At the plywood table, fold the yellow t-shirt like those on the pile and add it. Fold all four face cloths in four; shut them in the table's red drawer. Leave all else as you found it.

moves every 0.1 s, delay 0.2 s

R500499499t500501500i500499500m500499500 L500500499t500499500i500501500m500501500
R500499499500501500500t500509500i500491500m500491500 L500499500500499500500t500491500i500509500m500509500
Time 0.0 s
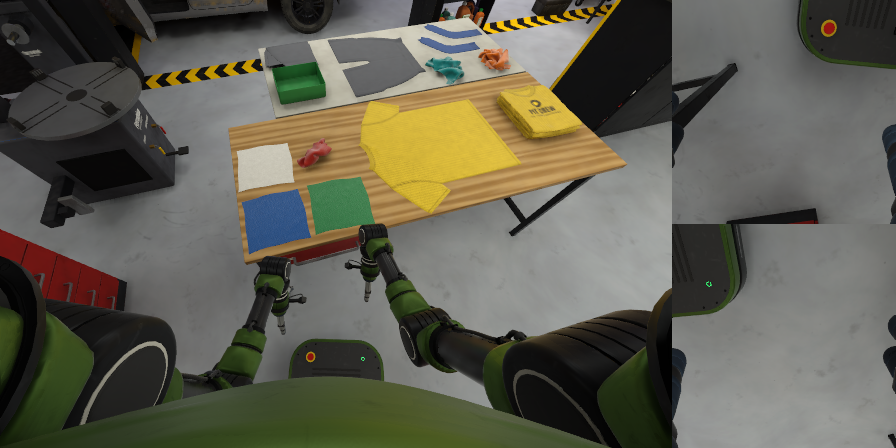C562 R528740325500600500503500600127t500425646i512574647m488574647e550652265 L455740297500600500497500400126t500575645i512426647m488426647e443654235

R500499499500504500500t500512500i500488500m500488500 L500499500500496500500t500488500i500512500m500512500
R501499499500507500500t500511499i500489499m500489499 L500499501500493500500t500489500i500511500m500511500
R501499499500510500500t500510499i500490499m500490499 L499499502500490500500t500489500i500511500m500511500
R501498499500514500500t500511500i500489500m500489500 L499498504500486500500t500489500i500511500m500511500
R500497500500518500500t500512500i500488500m500488500 L498497505500482500500t500489500i500511500m500511500
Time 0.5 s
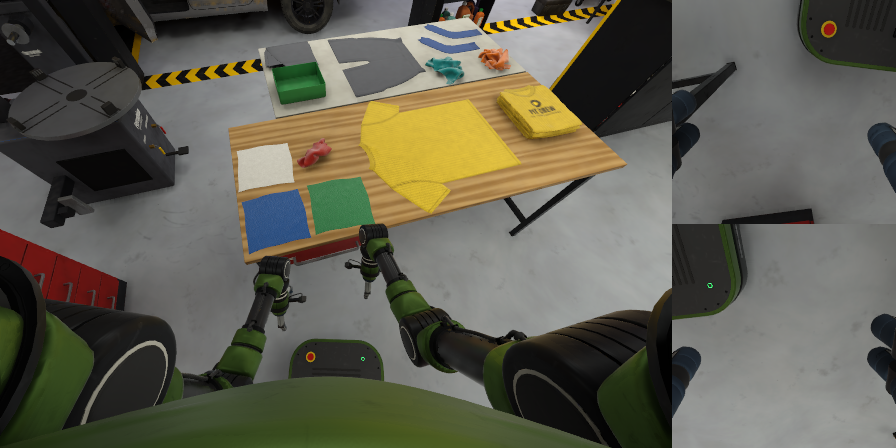C562 R528740325500600500507500600108t500437646i512562647m488562647e550652265 L455740298500600500501500400109t500564646i512438647m488438647e443654235

R500496500500520500500t500512500i500488500m500488500 L498496505500480500500t500489500i500511500m500511500
R501495499500521500500t500512500i500488500m500488500 L498495505500479500500t500489500i500511500m500511500
R502494499500521500500t500512500i500488500m500488500 L498494505500479500500t500489500i500511500m500511500
R502493499501521500500t500504500i500497500m500497500 L498493505500479500500t500499500i500500499m500500499
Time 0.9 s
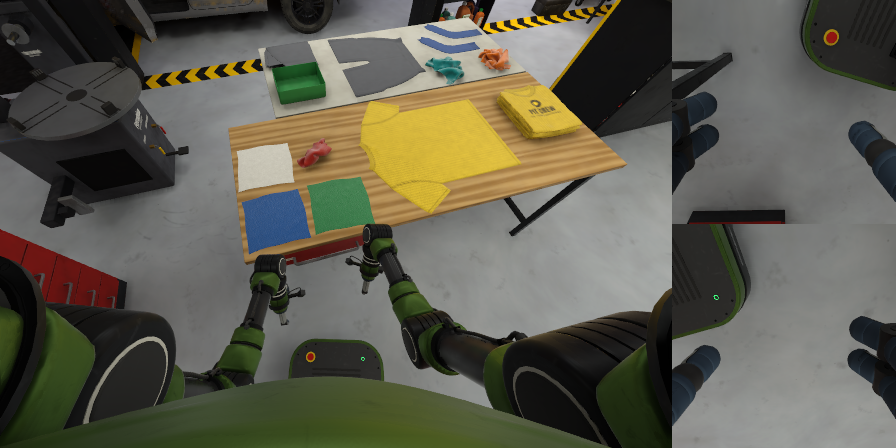C562 R528739325500600500525500597081t500451645i512548647m488548647e551652264 L454740299500600500519500402082t500550646i512451647m488451647e444654236

R502492500501521500500t500513498i500490499m500490499 L498492505500480500500t500493499i500506499m500506499
R502491499500521500500t500503500i500498500m500498500 L498491505500480500500t500496500i500504500m500504500
R502490500500521500500t500513498i500490499m500490499 L498490505501480500500t500495499i500505500m500505500
R502489500500521500500t500498501i500500501m500500501 L498489505501479500500t500494499i500505500m500505500
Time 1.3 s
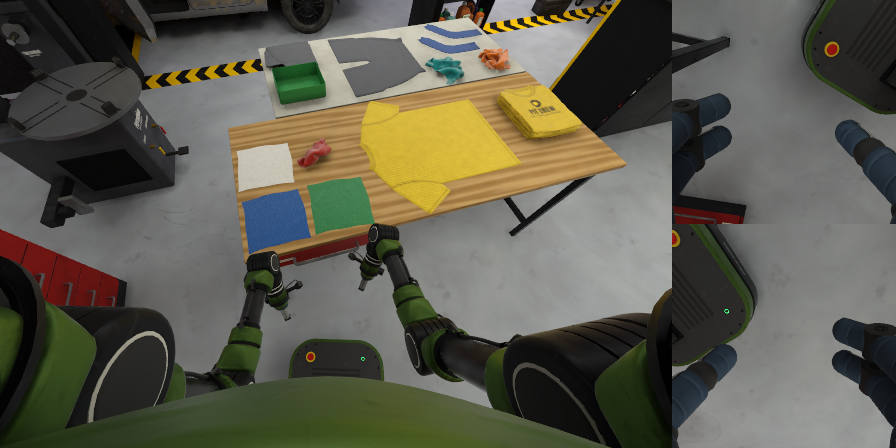C562 R529737325500600500548500588060t500462645i512538646m488538646e552653260 L453737301500600500543500409067t500542646i512458646m488458646e445654236

R503489499500522500500 L498488505500480500500t500484497i500512499m500512499
R503488499501522501500t500494501 L498487506500480500500t500495500i500504500m500504500
R503487499500521501500i500502500m500502500 L498487506500480500500t500505501i500498500m500498500
R503487500500521500500 L498486506500480500500
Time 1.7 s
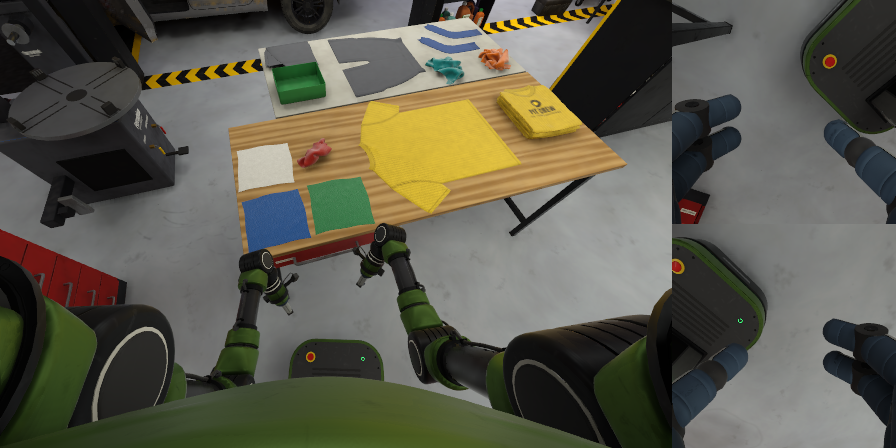C562 R530734325501600500568500573051t500466645i512534647m488534647e554654256 L453734303500600500563500422049t500532644i512466646m488466646e446654234

R503486500500521500500 L498486506500480500500
R504486500500521500500 L498486506500480500500
R504485500500521500500 L498486506500480500500
R504485500500521500500 L498485506501481500500
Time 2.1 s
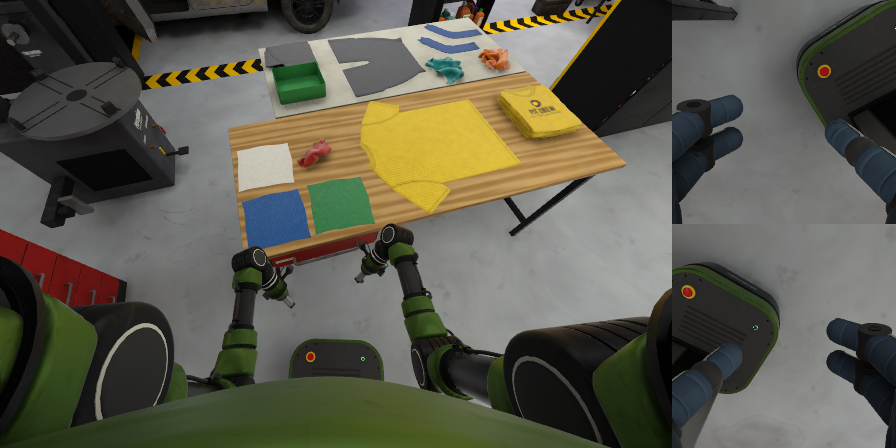C562 R531729326500600500584500554056t500463645i512536647m488536647e555654252 L452729306500600500579500439054t500536645i512465646m488465646e446654233

R505484500501521500500 L498483505500481500500
R506483500501521500500 L498482506500481500500
R508481500500521500500 L498480506500481500500
R510477502500521500500 L497478506501481500500
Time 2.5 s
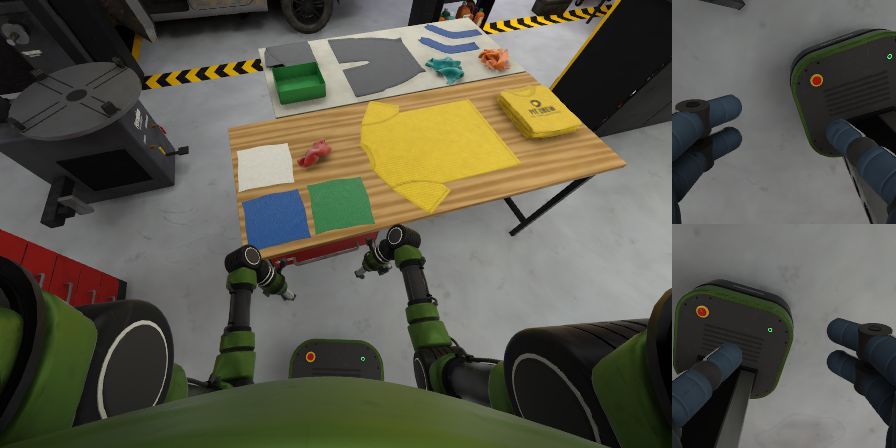C561 R532724326500600500595500532056t500463645i512536647m488536647e555655247 L451725308500600500591500459055t500537645i512465646m488465646e447653231

R513474502500521500500 L497474506501481500500
R516471503500522500500 L498471506500481500500
R519468503500521500500 L498468506500481500500
R521466503500521500500 L498466506500481500500
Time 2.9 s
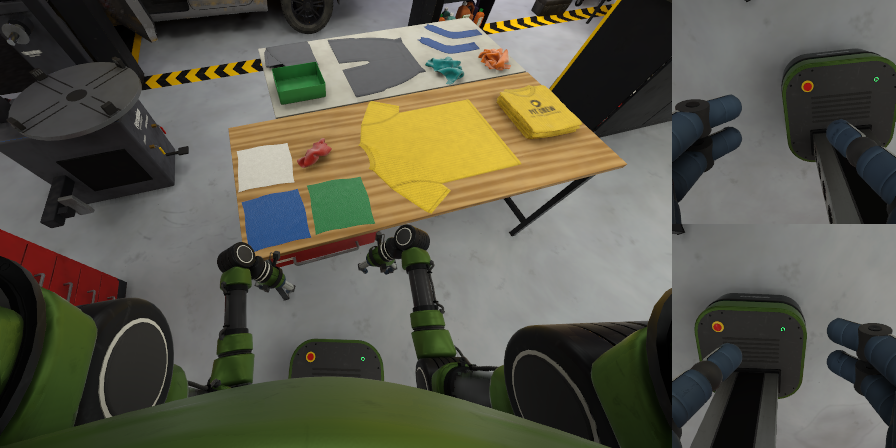C561 R535717327500600500600500507056t500463645i512536647m488536647e555655242 L450717310500600500598500480055t500537645i512465646m488465646e448653229

R523463504500521500500 L497463506500482500500
R524461504500521499500 L498461506500482500500
R526459504500521499500 L498458506500482500500
R528457504500521499500 L498457507500482500500
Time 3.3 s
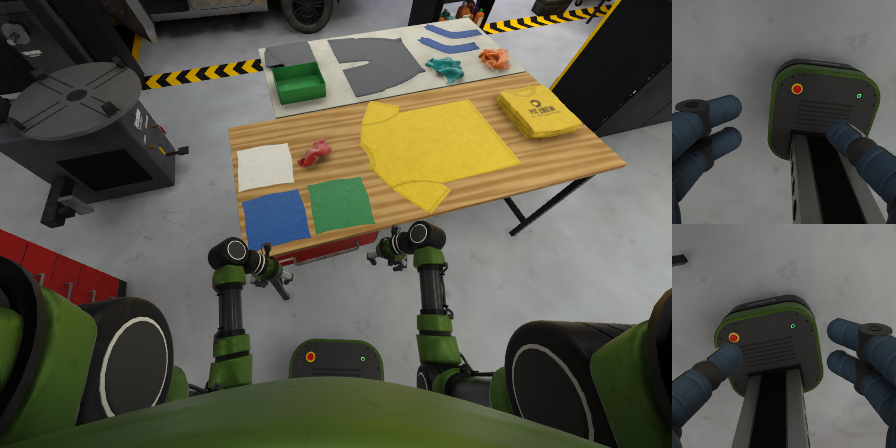C561 R542706328500600500598500482056t500463645i512536647m488536647e555655239 L450706313500600500600500502055t500537645i512465646m488465646e449653228

R529455505500521500500 L497455507501482500500
R530454505500521500500 L497454506500482500500
R531453505500521500500 L497453506500482500500
R531452505500521499500 L498453506500483500500
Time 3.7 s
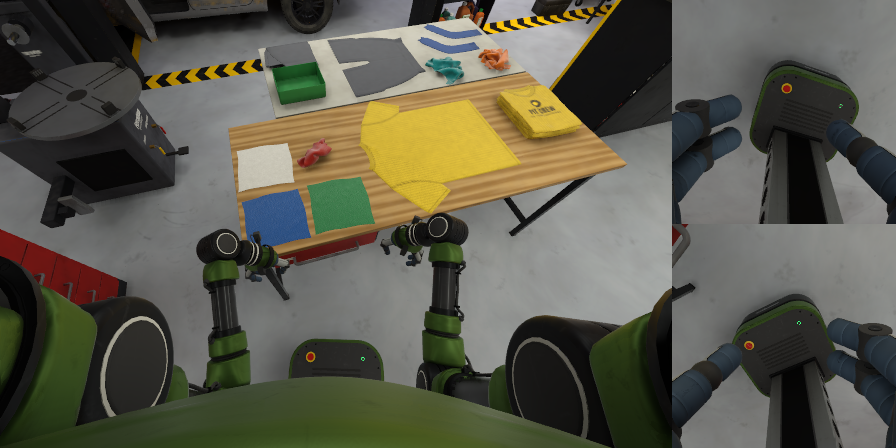C561 R551692330500600500591500459056t500463645i512536647m488536647e555655240 L449692316500600500597500523055t500537645i512465646m488465646e449653229

R529456505500519499500 L498456506500485500500
R525461505500516499500 L498461504500487500500
R521468503500513500500 L498468503500489500500
R516475502500510500500 L499476502500492500500
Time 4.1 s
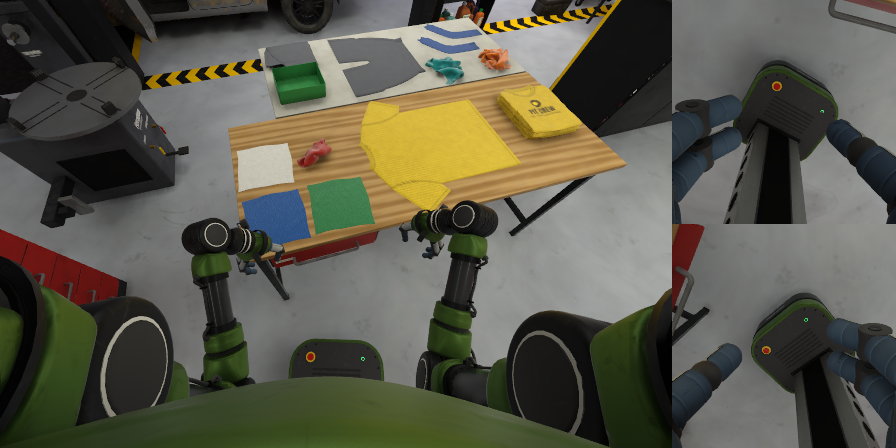C561 R561676332500600500579500438056t500463645i512536647m488536647e556655245 L448676318500600500591500542055t500537645i512465646m488465646e448653232

R510484500 L500484501500495500500
R505491500500503500500
hold
hold
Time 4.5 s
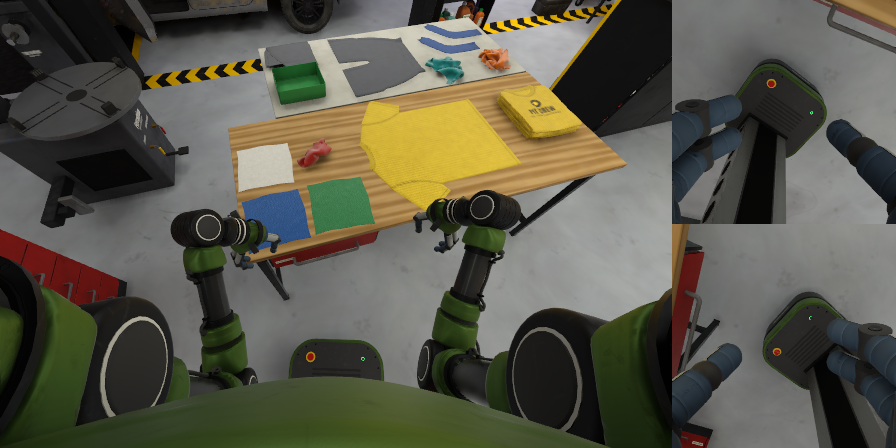C562 R567667333500600500570500428056t500463645i512536647m488536647e557654249 L447667319500600500586500551055t500537645i512465646m488465646e447654236

L499499499
hold
hold
hold
R500499498
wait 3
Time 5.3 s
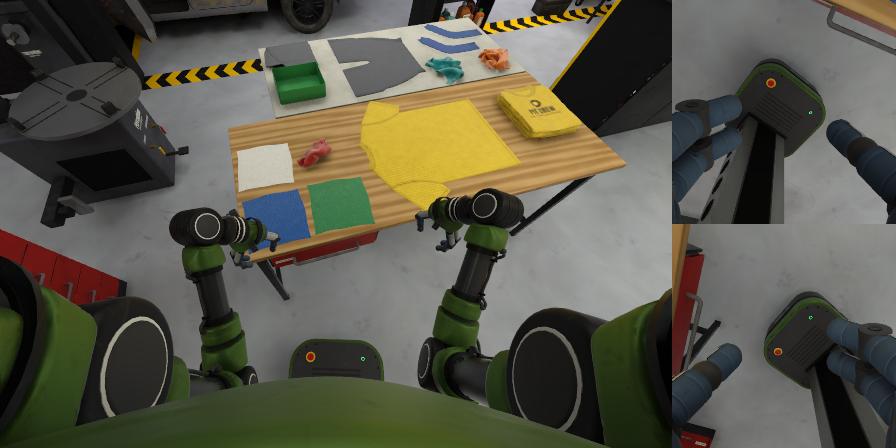C562 R568666333500600500569500428056t500463645i512536647m488536647e557654250 L447666319500600500585500552055t500537645i512465646m488465646e447654237

hold
B501497501
B504493502
L501499499 B506487503
B509482504
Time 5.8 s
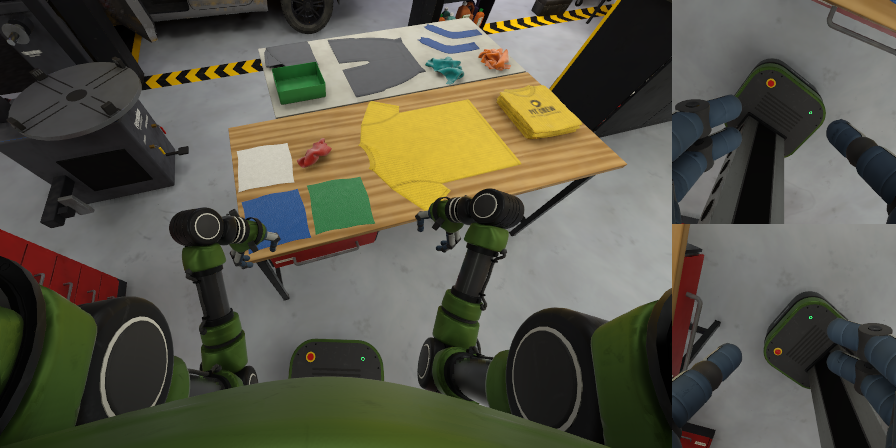C561 R568666333500600500569500428056t500463645i512536647m488536647e558654250 L448666319500600500585500552055t500537645i512465646m488465646e447654237

R503501500500500500500 B511478505
B513474506
B515469507
B518464508
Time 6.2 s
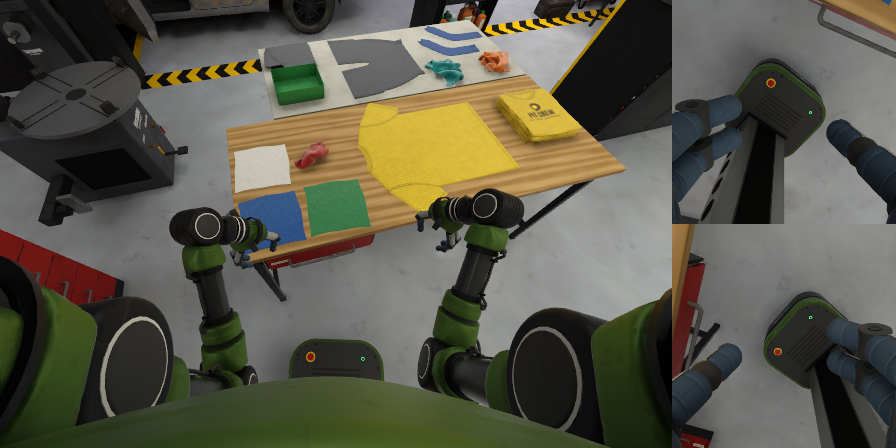C561 R568666333500600500569500428056t500463645i512536647m488536647e558654250 L448666319500600500586500552055t500537645i512465646m488465646e448654238

B520461509
B522457510
B523453510
B525450511
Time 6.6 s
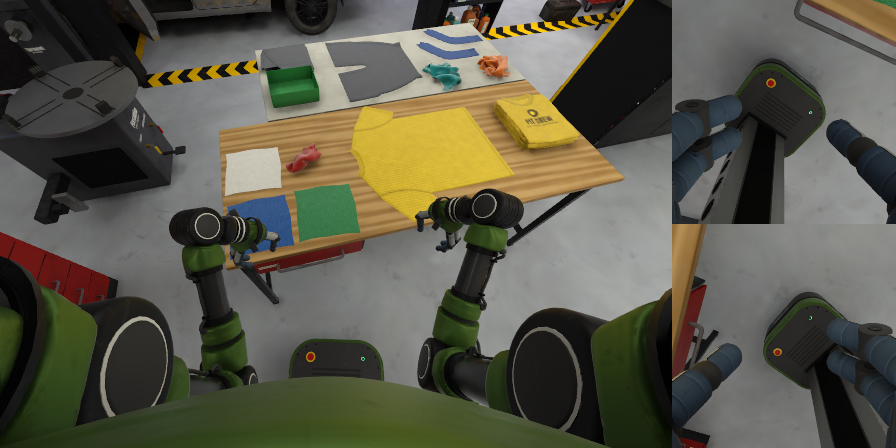C561 R568666333500600500569500428056t500463645i512536647m488536647e558654250 L448666319500600500585500552055t500537645i512465646m488465646e448654238

B527447512
B528444513
B529442514
B530440514
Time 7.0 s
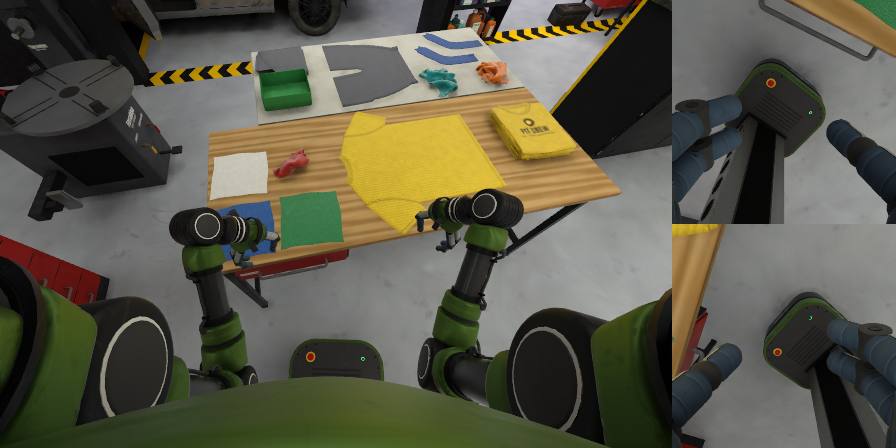C561 R568666333500600500569500428056t500463645i512536647m488536647e558654250 L448666319500600500585500552055t500537645i512465646m488465646e447654237

B531438514
B532436514
B533435515
B533435515
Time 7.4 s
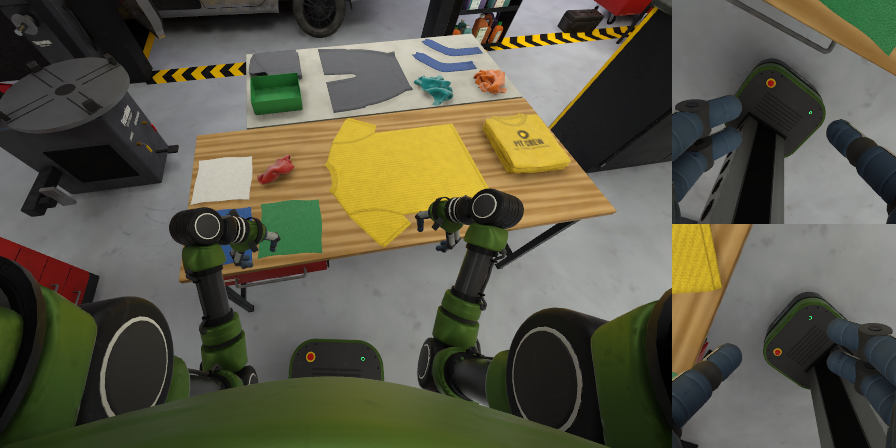C561 R568666333500600500569500428056t500463645i512536647m488536647e558654250 L448666319500600500585500552055t500537645i512465646m488465646e447654237

B533435515
B534434515
B534434515
B533436515
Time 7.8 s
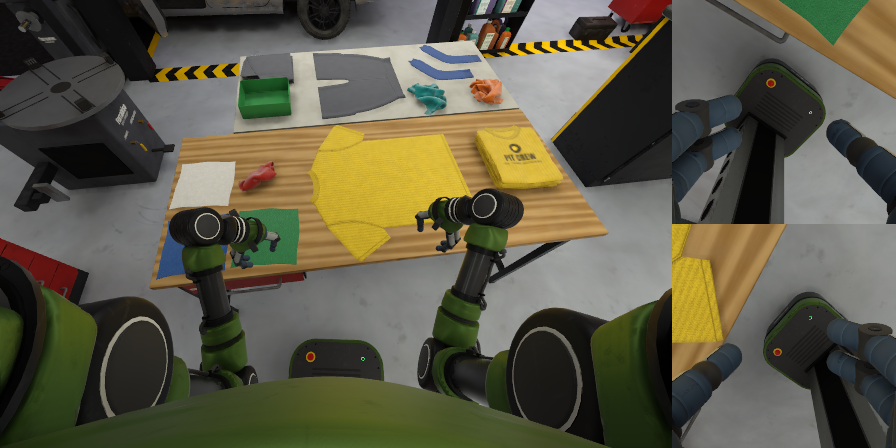C561 R568667333500600500569500428056t500463645i512536647m488536647e557654250 L447666319500600500585500552055t500537645i512465646m488465646e447654237

B532437515
B531438514
B530440514
B529442513
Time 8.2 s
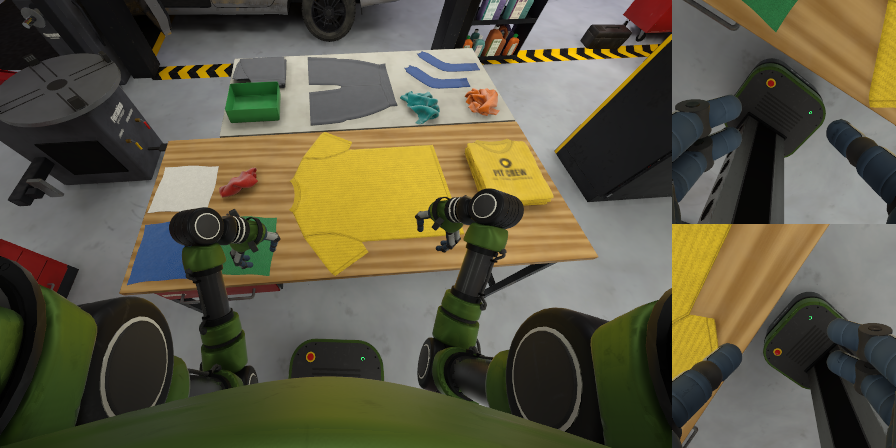C562 R568667333500600500569500428056t500463645i512536647m488536647e557654250 L447666319500600500585500552055t500537645i512465646m488465646e446654237

B528445513
B526447512
B525450511
B523454511
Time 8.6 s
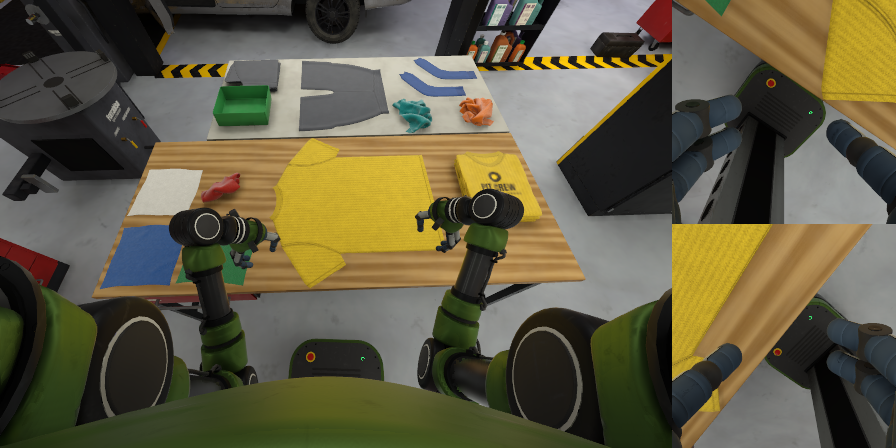C561 R568667333500600500569500428056t500463645i512536647m488536647e557654250 L447666319500600500585500552055t500537645i512465646m488465646e446654237

B521458510
B519461509
B518465508
B515470507
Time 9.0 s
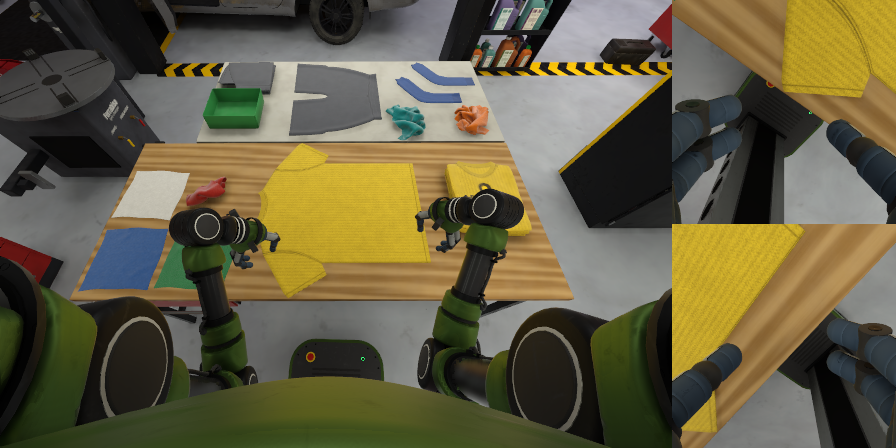C562 R567667333500600500569500428056t500463645i512536647m488536647e556654249 L447666319500600500585500552055t500537645i512465646m488465646e446654237

B513474506
B511479505
B508484504
B505488502
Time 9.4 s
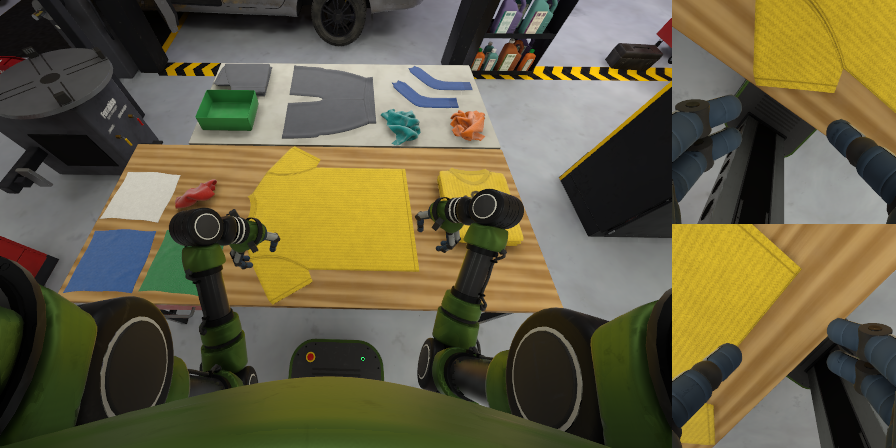C562 R567667333500600500569500428056t500463645i512536647m488536647e556654249 L447666319500600500585500552055t500537645i512465646m488465646e446654236

B503493501
hold
hold
hold
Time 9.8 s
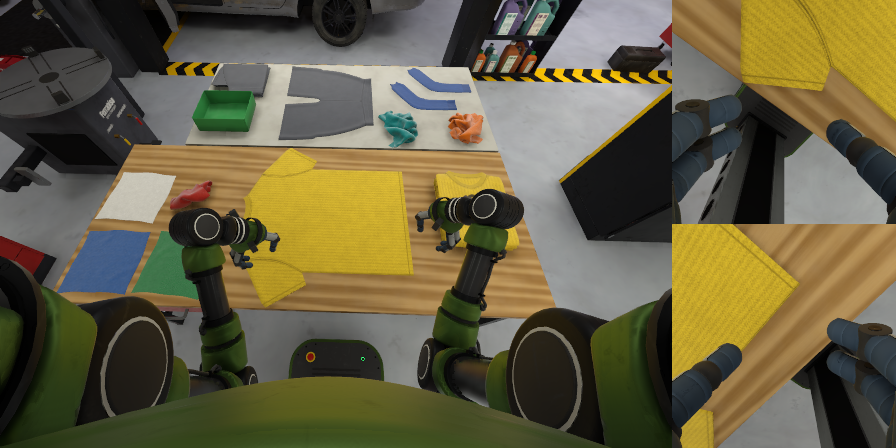C562 R567667333500600500569500428056t500463645i512536647m488536647e557654249 L447666319500600500585500552055t500537645i512465646m488465646e446654236

hold
hold
hold
hold
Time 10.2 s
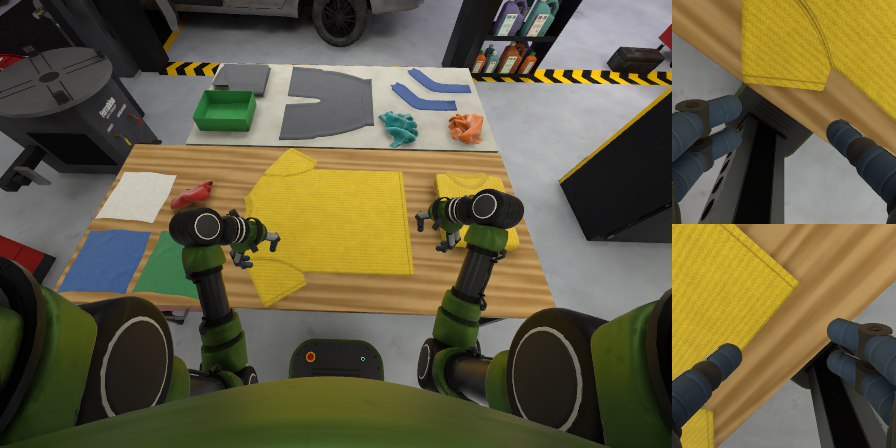C561 R568666333500600500569500428056t500463645i512536647m488536647e558654250 L448666319500600500585500552055t500537645i512465646m488465646e447654237

hold
hold
hold
R500502499 L500502499
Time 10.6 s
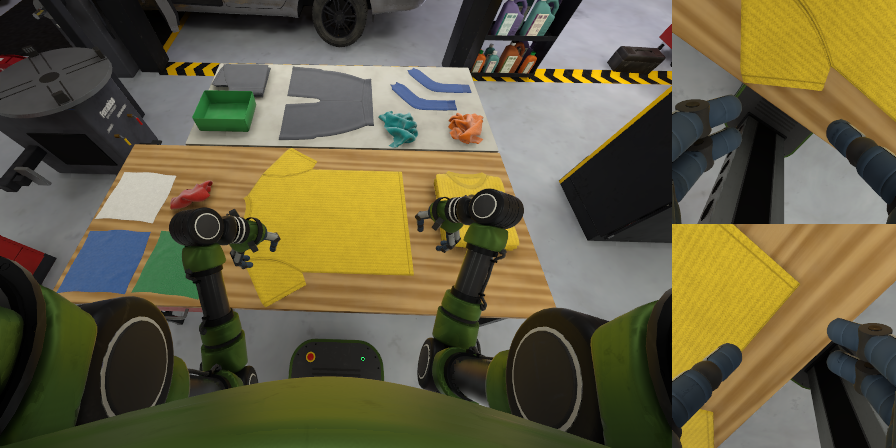C562 R568667333500600500569500428056t500463645i512536647m488536647e557654250 L447666319500600500585500552055t500537645i512465646m488465646e447654237

R500507499e500508500 L500507499e500508501
R500515499e500516501 L500515499e500516501
R500522499e500523501 L500523499e500524501
R500529499e500526499 L500529499e500526498
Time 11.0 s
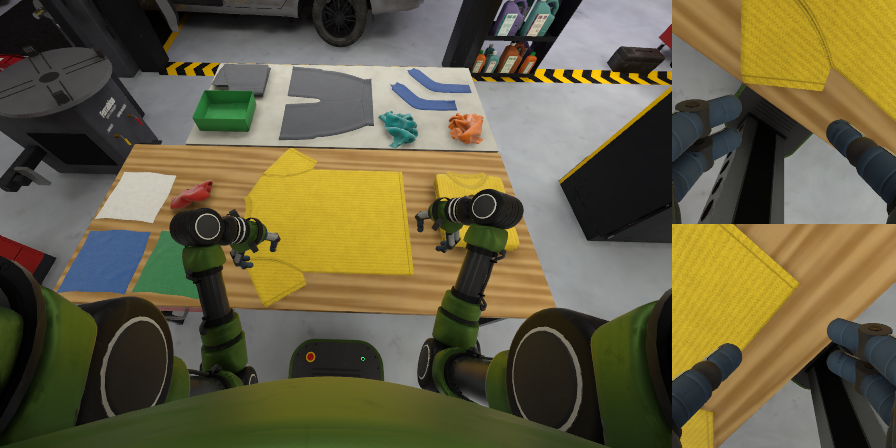C561 R568667333500600500569500428056t500463645i512536647m488536647e557654250 L447667319500600500586500552055t500537645i512465646m488465646e447654237

R500532499e499527497 L500532499e501526497
R500530499e499527498 L500530499e500526498
R500527499e500526499 L500528499e500526499
R500525499e500526500 L500526499e500526500
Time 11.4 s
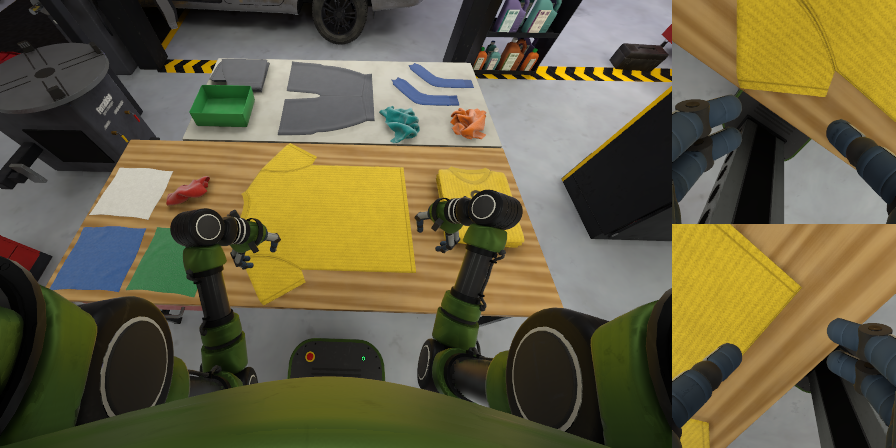C562 R568668333500600500569500428056t500463645i512536647m488536647e557654249 L447668319500600500586500552055t500537645i512465646m488465646e447654236

R500526499e500526500 L500526499e500526500
R500525499e500526500 L500525499e500526501
R500524499e500526501 L500524499e500526501
R500524499e500526501 L500524499e500526501
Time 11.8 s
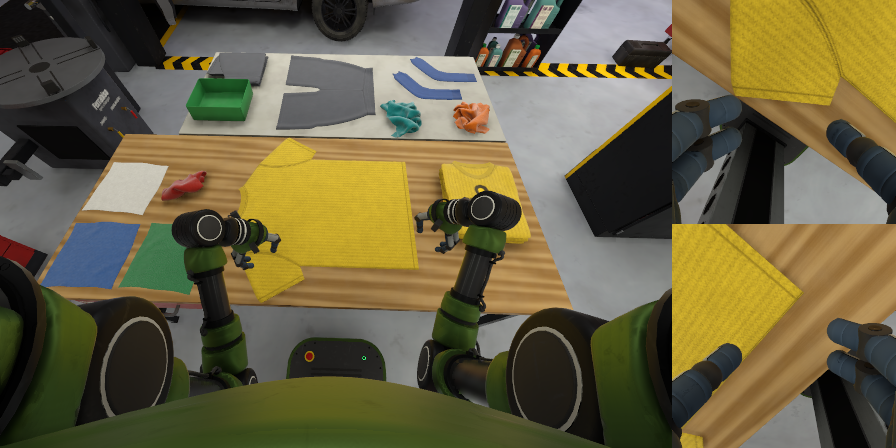C561 R568668333500600500569500428056t500463645i512536647m488536647e557654249 L448668319500600500585500552055t500537645i512465646m488465646e447654236

R500524499e500526501 L499524499e500526501
R499525499e500526500 L499525499e500526500
R499523499e500526501 L500523499e500526501
R500518499e501526504 L500519499e499527504
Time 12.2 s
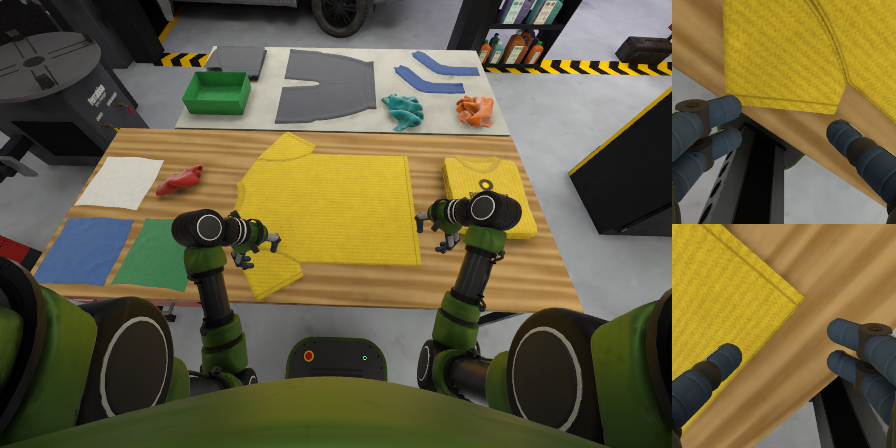C561 R568668333500600500569500428056t500463645i512536647m488536647e557654249 L448668319500600500585500552055t500537645i512465646m488465646e447654236

R500511499e501518504 L500511499e499519504
hold
hold
hold
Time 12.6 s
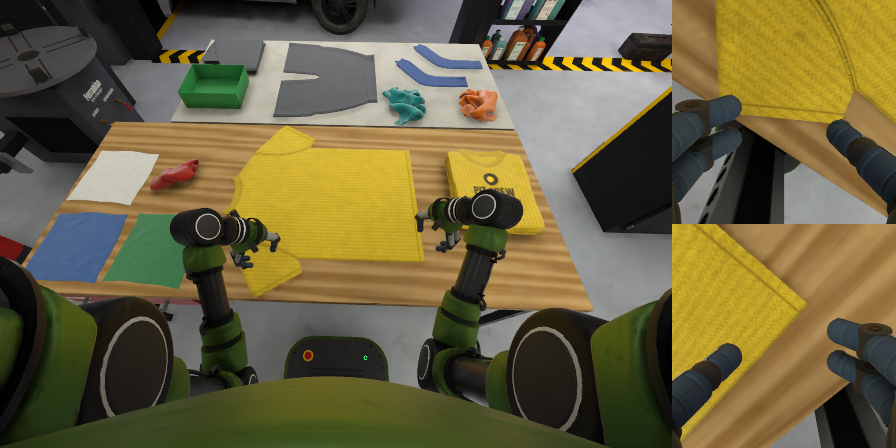C562 R568667333500600500569500428056t500463645i512536647m488536647e557654250 L447667319500600500585500552055t500537645i512465646m488465646e447654237

R499500499500498500500t500502500i500497500m500497500 L499500497t500498500i500502500m500502500
R499500499500495500500t500505500i500495500m500495500 L498500496t500495500i500504500m500504500
R498501500500492500500i500495500m500495500 L497501495i500504500m500504500
R498501500500489500500t500505500i500494500m500494500 L495502493t500495500i500505500m500505500
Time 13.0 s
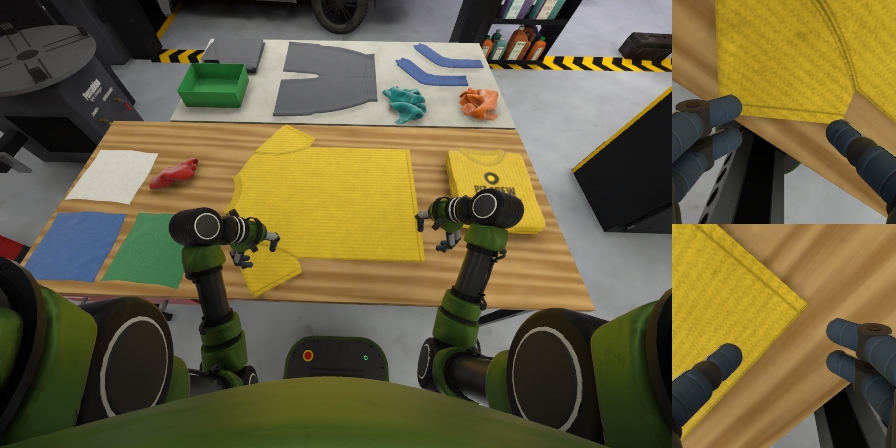C561 R568666333500600500570500429054t500464645i512535647m488535647e557654250 L447666319500600500585500552053t500536645i512466646m488466646e447654237

R497502500500486500500i500497499m500497499 L494503491i500502500m500502500
R497504500500483500500t500512497i500491498m500491498 L493504489t500489498i500508499m500508499
R496506499500482500500t500504499i500497499m500497499 L492506489t500496499i500502500m500502500
R496509499500481500500t500499501i500501501m500501501 L492509489t500502501i500500501m500500501
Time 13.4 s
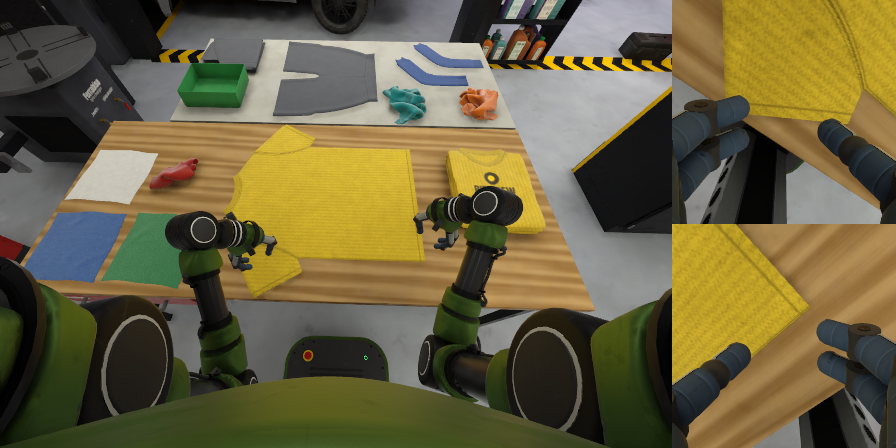C562 R567667333500600500579500439042t500470645i512529646m488529646e558654251 L446667317500600500585500552043t500530645i512470646m488470646e448654235

R496512500500481500500i500503501m500503501 L491512488t500505501i500498501m500498501
R496515500500481501500t500497501 L491516488
R496520500500481501500 L491521488
R496526499501481500500 L492526489
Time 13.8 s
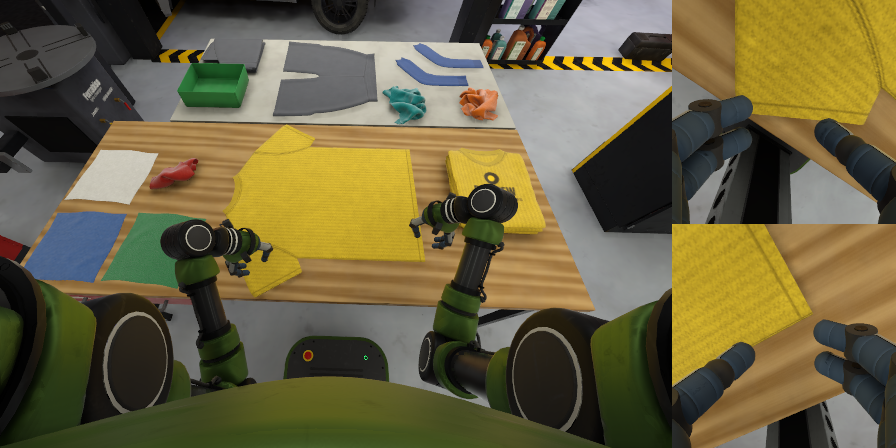C561 R566670334500600500590499457039t500472646i512528647m488528647e558654253 L443670313500600500586500552041t500529645i512472647m488472647e450653231

R497535499501482500500 L493535490
R497541499500485500500 L494541491
R498542499500490500500 L496542493
R499538499 L498537496
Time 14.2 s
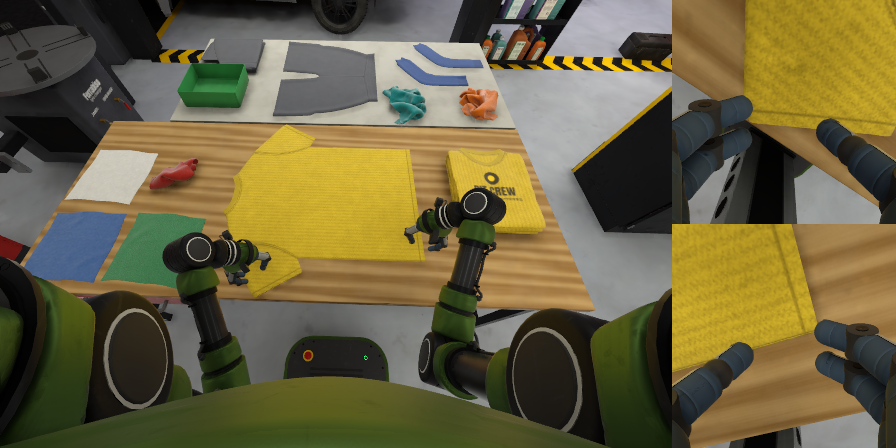C561 R565680334500600500598500478040t500471646i512528647m488528647e558654253 L440680310500600500586500552042t500530645i512472647m488472647e453652225

R500530500 L499526498
R500522499
R500513499
hold
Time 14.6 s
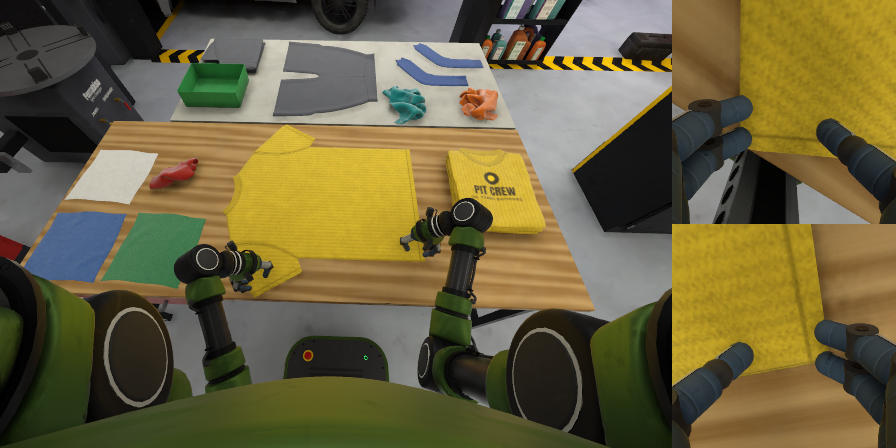C561 R564692334500600500599500484040t500471646i512528647m488528647e557654251 L440691309500600500585500552042t500530645i512472647m488472647e455650221

hold
L500500499
hold
hold
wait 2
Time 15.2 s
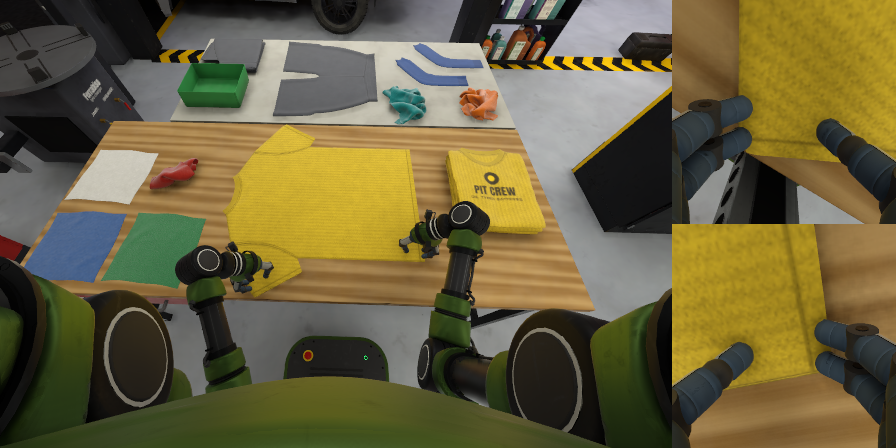C561 R564695334500600500599500484040t500471646i512528647m488528647e557654250 L440692309500600500585500552042t500530645i512472647m488472647e455650221

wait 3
R500501499 L498503503501495500500
L497506507501490500500
R499502500 L497509507500490500500
R499502500 L498509504
R500503499 L499507501
R500504499 L500505500
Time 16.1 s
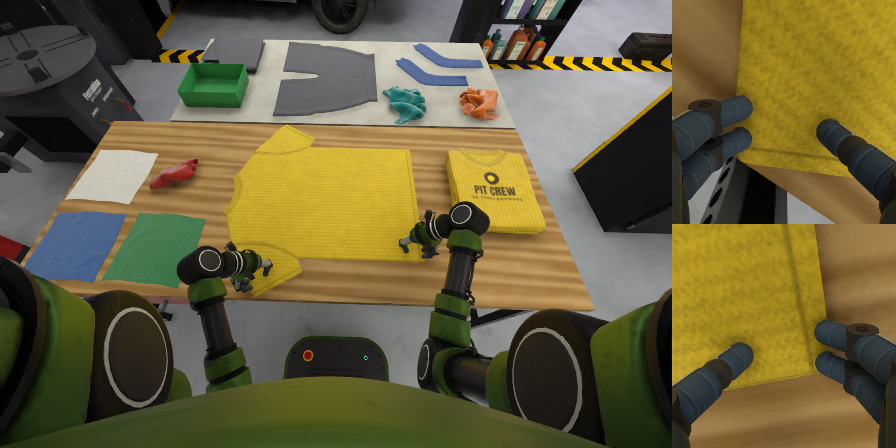C561 R564695334500600500599500484040t500471646i512528647m488528647e557654250 L439694311500600500581500559042t500530645i512472647m488472647e455650221

hold
Li500499500
Lm500499500
hold
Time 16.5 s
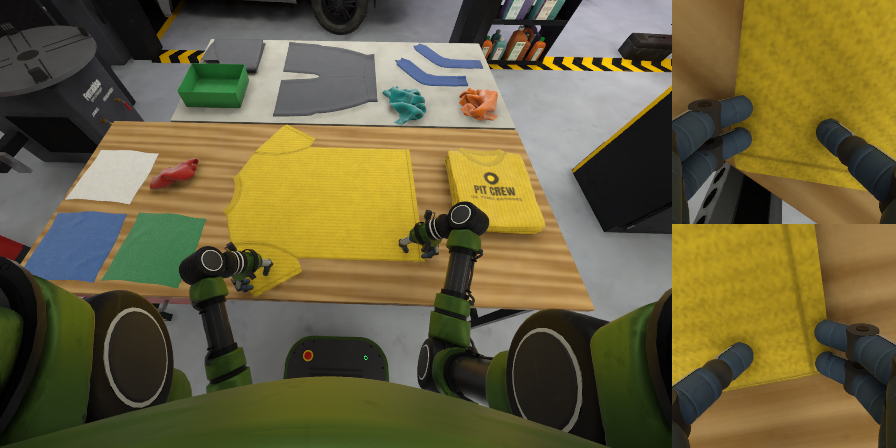C561 R564695335500600500599500484040t500471646i512528646m488528646e557654250 L439695312500600500580500560042t500530645i512472647m488472647e455650221

hold
R498502500t500505500i500496500m500496500 L501502500t500496500i500504500m500504500
R497502500 L502502501
R496501500t500505500i500496500m500496500 L503501502t500496500i500505500m500504500
R496501500t500505500i500496500m500496500 L503501502t500496500i500504500m500504500
R495501500t500505500i500496500m500496500 L503501502t500496500i500504500m500504500
R495502500t500505500i500496500m500496500 L503501502t500496500i500504500m500504500
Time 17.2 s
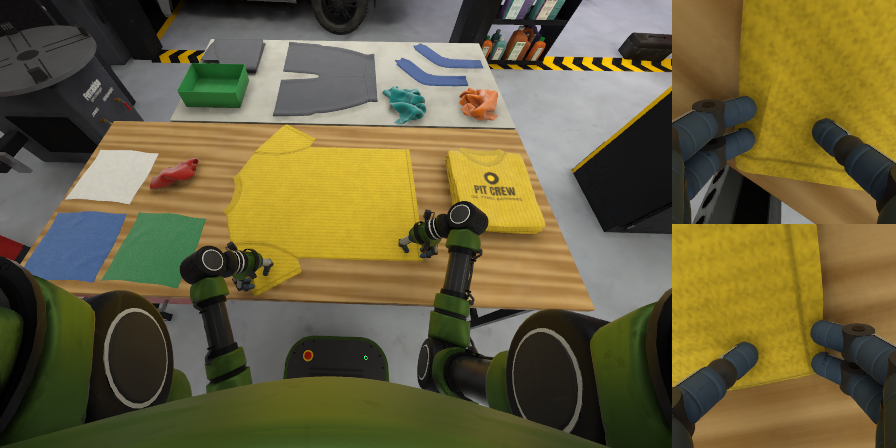C561 R564695335500600500599500484033t500475645i512525646m488525646e557654250 L439695312500600500580500560035t500527645i512475646m488474646e455650221

R495502500t500505500i500496500m500496500 L503501502t500496500i500504500m500504500
R496501500t500505500i500496500m500496500 L503501502i500504500m500504500
R496501500t500505500m500496500 L503501502t500497500i500504500m500504500
R496502500t500505500i500496500m500496500 L504501502t500497501i500504501m500504501
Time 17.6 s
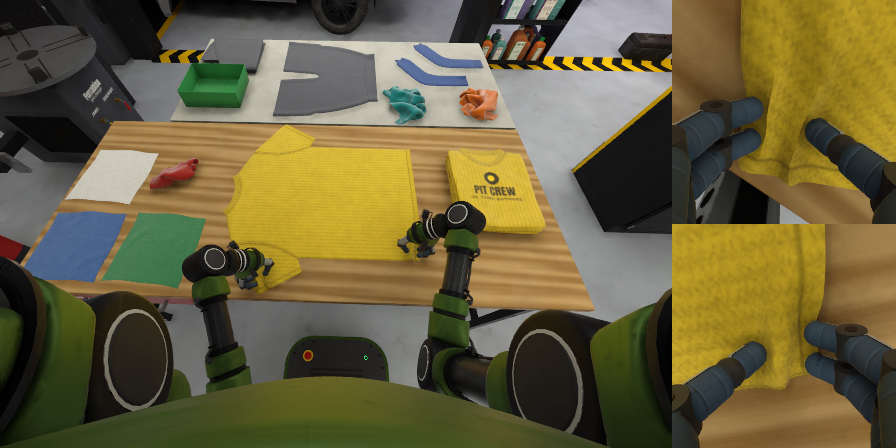C561 R562695335500600500599500484023t500480645i512521646m488520646e557654250 L440695313500600500580500560026t500522645i512479646m488478646e454651221

R496502500t500505500m500496501 L504501502t500497501i500504501m500504501
R496501500t500505500i500496501m500496501 L504501502t500497501i500505500m500505500
R496501500t500505500m500496500 L503502502t500496501i500506500m500506500
R497502500t500505500i500496500m500495500 L503502502t500495500i500506500m500506500
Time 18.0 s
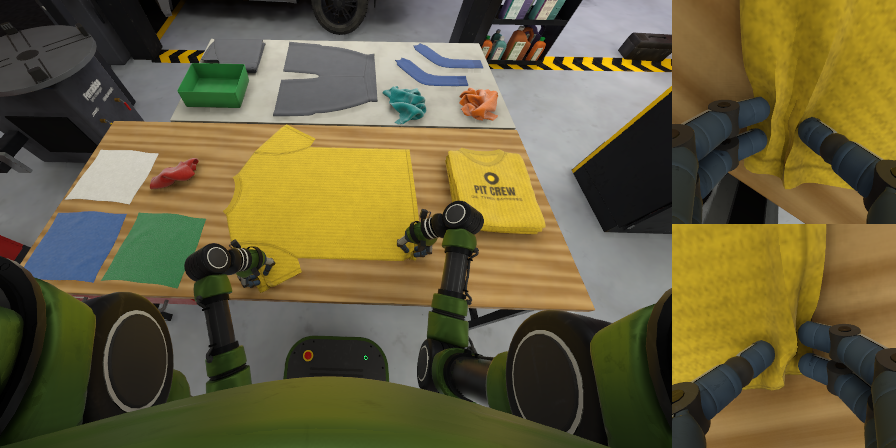C561 R561695335500600500599500484014t500486645i512517646m488516646e557654250 L441695314500600500580500560018t500518645i512483647m488482647e453651222

R498502499t500505500i500494500m500495500 Lt500495500i500505500m500505500
Rt500506500m500495500 Lt500495500i500506500m500506500
R499502499t500506500i500495500m500495500 Lt500495500i500506500m500506500
Rt500501500i500494500m500494500 Lt500495500i500506500m500506500
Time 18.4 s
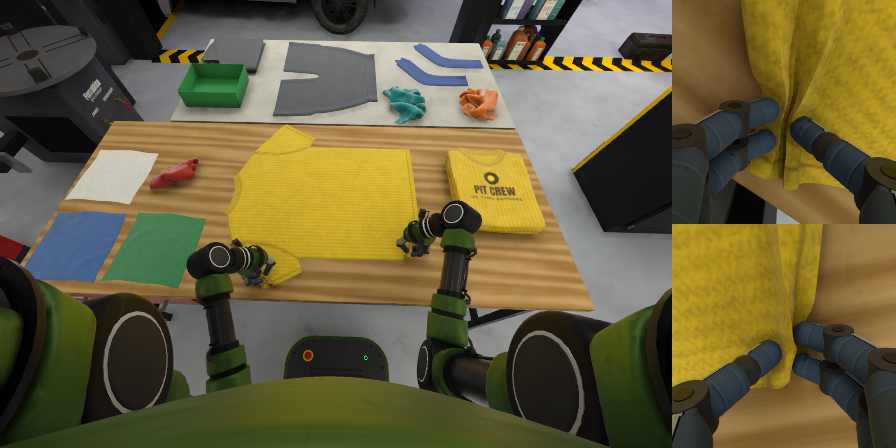C561 R560695335500600500599500484005t500490646i512514647m488511647e557654250 L442695314500600500580500560007t500512645i512489647m488488647e453651222

Rt500501499i500493499m500493499 Lt500500499i500507499m500507499
Ri500492499m500492499 Lt500500499i500507499m500507499
Ri500498499m500495499 L500503500500500500500i500507499m500507499
Rt500513494i500491496m500491496 Lt500488495i500508496m500508496
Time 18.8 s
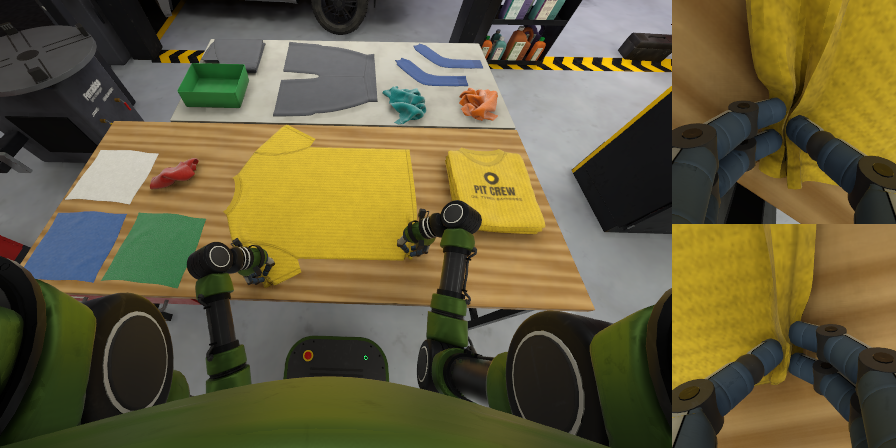C561 R560695335500600500599500484002t500491647i512511648m488508648e557654250 L442695315500600500580500560001t500510646i512493648m488493648e453651222

Rt500522489i500484493m500485492 Lt500479490i500514492m500514492
Rt500529483i500479489m500479488 Lt500472485i500519489m500519489
hold
hold
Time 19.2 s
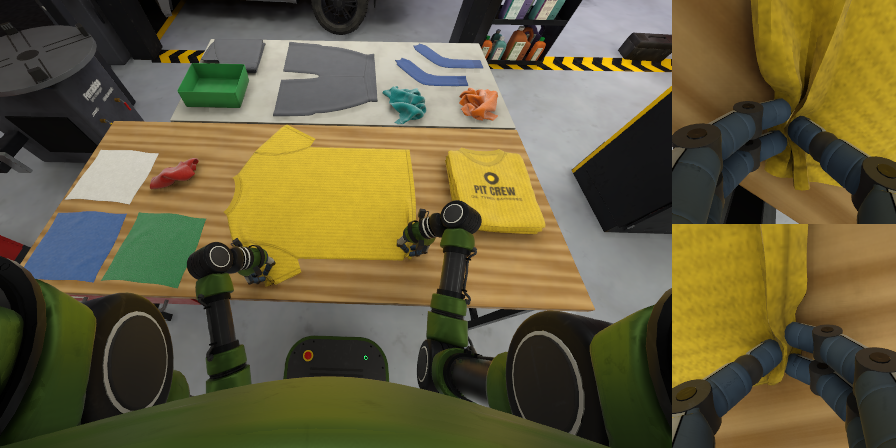C561 R560695335500600500599500484000t500491646i512508647m488506647e557654250 L442695315500600500580500560000t500511645i512496647m488496647e453651222

R500500500t500527484 L500497500
R500498500 L500492502
R500495502 L500484505
R500491503 L500477508
R500487505 L500470512
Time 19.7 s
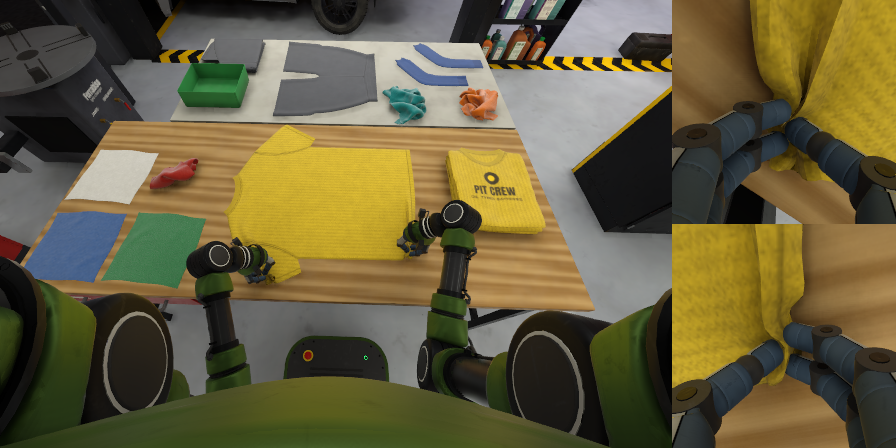C561 R560694335500600500599500484000t500492646i512508647m488506647e557654250 L442694315500600500580500560000t500509645i512496647m488497646e452651222

R500485506 L501465516m500516491
R500484508t500525485 L501463520
R500484510 L501463523
R500484511 L501465527
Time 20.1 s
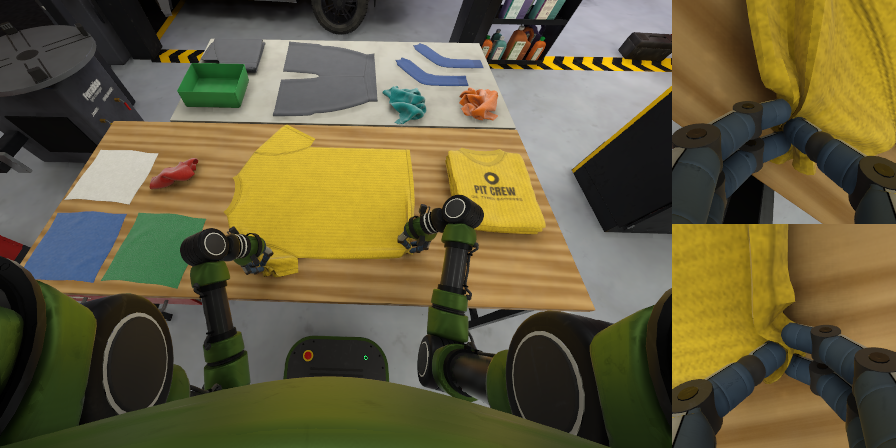C561 R560691337500600500599500484000t500493645i512507646m488506647e557654252 L443684319500600500580500560000t500509645i512496647m488498646e450652227

R501485512 L500467529
R501486513 L501471532
R501488514 L501474534
R500489516 L501477537
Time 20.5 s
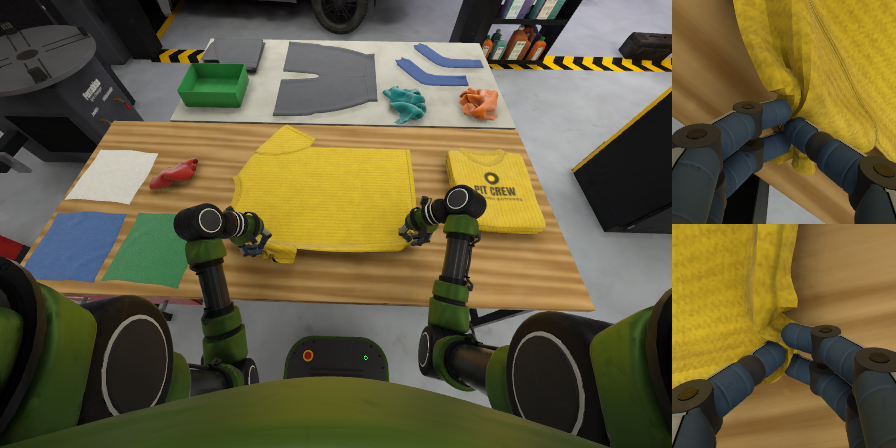C562 R560686341500600500599500484000t500493645i512507646m488506647e558654256 L443672328500600500580500560000t500509645i512496647m488498646e447654240

R500490516 L501478538
R500490517 L501481539
R500491517 L501483540
R501493517 L501488541
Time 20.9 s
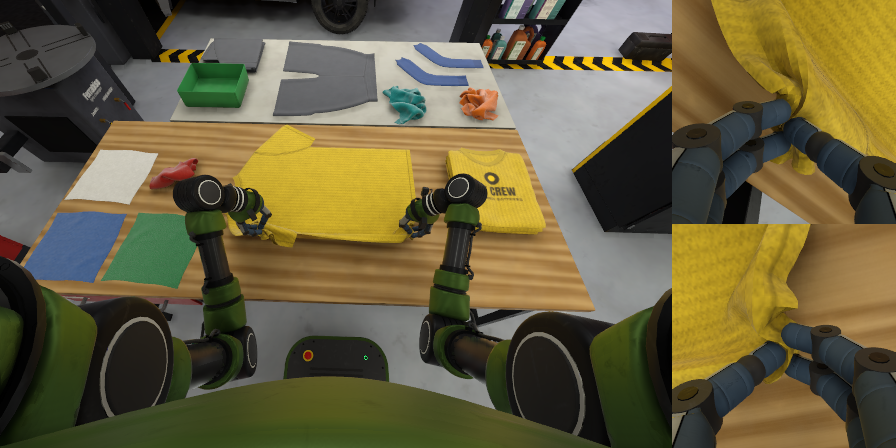C562 R560682346500600500599500484000t500493645i512507646m488506647e560653262 L443665341500600500580500560000t500509645i512496647m488498646e443654256

R501495517 L501492542
R501497518 L502497543
R501499518 L502500543
R500500518 L501504543
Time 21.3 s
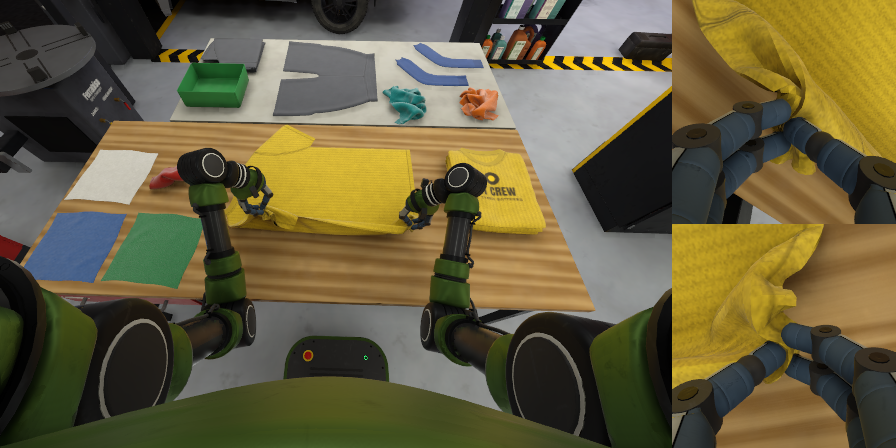C562 R560680352500600500599500484000t500493645i512507646m488506647e561651268 L444661355500600500580500560000t500509645i512496647m488498646e441651271

R500501518 L501506542
R500501517 L501509542
R501502517 L501511541
R501503516 L501515539
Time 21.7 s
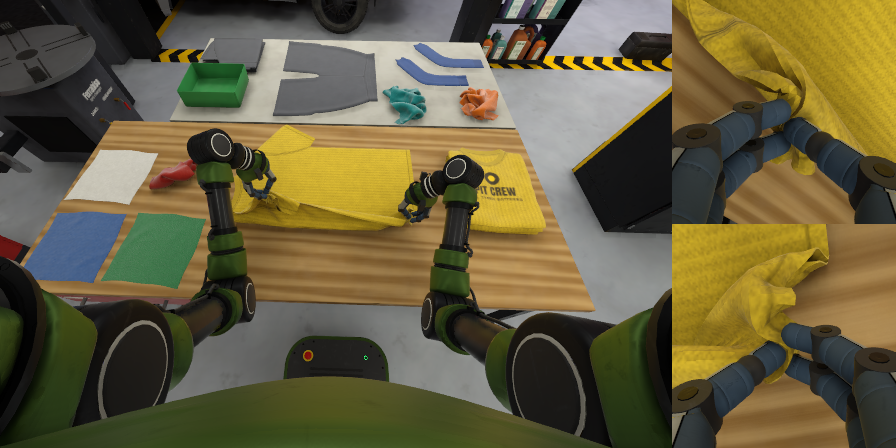C562 R560680359500600500599500484000t500493645i512507646m488506647e561649274 L444663370500600499580500560000t500509645i512496647m488498646e440647282

R501505516 L501519537
R500508514 L501524534
R500510513 L501528531
R500511511 L501532527
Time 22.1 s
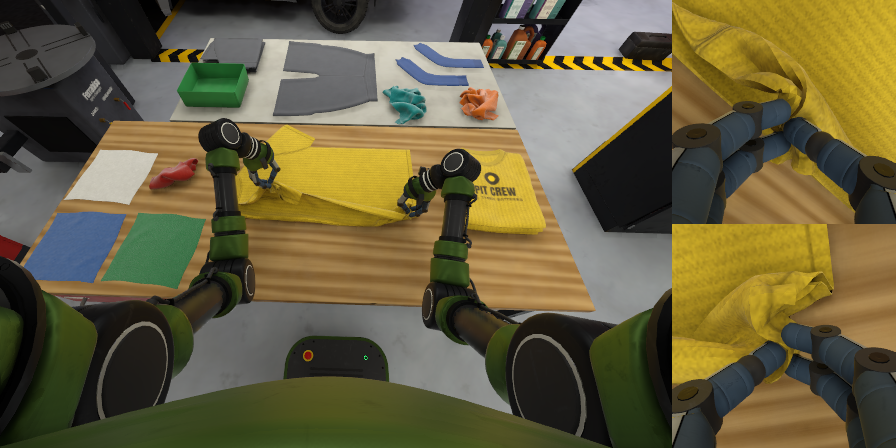C562 R560682364500600500599500484000t500493645i512507646m488506647e562647279 L444668383500600499580500560000t500509645i512496647m488498646e440643291

R501512509 L500534523
R500512507 L500533518
R500511506 L500529513
R500508504 L501523509
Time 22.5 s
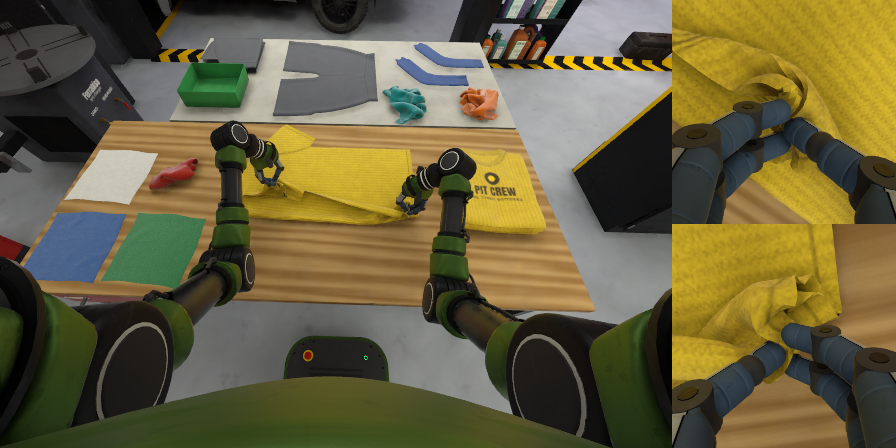C562 R561686368500600500599500484000t500493645i512507646m488506647e562646281 L445679393500600499580500560000t500509645i512496647m488498646e439639297

R500506502 L501517505
L500510502
R500502499 L500505500501500500500
hold
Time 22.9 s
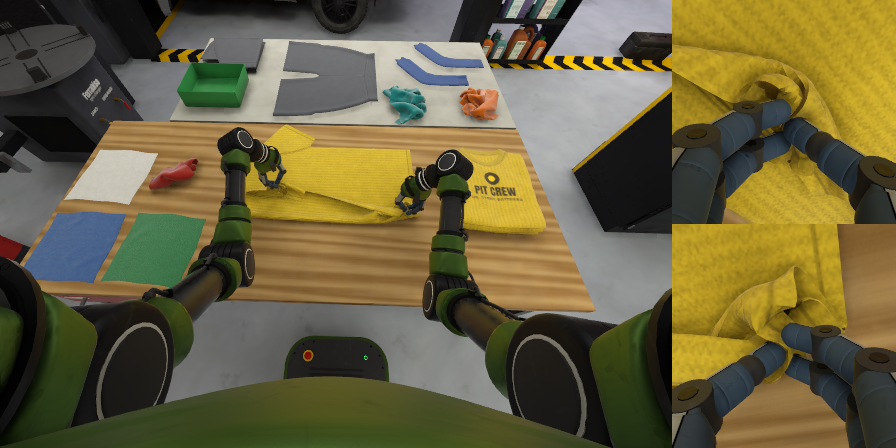C562 R560689370500600500599500484000t500493645i512507646m488506647e563646283 L445687396500600500580500560000t500509645i512496647m488498646e439638299

hold
hold
R500499499498500500500 L500499498499500500500
R500499498495501500500 L500499497497499500500
R500499498492503500500 L500500496494499500500
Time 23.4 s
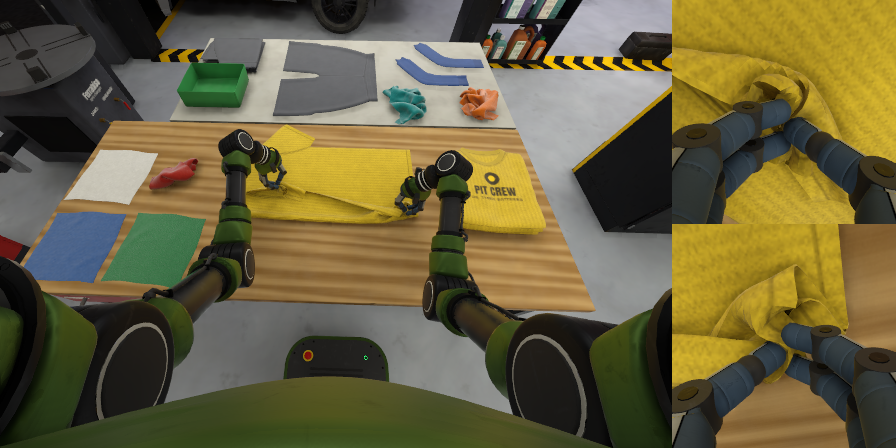C562 R560689370500600500599500484000t500493645i512507646m488506647e563646283 L445688396500600500580500560000t500509645i512496647m488498646e439638299

R500499497489504500500 L500500495491498500500
R500499496486506500500 L500501494489498501500
R500499495483506500500 L499501493487498501500
R500499495481507499500 L500501491486498501500
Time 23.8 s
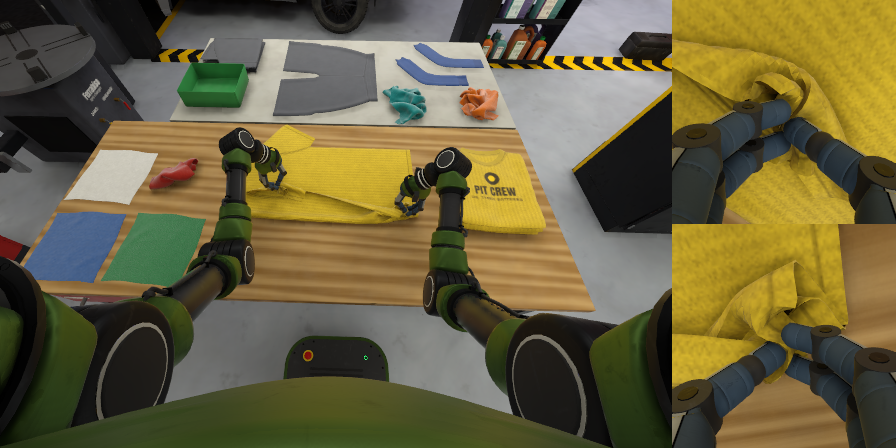C562 R560689369500600492598499482000t500493645i512507646m488506647e563644286 L445688395500600495579503561000t500509645i512496647m488498646e439637301

R500499495481507498500 L499501491486498501500
R500500495481507498500 L500501491486498501500
R500500494481507498500 L499501492486497501500
R500500494481507498500 L500501491485498501500
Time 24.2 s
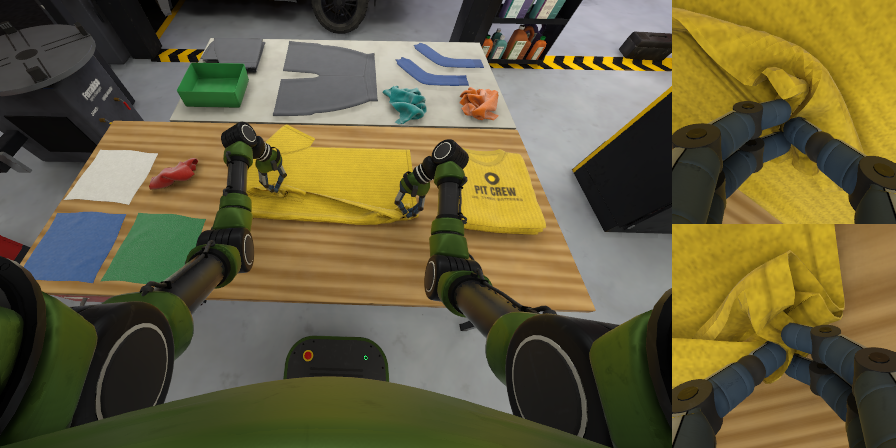C562 R560689367499596472597493475000t500493645i512507646m488506647e564640293 L445689392499598479578514561000t500509645i512496647m488498646e439632307

R500500494481506497500 L499501491485498501500
R500500495481506497500 L500501491485498501500
R500500494481506496500 L500502492486497502500
R500499494482505496500 L500502492487498502500
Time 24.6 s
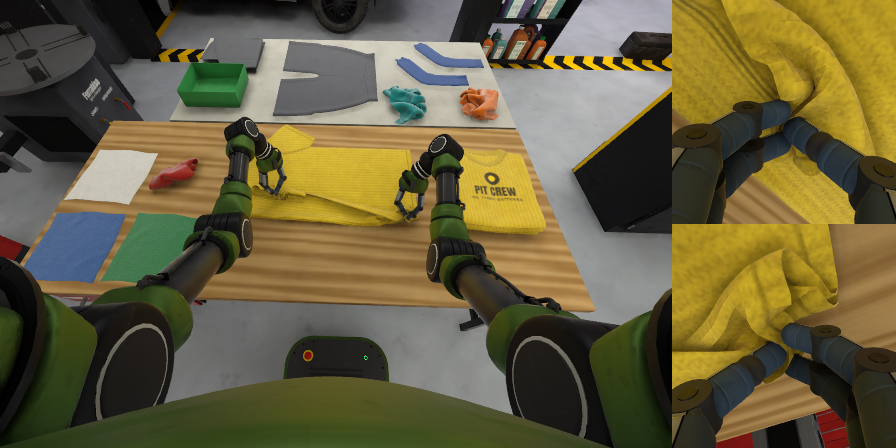C562 R561689365499587451594485470000t500493645i512507646m488506647e565634301 L444690390499593463576525560000t500508645i512496647m488498645e439626313

R500499495485504497500 L499501493489498502500
R500499496489503498500 L499500494492499501500
R500500496492503498500 L500499494494499500500
hold
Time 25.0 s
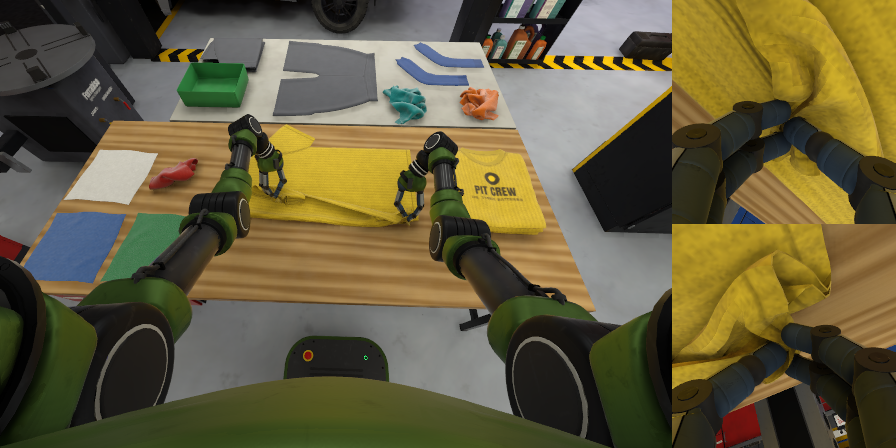C562 R560689363498575434591474469000t500493645i512507646m488506647e565625310 L444691387498586448574536557000t500508645i512496647m488498645e439617321

hold
hold
R500498498500500500500
hold
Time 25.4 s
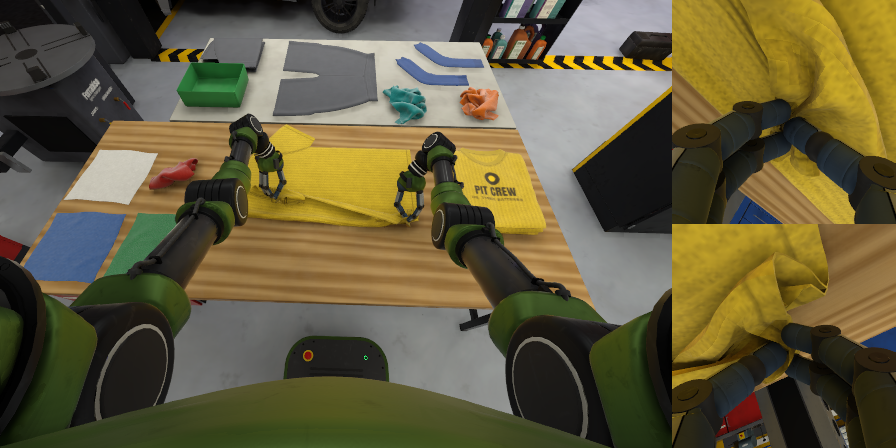C562 R560690363498570428590470468000t500493645i512507646m488506647e566621314 L444691386499583444573539556000t500508645i512496647m488498645e439613324

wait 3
R500498497 L500498496
hold
L501498496
hold
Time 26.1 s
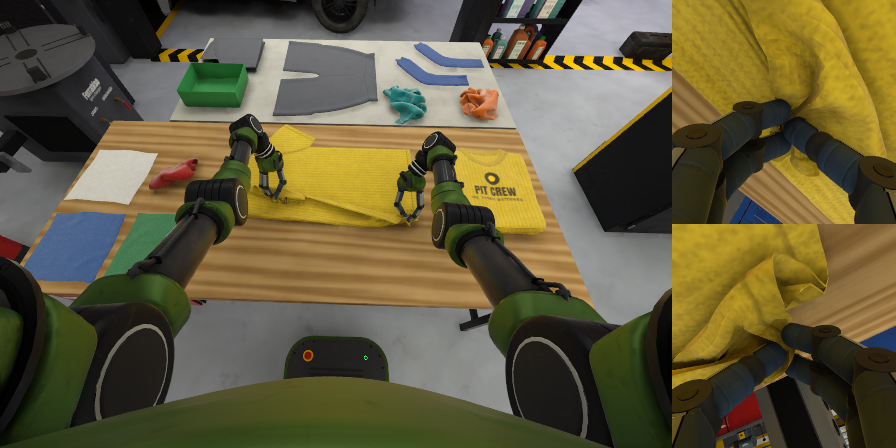C562 R560689363498570428590470468000t500493645i512507646m488506647e566621314 L444691386499583444573539556000t500508645i512496647m488498645e439613324

hold
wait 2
R500498499t500524486i500482491m500481490
R500498500t500514492i500491495m500490494
R500498501t500495498i500506499m500506498
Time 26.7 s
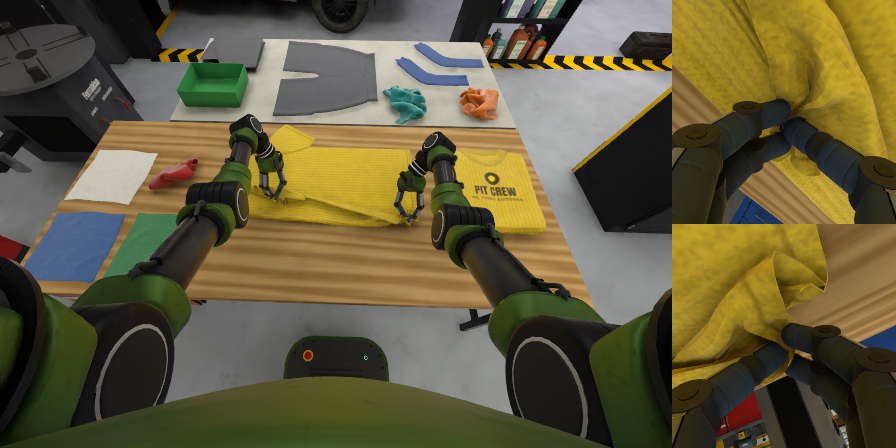C562 R561689362498570428590470468000t500493645i512507646m488506647e566621314 L444690385499583444573539556000t500508645i512496647m488498645e439614323

R500498502t500483501i500515501m500516500
R500497503t500481502i500516501m500517501
R500496504i500512501
R500493506502500500500t500495500i500505500m500505500
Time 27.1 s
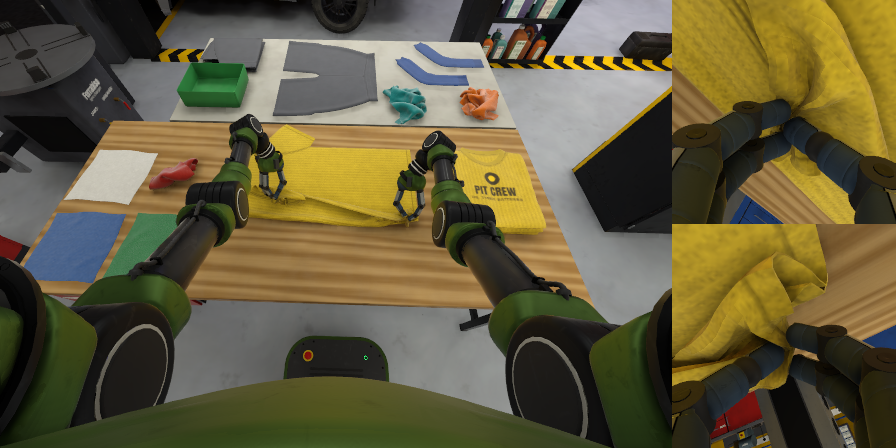C562 R561689363498570428590470468007t500488644i512513646m488511646e566620315 L444690386499583444573539556000t500508645i512496647m488498645e439614323

R501490508504500500500i500501500
R502485511507500500500
R504480515509500500500
R505476516512500499500
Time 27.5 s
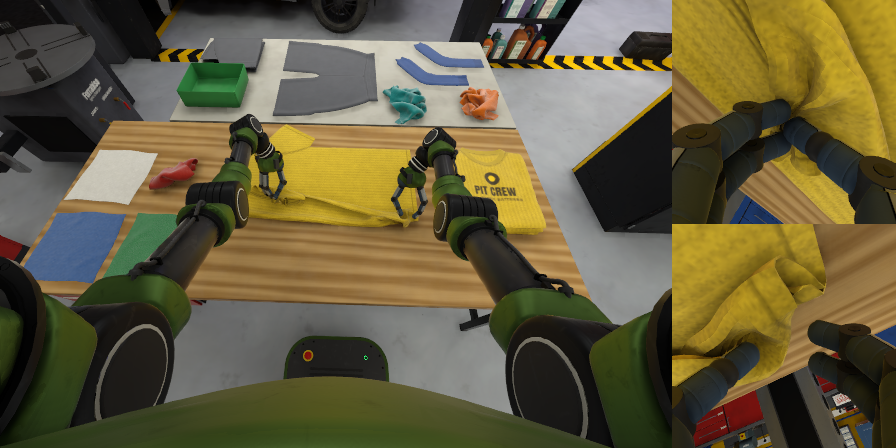C562 R561687366498571429590471468031t500475645i512524647m488523647e566617317 L444690386499583444573539556000t500508645i512496647m488498645e439614323

R505472515515500499500
R505470511517501499500
R505471508517502498500
R505472505517503498500
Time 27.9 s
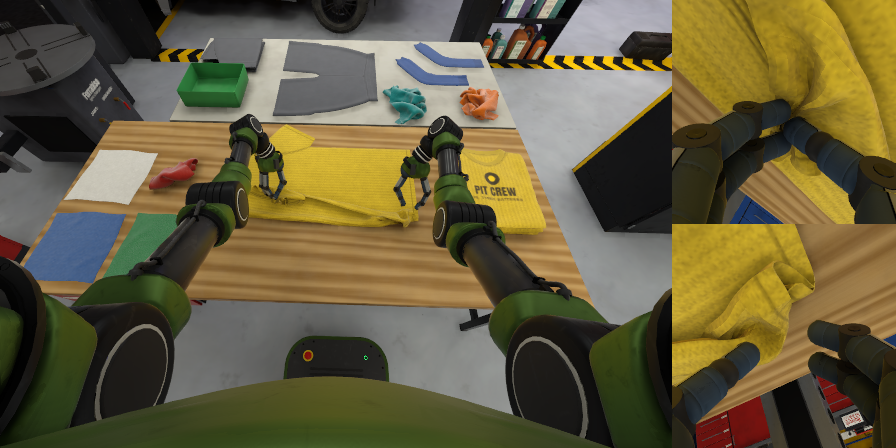C562 R562680372498579439590475465031t500475645i512524647m488523647e566621314 L444690385499583444573539556000t500508645i512496647m488498645e439614323

R504475503517504497500
R503479501515505497500
R503483500512505498500
R502487499509504499500
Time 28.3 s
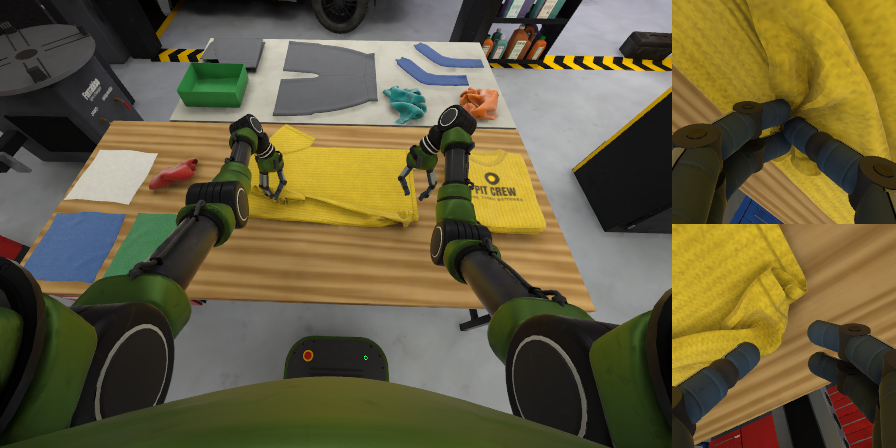C562 R564671375499590457588481457031t500475645i512524647m488523647e566629307 L444690386499583444573539556000t500508645i512496647m488498645e439614323

R502491499507503499500
R501495499
hold
R500498499
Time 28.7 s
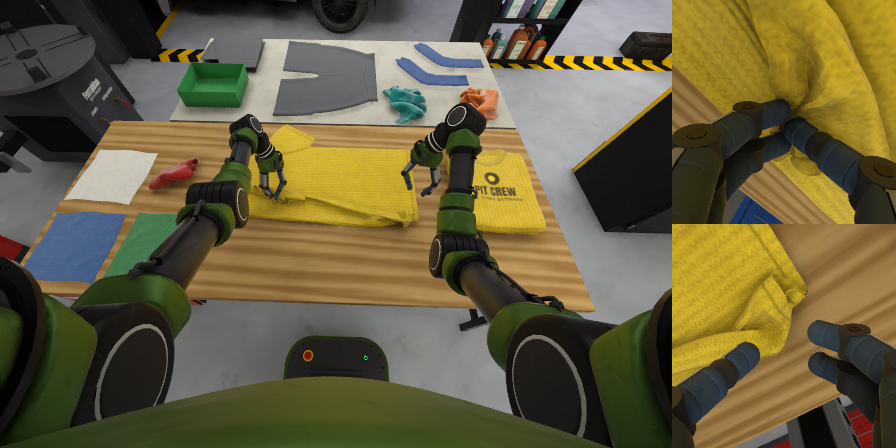C562 R565667376499595469586485451031t500475645i512524647m488523647e566633302 L444690386499583444573539556000t500508645i512496647m488498645e439614323

hold
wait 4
R500500500
hold
hold
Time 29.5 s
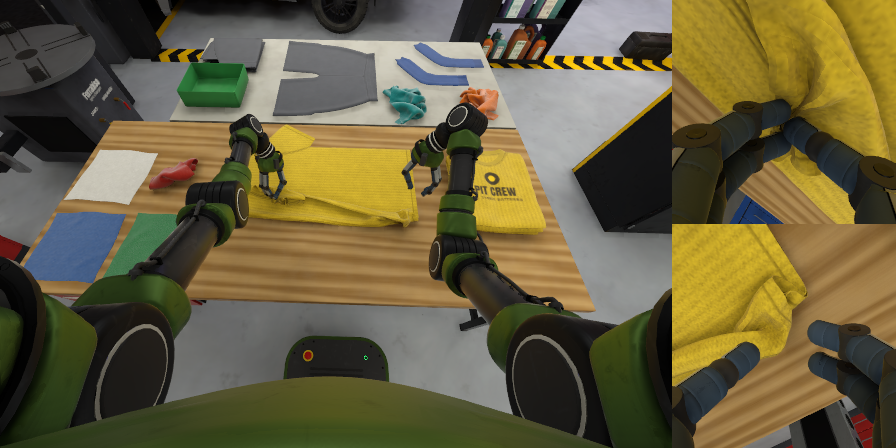C562 R565666376499595470585485450031t500475645i512524647m488523647e566634301 L444690386499583444573539556000t500508645i512496647m488498645e439614323

hold
R500498495502501500500t500496500i500504500m500505500
R499498490505502500500
R499497484508504500500
R499496479511505500500
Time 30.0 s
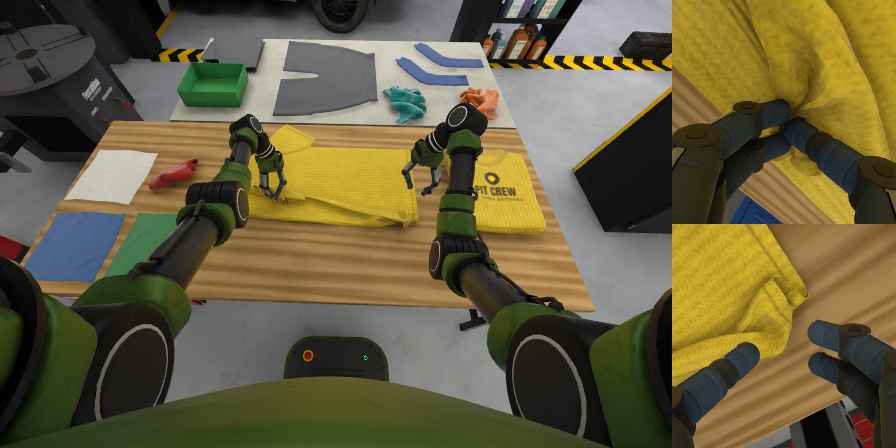C562 R565666376499596470585485450033t500475645i512524647m488524647e566634301 L444690386499583444573539556000t500508645i512496647m488498645e439614323

R499495473514507501500
R498495469516508502500
R498496468518509503500
R498496470518509504500
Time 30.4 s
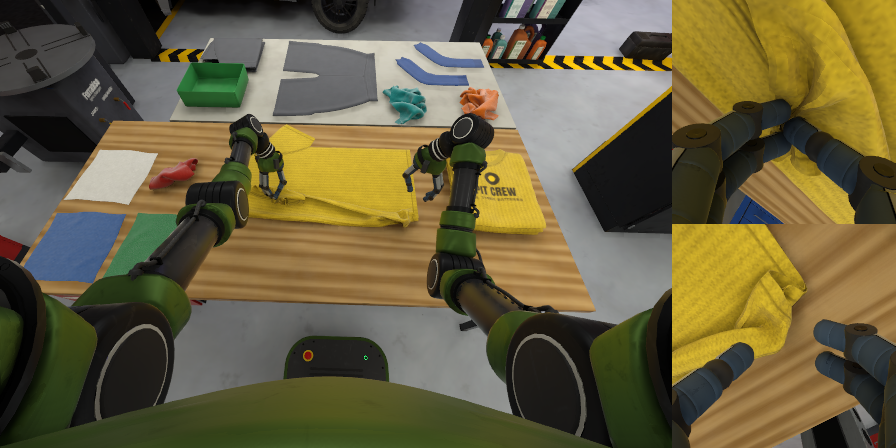C562 R565665370498598482582492444039t500472645i512527647m488528647e565641291 L444690386499583444573539556000t500508645i512496647m488498645e439614323

R497497472518509504500
R497498475518509505500
R496499477518509506500
R496499480518509507500
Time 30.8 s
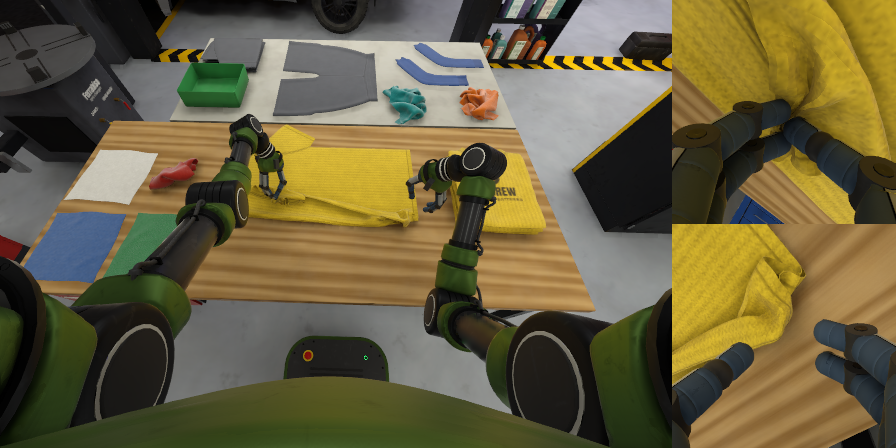C562 R564664361493600504576508435040t500471645i512527647m488528647e563649273 L444690386499583444573539556000t500508645i512496647m488498645e439614324

R496499484518509508500
R496501487517508508500
R496506491517508509500
R495513493517508510500
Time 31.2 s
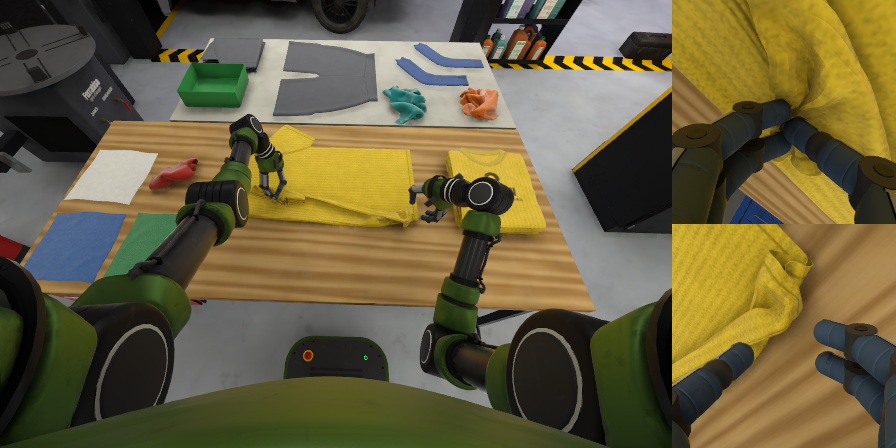C562 R562664355487596526567528431040t500471645i512527647m488528647e559654254 L444690386499583444573539556000t500508645i512496647m488498645e439614324

R494524494517508511500
R493533494516507511500
R493537495514507511500
R494536496512506510500
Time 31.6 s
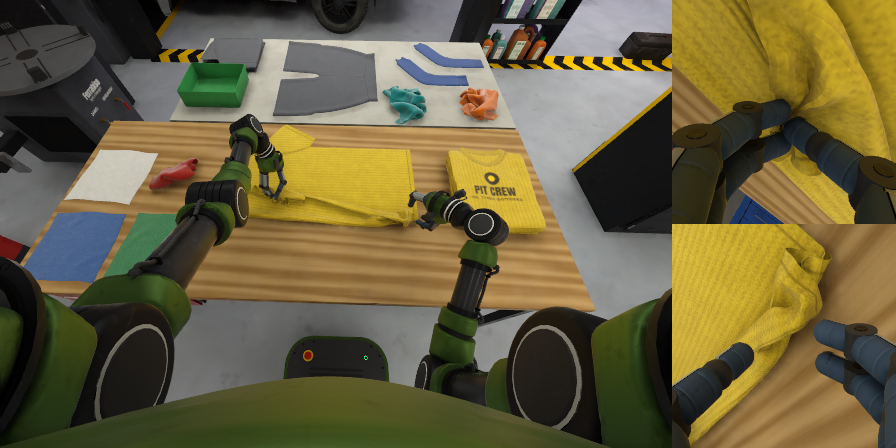C562 R560668353480587545557548433040t500471645i512527647m488528647e554654239 L444690386499583444573539556000t500508645i512496647m488498645e439613324

R495530498510504508500
R496523498507503506500
R498513499
R499506498502501502500
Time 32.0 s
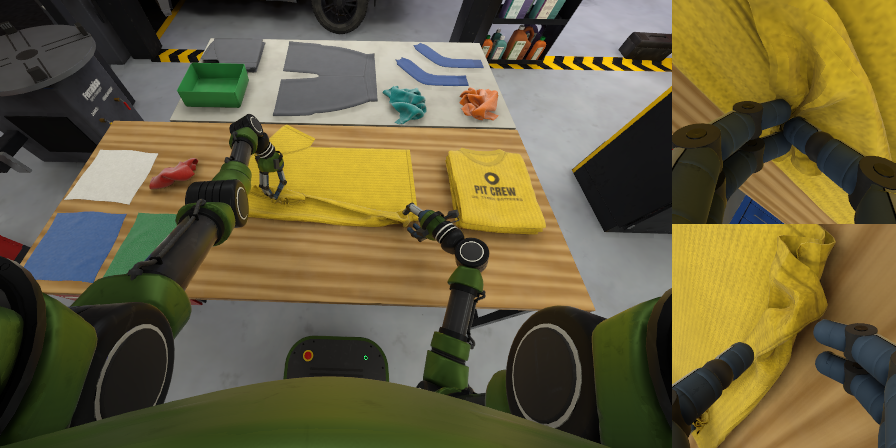C562 R558679353473576559546564438040t500471645i512527647m488528647e550653228 L445690386499583444573539556000t500508645i512496647m488498645e439613324

hold
hold
R500500499
hold
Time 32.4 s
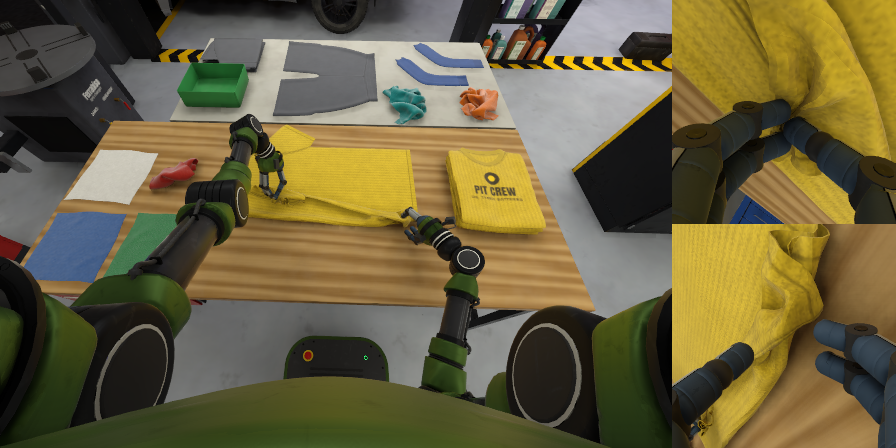C562 R557683352472573562543568440040t500471645i512527647m488528647e549653227 L445690386499583444573539556000t500508645i512496647m488498645e439613324

R499501500t500502500i500498500m500498500
R498502501502500500500t500510497i500492498m500492498
R497505503503501500500t500503499i500497499m500498499
R496507505504501500500t500511497i500491498m500491498
R495509507504501500500t500498502i500501501m500500501
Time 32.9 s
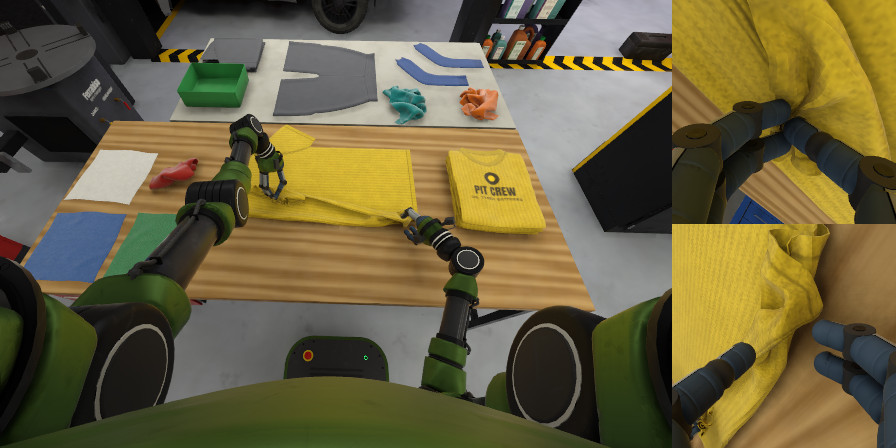C562 R557683353472573562543568440034t500475645i512525646m488526646e549653227 L445690386499583444573539556000t500508645i512496647m488498645e439613324

R494511510t500503500i500497500m500497500
R494511512502500500500t500495502i500504501m500503501
R495510512t500496501
R496508511
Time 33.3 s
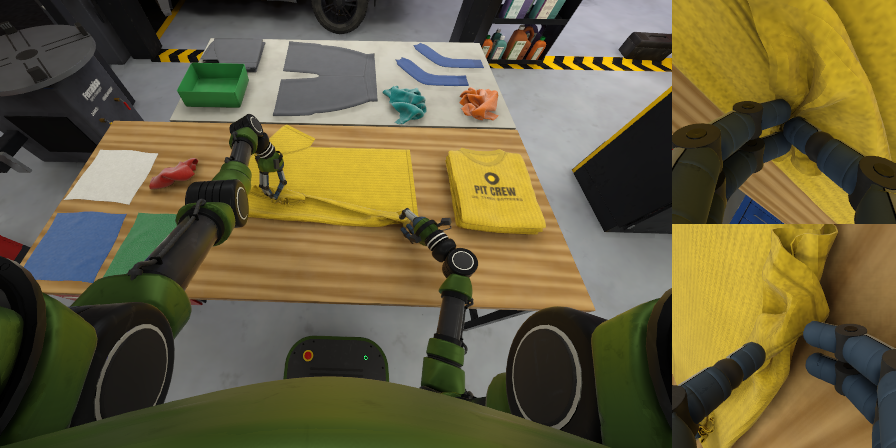C562 R556686355472570566542570443026t500479644i512521646m488521646e550653227 L445690386499583444573539556000t500508645i512496647m488498645e439613324

R497505509
R498503506
hold
R500500500
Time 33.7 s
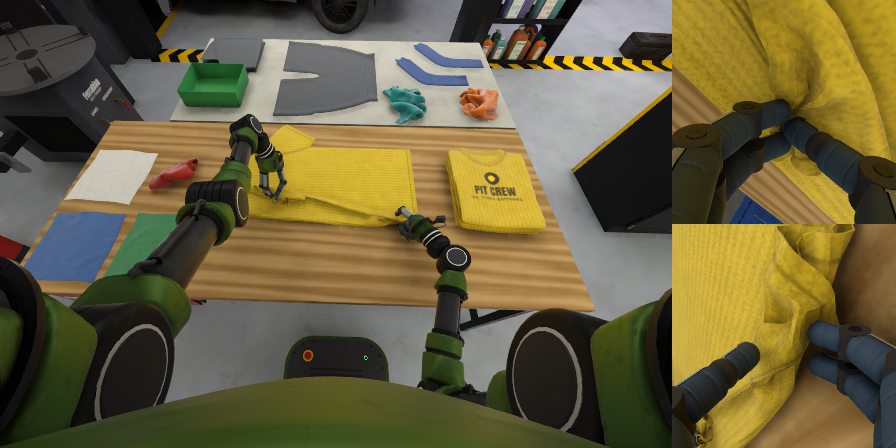C562 R554689359472570566542571443032t500475645i512524646m488523646e551654230 L445690386499583444573539556000t500508645i512496647m488498645e439613324

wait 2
Rt500505500i500496500m500496500
R500500500
Rt500505500i500496500m500496500
Rt500505500i500496500m500496500
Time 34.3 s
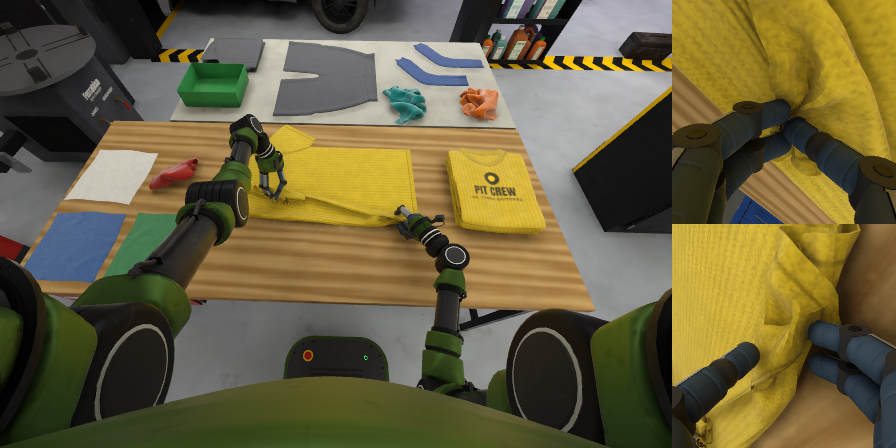C562 R554690360472570566542571443030t500476645i512523646m488523646e552654231 L445690386499583444573539556000t500508645i512496647m488498645e439613324

Rt500505500i500496500m500496500
Rt500505500i500496500m500496500
Rt500505500i500496500m500496500
Rt500505500i500496500m500496500
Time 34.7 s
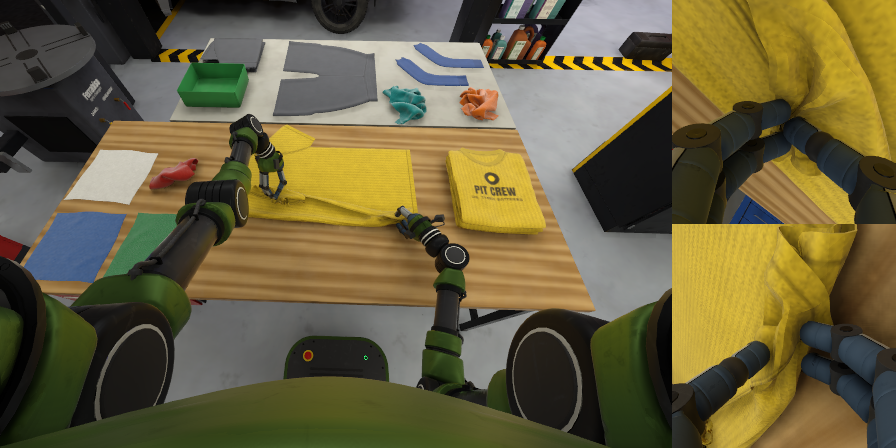C562 R554690360472570566542571443018t500483645i512518646m488518646e552654231 L445690386499583444573539556000t500508645i512496647m488498645e439613324

Rt500505500i500495500m500496500
Rt500505500i500495500m500496500
Rt500505500i500495500m500496500
Rt500505500i500495500m500496500
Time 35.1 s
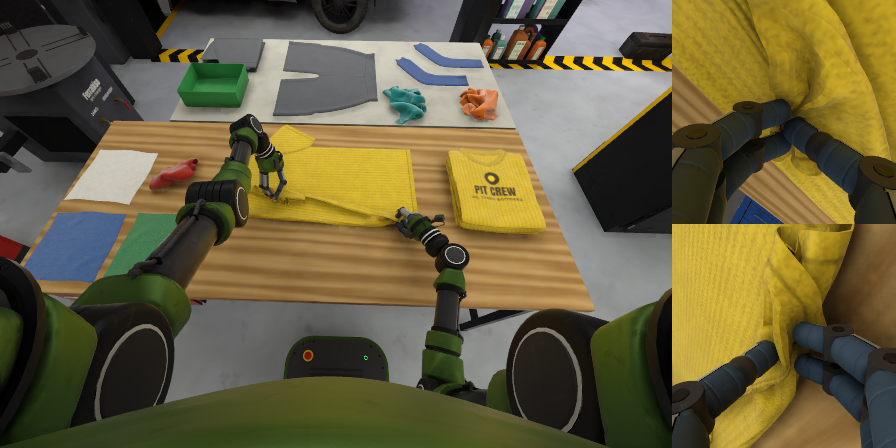C562 R554690360472570566542571443008t500489645i512514646m488513646e552654231 L445690386499583444573539556000t500508645i512496647m488498645e439613324

Rt500505500i500495500m500496500
Rt500506500i500494500m500495500
Rt500502499i500493499m500494500
Ri500491498m500493499
Ri500490498m500492498
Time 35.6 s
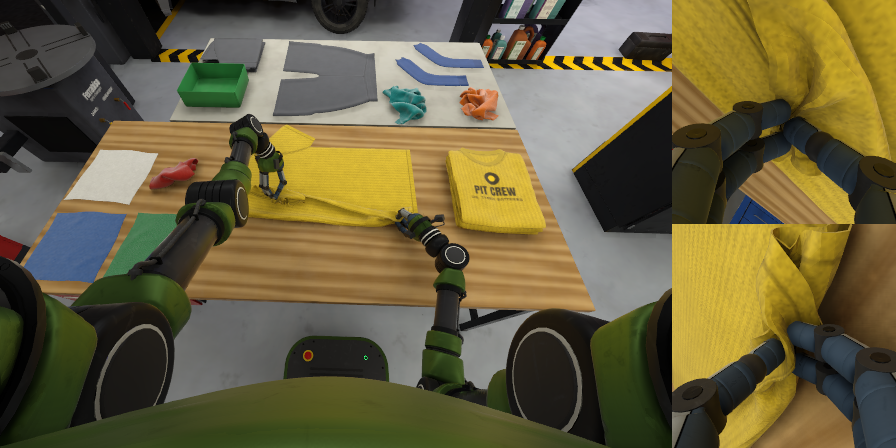C562 R554690360472570566542571443000t500493647i512510649m488510648e552654231 L445690386499583444573539556000t500508645i512496647m488498645e439613324

Rt500505498i500494498
Rt500514494i500490495m500490496
Rt500524488i500483491m500483492
Rt500530482i500477487m500478488
hold
hold
R501500499
hold
hold
R500500500
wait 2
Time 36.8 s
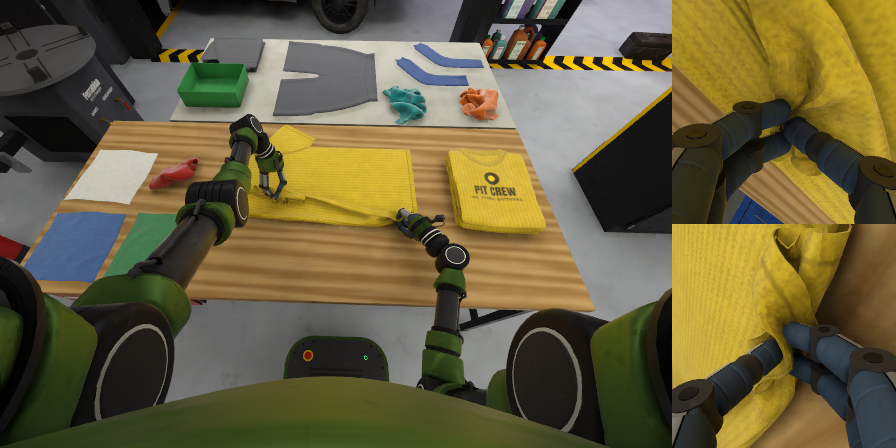C562 R554690360472570566542571443000t500491647i512507648m488507648e552654231 L445690386499583444573539556000t500508645i512496647m488498645e439613324

R500500500
hold
R500500500
hold
R500500500
hold
R500500499
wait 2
R500499498500500499500 L500496497502500501500
R501498497499500499500 L500492494505499501500
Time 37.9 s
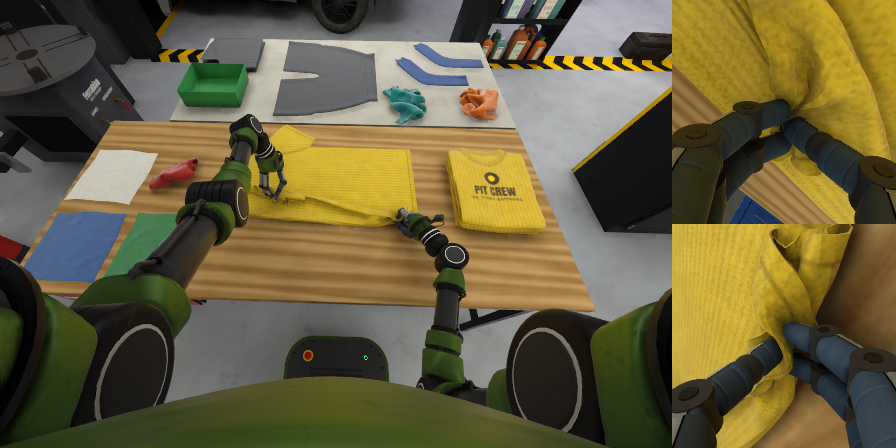C562 R554691361472570566542571443000t500491647i512507648m488507648e552654232 L445690386499583444573539556000t500508645i512496647m488498645e439613324

R501498494498501498500 L500486491508498501500
R502497492498501498500 L499481487511497501500
R502497490497501497500 L499476483515497501500
R503496489497501497500 L499473479518496501500
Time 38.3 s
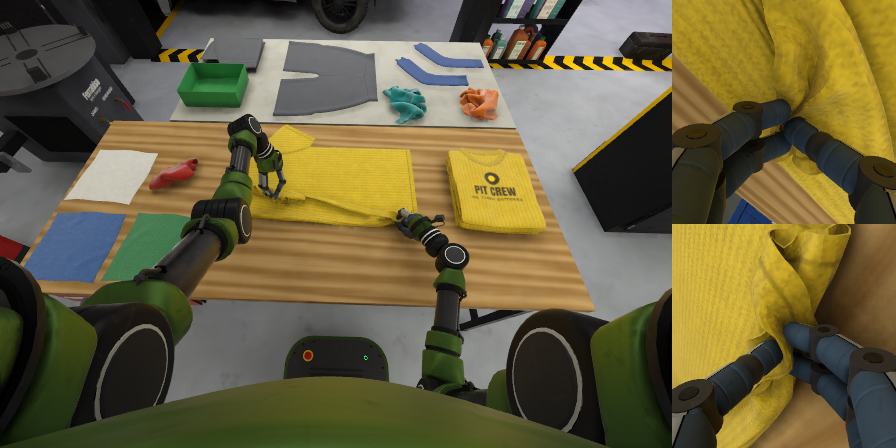C562 R554690360474571565543569442000t500491647i512507648m488507648e552654231 L444688385499586449572536559000t500508645i512496647m488498645e439621318

R503496487496501496500 L499471476519496501500
R503496486495500496500 L499471474520495501500
R504496485494500496500 L499472471520495501500
R504496484494501495500 L500474468519495501500
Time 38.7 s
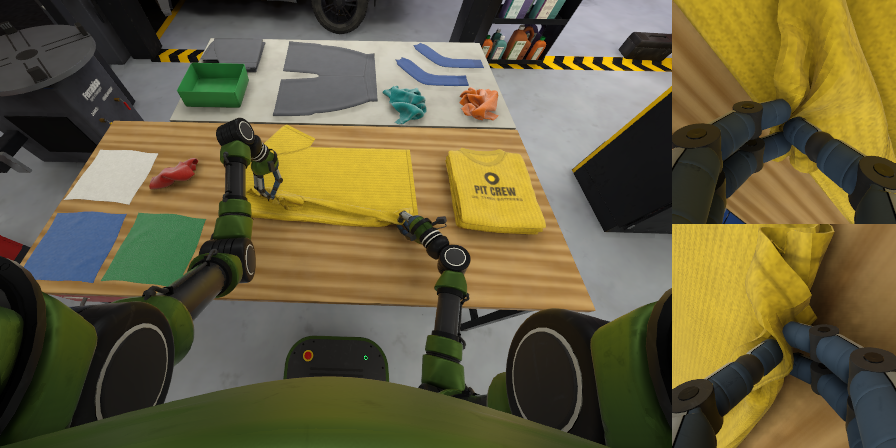C562 R555689356477574563545565439000t500491647i512507648m488507648e551653228 L444679379499595468569524569000t500508645i512496647m488498645e440637302

R505497482493501495500 L500477464519495500500
R504497481492501494500 L499481461518495500500
R505498481491501494500 L499488458515496500500
R504499480491501494500 L499493457512496500500
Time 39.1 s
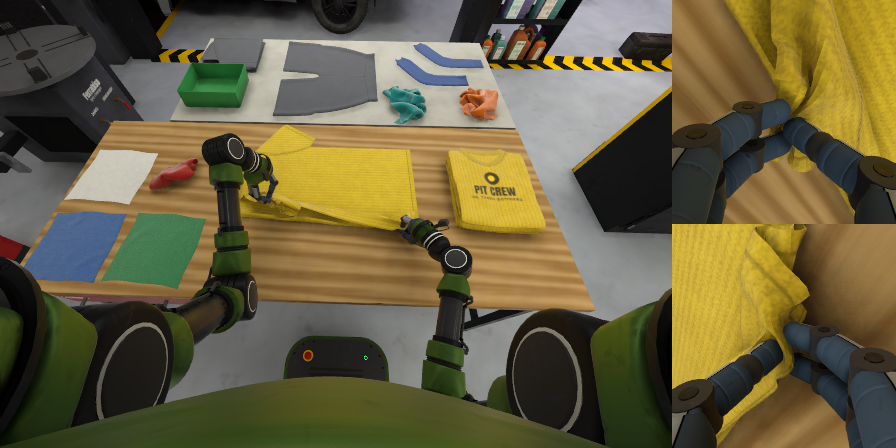C562 R556688351482580557548558434000t500491647i512508648m488507648e550653225 L444671369500600491564507576000t500508645i512496647m488499645e441647284

R504500481491501494500 L499498456510497500500
R504500482491501495500 L499501457509497500500
R504501483491501495500 L499503457507498500500
R503502483491501495500 L499505457506498499500
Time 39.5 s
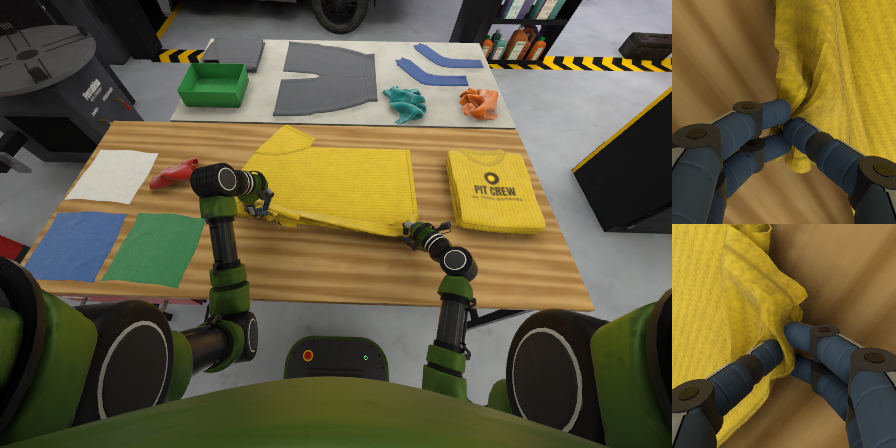C562 R558688345488587549551547428000t500491647i512508648m488507648e549652223 L444669355500600506561496579000t500508645i512496647m488499645e443653264

R503502484492501495500 L498507457505498499500
R503502485492501496500 L498509459504498500500
R503501486493500496500 L499510463503499500500
R502502488494500497500 L500510469
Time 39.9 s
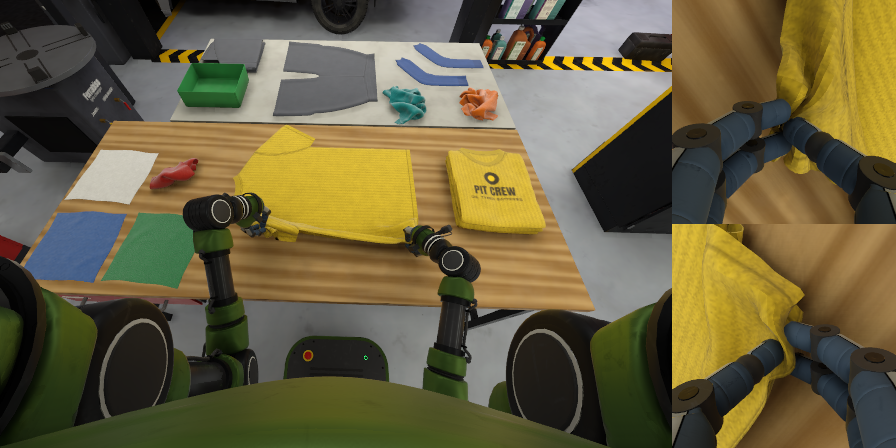C561 R559689339494592540552537423000t500492646i512508648m488507648e549652221 L443671341500599513559489580000t500508645i512496647m488499645e445655245

R502501491495500498500 L500508476
R501501494496501498500 L499507482
L499504489
R500500498t500528483
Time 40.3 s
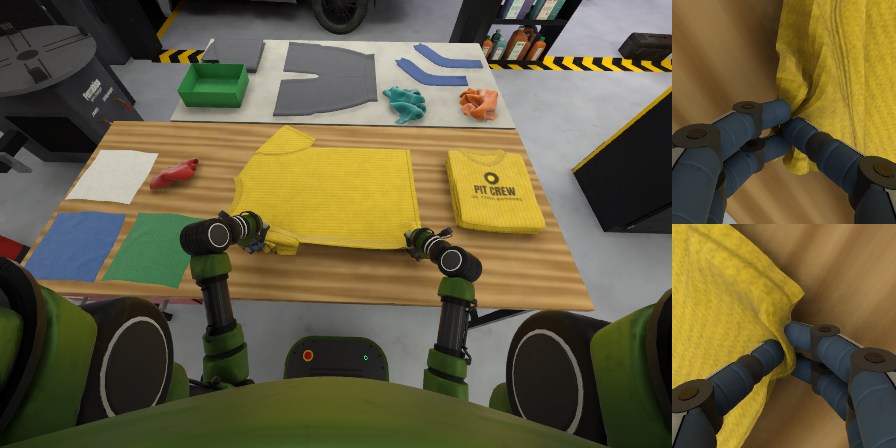C561 R560690336497594533553530421000t500492646i512508648m488507648e549651220 L443674332500599515559487580000t500508645i512496647m488499645e448653231

hold
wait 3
L500500500
L500501501
hold
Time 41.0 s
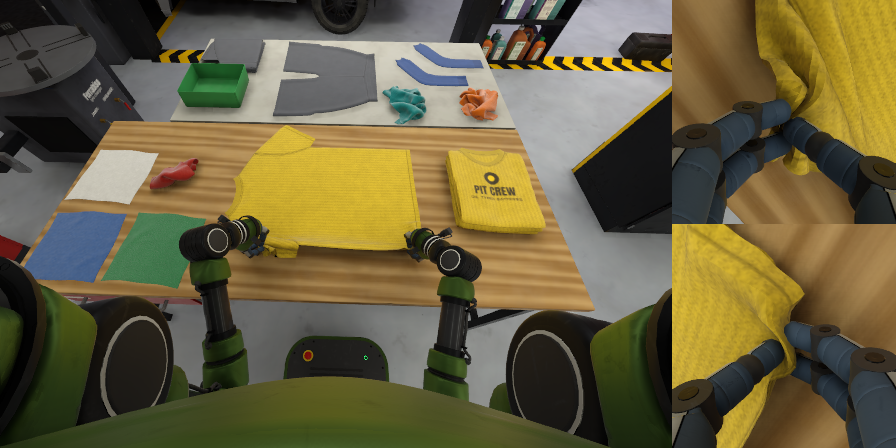C561 R560690335498595532553528420000t500492646i512508648m488507648e549651220 L443675330500599515559488580000t500508645i512496647m488499645e449653228

hold
hold
hold
R500498501498499500500 L500496502499499500500
R500495504496500500500 L500492506498499500500
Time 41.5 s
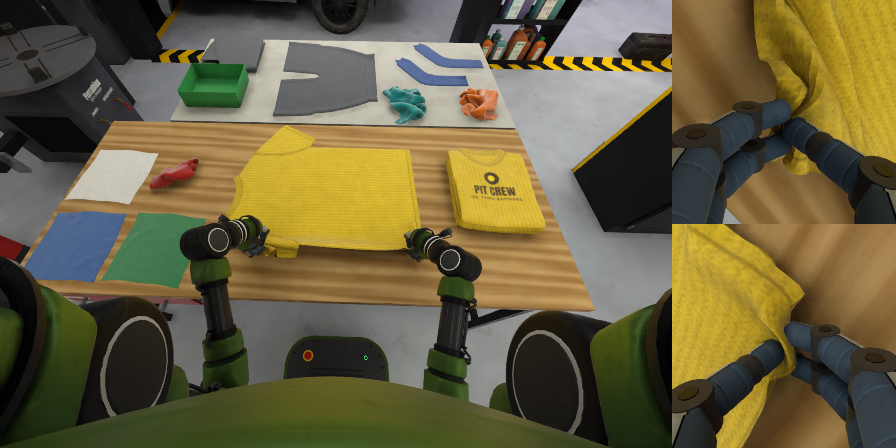C561 R560690335498595532553528420000t500492646i512508648m488507648e549651220 L443676330500599515559488580000t500508645i512496647m488499645e449653229

R501491507492500500500 L500488512495498500500
R501489510488500499500 L501486517493498500500
R501487514485500499500 L501483523491497500500
R500487517482500499500 L501482527490496500500
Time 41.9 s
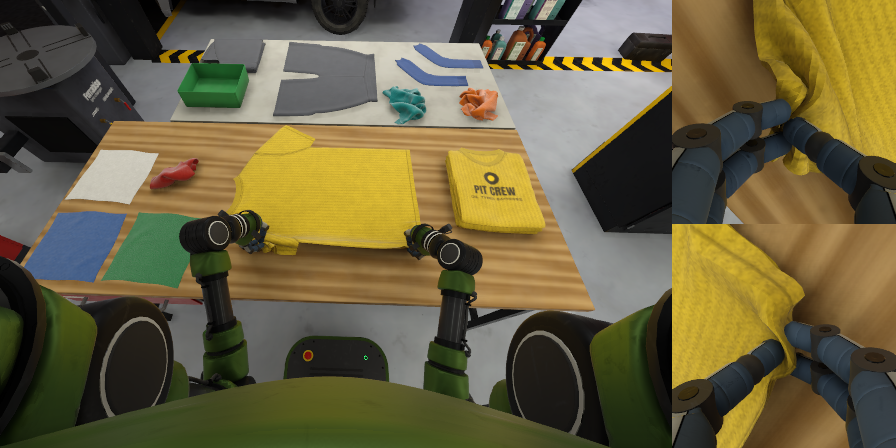C561 R560689337498596526553523419000t500492646i512508648m488507648e550652224 L443673333500599512557491581000t500508645i512496647m488499645e448653233

R500486519480500499500 L501482530488496500500
R501487519479500499500 L501484530488496500500
R501488519479500500500 L501487530487497501500
R501491519479500500500 L501490529487497501500
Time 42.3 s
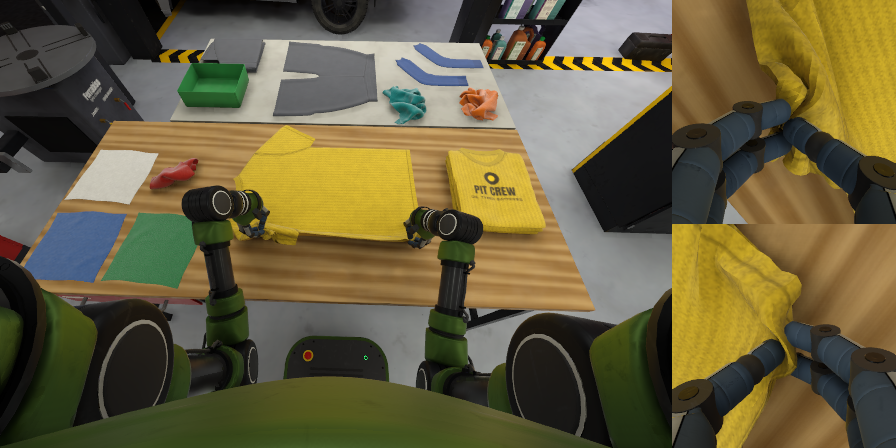C561 R560685342499600506554505416000t500492646i512508648m488507648e555655240 L443668341500600499554501584000t500508645i512496647m488499645e445655250

R501493520479500500500 L501493530487497501500
R500496520479500500500 L500496530488497501500
R501498520479500500500 L501500530488497501500
R501500520480500500500 L501503530487497501500
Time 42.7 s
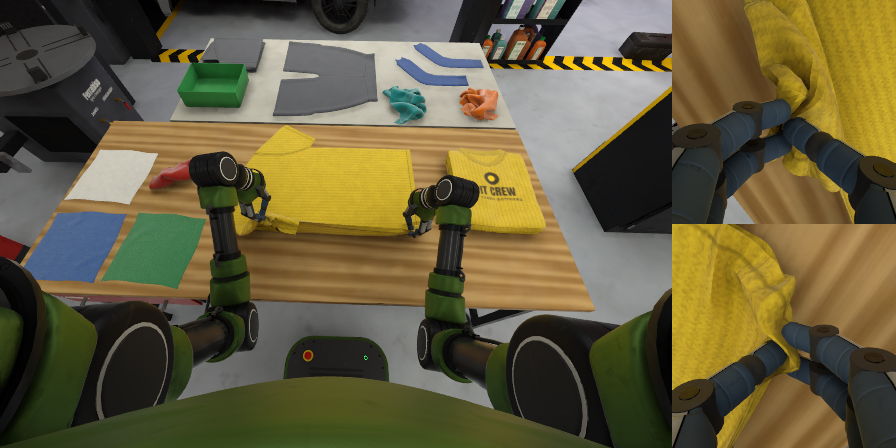C562 R560682348499598481554484417000t500493645i512507648m488506647e558653260 L443665351499599484551514585000t500508645i512496647m488499645e443652269

R501501521480500501500 L501507529487497501500
R501502521480500501500 L500510529487497501500
R501504522480500501500t500526485 L501514530487498501500
R500505521480500500500 L501517531487498501500
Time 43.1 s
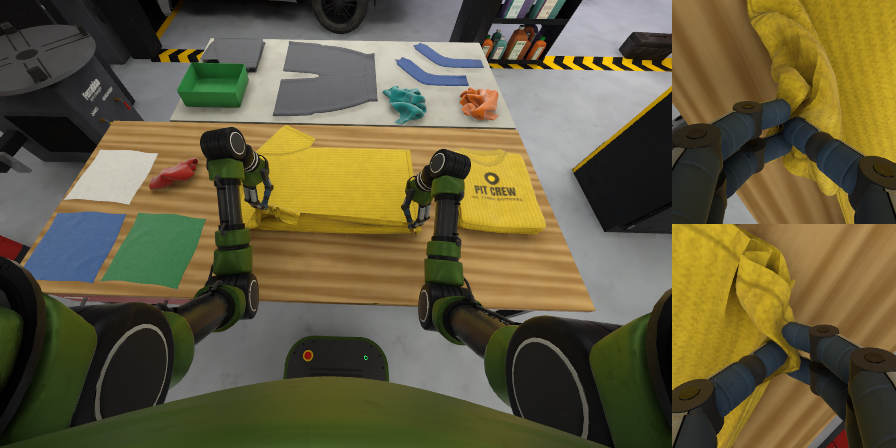C562 R561682354499591458554465423000t500494645i512507648m488506647e560648279 L444666361499595468548528583000t500508645i512496647m488499645e442647284

R500506520480500500500 L501521531487499501500
R500507519482500500500 L501525530487499501500
R501509516484500501500 L501529528488499501500
R501510513487500501500 L500531525490500501500
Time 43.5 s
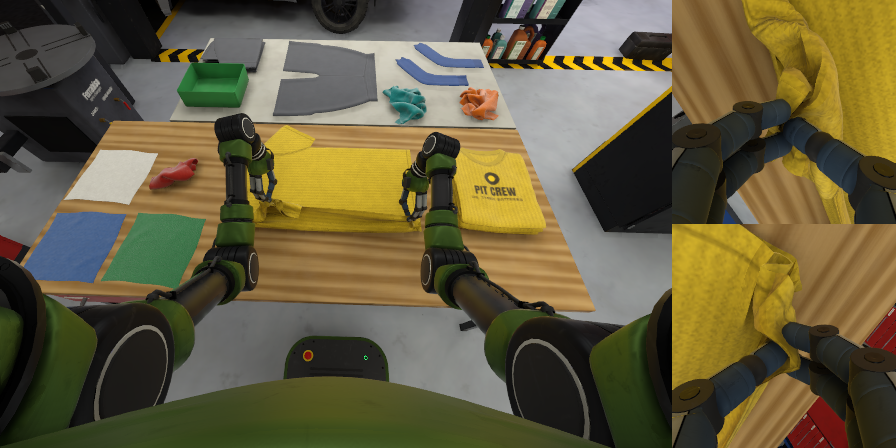C562 R561684361498578437554448434000t500494645i512507648m488506647e561638296 L444673371499588453546542578000t500508645i512496647m488499645e442639298

R501510509490500500500 L500530520492500501500
R500509506492500500500 L500526515494500500500
R500507504495500500500 L500521510496500500500
R500504502497500500500 L500515506498500500500
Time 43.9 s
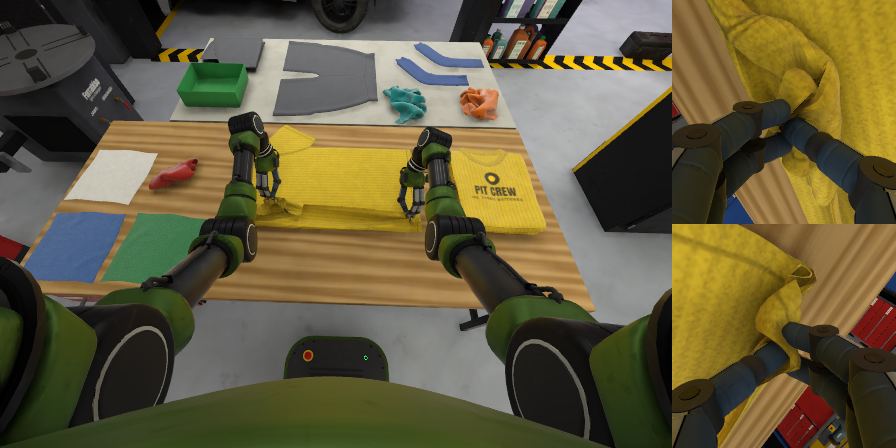C562 R561687365498567426554438443000t500494645i512507648m488506647e563626310 L444683379498582442545552572000t500508645i512496647m488499645e442629310

R500502500 L500509503
hold
R500499498500500500500
hold
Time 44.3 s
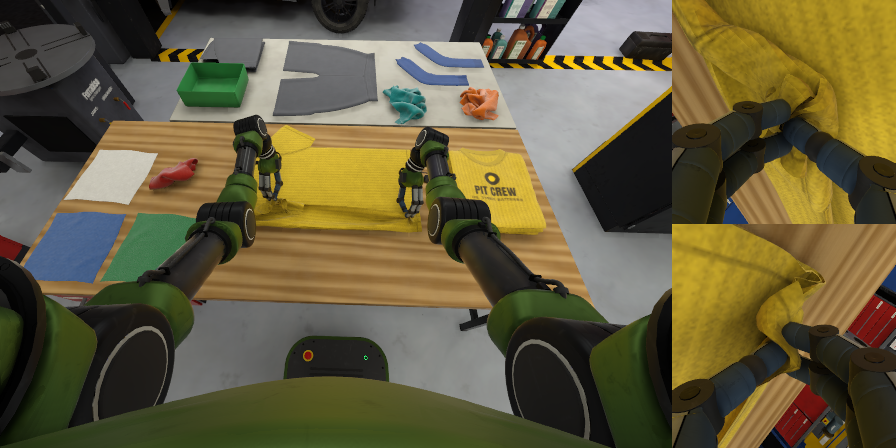C562 R561689366498564423554436446000t500494645i512507648m488506647e563619316 L444688382498580440545554571000t500508645i512496647m488499645e441623316

hold
hold
R500500499 L500500499
R500501500501500500500 L500501500
R501502501 L500503501501500500500
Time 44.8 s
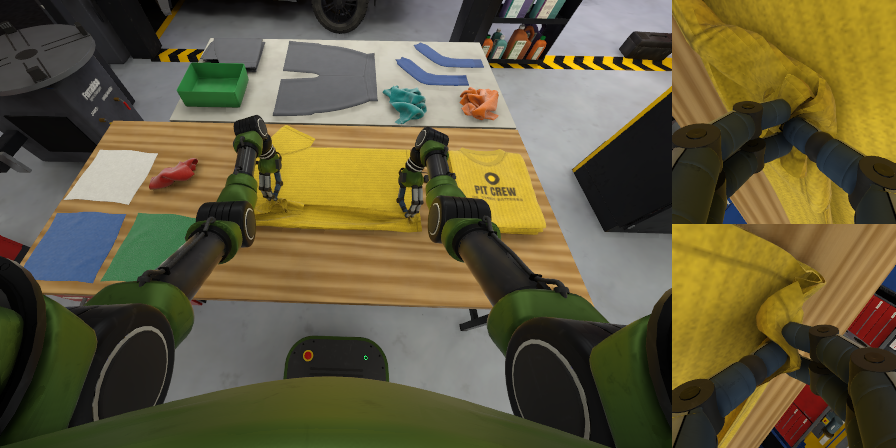C562 R561689367498564423554436446000t500494645i512507648m488506647e563618317 L444688382498580440545554571000t500508645i512496647m488499645e441622317

R501502501502500500500 L500504503
R501503502 L500505503502500500500
R501503502502500500500 L500505503
R501502502 L500504502502500500500
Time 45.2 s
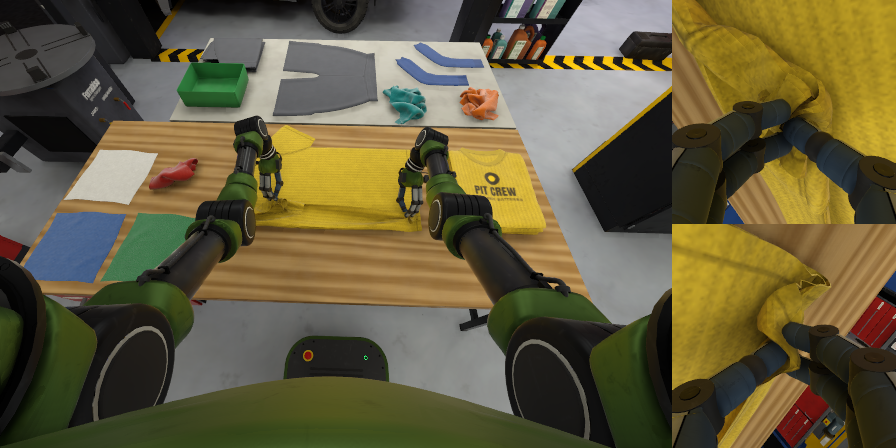C562 R561690367498564423554436445000t500494645i512507648m488506647e563617318 L444689383498580440545554571000t500508645i512496647m488499645e441622317

R500502501502500500500 L500503502
hold
hold
hold
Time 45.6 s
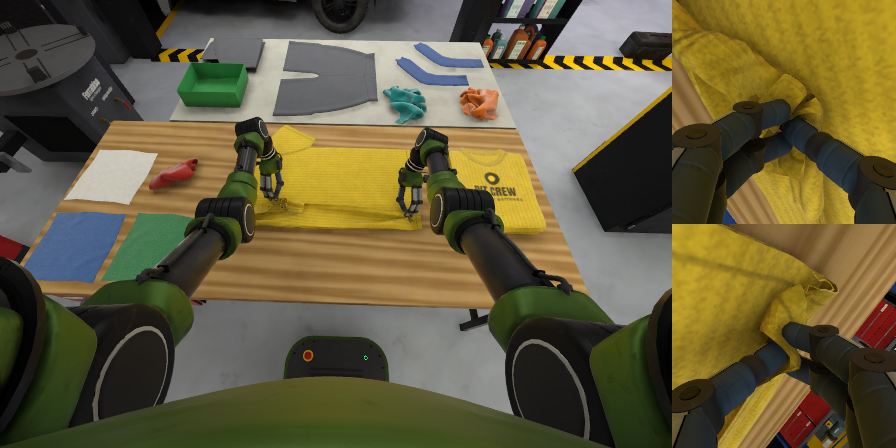C562 R561692369498565424554437444000t500494645i512507648m488506647e564614320 L444691384498581442545553572000t500508645i512496647m488499645e441621318

hold
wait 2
R500498496
hold
hold
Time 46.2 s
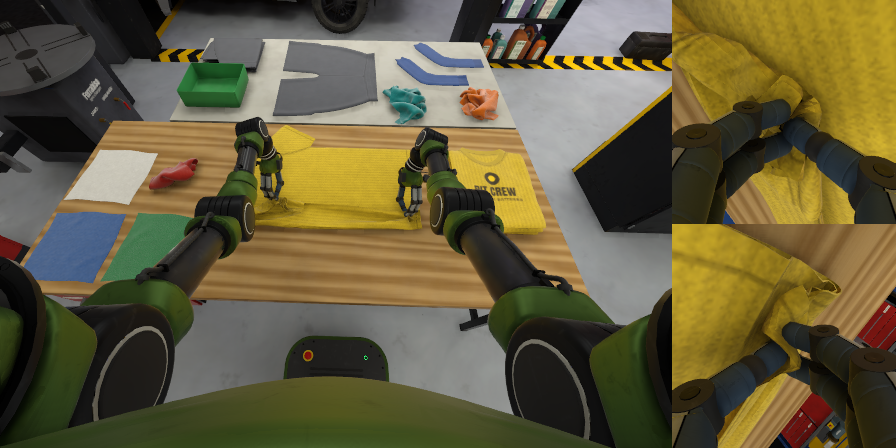C562 R561692369498566425554438444000t500494645i512507648m488506647e564614320 L444691385498581442545552572000t500508645i512496647m488499645e441620319

R500498497
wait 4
R500499498 L500499499
R500499499t500518490i500485492m500486492 L500499500t500483491i500512493m500508495
R500499501t500500497i500500497m500501497 L500499501t500499498i500497498m500493500
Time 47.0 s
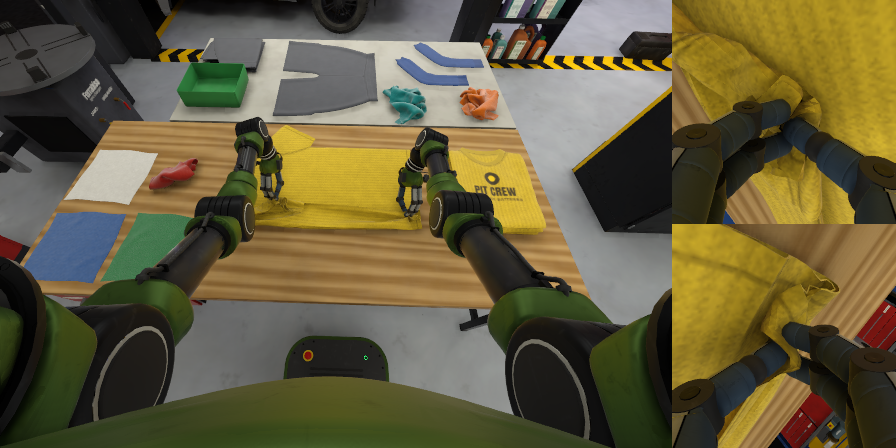C562 R561692369498566425554438443000t500494645i512507648m488506647e563616319 L444691385498581442545552572000t500508645i512496647m488499645e441620319

R500498501t500486500i500512499m500513499 L500500501t500512501i500485500m500482502
R500498501t500483501i500514499m500515500 L500499502t500515501i500484500m500480502
R500498500t500483501i500513500m500514501 Lt500516501i500486501
R500499500502500500500t500493500i500506500m500506500 L501498501502500500500t500511500i500494500m500493500
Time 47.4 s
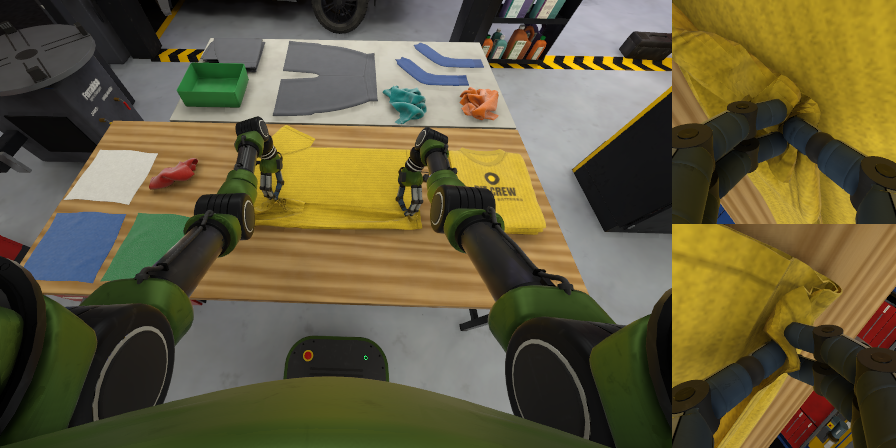C562 R561692370498566425554438444002t500491644i512510646m488509645e564613321 L444691385498581442545552572001t500510644i512491646m488492645e441619320

R501498500505500500500t500499500m500502500 L501499501504500500500t500508500i500498500m500498500
R501499499508500499500 L501500502506500500500t500505501
R502498499511501499500i500499500 L501500503508500500500t500497499i500503499m500503499
R502498500515501498500t500505499i500495499m500495499 L501500504510500500500t500486496i500509497m500509497
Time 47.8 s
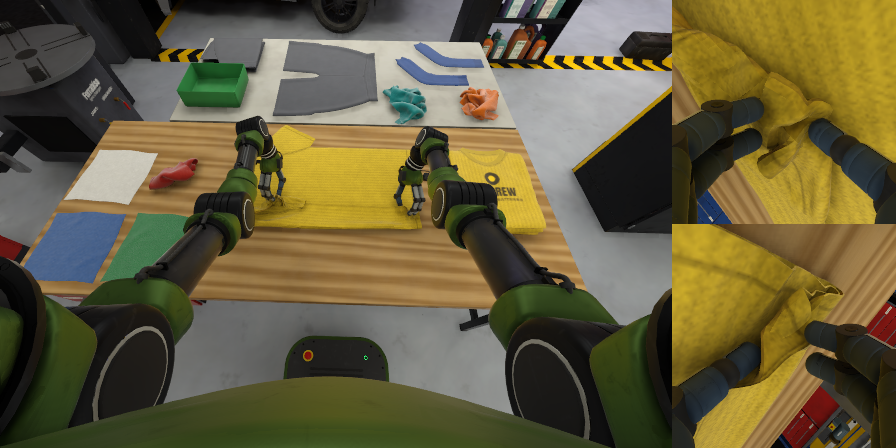C562 R561692371498567426554439442028t500477645i512522646m488521646e564613320 L444691386498582443545551573030t500526645i512479646m488479646e441619319

R503499502518501498500t500501500i500500501m500500501 L502499507512500500500t500478492i500515495m500515495
R503499504519501498500t500499500i500501500m500501500 L502500509514500499500t500480493i500514495m500515495
R503499506519502498500 L502500511514500499500t500491497i500508498m500508498
R503499508520502498500i500501500m500501500 L501500512515500499500t500501502i500501501m500501501
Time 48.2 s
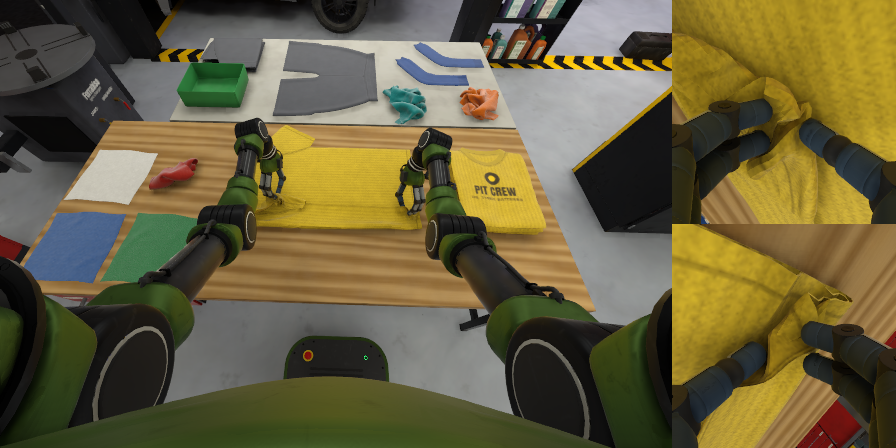C562 R562692372498578438553448433023t500480645i512519646m488519646e563627309 L445692389498588452545543578011t500515641i512487644m488487644e442625315

R503500509520503498500 L501500514515500500500t500504504i500499502m500499502
R503500511520503498500 L500500515515500500500t500505504i500497502m500498502
R503500512519503499500 L501499517515500500500t500505503i500497502m500497502
R503499513519504499500 L501500518514500499500i500498502
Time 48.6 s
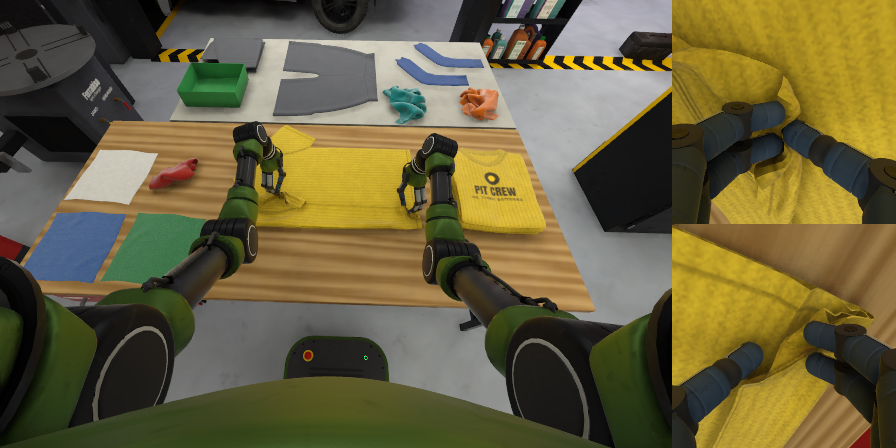C562 R563692375499591458550464421027t500478645i512521646m488521646e562636299 L445692393499595468546529584000t500509641i512492643m488492643e442630310

R502500514518504499500 L500500519513500499500t500508502i500491502m500491502
R502500515517504498500 L500500519512500500500t500509502i500490502m500489502
R502500515516504499500 L500500519512500500500i500491501m500491501
R502500514513504499500 L501500517511500500500
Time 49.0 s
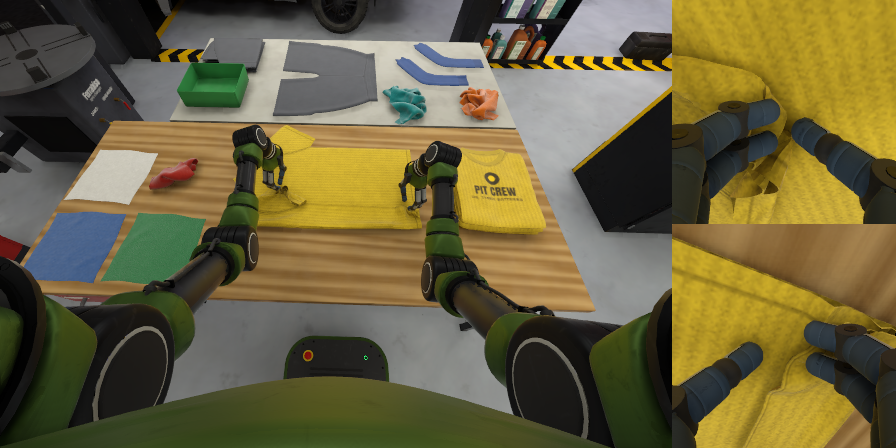C562 R564693380499598478546481413027t500477645i512521647m488521647e562641291 L446692400500599484546515588010t500515644i512488646m488488645e442632307

R501499512511503499500 L501500514509500500500m500497500
R501500509508502499500 L500499511506500500500m500499500
R500500507506502500500 L500499508505500500500
hold
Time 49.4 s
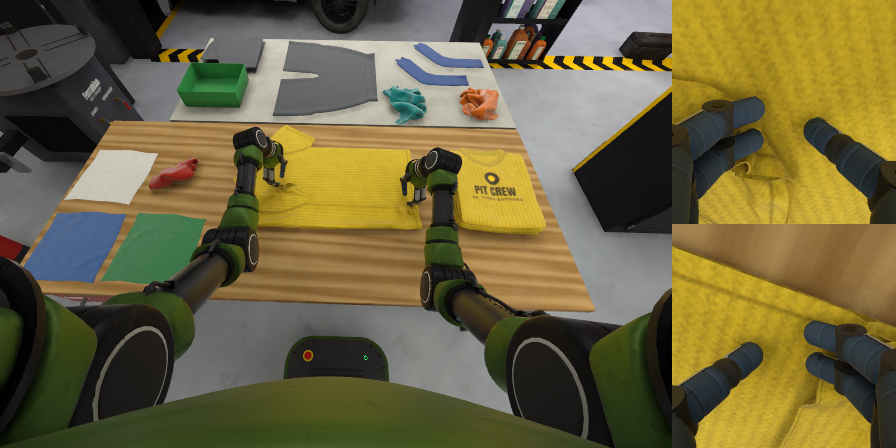C562 R565693386500600494542495409027t500477645i512521647m488521647e561643287 L446693407499600496546504589026t500522646i512479647m488479647e442633306

R500499501502501500500
hold
hold
hold
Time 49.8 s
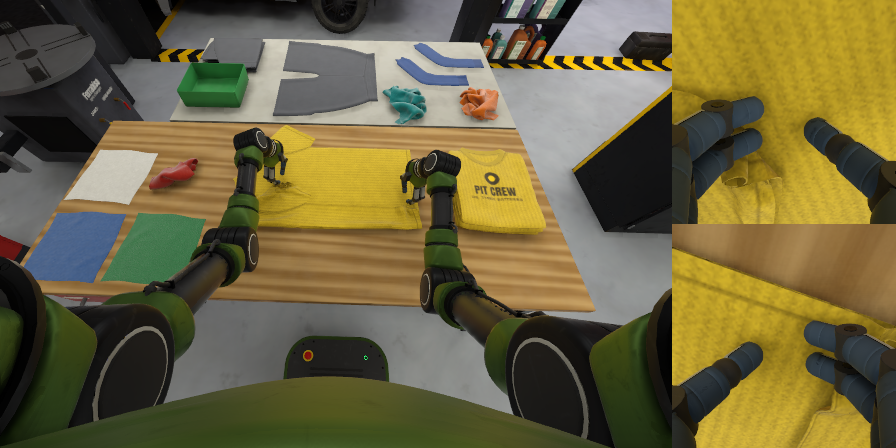C562 R565693388500600499540500408027t500477645i512521647m488521647e561644286 L446693409499600500546500589026t500522646i512479647m488479647e442633307

hold
hold
R500500501
hold
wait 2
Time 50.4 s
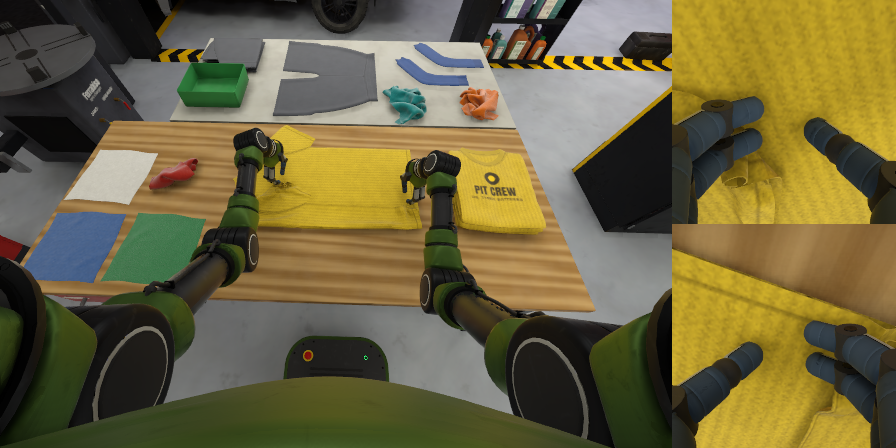C562 R565693388500600500540500408027t500477645i512521647m488521647e561644286 L446693409499600500546500589026t500522646i512479647m488479647e442633307

hold
L500499499
R500496499t500501500i500498500m500498500 L500496500i500501500m500501500
R500491499t500505499i500495499m500496499 L500492500
R501483500t500502500i500498500m500498500 L500484502
R501476501t500500501i500501500m500501500 L500477503500501500500
R502467503t500498501 L500469506500502500500
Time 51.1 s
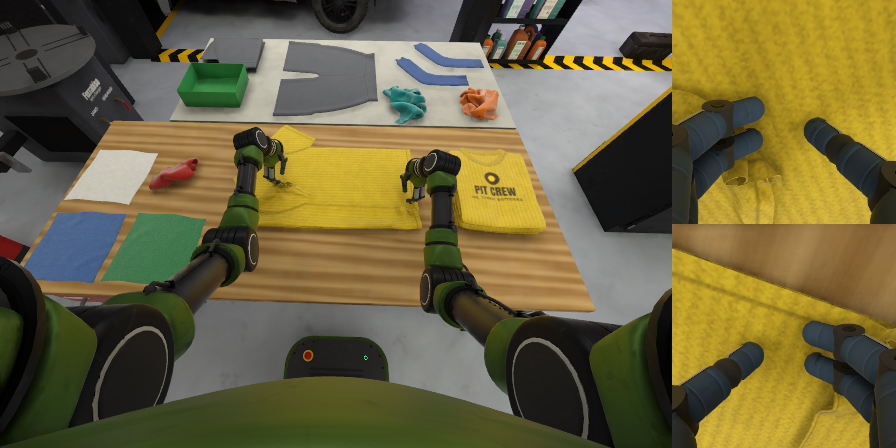C562 R565692388500600500540500408024t500479645i512520646m488520646e561644287 L446692409499600500546500589026t500522646i512479647m488479647e442633307

R502459504 L501461510500503500500
R503455506 L501456515500503500500
R504454506 L503455519500504500500
R504458507 L504458521500504500500
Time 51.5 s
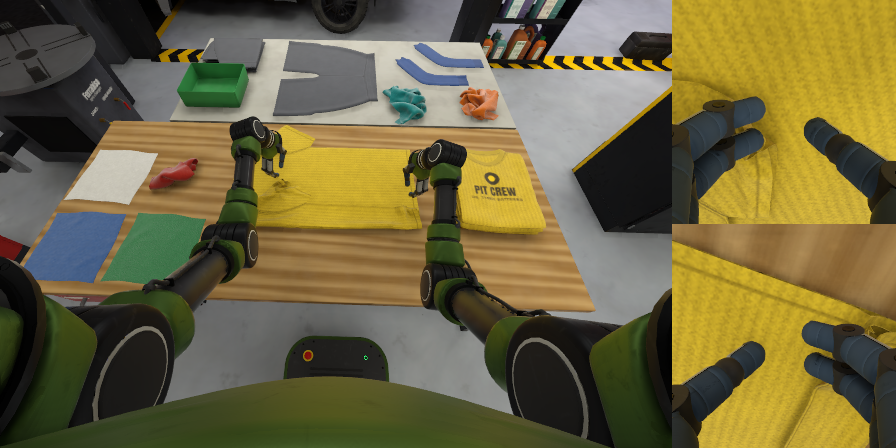C562 R566683390500600500540500408025t500479646i512520646m488520646e561642289 L446683412499600501547500588025t500522646i512480647m488480647e442631309

R504464506 L504463520500505500500
R504471505 L504470518500504500500
R503479503 L503478514500503500500
R502486502 L502485509500502500500
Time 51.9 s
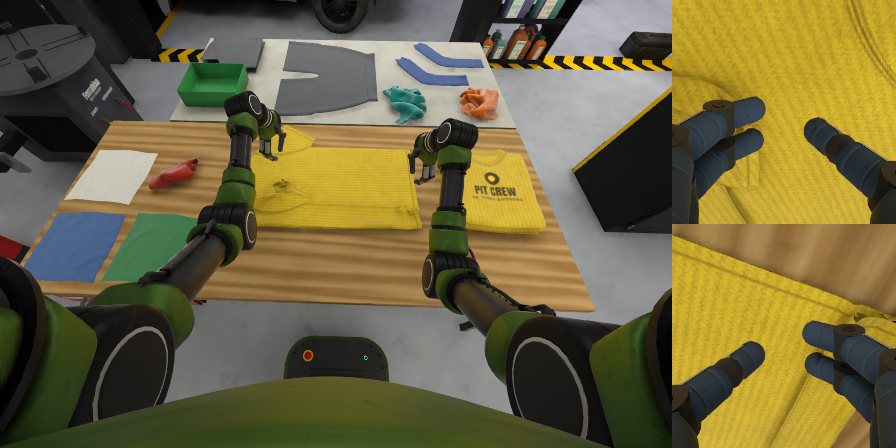C562 R567668392500600500540500408025t500479646i512520646m488521646e563639294 L447669419499600501551500586025t500522646i512480647m488480647e442623317

R501492501
L500496501
hold
hold
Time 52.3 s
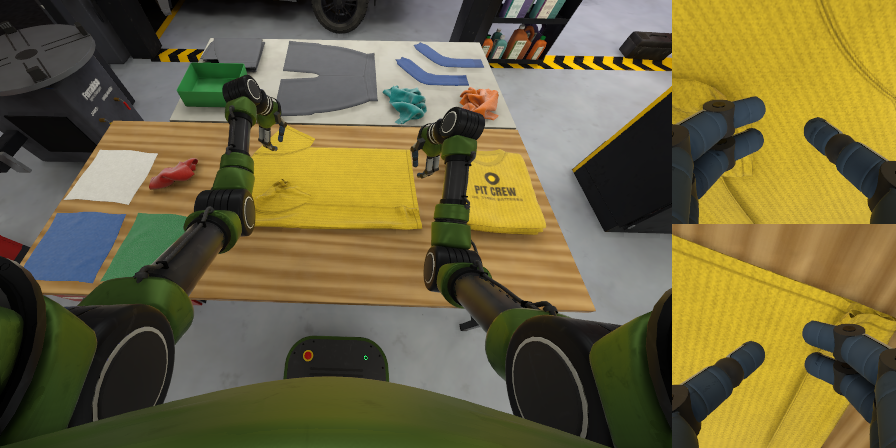C562 R568663393500600500540500408025t500479646i512520646m488521646e563637296 L448663423499600500554500584025t500522646i512480647m488480647e442617321

hold
B502500500
B509500500
B518500500
B527500500
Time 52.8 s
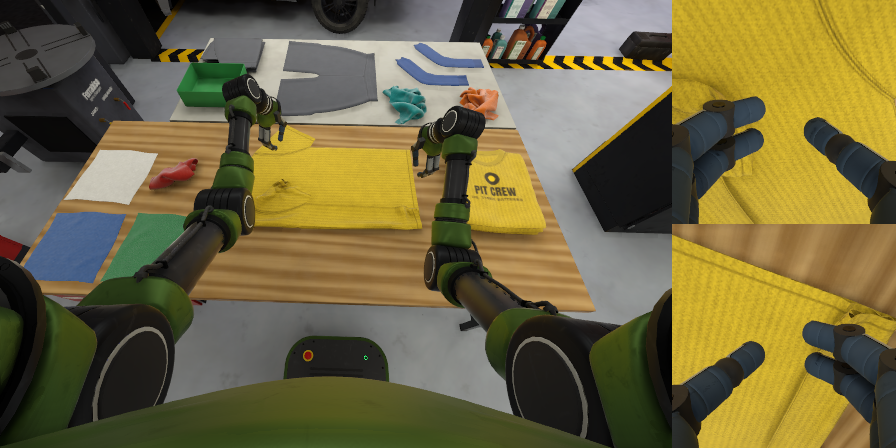C562 R568663393500600500540500408025t500479646i512520646m488521646e563637297 L448663423499600500554500584025t500522646i512480647m488480647e442617322

B534500500
B541500501
B545500501
L500498498 B547500500
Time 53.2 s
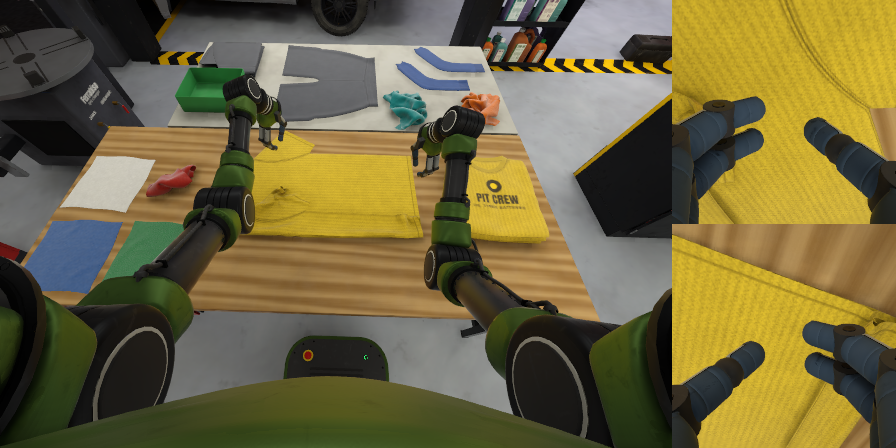C561 R568663394500600500540500408025t500479646i512520646m488521646e563637298 L448663424499600500554500584025t500522646i512480647m488480647e442616323

B546501500
B544501501
B541500501
B536500500
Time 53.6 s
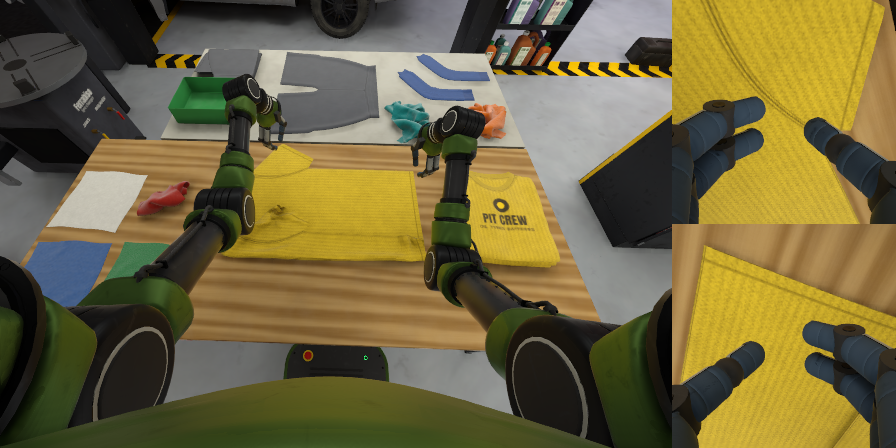C562 R568663393500600500540500408025t500479646i512520646m488521646e563637296 L448663423499600500554500584025t500522646i512480647m488480647e442617321

B529500500
B520500500
B511500500
hold
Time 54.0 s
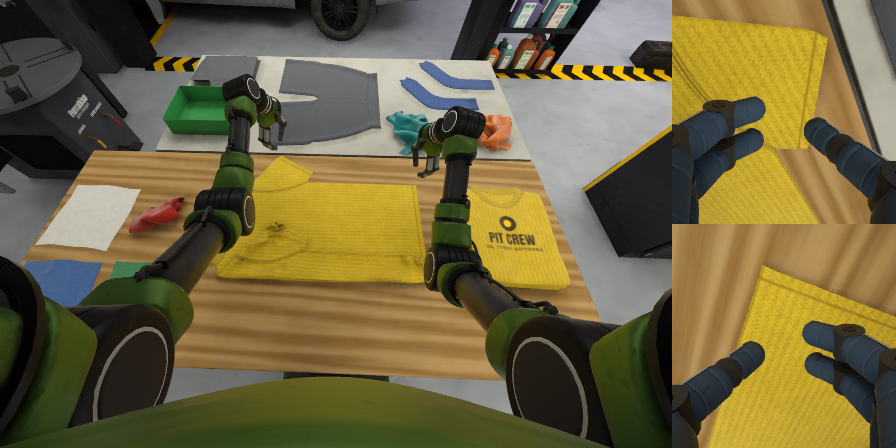C562 R568663393500600500540500408025t500479646i512520646m488521646e563637295 L448663422499600500554500584025t500522646i512480647m488480647e442617320

hold
hold
R500500500
hold
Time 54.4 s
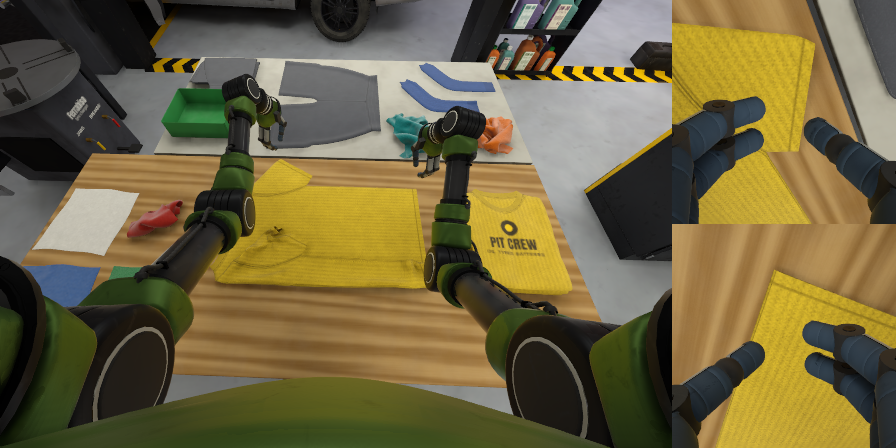C562 R568663393500600500540500408025t500479646i512520646m488521646e563637296 L448663422499600500554500584025t500522646i512480647m488480647e442617321

hold
hold
hold
hold
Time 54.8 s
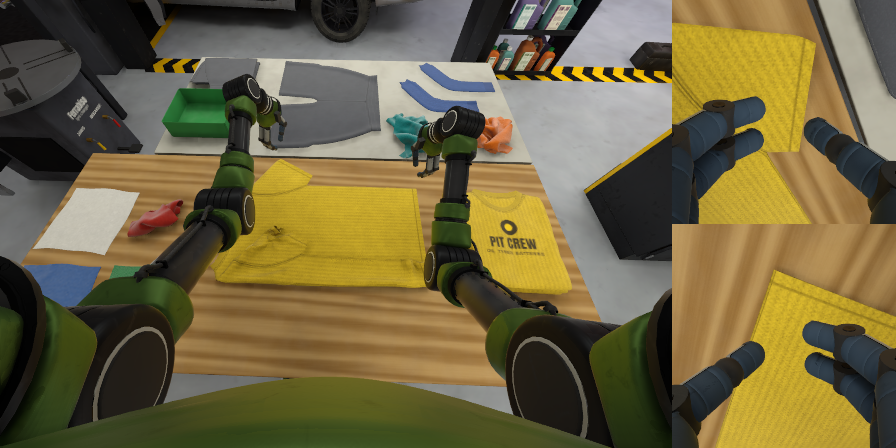C562 R568663393500600500540500408025t500479646i512520646m488521646e563637296 L448663423499600500554500584025t500522646i512480647m488480647e442617321

hold
hold
hold
R500501499 L500501499
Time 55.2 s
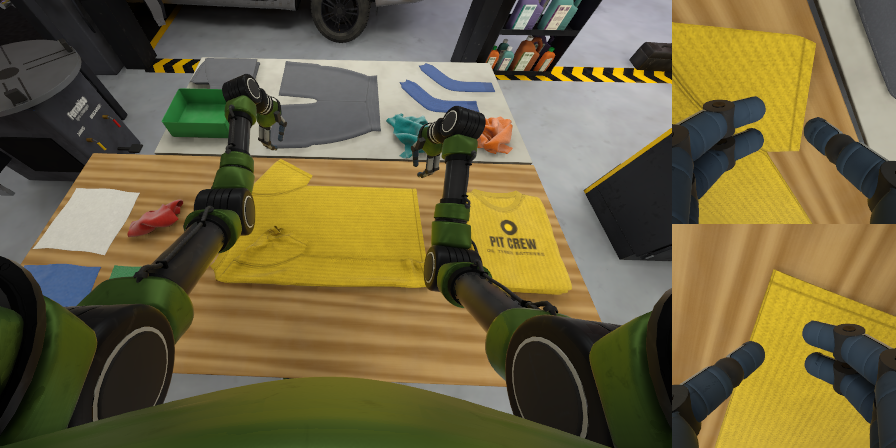C562 R568663393500600500540500408025t500479646i512520646m488521646e563637297 L448663423499600500554500584025t500522646i512480647m488480647e442617321

R500507499e500507502 L500507498e500505502
R500516498e500516502 L500516498e500514502
R500525498e500523501 L500525498e500522502
R500530499e500526500 L500530499e500524502
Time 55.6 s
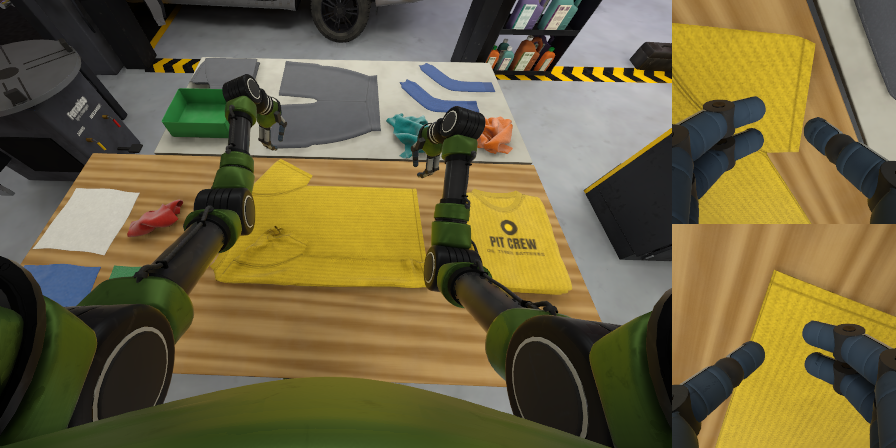C562 R568663393500600500540500408025t500479646i512520646m488521646e563637297 L448663423499600500554500584025t500522646i512480647m488480647e442617321

R500530500e500526501 L500530499e500524502
R500528499e500526501 L500528499e500524502
R500522499e500525503 L500522498e500524502
R500513498e500519503 L500513498e500518503
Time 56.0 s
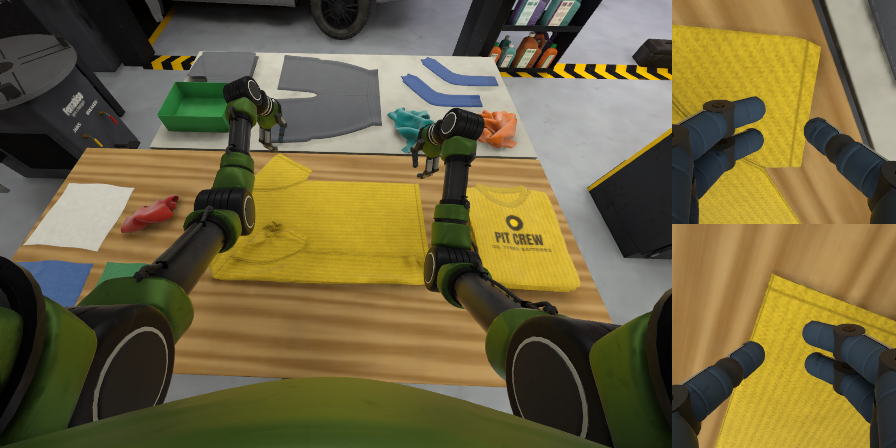C562 R568664393500600500540500408025t500479646i512520646m488521646e563638296 L448665423499600500554500584025t500522646i512480647m488480647e442617321

R500505499
hold
hold
hold
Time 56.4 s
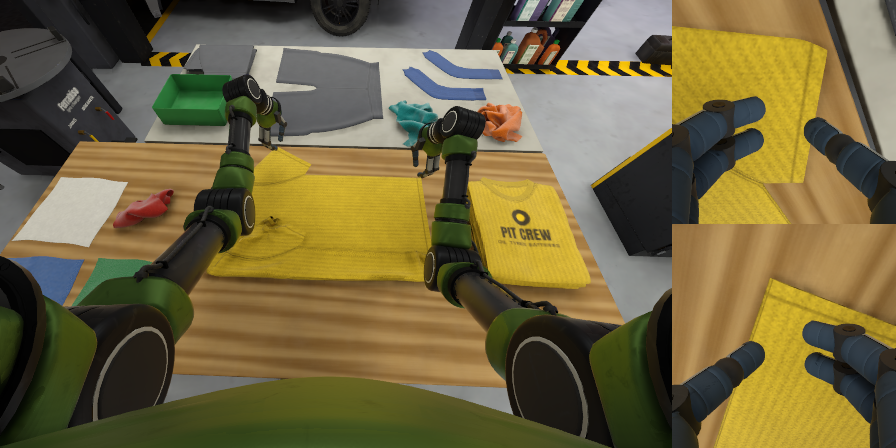C562 R568663393500600500540500408025t500479646i512520646m488521646e563637297 L448663423499600500554500584025t500522646i512480647m488480647e442617321

R500505500 L500504501500499500500
R500510500500501500500 L500509504500498500500
R500518501 L501517507500497500500
R500524501500502500500 L501522508500496499500
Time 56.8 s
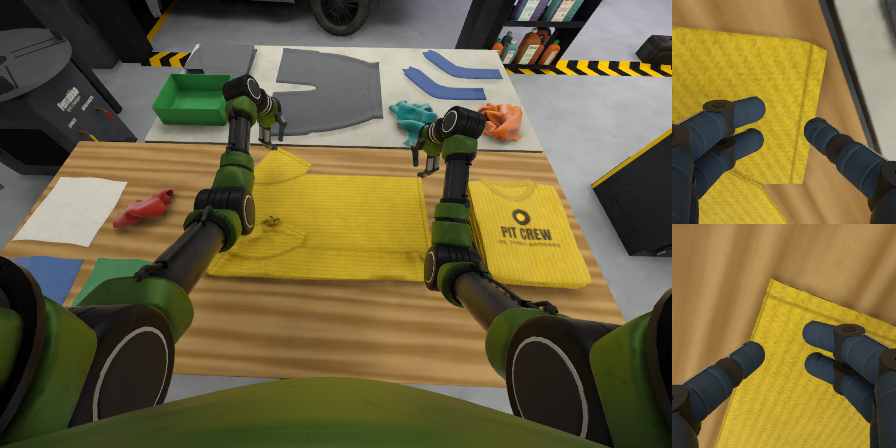C562 R568663394500600500540500408025t500479646i512520646m488521646e563637297 L448664423499600500554500584025t500522646i512480647m488480647e442617322

R500528501 L501527506
R500529500 L500528504500498500500
R500525500 L500524501
R500520499 L500519500
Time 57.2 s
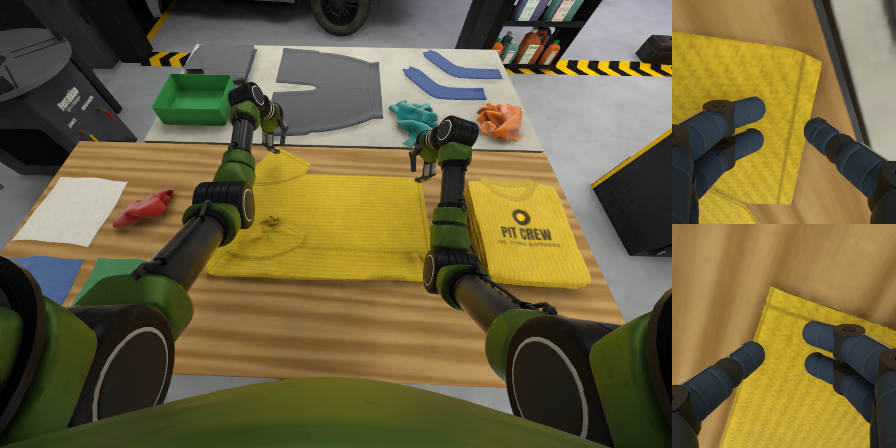C562 R568671394500600499538500408025t500479646i512520646m488521646e563638295 L448672426500600500550500586025t500522646i512480647m488480647e442614324

R500514499 L500514498
R500509499 L500509498
R500505499 L500505499
hold
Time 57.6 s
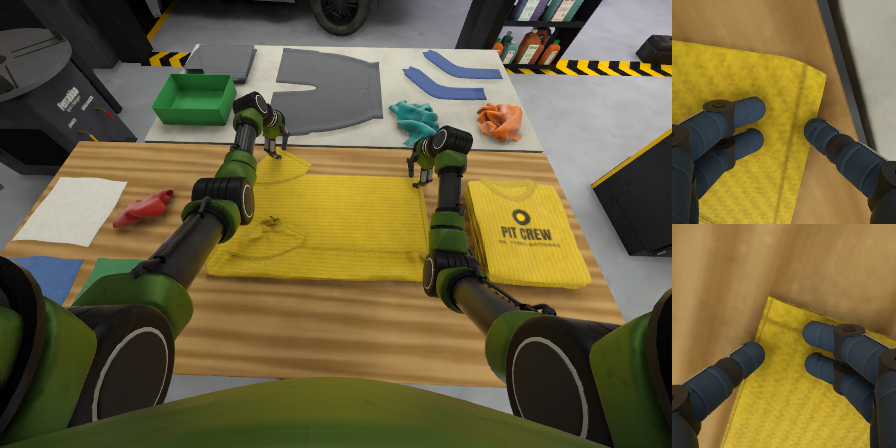C562 R568678394500600500538500408025t500479646i512520646m488521646e563639294 L448678426500600500550500587025t500522646i512480647m488480647e442612325

L500501498
hold
Rm500500501
Lt500499500
Rt500505500i500496501m500496501 Lt500495500i500505500m500505500
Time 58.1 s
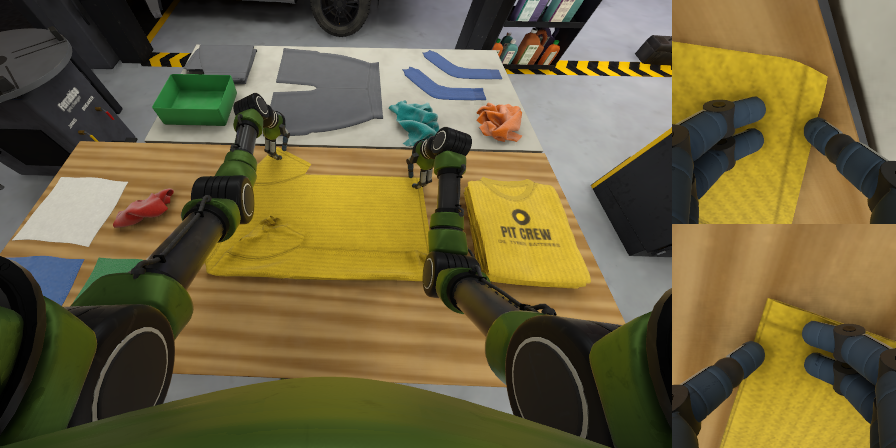C562 R568679395500600500538500408025t500479646i512520646m488520646e563639294 L448679427500600500550500587025t500522646i512480647m488480646e442612326

R501502497m500495500 L499501497
R501502496t500505500i500495500m500495500 L499501496t500495500i500505500
R502502495t500505500i500494500m500494500 L498501495t500495500i500505500m500505500
R502502495t500505500i500495500m500495500 L498501495t500495500i500505500m500505500
R502502495t500505500i500495500m500495500 L498501494t500495500i500505500m500505500
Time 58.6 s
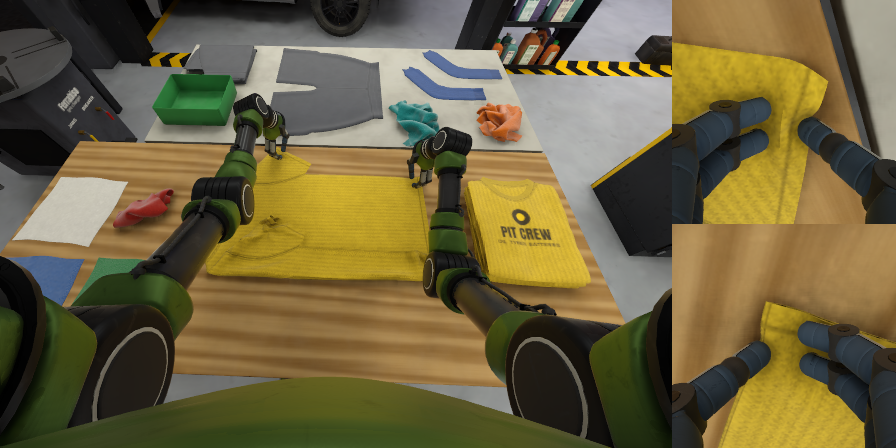C562 R568679394500600500538500408017t500483646i512517647m488517647e563639294 L448679427500600500550500587017t500517646i512484647m488483646e442612325

R501502495t500506500i500495500m500495500 L498501494t500495500i500505500m500505500
R501502495t500506500i500495500m500495500 L498501495t500495500i500505500m500505500
R501502496t500506500i500496500m500495500 L498501496t500495500i500505500m500504500
Rt500506499i500495500m500495500 Lt500495500i500505500m500505500
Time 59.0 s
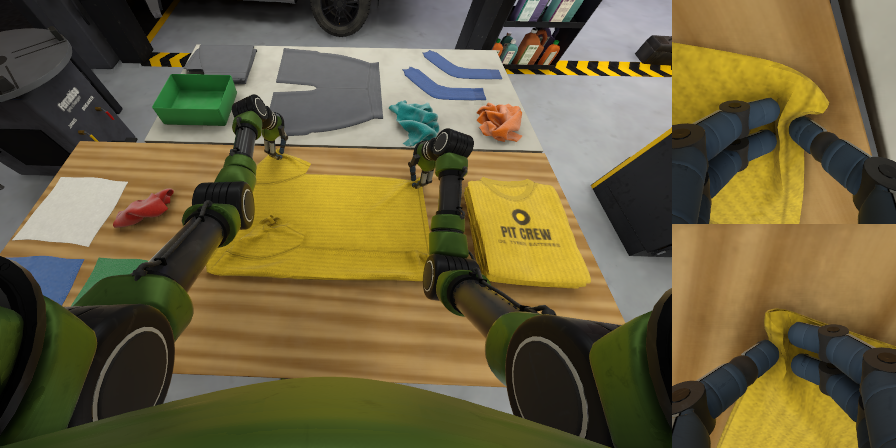C562 R569679393500600500538500408005t500489646i512511646m488511646e563640293 L447679425500600500550500587005t500511646i512489646m488489646e442614324

Rt500502499i500495500m500495500 Lt500494500i500505500m500505500
Ri500494500m500494500 Lt500494499i500505500m500505500
Ri500494499m500499499 Lt500498499i500506500m500506500
Rt500504499i500498499m500497499 L500502498i500507499m500507499
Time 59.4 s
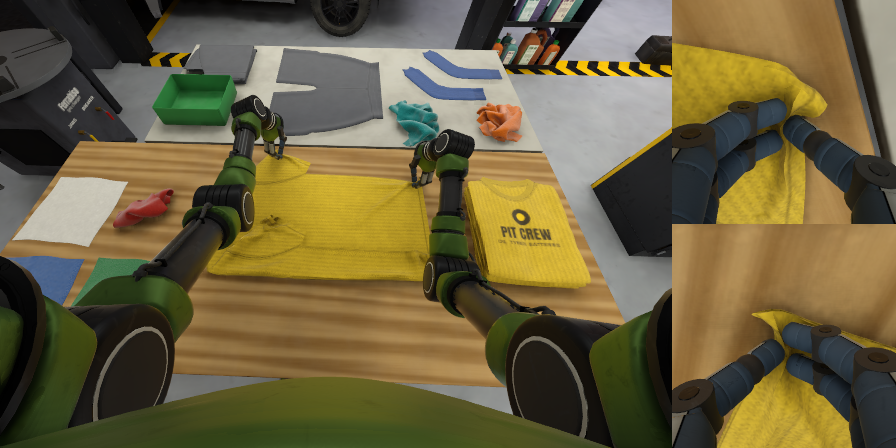C562 R569679392500600500538500408000t500491647i512507647m488508647e563641292 L447679425500600500550500587000t500508647i512493647m488493647e442615323

Rt500513494i500492496m500491496 Lt500486494i500509496m500509496
Rt500522488i500485492m500483492 Lt500476488i500515492m500515492
R500502499t500527484i500480489m500478489 Lt500470482i500520488m500520488
hold
hold
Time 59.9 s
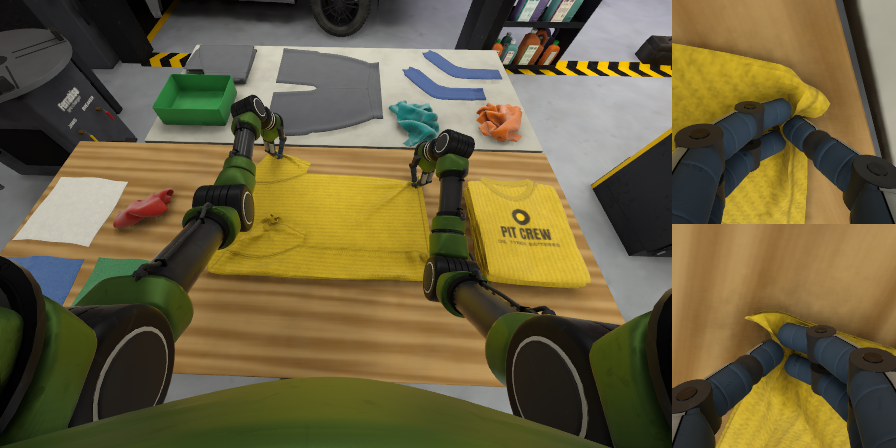C562 R569679392500600500538500408000t500492646i512505647m488506647e563641292 L447679425500600500550500587000t500507647i512496647m488495647e442615323

Rm500481490
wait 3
R500500498501500500500 L500497497
R500497498 L500492495
R500494496502499500500 L500483492501500500500
R500490495503499500500 L500476490502500500500
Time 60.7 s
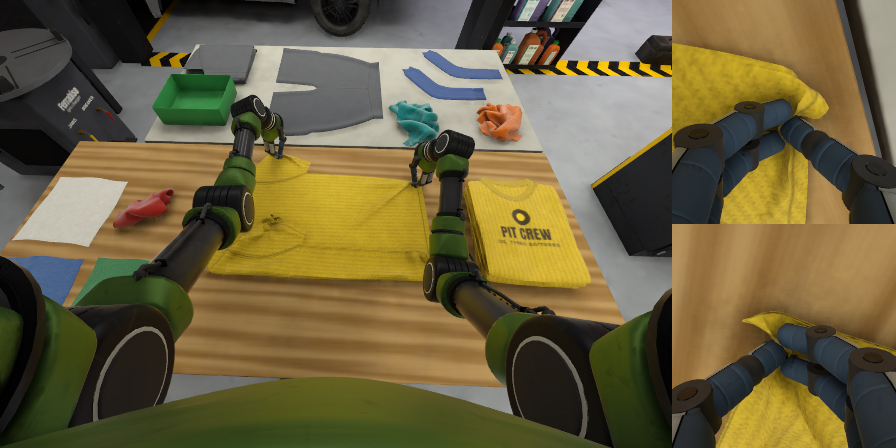C562 R569679392500600500538500408000t500492645i512504646m488504646e563641292 L447678424500600500550500587000t500506646i512496647m488494647e442616323

R500487493505499500500 L500468486503501500500
R500484492506499500500 L499463483504502500500
R500484491507498500500 L499461479505502499500
R499485490508498499500 L499462476505501499500
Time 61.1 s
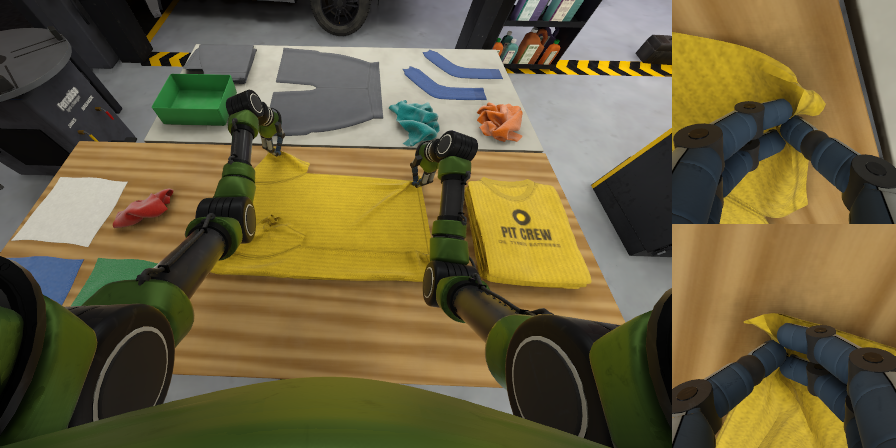C562 R569676390500600504539504408000t500493645i512505646m488504646e563642289 L447670421500600503551498586000t500506646i512496647m488494647e442621318

R499487489509498499500 L499465472506501500500
R500488488510498499500 L499468468507501500500
R500490487511498499500 L499471465508501501500
R500491485511498498500 L499474462508501501500
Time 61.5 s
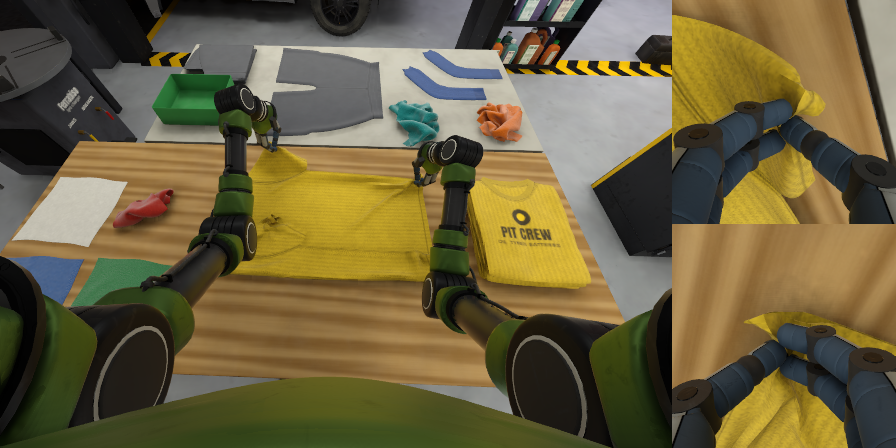C562 R569671388500599514541512410000t500493645i512505646m488504646e562645284 L446658413500600510552492585000t500506646i512496647m488494647e441628311

R499492485511498498500 L499476461509501501500
R499493485512498497500 L499479459509500501500
R499494485512498497500 L499481458510500501500
R500495484512498497500 L499484457510500502500
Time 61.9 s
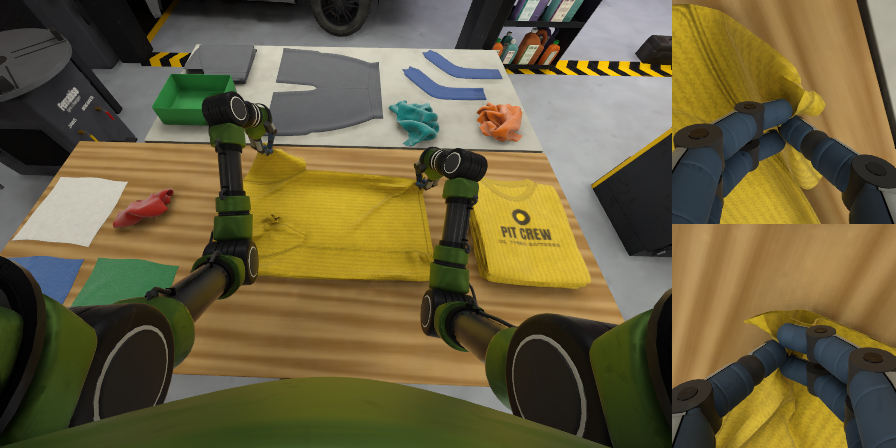C562 R569668384502596526544523413000t500493645i512505646m488504646e561649275 L446649402499598520553483583000t500506646i512496647m488494647e442637301

R500496483512498497500 L499487456511501502500
R499497483513498497500 L499490456511501502500
R499498482513498496500 L499494455511501502500
R499500482513498496500 L499499455512501503500
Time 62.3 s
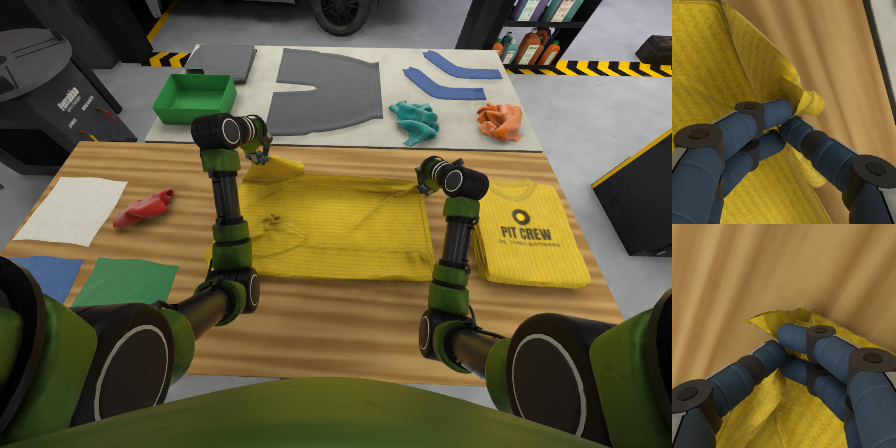C562 R569666379504592540547533418000t500493645i512505646m488504646e559652265 L446644388498595532554474580000t500506646i512496647m488494647e442645287

R499501482513498496500 L499504455512501503500
R499503482513498495500 L499509455512502504500
R500503482512497495500 L499512456512502504500
R500505482512497495500 L499516457512502504500
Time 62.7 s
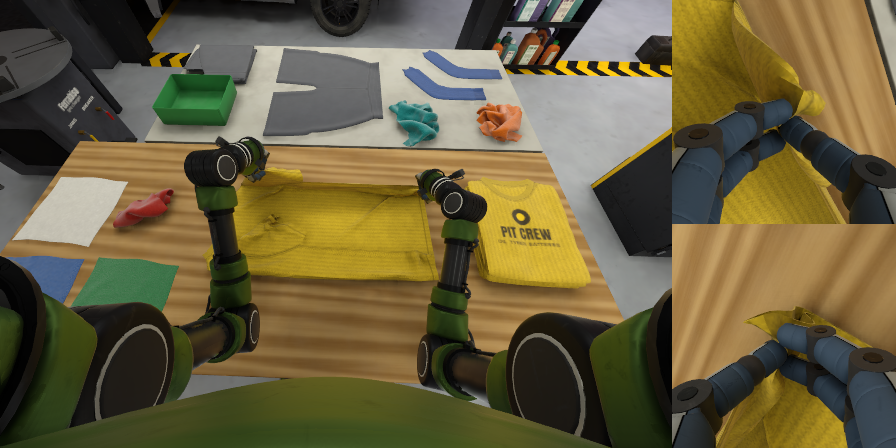C562 R568666374507584553551543425000t500493645i512505646m488503646e557654252 L445644373495589545556465575000t500506646i512496647m488494647e443652269

R500505483512498496500 L499519458512501504500
R499506484512498496500 L499522460512501504500
R499507485512499497500 L499525462512501504500
R499508486512499498500 L499528465512501503500
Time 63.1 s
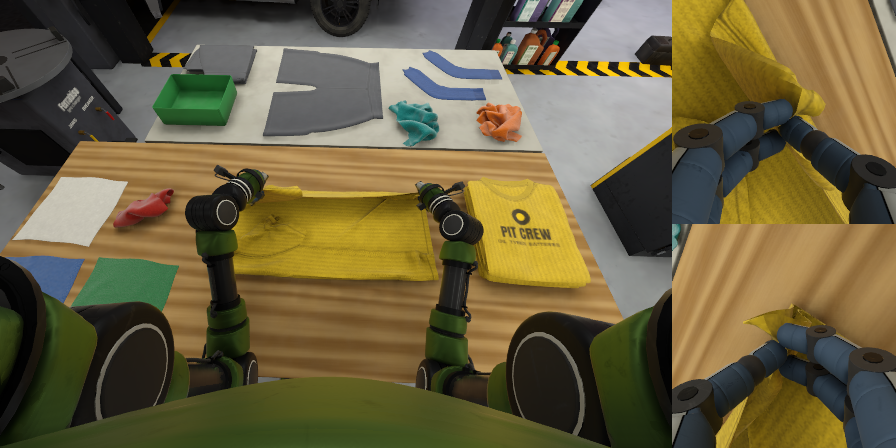C562 R568668369510575565555550433000t500493645i512505646m488503646e555655240 L445649360492581558559457568000t500506646i512497647m488495647e445655244

R499509487512499499500 L499532469512500502500
R500509488511500499500 L499534473511500501500
R501508491509500500500 L499533477509500501500
R501507493507500500500 L499530482508499501500
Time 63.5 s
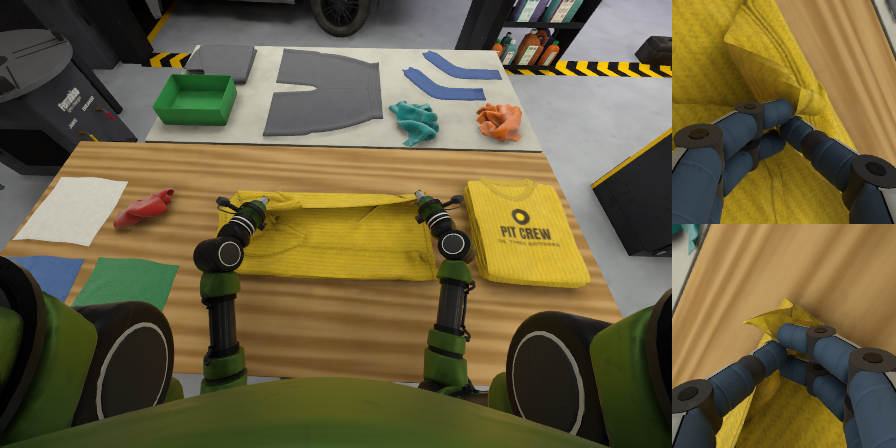C561 R568670365510565575557558442000t500493645i512505646m488503646e552654231 L445659349490572568561450561000t500506646i512497647m488495647e448650220

R501506495505500500500 L499524487506499501500
R500505496504500499500 L499519491
L499511495502500501500
hold
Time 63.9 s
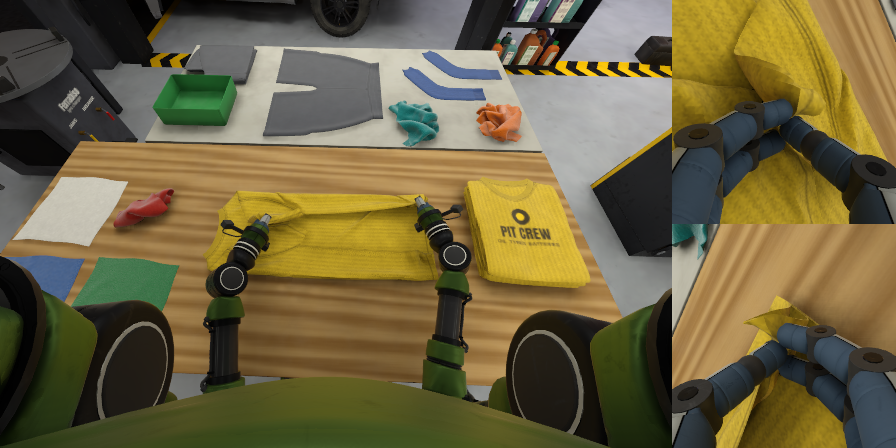C561 R568673363511559580557562446000t500493645i512505646m488503646e551653226 L445668344489566574561446557000t500506646i512497647m488494647e450645207

hold
hold
hold
hold
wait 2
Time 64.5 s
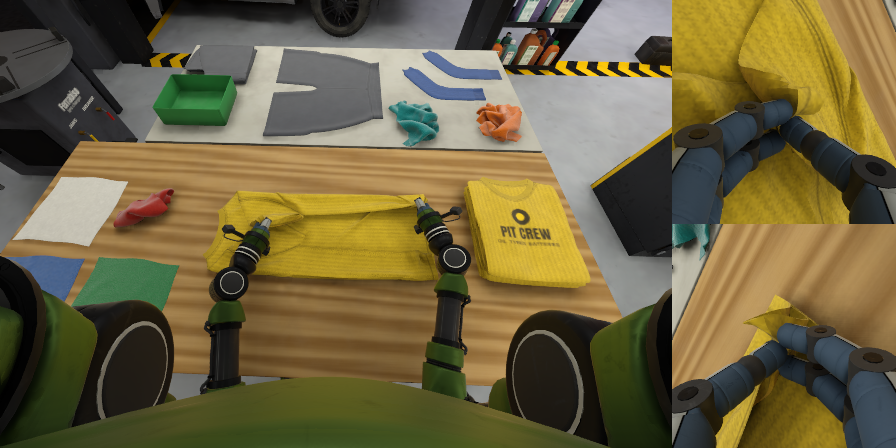C561 R568673362511558581558562447000t500493645i512505646m488503646e550652225 L444670343489565575562445557000t500506646i512497647m488494647e450645205

R500500498 L500500498
R500500496 L500500497499500500500
R500500493 L500501495498500500500
R500500490499500500500 L500501493497500500500
R500501487498500500500 L500502491496500500500
R499501485 L499502490495499500500
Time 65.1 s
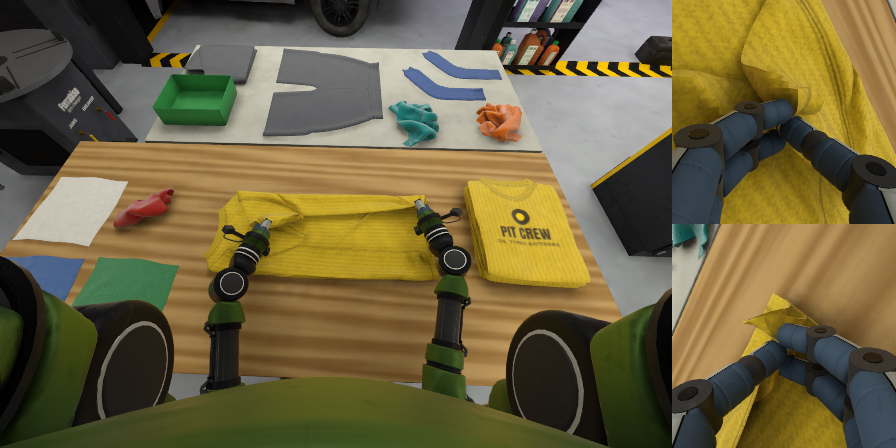C561 R568673361511558581558562447000t500493645i512505646m488503646e550652224 L444671342489566574562446557000t500506646i512497647m488494647e450644205

R499502483498500501500 L499503490495499500500
R499501483498500501500 L499503489494499500500
R500501485498500500500 L500503490495500500500
R500501487 L500502491496500500500
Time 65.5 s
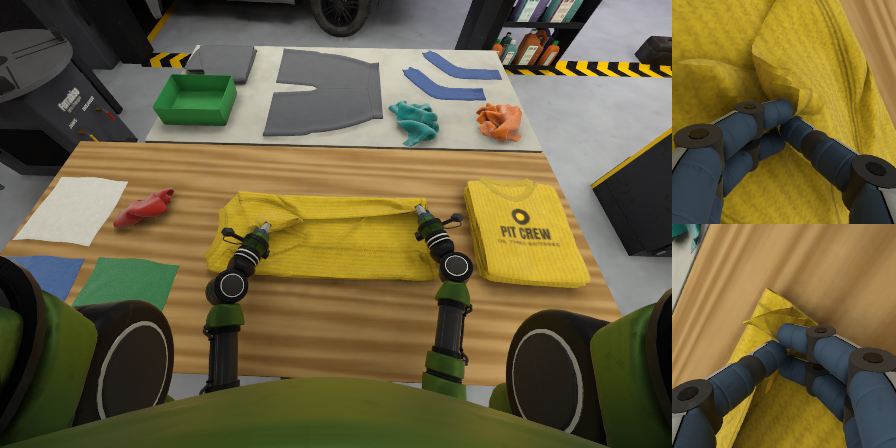C561 R568674356511560579558561446000t500493645i512505646m488503646e549651220 L444672339488570570562450561000t500506646i512497647m488494647e450644203

R500501490499500500500 L500502493497500500500
R500501492499500500500 L500501495497500500500
hold
hold
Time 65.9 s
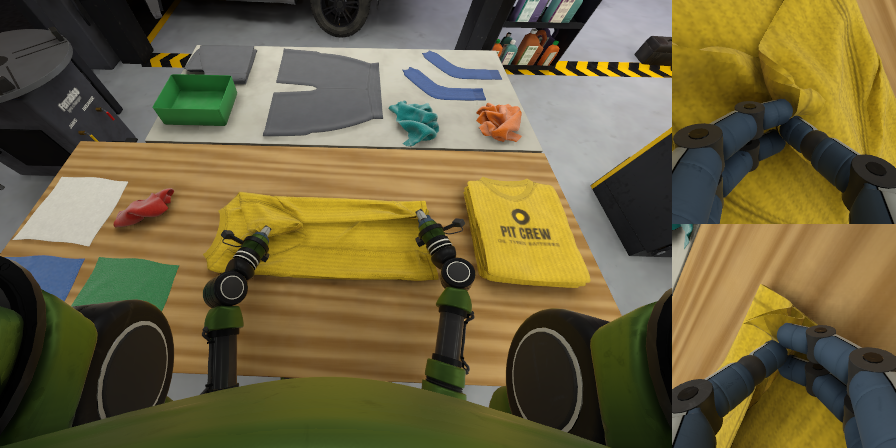C561 R568674352511561578558560445000t500493645i512505646m488503646e547650216 L444673336488573567561452563000t500506646i512497647m488494647e451643202

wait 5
R500500500
hold
hold
R500499500498500500500t500521488i500484492m500486492 L500500499499500500500t500476486i500516491m500518490
R500499499495500500500t500507495i500496497m500498497 L500499499497500500500t500491494i500503496m500505496
R500498498491500501500t500491499i500511499m500513500 L500499498494500500500t500509499i500488500m500490499
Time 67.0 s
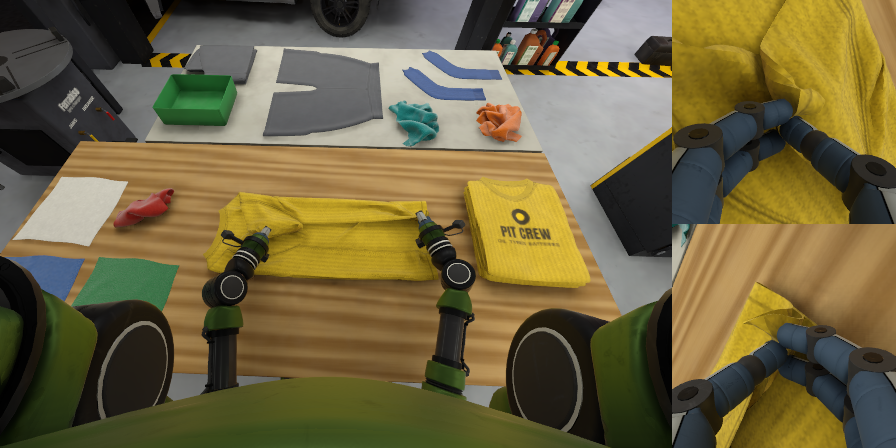C561 R568675351511562578558560445000t500493645i512505646m488503646e547650216 L444673335488574566562453564000t500506646i512497647m488494647e451643202

R500498498488501501500t500485501i500515500m500517501 L500498498492499500500t500516500i500486500m500486500
R499497497484501501500t500483502i500516501m500517501 L500499496489499500500t500518501i500483501m500485501
R500498496481501501500t500491501i500509501m500509501 L500499495487499500500t500510501i500490501m500491501
R500498495479501502500 L499499495486499500500t500503500i500496500m500497500
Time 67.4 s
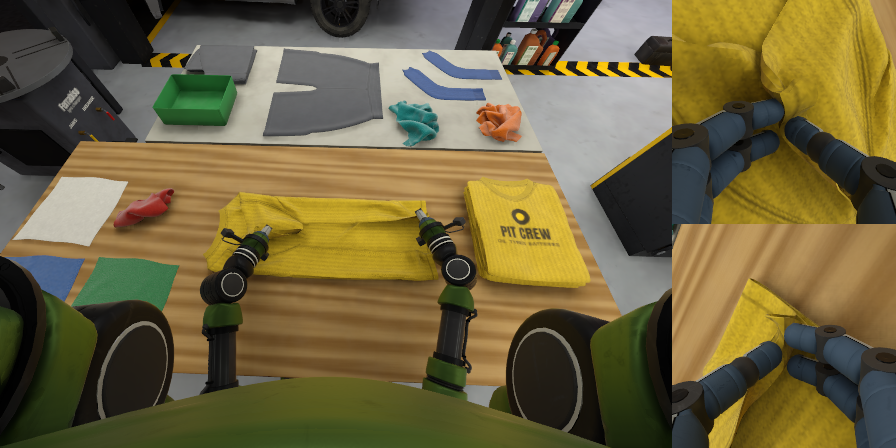C561 R568674351510568573557556440009t500487644i512512645m488512646e547650217 L444672335488578562561457566008t500513645i512488646m488487646e450644204

R501500494478501504500t500501500 L499500495485499499500
R501501493479502506500 L499501494484499499500t500499500
R501502493479502507500 L499502494484499498500
R501503492479502508500 L499502493484499498500
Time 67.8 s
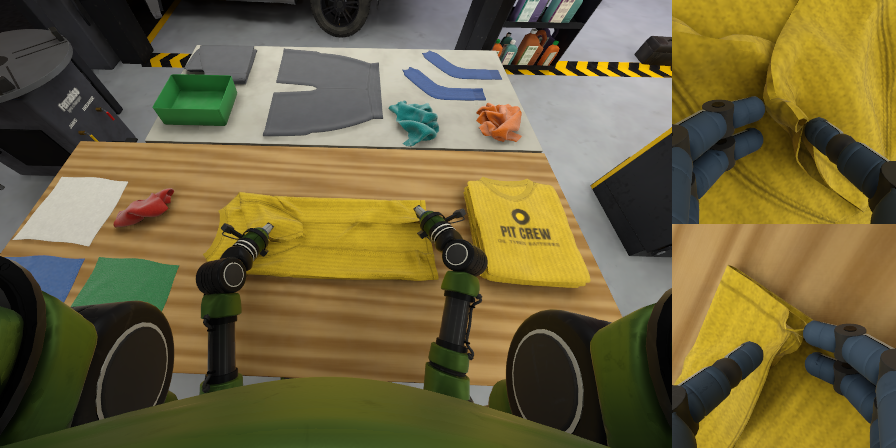C561 R567674349509583555556542428026t500478645i512521646m488521646e550652224 L444673333488586549561467573026t500522646i512479646m488479647e449646209

R501503491479503507500 L499503492484499497500
R501502489479503506500 L499502490484499497500
R500501486480503504500 L499502488484500497500
R499501484481503502500 L499501486485500497500
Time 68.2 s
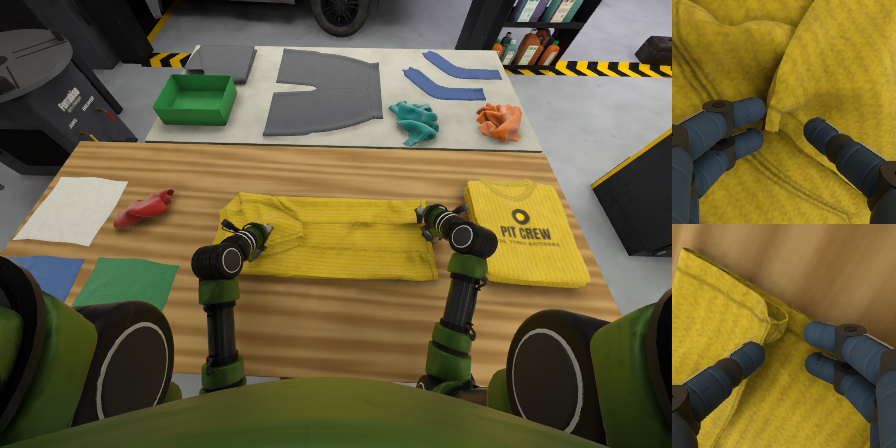C561 R568676346503594533551527418026t500479645i512521646m488521646e552654234 L444674331490594532559480578025t500522646i512479646m488479647e448650217

R499500483483503501500 L499501485486500497500
R499500484486503501500 L499500486489500498500
R500499486489503500500 L499499488491500498500
R500500488493502500500 L500499490494500498500
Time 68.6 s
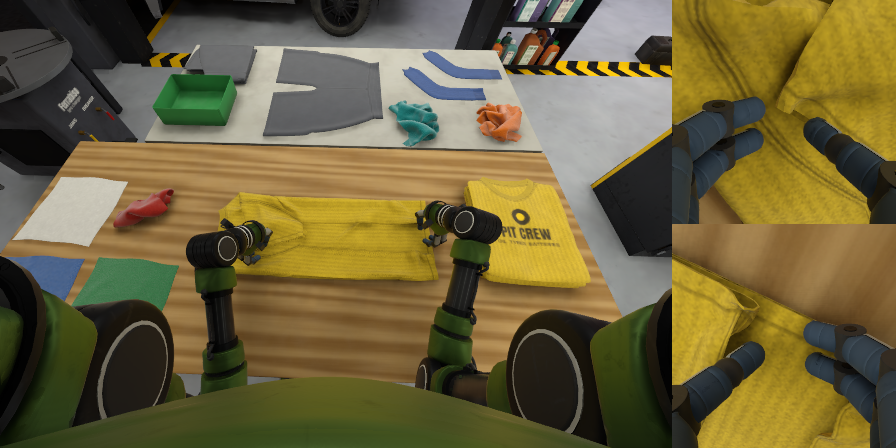C561 R567677341500599512547510412026t500479645i512521646m488521646e555655241 L444675326493599515558492581025t500522646i512479646m488479647e448652223

R500499491495501500500 L500500492495500499500
hold
hold
hold
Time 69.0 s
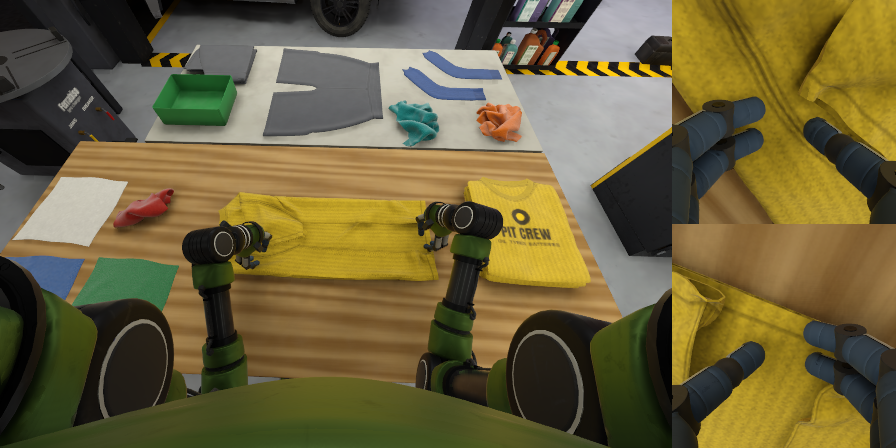C561 R567677336500600501545501411026t500479645i512521646m488521646e555655243 L444675322495600506558498581025t500522646i512479646m488479647e448652225

hold
R500497499 L500497499
R500491499e500491500 L500490499e500491499
R500482499e500482500 L500481499e500482499
R500474499e500475500 L500474499e500475499
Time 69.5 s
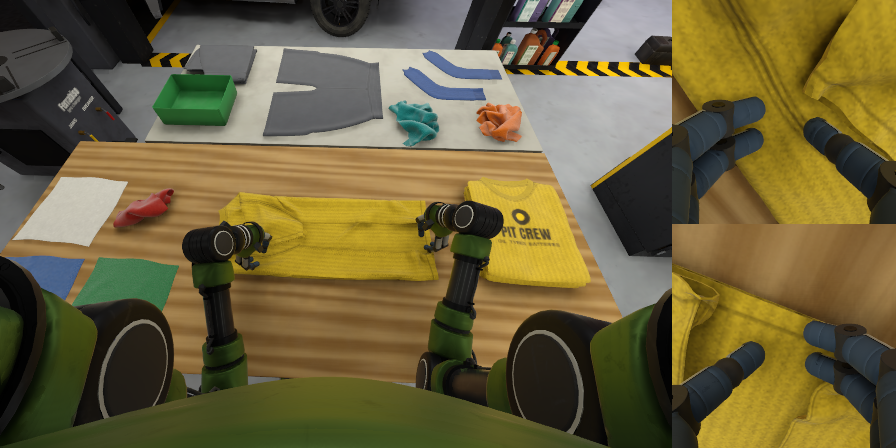C561 R567676336500600500545500411026t500479645i512521646m488521646e555655244 L444675322495600505558499581025t500522646i512479646m488479647e448652226

R499473499e500473500 L500473499e500473499
R499476499e500474499 L500476499e500474499
R500484499e500482499 L500484499e500482499
R500492499
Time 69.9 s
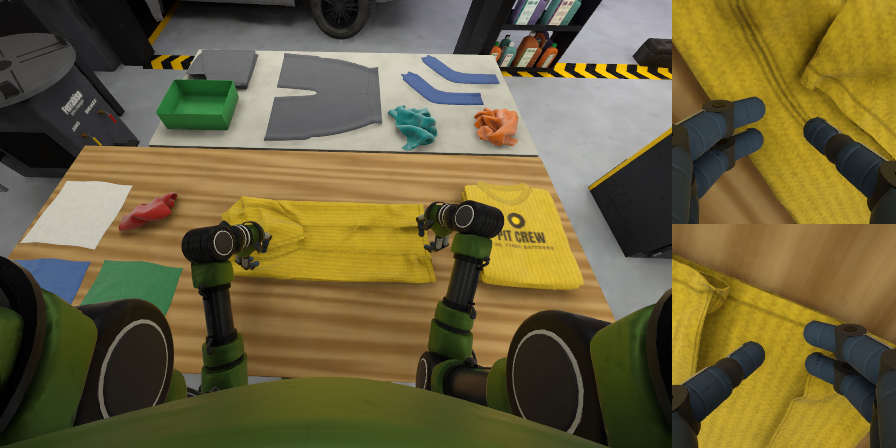C561 R567676336500600500545500411026t500479645i512521646m488521646e555655244 L444674322495600505558499581025t500522646i512479646m488479647e448652226

hold
hold
R500498498t500498500i500502500m500502500 L504495501500500499500t500502500i500498500m500498500
R500497497500499500500t500497500 L509491504499501499500
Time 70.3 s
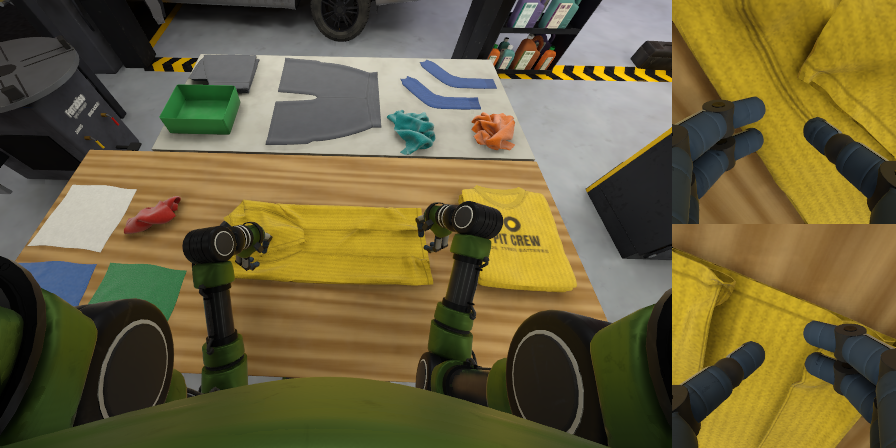C561 R567677336500600500545500411026t500479645i512521646m488521646e555655243 L444675322495600505558499581025t500522646i512479646m488479647e448652226

R500496496500498500500 L516486507499503498500t500502500i500498500m500498500
R500495495500497500500 L522481510498504498500
R500494494500496500500 L530477514497506497500
R500494493500495500500 L537474517497507497500
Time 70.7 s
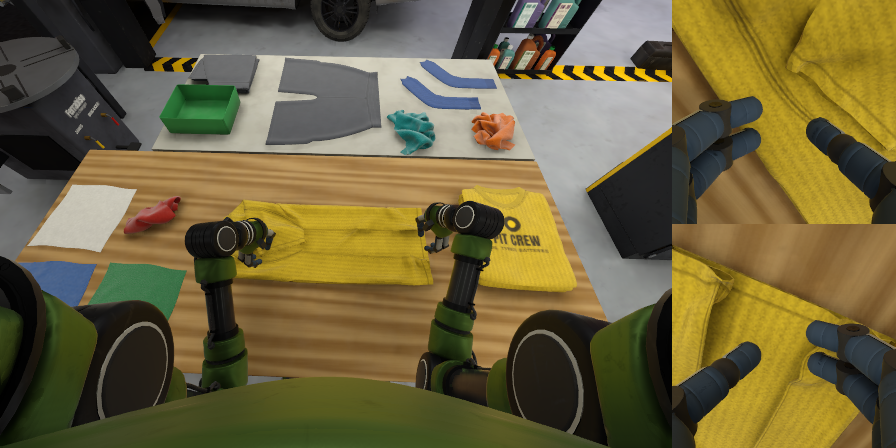C561 R567676335500600500546500411030t500476645i512523646m488523647e555655243 L447672324496600504560499580029t500524646i512478646m488478647e447653229

R500494492500495500500 L543475520497508497500
R501495492500494500500 L546479521498509498500
R501497491500494500500 L548485522499509498500
R500498491500493500500 L549490523500510499500
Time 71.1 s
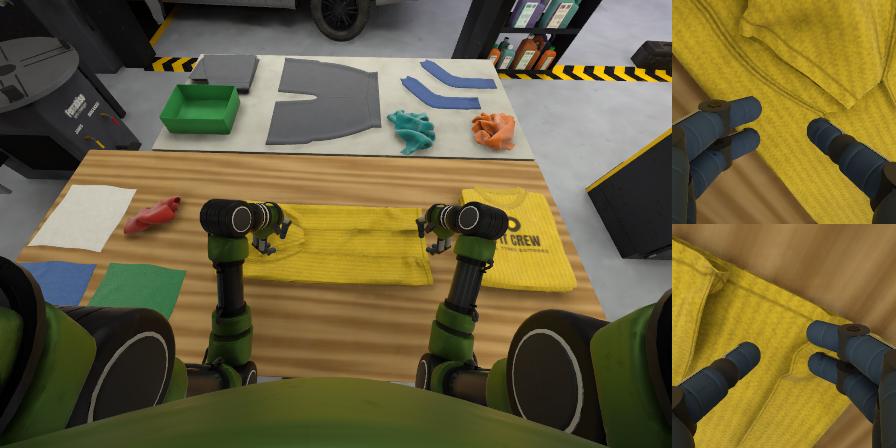C561 R567674333500600500551500414030t500476645i512523646m488523647e555655243 L460664330499600501566500575030t500524646i512477646m488477647e445654241

R499499491500493500500 L549493524500511499500
R499499490500493500500 L549495525500511499500
R500500490500494500500 L549496525500511499500
R500499491500494500500 L549496526500511499500
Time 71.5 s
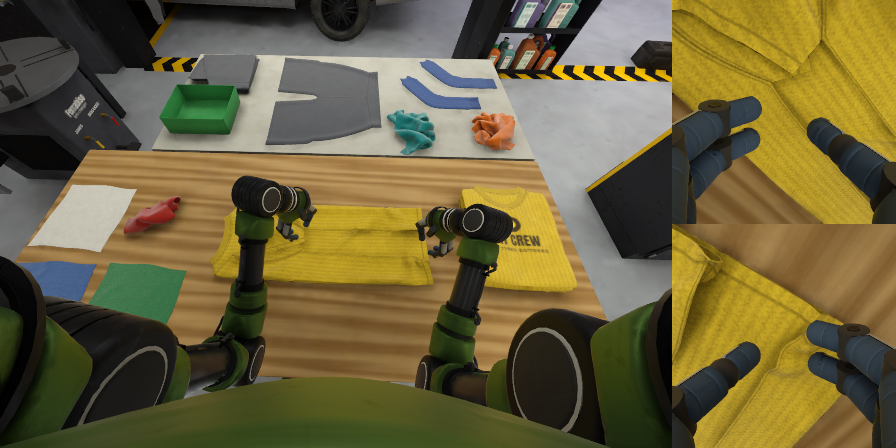C562 R567674330500600500558500418030t500476645i512523646m488523647e555655242 L476661338500600500575500566030t500524646i512477646m488477647e447654255

R500499491500494500500 L549496526500512500500
R499499491500493500500 L549497526500512500500
R499499491500493500500 L549497525501512499500
R499500491500493500500 L549498523501512499500
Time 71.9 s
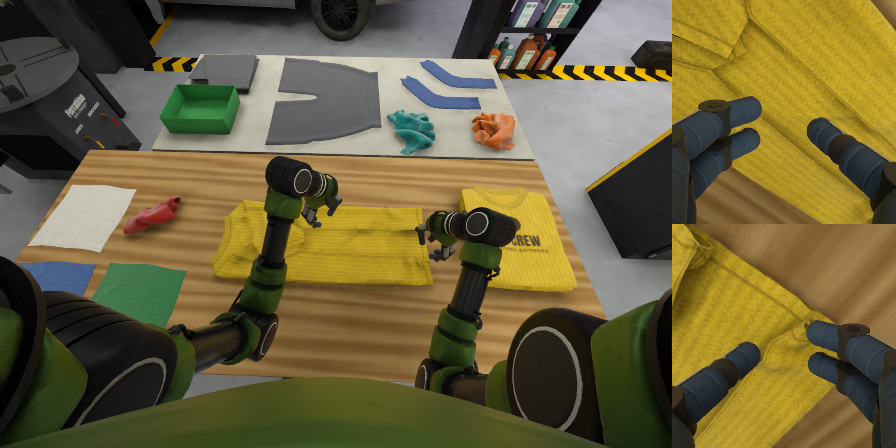C562 R567674327500600500563500423030t500476645i512523646m488523647e554655240 L493660347500600499583501556030t500524646i512477646m488477647e452652268

R499500491500493500500 L550498522501512499500
R499500491500492500500 L550498520500513499500
R500499490500492500500 L552498518500513499500
R500499491500492500500 L552498516500513499500
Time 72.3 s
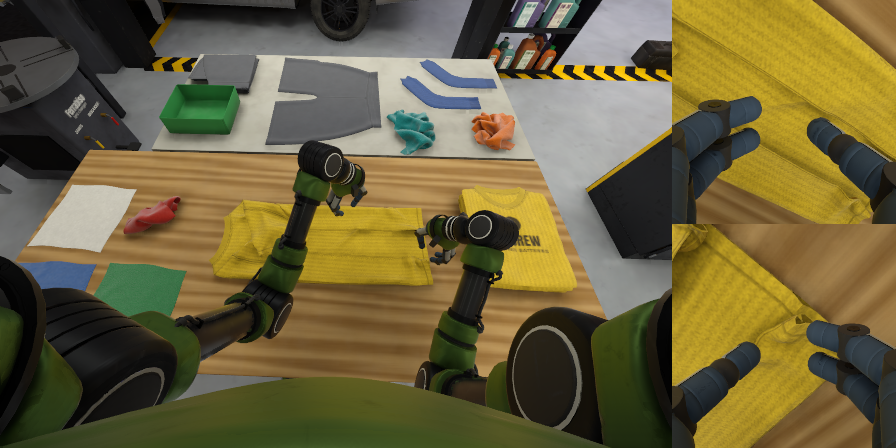C562 R567674325500600500570500428030t500476645i512523646m488523647e553654238 L510659355500600500590500544030t500524646i512477646m488477647e460648279

R499499490500492500500 L553500513501512500500
R499500491500491500500 L553503510501513499500
R499501490500491500500 L553508507501513499500
R499502491500491500500 L552513506500512499500
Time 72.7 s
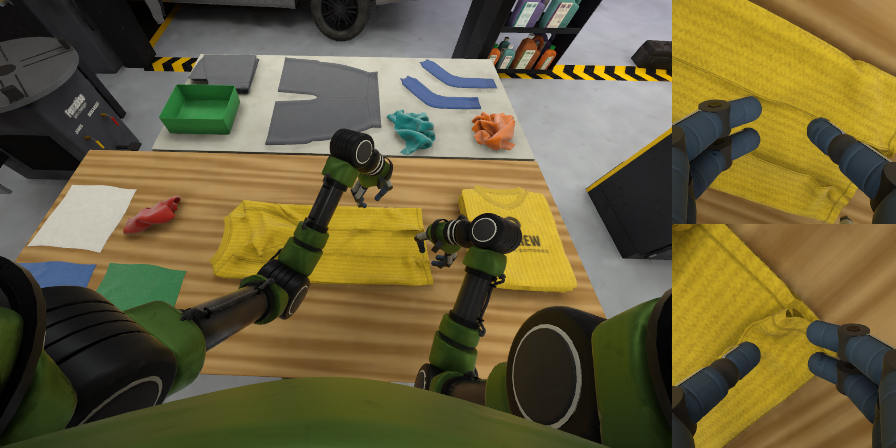C562 R567674322500600500576500435030t500476645i512523646m488523647e553654237 L527659361500600499595500530030t500524646i512477646m488477647e469641288

R498503491500491500500 L551518506500512500500
R498504491500491500500 L549522505500512500500
R498504491500491500500 L548525503501511499500
R498504491500492500500 L546526502501511499500
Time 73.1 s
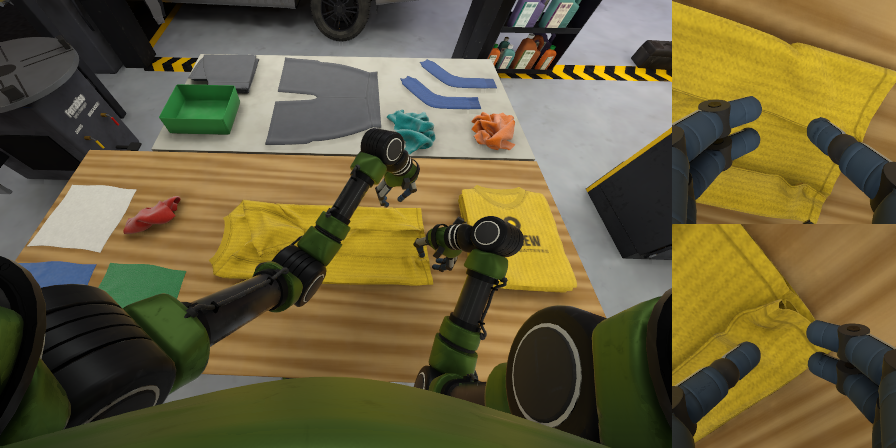C562 R567675319500600500583500444030t500476645i512523646m488523647e552654236 L545664363499600499599501515030t500524646i512477646m488477647e478635294

R498504493500493500500 L541525501501510499500
R498504494500493500500 L535522500501508499500
R499503495500495500500 L526517499500506499500
R499502496500496500500 L519512499500505499500
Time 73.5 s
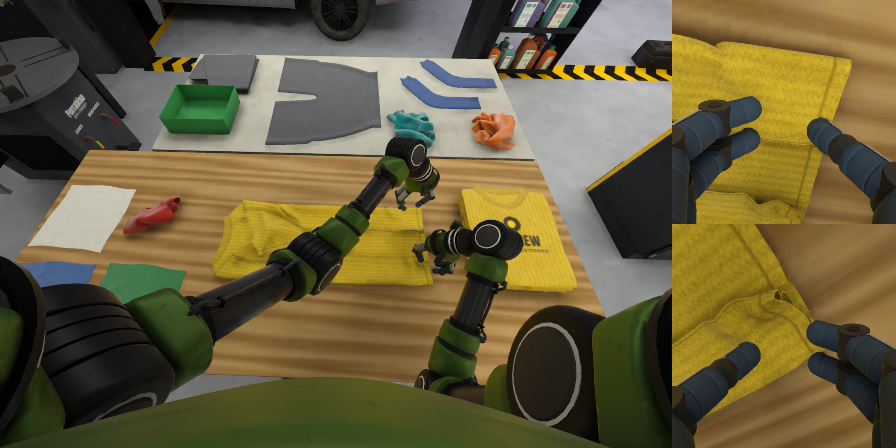C562 R566676316500600500588500452030t500476645i512523646m488523647e551654234 L560673364500600499600500503030t500524646i512477646m488477647e487627298

L511507499
hold
hold
hold
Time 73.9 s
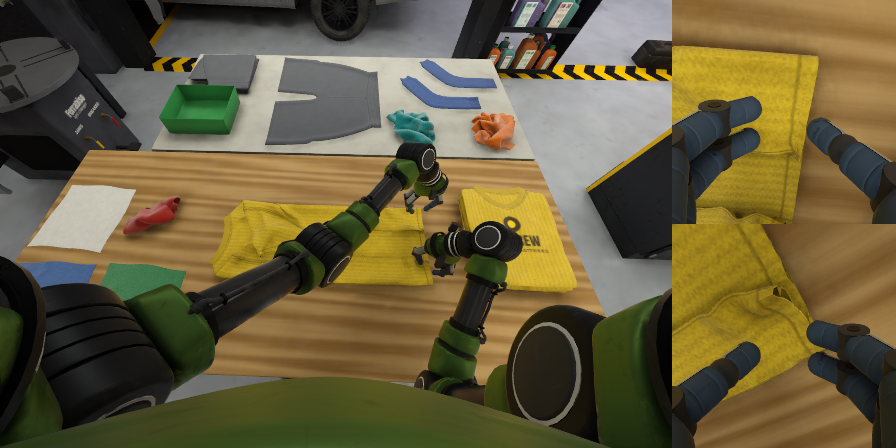C562 R566677316500600500590500456030t500476645i512523646m488523647e551654234 L567677364500600499600500497030t500524646i512477646m488477647e492622300

hold
R499499499
hold
R498498498 L498498499
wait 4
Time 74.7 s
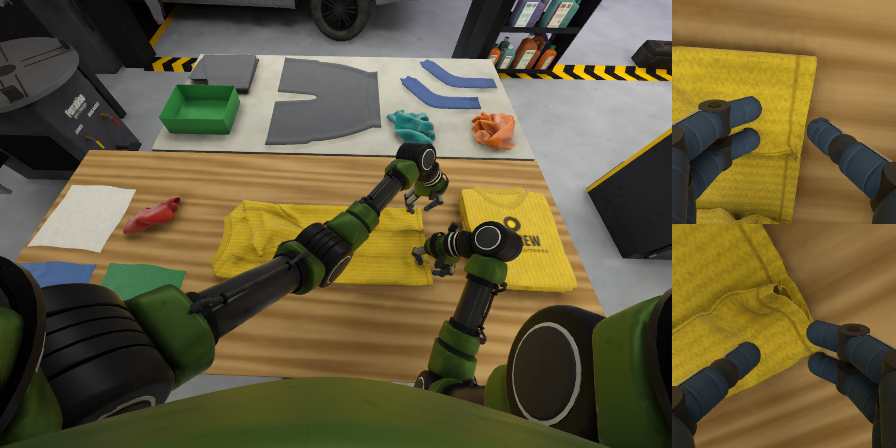C562 R566677315500600500590500456030t500476645i512523646m488523647e551654234 L567677364500600499600500497030t500524646i512477646m488477647e492622300

R499503500 L499503499
R498507500 L498507499
R497513499 L498513499
R497518499 L498517499
R497520499500500500500 L498520499
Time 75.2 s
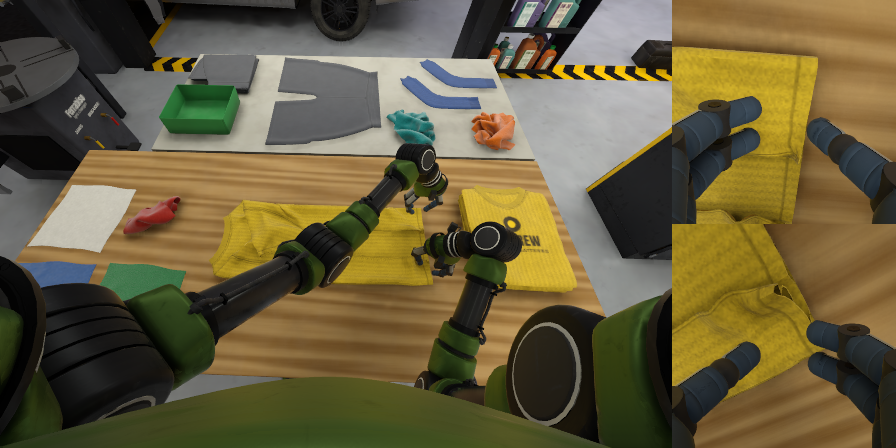C562 R566678315500600500590500456030t500476645i512523646m488523647e551654233 L567678364500600499600500497030t500524646i512477646m488477647e492622300

R498521499 L498520499
R498518499 L499517499
R499514499 L499513499
R499510499 L499510499
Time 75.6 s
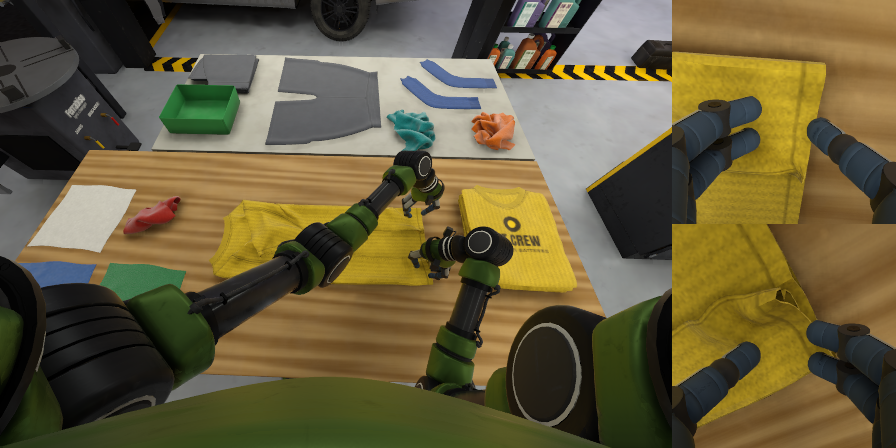C562 R565685315500600500590500456030t500476645i512523646m488523647e550654231 L567685364500600499600500497030t500524646i512477646m488477647e492622300

R499508499 L499508499
hold
hold
hold
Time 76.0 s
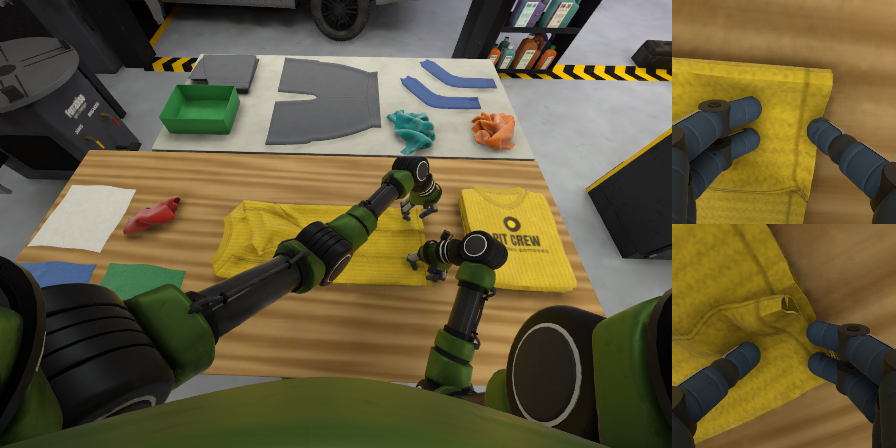C562 R565689315500600500590500456030t500476645i512523646m488523647e549653230 L567689364500600499600500497030t500524646i512477646m488477647e492621301

hold
Rt500501500 Lt500499500m500501500
R498500500t500505500i500496500m500496500 L497501499t500495500i500504500m500505500
R497500501 L496501499
R496500501t500505500i500496500m500496500 L495501499t500495500i500504500m500505500
R495500501t500505500i500496500m500496500 L495501499t500495500i500504500m500506500
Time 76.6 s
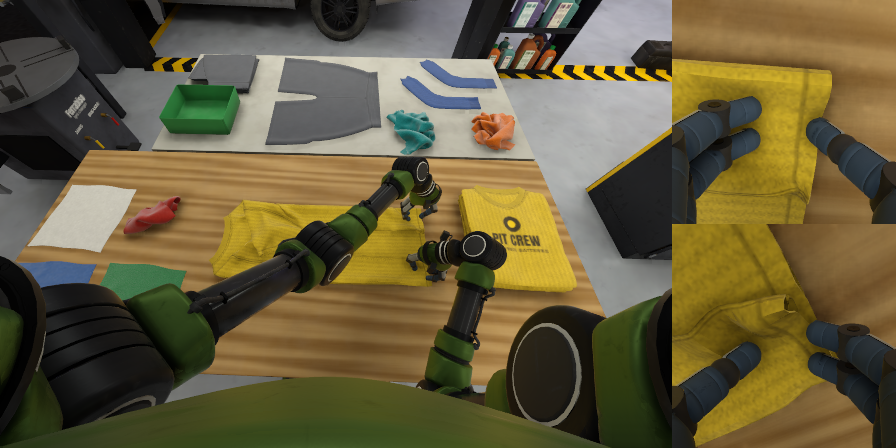C562 R565689316500600500590500456029t500477645i512522646m488522646e549653230 L567689365501600500600499497028t500522646i512478646m488478647e492621301

R495500501t500505500i500496500m500496500 L494501499t500495500i500504500
R495500501t500505500i500496500m500496500 L494501499t500495500i500504500m500506500
R496500501t500505500i500495500m500496500 L494501499t500495500i500504501m500506500
R496500501t500505500i500495500m500496500 L495501499t500494500i500504501m500506500
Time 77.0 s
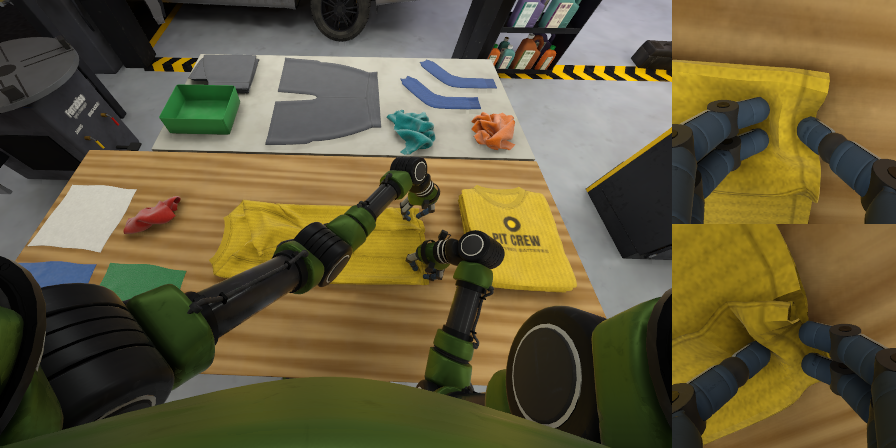C562 R564689316500600500590500456018t500483645i512518646m488518646e550653230 L565689365501600499600499497016t500517646i512483646m488484647e491622301

R496500501t500505500i500495500m500496500 L495500499t500494500i500505500m500506500
R496500501t500505500i500495500m500496500 L495500499t500494500i500506500m500506500
R497501501t500505500i500494500m500495500 Lt500494500i500506500m500506500
Rt500506500i500494500m500495500 Lt500493499i500506499m500507499
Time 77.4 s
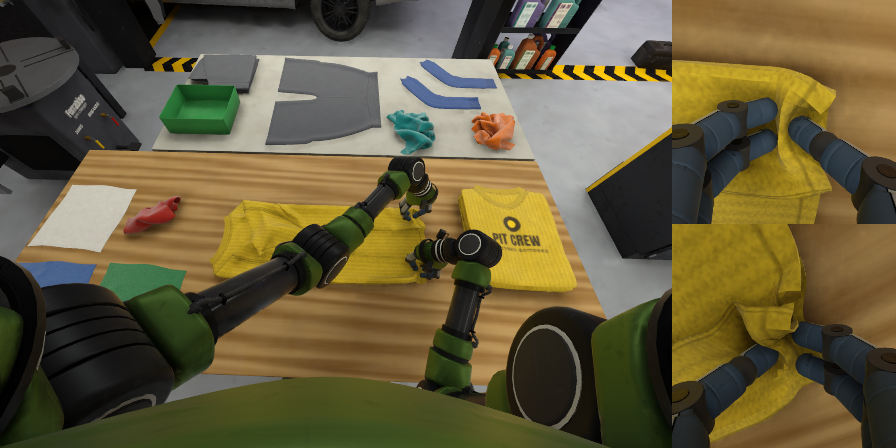C561 R563689317500600500590500456009t500488646i512513647m488514646e550653230 L564689365500600500600500497005t500511646i512488647m488489647e490623300

Rt500506499i500493499m500495500 Lt500498499i500507499m500507499
Rt500501499i500492499m500494500 Li500507499m500507499
Ri500497498m500493499 Li500507499m500503499
Rt500504498i500496498m500497499 Li500508499
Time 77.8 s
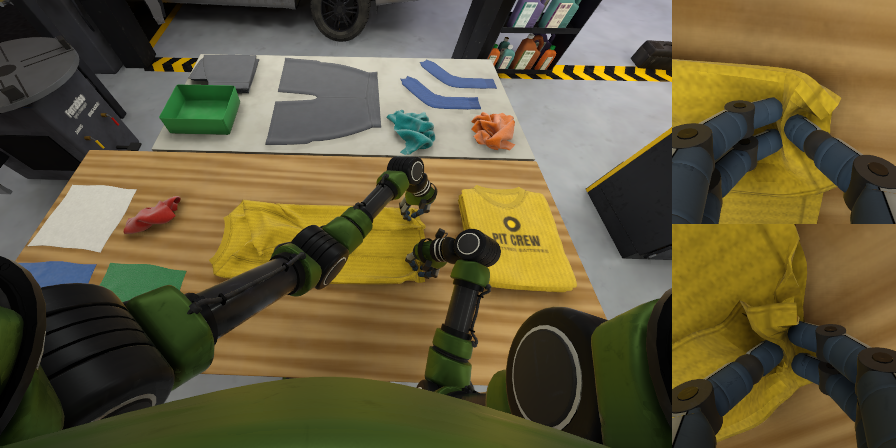C561 R562689317500600500590500456004t500491647i512511648m488512647e550654230 L564689365501600500600499497000t500509647i512491648m488493648e490624300

Rt500515494i500489495m500492496 Lt500487494i500509495m500510495
Rt500523488i500482492m500485492 Lt500478489i500515492m500517492
Rt500528484i500478489m500480490 Lt500471483i500521488m500523488
Lm500522488
Li500521489
hold
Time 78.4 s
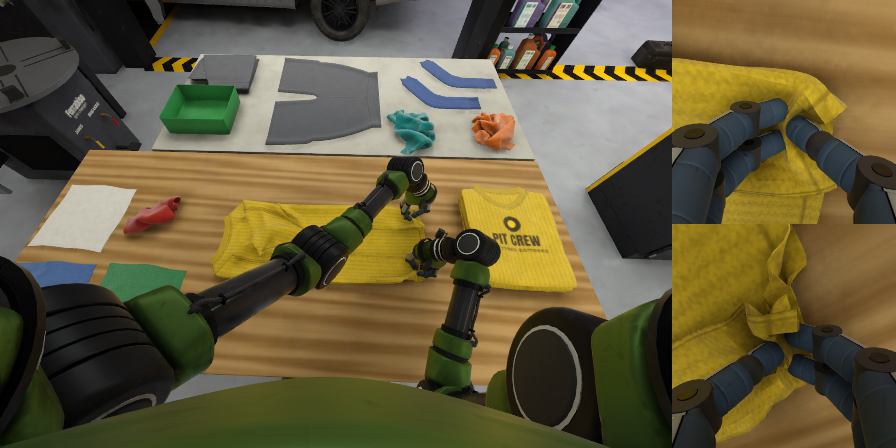C562 R562689317500600500590500456000t500493646i512508647m488509646e550654230 L563689365500600500600499497000t500509646i512494647m488496647e490624300

hold
R498496499 L498497499
R497491499501501499500 L497492498500500499500
R495484499503502498500t500525485 L495484499500500498500
R493478499504503496500 L493477499500500496500
R489470498505503495500 L489470499500500495500
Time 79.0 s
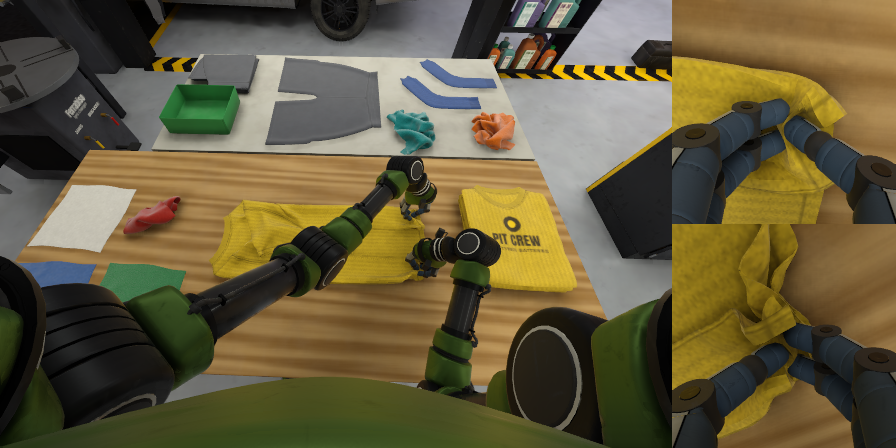C562 R562688317500600501589500455000t500495645i512508647m488508646e550653230 L563688364501600499600499497000t500508646i512495647m488496647e489624299

R486465499505503494500 L486466499500500494500
R483463499505502492500 L483464499500500493500
R481464499504502491500 L481463500500500491500
R478465499503501490500 L478465500500500490500
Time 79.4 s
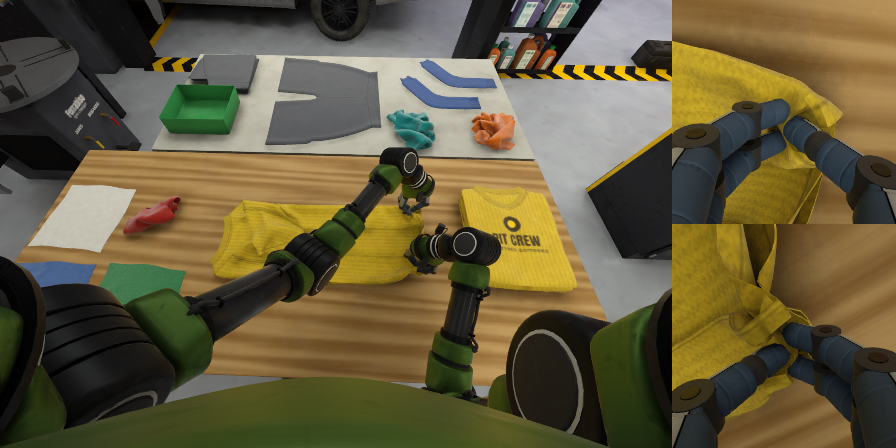C562 R559678317506600506588497452000t500495645i512508647m488508646e551653227 L560678365507600500600493498000t500508646i512495647m488496647e485628298

R475466500503501489500 L475466500499500490500
R472468500502500488500 L472468500499500489500
R470470500502500487500 L471470500499500488500t500474485
R471475500501501487500 L472475500500500489500
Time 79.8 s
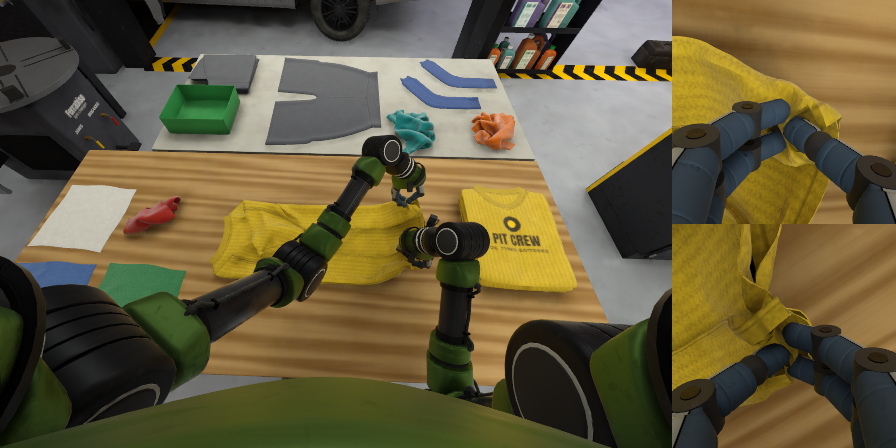C562 R552667317519598509586488451000t500495645i512508647m488508646e554653228 L553667365518598499598482498000t500508645i512495647m488496647e479633296

R474479499501501489500 L475479500500500490500
R480484499500501491500 L480485499500500492500
R485488499500500493500 L485489499499500494500
R491493500 L491494499
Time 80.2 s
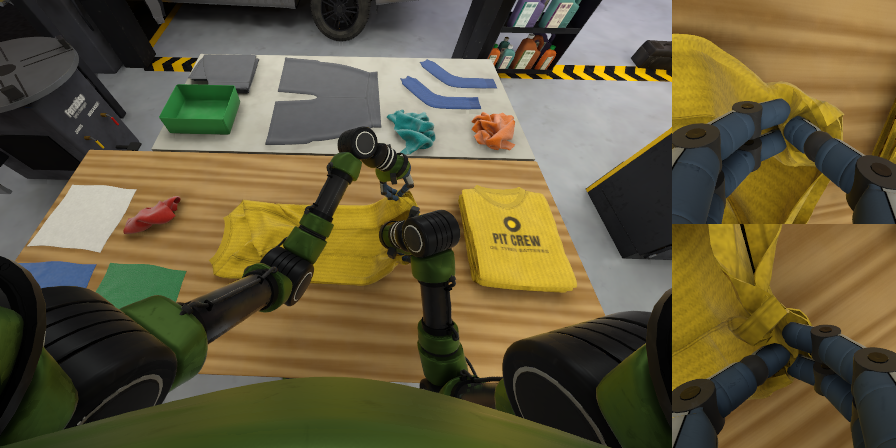C562 R543658317533594511583477450000t500495645i512508647m488508646e557654235 L545658365530595499595470498000t500508645i512495647m488496647e472637294

R495497499 L495496499
L498498499
hold
hold
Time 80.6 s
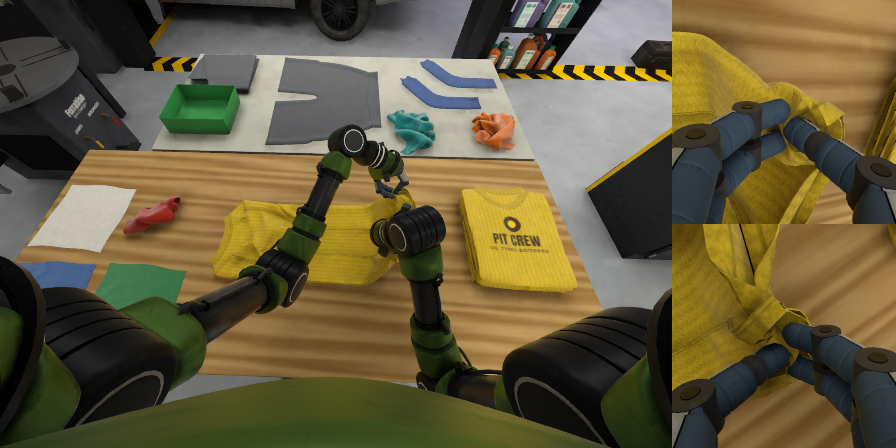C562 R540656317537592510582473450000t500495645i512508647m488508646e557655240 L542656365534594499594466498000t500508645i512495647m488496647e469639293

hold
hold
L500500499
hold
hold
L500499499
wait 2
B500502500
B500509500
B500519500
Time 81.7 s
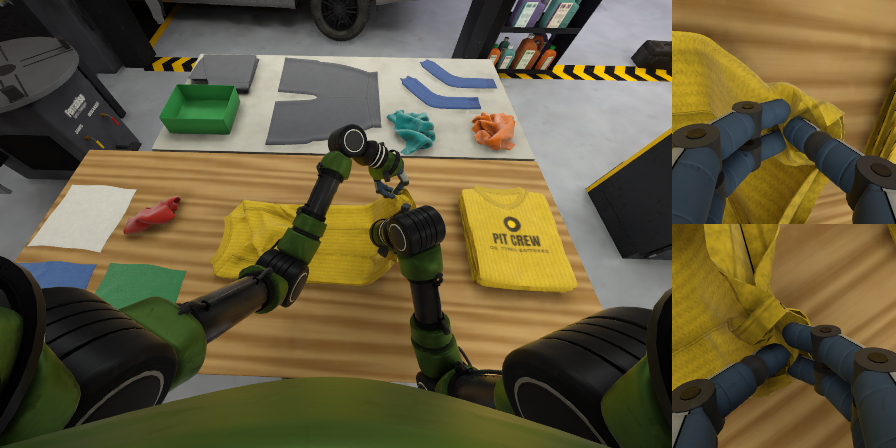C562 R540656317537592510582473450000t500495645i512508647m488508646e556655240 L542656365534594498594466498000t500508645i512495647m488496647e469639293

B500529500
B500539500
B500547500
B500553500
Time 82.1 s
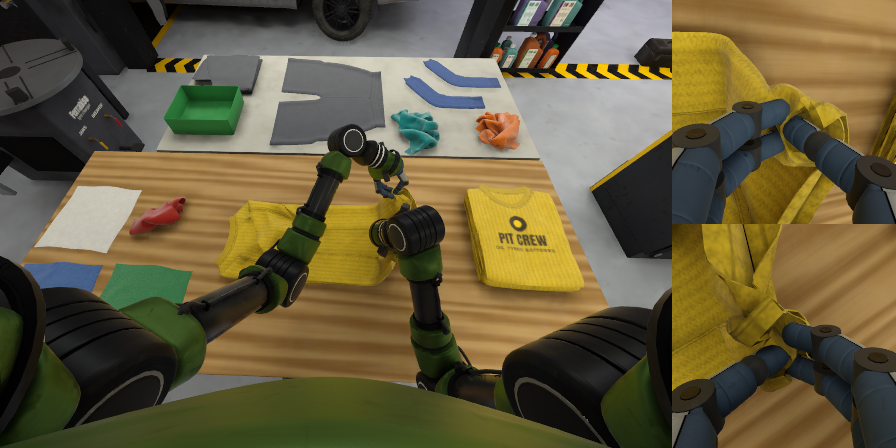C562 R539656317537592510582473450000t500495645i512508647m488508646e554655240 L541656365534594499594466498000t500508645i512495647m488496647e467639294

B500558500
B500563500
B500566500
B500567500
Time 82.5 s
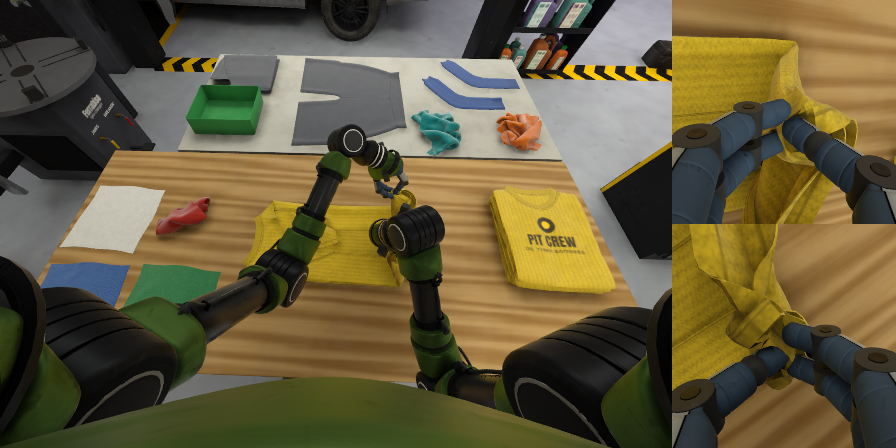C562 R540656317537592510582473450000t500495645i512508647m488508646e556655240 L541656365534594498594466498000t500508645i512496647m488496647e468639293

B500567500
B500566500
B500563500
B500558500
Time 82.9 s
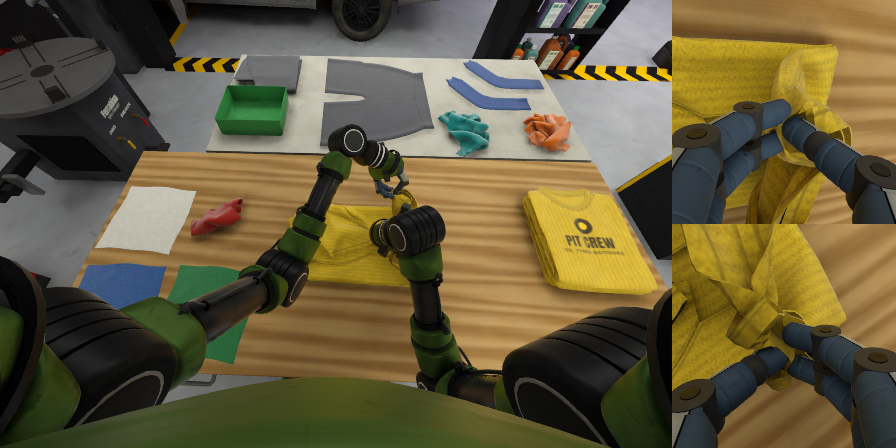C562 R540656317537592510582473450000t500495645i512508647m488508646e557655240 L542656365534594498594466498000t500508645i512496647m488496647e469639293

B500552500
B500544500
B500536500
B500528500
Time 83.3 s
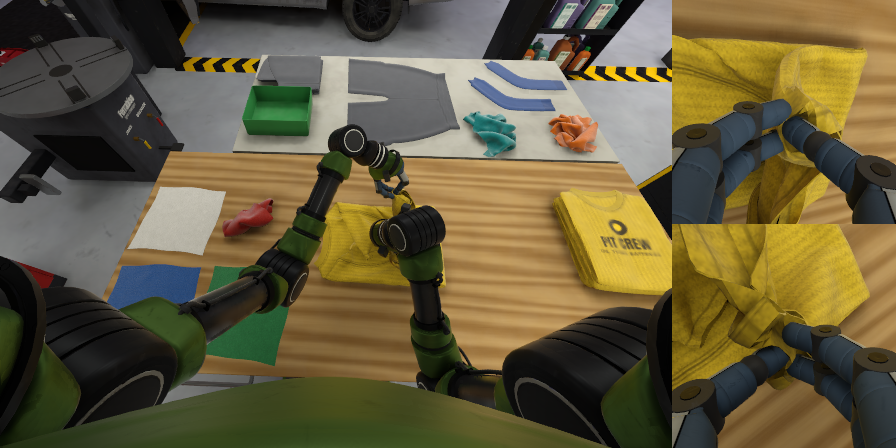C562 R541656317537592510582472450000t500495645i512508647m488508646e557655240 L542656365534594498594465498000t500508645i512496647m488496647e470639293

B500518500
B500508500
hold
hold
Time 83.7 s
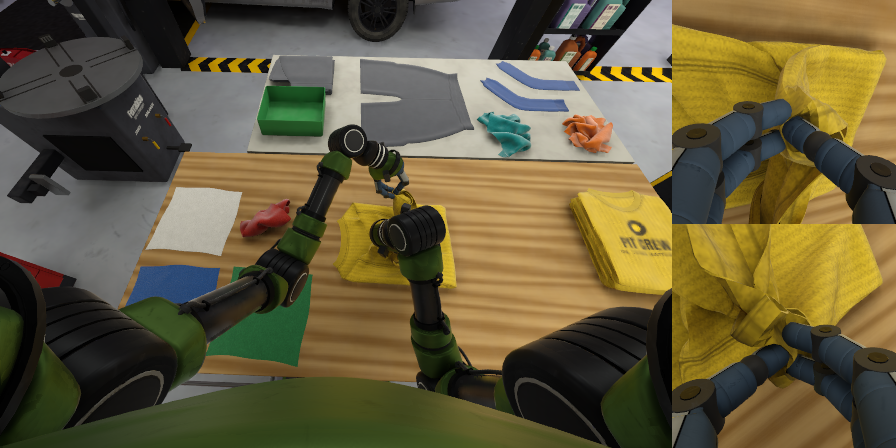C562 R541656317537592510582472450000t500495645i512508647m488508646e558655240 L542656365535594498594465498000t500508645i512496647m488496647e470639293

hold
hold
hold
hold
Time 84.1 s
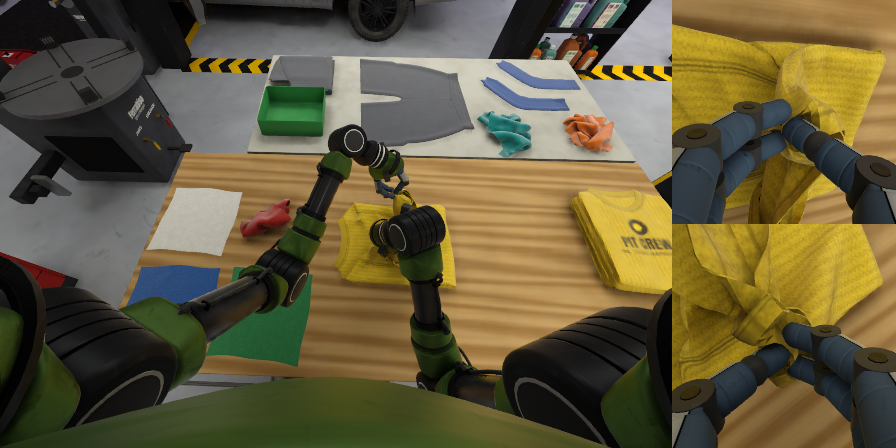C562 R540656317537592510582473450000t500495645i512508647m488508646e556655240 L542656365534594499594466498000t500508645i512496647m488496647e468639294

hold
hold
hold
hold
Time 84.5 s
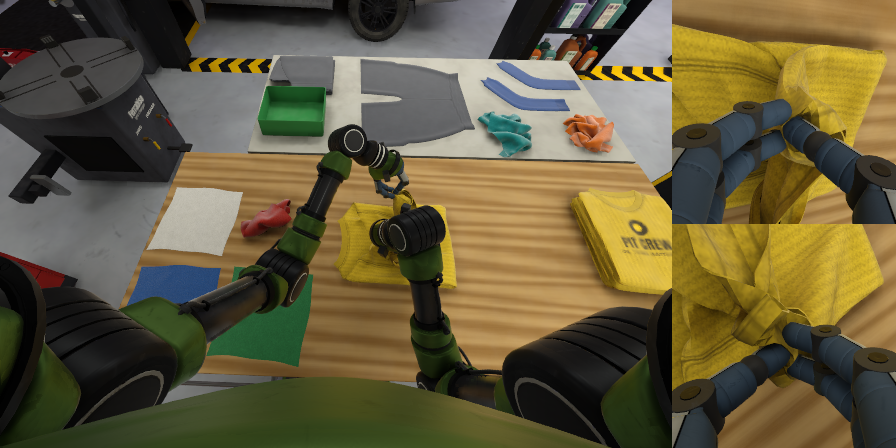C562 R540656317537592510582473450000t500495645i512508647m488508646e557655240 L542656365534594499594466498000t500508645i512496647m488496647e469639293

hold
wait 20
R497502499500500498500 L497501499500500499500
R494505499499499496500 L493504499500500497500
R490509499499499494500 L489509500500500494500
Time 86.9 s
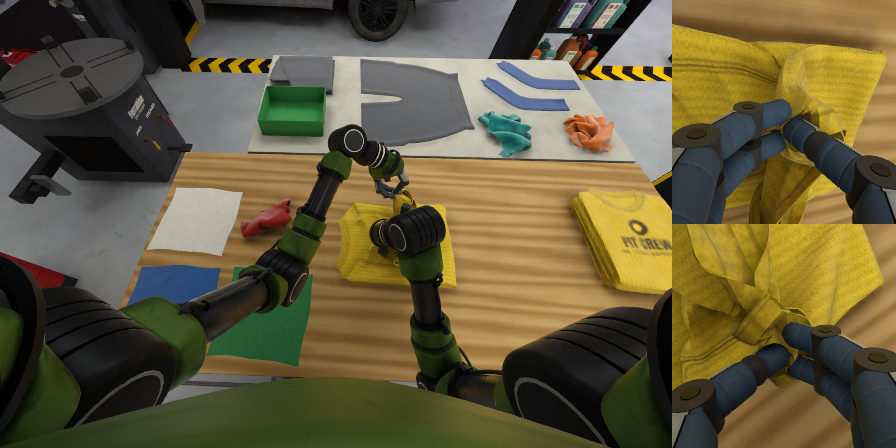C562 R540656317537592510582473450000t500495645i512508647m488508646e556655240 L542656365534594499594466498000t500508645i512496647m488496647e469639293

R487512500498499492500 L486512500500500492500
R484516500498498490500 L482517501501500491500
R481520500498498488500 L479520501501500490500
R480523499498499488500 L477523500500500489500
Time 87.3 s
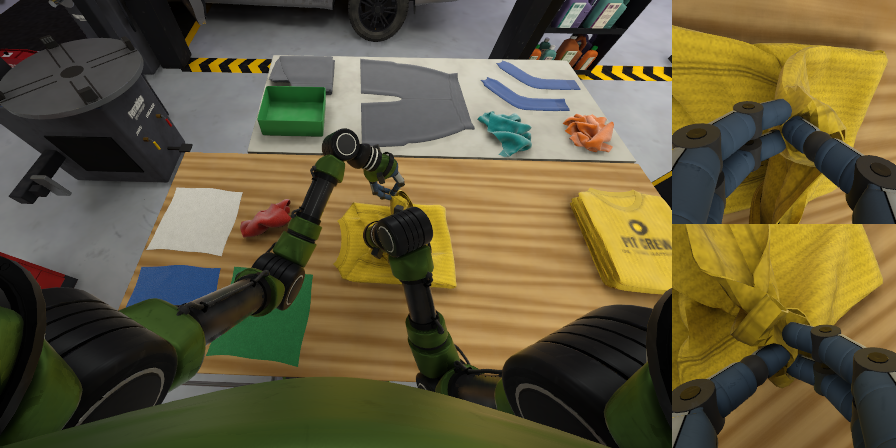C562 R538659317542590510581467451000t500495644i512508647m488508646e556655240 L539659365539592498592461498000t500507645i512496647m488496647e466640292

R480524499498499489500 L477523500500500489500
R481525499499500490500 L478524500500500490500
R482525500500500491500 L479525500500500490500
R483526500500500492500 L481526500500500491500
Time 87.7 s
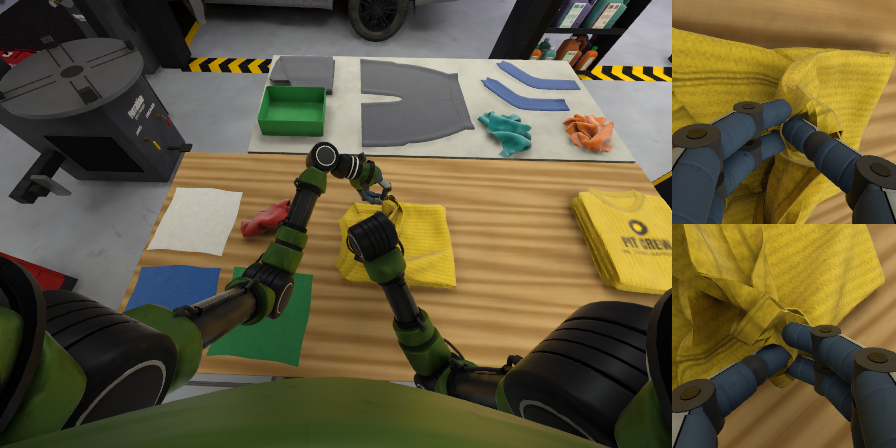C562 R532666318554584508576455453000t500495644i512508647m488508646e556655242 L532666366550587499587450498000t500507645i512496647m488496647e460644287

R484526500500500493500 L481526499500500491500
R486524499500500495500 L484524499500500493500
R488520499500500496500 L486521499500500494500
R491515499 L489516500500500496500
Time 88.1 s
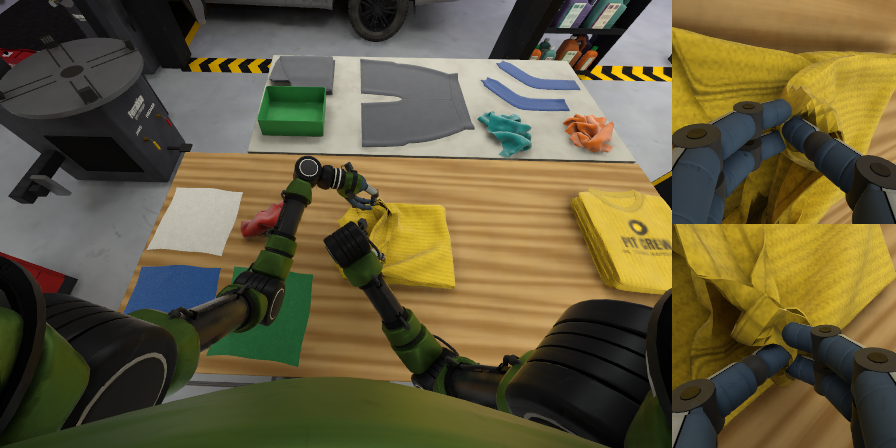C562 R527675318563578507571447454000t500495644i512508647m488508646e555655244 L526675366559581499580441498000t500507645i512496647m488496647e455646284

R493512499 L492511500500500497500
L496506499
L498503499
R500500499500500500500
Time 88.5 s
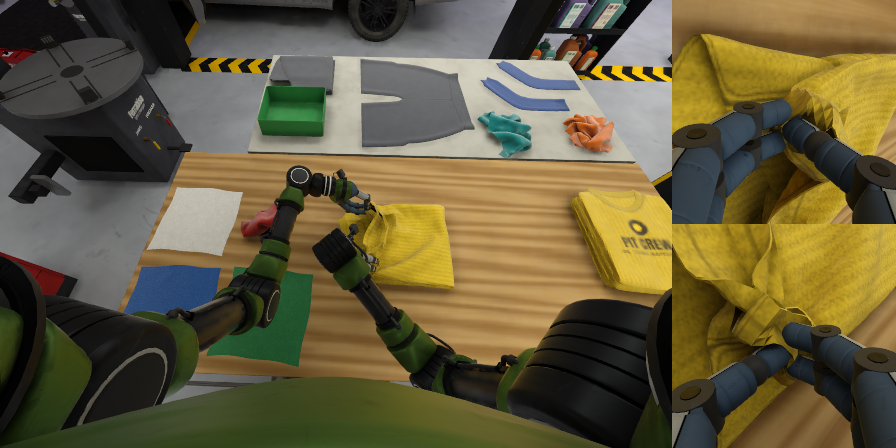C562 R523681318566575507569444454000t500495644i512508647m488508646e554655245 L522681366564577498577436498000t500507645i512496647m488496647e453647283

R500500499
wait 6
R501500499
hold
hold
L500499499
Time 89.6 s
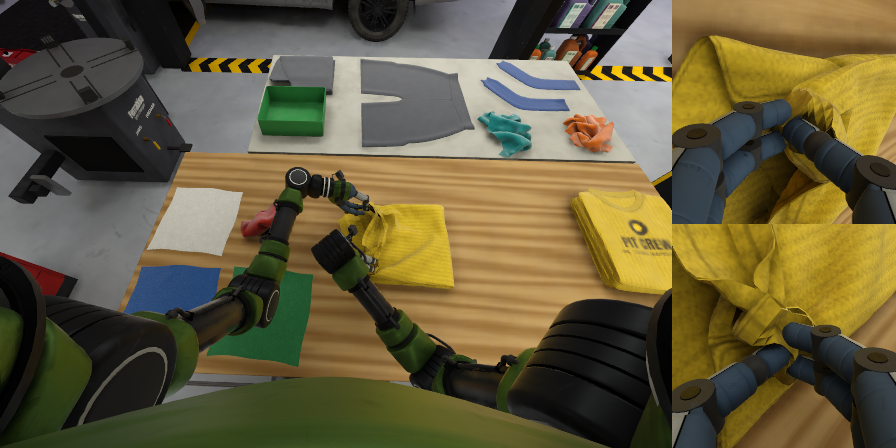C562 R523682318566575507569444454000t500495644i512508647m488508646e554655245 L522682366564576498576436498000t500507645i512496647m488496647e453647283

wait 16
R499500499500500499500 L498500499
R498500499 L496500499
R496500499500500498500 L493501500500500499500
R495501499500500498500 L490501500
R494502499500500497500 L487501500500500498500
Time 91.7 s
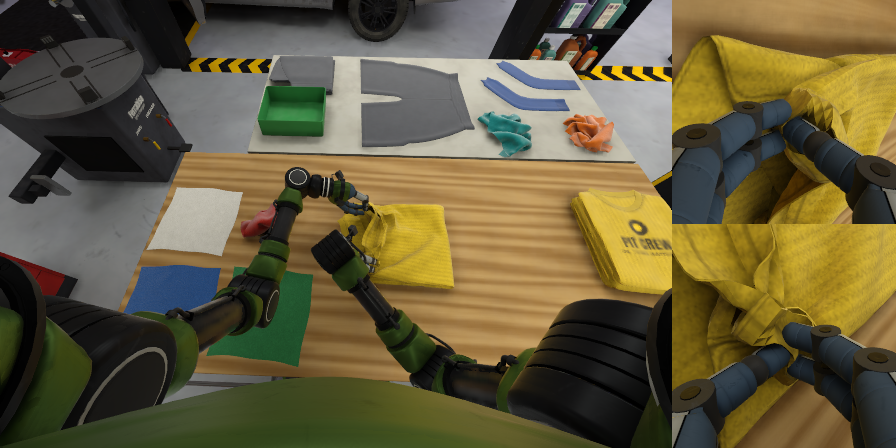C562 R523682318566575507569444454000t500495644i512508647m488508646e554655245 L521682366564577498576436498000t500507645i512496647m488496647e453647283

R493502498500500497500 L485502500500500498500
R493502498500500497500 L483502501500500498500
R493502498500500497500 L483502501500501498500
R493502498500501497500 L485502501500501498500
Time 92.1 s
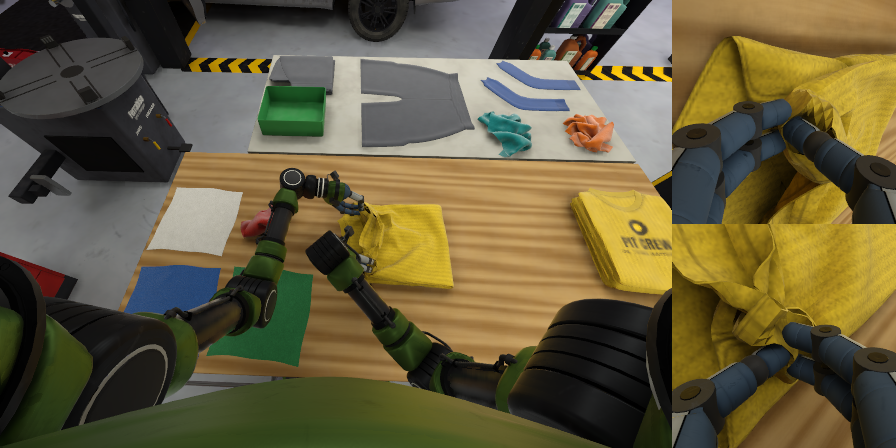C562 R521683318568573507567442454000t500495644i512508647m488508646e553655246 L517682366566575498575434498000t500507645i512496647m488496647e452647283

R494502499 L487502501500500498500
R495502499501500498500 L490502500
L492501500
R498501499500500499500
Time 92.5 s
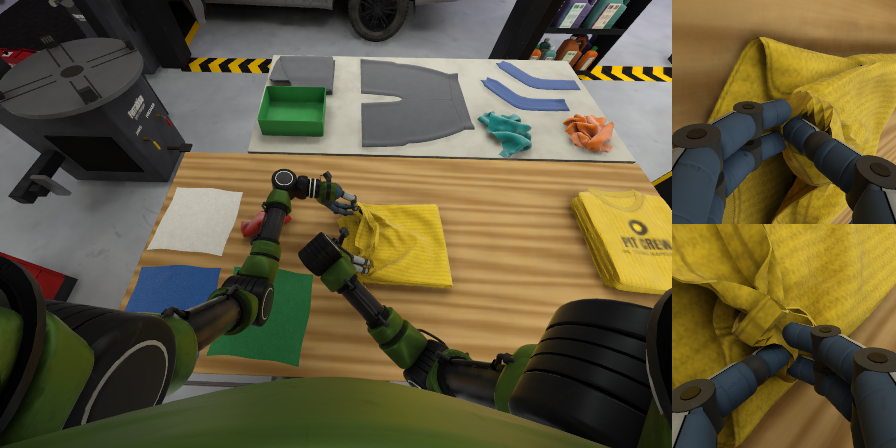C562 R519683317571570507565439454000t500495644i512508647m488508646e551654248 L512683367568574498574432498000t500507645i512496647m488496647e450647283

hold
hold
hold
hold
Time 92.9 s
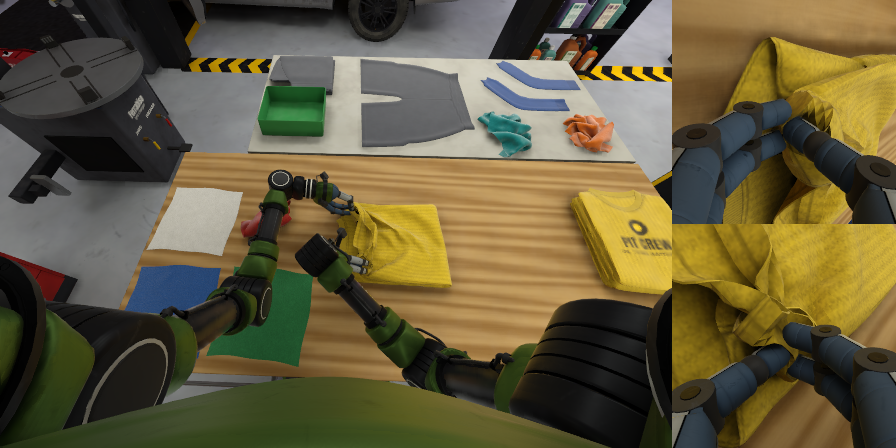C562 R518684317572569507564439453000t500495644i512508647m488508646e550654248 L510684367568573498573432498000t500507645i512496647m488496647e449647283

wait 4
R500499499500500502500 L500499499500500502500
R500499499501500505500t500516490i500485492m500487493 L500499499500500504500t500481489i500513492m500515491
R499499499501499509500t500499497i500500497m500500498 L499499499501500507500t500498497i500498498m500499497
R498499498500499512500t500485501i500512500m500512500 L498499499501500509500t500513500i500485500m500485499
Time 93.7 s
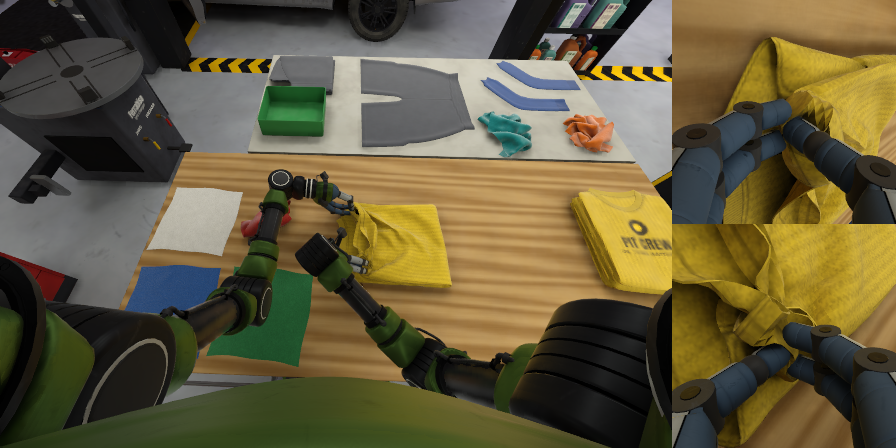C562 R518684317571570507564439453000t500495644i512508647m488508646e551654248 L510684367567574498574433498000t500507645i512496647m488496647e449647283

R497499499500499515500t500482502i500515501m500514501 L497498499501500513500t500517501i500483501m500483500
R495499499500500518500t500483502i500514501m500513501 L495499499500500516500t500516502i500485501m500484501
R494501499499500520500t500493501i500506500m500506501 L494500499500500518500t500507501i500493501m500493501
R492503500498500521500 L493503499501500519500i500498500
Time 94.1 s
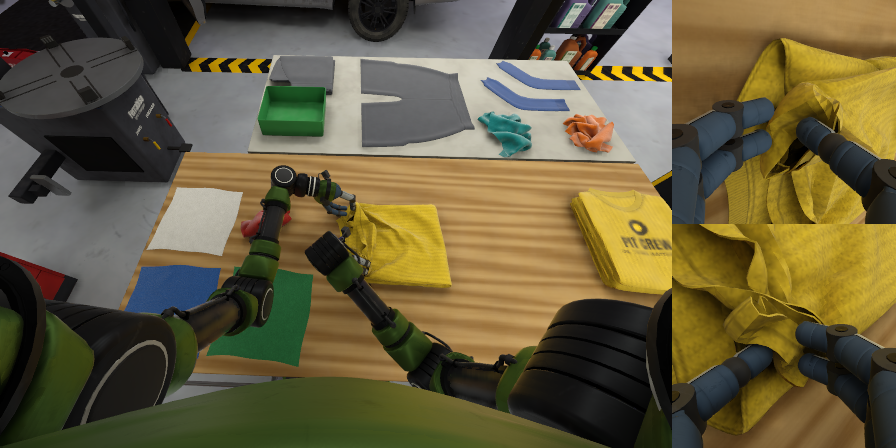C562 R517684317560580508573449454021t500481645i512518647m488518646e553655246 L509684367558581499581442498020t500520645i512482647m488482646e450647283

R490505500497500521500 L491504500501500519500t500499500
R488506500497500520500 L489504500501500519500
R485504500498500519500 L488503500500500518500
R483503499499500517500 L487502499500500517500
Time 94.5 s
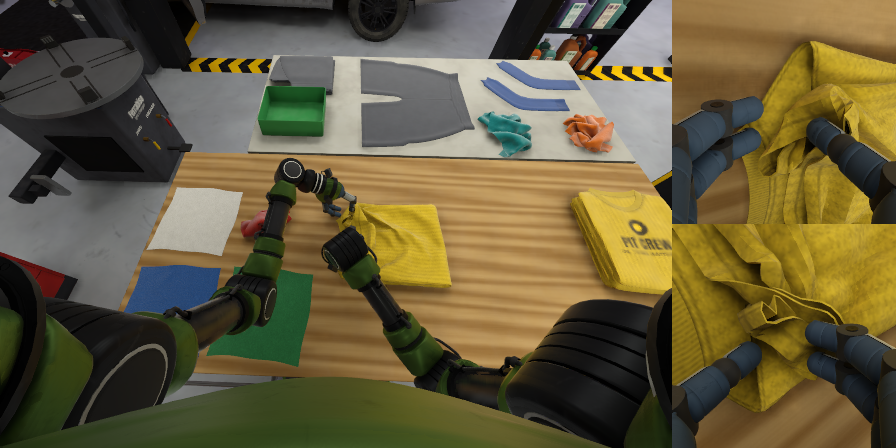C562 R513685318539592505583467455029t500477646i512522646m488522647e556655242 L506685367539592499592461497028t500523646i512478647m488478647e452647283

R482501499500500515500 L487502499501500515500
R481501500501499513500 L487501499501500513500
R480501500501499511500 L487500499501500511500
R480500500501500509500 L487499500500500509500
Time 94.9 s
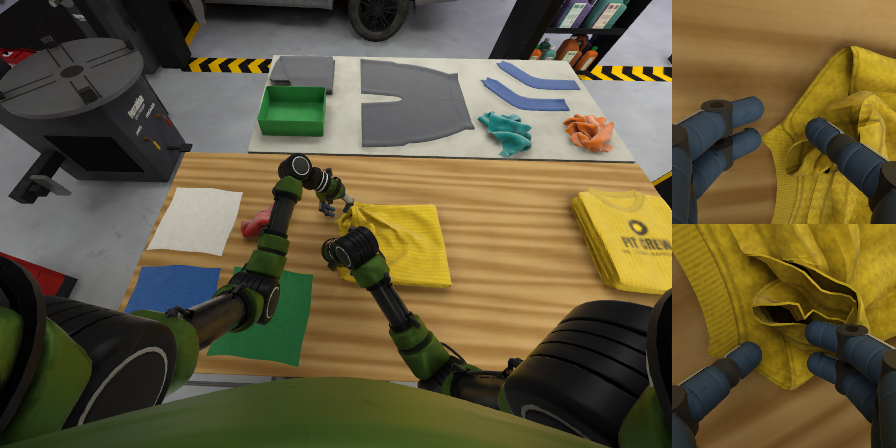C562 R507687318521598504588483455029t500477646i512522646m488522647e558655240 L501686367521598499598479497028t500523646i512478647m488478647e453646284

R482497499500500507500 L486497500500500507500
R485494499501500504500 L485494500
R489489499 L486488500
R493484499502500501500 L488484499
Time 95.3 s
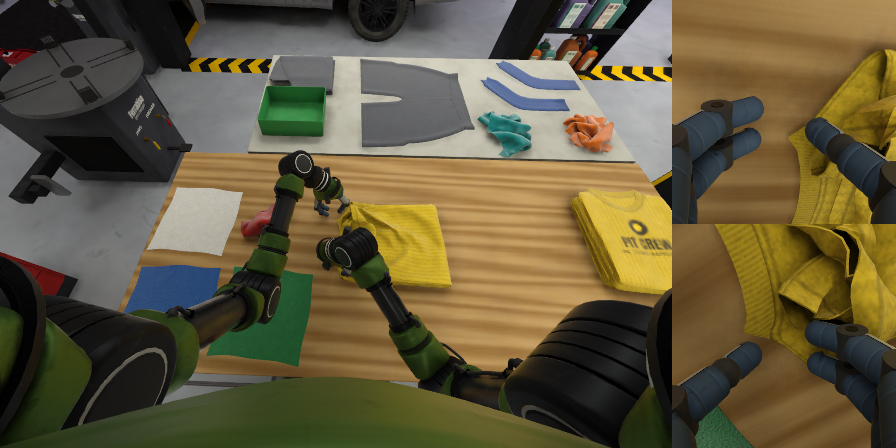C562 R501686318511599505589492456029t500477646i512522646m488522647e558655240 L496686368511599500599489497028t500523646i512478647m488478647e454646285

R496480499 L492481499
R497479499502500500500 L494480499
R498479499 L496479499
R499479499502500500500 L496479499
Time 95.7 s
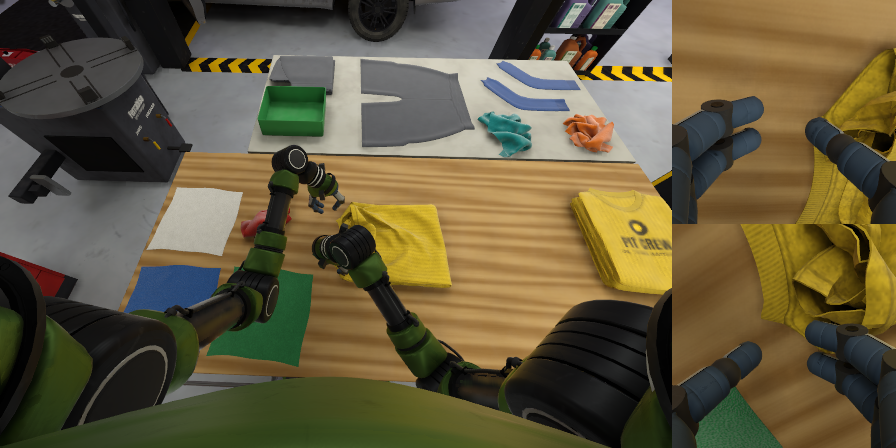C562 R498681318510599506589494456029t500477646i512522646m488522647e557655241 L493681368510599500599490497028t500523646i512478647m488478647e453646285

R499481499502500500500 L497481499
R499483499 L498483499
R499487499 L499487499
R500490499501500500500 L499490499
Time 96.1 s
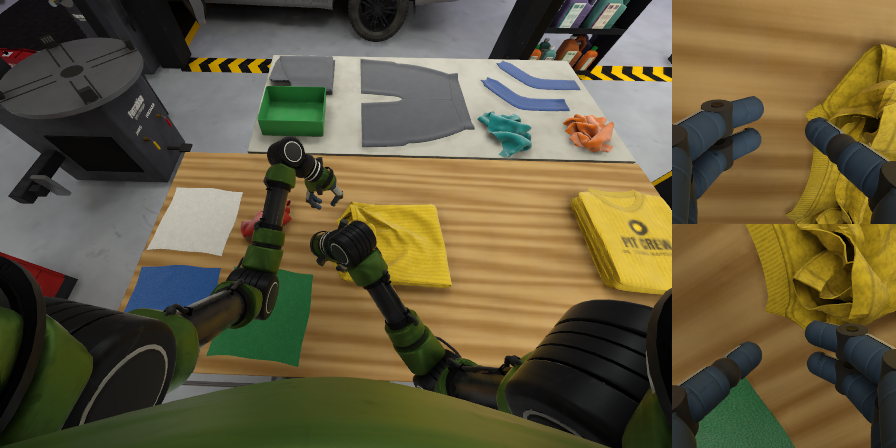C562 R498675318510599509589495455029t500477646i512522646m488522647e556655243 L491675368510599500599490497028t500523646i512478647m488478647e453646286

hold
hold
R500499499
hold
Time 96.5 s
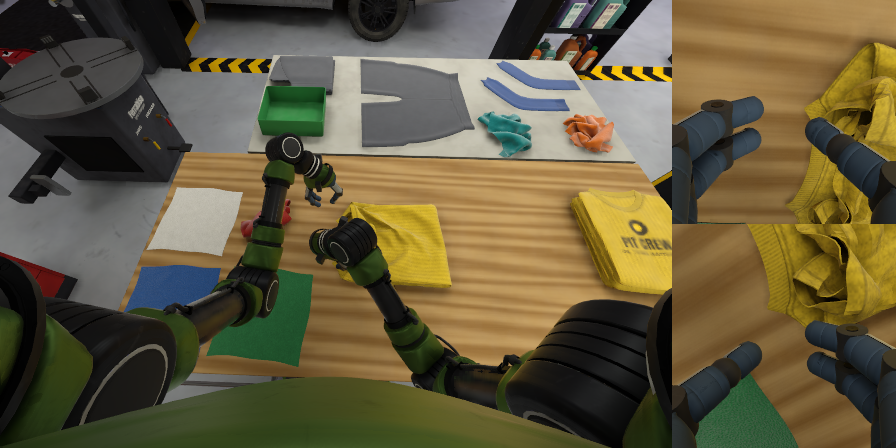C562 R497672318510599510589495455029t500477646i512522646m488522647e555655244 L491672368510599500599490497028t500523646i512478647m488478647e453645287

hold
R504498499t500496500i500504500m500504500 L504498499500499501500t500505500i500495500m500496500
R509497499500501501500 L508496498500498502500
R515495499499501502500i500504500 L513494497500496502500
R521494499499502504500 L518493496500495503500
R527493500499503505500 L524493495500493504500
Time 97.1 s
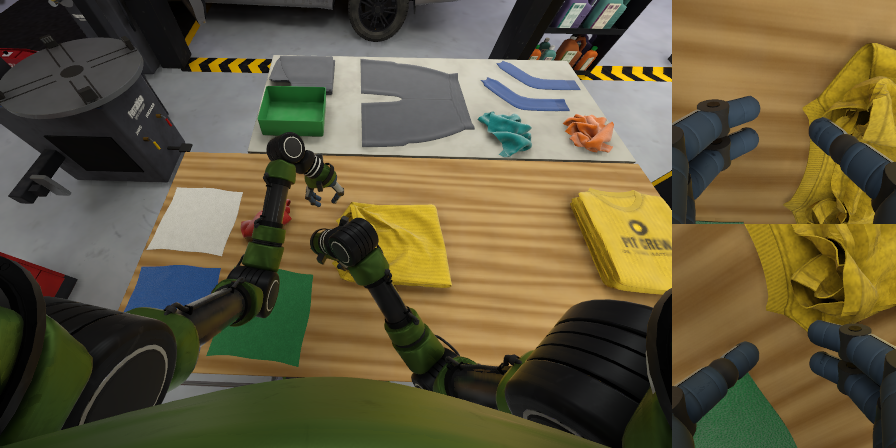C562 R499671318510599510589496455034t500474646i512525646m488525647e556655243 L492671367509600500600491498034t500526646i512475647m488475647e453645288

R533493500499504505500 L529493494500492505500
R536494500499504504500 L533493493500491504500
R537495500498504504500 L534494493500491504500
R537496500498504503500 L534496493500491503500
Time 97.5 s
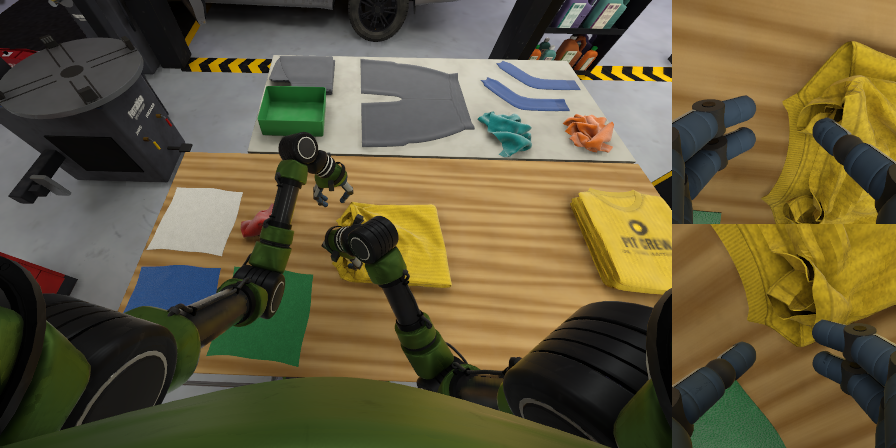C562 R507669318505600508588500453037t500473646i512527646m488526647e558655239 L499669366505600500600495505037t500528646i512474647m488474647e457645287

R537497500498504503500 L534498494500491503500
R537499500498504502500 L534499494500491502500
R537500501498504501500 L535500494500491501500
R537502501499504500500 L535501494500492500500
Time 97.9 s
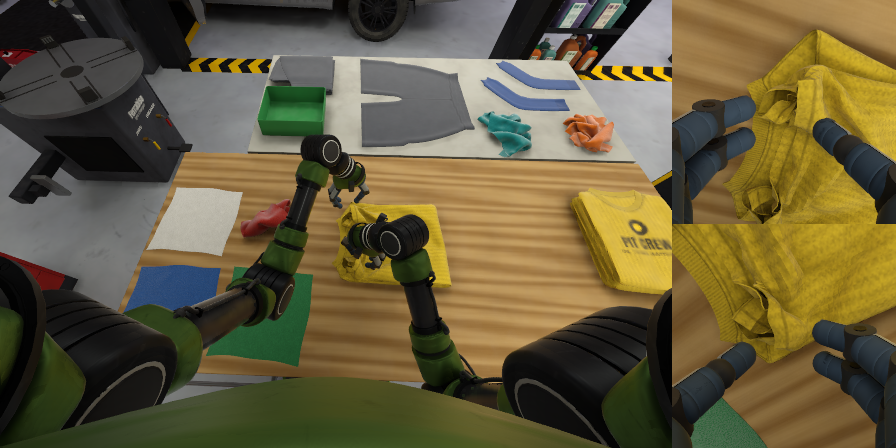C562 R519668318500600506586502449037t500473646i512527646m488526647e558654235 L510668364501600500599499516037t500528646i512474647m488474647e462644287

R537504501498504499500 L536503494500492499500
R536505501498504499500 L536505495501492499500
R535507502498503499500 L536507495501492500500
R535508502498503500500 L535508495501493500500
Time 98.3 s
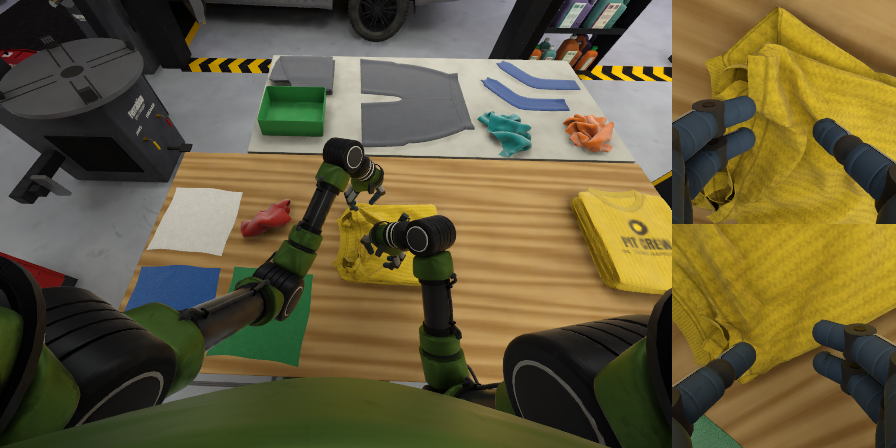C562 R532669319499600504583503444037t500473646i512527646m488526647e557654232 L522668363500600499597500526037t500528646i512474647m488474647e467643287

R534510501499503500500 L534510495500493500500
R532514501499504500500 L532514495500494499500
R528519501499503499500 L528519495500494499500
R517526501499502499500 L517525497
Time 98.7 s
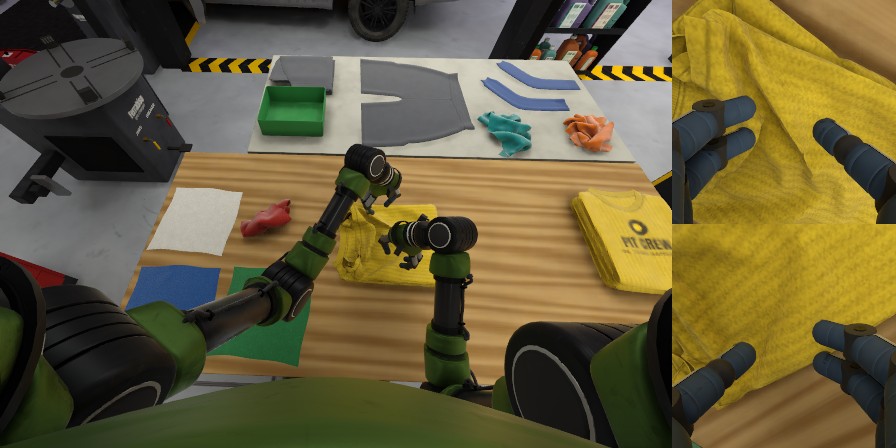C562 R544671320499600501581501441037t500473646i512527646m488526647e555654231 L534671361499600500594501534037t500528646i512474647m488474647e472641287

R505530500 L505530498
R492530500 L492530499
R482527499 L483527499
R474518500 L474518500
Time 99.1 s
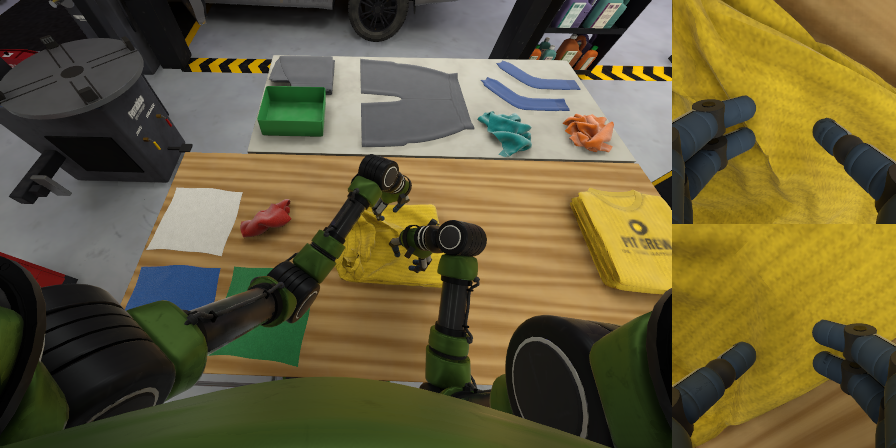C562 R550679320500600500579500439037t500473646i512527646m488526647e553654229 L541679361500600500592500539037t500528646i512474647m488474647e474641286

R468510500 L467510500
R464504500 L463504500
R462502500 L462502500
R462501500 L462501500
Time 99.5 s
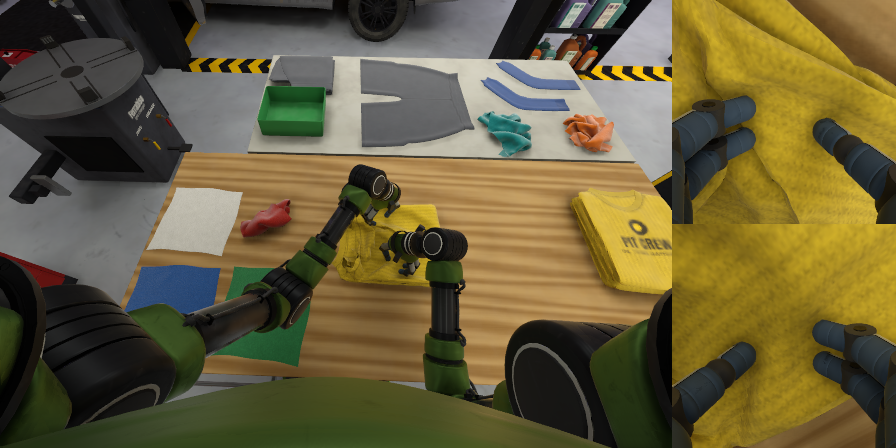C562 R543687321500600500579500439037t500473646i512527646m488526647e554653227 L535687361500600500592500539037t500528646i512474647m488474647e470644283

R462501500 L462501501
R462501500 L462501500
R462501500 L462501500
R462500500m500500499 L462501500
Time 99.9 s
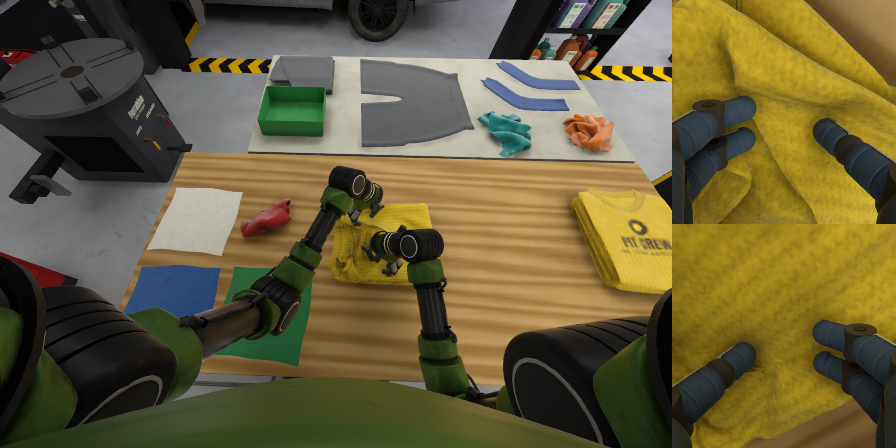C562 R531687321500600500579499439037t500473646i512527646m488527647e558653228 L522687361501600500592499539037t500528646i512474647m488474647e464647280

R463500500 L463500500
R463500500 L464500500t500499499
R463499501500499501500t500499500 L465499500
R464497500500496501500 L467498500
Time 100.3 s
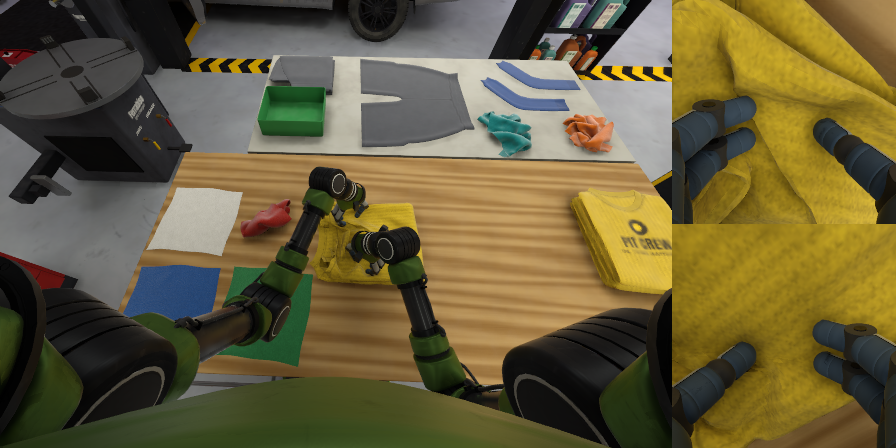C562 R519688321501600500579500439037t500473646i512527646m488527646e559654231 L509688361501600500592499539037t500528646i512474647m488474647e458649277

R468493500500494500500 L471493501i500499500
R478483498500494500500i500499500 L481484501
R489474497500495500500 L492474502
R498470496500496501500 L499470502
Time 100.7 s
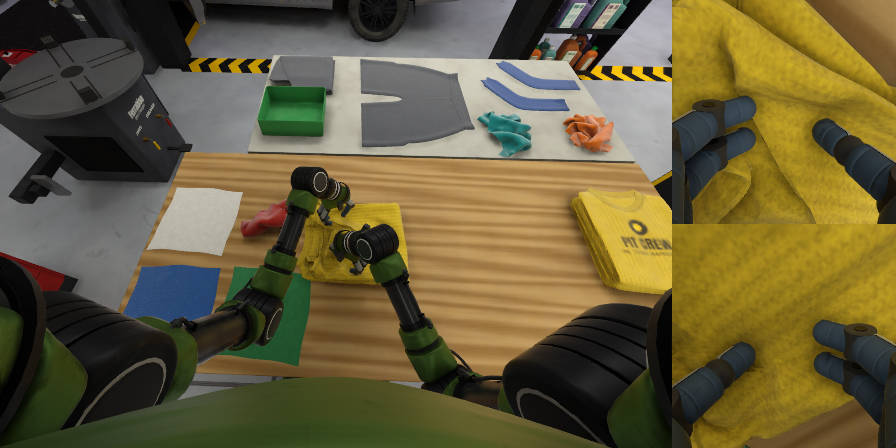C562 R507687322500600500581500442038t500472646i512527646m488527646e559654237 L498687362501600500592499539036t500527645i512474647m488474647e455650275

R502472496500497501500m500500501 L503471502t500500501
R503478497 L503477501
R503483498500499500500 L503483500
L501490500
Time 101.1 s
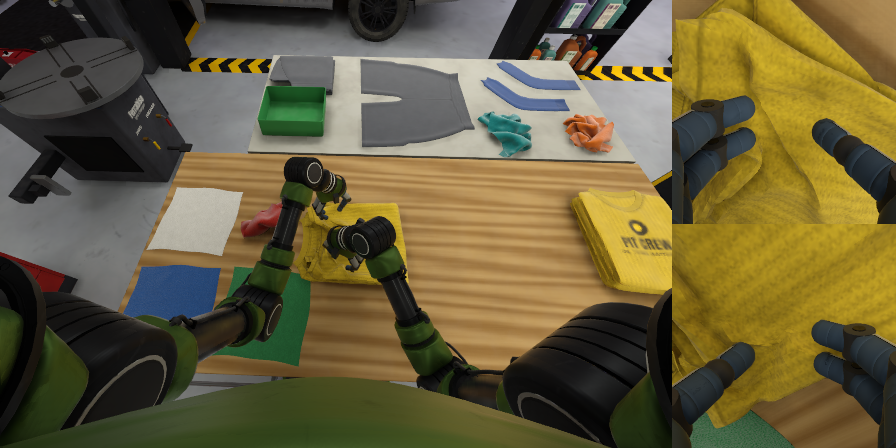C562 R504678321500600500584500446038t500472646i512526646m488527646e557655240 L497678363501600500592500539037t500527645i512473647m488474647e455649277

R501495499
hold
hold
hold
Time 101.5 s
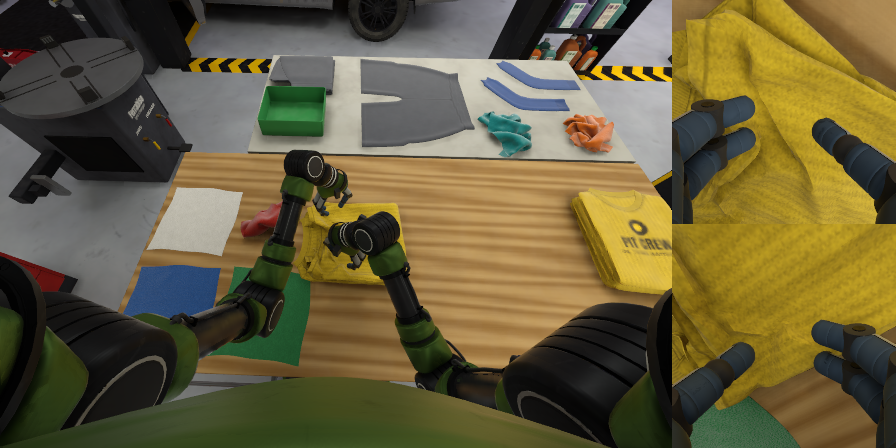C562 R505674320500600500585500447038t500472646i512526646m488527647e556655241 L497674363500600500592500539037t500527646i512473647m488474647e456648279

R505499498500499500500t500499500i500502500m500501500 L506499499500502500500t500502500i500499500m500498500
R510499498500498500500 L512499500500504500500
R518500497500497500500 L522499501501507500500
R524500497500497500500 L529500502501510500500
R533500497500496500500 L538500502500514500500
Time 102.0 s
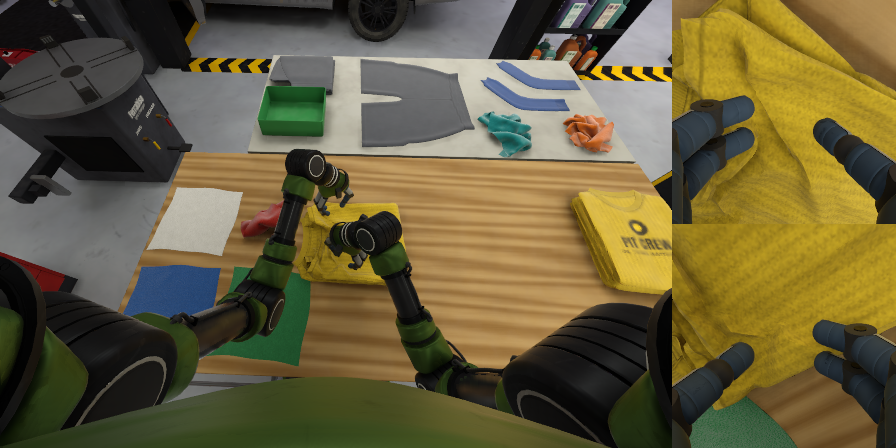C562 R507674320500600500585500448039t500471646i512527646m488527647e557655241 L499674363500600500593500537039t500529646i512473647m488473647e456648280

R538500496500495500500 L545500503500516500500
R542500495500495500500 L550500503500518500500
R543500495500495500500 L551500503500518500500
R544500495500494499500 L551499503500519500500
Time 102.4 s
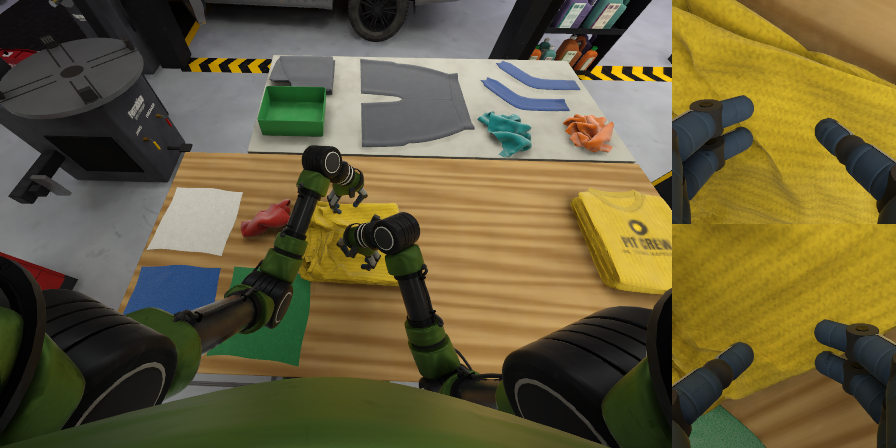C562 R516674319500600500587500451040t500471646i512528646m488528647e558654237 L510674364500600500597500524040t500529646i512472647m488472647e461645285

R544500495500494499500 L551499503500518499500
R544500496500494499500 L551499503500519499500
R543500496500495500500 L550499503501518499500
R539500496500495500500 L545499502501516499500
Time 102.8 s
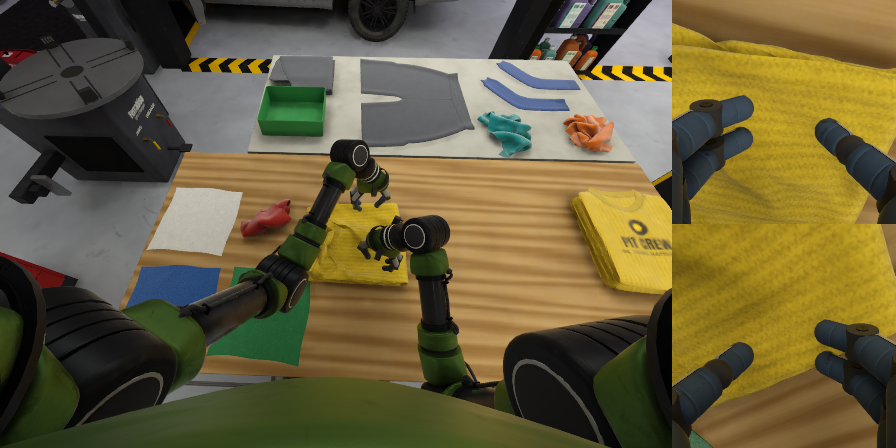C562 R531674318500600500590500457040t500471646i512528646m488528647e556654232 L528674366500600500600500502040t500529646i512472647m488472647e470639292

R533500496500496499500 L539499502500514500500
R525500496500496499500 L530499501500511500500
R518499497 L522499500500508499500
R511499498 L512499499500505499500
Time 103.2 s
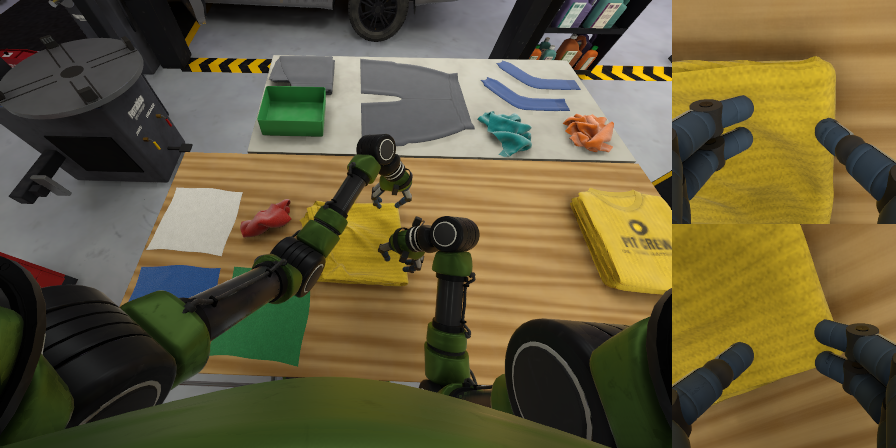C562 R545675317499600500593501463040t500471646i512528646m488528647e554654232 L543675367500600500599500483040t500529646i512472647m488472647e479631298

L505499499
hold
hold
hold
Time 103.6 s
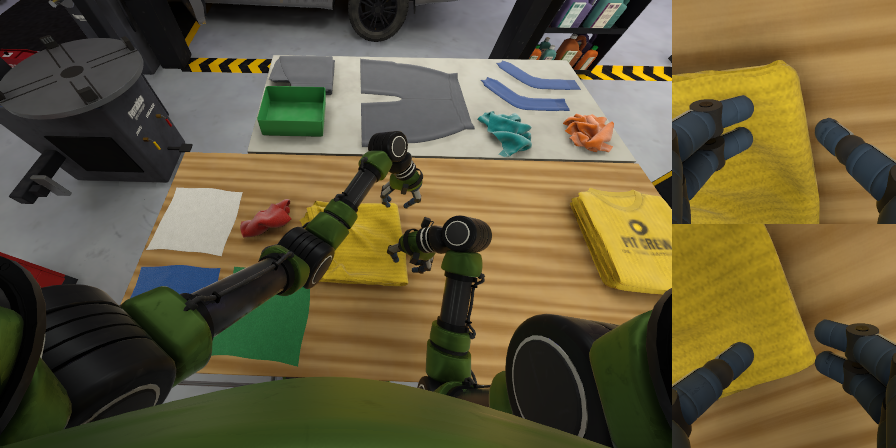C562 R550675316500600500594500465040t500471646i512528646m488528647e553654232 L549674367500600500597500475040t500529646i512472647m488472647e482627301

R499503499500499502500 L499502499501499502500
R499507498501498504500 L499507497501498504500
R499514497501497506500 L500514495501497506500
R500520496501497507500 L500520493500497508500
R499525496500497507500 L500525494500497507500
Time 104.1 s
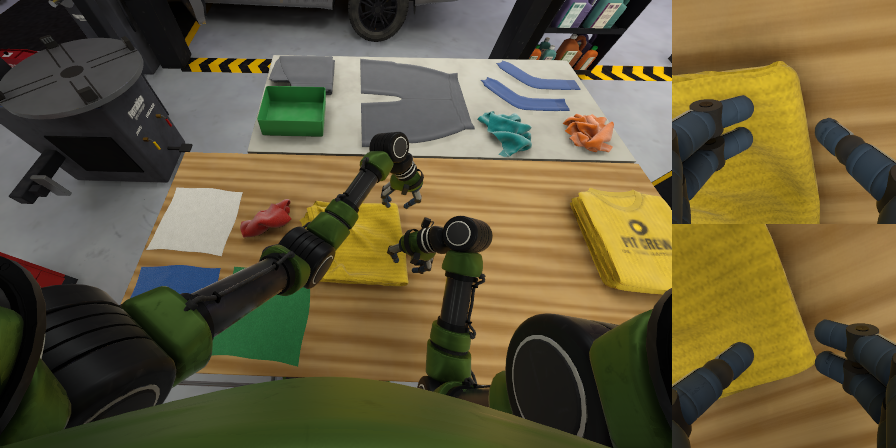C562 R550675316498600500594502466040t500471646i512528646m488528647e553654232 L549675367498600500597502476040t500529646i512472647m488472647e483627301

R499528497500497505500 L500527496500497505500
R499525498500498503500 L499524497
R499520499 L499519498501499501500
R499514499 L499514498
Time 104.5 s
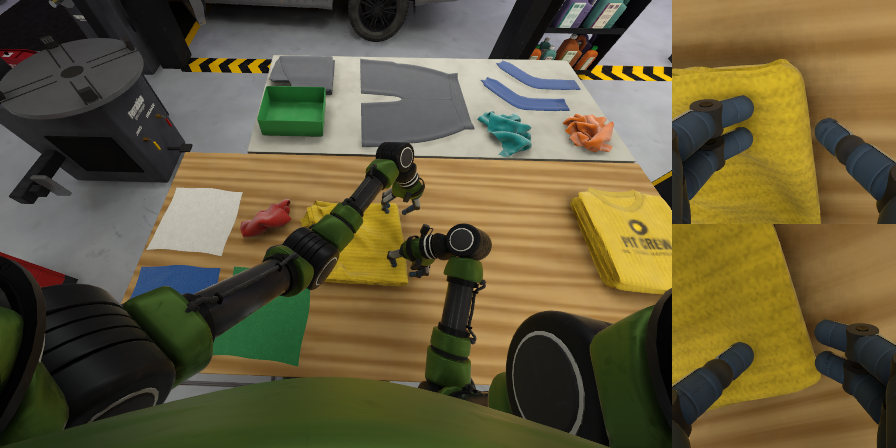C562 R549683316490600500595509469040t500471646i512528646m488528647e551654230 L549683365490600500597509480040t500529646i512472647m488472647e485627300

R499509499 L499510498
R500505499
hold
Rt500499500 L499502499
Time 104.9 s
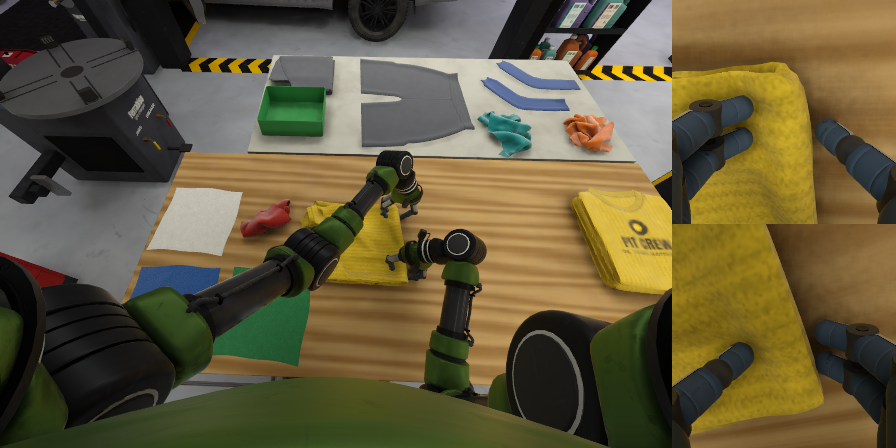C562 R549689315489599500595511470040t500471646i512528646m488528647e551653228 L549689365489599501597511481040t500529646i512472647m488472647e485627300

R499501500
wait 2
R498501500t500502500i500498500m500497499 L498501499t500497500i500502500m500503500
R497501500t500504500i500495500m500494499 L497501499t500494500i500505500m500505500
Rt500504500 L496501499m500505500
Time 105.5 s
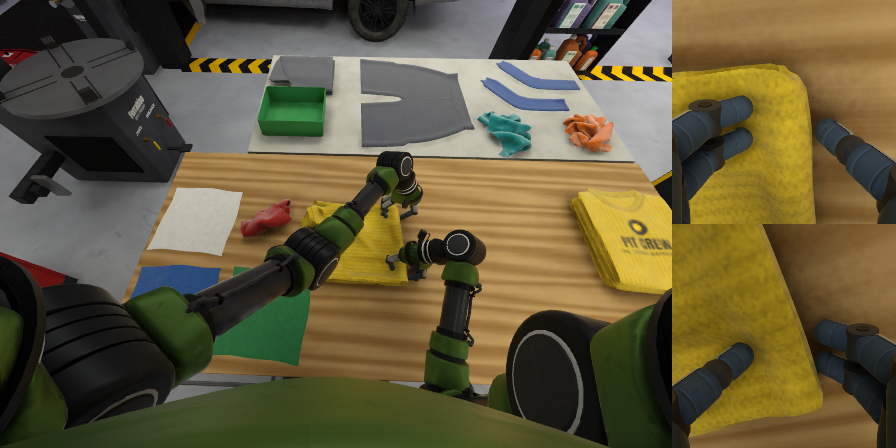C561 R550690316489599500595511470040t500471645i512528646m488528647e551653229 L550689366489599501597511481040t500529646i512472646m488472647e486627300

R497500500t500504500i500495500m500496500 L496502499t500494500i500505500m500505500
R497501500t500504500i500495500m500496500 L496502499t500494500i500505500m500505500
R497501500t500504500i500495500m500496500 L496502499t500494500m500505500
R497501500t500504500i500495500m500496500 L496501499t500494500i500505501m500505500
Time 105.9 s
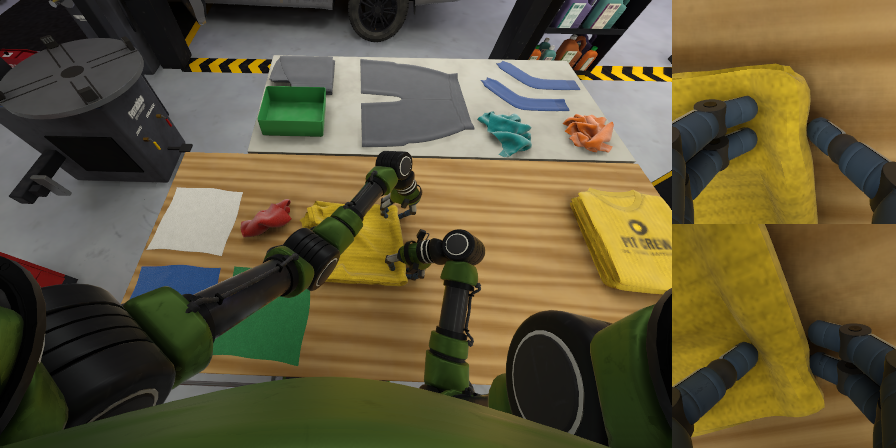C561 R549689316489599500595511470032t500475645i512523646m488523646e551653229 L549689366489599501597511481031t500523646i512475646m488476647e485627300

R497501500t500504500i500495500m500496500 L496502499t500494500m500506500
R497501501t500504500i500495500m500496500 L496502499t500494499i500505500
R497501501t500504500i500495500m500496500 L496502499t500493499i500506499m500506499
R497501500t500504500i500495500m500495500 L496502499t500493499i500506499m500506499
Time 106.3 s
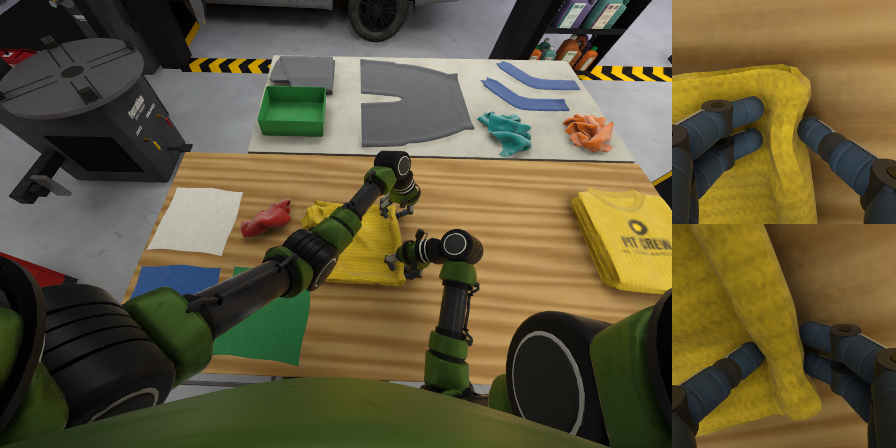C561 R548689316489599500595511470023t500478645i512518647m488518646e552653229 L548689366489599501597511481021t500517646i512479647m488479647e485627300

R497501500t500504500i500495500m500495500 Li500506500m500506500
R497501500i500495500m500495500 L497502499t500499500m500506500
Rt500504501i500494500m500494500 L497502499i500506500m500506500
Rt500504500i500494499m500494499 L497503499t500500499i500507499m500507499
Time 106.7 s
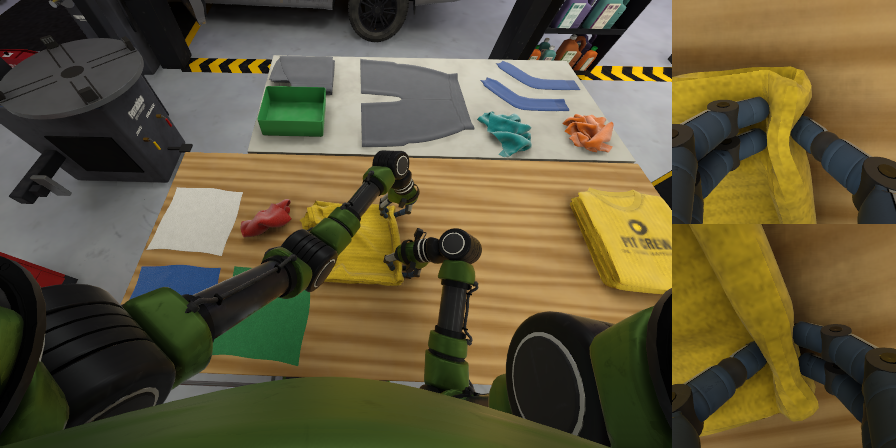C561 R547689317489599500595511470016t500481645i512513647m488515647e552653229 L547689366489599501598511481013t500512646i512482647m488483647e484628300

Rt500499500i500493499m500493499 Li500507499m500508499
Ri500493499m500493499 Li500502499m500505499
Lt500488495i500508497m500509496
Ri500493499m500494499 Lt500479491i500515494m500515493
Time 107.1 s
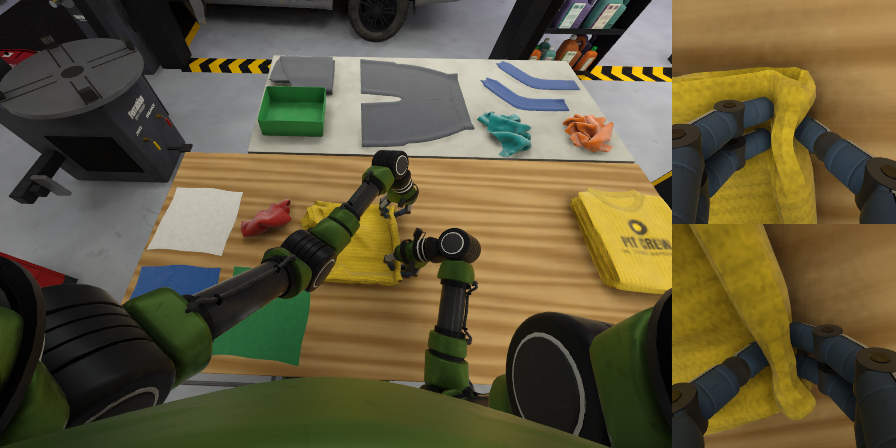C561 R547689317489599500595511470010t500483646i512508647m488511647e552653229 L547689366489599501598511481012t500515646i512485647m488486648e484628300

Rm500493499 Lt500474486i500520491m500520490
hold
Ri500497499m500498499
Rt500511496i500490495m500491495 Lt500479488
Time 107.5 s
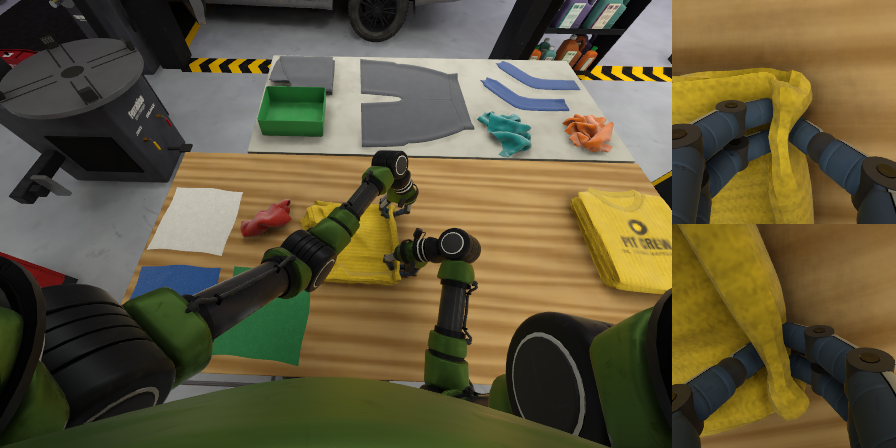C561 R547689317489599500595511470008t500481645i512504648m488507647e552653229 L546689366489599501598511481004t500509644i512487646m488489646e484628300

Rt500520492i500483491m500484492
Rt500526488i500479488m500480489
hold
R499500499 L499501499
R498497499501500500500t500523489 L498497499
R497491499502500499500 L497492499
R496484499504500499500 L496485500501501499500
R495477500505501498500 L495478500502500498500
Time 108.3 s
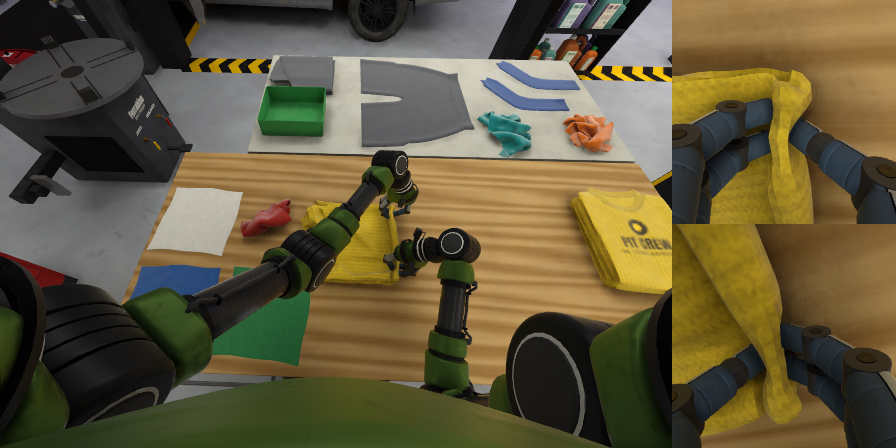C561 R547689317489599501595511470003t500483644i512502647m488504646e552653229 L546689366489599501598511481004t500509644i512487646m488489646e484628300

R493470500506501498500 L493470501503500498500
R492465500507501498500 L492464501504500498500
R492461500508500498500 L492460501504500498500
R492461500509500498500 L492460501504500498500
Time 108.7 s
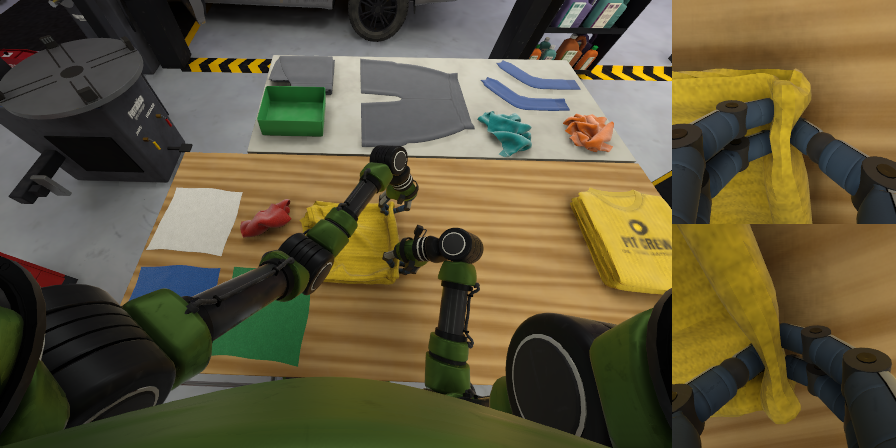C562 R545683317491599506595511470003t500483644i512502647m488504646e552653227 L545683366491600503598510481004t500509644i512487646m488489646e482630298

R492460501509500498500 L492460501504500498500
R492462500508501498500 L492461501504501498500
R493465500507501498500 L493465501504501498500
R494470500506500498500 L494470500
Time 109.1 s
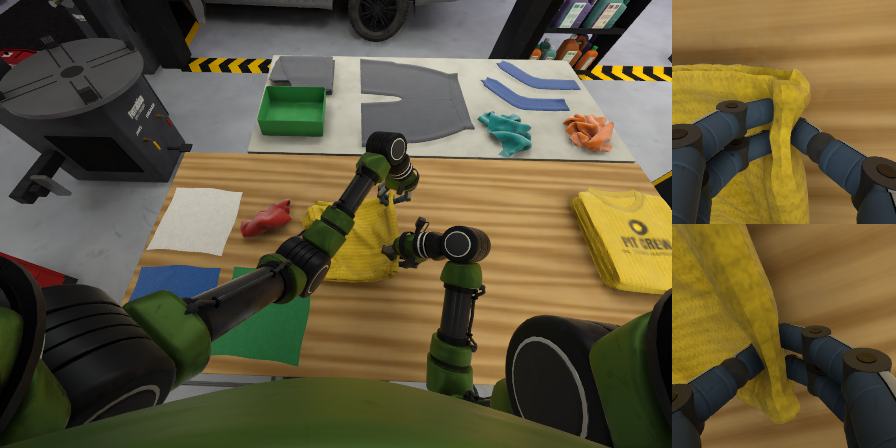C562 R543670318493599515595511471003t500483644i512502647m488504646e553653226 L543669367493599507598508481004t500509644i512487646m488489646e480631297

R495477500505500499500 L495476500502500499500
R496483500504500499500 L496482500
R497489500 Lm500518492
hold
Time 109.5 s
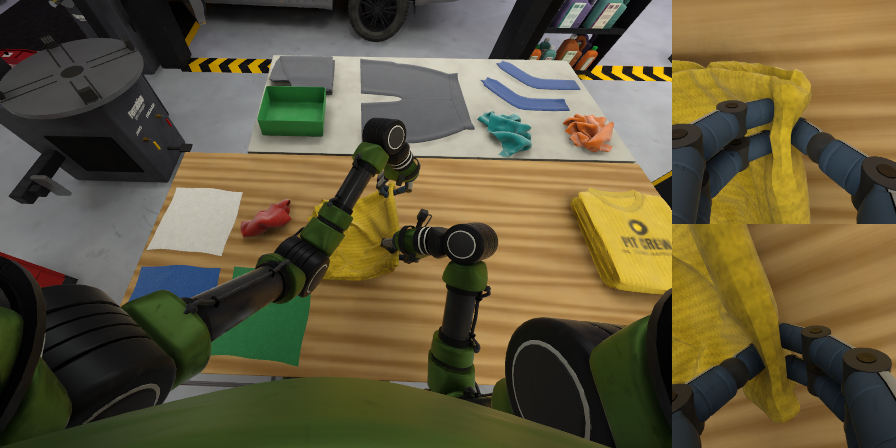C562 R541659318495597523595511471003t500483644i512502647m488504646e554653228 L541659367495599511598507480004t500509644i512487646m488489646e480631298

R499498499 L499498499
hold
hold
L499499499501500500500
R499498499 L499498499
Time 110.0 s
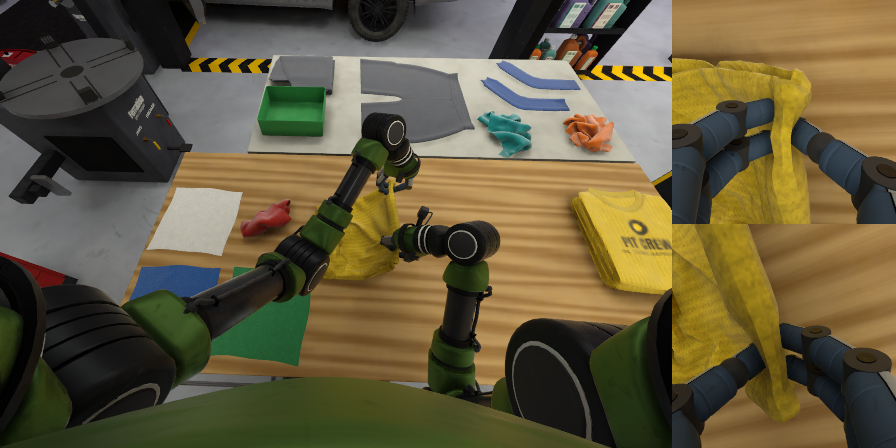C562 R541657318496597525595512471003t500483644i512502647m488504646e554653228 L540657368495599512598507480004t500509644i512487646m488489646e480631298

R499495499e500496501 L499495499e500496500
R499489499e500490500 L499490499e500490500
R499483499e500483500 L499483499e500483501
R499477499e500478500 L499477499e500477501
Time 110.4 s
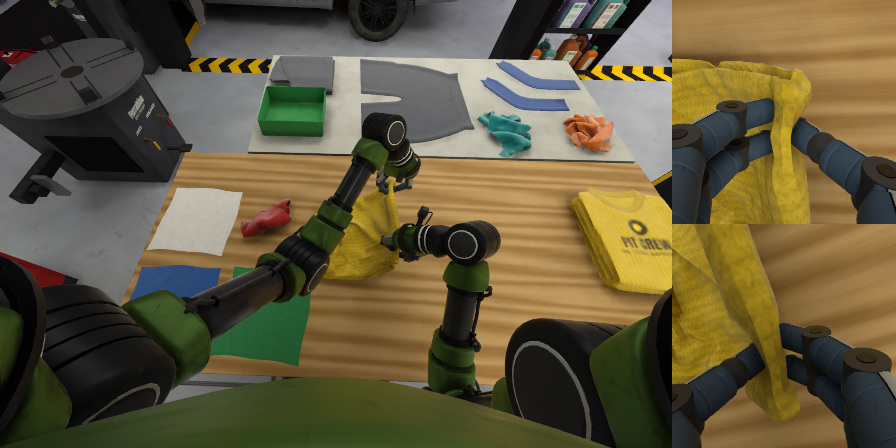C562 R541656318496597525595512471003t500483644i512502647m488504646e554654229 L540656368495599512598507480004t500509644i512487646m488489646e480632298

R499472499e500475502 L499471499e500473501
R500466499e500474505 L500466499e501471502
R500468499e500473504 L500467499e501471502
R499469499e500473503 L499469499e500471502
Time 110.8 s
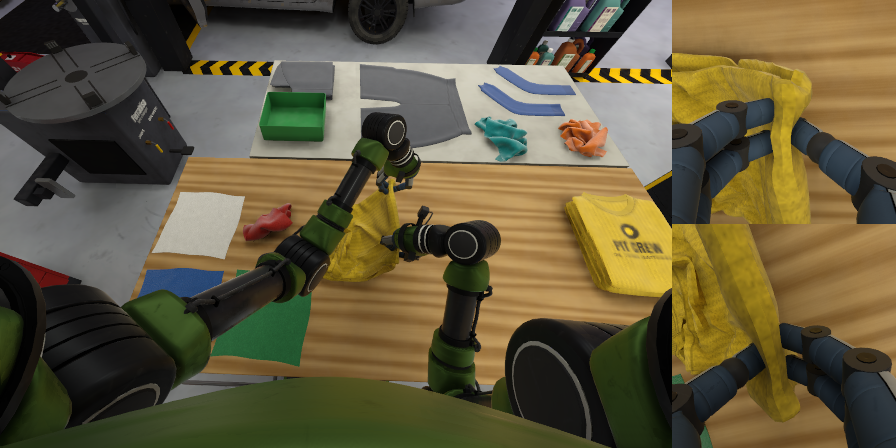C562 R541656318496597525595512471003t500483644i512502647m488504646e554655229 L540656368495599512598507480004t500509644i512487646m488489646e480632298

R499471499e500473501 L499471499e500472501
R499471499e500473501 L499471499e500472501
R499473498e500473500 L499473499e500473501
R499473499e500474500 L499473499e500473501
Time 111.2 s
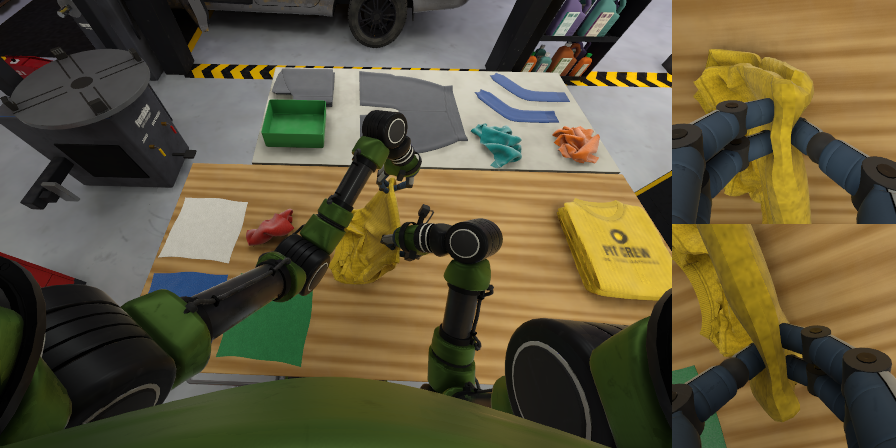C562 R541655318496597525595512471003t500483644i512502647m488504646e554655230 L540655368495599512598507480004t500509644i512487646m488489646e480632298

R499474499e500473500 L499474499e499473500
R499473499e500473500 L499473499e499473501
R499472499e500473500 L499472499e500473501
R499471498e500473501 L499471499e500473501
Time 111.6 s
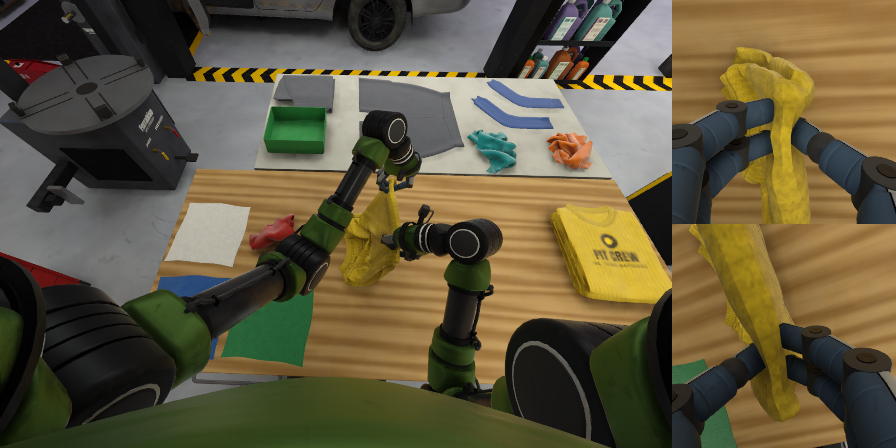C562 R541655318496597525595512471003t500483644i512502647m488504646e554655230 L540655368495599512598507480004t500509644i512487646m488489646e480632298

R499472498e500473501 L499471499e500473501
R499472499e500474501 L499472499e500473501
R499474499e500473500 L499473499e500473501
R499473499e500473500 L499473499e499473500
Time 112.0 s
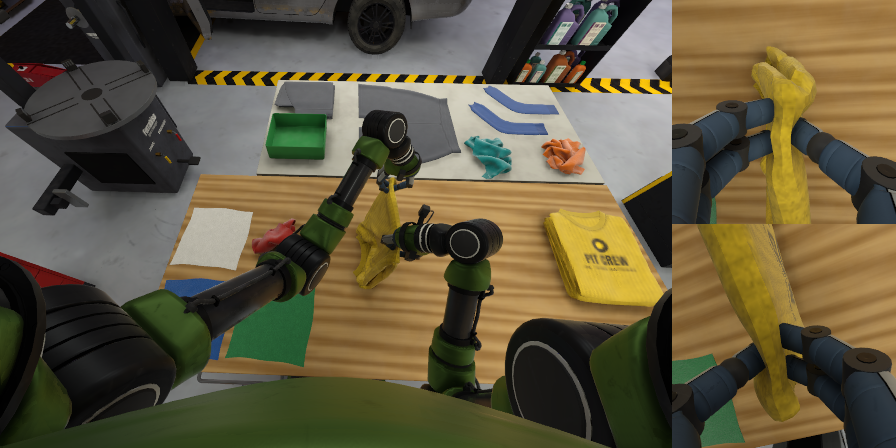C562 R541655318496597525595512471003t500483644i512502647m488504646e554655230 L540655368495599512598507480004t500509644i512487646m488489646e480632298

R499473499e500473500 L499473499e499473500
R499473499e500473500 L499473498e499473500
R499473499e500473500 L499473498e499473500
R499475498e500472498 L499475499e499473500
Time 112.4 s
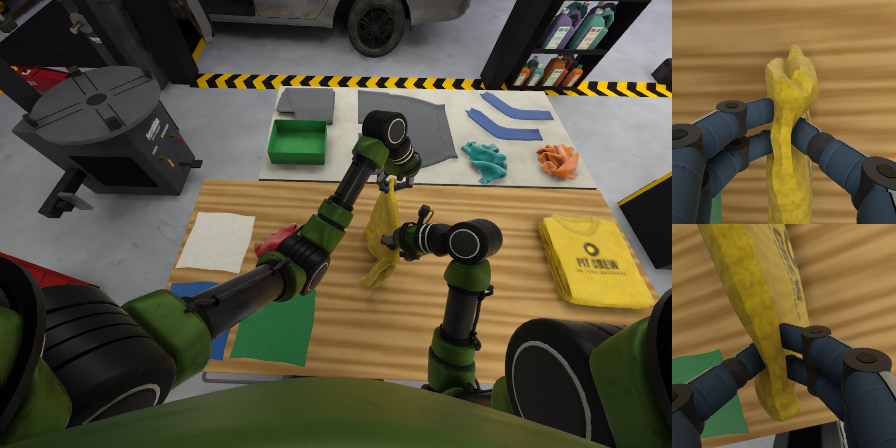C562 R541655318496597525595512471003t500483644i512502647m488504646e554655230 L540655368495599512598507480004t500509644i512487646m488489646e480632298

R499479498e500474496 L499479499e499475500
R499486498e500481496 L498486499e499482500
R499492499 L498492499
hold
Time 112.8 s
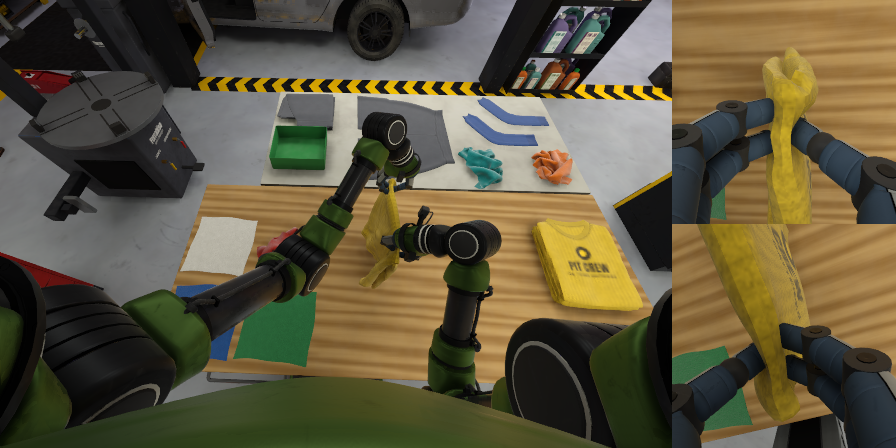C562 R541656318496597524595512471003t500483644i512502647m488504646e554654229 L540656368495599512598507480004t500509644i512487646m488489646e480632298

hold
hold
hold
hold
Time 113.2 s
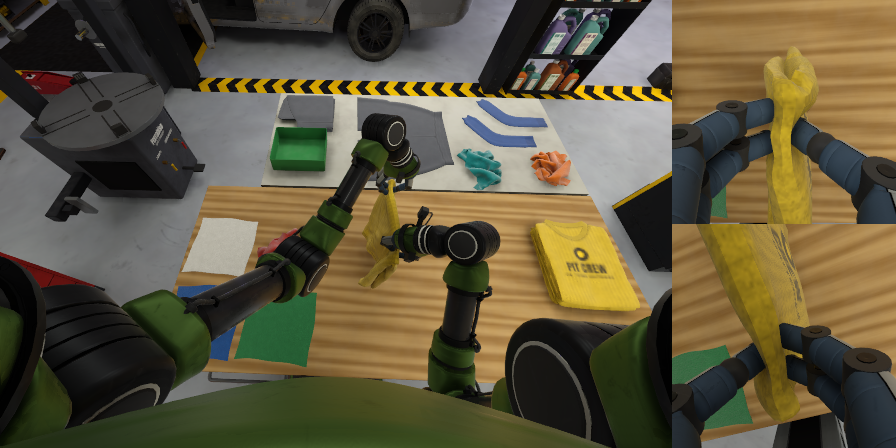C562 R541657318496597524595512471003t500483644i512502647m488504646e554653228 L540657368495599512598507480004t500509644i512487646m488489646e480631298

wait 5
R500498501502499500500 L497498501501498499500
R501497504504498499500 L495496503502497499500
R502495508506496498500 L491495507504495498500
R503494512507495497500 L488493510506493497500
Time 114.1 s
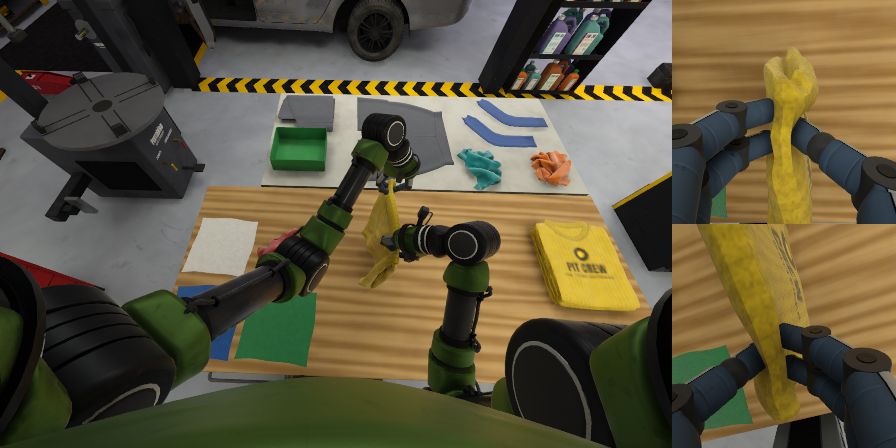C562 R541657318496597525595512471003t500483644i512502647m488504646e554653228 L540657368495599512598507481004t500509644i512487646m488489646e480631298

R504493516509493496500 L484493514508490496500
R505492520511492495500 L481492516509488496500
R505491523513491495500 L479491517510487495500
R504490525513491495500 L477490518510487495500
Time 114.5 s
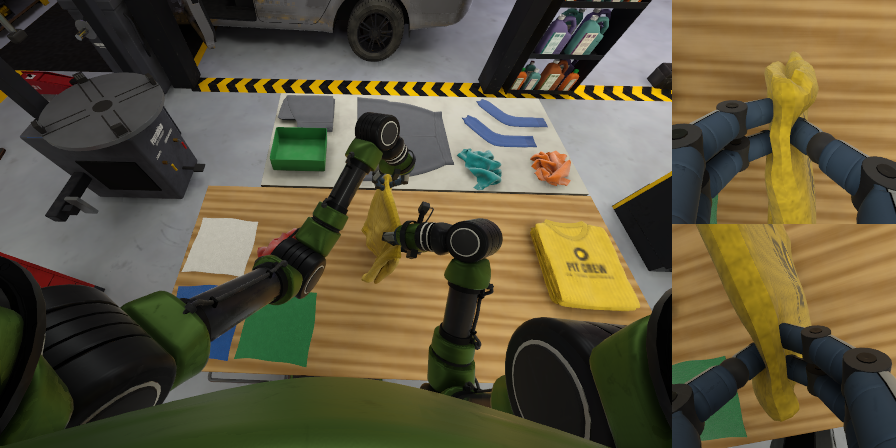C562 R542655323497595532597511478003t500483644i512502647m488504646e554654230 L537655371497598518599505489003t500509644i512488646m488489646e477633297

R503491526512490494500 L476490518510487494500
R502491526512490493500 L476490518510487494500
R502491527512490493500 L475492517510487494500
R501491528511489493500 L475492517510487494500
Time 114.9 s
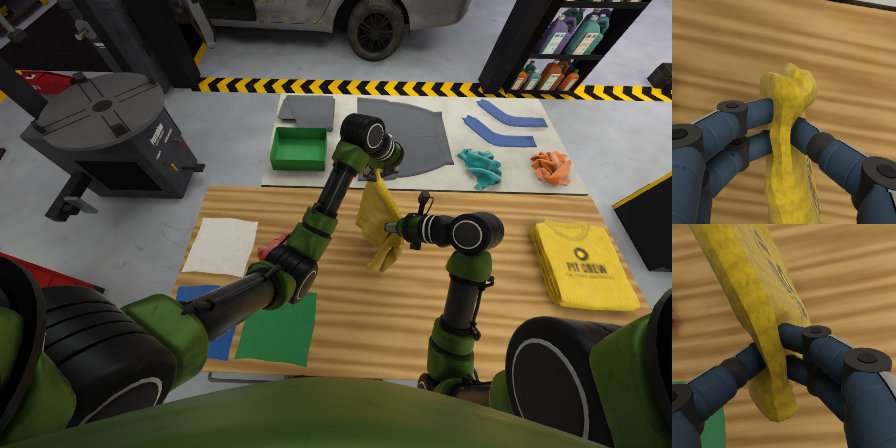C562 R544652331498589545599508489003t500483644i512503647m488503646e554654235 L530652378499596528600500504003t500509644i512488646m488489646e473636294

R501492530511489492500 L473492516509487494500
R500492531510489491500 L472492516509487493500
R500493532510489491500 L472493515509487493500
R500493532509489491500 L471493514509486493500
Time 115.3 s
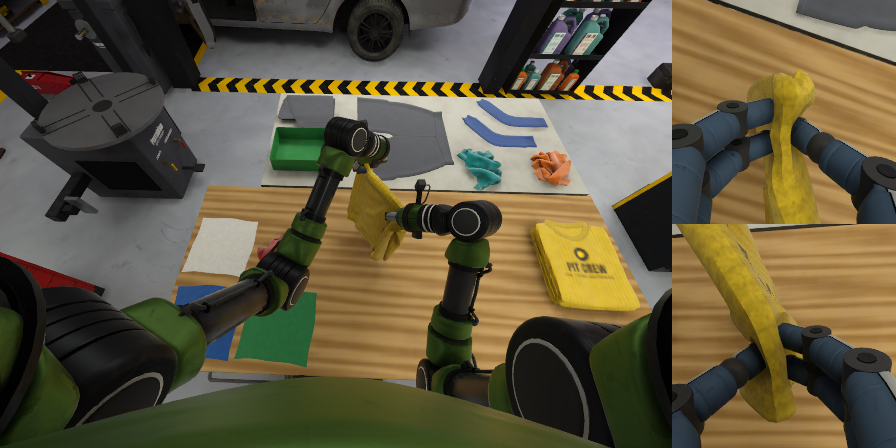C562 R545650342499583556600500502003t500483644i512503647m488503646e555655242 L522649384501592539598491519003t500509644i512488646m488490646e468640292

R499494533508489490500 L471494513508486493500
R496494533508489490500 L470494513508487493500
R493494534507488490500 L469495512507488493500
R490494534507488490500 L468494512507488493500
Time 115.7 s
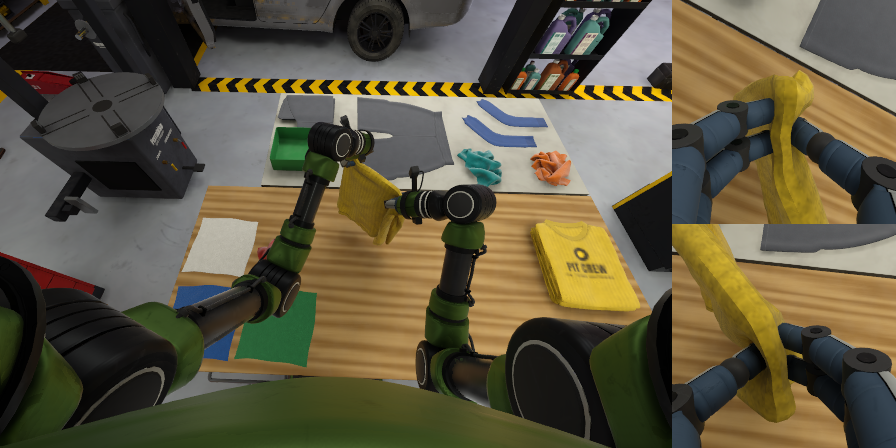C562 R545648353500577564598488514003t500483644i512502647m488503646e556654251 L513647390502588548593481532003t500509644i512488646m488490646e464643288

R487494535507488489500 L468495512507488492500
R485494535507489489500 L468495512507488492500
R483494535506489489500 L469495511507488492500
R481495535506489489500 L468495510506489492500
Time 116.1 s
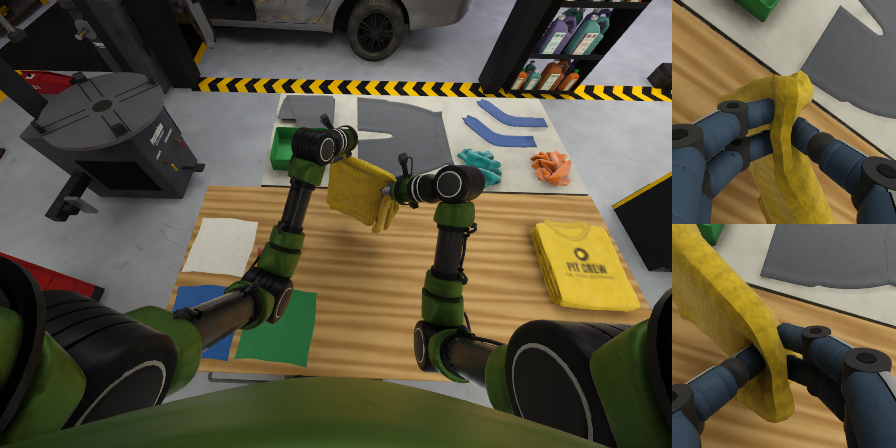C562 R542646365500571570593475526003t500483644i512502647m488503646e556653261 L502646394502584554585470543003t500509644i512488646m488490646e459645285

R479495535506489489500 L469495509506489492500
R478496535506489489500 L468496508506490492500
R477496535505489489500 L468496508505490492500
R476496535504490488500 L469497507505490492500
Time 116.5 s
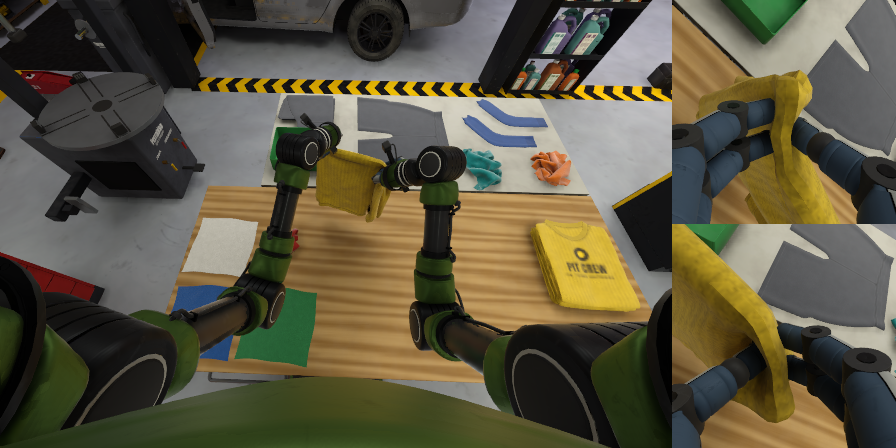C562 R537645378499567575585461535003t500483644i512502647m488503646e554650272 L492644399502580560576459551003t500509644i512488646m488490646e456647282

R475496535504490488500 L469497507504490493500
R475496534504490489500 L470498506504491493500
R478497530503491490500 L472497505504492494500
R481497525502492492500 L477498503503494494500
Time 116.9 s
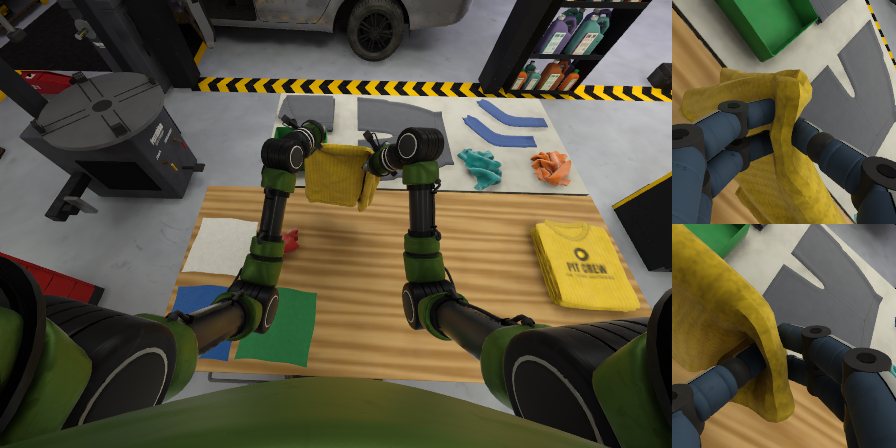C562 R529644390499563578574448543003t500483644i512502647m488503646e551646282 L482643402502576565565450557003t500509644i512488646m488490646e452648279

R485498519501494493500 L482498502502495495500
R489498514501496495500 L487498501502496497500
R494498508 L492498500
L497498499501499499500
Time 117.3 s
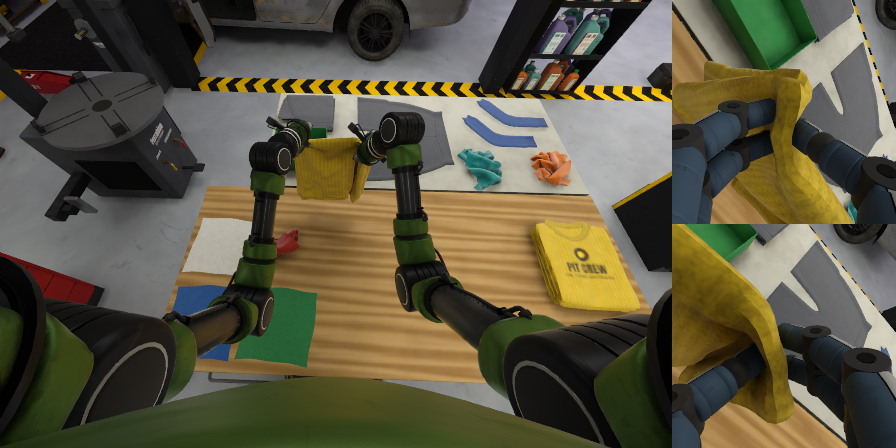C562 R522643400498561579564440548003t500483644i512502647m488503646e547641290 L473643403502574568557443560003t500509644i512488646m488490646e450649278

hold
R500499498500499500500
hold
hold
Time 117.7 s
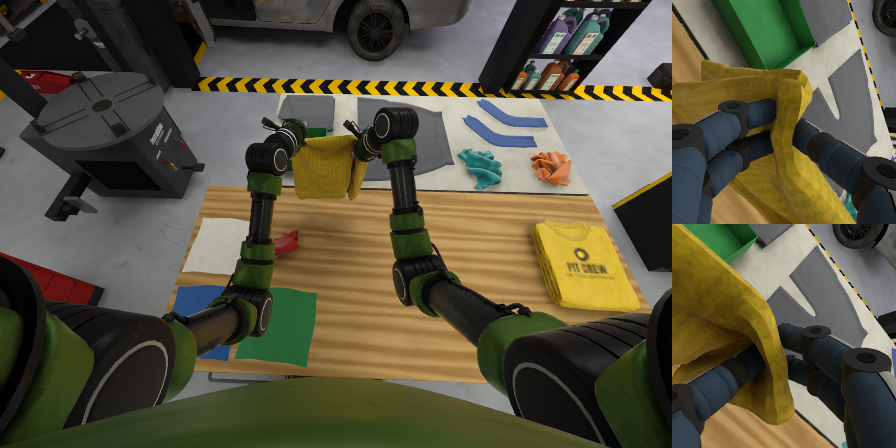C562 R520643402498561580561438549003t500484644i512502647m488503646e546640292 L471643404502573568555442560003t500509644i512488646m488490646e450649277

hold
hold
hold
hold
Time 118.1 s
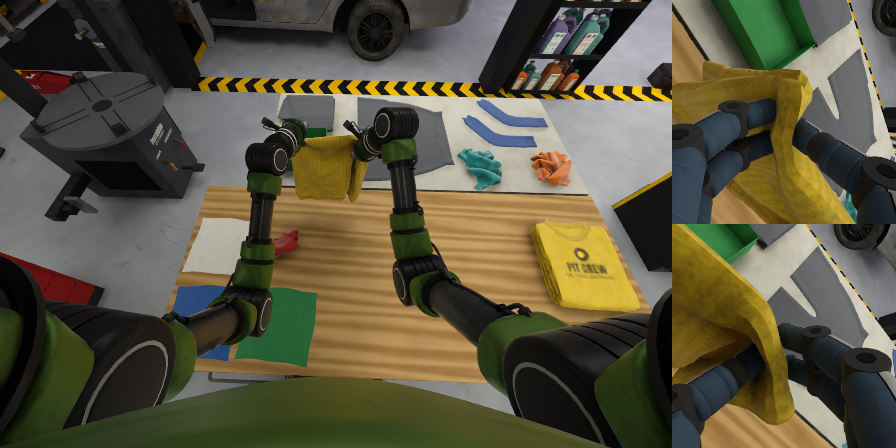C562 R520643402497561579561438549003t500484644i512502647m488503646e546640292 L471643404502573568555442560003t500509644i512488646m488490646e449649277

hold
hold
L500499498 B500499500
B499495500
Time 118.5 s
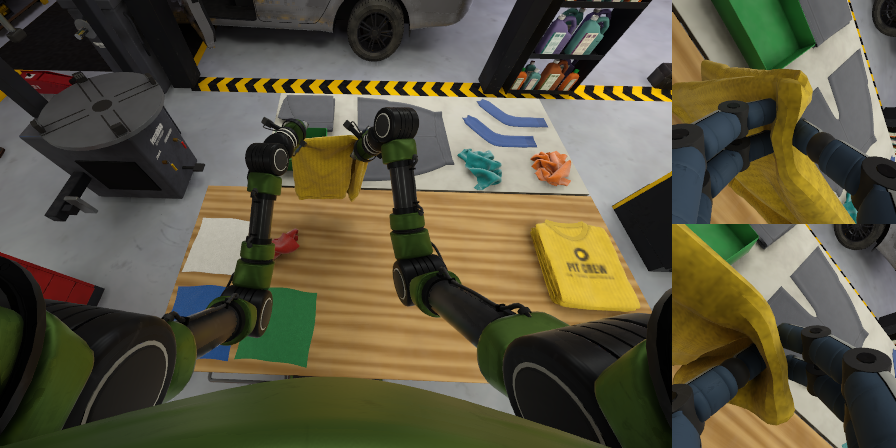C562 R520643402497561579561438549003t500484644i512502647m488503646e546640292 L471643404502573568555442560003t500509644i512488646m488490646e449649277

L501499498 B498490500
B497486500
B496482500
B495477500
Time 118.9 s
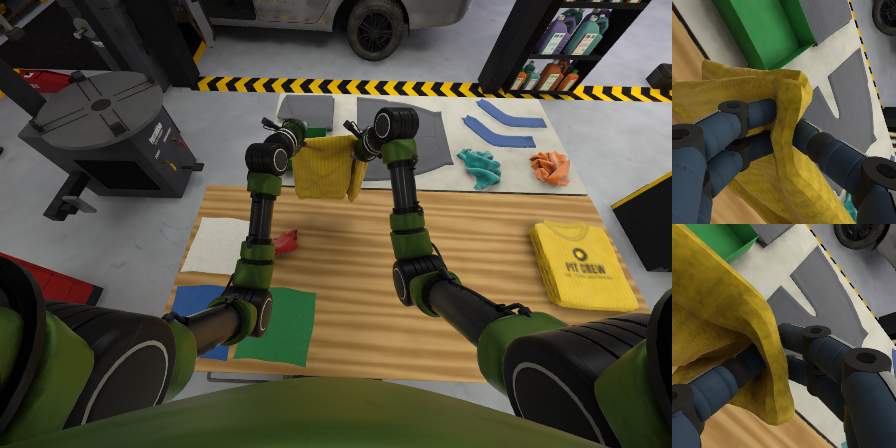C562 R521643402498561579561438549003t500484644i512502647m488503646e548640292 L472643404502573568555442560003t500509644i512488646m488490646e451649277

B495473500
B494469501
B493465501
B492462500
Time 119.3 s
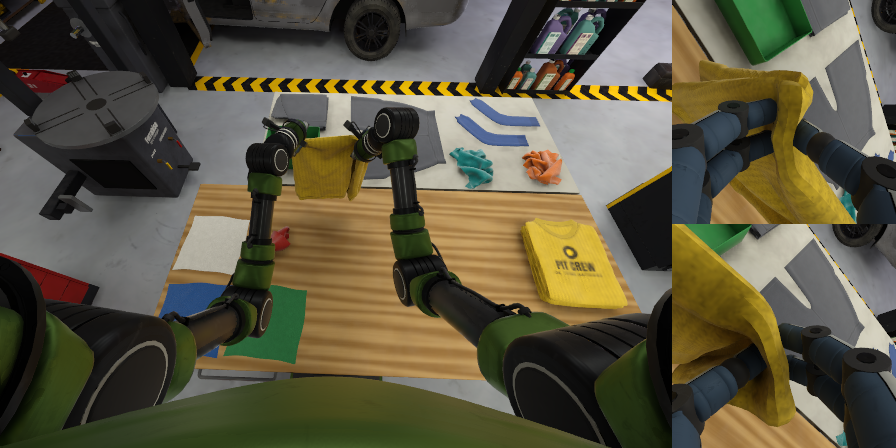C562 R520643402497561579561438549003t500484644i512502647m488503646e547640292 L472643404502573569555442560003t500509644i512488646m488490646e450649277

B492458500
B491454500
B490451500
R503499498 B489448500
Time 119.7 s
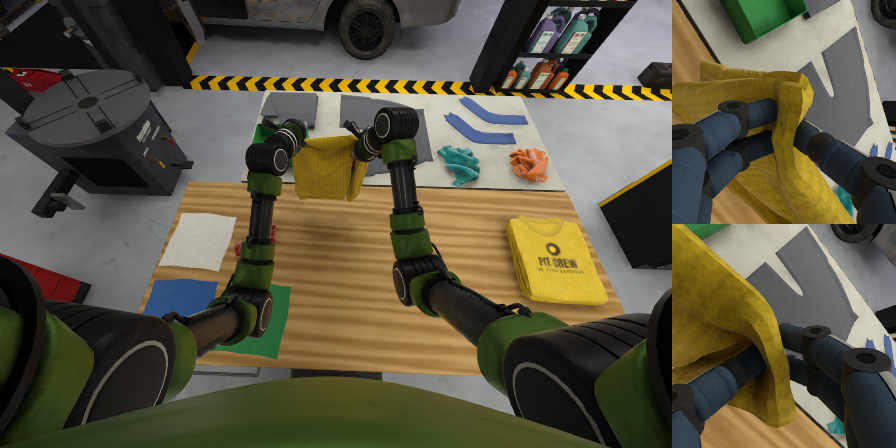C562 R520643402498561579561438549003t500484644i512502647m488503646e547640292 L472643404502573568555442560003t500509644i512488646m488490646e450649277

B489445501
B489442501
B488440500
B488437500
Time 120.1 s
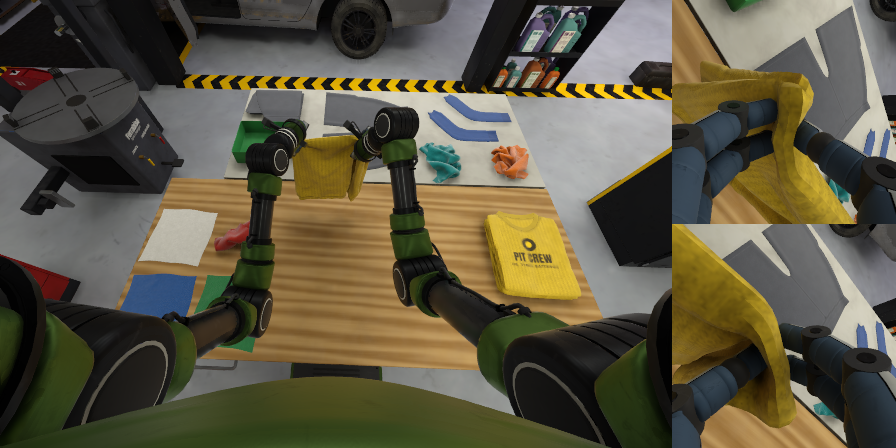C562 R520643402497561579561438549003t500484644i512502647m488503646e547640292 L472643404502573568555442560003t500509644i512488646m488490646e450649277

B487435501
B487434501
B486433500
B486431500
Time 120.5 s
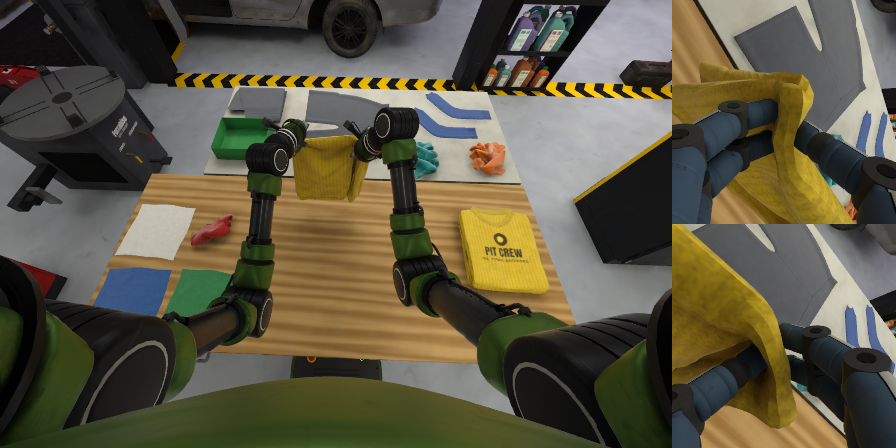C562 R520643402497561579561438549003t500484644i512502647m488503646e547640292 L472643404502573568555442560003t500509644i512488646m488490646e450649277

B486430501
B486429501
B486429500
B486429500
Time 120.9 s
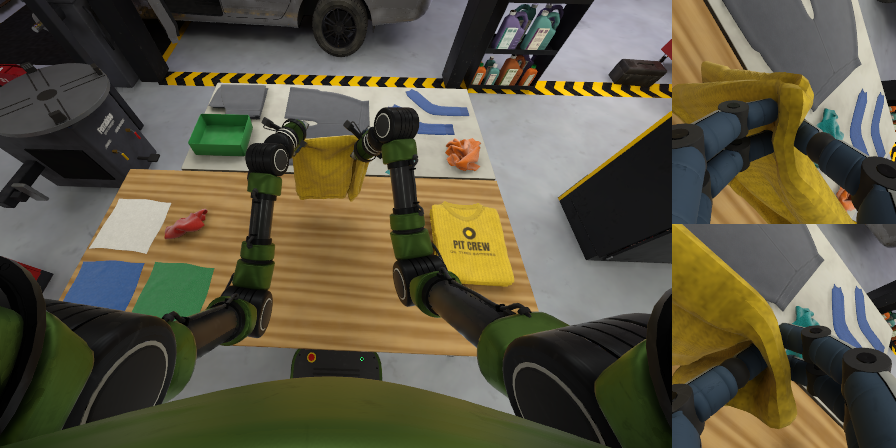C562 R520643402497561579561438549003t500484644i512502647m488503646e546640292 L472643404502573569555442560003t500509644i512488646m488490646e450649277

B486429500
B486430501
B486431501
B486431500
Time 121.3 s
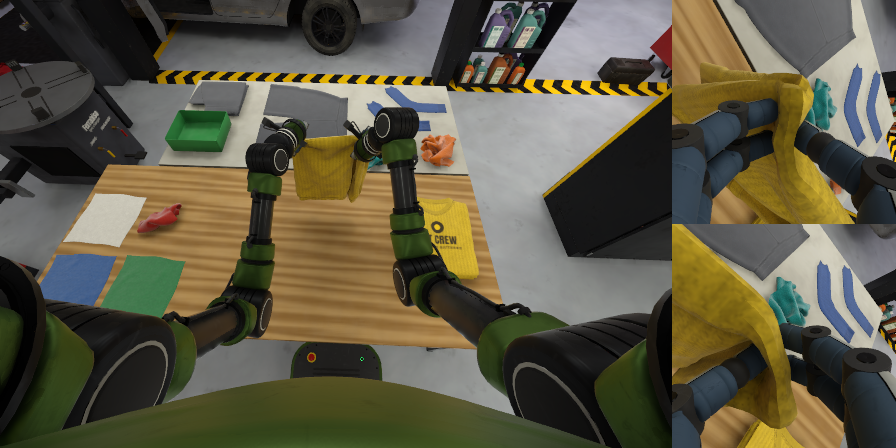C562 R520643402497561579561438549003t500484644i512502647m488503646e546640292 L471643404502573568555442560003t500509644i512488646m488490646e449649277

B487432500
B487434501
L500499499 B487437501
B488438500
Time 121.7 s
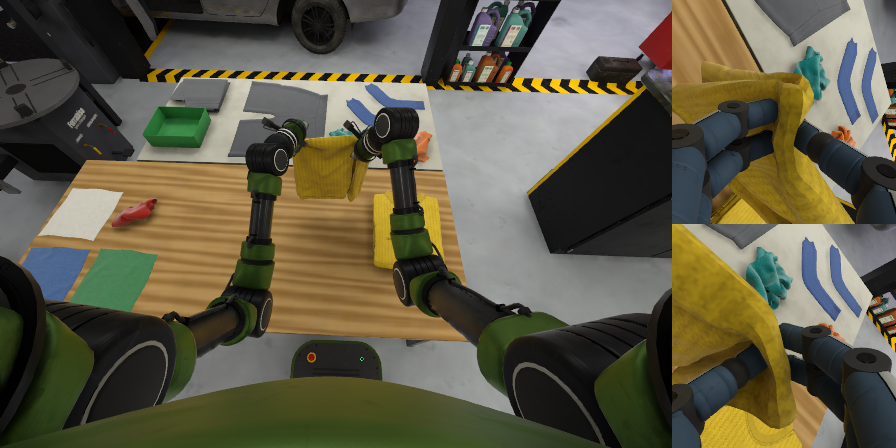C562 R520643402497561579561438549003t500484644i512502647m488503646e546640292 L471643404502573569555442560003t500509644i512488646m488490646e450649277

B488440500
B489443501
B489446501
B490449500
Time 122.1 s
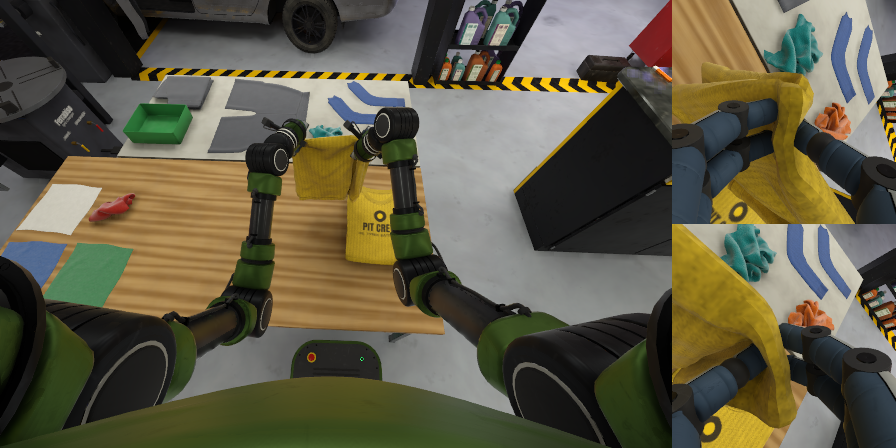C562 R520643402497561579561438549003t500484644i512502647m488503646e546640292 L471643404502573568555442560003t500509644i512488646m488490646e449649277

B490452500
B491456500
B492459500
B493463500
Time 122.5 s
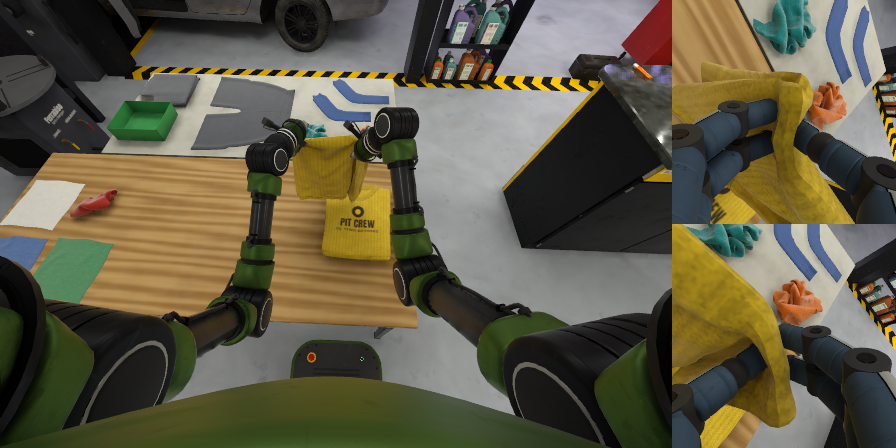C562 R520643402497561579561438549003t500484644i512502647m488503646e546640292 L471642404502573569555442560003t500509644i512488646m488490646e449649277

B493467501
B494471500
B495474500
B496478500
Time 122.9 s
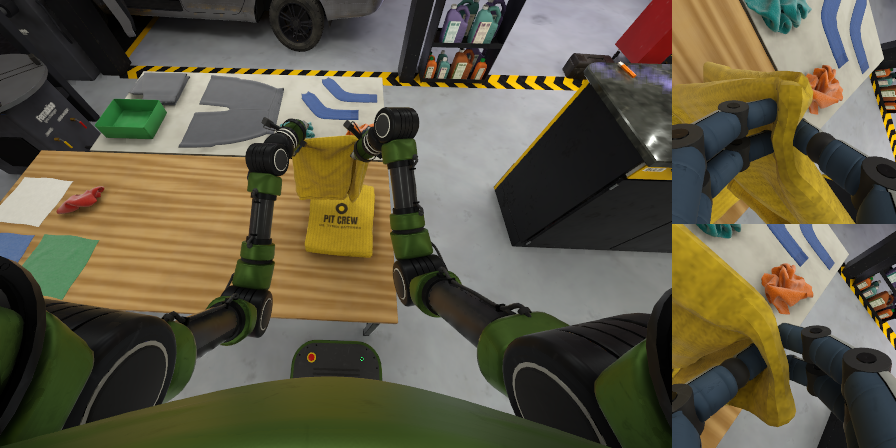C562 R520643402497561579561438549003t500484644i512502647m488503646e545640292 L471643404502573568555442560003t500509644i512488646m488490646e449649277

B496483500
B497488500
B499492500
hold
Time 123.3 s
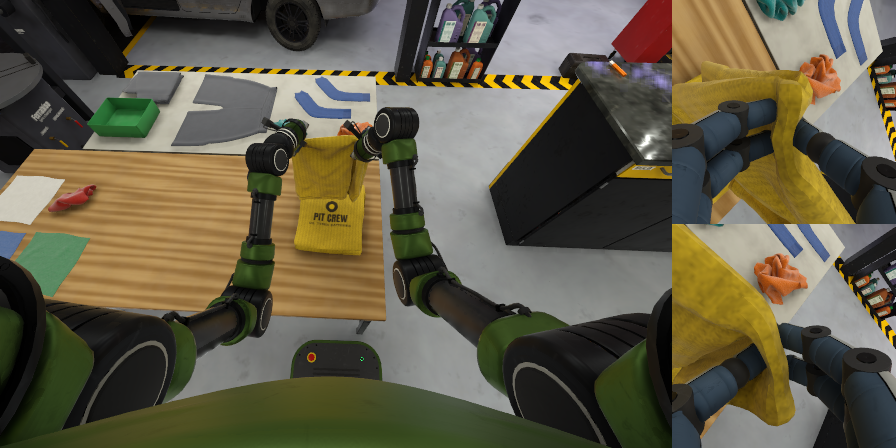C562 R520643402497561579561438549003t500484644i512502647m488503646e545640292 L471642404502573569555442560003t500509644i512488646m488490646e449649277

hold
hold
hold
hold
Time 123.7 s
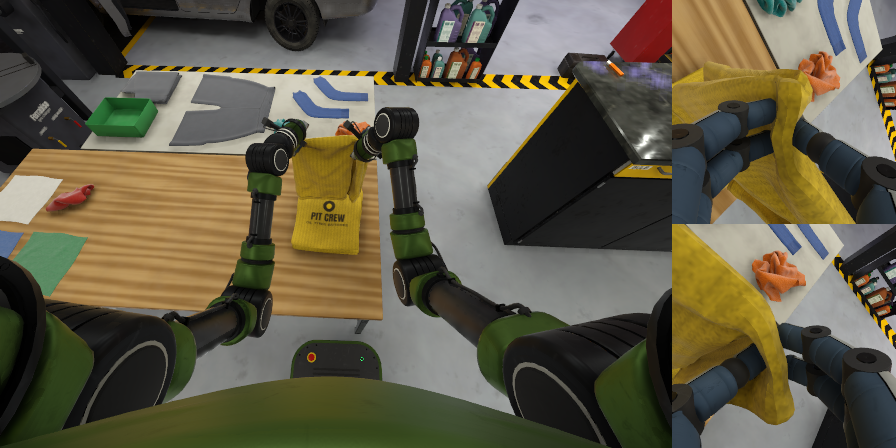C562 R520643402497561579561438549003t500484644i512502647m488503646e546640292 L471643404502573568555442560003t500509644i512488646m488490646e449649277

hold
hold
hold
hold
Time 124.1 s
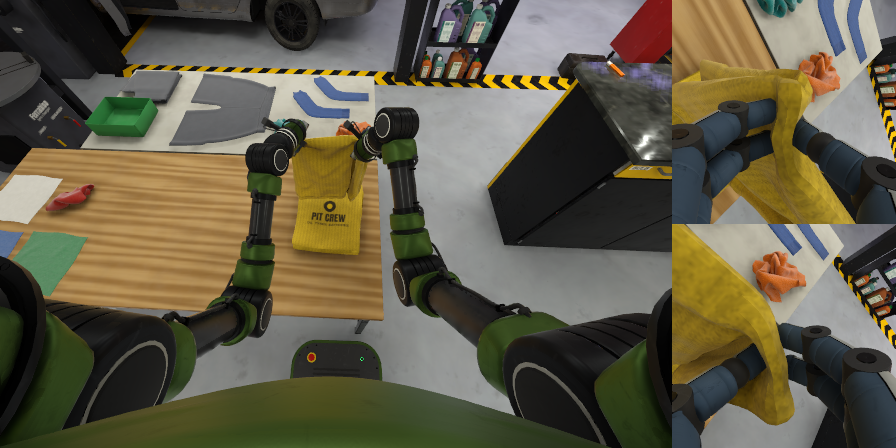C562 R520643402497561579561438549003t500484644i512502647m488503646e546640292 L471643404502573568555442560003t500509644i512488646m488490646e450649277

hold
hold
hold
hold
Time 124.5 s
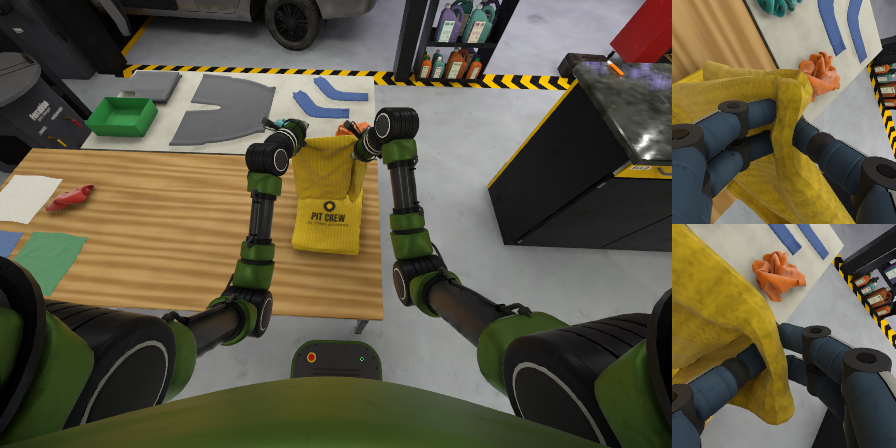C562 R520643402497561579561438549003t500484644i512502647m488503646e546640292 L471643404502573568555442560003t500509644i512488646m488490646e449649277

hold
hold
hold
hold
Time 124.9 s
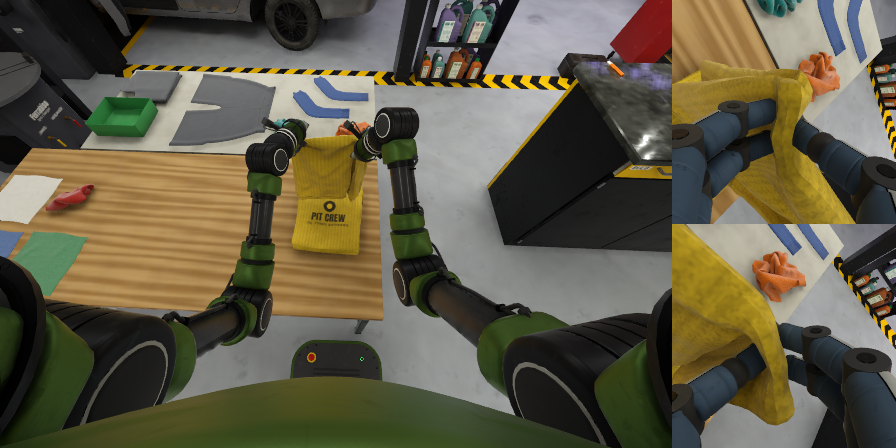C562 R520643402497561579561438549003t500484644i512502647m488503646e546640292 L471643404502573568555442560003t500509644i512488646m488490646e449649277

hold
hold
hold
hold
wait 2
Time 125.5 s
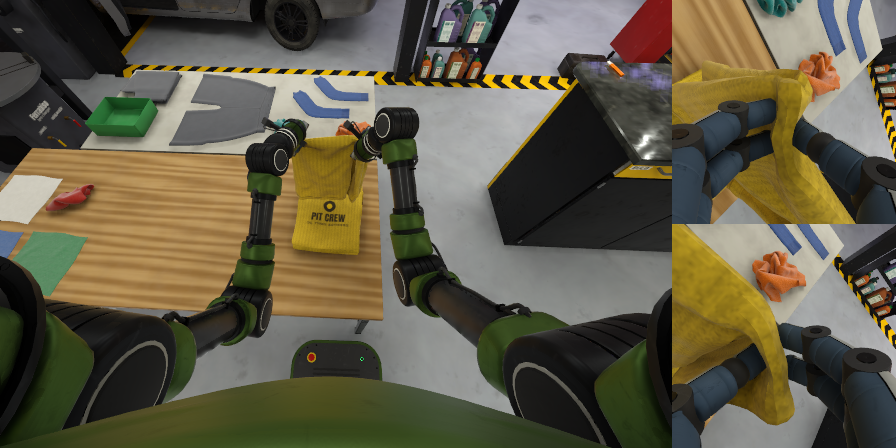C562 R520643402497561579561438549003t500484644i512502647m488503646e546640292 L471643404502573568555442560003t500509644i512488646m488490646e450649277

hold
R500499502500499499500 L500499502
R500500507501498497500 L500500507
R500500513501497495500 L500500514500499499500
R500502518501496493500 L500501520500498498500
R500502524502495491500 L500502526500498498500
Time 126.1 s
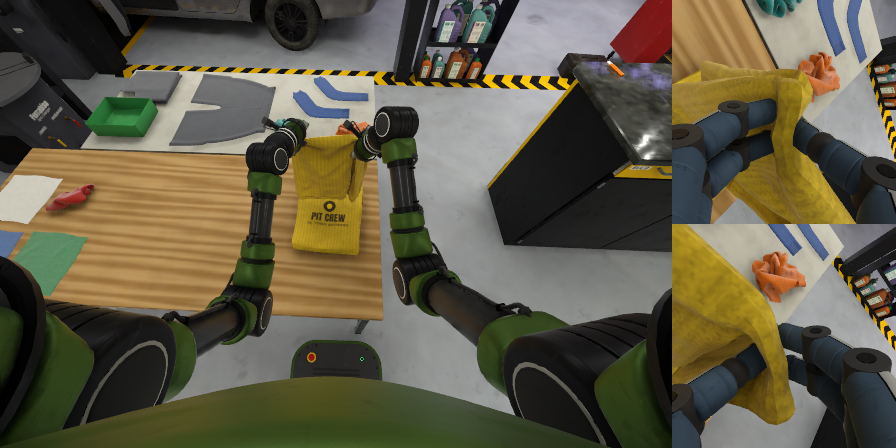C562 R520643403497561580560437550003t500484644i512502647m488503646e546640293 L471643405502573569555442560003t500509644i512488646m488490646e450649278

R500502529502494489500 L499502531500498498500
R500502532502493488500 L499503533500498498500
R500502533502493488500 L499502534500498498500
R500502533502493488500 L499502534500498497500
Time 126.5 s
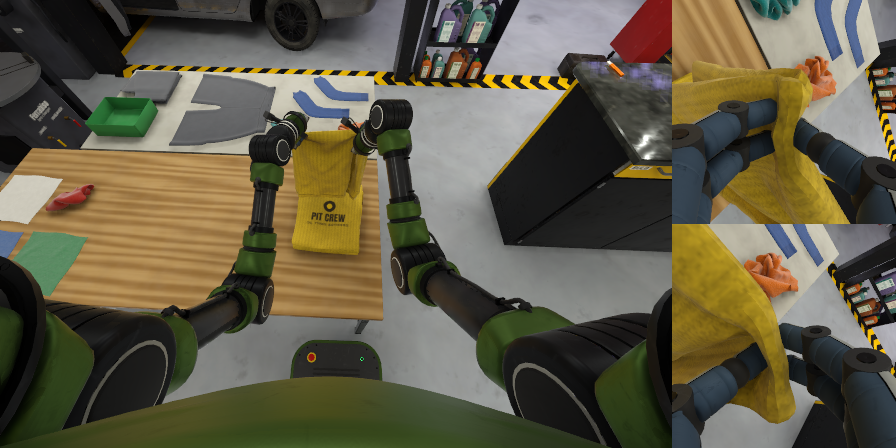C562 R520644411499559580551431552003t500484644i512502647m488503646e545636298 L471644413502573568553441561003t500509644i512488646m488490646e450646285

R500502533502493487500 L499501534501498497500
R501501533502493487500 L500502534501497498500
R501501533502493487500 L500502535500497498500
R501502533502493487500 L500502535500498498500
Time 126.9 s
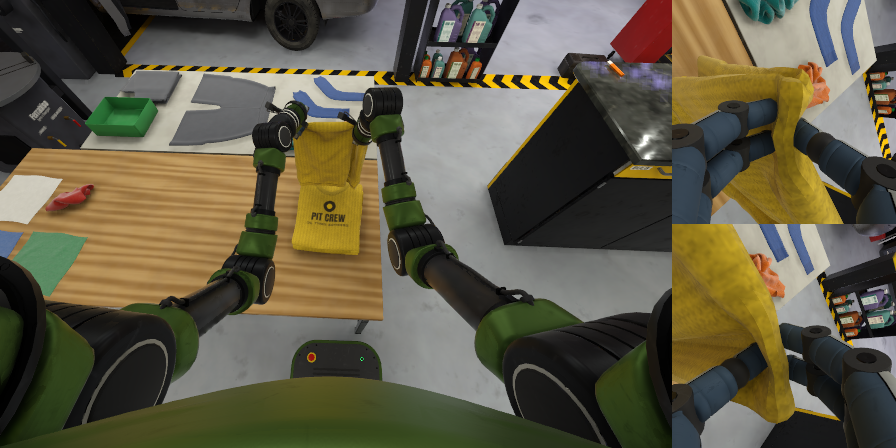C562 R520645423501558582536424554003t500484644i512502647m488503646e542628306 L471645425503573568549440563003t500509644i512489646m488490646e451641294

R500502532502493488500 L500501534500498498500
R500502529502494489500 L500501530500498498500
R500501524502495490500 L500500526500498498500
R500500518501496492500 L499500520
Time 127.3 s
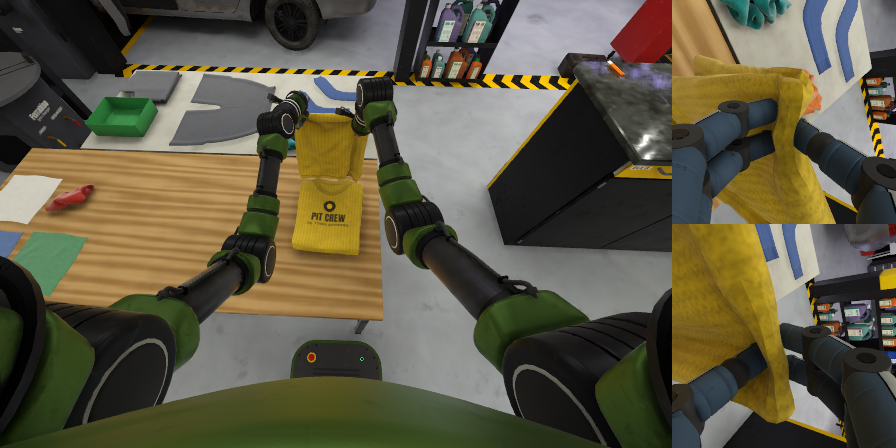C562 R520646435502556583520418554003t500484644i512502647m488503646e540619315 L471646437503573568546439564003t500509644i512489646m488490646e452635303

R500499512501497494500 L500499514501499499500
R500499506 L500499507
hold
R501499499
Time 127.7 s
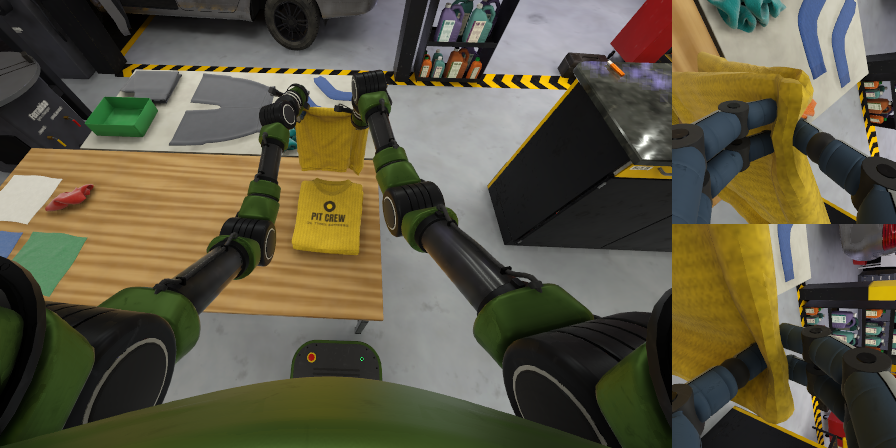C562 R520647442504554584509416554003t500484644i512502647m488503646e538611320 L471647445503573568544438565003t500509644i512489646m488490646e452629310

hold
hold
hold
hold
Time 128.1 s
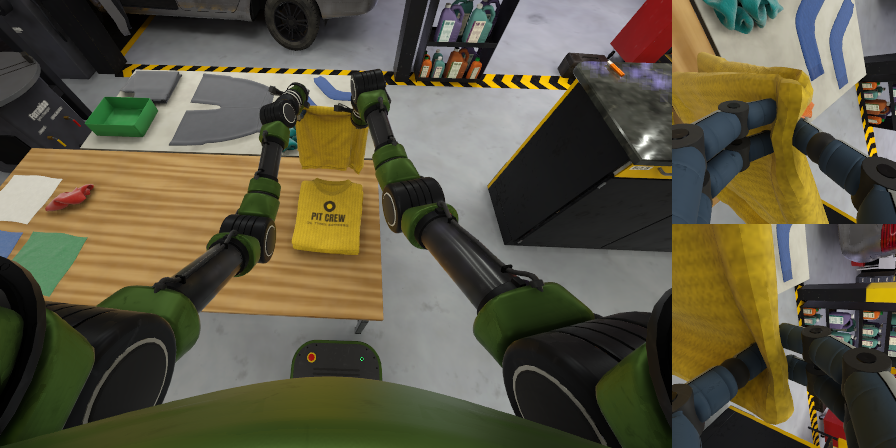C562 R520647443504554584508416554003t500484644i512502647m488503646e538610321 L471647447503573568544438565003t500509644i512489646m488490646e452628311

hold
hold
hold
hold
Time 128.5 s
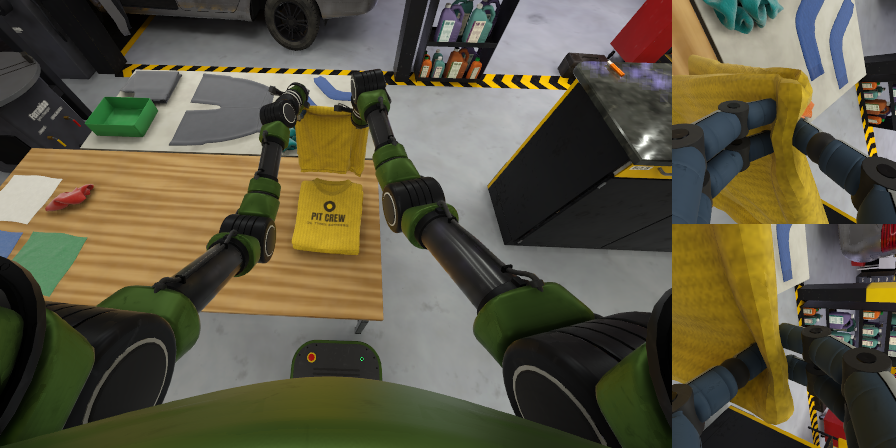C562 R520647443504554584508416554003t500484644i512502647m488503646e538609321 L471647447503573568544438565003t500509644i512489646m488490646e452628311

hold
hold
hold
hold
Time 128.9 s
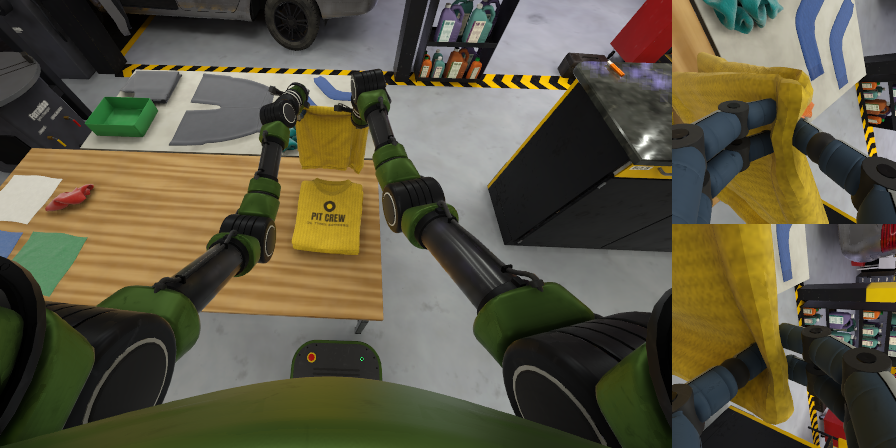C562 R520647443504554584508416554003t500484644i512502647m488503646e538609321 L471647447503573568544438565003t500509644i512489646m488490646e452628311

hold
hold
R500500498 L500500498
R500506498e500502503 L500506498e500504503
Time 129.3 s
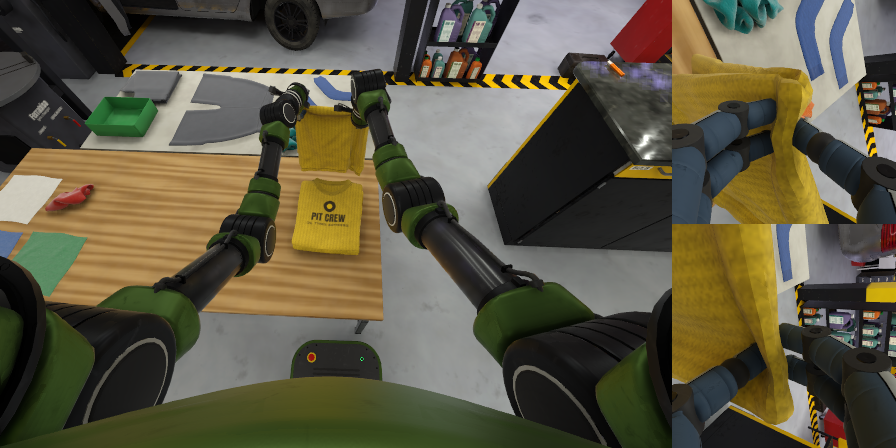C562 R520647443504554584508416554003t500484644i512502647m488503646e538609321 L471647447503573568544438565003t500509644i512489646m488490646e452628311

R500514498e500511503 L500515498e500513503
R501522498e500519503 L501523498e500521503
R501526498e500522503 L501526499e500524503
R501523498e500522503 L501523499e500523503
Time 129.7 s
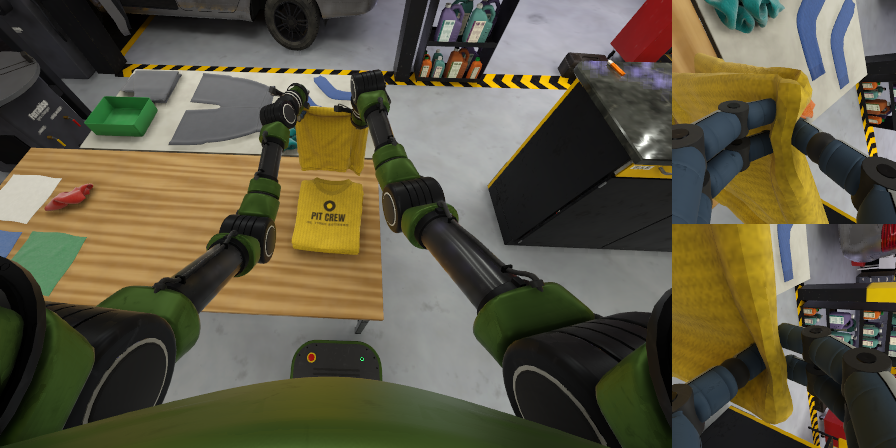C562 R520647444504554584508416554003t500484644i512502647m488503646e538609321 L471647447503573568544438565003t500509644i512489646m488490646e452628311

R501516498e500515503 L500515498e500516503
L500506498
hold
R500499497
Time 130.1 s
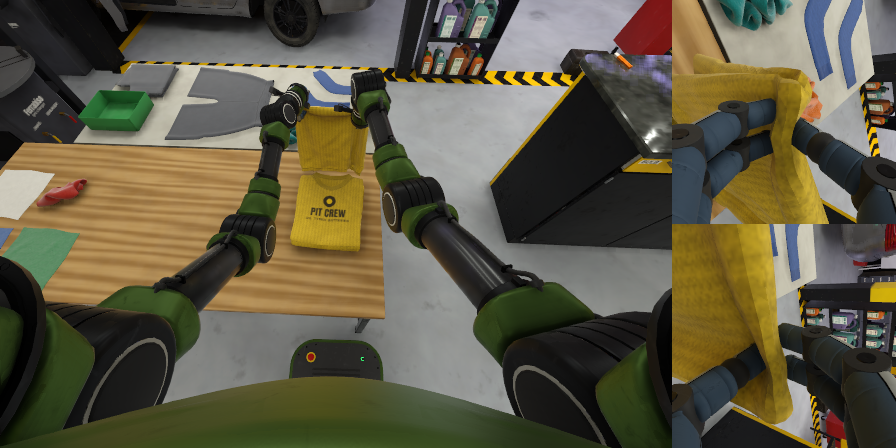C562 R520647443504554584508416554003t500484644i512502647m488503646e538609321 L471647447503573568544438565003t500509644i512489646m488490646e452628311

hold
hold
hold
hold
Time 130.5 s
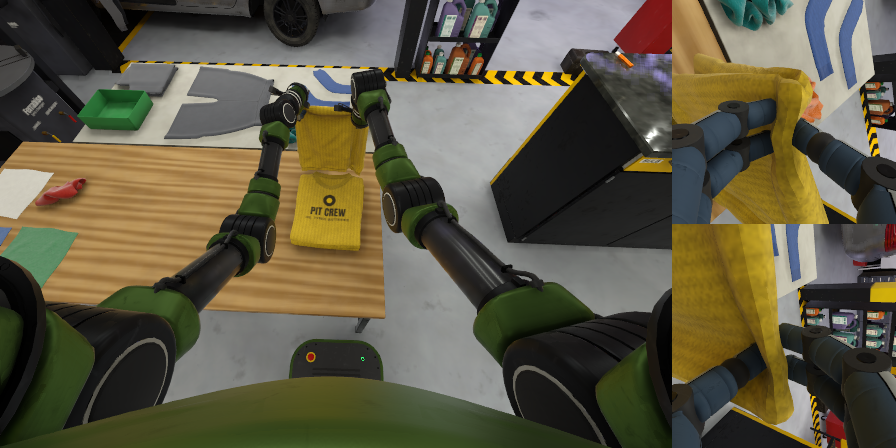C562 R520647443504554584508416554003t500484644i512502647m488503646e538610321 L471647447503573568544438565003t500509644i512489646m488490646e452628311

hold
R501499494500499500500 L501499494
R501500490 L500500490499500500500
R501501485 L501501484
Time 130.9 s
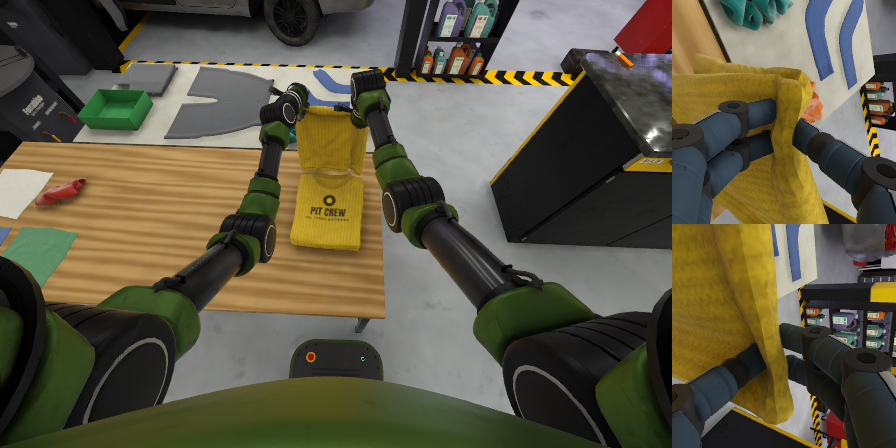C562 R520647443504554584508416554003t500484644i512502647m488503646e538609321 L471647447503573568544438565003t500509644i512489646m488490646e452628311

R500502480 L500501480498500500500
R500503475 L500503475498500501500
R500505470500500499500 L500504471498501501500
R499506468 L500506468
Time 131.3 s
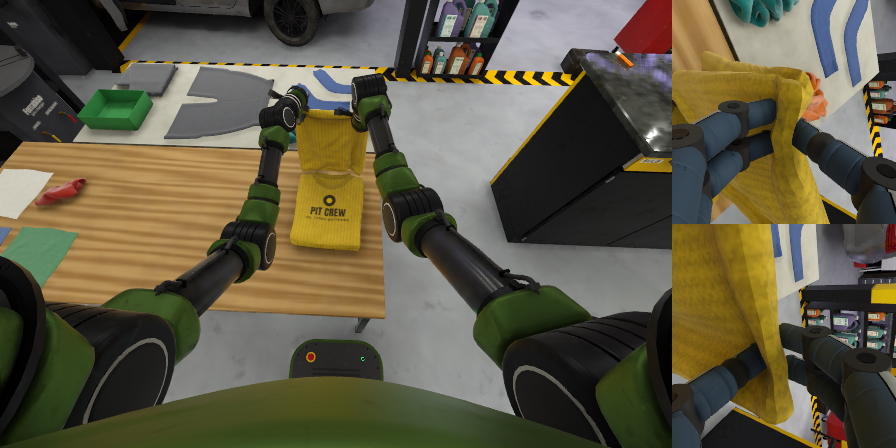C562 R520648439503554584507416554003t500484644i512502647m488503646e538614318 L471648442503574567544439566003t500509644i512489646m488490646e452631308

R499507467 L499506467499501500500
R499508468499500500500 L499508467499501500500
R499508468 L498508468499501500500
R499509468498500500500 L498509469
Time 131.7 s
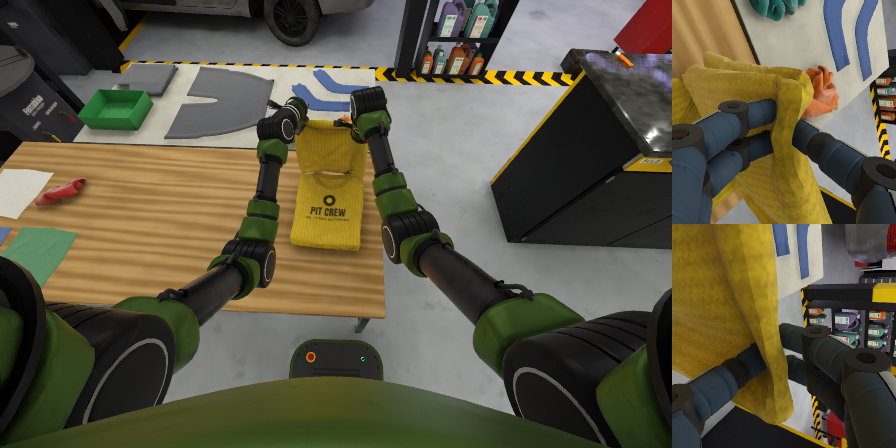C562 R520650429503554584507416554003t500484644i512502647m488503646e539624310 L470650432503575566545440566003t500509644i512489646m488490646e451637300

R498510468 L498509469499501500500
R498510468498500500500 L498510469
R498511468 L498511469499501500500
R499511469498500500500 L498511469
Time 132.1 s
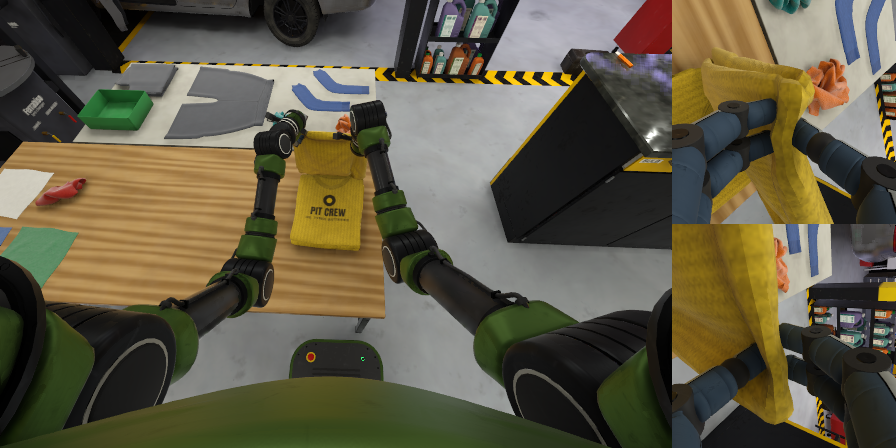C562 R519653419503556583507417556003t500484644i512502647m488503646e540631302 L470653422504576565546441566003t500509644i512489646m488490646e450643291

R499512469 L498512469500501500500
R498512470 L498513470500502500500
R498514470499500500500 L498514471
R498515471 L498514471
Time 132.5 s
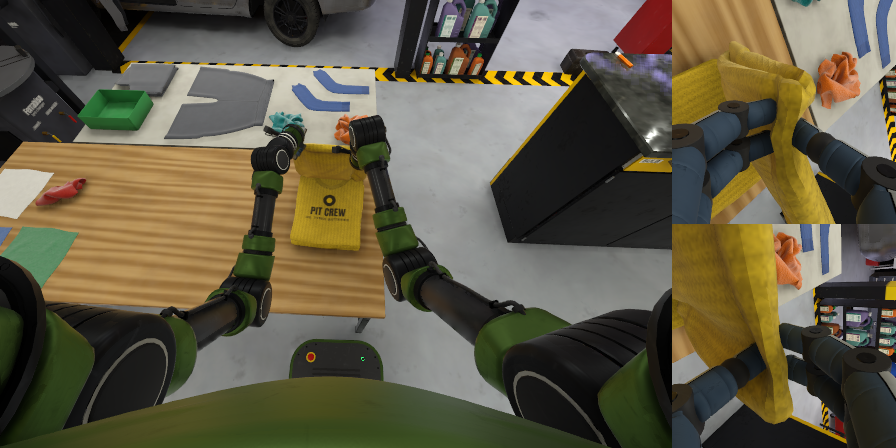C562 R519657409503557582507418557003t500484644i512502647m488503646e541638295 L469657412504576565547441566003t500509644i512489646m488490646e449647282

R498516472 L498515472499501500500
R498517472 L498517472
R498518473 L498519473499501500500
R498520474 L498520474499501500500
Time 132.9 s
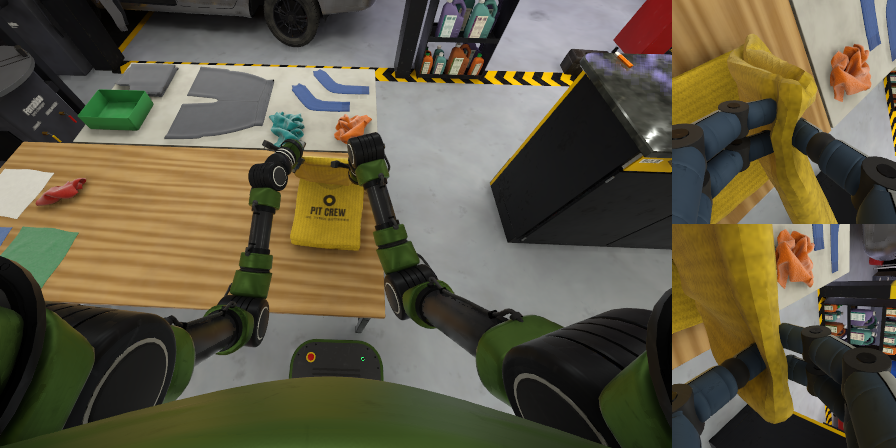C562 R518663399503558581507419558003t500484644i512502647m488503646e542643287 L468663403505577564548442565003t500509644i512489646m488490646e448651273

R498521475 L498521475499502500500
R498522475 L498521476
R498522476 L498522477
R498523476 L498522477499501500500
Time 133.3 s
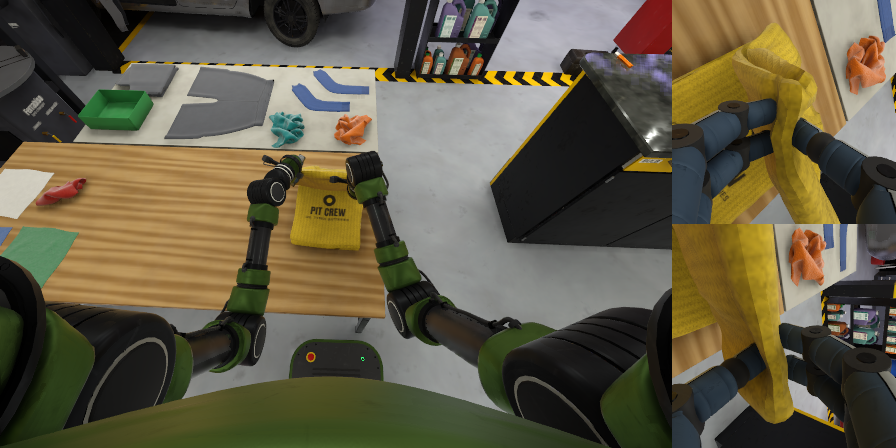C562 R517670391503558581507419558003t500484644i512502647m488503646e543647278 L468670394507577563549443565003t500509644i512489646m488490646e447653264

R498523477 L498523477
R499524478 L498524478499501500500
R499524478 L498525479499502500500
R499525479 L498525480
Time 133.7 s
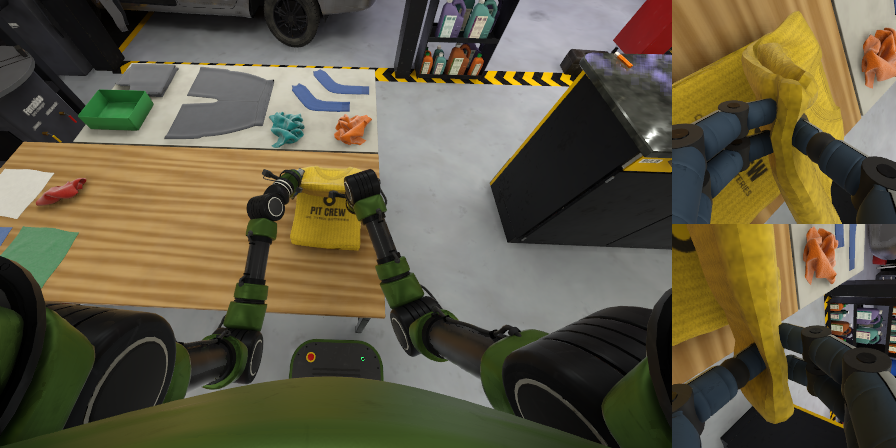C562 R516678383503558581507419558003t500484644i512502647m488503646e545650270 L467677387507578562550443565003t500509644i512489646m488490646e446654256

R498525480 L498525480
R499526480 L499525480500501501500
R499526481 L499526481499501501500
R499527481 L499527481499502501500
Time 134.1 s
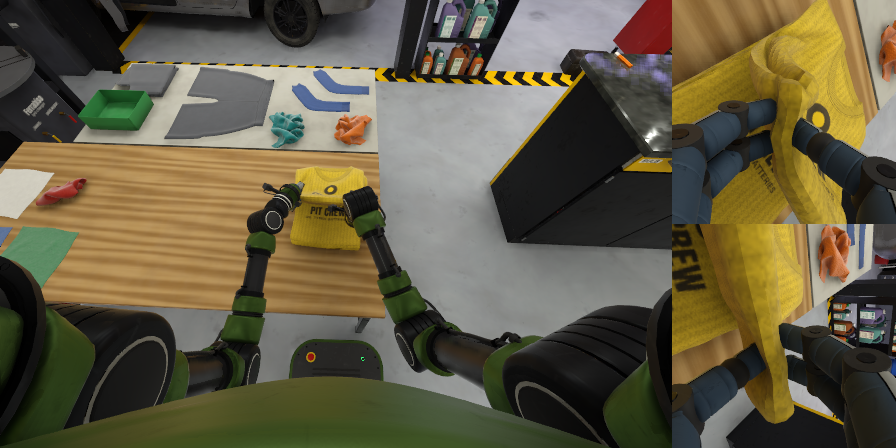C562 R515686377503558581507419558003t500484644i512502647m488503646e547652263 L466686381508578562551444565003t500509644i512489646m488490646e445655249

R499527482 L499527482
R499527483 L498527483500502500500
R499528484 L498528484
R499528484 L498528485
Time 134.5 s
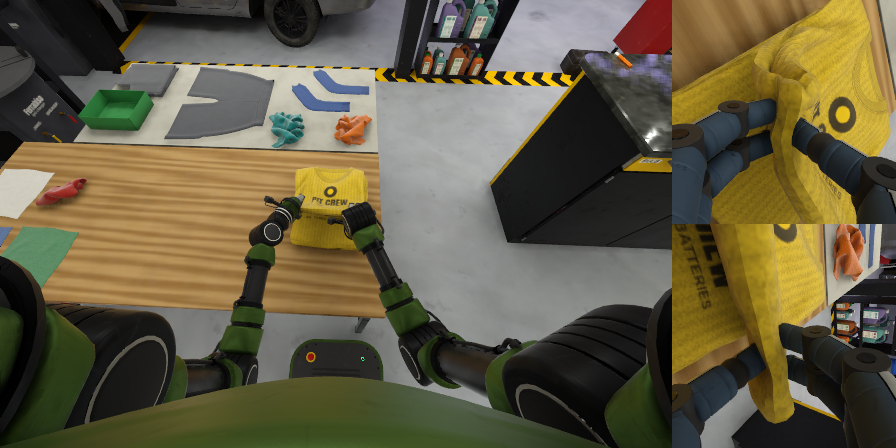C562 R515696371503558581507419558003t500484644i512502647m488503646e549653258 L466695375508579561553445564003t500509644i512489646m488490646e445655244

R499528485 L499528485500501500500
R499526487 L499526487500502501500
R499522489500499500500 L499522489
R499517492 L499517492
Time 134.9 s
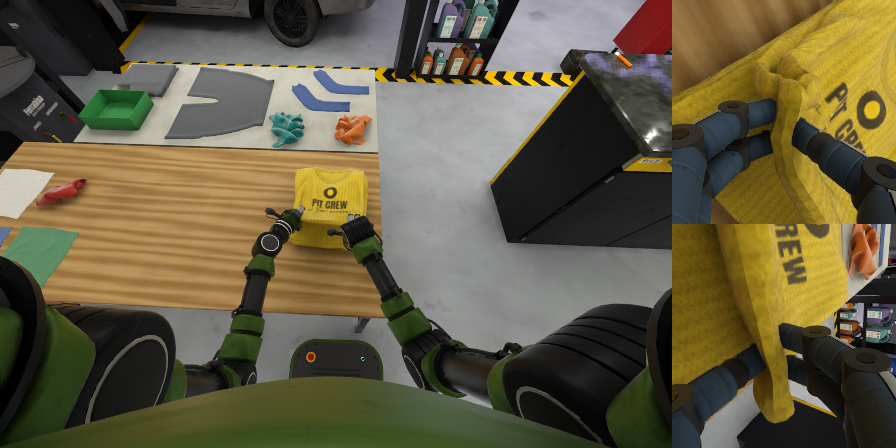C562 R515705366503558581507419558003t500484644i512502647m488503646e551654253 L465705370509579561554445563003t500509644i512489646m488490646e445654240

R500513493 L500513494500501500500
hold
L500503497
hold
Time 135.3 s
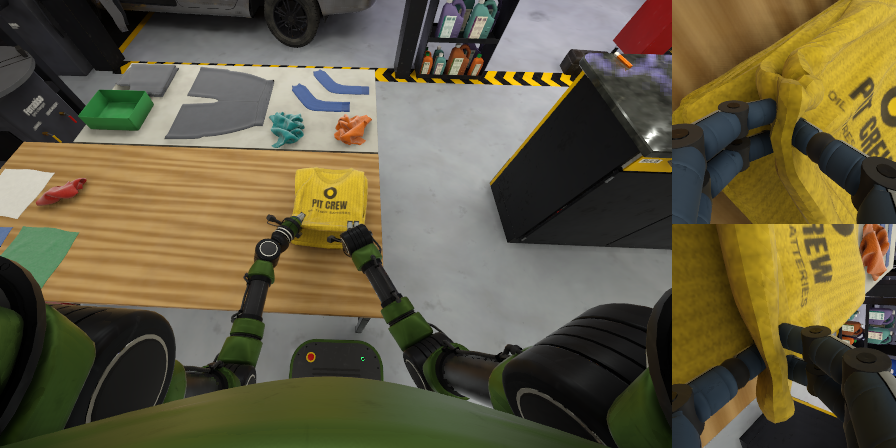C562 R514711364503558581507419558003t500484644i512502647m488503646e552654252 L465711368510579561556445562003t500509644i512489646m488490646e445654239

R500500499
hold
hold
hold
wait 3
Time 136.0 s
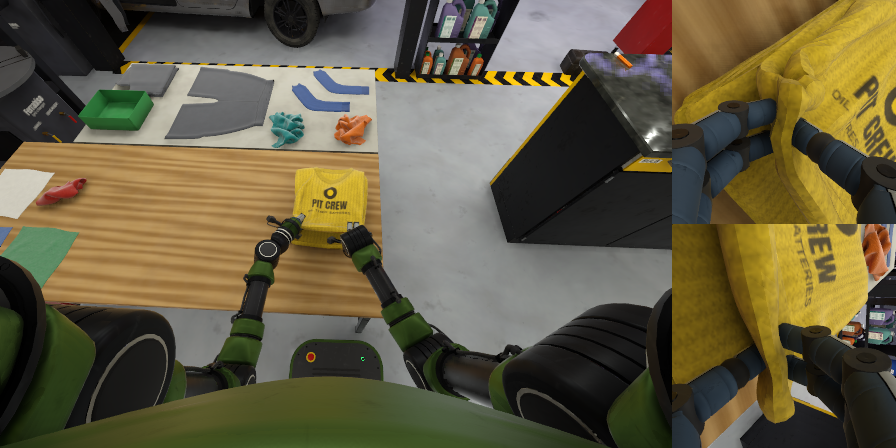C562 R514712364503558581507419558003t500484644i512502647m488503646e552654251 L465712367510579561556445562003t500509644i512489646m488490646e445654239

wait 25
R500501498 L501501498501500500500
R500503496501500500500 L501503497502500500500
R500505494502500500500 L500506494503500500500
R500508493503500500500 L500508492505500500500
R500510491504500500500 L500510490506500499500
R500512489505500499500 L500512490507500499500
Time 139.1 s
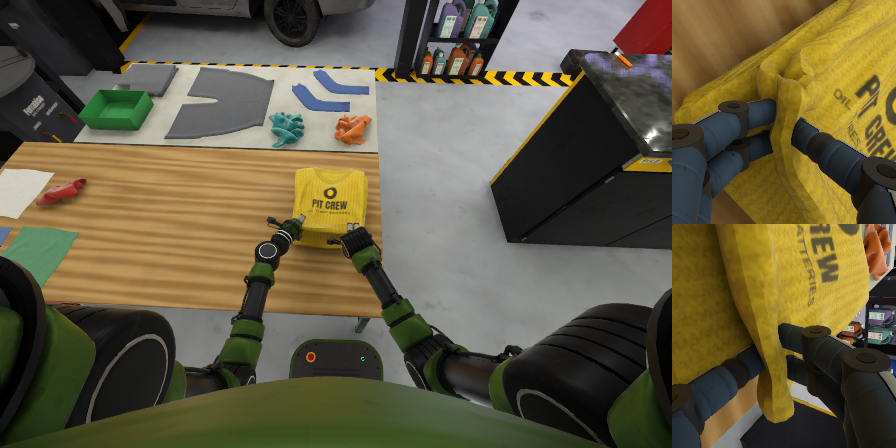C562 R514713363503557582507418557003t500484644i512502647m488503646e552654251 L465713367510578562556444561003t500509644i512489646m488490646e445654239

R500512489505500499500 L500512490507500500500
R500510491505500500500 L499510491506499500500
R500508493504500500500 L499508492505499500500
R500507493 L499506494504499500500
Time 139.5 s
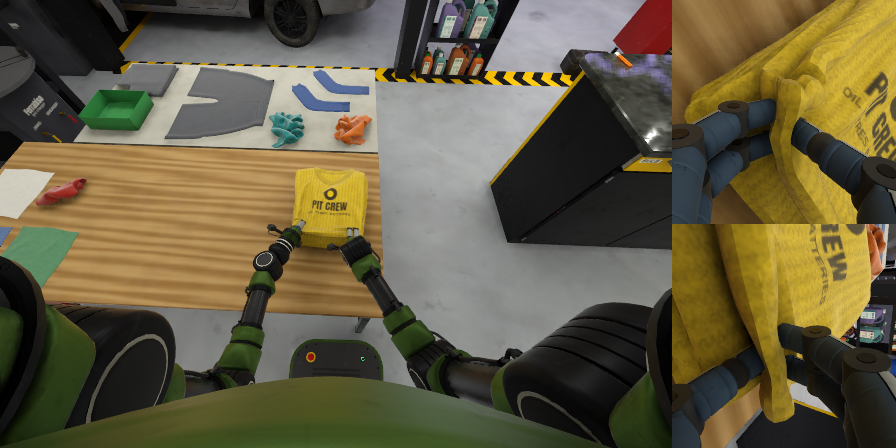C562 R514717360503553585506415553003t500484644i512502647m488503646e553655248 L465717364511573567555439557003t500509644i512489646m488490646e444654236

R501507495
hold
hold
R501504498
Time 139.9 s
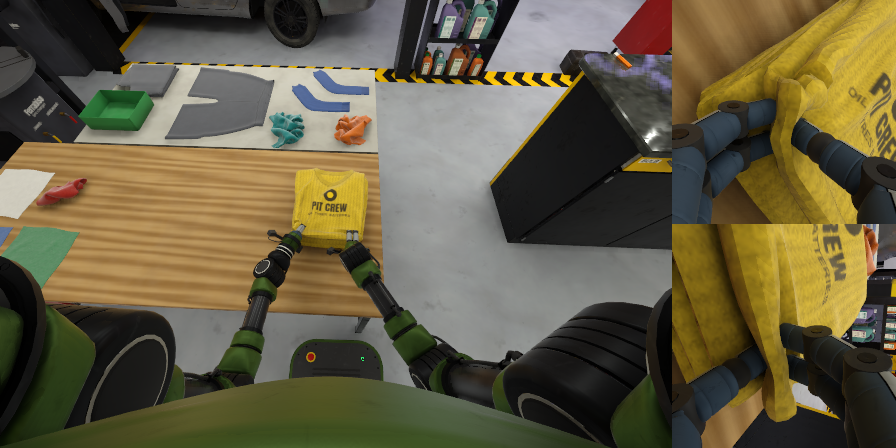C561 R514718359503550587507413550002t500484644i512503647m488504646e554655247 L465718363510569571555436554003t500509644i512488646m488490645e444654236

hold
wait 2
L500500499
R501502498t500516493i500487492m500488494 L500500498t500485492i500512495m500512495
R501501497t500505498i500503497m500503498 L500499498t500500499i500501499m500500499
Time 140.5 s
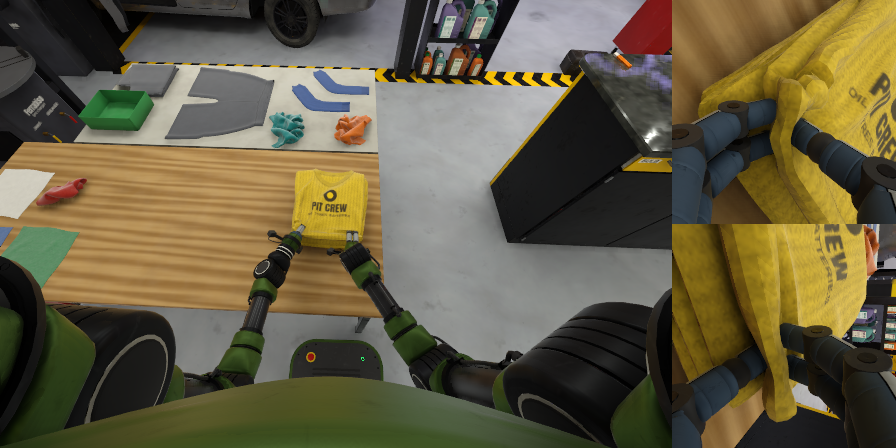C561 R514718359503550587507413550003t500484644i512503647m488504646e554655246 L465719363510569571555436554003t500509644i512488646m488490646e444654236

R501500496t500495501i500515499m500514500 L501498497t500511502i500492501m500491501
R501499496t500493502i500516500m500516501 L501497497t500513502i500491501m500489501
R501498495t500491503i500515501m500514501 L500497496t500512501i500491501m500489501
R501499493t500491503i500507501m500507501 L500498494t500506500i500496500m500489501
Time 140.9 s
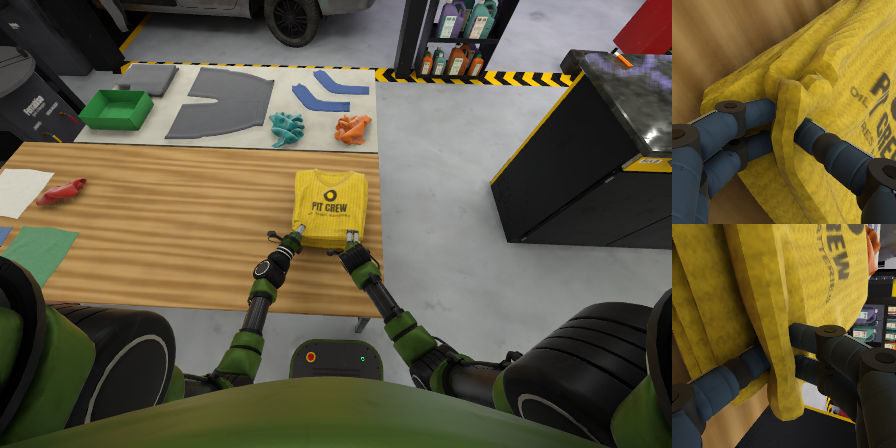C561 R514718358503550586507414550011t500485643i512512646m488513646e554655246 L465718362510569571555436554012t500515645i512485646m488487645e444654235

R500500491t500491502i500501500m500501500 L499499492t500501500i500499500m500489502
R500501489t500491502 L500500489t500499500m500490502
R500501486t500491502 L499500486m500491502
R500500481500500500500t500491502 L499500482t500499500m500492502
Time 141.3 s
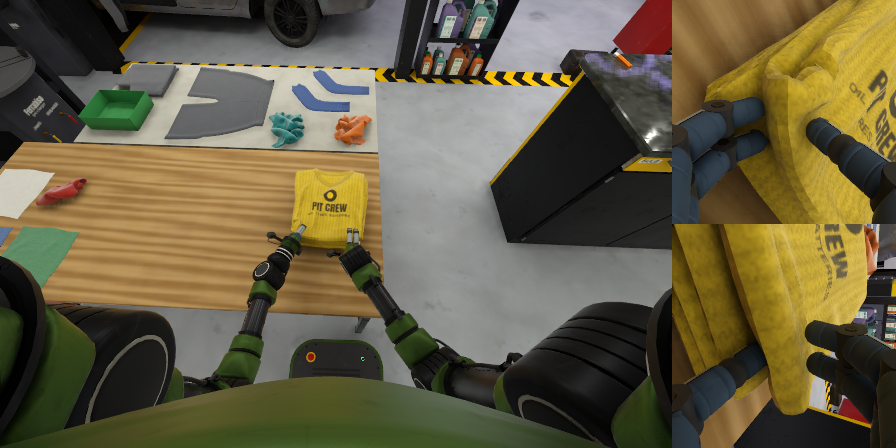C561 R514718357503550587507413550024t500481645i512522647m488522647e555655245 L465718360510569571555436554026t500523645i512479647m488481645e444654233

R500500478 L499498480
R500499476 L500497478m500501500
R500497477 L500496477m500505499
R499494477t500503499 L499494477m500506499
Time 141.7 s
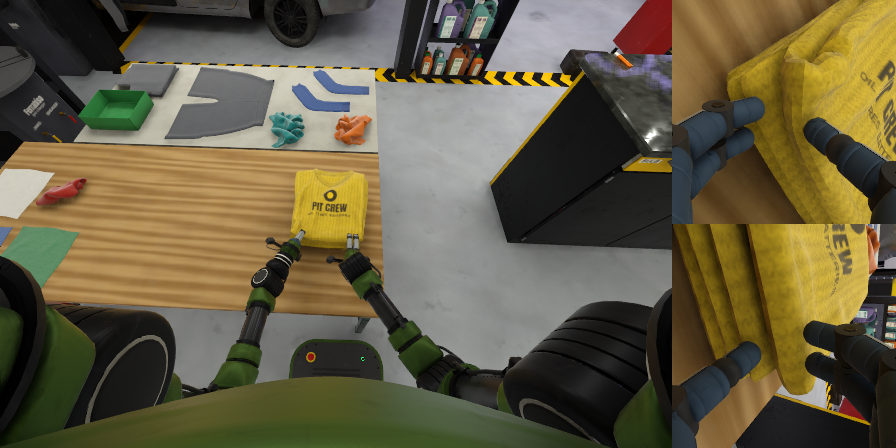C561 R514718351503550587506414550030t500474647i512521646m488521647e557655241 L464718354510570571555437554029t500522645i512479647m488473647e444653228

R499492478t500505499 L499492478
R499489480t500505499 L499488480
R500486483 L500486483
R500484487 L500484487
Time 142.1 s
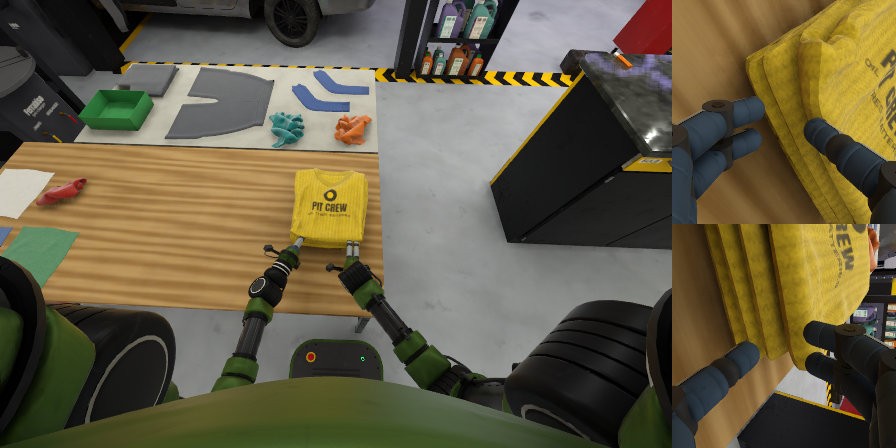C561 R514716343503550586507414550028t500476646i512521646m488521647e561654236 L464716347510570571555437554026t500522645i512479647m488478646e443651221

R500484491 L500485491
R500487494 L500487494
R500491496t500501500 L500490496
R500494498
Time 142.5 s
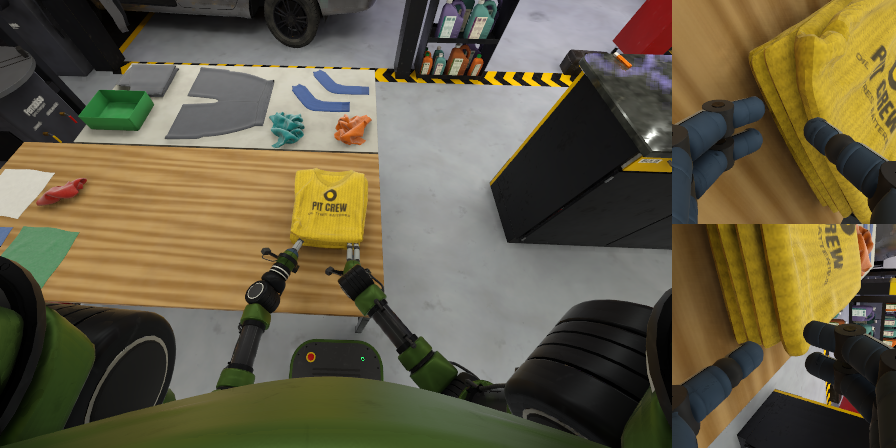C561 R513711340503550587507414550027t500478646i512521646m488521647e564654233 L464711343510570571555437554026t500522645i512479647m488479646e442649215

hold
hold
hold
hold
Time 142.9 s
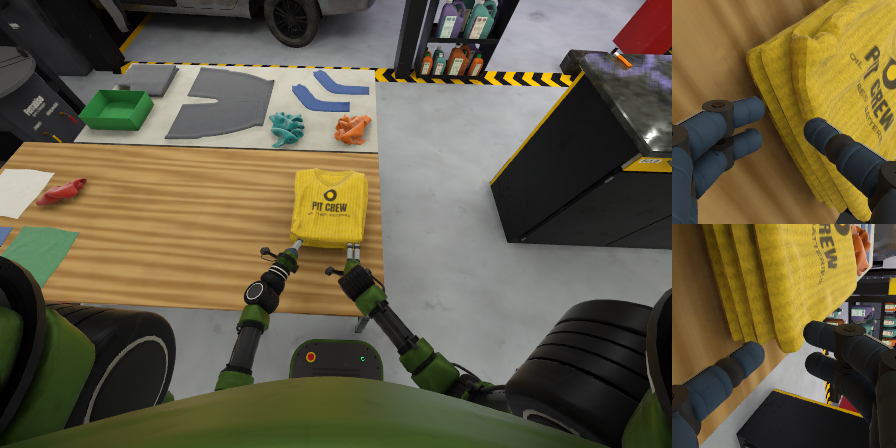C561 R513709339503550587507413550026t500478646i512521646m488521647e565653232 L464709342510569571555436554026t500522645i512479647m488479646e442648214

hold
R500500500
L500500500
hold
R500500500
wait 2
R500498499500501502500 L501498501498501500500
R500496499499502504500 L501495503496500501500
R501493499499504507500 L501492506492500502500
R502491499498506510500 L501489509490500503500
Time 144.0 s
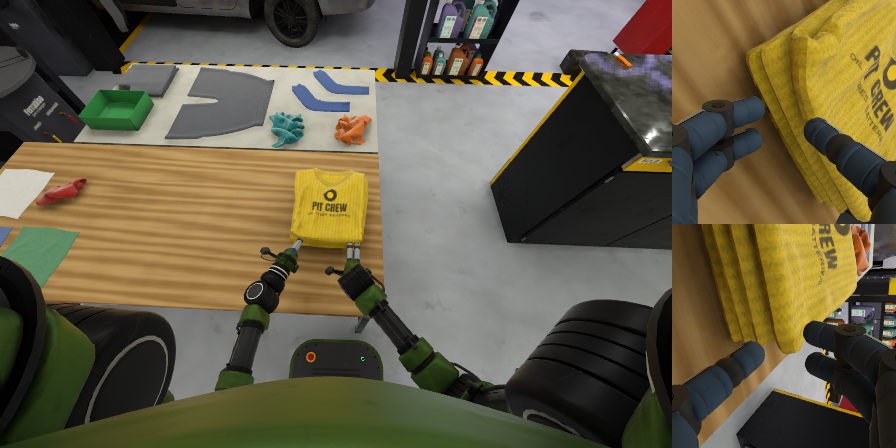C561 R513709339503550587507414550026t500478646i512521646m488521647e565653232 L464709343510570571555437555026t500522645i512479647m488479646e442649214

R502489498497508513500 L500487512488500503500
R502488498497509514500 L500486513486499504500
R503487498496510515500 L499486514484498504500
R503486499496510516500 L498487515484498504500
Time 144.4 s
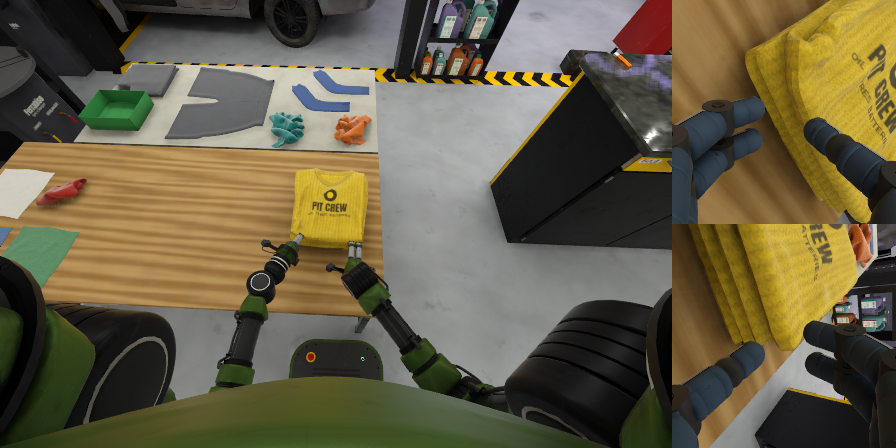C561 R514706339503552585519416551026t500478646i512521646m488521647e565653231 L465706345509577563557444560026t500522645i512479647m488479646e442650217

R503485499495511517500 L497489515483498504500
R503485498495512517500 L498491514484498503500
R503485498495512517500 L498493514484499503500
R504486498495512516500 L498496514485499502500
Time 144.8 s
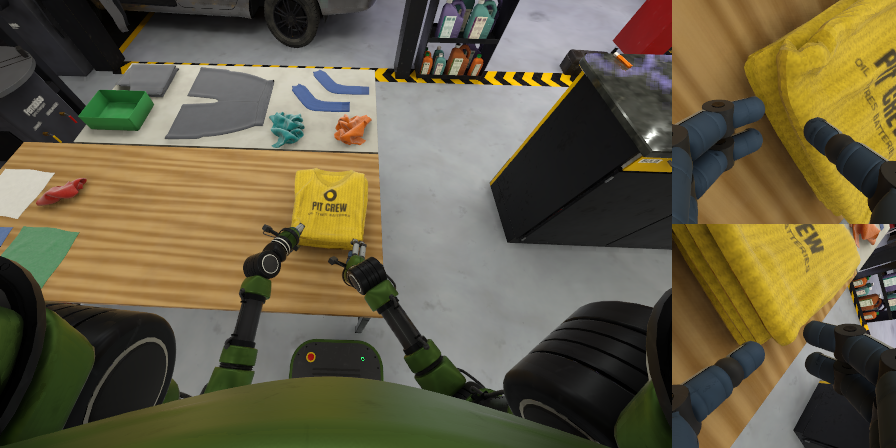C561 R515702338503557582540424551026t500478646i512521646m488521647e565653228 L464702350504587549559458570026t500522645i512479647m488479646e443652225

R504487498494512516500 L498498515485500502500
R504487498494513516500 L498500515485501501500
R504487498493513516500 L498501516485501501500
R504487499493513515500 L499502516485502501500
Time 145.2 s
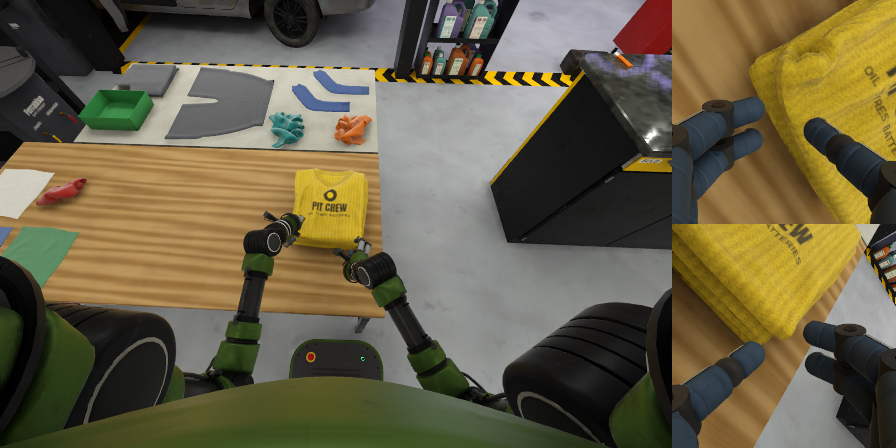C561 R516698338503563578561437549026t500478646i512521646m488521647e564653226 L464701355501595532559473576026t500522645i512479647m488479646e444654237

R504488498493513514500 L499503516486502501500
R504488498493514514500 L498504515486502501500
R504488498492514514500 L498505513488502501500
R505488498492514514500 L498506511490502501500
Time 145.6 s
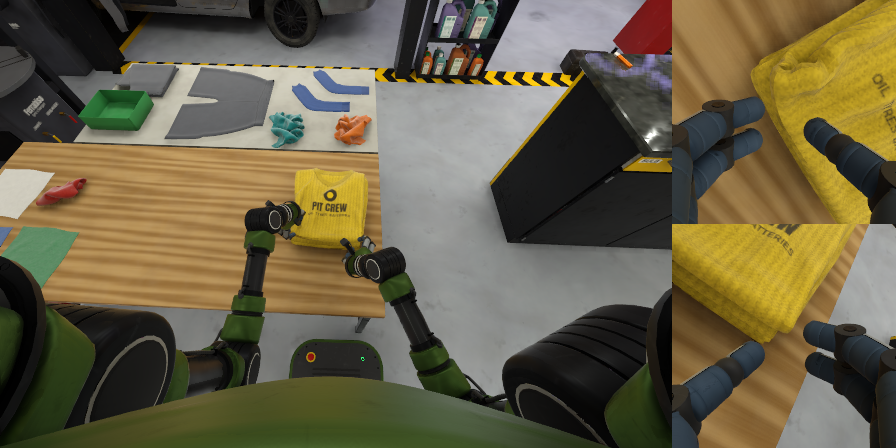C561 R517694337503570572578453542026t500478646i512521646m488521647e563653226 L463702360501599515560487579026t500522645i512479647m488479646e445655252

R504487498492515513500 L499507508492502500500
R504487497492515512500 L499508505495501500500
R504486497492515512500 L500510503
R505486497491515512500 L500513501
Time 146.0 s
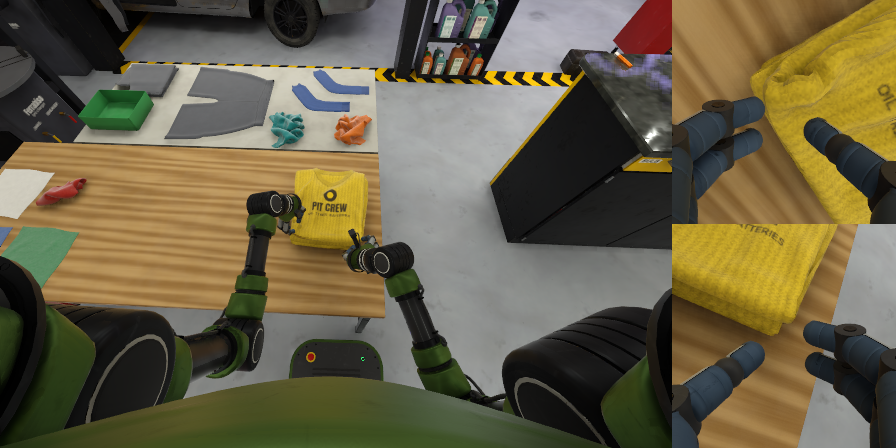C562 R519690337502576564590470532026t500478646i512521646m488521647e562653225 L462704364500600502562498578026t500522645i512479647m488479646e446653262

R505486496491515511500 L500516500
R504486496490516510500 L500519499
R504487495491515509500 L500520499500500500500
R503487496492513508500 L500519499
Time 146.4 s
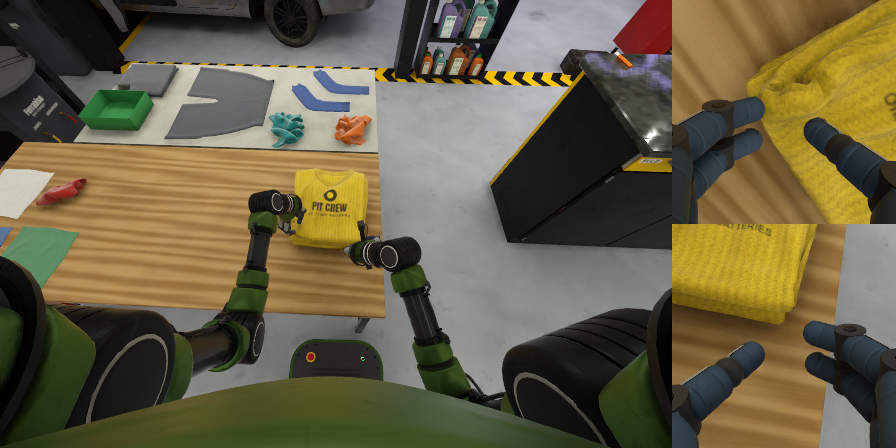C562 R520686336502583556597486518026t500478646i512521646m488521647e561653226 L462708365500600500563500578026t500522645i512479647m488479646e446653265

R503490496493510506500 L500516499
R502492497495508504500 L500512499
R502495497496505503500 L500507498
R501497498
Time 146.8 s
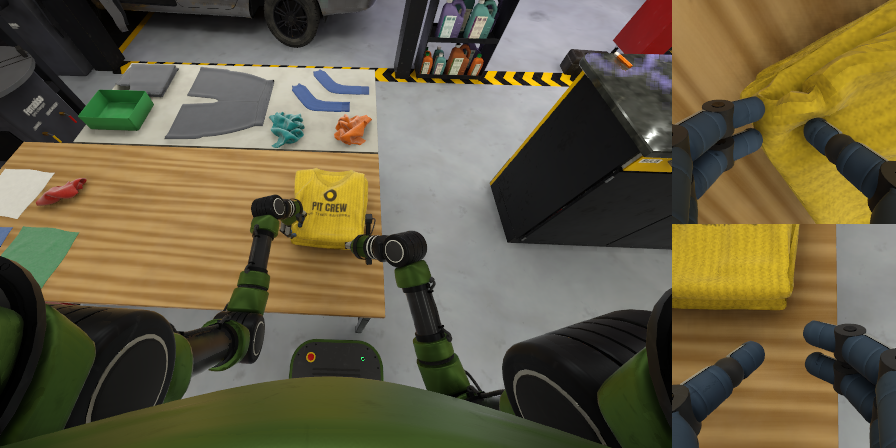C562 R521682334502588547600497503026t500478646i512521646m488521647e560653228 L462715365500600500563500578026t500522645i512479647m488479646e446653265

hold
hold
hold
R500499498499502500500 L500497499
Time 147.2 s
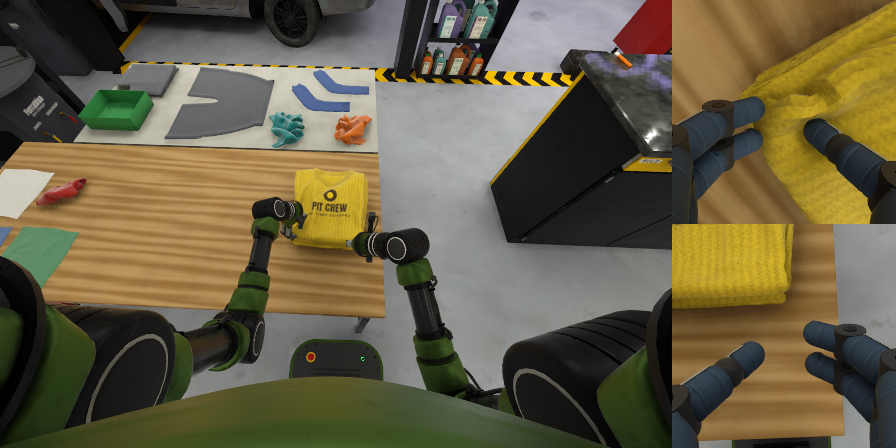C562 R522680334501590543600499498026t500478646i512521646m488521647e559653229 L462717365500600500563500578026t500522645i512479647m488479646e446653265

R500498497498504501500 L500493499
R500496496496506503500 L500488499
R501495495495509504500 L500484499
R502494494493512505500 L501478499
R502493492492514506500 L500474498
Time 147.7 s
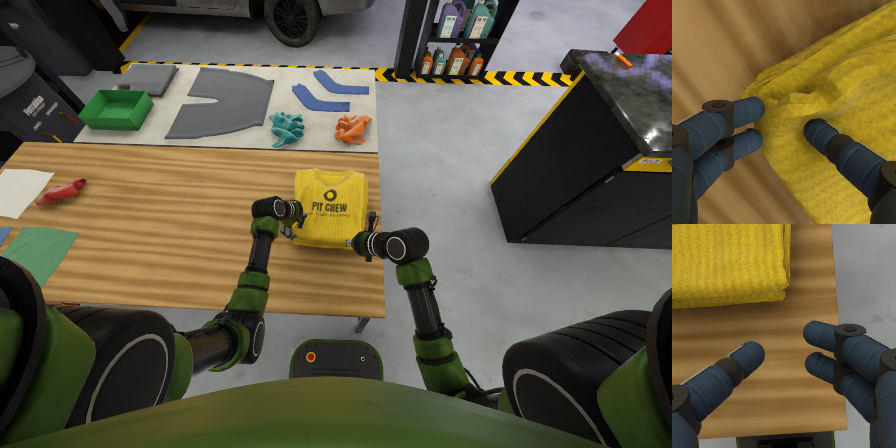C562 R522680333502591541600500495026t500478646i512521646m488521647e559653229 L462715365500600500563500578026t500522645i512479647m488479646e446653265

R502493491491516506500 L500471498
R502493491490517506500 L500470497
R502493491491517506500 L500470496
R502493491491517505500 L501470494
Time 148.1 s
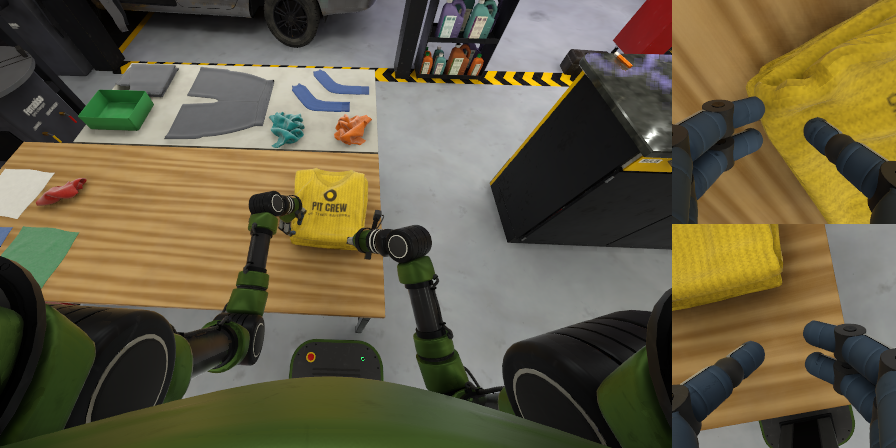C562 R522678331502594533598506479026t500478646i512521646m488521647e559654230 L462707364500600500563500578026t500522645i512479647m488479646e446653264

R503494490491518504500 L504470488
R503494490491518504500 L507470481
R503495490492518504500 L510470471
R503495490493518503500 L512471464
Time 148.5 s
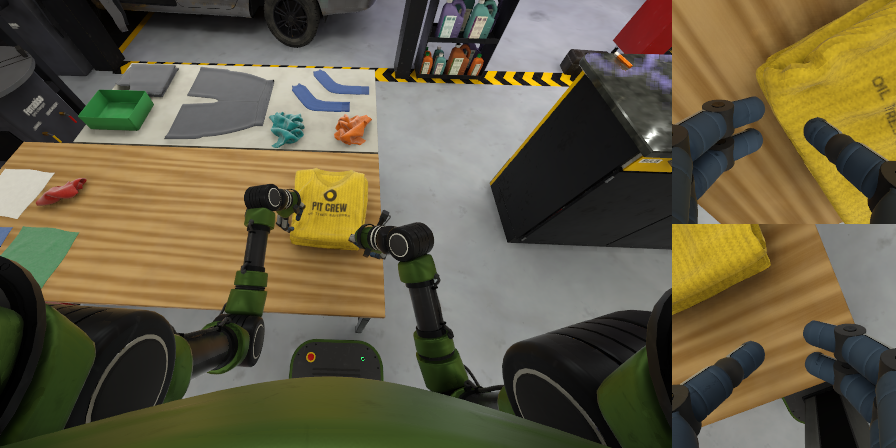C562 R523676328501598522591508459026t500478646i512521646m488521647e559654230 L463697363500600500563500578026t500522645i512479647m488479646e446653263

R503495490493517503500 L515471459
R503495490493517502500 L516473456
R503496491494515502500 L517475454
R503497491494514501500 L517477453
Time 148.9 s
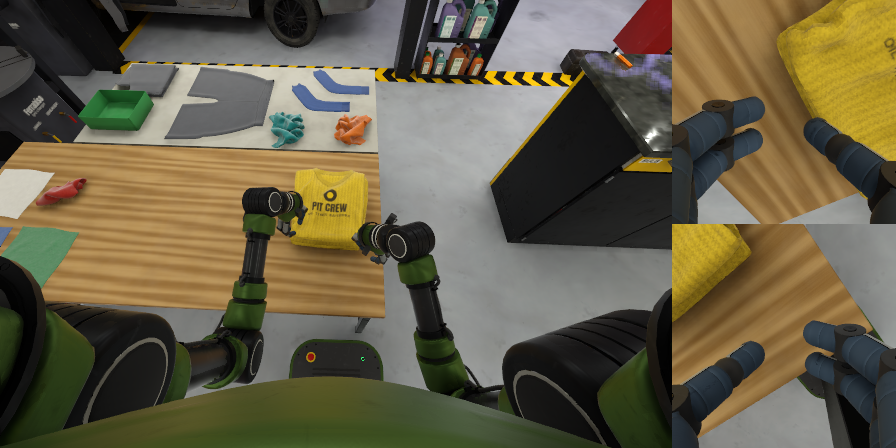C562 R524675325501599513580507441026t500478646i512521646m488521647e559654230 L467688352500600501563500578026t500522645i512479647m488479646e446654255

R503497492495514501500 L518479452
R503497492495513501500 L518480453
R502497493496511500500 L516482457
R502498494497509500500 L513484463
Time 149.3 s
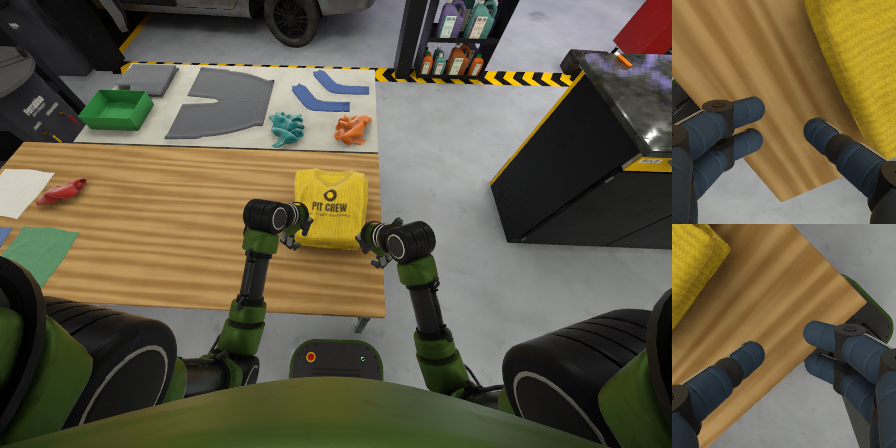C561 R525674322500600505568504427026t500478646i512521646m488521647e559654231 L472680337500600501563500578026t500522645i512479647m488479646e444655244

R502499495498507500500 L510488471
R501499496498506500500 L508491478
L505495486
hold
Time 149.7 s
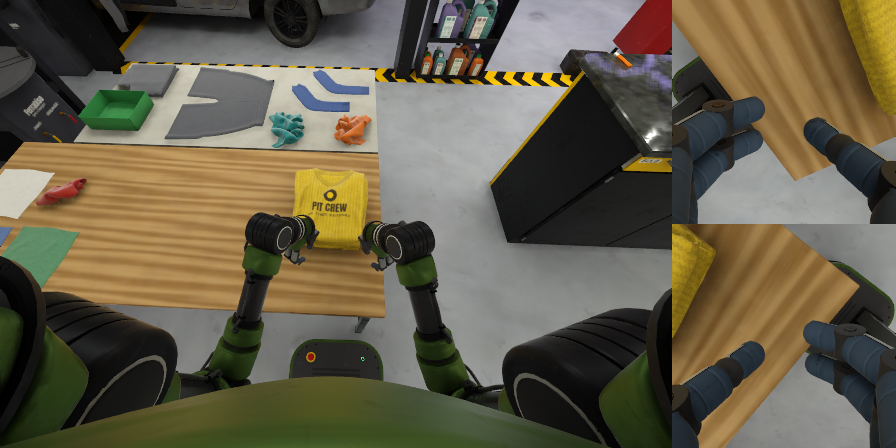C561 R526673320500600501559501420026t500478646i512521646m488521647e559654231 L477674324500600500563500578026t500522645i512479647m488479646e441654236

hold
hold
hold
B500501500
B500503500
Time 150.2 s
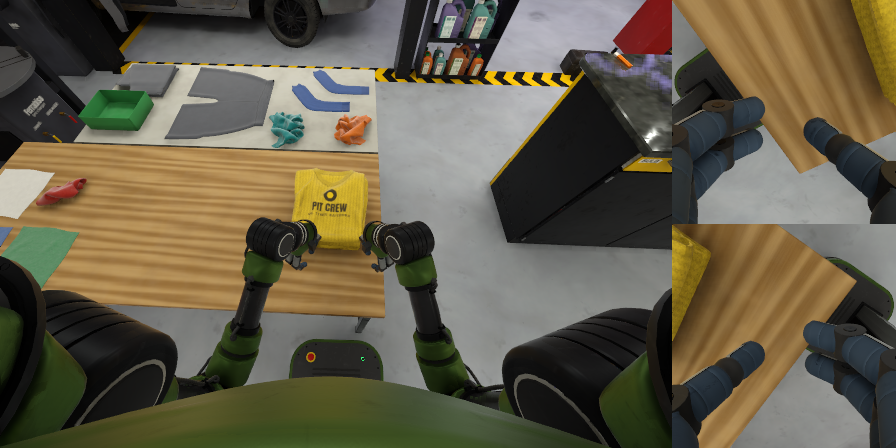C561 R526673320500600500557500418026t500478646i512521646m488521647e560654231 L479673321500600500563500578026t500522645i512479647m488479646e440654234

B500507500
B500511500
B500515500
B499519500
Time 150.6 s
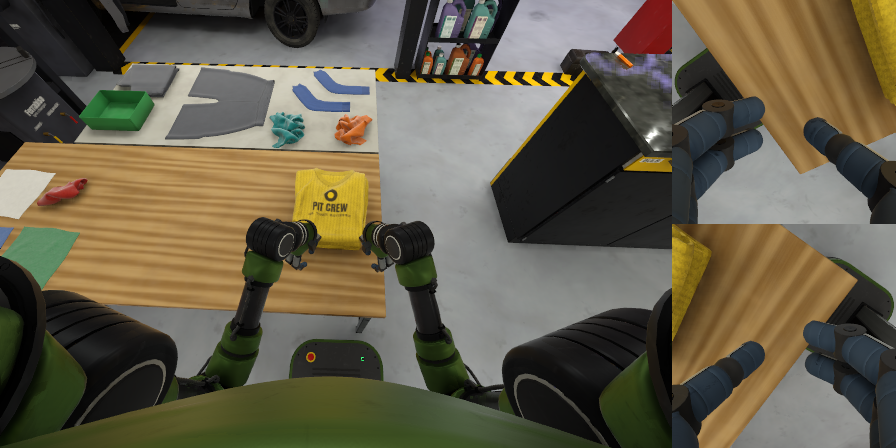C561 R526673320500600500557500418026t500478646i512521646m488521647e559654231 L478673321500600500563500578026t500522645i512479647m488479646e439654234

B499523500
B499526500
B500529499
B500533499
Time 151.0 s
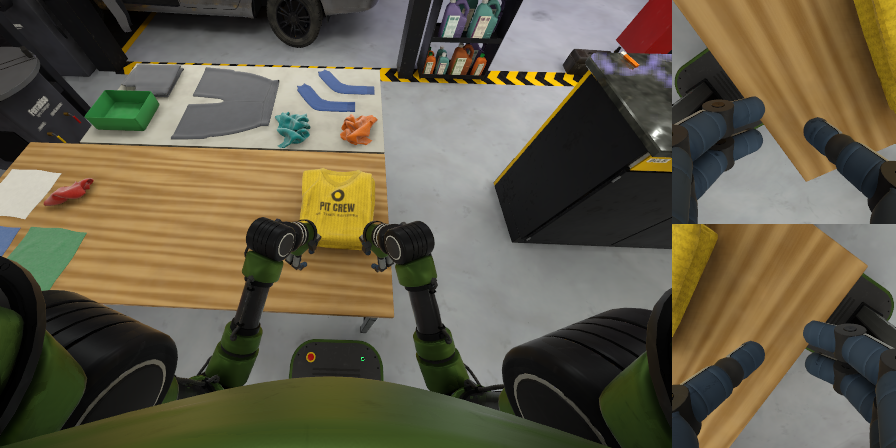C561 R526673320500600500557500418026t500478646i512521646m488521647e559654231 L478673321500600500563500578026t500522645i512479647m488479646e439654234

B499536500
B499539500
B499542500
B499546500
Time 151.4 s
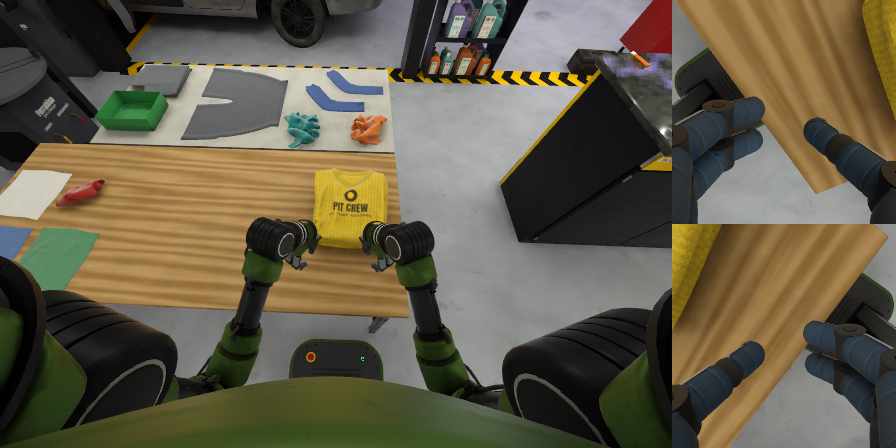C562 R526673320500600500557500418026t500478646i512521646m488521647e559654231 L478673321500600500563500578026t500522645i512479647m488479646e439654234

B499549500
B499551499
B499553499
B499556500
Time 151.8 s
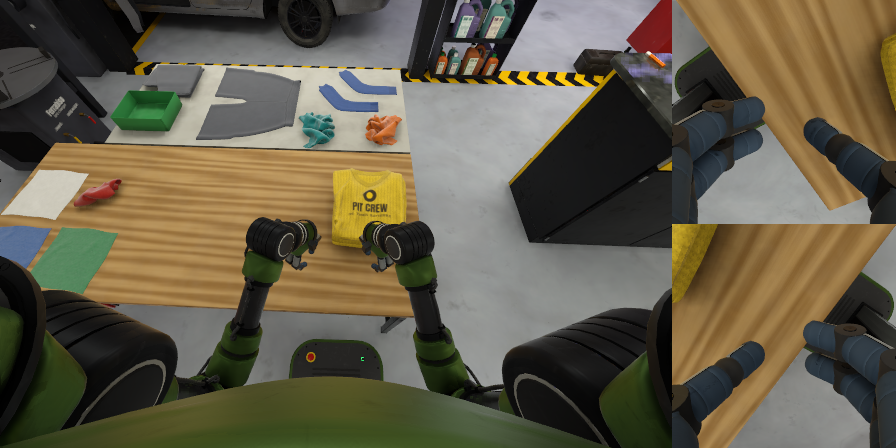C561 R526673320500600500557500418026t500478646i512521646m488521647e559654231 L478673321500600500563500578026t500522645i512479647m488479646e439654234

B499559500
B499561499
B499562499
B499564500
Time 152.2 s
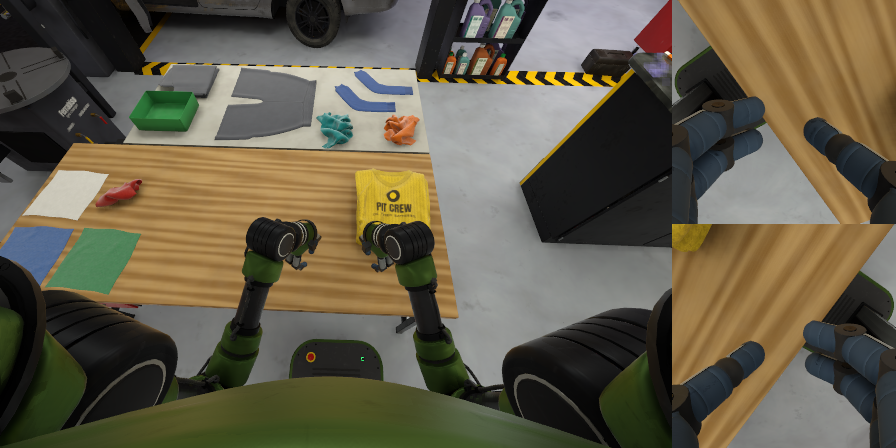C561 R526673320500600500557500418026t500478646i512521646m488521647e559654231 L478673321500600500563500578026t500522645i512479647m488479646e439654234

B499566500
B499568500
B498569499
B498570499
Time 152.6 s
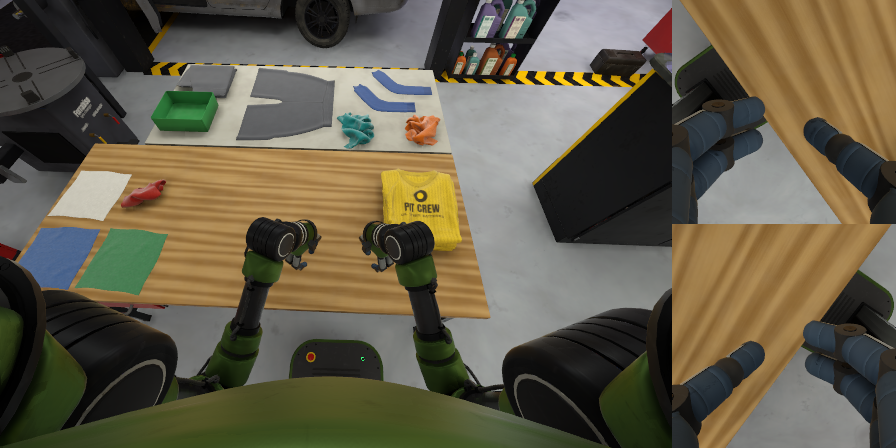C561 R526673320500600500557500418026t500478646i512521646m488521647e559654231 L478673321500600500563500578026t500522645i512479647m488479646e440654234

B499570500
B499571500
B499571499
B499572499
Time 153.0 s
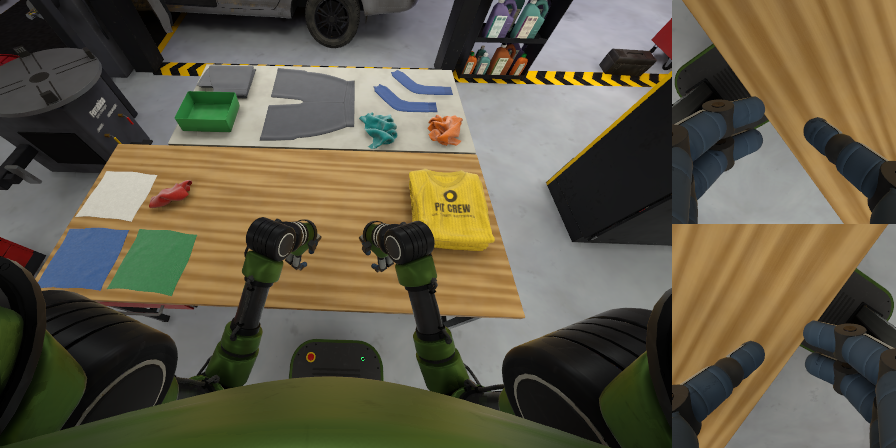C561 R526673320500600500557500418026t500478646i512521646m488521647e560654231 L479673321500600500563500578026t500522645i512479647m488479646e440654234

B498572500
B498572500
B499571499
B499571499
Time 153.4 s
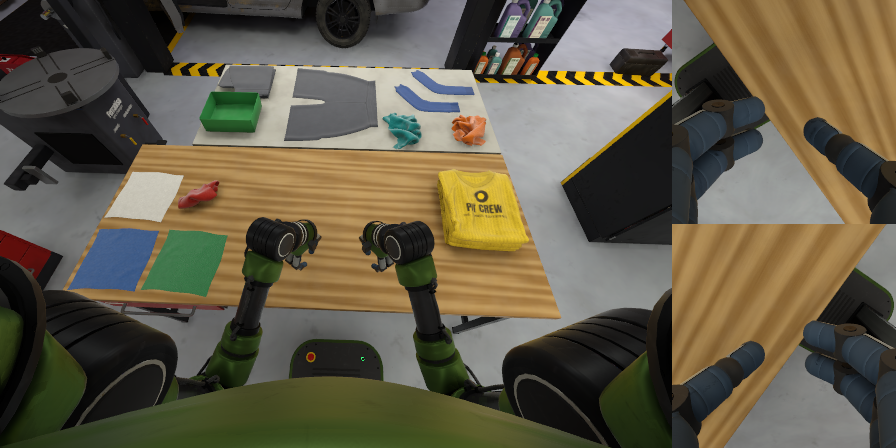C562 R526673320500600500557500418026t500478646i512521646m488521647e559654231 L478673321500600500563500578026t500522645i512479647m488479646e440654234

B498570500
B498569500
B499567499
B499566499
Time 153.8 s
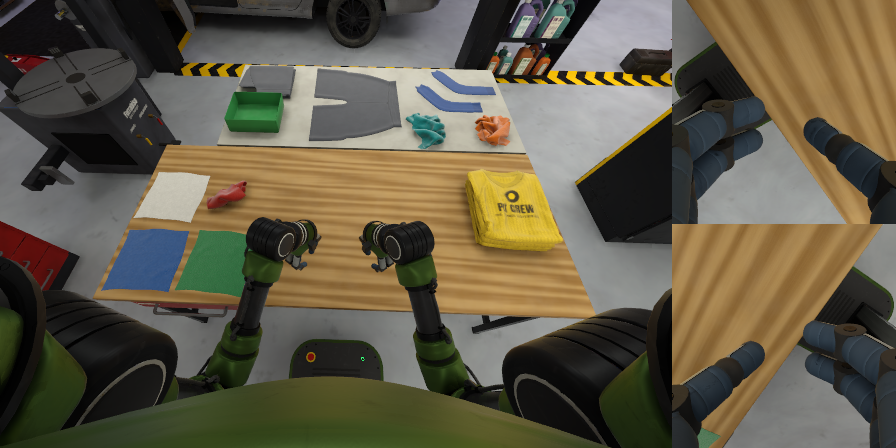C561 R526673320500600500557500418026t500478646i512521646m488521647e560654231 L479673321500600500563500578026t500522645i512479647m488479646e440654234

B499565500
B499564500
B499562500
B499559499
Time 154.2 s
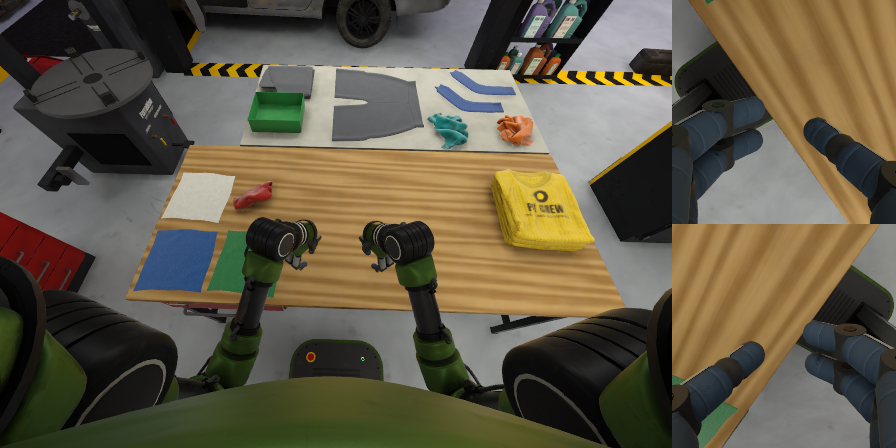C561 R526673320500600500557500418026t500478646i512521646m488521647e560654231 L479673321500600500563500578026t500522645i512479647m488479646e440654234

B499557499
B499554500
B499552500
B499549500
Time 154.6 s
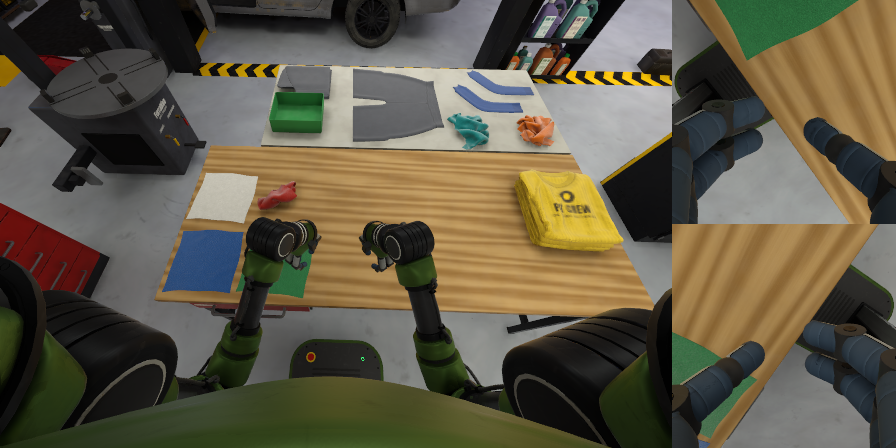C561 R526673320501600500557500418026t500478646i512521646m488521647e560654231 L479673321500600500563500578026t500522645i512479647m488479646e441654234

B499547499
B499544499
B499541500
B499537500
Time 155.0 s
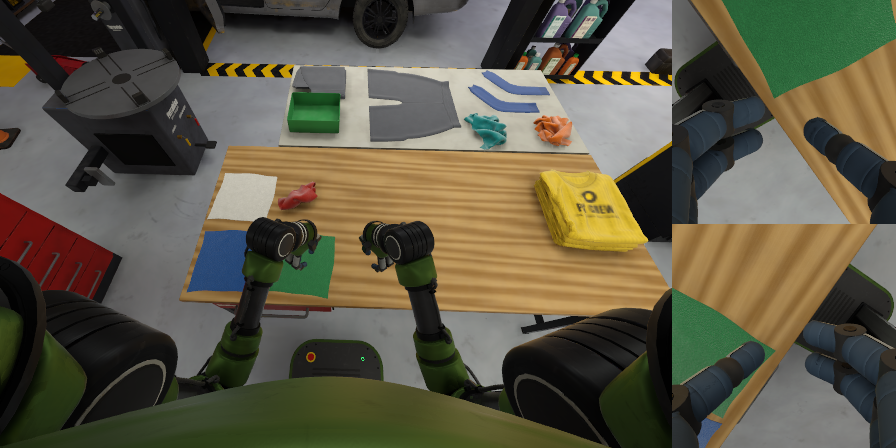C561 R526673320501600500557500418026t500478646i512521646m488521647e560654231 L479673321500600500563500578026t500522645i512479647m488479646e440654234

B499534500
B500530500
B500527500
R502500499 B499523500
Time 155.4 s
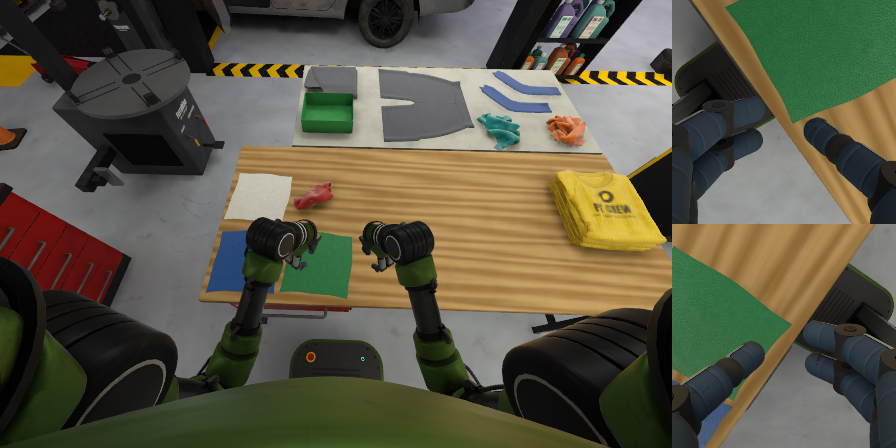C561 R526673320501600500557500418026t500478646i512521646m488521647e560654231 L479673321500600500563500578026t500522645i512479647m488479646e441654234

B499520500
B500516500
B500513499
B500509500
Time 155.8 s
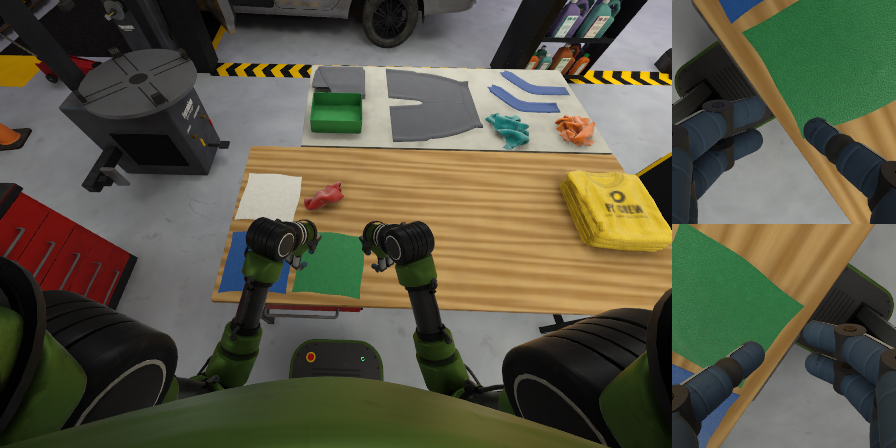C562 R526673320501600500557500418026t500478646i512521646m488521647e560654231 L479673321500600500563500578026t500522645i512479647m488479646e441654234

B500505500
hold
hold
hold
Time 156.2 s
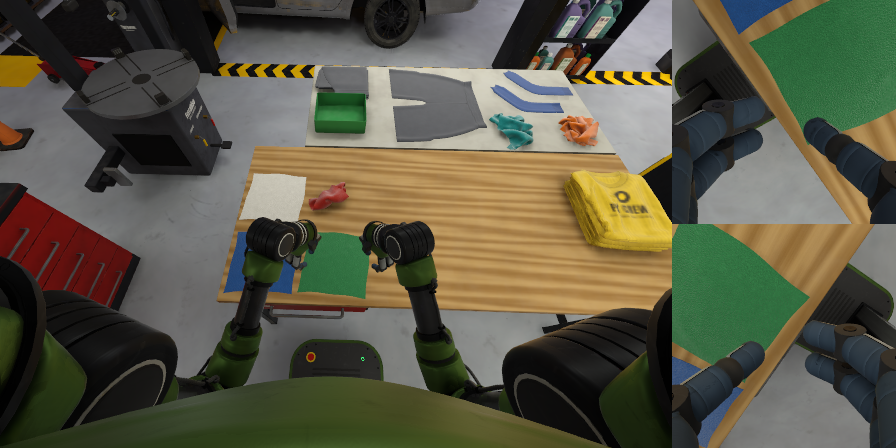C561 R526673320501600500557500418026t500478646i512521646m488521647e560654231 L479673321500600500563500578026t500522645i512479647m488479646e441654234

R501502499 L501502499
R499507499e500508500 L499507499e500508500
R499515499e500516500 L499515499e500516500
R499522499e500523500 L499522499e500523500
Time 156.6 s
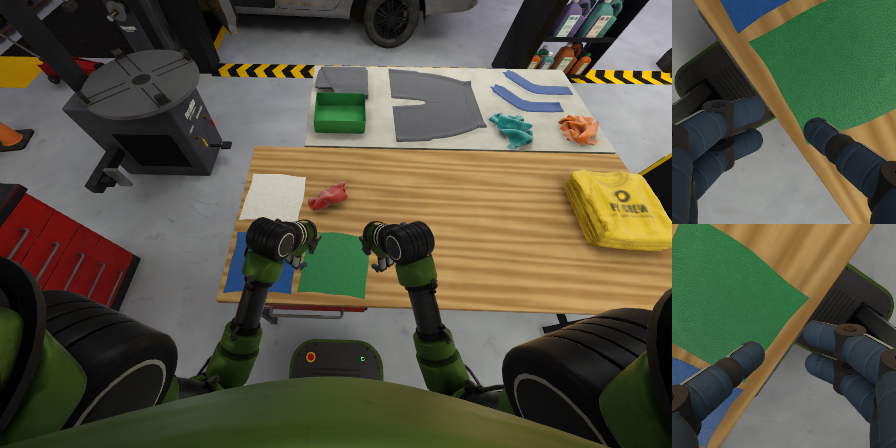C561 R526673320500600500557500418026t500478646i512521646m488521647e559654231 L478673321500600500563500578026t500522645i512479647m488479646e440654234

R500528499e501525498 L500528499e499525498
R500531499e501526497 L500531499e499526497
R501530499e501526498 L500530499e499526498
R500528499e500526499 L500527499e500526499
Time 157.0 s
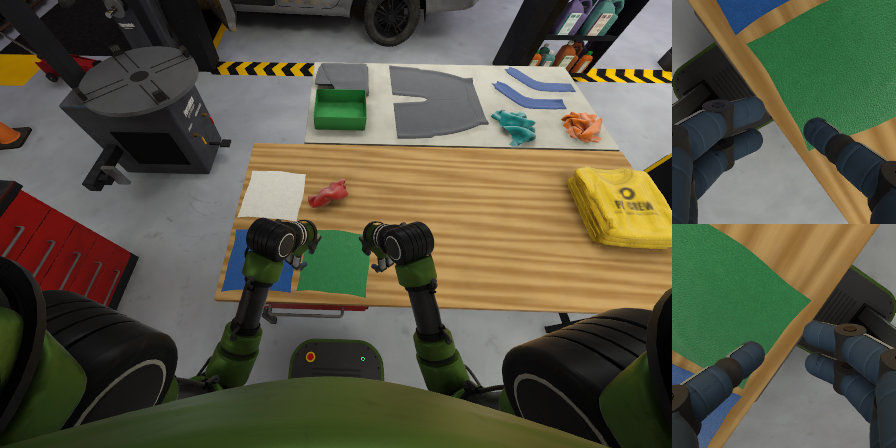C561 R526674320500600500557500418026t500478646i512521646m488521647e560654231 L479674321500600500563500578026t500522645i512479647m488479646e440654234

R500525499e500526500 L500525499e500526500
R500525499e500526500 L500525499e500526500
R500525499e500526500 L500525499e500526500
R500525499e500526500 L500526499e500526500
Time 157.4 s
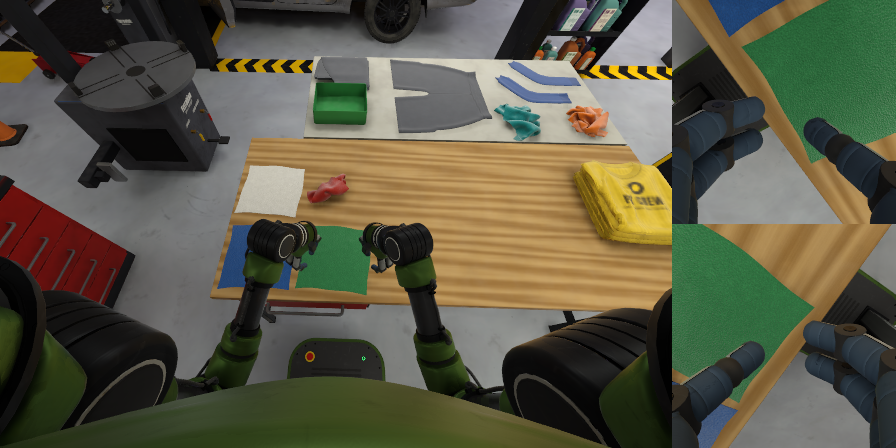C561 R526675320500600500557500418026t500478646i512521646m488521647e560654230 L478675321500600500563500578026t500522645i512479647m488479646e440653233

R500525499e500526500 L500526499e500526500
R500525499e500526500 L500525499e500526500
R500525499e500526500 L500525499e500526500
R500525499e500526500 L500524499e500526501
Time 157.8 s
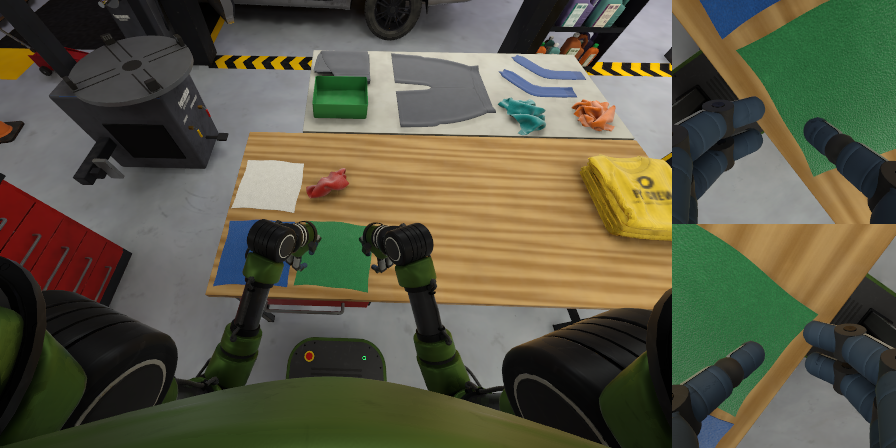C561 R526675320500600500557500418026t500478646i512521646m488521647e560654230 L478675321500600500563500578026t500522645i512479647m488479646e440653233

R500525499e500526500 L500525499e500526501
R500524499e500526501 L500524499e500526501
R500520499e499527502 L500520499e501527502
R500514499e499522503 L500514499e501522503
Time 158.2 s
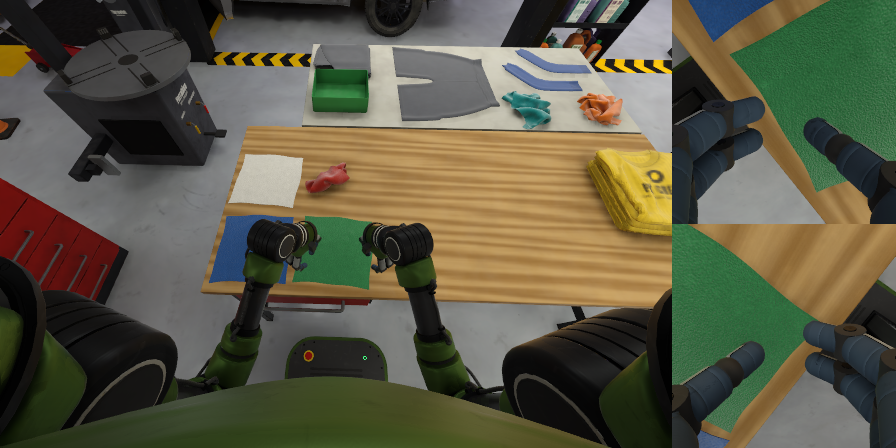C561 R526675320500600500557500418026t500478646i512521646m488521647e560654230 L478675321500600500563500578026t500522645i512479647m488479646e440653233

hold
hold
hold
hold
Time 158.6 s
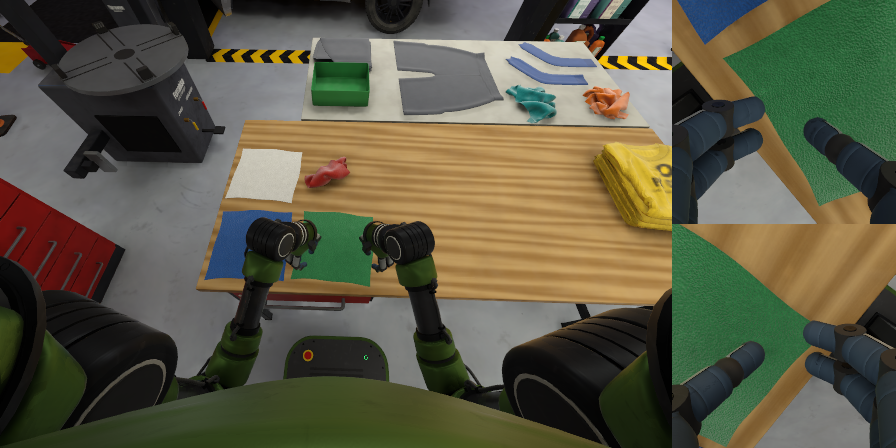C562 R526673320500600500557500418026t500478646i512521646m488521647e560654231 L478673321500600500563500578026t500522645i512479647m488479646e440654234

R497503496500499500500 L497503497
R494507493 L494507496
R490513488500498500500 L490513494
R487519485500497500500 L488518493
R485527484501496500500 L486527491
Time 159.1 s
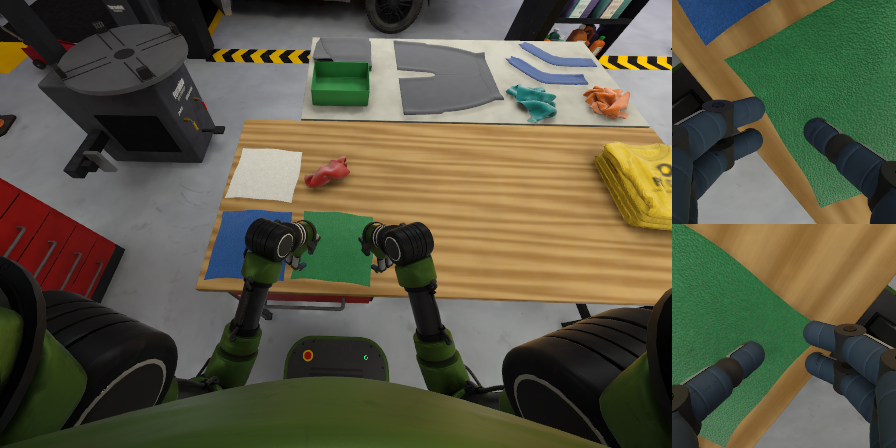C561 R525674319500600500557500418026t500478646i512521646m488521647e560654230 L478674320500600500563500578026t500522645i512479647m488479646e440653233

R485533484 L486533491
R488535487500497501500 L489536493
R493533491 L493533496
R497528496 L497527498
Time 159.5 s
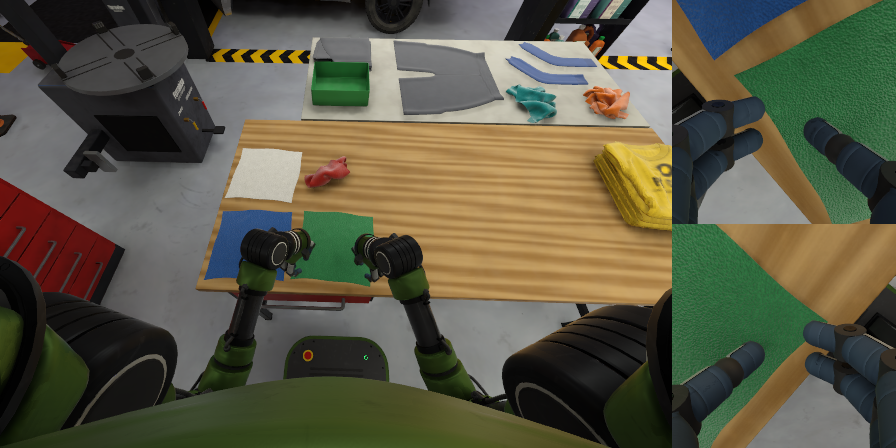C561 R521682314501600500560500420026t500478646i512521646m488521647e564652225 L473682318500600500563500578026t500522645i512479647m488479646e439652226

R499522498 L499521499
R500515499 L500515499
R500510499 L500511499
hold
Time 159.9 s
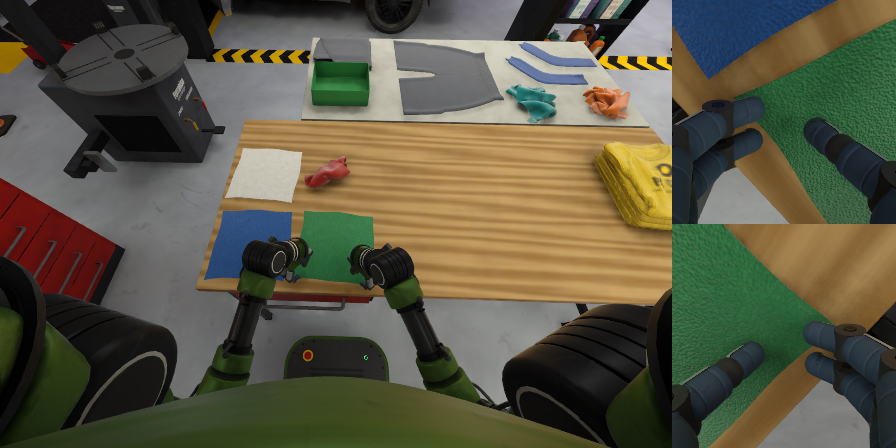C561 R519692312500600500562500421026t500478646i512521646m488521647e566651222 L472692317500600500563500578026t500522645i512479647m488479646e438651222

hold
hold
R499502501t500505500i500496500m500496500 L501502501t500496500i500504500m500504500
R498502502m500495500 Lt500495500
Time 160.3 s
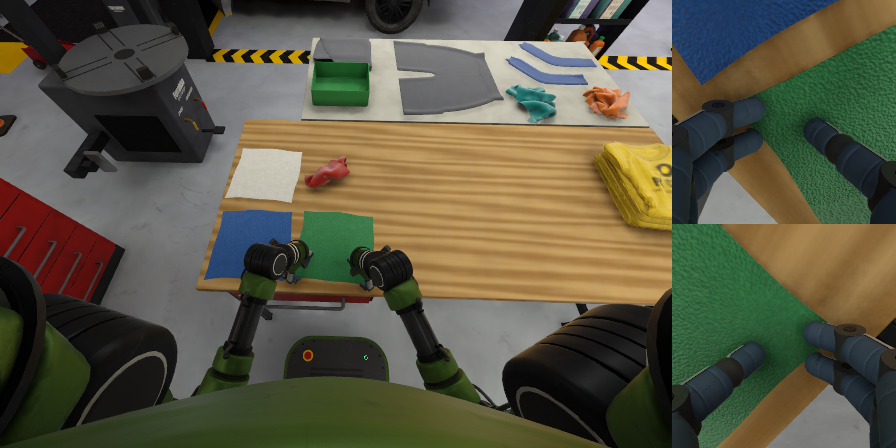C561 R519694313500600500562500421025t500479646i512521646m488521646e566651222 L472694318500600500563500578025t500522645i512479646m488479646e438651222

R498502502t500505500i500496500 L502501502i500504500m500504500
R498502502t500506500i500496500m500495500 L502501503t500495500i500504500m500504500
R498502502i500496500m500496500 L503501503t500495500i500504500m500504500
R498502502t500505500i500496500m500495500 L503501503t500495500i500504500m500504500
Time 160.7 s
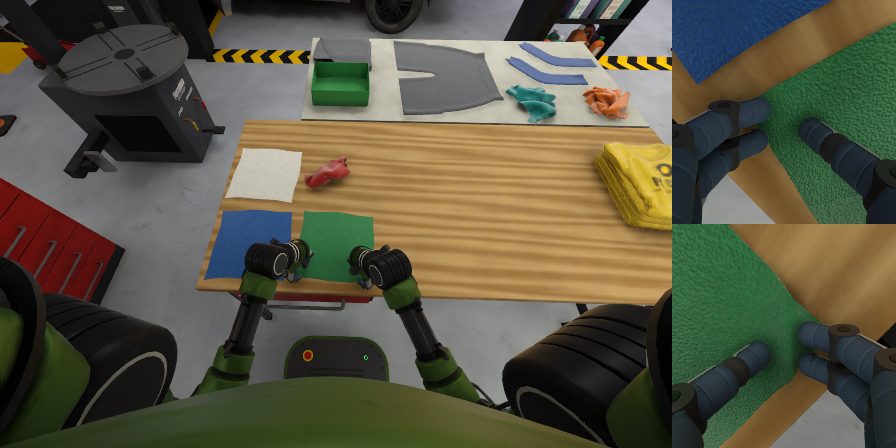C561 R518694313499600500562501421017t500483646i512517646m488516646e566651222 L472694318500600500563500578018t500518645i512483646m488483646e438651222

R498502502t500506500i500496500m500495500 L502501502t500495500i500504500m500504500
R498502502t500505500i500496500m500496500 L502501502t500495500i500504500m500504500
Rt500505500i500496500m500495500 Lt500495500i500504500m500504500
R500502500t500506500i500496500m500495500 Lt500495500i500504500m500505500
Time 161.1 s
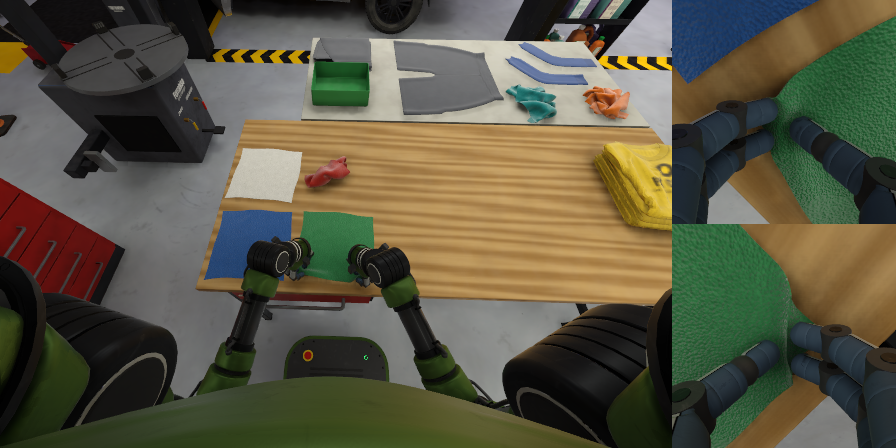C561 R517694314499600501562501421006t500489646i512512646m488511646e565652223 L473694319500600500563500578008t500512645i512488646m488487646e438651223

Ri500496500m500495500 Lt500495500i500504500m500505500
Rt500500499i500496500m500495500 Lt500495500i500504500m500505500
Rt500500499i500495500m500494499 Lt500499500i500504500m500505500
Ri500495500m500493499 Li500505500m500506499
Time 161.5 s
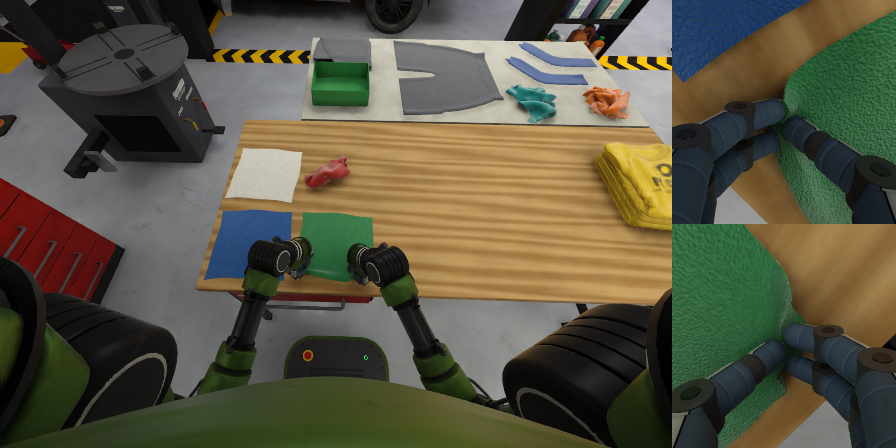C561 R517694315499600501562501421000t500493646i512509647m488507647e565652224 L474694320500600500563499578000t500508646i512492646m488492647e438651224

Ri500495500 Li500505500m500506499
Ri500494499 L499502500i500505500m500506499
Rt500507497i500495498m500494497 Lt500493497i500503498m500505498
Rt500517492i500489494m500487493 Lt500483492i500510495m500512494
Rt500525486i500482490m500481489 Lt500475486i500516491m500519490
Rt500527484i500481489m500479488 Lt500474484i500517490m500521488
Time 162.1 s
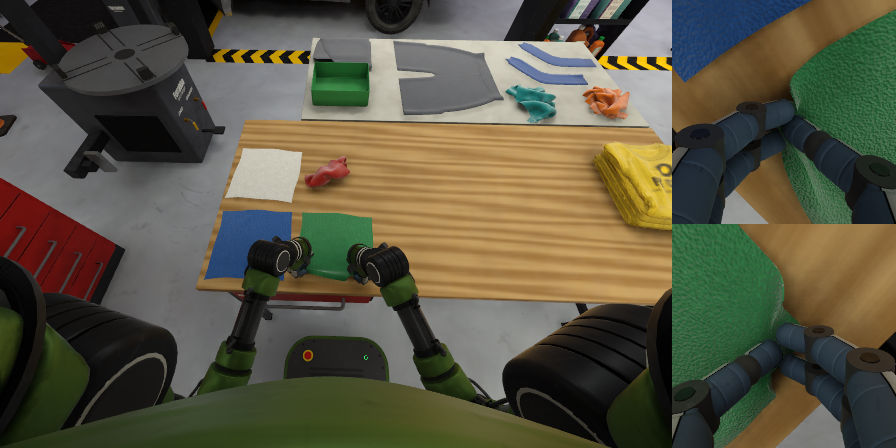C561 R517694315499600500562501421000t500490646i512504647m488503647e565652224 L473694320500600500563499578000t500508646i512498646m488495647e438651224

Rt500526485i500482490m500480489 Lt500476485
Lm500520489
Li500514492
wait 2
R502501498 L499501498
R503501497t500520489i500488493m500485492 L498501497t500482489i500509494m500515491
R503501496t500505496i500502498m500501497 L497501496t500499497i500495499m500500497
R504501496t500489500i500514500m500516500 L496501496t500515501i500482502m500487500
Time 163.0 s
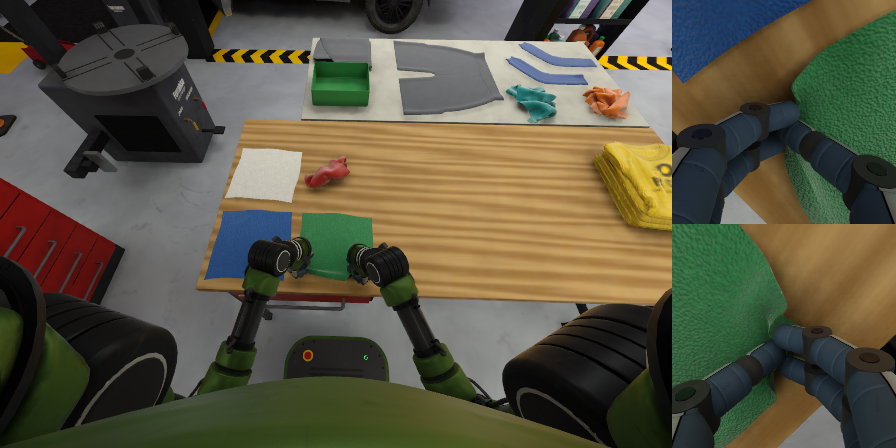C561 R517694315499600500562501421000t500492645i512502646m488503647e565652224 L474694320500600500563500578000t500504644i512501645m488495647e438651224

R504501495t500485500i500519501m500519500 L496500496t500519502i500484502m500485501
R503500496t500483502i500518502m500517501 L497500496t500520502i500482502m500483501
R502501496t500487501i500513501m500508500 L498500496t500515501i500486501m500491500
R502501497t500491501i500509501m500503500 L498501496t500510501i500488501m500496500
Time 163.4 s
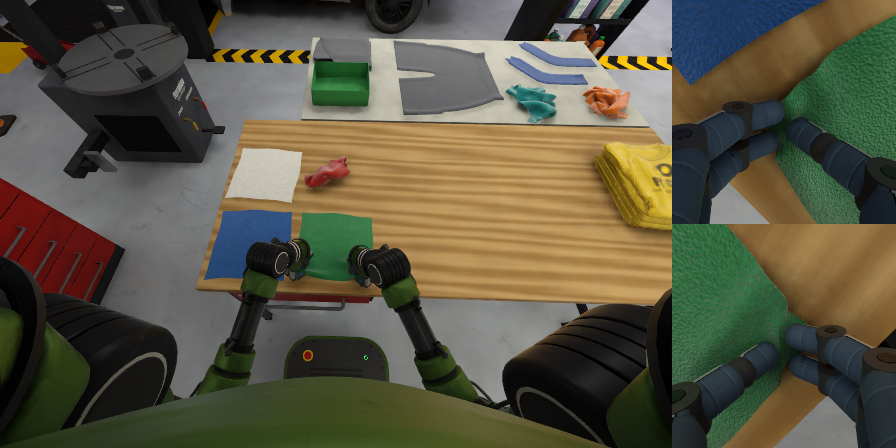C561 R518694314500600500562500421012t500485644i512513645m488514646e566652223 L472694319500600500563500578010t500514644i512488645m488486646e438651223

R502501497i500507501 L498501497t500506501i500491501
R502501497t500501500i500500501m500498500 L498501497t500497499i500501500m500503499
Rt500511498i500493499m500493499 Lt500487497i500511498m500509498
Rt500519494i500486497m500487496 Lt500478492i500518495m500516495
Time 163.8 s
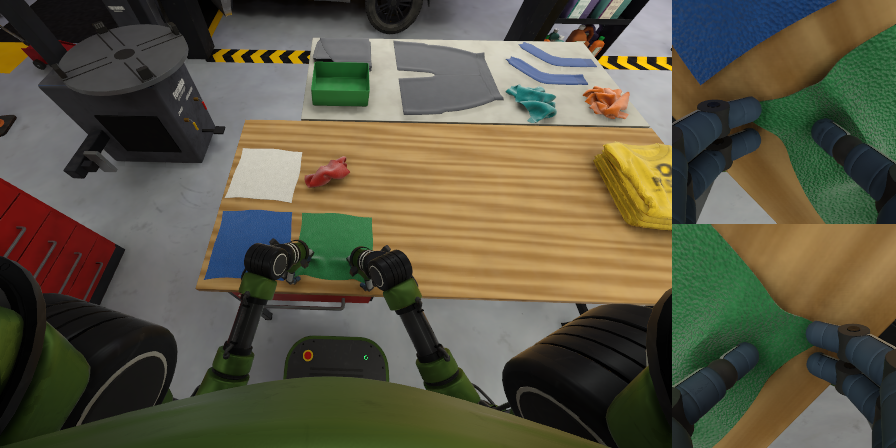C561 R519694313500600500562500421032t500474645i512523646m488522646e566651222 L472694318500600500563500578033t500527645i512476646m488478646e438651221

Rt500520492i500485495m500486495 Lt500478491i500518494m500516494
Rt500510497i500490498m500491498 Lt500489496i500510497m500510497
Rt500500502i500498501m500498501 Lt500500502i500502501m500501501
Rt500481507i500514504m500514504 Lt500505505i500497503m500498503
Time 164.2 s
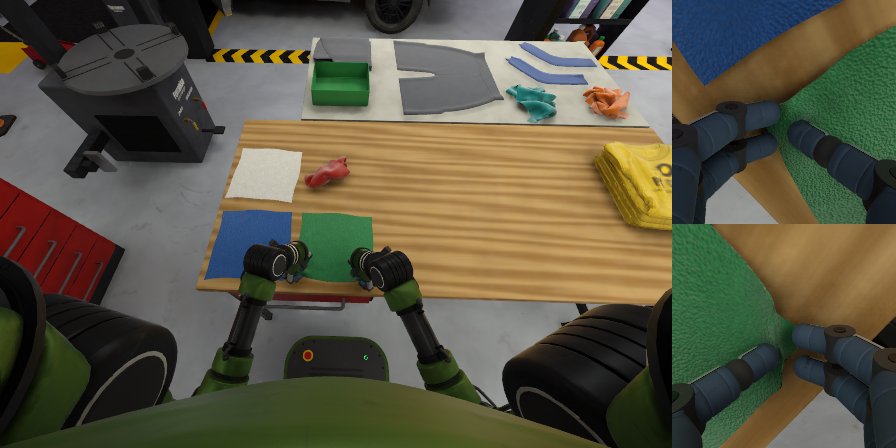C561 R519695312500600500562500421003t500491640i512511643m488511643e566651221 L471695317500600500563500578000t500508639i512492642m488491642e438651221

Rt500482506 Lt500506505i500496503m500497503
Rt500488503 Lt500505503m500497502
Rt500494501i500507502 Li500498502
Rt500496501i500505502 Lt500503501m500498501
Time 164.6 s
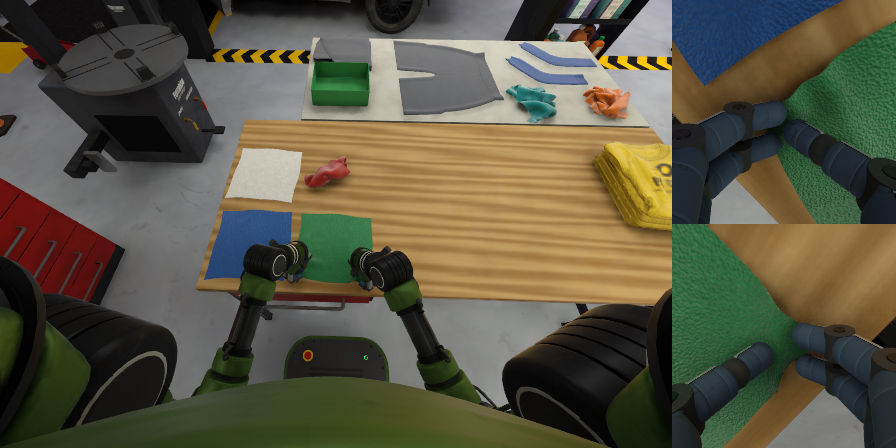C561 R519694312500600500562500421019t500481644i512517645m488517646e566651221 L471695317500600500563500578001t500510642i512492644m488491644e438651221

Ri500505501 Li500498501
R500498499t500497501i500505501 L500497500t500503501i500498501m500498501
R500495499i500506501 L500494500t500502501m500498501
R499490501i500505502 L501489501t500502501i500498501
R498485503t500501500i500499500 L502485503t500506501i500491501m500492501
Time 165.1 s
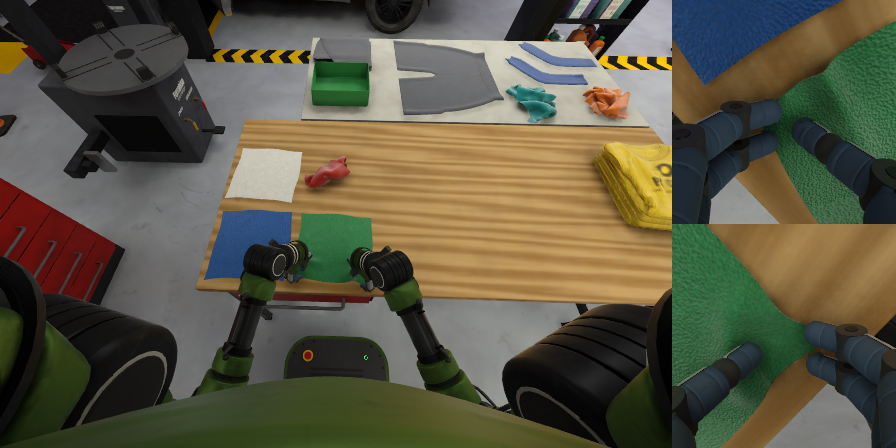C561 R519694312500600500562500421029t500476646i512523646m488522646e566651221 L471694317500600500563500578008t500514644i512489646m488489646e438651221

R496485505i500497500 L504485505t500508501i500489501m500490501
R495488506 L505488506
R495492506 L505493505
L503496503
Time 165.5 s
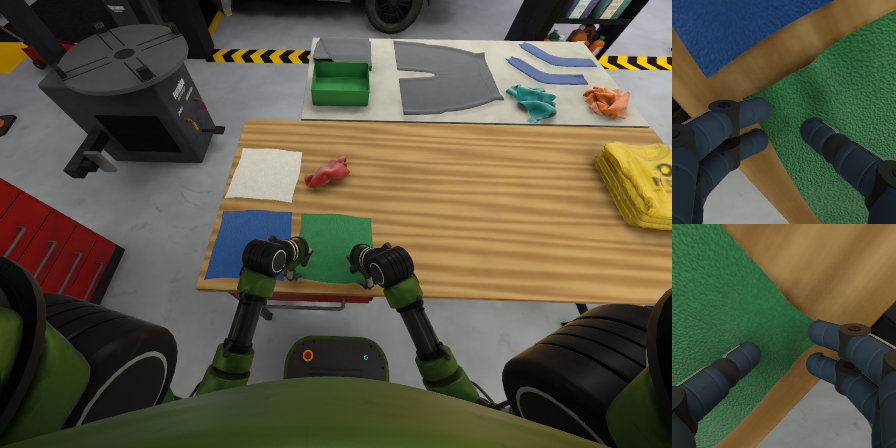C561 R518690313500600500562500421030t500476646i512523647m488522646e566652223 L472690318500600500563500578023t500521645i512481647m488481647e438651223

hold
hold
hold
R498501500t500495500i500505500m500506501 L502501501t500505500i500495500m500495500
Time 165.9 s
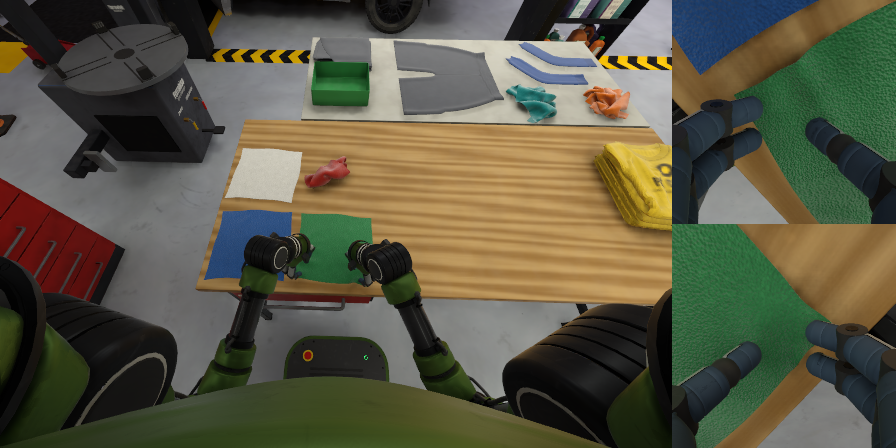C561 R517688314500600500562500421029t500476646i512522647m488522646e565652225 L473688319500600500563500578028t500523646i512478647m488478647e438652225

R495502501t500492500i500508500m500509501 L503502504t500509500i500492500m500491500
R493503502 L504503506
R493504502m500504500 L504504507
R495505501 L503505505
R498506500 L502505502
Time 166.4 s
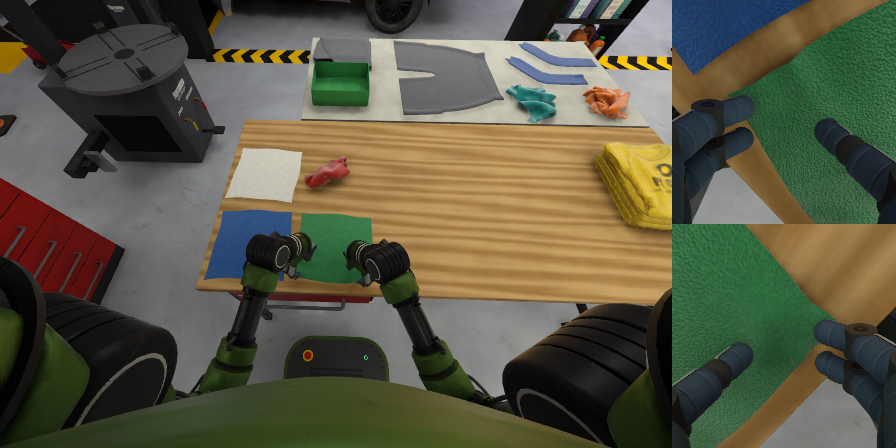C561 R516689315500600500562500421042t500470646i512529647m488529647e564652226 L474689321500600500563500578042t500530646i512472647m488471647e439652226

R499506499 L501506500
R500506499 L500506499
R500507499 L500507499
R500508499 L500508499
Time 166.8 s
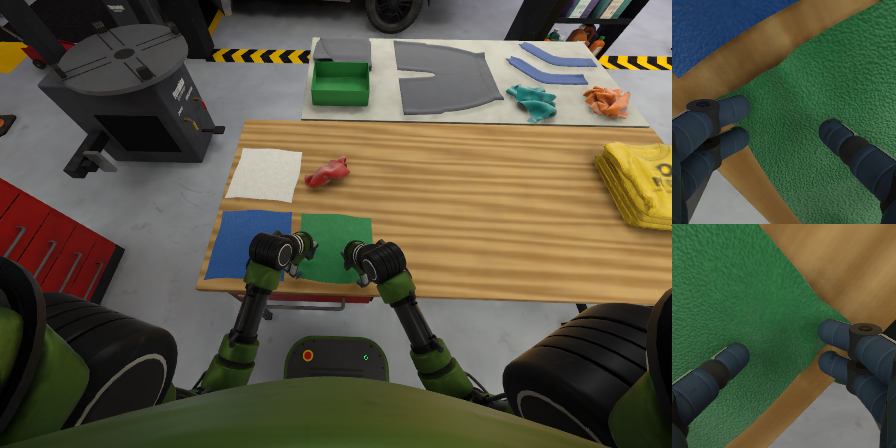C561 R515691315500600500562500421045t500468646i512530647m488530647e564653226 L475691322500600500563500578045t500532646i512470647m488470647e439652227

R500508499 L500508499
R500507499 L500507499
hold
R500503499 L500503499
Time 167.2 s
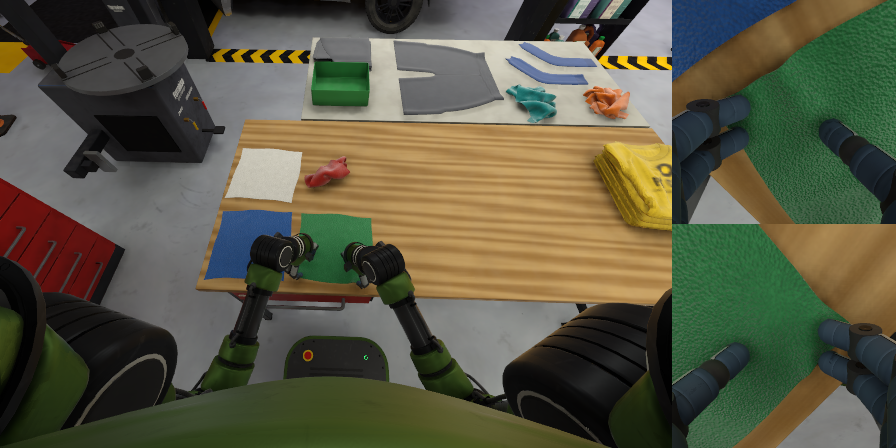C561 R515693315500600500562500421045t500468646i512530647m488530647e565652226 L475693322500600500563500578045t500532646i512470647m488469647e439652227

Li500499500
L500502500
Rm500501500 Li500499500
hold
R500502500t500506500i500495500m500495500 L500502500t500495500i500505500m500505500
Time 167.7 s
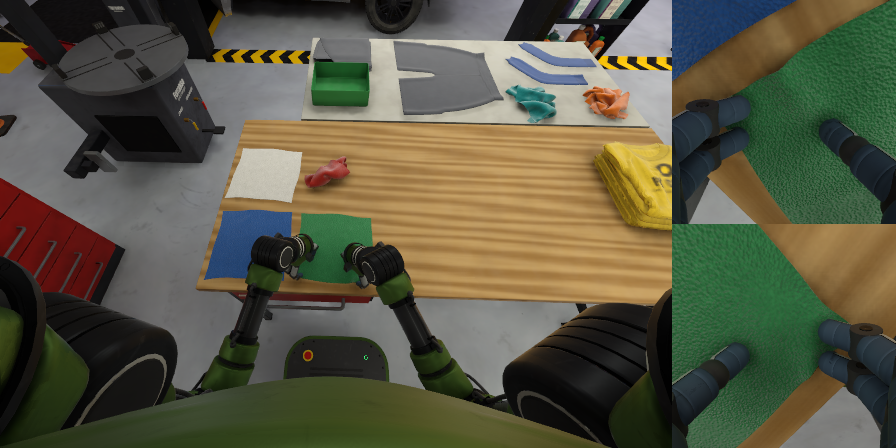C561 R515694315500600500562500421045t500468646i512530647m488530647e565652226 L475694322500600500563500578045t500532646i512470647m488470647e439652227

R499502501 L501502501
R498502502t500506500i500495500m500495500 L502502502t500495500m500505500
R498502503t500506500i500495500m500495500 L503502503t500495500i500505500m500505500
R498502503t500506500i500495500m500495500 L503502503t500495500i500505500m500505500
R498502503t500506500i500495500m500495500 L503502503t500495500i500505500m500505500
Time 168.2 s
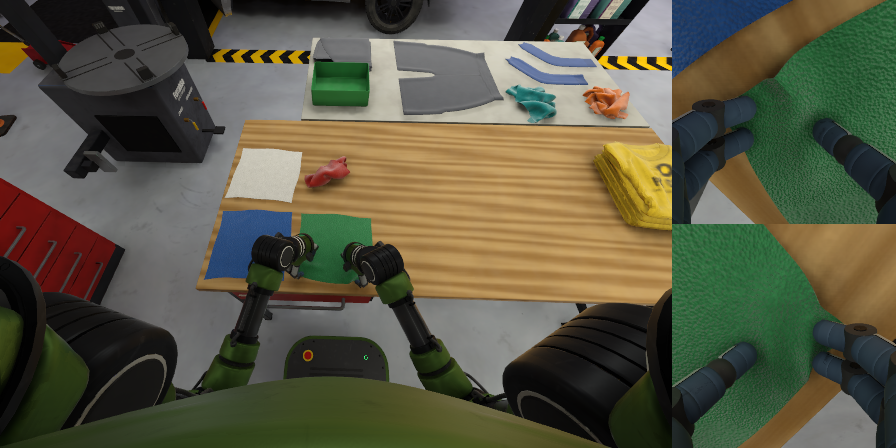C561 R514694316500600500562500421035t500474646i512526647m488526647e565653227 L475694323500600500563500578036t500527646i512474646m488473647e439652228

R498502503t500506500i500495500m500495500 L502502503t500495500i500505500m500505500
R498502503t500506500i500495500m500495500 L502502503t500495500i500504500m500505500
R498502503t500506500i500495500m500495500 L502502503t500495500i500504500m500505500
R498502502t500506500i500495500m500495500 L503502503t500495500i500504500m500504500
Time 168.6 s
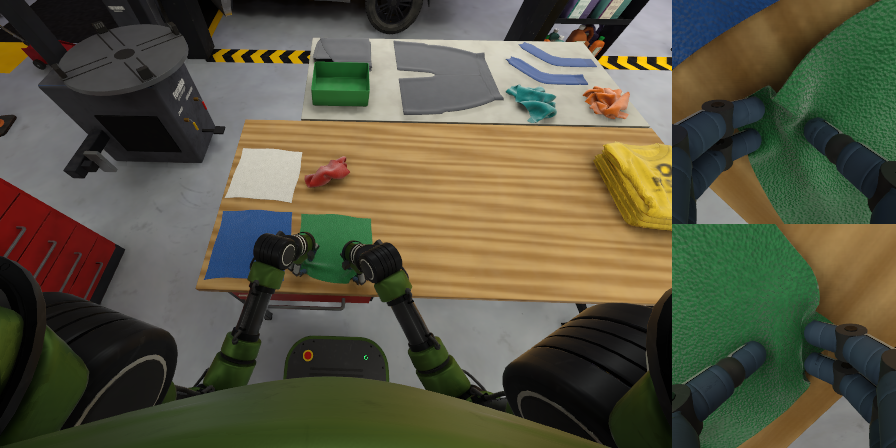C561 R513694317500600500562501421023t500480646i512521646m488520646e564653228 L476694324500600500563500578025t500521645i512480646m488479646e439653229

R498502502t500506500i500495500m500495500 L503502503t500495500i500504500m500504500
R498503502t500506500i500495500m500495500 L503502503t500495500i500504500m500504500
R498503502t500506500i500495500m500495500 L502502502t500495500i500504500m500504500
R498503502t500506500i500495500m500495500 L502502502t500495500i500504500m500504500
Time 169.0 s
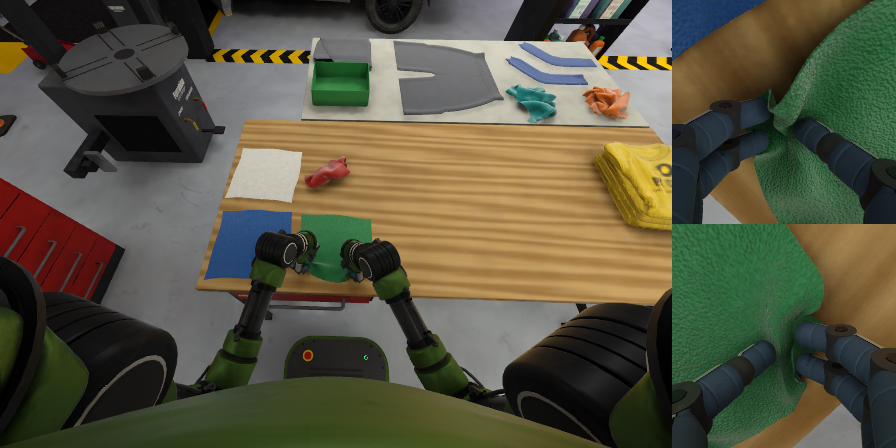C561 R512694318499600500562501421011t500487646i512515646m488514647e563653229 L477694325500600500563500578014t500515645i512484646m488483646e439653230

R498503502t500506500i500495500m500495500 L502502502t500495500i500504500m500504500
Rt500506500i500495500m500495500 L502502502t500495500i500504500m500504500
R499503501t500501500i500495500m500495500 Lt500495500i500505500m500504500
R500503500i500494500m500494500 Lt500495500i500505500m500505500
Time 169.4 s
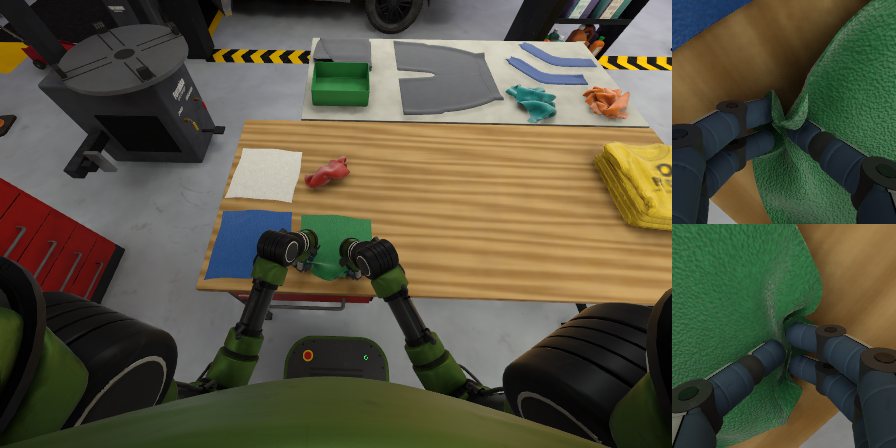C561 R512694319499600501562501421000t500493646i512510647m488509647e563653230 L478694326500600500563500578006t500510646i512487647m488487646e440653231

Ri500493499m500498499 Lt500495500i500505500m500505500
Ri500493499 Li500506500m500505500
Rt500503499i500498499m500497499 Lt500499499i500502499m500505500
Rt500512494i500491496m500490496 Lm500506500
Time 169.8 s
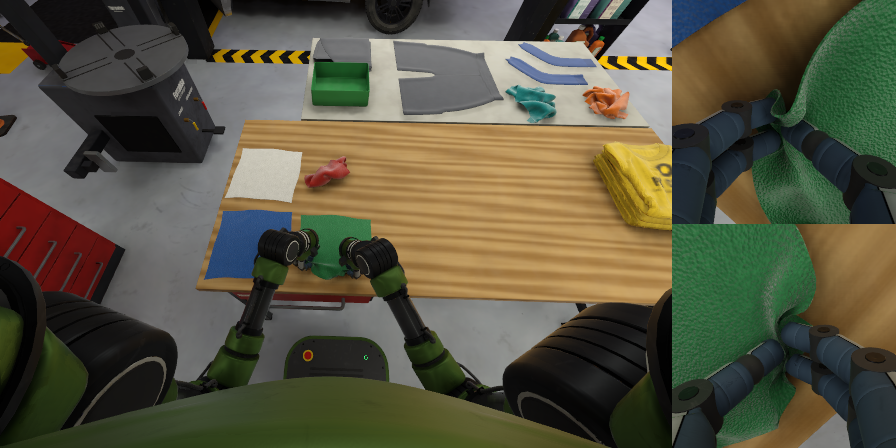C561 R511694320500600500562500421000t500491646i512507647m488508647e562653231 L478694326500600500563500578000t500507646i512489647m488492647e440653232

Rt500521489i500484492m500483492 Li500501499m500507499
Rt500527484i500479489m500478489 Lt500497499i500502499m500502499
Rt500526484 Lt500488495i500509497m500508496
Lt500479489i500516493m500515492
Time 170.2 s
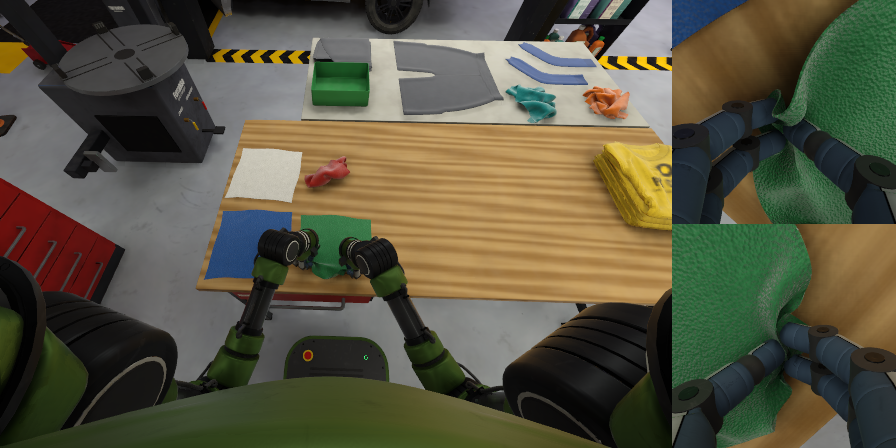C561 R511694320500600500562500421000t500492646i512506647m488506647e563653231 L478694326500600500563500578000t500508646i512490647m488495647e440653232

Lt500474484i500520490m500520489
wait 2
R501501500 L499501500
R501498500 L499498500
R501494501499499499500 L499494501499499501500
R501490502498498500500 L500490502498499501500
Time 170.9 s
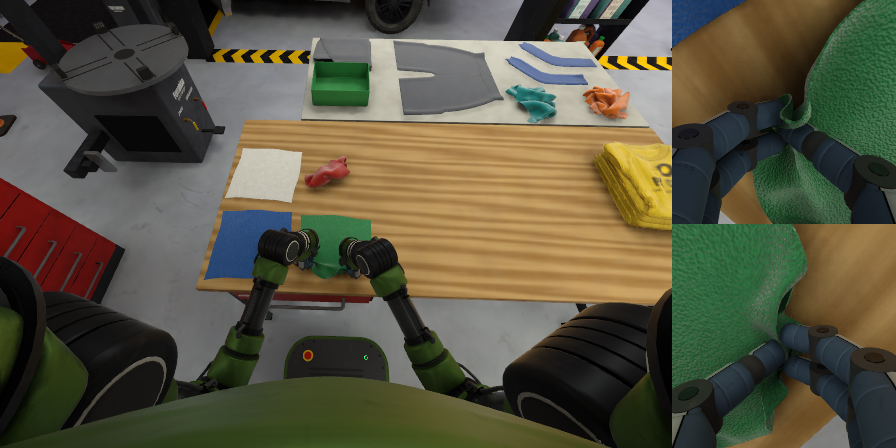C561 R511694320500600500562500421000t500493645i512506647m488506647e563653231 L478694326500600500563500578000t500506645i512494645m488494647e440653232

R501485504497498500500 L500485504496500500500
R501482506495498500500 L500482506495500500500
R501480509492499500500 L500481509492500500500
R501481512489499500500 L501481512489500501500
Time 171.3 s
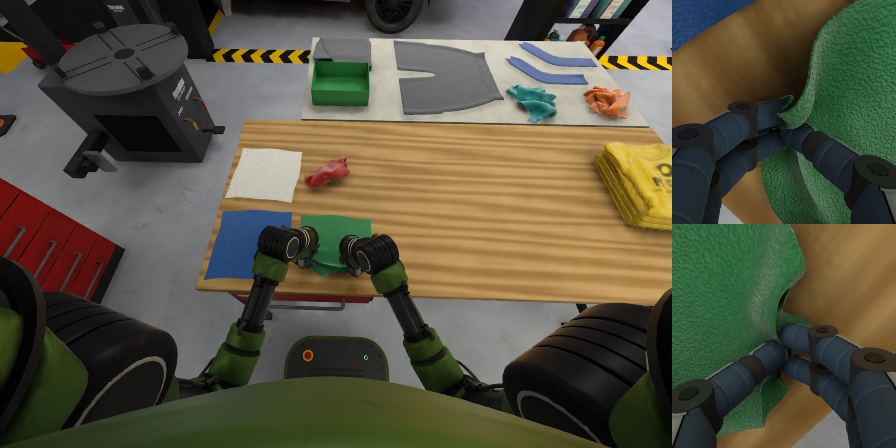C561 R512691320500600498563499422000t500493645i512506647m488506646e561654232 L478691327500600498562502578000t500506645i512494645m488494647e441654234

R502484514487500500500 L501484514487500501500
R502487513487500500500 L501486514488500500500
R502490511489500500500 L501489511489500500500
R502492508492500500500 L501492508492500500500
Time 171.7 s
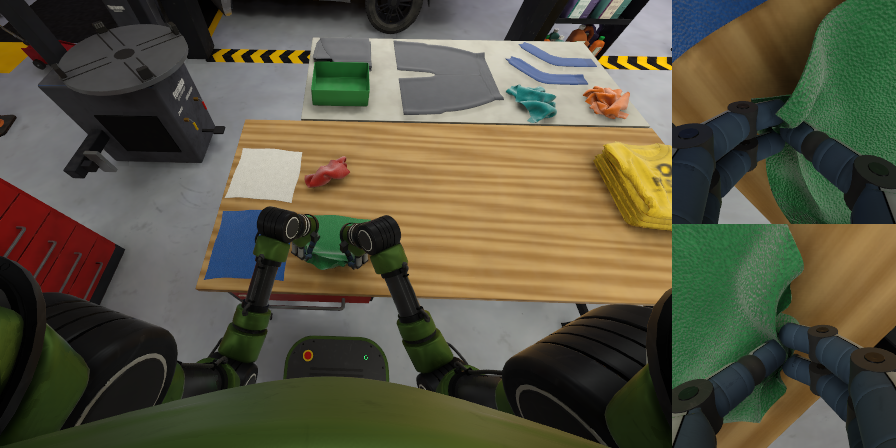C561 R512685323500599487564490424000t500493645i512506647m488506646e556655242 L478685330499599487562511578000t500506645i512494645m488494647e444655245

R501494505495500500500 L500494504494500500500
L500497502
hold
hold
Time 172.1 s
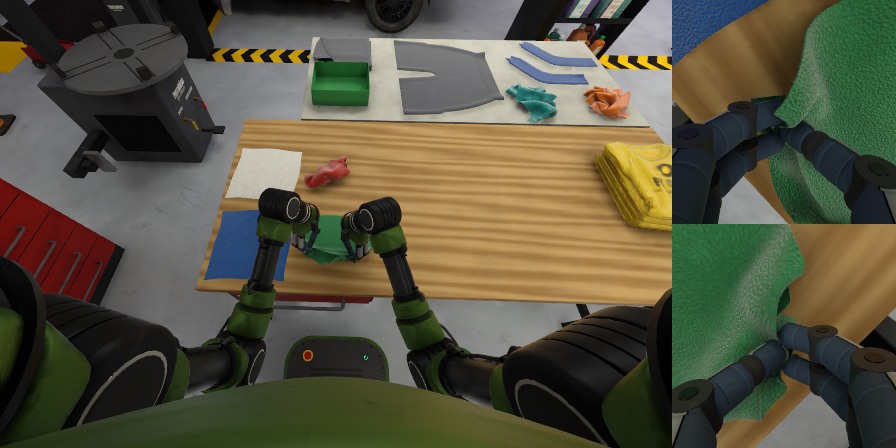C562 R513682326500597476564482425000t500493645i512506647m488505646e553654250 L478682333499597476562519576000t500506645i512494645m488494647e447654254

hold
R501499502498500501500 L500499502498500501500
R501498506495500501500 L501498505496500501500
R502497511492500500500 L501497509492500501500
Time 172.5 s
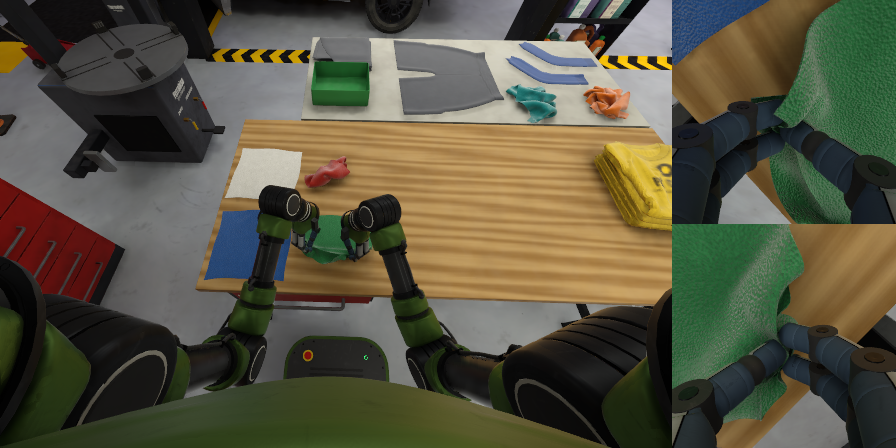C562 R513682327500597475564481425000t500493645i512506647m488505646e553654251 L478682333500597475562520576000t500506645i512494645m488494647e447654255

R503497515488500500500 L502496513489499500500
R503496520485500500500 L502497518485499501500
R504497524482501500500t500525485 L503497521482499501500
R503499526480501500500 L503499523480499501500
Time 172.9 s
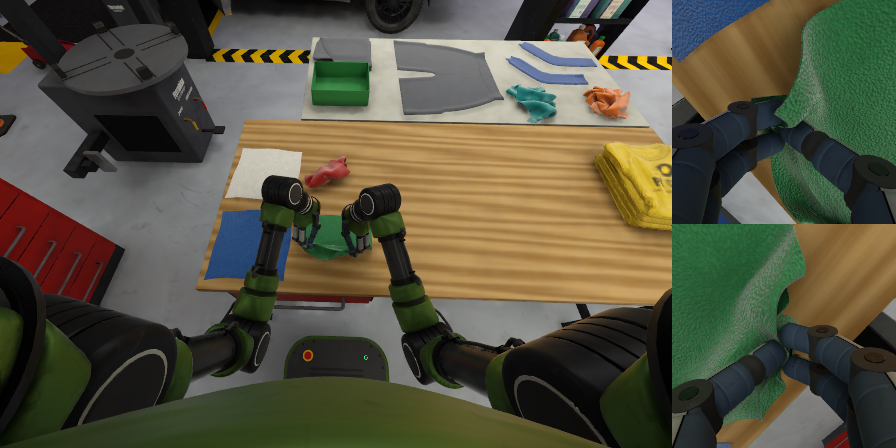C562 R513681331499594466564474427000t500493645i512506647m488505646e551653258 L479681337499594465562528574000t500506645i512494645m488494647e449653262

R504501526479501500500 L503500523480498501500
R504503526479501500500 L502503523480498502500
R504506525480502499500 L503506523480498502500
R503510524480502499500 L503511522479499502500
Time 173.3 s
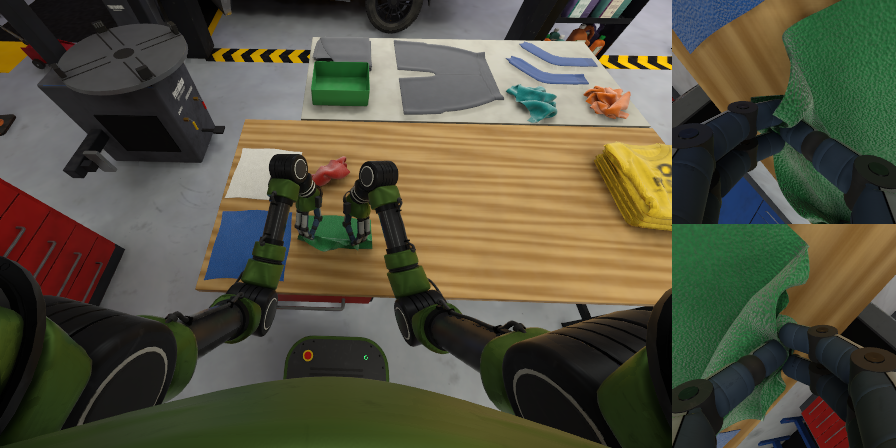C562 R514681338499583445563458435000t500493645i512506647m488505646e547649274 L480681344498583445560545566000t500506645i512494645m488494647e452649279

R503514522481502499500 L502514520480499502500
R503515517483502499500 L502515516483499501500
R503516512487501499500 L501515511487499501500
R503514507491501499500 L501513506491500501500
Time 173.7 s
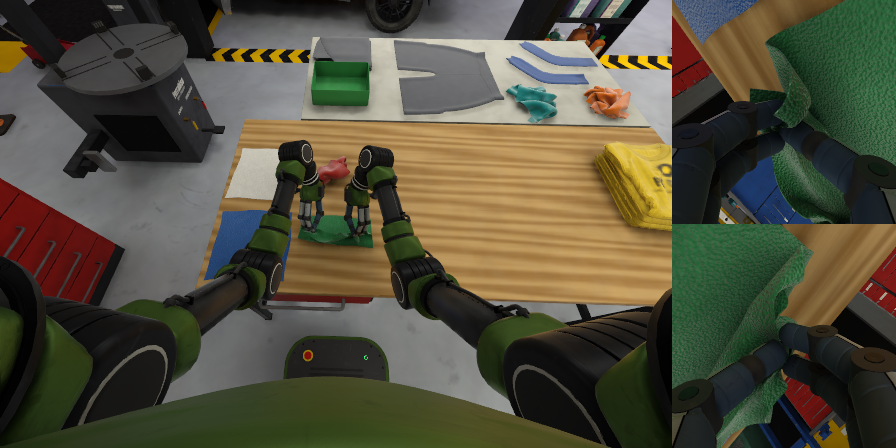C562 R515685346498568426561443446000t500493645i512506647m488505646e545641291 L481685351498567426558561554000t500506645i512494645m488494646e455640295

R502510504494501499500 L500510502494500501500
R501506501 L500506500497500500500
R501503500499500500500
hold
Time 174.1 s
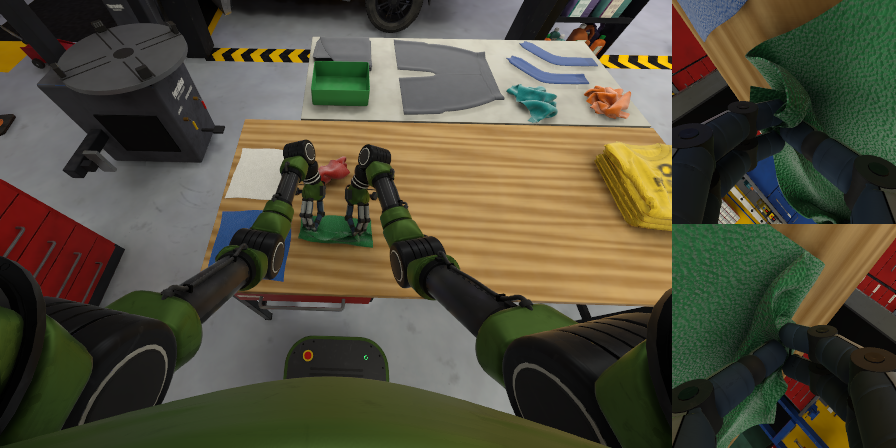C562 R516689349498559419560436452000t500493645i512506647m488505646e544634300 L481689353497558419557568547000t500506645i512494645m488494646e456633305

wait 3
R500499498
hold
R500497497502500500500 L500497498502500500500
R499494494504499500500 L499494495504500500500
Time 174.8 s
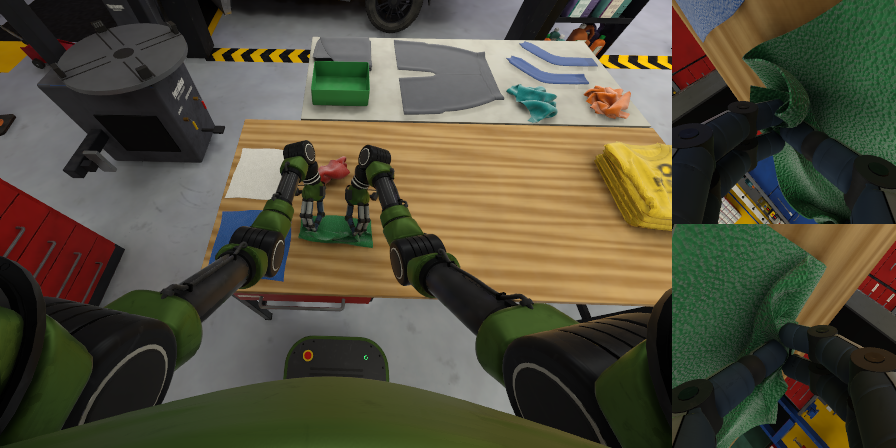C562 R516690349497558419560436452000t500493645i512506647m488505646e544633301 L481689353498558419557568546000t500506645i512494645m488494646e456633306

R499490490508499501500 L499490492508501499500
R498487486511499501500 L498487488511501499500
R498484482515498501500 L498484484515501499500
R497482478517498501500 L497483480518501498500
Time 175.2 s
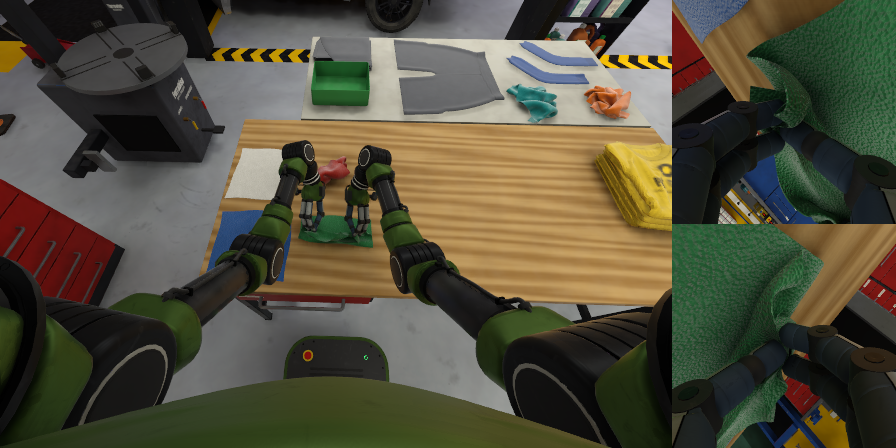C562 R516688347498563422561439449000t500493645i512506647m488505646e544636298 L481688352498563422558564550000t500506645i512494645m488494646e456635302

R497484475519498501500 L497484478519501498500
R496488474520498501500 L497488476520501498500
R496493473521498501500 L498492476520501499500
R496496473521499500500 L498496475521502499500
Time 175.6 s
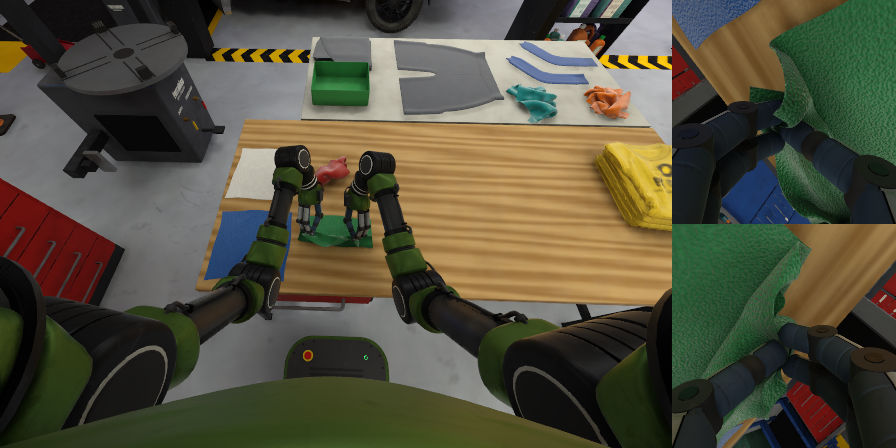C562 R515683341498578437563452439000t500493645i512506647m488505646e546645284 L480683346498578437560551562000t500506645i512494645m488494646e454644289

R496499472521499500500 L498499475521502499500
R497500472521499500500 L497500474521501499500
R497501471521499500500 L497501473521501499500
R497502472520500499500 L497502473521501499500
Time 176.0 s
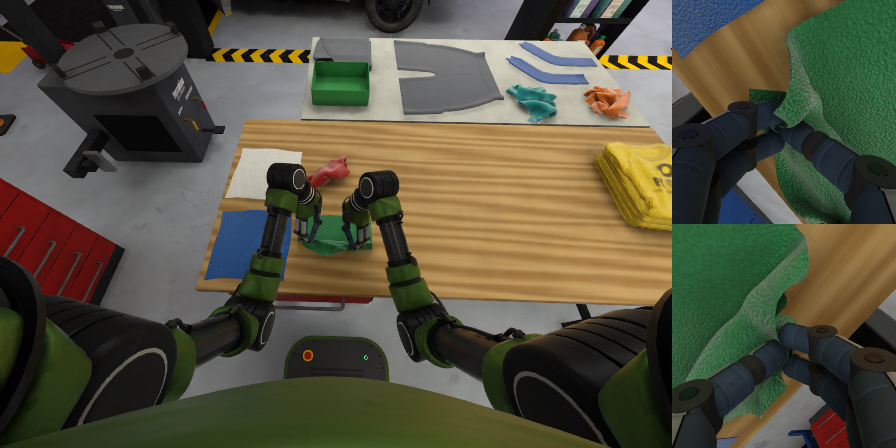C562 R513682333499591458564468430000t500493645i512506647m488505646e548651267 L479682339498591458561534571000t500506645i512494645m488494647e451651272

R497507472520500499500 L497507474520501499500
R498513473520500499500 L497513475520500499500
R499517477518500500500 L497517478517500499500
R500519481514501500500 L497518481514500500500
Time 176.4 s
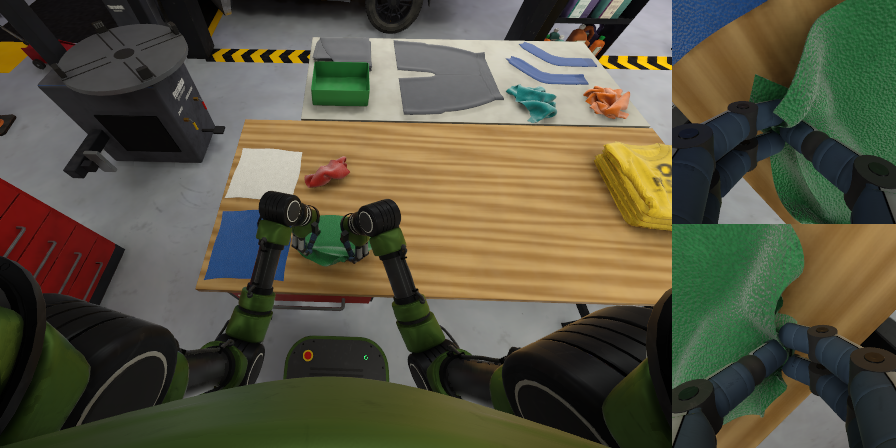C562 R512684325500598481564486424000t500493645i512506647m488505646e553654249 L478684331499598481562515577000t500506645i512494645m488494647e446654252

R500517487510501500500 L498517487510500500500
R500514491507501500500 L499514490508500500500
R500511494505500500500 L499512494
R500510496 L499510496
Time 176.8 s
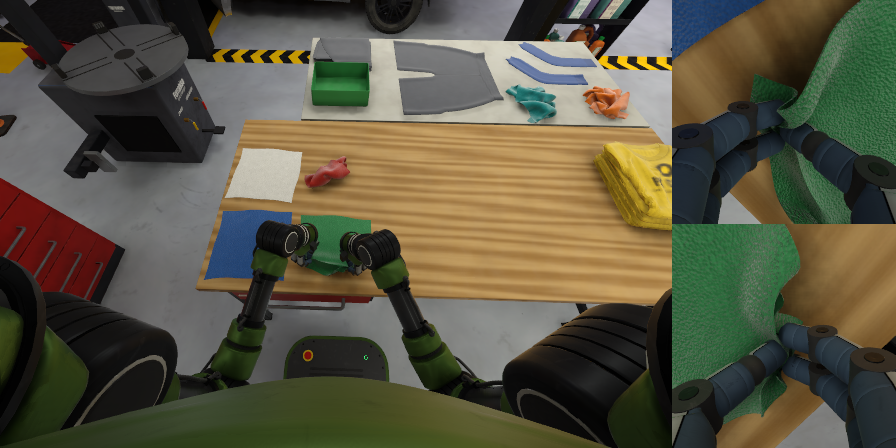C561 R512690320500600497563498423000t500493645i512506647m488505646e560654234 L478690326500600497562503578000t500506645i512494645m488494647e441654236

R500509498 L499509499
R500507499 L500507499
R500505499 L500505499
hold
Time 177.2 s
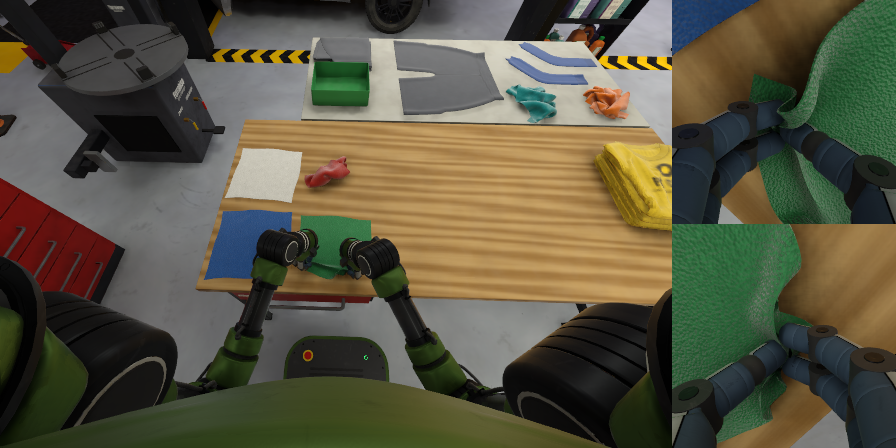C561 R512693319500600500563500423000t500493645i512506647m488505646e563653230 L477693325500600500562500578000t500506645i512494645m488494647e440653231

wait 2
R501501499t500523487i500482491m500483491 L499501498t500478487i500515493m500518491
R502501498t500507494i500496496m500497496 L498501497t500493494i500502497m500504496
R503501496t500485500i500516500m500516500 L497501497t500515500i500484501m500484500
R503501496t500477500i500520500m500520500 L497501496t500523501i500478502m500480501
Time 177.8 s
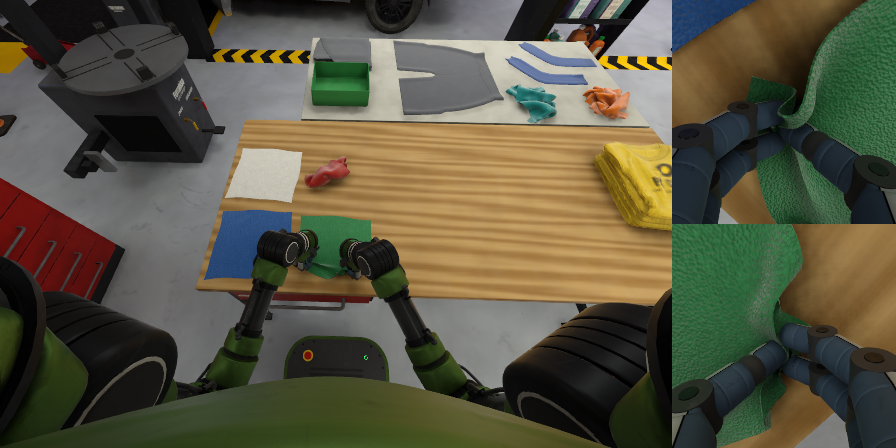C561 R512694319500600500563500423000t500493645i512506647m488505646e563653230 L477694325500600500562500578000t500506645i512494645m488494647e439653231

R503500496t500473501i500525501m500525501 L497500496t500528502i500475502m500475502
R503500496t500484501i500523501m500516501 L497500496t500521500i500481500m500478500
R503500496t500494500i500519500 L497501496t500514499i500486499m500483499
R503500496i500514499m500503500 L497501496t500505500i500491500m500487500
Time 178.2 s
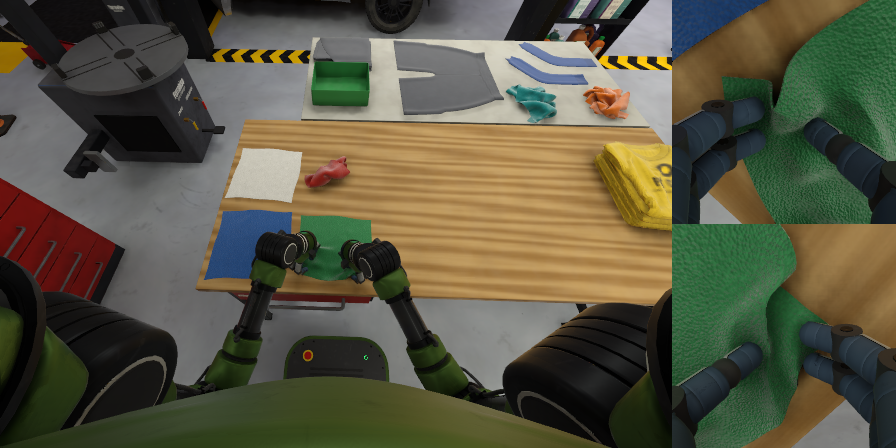C561 R513694318500600500563500423033t500473645i512522646m488523646e563653229 L477694324500600500562500578032t500526645i512476646m488478646e439653230

R503500496i500509500 L497500496t500499500i500497500m500496500
R503500496t500501500m500499500 L498500496t500487499i500509500m500510500
R502500496t500506499i500494500m500495499 L498500496t500478495i500518497m500519497
R502500496t500512497i500487499m500490498 L498500496t500475492i500522495m500522495
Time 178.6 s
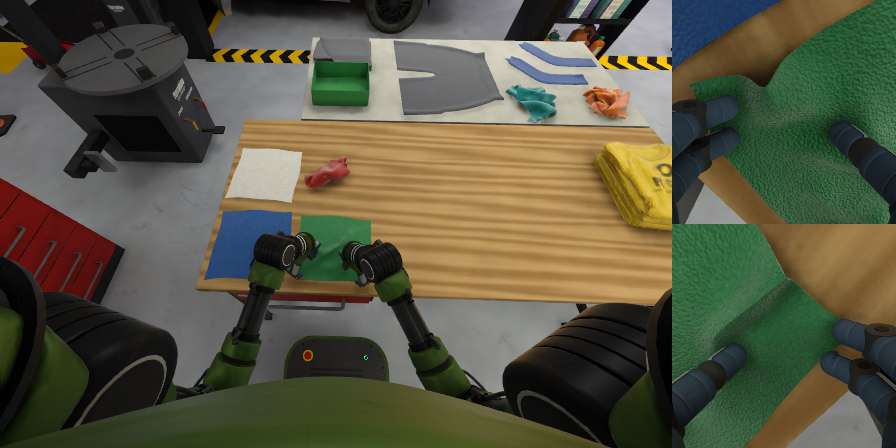C561 R514694316500600500563500423052t500467645i512540646m488531646e564653227 L476694323500600500562500578057t500538645i512463646m488463646e439653228

R502500496t500516495i500483498m500487497 L497500496t500507502i500497501m500496501
R503500496t500511497i500488499m500491498 L497499496
Rt500504500i500494500m500496500
R502500497t500499502i500498501m500499501 L499500497m500494501
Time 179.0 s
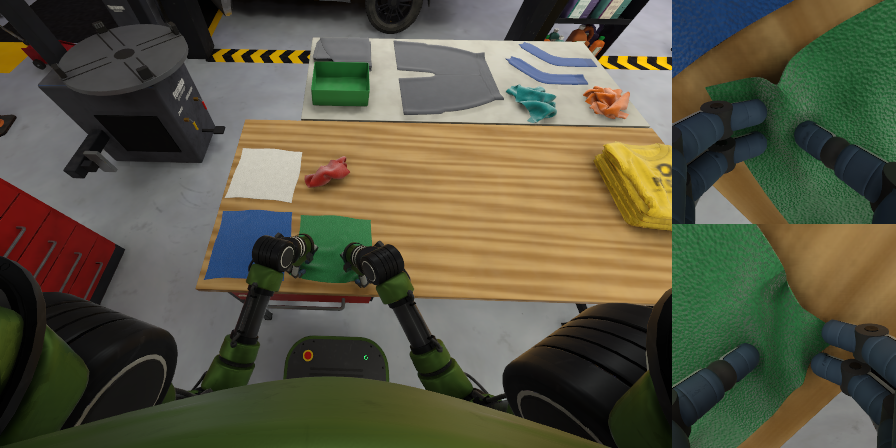C561 R515694315500600500563500423031t500478642i512529645m488523645e565652226 L475694322500600500562500578020t500517641i512480643m488481643e439652227

Rt500497503m500500502 Li500497501m500496501
Ri500501501m500501501 Lt500502500i500497501m500496501
Lt500502500
Rt500499501m500501501
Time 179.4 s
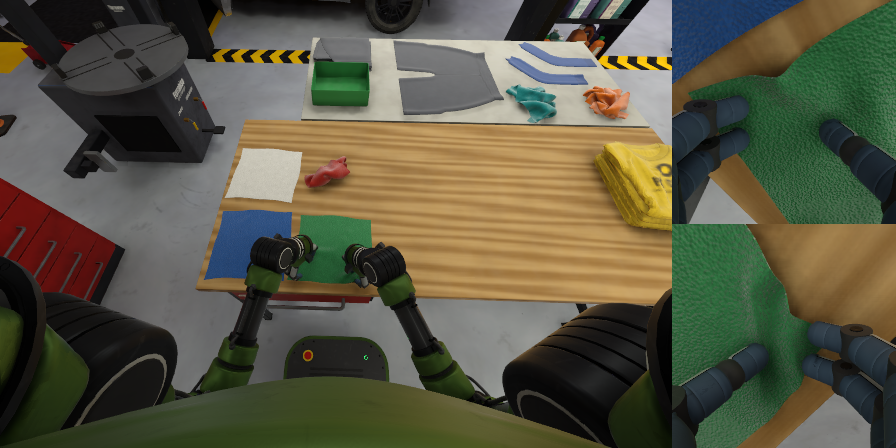C561 R515694315500600500563500423024t500481643i512523645m488519645e565652225 L474694321500600500562500578046t500532645i512469646m488470646e439652226

Ri500501501 Lt500500501m500497501
Rt500499501 Lt500499500
hold
L499501499
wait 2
R500496499t500499500i500502501m500502501 L500497499t500504500i500494500m500493500
R500492499t500493500i500506501m500508501 L500492499i500493500m500492500
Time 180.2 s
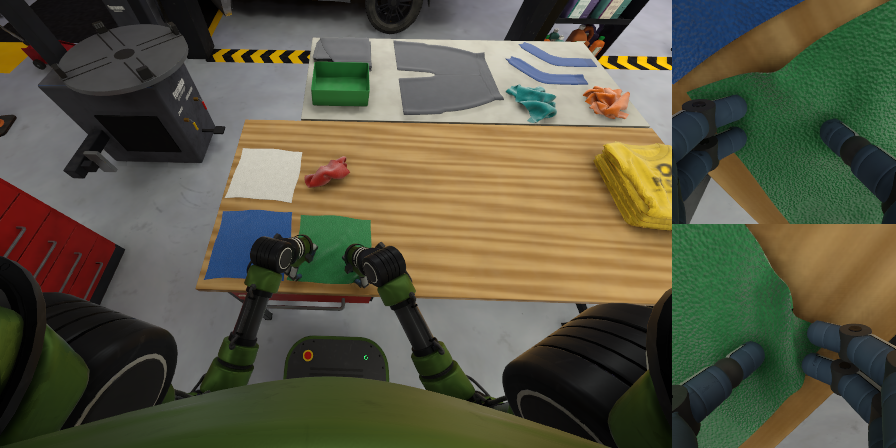C561 R515694315500600500563500423026t500478645i512523646m488519646e565652225 L474694321500600500562500578048t500533645i512468647m488468647e439652226

R500485500t500487500i500510500m500514500 L500486499
R500480502t500487500i500510500m500515500 L500480501i500499500m500500499
R501477508500501500500t500491500m500510500 L500477506500498500500t500501500i500502500m500503500
R502476516500503500500 L501476513500497500500
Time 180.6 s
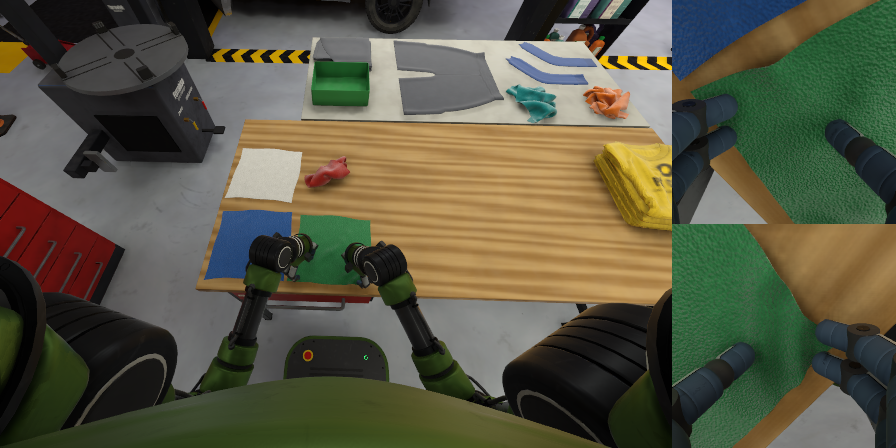C561 R515691314500600500563500423043t500469646i512530646m488528647e565652225 L474691321500600500562500578058t500536645i512462647m488461647e439652226

R503480524500504500500 L501479520500496500500
R504484530500504500500 L502484524500495500500
R504490529500503500500 L501490524500495500500
R504493526500503500500 L502494521500495500500
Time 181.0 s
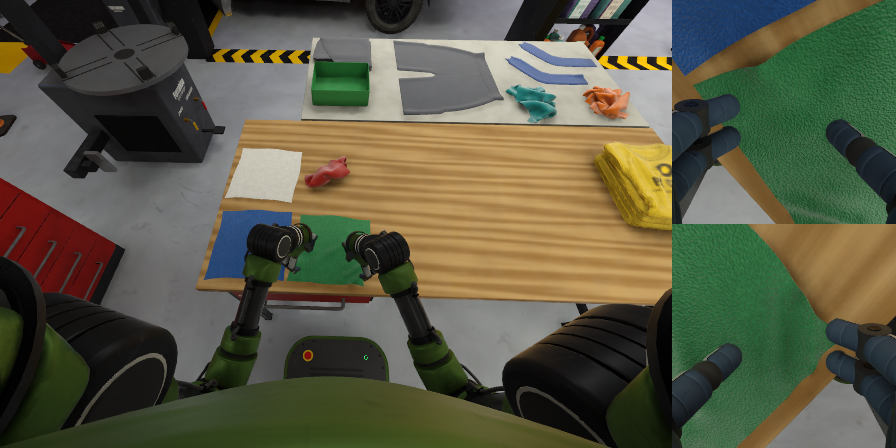C561 R516684320500600500561500421055t500463645i512535646m488535647e562653230 L474684326500600500560500580056t500537645i512464647m488464647e440653231

R503496520 L501496516500496500500
R502498514500502500500 L501498512500497500500
R501499508
hold
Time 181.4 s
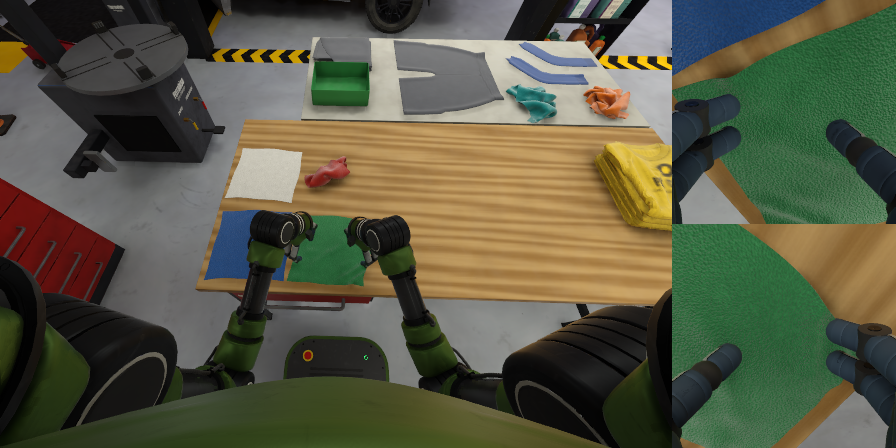C562 R517682329500600500558500419055t500463645i512535646m488535647e558654238 L475682333500600500555500583056t500537645i512464647m488464647e443654239

hold
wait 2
R499502503500501500500 L500502503501499500500
R499506506500502500500 L499506507501498500500
R498511511500503500500 L499511512500496500500
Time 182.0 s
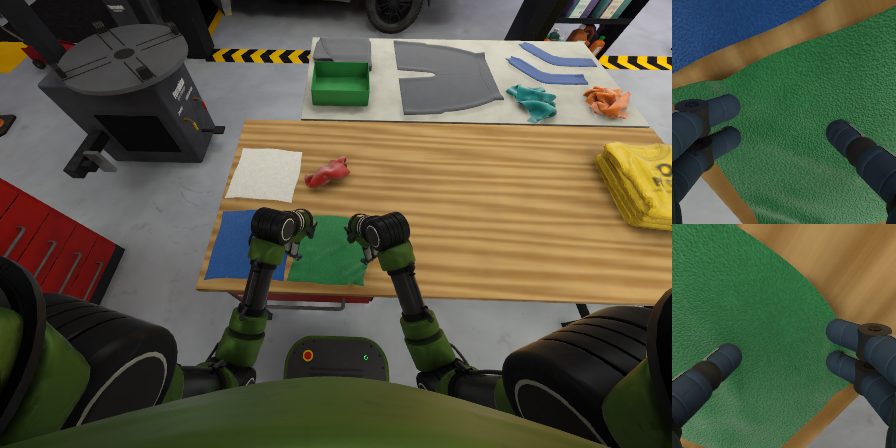C561 R517682330500600500558500418055t500463645i512535646m488535647e557655240 L475682334500600500554500584056t500537645i512464647m488464647e443654241

R498516513501504500500 L498516514500495500500
R498521511 L499521512500496500500
R499523507500502500500 L499523508500497500500
R500521503500501500500 L500520503
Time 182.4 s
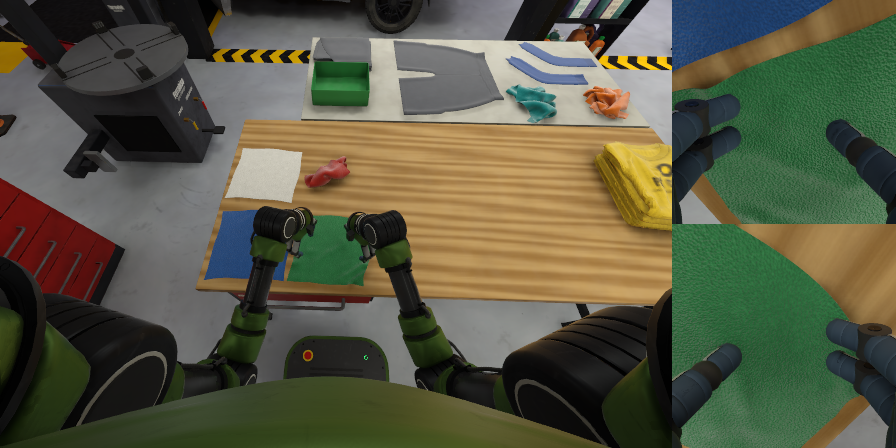C561 R517685334500600500555500417055t500463645i512535646m488535647e556655242 L475685338500600500551500586056t500537645i512464647m488464647e444655243

R500517501 L500517501
R500513500 L500513499
R500509499 L500509499
R500505499 L500505499
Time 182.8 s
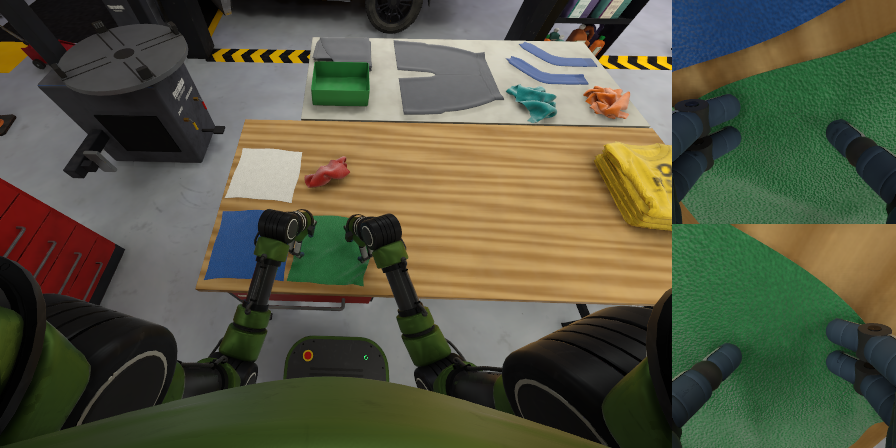C562 R516692336500600500554500416055t500463645i512535646m488535647e556655242 L474692340500600499549500587056t500537645i512464647m488464647e444655243

hold
hold
Rt500504500i500496500m500496500 Lt500496500i500504500m500504500
Rt500505500i500495500m500495500 Lt500495500i500505500m500505500
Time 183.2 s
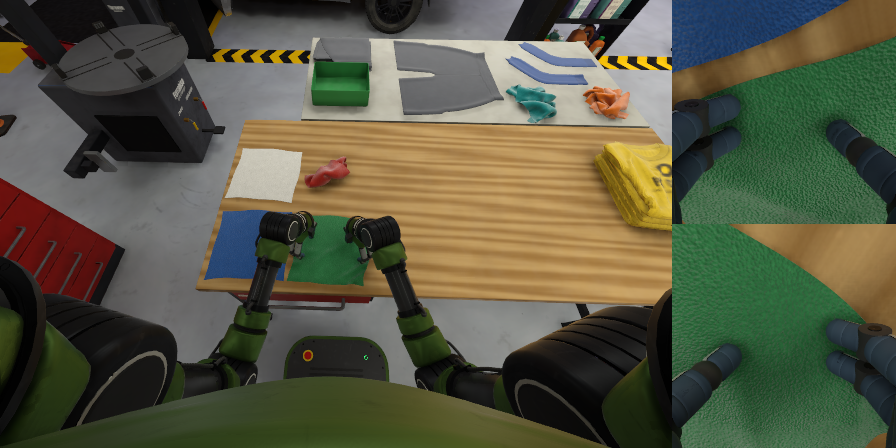C561 R516694336500600500554500416055t500463645i512535646m488535646e556655242 L474694340500600500549500587056t500537645i512464647m488464647e444655243

Rt500505500 L500502499t500495500
Rt500505500i500496500m500495500 Lt500495500i500505500m500505500
Rt500505500i500496500m500495500 Lt500495500i500505500m500505500
Rt500505500i500496500m500495500 Lt500495500i500505500m500505500
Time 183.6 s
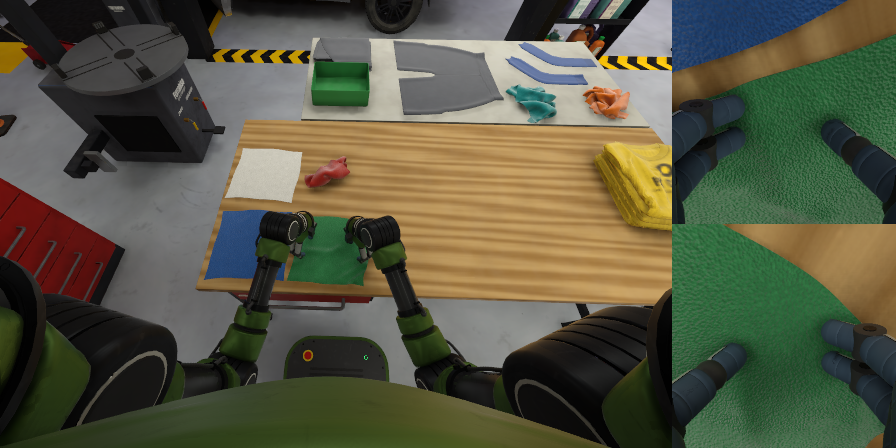C561 R516694336500600500554500416048t500467646i512532646m488532646e556655242 L474694340500600500549500587049t500533645i512467646m488468647e444655243

Rt500505500i500496500m500495500 Lt500495500i500505500m500505500
Rt500505500i500496500m500495500 Lt500495500i500505500m500505500
Rt500506499i500496500m500495500 Lt500495500i500505500m500505500
Ri500496500m500495500 L499502499t500495500i500505500m500505500
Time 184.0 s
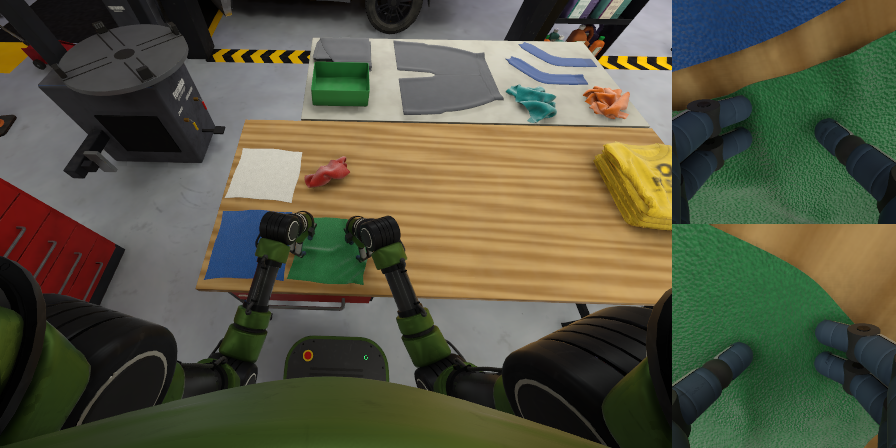C561 R516694336500600500554500416040t500471646i512528646m488527646e556655242 L475694340500600500549500587040t500529646i512472646m488472647e444655243

Rt500506500i500496501 Lt500495500i500505500m500505500
Rm500496500 Lt500495500i500504500m500505500
Rt500504500i500496500m500496500 Lt500495500i500504500m500505500
Rt500505500i500495500m500496500 Lt500494500i500504500m500505500
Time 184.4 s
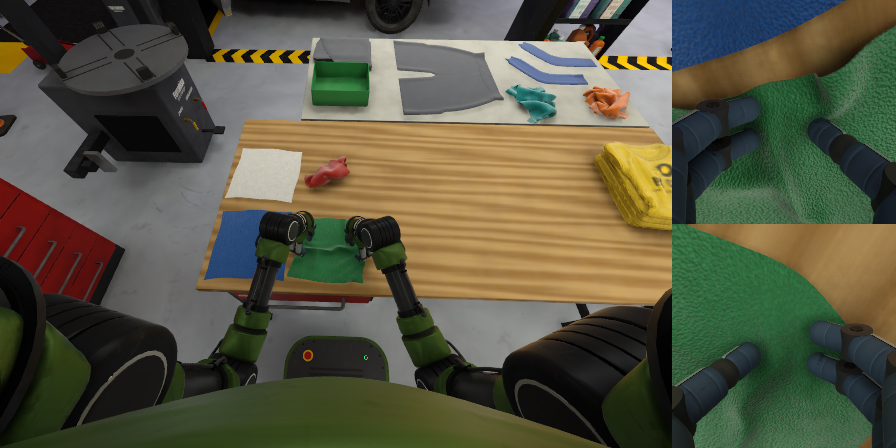C561 R516694336500600500554500416030t500476645i512524646m488522646e556655242 L475694340500600500549500587030t500524646i512477646m488478647e444655243

Rt500506500i500495500m500496500 Lt500494500i500504500m500505500
Ri500496500m500496500 Lt500494500i500504500m500505500
Rt500500499i500495500m500496500 Lt500499499i500504500m500505500
Ri500495500m500496500 Li500504500m500505500
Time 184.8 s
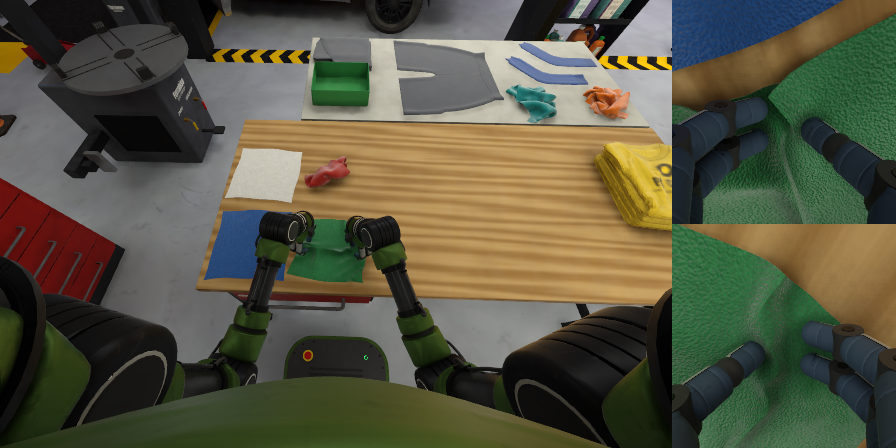C561 R516694336499600501554501416022t500479646i512519646m488517646e556655242 L475694340501600500549499587020t500519646i512481646m488483647e444655243

Rm500496500 Li500504500m500505500
Ri500496500m500496500 Li500504500m500505500
Ri500496500m500496500 Lt500501500i500504500m500505500
Rt500499500m500496500 Li500504500m500504500
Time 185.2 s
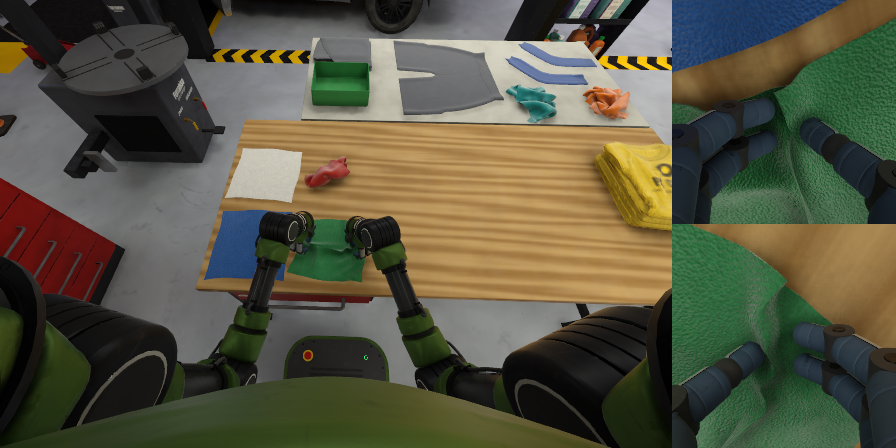C561 R516694336500600500554501416019t500478645i512514646m488513646e556655242 L474694340500600500549500587015t500519645i512486646m488489646e444655243

Ri500496500m500496500 Li500504501m500504501
Rm500496500 Lm500504501
Ri500497501m500496501 Li500504500m500504500
Ri500497501m500496501 Lt500501500i500505500m500505500
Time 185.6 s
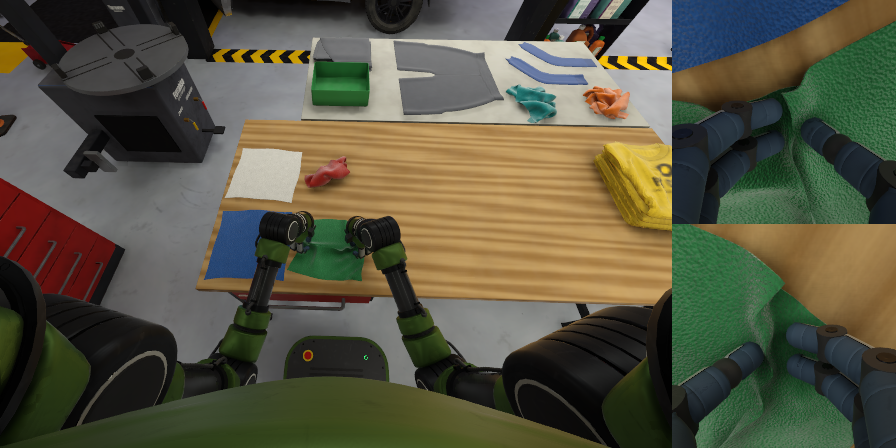C561 R516694336500600500554500416014t500478645i512510646m488508646e556655242 L474694340500600500549500587011t500520645i512491646m488494647e444655243

Ri500496500m500495500
Ri500495500m500495500 Li500504500
Ri500496500 Li500504500
Ri500496500 Li500499500
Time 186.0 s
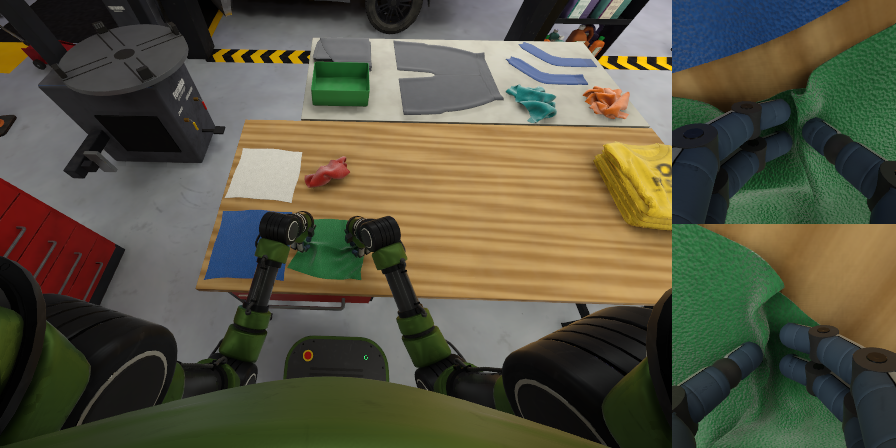C561 R516694336500600500554500416010t500477645i512505646m488503647e556655242 L474694340500600500549500587006t500521645i512496646m488499646e444655243

Rt500504499i500498499m500497499 Lt500491497i500505497m500507497
Rt500514496i500492496m500490495 Lt500482493i500512494m500513493
Rt500522491i500486492m500484491 Lt500477489i500516491m500517490
Rt500522490i500485491m500484490 Li500513493m500516491
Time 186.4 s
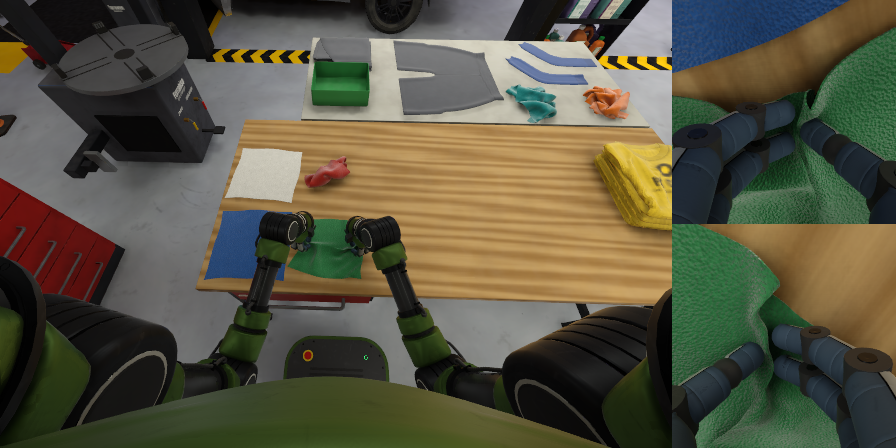C561 R516694336500600500554500416004t500479645i512501645m488499646e556655242 L474694340500600500549500587000t500517644i512500645m488502645e444655243

Ri500486492 Lt500481491
hold
hold
hold
hold
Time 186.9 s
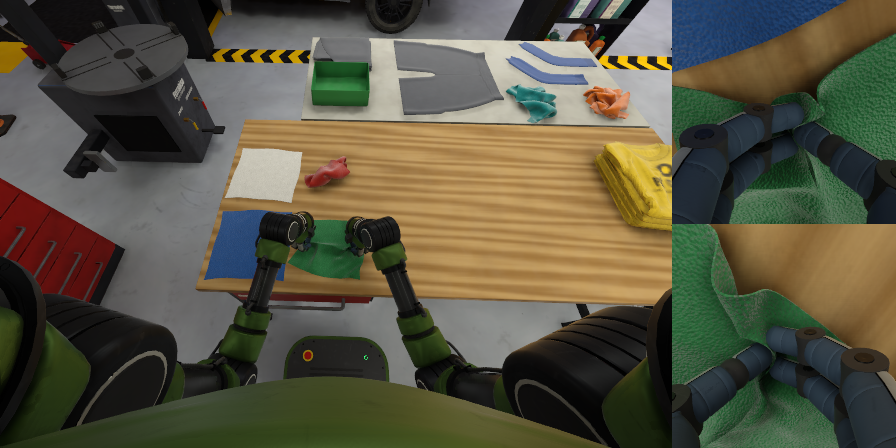C561 R516695336500600500554500416000t500484643i512498643m488497645e556655242 L475695340500600500549500587000t500515643i512503643m488503645e444655243

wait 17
R501497499 L500496499
R502492500499500499500 L500492499499501500500
R503486500498500500500 L501486498498501500500
R504480501497499500500 L501480498497502500500
R506474501496498500500 L502474498496502500500
R507468501495498500500 L502469498495503500500
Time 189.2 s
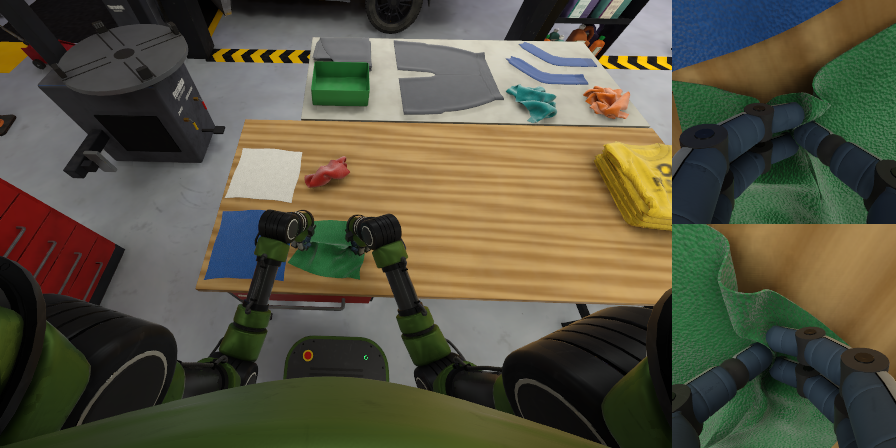C562 R517692336500600499554499416000t500484643i512498643m488497645e556655242 L475692339500600498550501587000t500515643i512503643m488503645e444655243

R507466500495498500500 L503466498495503500500
R508465500495499500500 L503464498495504500500
R508465500495499500500m500485491 L503464497495504501500
R508465500495499500500 L503464497495504501500
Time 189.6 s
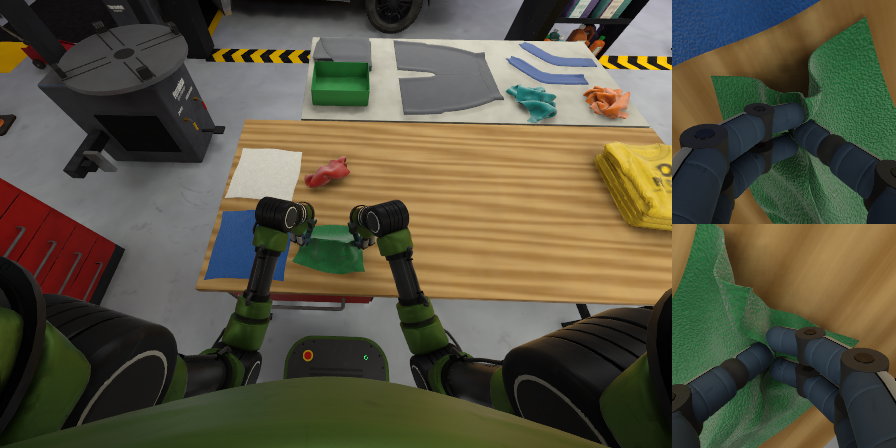C562 R519682336499600494556495417000t500484643i512498644m488497645e554655247 L476682339500600493553506585000t500515643i512504643m488504645e445655248

R508468500495499500500 L503468498495504500500
R508472500496499500500 L502472498496503500500
R507478500497499499500 L501478498497502500500
R505484499497499499500 L500484498498502500500
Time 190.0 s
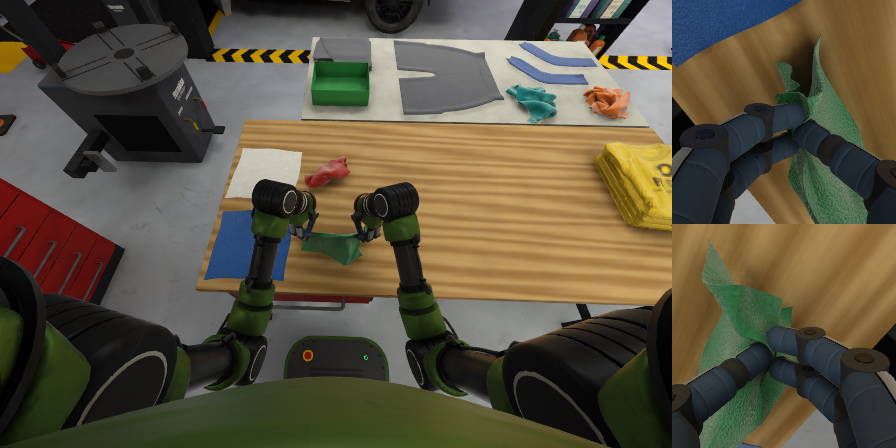C562 R521671336499599488557491418000t500484643i512498644m488496645e552654254 L477671338500599488557510582000t500515643i512504643m488504645e447654256

R504490499 L499490499498501500500
L499495499
hold
L498499499
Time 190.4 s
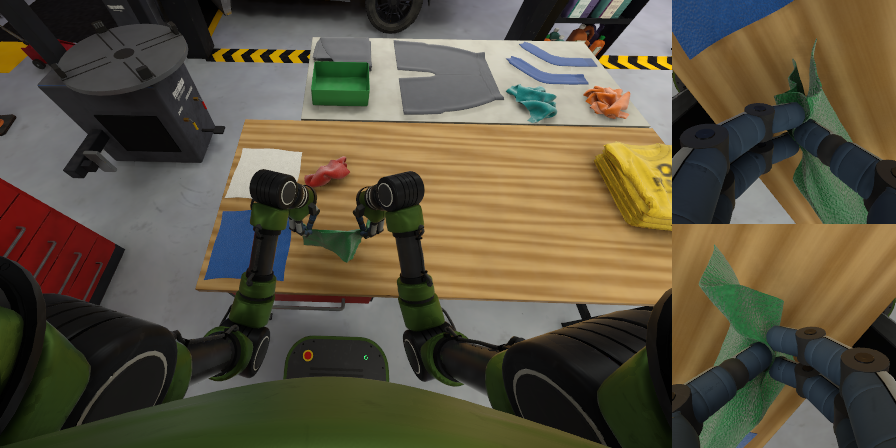C562 R522666336499599485558488419000t500483643i512498644m488496645e551653259 L478666338500599485558512580000t500515643i512504643m488504645e449654260

hold
hold
hold
hold
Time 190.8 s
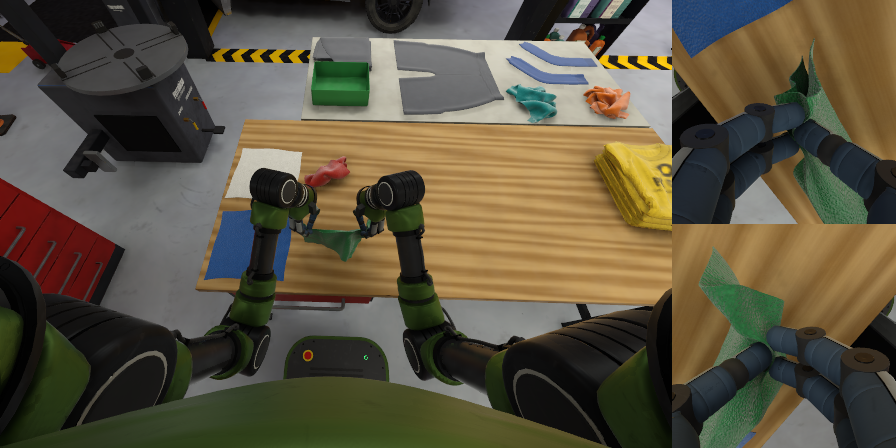C562 R522665336499599485558488419000t500483643i512498644m488496645e551653259 L478665338500599485558512580000t500515643i512504643m488504645e449653261

hold
hold
hold
hold
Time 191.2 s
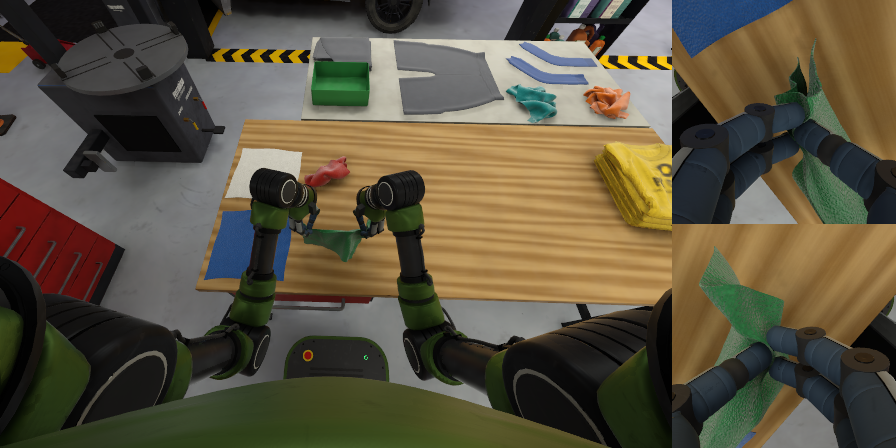C562 R522665336499599485558488419000t500483643i512498644m488496645e551653259 L478665338500599485558512580000t500515643i512504643m488504645e449653261

hold
hold
hold
hold
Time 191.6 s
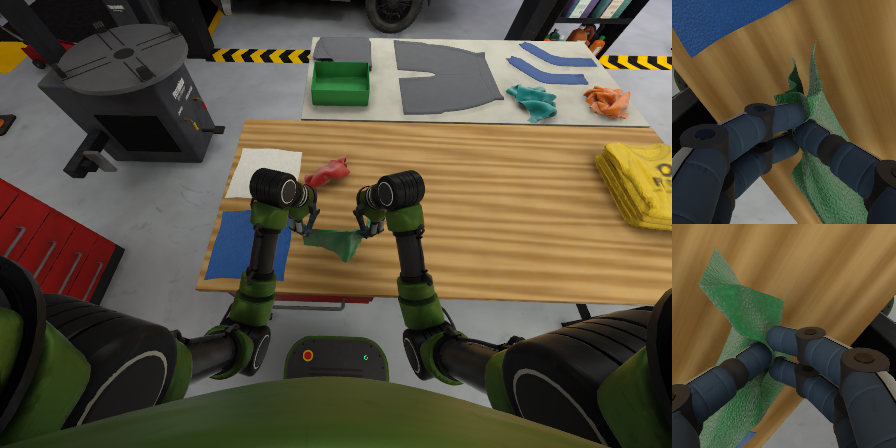C562 R522665336499599485558488419000t500483643i512498644m488496645e551653259 L478665338500599485558512580000t500515643i512504643m488504645e449653261

hold
hold
hold
hold
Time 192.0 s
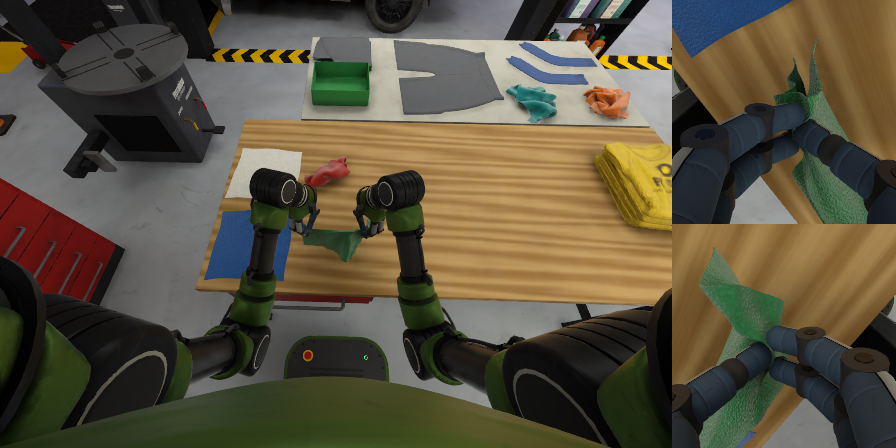C562 R522665336499599485558488419000t500483643i512498644m488496645e551653259 L478665338500599485558512580000t500515643i512504643m488504645e449653261

hold
hold
hold
hold
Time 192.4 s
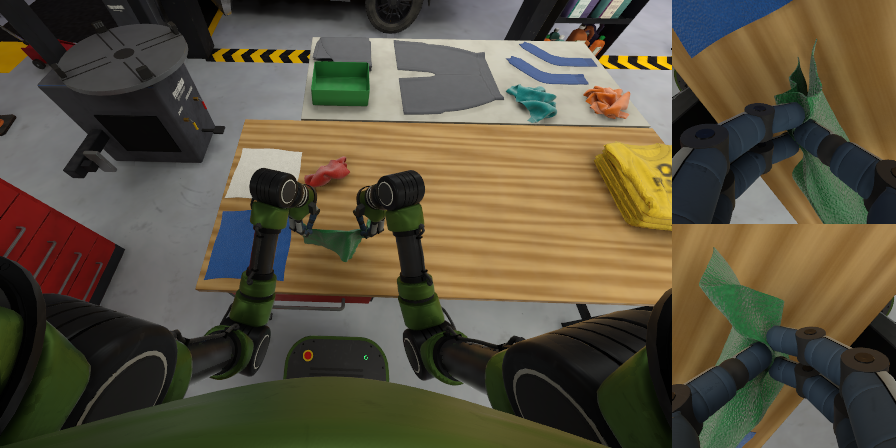C562 R522665336499599485558488419000t500483643i512498644m488496645e551653259 L478665338500599485558512580000t500515643i512504643m488504645e449653261

hold
R502500500498500500500 L498500500498501501500
R501500500496499500500 L498500500496501500500
R501501501492498500500 L499500500492502500500
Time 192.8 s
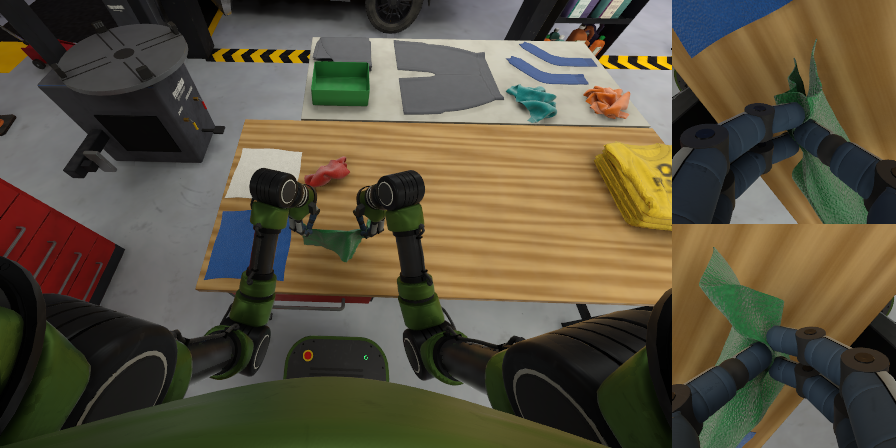C562 R522665336499599485558488419000t500483643i512498644m488496645e551653259 L478665338500599485558512580000t500515643i512504643m488504645e449653261

R500502501489497500500 L499501501489503500500
R500503501486496501500 L500503501486504500500
R499505501483496501500 L500504501483504500500
R500506501481497502500 L500506501481503500500
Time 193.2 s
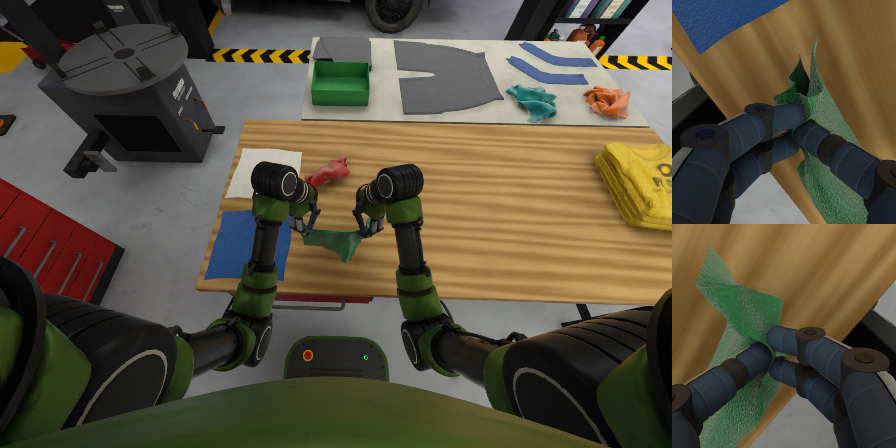C562 R522666337499597476560481422000t500484643i512498644m488496645e550652263 L478666338499597475561520577000t500515643i512504643m488504645e450653265

R500507502480498502500 L500507502480502500500
R500509504479499501500 L500509504479501500500
R500511507479500500500 L500511507479500500500
R501514512480501500500 L500513512479499501500
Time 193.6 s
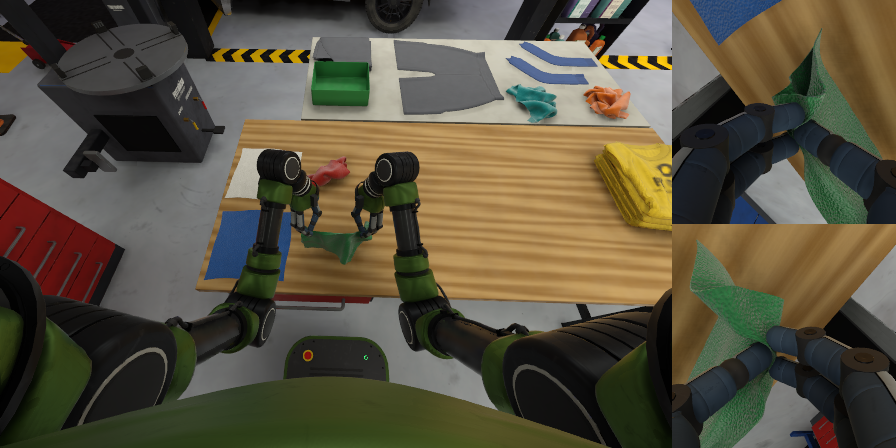C562 R521668337498589455563466430000t500484643i512498644m488496645e549650272 L478668338498589455563536569000t500515643i512504643m488504645e451650274

R501516516481501500500 L500516516480499501500
R501518518483501500500 L500518518483499502500
R501519518485502499500 L500519519486499502500
R501520518488502498500 L500519519488498502500
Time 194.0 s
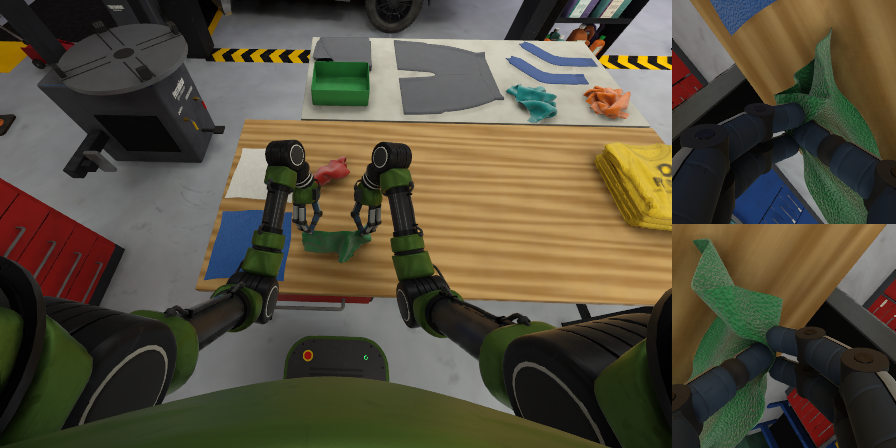C562 R522672340498577436563451440000t500484643i512498644m488496645e548646282 L479673341498576435562552559000t500515643i512504643m488504645e453646284

R501520518490503498500 L500519518490498502500
R501520518492503497500 L500520518492497503500
R501520519493503497500 L500520519494497503500
R501519520495503497500 L500519520495497503500
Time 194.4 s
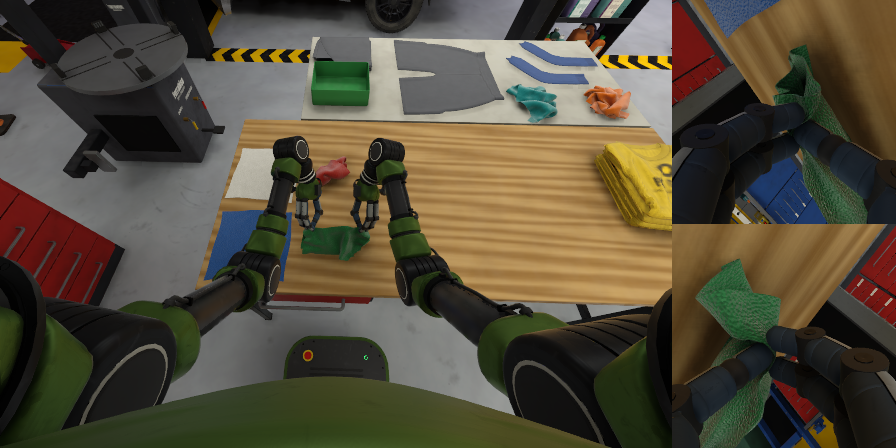C562 R522679346498566425561441446000t500484643i512498644m488496645e547640292 L479679348498566425560561552000t500515643i512504643m488504645e454641294

R501517521496503496500 L500517521496498503500
R501516522497503496500 L500515522497498503500
R501514522497503496500 L501514523498498504500
R501512521498503496500 L501511521498498503500
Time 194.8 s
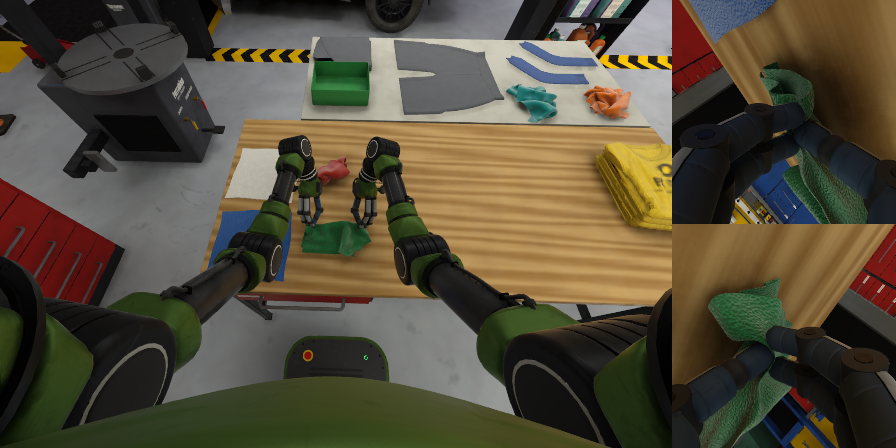C562 R522685353497561421556435449000t500484643i512498644m488496645e546634301 L479685354498560420556567549000t500515643i512504643m488504645e455634303

R501509518499502496500 L500509518499498503500
R501506514500502497500 L500506514
R501504509500501497500 L499504510
R501502504500501498500 L499501505501499501500
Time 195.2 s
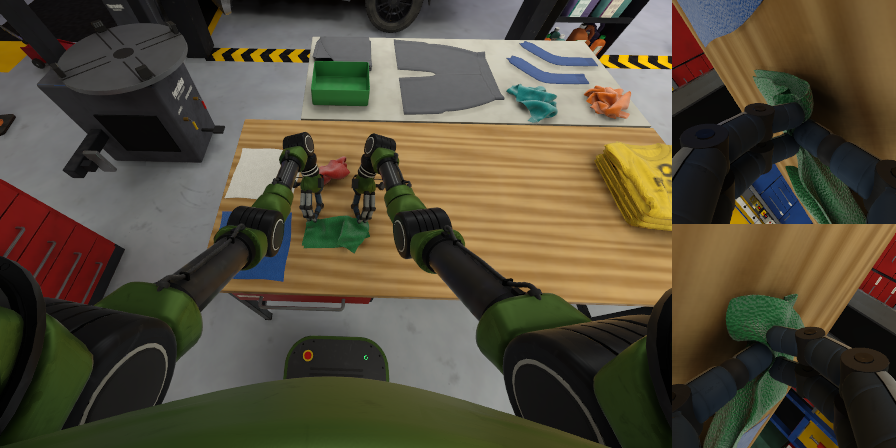C562 R522689360498558419552431449000t500484643i512498644m488496645e545623312 L479689361498558418553570548000t500515643i512504643m488504644e457625314

R501500501
hold
hold
hold
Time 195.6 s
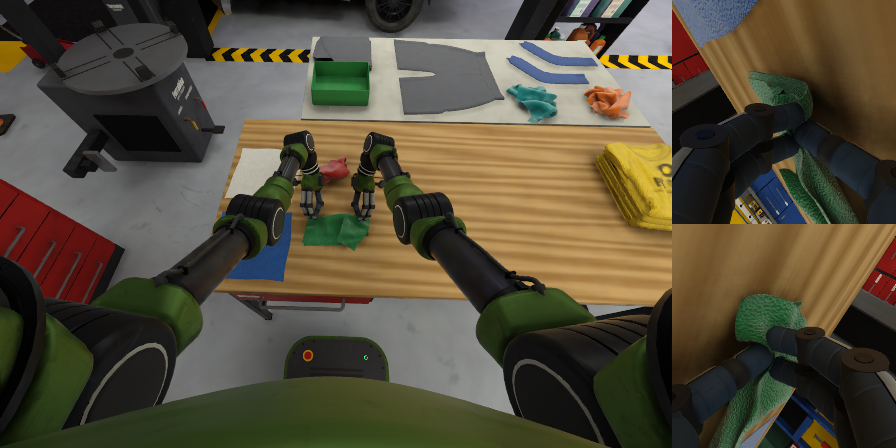C562 R522690362498558418550430449000t500484643i512498644m488496645e544617317 L479690364498558419551570549000t500515643i512504643m488504644e457620318

Ri500487493 Li500510494m500514491
Rt500514495i500495497m500494496 Lt500487495i500502498m500505496
Rt500503499i500511501m500511500 Lt500498500i500487502m500488501
Rt500495502i500520502m500518501 Lt500506502i500479503m500481501
Rt500493502i500522502m500522502 Lt500509503i500477503m500478502
Rm500518502 Lm500483502
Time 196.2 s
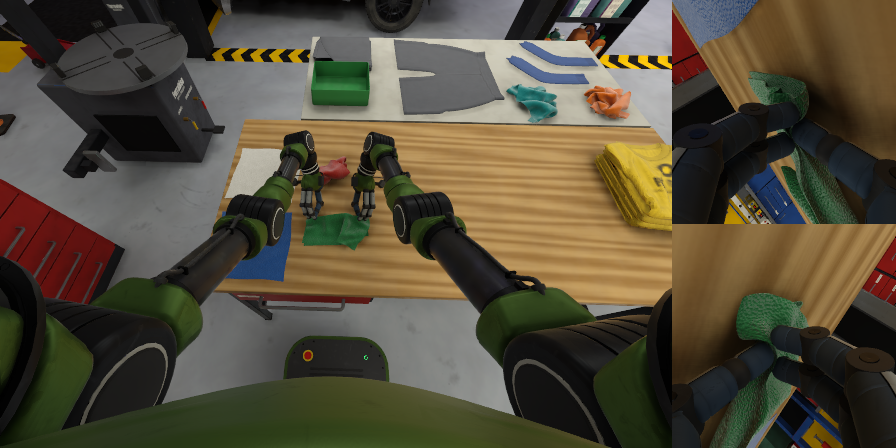C562 R522690363498558419550430449000t500485643i512503644m488501644e544616318 L479690364498558419551570549000t500514643i512497644m488498645e457620318

Rt500497501i500507501m500510501 Li500493501m500491501
Lt500501500
Rm500501500
hold
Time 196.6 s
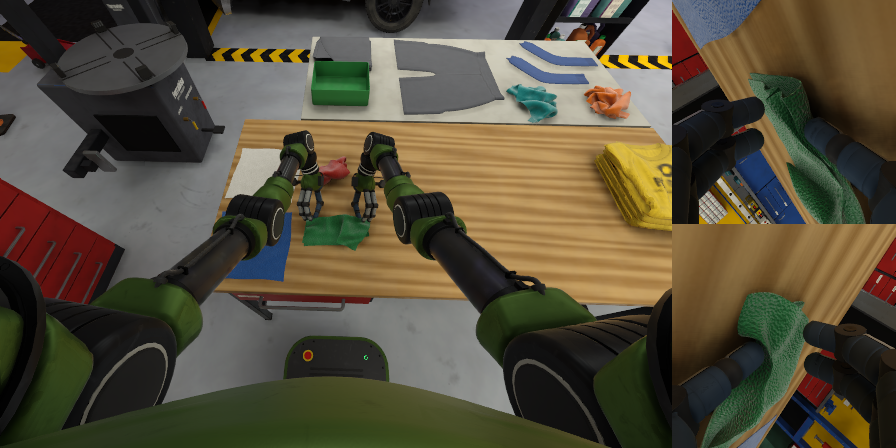C562 R522690363498558419550430449027t500478645i512521646m488521646e544616318 L479690364498558419551570549027t500522645i512479647m488479646e457620318

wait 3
R500498496 L499498497
hold
R500498496
hold
hold
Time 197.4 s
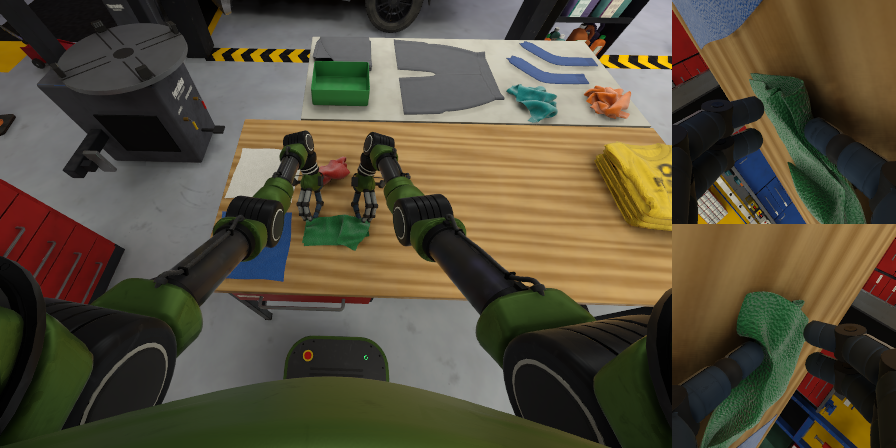C562 R522690362498558419550430449027t500478645i512521647m488521646e544617317 L479690363498558419551570549027t500522645i512479647m488479646e457620318

hold
R500498500503500500500 L500498501502500500500
R500497504505500500500 L500497504505500500500
R500496508509500500500 L500496508509500500500
R501494511512500500500 L501494511512500500500
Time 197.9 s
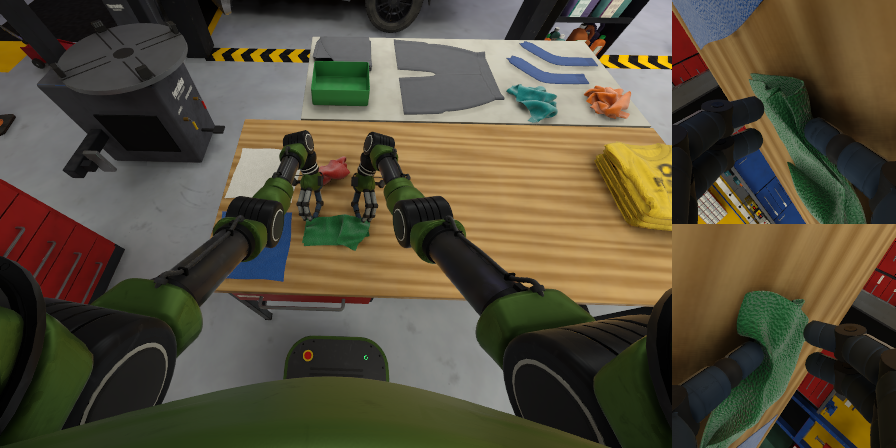C562 R522690362498559420550431448027t500478645i512521647m488521646e544618316 L479690364498559419551570550027t500522645i512479647m488479646e457621317

R501492512516500500500 L501492513516500499500
R501489513519500500500 L500489513519500499500
R503486512521499500500 L499486511521501499500
R504482509521499500500 L497482509521501499500
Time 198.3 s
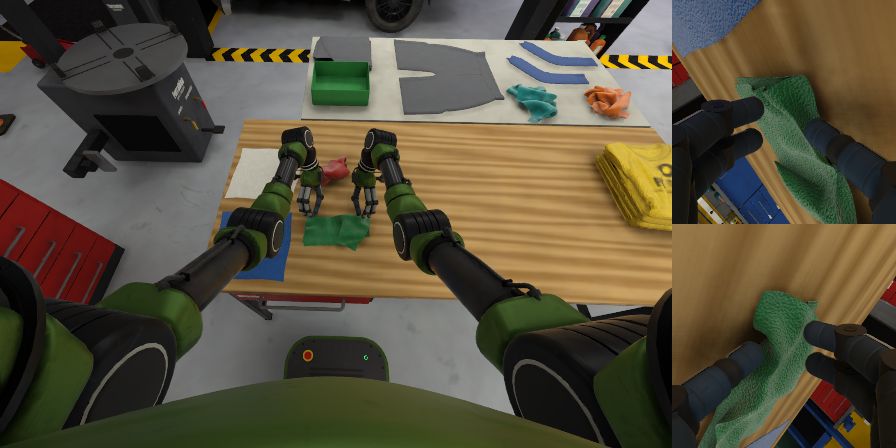C562 R522688367498570429550439438027t500478645i512521647m488521646e545624311 L479688368498570429552561560027t500522645i512479647m488479646e457625313

R506479506521498500500 L495479507521501499500
R507477503521498500500 L494477504521502498500
R508475498521497500500 L492475498521502498500
R509473492521497501500 L491473492521503498500
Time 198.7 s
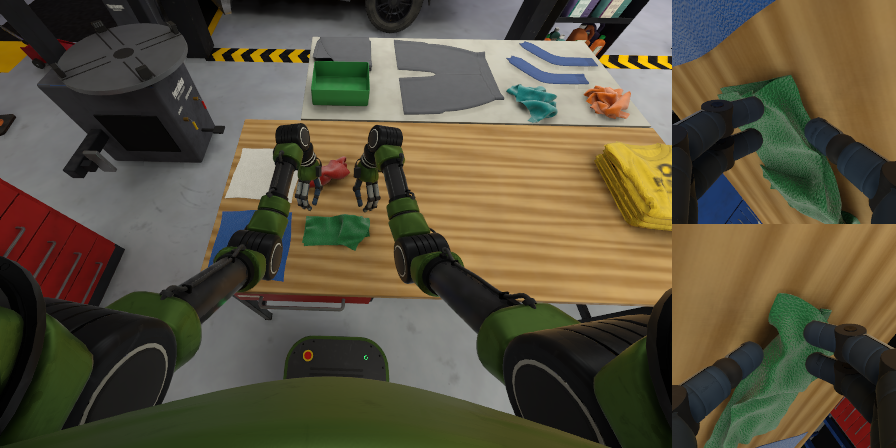C562 R524683371499586449551457426027t500478645i512521647m488521646e546633302 L478683373498586449553544572027t500522645i512479647m488479646e455634304

R510471484521497501500 L489471485521504498500
R512470478520497501500 L487470479520505498500
R511471476517497500500 L488472477517505498500
R510475478514497500500 L489475478514505499500
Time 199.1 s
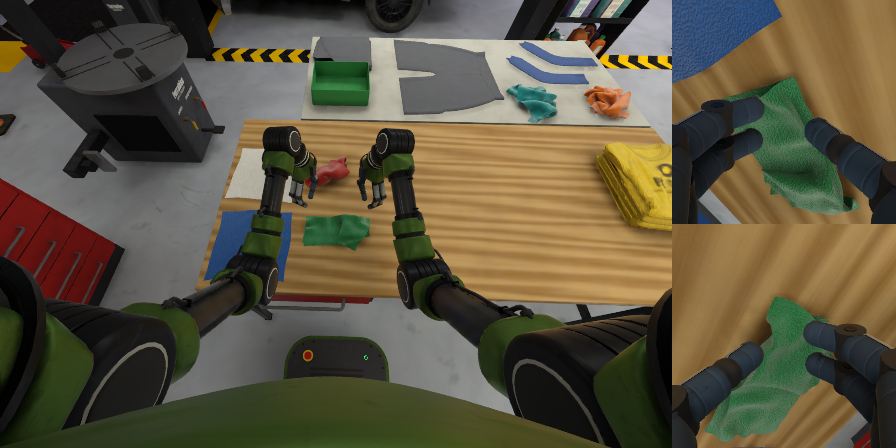C562 R527674369499596472554477419027t500478645i512521647m488521646e548641290 L475674371499596472557524579027t500522645i512479647m488479646e453642293

R508481482510497500500 L492481482510504499500
R506487487507498500500 L494486487507503500500
R503492492 L496492492
R501496495502499500500
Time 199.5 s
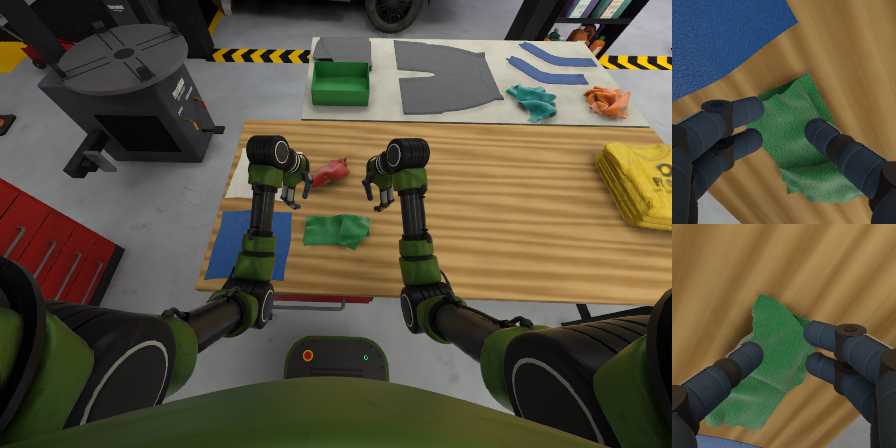C562 R530667363500599488557490418027t500478645i512521647m488521646e551647280 L471667365500599488561510578027t500522645i512479647m488479646e450648282

hold
hold
hold
hold
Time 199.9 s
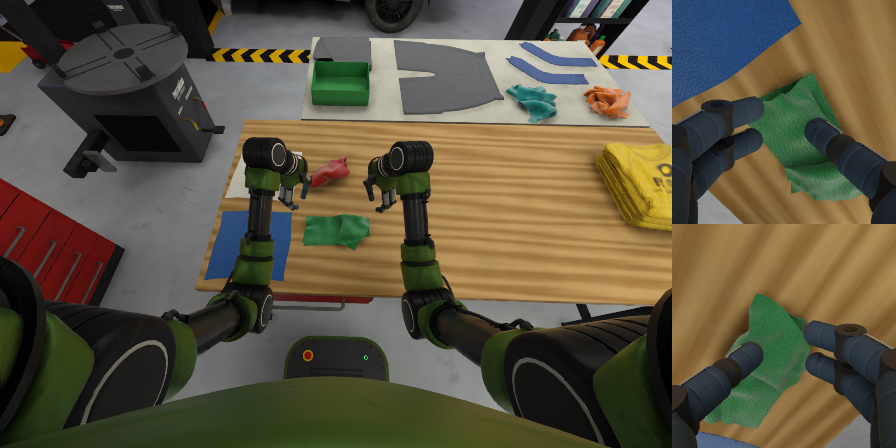C562 R531665362500600490558492419027t500478645i512521647m488521646e551648277 L471665363499599490562508578027t500522645i512479647m488479646e450649279

hold
R500500500 L500500500
R500500501
hold
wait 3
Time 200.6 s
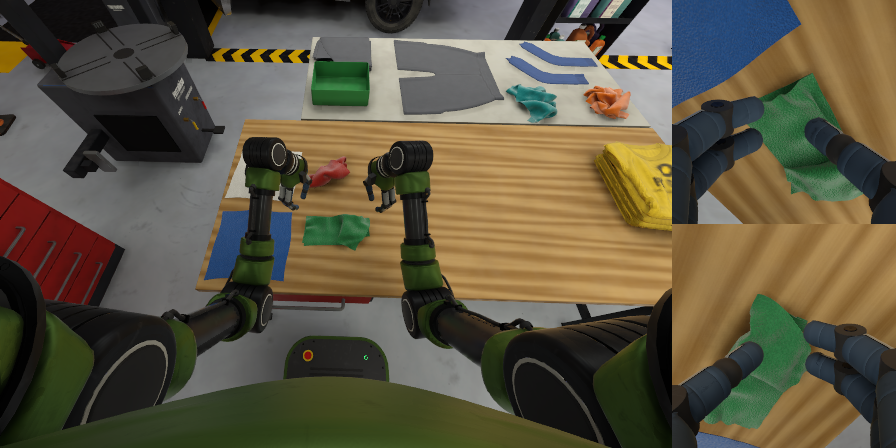C562 R531665362500600490558492419027t500478645i512521647m488521646e551648277 L471665364499599490562508578027t500522645i512479647m488479646e450648280

R495501495t500502500i500499500m500499500 L503501496501500500500
R490504491502500500500t500510497i500493498m500493498 L505504492502500500500
R483508484503500500500t500503499i500498499m500498499 L509508486503499500500
R477512479504500500500t500510497i500492498m500492498 L511512481504498500500
R471519474505500500500t500497501i500501501m500501501 L514519477505497500500
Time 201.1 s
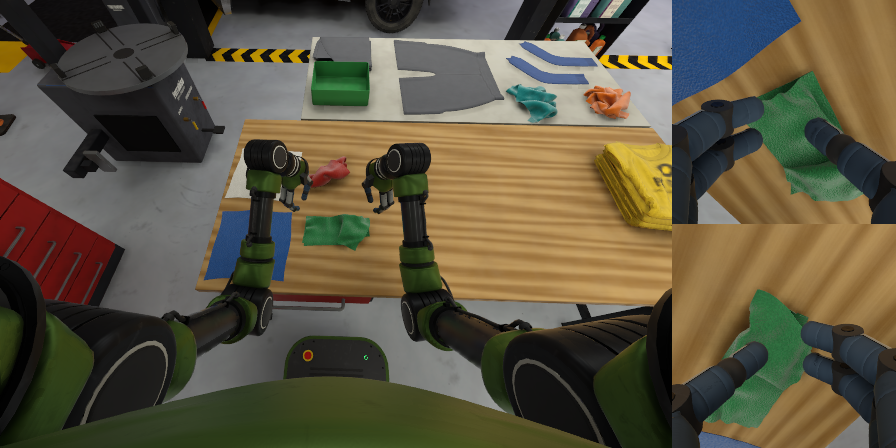C562 R529666360500600491558493419018t500483644i512518646m488518646e551649276 L472666362499600491562507578027t500522645i512479647m488479646e450649278

R467526472505500500500t500503500i500497500m500498500 L516527475505497500500
R468535473505500500500t500495502i500503501m500503501 L515536476505498500500
R472541476504500500500i500502501m500502501 L513541479505498499500
R481543483503500500500 L509543486
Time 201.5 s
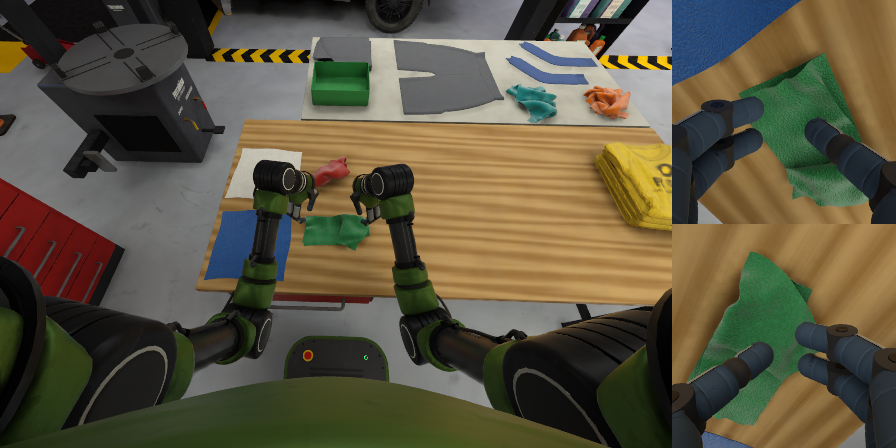C562 R519673353500600496558497418014t500485644i512515646m488516646e550652266 L476673356499600496559503580027t500522645i512479647m488479646e449652268

R490540490 L505540491
R496533496 L502533496
R499525498 L501525498
R500517499 L500518499
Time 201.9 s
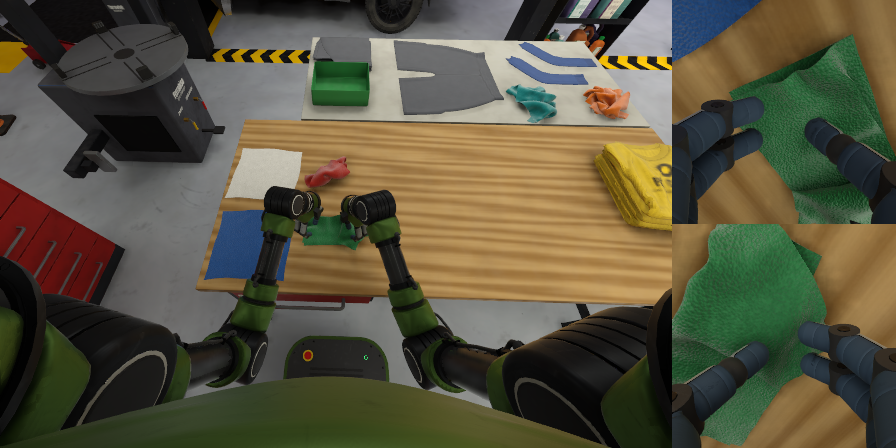C561 R513687348500600500558499418020t500481645i512518647m488518646e551654256 L479687352500600500558500581027t500522645i512479647m488479646e448654257

R500511499 L500511499
R500506499 L500506499
hold
hold
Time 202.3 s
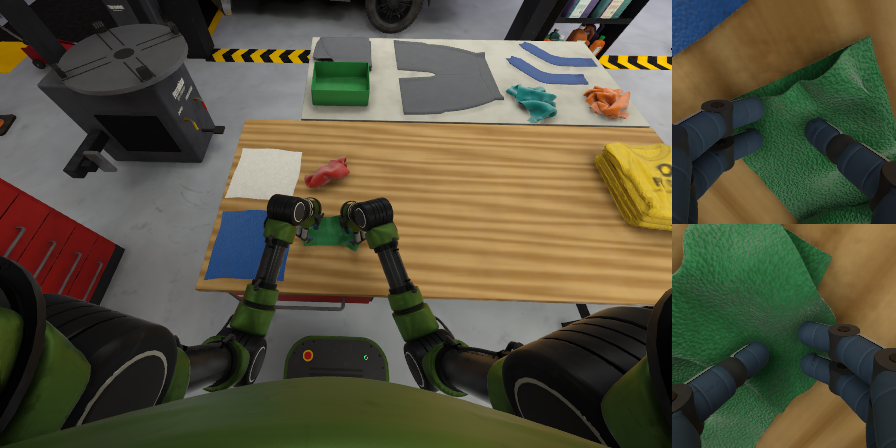C562 R513693348500600500558500418020t500481645i512518647m488518646e552654254 L479694351500600500558500581027t500522645i512479647m488479646e447654255

hold
hold
hold
R502499499
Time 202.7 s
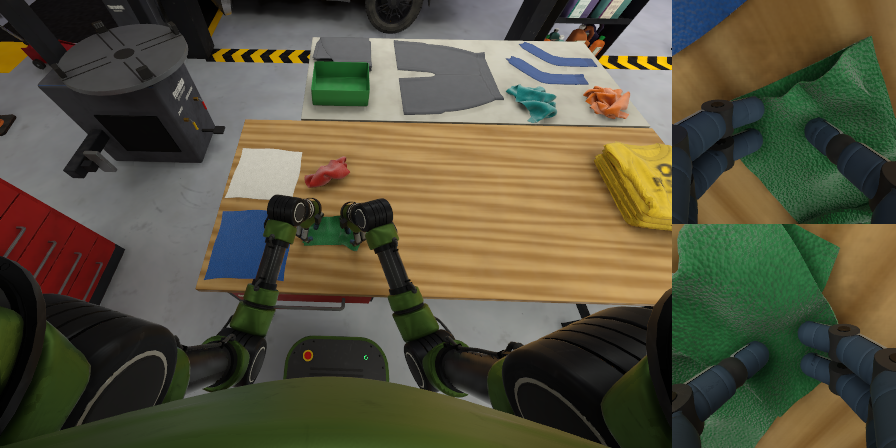C562 R513694348500600500558500418020t500481645i512518647m488518646e552654254 L479694351500600500558500581026t500522645i512479647m488479646e447654255

R503499499
R506500499 L499500499
R508500498501499500500
R510500498501498500500 Lm500500501
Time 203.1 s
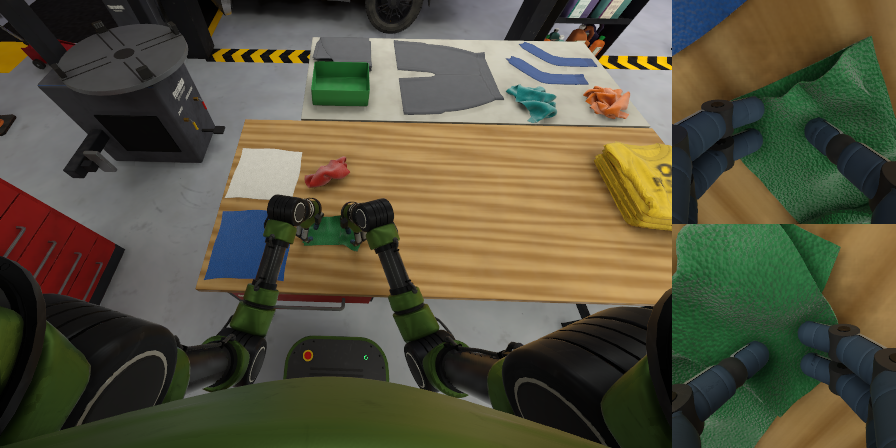C562 R513694348500600500558500418020t500481645i512518647m488518646e552654254 L479694351500600500558500581026t500522645i512479647m488479646e447654255

R512500497500498500500
R513500497500498500500 L499500499
R513500497500498500500
R513500497500498500500 L498500500
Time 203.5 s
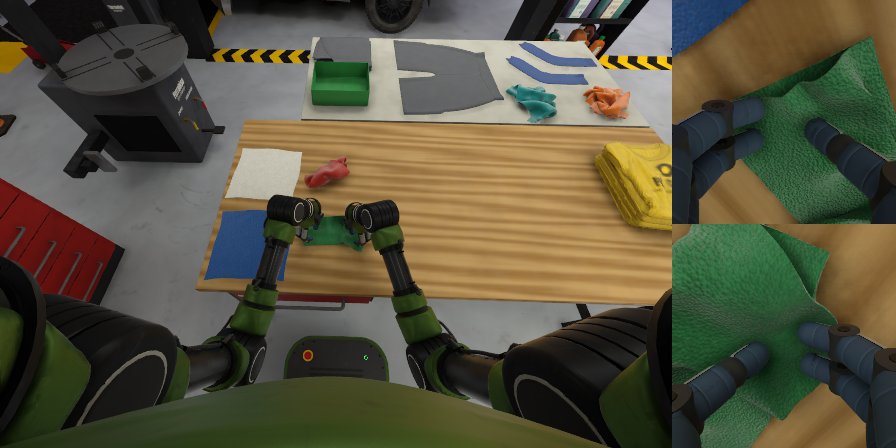C562 R517694347500600500559500419020t500481645i512518647m488518646e553654252 L479694351500600500558500581026t500522645i512479646m488480647e447654255

R513499498500498500500
R513500497
R513500497500498500500 L499500499
R513500497 L499500499m500498500
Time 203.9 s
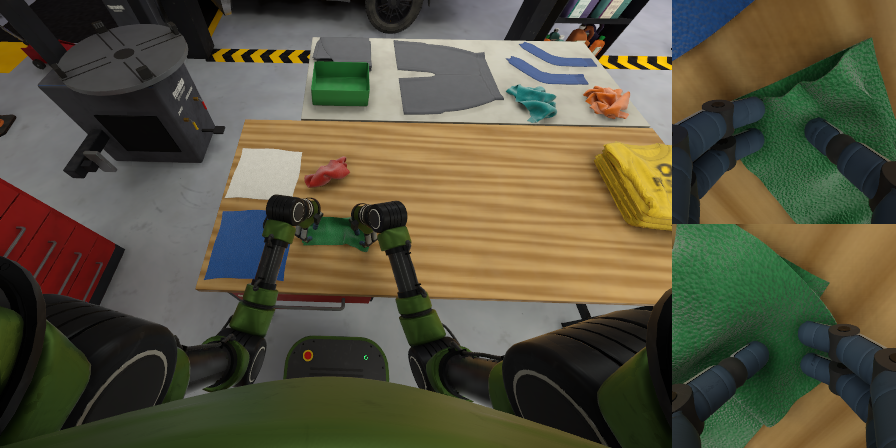C562 R521694347500600500561500421020t500481645i512518647m488518646e553654251 L479694351500600500558500581026t500522645i512479646m488480647e447654255

R513500497500498500500 L498500499
R512500498500498499500
R510500498
R508500498
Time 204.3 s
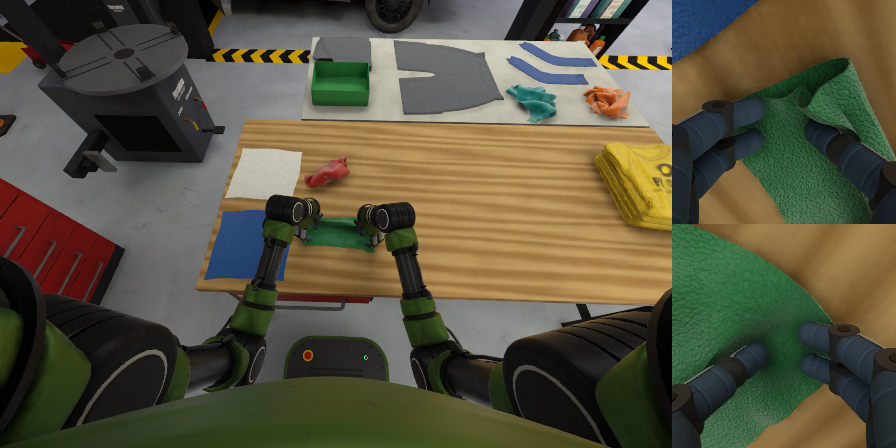C562 R525694346500600500563500422020t500481645i512517646m488518646e554654249 L478694351500600500558500581026t500522645i512479646m488480646e447654255

R507500498500499500500
Li500499501
hold
Lm500498501
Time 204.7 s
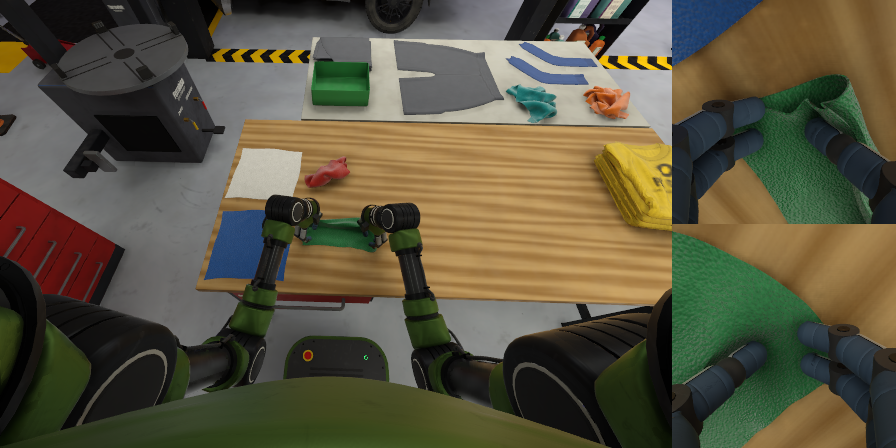C562 R528694346500600500564500423021t500480646i512517646m488518646e555654248 L478694351500600500558500581026t500522645i512479647m488479646e447654255

Rt500502500 Li500501499
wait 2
R501494500 L500494499
R501486500 L500486499
R501475500 L499476500m500498500
R502467500500501500500 L497467501m500500499
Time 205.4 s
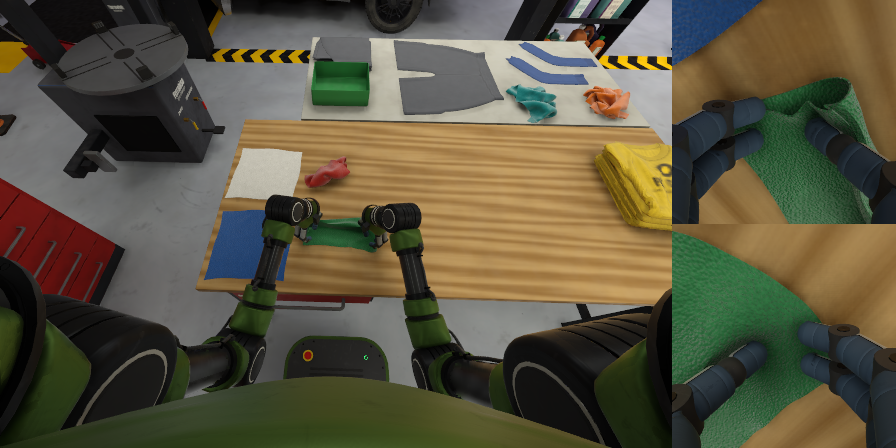C562 R528694345500600500564500423020t500481646i512517647m488518646e555655248 L478693351500600500558500581026t500522645i512480646m488479647e447654255

R509460504500502500500t500499500 L489460504500501500500m500501499
R518457509500504500500 L481456507500502500500m500501500
R524461512500505500500 L475461510500503501500
R526468513500505500500 L473468511500503501500
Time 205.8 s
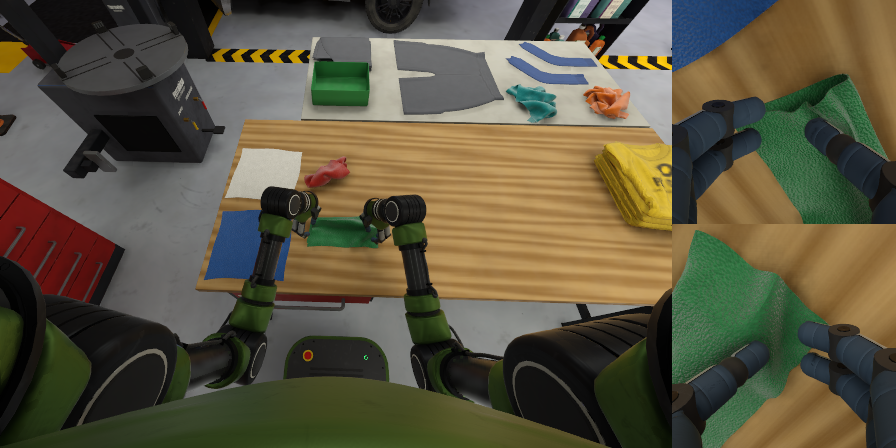C562 R529684346500600500563500423020t500481646i512518647m488518646e554654251 L477684352500600500558500581027t500522645i512480646m488478646e447654257

R523477511500504500500 L476478509500503500500
R518485509500503499500 L480485507500502500500
R511491505500502499500 L487491504
hold
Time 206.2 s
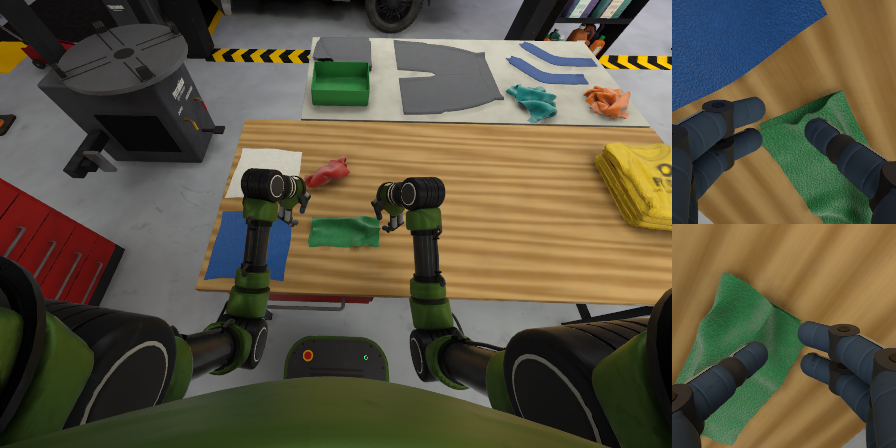C562 R537673350500600500559501419020t500481646i512518647m488518646e554653258 L469673355500600500561500579026t500522645i512480646m488479647e447653263

hold
hold
hold
R497503499500497500500t500492500i500509500m500508500
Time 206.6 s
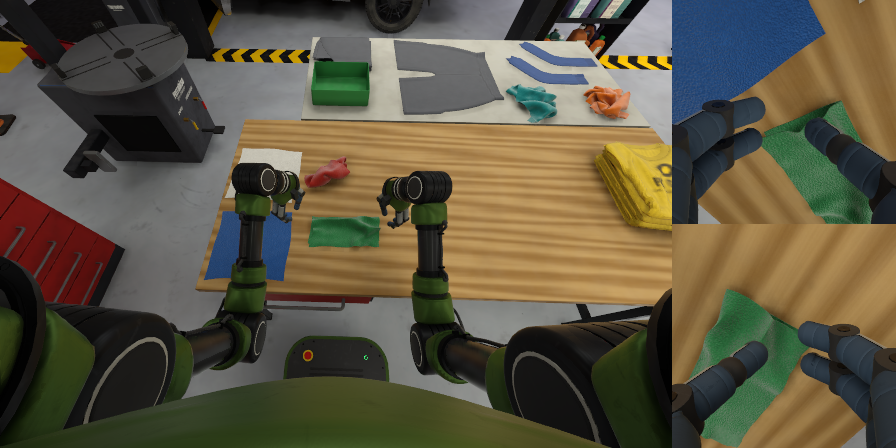C562 R540670352500600500557500418020t500481646i512518647m488518646e554653260 L465670357500600500562500578026t500522645i512480646m488479647e447653265

R494507499500494500500t500484500i500517500m500517500
R491511499500491500500t500481500i500520500m500520500
R490512499500491500500i500514500m500514500
R490512500500490500500
R490511500500491501500
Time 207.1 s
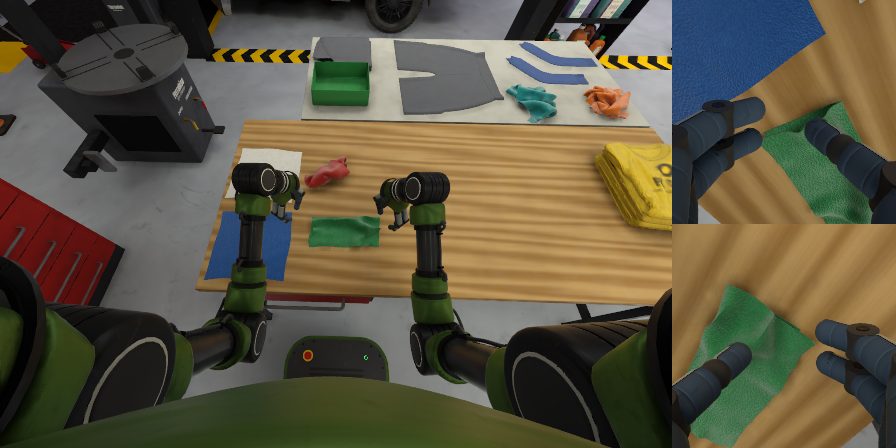C562 R539672352500600500562500421048t500467646i512532647m488532647e554653260 L465670357500600500562500579026t500522645i512480646m488479647e447653265

R493508499500493501500
hold
R499501499
R500500499500500500500
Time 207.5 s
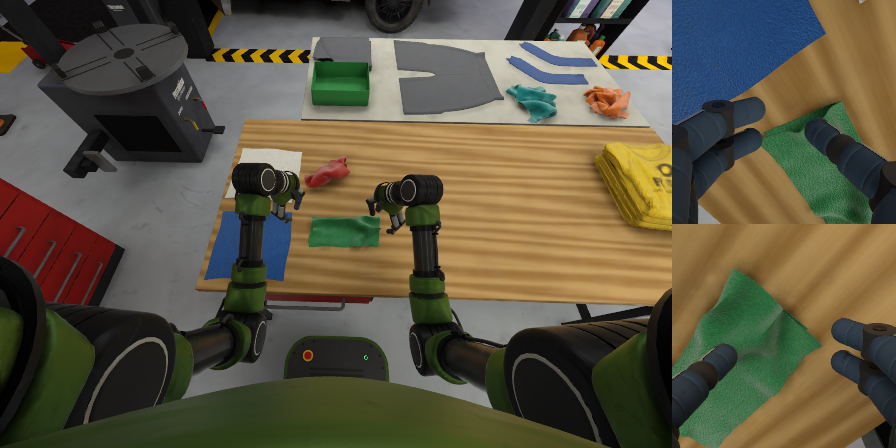C562 R535676352500600500570500428062t500460646i512539647m488538647e554653260 L465670357500600500562500579026t500522645i512480646m488479647e447653265

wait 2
R498499499500498500500
R496499500500495500500
R492500500500492500500
R489500500500489500500
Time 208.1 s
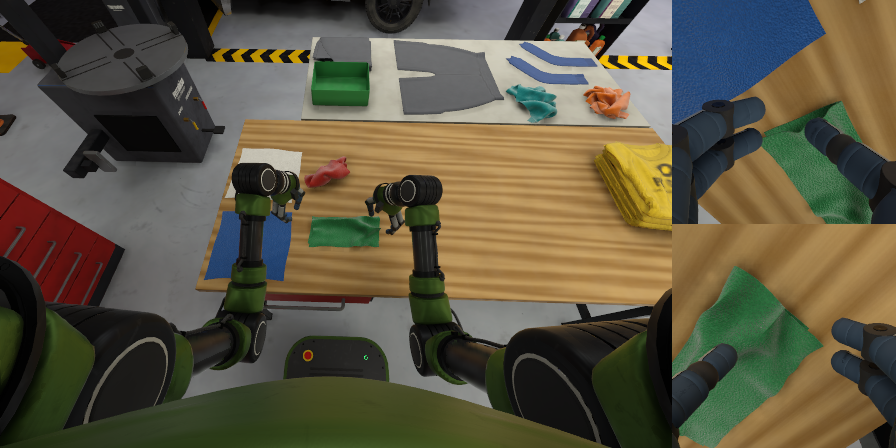C562 R535677352500600500571500429062t500460646i512539647m488539647e554653259 L465670357500600500562500579026t500522645i512480646m488479647e447653265

R485501500500486500500
R481502500500482500500
R478505500500481500500
R477506501501480500500
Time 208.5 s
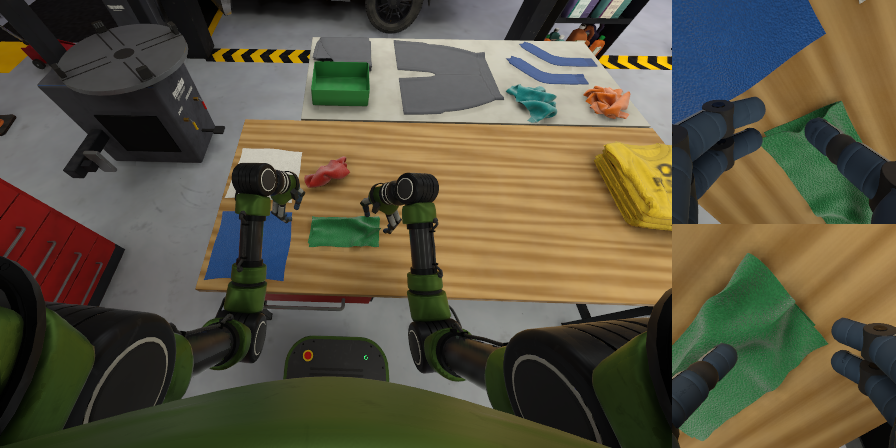C562 R532677352500600500579500438062t500460646i512539647m488539647e554653261 L465670357500600500562500579026t500522645i512480646m488479647e447653265

R475507501501480500500
R474508501500480500500
R473509500500480500500
R473510500500480501500
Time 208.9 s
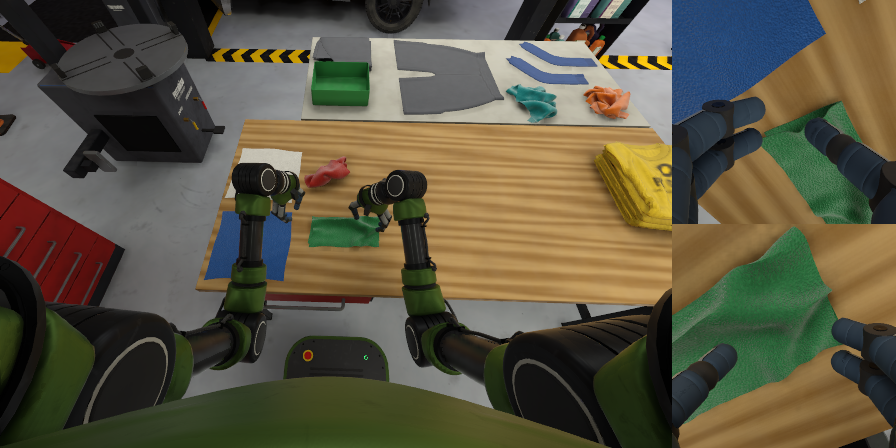C562 R524679353500600500591500458062t500460646i512539647m488539647e552652264 L465670357500600500562500579026t500522645i512480646m488479647e447653265

R471512500500480501500
R471516500500481501500
R474520500500483500500
R480523499500487500500
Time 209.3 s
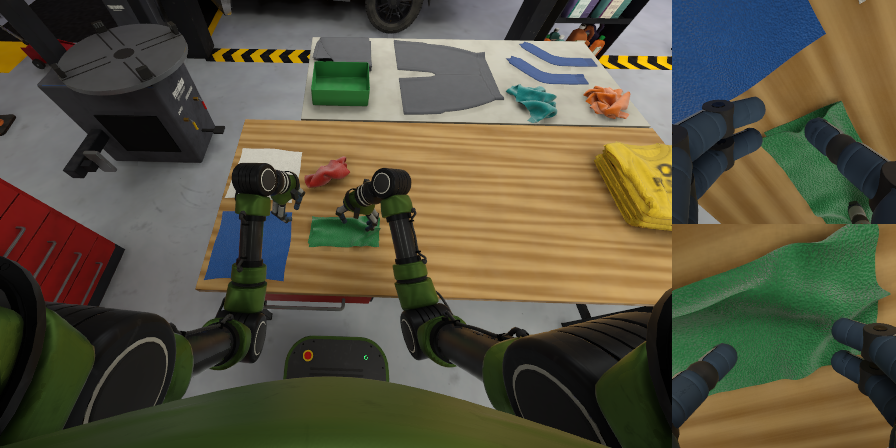C562 R515683353500600500598500480062t500460646i512539647m488539647e550651268 L465670357500600500562500579026t500522645i512480646m488479647e447653265

R488523499
R495520499
R499515499
R500510499
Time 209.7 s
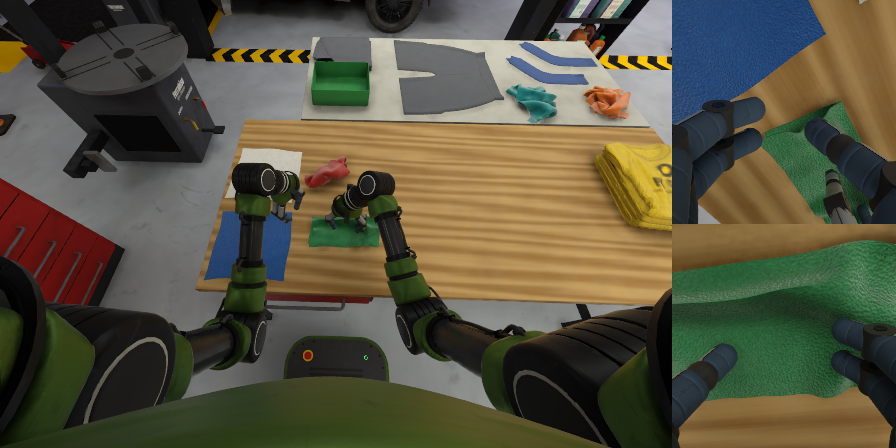C562 R508690353500600500600500496062t500460646i512539647m488539647e548650271 L465670357500600500562500579026t500522645i512480646m488479647e447653265

R500505499
hold
hold
Rt500504500i500496500m500496500
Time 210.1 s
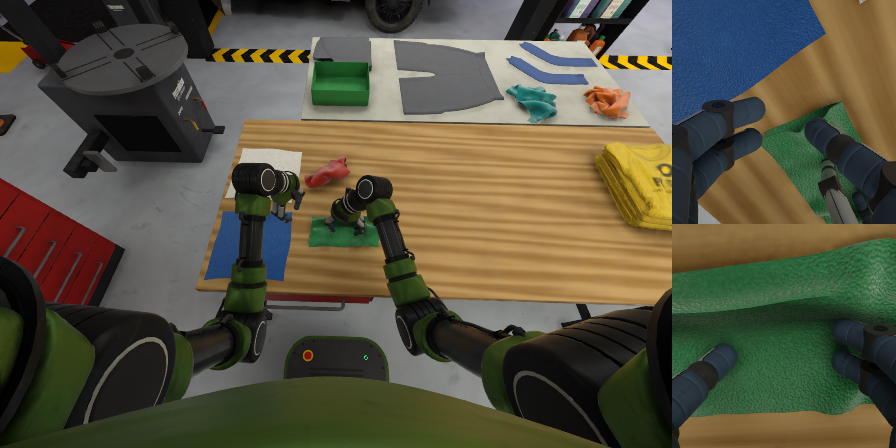C562 R507694353500600500600500497062t500460646i512539647m488539647e548650270 L465670357500600500562500579026t500522645i512480646m488479647e447653265

Rt500505500i500495500m500495500
hold
Rt500505500i500495500m500495500
Rt500505500i500495500m500495500
Rt500505500i500495500m500495500
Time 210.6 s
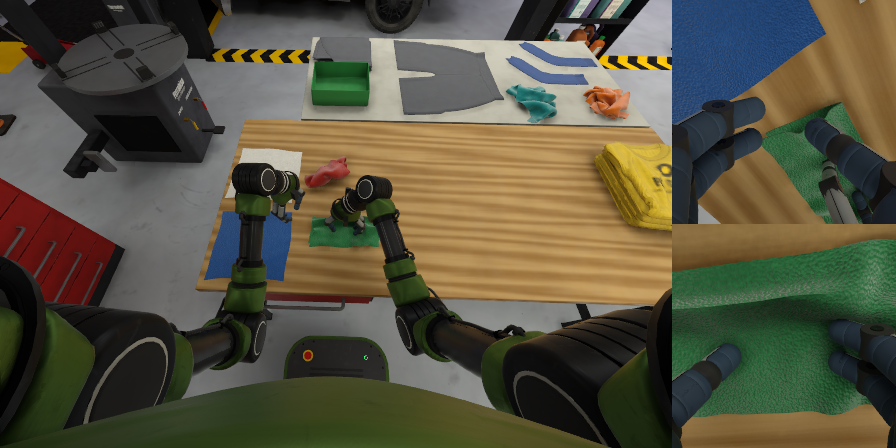C562 R507694354500600500600500497056t500463646i512536647m488536646e548650271 L465670357500600500562500579026t500522645i512480646m488479647e447653266

Rt500505500i500495500m500495500
Rt500505500i500495500m500495500
Rt500505500i500495500m500495500
Rt500506500i500495500m500495500
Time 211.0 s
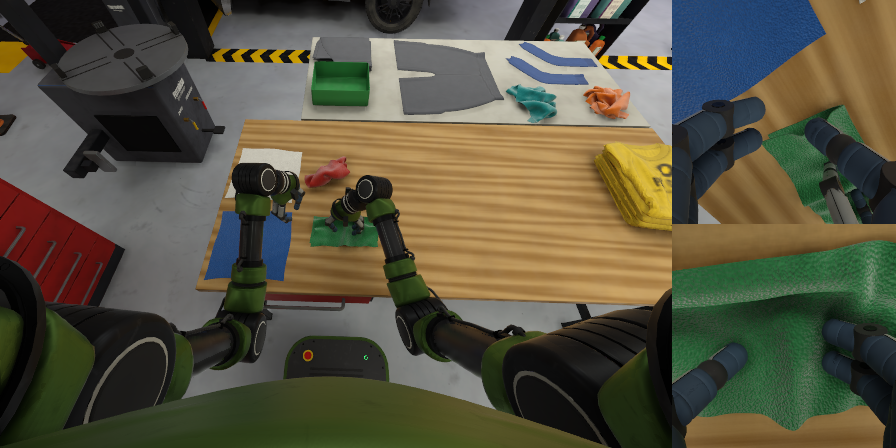C562 R507694354500600500600500497048t500468646i512532647m488532646e548650271 L465670357500600500562500579026t500522645i512480646m488479647e447653266

Rt500506500i500495500m500495500
Rt500506500i500495500m500495500
Rt500506500i500495500m500495500
Rt500506500i500495500m500495500
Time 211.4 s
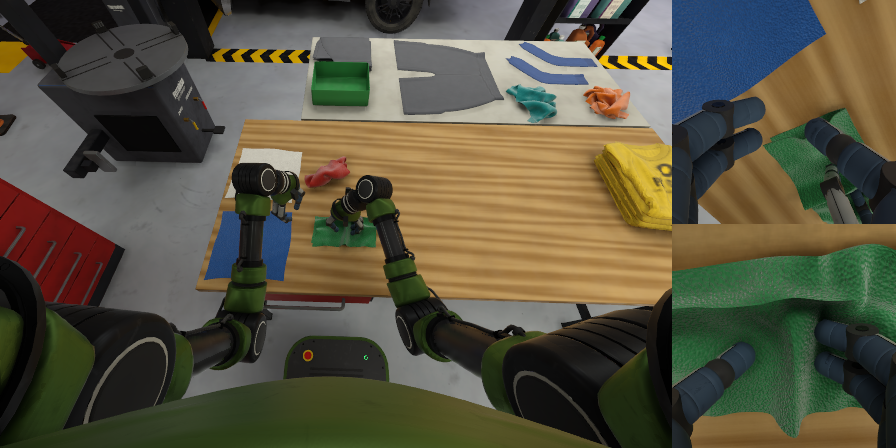C562 R507694354500600500600500497037t500473646i512527647m488527646e548650270 L465670357500600500562500579026t500522645i512480646m488479647e447653266

Rt500506500i500495500m500495500
Rt500506500i500495500m500495500
Rt500505500i500495500m500495500
Rt500505500i500495500m500495500
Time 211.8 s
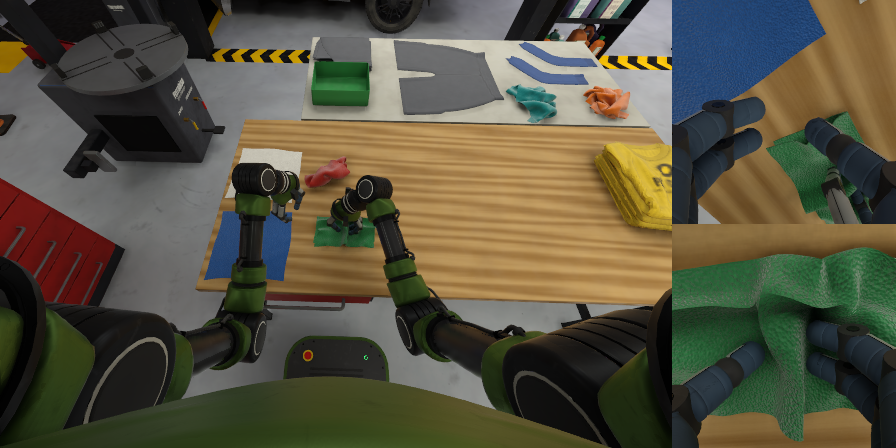C562 R507694354500600500600500497026t500479646i512522647m488521646e548650270 L465670357500600500562500579026t500522645i512480646m488479647e447653266

Rt500505500i500495500m500495500
Rt500505500i500495500m500496500
Rt500505500i500495500m500495500
Rt500505500i500495500m500496500
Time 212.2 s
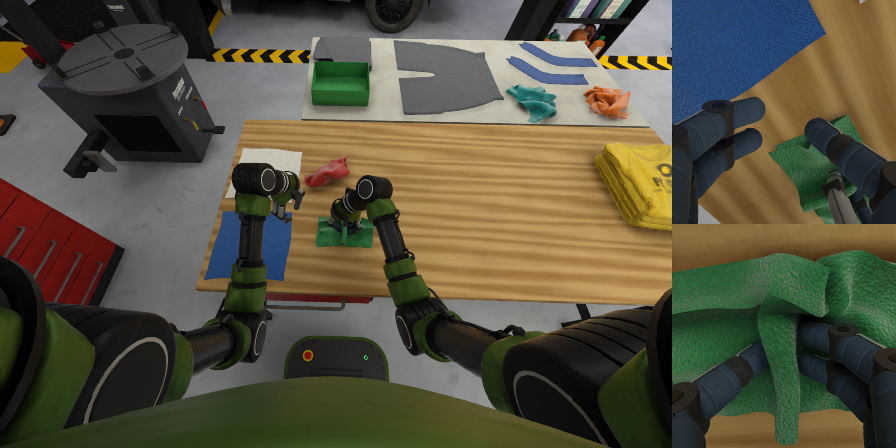C562 R507694354500600500600500497014t500485646i512517647m488515646e548650270 L465670357500600500562500579026t500522645i512480646m488479647e447653266

Rt500505500i500495500m500495500
Rt500505500i500495500m500495500
Rt500501500i500494500m500495500
Ri500494500m500494500
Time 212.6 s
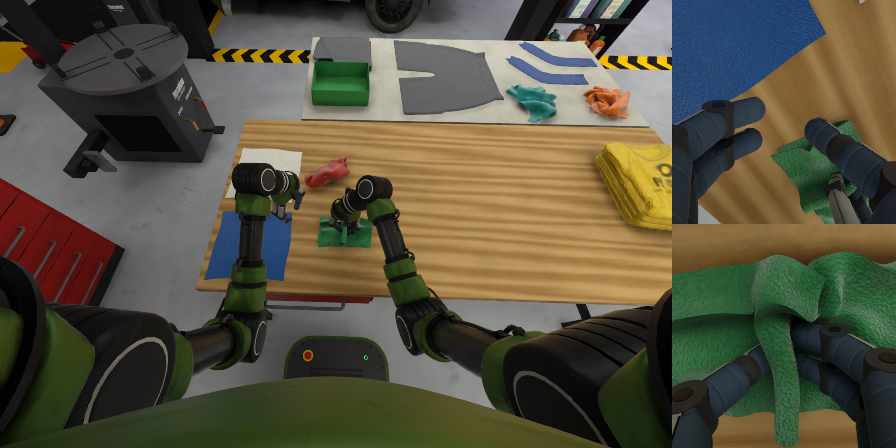C562 R507694354500600500600500497005t500490646i512512647m488511647e548650270 L465670357500600500562500579026t500522645i512480646m488479647e447653266

Rt500500499i500493499m500493499
Ri500498499m500493499
Rt500508497i500494497m500495497
Rt500518492i500487494m500488494
Rt500525486i500480490m500482490
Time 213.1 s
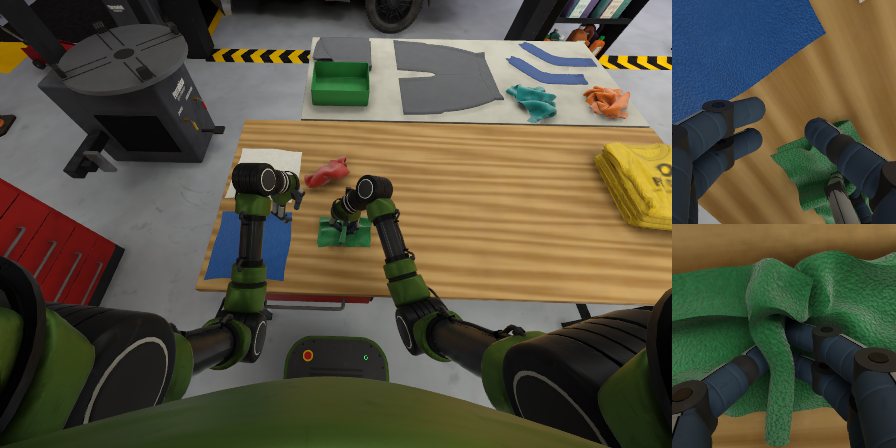C562 R507694354500600500600500497003t500488646i512509648m488507648e548650271 L465670357500600500562500579026t500522645i512480646m488479647e447653266

Rt500526485i500479489m500480489
Rm500480490
Ri500480490
hold
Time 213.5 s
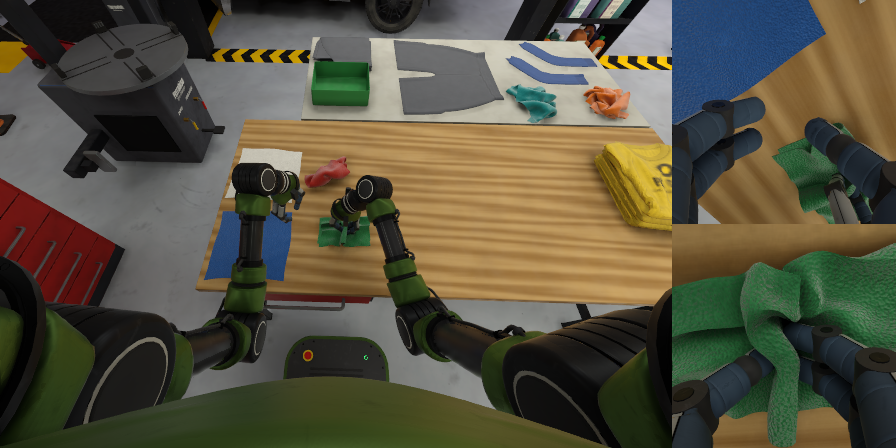C562 R507694354500600500600500497000t500491645i512508646m488507646e548650270 L465670357500600500562500579026t500522645i512480646m488479647e447653266

hold
R500498499
R500493499
R500486499
R500478499
R501471499
R501466499
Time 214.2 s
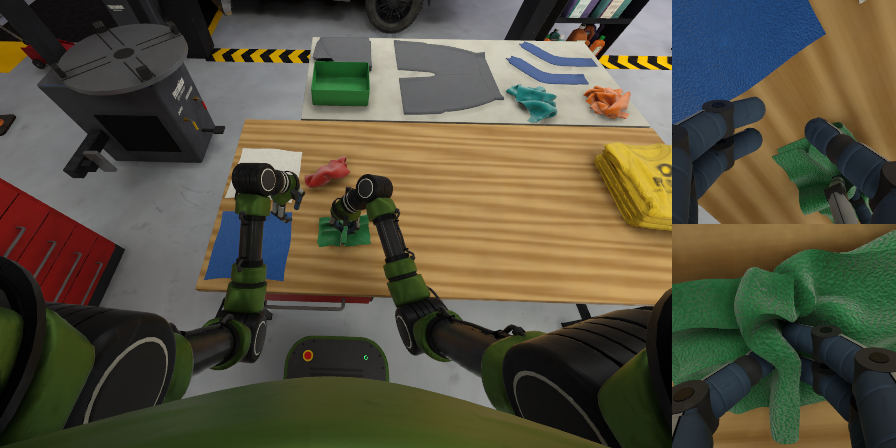C562 R507692353500600500600500497000t500491645i512507646m488507647e548650270 L465670357500600500562500579026t500522645i512480646m488479647e447653265

R501463498
R501463498
R502462498
R502462497
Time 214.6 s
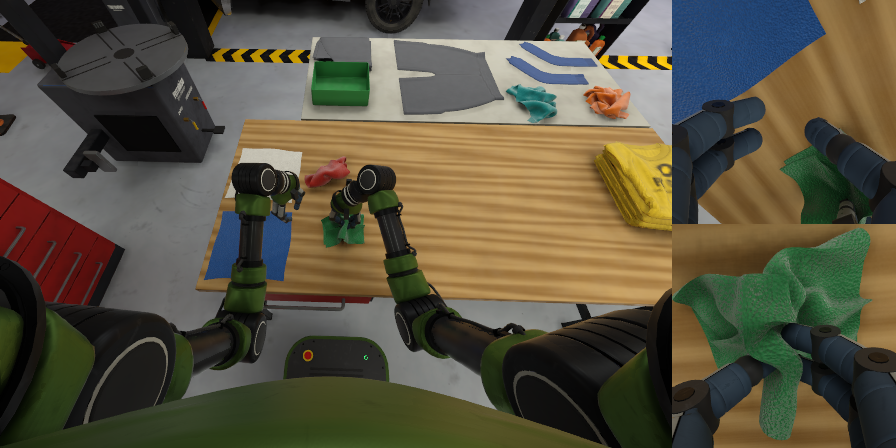C562 R507682353500600500600500497000t500492645i512507646m488507646e547650272 L465670357500600500562500579026t500522645i512480646m488479647e447653265

R503462497
R503463496
R504466496
R503471496
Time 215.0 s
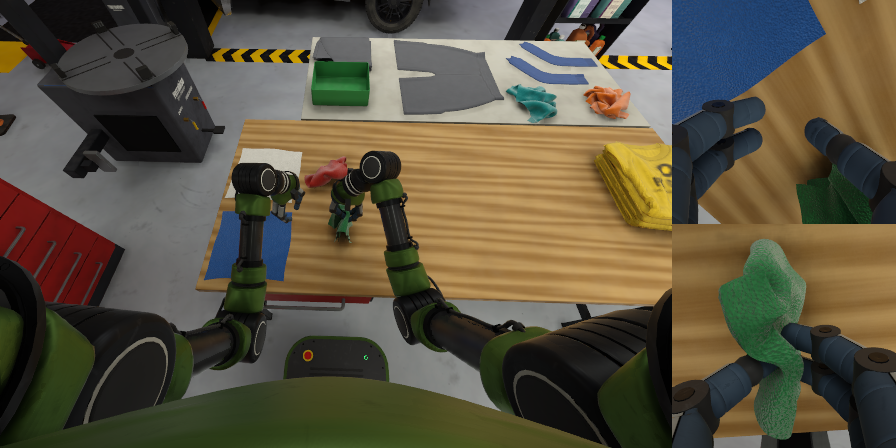C562 R508669353500600500600500497000t500492645i512507646m488507646e547648276 L465670357500600500562500579026t500522645i512480646m488479647e447653265

R503478497
R502483497
hold
R501495498
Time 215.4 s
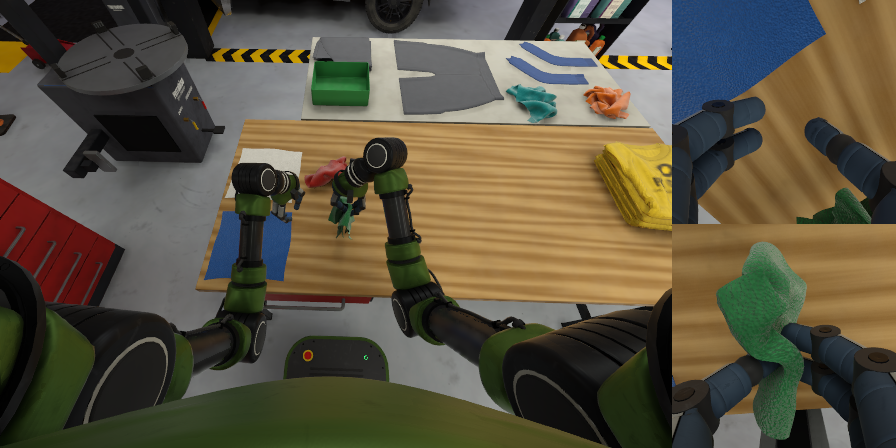C562 R509659352500600500600500497000t500492645i512507646m488507646e546647279 L465670357500600500562500579026t500522645i512480646m488479647e447653265

R501498499
hold
hold
hold
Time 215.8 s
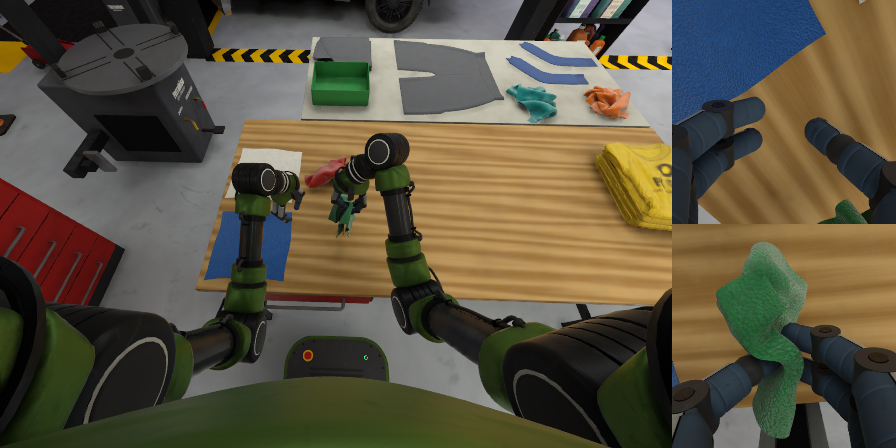C562 R509657351500600500600500497000t500492645i512507646m488507646e546647280 L465670357500600500562500579026t500522645i512480646m488479647e447653265

hold
hold
hold
hold
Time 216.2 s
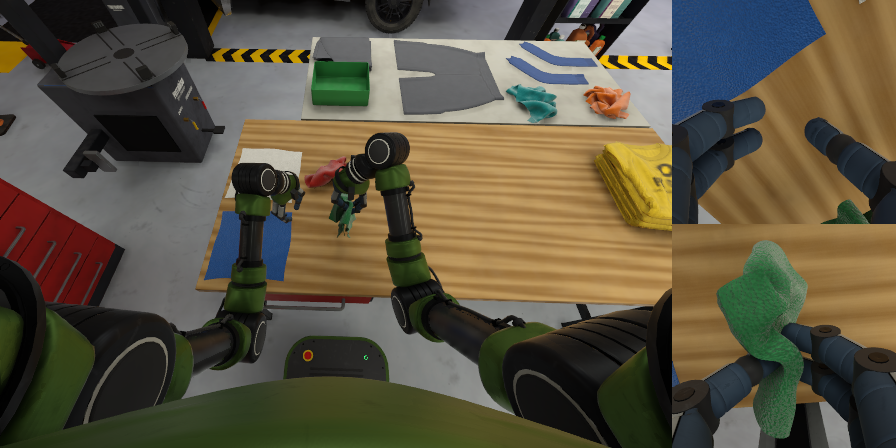C562 R509657351500600500600500497000t500492645i512507646m488507646e546647280 L465670357500600500562500579026t500522645i512480646m488479647e447653265

hold
hold
hold
hold
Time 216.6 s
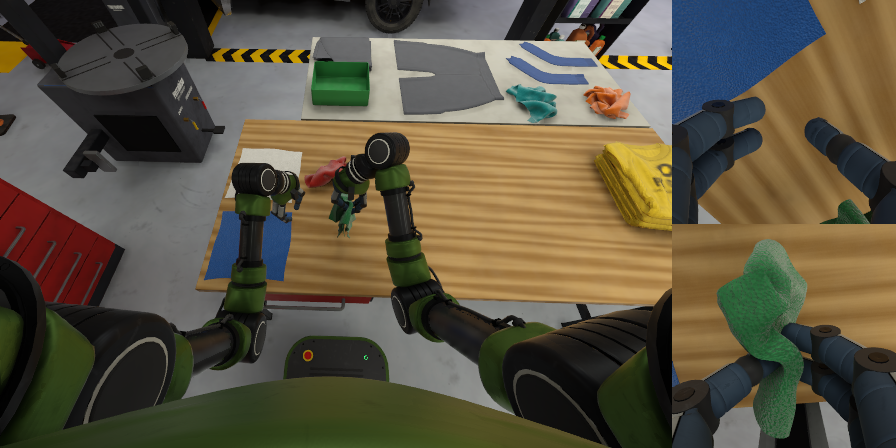C562 R509657351500600500600500497000t500492645i512507646m488507646e546647280 L465670357500600500562500579026t500522645i512480646m488479647e447653265

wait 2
R500500498501501502500
R500501497501503504500
R501503496501506506500
R501505496502508509500
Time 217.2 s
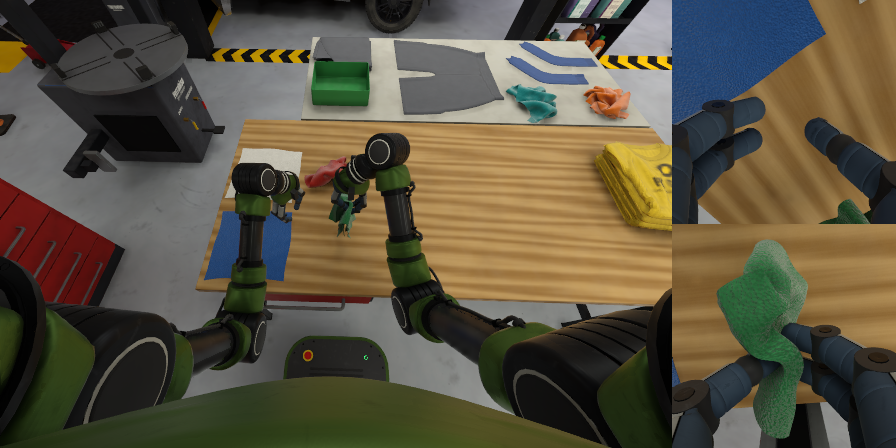C562 R509657351499600500600501496000t500492645i512507646m488507646e546647280 L465670357500600500562500579026t500522645i512480646m488479647e447653265

R501508494502510512500
R501510493503511515500
R502512492503511517500
R502514492503510518500
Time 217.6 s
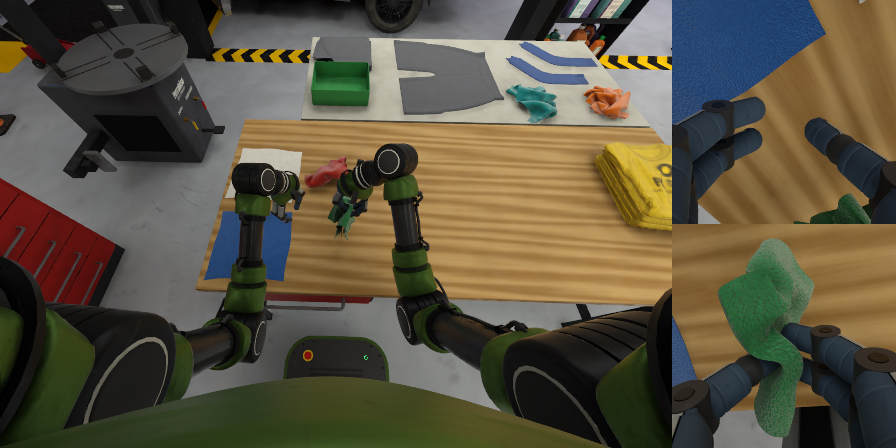C562 R509659350488599503598512487000t500492645i512507646m488507646e548649275 L465670357500600500562500579026t500522645i512480646m488479647e447653265

R503517492503507519500
R504518492504505520500
R510520492505503521500
R516520491505501521500
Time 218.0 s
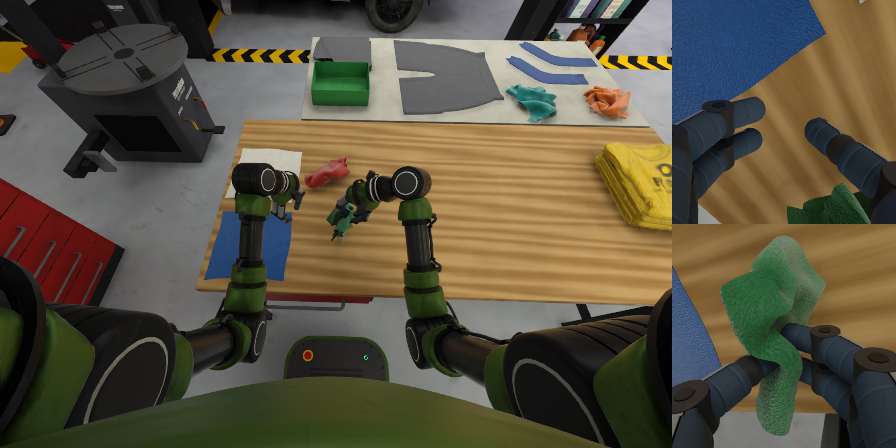C562 R509664348468595508592533478000t500492645i512507646m488506646e553652263 L465670357500600500562500579026t500522645i512480646m488479647e447653265

R523521492505501520500
R528521492505501518500
R530521492504500515500
R531521491504500513500
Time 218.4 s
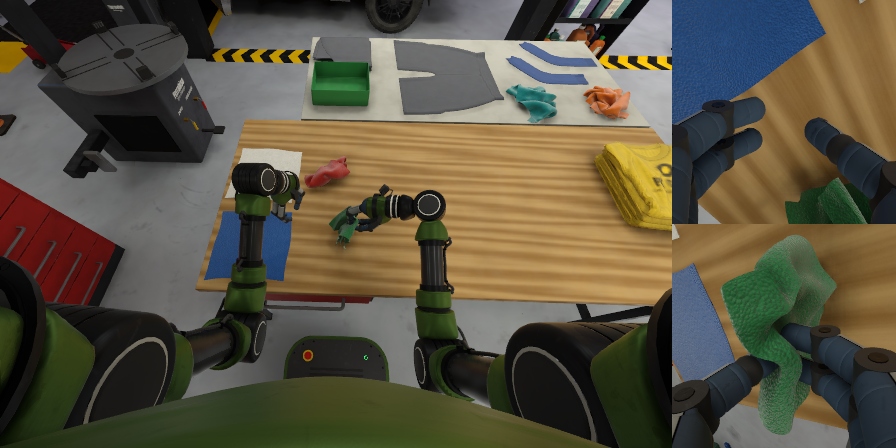C562 R514671346447584514581555479000t500492645i512507646m488506646e555654252 L465670357500600500562500579026t500522645i512480646m488479647e447653266

R531520492503500510500
R530521491502500508500
R531520491502500506500
R531519491502500505500
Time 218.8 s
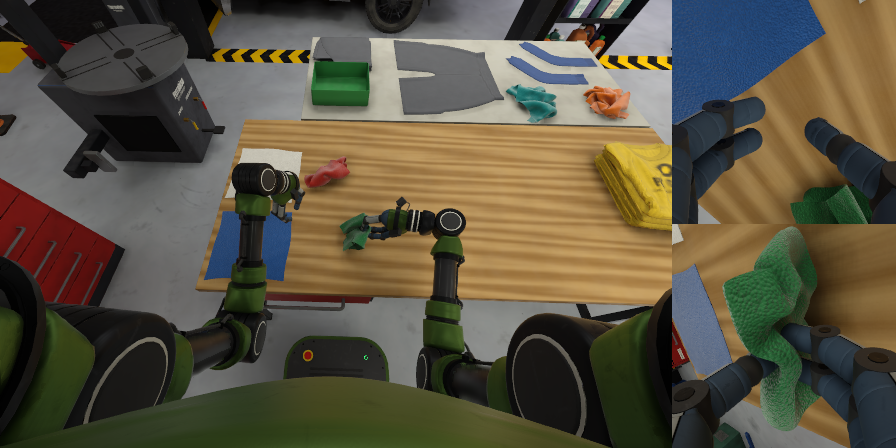C562 R524678343435574517572567481000t500492645i512507646m488506646e556655246 L465670357500600500562500579026t500522645i512480646m488479647e447653266

R531518491
R531516491500500502500
R532515490500500501500
R532514490
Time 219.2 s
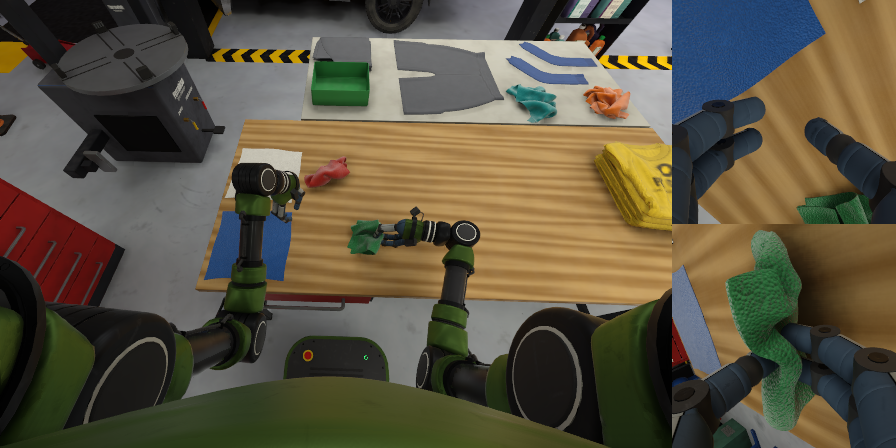C562 R535684341431570519568572482000t500492645i512507646m488506646e556655246 L465670357500600500562500579026t500522645i512480646m488479647e447653266

R530512491
R526510492
R520507494
R514505495
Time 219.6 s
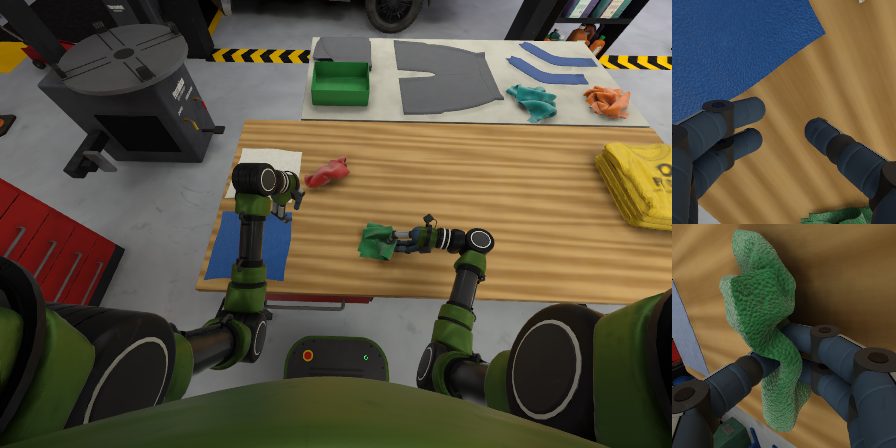C562 R545689338430569519567572482000t500492645i512507646m488506646e557655247 L465670357500600500562500579026t500522645i512480646m488479647e447653266

R508502497
hold
hold
hold
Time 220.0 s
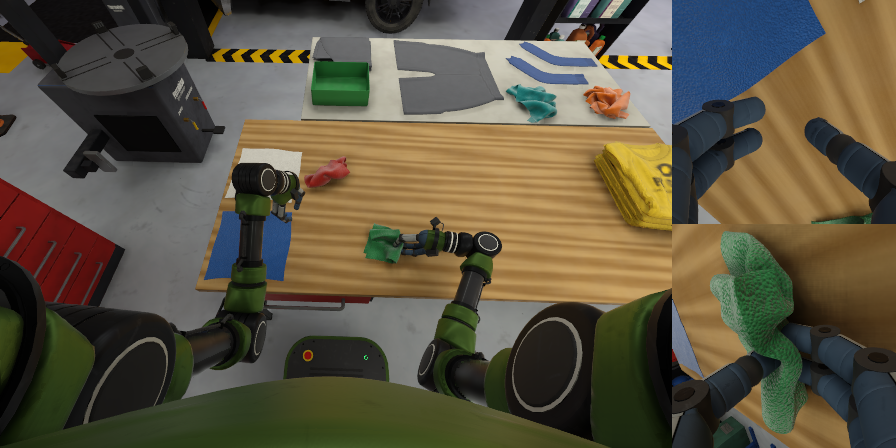C562 R550691336430569519567572482000t500492645i512507646m488506646e558654248 L465670357500600500562500579026t500522645i512480646m488479647e447653266

Rt500523487
Rt500515492i500489494m500489494
R500500499t500499498i500503498m500503498
Rt500488500i500513500m500513500
Rt500486501i500514501m500514500
Rt500488502m500512501
Rt500495501i500505501m500505501
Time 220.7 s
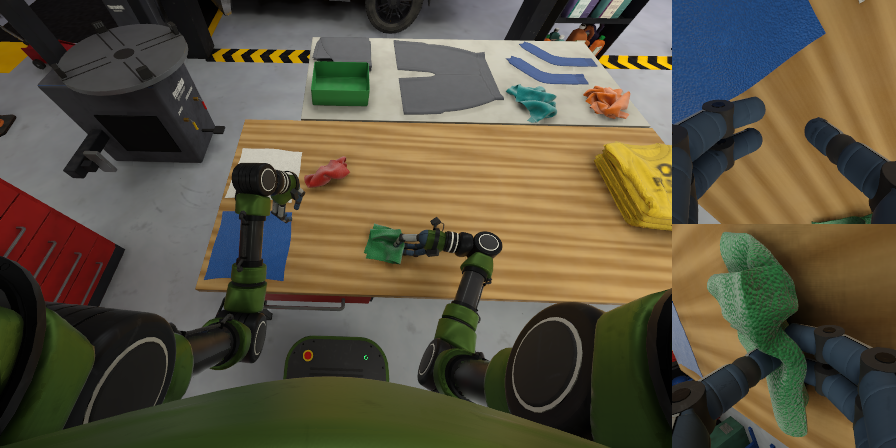C562 R550691336431569519567572482004t500489644i512510645m488510645e558654248 L465670357500600500562500579026t500522645i512480646m488479647e447653266

hold
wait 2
R504499498
R509499497i500499500
R515499495
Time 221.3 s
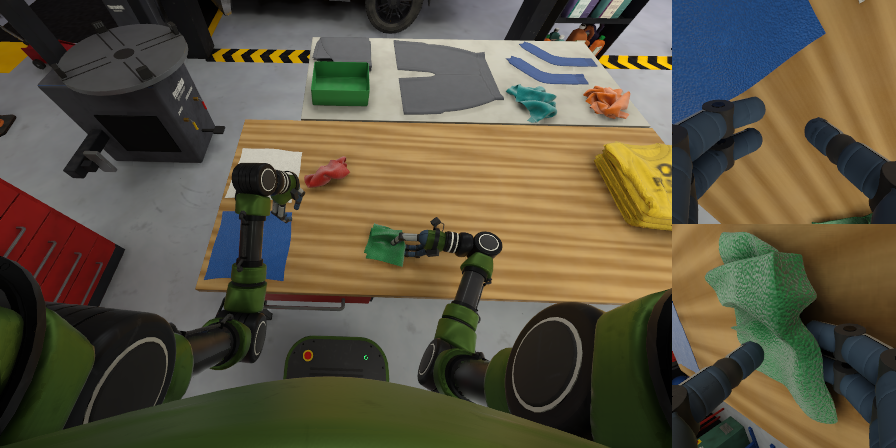C562 R550691336431569519567572482026t500478645i512521647m488521647e558654248 L465670357500600500562500579026t500522645i512480646m488479647e447653266

R520499494
R526498492500500499500
R531495491501500498500
R530487490502502493500
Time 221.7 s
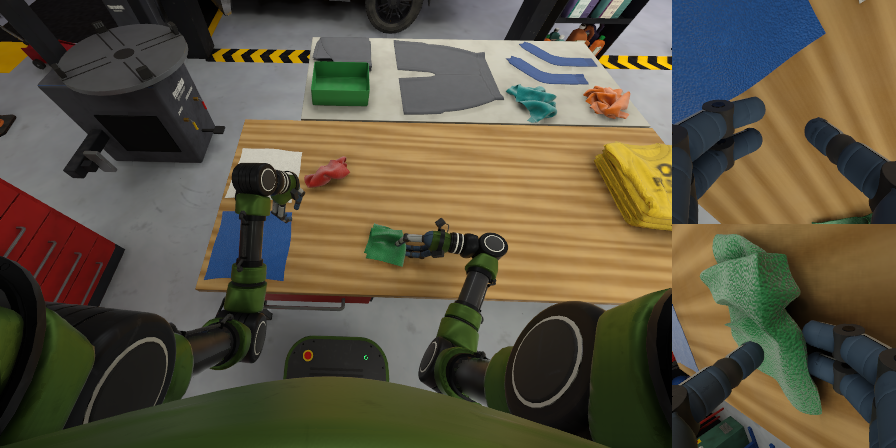C562 R554691335431569519567572482026t500478645i512520647m488521647e559654249 L465670357500600500562500579026t500522645i512480646m488479647e447653266

R525479491504503488500
R515473494504503484500
R504469498503503481500
R493468503501503480500
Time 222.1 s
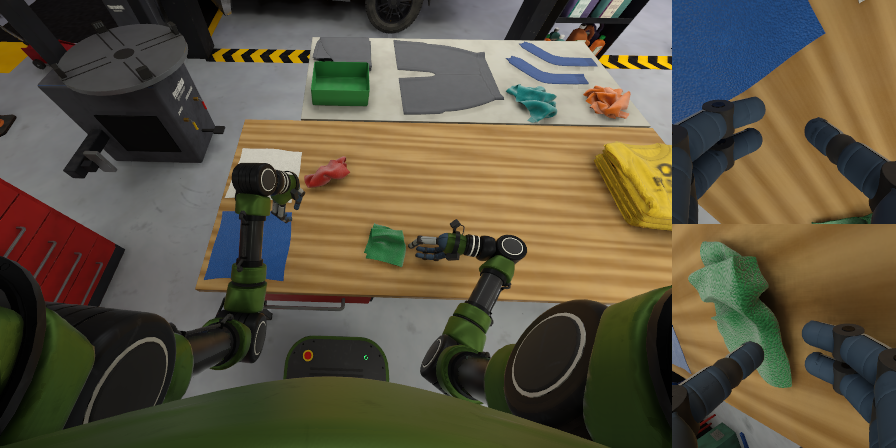C562 R564687333435573522571568483026t500478645i512520647m488521647e560654249 L465670357500600500562500579026t500522645i512480646m488479647e446653265

R485468508500503480500
R479470511499502481500
R475472513499502481500
R471476515498501482500
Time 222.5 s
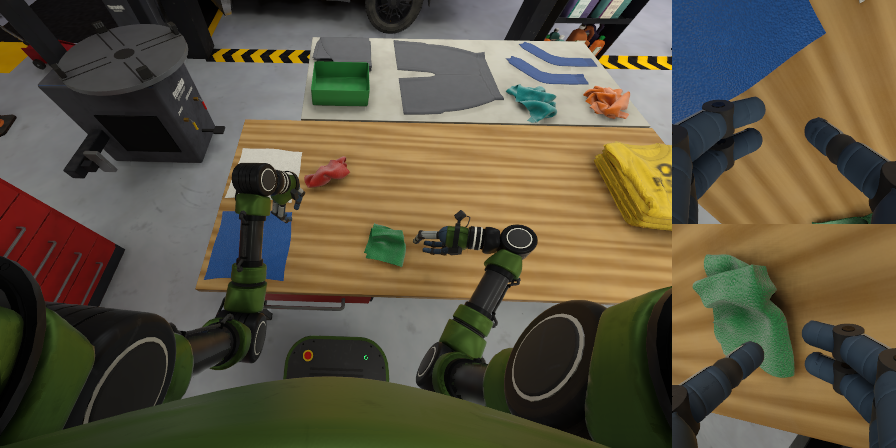C562 R565678334454585525584550481026t500478645i512520647m488521647e557655246 L465670357500600500562500579026t500522645i512480646m488479647e447653266

R470480517497499483500
R468483518495497485500
R468486519494496487500
R470489517493495489500
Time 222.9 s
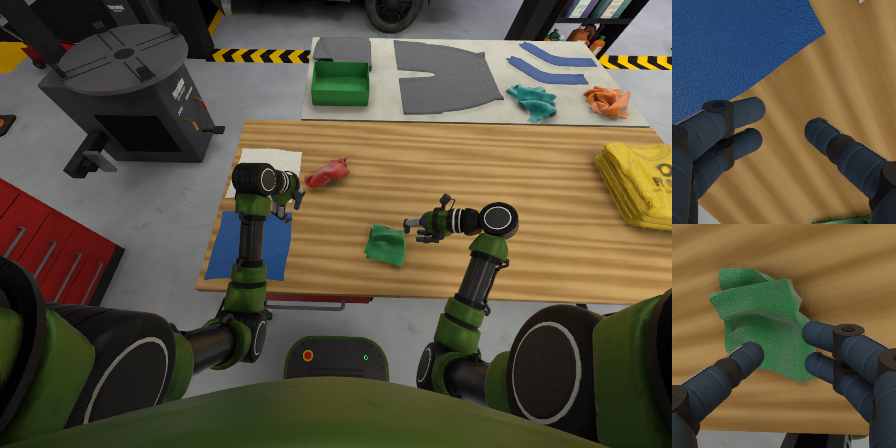C562 R556670339474594523593530479026t500478645i512520647m488521647e557655248 L465670357500600500562500579026t500522645i512480646m488479647e447653266

R474493515494495491500
R480495511495496494500
R485497508496497496500
hold
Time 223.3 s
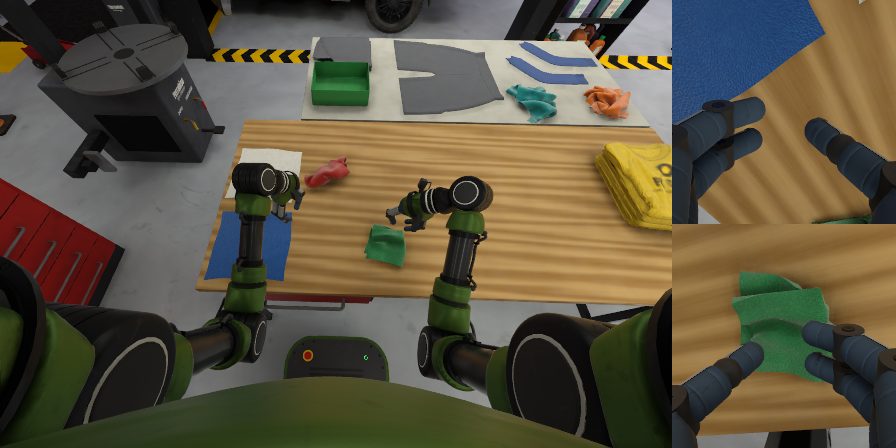C562 R546666344487598514597515483026t500478645i512520647m488521647e558654257 L465670357500600500562500579026t500522645i512480646m488479647e447653265

hold
hold
hold
B500503500
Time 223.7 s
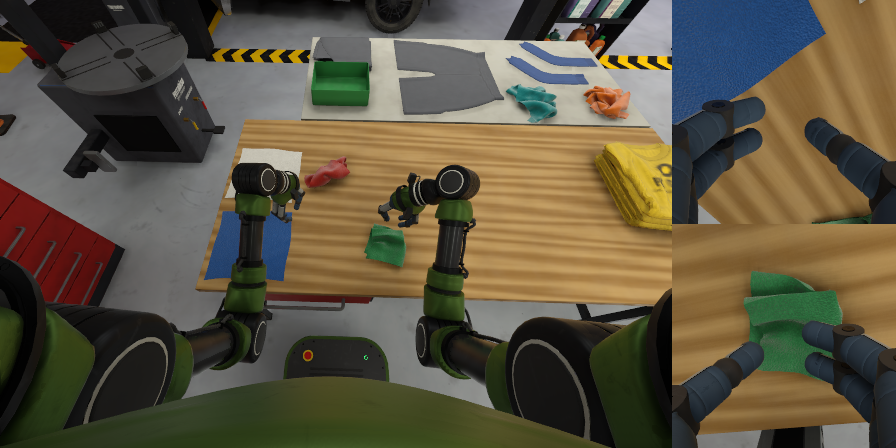C562 R543665347491599511598511485026t500478645i512520647m488521647e557653262 L465670357500600500562500579026t500522645i512480646m488479647e447653265

B501511500
B501523500
R496499500 B501534500
B502544500
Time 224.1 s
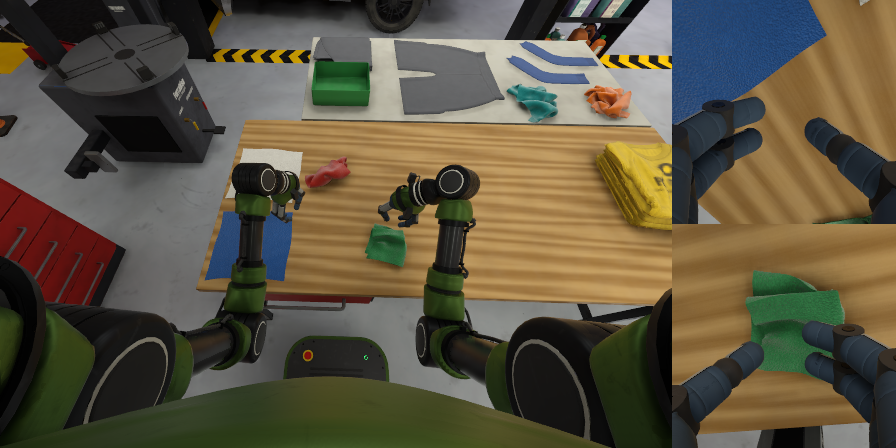C562 R542666347490599511598512485026t500478645i512520647m488521647e556653262 L465670357500600500562500579026t500522645i512480646m488479647e445653266

B503553500
B503559500
B503562500
B503564501
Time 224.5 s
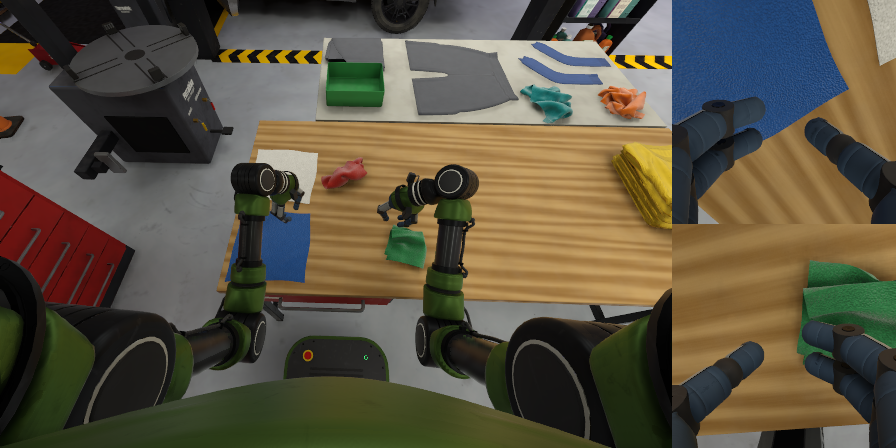C562 R542665347490599511598511485026t500478645i512520647m488521647e556653262 L465670357500600500562500579026t500522645i512480646m488479647e446653266

B503564501
B502561500
B502555500
B502548500
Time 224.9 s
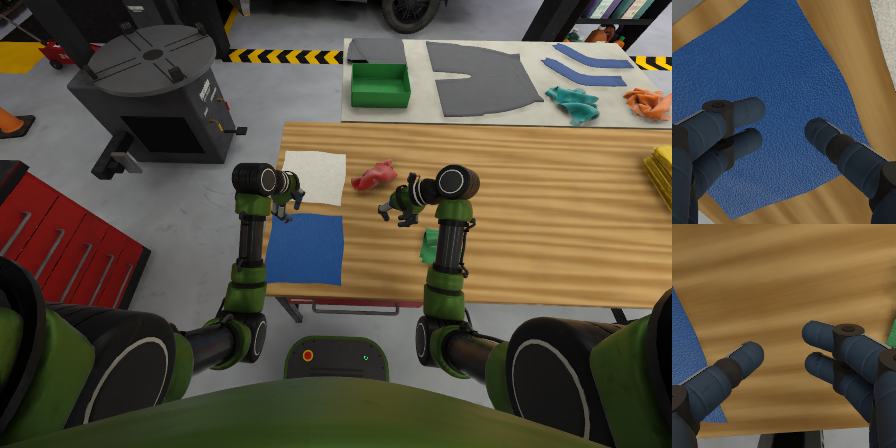C562 R543665347490599511598511485026t500478645i512520647m488521647e557653262 L465670357500600500562500579026t500522645i512480646m488479647e447653265

B502539500
B502529500
B501518500
hold
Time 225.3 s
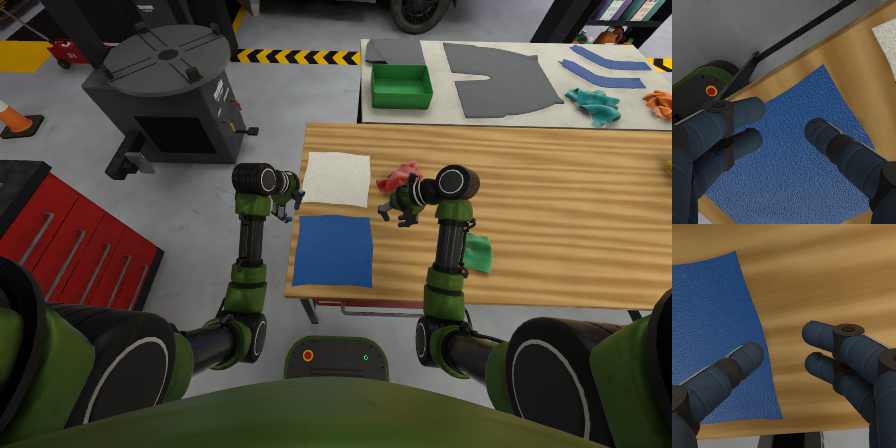C562 R543665347491599511598511485026t500478645i512520647m488521647e559653262 L466671357500600500562500579026t500522645i512480646m488479647e448653265

hold
R503500499t500499500i500501500m500501500 L502499498500501501500t500501500i500498500m500499500 B500500500
R504501501502499498500t500491500i500510500m500509500 L496500499501504504500t500509500i500490500m500491500
R504502504504497495500t500488500i500513500m500512500 L488502499502508507500t500512500i500488500m500488500
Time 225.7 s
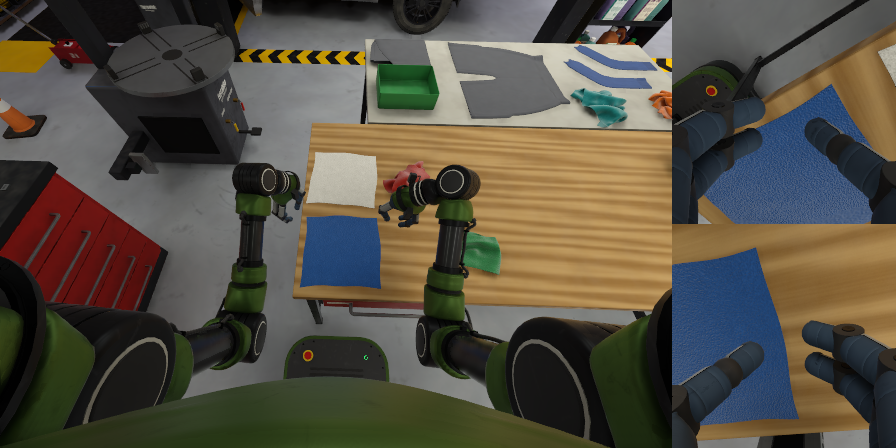C562 R543665347491599511598511485026t500478645i512520647m488521647e558653262 L466670357500600500562500579026t500522645i512480646m488479647e448653265

R508504507507494491500 L481504499503514512500
R514506510510492488500 L477504499504520516500
R519507512513489485500 L474503501505527521500
R523506515515487482500 L471501503506533525500
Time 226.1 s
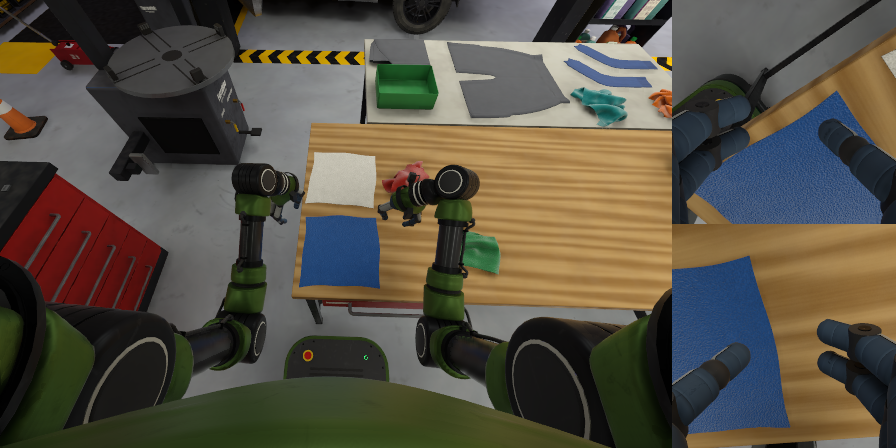C562 R545666348495599514599507488046t500468645i512531647m488531647e557653262 L463671357493600502568503573047t500533645i512469646m488469647e447653265

R523505516515484480500 L472500506506536526500
R522503516515482479500 L474498509507538526500
R519501516515480479500 L478497511506538524500
R517499515514479480500 L483495513506539523500
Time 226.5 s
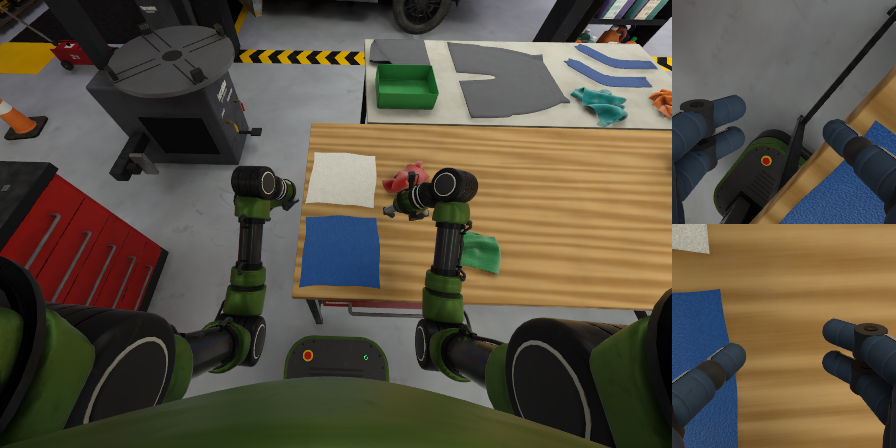C562 R552669354510595530599489502050t500466645i512533647m488533647e557653261 L452672358470594515586520547050t500534645i512467646m488467647e446653264

R514498514513478480500 L488495513506539522500
R512497513512477480500 L492494514506539521500
R508497512511476480500 L497494514505539521500
R505496512510475480500 L501493514505539520500
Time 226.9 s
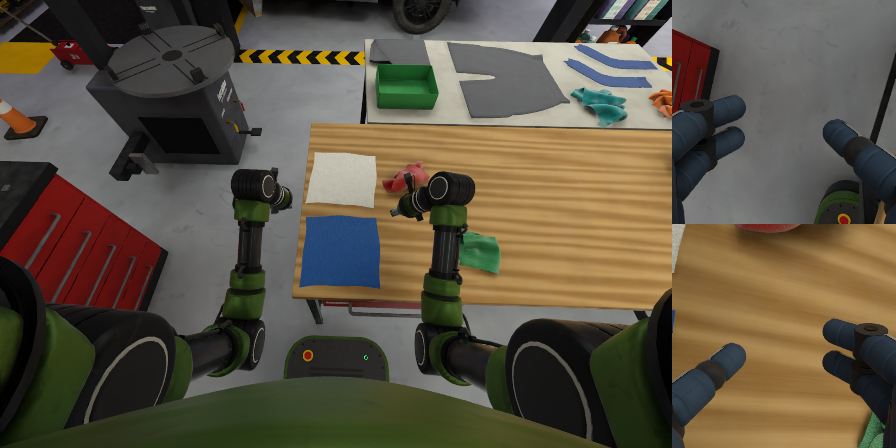C562 R558669360522584549591464521050t500466645i512533647m488533647e557653259 L446671363458582538590543508050t500534645i512467646m488467647e446653262

R502496511509474480500 L505494512505539519500
R499496510509473481500 L508495511505539518500
R496496508508471481500 L511496509504539518500
R493496506507470481500 L513497507504539517500
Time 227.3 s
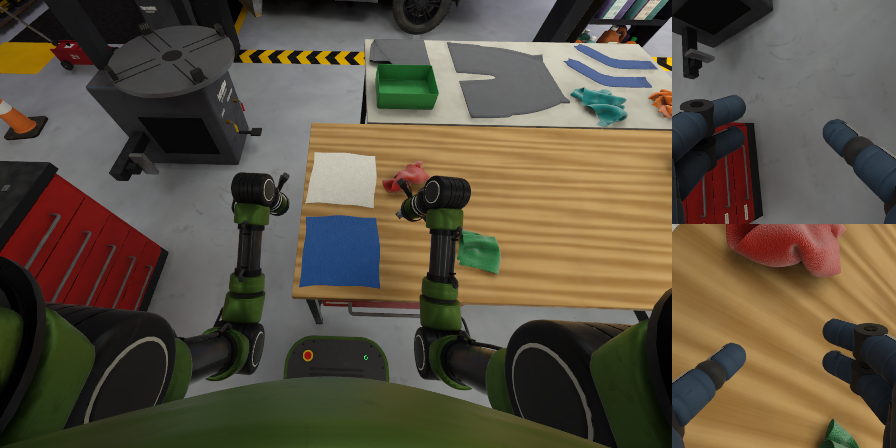C562 R561667364524572565571441539050t500466645i512533647m488533647e556654257 L445668368463569562573563474050t500534645i512467646m488467647e446654260

R490498504506470482500 L516498504503539517500
R488499503505469482500 L517499502503538516500
R485500501504469483500 L519500499503538516500
R483501499503468483500 L520501497503538516500
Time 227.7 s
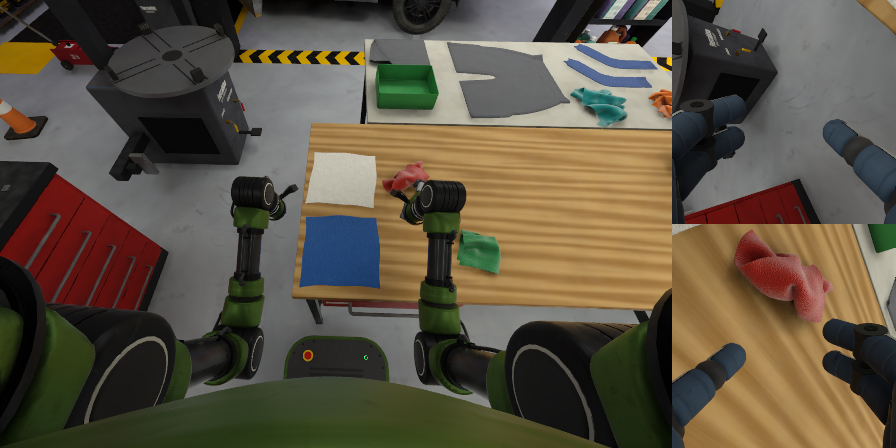C562 R559666367514561578540425552050t500466645i512533647m488533647e556654255 L450667372482560578541576450050t500534645i512467646m488467647e446654258

R481503496503467483500 L520503493502539516500
R480504494502466484500 L520505491501539515500
R479505492502466484500 L520506488501538515500
R478506490502465485500 L520507486501538515500
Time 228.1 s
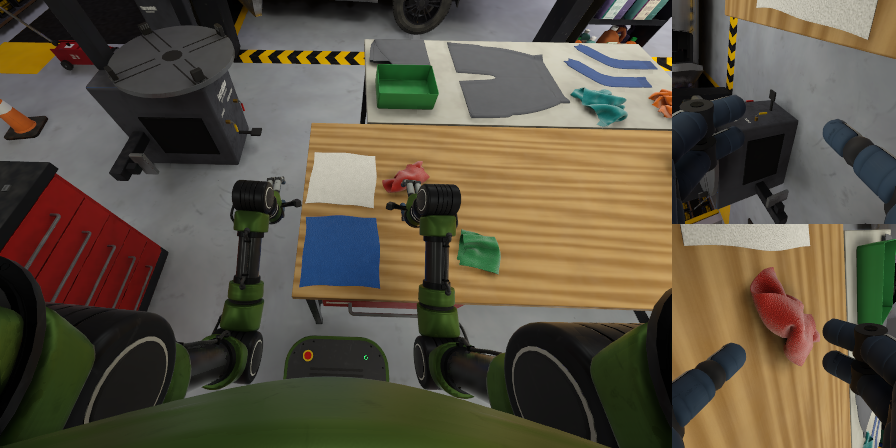C562 R553667368495557582504418557050t500466645i512533647m488533647e555654253 L457668371507557582502582443050t500534645i512467646m488467647e446654256

R477506488502464485500 L520506484502538515500
R477506488503463485500 L519506484503538515500
R478506487504463484500 L519506484504538515500
R479506486504462484500 L519506485505538515500
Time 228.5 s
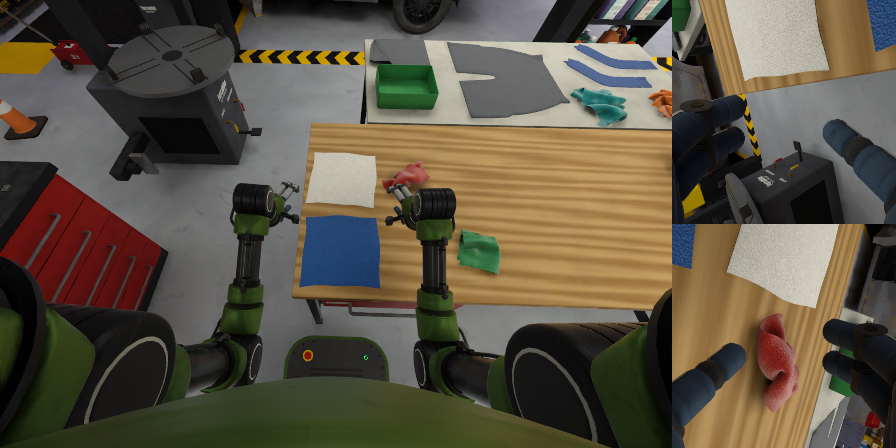C562 R545669365473558577467419549050t500466645i512533647m488533647e555654251 L464670367532559574463580452050t500534645i512467646m488467647e446654254

R480507485505461483500 L518506485506539516500
R482507484505461483500 L517506484507539516500
R484509483505461482500 L515507483507539517500
R487510481505461481500 L513508482507538518500
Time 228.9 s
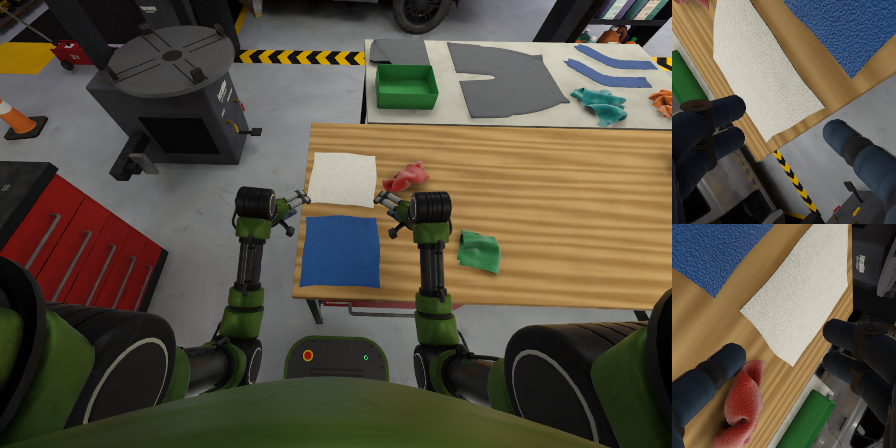C562 R537671361453562563436427523050t500466645i512533647m488533647e555654249 L471672362551563559434572480050t500534645i512467646m488467647e446654252

R489511480505461480500 L511510480506538519500
R491512479504461479500 L508511479506538520500
R493513478504461478500 L506512478505539521500
R494514477503460478500 L505513477505539521500
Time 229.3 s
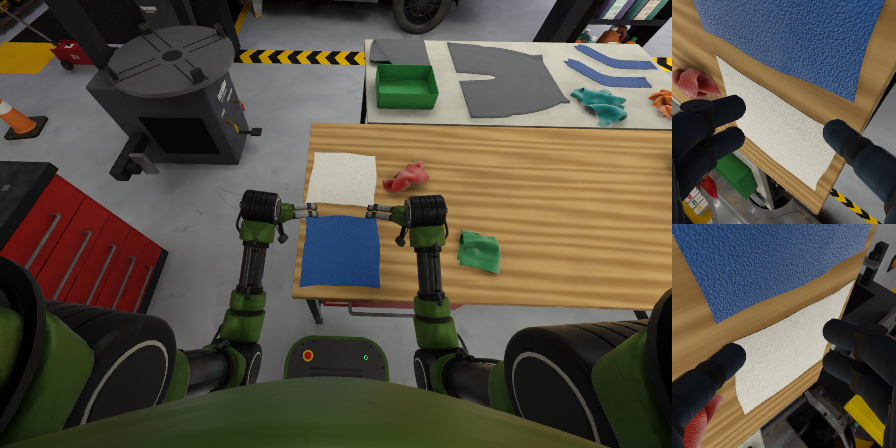C562 R532674354443570543419443486050t500466645i512533647m488533647e555655247 L476675356559571538420557518050t500534645i512467646m488467647e446655251

R495514477503460477500 L505513477504540522500
R496513478503459477500 L506512477504541523500
R496513480503459476500 L505511478504542524500
R496512481503458475500 L505510479505542524500
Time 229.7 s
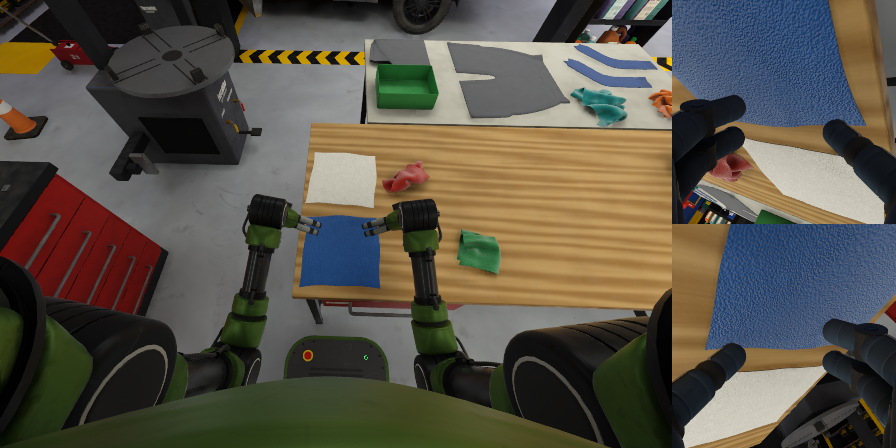C562 R530680347448583520423465447050t500466645i512533647m488533647e555655245 L478680348553583517426536557050t500534645i512467646m488467647e445655248

R497510483504458474500 L505509482505543525500
R497508485504458475500 L505508484506542525500
R498505489504462477500 L504505487506539523500
R498504492504467480500 L503503490505534520500
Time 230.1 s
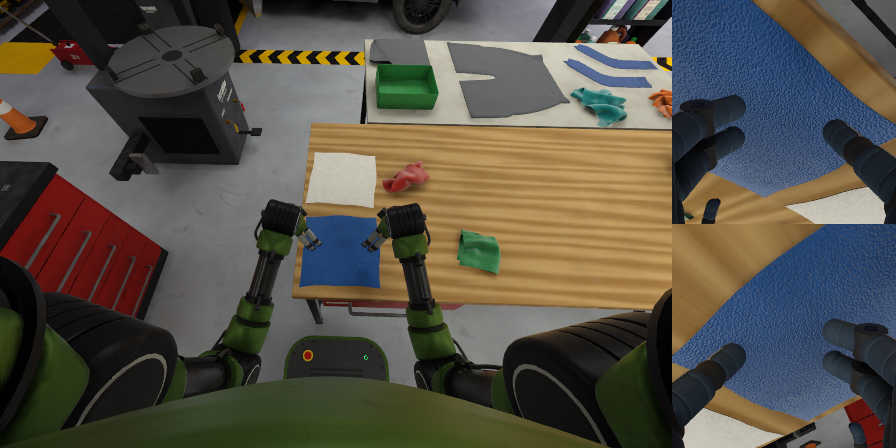C562 R529684340469595502451486414050t500466645i512533647m488533647e555655243 L480684341531595500455514588050t500534645i512467646m488467647e445655247

R499502494503475484500 L503501494504526516500
R499501496503481488500 L502501496503519512500
R499500498502489492500 L501500497502512507500
R499500499501494496500
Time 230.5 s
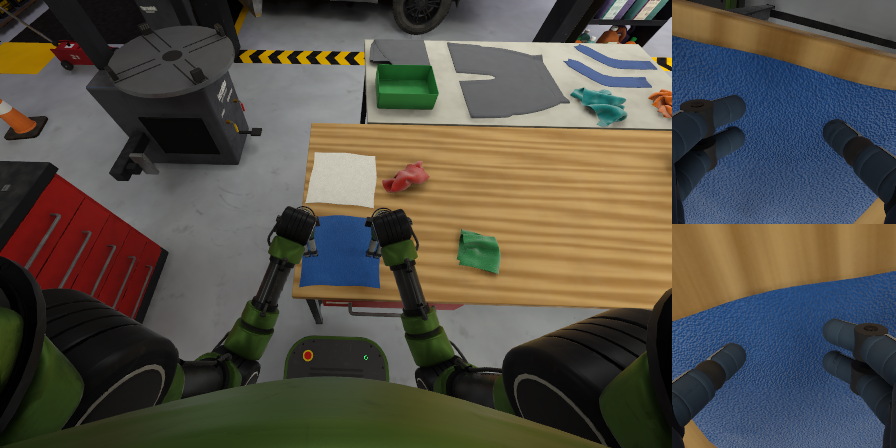C561 R529686337494600499487498401050t500466645i512533647m488533647e556655241 L480686338506600498493502600050t500534645i512467646m488467647e444655246

hold
R500499499
hold
hold
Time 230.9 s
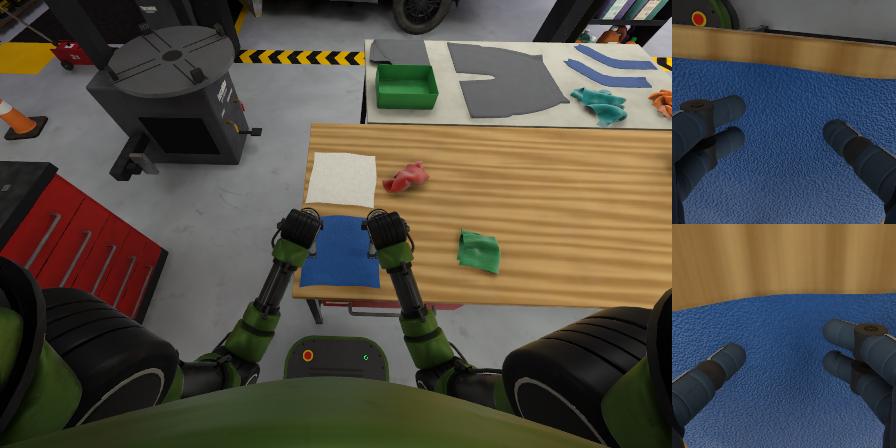C562 R529686337501600500497500400050t500466645i512533647m488533647e556655241 L480686337500600500504500600050t500534645i512467646m488467647e444655245

hold
R499507499 L501507499
R499514498 L501514499
R499519498 L501519499
R500519498 L501519499
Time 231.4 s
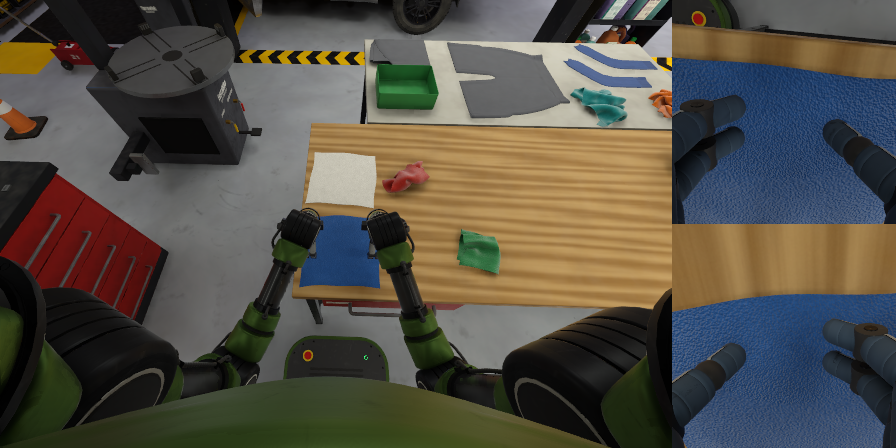C562 R529687337500600500497500400050t500466645i512533647m488533647e556655241 L480687337500600499503501600050t500534645i512467646m488467647e444655245

R500516499 L500516499
R500512499 L500512500
R500507499 L500507500
hold
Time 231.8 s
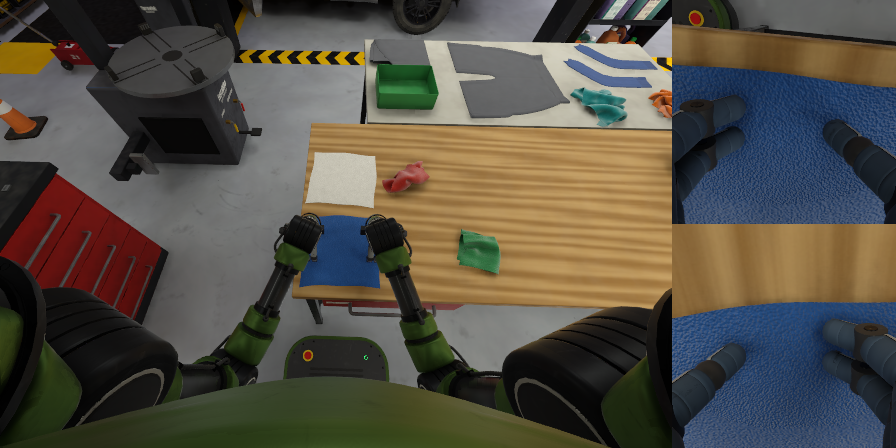C561 R529693336500600500497500400050t500466645i512533647m488533647e557654239 L481693337500600499503501600050t500534645i512467646m488467647e443655244

hold
hold
Rt500505500i500495500m500495500 Lt500495500i500504500m500505500
hold
Rt500505500 Li500504500
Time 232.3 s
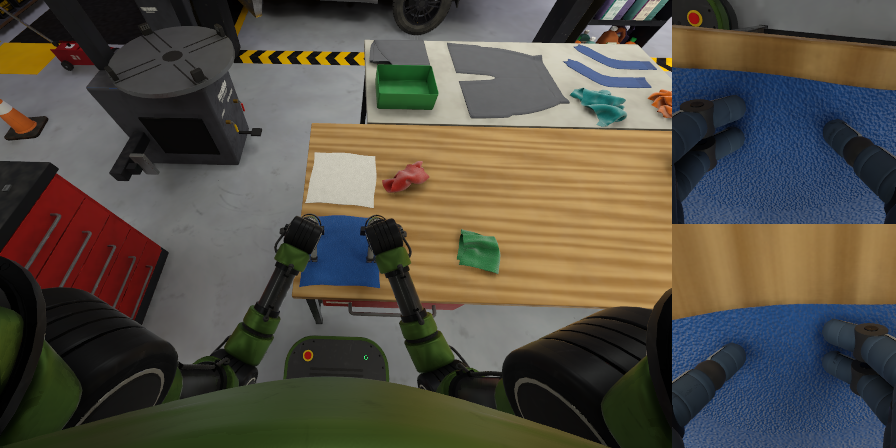C561 R529694337500600500497500400050t500466645i512533646m488533647e557655239 L481694337500600500503501600051t500534645i512467646m488467647e443655244

Rt500505500i500496500m500495500 Lt500495500i500504500m500505500
Rt500505500i500496500m500495500 Lt500495500i500504500m500505500
Rt500505500i500496500m500495500 Lt500495500i500504500m500505500
Rt500505500i500496500m500495500 Lt500495500i500504500m500505500
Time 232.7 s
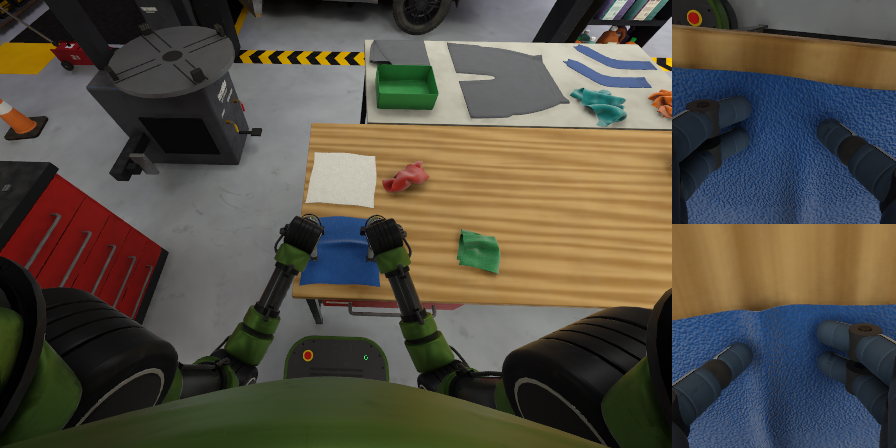C561 R529694337500600500497500400041t500471645i512529646m488529646e557655239 L481694337500600500503500600042t500530645i512471646m488471647e443655244

Rt500505500i500496500m500495500 Lt500495500i500504500m500505500
Rt500505500i500496500m500495500 Lt500496500i500504500m500505500
Rt500505500i500496500m500496500 Lt500496500i500504500m500505500
Rt500505500m500496500 Lt500496500i500504500m500505500
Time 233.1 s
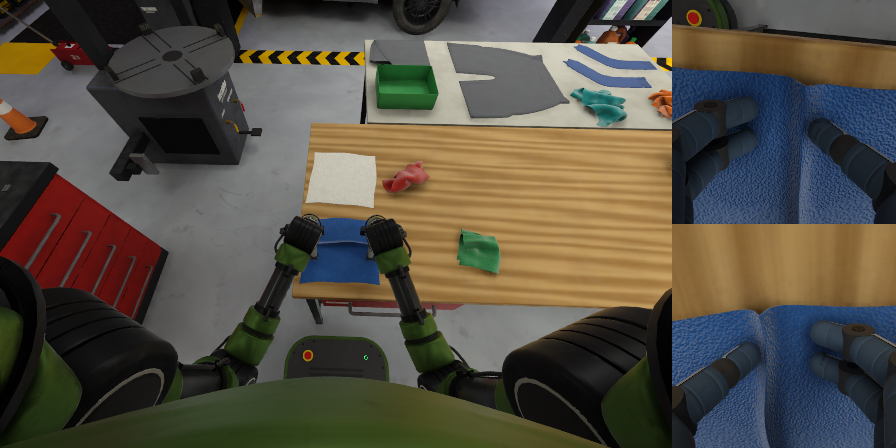C561 R529694337500600500497500400030t500477645i512525646m488523646e557655239 L481694337500600500503500600031t500524645i512476646m488476646e443655244

Rt500505500i500497500m500496500 Lt500496500i500504500m500505500
Rt500504500i500497500m500496500 Lt500496500i500504500m500505500
Rt500504500i500497501m500496500 Lt500496500i500504500m500505500
Rt500504500i500497501m500496500 Lt500496500i500504500m500505500
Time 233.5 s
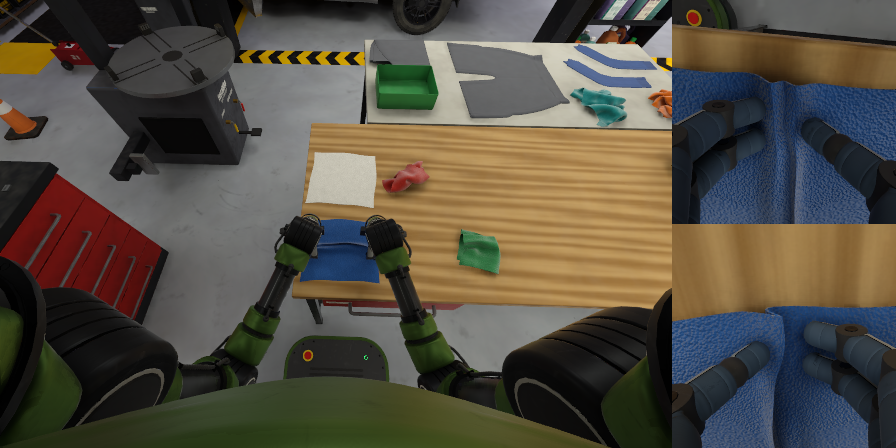C561 R529694337500600501497501400021t500483645i512521646m488519646e557654239 L481694337500600500503500600022t500519645i512480646m488481646e443655244

Rt500504500i500496500m500496500 Lt500496500i500504500m500505500
Rt500504500i500496500m500496500 Lt500496500i500504500m500505500
Rt500504500i500496500m500496500 Lt500496500i500504500m500505500
Rt500504500m500496500 Lt500496500m500505500
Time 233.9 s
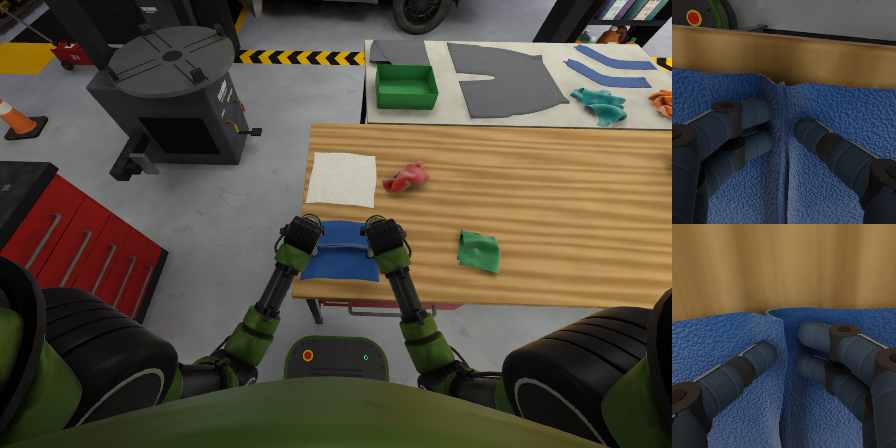C561 R529694337500600500497500400012t500487645i512517646m488515646e557654239 L481694337500600500503500600012t500515645i512485646m488487646e443655244

Rt500505500i500496500m500495500 Li500504500m500505500
Rt500499500i500495500m500495500 Lt500496500m500505500
Rt500499500m500494500 Li500504500m500505500
Ri500495500m500494500 Lt500496500i500504500m500505500
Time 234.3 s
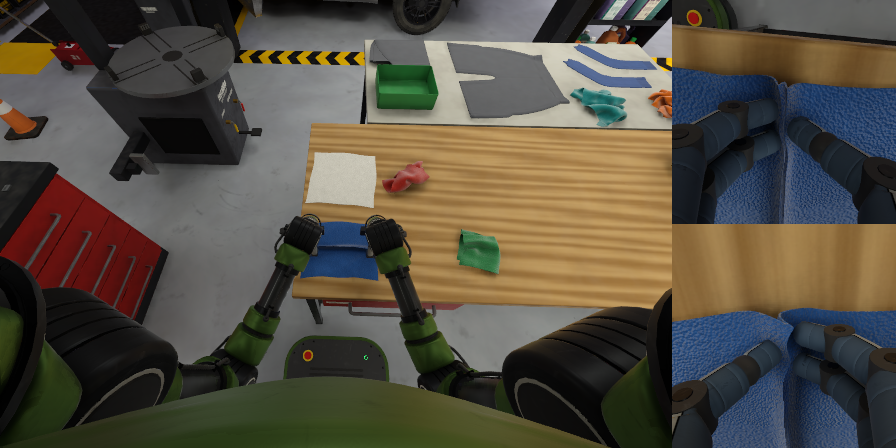C561 R529694337500600501497501400007t500490646i512514646m488512647e557655239 L481694337500600500503500600004t500511645i512488646m488492647e443655244

Ri500495500m500499500 Lt500499500i500505500m500506500
Ri500495500 Li500505500
Ri500495500 Lt500500499i500506499m500501499
Ri500494500 Li500506499
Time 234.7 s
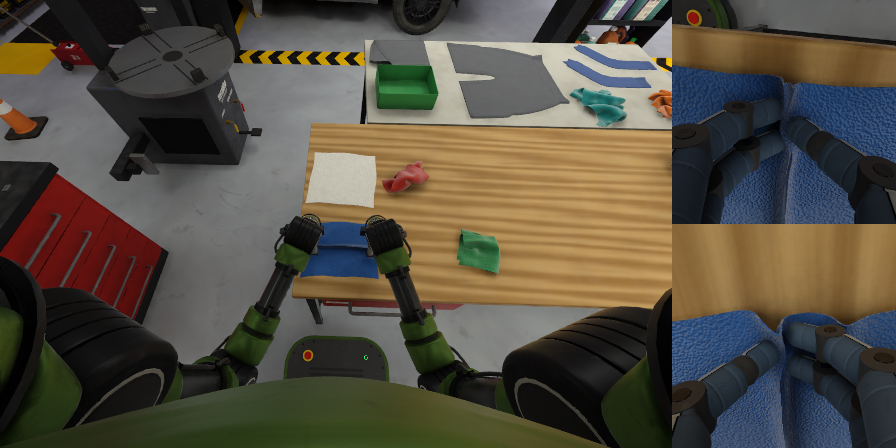C561 R529694337500600501497501400004t500488646i512509647m488508647e557655239 L481694338500600500503500600000t500510646i512491647m488495648e443655244

Ri500494500 Li500506499
Ri500494500 Lt500499500i500506500
Rt500507498i500496498m500495498 Lt500491496i500507497m500508497
Rt500516493i500489494m500487495 Lt500481491i500513493m500515493
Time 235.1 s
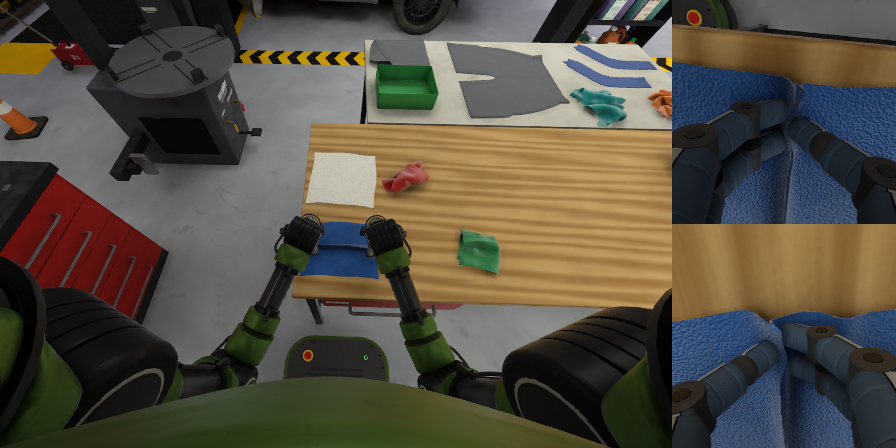C561 R529694337500600500497501400003t500488646i512505647m488509647e557655239 L481694337500600500503500600000t500512646i512495647m488496647e443655244

Rt500525487i500483490m500481491 Lt500474485i500519489m500520489
Rt500525485i500481489m500480490
Rt500524486
R501502499i500482490m500482491 Lt500476487i500518490
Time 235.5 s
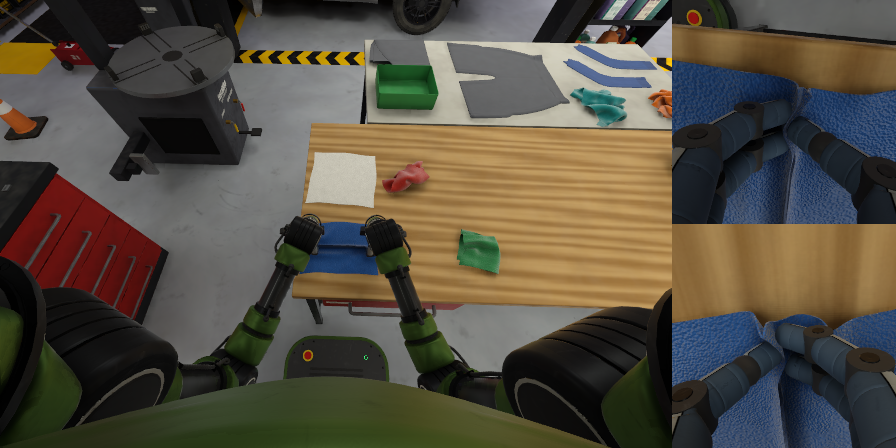C561 R529694337500600501497501400000t500490645i512503646m488507646e557654239 L481694337500600500503500600000t500510645i512497646m488497646e443655244

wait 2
R501498499 L499496499
R501492499 L499491499501500500500
R502485499501500500500 L499484500502500500500
R502477499502500500500 L498477501
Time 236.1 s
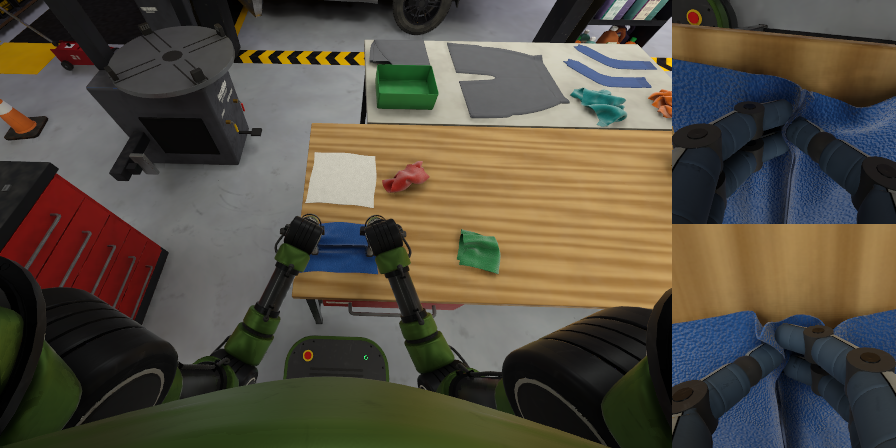C561 R528694337500600500497500400000t500491645i512503646m488506646e557655239 L481694337500600500504500600000t500510645i512497646m488498646e443655244

R502470500504501500500 L498470502503500500500
R502465501504501499500 L498464505504500500500
R502462504506500499500 L498462507506499500500
R503461507506500499500 L498461509507499500500
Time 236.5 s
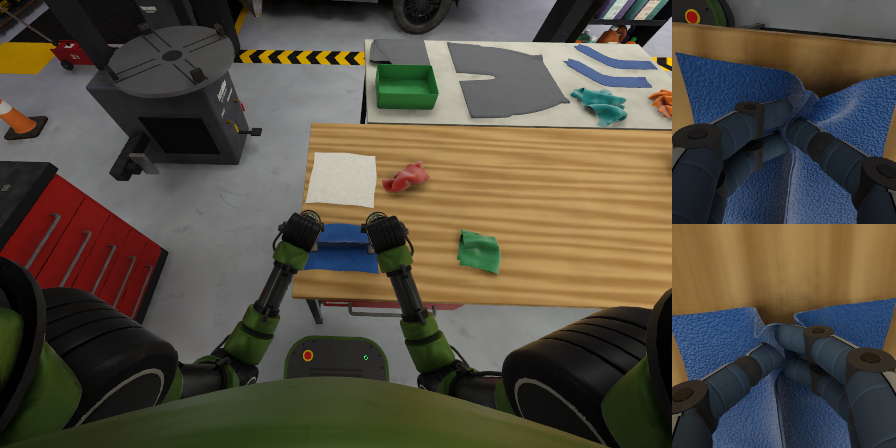C562 R529688336500600502497502400000t500491645i512503646m488506646e557654239 L481688338500600502504498600000t500510645i512497646m488497646e444655244

R503461511507500500500 L498462512508500501500
R503462514508500500500 L498463514508500501500
R503467514508500499500 L498467514508500500500
R503472514507501499500 L498472512507499500500
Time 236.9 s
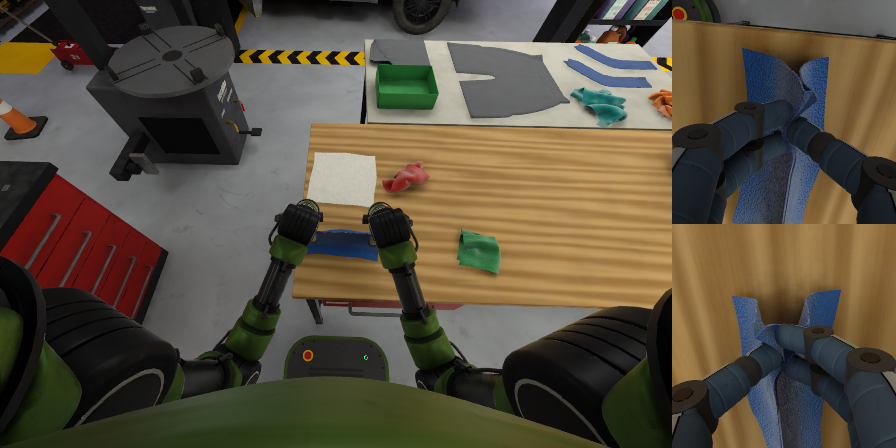C561 R529675339500600509497509400000t500491645i512503646m488506646e556655242 L481675341501600509503491600000t500510645i512497646m488497646e445655247

R503478511506501499500 L498478510506499500500
R503484508505501499500 L498483508
R503490505 L498490505503500501500
hold
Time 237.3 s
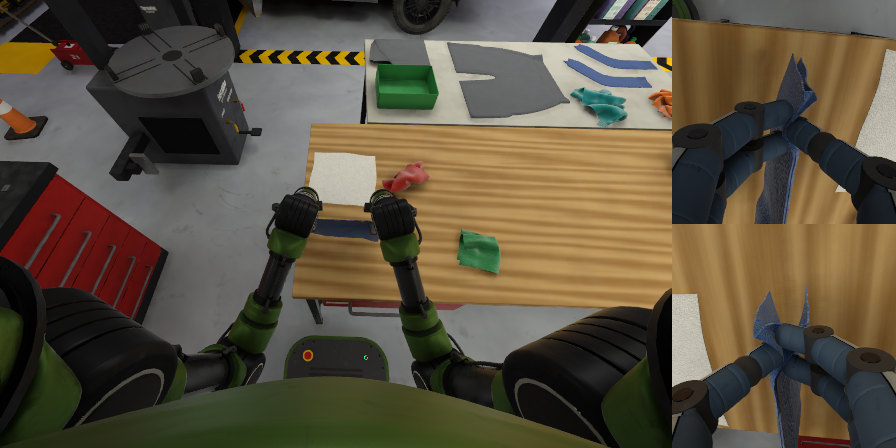C562 R529666344500598517497517402000t500491645i512503646m488506646e555655246 L481666346501599517503483598000t500510645i512497646m488497646e447655250

hold
hold
R502499499 L497499499
hold
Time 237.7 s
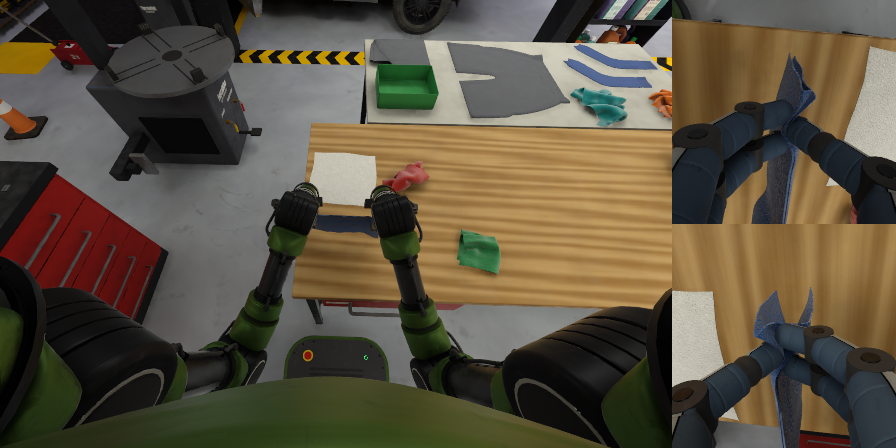C562 R529663346501598520497520402000t500491645i512503646m488506646e554655246 L481663347501598520504480598000t500510645i512497646m488497646e447654251

hold
hold
hold
hold
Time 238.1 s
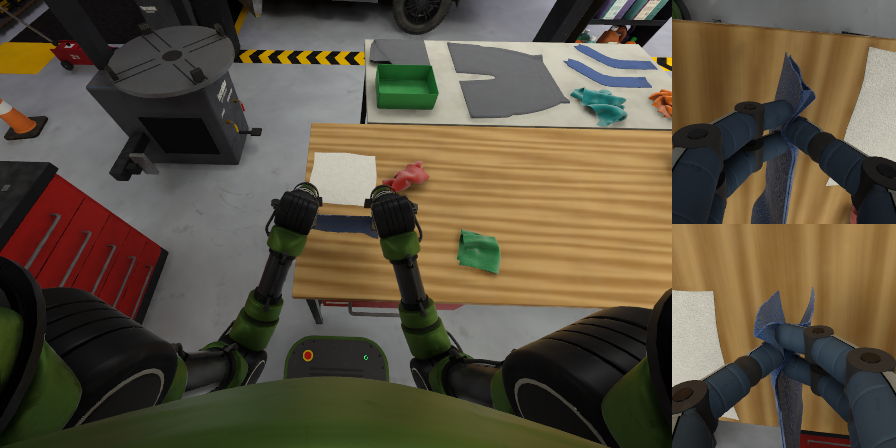C562 R529663346501598520497520402000t500491645i512503646m488506646e554655247 L481663347501598520504480598000t500510645i512497646m488497646e447654251

hold
hold
hold
hold
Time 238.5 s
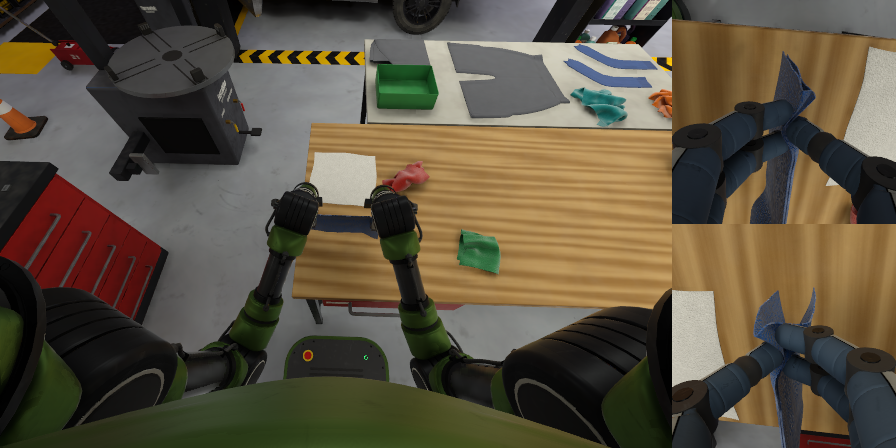C562 R529663346501598520497520402000t500491645i512503646m488506646e554655247 L481663347501598520504480598000t500510645i512497646m488497646e447654251

hold
hold
hold
hold
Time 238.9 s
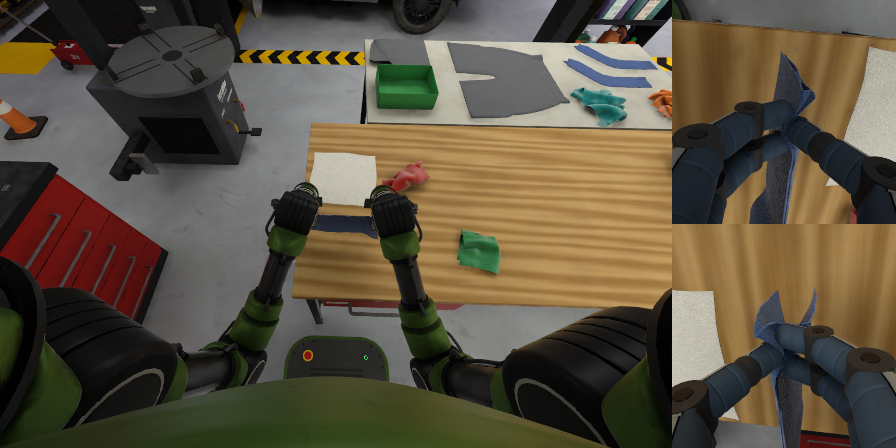C562 R529663346501598520497520402000t500491645i512503646m488506646e554655247 L481663347501598520504480598000t500510645i512497646m488497646e447654251

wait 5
R503498502502500500500 L498498502502499500500
R503498506505500500500 L498498506505499500500
R503497511508500499500 L498497511509499500500
R503497515512501499500 L498497515512500500500
R503497518516501499500 L498497518515500500500
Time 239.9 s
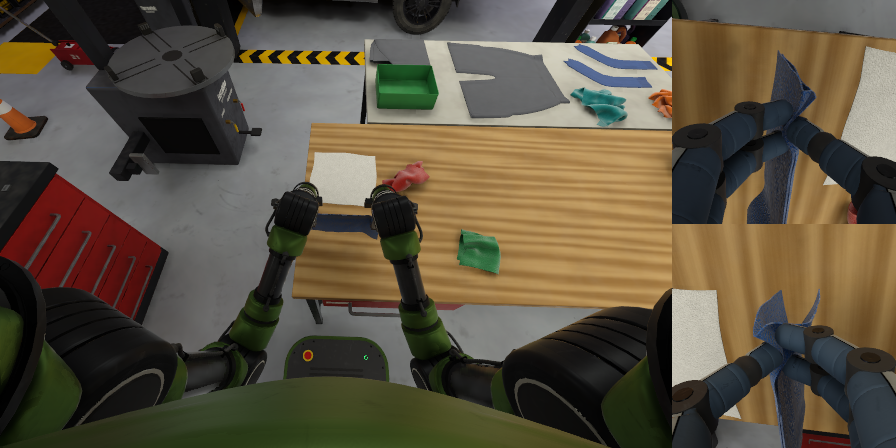C562 R529663347500598522497522402000t500491645i512503646m488506646e554655246 L481663348501598522503478598000t500510645i512497646m488497646e447654251

R503498520519501499500 L498498520518500500500
R503499520520500499500 L498499520520499500500
R503500518521500499500 L498500518522499500500
R503501515521500499500 L498502515522499500500
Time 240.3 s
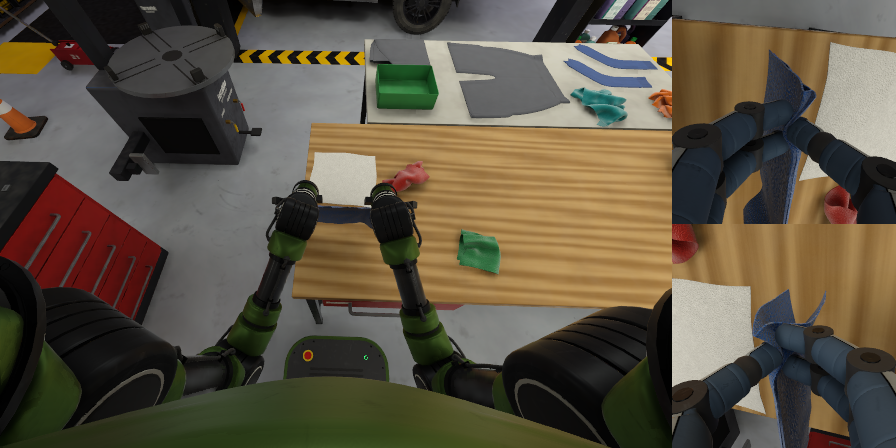C562 R529662353501593537497537407000t500491644i512503646m488506646e556655243 L481662354501593536503464593000t500510645i512497646m488497646e446655248

R503504512522501499500 L498503513522500500500
R503507510522501499500 L497507511522500500500
R503511508521500499500 L497511508521500500500
R502518502518500498500 L498518502518500500500
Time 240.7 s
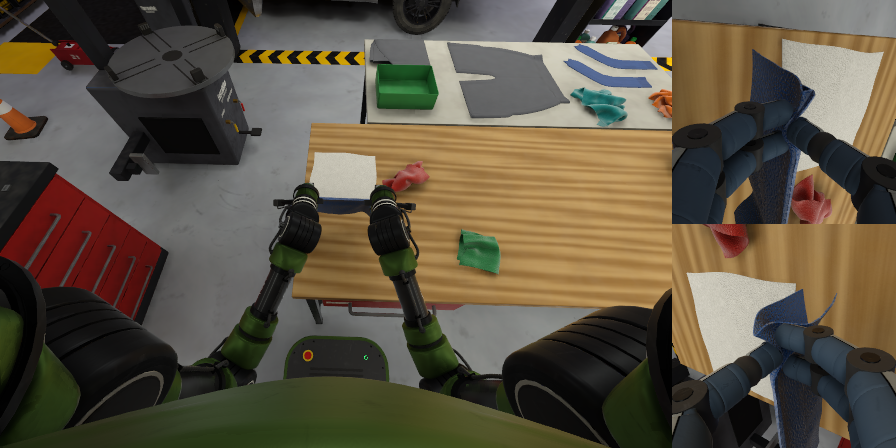C562 R530663359502582558497558419000t500491644i512503646m488506646e558654236 L481662361501582558502442582000t500510645i512497646m488497646e442654242

R502525495513500498500 L498524495513500500500
R501528486509500499500 L498528485508500500500
R501529478 L497529478505500500500
R501527473 L497528473
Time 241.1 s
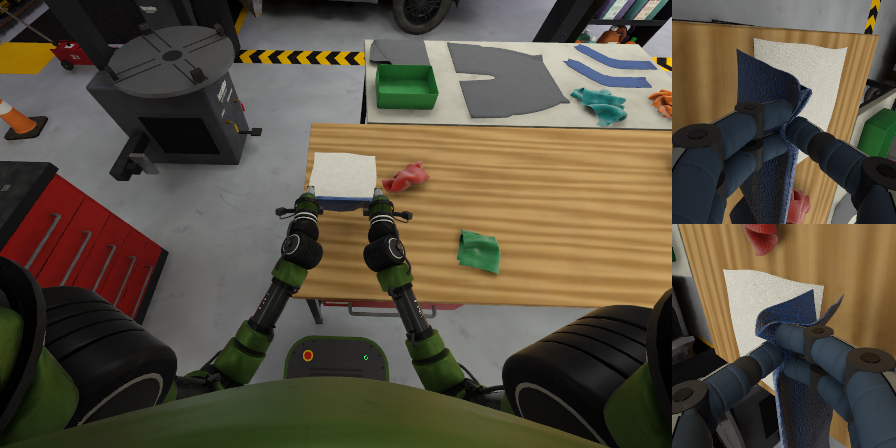C561 R530668362503568574498574432000t500491644i512503646m488506646e561653230 L481667363502568573502427568000t500510645i512497646m488497646e438654235

R501526470 L497526471
R501524469 L497525469
R502524468 L497523468
R501522467499500500500 L496521467499500500500
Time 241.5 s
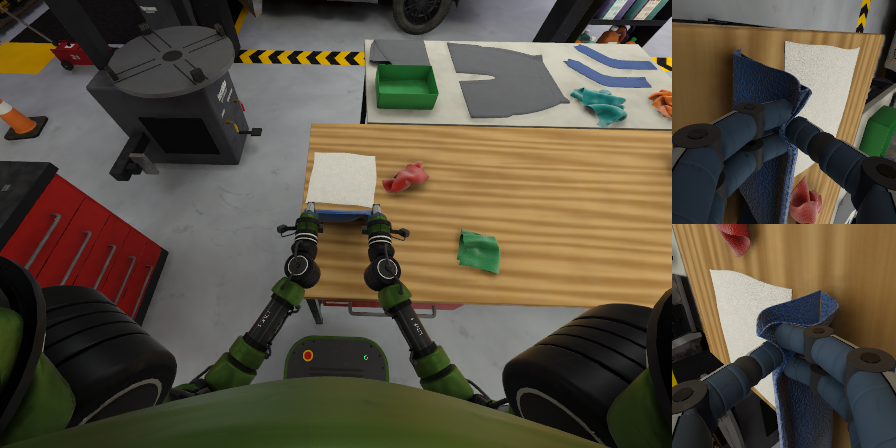C561 R529677354502565576498576436000t500492644i512503646m488506646e566652223 L481677356502565576502424565000t500510645i512497646m488497646e433652229

R501520466498500500500 L496520466498500500500
R501517464 L496518465497499500500
R501515464497501500500 L496516464497499500500
R501512467497501500500 L496512467497499500500
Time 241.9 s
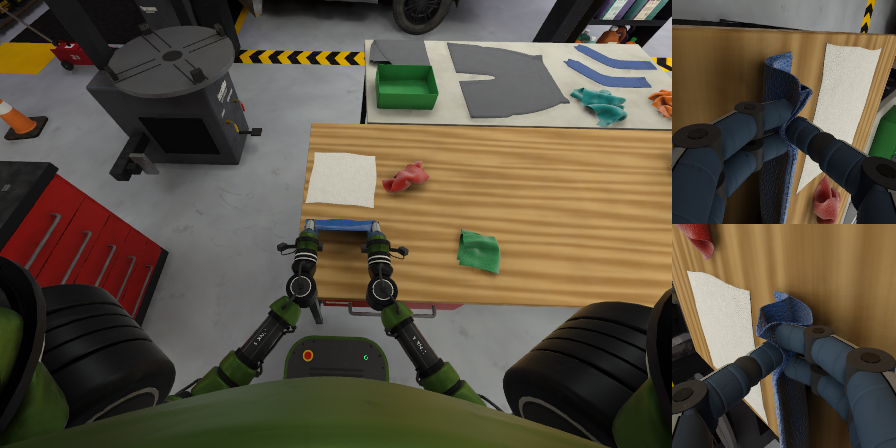C561 R529685344502565576498576435000t500492644i512503646m488506646e572649217 L481684345503565576502424565000t500510645i512497646m488497646e427650224

R502509471496501500500 L497509471497499501500
R502506477 L497506477497499501500
R502504483497500500500 L497504483
R502503489 L497502490498500500500
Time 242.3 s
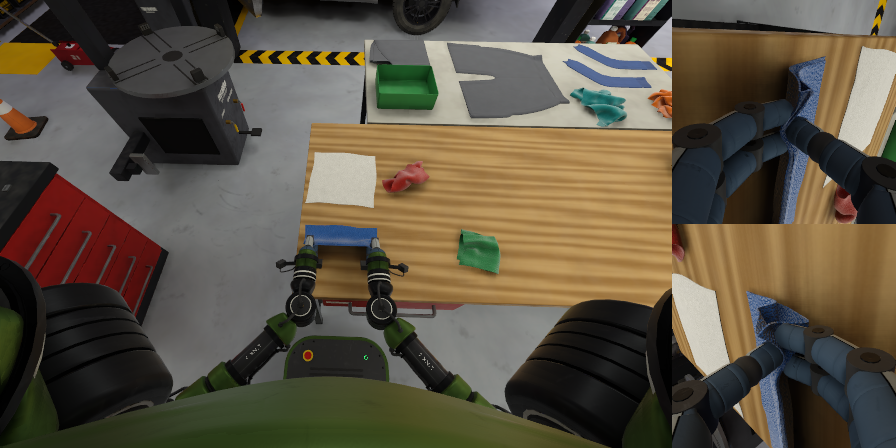C561 R529689333502568574498574432000t500492644i512503646m488506646e580646214 L481689334503568573502427568000t500510645i512497646m488497646e419647221

hold
hold
R502499499500501499500
hold
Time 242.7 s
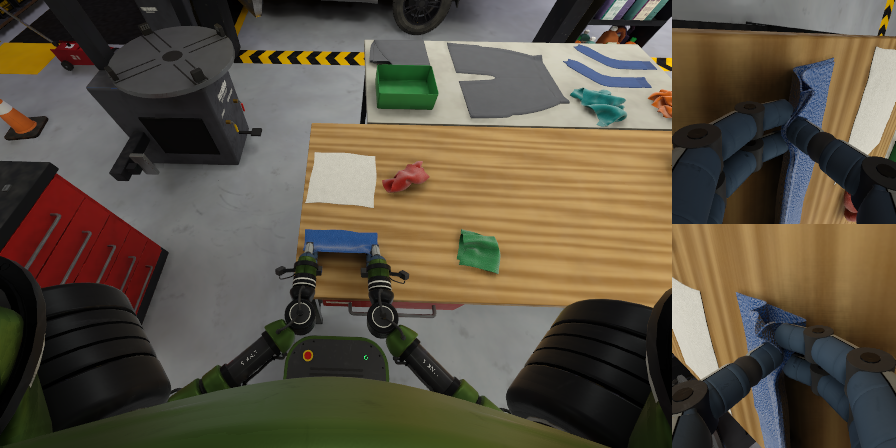C561 R529690328501570572498572430000t500491644i512503646m488506646e583645213 L480690330503570572503428570000t500510645i512497646m488497646e416646221

hold
hold
Rt500520489i500485491m500485492 Lt500479489i500515492m500516491
Rt500507496i500497497m500497497 Lt500492495i500502496m500503496
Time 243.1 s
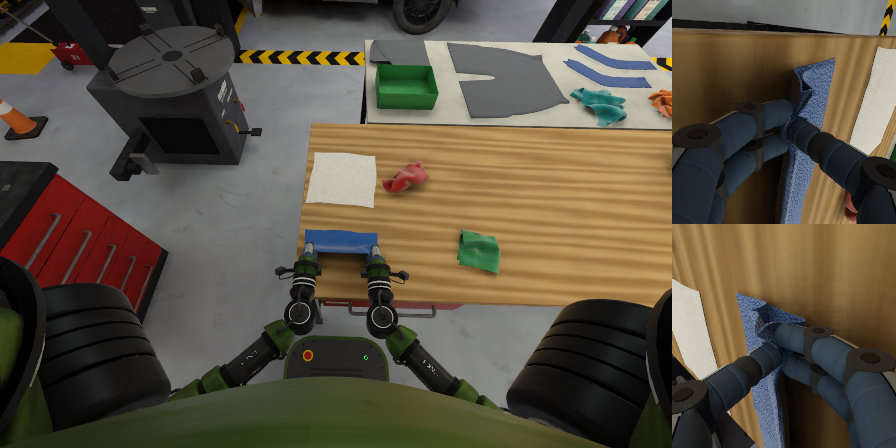C561 R528690328502570572498572430000t500491644i512503646m488506646e583645213 L480690330503570571503429570000t500510645i512497646m488497646e416646221

Rt500493500i500512500m500510500 Lt500506500i500488500m500488500
Rt500487501i500516501m500514501 Lt500512501i500483501m500483501
Rt500486502i500517501m500514501 Lt500514502i500483502m500483501
Rt500491502i500509501m500508501 Lt500508502i500491501m500490501
Rt500497500m500502500 Lt500503501i500497500m500497500
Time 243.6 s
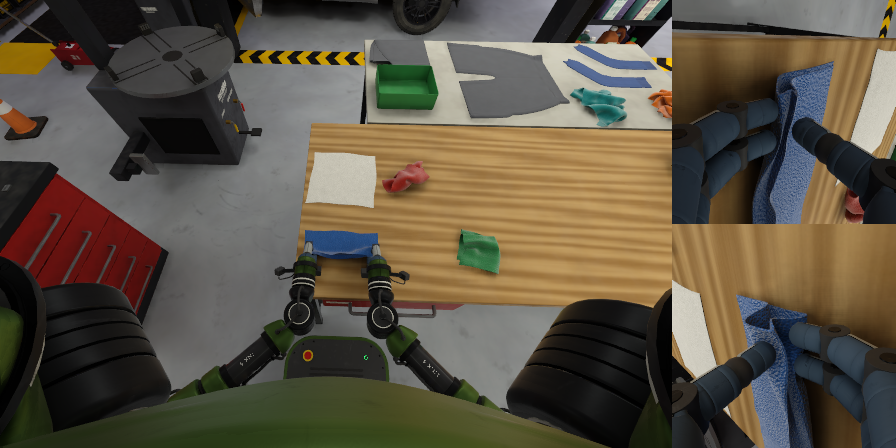C561 R529690328503570572498572430016t500483645i512515646m488516646e583645213 L480690330502570571502429570015t500517645i512485646m488485646e416646221

R500500500
Rt500501500
hold
hold
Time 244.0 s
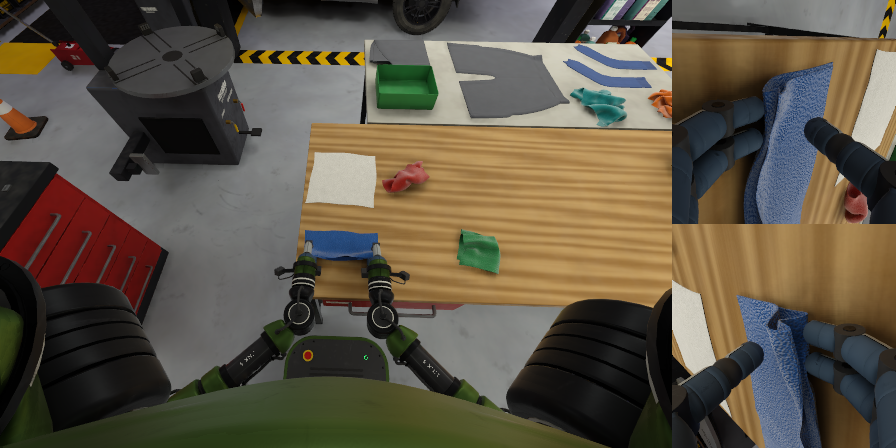C561 R529690328503570572498572430026t500478645i512521647m488521647e583645213 L480690330502570571502428570026t500522646i512479647m488479647e416646221

hold
R500499492 L500500492
R499499485 L500499484
R499499479 L499499478
R499499477 L499499477
R499499476 L499499477
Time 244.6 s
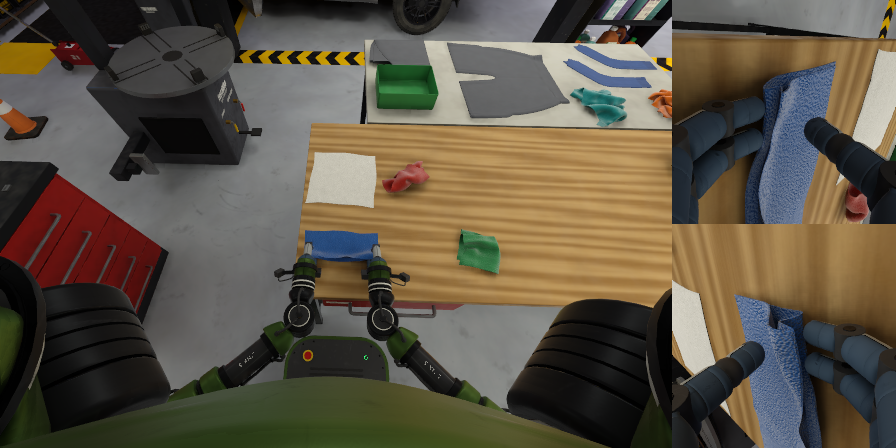C561 R529690326503570572498572430026t500479646i512521647m488521647e585644213 L480690328502570571502429570026t500522646i512479647m488479647e414645221

R500499478 L499499478
R500499485 L499499484
R500500492
hold
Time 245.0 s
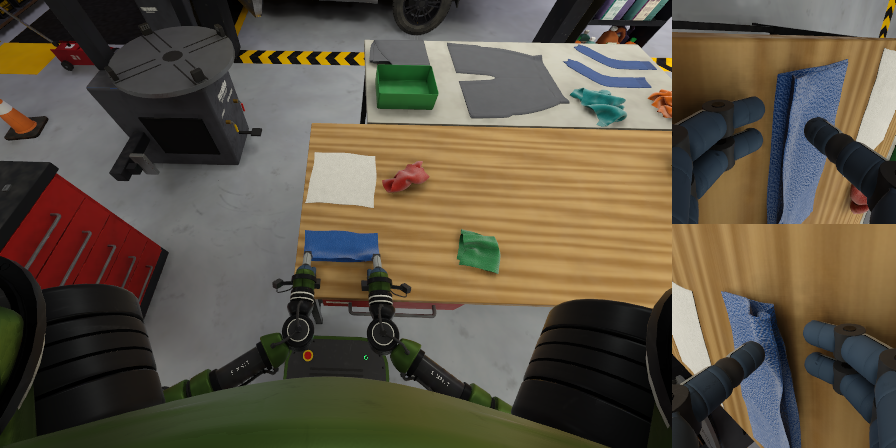C561 R529690318503569572498572431026t500479646i512521647m488521647e593642215 L480690320502570572502428570026t500522646i512479647m488479647e407643224

hold
hold
R500499500
R500496500e500496500 L501496500e501497501
R500489500e500489500 L501490500e501490501
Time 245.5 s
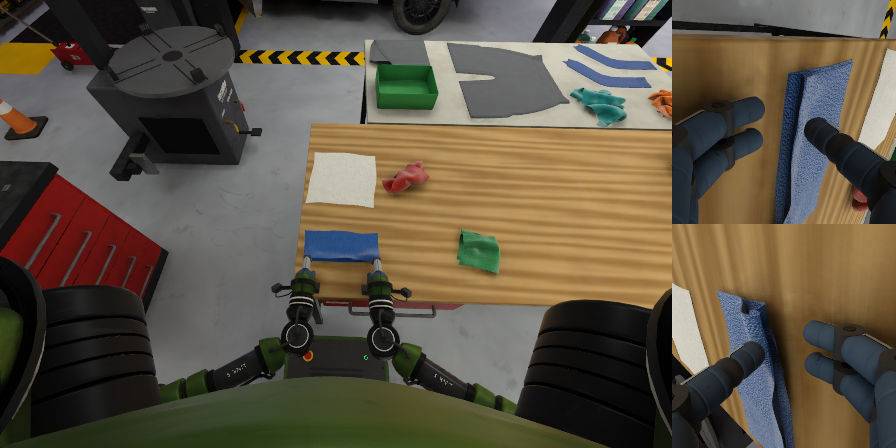C561 R529690316503570572498572430026t500479646i512521647m488521647e595641217 L479690318502570571502428570026t500522646i512479647m488479647e405643225

R500481500e500481500 L500481500e500481501
R500473499e501475500 L500473500e500476500
R500467499e502473499 L500467500e499473500
R500468499e501473499 L500468500e499473500
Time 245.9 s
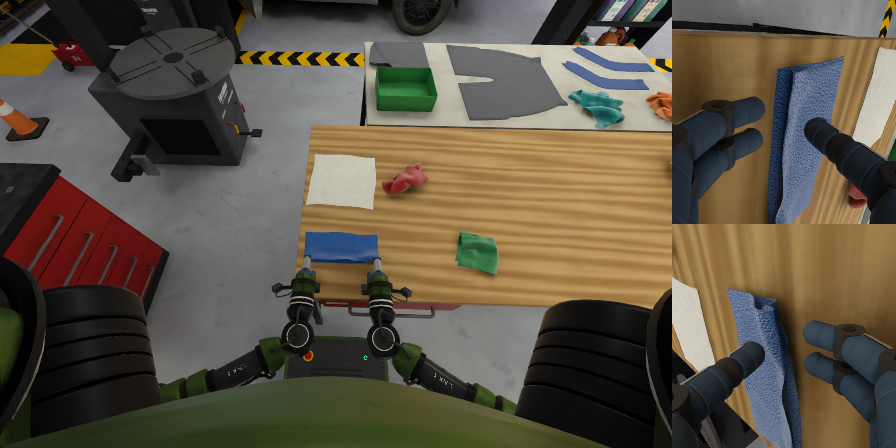C561 R529690316503570572498572430026t500479646i512521647m488521647e595642216 L479689318502570572502428570026t500522646i512479647m488479647e405644225

R500471500e500473499 L500471499e499473500
R500474500e500473500 L500474499e500473501
R500473500e500473500 L500473500e500473501
R500474500e500473500 L500474500e500473500
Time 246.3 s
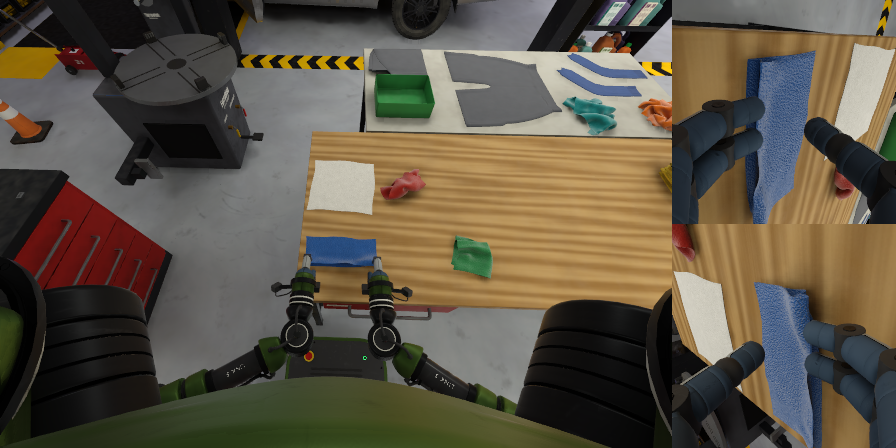C561 R529688316503570572498572430026t500479646i512521647m488521647e595642216 L479688318502570571502429570026t500522646i512479647m488479647e404644225

R500473500e500473500 L500473500e500473500
R500474500e500473500 L500474500e500473500
R500474500e500473500 L500474500e500473500
R500478500e499474501 L500478500e501474501
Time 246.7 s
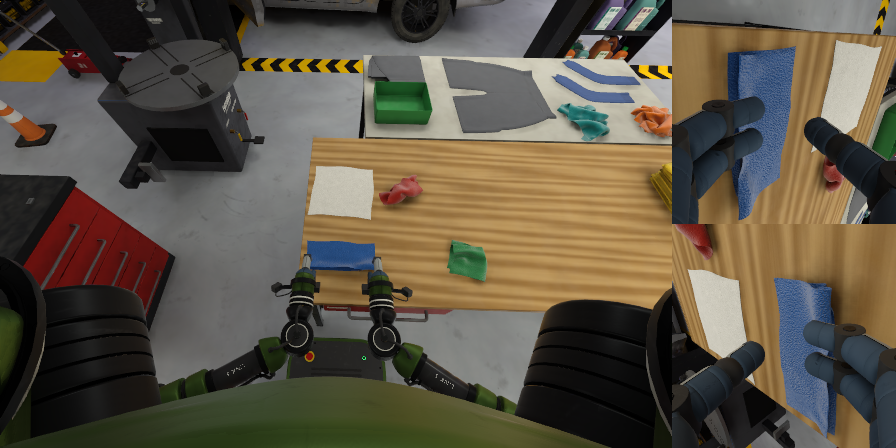C561 R529688316503570572498572430026t500479646i512521647m488521647e595642216 L479688318502570571502428570026t500522646i512479647m488479647e404644225

R500484500e499479501 L500484500e501479501
hold
hold
hold
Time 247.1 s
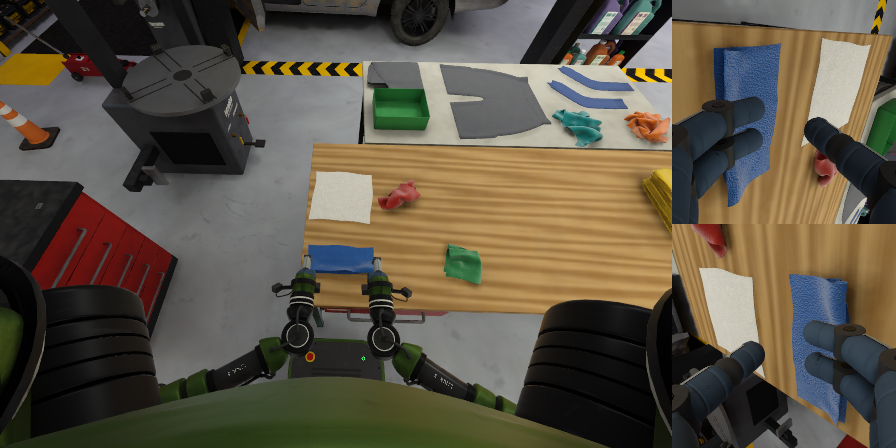C561 R529690317503570572498572430026t500479646i512521647m488521647e595642216 L479690318502570572502428570026t500522646i512479647m488479647e405643225

hold
R499500500499501502500t500493500i500507500m500507500 L497499500t500507500i500493500m500493500
R498501501497503503500t500485500i500515500m500515500 L494499502498499500500t500512500i500488500m500488500
R496502503494505506500 L491498504497499500500
R495503505492508507500 L488498506495499499500
R493505507490510509500 L485497508494499499500
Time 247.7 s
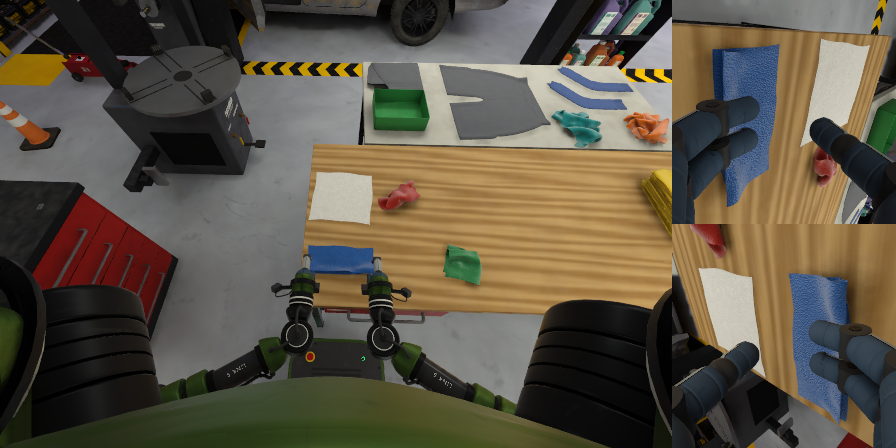C561 R529690317502570571496571430038t500472646i512527647m488527647e594642217 L479690318502570571502429570038t500528646i512474647m488473647e405642224

R491506509489512511500 L482497510493499499500
R491507509488514512500 L481496512492499499500
R490507510487515511500 L481496513492498499500
R490508510487516511500 L482495515492498499500
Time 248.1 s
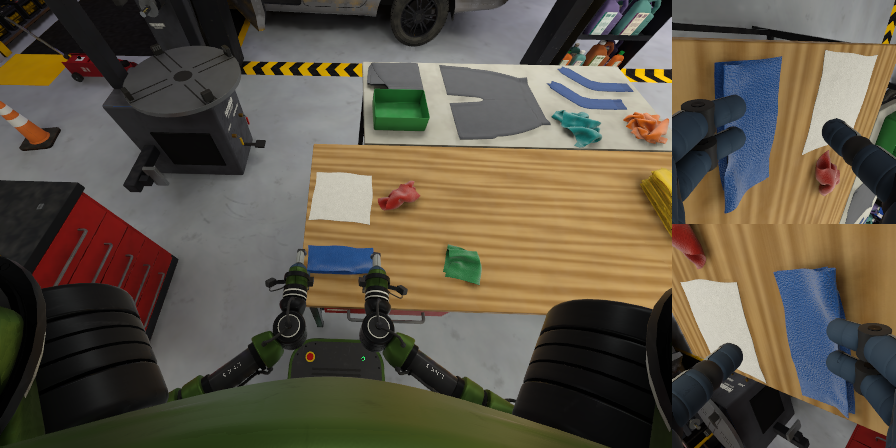C561 R527692319502578563482562424055t500464646i512536647m488535647e589645218 L474689321502575566501434575050t500534646i512467647m488467647e408642217

R490508510488516510500 L483494516492498498500
R490509511488517510500 L483495517492498498500
R490509511488517509500 L484495517492498498500
R489509511489518509500 L485495518492497499500
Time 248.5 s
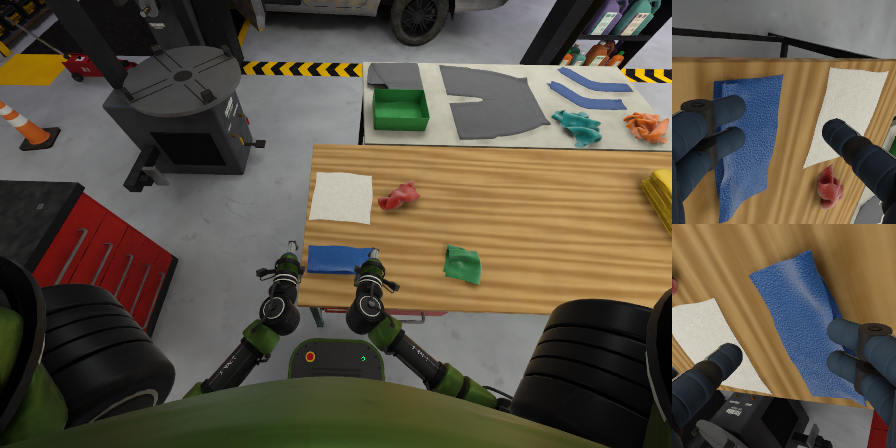C561 R523695322502586551460547421055t500464646i512536647m488536647e580649223 L468688325501581558498442581050t500534646i512467647m488467647e417642209

R489510511489518508500 L486494518492497499500
R488510512490519508500 L487494519492497499500
R488510512490520507500 L487494519492498499500
R488510512490520507500 L487495519492498499500
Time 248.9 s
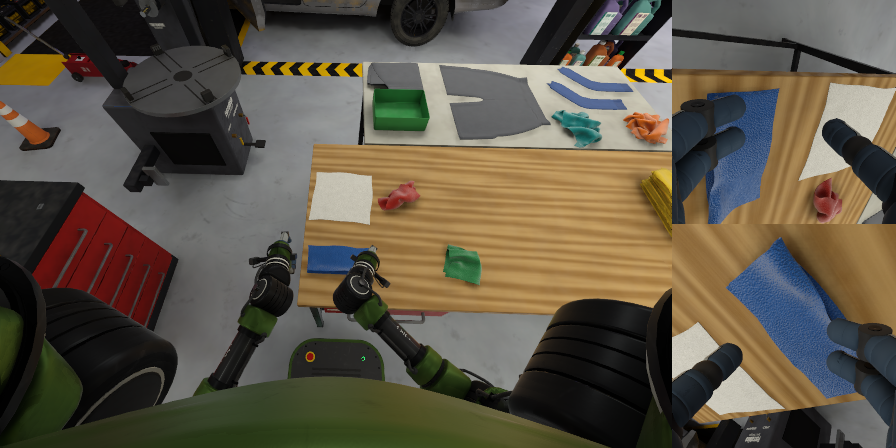C561 R520699325501592539440532426055t500464646i512536647m488536647e570652230 L463687331501586551494450586050t500534646i512467647m488467647e428645209

R488510512491520506500 L487495519492497499500
R487510513491520506500 L488495520492496499500
R487511513492521505500 L489495521492496499500
R487512513492521505500 L489494522492496499500
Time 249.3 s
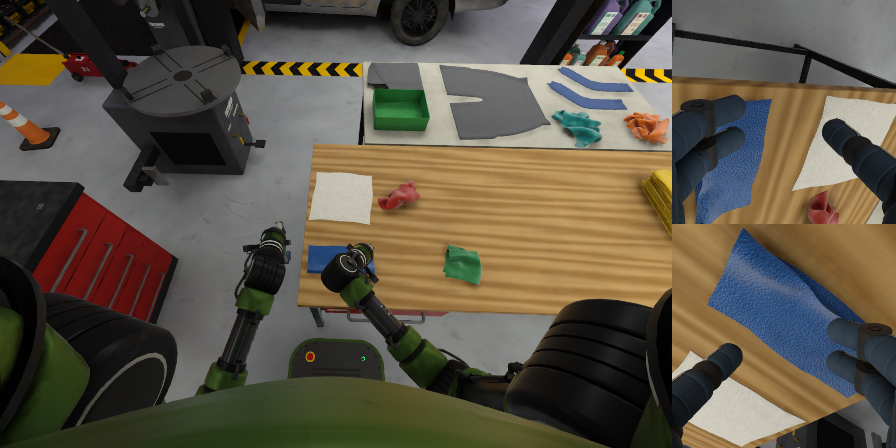C561 R516703329501596527422518439055t500464646i512536647m488536647e560654239 L458685337501591542491458590050t500534646i512467647m488467647e436649215

R487512513492521505500 L489494524492496499500
R487513513492521504500 L491493526491496499500
R487514512492521503500 L493493528491496499500
R488515512492521503500 L495492532491495499500
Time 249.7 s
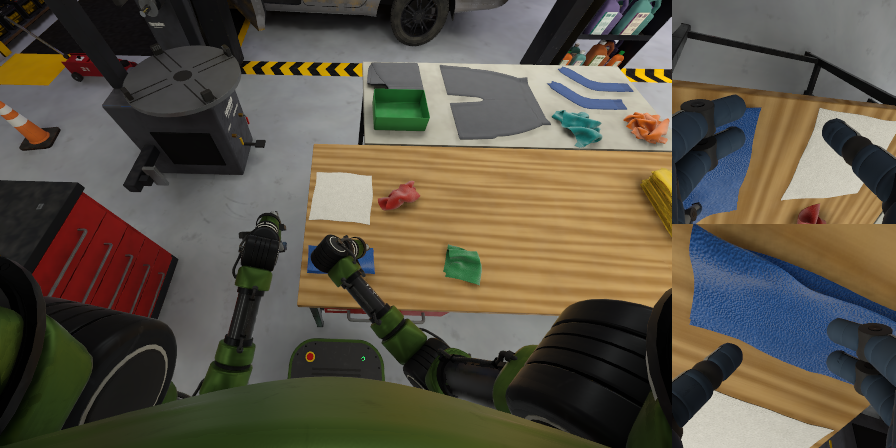C561 R511707333501598518409508459055t500464646i512536647m488536647e550654250 L454684345501594534486467593050t500534646i512467647m488467647e441652226

R488517511492521502500 L497492536490495499500
R490518510492521502500 L499491543489494499500
R491519509493519501500 L500490547489494499500
R494520506494515501500 L502490547491495500500
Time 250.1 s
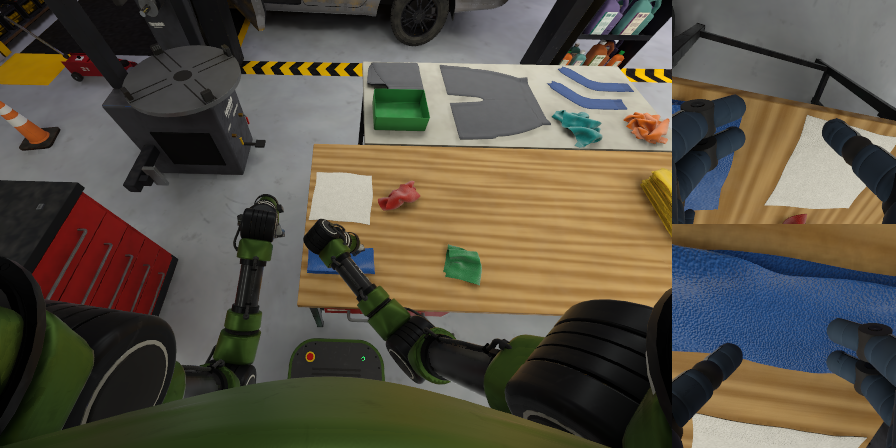C562 R507712337500600509402502482055t500464646i512536647m488536647e542652261 L452682355501597523481478596050t500534646i512467647m488467647e445655243

R496520504496511501500 L502492541493496500500
R498520501 L502494530
R500518499 L501496519
R500514498
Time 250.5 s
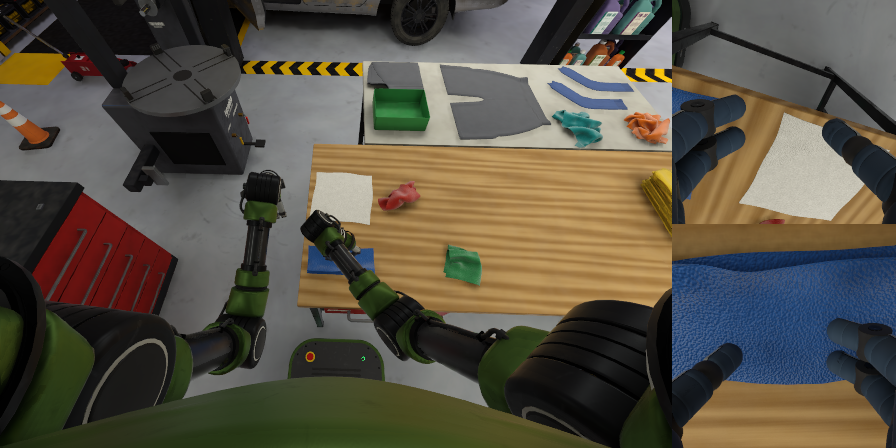C562 R504719339500600501400500501055t500464646i512536647m488536647e536649270 L452679370500599511475489596050t500534646i512467647m488467647e447653265

R500510498500500500500 L501498503
R500506499
hold
hold
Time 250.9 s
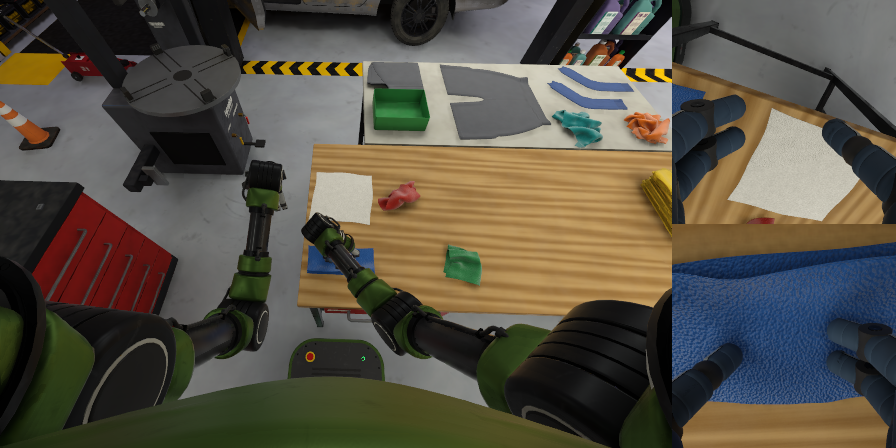C562 R504725340500600500400500504055t500464646i512536647m488536647e535648272 L452679375500600510474490596050t500534646i512467647m488467647e448651271

hold
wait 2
Rt500505499i500495500m500495500
Rt500505500
Rt500505500
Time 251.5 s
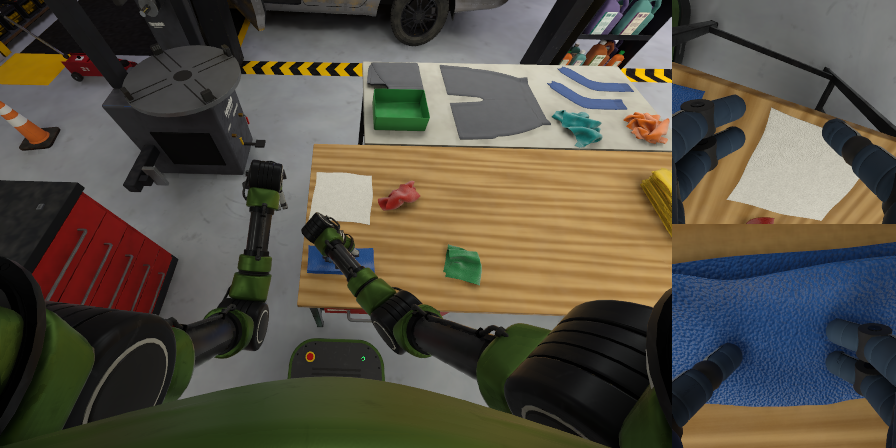C562 R504725340500600500400500503055t500464646i512535646m488535646e535648272 L453679376500599510474490596050t500534646i512467647m488467647e448651271

Rt500505500i500495500m500495500
Rt500505500
Rt500505500i500495500m500496500
Rt500505500m500496500
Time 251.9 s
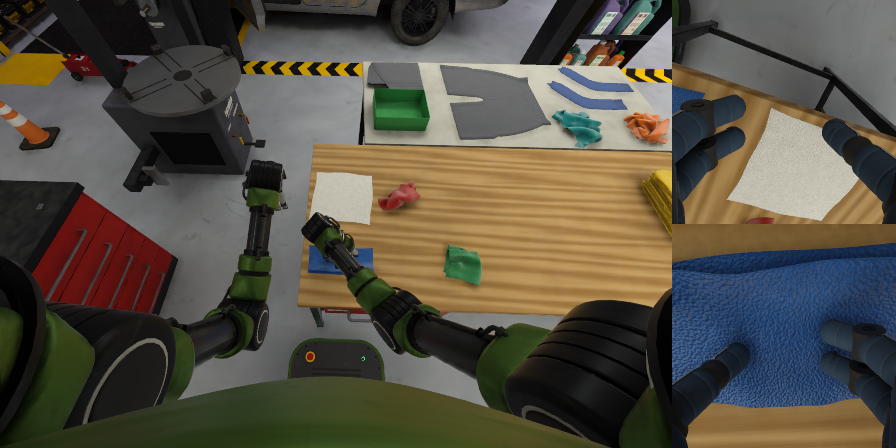C562 R504725340500600500400500504044t500470645i512531646m488530646e535648272 L453679376500599510474490596050t500534646i512467647m488467647e448651271

Rt500505500i500495500m500496500
Rt500505500m500496500
Rt500505500i500496500m500496500
Rt500505500i500496500m500496500
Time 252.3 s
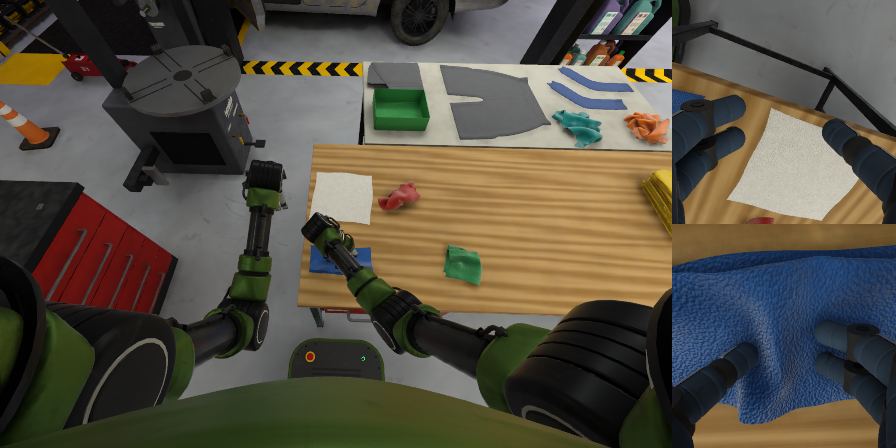C562 R504725340500600500400500504035t500475645i512527646m488527646e535648272 L453679376500599510474490596050t500534646i512467647m488467647e448651271

Rt500505500i500496500m500496500
Rt500505500i500496500m500496500
Rt500505500i500496500m500496500
Rt500505500i500496500m500496500
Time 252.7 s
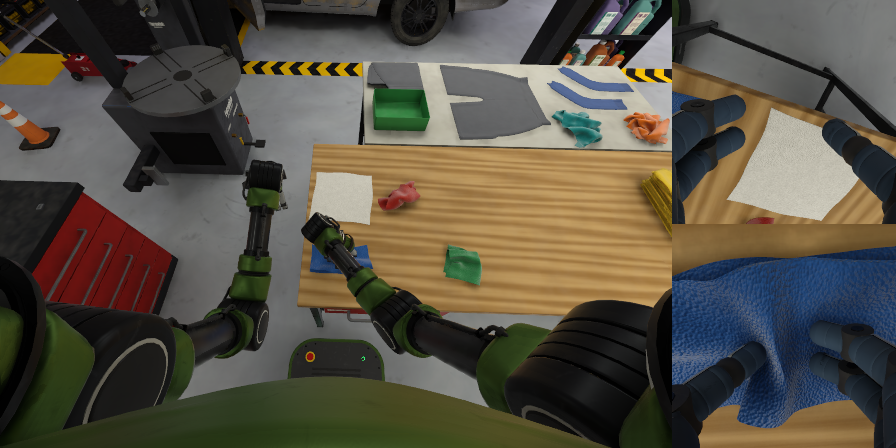C562 R504725340500600500400500504027t500480646i512525646m488523646e535648272 L453679376500599510474490596050t500534646i512467647m488467647e448651271

Rt500505500i500496500m500496500
Rt500505500i500496500m500496500
Rt500505500i500496500m500496500
Rt500505500i500496500m500496500
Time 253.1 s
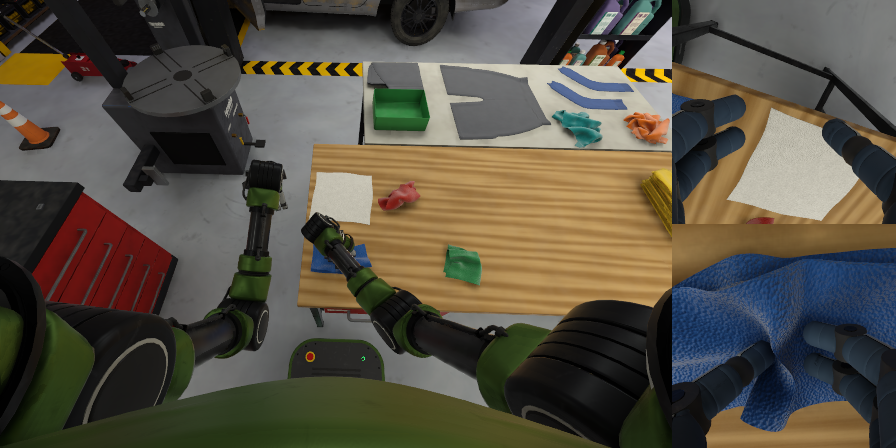C562 R504725340500600500400500504017t500486645i512520646m488520646e535648272 L453679376500599510474490596050t500534646i512467647m488467647e448651271

Rt500505500i500496500m500496500
Rt500505500i500496500m500496500
Rt500506499i500496500m500495500
Rt500506499i500496500m500495500
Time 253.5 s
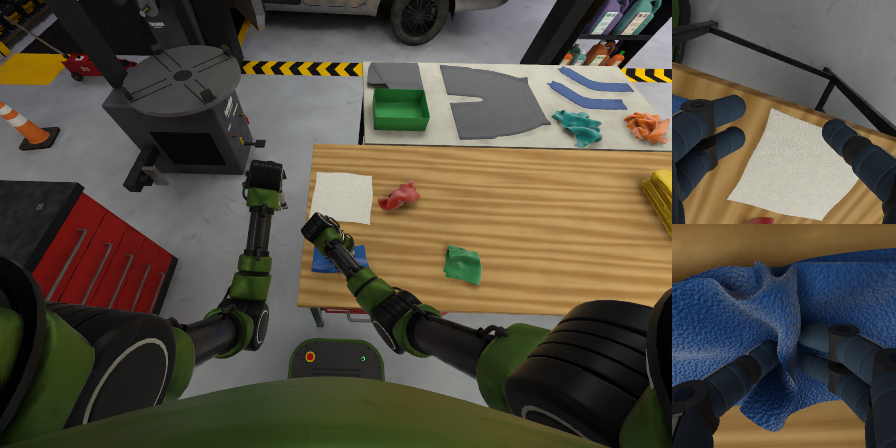C562 R504725340500600500400500504009t500491646i512517646m488517646e535648272 L453679376500599510474490596050t500534646i512467647m488467647e448651271

Rt500506500i500496500m500495500
Ri500495500m500495500
Rt500500499i500495500m500494500
Rt500500499i500494500m500493500
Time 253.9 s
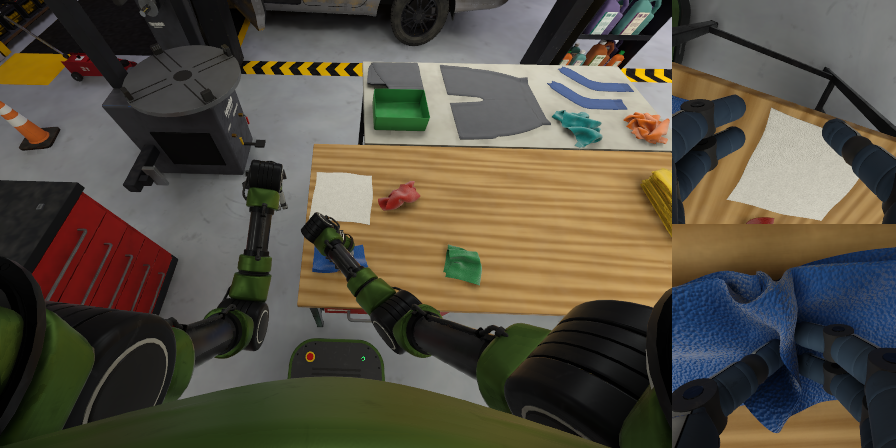C562 R504725340500600500400500504003t500495646i512515647m488514647e535648272 L453679376500599510474490596050t500534646i512467647m488467647e448651271

Ri500498499m500496499
Rt500512495i500492497m500492497
Rt500522489i500486493m500486493
Rt500528483i500480490m500480490
Rt500526484
R501502498i500481491m500481491
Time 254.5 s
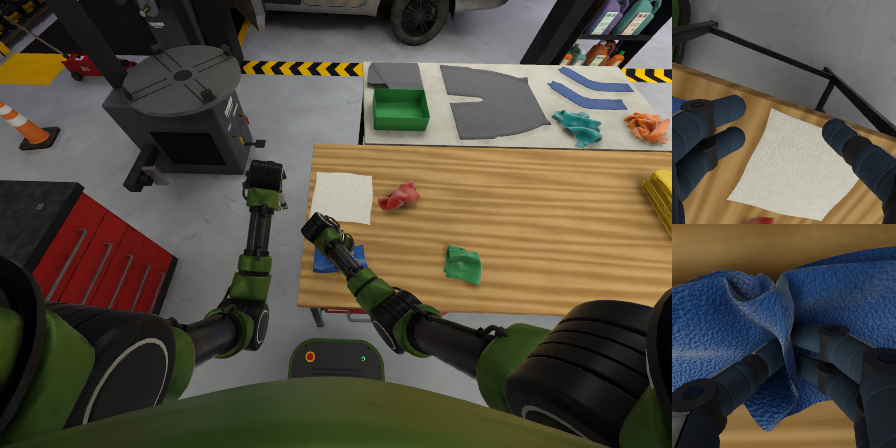C562 R504725340500600500400500504000t500495646i512512646m488511647e535648272 L453679376500599510474490596050t500534646i512467647m488467647e448651271

hold
hold
R501498498
R501492498501499501500
R502485498502498502500
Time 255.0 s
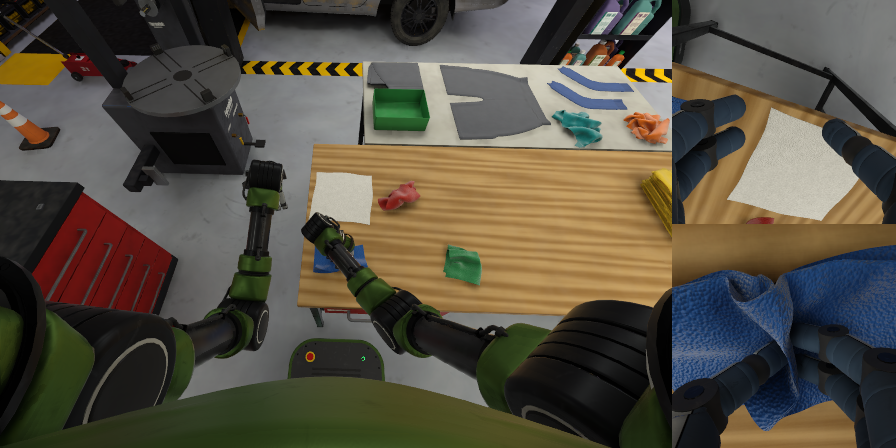C562 R504725340500600500400500504000t500496645i512511646m488511646e535648272 L453679376500599510474490596050t500534646i512467647m488467647e448651271

R503477498504498503500
R506470498505498504500
R509465498505498506500
R512462498506497510500
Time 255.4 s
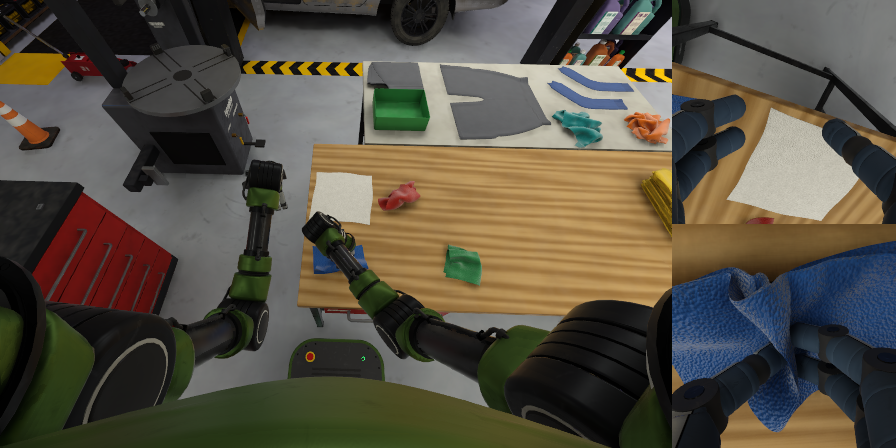C562 R504721340498600502400498502000t500496645i512511646m488511646e537649269 L453679375500599510474490596050t500534646i512467647m488467647e448651271

R516462498506498513500
R520464497506498515500
R523466497505499517500
R527469496503499518500
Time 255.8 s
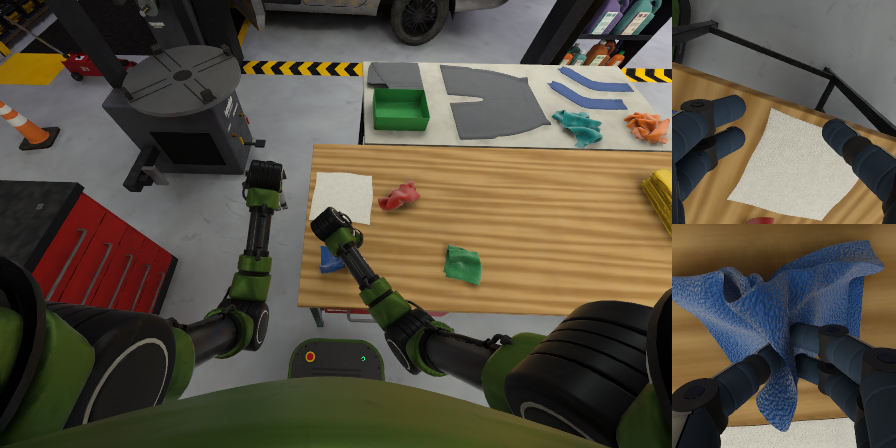C562 R507709340488599509401488499000t500496645i512511646m488511646e544652262 L453679376500599510474490596050t500534646i512467647m488467647e448651271

R530472497501500519500
R530478497500501517500
R527483497499502515500
R522489497498502511500
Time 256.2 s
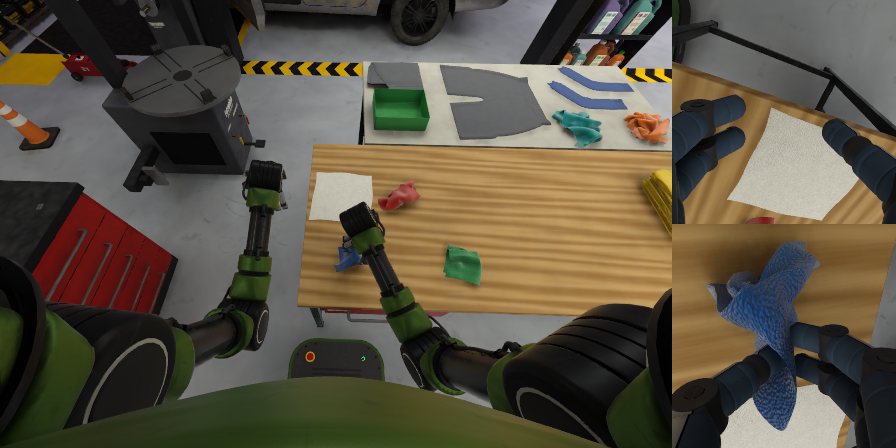C562 R515698339468594512405468497000t500496645i512511646m488511647e551654254 L453679376500599510474490596050t500534646i512467647m488467647e448651271

R517492498498502509500
hold
hold
hold
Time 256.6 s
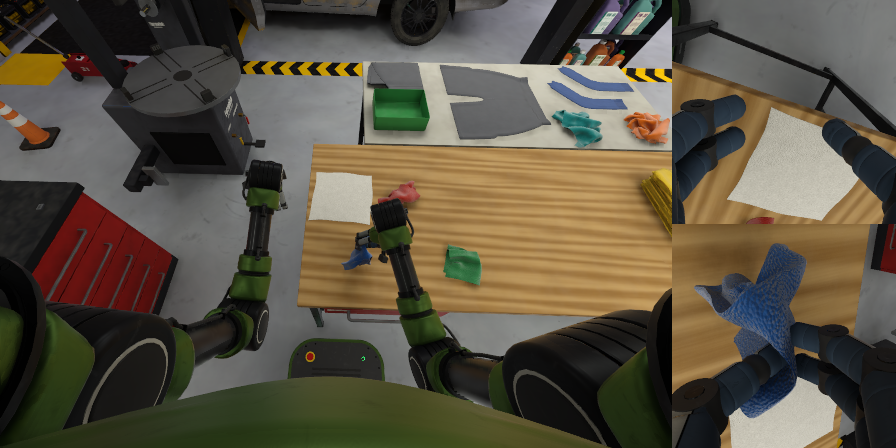C562 R523693338454588511411454500000t500496645i512511646m488511647e554654250 L452679376500599510474490596050t500534646i512467647m488467647e448651271

hold
hold
hold
hold
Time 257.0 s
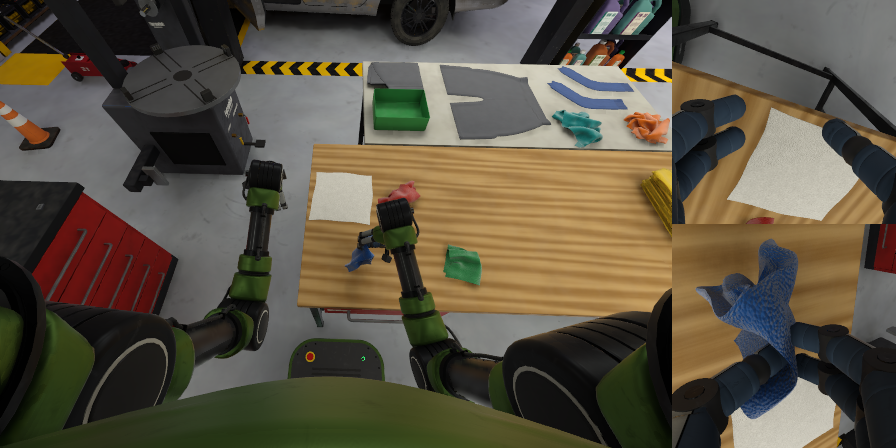C562 R524693338453587511412452501000t500496645i512511646m488511647e554654250 L453679376500599510474490596050t500534646i512467647m488467647e448651271

R501499499
hold
hold
R503499500501499499500
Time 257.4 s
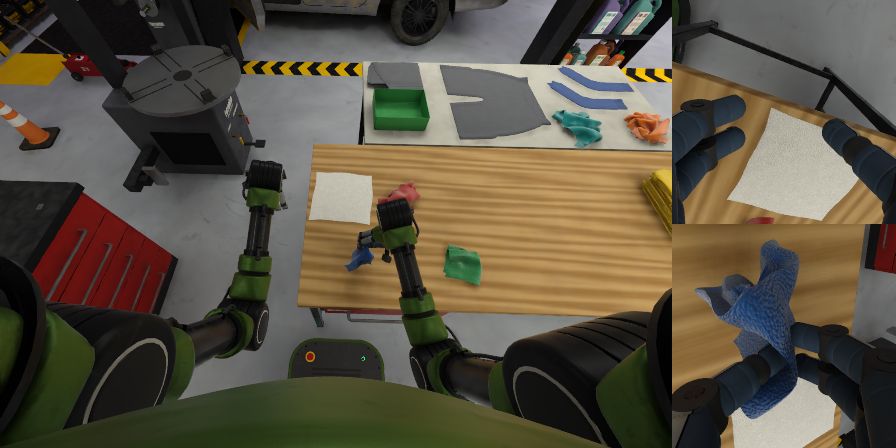C562 R524693338453587511412452501000t500496645i512511646m488511647e554654250 L453679376500599510474490596050t500534646i512467647m488467647e448651271

R508499501503498497500
R514498503505496495500
R521497505507494492500
R527496507509492489500
R533496510512490487500
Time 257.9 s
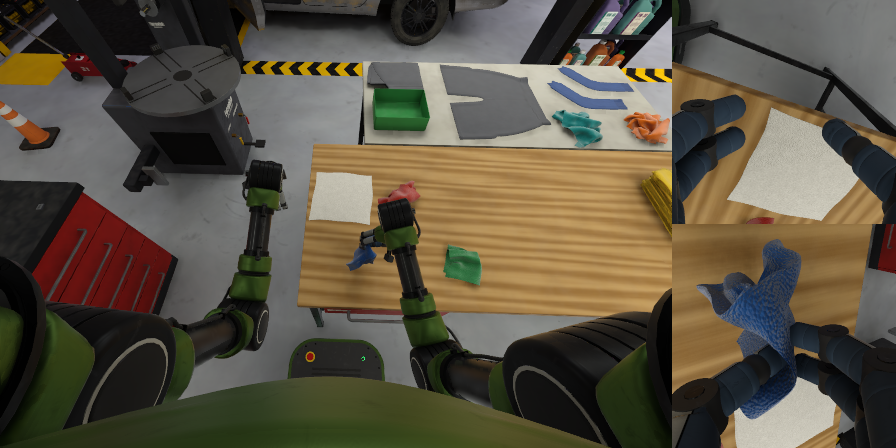C562 R526693339455588513411455498000t500496645i512511646m488511647e554654249 L453679376500599510474490596050t500534646i512467647m488467647e448651271

R537496511513489485500
R538497511513488484500
R536497511512488483500
R535498511512488482500
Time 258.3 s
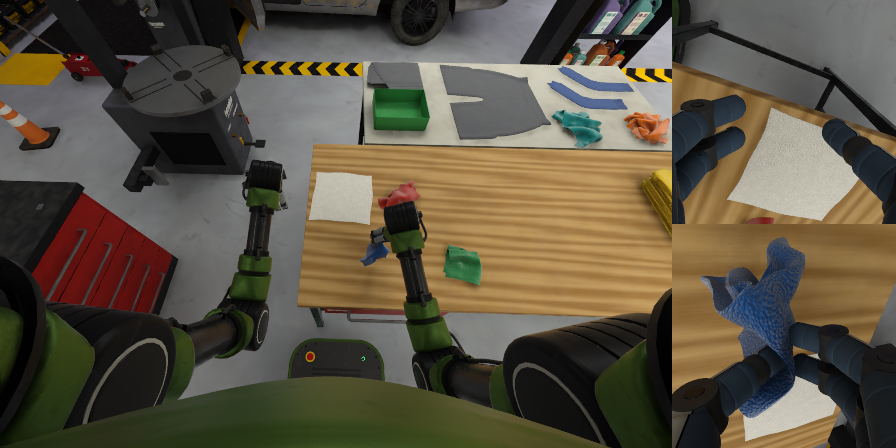C562 R537692342465592519407468483000t500496645i512511646m488511646e555655246 L453679376500599510474490596050t500534646i512467647m488467647e448651271

R534499511511488482500
R532499511511488482500
R531499511511488482500
R529500510510489481500
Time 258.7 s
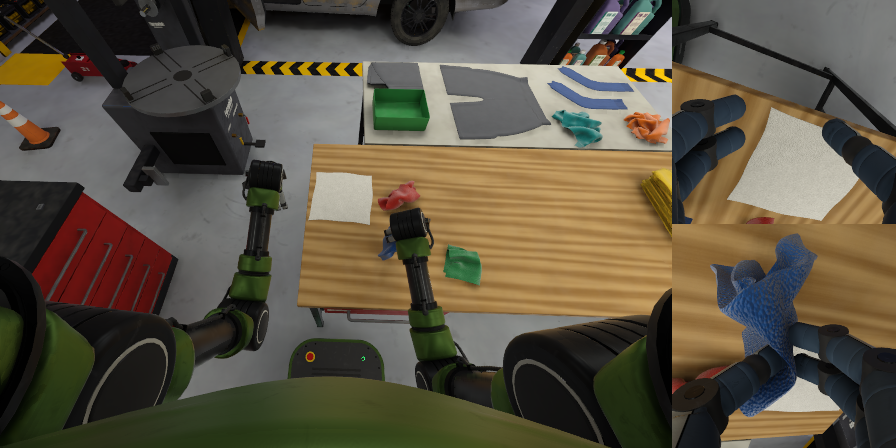C562 R549691347481594528406490467000t500496645i512511646m488511646e556655242 L452679376500599510474490596050t500534646i512467647m488467647e448651271

R528500511509488481500
R527501511509488481500
R526502511508488481500
R525502512508488480500
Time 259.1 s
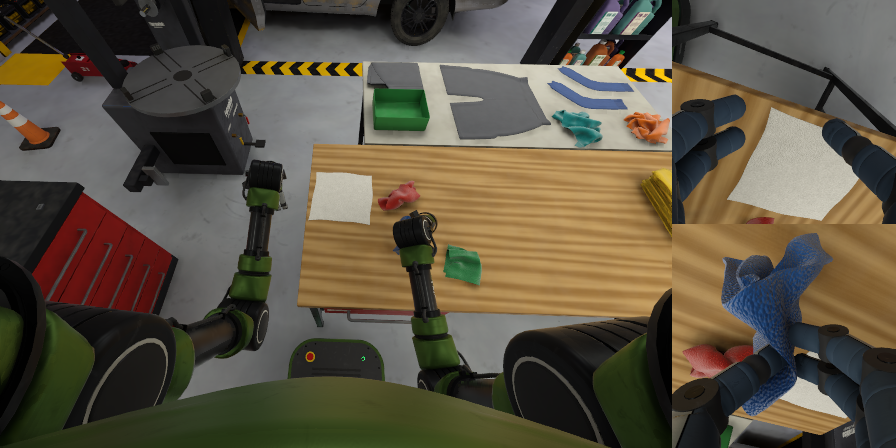C562 R560691351496593537412514454000t500496645i512511646m488511646e556654237 L452679376500599510474490596050t500534646i512467647m488467647e448651271

R524503512507489480500
R524504511506489479500
R524504511506489479500
R523505511506489479500
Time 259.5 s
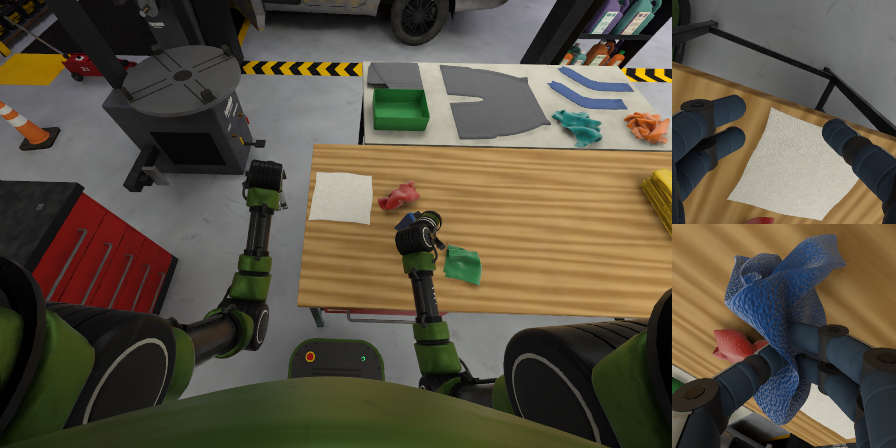C562 R569692356511589545425537445000t500496645i512511646m488511646e556654235 L452679376500599510474490596050t500534646i512467647m488467647e448651271

R522506511506490479500
R521508511505491479500
R517512507506493480500
R511518502508494482500
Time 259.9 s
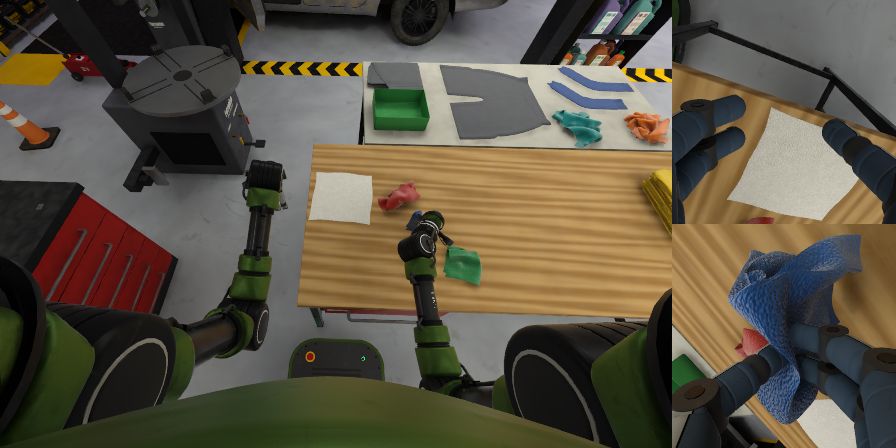C562 R577694360526581553444557440000t500496645i512511646m488511646e556654233 L452679376500599510474490596050t500534646i512467647m488467647e448651271

R501523492509496486500
R491526482508497491500
R485527475506499495500
R482527471
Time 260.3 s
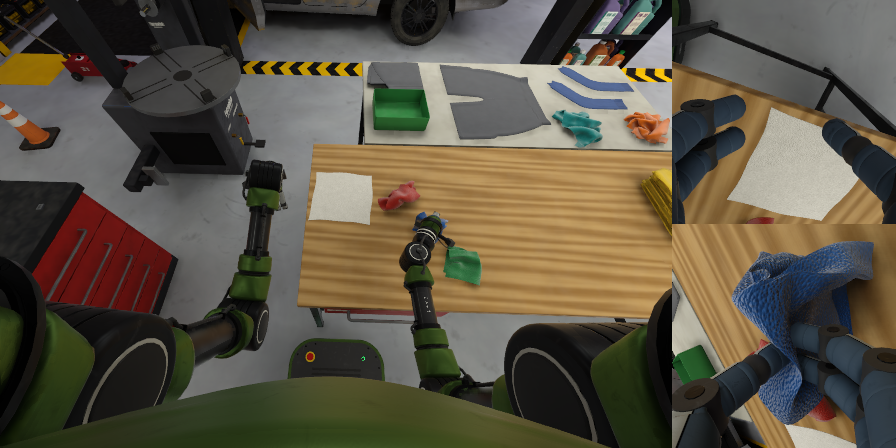C562 R582699362538570561462572442000t500496645i512511646m488511646e555654233 L452679376500599510474490596050t500534646i512467647m488467647e448651271

R481526470
R481525469
R481523468
R481522467499500501500
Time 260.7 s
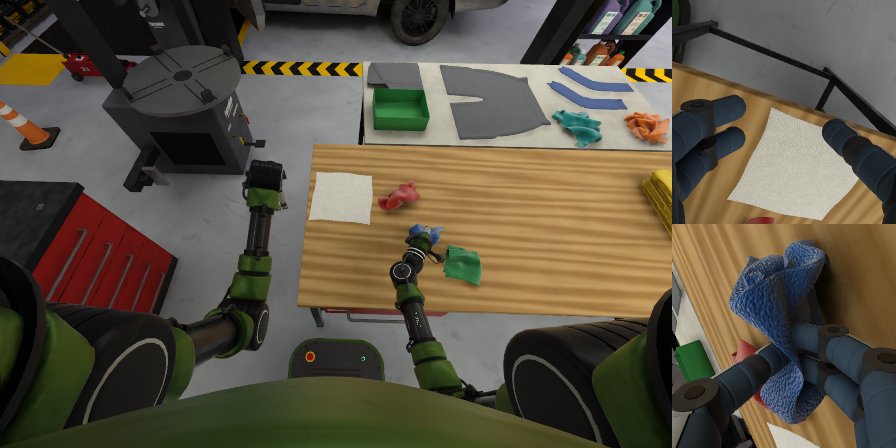C562 R577708353540565565466576445000t500496645i512511646m488511646e557653228 L452679376500599510474490596050t500534646i512467647m488467647e448651271

R480520466498500501500
R479518465497500502500
R480514467497500502500
R483511471497500502500
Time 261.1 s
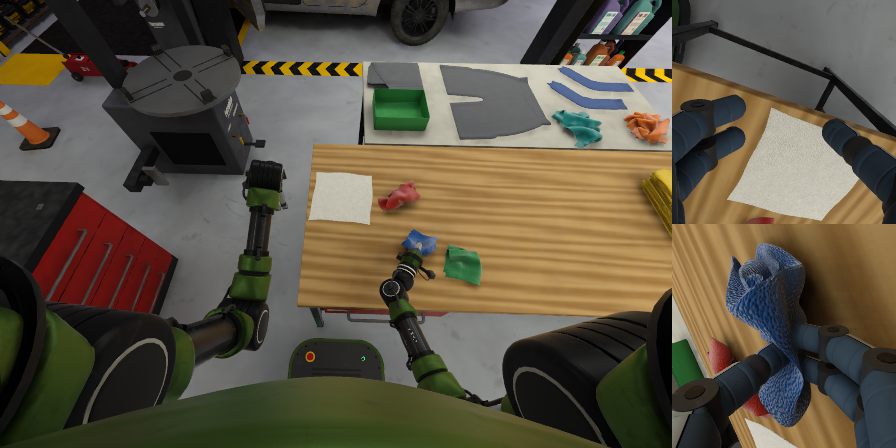C562 R570716342540565564465576445000t500496645i512511646m488511646e561652223 L452679376500599510474490596050t500534646i512467647m488467647e448651271

R486508476497500502500
R489505482
R493503488498500501500
hold
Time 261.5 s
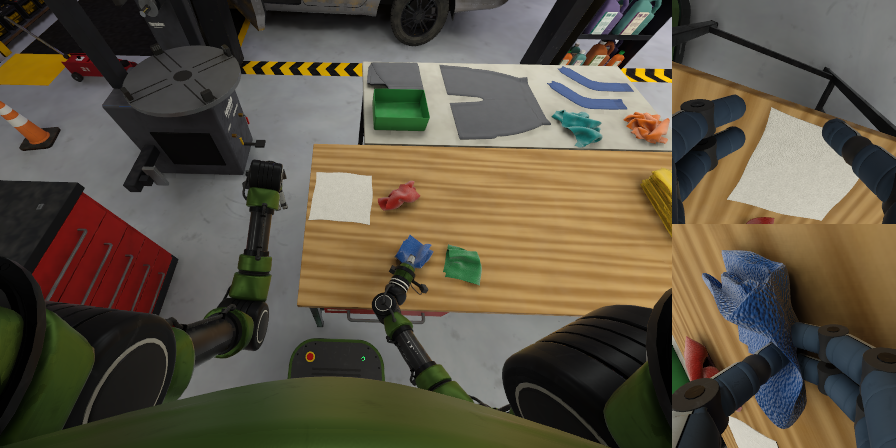C562 R564720333538568562464573442000t500496645i512511646m488511646e566651220 L452679376500599510474490596050t500534646i512467647m488467647e448651272

R499500497
hold
hold
hold
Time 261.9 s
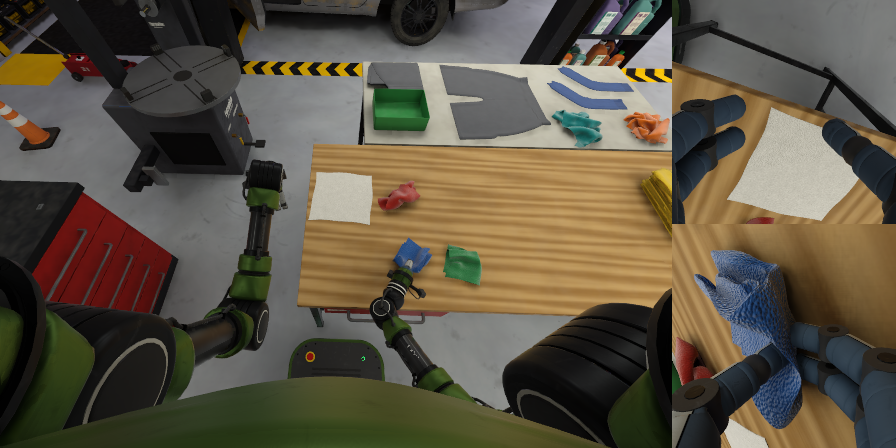C562 R562721330538570561463572441000t500496645i512511646m488511646e568651219 L452679376500599510474490596050t500534646i512467647m488467647e448651272

Rt500519488i500485493m500485493
Rt500502496i500496497m500496497
Rt500486500i500507500m500507500
Rt500482501i500510501m500510501
Rt500483501i500510501m500511501
Rt500492501i500505501m500506501
Rt500498500m500502500
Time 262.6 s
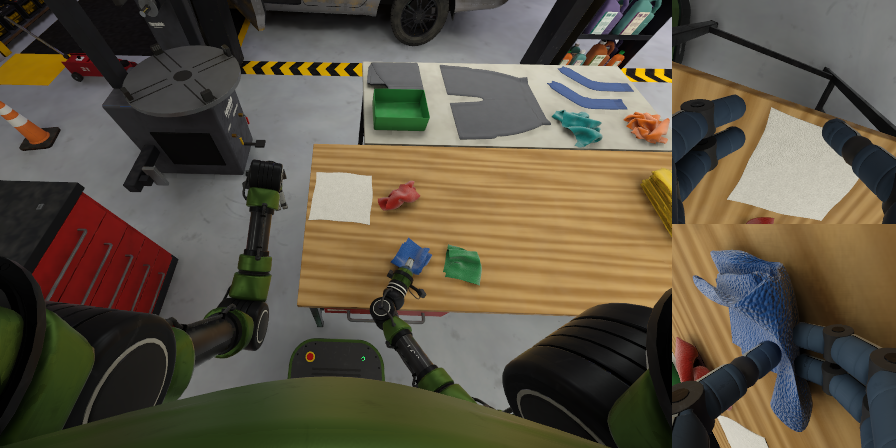C562 R562721330538570561463572441013t500486645i512516646m488515646e568650219 L452679376500599510474490596050t500534646i512467647m488467647e448651272

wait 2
R497499495t500494500i500506500m500506500
R494499490t500488500i500512500m500513500
R490499483
R487498477
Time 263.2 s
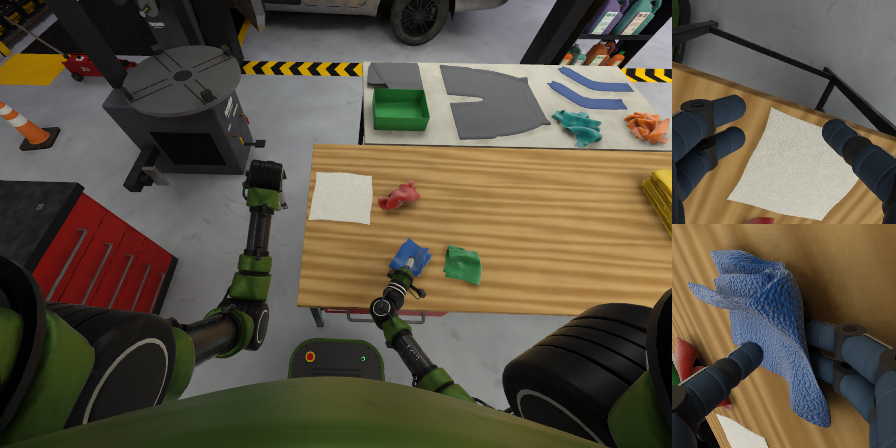C562 R562721329538570561463572441028t500477645i512522647m488522647e568650219 L452679376500599510474490596050t500534646i512467647m488467647e448651272

R484495471498500501500i500506500m500506500
R482488470496500502500i500506500
R485476476491500505500m500504500
R489465485487499508500i500501500m500501500
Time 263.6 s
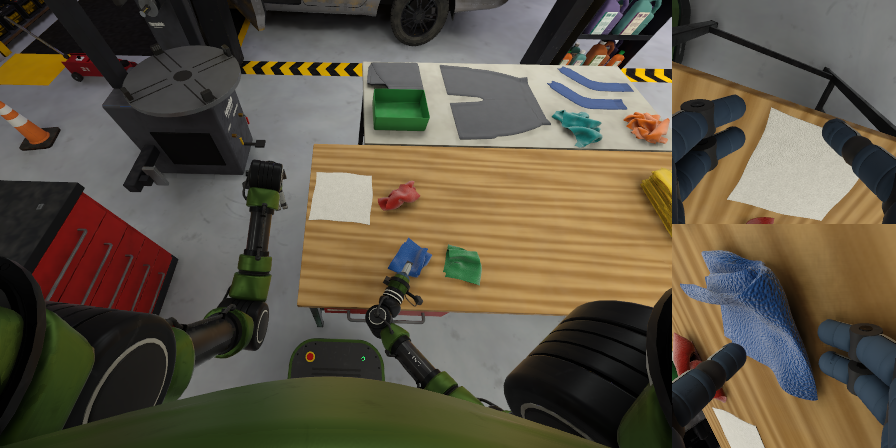C562 R558720323537570561463571441048t500466645i512531646m488531646e574649218 L453679376500599510474490596050t500534646i512467647m488467647e448651272

R494460499484497509500i500499500m500499500
R497458511483495509500
R499460522484493509500
R500462528484491509500i500499500
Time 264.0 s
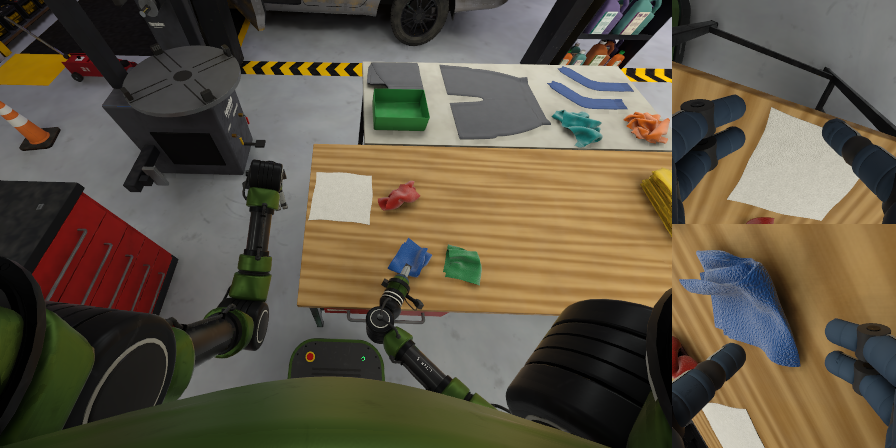C562 R554711317531580551458560432052t500466645i512534646m488534646e580646214 L452679376500599510474490596050t500534646i512467647m488467647e448651272

R501463532485490508500
R502464534485490508500
R503466534484490508500
R502468533484489508500
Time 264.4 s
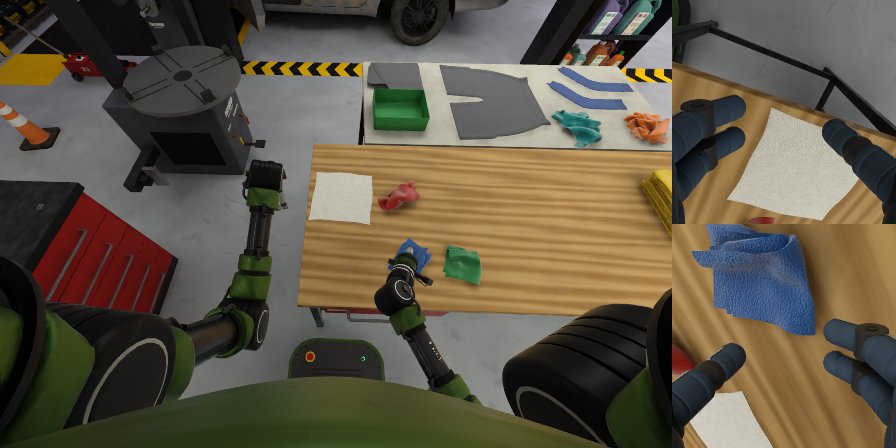C561 R553699325518591536460541418051t500466645i512533647m488533646e569648211 L453679376500599510474490596050t500534646i512467647m488467647e448651272

R502472531485489507500
R501477527487491506500
R501483521490493505500
R501488516493495504500
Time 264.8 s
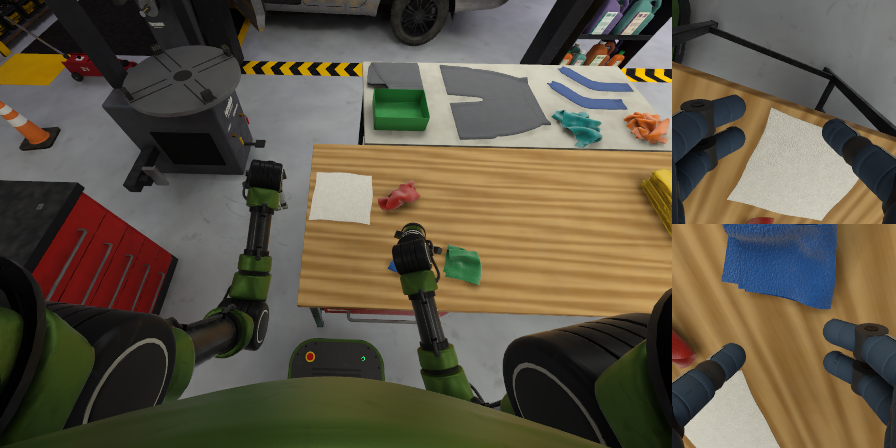C562 R554689336507598520467521408051t500466645i512533647m488533646e559653225 L453679376500599510474490596050t500534646i512467647m488467647e448651271

R501492509
R500496504498498501500
R500498500
hold
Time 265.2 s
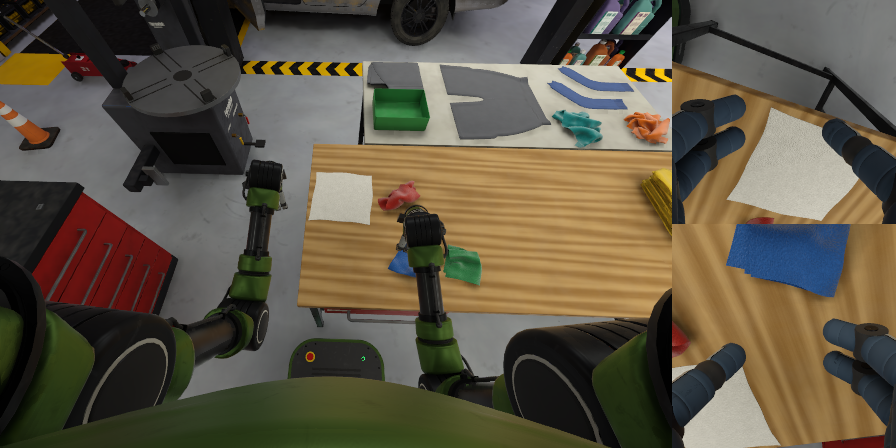C562 R554684342500599511472510405051t500466645i512533647m488533646e556654236 L452679376500599510474490596050t500534646i512467647m488467647e448651271

hold
hold
R498499505t500503500i500498500m500498500 L502500503500501500500t500497499i500502500m500502500
R495500513500499500500t500511498i500492499m500492499 L506501507499502500500t500490498i500507499m500507499
R491500523499498500500t500504500i500497500m500497500 L510502512499504501500t500496499i500503499m500503499
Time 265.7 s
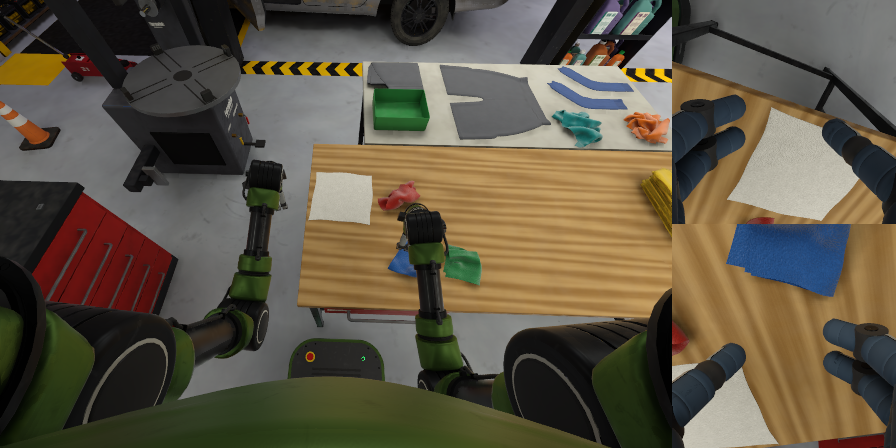C562 R554684343500600510473510404051t500466645i512533647m488533646e556654237 L453679376500599510474490596050t500534646i512467647m488467647e448651271

R488501531498497500500t500512497i500490498m500490498 L514502517499505501500t500490498i500508499m500508499
R485500541498497500500t500496501i500501501m500501501 L518503523498506501500t500503501i500499501m500499501
R482500549498496500500 L522504528498507500500m500498501
R481500554498496500500 L524504530498508500500
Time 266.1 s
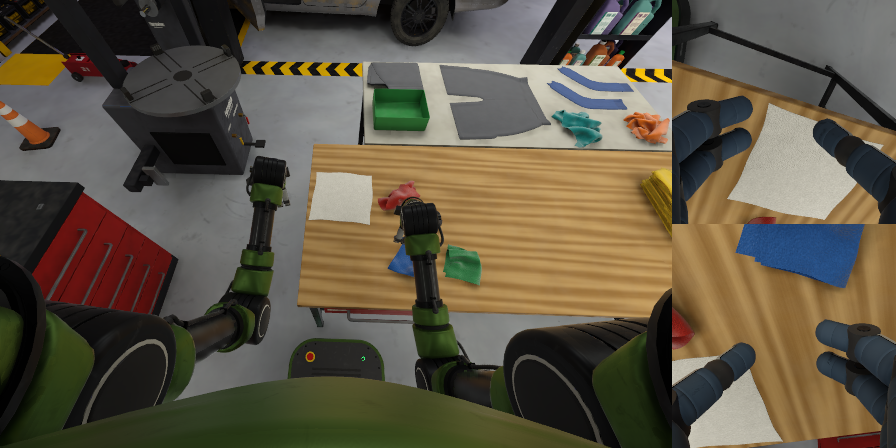C562 R552684349500600509475509404037t500474644i512527646m488527646e555655245 L455679379500600509478491597038t500527644i512472646m488472646e449650275

R480499556498495500500i500502500m500502500 L525504531498508500500i500498500
R479499556498495500500 L525504531498508501500
R479499556499495500500 L525504531498508500500
R480499556499495500500 L525504531498508500500
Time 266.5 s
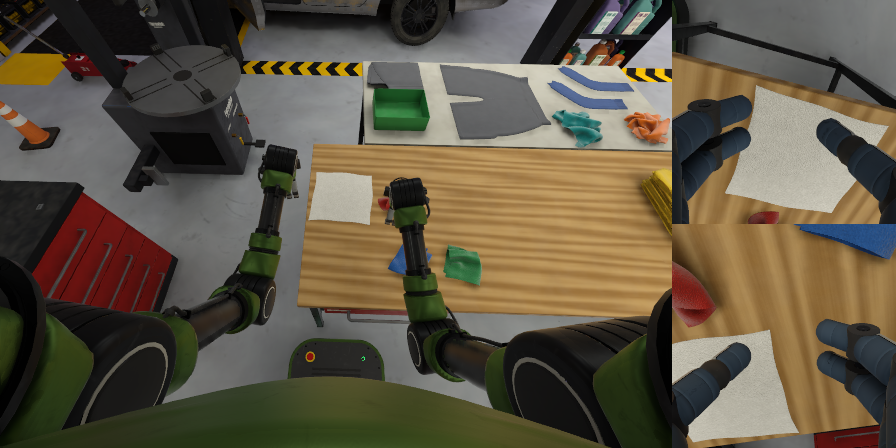C562 R545684366500600506479506402043t500469645i512529647m488529647e553652263 L463681389500600506486494599043t500530646i512471647m488471647e451646285

R480499556499495500500 L525504531498509500500
R480499556498495500500 L525504531498509500500
R480500555498496500500 L524503530498508500500
R482499550499496500500 L522503527499507500500
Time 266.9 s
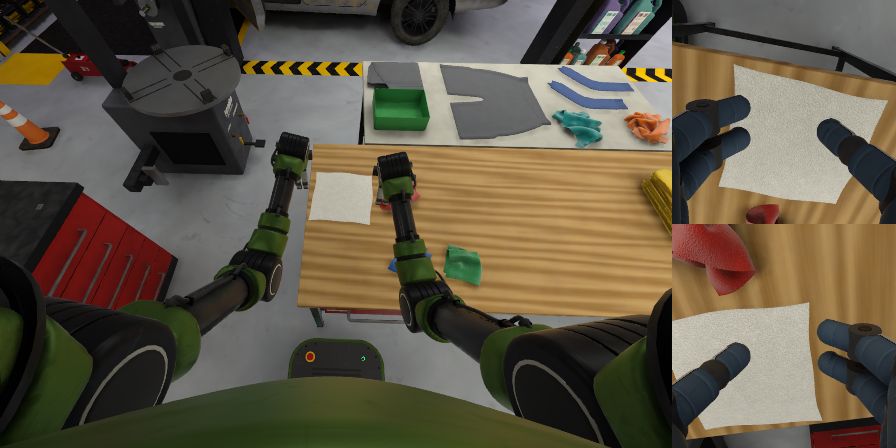C562 R539685385500600503485503401044t500469645i512530647m488530647e549646282 L471683400500600503496497600043t500531646i512470647m488471647e455640296

R484499542499497500500 L519502523499506500500
R488499532500497500500 L515502517499505500500
R491499523500498500500 L511500512500504500500
R495499513 L506500506
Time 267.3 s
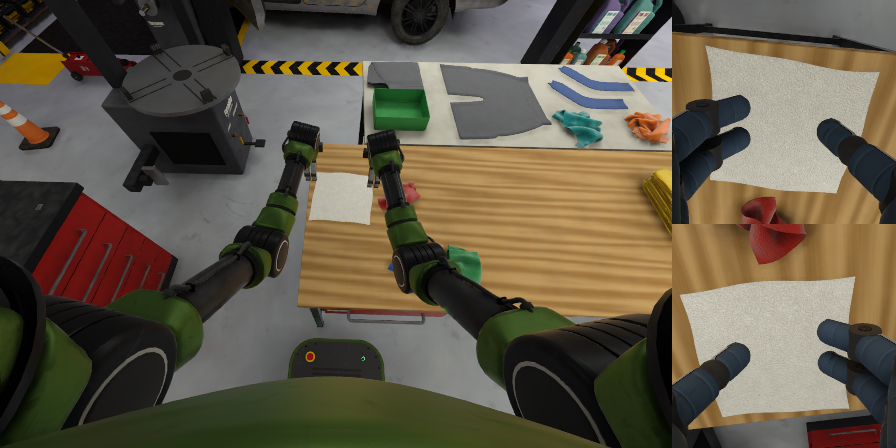C562 R532685403500600500490500400044t500469645i512530647m488530647e545635299 L479685409500600500505500600043t500531646i512470647m488471647e459631306

L503499502
hold
hold
hold
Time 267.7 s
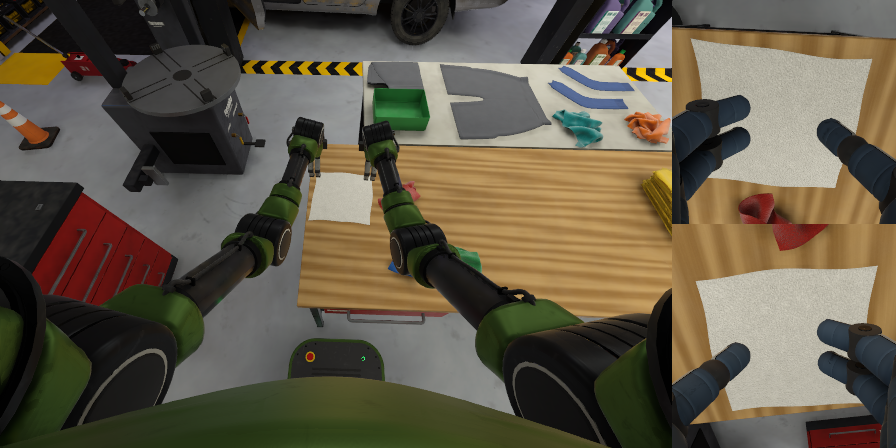C562 R530685409500600500492500400044t500469645i512530647m488530647e544629306 L482685413499600500508500600043t500531646i512470647m488471647e460627310

hold
R500503499e500501503 L500503499e500501503
R500509499e500508503 L500509499e500508503
R500517499e500516503 L500518498e500516503
R500525499e500521503 L500525499e500521503
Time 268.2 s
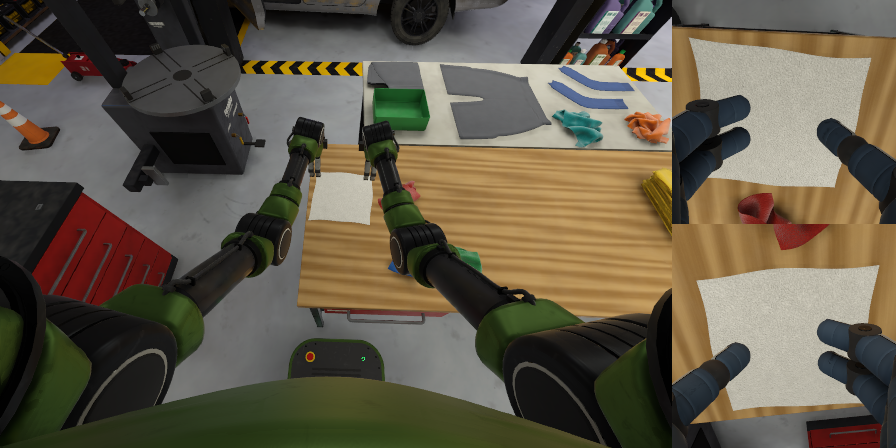C562 R530685409500600500492500400044t500469645i512530647m488530647e544629306 L482685413500600500508500600043t500531646i512470647m488471647e460627311

R500530499e500523503 L500531499e500523503
R500530499e500524503 L500530499e500523503
R500527498e500524503 L499527498e500523503
R500525498e500523503 L499524498e500523503
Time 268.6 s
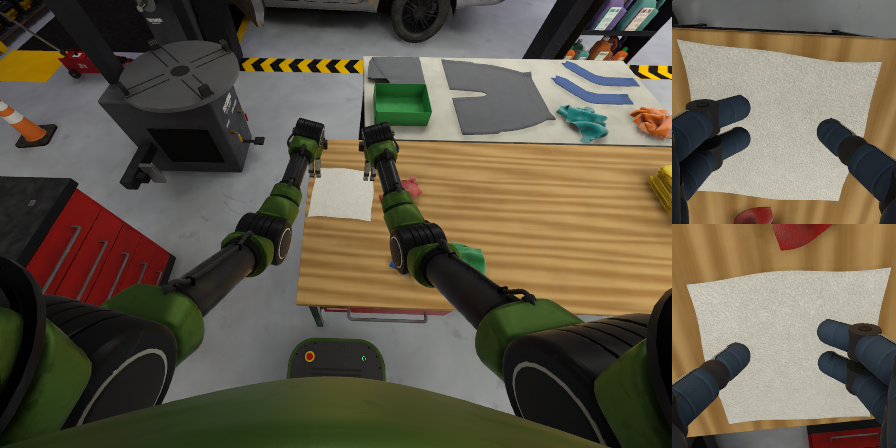C562 R530686409500600500492500400044t500469645i512530647m488530647e544628306 L482686413500600500508500600043t500531646i512470647m488471647e461626311

R500524498e500523503 L500524498e500522503
R500524498e500523503 L500524498e500522503
R500524499e500523503 L500524499e500522503
R500525499e500523503 L500525499e500523503
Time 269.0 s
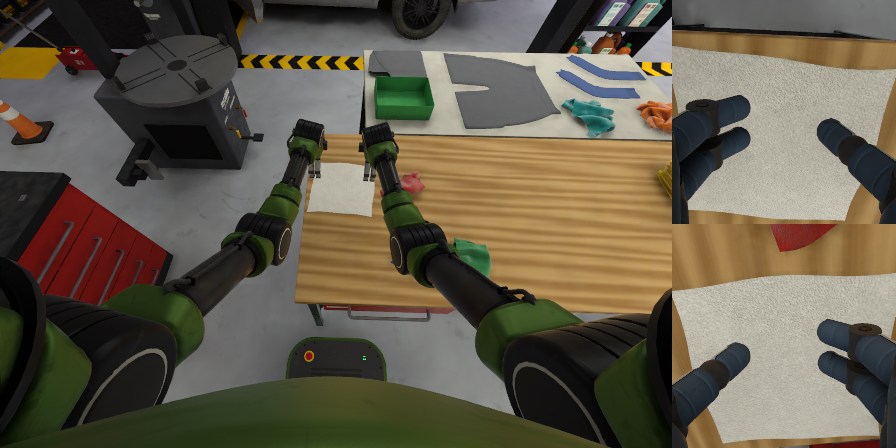C562 R530687409500600500492500400044t500469645i512530647m488530647e544628306 L482687413500600500508500600043t500531646i512470647m488471647e460626311

R500525499e500523503 L500524499e500523503
R500522499e500523503 L500522499e500523503
R500516499e500523503 L500517499e500522503
R500509499
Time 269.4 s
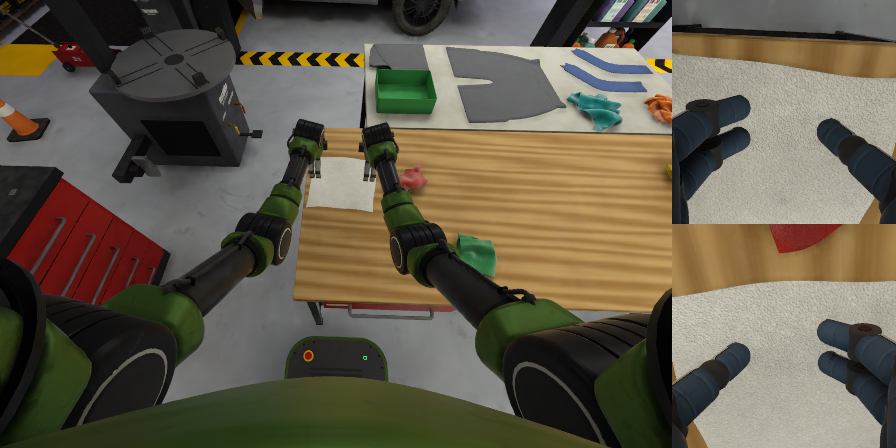C562 R530687409500600500492500400044t500469645i512530647m488530647e544628306 L482687413500600500508500600043t500531646i512470647m488471647e460626311

hold
hold
hold
R503508496 L500509496
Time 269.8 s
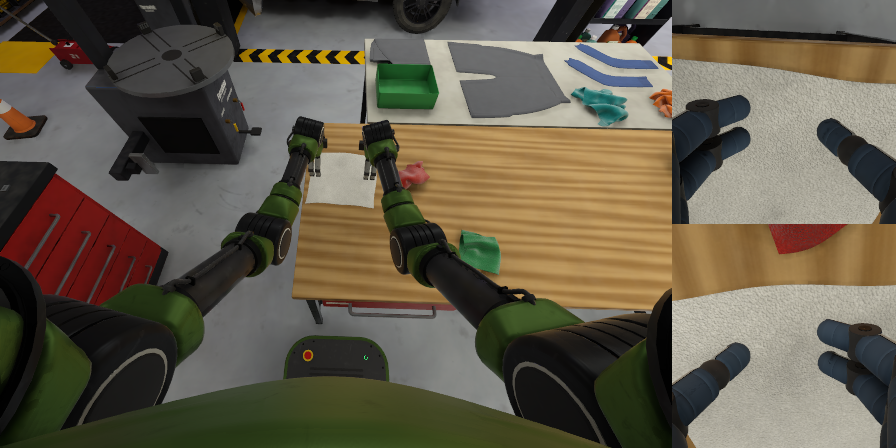C562 R530685409500600500492500400044t500469645i512530647m488530647e544629306 L482685413500600500508500600043t500531646i512470647m488471647e460627311

R506517494 L500517495499499499500
R506524494 L500523495
R503523496 L500523497
R501519498500500501500 L500518498
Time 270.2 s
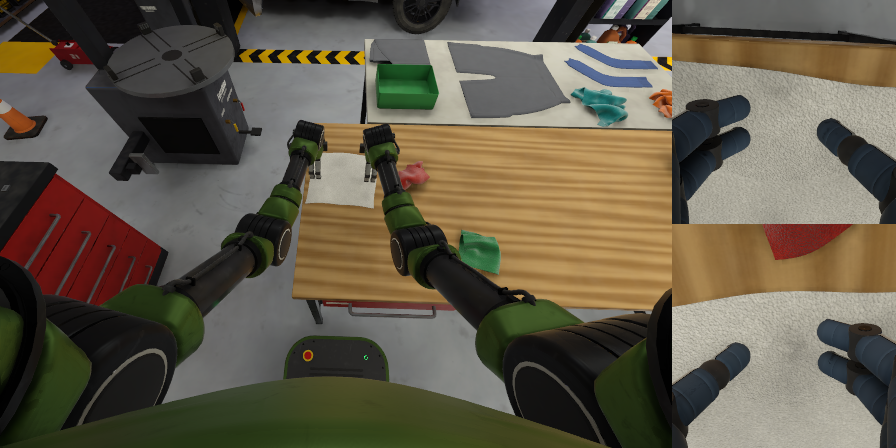C562 R531688409500600500492500400044t500469645i512530647m488530647e544630306 L482688412500600500507500600043t500531646i512470647m488471647e461627310

R500513499 L500513499
R500507499 L500507499
hold
hold
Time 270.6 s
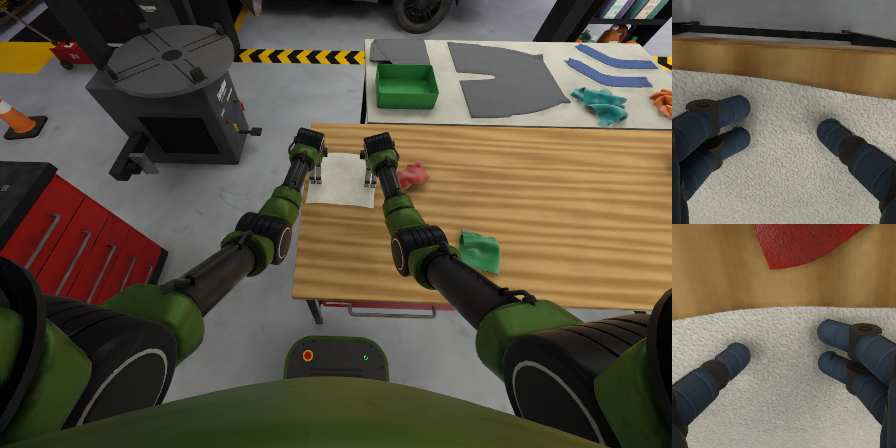C562 R531694408499600500492500400044t500469645i512530646m488530647e545630305 L482694412500600499507501600044t500531646i512470647m488470647e461627311

hold
Rt500504500i500496500m500496500 Lt500496500i500504500m500504500
Rt500505500m500495500 Lt500495500i500505500m500505500
Rt500505500 Lt500495500m500505500
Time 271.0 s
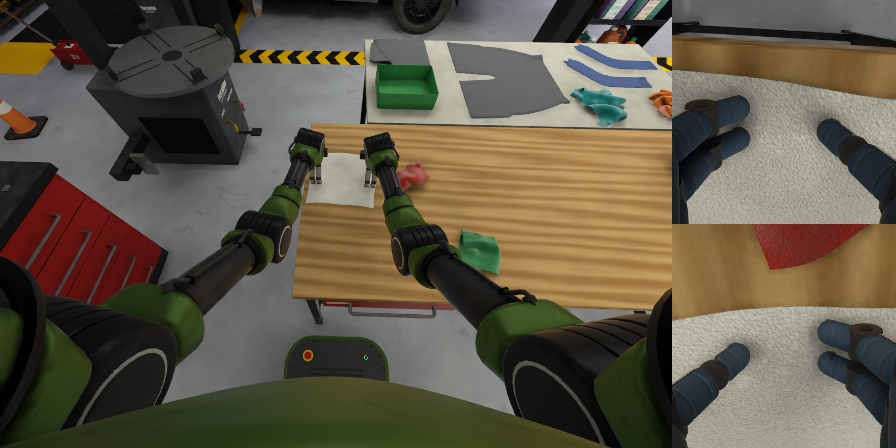C562 R531694409499600500492500400044t500469645i512530646m488529646e545630306 L482694413500600499507501600043t500530646i512470646m488470647e461626312

Rt500505500i500496500m500495500 Lt500495500i500505500m500505500
Rt500505500i500496500m500495500 Lt500495500i500504500m500505500
Rt500505500m500495500 Lt500495500i500504500m500505500
Rt500505500i500496500m500495500 Lt500495500i500504500m500505500
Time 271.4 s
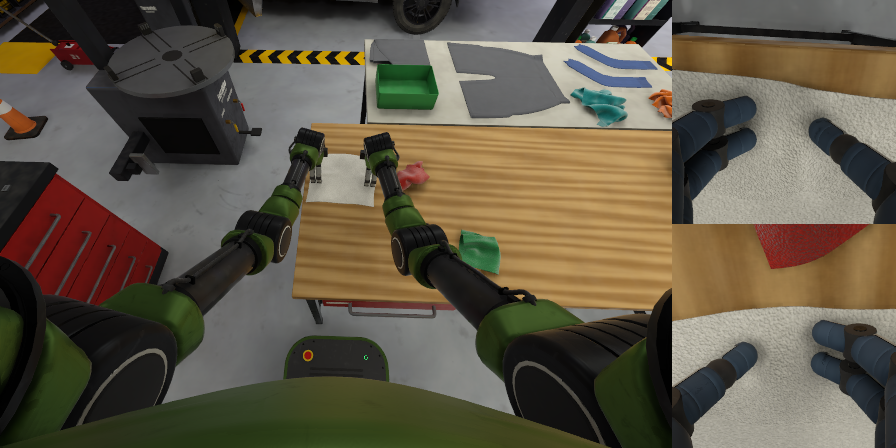C562 R531694409499600500492500400034t500474645i512526646m488524646e545630306 L482694413500600499507501600032t500524646i512475646m488475647e461626312

Rt500505500i500496501m500495500 Lt500495500i500504500m500505500
Rt500505500m500495500 Lt500495500i500504501m500505500
Rt500505500i500496500m500495500 Lt500495500i500504501m500505500
Rt500504500i500495500m500495500 Lt500495500i500504500m500505500
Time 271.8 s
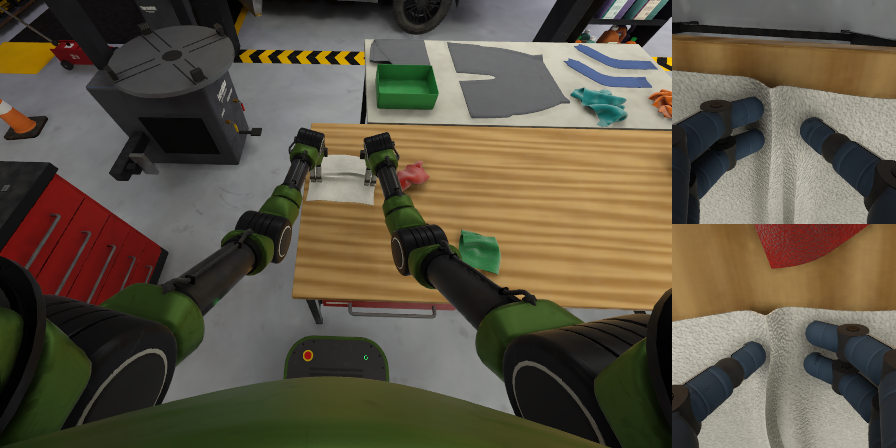C562 R531694409499600500492500400024t500480645i512522646m488519647e545630306 L482694413501600500507500600022t500519646i512479646m488481647e461626312

Rt500504500m500495500 Lt500494500i500505500m500505500
Rt500504500i500496500m500495500 Lt500494500i500504500m500505500
Rt500504500i500496500m500495500 Lt500494500i500504501m500505500
Rt500504500i500496500m500495500 Lt500494500i500504501m500505500
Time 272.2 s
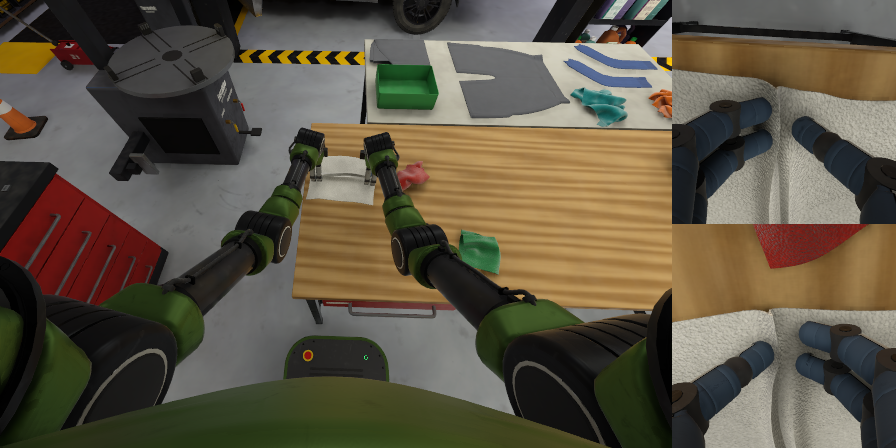C562 R531694409499600500492500400014t500485645i512518646m488514647e545630306 L482694413501600500507500600011t500513646i512484646m488486647e461626312

Rt500504500i500496500m500495500 Lt500494500i500505500m500505500
Rt500504501i500496501m500495500 Lt500493500i500506500m500506500
Rt500504501m500495500 Lt500498499i500506500m500507499
Rt500503500i500495500m500494500 Li500507499m500503498
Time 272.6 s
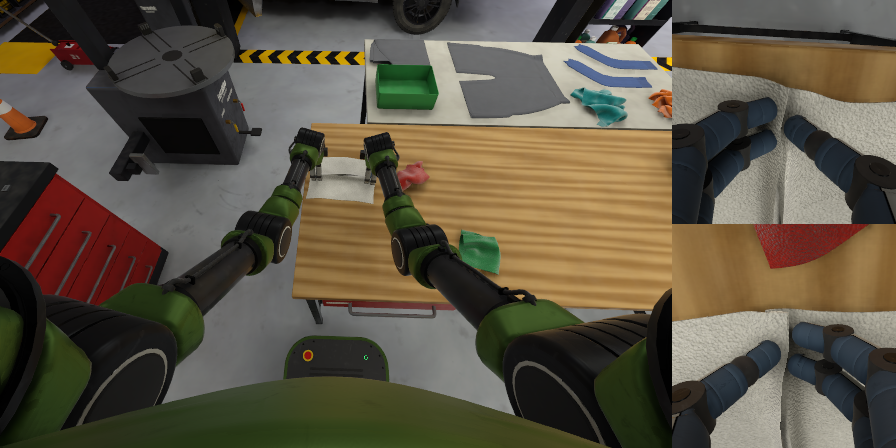C562 R531694409499600500492500400005t500489645i512514646m488509647e545630306 L482694413501600500507500600003t500509647i512488647m488489648e461626312

Rt500500499i500494499m500493499 Li500508499m500503498
Ri500493499m500492499 Lt500495498i500503499m500504498
Ri500494500m500498499 Lt500486494i500509496m500511496
Ri500495500 Lt500477488i500515492m500517492
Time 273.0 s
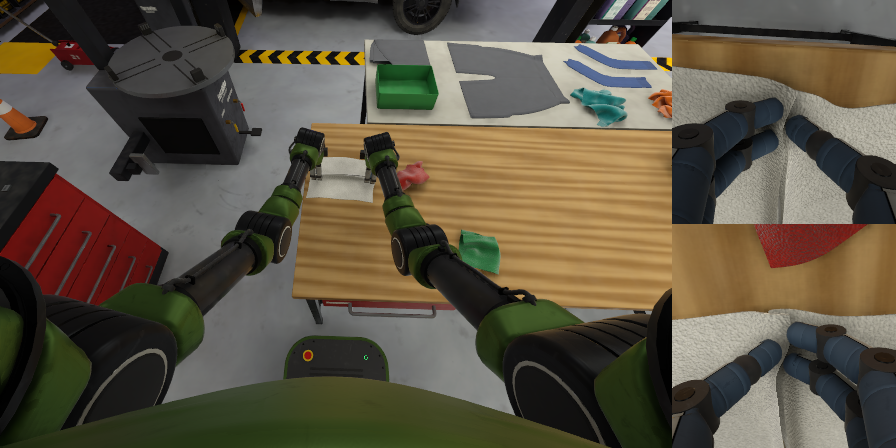C562 R531694409499600501492500400002t500489646i512510647m488506648e545630306 L482694413501600500507500600002t500510647i512491648m488490647e461626312

Ri500494500 Lt500472483i500521489m500522489
Ri500494499
Rt500505498i500496498m500495498 L498503498500500501500t500476485
Rt500515493i500490494m500487494 L498503498t500477486i500519491
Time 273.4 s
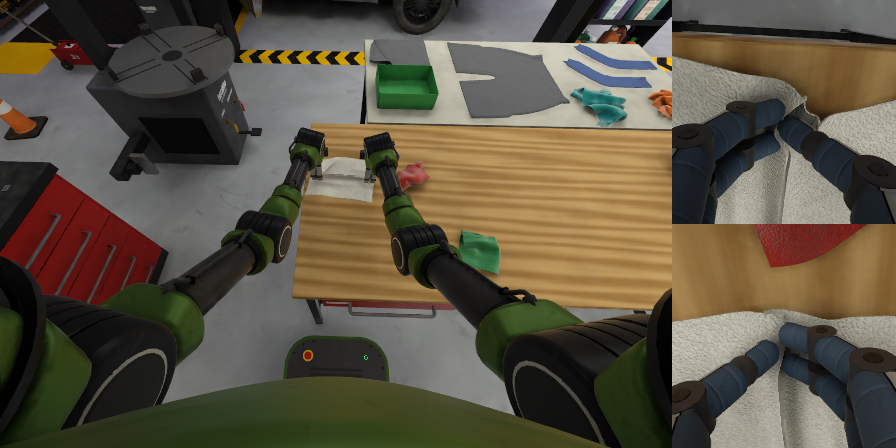C562 R531694409499600501492500400000t500488646i512505647m488506647e545630306 L483694413501600500507500600000t500505644i512493646m488492646e461626312

Rt500523488i500484491m500481490
Rt500524486i500482490m500479488
Ri500486492m500479489
Rt500519489i500487493
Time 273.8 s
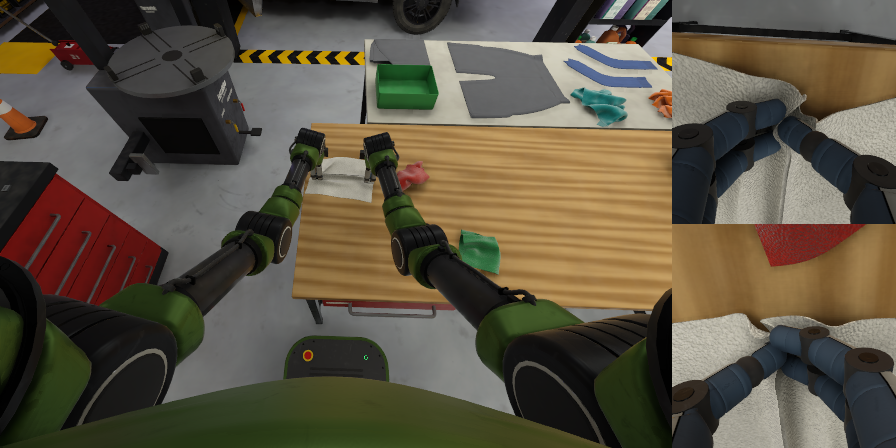C562 R531694409499600500492500400000t500494643i512499644m488505647e545630306 L483694413500600500507500600000t500505644i512493646m488492646e461626312

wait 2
R502498498 L498499498
R502493498500500499500 L498493498500500500500
R502485498501500499500 L498486498501500500500
R502477498503500499500 L497478498503500500500
R502469497505500500500 L497469497505500500500
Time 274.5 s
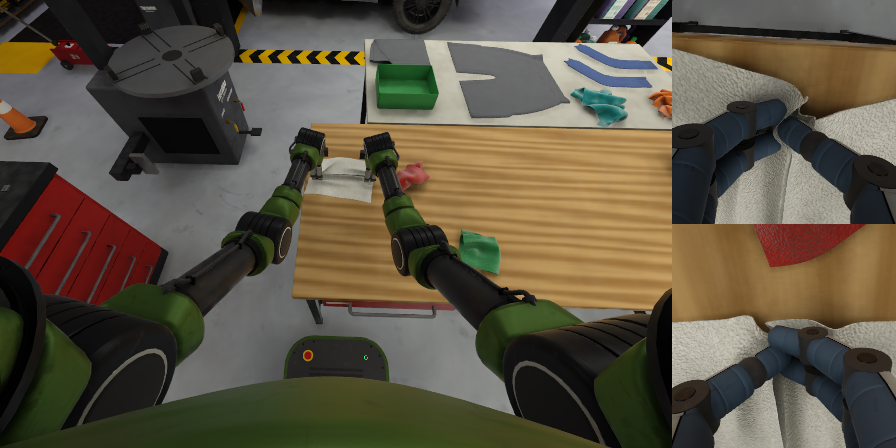C562 R531694409499600500492500400000t500496642i512499644m488503646e545630305 L482694413500600500507500600000t500505644i512493646m488492646e461627311

R502463497507500500500 L497463496507500500500
R502460496509499499500 L498460494510499500500
R502460495512499499500 L497460493513499500500
R502460494515498499500 L497460490515498500500
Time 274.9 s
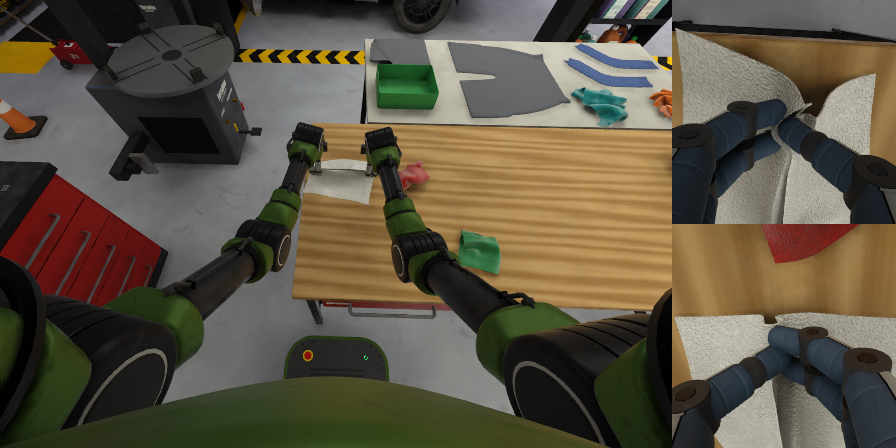C562 R531685408499600505492505400000t500496642i512499644m488503647e545633302 L482685412501600505507495600000t500505644i512493646m488492646e460630307

R502461492518498499500 L497462488517498500500
R502466492518498498500 L497466488517498500500
R502471492516498498500 L497472489516498499500
R501479494513498499500 L497479491513498499500
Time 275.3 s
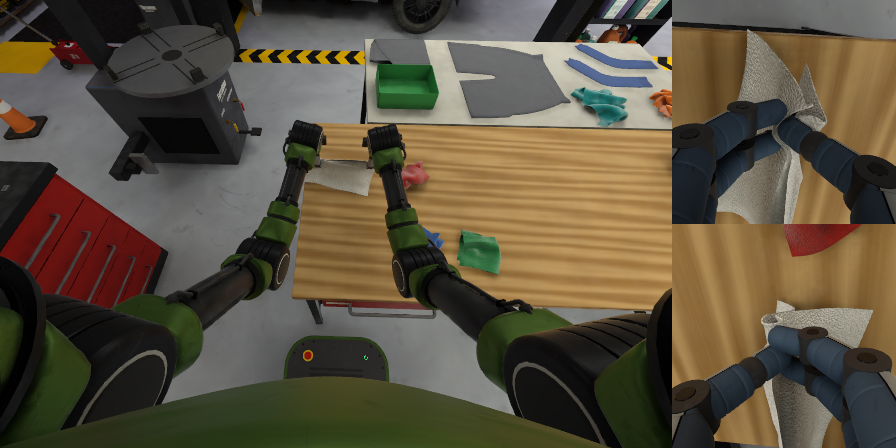C562 R531672407500598521494521402000t500496642i512499644m488503647e546638295 L482672410501598521506479598000t500505644i512493646m488492646e459637299

R502485496509499499500 L497485493510498500500
R502491498506500499500
hold
L498498498
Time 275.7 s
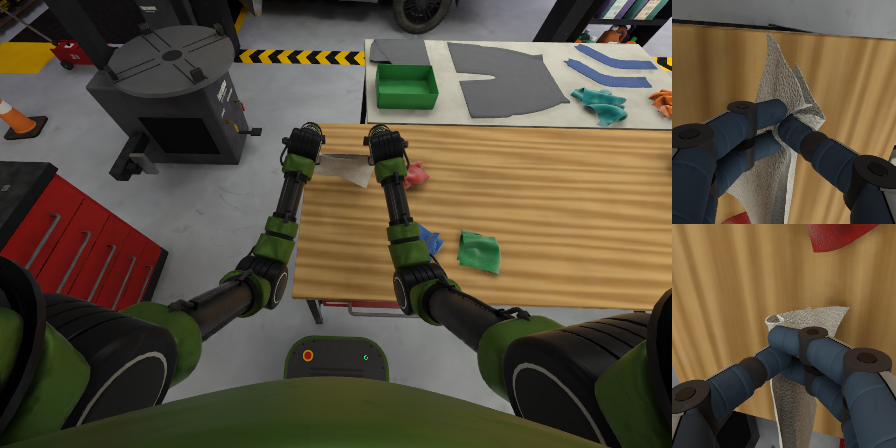C562 R531664406500593536497536407000t500496642i512499644m488503647e547643288 L482664408502593536503464593000t500505644i512493646m488492646e458642291

hold
hold
hold
hold
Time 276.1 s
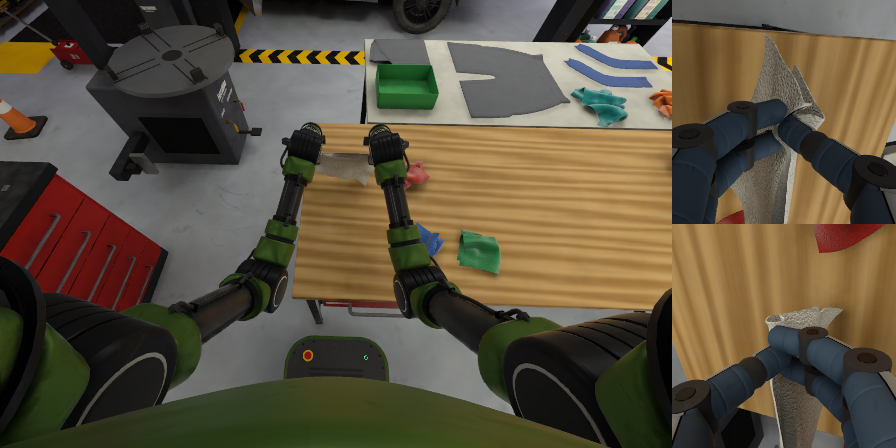C562 R531663406501592539497539408000t500496642i512499644m488503647e547643287 L482663408501592538503462592000t500505644i512493646m488492646e458643290

hold
hold
hold
hold
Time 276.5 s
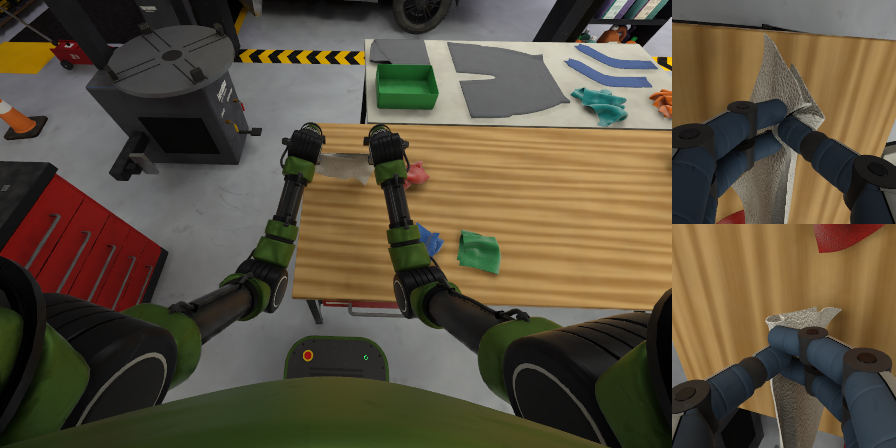C562 R531663406501592539497539408000t500496642i512499644m488503647e547643287 L482663408501592538503462592000t500505644i512493646m488492646e458643290

hold
hold
hold
hold
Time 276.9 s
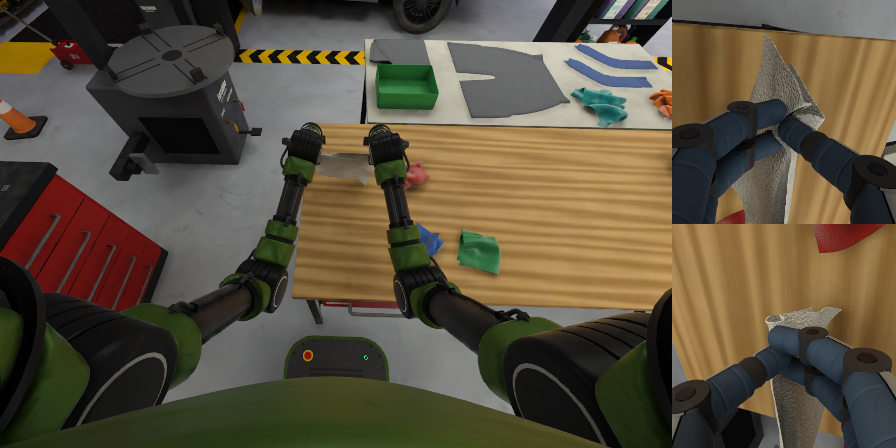C562 R531663406501592539497539408000t500496642i512499644m488503647e547643287 L482663407501592538503462592000t500505644i512493646m488492646e458643290

hold
hold
hold
hold
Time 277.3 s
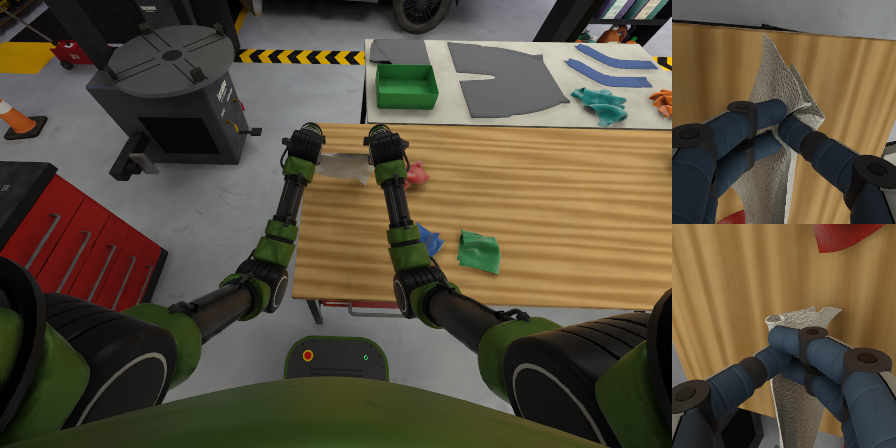C562 R531663406501592539497539408000t500496642i512499644m488503647e547643287 L482663407501592538503462592000t500505644i512493646m488492646e458643290

hold
hold
hold
R502497499502500500500 L497498500502500500500
R502496500504500500500 L497496501504500500500
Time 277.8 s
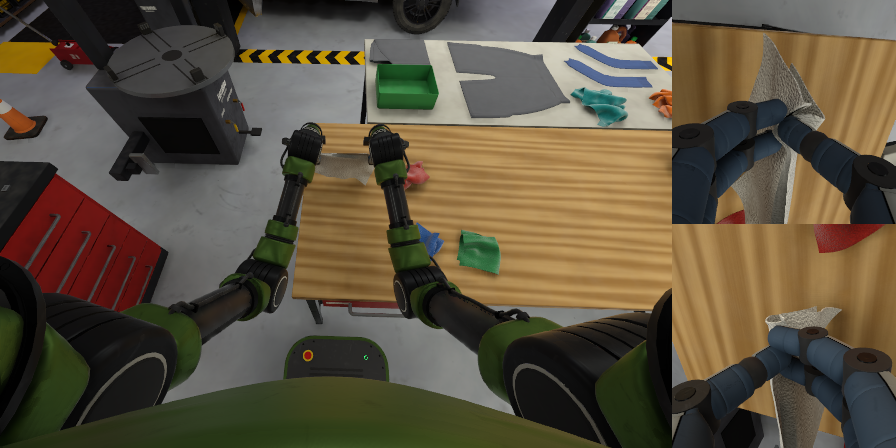C562 R531663406501592539497539408000t500496642i512499644m488503647e547643287 L482663407501592538503462592000t500505644i512493646m488492646e458643290

R502494501507500500500 L498494502507500500500
R502492502510500499500 L498492502510500500500
R502490503513500499500 L498490503513500500500
R502488504515501499500 L498489503515499500500
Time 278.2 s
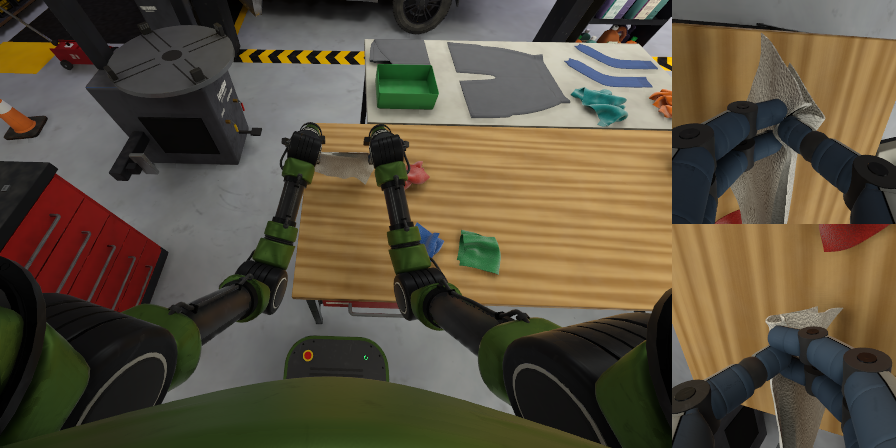C562 R531662406500591542497542409000t500496642i512499644m488503647e547644285 L482662408502591542503458591000t500505644i512493646m488492646e457644289

R502487504516501499500 L498487504517499500500
R502487504517501499500 L498488504517499500500
R502488504516500499500 L498489504516500500500
R501490504514500500500 L498490504514500500500
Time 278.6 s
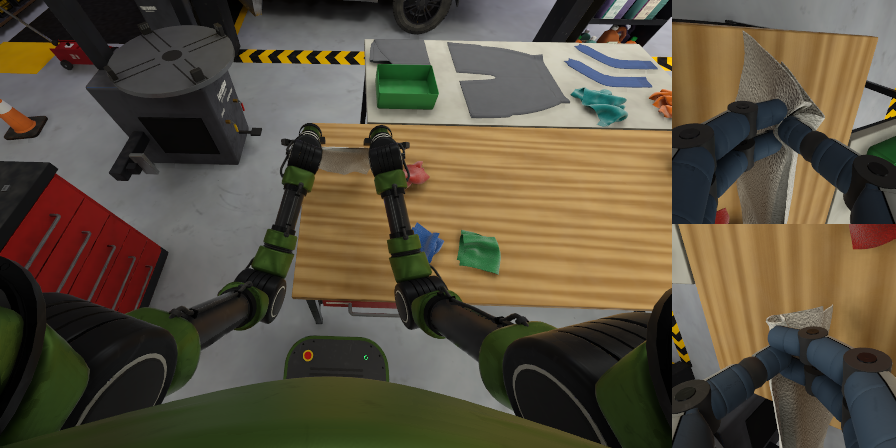C562 R531659408501583556497556417000t500496642i512499644m488503647e547646281 L482659410502583556503444583000t500505644i512493646m488492646e456646284

R500492503511500500500t500515491m500485491 L500492503511500499500
R499494502508500500500 L500493502508500499500
R499496500
Rm500486491
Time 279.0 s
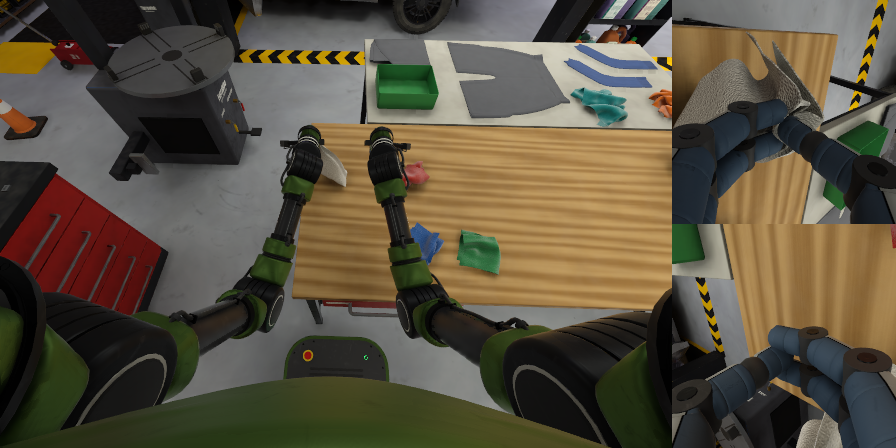C562 R532655411502573569498569427000t500497641i512499644m488499645e548648277 L481655412502573569502431573000t500505644i512493646m488493646e455648281

hold
hold
Rt500513493i500489494m500488493
Rt500507497i500494497m500494496
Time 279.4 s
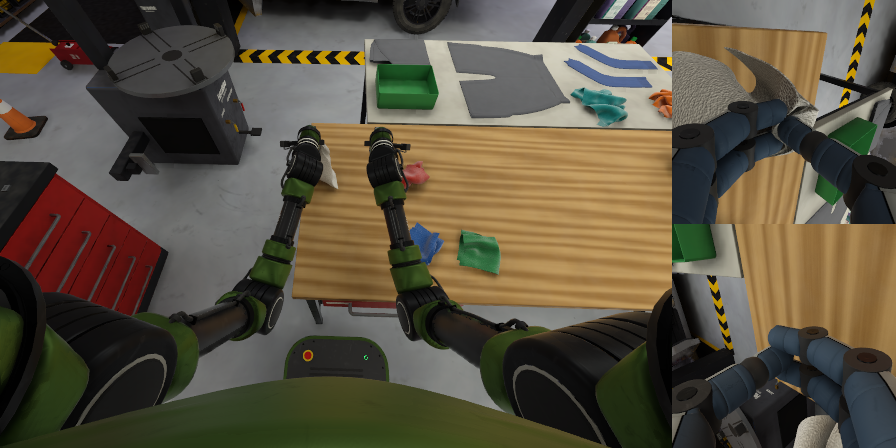C562 R532654411502570571498571430000t500497641i512499644m488499645e548648276 L482655413503570571502429570000t500505644i512493646m488493646e455648280

Rt500501500i500499500m500498499
Rt500494502i500504502m500503501
hold
hold
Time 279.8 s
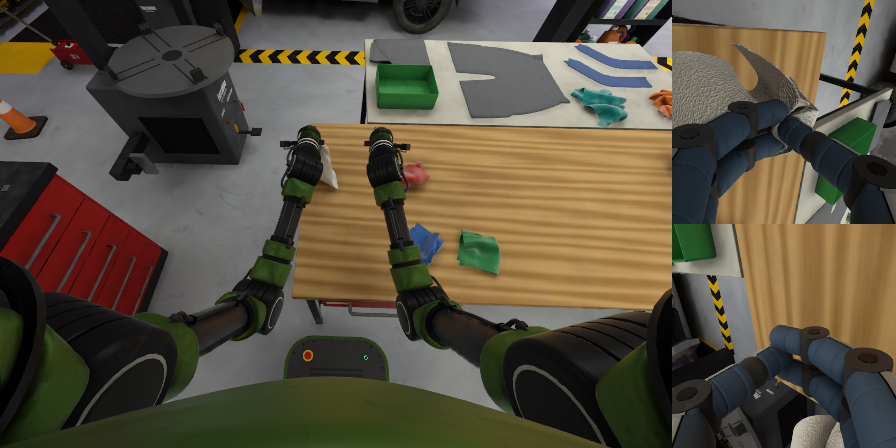C562 R532654411502570571498571430000t500496642i512500645m488501645e548648276 L482654413503570571502429570000t500505644i512493646m488493646e455648280

hold
hold
Rt500509496i500493496m500493496
Rt500518491i500486493m500486493
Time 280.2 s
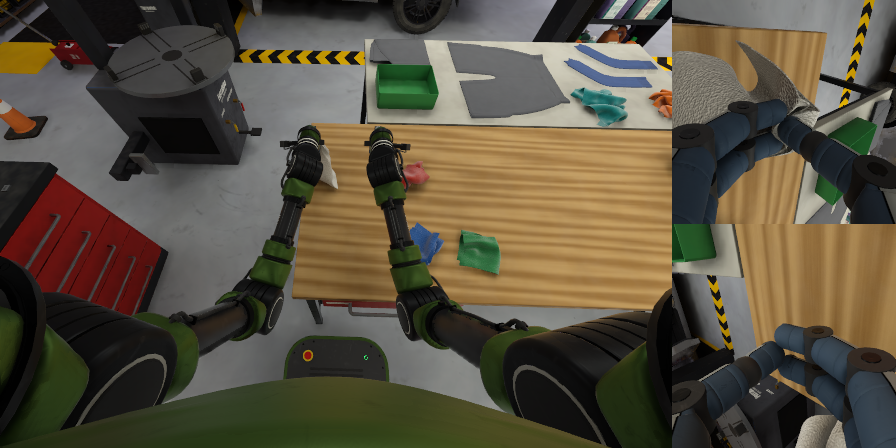C562 R532654411502570571498571430000t500491643i512503646m488503646e548648276 L482654413503570571502429570000t500505644i512493646m488493646e455648280

Rt500520489i500484491m500484491
Rt500512494i500490495m500490495
Rt500504498i500496498m500495498
Rt500498501i500501500m500501500
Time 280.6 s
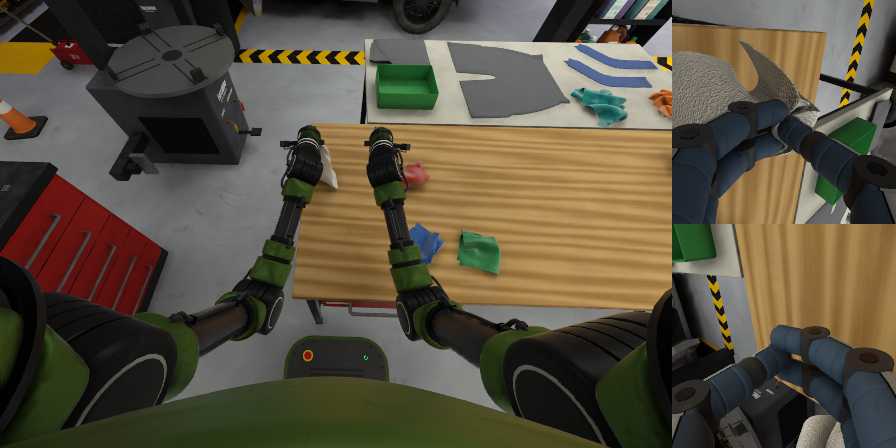C562 R532654411502570571498571430000t500496642i512500644m488500645e548648276 L482654413503570571502429570000t500505644i512493646m488493646e455648280

Rt500495502i500503501m500503501
Ri500503501
hold
Ri500501501
Rt500509496i500493497m500493497
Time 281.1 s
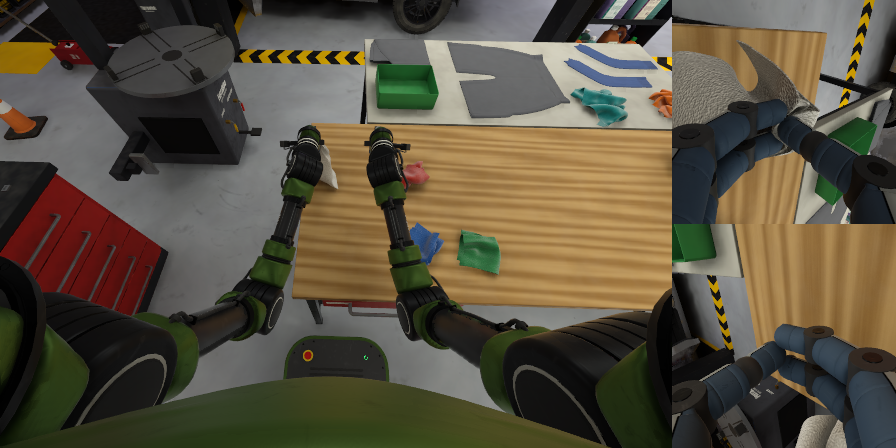C562 R532654411502570571498571430000t500492643i512504646m488503646e548648276 L482654413503570571502429570000t500505644i512493646m488493646e455648280

Rt500518491i500485493m500486493
Rt500520489i500484491m500484491
Rt500511494i500490495m500490495
Rt500504498i500496498m500495498
Rt500497501i500501500m500501500
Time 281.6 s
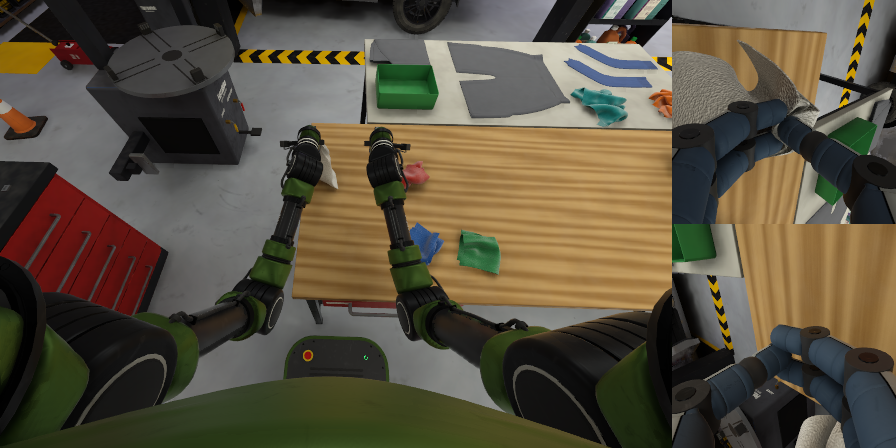C562 R532654411502570571498571430000t500495642i512501645m488501645e548648276 L482654413503570571502429570000t500505644i512493646m488493646e455648280

Rt500495502i500503501m500503501
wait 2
R504499497500500501500i500501501 L501496497
R509498494499500503500t500492502i500509502m500509502 L503492495
R516498489497500506500t500479502i500523502m500523502 L504486493
R522497486496500509500t500472502i500531501m500531501 L506482491
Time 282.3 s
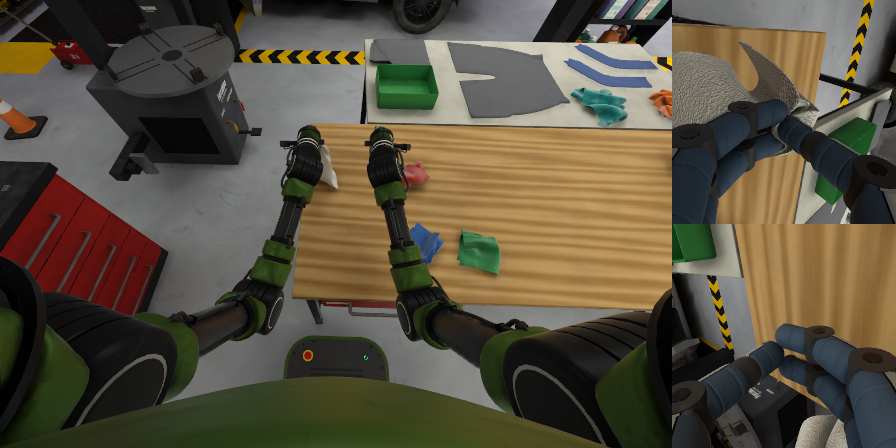C562 R532654411501570571497571430000t500491644i512504646m488503646e548648276 L482654412503570571502429570000t500505644i512493646m488493646e455648280

R529497481494500512500t500477500i500523500m500523500 L508476487
R534497477493501514500i500516499m500517499 L509471484
R535496474492500516500t500495500m500508499 L510467482
R535497472491500517500t500499500 L511465480
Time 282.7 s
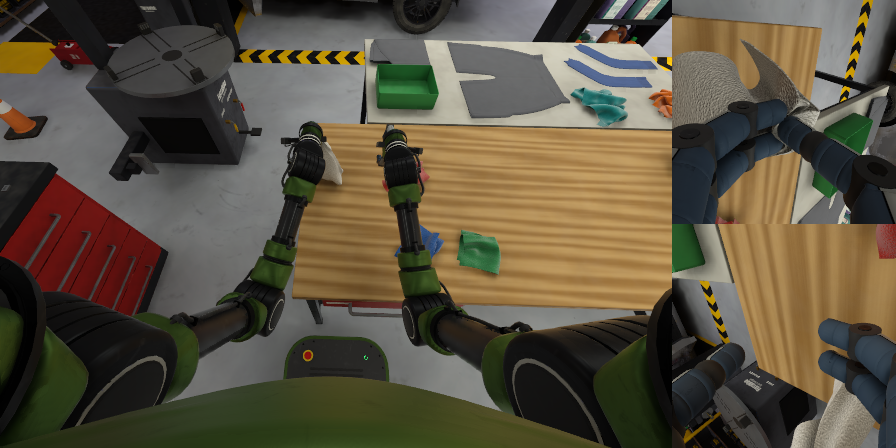C562 R540654406494574567490567426052t500463646i512532648m488532648e551649273 L484648409503570571502429570000t500505644i512493646m488493646e456648279

R532497471490499518500 L511464479
R528498471490498518500 L511463478
R525499471490497518500 L511463477501500500500
R523499471490497518500 L511463476
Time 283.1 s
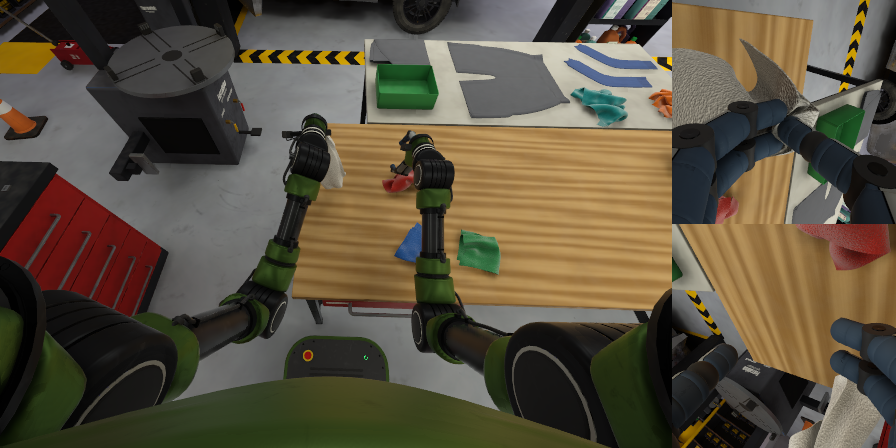C562 R551653397478578559477555420061t500461646i512538647m488538647e556651269 L487636403502570571502429570000t500505644i512493646m488493646e457648279

R521500470489497518500 L511464475
R519501470489497519500 L510464474501500500500
R517502471490496519500 L510465473
R516502471490496519500 L510466473502500500500
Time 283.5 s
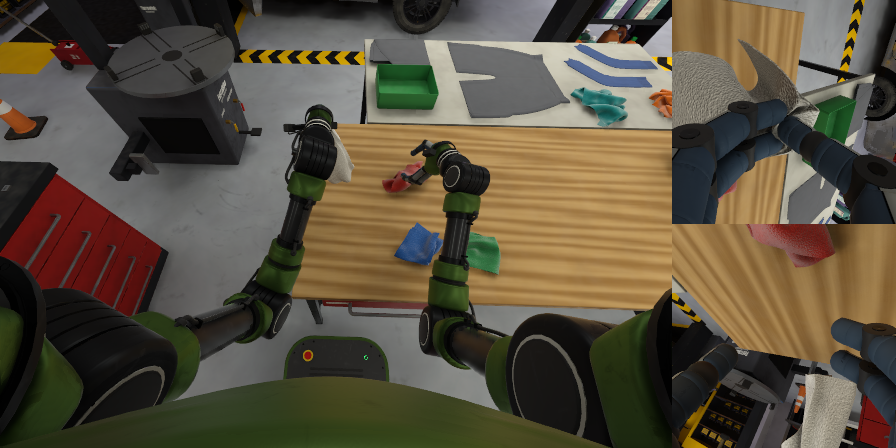C562 R558653387460577549470539413061t500461646i512538647m488538647e559652267 L491624395502569572502428569000t500505644i512493646m488493646e459648279

R514502472491495518500 L510466472502500500500
R511503472491495518500 L509467473502500500500
R508503475492496516500 L508470475502500500500
R506503478493496514500 L506475478
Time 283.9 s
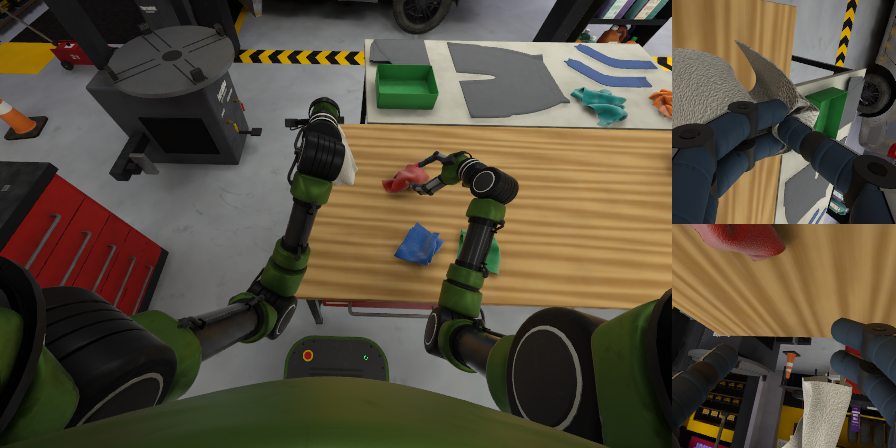C562 R563654377441571538468522408061t500461646i512538647m488538647e563652265 L495613386502568573502427568000t500505644i512493646m488493646e462647279

R503502483495497511500 L505481483501500500500
R501502488496497508500 L503486487501500500500
R500501492498498505500 L501491492
hold
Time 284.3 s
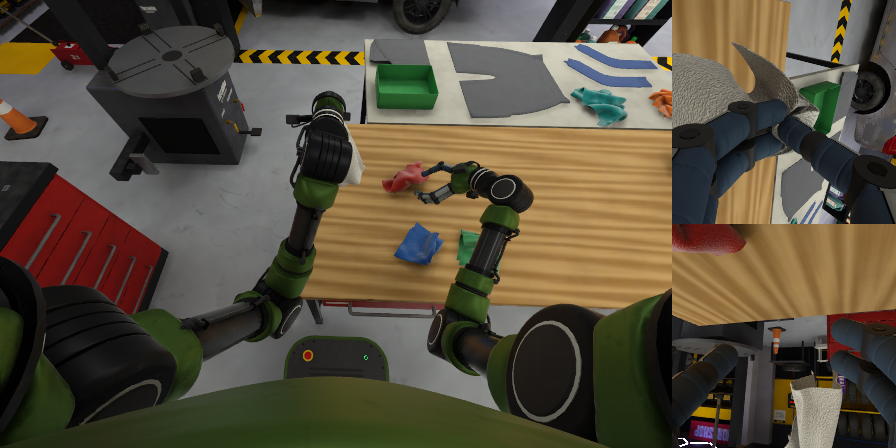C562 R565655370429563530469510406061t500461646i512538647m488538647e564652264 L497605380502567574502426567000t500505644i512493646m488493646e465646279

hold
hold
hold
hold
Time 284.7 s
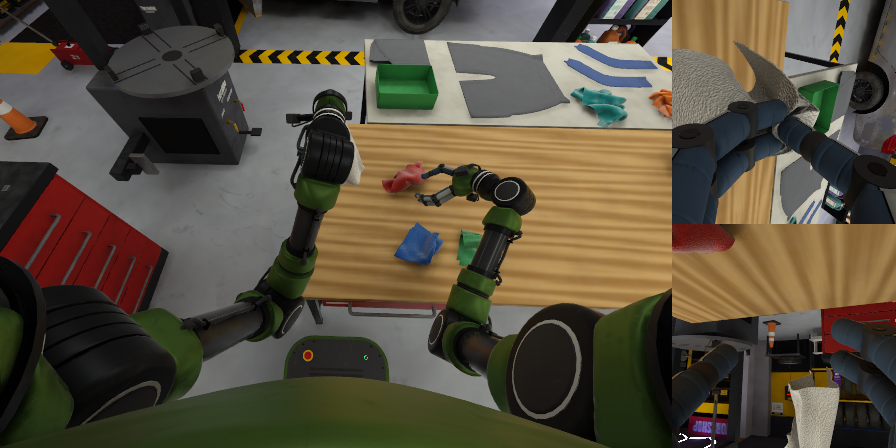C562 R565656369426562528470508405061t500461646i512538647m488538647e565652263 L497603379502566575502425566000t500505644i512493646m488493646e466646279

hold
hold
hold
R499496499 L499496498
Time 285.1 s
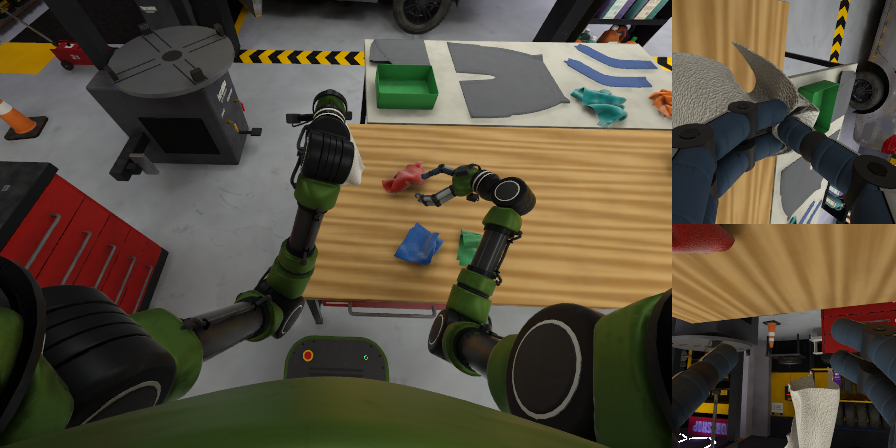C562 R565656369426562528470508405061t500461646i512538647m488538647e565652263 L497603379502566575502425566000t500505644i512493646m488493646e466646279

R499489499e500491501 L499490498e500491500
R499481499e500482501 L499482499e499482500
R499473499e500474501 L499473499e500475500
R499467499e501472502 L499468499e501471503
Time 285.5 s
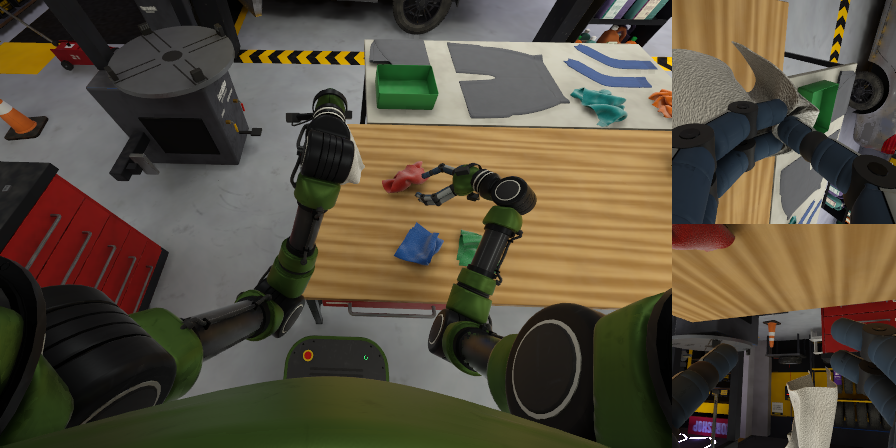C562 R565655369426562528470508405061t500461646i512538647m488538647e565653263 L497603378502566575502425566000t500505644i512493646m488493646e466647280

R499467499e501472503 L499467498e502471504
R499469499e501473502 L499469499e501472503
R499472499e500473501 L499472499e500473501
R499473499e500473501 L499473499e499473500
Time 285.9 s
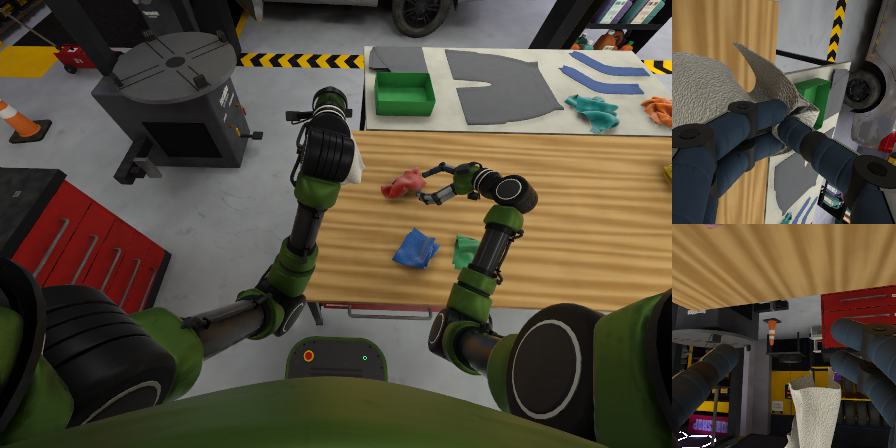C562 R565654369427562528470508405061t500461646i512538647m488538647e565653264 L498601378502566575502425566000t500505644i512493646m488493646e467647280

R499473499e500473501 L499473499e499473500
R499473499e500473501 L499473498e499473500
R499472499e500473501 L499472498e499473500
R499472499e500473501 L499472498e499473500
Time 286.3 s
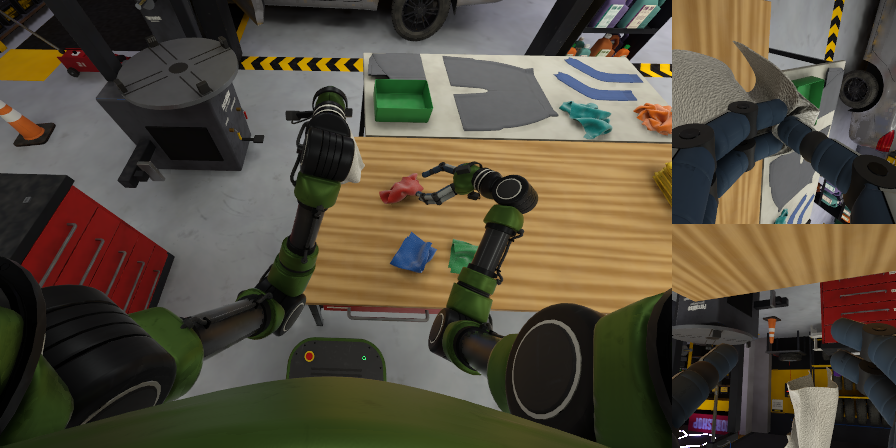C562 R565654369427562528470508405061t500461646i512538647m488538647e565653264 L498601378502566575502425566000t500505644i512493646m488493646e467647280

R499474499e500473500 L499475499e498474499
R499480499e499474499 L498480499e496476496
R499488499 L498488499
hold
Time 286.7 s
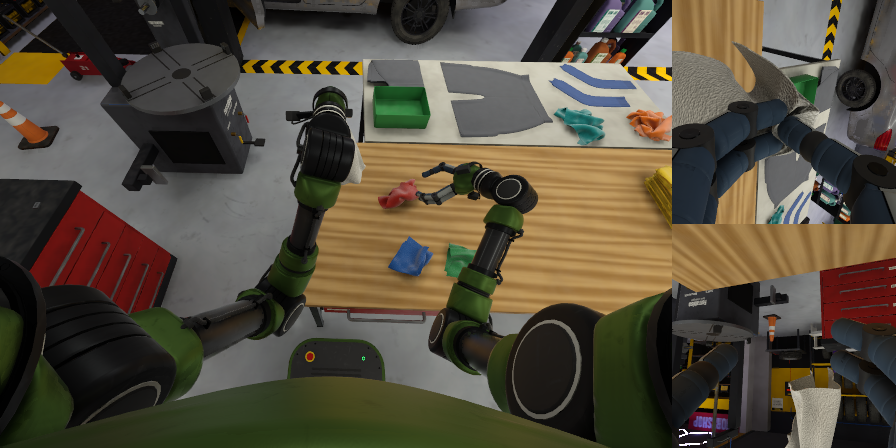C562 R565654369427562528470508405061t500461646i512538647m488538647e565653264 L498602378502566575502425566000t500505644i512493646m488493646e467647280

hold
hold
hold
hold
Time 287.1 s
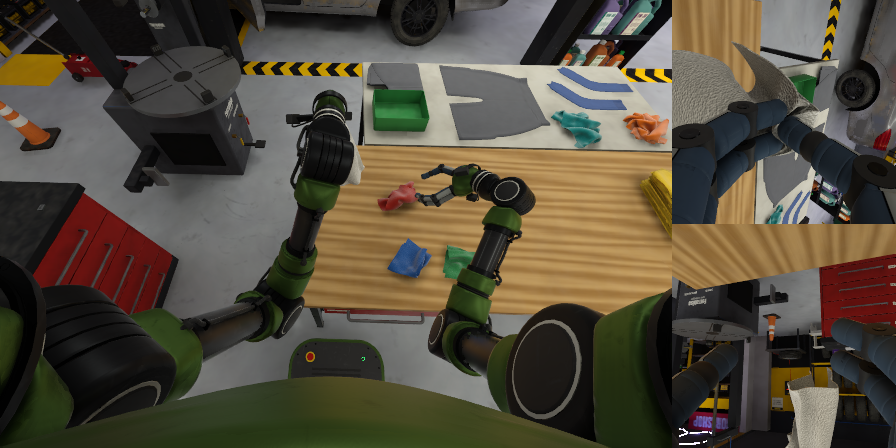C562 R565656369426562528470508405061t500461646i512538647m488538647e565652263 L497603379502566575502425566000t500505644i512493646m488493646e466646279

hold
hold
hold
hold
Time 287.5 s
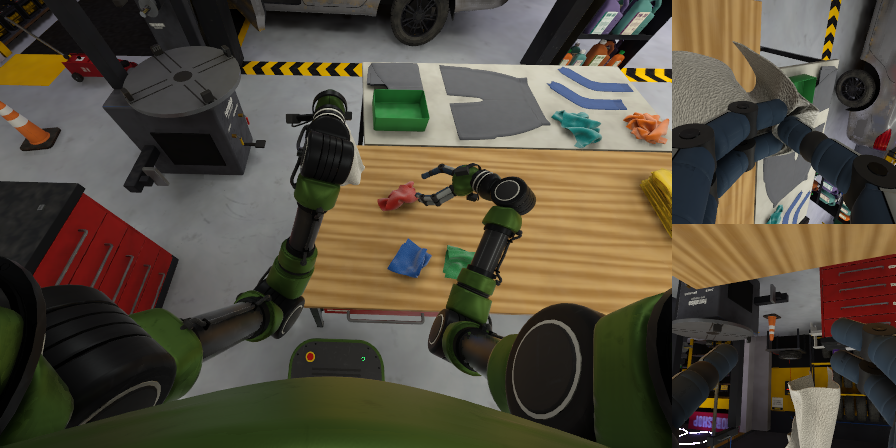C562 R565656369426562528470508405061t500461646i512538647m488538647e565652263 L497603378502566575502425566000t500505644i512493646m488493646e466646279

hold
hold
hold
hold
R499501499498503501500t500507500i500493500m500493500 L499500499500499499500
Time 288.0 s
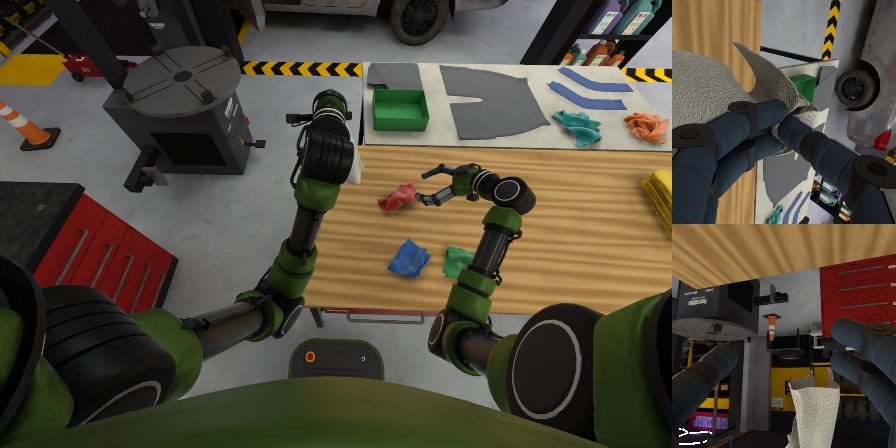C562 R565656369426562528470508405061t500461646i512538647m488538647e565652263 L497603378502566575502425566000t500505644i512493646m488493646e466646279

R499504500497505501500t500503500i500498500m500498500 L499501499499498498500
R498508502494509502500t500511498i500491499m500491499 L500503500498497496500
R497511503493511503500t500505500i500495500m500495500 L500504500498496495500
R496514504491515504500t500505500i500495500m500495500 L499506501497494493500
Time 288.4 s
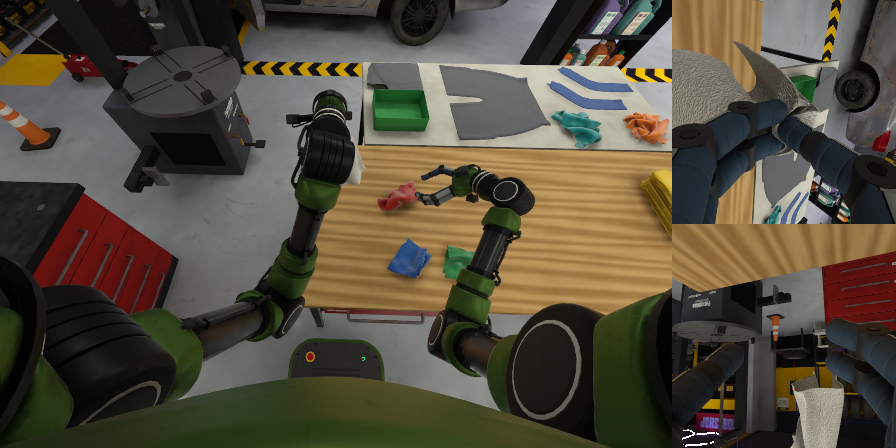C562 R565657369427562529467505406053t500465646i512535647m488535647e565652263 L497604379502567574500426567000t500505644i512493646m488493646e466646279

R495517505490517505500t500506499i500495499m500495499 L499508502497493492500
R495519505489519505500t500516496i500488497m500488497 L499508502496492492500
R495520506490519505500t500503500i500497500m500497500 L500509502496492492500
R494520505490519504500t500494502i500503501m500503501 L500508502496492492500
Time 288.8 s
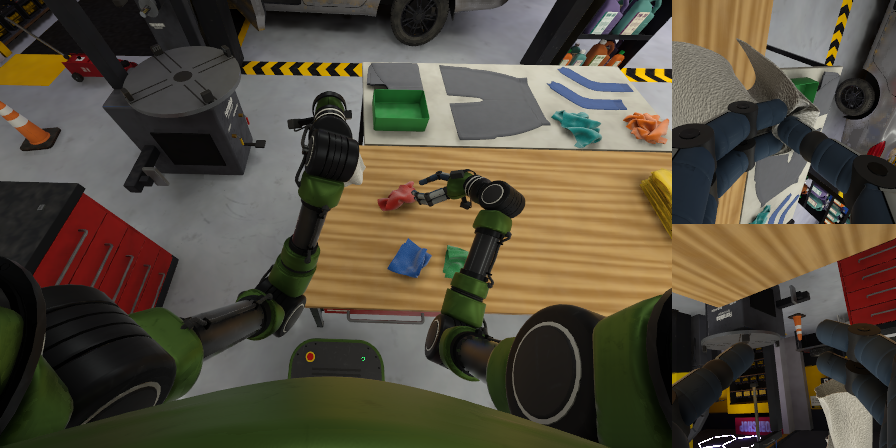C562 R564662371429561535451493413037t500474644i512528646m488527646e563653261 L498606379503569572490428569000t500505644i512493646m488493646e467646280

R494519505492519503500 L500509502496491492500
R493518504493518503500 L499509502496491492500
R492518503494518502500i500501500 L499508502496491492500
R492518502494517502500 L500508502496491492500
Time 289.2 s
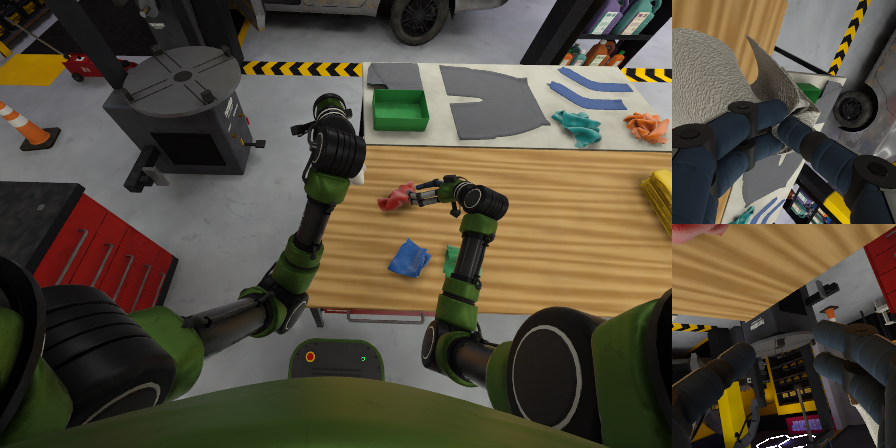C562 R563669374435562543434481427039t500472646i512527646m488527646e560653258 L498609380502572569477433571000t500505644i512493646m488493646e468645281

R491517502495517501500 L500508501497491492500
R491517501496516501500 L500509502497491492500
R491516501497515501500 L499509502497491492500
R491515500498515500500 L499508502497491492500
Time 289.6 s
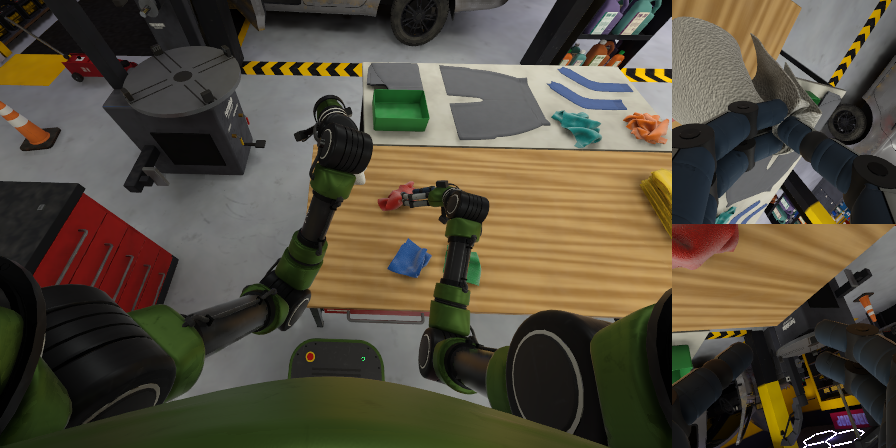C562 R561675375443564551421475444040t500471646i512528646m488528646e558654255 L498612381502575566463439570000t500505644i512494646m488493646e470644283

R490514500499515500500 L500508502497490492500
R490514499500514499500 L500507502497490492500
R490512498501514499500 L500508502497490493500
R490511497502513499500 L500508501497490493500
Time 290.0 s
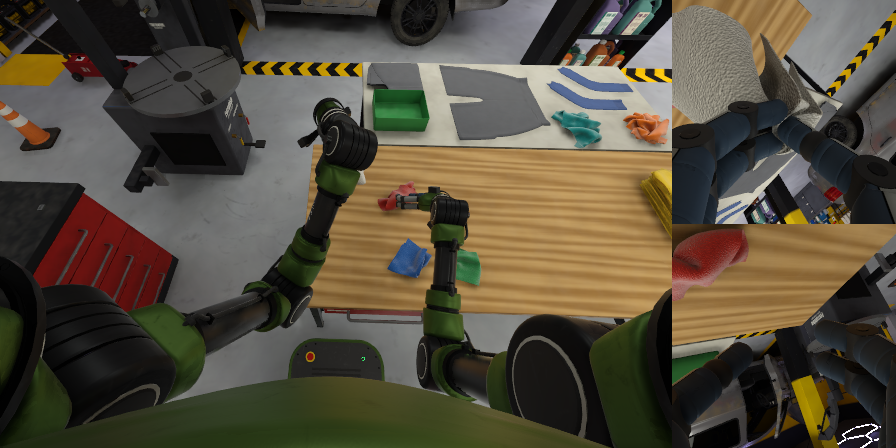C562 R558681376452565559413474459040t500471646i512528646m488528646e556654251 L498616382502577564450446568000t500505644i512494646m488493646e471643284

R490510497502513499500 L500508502498490493500
R489509496503512498500 L500507502498491492500
R489509496503512498500 L500507502498490492500
R487510494504511497500 L500508502498490492500
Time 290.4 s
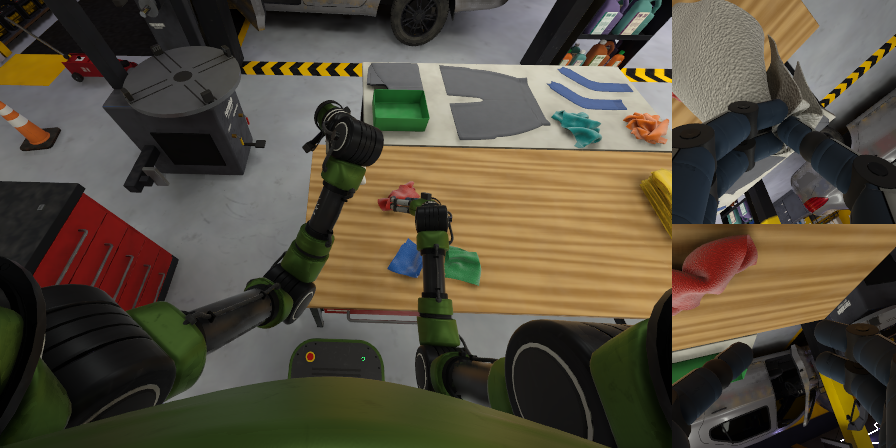C562 R555685375463565567407475472040t500471646i512528646m488528646e555655248 L499619383502579561438453563000t500505644i512494646m488493646e472642286

R486510494505510497500 L500508502499490493500
R485509493506509497500 L500508502499490493500
R484509491506508497500 L500507502499490493500
R483509490506507497500 L500507501498490492500
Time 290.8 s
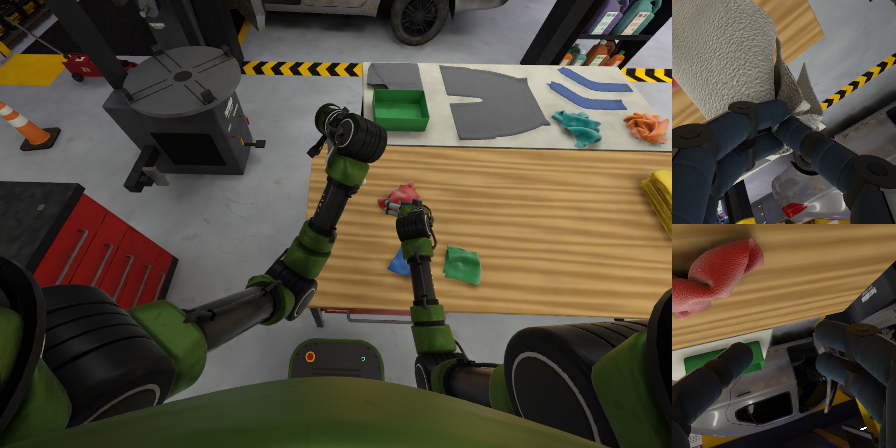C562 R551688374474562574404479483040t500471646i512528646m488528646e555655244 L499622385502580560428460556000t500505644i512494646m488493646e473640287

R481509489507506496500 L500507502498490492500
R480509488508505496500 L500507502498490493500
R478509487509504496500 L500507502499490493500
R477507486509503496500 L500507502499490493500
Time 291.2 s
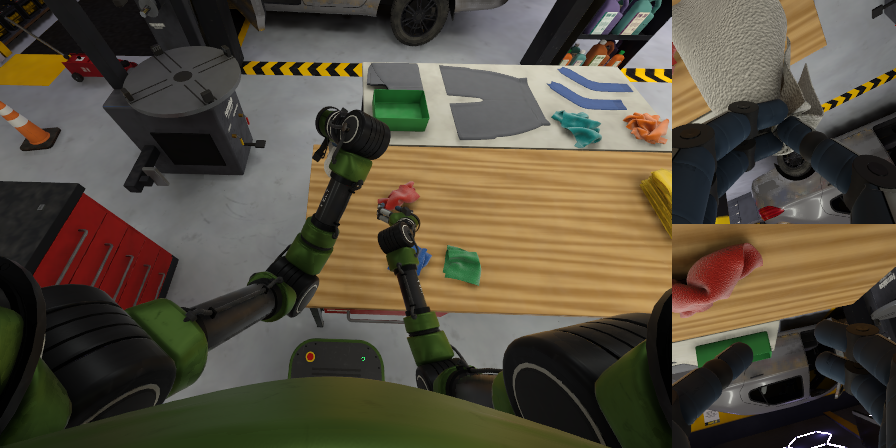C562 R546691371483558580402484490040t500471646i512528646m488528646e556655241 L499624386502581559418468548000t500505644i512494646m488493646e474639289

R476507485510502495500 L500506502499490493500
R475505483511501495500 L500506502499490493500
R474504482512499496500 L500507502499490493500
R473502481513498496500 L500507502499490493500
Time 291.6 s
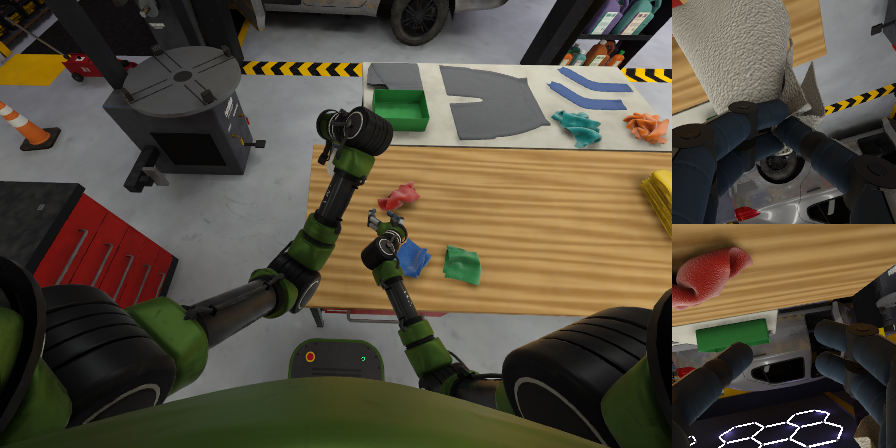C562 R538694367489549586401491493040t500471646i512528646m488528646e557654237 L500627387502582558411475538000t500505644i512494646m488493646e475638291

R471501479514496496500 L500507501499489493500
R470499477515495497500 L500506502499489493500
R469497475516493497500 L500506501499490493500
R471496476515493498500 L500505501499491493500
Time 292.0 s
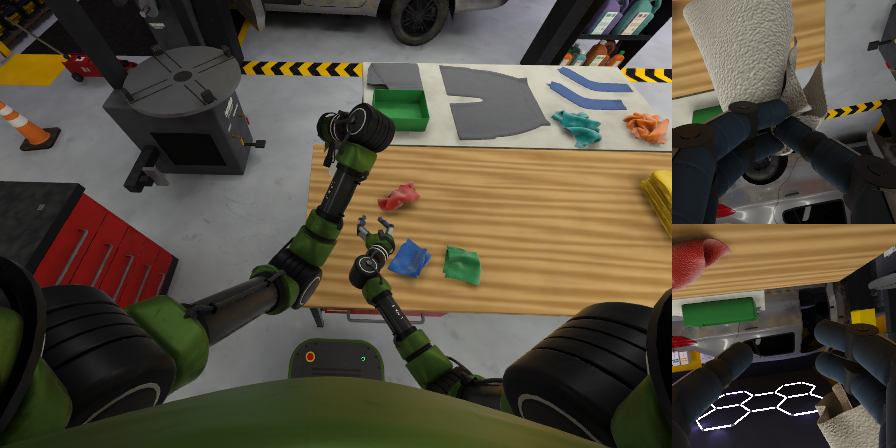C562 R529695361489536593401497490040t500471646i512528646m488528646e560654235 L500630388501582557405483527000t500505644i512494646m488493646e476637292

R474496478514493499500 L500505501500492494500
R479496482511494499500 L500503501500494496500
R484496486508495500500 L500502501500496497500
R490497491505497500500 L500501500500497498500
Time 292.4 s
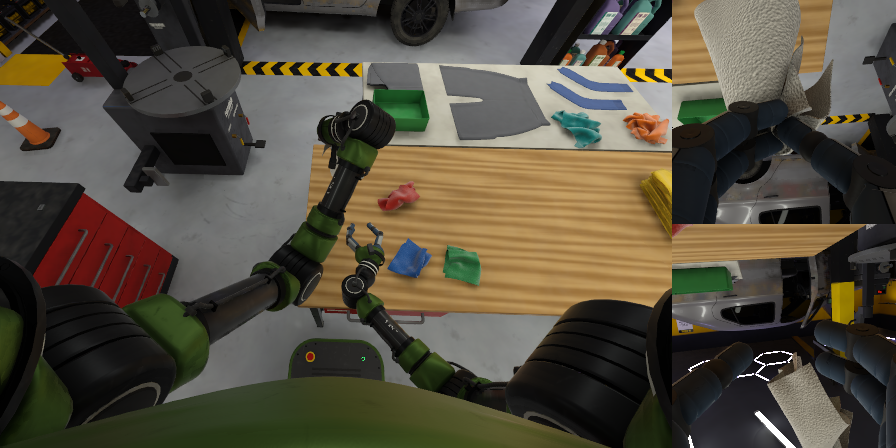C562 R520693353483520596402501482040t500471646i512528646m488528646e563654233 L500632389501582557402490517000t500505644i512494646m488493646e477635294

R495498495
hold
hold
hold
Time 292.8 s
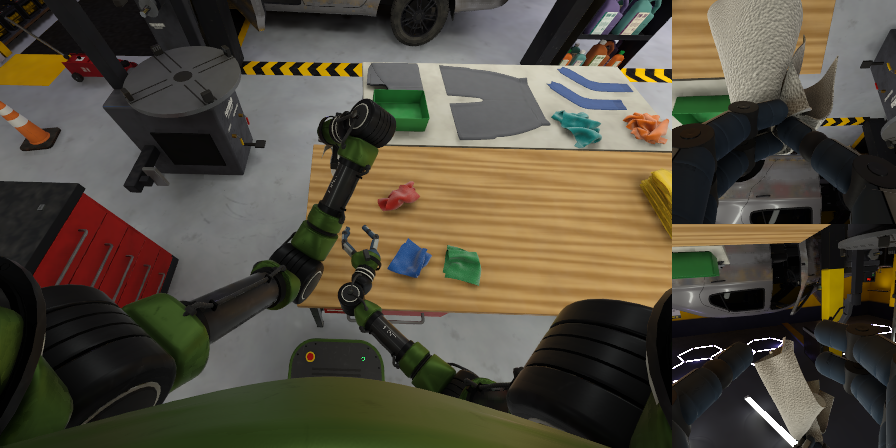C562 R517692351479515597402503479040t500471646i512528646m488528646e565654233 L500632389501582557401492513000t500505644i512494646m488493646e477635295

hold
hold
hold
hold
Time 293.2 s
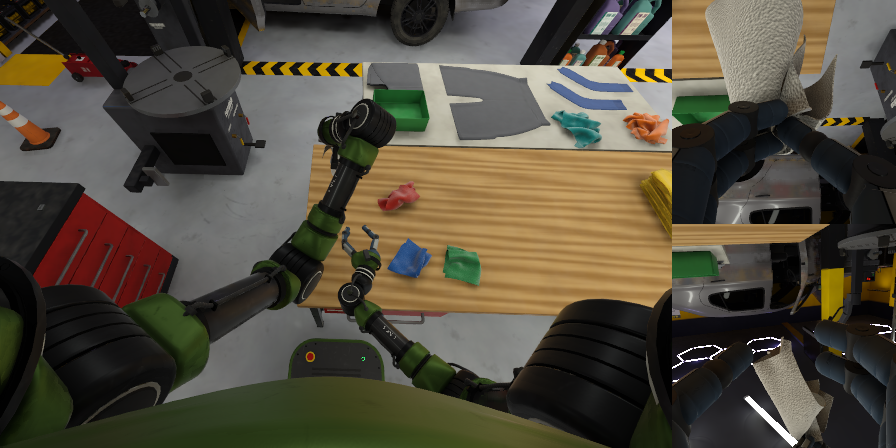C562 R517692351479515597402503479040t500471646i512528646m488528646e565654233 L500632389501582557401492513000t500505644i512494646m488493646e477635295

hold
hold
hold
hold
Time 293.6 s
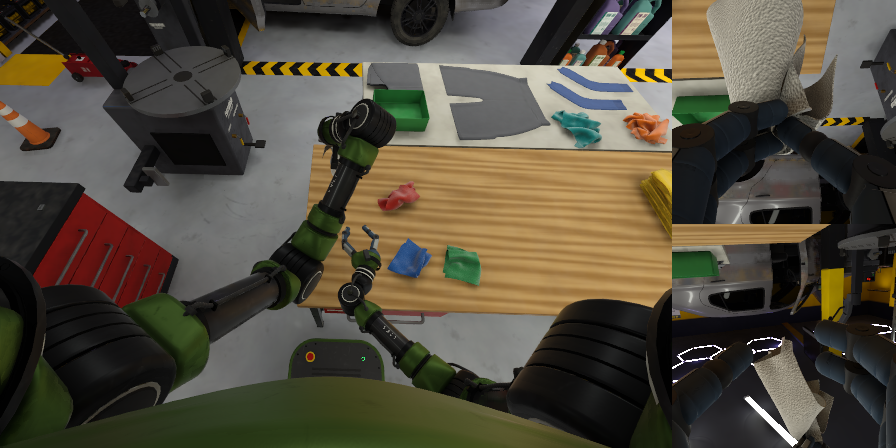C562 R517692351479515597402503479040t500471646i512528646m488528646e565654233 L500632389501582557401492513000t500505644i512494646m488493646e477635295

hold
R499500499500501501500
R498500499500502503500
R497499499500503505500
R497499499499504508500
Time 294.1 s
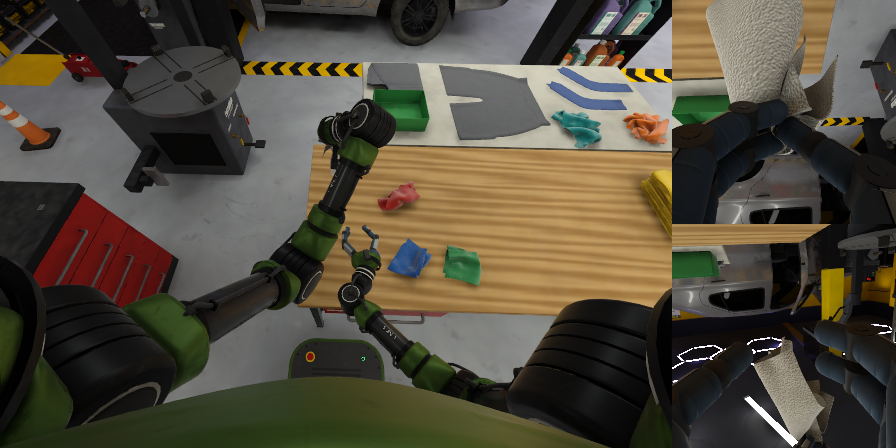C562 R517692351480515597402502479040t500471646i512528646m488528646e565654233 L500632389501582557401492513000t500505644i512494646m488493646e477635295

R496499499499506510500
R495499498500507512500
R495499499500508513500
R495500499500508514500
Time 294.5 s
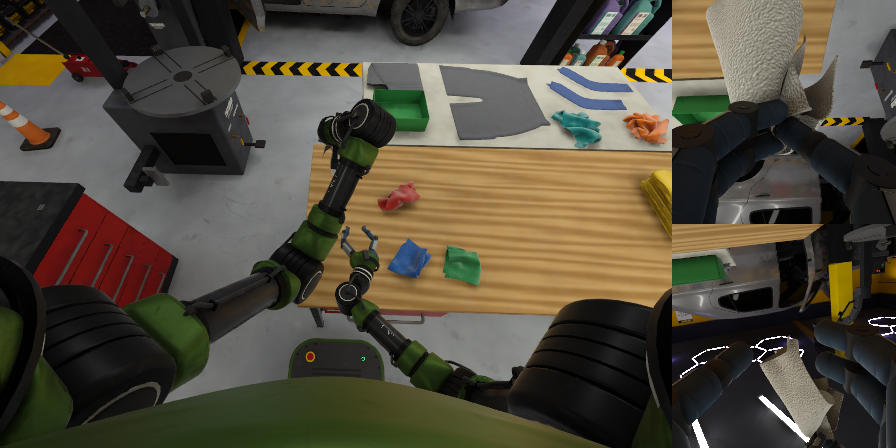C562 R516692350483514598402494484040t500471646i512528646m488528646e564654234 L500632389501582557401492513000t500505644i512494646m488493646e477635295

R495500499501508515500
R495499498501507515500
R495499498502507514500
R495499498502507514500
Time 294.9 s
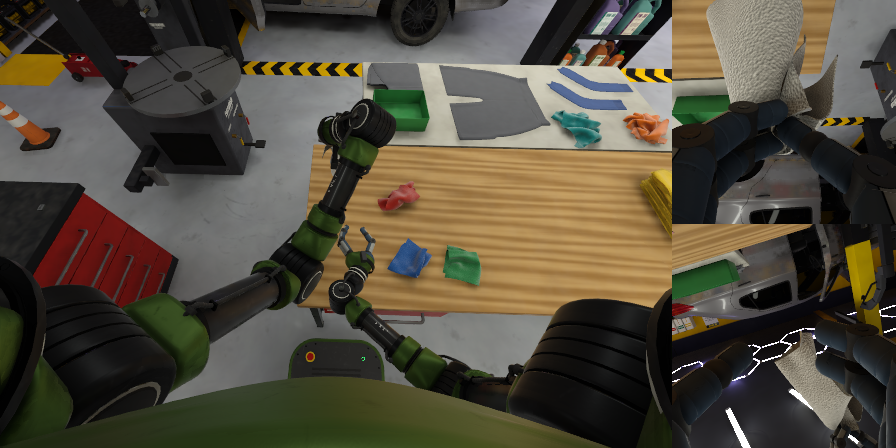C562 R515692350490511599403479493040t500471646i512528646m488528646e562654237 L500632389501582557401492513000t500505644i512494646m488493646e477635295

R495499499502507514500
R495499499502507515500
R495500499503507515500
R496500499503507515500
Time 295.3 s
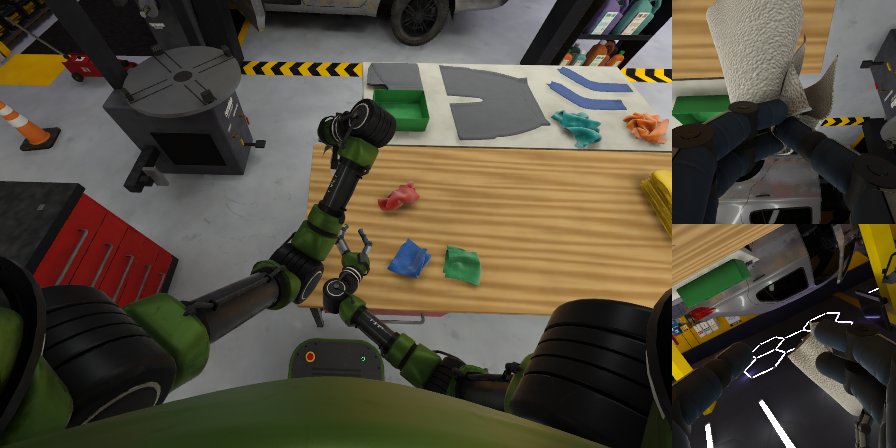C562 R513692350497508600407463500040t500471646i512528646m488528646e560654239 L500632389501582557401492513000t500505644i512494646m488493646e477635295

R495500499504506514500
R495499499504506514500
R495499499505505514500
R496500499505505515500
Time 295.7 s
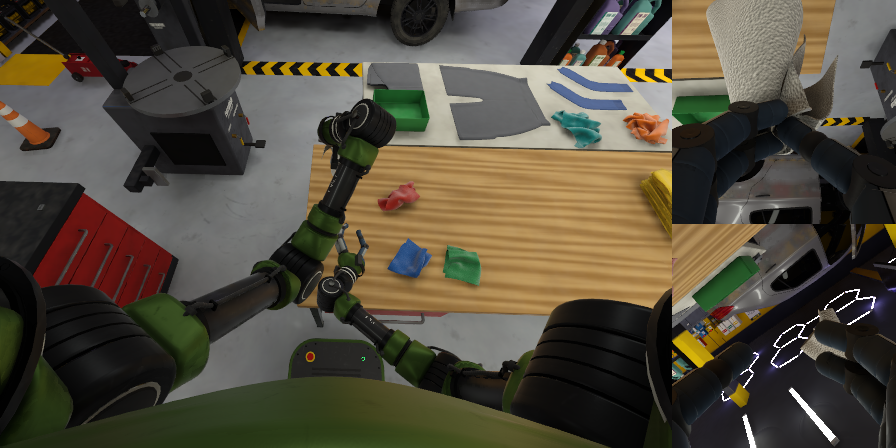C562 R512692350504504600415447505040t500471646i512528646m488528646e558655241 L500632389501582557401492513000t500505644i512494646m488493646e477635295

R496500499505505515500
R495500499506505515500
R495499499506505514500
R495499498506505514500
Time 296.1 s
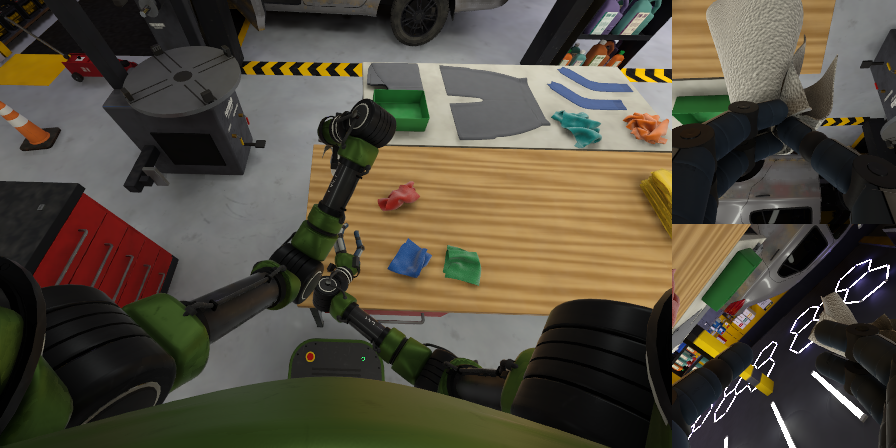C562 R511692350510500600426433507040t500471646i512528646m488528646e556655243 L500632389501582557401492513000t500505644i512494646m488493646e477635295

R496500498507504514500
R496500499507504515500
R496500499507503515500
R495499499508503515500
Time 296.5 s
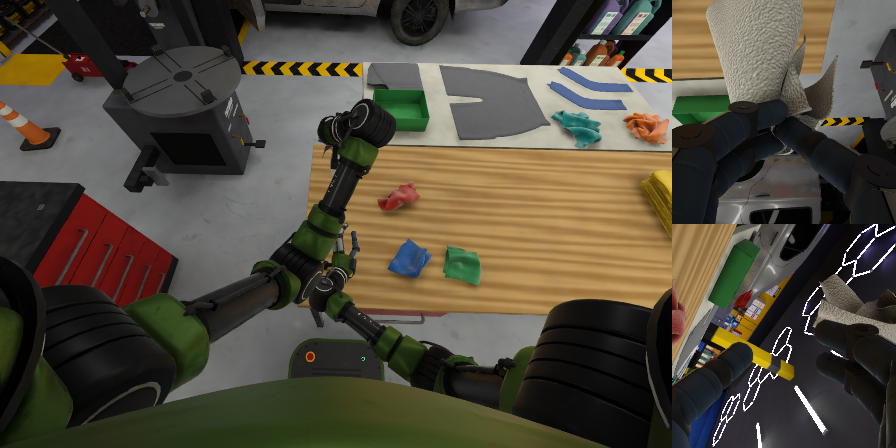C562 R510692350516495599439421505040t500471646i512528646m488528646e554655244 L500632389501582557401492513000t500505644i512494646m488493646e477635295

R495499499508503514500
R495500499508502514500
R495500499509502514500
R496500499509502514500
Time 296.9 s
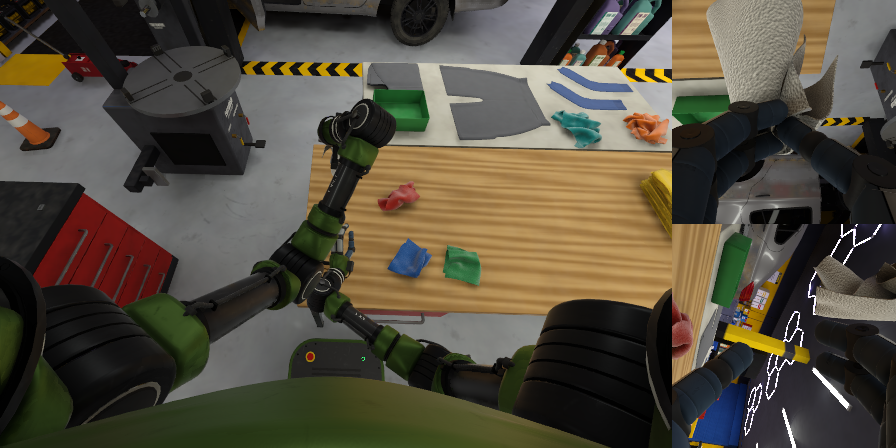C562 R508692350521489597454411500040t500471646i512528646m488528646e553655245 L500632389501582557401492513000t500505644i512494646m488493646e477635295

R496500499509502514500
R496499499509501514500
R496499499510500513500
R496500499510500513500
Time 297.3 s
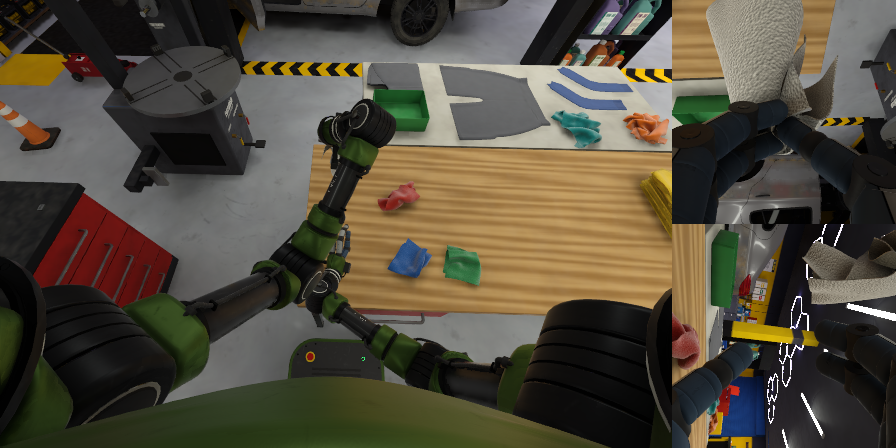C562 R507692350526483595469405491040t500471646i512528646m488528646e551654246 L500632389501582557401492513000t500505644i512494646m488493646e477635295

R496500499509500512500
R496500498508500510500
R497500498506500508500
R498500499505500506500
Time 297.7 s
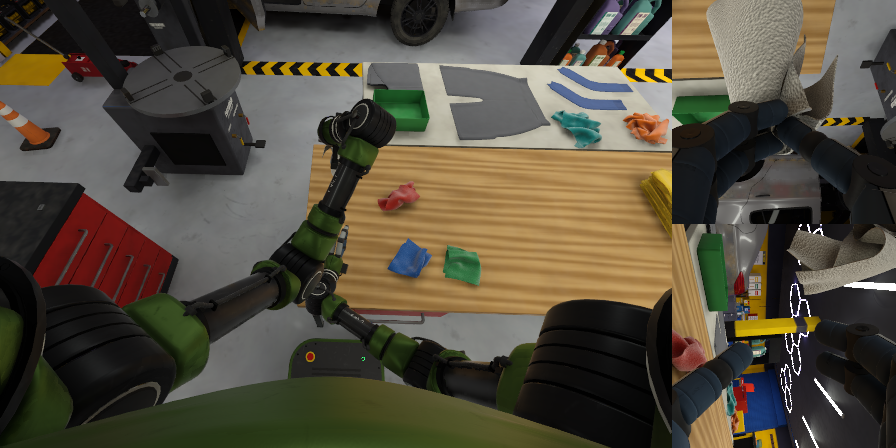C562 R506692350529477593483403481040t500471646i512528646m488528646e550654247 L500632389501582557401492513000t500505644i512494646m488493646e477635295

hold
R499499499
hold
hold
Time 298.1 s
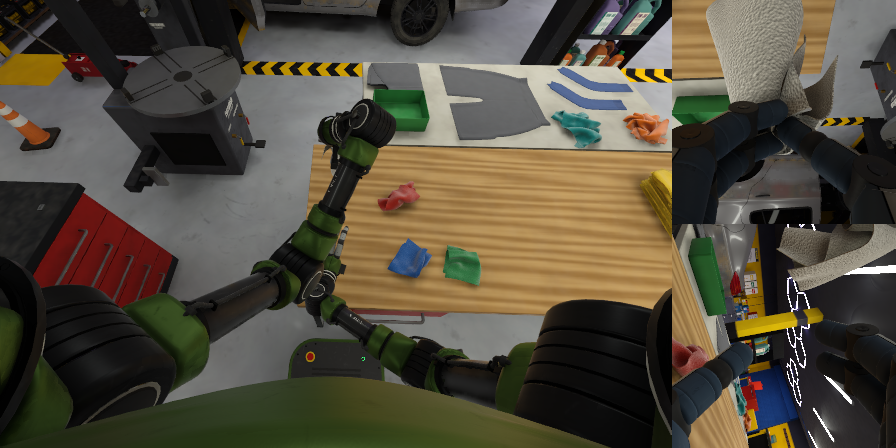C562 R505692350531473591491404475040t500471646i512528646m488528646e549654248 L500632389501582557401492513000t500505644i512494646m488493646e477635295

R500498501501499502500t500505500i500496500m500496500
R500497504502499504500i500495500
R500496508504499506500t500505500m500496500
R499495512505499509500t500503499i500498500m500499500
R499493516507498512500t500510497i500494499m500493499
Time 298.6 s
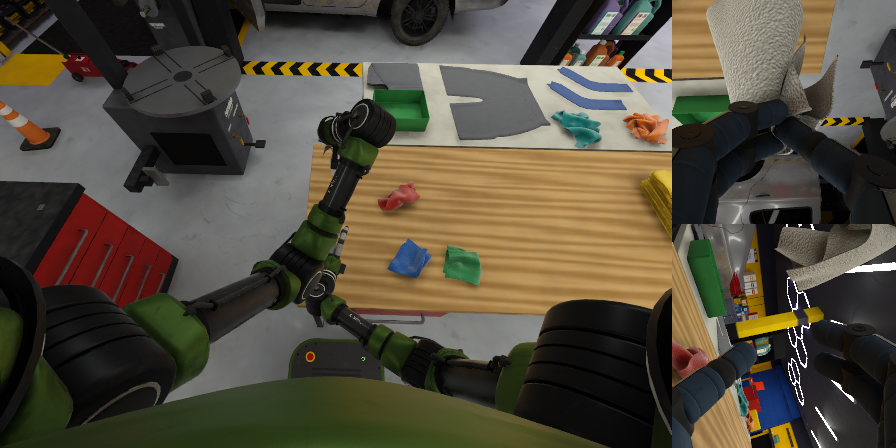C562 R505692350531473591493404474034t500474646i512525646m488525646e550654248 L500632389501582557401492513000t500505644i512494646m488493646e477635295

R499492519508497514500t500503499i500499500m500499500
R499491520509497515500t500507498i500495499m500495499
R499492520509497515500t500495502i500501501m500501501
R499492520509496515500
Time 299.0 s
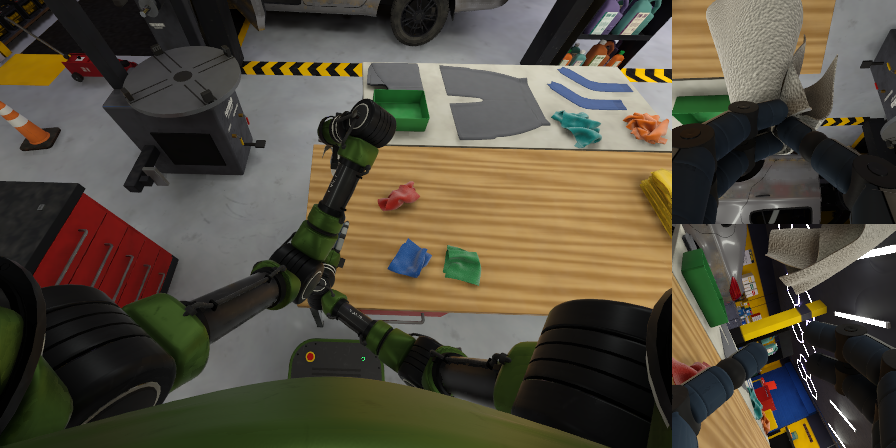C562 R505690355533470590506406467023t500481644i512521646m488521646e548654249 L500632389501582557401492513000t500505644i512494646m488493646e477635295

R499491521509496515500
R499491521510495516500i500501500
R499491521510496516500
R499491521510495515500
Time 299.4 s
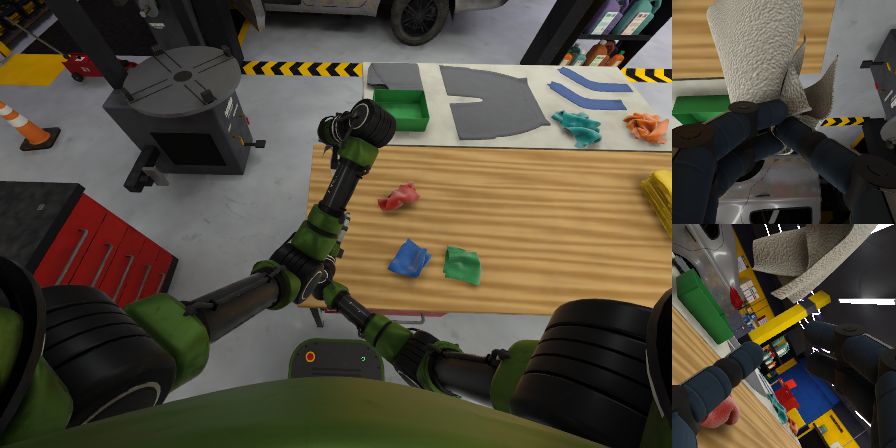C562 R505687363535467587524413457027t500477646i512521647m488522647e546654252 L500632389501582557401492513000t500505644i512494646m488493646e477635295

R499491521510495515500
R499492521510495515500
R499492521510495514500
R499492519509495513500
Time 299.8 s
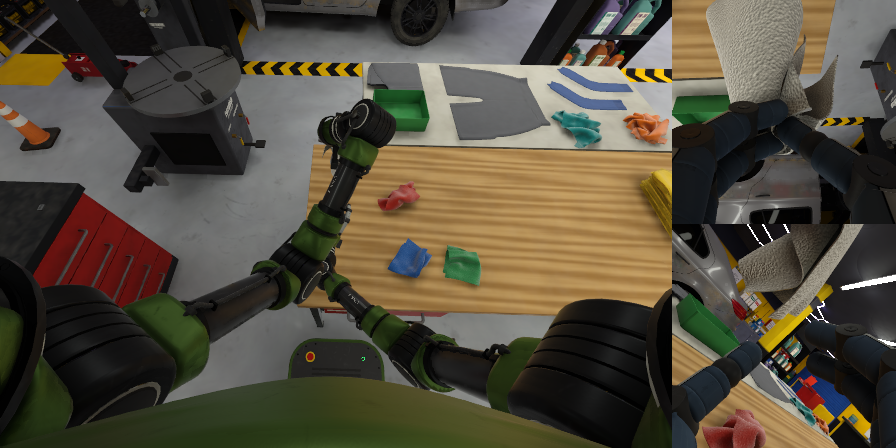C562 R505684370537463585541424449028t500477646i512522647m488522647e543653256 L500632389501582557401492513000t500505644i512494646m488493646e477635295

R499493516508496511500
R500494512507497509500
R500495508505497506500
R500497504503498504500
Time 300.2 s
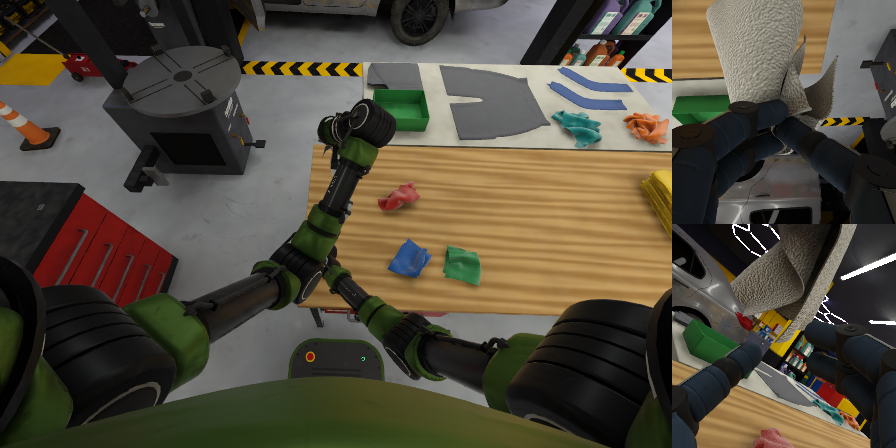C562 R504681377539460583555437444028t500477646i512522647m488522647e540652261 L500632389501582557401492513000t500505644i512494646m488493646e477635294

hold
hold
hold
hold
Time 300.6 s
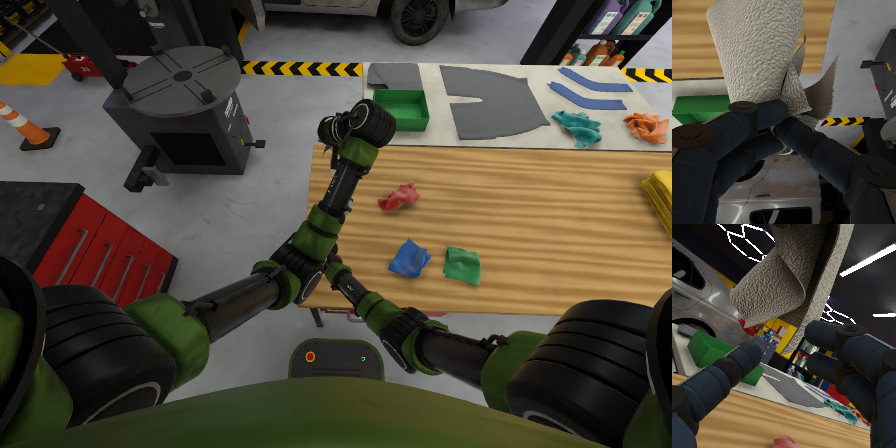C562 R504680379539459582560443443028t500477646i512522647m488522647e539651263 L500632389501582557401492513000t500505644i512494646m488493646e477635294

R503496504500501499500
R507493510499501498500
R510490514499502497500
R510489514498502496500
R510489514
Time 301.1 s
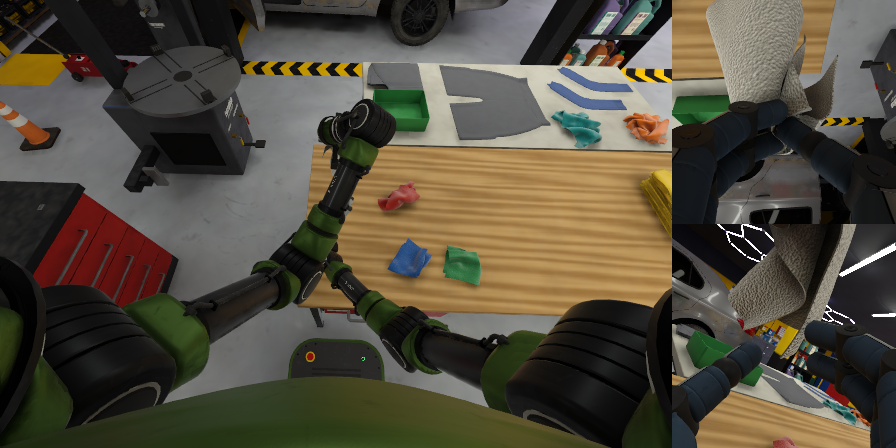C562 R505679381540459582559443443028t500477646i512522647m488522647e539651264 L500632389501582557401492513000t500505644i512494646m488493646e477635294

R510490513498501497500
R507493509
R504495505
hold
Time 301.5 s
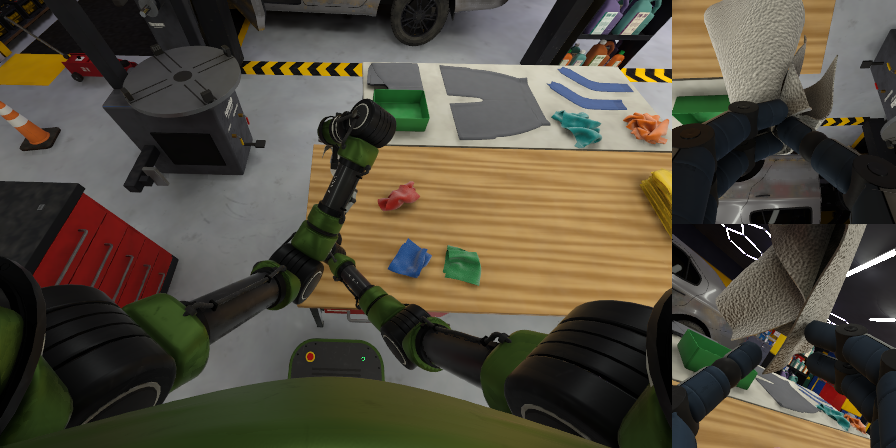C562 R509676386540459582556440443028t500477646i512522647m488522647e540651265 L500632389501582557401492513000t500505644i512494646m488493646e477635294

hold
hold
Rt500505500i500496500m500495500
Rt500506500i500495500
Rt500506500i500495500m500494500
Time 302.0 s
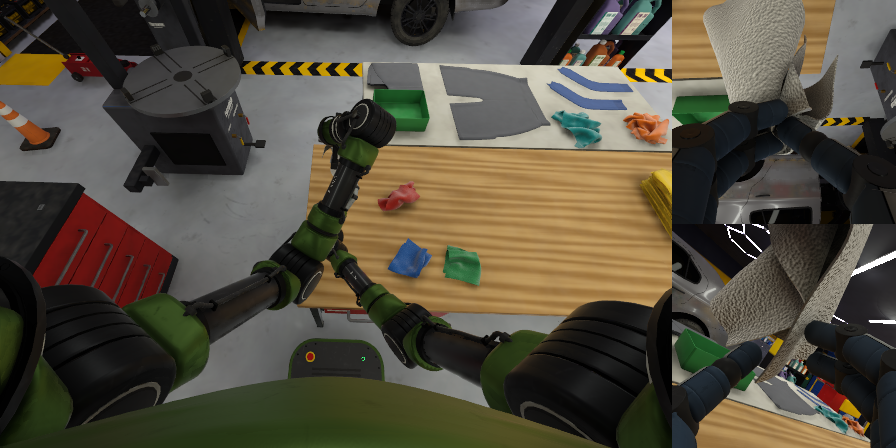C562 R510675387539459582555439443028t500477646i512522647m488522647e540651266 L500632389501582557401492513000t500505644i512494646m488493646e477635294

Rt500506500i500495500m500494500
Rt500506500i500495500m500494500
Rt500506500i500495500m500494500
Rt500506500i500495500m500494500
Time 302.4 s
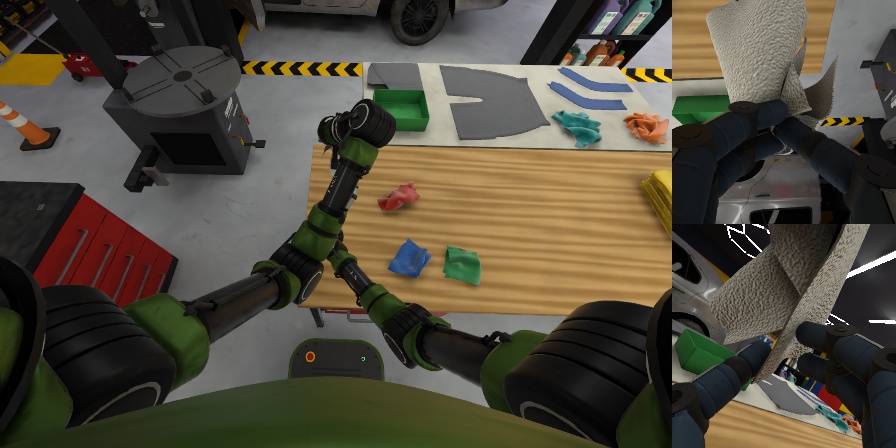C562 R510675387539459582555439443014t500485646i512516647m488515647e540651266 L500632389501582557401492513000t500505644i512494646m488493646e477635294

Rt500506500i500495500m500494500
Rt500506500i500495500m500494500
Rt500506500i500494500m500494500
Rt500506500i500494500m500494500
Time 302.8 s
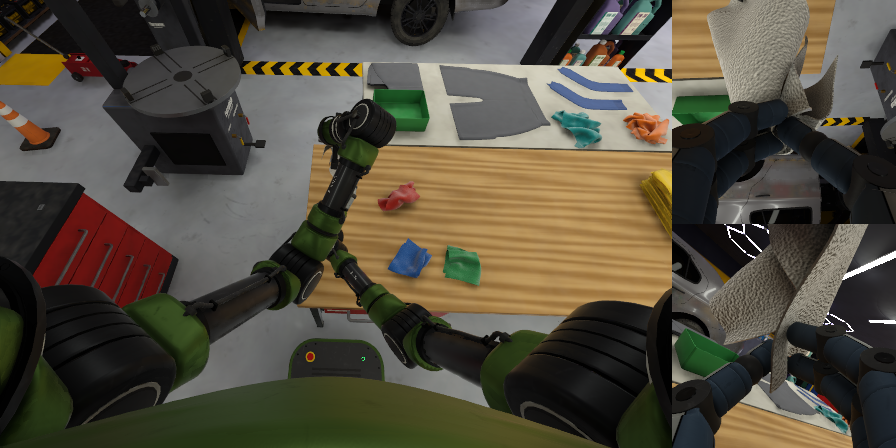C562 R510675387539459582555439443000t500492646i512510647m488508647e540651266 L500632389501582557401492513000t500505644i512494646m488493646e477635294

Ri500494500m500493499
Rt500503498i500493499
Rt500514493i500489495m500488494
Rt500524487i500483491m500481490
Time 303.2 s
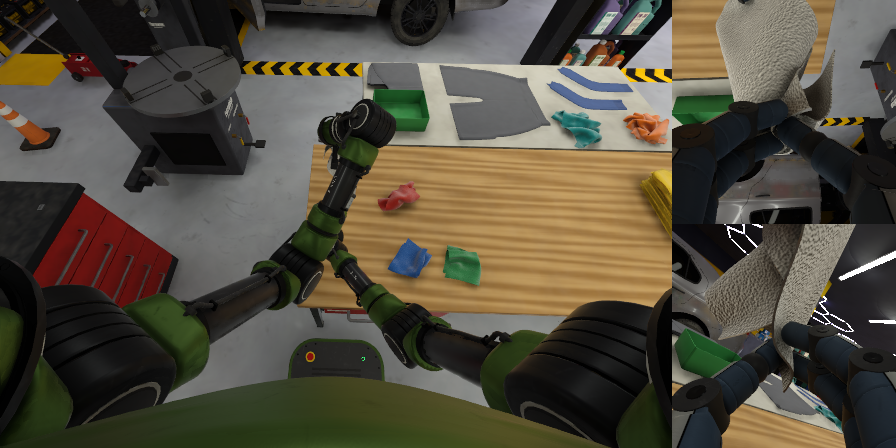C562 R510675387539459582555439443000t500493648i512507648m488506649e540651266 L500632389501582557401492513000t500505644i512494646m488493646e477635294

Rt500530481i500478487m500476486
Rt500529482
Rm500477487
hold
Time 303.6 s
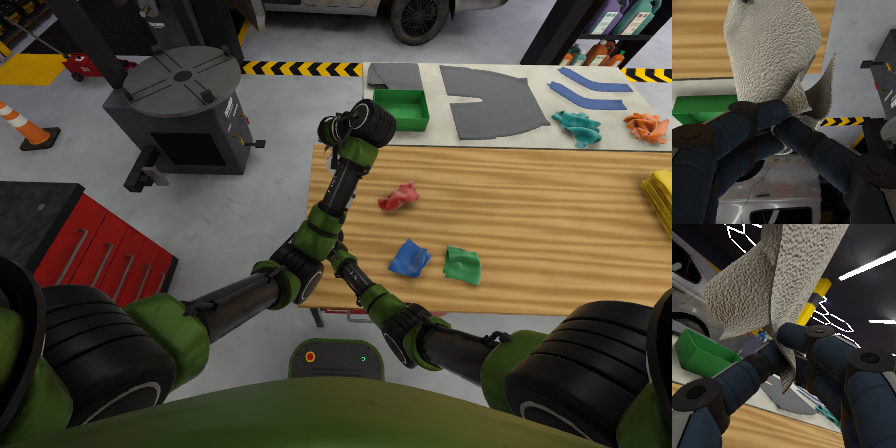C562 R510675387539459582555439443000t500496646i512504647m488504648e540651266 L500632389501582557401492513000t500505644i512494646m488493646e477635294

hold
hold
hold
hold
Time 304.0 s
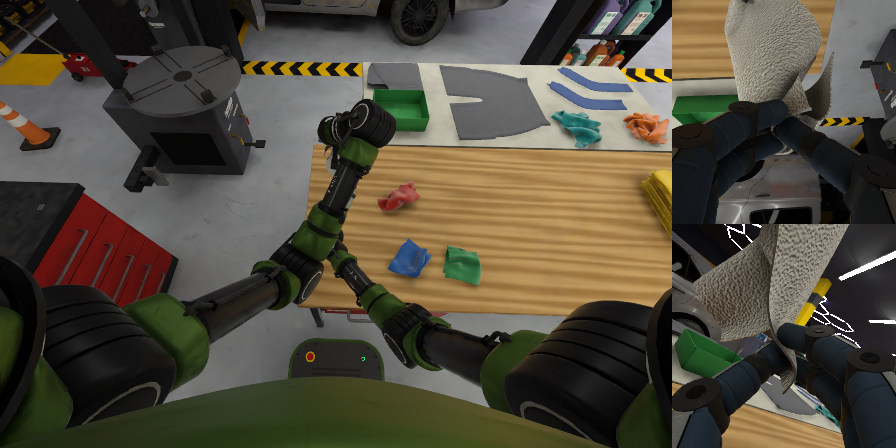C562 R510675387539459582555439443000t500496646i512504647m488504648e540651266 L500632389501582557401492513000t500505644i512494646m488493646e477635294

hold
hold
hold
hold
hold
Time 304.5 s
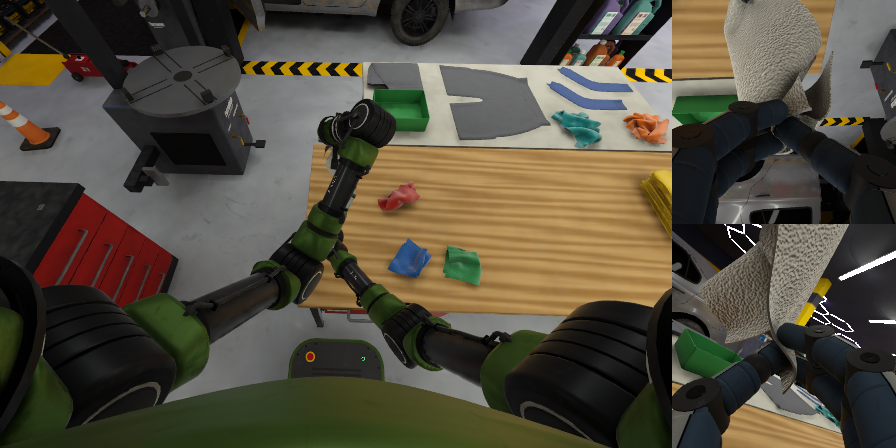C562 R510675387539459582555439443000t500496646i512504647m488504648e540651266 L500632389501582557401492513000t500505644i512494646m488493646e477635294

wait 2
R501499498499500499500
R503499498498500498500
R506498498497499497500 L499499498500501500500
R508497498495499497500
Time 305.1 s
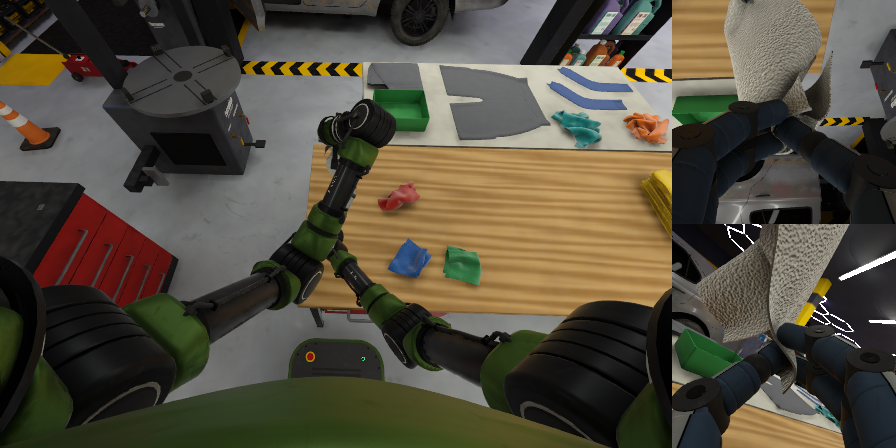C562 R510675387539459582555438443000t500496646i512504647m488504648e541651265 L500632389501582557401492513000t500505644i512494646m488493646e477635294

R511496498493498496500 L498500499500502501500
R513495498492498495500 L497501499
R514493498492497494500 L496502499500502501500
R514492497492497494500 L496503499499502500500
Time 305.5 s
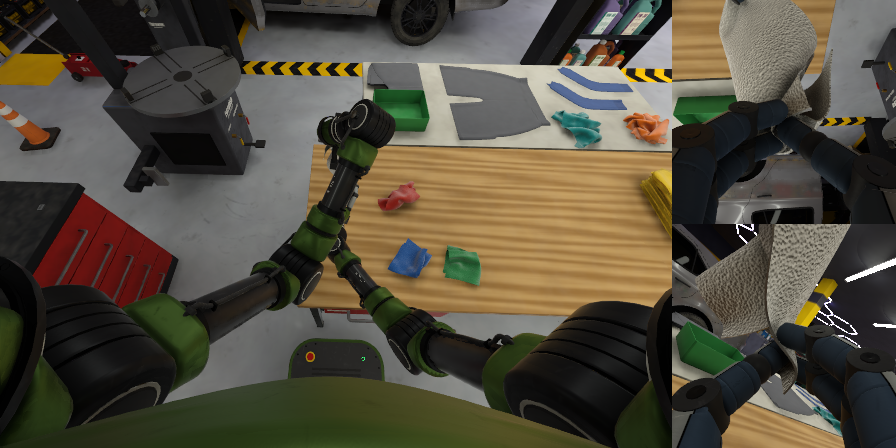C562 R512675387537462585553433448000t500496646i512504647m488504648e544652262 L500632389502582557401492514000t500505644i512494646m488493646e477635294

R513491497492496493500 L496504499499503501500
R513490498492496493500 L495504499499503501500
R513490498491496492500 L494504499500503501500
R512489498492496492500i500480489 L494504499500504501500
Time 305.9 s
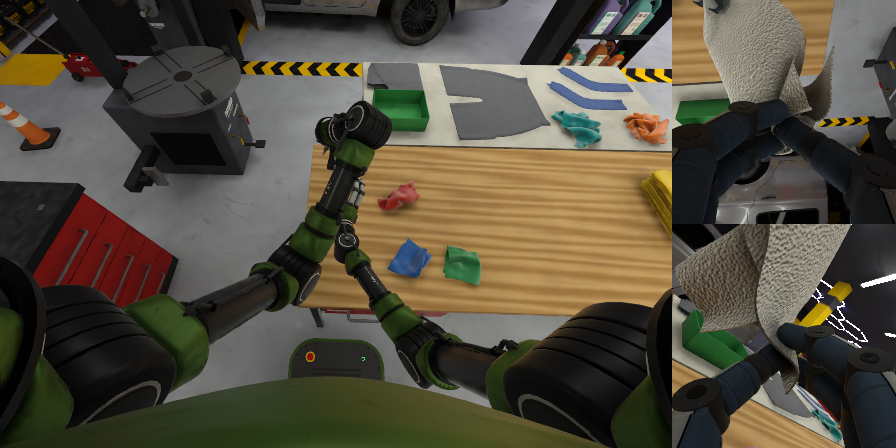C562 R517673387532469590550425456000t500496646i512504647m488504648e548653256 L499633389502583556402491517000t500505644i512494646m488493646e476636294

R512489498492496492500 L494505499500504501500
R512489498492496492500 L494505499500504501500
R513488499491495492500 L493507499499504501500
R512487499491495492500 L492508498499504501500
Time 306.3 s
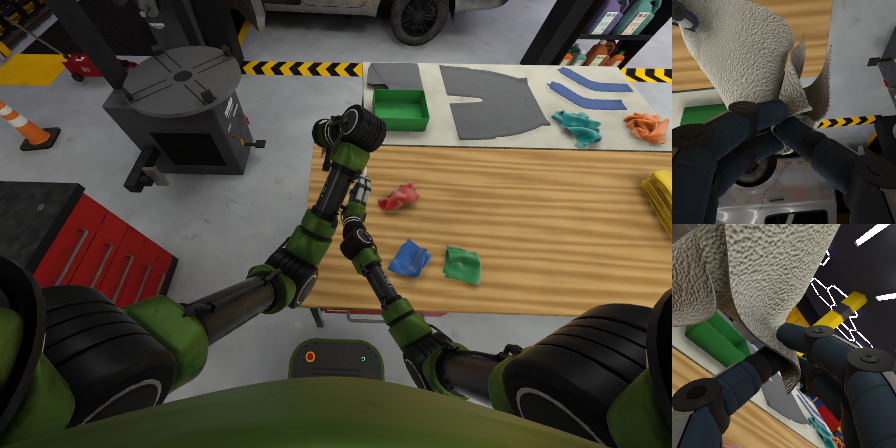C562 R521670387525475594544417466000t500496646i512504647m488504648e551654251 L497635389504583555403490521000t500505644i512494646m488493646e474637293

R512486499490495492500 L491509499499505501500
R511485499490495491500 L491509499500505501500
R510483500490495491500 L490510499500506501500
R511483500489495491500 L489512499500506501500
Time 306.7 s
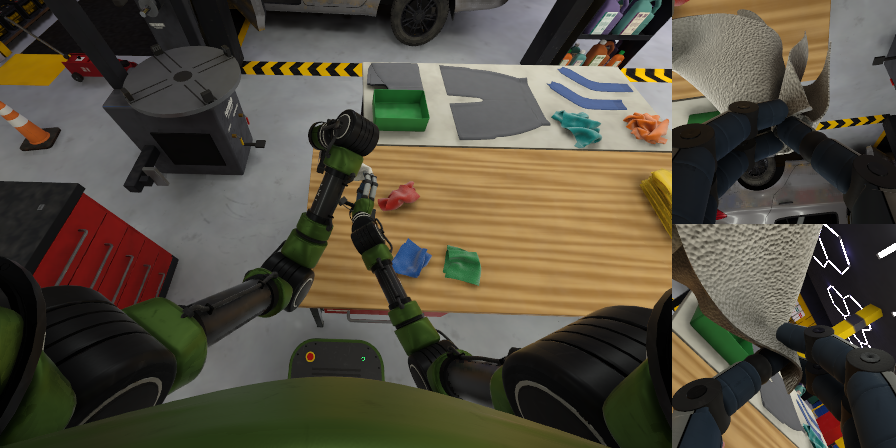C562 R526666387518483597538410478000t500497646i512504647m488504648e553654248 L495638389505584554404489526000t500505644i512494646m488493646e471639291

R510482500489494492500 L489513499500506501500
R510481500489494492500 L489514499500506501500
R509482500490494493500t500526484 L489512499500506501500
R508484500491495494500 L490511499500506501500
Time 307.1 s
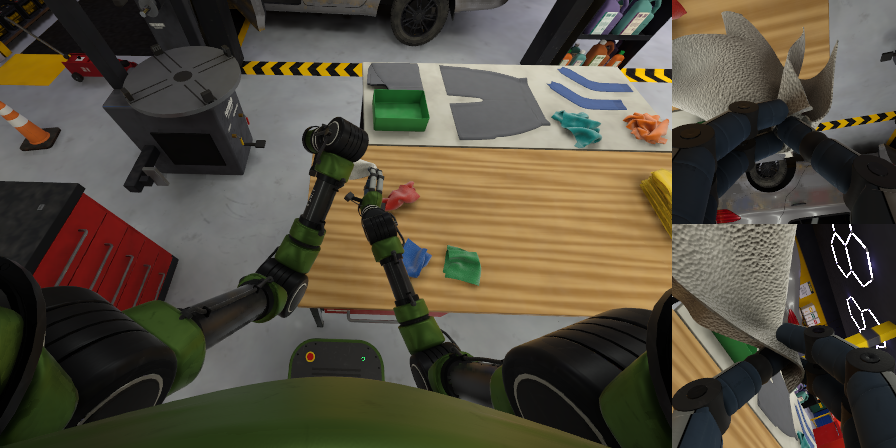C562 R529661387511494599530405491000t500497646i512504647m488504648e554654247 L492642389508584553406488533000t500505644i512494646m488493646e468642288

R506488500493496495500 L492509499500505501500
R504491500495497496500 L494506499500503501500
hold
hold
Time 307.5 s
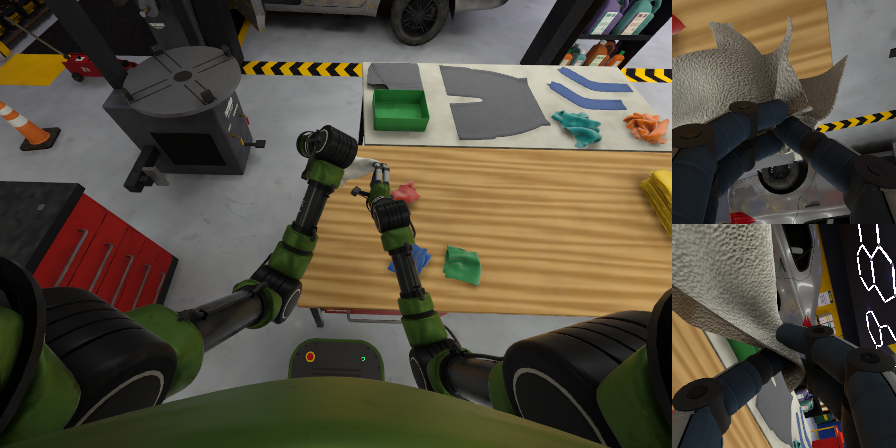C562 R532656387504505600523403504000t500497645i512504647m488504648e554654250 L488646389511584553409487539000t500505644i512494646m488493646e465644286

R500498499499500499500
hold
hold
R500499499500500500500
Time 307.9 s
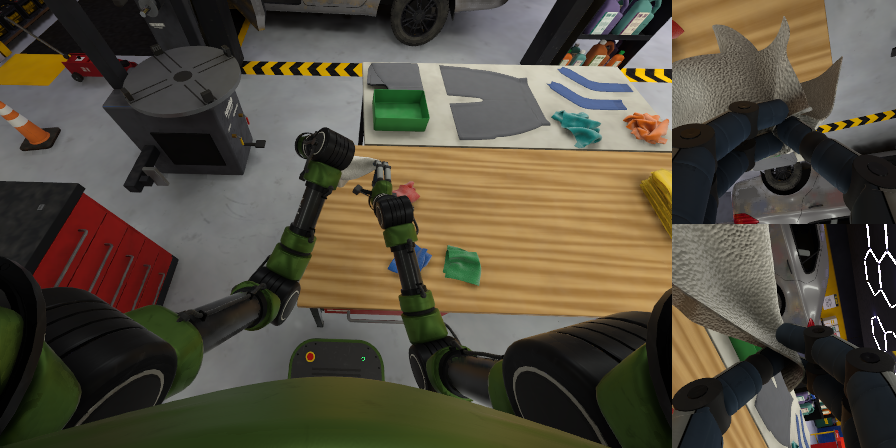C562 R533655387503507600520402507000t500497645i512504647m488505648e553654251 L488647389511584552409487540000t500505644i512494646m488493646e464644285

hold
Lt500484490i500512493m500514493
Lt500501498i500498498m500499498
Lt500516501i500486501m500487500
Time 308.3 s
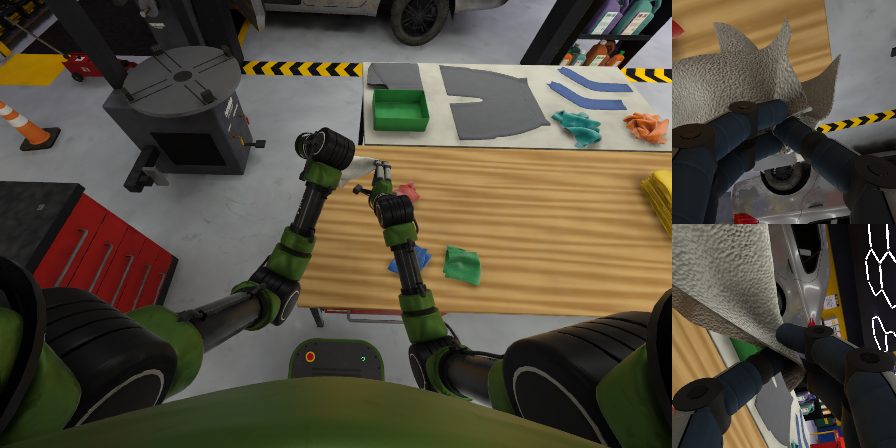C562 R533655387503508600520402507000t500497645i512504647m488505648e553654251 L488647389511584552409487540000t500505644i512494646m488493646e464644285

Lt500520502i500483502m500484501
Lt500518502i500485502m500486502
Lt500508501i500493501m500493501
Lt500502500i500498500m500498500
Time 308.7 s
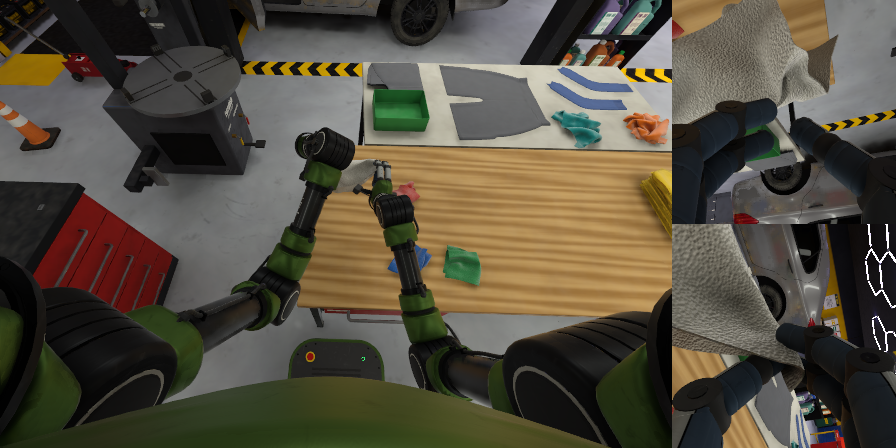C562 R533655387503508600520402507000t500497645i512504647m488505648e553654251 L488647389511584552409487540016t500517645i512484646m488483646e464644285

hold
hold
hold
hold
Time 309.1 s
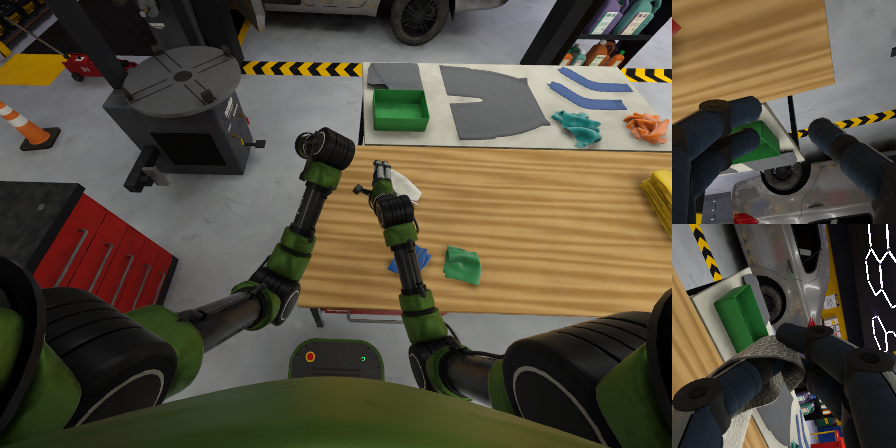C562 R533655387503508600520402507000t500497645i512504647m488505648e553654251 L488647389511584552409487540030t500525646i512477647m488477647e464644285

hold
hold
hold
hold
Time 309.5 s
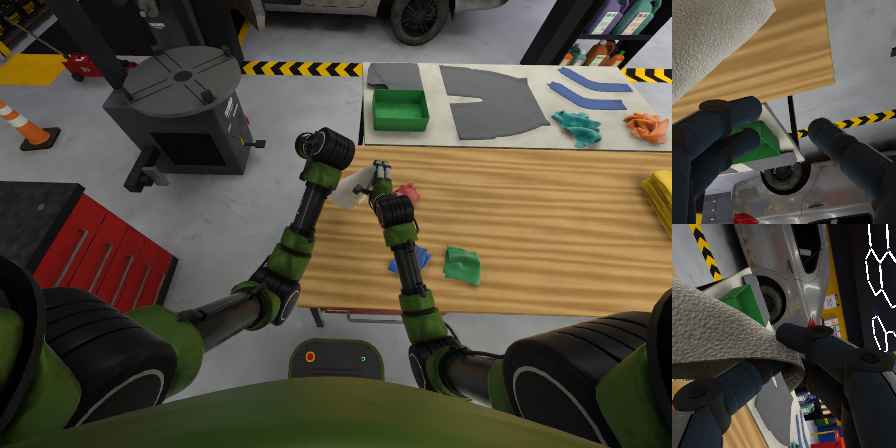C562 R533655387503508600520402507000t500497645i512504647m488505648e553654251 L488647389511584552409487540030t500525645i512477647m488477647e464644285

hold
hold
hold
hold
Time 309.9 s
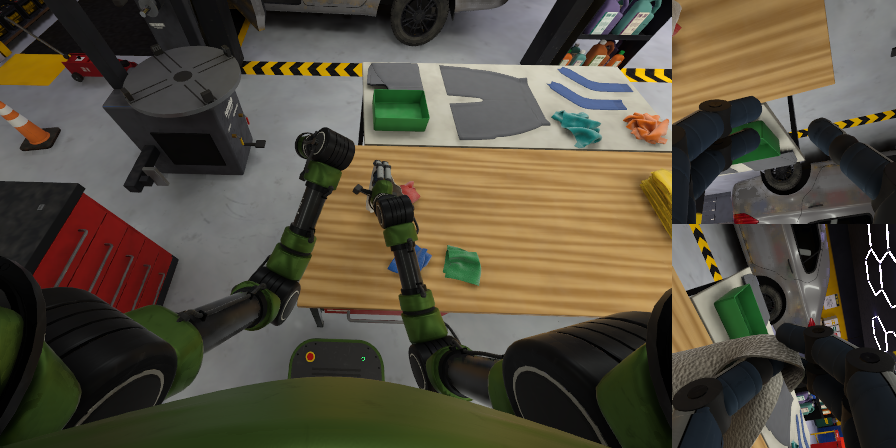C562 R533655387503508600520402507000t500497645i512504647m488505648e553654251 L488647389511584552409487540030t500525645i512477647m488477647e464644285

hold
hold
hold
hold
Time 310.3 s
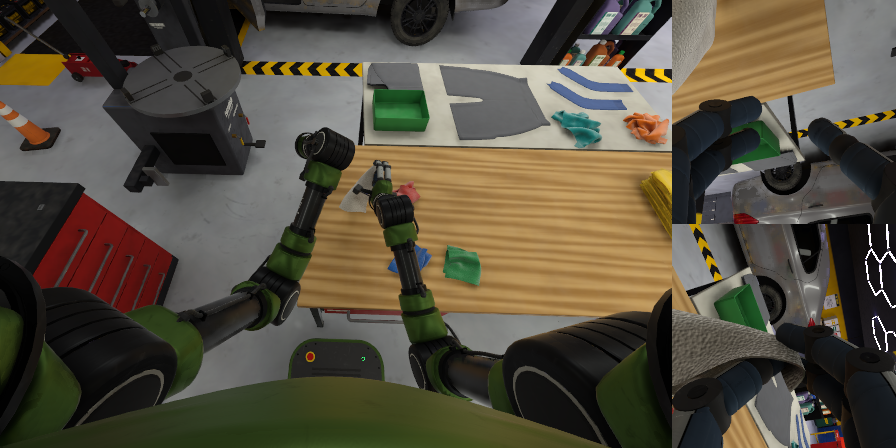C562 R533655387503508600520402507000t500497645i512504647m488505648e553654251 L488647389511584552409487540030t500525645i512477647m488477647e464644285

hold
hold
hold
hold
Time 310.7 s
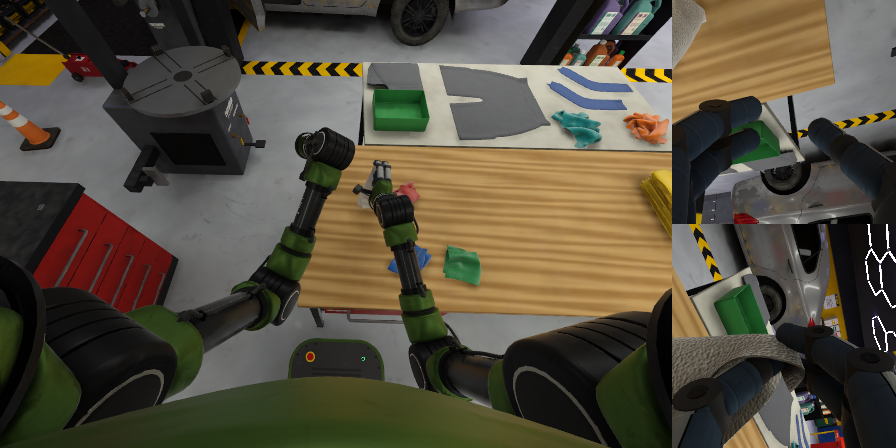C562 R533655387503508600520402507000t500497645i512504647m488505648e553654251 L488647389511584552409487540030t500525645i512477647m488477647e464644285

hold
hold
hold
hold
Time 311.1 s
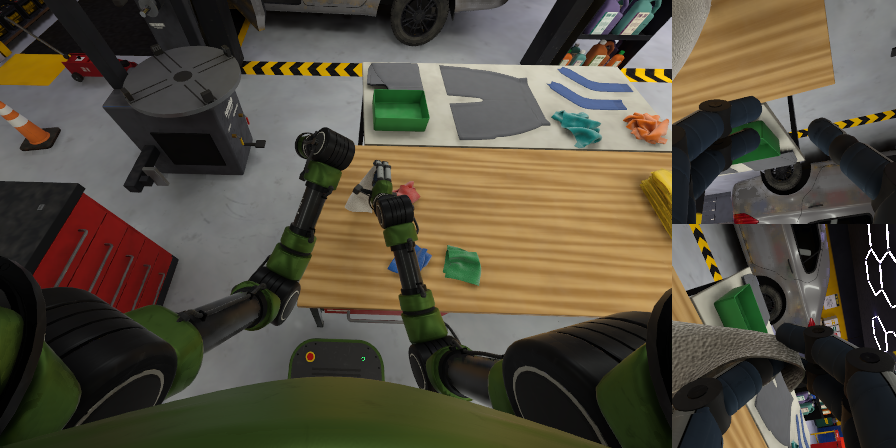C562 R533655387503508600520402507000t500497645i512504647m488505648e553654251 L488647389511584552409487540030t500525645i512477647m488477647e464644285

hold
hold
hold
hold
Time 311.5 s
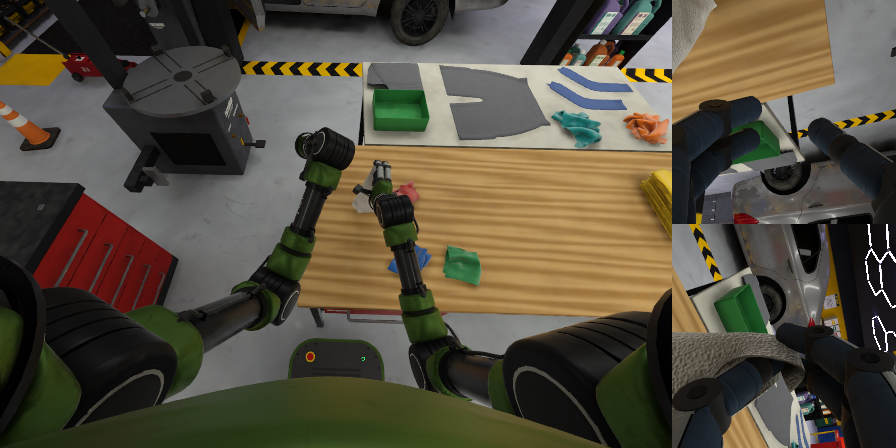C562 R533655387503508600520402507000t500497645i512504647m488505648e553654251 L488647389511584552409487540030t500525645i512477647m488477647e464644285

hold
hold
hold
R499496499499499499500 L495500498500502500500
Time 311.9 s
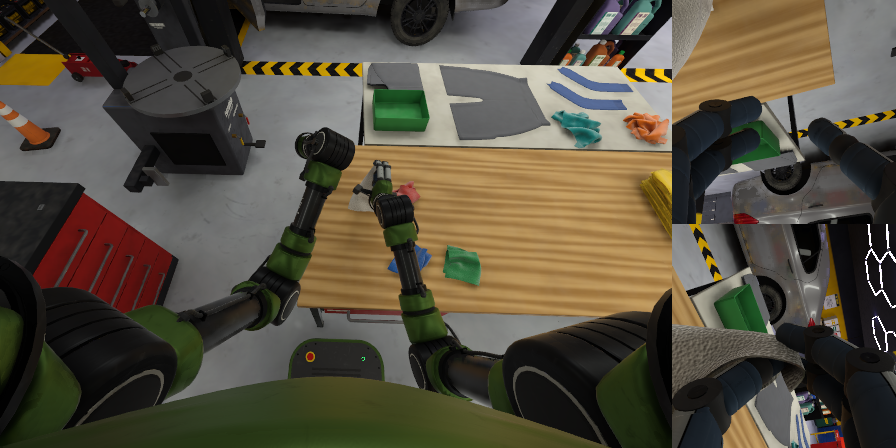C562 R533655387503508600520402507000t500497645i512504647m488505648e553654251 L488647389511584552409487540030t500525645i512477647m488477647e464644285

R498493499498499497500 L490501496500504500500
R497487499496498495500 L483502494501506500500
R496483499494497493500 L477503492501508500500
R494478499492495491500 L470506489502511500500
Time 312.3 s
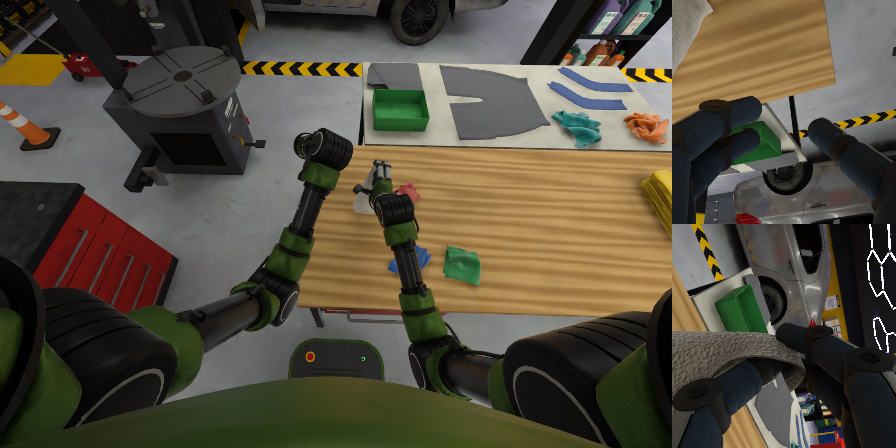C562 R533654387502509600519402508000t500497645i512504647m488505648e553654252 L487647389512585552410487542030t500525645i512477647m488477647e463645284

R493474499491494489500 L465509486502513500500
R492471499490493489500 L462513482503515499500
R490471499490493490500 L463516480504516497500
R489474499491493493500 L467520478504516495500
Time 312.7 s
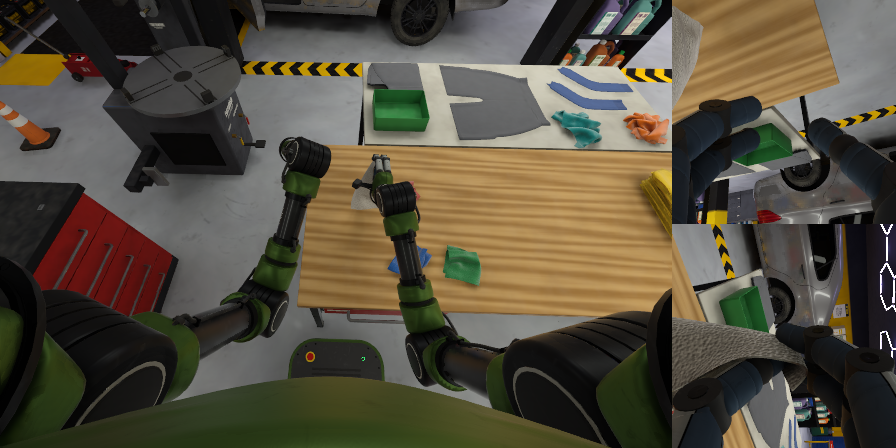C562 R531648387499517599509402517000t500498645i512503647m488505648e552654257 L478649386518584552416486552030t500524645i512477647m488477647e457648278

R488477499492495496500 L473524476505516493500
R487481499493496498500 L478529475505515492500
R487483498494497499500 L481533475505514491500
R487485497495497499500 L484535476505513490500
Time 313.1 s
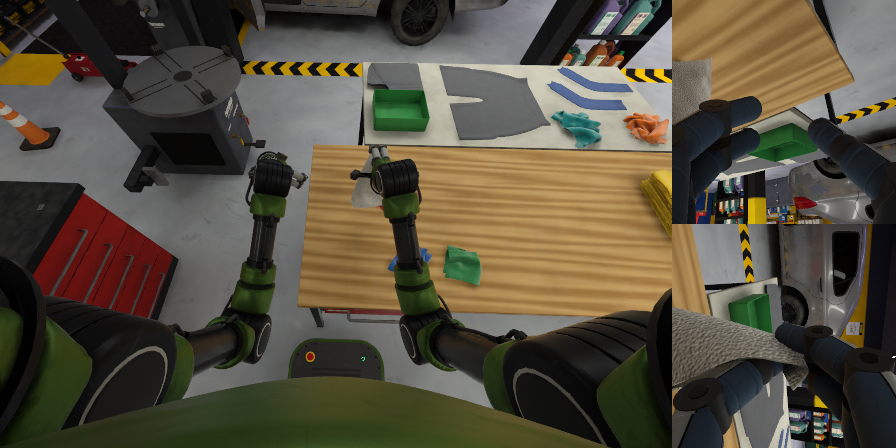C562 R528639387493527596499404527000t500498645i512503647m488505648e550651267 L467656379531580550426487566030t500524645i512477647m488477647e448653264

R488487496495498499500 L487538477505512489500
R488489496496498500500 L489539477505511488500
R488491496 L491539478505509488500
R489494496498499500500 L493536481504507489500
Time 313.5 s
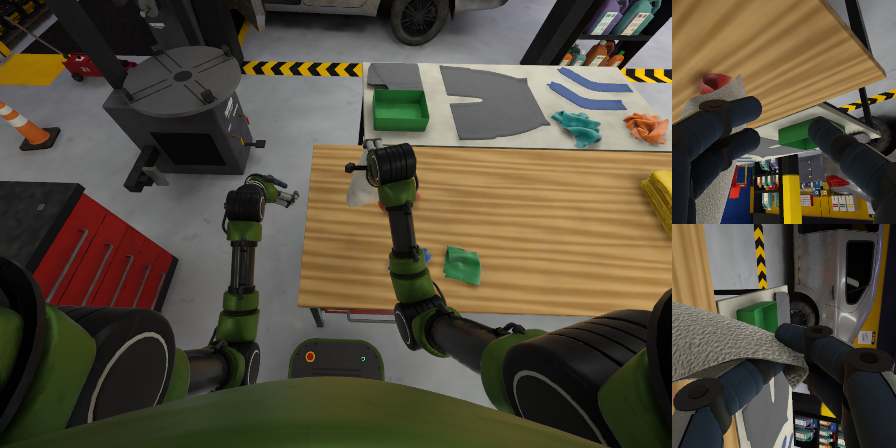C562 R523635387490534594496406534000t500498645i512503647m488505648e547649273 L462667371548573548437491577030t500524645i512477647m488477647e445655249

R491496496 L496532484504505490500
R494498497 L498525487503504492500
R495499497 L499518490502503494500
L500510494
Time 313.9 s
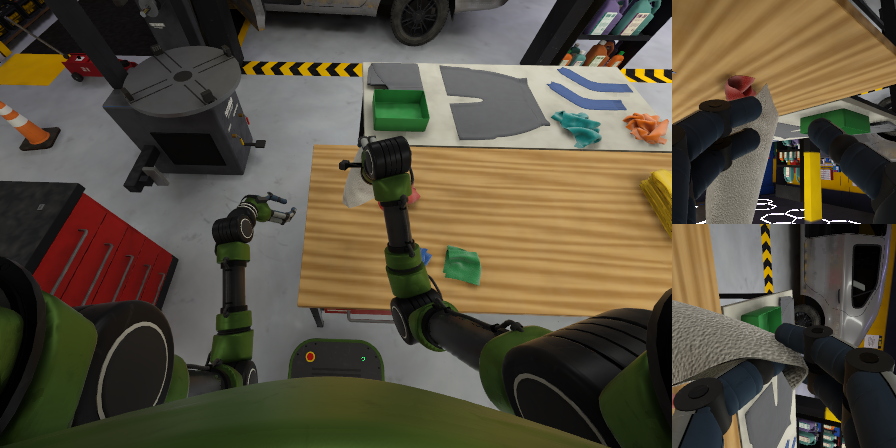C562 R519632386489537592496407536000t500498645i512503647m488505648e545648276 L459680365561564546443495582030t500524645i512477647m488477647e446654239

hold
L500501498
hold
hold
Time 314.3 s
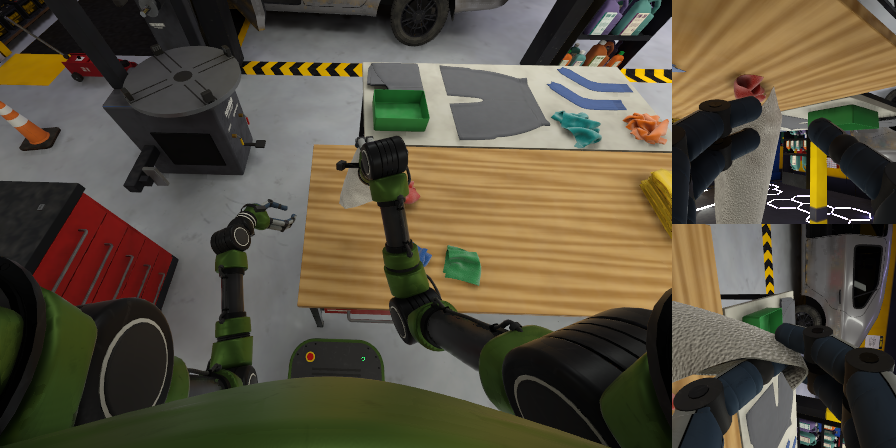C562 R518632386489537592496407537000t500498645i512503647m488505648e545648276 L459685363566560546445496584030t500524645i512477647m488477647e447654237

hold
L501499499
R501499499
hold
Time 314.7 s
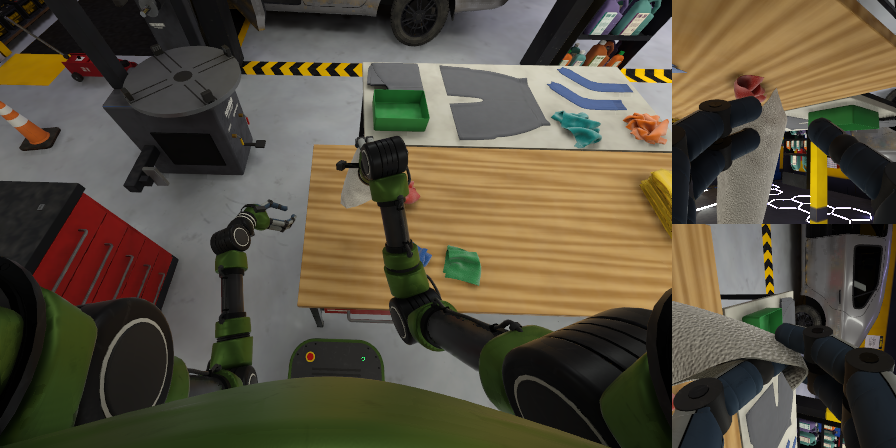C562 R518632386489537592496407537000t500498645i512503647m488505648e545648276 L459685363566560546445496584030t500524645i512477647m488477647e447654237

hold
hold
hold
hold
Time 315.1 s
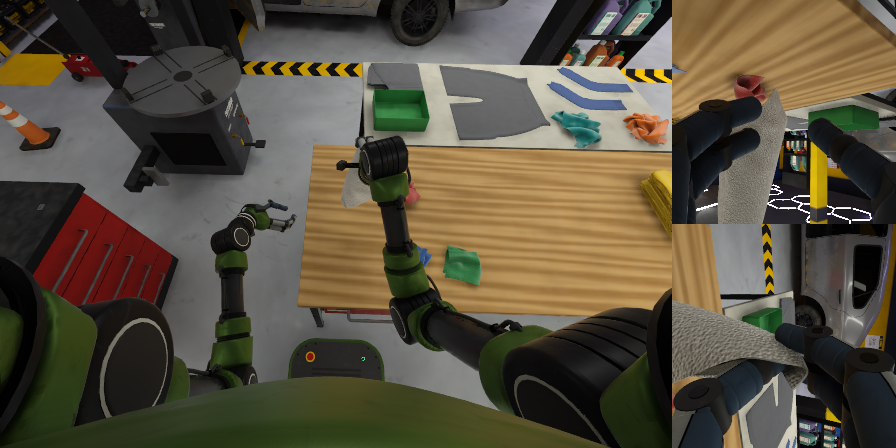C562 R518632386489537592496407537000t500498645i512503647m488505648e545648276 L459685363566560546445496584030t500524645i512477647m488477647e447654237

hold
hold
hold
hold
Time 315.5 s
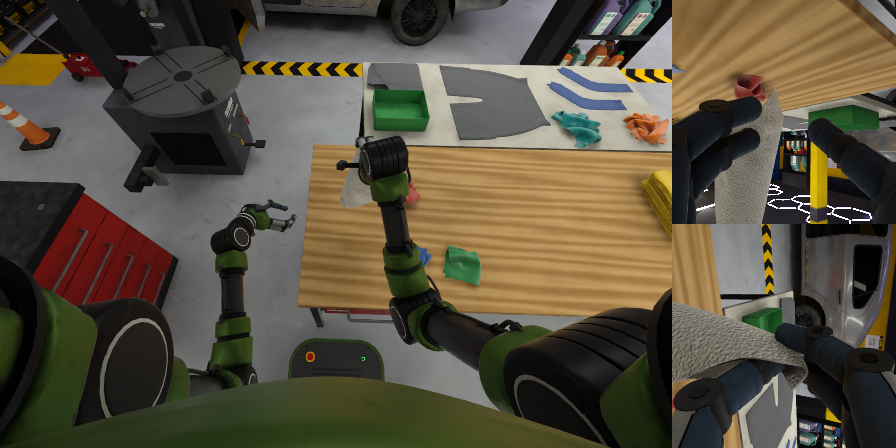C562 R518632386489537592496407537000t500498645i512503647m488505648e545648276 L459685363566560546445496584030t500524645i512477647m488477647e447654237

hold
hold
hold
hold
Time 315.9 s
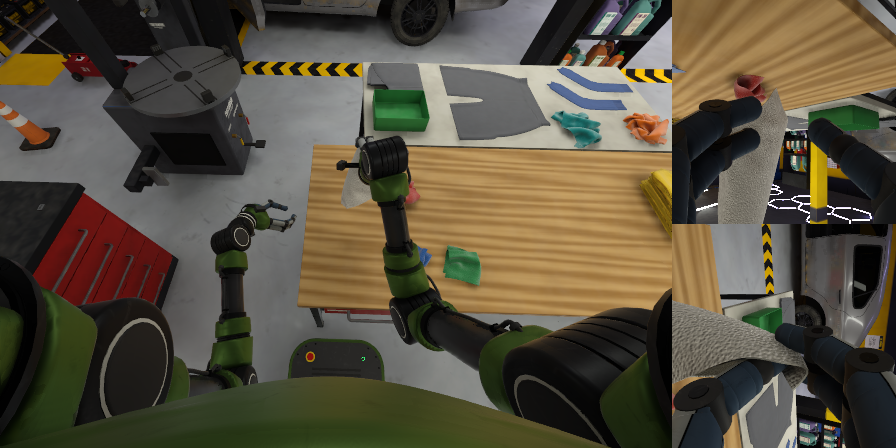C562 R518632386489537592496407537000t500498645i512503647m488505648e545648276 L459685363566560546445496584030t500524645i512477647m488477647e447654237

hold
hold
hold
hold
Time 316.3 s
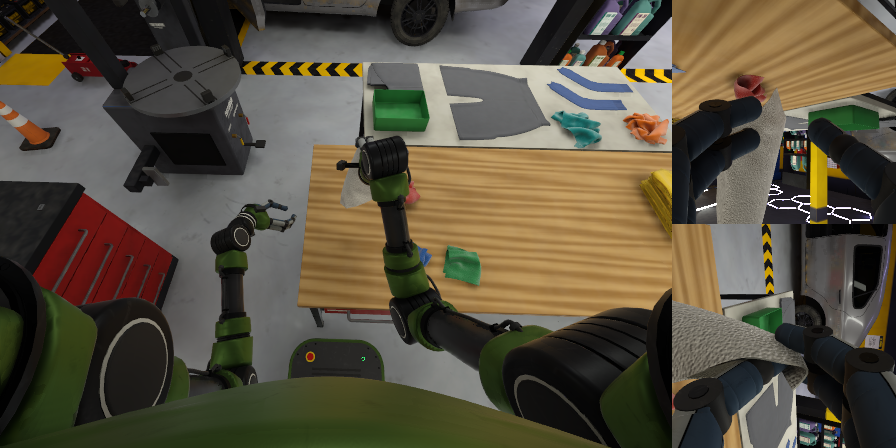C562 R518632386489537592496407537000t500498645i512503647m488505648e545648276 L459685363566560546445496584030t500524645i512477647m488477647e447654237

hold
hold
hold
hold
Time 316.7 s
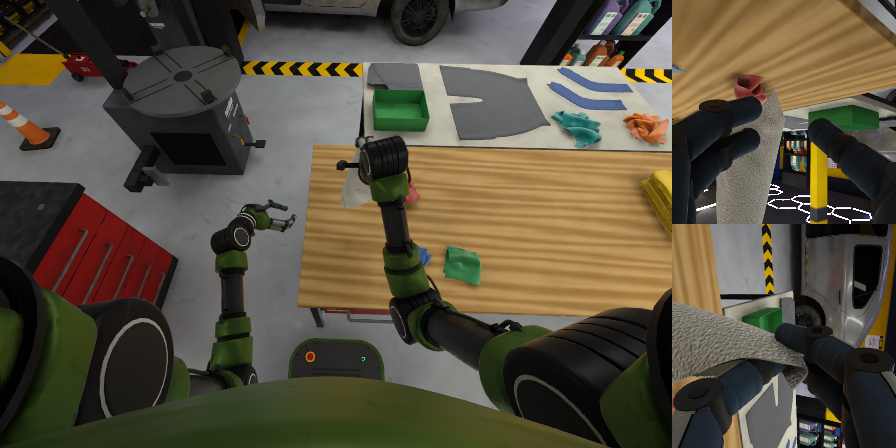C562 R518632386489537592496407537000t500498645i512503647m488505648e545648276 L459685363566560546445496584030t500524645i512477647m488477647e447654237

hold
hold
R501498499500501500500 L504502498499500499500
R501498499499502499500 L509505496497499499500
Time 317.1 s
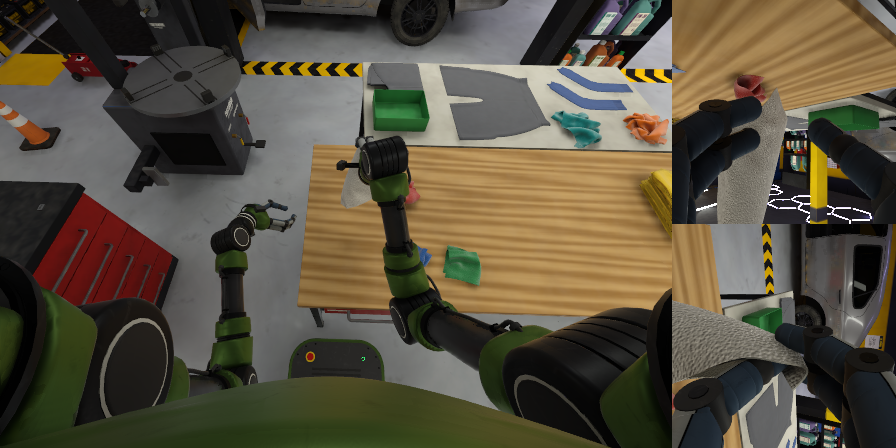C562 R518632386489537592496407537000t500498645i512503647m488505648e545648276 L459685363566560546445496584030t500524645i512477647m488477647e447654237

R501498499499504499500 L515509494495498498500
R502498500499506499500 L520512492493496497500
R502498500498508499500 L524515490492495497500
R502498501498510498500 L528517488491494497500
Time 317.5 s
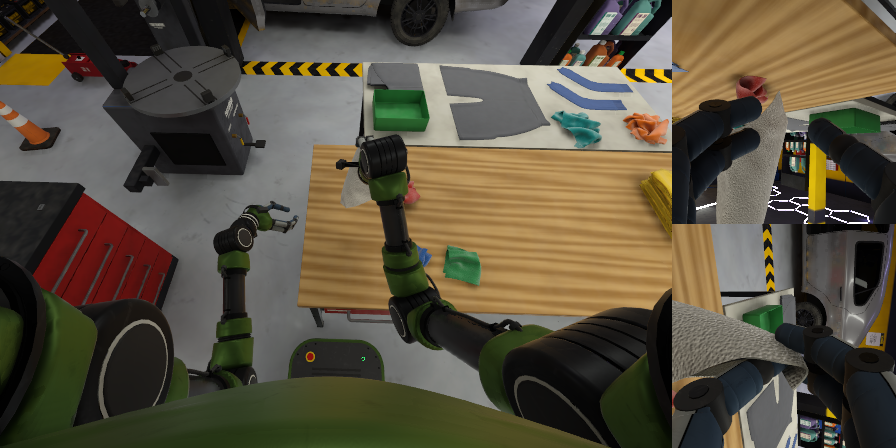C562 R518632386491537592496407537000t500498645i512503647m488505648e544648276 L462686362566560545444499583030t500524645i512477647m488477647e447654237

R501498501498511498500 L529517487491493497500
R501497502499511498500 L529517487492493497500
R501497501499511498500 L527515488494492498500
R502497501499511497500 L526514488495492498500
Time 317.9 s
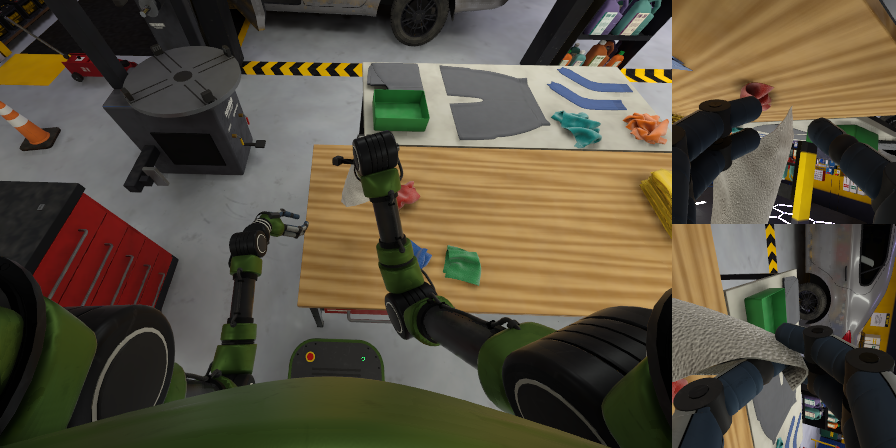C562 R519632386502539592499408539000t500498645i512503647m488505648e542647279 L470692359566562543439510579030t500524645i512477647m488477647e445654234

R502497501500512497500 L525512488497492498500
R502497501500512497500 L524510489498492498500
R502498501501511498500 L523508490500492498500
R502497502501511498500 L523507490501492498500
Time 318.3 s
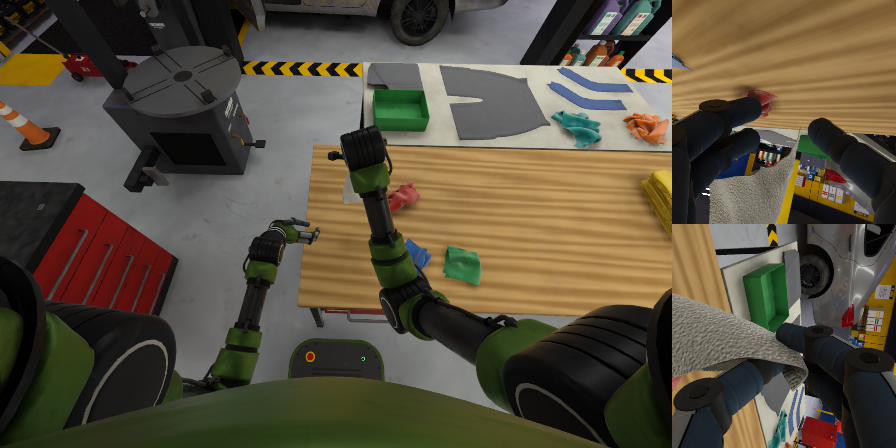C562 R520631387515540590502409540000t500498645i512504647m488505648e539645281 L479697355563563545433516572030t500524645i512477647m488477647e443653232

R502498502502511498500 L521506489502492499500
R502498501502512497500 L520505489503492499500
R502498501502511497500 L516504489504491499500
R501497501503511497500 L513503489504490499500
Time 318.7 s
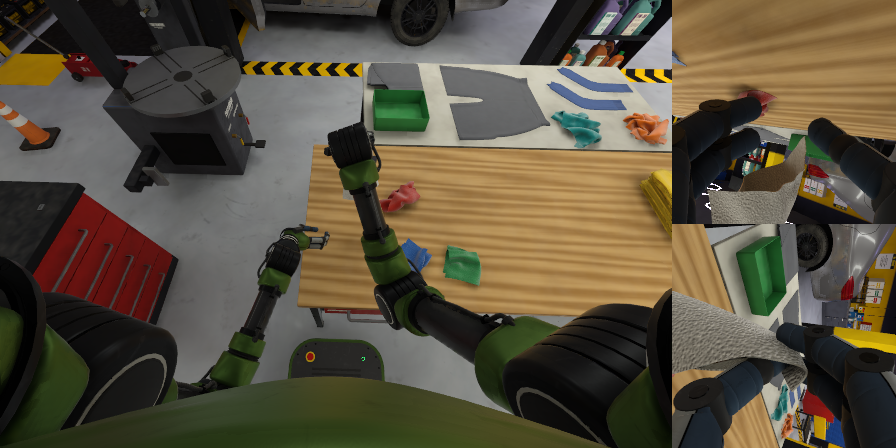C562 R521630388528539588504408539000t500498645i512504647m488505648e536644283 L487700352560562551426517565030t500525645i512477647m488477647e440653230

R501498501503511497500 L509502489505489500500
R502498501504511497500 L506500489506488500500
R502498502504511497500 L502497490508487500500
R502497502505510497500 L499493491511486500500
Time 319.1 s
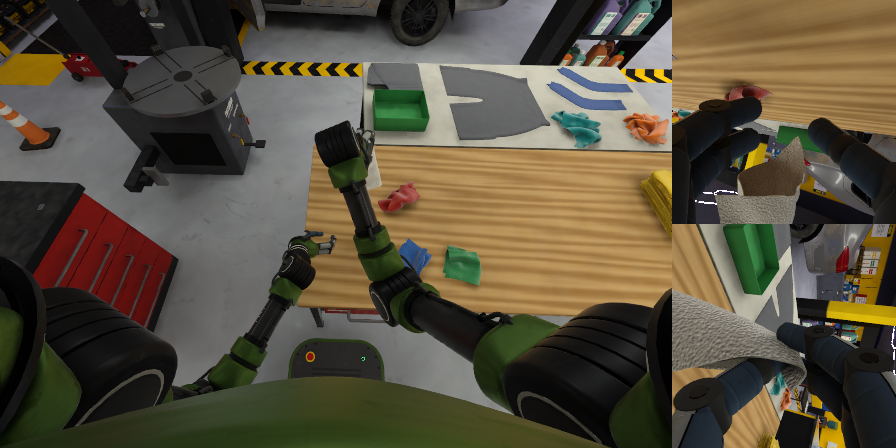C562 R521630389540535585506407536000t500498645i512504647m488504648e533642285 L491701349554560560419515557030t500525645i512477647m488477647e436653229

R502498502505510497500 L497487492514486499500
R502498501505510497500i500479488 L496482493516486499500
R502498501505509497500 L496479494517488498500
R501498500505507497500 L497479494516490498500
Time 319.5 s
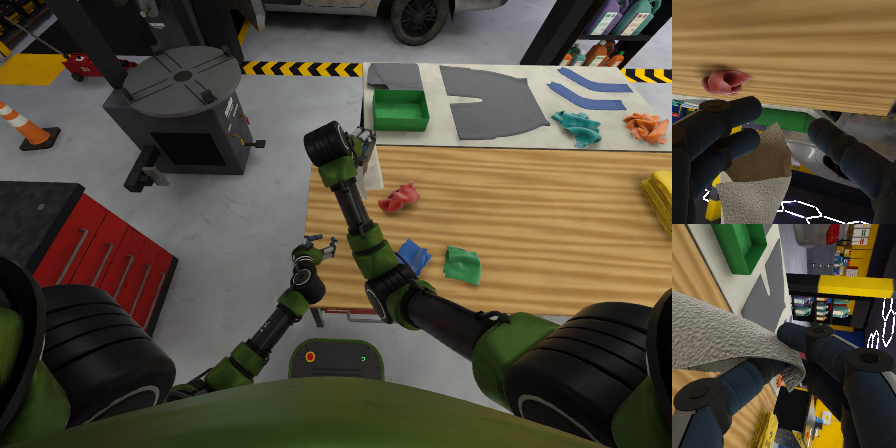C562 R522629390551529581507405530000t500498645i512504647m488504647e531641286 L491700346543552574411509545030t500525645i512477647m488477647e432652229

R501498500504505498500 L498481495514492498500
R502499500503504498500 L499483495511494498500
L500489497507497499500
L500494498504499499500
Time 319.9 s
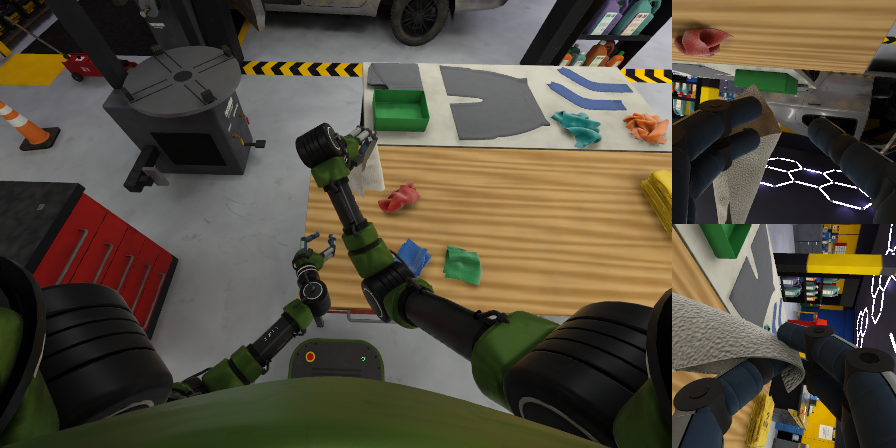C562 R523629390560523577506403524000t500498645i512505648m488504647e530640287 L489693345533537587406504535030t500524645i512477647m488477647e429652230

hold
hold
hold
hold
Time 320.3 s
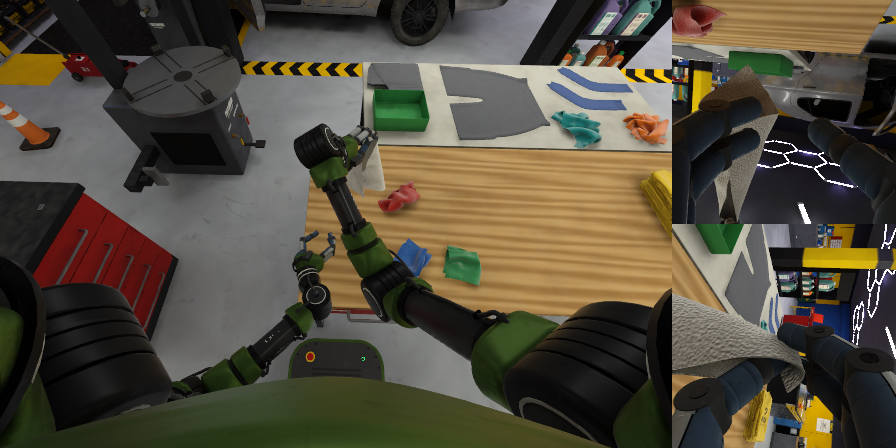C562 R523629391561521576506403523000t500498645i512505648m488504647e529640287 L489690344532531590405503532030t500524645i512477647m488477647e428651230

hold
hold
L502499499
hold
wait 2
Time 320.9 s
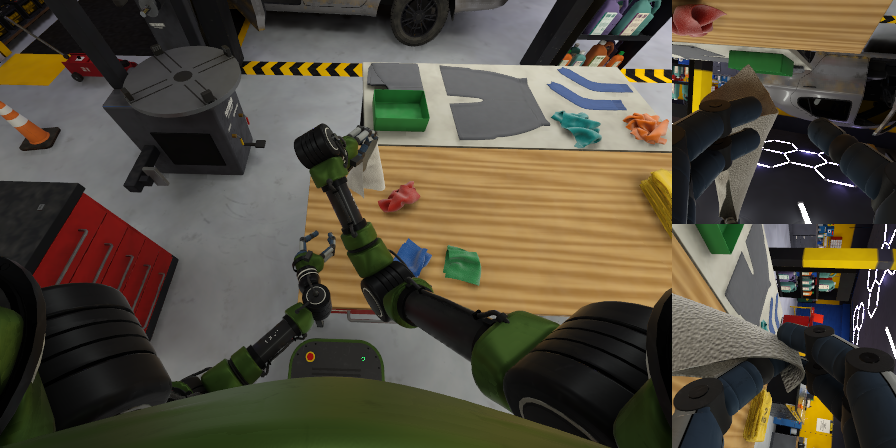C562 R523629391561521576506403523000t500498645i512505648m488504647e529640287 L489690344532530590405503532030t500524645i512477647m488477647e428651230

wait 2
L501500499500498499500t500499500
L502500499501497497500
L504500500501496494500
L506500500502494491500
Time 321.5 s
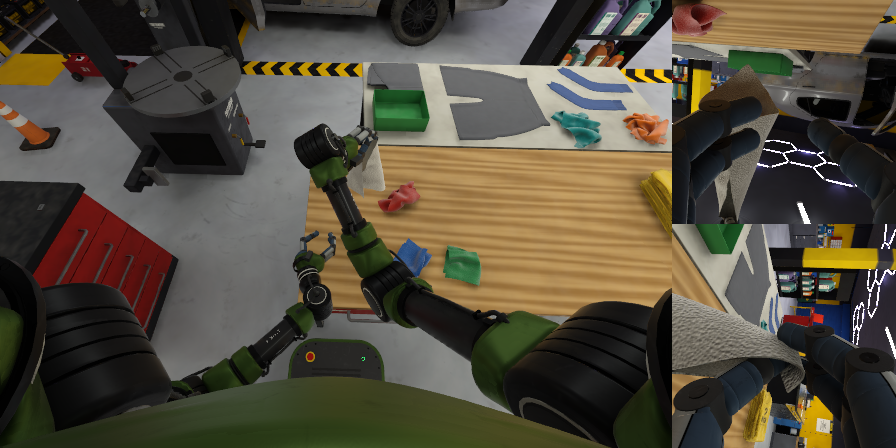C562 R523629391561521576506403523000t500498645i512505648m488504647e529640287 L489690344531530590405503531030t500524645i512477647m488477647e428652230

L508500501502493489500
L509500501503492487500
L510499502503491485500
L510499501503491485500
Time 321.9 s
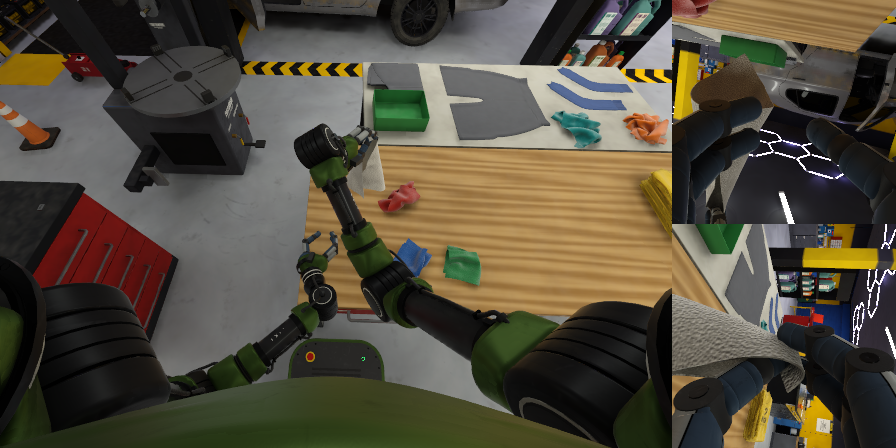C562 R523629391561521576506403523000t500498645i512505648m488504647e529640287 L491690345528525593404513525029t500524645i512477647m488477647e429652233

L510499502503491484500
L510500502503492484500
L510500502504492484500
L510499503504493484500
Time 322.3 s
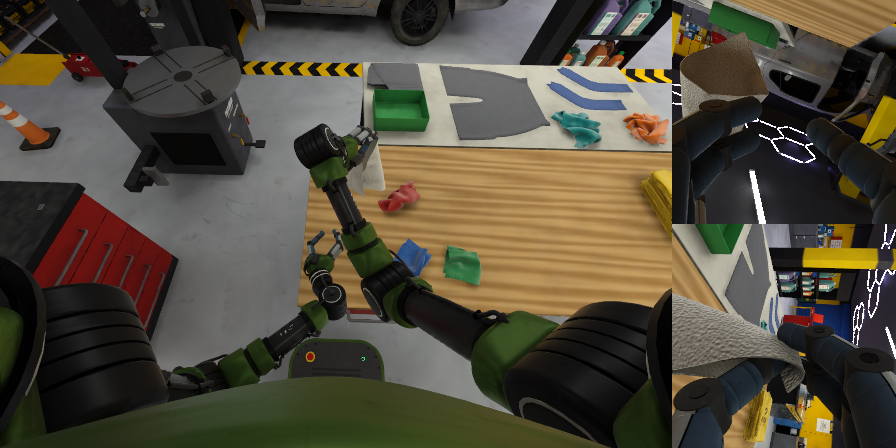C562 R523629391561521576506403523000t500498645i512505648m488504647e529640287 L494690346521517596406529516029t500524645i512477647m488477647e433653237

L509499503504493484500
L510499503504494483500
L510499503504494483500
L510500503504495483500
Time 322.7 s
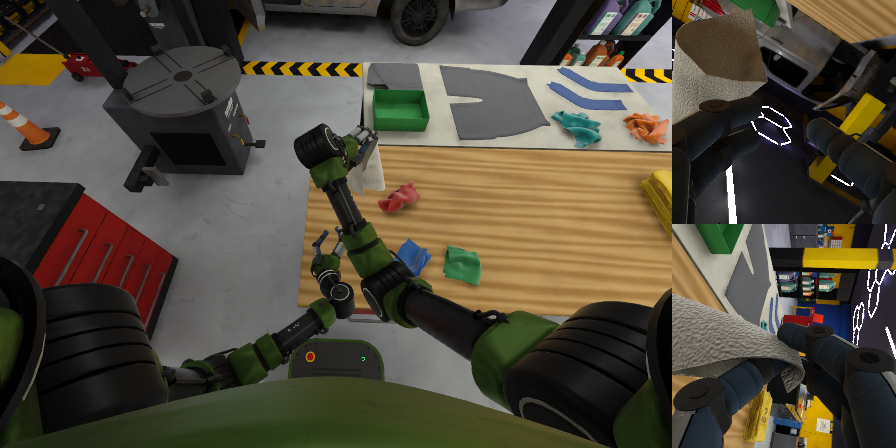C562 R523629391561521576506403523000t500498645i512505648m488504647e529640287 L497689347516509598412546510029t500524645i512477647m488477647e436654240

L510499504504495483500
L509500503504495483500
L509499504504496483500
L509499504504496483500
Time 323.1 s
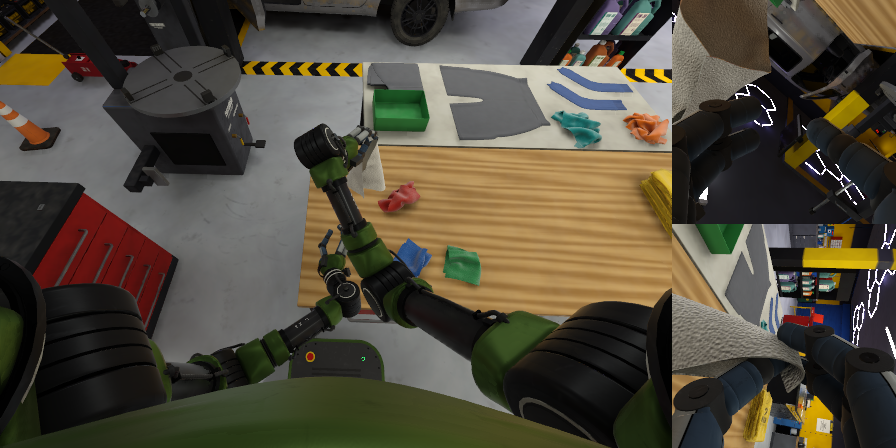C562 R523629391561521576506403523000t500498645i512505648m488504647e529640287 L500689348510502599422562507029t500524645i512477647m488477647e440654243

L510499504504496483500
L510498504504497483500
L510499504504497483500
L509499504504497483500
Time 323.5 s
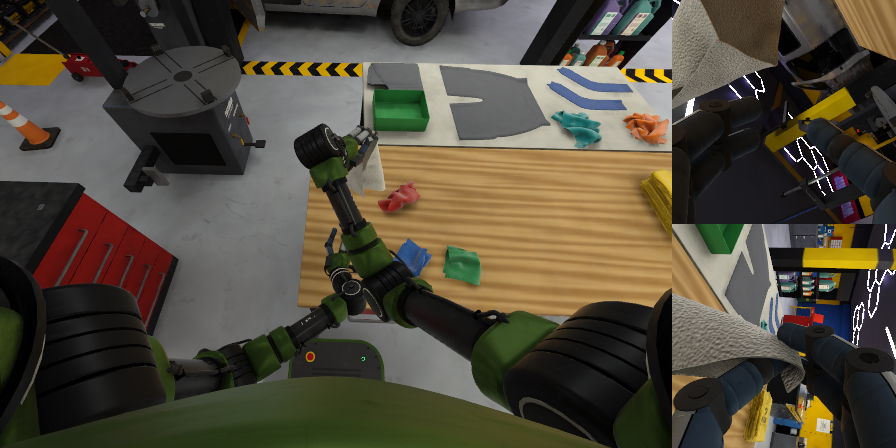C562 R523629391561521576506403523000t500498645i512505648m488504647e529640287 L503689350505495600436576507029t500524645i512477647m488477647e443655245

L510498505505498482500
L509499505505498482500
L509499505505498483500
L509499505505499483500
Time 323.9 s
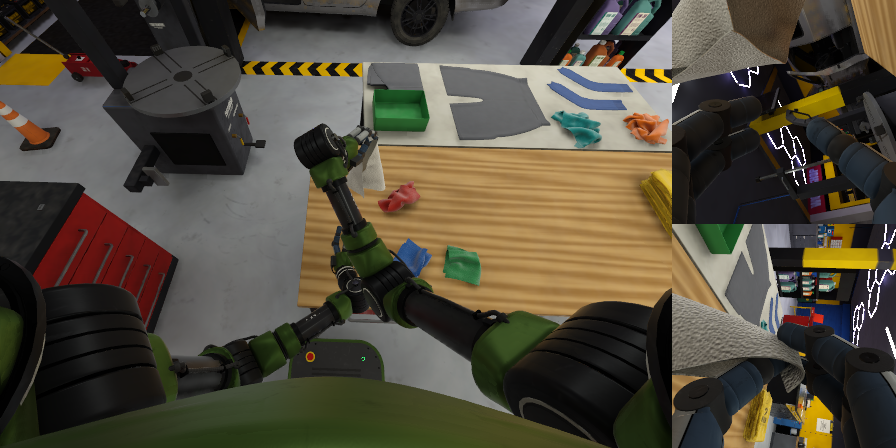C562 R523629390561521576506403523000t500498645i512505648m488504647e529640287 L506689352500489599453588510029t500524645i512477647m488477647e446655247

L509498505505499483500
L509498506505499483500
L509499506505500483500
L510498506506500483500
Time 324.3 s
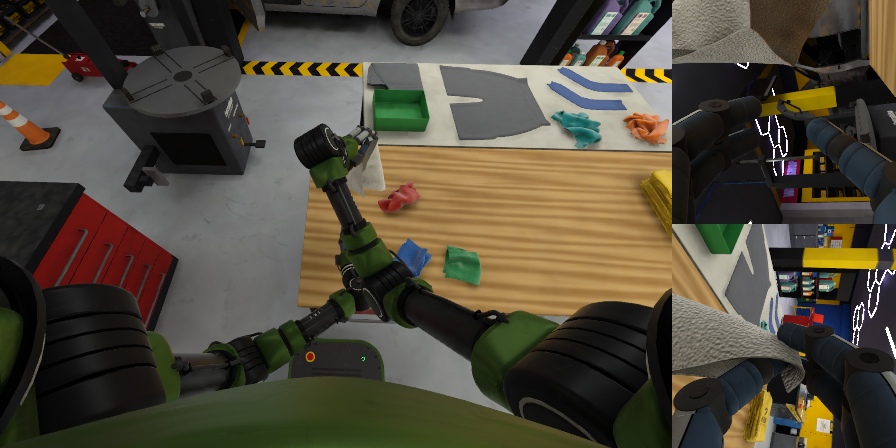C562 R523629390561521576506403523000t500498645i512505648m488504647e529640287 L509688354496484599471595514029t500524645i512477647m488477647e449655249

L509498506506500483500
L509498507506500483500
L509499507506501483500
L509498507507501483500
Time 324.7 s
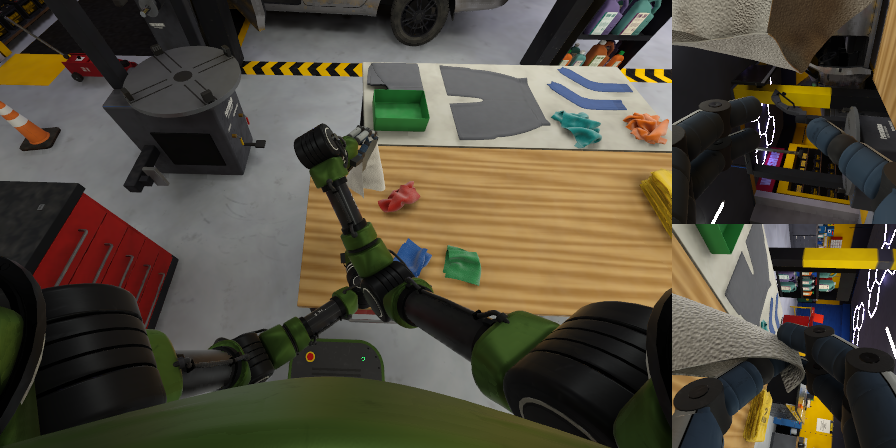C562 R523629390561521576506403523000t500498645i512505648m488504647e529640287 L512688356491479597490597521029t500524645i512477647m488477647e451654251

L509499507507501484500
L509498507507501484500
L509498508506502484500
L508498508506502483500
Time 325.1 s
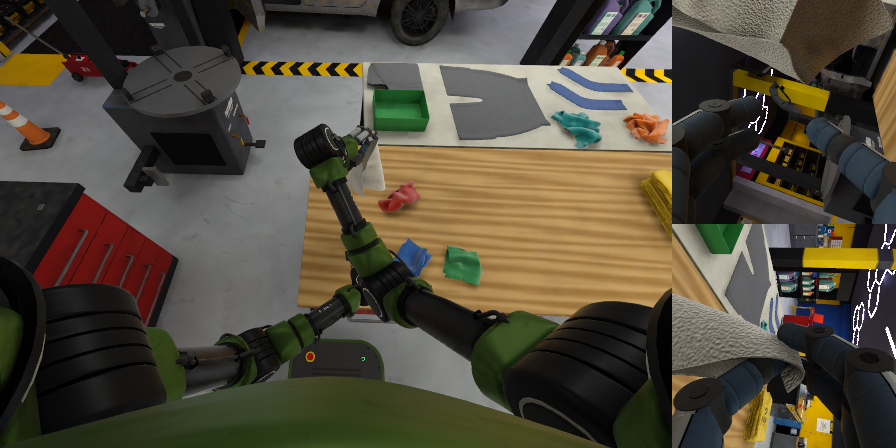C562 R523629390561521576506403523000t500498645i512505648m488504647e529640287 L515687359487473595509595528029t500524645i512477647m488477647e454654253

L509498508507503483500
L509498508507503484500
L509498508507503484500
L509498508507503484500
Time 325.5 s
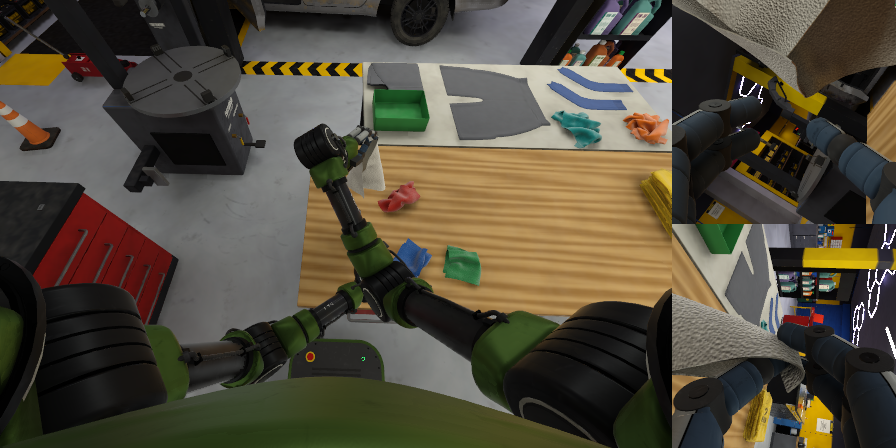C562 R523629390561521576506403523000t500498645i512505648m488504647e529640286 L517687362484468593528589535029t500524645i512477647m488477647e458653256

L509498508507503484500
L509498508507503485500
L508497509507504485500
L508497509507504485500
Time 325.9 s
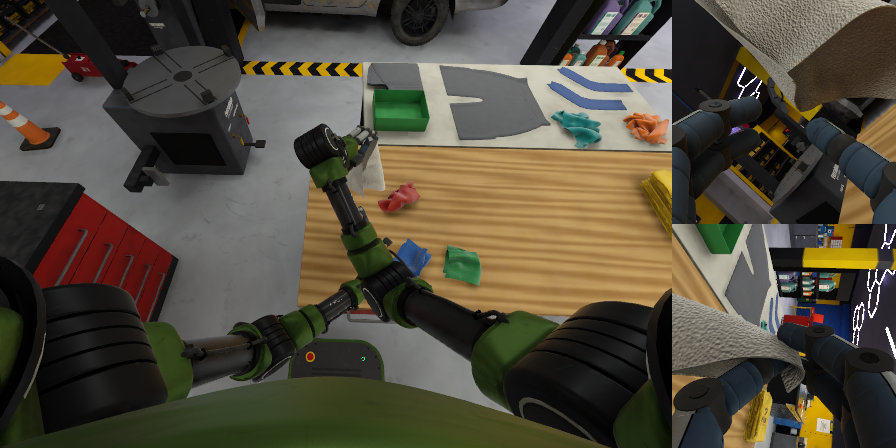C562 R523629390561521576506403523000t500498645i512505648m488504647e529640286 L520686365480464591545579541029t500524645i512477647m488477647e462652260

L507498508507503486500
L507498507506503488500
L505498505504502491500
L504498503503502493500
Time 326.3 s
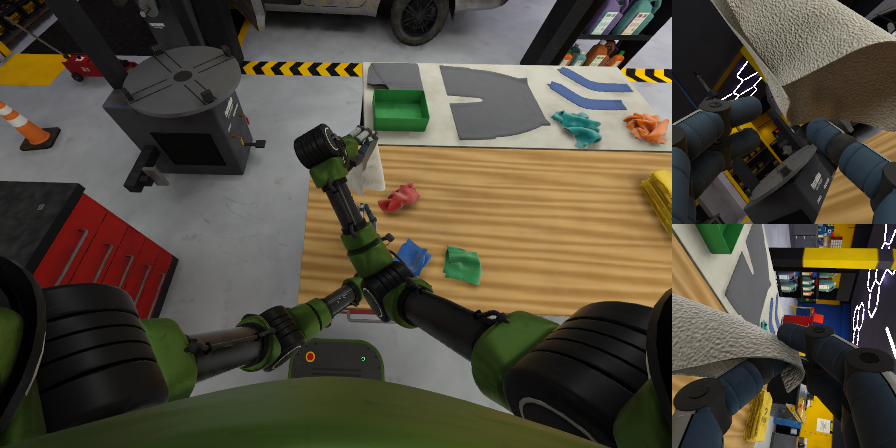C562 R523629390561521576506403523000t500498645i512505648m488504647e529640286 L523685368477460589559567545029t500524645i512477647m488477647e467650264

hold
hold
hold
hold
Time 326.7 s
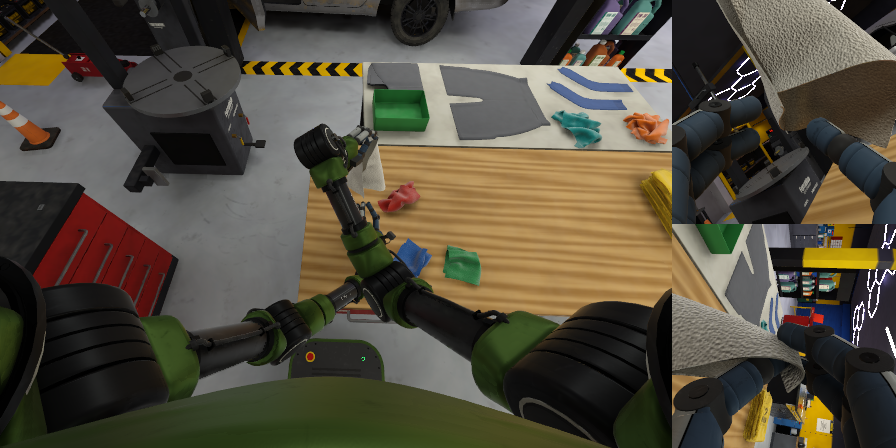C562 R523629390561521576506403523000t500498645i512505648m488504647e529640286 L524685370476459588565561546029t500524645i512477647m488477647e470649267

hold
hold
L499499499
hold
hold
L499499499
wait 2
L496490508500499502500
L492482517499498504500
L491481520499498504500
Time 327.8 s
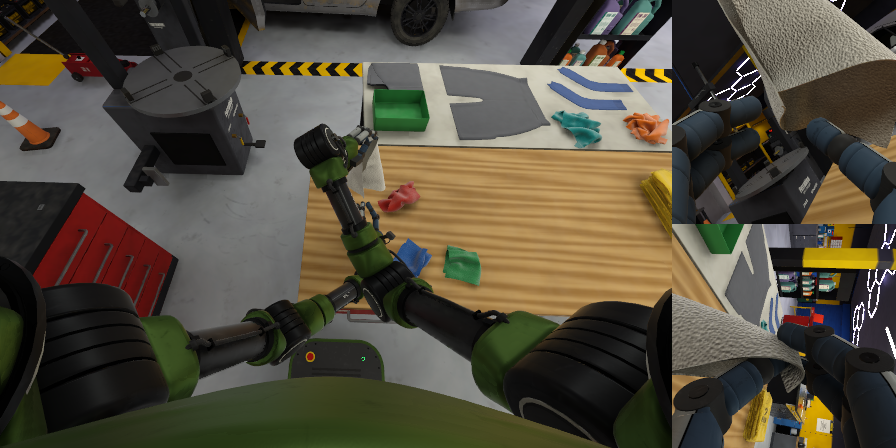C562 R523629390561521576506403523000t500498645i512505648m488504647e529640286 L524685370476459588565561546029t500524645i512477647m488477647e470649267

L493485518
L494489516
L496490514
L497493509
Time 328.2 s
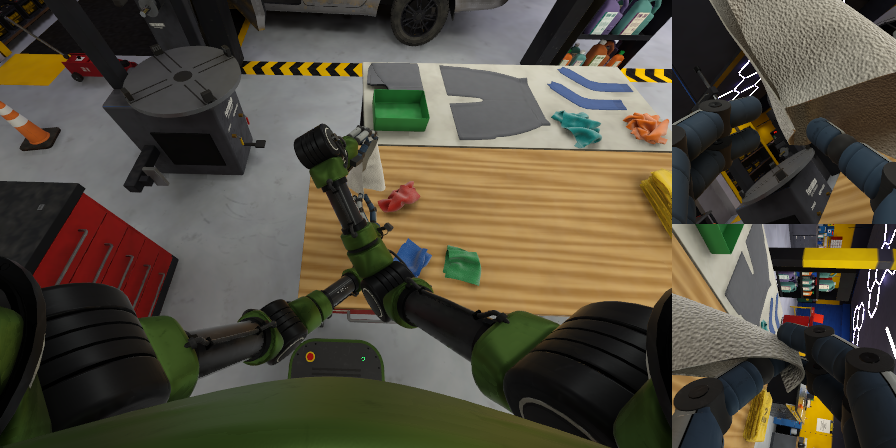C562 R523629390561521576506403523000t500498645i512505648m488504647e529640286 L521680375476459588562563546029t500524645i512477647m488477647e468649267

hold
hold
hold
Lt500496500i500505500m500504500
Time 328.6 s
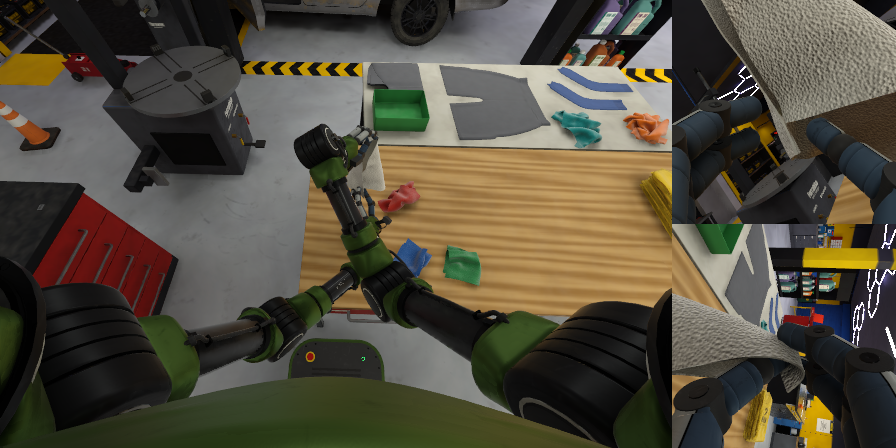C562 R523629390561521576506403523000t500498645i512505648m488504647e529640286 L520678379476459588562564547029t500524645i512477647m488477647e468649268

Lt500495500m500505500
Lt500495500i500506500m500505500
Lt500495500i500506500m500505500
Lt500495500i500506500m500505500
Lt500495500i500506500m500505500
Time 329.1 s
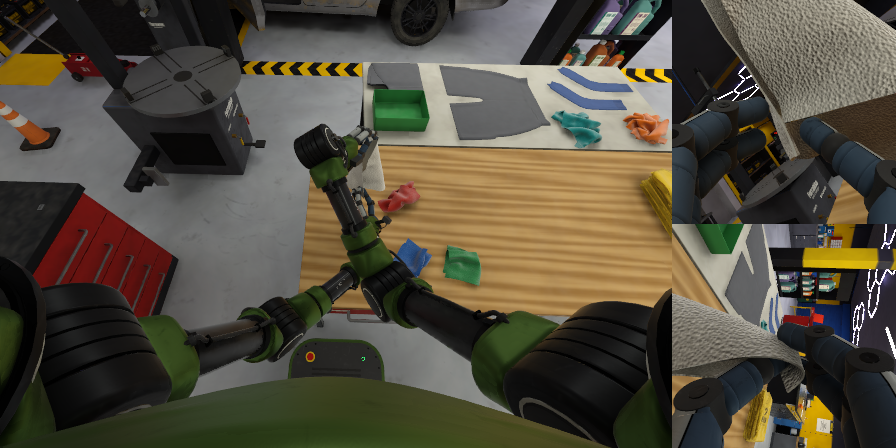C562 R523629390561521576506403523000t500498645i512505648m488504647e529640286 L520678379476459588562564546019t500519645i512483647m488482647e468649269

Lt500495500i500506500m500505500
Lt500495500i500506500m500505500
Lt500495500i500506500m500505500
Lt500495500i500506500m500505500
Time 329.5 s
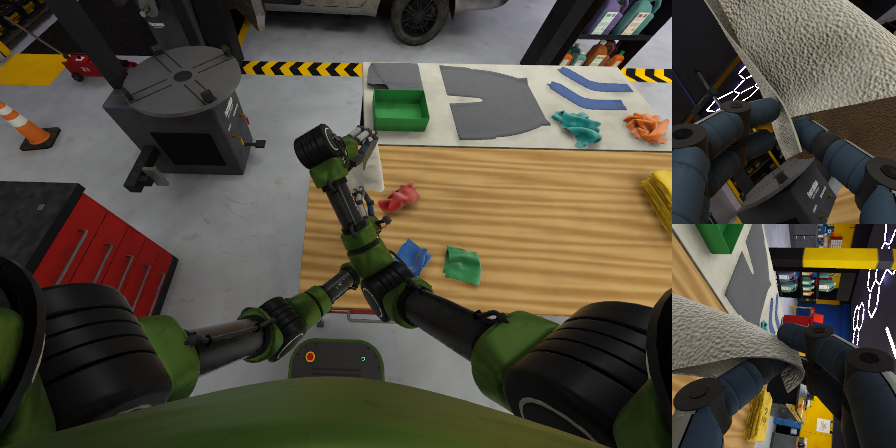C562 R523629390561521576506403523000t500498645i512505648m488504647e529640286 L520678379476459588562564546007t500512645i512490647m488488647e468649269

Lt500495500i500506500m500505500
Lt500495500i500506499m500505500
Lt500494500m500506500
Lt500494499m500506499
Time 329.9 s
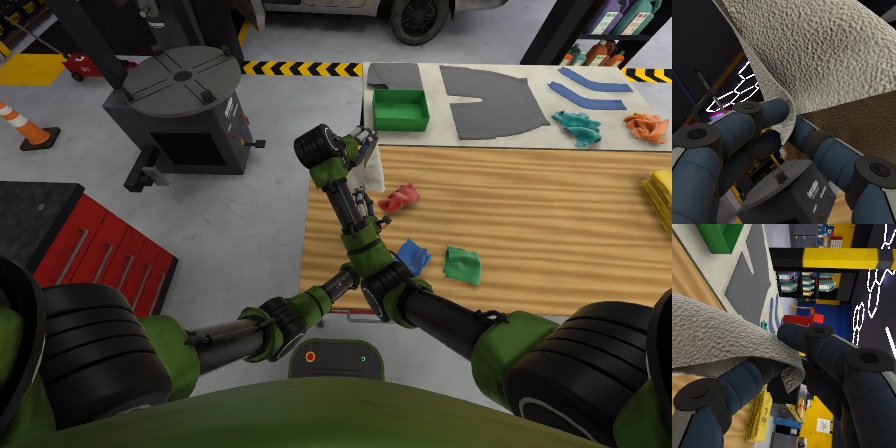C562 R523629390561521576506403523000t500498645i512505648m488504647e529640286 L520677379476459588562564546000t500508646i512495648m488493647e468649269

Lt500493496i500508497m500506497
Lt500483491i500516493m500514493
Lt500475484i500522488m500520489
Lt500473483i500523487m500521488
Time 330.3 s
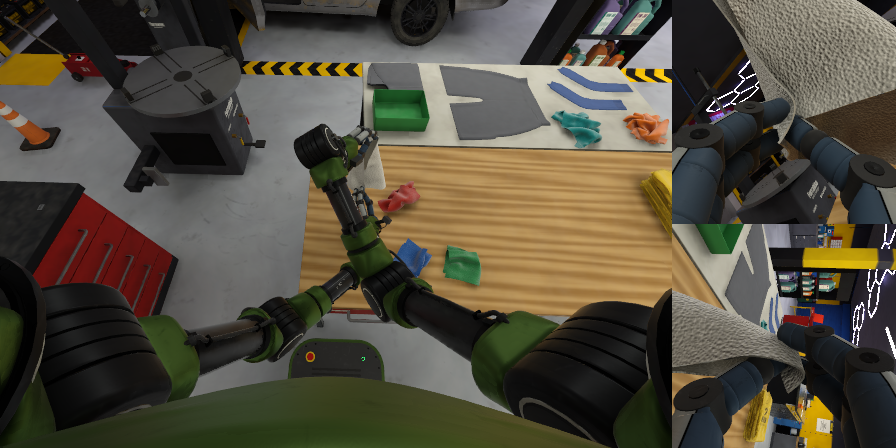C562 R523629390561521576506403523000t500498645i512505648m488504647e529640286 L520677379476459588562564546000t500507647i512496648m488495647e468649269

hold
Lm500520489
hold
hold
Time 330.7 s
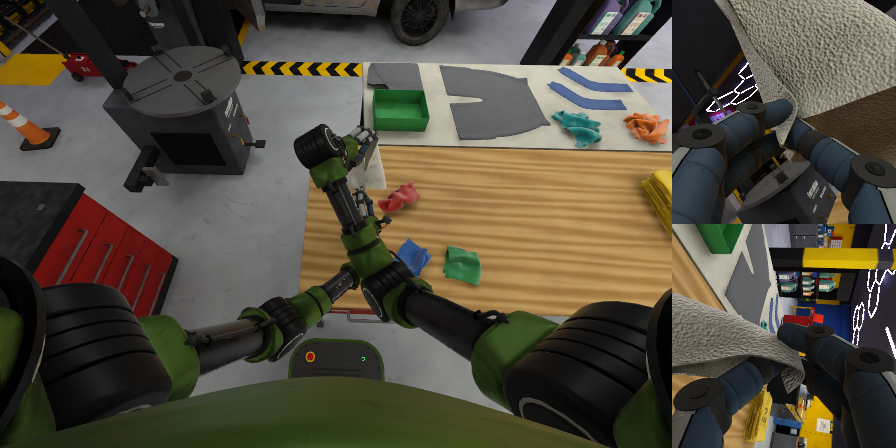C562 R523629390561521576506403523000t500498645i512505648m488504647e529640286 L520677379476459588562563547000t500505646i512497647m488496646e468649269

hold
hold
hold
hold
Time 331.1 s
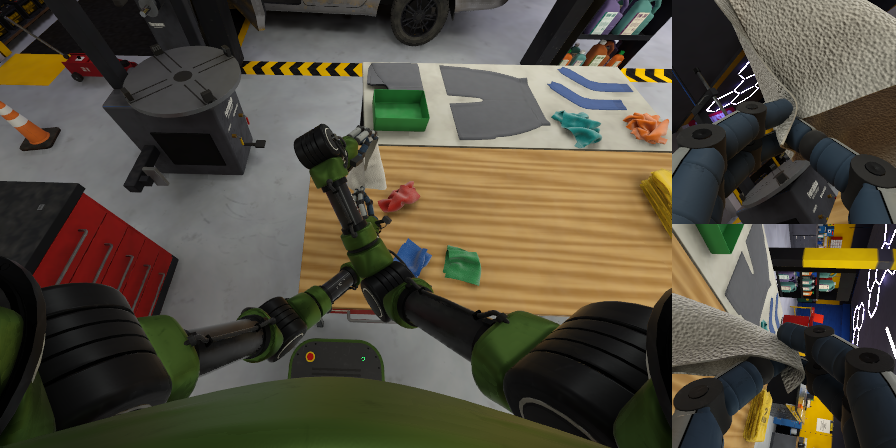C562 R523629390561521576506403523000t500498645i512505648m488504647e529640286 L520677379476459588562563546000t500505646i512497647m488496646e468649269

hold
hold
hold
hold
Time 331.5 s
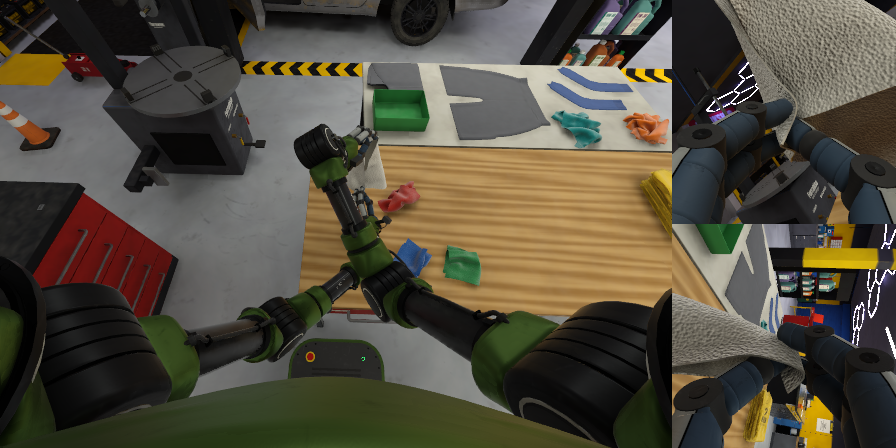C562 R523629390561521576506403523000t500498645i512505648m488504647e529640286 L520677379476459588562563546000t500505646i512497647m488496646e468649269

hold
hold
hold
hold
hold
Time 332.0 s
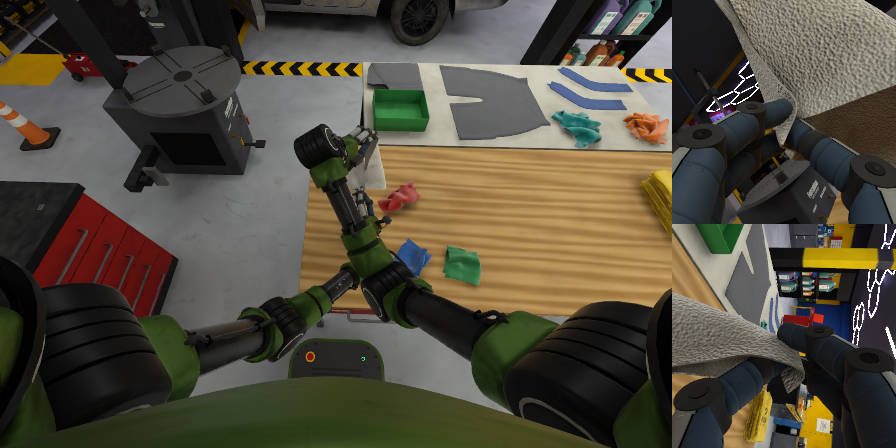C562 R523629390561521576506403523000t500498645i512505648m488504647e529640286 L520677379476459588562563546000t500505646i512497647m488496646e468649269

hold
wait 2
R501499498 L498499499499500501500
R502500497500499501500 L497499498
R504501495500498501500 L494499497497501502500
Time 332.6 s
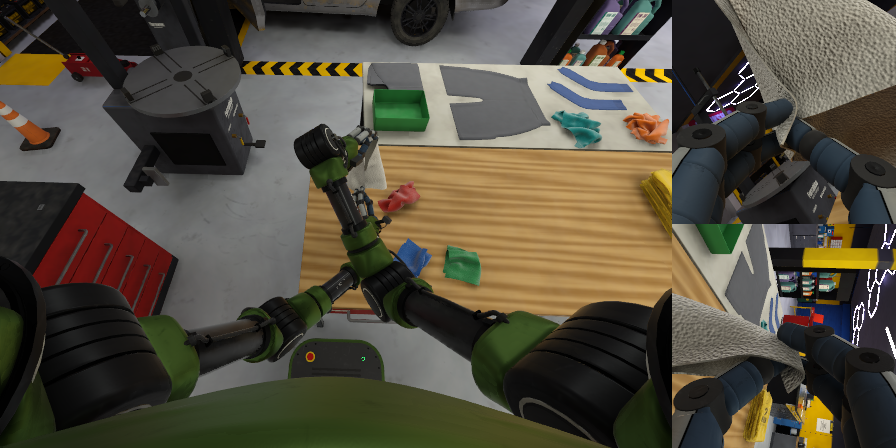C562 R523629390561521576506403523000t500498645i512505648m488504647e529640286 L520677379476459588562563546000t500505646i512497647m488496646e468649269

R505502494500496501500 L492499496496502503500
R507503493501495501500 L488499496494502504500
R508504492501494501500 L487498495494503504500
R509505491501493501500 L485498494493503505500
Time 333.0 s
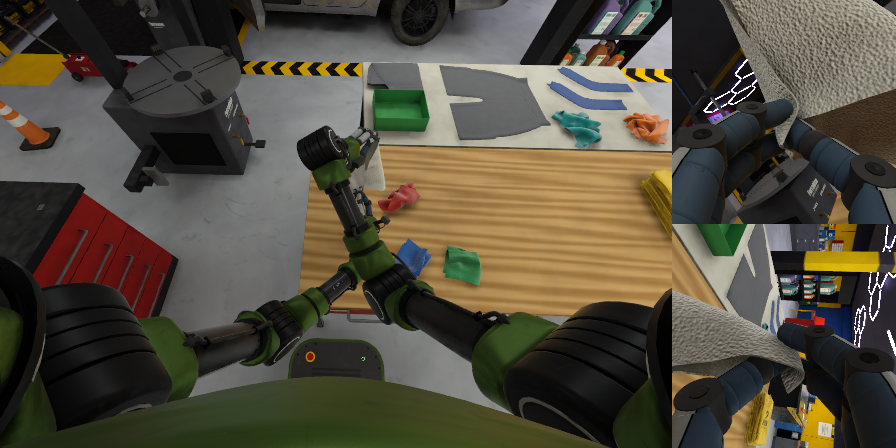C562 R524629389559522577506403523000t500498645i512505648m488504647e530641285 L519678379478461589561566544000t500505646i512497647m488496646e465650266

R510505490501493501500 L486497494493503505500
R510505490501493501500 L485496494493503506500
R509505490501493501500 L486496494494504506500
R508505490500493501500 L486496493494504506500
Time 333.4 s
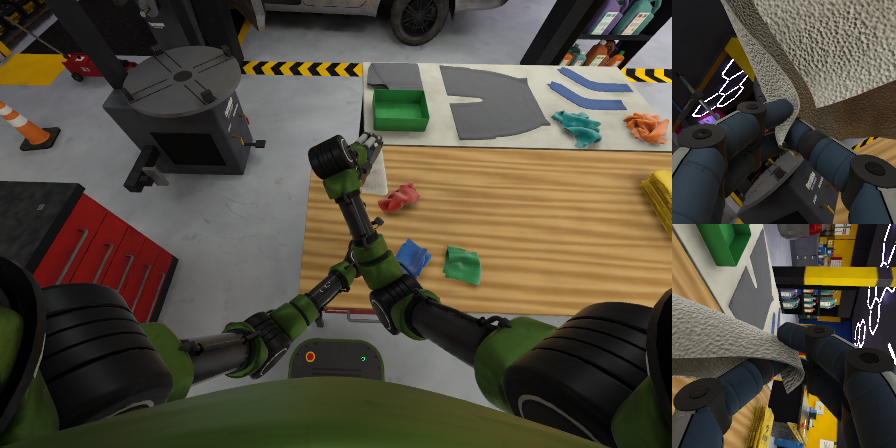C562 R527631387553522582505403523000t500498645i512505648m488504647e535645280 L514677378482468593558573536000t500505645i512497647m488496646e458653260

R507505490500493501500 L486496493494504506500
R507506489500493501500 L486496493494504506500
R506506489500494501500 L486495493494505506500
R505506489499494502500 L486496493494505507500
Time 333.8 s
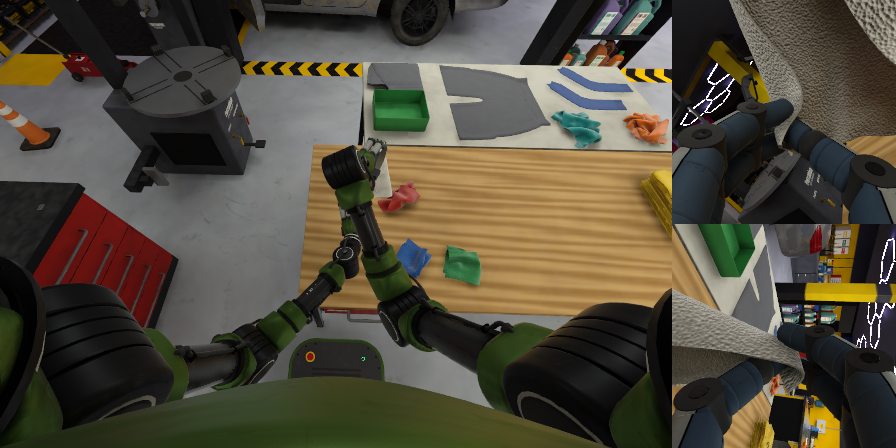C562 R529633384546522586505403523000t500498645i512504647m488504648e539648275 L509677376489474596555579528000t500505645i512497647m488496646e452654254

R504506489499494502500 L486495493494505507500
R503506489499493501500 L487495493494504507500
R503506489499493501500 L487496493494505507500
R503506489498494501500 L488495493495505508500
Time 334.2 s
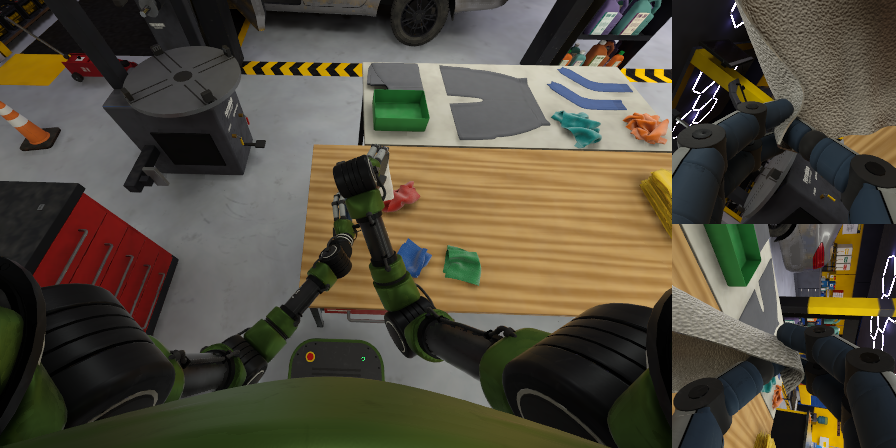C562 R531635381539524589505403524000t500498645i512504647m488504648e542650270 L505675374496480598550585519000t500505645i512497647m488496646e447655249

R503506489498494501500 L487495493495505508500
R503506489499494501500 L488494493495505508500
R502506489499494501500 L488494493495505508500
R502506489499494501500 L488494493496505508500
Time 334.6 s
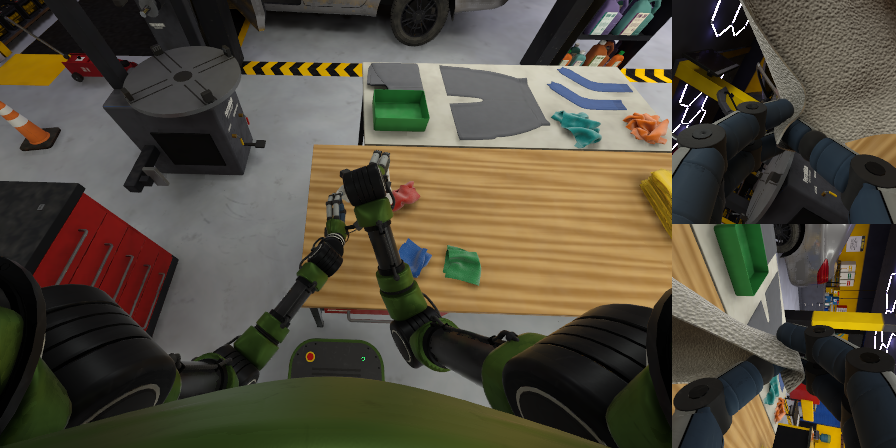C562 R532637378532526591504404526000t500498645i512504647m488504648e545652265 L501674372503487599543590511000t500505645i512497647m488496646e443655244

R502506489499494501500 L488494492496505509500
R502506489499494501500 L488493492496506509500
R502506488499494501500 L488493492496506509500
R502507488499494501500 L488493492496506508500
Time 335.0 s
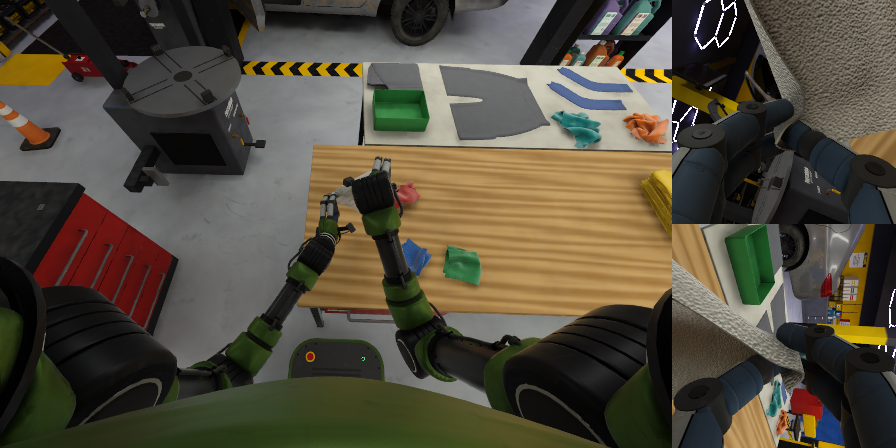C562 R532640375525527593503404527000t500498645i512504647m488504648e548653260 L497673370509493599535594503000t500505645i512497647m488496646e441654240

R502507488499493501500 L488493492496506508500
R502508487499493502500i500480489 L488493491495506508500
R502508487499493502500 L488492491495507507500
R501509486500493502500 L488491490496507507500
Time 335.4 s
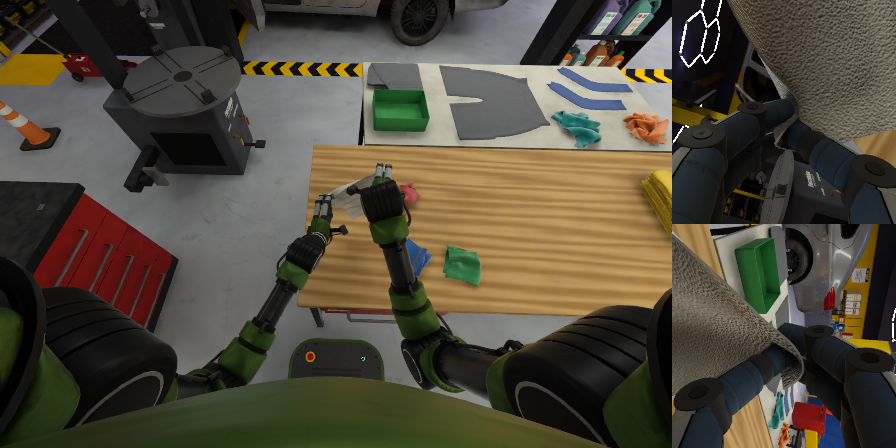C562 R533642371518529594502404529000t500498645i512504647m488504648e551654255 L493671368517499599525597496000t500505645i512498647m488496646e440654236

R501509485500493501500 L487491489496508507500t500475485
R501510483500493501500 L487491488495508506500
R501510482500493502500 L487491488495508506500
R500512481500493502500 L487490486494509505500
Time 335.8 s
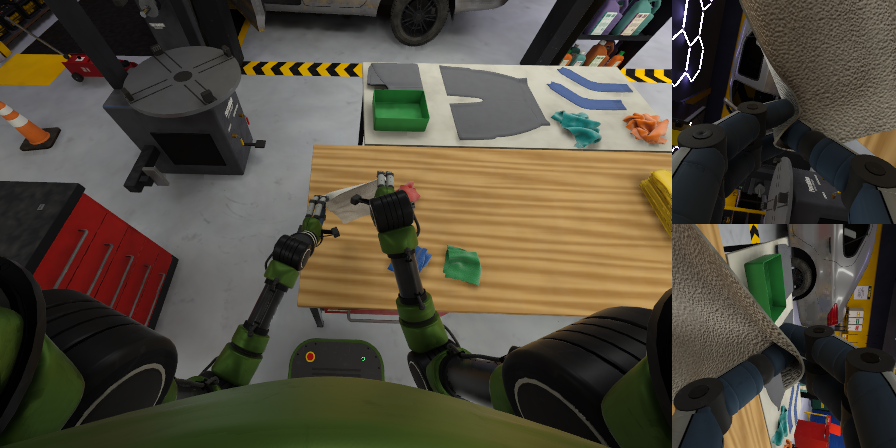C562 R533646367510530595502405530000t500498645i512504647m488504648e554654249 L489668365525506597516598489000t500504645i512498647m488496647e439653233

R500512479499492502500 L487490484494509505500
R499514477498492502500 L486490482493509504500
R498515475498492503500 L487489480493509503500
R497516473497492503500 L487489478492509503500
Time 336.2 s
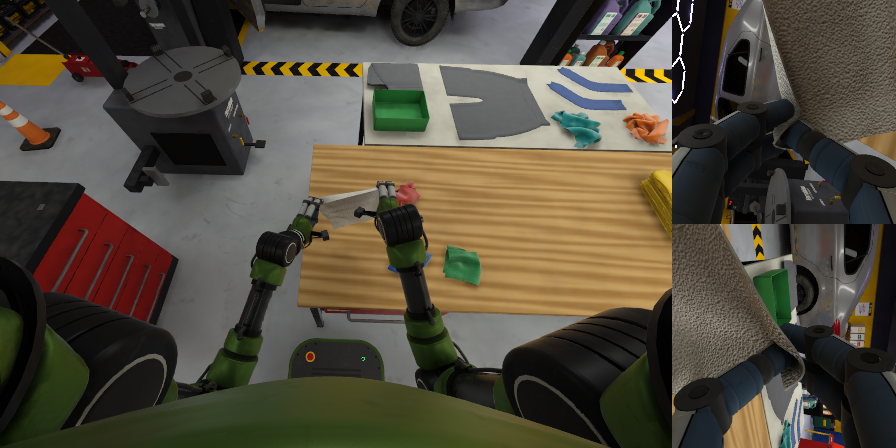C561 R533650361501530595501405530000t500498645i512504647m488504648e557655240 L485666360534515593509598481000t500504645i512498647m488496647e440653230

R497516472497492503500 L487489477491509502500
R498515474497492503500 L488490478492509502500
R498513477497493503500 L490491480493508501500
R498510482498495502500 L492493484494506501500
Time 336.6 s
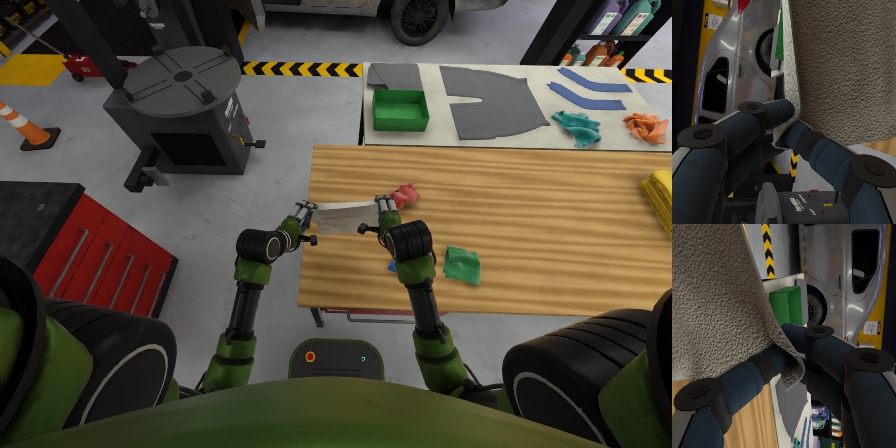C561 R532655353491533594501406533000t500498645i512504647m488504648e559654230 L480662354543524587503596472000t500504645i512498647m488496647e442652228

R499507486498496501500 L494495489496504501500
R500504491 L496497494
L498498497499501500500
hold
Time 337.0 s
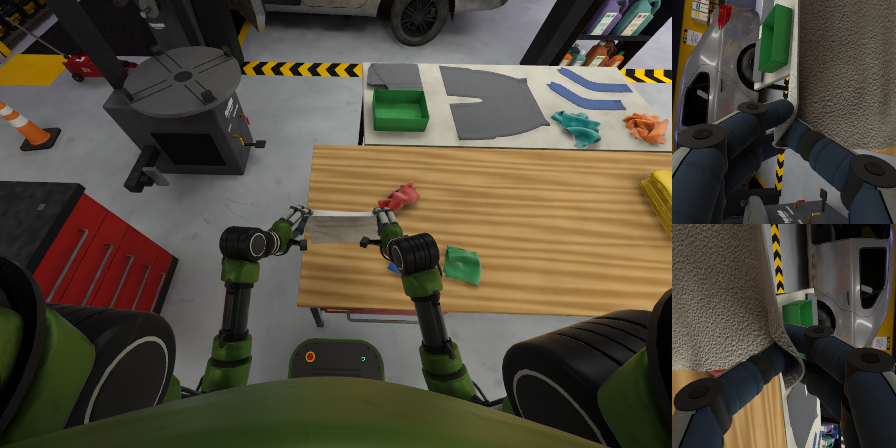C561 R531659346484536592501407536000t500498645i512504647m488504648e561652223 L478660348550531581499594465000t500504645i512498647m488496647e443652227

hold
hold
hold
hold
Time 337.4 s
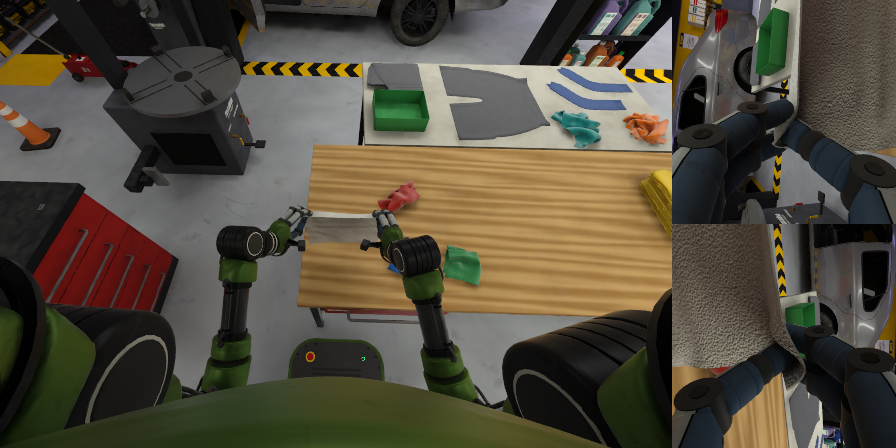C561 R531660345483536592501407537000t500498645i512504647m488504648e561652222 L478660347551532580499593464000t500504645i512498647m488496647e444652227

hold
R501500500
hold
hold
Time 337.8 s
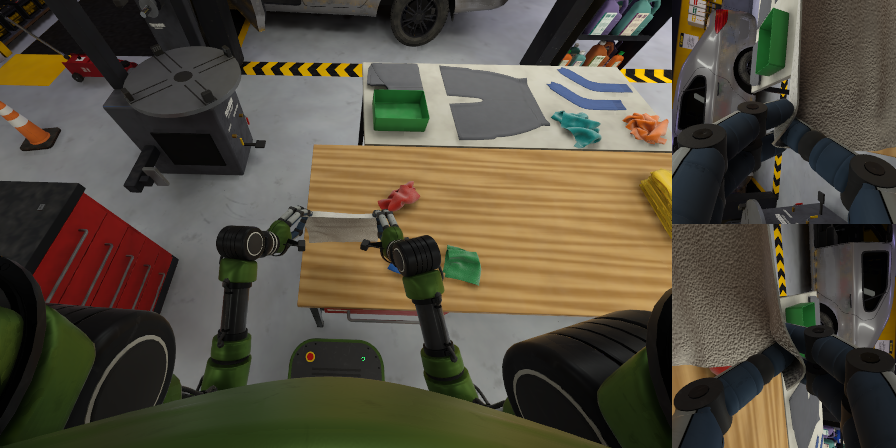C561 R531660345483536592501407537000t500498645i512504647m488504648e561652222 L478660347551532580499593464000t500504645i512498647m488496647e444652227

hold
hold
hold
hold
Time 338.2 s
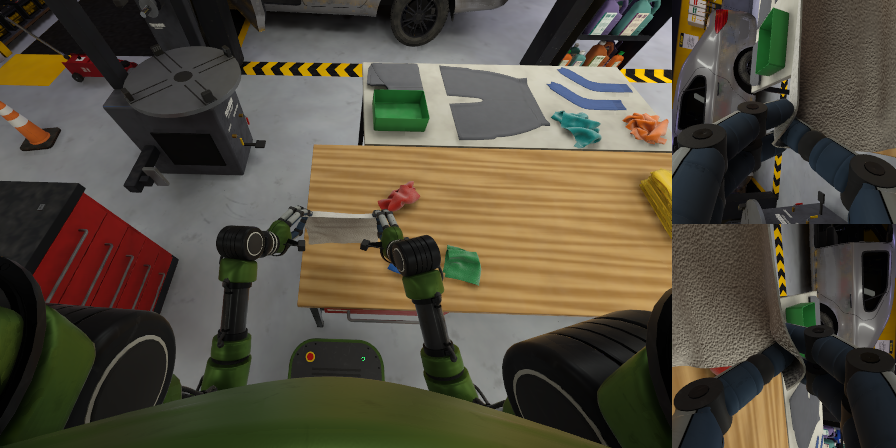C561 R531660345483536592501407537000t500498645i512504647m488504648e561652222 L478660347551532580499593464000t500504645i512498647m488496647e444652227

hold
hold
hold
hold
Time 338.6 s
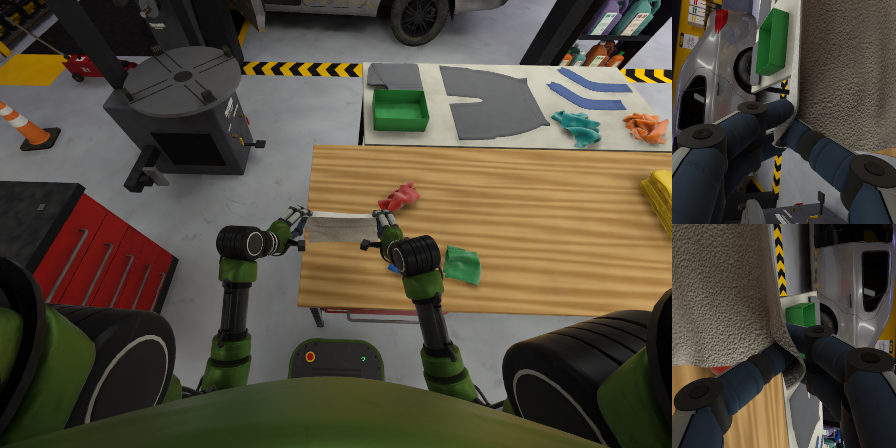C561 R531660345483536592501407537000t500498645i512504647m488504648e561652222 L478660347551532580499593464000t500504645i512498647m488496647e444652227

hold
R501503500500500500500 L499504500
R501508501499500500500 L499509501499499500500
R502514502 L499515503498499500500
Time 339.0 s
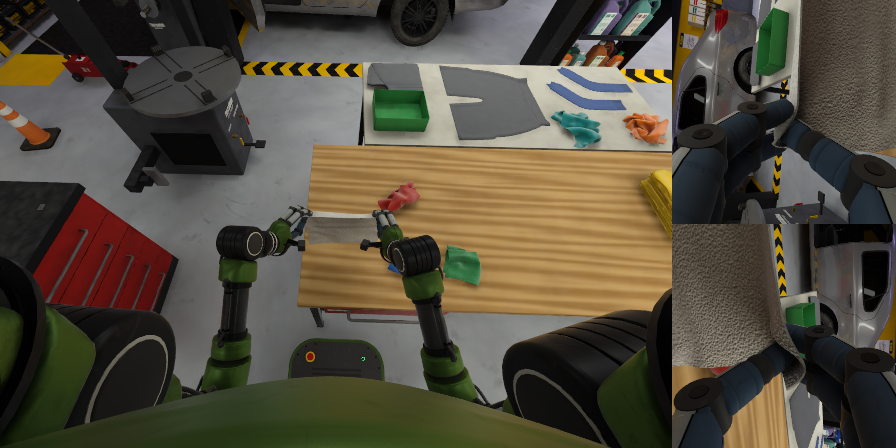C561 R531660345483536592501407537000t500498645i512504647m488504648e561652222 L478660347551532580499593464000t500504645i512498647m488496647e444652227

R502519505498500500500 L499520506497499500500
R502525508497500500500 L499525509497499501500
R501528513496500500500 L499529513497499501500
R501529518496500500500 L499530518496500501500
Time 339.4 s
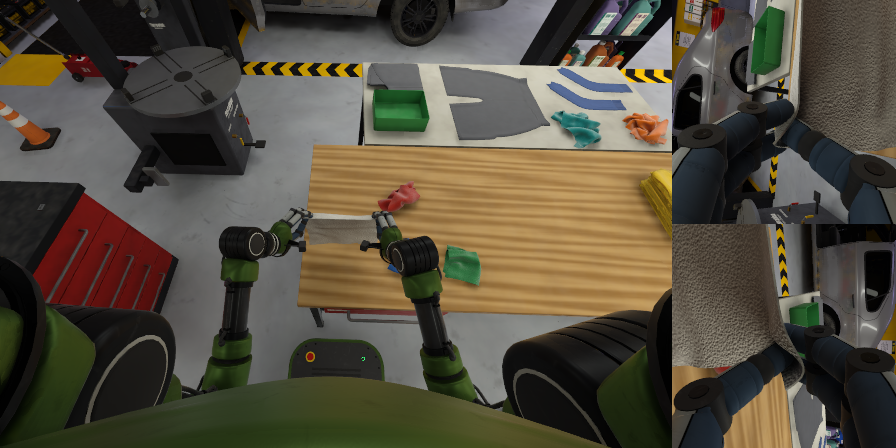C561 R531664346483537591501408538000t500498645i512504647m488504648e561652222 L478664348551533579499592462000t500504645i512498647m488496647e444653228

R502527522496500500500 L499528523496500500500
R502524526496500500500 L499525527496499500500
R502521529496500500500 L500522529497499500500
R502520530 L500521530497499501500
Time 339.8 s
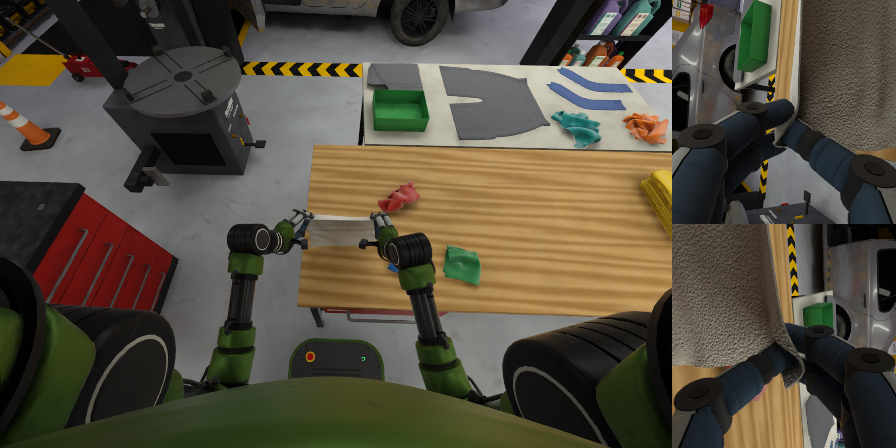C561 R531673351483541589501409542000t500498645i512504647m488504648e559653227 L478673353551537578499591458000t500504645i512498647m488496647e444654233

R503520530497500500500 L500520530
R503519530497500500500 L500520531497499501500
R502519530497500500500 L500519531
R502518531497501500500 L500519531497499500500
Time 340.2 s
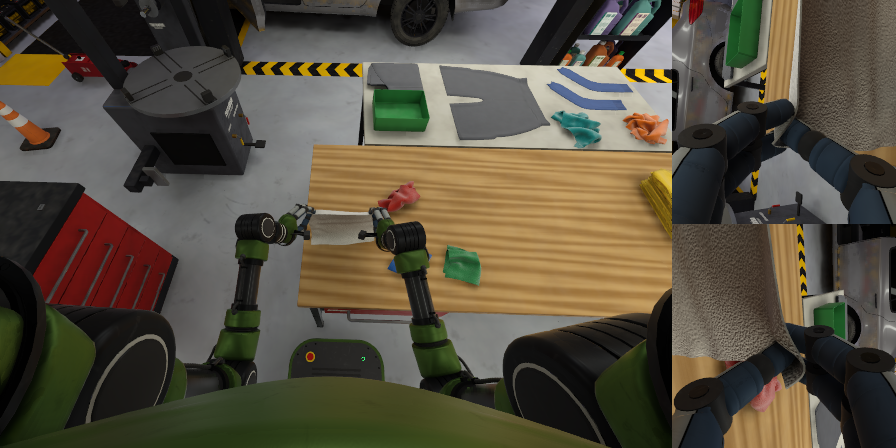C562 R531681361482544588502411545000t500499645i512504647m488504648e557654236 L478681363550540577499589455000t500504645i512498647m488496647e445655243

R502518531497501500500 L499518531
R503517532497500500500 L500518532497500501500
R503517531497500500500 L500518532497500501500
R503517531497500500500 L500518532497500501500
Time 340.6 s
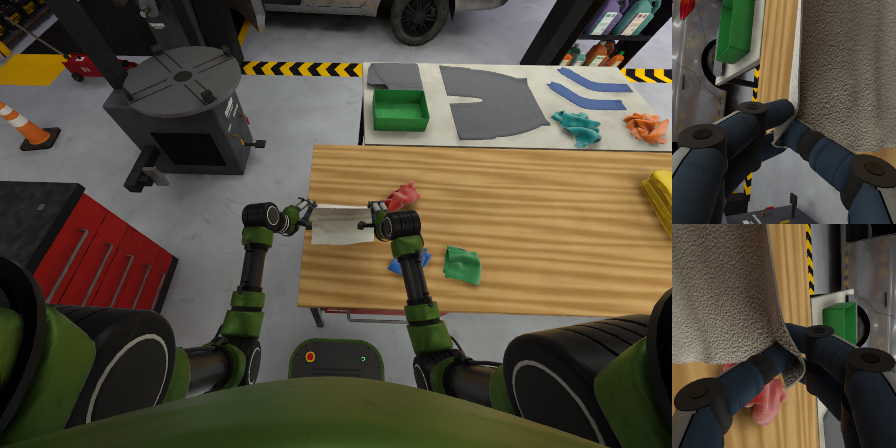C562 R531687371483547586502413548000t500499645i512504647m488504648e555655247 L478687373550542575499588452000t500504645i512498647m488496647e445654253

R502517531497500500500 L500518531497499501500
R502515528497500500500 L500516528497499500500
R502513524497500500500 L500514524497499500500
R502510519 L499510519
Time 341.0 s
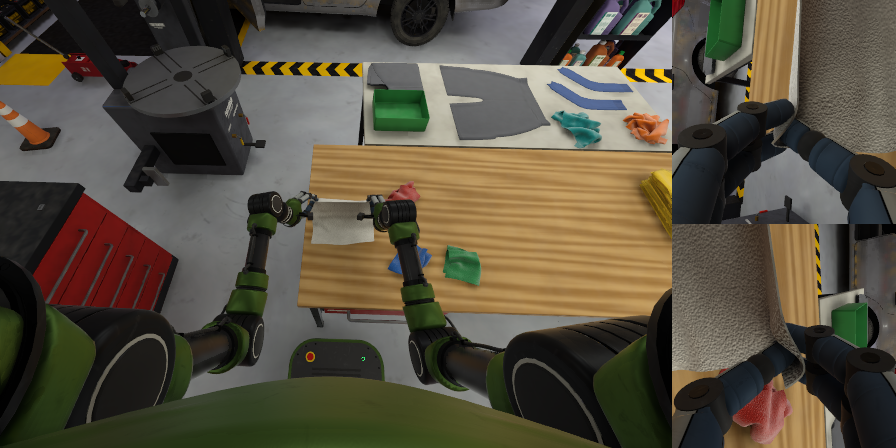C562 R532694382482550585502414551000t500499645i512504647m488504648e553653258 L479694383551545573498586449000t500504645i512498647m488496647e446653265

R502507514498500499500 L499507514
R502504508 L499504508499499501500
hold
hold
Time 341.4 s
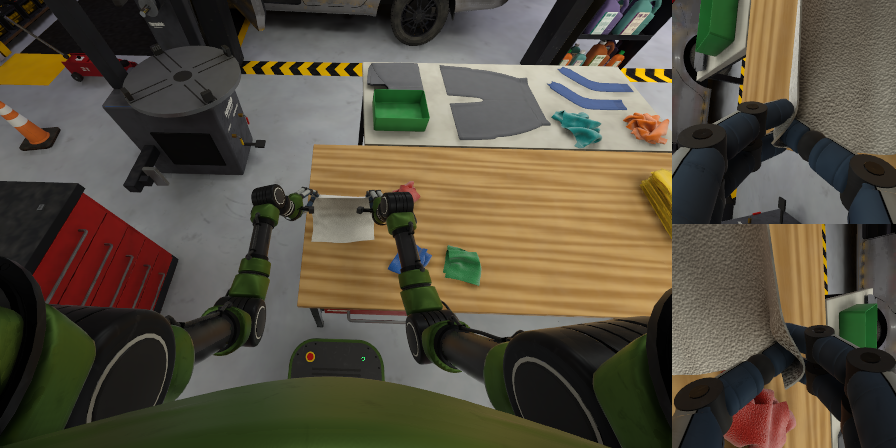C562 R532698388482553583502416554000t500499645i512504647m488504648e553652265 L479698390551547572498584446000t500504645i512498647m488496647e446651273

hold
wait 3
L499500500
hold
hold
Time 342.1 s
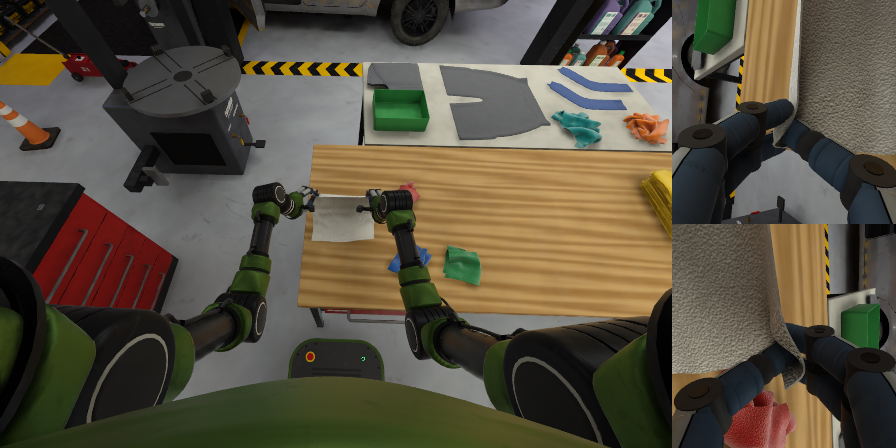C562 R532698390482553583502416554000t500499645i512504647m488504648e553651267 L479698391550548572498584445000t500504645i512498647m488496647e447650274

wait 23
R502500497 L499501497
R501502494 L499503493
R501505491 L499506488
R501507487 L499508484
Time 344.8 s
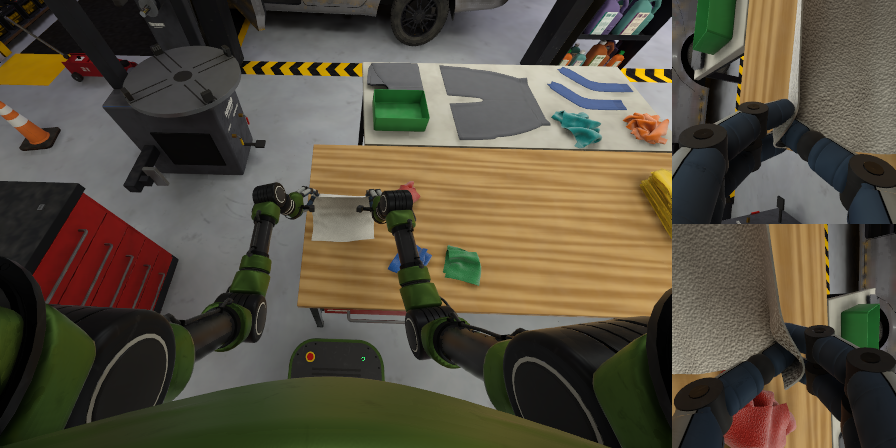C562 R532698390482553583502416554000t500499645i512504647m488504648e553652267 L479698391550548572498584445000t500503645i512498647m488496647e446650274

R502510484 L499511480
R502513480 L499514476
R502516479 L499516474
R501517478 L499517474
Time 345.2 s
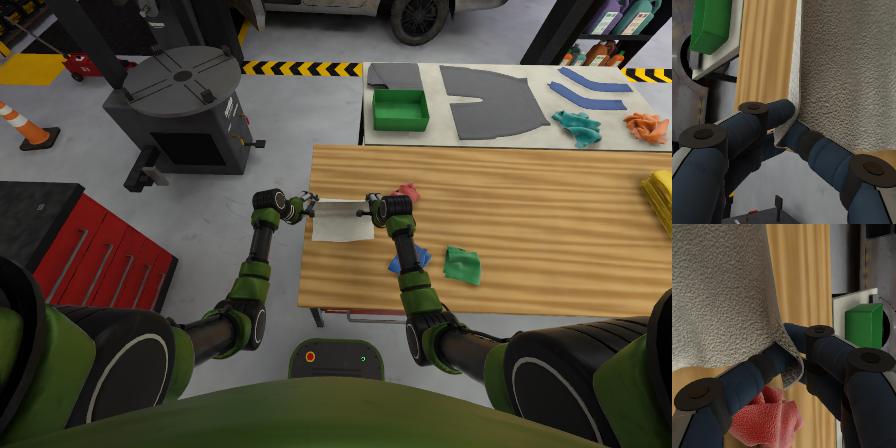C562 R532701386482553583502416554000t500499645i512504647m488504648e553652263 L479701387550548572498584446000t500503645i512498647m488496647e446652270

R501518478 L499518474
R501518479 L499520474
R502519479 L499520475
R502520480 L499520476
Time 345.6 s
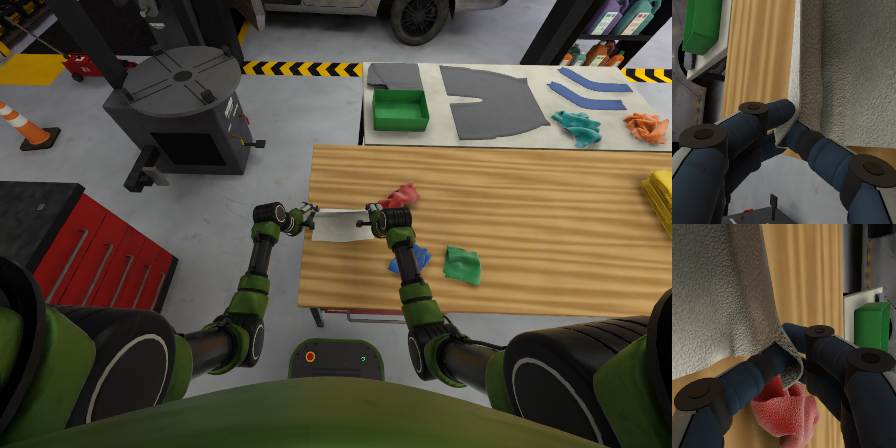C562 R532707379482553583502416554000t500499645i512504647m488504648e554654257 L479707378550548572498584445000t500503645i512498647m488496646e446653262

R502521480498500500500 L499521476499500500500
R502521482497500500500 L498521477498500500500
R502519484497500500500 L498520480497500501500
R501517487497500500500 L498518483497499501500
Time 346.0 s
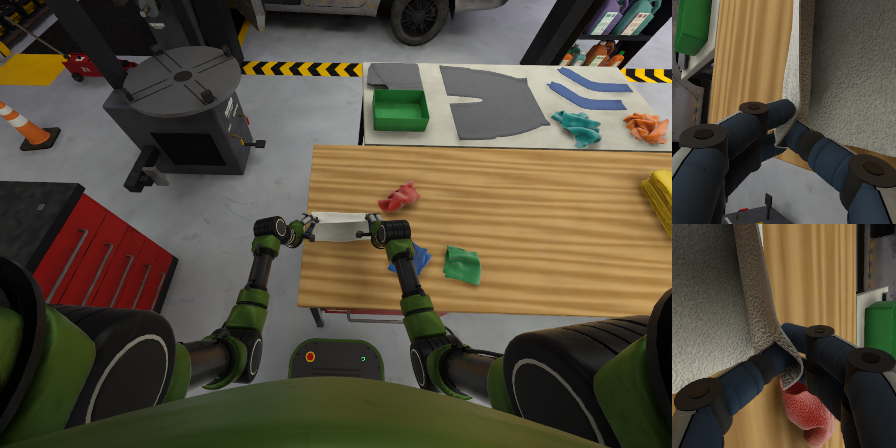C562 R532713373482554583502416555000t500499645i512504647m488504648e554654252 L479713370550548572498584445000t500503645i512499647m488496646e446654255

R501513490 L498515486
R501510492498501500500 L498511490498499501500
R502506494 L498507494
hold
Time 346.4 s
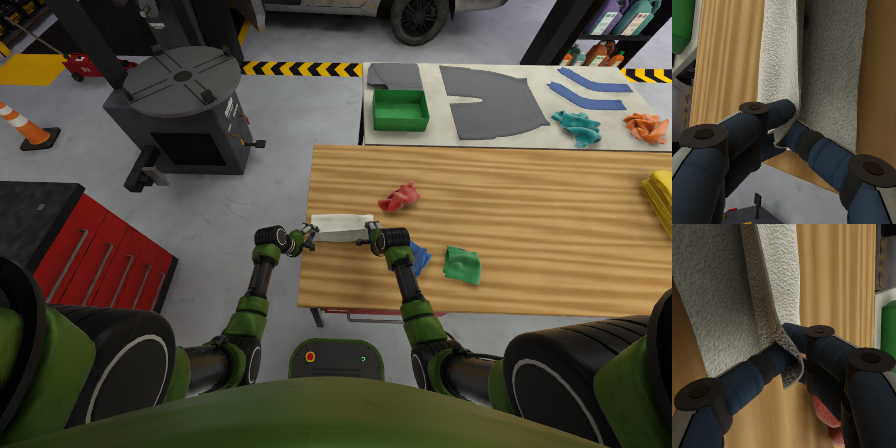C562 R532720368482556581502418557000t500499645i512504647m488504648e554654250 L479720365550550570498582442000t500503645i512499647m488496646e445654252

L499501498500500500500
hold
hold
L498500500
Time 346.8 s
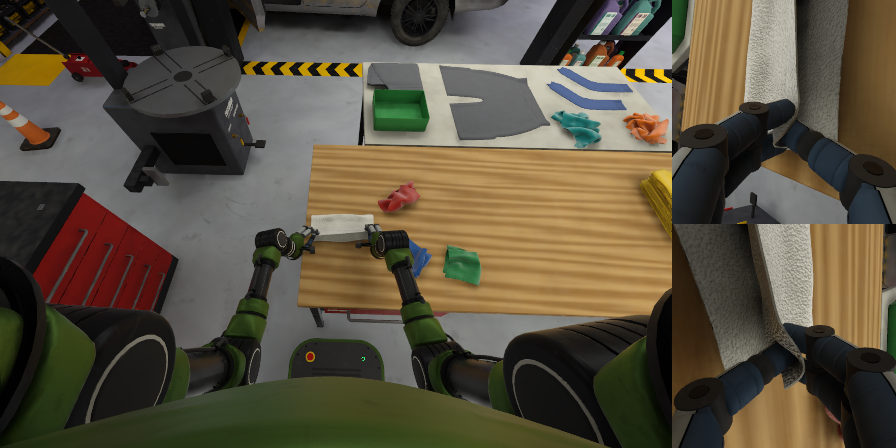C562 R532721367483557580502419558000t500499645i512504647m488504648e555654249 L479721363550551570498581442000t500503645i512499647m488496646e445655252

hold
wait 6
Rt500523485m500477487 Li500520488
Rt500514490i500488493m500485491 Lt500485491i500512493m500512494
Rt500496498i500503498m500502497 Lt500503498i500495498m500497498
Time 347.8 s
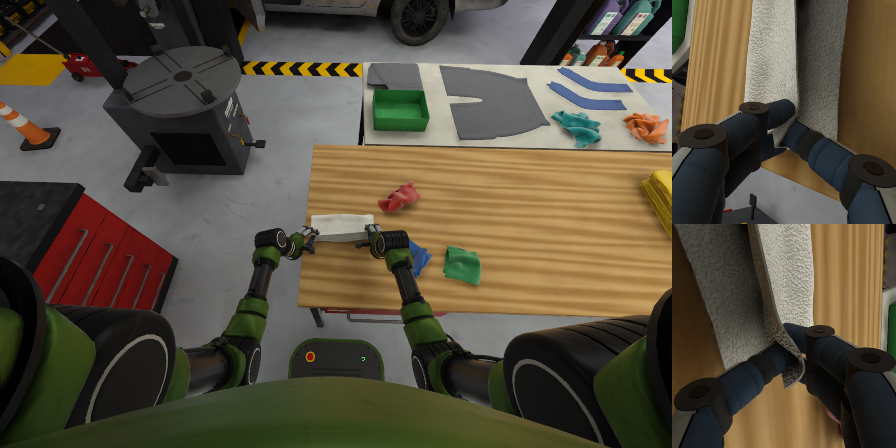C562 R532721367483557580502419558000t500499645i512504647m488504648e555654249 L479721363551551569498581441000t500503645i512499647m488496646e445654252

Rt500485500i500513500m500512499 Lt500515500i500484500m500487500
Rt500481502i500515501m500514500 Lt500518501i500482500m500484500
Rt500482502i500512500m500514500 Lt500516502i500484501m500487501
Rt500492501i500506500m500507500 Lt500506501i500493501m500494501
Rt500499500i500501500m500502500 Lt500501500i500498500
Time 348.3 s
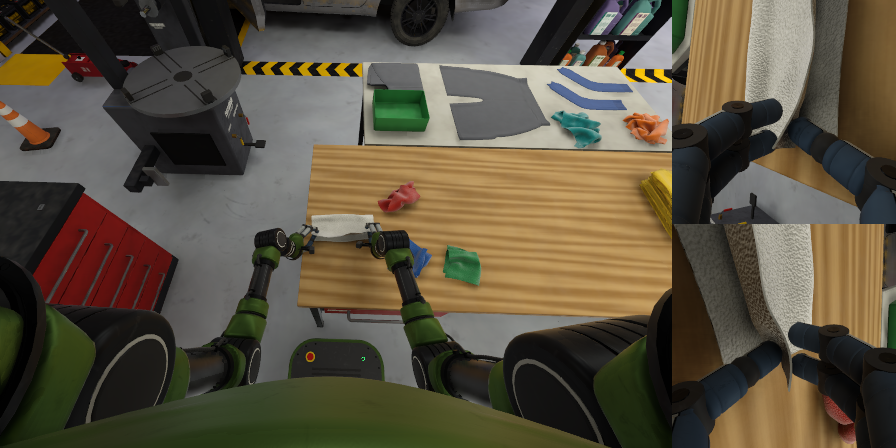C562 R532721367483557580502419558010t500486645i512514646m488513647e555654249 L478721363550551570498581441011t500515645i512487646m488486646e445655252

hold
Lt500499500i500501500m500501500
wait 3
R501499494 L497499495
R502499488 L493499489
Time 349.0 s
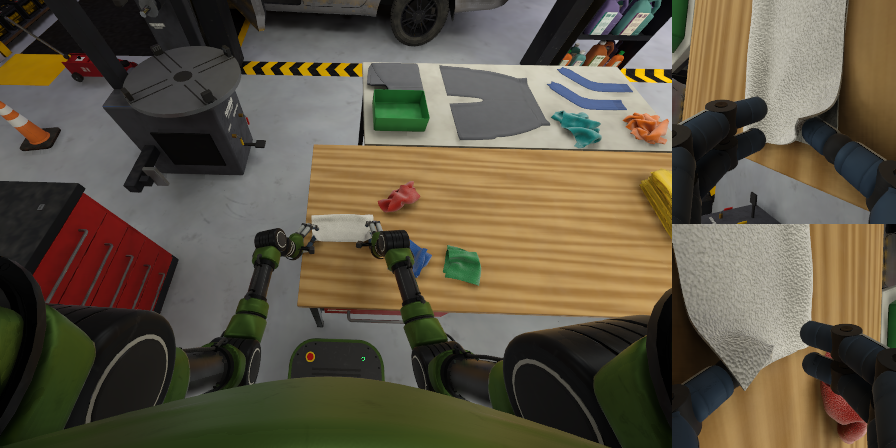C562 R532721367483557580502419558023t500480645i512519647m488519647e555654249 L478722363550551570498581442023t500521645i512481647m488481647e445655252

R504499479 L488499482
R505497473 L485498477
R506488471 L484487476
R506476474 L485476478
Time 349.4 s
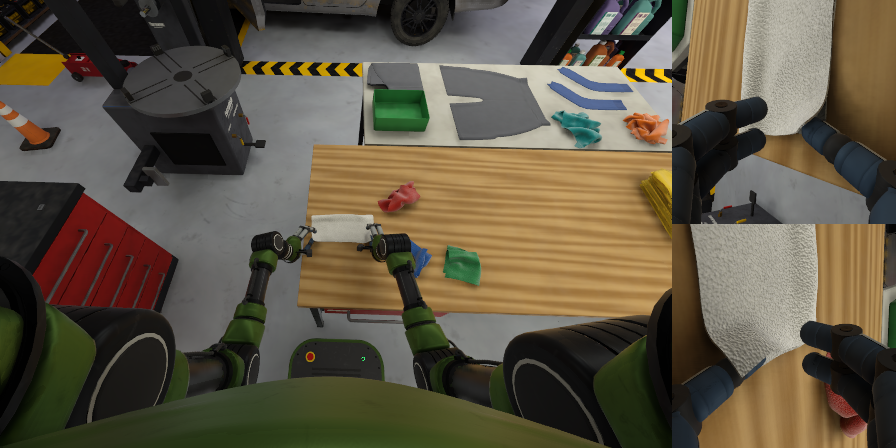C562 R533721362483557580502419558023t500480645i512519647m488519647e555655246 L476721359550551570498581442023t500520645i512481647m488481647e445655248

R507465482499501501500 L490467485498499500500
R508460489498502503500 L496465492496497499500
R510463497495505506500 L503470500492494498500
R511470501493508508500 L508477505488491496500
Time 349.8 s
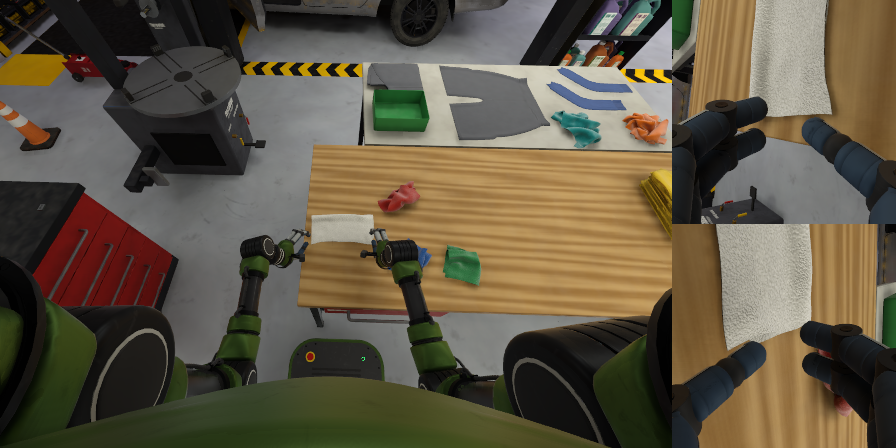C561 R535713355483558580503419559023t500480645i512519647m488519647e556654237 L471714354550552569498580441023t500520645i512481647m488481647e445654241

R512478504492510509500 L511483507485489496500
R512484505491511510500 L512487508483488495500
R512487505491511510500 L512490508483487495500
R511489504491511510500 L512492508484487495500
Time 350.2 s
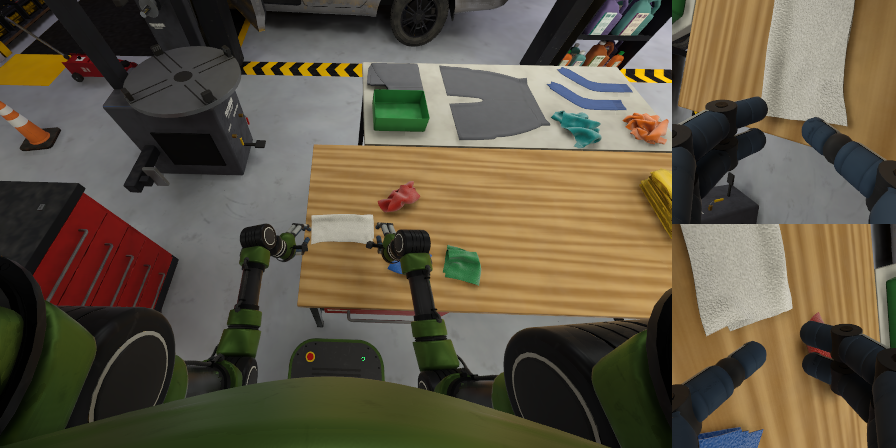C562 R539704355485562577516425564023t500480645i512519647m488519647e556654237 L473706355545560567508571430023t500520645i512481647m488481647e445655243

R511491504491511510500 L512493508484486496500
R511492505491512510500 L512494507485486496500
R511492505491512509500 L512494508485485497500
R511492506491512509500 L512495508485485497500
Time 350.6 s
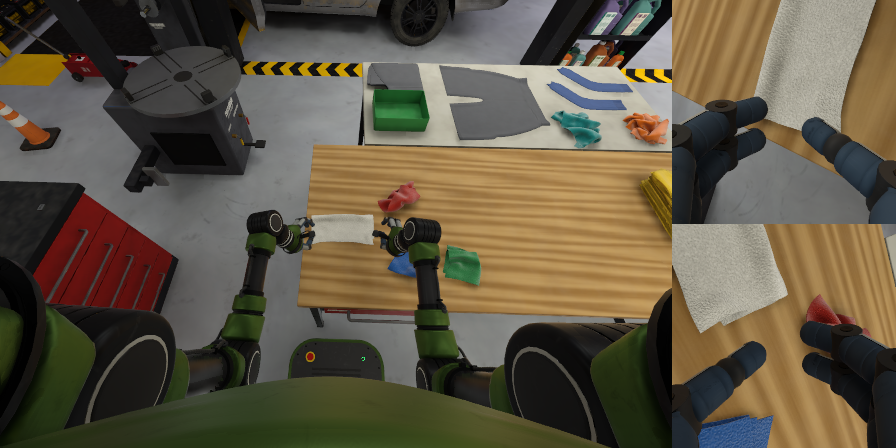C562 R543700357487569571533435569023t500480645i512519647m488519647e555655242 L477704358538570561524556421023t500520645i512481647m488481647e445655251

R510492505491512509500 L512496508485485497500
R510492506491512508500 L512496508486484496500
R511492505492513508500 L512497508486484497500
R511492506492513507500 L513497507487483497500
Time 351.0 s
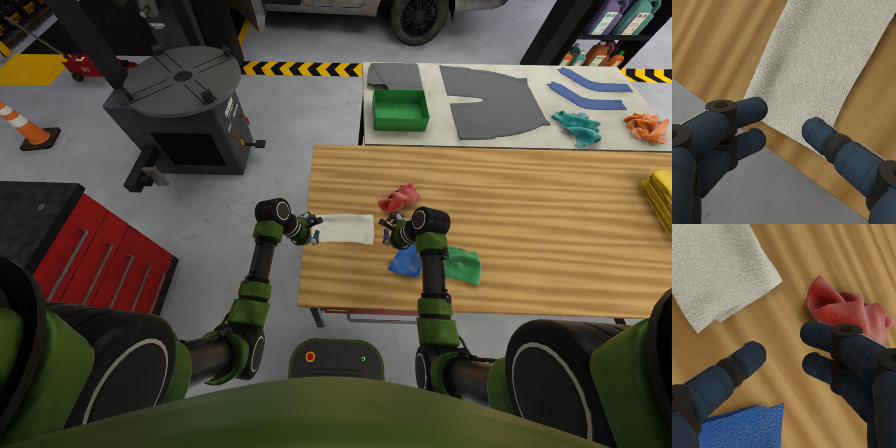C562 R547698359489575565549447569023t500480645i512519647m488519647e556655248 L481703360530579554540541418023t500520645i512481647m488481647e446654258

R512492506492513507500 L512497508487483497500
R512491507492512507500 L513497507487483497500
R513490507492512507500 L512498508487483497500
R513489509492512506500 L512498508487482497500
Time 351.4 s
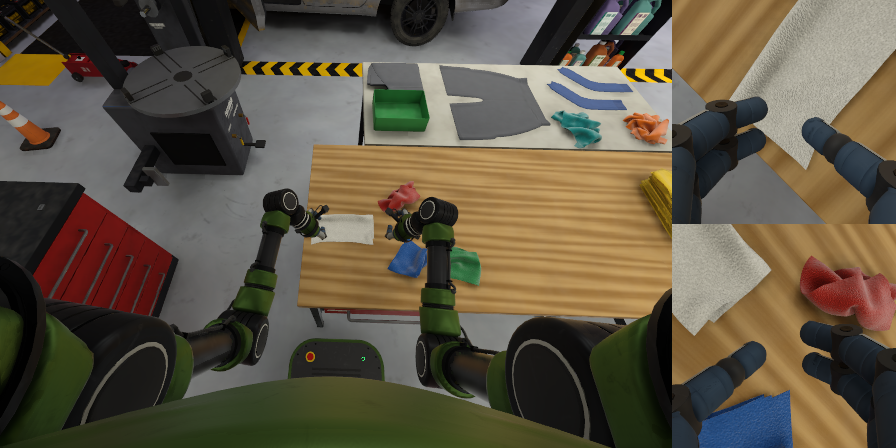C562 R550696361491580559563458565023t500480645i512519647m488519647e556654253 L485702363523586546557526422023t500520645i512481647m488481647e448653265

R513489509491512506500 L513499507488482498500
R514488510491512505500 L513499507488482498500
R514488511492512505500 L513500507488482498500
R514489512492513505500 L512500507488481499500
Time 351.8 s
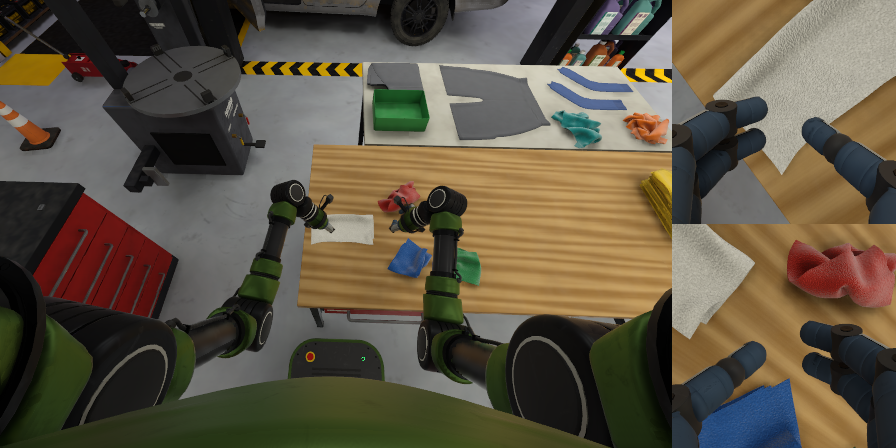C562 R555693364493585552575470559023t500480645i512519647m488519647e558653260 L489702366517591537573514433023t500520645i512481647m488481647e450651271

R514489513492513504500 L513501507488481499500
R515489513492512504500 L513501507489481499500
R515489514492512504500 L513502507489481500500
R515489515492512503500 L512503507489481500500
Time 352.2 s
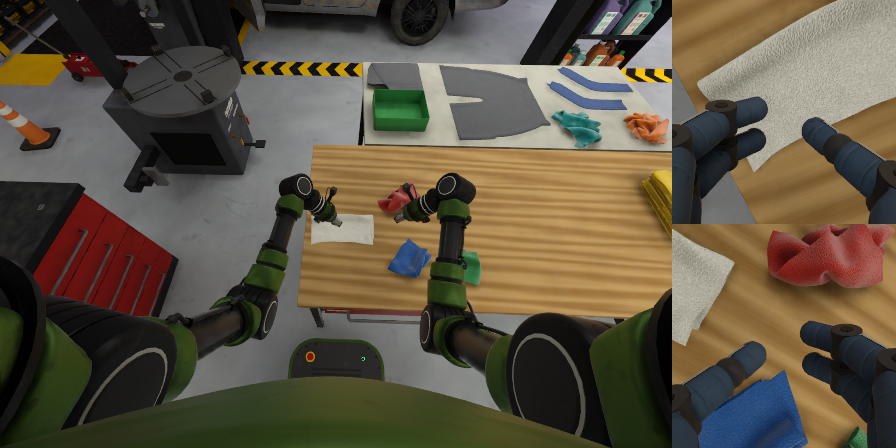C562 R560689368496589545584479550023t500480645i512519647m488519647e560651267 L493703368511596526586504449023t500520645i512481647m488481647e452649277

R515489516492512503500 L513503507489481501500
R515490516493512503500 L513504507490480501500
R516490516493512502500 L513504507490480501500
R515490516493511502500 L512505506490481501500
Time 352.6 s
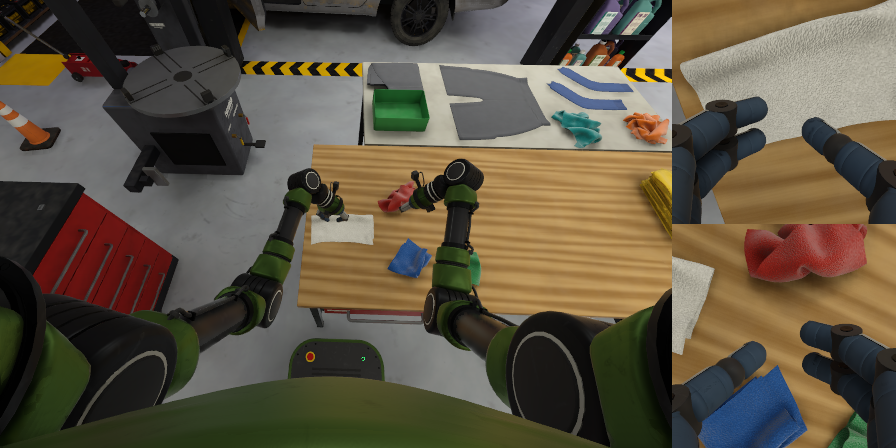C562 R565686373498593536591487539023t500480645i512519647m488519647e563648276 L498704370506599515595499470023t500520645i512481647m488481647e454647283

R514491515493510502500 L511504505491483501500
R512492513494509501500 L509504505492485502500
R509494510495507501500 L507503504494488502500
R507495507497505500500 L506502502496491501500
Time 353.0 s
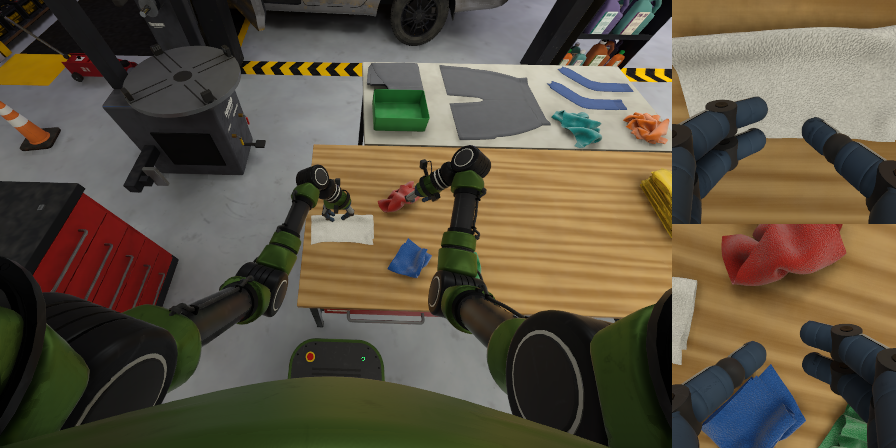C562 R570683378499596528596492528023t500480645i512519647m488519647e566645284 L502706373502600505600498491023t500520645i512481647m488481647e457644288

R504496504 L503501500
hold
L499500499500499500500
R499499499
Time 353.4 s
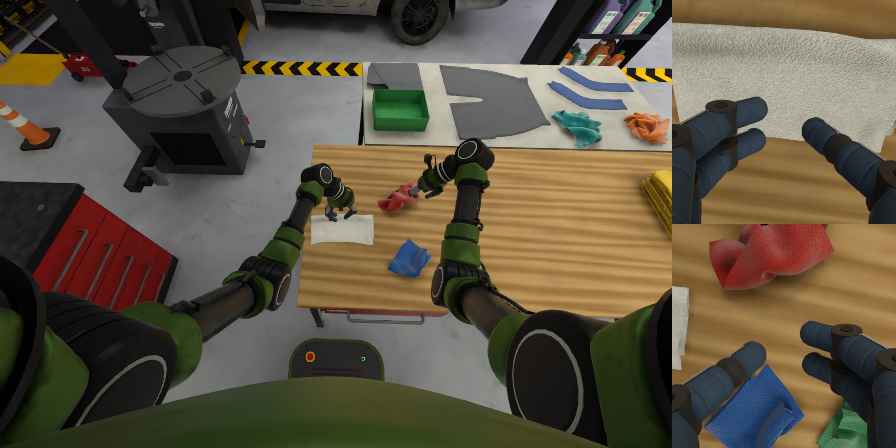C562 R573682381500597525597494523023t500480645i512519647m488519647e567642288 L504707373500600500600500501023t500520645i512481647m488481647e459642291

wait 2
L500499499
hold
R498499499
hold
L499499499
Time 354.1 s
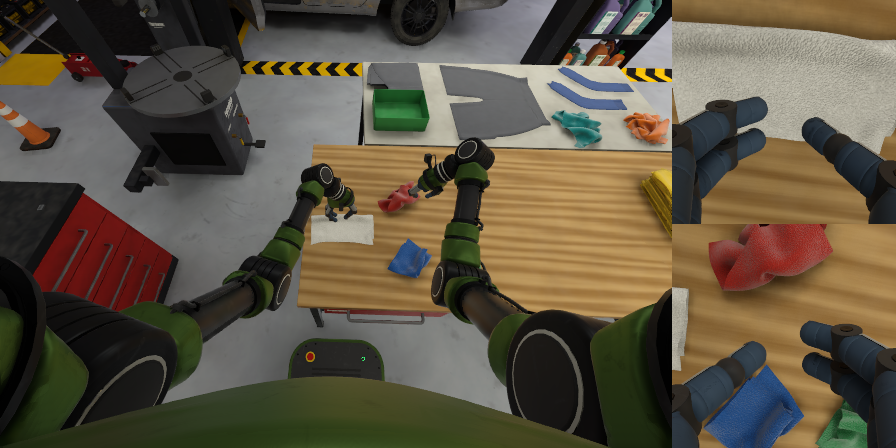C562 R573682381500597525597494523023t500480645i512519647m488519647e567642289 L504707373500600500600500502023t500520645i512481647m488481647e459642291

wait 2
L500501499t500508500i500492500m500492500
L501504498t500516500i500483500m500483500
L502507498t500518500i500482500m500481500
L503510497500501500500
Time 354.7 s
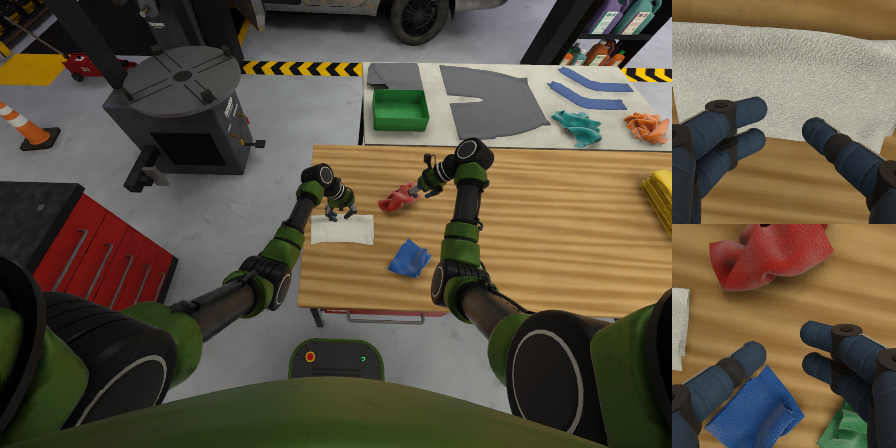C562 R572682381500597525597494523023t500480645i512519647m488519647e567642289 L504707373500600500600500502026t500522646i512479647m488480647e459642291

L504514498
L504518497
L503520498
L501520498i500499500
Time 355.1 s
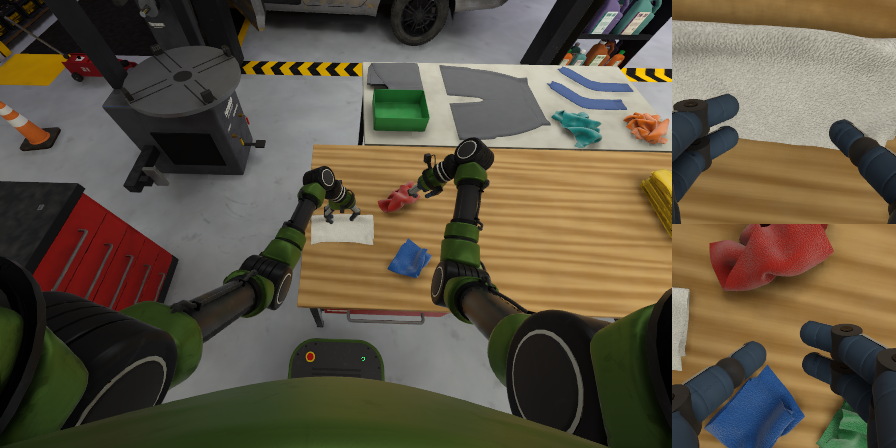C562 R572682381500597525597494523023t500480645i512519647m488519647e567642289 L505711373500600499600500501060t500539646i512462647m488462647e460642292

L500521498
L499520498
L499518499
L499515499
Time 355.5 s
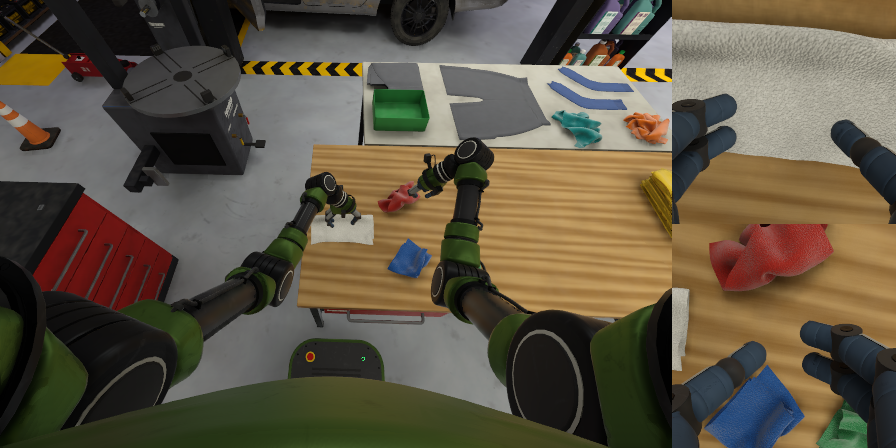C562 R572682381500597525597494523023t500480645i512519647m488519647e567642289 L506718373500600499600500501062t500540646i512462647m488461647e461640293

L499512499
L499510499
L500507499
L500506499
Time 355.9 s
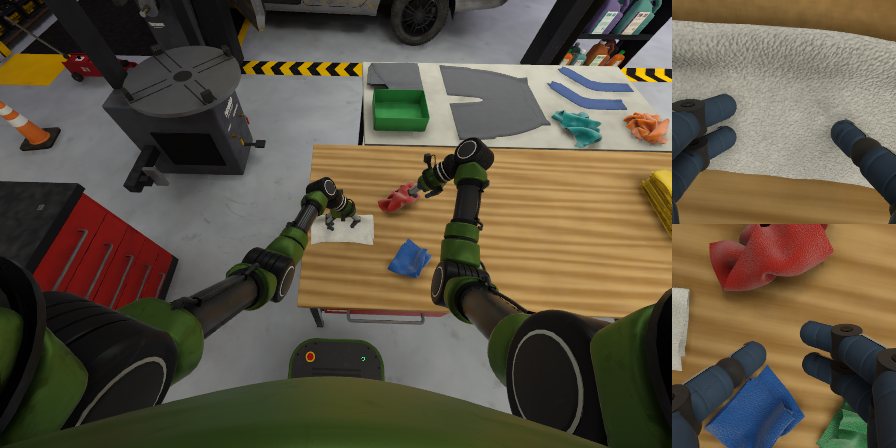C562 R572682381500597525597494523023t500480645i512519647m488519647e567642289 L506724373500600499600500501062t500540646i512461647m488461647e461639295

hold
hold
hold
hold
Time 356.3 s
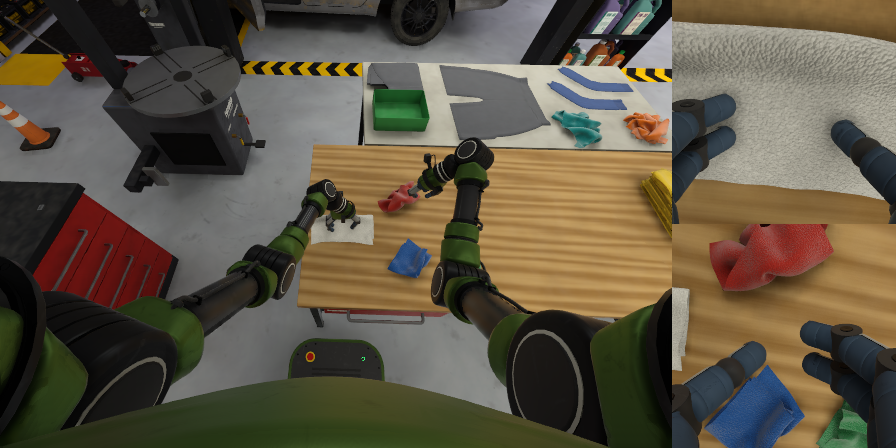C562 R572682381500597525597494523023t500480645i512519647m488519647e567642289 L506726373500600499600500501062t500540646i512461647m488461647e462638296

Lt500496500i500504500m500504500
Lt500495500i500505500m500505500
L499501498t500495500
Lt500495500i500505500m500505500
Lt500495500i500505500m500505500
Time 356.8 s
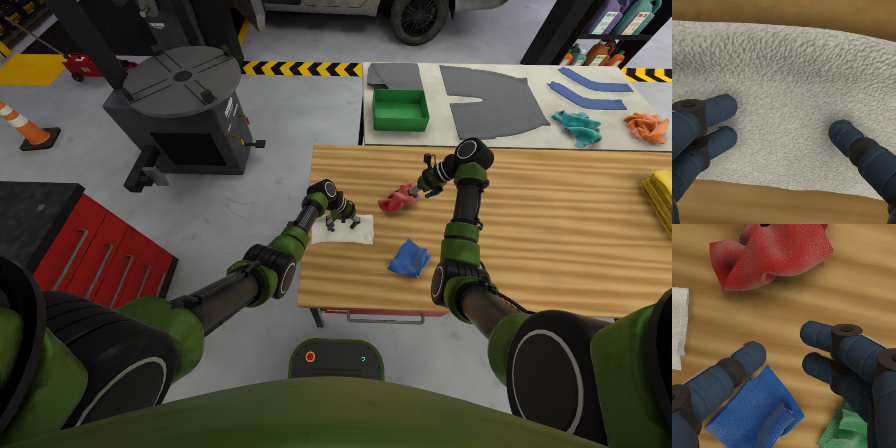C562 R572682381500597525597494523023t500480645i512519647m488519647e567642289 L506726373500600500600500501058t500537646i512463647m488462647e462638297

Lt500495500i500505500m500505500
Lt500495500i500505500m500505500
Lt500495500i500505500m500505500
Lt500495500i500505500m500505500
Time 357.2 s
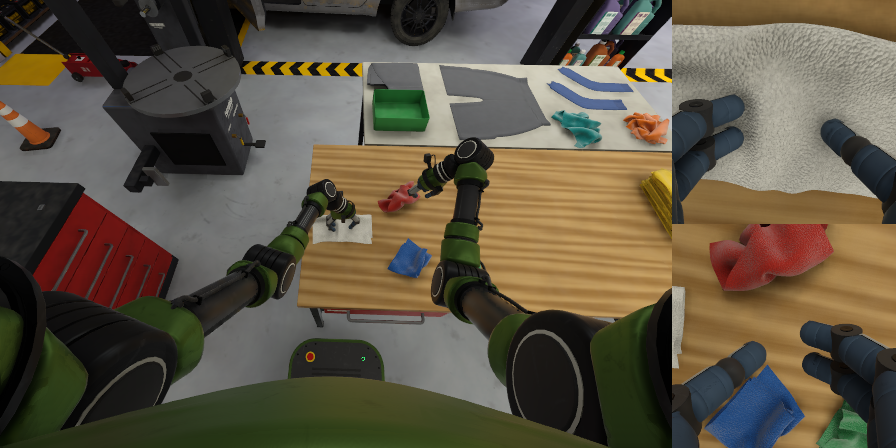C562 R572682381500597525597494523023t500480645i512519647m488519647e567642289 L506726373500600500600500501049t500532646i512467647m488467647e462638297

Lt500495500i500505500m500505500
Lt500495500i500505500m500505500
Lt500495500i500505500m500505500
Lt500495500i500505500m500505500
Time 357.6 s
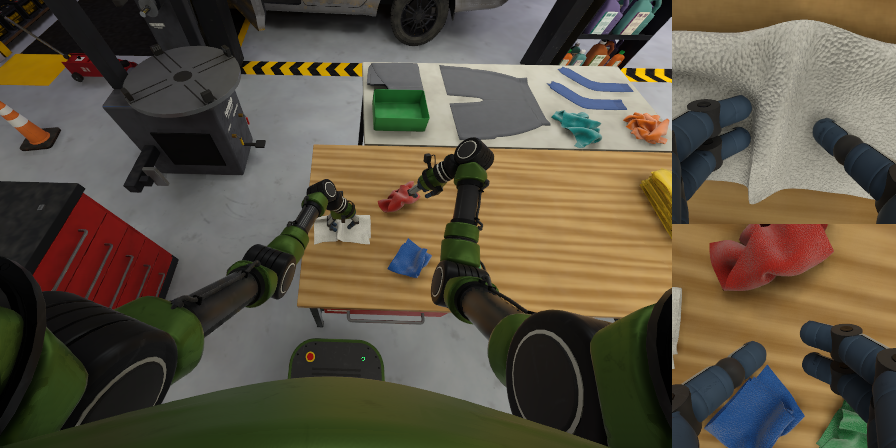C562 R572682381500597525597494523023t500480645i512519647m488519647e567642289 L506726373500600500600500501039t500527646i512471647m488471647e462638297

Lt500495500i500505500m500505500
Lt500495500i500505500m500505500
Lt500495500i500505500m500505500
Lt500494500i500505500m500505500
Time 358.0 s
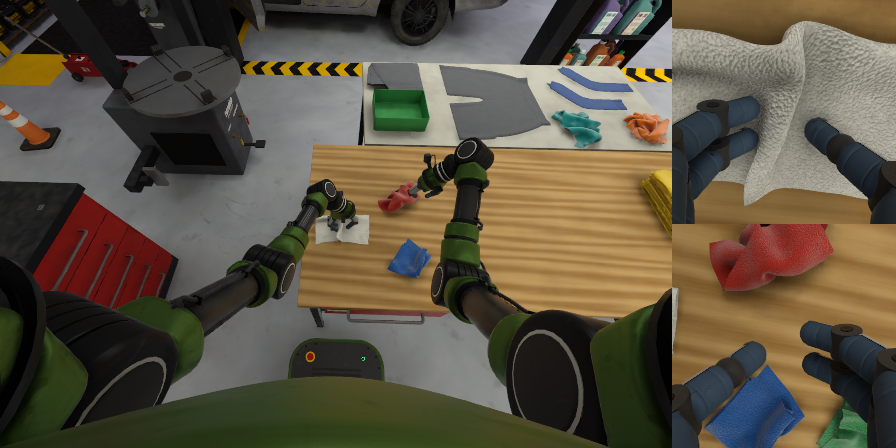C562 R572682381500597525597494523023t500480645i512519647m488519647e567642289 L506726373500600500600500501028t500522646i512477647m488476647e462638297

Lt500494500i500505500m500505500
Lt500494500i500505500m500505500
Lt500494500i500505500m500505500
Lt500494500i500506500m500506500
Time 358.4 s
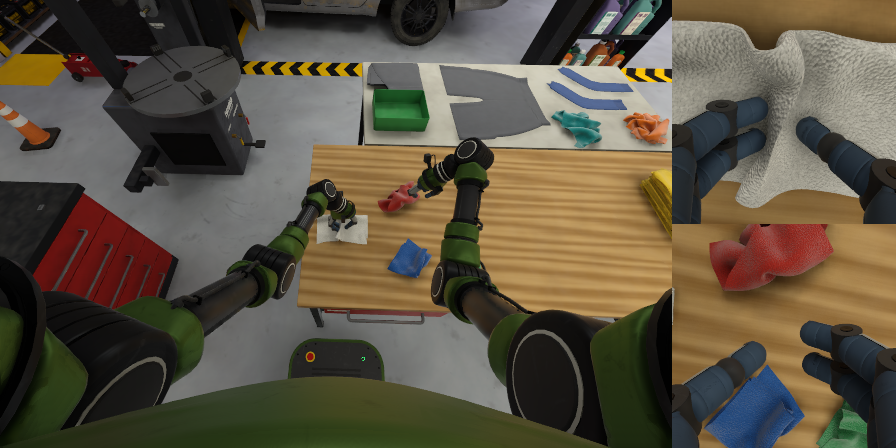C562 R572682381500597525597494523023t500480645i512519647m488519647e567642289 L506726373500600500600500501017t500516646i512482647m488482647e462638297

Lt500494500i500506500m500506500
Lt500495500i500506500m500506500
Lt500494500i500506500m500506500
Lt500498499i500507499m500507499
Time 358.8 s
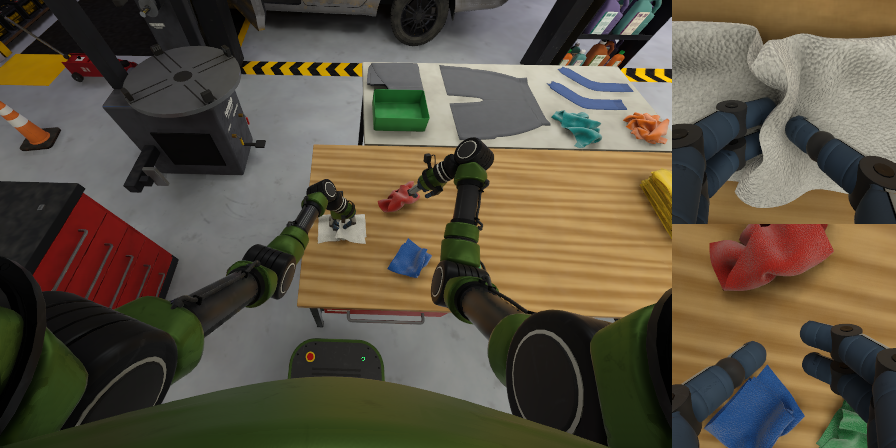C562 R572682381500597525597494523023t500480645i512519647m488519647e567642289 L506726373500600500600500501005t500509646i512487647m488487647e462638297

Lt500499499i500507499m500508499
Li500508499m500508499
Lt500493497i500506497m500506497
Lt500482492i500513494m500512494
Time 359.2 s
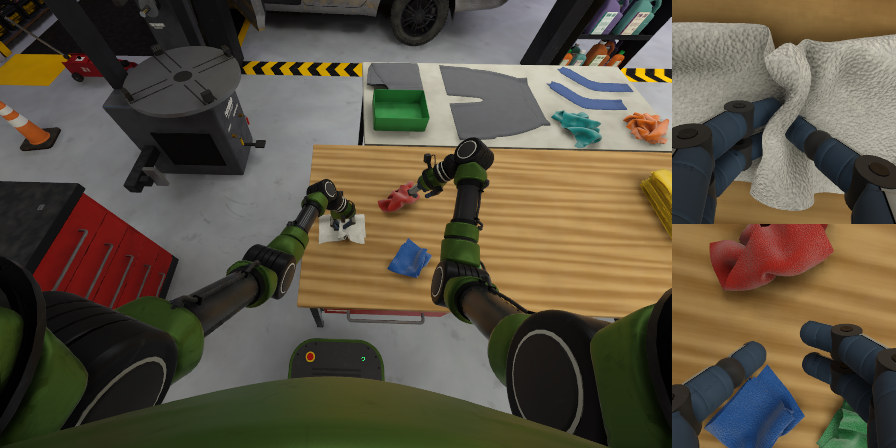C562 R572682381500597525597494523023t500480645i512519647m488519647e567642289 L506726373500600500600500501002t500509646i512490648m488490648e462638297

Lt500474486i500519490m500519490
Lt500472484i500522489m500521489
hold
hold
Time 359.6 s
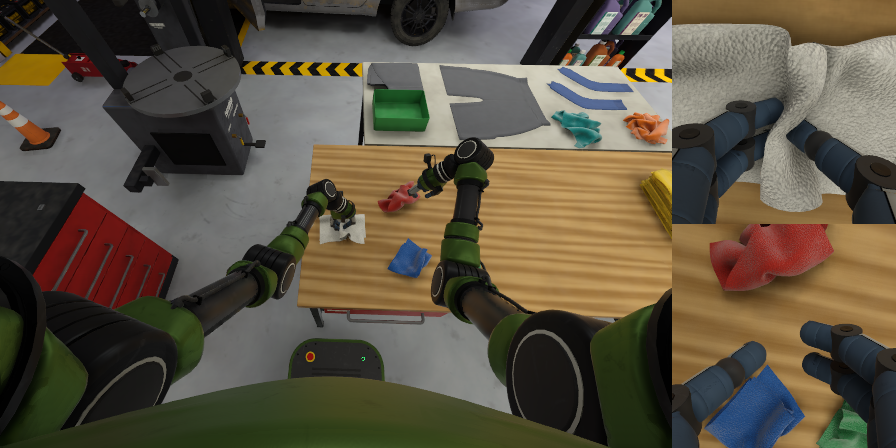C562 R572682381500597525597494523023t500480645i512519647m488519647e567642289 L506726373500600500600500501000t500508646i512491648m488492647e462638297

L498497498
L498491498
L499483498
L500475498
L501467497500500499500
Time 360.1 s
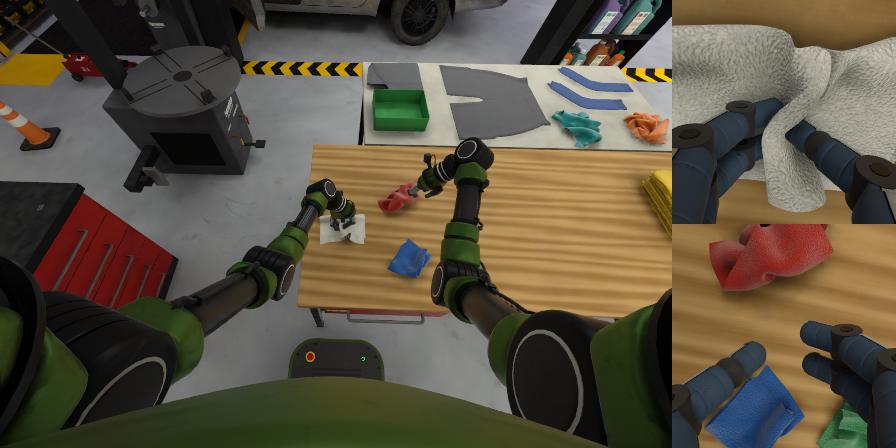C562 R572682381500597525597494523023t500480645i512519647m488519647e567642289 L506724373500600499600500501000t500508646i512491648m488492647e462639296

L502461495500499498500
L506459491501498495500
L510461486501497492500
L514464481501495489500
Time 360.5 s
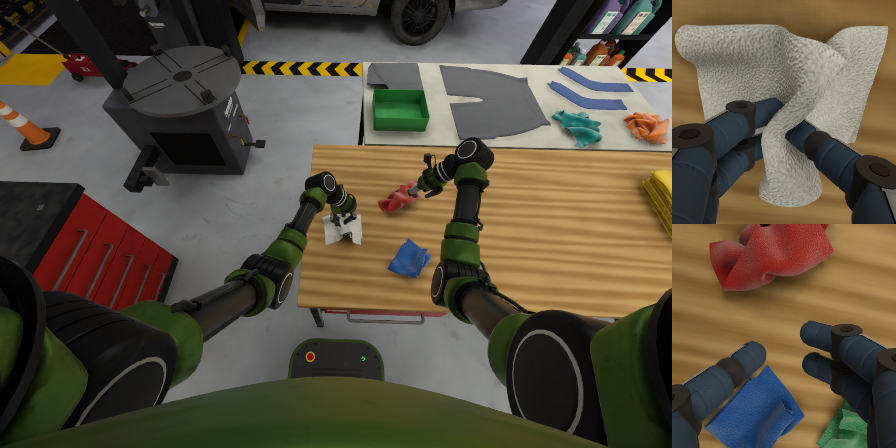C562 R572682381500597525597494523023t500480645i512519647m488519647e567642289 L506713372502600500600498502000t500508646i512491648m488492647e460641292

L517466477501494487500
L519471473501494485500
L521475471501494483500
L522480470501494481500
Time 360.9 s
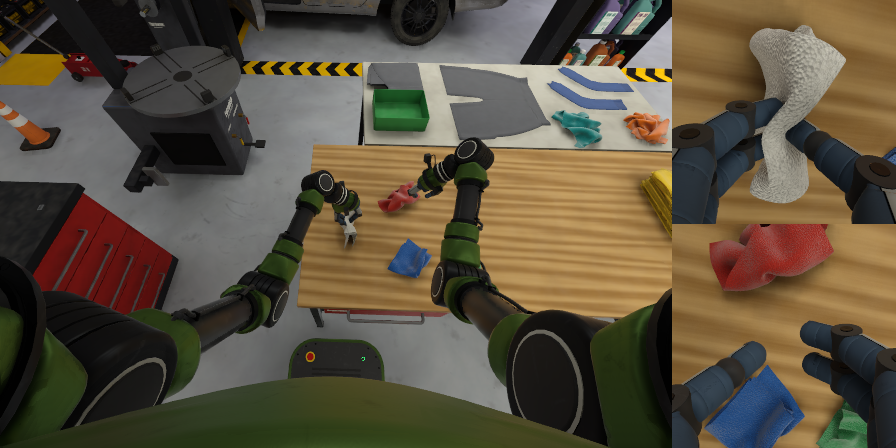C562 R572682381500597525597494523023t500480645i512519647m488519647e567642289 L512701366514599502599486507000t500508646i512491648m488492647e458646283

L523484470502493479500
L522487469503493479500
L520490468503494479500
L514493466503495479500
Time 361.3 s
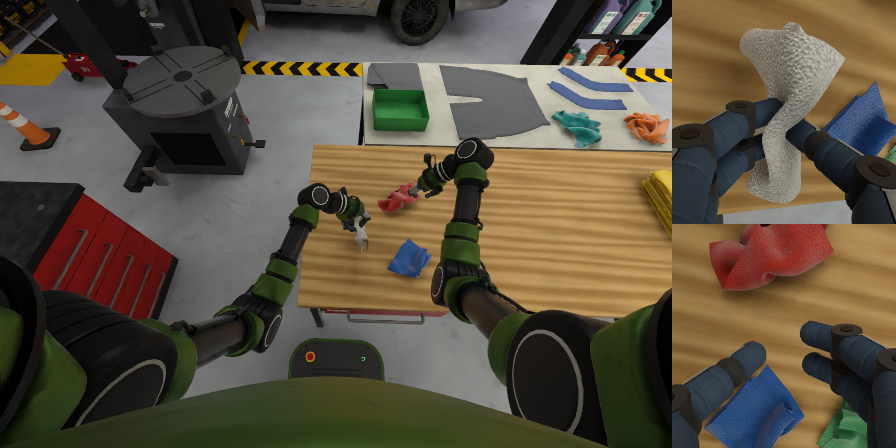C562 R572682381500597525597494523023t500480645i512519647m488519647e567642289 L520695357535594506593465514000t500508646i512491647m488492647e454651272

L509497463503495479500
L502503461504496480500
L497510459504496482500
L492518461504497484500
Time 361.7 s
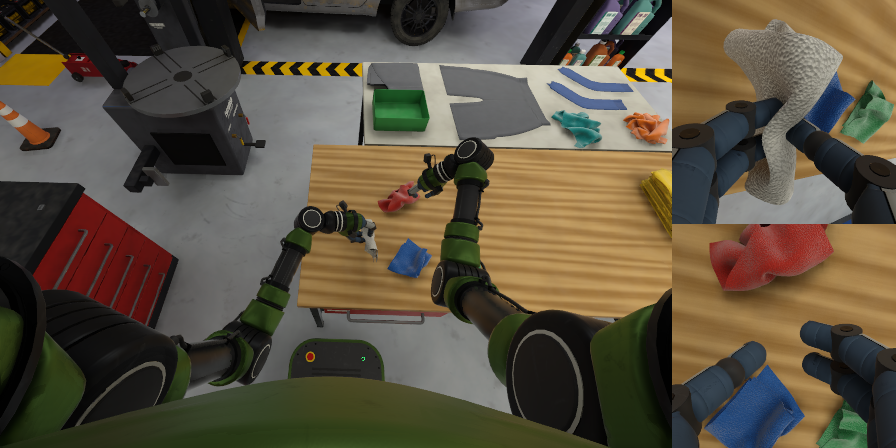C562 R572682381500597525597494523023t500480645i512519647m488519647e567642289 L525692345556582512580443518000t500508646i512491647m488493646e449654257

L489524466503498486500i500521489
L482528475503499488500
L475530483502500491500
L469529489502500493500
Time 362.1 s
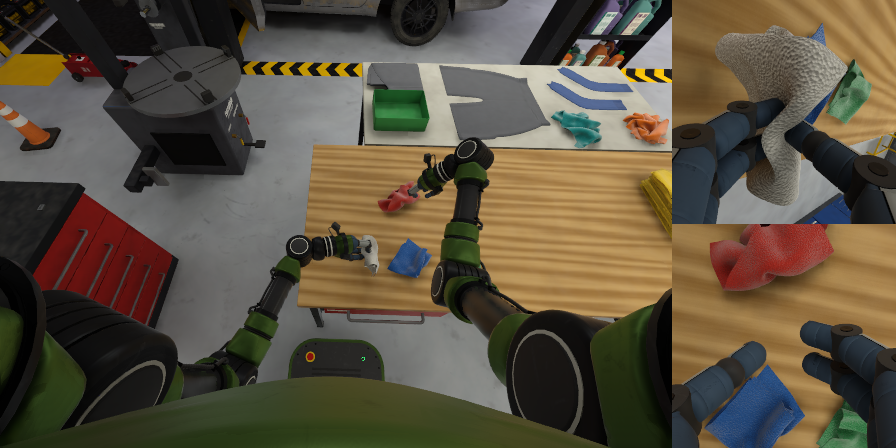C562 R573682382500597525597494523023t500480645i512519647m488519647e567642289 L524698334569570517568429517000t500506645i512492647m488493646e443655243

L467528492
L466527492
L465526491500500500500
L465525490
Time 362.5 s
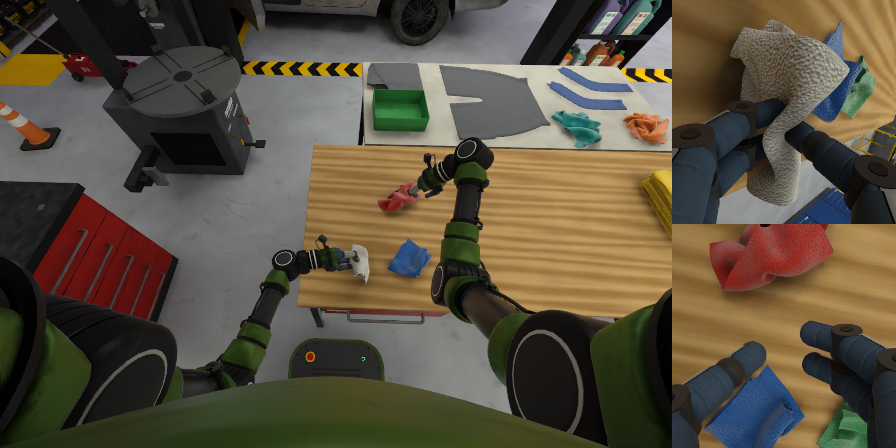C562 R573682382500597525597494523023t500480645i512519647m488519647e567642289 L514708330574564518563424516000t500506645i512492647m488493646e443654238

L464523490499500502500
L463520490499500503500
L462517490499500504500
L465514490499500504500
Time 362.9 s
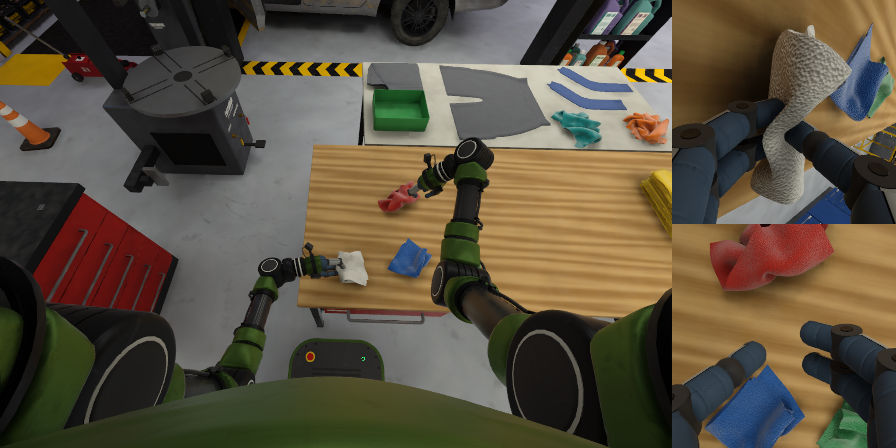C562 R573682382500597525597494523023t500480645i512519647m488519647e567642289 L502716327574565518563424516000t500506645i512492647m488493646e444654237

L469510491499500504500
L475507492
L481504494499500503500
L489502496
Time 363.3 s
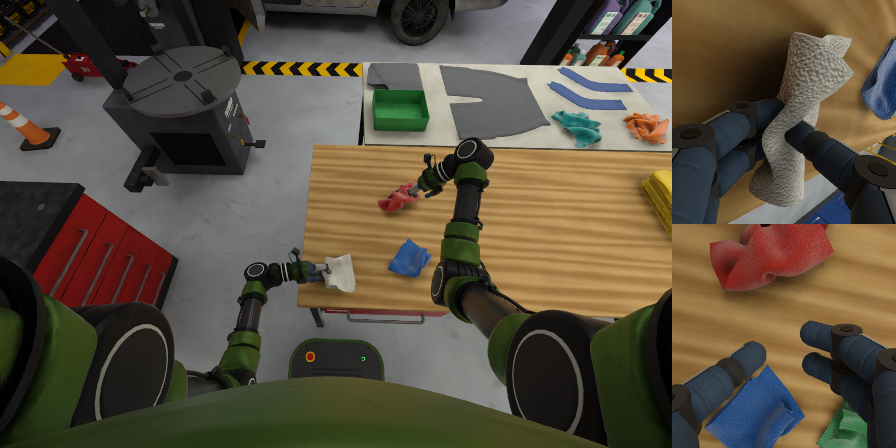C562 R573682382500597525597494523023t500480645i512519647m488519647e568642289 L490721324571568518566427517000t500506645i512492647m488493646e446654236

L495501498500500501500
hold
hold
hold
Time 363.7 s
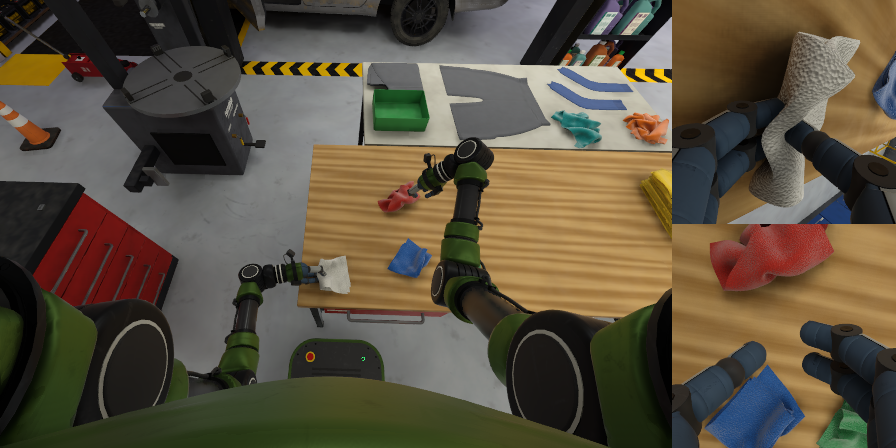C562 R573682382500597525597494523023t500480645i512519647m488519647e568642289 L487722323570569517567428517000t500506645i512492647m488493646e447654235

Lt500478487i500518491m500516492
Lt500492494i500506495m500505496
Lt500509499i500492499m500491500
Lt500515501i500488500m500487501
Lt500517501i500487500m500486501
Lt500509501i500492501m500492501
Li500497500m500497500
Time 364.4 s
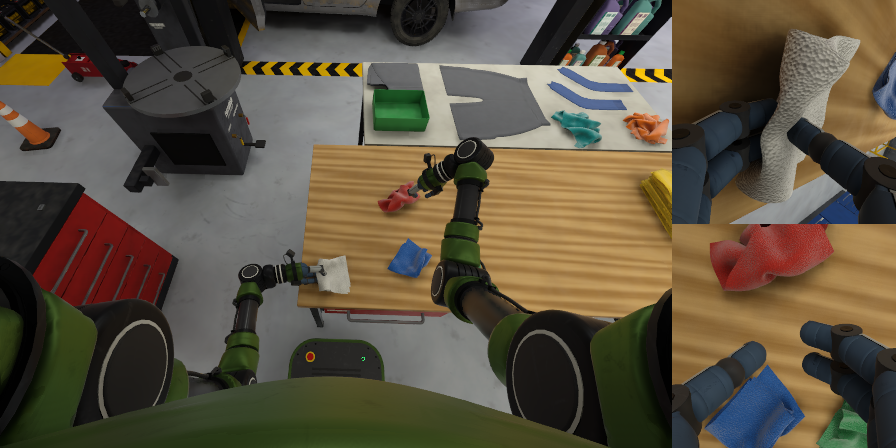C562 R573682382501597525597494523023t500480645i512519647m488519647e568642289 L487722323570569517567428517010t500513645i512487646m488487646e447654235

hold
Lt500499500
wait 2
R499500503500501500500t500496500i500504500m500504500 L495499498
R499500509 L490499497
R499501516501501500500 L483499495
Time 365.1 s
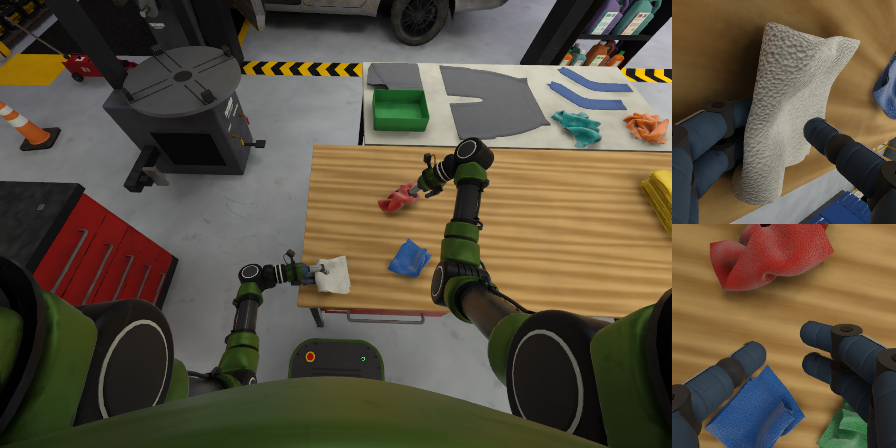C562 R573682382501597525597494523023t500480645i512519647m488519647e568642289 L486722323570569517567428517025t500522645i512479646m488479647e447654235

R498501522502501501500 L478499494
R497502530505502501500 L473498492
R496503534506503501500 L471495492499500502500
R496504534508503500500 L473485492498500506500
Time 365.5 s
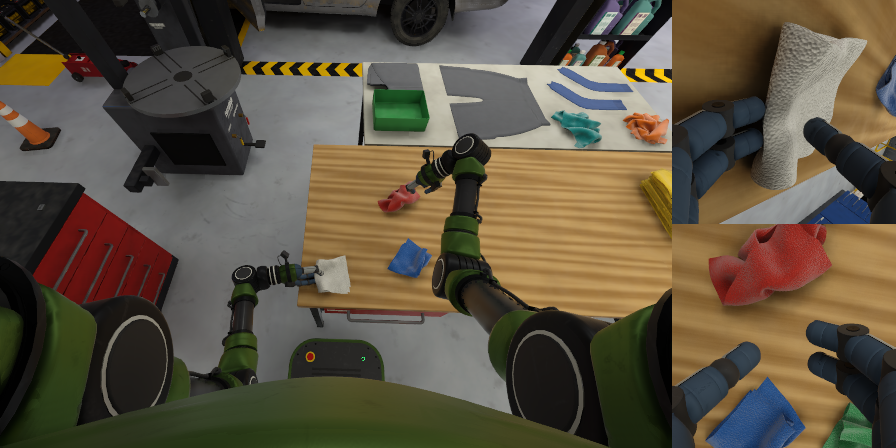C562 R572682388500597526597494522030t500476645i512523647m488523647e568640293 L481722322570569518567428517025t500522645i512479646m488479647e447654235

R496504530509502500500 L478474494497501510500
R497503525508502500500 L487466498499501514500
R499503520507501500500 L495463501502501517500
R500502515505500500500 L503465507505502518500
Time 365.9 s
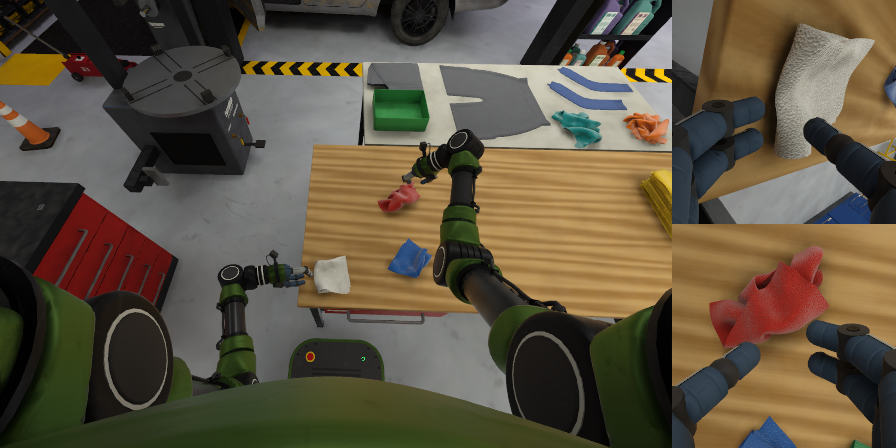C562 R571684399501594534598493518031t500476645i512523647m488523647e568636298 L472717319565575516572433518025t500522645i512479646m488479647e450653233

R500502510504500500500 L508469512508504518500
R500501508 L511472516509505518500
R499501507502500500500 L513474517508506518500
R499501506502500500500 L515474518507505519500
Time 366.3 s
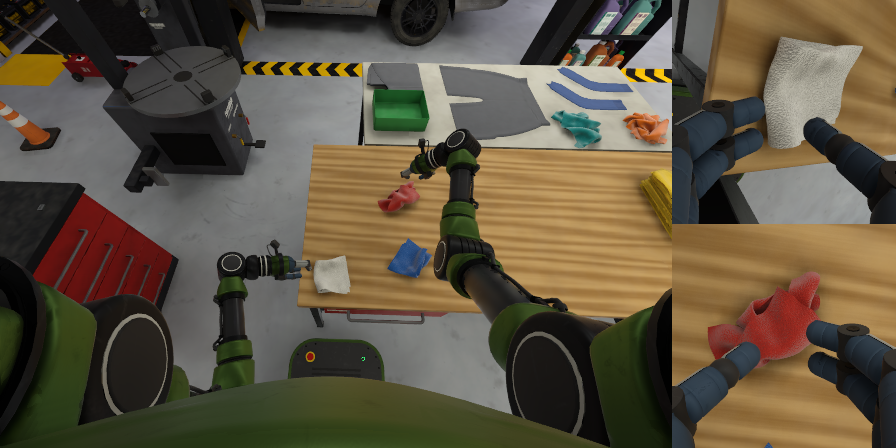C562 R571685405501592539598492517031t500476645i512523647m488523647e568634301 L472706322548586519585449512025t500522645i512479646m488479647e450652227

R500502505502500500500 L518475519505505519500
R500502505502500500500 L522475519504504519500
R500502504502500500500 L526476519503504519500
R500501504502500500500 L527479517502503517500
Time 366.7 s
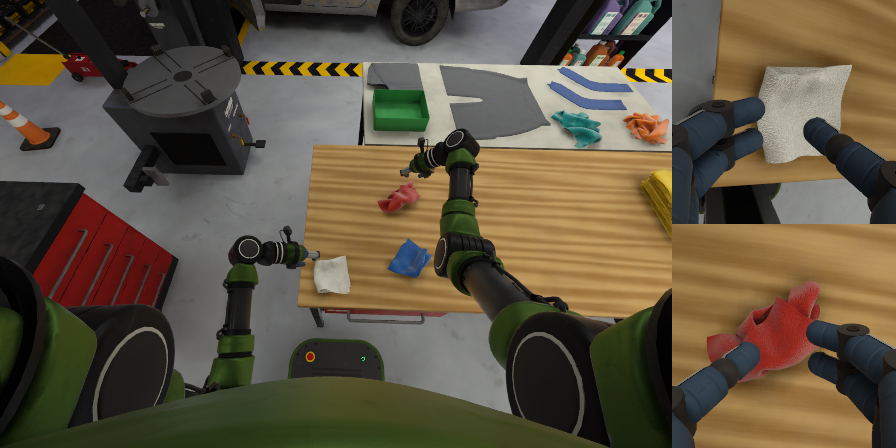C562 R571686407501591541598492517031t500476645i512523647m488523647e569632302 L477698329529593522595469504025t500522645i512479646m488479647e446653228

R500501502502500500500 L525483515501502515500
R500500501 L520487511501502511500
R500500500 L514491508501501508500
L508494504
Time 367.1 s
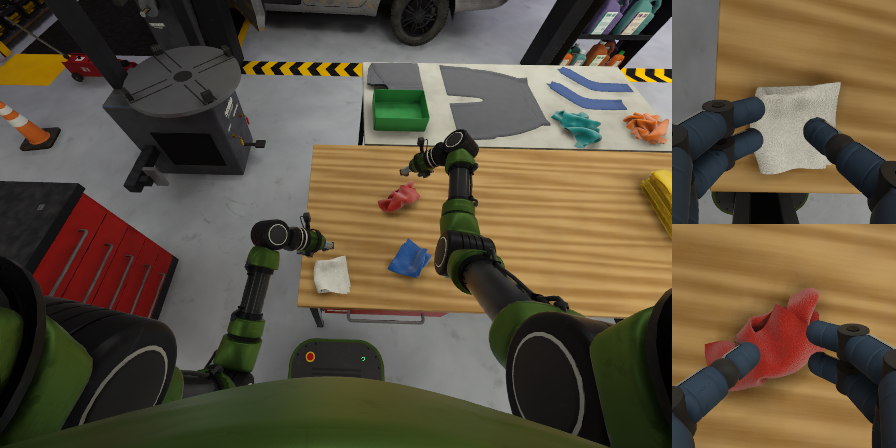C562 R571687409501590543598491517031t500476645i512523647m488523647e569632303 L486691335511597524599489500025t500522645i512479646m488479647e443654237

R499499499
hold
hold
R497499499499502501500t500496500i500505500m500504500 L499498500502502500500
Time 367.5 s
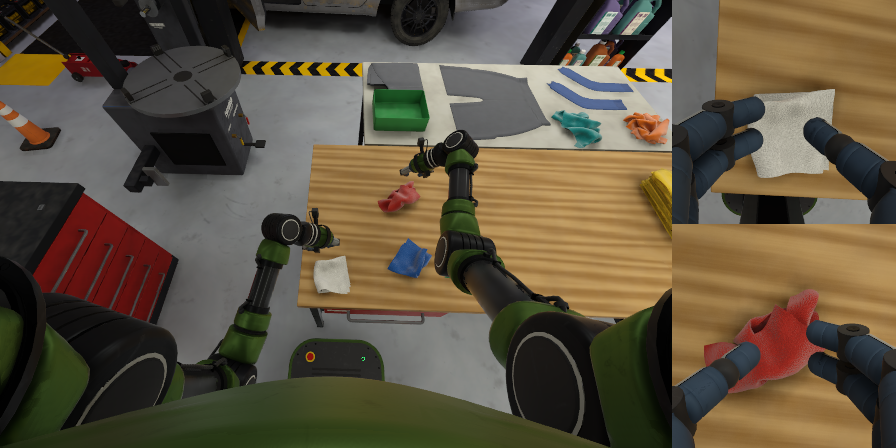C562 R571687409501590543598491517031t500476645i512523647m488523647e569632303 L488689337506597524600494499025t500522645i512479646m488479647e443654242

R495499499498504502500 L498495500503503500500
R492499498497507503500m500504500 L497492501506505501500
R490499497495509504500 L496489501508507501500
R487500497493512505500 L494487502511509502500
R485500496492514506500 L493484502513510503500
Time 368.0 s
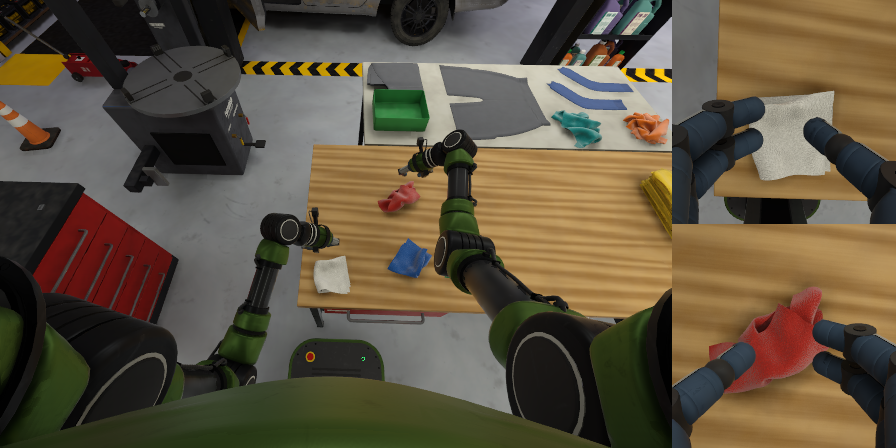C562 R570687409501591541599493513038t500472645i512527647m488527647e568632303 L488688337506596527600494496025t500522645i512479646m488479647e443654241

R483500497491516506500 L492482503514511503500
R482500496491517506500 L492482503514511504500
R482500497491518506500 L492482504515511504500
R482500496491518505500 L492482504515511505500
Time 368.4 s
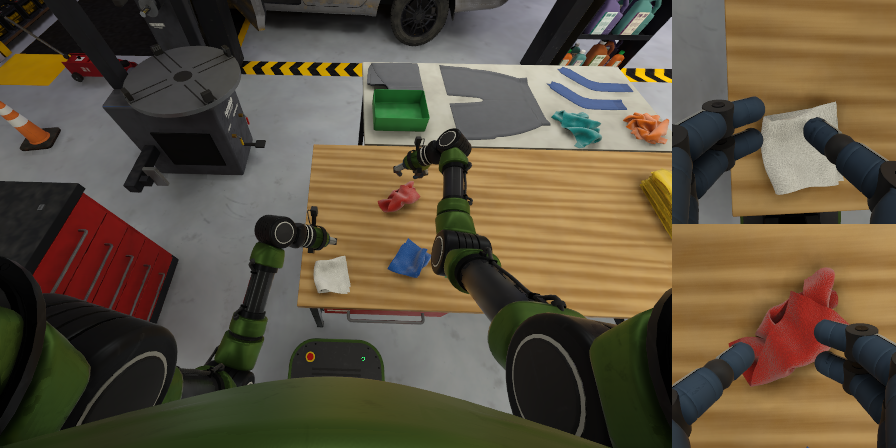C562 R565687408501594533600500498039t500472645i512528647m488528647e567632304 L486683338507592539599499485025t500522645i512479646m488479647e443654238

R482500496491518505500 L493482503515511505500
R482500496491517504500 L493482503515510506500
R482500496491517504500 L493481504515510506500
R482500497491518503500 L492482504515510506500
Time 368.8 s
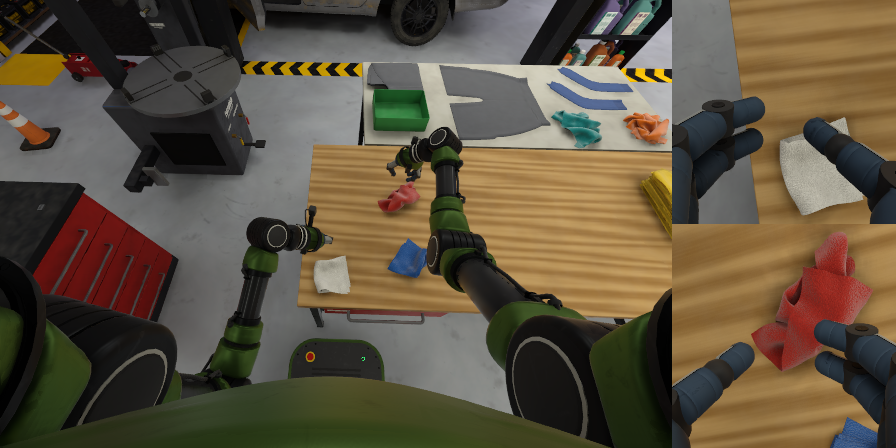C562 R559688407500597522597505477039t500472645i512528647m488528647e564632304 L484677340509584553596507472025t500522645i512479646m488479647e442654235

R482500497491518502500 L492482504515509507500
R483501497491518502500 L492483503515509507500
R484501497492516502500 L493484503514508507500
R487501497493514501500 L494486502512507506500
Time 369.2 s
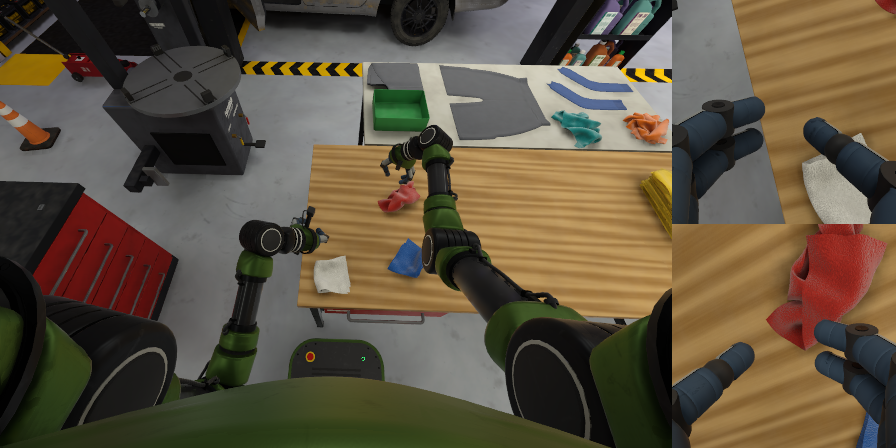C562 R553688406500599511590505457039t500472645i512528647m488528647e561631305 L481671342510574566591520464025t500522645i512479646m488479647e441653231

R490500497494510500500 L496489502509505505500
R492499497496508500500 L497491501507503503500
R495499498
L499497500502501501500
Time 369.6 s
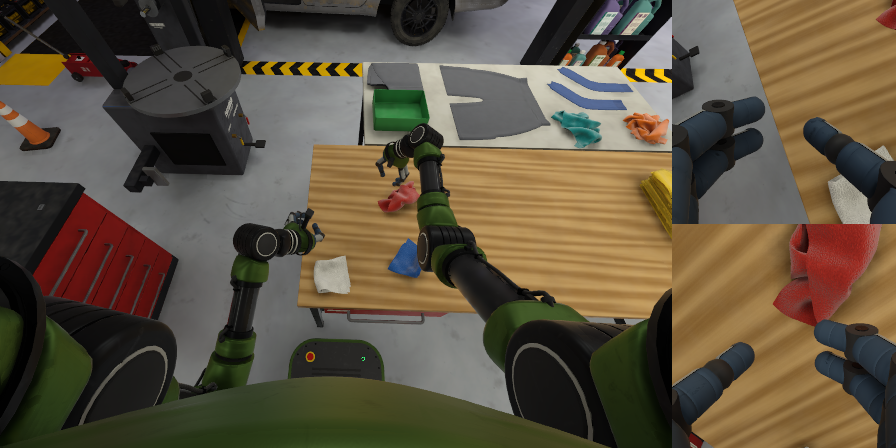C562 R549689405500600502581501442039t500472645i512528647m488528647e559630307 L479666344511565575586532460025t500522645i512479646m488479647e441653229

hold
R500499499
hold
hold
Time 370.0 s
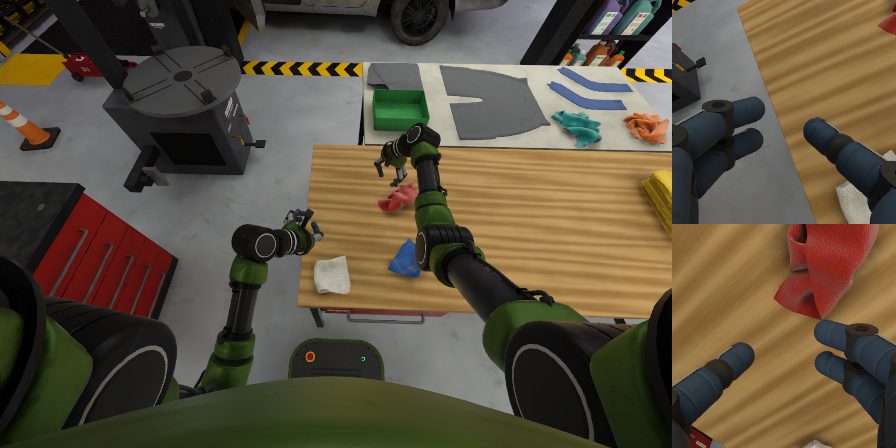C562 R547689404500600500579500438039t500472645i512528647m488528647e558630307 L479665344511562577585535460025t500522645i512479646m488479647e441653228

hold
hold
R501499499
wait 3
L500500498
R500503498e500502502 L500504498e500504500
R500510498e500510502 L500511499e500511501
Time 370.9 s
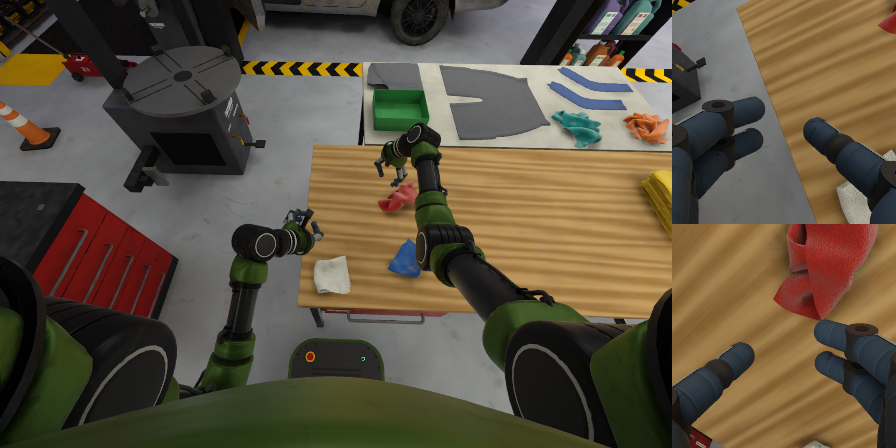C562 R548689405500600501579500439039t500472645i512528647m488528647e558630307 L479665344511562577585535460025t500522645i512479646m488479647e441653228

R500520498e500517502 L500520499e500519501
R500528499e500522502 L500528499e500524499
R500530499e500524502 L500530499e500526499
R500529499e500524502 L500530499e500526499
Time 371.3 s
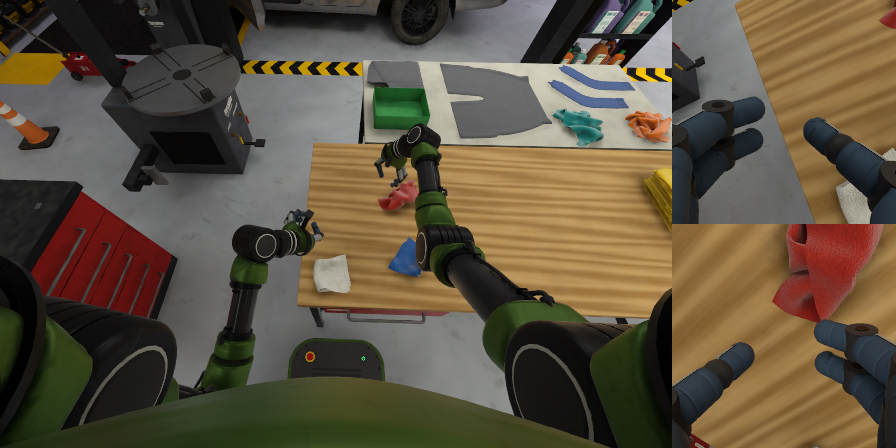C562 R548690404500600500579500439039t500472645i512528647m488528647e558629307 L479665344511562577585535460025t500522645i512479646m488479647e441652228

R500526499e500524502 L500527499e500526500
R500524499e500524502 L500524499e500526501
R500523499e500524502 L500523499e500526502
R500523499e500524502 L500523499e500526502
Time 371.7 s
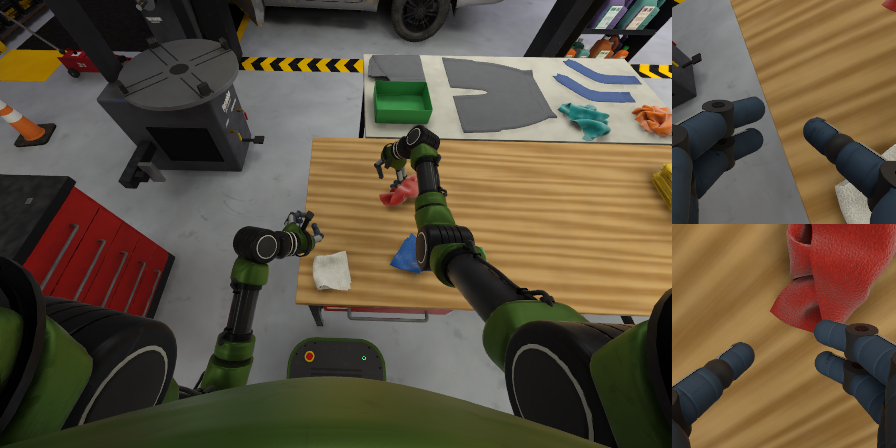C562 R548691404500600500579500439039t500472645i512528647m488528647e558629307 L479667344511562577585535460025t500522645i512479646m488479647e441651227

R500523499e500524502 L500524499e500526501
R499519499e500524501 L500520499e501526503
R499512499e500519501 L500512499e501521503
hold
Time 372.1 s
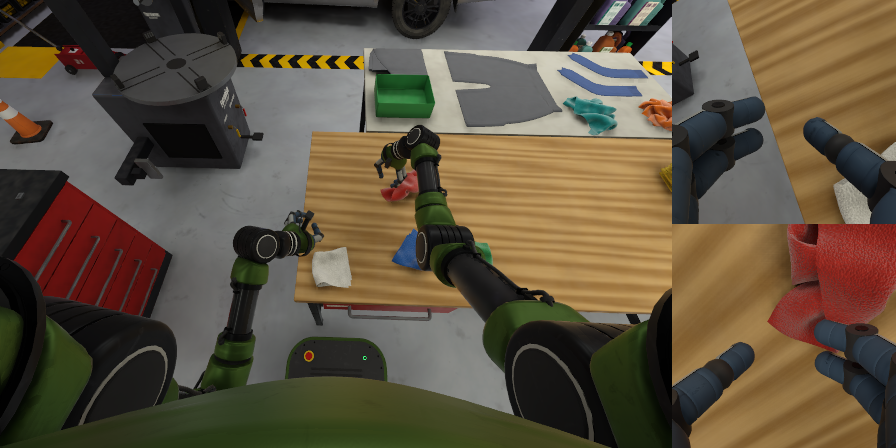C562 R548691405500600500579500439039t500472645i512528647m488528647e558629307 L479666344511562577585535460025t500522645i512479646m488479647e441651227

hold
hold
hold
R498509499499497500500
R497519500499495500500
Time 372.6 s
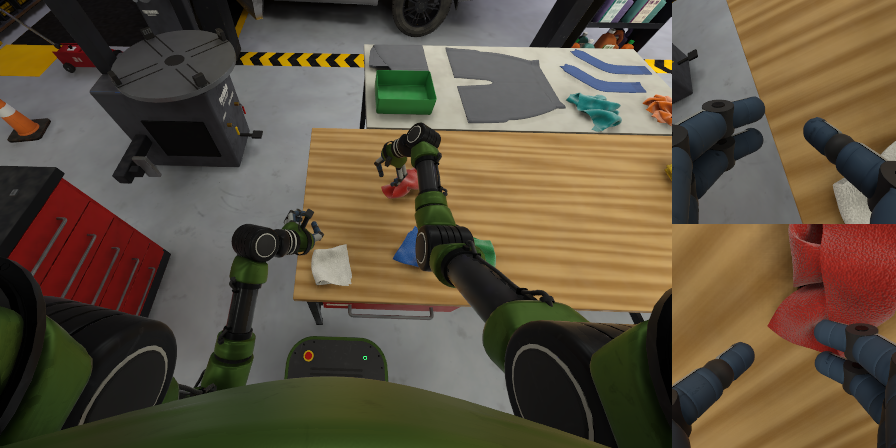C562 R548689405500600501579500439039t500472645i512528647m488528647e558630307 L479665344511562577585535460025t500522645i512479646m488479647e441653228

R497525499
R499526499500497500500
R501522497
R503517497
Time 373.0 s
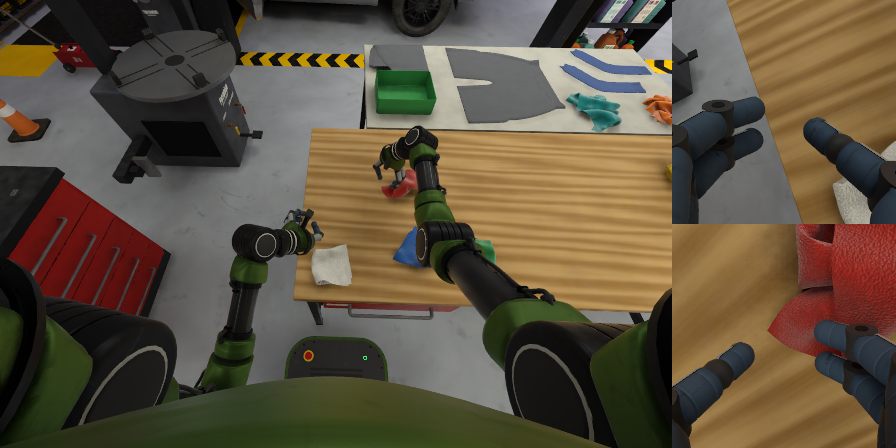C562 R547694405500600499581500442039t500472645i512528647m488528647e558628309 L479665344511562577585535460025t500522645i512479646m488479647e441653228

R503512496
R503508497
hold
R501503498
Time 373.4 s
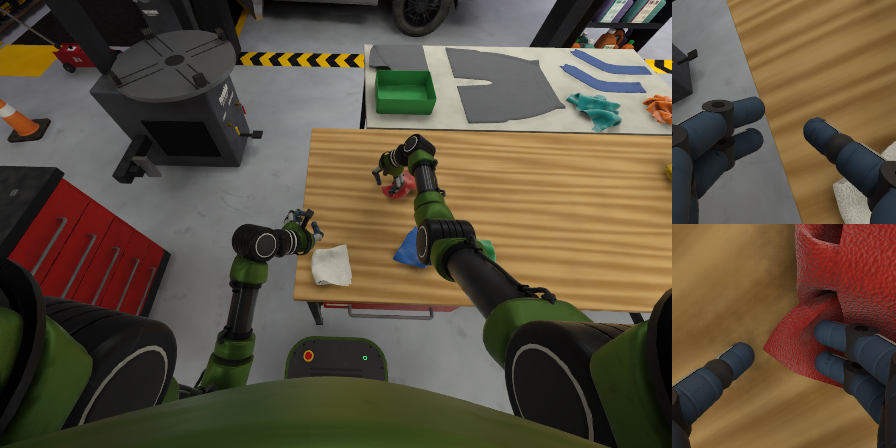C562 R547701404500600500582500443039t500472645i512528647m488528647e558628309 L479665344511562577585535460025t500522645i512479646m488479647e441653228

hold
hold
Rt500504500i500497500m500497500
Rt500505500i500496500m500496500
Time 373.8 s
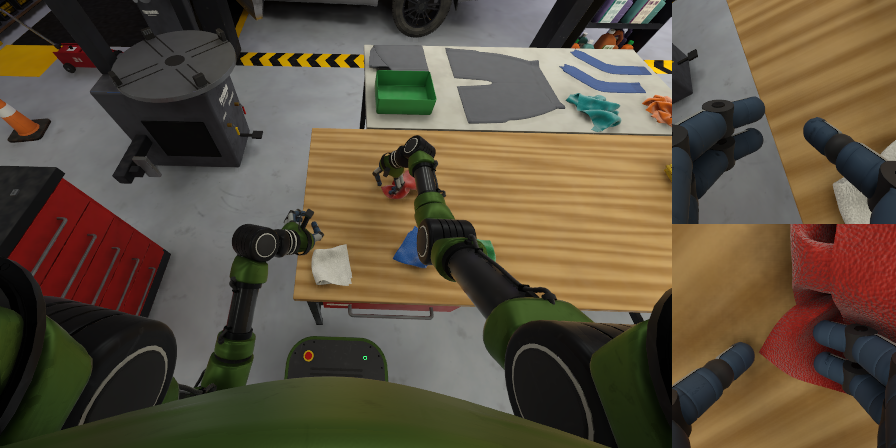C562 R548701404500600500582500443038t500472645i512527646m488527646e559627310 L479665344511562577585535460025t500522645i512479646m488479647e441653229

Rt500505500 L500500499
Rt500505500i500496500m500496500
Rt500505500i500496500m500496500
R500502498t500505500i500496501m500496501
Rt500505500i500496501m500496501
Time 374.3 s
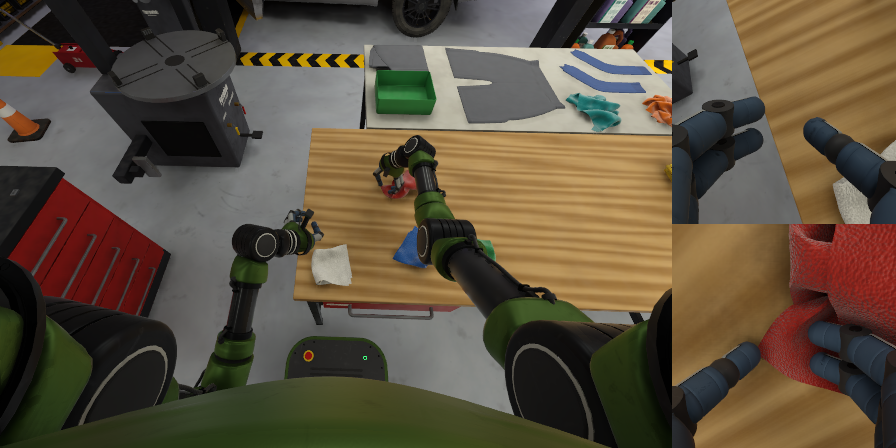C562 R548701404500600500582500443030t500476645i512523646m488524646e558627310 L479665344511562577585535460025t500522645i512479646m488479647e441653228

Rt500505500i500496500m500496500
Rt500505500i500495500m500495500
Rt500505500i500495500m500495500
Rt500505500i500496500m500496500
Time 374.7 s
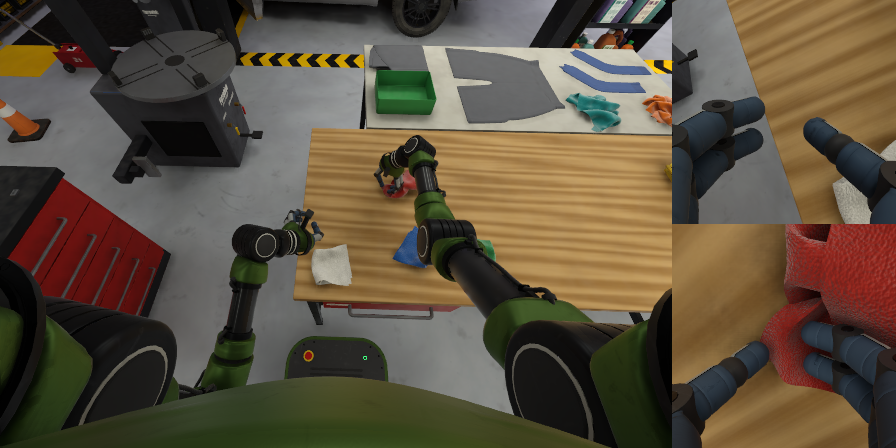C561 R548701404500600500582500443020t500482645i512519647m488519646e558627310 L479665344511562577585535460025t500522645i512479646m488479647e441653229

Rt500505500i500496500m500496500
Rt500505500i500496500m500496500
Rt500505500i500496500m500496500
Rt500505500i500496500m500496500
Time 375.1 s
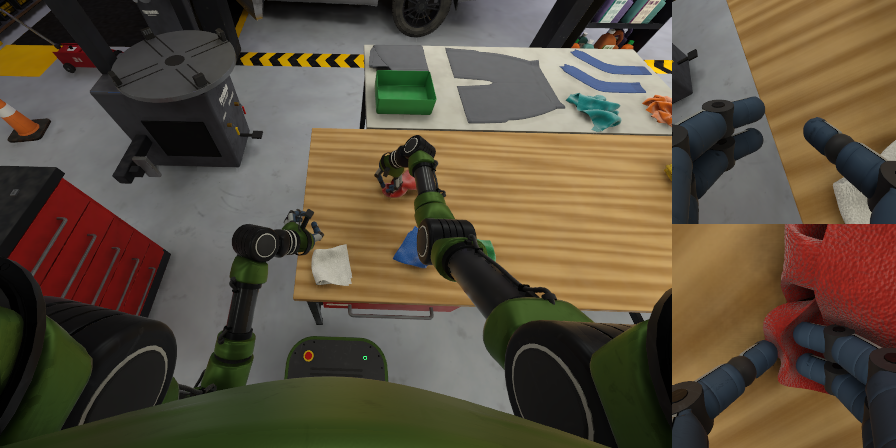C562 R548701404500600500582500443010t500488646i512514646m488514646e559627310 L479665344511562577585535460025t500522645i512479646m488479647e441653228

Rt500505500i500496500m500496500
Rt500506499i500496500m500496500
Rt500506499i500495500m500495500
Rt500502499i500494500m500494500
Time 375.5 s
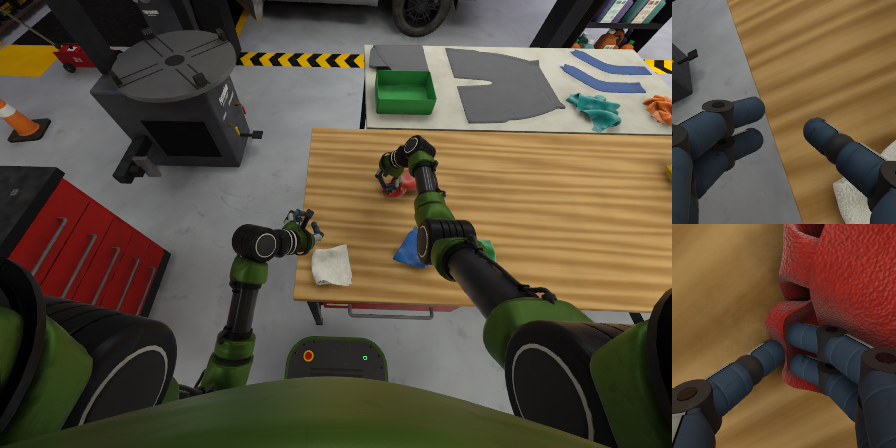C562 R548701404500600500582500443002t500492646i512510647m488511647e559627310 L479665344511562577585535460025t500522645i512479646m488479647e441653228

Ri500494499m500499499
Rt500508497i500495498m500495498
Rt500518491i500488494m500488494
Rt500526485i500482490m500481491
Rt500528483i500480489m500479489
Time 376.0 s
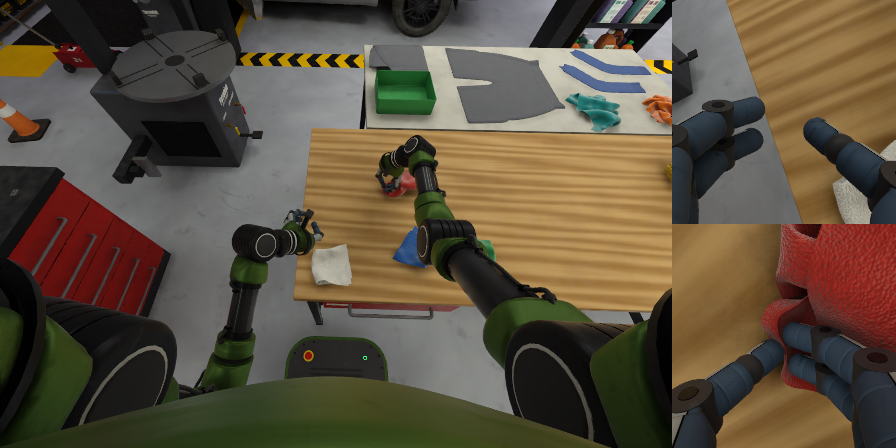C561 R548701405500600500582500443000t500492646i512508647m488510647e558627310 L479665344511562577585535460025t500522645i512479646m488479647e441653229

Rt500527484i500480490m500479490
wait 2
R500501498 L500498500
R500495498e500492501 L500492500e500493501
R500486498e500483501 L500483500e500484501
R500475499e500476500 L500474499e500476501
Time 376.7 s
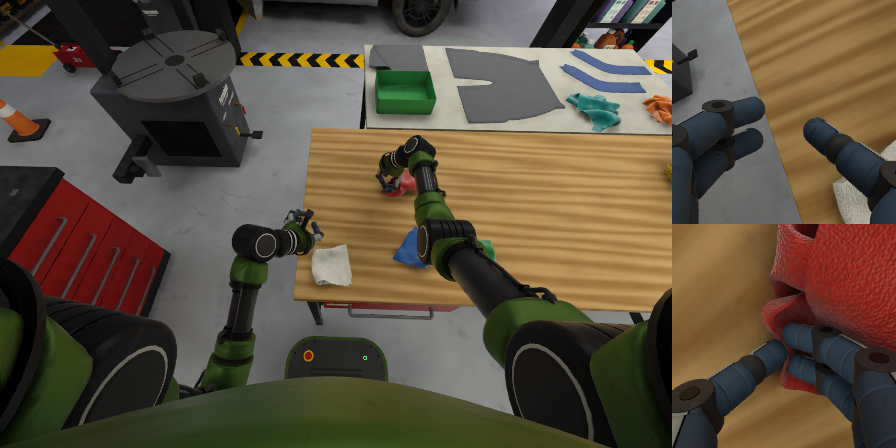C562 R548701404500600500582500443000t500493645i512508646m488509646e558627310 L479665344511562577585535460025t500522645i512479646m488479647e441653228

R500467498e500474499 L500467498e501474502
R500467498e500473500 L500468498e500473502
R500469498e500472501 L500470499e500473502
R500472499e500471502 L500473499e500473501
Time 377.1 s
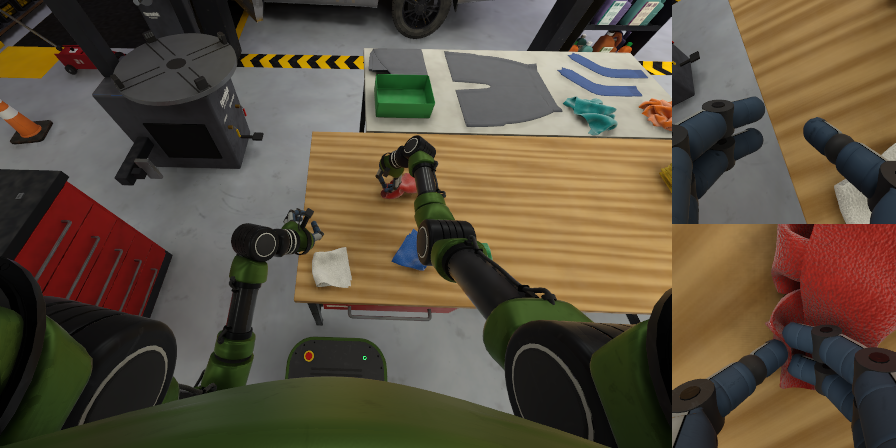C562 R548701404500600500582500443000t500494645i512508647m488509646e558628309 L479664344511562577585535460025t500522645i512479646m488479647e441653228

R500473499e500471502 L500474499e500473501
R500472499e500472501 L500473499e500473501
R500473499e500472502 L500474499e500473500
R500478499e500471503 L499478499e500473499
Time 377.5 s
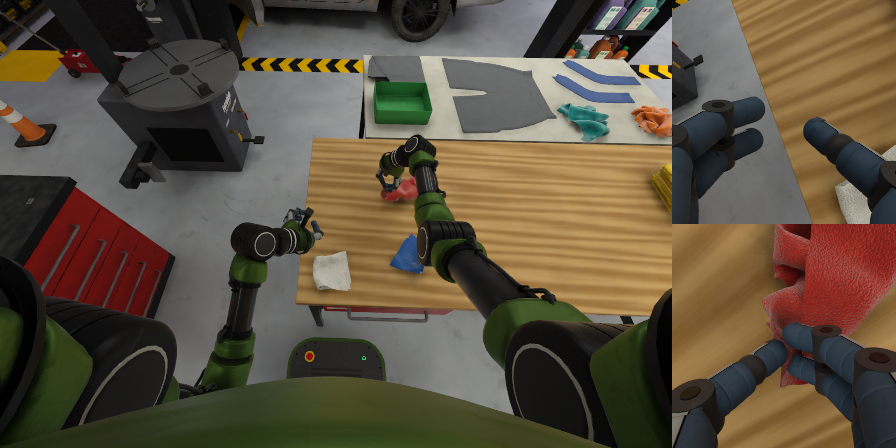C562 R548700404500600500582500443000t500494645i512508647m488509646e558628309 L479663344511562577585535460025t500522645i512479646m488479647e441653229

R500486499e500477503 L499486499e500480498
hold
L500498499
hold
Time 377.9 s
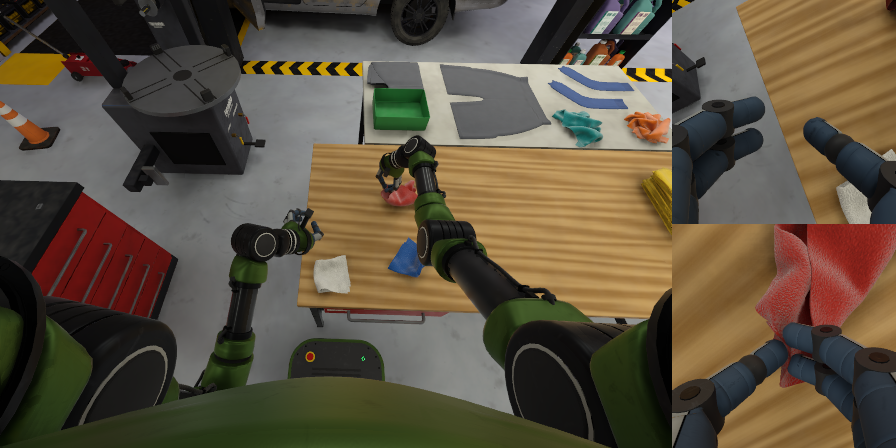C562 R548702404500600500582500443000t500494645i512508647m488509646e558628309 L479664344511562577585535460025t500522645i512479646m488479647e441653228

hold
hold
R499495498502499500500 L500500499501500500500t500502500i500498500m500498500
R498491497503497500500 L500501498502500501500
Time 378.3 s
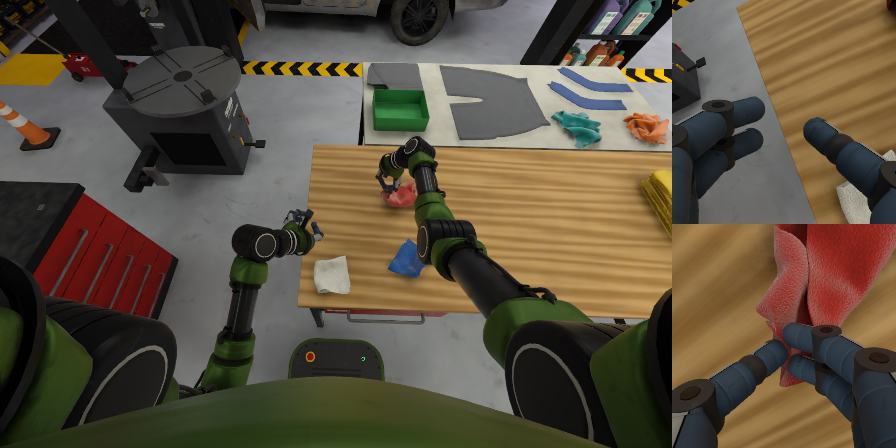C562 R548702404500600500582500443000t500494645i512508647m488509646e558627309 L479665344511562577585535460025t500522645i512479646m488479647e441653228

R498486496505495500500 L501502498503499502500
R497481496507493500500 L502502498504499502500
R497476496509490499500 L502504498505499503500
R495471495511488498500 L502505499506499504500
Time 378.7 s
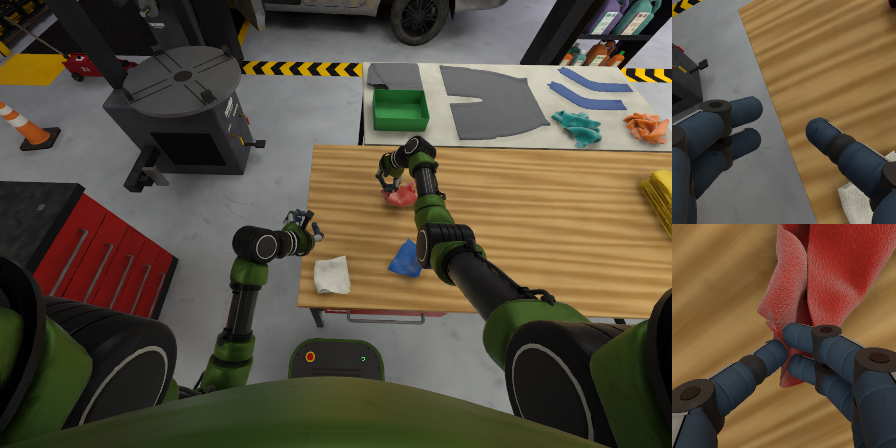C562 R547700404500600502584501445000t500494645i512508647m488509646e558630307 L479665344511561578584536460029t500523645i512478646m488478647e441652227

R495469495512487498500 L503506499507499504500
R494469494512487498500 L503506498508499504500
R494470494511487497500 L504506498508499504500
R494471494511487497500 L504506498508500504500
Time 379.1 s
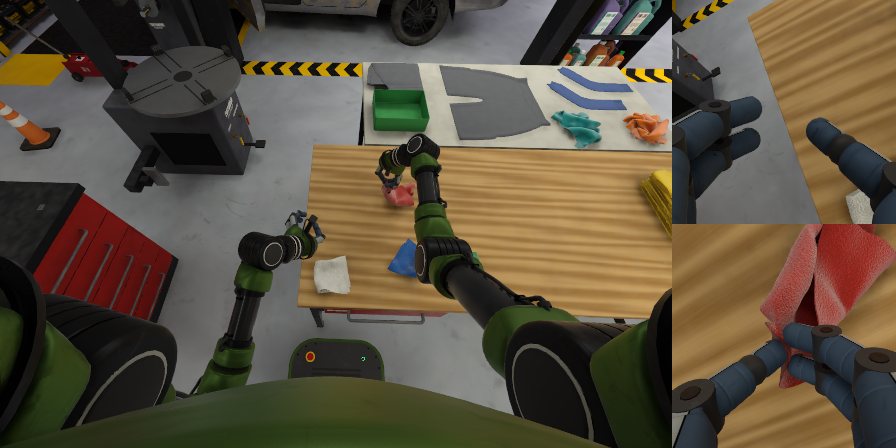C562 R546691403501599514590506456000t500494645i512508647m488509646e558635300 L480667344507556582583542464029t500523645i512477646m488477647e439652224

R494472495511487496500 L504506498507500504500
R494474495511487496500 L504506498507500504500
R493475495512487495500 L505506499507499503500
R493477494511487494500 L505507499508499503500
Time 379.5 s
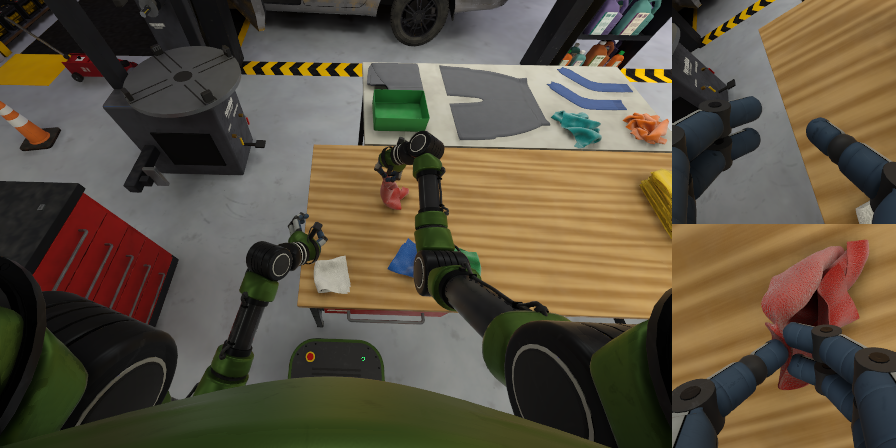C562 R544681402501596528596507472000t500494645i512508647m488509646e557639295 L481669344504549587581549469029t500523645i512477646m488477647e436651221

R493478494511487493500t500525485 L505507498508499503500
R493479495511488491500 L506508498508500504500
R493480495511488490500 L506507498508500504500
R492480495511489489500 L507508498508500503500
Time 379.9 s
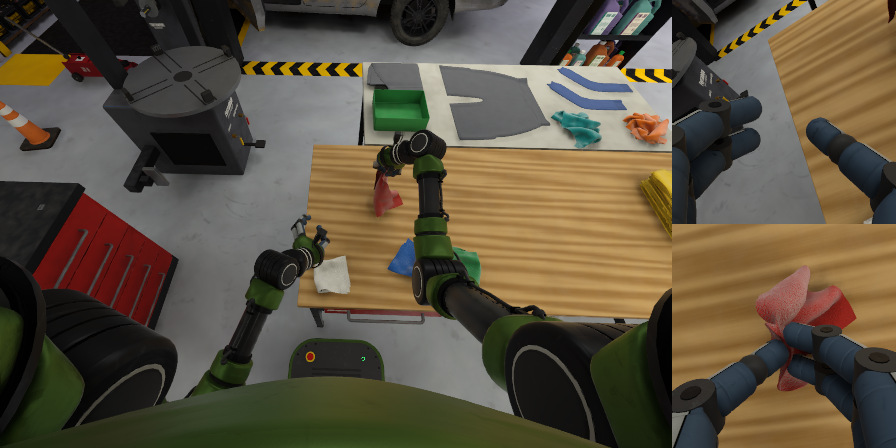C562 R542673401502591540599503487000t500494645i512508647m488508646e556642291 L482671344501542591580555474029t500523645i512477646m488477647e433650219

R492482495510489489500 L506508498508500503500
R492483495509490488500 L507508498507500503500
R492482495509490487500 L507507498507500503500
R492483494509491486500m500481491 L508507498507500503500
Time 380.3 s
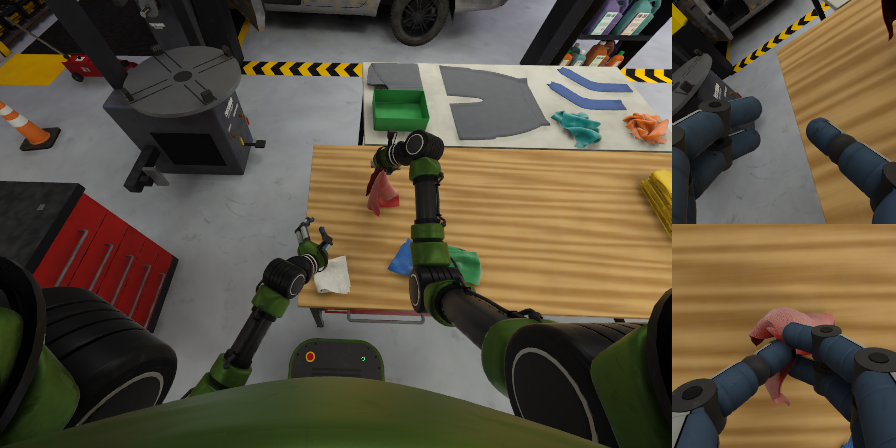C562 R540667399507585552600492500000t500496644i512508647m488508646e555644288 L484674344500533594577560479029t500523645i512477646m488477647e430649219

R491483494508491485500 L508507499508500503500
R492483495508491485500 L508507498508499504500
R491483495508492484500 L508507499508499504500
R492484495507492484500 L509508498507500503500
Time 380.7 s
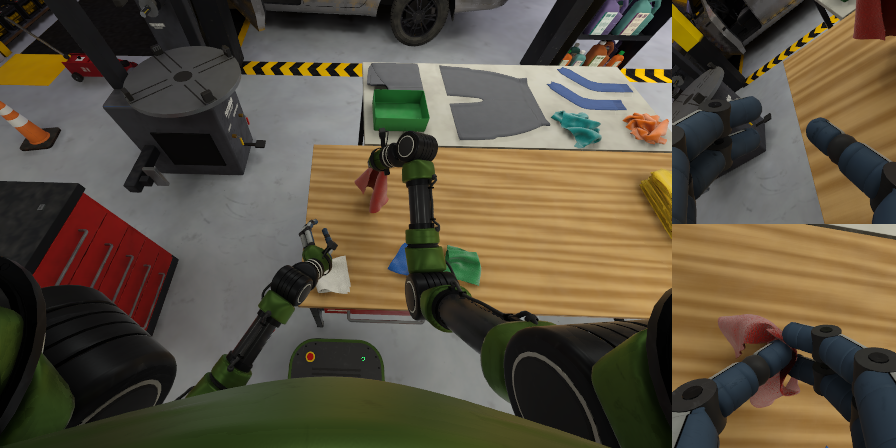C562 R537661398513578562597476510000t500496644i512508647m488507646e553645285 L487676344498525597575564485029t500523645i512477646m488477647e428649220

R492483495507492484500 L510508498507500503500
R492483494506492483500 L510507498507500503500
R492482494506493483500 L510507498507500504500
R491482494505493483500 L510507499507500504500
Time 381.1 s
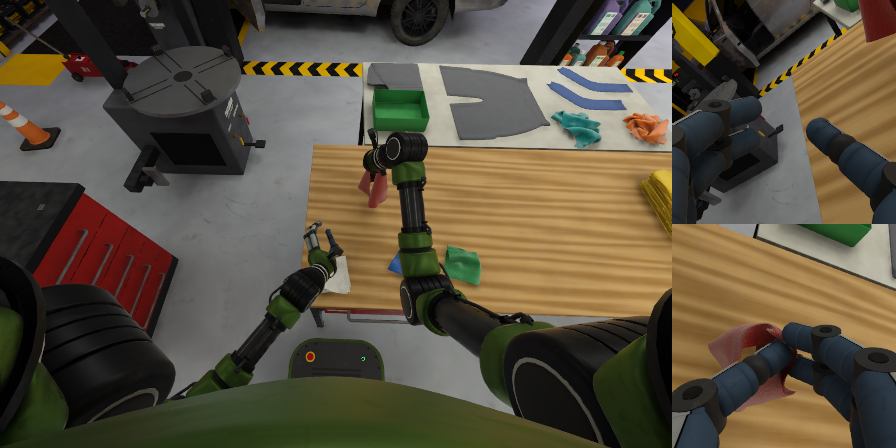C562 R535656397520569570589458516000t500496644i512507647m488507646e550646283 L490679344497516599572568491029t500523645i512477646m488477647e426649222

R492482494505494482500 L511507499507499504500
R492481495505494482500 L512507499507499504500
R492481495504494482500 L512507499507499504500
R492482495504495481500 L512507500506500504500
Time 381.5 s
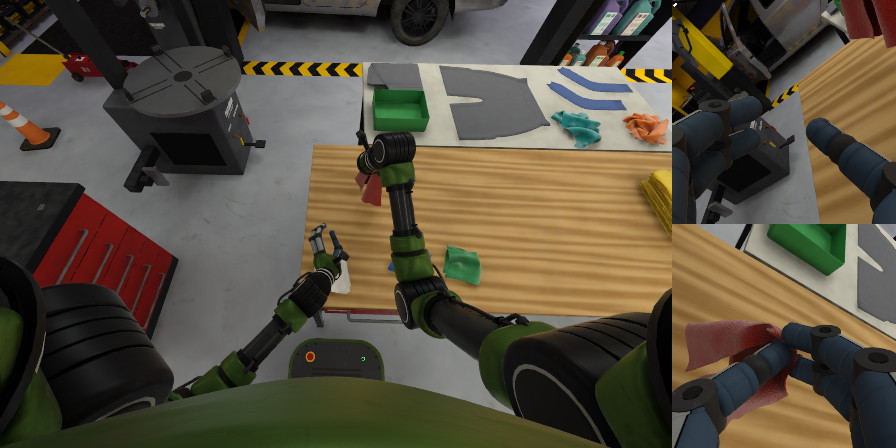C562 R532650396527559576577440520000t500496644i512507646m488507646e547646282 L493681344496508600569572497029t500523645i512477646m488477647e426650226

R491482494503495481500 L513507500506500504500
R491482494503496481500 L513507500506500504500
R492482494503496481500 L514507500506499504500
R492483494502497480500 L514506501506499504500
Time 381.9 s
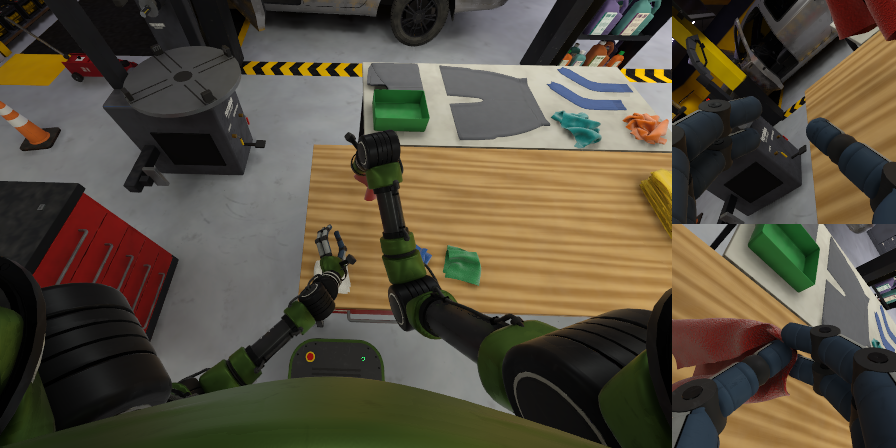C562 R529644394534549580561423521000t500496644i512507646m488507646e543646282 L497684344495500600566575503029t500523645i512477646m488477647e427651230

R492483494502498480500 L514507501506499505500
R492483494502498480500 L515506501506499504500
R492483494501498480500 L515507501506499504500
R492483494501499480500 L515506501506499504500
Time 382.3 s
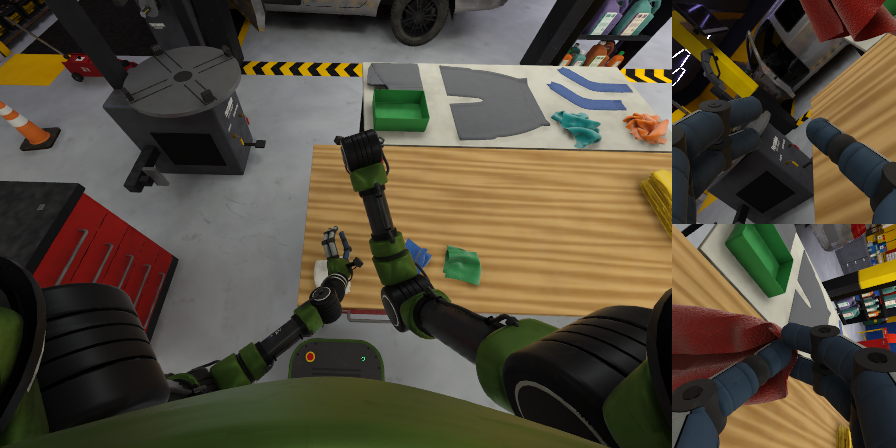C562 R527638393540538583541411521000t500496644i512507646m488507646e540645282 L502686345494493600562578509029t500523645i512477646m488477647e430653234

R493484494500500482500 L514506500505499504500
R494486495500500484500 L512504500504500504500
R495489496500500487500 L510503500503500503500
R497492497500500490500 L507502500503500502500
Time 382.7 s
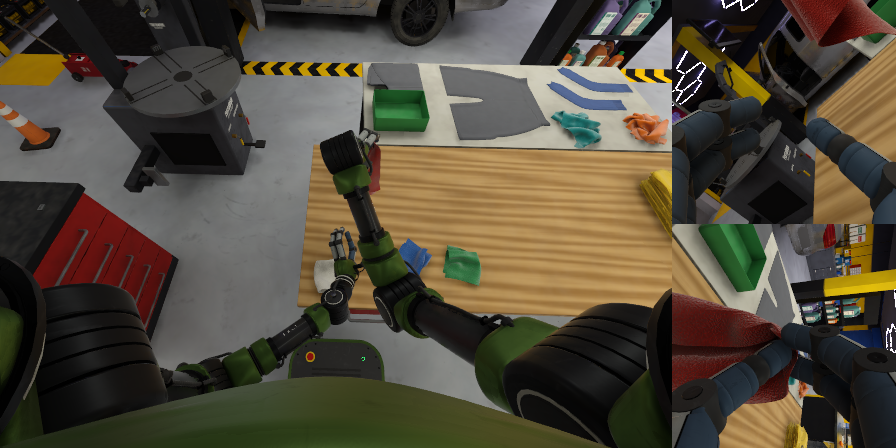C562 R524632391546528584519404521000t500496644i512507646m488507646e536644282 L506688345493486599558580516029t500523645i512477646m488477647e434654239

R498495497
L502501499
hold
hold
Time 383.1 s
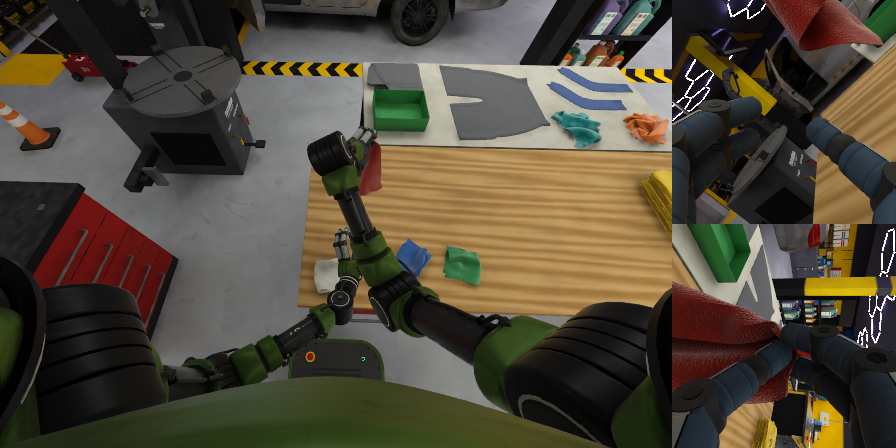C562 R523629390549522584507402521000t500496644i512507646m488507646e533643282 L509689346494482598556581519029t500523645i512477646m488477647e437654241

L501499499
hold
hold
hold
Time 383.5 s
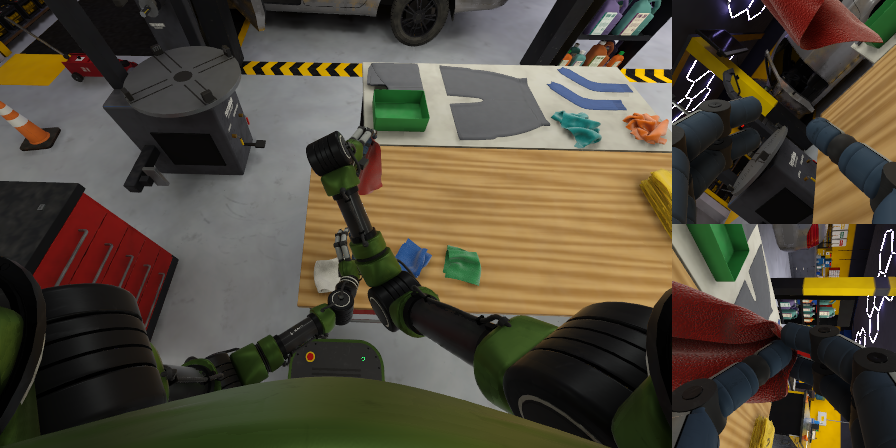C562 R523629390550521584507402521000t500496644i512507646m488507646e533643282 L509689346494482598556581519029t500523645i512477646m488477647e437654241

hold
L501499499
hold
hold
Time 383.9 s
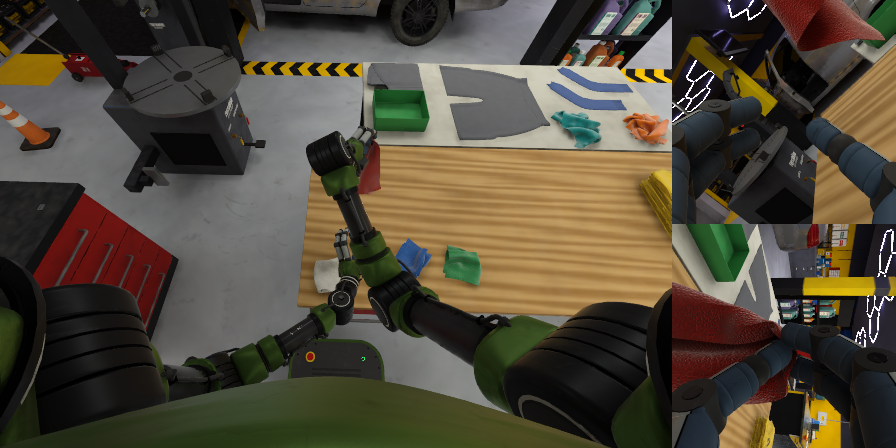C562 R523629390550521584507402521000t500496644i512507646m488507646e533643282 L509689346494482598556581519029t500523645i512477646m488477647e437654241

hold
hold
hold
hold
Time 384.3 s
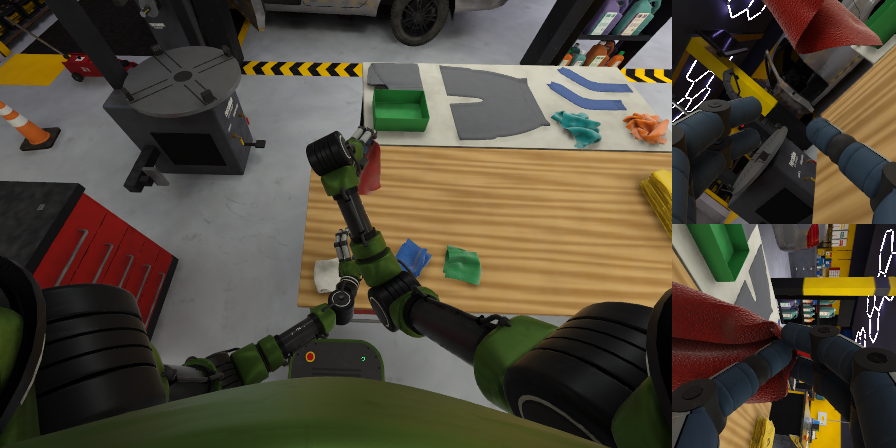C562 R523629390550521584507402521000t500496644i512507646m488507646e533643282 L509689346494482598556581519029t500523645i512477646m488477647e437654241

hold
hold
hold
hold
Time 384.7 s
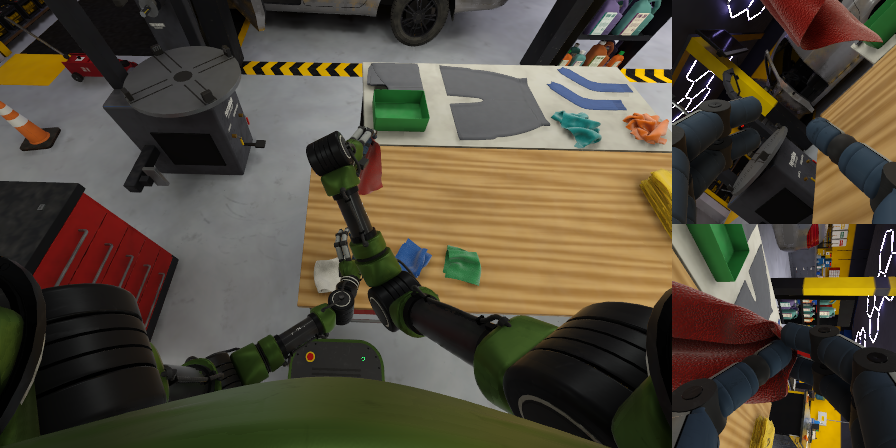C562 R523629390550521584507402521000t500496644i512507646m488507646e533643282 L510689346494482598556581519029t500523645i512477646m488477647e437654241

hold
hold
hold
hold
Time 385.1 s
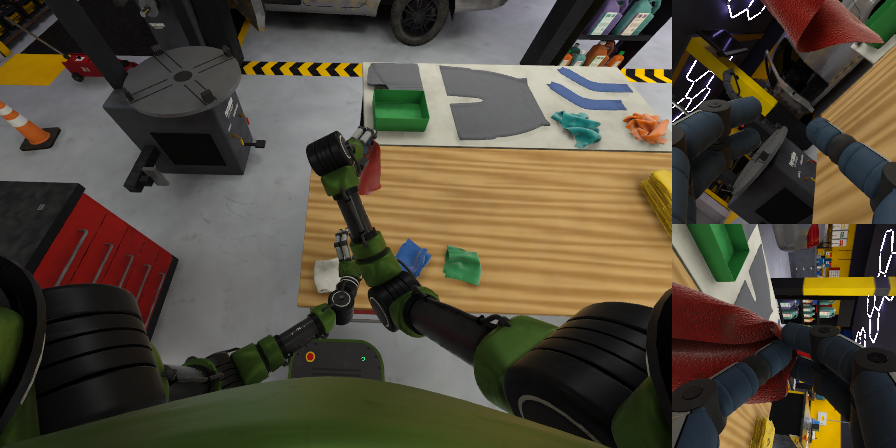C562 R523629390550521584507402521000t500496644i512507646m488507646e533643282 L510689346494482598556581519029t500523645i512477646m488477647e437654241

hold
hold
hold
hold
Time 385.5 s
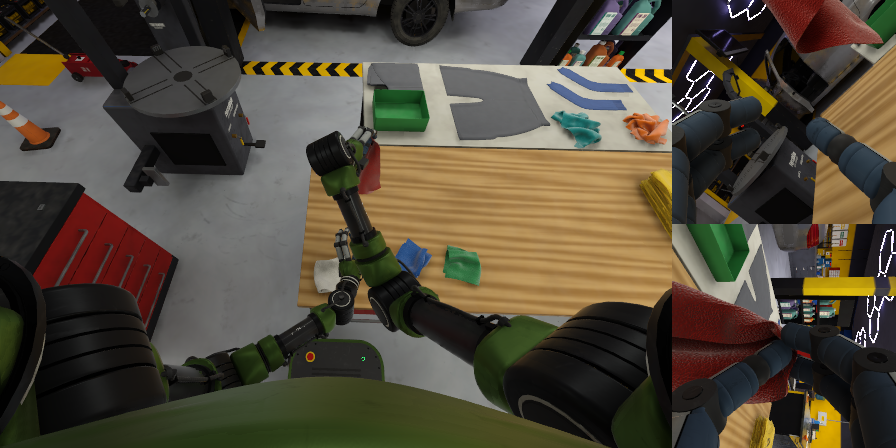C562 R523629390550521584507402521000t500496644i512507646m488507646e533643282 L509689346494482598556581519029t500523645i512477646m488477647e437654241

hold
hold
hold
hold
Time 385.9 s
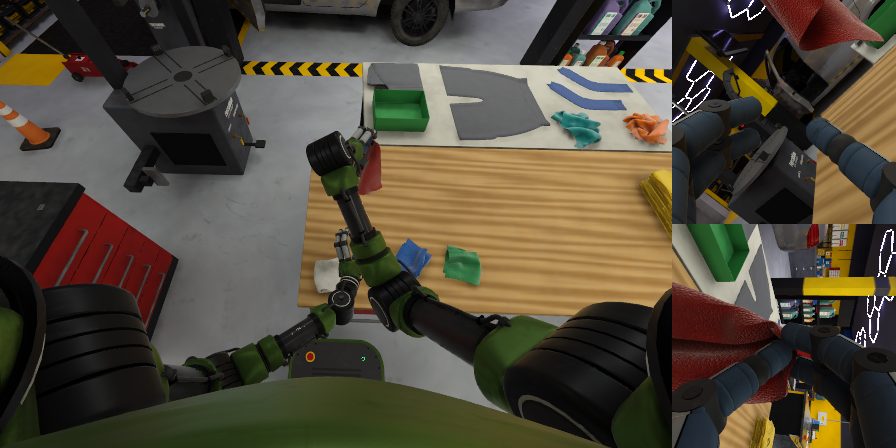C562 R523629390550521584507402521000t500496644i512507646m488507646e533643282 L509689346494482598556581519029t500523645i512477646m488477647e437654241

hold
hold
hold
hold
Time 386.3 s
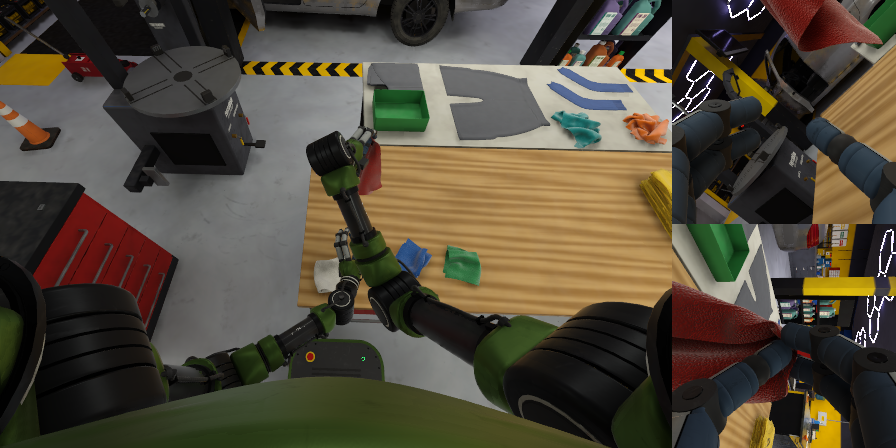C562 R523629390550521584507402521000t500496644i512507646m488507646e533643282 L509689346494482598556581519029t500523645i512477646m488477647e437654241

hold
hold
hold
hold
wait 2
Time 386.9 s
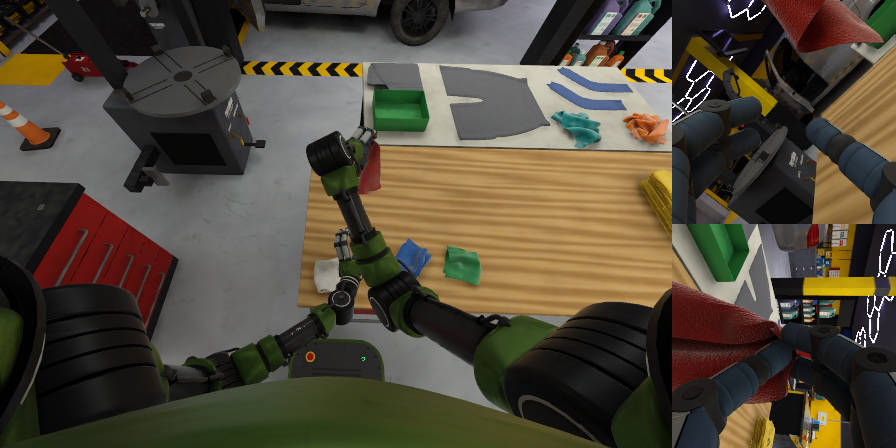C562 R523629390550521584507402521000t500496644i512507646m488507646e533643282 L509689346494482598556581519029t500523645i512477646m488477647e437654241

L501500500500500501500
L502500501500501501500
L503499502500503502500
L505499504500504503500
L506499505500505504500
L507499506500505505500
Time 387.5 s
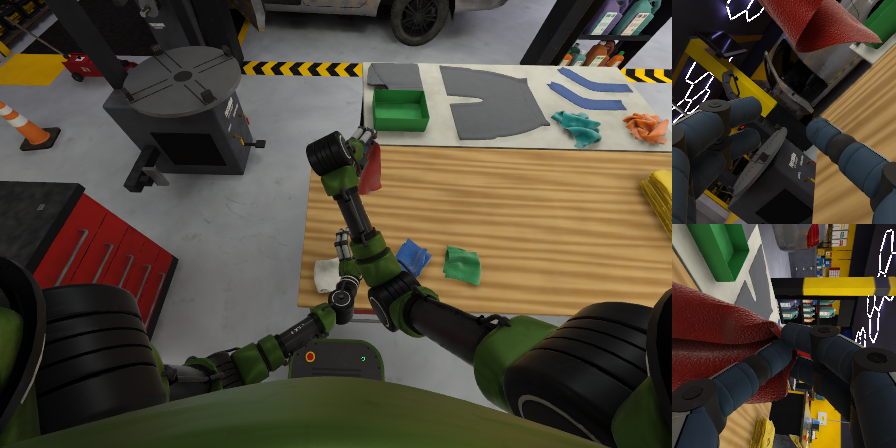C562 R523629390550521584507402521000t500496644i512507646m488507646e533643282 L510689346495482598555582518029t500523645i512477646m488477647e437654241

L508499506500506505500
L508499507501506505500
L508500507501507505500
L507500507502507506500
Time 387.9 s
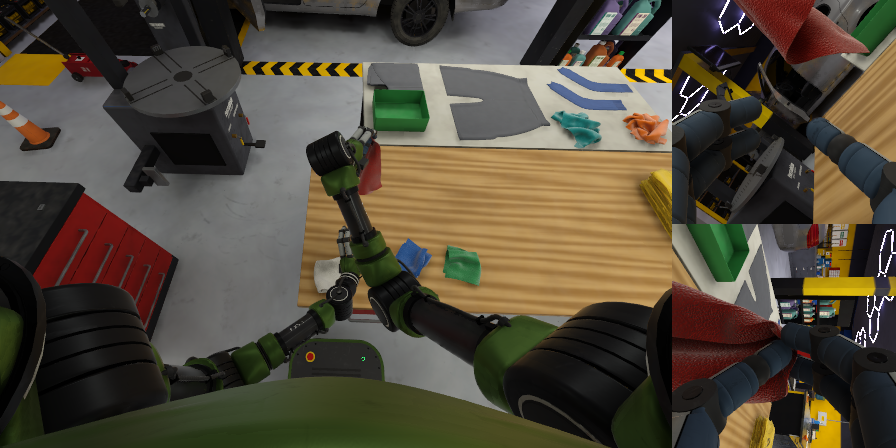C562 R523629390550521584507402521000t500496644i512507646m488507646e533643282 L512689348502482598552584515029t500523645i512477646m488477647e438654241

L507500507502506506500
L508500507503506506500
L508500507503506505500
L508500507503506505500
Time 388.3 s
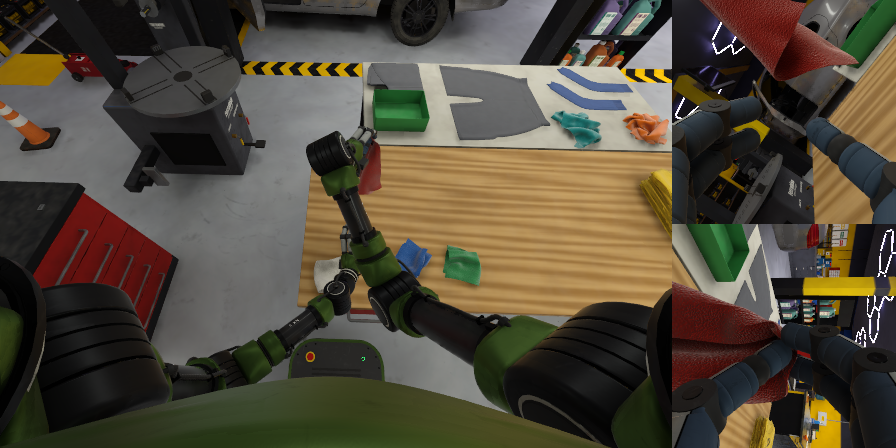C562 R523629390550521584507402521000t500496644i512507646m488507646e533643282 L515689351510481598547587512029t500523645i512477646m488477647e439654242

L508499507503506505500
L508500507504506505500
L508500507504506505500
L508500507504506505500
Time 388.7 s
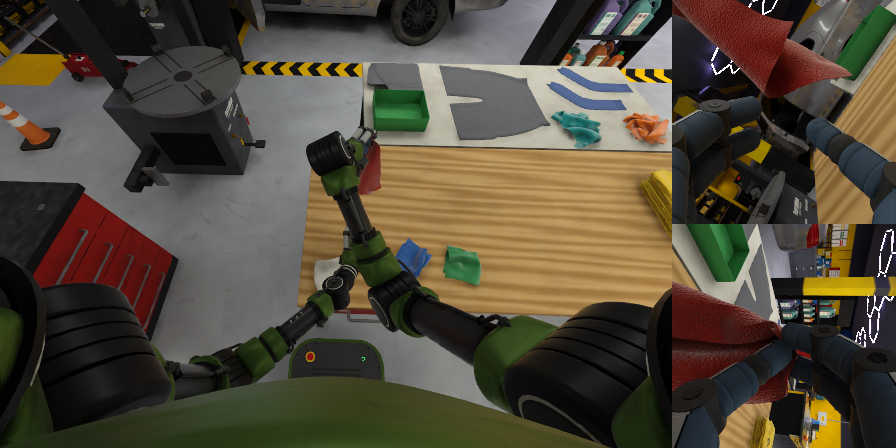C562 R523629390550521584507402521000t500496644i512507646m488507646e533643282 L518689354518478596543590512029t500523645i512477646m488477647e441654243

L507500506504505504500
L506500505504504503500
L505500503503503503500
L504500502503502502500
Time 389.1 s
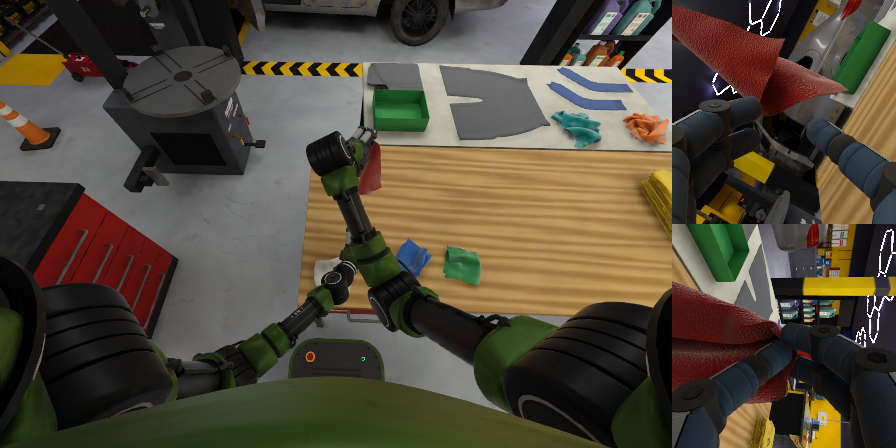C562 R523629390550521584507402521000t500496644i512507646m488507646e533643282 L521689356526475593538591514029t500523645i512477646m488477647e443655245

L503500501
hold
hold
L500499499
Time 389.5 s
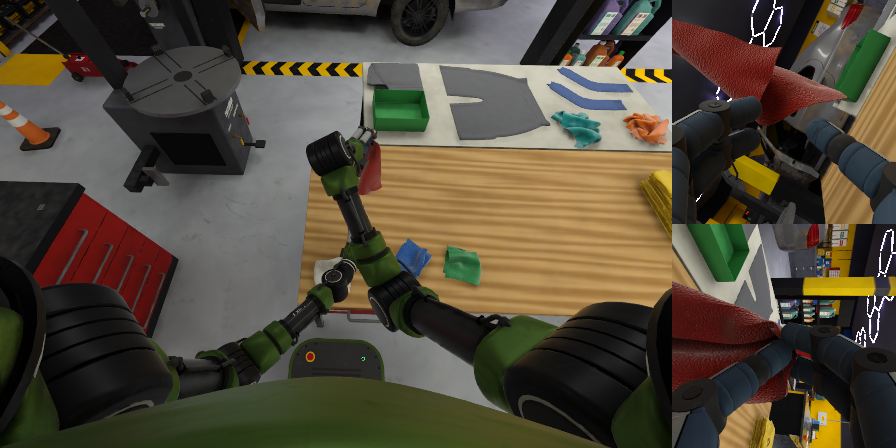C562 R523629390550521584507402521000t500496644i512507646m488507646e533643282 L522689358529472592537592516029t500523645i512477646m488477647e444655246

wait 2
R500499499501500502500
R501499499501500504500
R501499500502501507500 L500499499500499499500
R501499500502501510500 L499499498
R501499500502502513500 L499499498499499499500
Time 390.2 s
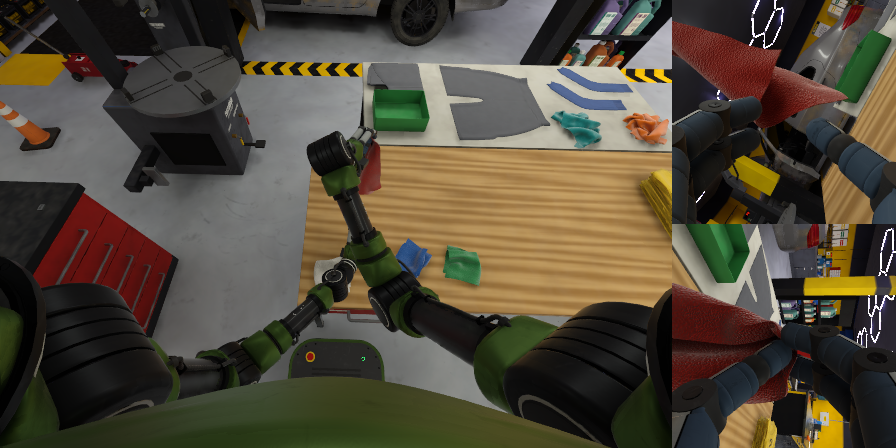C562 R523629390549522584508402520000t500496644i512507646m488507646e533643282 L522689358529472591537592516029t500523645i512477646m488477647e445655246

R502499500502502515500 L499498498499498498500
R502498500503503517500 L499498498
R502498500503503517500 L499498498499498498500
R502499500503503517500 L498499498500498498500
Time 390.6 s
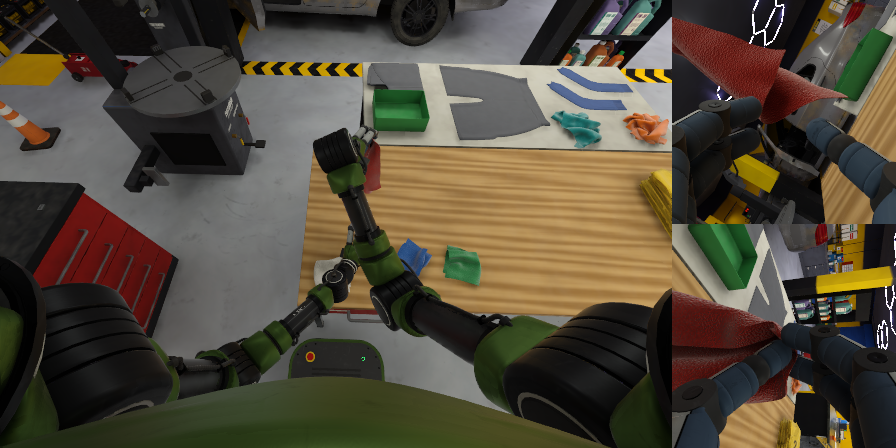C562 R523629391548527584522404518000t500496644i512507646m488507646e534643283 L522689358528472592538591516029t500523645i512477646m488477647e444655246

R501499500502503517500 L499499498500498498500
R501499501502504518500 L499499498500498498500
R502499501502504518500 L499498498499498498500
R501499501502504518500 L498498498499498497500
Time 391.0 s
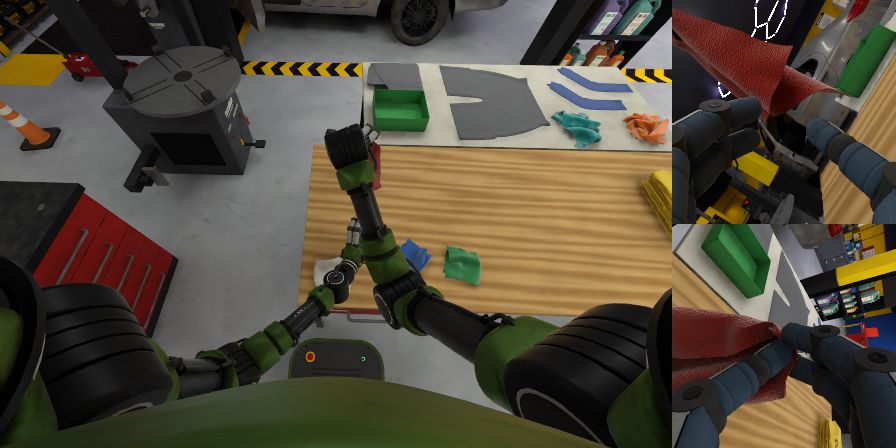C562 R523629391545533583541410514000t500496644i512507646m488507646e536644283 L521689357525472593539590516029t500523645i512477646m488477647e444655246

R502499500501504517500 L498499498499498497500
R502499500501505517500 L498499498500498497500
R501499501501505517500 L499499498500498498500
R501499501501505517500 L499498498500498498500
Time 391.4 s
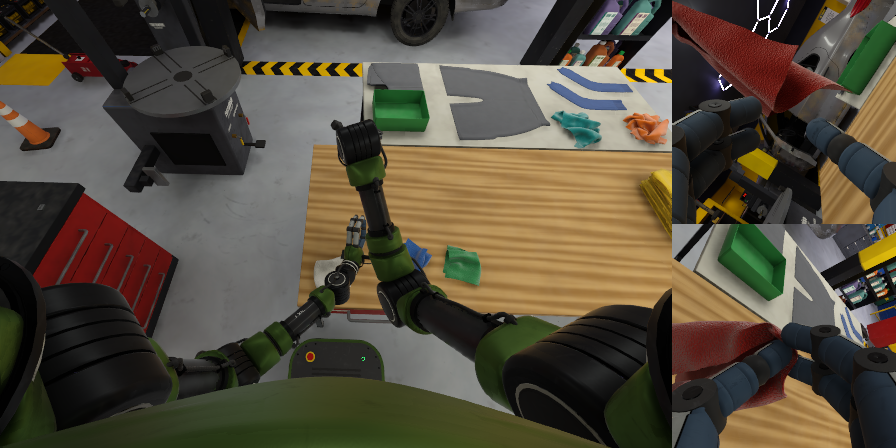C562 R524629392541541582560420510000t500496644i512507646m488507646e538644284 L520688357522473594542589516029t500523645i512477646m488477647e444655246

R501499501500506517500 L499498498500498498500
R501498501500506517500 L499498498500498498500
R502498501500506517500 L499499498500498497500
R502499501499506516500 L499499498500498497500
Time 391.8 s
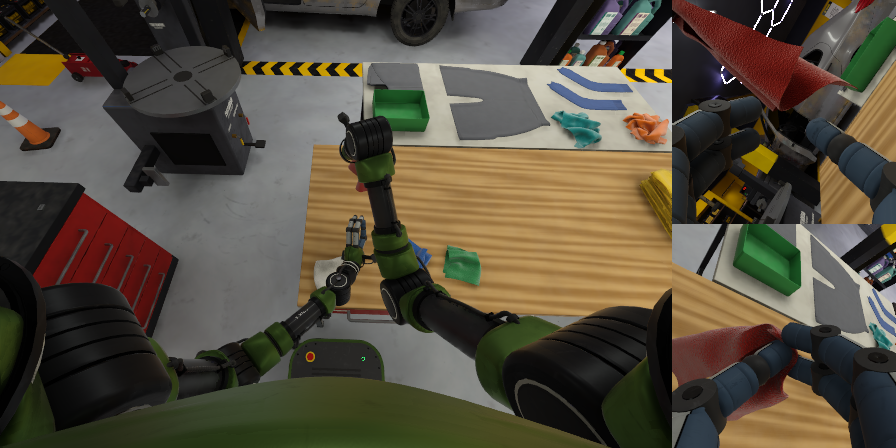C562 R524629392537548579575434505000t500496644i512507647m488506646e540643285 L520688357519472594544588517029t500523645i512477646m488477647e444655246

R501499501499507516500 L498499499500498497500
R501500501499507516500 L498498499500498498500
R501500501499507516500 L498498499500498498500
R501500501498507516500 L499498498500498497500
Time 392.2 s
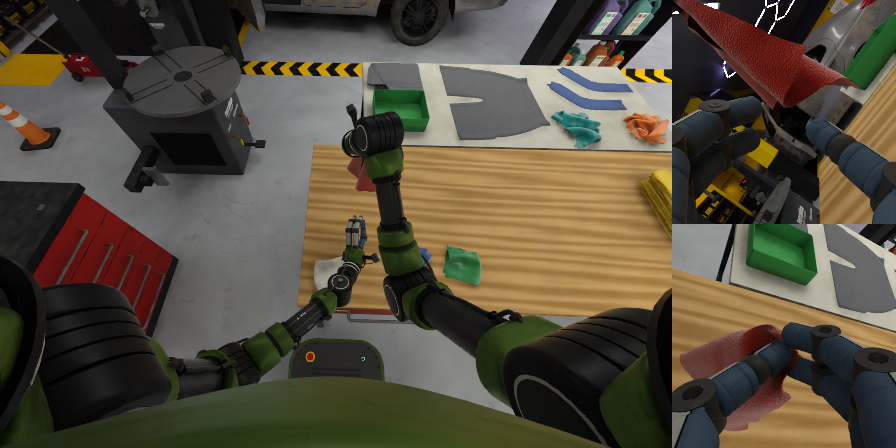C562 R524629393533556576586449499000t500496644i512507647m488506646e541643286 L519688356516472595546587518029t500523645i512477646m488477647e444655246

R502499501498508516500 L499498498500498497500
R502500502497508516500 L499499498500498497500
R502500502497508515500 L499499498500498497500
R501500502497509515500 L499499498
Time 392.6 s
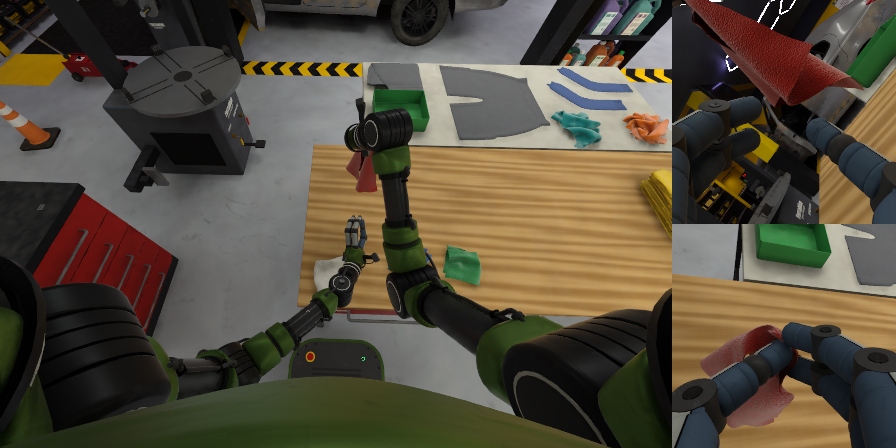C562 R525629394529563572594466493000t500496644i512507647m488506646e543643288 L519687356513472595548586519029t500523645i512477646m488477647e444655246

R501499501497509515500 L499498498500498497500
R501499501497509515500
R501499502496509515500 L499498498500498497500
R501500502496509514500 L498499498500498497500
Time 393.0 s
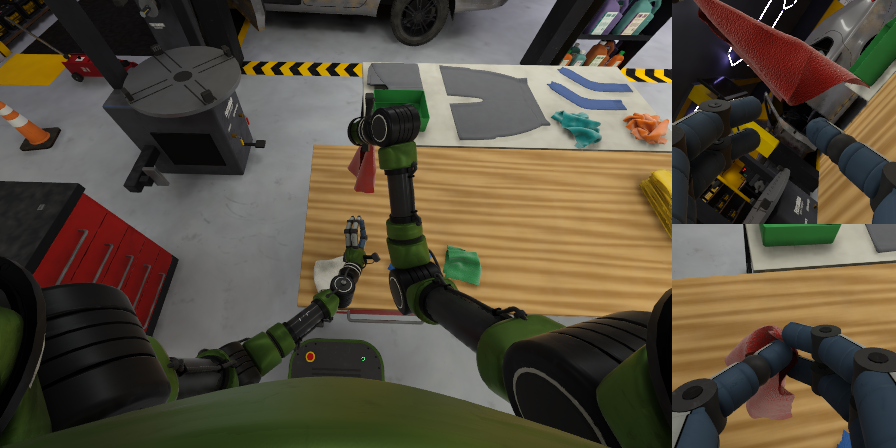C562 R525630395524570567597483484000t500497644i512508647m488506646e544642289 L518687356510471595550584520029t500523645i512477646m488477647e444655246

R501500502495509514500 L498499498500498497500
R501501502495510514500 L498499499501498497500
R501500501495510513500 L499498499501498497500
R501500501495509512500
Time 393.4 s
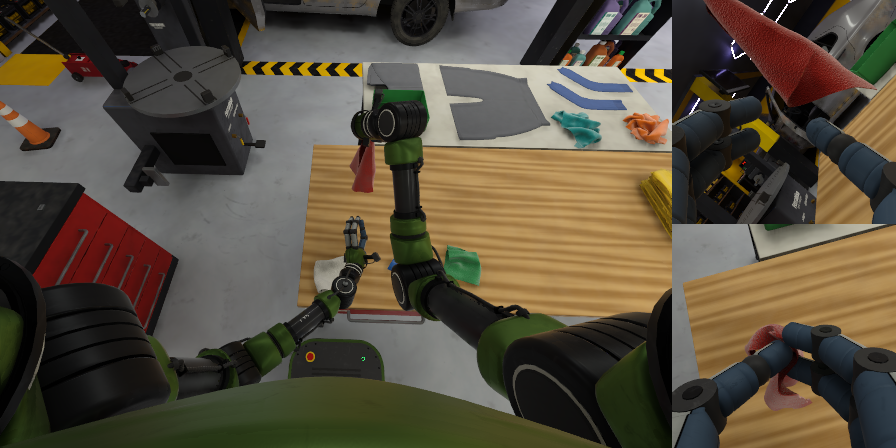C562 R525630396518577561597498474000t500497644i512508647m488506646e545641291 L518687356507471596553582521029t500523645i512477646m488477647e445655246

R501500501496508510500 L499499498500499498500
R501500501497506508500
R501500500498505506500
L500499499500500499500
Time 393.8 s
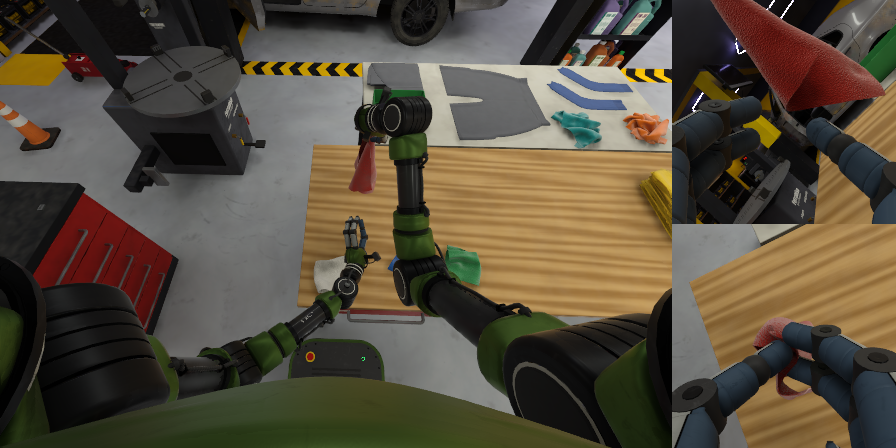C562 R525631396513583555593510463000t500497644i512508647m488506646e546640293 L517687356504471595555581523029t500523645i512477646m488477647e445655247

R500499499 L500499499
hold
hold
hold
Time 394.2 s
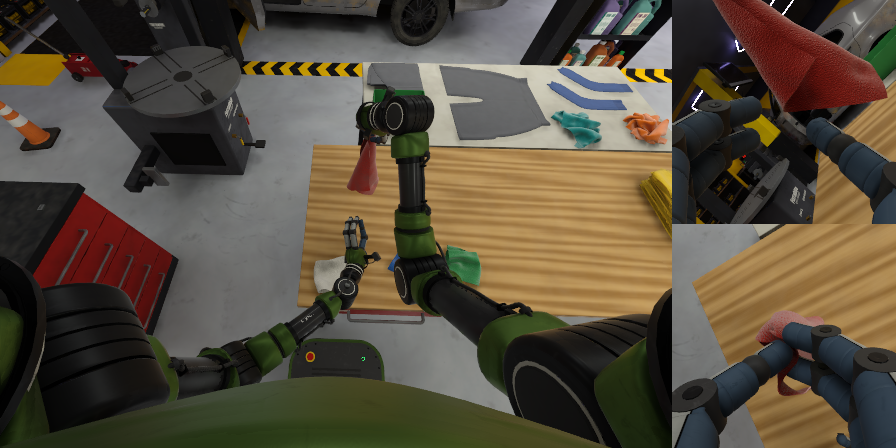C562 R526631397511584552590514459000t500497644i512508647m488506646e547640293 L517687355504471596556580522029t500523645i512477646m488477647e445655247

hold
hold
R500499499499500500500
hold
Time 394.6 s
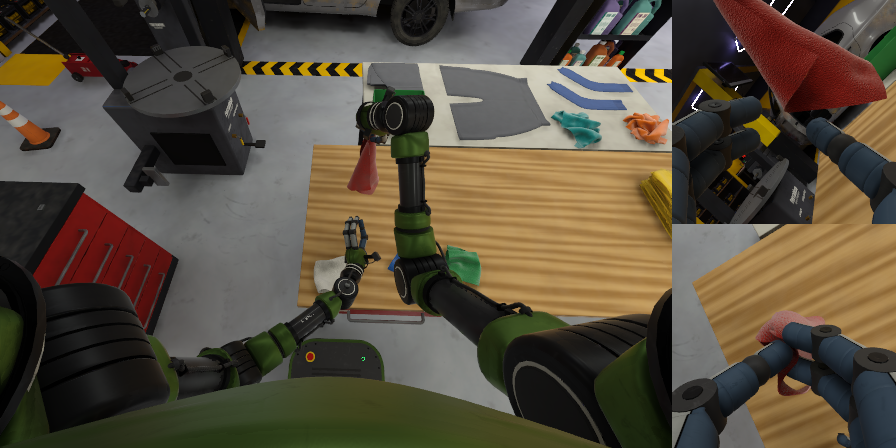C562 R526631397511584552590514459000t500497644i512508647m488506646e547640293 L517687355504471596556580522029t500523645i512477646m488477647e445655247

hold
hold
hold
hold
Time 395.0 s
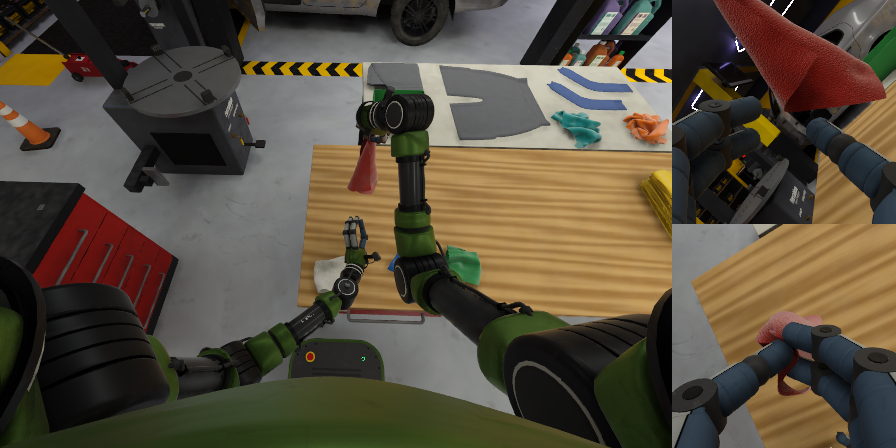C562 R526631397511585552590513459000t500497644i512508647m488506646e547639294 L517687355504471596556580522029t500523645i512477646m488477647e445655247

hold
hold
hold
hold
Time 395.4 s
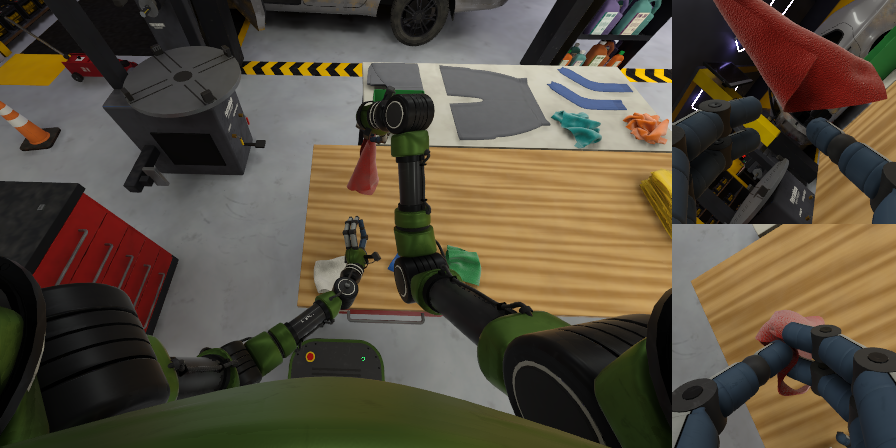C562 R526631397511585552590513459000t500497644i512508647m488506646e547639294 L517687355504471596556580522029t500523645i512477646m488477647e445655247

hold
hold
hold
hold
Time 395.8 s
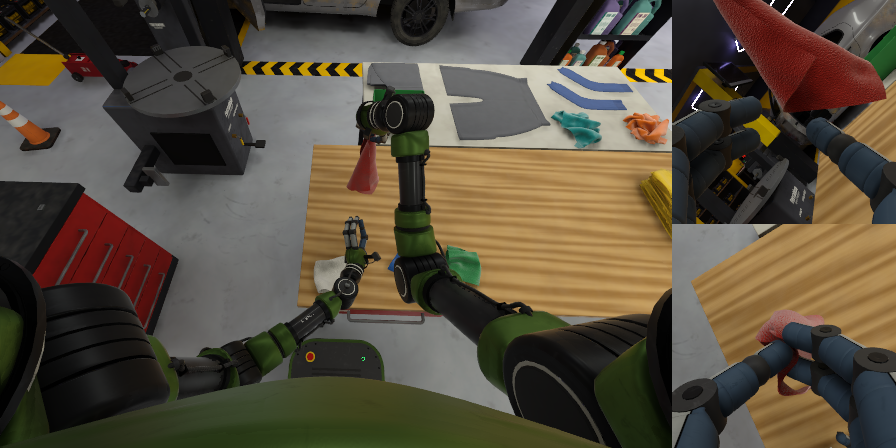C562 R526631397511585552590513459000t500497644i512508647m488506646e547639294 L517687355504471596556580522029t500523645i512477646m488477647e445655247

hold
hold
hold
hold
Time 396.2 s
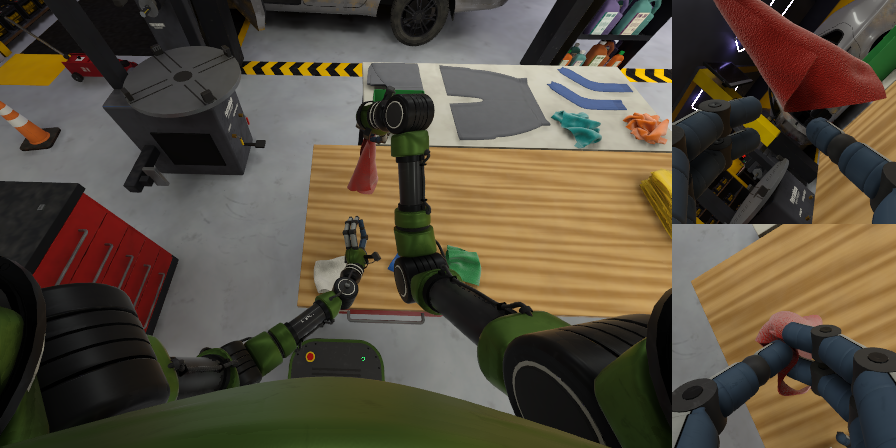C562 R526631397511585552590513459000t500497644i512508647m488506646e547639294 L517687355504471596556580522029t500523645i512477646m488477647e445655247

hold
L501499500500499500500
L502499502500498500500
L504498505500496499500
L505498508500495499500
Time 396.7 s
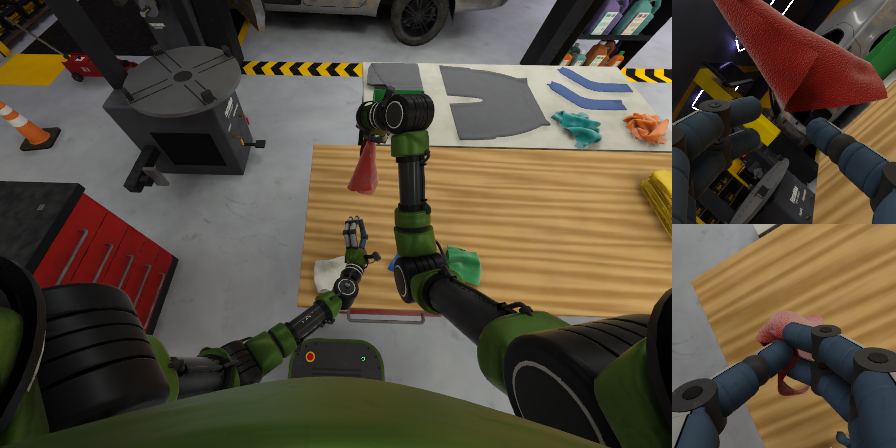C562 R526631397511585552590513459000t500497644i512508647m488506646e547639294 L517687356503471596556580523029t500523645i512477646m488477647e445655247

L507498511500494499500
L508498513500493499500
L508498514500493498500
L509497514500492498500
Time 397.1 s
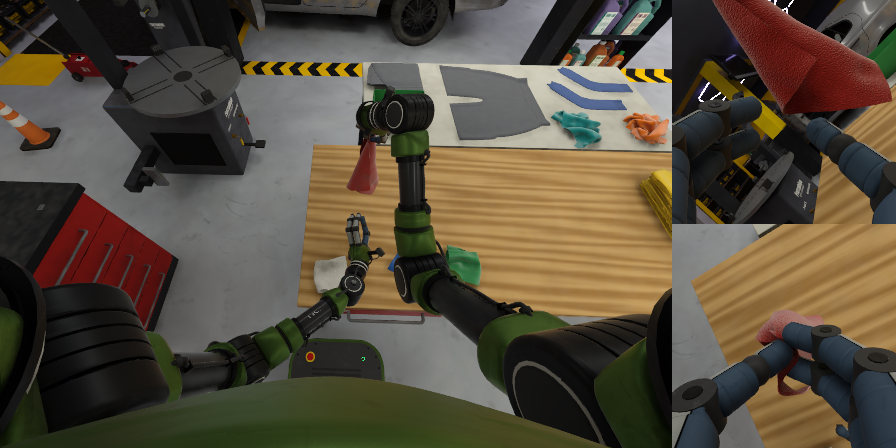C562 R526631397511585552590513459000t500497644i512508647m488506646e547639294 L519686359497471596555579526029t500523645i512477646m488477647e449654250

L509497514501492498500
L509497514501492499500
L509498514502493499500
L509498514502493499500
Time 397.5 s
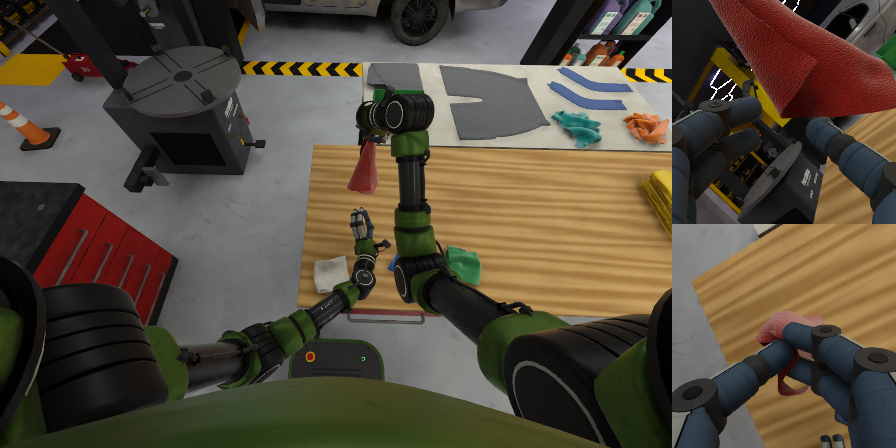C562 R526631397511585552590513459000t500497644i512508647m488506646e547639294 L522686364488470595554578531029t500523645i512477646m488477647e456654255

L509498514503493499500
L509497515503493499500
L509497515503493499500
L509497515503492499500
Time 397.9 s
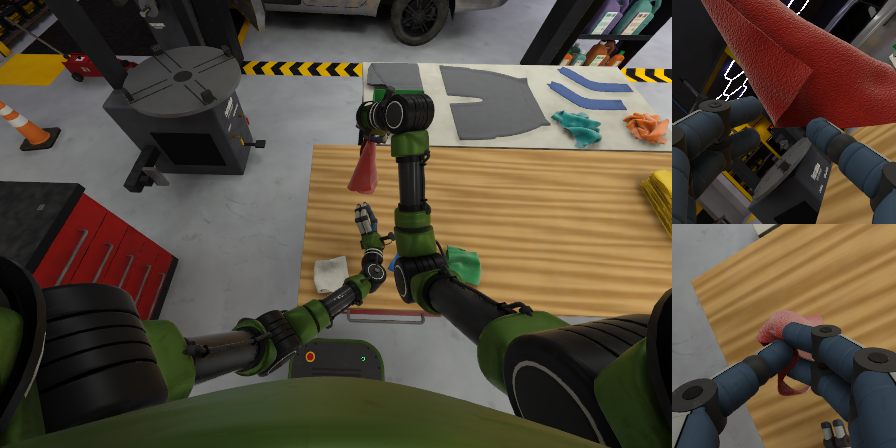C562 R526631397511585552590513459000t500497644i512508647m488506646e547639294 L525685369480468592552577538029t500523645i512477646m488477647e465651262

L509498515504492499500
L509498514504493499500
L508498513504494499500
L506497511503495499500
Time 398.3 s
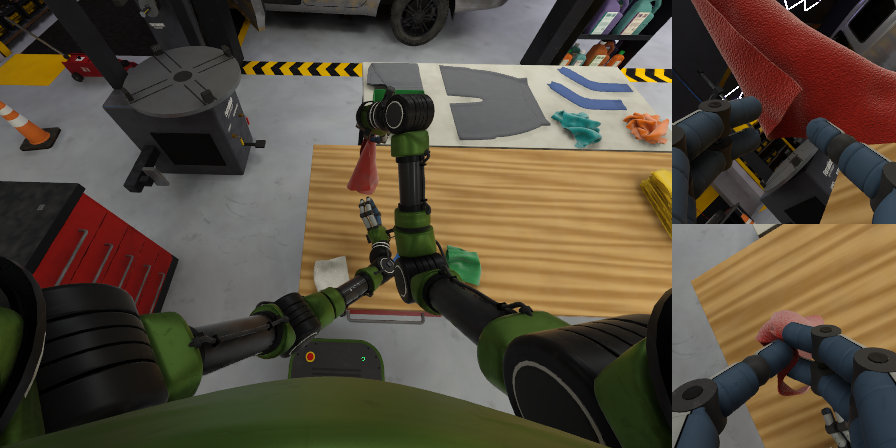C562 R526631397511585552590513459000t500497644i512508647m488506646e547639294 L528685374471464589549574546029t500523645i512477646m488477647e476646270

L505497508503496499500
L503497505e538462531
L501497502e529470523
Le515483513
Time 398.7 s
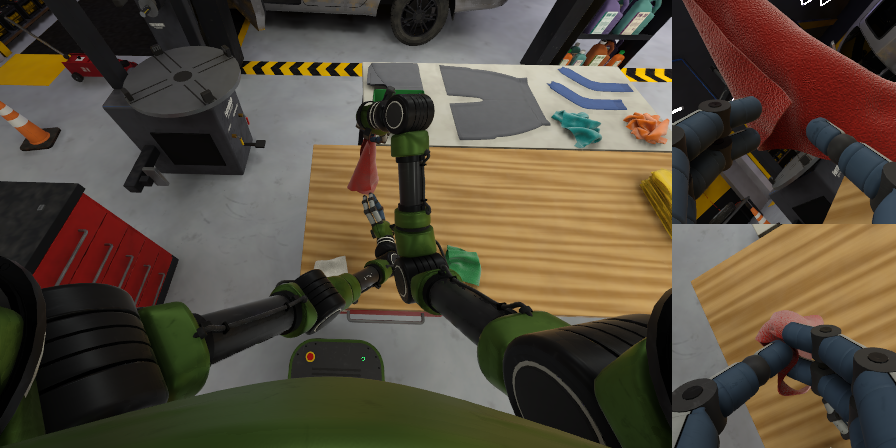C562 R525631397511585552590513459000t500497644i512508647m488506646e546639294 L530684378466461585547572552029t500523645i512477646m488477647e488637280

hold
hold
hold
hold
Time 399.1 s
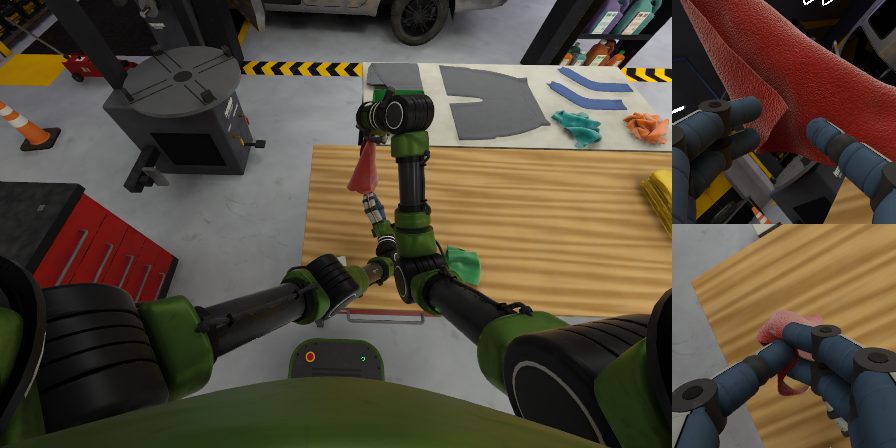C562 R525631396511585552590513459000t500497644i512508647m488506646e546640293 L530684378466460585547572552029t500523645i512477646m488477647e495629286

hold
hold
L498498499
Le497505499
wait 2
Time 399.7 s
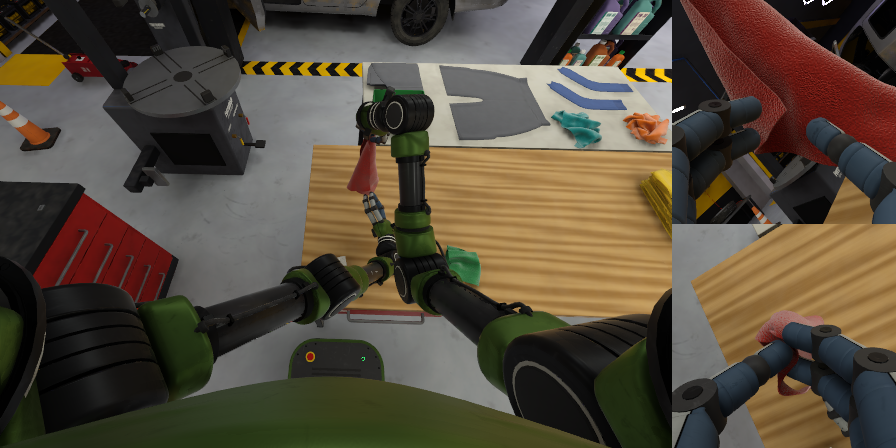C562 R525631396511585552590513459000t500497644i512508647m488506646e546640293 L530684378466460585547572552029t500523645i512477646m488477647e495629286

hold
hold
L496496505e492508499
L493492512e485513498
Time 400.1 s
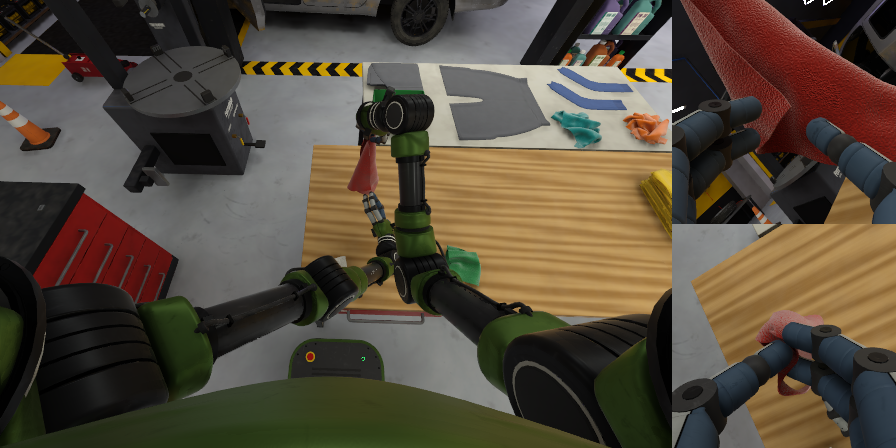C562 R525631396511585552590513459000t500497644i512508647m488506646e546640293 L530684379466460585547571552029t500523645i512477646m488477647e494630285

L490490518e483512500
L489488520501500500500e487508503
L490489519e490504506
L492490516e493502506
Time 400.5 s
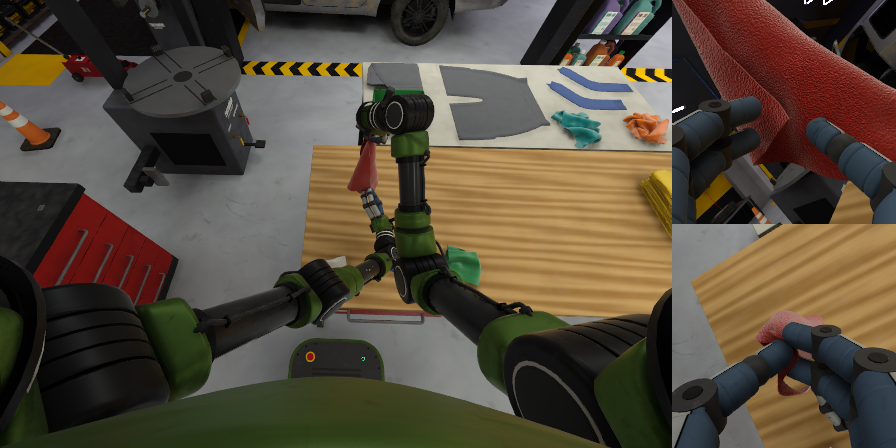C562 R525631397511585552590513459000t500497644i512508647m488506646e546640293 L528682383465460585547572552029t500523645i512477646m488477647e491633284

L494493510e496500505
hold
hold
hold
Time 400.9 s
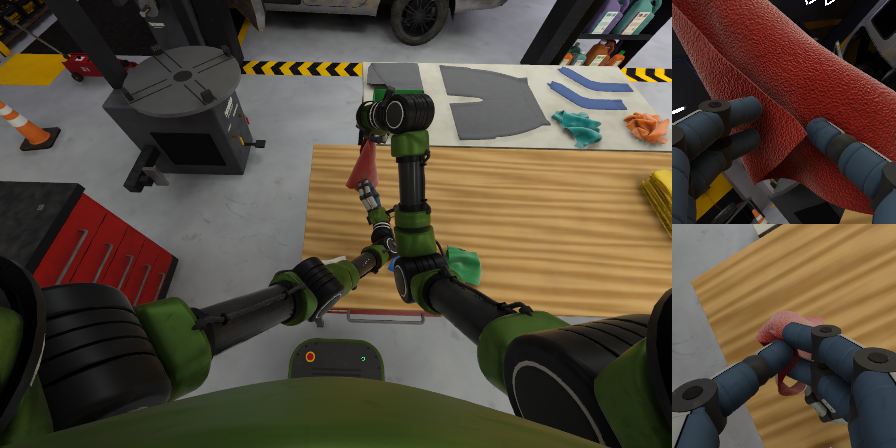C562 R525631396511585552590513459000t500497644i512508647m488506646e546639293 L526679388465460585546571553029t500523645i512477646m488477647e488634286

hold
hold
Lt500498500i500502500m500503500
Lt500495500i500505500m500505500
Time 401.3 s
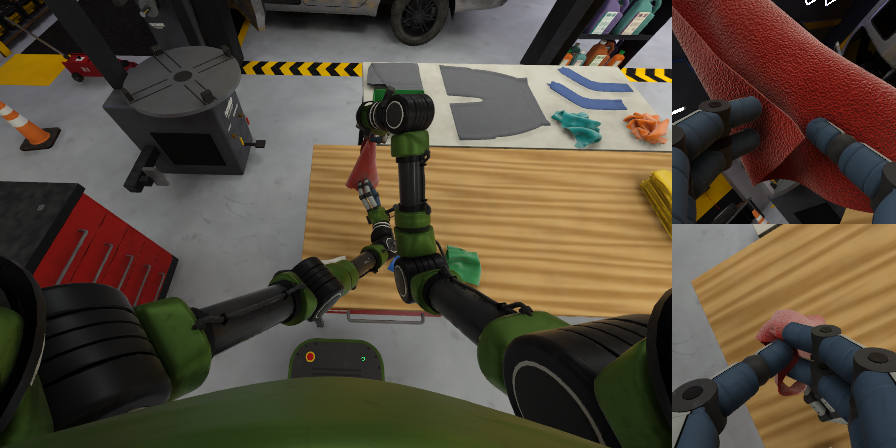C562 R525631396511585552590513459000t500497644i512508647m488506646e546639294 L526679389465460585546571553029t500523645i512477646m488477647e488634286

Lm500505500
Lt500495500i500505500m500505500
Lt500495500i500505500m500505500
Lt500495500i500505500m500505500
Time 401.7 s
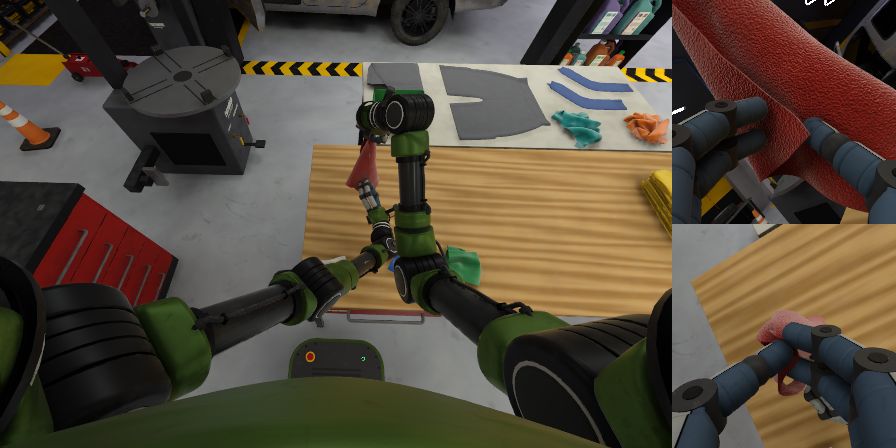C562 R525631396511585552590513459000t500497644i512508647m488506646e546639293 L526679389465460585546571553020t500519645i512482646m488482647e488634286

Lt500495500i500505500m500505500
Lt500495500i500505500m500505500
Lt500495500i500505500m500505500
Lt500495500i500505500m500505500
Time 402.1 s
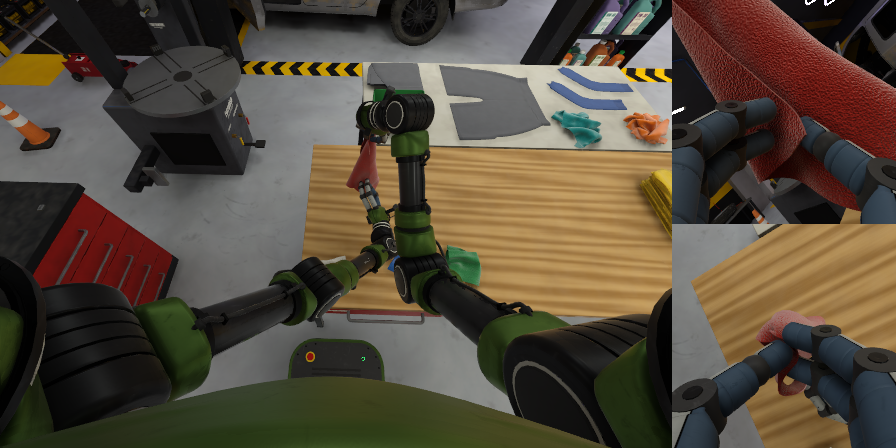C562 R525631396511585552590513459000t500497644i512508647m488506646e546639294 L526679389465460585546571553009t500513645i512487647m488488647e488634286

Lt500495500i500505500m500506500
Lt500495500i500505500m500506500
Lt500495500i500505500m500506500
Lt500494500i500506500m500506500
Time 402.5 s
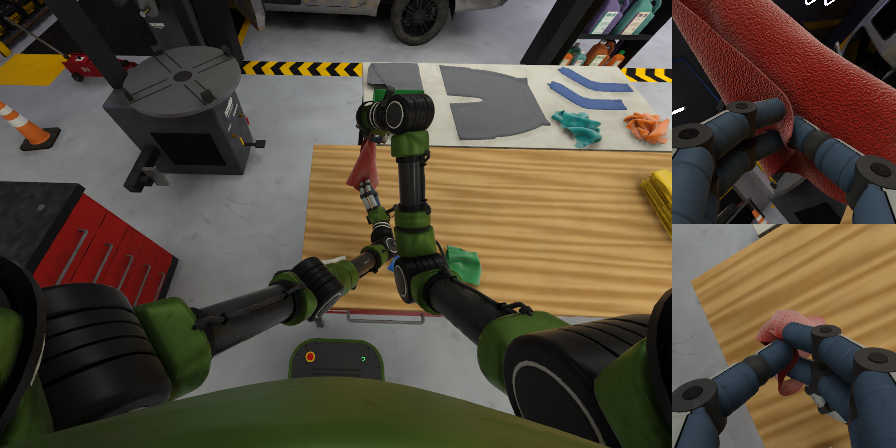C562 R525631396511585552590513459000t500497644i512508647m488506646e546639293 L526679389465460585546571553000t500507646i512493647m488493647e488634286

Lt500496498i500504498m500504498
Lt500485493i500512495m500513494
Lt500476486i500520490m500521489
Lt500472483i500523488m500524487
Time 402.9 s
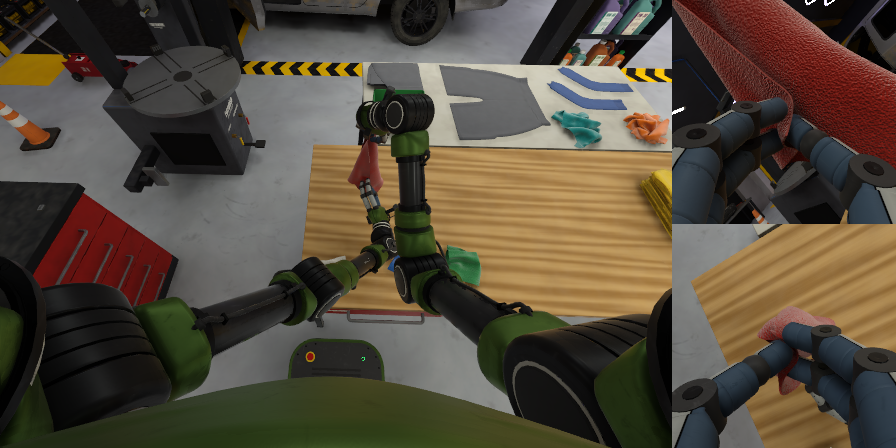C562 R525631396511585552590513459000t500497644i512508647m488506646e546639293 L526679389465460585546571553000t500507647i512494648m488495648e488634286

hold
hold
hold
hold
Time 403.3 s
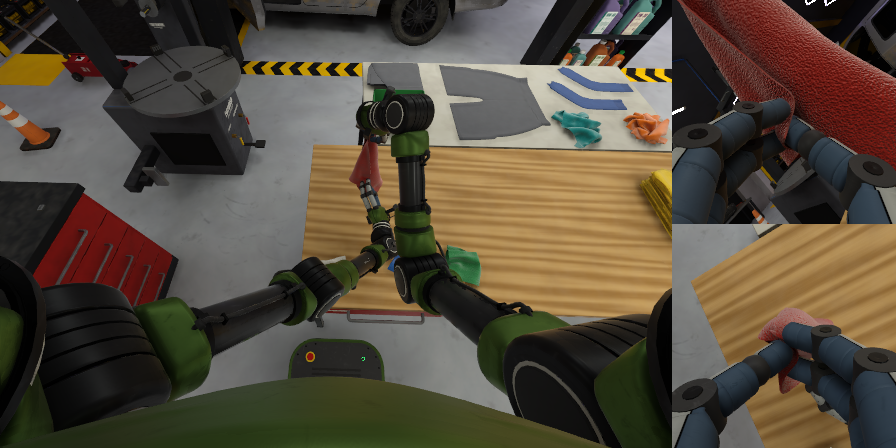C562 R525631396511585552590513459000t500497644i512508647m488506646e546639293 L526679389465460585546571553000t500504646i512495647m488497647e488634286

hold
hold
hold
hold
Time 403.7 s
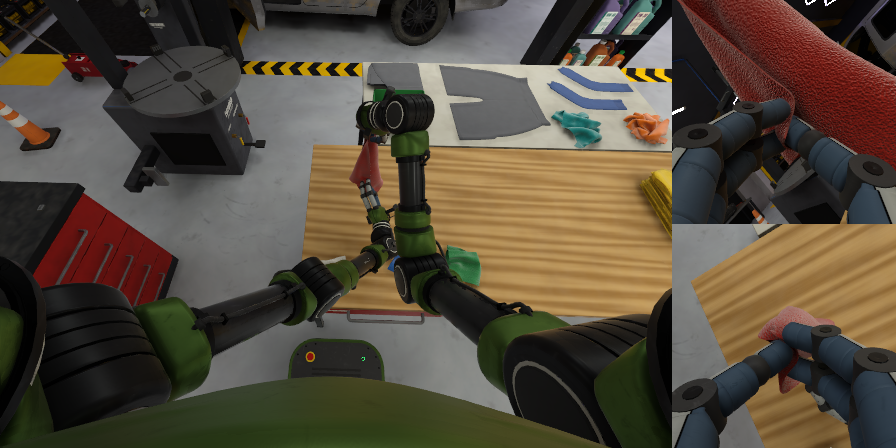C562 R525631396511585552590513459000t500497644i512508647m488506646e546639293 L526679389465460585546571553000t500504646i512495647m488497647e488634286

hold
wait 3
R500499498 L497498498499500500500
R501500498500501501500 L494498498498501500500
R503501498 L490498497497502501500
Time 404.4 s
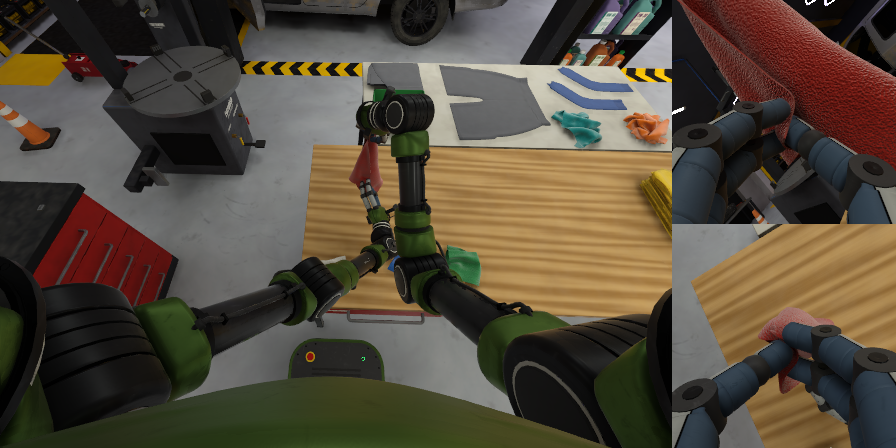C562 R525631396511585552590513459000t500497644i512508647m488506646e546639293 L526679389465460585546571553000t500504646i512495647m488497647e488634286

R504501497500501502500 L487497495496503501500
R505502497500501503500 L485496494495504502500
R506502497499502503500 L483495493494504502500
R507503496499502504500 L482494493493505503500
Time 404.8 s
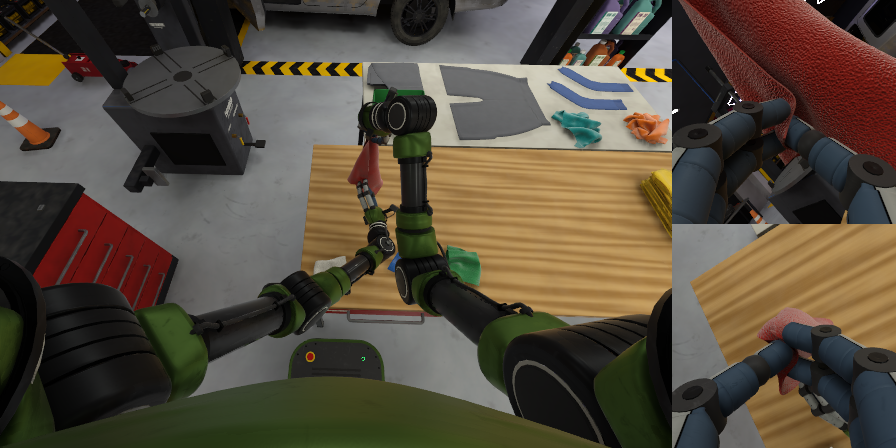C562 R527631396510585551590515458000t500497644i512508647m488506646e547640293 L523679388468463587547574549000t500504646i512495647m488497647e481641280

R507503496499503504500 L481494493493505503500
R507503496499503504500 L481494494493505504500
R507503495499503504500 L482494494494505504500
R506504495499503504500 L482494494494505504500
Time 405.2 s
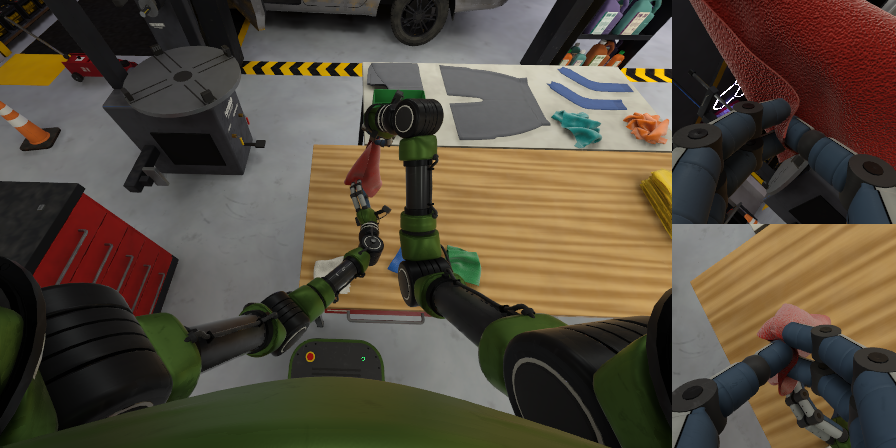C562 R529633395507586550588518456000t500497644i512508647m488506646e549641292 L517678386473470592547579540000t500504646i512495647m488496647e469648271

R506504495499503505500 L483493494494505504500
R505504495499503505500 L483493494494506505500
R505503494500503505500 L484493494494506505500
R504504494499503505500 L484493494494506505500
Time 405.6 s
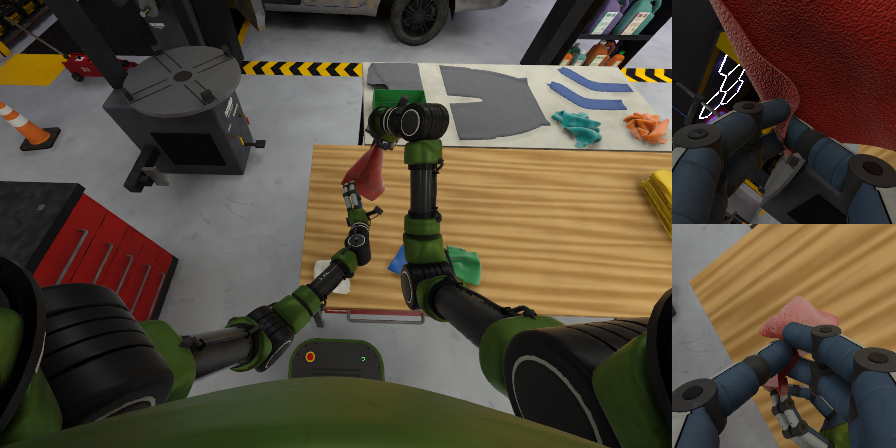C562 R532634394505587549585522452000t500497644i512508647m488506646e550642290 L512676385480476595545584531000t500504646i512495647m488496647e461652264

R503504494499503505500 L485493494494505506500
R503504494499503505500 L485493494495505506500
R502504494499504505500 L485493495495505507500
R502504493499504505500 L486492495495506507500
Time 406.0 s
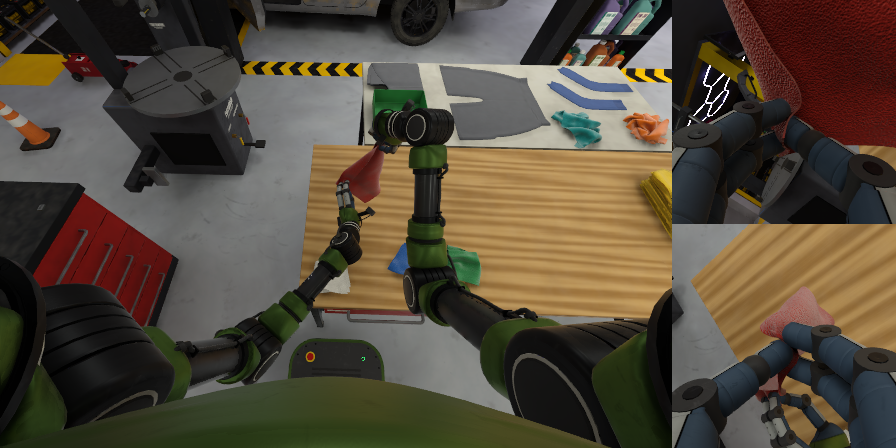C562 R533636393501588548582527449000t500497644i512508647m488506646e552643288 L507674383488482598541588521000t500504646i512495647m488496647e454653258

R501505492499504505500 L487492495494506507500
R501505491499504506500 L487491495494505507500
R501505491499504506500 L487491495494505508500
R502505491499505506500 L487490496495506508500
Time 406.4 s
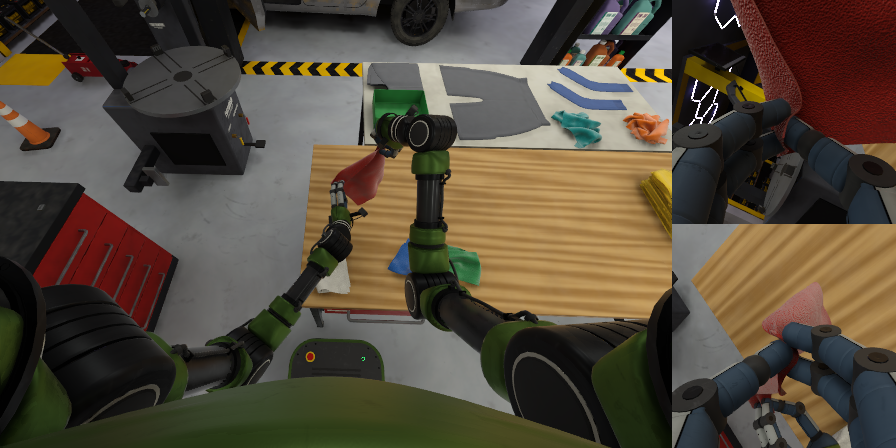C562 R534638391498588547578531445000t500497644i512508647m488506646e553645286 L502672382496488599535593513000t500504646i512496647m488496647e450654254

R502505491499505506500 L488491496495506508500
R501505490499505506500 L488490496495506508500
R501505490499504506500 L489490495494506508500
R501506490498504506500 L489490495494507507500
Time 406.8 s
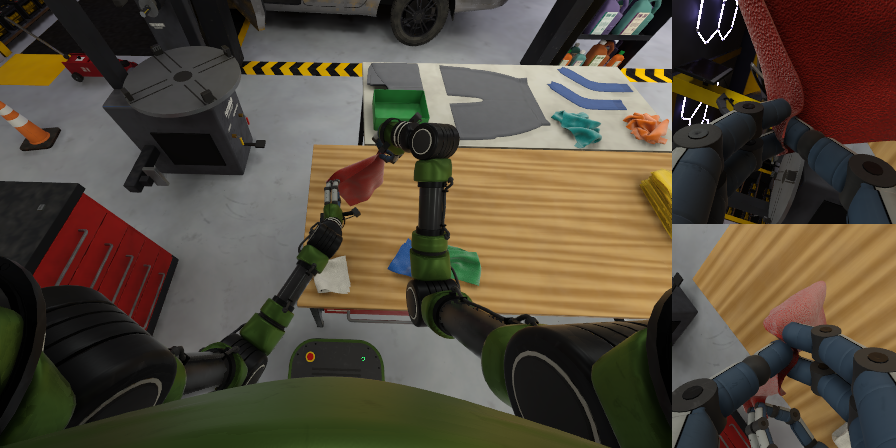C562 R534640388494589546573535441000t500497644i512508647m488506646e553646282 L498669381503494600527596505000t500504646i512496647m488496648e447655250

R501505490498505506500 L490489495495507507500
R501505490499505507500 L489489496495507506500
R501506489499505507500 L490489496495508506500
R501506490499504506500 L490490496495508505500
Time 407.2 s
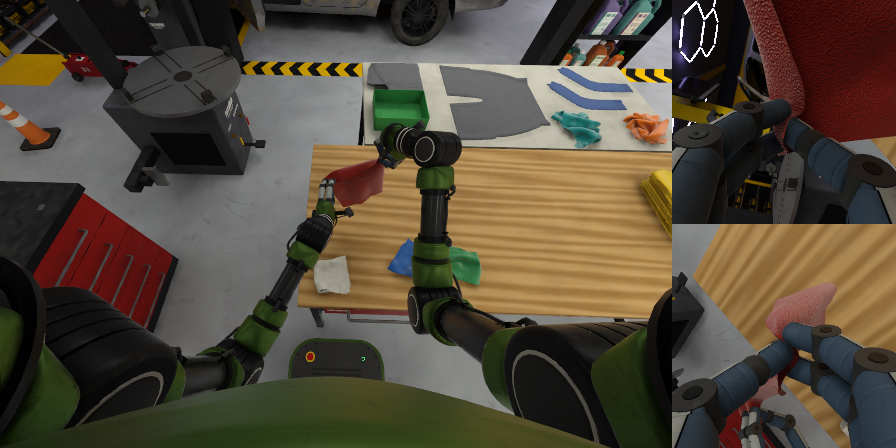C562 R534642385490589545567539437000t500497644i512508647m488506646e554648278 L495666380511502599519598496000t500504645i512496647m488496648e446655248

R500507490498504506500 L491490495495509505500
R500507490498504506500 L491490495494509504500
R500506490498504506500 L491489495494509503500
R500506490498504506500 L492488495494510503500
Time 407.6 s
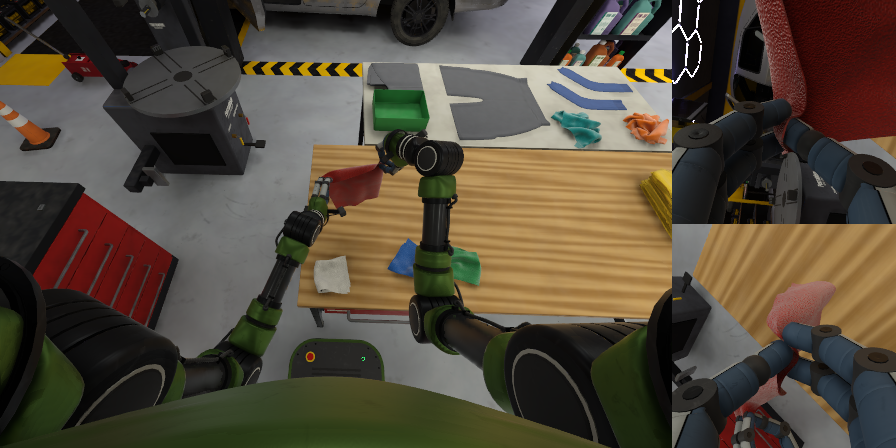C562 R535644382486589544560543433000t500497644i512508647m488506646e555650274 L492663378521509597512599489000t500504645i512496647m488496648e445655247

R500507490498504506500 L492488495494510503500
R500507491498504506500 L492488495494510502500t500475484
R500507491498503506500 L492489495494510501500
R501507490498503506500 L493489496494511501500
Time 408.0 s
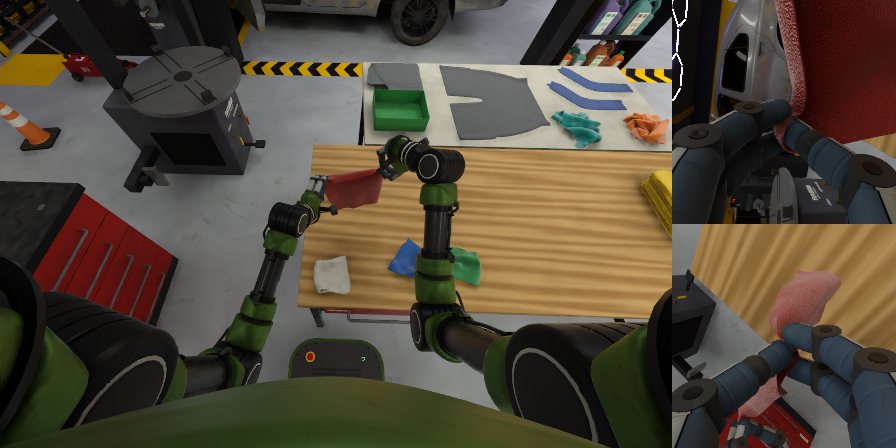C562 R534646379482589542554545429000t500497644i512508647m488506646e555651270 L489660377531517594507598480000t500504645i512496647m488496648e445655248

R501507490498503505500 L493489496494511501500
R500507490498503505500 L494488496494511501500
R500507491498503505500 L494489495493511500500
R500506491498503505500 L495490496494510499500
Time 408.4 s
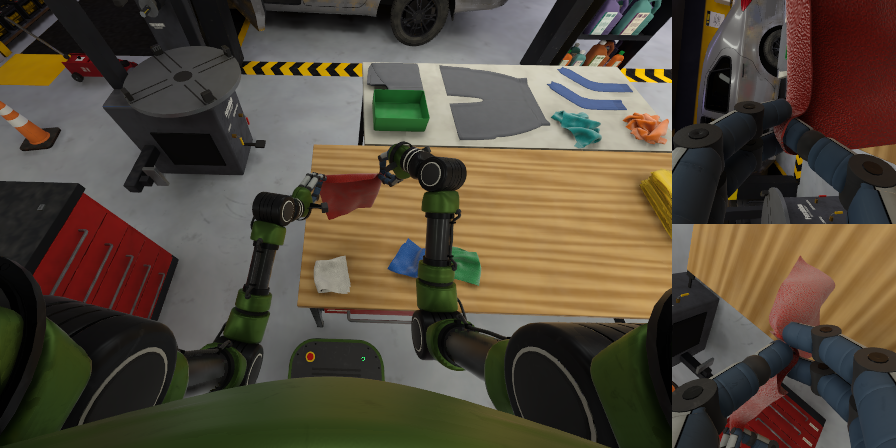C562 R535649376477588541548547426000t500497644i512508647m488506646e555652266 L487656376542524588503596473000t500504645i512496647m488496648e446655251

R500506492498503505500 L496491497495508499500
R500504494 L497493497496507499500
R500503495499502503500 L498494497497505500500
L498496498498503500500
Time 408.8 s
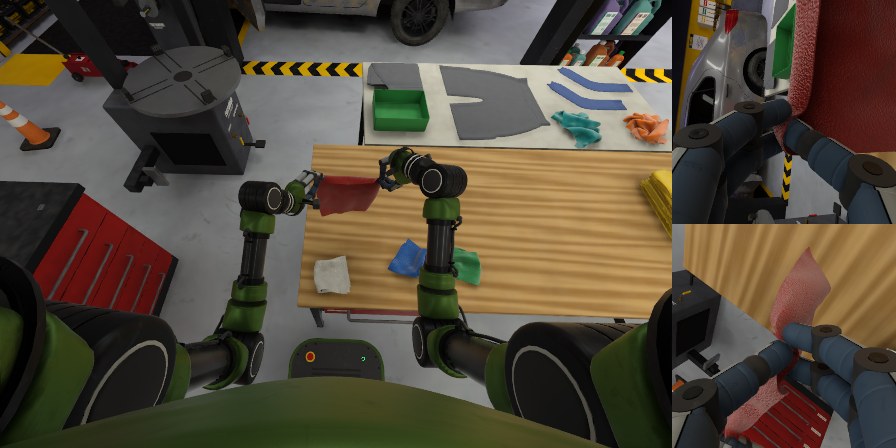C562 R535651373473588540543548423000t500497644i512508647m488506646e556653263 L486653374552529581500594466000t500504645i512496647m488496648e446654256

hold
R500500498500500500500
hold
hold
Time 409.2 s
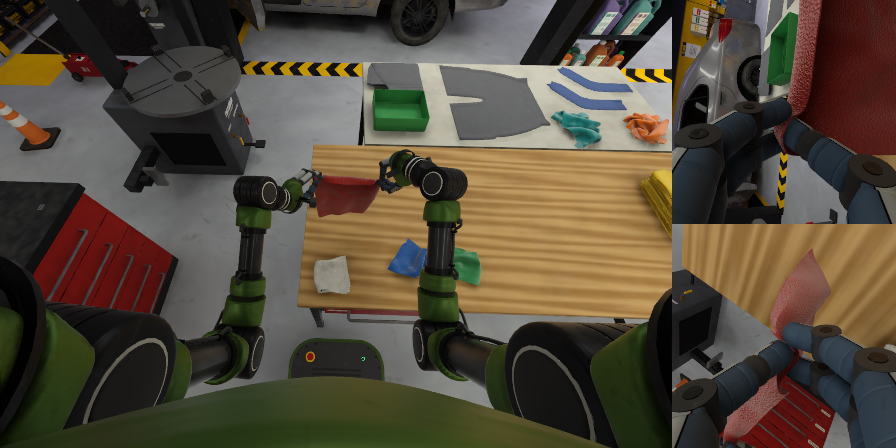C562 R535652373472588539541548423000t500497644i512508647m488506646e556653261 L485652374555531578499593464000t500504645i512496647m488496648e446654258

R500499499
hold
hold
L501500498
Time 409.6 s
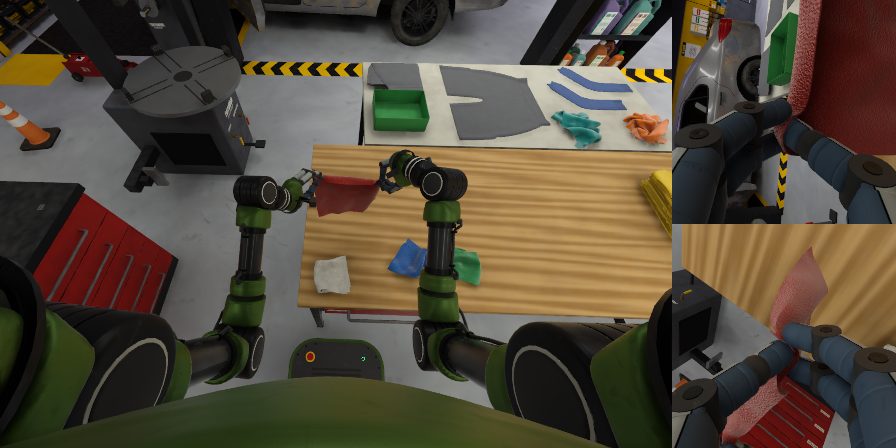C562 R535652373472588539542548423000t500497644i512508647m488506646e556653261 L485652374555531578499593464000t500504645i512496647m488496648e446654258

hold
hold
hold
hold
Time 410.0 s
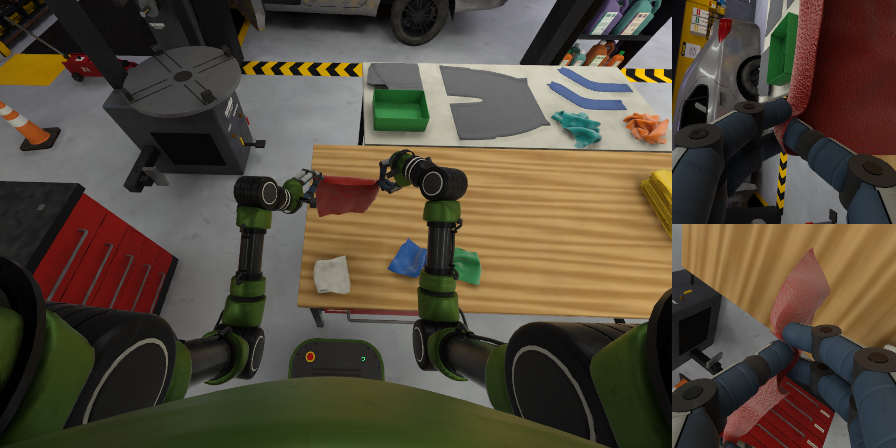C562 R535652373472588539542548423000t500497644i512508647m488506646e556653261 L485653374555531578499593464000t500504645i512496647m488496648e446654258

hold
hold
hold
hold
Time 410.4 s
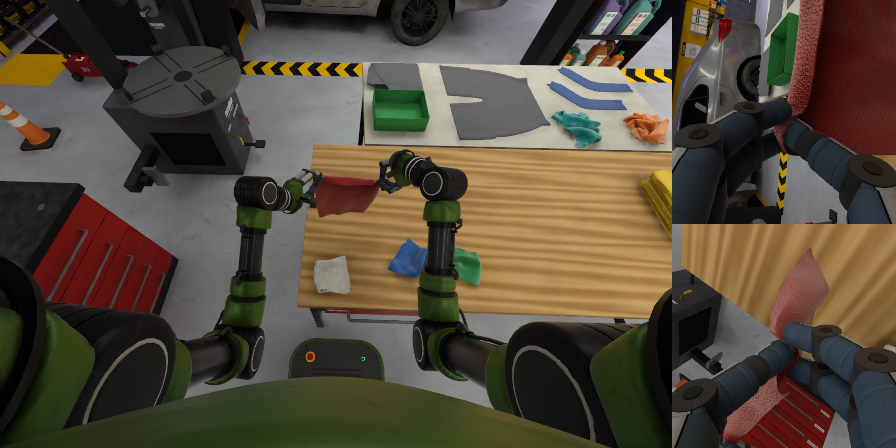C562 R535652373472588539542548423000t500497644i512508647m488506646e556653261 L486653374555531578499593464000t500504645i512496647m488496648e446654258

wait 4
Rt500517490i500485492m500488493
Rt500500497i500498496m500501498
Rt500484501i500511499m500514501
Rt500482502i500514500m500516501
Rt500481502i500514501m500515501
Rt500490501i500507501m500507501
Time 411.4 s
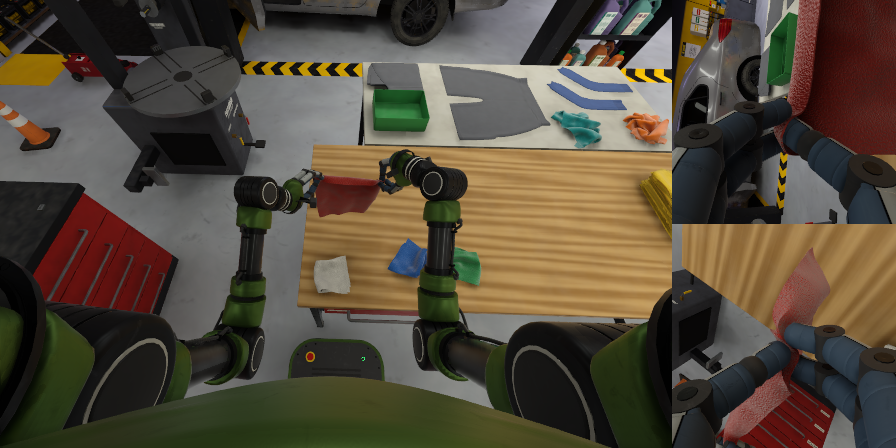C562 R535652373472588539542548423000t500493643i512510645m488510645e556653261 L486653374555531578499593464000t500504645i512496647m488496648e446654258

Rt500496500
hold
hold
hold
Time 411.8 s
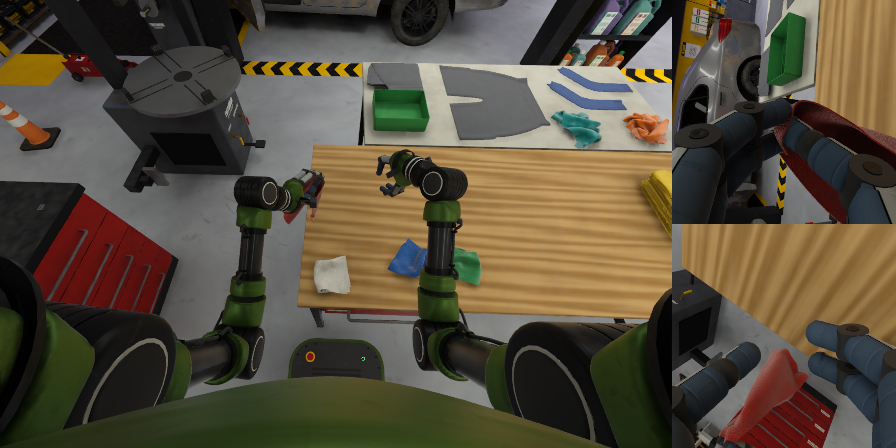C562 R535652373472588539541548423030t500476645i512523647m488523647e556653261 L486653374555531578499593464000t500504645i512496647m488496648e446654258

R500502497501499498500 L500497500500499500500
R499505496502497495500 L501495501500498500500
R499509493504496492500 L501491501501496501500
R498512492506494489500 L501489501501494501500
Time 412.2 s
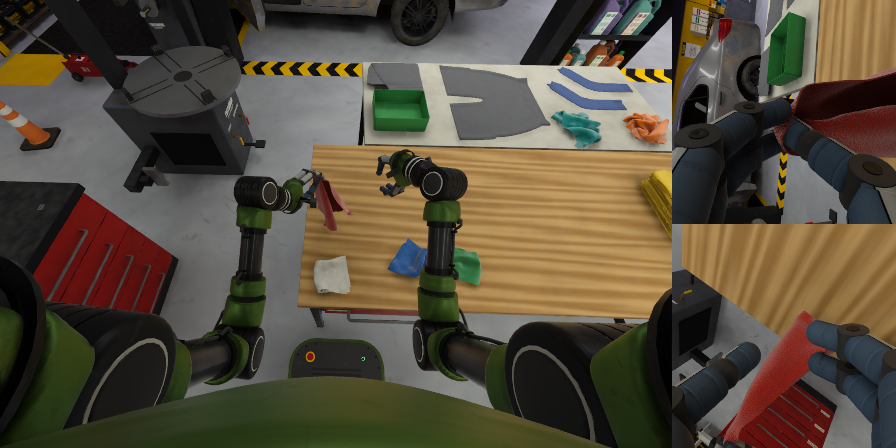C562 R535652373473588540542548423030t500476645i512523647m488523647e556653261 L485652374554531578499593464000t500504645i512496647m488496648e446654258

R498516489507492485500 L500486502501492501500
R498519487508491482500 L501483503502490501500
R498520486509490480500 L501482504502490502500
R497521486509489480500 L501482504502490502500
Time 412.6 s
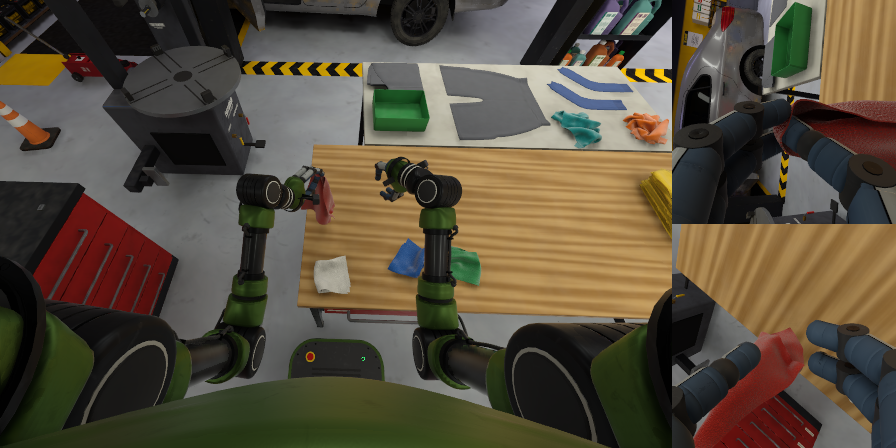C562 R534656370481588543552546428030t500476645i512523647m488523647e555654256 L486649375549531581500593464000t500504645i512496647m488496648e447654259

R497520486509489480500 L501483504502490502500
R497519487509488481500 L501484505502489501500
R498518488510488481500 L501486505502490501500
R497518488510488481500 L501487504502490501500
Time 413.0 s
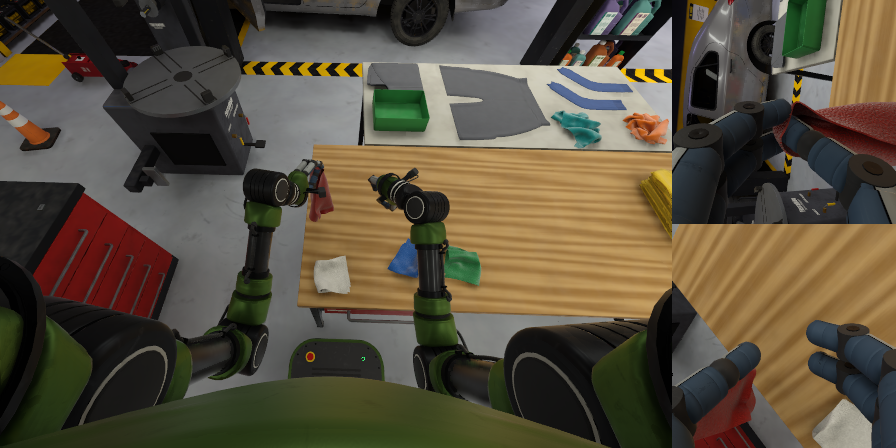C562 R534663366495586551570539440030t500476645i512523647m488523647e555655248 L486644377539530587502594467000t500504645i512496647m488496648e448653261

R496517488510488481500 L501488504502491502500
R495515488510488482500 L501489504501491502500
R494514488510489482500 L501489504501491502500
R492513488510489482500 L501490504501492502500
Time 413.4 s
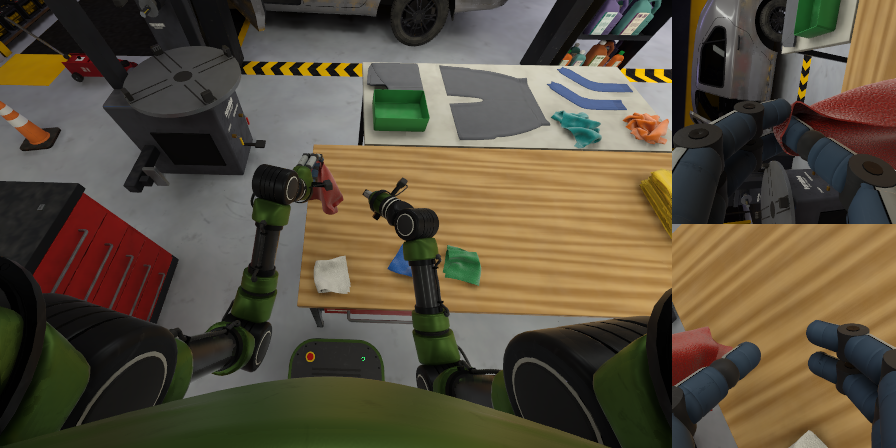C562 R533669363506580560585527455030t500476645i512523647m488523647e556655239 L486639379528529592505595469000t500504645i512496647m488496648e450653263

R490512489510489482500 L502492503501492502500
R488512489510490482500 L501492503501492502500
R487512489511490482500 L501493503502493502500
R486511490511491482500 L501493504502493502500
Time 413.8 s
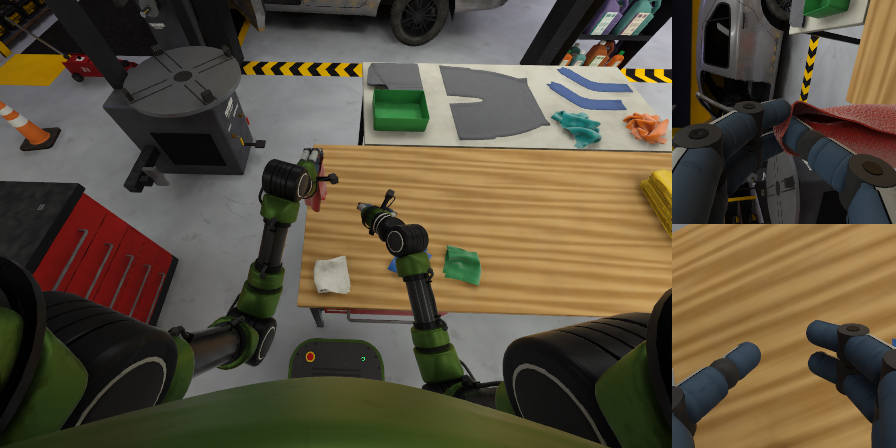C562 R531674360514570570594513469030t500476645i512523647m488523647e558654232 L486636381518528594505595470000t500504645i512496647m488496648e452652266

R485511490511491482500 L501494504501493502500
R484510492511491482500 L502494504501493502500
R484510492511492482500 L501494504501493502500
R483509493511492482500 L501495503502493502500
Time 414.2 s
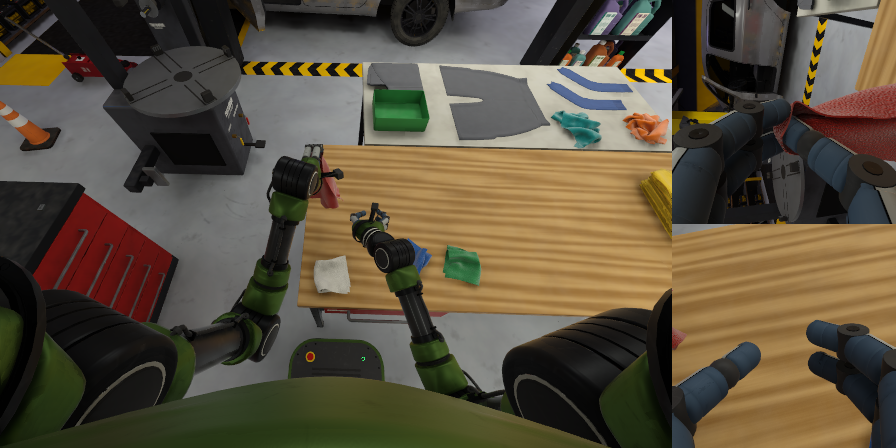C562 R527678357519557580598495480030t500476645i512523647m488523647e561653227 L486634382509527596506596473000t500504645i512496647m488496647e454652268

R483508494510493482500 L501495503501493502500
R483508495510493482500 L501495503501493501500
R483507496510493483500 L502495503501493501500
R483506497510493483500 L502496503501493502500
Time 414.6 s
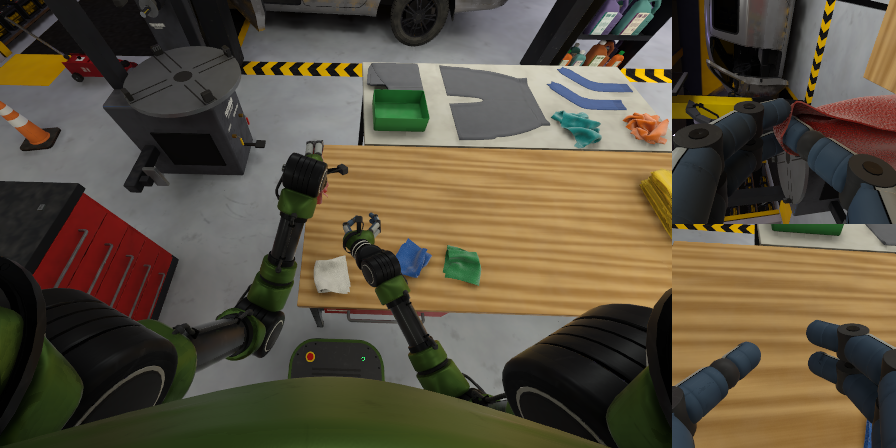C562 R521681355522542588596476487030t500476645i512523647m488523647e564653226 L486632384501526597505596474000t500503645i512496647m488496647e456651271

R483505498510493483500 L502496504501492502500
R483505499510493483500 L501496504501492502500
R483505499510493484500 L501497504501492502500
R483505499510493485500 L501497503501492502500
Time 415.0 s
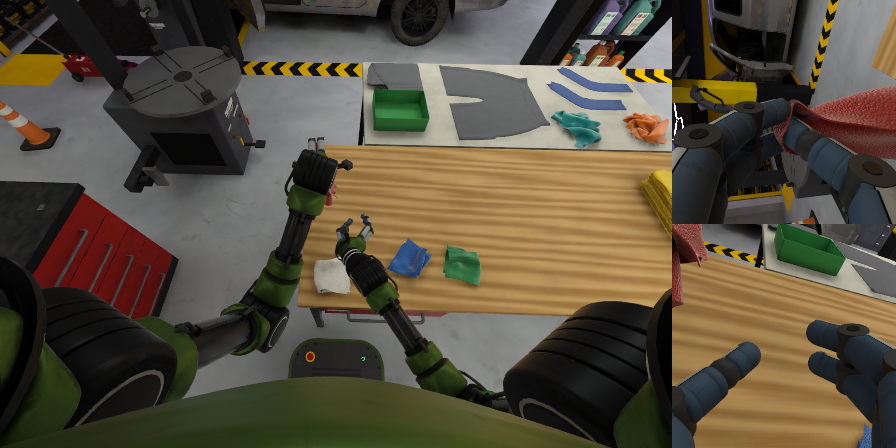C562 R516683354522526594590458491030t500476645i512523647m488523647e565653228 L487631386492525597506597476000t500503645i512496647m488496647e458650273

R483504499510494485500 L502497503501492502500
R483504499510494485500 L501497503501492502500
R482504500510494486500 L501498504500492502500
R482504500510494487500 L502497504500492502500
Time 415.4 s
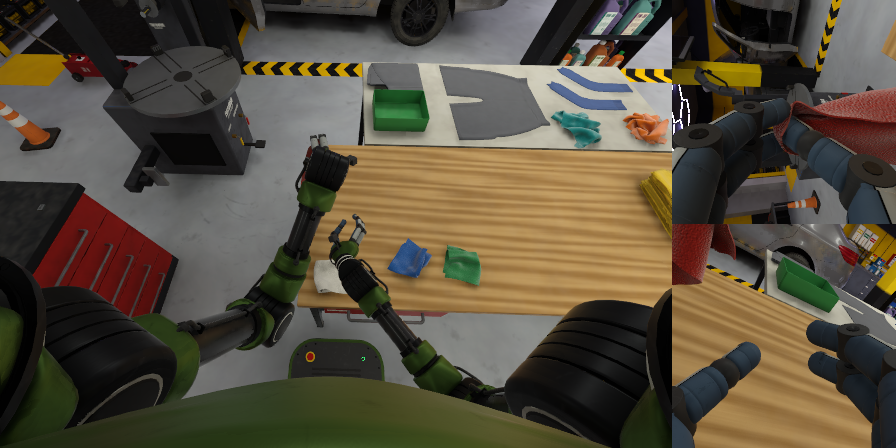C562 R510684355518511598582443492030t500476645i512523647m488523647e565653230 L487630387483523596506597477000t500503645i512496647m488497647e461649276

R482504500510495487500 L502497504500492502500
R483504500510495488500 L502497503500492502500
R482503500510495488500 L502497503500493502500
R482503501510495489500 L502498502500493502500
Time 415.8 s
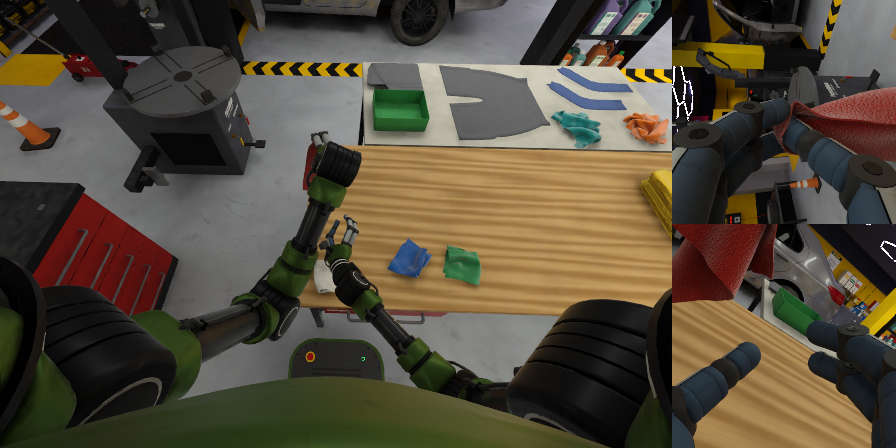C562 R504685355512497599572432489030t500476645i512523647m488523647e564654233 L488630389473523594505597478000t500503645i512496647m488497647e464647279

R481502501511495489500 L501498503501493502500
R482502501511496490500 L501498503501492501500
R484501501510496491500 L501499503500493501500
R486501501509497493500 L501499502500494501500
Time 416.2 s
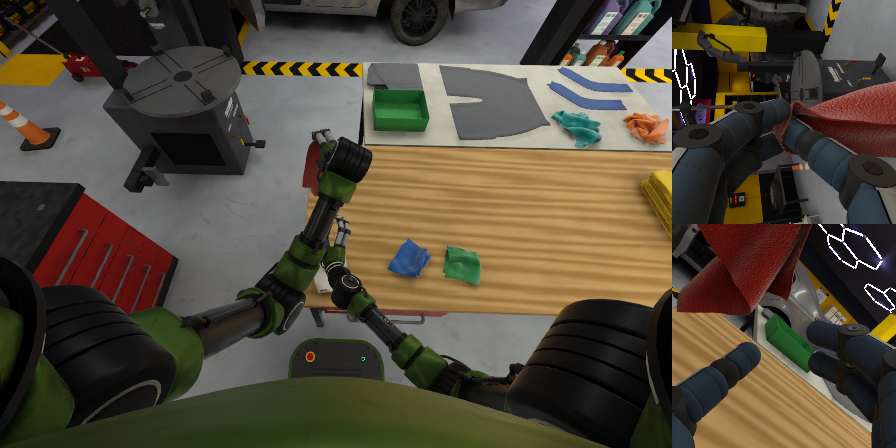C562 R498686356505484599563424484030t500476645i512523647m488523647e561654237 L488629390465522591505598478000t500503645i512496647m488497647e467645281

R488501501507497494500 L501499501500495501500
R491501500505498496500
L500499500500498501500
L500499499m500522488
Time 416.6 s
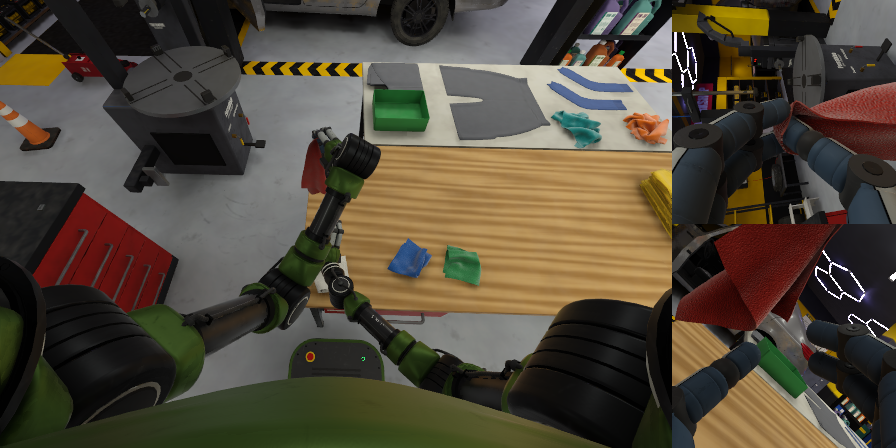C562 R493686356500473596557421478030t500476645i512523647m488523647e558655240 L488629391458521588505598479000t500503645i512496648m488497647e470643284

R499499499
hold
hold
hold
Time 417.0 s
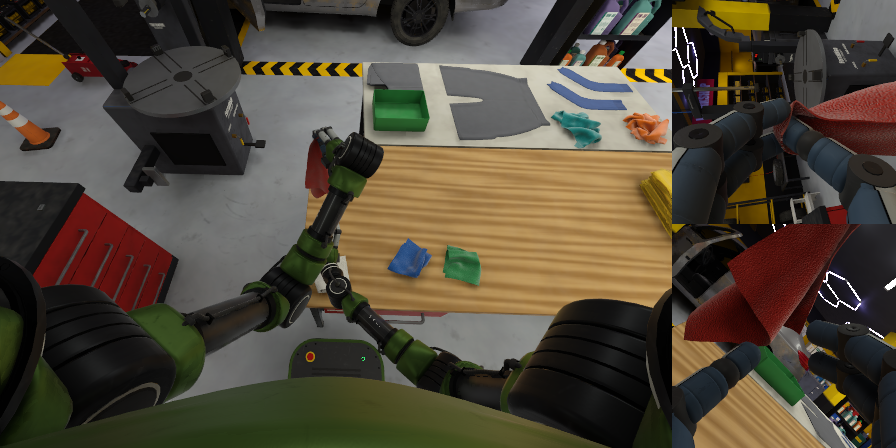C562 R492687356498471596556420477030t500476645i512523647m488523647e557655241 L488629391456521587505598479000t500503645i512496648m488497647e470643284

hold
hold
hold
hold
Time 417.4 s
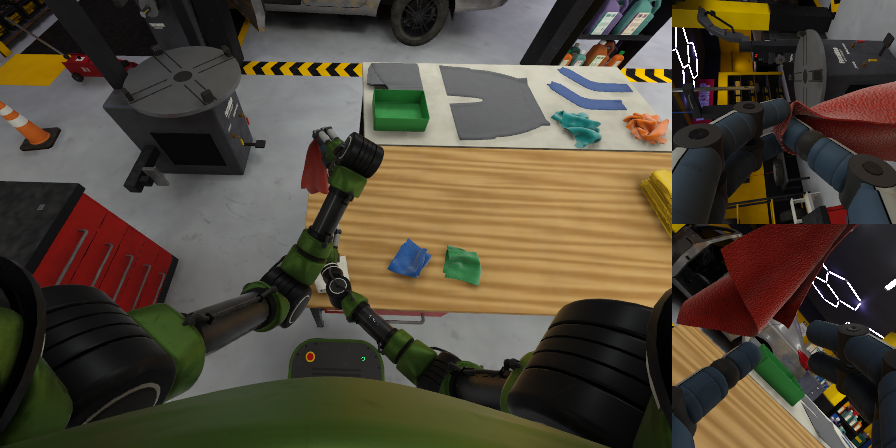C562 R492687356498471596556420477030t500476645i512523647m488523647e557655241 L488629391456521587505598479000t500503645i512496648m488497647e470643284

hold
hold
hold
hold
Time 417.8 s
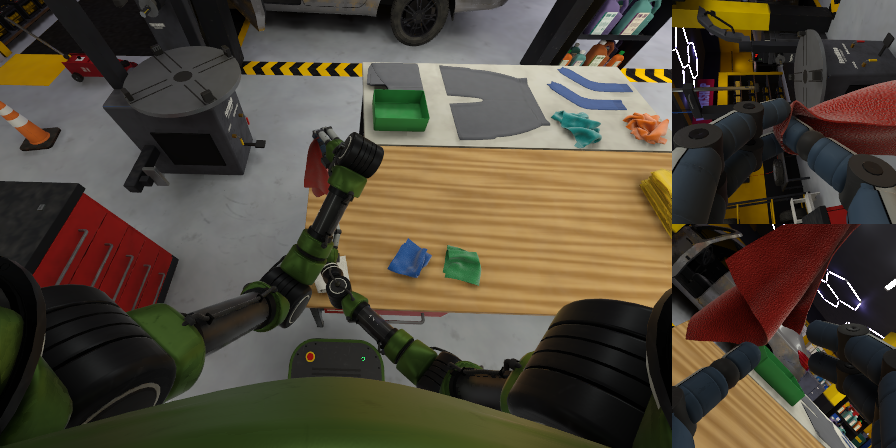C562 R492686356498471596556420477030t500476645i512523647m488523647e557655241 L488629391456521587505598479000t500503645i512496648m488497647e470643284

hold
hold
hold
hold
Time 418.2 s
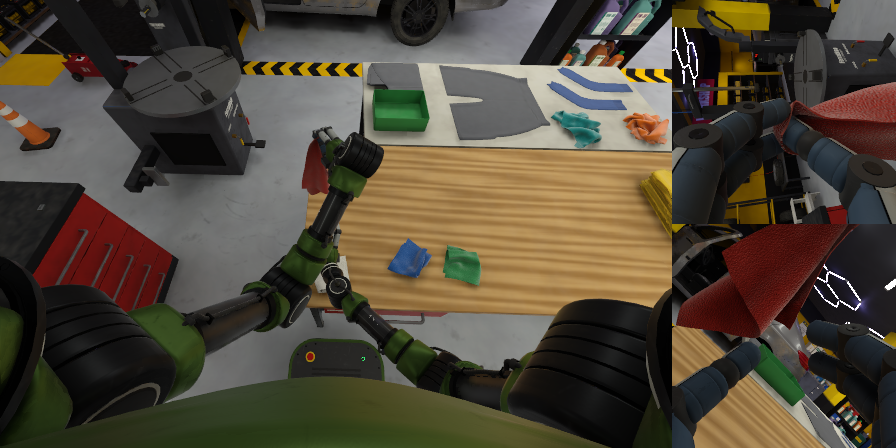C562 R492687356498471596556420477030t500476645i512523647m488523647e557655241 L488629391456521587505598479000t500503645i512496648m488497647e470643284

hold
hold
hold
hold
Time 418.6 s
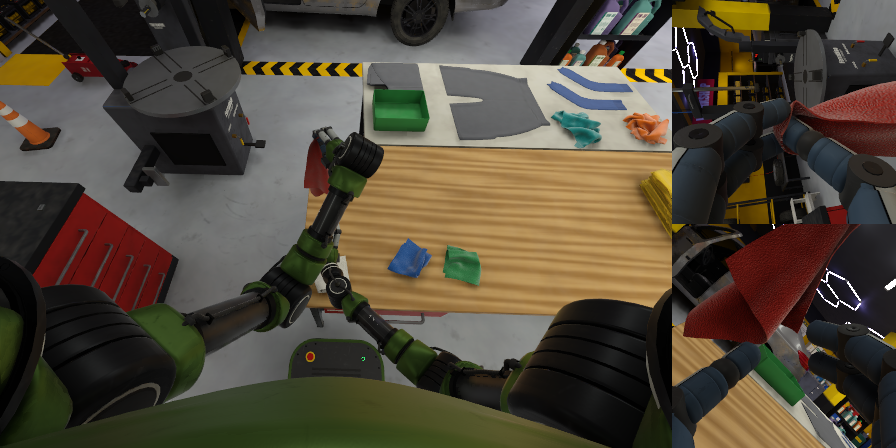C562 R492687356498471596556420477030t500476645i512523647m488523647e557655241 L488629391456521587505598479000t500503645i512496648m488497647e470643284

hold
hold
hold
hold
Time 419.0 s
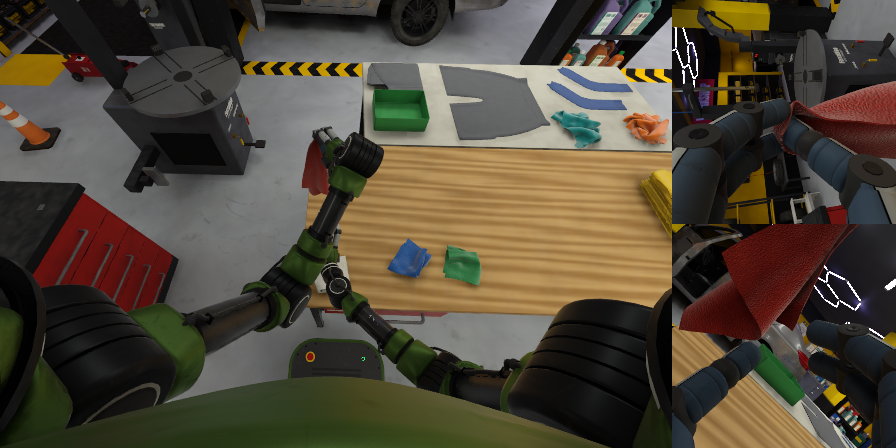C562 R492687356498471596556420477030t500476645i512523647m488523647e557655241 L488629391456521587505598479000t500503645i512496648m488497647e470643284

hold
hold
hold
hold
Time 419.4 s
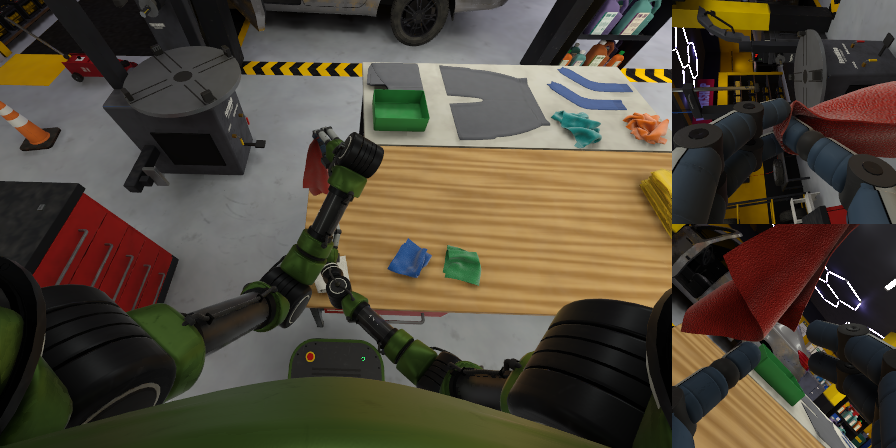C562 R492687356498471596556420477030t500476645i512523647m488523647e557655241 L488629391456521587505598479000t500503645i512496648m488497647e470643284

hold
hold
hold
hold
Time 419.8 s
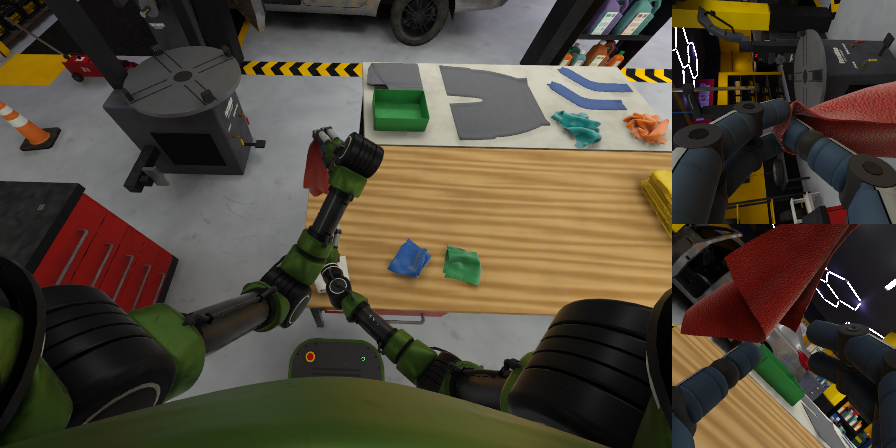C562 R492687356498471596556420477030t500476645i512523647m488523647e557655241 L488629391456521587505598479000t500503645i512496648m488497647e470643284

hold
hold
hold
hold
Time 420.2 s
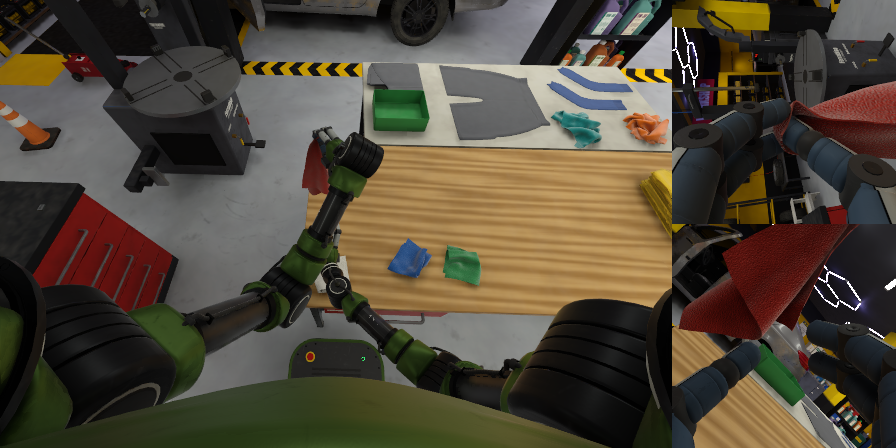C562 R492687356498471596556420477030t500476645i512523647m488523647e557655241 L488629391456521587505598479000t500503645i512496648m488497647e470643284

hold
hold
hold
hold
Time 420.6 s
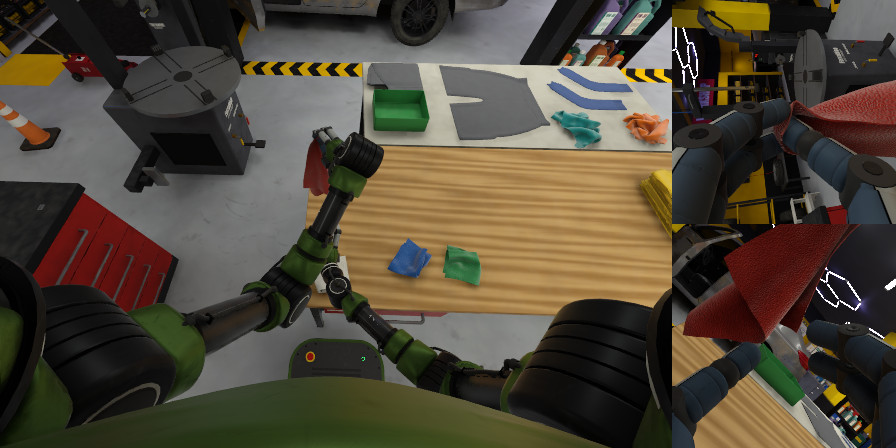C562 R492687356498471596556420477030t500476645i512523647m488523647e557655241 L488629391456521587505598479000t500503645i512496648m488497647e470643284

hold
hold
hold
hold
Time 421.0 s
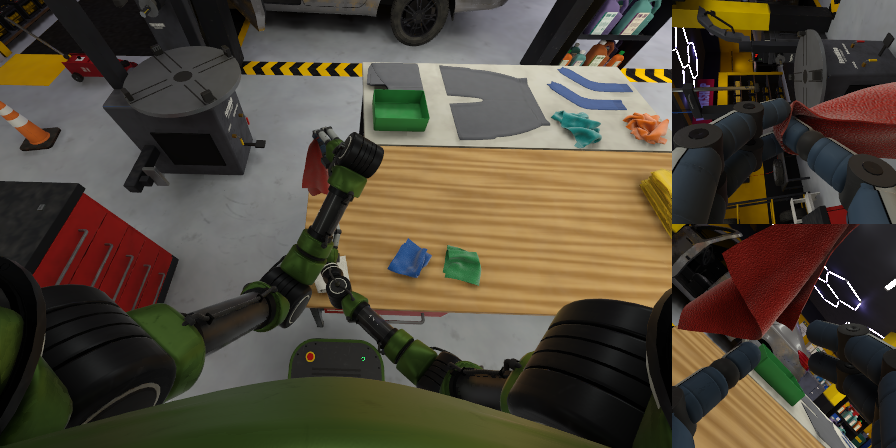C562 R492687356498471596556420477030t500476645i512523647m488523647e557655241 L488629391456521587505598479000t500503645i512496648m488497647e470643284

hold
hold
hold
hold
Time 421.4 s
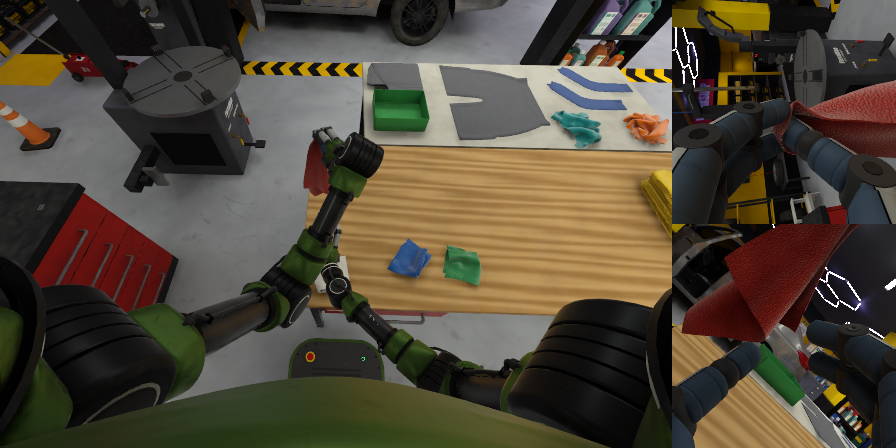C562 R492687356498471596556420477030t500476645i512523647m488523647e557655241 L488629391456521587505598479000t500503645i512496648m488497647e470643284

hold
hold
hold
hold
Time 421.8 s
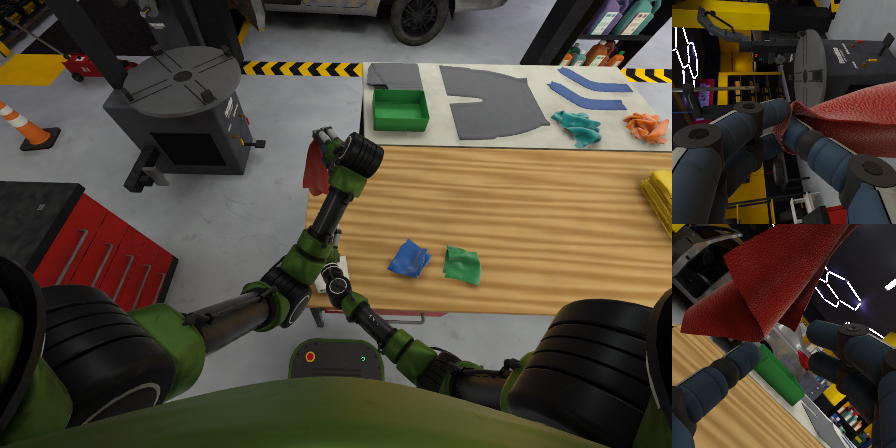C562 R492687356498471596556420477030t500476645i512523647m488523647e557655241 L488629391456521587505598479000t500503645i512496648m488497647e470643284

hold
hold
hold
hold
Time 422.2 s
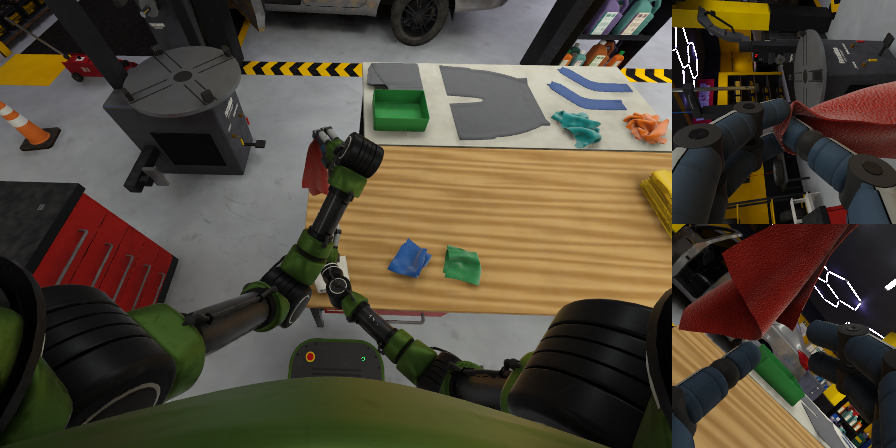C562 R492687356498471596556420477030t500476645i512523647m488523647e557655241 L488629391456521587505598479000t500503645i512496648m488497647e470643284

hold
hold
hold
hold
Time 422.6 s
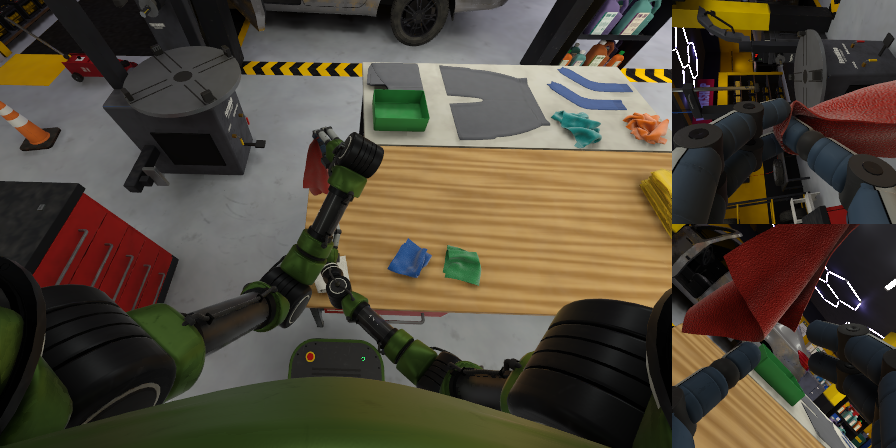C562 R492687356498471596556420477030t500476645i512523647m488523647e557655241 L488629391456521587505598479000t500503645i512496648m488497647e470643284

R501499499499500500500
R502499499497500500500
R503499499494499501500
R504498499491499502500
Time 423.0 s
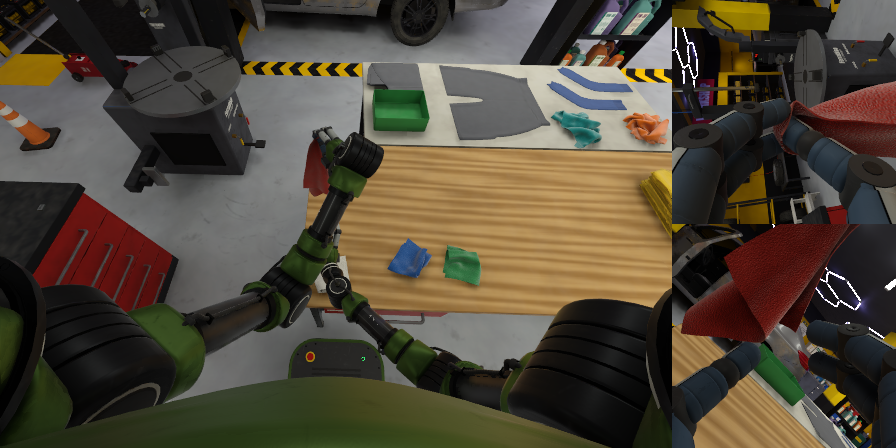C562 R492687356498471596556420477030t500476645i512523647m488523647e557655241 L488629391456521587505598479000t500503645i512496648m488497647e470643284

R505497499488498503500
R507497499486498503500
R508497500485497504500
R508497501485496504500
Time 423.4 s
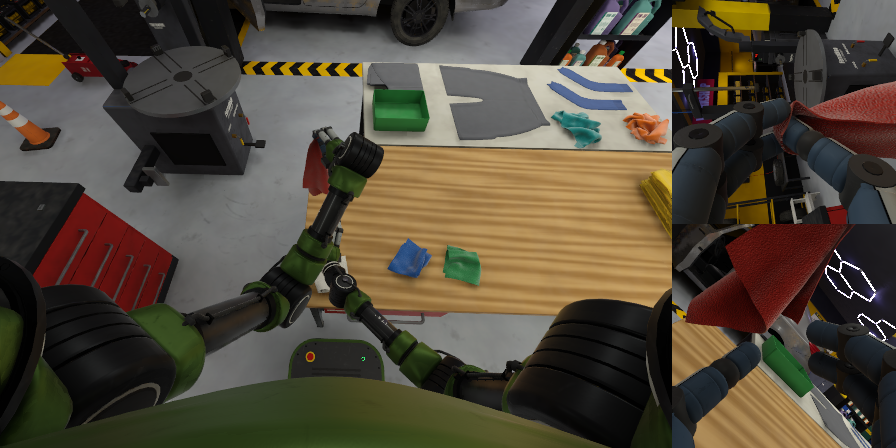C562 R493686356498480598557419485030t500476645i512523647m488523647e559654239 L488629391456521587505598479000t500503645i512496648m488497647e470643284

R509497501485495505500
R509496501485495505500
R510496501486495506500
R511496501486494507500
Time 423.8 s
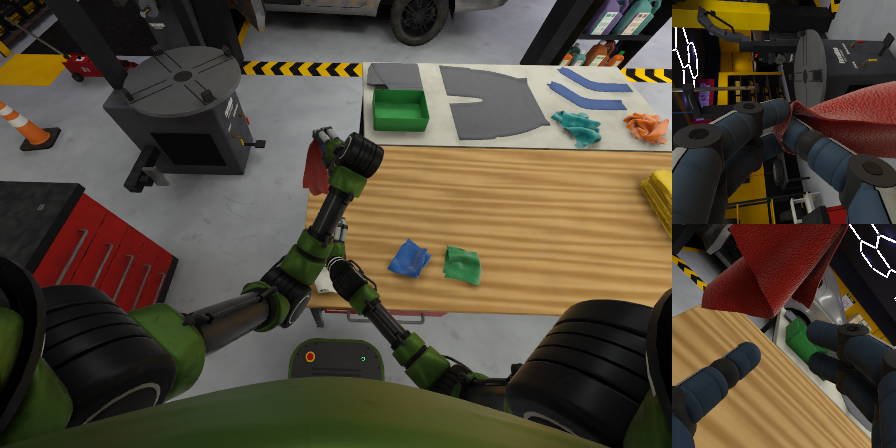C562 R497686357495498600561421501030t500476645i512523647m488523647e562654235 L488629391456521587505598479000t500503645i512496648m488497647e470643284

R512496502488493508500
R512496503489492509500
R513497504490492509500
R513496505491491510500
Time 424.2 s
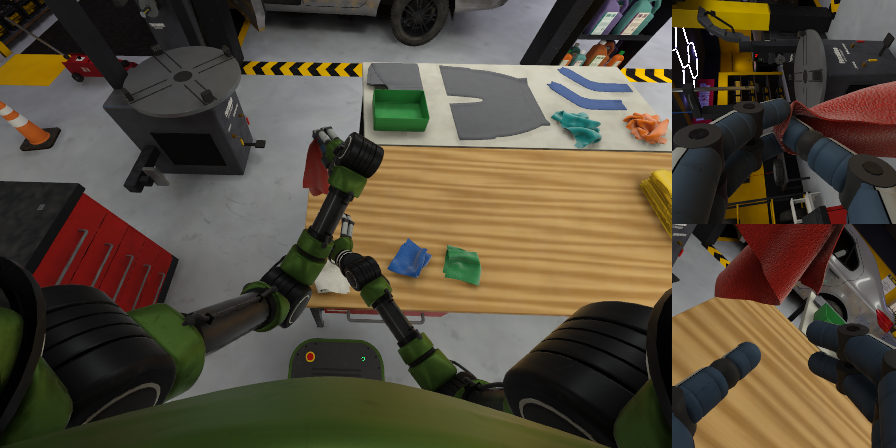C562 R500685358488513598566427518030t500476645i512523647m488523647e562654232 L488629391456521587505598479000t500503645i512496648m488497647e470643284

R514496506492491510500
R513496506493491510500
R514496507493491510500
R514496508494491510500
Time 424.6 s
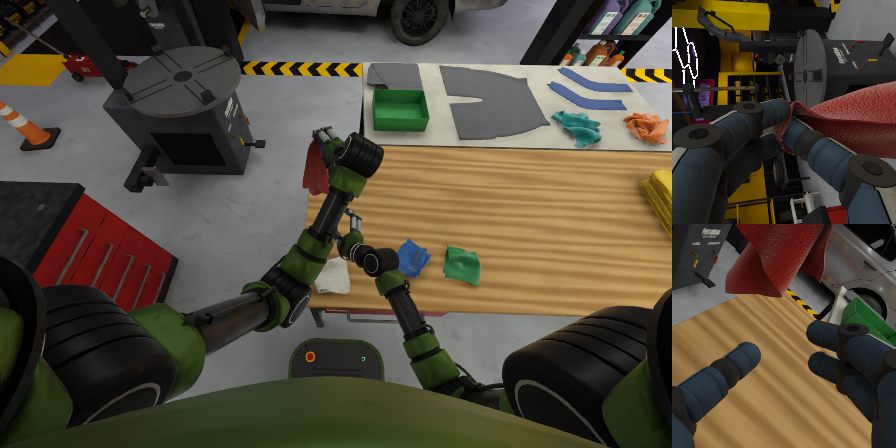C562 R505685360476523594571438533030t500476645i512523647m488523647e559654232 L488629391456521587505598479000t500503645i512496648m488497647e470643284

R515495510495491510500
R515495511495491511500
R515495513496491511500
R515495514497491511500
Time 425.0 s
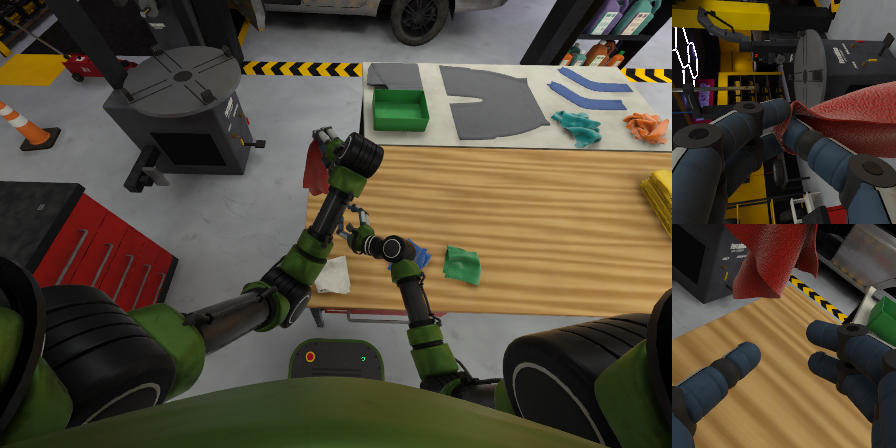C562 R509684362464526589573449545030t500476645i512523647m488523647e557654235 L488629391456521587505598479000t500503645i512496648m488497647e470643284

R513495514498491510500
R512495515498491511500
R510495516499491511500
R509495517500491511500
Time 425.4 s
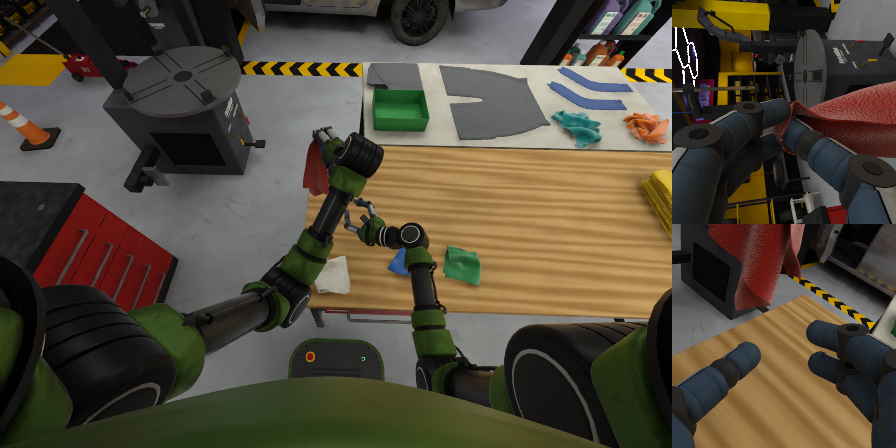C562 R514683367451524584574460555030t500476645i512523647m488523647e555655244 L488629391456521587505598479000t500503645i512496648m488497647e470643284

R508495517501491511500
R507494517501491511500
R506495516501492510500
R505495515501494509500
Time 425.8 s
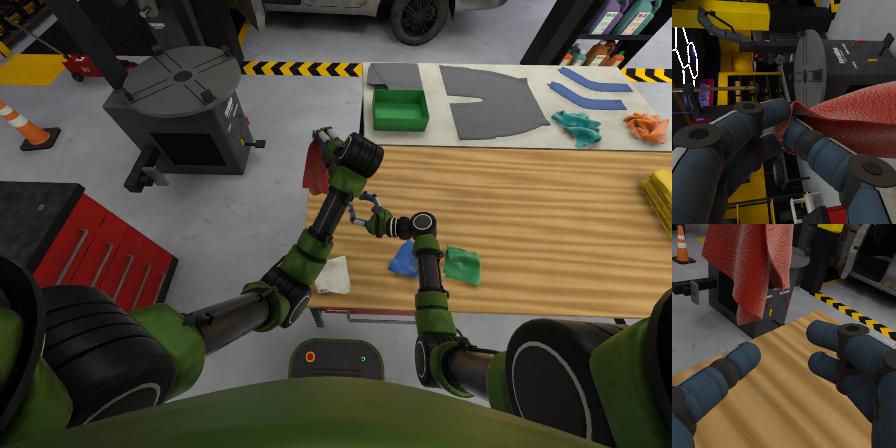C562 R517681373440517578572470563030t500476645i512523647m488523647e556654255 L488629391456521587505598479000t500503645i512496648m488497647e470643284

R503496512501496507500
R502496508501497505500
hold
R500498501501499501500
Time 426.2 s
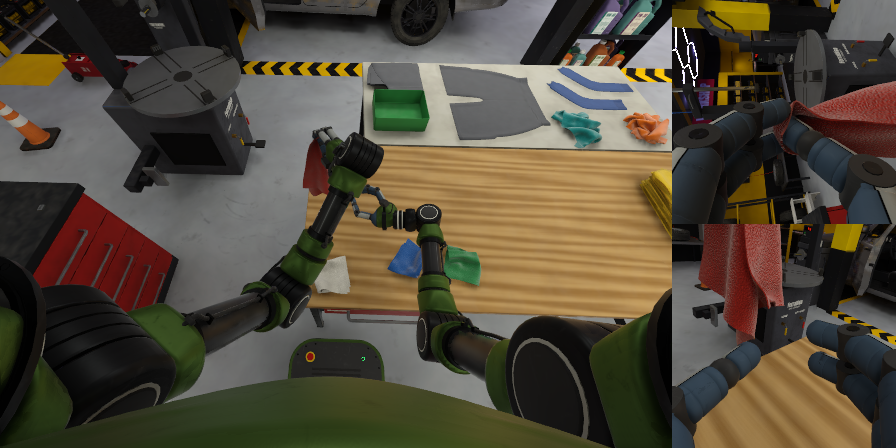C562 R519679378432509573570477568030t500476645i512523647m488523647e558652265 L488629391456521587505598479000t500503645i512496648m488497647e470643284

hold
L499499499
hold
hold
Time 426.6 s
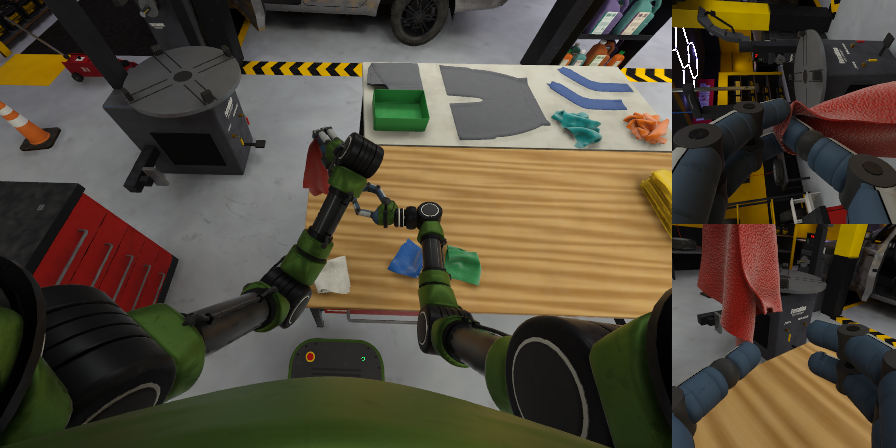C562 R519679379431507572569479569030t500476645i512523647m488523647e558651268 L488629391456521587505598479000t500503645i512496648m488497647e470643284

hold
hold
R498500499
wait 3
R495499501500499500500t500503501i500497500m500497500
R491498502501499501500t500505499i500495499m500495499
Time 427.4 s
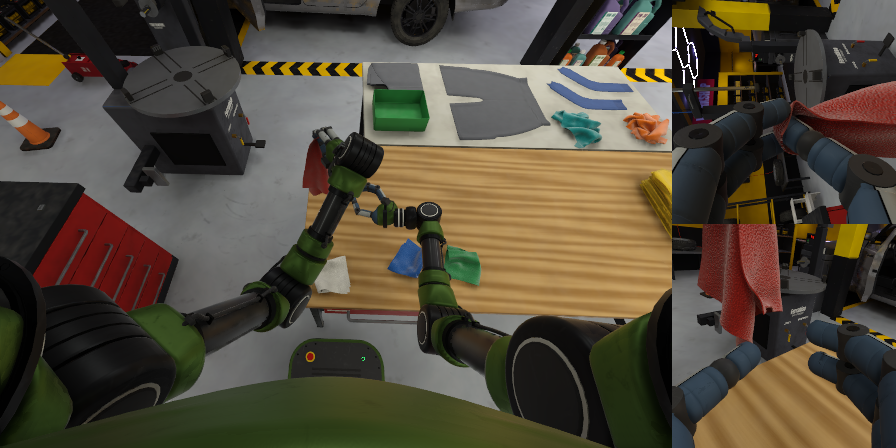C562 R519679379431507572569478569030t500476645i512523647m488523647e558651268 L488629391456521587505598479000t500503645i512496648m488497647e470643284

R485498505501498501500t500502500i500498500m500497500
R480498507502497502500m500499500
R474498511502497502500
R470499514502497502500
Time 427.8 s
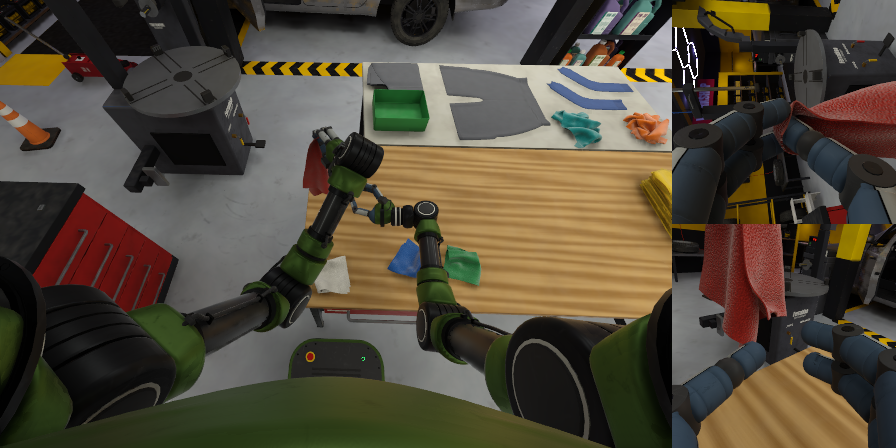C562 R516679380429506571568479570024t500479645i512520646m488520647e558651269 L488629391456521587505598479000t500503645i512496648m488497647e470643284

R468499518
R469499519501499501500
R473499519
R477499517
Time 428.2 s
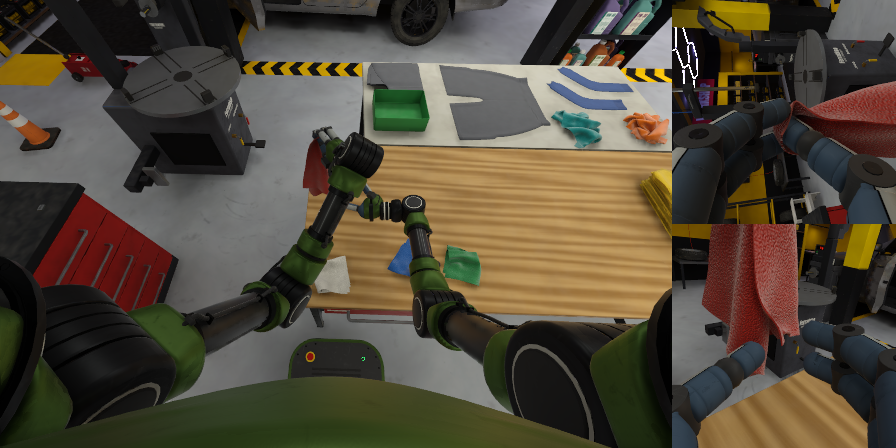C562 R506679386427503569567479571025t500479645i512520647m488520647e556649276 L488629391456521587505598479000t500503645i512496648m488497647e470643284

R483499514
R488500510
R493499506
hold
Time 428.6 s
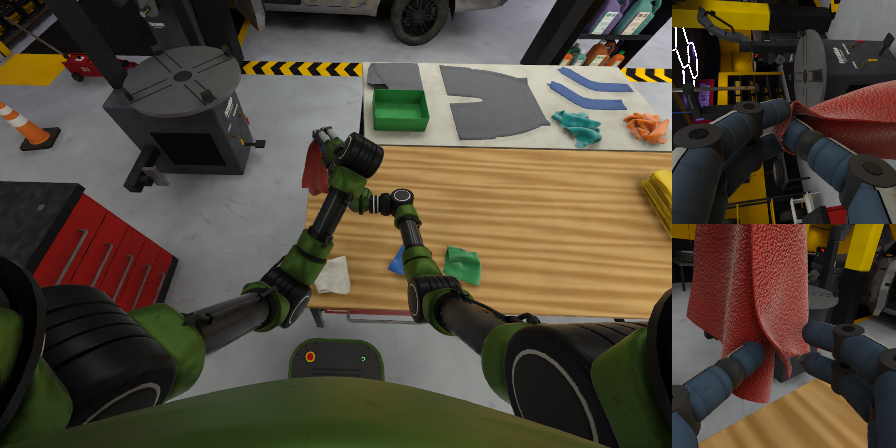C562 R499679391427502568567479571025t500479645i512520647m488520647e554646283 L488629391456521587505598479000t500503645i512496648m488497647e470643284

hold
hold
hold
hold
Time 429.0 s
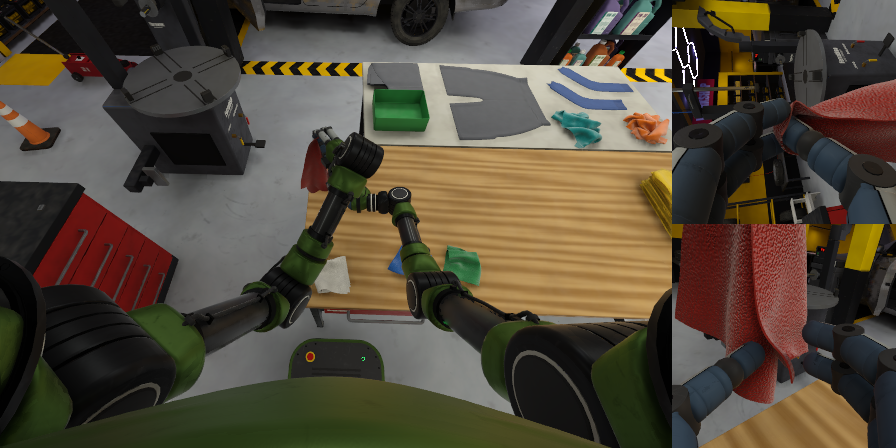C562 R498679393427502568567479571025t500479645i512520647m488520647e553645285 L488629391456521587505598479000t500503645i512496648m488497647e470643284

hold
hold
hold
hold
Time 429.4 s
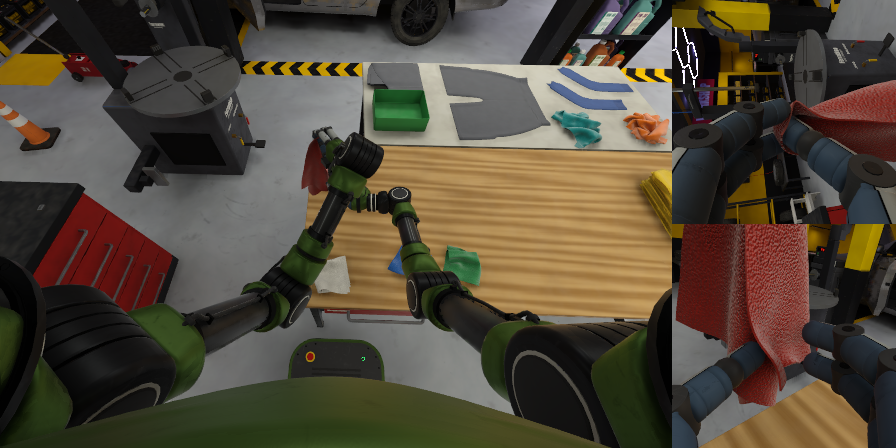C562 R498679393427502569567479571025t500479645i512520647m488520647e553645285 L488629391456521587505598479000t500503645i512496648m488497647e470643284

hold
hold
hold
hold
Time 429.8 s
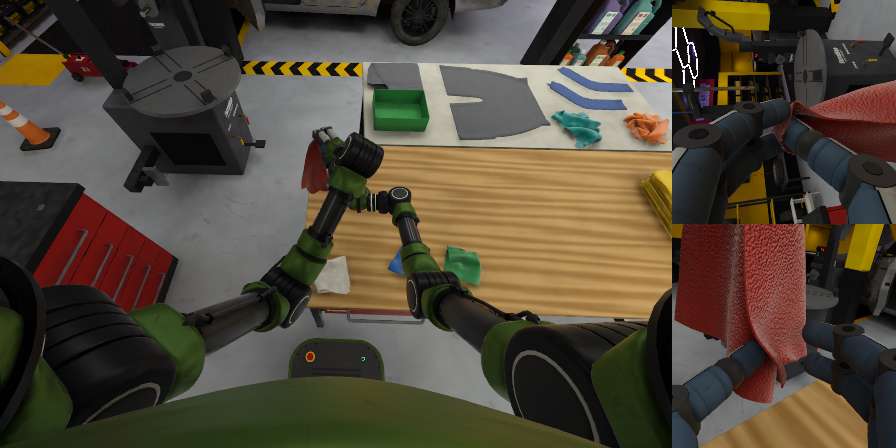C562 R498679393427502569567479571025t500479645i512520647m488520647e553645285 L488629391456521587505598479000t500503645i512496648m488497647e470643284

hold
hold
hold
hold
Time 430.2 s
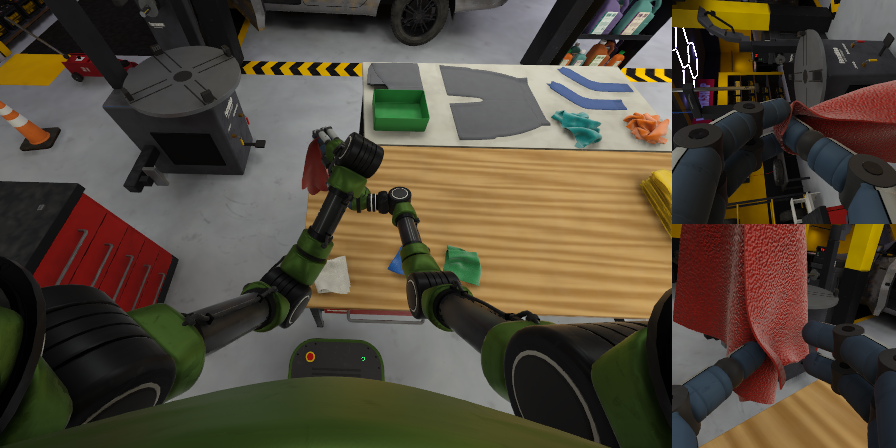C562 R498679393427502569567479571025t500479645i512520647m488520647e553645285 L488629391456521587505598479000t500503645i512496648m488497647e470643284

hold
hold
hold
hold
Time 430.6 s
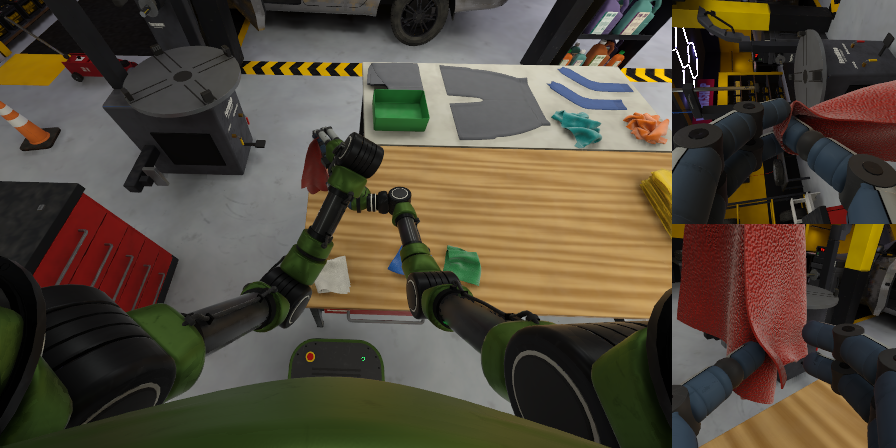C562 R498679393427502569567479571025t500479645i512520647m488520647e553645285 L488629391456521587505598479000t500503645i512496648m488497647e470643284

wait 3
Rt500505500i500495500m500495500
hold
Rt500505500i500495500m500494500
Rt500505500i500495500m500494500
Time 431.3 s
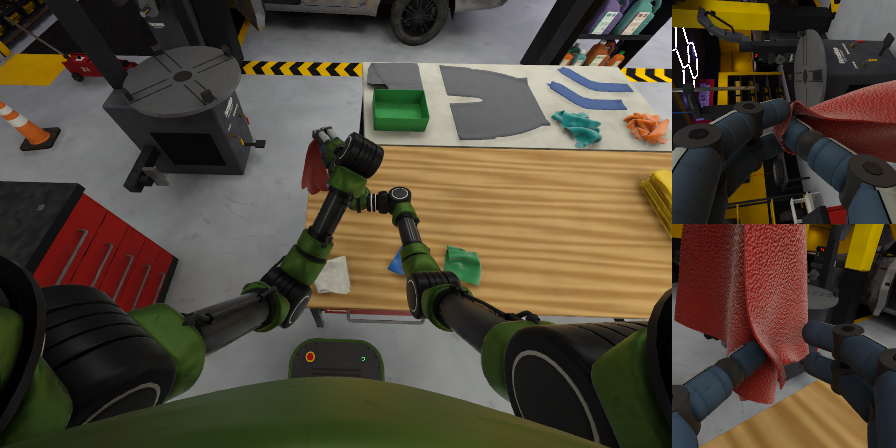C562 R498679393427502569567479571023t500480645i512519647m488519647e553645285 L488629391456521587505598479000t500503645i512496648m488497647e470643284

Rt500505500i500495500m500494500
Rt500505500i500495500m500494500
Rt500505500i500494500m500494500
Rt500505500i500494500m500494500
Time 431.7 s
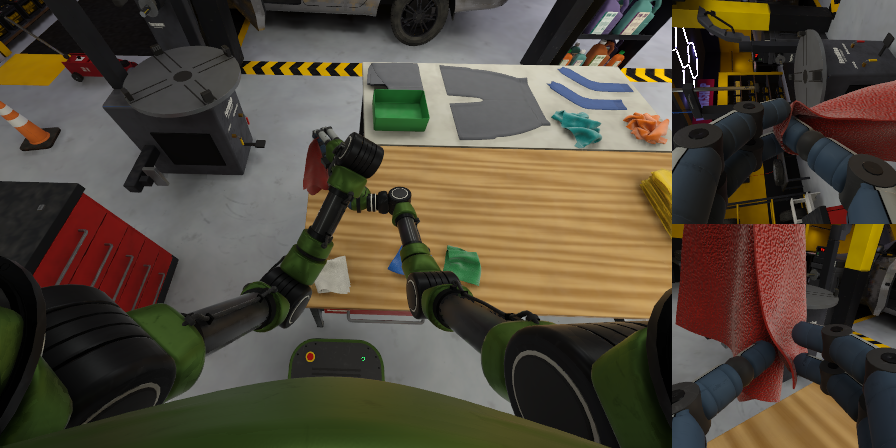C562 R498679393427502569567479571009t500486645i512513647m488512647e553645285 L488629391456521587505598479000t500503645i512496648m488497647e470643284

Rt500505500i500494500m500494500
Rt500505500i500494499m500494499
Rt500506500i500494499
Rt500503498i500497498m500496498
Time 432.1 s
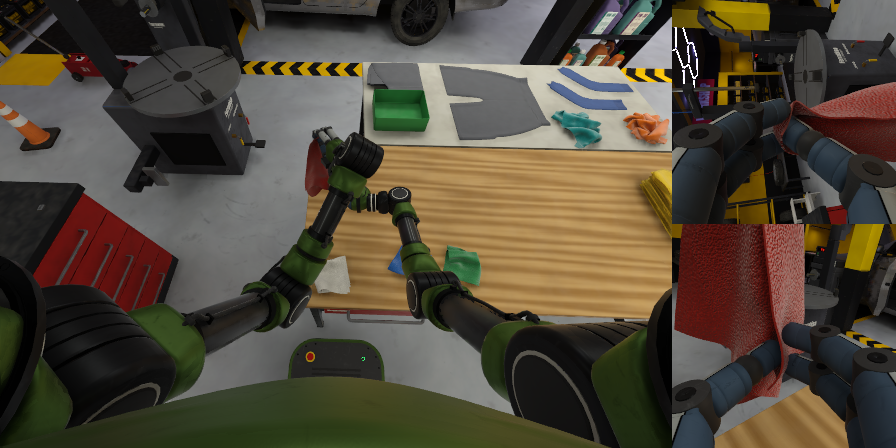C562 R498679393427502569567479571000t500492646i512507647m488506647e553645285 L488629391456521587505598479000t500503645i512496648m488497647e470643284

Rt500513493i500488495m500487494
Rt500522487i500481490m500480490
Rt500527484i500478489m500477488
hold
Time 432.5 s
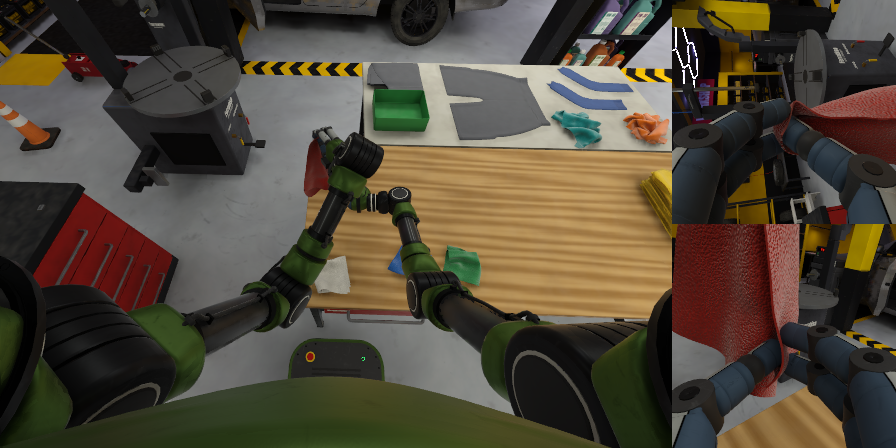C562 R498679393427502569567479571000t500492646i512506647m488504647e553645285 L488629391456521587505598479000t500503645i512496648m488497647e470643284

Rt500525485i500479489
hold
hold
hold
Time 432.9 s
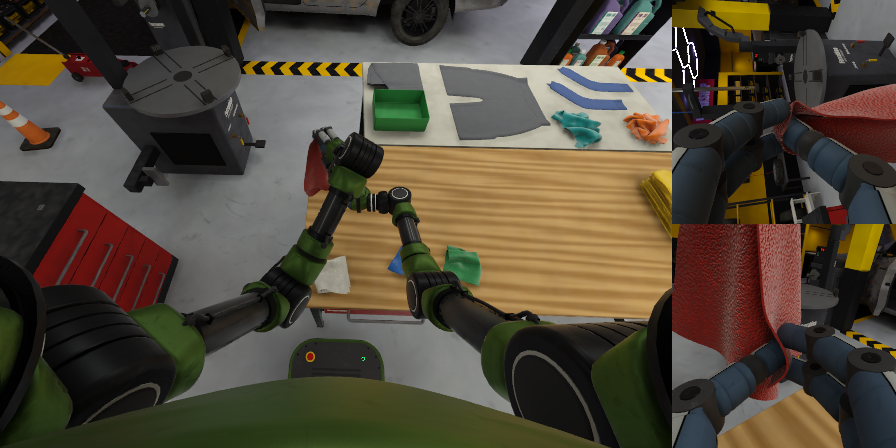C562 R498679393427502569567479571000t500494645i512504647m488501647e553645285 L488629391456521587505598479000t500503645i512496648m488497647e470643284

hold
hold
hold
hold
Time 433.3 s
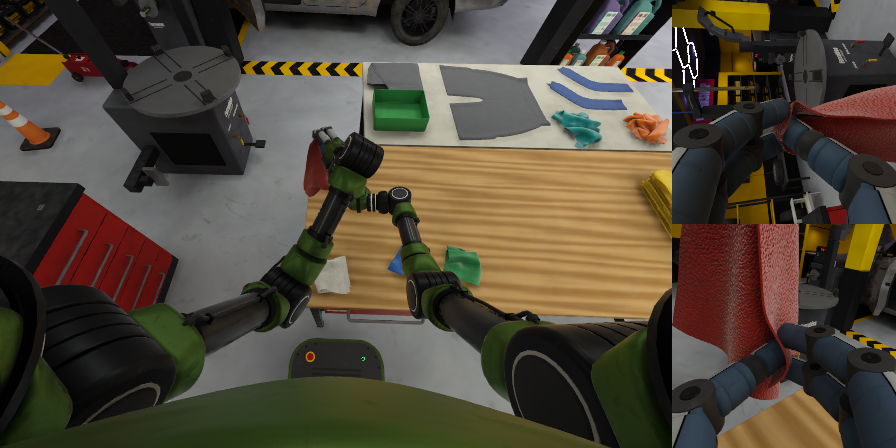C562 R498679393427502568567479571000t500494645i512504647m488501647e553645285 L488629391456521587505598479000t500503645i512496648m488497647e470643284

hold
hold
hold
hold
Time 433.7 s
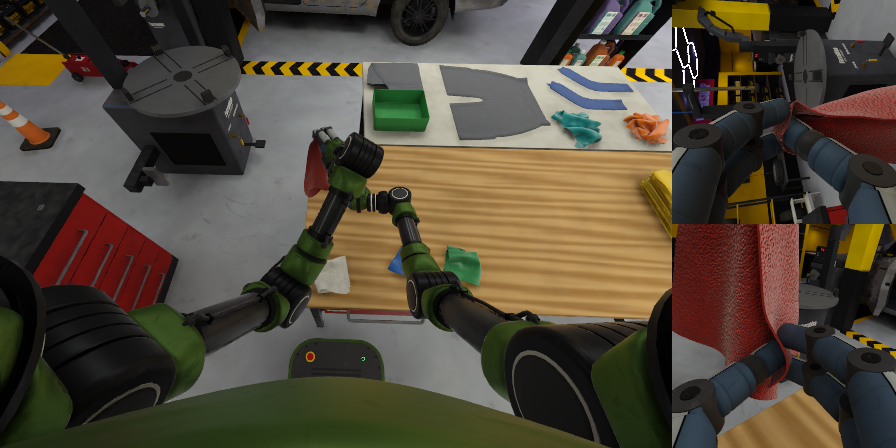C562 R498679393427502568567479571000t500494645i512504647m488501647e553645285 L488629391456521587505598479000t500503645i512496648m488497647e470643284

hold
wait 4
R501499497501500498500 L498500497499501499500
R503499496501501497500 L497500496498502499500
R506499494501502494500 L495501494497504498500
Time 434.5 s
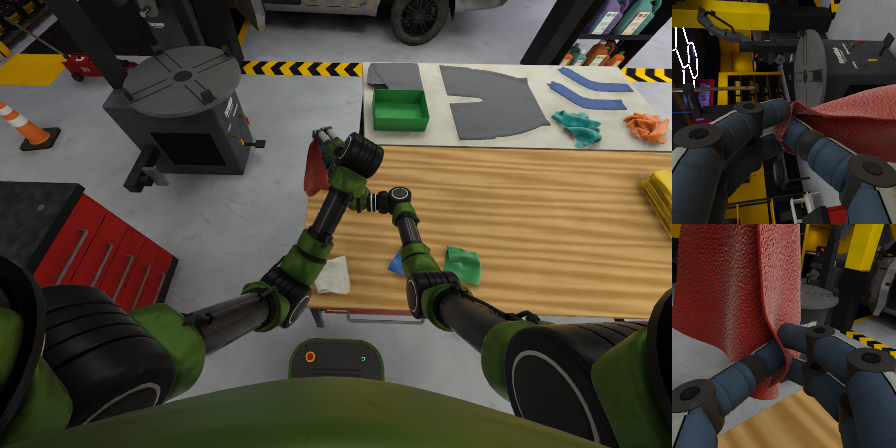C562 R498679393427502568567479571000t500494645i512504647m488501647e553645285 L488629391456521587505598479000t500503645i512496648m488497647e470643284

R509499492502503492500 L494502493496505498500
R512498489503504490500 L493503490495507497500
R514497487503505489500 L492504489494508497500
R515496486503505487500 L491505488494509497500
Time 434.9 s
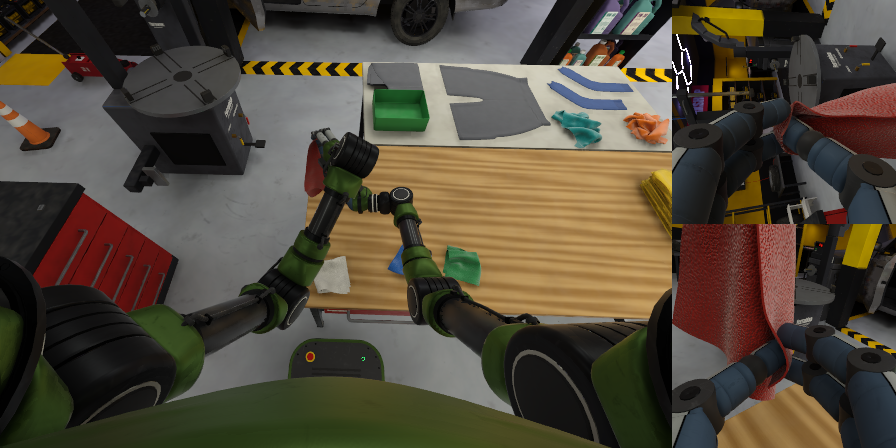C562 R500679391429505570566474570000t500494645i512504647m488501647e554646281 L487629390460524588506597476000t500503645i512496648m488497647e469644283

R515495486503505487500 L490505488494510497500
R515495486503505486500 L491506488494510496500
R515496487503506486500 L491506488495510496500
R514495487504506486500 L491507488495511496500
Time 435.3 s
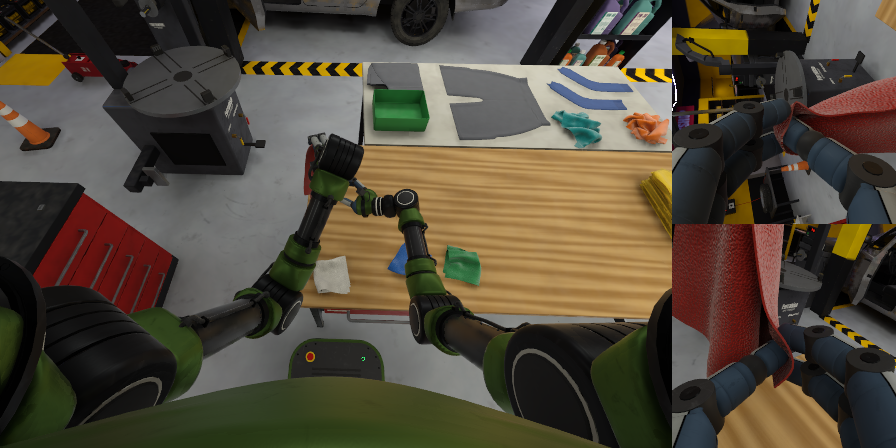C562 R505678388434513574566462565000t500494645i512504647m488500646e555650272 L485632387470532590506595469000t500503645i512496647m488497647e465646280

R514495487504505486500 L491508488495511497500
R514494486503505486500 L492508488496511497500
R514494486503505486500 L492509488496511497500
R513493486503505486500 L492509488497511496500
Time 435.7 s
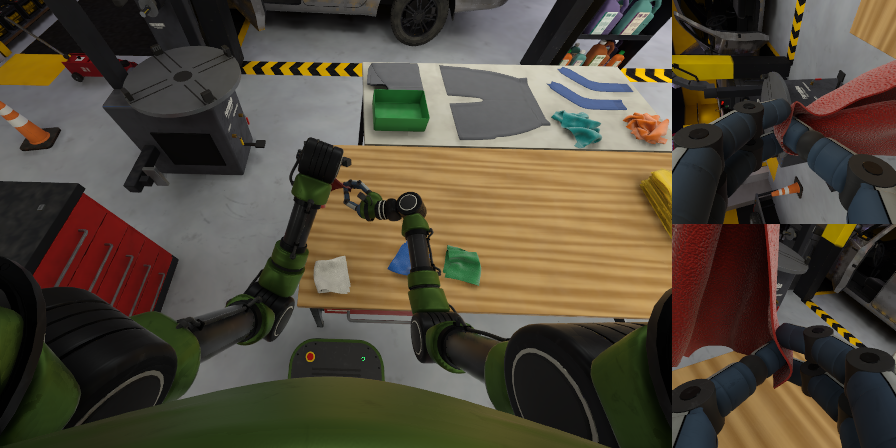C562 R510677384441520578562449559000t500494645i512503647m488500646e555652264 L482634383483538591506592462000t500503645i512496647m488496647e460648277

R513492486503505486500 L493510488497511496500
R512492487503504486500 L493510488497512496500
R512492487503504486500 L494511488498512497500
R512492487503505486500 L494511488498512497500
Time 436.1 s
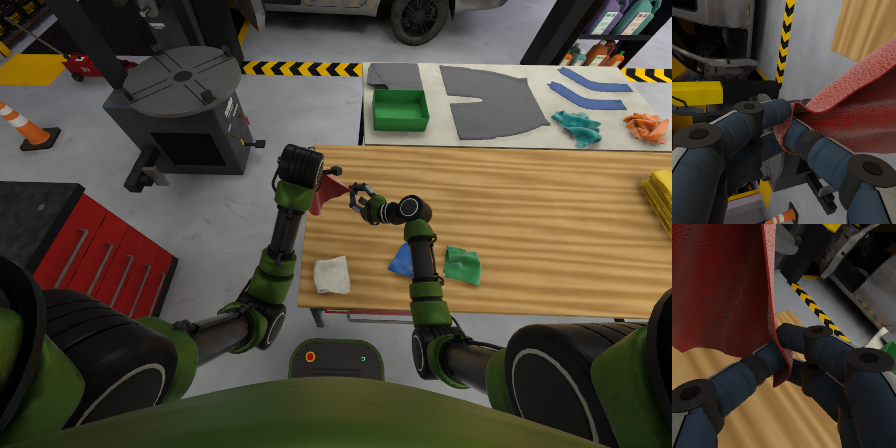C562 R515675379450526582556438554000t500495645i512503646m488500646e555654256 L480638379496543590505590458000t500503645i512496647m488496648e456650273

R512491487503505486500 L495511488499511496500
R511490486503505486500 L495511488499511496500
R511490487503504486500 L495512488500512496500
R510490486502504486500 L495513488500512496500
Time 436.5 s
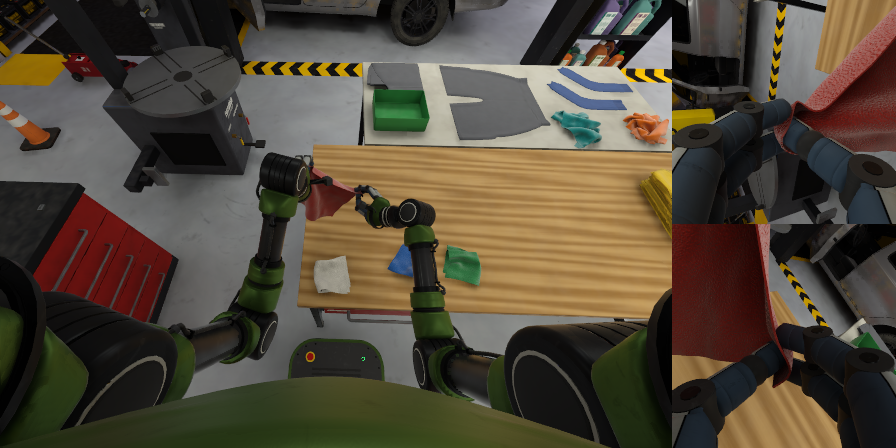C562 R519673375459531586548427549000t500495645i512503646m488500646e555654251 L479642376510545589502589455000t500503645i512496647m488496648e452652268

R510490487502505485500 L496513488501512496500
R510490487502505485500 L497513488501511496500
R509490487503505486500 L497514488501511496500
R508490487503504486500 L498514488502512496500
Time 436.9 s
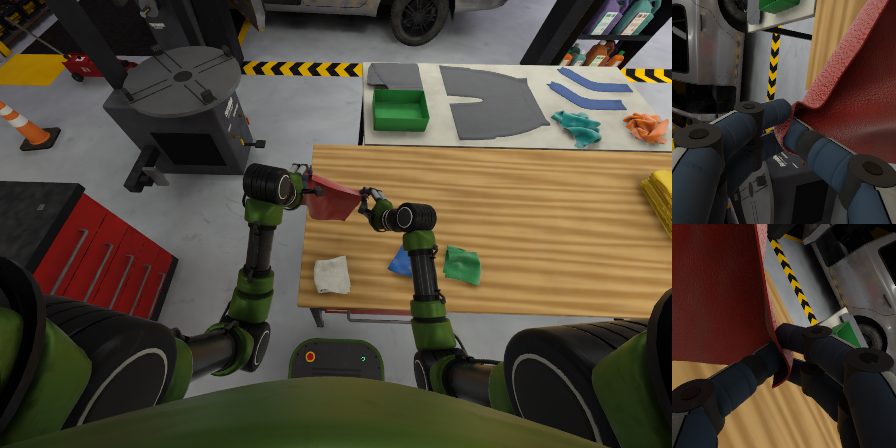C562 R523670371468535588537419545000t500495645i512503646m488500646e555655246 L478646372524544586500589455000t500503645i512496647m488496648e448653262

R508490486502504486500 L498515488502512495500
R507489487502504485500 L499515488503511495500
R507488487502505485500 L499515488503511495500
R506489487502505485500 L500515488504511495500
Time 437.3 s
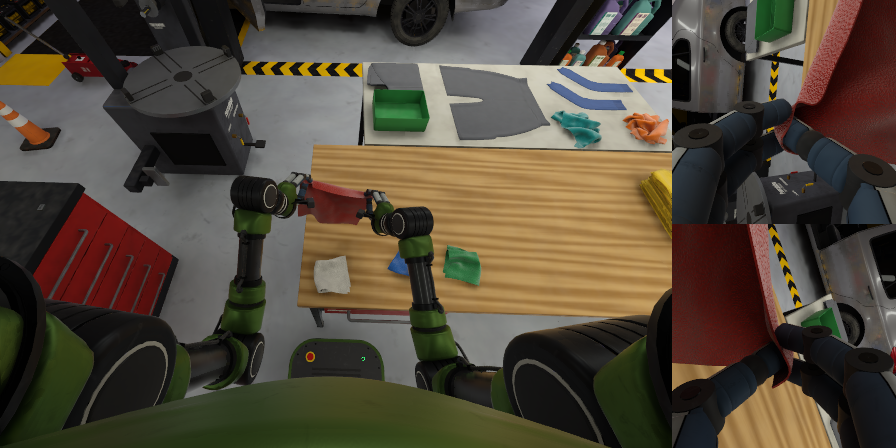C562 R526666367479536591525412541000t500495645i512503646m488500646e556655242 L477651368538541583499590456000t500503645i512496647m488496648e446654255

R506489487502504486500 L500515489504510495500
R505490488502504487500 L501514489504509496500
R504491490501503489500 L501511491503508496500
R503493492501503491500 L501509492503506497500
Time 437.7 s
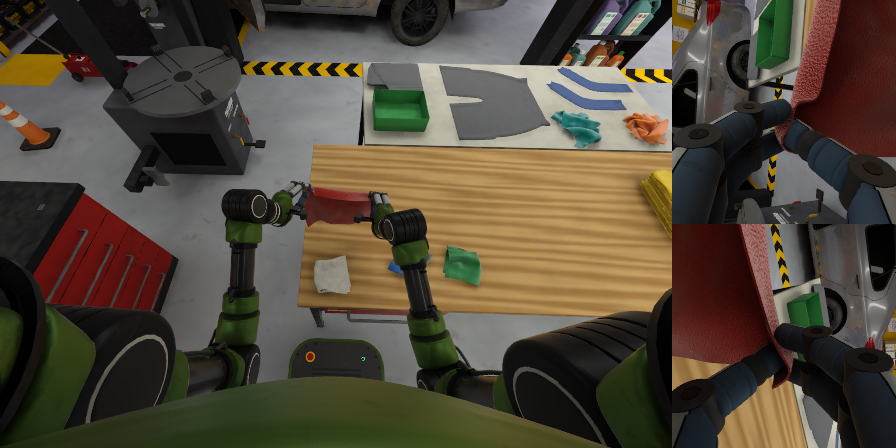C562 R529663363490537592512408538000t500495645i512503646m488500646e556655239 L478656365551535579499592460000t500503645i512496647m488496648e445655249

R502494494501502493500 L501507494502505498500
R502496496
hold
hold
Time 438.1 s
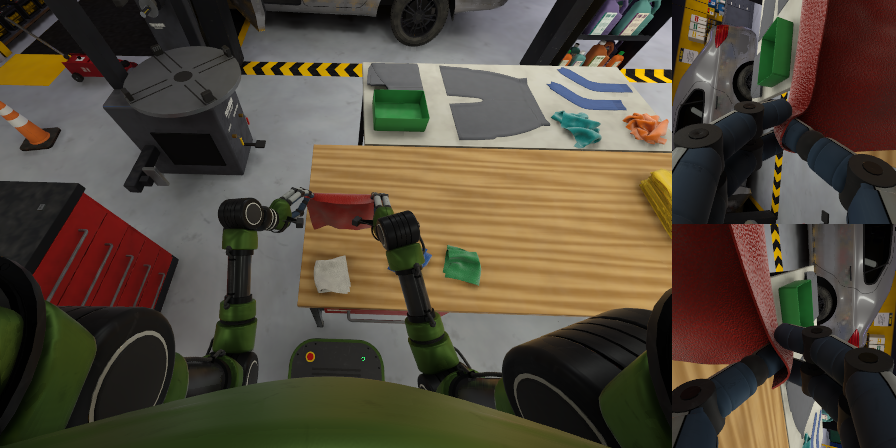C561 R530660361497537593503407537000t500495645i512503646m488500646e557654239 L478660362558530576499593463000t500503645i512496647m488496648e445655245

hold
hold
hold
hold
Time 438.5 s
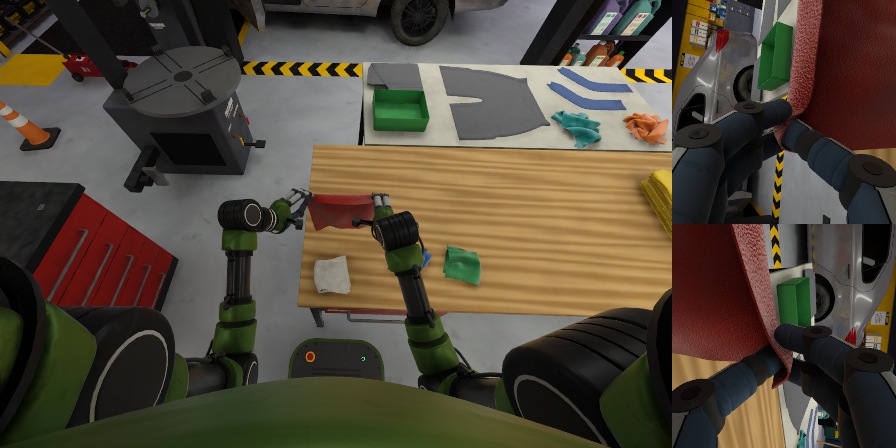C562 R531660360498536593501407536000t500495645i512503646m488500646e557654238 L478660362559530575499593464000t500503645i512496647m488496648e445655245

R501500499
hold
hold
hold
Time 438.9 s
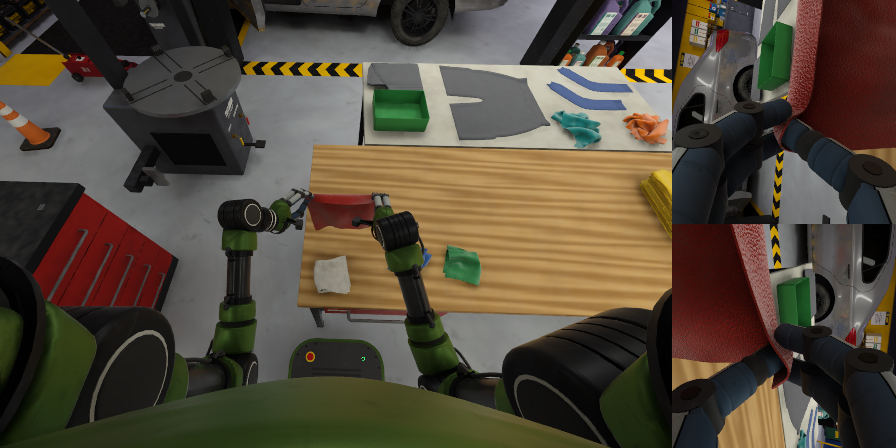C562 R531660360498536593501407536000t500495645i512503646m488500646e557654238 L478660362559530575499593464000t500503645i512496647m488496648e445655245

hold
hold
hold
hold
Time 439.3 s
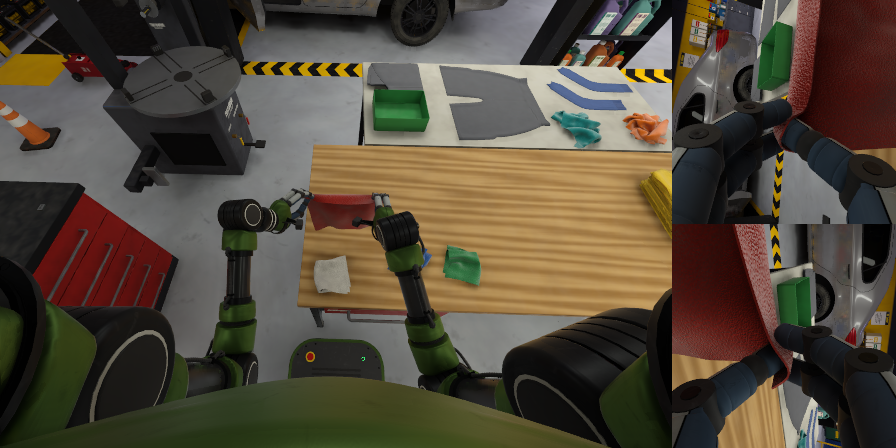C562 R531660360498536593502407536000t500495645i512503646m488500646e557654238 L478660362559530575499593464000t500503645i512496647m488496648e445655245

hold
hold
hold
hold
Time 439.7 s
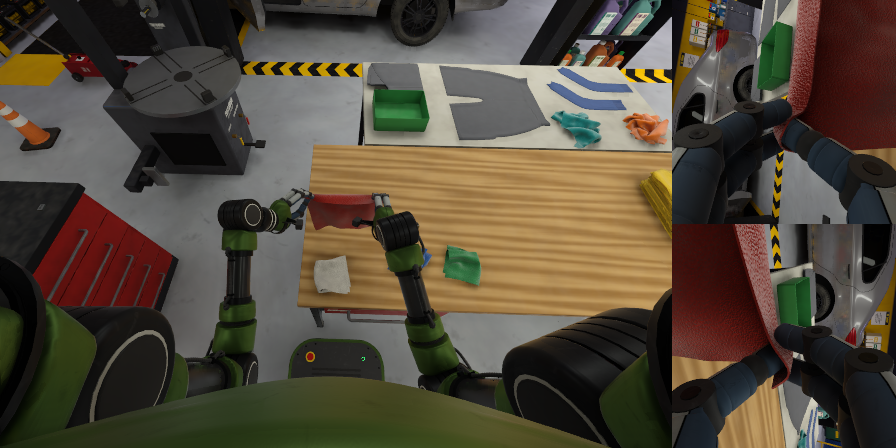C562 R531660360498536593502407536000t500495645i512503646m488500646e557654238 L478660362559530575499593464000t500503645i512496647m488496648e445655245

hold
hold
R500503499 L500504499
R500508500499500500500 L500508500
R500514501498500500500 L500514502499500500500
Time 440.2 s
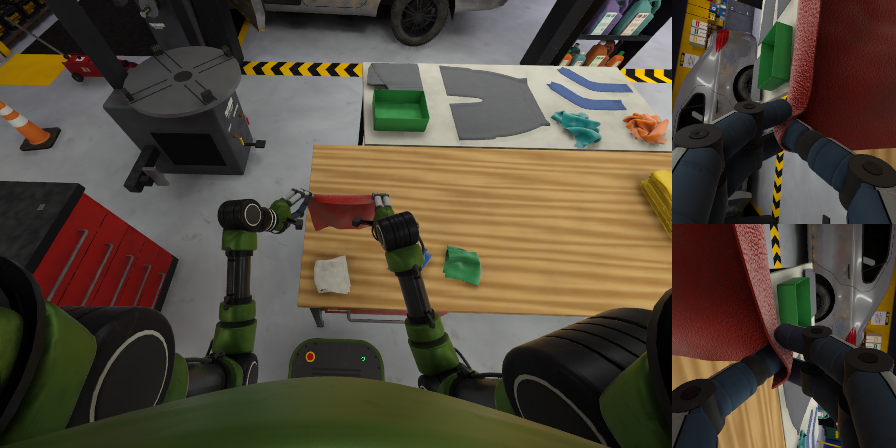C562 R531660360498536593502407536000t500495645i512503646m488500646e557654238 L478660362559530575499593464000t500503645i512496647m488496648e445655245

R500519504497500500500 L500519504498500500500
R500525508497500500500 L500525507497500500500
R501528511496500500500 L501529511496500500500
R501529516496500500500 L501529516496500500500
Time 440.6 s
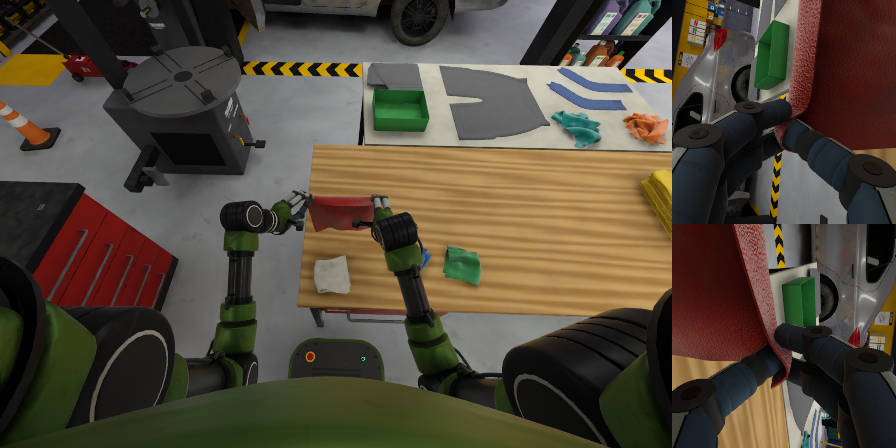C561 R531664361498538592502408538000t500495645i512503646m488500646e557654238 L478664363559531575499593463000t500503645i512496647m488496648e445655245

R501527521496500500500 L501527521496500500500
R501524525497500500500 L501524525496500500500
R501522527497500500500 L501522528
R501520528497500500500 L501520528497500500500
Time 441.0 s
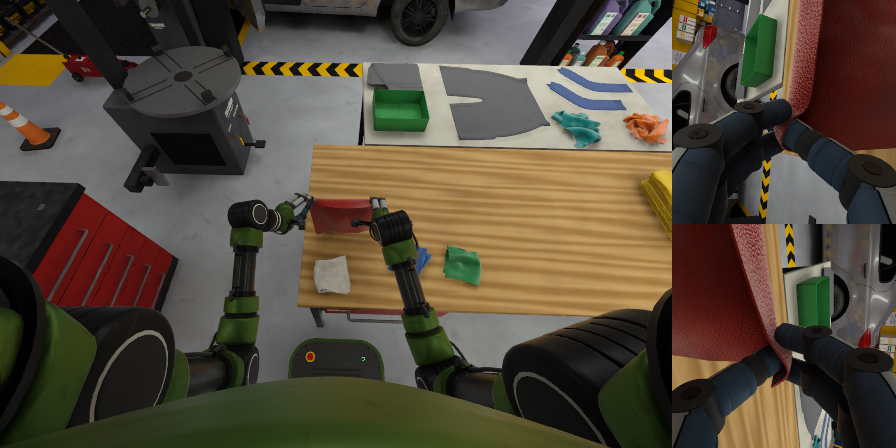C561 R531674366498542591502409542000t500495644i512503647m488500646e556655243 L478674368559534573499591458000t500503645i512496647m488496648e445655249

R502519529497500500500 L501519529497500501500
R501519529497500500500 L501518529497500501500
R501519530497500500500 L501518530497500501500
R501518530497500500500 L501518530497500500500
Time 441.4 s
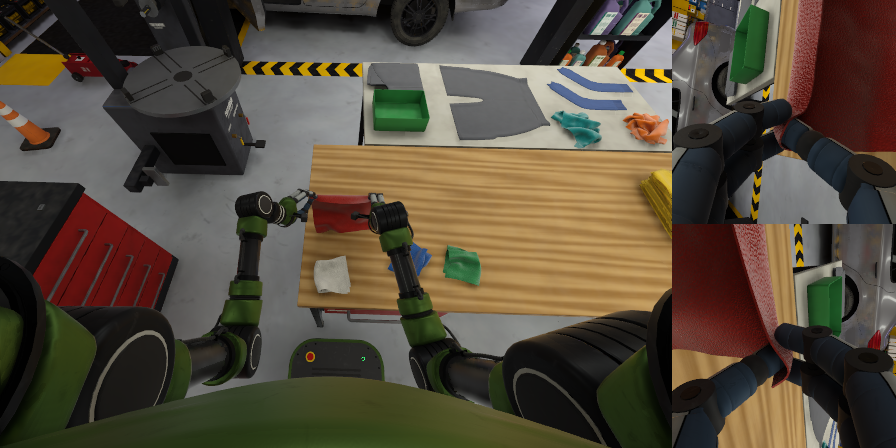C562 R531681376498545589502411545000t500495644i512503647m488500646e554654251 L479682377559537572499589455000t500503645i512496647m488496648e445654259

R502517530497500500500 L501518530497500500500
R501517530497500500500 L501518530497500500500
R501518530497500500500 L501517531497500500500
R501518530497500500500 L501517530497500500500
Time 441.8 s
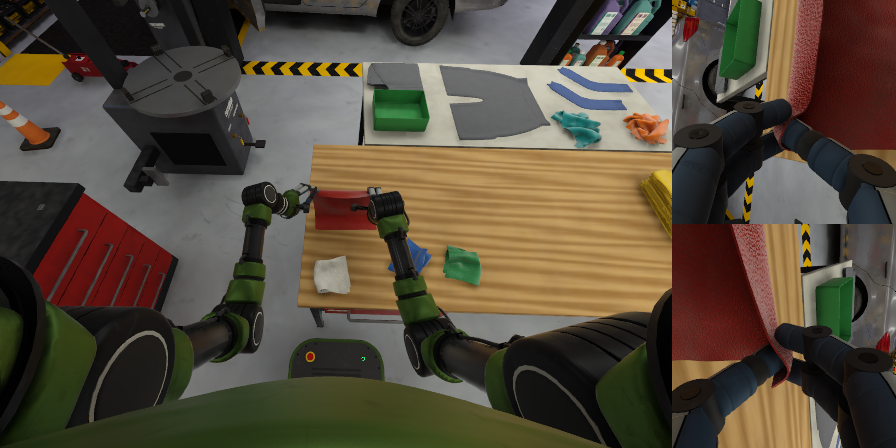C562 R532688386498548588502412548000t500495644i512503647m488500646e551653262 L479688388559539570499588452000t500503645i512496647m488496648e445652270

R502517530497500500500 L501517530497500500500
R501515527497500500500 L501516527497500501500
R501513523497500500500 L501513523497499501500
R501510517 L501510517
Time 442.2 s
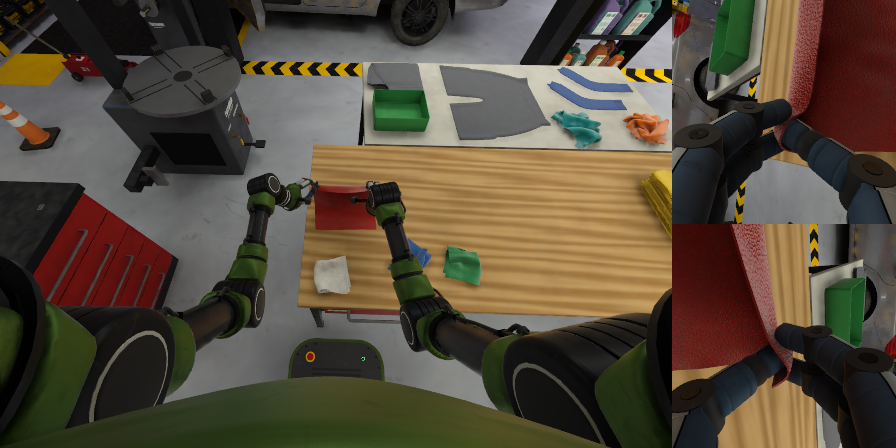C562 R532695397498551586502414551000t500495644i512503647m488500646e550650273 L480695398559542569499586449000t500503645i512496647m488496648e446647283

R501506512498500500500 L500507512498500500500
R501503507
L500500503
hold
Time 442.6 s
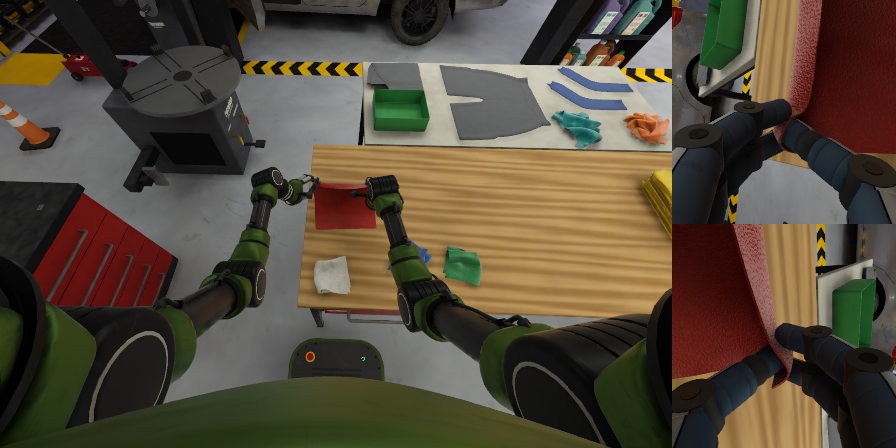C562 R532699403498554584502416554000t500495644i512503647m488500646e549646280 L480699405559544568498584446000t500503645i512496647m488496648e446643291

hold
hold
R501501496 L501501495
R501502493 L501502492
R502505489 L502505487
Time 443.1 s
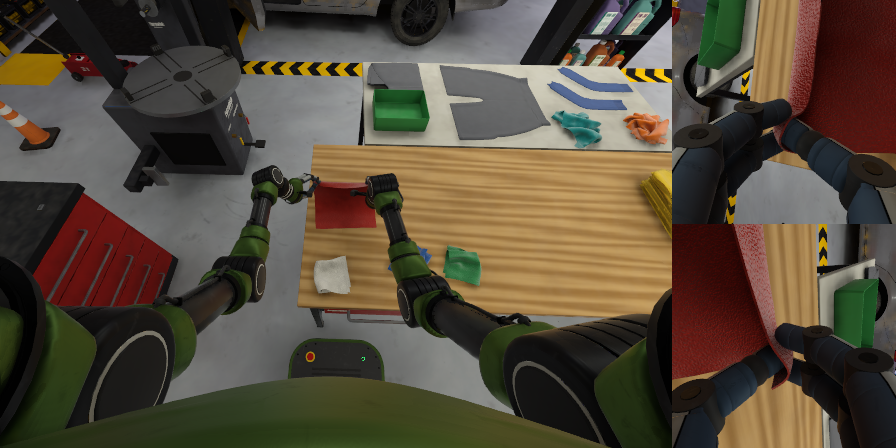C562 R532699405498554584502416554000t500495644i512503647m488500646e549646282 L480699406559544567498584446000t500503645i512496647m488496648e446642293

R503506485 L503506483
R503510481 L503510478
R504513478 L504513474
R504515477 L504515472
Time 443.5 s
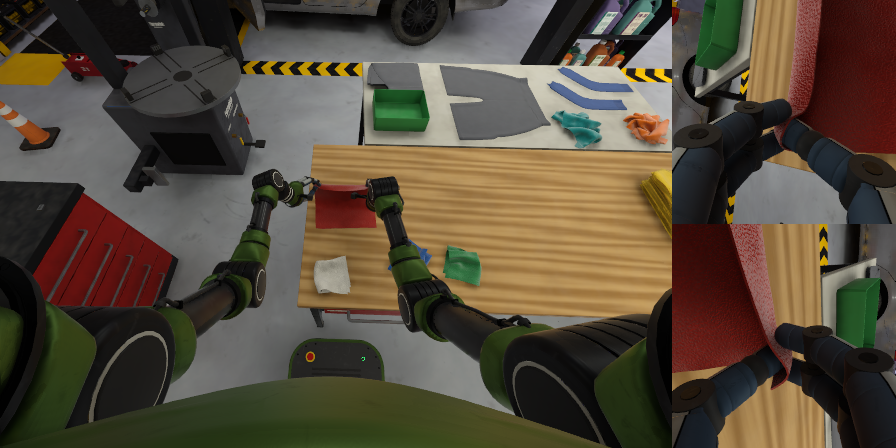C562 R533701402498554584502416554000t500495644i512503647m488500646e549647279 L480701403559544567498584446000t500503645i512496647m488496648e446644290

R504517476 L504517472
R503518476499500500500 L503518473499500500500
R503519477 L502519474
R502520477498500500500 L502519475498500500500
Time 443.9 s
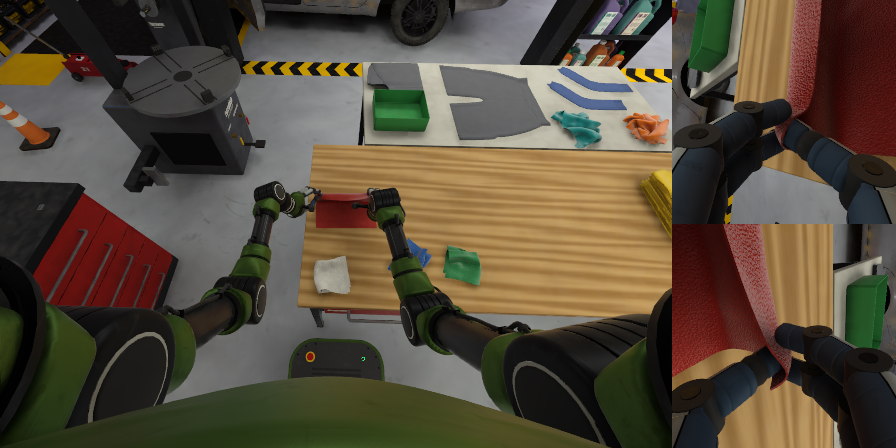C562 R534706395498554584502416554000t500495644i512503647m488500646e550650273 L481706395559544567498584446000t500503645i512496647m488496648e446648282

R502520478498500500500 L502520475498500500500
R501518480497500500500 L501518478498500500500
R501516482 L501516481498500500500
R500513485498500499500 L500512486498500500500
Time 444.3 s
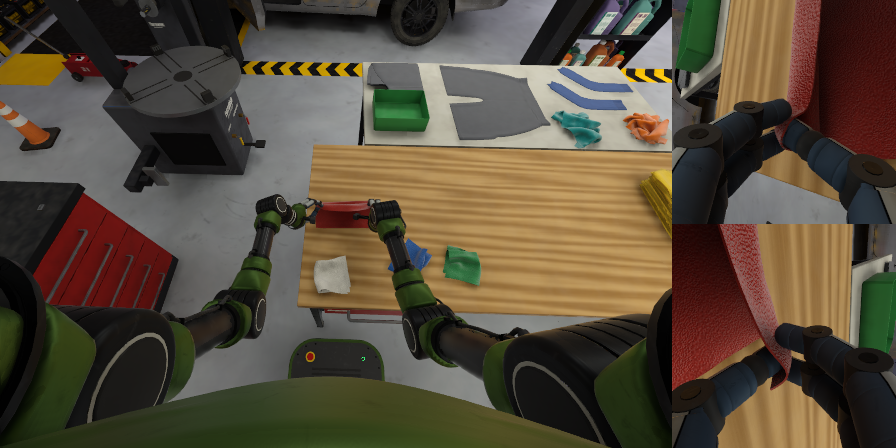C562 R535713388498556583502417556000t500495644i512503647m488500646e551651267 L482713387559546567498583444000t500503645i512496647m488496648e446650275

R500509489 L500509489498500500500
R500505493499500500500 L500505493
hold
hold
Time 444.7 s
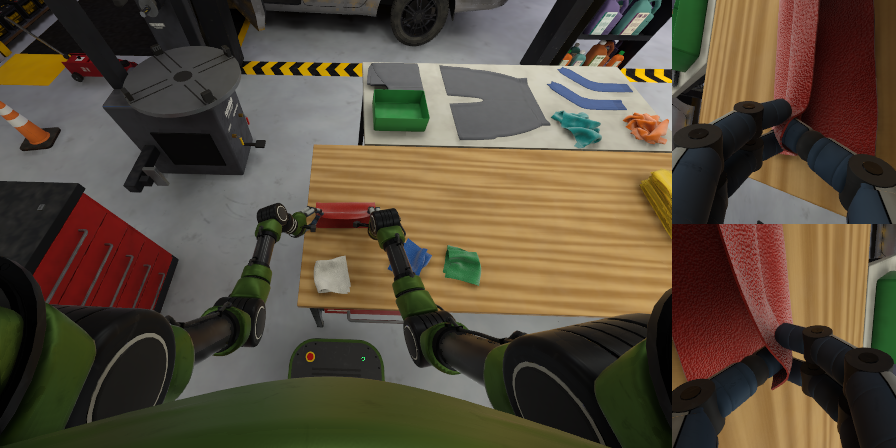C562 R535717383498558582502418558000t500495644i512503647m488500646e552652264 L482717381559547566498582442000t500503645i512496647m488496648e446651272

hold
R500503497 L500502498
R501506495 L500506497
R501508494 L501508496
R501508494 L501508496
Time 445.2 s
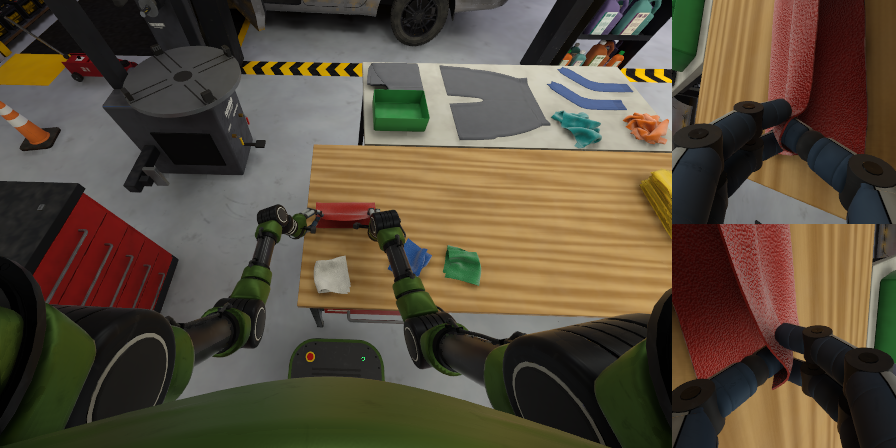C562 R535718382498558581503419558000t500496644i512503647m488500646e552652263 L482718380559548565498581442000t500503645i512496647m488496648e446651272

hold
R500503497 L500503498
hold
hold
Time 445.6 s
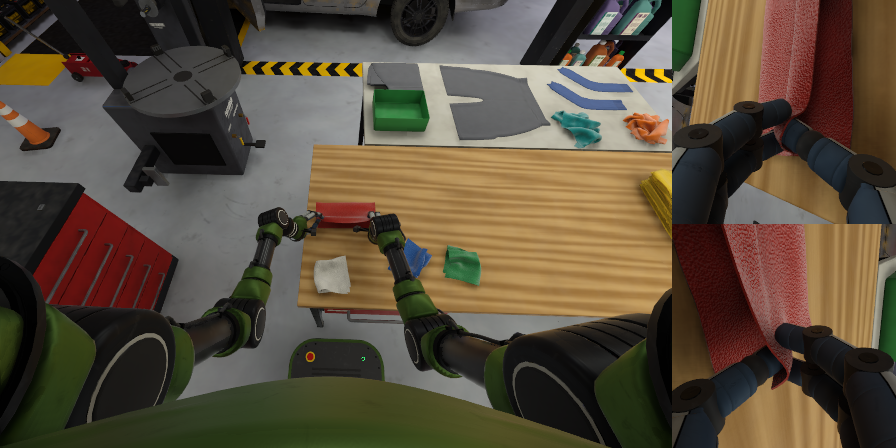C562 R535721380498558581502419558000t500496644i512503647m488500646e552653262 L483721380559548565498581442000t500503645i512496647m488496648e446651272

R500499499
hold
Rt500520488i500483490m500485491 Lt500479487i500518490m500519489
Rt500506495i500496496m500498496 Lt500493495i500505496m500506495
Rt500490500i500510499m500512500 Lt500511500i500491499m500489499
Rt500484502i500513500m500517501 Lt500517501i500486500m500485500
Rt500483502i500515500m500518501 Lt500518501i500485500m500485499
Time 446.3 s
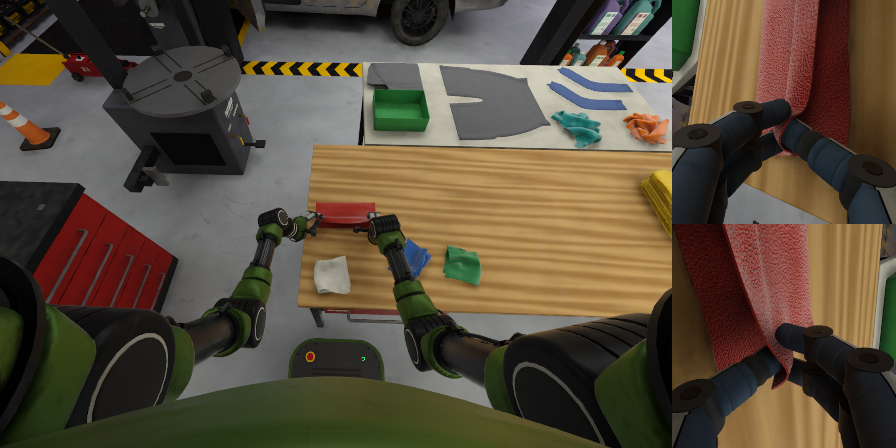C562 R535722380498558581503419558000t500496644i512504646m488501646e552653262 L483722379559548565498581442000t500503645i512496647m488496648e446651272

Rt500491502i500510501m500511501 Lt500510501i500491501m500491500
Rt500497500i500504500m500504500 Lt500503500m500497499
Rt500501500 Lm500500501
Li500501500m500501500
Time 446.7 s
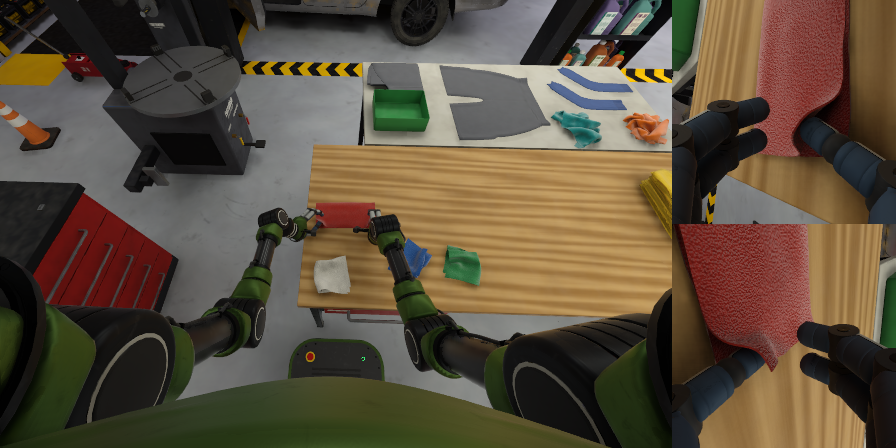C562 R535722380498558581502419558023t500479645i512518646m488519646e552653262 L483722379559548565498581442023t500521645i512481646m488481646e446651272

Li500501500
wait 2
R500499494 L497499495
R500499487 L493499490
R501499478 L486499484
R501497472 L482497479
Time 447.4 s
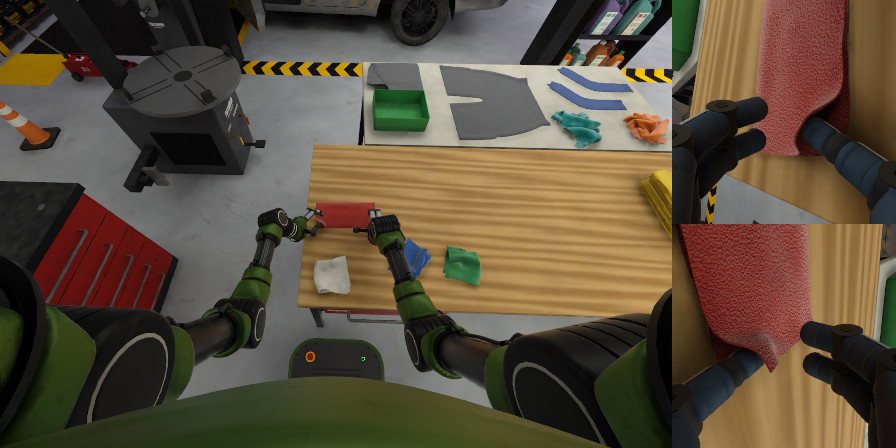C562 R535721379498558581502419558023t500480645i512519646m488519646e552653262 L482722379559548565498581442023t500521645i512481647m488481646e446651271

R501487470 L481487479
R500475473 L483475479
R500466481499500502500 L485465482
R500463489498501503500 L487462484500499501500
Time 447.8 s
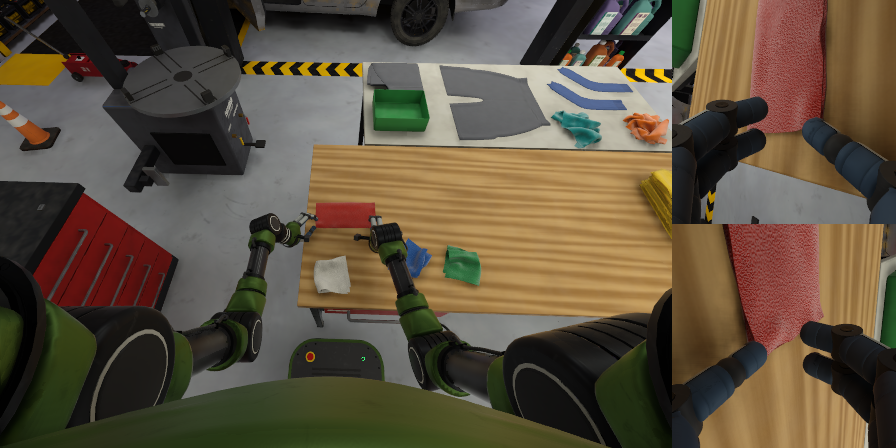C562 R535719371498558581502419558023t500480645i512519646m488519646e553654254 L476719373559548565498581442023t500521645i512481647m488481646e445653265

R500473495498501503500 L491472489
R500485498 L495485494
hold
hold
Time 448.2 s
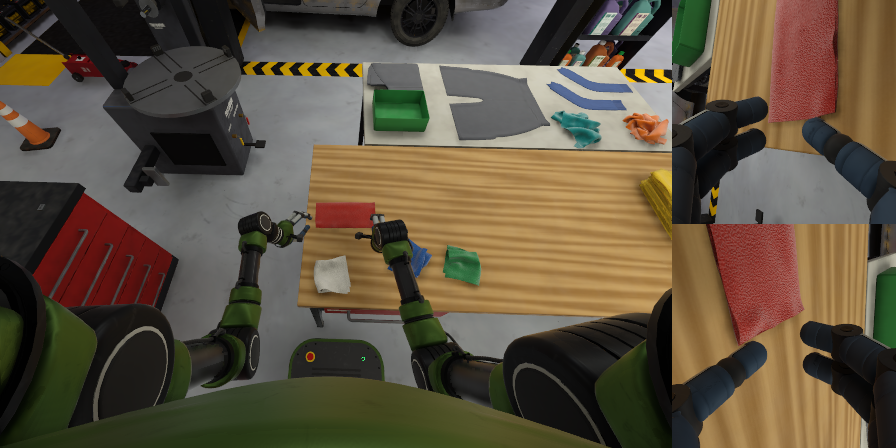C561 R535709367497560580505420560023t500480645i512519646m488519646e554654248 L472709368558548566498581442023t500521645i512481647m488481646e445654257

L500499499
hold
R499496500498502503500t500491500i500509500m500508500 L499496497t500508500i500491500m500491500
R498490501495504508500t500482500i500517500m500517500 L496490494501499501500t500513500i500486500m500486500
R497486503492506513500t500482500i500518500m500518500 L493487491501498502500
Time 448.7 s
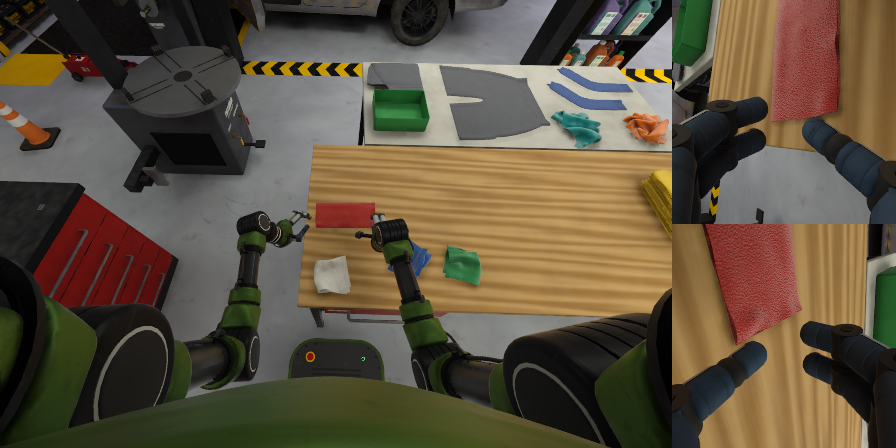C562 R535708367497560580505420560023t500480645i512519646m488519646e555654248 L472708368558548566498581442023t500521645i512481647m488481646e445654256

R496485504490507515500 L492486491501497502500
R496487504489508516500 L493488491501497502500
R496489505489509516500 L495490492501497502500t500501500
R496491504489510515500 L495492493501498503500
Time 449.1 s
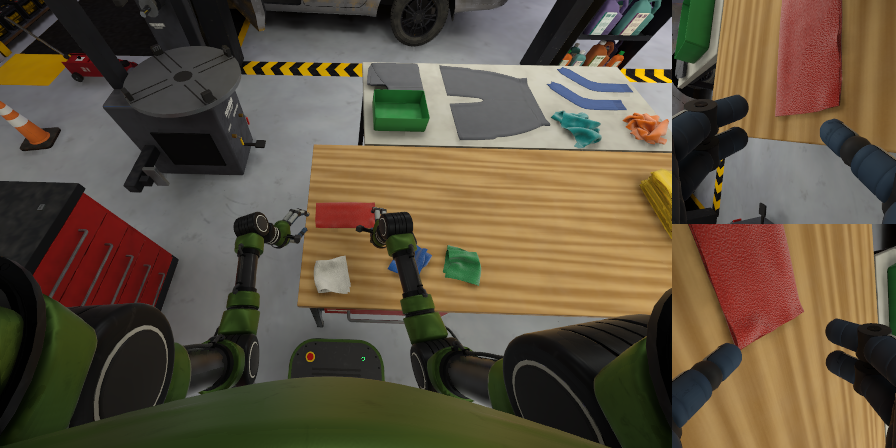C562 R534705368494565575518426565058t500462646i512536646m488536647e554654252 L470705366556549567498582442048t500533645i512468647m488468647e445654253

R495492505489510515500 L496493493500498503500
R495493504488510514500 L495493494501497502500
R495494505488510514500 L495493494501497502500
R495495505488511513500 L495493493501497502500
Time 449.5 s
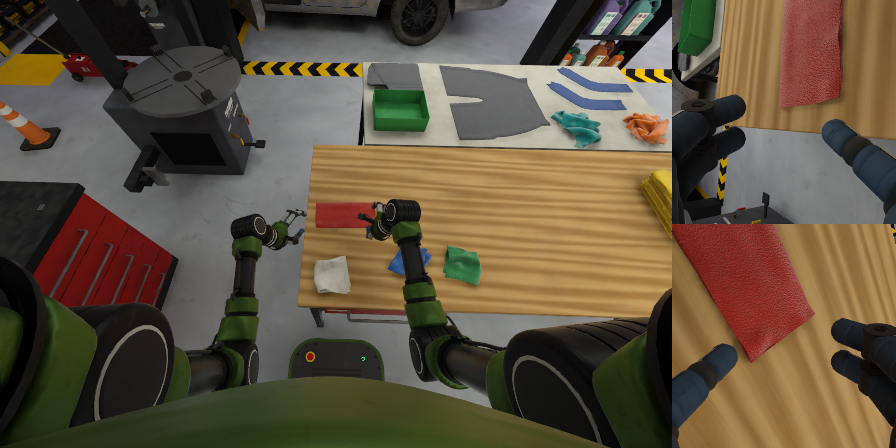C562 R533702369489573567538440571061t500460645i512538646m488539646e554653258 L468702364552550569497582443050t500534645i512467647m488467647e445655249

R495495505488511513500 L496493493501497503500
R495496505487512512500 L496493493501497503500
R494496505487512511500 L495492493501497503500
R494497506487513510500 L494492492501497503500
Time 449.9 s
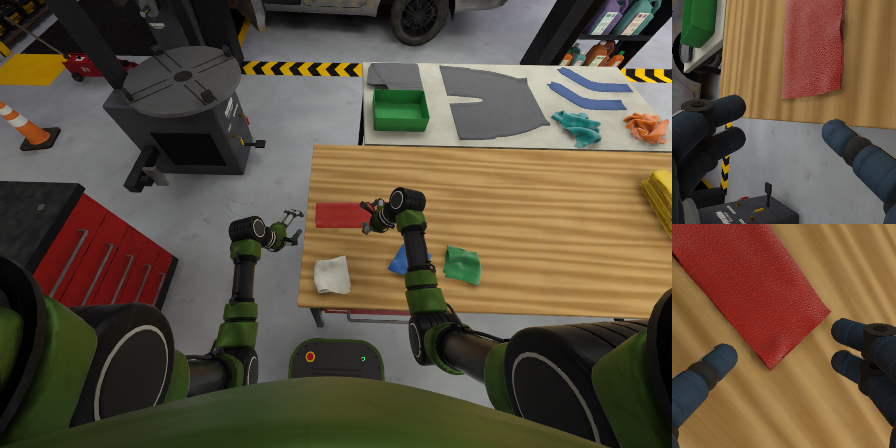C562 R531700371485580558555458572061t500460645i512538646m488539646e554652265 L466700362549551571497582443050t500534645i512467647m488467647e445655246

R493498506487513509500 L494491491501496502500
R492498507488513508500 L494490491501496502500
R491498507488514507500 L493490491501496502500
R491499507488514506500 L493490491502496503500
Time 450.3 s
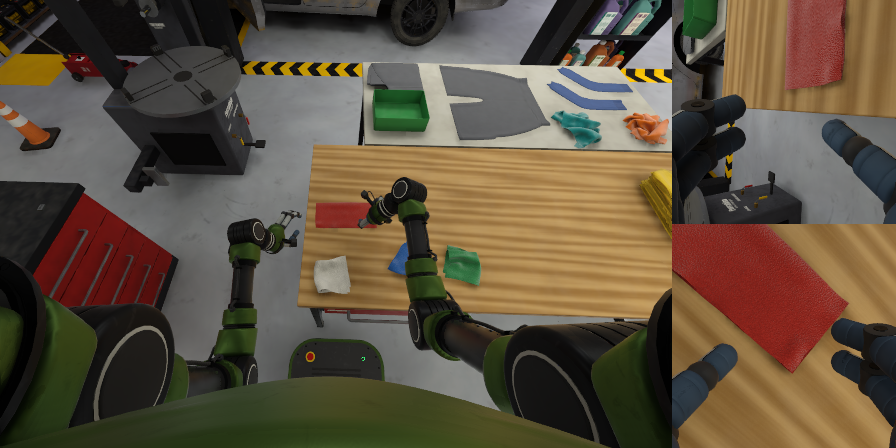C562 R529700373483586548570476568061t500460645i512538646m488539646e554650272 L464697360544551573496583444050t500534645i512467647m488467647e445654242

R490499508487514506500 L493490491502496503500
R490500509487515505500 L494490490502496503500
R489500510488515504500 L494490490502496502500
R488500510488515502500 L494491491502496502500
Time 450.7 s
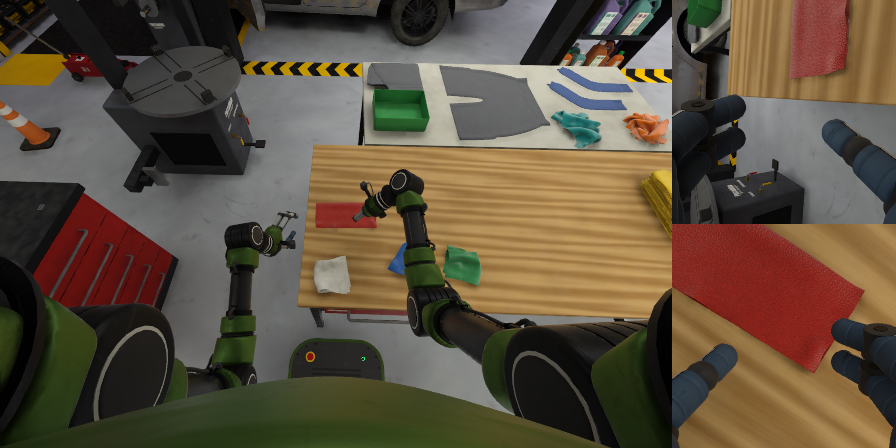C562 R526700375483591537581491558061t500460645i512538646m488539646e554648278 L462694357539552576496584445050t500534645i512467647m488467647e446654238

R487501509488515502500 L493491491502495502500
R487501510488516501500 L493491491502495503500
R487502510488516500500 L494491490502495503500
R486502511489516499500 L494491490502495502500
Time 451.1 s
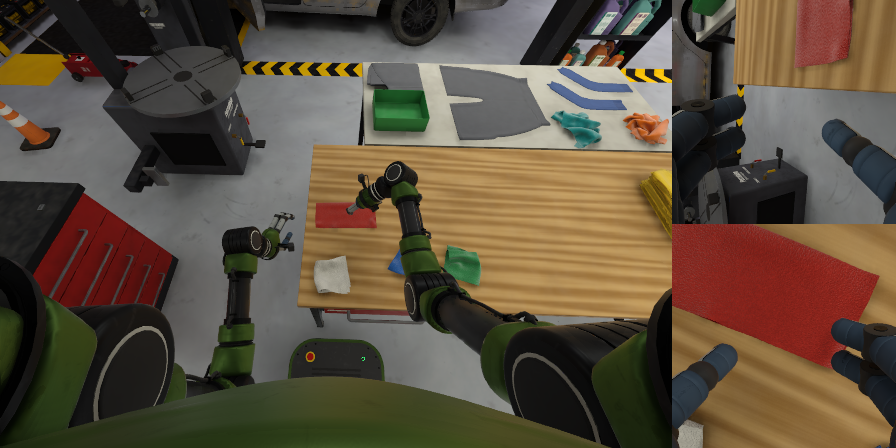C562 R522700379486595526590502543061t500460645i512538646m488539646e552645285 L460691354534551579497585447050t500534645i512467647m488467647e446654233

R486503511489516498500 L494491491502495502500
R486504512490516497500 L494492491502495502500
R485505512490516496500 L494492491502495502500
R485505511491515496500 L494492491502496502500
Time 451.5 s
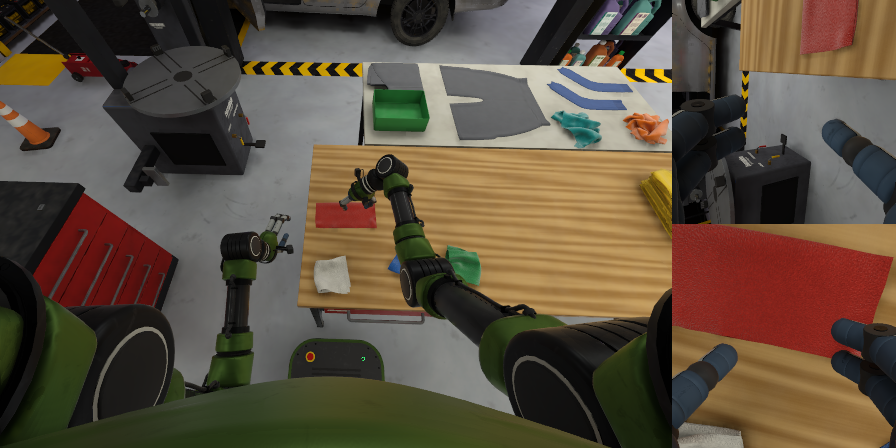C562 R517702383490598515597506525061t500460645i512538646m488539646e550640293 L457688351528550582498586448050t500534645i512467647m488467647e446653228

R487504510492513496500 L495494492502496502500
R490504507493511496500 L496495493502497502500
R492503506495508497500 L497496494502497501500
R495502503497505498500
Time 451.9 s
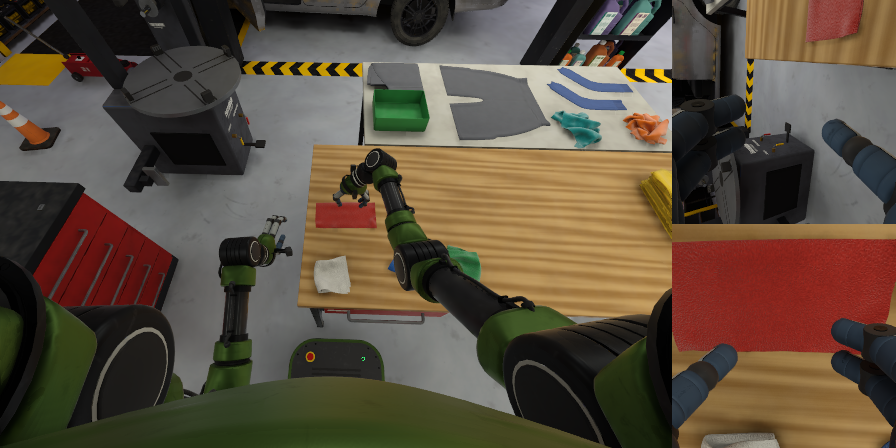C562 R513704386497600505600503507061t500460645i512538646m488539646e546635300 L455686349522549584498587450050t500534645i512467647m488467647e446652224

hold
hold
hold
hold
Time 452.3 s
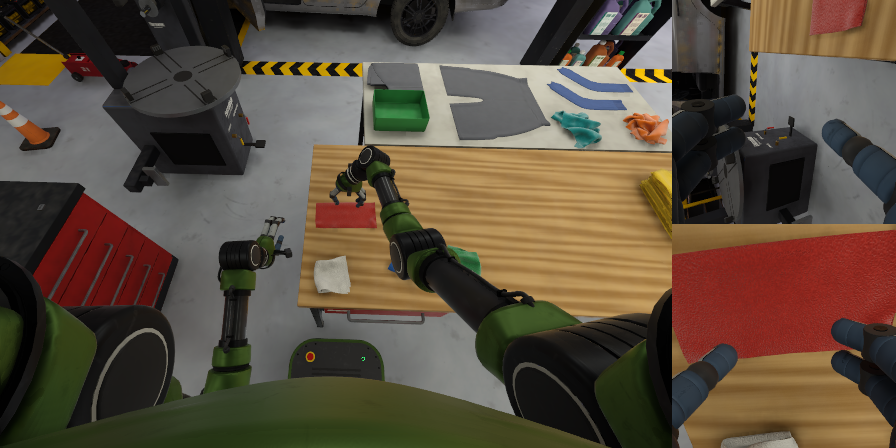C562 R511705388500600500600500499061t500460645i512538646m488539646e544631305 L454685347519548586499587452050t500534645i512467647m488467647e446651222

R500501499 L500501499
R500508499e500507502 L500508499e500509501
R500517499e500516502 L500517499e500518501
R500526499e500523502 L501526499e500525501
R501531499e500525502 L501531499e500527501
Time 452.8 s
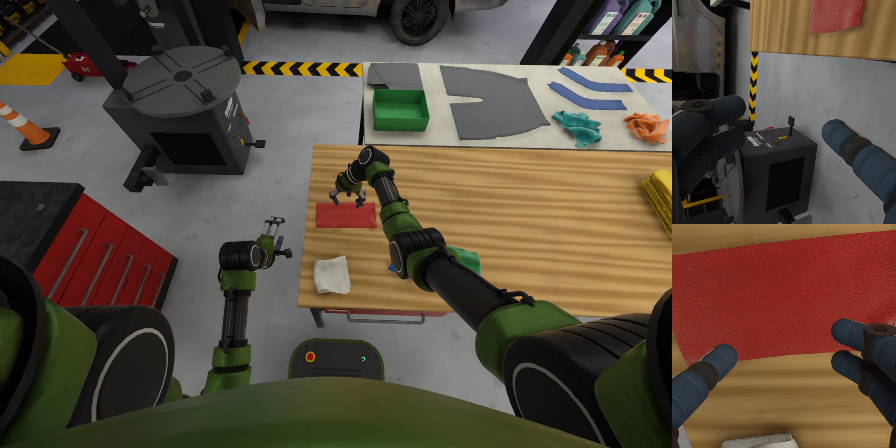C562 R510705388500600500600500499061t500460645i512538646m488539646e544630305 L454685348519548586499587452050t500534645i512467647m488467647e446651222

R501531499e500525502 L501531499e500527501
R501528499e500525502 L500528499e500527501
R500521499e500527500 L500521499e500527502
Re500520499 L500512498e500520502
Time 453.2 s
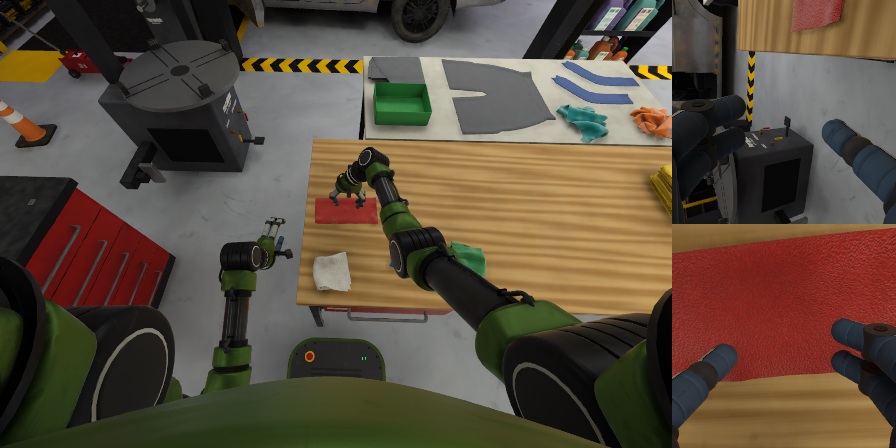C562 R510707388500600500600500499061t500460645i512538646m488539646e544630305 L454687347519548586499587452050t500534645i512467647m488467647e446650222

R500504499
hold
hold
hold
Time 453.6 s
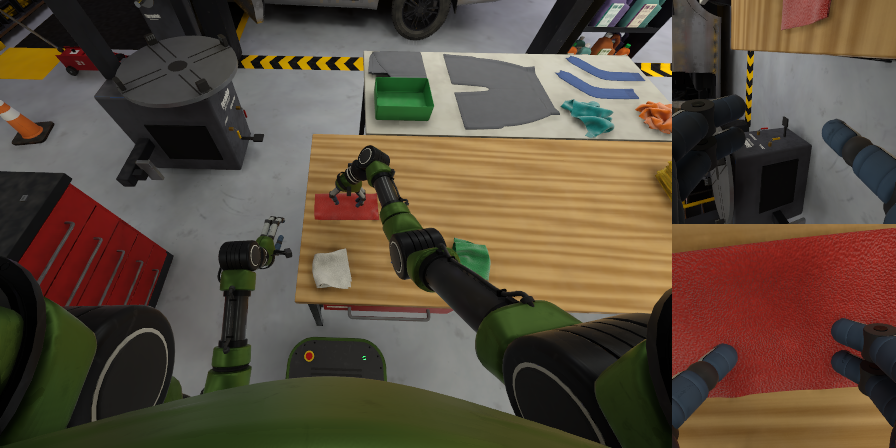C562 R510705388500600500600500499061t500460645i512538646m488539646e544631305 L454685347519548586499588452050t500534645i512467647m488467647e446651222

R500505499
R499511499
R498515500
R497515500
R498510500
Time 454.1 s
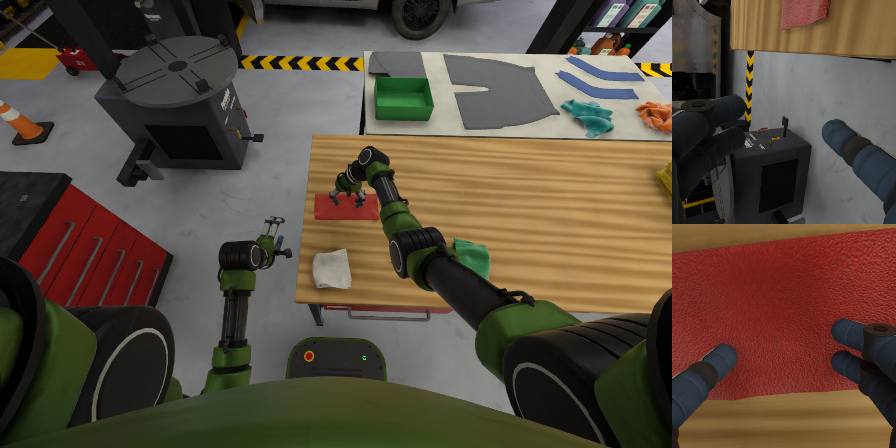C562 R510706388500600500600500499061t500460645i512538646m488539646e544630305 L454685347519548586499587452050t500534645i512467647m488467647e446651222

hold
hold
Rt500499500i500501501
hold
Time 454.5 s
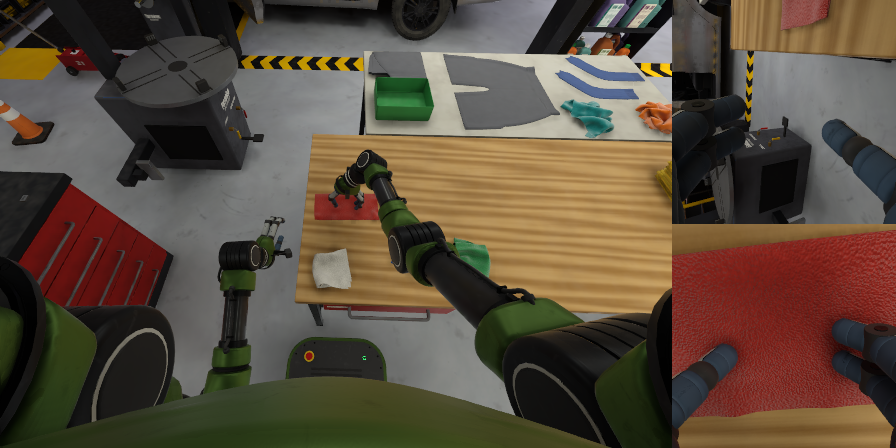C562 R509710389500600500600500499062t500460645i512539646m488539646e543628307 L454685347519548586499587452050t500534645i512467647m488467647e446651222

hold
Rt500501500i500499500m500498500
Rt500505500i500495500m500495500
hold
Rt500505500i500495500m500495500
Rt500505500i500495500m500495500
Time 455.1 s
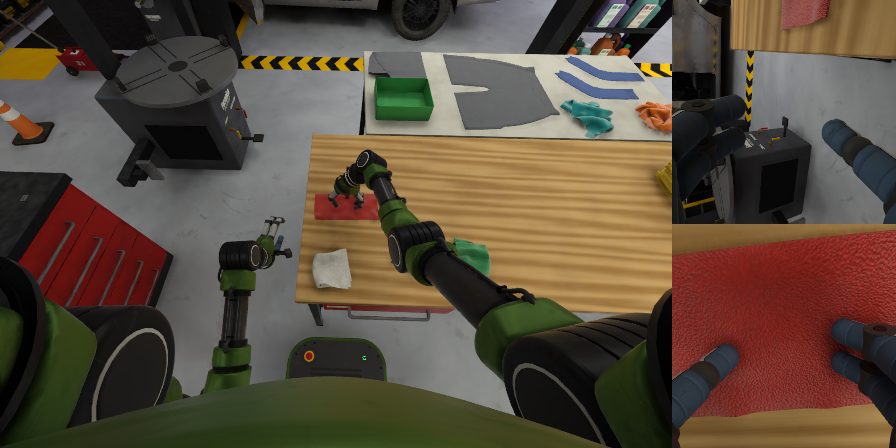C562 R509710389500600500600500499058t500463645i512537646m488537646e543628308 L454685347519548586499587452050t500534645i512467647m488467647e446651222

Rt500505500i500495500
Rt500505500i500495500m500495500
Rt500505500i500495500m500495500
Rt500505500
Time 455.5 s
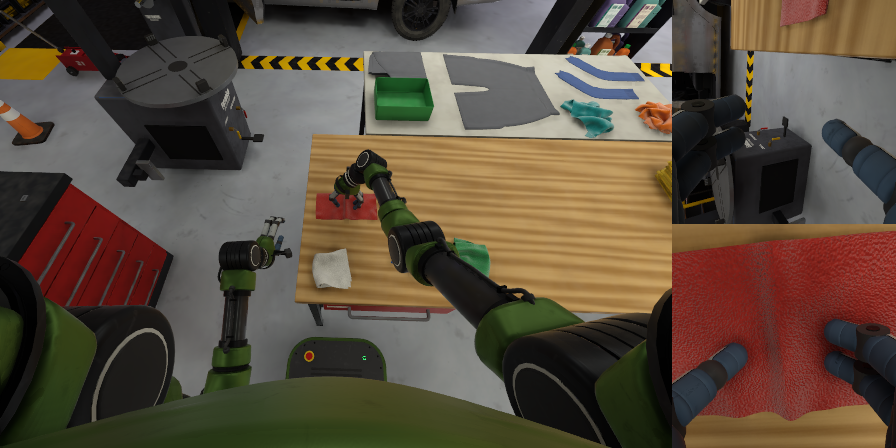C562 R509710389500600500600500499049t500468646i512533646m488533646e543628308 L454685347519548586499587452050t500534645i512467647m488467647e446651222

Rt500505500i500495500m500496500
Rt500505500m500496500
Rt500505500i500496500m500496500
Rt500505500i500496500m500496500
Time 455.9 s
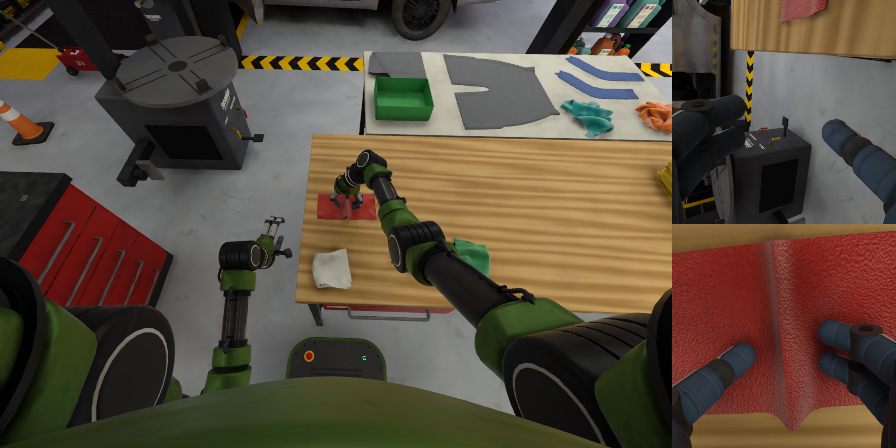C562 R509710389500600500600500499040t500473646i512529646m488530646e543628308 L454685347519548586499587452050t500534645i512467647m488467647e446651222

Rt500505500i500496500m500496500
Rt500505500i500496500m500496500
Rt500505500i500496500m500496500
Rt500505500i500496501m500496501
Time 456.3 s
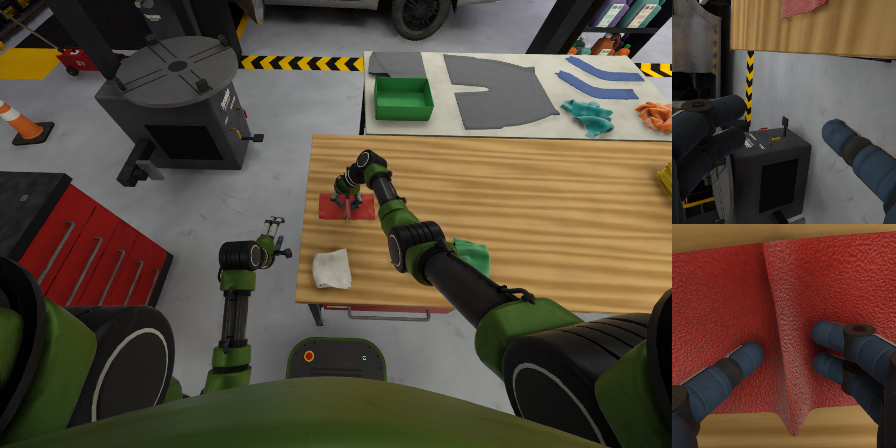C562 R509710389500600500600500499030t500479646i512525646m488526646e543628308 L454685347519548586499587452050t500534645i512467647m488467647e446651222

Rt500505500i500496501m500496501
Rt500505500i500496500m500496500
Rt500505500i500495500m500495500
Rt500505500i500495500m500495500
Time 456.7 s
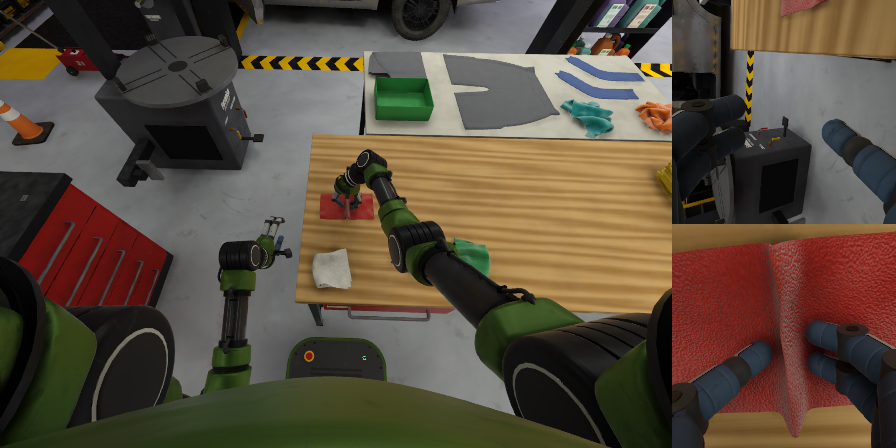C562 R509710389500600500600500499021t500484646i512522647m488522647e543628308 L454685347519548586499587452050t500534645i512467647m488467647e446651222

Rt500505500i500495500m500495500
Rt500506500i500495500m500495500
Rt500506500i500495500m500495500
Rt500506500i500494500m500495500
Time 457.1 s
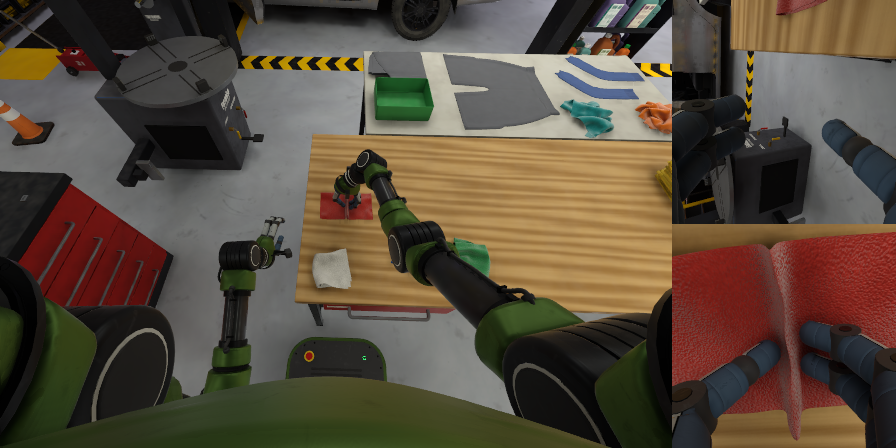C562 R509710389500600500600500499012t500489646i512518647m488517647e543628308 L454685347519548586499587452050t500534645i512467647m488467647e446651222

Rt500501499i500494500m500495500
Rt500500499i500494500m500494500
Ri500494500m500494500
Ri500494500m500494500
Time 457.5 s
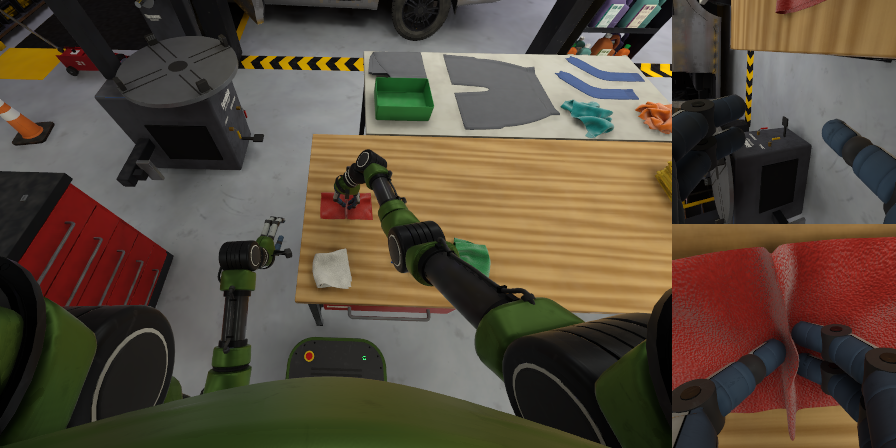C562 R509710389500600500600500499004t500492646i512513647m488512647e543628308 L454685348519548586499587452050t500534645i512467647m488467647e446651222

Ri500494500m500494500
Ri500496499m500494499 L500500500
Ri500499499m500493499
Rm500493499
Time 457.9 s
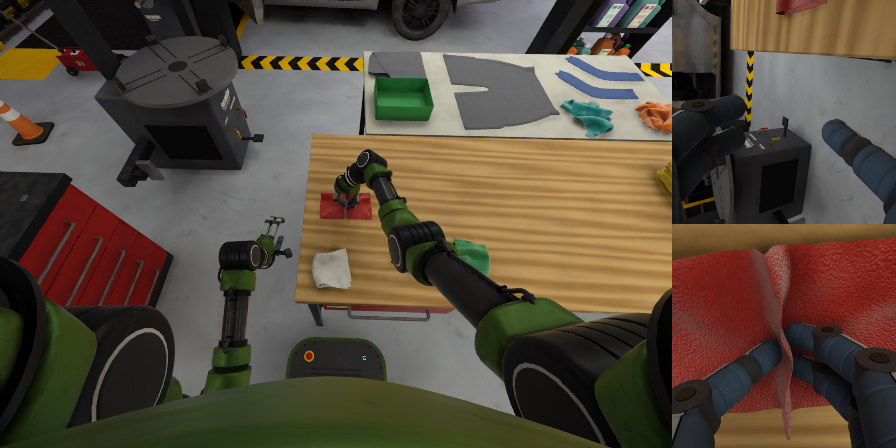C561 R509710389500600500600500499001t500490646i512509648m488507647e543628308 L454685348519548586499587452050t500534645i512467647m488467647e446651222

Rt500508496i500493497m500494497
Rt500518491i500486494m500488493
Rt500526485i500479490m500481489
Ri500480490
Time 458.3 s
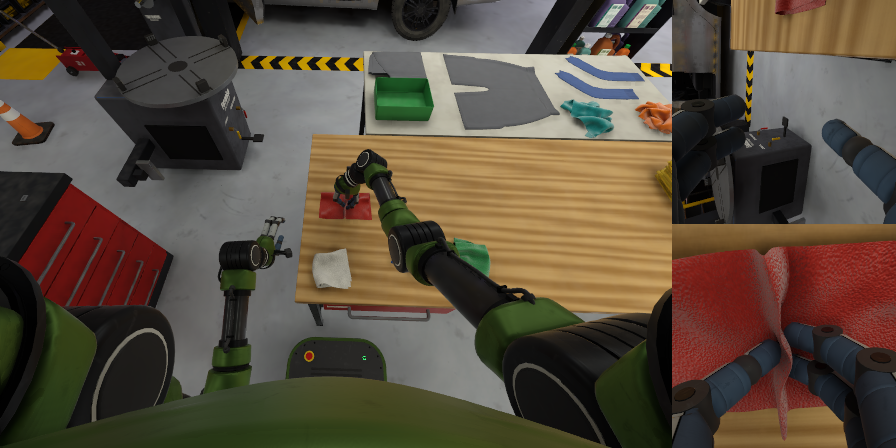C562 R509710389500600500600500499000t500490646i512508647m488505647e543628308 L454685348519548586499587452050t500534645i512467647m488467647e446651222

hold
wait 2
R501498498 L502499498
R501493498 L504499497499500501500
R501485498 L506498495
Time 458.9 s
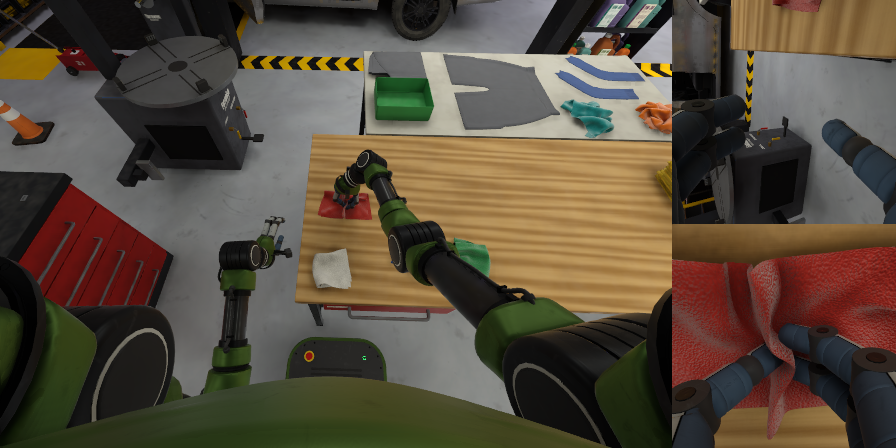C562 R509710389500600500600500499000t500492645i512505646m488505646e543628308 L454685348519548586499587452050t500534645i512467647m488467647e446651222

R501478498 L509497493498499502500
R501471498 L512497491497498502500
R501465498 L515497489497498502500
R501462498 L517498487496498502500
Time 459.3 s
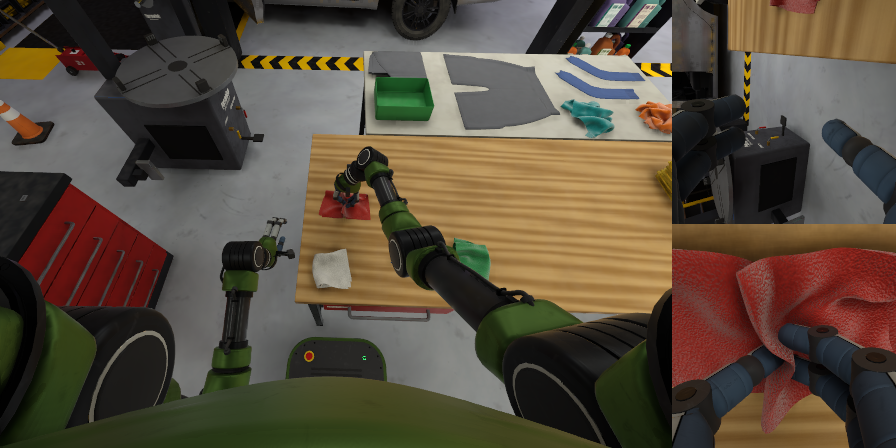C562 R510705388500600500600500499000t500492645i512505646m488505646e543630305 L456685346518549585498587450050t500534645i512467647m488467647e445651221

R502461497 L519498486496498502500
R503461496 L520499485495498502500
R506462495 L520499485494497502500
R508463493 L521498484493497502500
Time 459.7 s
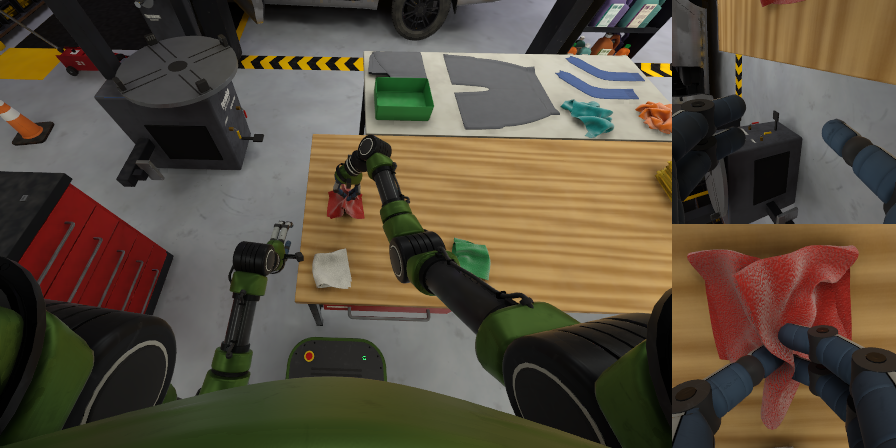C562 R510693388500600500600500499000t500492645i512505646m488505646e544632303 L462684342515554583497584446050t500534645i512467647m488467647e441651220

R512465491 L522498483493497502500
R517470487 L524499480494497502500
R523475484 L524499478495497502500
R527482482 L522499479496497502500
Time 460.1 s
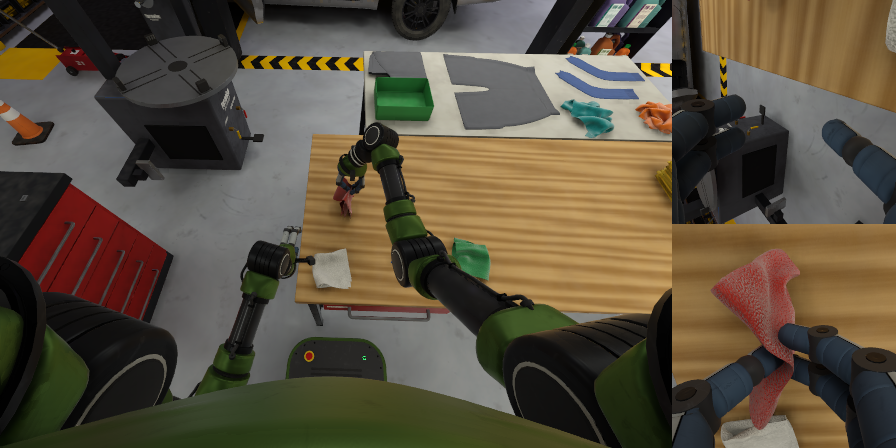C562 R513681386500600500600500499000t500492645i512505646m488505646e545634301 L469684337510560579497580440050t500534645i512467647m488467647e437651222

R530486481500500501500 L519499481496497502500
R532490480500500502500 L516500484
R533492481 L514500486498498501500
R534494481499500502500 L511500488498498501500
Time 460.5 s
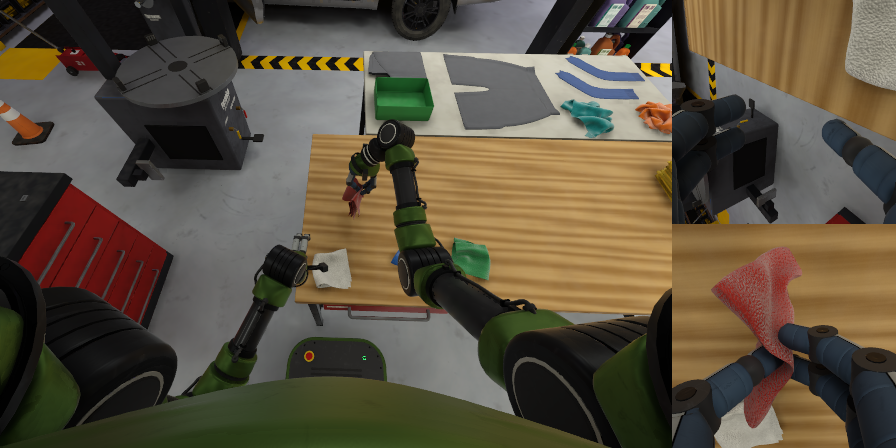C562 R522674380499600501600501499000t500492645i512505646m488505646e549638297 L476684330506564576497577436050t500534645i512467647m488467647e433651224

R533496481499500502500 L509499489
R530497483 L507499491499499501500
R526498485500501501500 L506500492
R520499488500501501500 L504500494500499501500
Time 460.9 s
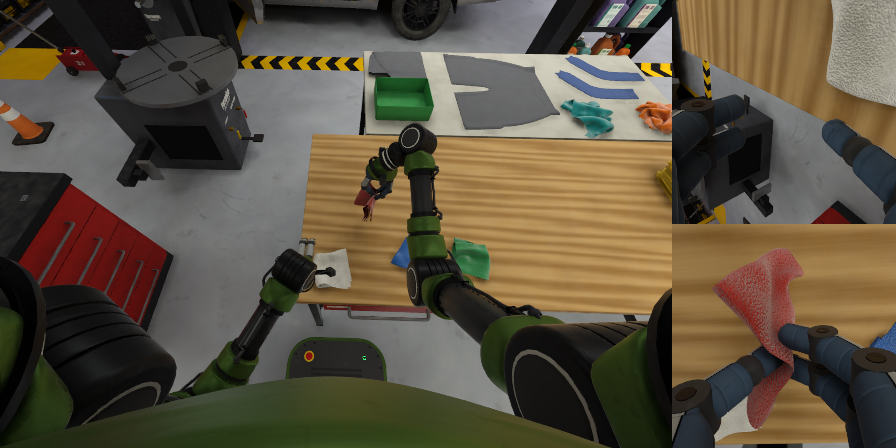C562 R533673374496600500600504499000t500492645i512505646m488505646e554641292 L480684326504566575498575434050t500534645i512467647m488467647e431651226

R515499490 L503500495
hold
R504499497
hold
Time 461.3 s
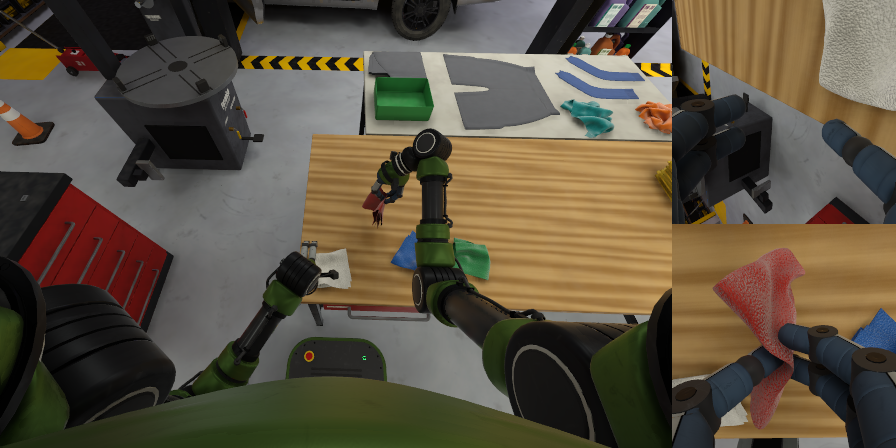C562 R539672371495600500600505498000t500492645i512505646m488505646e557643288 L481684325502566575498575434050t500534645i512467647m488467647e430651226

hold
hold
hold
hold
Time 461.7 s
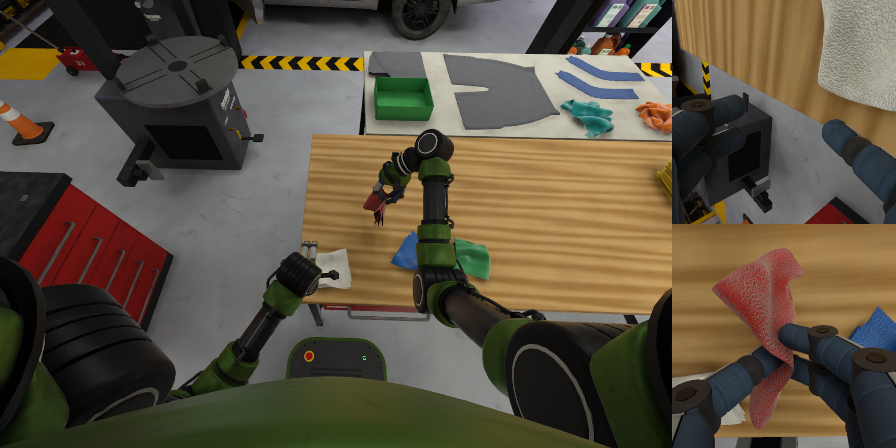C562 R540672370495600500600505498000t500492645i512505646m488505646e557644288 L481684324502566575498575434050t500534645i512467647m488467647e430651226

hold
hold
hold
hold
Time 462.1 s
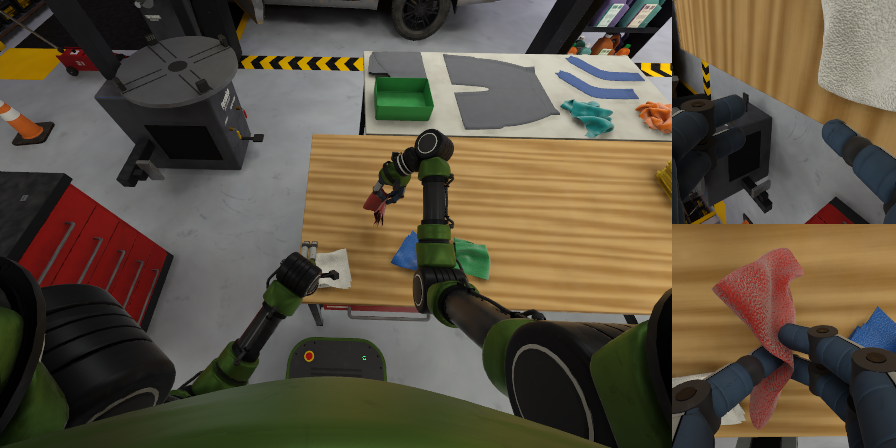C562 R540672370495600500600505498000t500492645i512505646m488505646e557644288 L481684324502566575498575434050t500534645i512467647m488467647e430651226

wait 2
R501493497502500500500
R503487496505500500500
R504483495506500500500
R504483494506500500500
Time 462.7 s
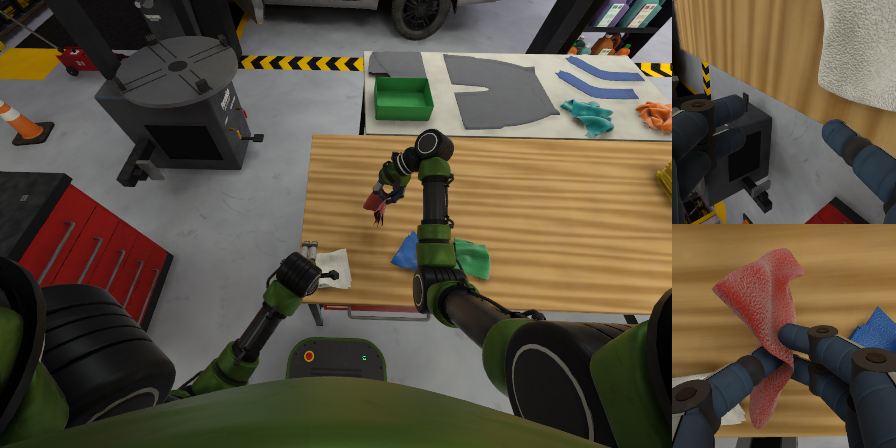C562 R540672370495600501600505498000t500492645i512505646m488505646e557644287 L481684324502566575498575434050t500534645i512467647m488467647e430651226

R502487495505500500500
hold
R500497499
hold
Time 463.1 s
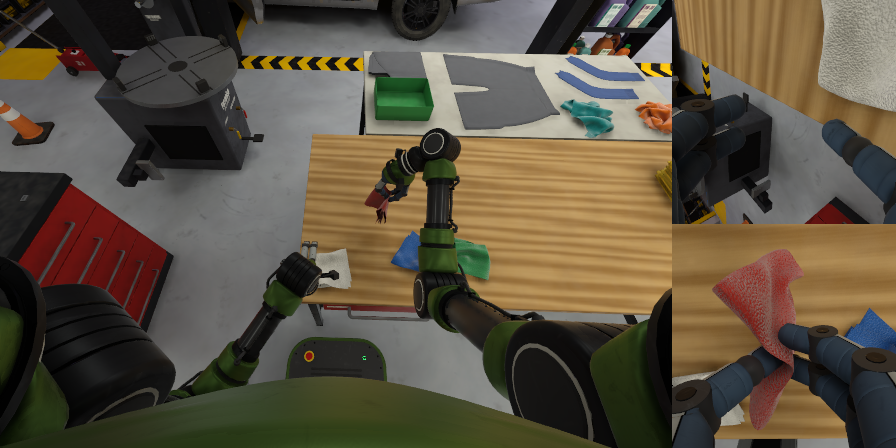C562 R541667369495600507600505498000t500493645i512505646m488505646e557645285 L481684324502566575498575434050t500534645i512467647m488467647e430651226

hold
hold
B497497500
B490491500
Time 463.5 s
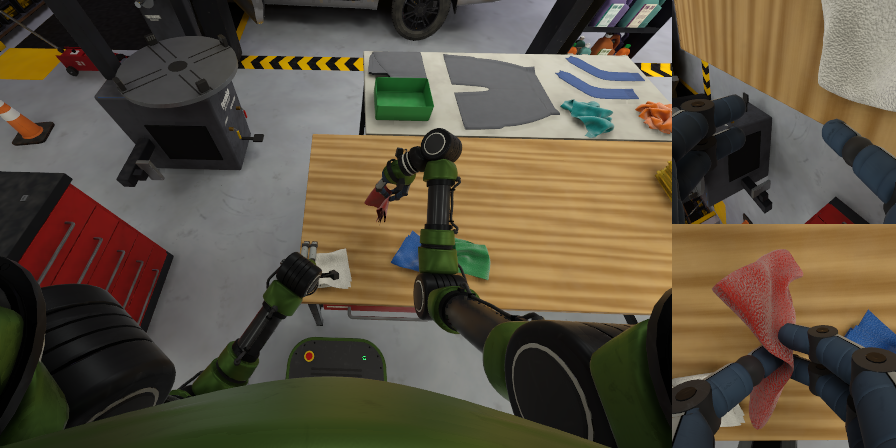C562 R541666369495600509600505499000t500493645i512505646m488505646e557645285 L481684324502566575498575434050t500534645i512467647m488467647e430651226

B480483500
B471475500
B463468500
B457463500
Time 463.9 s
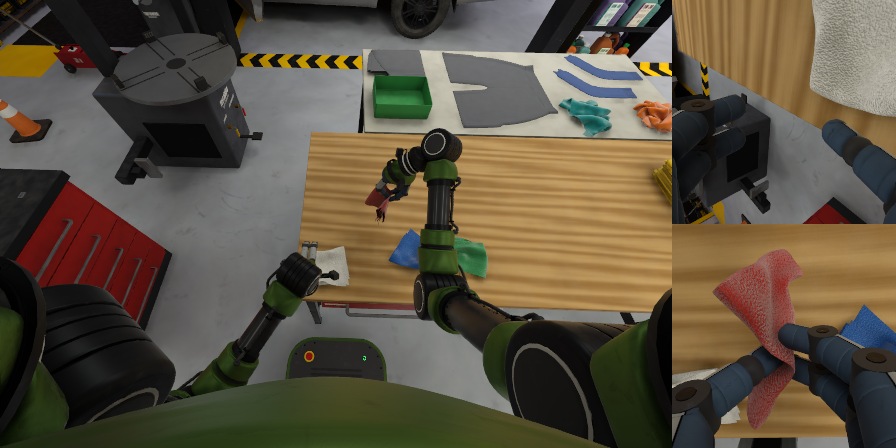C562 R542666368496600508600504499000t500493645i512505646m488505646e559645282 L482685323502566575498575434050t500534645i512467647m488467647e431651224

B454460500
B453459500
B453459500
L499500501 B454461500
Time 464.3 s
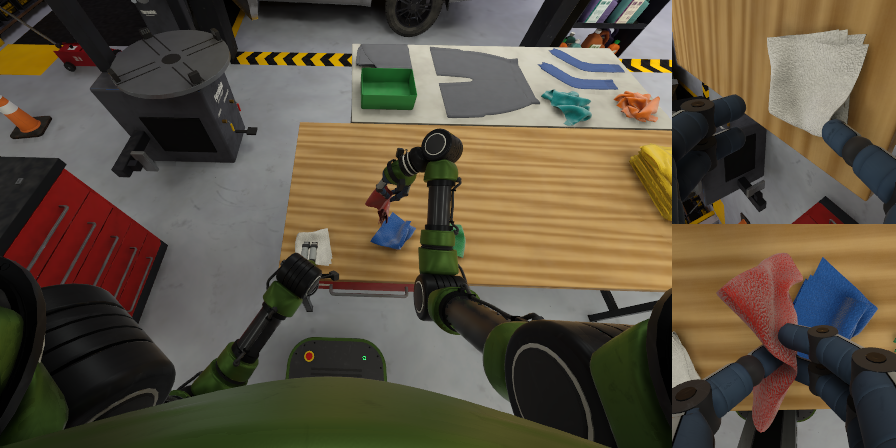C561 R541666369495600509600505499000t500493645i512505646m488505646e557645285 L481684324502566575498575434050t500534645i512467647m488467647e429651226

B458464500
B464469500
B472475500
B481483500
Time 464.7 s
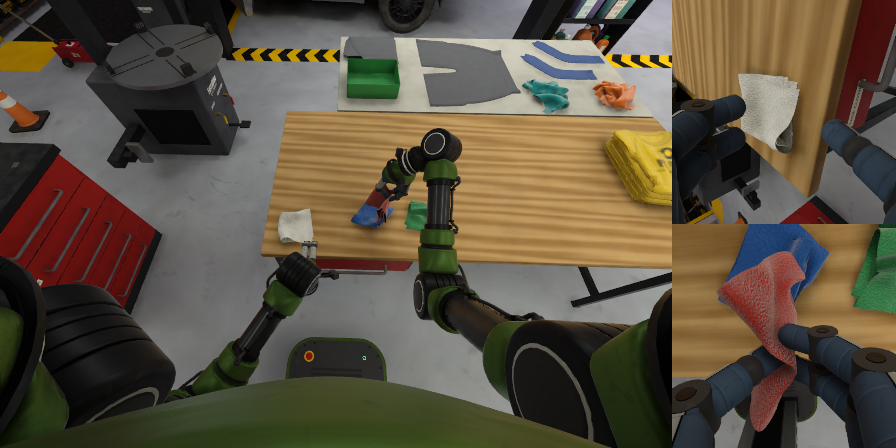C561 R541666369495600509600505499000t500493645i512505646m488505646e557645285 L481684325502566575498575434050t500534645i512467647m488467647e429651227

B490491500
hold
hold
hold
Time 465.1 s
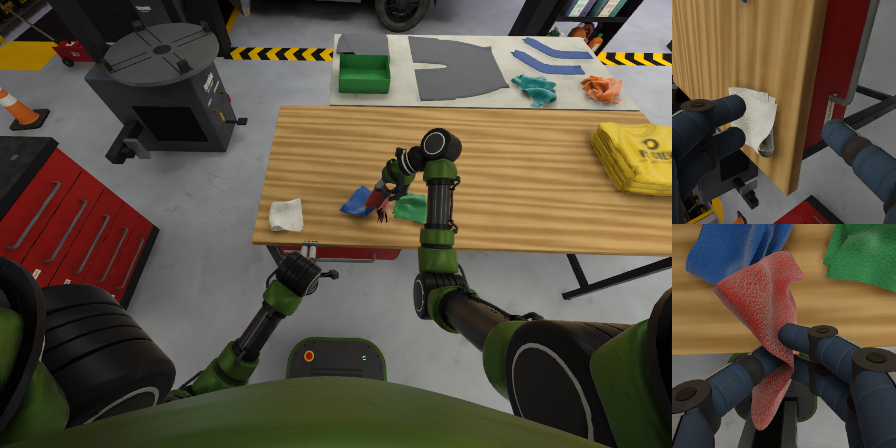C561 R540666370495599509600505499000t500493645i512505646m488505646e556645286 L480684325502566575498575434050t500534645i512467647m488467647e428651228

hold
R502498496500500500500
hold
hold
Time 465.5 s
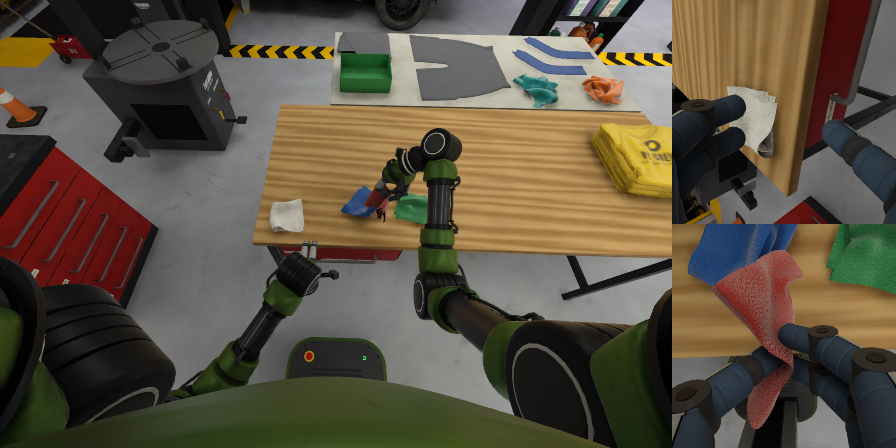C562 R542666369495600508600505499000t500493645i512505646m488505646e558645284 L481684324502566575498575434050t500534645i512467647m488467647e430651226

hold
hold
hold
hold
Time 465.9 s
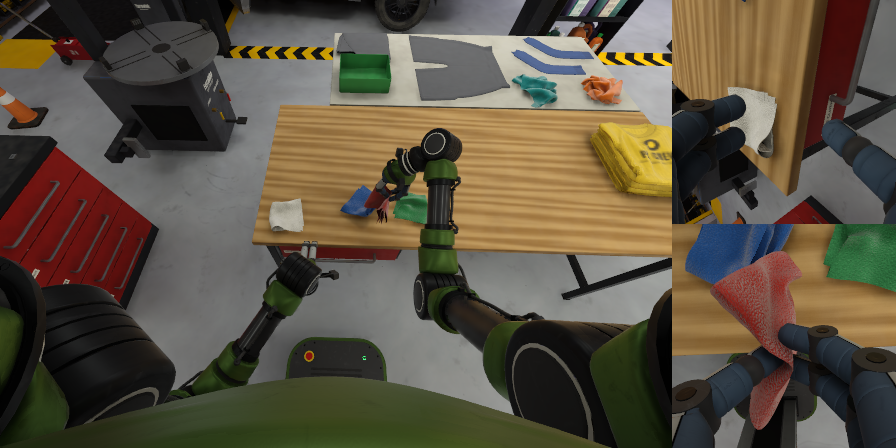C561 R541666369495600508600505499000t500493645i512505646m488505646e557645285 L481684325502566575498575434050t500534645i512467647m488467647e429651227

hold
hold
hold
hold
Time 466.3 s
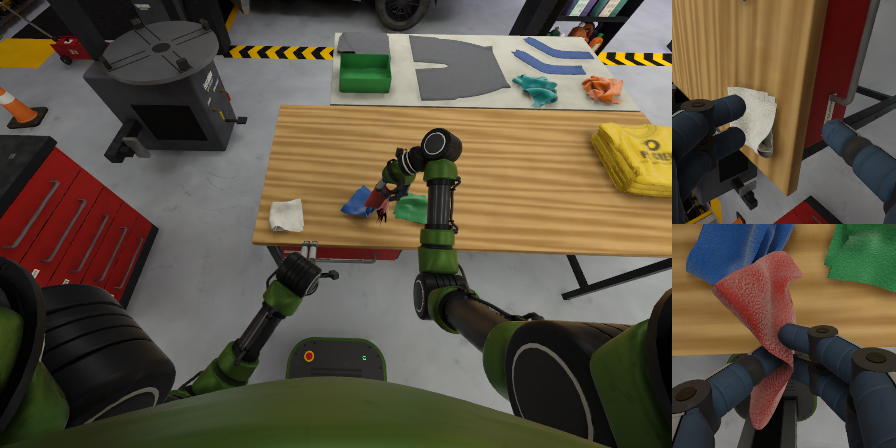C562 R541666369495600508600505499000t500493645i512505646m488505646e557645285 L481684324502566575498575434050t500534645i512467647m488467647e430651226

hold
hold
L502505499t500495500i500505500m500505500
L504511499501500500500
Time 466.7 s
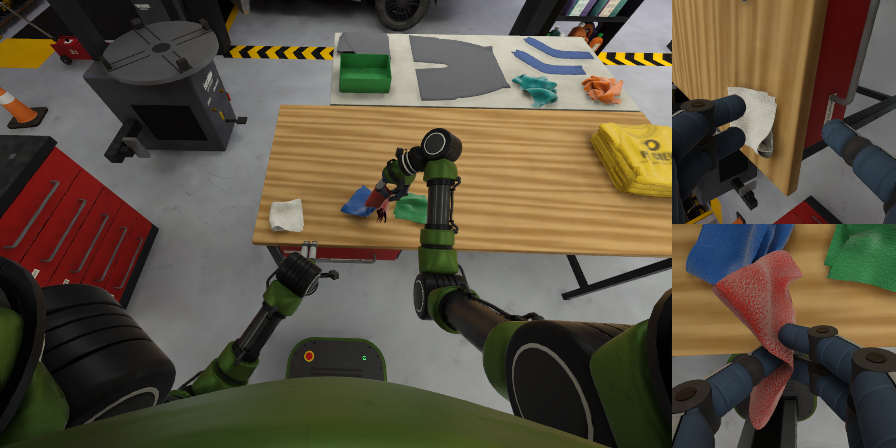C562 R541666369495600508600505499000t500493645i512505646m488505646e557645285 L481684324502566575498575434050t500534645i512467647m488467647e430651226

L508520499502500500500t500495500i500506500m500505500
L510528498503500500500t500498500i500501500m500501500
L513537498503500500500t500493499i500506499m500505499
L515544498504500500500t500498500i500502500m500503500
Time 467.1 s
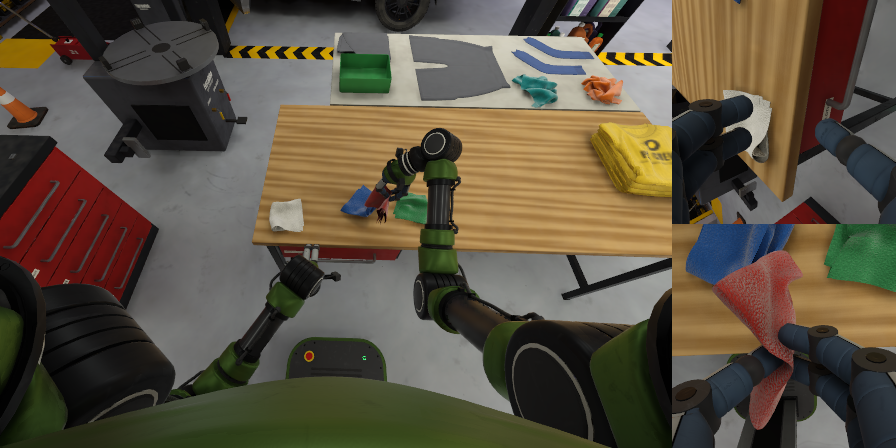C562 R541666369495600508600505499000t500493645i512505646m488505646e557645285 L483688325502565576498576435040t500529645i512472647m488472647e429651227

L517548498505500499500t500494499i500506499m500506499
L518549498505501499500t500501500i500500501m500501500
L517550498505501499500i500499500
L517550500506501499500t500502501
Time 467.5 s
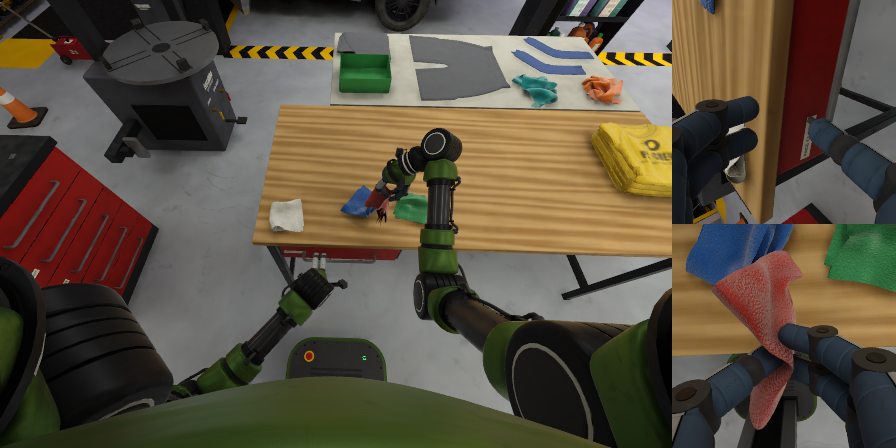C562 R541666369495600508600505499000t500493645i512505646m488505646e557645285 L488703324502561579498579439031t500524645i512477646m488476646e428651228

L517548506506500500500m500499501
L516546512506500500500
L514540516506500500500
L511534517505501499500
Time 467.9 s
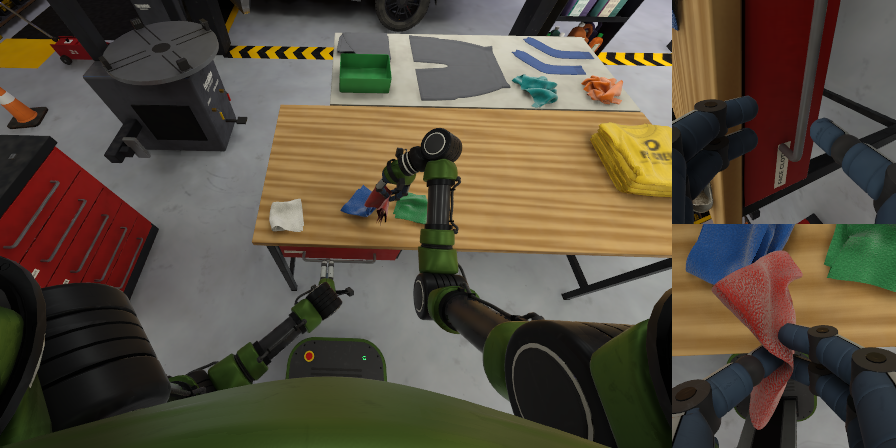C562 R541666369495600508600505499000t500493645i512505646m488505646e558645285 L494720326502556583498583444034t500526646i512475647m488475647e429652233

L509526514504501499500
L506519511
L503511506
L501505503501500500500
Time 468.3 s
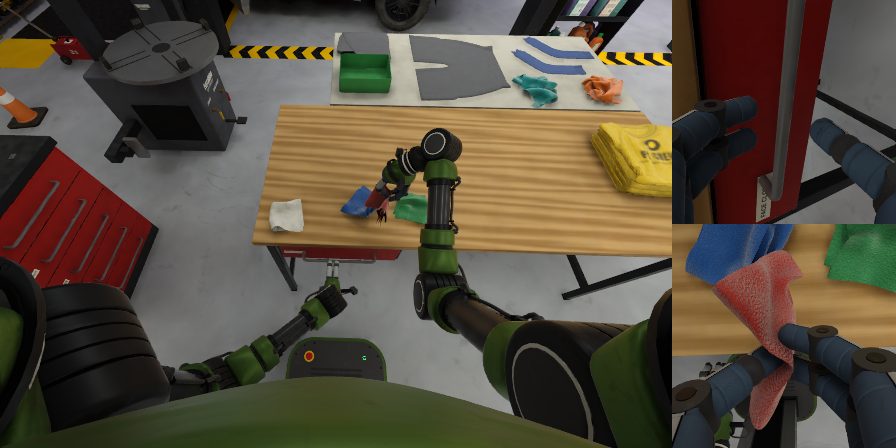C562 R541666369495600508600505499000t500493645i512505646m488505646e557645285 L497731331503551586498586450034t500526646i512475647m488475647e436654239

hold
hold
L500499499
hold
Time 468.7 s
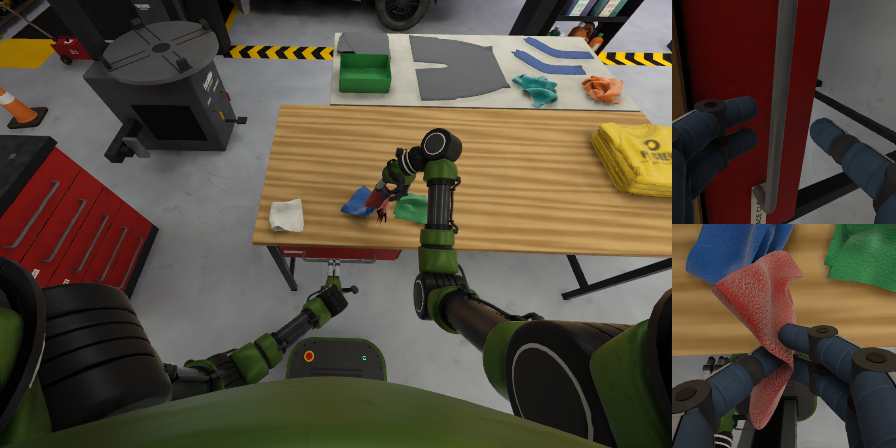C562 R541666369495600508600505499000t500493645i512505646m488505646e557645285 L498733333503549587498587451034t500526646i512475647m488475647e438654241

L500500500
L500501504
L500503509
L500506513
L500508516
L500508518
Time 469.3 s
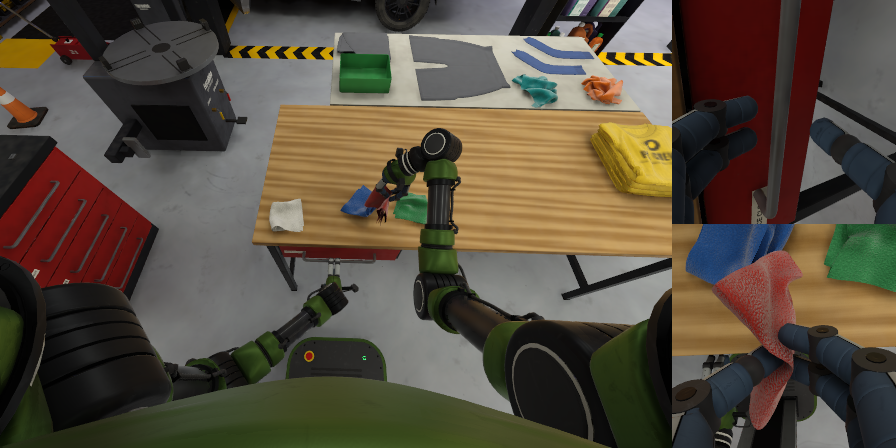C562 R541666369495600508600505499000t500493645i512505646m488505646e557645285 L498734335503550587498587450034t500526646i512475647m488475647e439654241

L500507516
L500506513
L500503509
L500502504
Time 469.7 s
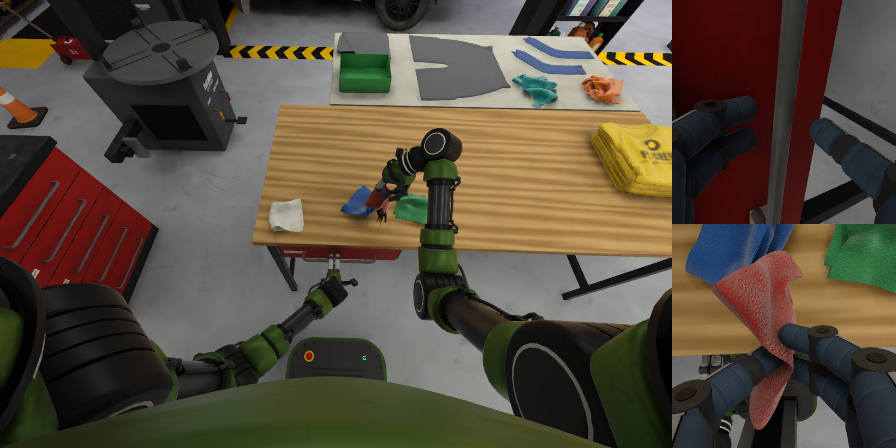C562 R541666369495600508600505499000t500493645i512505646m488505646e557645284 L498737341503549587498587451034t500526646i512475647m488475647e443655245

hold
L500500500
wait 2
Lt500495500i500505500m500506500
hold
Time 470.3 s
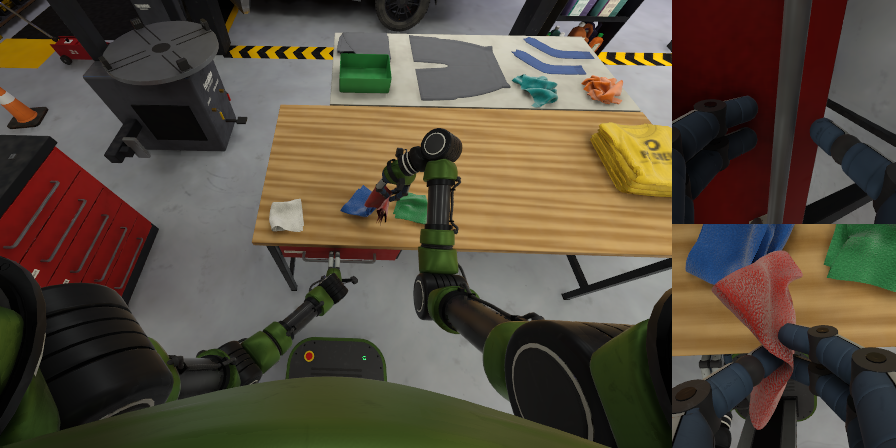C562 R541666369495600508600505499000t500493645i512505646m488505646e557645284 L498738342503550587498587450034t500526646i512475647m488475647e445655247

L500499499t500495500i500505500m500506500
Lt500495500i500505500m500506500
Lt500495500i500505500m500506500
Lt500495500i500505500m500506500
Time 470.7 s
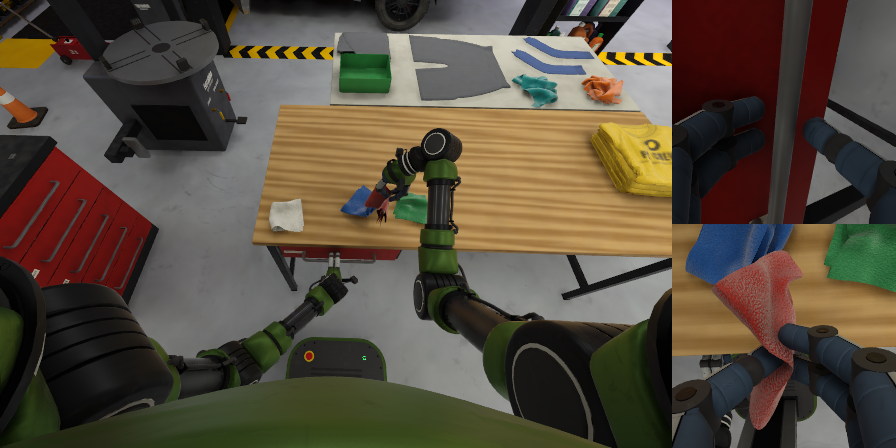C562 R541666369495600508600505499000t500493645i512505646m488505646e557645284 L498738342503550587498587450023t500521646i512480647m488481647e445655247

Lt500495500i500505500m500506500
Lt500495500i500505500m500506500
Lt500495500i500505500m500506500
Lt500495500i500505500m500506500
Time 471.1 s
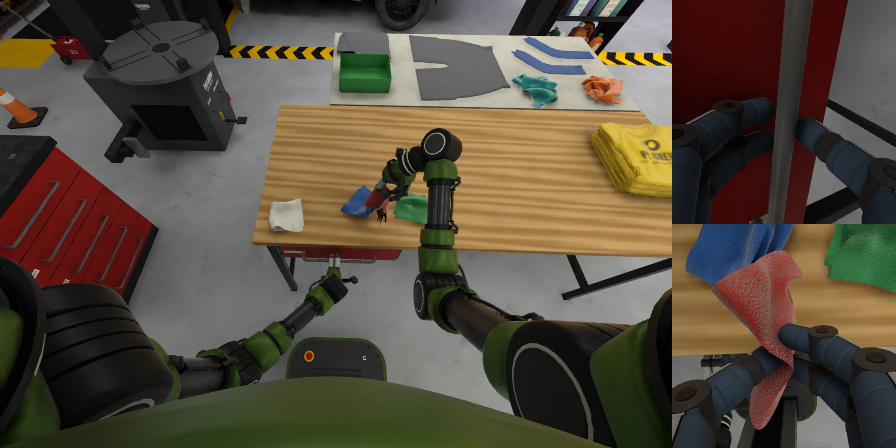C562 R541666369495600508600505499000t500493645i512505646m488505646e557645284 L498738342503550587498587450011t500514646i512486647m488488647e445655247

Lt500495500i500505500m500505499
Lt500494500i500505500
Li500505500
Lt500492496i500506497m500508497
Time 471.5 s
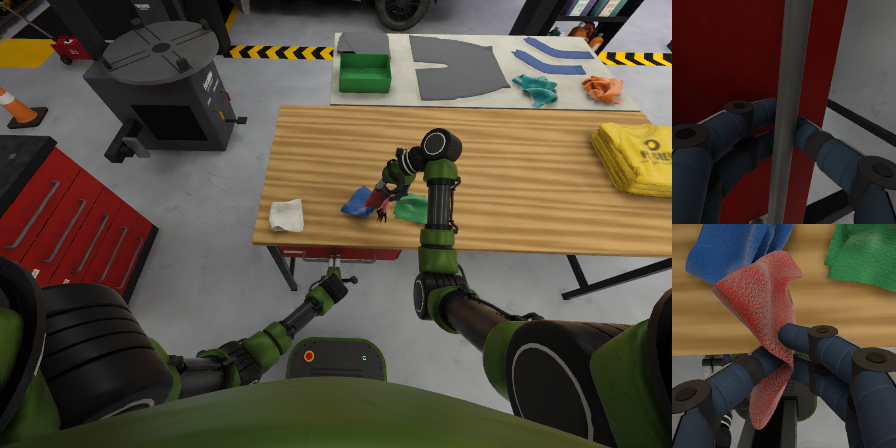C562 R541666369495600508600505499000t500493645i512505646m488505646e557645284 L498738342503550587498587450000t500509646i512491647m488494647e445655247

Lt500484490i500511494m500515493
Lt500477484i500516490m500520489
Lt500479486i500514492m500518490
Lt500479488i500514493
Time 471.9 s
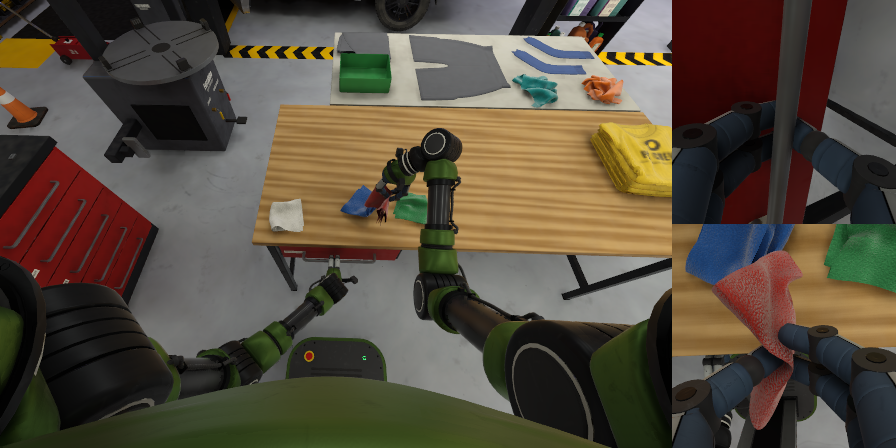C562 R541666369495600508600505499000t500493645i512505646m488505646e557645284 L498738342503550587498587450000t500505644i512496645m488497646e445655246

Lm500517491
L500496494500500500500
L500497491499500500500t500480488
L500497487
L499497482498500500500m500518490
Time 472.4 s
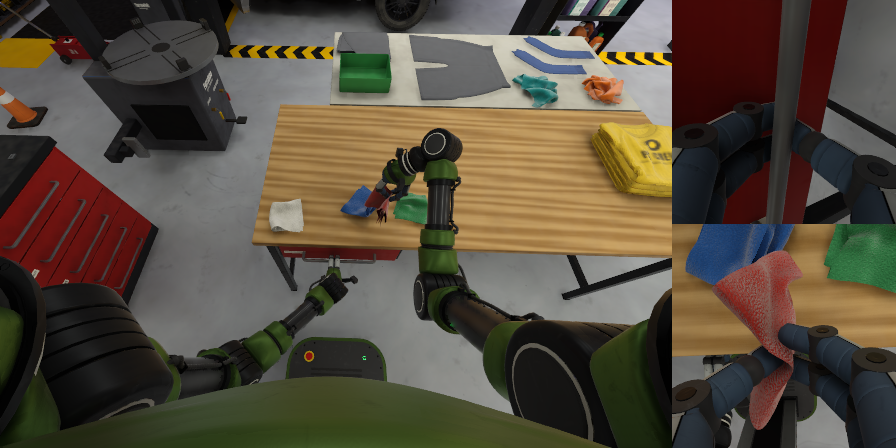C562 R541666368495600508600505499000t500493645i512505646m488505646e557645284 L498738342503550587498587450000t500504644i512497644m488498645e445655246

L499497476498500500500i500515492m500518490
L499497471497500500500
L499497467497500500500
L499497464496500500500
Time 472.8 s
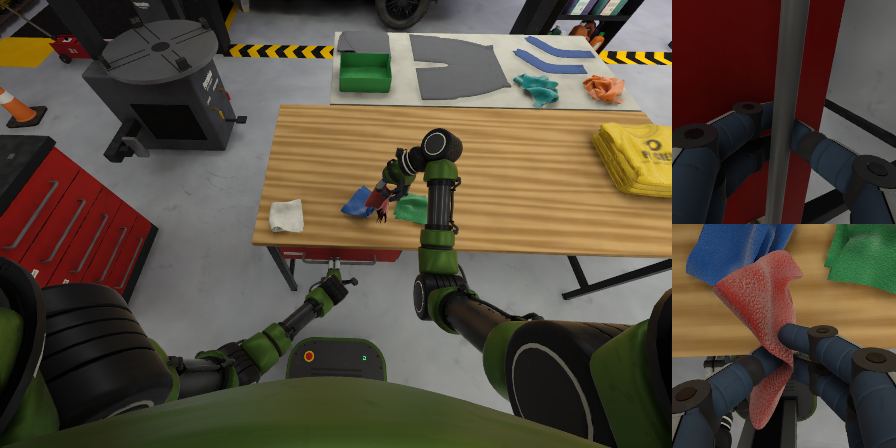C562 R541666368495600508600505499000t500493645i512505646m488505646e557645283 L498738339503551586498586449000t500504644i512497645m488498646e444654244

L498497460495500501500
L498497457495500501500
L498496455495500500500
L498497454495500500500
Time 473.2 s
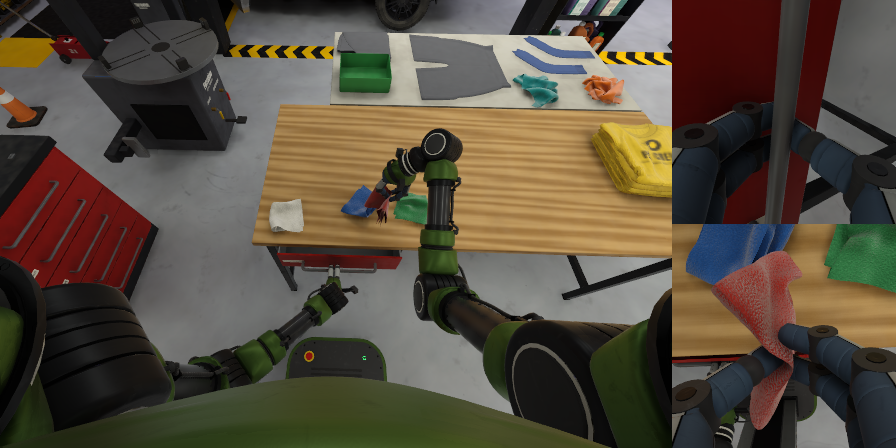C562 R541666368495600508600505499000t500493645i512505646m488505646e557645283 L498738331503555584498584445000t500504644i512497645m488498646e440654241

L498497454495500500500
L498497454494500500500
L498496454494500500500
L498496454494500500500
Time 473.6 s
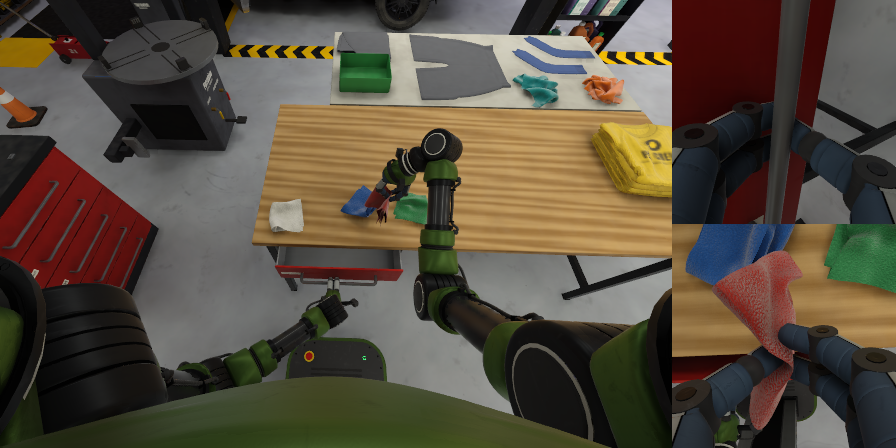C562 R541666368495600508600505499000t500493645i512505646m488505646e557645283 L498738319503559581498581441000t500504644i512497645m488498646e434653238

L498496456495500501500
L498496458495500501500
L499497461496500500500
L499496463496500500500
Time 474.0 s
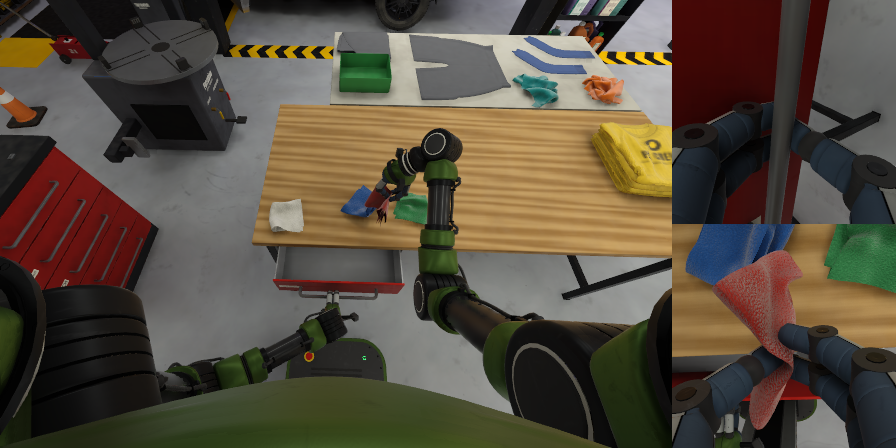C562 R541666368495600508600505499000t500493645i512505646m488505646e557645283 L497738306502564577498577436000t500504644i512497645m488498646e428652236

L499496468496500500500
L499496473
L499496481498500500500
hold
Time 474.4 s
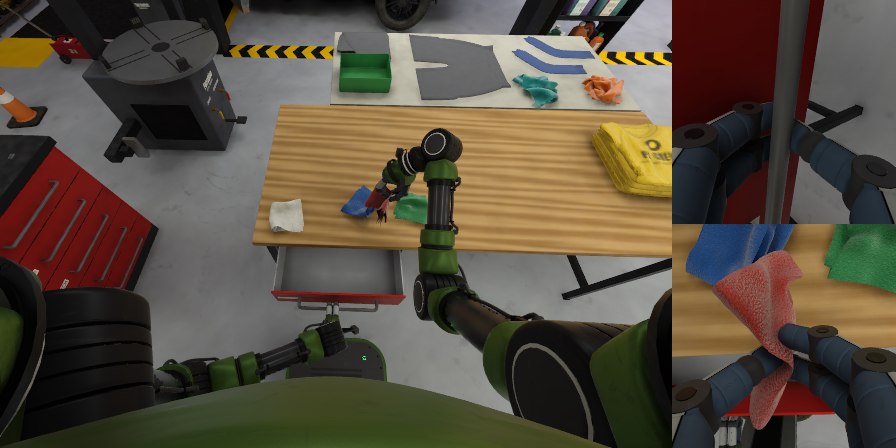C562 R541666368495600508600505499000t500493645i512505646m488505646e558645283 L497738296502567574498574433000t500503644i512497645m488498646e423652237

hold
hold
L499496487499500500500
L499496482498500500500
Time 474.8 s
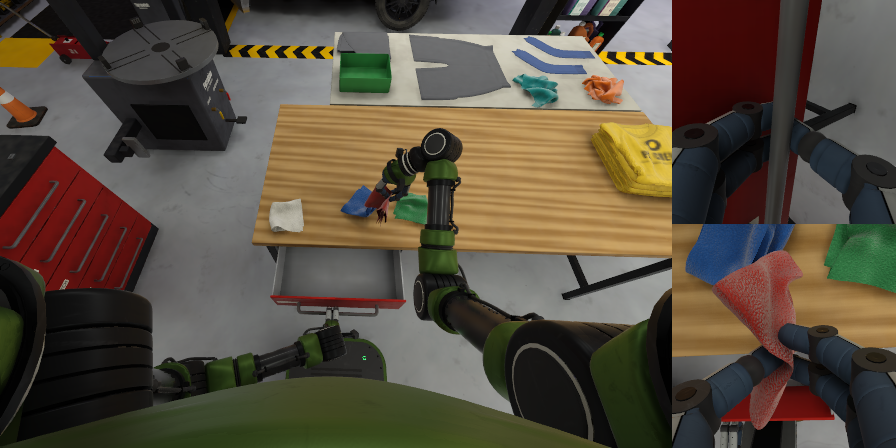C562 R541666368495600508600505499000t500493645i512505646m488505646e557645283 L497739293502569573498573431000t500503644i512497645m488498646e422651238

L499496477
L499496475497500500500
L499496474497500500500
L499496473497500500500
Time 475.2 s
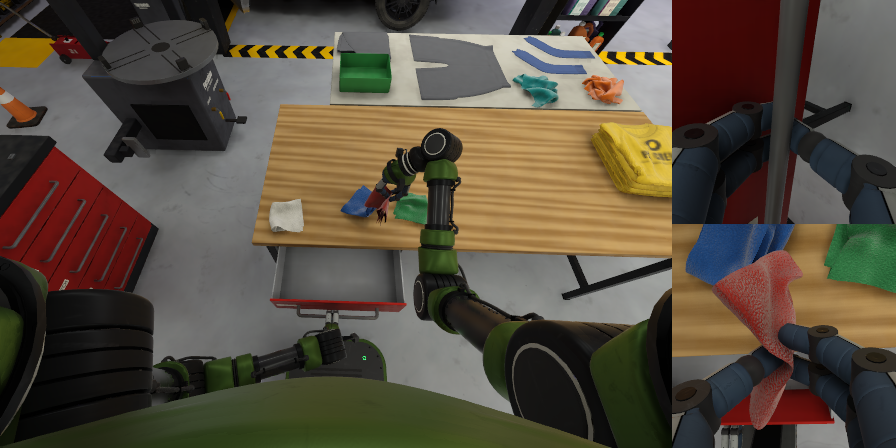C562 R541666368495600508600505499000t500493645i512505646m488505646e557645283 L497739290502570572498572430000t500503644i512497645m488498646e421651238

L499496474497500500500
L499496474497500500500
L499496477
L499496479498500500500
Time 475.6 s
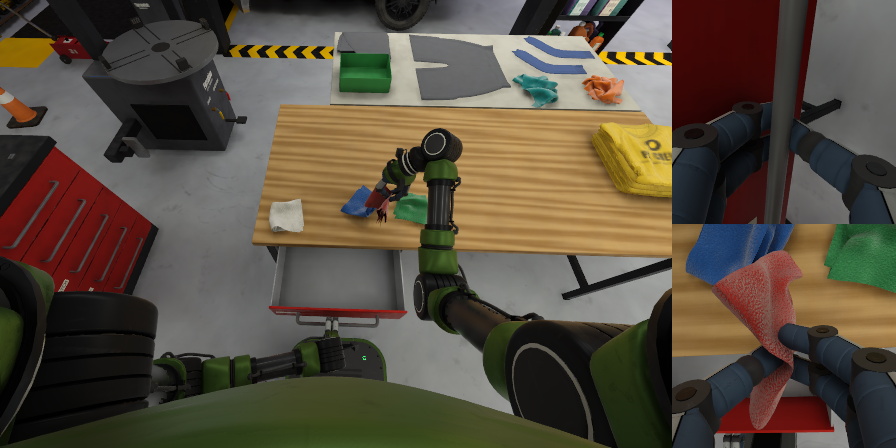C562 R541666368495600508600505499000t500493645i512505646m488505646e557645283 L497739283502572569498569428000t500503644i512497645m488498646e419651240

L499496484
hold
hold
hold
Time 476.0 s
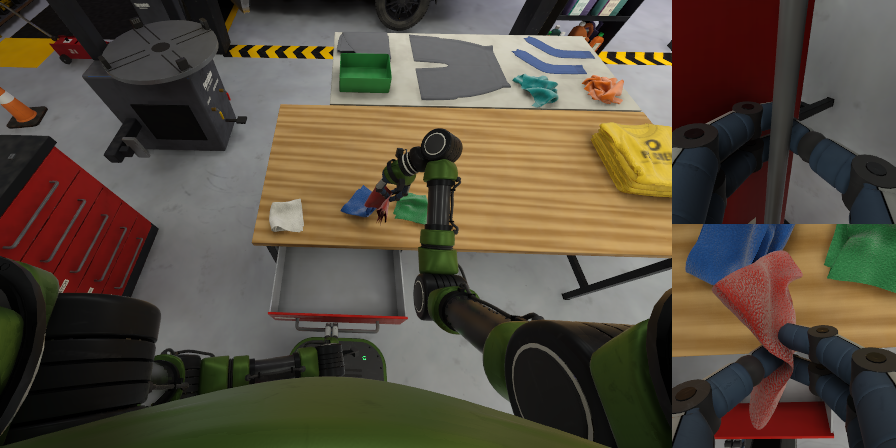C562 R541666368495600508600505499000t500493645i512505646m488505646e557645284 L496739279502573568498568427000t500503644i512497645m488498646e418650242

L500496488499500500500
L499496483498500500500
L499496479
L499495478498500500500
L499495479498500500500
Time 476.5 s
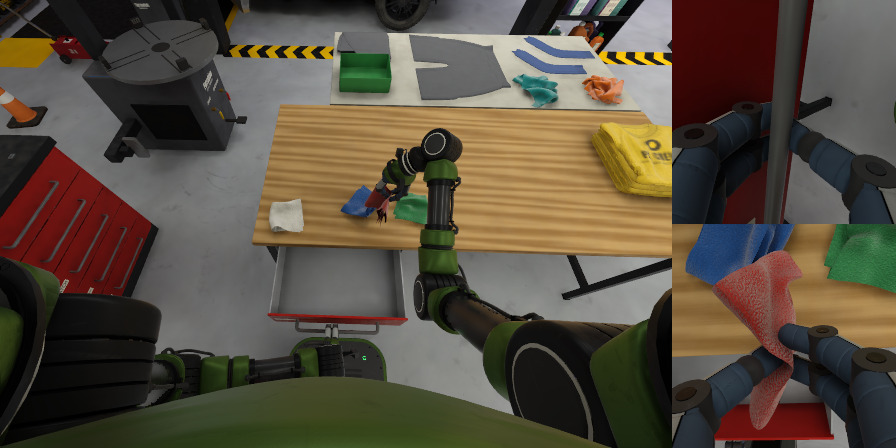C562 R541666368495600508600505499000t500493645i512505646m488505646e557645283 L496739278502574567498567426000t500503644i512497645m488498646e417650242

L499496481498500500500
hold
hold
hold
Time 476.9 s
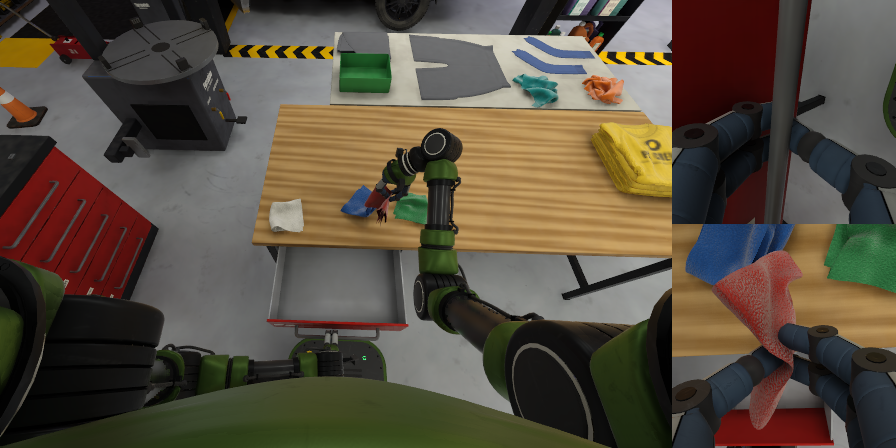C562 R541666368495600508600505499000t500493645i512505646m488505646e557645283 L496739273502575566497566425000t500503644i512497645m488498646e417650244

L500495492
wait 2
L500495488499500500500
L499495484
L499495481498500500500
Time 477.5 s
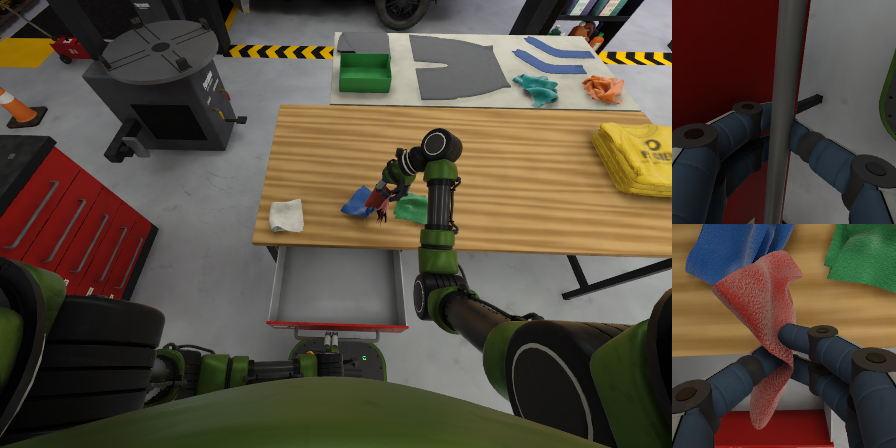C562 R541666368495600508600505499000t500493645i512505646m488505646e557645283 L496739272502576565497565424000t500503643i512497645m488498646e417650245

L499496482
L500496485
hold
hold
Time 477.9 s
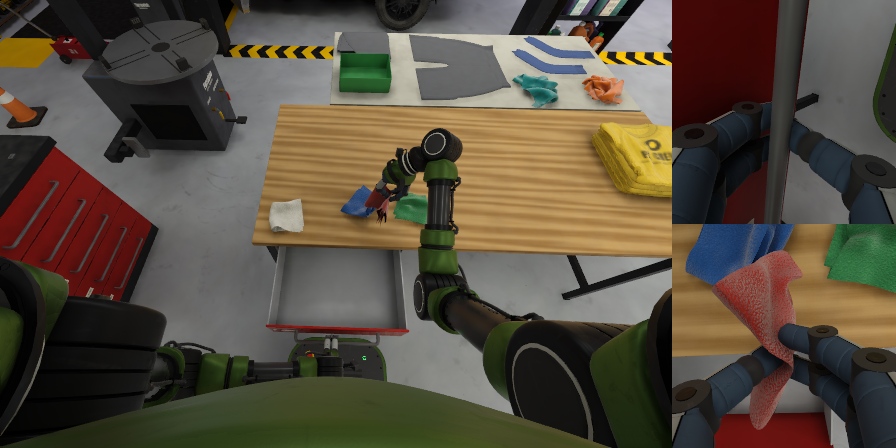C562 R541666368495600508600505499000t500493645i512505646m488505646e557645283 L496739269502577564497564423000t500503643i512496645m488498646e416650246

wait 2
Lt500490494i500508496m500510495
Lt500501500i500501500m500501500
Lt500502500i500499500m500499500
Lt500502500i500499499m500499499
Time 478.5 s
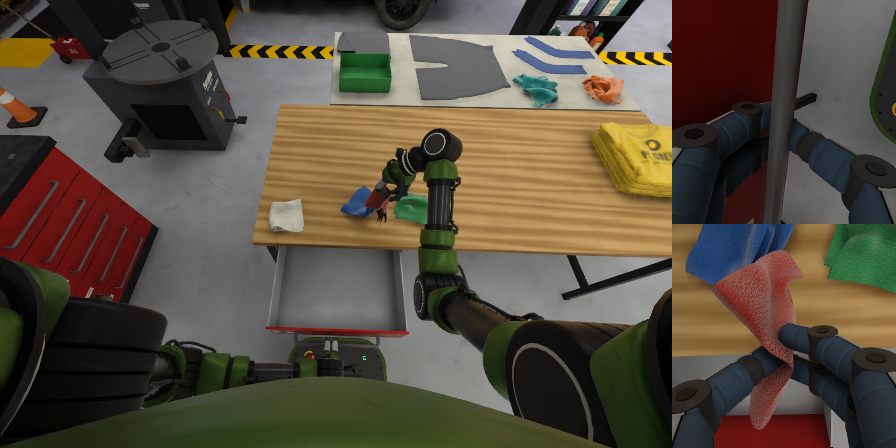C562 R541666368495600508600505499000t500493645i512505646m488505646e557645284 L496739268502577564497564423000t500503643i512496645m488497646e416650246

L500496495t500503499i500499498m500499498
Lt500508500i500495498m500494498
Lt500520501i500485499m500485498
Lt500523501i500479498m500481497
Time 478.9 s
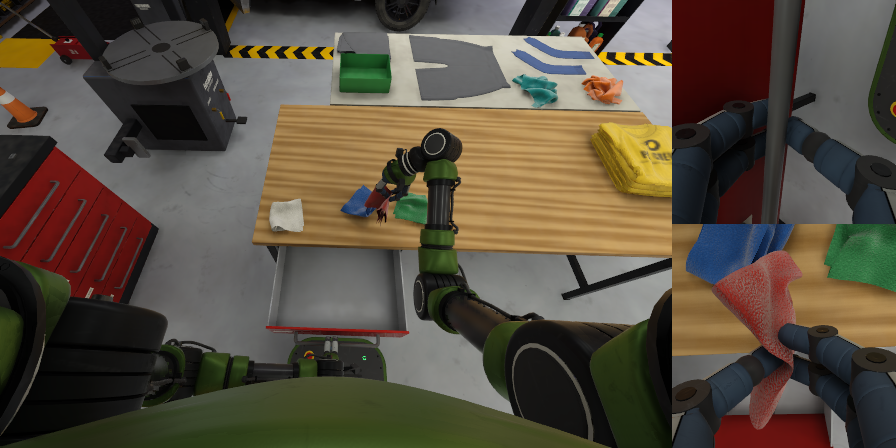C562 R541666369495600508600505499000t500493645i512505646m488505646e557645284 L496738268502577564497564423000t500507644i512490647m488490648e416650247

Lt500515501i500481499m500481498
Li500493500m500492500
Li500501501m500499501
hold
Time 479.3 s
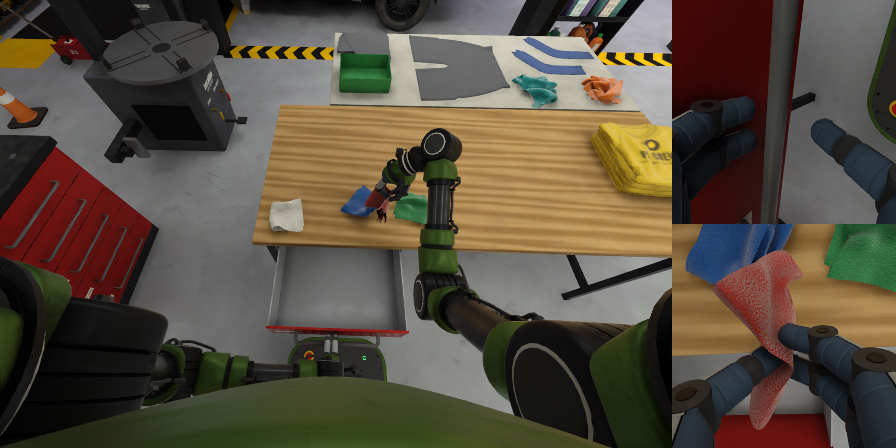C562 R541666369495600508600505499000t500493645i512505646m488505646e557645285 L496738267502577564497564423040t500528645i512471645m488473645e416650248

Lm500502501
hold
hold
hold
L500496496
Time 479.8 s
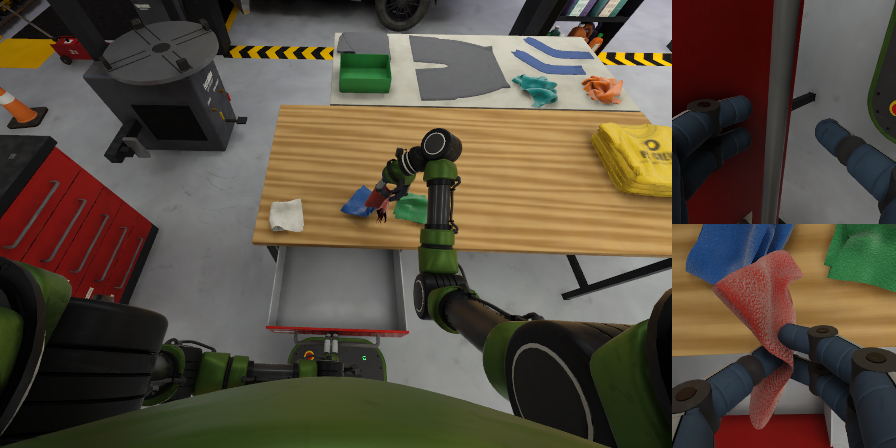C562 R541666369495600508600505499000t500493645i512505646m488505646e557645285 L496738267502577564497564423041t500529645i512472646m488472646e416650248

L499490493
L499482489
L499475488
L498466493499499499500
L495459499499497498500
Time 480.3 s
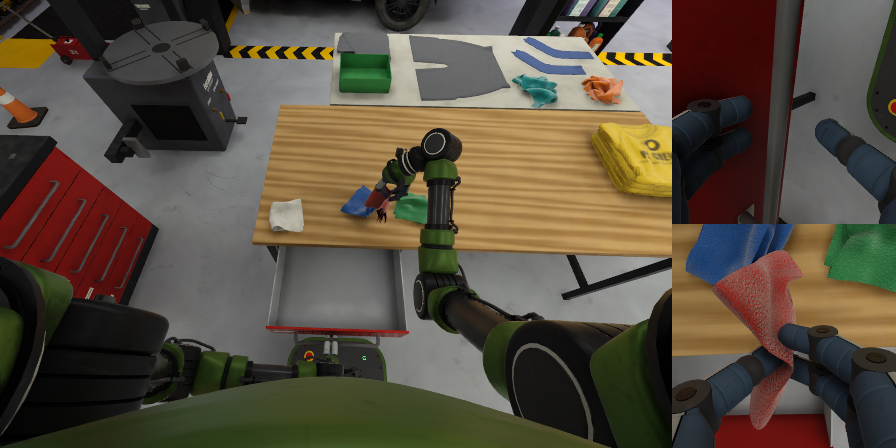C562 R541666369495600508600505499000t500493645i512505646m488505646e557645285 L496735266502577564497564423041t500529645i512472646m488472647e415650249

L491455506498495497500
L488455511498494495500
L483462518497491493500
L480470525497488490500
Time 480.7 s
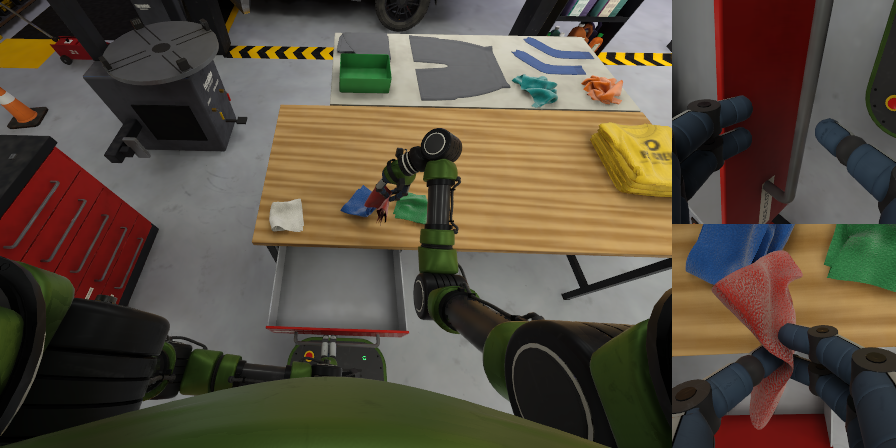C562 R541666369495600508600505499000t500493645i512505646m488505646e557645285 L494723265502578562501562422041t500529645i512472646m488472647e410648250

L478478530498487488500
R500499498 L478483533499486487500
R498499495500500501500 L478487534499486487500
R496500490501500502500 L479489536499486487500
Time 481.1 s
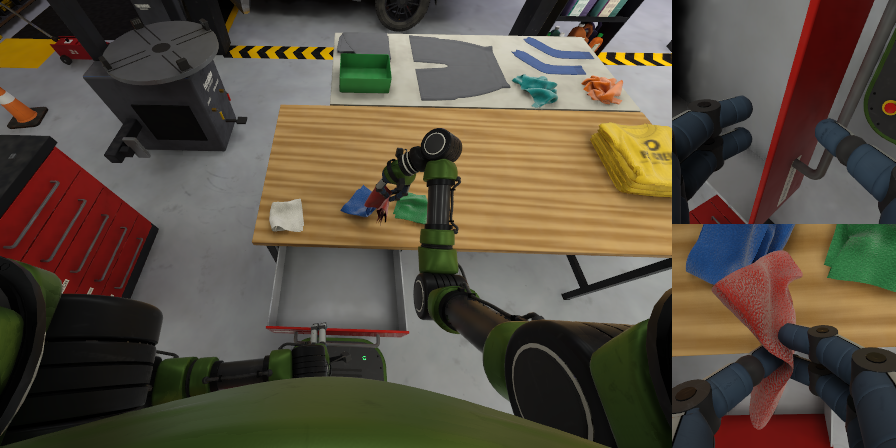C562 R541666369495600508600505499000t500493645i512505646m488505646e558645285 L489712272503580559516558420041t500529645i512472646m488472647e400643240

R493501483501500503500 L478489536498485487500
R491502477501500504500 L478489537498485487500
R487503471501500505500 L477489537498485487500
R484505467502500506500 L476490539497485488500
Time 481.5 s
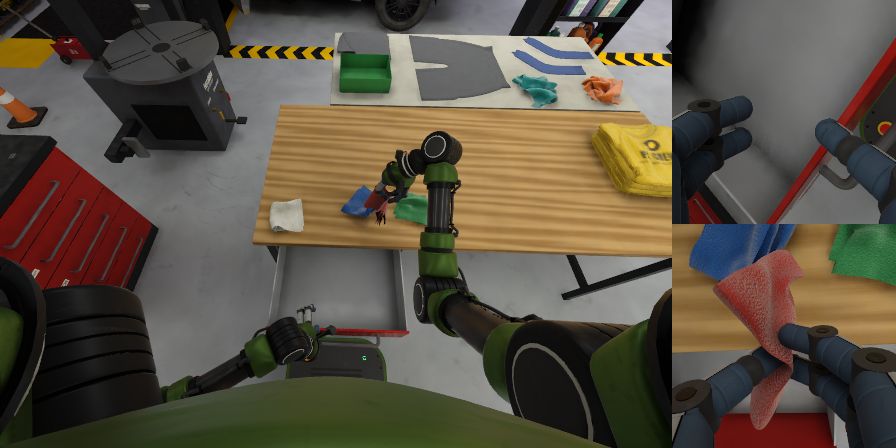C562 R540666366494599509600507499000t500493645i512505646m488505646e558646282 L481708284506581558538552423041t500529645i512472646m488472647e402638217

R481507464502500507500 L475491540497485488500
R479508464502500507500 L475491540496485488500
R477509465502500507500 L474492540495485488500
R475510466502500506500 L474492540495485489500
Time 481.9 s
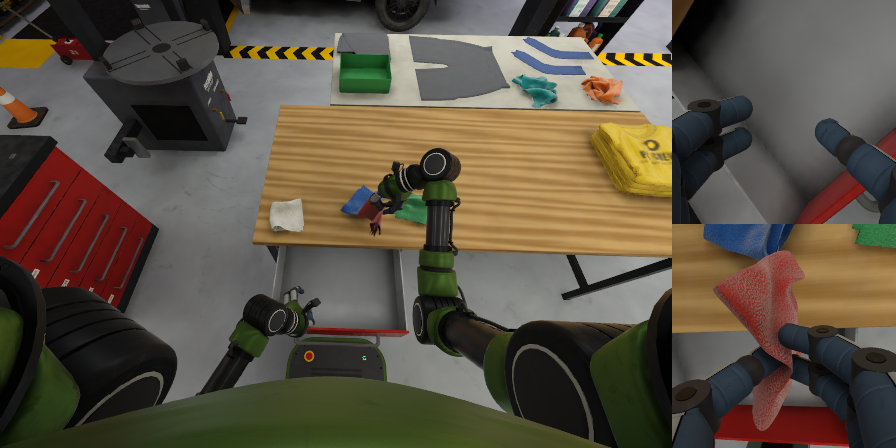C561 R535668357487599511599513499000t500493645i512505646m488505646e557650272 L474704297508583556557542430041t500529645i512472646m488472647e424640201

R473511468502500506500 L474491541494485489500
R472512469502500505500 L474491541494485490500
R471514471502500505500 L475492541493485490500
R471515472502500505500 L476492542493485491500
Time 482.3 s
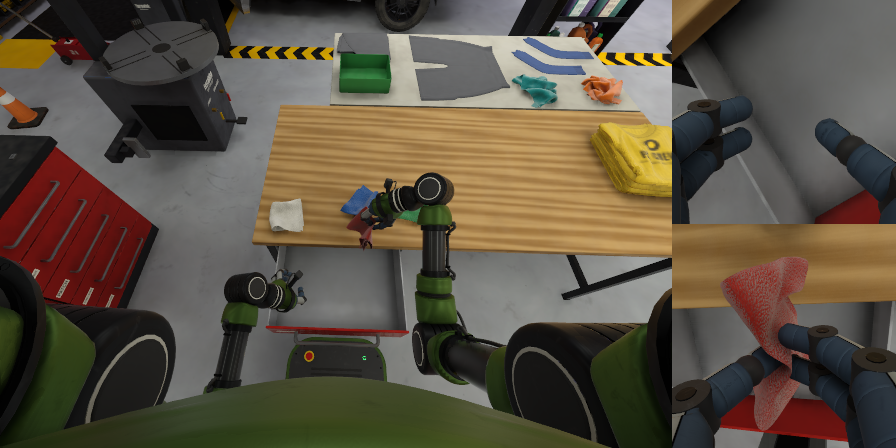C561 R526671345480597513598520499000t500493645i512505646m488505646e555654258 L465702311510585552574529439041t500529645i512472646m488472647e444645206

R471517474503500505500 L478492542493485491500
R470518475503500505500 L479491542492484492500
R470520477502501504500 L480491541491485493500
R471523479502501504500 L481490540490485494500
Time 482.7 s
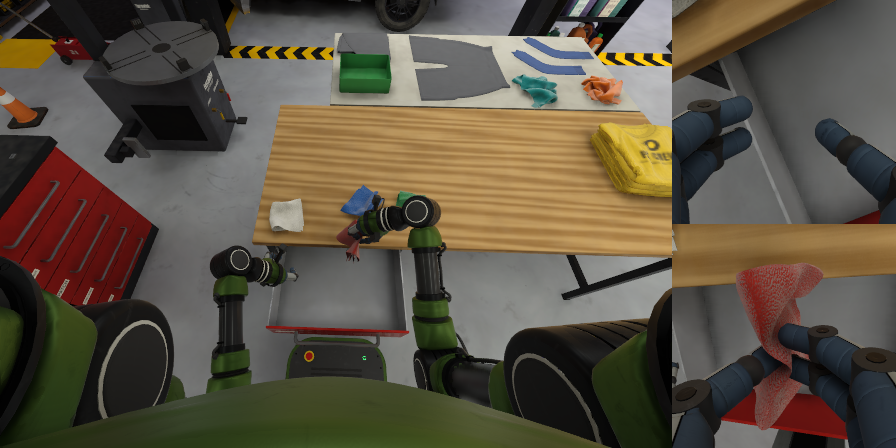C561 R517677336475596516597525500000t500493645i512505646m488505646e555655246 L457699325511588547586515451041t500529645i512472646m488472647e449651222

R474527483502500504500 L483490539489485494500
R477531488502500505500 L484490539488485495500
R481535493501500504500 L485491539488486495500
R484538496500500503500 L486492540487487496500
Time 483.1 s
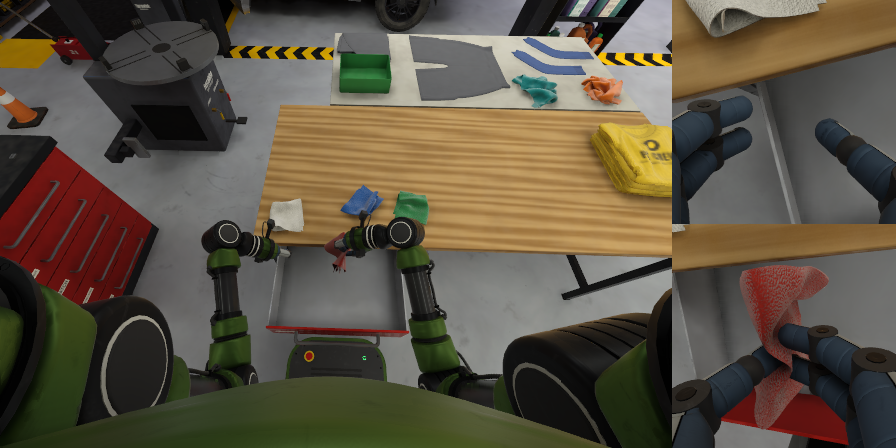C561 R507684329471594518595530500000t500493645i512505646m488505646e557654237 L451697339511592539594503466041t500529645i512472646m488472647e447654240

R487539499500500502500 L487494542487487497500
R490540500500500502500 L488495544486488497500
R492541500501500502500 L490497546485489498500
R493542500501500502500 L491499547485490499500
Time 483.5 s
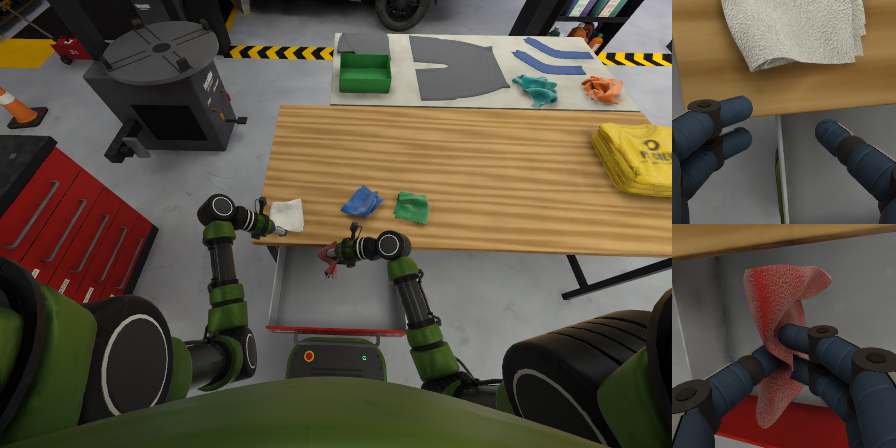C561 R501697328467593518594533500000t500493645i512505646m488505646e558654234 L446694352511596526598494482041t500529645i512472646m488472647e442654258

R495542500501500502500 L494500543486491500500
R497541500500500503500 L496501537487493500500
R504540499500499506500 L497501529490495500500
R513537498501499508500 L498501521493497500500
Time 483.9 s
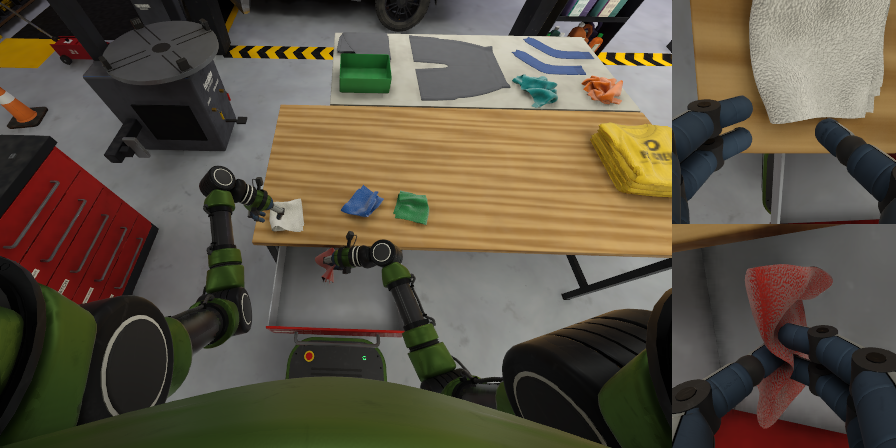C562 R498711328465592519594535500000t500493645i512505646m488505646e558654235 L442694367510599510599490496041t500529645i512472646m488472647e438649279

R523533498501499510500 L499500512
R529529498501499510500
R532527498
R533527498
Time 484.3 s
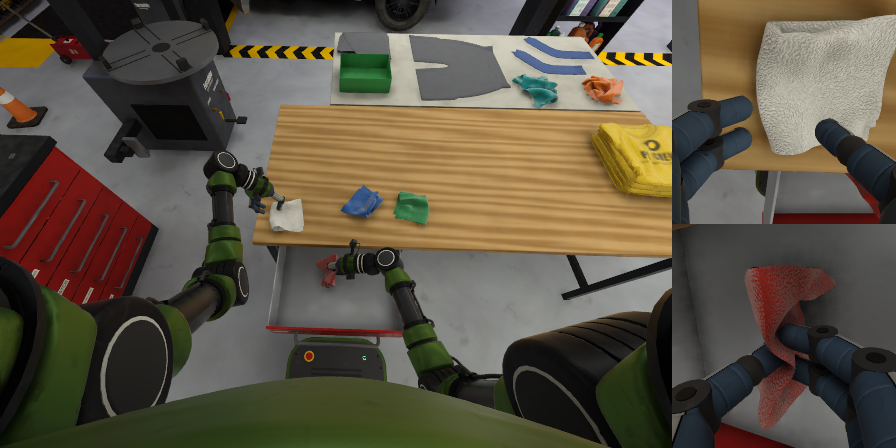C562 R501724328458589519590543501000t500493645i512505646m488505646e557654237 L442695375510599500599490501041t500529645i512472646m488472647e436643290

R534526498
R535525498
R536522498
R537519497
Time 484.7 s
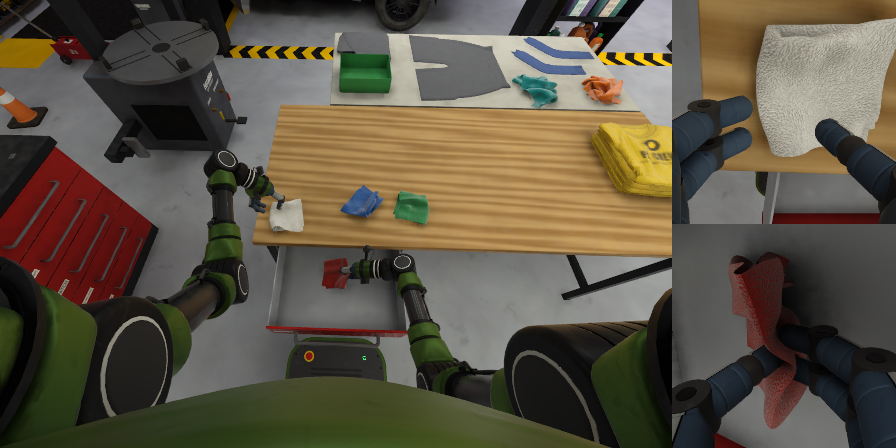C562 R512733328452586519588548502000t500493645i512505646m488505646e556655241 L441695376510599500599490501041t500529645i512472646m488472647e436643291

R535514498500501498500
R531511498
R524508498
R518505499500500498500
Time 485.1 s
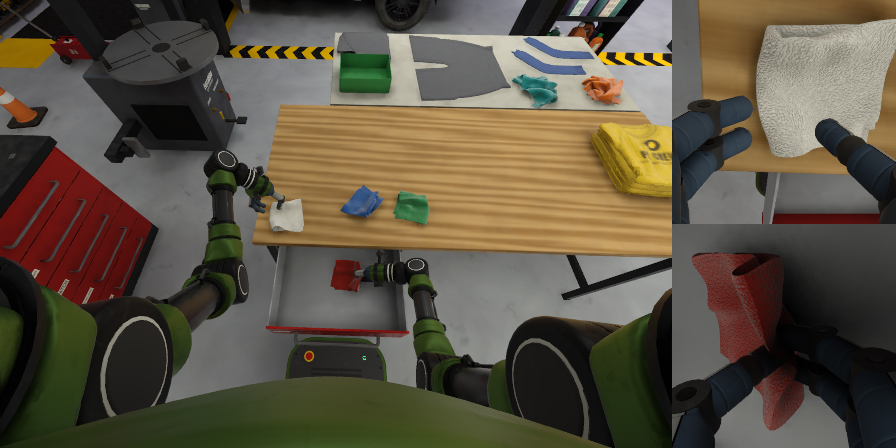C562 R524740327453586519588548502000t500493645i512505646m488505646e556655244 L441695376510599500599490501041t500529645i512472646m488472647e436643291

R511502499
hold
hold
hold
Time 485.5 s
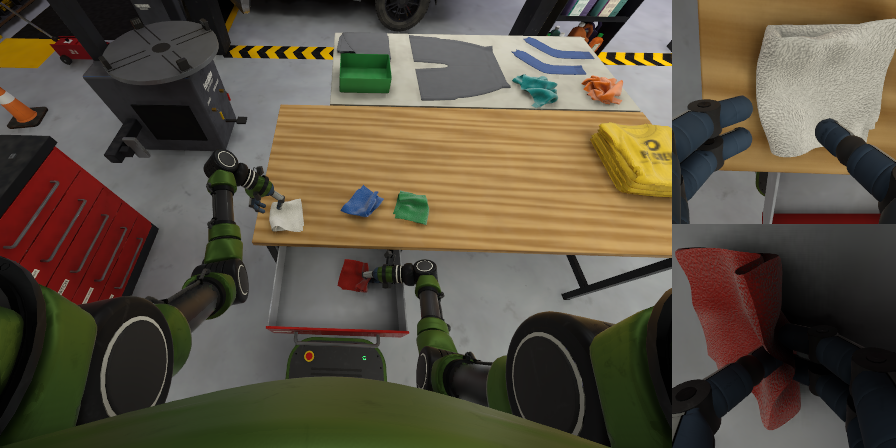C562 R531742327454587519589546501000t500493645i512505646m488505646e556655246 L441695376510599500599490501041t500529645i512472646m488472647e436643291

hold
Rt500521488i500485492m500484491 L500502499500499500500
Rt500508495i500496497m500496497 L500506500
Rt500493500i500509501m500510500 L500512500500498500500
Rt500487501i500514501m500514501 L500516501500497500500
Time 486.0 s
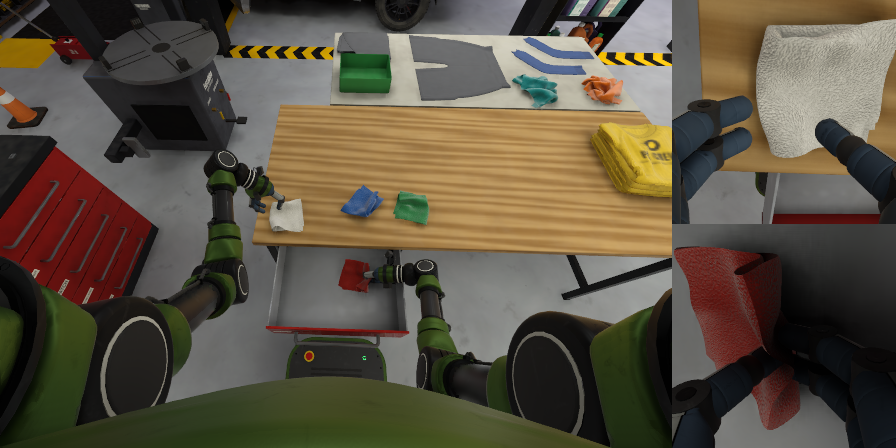C562 R531742327455587519589546502000t500493645i512505646m488505646e556655246 L441695376510599500599490502041t500529645i512472646m488472647e436643291

Rt500485501i500515501m500515501 L500521501500496500500
Rt500491501i500508501m500508501 L500524501500496500500
Rt500497500m500503500 L500524501500496500500
L500521501
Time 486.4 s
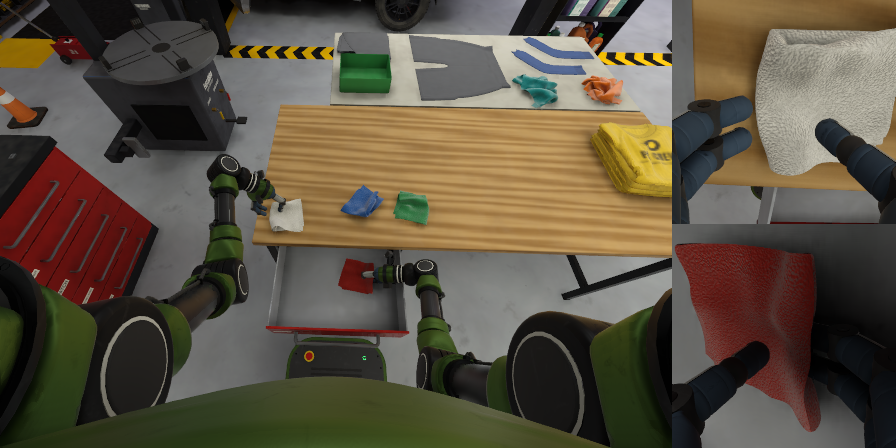C562 R531742327455587519589546502022t500480645i512519646m488518647e556655246 L441701377510599500599490505041t500529645i512472646m488472647e436643291

Rt500501500 L500517501501497500500
L500512501
L500507500
hold
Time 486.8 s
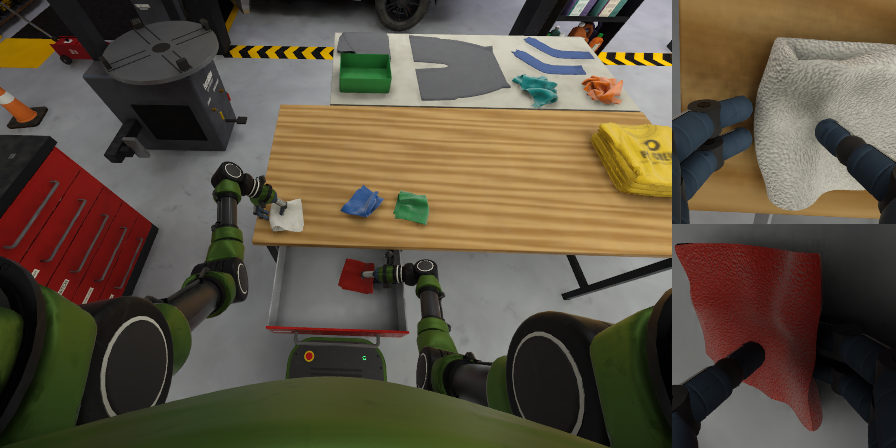C562 R531742327455587519589546502024t500479645i512520647m488520647e556655246 L441709377510599500599490509041t500529645i512472646m488472647e436643292

hold
L501501499
hold
L501501499500500500500i500500501
R502500500500500499500 Lt500495500i500504500m500504500
R506499499500500497500
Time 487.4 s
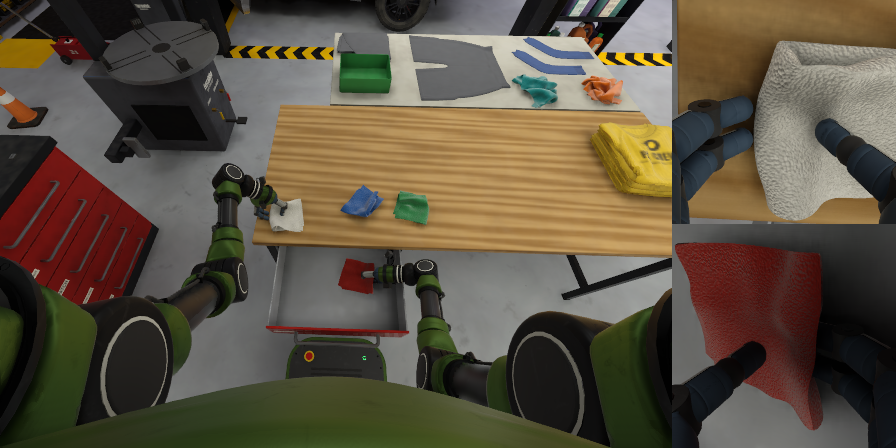C562 R531742327455587519589546502024t500480645i512520647m488520647e556655246 L441710378510600501599490510040t500529645i512472646m488472646e436643292

R510499499499501493500 Li500504500m500504500
R514499499499501490500 Lt500496500i500504500m500504500
R516497499499501486500 Lt500496500i500504500m500504500
R517494499499501483500 Lt500496500i500504500m500504500
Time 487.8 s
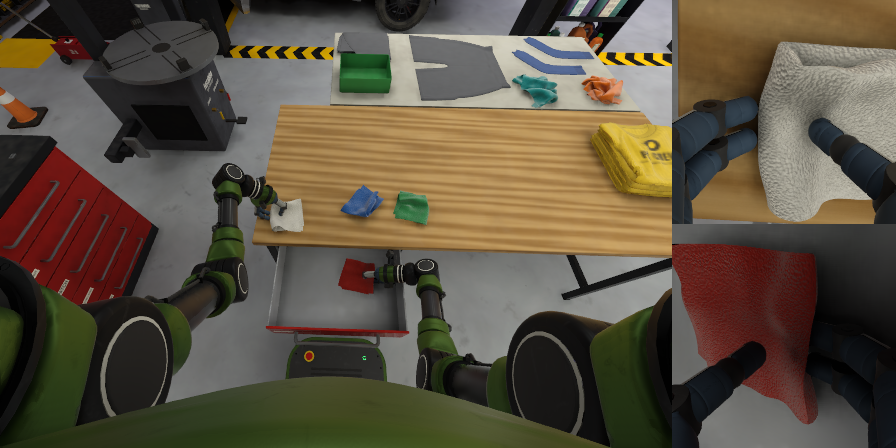C562 R533742327459589519591542501024t500480645i512520647m488520647e556655245 L441710378510600501599490510032t500525645i512475646m488476646e436643292

R515486498499502482500 Lt500496500i500504500m500504500
R511473498500502484500 Lt500496500i500504500m500504500
R507463496500501488500 Lt500496500
R505457497500501492500 Lt500496500i500504500m500504500
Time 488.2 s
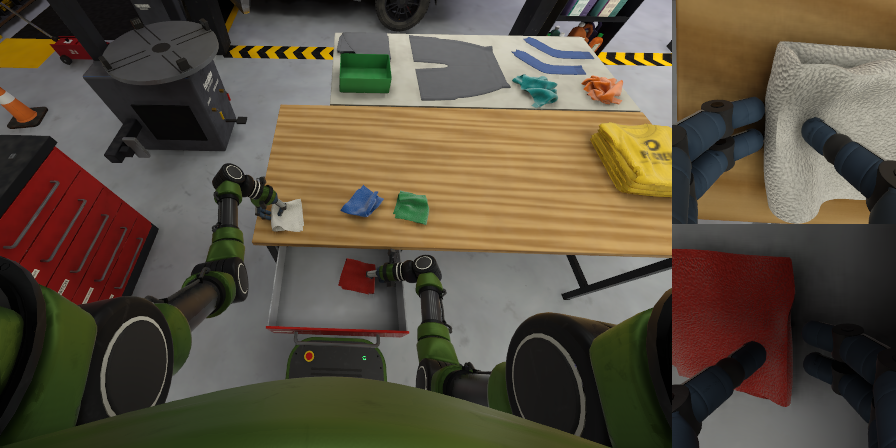C562 R539740327476595518597524499024t500480645i512520647m488520647e555655240 L441710378510600501599490510023t500520645i512480646m488480646e436643292

R504463498 Lt500496501
R503477498500500498500 Lt500496500i500503500m500504500
R501489499 Lt500495500i500504501m500504501
Lt500494500
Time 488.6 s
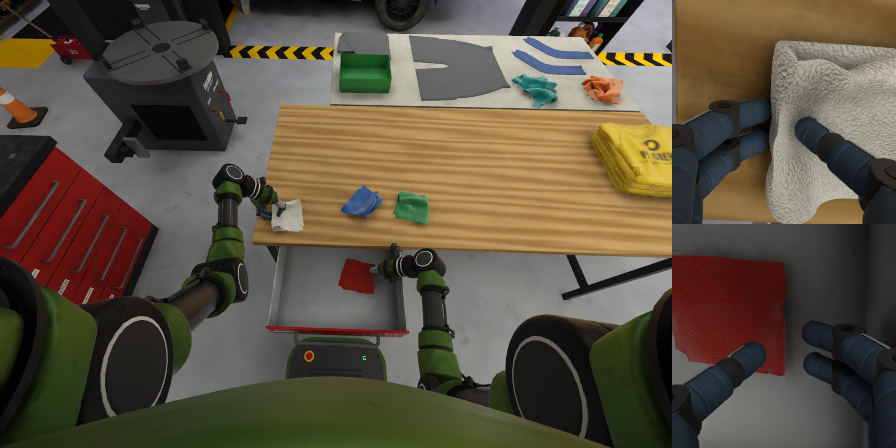C562 R541727326486597518599515498024t500480645i512520647m488520647e554654233 L441710378510599501599490510015t500515646i512484646m488484646e436643292

Li500504500m500504500
Lt500494500i500505500m500506500
Lt500493499i500506500
R501496499t500494500i500506500m500506500 Lt500498499i500506500m500506500
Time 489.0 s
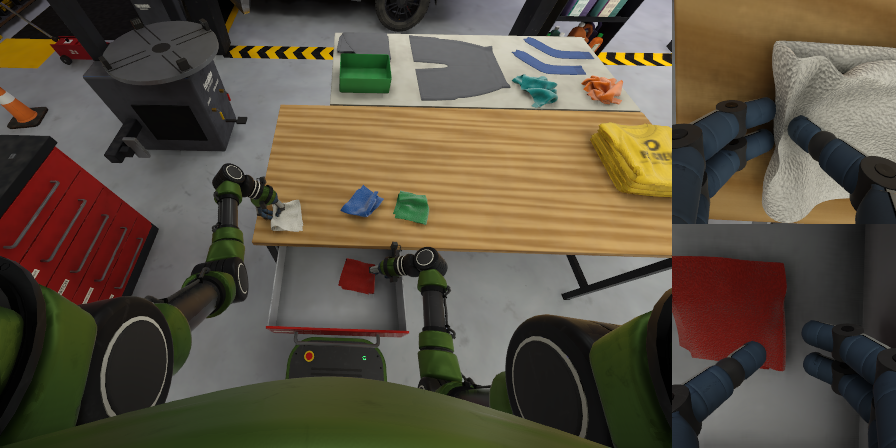C562 R541726326486597518599515498024t500480645i512520647m488520647e554654232 L441710378510599501599490510007t500511646i512487647m488487647e436643292

R504483500501501499500t500491500i500509500m500509500 Li500507499m500507499
R507469501502501499500 Li500508499m500507499
R509460501502502498500 Li500508499m500507499
R512457502502502499500 Li500508499m500502499
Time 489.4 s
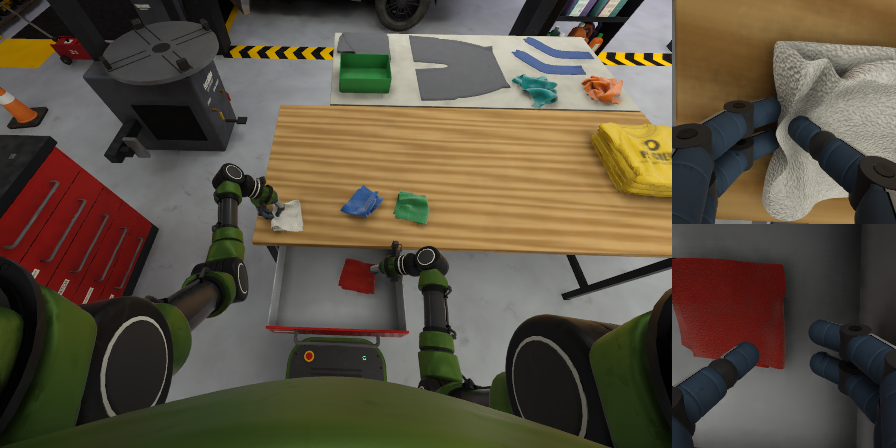C562 R542723326486597519599514498036t500473645i512526647m488526647e554654232 L441710378510599501599490510004t500512647i512491648m488491647e436643292

R515457504502503499500 Lt500494498i500505498m500504499
R518460508501503499500 Lt500484493i500511494m500511495
R521464514 Lt500475487i500518490m500518491
R523469521500503499500 Lt500471483i500522488m500521489
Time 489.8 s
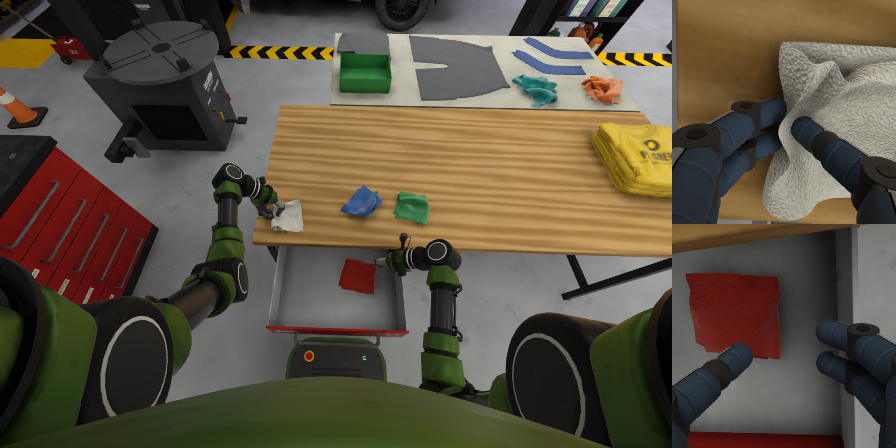C562 R546708328488597522599513496041t500471645i512529647m488529647e553654230 L441709378510599501599490510003t500513647i512493648m488493647e436643292

R524473527499503499500 Li500521489
R525478530 Lt500472485
R525482533499502500500 Lt500473485
R525486535498503500500
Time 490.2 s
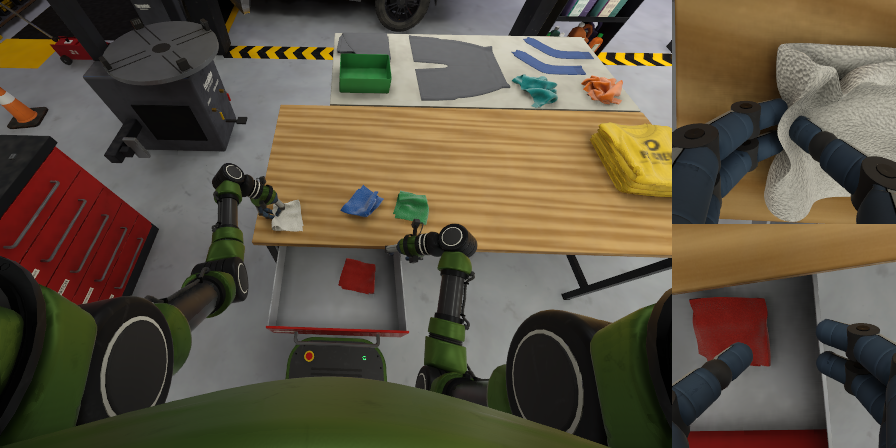C562 R554698335490597522599512492041t500471645i512529647m488529647e554654237 L441709378510599501599490510000t500511646i512494647m488494646e436643292

R525490536498503500500
R526494537498503500500
R525497537498502500500
R525498538497502500500
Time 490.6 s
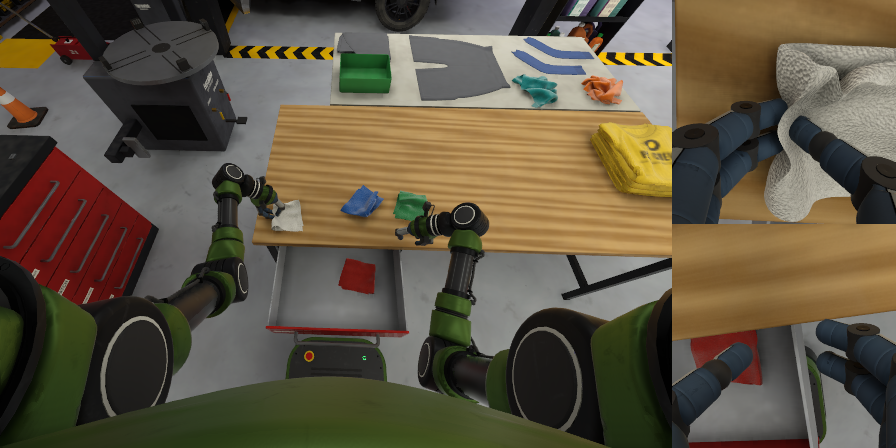C562 R562694347490597520599512489041t500471645i512529647m488529647e558654250 L441709378510599501599490510000t500511646i512494647m488494646e435643292

R524499538496502500500
R524499539495502500500
R523500539495502500500
R522500540494501500500
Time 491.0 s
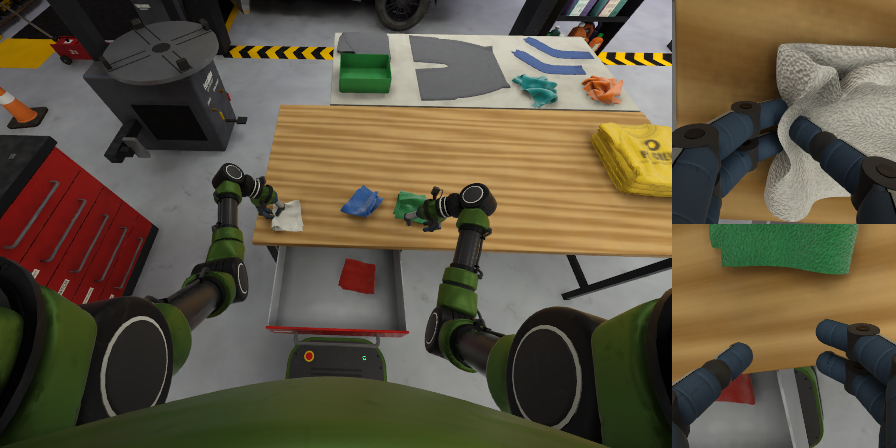C562 R570694359490598516598512486041t500471645i512529647m488529647e563652265 L441709378510599501599490510000t500511646i512494647m488494646e435643292

R521500540494501500500
R520500539494501500500
R518501535494501500500
R515501529495501500500
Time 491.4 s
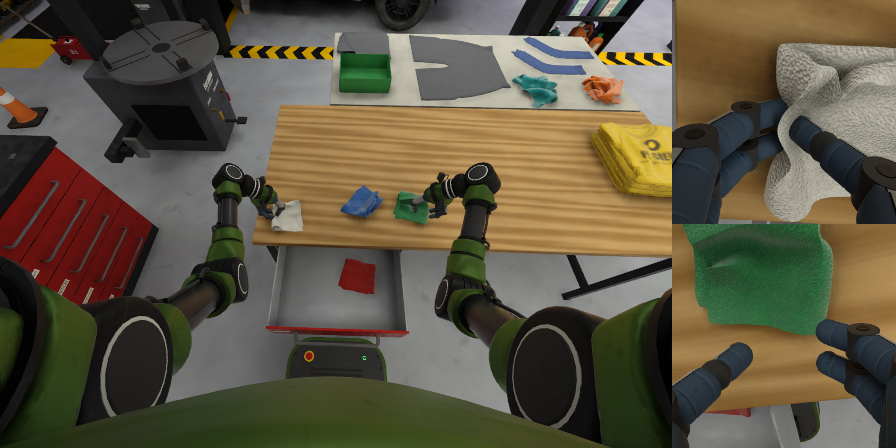C562 R578694373490599509598511484041t500471645i512529647m488529647e570645282 L441709378510599501599490510000t500511646i512494647m488494646e435643292

R511500522496501500500
R508500516497501500500
hold
R502499503
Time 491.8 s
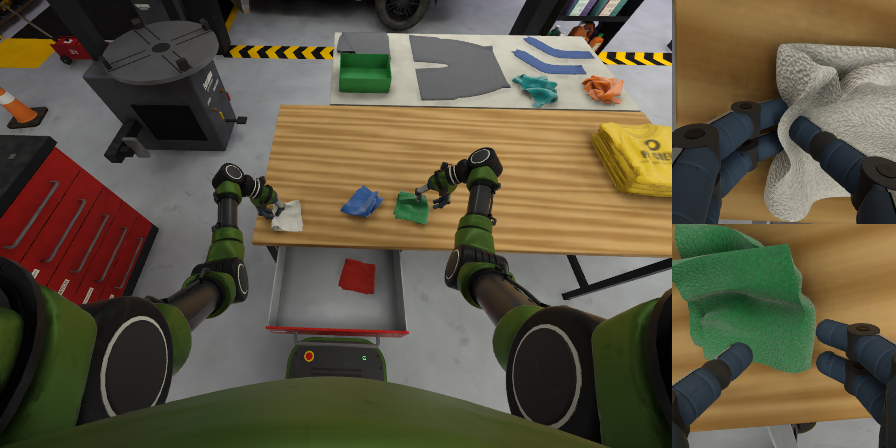C562 R583695383490599503598511482041t500471645i512529647m488529647e575636296 L441709378510599501599490510000t500511646i512494647m488494646e435643291

hold
hold
hold
R499502499 L500497498
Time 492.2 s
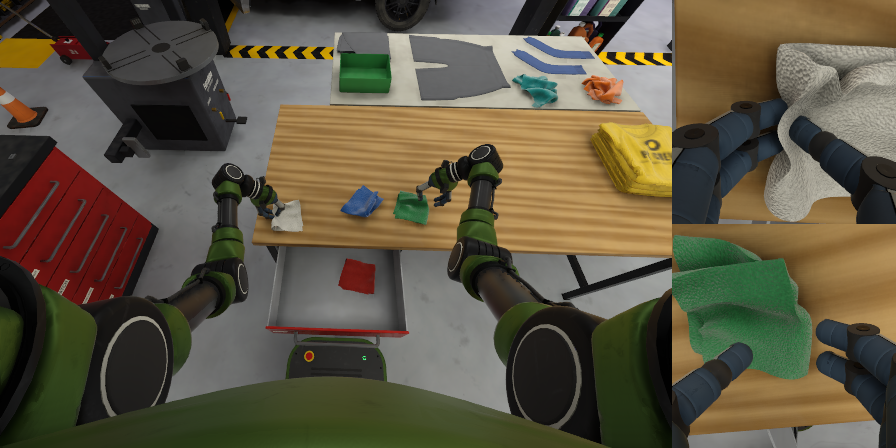C562 R584695384490599502598510482041t500471645i512529647m488529647e576633299 L441709378510599501599490510000t500511646i512494647m488494646e435643291

R499506499 L501492498
R499512499 L503484498
R499516499 L505477499500501500500
R499521499 L508469498501501499500
R498524499 L511463497501502498500
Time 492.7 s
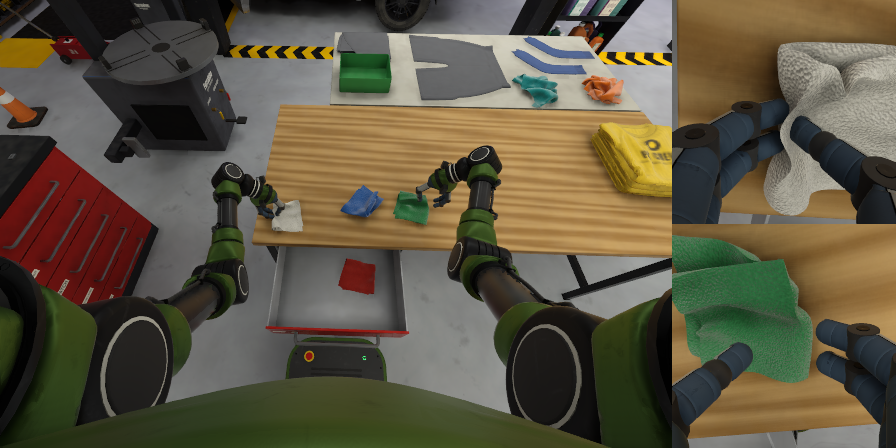C562 R584697384490599502598510482041t500471645i512529647m488529647e576633299 L442707377510599501599490510000t500511646i512495647m488494646e436643290

R498524499 L515461495501502497500
R499522498 L518462493502502497500
R499517498 L521464489503502497500
R499512499 L523466486504503496500
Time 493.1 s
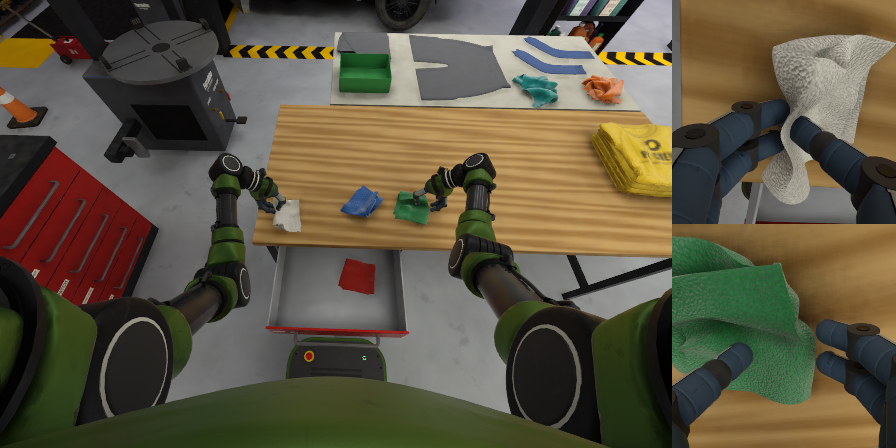C562 R583705384490599502598510482041t500471645i512529647m488529647e577632300 L445696377512599502599488508000t500511646i512495647m488494646e437644289

L525470482504503496500
L527475480505503495500
R499502498 L529482477505503495500
L531489476505504495500
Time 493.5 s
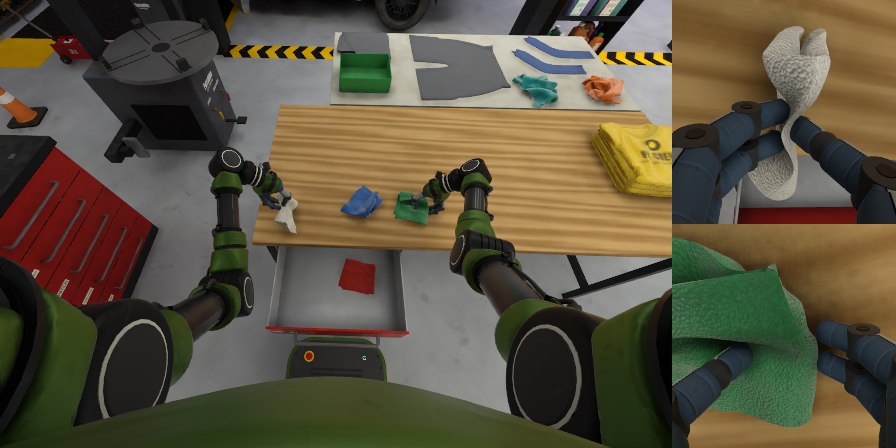C562 R583709384490599502598510482041t500471645i512528647m488529647e577631302 L453685373516599505599484504000t500511646i512495647m488494646e439646284

L532495473504504495500
L532499472504503496500
L531500470504503496500
L530501469504503496500
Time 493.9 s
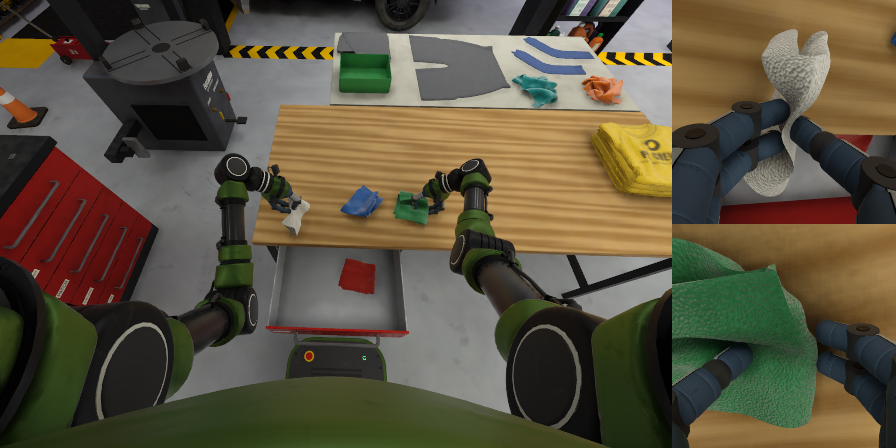C562 R583709385490600502598510482041t500471645i512528646m488528646e577630302 L463680365521597511598479499000t500511646i512495647m488494646e442650276

L529501469504503496500
L529502468504503496500
L529502468503502497500
L530503468502502497500
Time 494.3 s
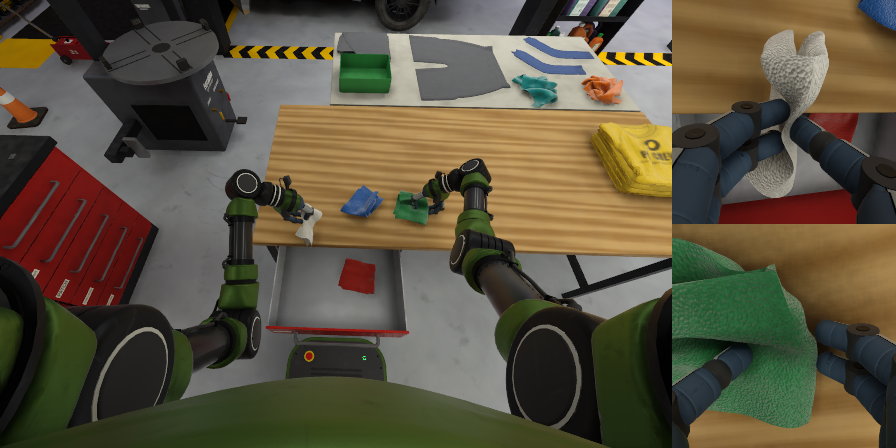C562 R583709385490600502598510482041t500471645i512528646m488528646e577630302 L474680356526596514597475495000t500511646i512495647m488494646e444653265

Rm500501501 L529504469501502497500
L529507470501502497500
L527511470501502497500
L526515470501502498500
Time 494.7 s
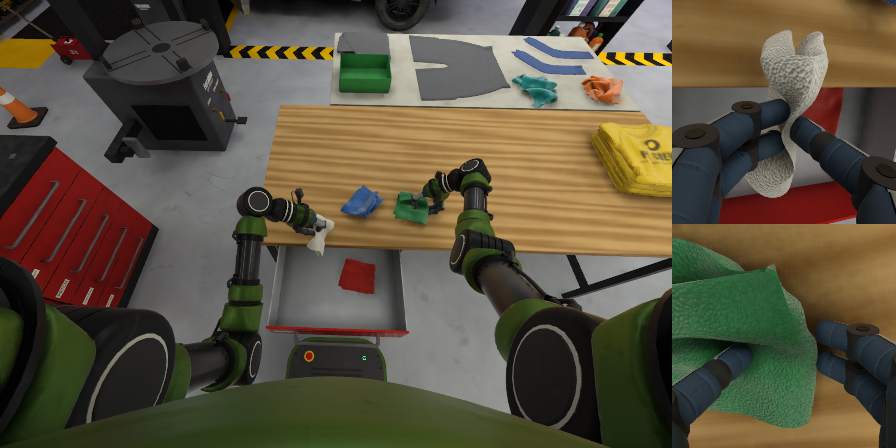C562 R583709385490600502598510482041t500471645i512528646m488528646e577630303 L484681345529594516596472492000t500511646i512495647m488494646e445654254

L525518471501502498500
Ri500502501 L524522473500502498500
L522526476500502498500
L520527479500502498500
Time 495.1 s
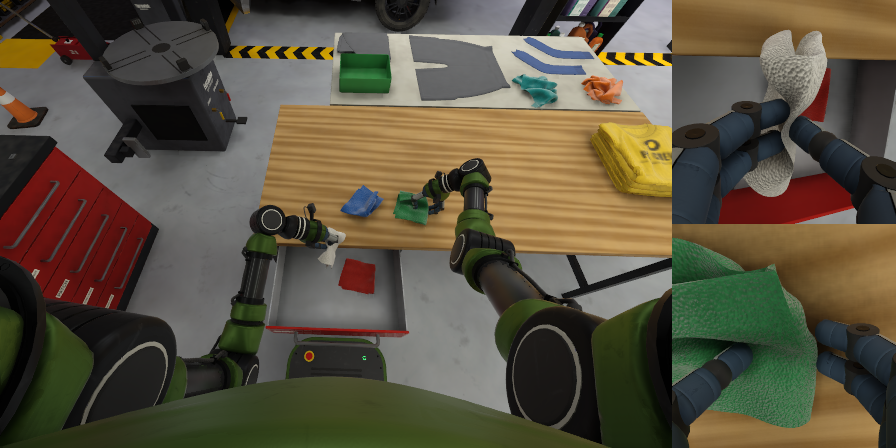C562 R583709385490600502598510482041t500471645i512528646m488528646e577630303 L493686336532593517595470489000t500511646i512495647m488494646e444655244

L513520486
L507511492
Ri500502500
hold
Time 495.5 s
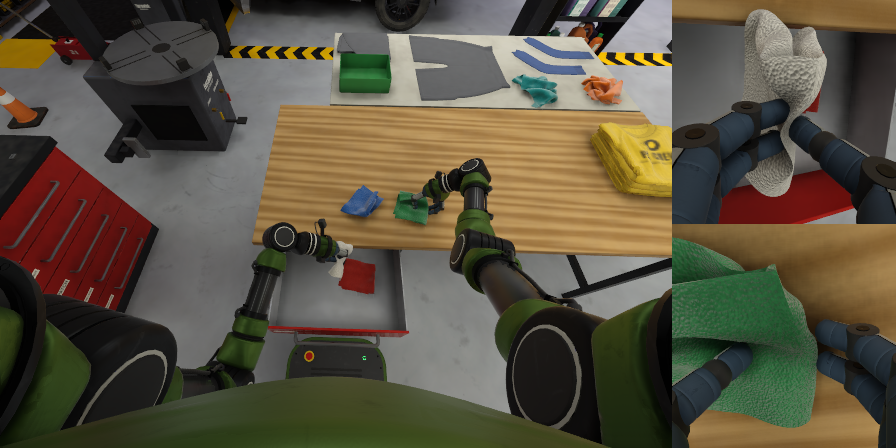C562 R583709385490600502598510482041t500471645i512528647m488528647e577630303 L500694329534593516594468487000t500511646i512495647m488494646e443654238

hold
Rm500502500
hold
Rm500502501
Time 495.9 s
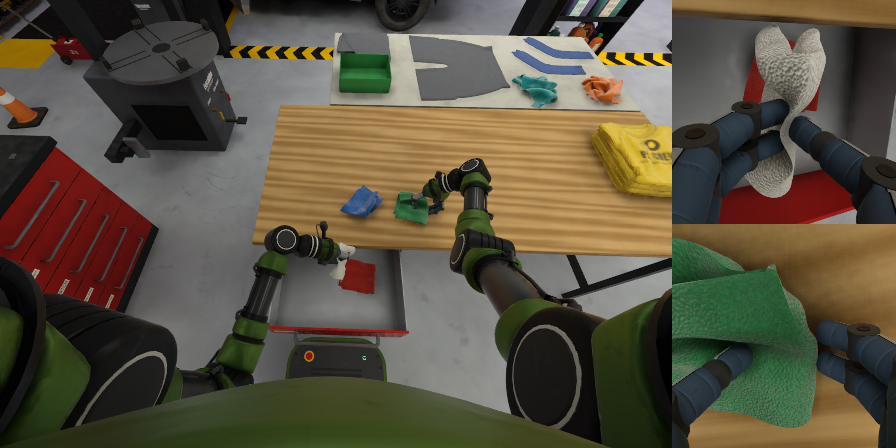C562 R583709385490600502598510482041t500471645i512529646m488528647e577630303 L501695328534593516594468487000t500511646i512495647m488494646e442654238

Ri500501501
hold
hold
hold
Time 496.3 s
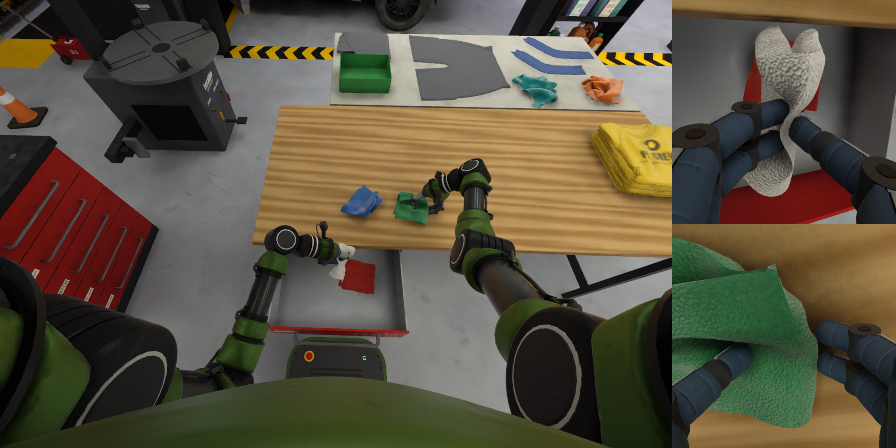C562 R583709385490600502598510482041t500471645i512529646m488528646e577630303 L501695328534593516594468487000t500511646i512495647m488494646e442654238

hold
hold
hold
hold
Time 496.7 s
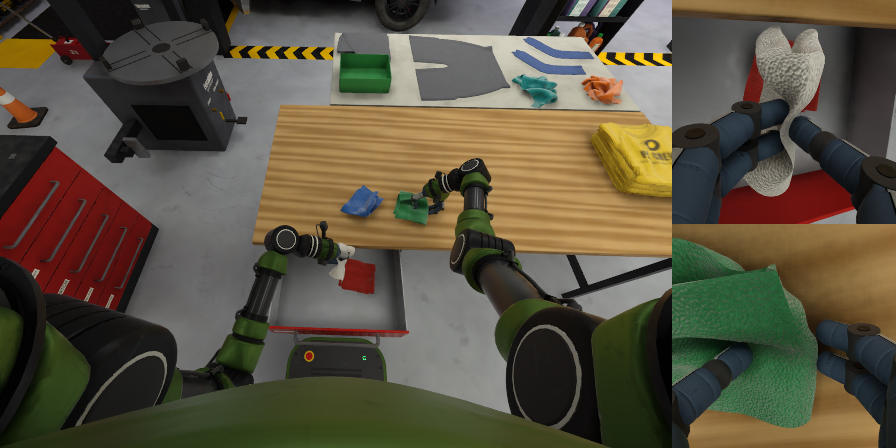C562 R583709385490600502598510482041t500471645i512529647m488528647e577630303 L501695328534593516594468487000t500511646i512495647m488494646e442654238

hold
hold
hold
hold
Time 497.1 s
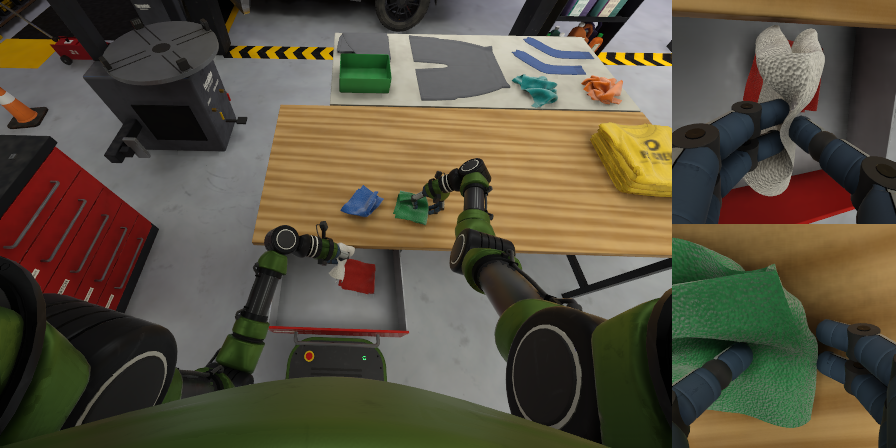C562 R583709385490600502598510482041t500471645i512529647m488528647e577630303 L501695328534593516594468487000t500511646i512495647m488494646e442654238

hold
Rt500501500i500499500m500500501 L500504500
Rt500505500i500495500m500495500 L500508499
L499514499
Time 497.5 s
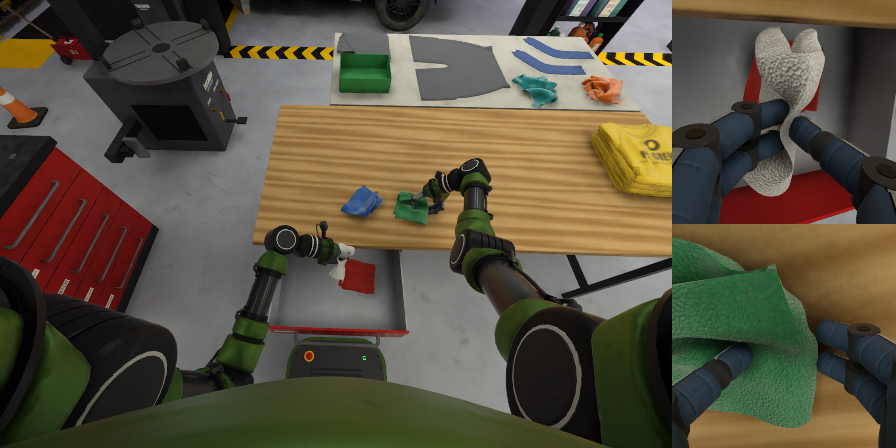C562 R583709385490600502598510482041t500471645i512529647m488528647e577630303 L501695328534593516594468487000t500511646i512495647m488494646e442654238

Rt500505500i500495500m500495500 L499519499501501500500
Rt500505500i500495500m500495500 L498525499501501499500
Rt500505500i500495500m500495500 L498530499
Rt500505500i500495500m500495500 L497533499500501499500
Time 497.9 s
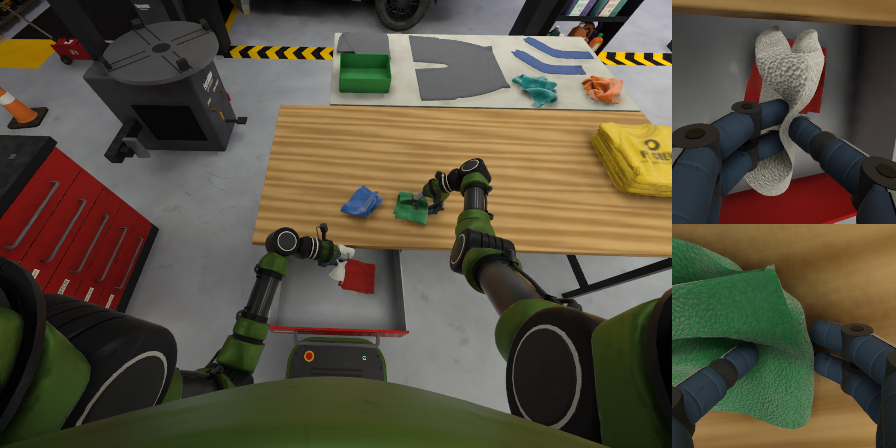C562 R583709385491600502598510482033t500475645i512524647m488526646e577630303 L501699328534593516594468487000t500511646i512495647m488494646e442654238

Rt500505500i500495500m500495500 L496535499500501499500
Rt500505500i500495500m500496500 L495535499501501499500
Rt500505500i500495500m500496500 L494535499501501498500
Rt500505500i500495500m500496500 L493534499501501496500
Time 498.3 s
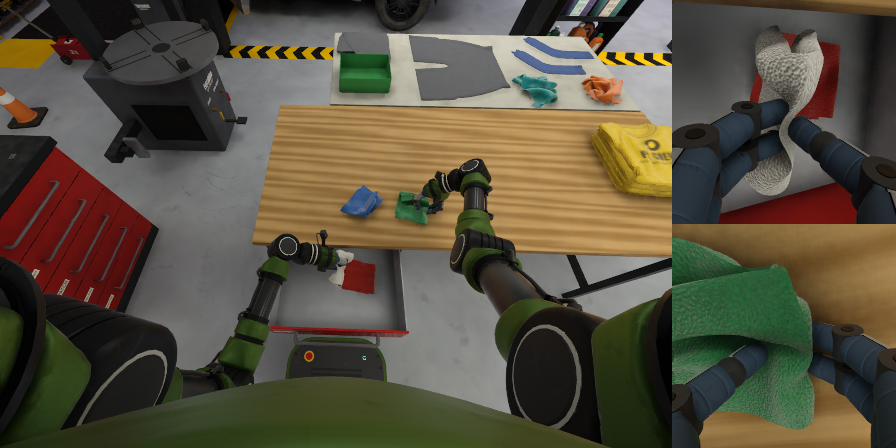C562 R583710385490600502598510482022t500481645i512519646m488521646e577630303 L500710328535592516593467486000t500511646i512495647m488494646e443654238

Rt500505500i500495500m500496500 L490533499500501494500
Rt500505500i500495500m500496500 L484531499500501492500
Rt500506500i500495500m500496500 L480529500500501490500
Rt500506500i500494500m500496501 L477526500500500491500
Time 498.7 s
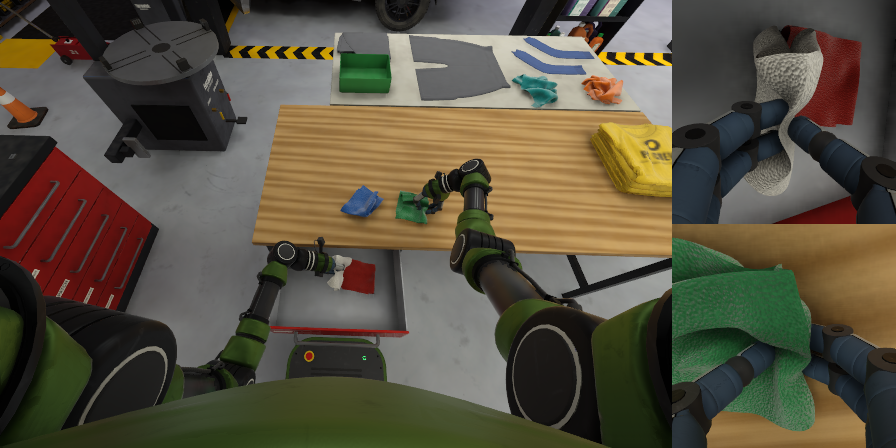C562 R583710385490599502598510482013t500486646i512514647m488517646e577630303 L498722328539591516592463484000t500511646i512495647m488494646e443654240

Rt500501499i500494499m500496500 L475525500
R500501498t500500499i500493499m500495500 L474524500
Ri500493499m500494500 L473522501
Ri500493499m500495500 L472521500
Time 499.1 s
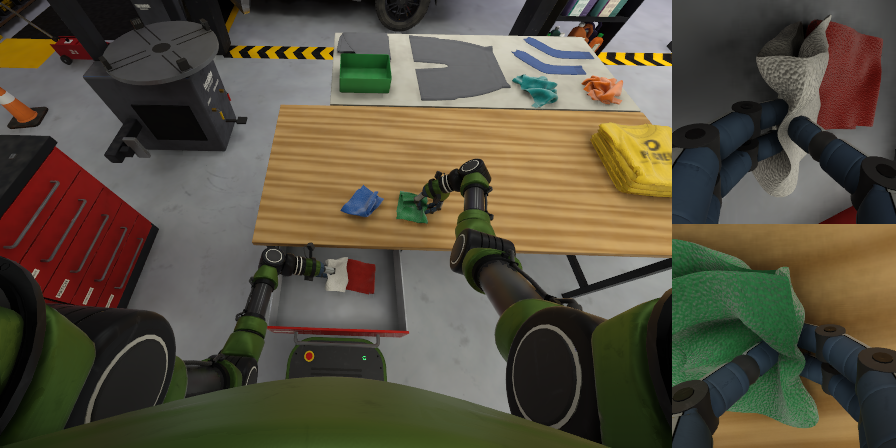C562 R583709385490599502598511482006t500488647i512510648m488513647e577630303 L491731328548586516587454484000t500511646i512495647m488494646e445655243

Ri500493499m500494499 L471519500
Rm500493499 L473515500500500502500
L476512500
Rm500494500 L481508500500500502500
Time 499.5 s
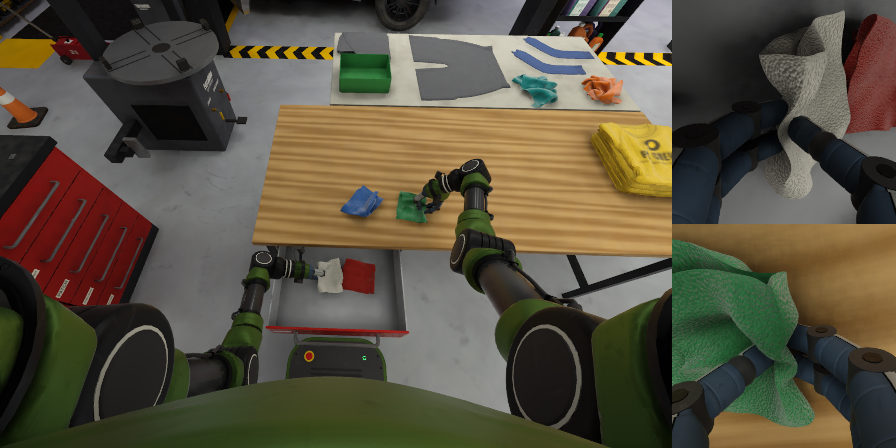C562 R583710385490599502598511482004t500486646i512505648m488508647e577630303 L482739328549586516587454484000t500511646i512495647m488494646e445655248

Rt500506498i500494498m500496498 L486506500500500502500
Rt500516493i500487494m500489494 L491503500
Rt500525487i500480489m500482490
Rt500527485i500479488m500480489
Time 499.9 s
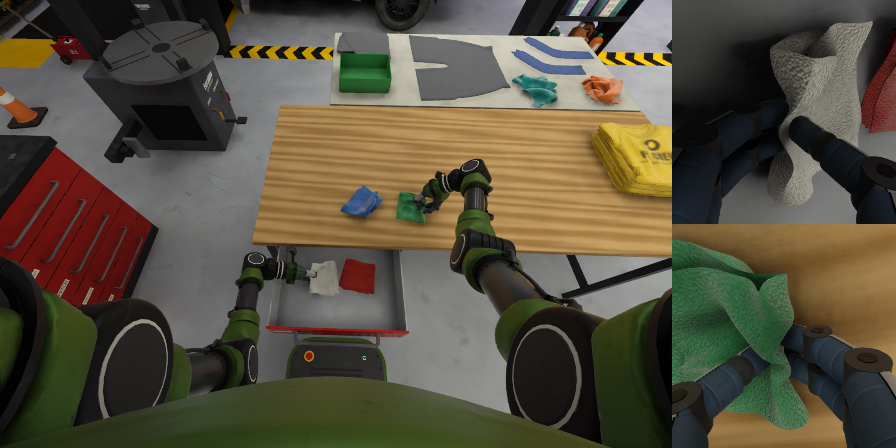C562 R583710385490599502598510482003t500485646i512504648m488505648e577630303 L475742328547587516588455484000t500511646i512495647m488494646e444655250

L500500499
Ri500479488
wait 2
Lt500479489i500514493m500514493
Lt500494496i500499498m500500498
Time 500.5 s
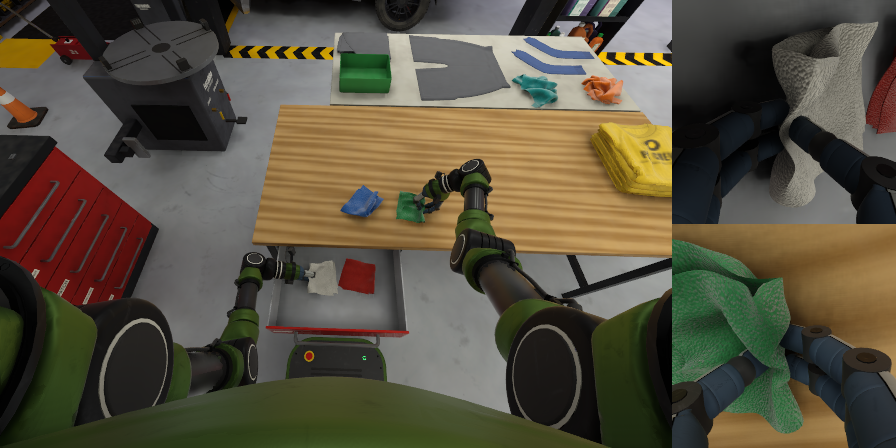C562 R583710385490599502598511482000t500487646i512503647m488505647e577630303 L474743328546587516588456484000t500511646i512495647m488494646e444655251

Lt500508499i500486500m500487500
Lt500512500i500484500m500485500
Lt500513501i500485501m500486501
Lt500506501i500493501m500493501
Li500498500m500498500
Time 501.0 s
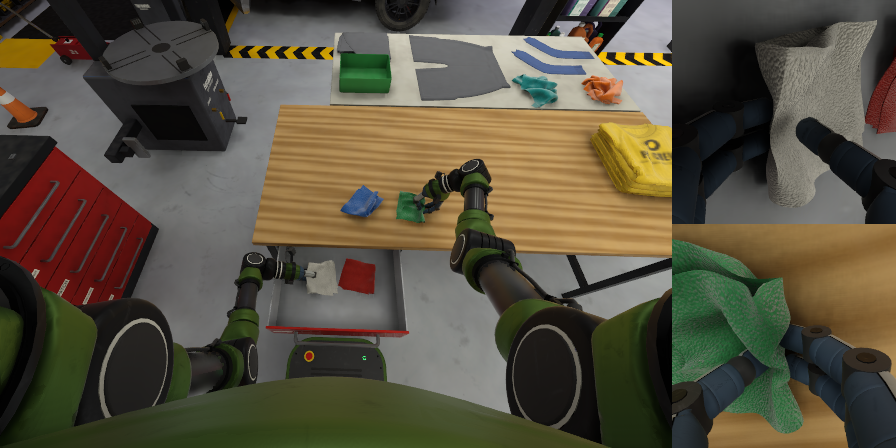C562 R583710385490599502598511482000t500487646i512503647m488505647e577630303 L474743328546587516588456484019t500519645i512483646m488483646e444655251

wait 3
R499495498 L496499499500500502500
R497490498 L492499500500500504500
R495482498500499500500 L488499500500499508500
R493474499 L486499500500499511500
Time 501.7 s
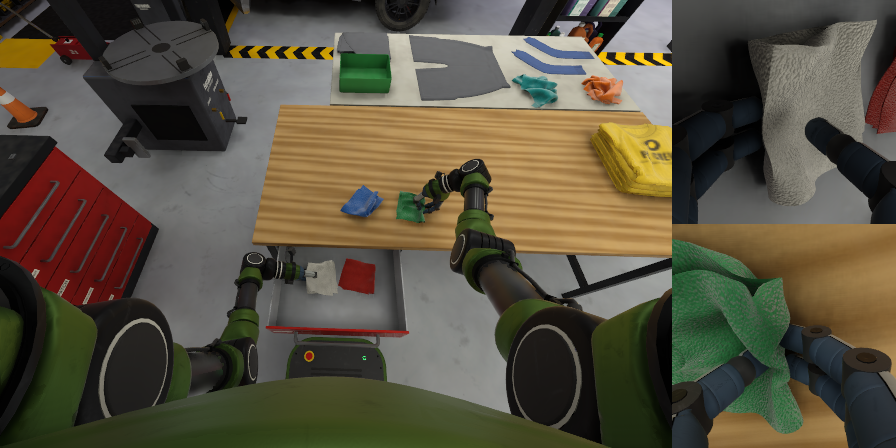C562 R583709385490599502598511482000t500487646i512503647m488505647e577630302 L473743328546587516589456484027t500523646i512479646m488479646e444655251

R490466498501498501500 L485497499500499514500
R487460497501498502500 L485493499501499516500
R485459493501498502500 L488483498501499516500
R483458489502498503500 L490472498501498515500
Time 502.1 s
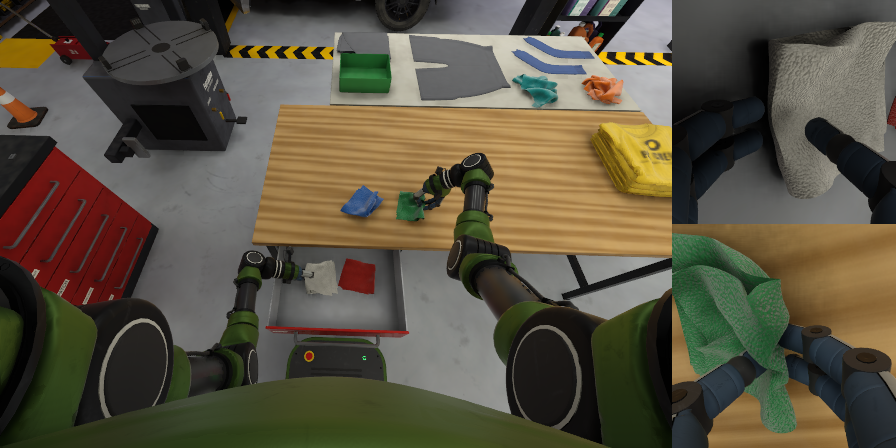C562 R581702384489599502598511483000t500487645i512503647m488505647e575633300 L469742328536592516593467485027t500523646i512479646m488479646e445655247

R482462482503498503500 L494463498501499511500
R482465478504498503500 L496461498500499508500
R487476482 L498471498
L499484498
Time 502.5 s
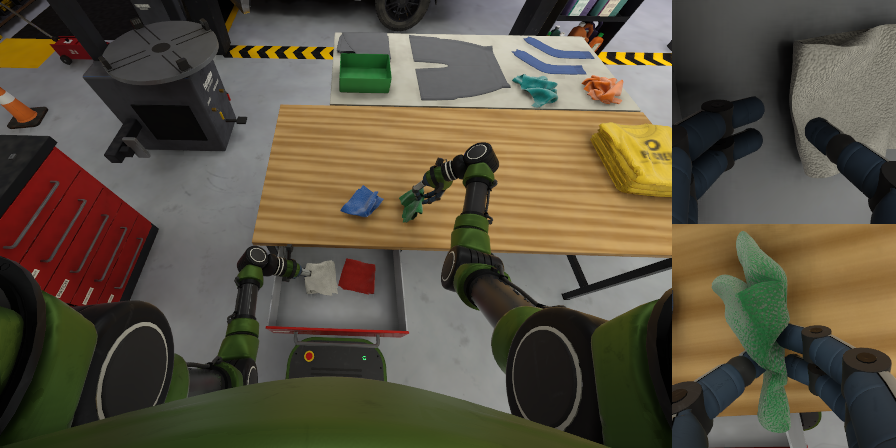C562 R576688381487599504598514486000t500487645i512503647m488505647e573638294 L465735328519597517598483486027t500523646i512479646m488479646e446654240

hold
hold
hold
R499499499
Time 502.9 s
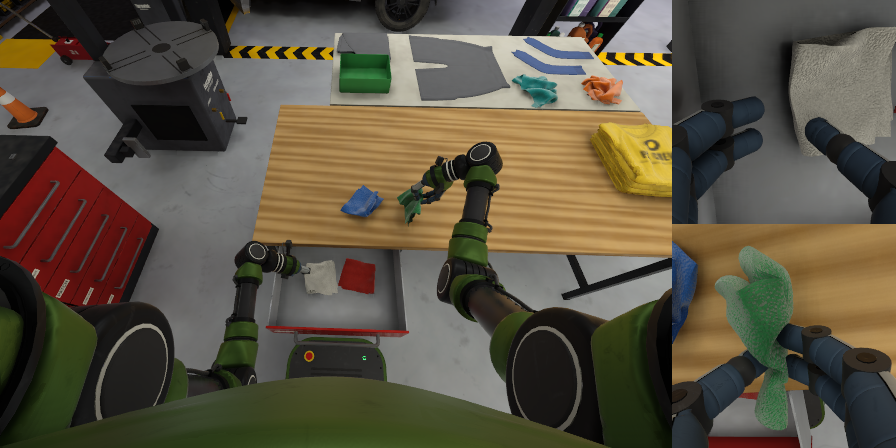C562 R572683378485599507598516487000t500487645i512503647m488505647e571641290 L464728328515597517598487487027t500523646i512479646m488479646e446654237

hold
hold
R499499499
R499499499
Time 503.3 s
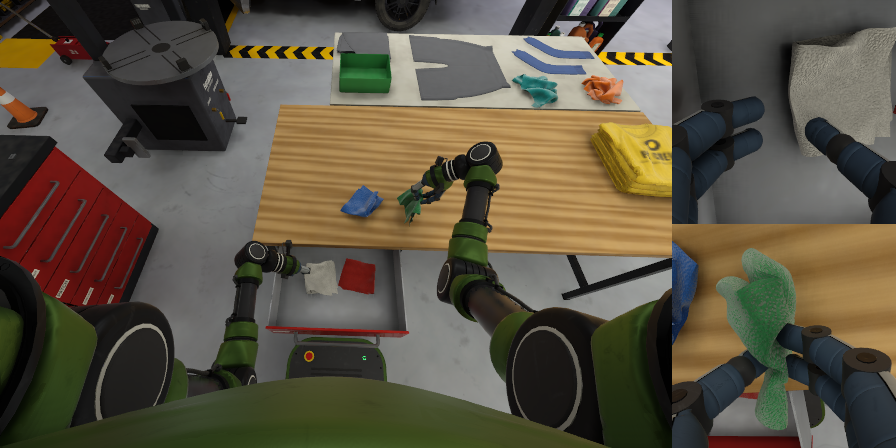C562 R572683377485599506598516487000t500487645i512503647m488505647e571641290 L464728328515597517598487487027t500523646i512479646m488479646e446654237

hold
hold
R491493488501499502500 L501485500501499500500t500501500i500498500m500498500
R483489476503499503500 L502470500501497501500t500507500i500493500m500493500
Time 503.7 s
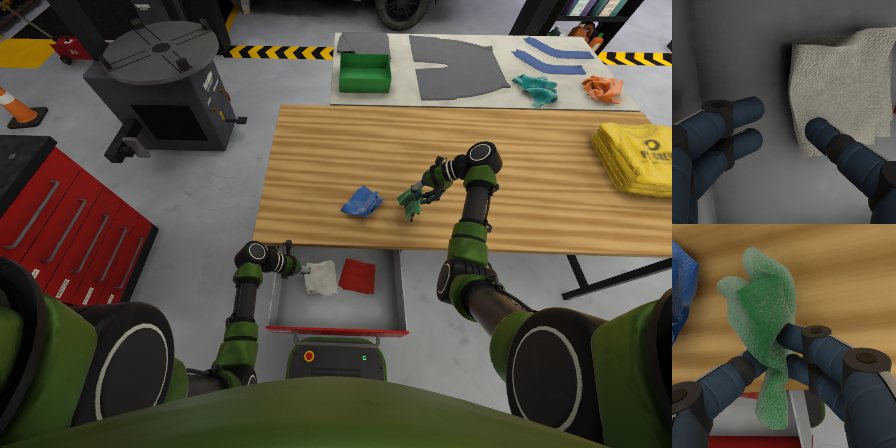C562 R572683377485599506598516487000t500487645i512503647m488505647e571641290 L464728328515597517598487487027t500523646i512479646m488479646e446654237

R476490467503498504500 L504459501501495501500i500493500m500493500
R473494463503498504500 L506456501500493500500
R472499462503497504500 L509456502500491499500
R472502462502498504500 L511457505499489499500
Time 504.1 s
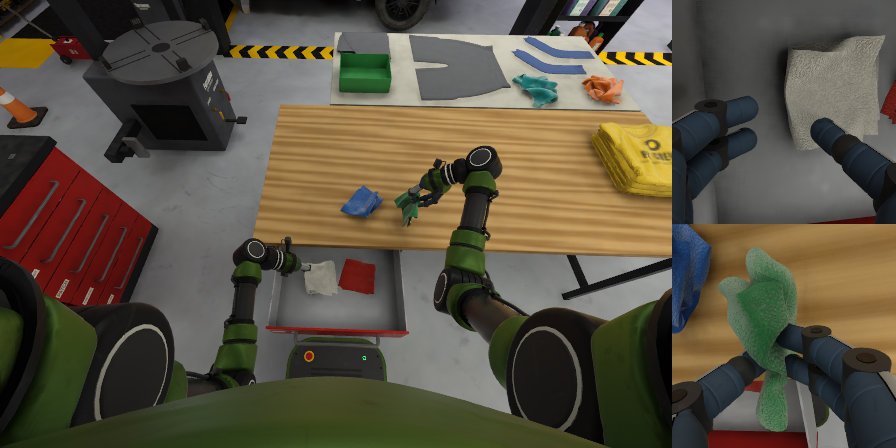C562 R568680371482598509598519489000t500487645i512503647m488505647e568644284 L465720328514597518599488489037t500528646i512474646m488474647e446654234

R473503462502498504500 L515460508499487499500
R473503463502498504500 L519463513498485498500
R473504462502498504500 L523468519498484498500
R472504462502498504500 L525473524498484497500
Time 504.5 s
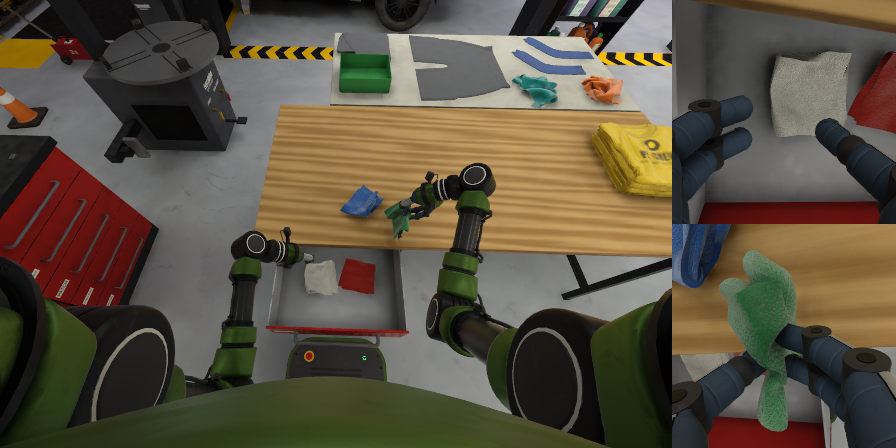C562 R558680360478597511597523492000t500487646i512503647m488505646e564650271 L469706330512597519599487501041t500529646i512472646m488472647e445654233

R472505462501498504500 L527478528498485497500
R472505463501498503500 L528481529498486497500
R472505463500498503500 L528485531498486498500
R471506464500499503500 L529487531498485498500
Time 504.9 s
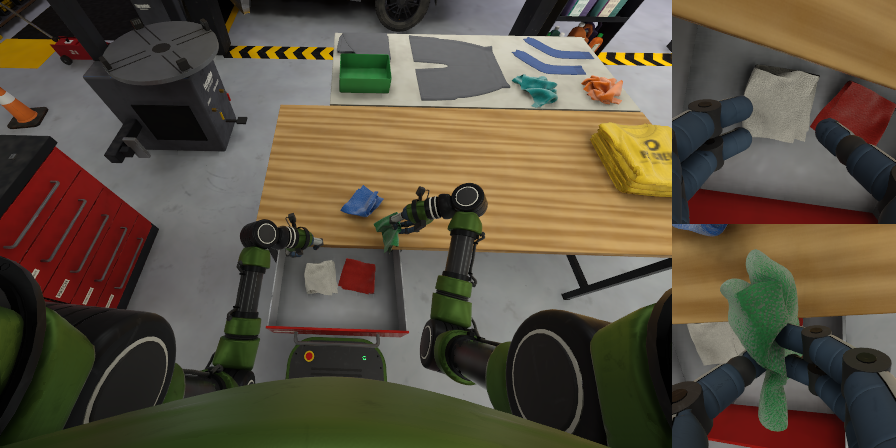C562 R549682347474596513596527494000t500487646i512503647m488505646e559653258 L477696338511598518597485520041t500530646i512472646m488472647e444654239

R471507464500499503500 L530491531498485498500
R471508464 L531494531498485498500
R471510465500499502500 L531497531498485498500
R471511466500498502500 L531498531498485498500
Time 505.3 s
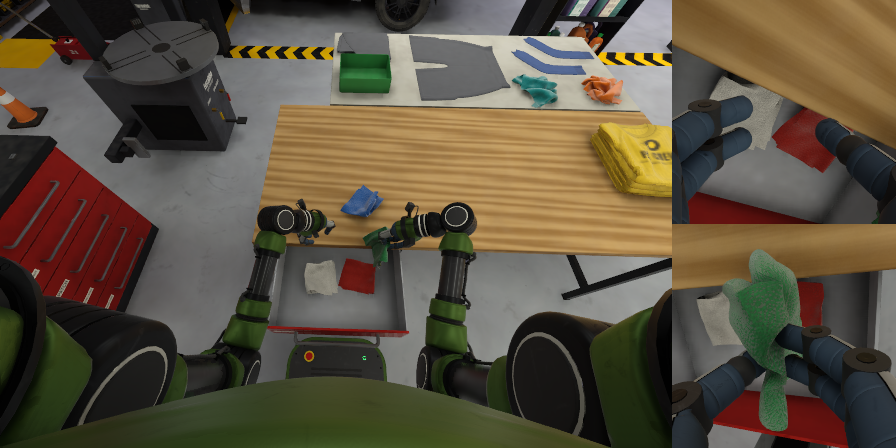C562 R539684335470595513595530496000t500487646i512503647m488505646e555655244 L486692348510598517592484536041t500530646i512472646m488472647e445655249

R471513466499498503500 L532499531497485498500
R470514467 L532500531497485499500
R470515467499499502500 L532501531496486499500
R471516467499499502500 L532502531496486499500
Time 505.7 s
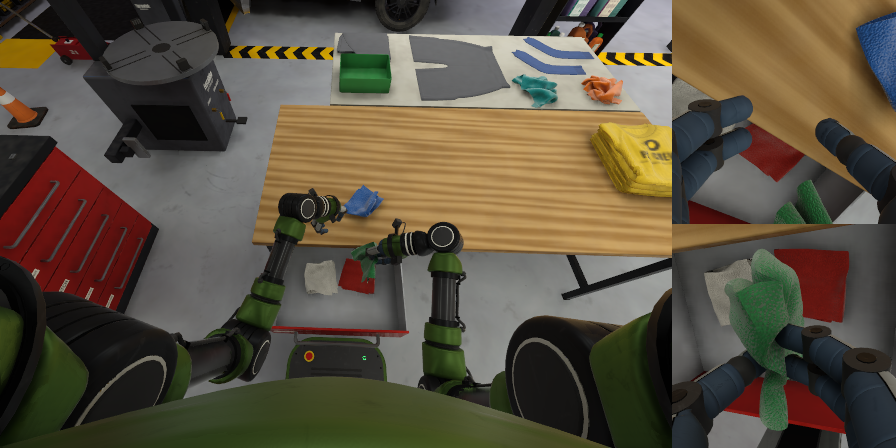C562 R530688324468594512595532497000t500487646i512503647m488505646e554654232 L497691359509598516584484552041t500530646i512472646m488472647e450654261

R471516468499499502500 L533503530496486499500
R471517469498499502500 L532504529496486500500
R474516472 L529505526496488500500
R477514476498499501500 L525505523497490500500
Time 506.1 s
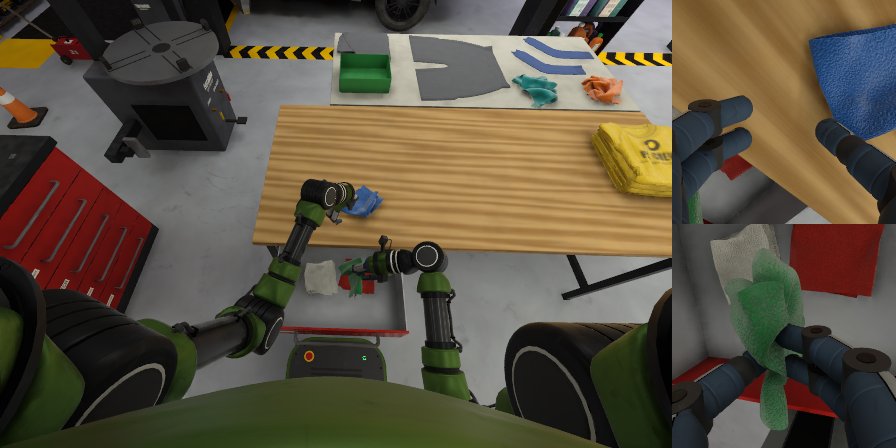C562 R520693313466594510594534498000t500487646i512503647m488505646e555652221 L508692370508599512573486567041t500530646i512472646m488472647e456650273

R482511481 L519504518498493500500
R487508486 L514503513499495500500
R492505491 L508502507499497500500
hold
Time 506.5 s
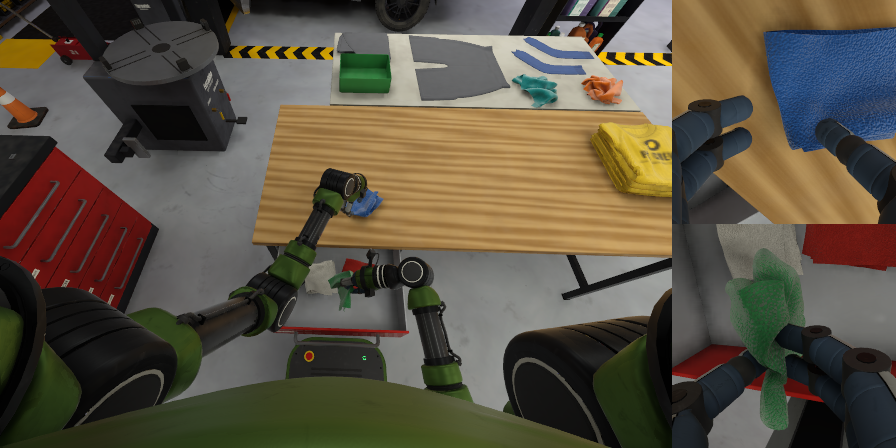C562 R511698305466594508594535498000t500487646i512503647m488505646e559650214 L517694378506599508564490576041t500530646i512472646m488472647e463645283

L500499500
hold
hold
hold
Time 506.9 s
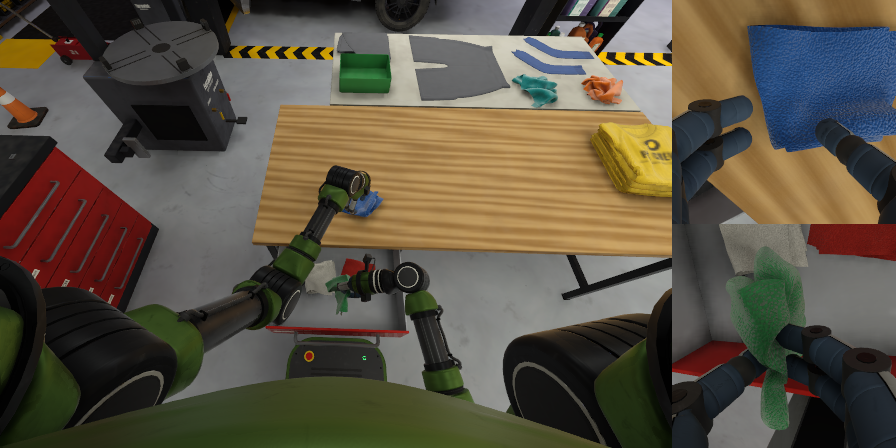C562 R510700303465593508594535498000t500487646i512503647m488505646e561649213 L519695380506600507562491578041t500530646i512472646m488472647e465644286

hold
L499500499
R500500500
hold
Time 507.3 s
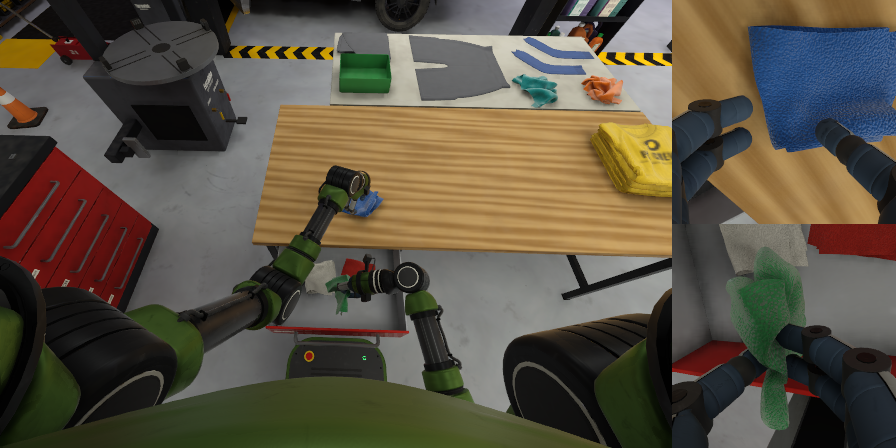C562 R510700303465593508594535498000t500487646i512503647m488505646e561649213 L519695380506600507562490578041t500530646i512472646m488472647e465644286

hold
L499499499
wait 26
R496501498499500500500 L500502500
R492504496 L500505500500499500500
R487507494 L500509500
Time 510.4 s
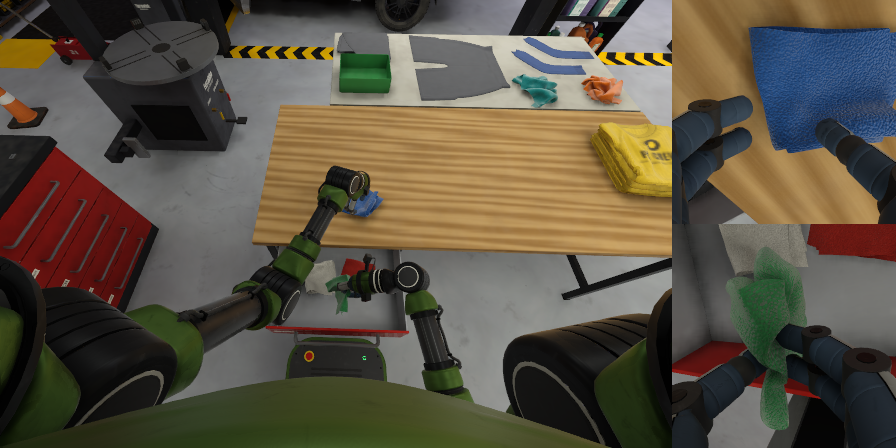C562 R510700303465593508594535498000t500487646i512503647m488505646e561649213 L519695380506600507562490578041t500530646i512472646m488472647e465644285

R484511493499500501500 L500512500500498500500
R481516492 L500516500499498501500
R479521492499499501500 L501519501499498501500
R480526493499499501500 L501521501499498501500
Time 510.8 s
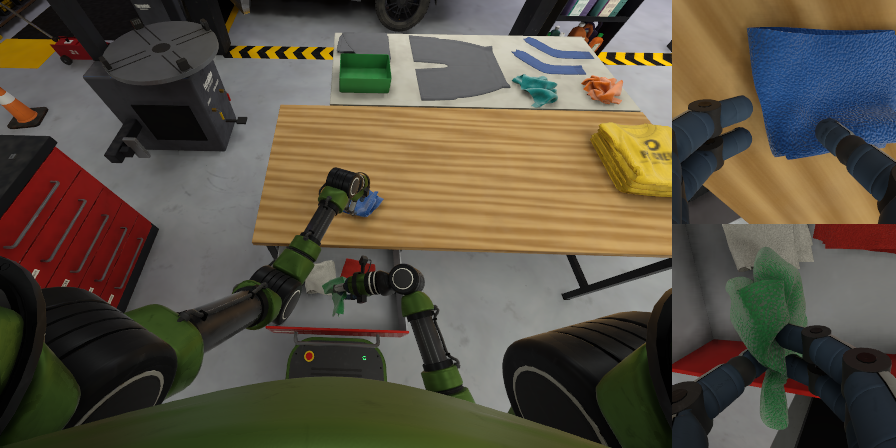C562 R506702301465593506594535498000t500487646i512503647m488505646e562649214 L519698380506600507562491578041t500530646i512472646m488472647e465644286

R482530494 L502521501499498501500
R485532496499500502500 L501519500
R489534496498500502500 L501516500499499501500
R496534497499500503500 L500513500
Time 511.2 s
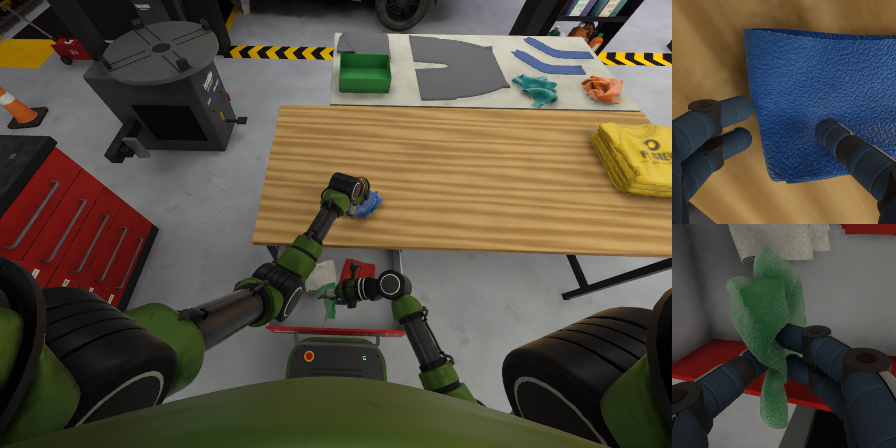C562 R500710299464593505593536498000t500487646i512503647m488505646e565650216 L519705381504600506560493580041t500530646i512472646m488472647e466643287

R504533498500500505500 L500509500499499500500
R514530498500500508500 L500505500500499500500
R522526498500500510500
R527523499500500508500 L500502499
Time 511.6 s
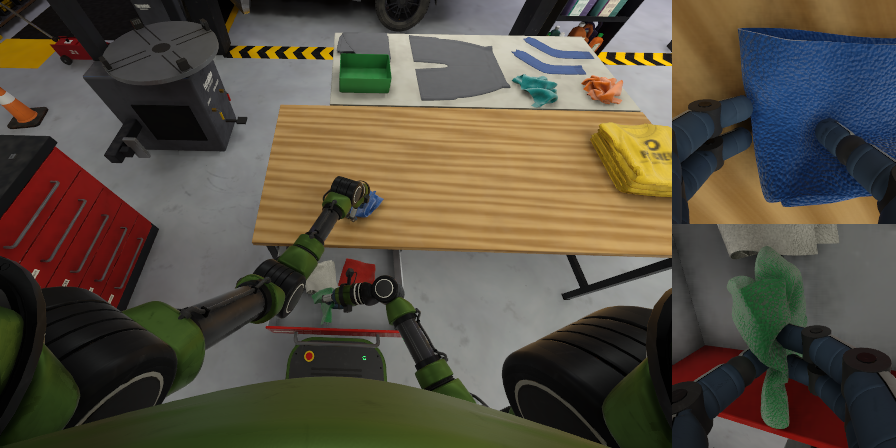C562 R498722298461592504592539498000t500487646i512503647m488505646e564651219 L519710381503600505559494581041t500529646i512472646m488471646e467642289

R528521499501500505500
R529521499
R530520498500500501500
R530519498
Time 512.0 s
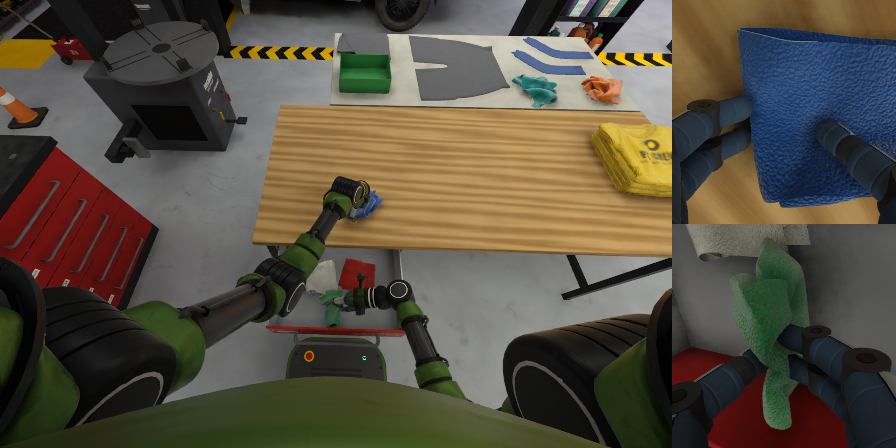C561 R506730298452588504588548498000t500487646i512503647m488504646e559651220 L520710382503600505558494581041t500529646i512471646m488471646e467642290

R531517498
R532516498500500499500 Li500501501m500501501
R532514498
R530511499500500498500
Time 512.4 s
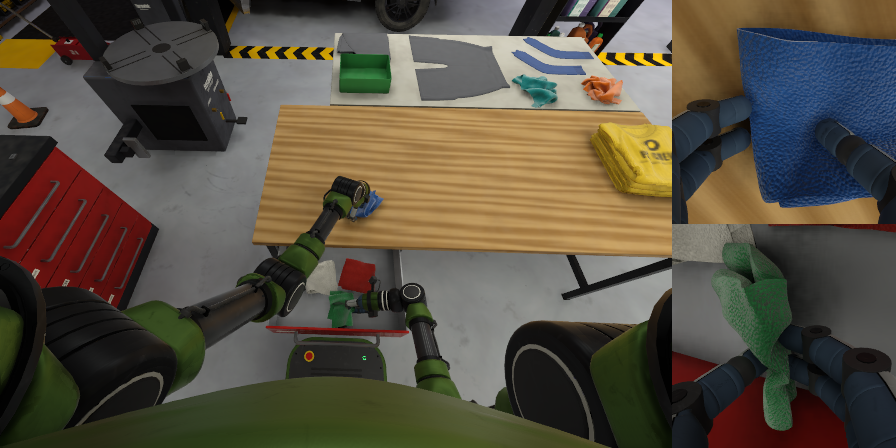C561 R516737298451587504587549498000t500487646i512503647m488504646e554652222 L520710382503600505558494581042t500529646i512471646m488471646e467641290

R526509499 Lm500502500
R520506499500500498500
R515504499500500498500
R509502499
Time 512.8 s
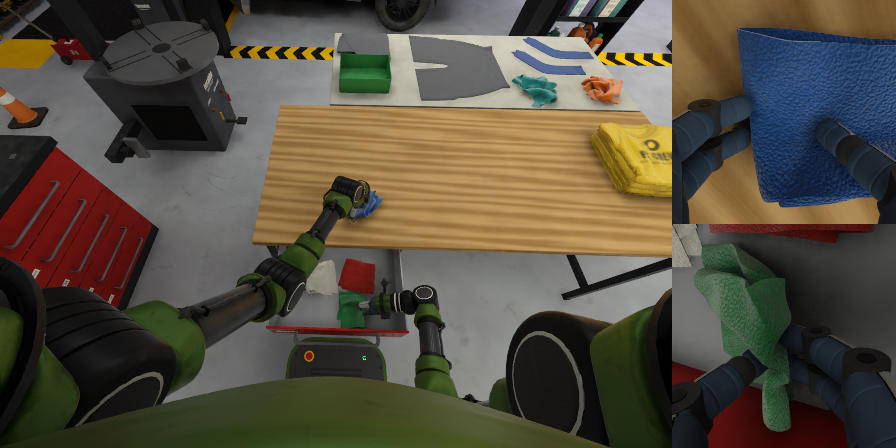C561 R526741298452588504588548498000t500487646i512503647m488504646e551653226 L520710382503600505558494581041t500529646i512471647m488471647e467641290

hold
hold
Li500502500
hold
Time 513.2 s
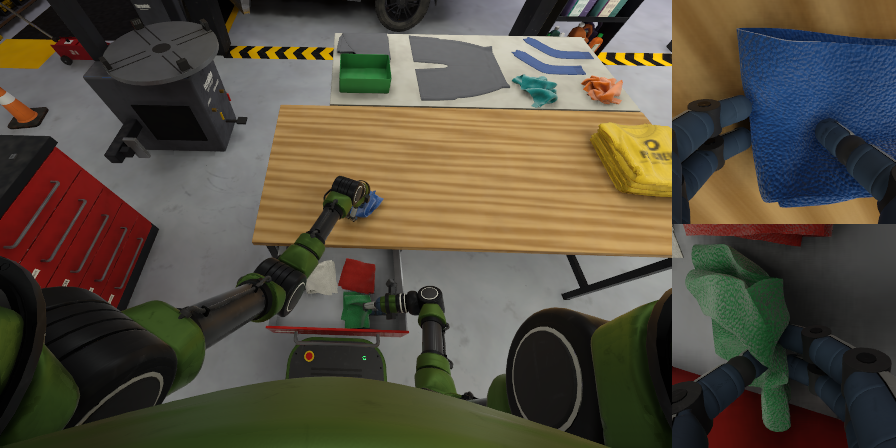C561 R530742297453588504588547498000t500487646i512503647m488504646e550653227 L520710382503600505558494581041t500529646i512471647m488472647e467641290

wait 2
Lm500499500
hold
Rt500525487i500481490m500482491 Lt500495500i500506500m500505500
Rt500514493i500493495m500493496
Rt500499498i500510498m500509499 Lt500495500m500505500
Rt500491500i500518499m500517500 Lt500495500i500505500m500505500
Rt500489501i500519500m500517501 Lt500495500i500505500m500505500
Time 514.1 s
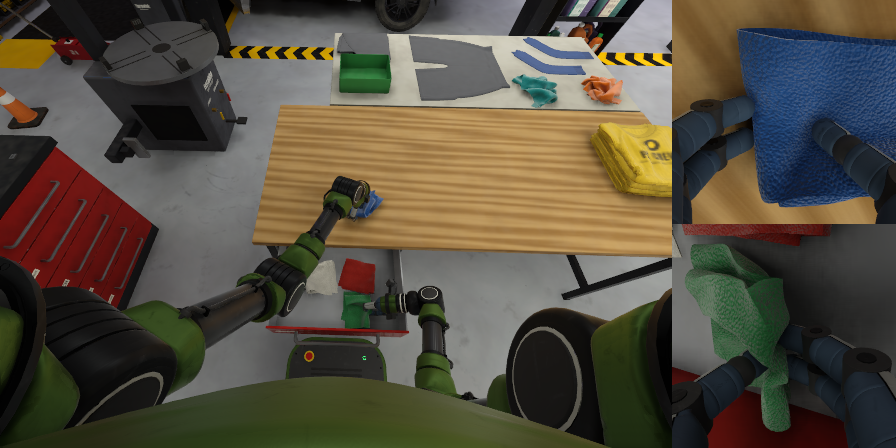C561 R530742297454589504589546498000t500487645i512503647m488505646e550653227 L520710382503600505558494581035t500526646i512474647m488475647e467641290

Ri500513501m500511501 Lt500494500i500505500m500505500
Rt500497501i500505501 Lt500494500i500505500m500505500
Rm500501500 Lt500494500i500505500m500505500
Ri500499500 Lt500494500i500505500m500505500
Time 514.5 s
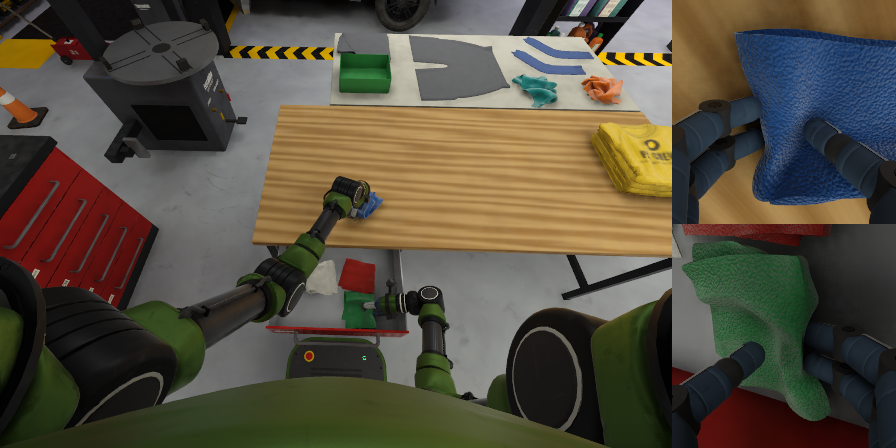C561 R530742297454588504588547498027t500478645i512521646m488521647e550653227 L520710382503600505558494581025t500521646i512478647m488480647e467641289

Ri500499500m500499500 Lt500494500i500505500m500505500
Lt500494500i500505500m500505500
Lt500499500i500506500m500506500
Lt500499499i500506499m500507499
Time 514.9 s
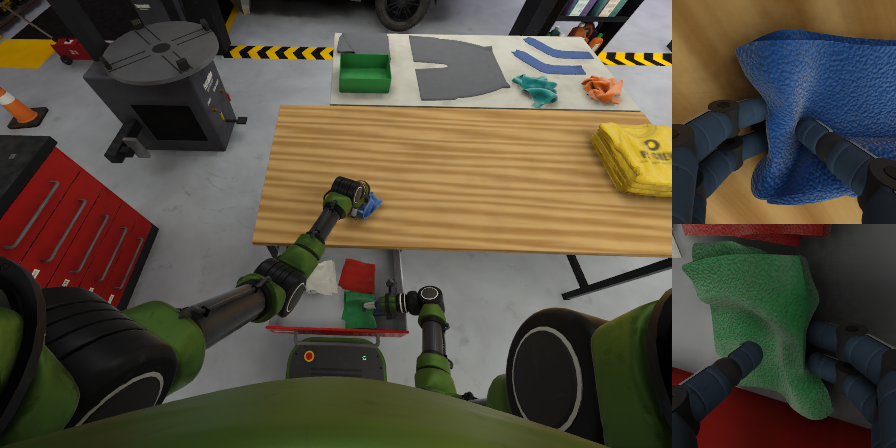C562 R530742297454588504588547498028t500477646i512522647m488522647e550653227 L520710382504600505558494581015t500515646i512483647m488485647e467642289

Li500507499m500507499
Li500507499m500507499
Li500507499m500507499
Li500507499m500508499
Lt500497499i500508499m500508499
Li500508499m500508499
Lt500497499i500509498m500504498
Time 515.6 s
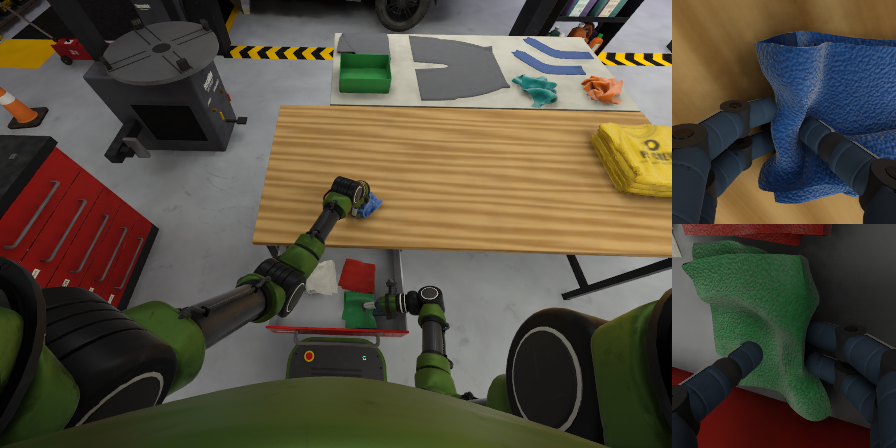C561 R530742298454588504588547498028t500477646i512522647m488521647e550653227 L520710382504600505558494581012t500518647i512489648m488490648e467642289

Lt500494498i500506497m500507497
Lt500483494i500513494m500514494
Lt500475488i500520490m500521490
Lt500471485i500523488m500524488
Lt500473486
Lt500478489
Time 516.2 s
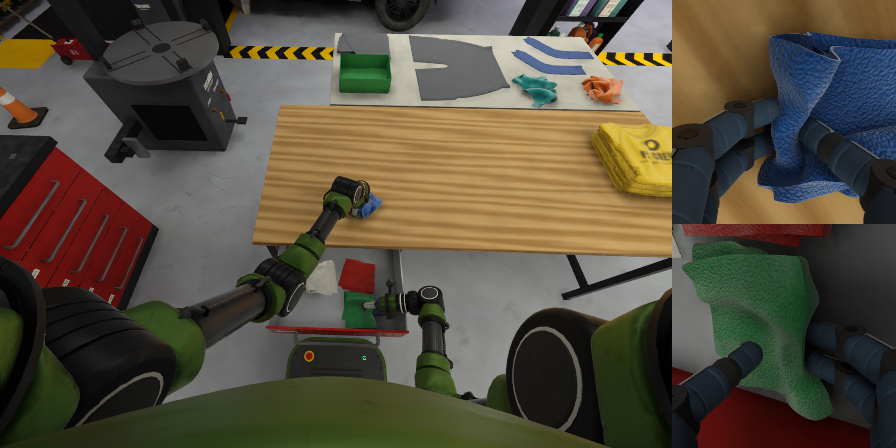C561 R530742297454588504588547498028t500477646i512522647m488521647e550653227 L520710382503600505558494581008t500515645i512490648m488491648e467642289

Li500520490
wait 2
R502500500500500498500 L500498500
R505499500500500496500 L501494501
R509499500500500494500 L503487503501500499500
R511499499500500492500 L504480504
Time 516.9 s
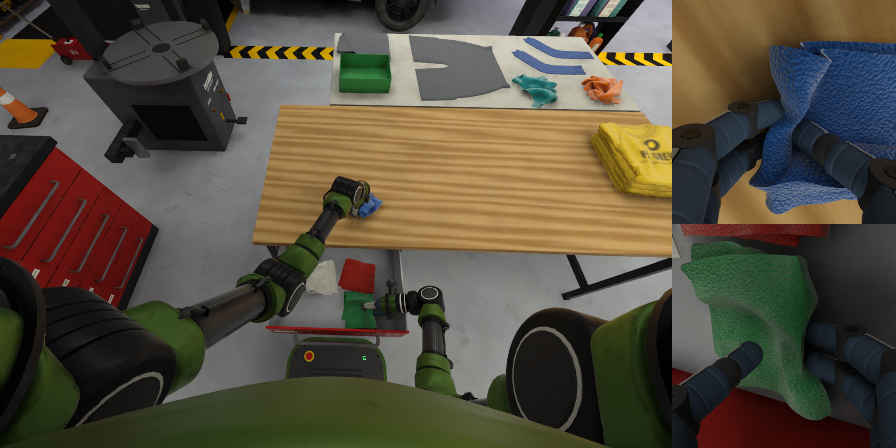C562 R531742297455589504589546498028t500477646i512522647m488521647e550653227 L520710382503600505558494581002t500512643i512493647m488492648e467642289

R512499498499500490500 L504472505502501498500
R512497498499500488500 L503466504502502498500
R511495499499500486500 L502463502502503498500
R510492499500500486500 L499462499502504498500
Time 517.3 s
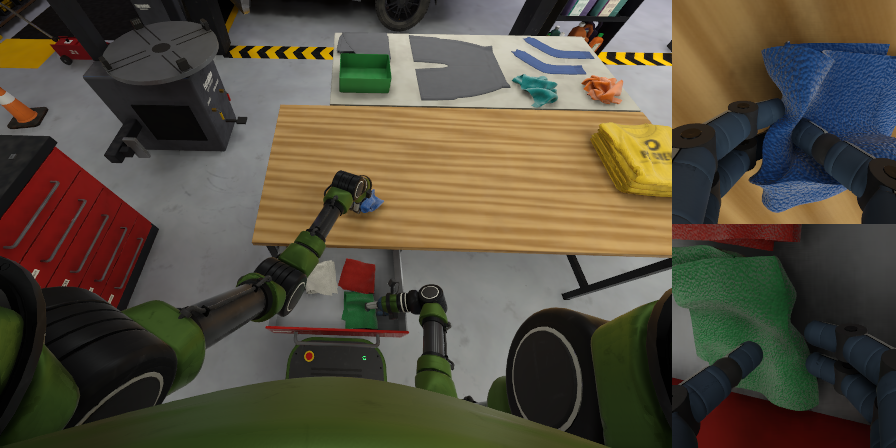C562 R535742297463593503593537497028t500477646i512522647m488521647e549652225 L521703383505600506559492581002t500512643i512493647m488493647e467641289

R507486499500500487500 L496463495502506499500
R505480498500500489500 L494464490502507499500
R503475498500500492500 L491466486502509499500
R502472497500500495500 L488469481501510498500
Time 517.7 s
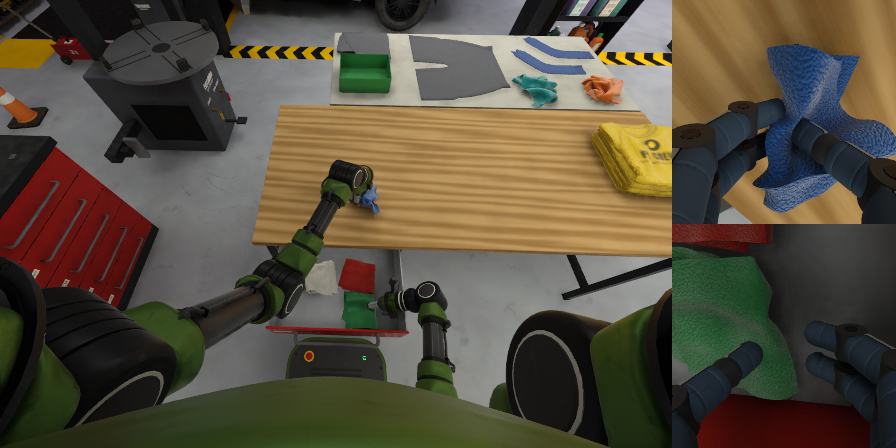C562 R538739297478598503597522497028t500477646i512522647m488521647e549651220 L521690383507599508563489577002t500512643i512493647m488493647e466642288

R501471497500500497500 L485476477502512498500
R501471498500500498500 L482485473502514498500
R501472501 L480493470502515498500
R502473504 L478497469502515498500
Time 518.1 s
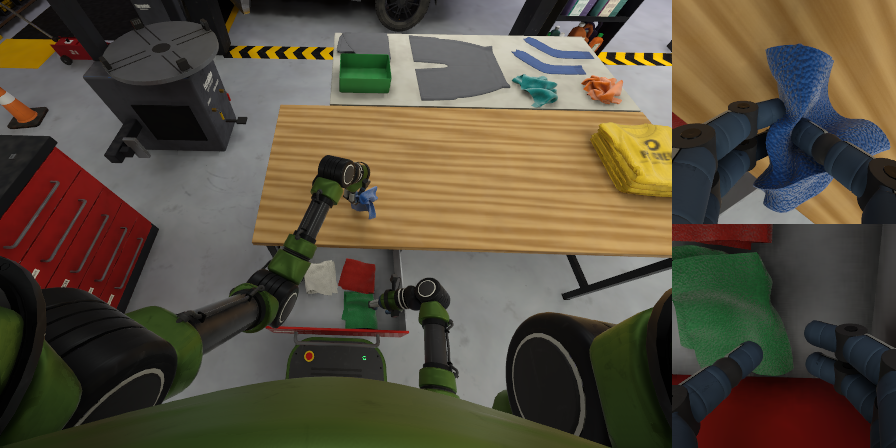C562 R539730296484599503599516497028t500477646i512522647m488521647e549650215 L517681377510599510571486569002t500512643i512493647m488493647e463645284

R502474507501500500500 L478499468502514497500
R503475510502500500500 L478499468502513497500
R503476514502500501500 L479500467502512498500
R503477516502500501500 L479499468503512498500
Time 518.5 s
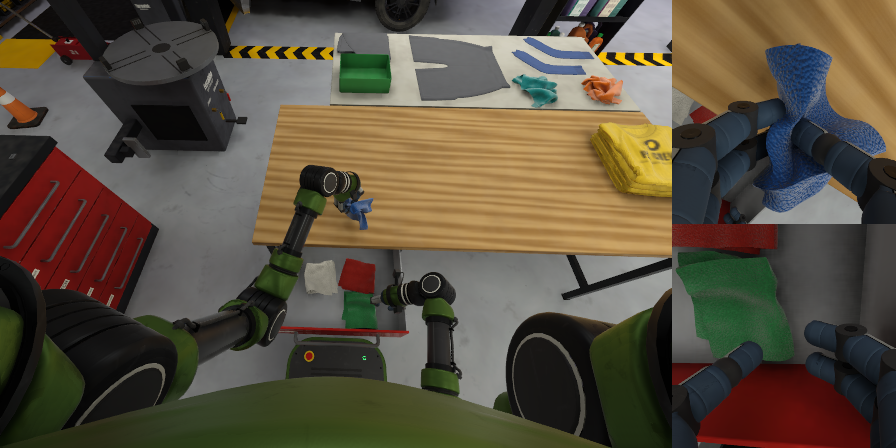C562 R540721298485599503599515497028t500477646i512522647m488521647e549649213 L510680367514598510581482555002t500512643i512493647m488493647e457649275

R504479518502500502500 L478500468502512498500
R504481519503500502500 L478500469502511498500
R503483518503500502500 L481500471502509498500
R503486517502500502500 L484500475502508498500
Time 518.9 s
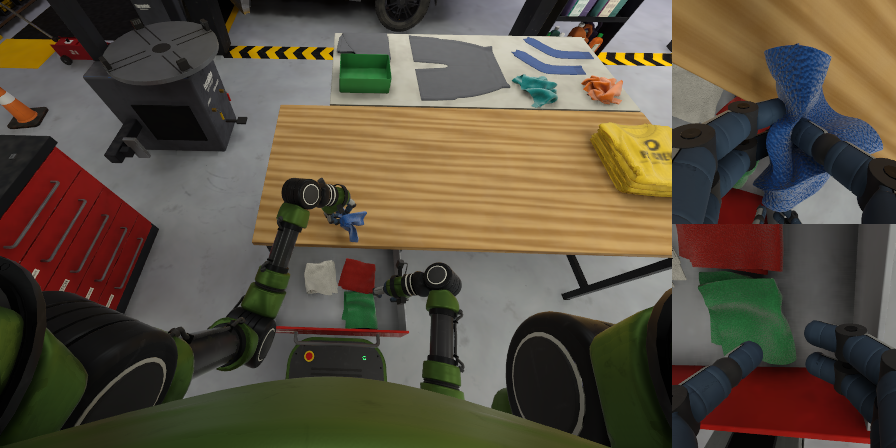C561 R541714304483598506599517498028t500477646i512522647m488521647e549650216 L503680356518598511588479543002t500512643i512493647m488493647e451653265

R502489513501500502500 L487499480501507498500
R502493509501500502500 L490500485
R501496505 L494499491500503500500
R500498502
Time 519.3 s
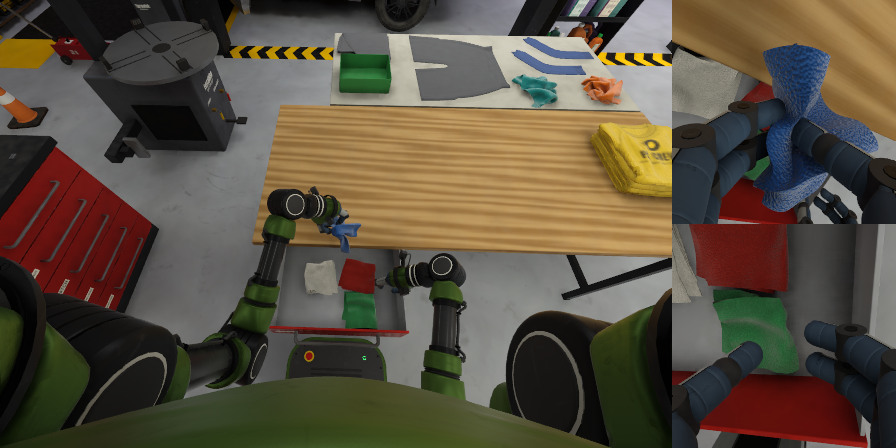C561 R542709310481598508598519498028t500477646i512522647m488521647e550652221 L498680349522597511591475534002t500512643i512493647m488493647e448654257

hold
hold
hold
hold
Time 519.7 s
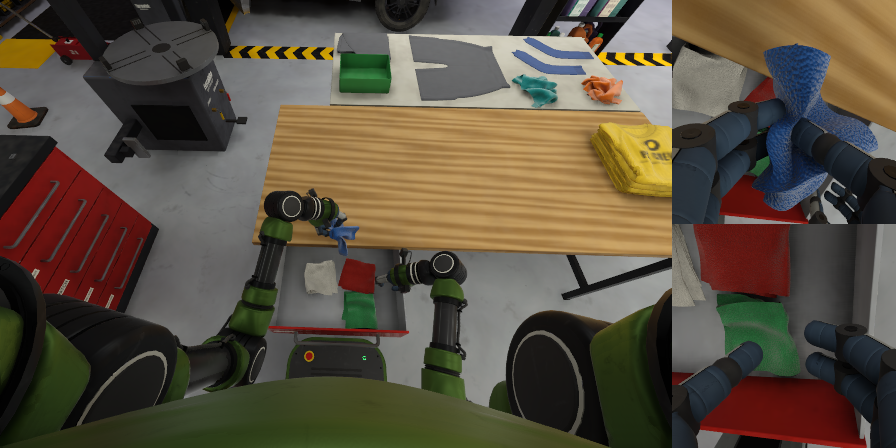C561 R542708311480598508598520498028t500477646i512522647m488521647e550652222 L497680347522597511591476533002t500512643i512493647m488493647e447654255

hold
hold
hold
hold
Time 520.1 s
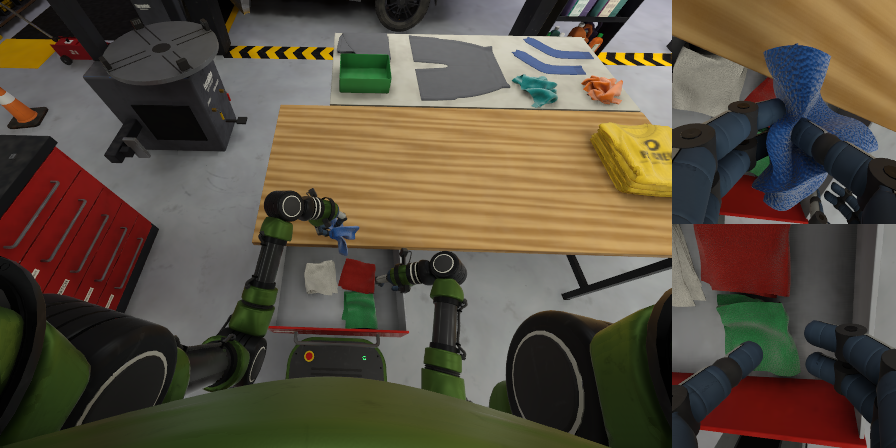C561 R542708311480598508598520498028t500477646i512522647m488521647e550652222 L497680347522597511591476533002t500512643i512493647m488493647e447654255

hold
hold
hold
hold
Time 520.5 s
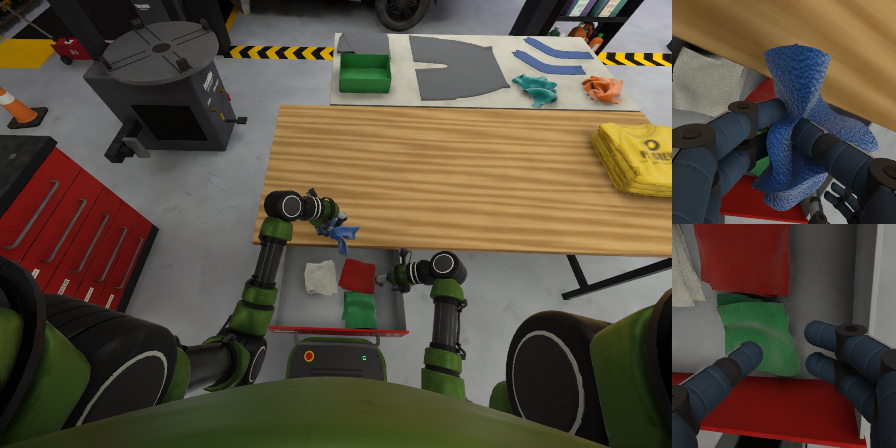C561 R542708311480598508598520498028t500477646i512522647m488521647e550652222 L497680347522597511591476533002t500512643i512493647m488493647e447654255

L499500495501501499500
L498501490501502499500
L497502483501504498500
L496503478501506498500
L496506471501508498500
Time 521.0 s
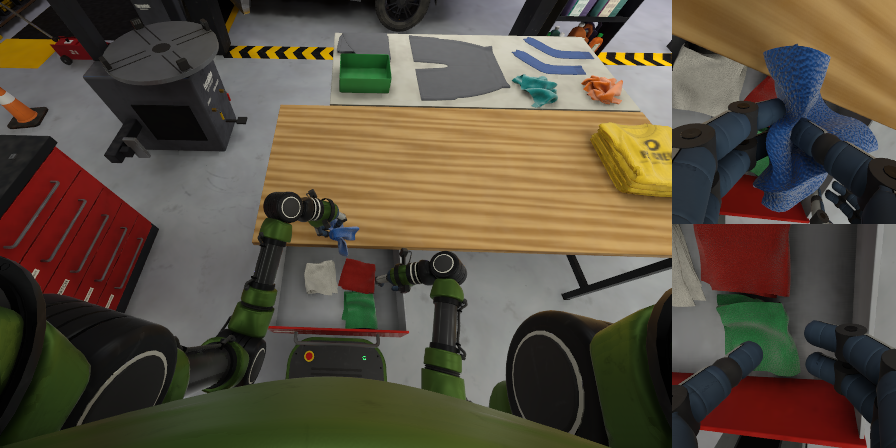C562 R542708311480598508598520498028t500477646i512522647m488521647e550652222 L497680346522597511592475532002t500512643i512493647m488493647e447654254

L496508466502509497500
L497510463502509497500
L497512462501509497500
L497513463501508497500
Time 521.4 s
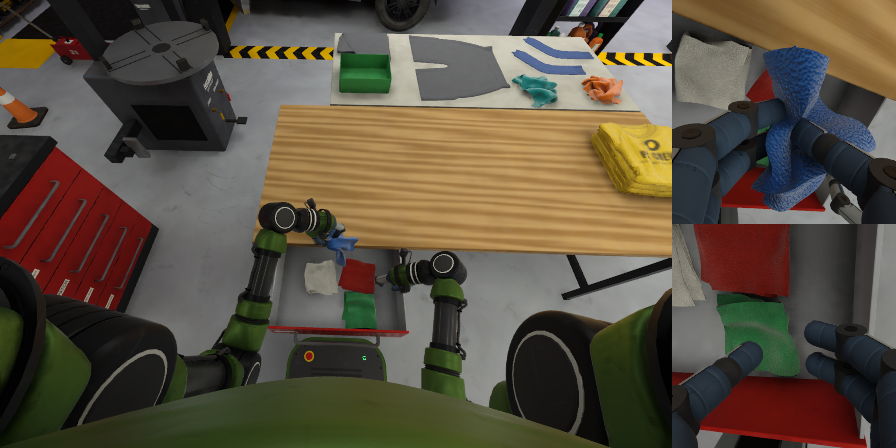C561 R542708311480598508598520498028t500477646i512522647m488521647e550652222 L496682338526596511593473524002t500512643i512493647m488493647e445655246

L498514463501508497500
L499515464501508497500
L499517464500507498500
L500518465500506498500
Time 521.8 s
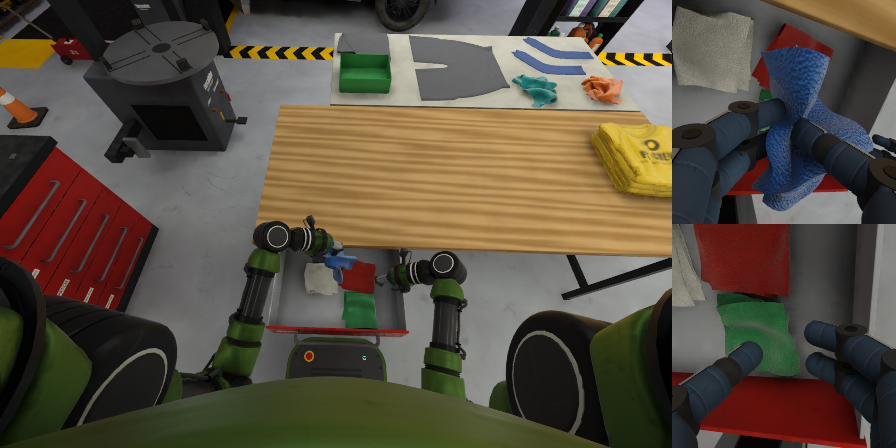C561 R542708311480598508598520498028t500477646i512522647m488521647e550652222 L495686325530595510594469514002t500512643i512493647m488493647e442654235

L502520466499506498500
L503521467499505498500
L504523469498505498500
L505526471498504498500
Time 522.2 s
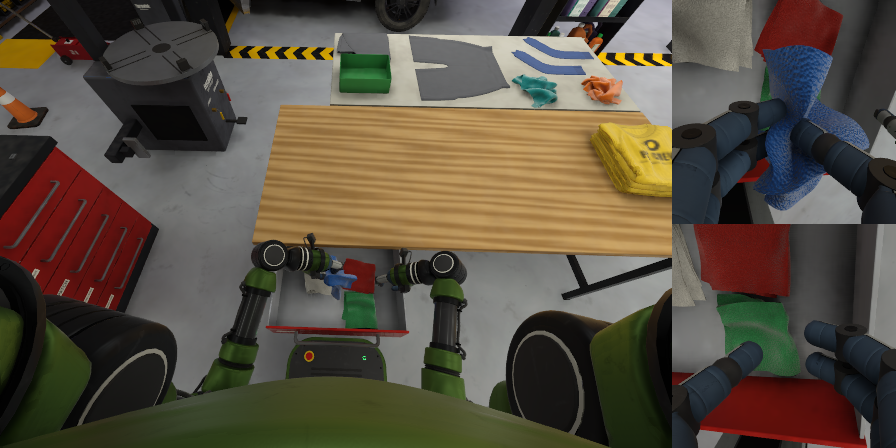C561 R542708311480598508598520498028t500477646i512522647m488521647e550652222 L495692314533594507594467507001t500511643i512493647m488493647e439652225

L505528474498504498500
L505532479498504498500
L504534484
L504536488499503499500
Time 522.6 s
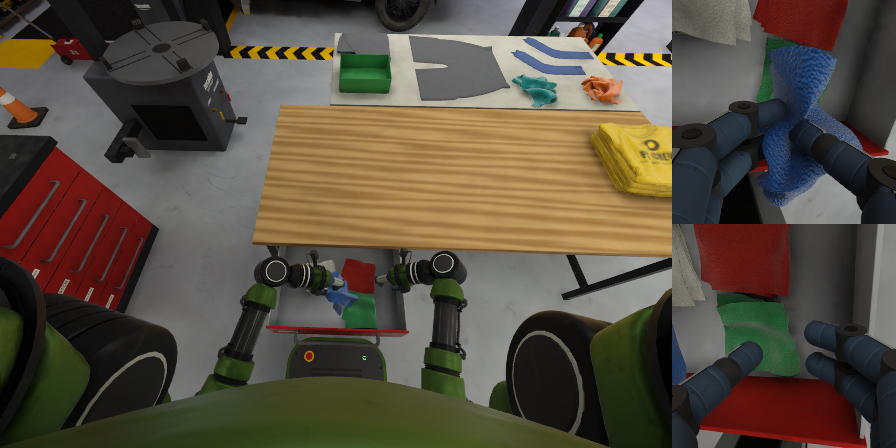C561 R542708311480598508598520498028t500477646i512522647m488521647e550652222 L497701304535594504593465503000t500511643i512493647m488494647e437650219

L503537491499502499500
L501538494499502498500
L497538496500501496500
L488535498500500492500
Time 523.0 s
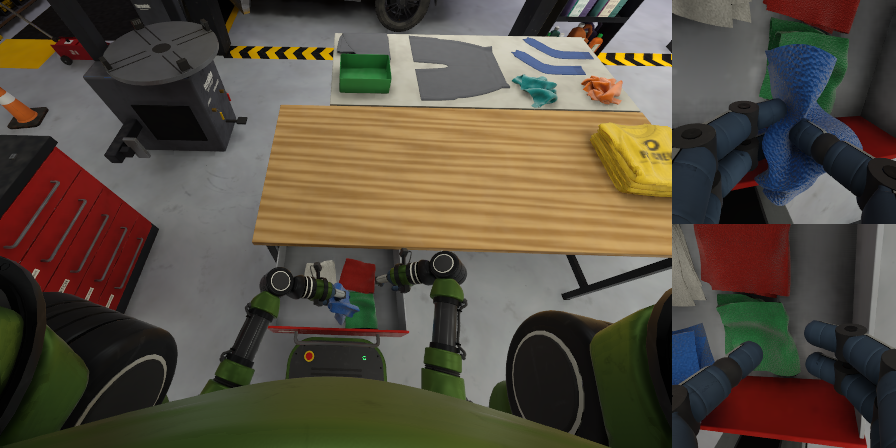C561 R542708311480598508598520498028t500477646i512522647m488521647e550652222 L498713299537593501593463500000t500511643i512493647m488494647e436650218

L480532499500500490500
L475529500500500491500
L474528500500500494500
L473527501
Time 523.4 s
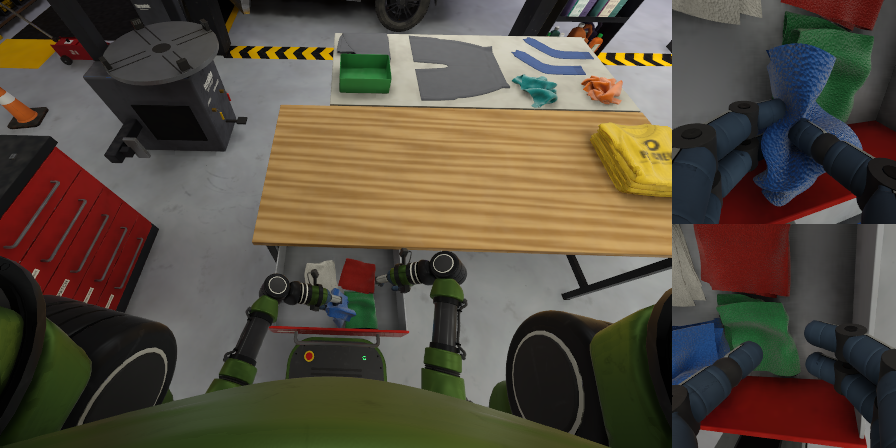C561 R542708311480598508598520498028t500477646i512522647m488521647e550652222 L495725298544590500590457500000t500511643i512493647m488494647e440650220

L472527501
L470525500
L469522500
L471517500500500502500
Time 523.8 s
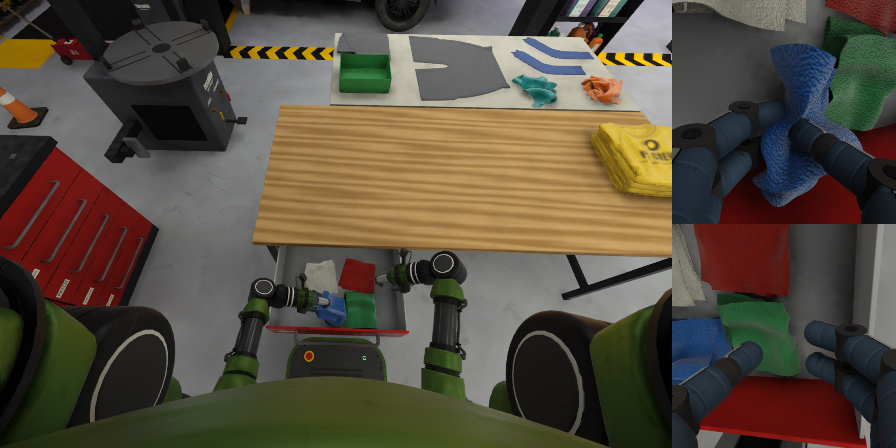C561 R542708311480598508598520498028t500477646i512522647m488521647e550652222 L486734299549587500587451500000t500511643i512493647m488494647e446652224

L474513501
L479509500500500503500
L484506499
L490503500
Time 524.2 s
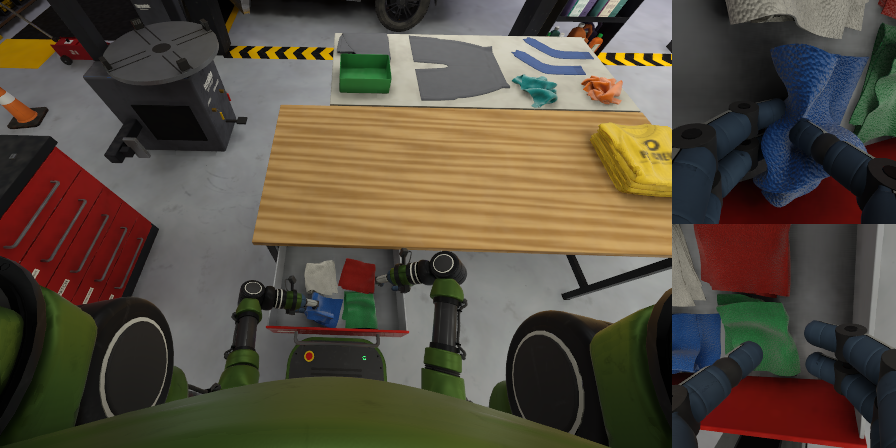C561 R542708311480598508598520498028t500477646i512522647m488521647e550652222 L477741299548588501588452500000t500511643i512493647m488494647e449653228

L495501500
hold
hold
hold
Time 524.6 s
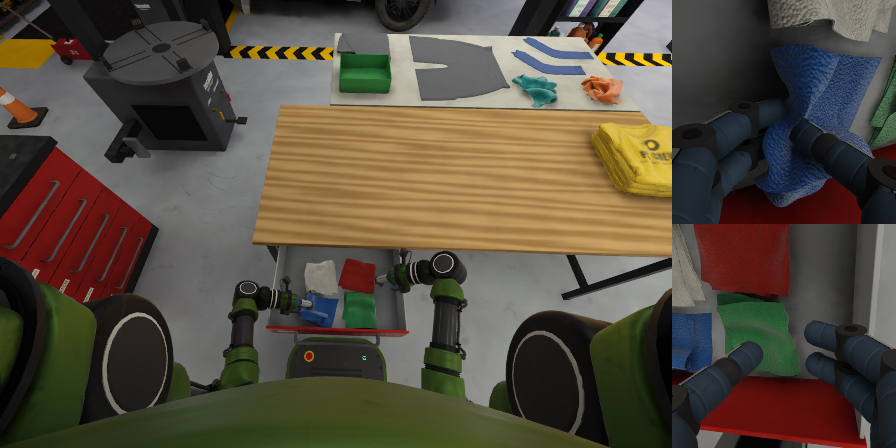C561 R542708311480598508598520498028t500477646i512522647m488521647e550652222 L472743299546589500589454500000t500511643i512493647m488494647e450653230

hold
hold
L501500500
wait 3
Lt500480490i500519490m500520489
Lt500487494i500511494m500512493
Lt500501500i500497498m500497498
Lt500510502i500486500m500486499
Lt500513503i500485500m500485500
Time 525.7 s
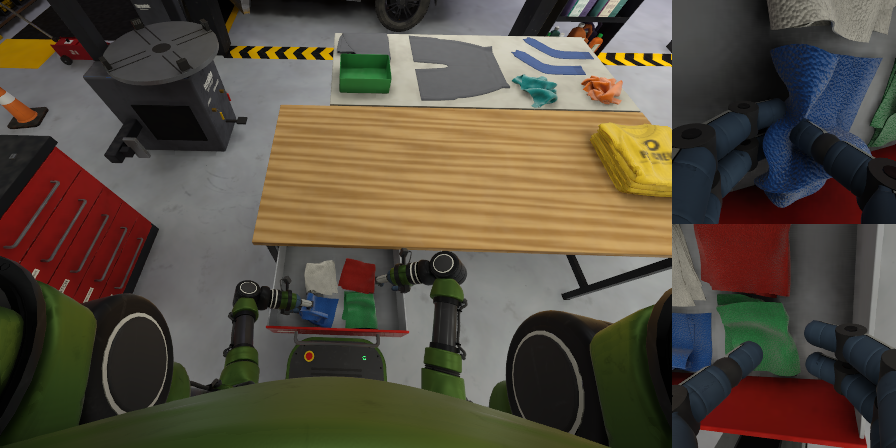C561 R542708311480598508598520498028t500477646i512522647m488521647e550652222 L472743299546589500589454500001t500511643i512493647m488493647e450653230

Lt500512502i500487500m500486500
Lt500505500i500495500m500494500
Lt500501500m500499500
Lt500499500
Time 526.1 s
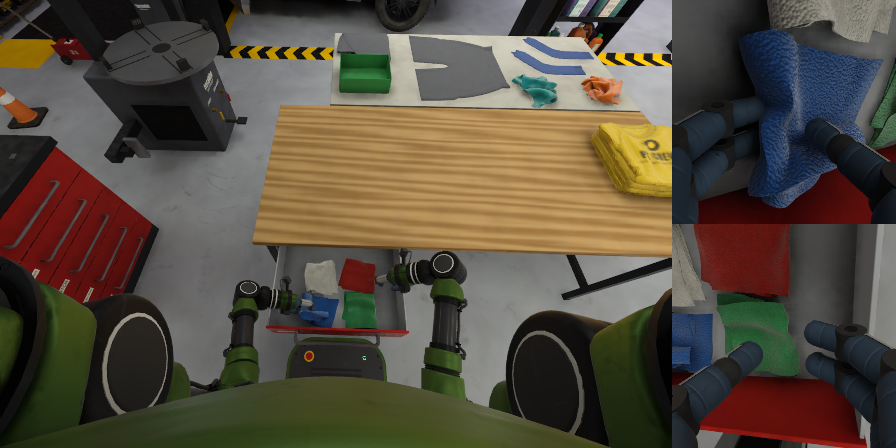C561 R542708311480598508598520498028t500477646i512522647m488521647e550652222 L472743299546589500589454500029t500524646i512478646m488478646e450653230

Lt500499500
Li500501500
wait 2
L496499500500500502500
L492499500500500505500
L488499500500500508500
L486499500501500512500
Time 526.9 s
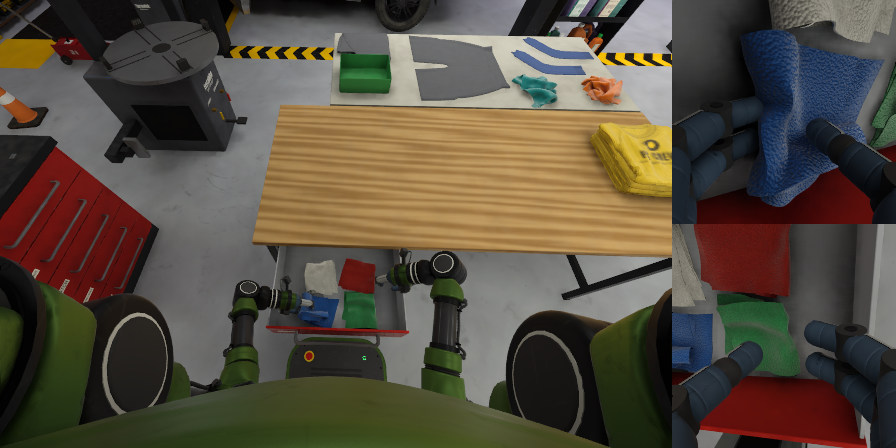C561 R542708311480598508598520498028t500477646i512522647m488521647e550652222 L472743299545589500589455500028t500523645i512479646m488478646e450653230

L485497500501500515500
L486492499501500518500
L488482499501500517500
L492473498501500514500
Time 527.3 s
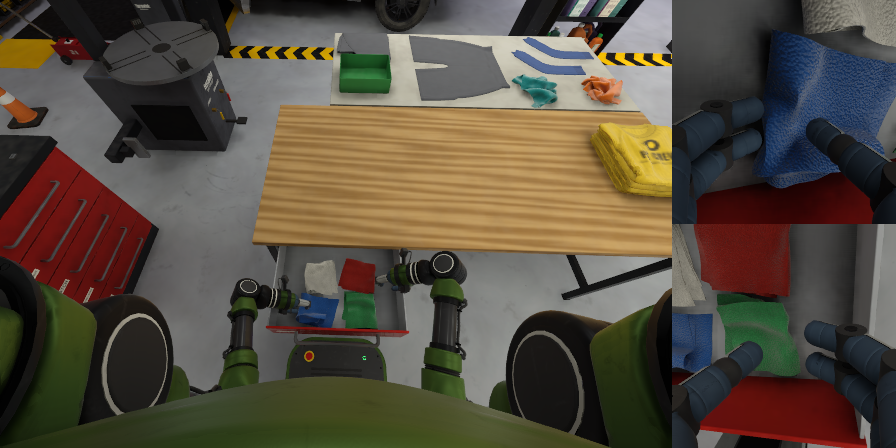C561 R542708311480598508598520498028t500477646i512522647m488521647e550652222 L467742299532595501595468499028t500523645i512479646m488478646e450652227

L495466498500500510500
L497464498500500506500
L498463503
L499465507501500501500
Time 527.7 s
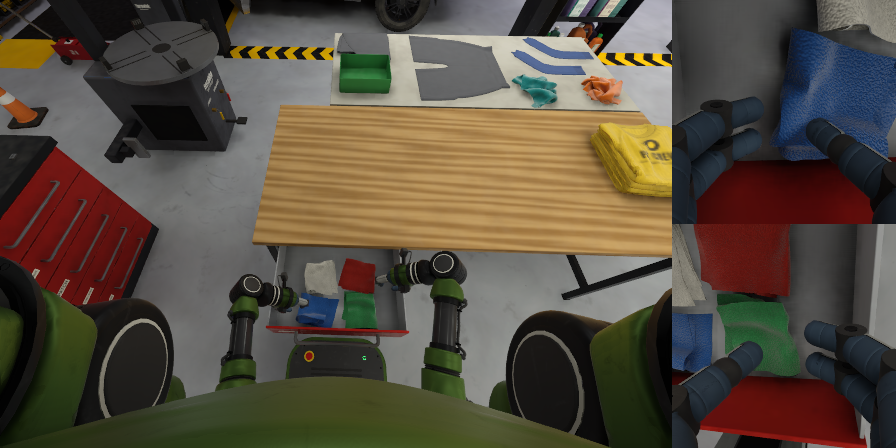C561 R542708311480598508598520498028t500477646i512522647m488521647e550652222 L464733299517599501599483499028t500523645i512479646m488478646e450650220

L499470513
L500477515501500499500
L500484515
L500489513501500498500
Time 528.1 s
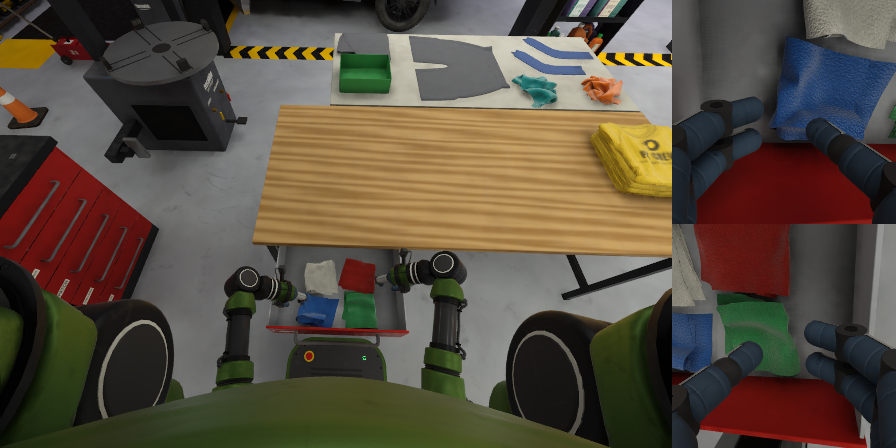C561 R542708311480598508598520498028t500477646i512522647m488521647e550652222 L463722302515599502599485499028t500523645i512479646m488478646e449650217

hold
hold
hold
L500499500
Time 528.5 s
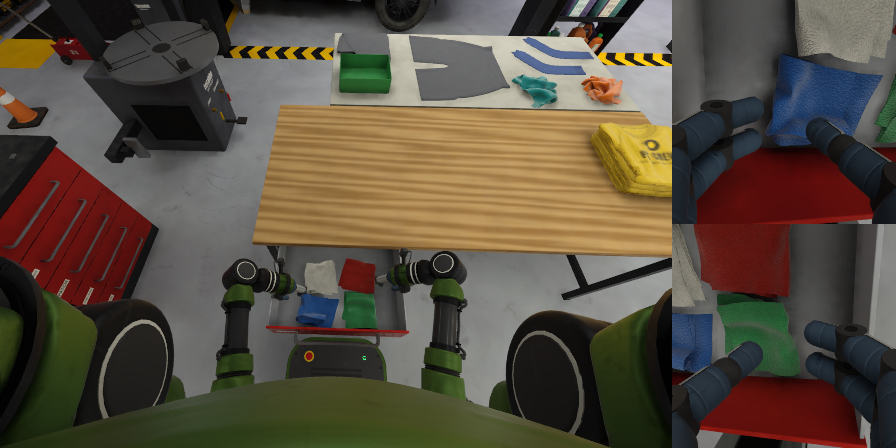C561 R542708311480598508598520498028t500477646i512522647m488521647e550652222 L463719306517598503599483499028t500523645i512479646m488478646e449651220

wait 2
L502500498500501501500t500509500i500491500m500491500
L505501497500502501500
L509502494500503502500i500492500
L513504493500505503500
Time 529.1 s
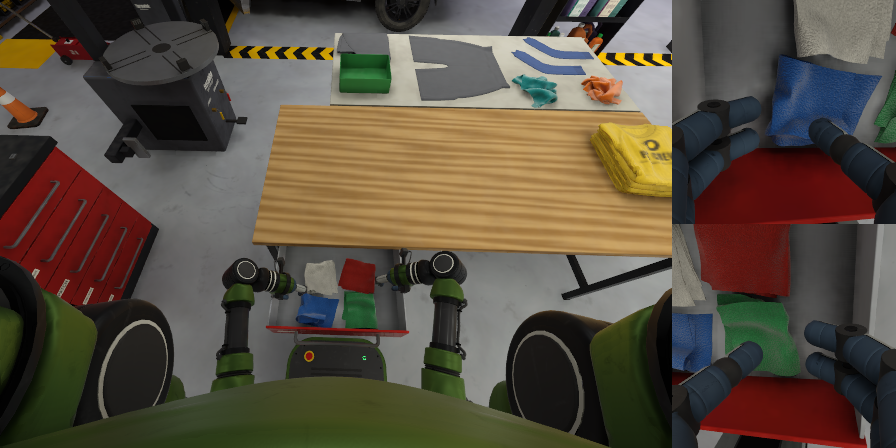C561 R542708311480598508598520498028t500477646i512522647m488521647e550652222 L464719306517599503599483499036t500527645i512475646m488474646e449651220

L516506491499506504500
L519508489499507504500
L519510488498508505500
L519512488497508505500
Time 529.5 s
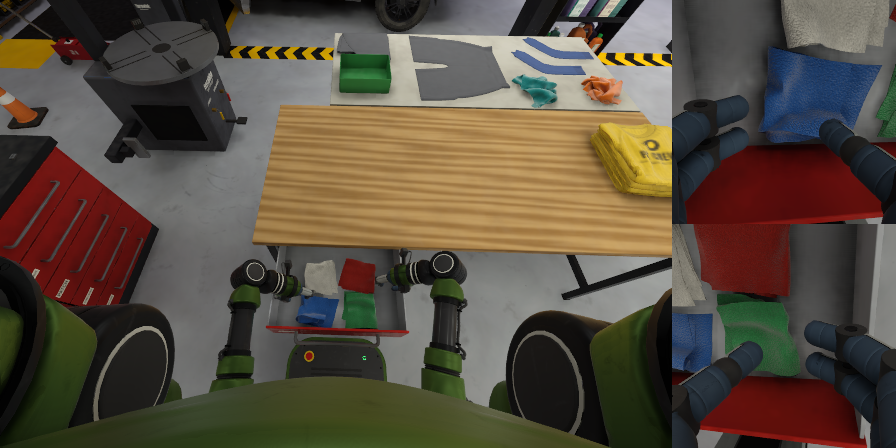C561 R542708311480598508598520498028t500477646i512522647m488521647e550652222 L468720304513599502599487493046t500532645i512469646m488470646e446650219

L518514489496508505500
L516516490496507504500
L514519491495507504500
L512521492494506504500
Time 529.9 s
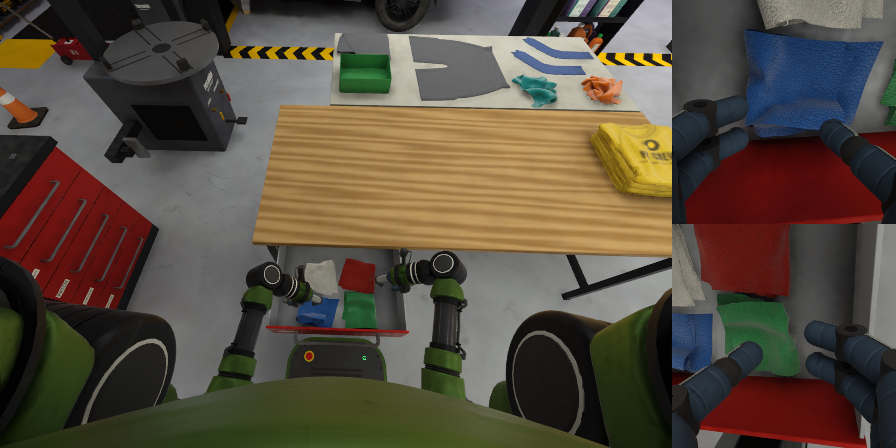C561 R542708311480598508598520498028t500477646i512522647m488521647e550652222 L474724300507600497598493484046t500532645i512469646m488469646e442651220

L510522493493505504500
L507523494493504504500
L504524493495503503500
L502523491
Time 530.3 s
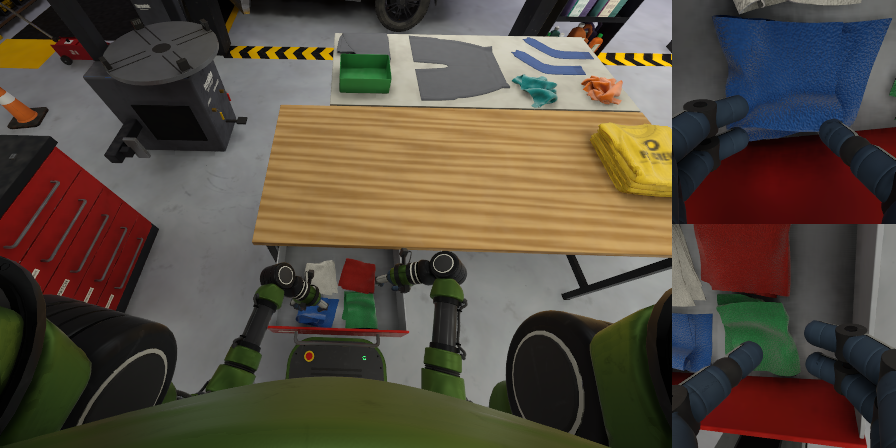C561 R542708311480598508598520498028t500477646i512522647m488521647e550652222 L478732297502599490597496478046t500532645i512469646m488469646e440652226

L501523489
L500522488
L500519488
L499515488
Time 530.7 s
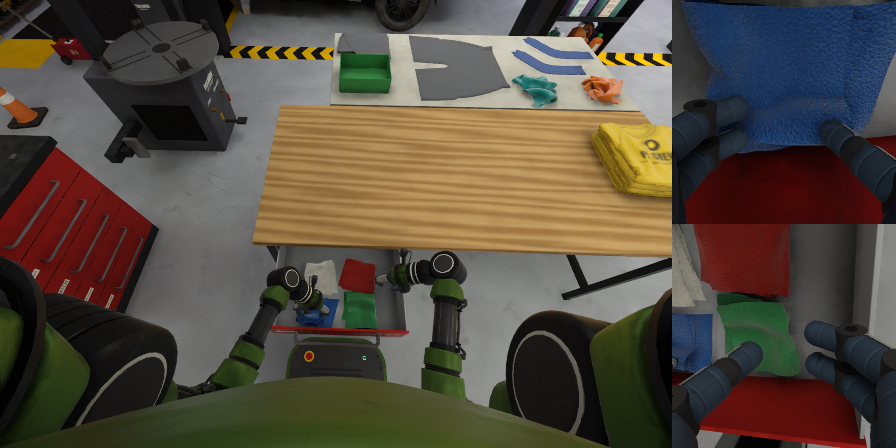C561 R542708311480598508598520498028t500477646i512522647m488521647e550652222 L479740294499599486597497476046t500532645i512469646m488469646e440653229

L499511490500500500500
L499508491
L500505494
hold
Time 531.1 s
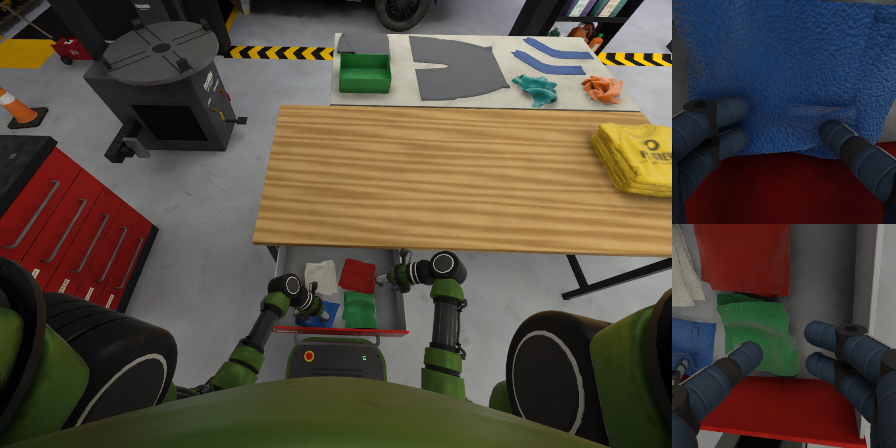C561 R542708311480598508598520498028t500477646i512522647m488521647e550652222 L479745290499599486597497476046t500532645i512469646m488469646e439653228

hold
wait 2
L500500502501498500500
L500501505501496500500
L500501507502495500500
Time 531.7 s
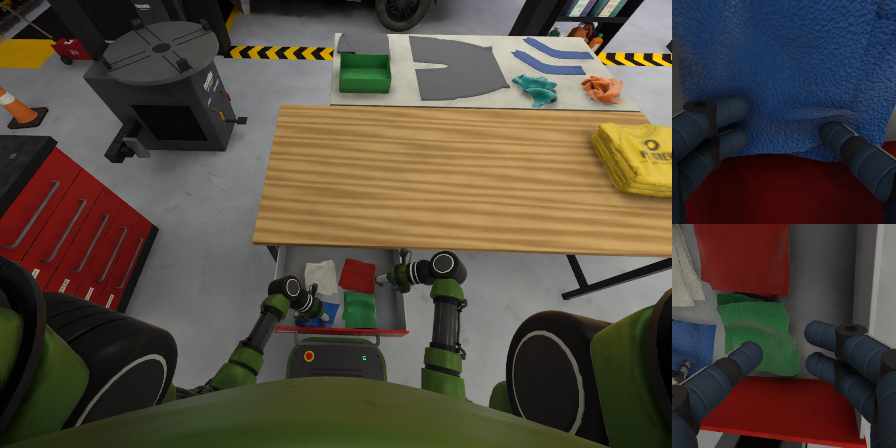C561 R542708311480598508598520498028t500477646i512522647m488521647e550652222 L479746289499599486597497476046t500532645i512469646m488470646e439652228

L500501507502494501500
L499500507503494501500
L499500506503494501500
L499500505503494500500
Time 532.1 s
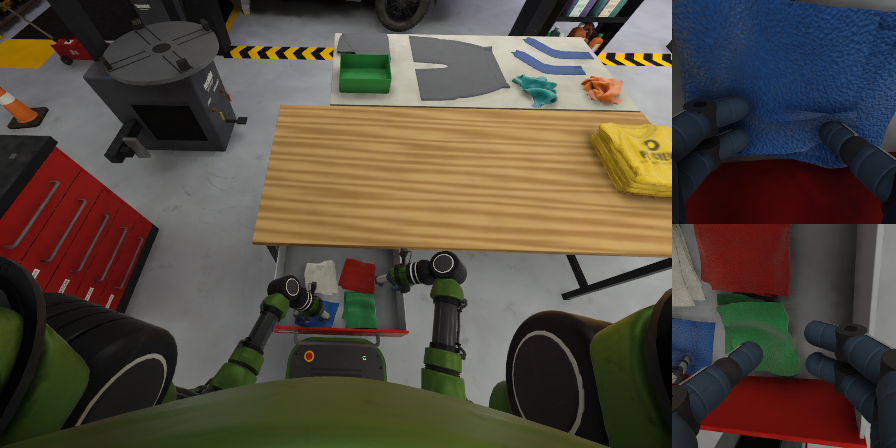C561 R542708311480598508598520498028t500477646i512522647m488521647e550652222 L479746292500599488598498481046t500532645i512469646m488470646e439652228

L499500504503494500500
hold
hold
L500500501
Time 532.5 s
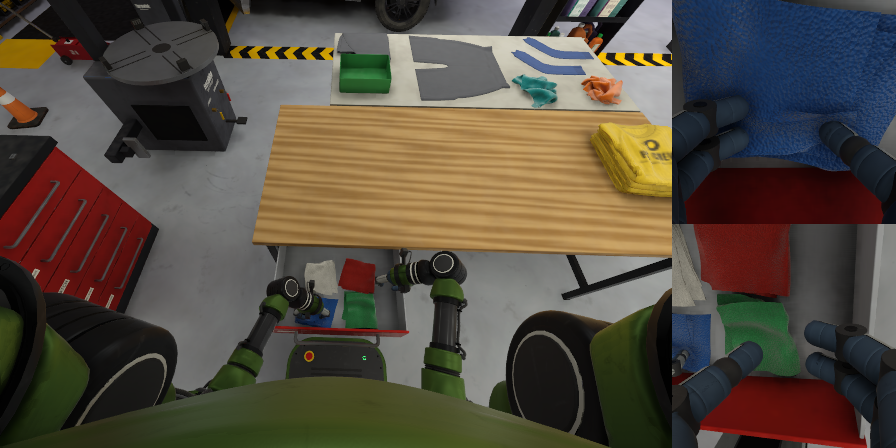C561 R542708311480598508598520498028t500477646i512522647m488521647e550652222 L478746293500600491599499488046t500532645i512469646m488470646e439652227

Lt500500501
hold
hold
L500495499
L500490499501500500500t500501500
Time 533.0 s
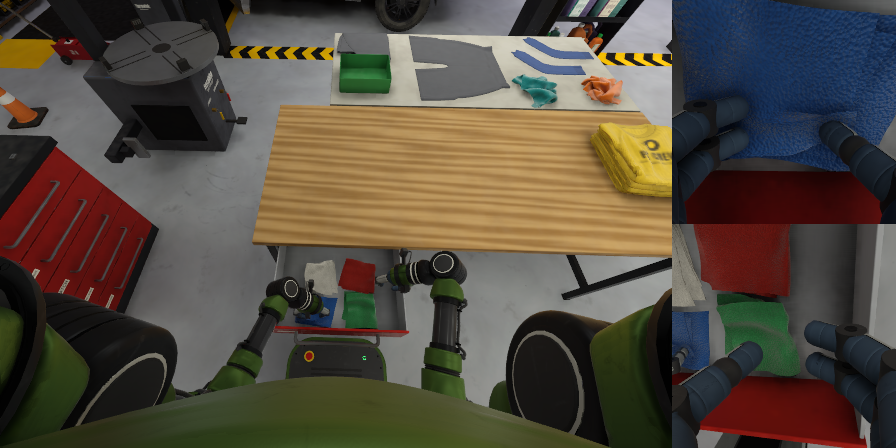C561 R542708311480598508598520498028t500477646i512522647m488521647e550652222 L478746294500600492599499490046t500532646i512469646m488470646e439652226

L500483499502500500500
L499477499503500500500t500500499
L498470500504500500500
L495465502504499499500
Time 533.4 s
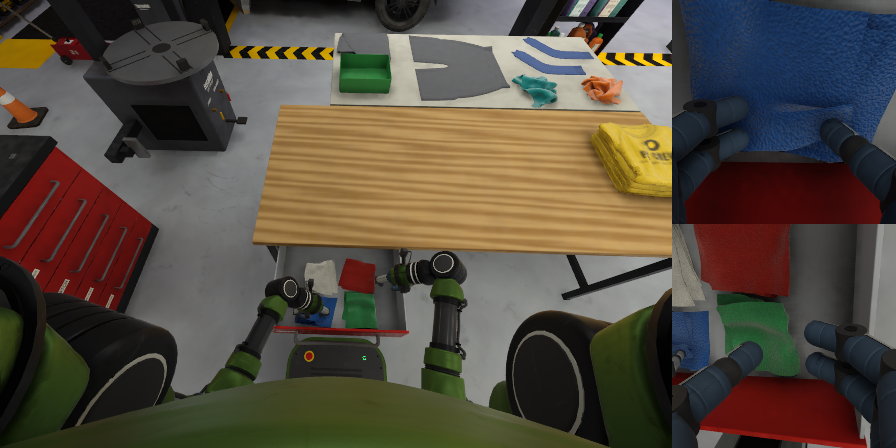C561 R542708311480598508598520498028t500477646i512522647m488521647e550652222 L478742294500600493599499490046t500533646i512469646m488470646e438652225

L491463505504499497500
L486464508504498495500
L482467511504498494500
L478469513503497493500
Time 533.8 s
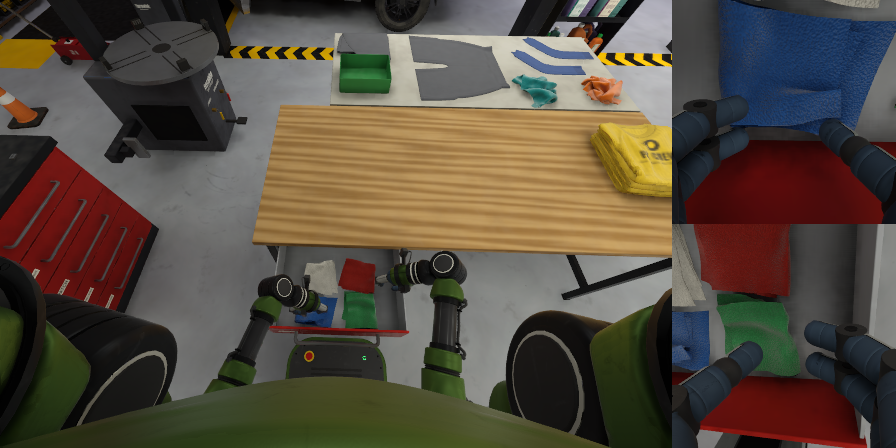C561 R542708311480598508598520498028t500477646i512522647m488521647e550652222 L476731295502600498600498490046t500532645i512469646m488470646e437650219

L478474512503498493500
L480479511502498494500
L484485509502498495500
L487489508501499496500
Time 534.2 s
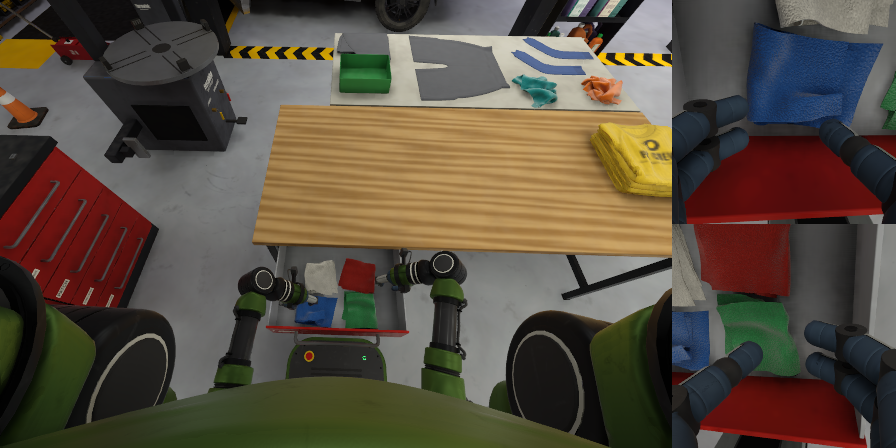C561 R542708311480598508598520498028t500477646i512522647m488521647e550652222 L470721299511599502599490493046t500532645i512469646m488470646e443649215

hold
L496497502
hold
hold
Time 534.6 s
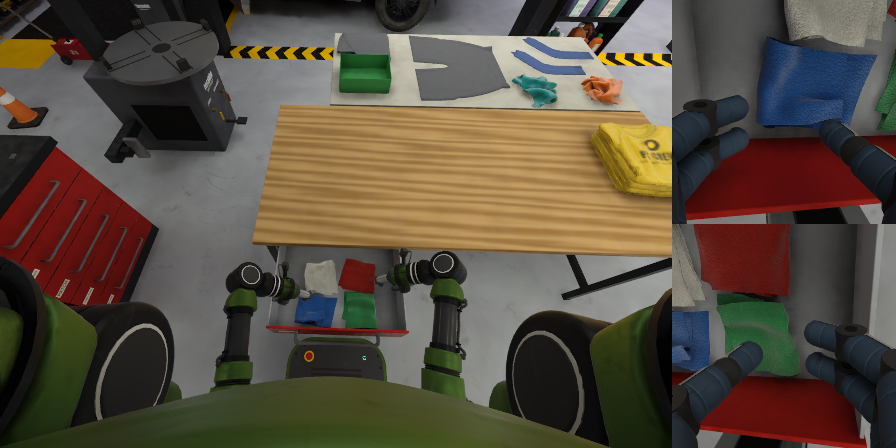C561 R542708311480598508598520498028t500477646i512522647m488521647e550652222 L466717302515599503599485494046t500532645i512469646m488470646e448649217

hold
R502498500501501500500 L501498499501501500500t500495500i500504500m500504500
R505497500502501499500 L501496498503503500500
R508495501503501499500 L502493497505506501500i500504500m500504500
R510493501503500499500 L503491496507509501500t500496500i500504500m500504500
R513491502504500499500 L505488494509513502500i500504500m500504500
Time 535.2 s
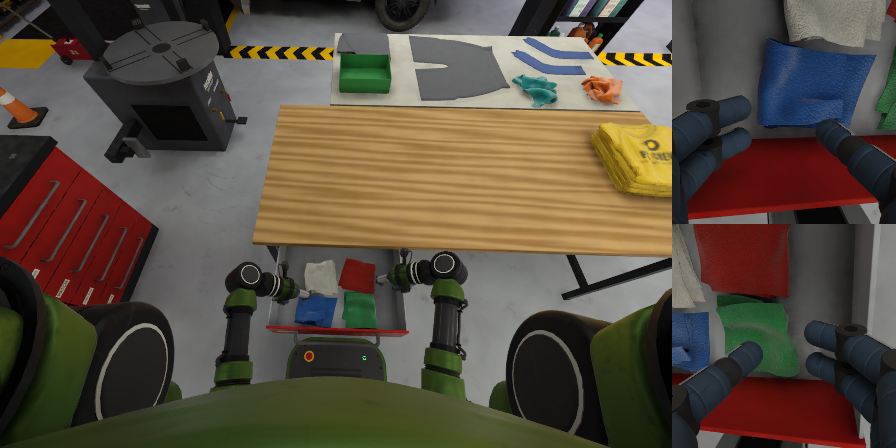C561 R543708311480598509598520498028t500477646i512522647m488521647e550652222 L466717302515599504599485493040t500529645i512472646m488472646e448649216

R516489502505500498500 L506487493510515503500t500494498i500504499m500504499
R518488503506501498500 L507487491511516504500t500499500i500502500m500502500
R518488503506501498500 L507488491512516504500t500494498i500504499m500504499
R519487503506501498500 L508489490512517505500t500501501i500500501m500500501
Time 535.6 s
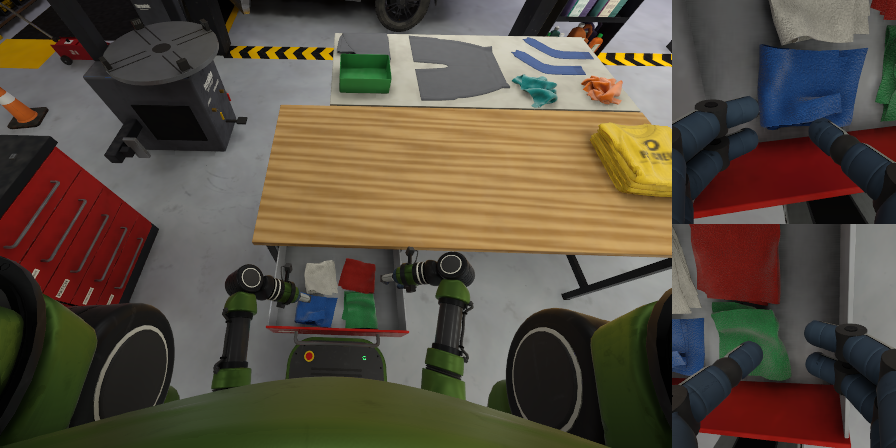C561 R547705312482597514598519498028t500477646i512522647m488521647e548652222 L467713301514598512597489478031t500524645i512476646m488477646e447648213

R518487503506501498500 L509491490511517505500t500496499i500503499m500503499
R518487503506501498500 L509493489511517506500t500503502i500499501m500498501
R518488504506500498500 L509496488511516506500
R517489503506500499500 L510498488511516506500t500503501m500498501
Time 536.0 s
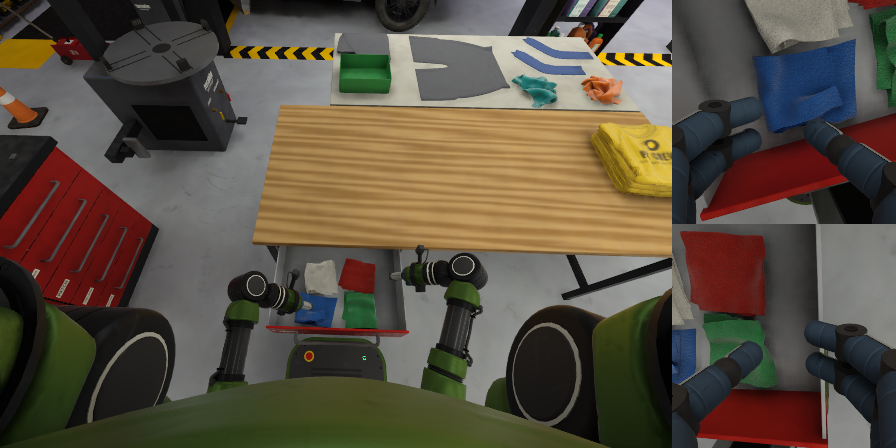C561 R553701313484596521599517499028t500477646i512522647m488521647e546652222 L470710298512597523591499459026t500522644i512478646m488478646e443646207

R514490503505500499500 L511499487511516507500
R511492502504501499500 L512500486511516508500
R508495501 L513500484511516508500
R505497501502500499500 L514500483510516508500
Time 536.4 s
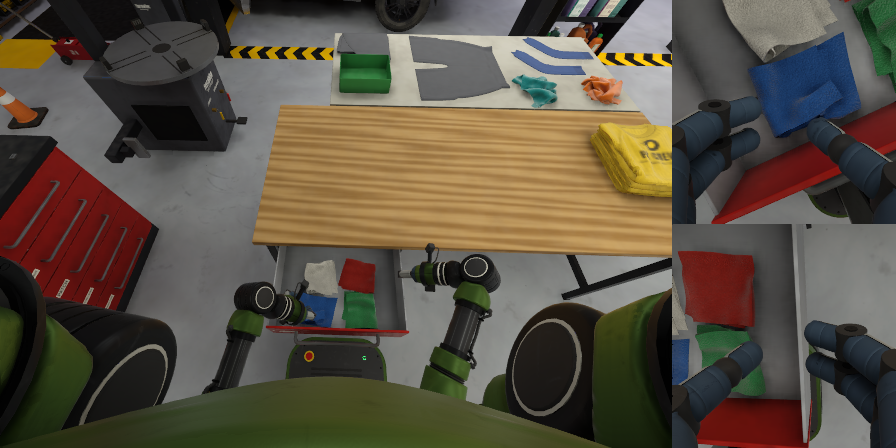C561 R559697315485595528599516499028t500477646i512522647m488521647e544652223 L473709294510594533582511443030t500524646i512477647m488477647e435643202

L514500483510515509500
L515500482510515510500
L515500481510515510500
L515500480509516510500
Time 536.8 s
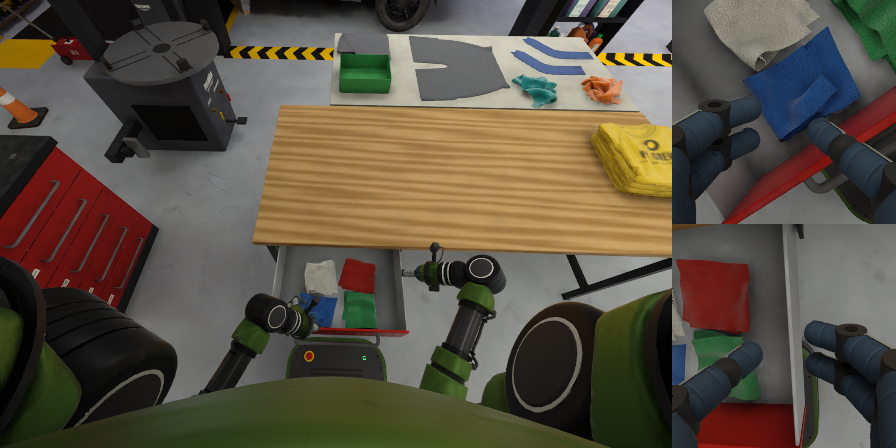C561 R561696315486594530599515499028t500477646i512522647m488521647e544652224 L478709289507590542568527432030t500524645i512477647m488477647e420640203

L515500480508516510500
L516501479508516511500
R500500499 L516503477507515511500
L516507475507515512500
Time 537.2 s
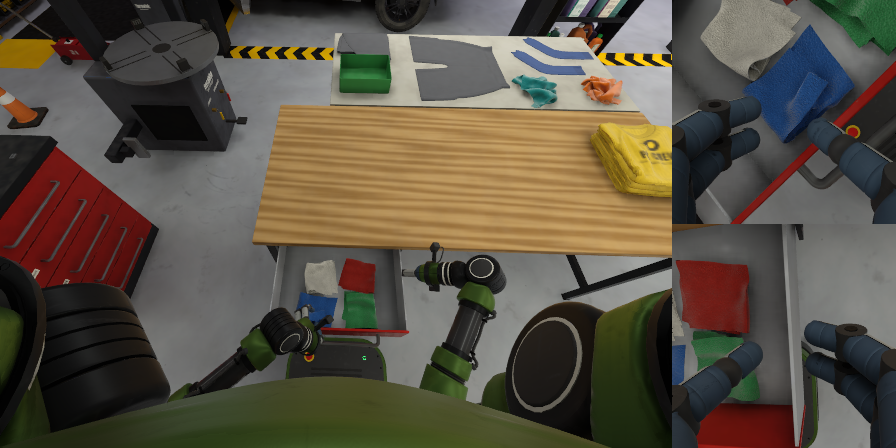C561 R561696315486594530599514499028t500477646i512522647m488521647e544652224 L483709283505586551551542425030t500524645i512477647m488477647e404639215

L516510474506515512500
L516513473506516512500
L517516473505516512500
L516522475505515512500
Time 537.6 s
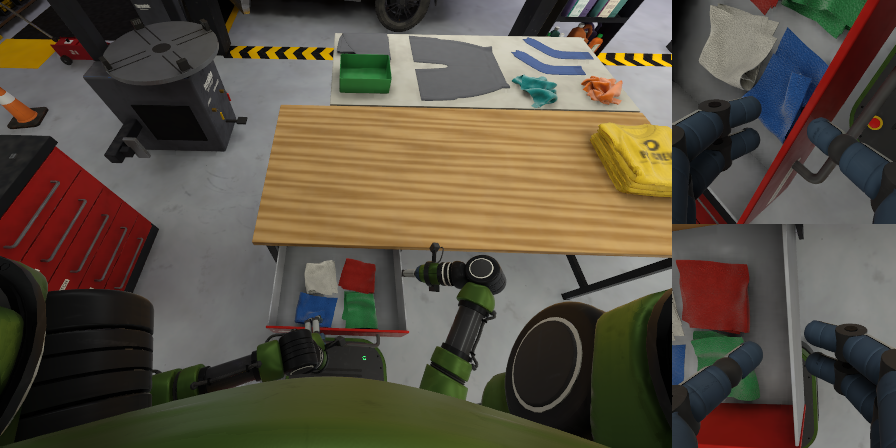C561 R561696315486594530599514499028t500477646i512522647m488521647e544652223 L488711275503582558530554422030t500524645i512477647m488477647e399642235

L515527478505513512500
L512533484505510509500
L510536489505508507500
L507538495503505504500
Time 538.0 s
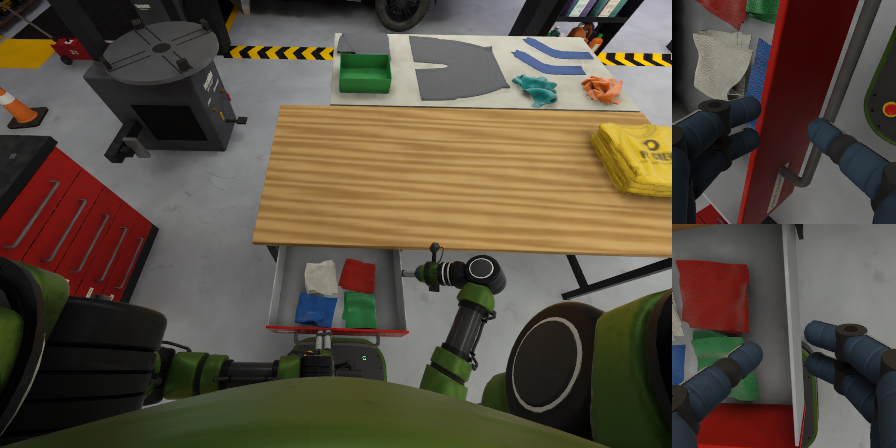C561 R561696315486594530599514499028t500477646i512522647m488521647e544652223 L493717267502578562508562422030t500524645i512477647m488477647e406646249

L505538500502504503500
L502533507
L501526512
L500517514
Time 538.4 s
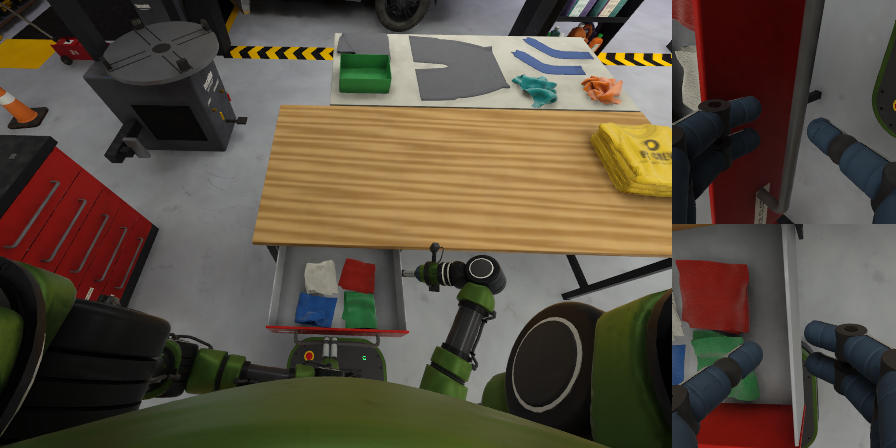C561 R561696315486594530599514499028t500477646i512522647m488521647e543652223 L496730265502575566498566425030t500524645i512477647m488477647e414649251

L500511512
L500506508
hold
hold
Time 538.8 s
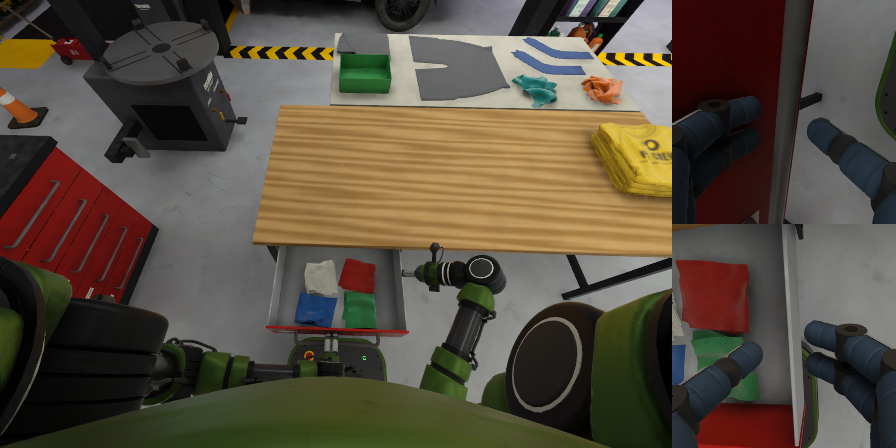C561 R561696315486594530599514499028t500477646i512522647m488521647e543652223 L496737269502575566497566425030t500524645i512477647m488477647e416650248

hold
Li500498500m500498500
hold
Li500497500
Lm500497501
R500500501 Li500496501m500496501
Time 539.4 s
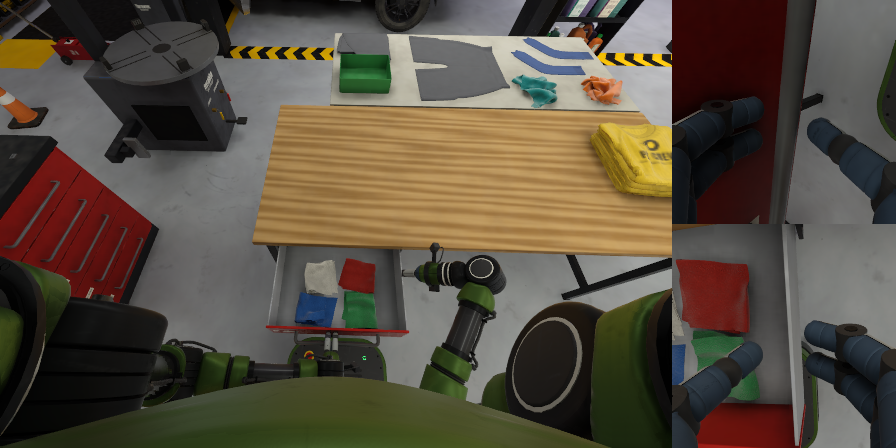C561 R561696315486594530599514499028t500477646i512522647m488521647e544652224 L496738270502575567497567425028t500524645i512479646m488479646e417650248

hold
Lm500496501
Li500496501
Lm500496501
Li500496501m500495501
Li500495501
Lt500495500i500503500m500504500
Li500504500
Lt500495500i500504500m500505500
Lt500495500i500504500m500505500
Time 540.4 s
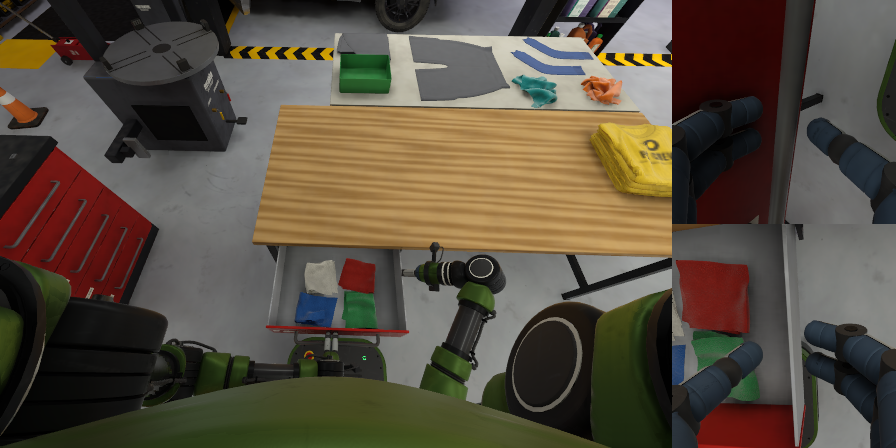C561 R561696315486594530599514499028t500477646i512522647m488521647e544652224 L496738270502575567497567425028t500523645i512478646m488478647e417650249

L499500500t500495500i500504500m500505500
Lt500495500i500504500m500505500
Lt500495500i500504500m500505500
Lt500495500i500504500m500505500
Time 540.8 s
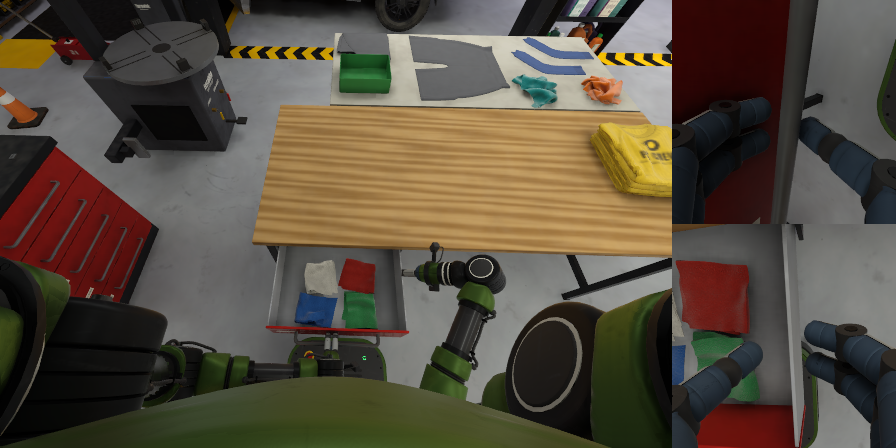C561 R561696315486594530599514499028t500477646i512522647m488521647e544652224 L496738270502575566497566425015t500516645i512484646m488485647e416650248

Lt500495500i500504500m500505500
Lt500495500i500504500m500505500
Lt500495500i500504500m500505500
Lt500501500i500505500m500504500
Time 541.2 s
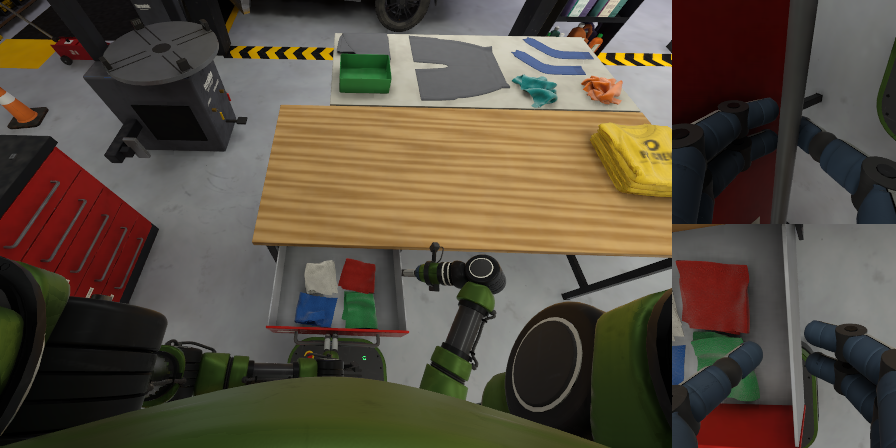C561 R561696315486594530599514499028t500477646i512522647m488521647e544652224 L496738270502575566497566425004t500510646i512488646m488491647e416650248

Lt500501499i500505500
Lt500495498i500501499m500502499
Lt500487495i500505497m500507497
Lt500479490i500511494m500513493
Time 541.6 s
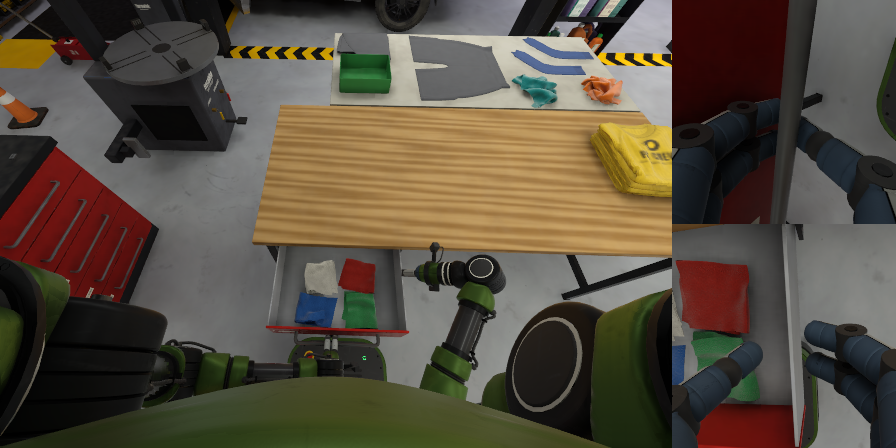C561 R561696315486594530599514499028t500477646i512522647m488521647e544652224 L496738270502575566497566425000t500510646i512494646m488495647e416650248

Lt500475485i500515492m500517490
hold
hold
L501497501t500478487m500515492
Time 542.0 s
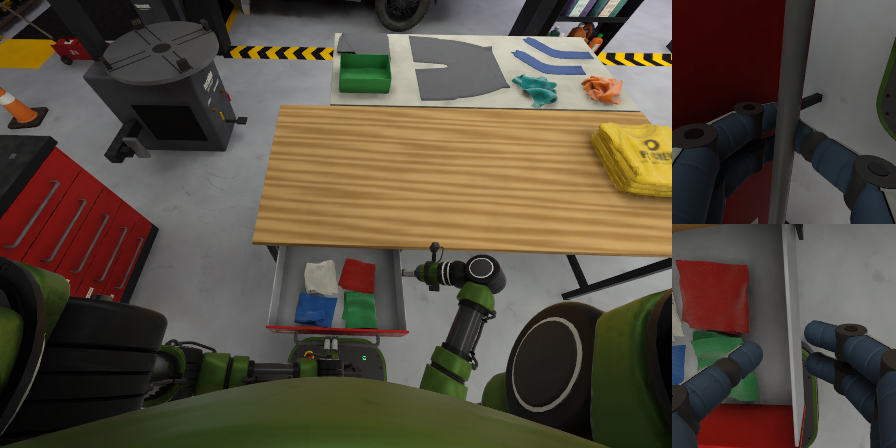C561 R561696315486594530599514499028t500477646i512522647m488521647e544652224 L496738270502575566497566425000t500505644i512498644m488499645e416650248

L501497504
L501497508501500499500
L501497513502500499500
L501497518503500500500m500513493
L502497522503500500500
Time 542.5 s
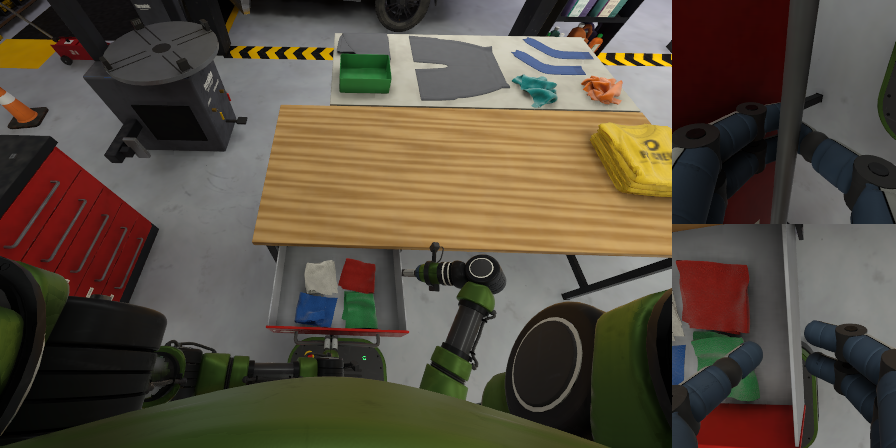C561 R561696315486594530599514499028t500477646i512522647m488521647e544652224 L496739271502575566497566425000t500505644i512500643m488501644e417650247

L502496528503500500500t500476486
L503496532503500499500i500507496
L503496535503500499500
L503496537503500499500
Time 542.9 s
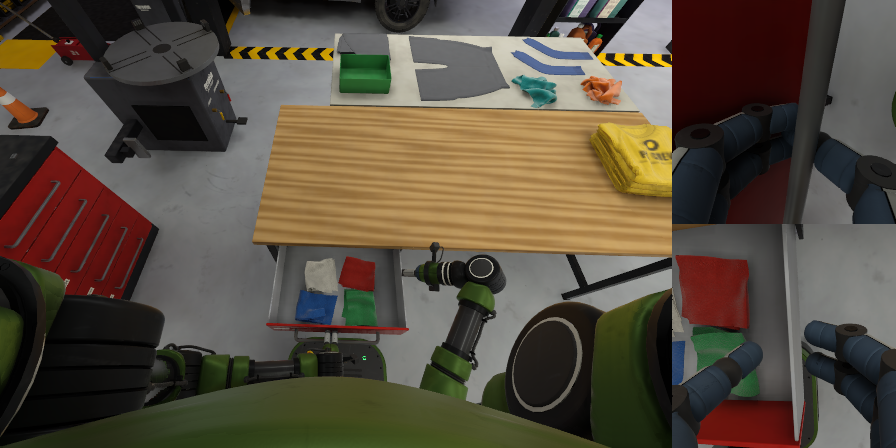C561 R561696316486594530599514499028t500477646i512522647m488521647e544652224 L496739277502572569497569428000t500507645i512503642m488503643e417650246

L503496539504500500500
L503496541504500500500
L503496541504500500500
L503496541504500499500
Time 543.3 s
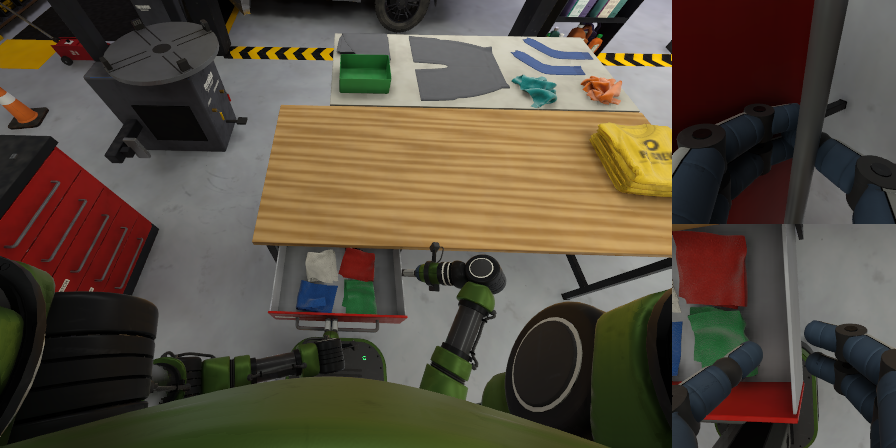C561 R561696316486594530599514499028t500477646i512522647m488521647e544652224 L496739288502569572498572431000t500507645i512504642m488504643e419651242

L503496542504500499500
L503497542504500499500
R500500501 L503497542504500499500
L503497542504500499500
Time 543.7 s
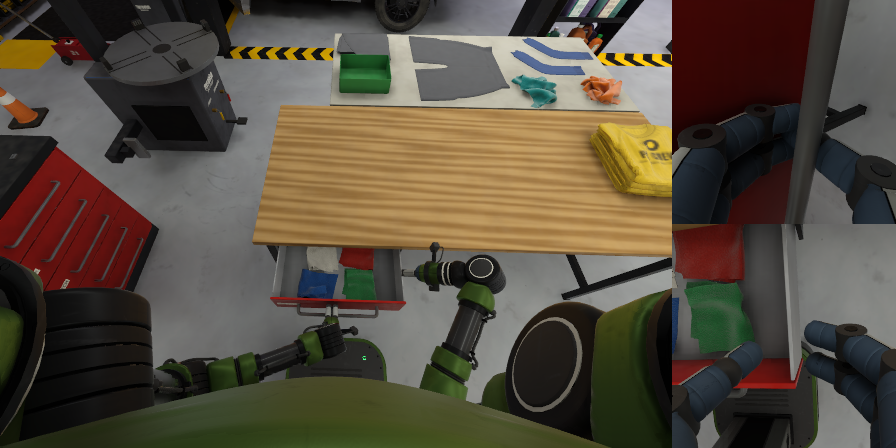C561 R561696316486594530599514499028t500477646i512522647m488521647e544652224 L496739299502565576497576435000t500506644i512504641m488505643e424652239

L503497542504500499500
L503497543505500500500
L503497542505500500500
L503497541504500499500
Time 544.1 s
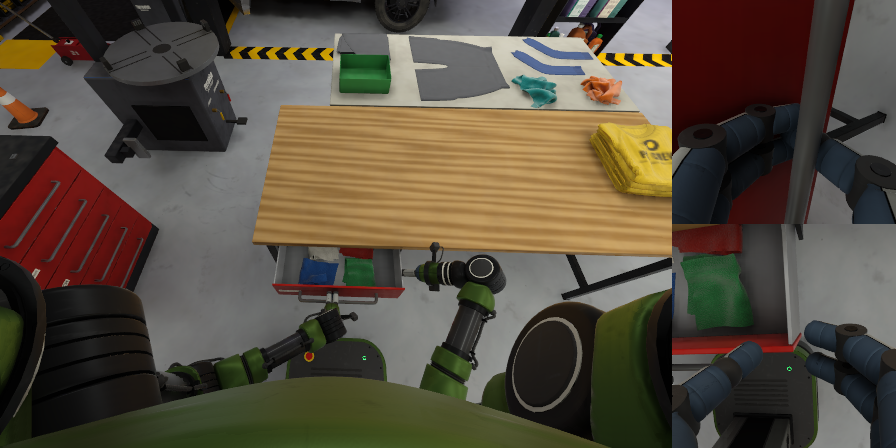C561 R561696316486594530599514499028t500477646i512522647m488521647e544652224 L497739311503561579498579439000t500506644i512505641m488505643e429653239

L504497540504500499500
L504497539504500499500
L503497537504500499500t500480490i500503498m500506496
L503497535504500499500t500484493i500500499m500503498
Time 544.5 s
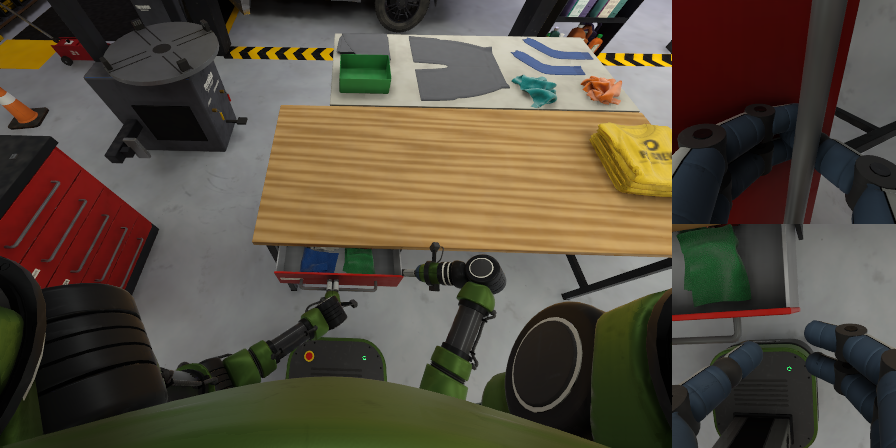C561 R561696316486594530599514499028t500477646i512522647m488521647e544652224 L497738322503557582498582443000t500506644i512504642m488505643e435654240

L503497533t500488495i500498501m500501499
L503497531503500500500t500492497i500495502m500498501
L503497528503500500500t500495498i500493503m500496501
L503497526503500499500
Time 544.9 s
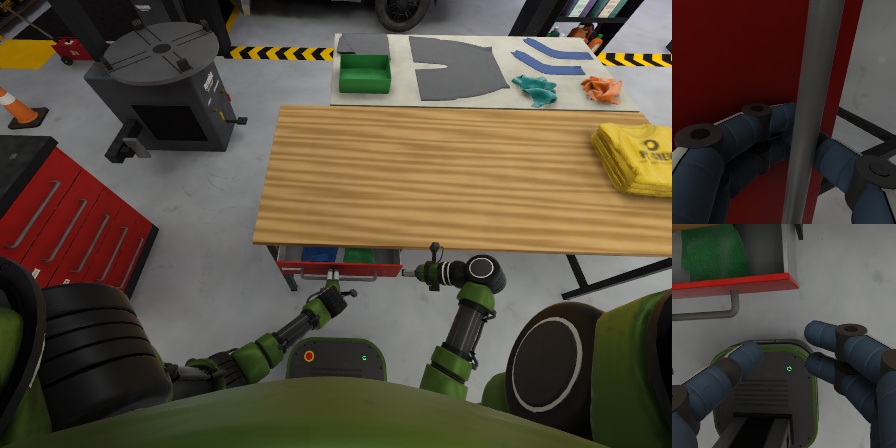C561 R561696316486594530599514499028t500477646i512522647m488521647e544652224 L497738332503554584498584446000t500506645i512502642m488503643e439654243

L503497524503500499500t500494498
L503497522m500497502
L503497520
L503497517502500499500
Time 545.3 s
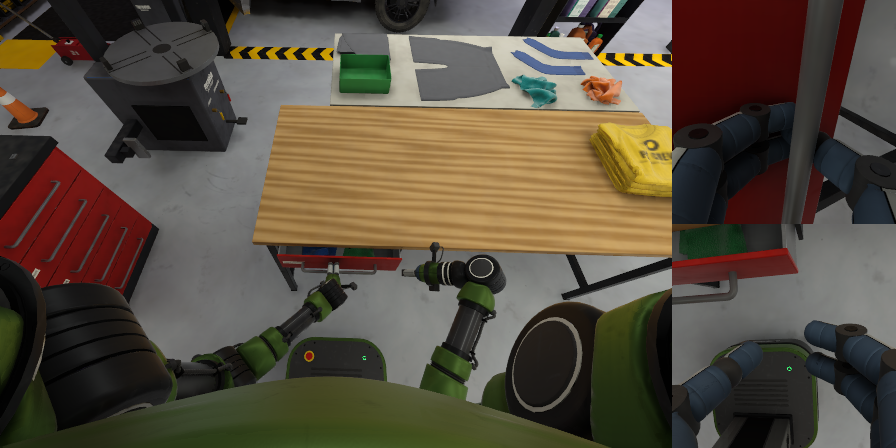C561 R561696316486594530599514499028t500477646i512522647m488521647e544652224 L498738338503552585498585448000t500507645i512501643m488502643e442655245

L503498514
hold
L503498510502500500500
hold
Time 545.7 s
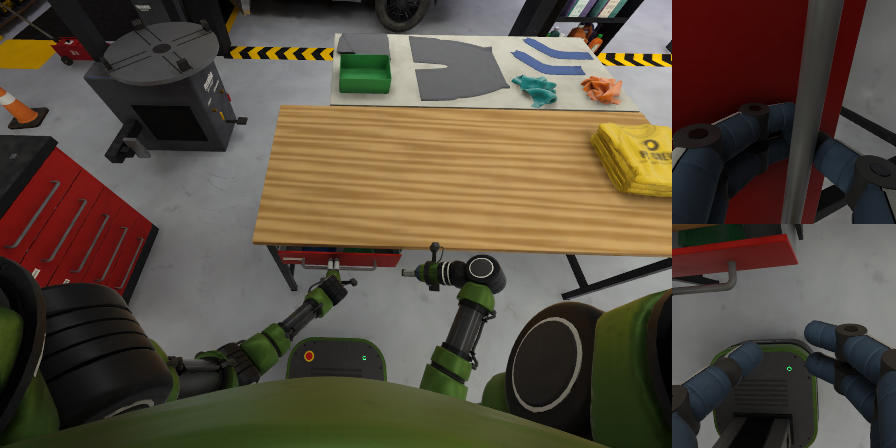C561 R561696316486594530599514499028t500477646i512522647m488521647e544652224 L498738341503551586498586449000t500507645i512501643m488502643e444655247

hold
L502497509501500499500
hold
hold
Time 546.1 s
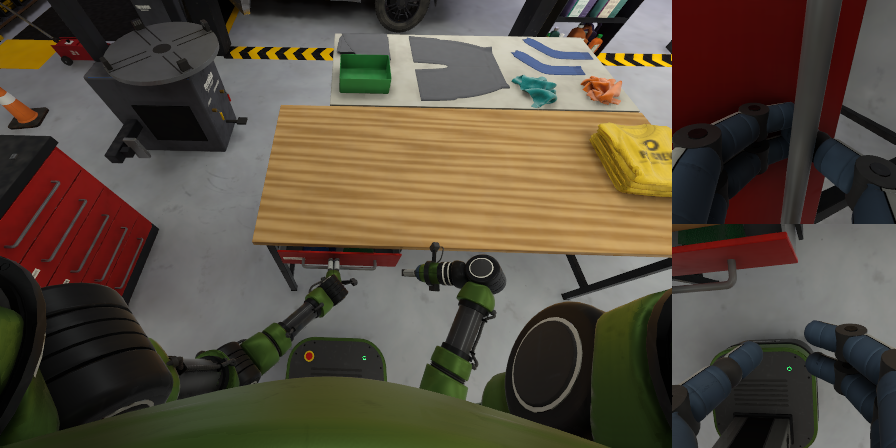C561 R561696316486594530599514499028t500477646i512522647m488521647e544652224 L498738341502551586498586450000t500507645i512501643m488502643e444655247

hold
L503498512
L503498516
L503498520
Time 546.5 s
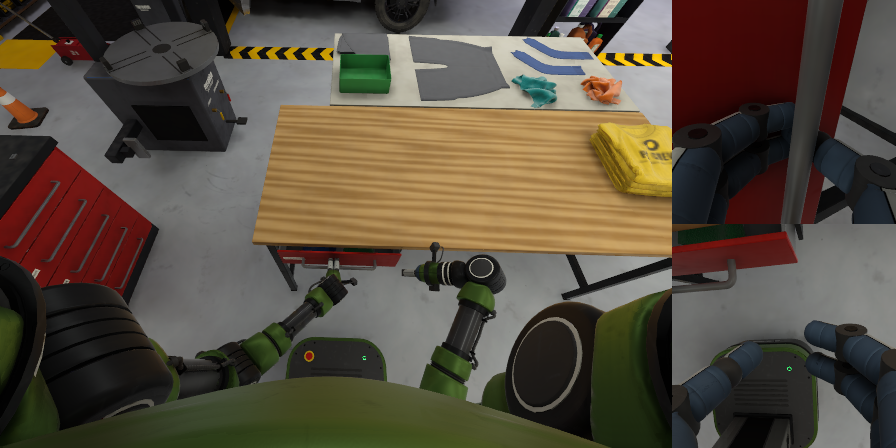C561 R561696316486594530599514499028t500477646i512522647m488521647e544652224 L498738341502551586498586449000t500507645i512501643m488502643e444655247

L503497521
L503497521
L503497520
L503498519
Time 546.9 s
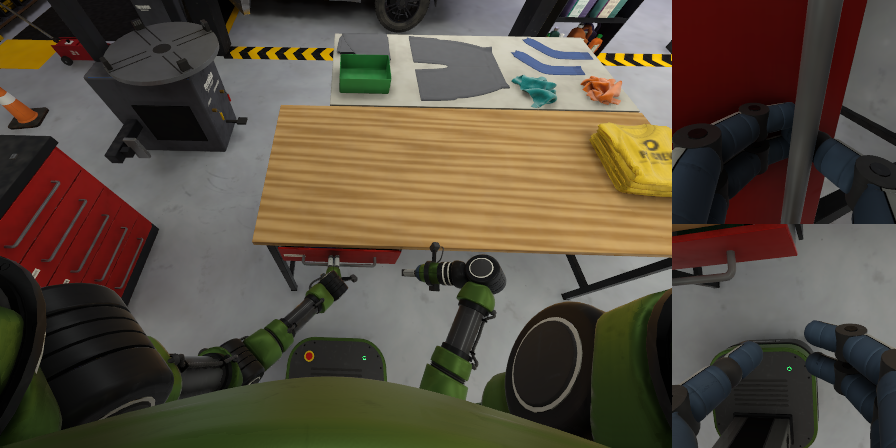C561 R561696316486594530599514499028t500477646i512522647m488521647e544652224 L498738345502551586498586449000t500507645i512501643m488502643e446655249

L503498517
L503498516
L503497514
hold
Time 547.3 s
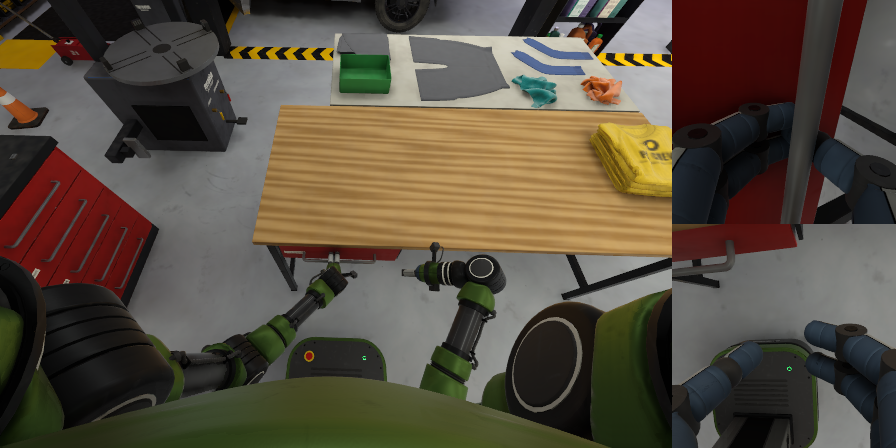C561 R561696316486594530599514499028t500477646i512522647m488521647e544652224 L498738348502551586498586449000t500507645i512501643m488502643e448655251

hold
L502498505t500494498
L502498498t500500499i500490503m500491502
L502498493t500511500i500483503m500480503
L501498489t500517501i500477504m500475503
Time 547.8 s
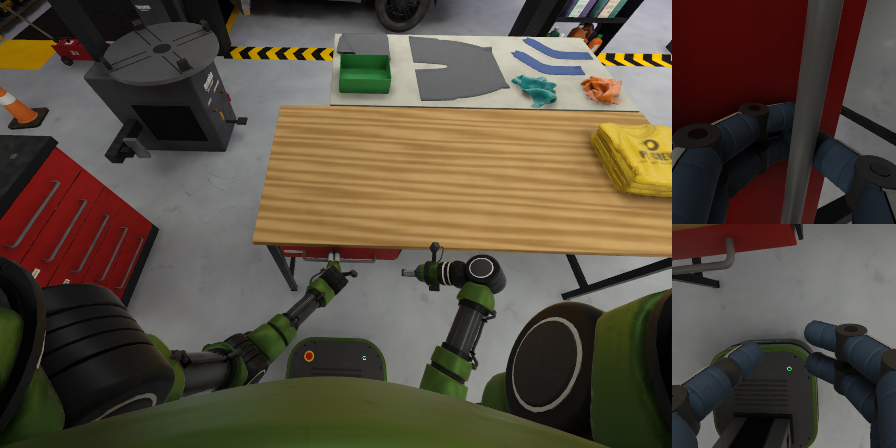C561 R561696316486594530599514499028t500477646i512522647m488521647e544652224 L498738349502551586498586449000t500507645i512501643m488502644e448655252

L500499488t500518501m500478503
L500498490i500479502m500479502
L500499492i500483501m500483501
Li500486501m500487501
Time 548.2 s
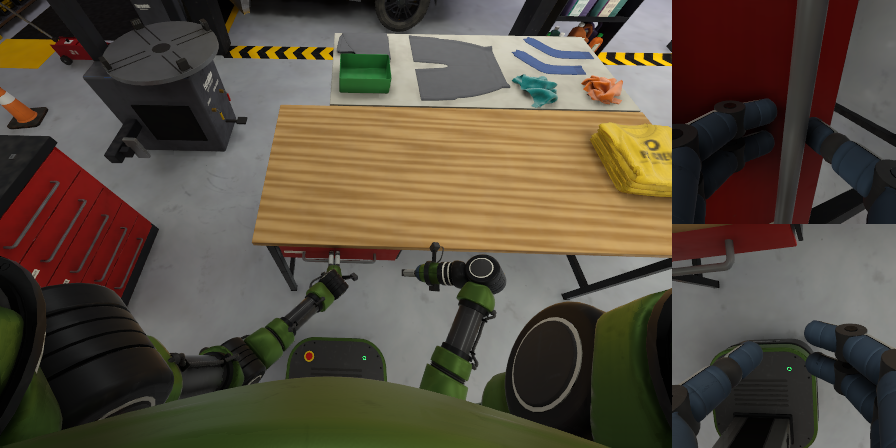C561 R561696315486594530599514499028t500477646i512522647m488521647e544652223 L498738345503550587498587450021t500522646i512484645m488484645e446655248

L500500497m500491501
Lm500495501
Li500497501m500497501
Li500499501m500499501
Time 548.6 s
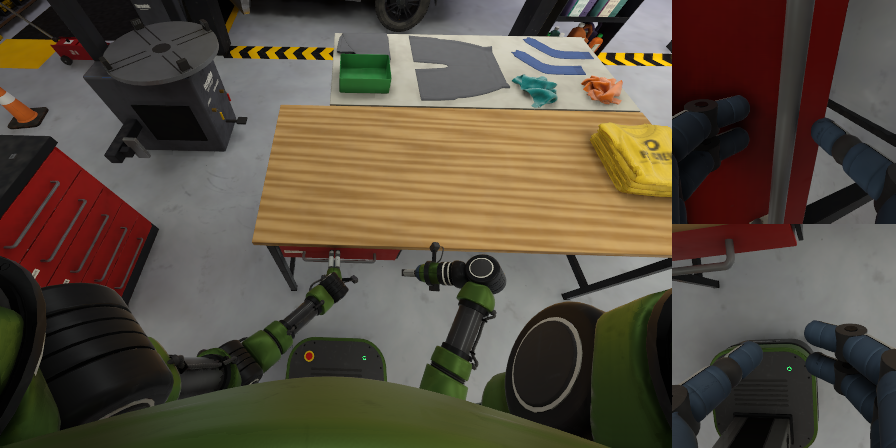C561 R561696315486594530599514499028t500477646i512522647m488521647e544652224 L498738343503550587498587450041t500527646i512469646m488469646e445655247

Li500501501m500501501
Li500502501m500502501
Li500502500m500502500
Li500503500m500503500
L499499497i500503500
L499496492i500503500m500503500
L499492484
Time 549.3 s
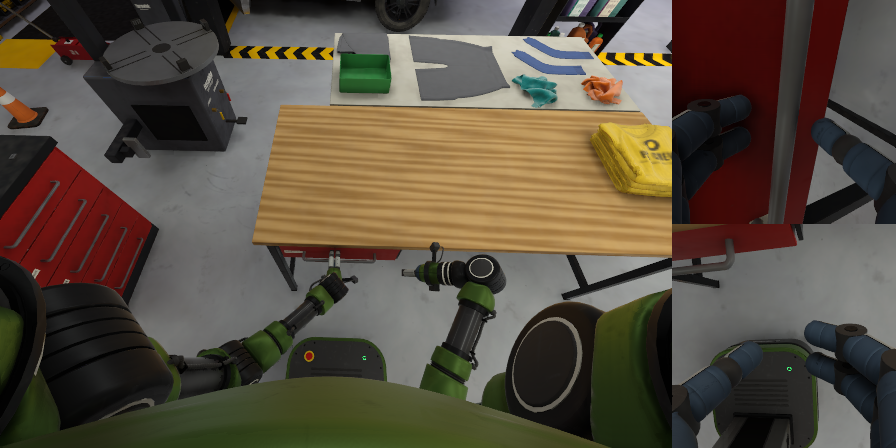C561 R561696315486594530599514499028t500477646i512522647m488521647e544652224 L498738343503550587498587450039t500527646i512471647m488471647e445655247

L499488478
L497483471
L496478465
L491475461499500500500
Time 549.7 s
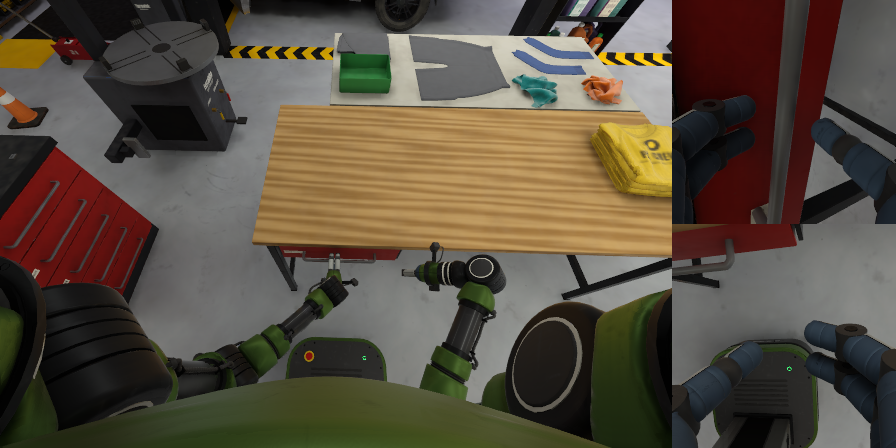C561 R561696315486594530599514499028t500477646i512522647m488521647e544652224 L498736339503550587498587450036t500527646i512474647m488474647e442655244

L484473462498500500500
L477473465497500500500
L472472468497500500500
L469471472497500500500
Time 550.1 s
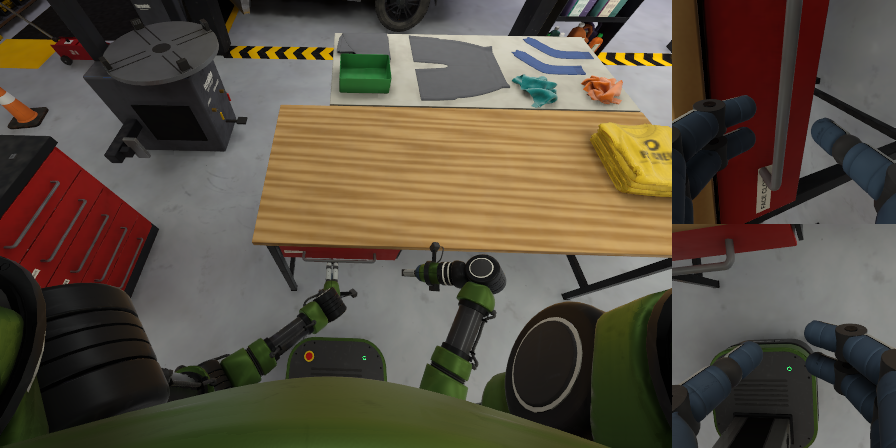C561 R561696315486594530599514499028t500477646i512522647m488521647e544652224 L496728327503551586498586449036t500527646i512474647m488474647e432653237

L467470475497500500500
L465469479497500500500
L464468482
L466470485498500501500
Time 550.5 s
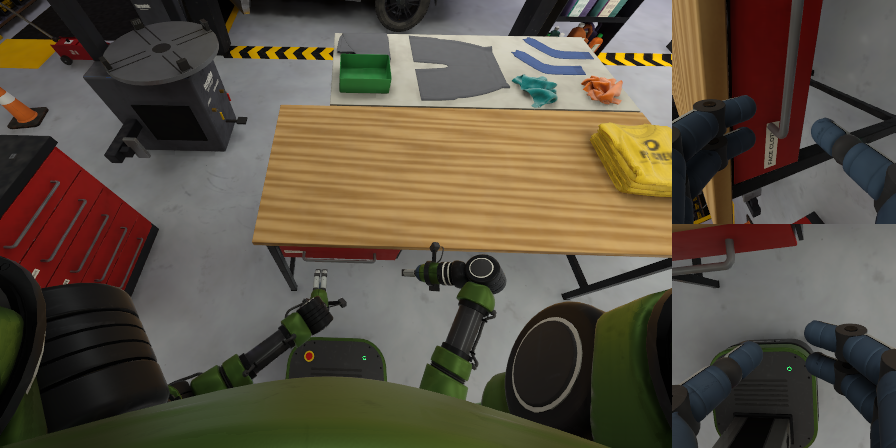C561 R561696315486594530599514499028t500477646i512522647m488521647e544652224 L486718317503555584498584445036t500527646i512474647m488474647e421649227

L469474488498500501500
L474478492
L480483495499499500500
L486489497
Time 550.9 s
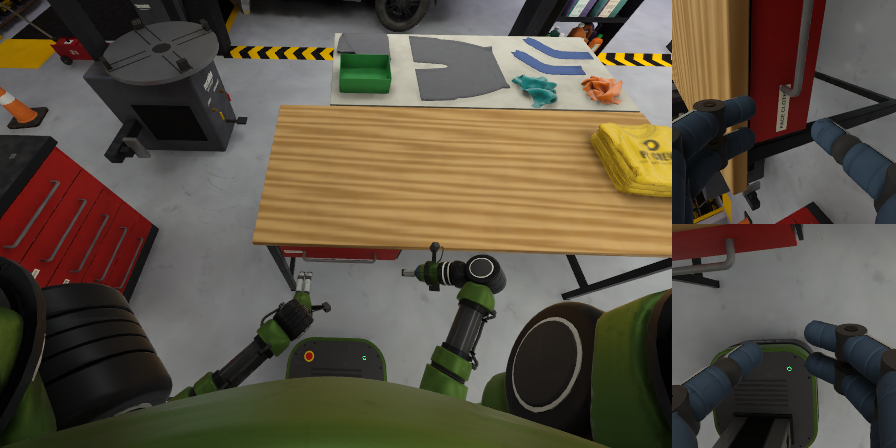C561 R561696315486594530599514499028t500477646i512522647m488521647e544652224 L475708312503557582498582443036t500527646i512474647m488474647e414644216

L492494499
L497498499500500500500
hold
hold
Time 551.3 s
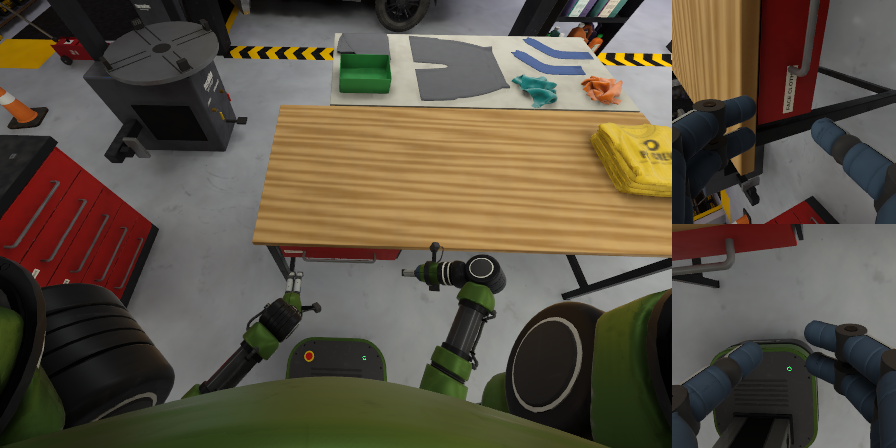C561 R561696315486594530599514499028t500477646i512522647m488521647e544652224 L469704310503558581498581442036t500527646i512474647m488474647e414641210

hold
hold
hold
hold
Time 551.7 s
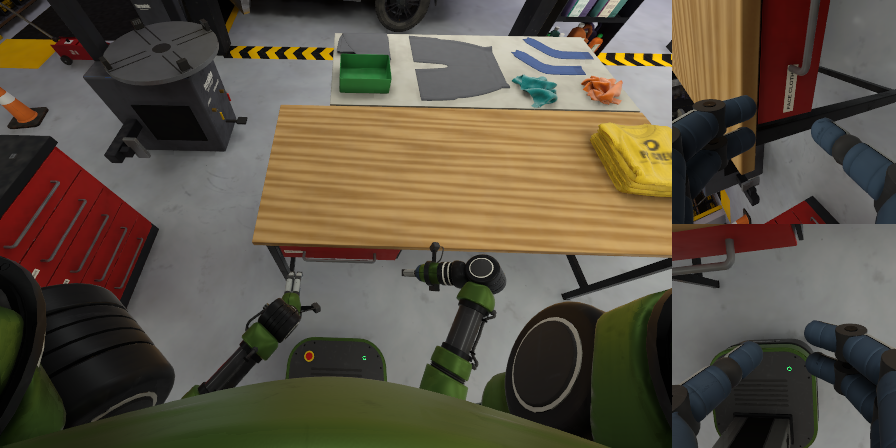C561 R561696315486594530599514499028t500477646i512522647m488521647e544652224 L469704310503558581498581442036t500527646i512474647m488474647e414641209

hold
hold
hold
L500499500
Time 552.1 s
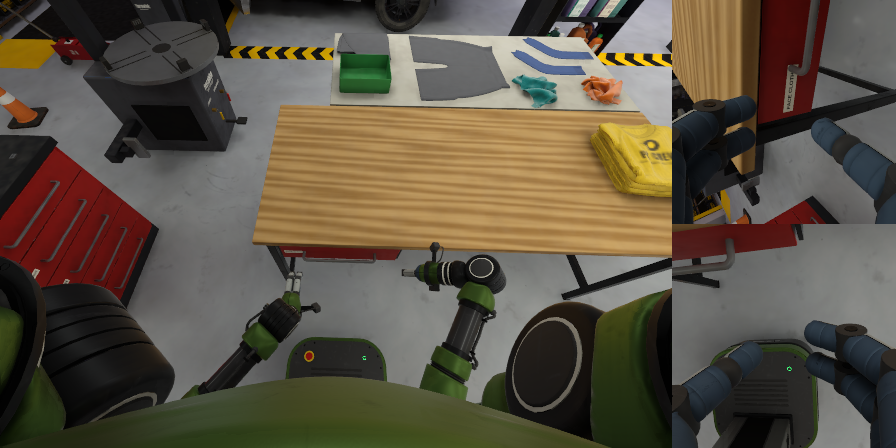C561 R561696315486594530599514499028t500477646i512522647m488521647e544652224 L469704310503558581498581442036t500527646i512474647m488474647e414641209

hold
hold
hold
L500500500
done
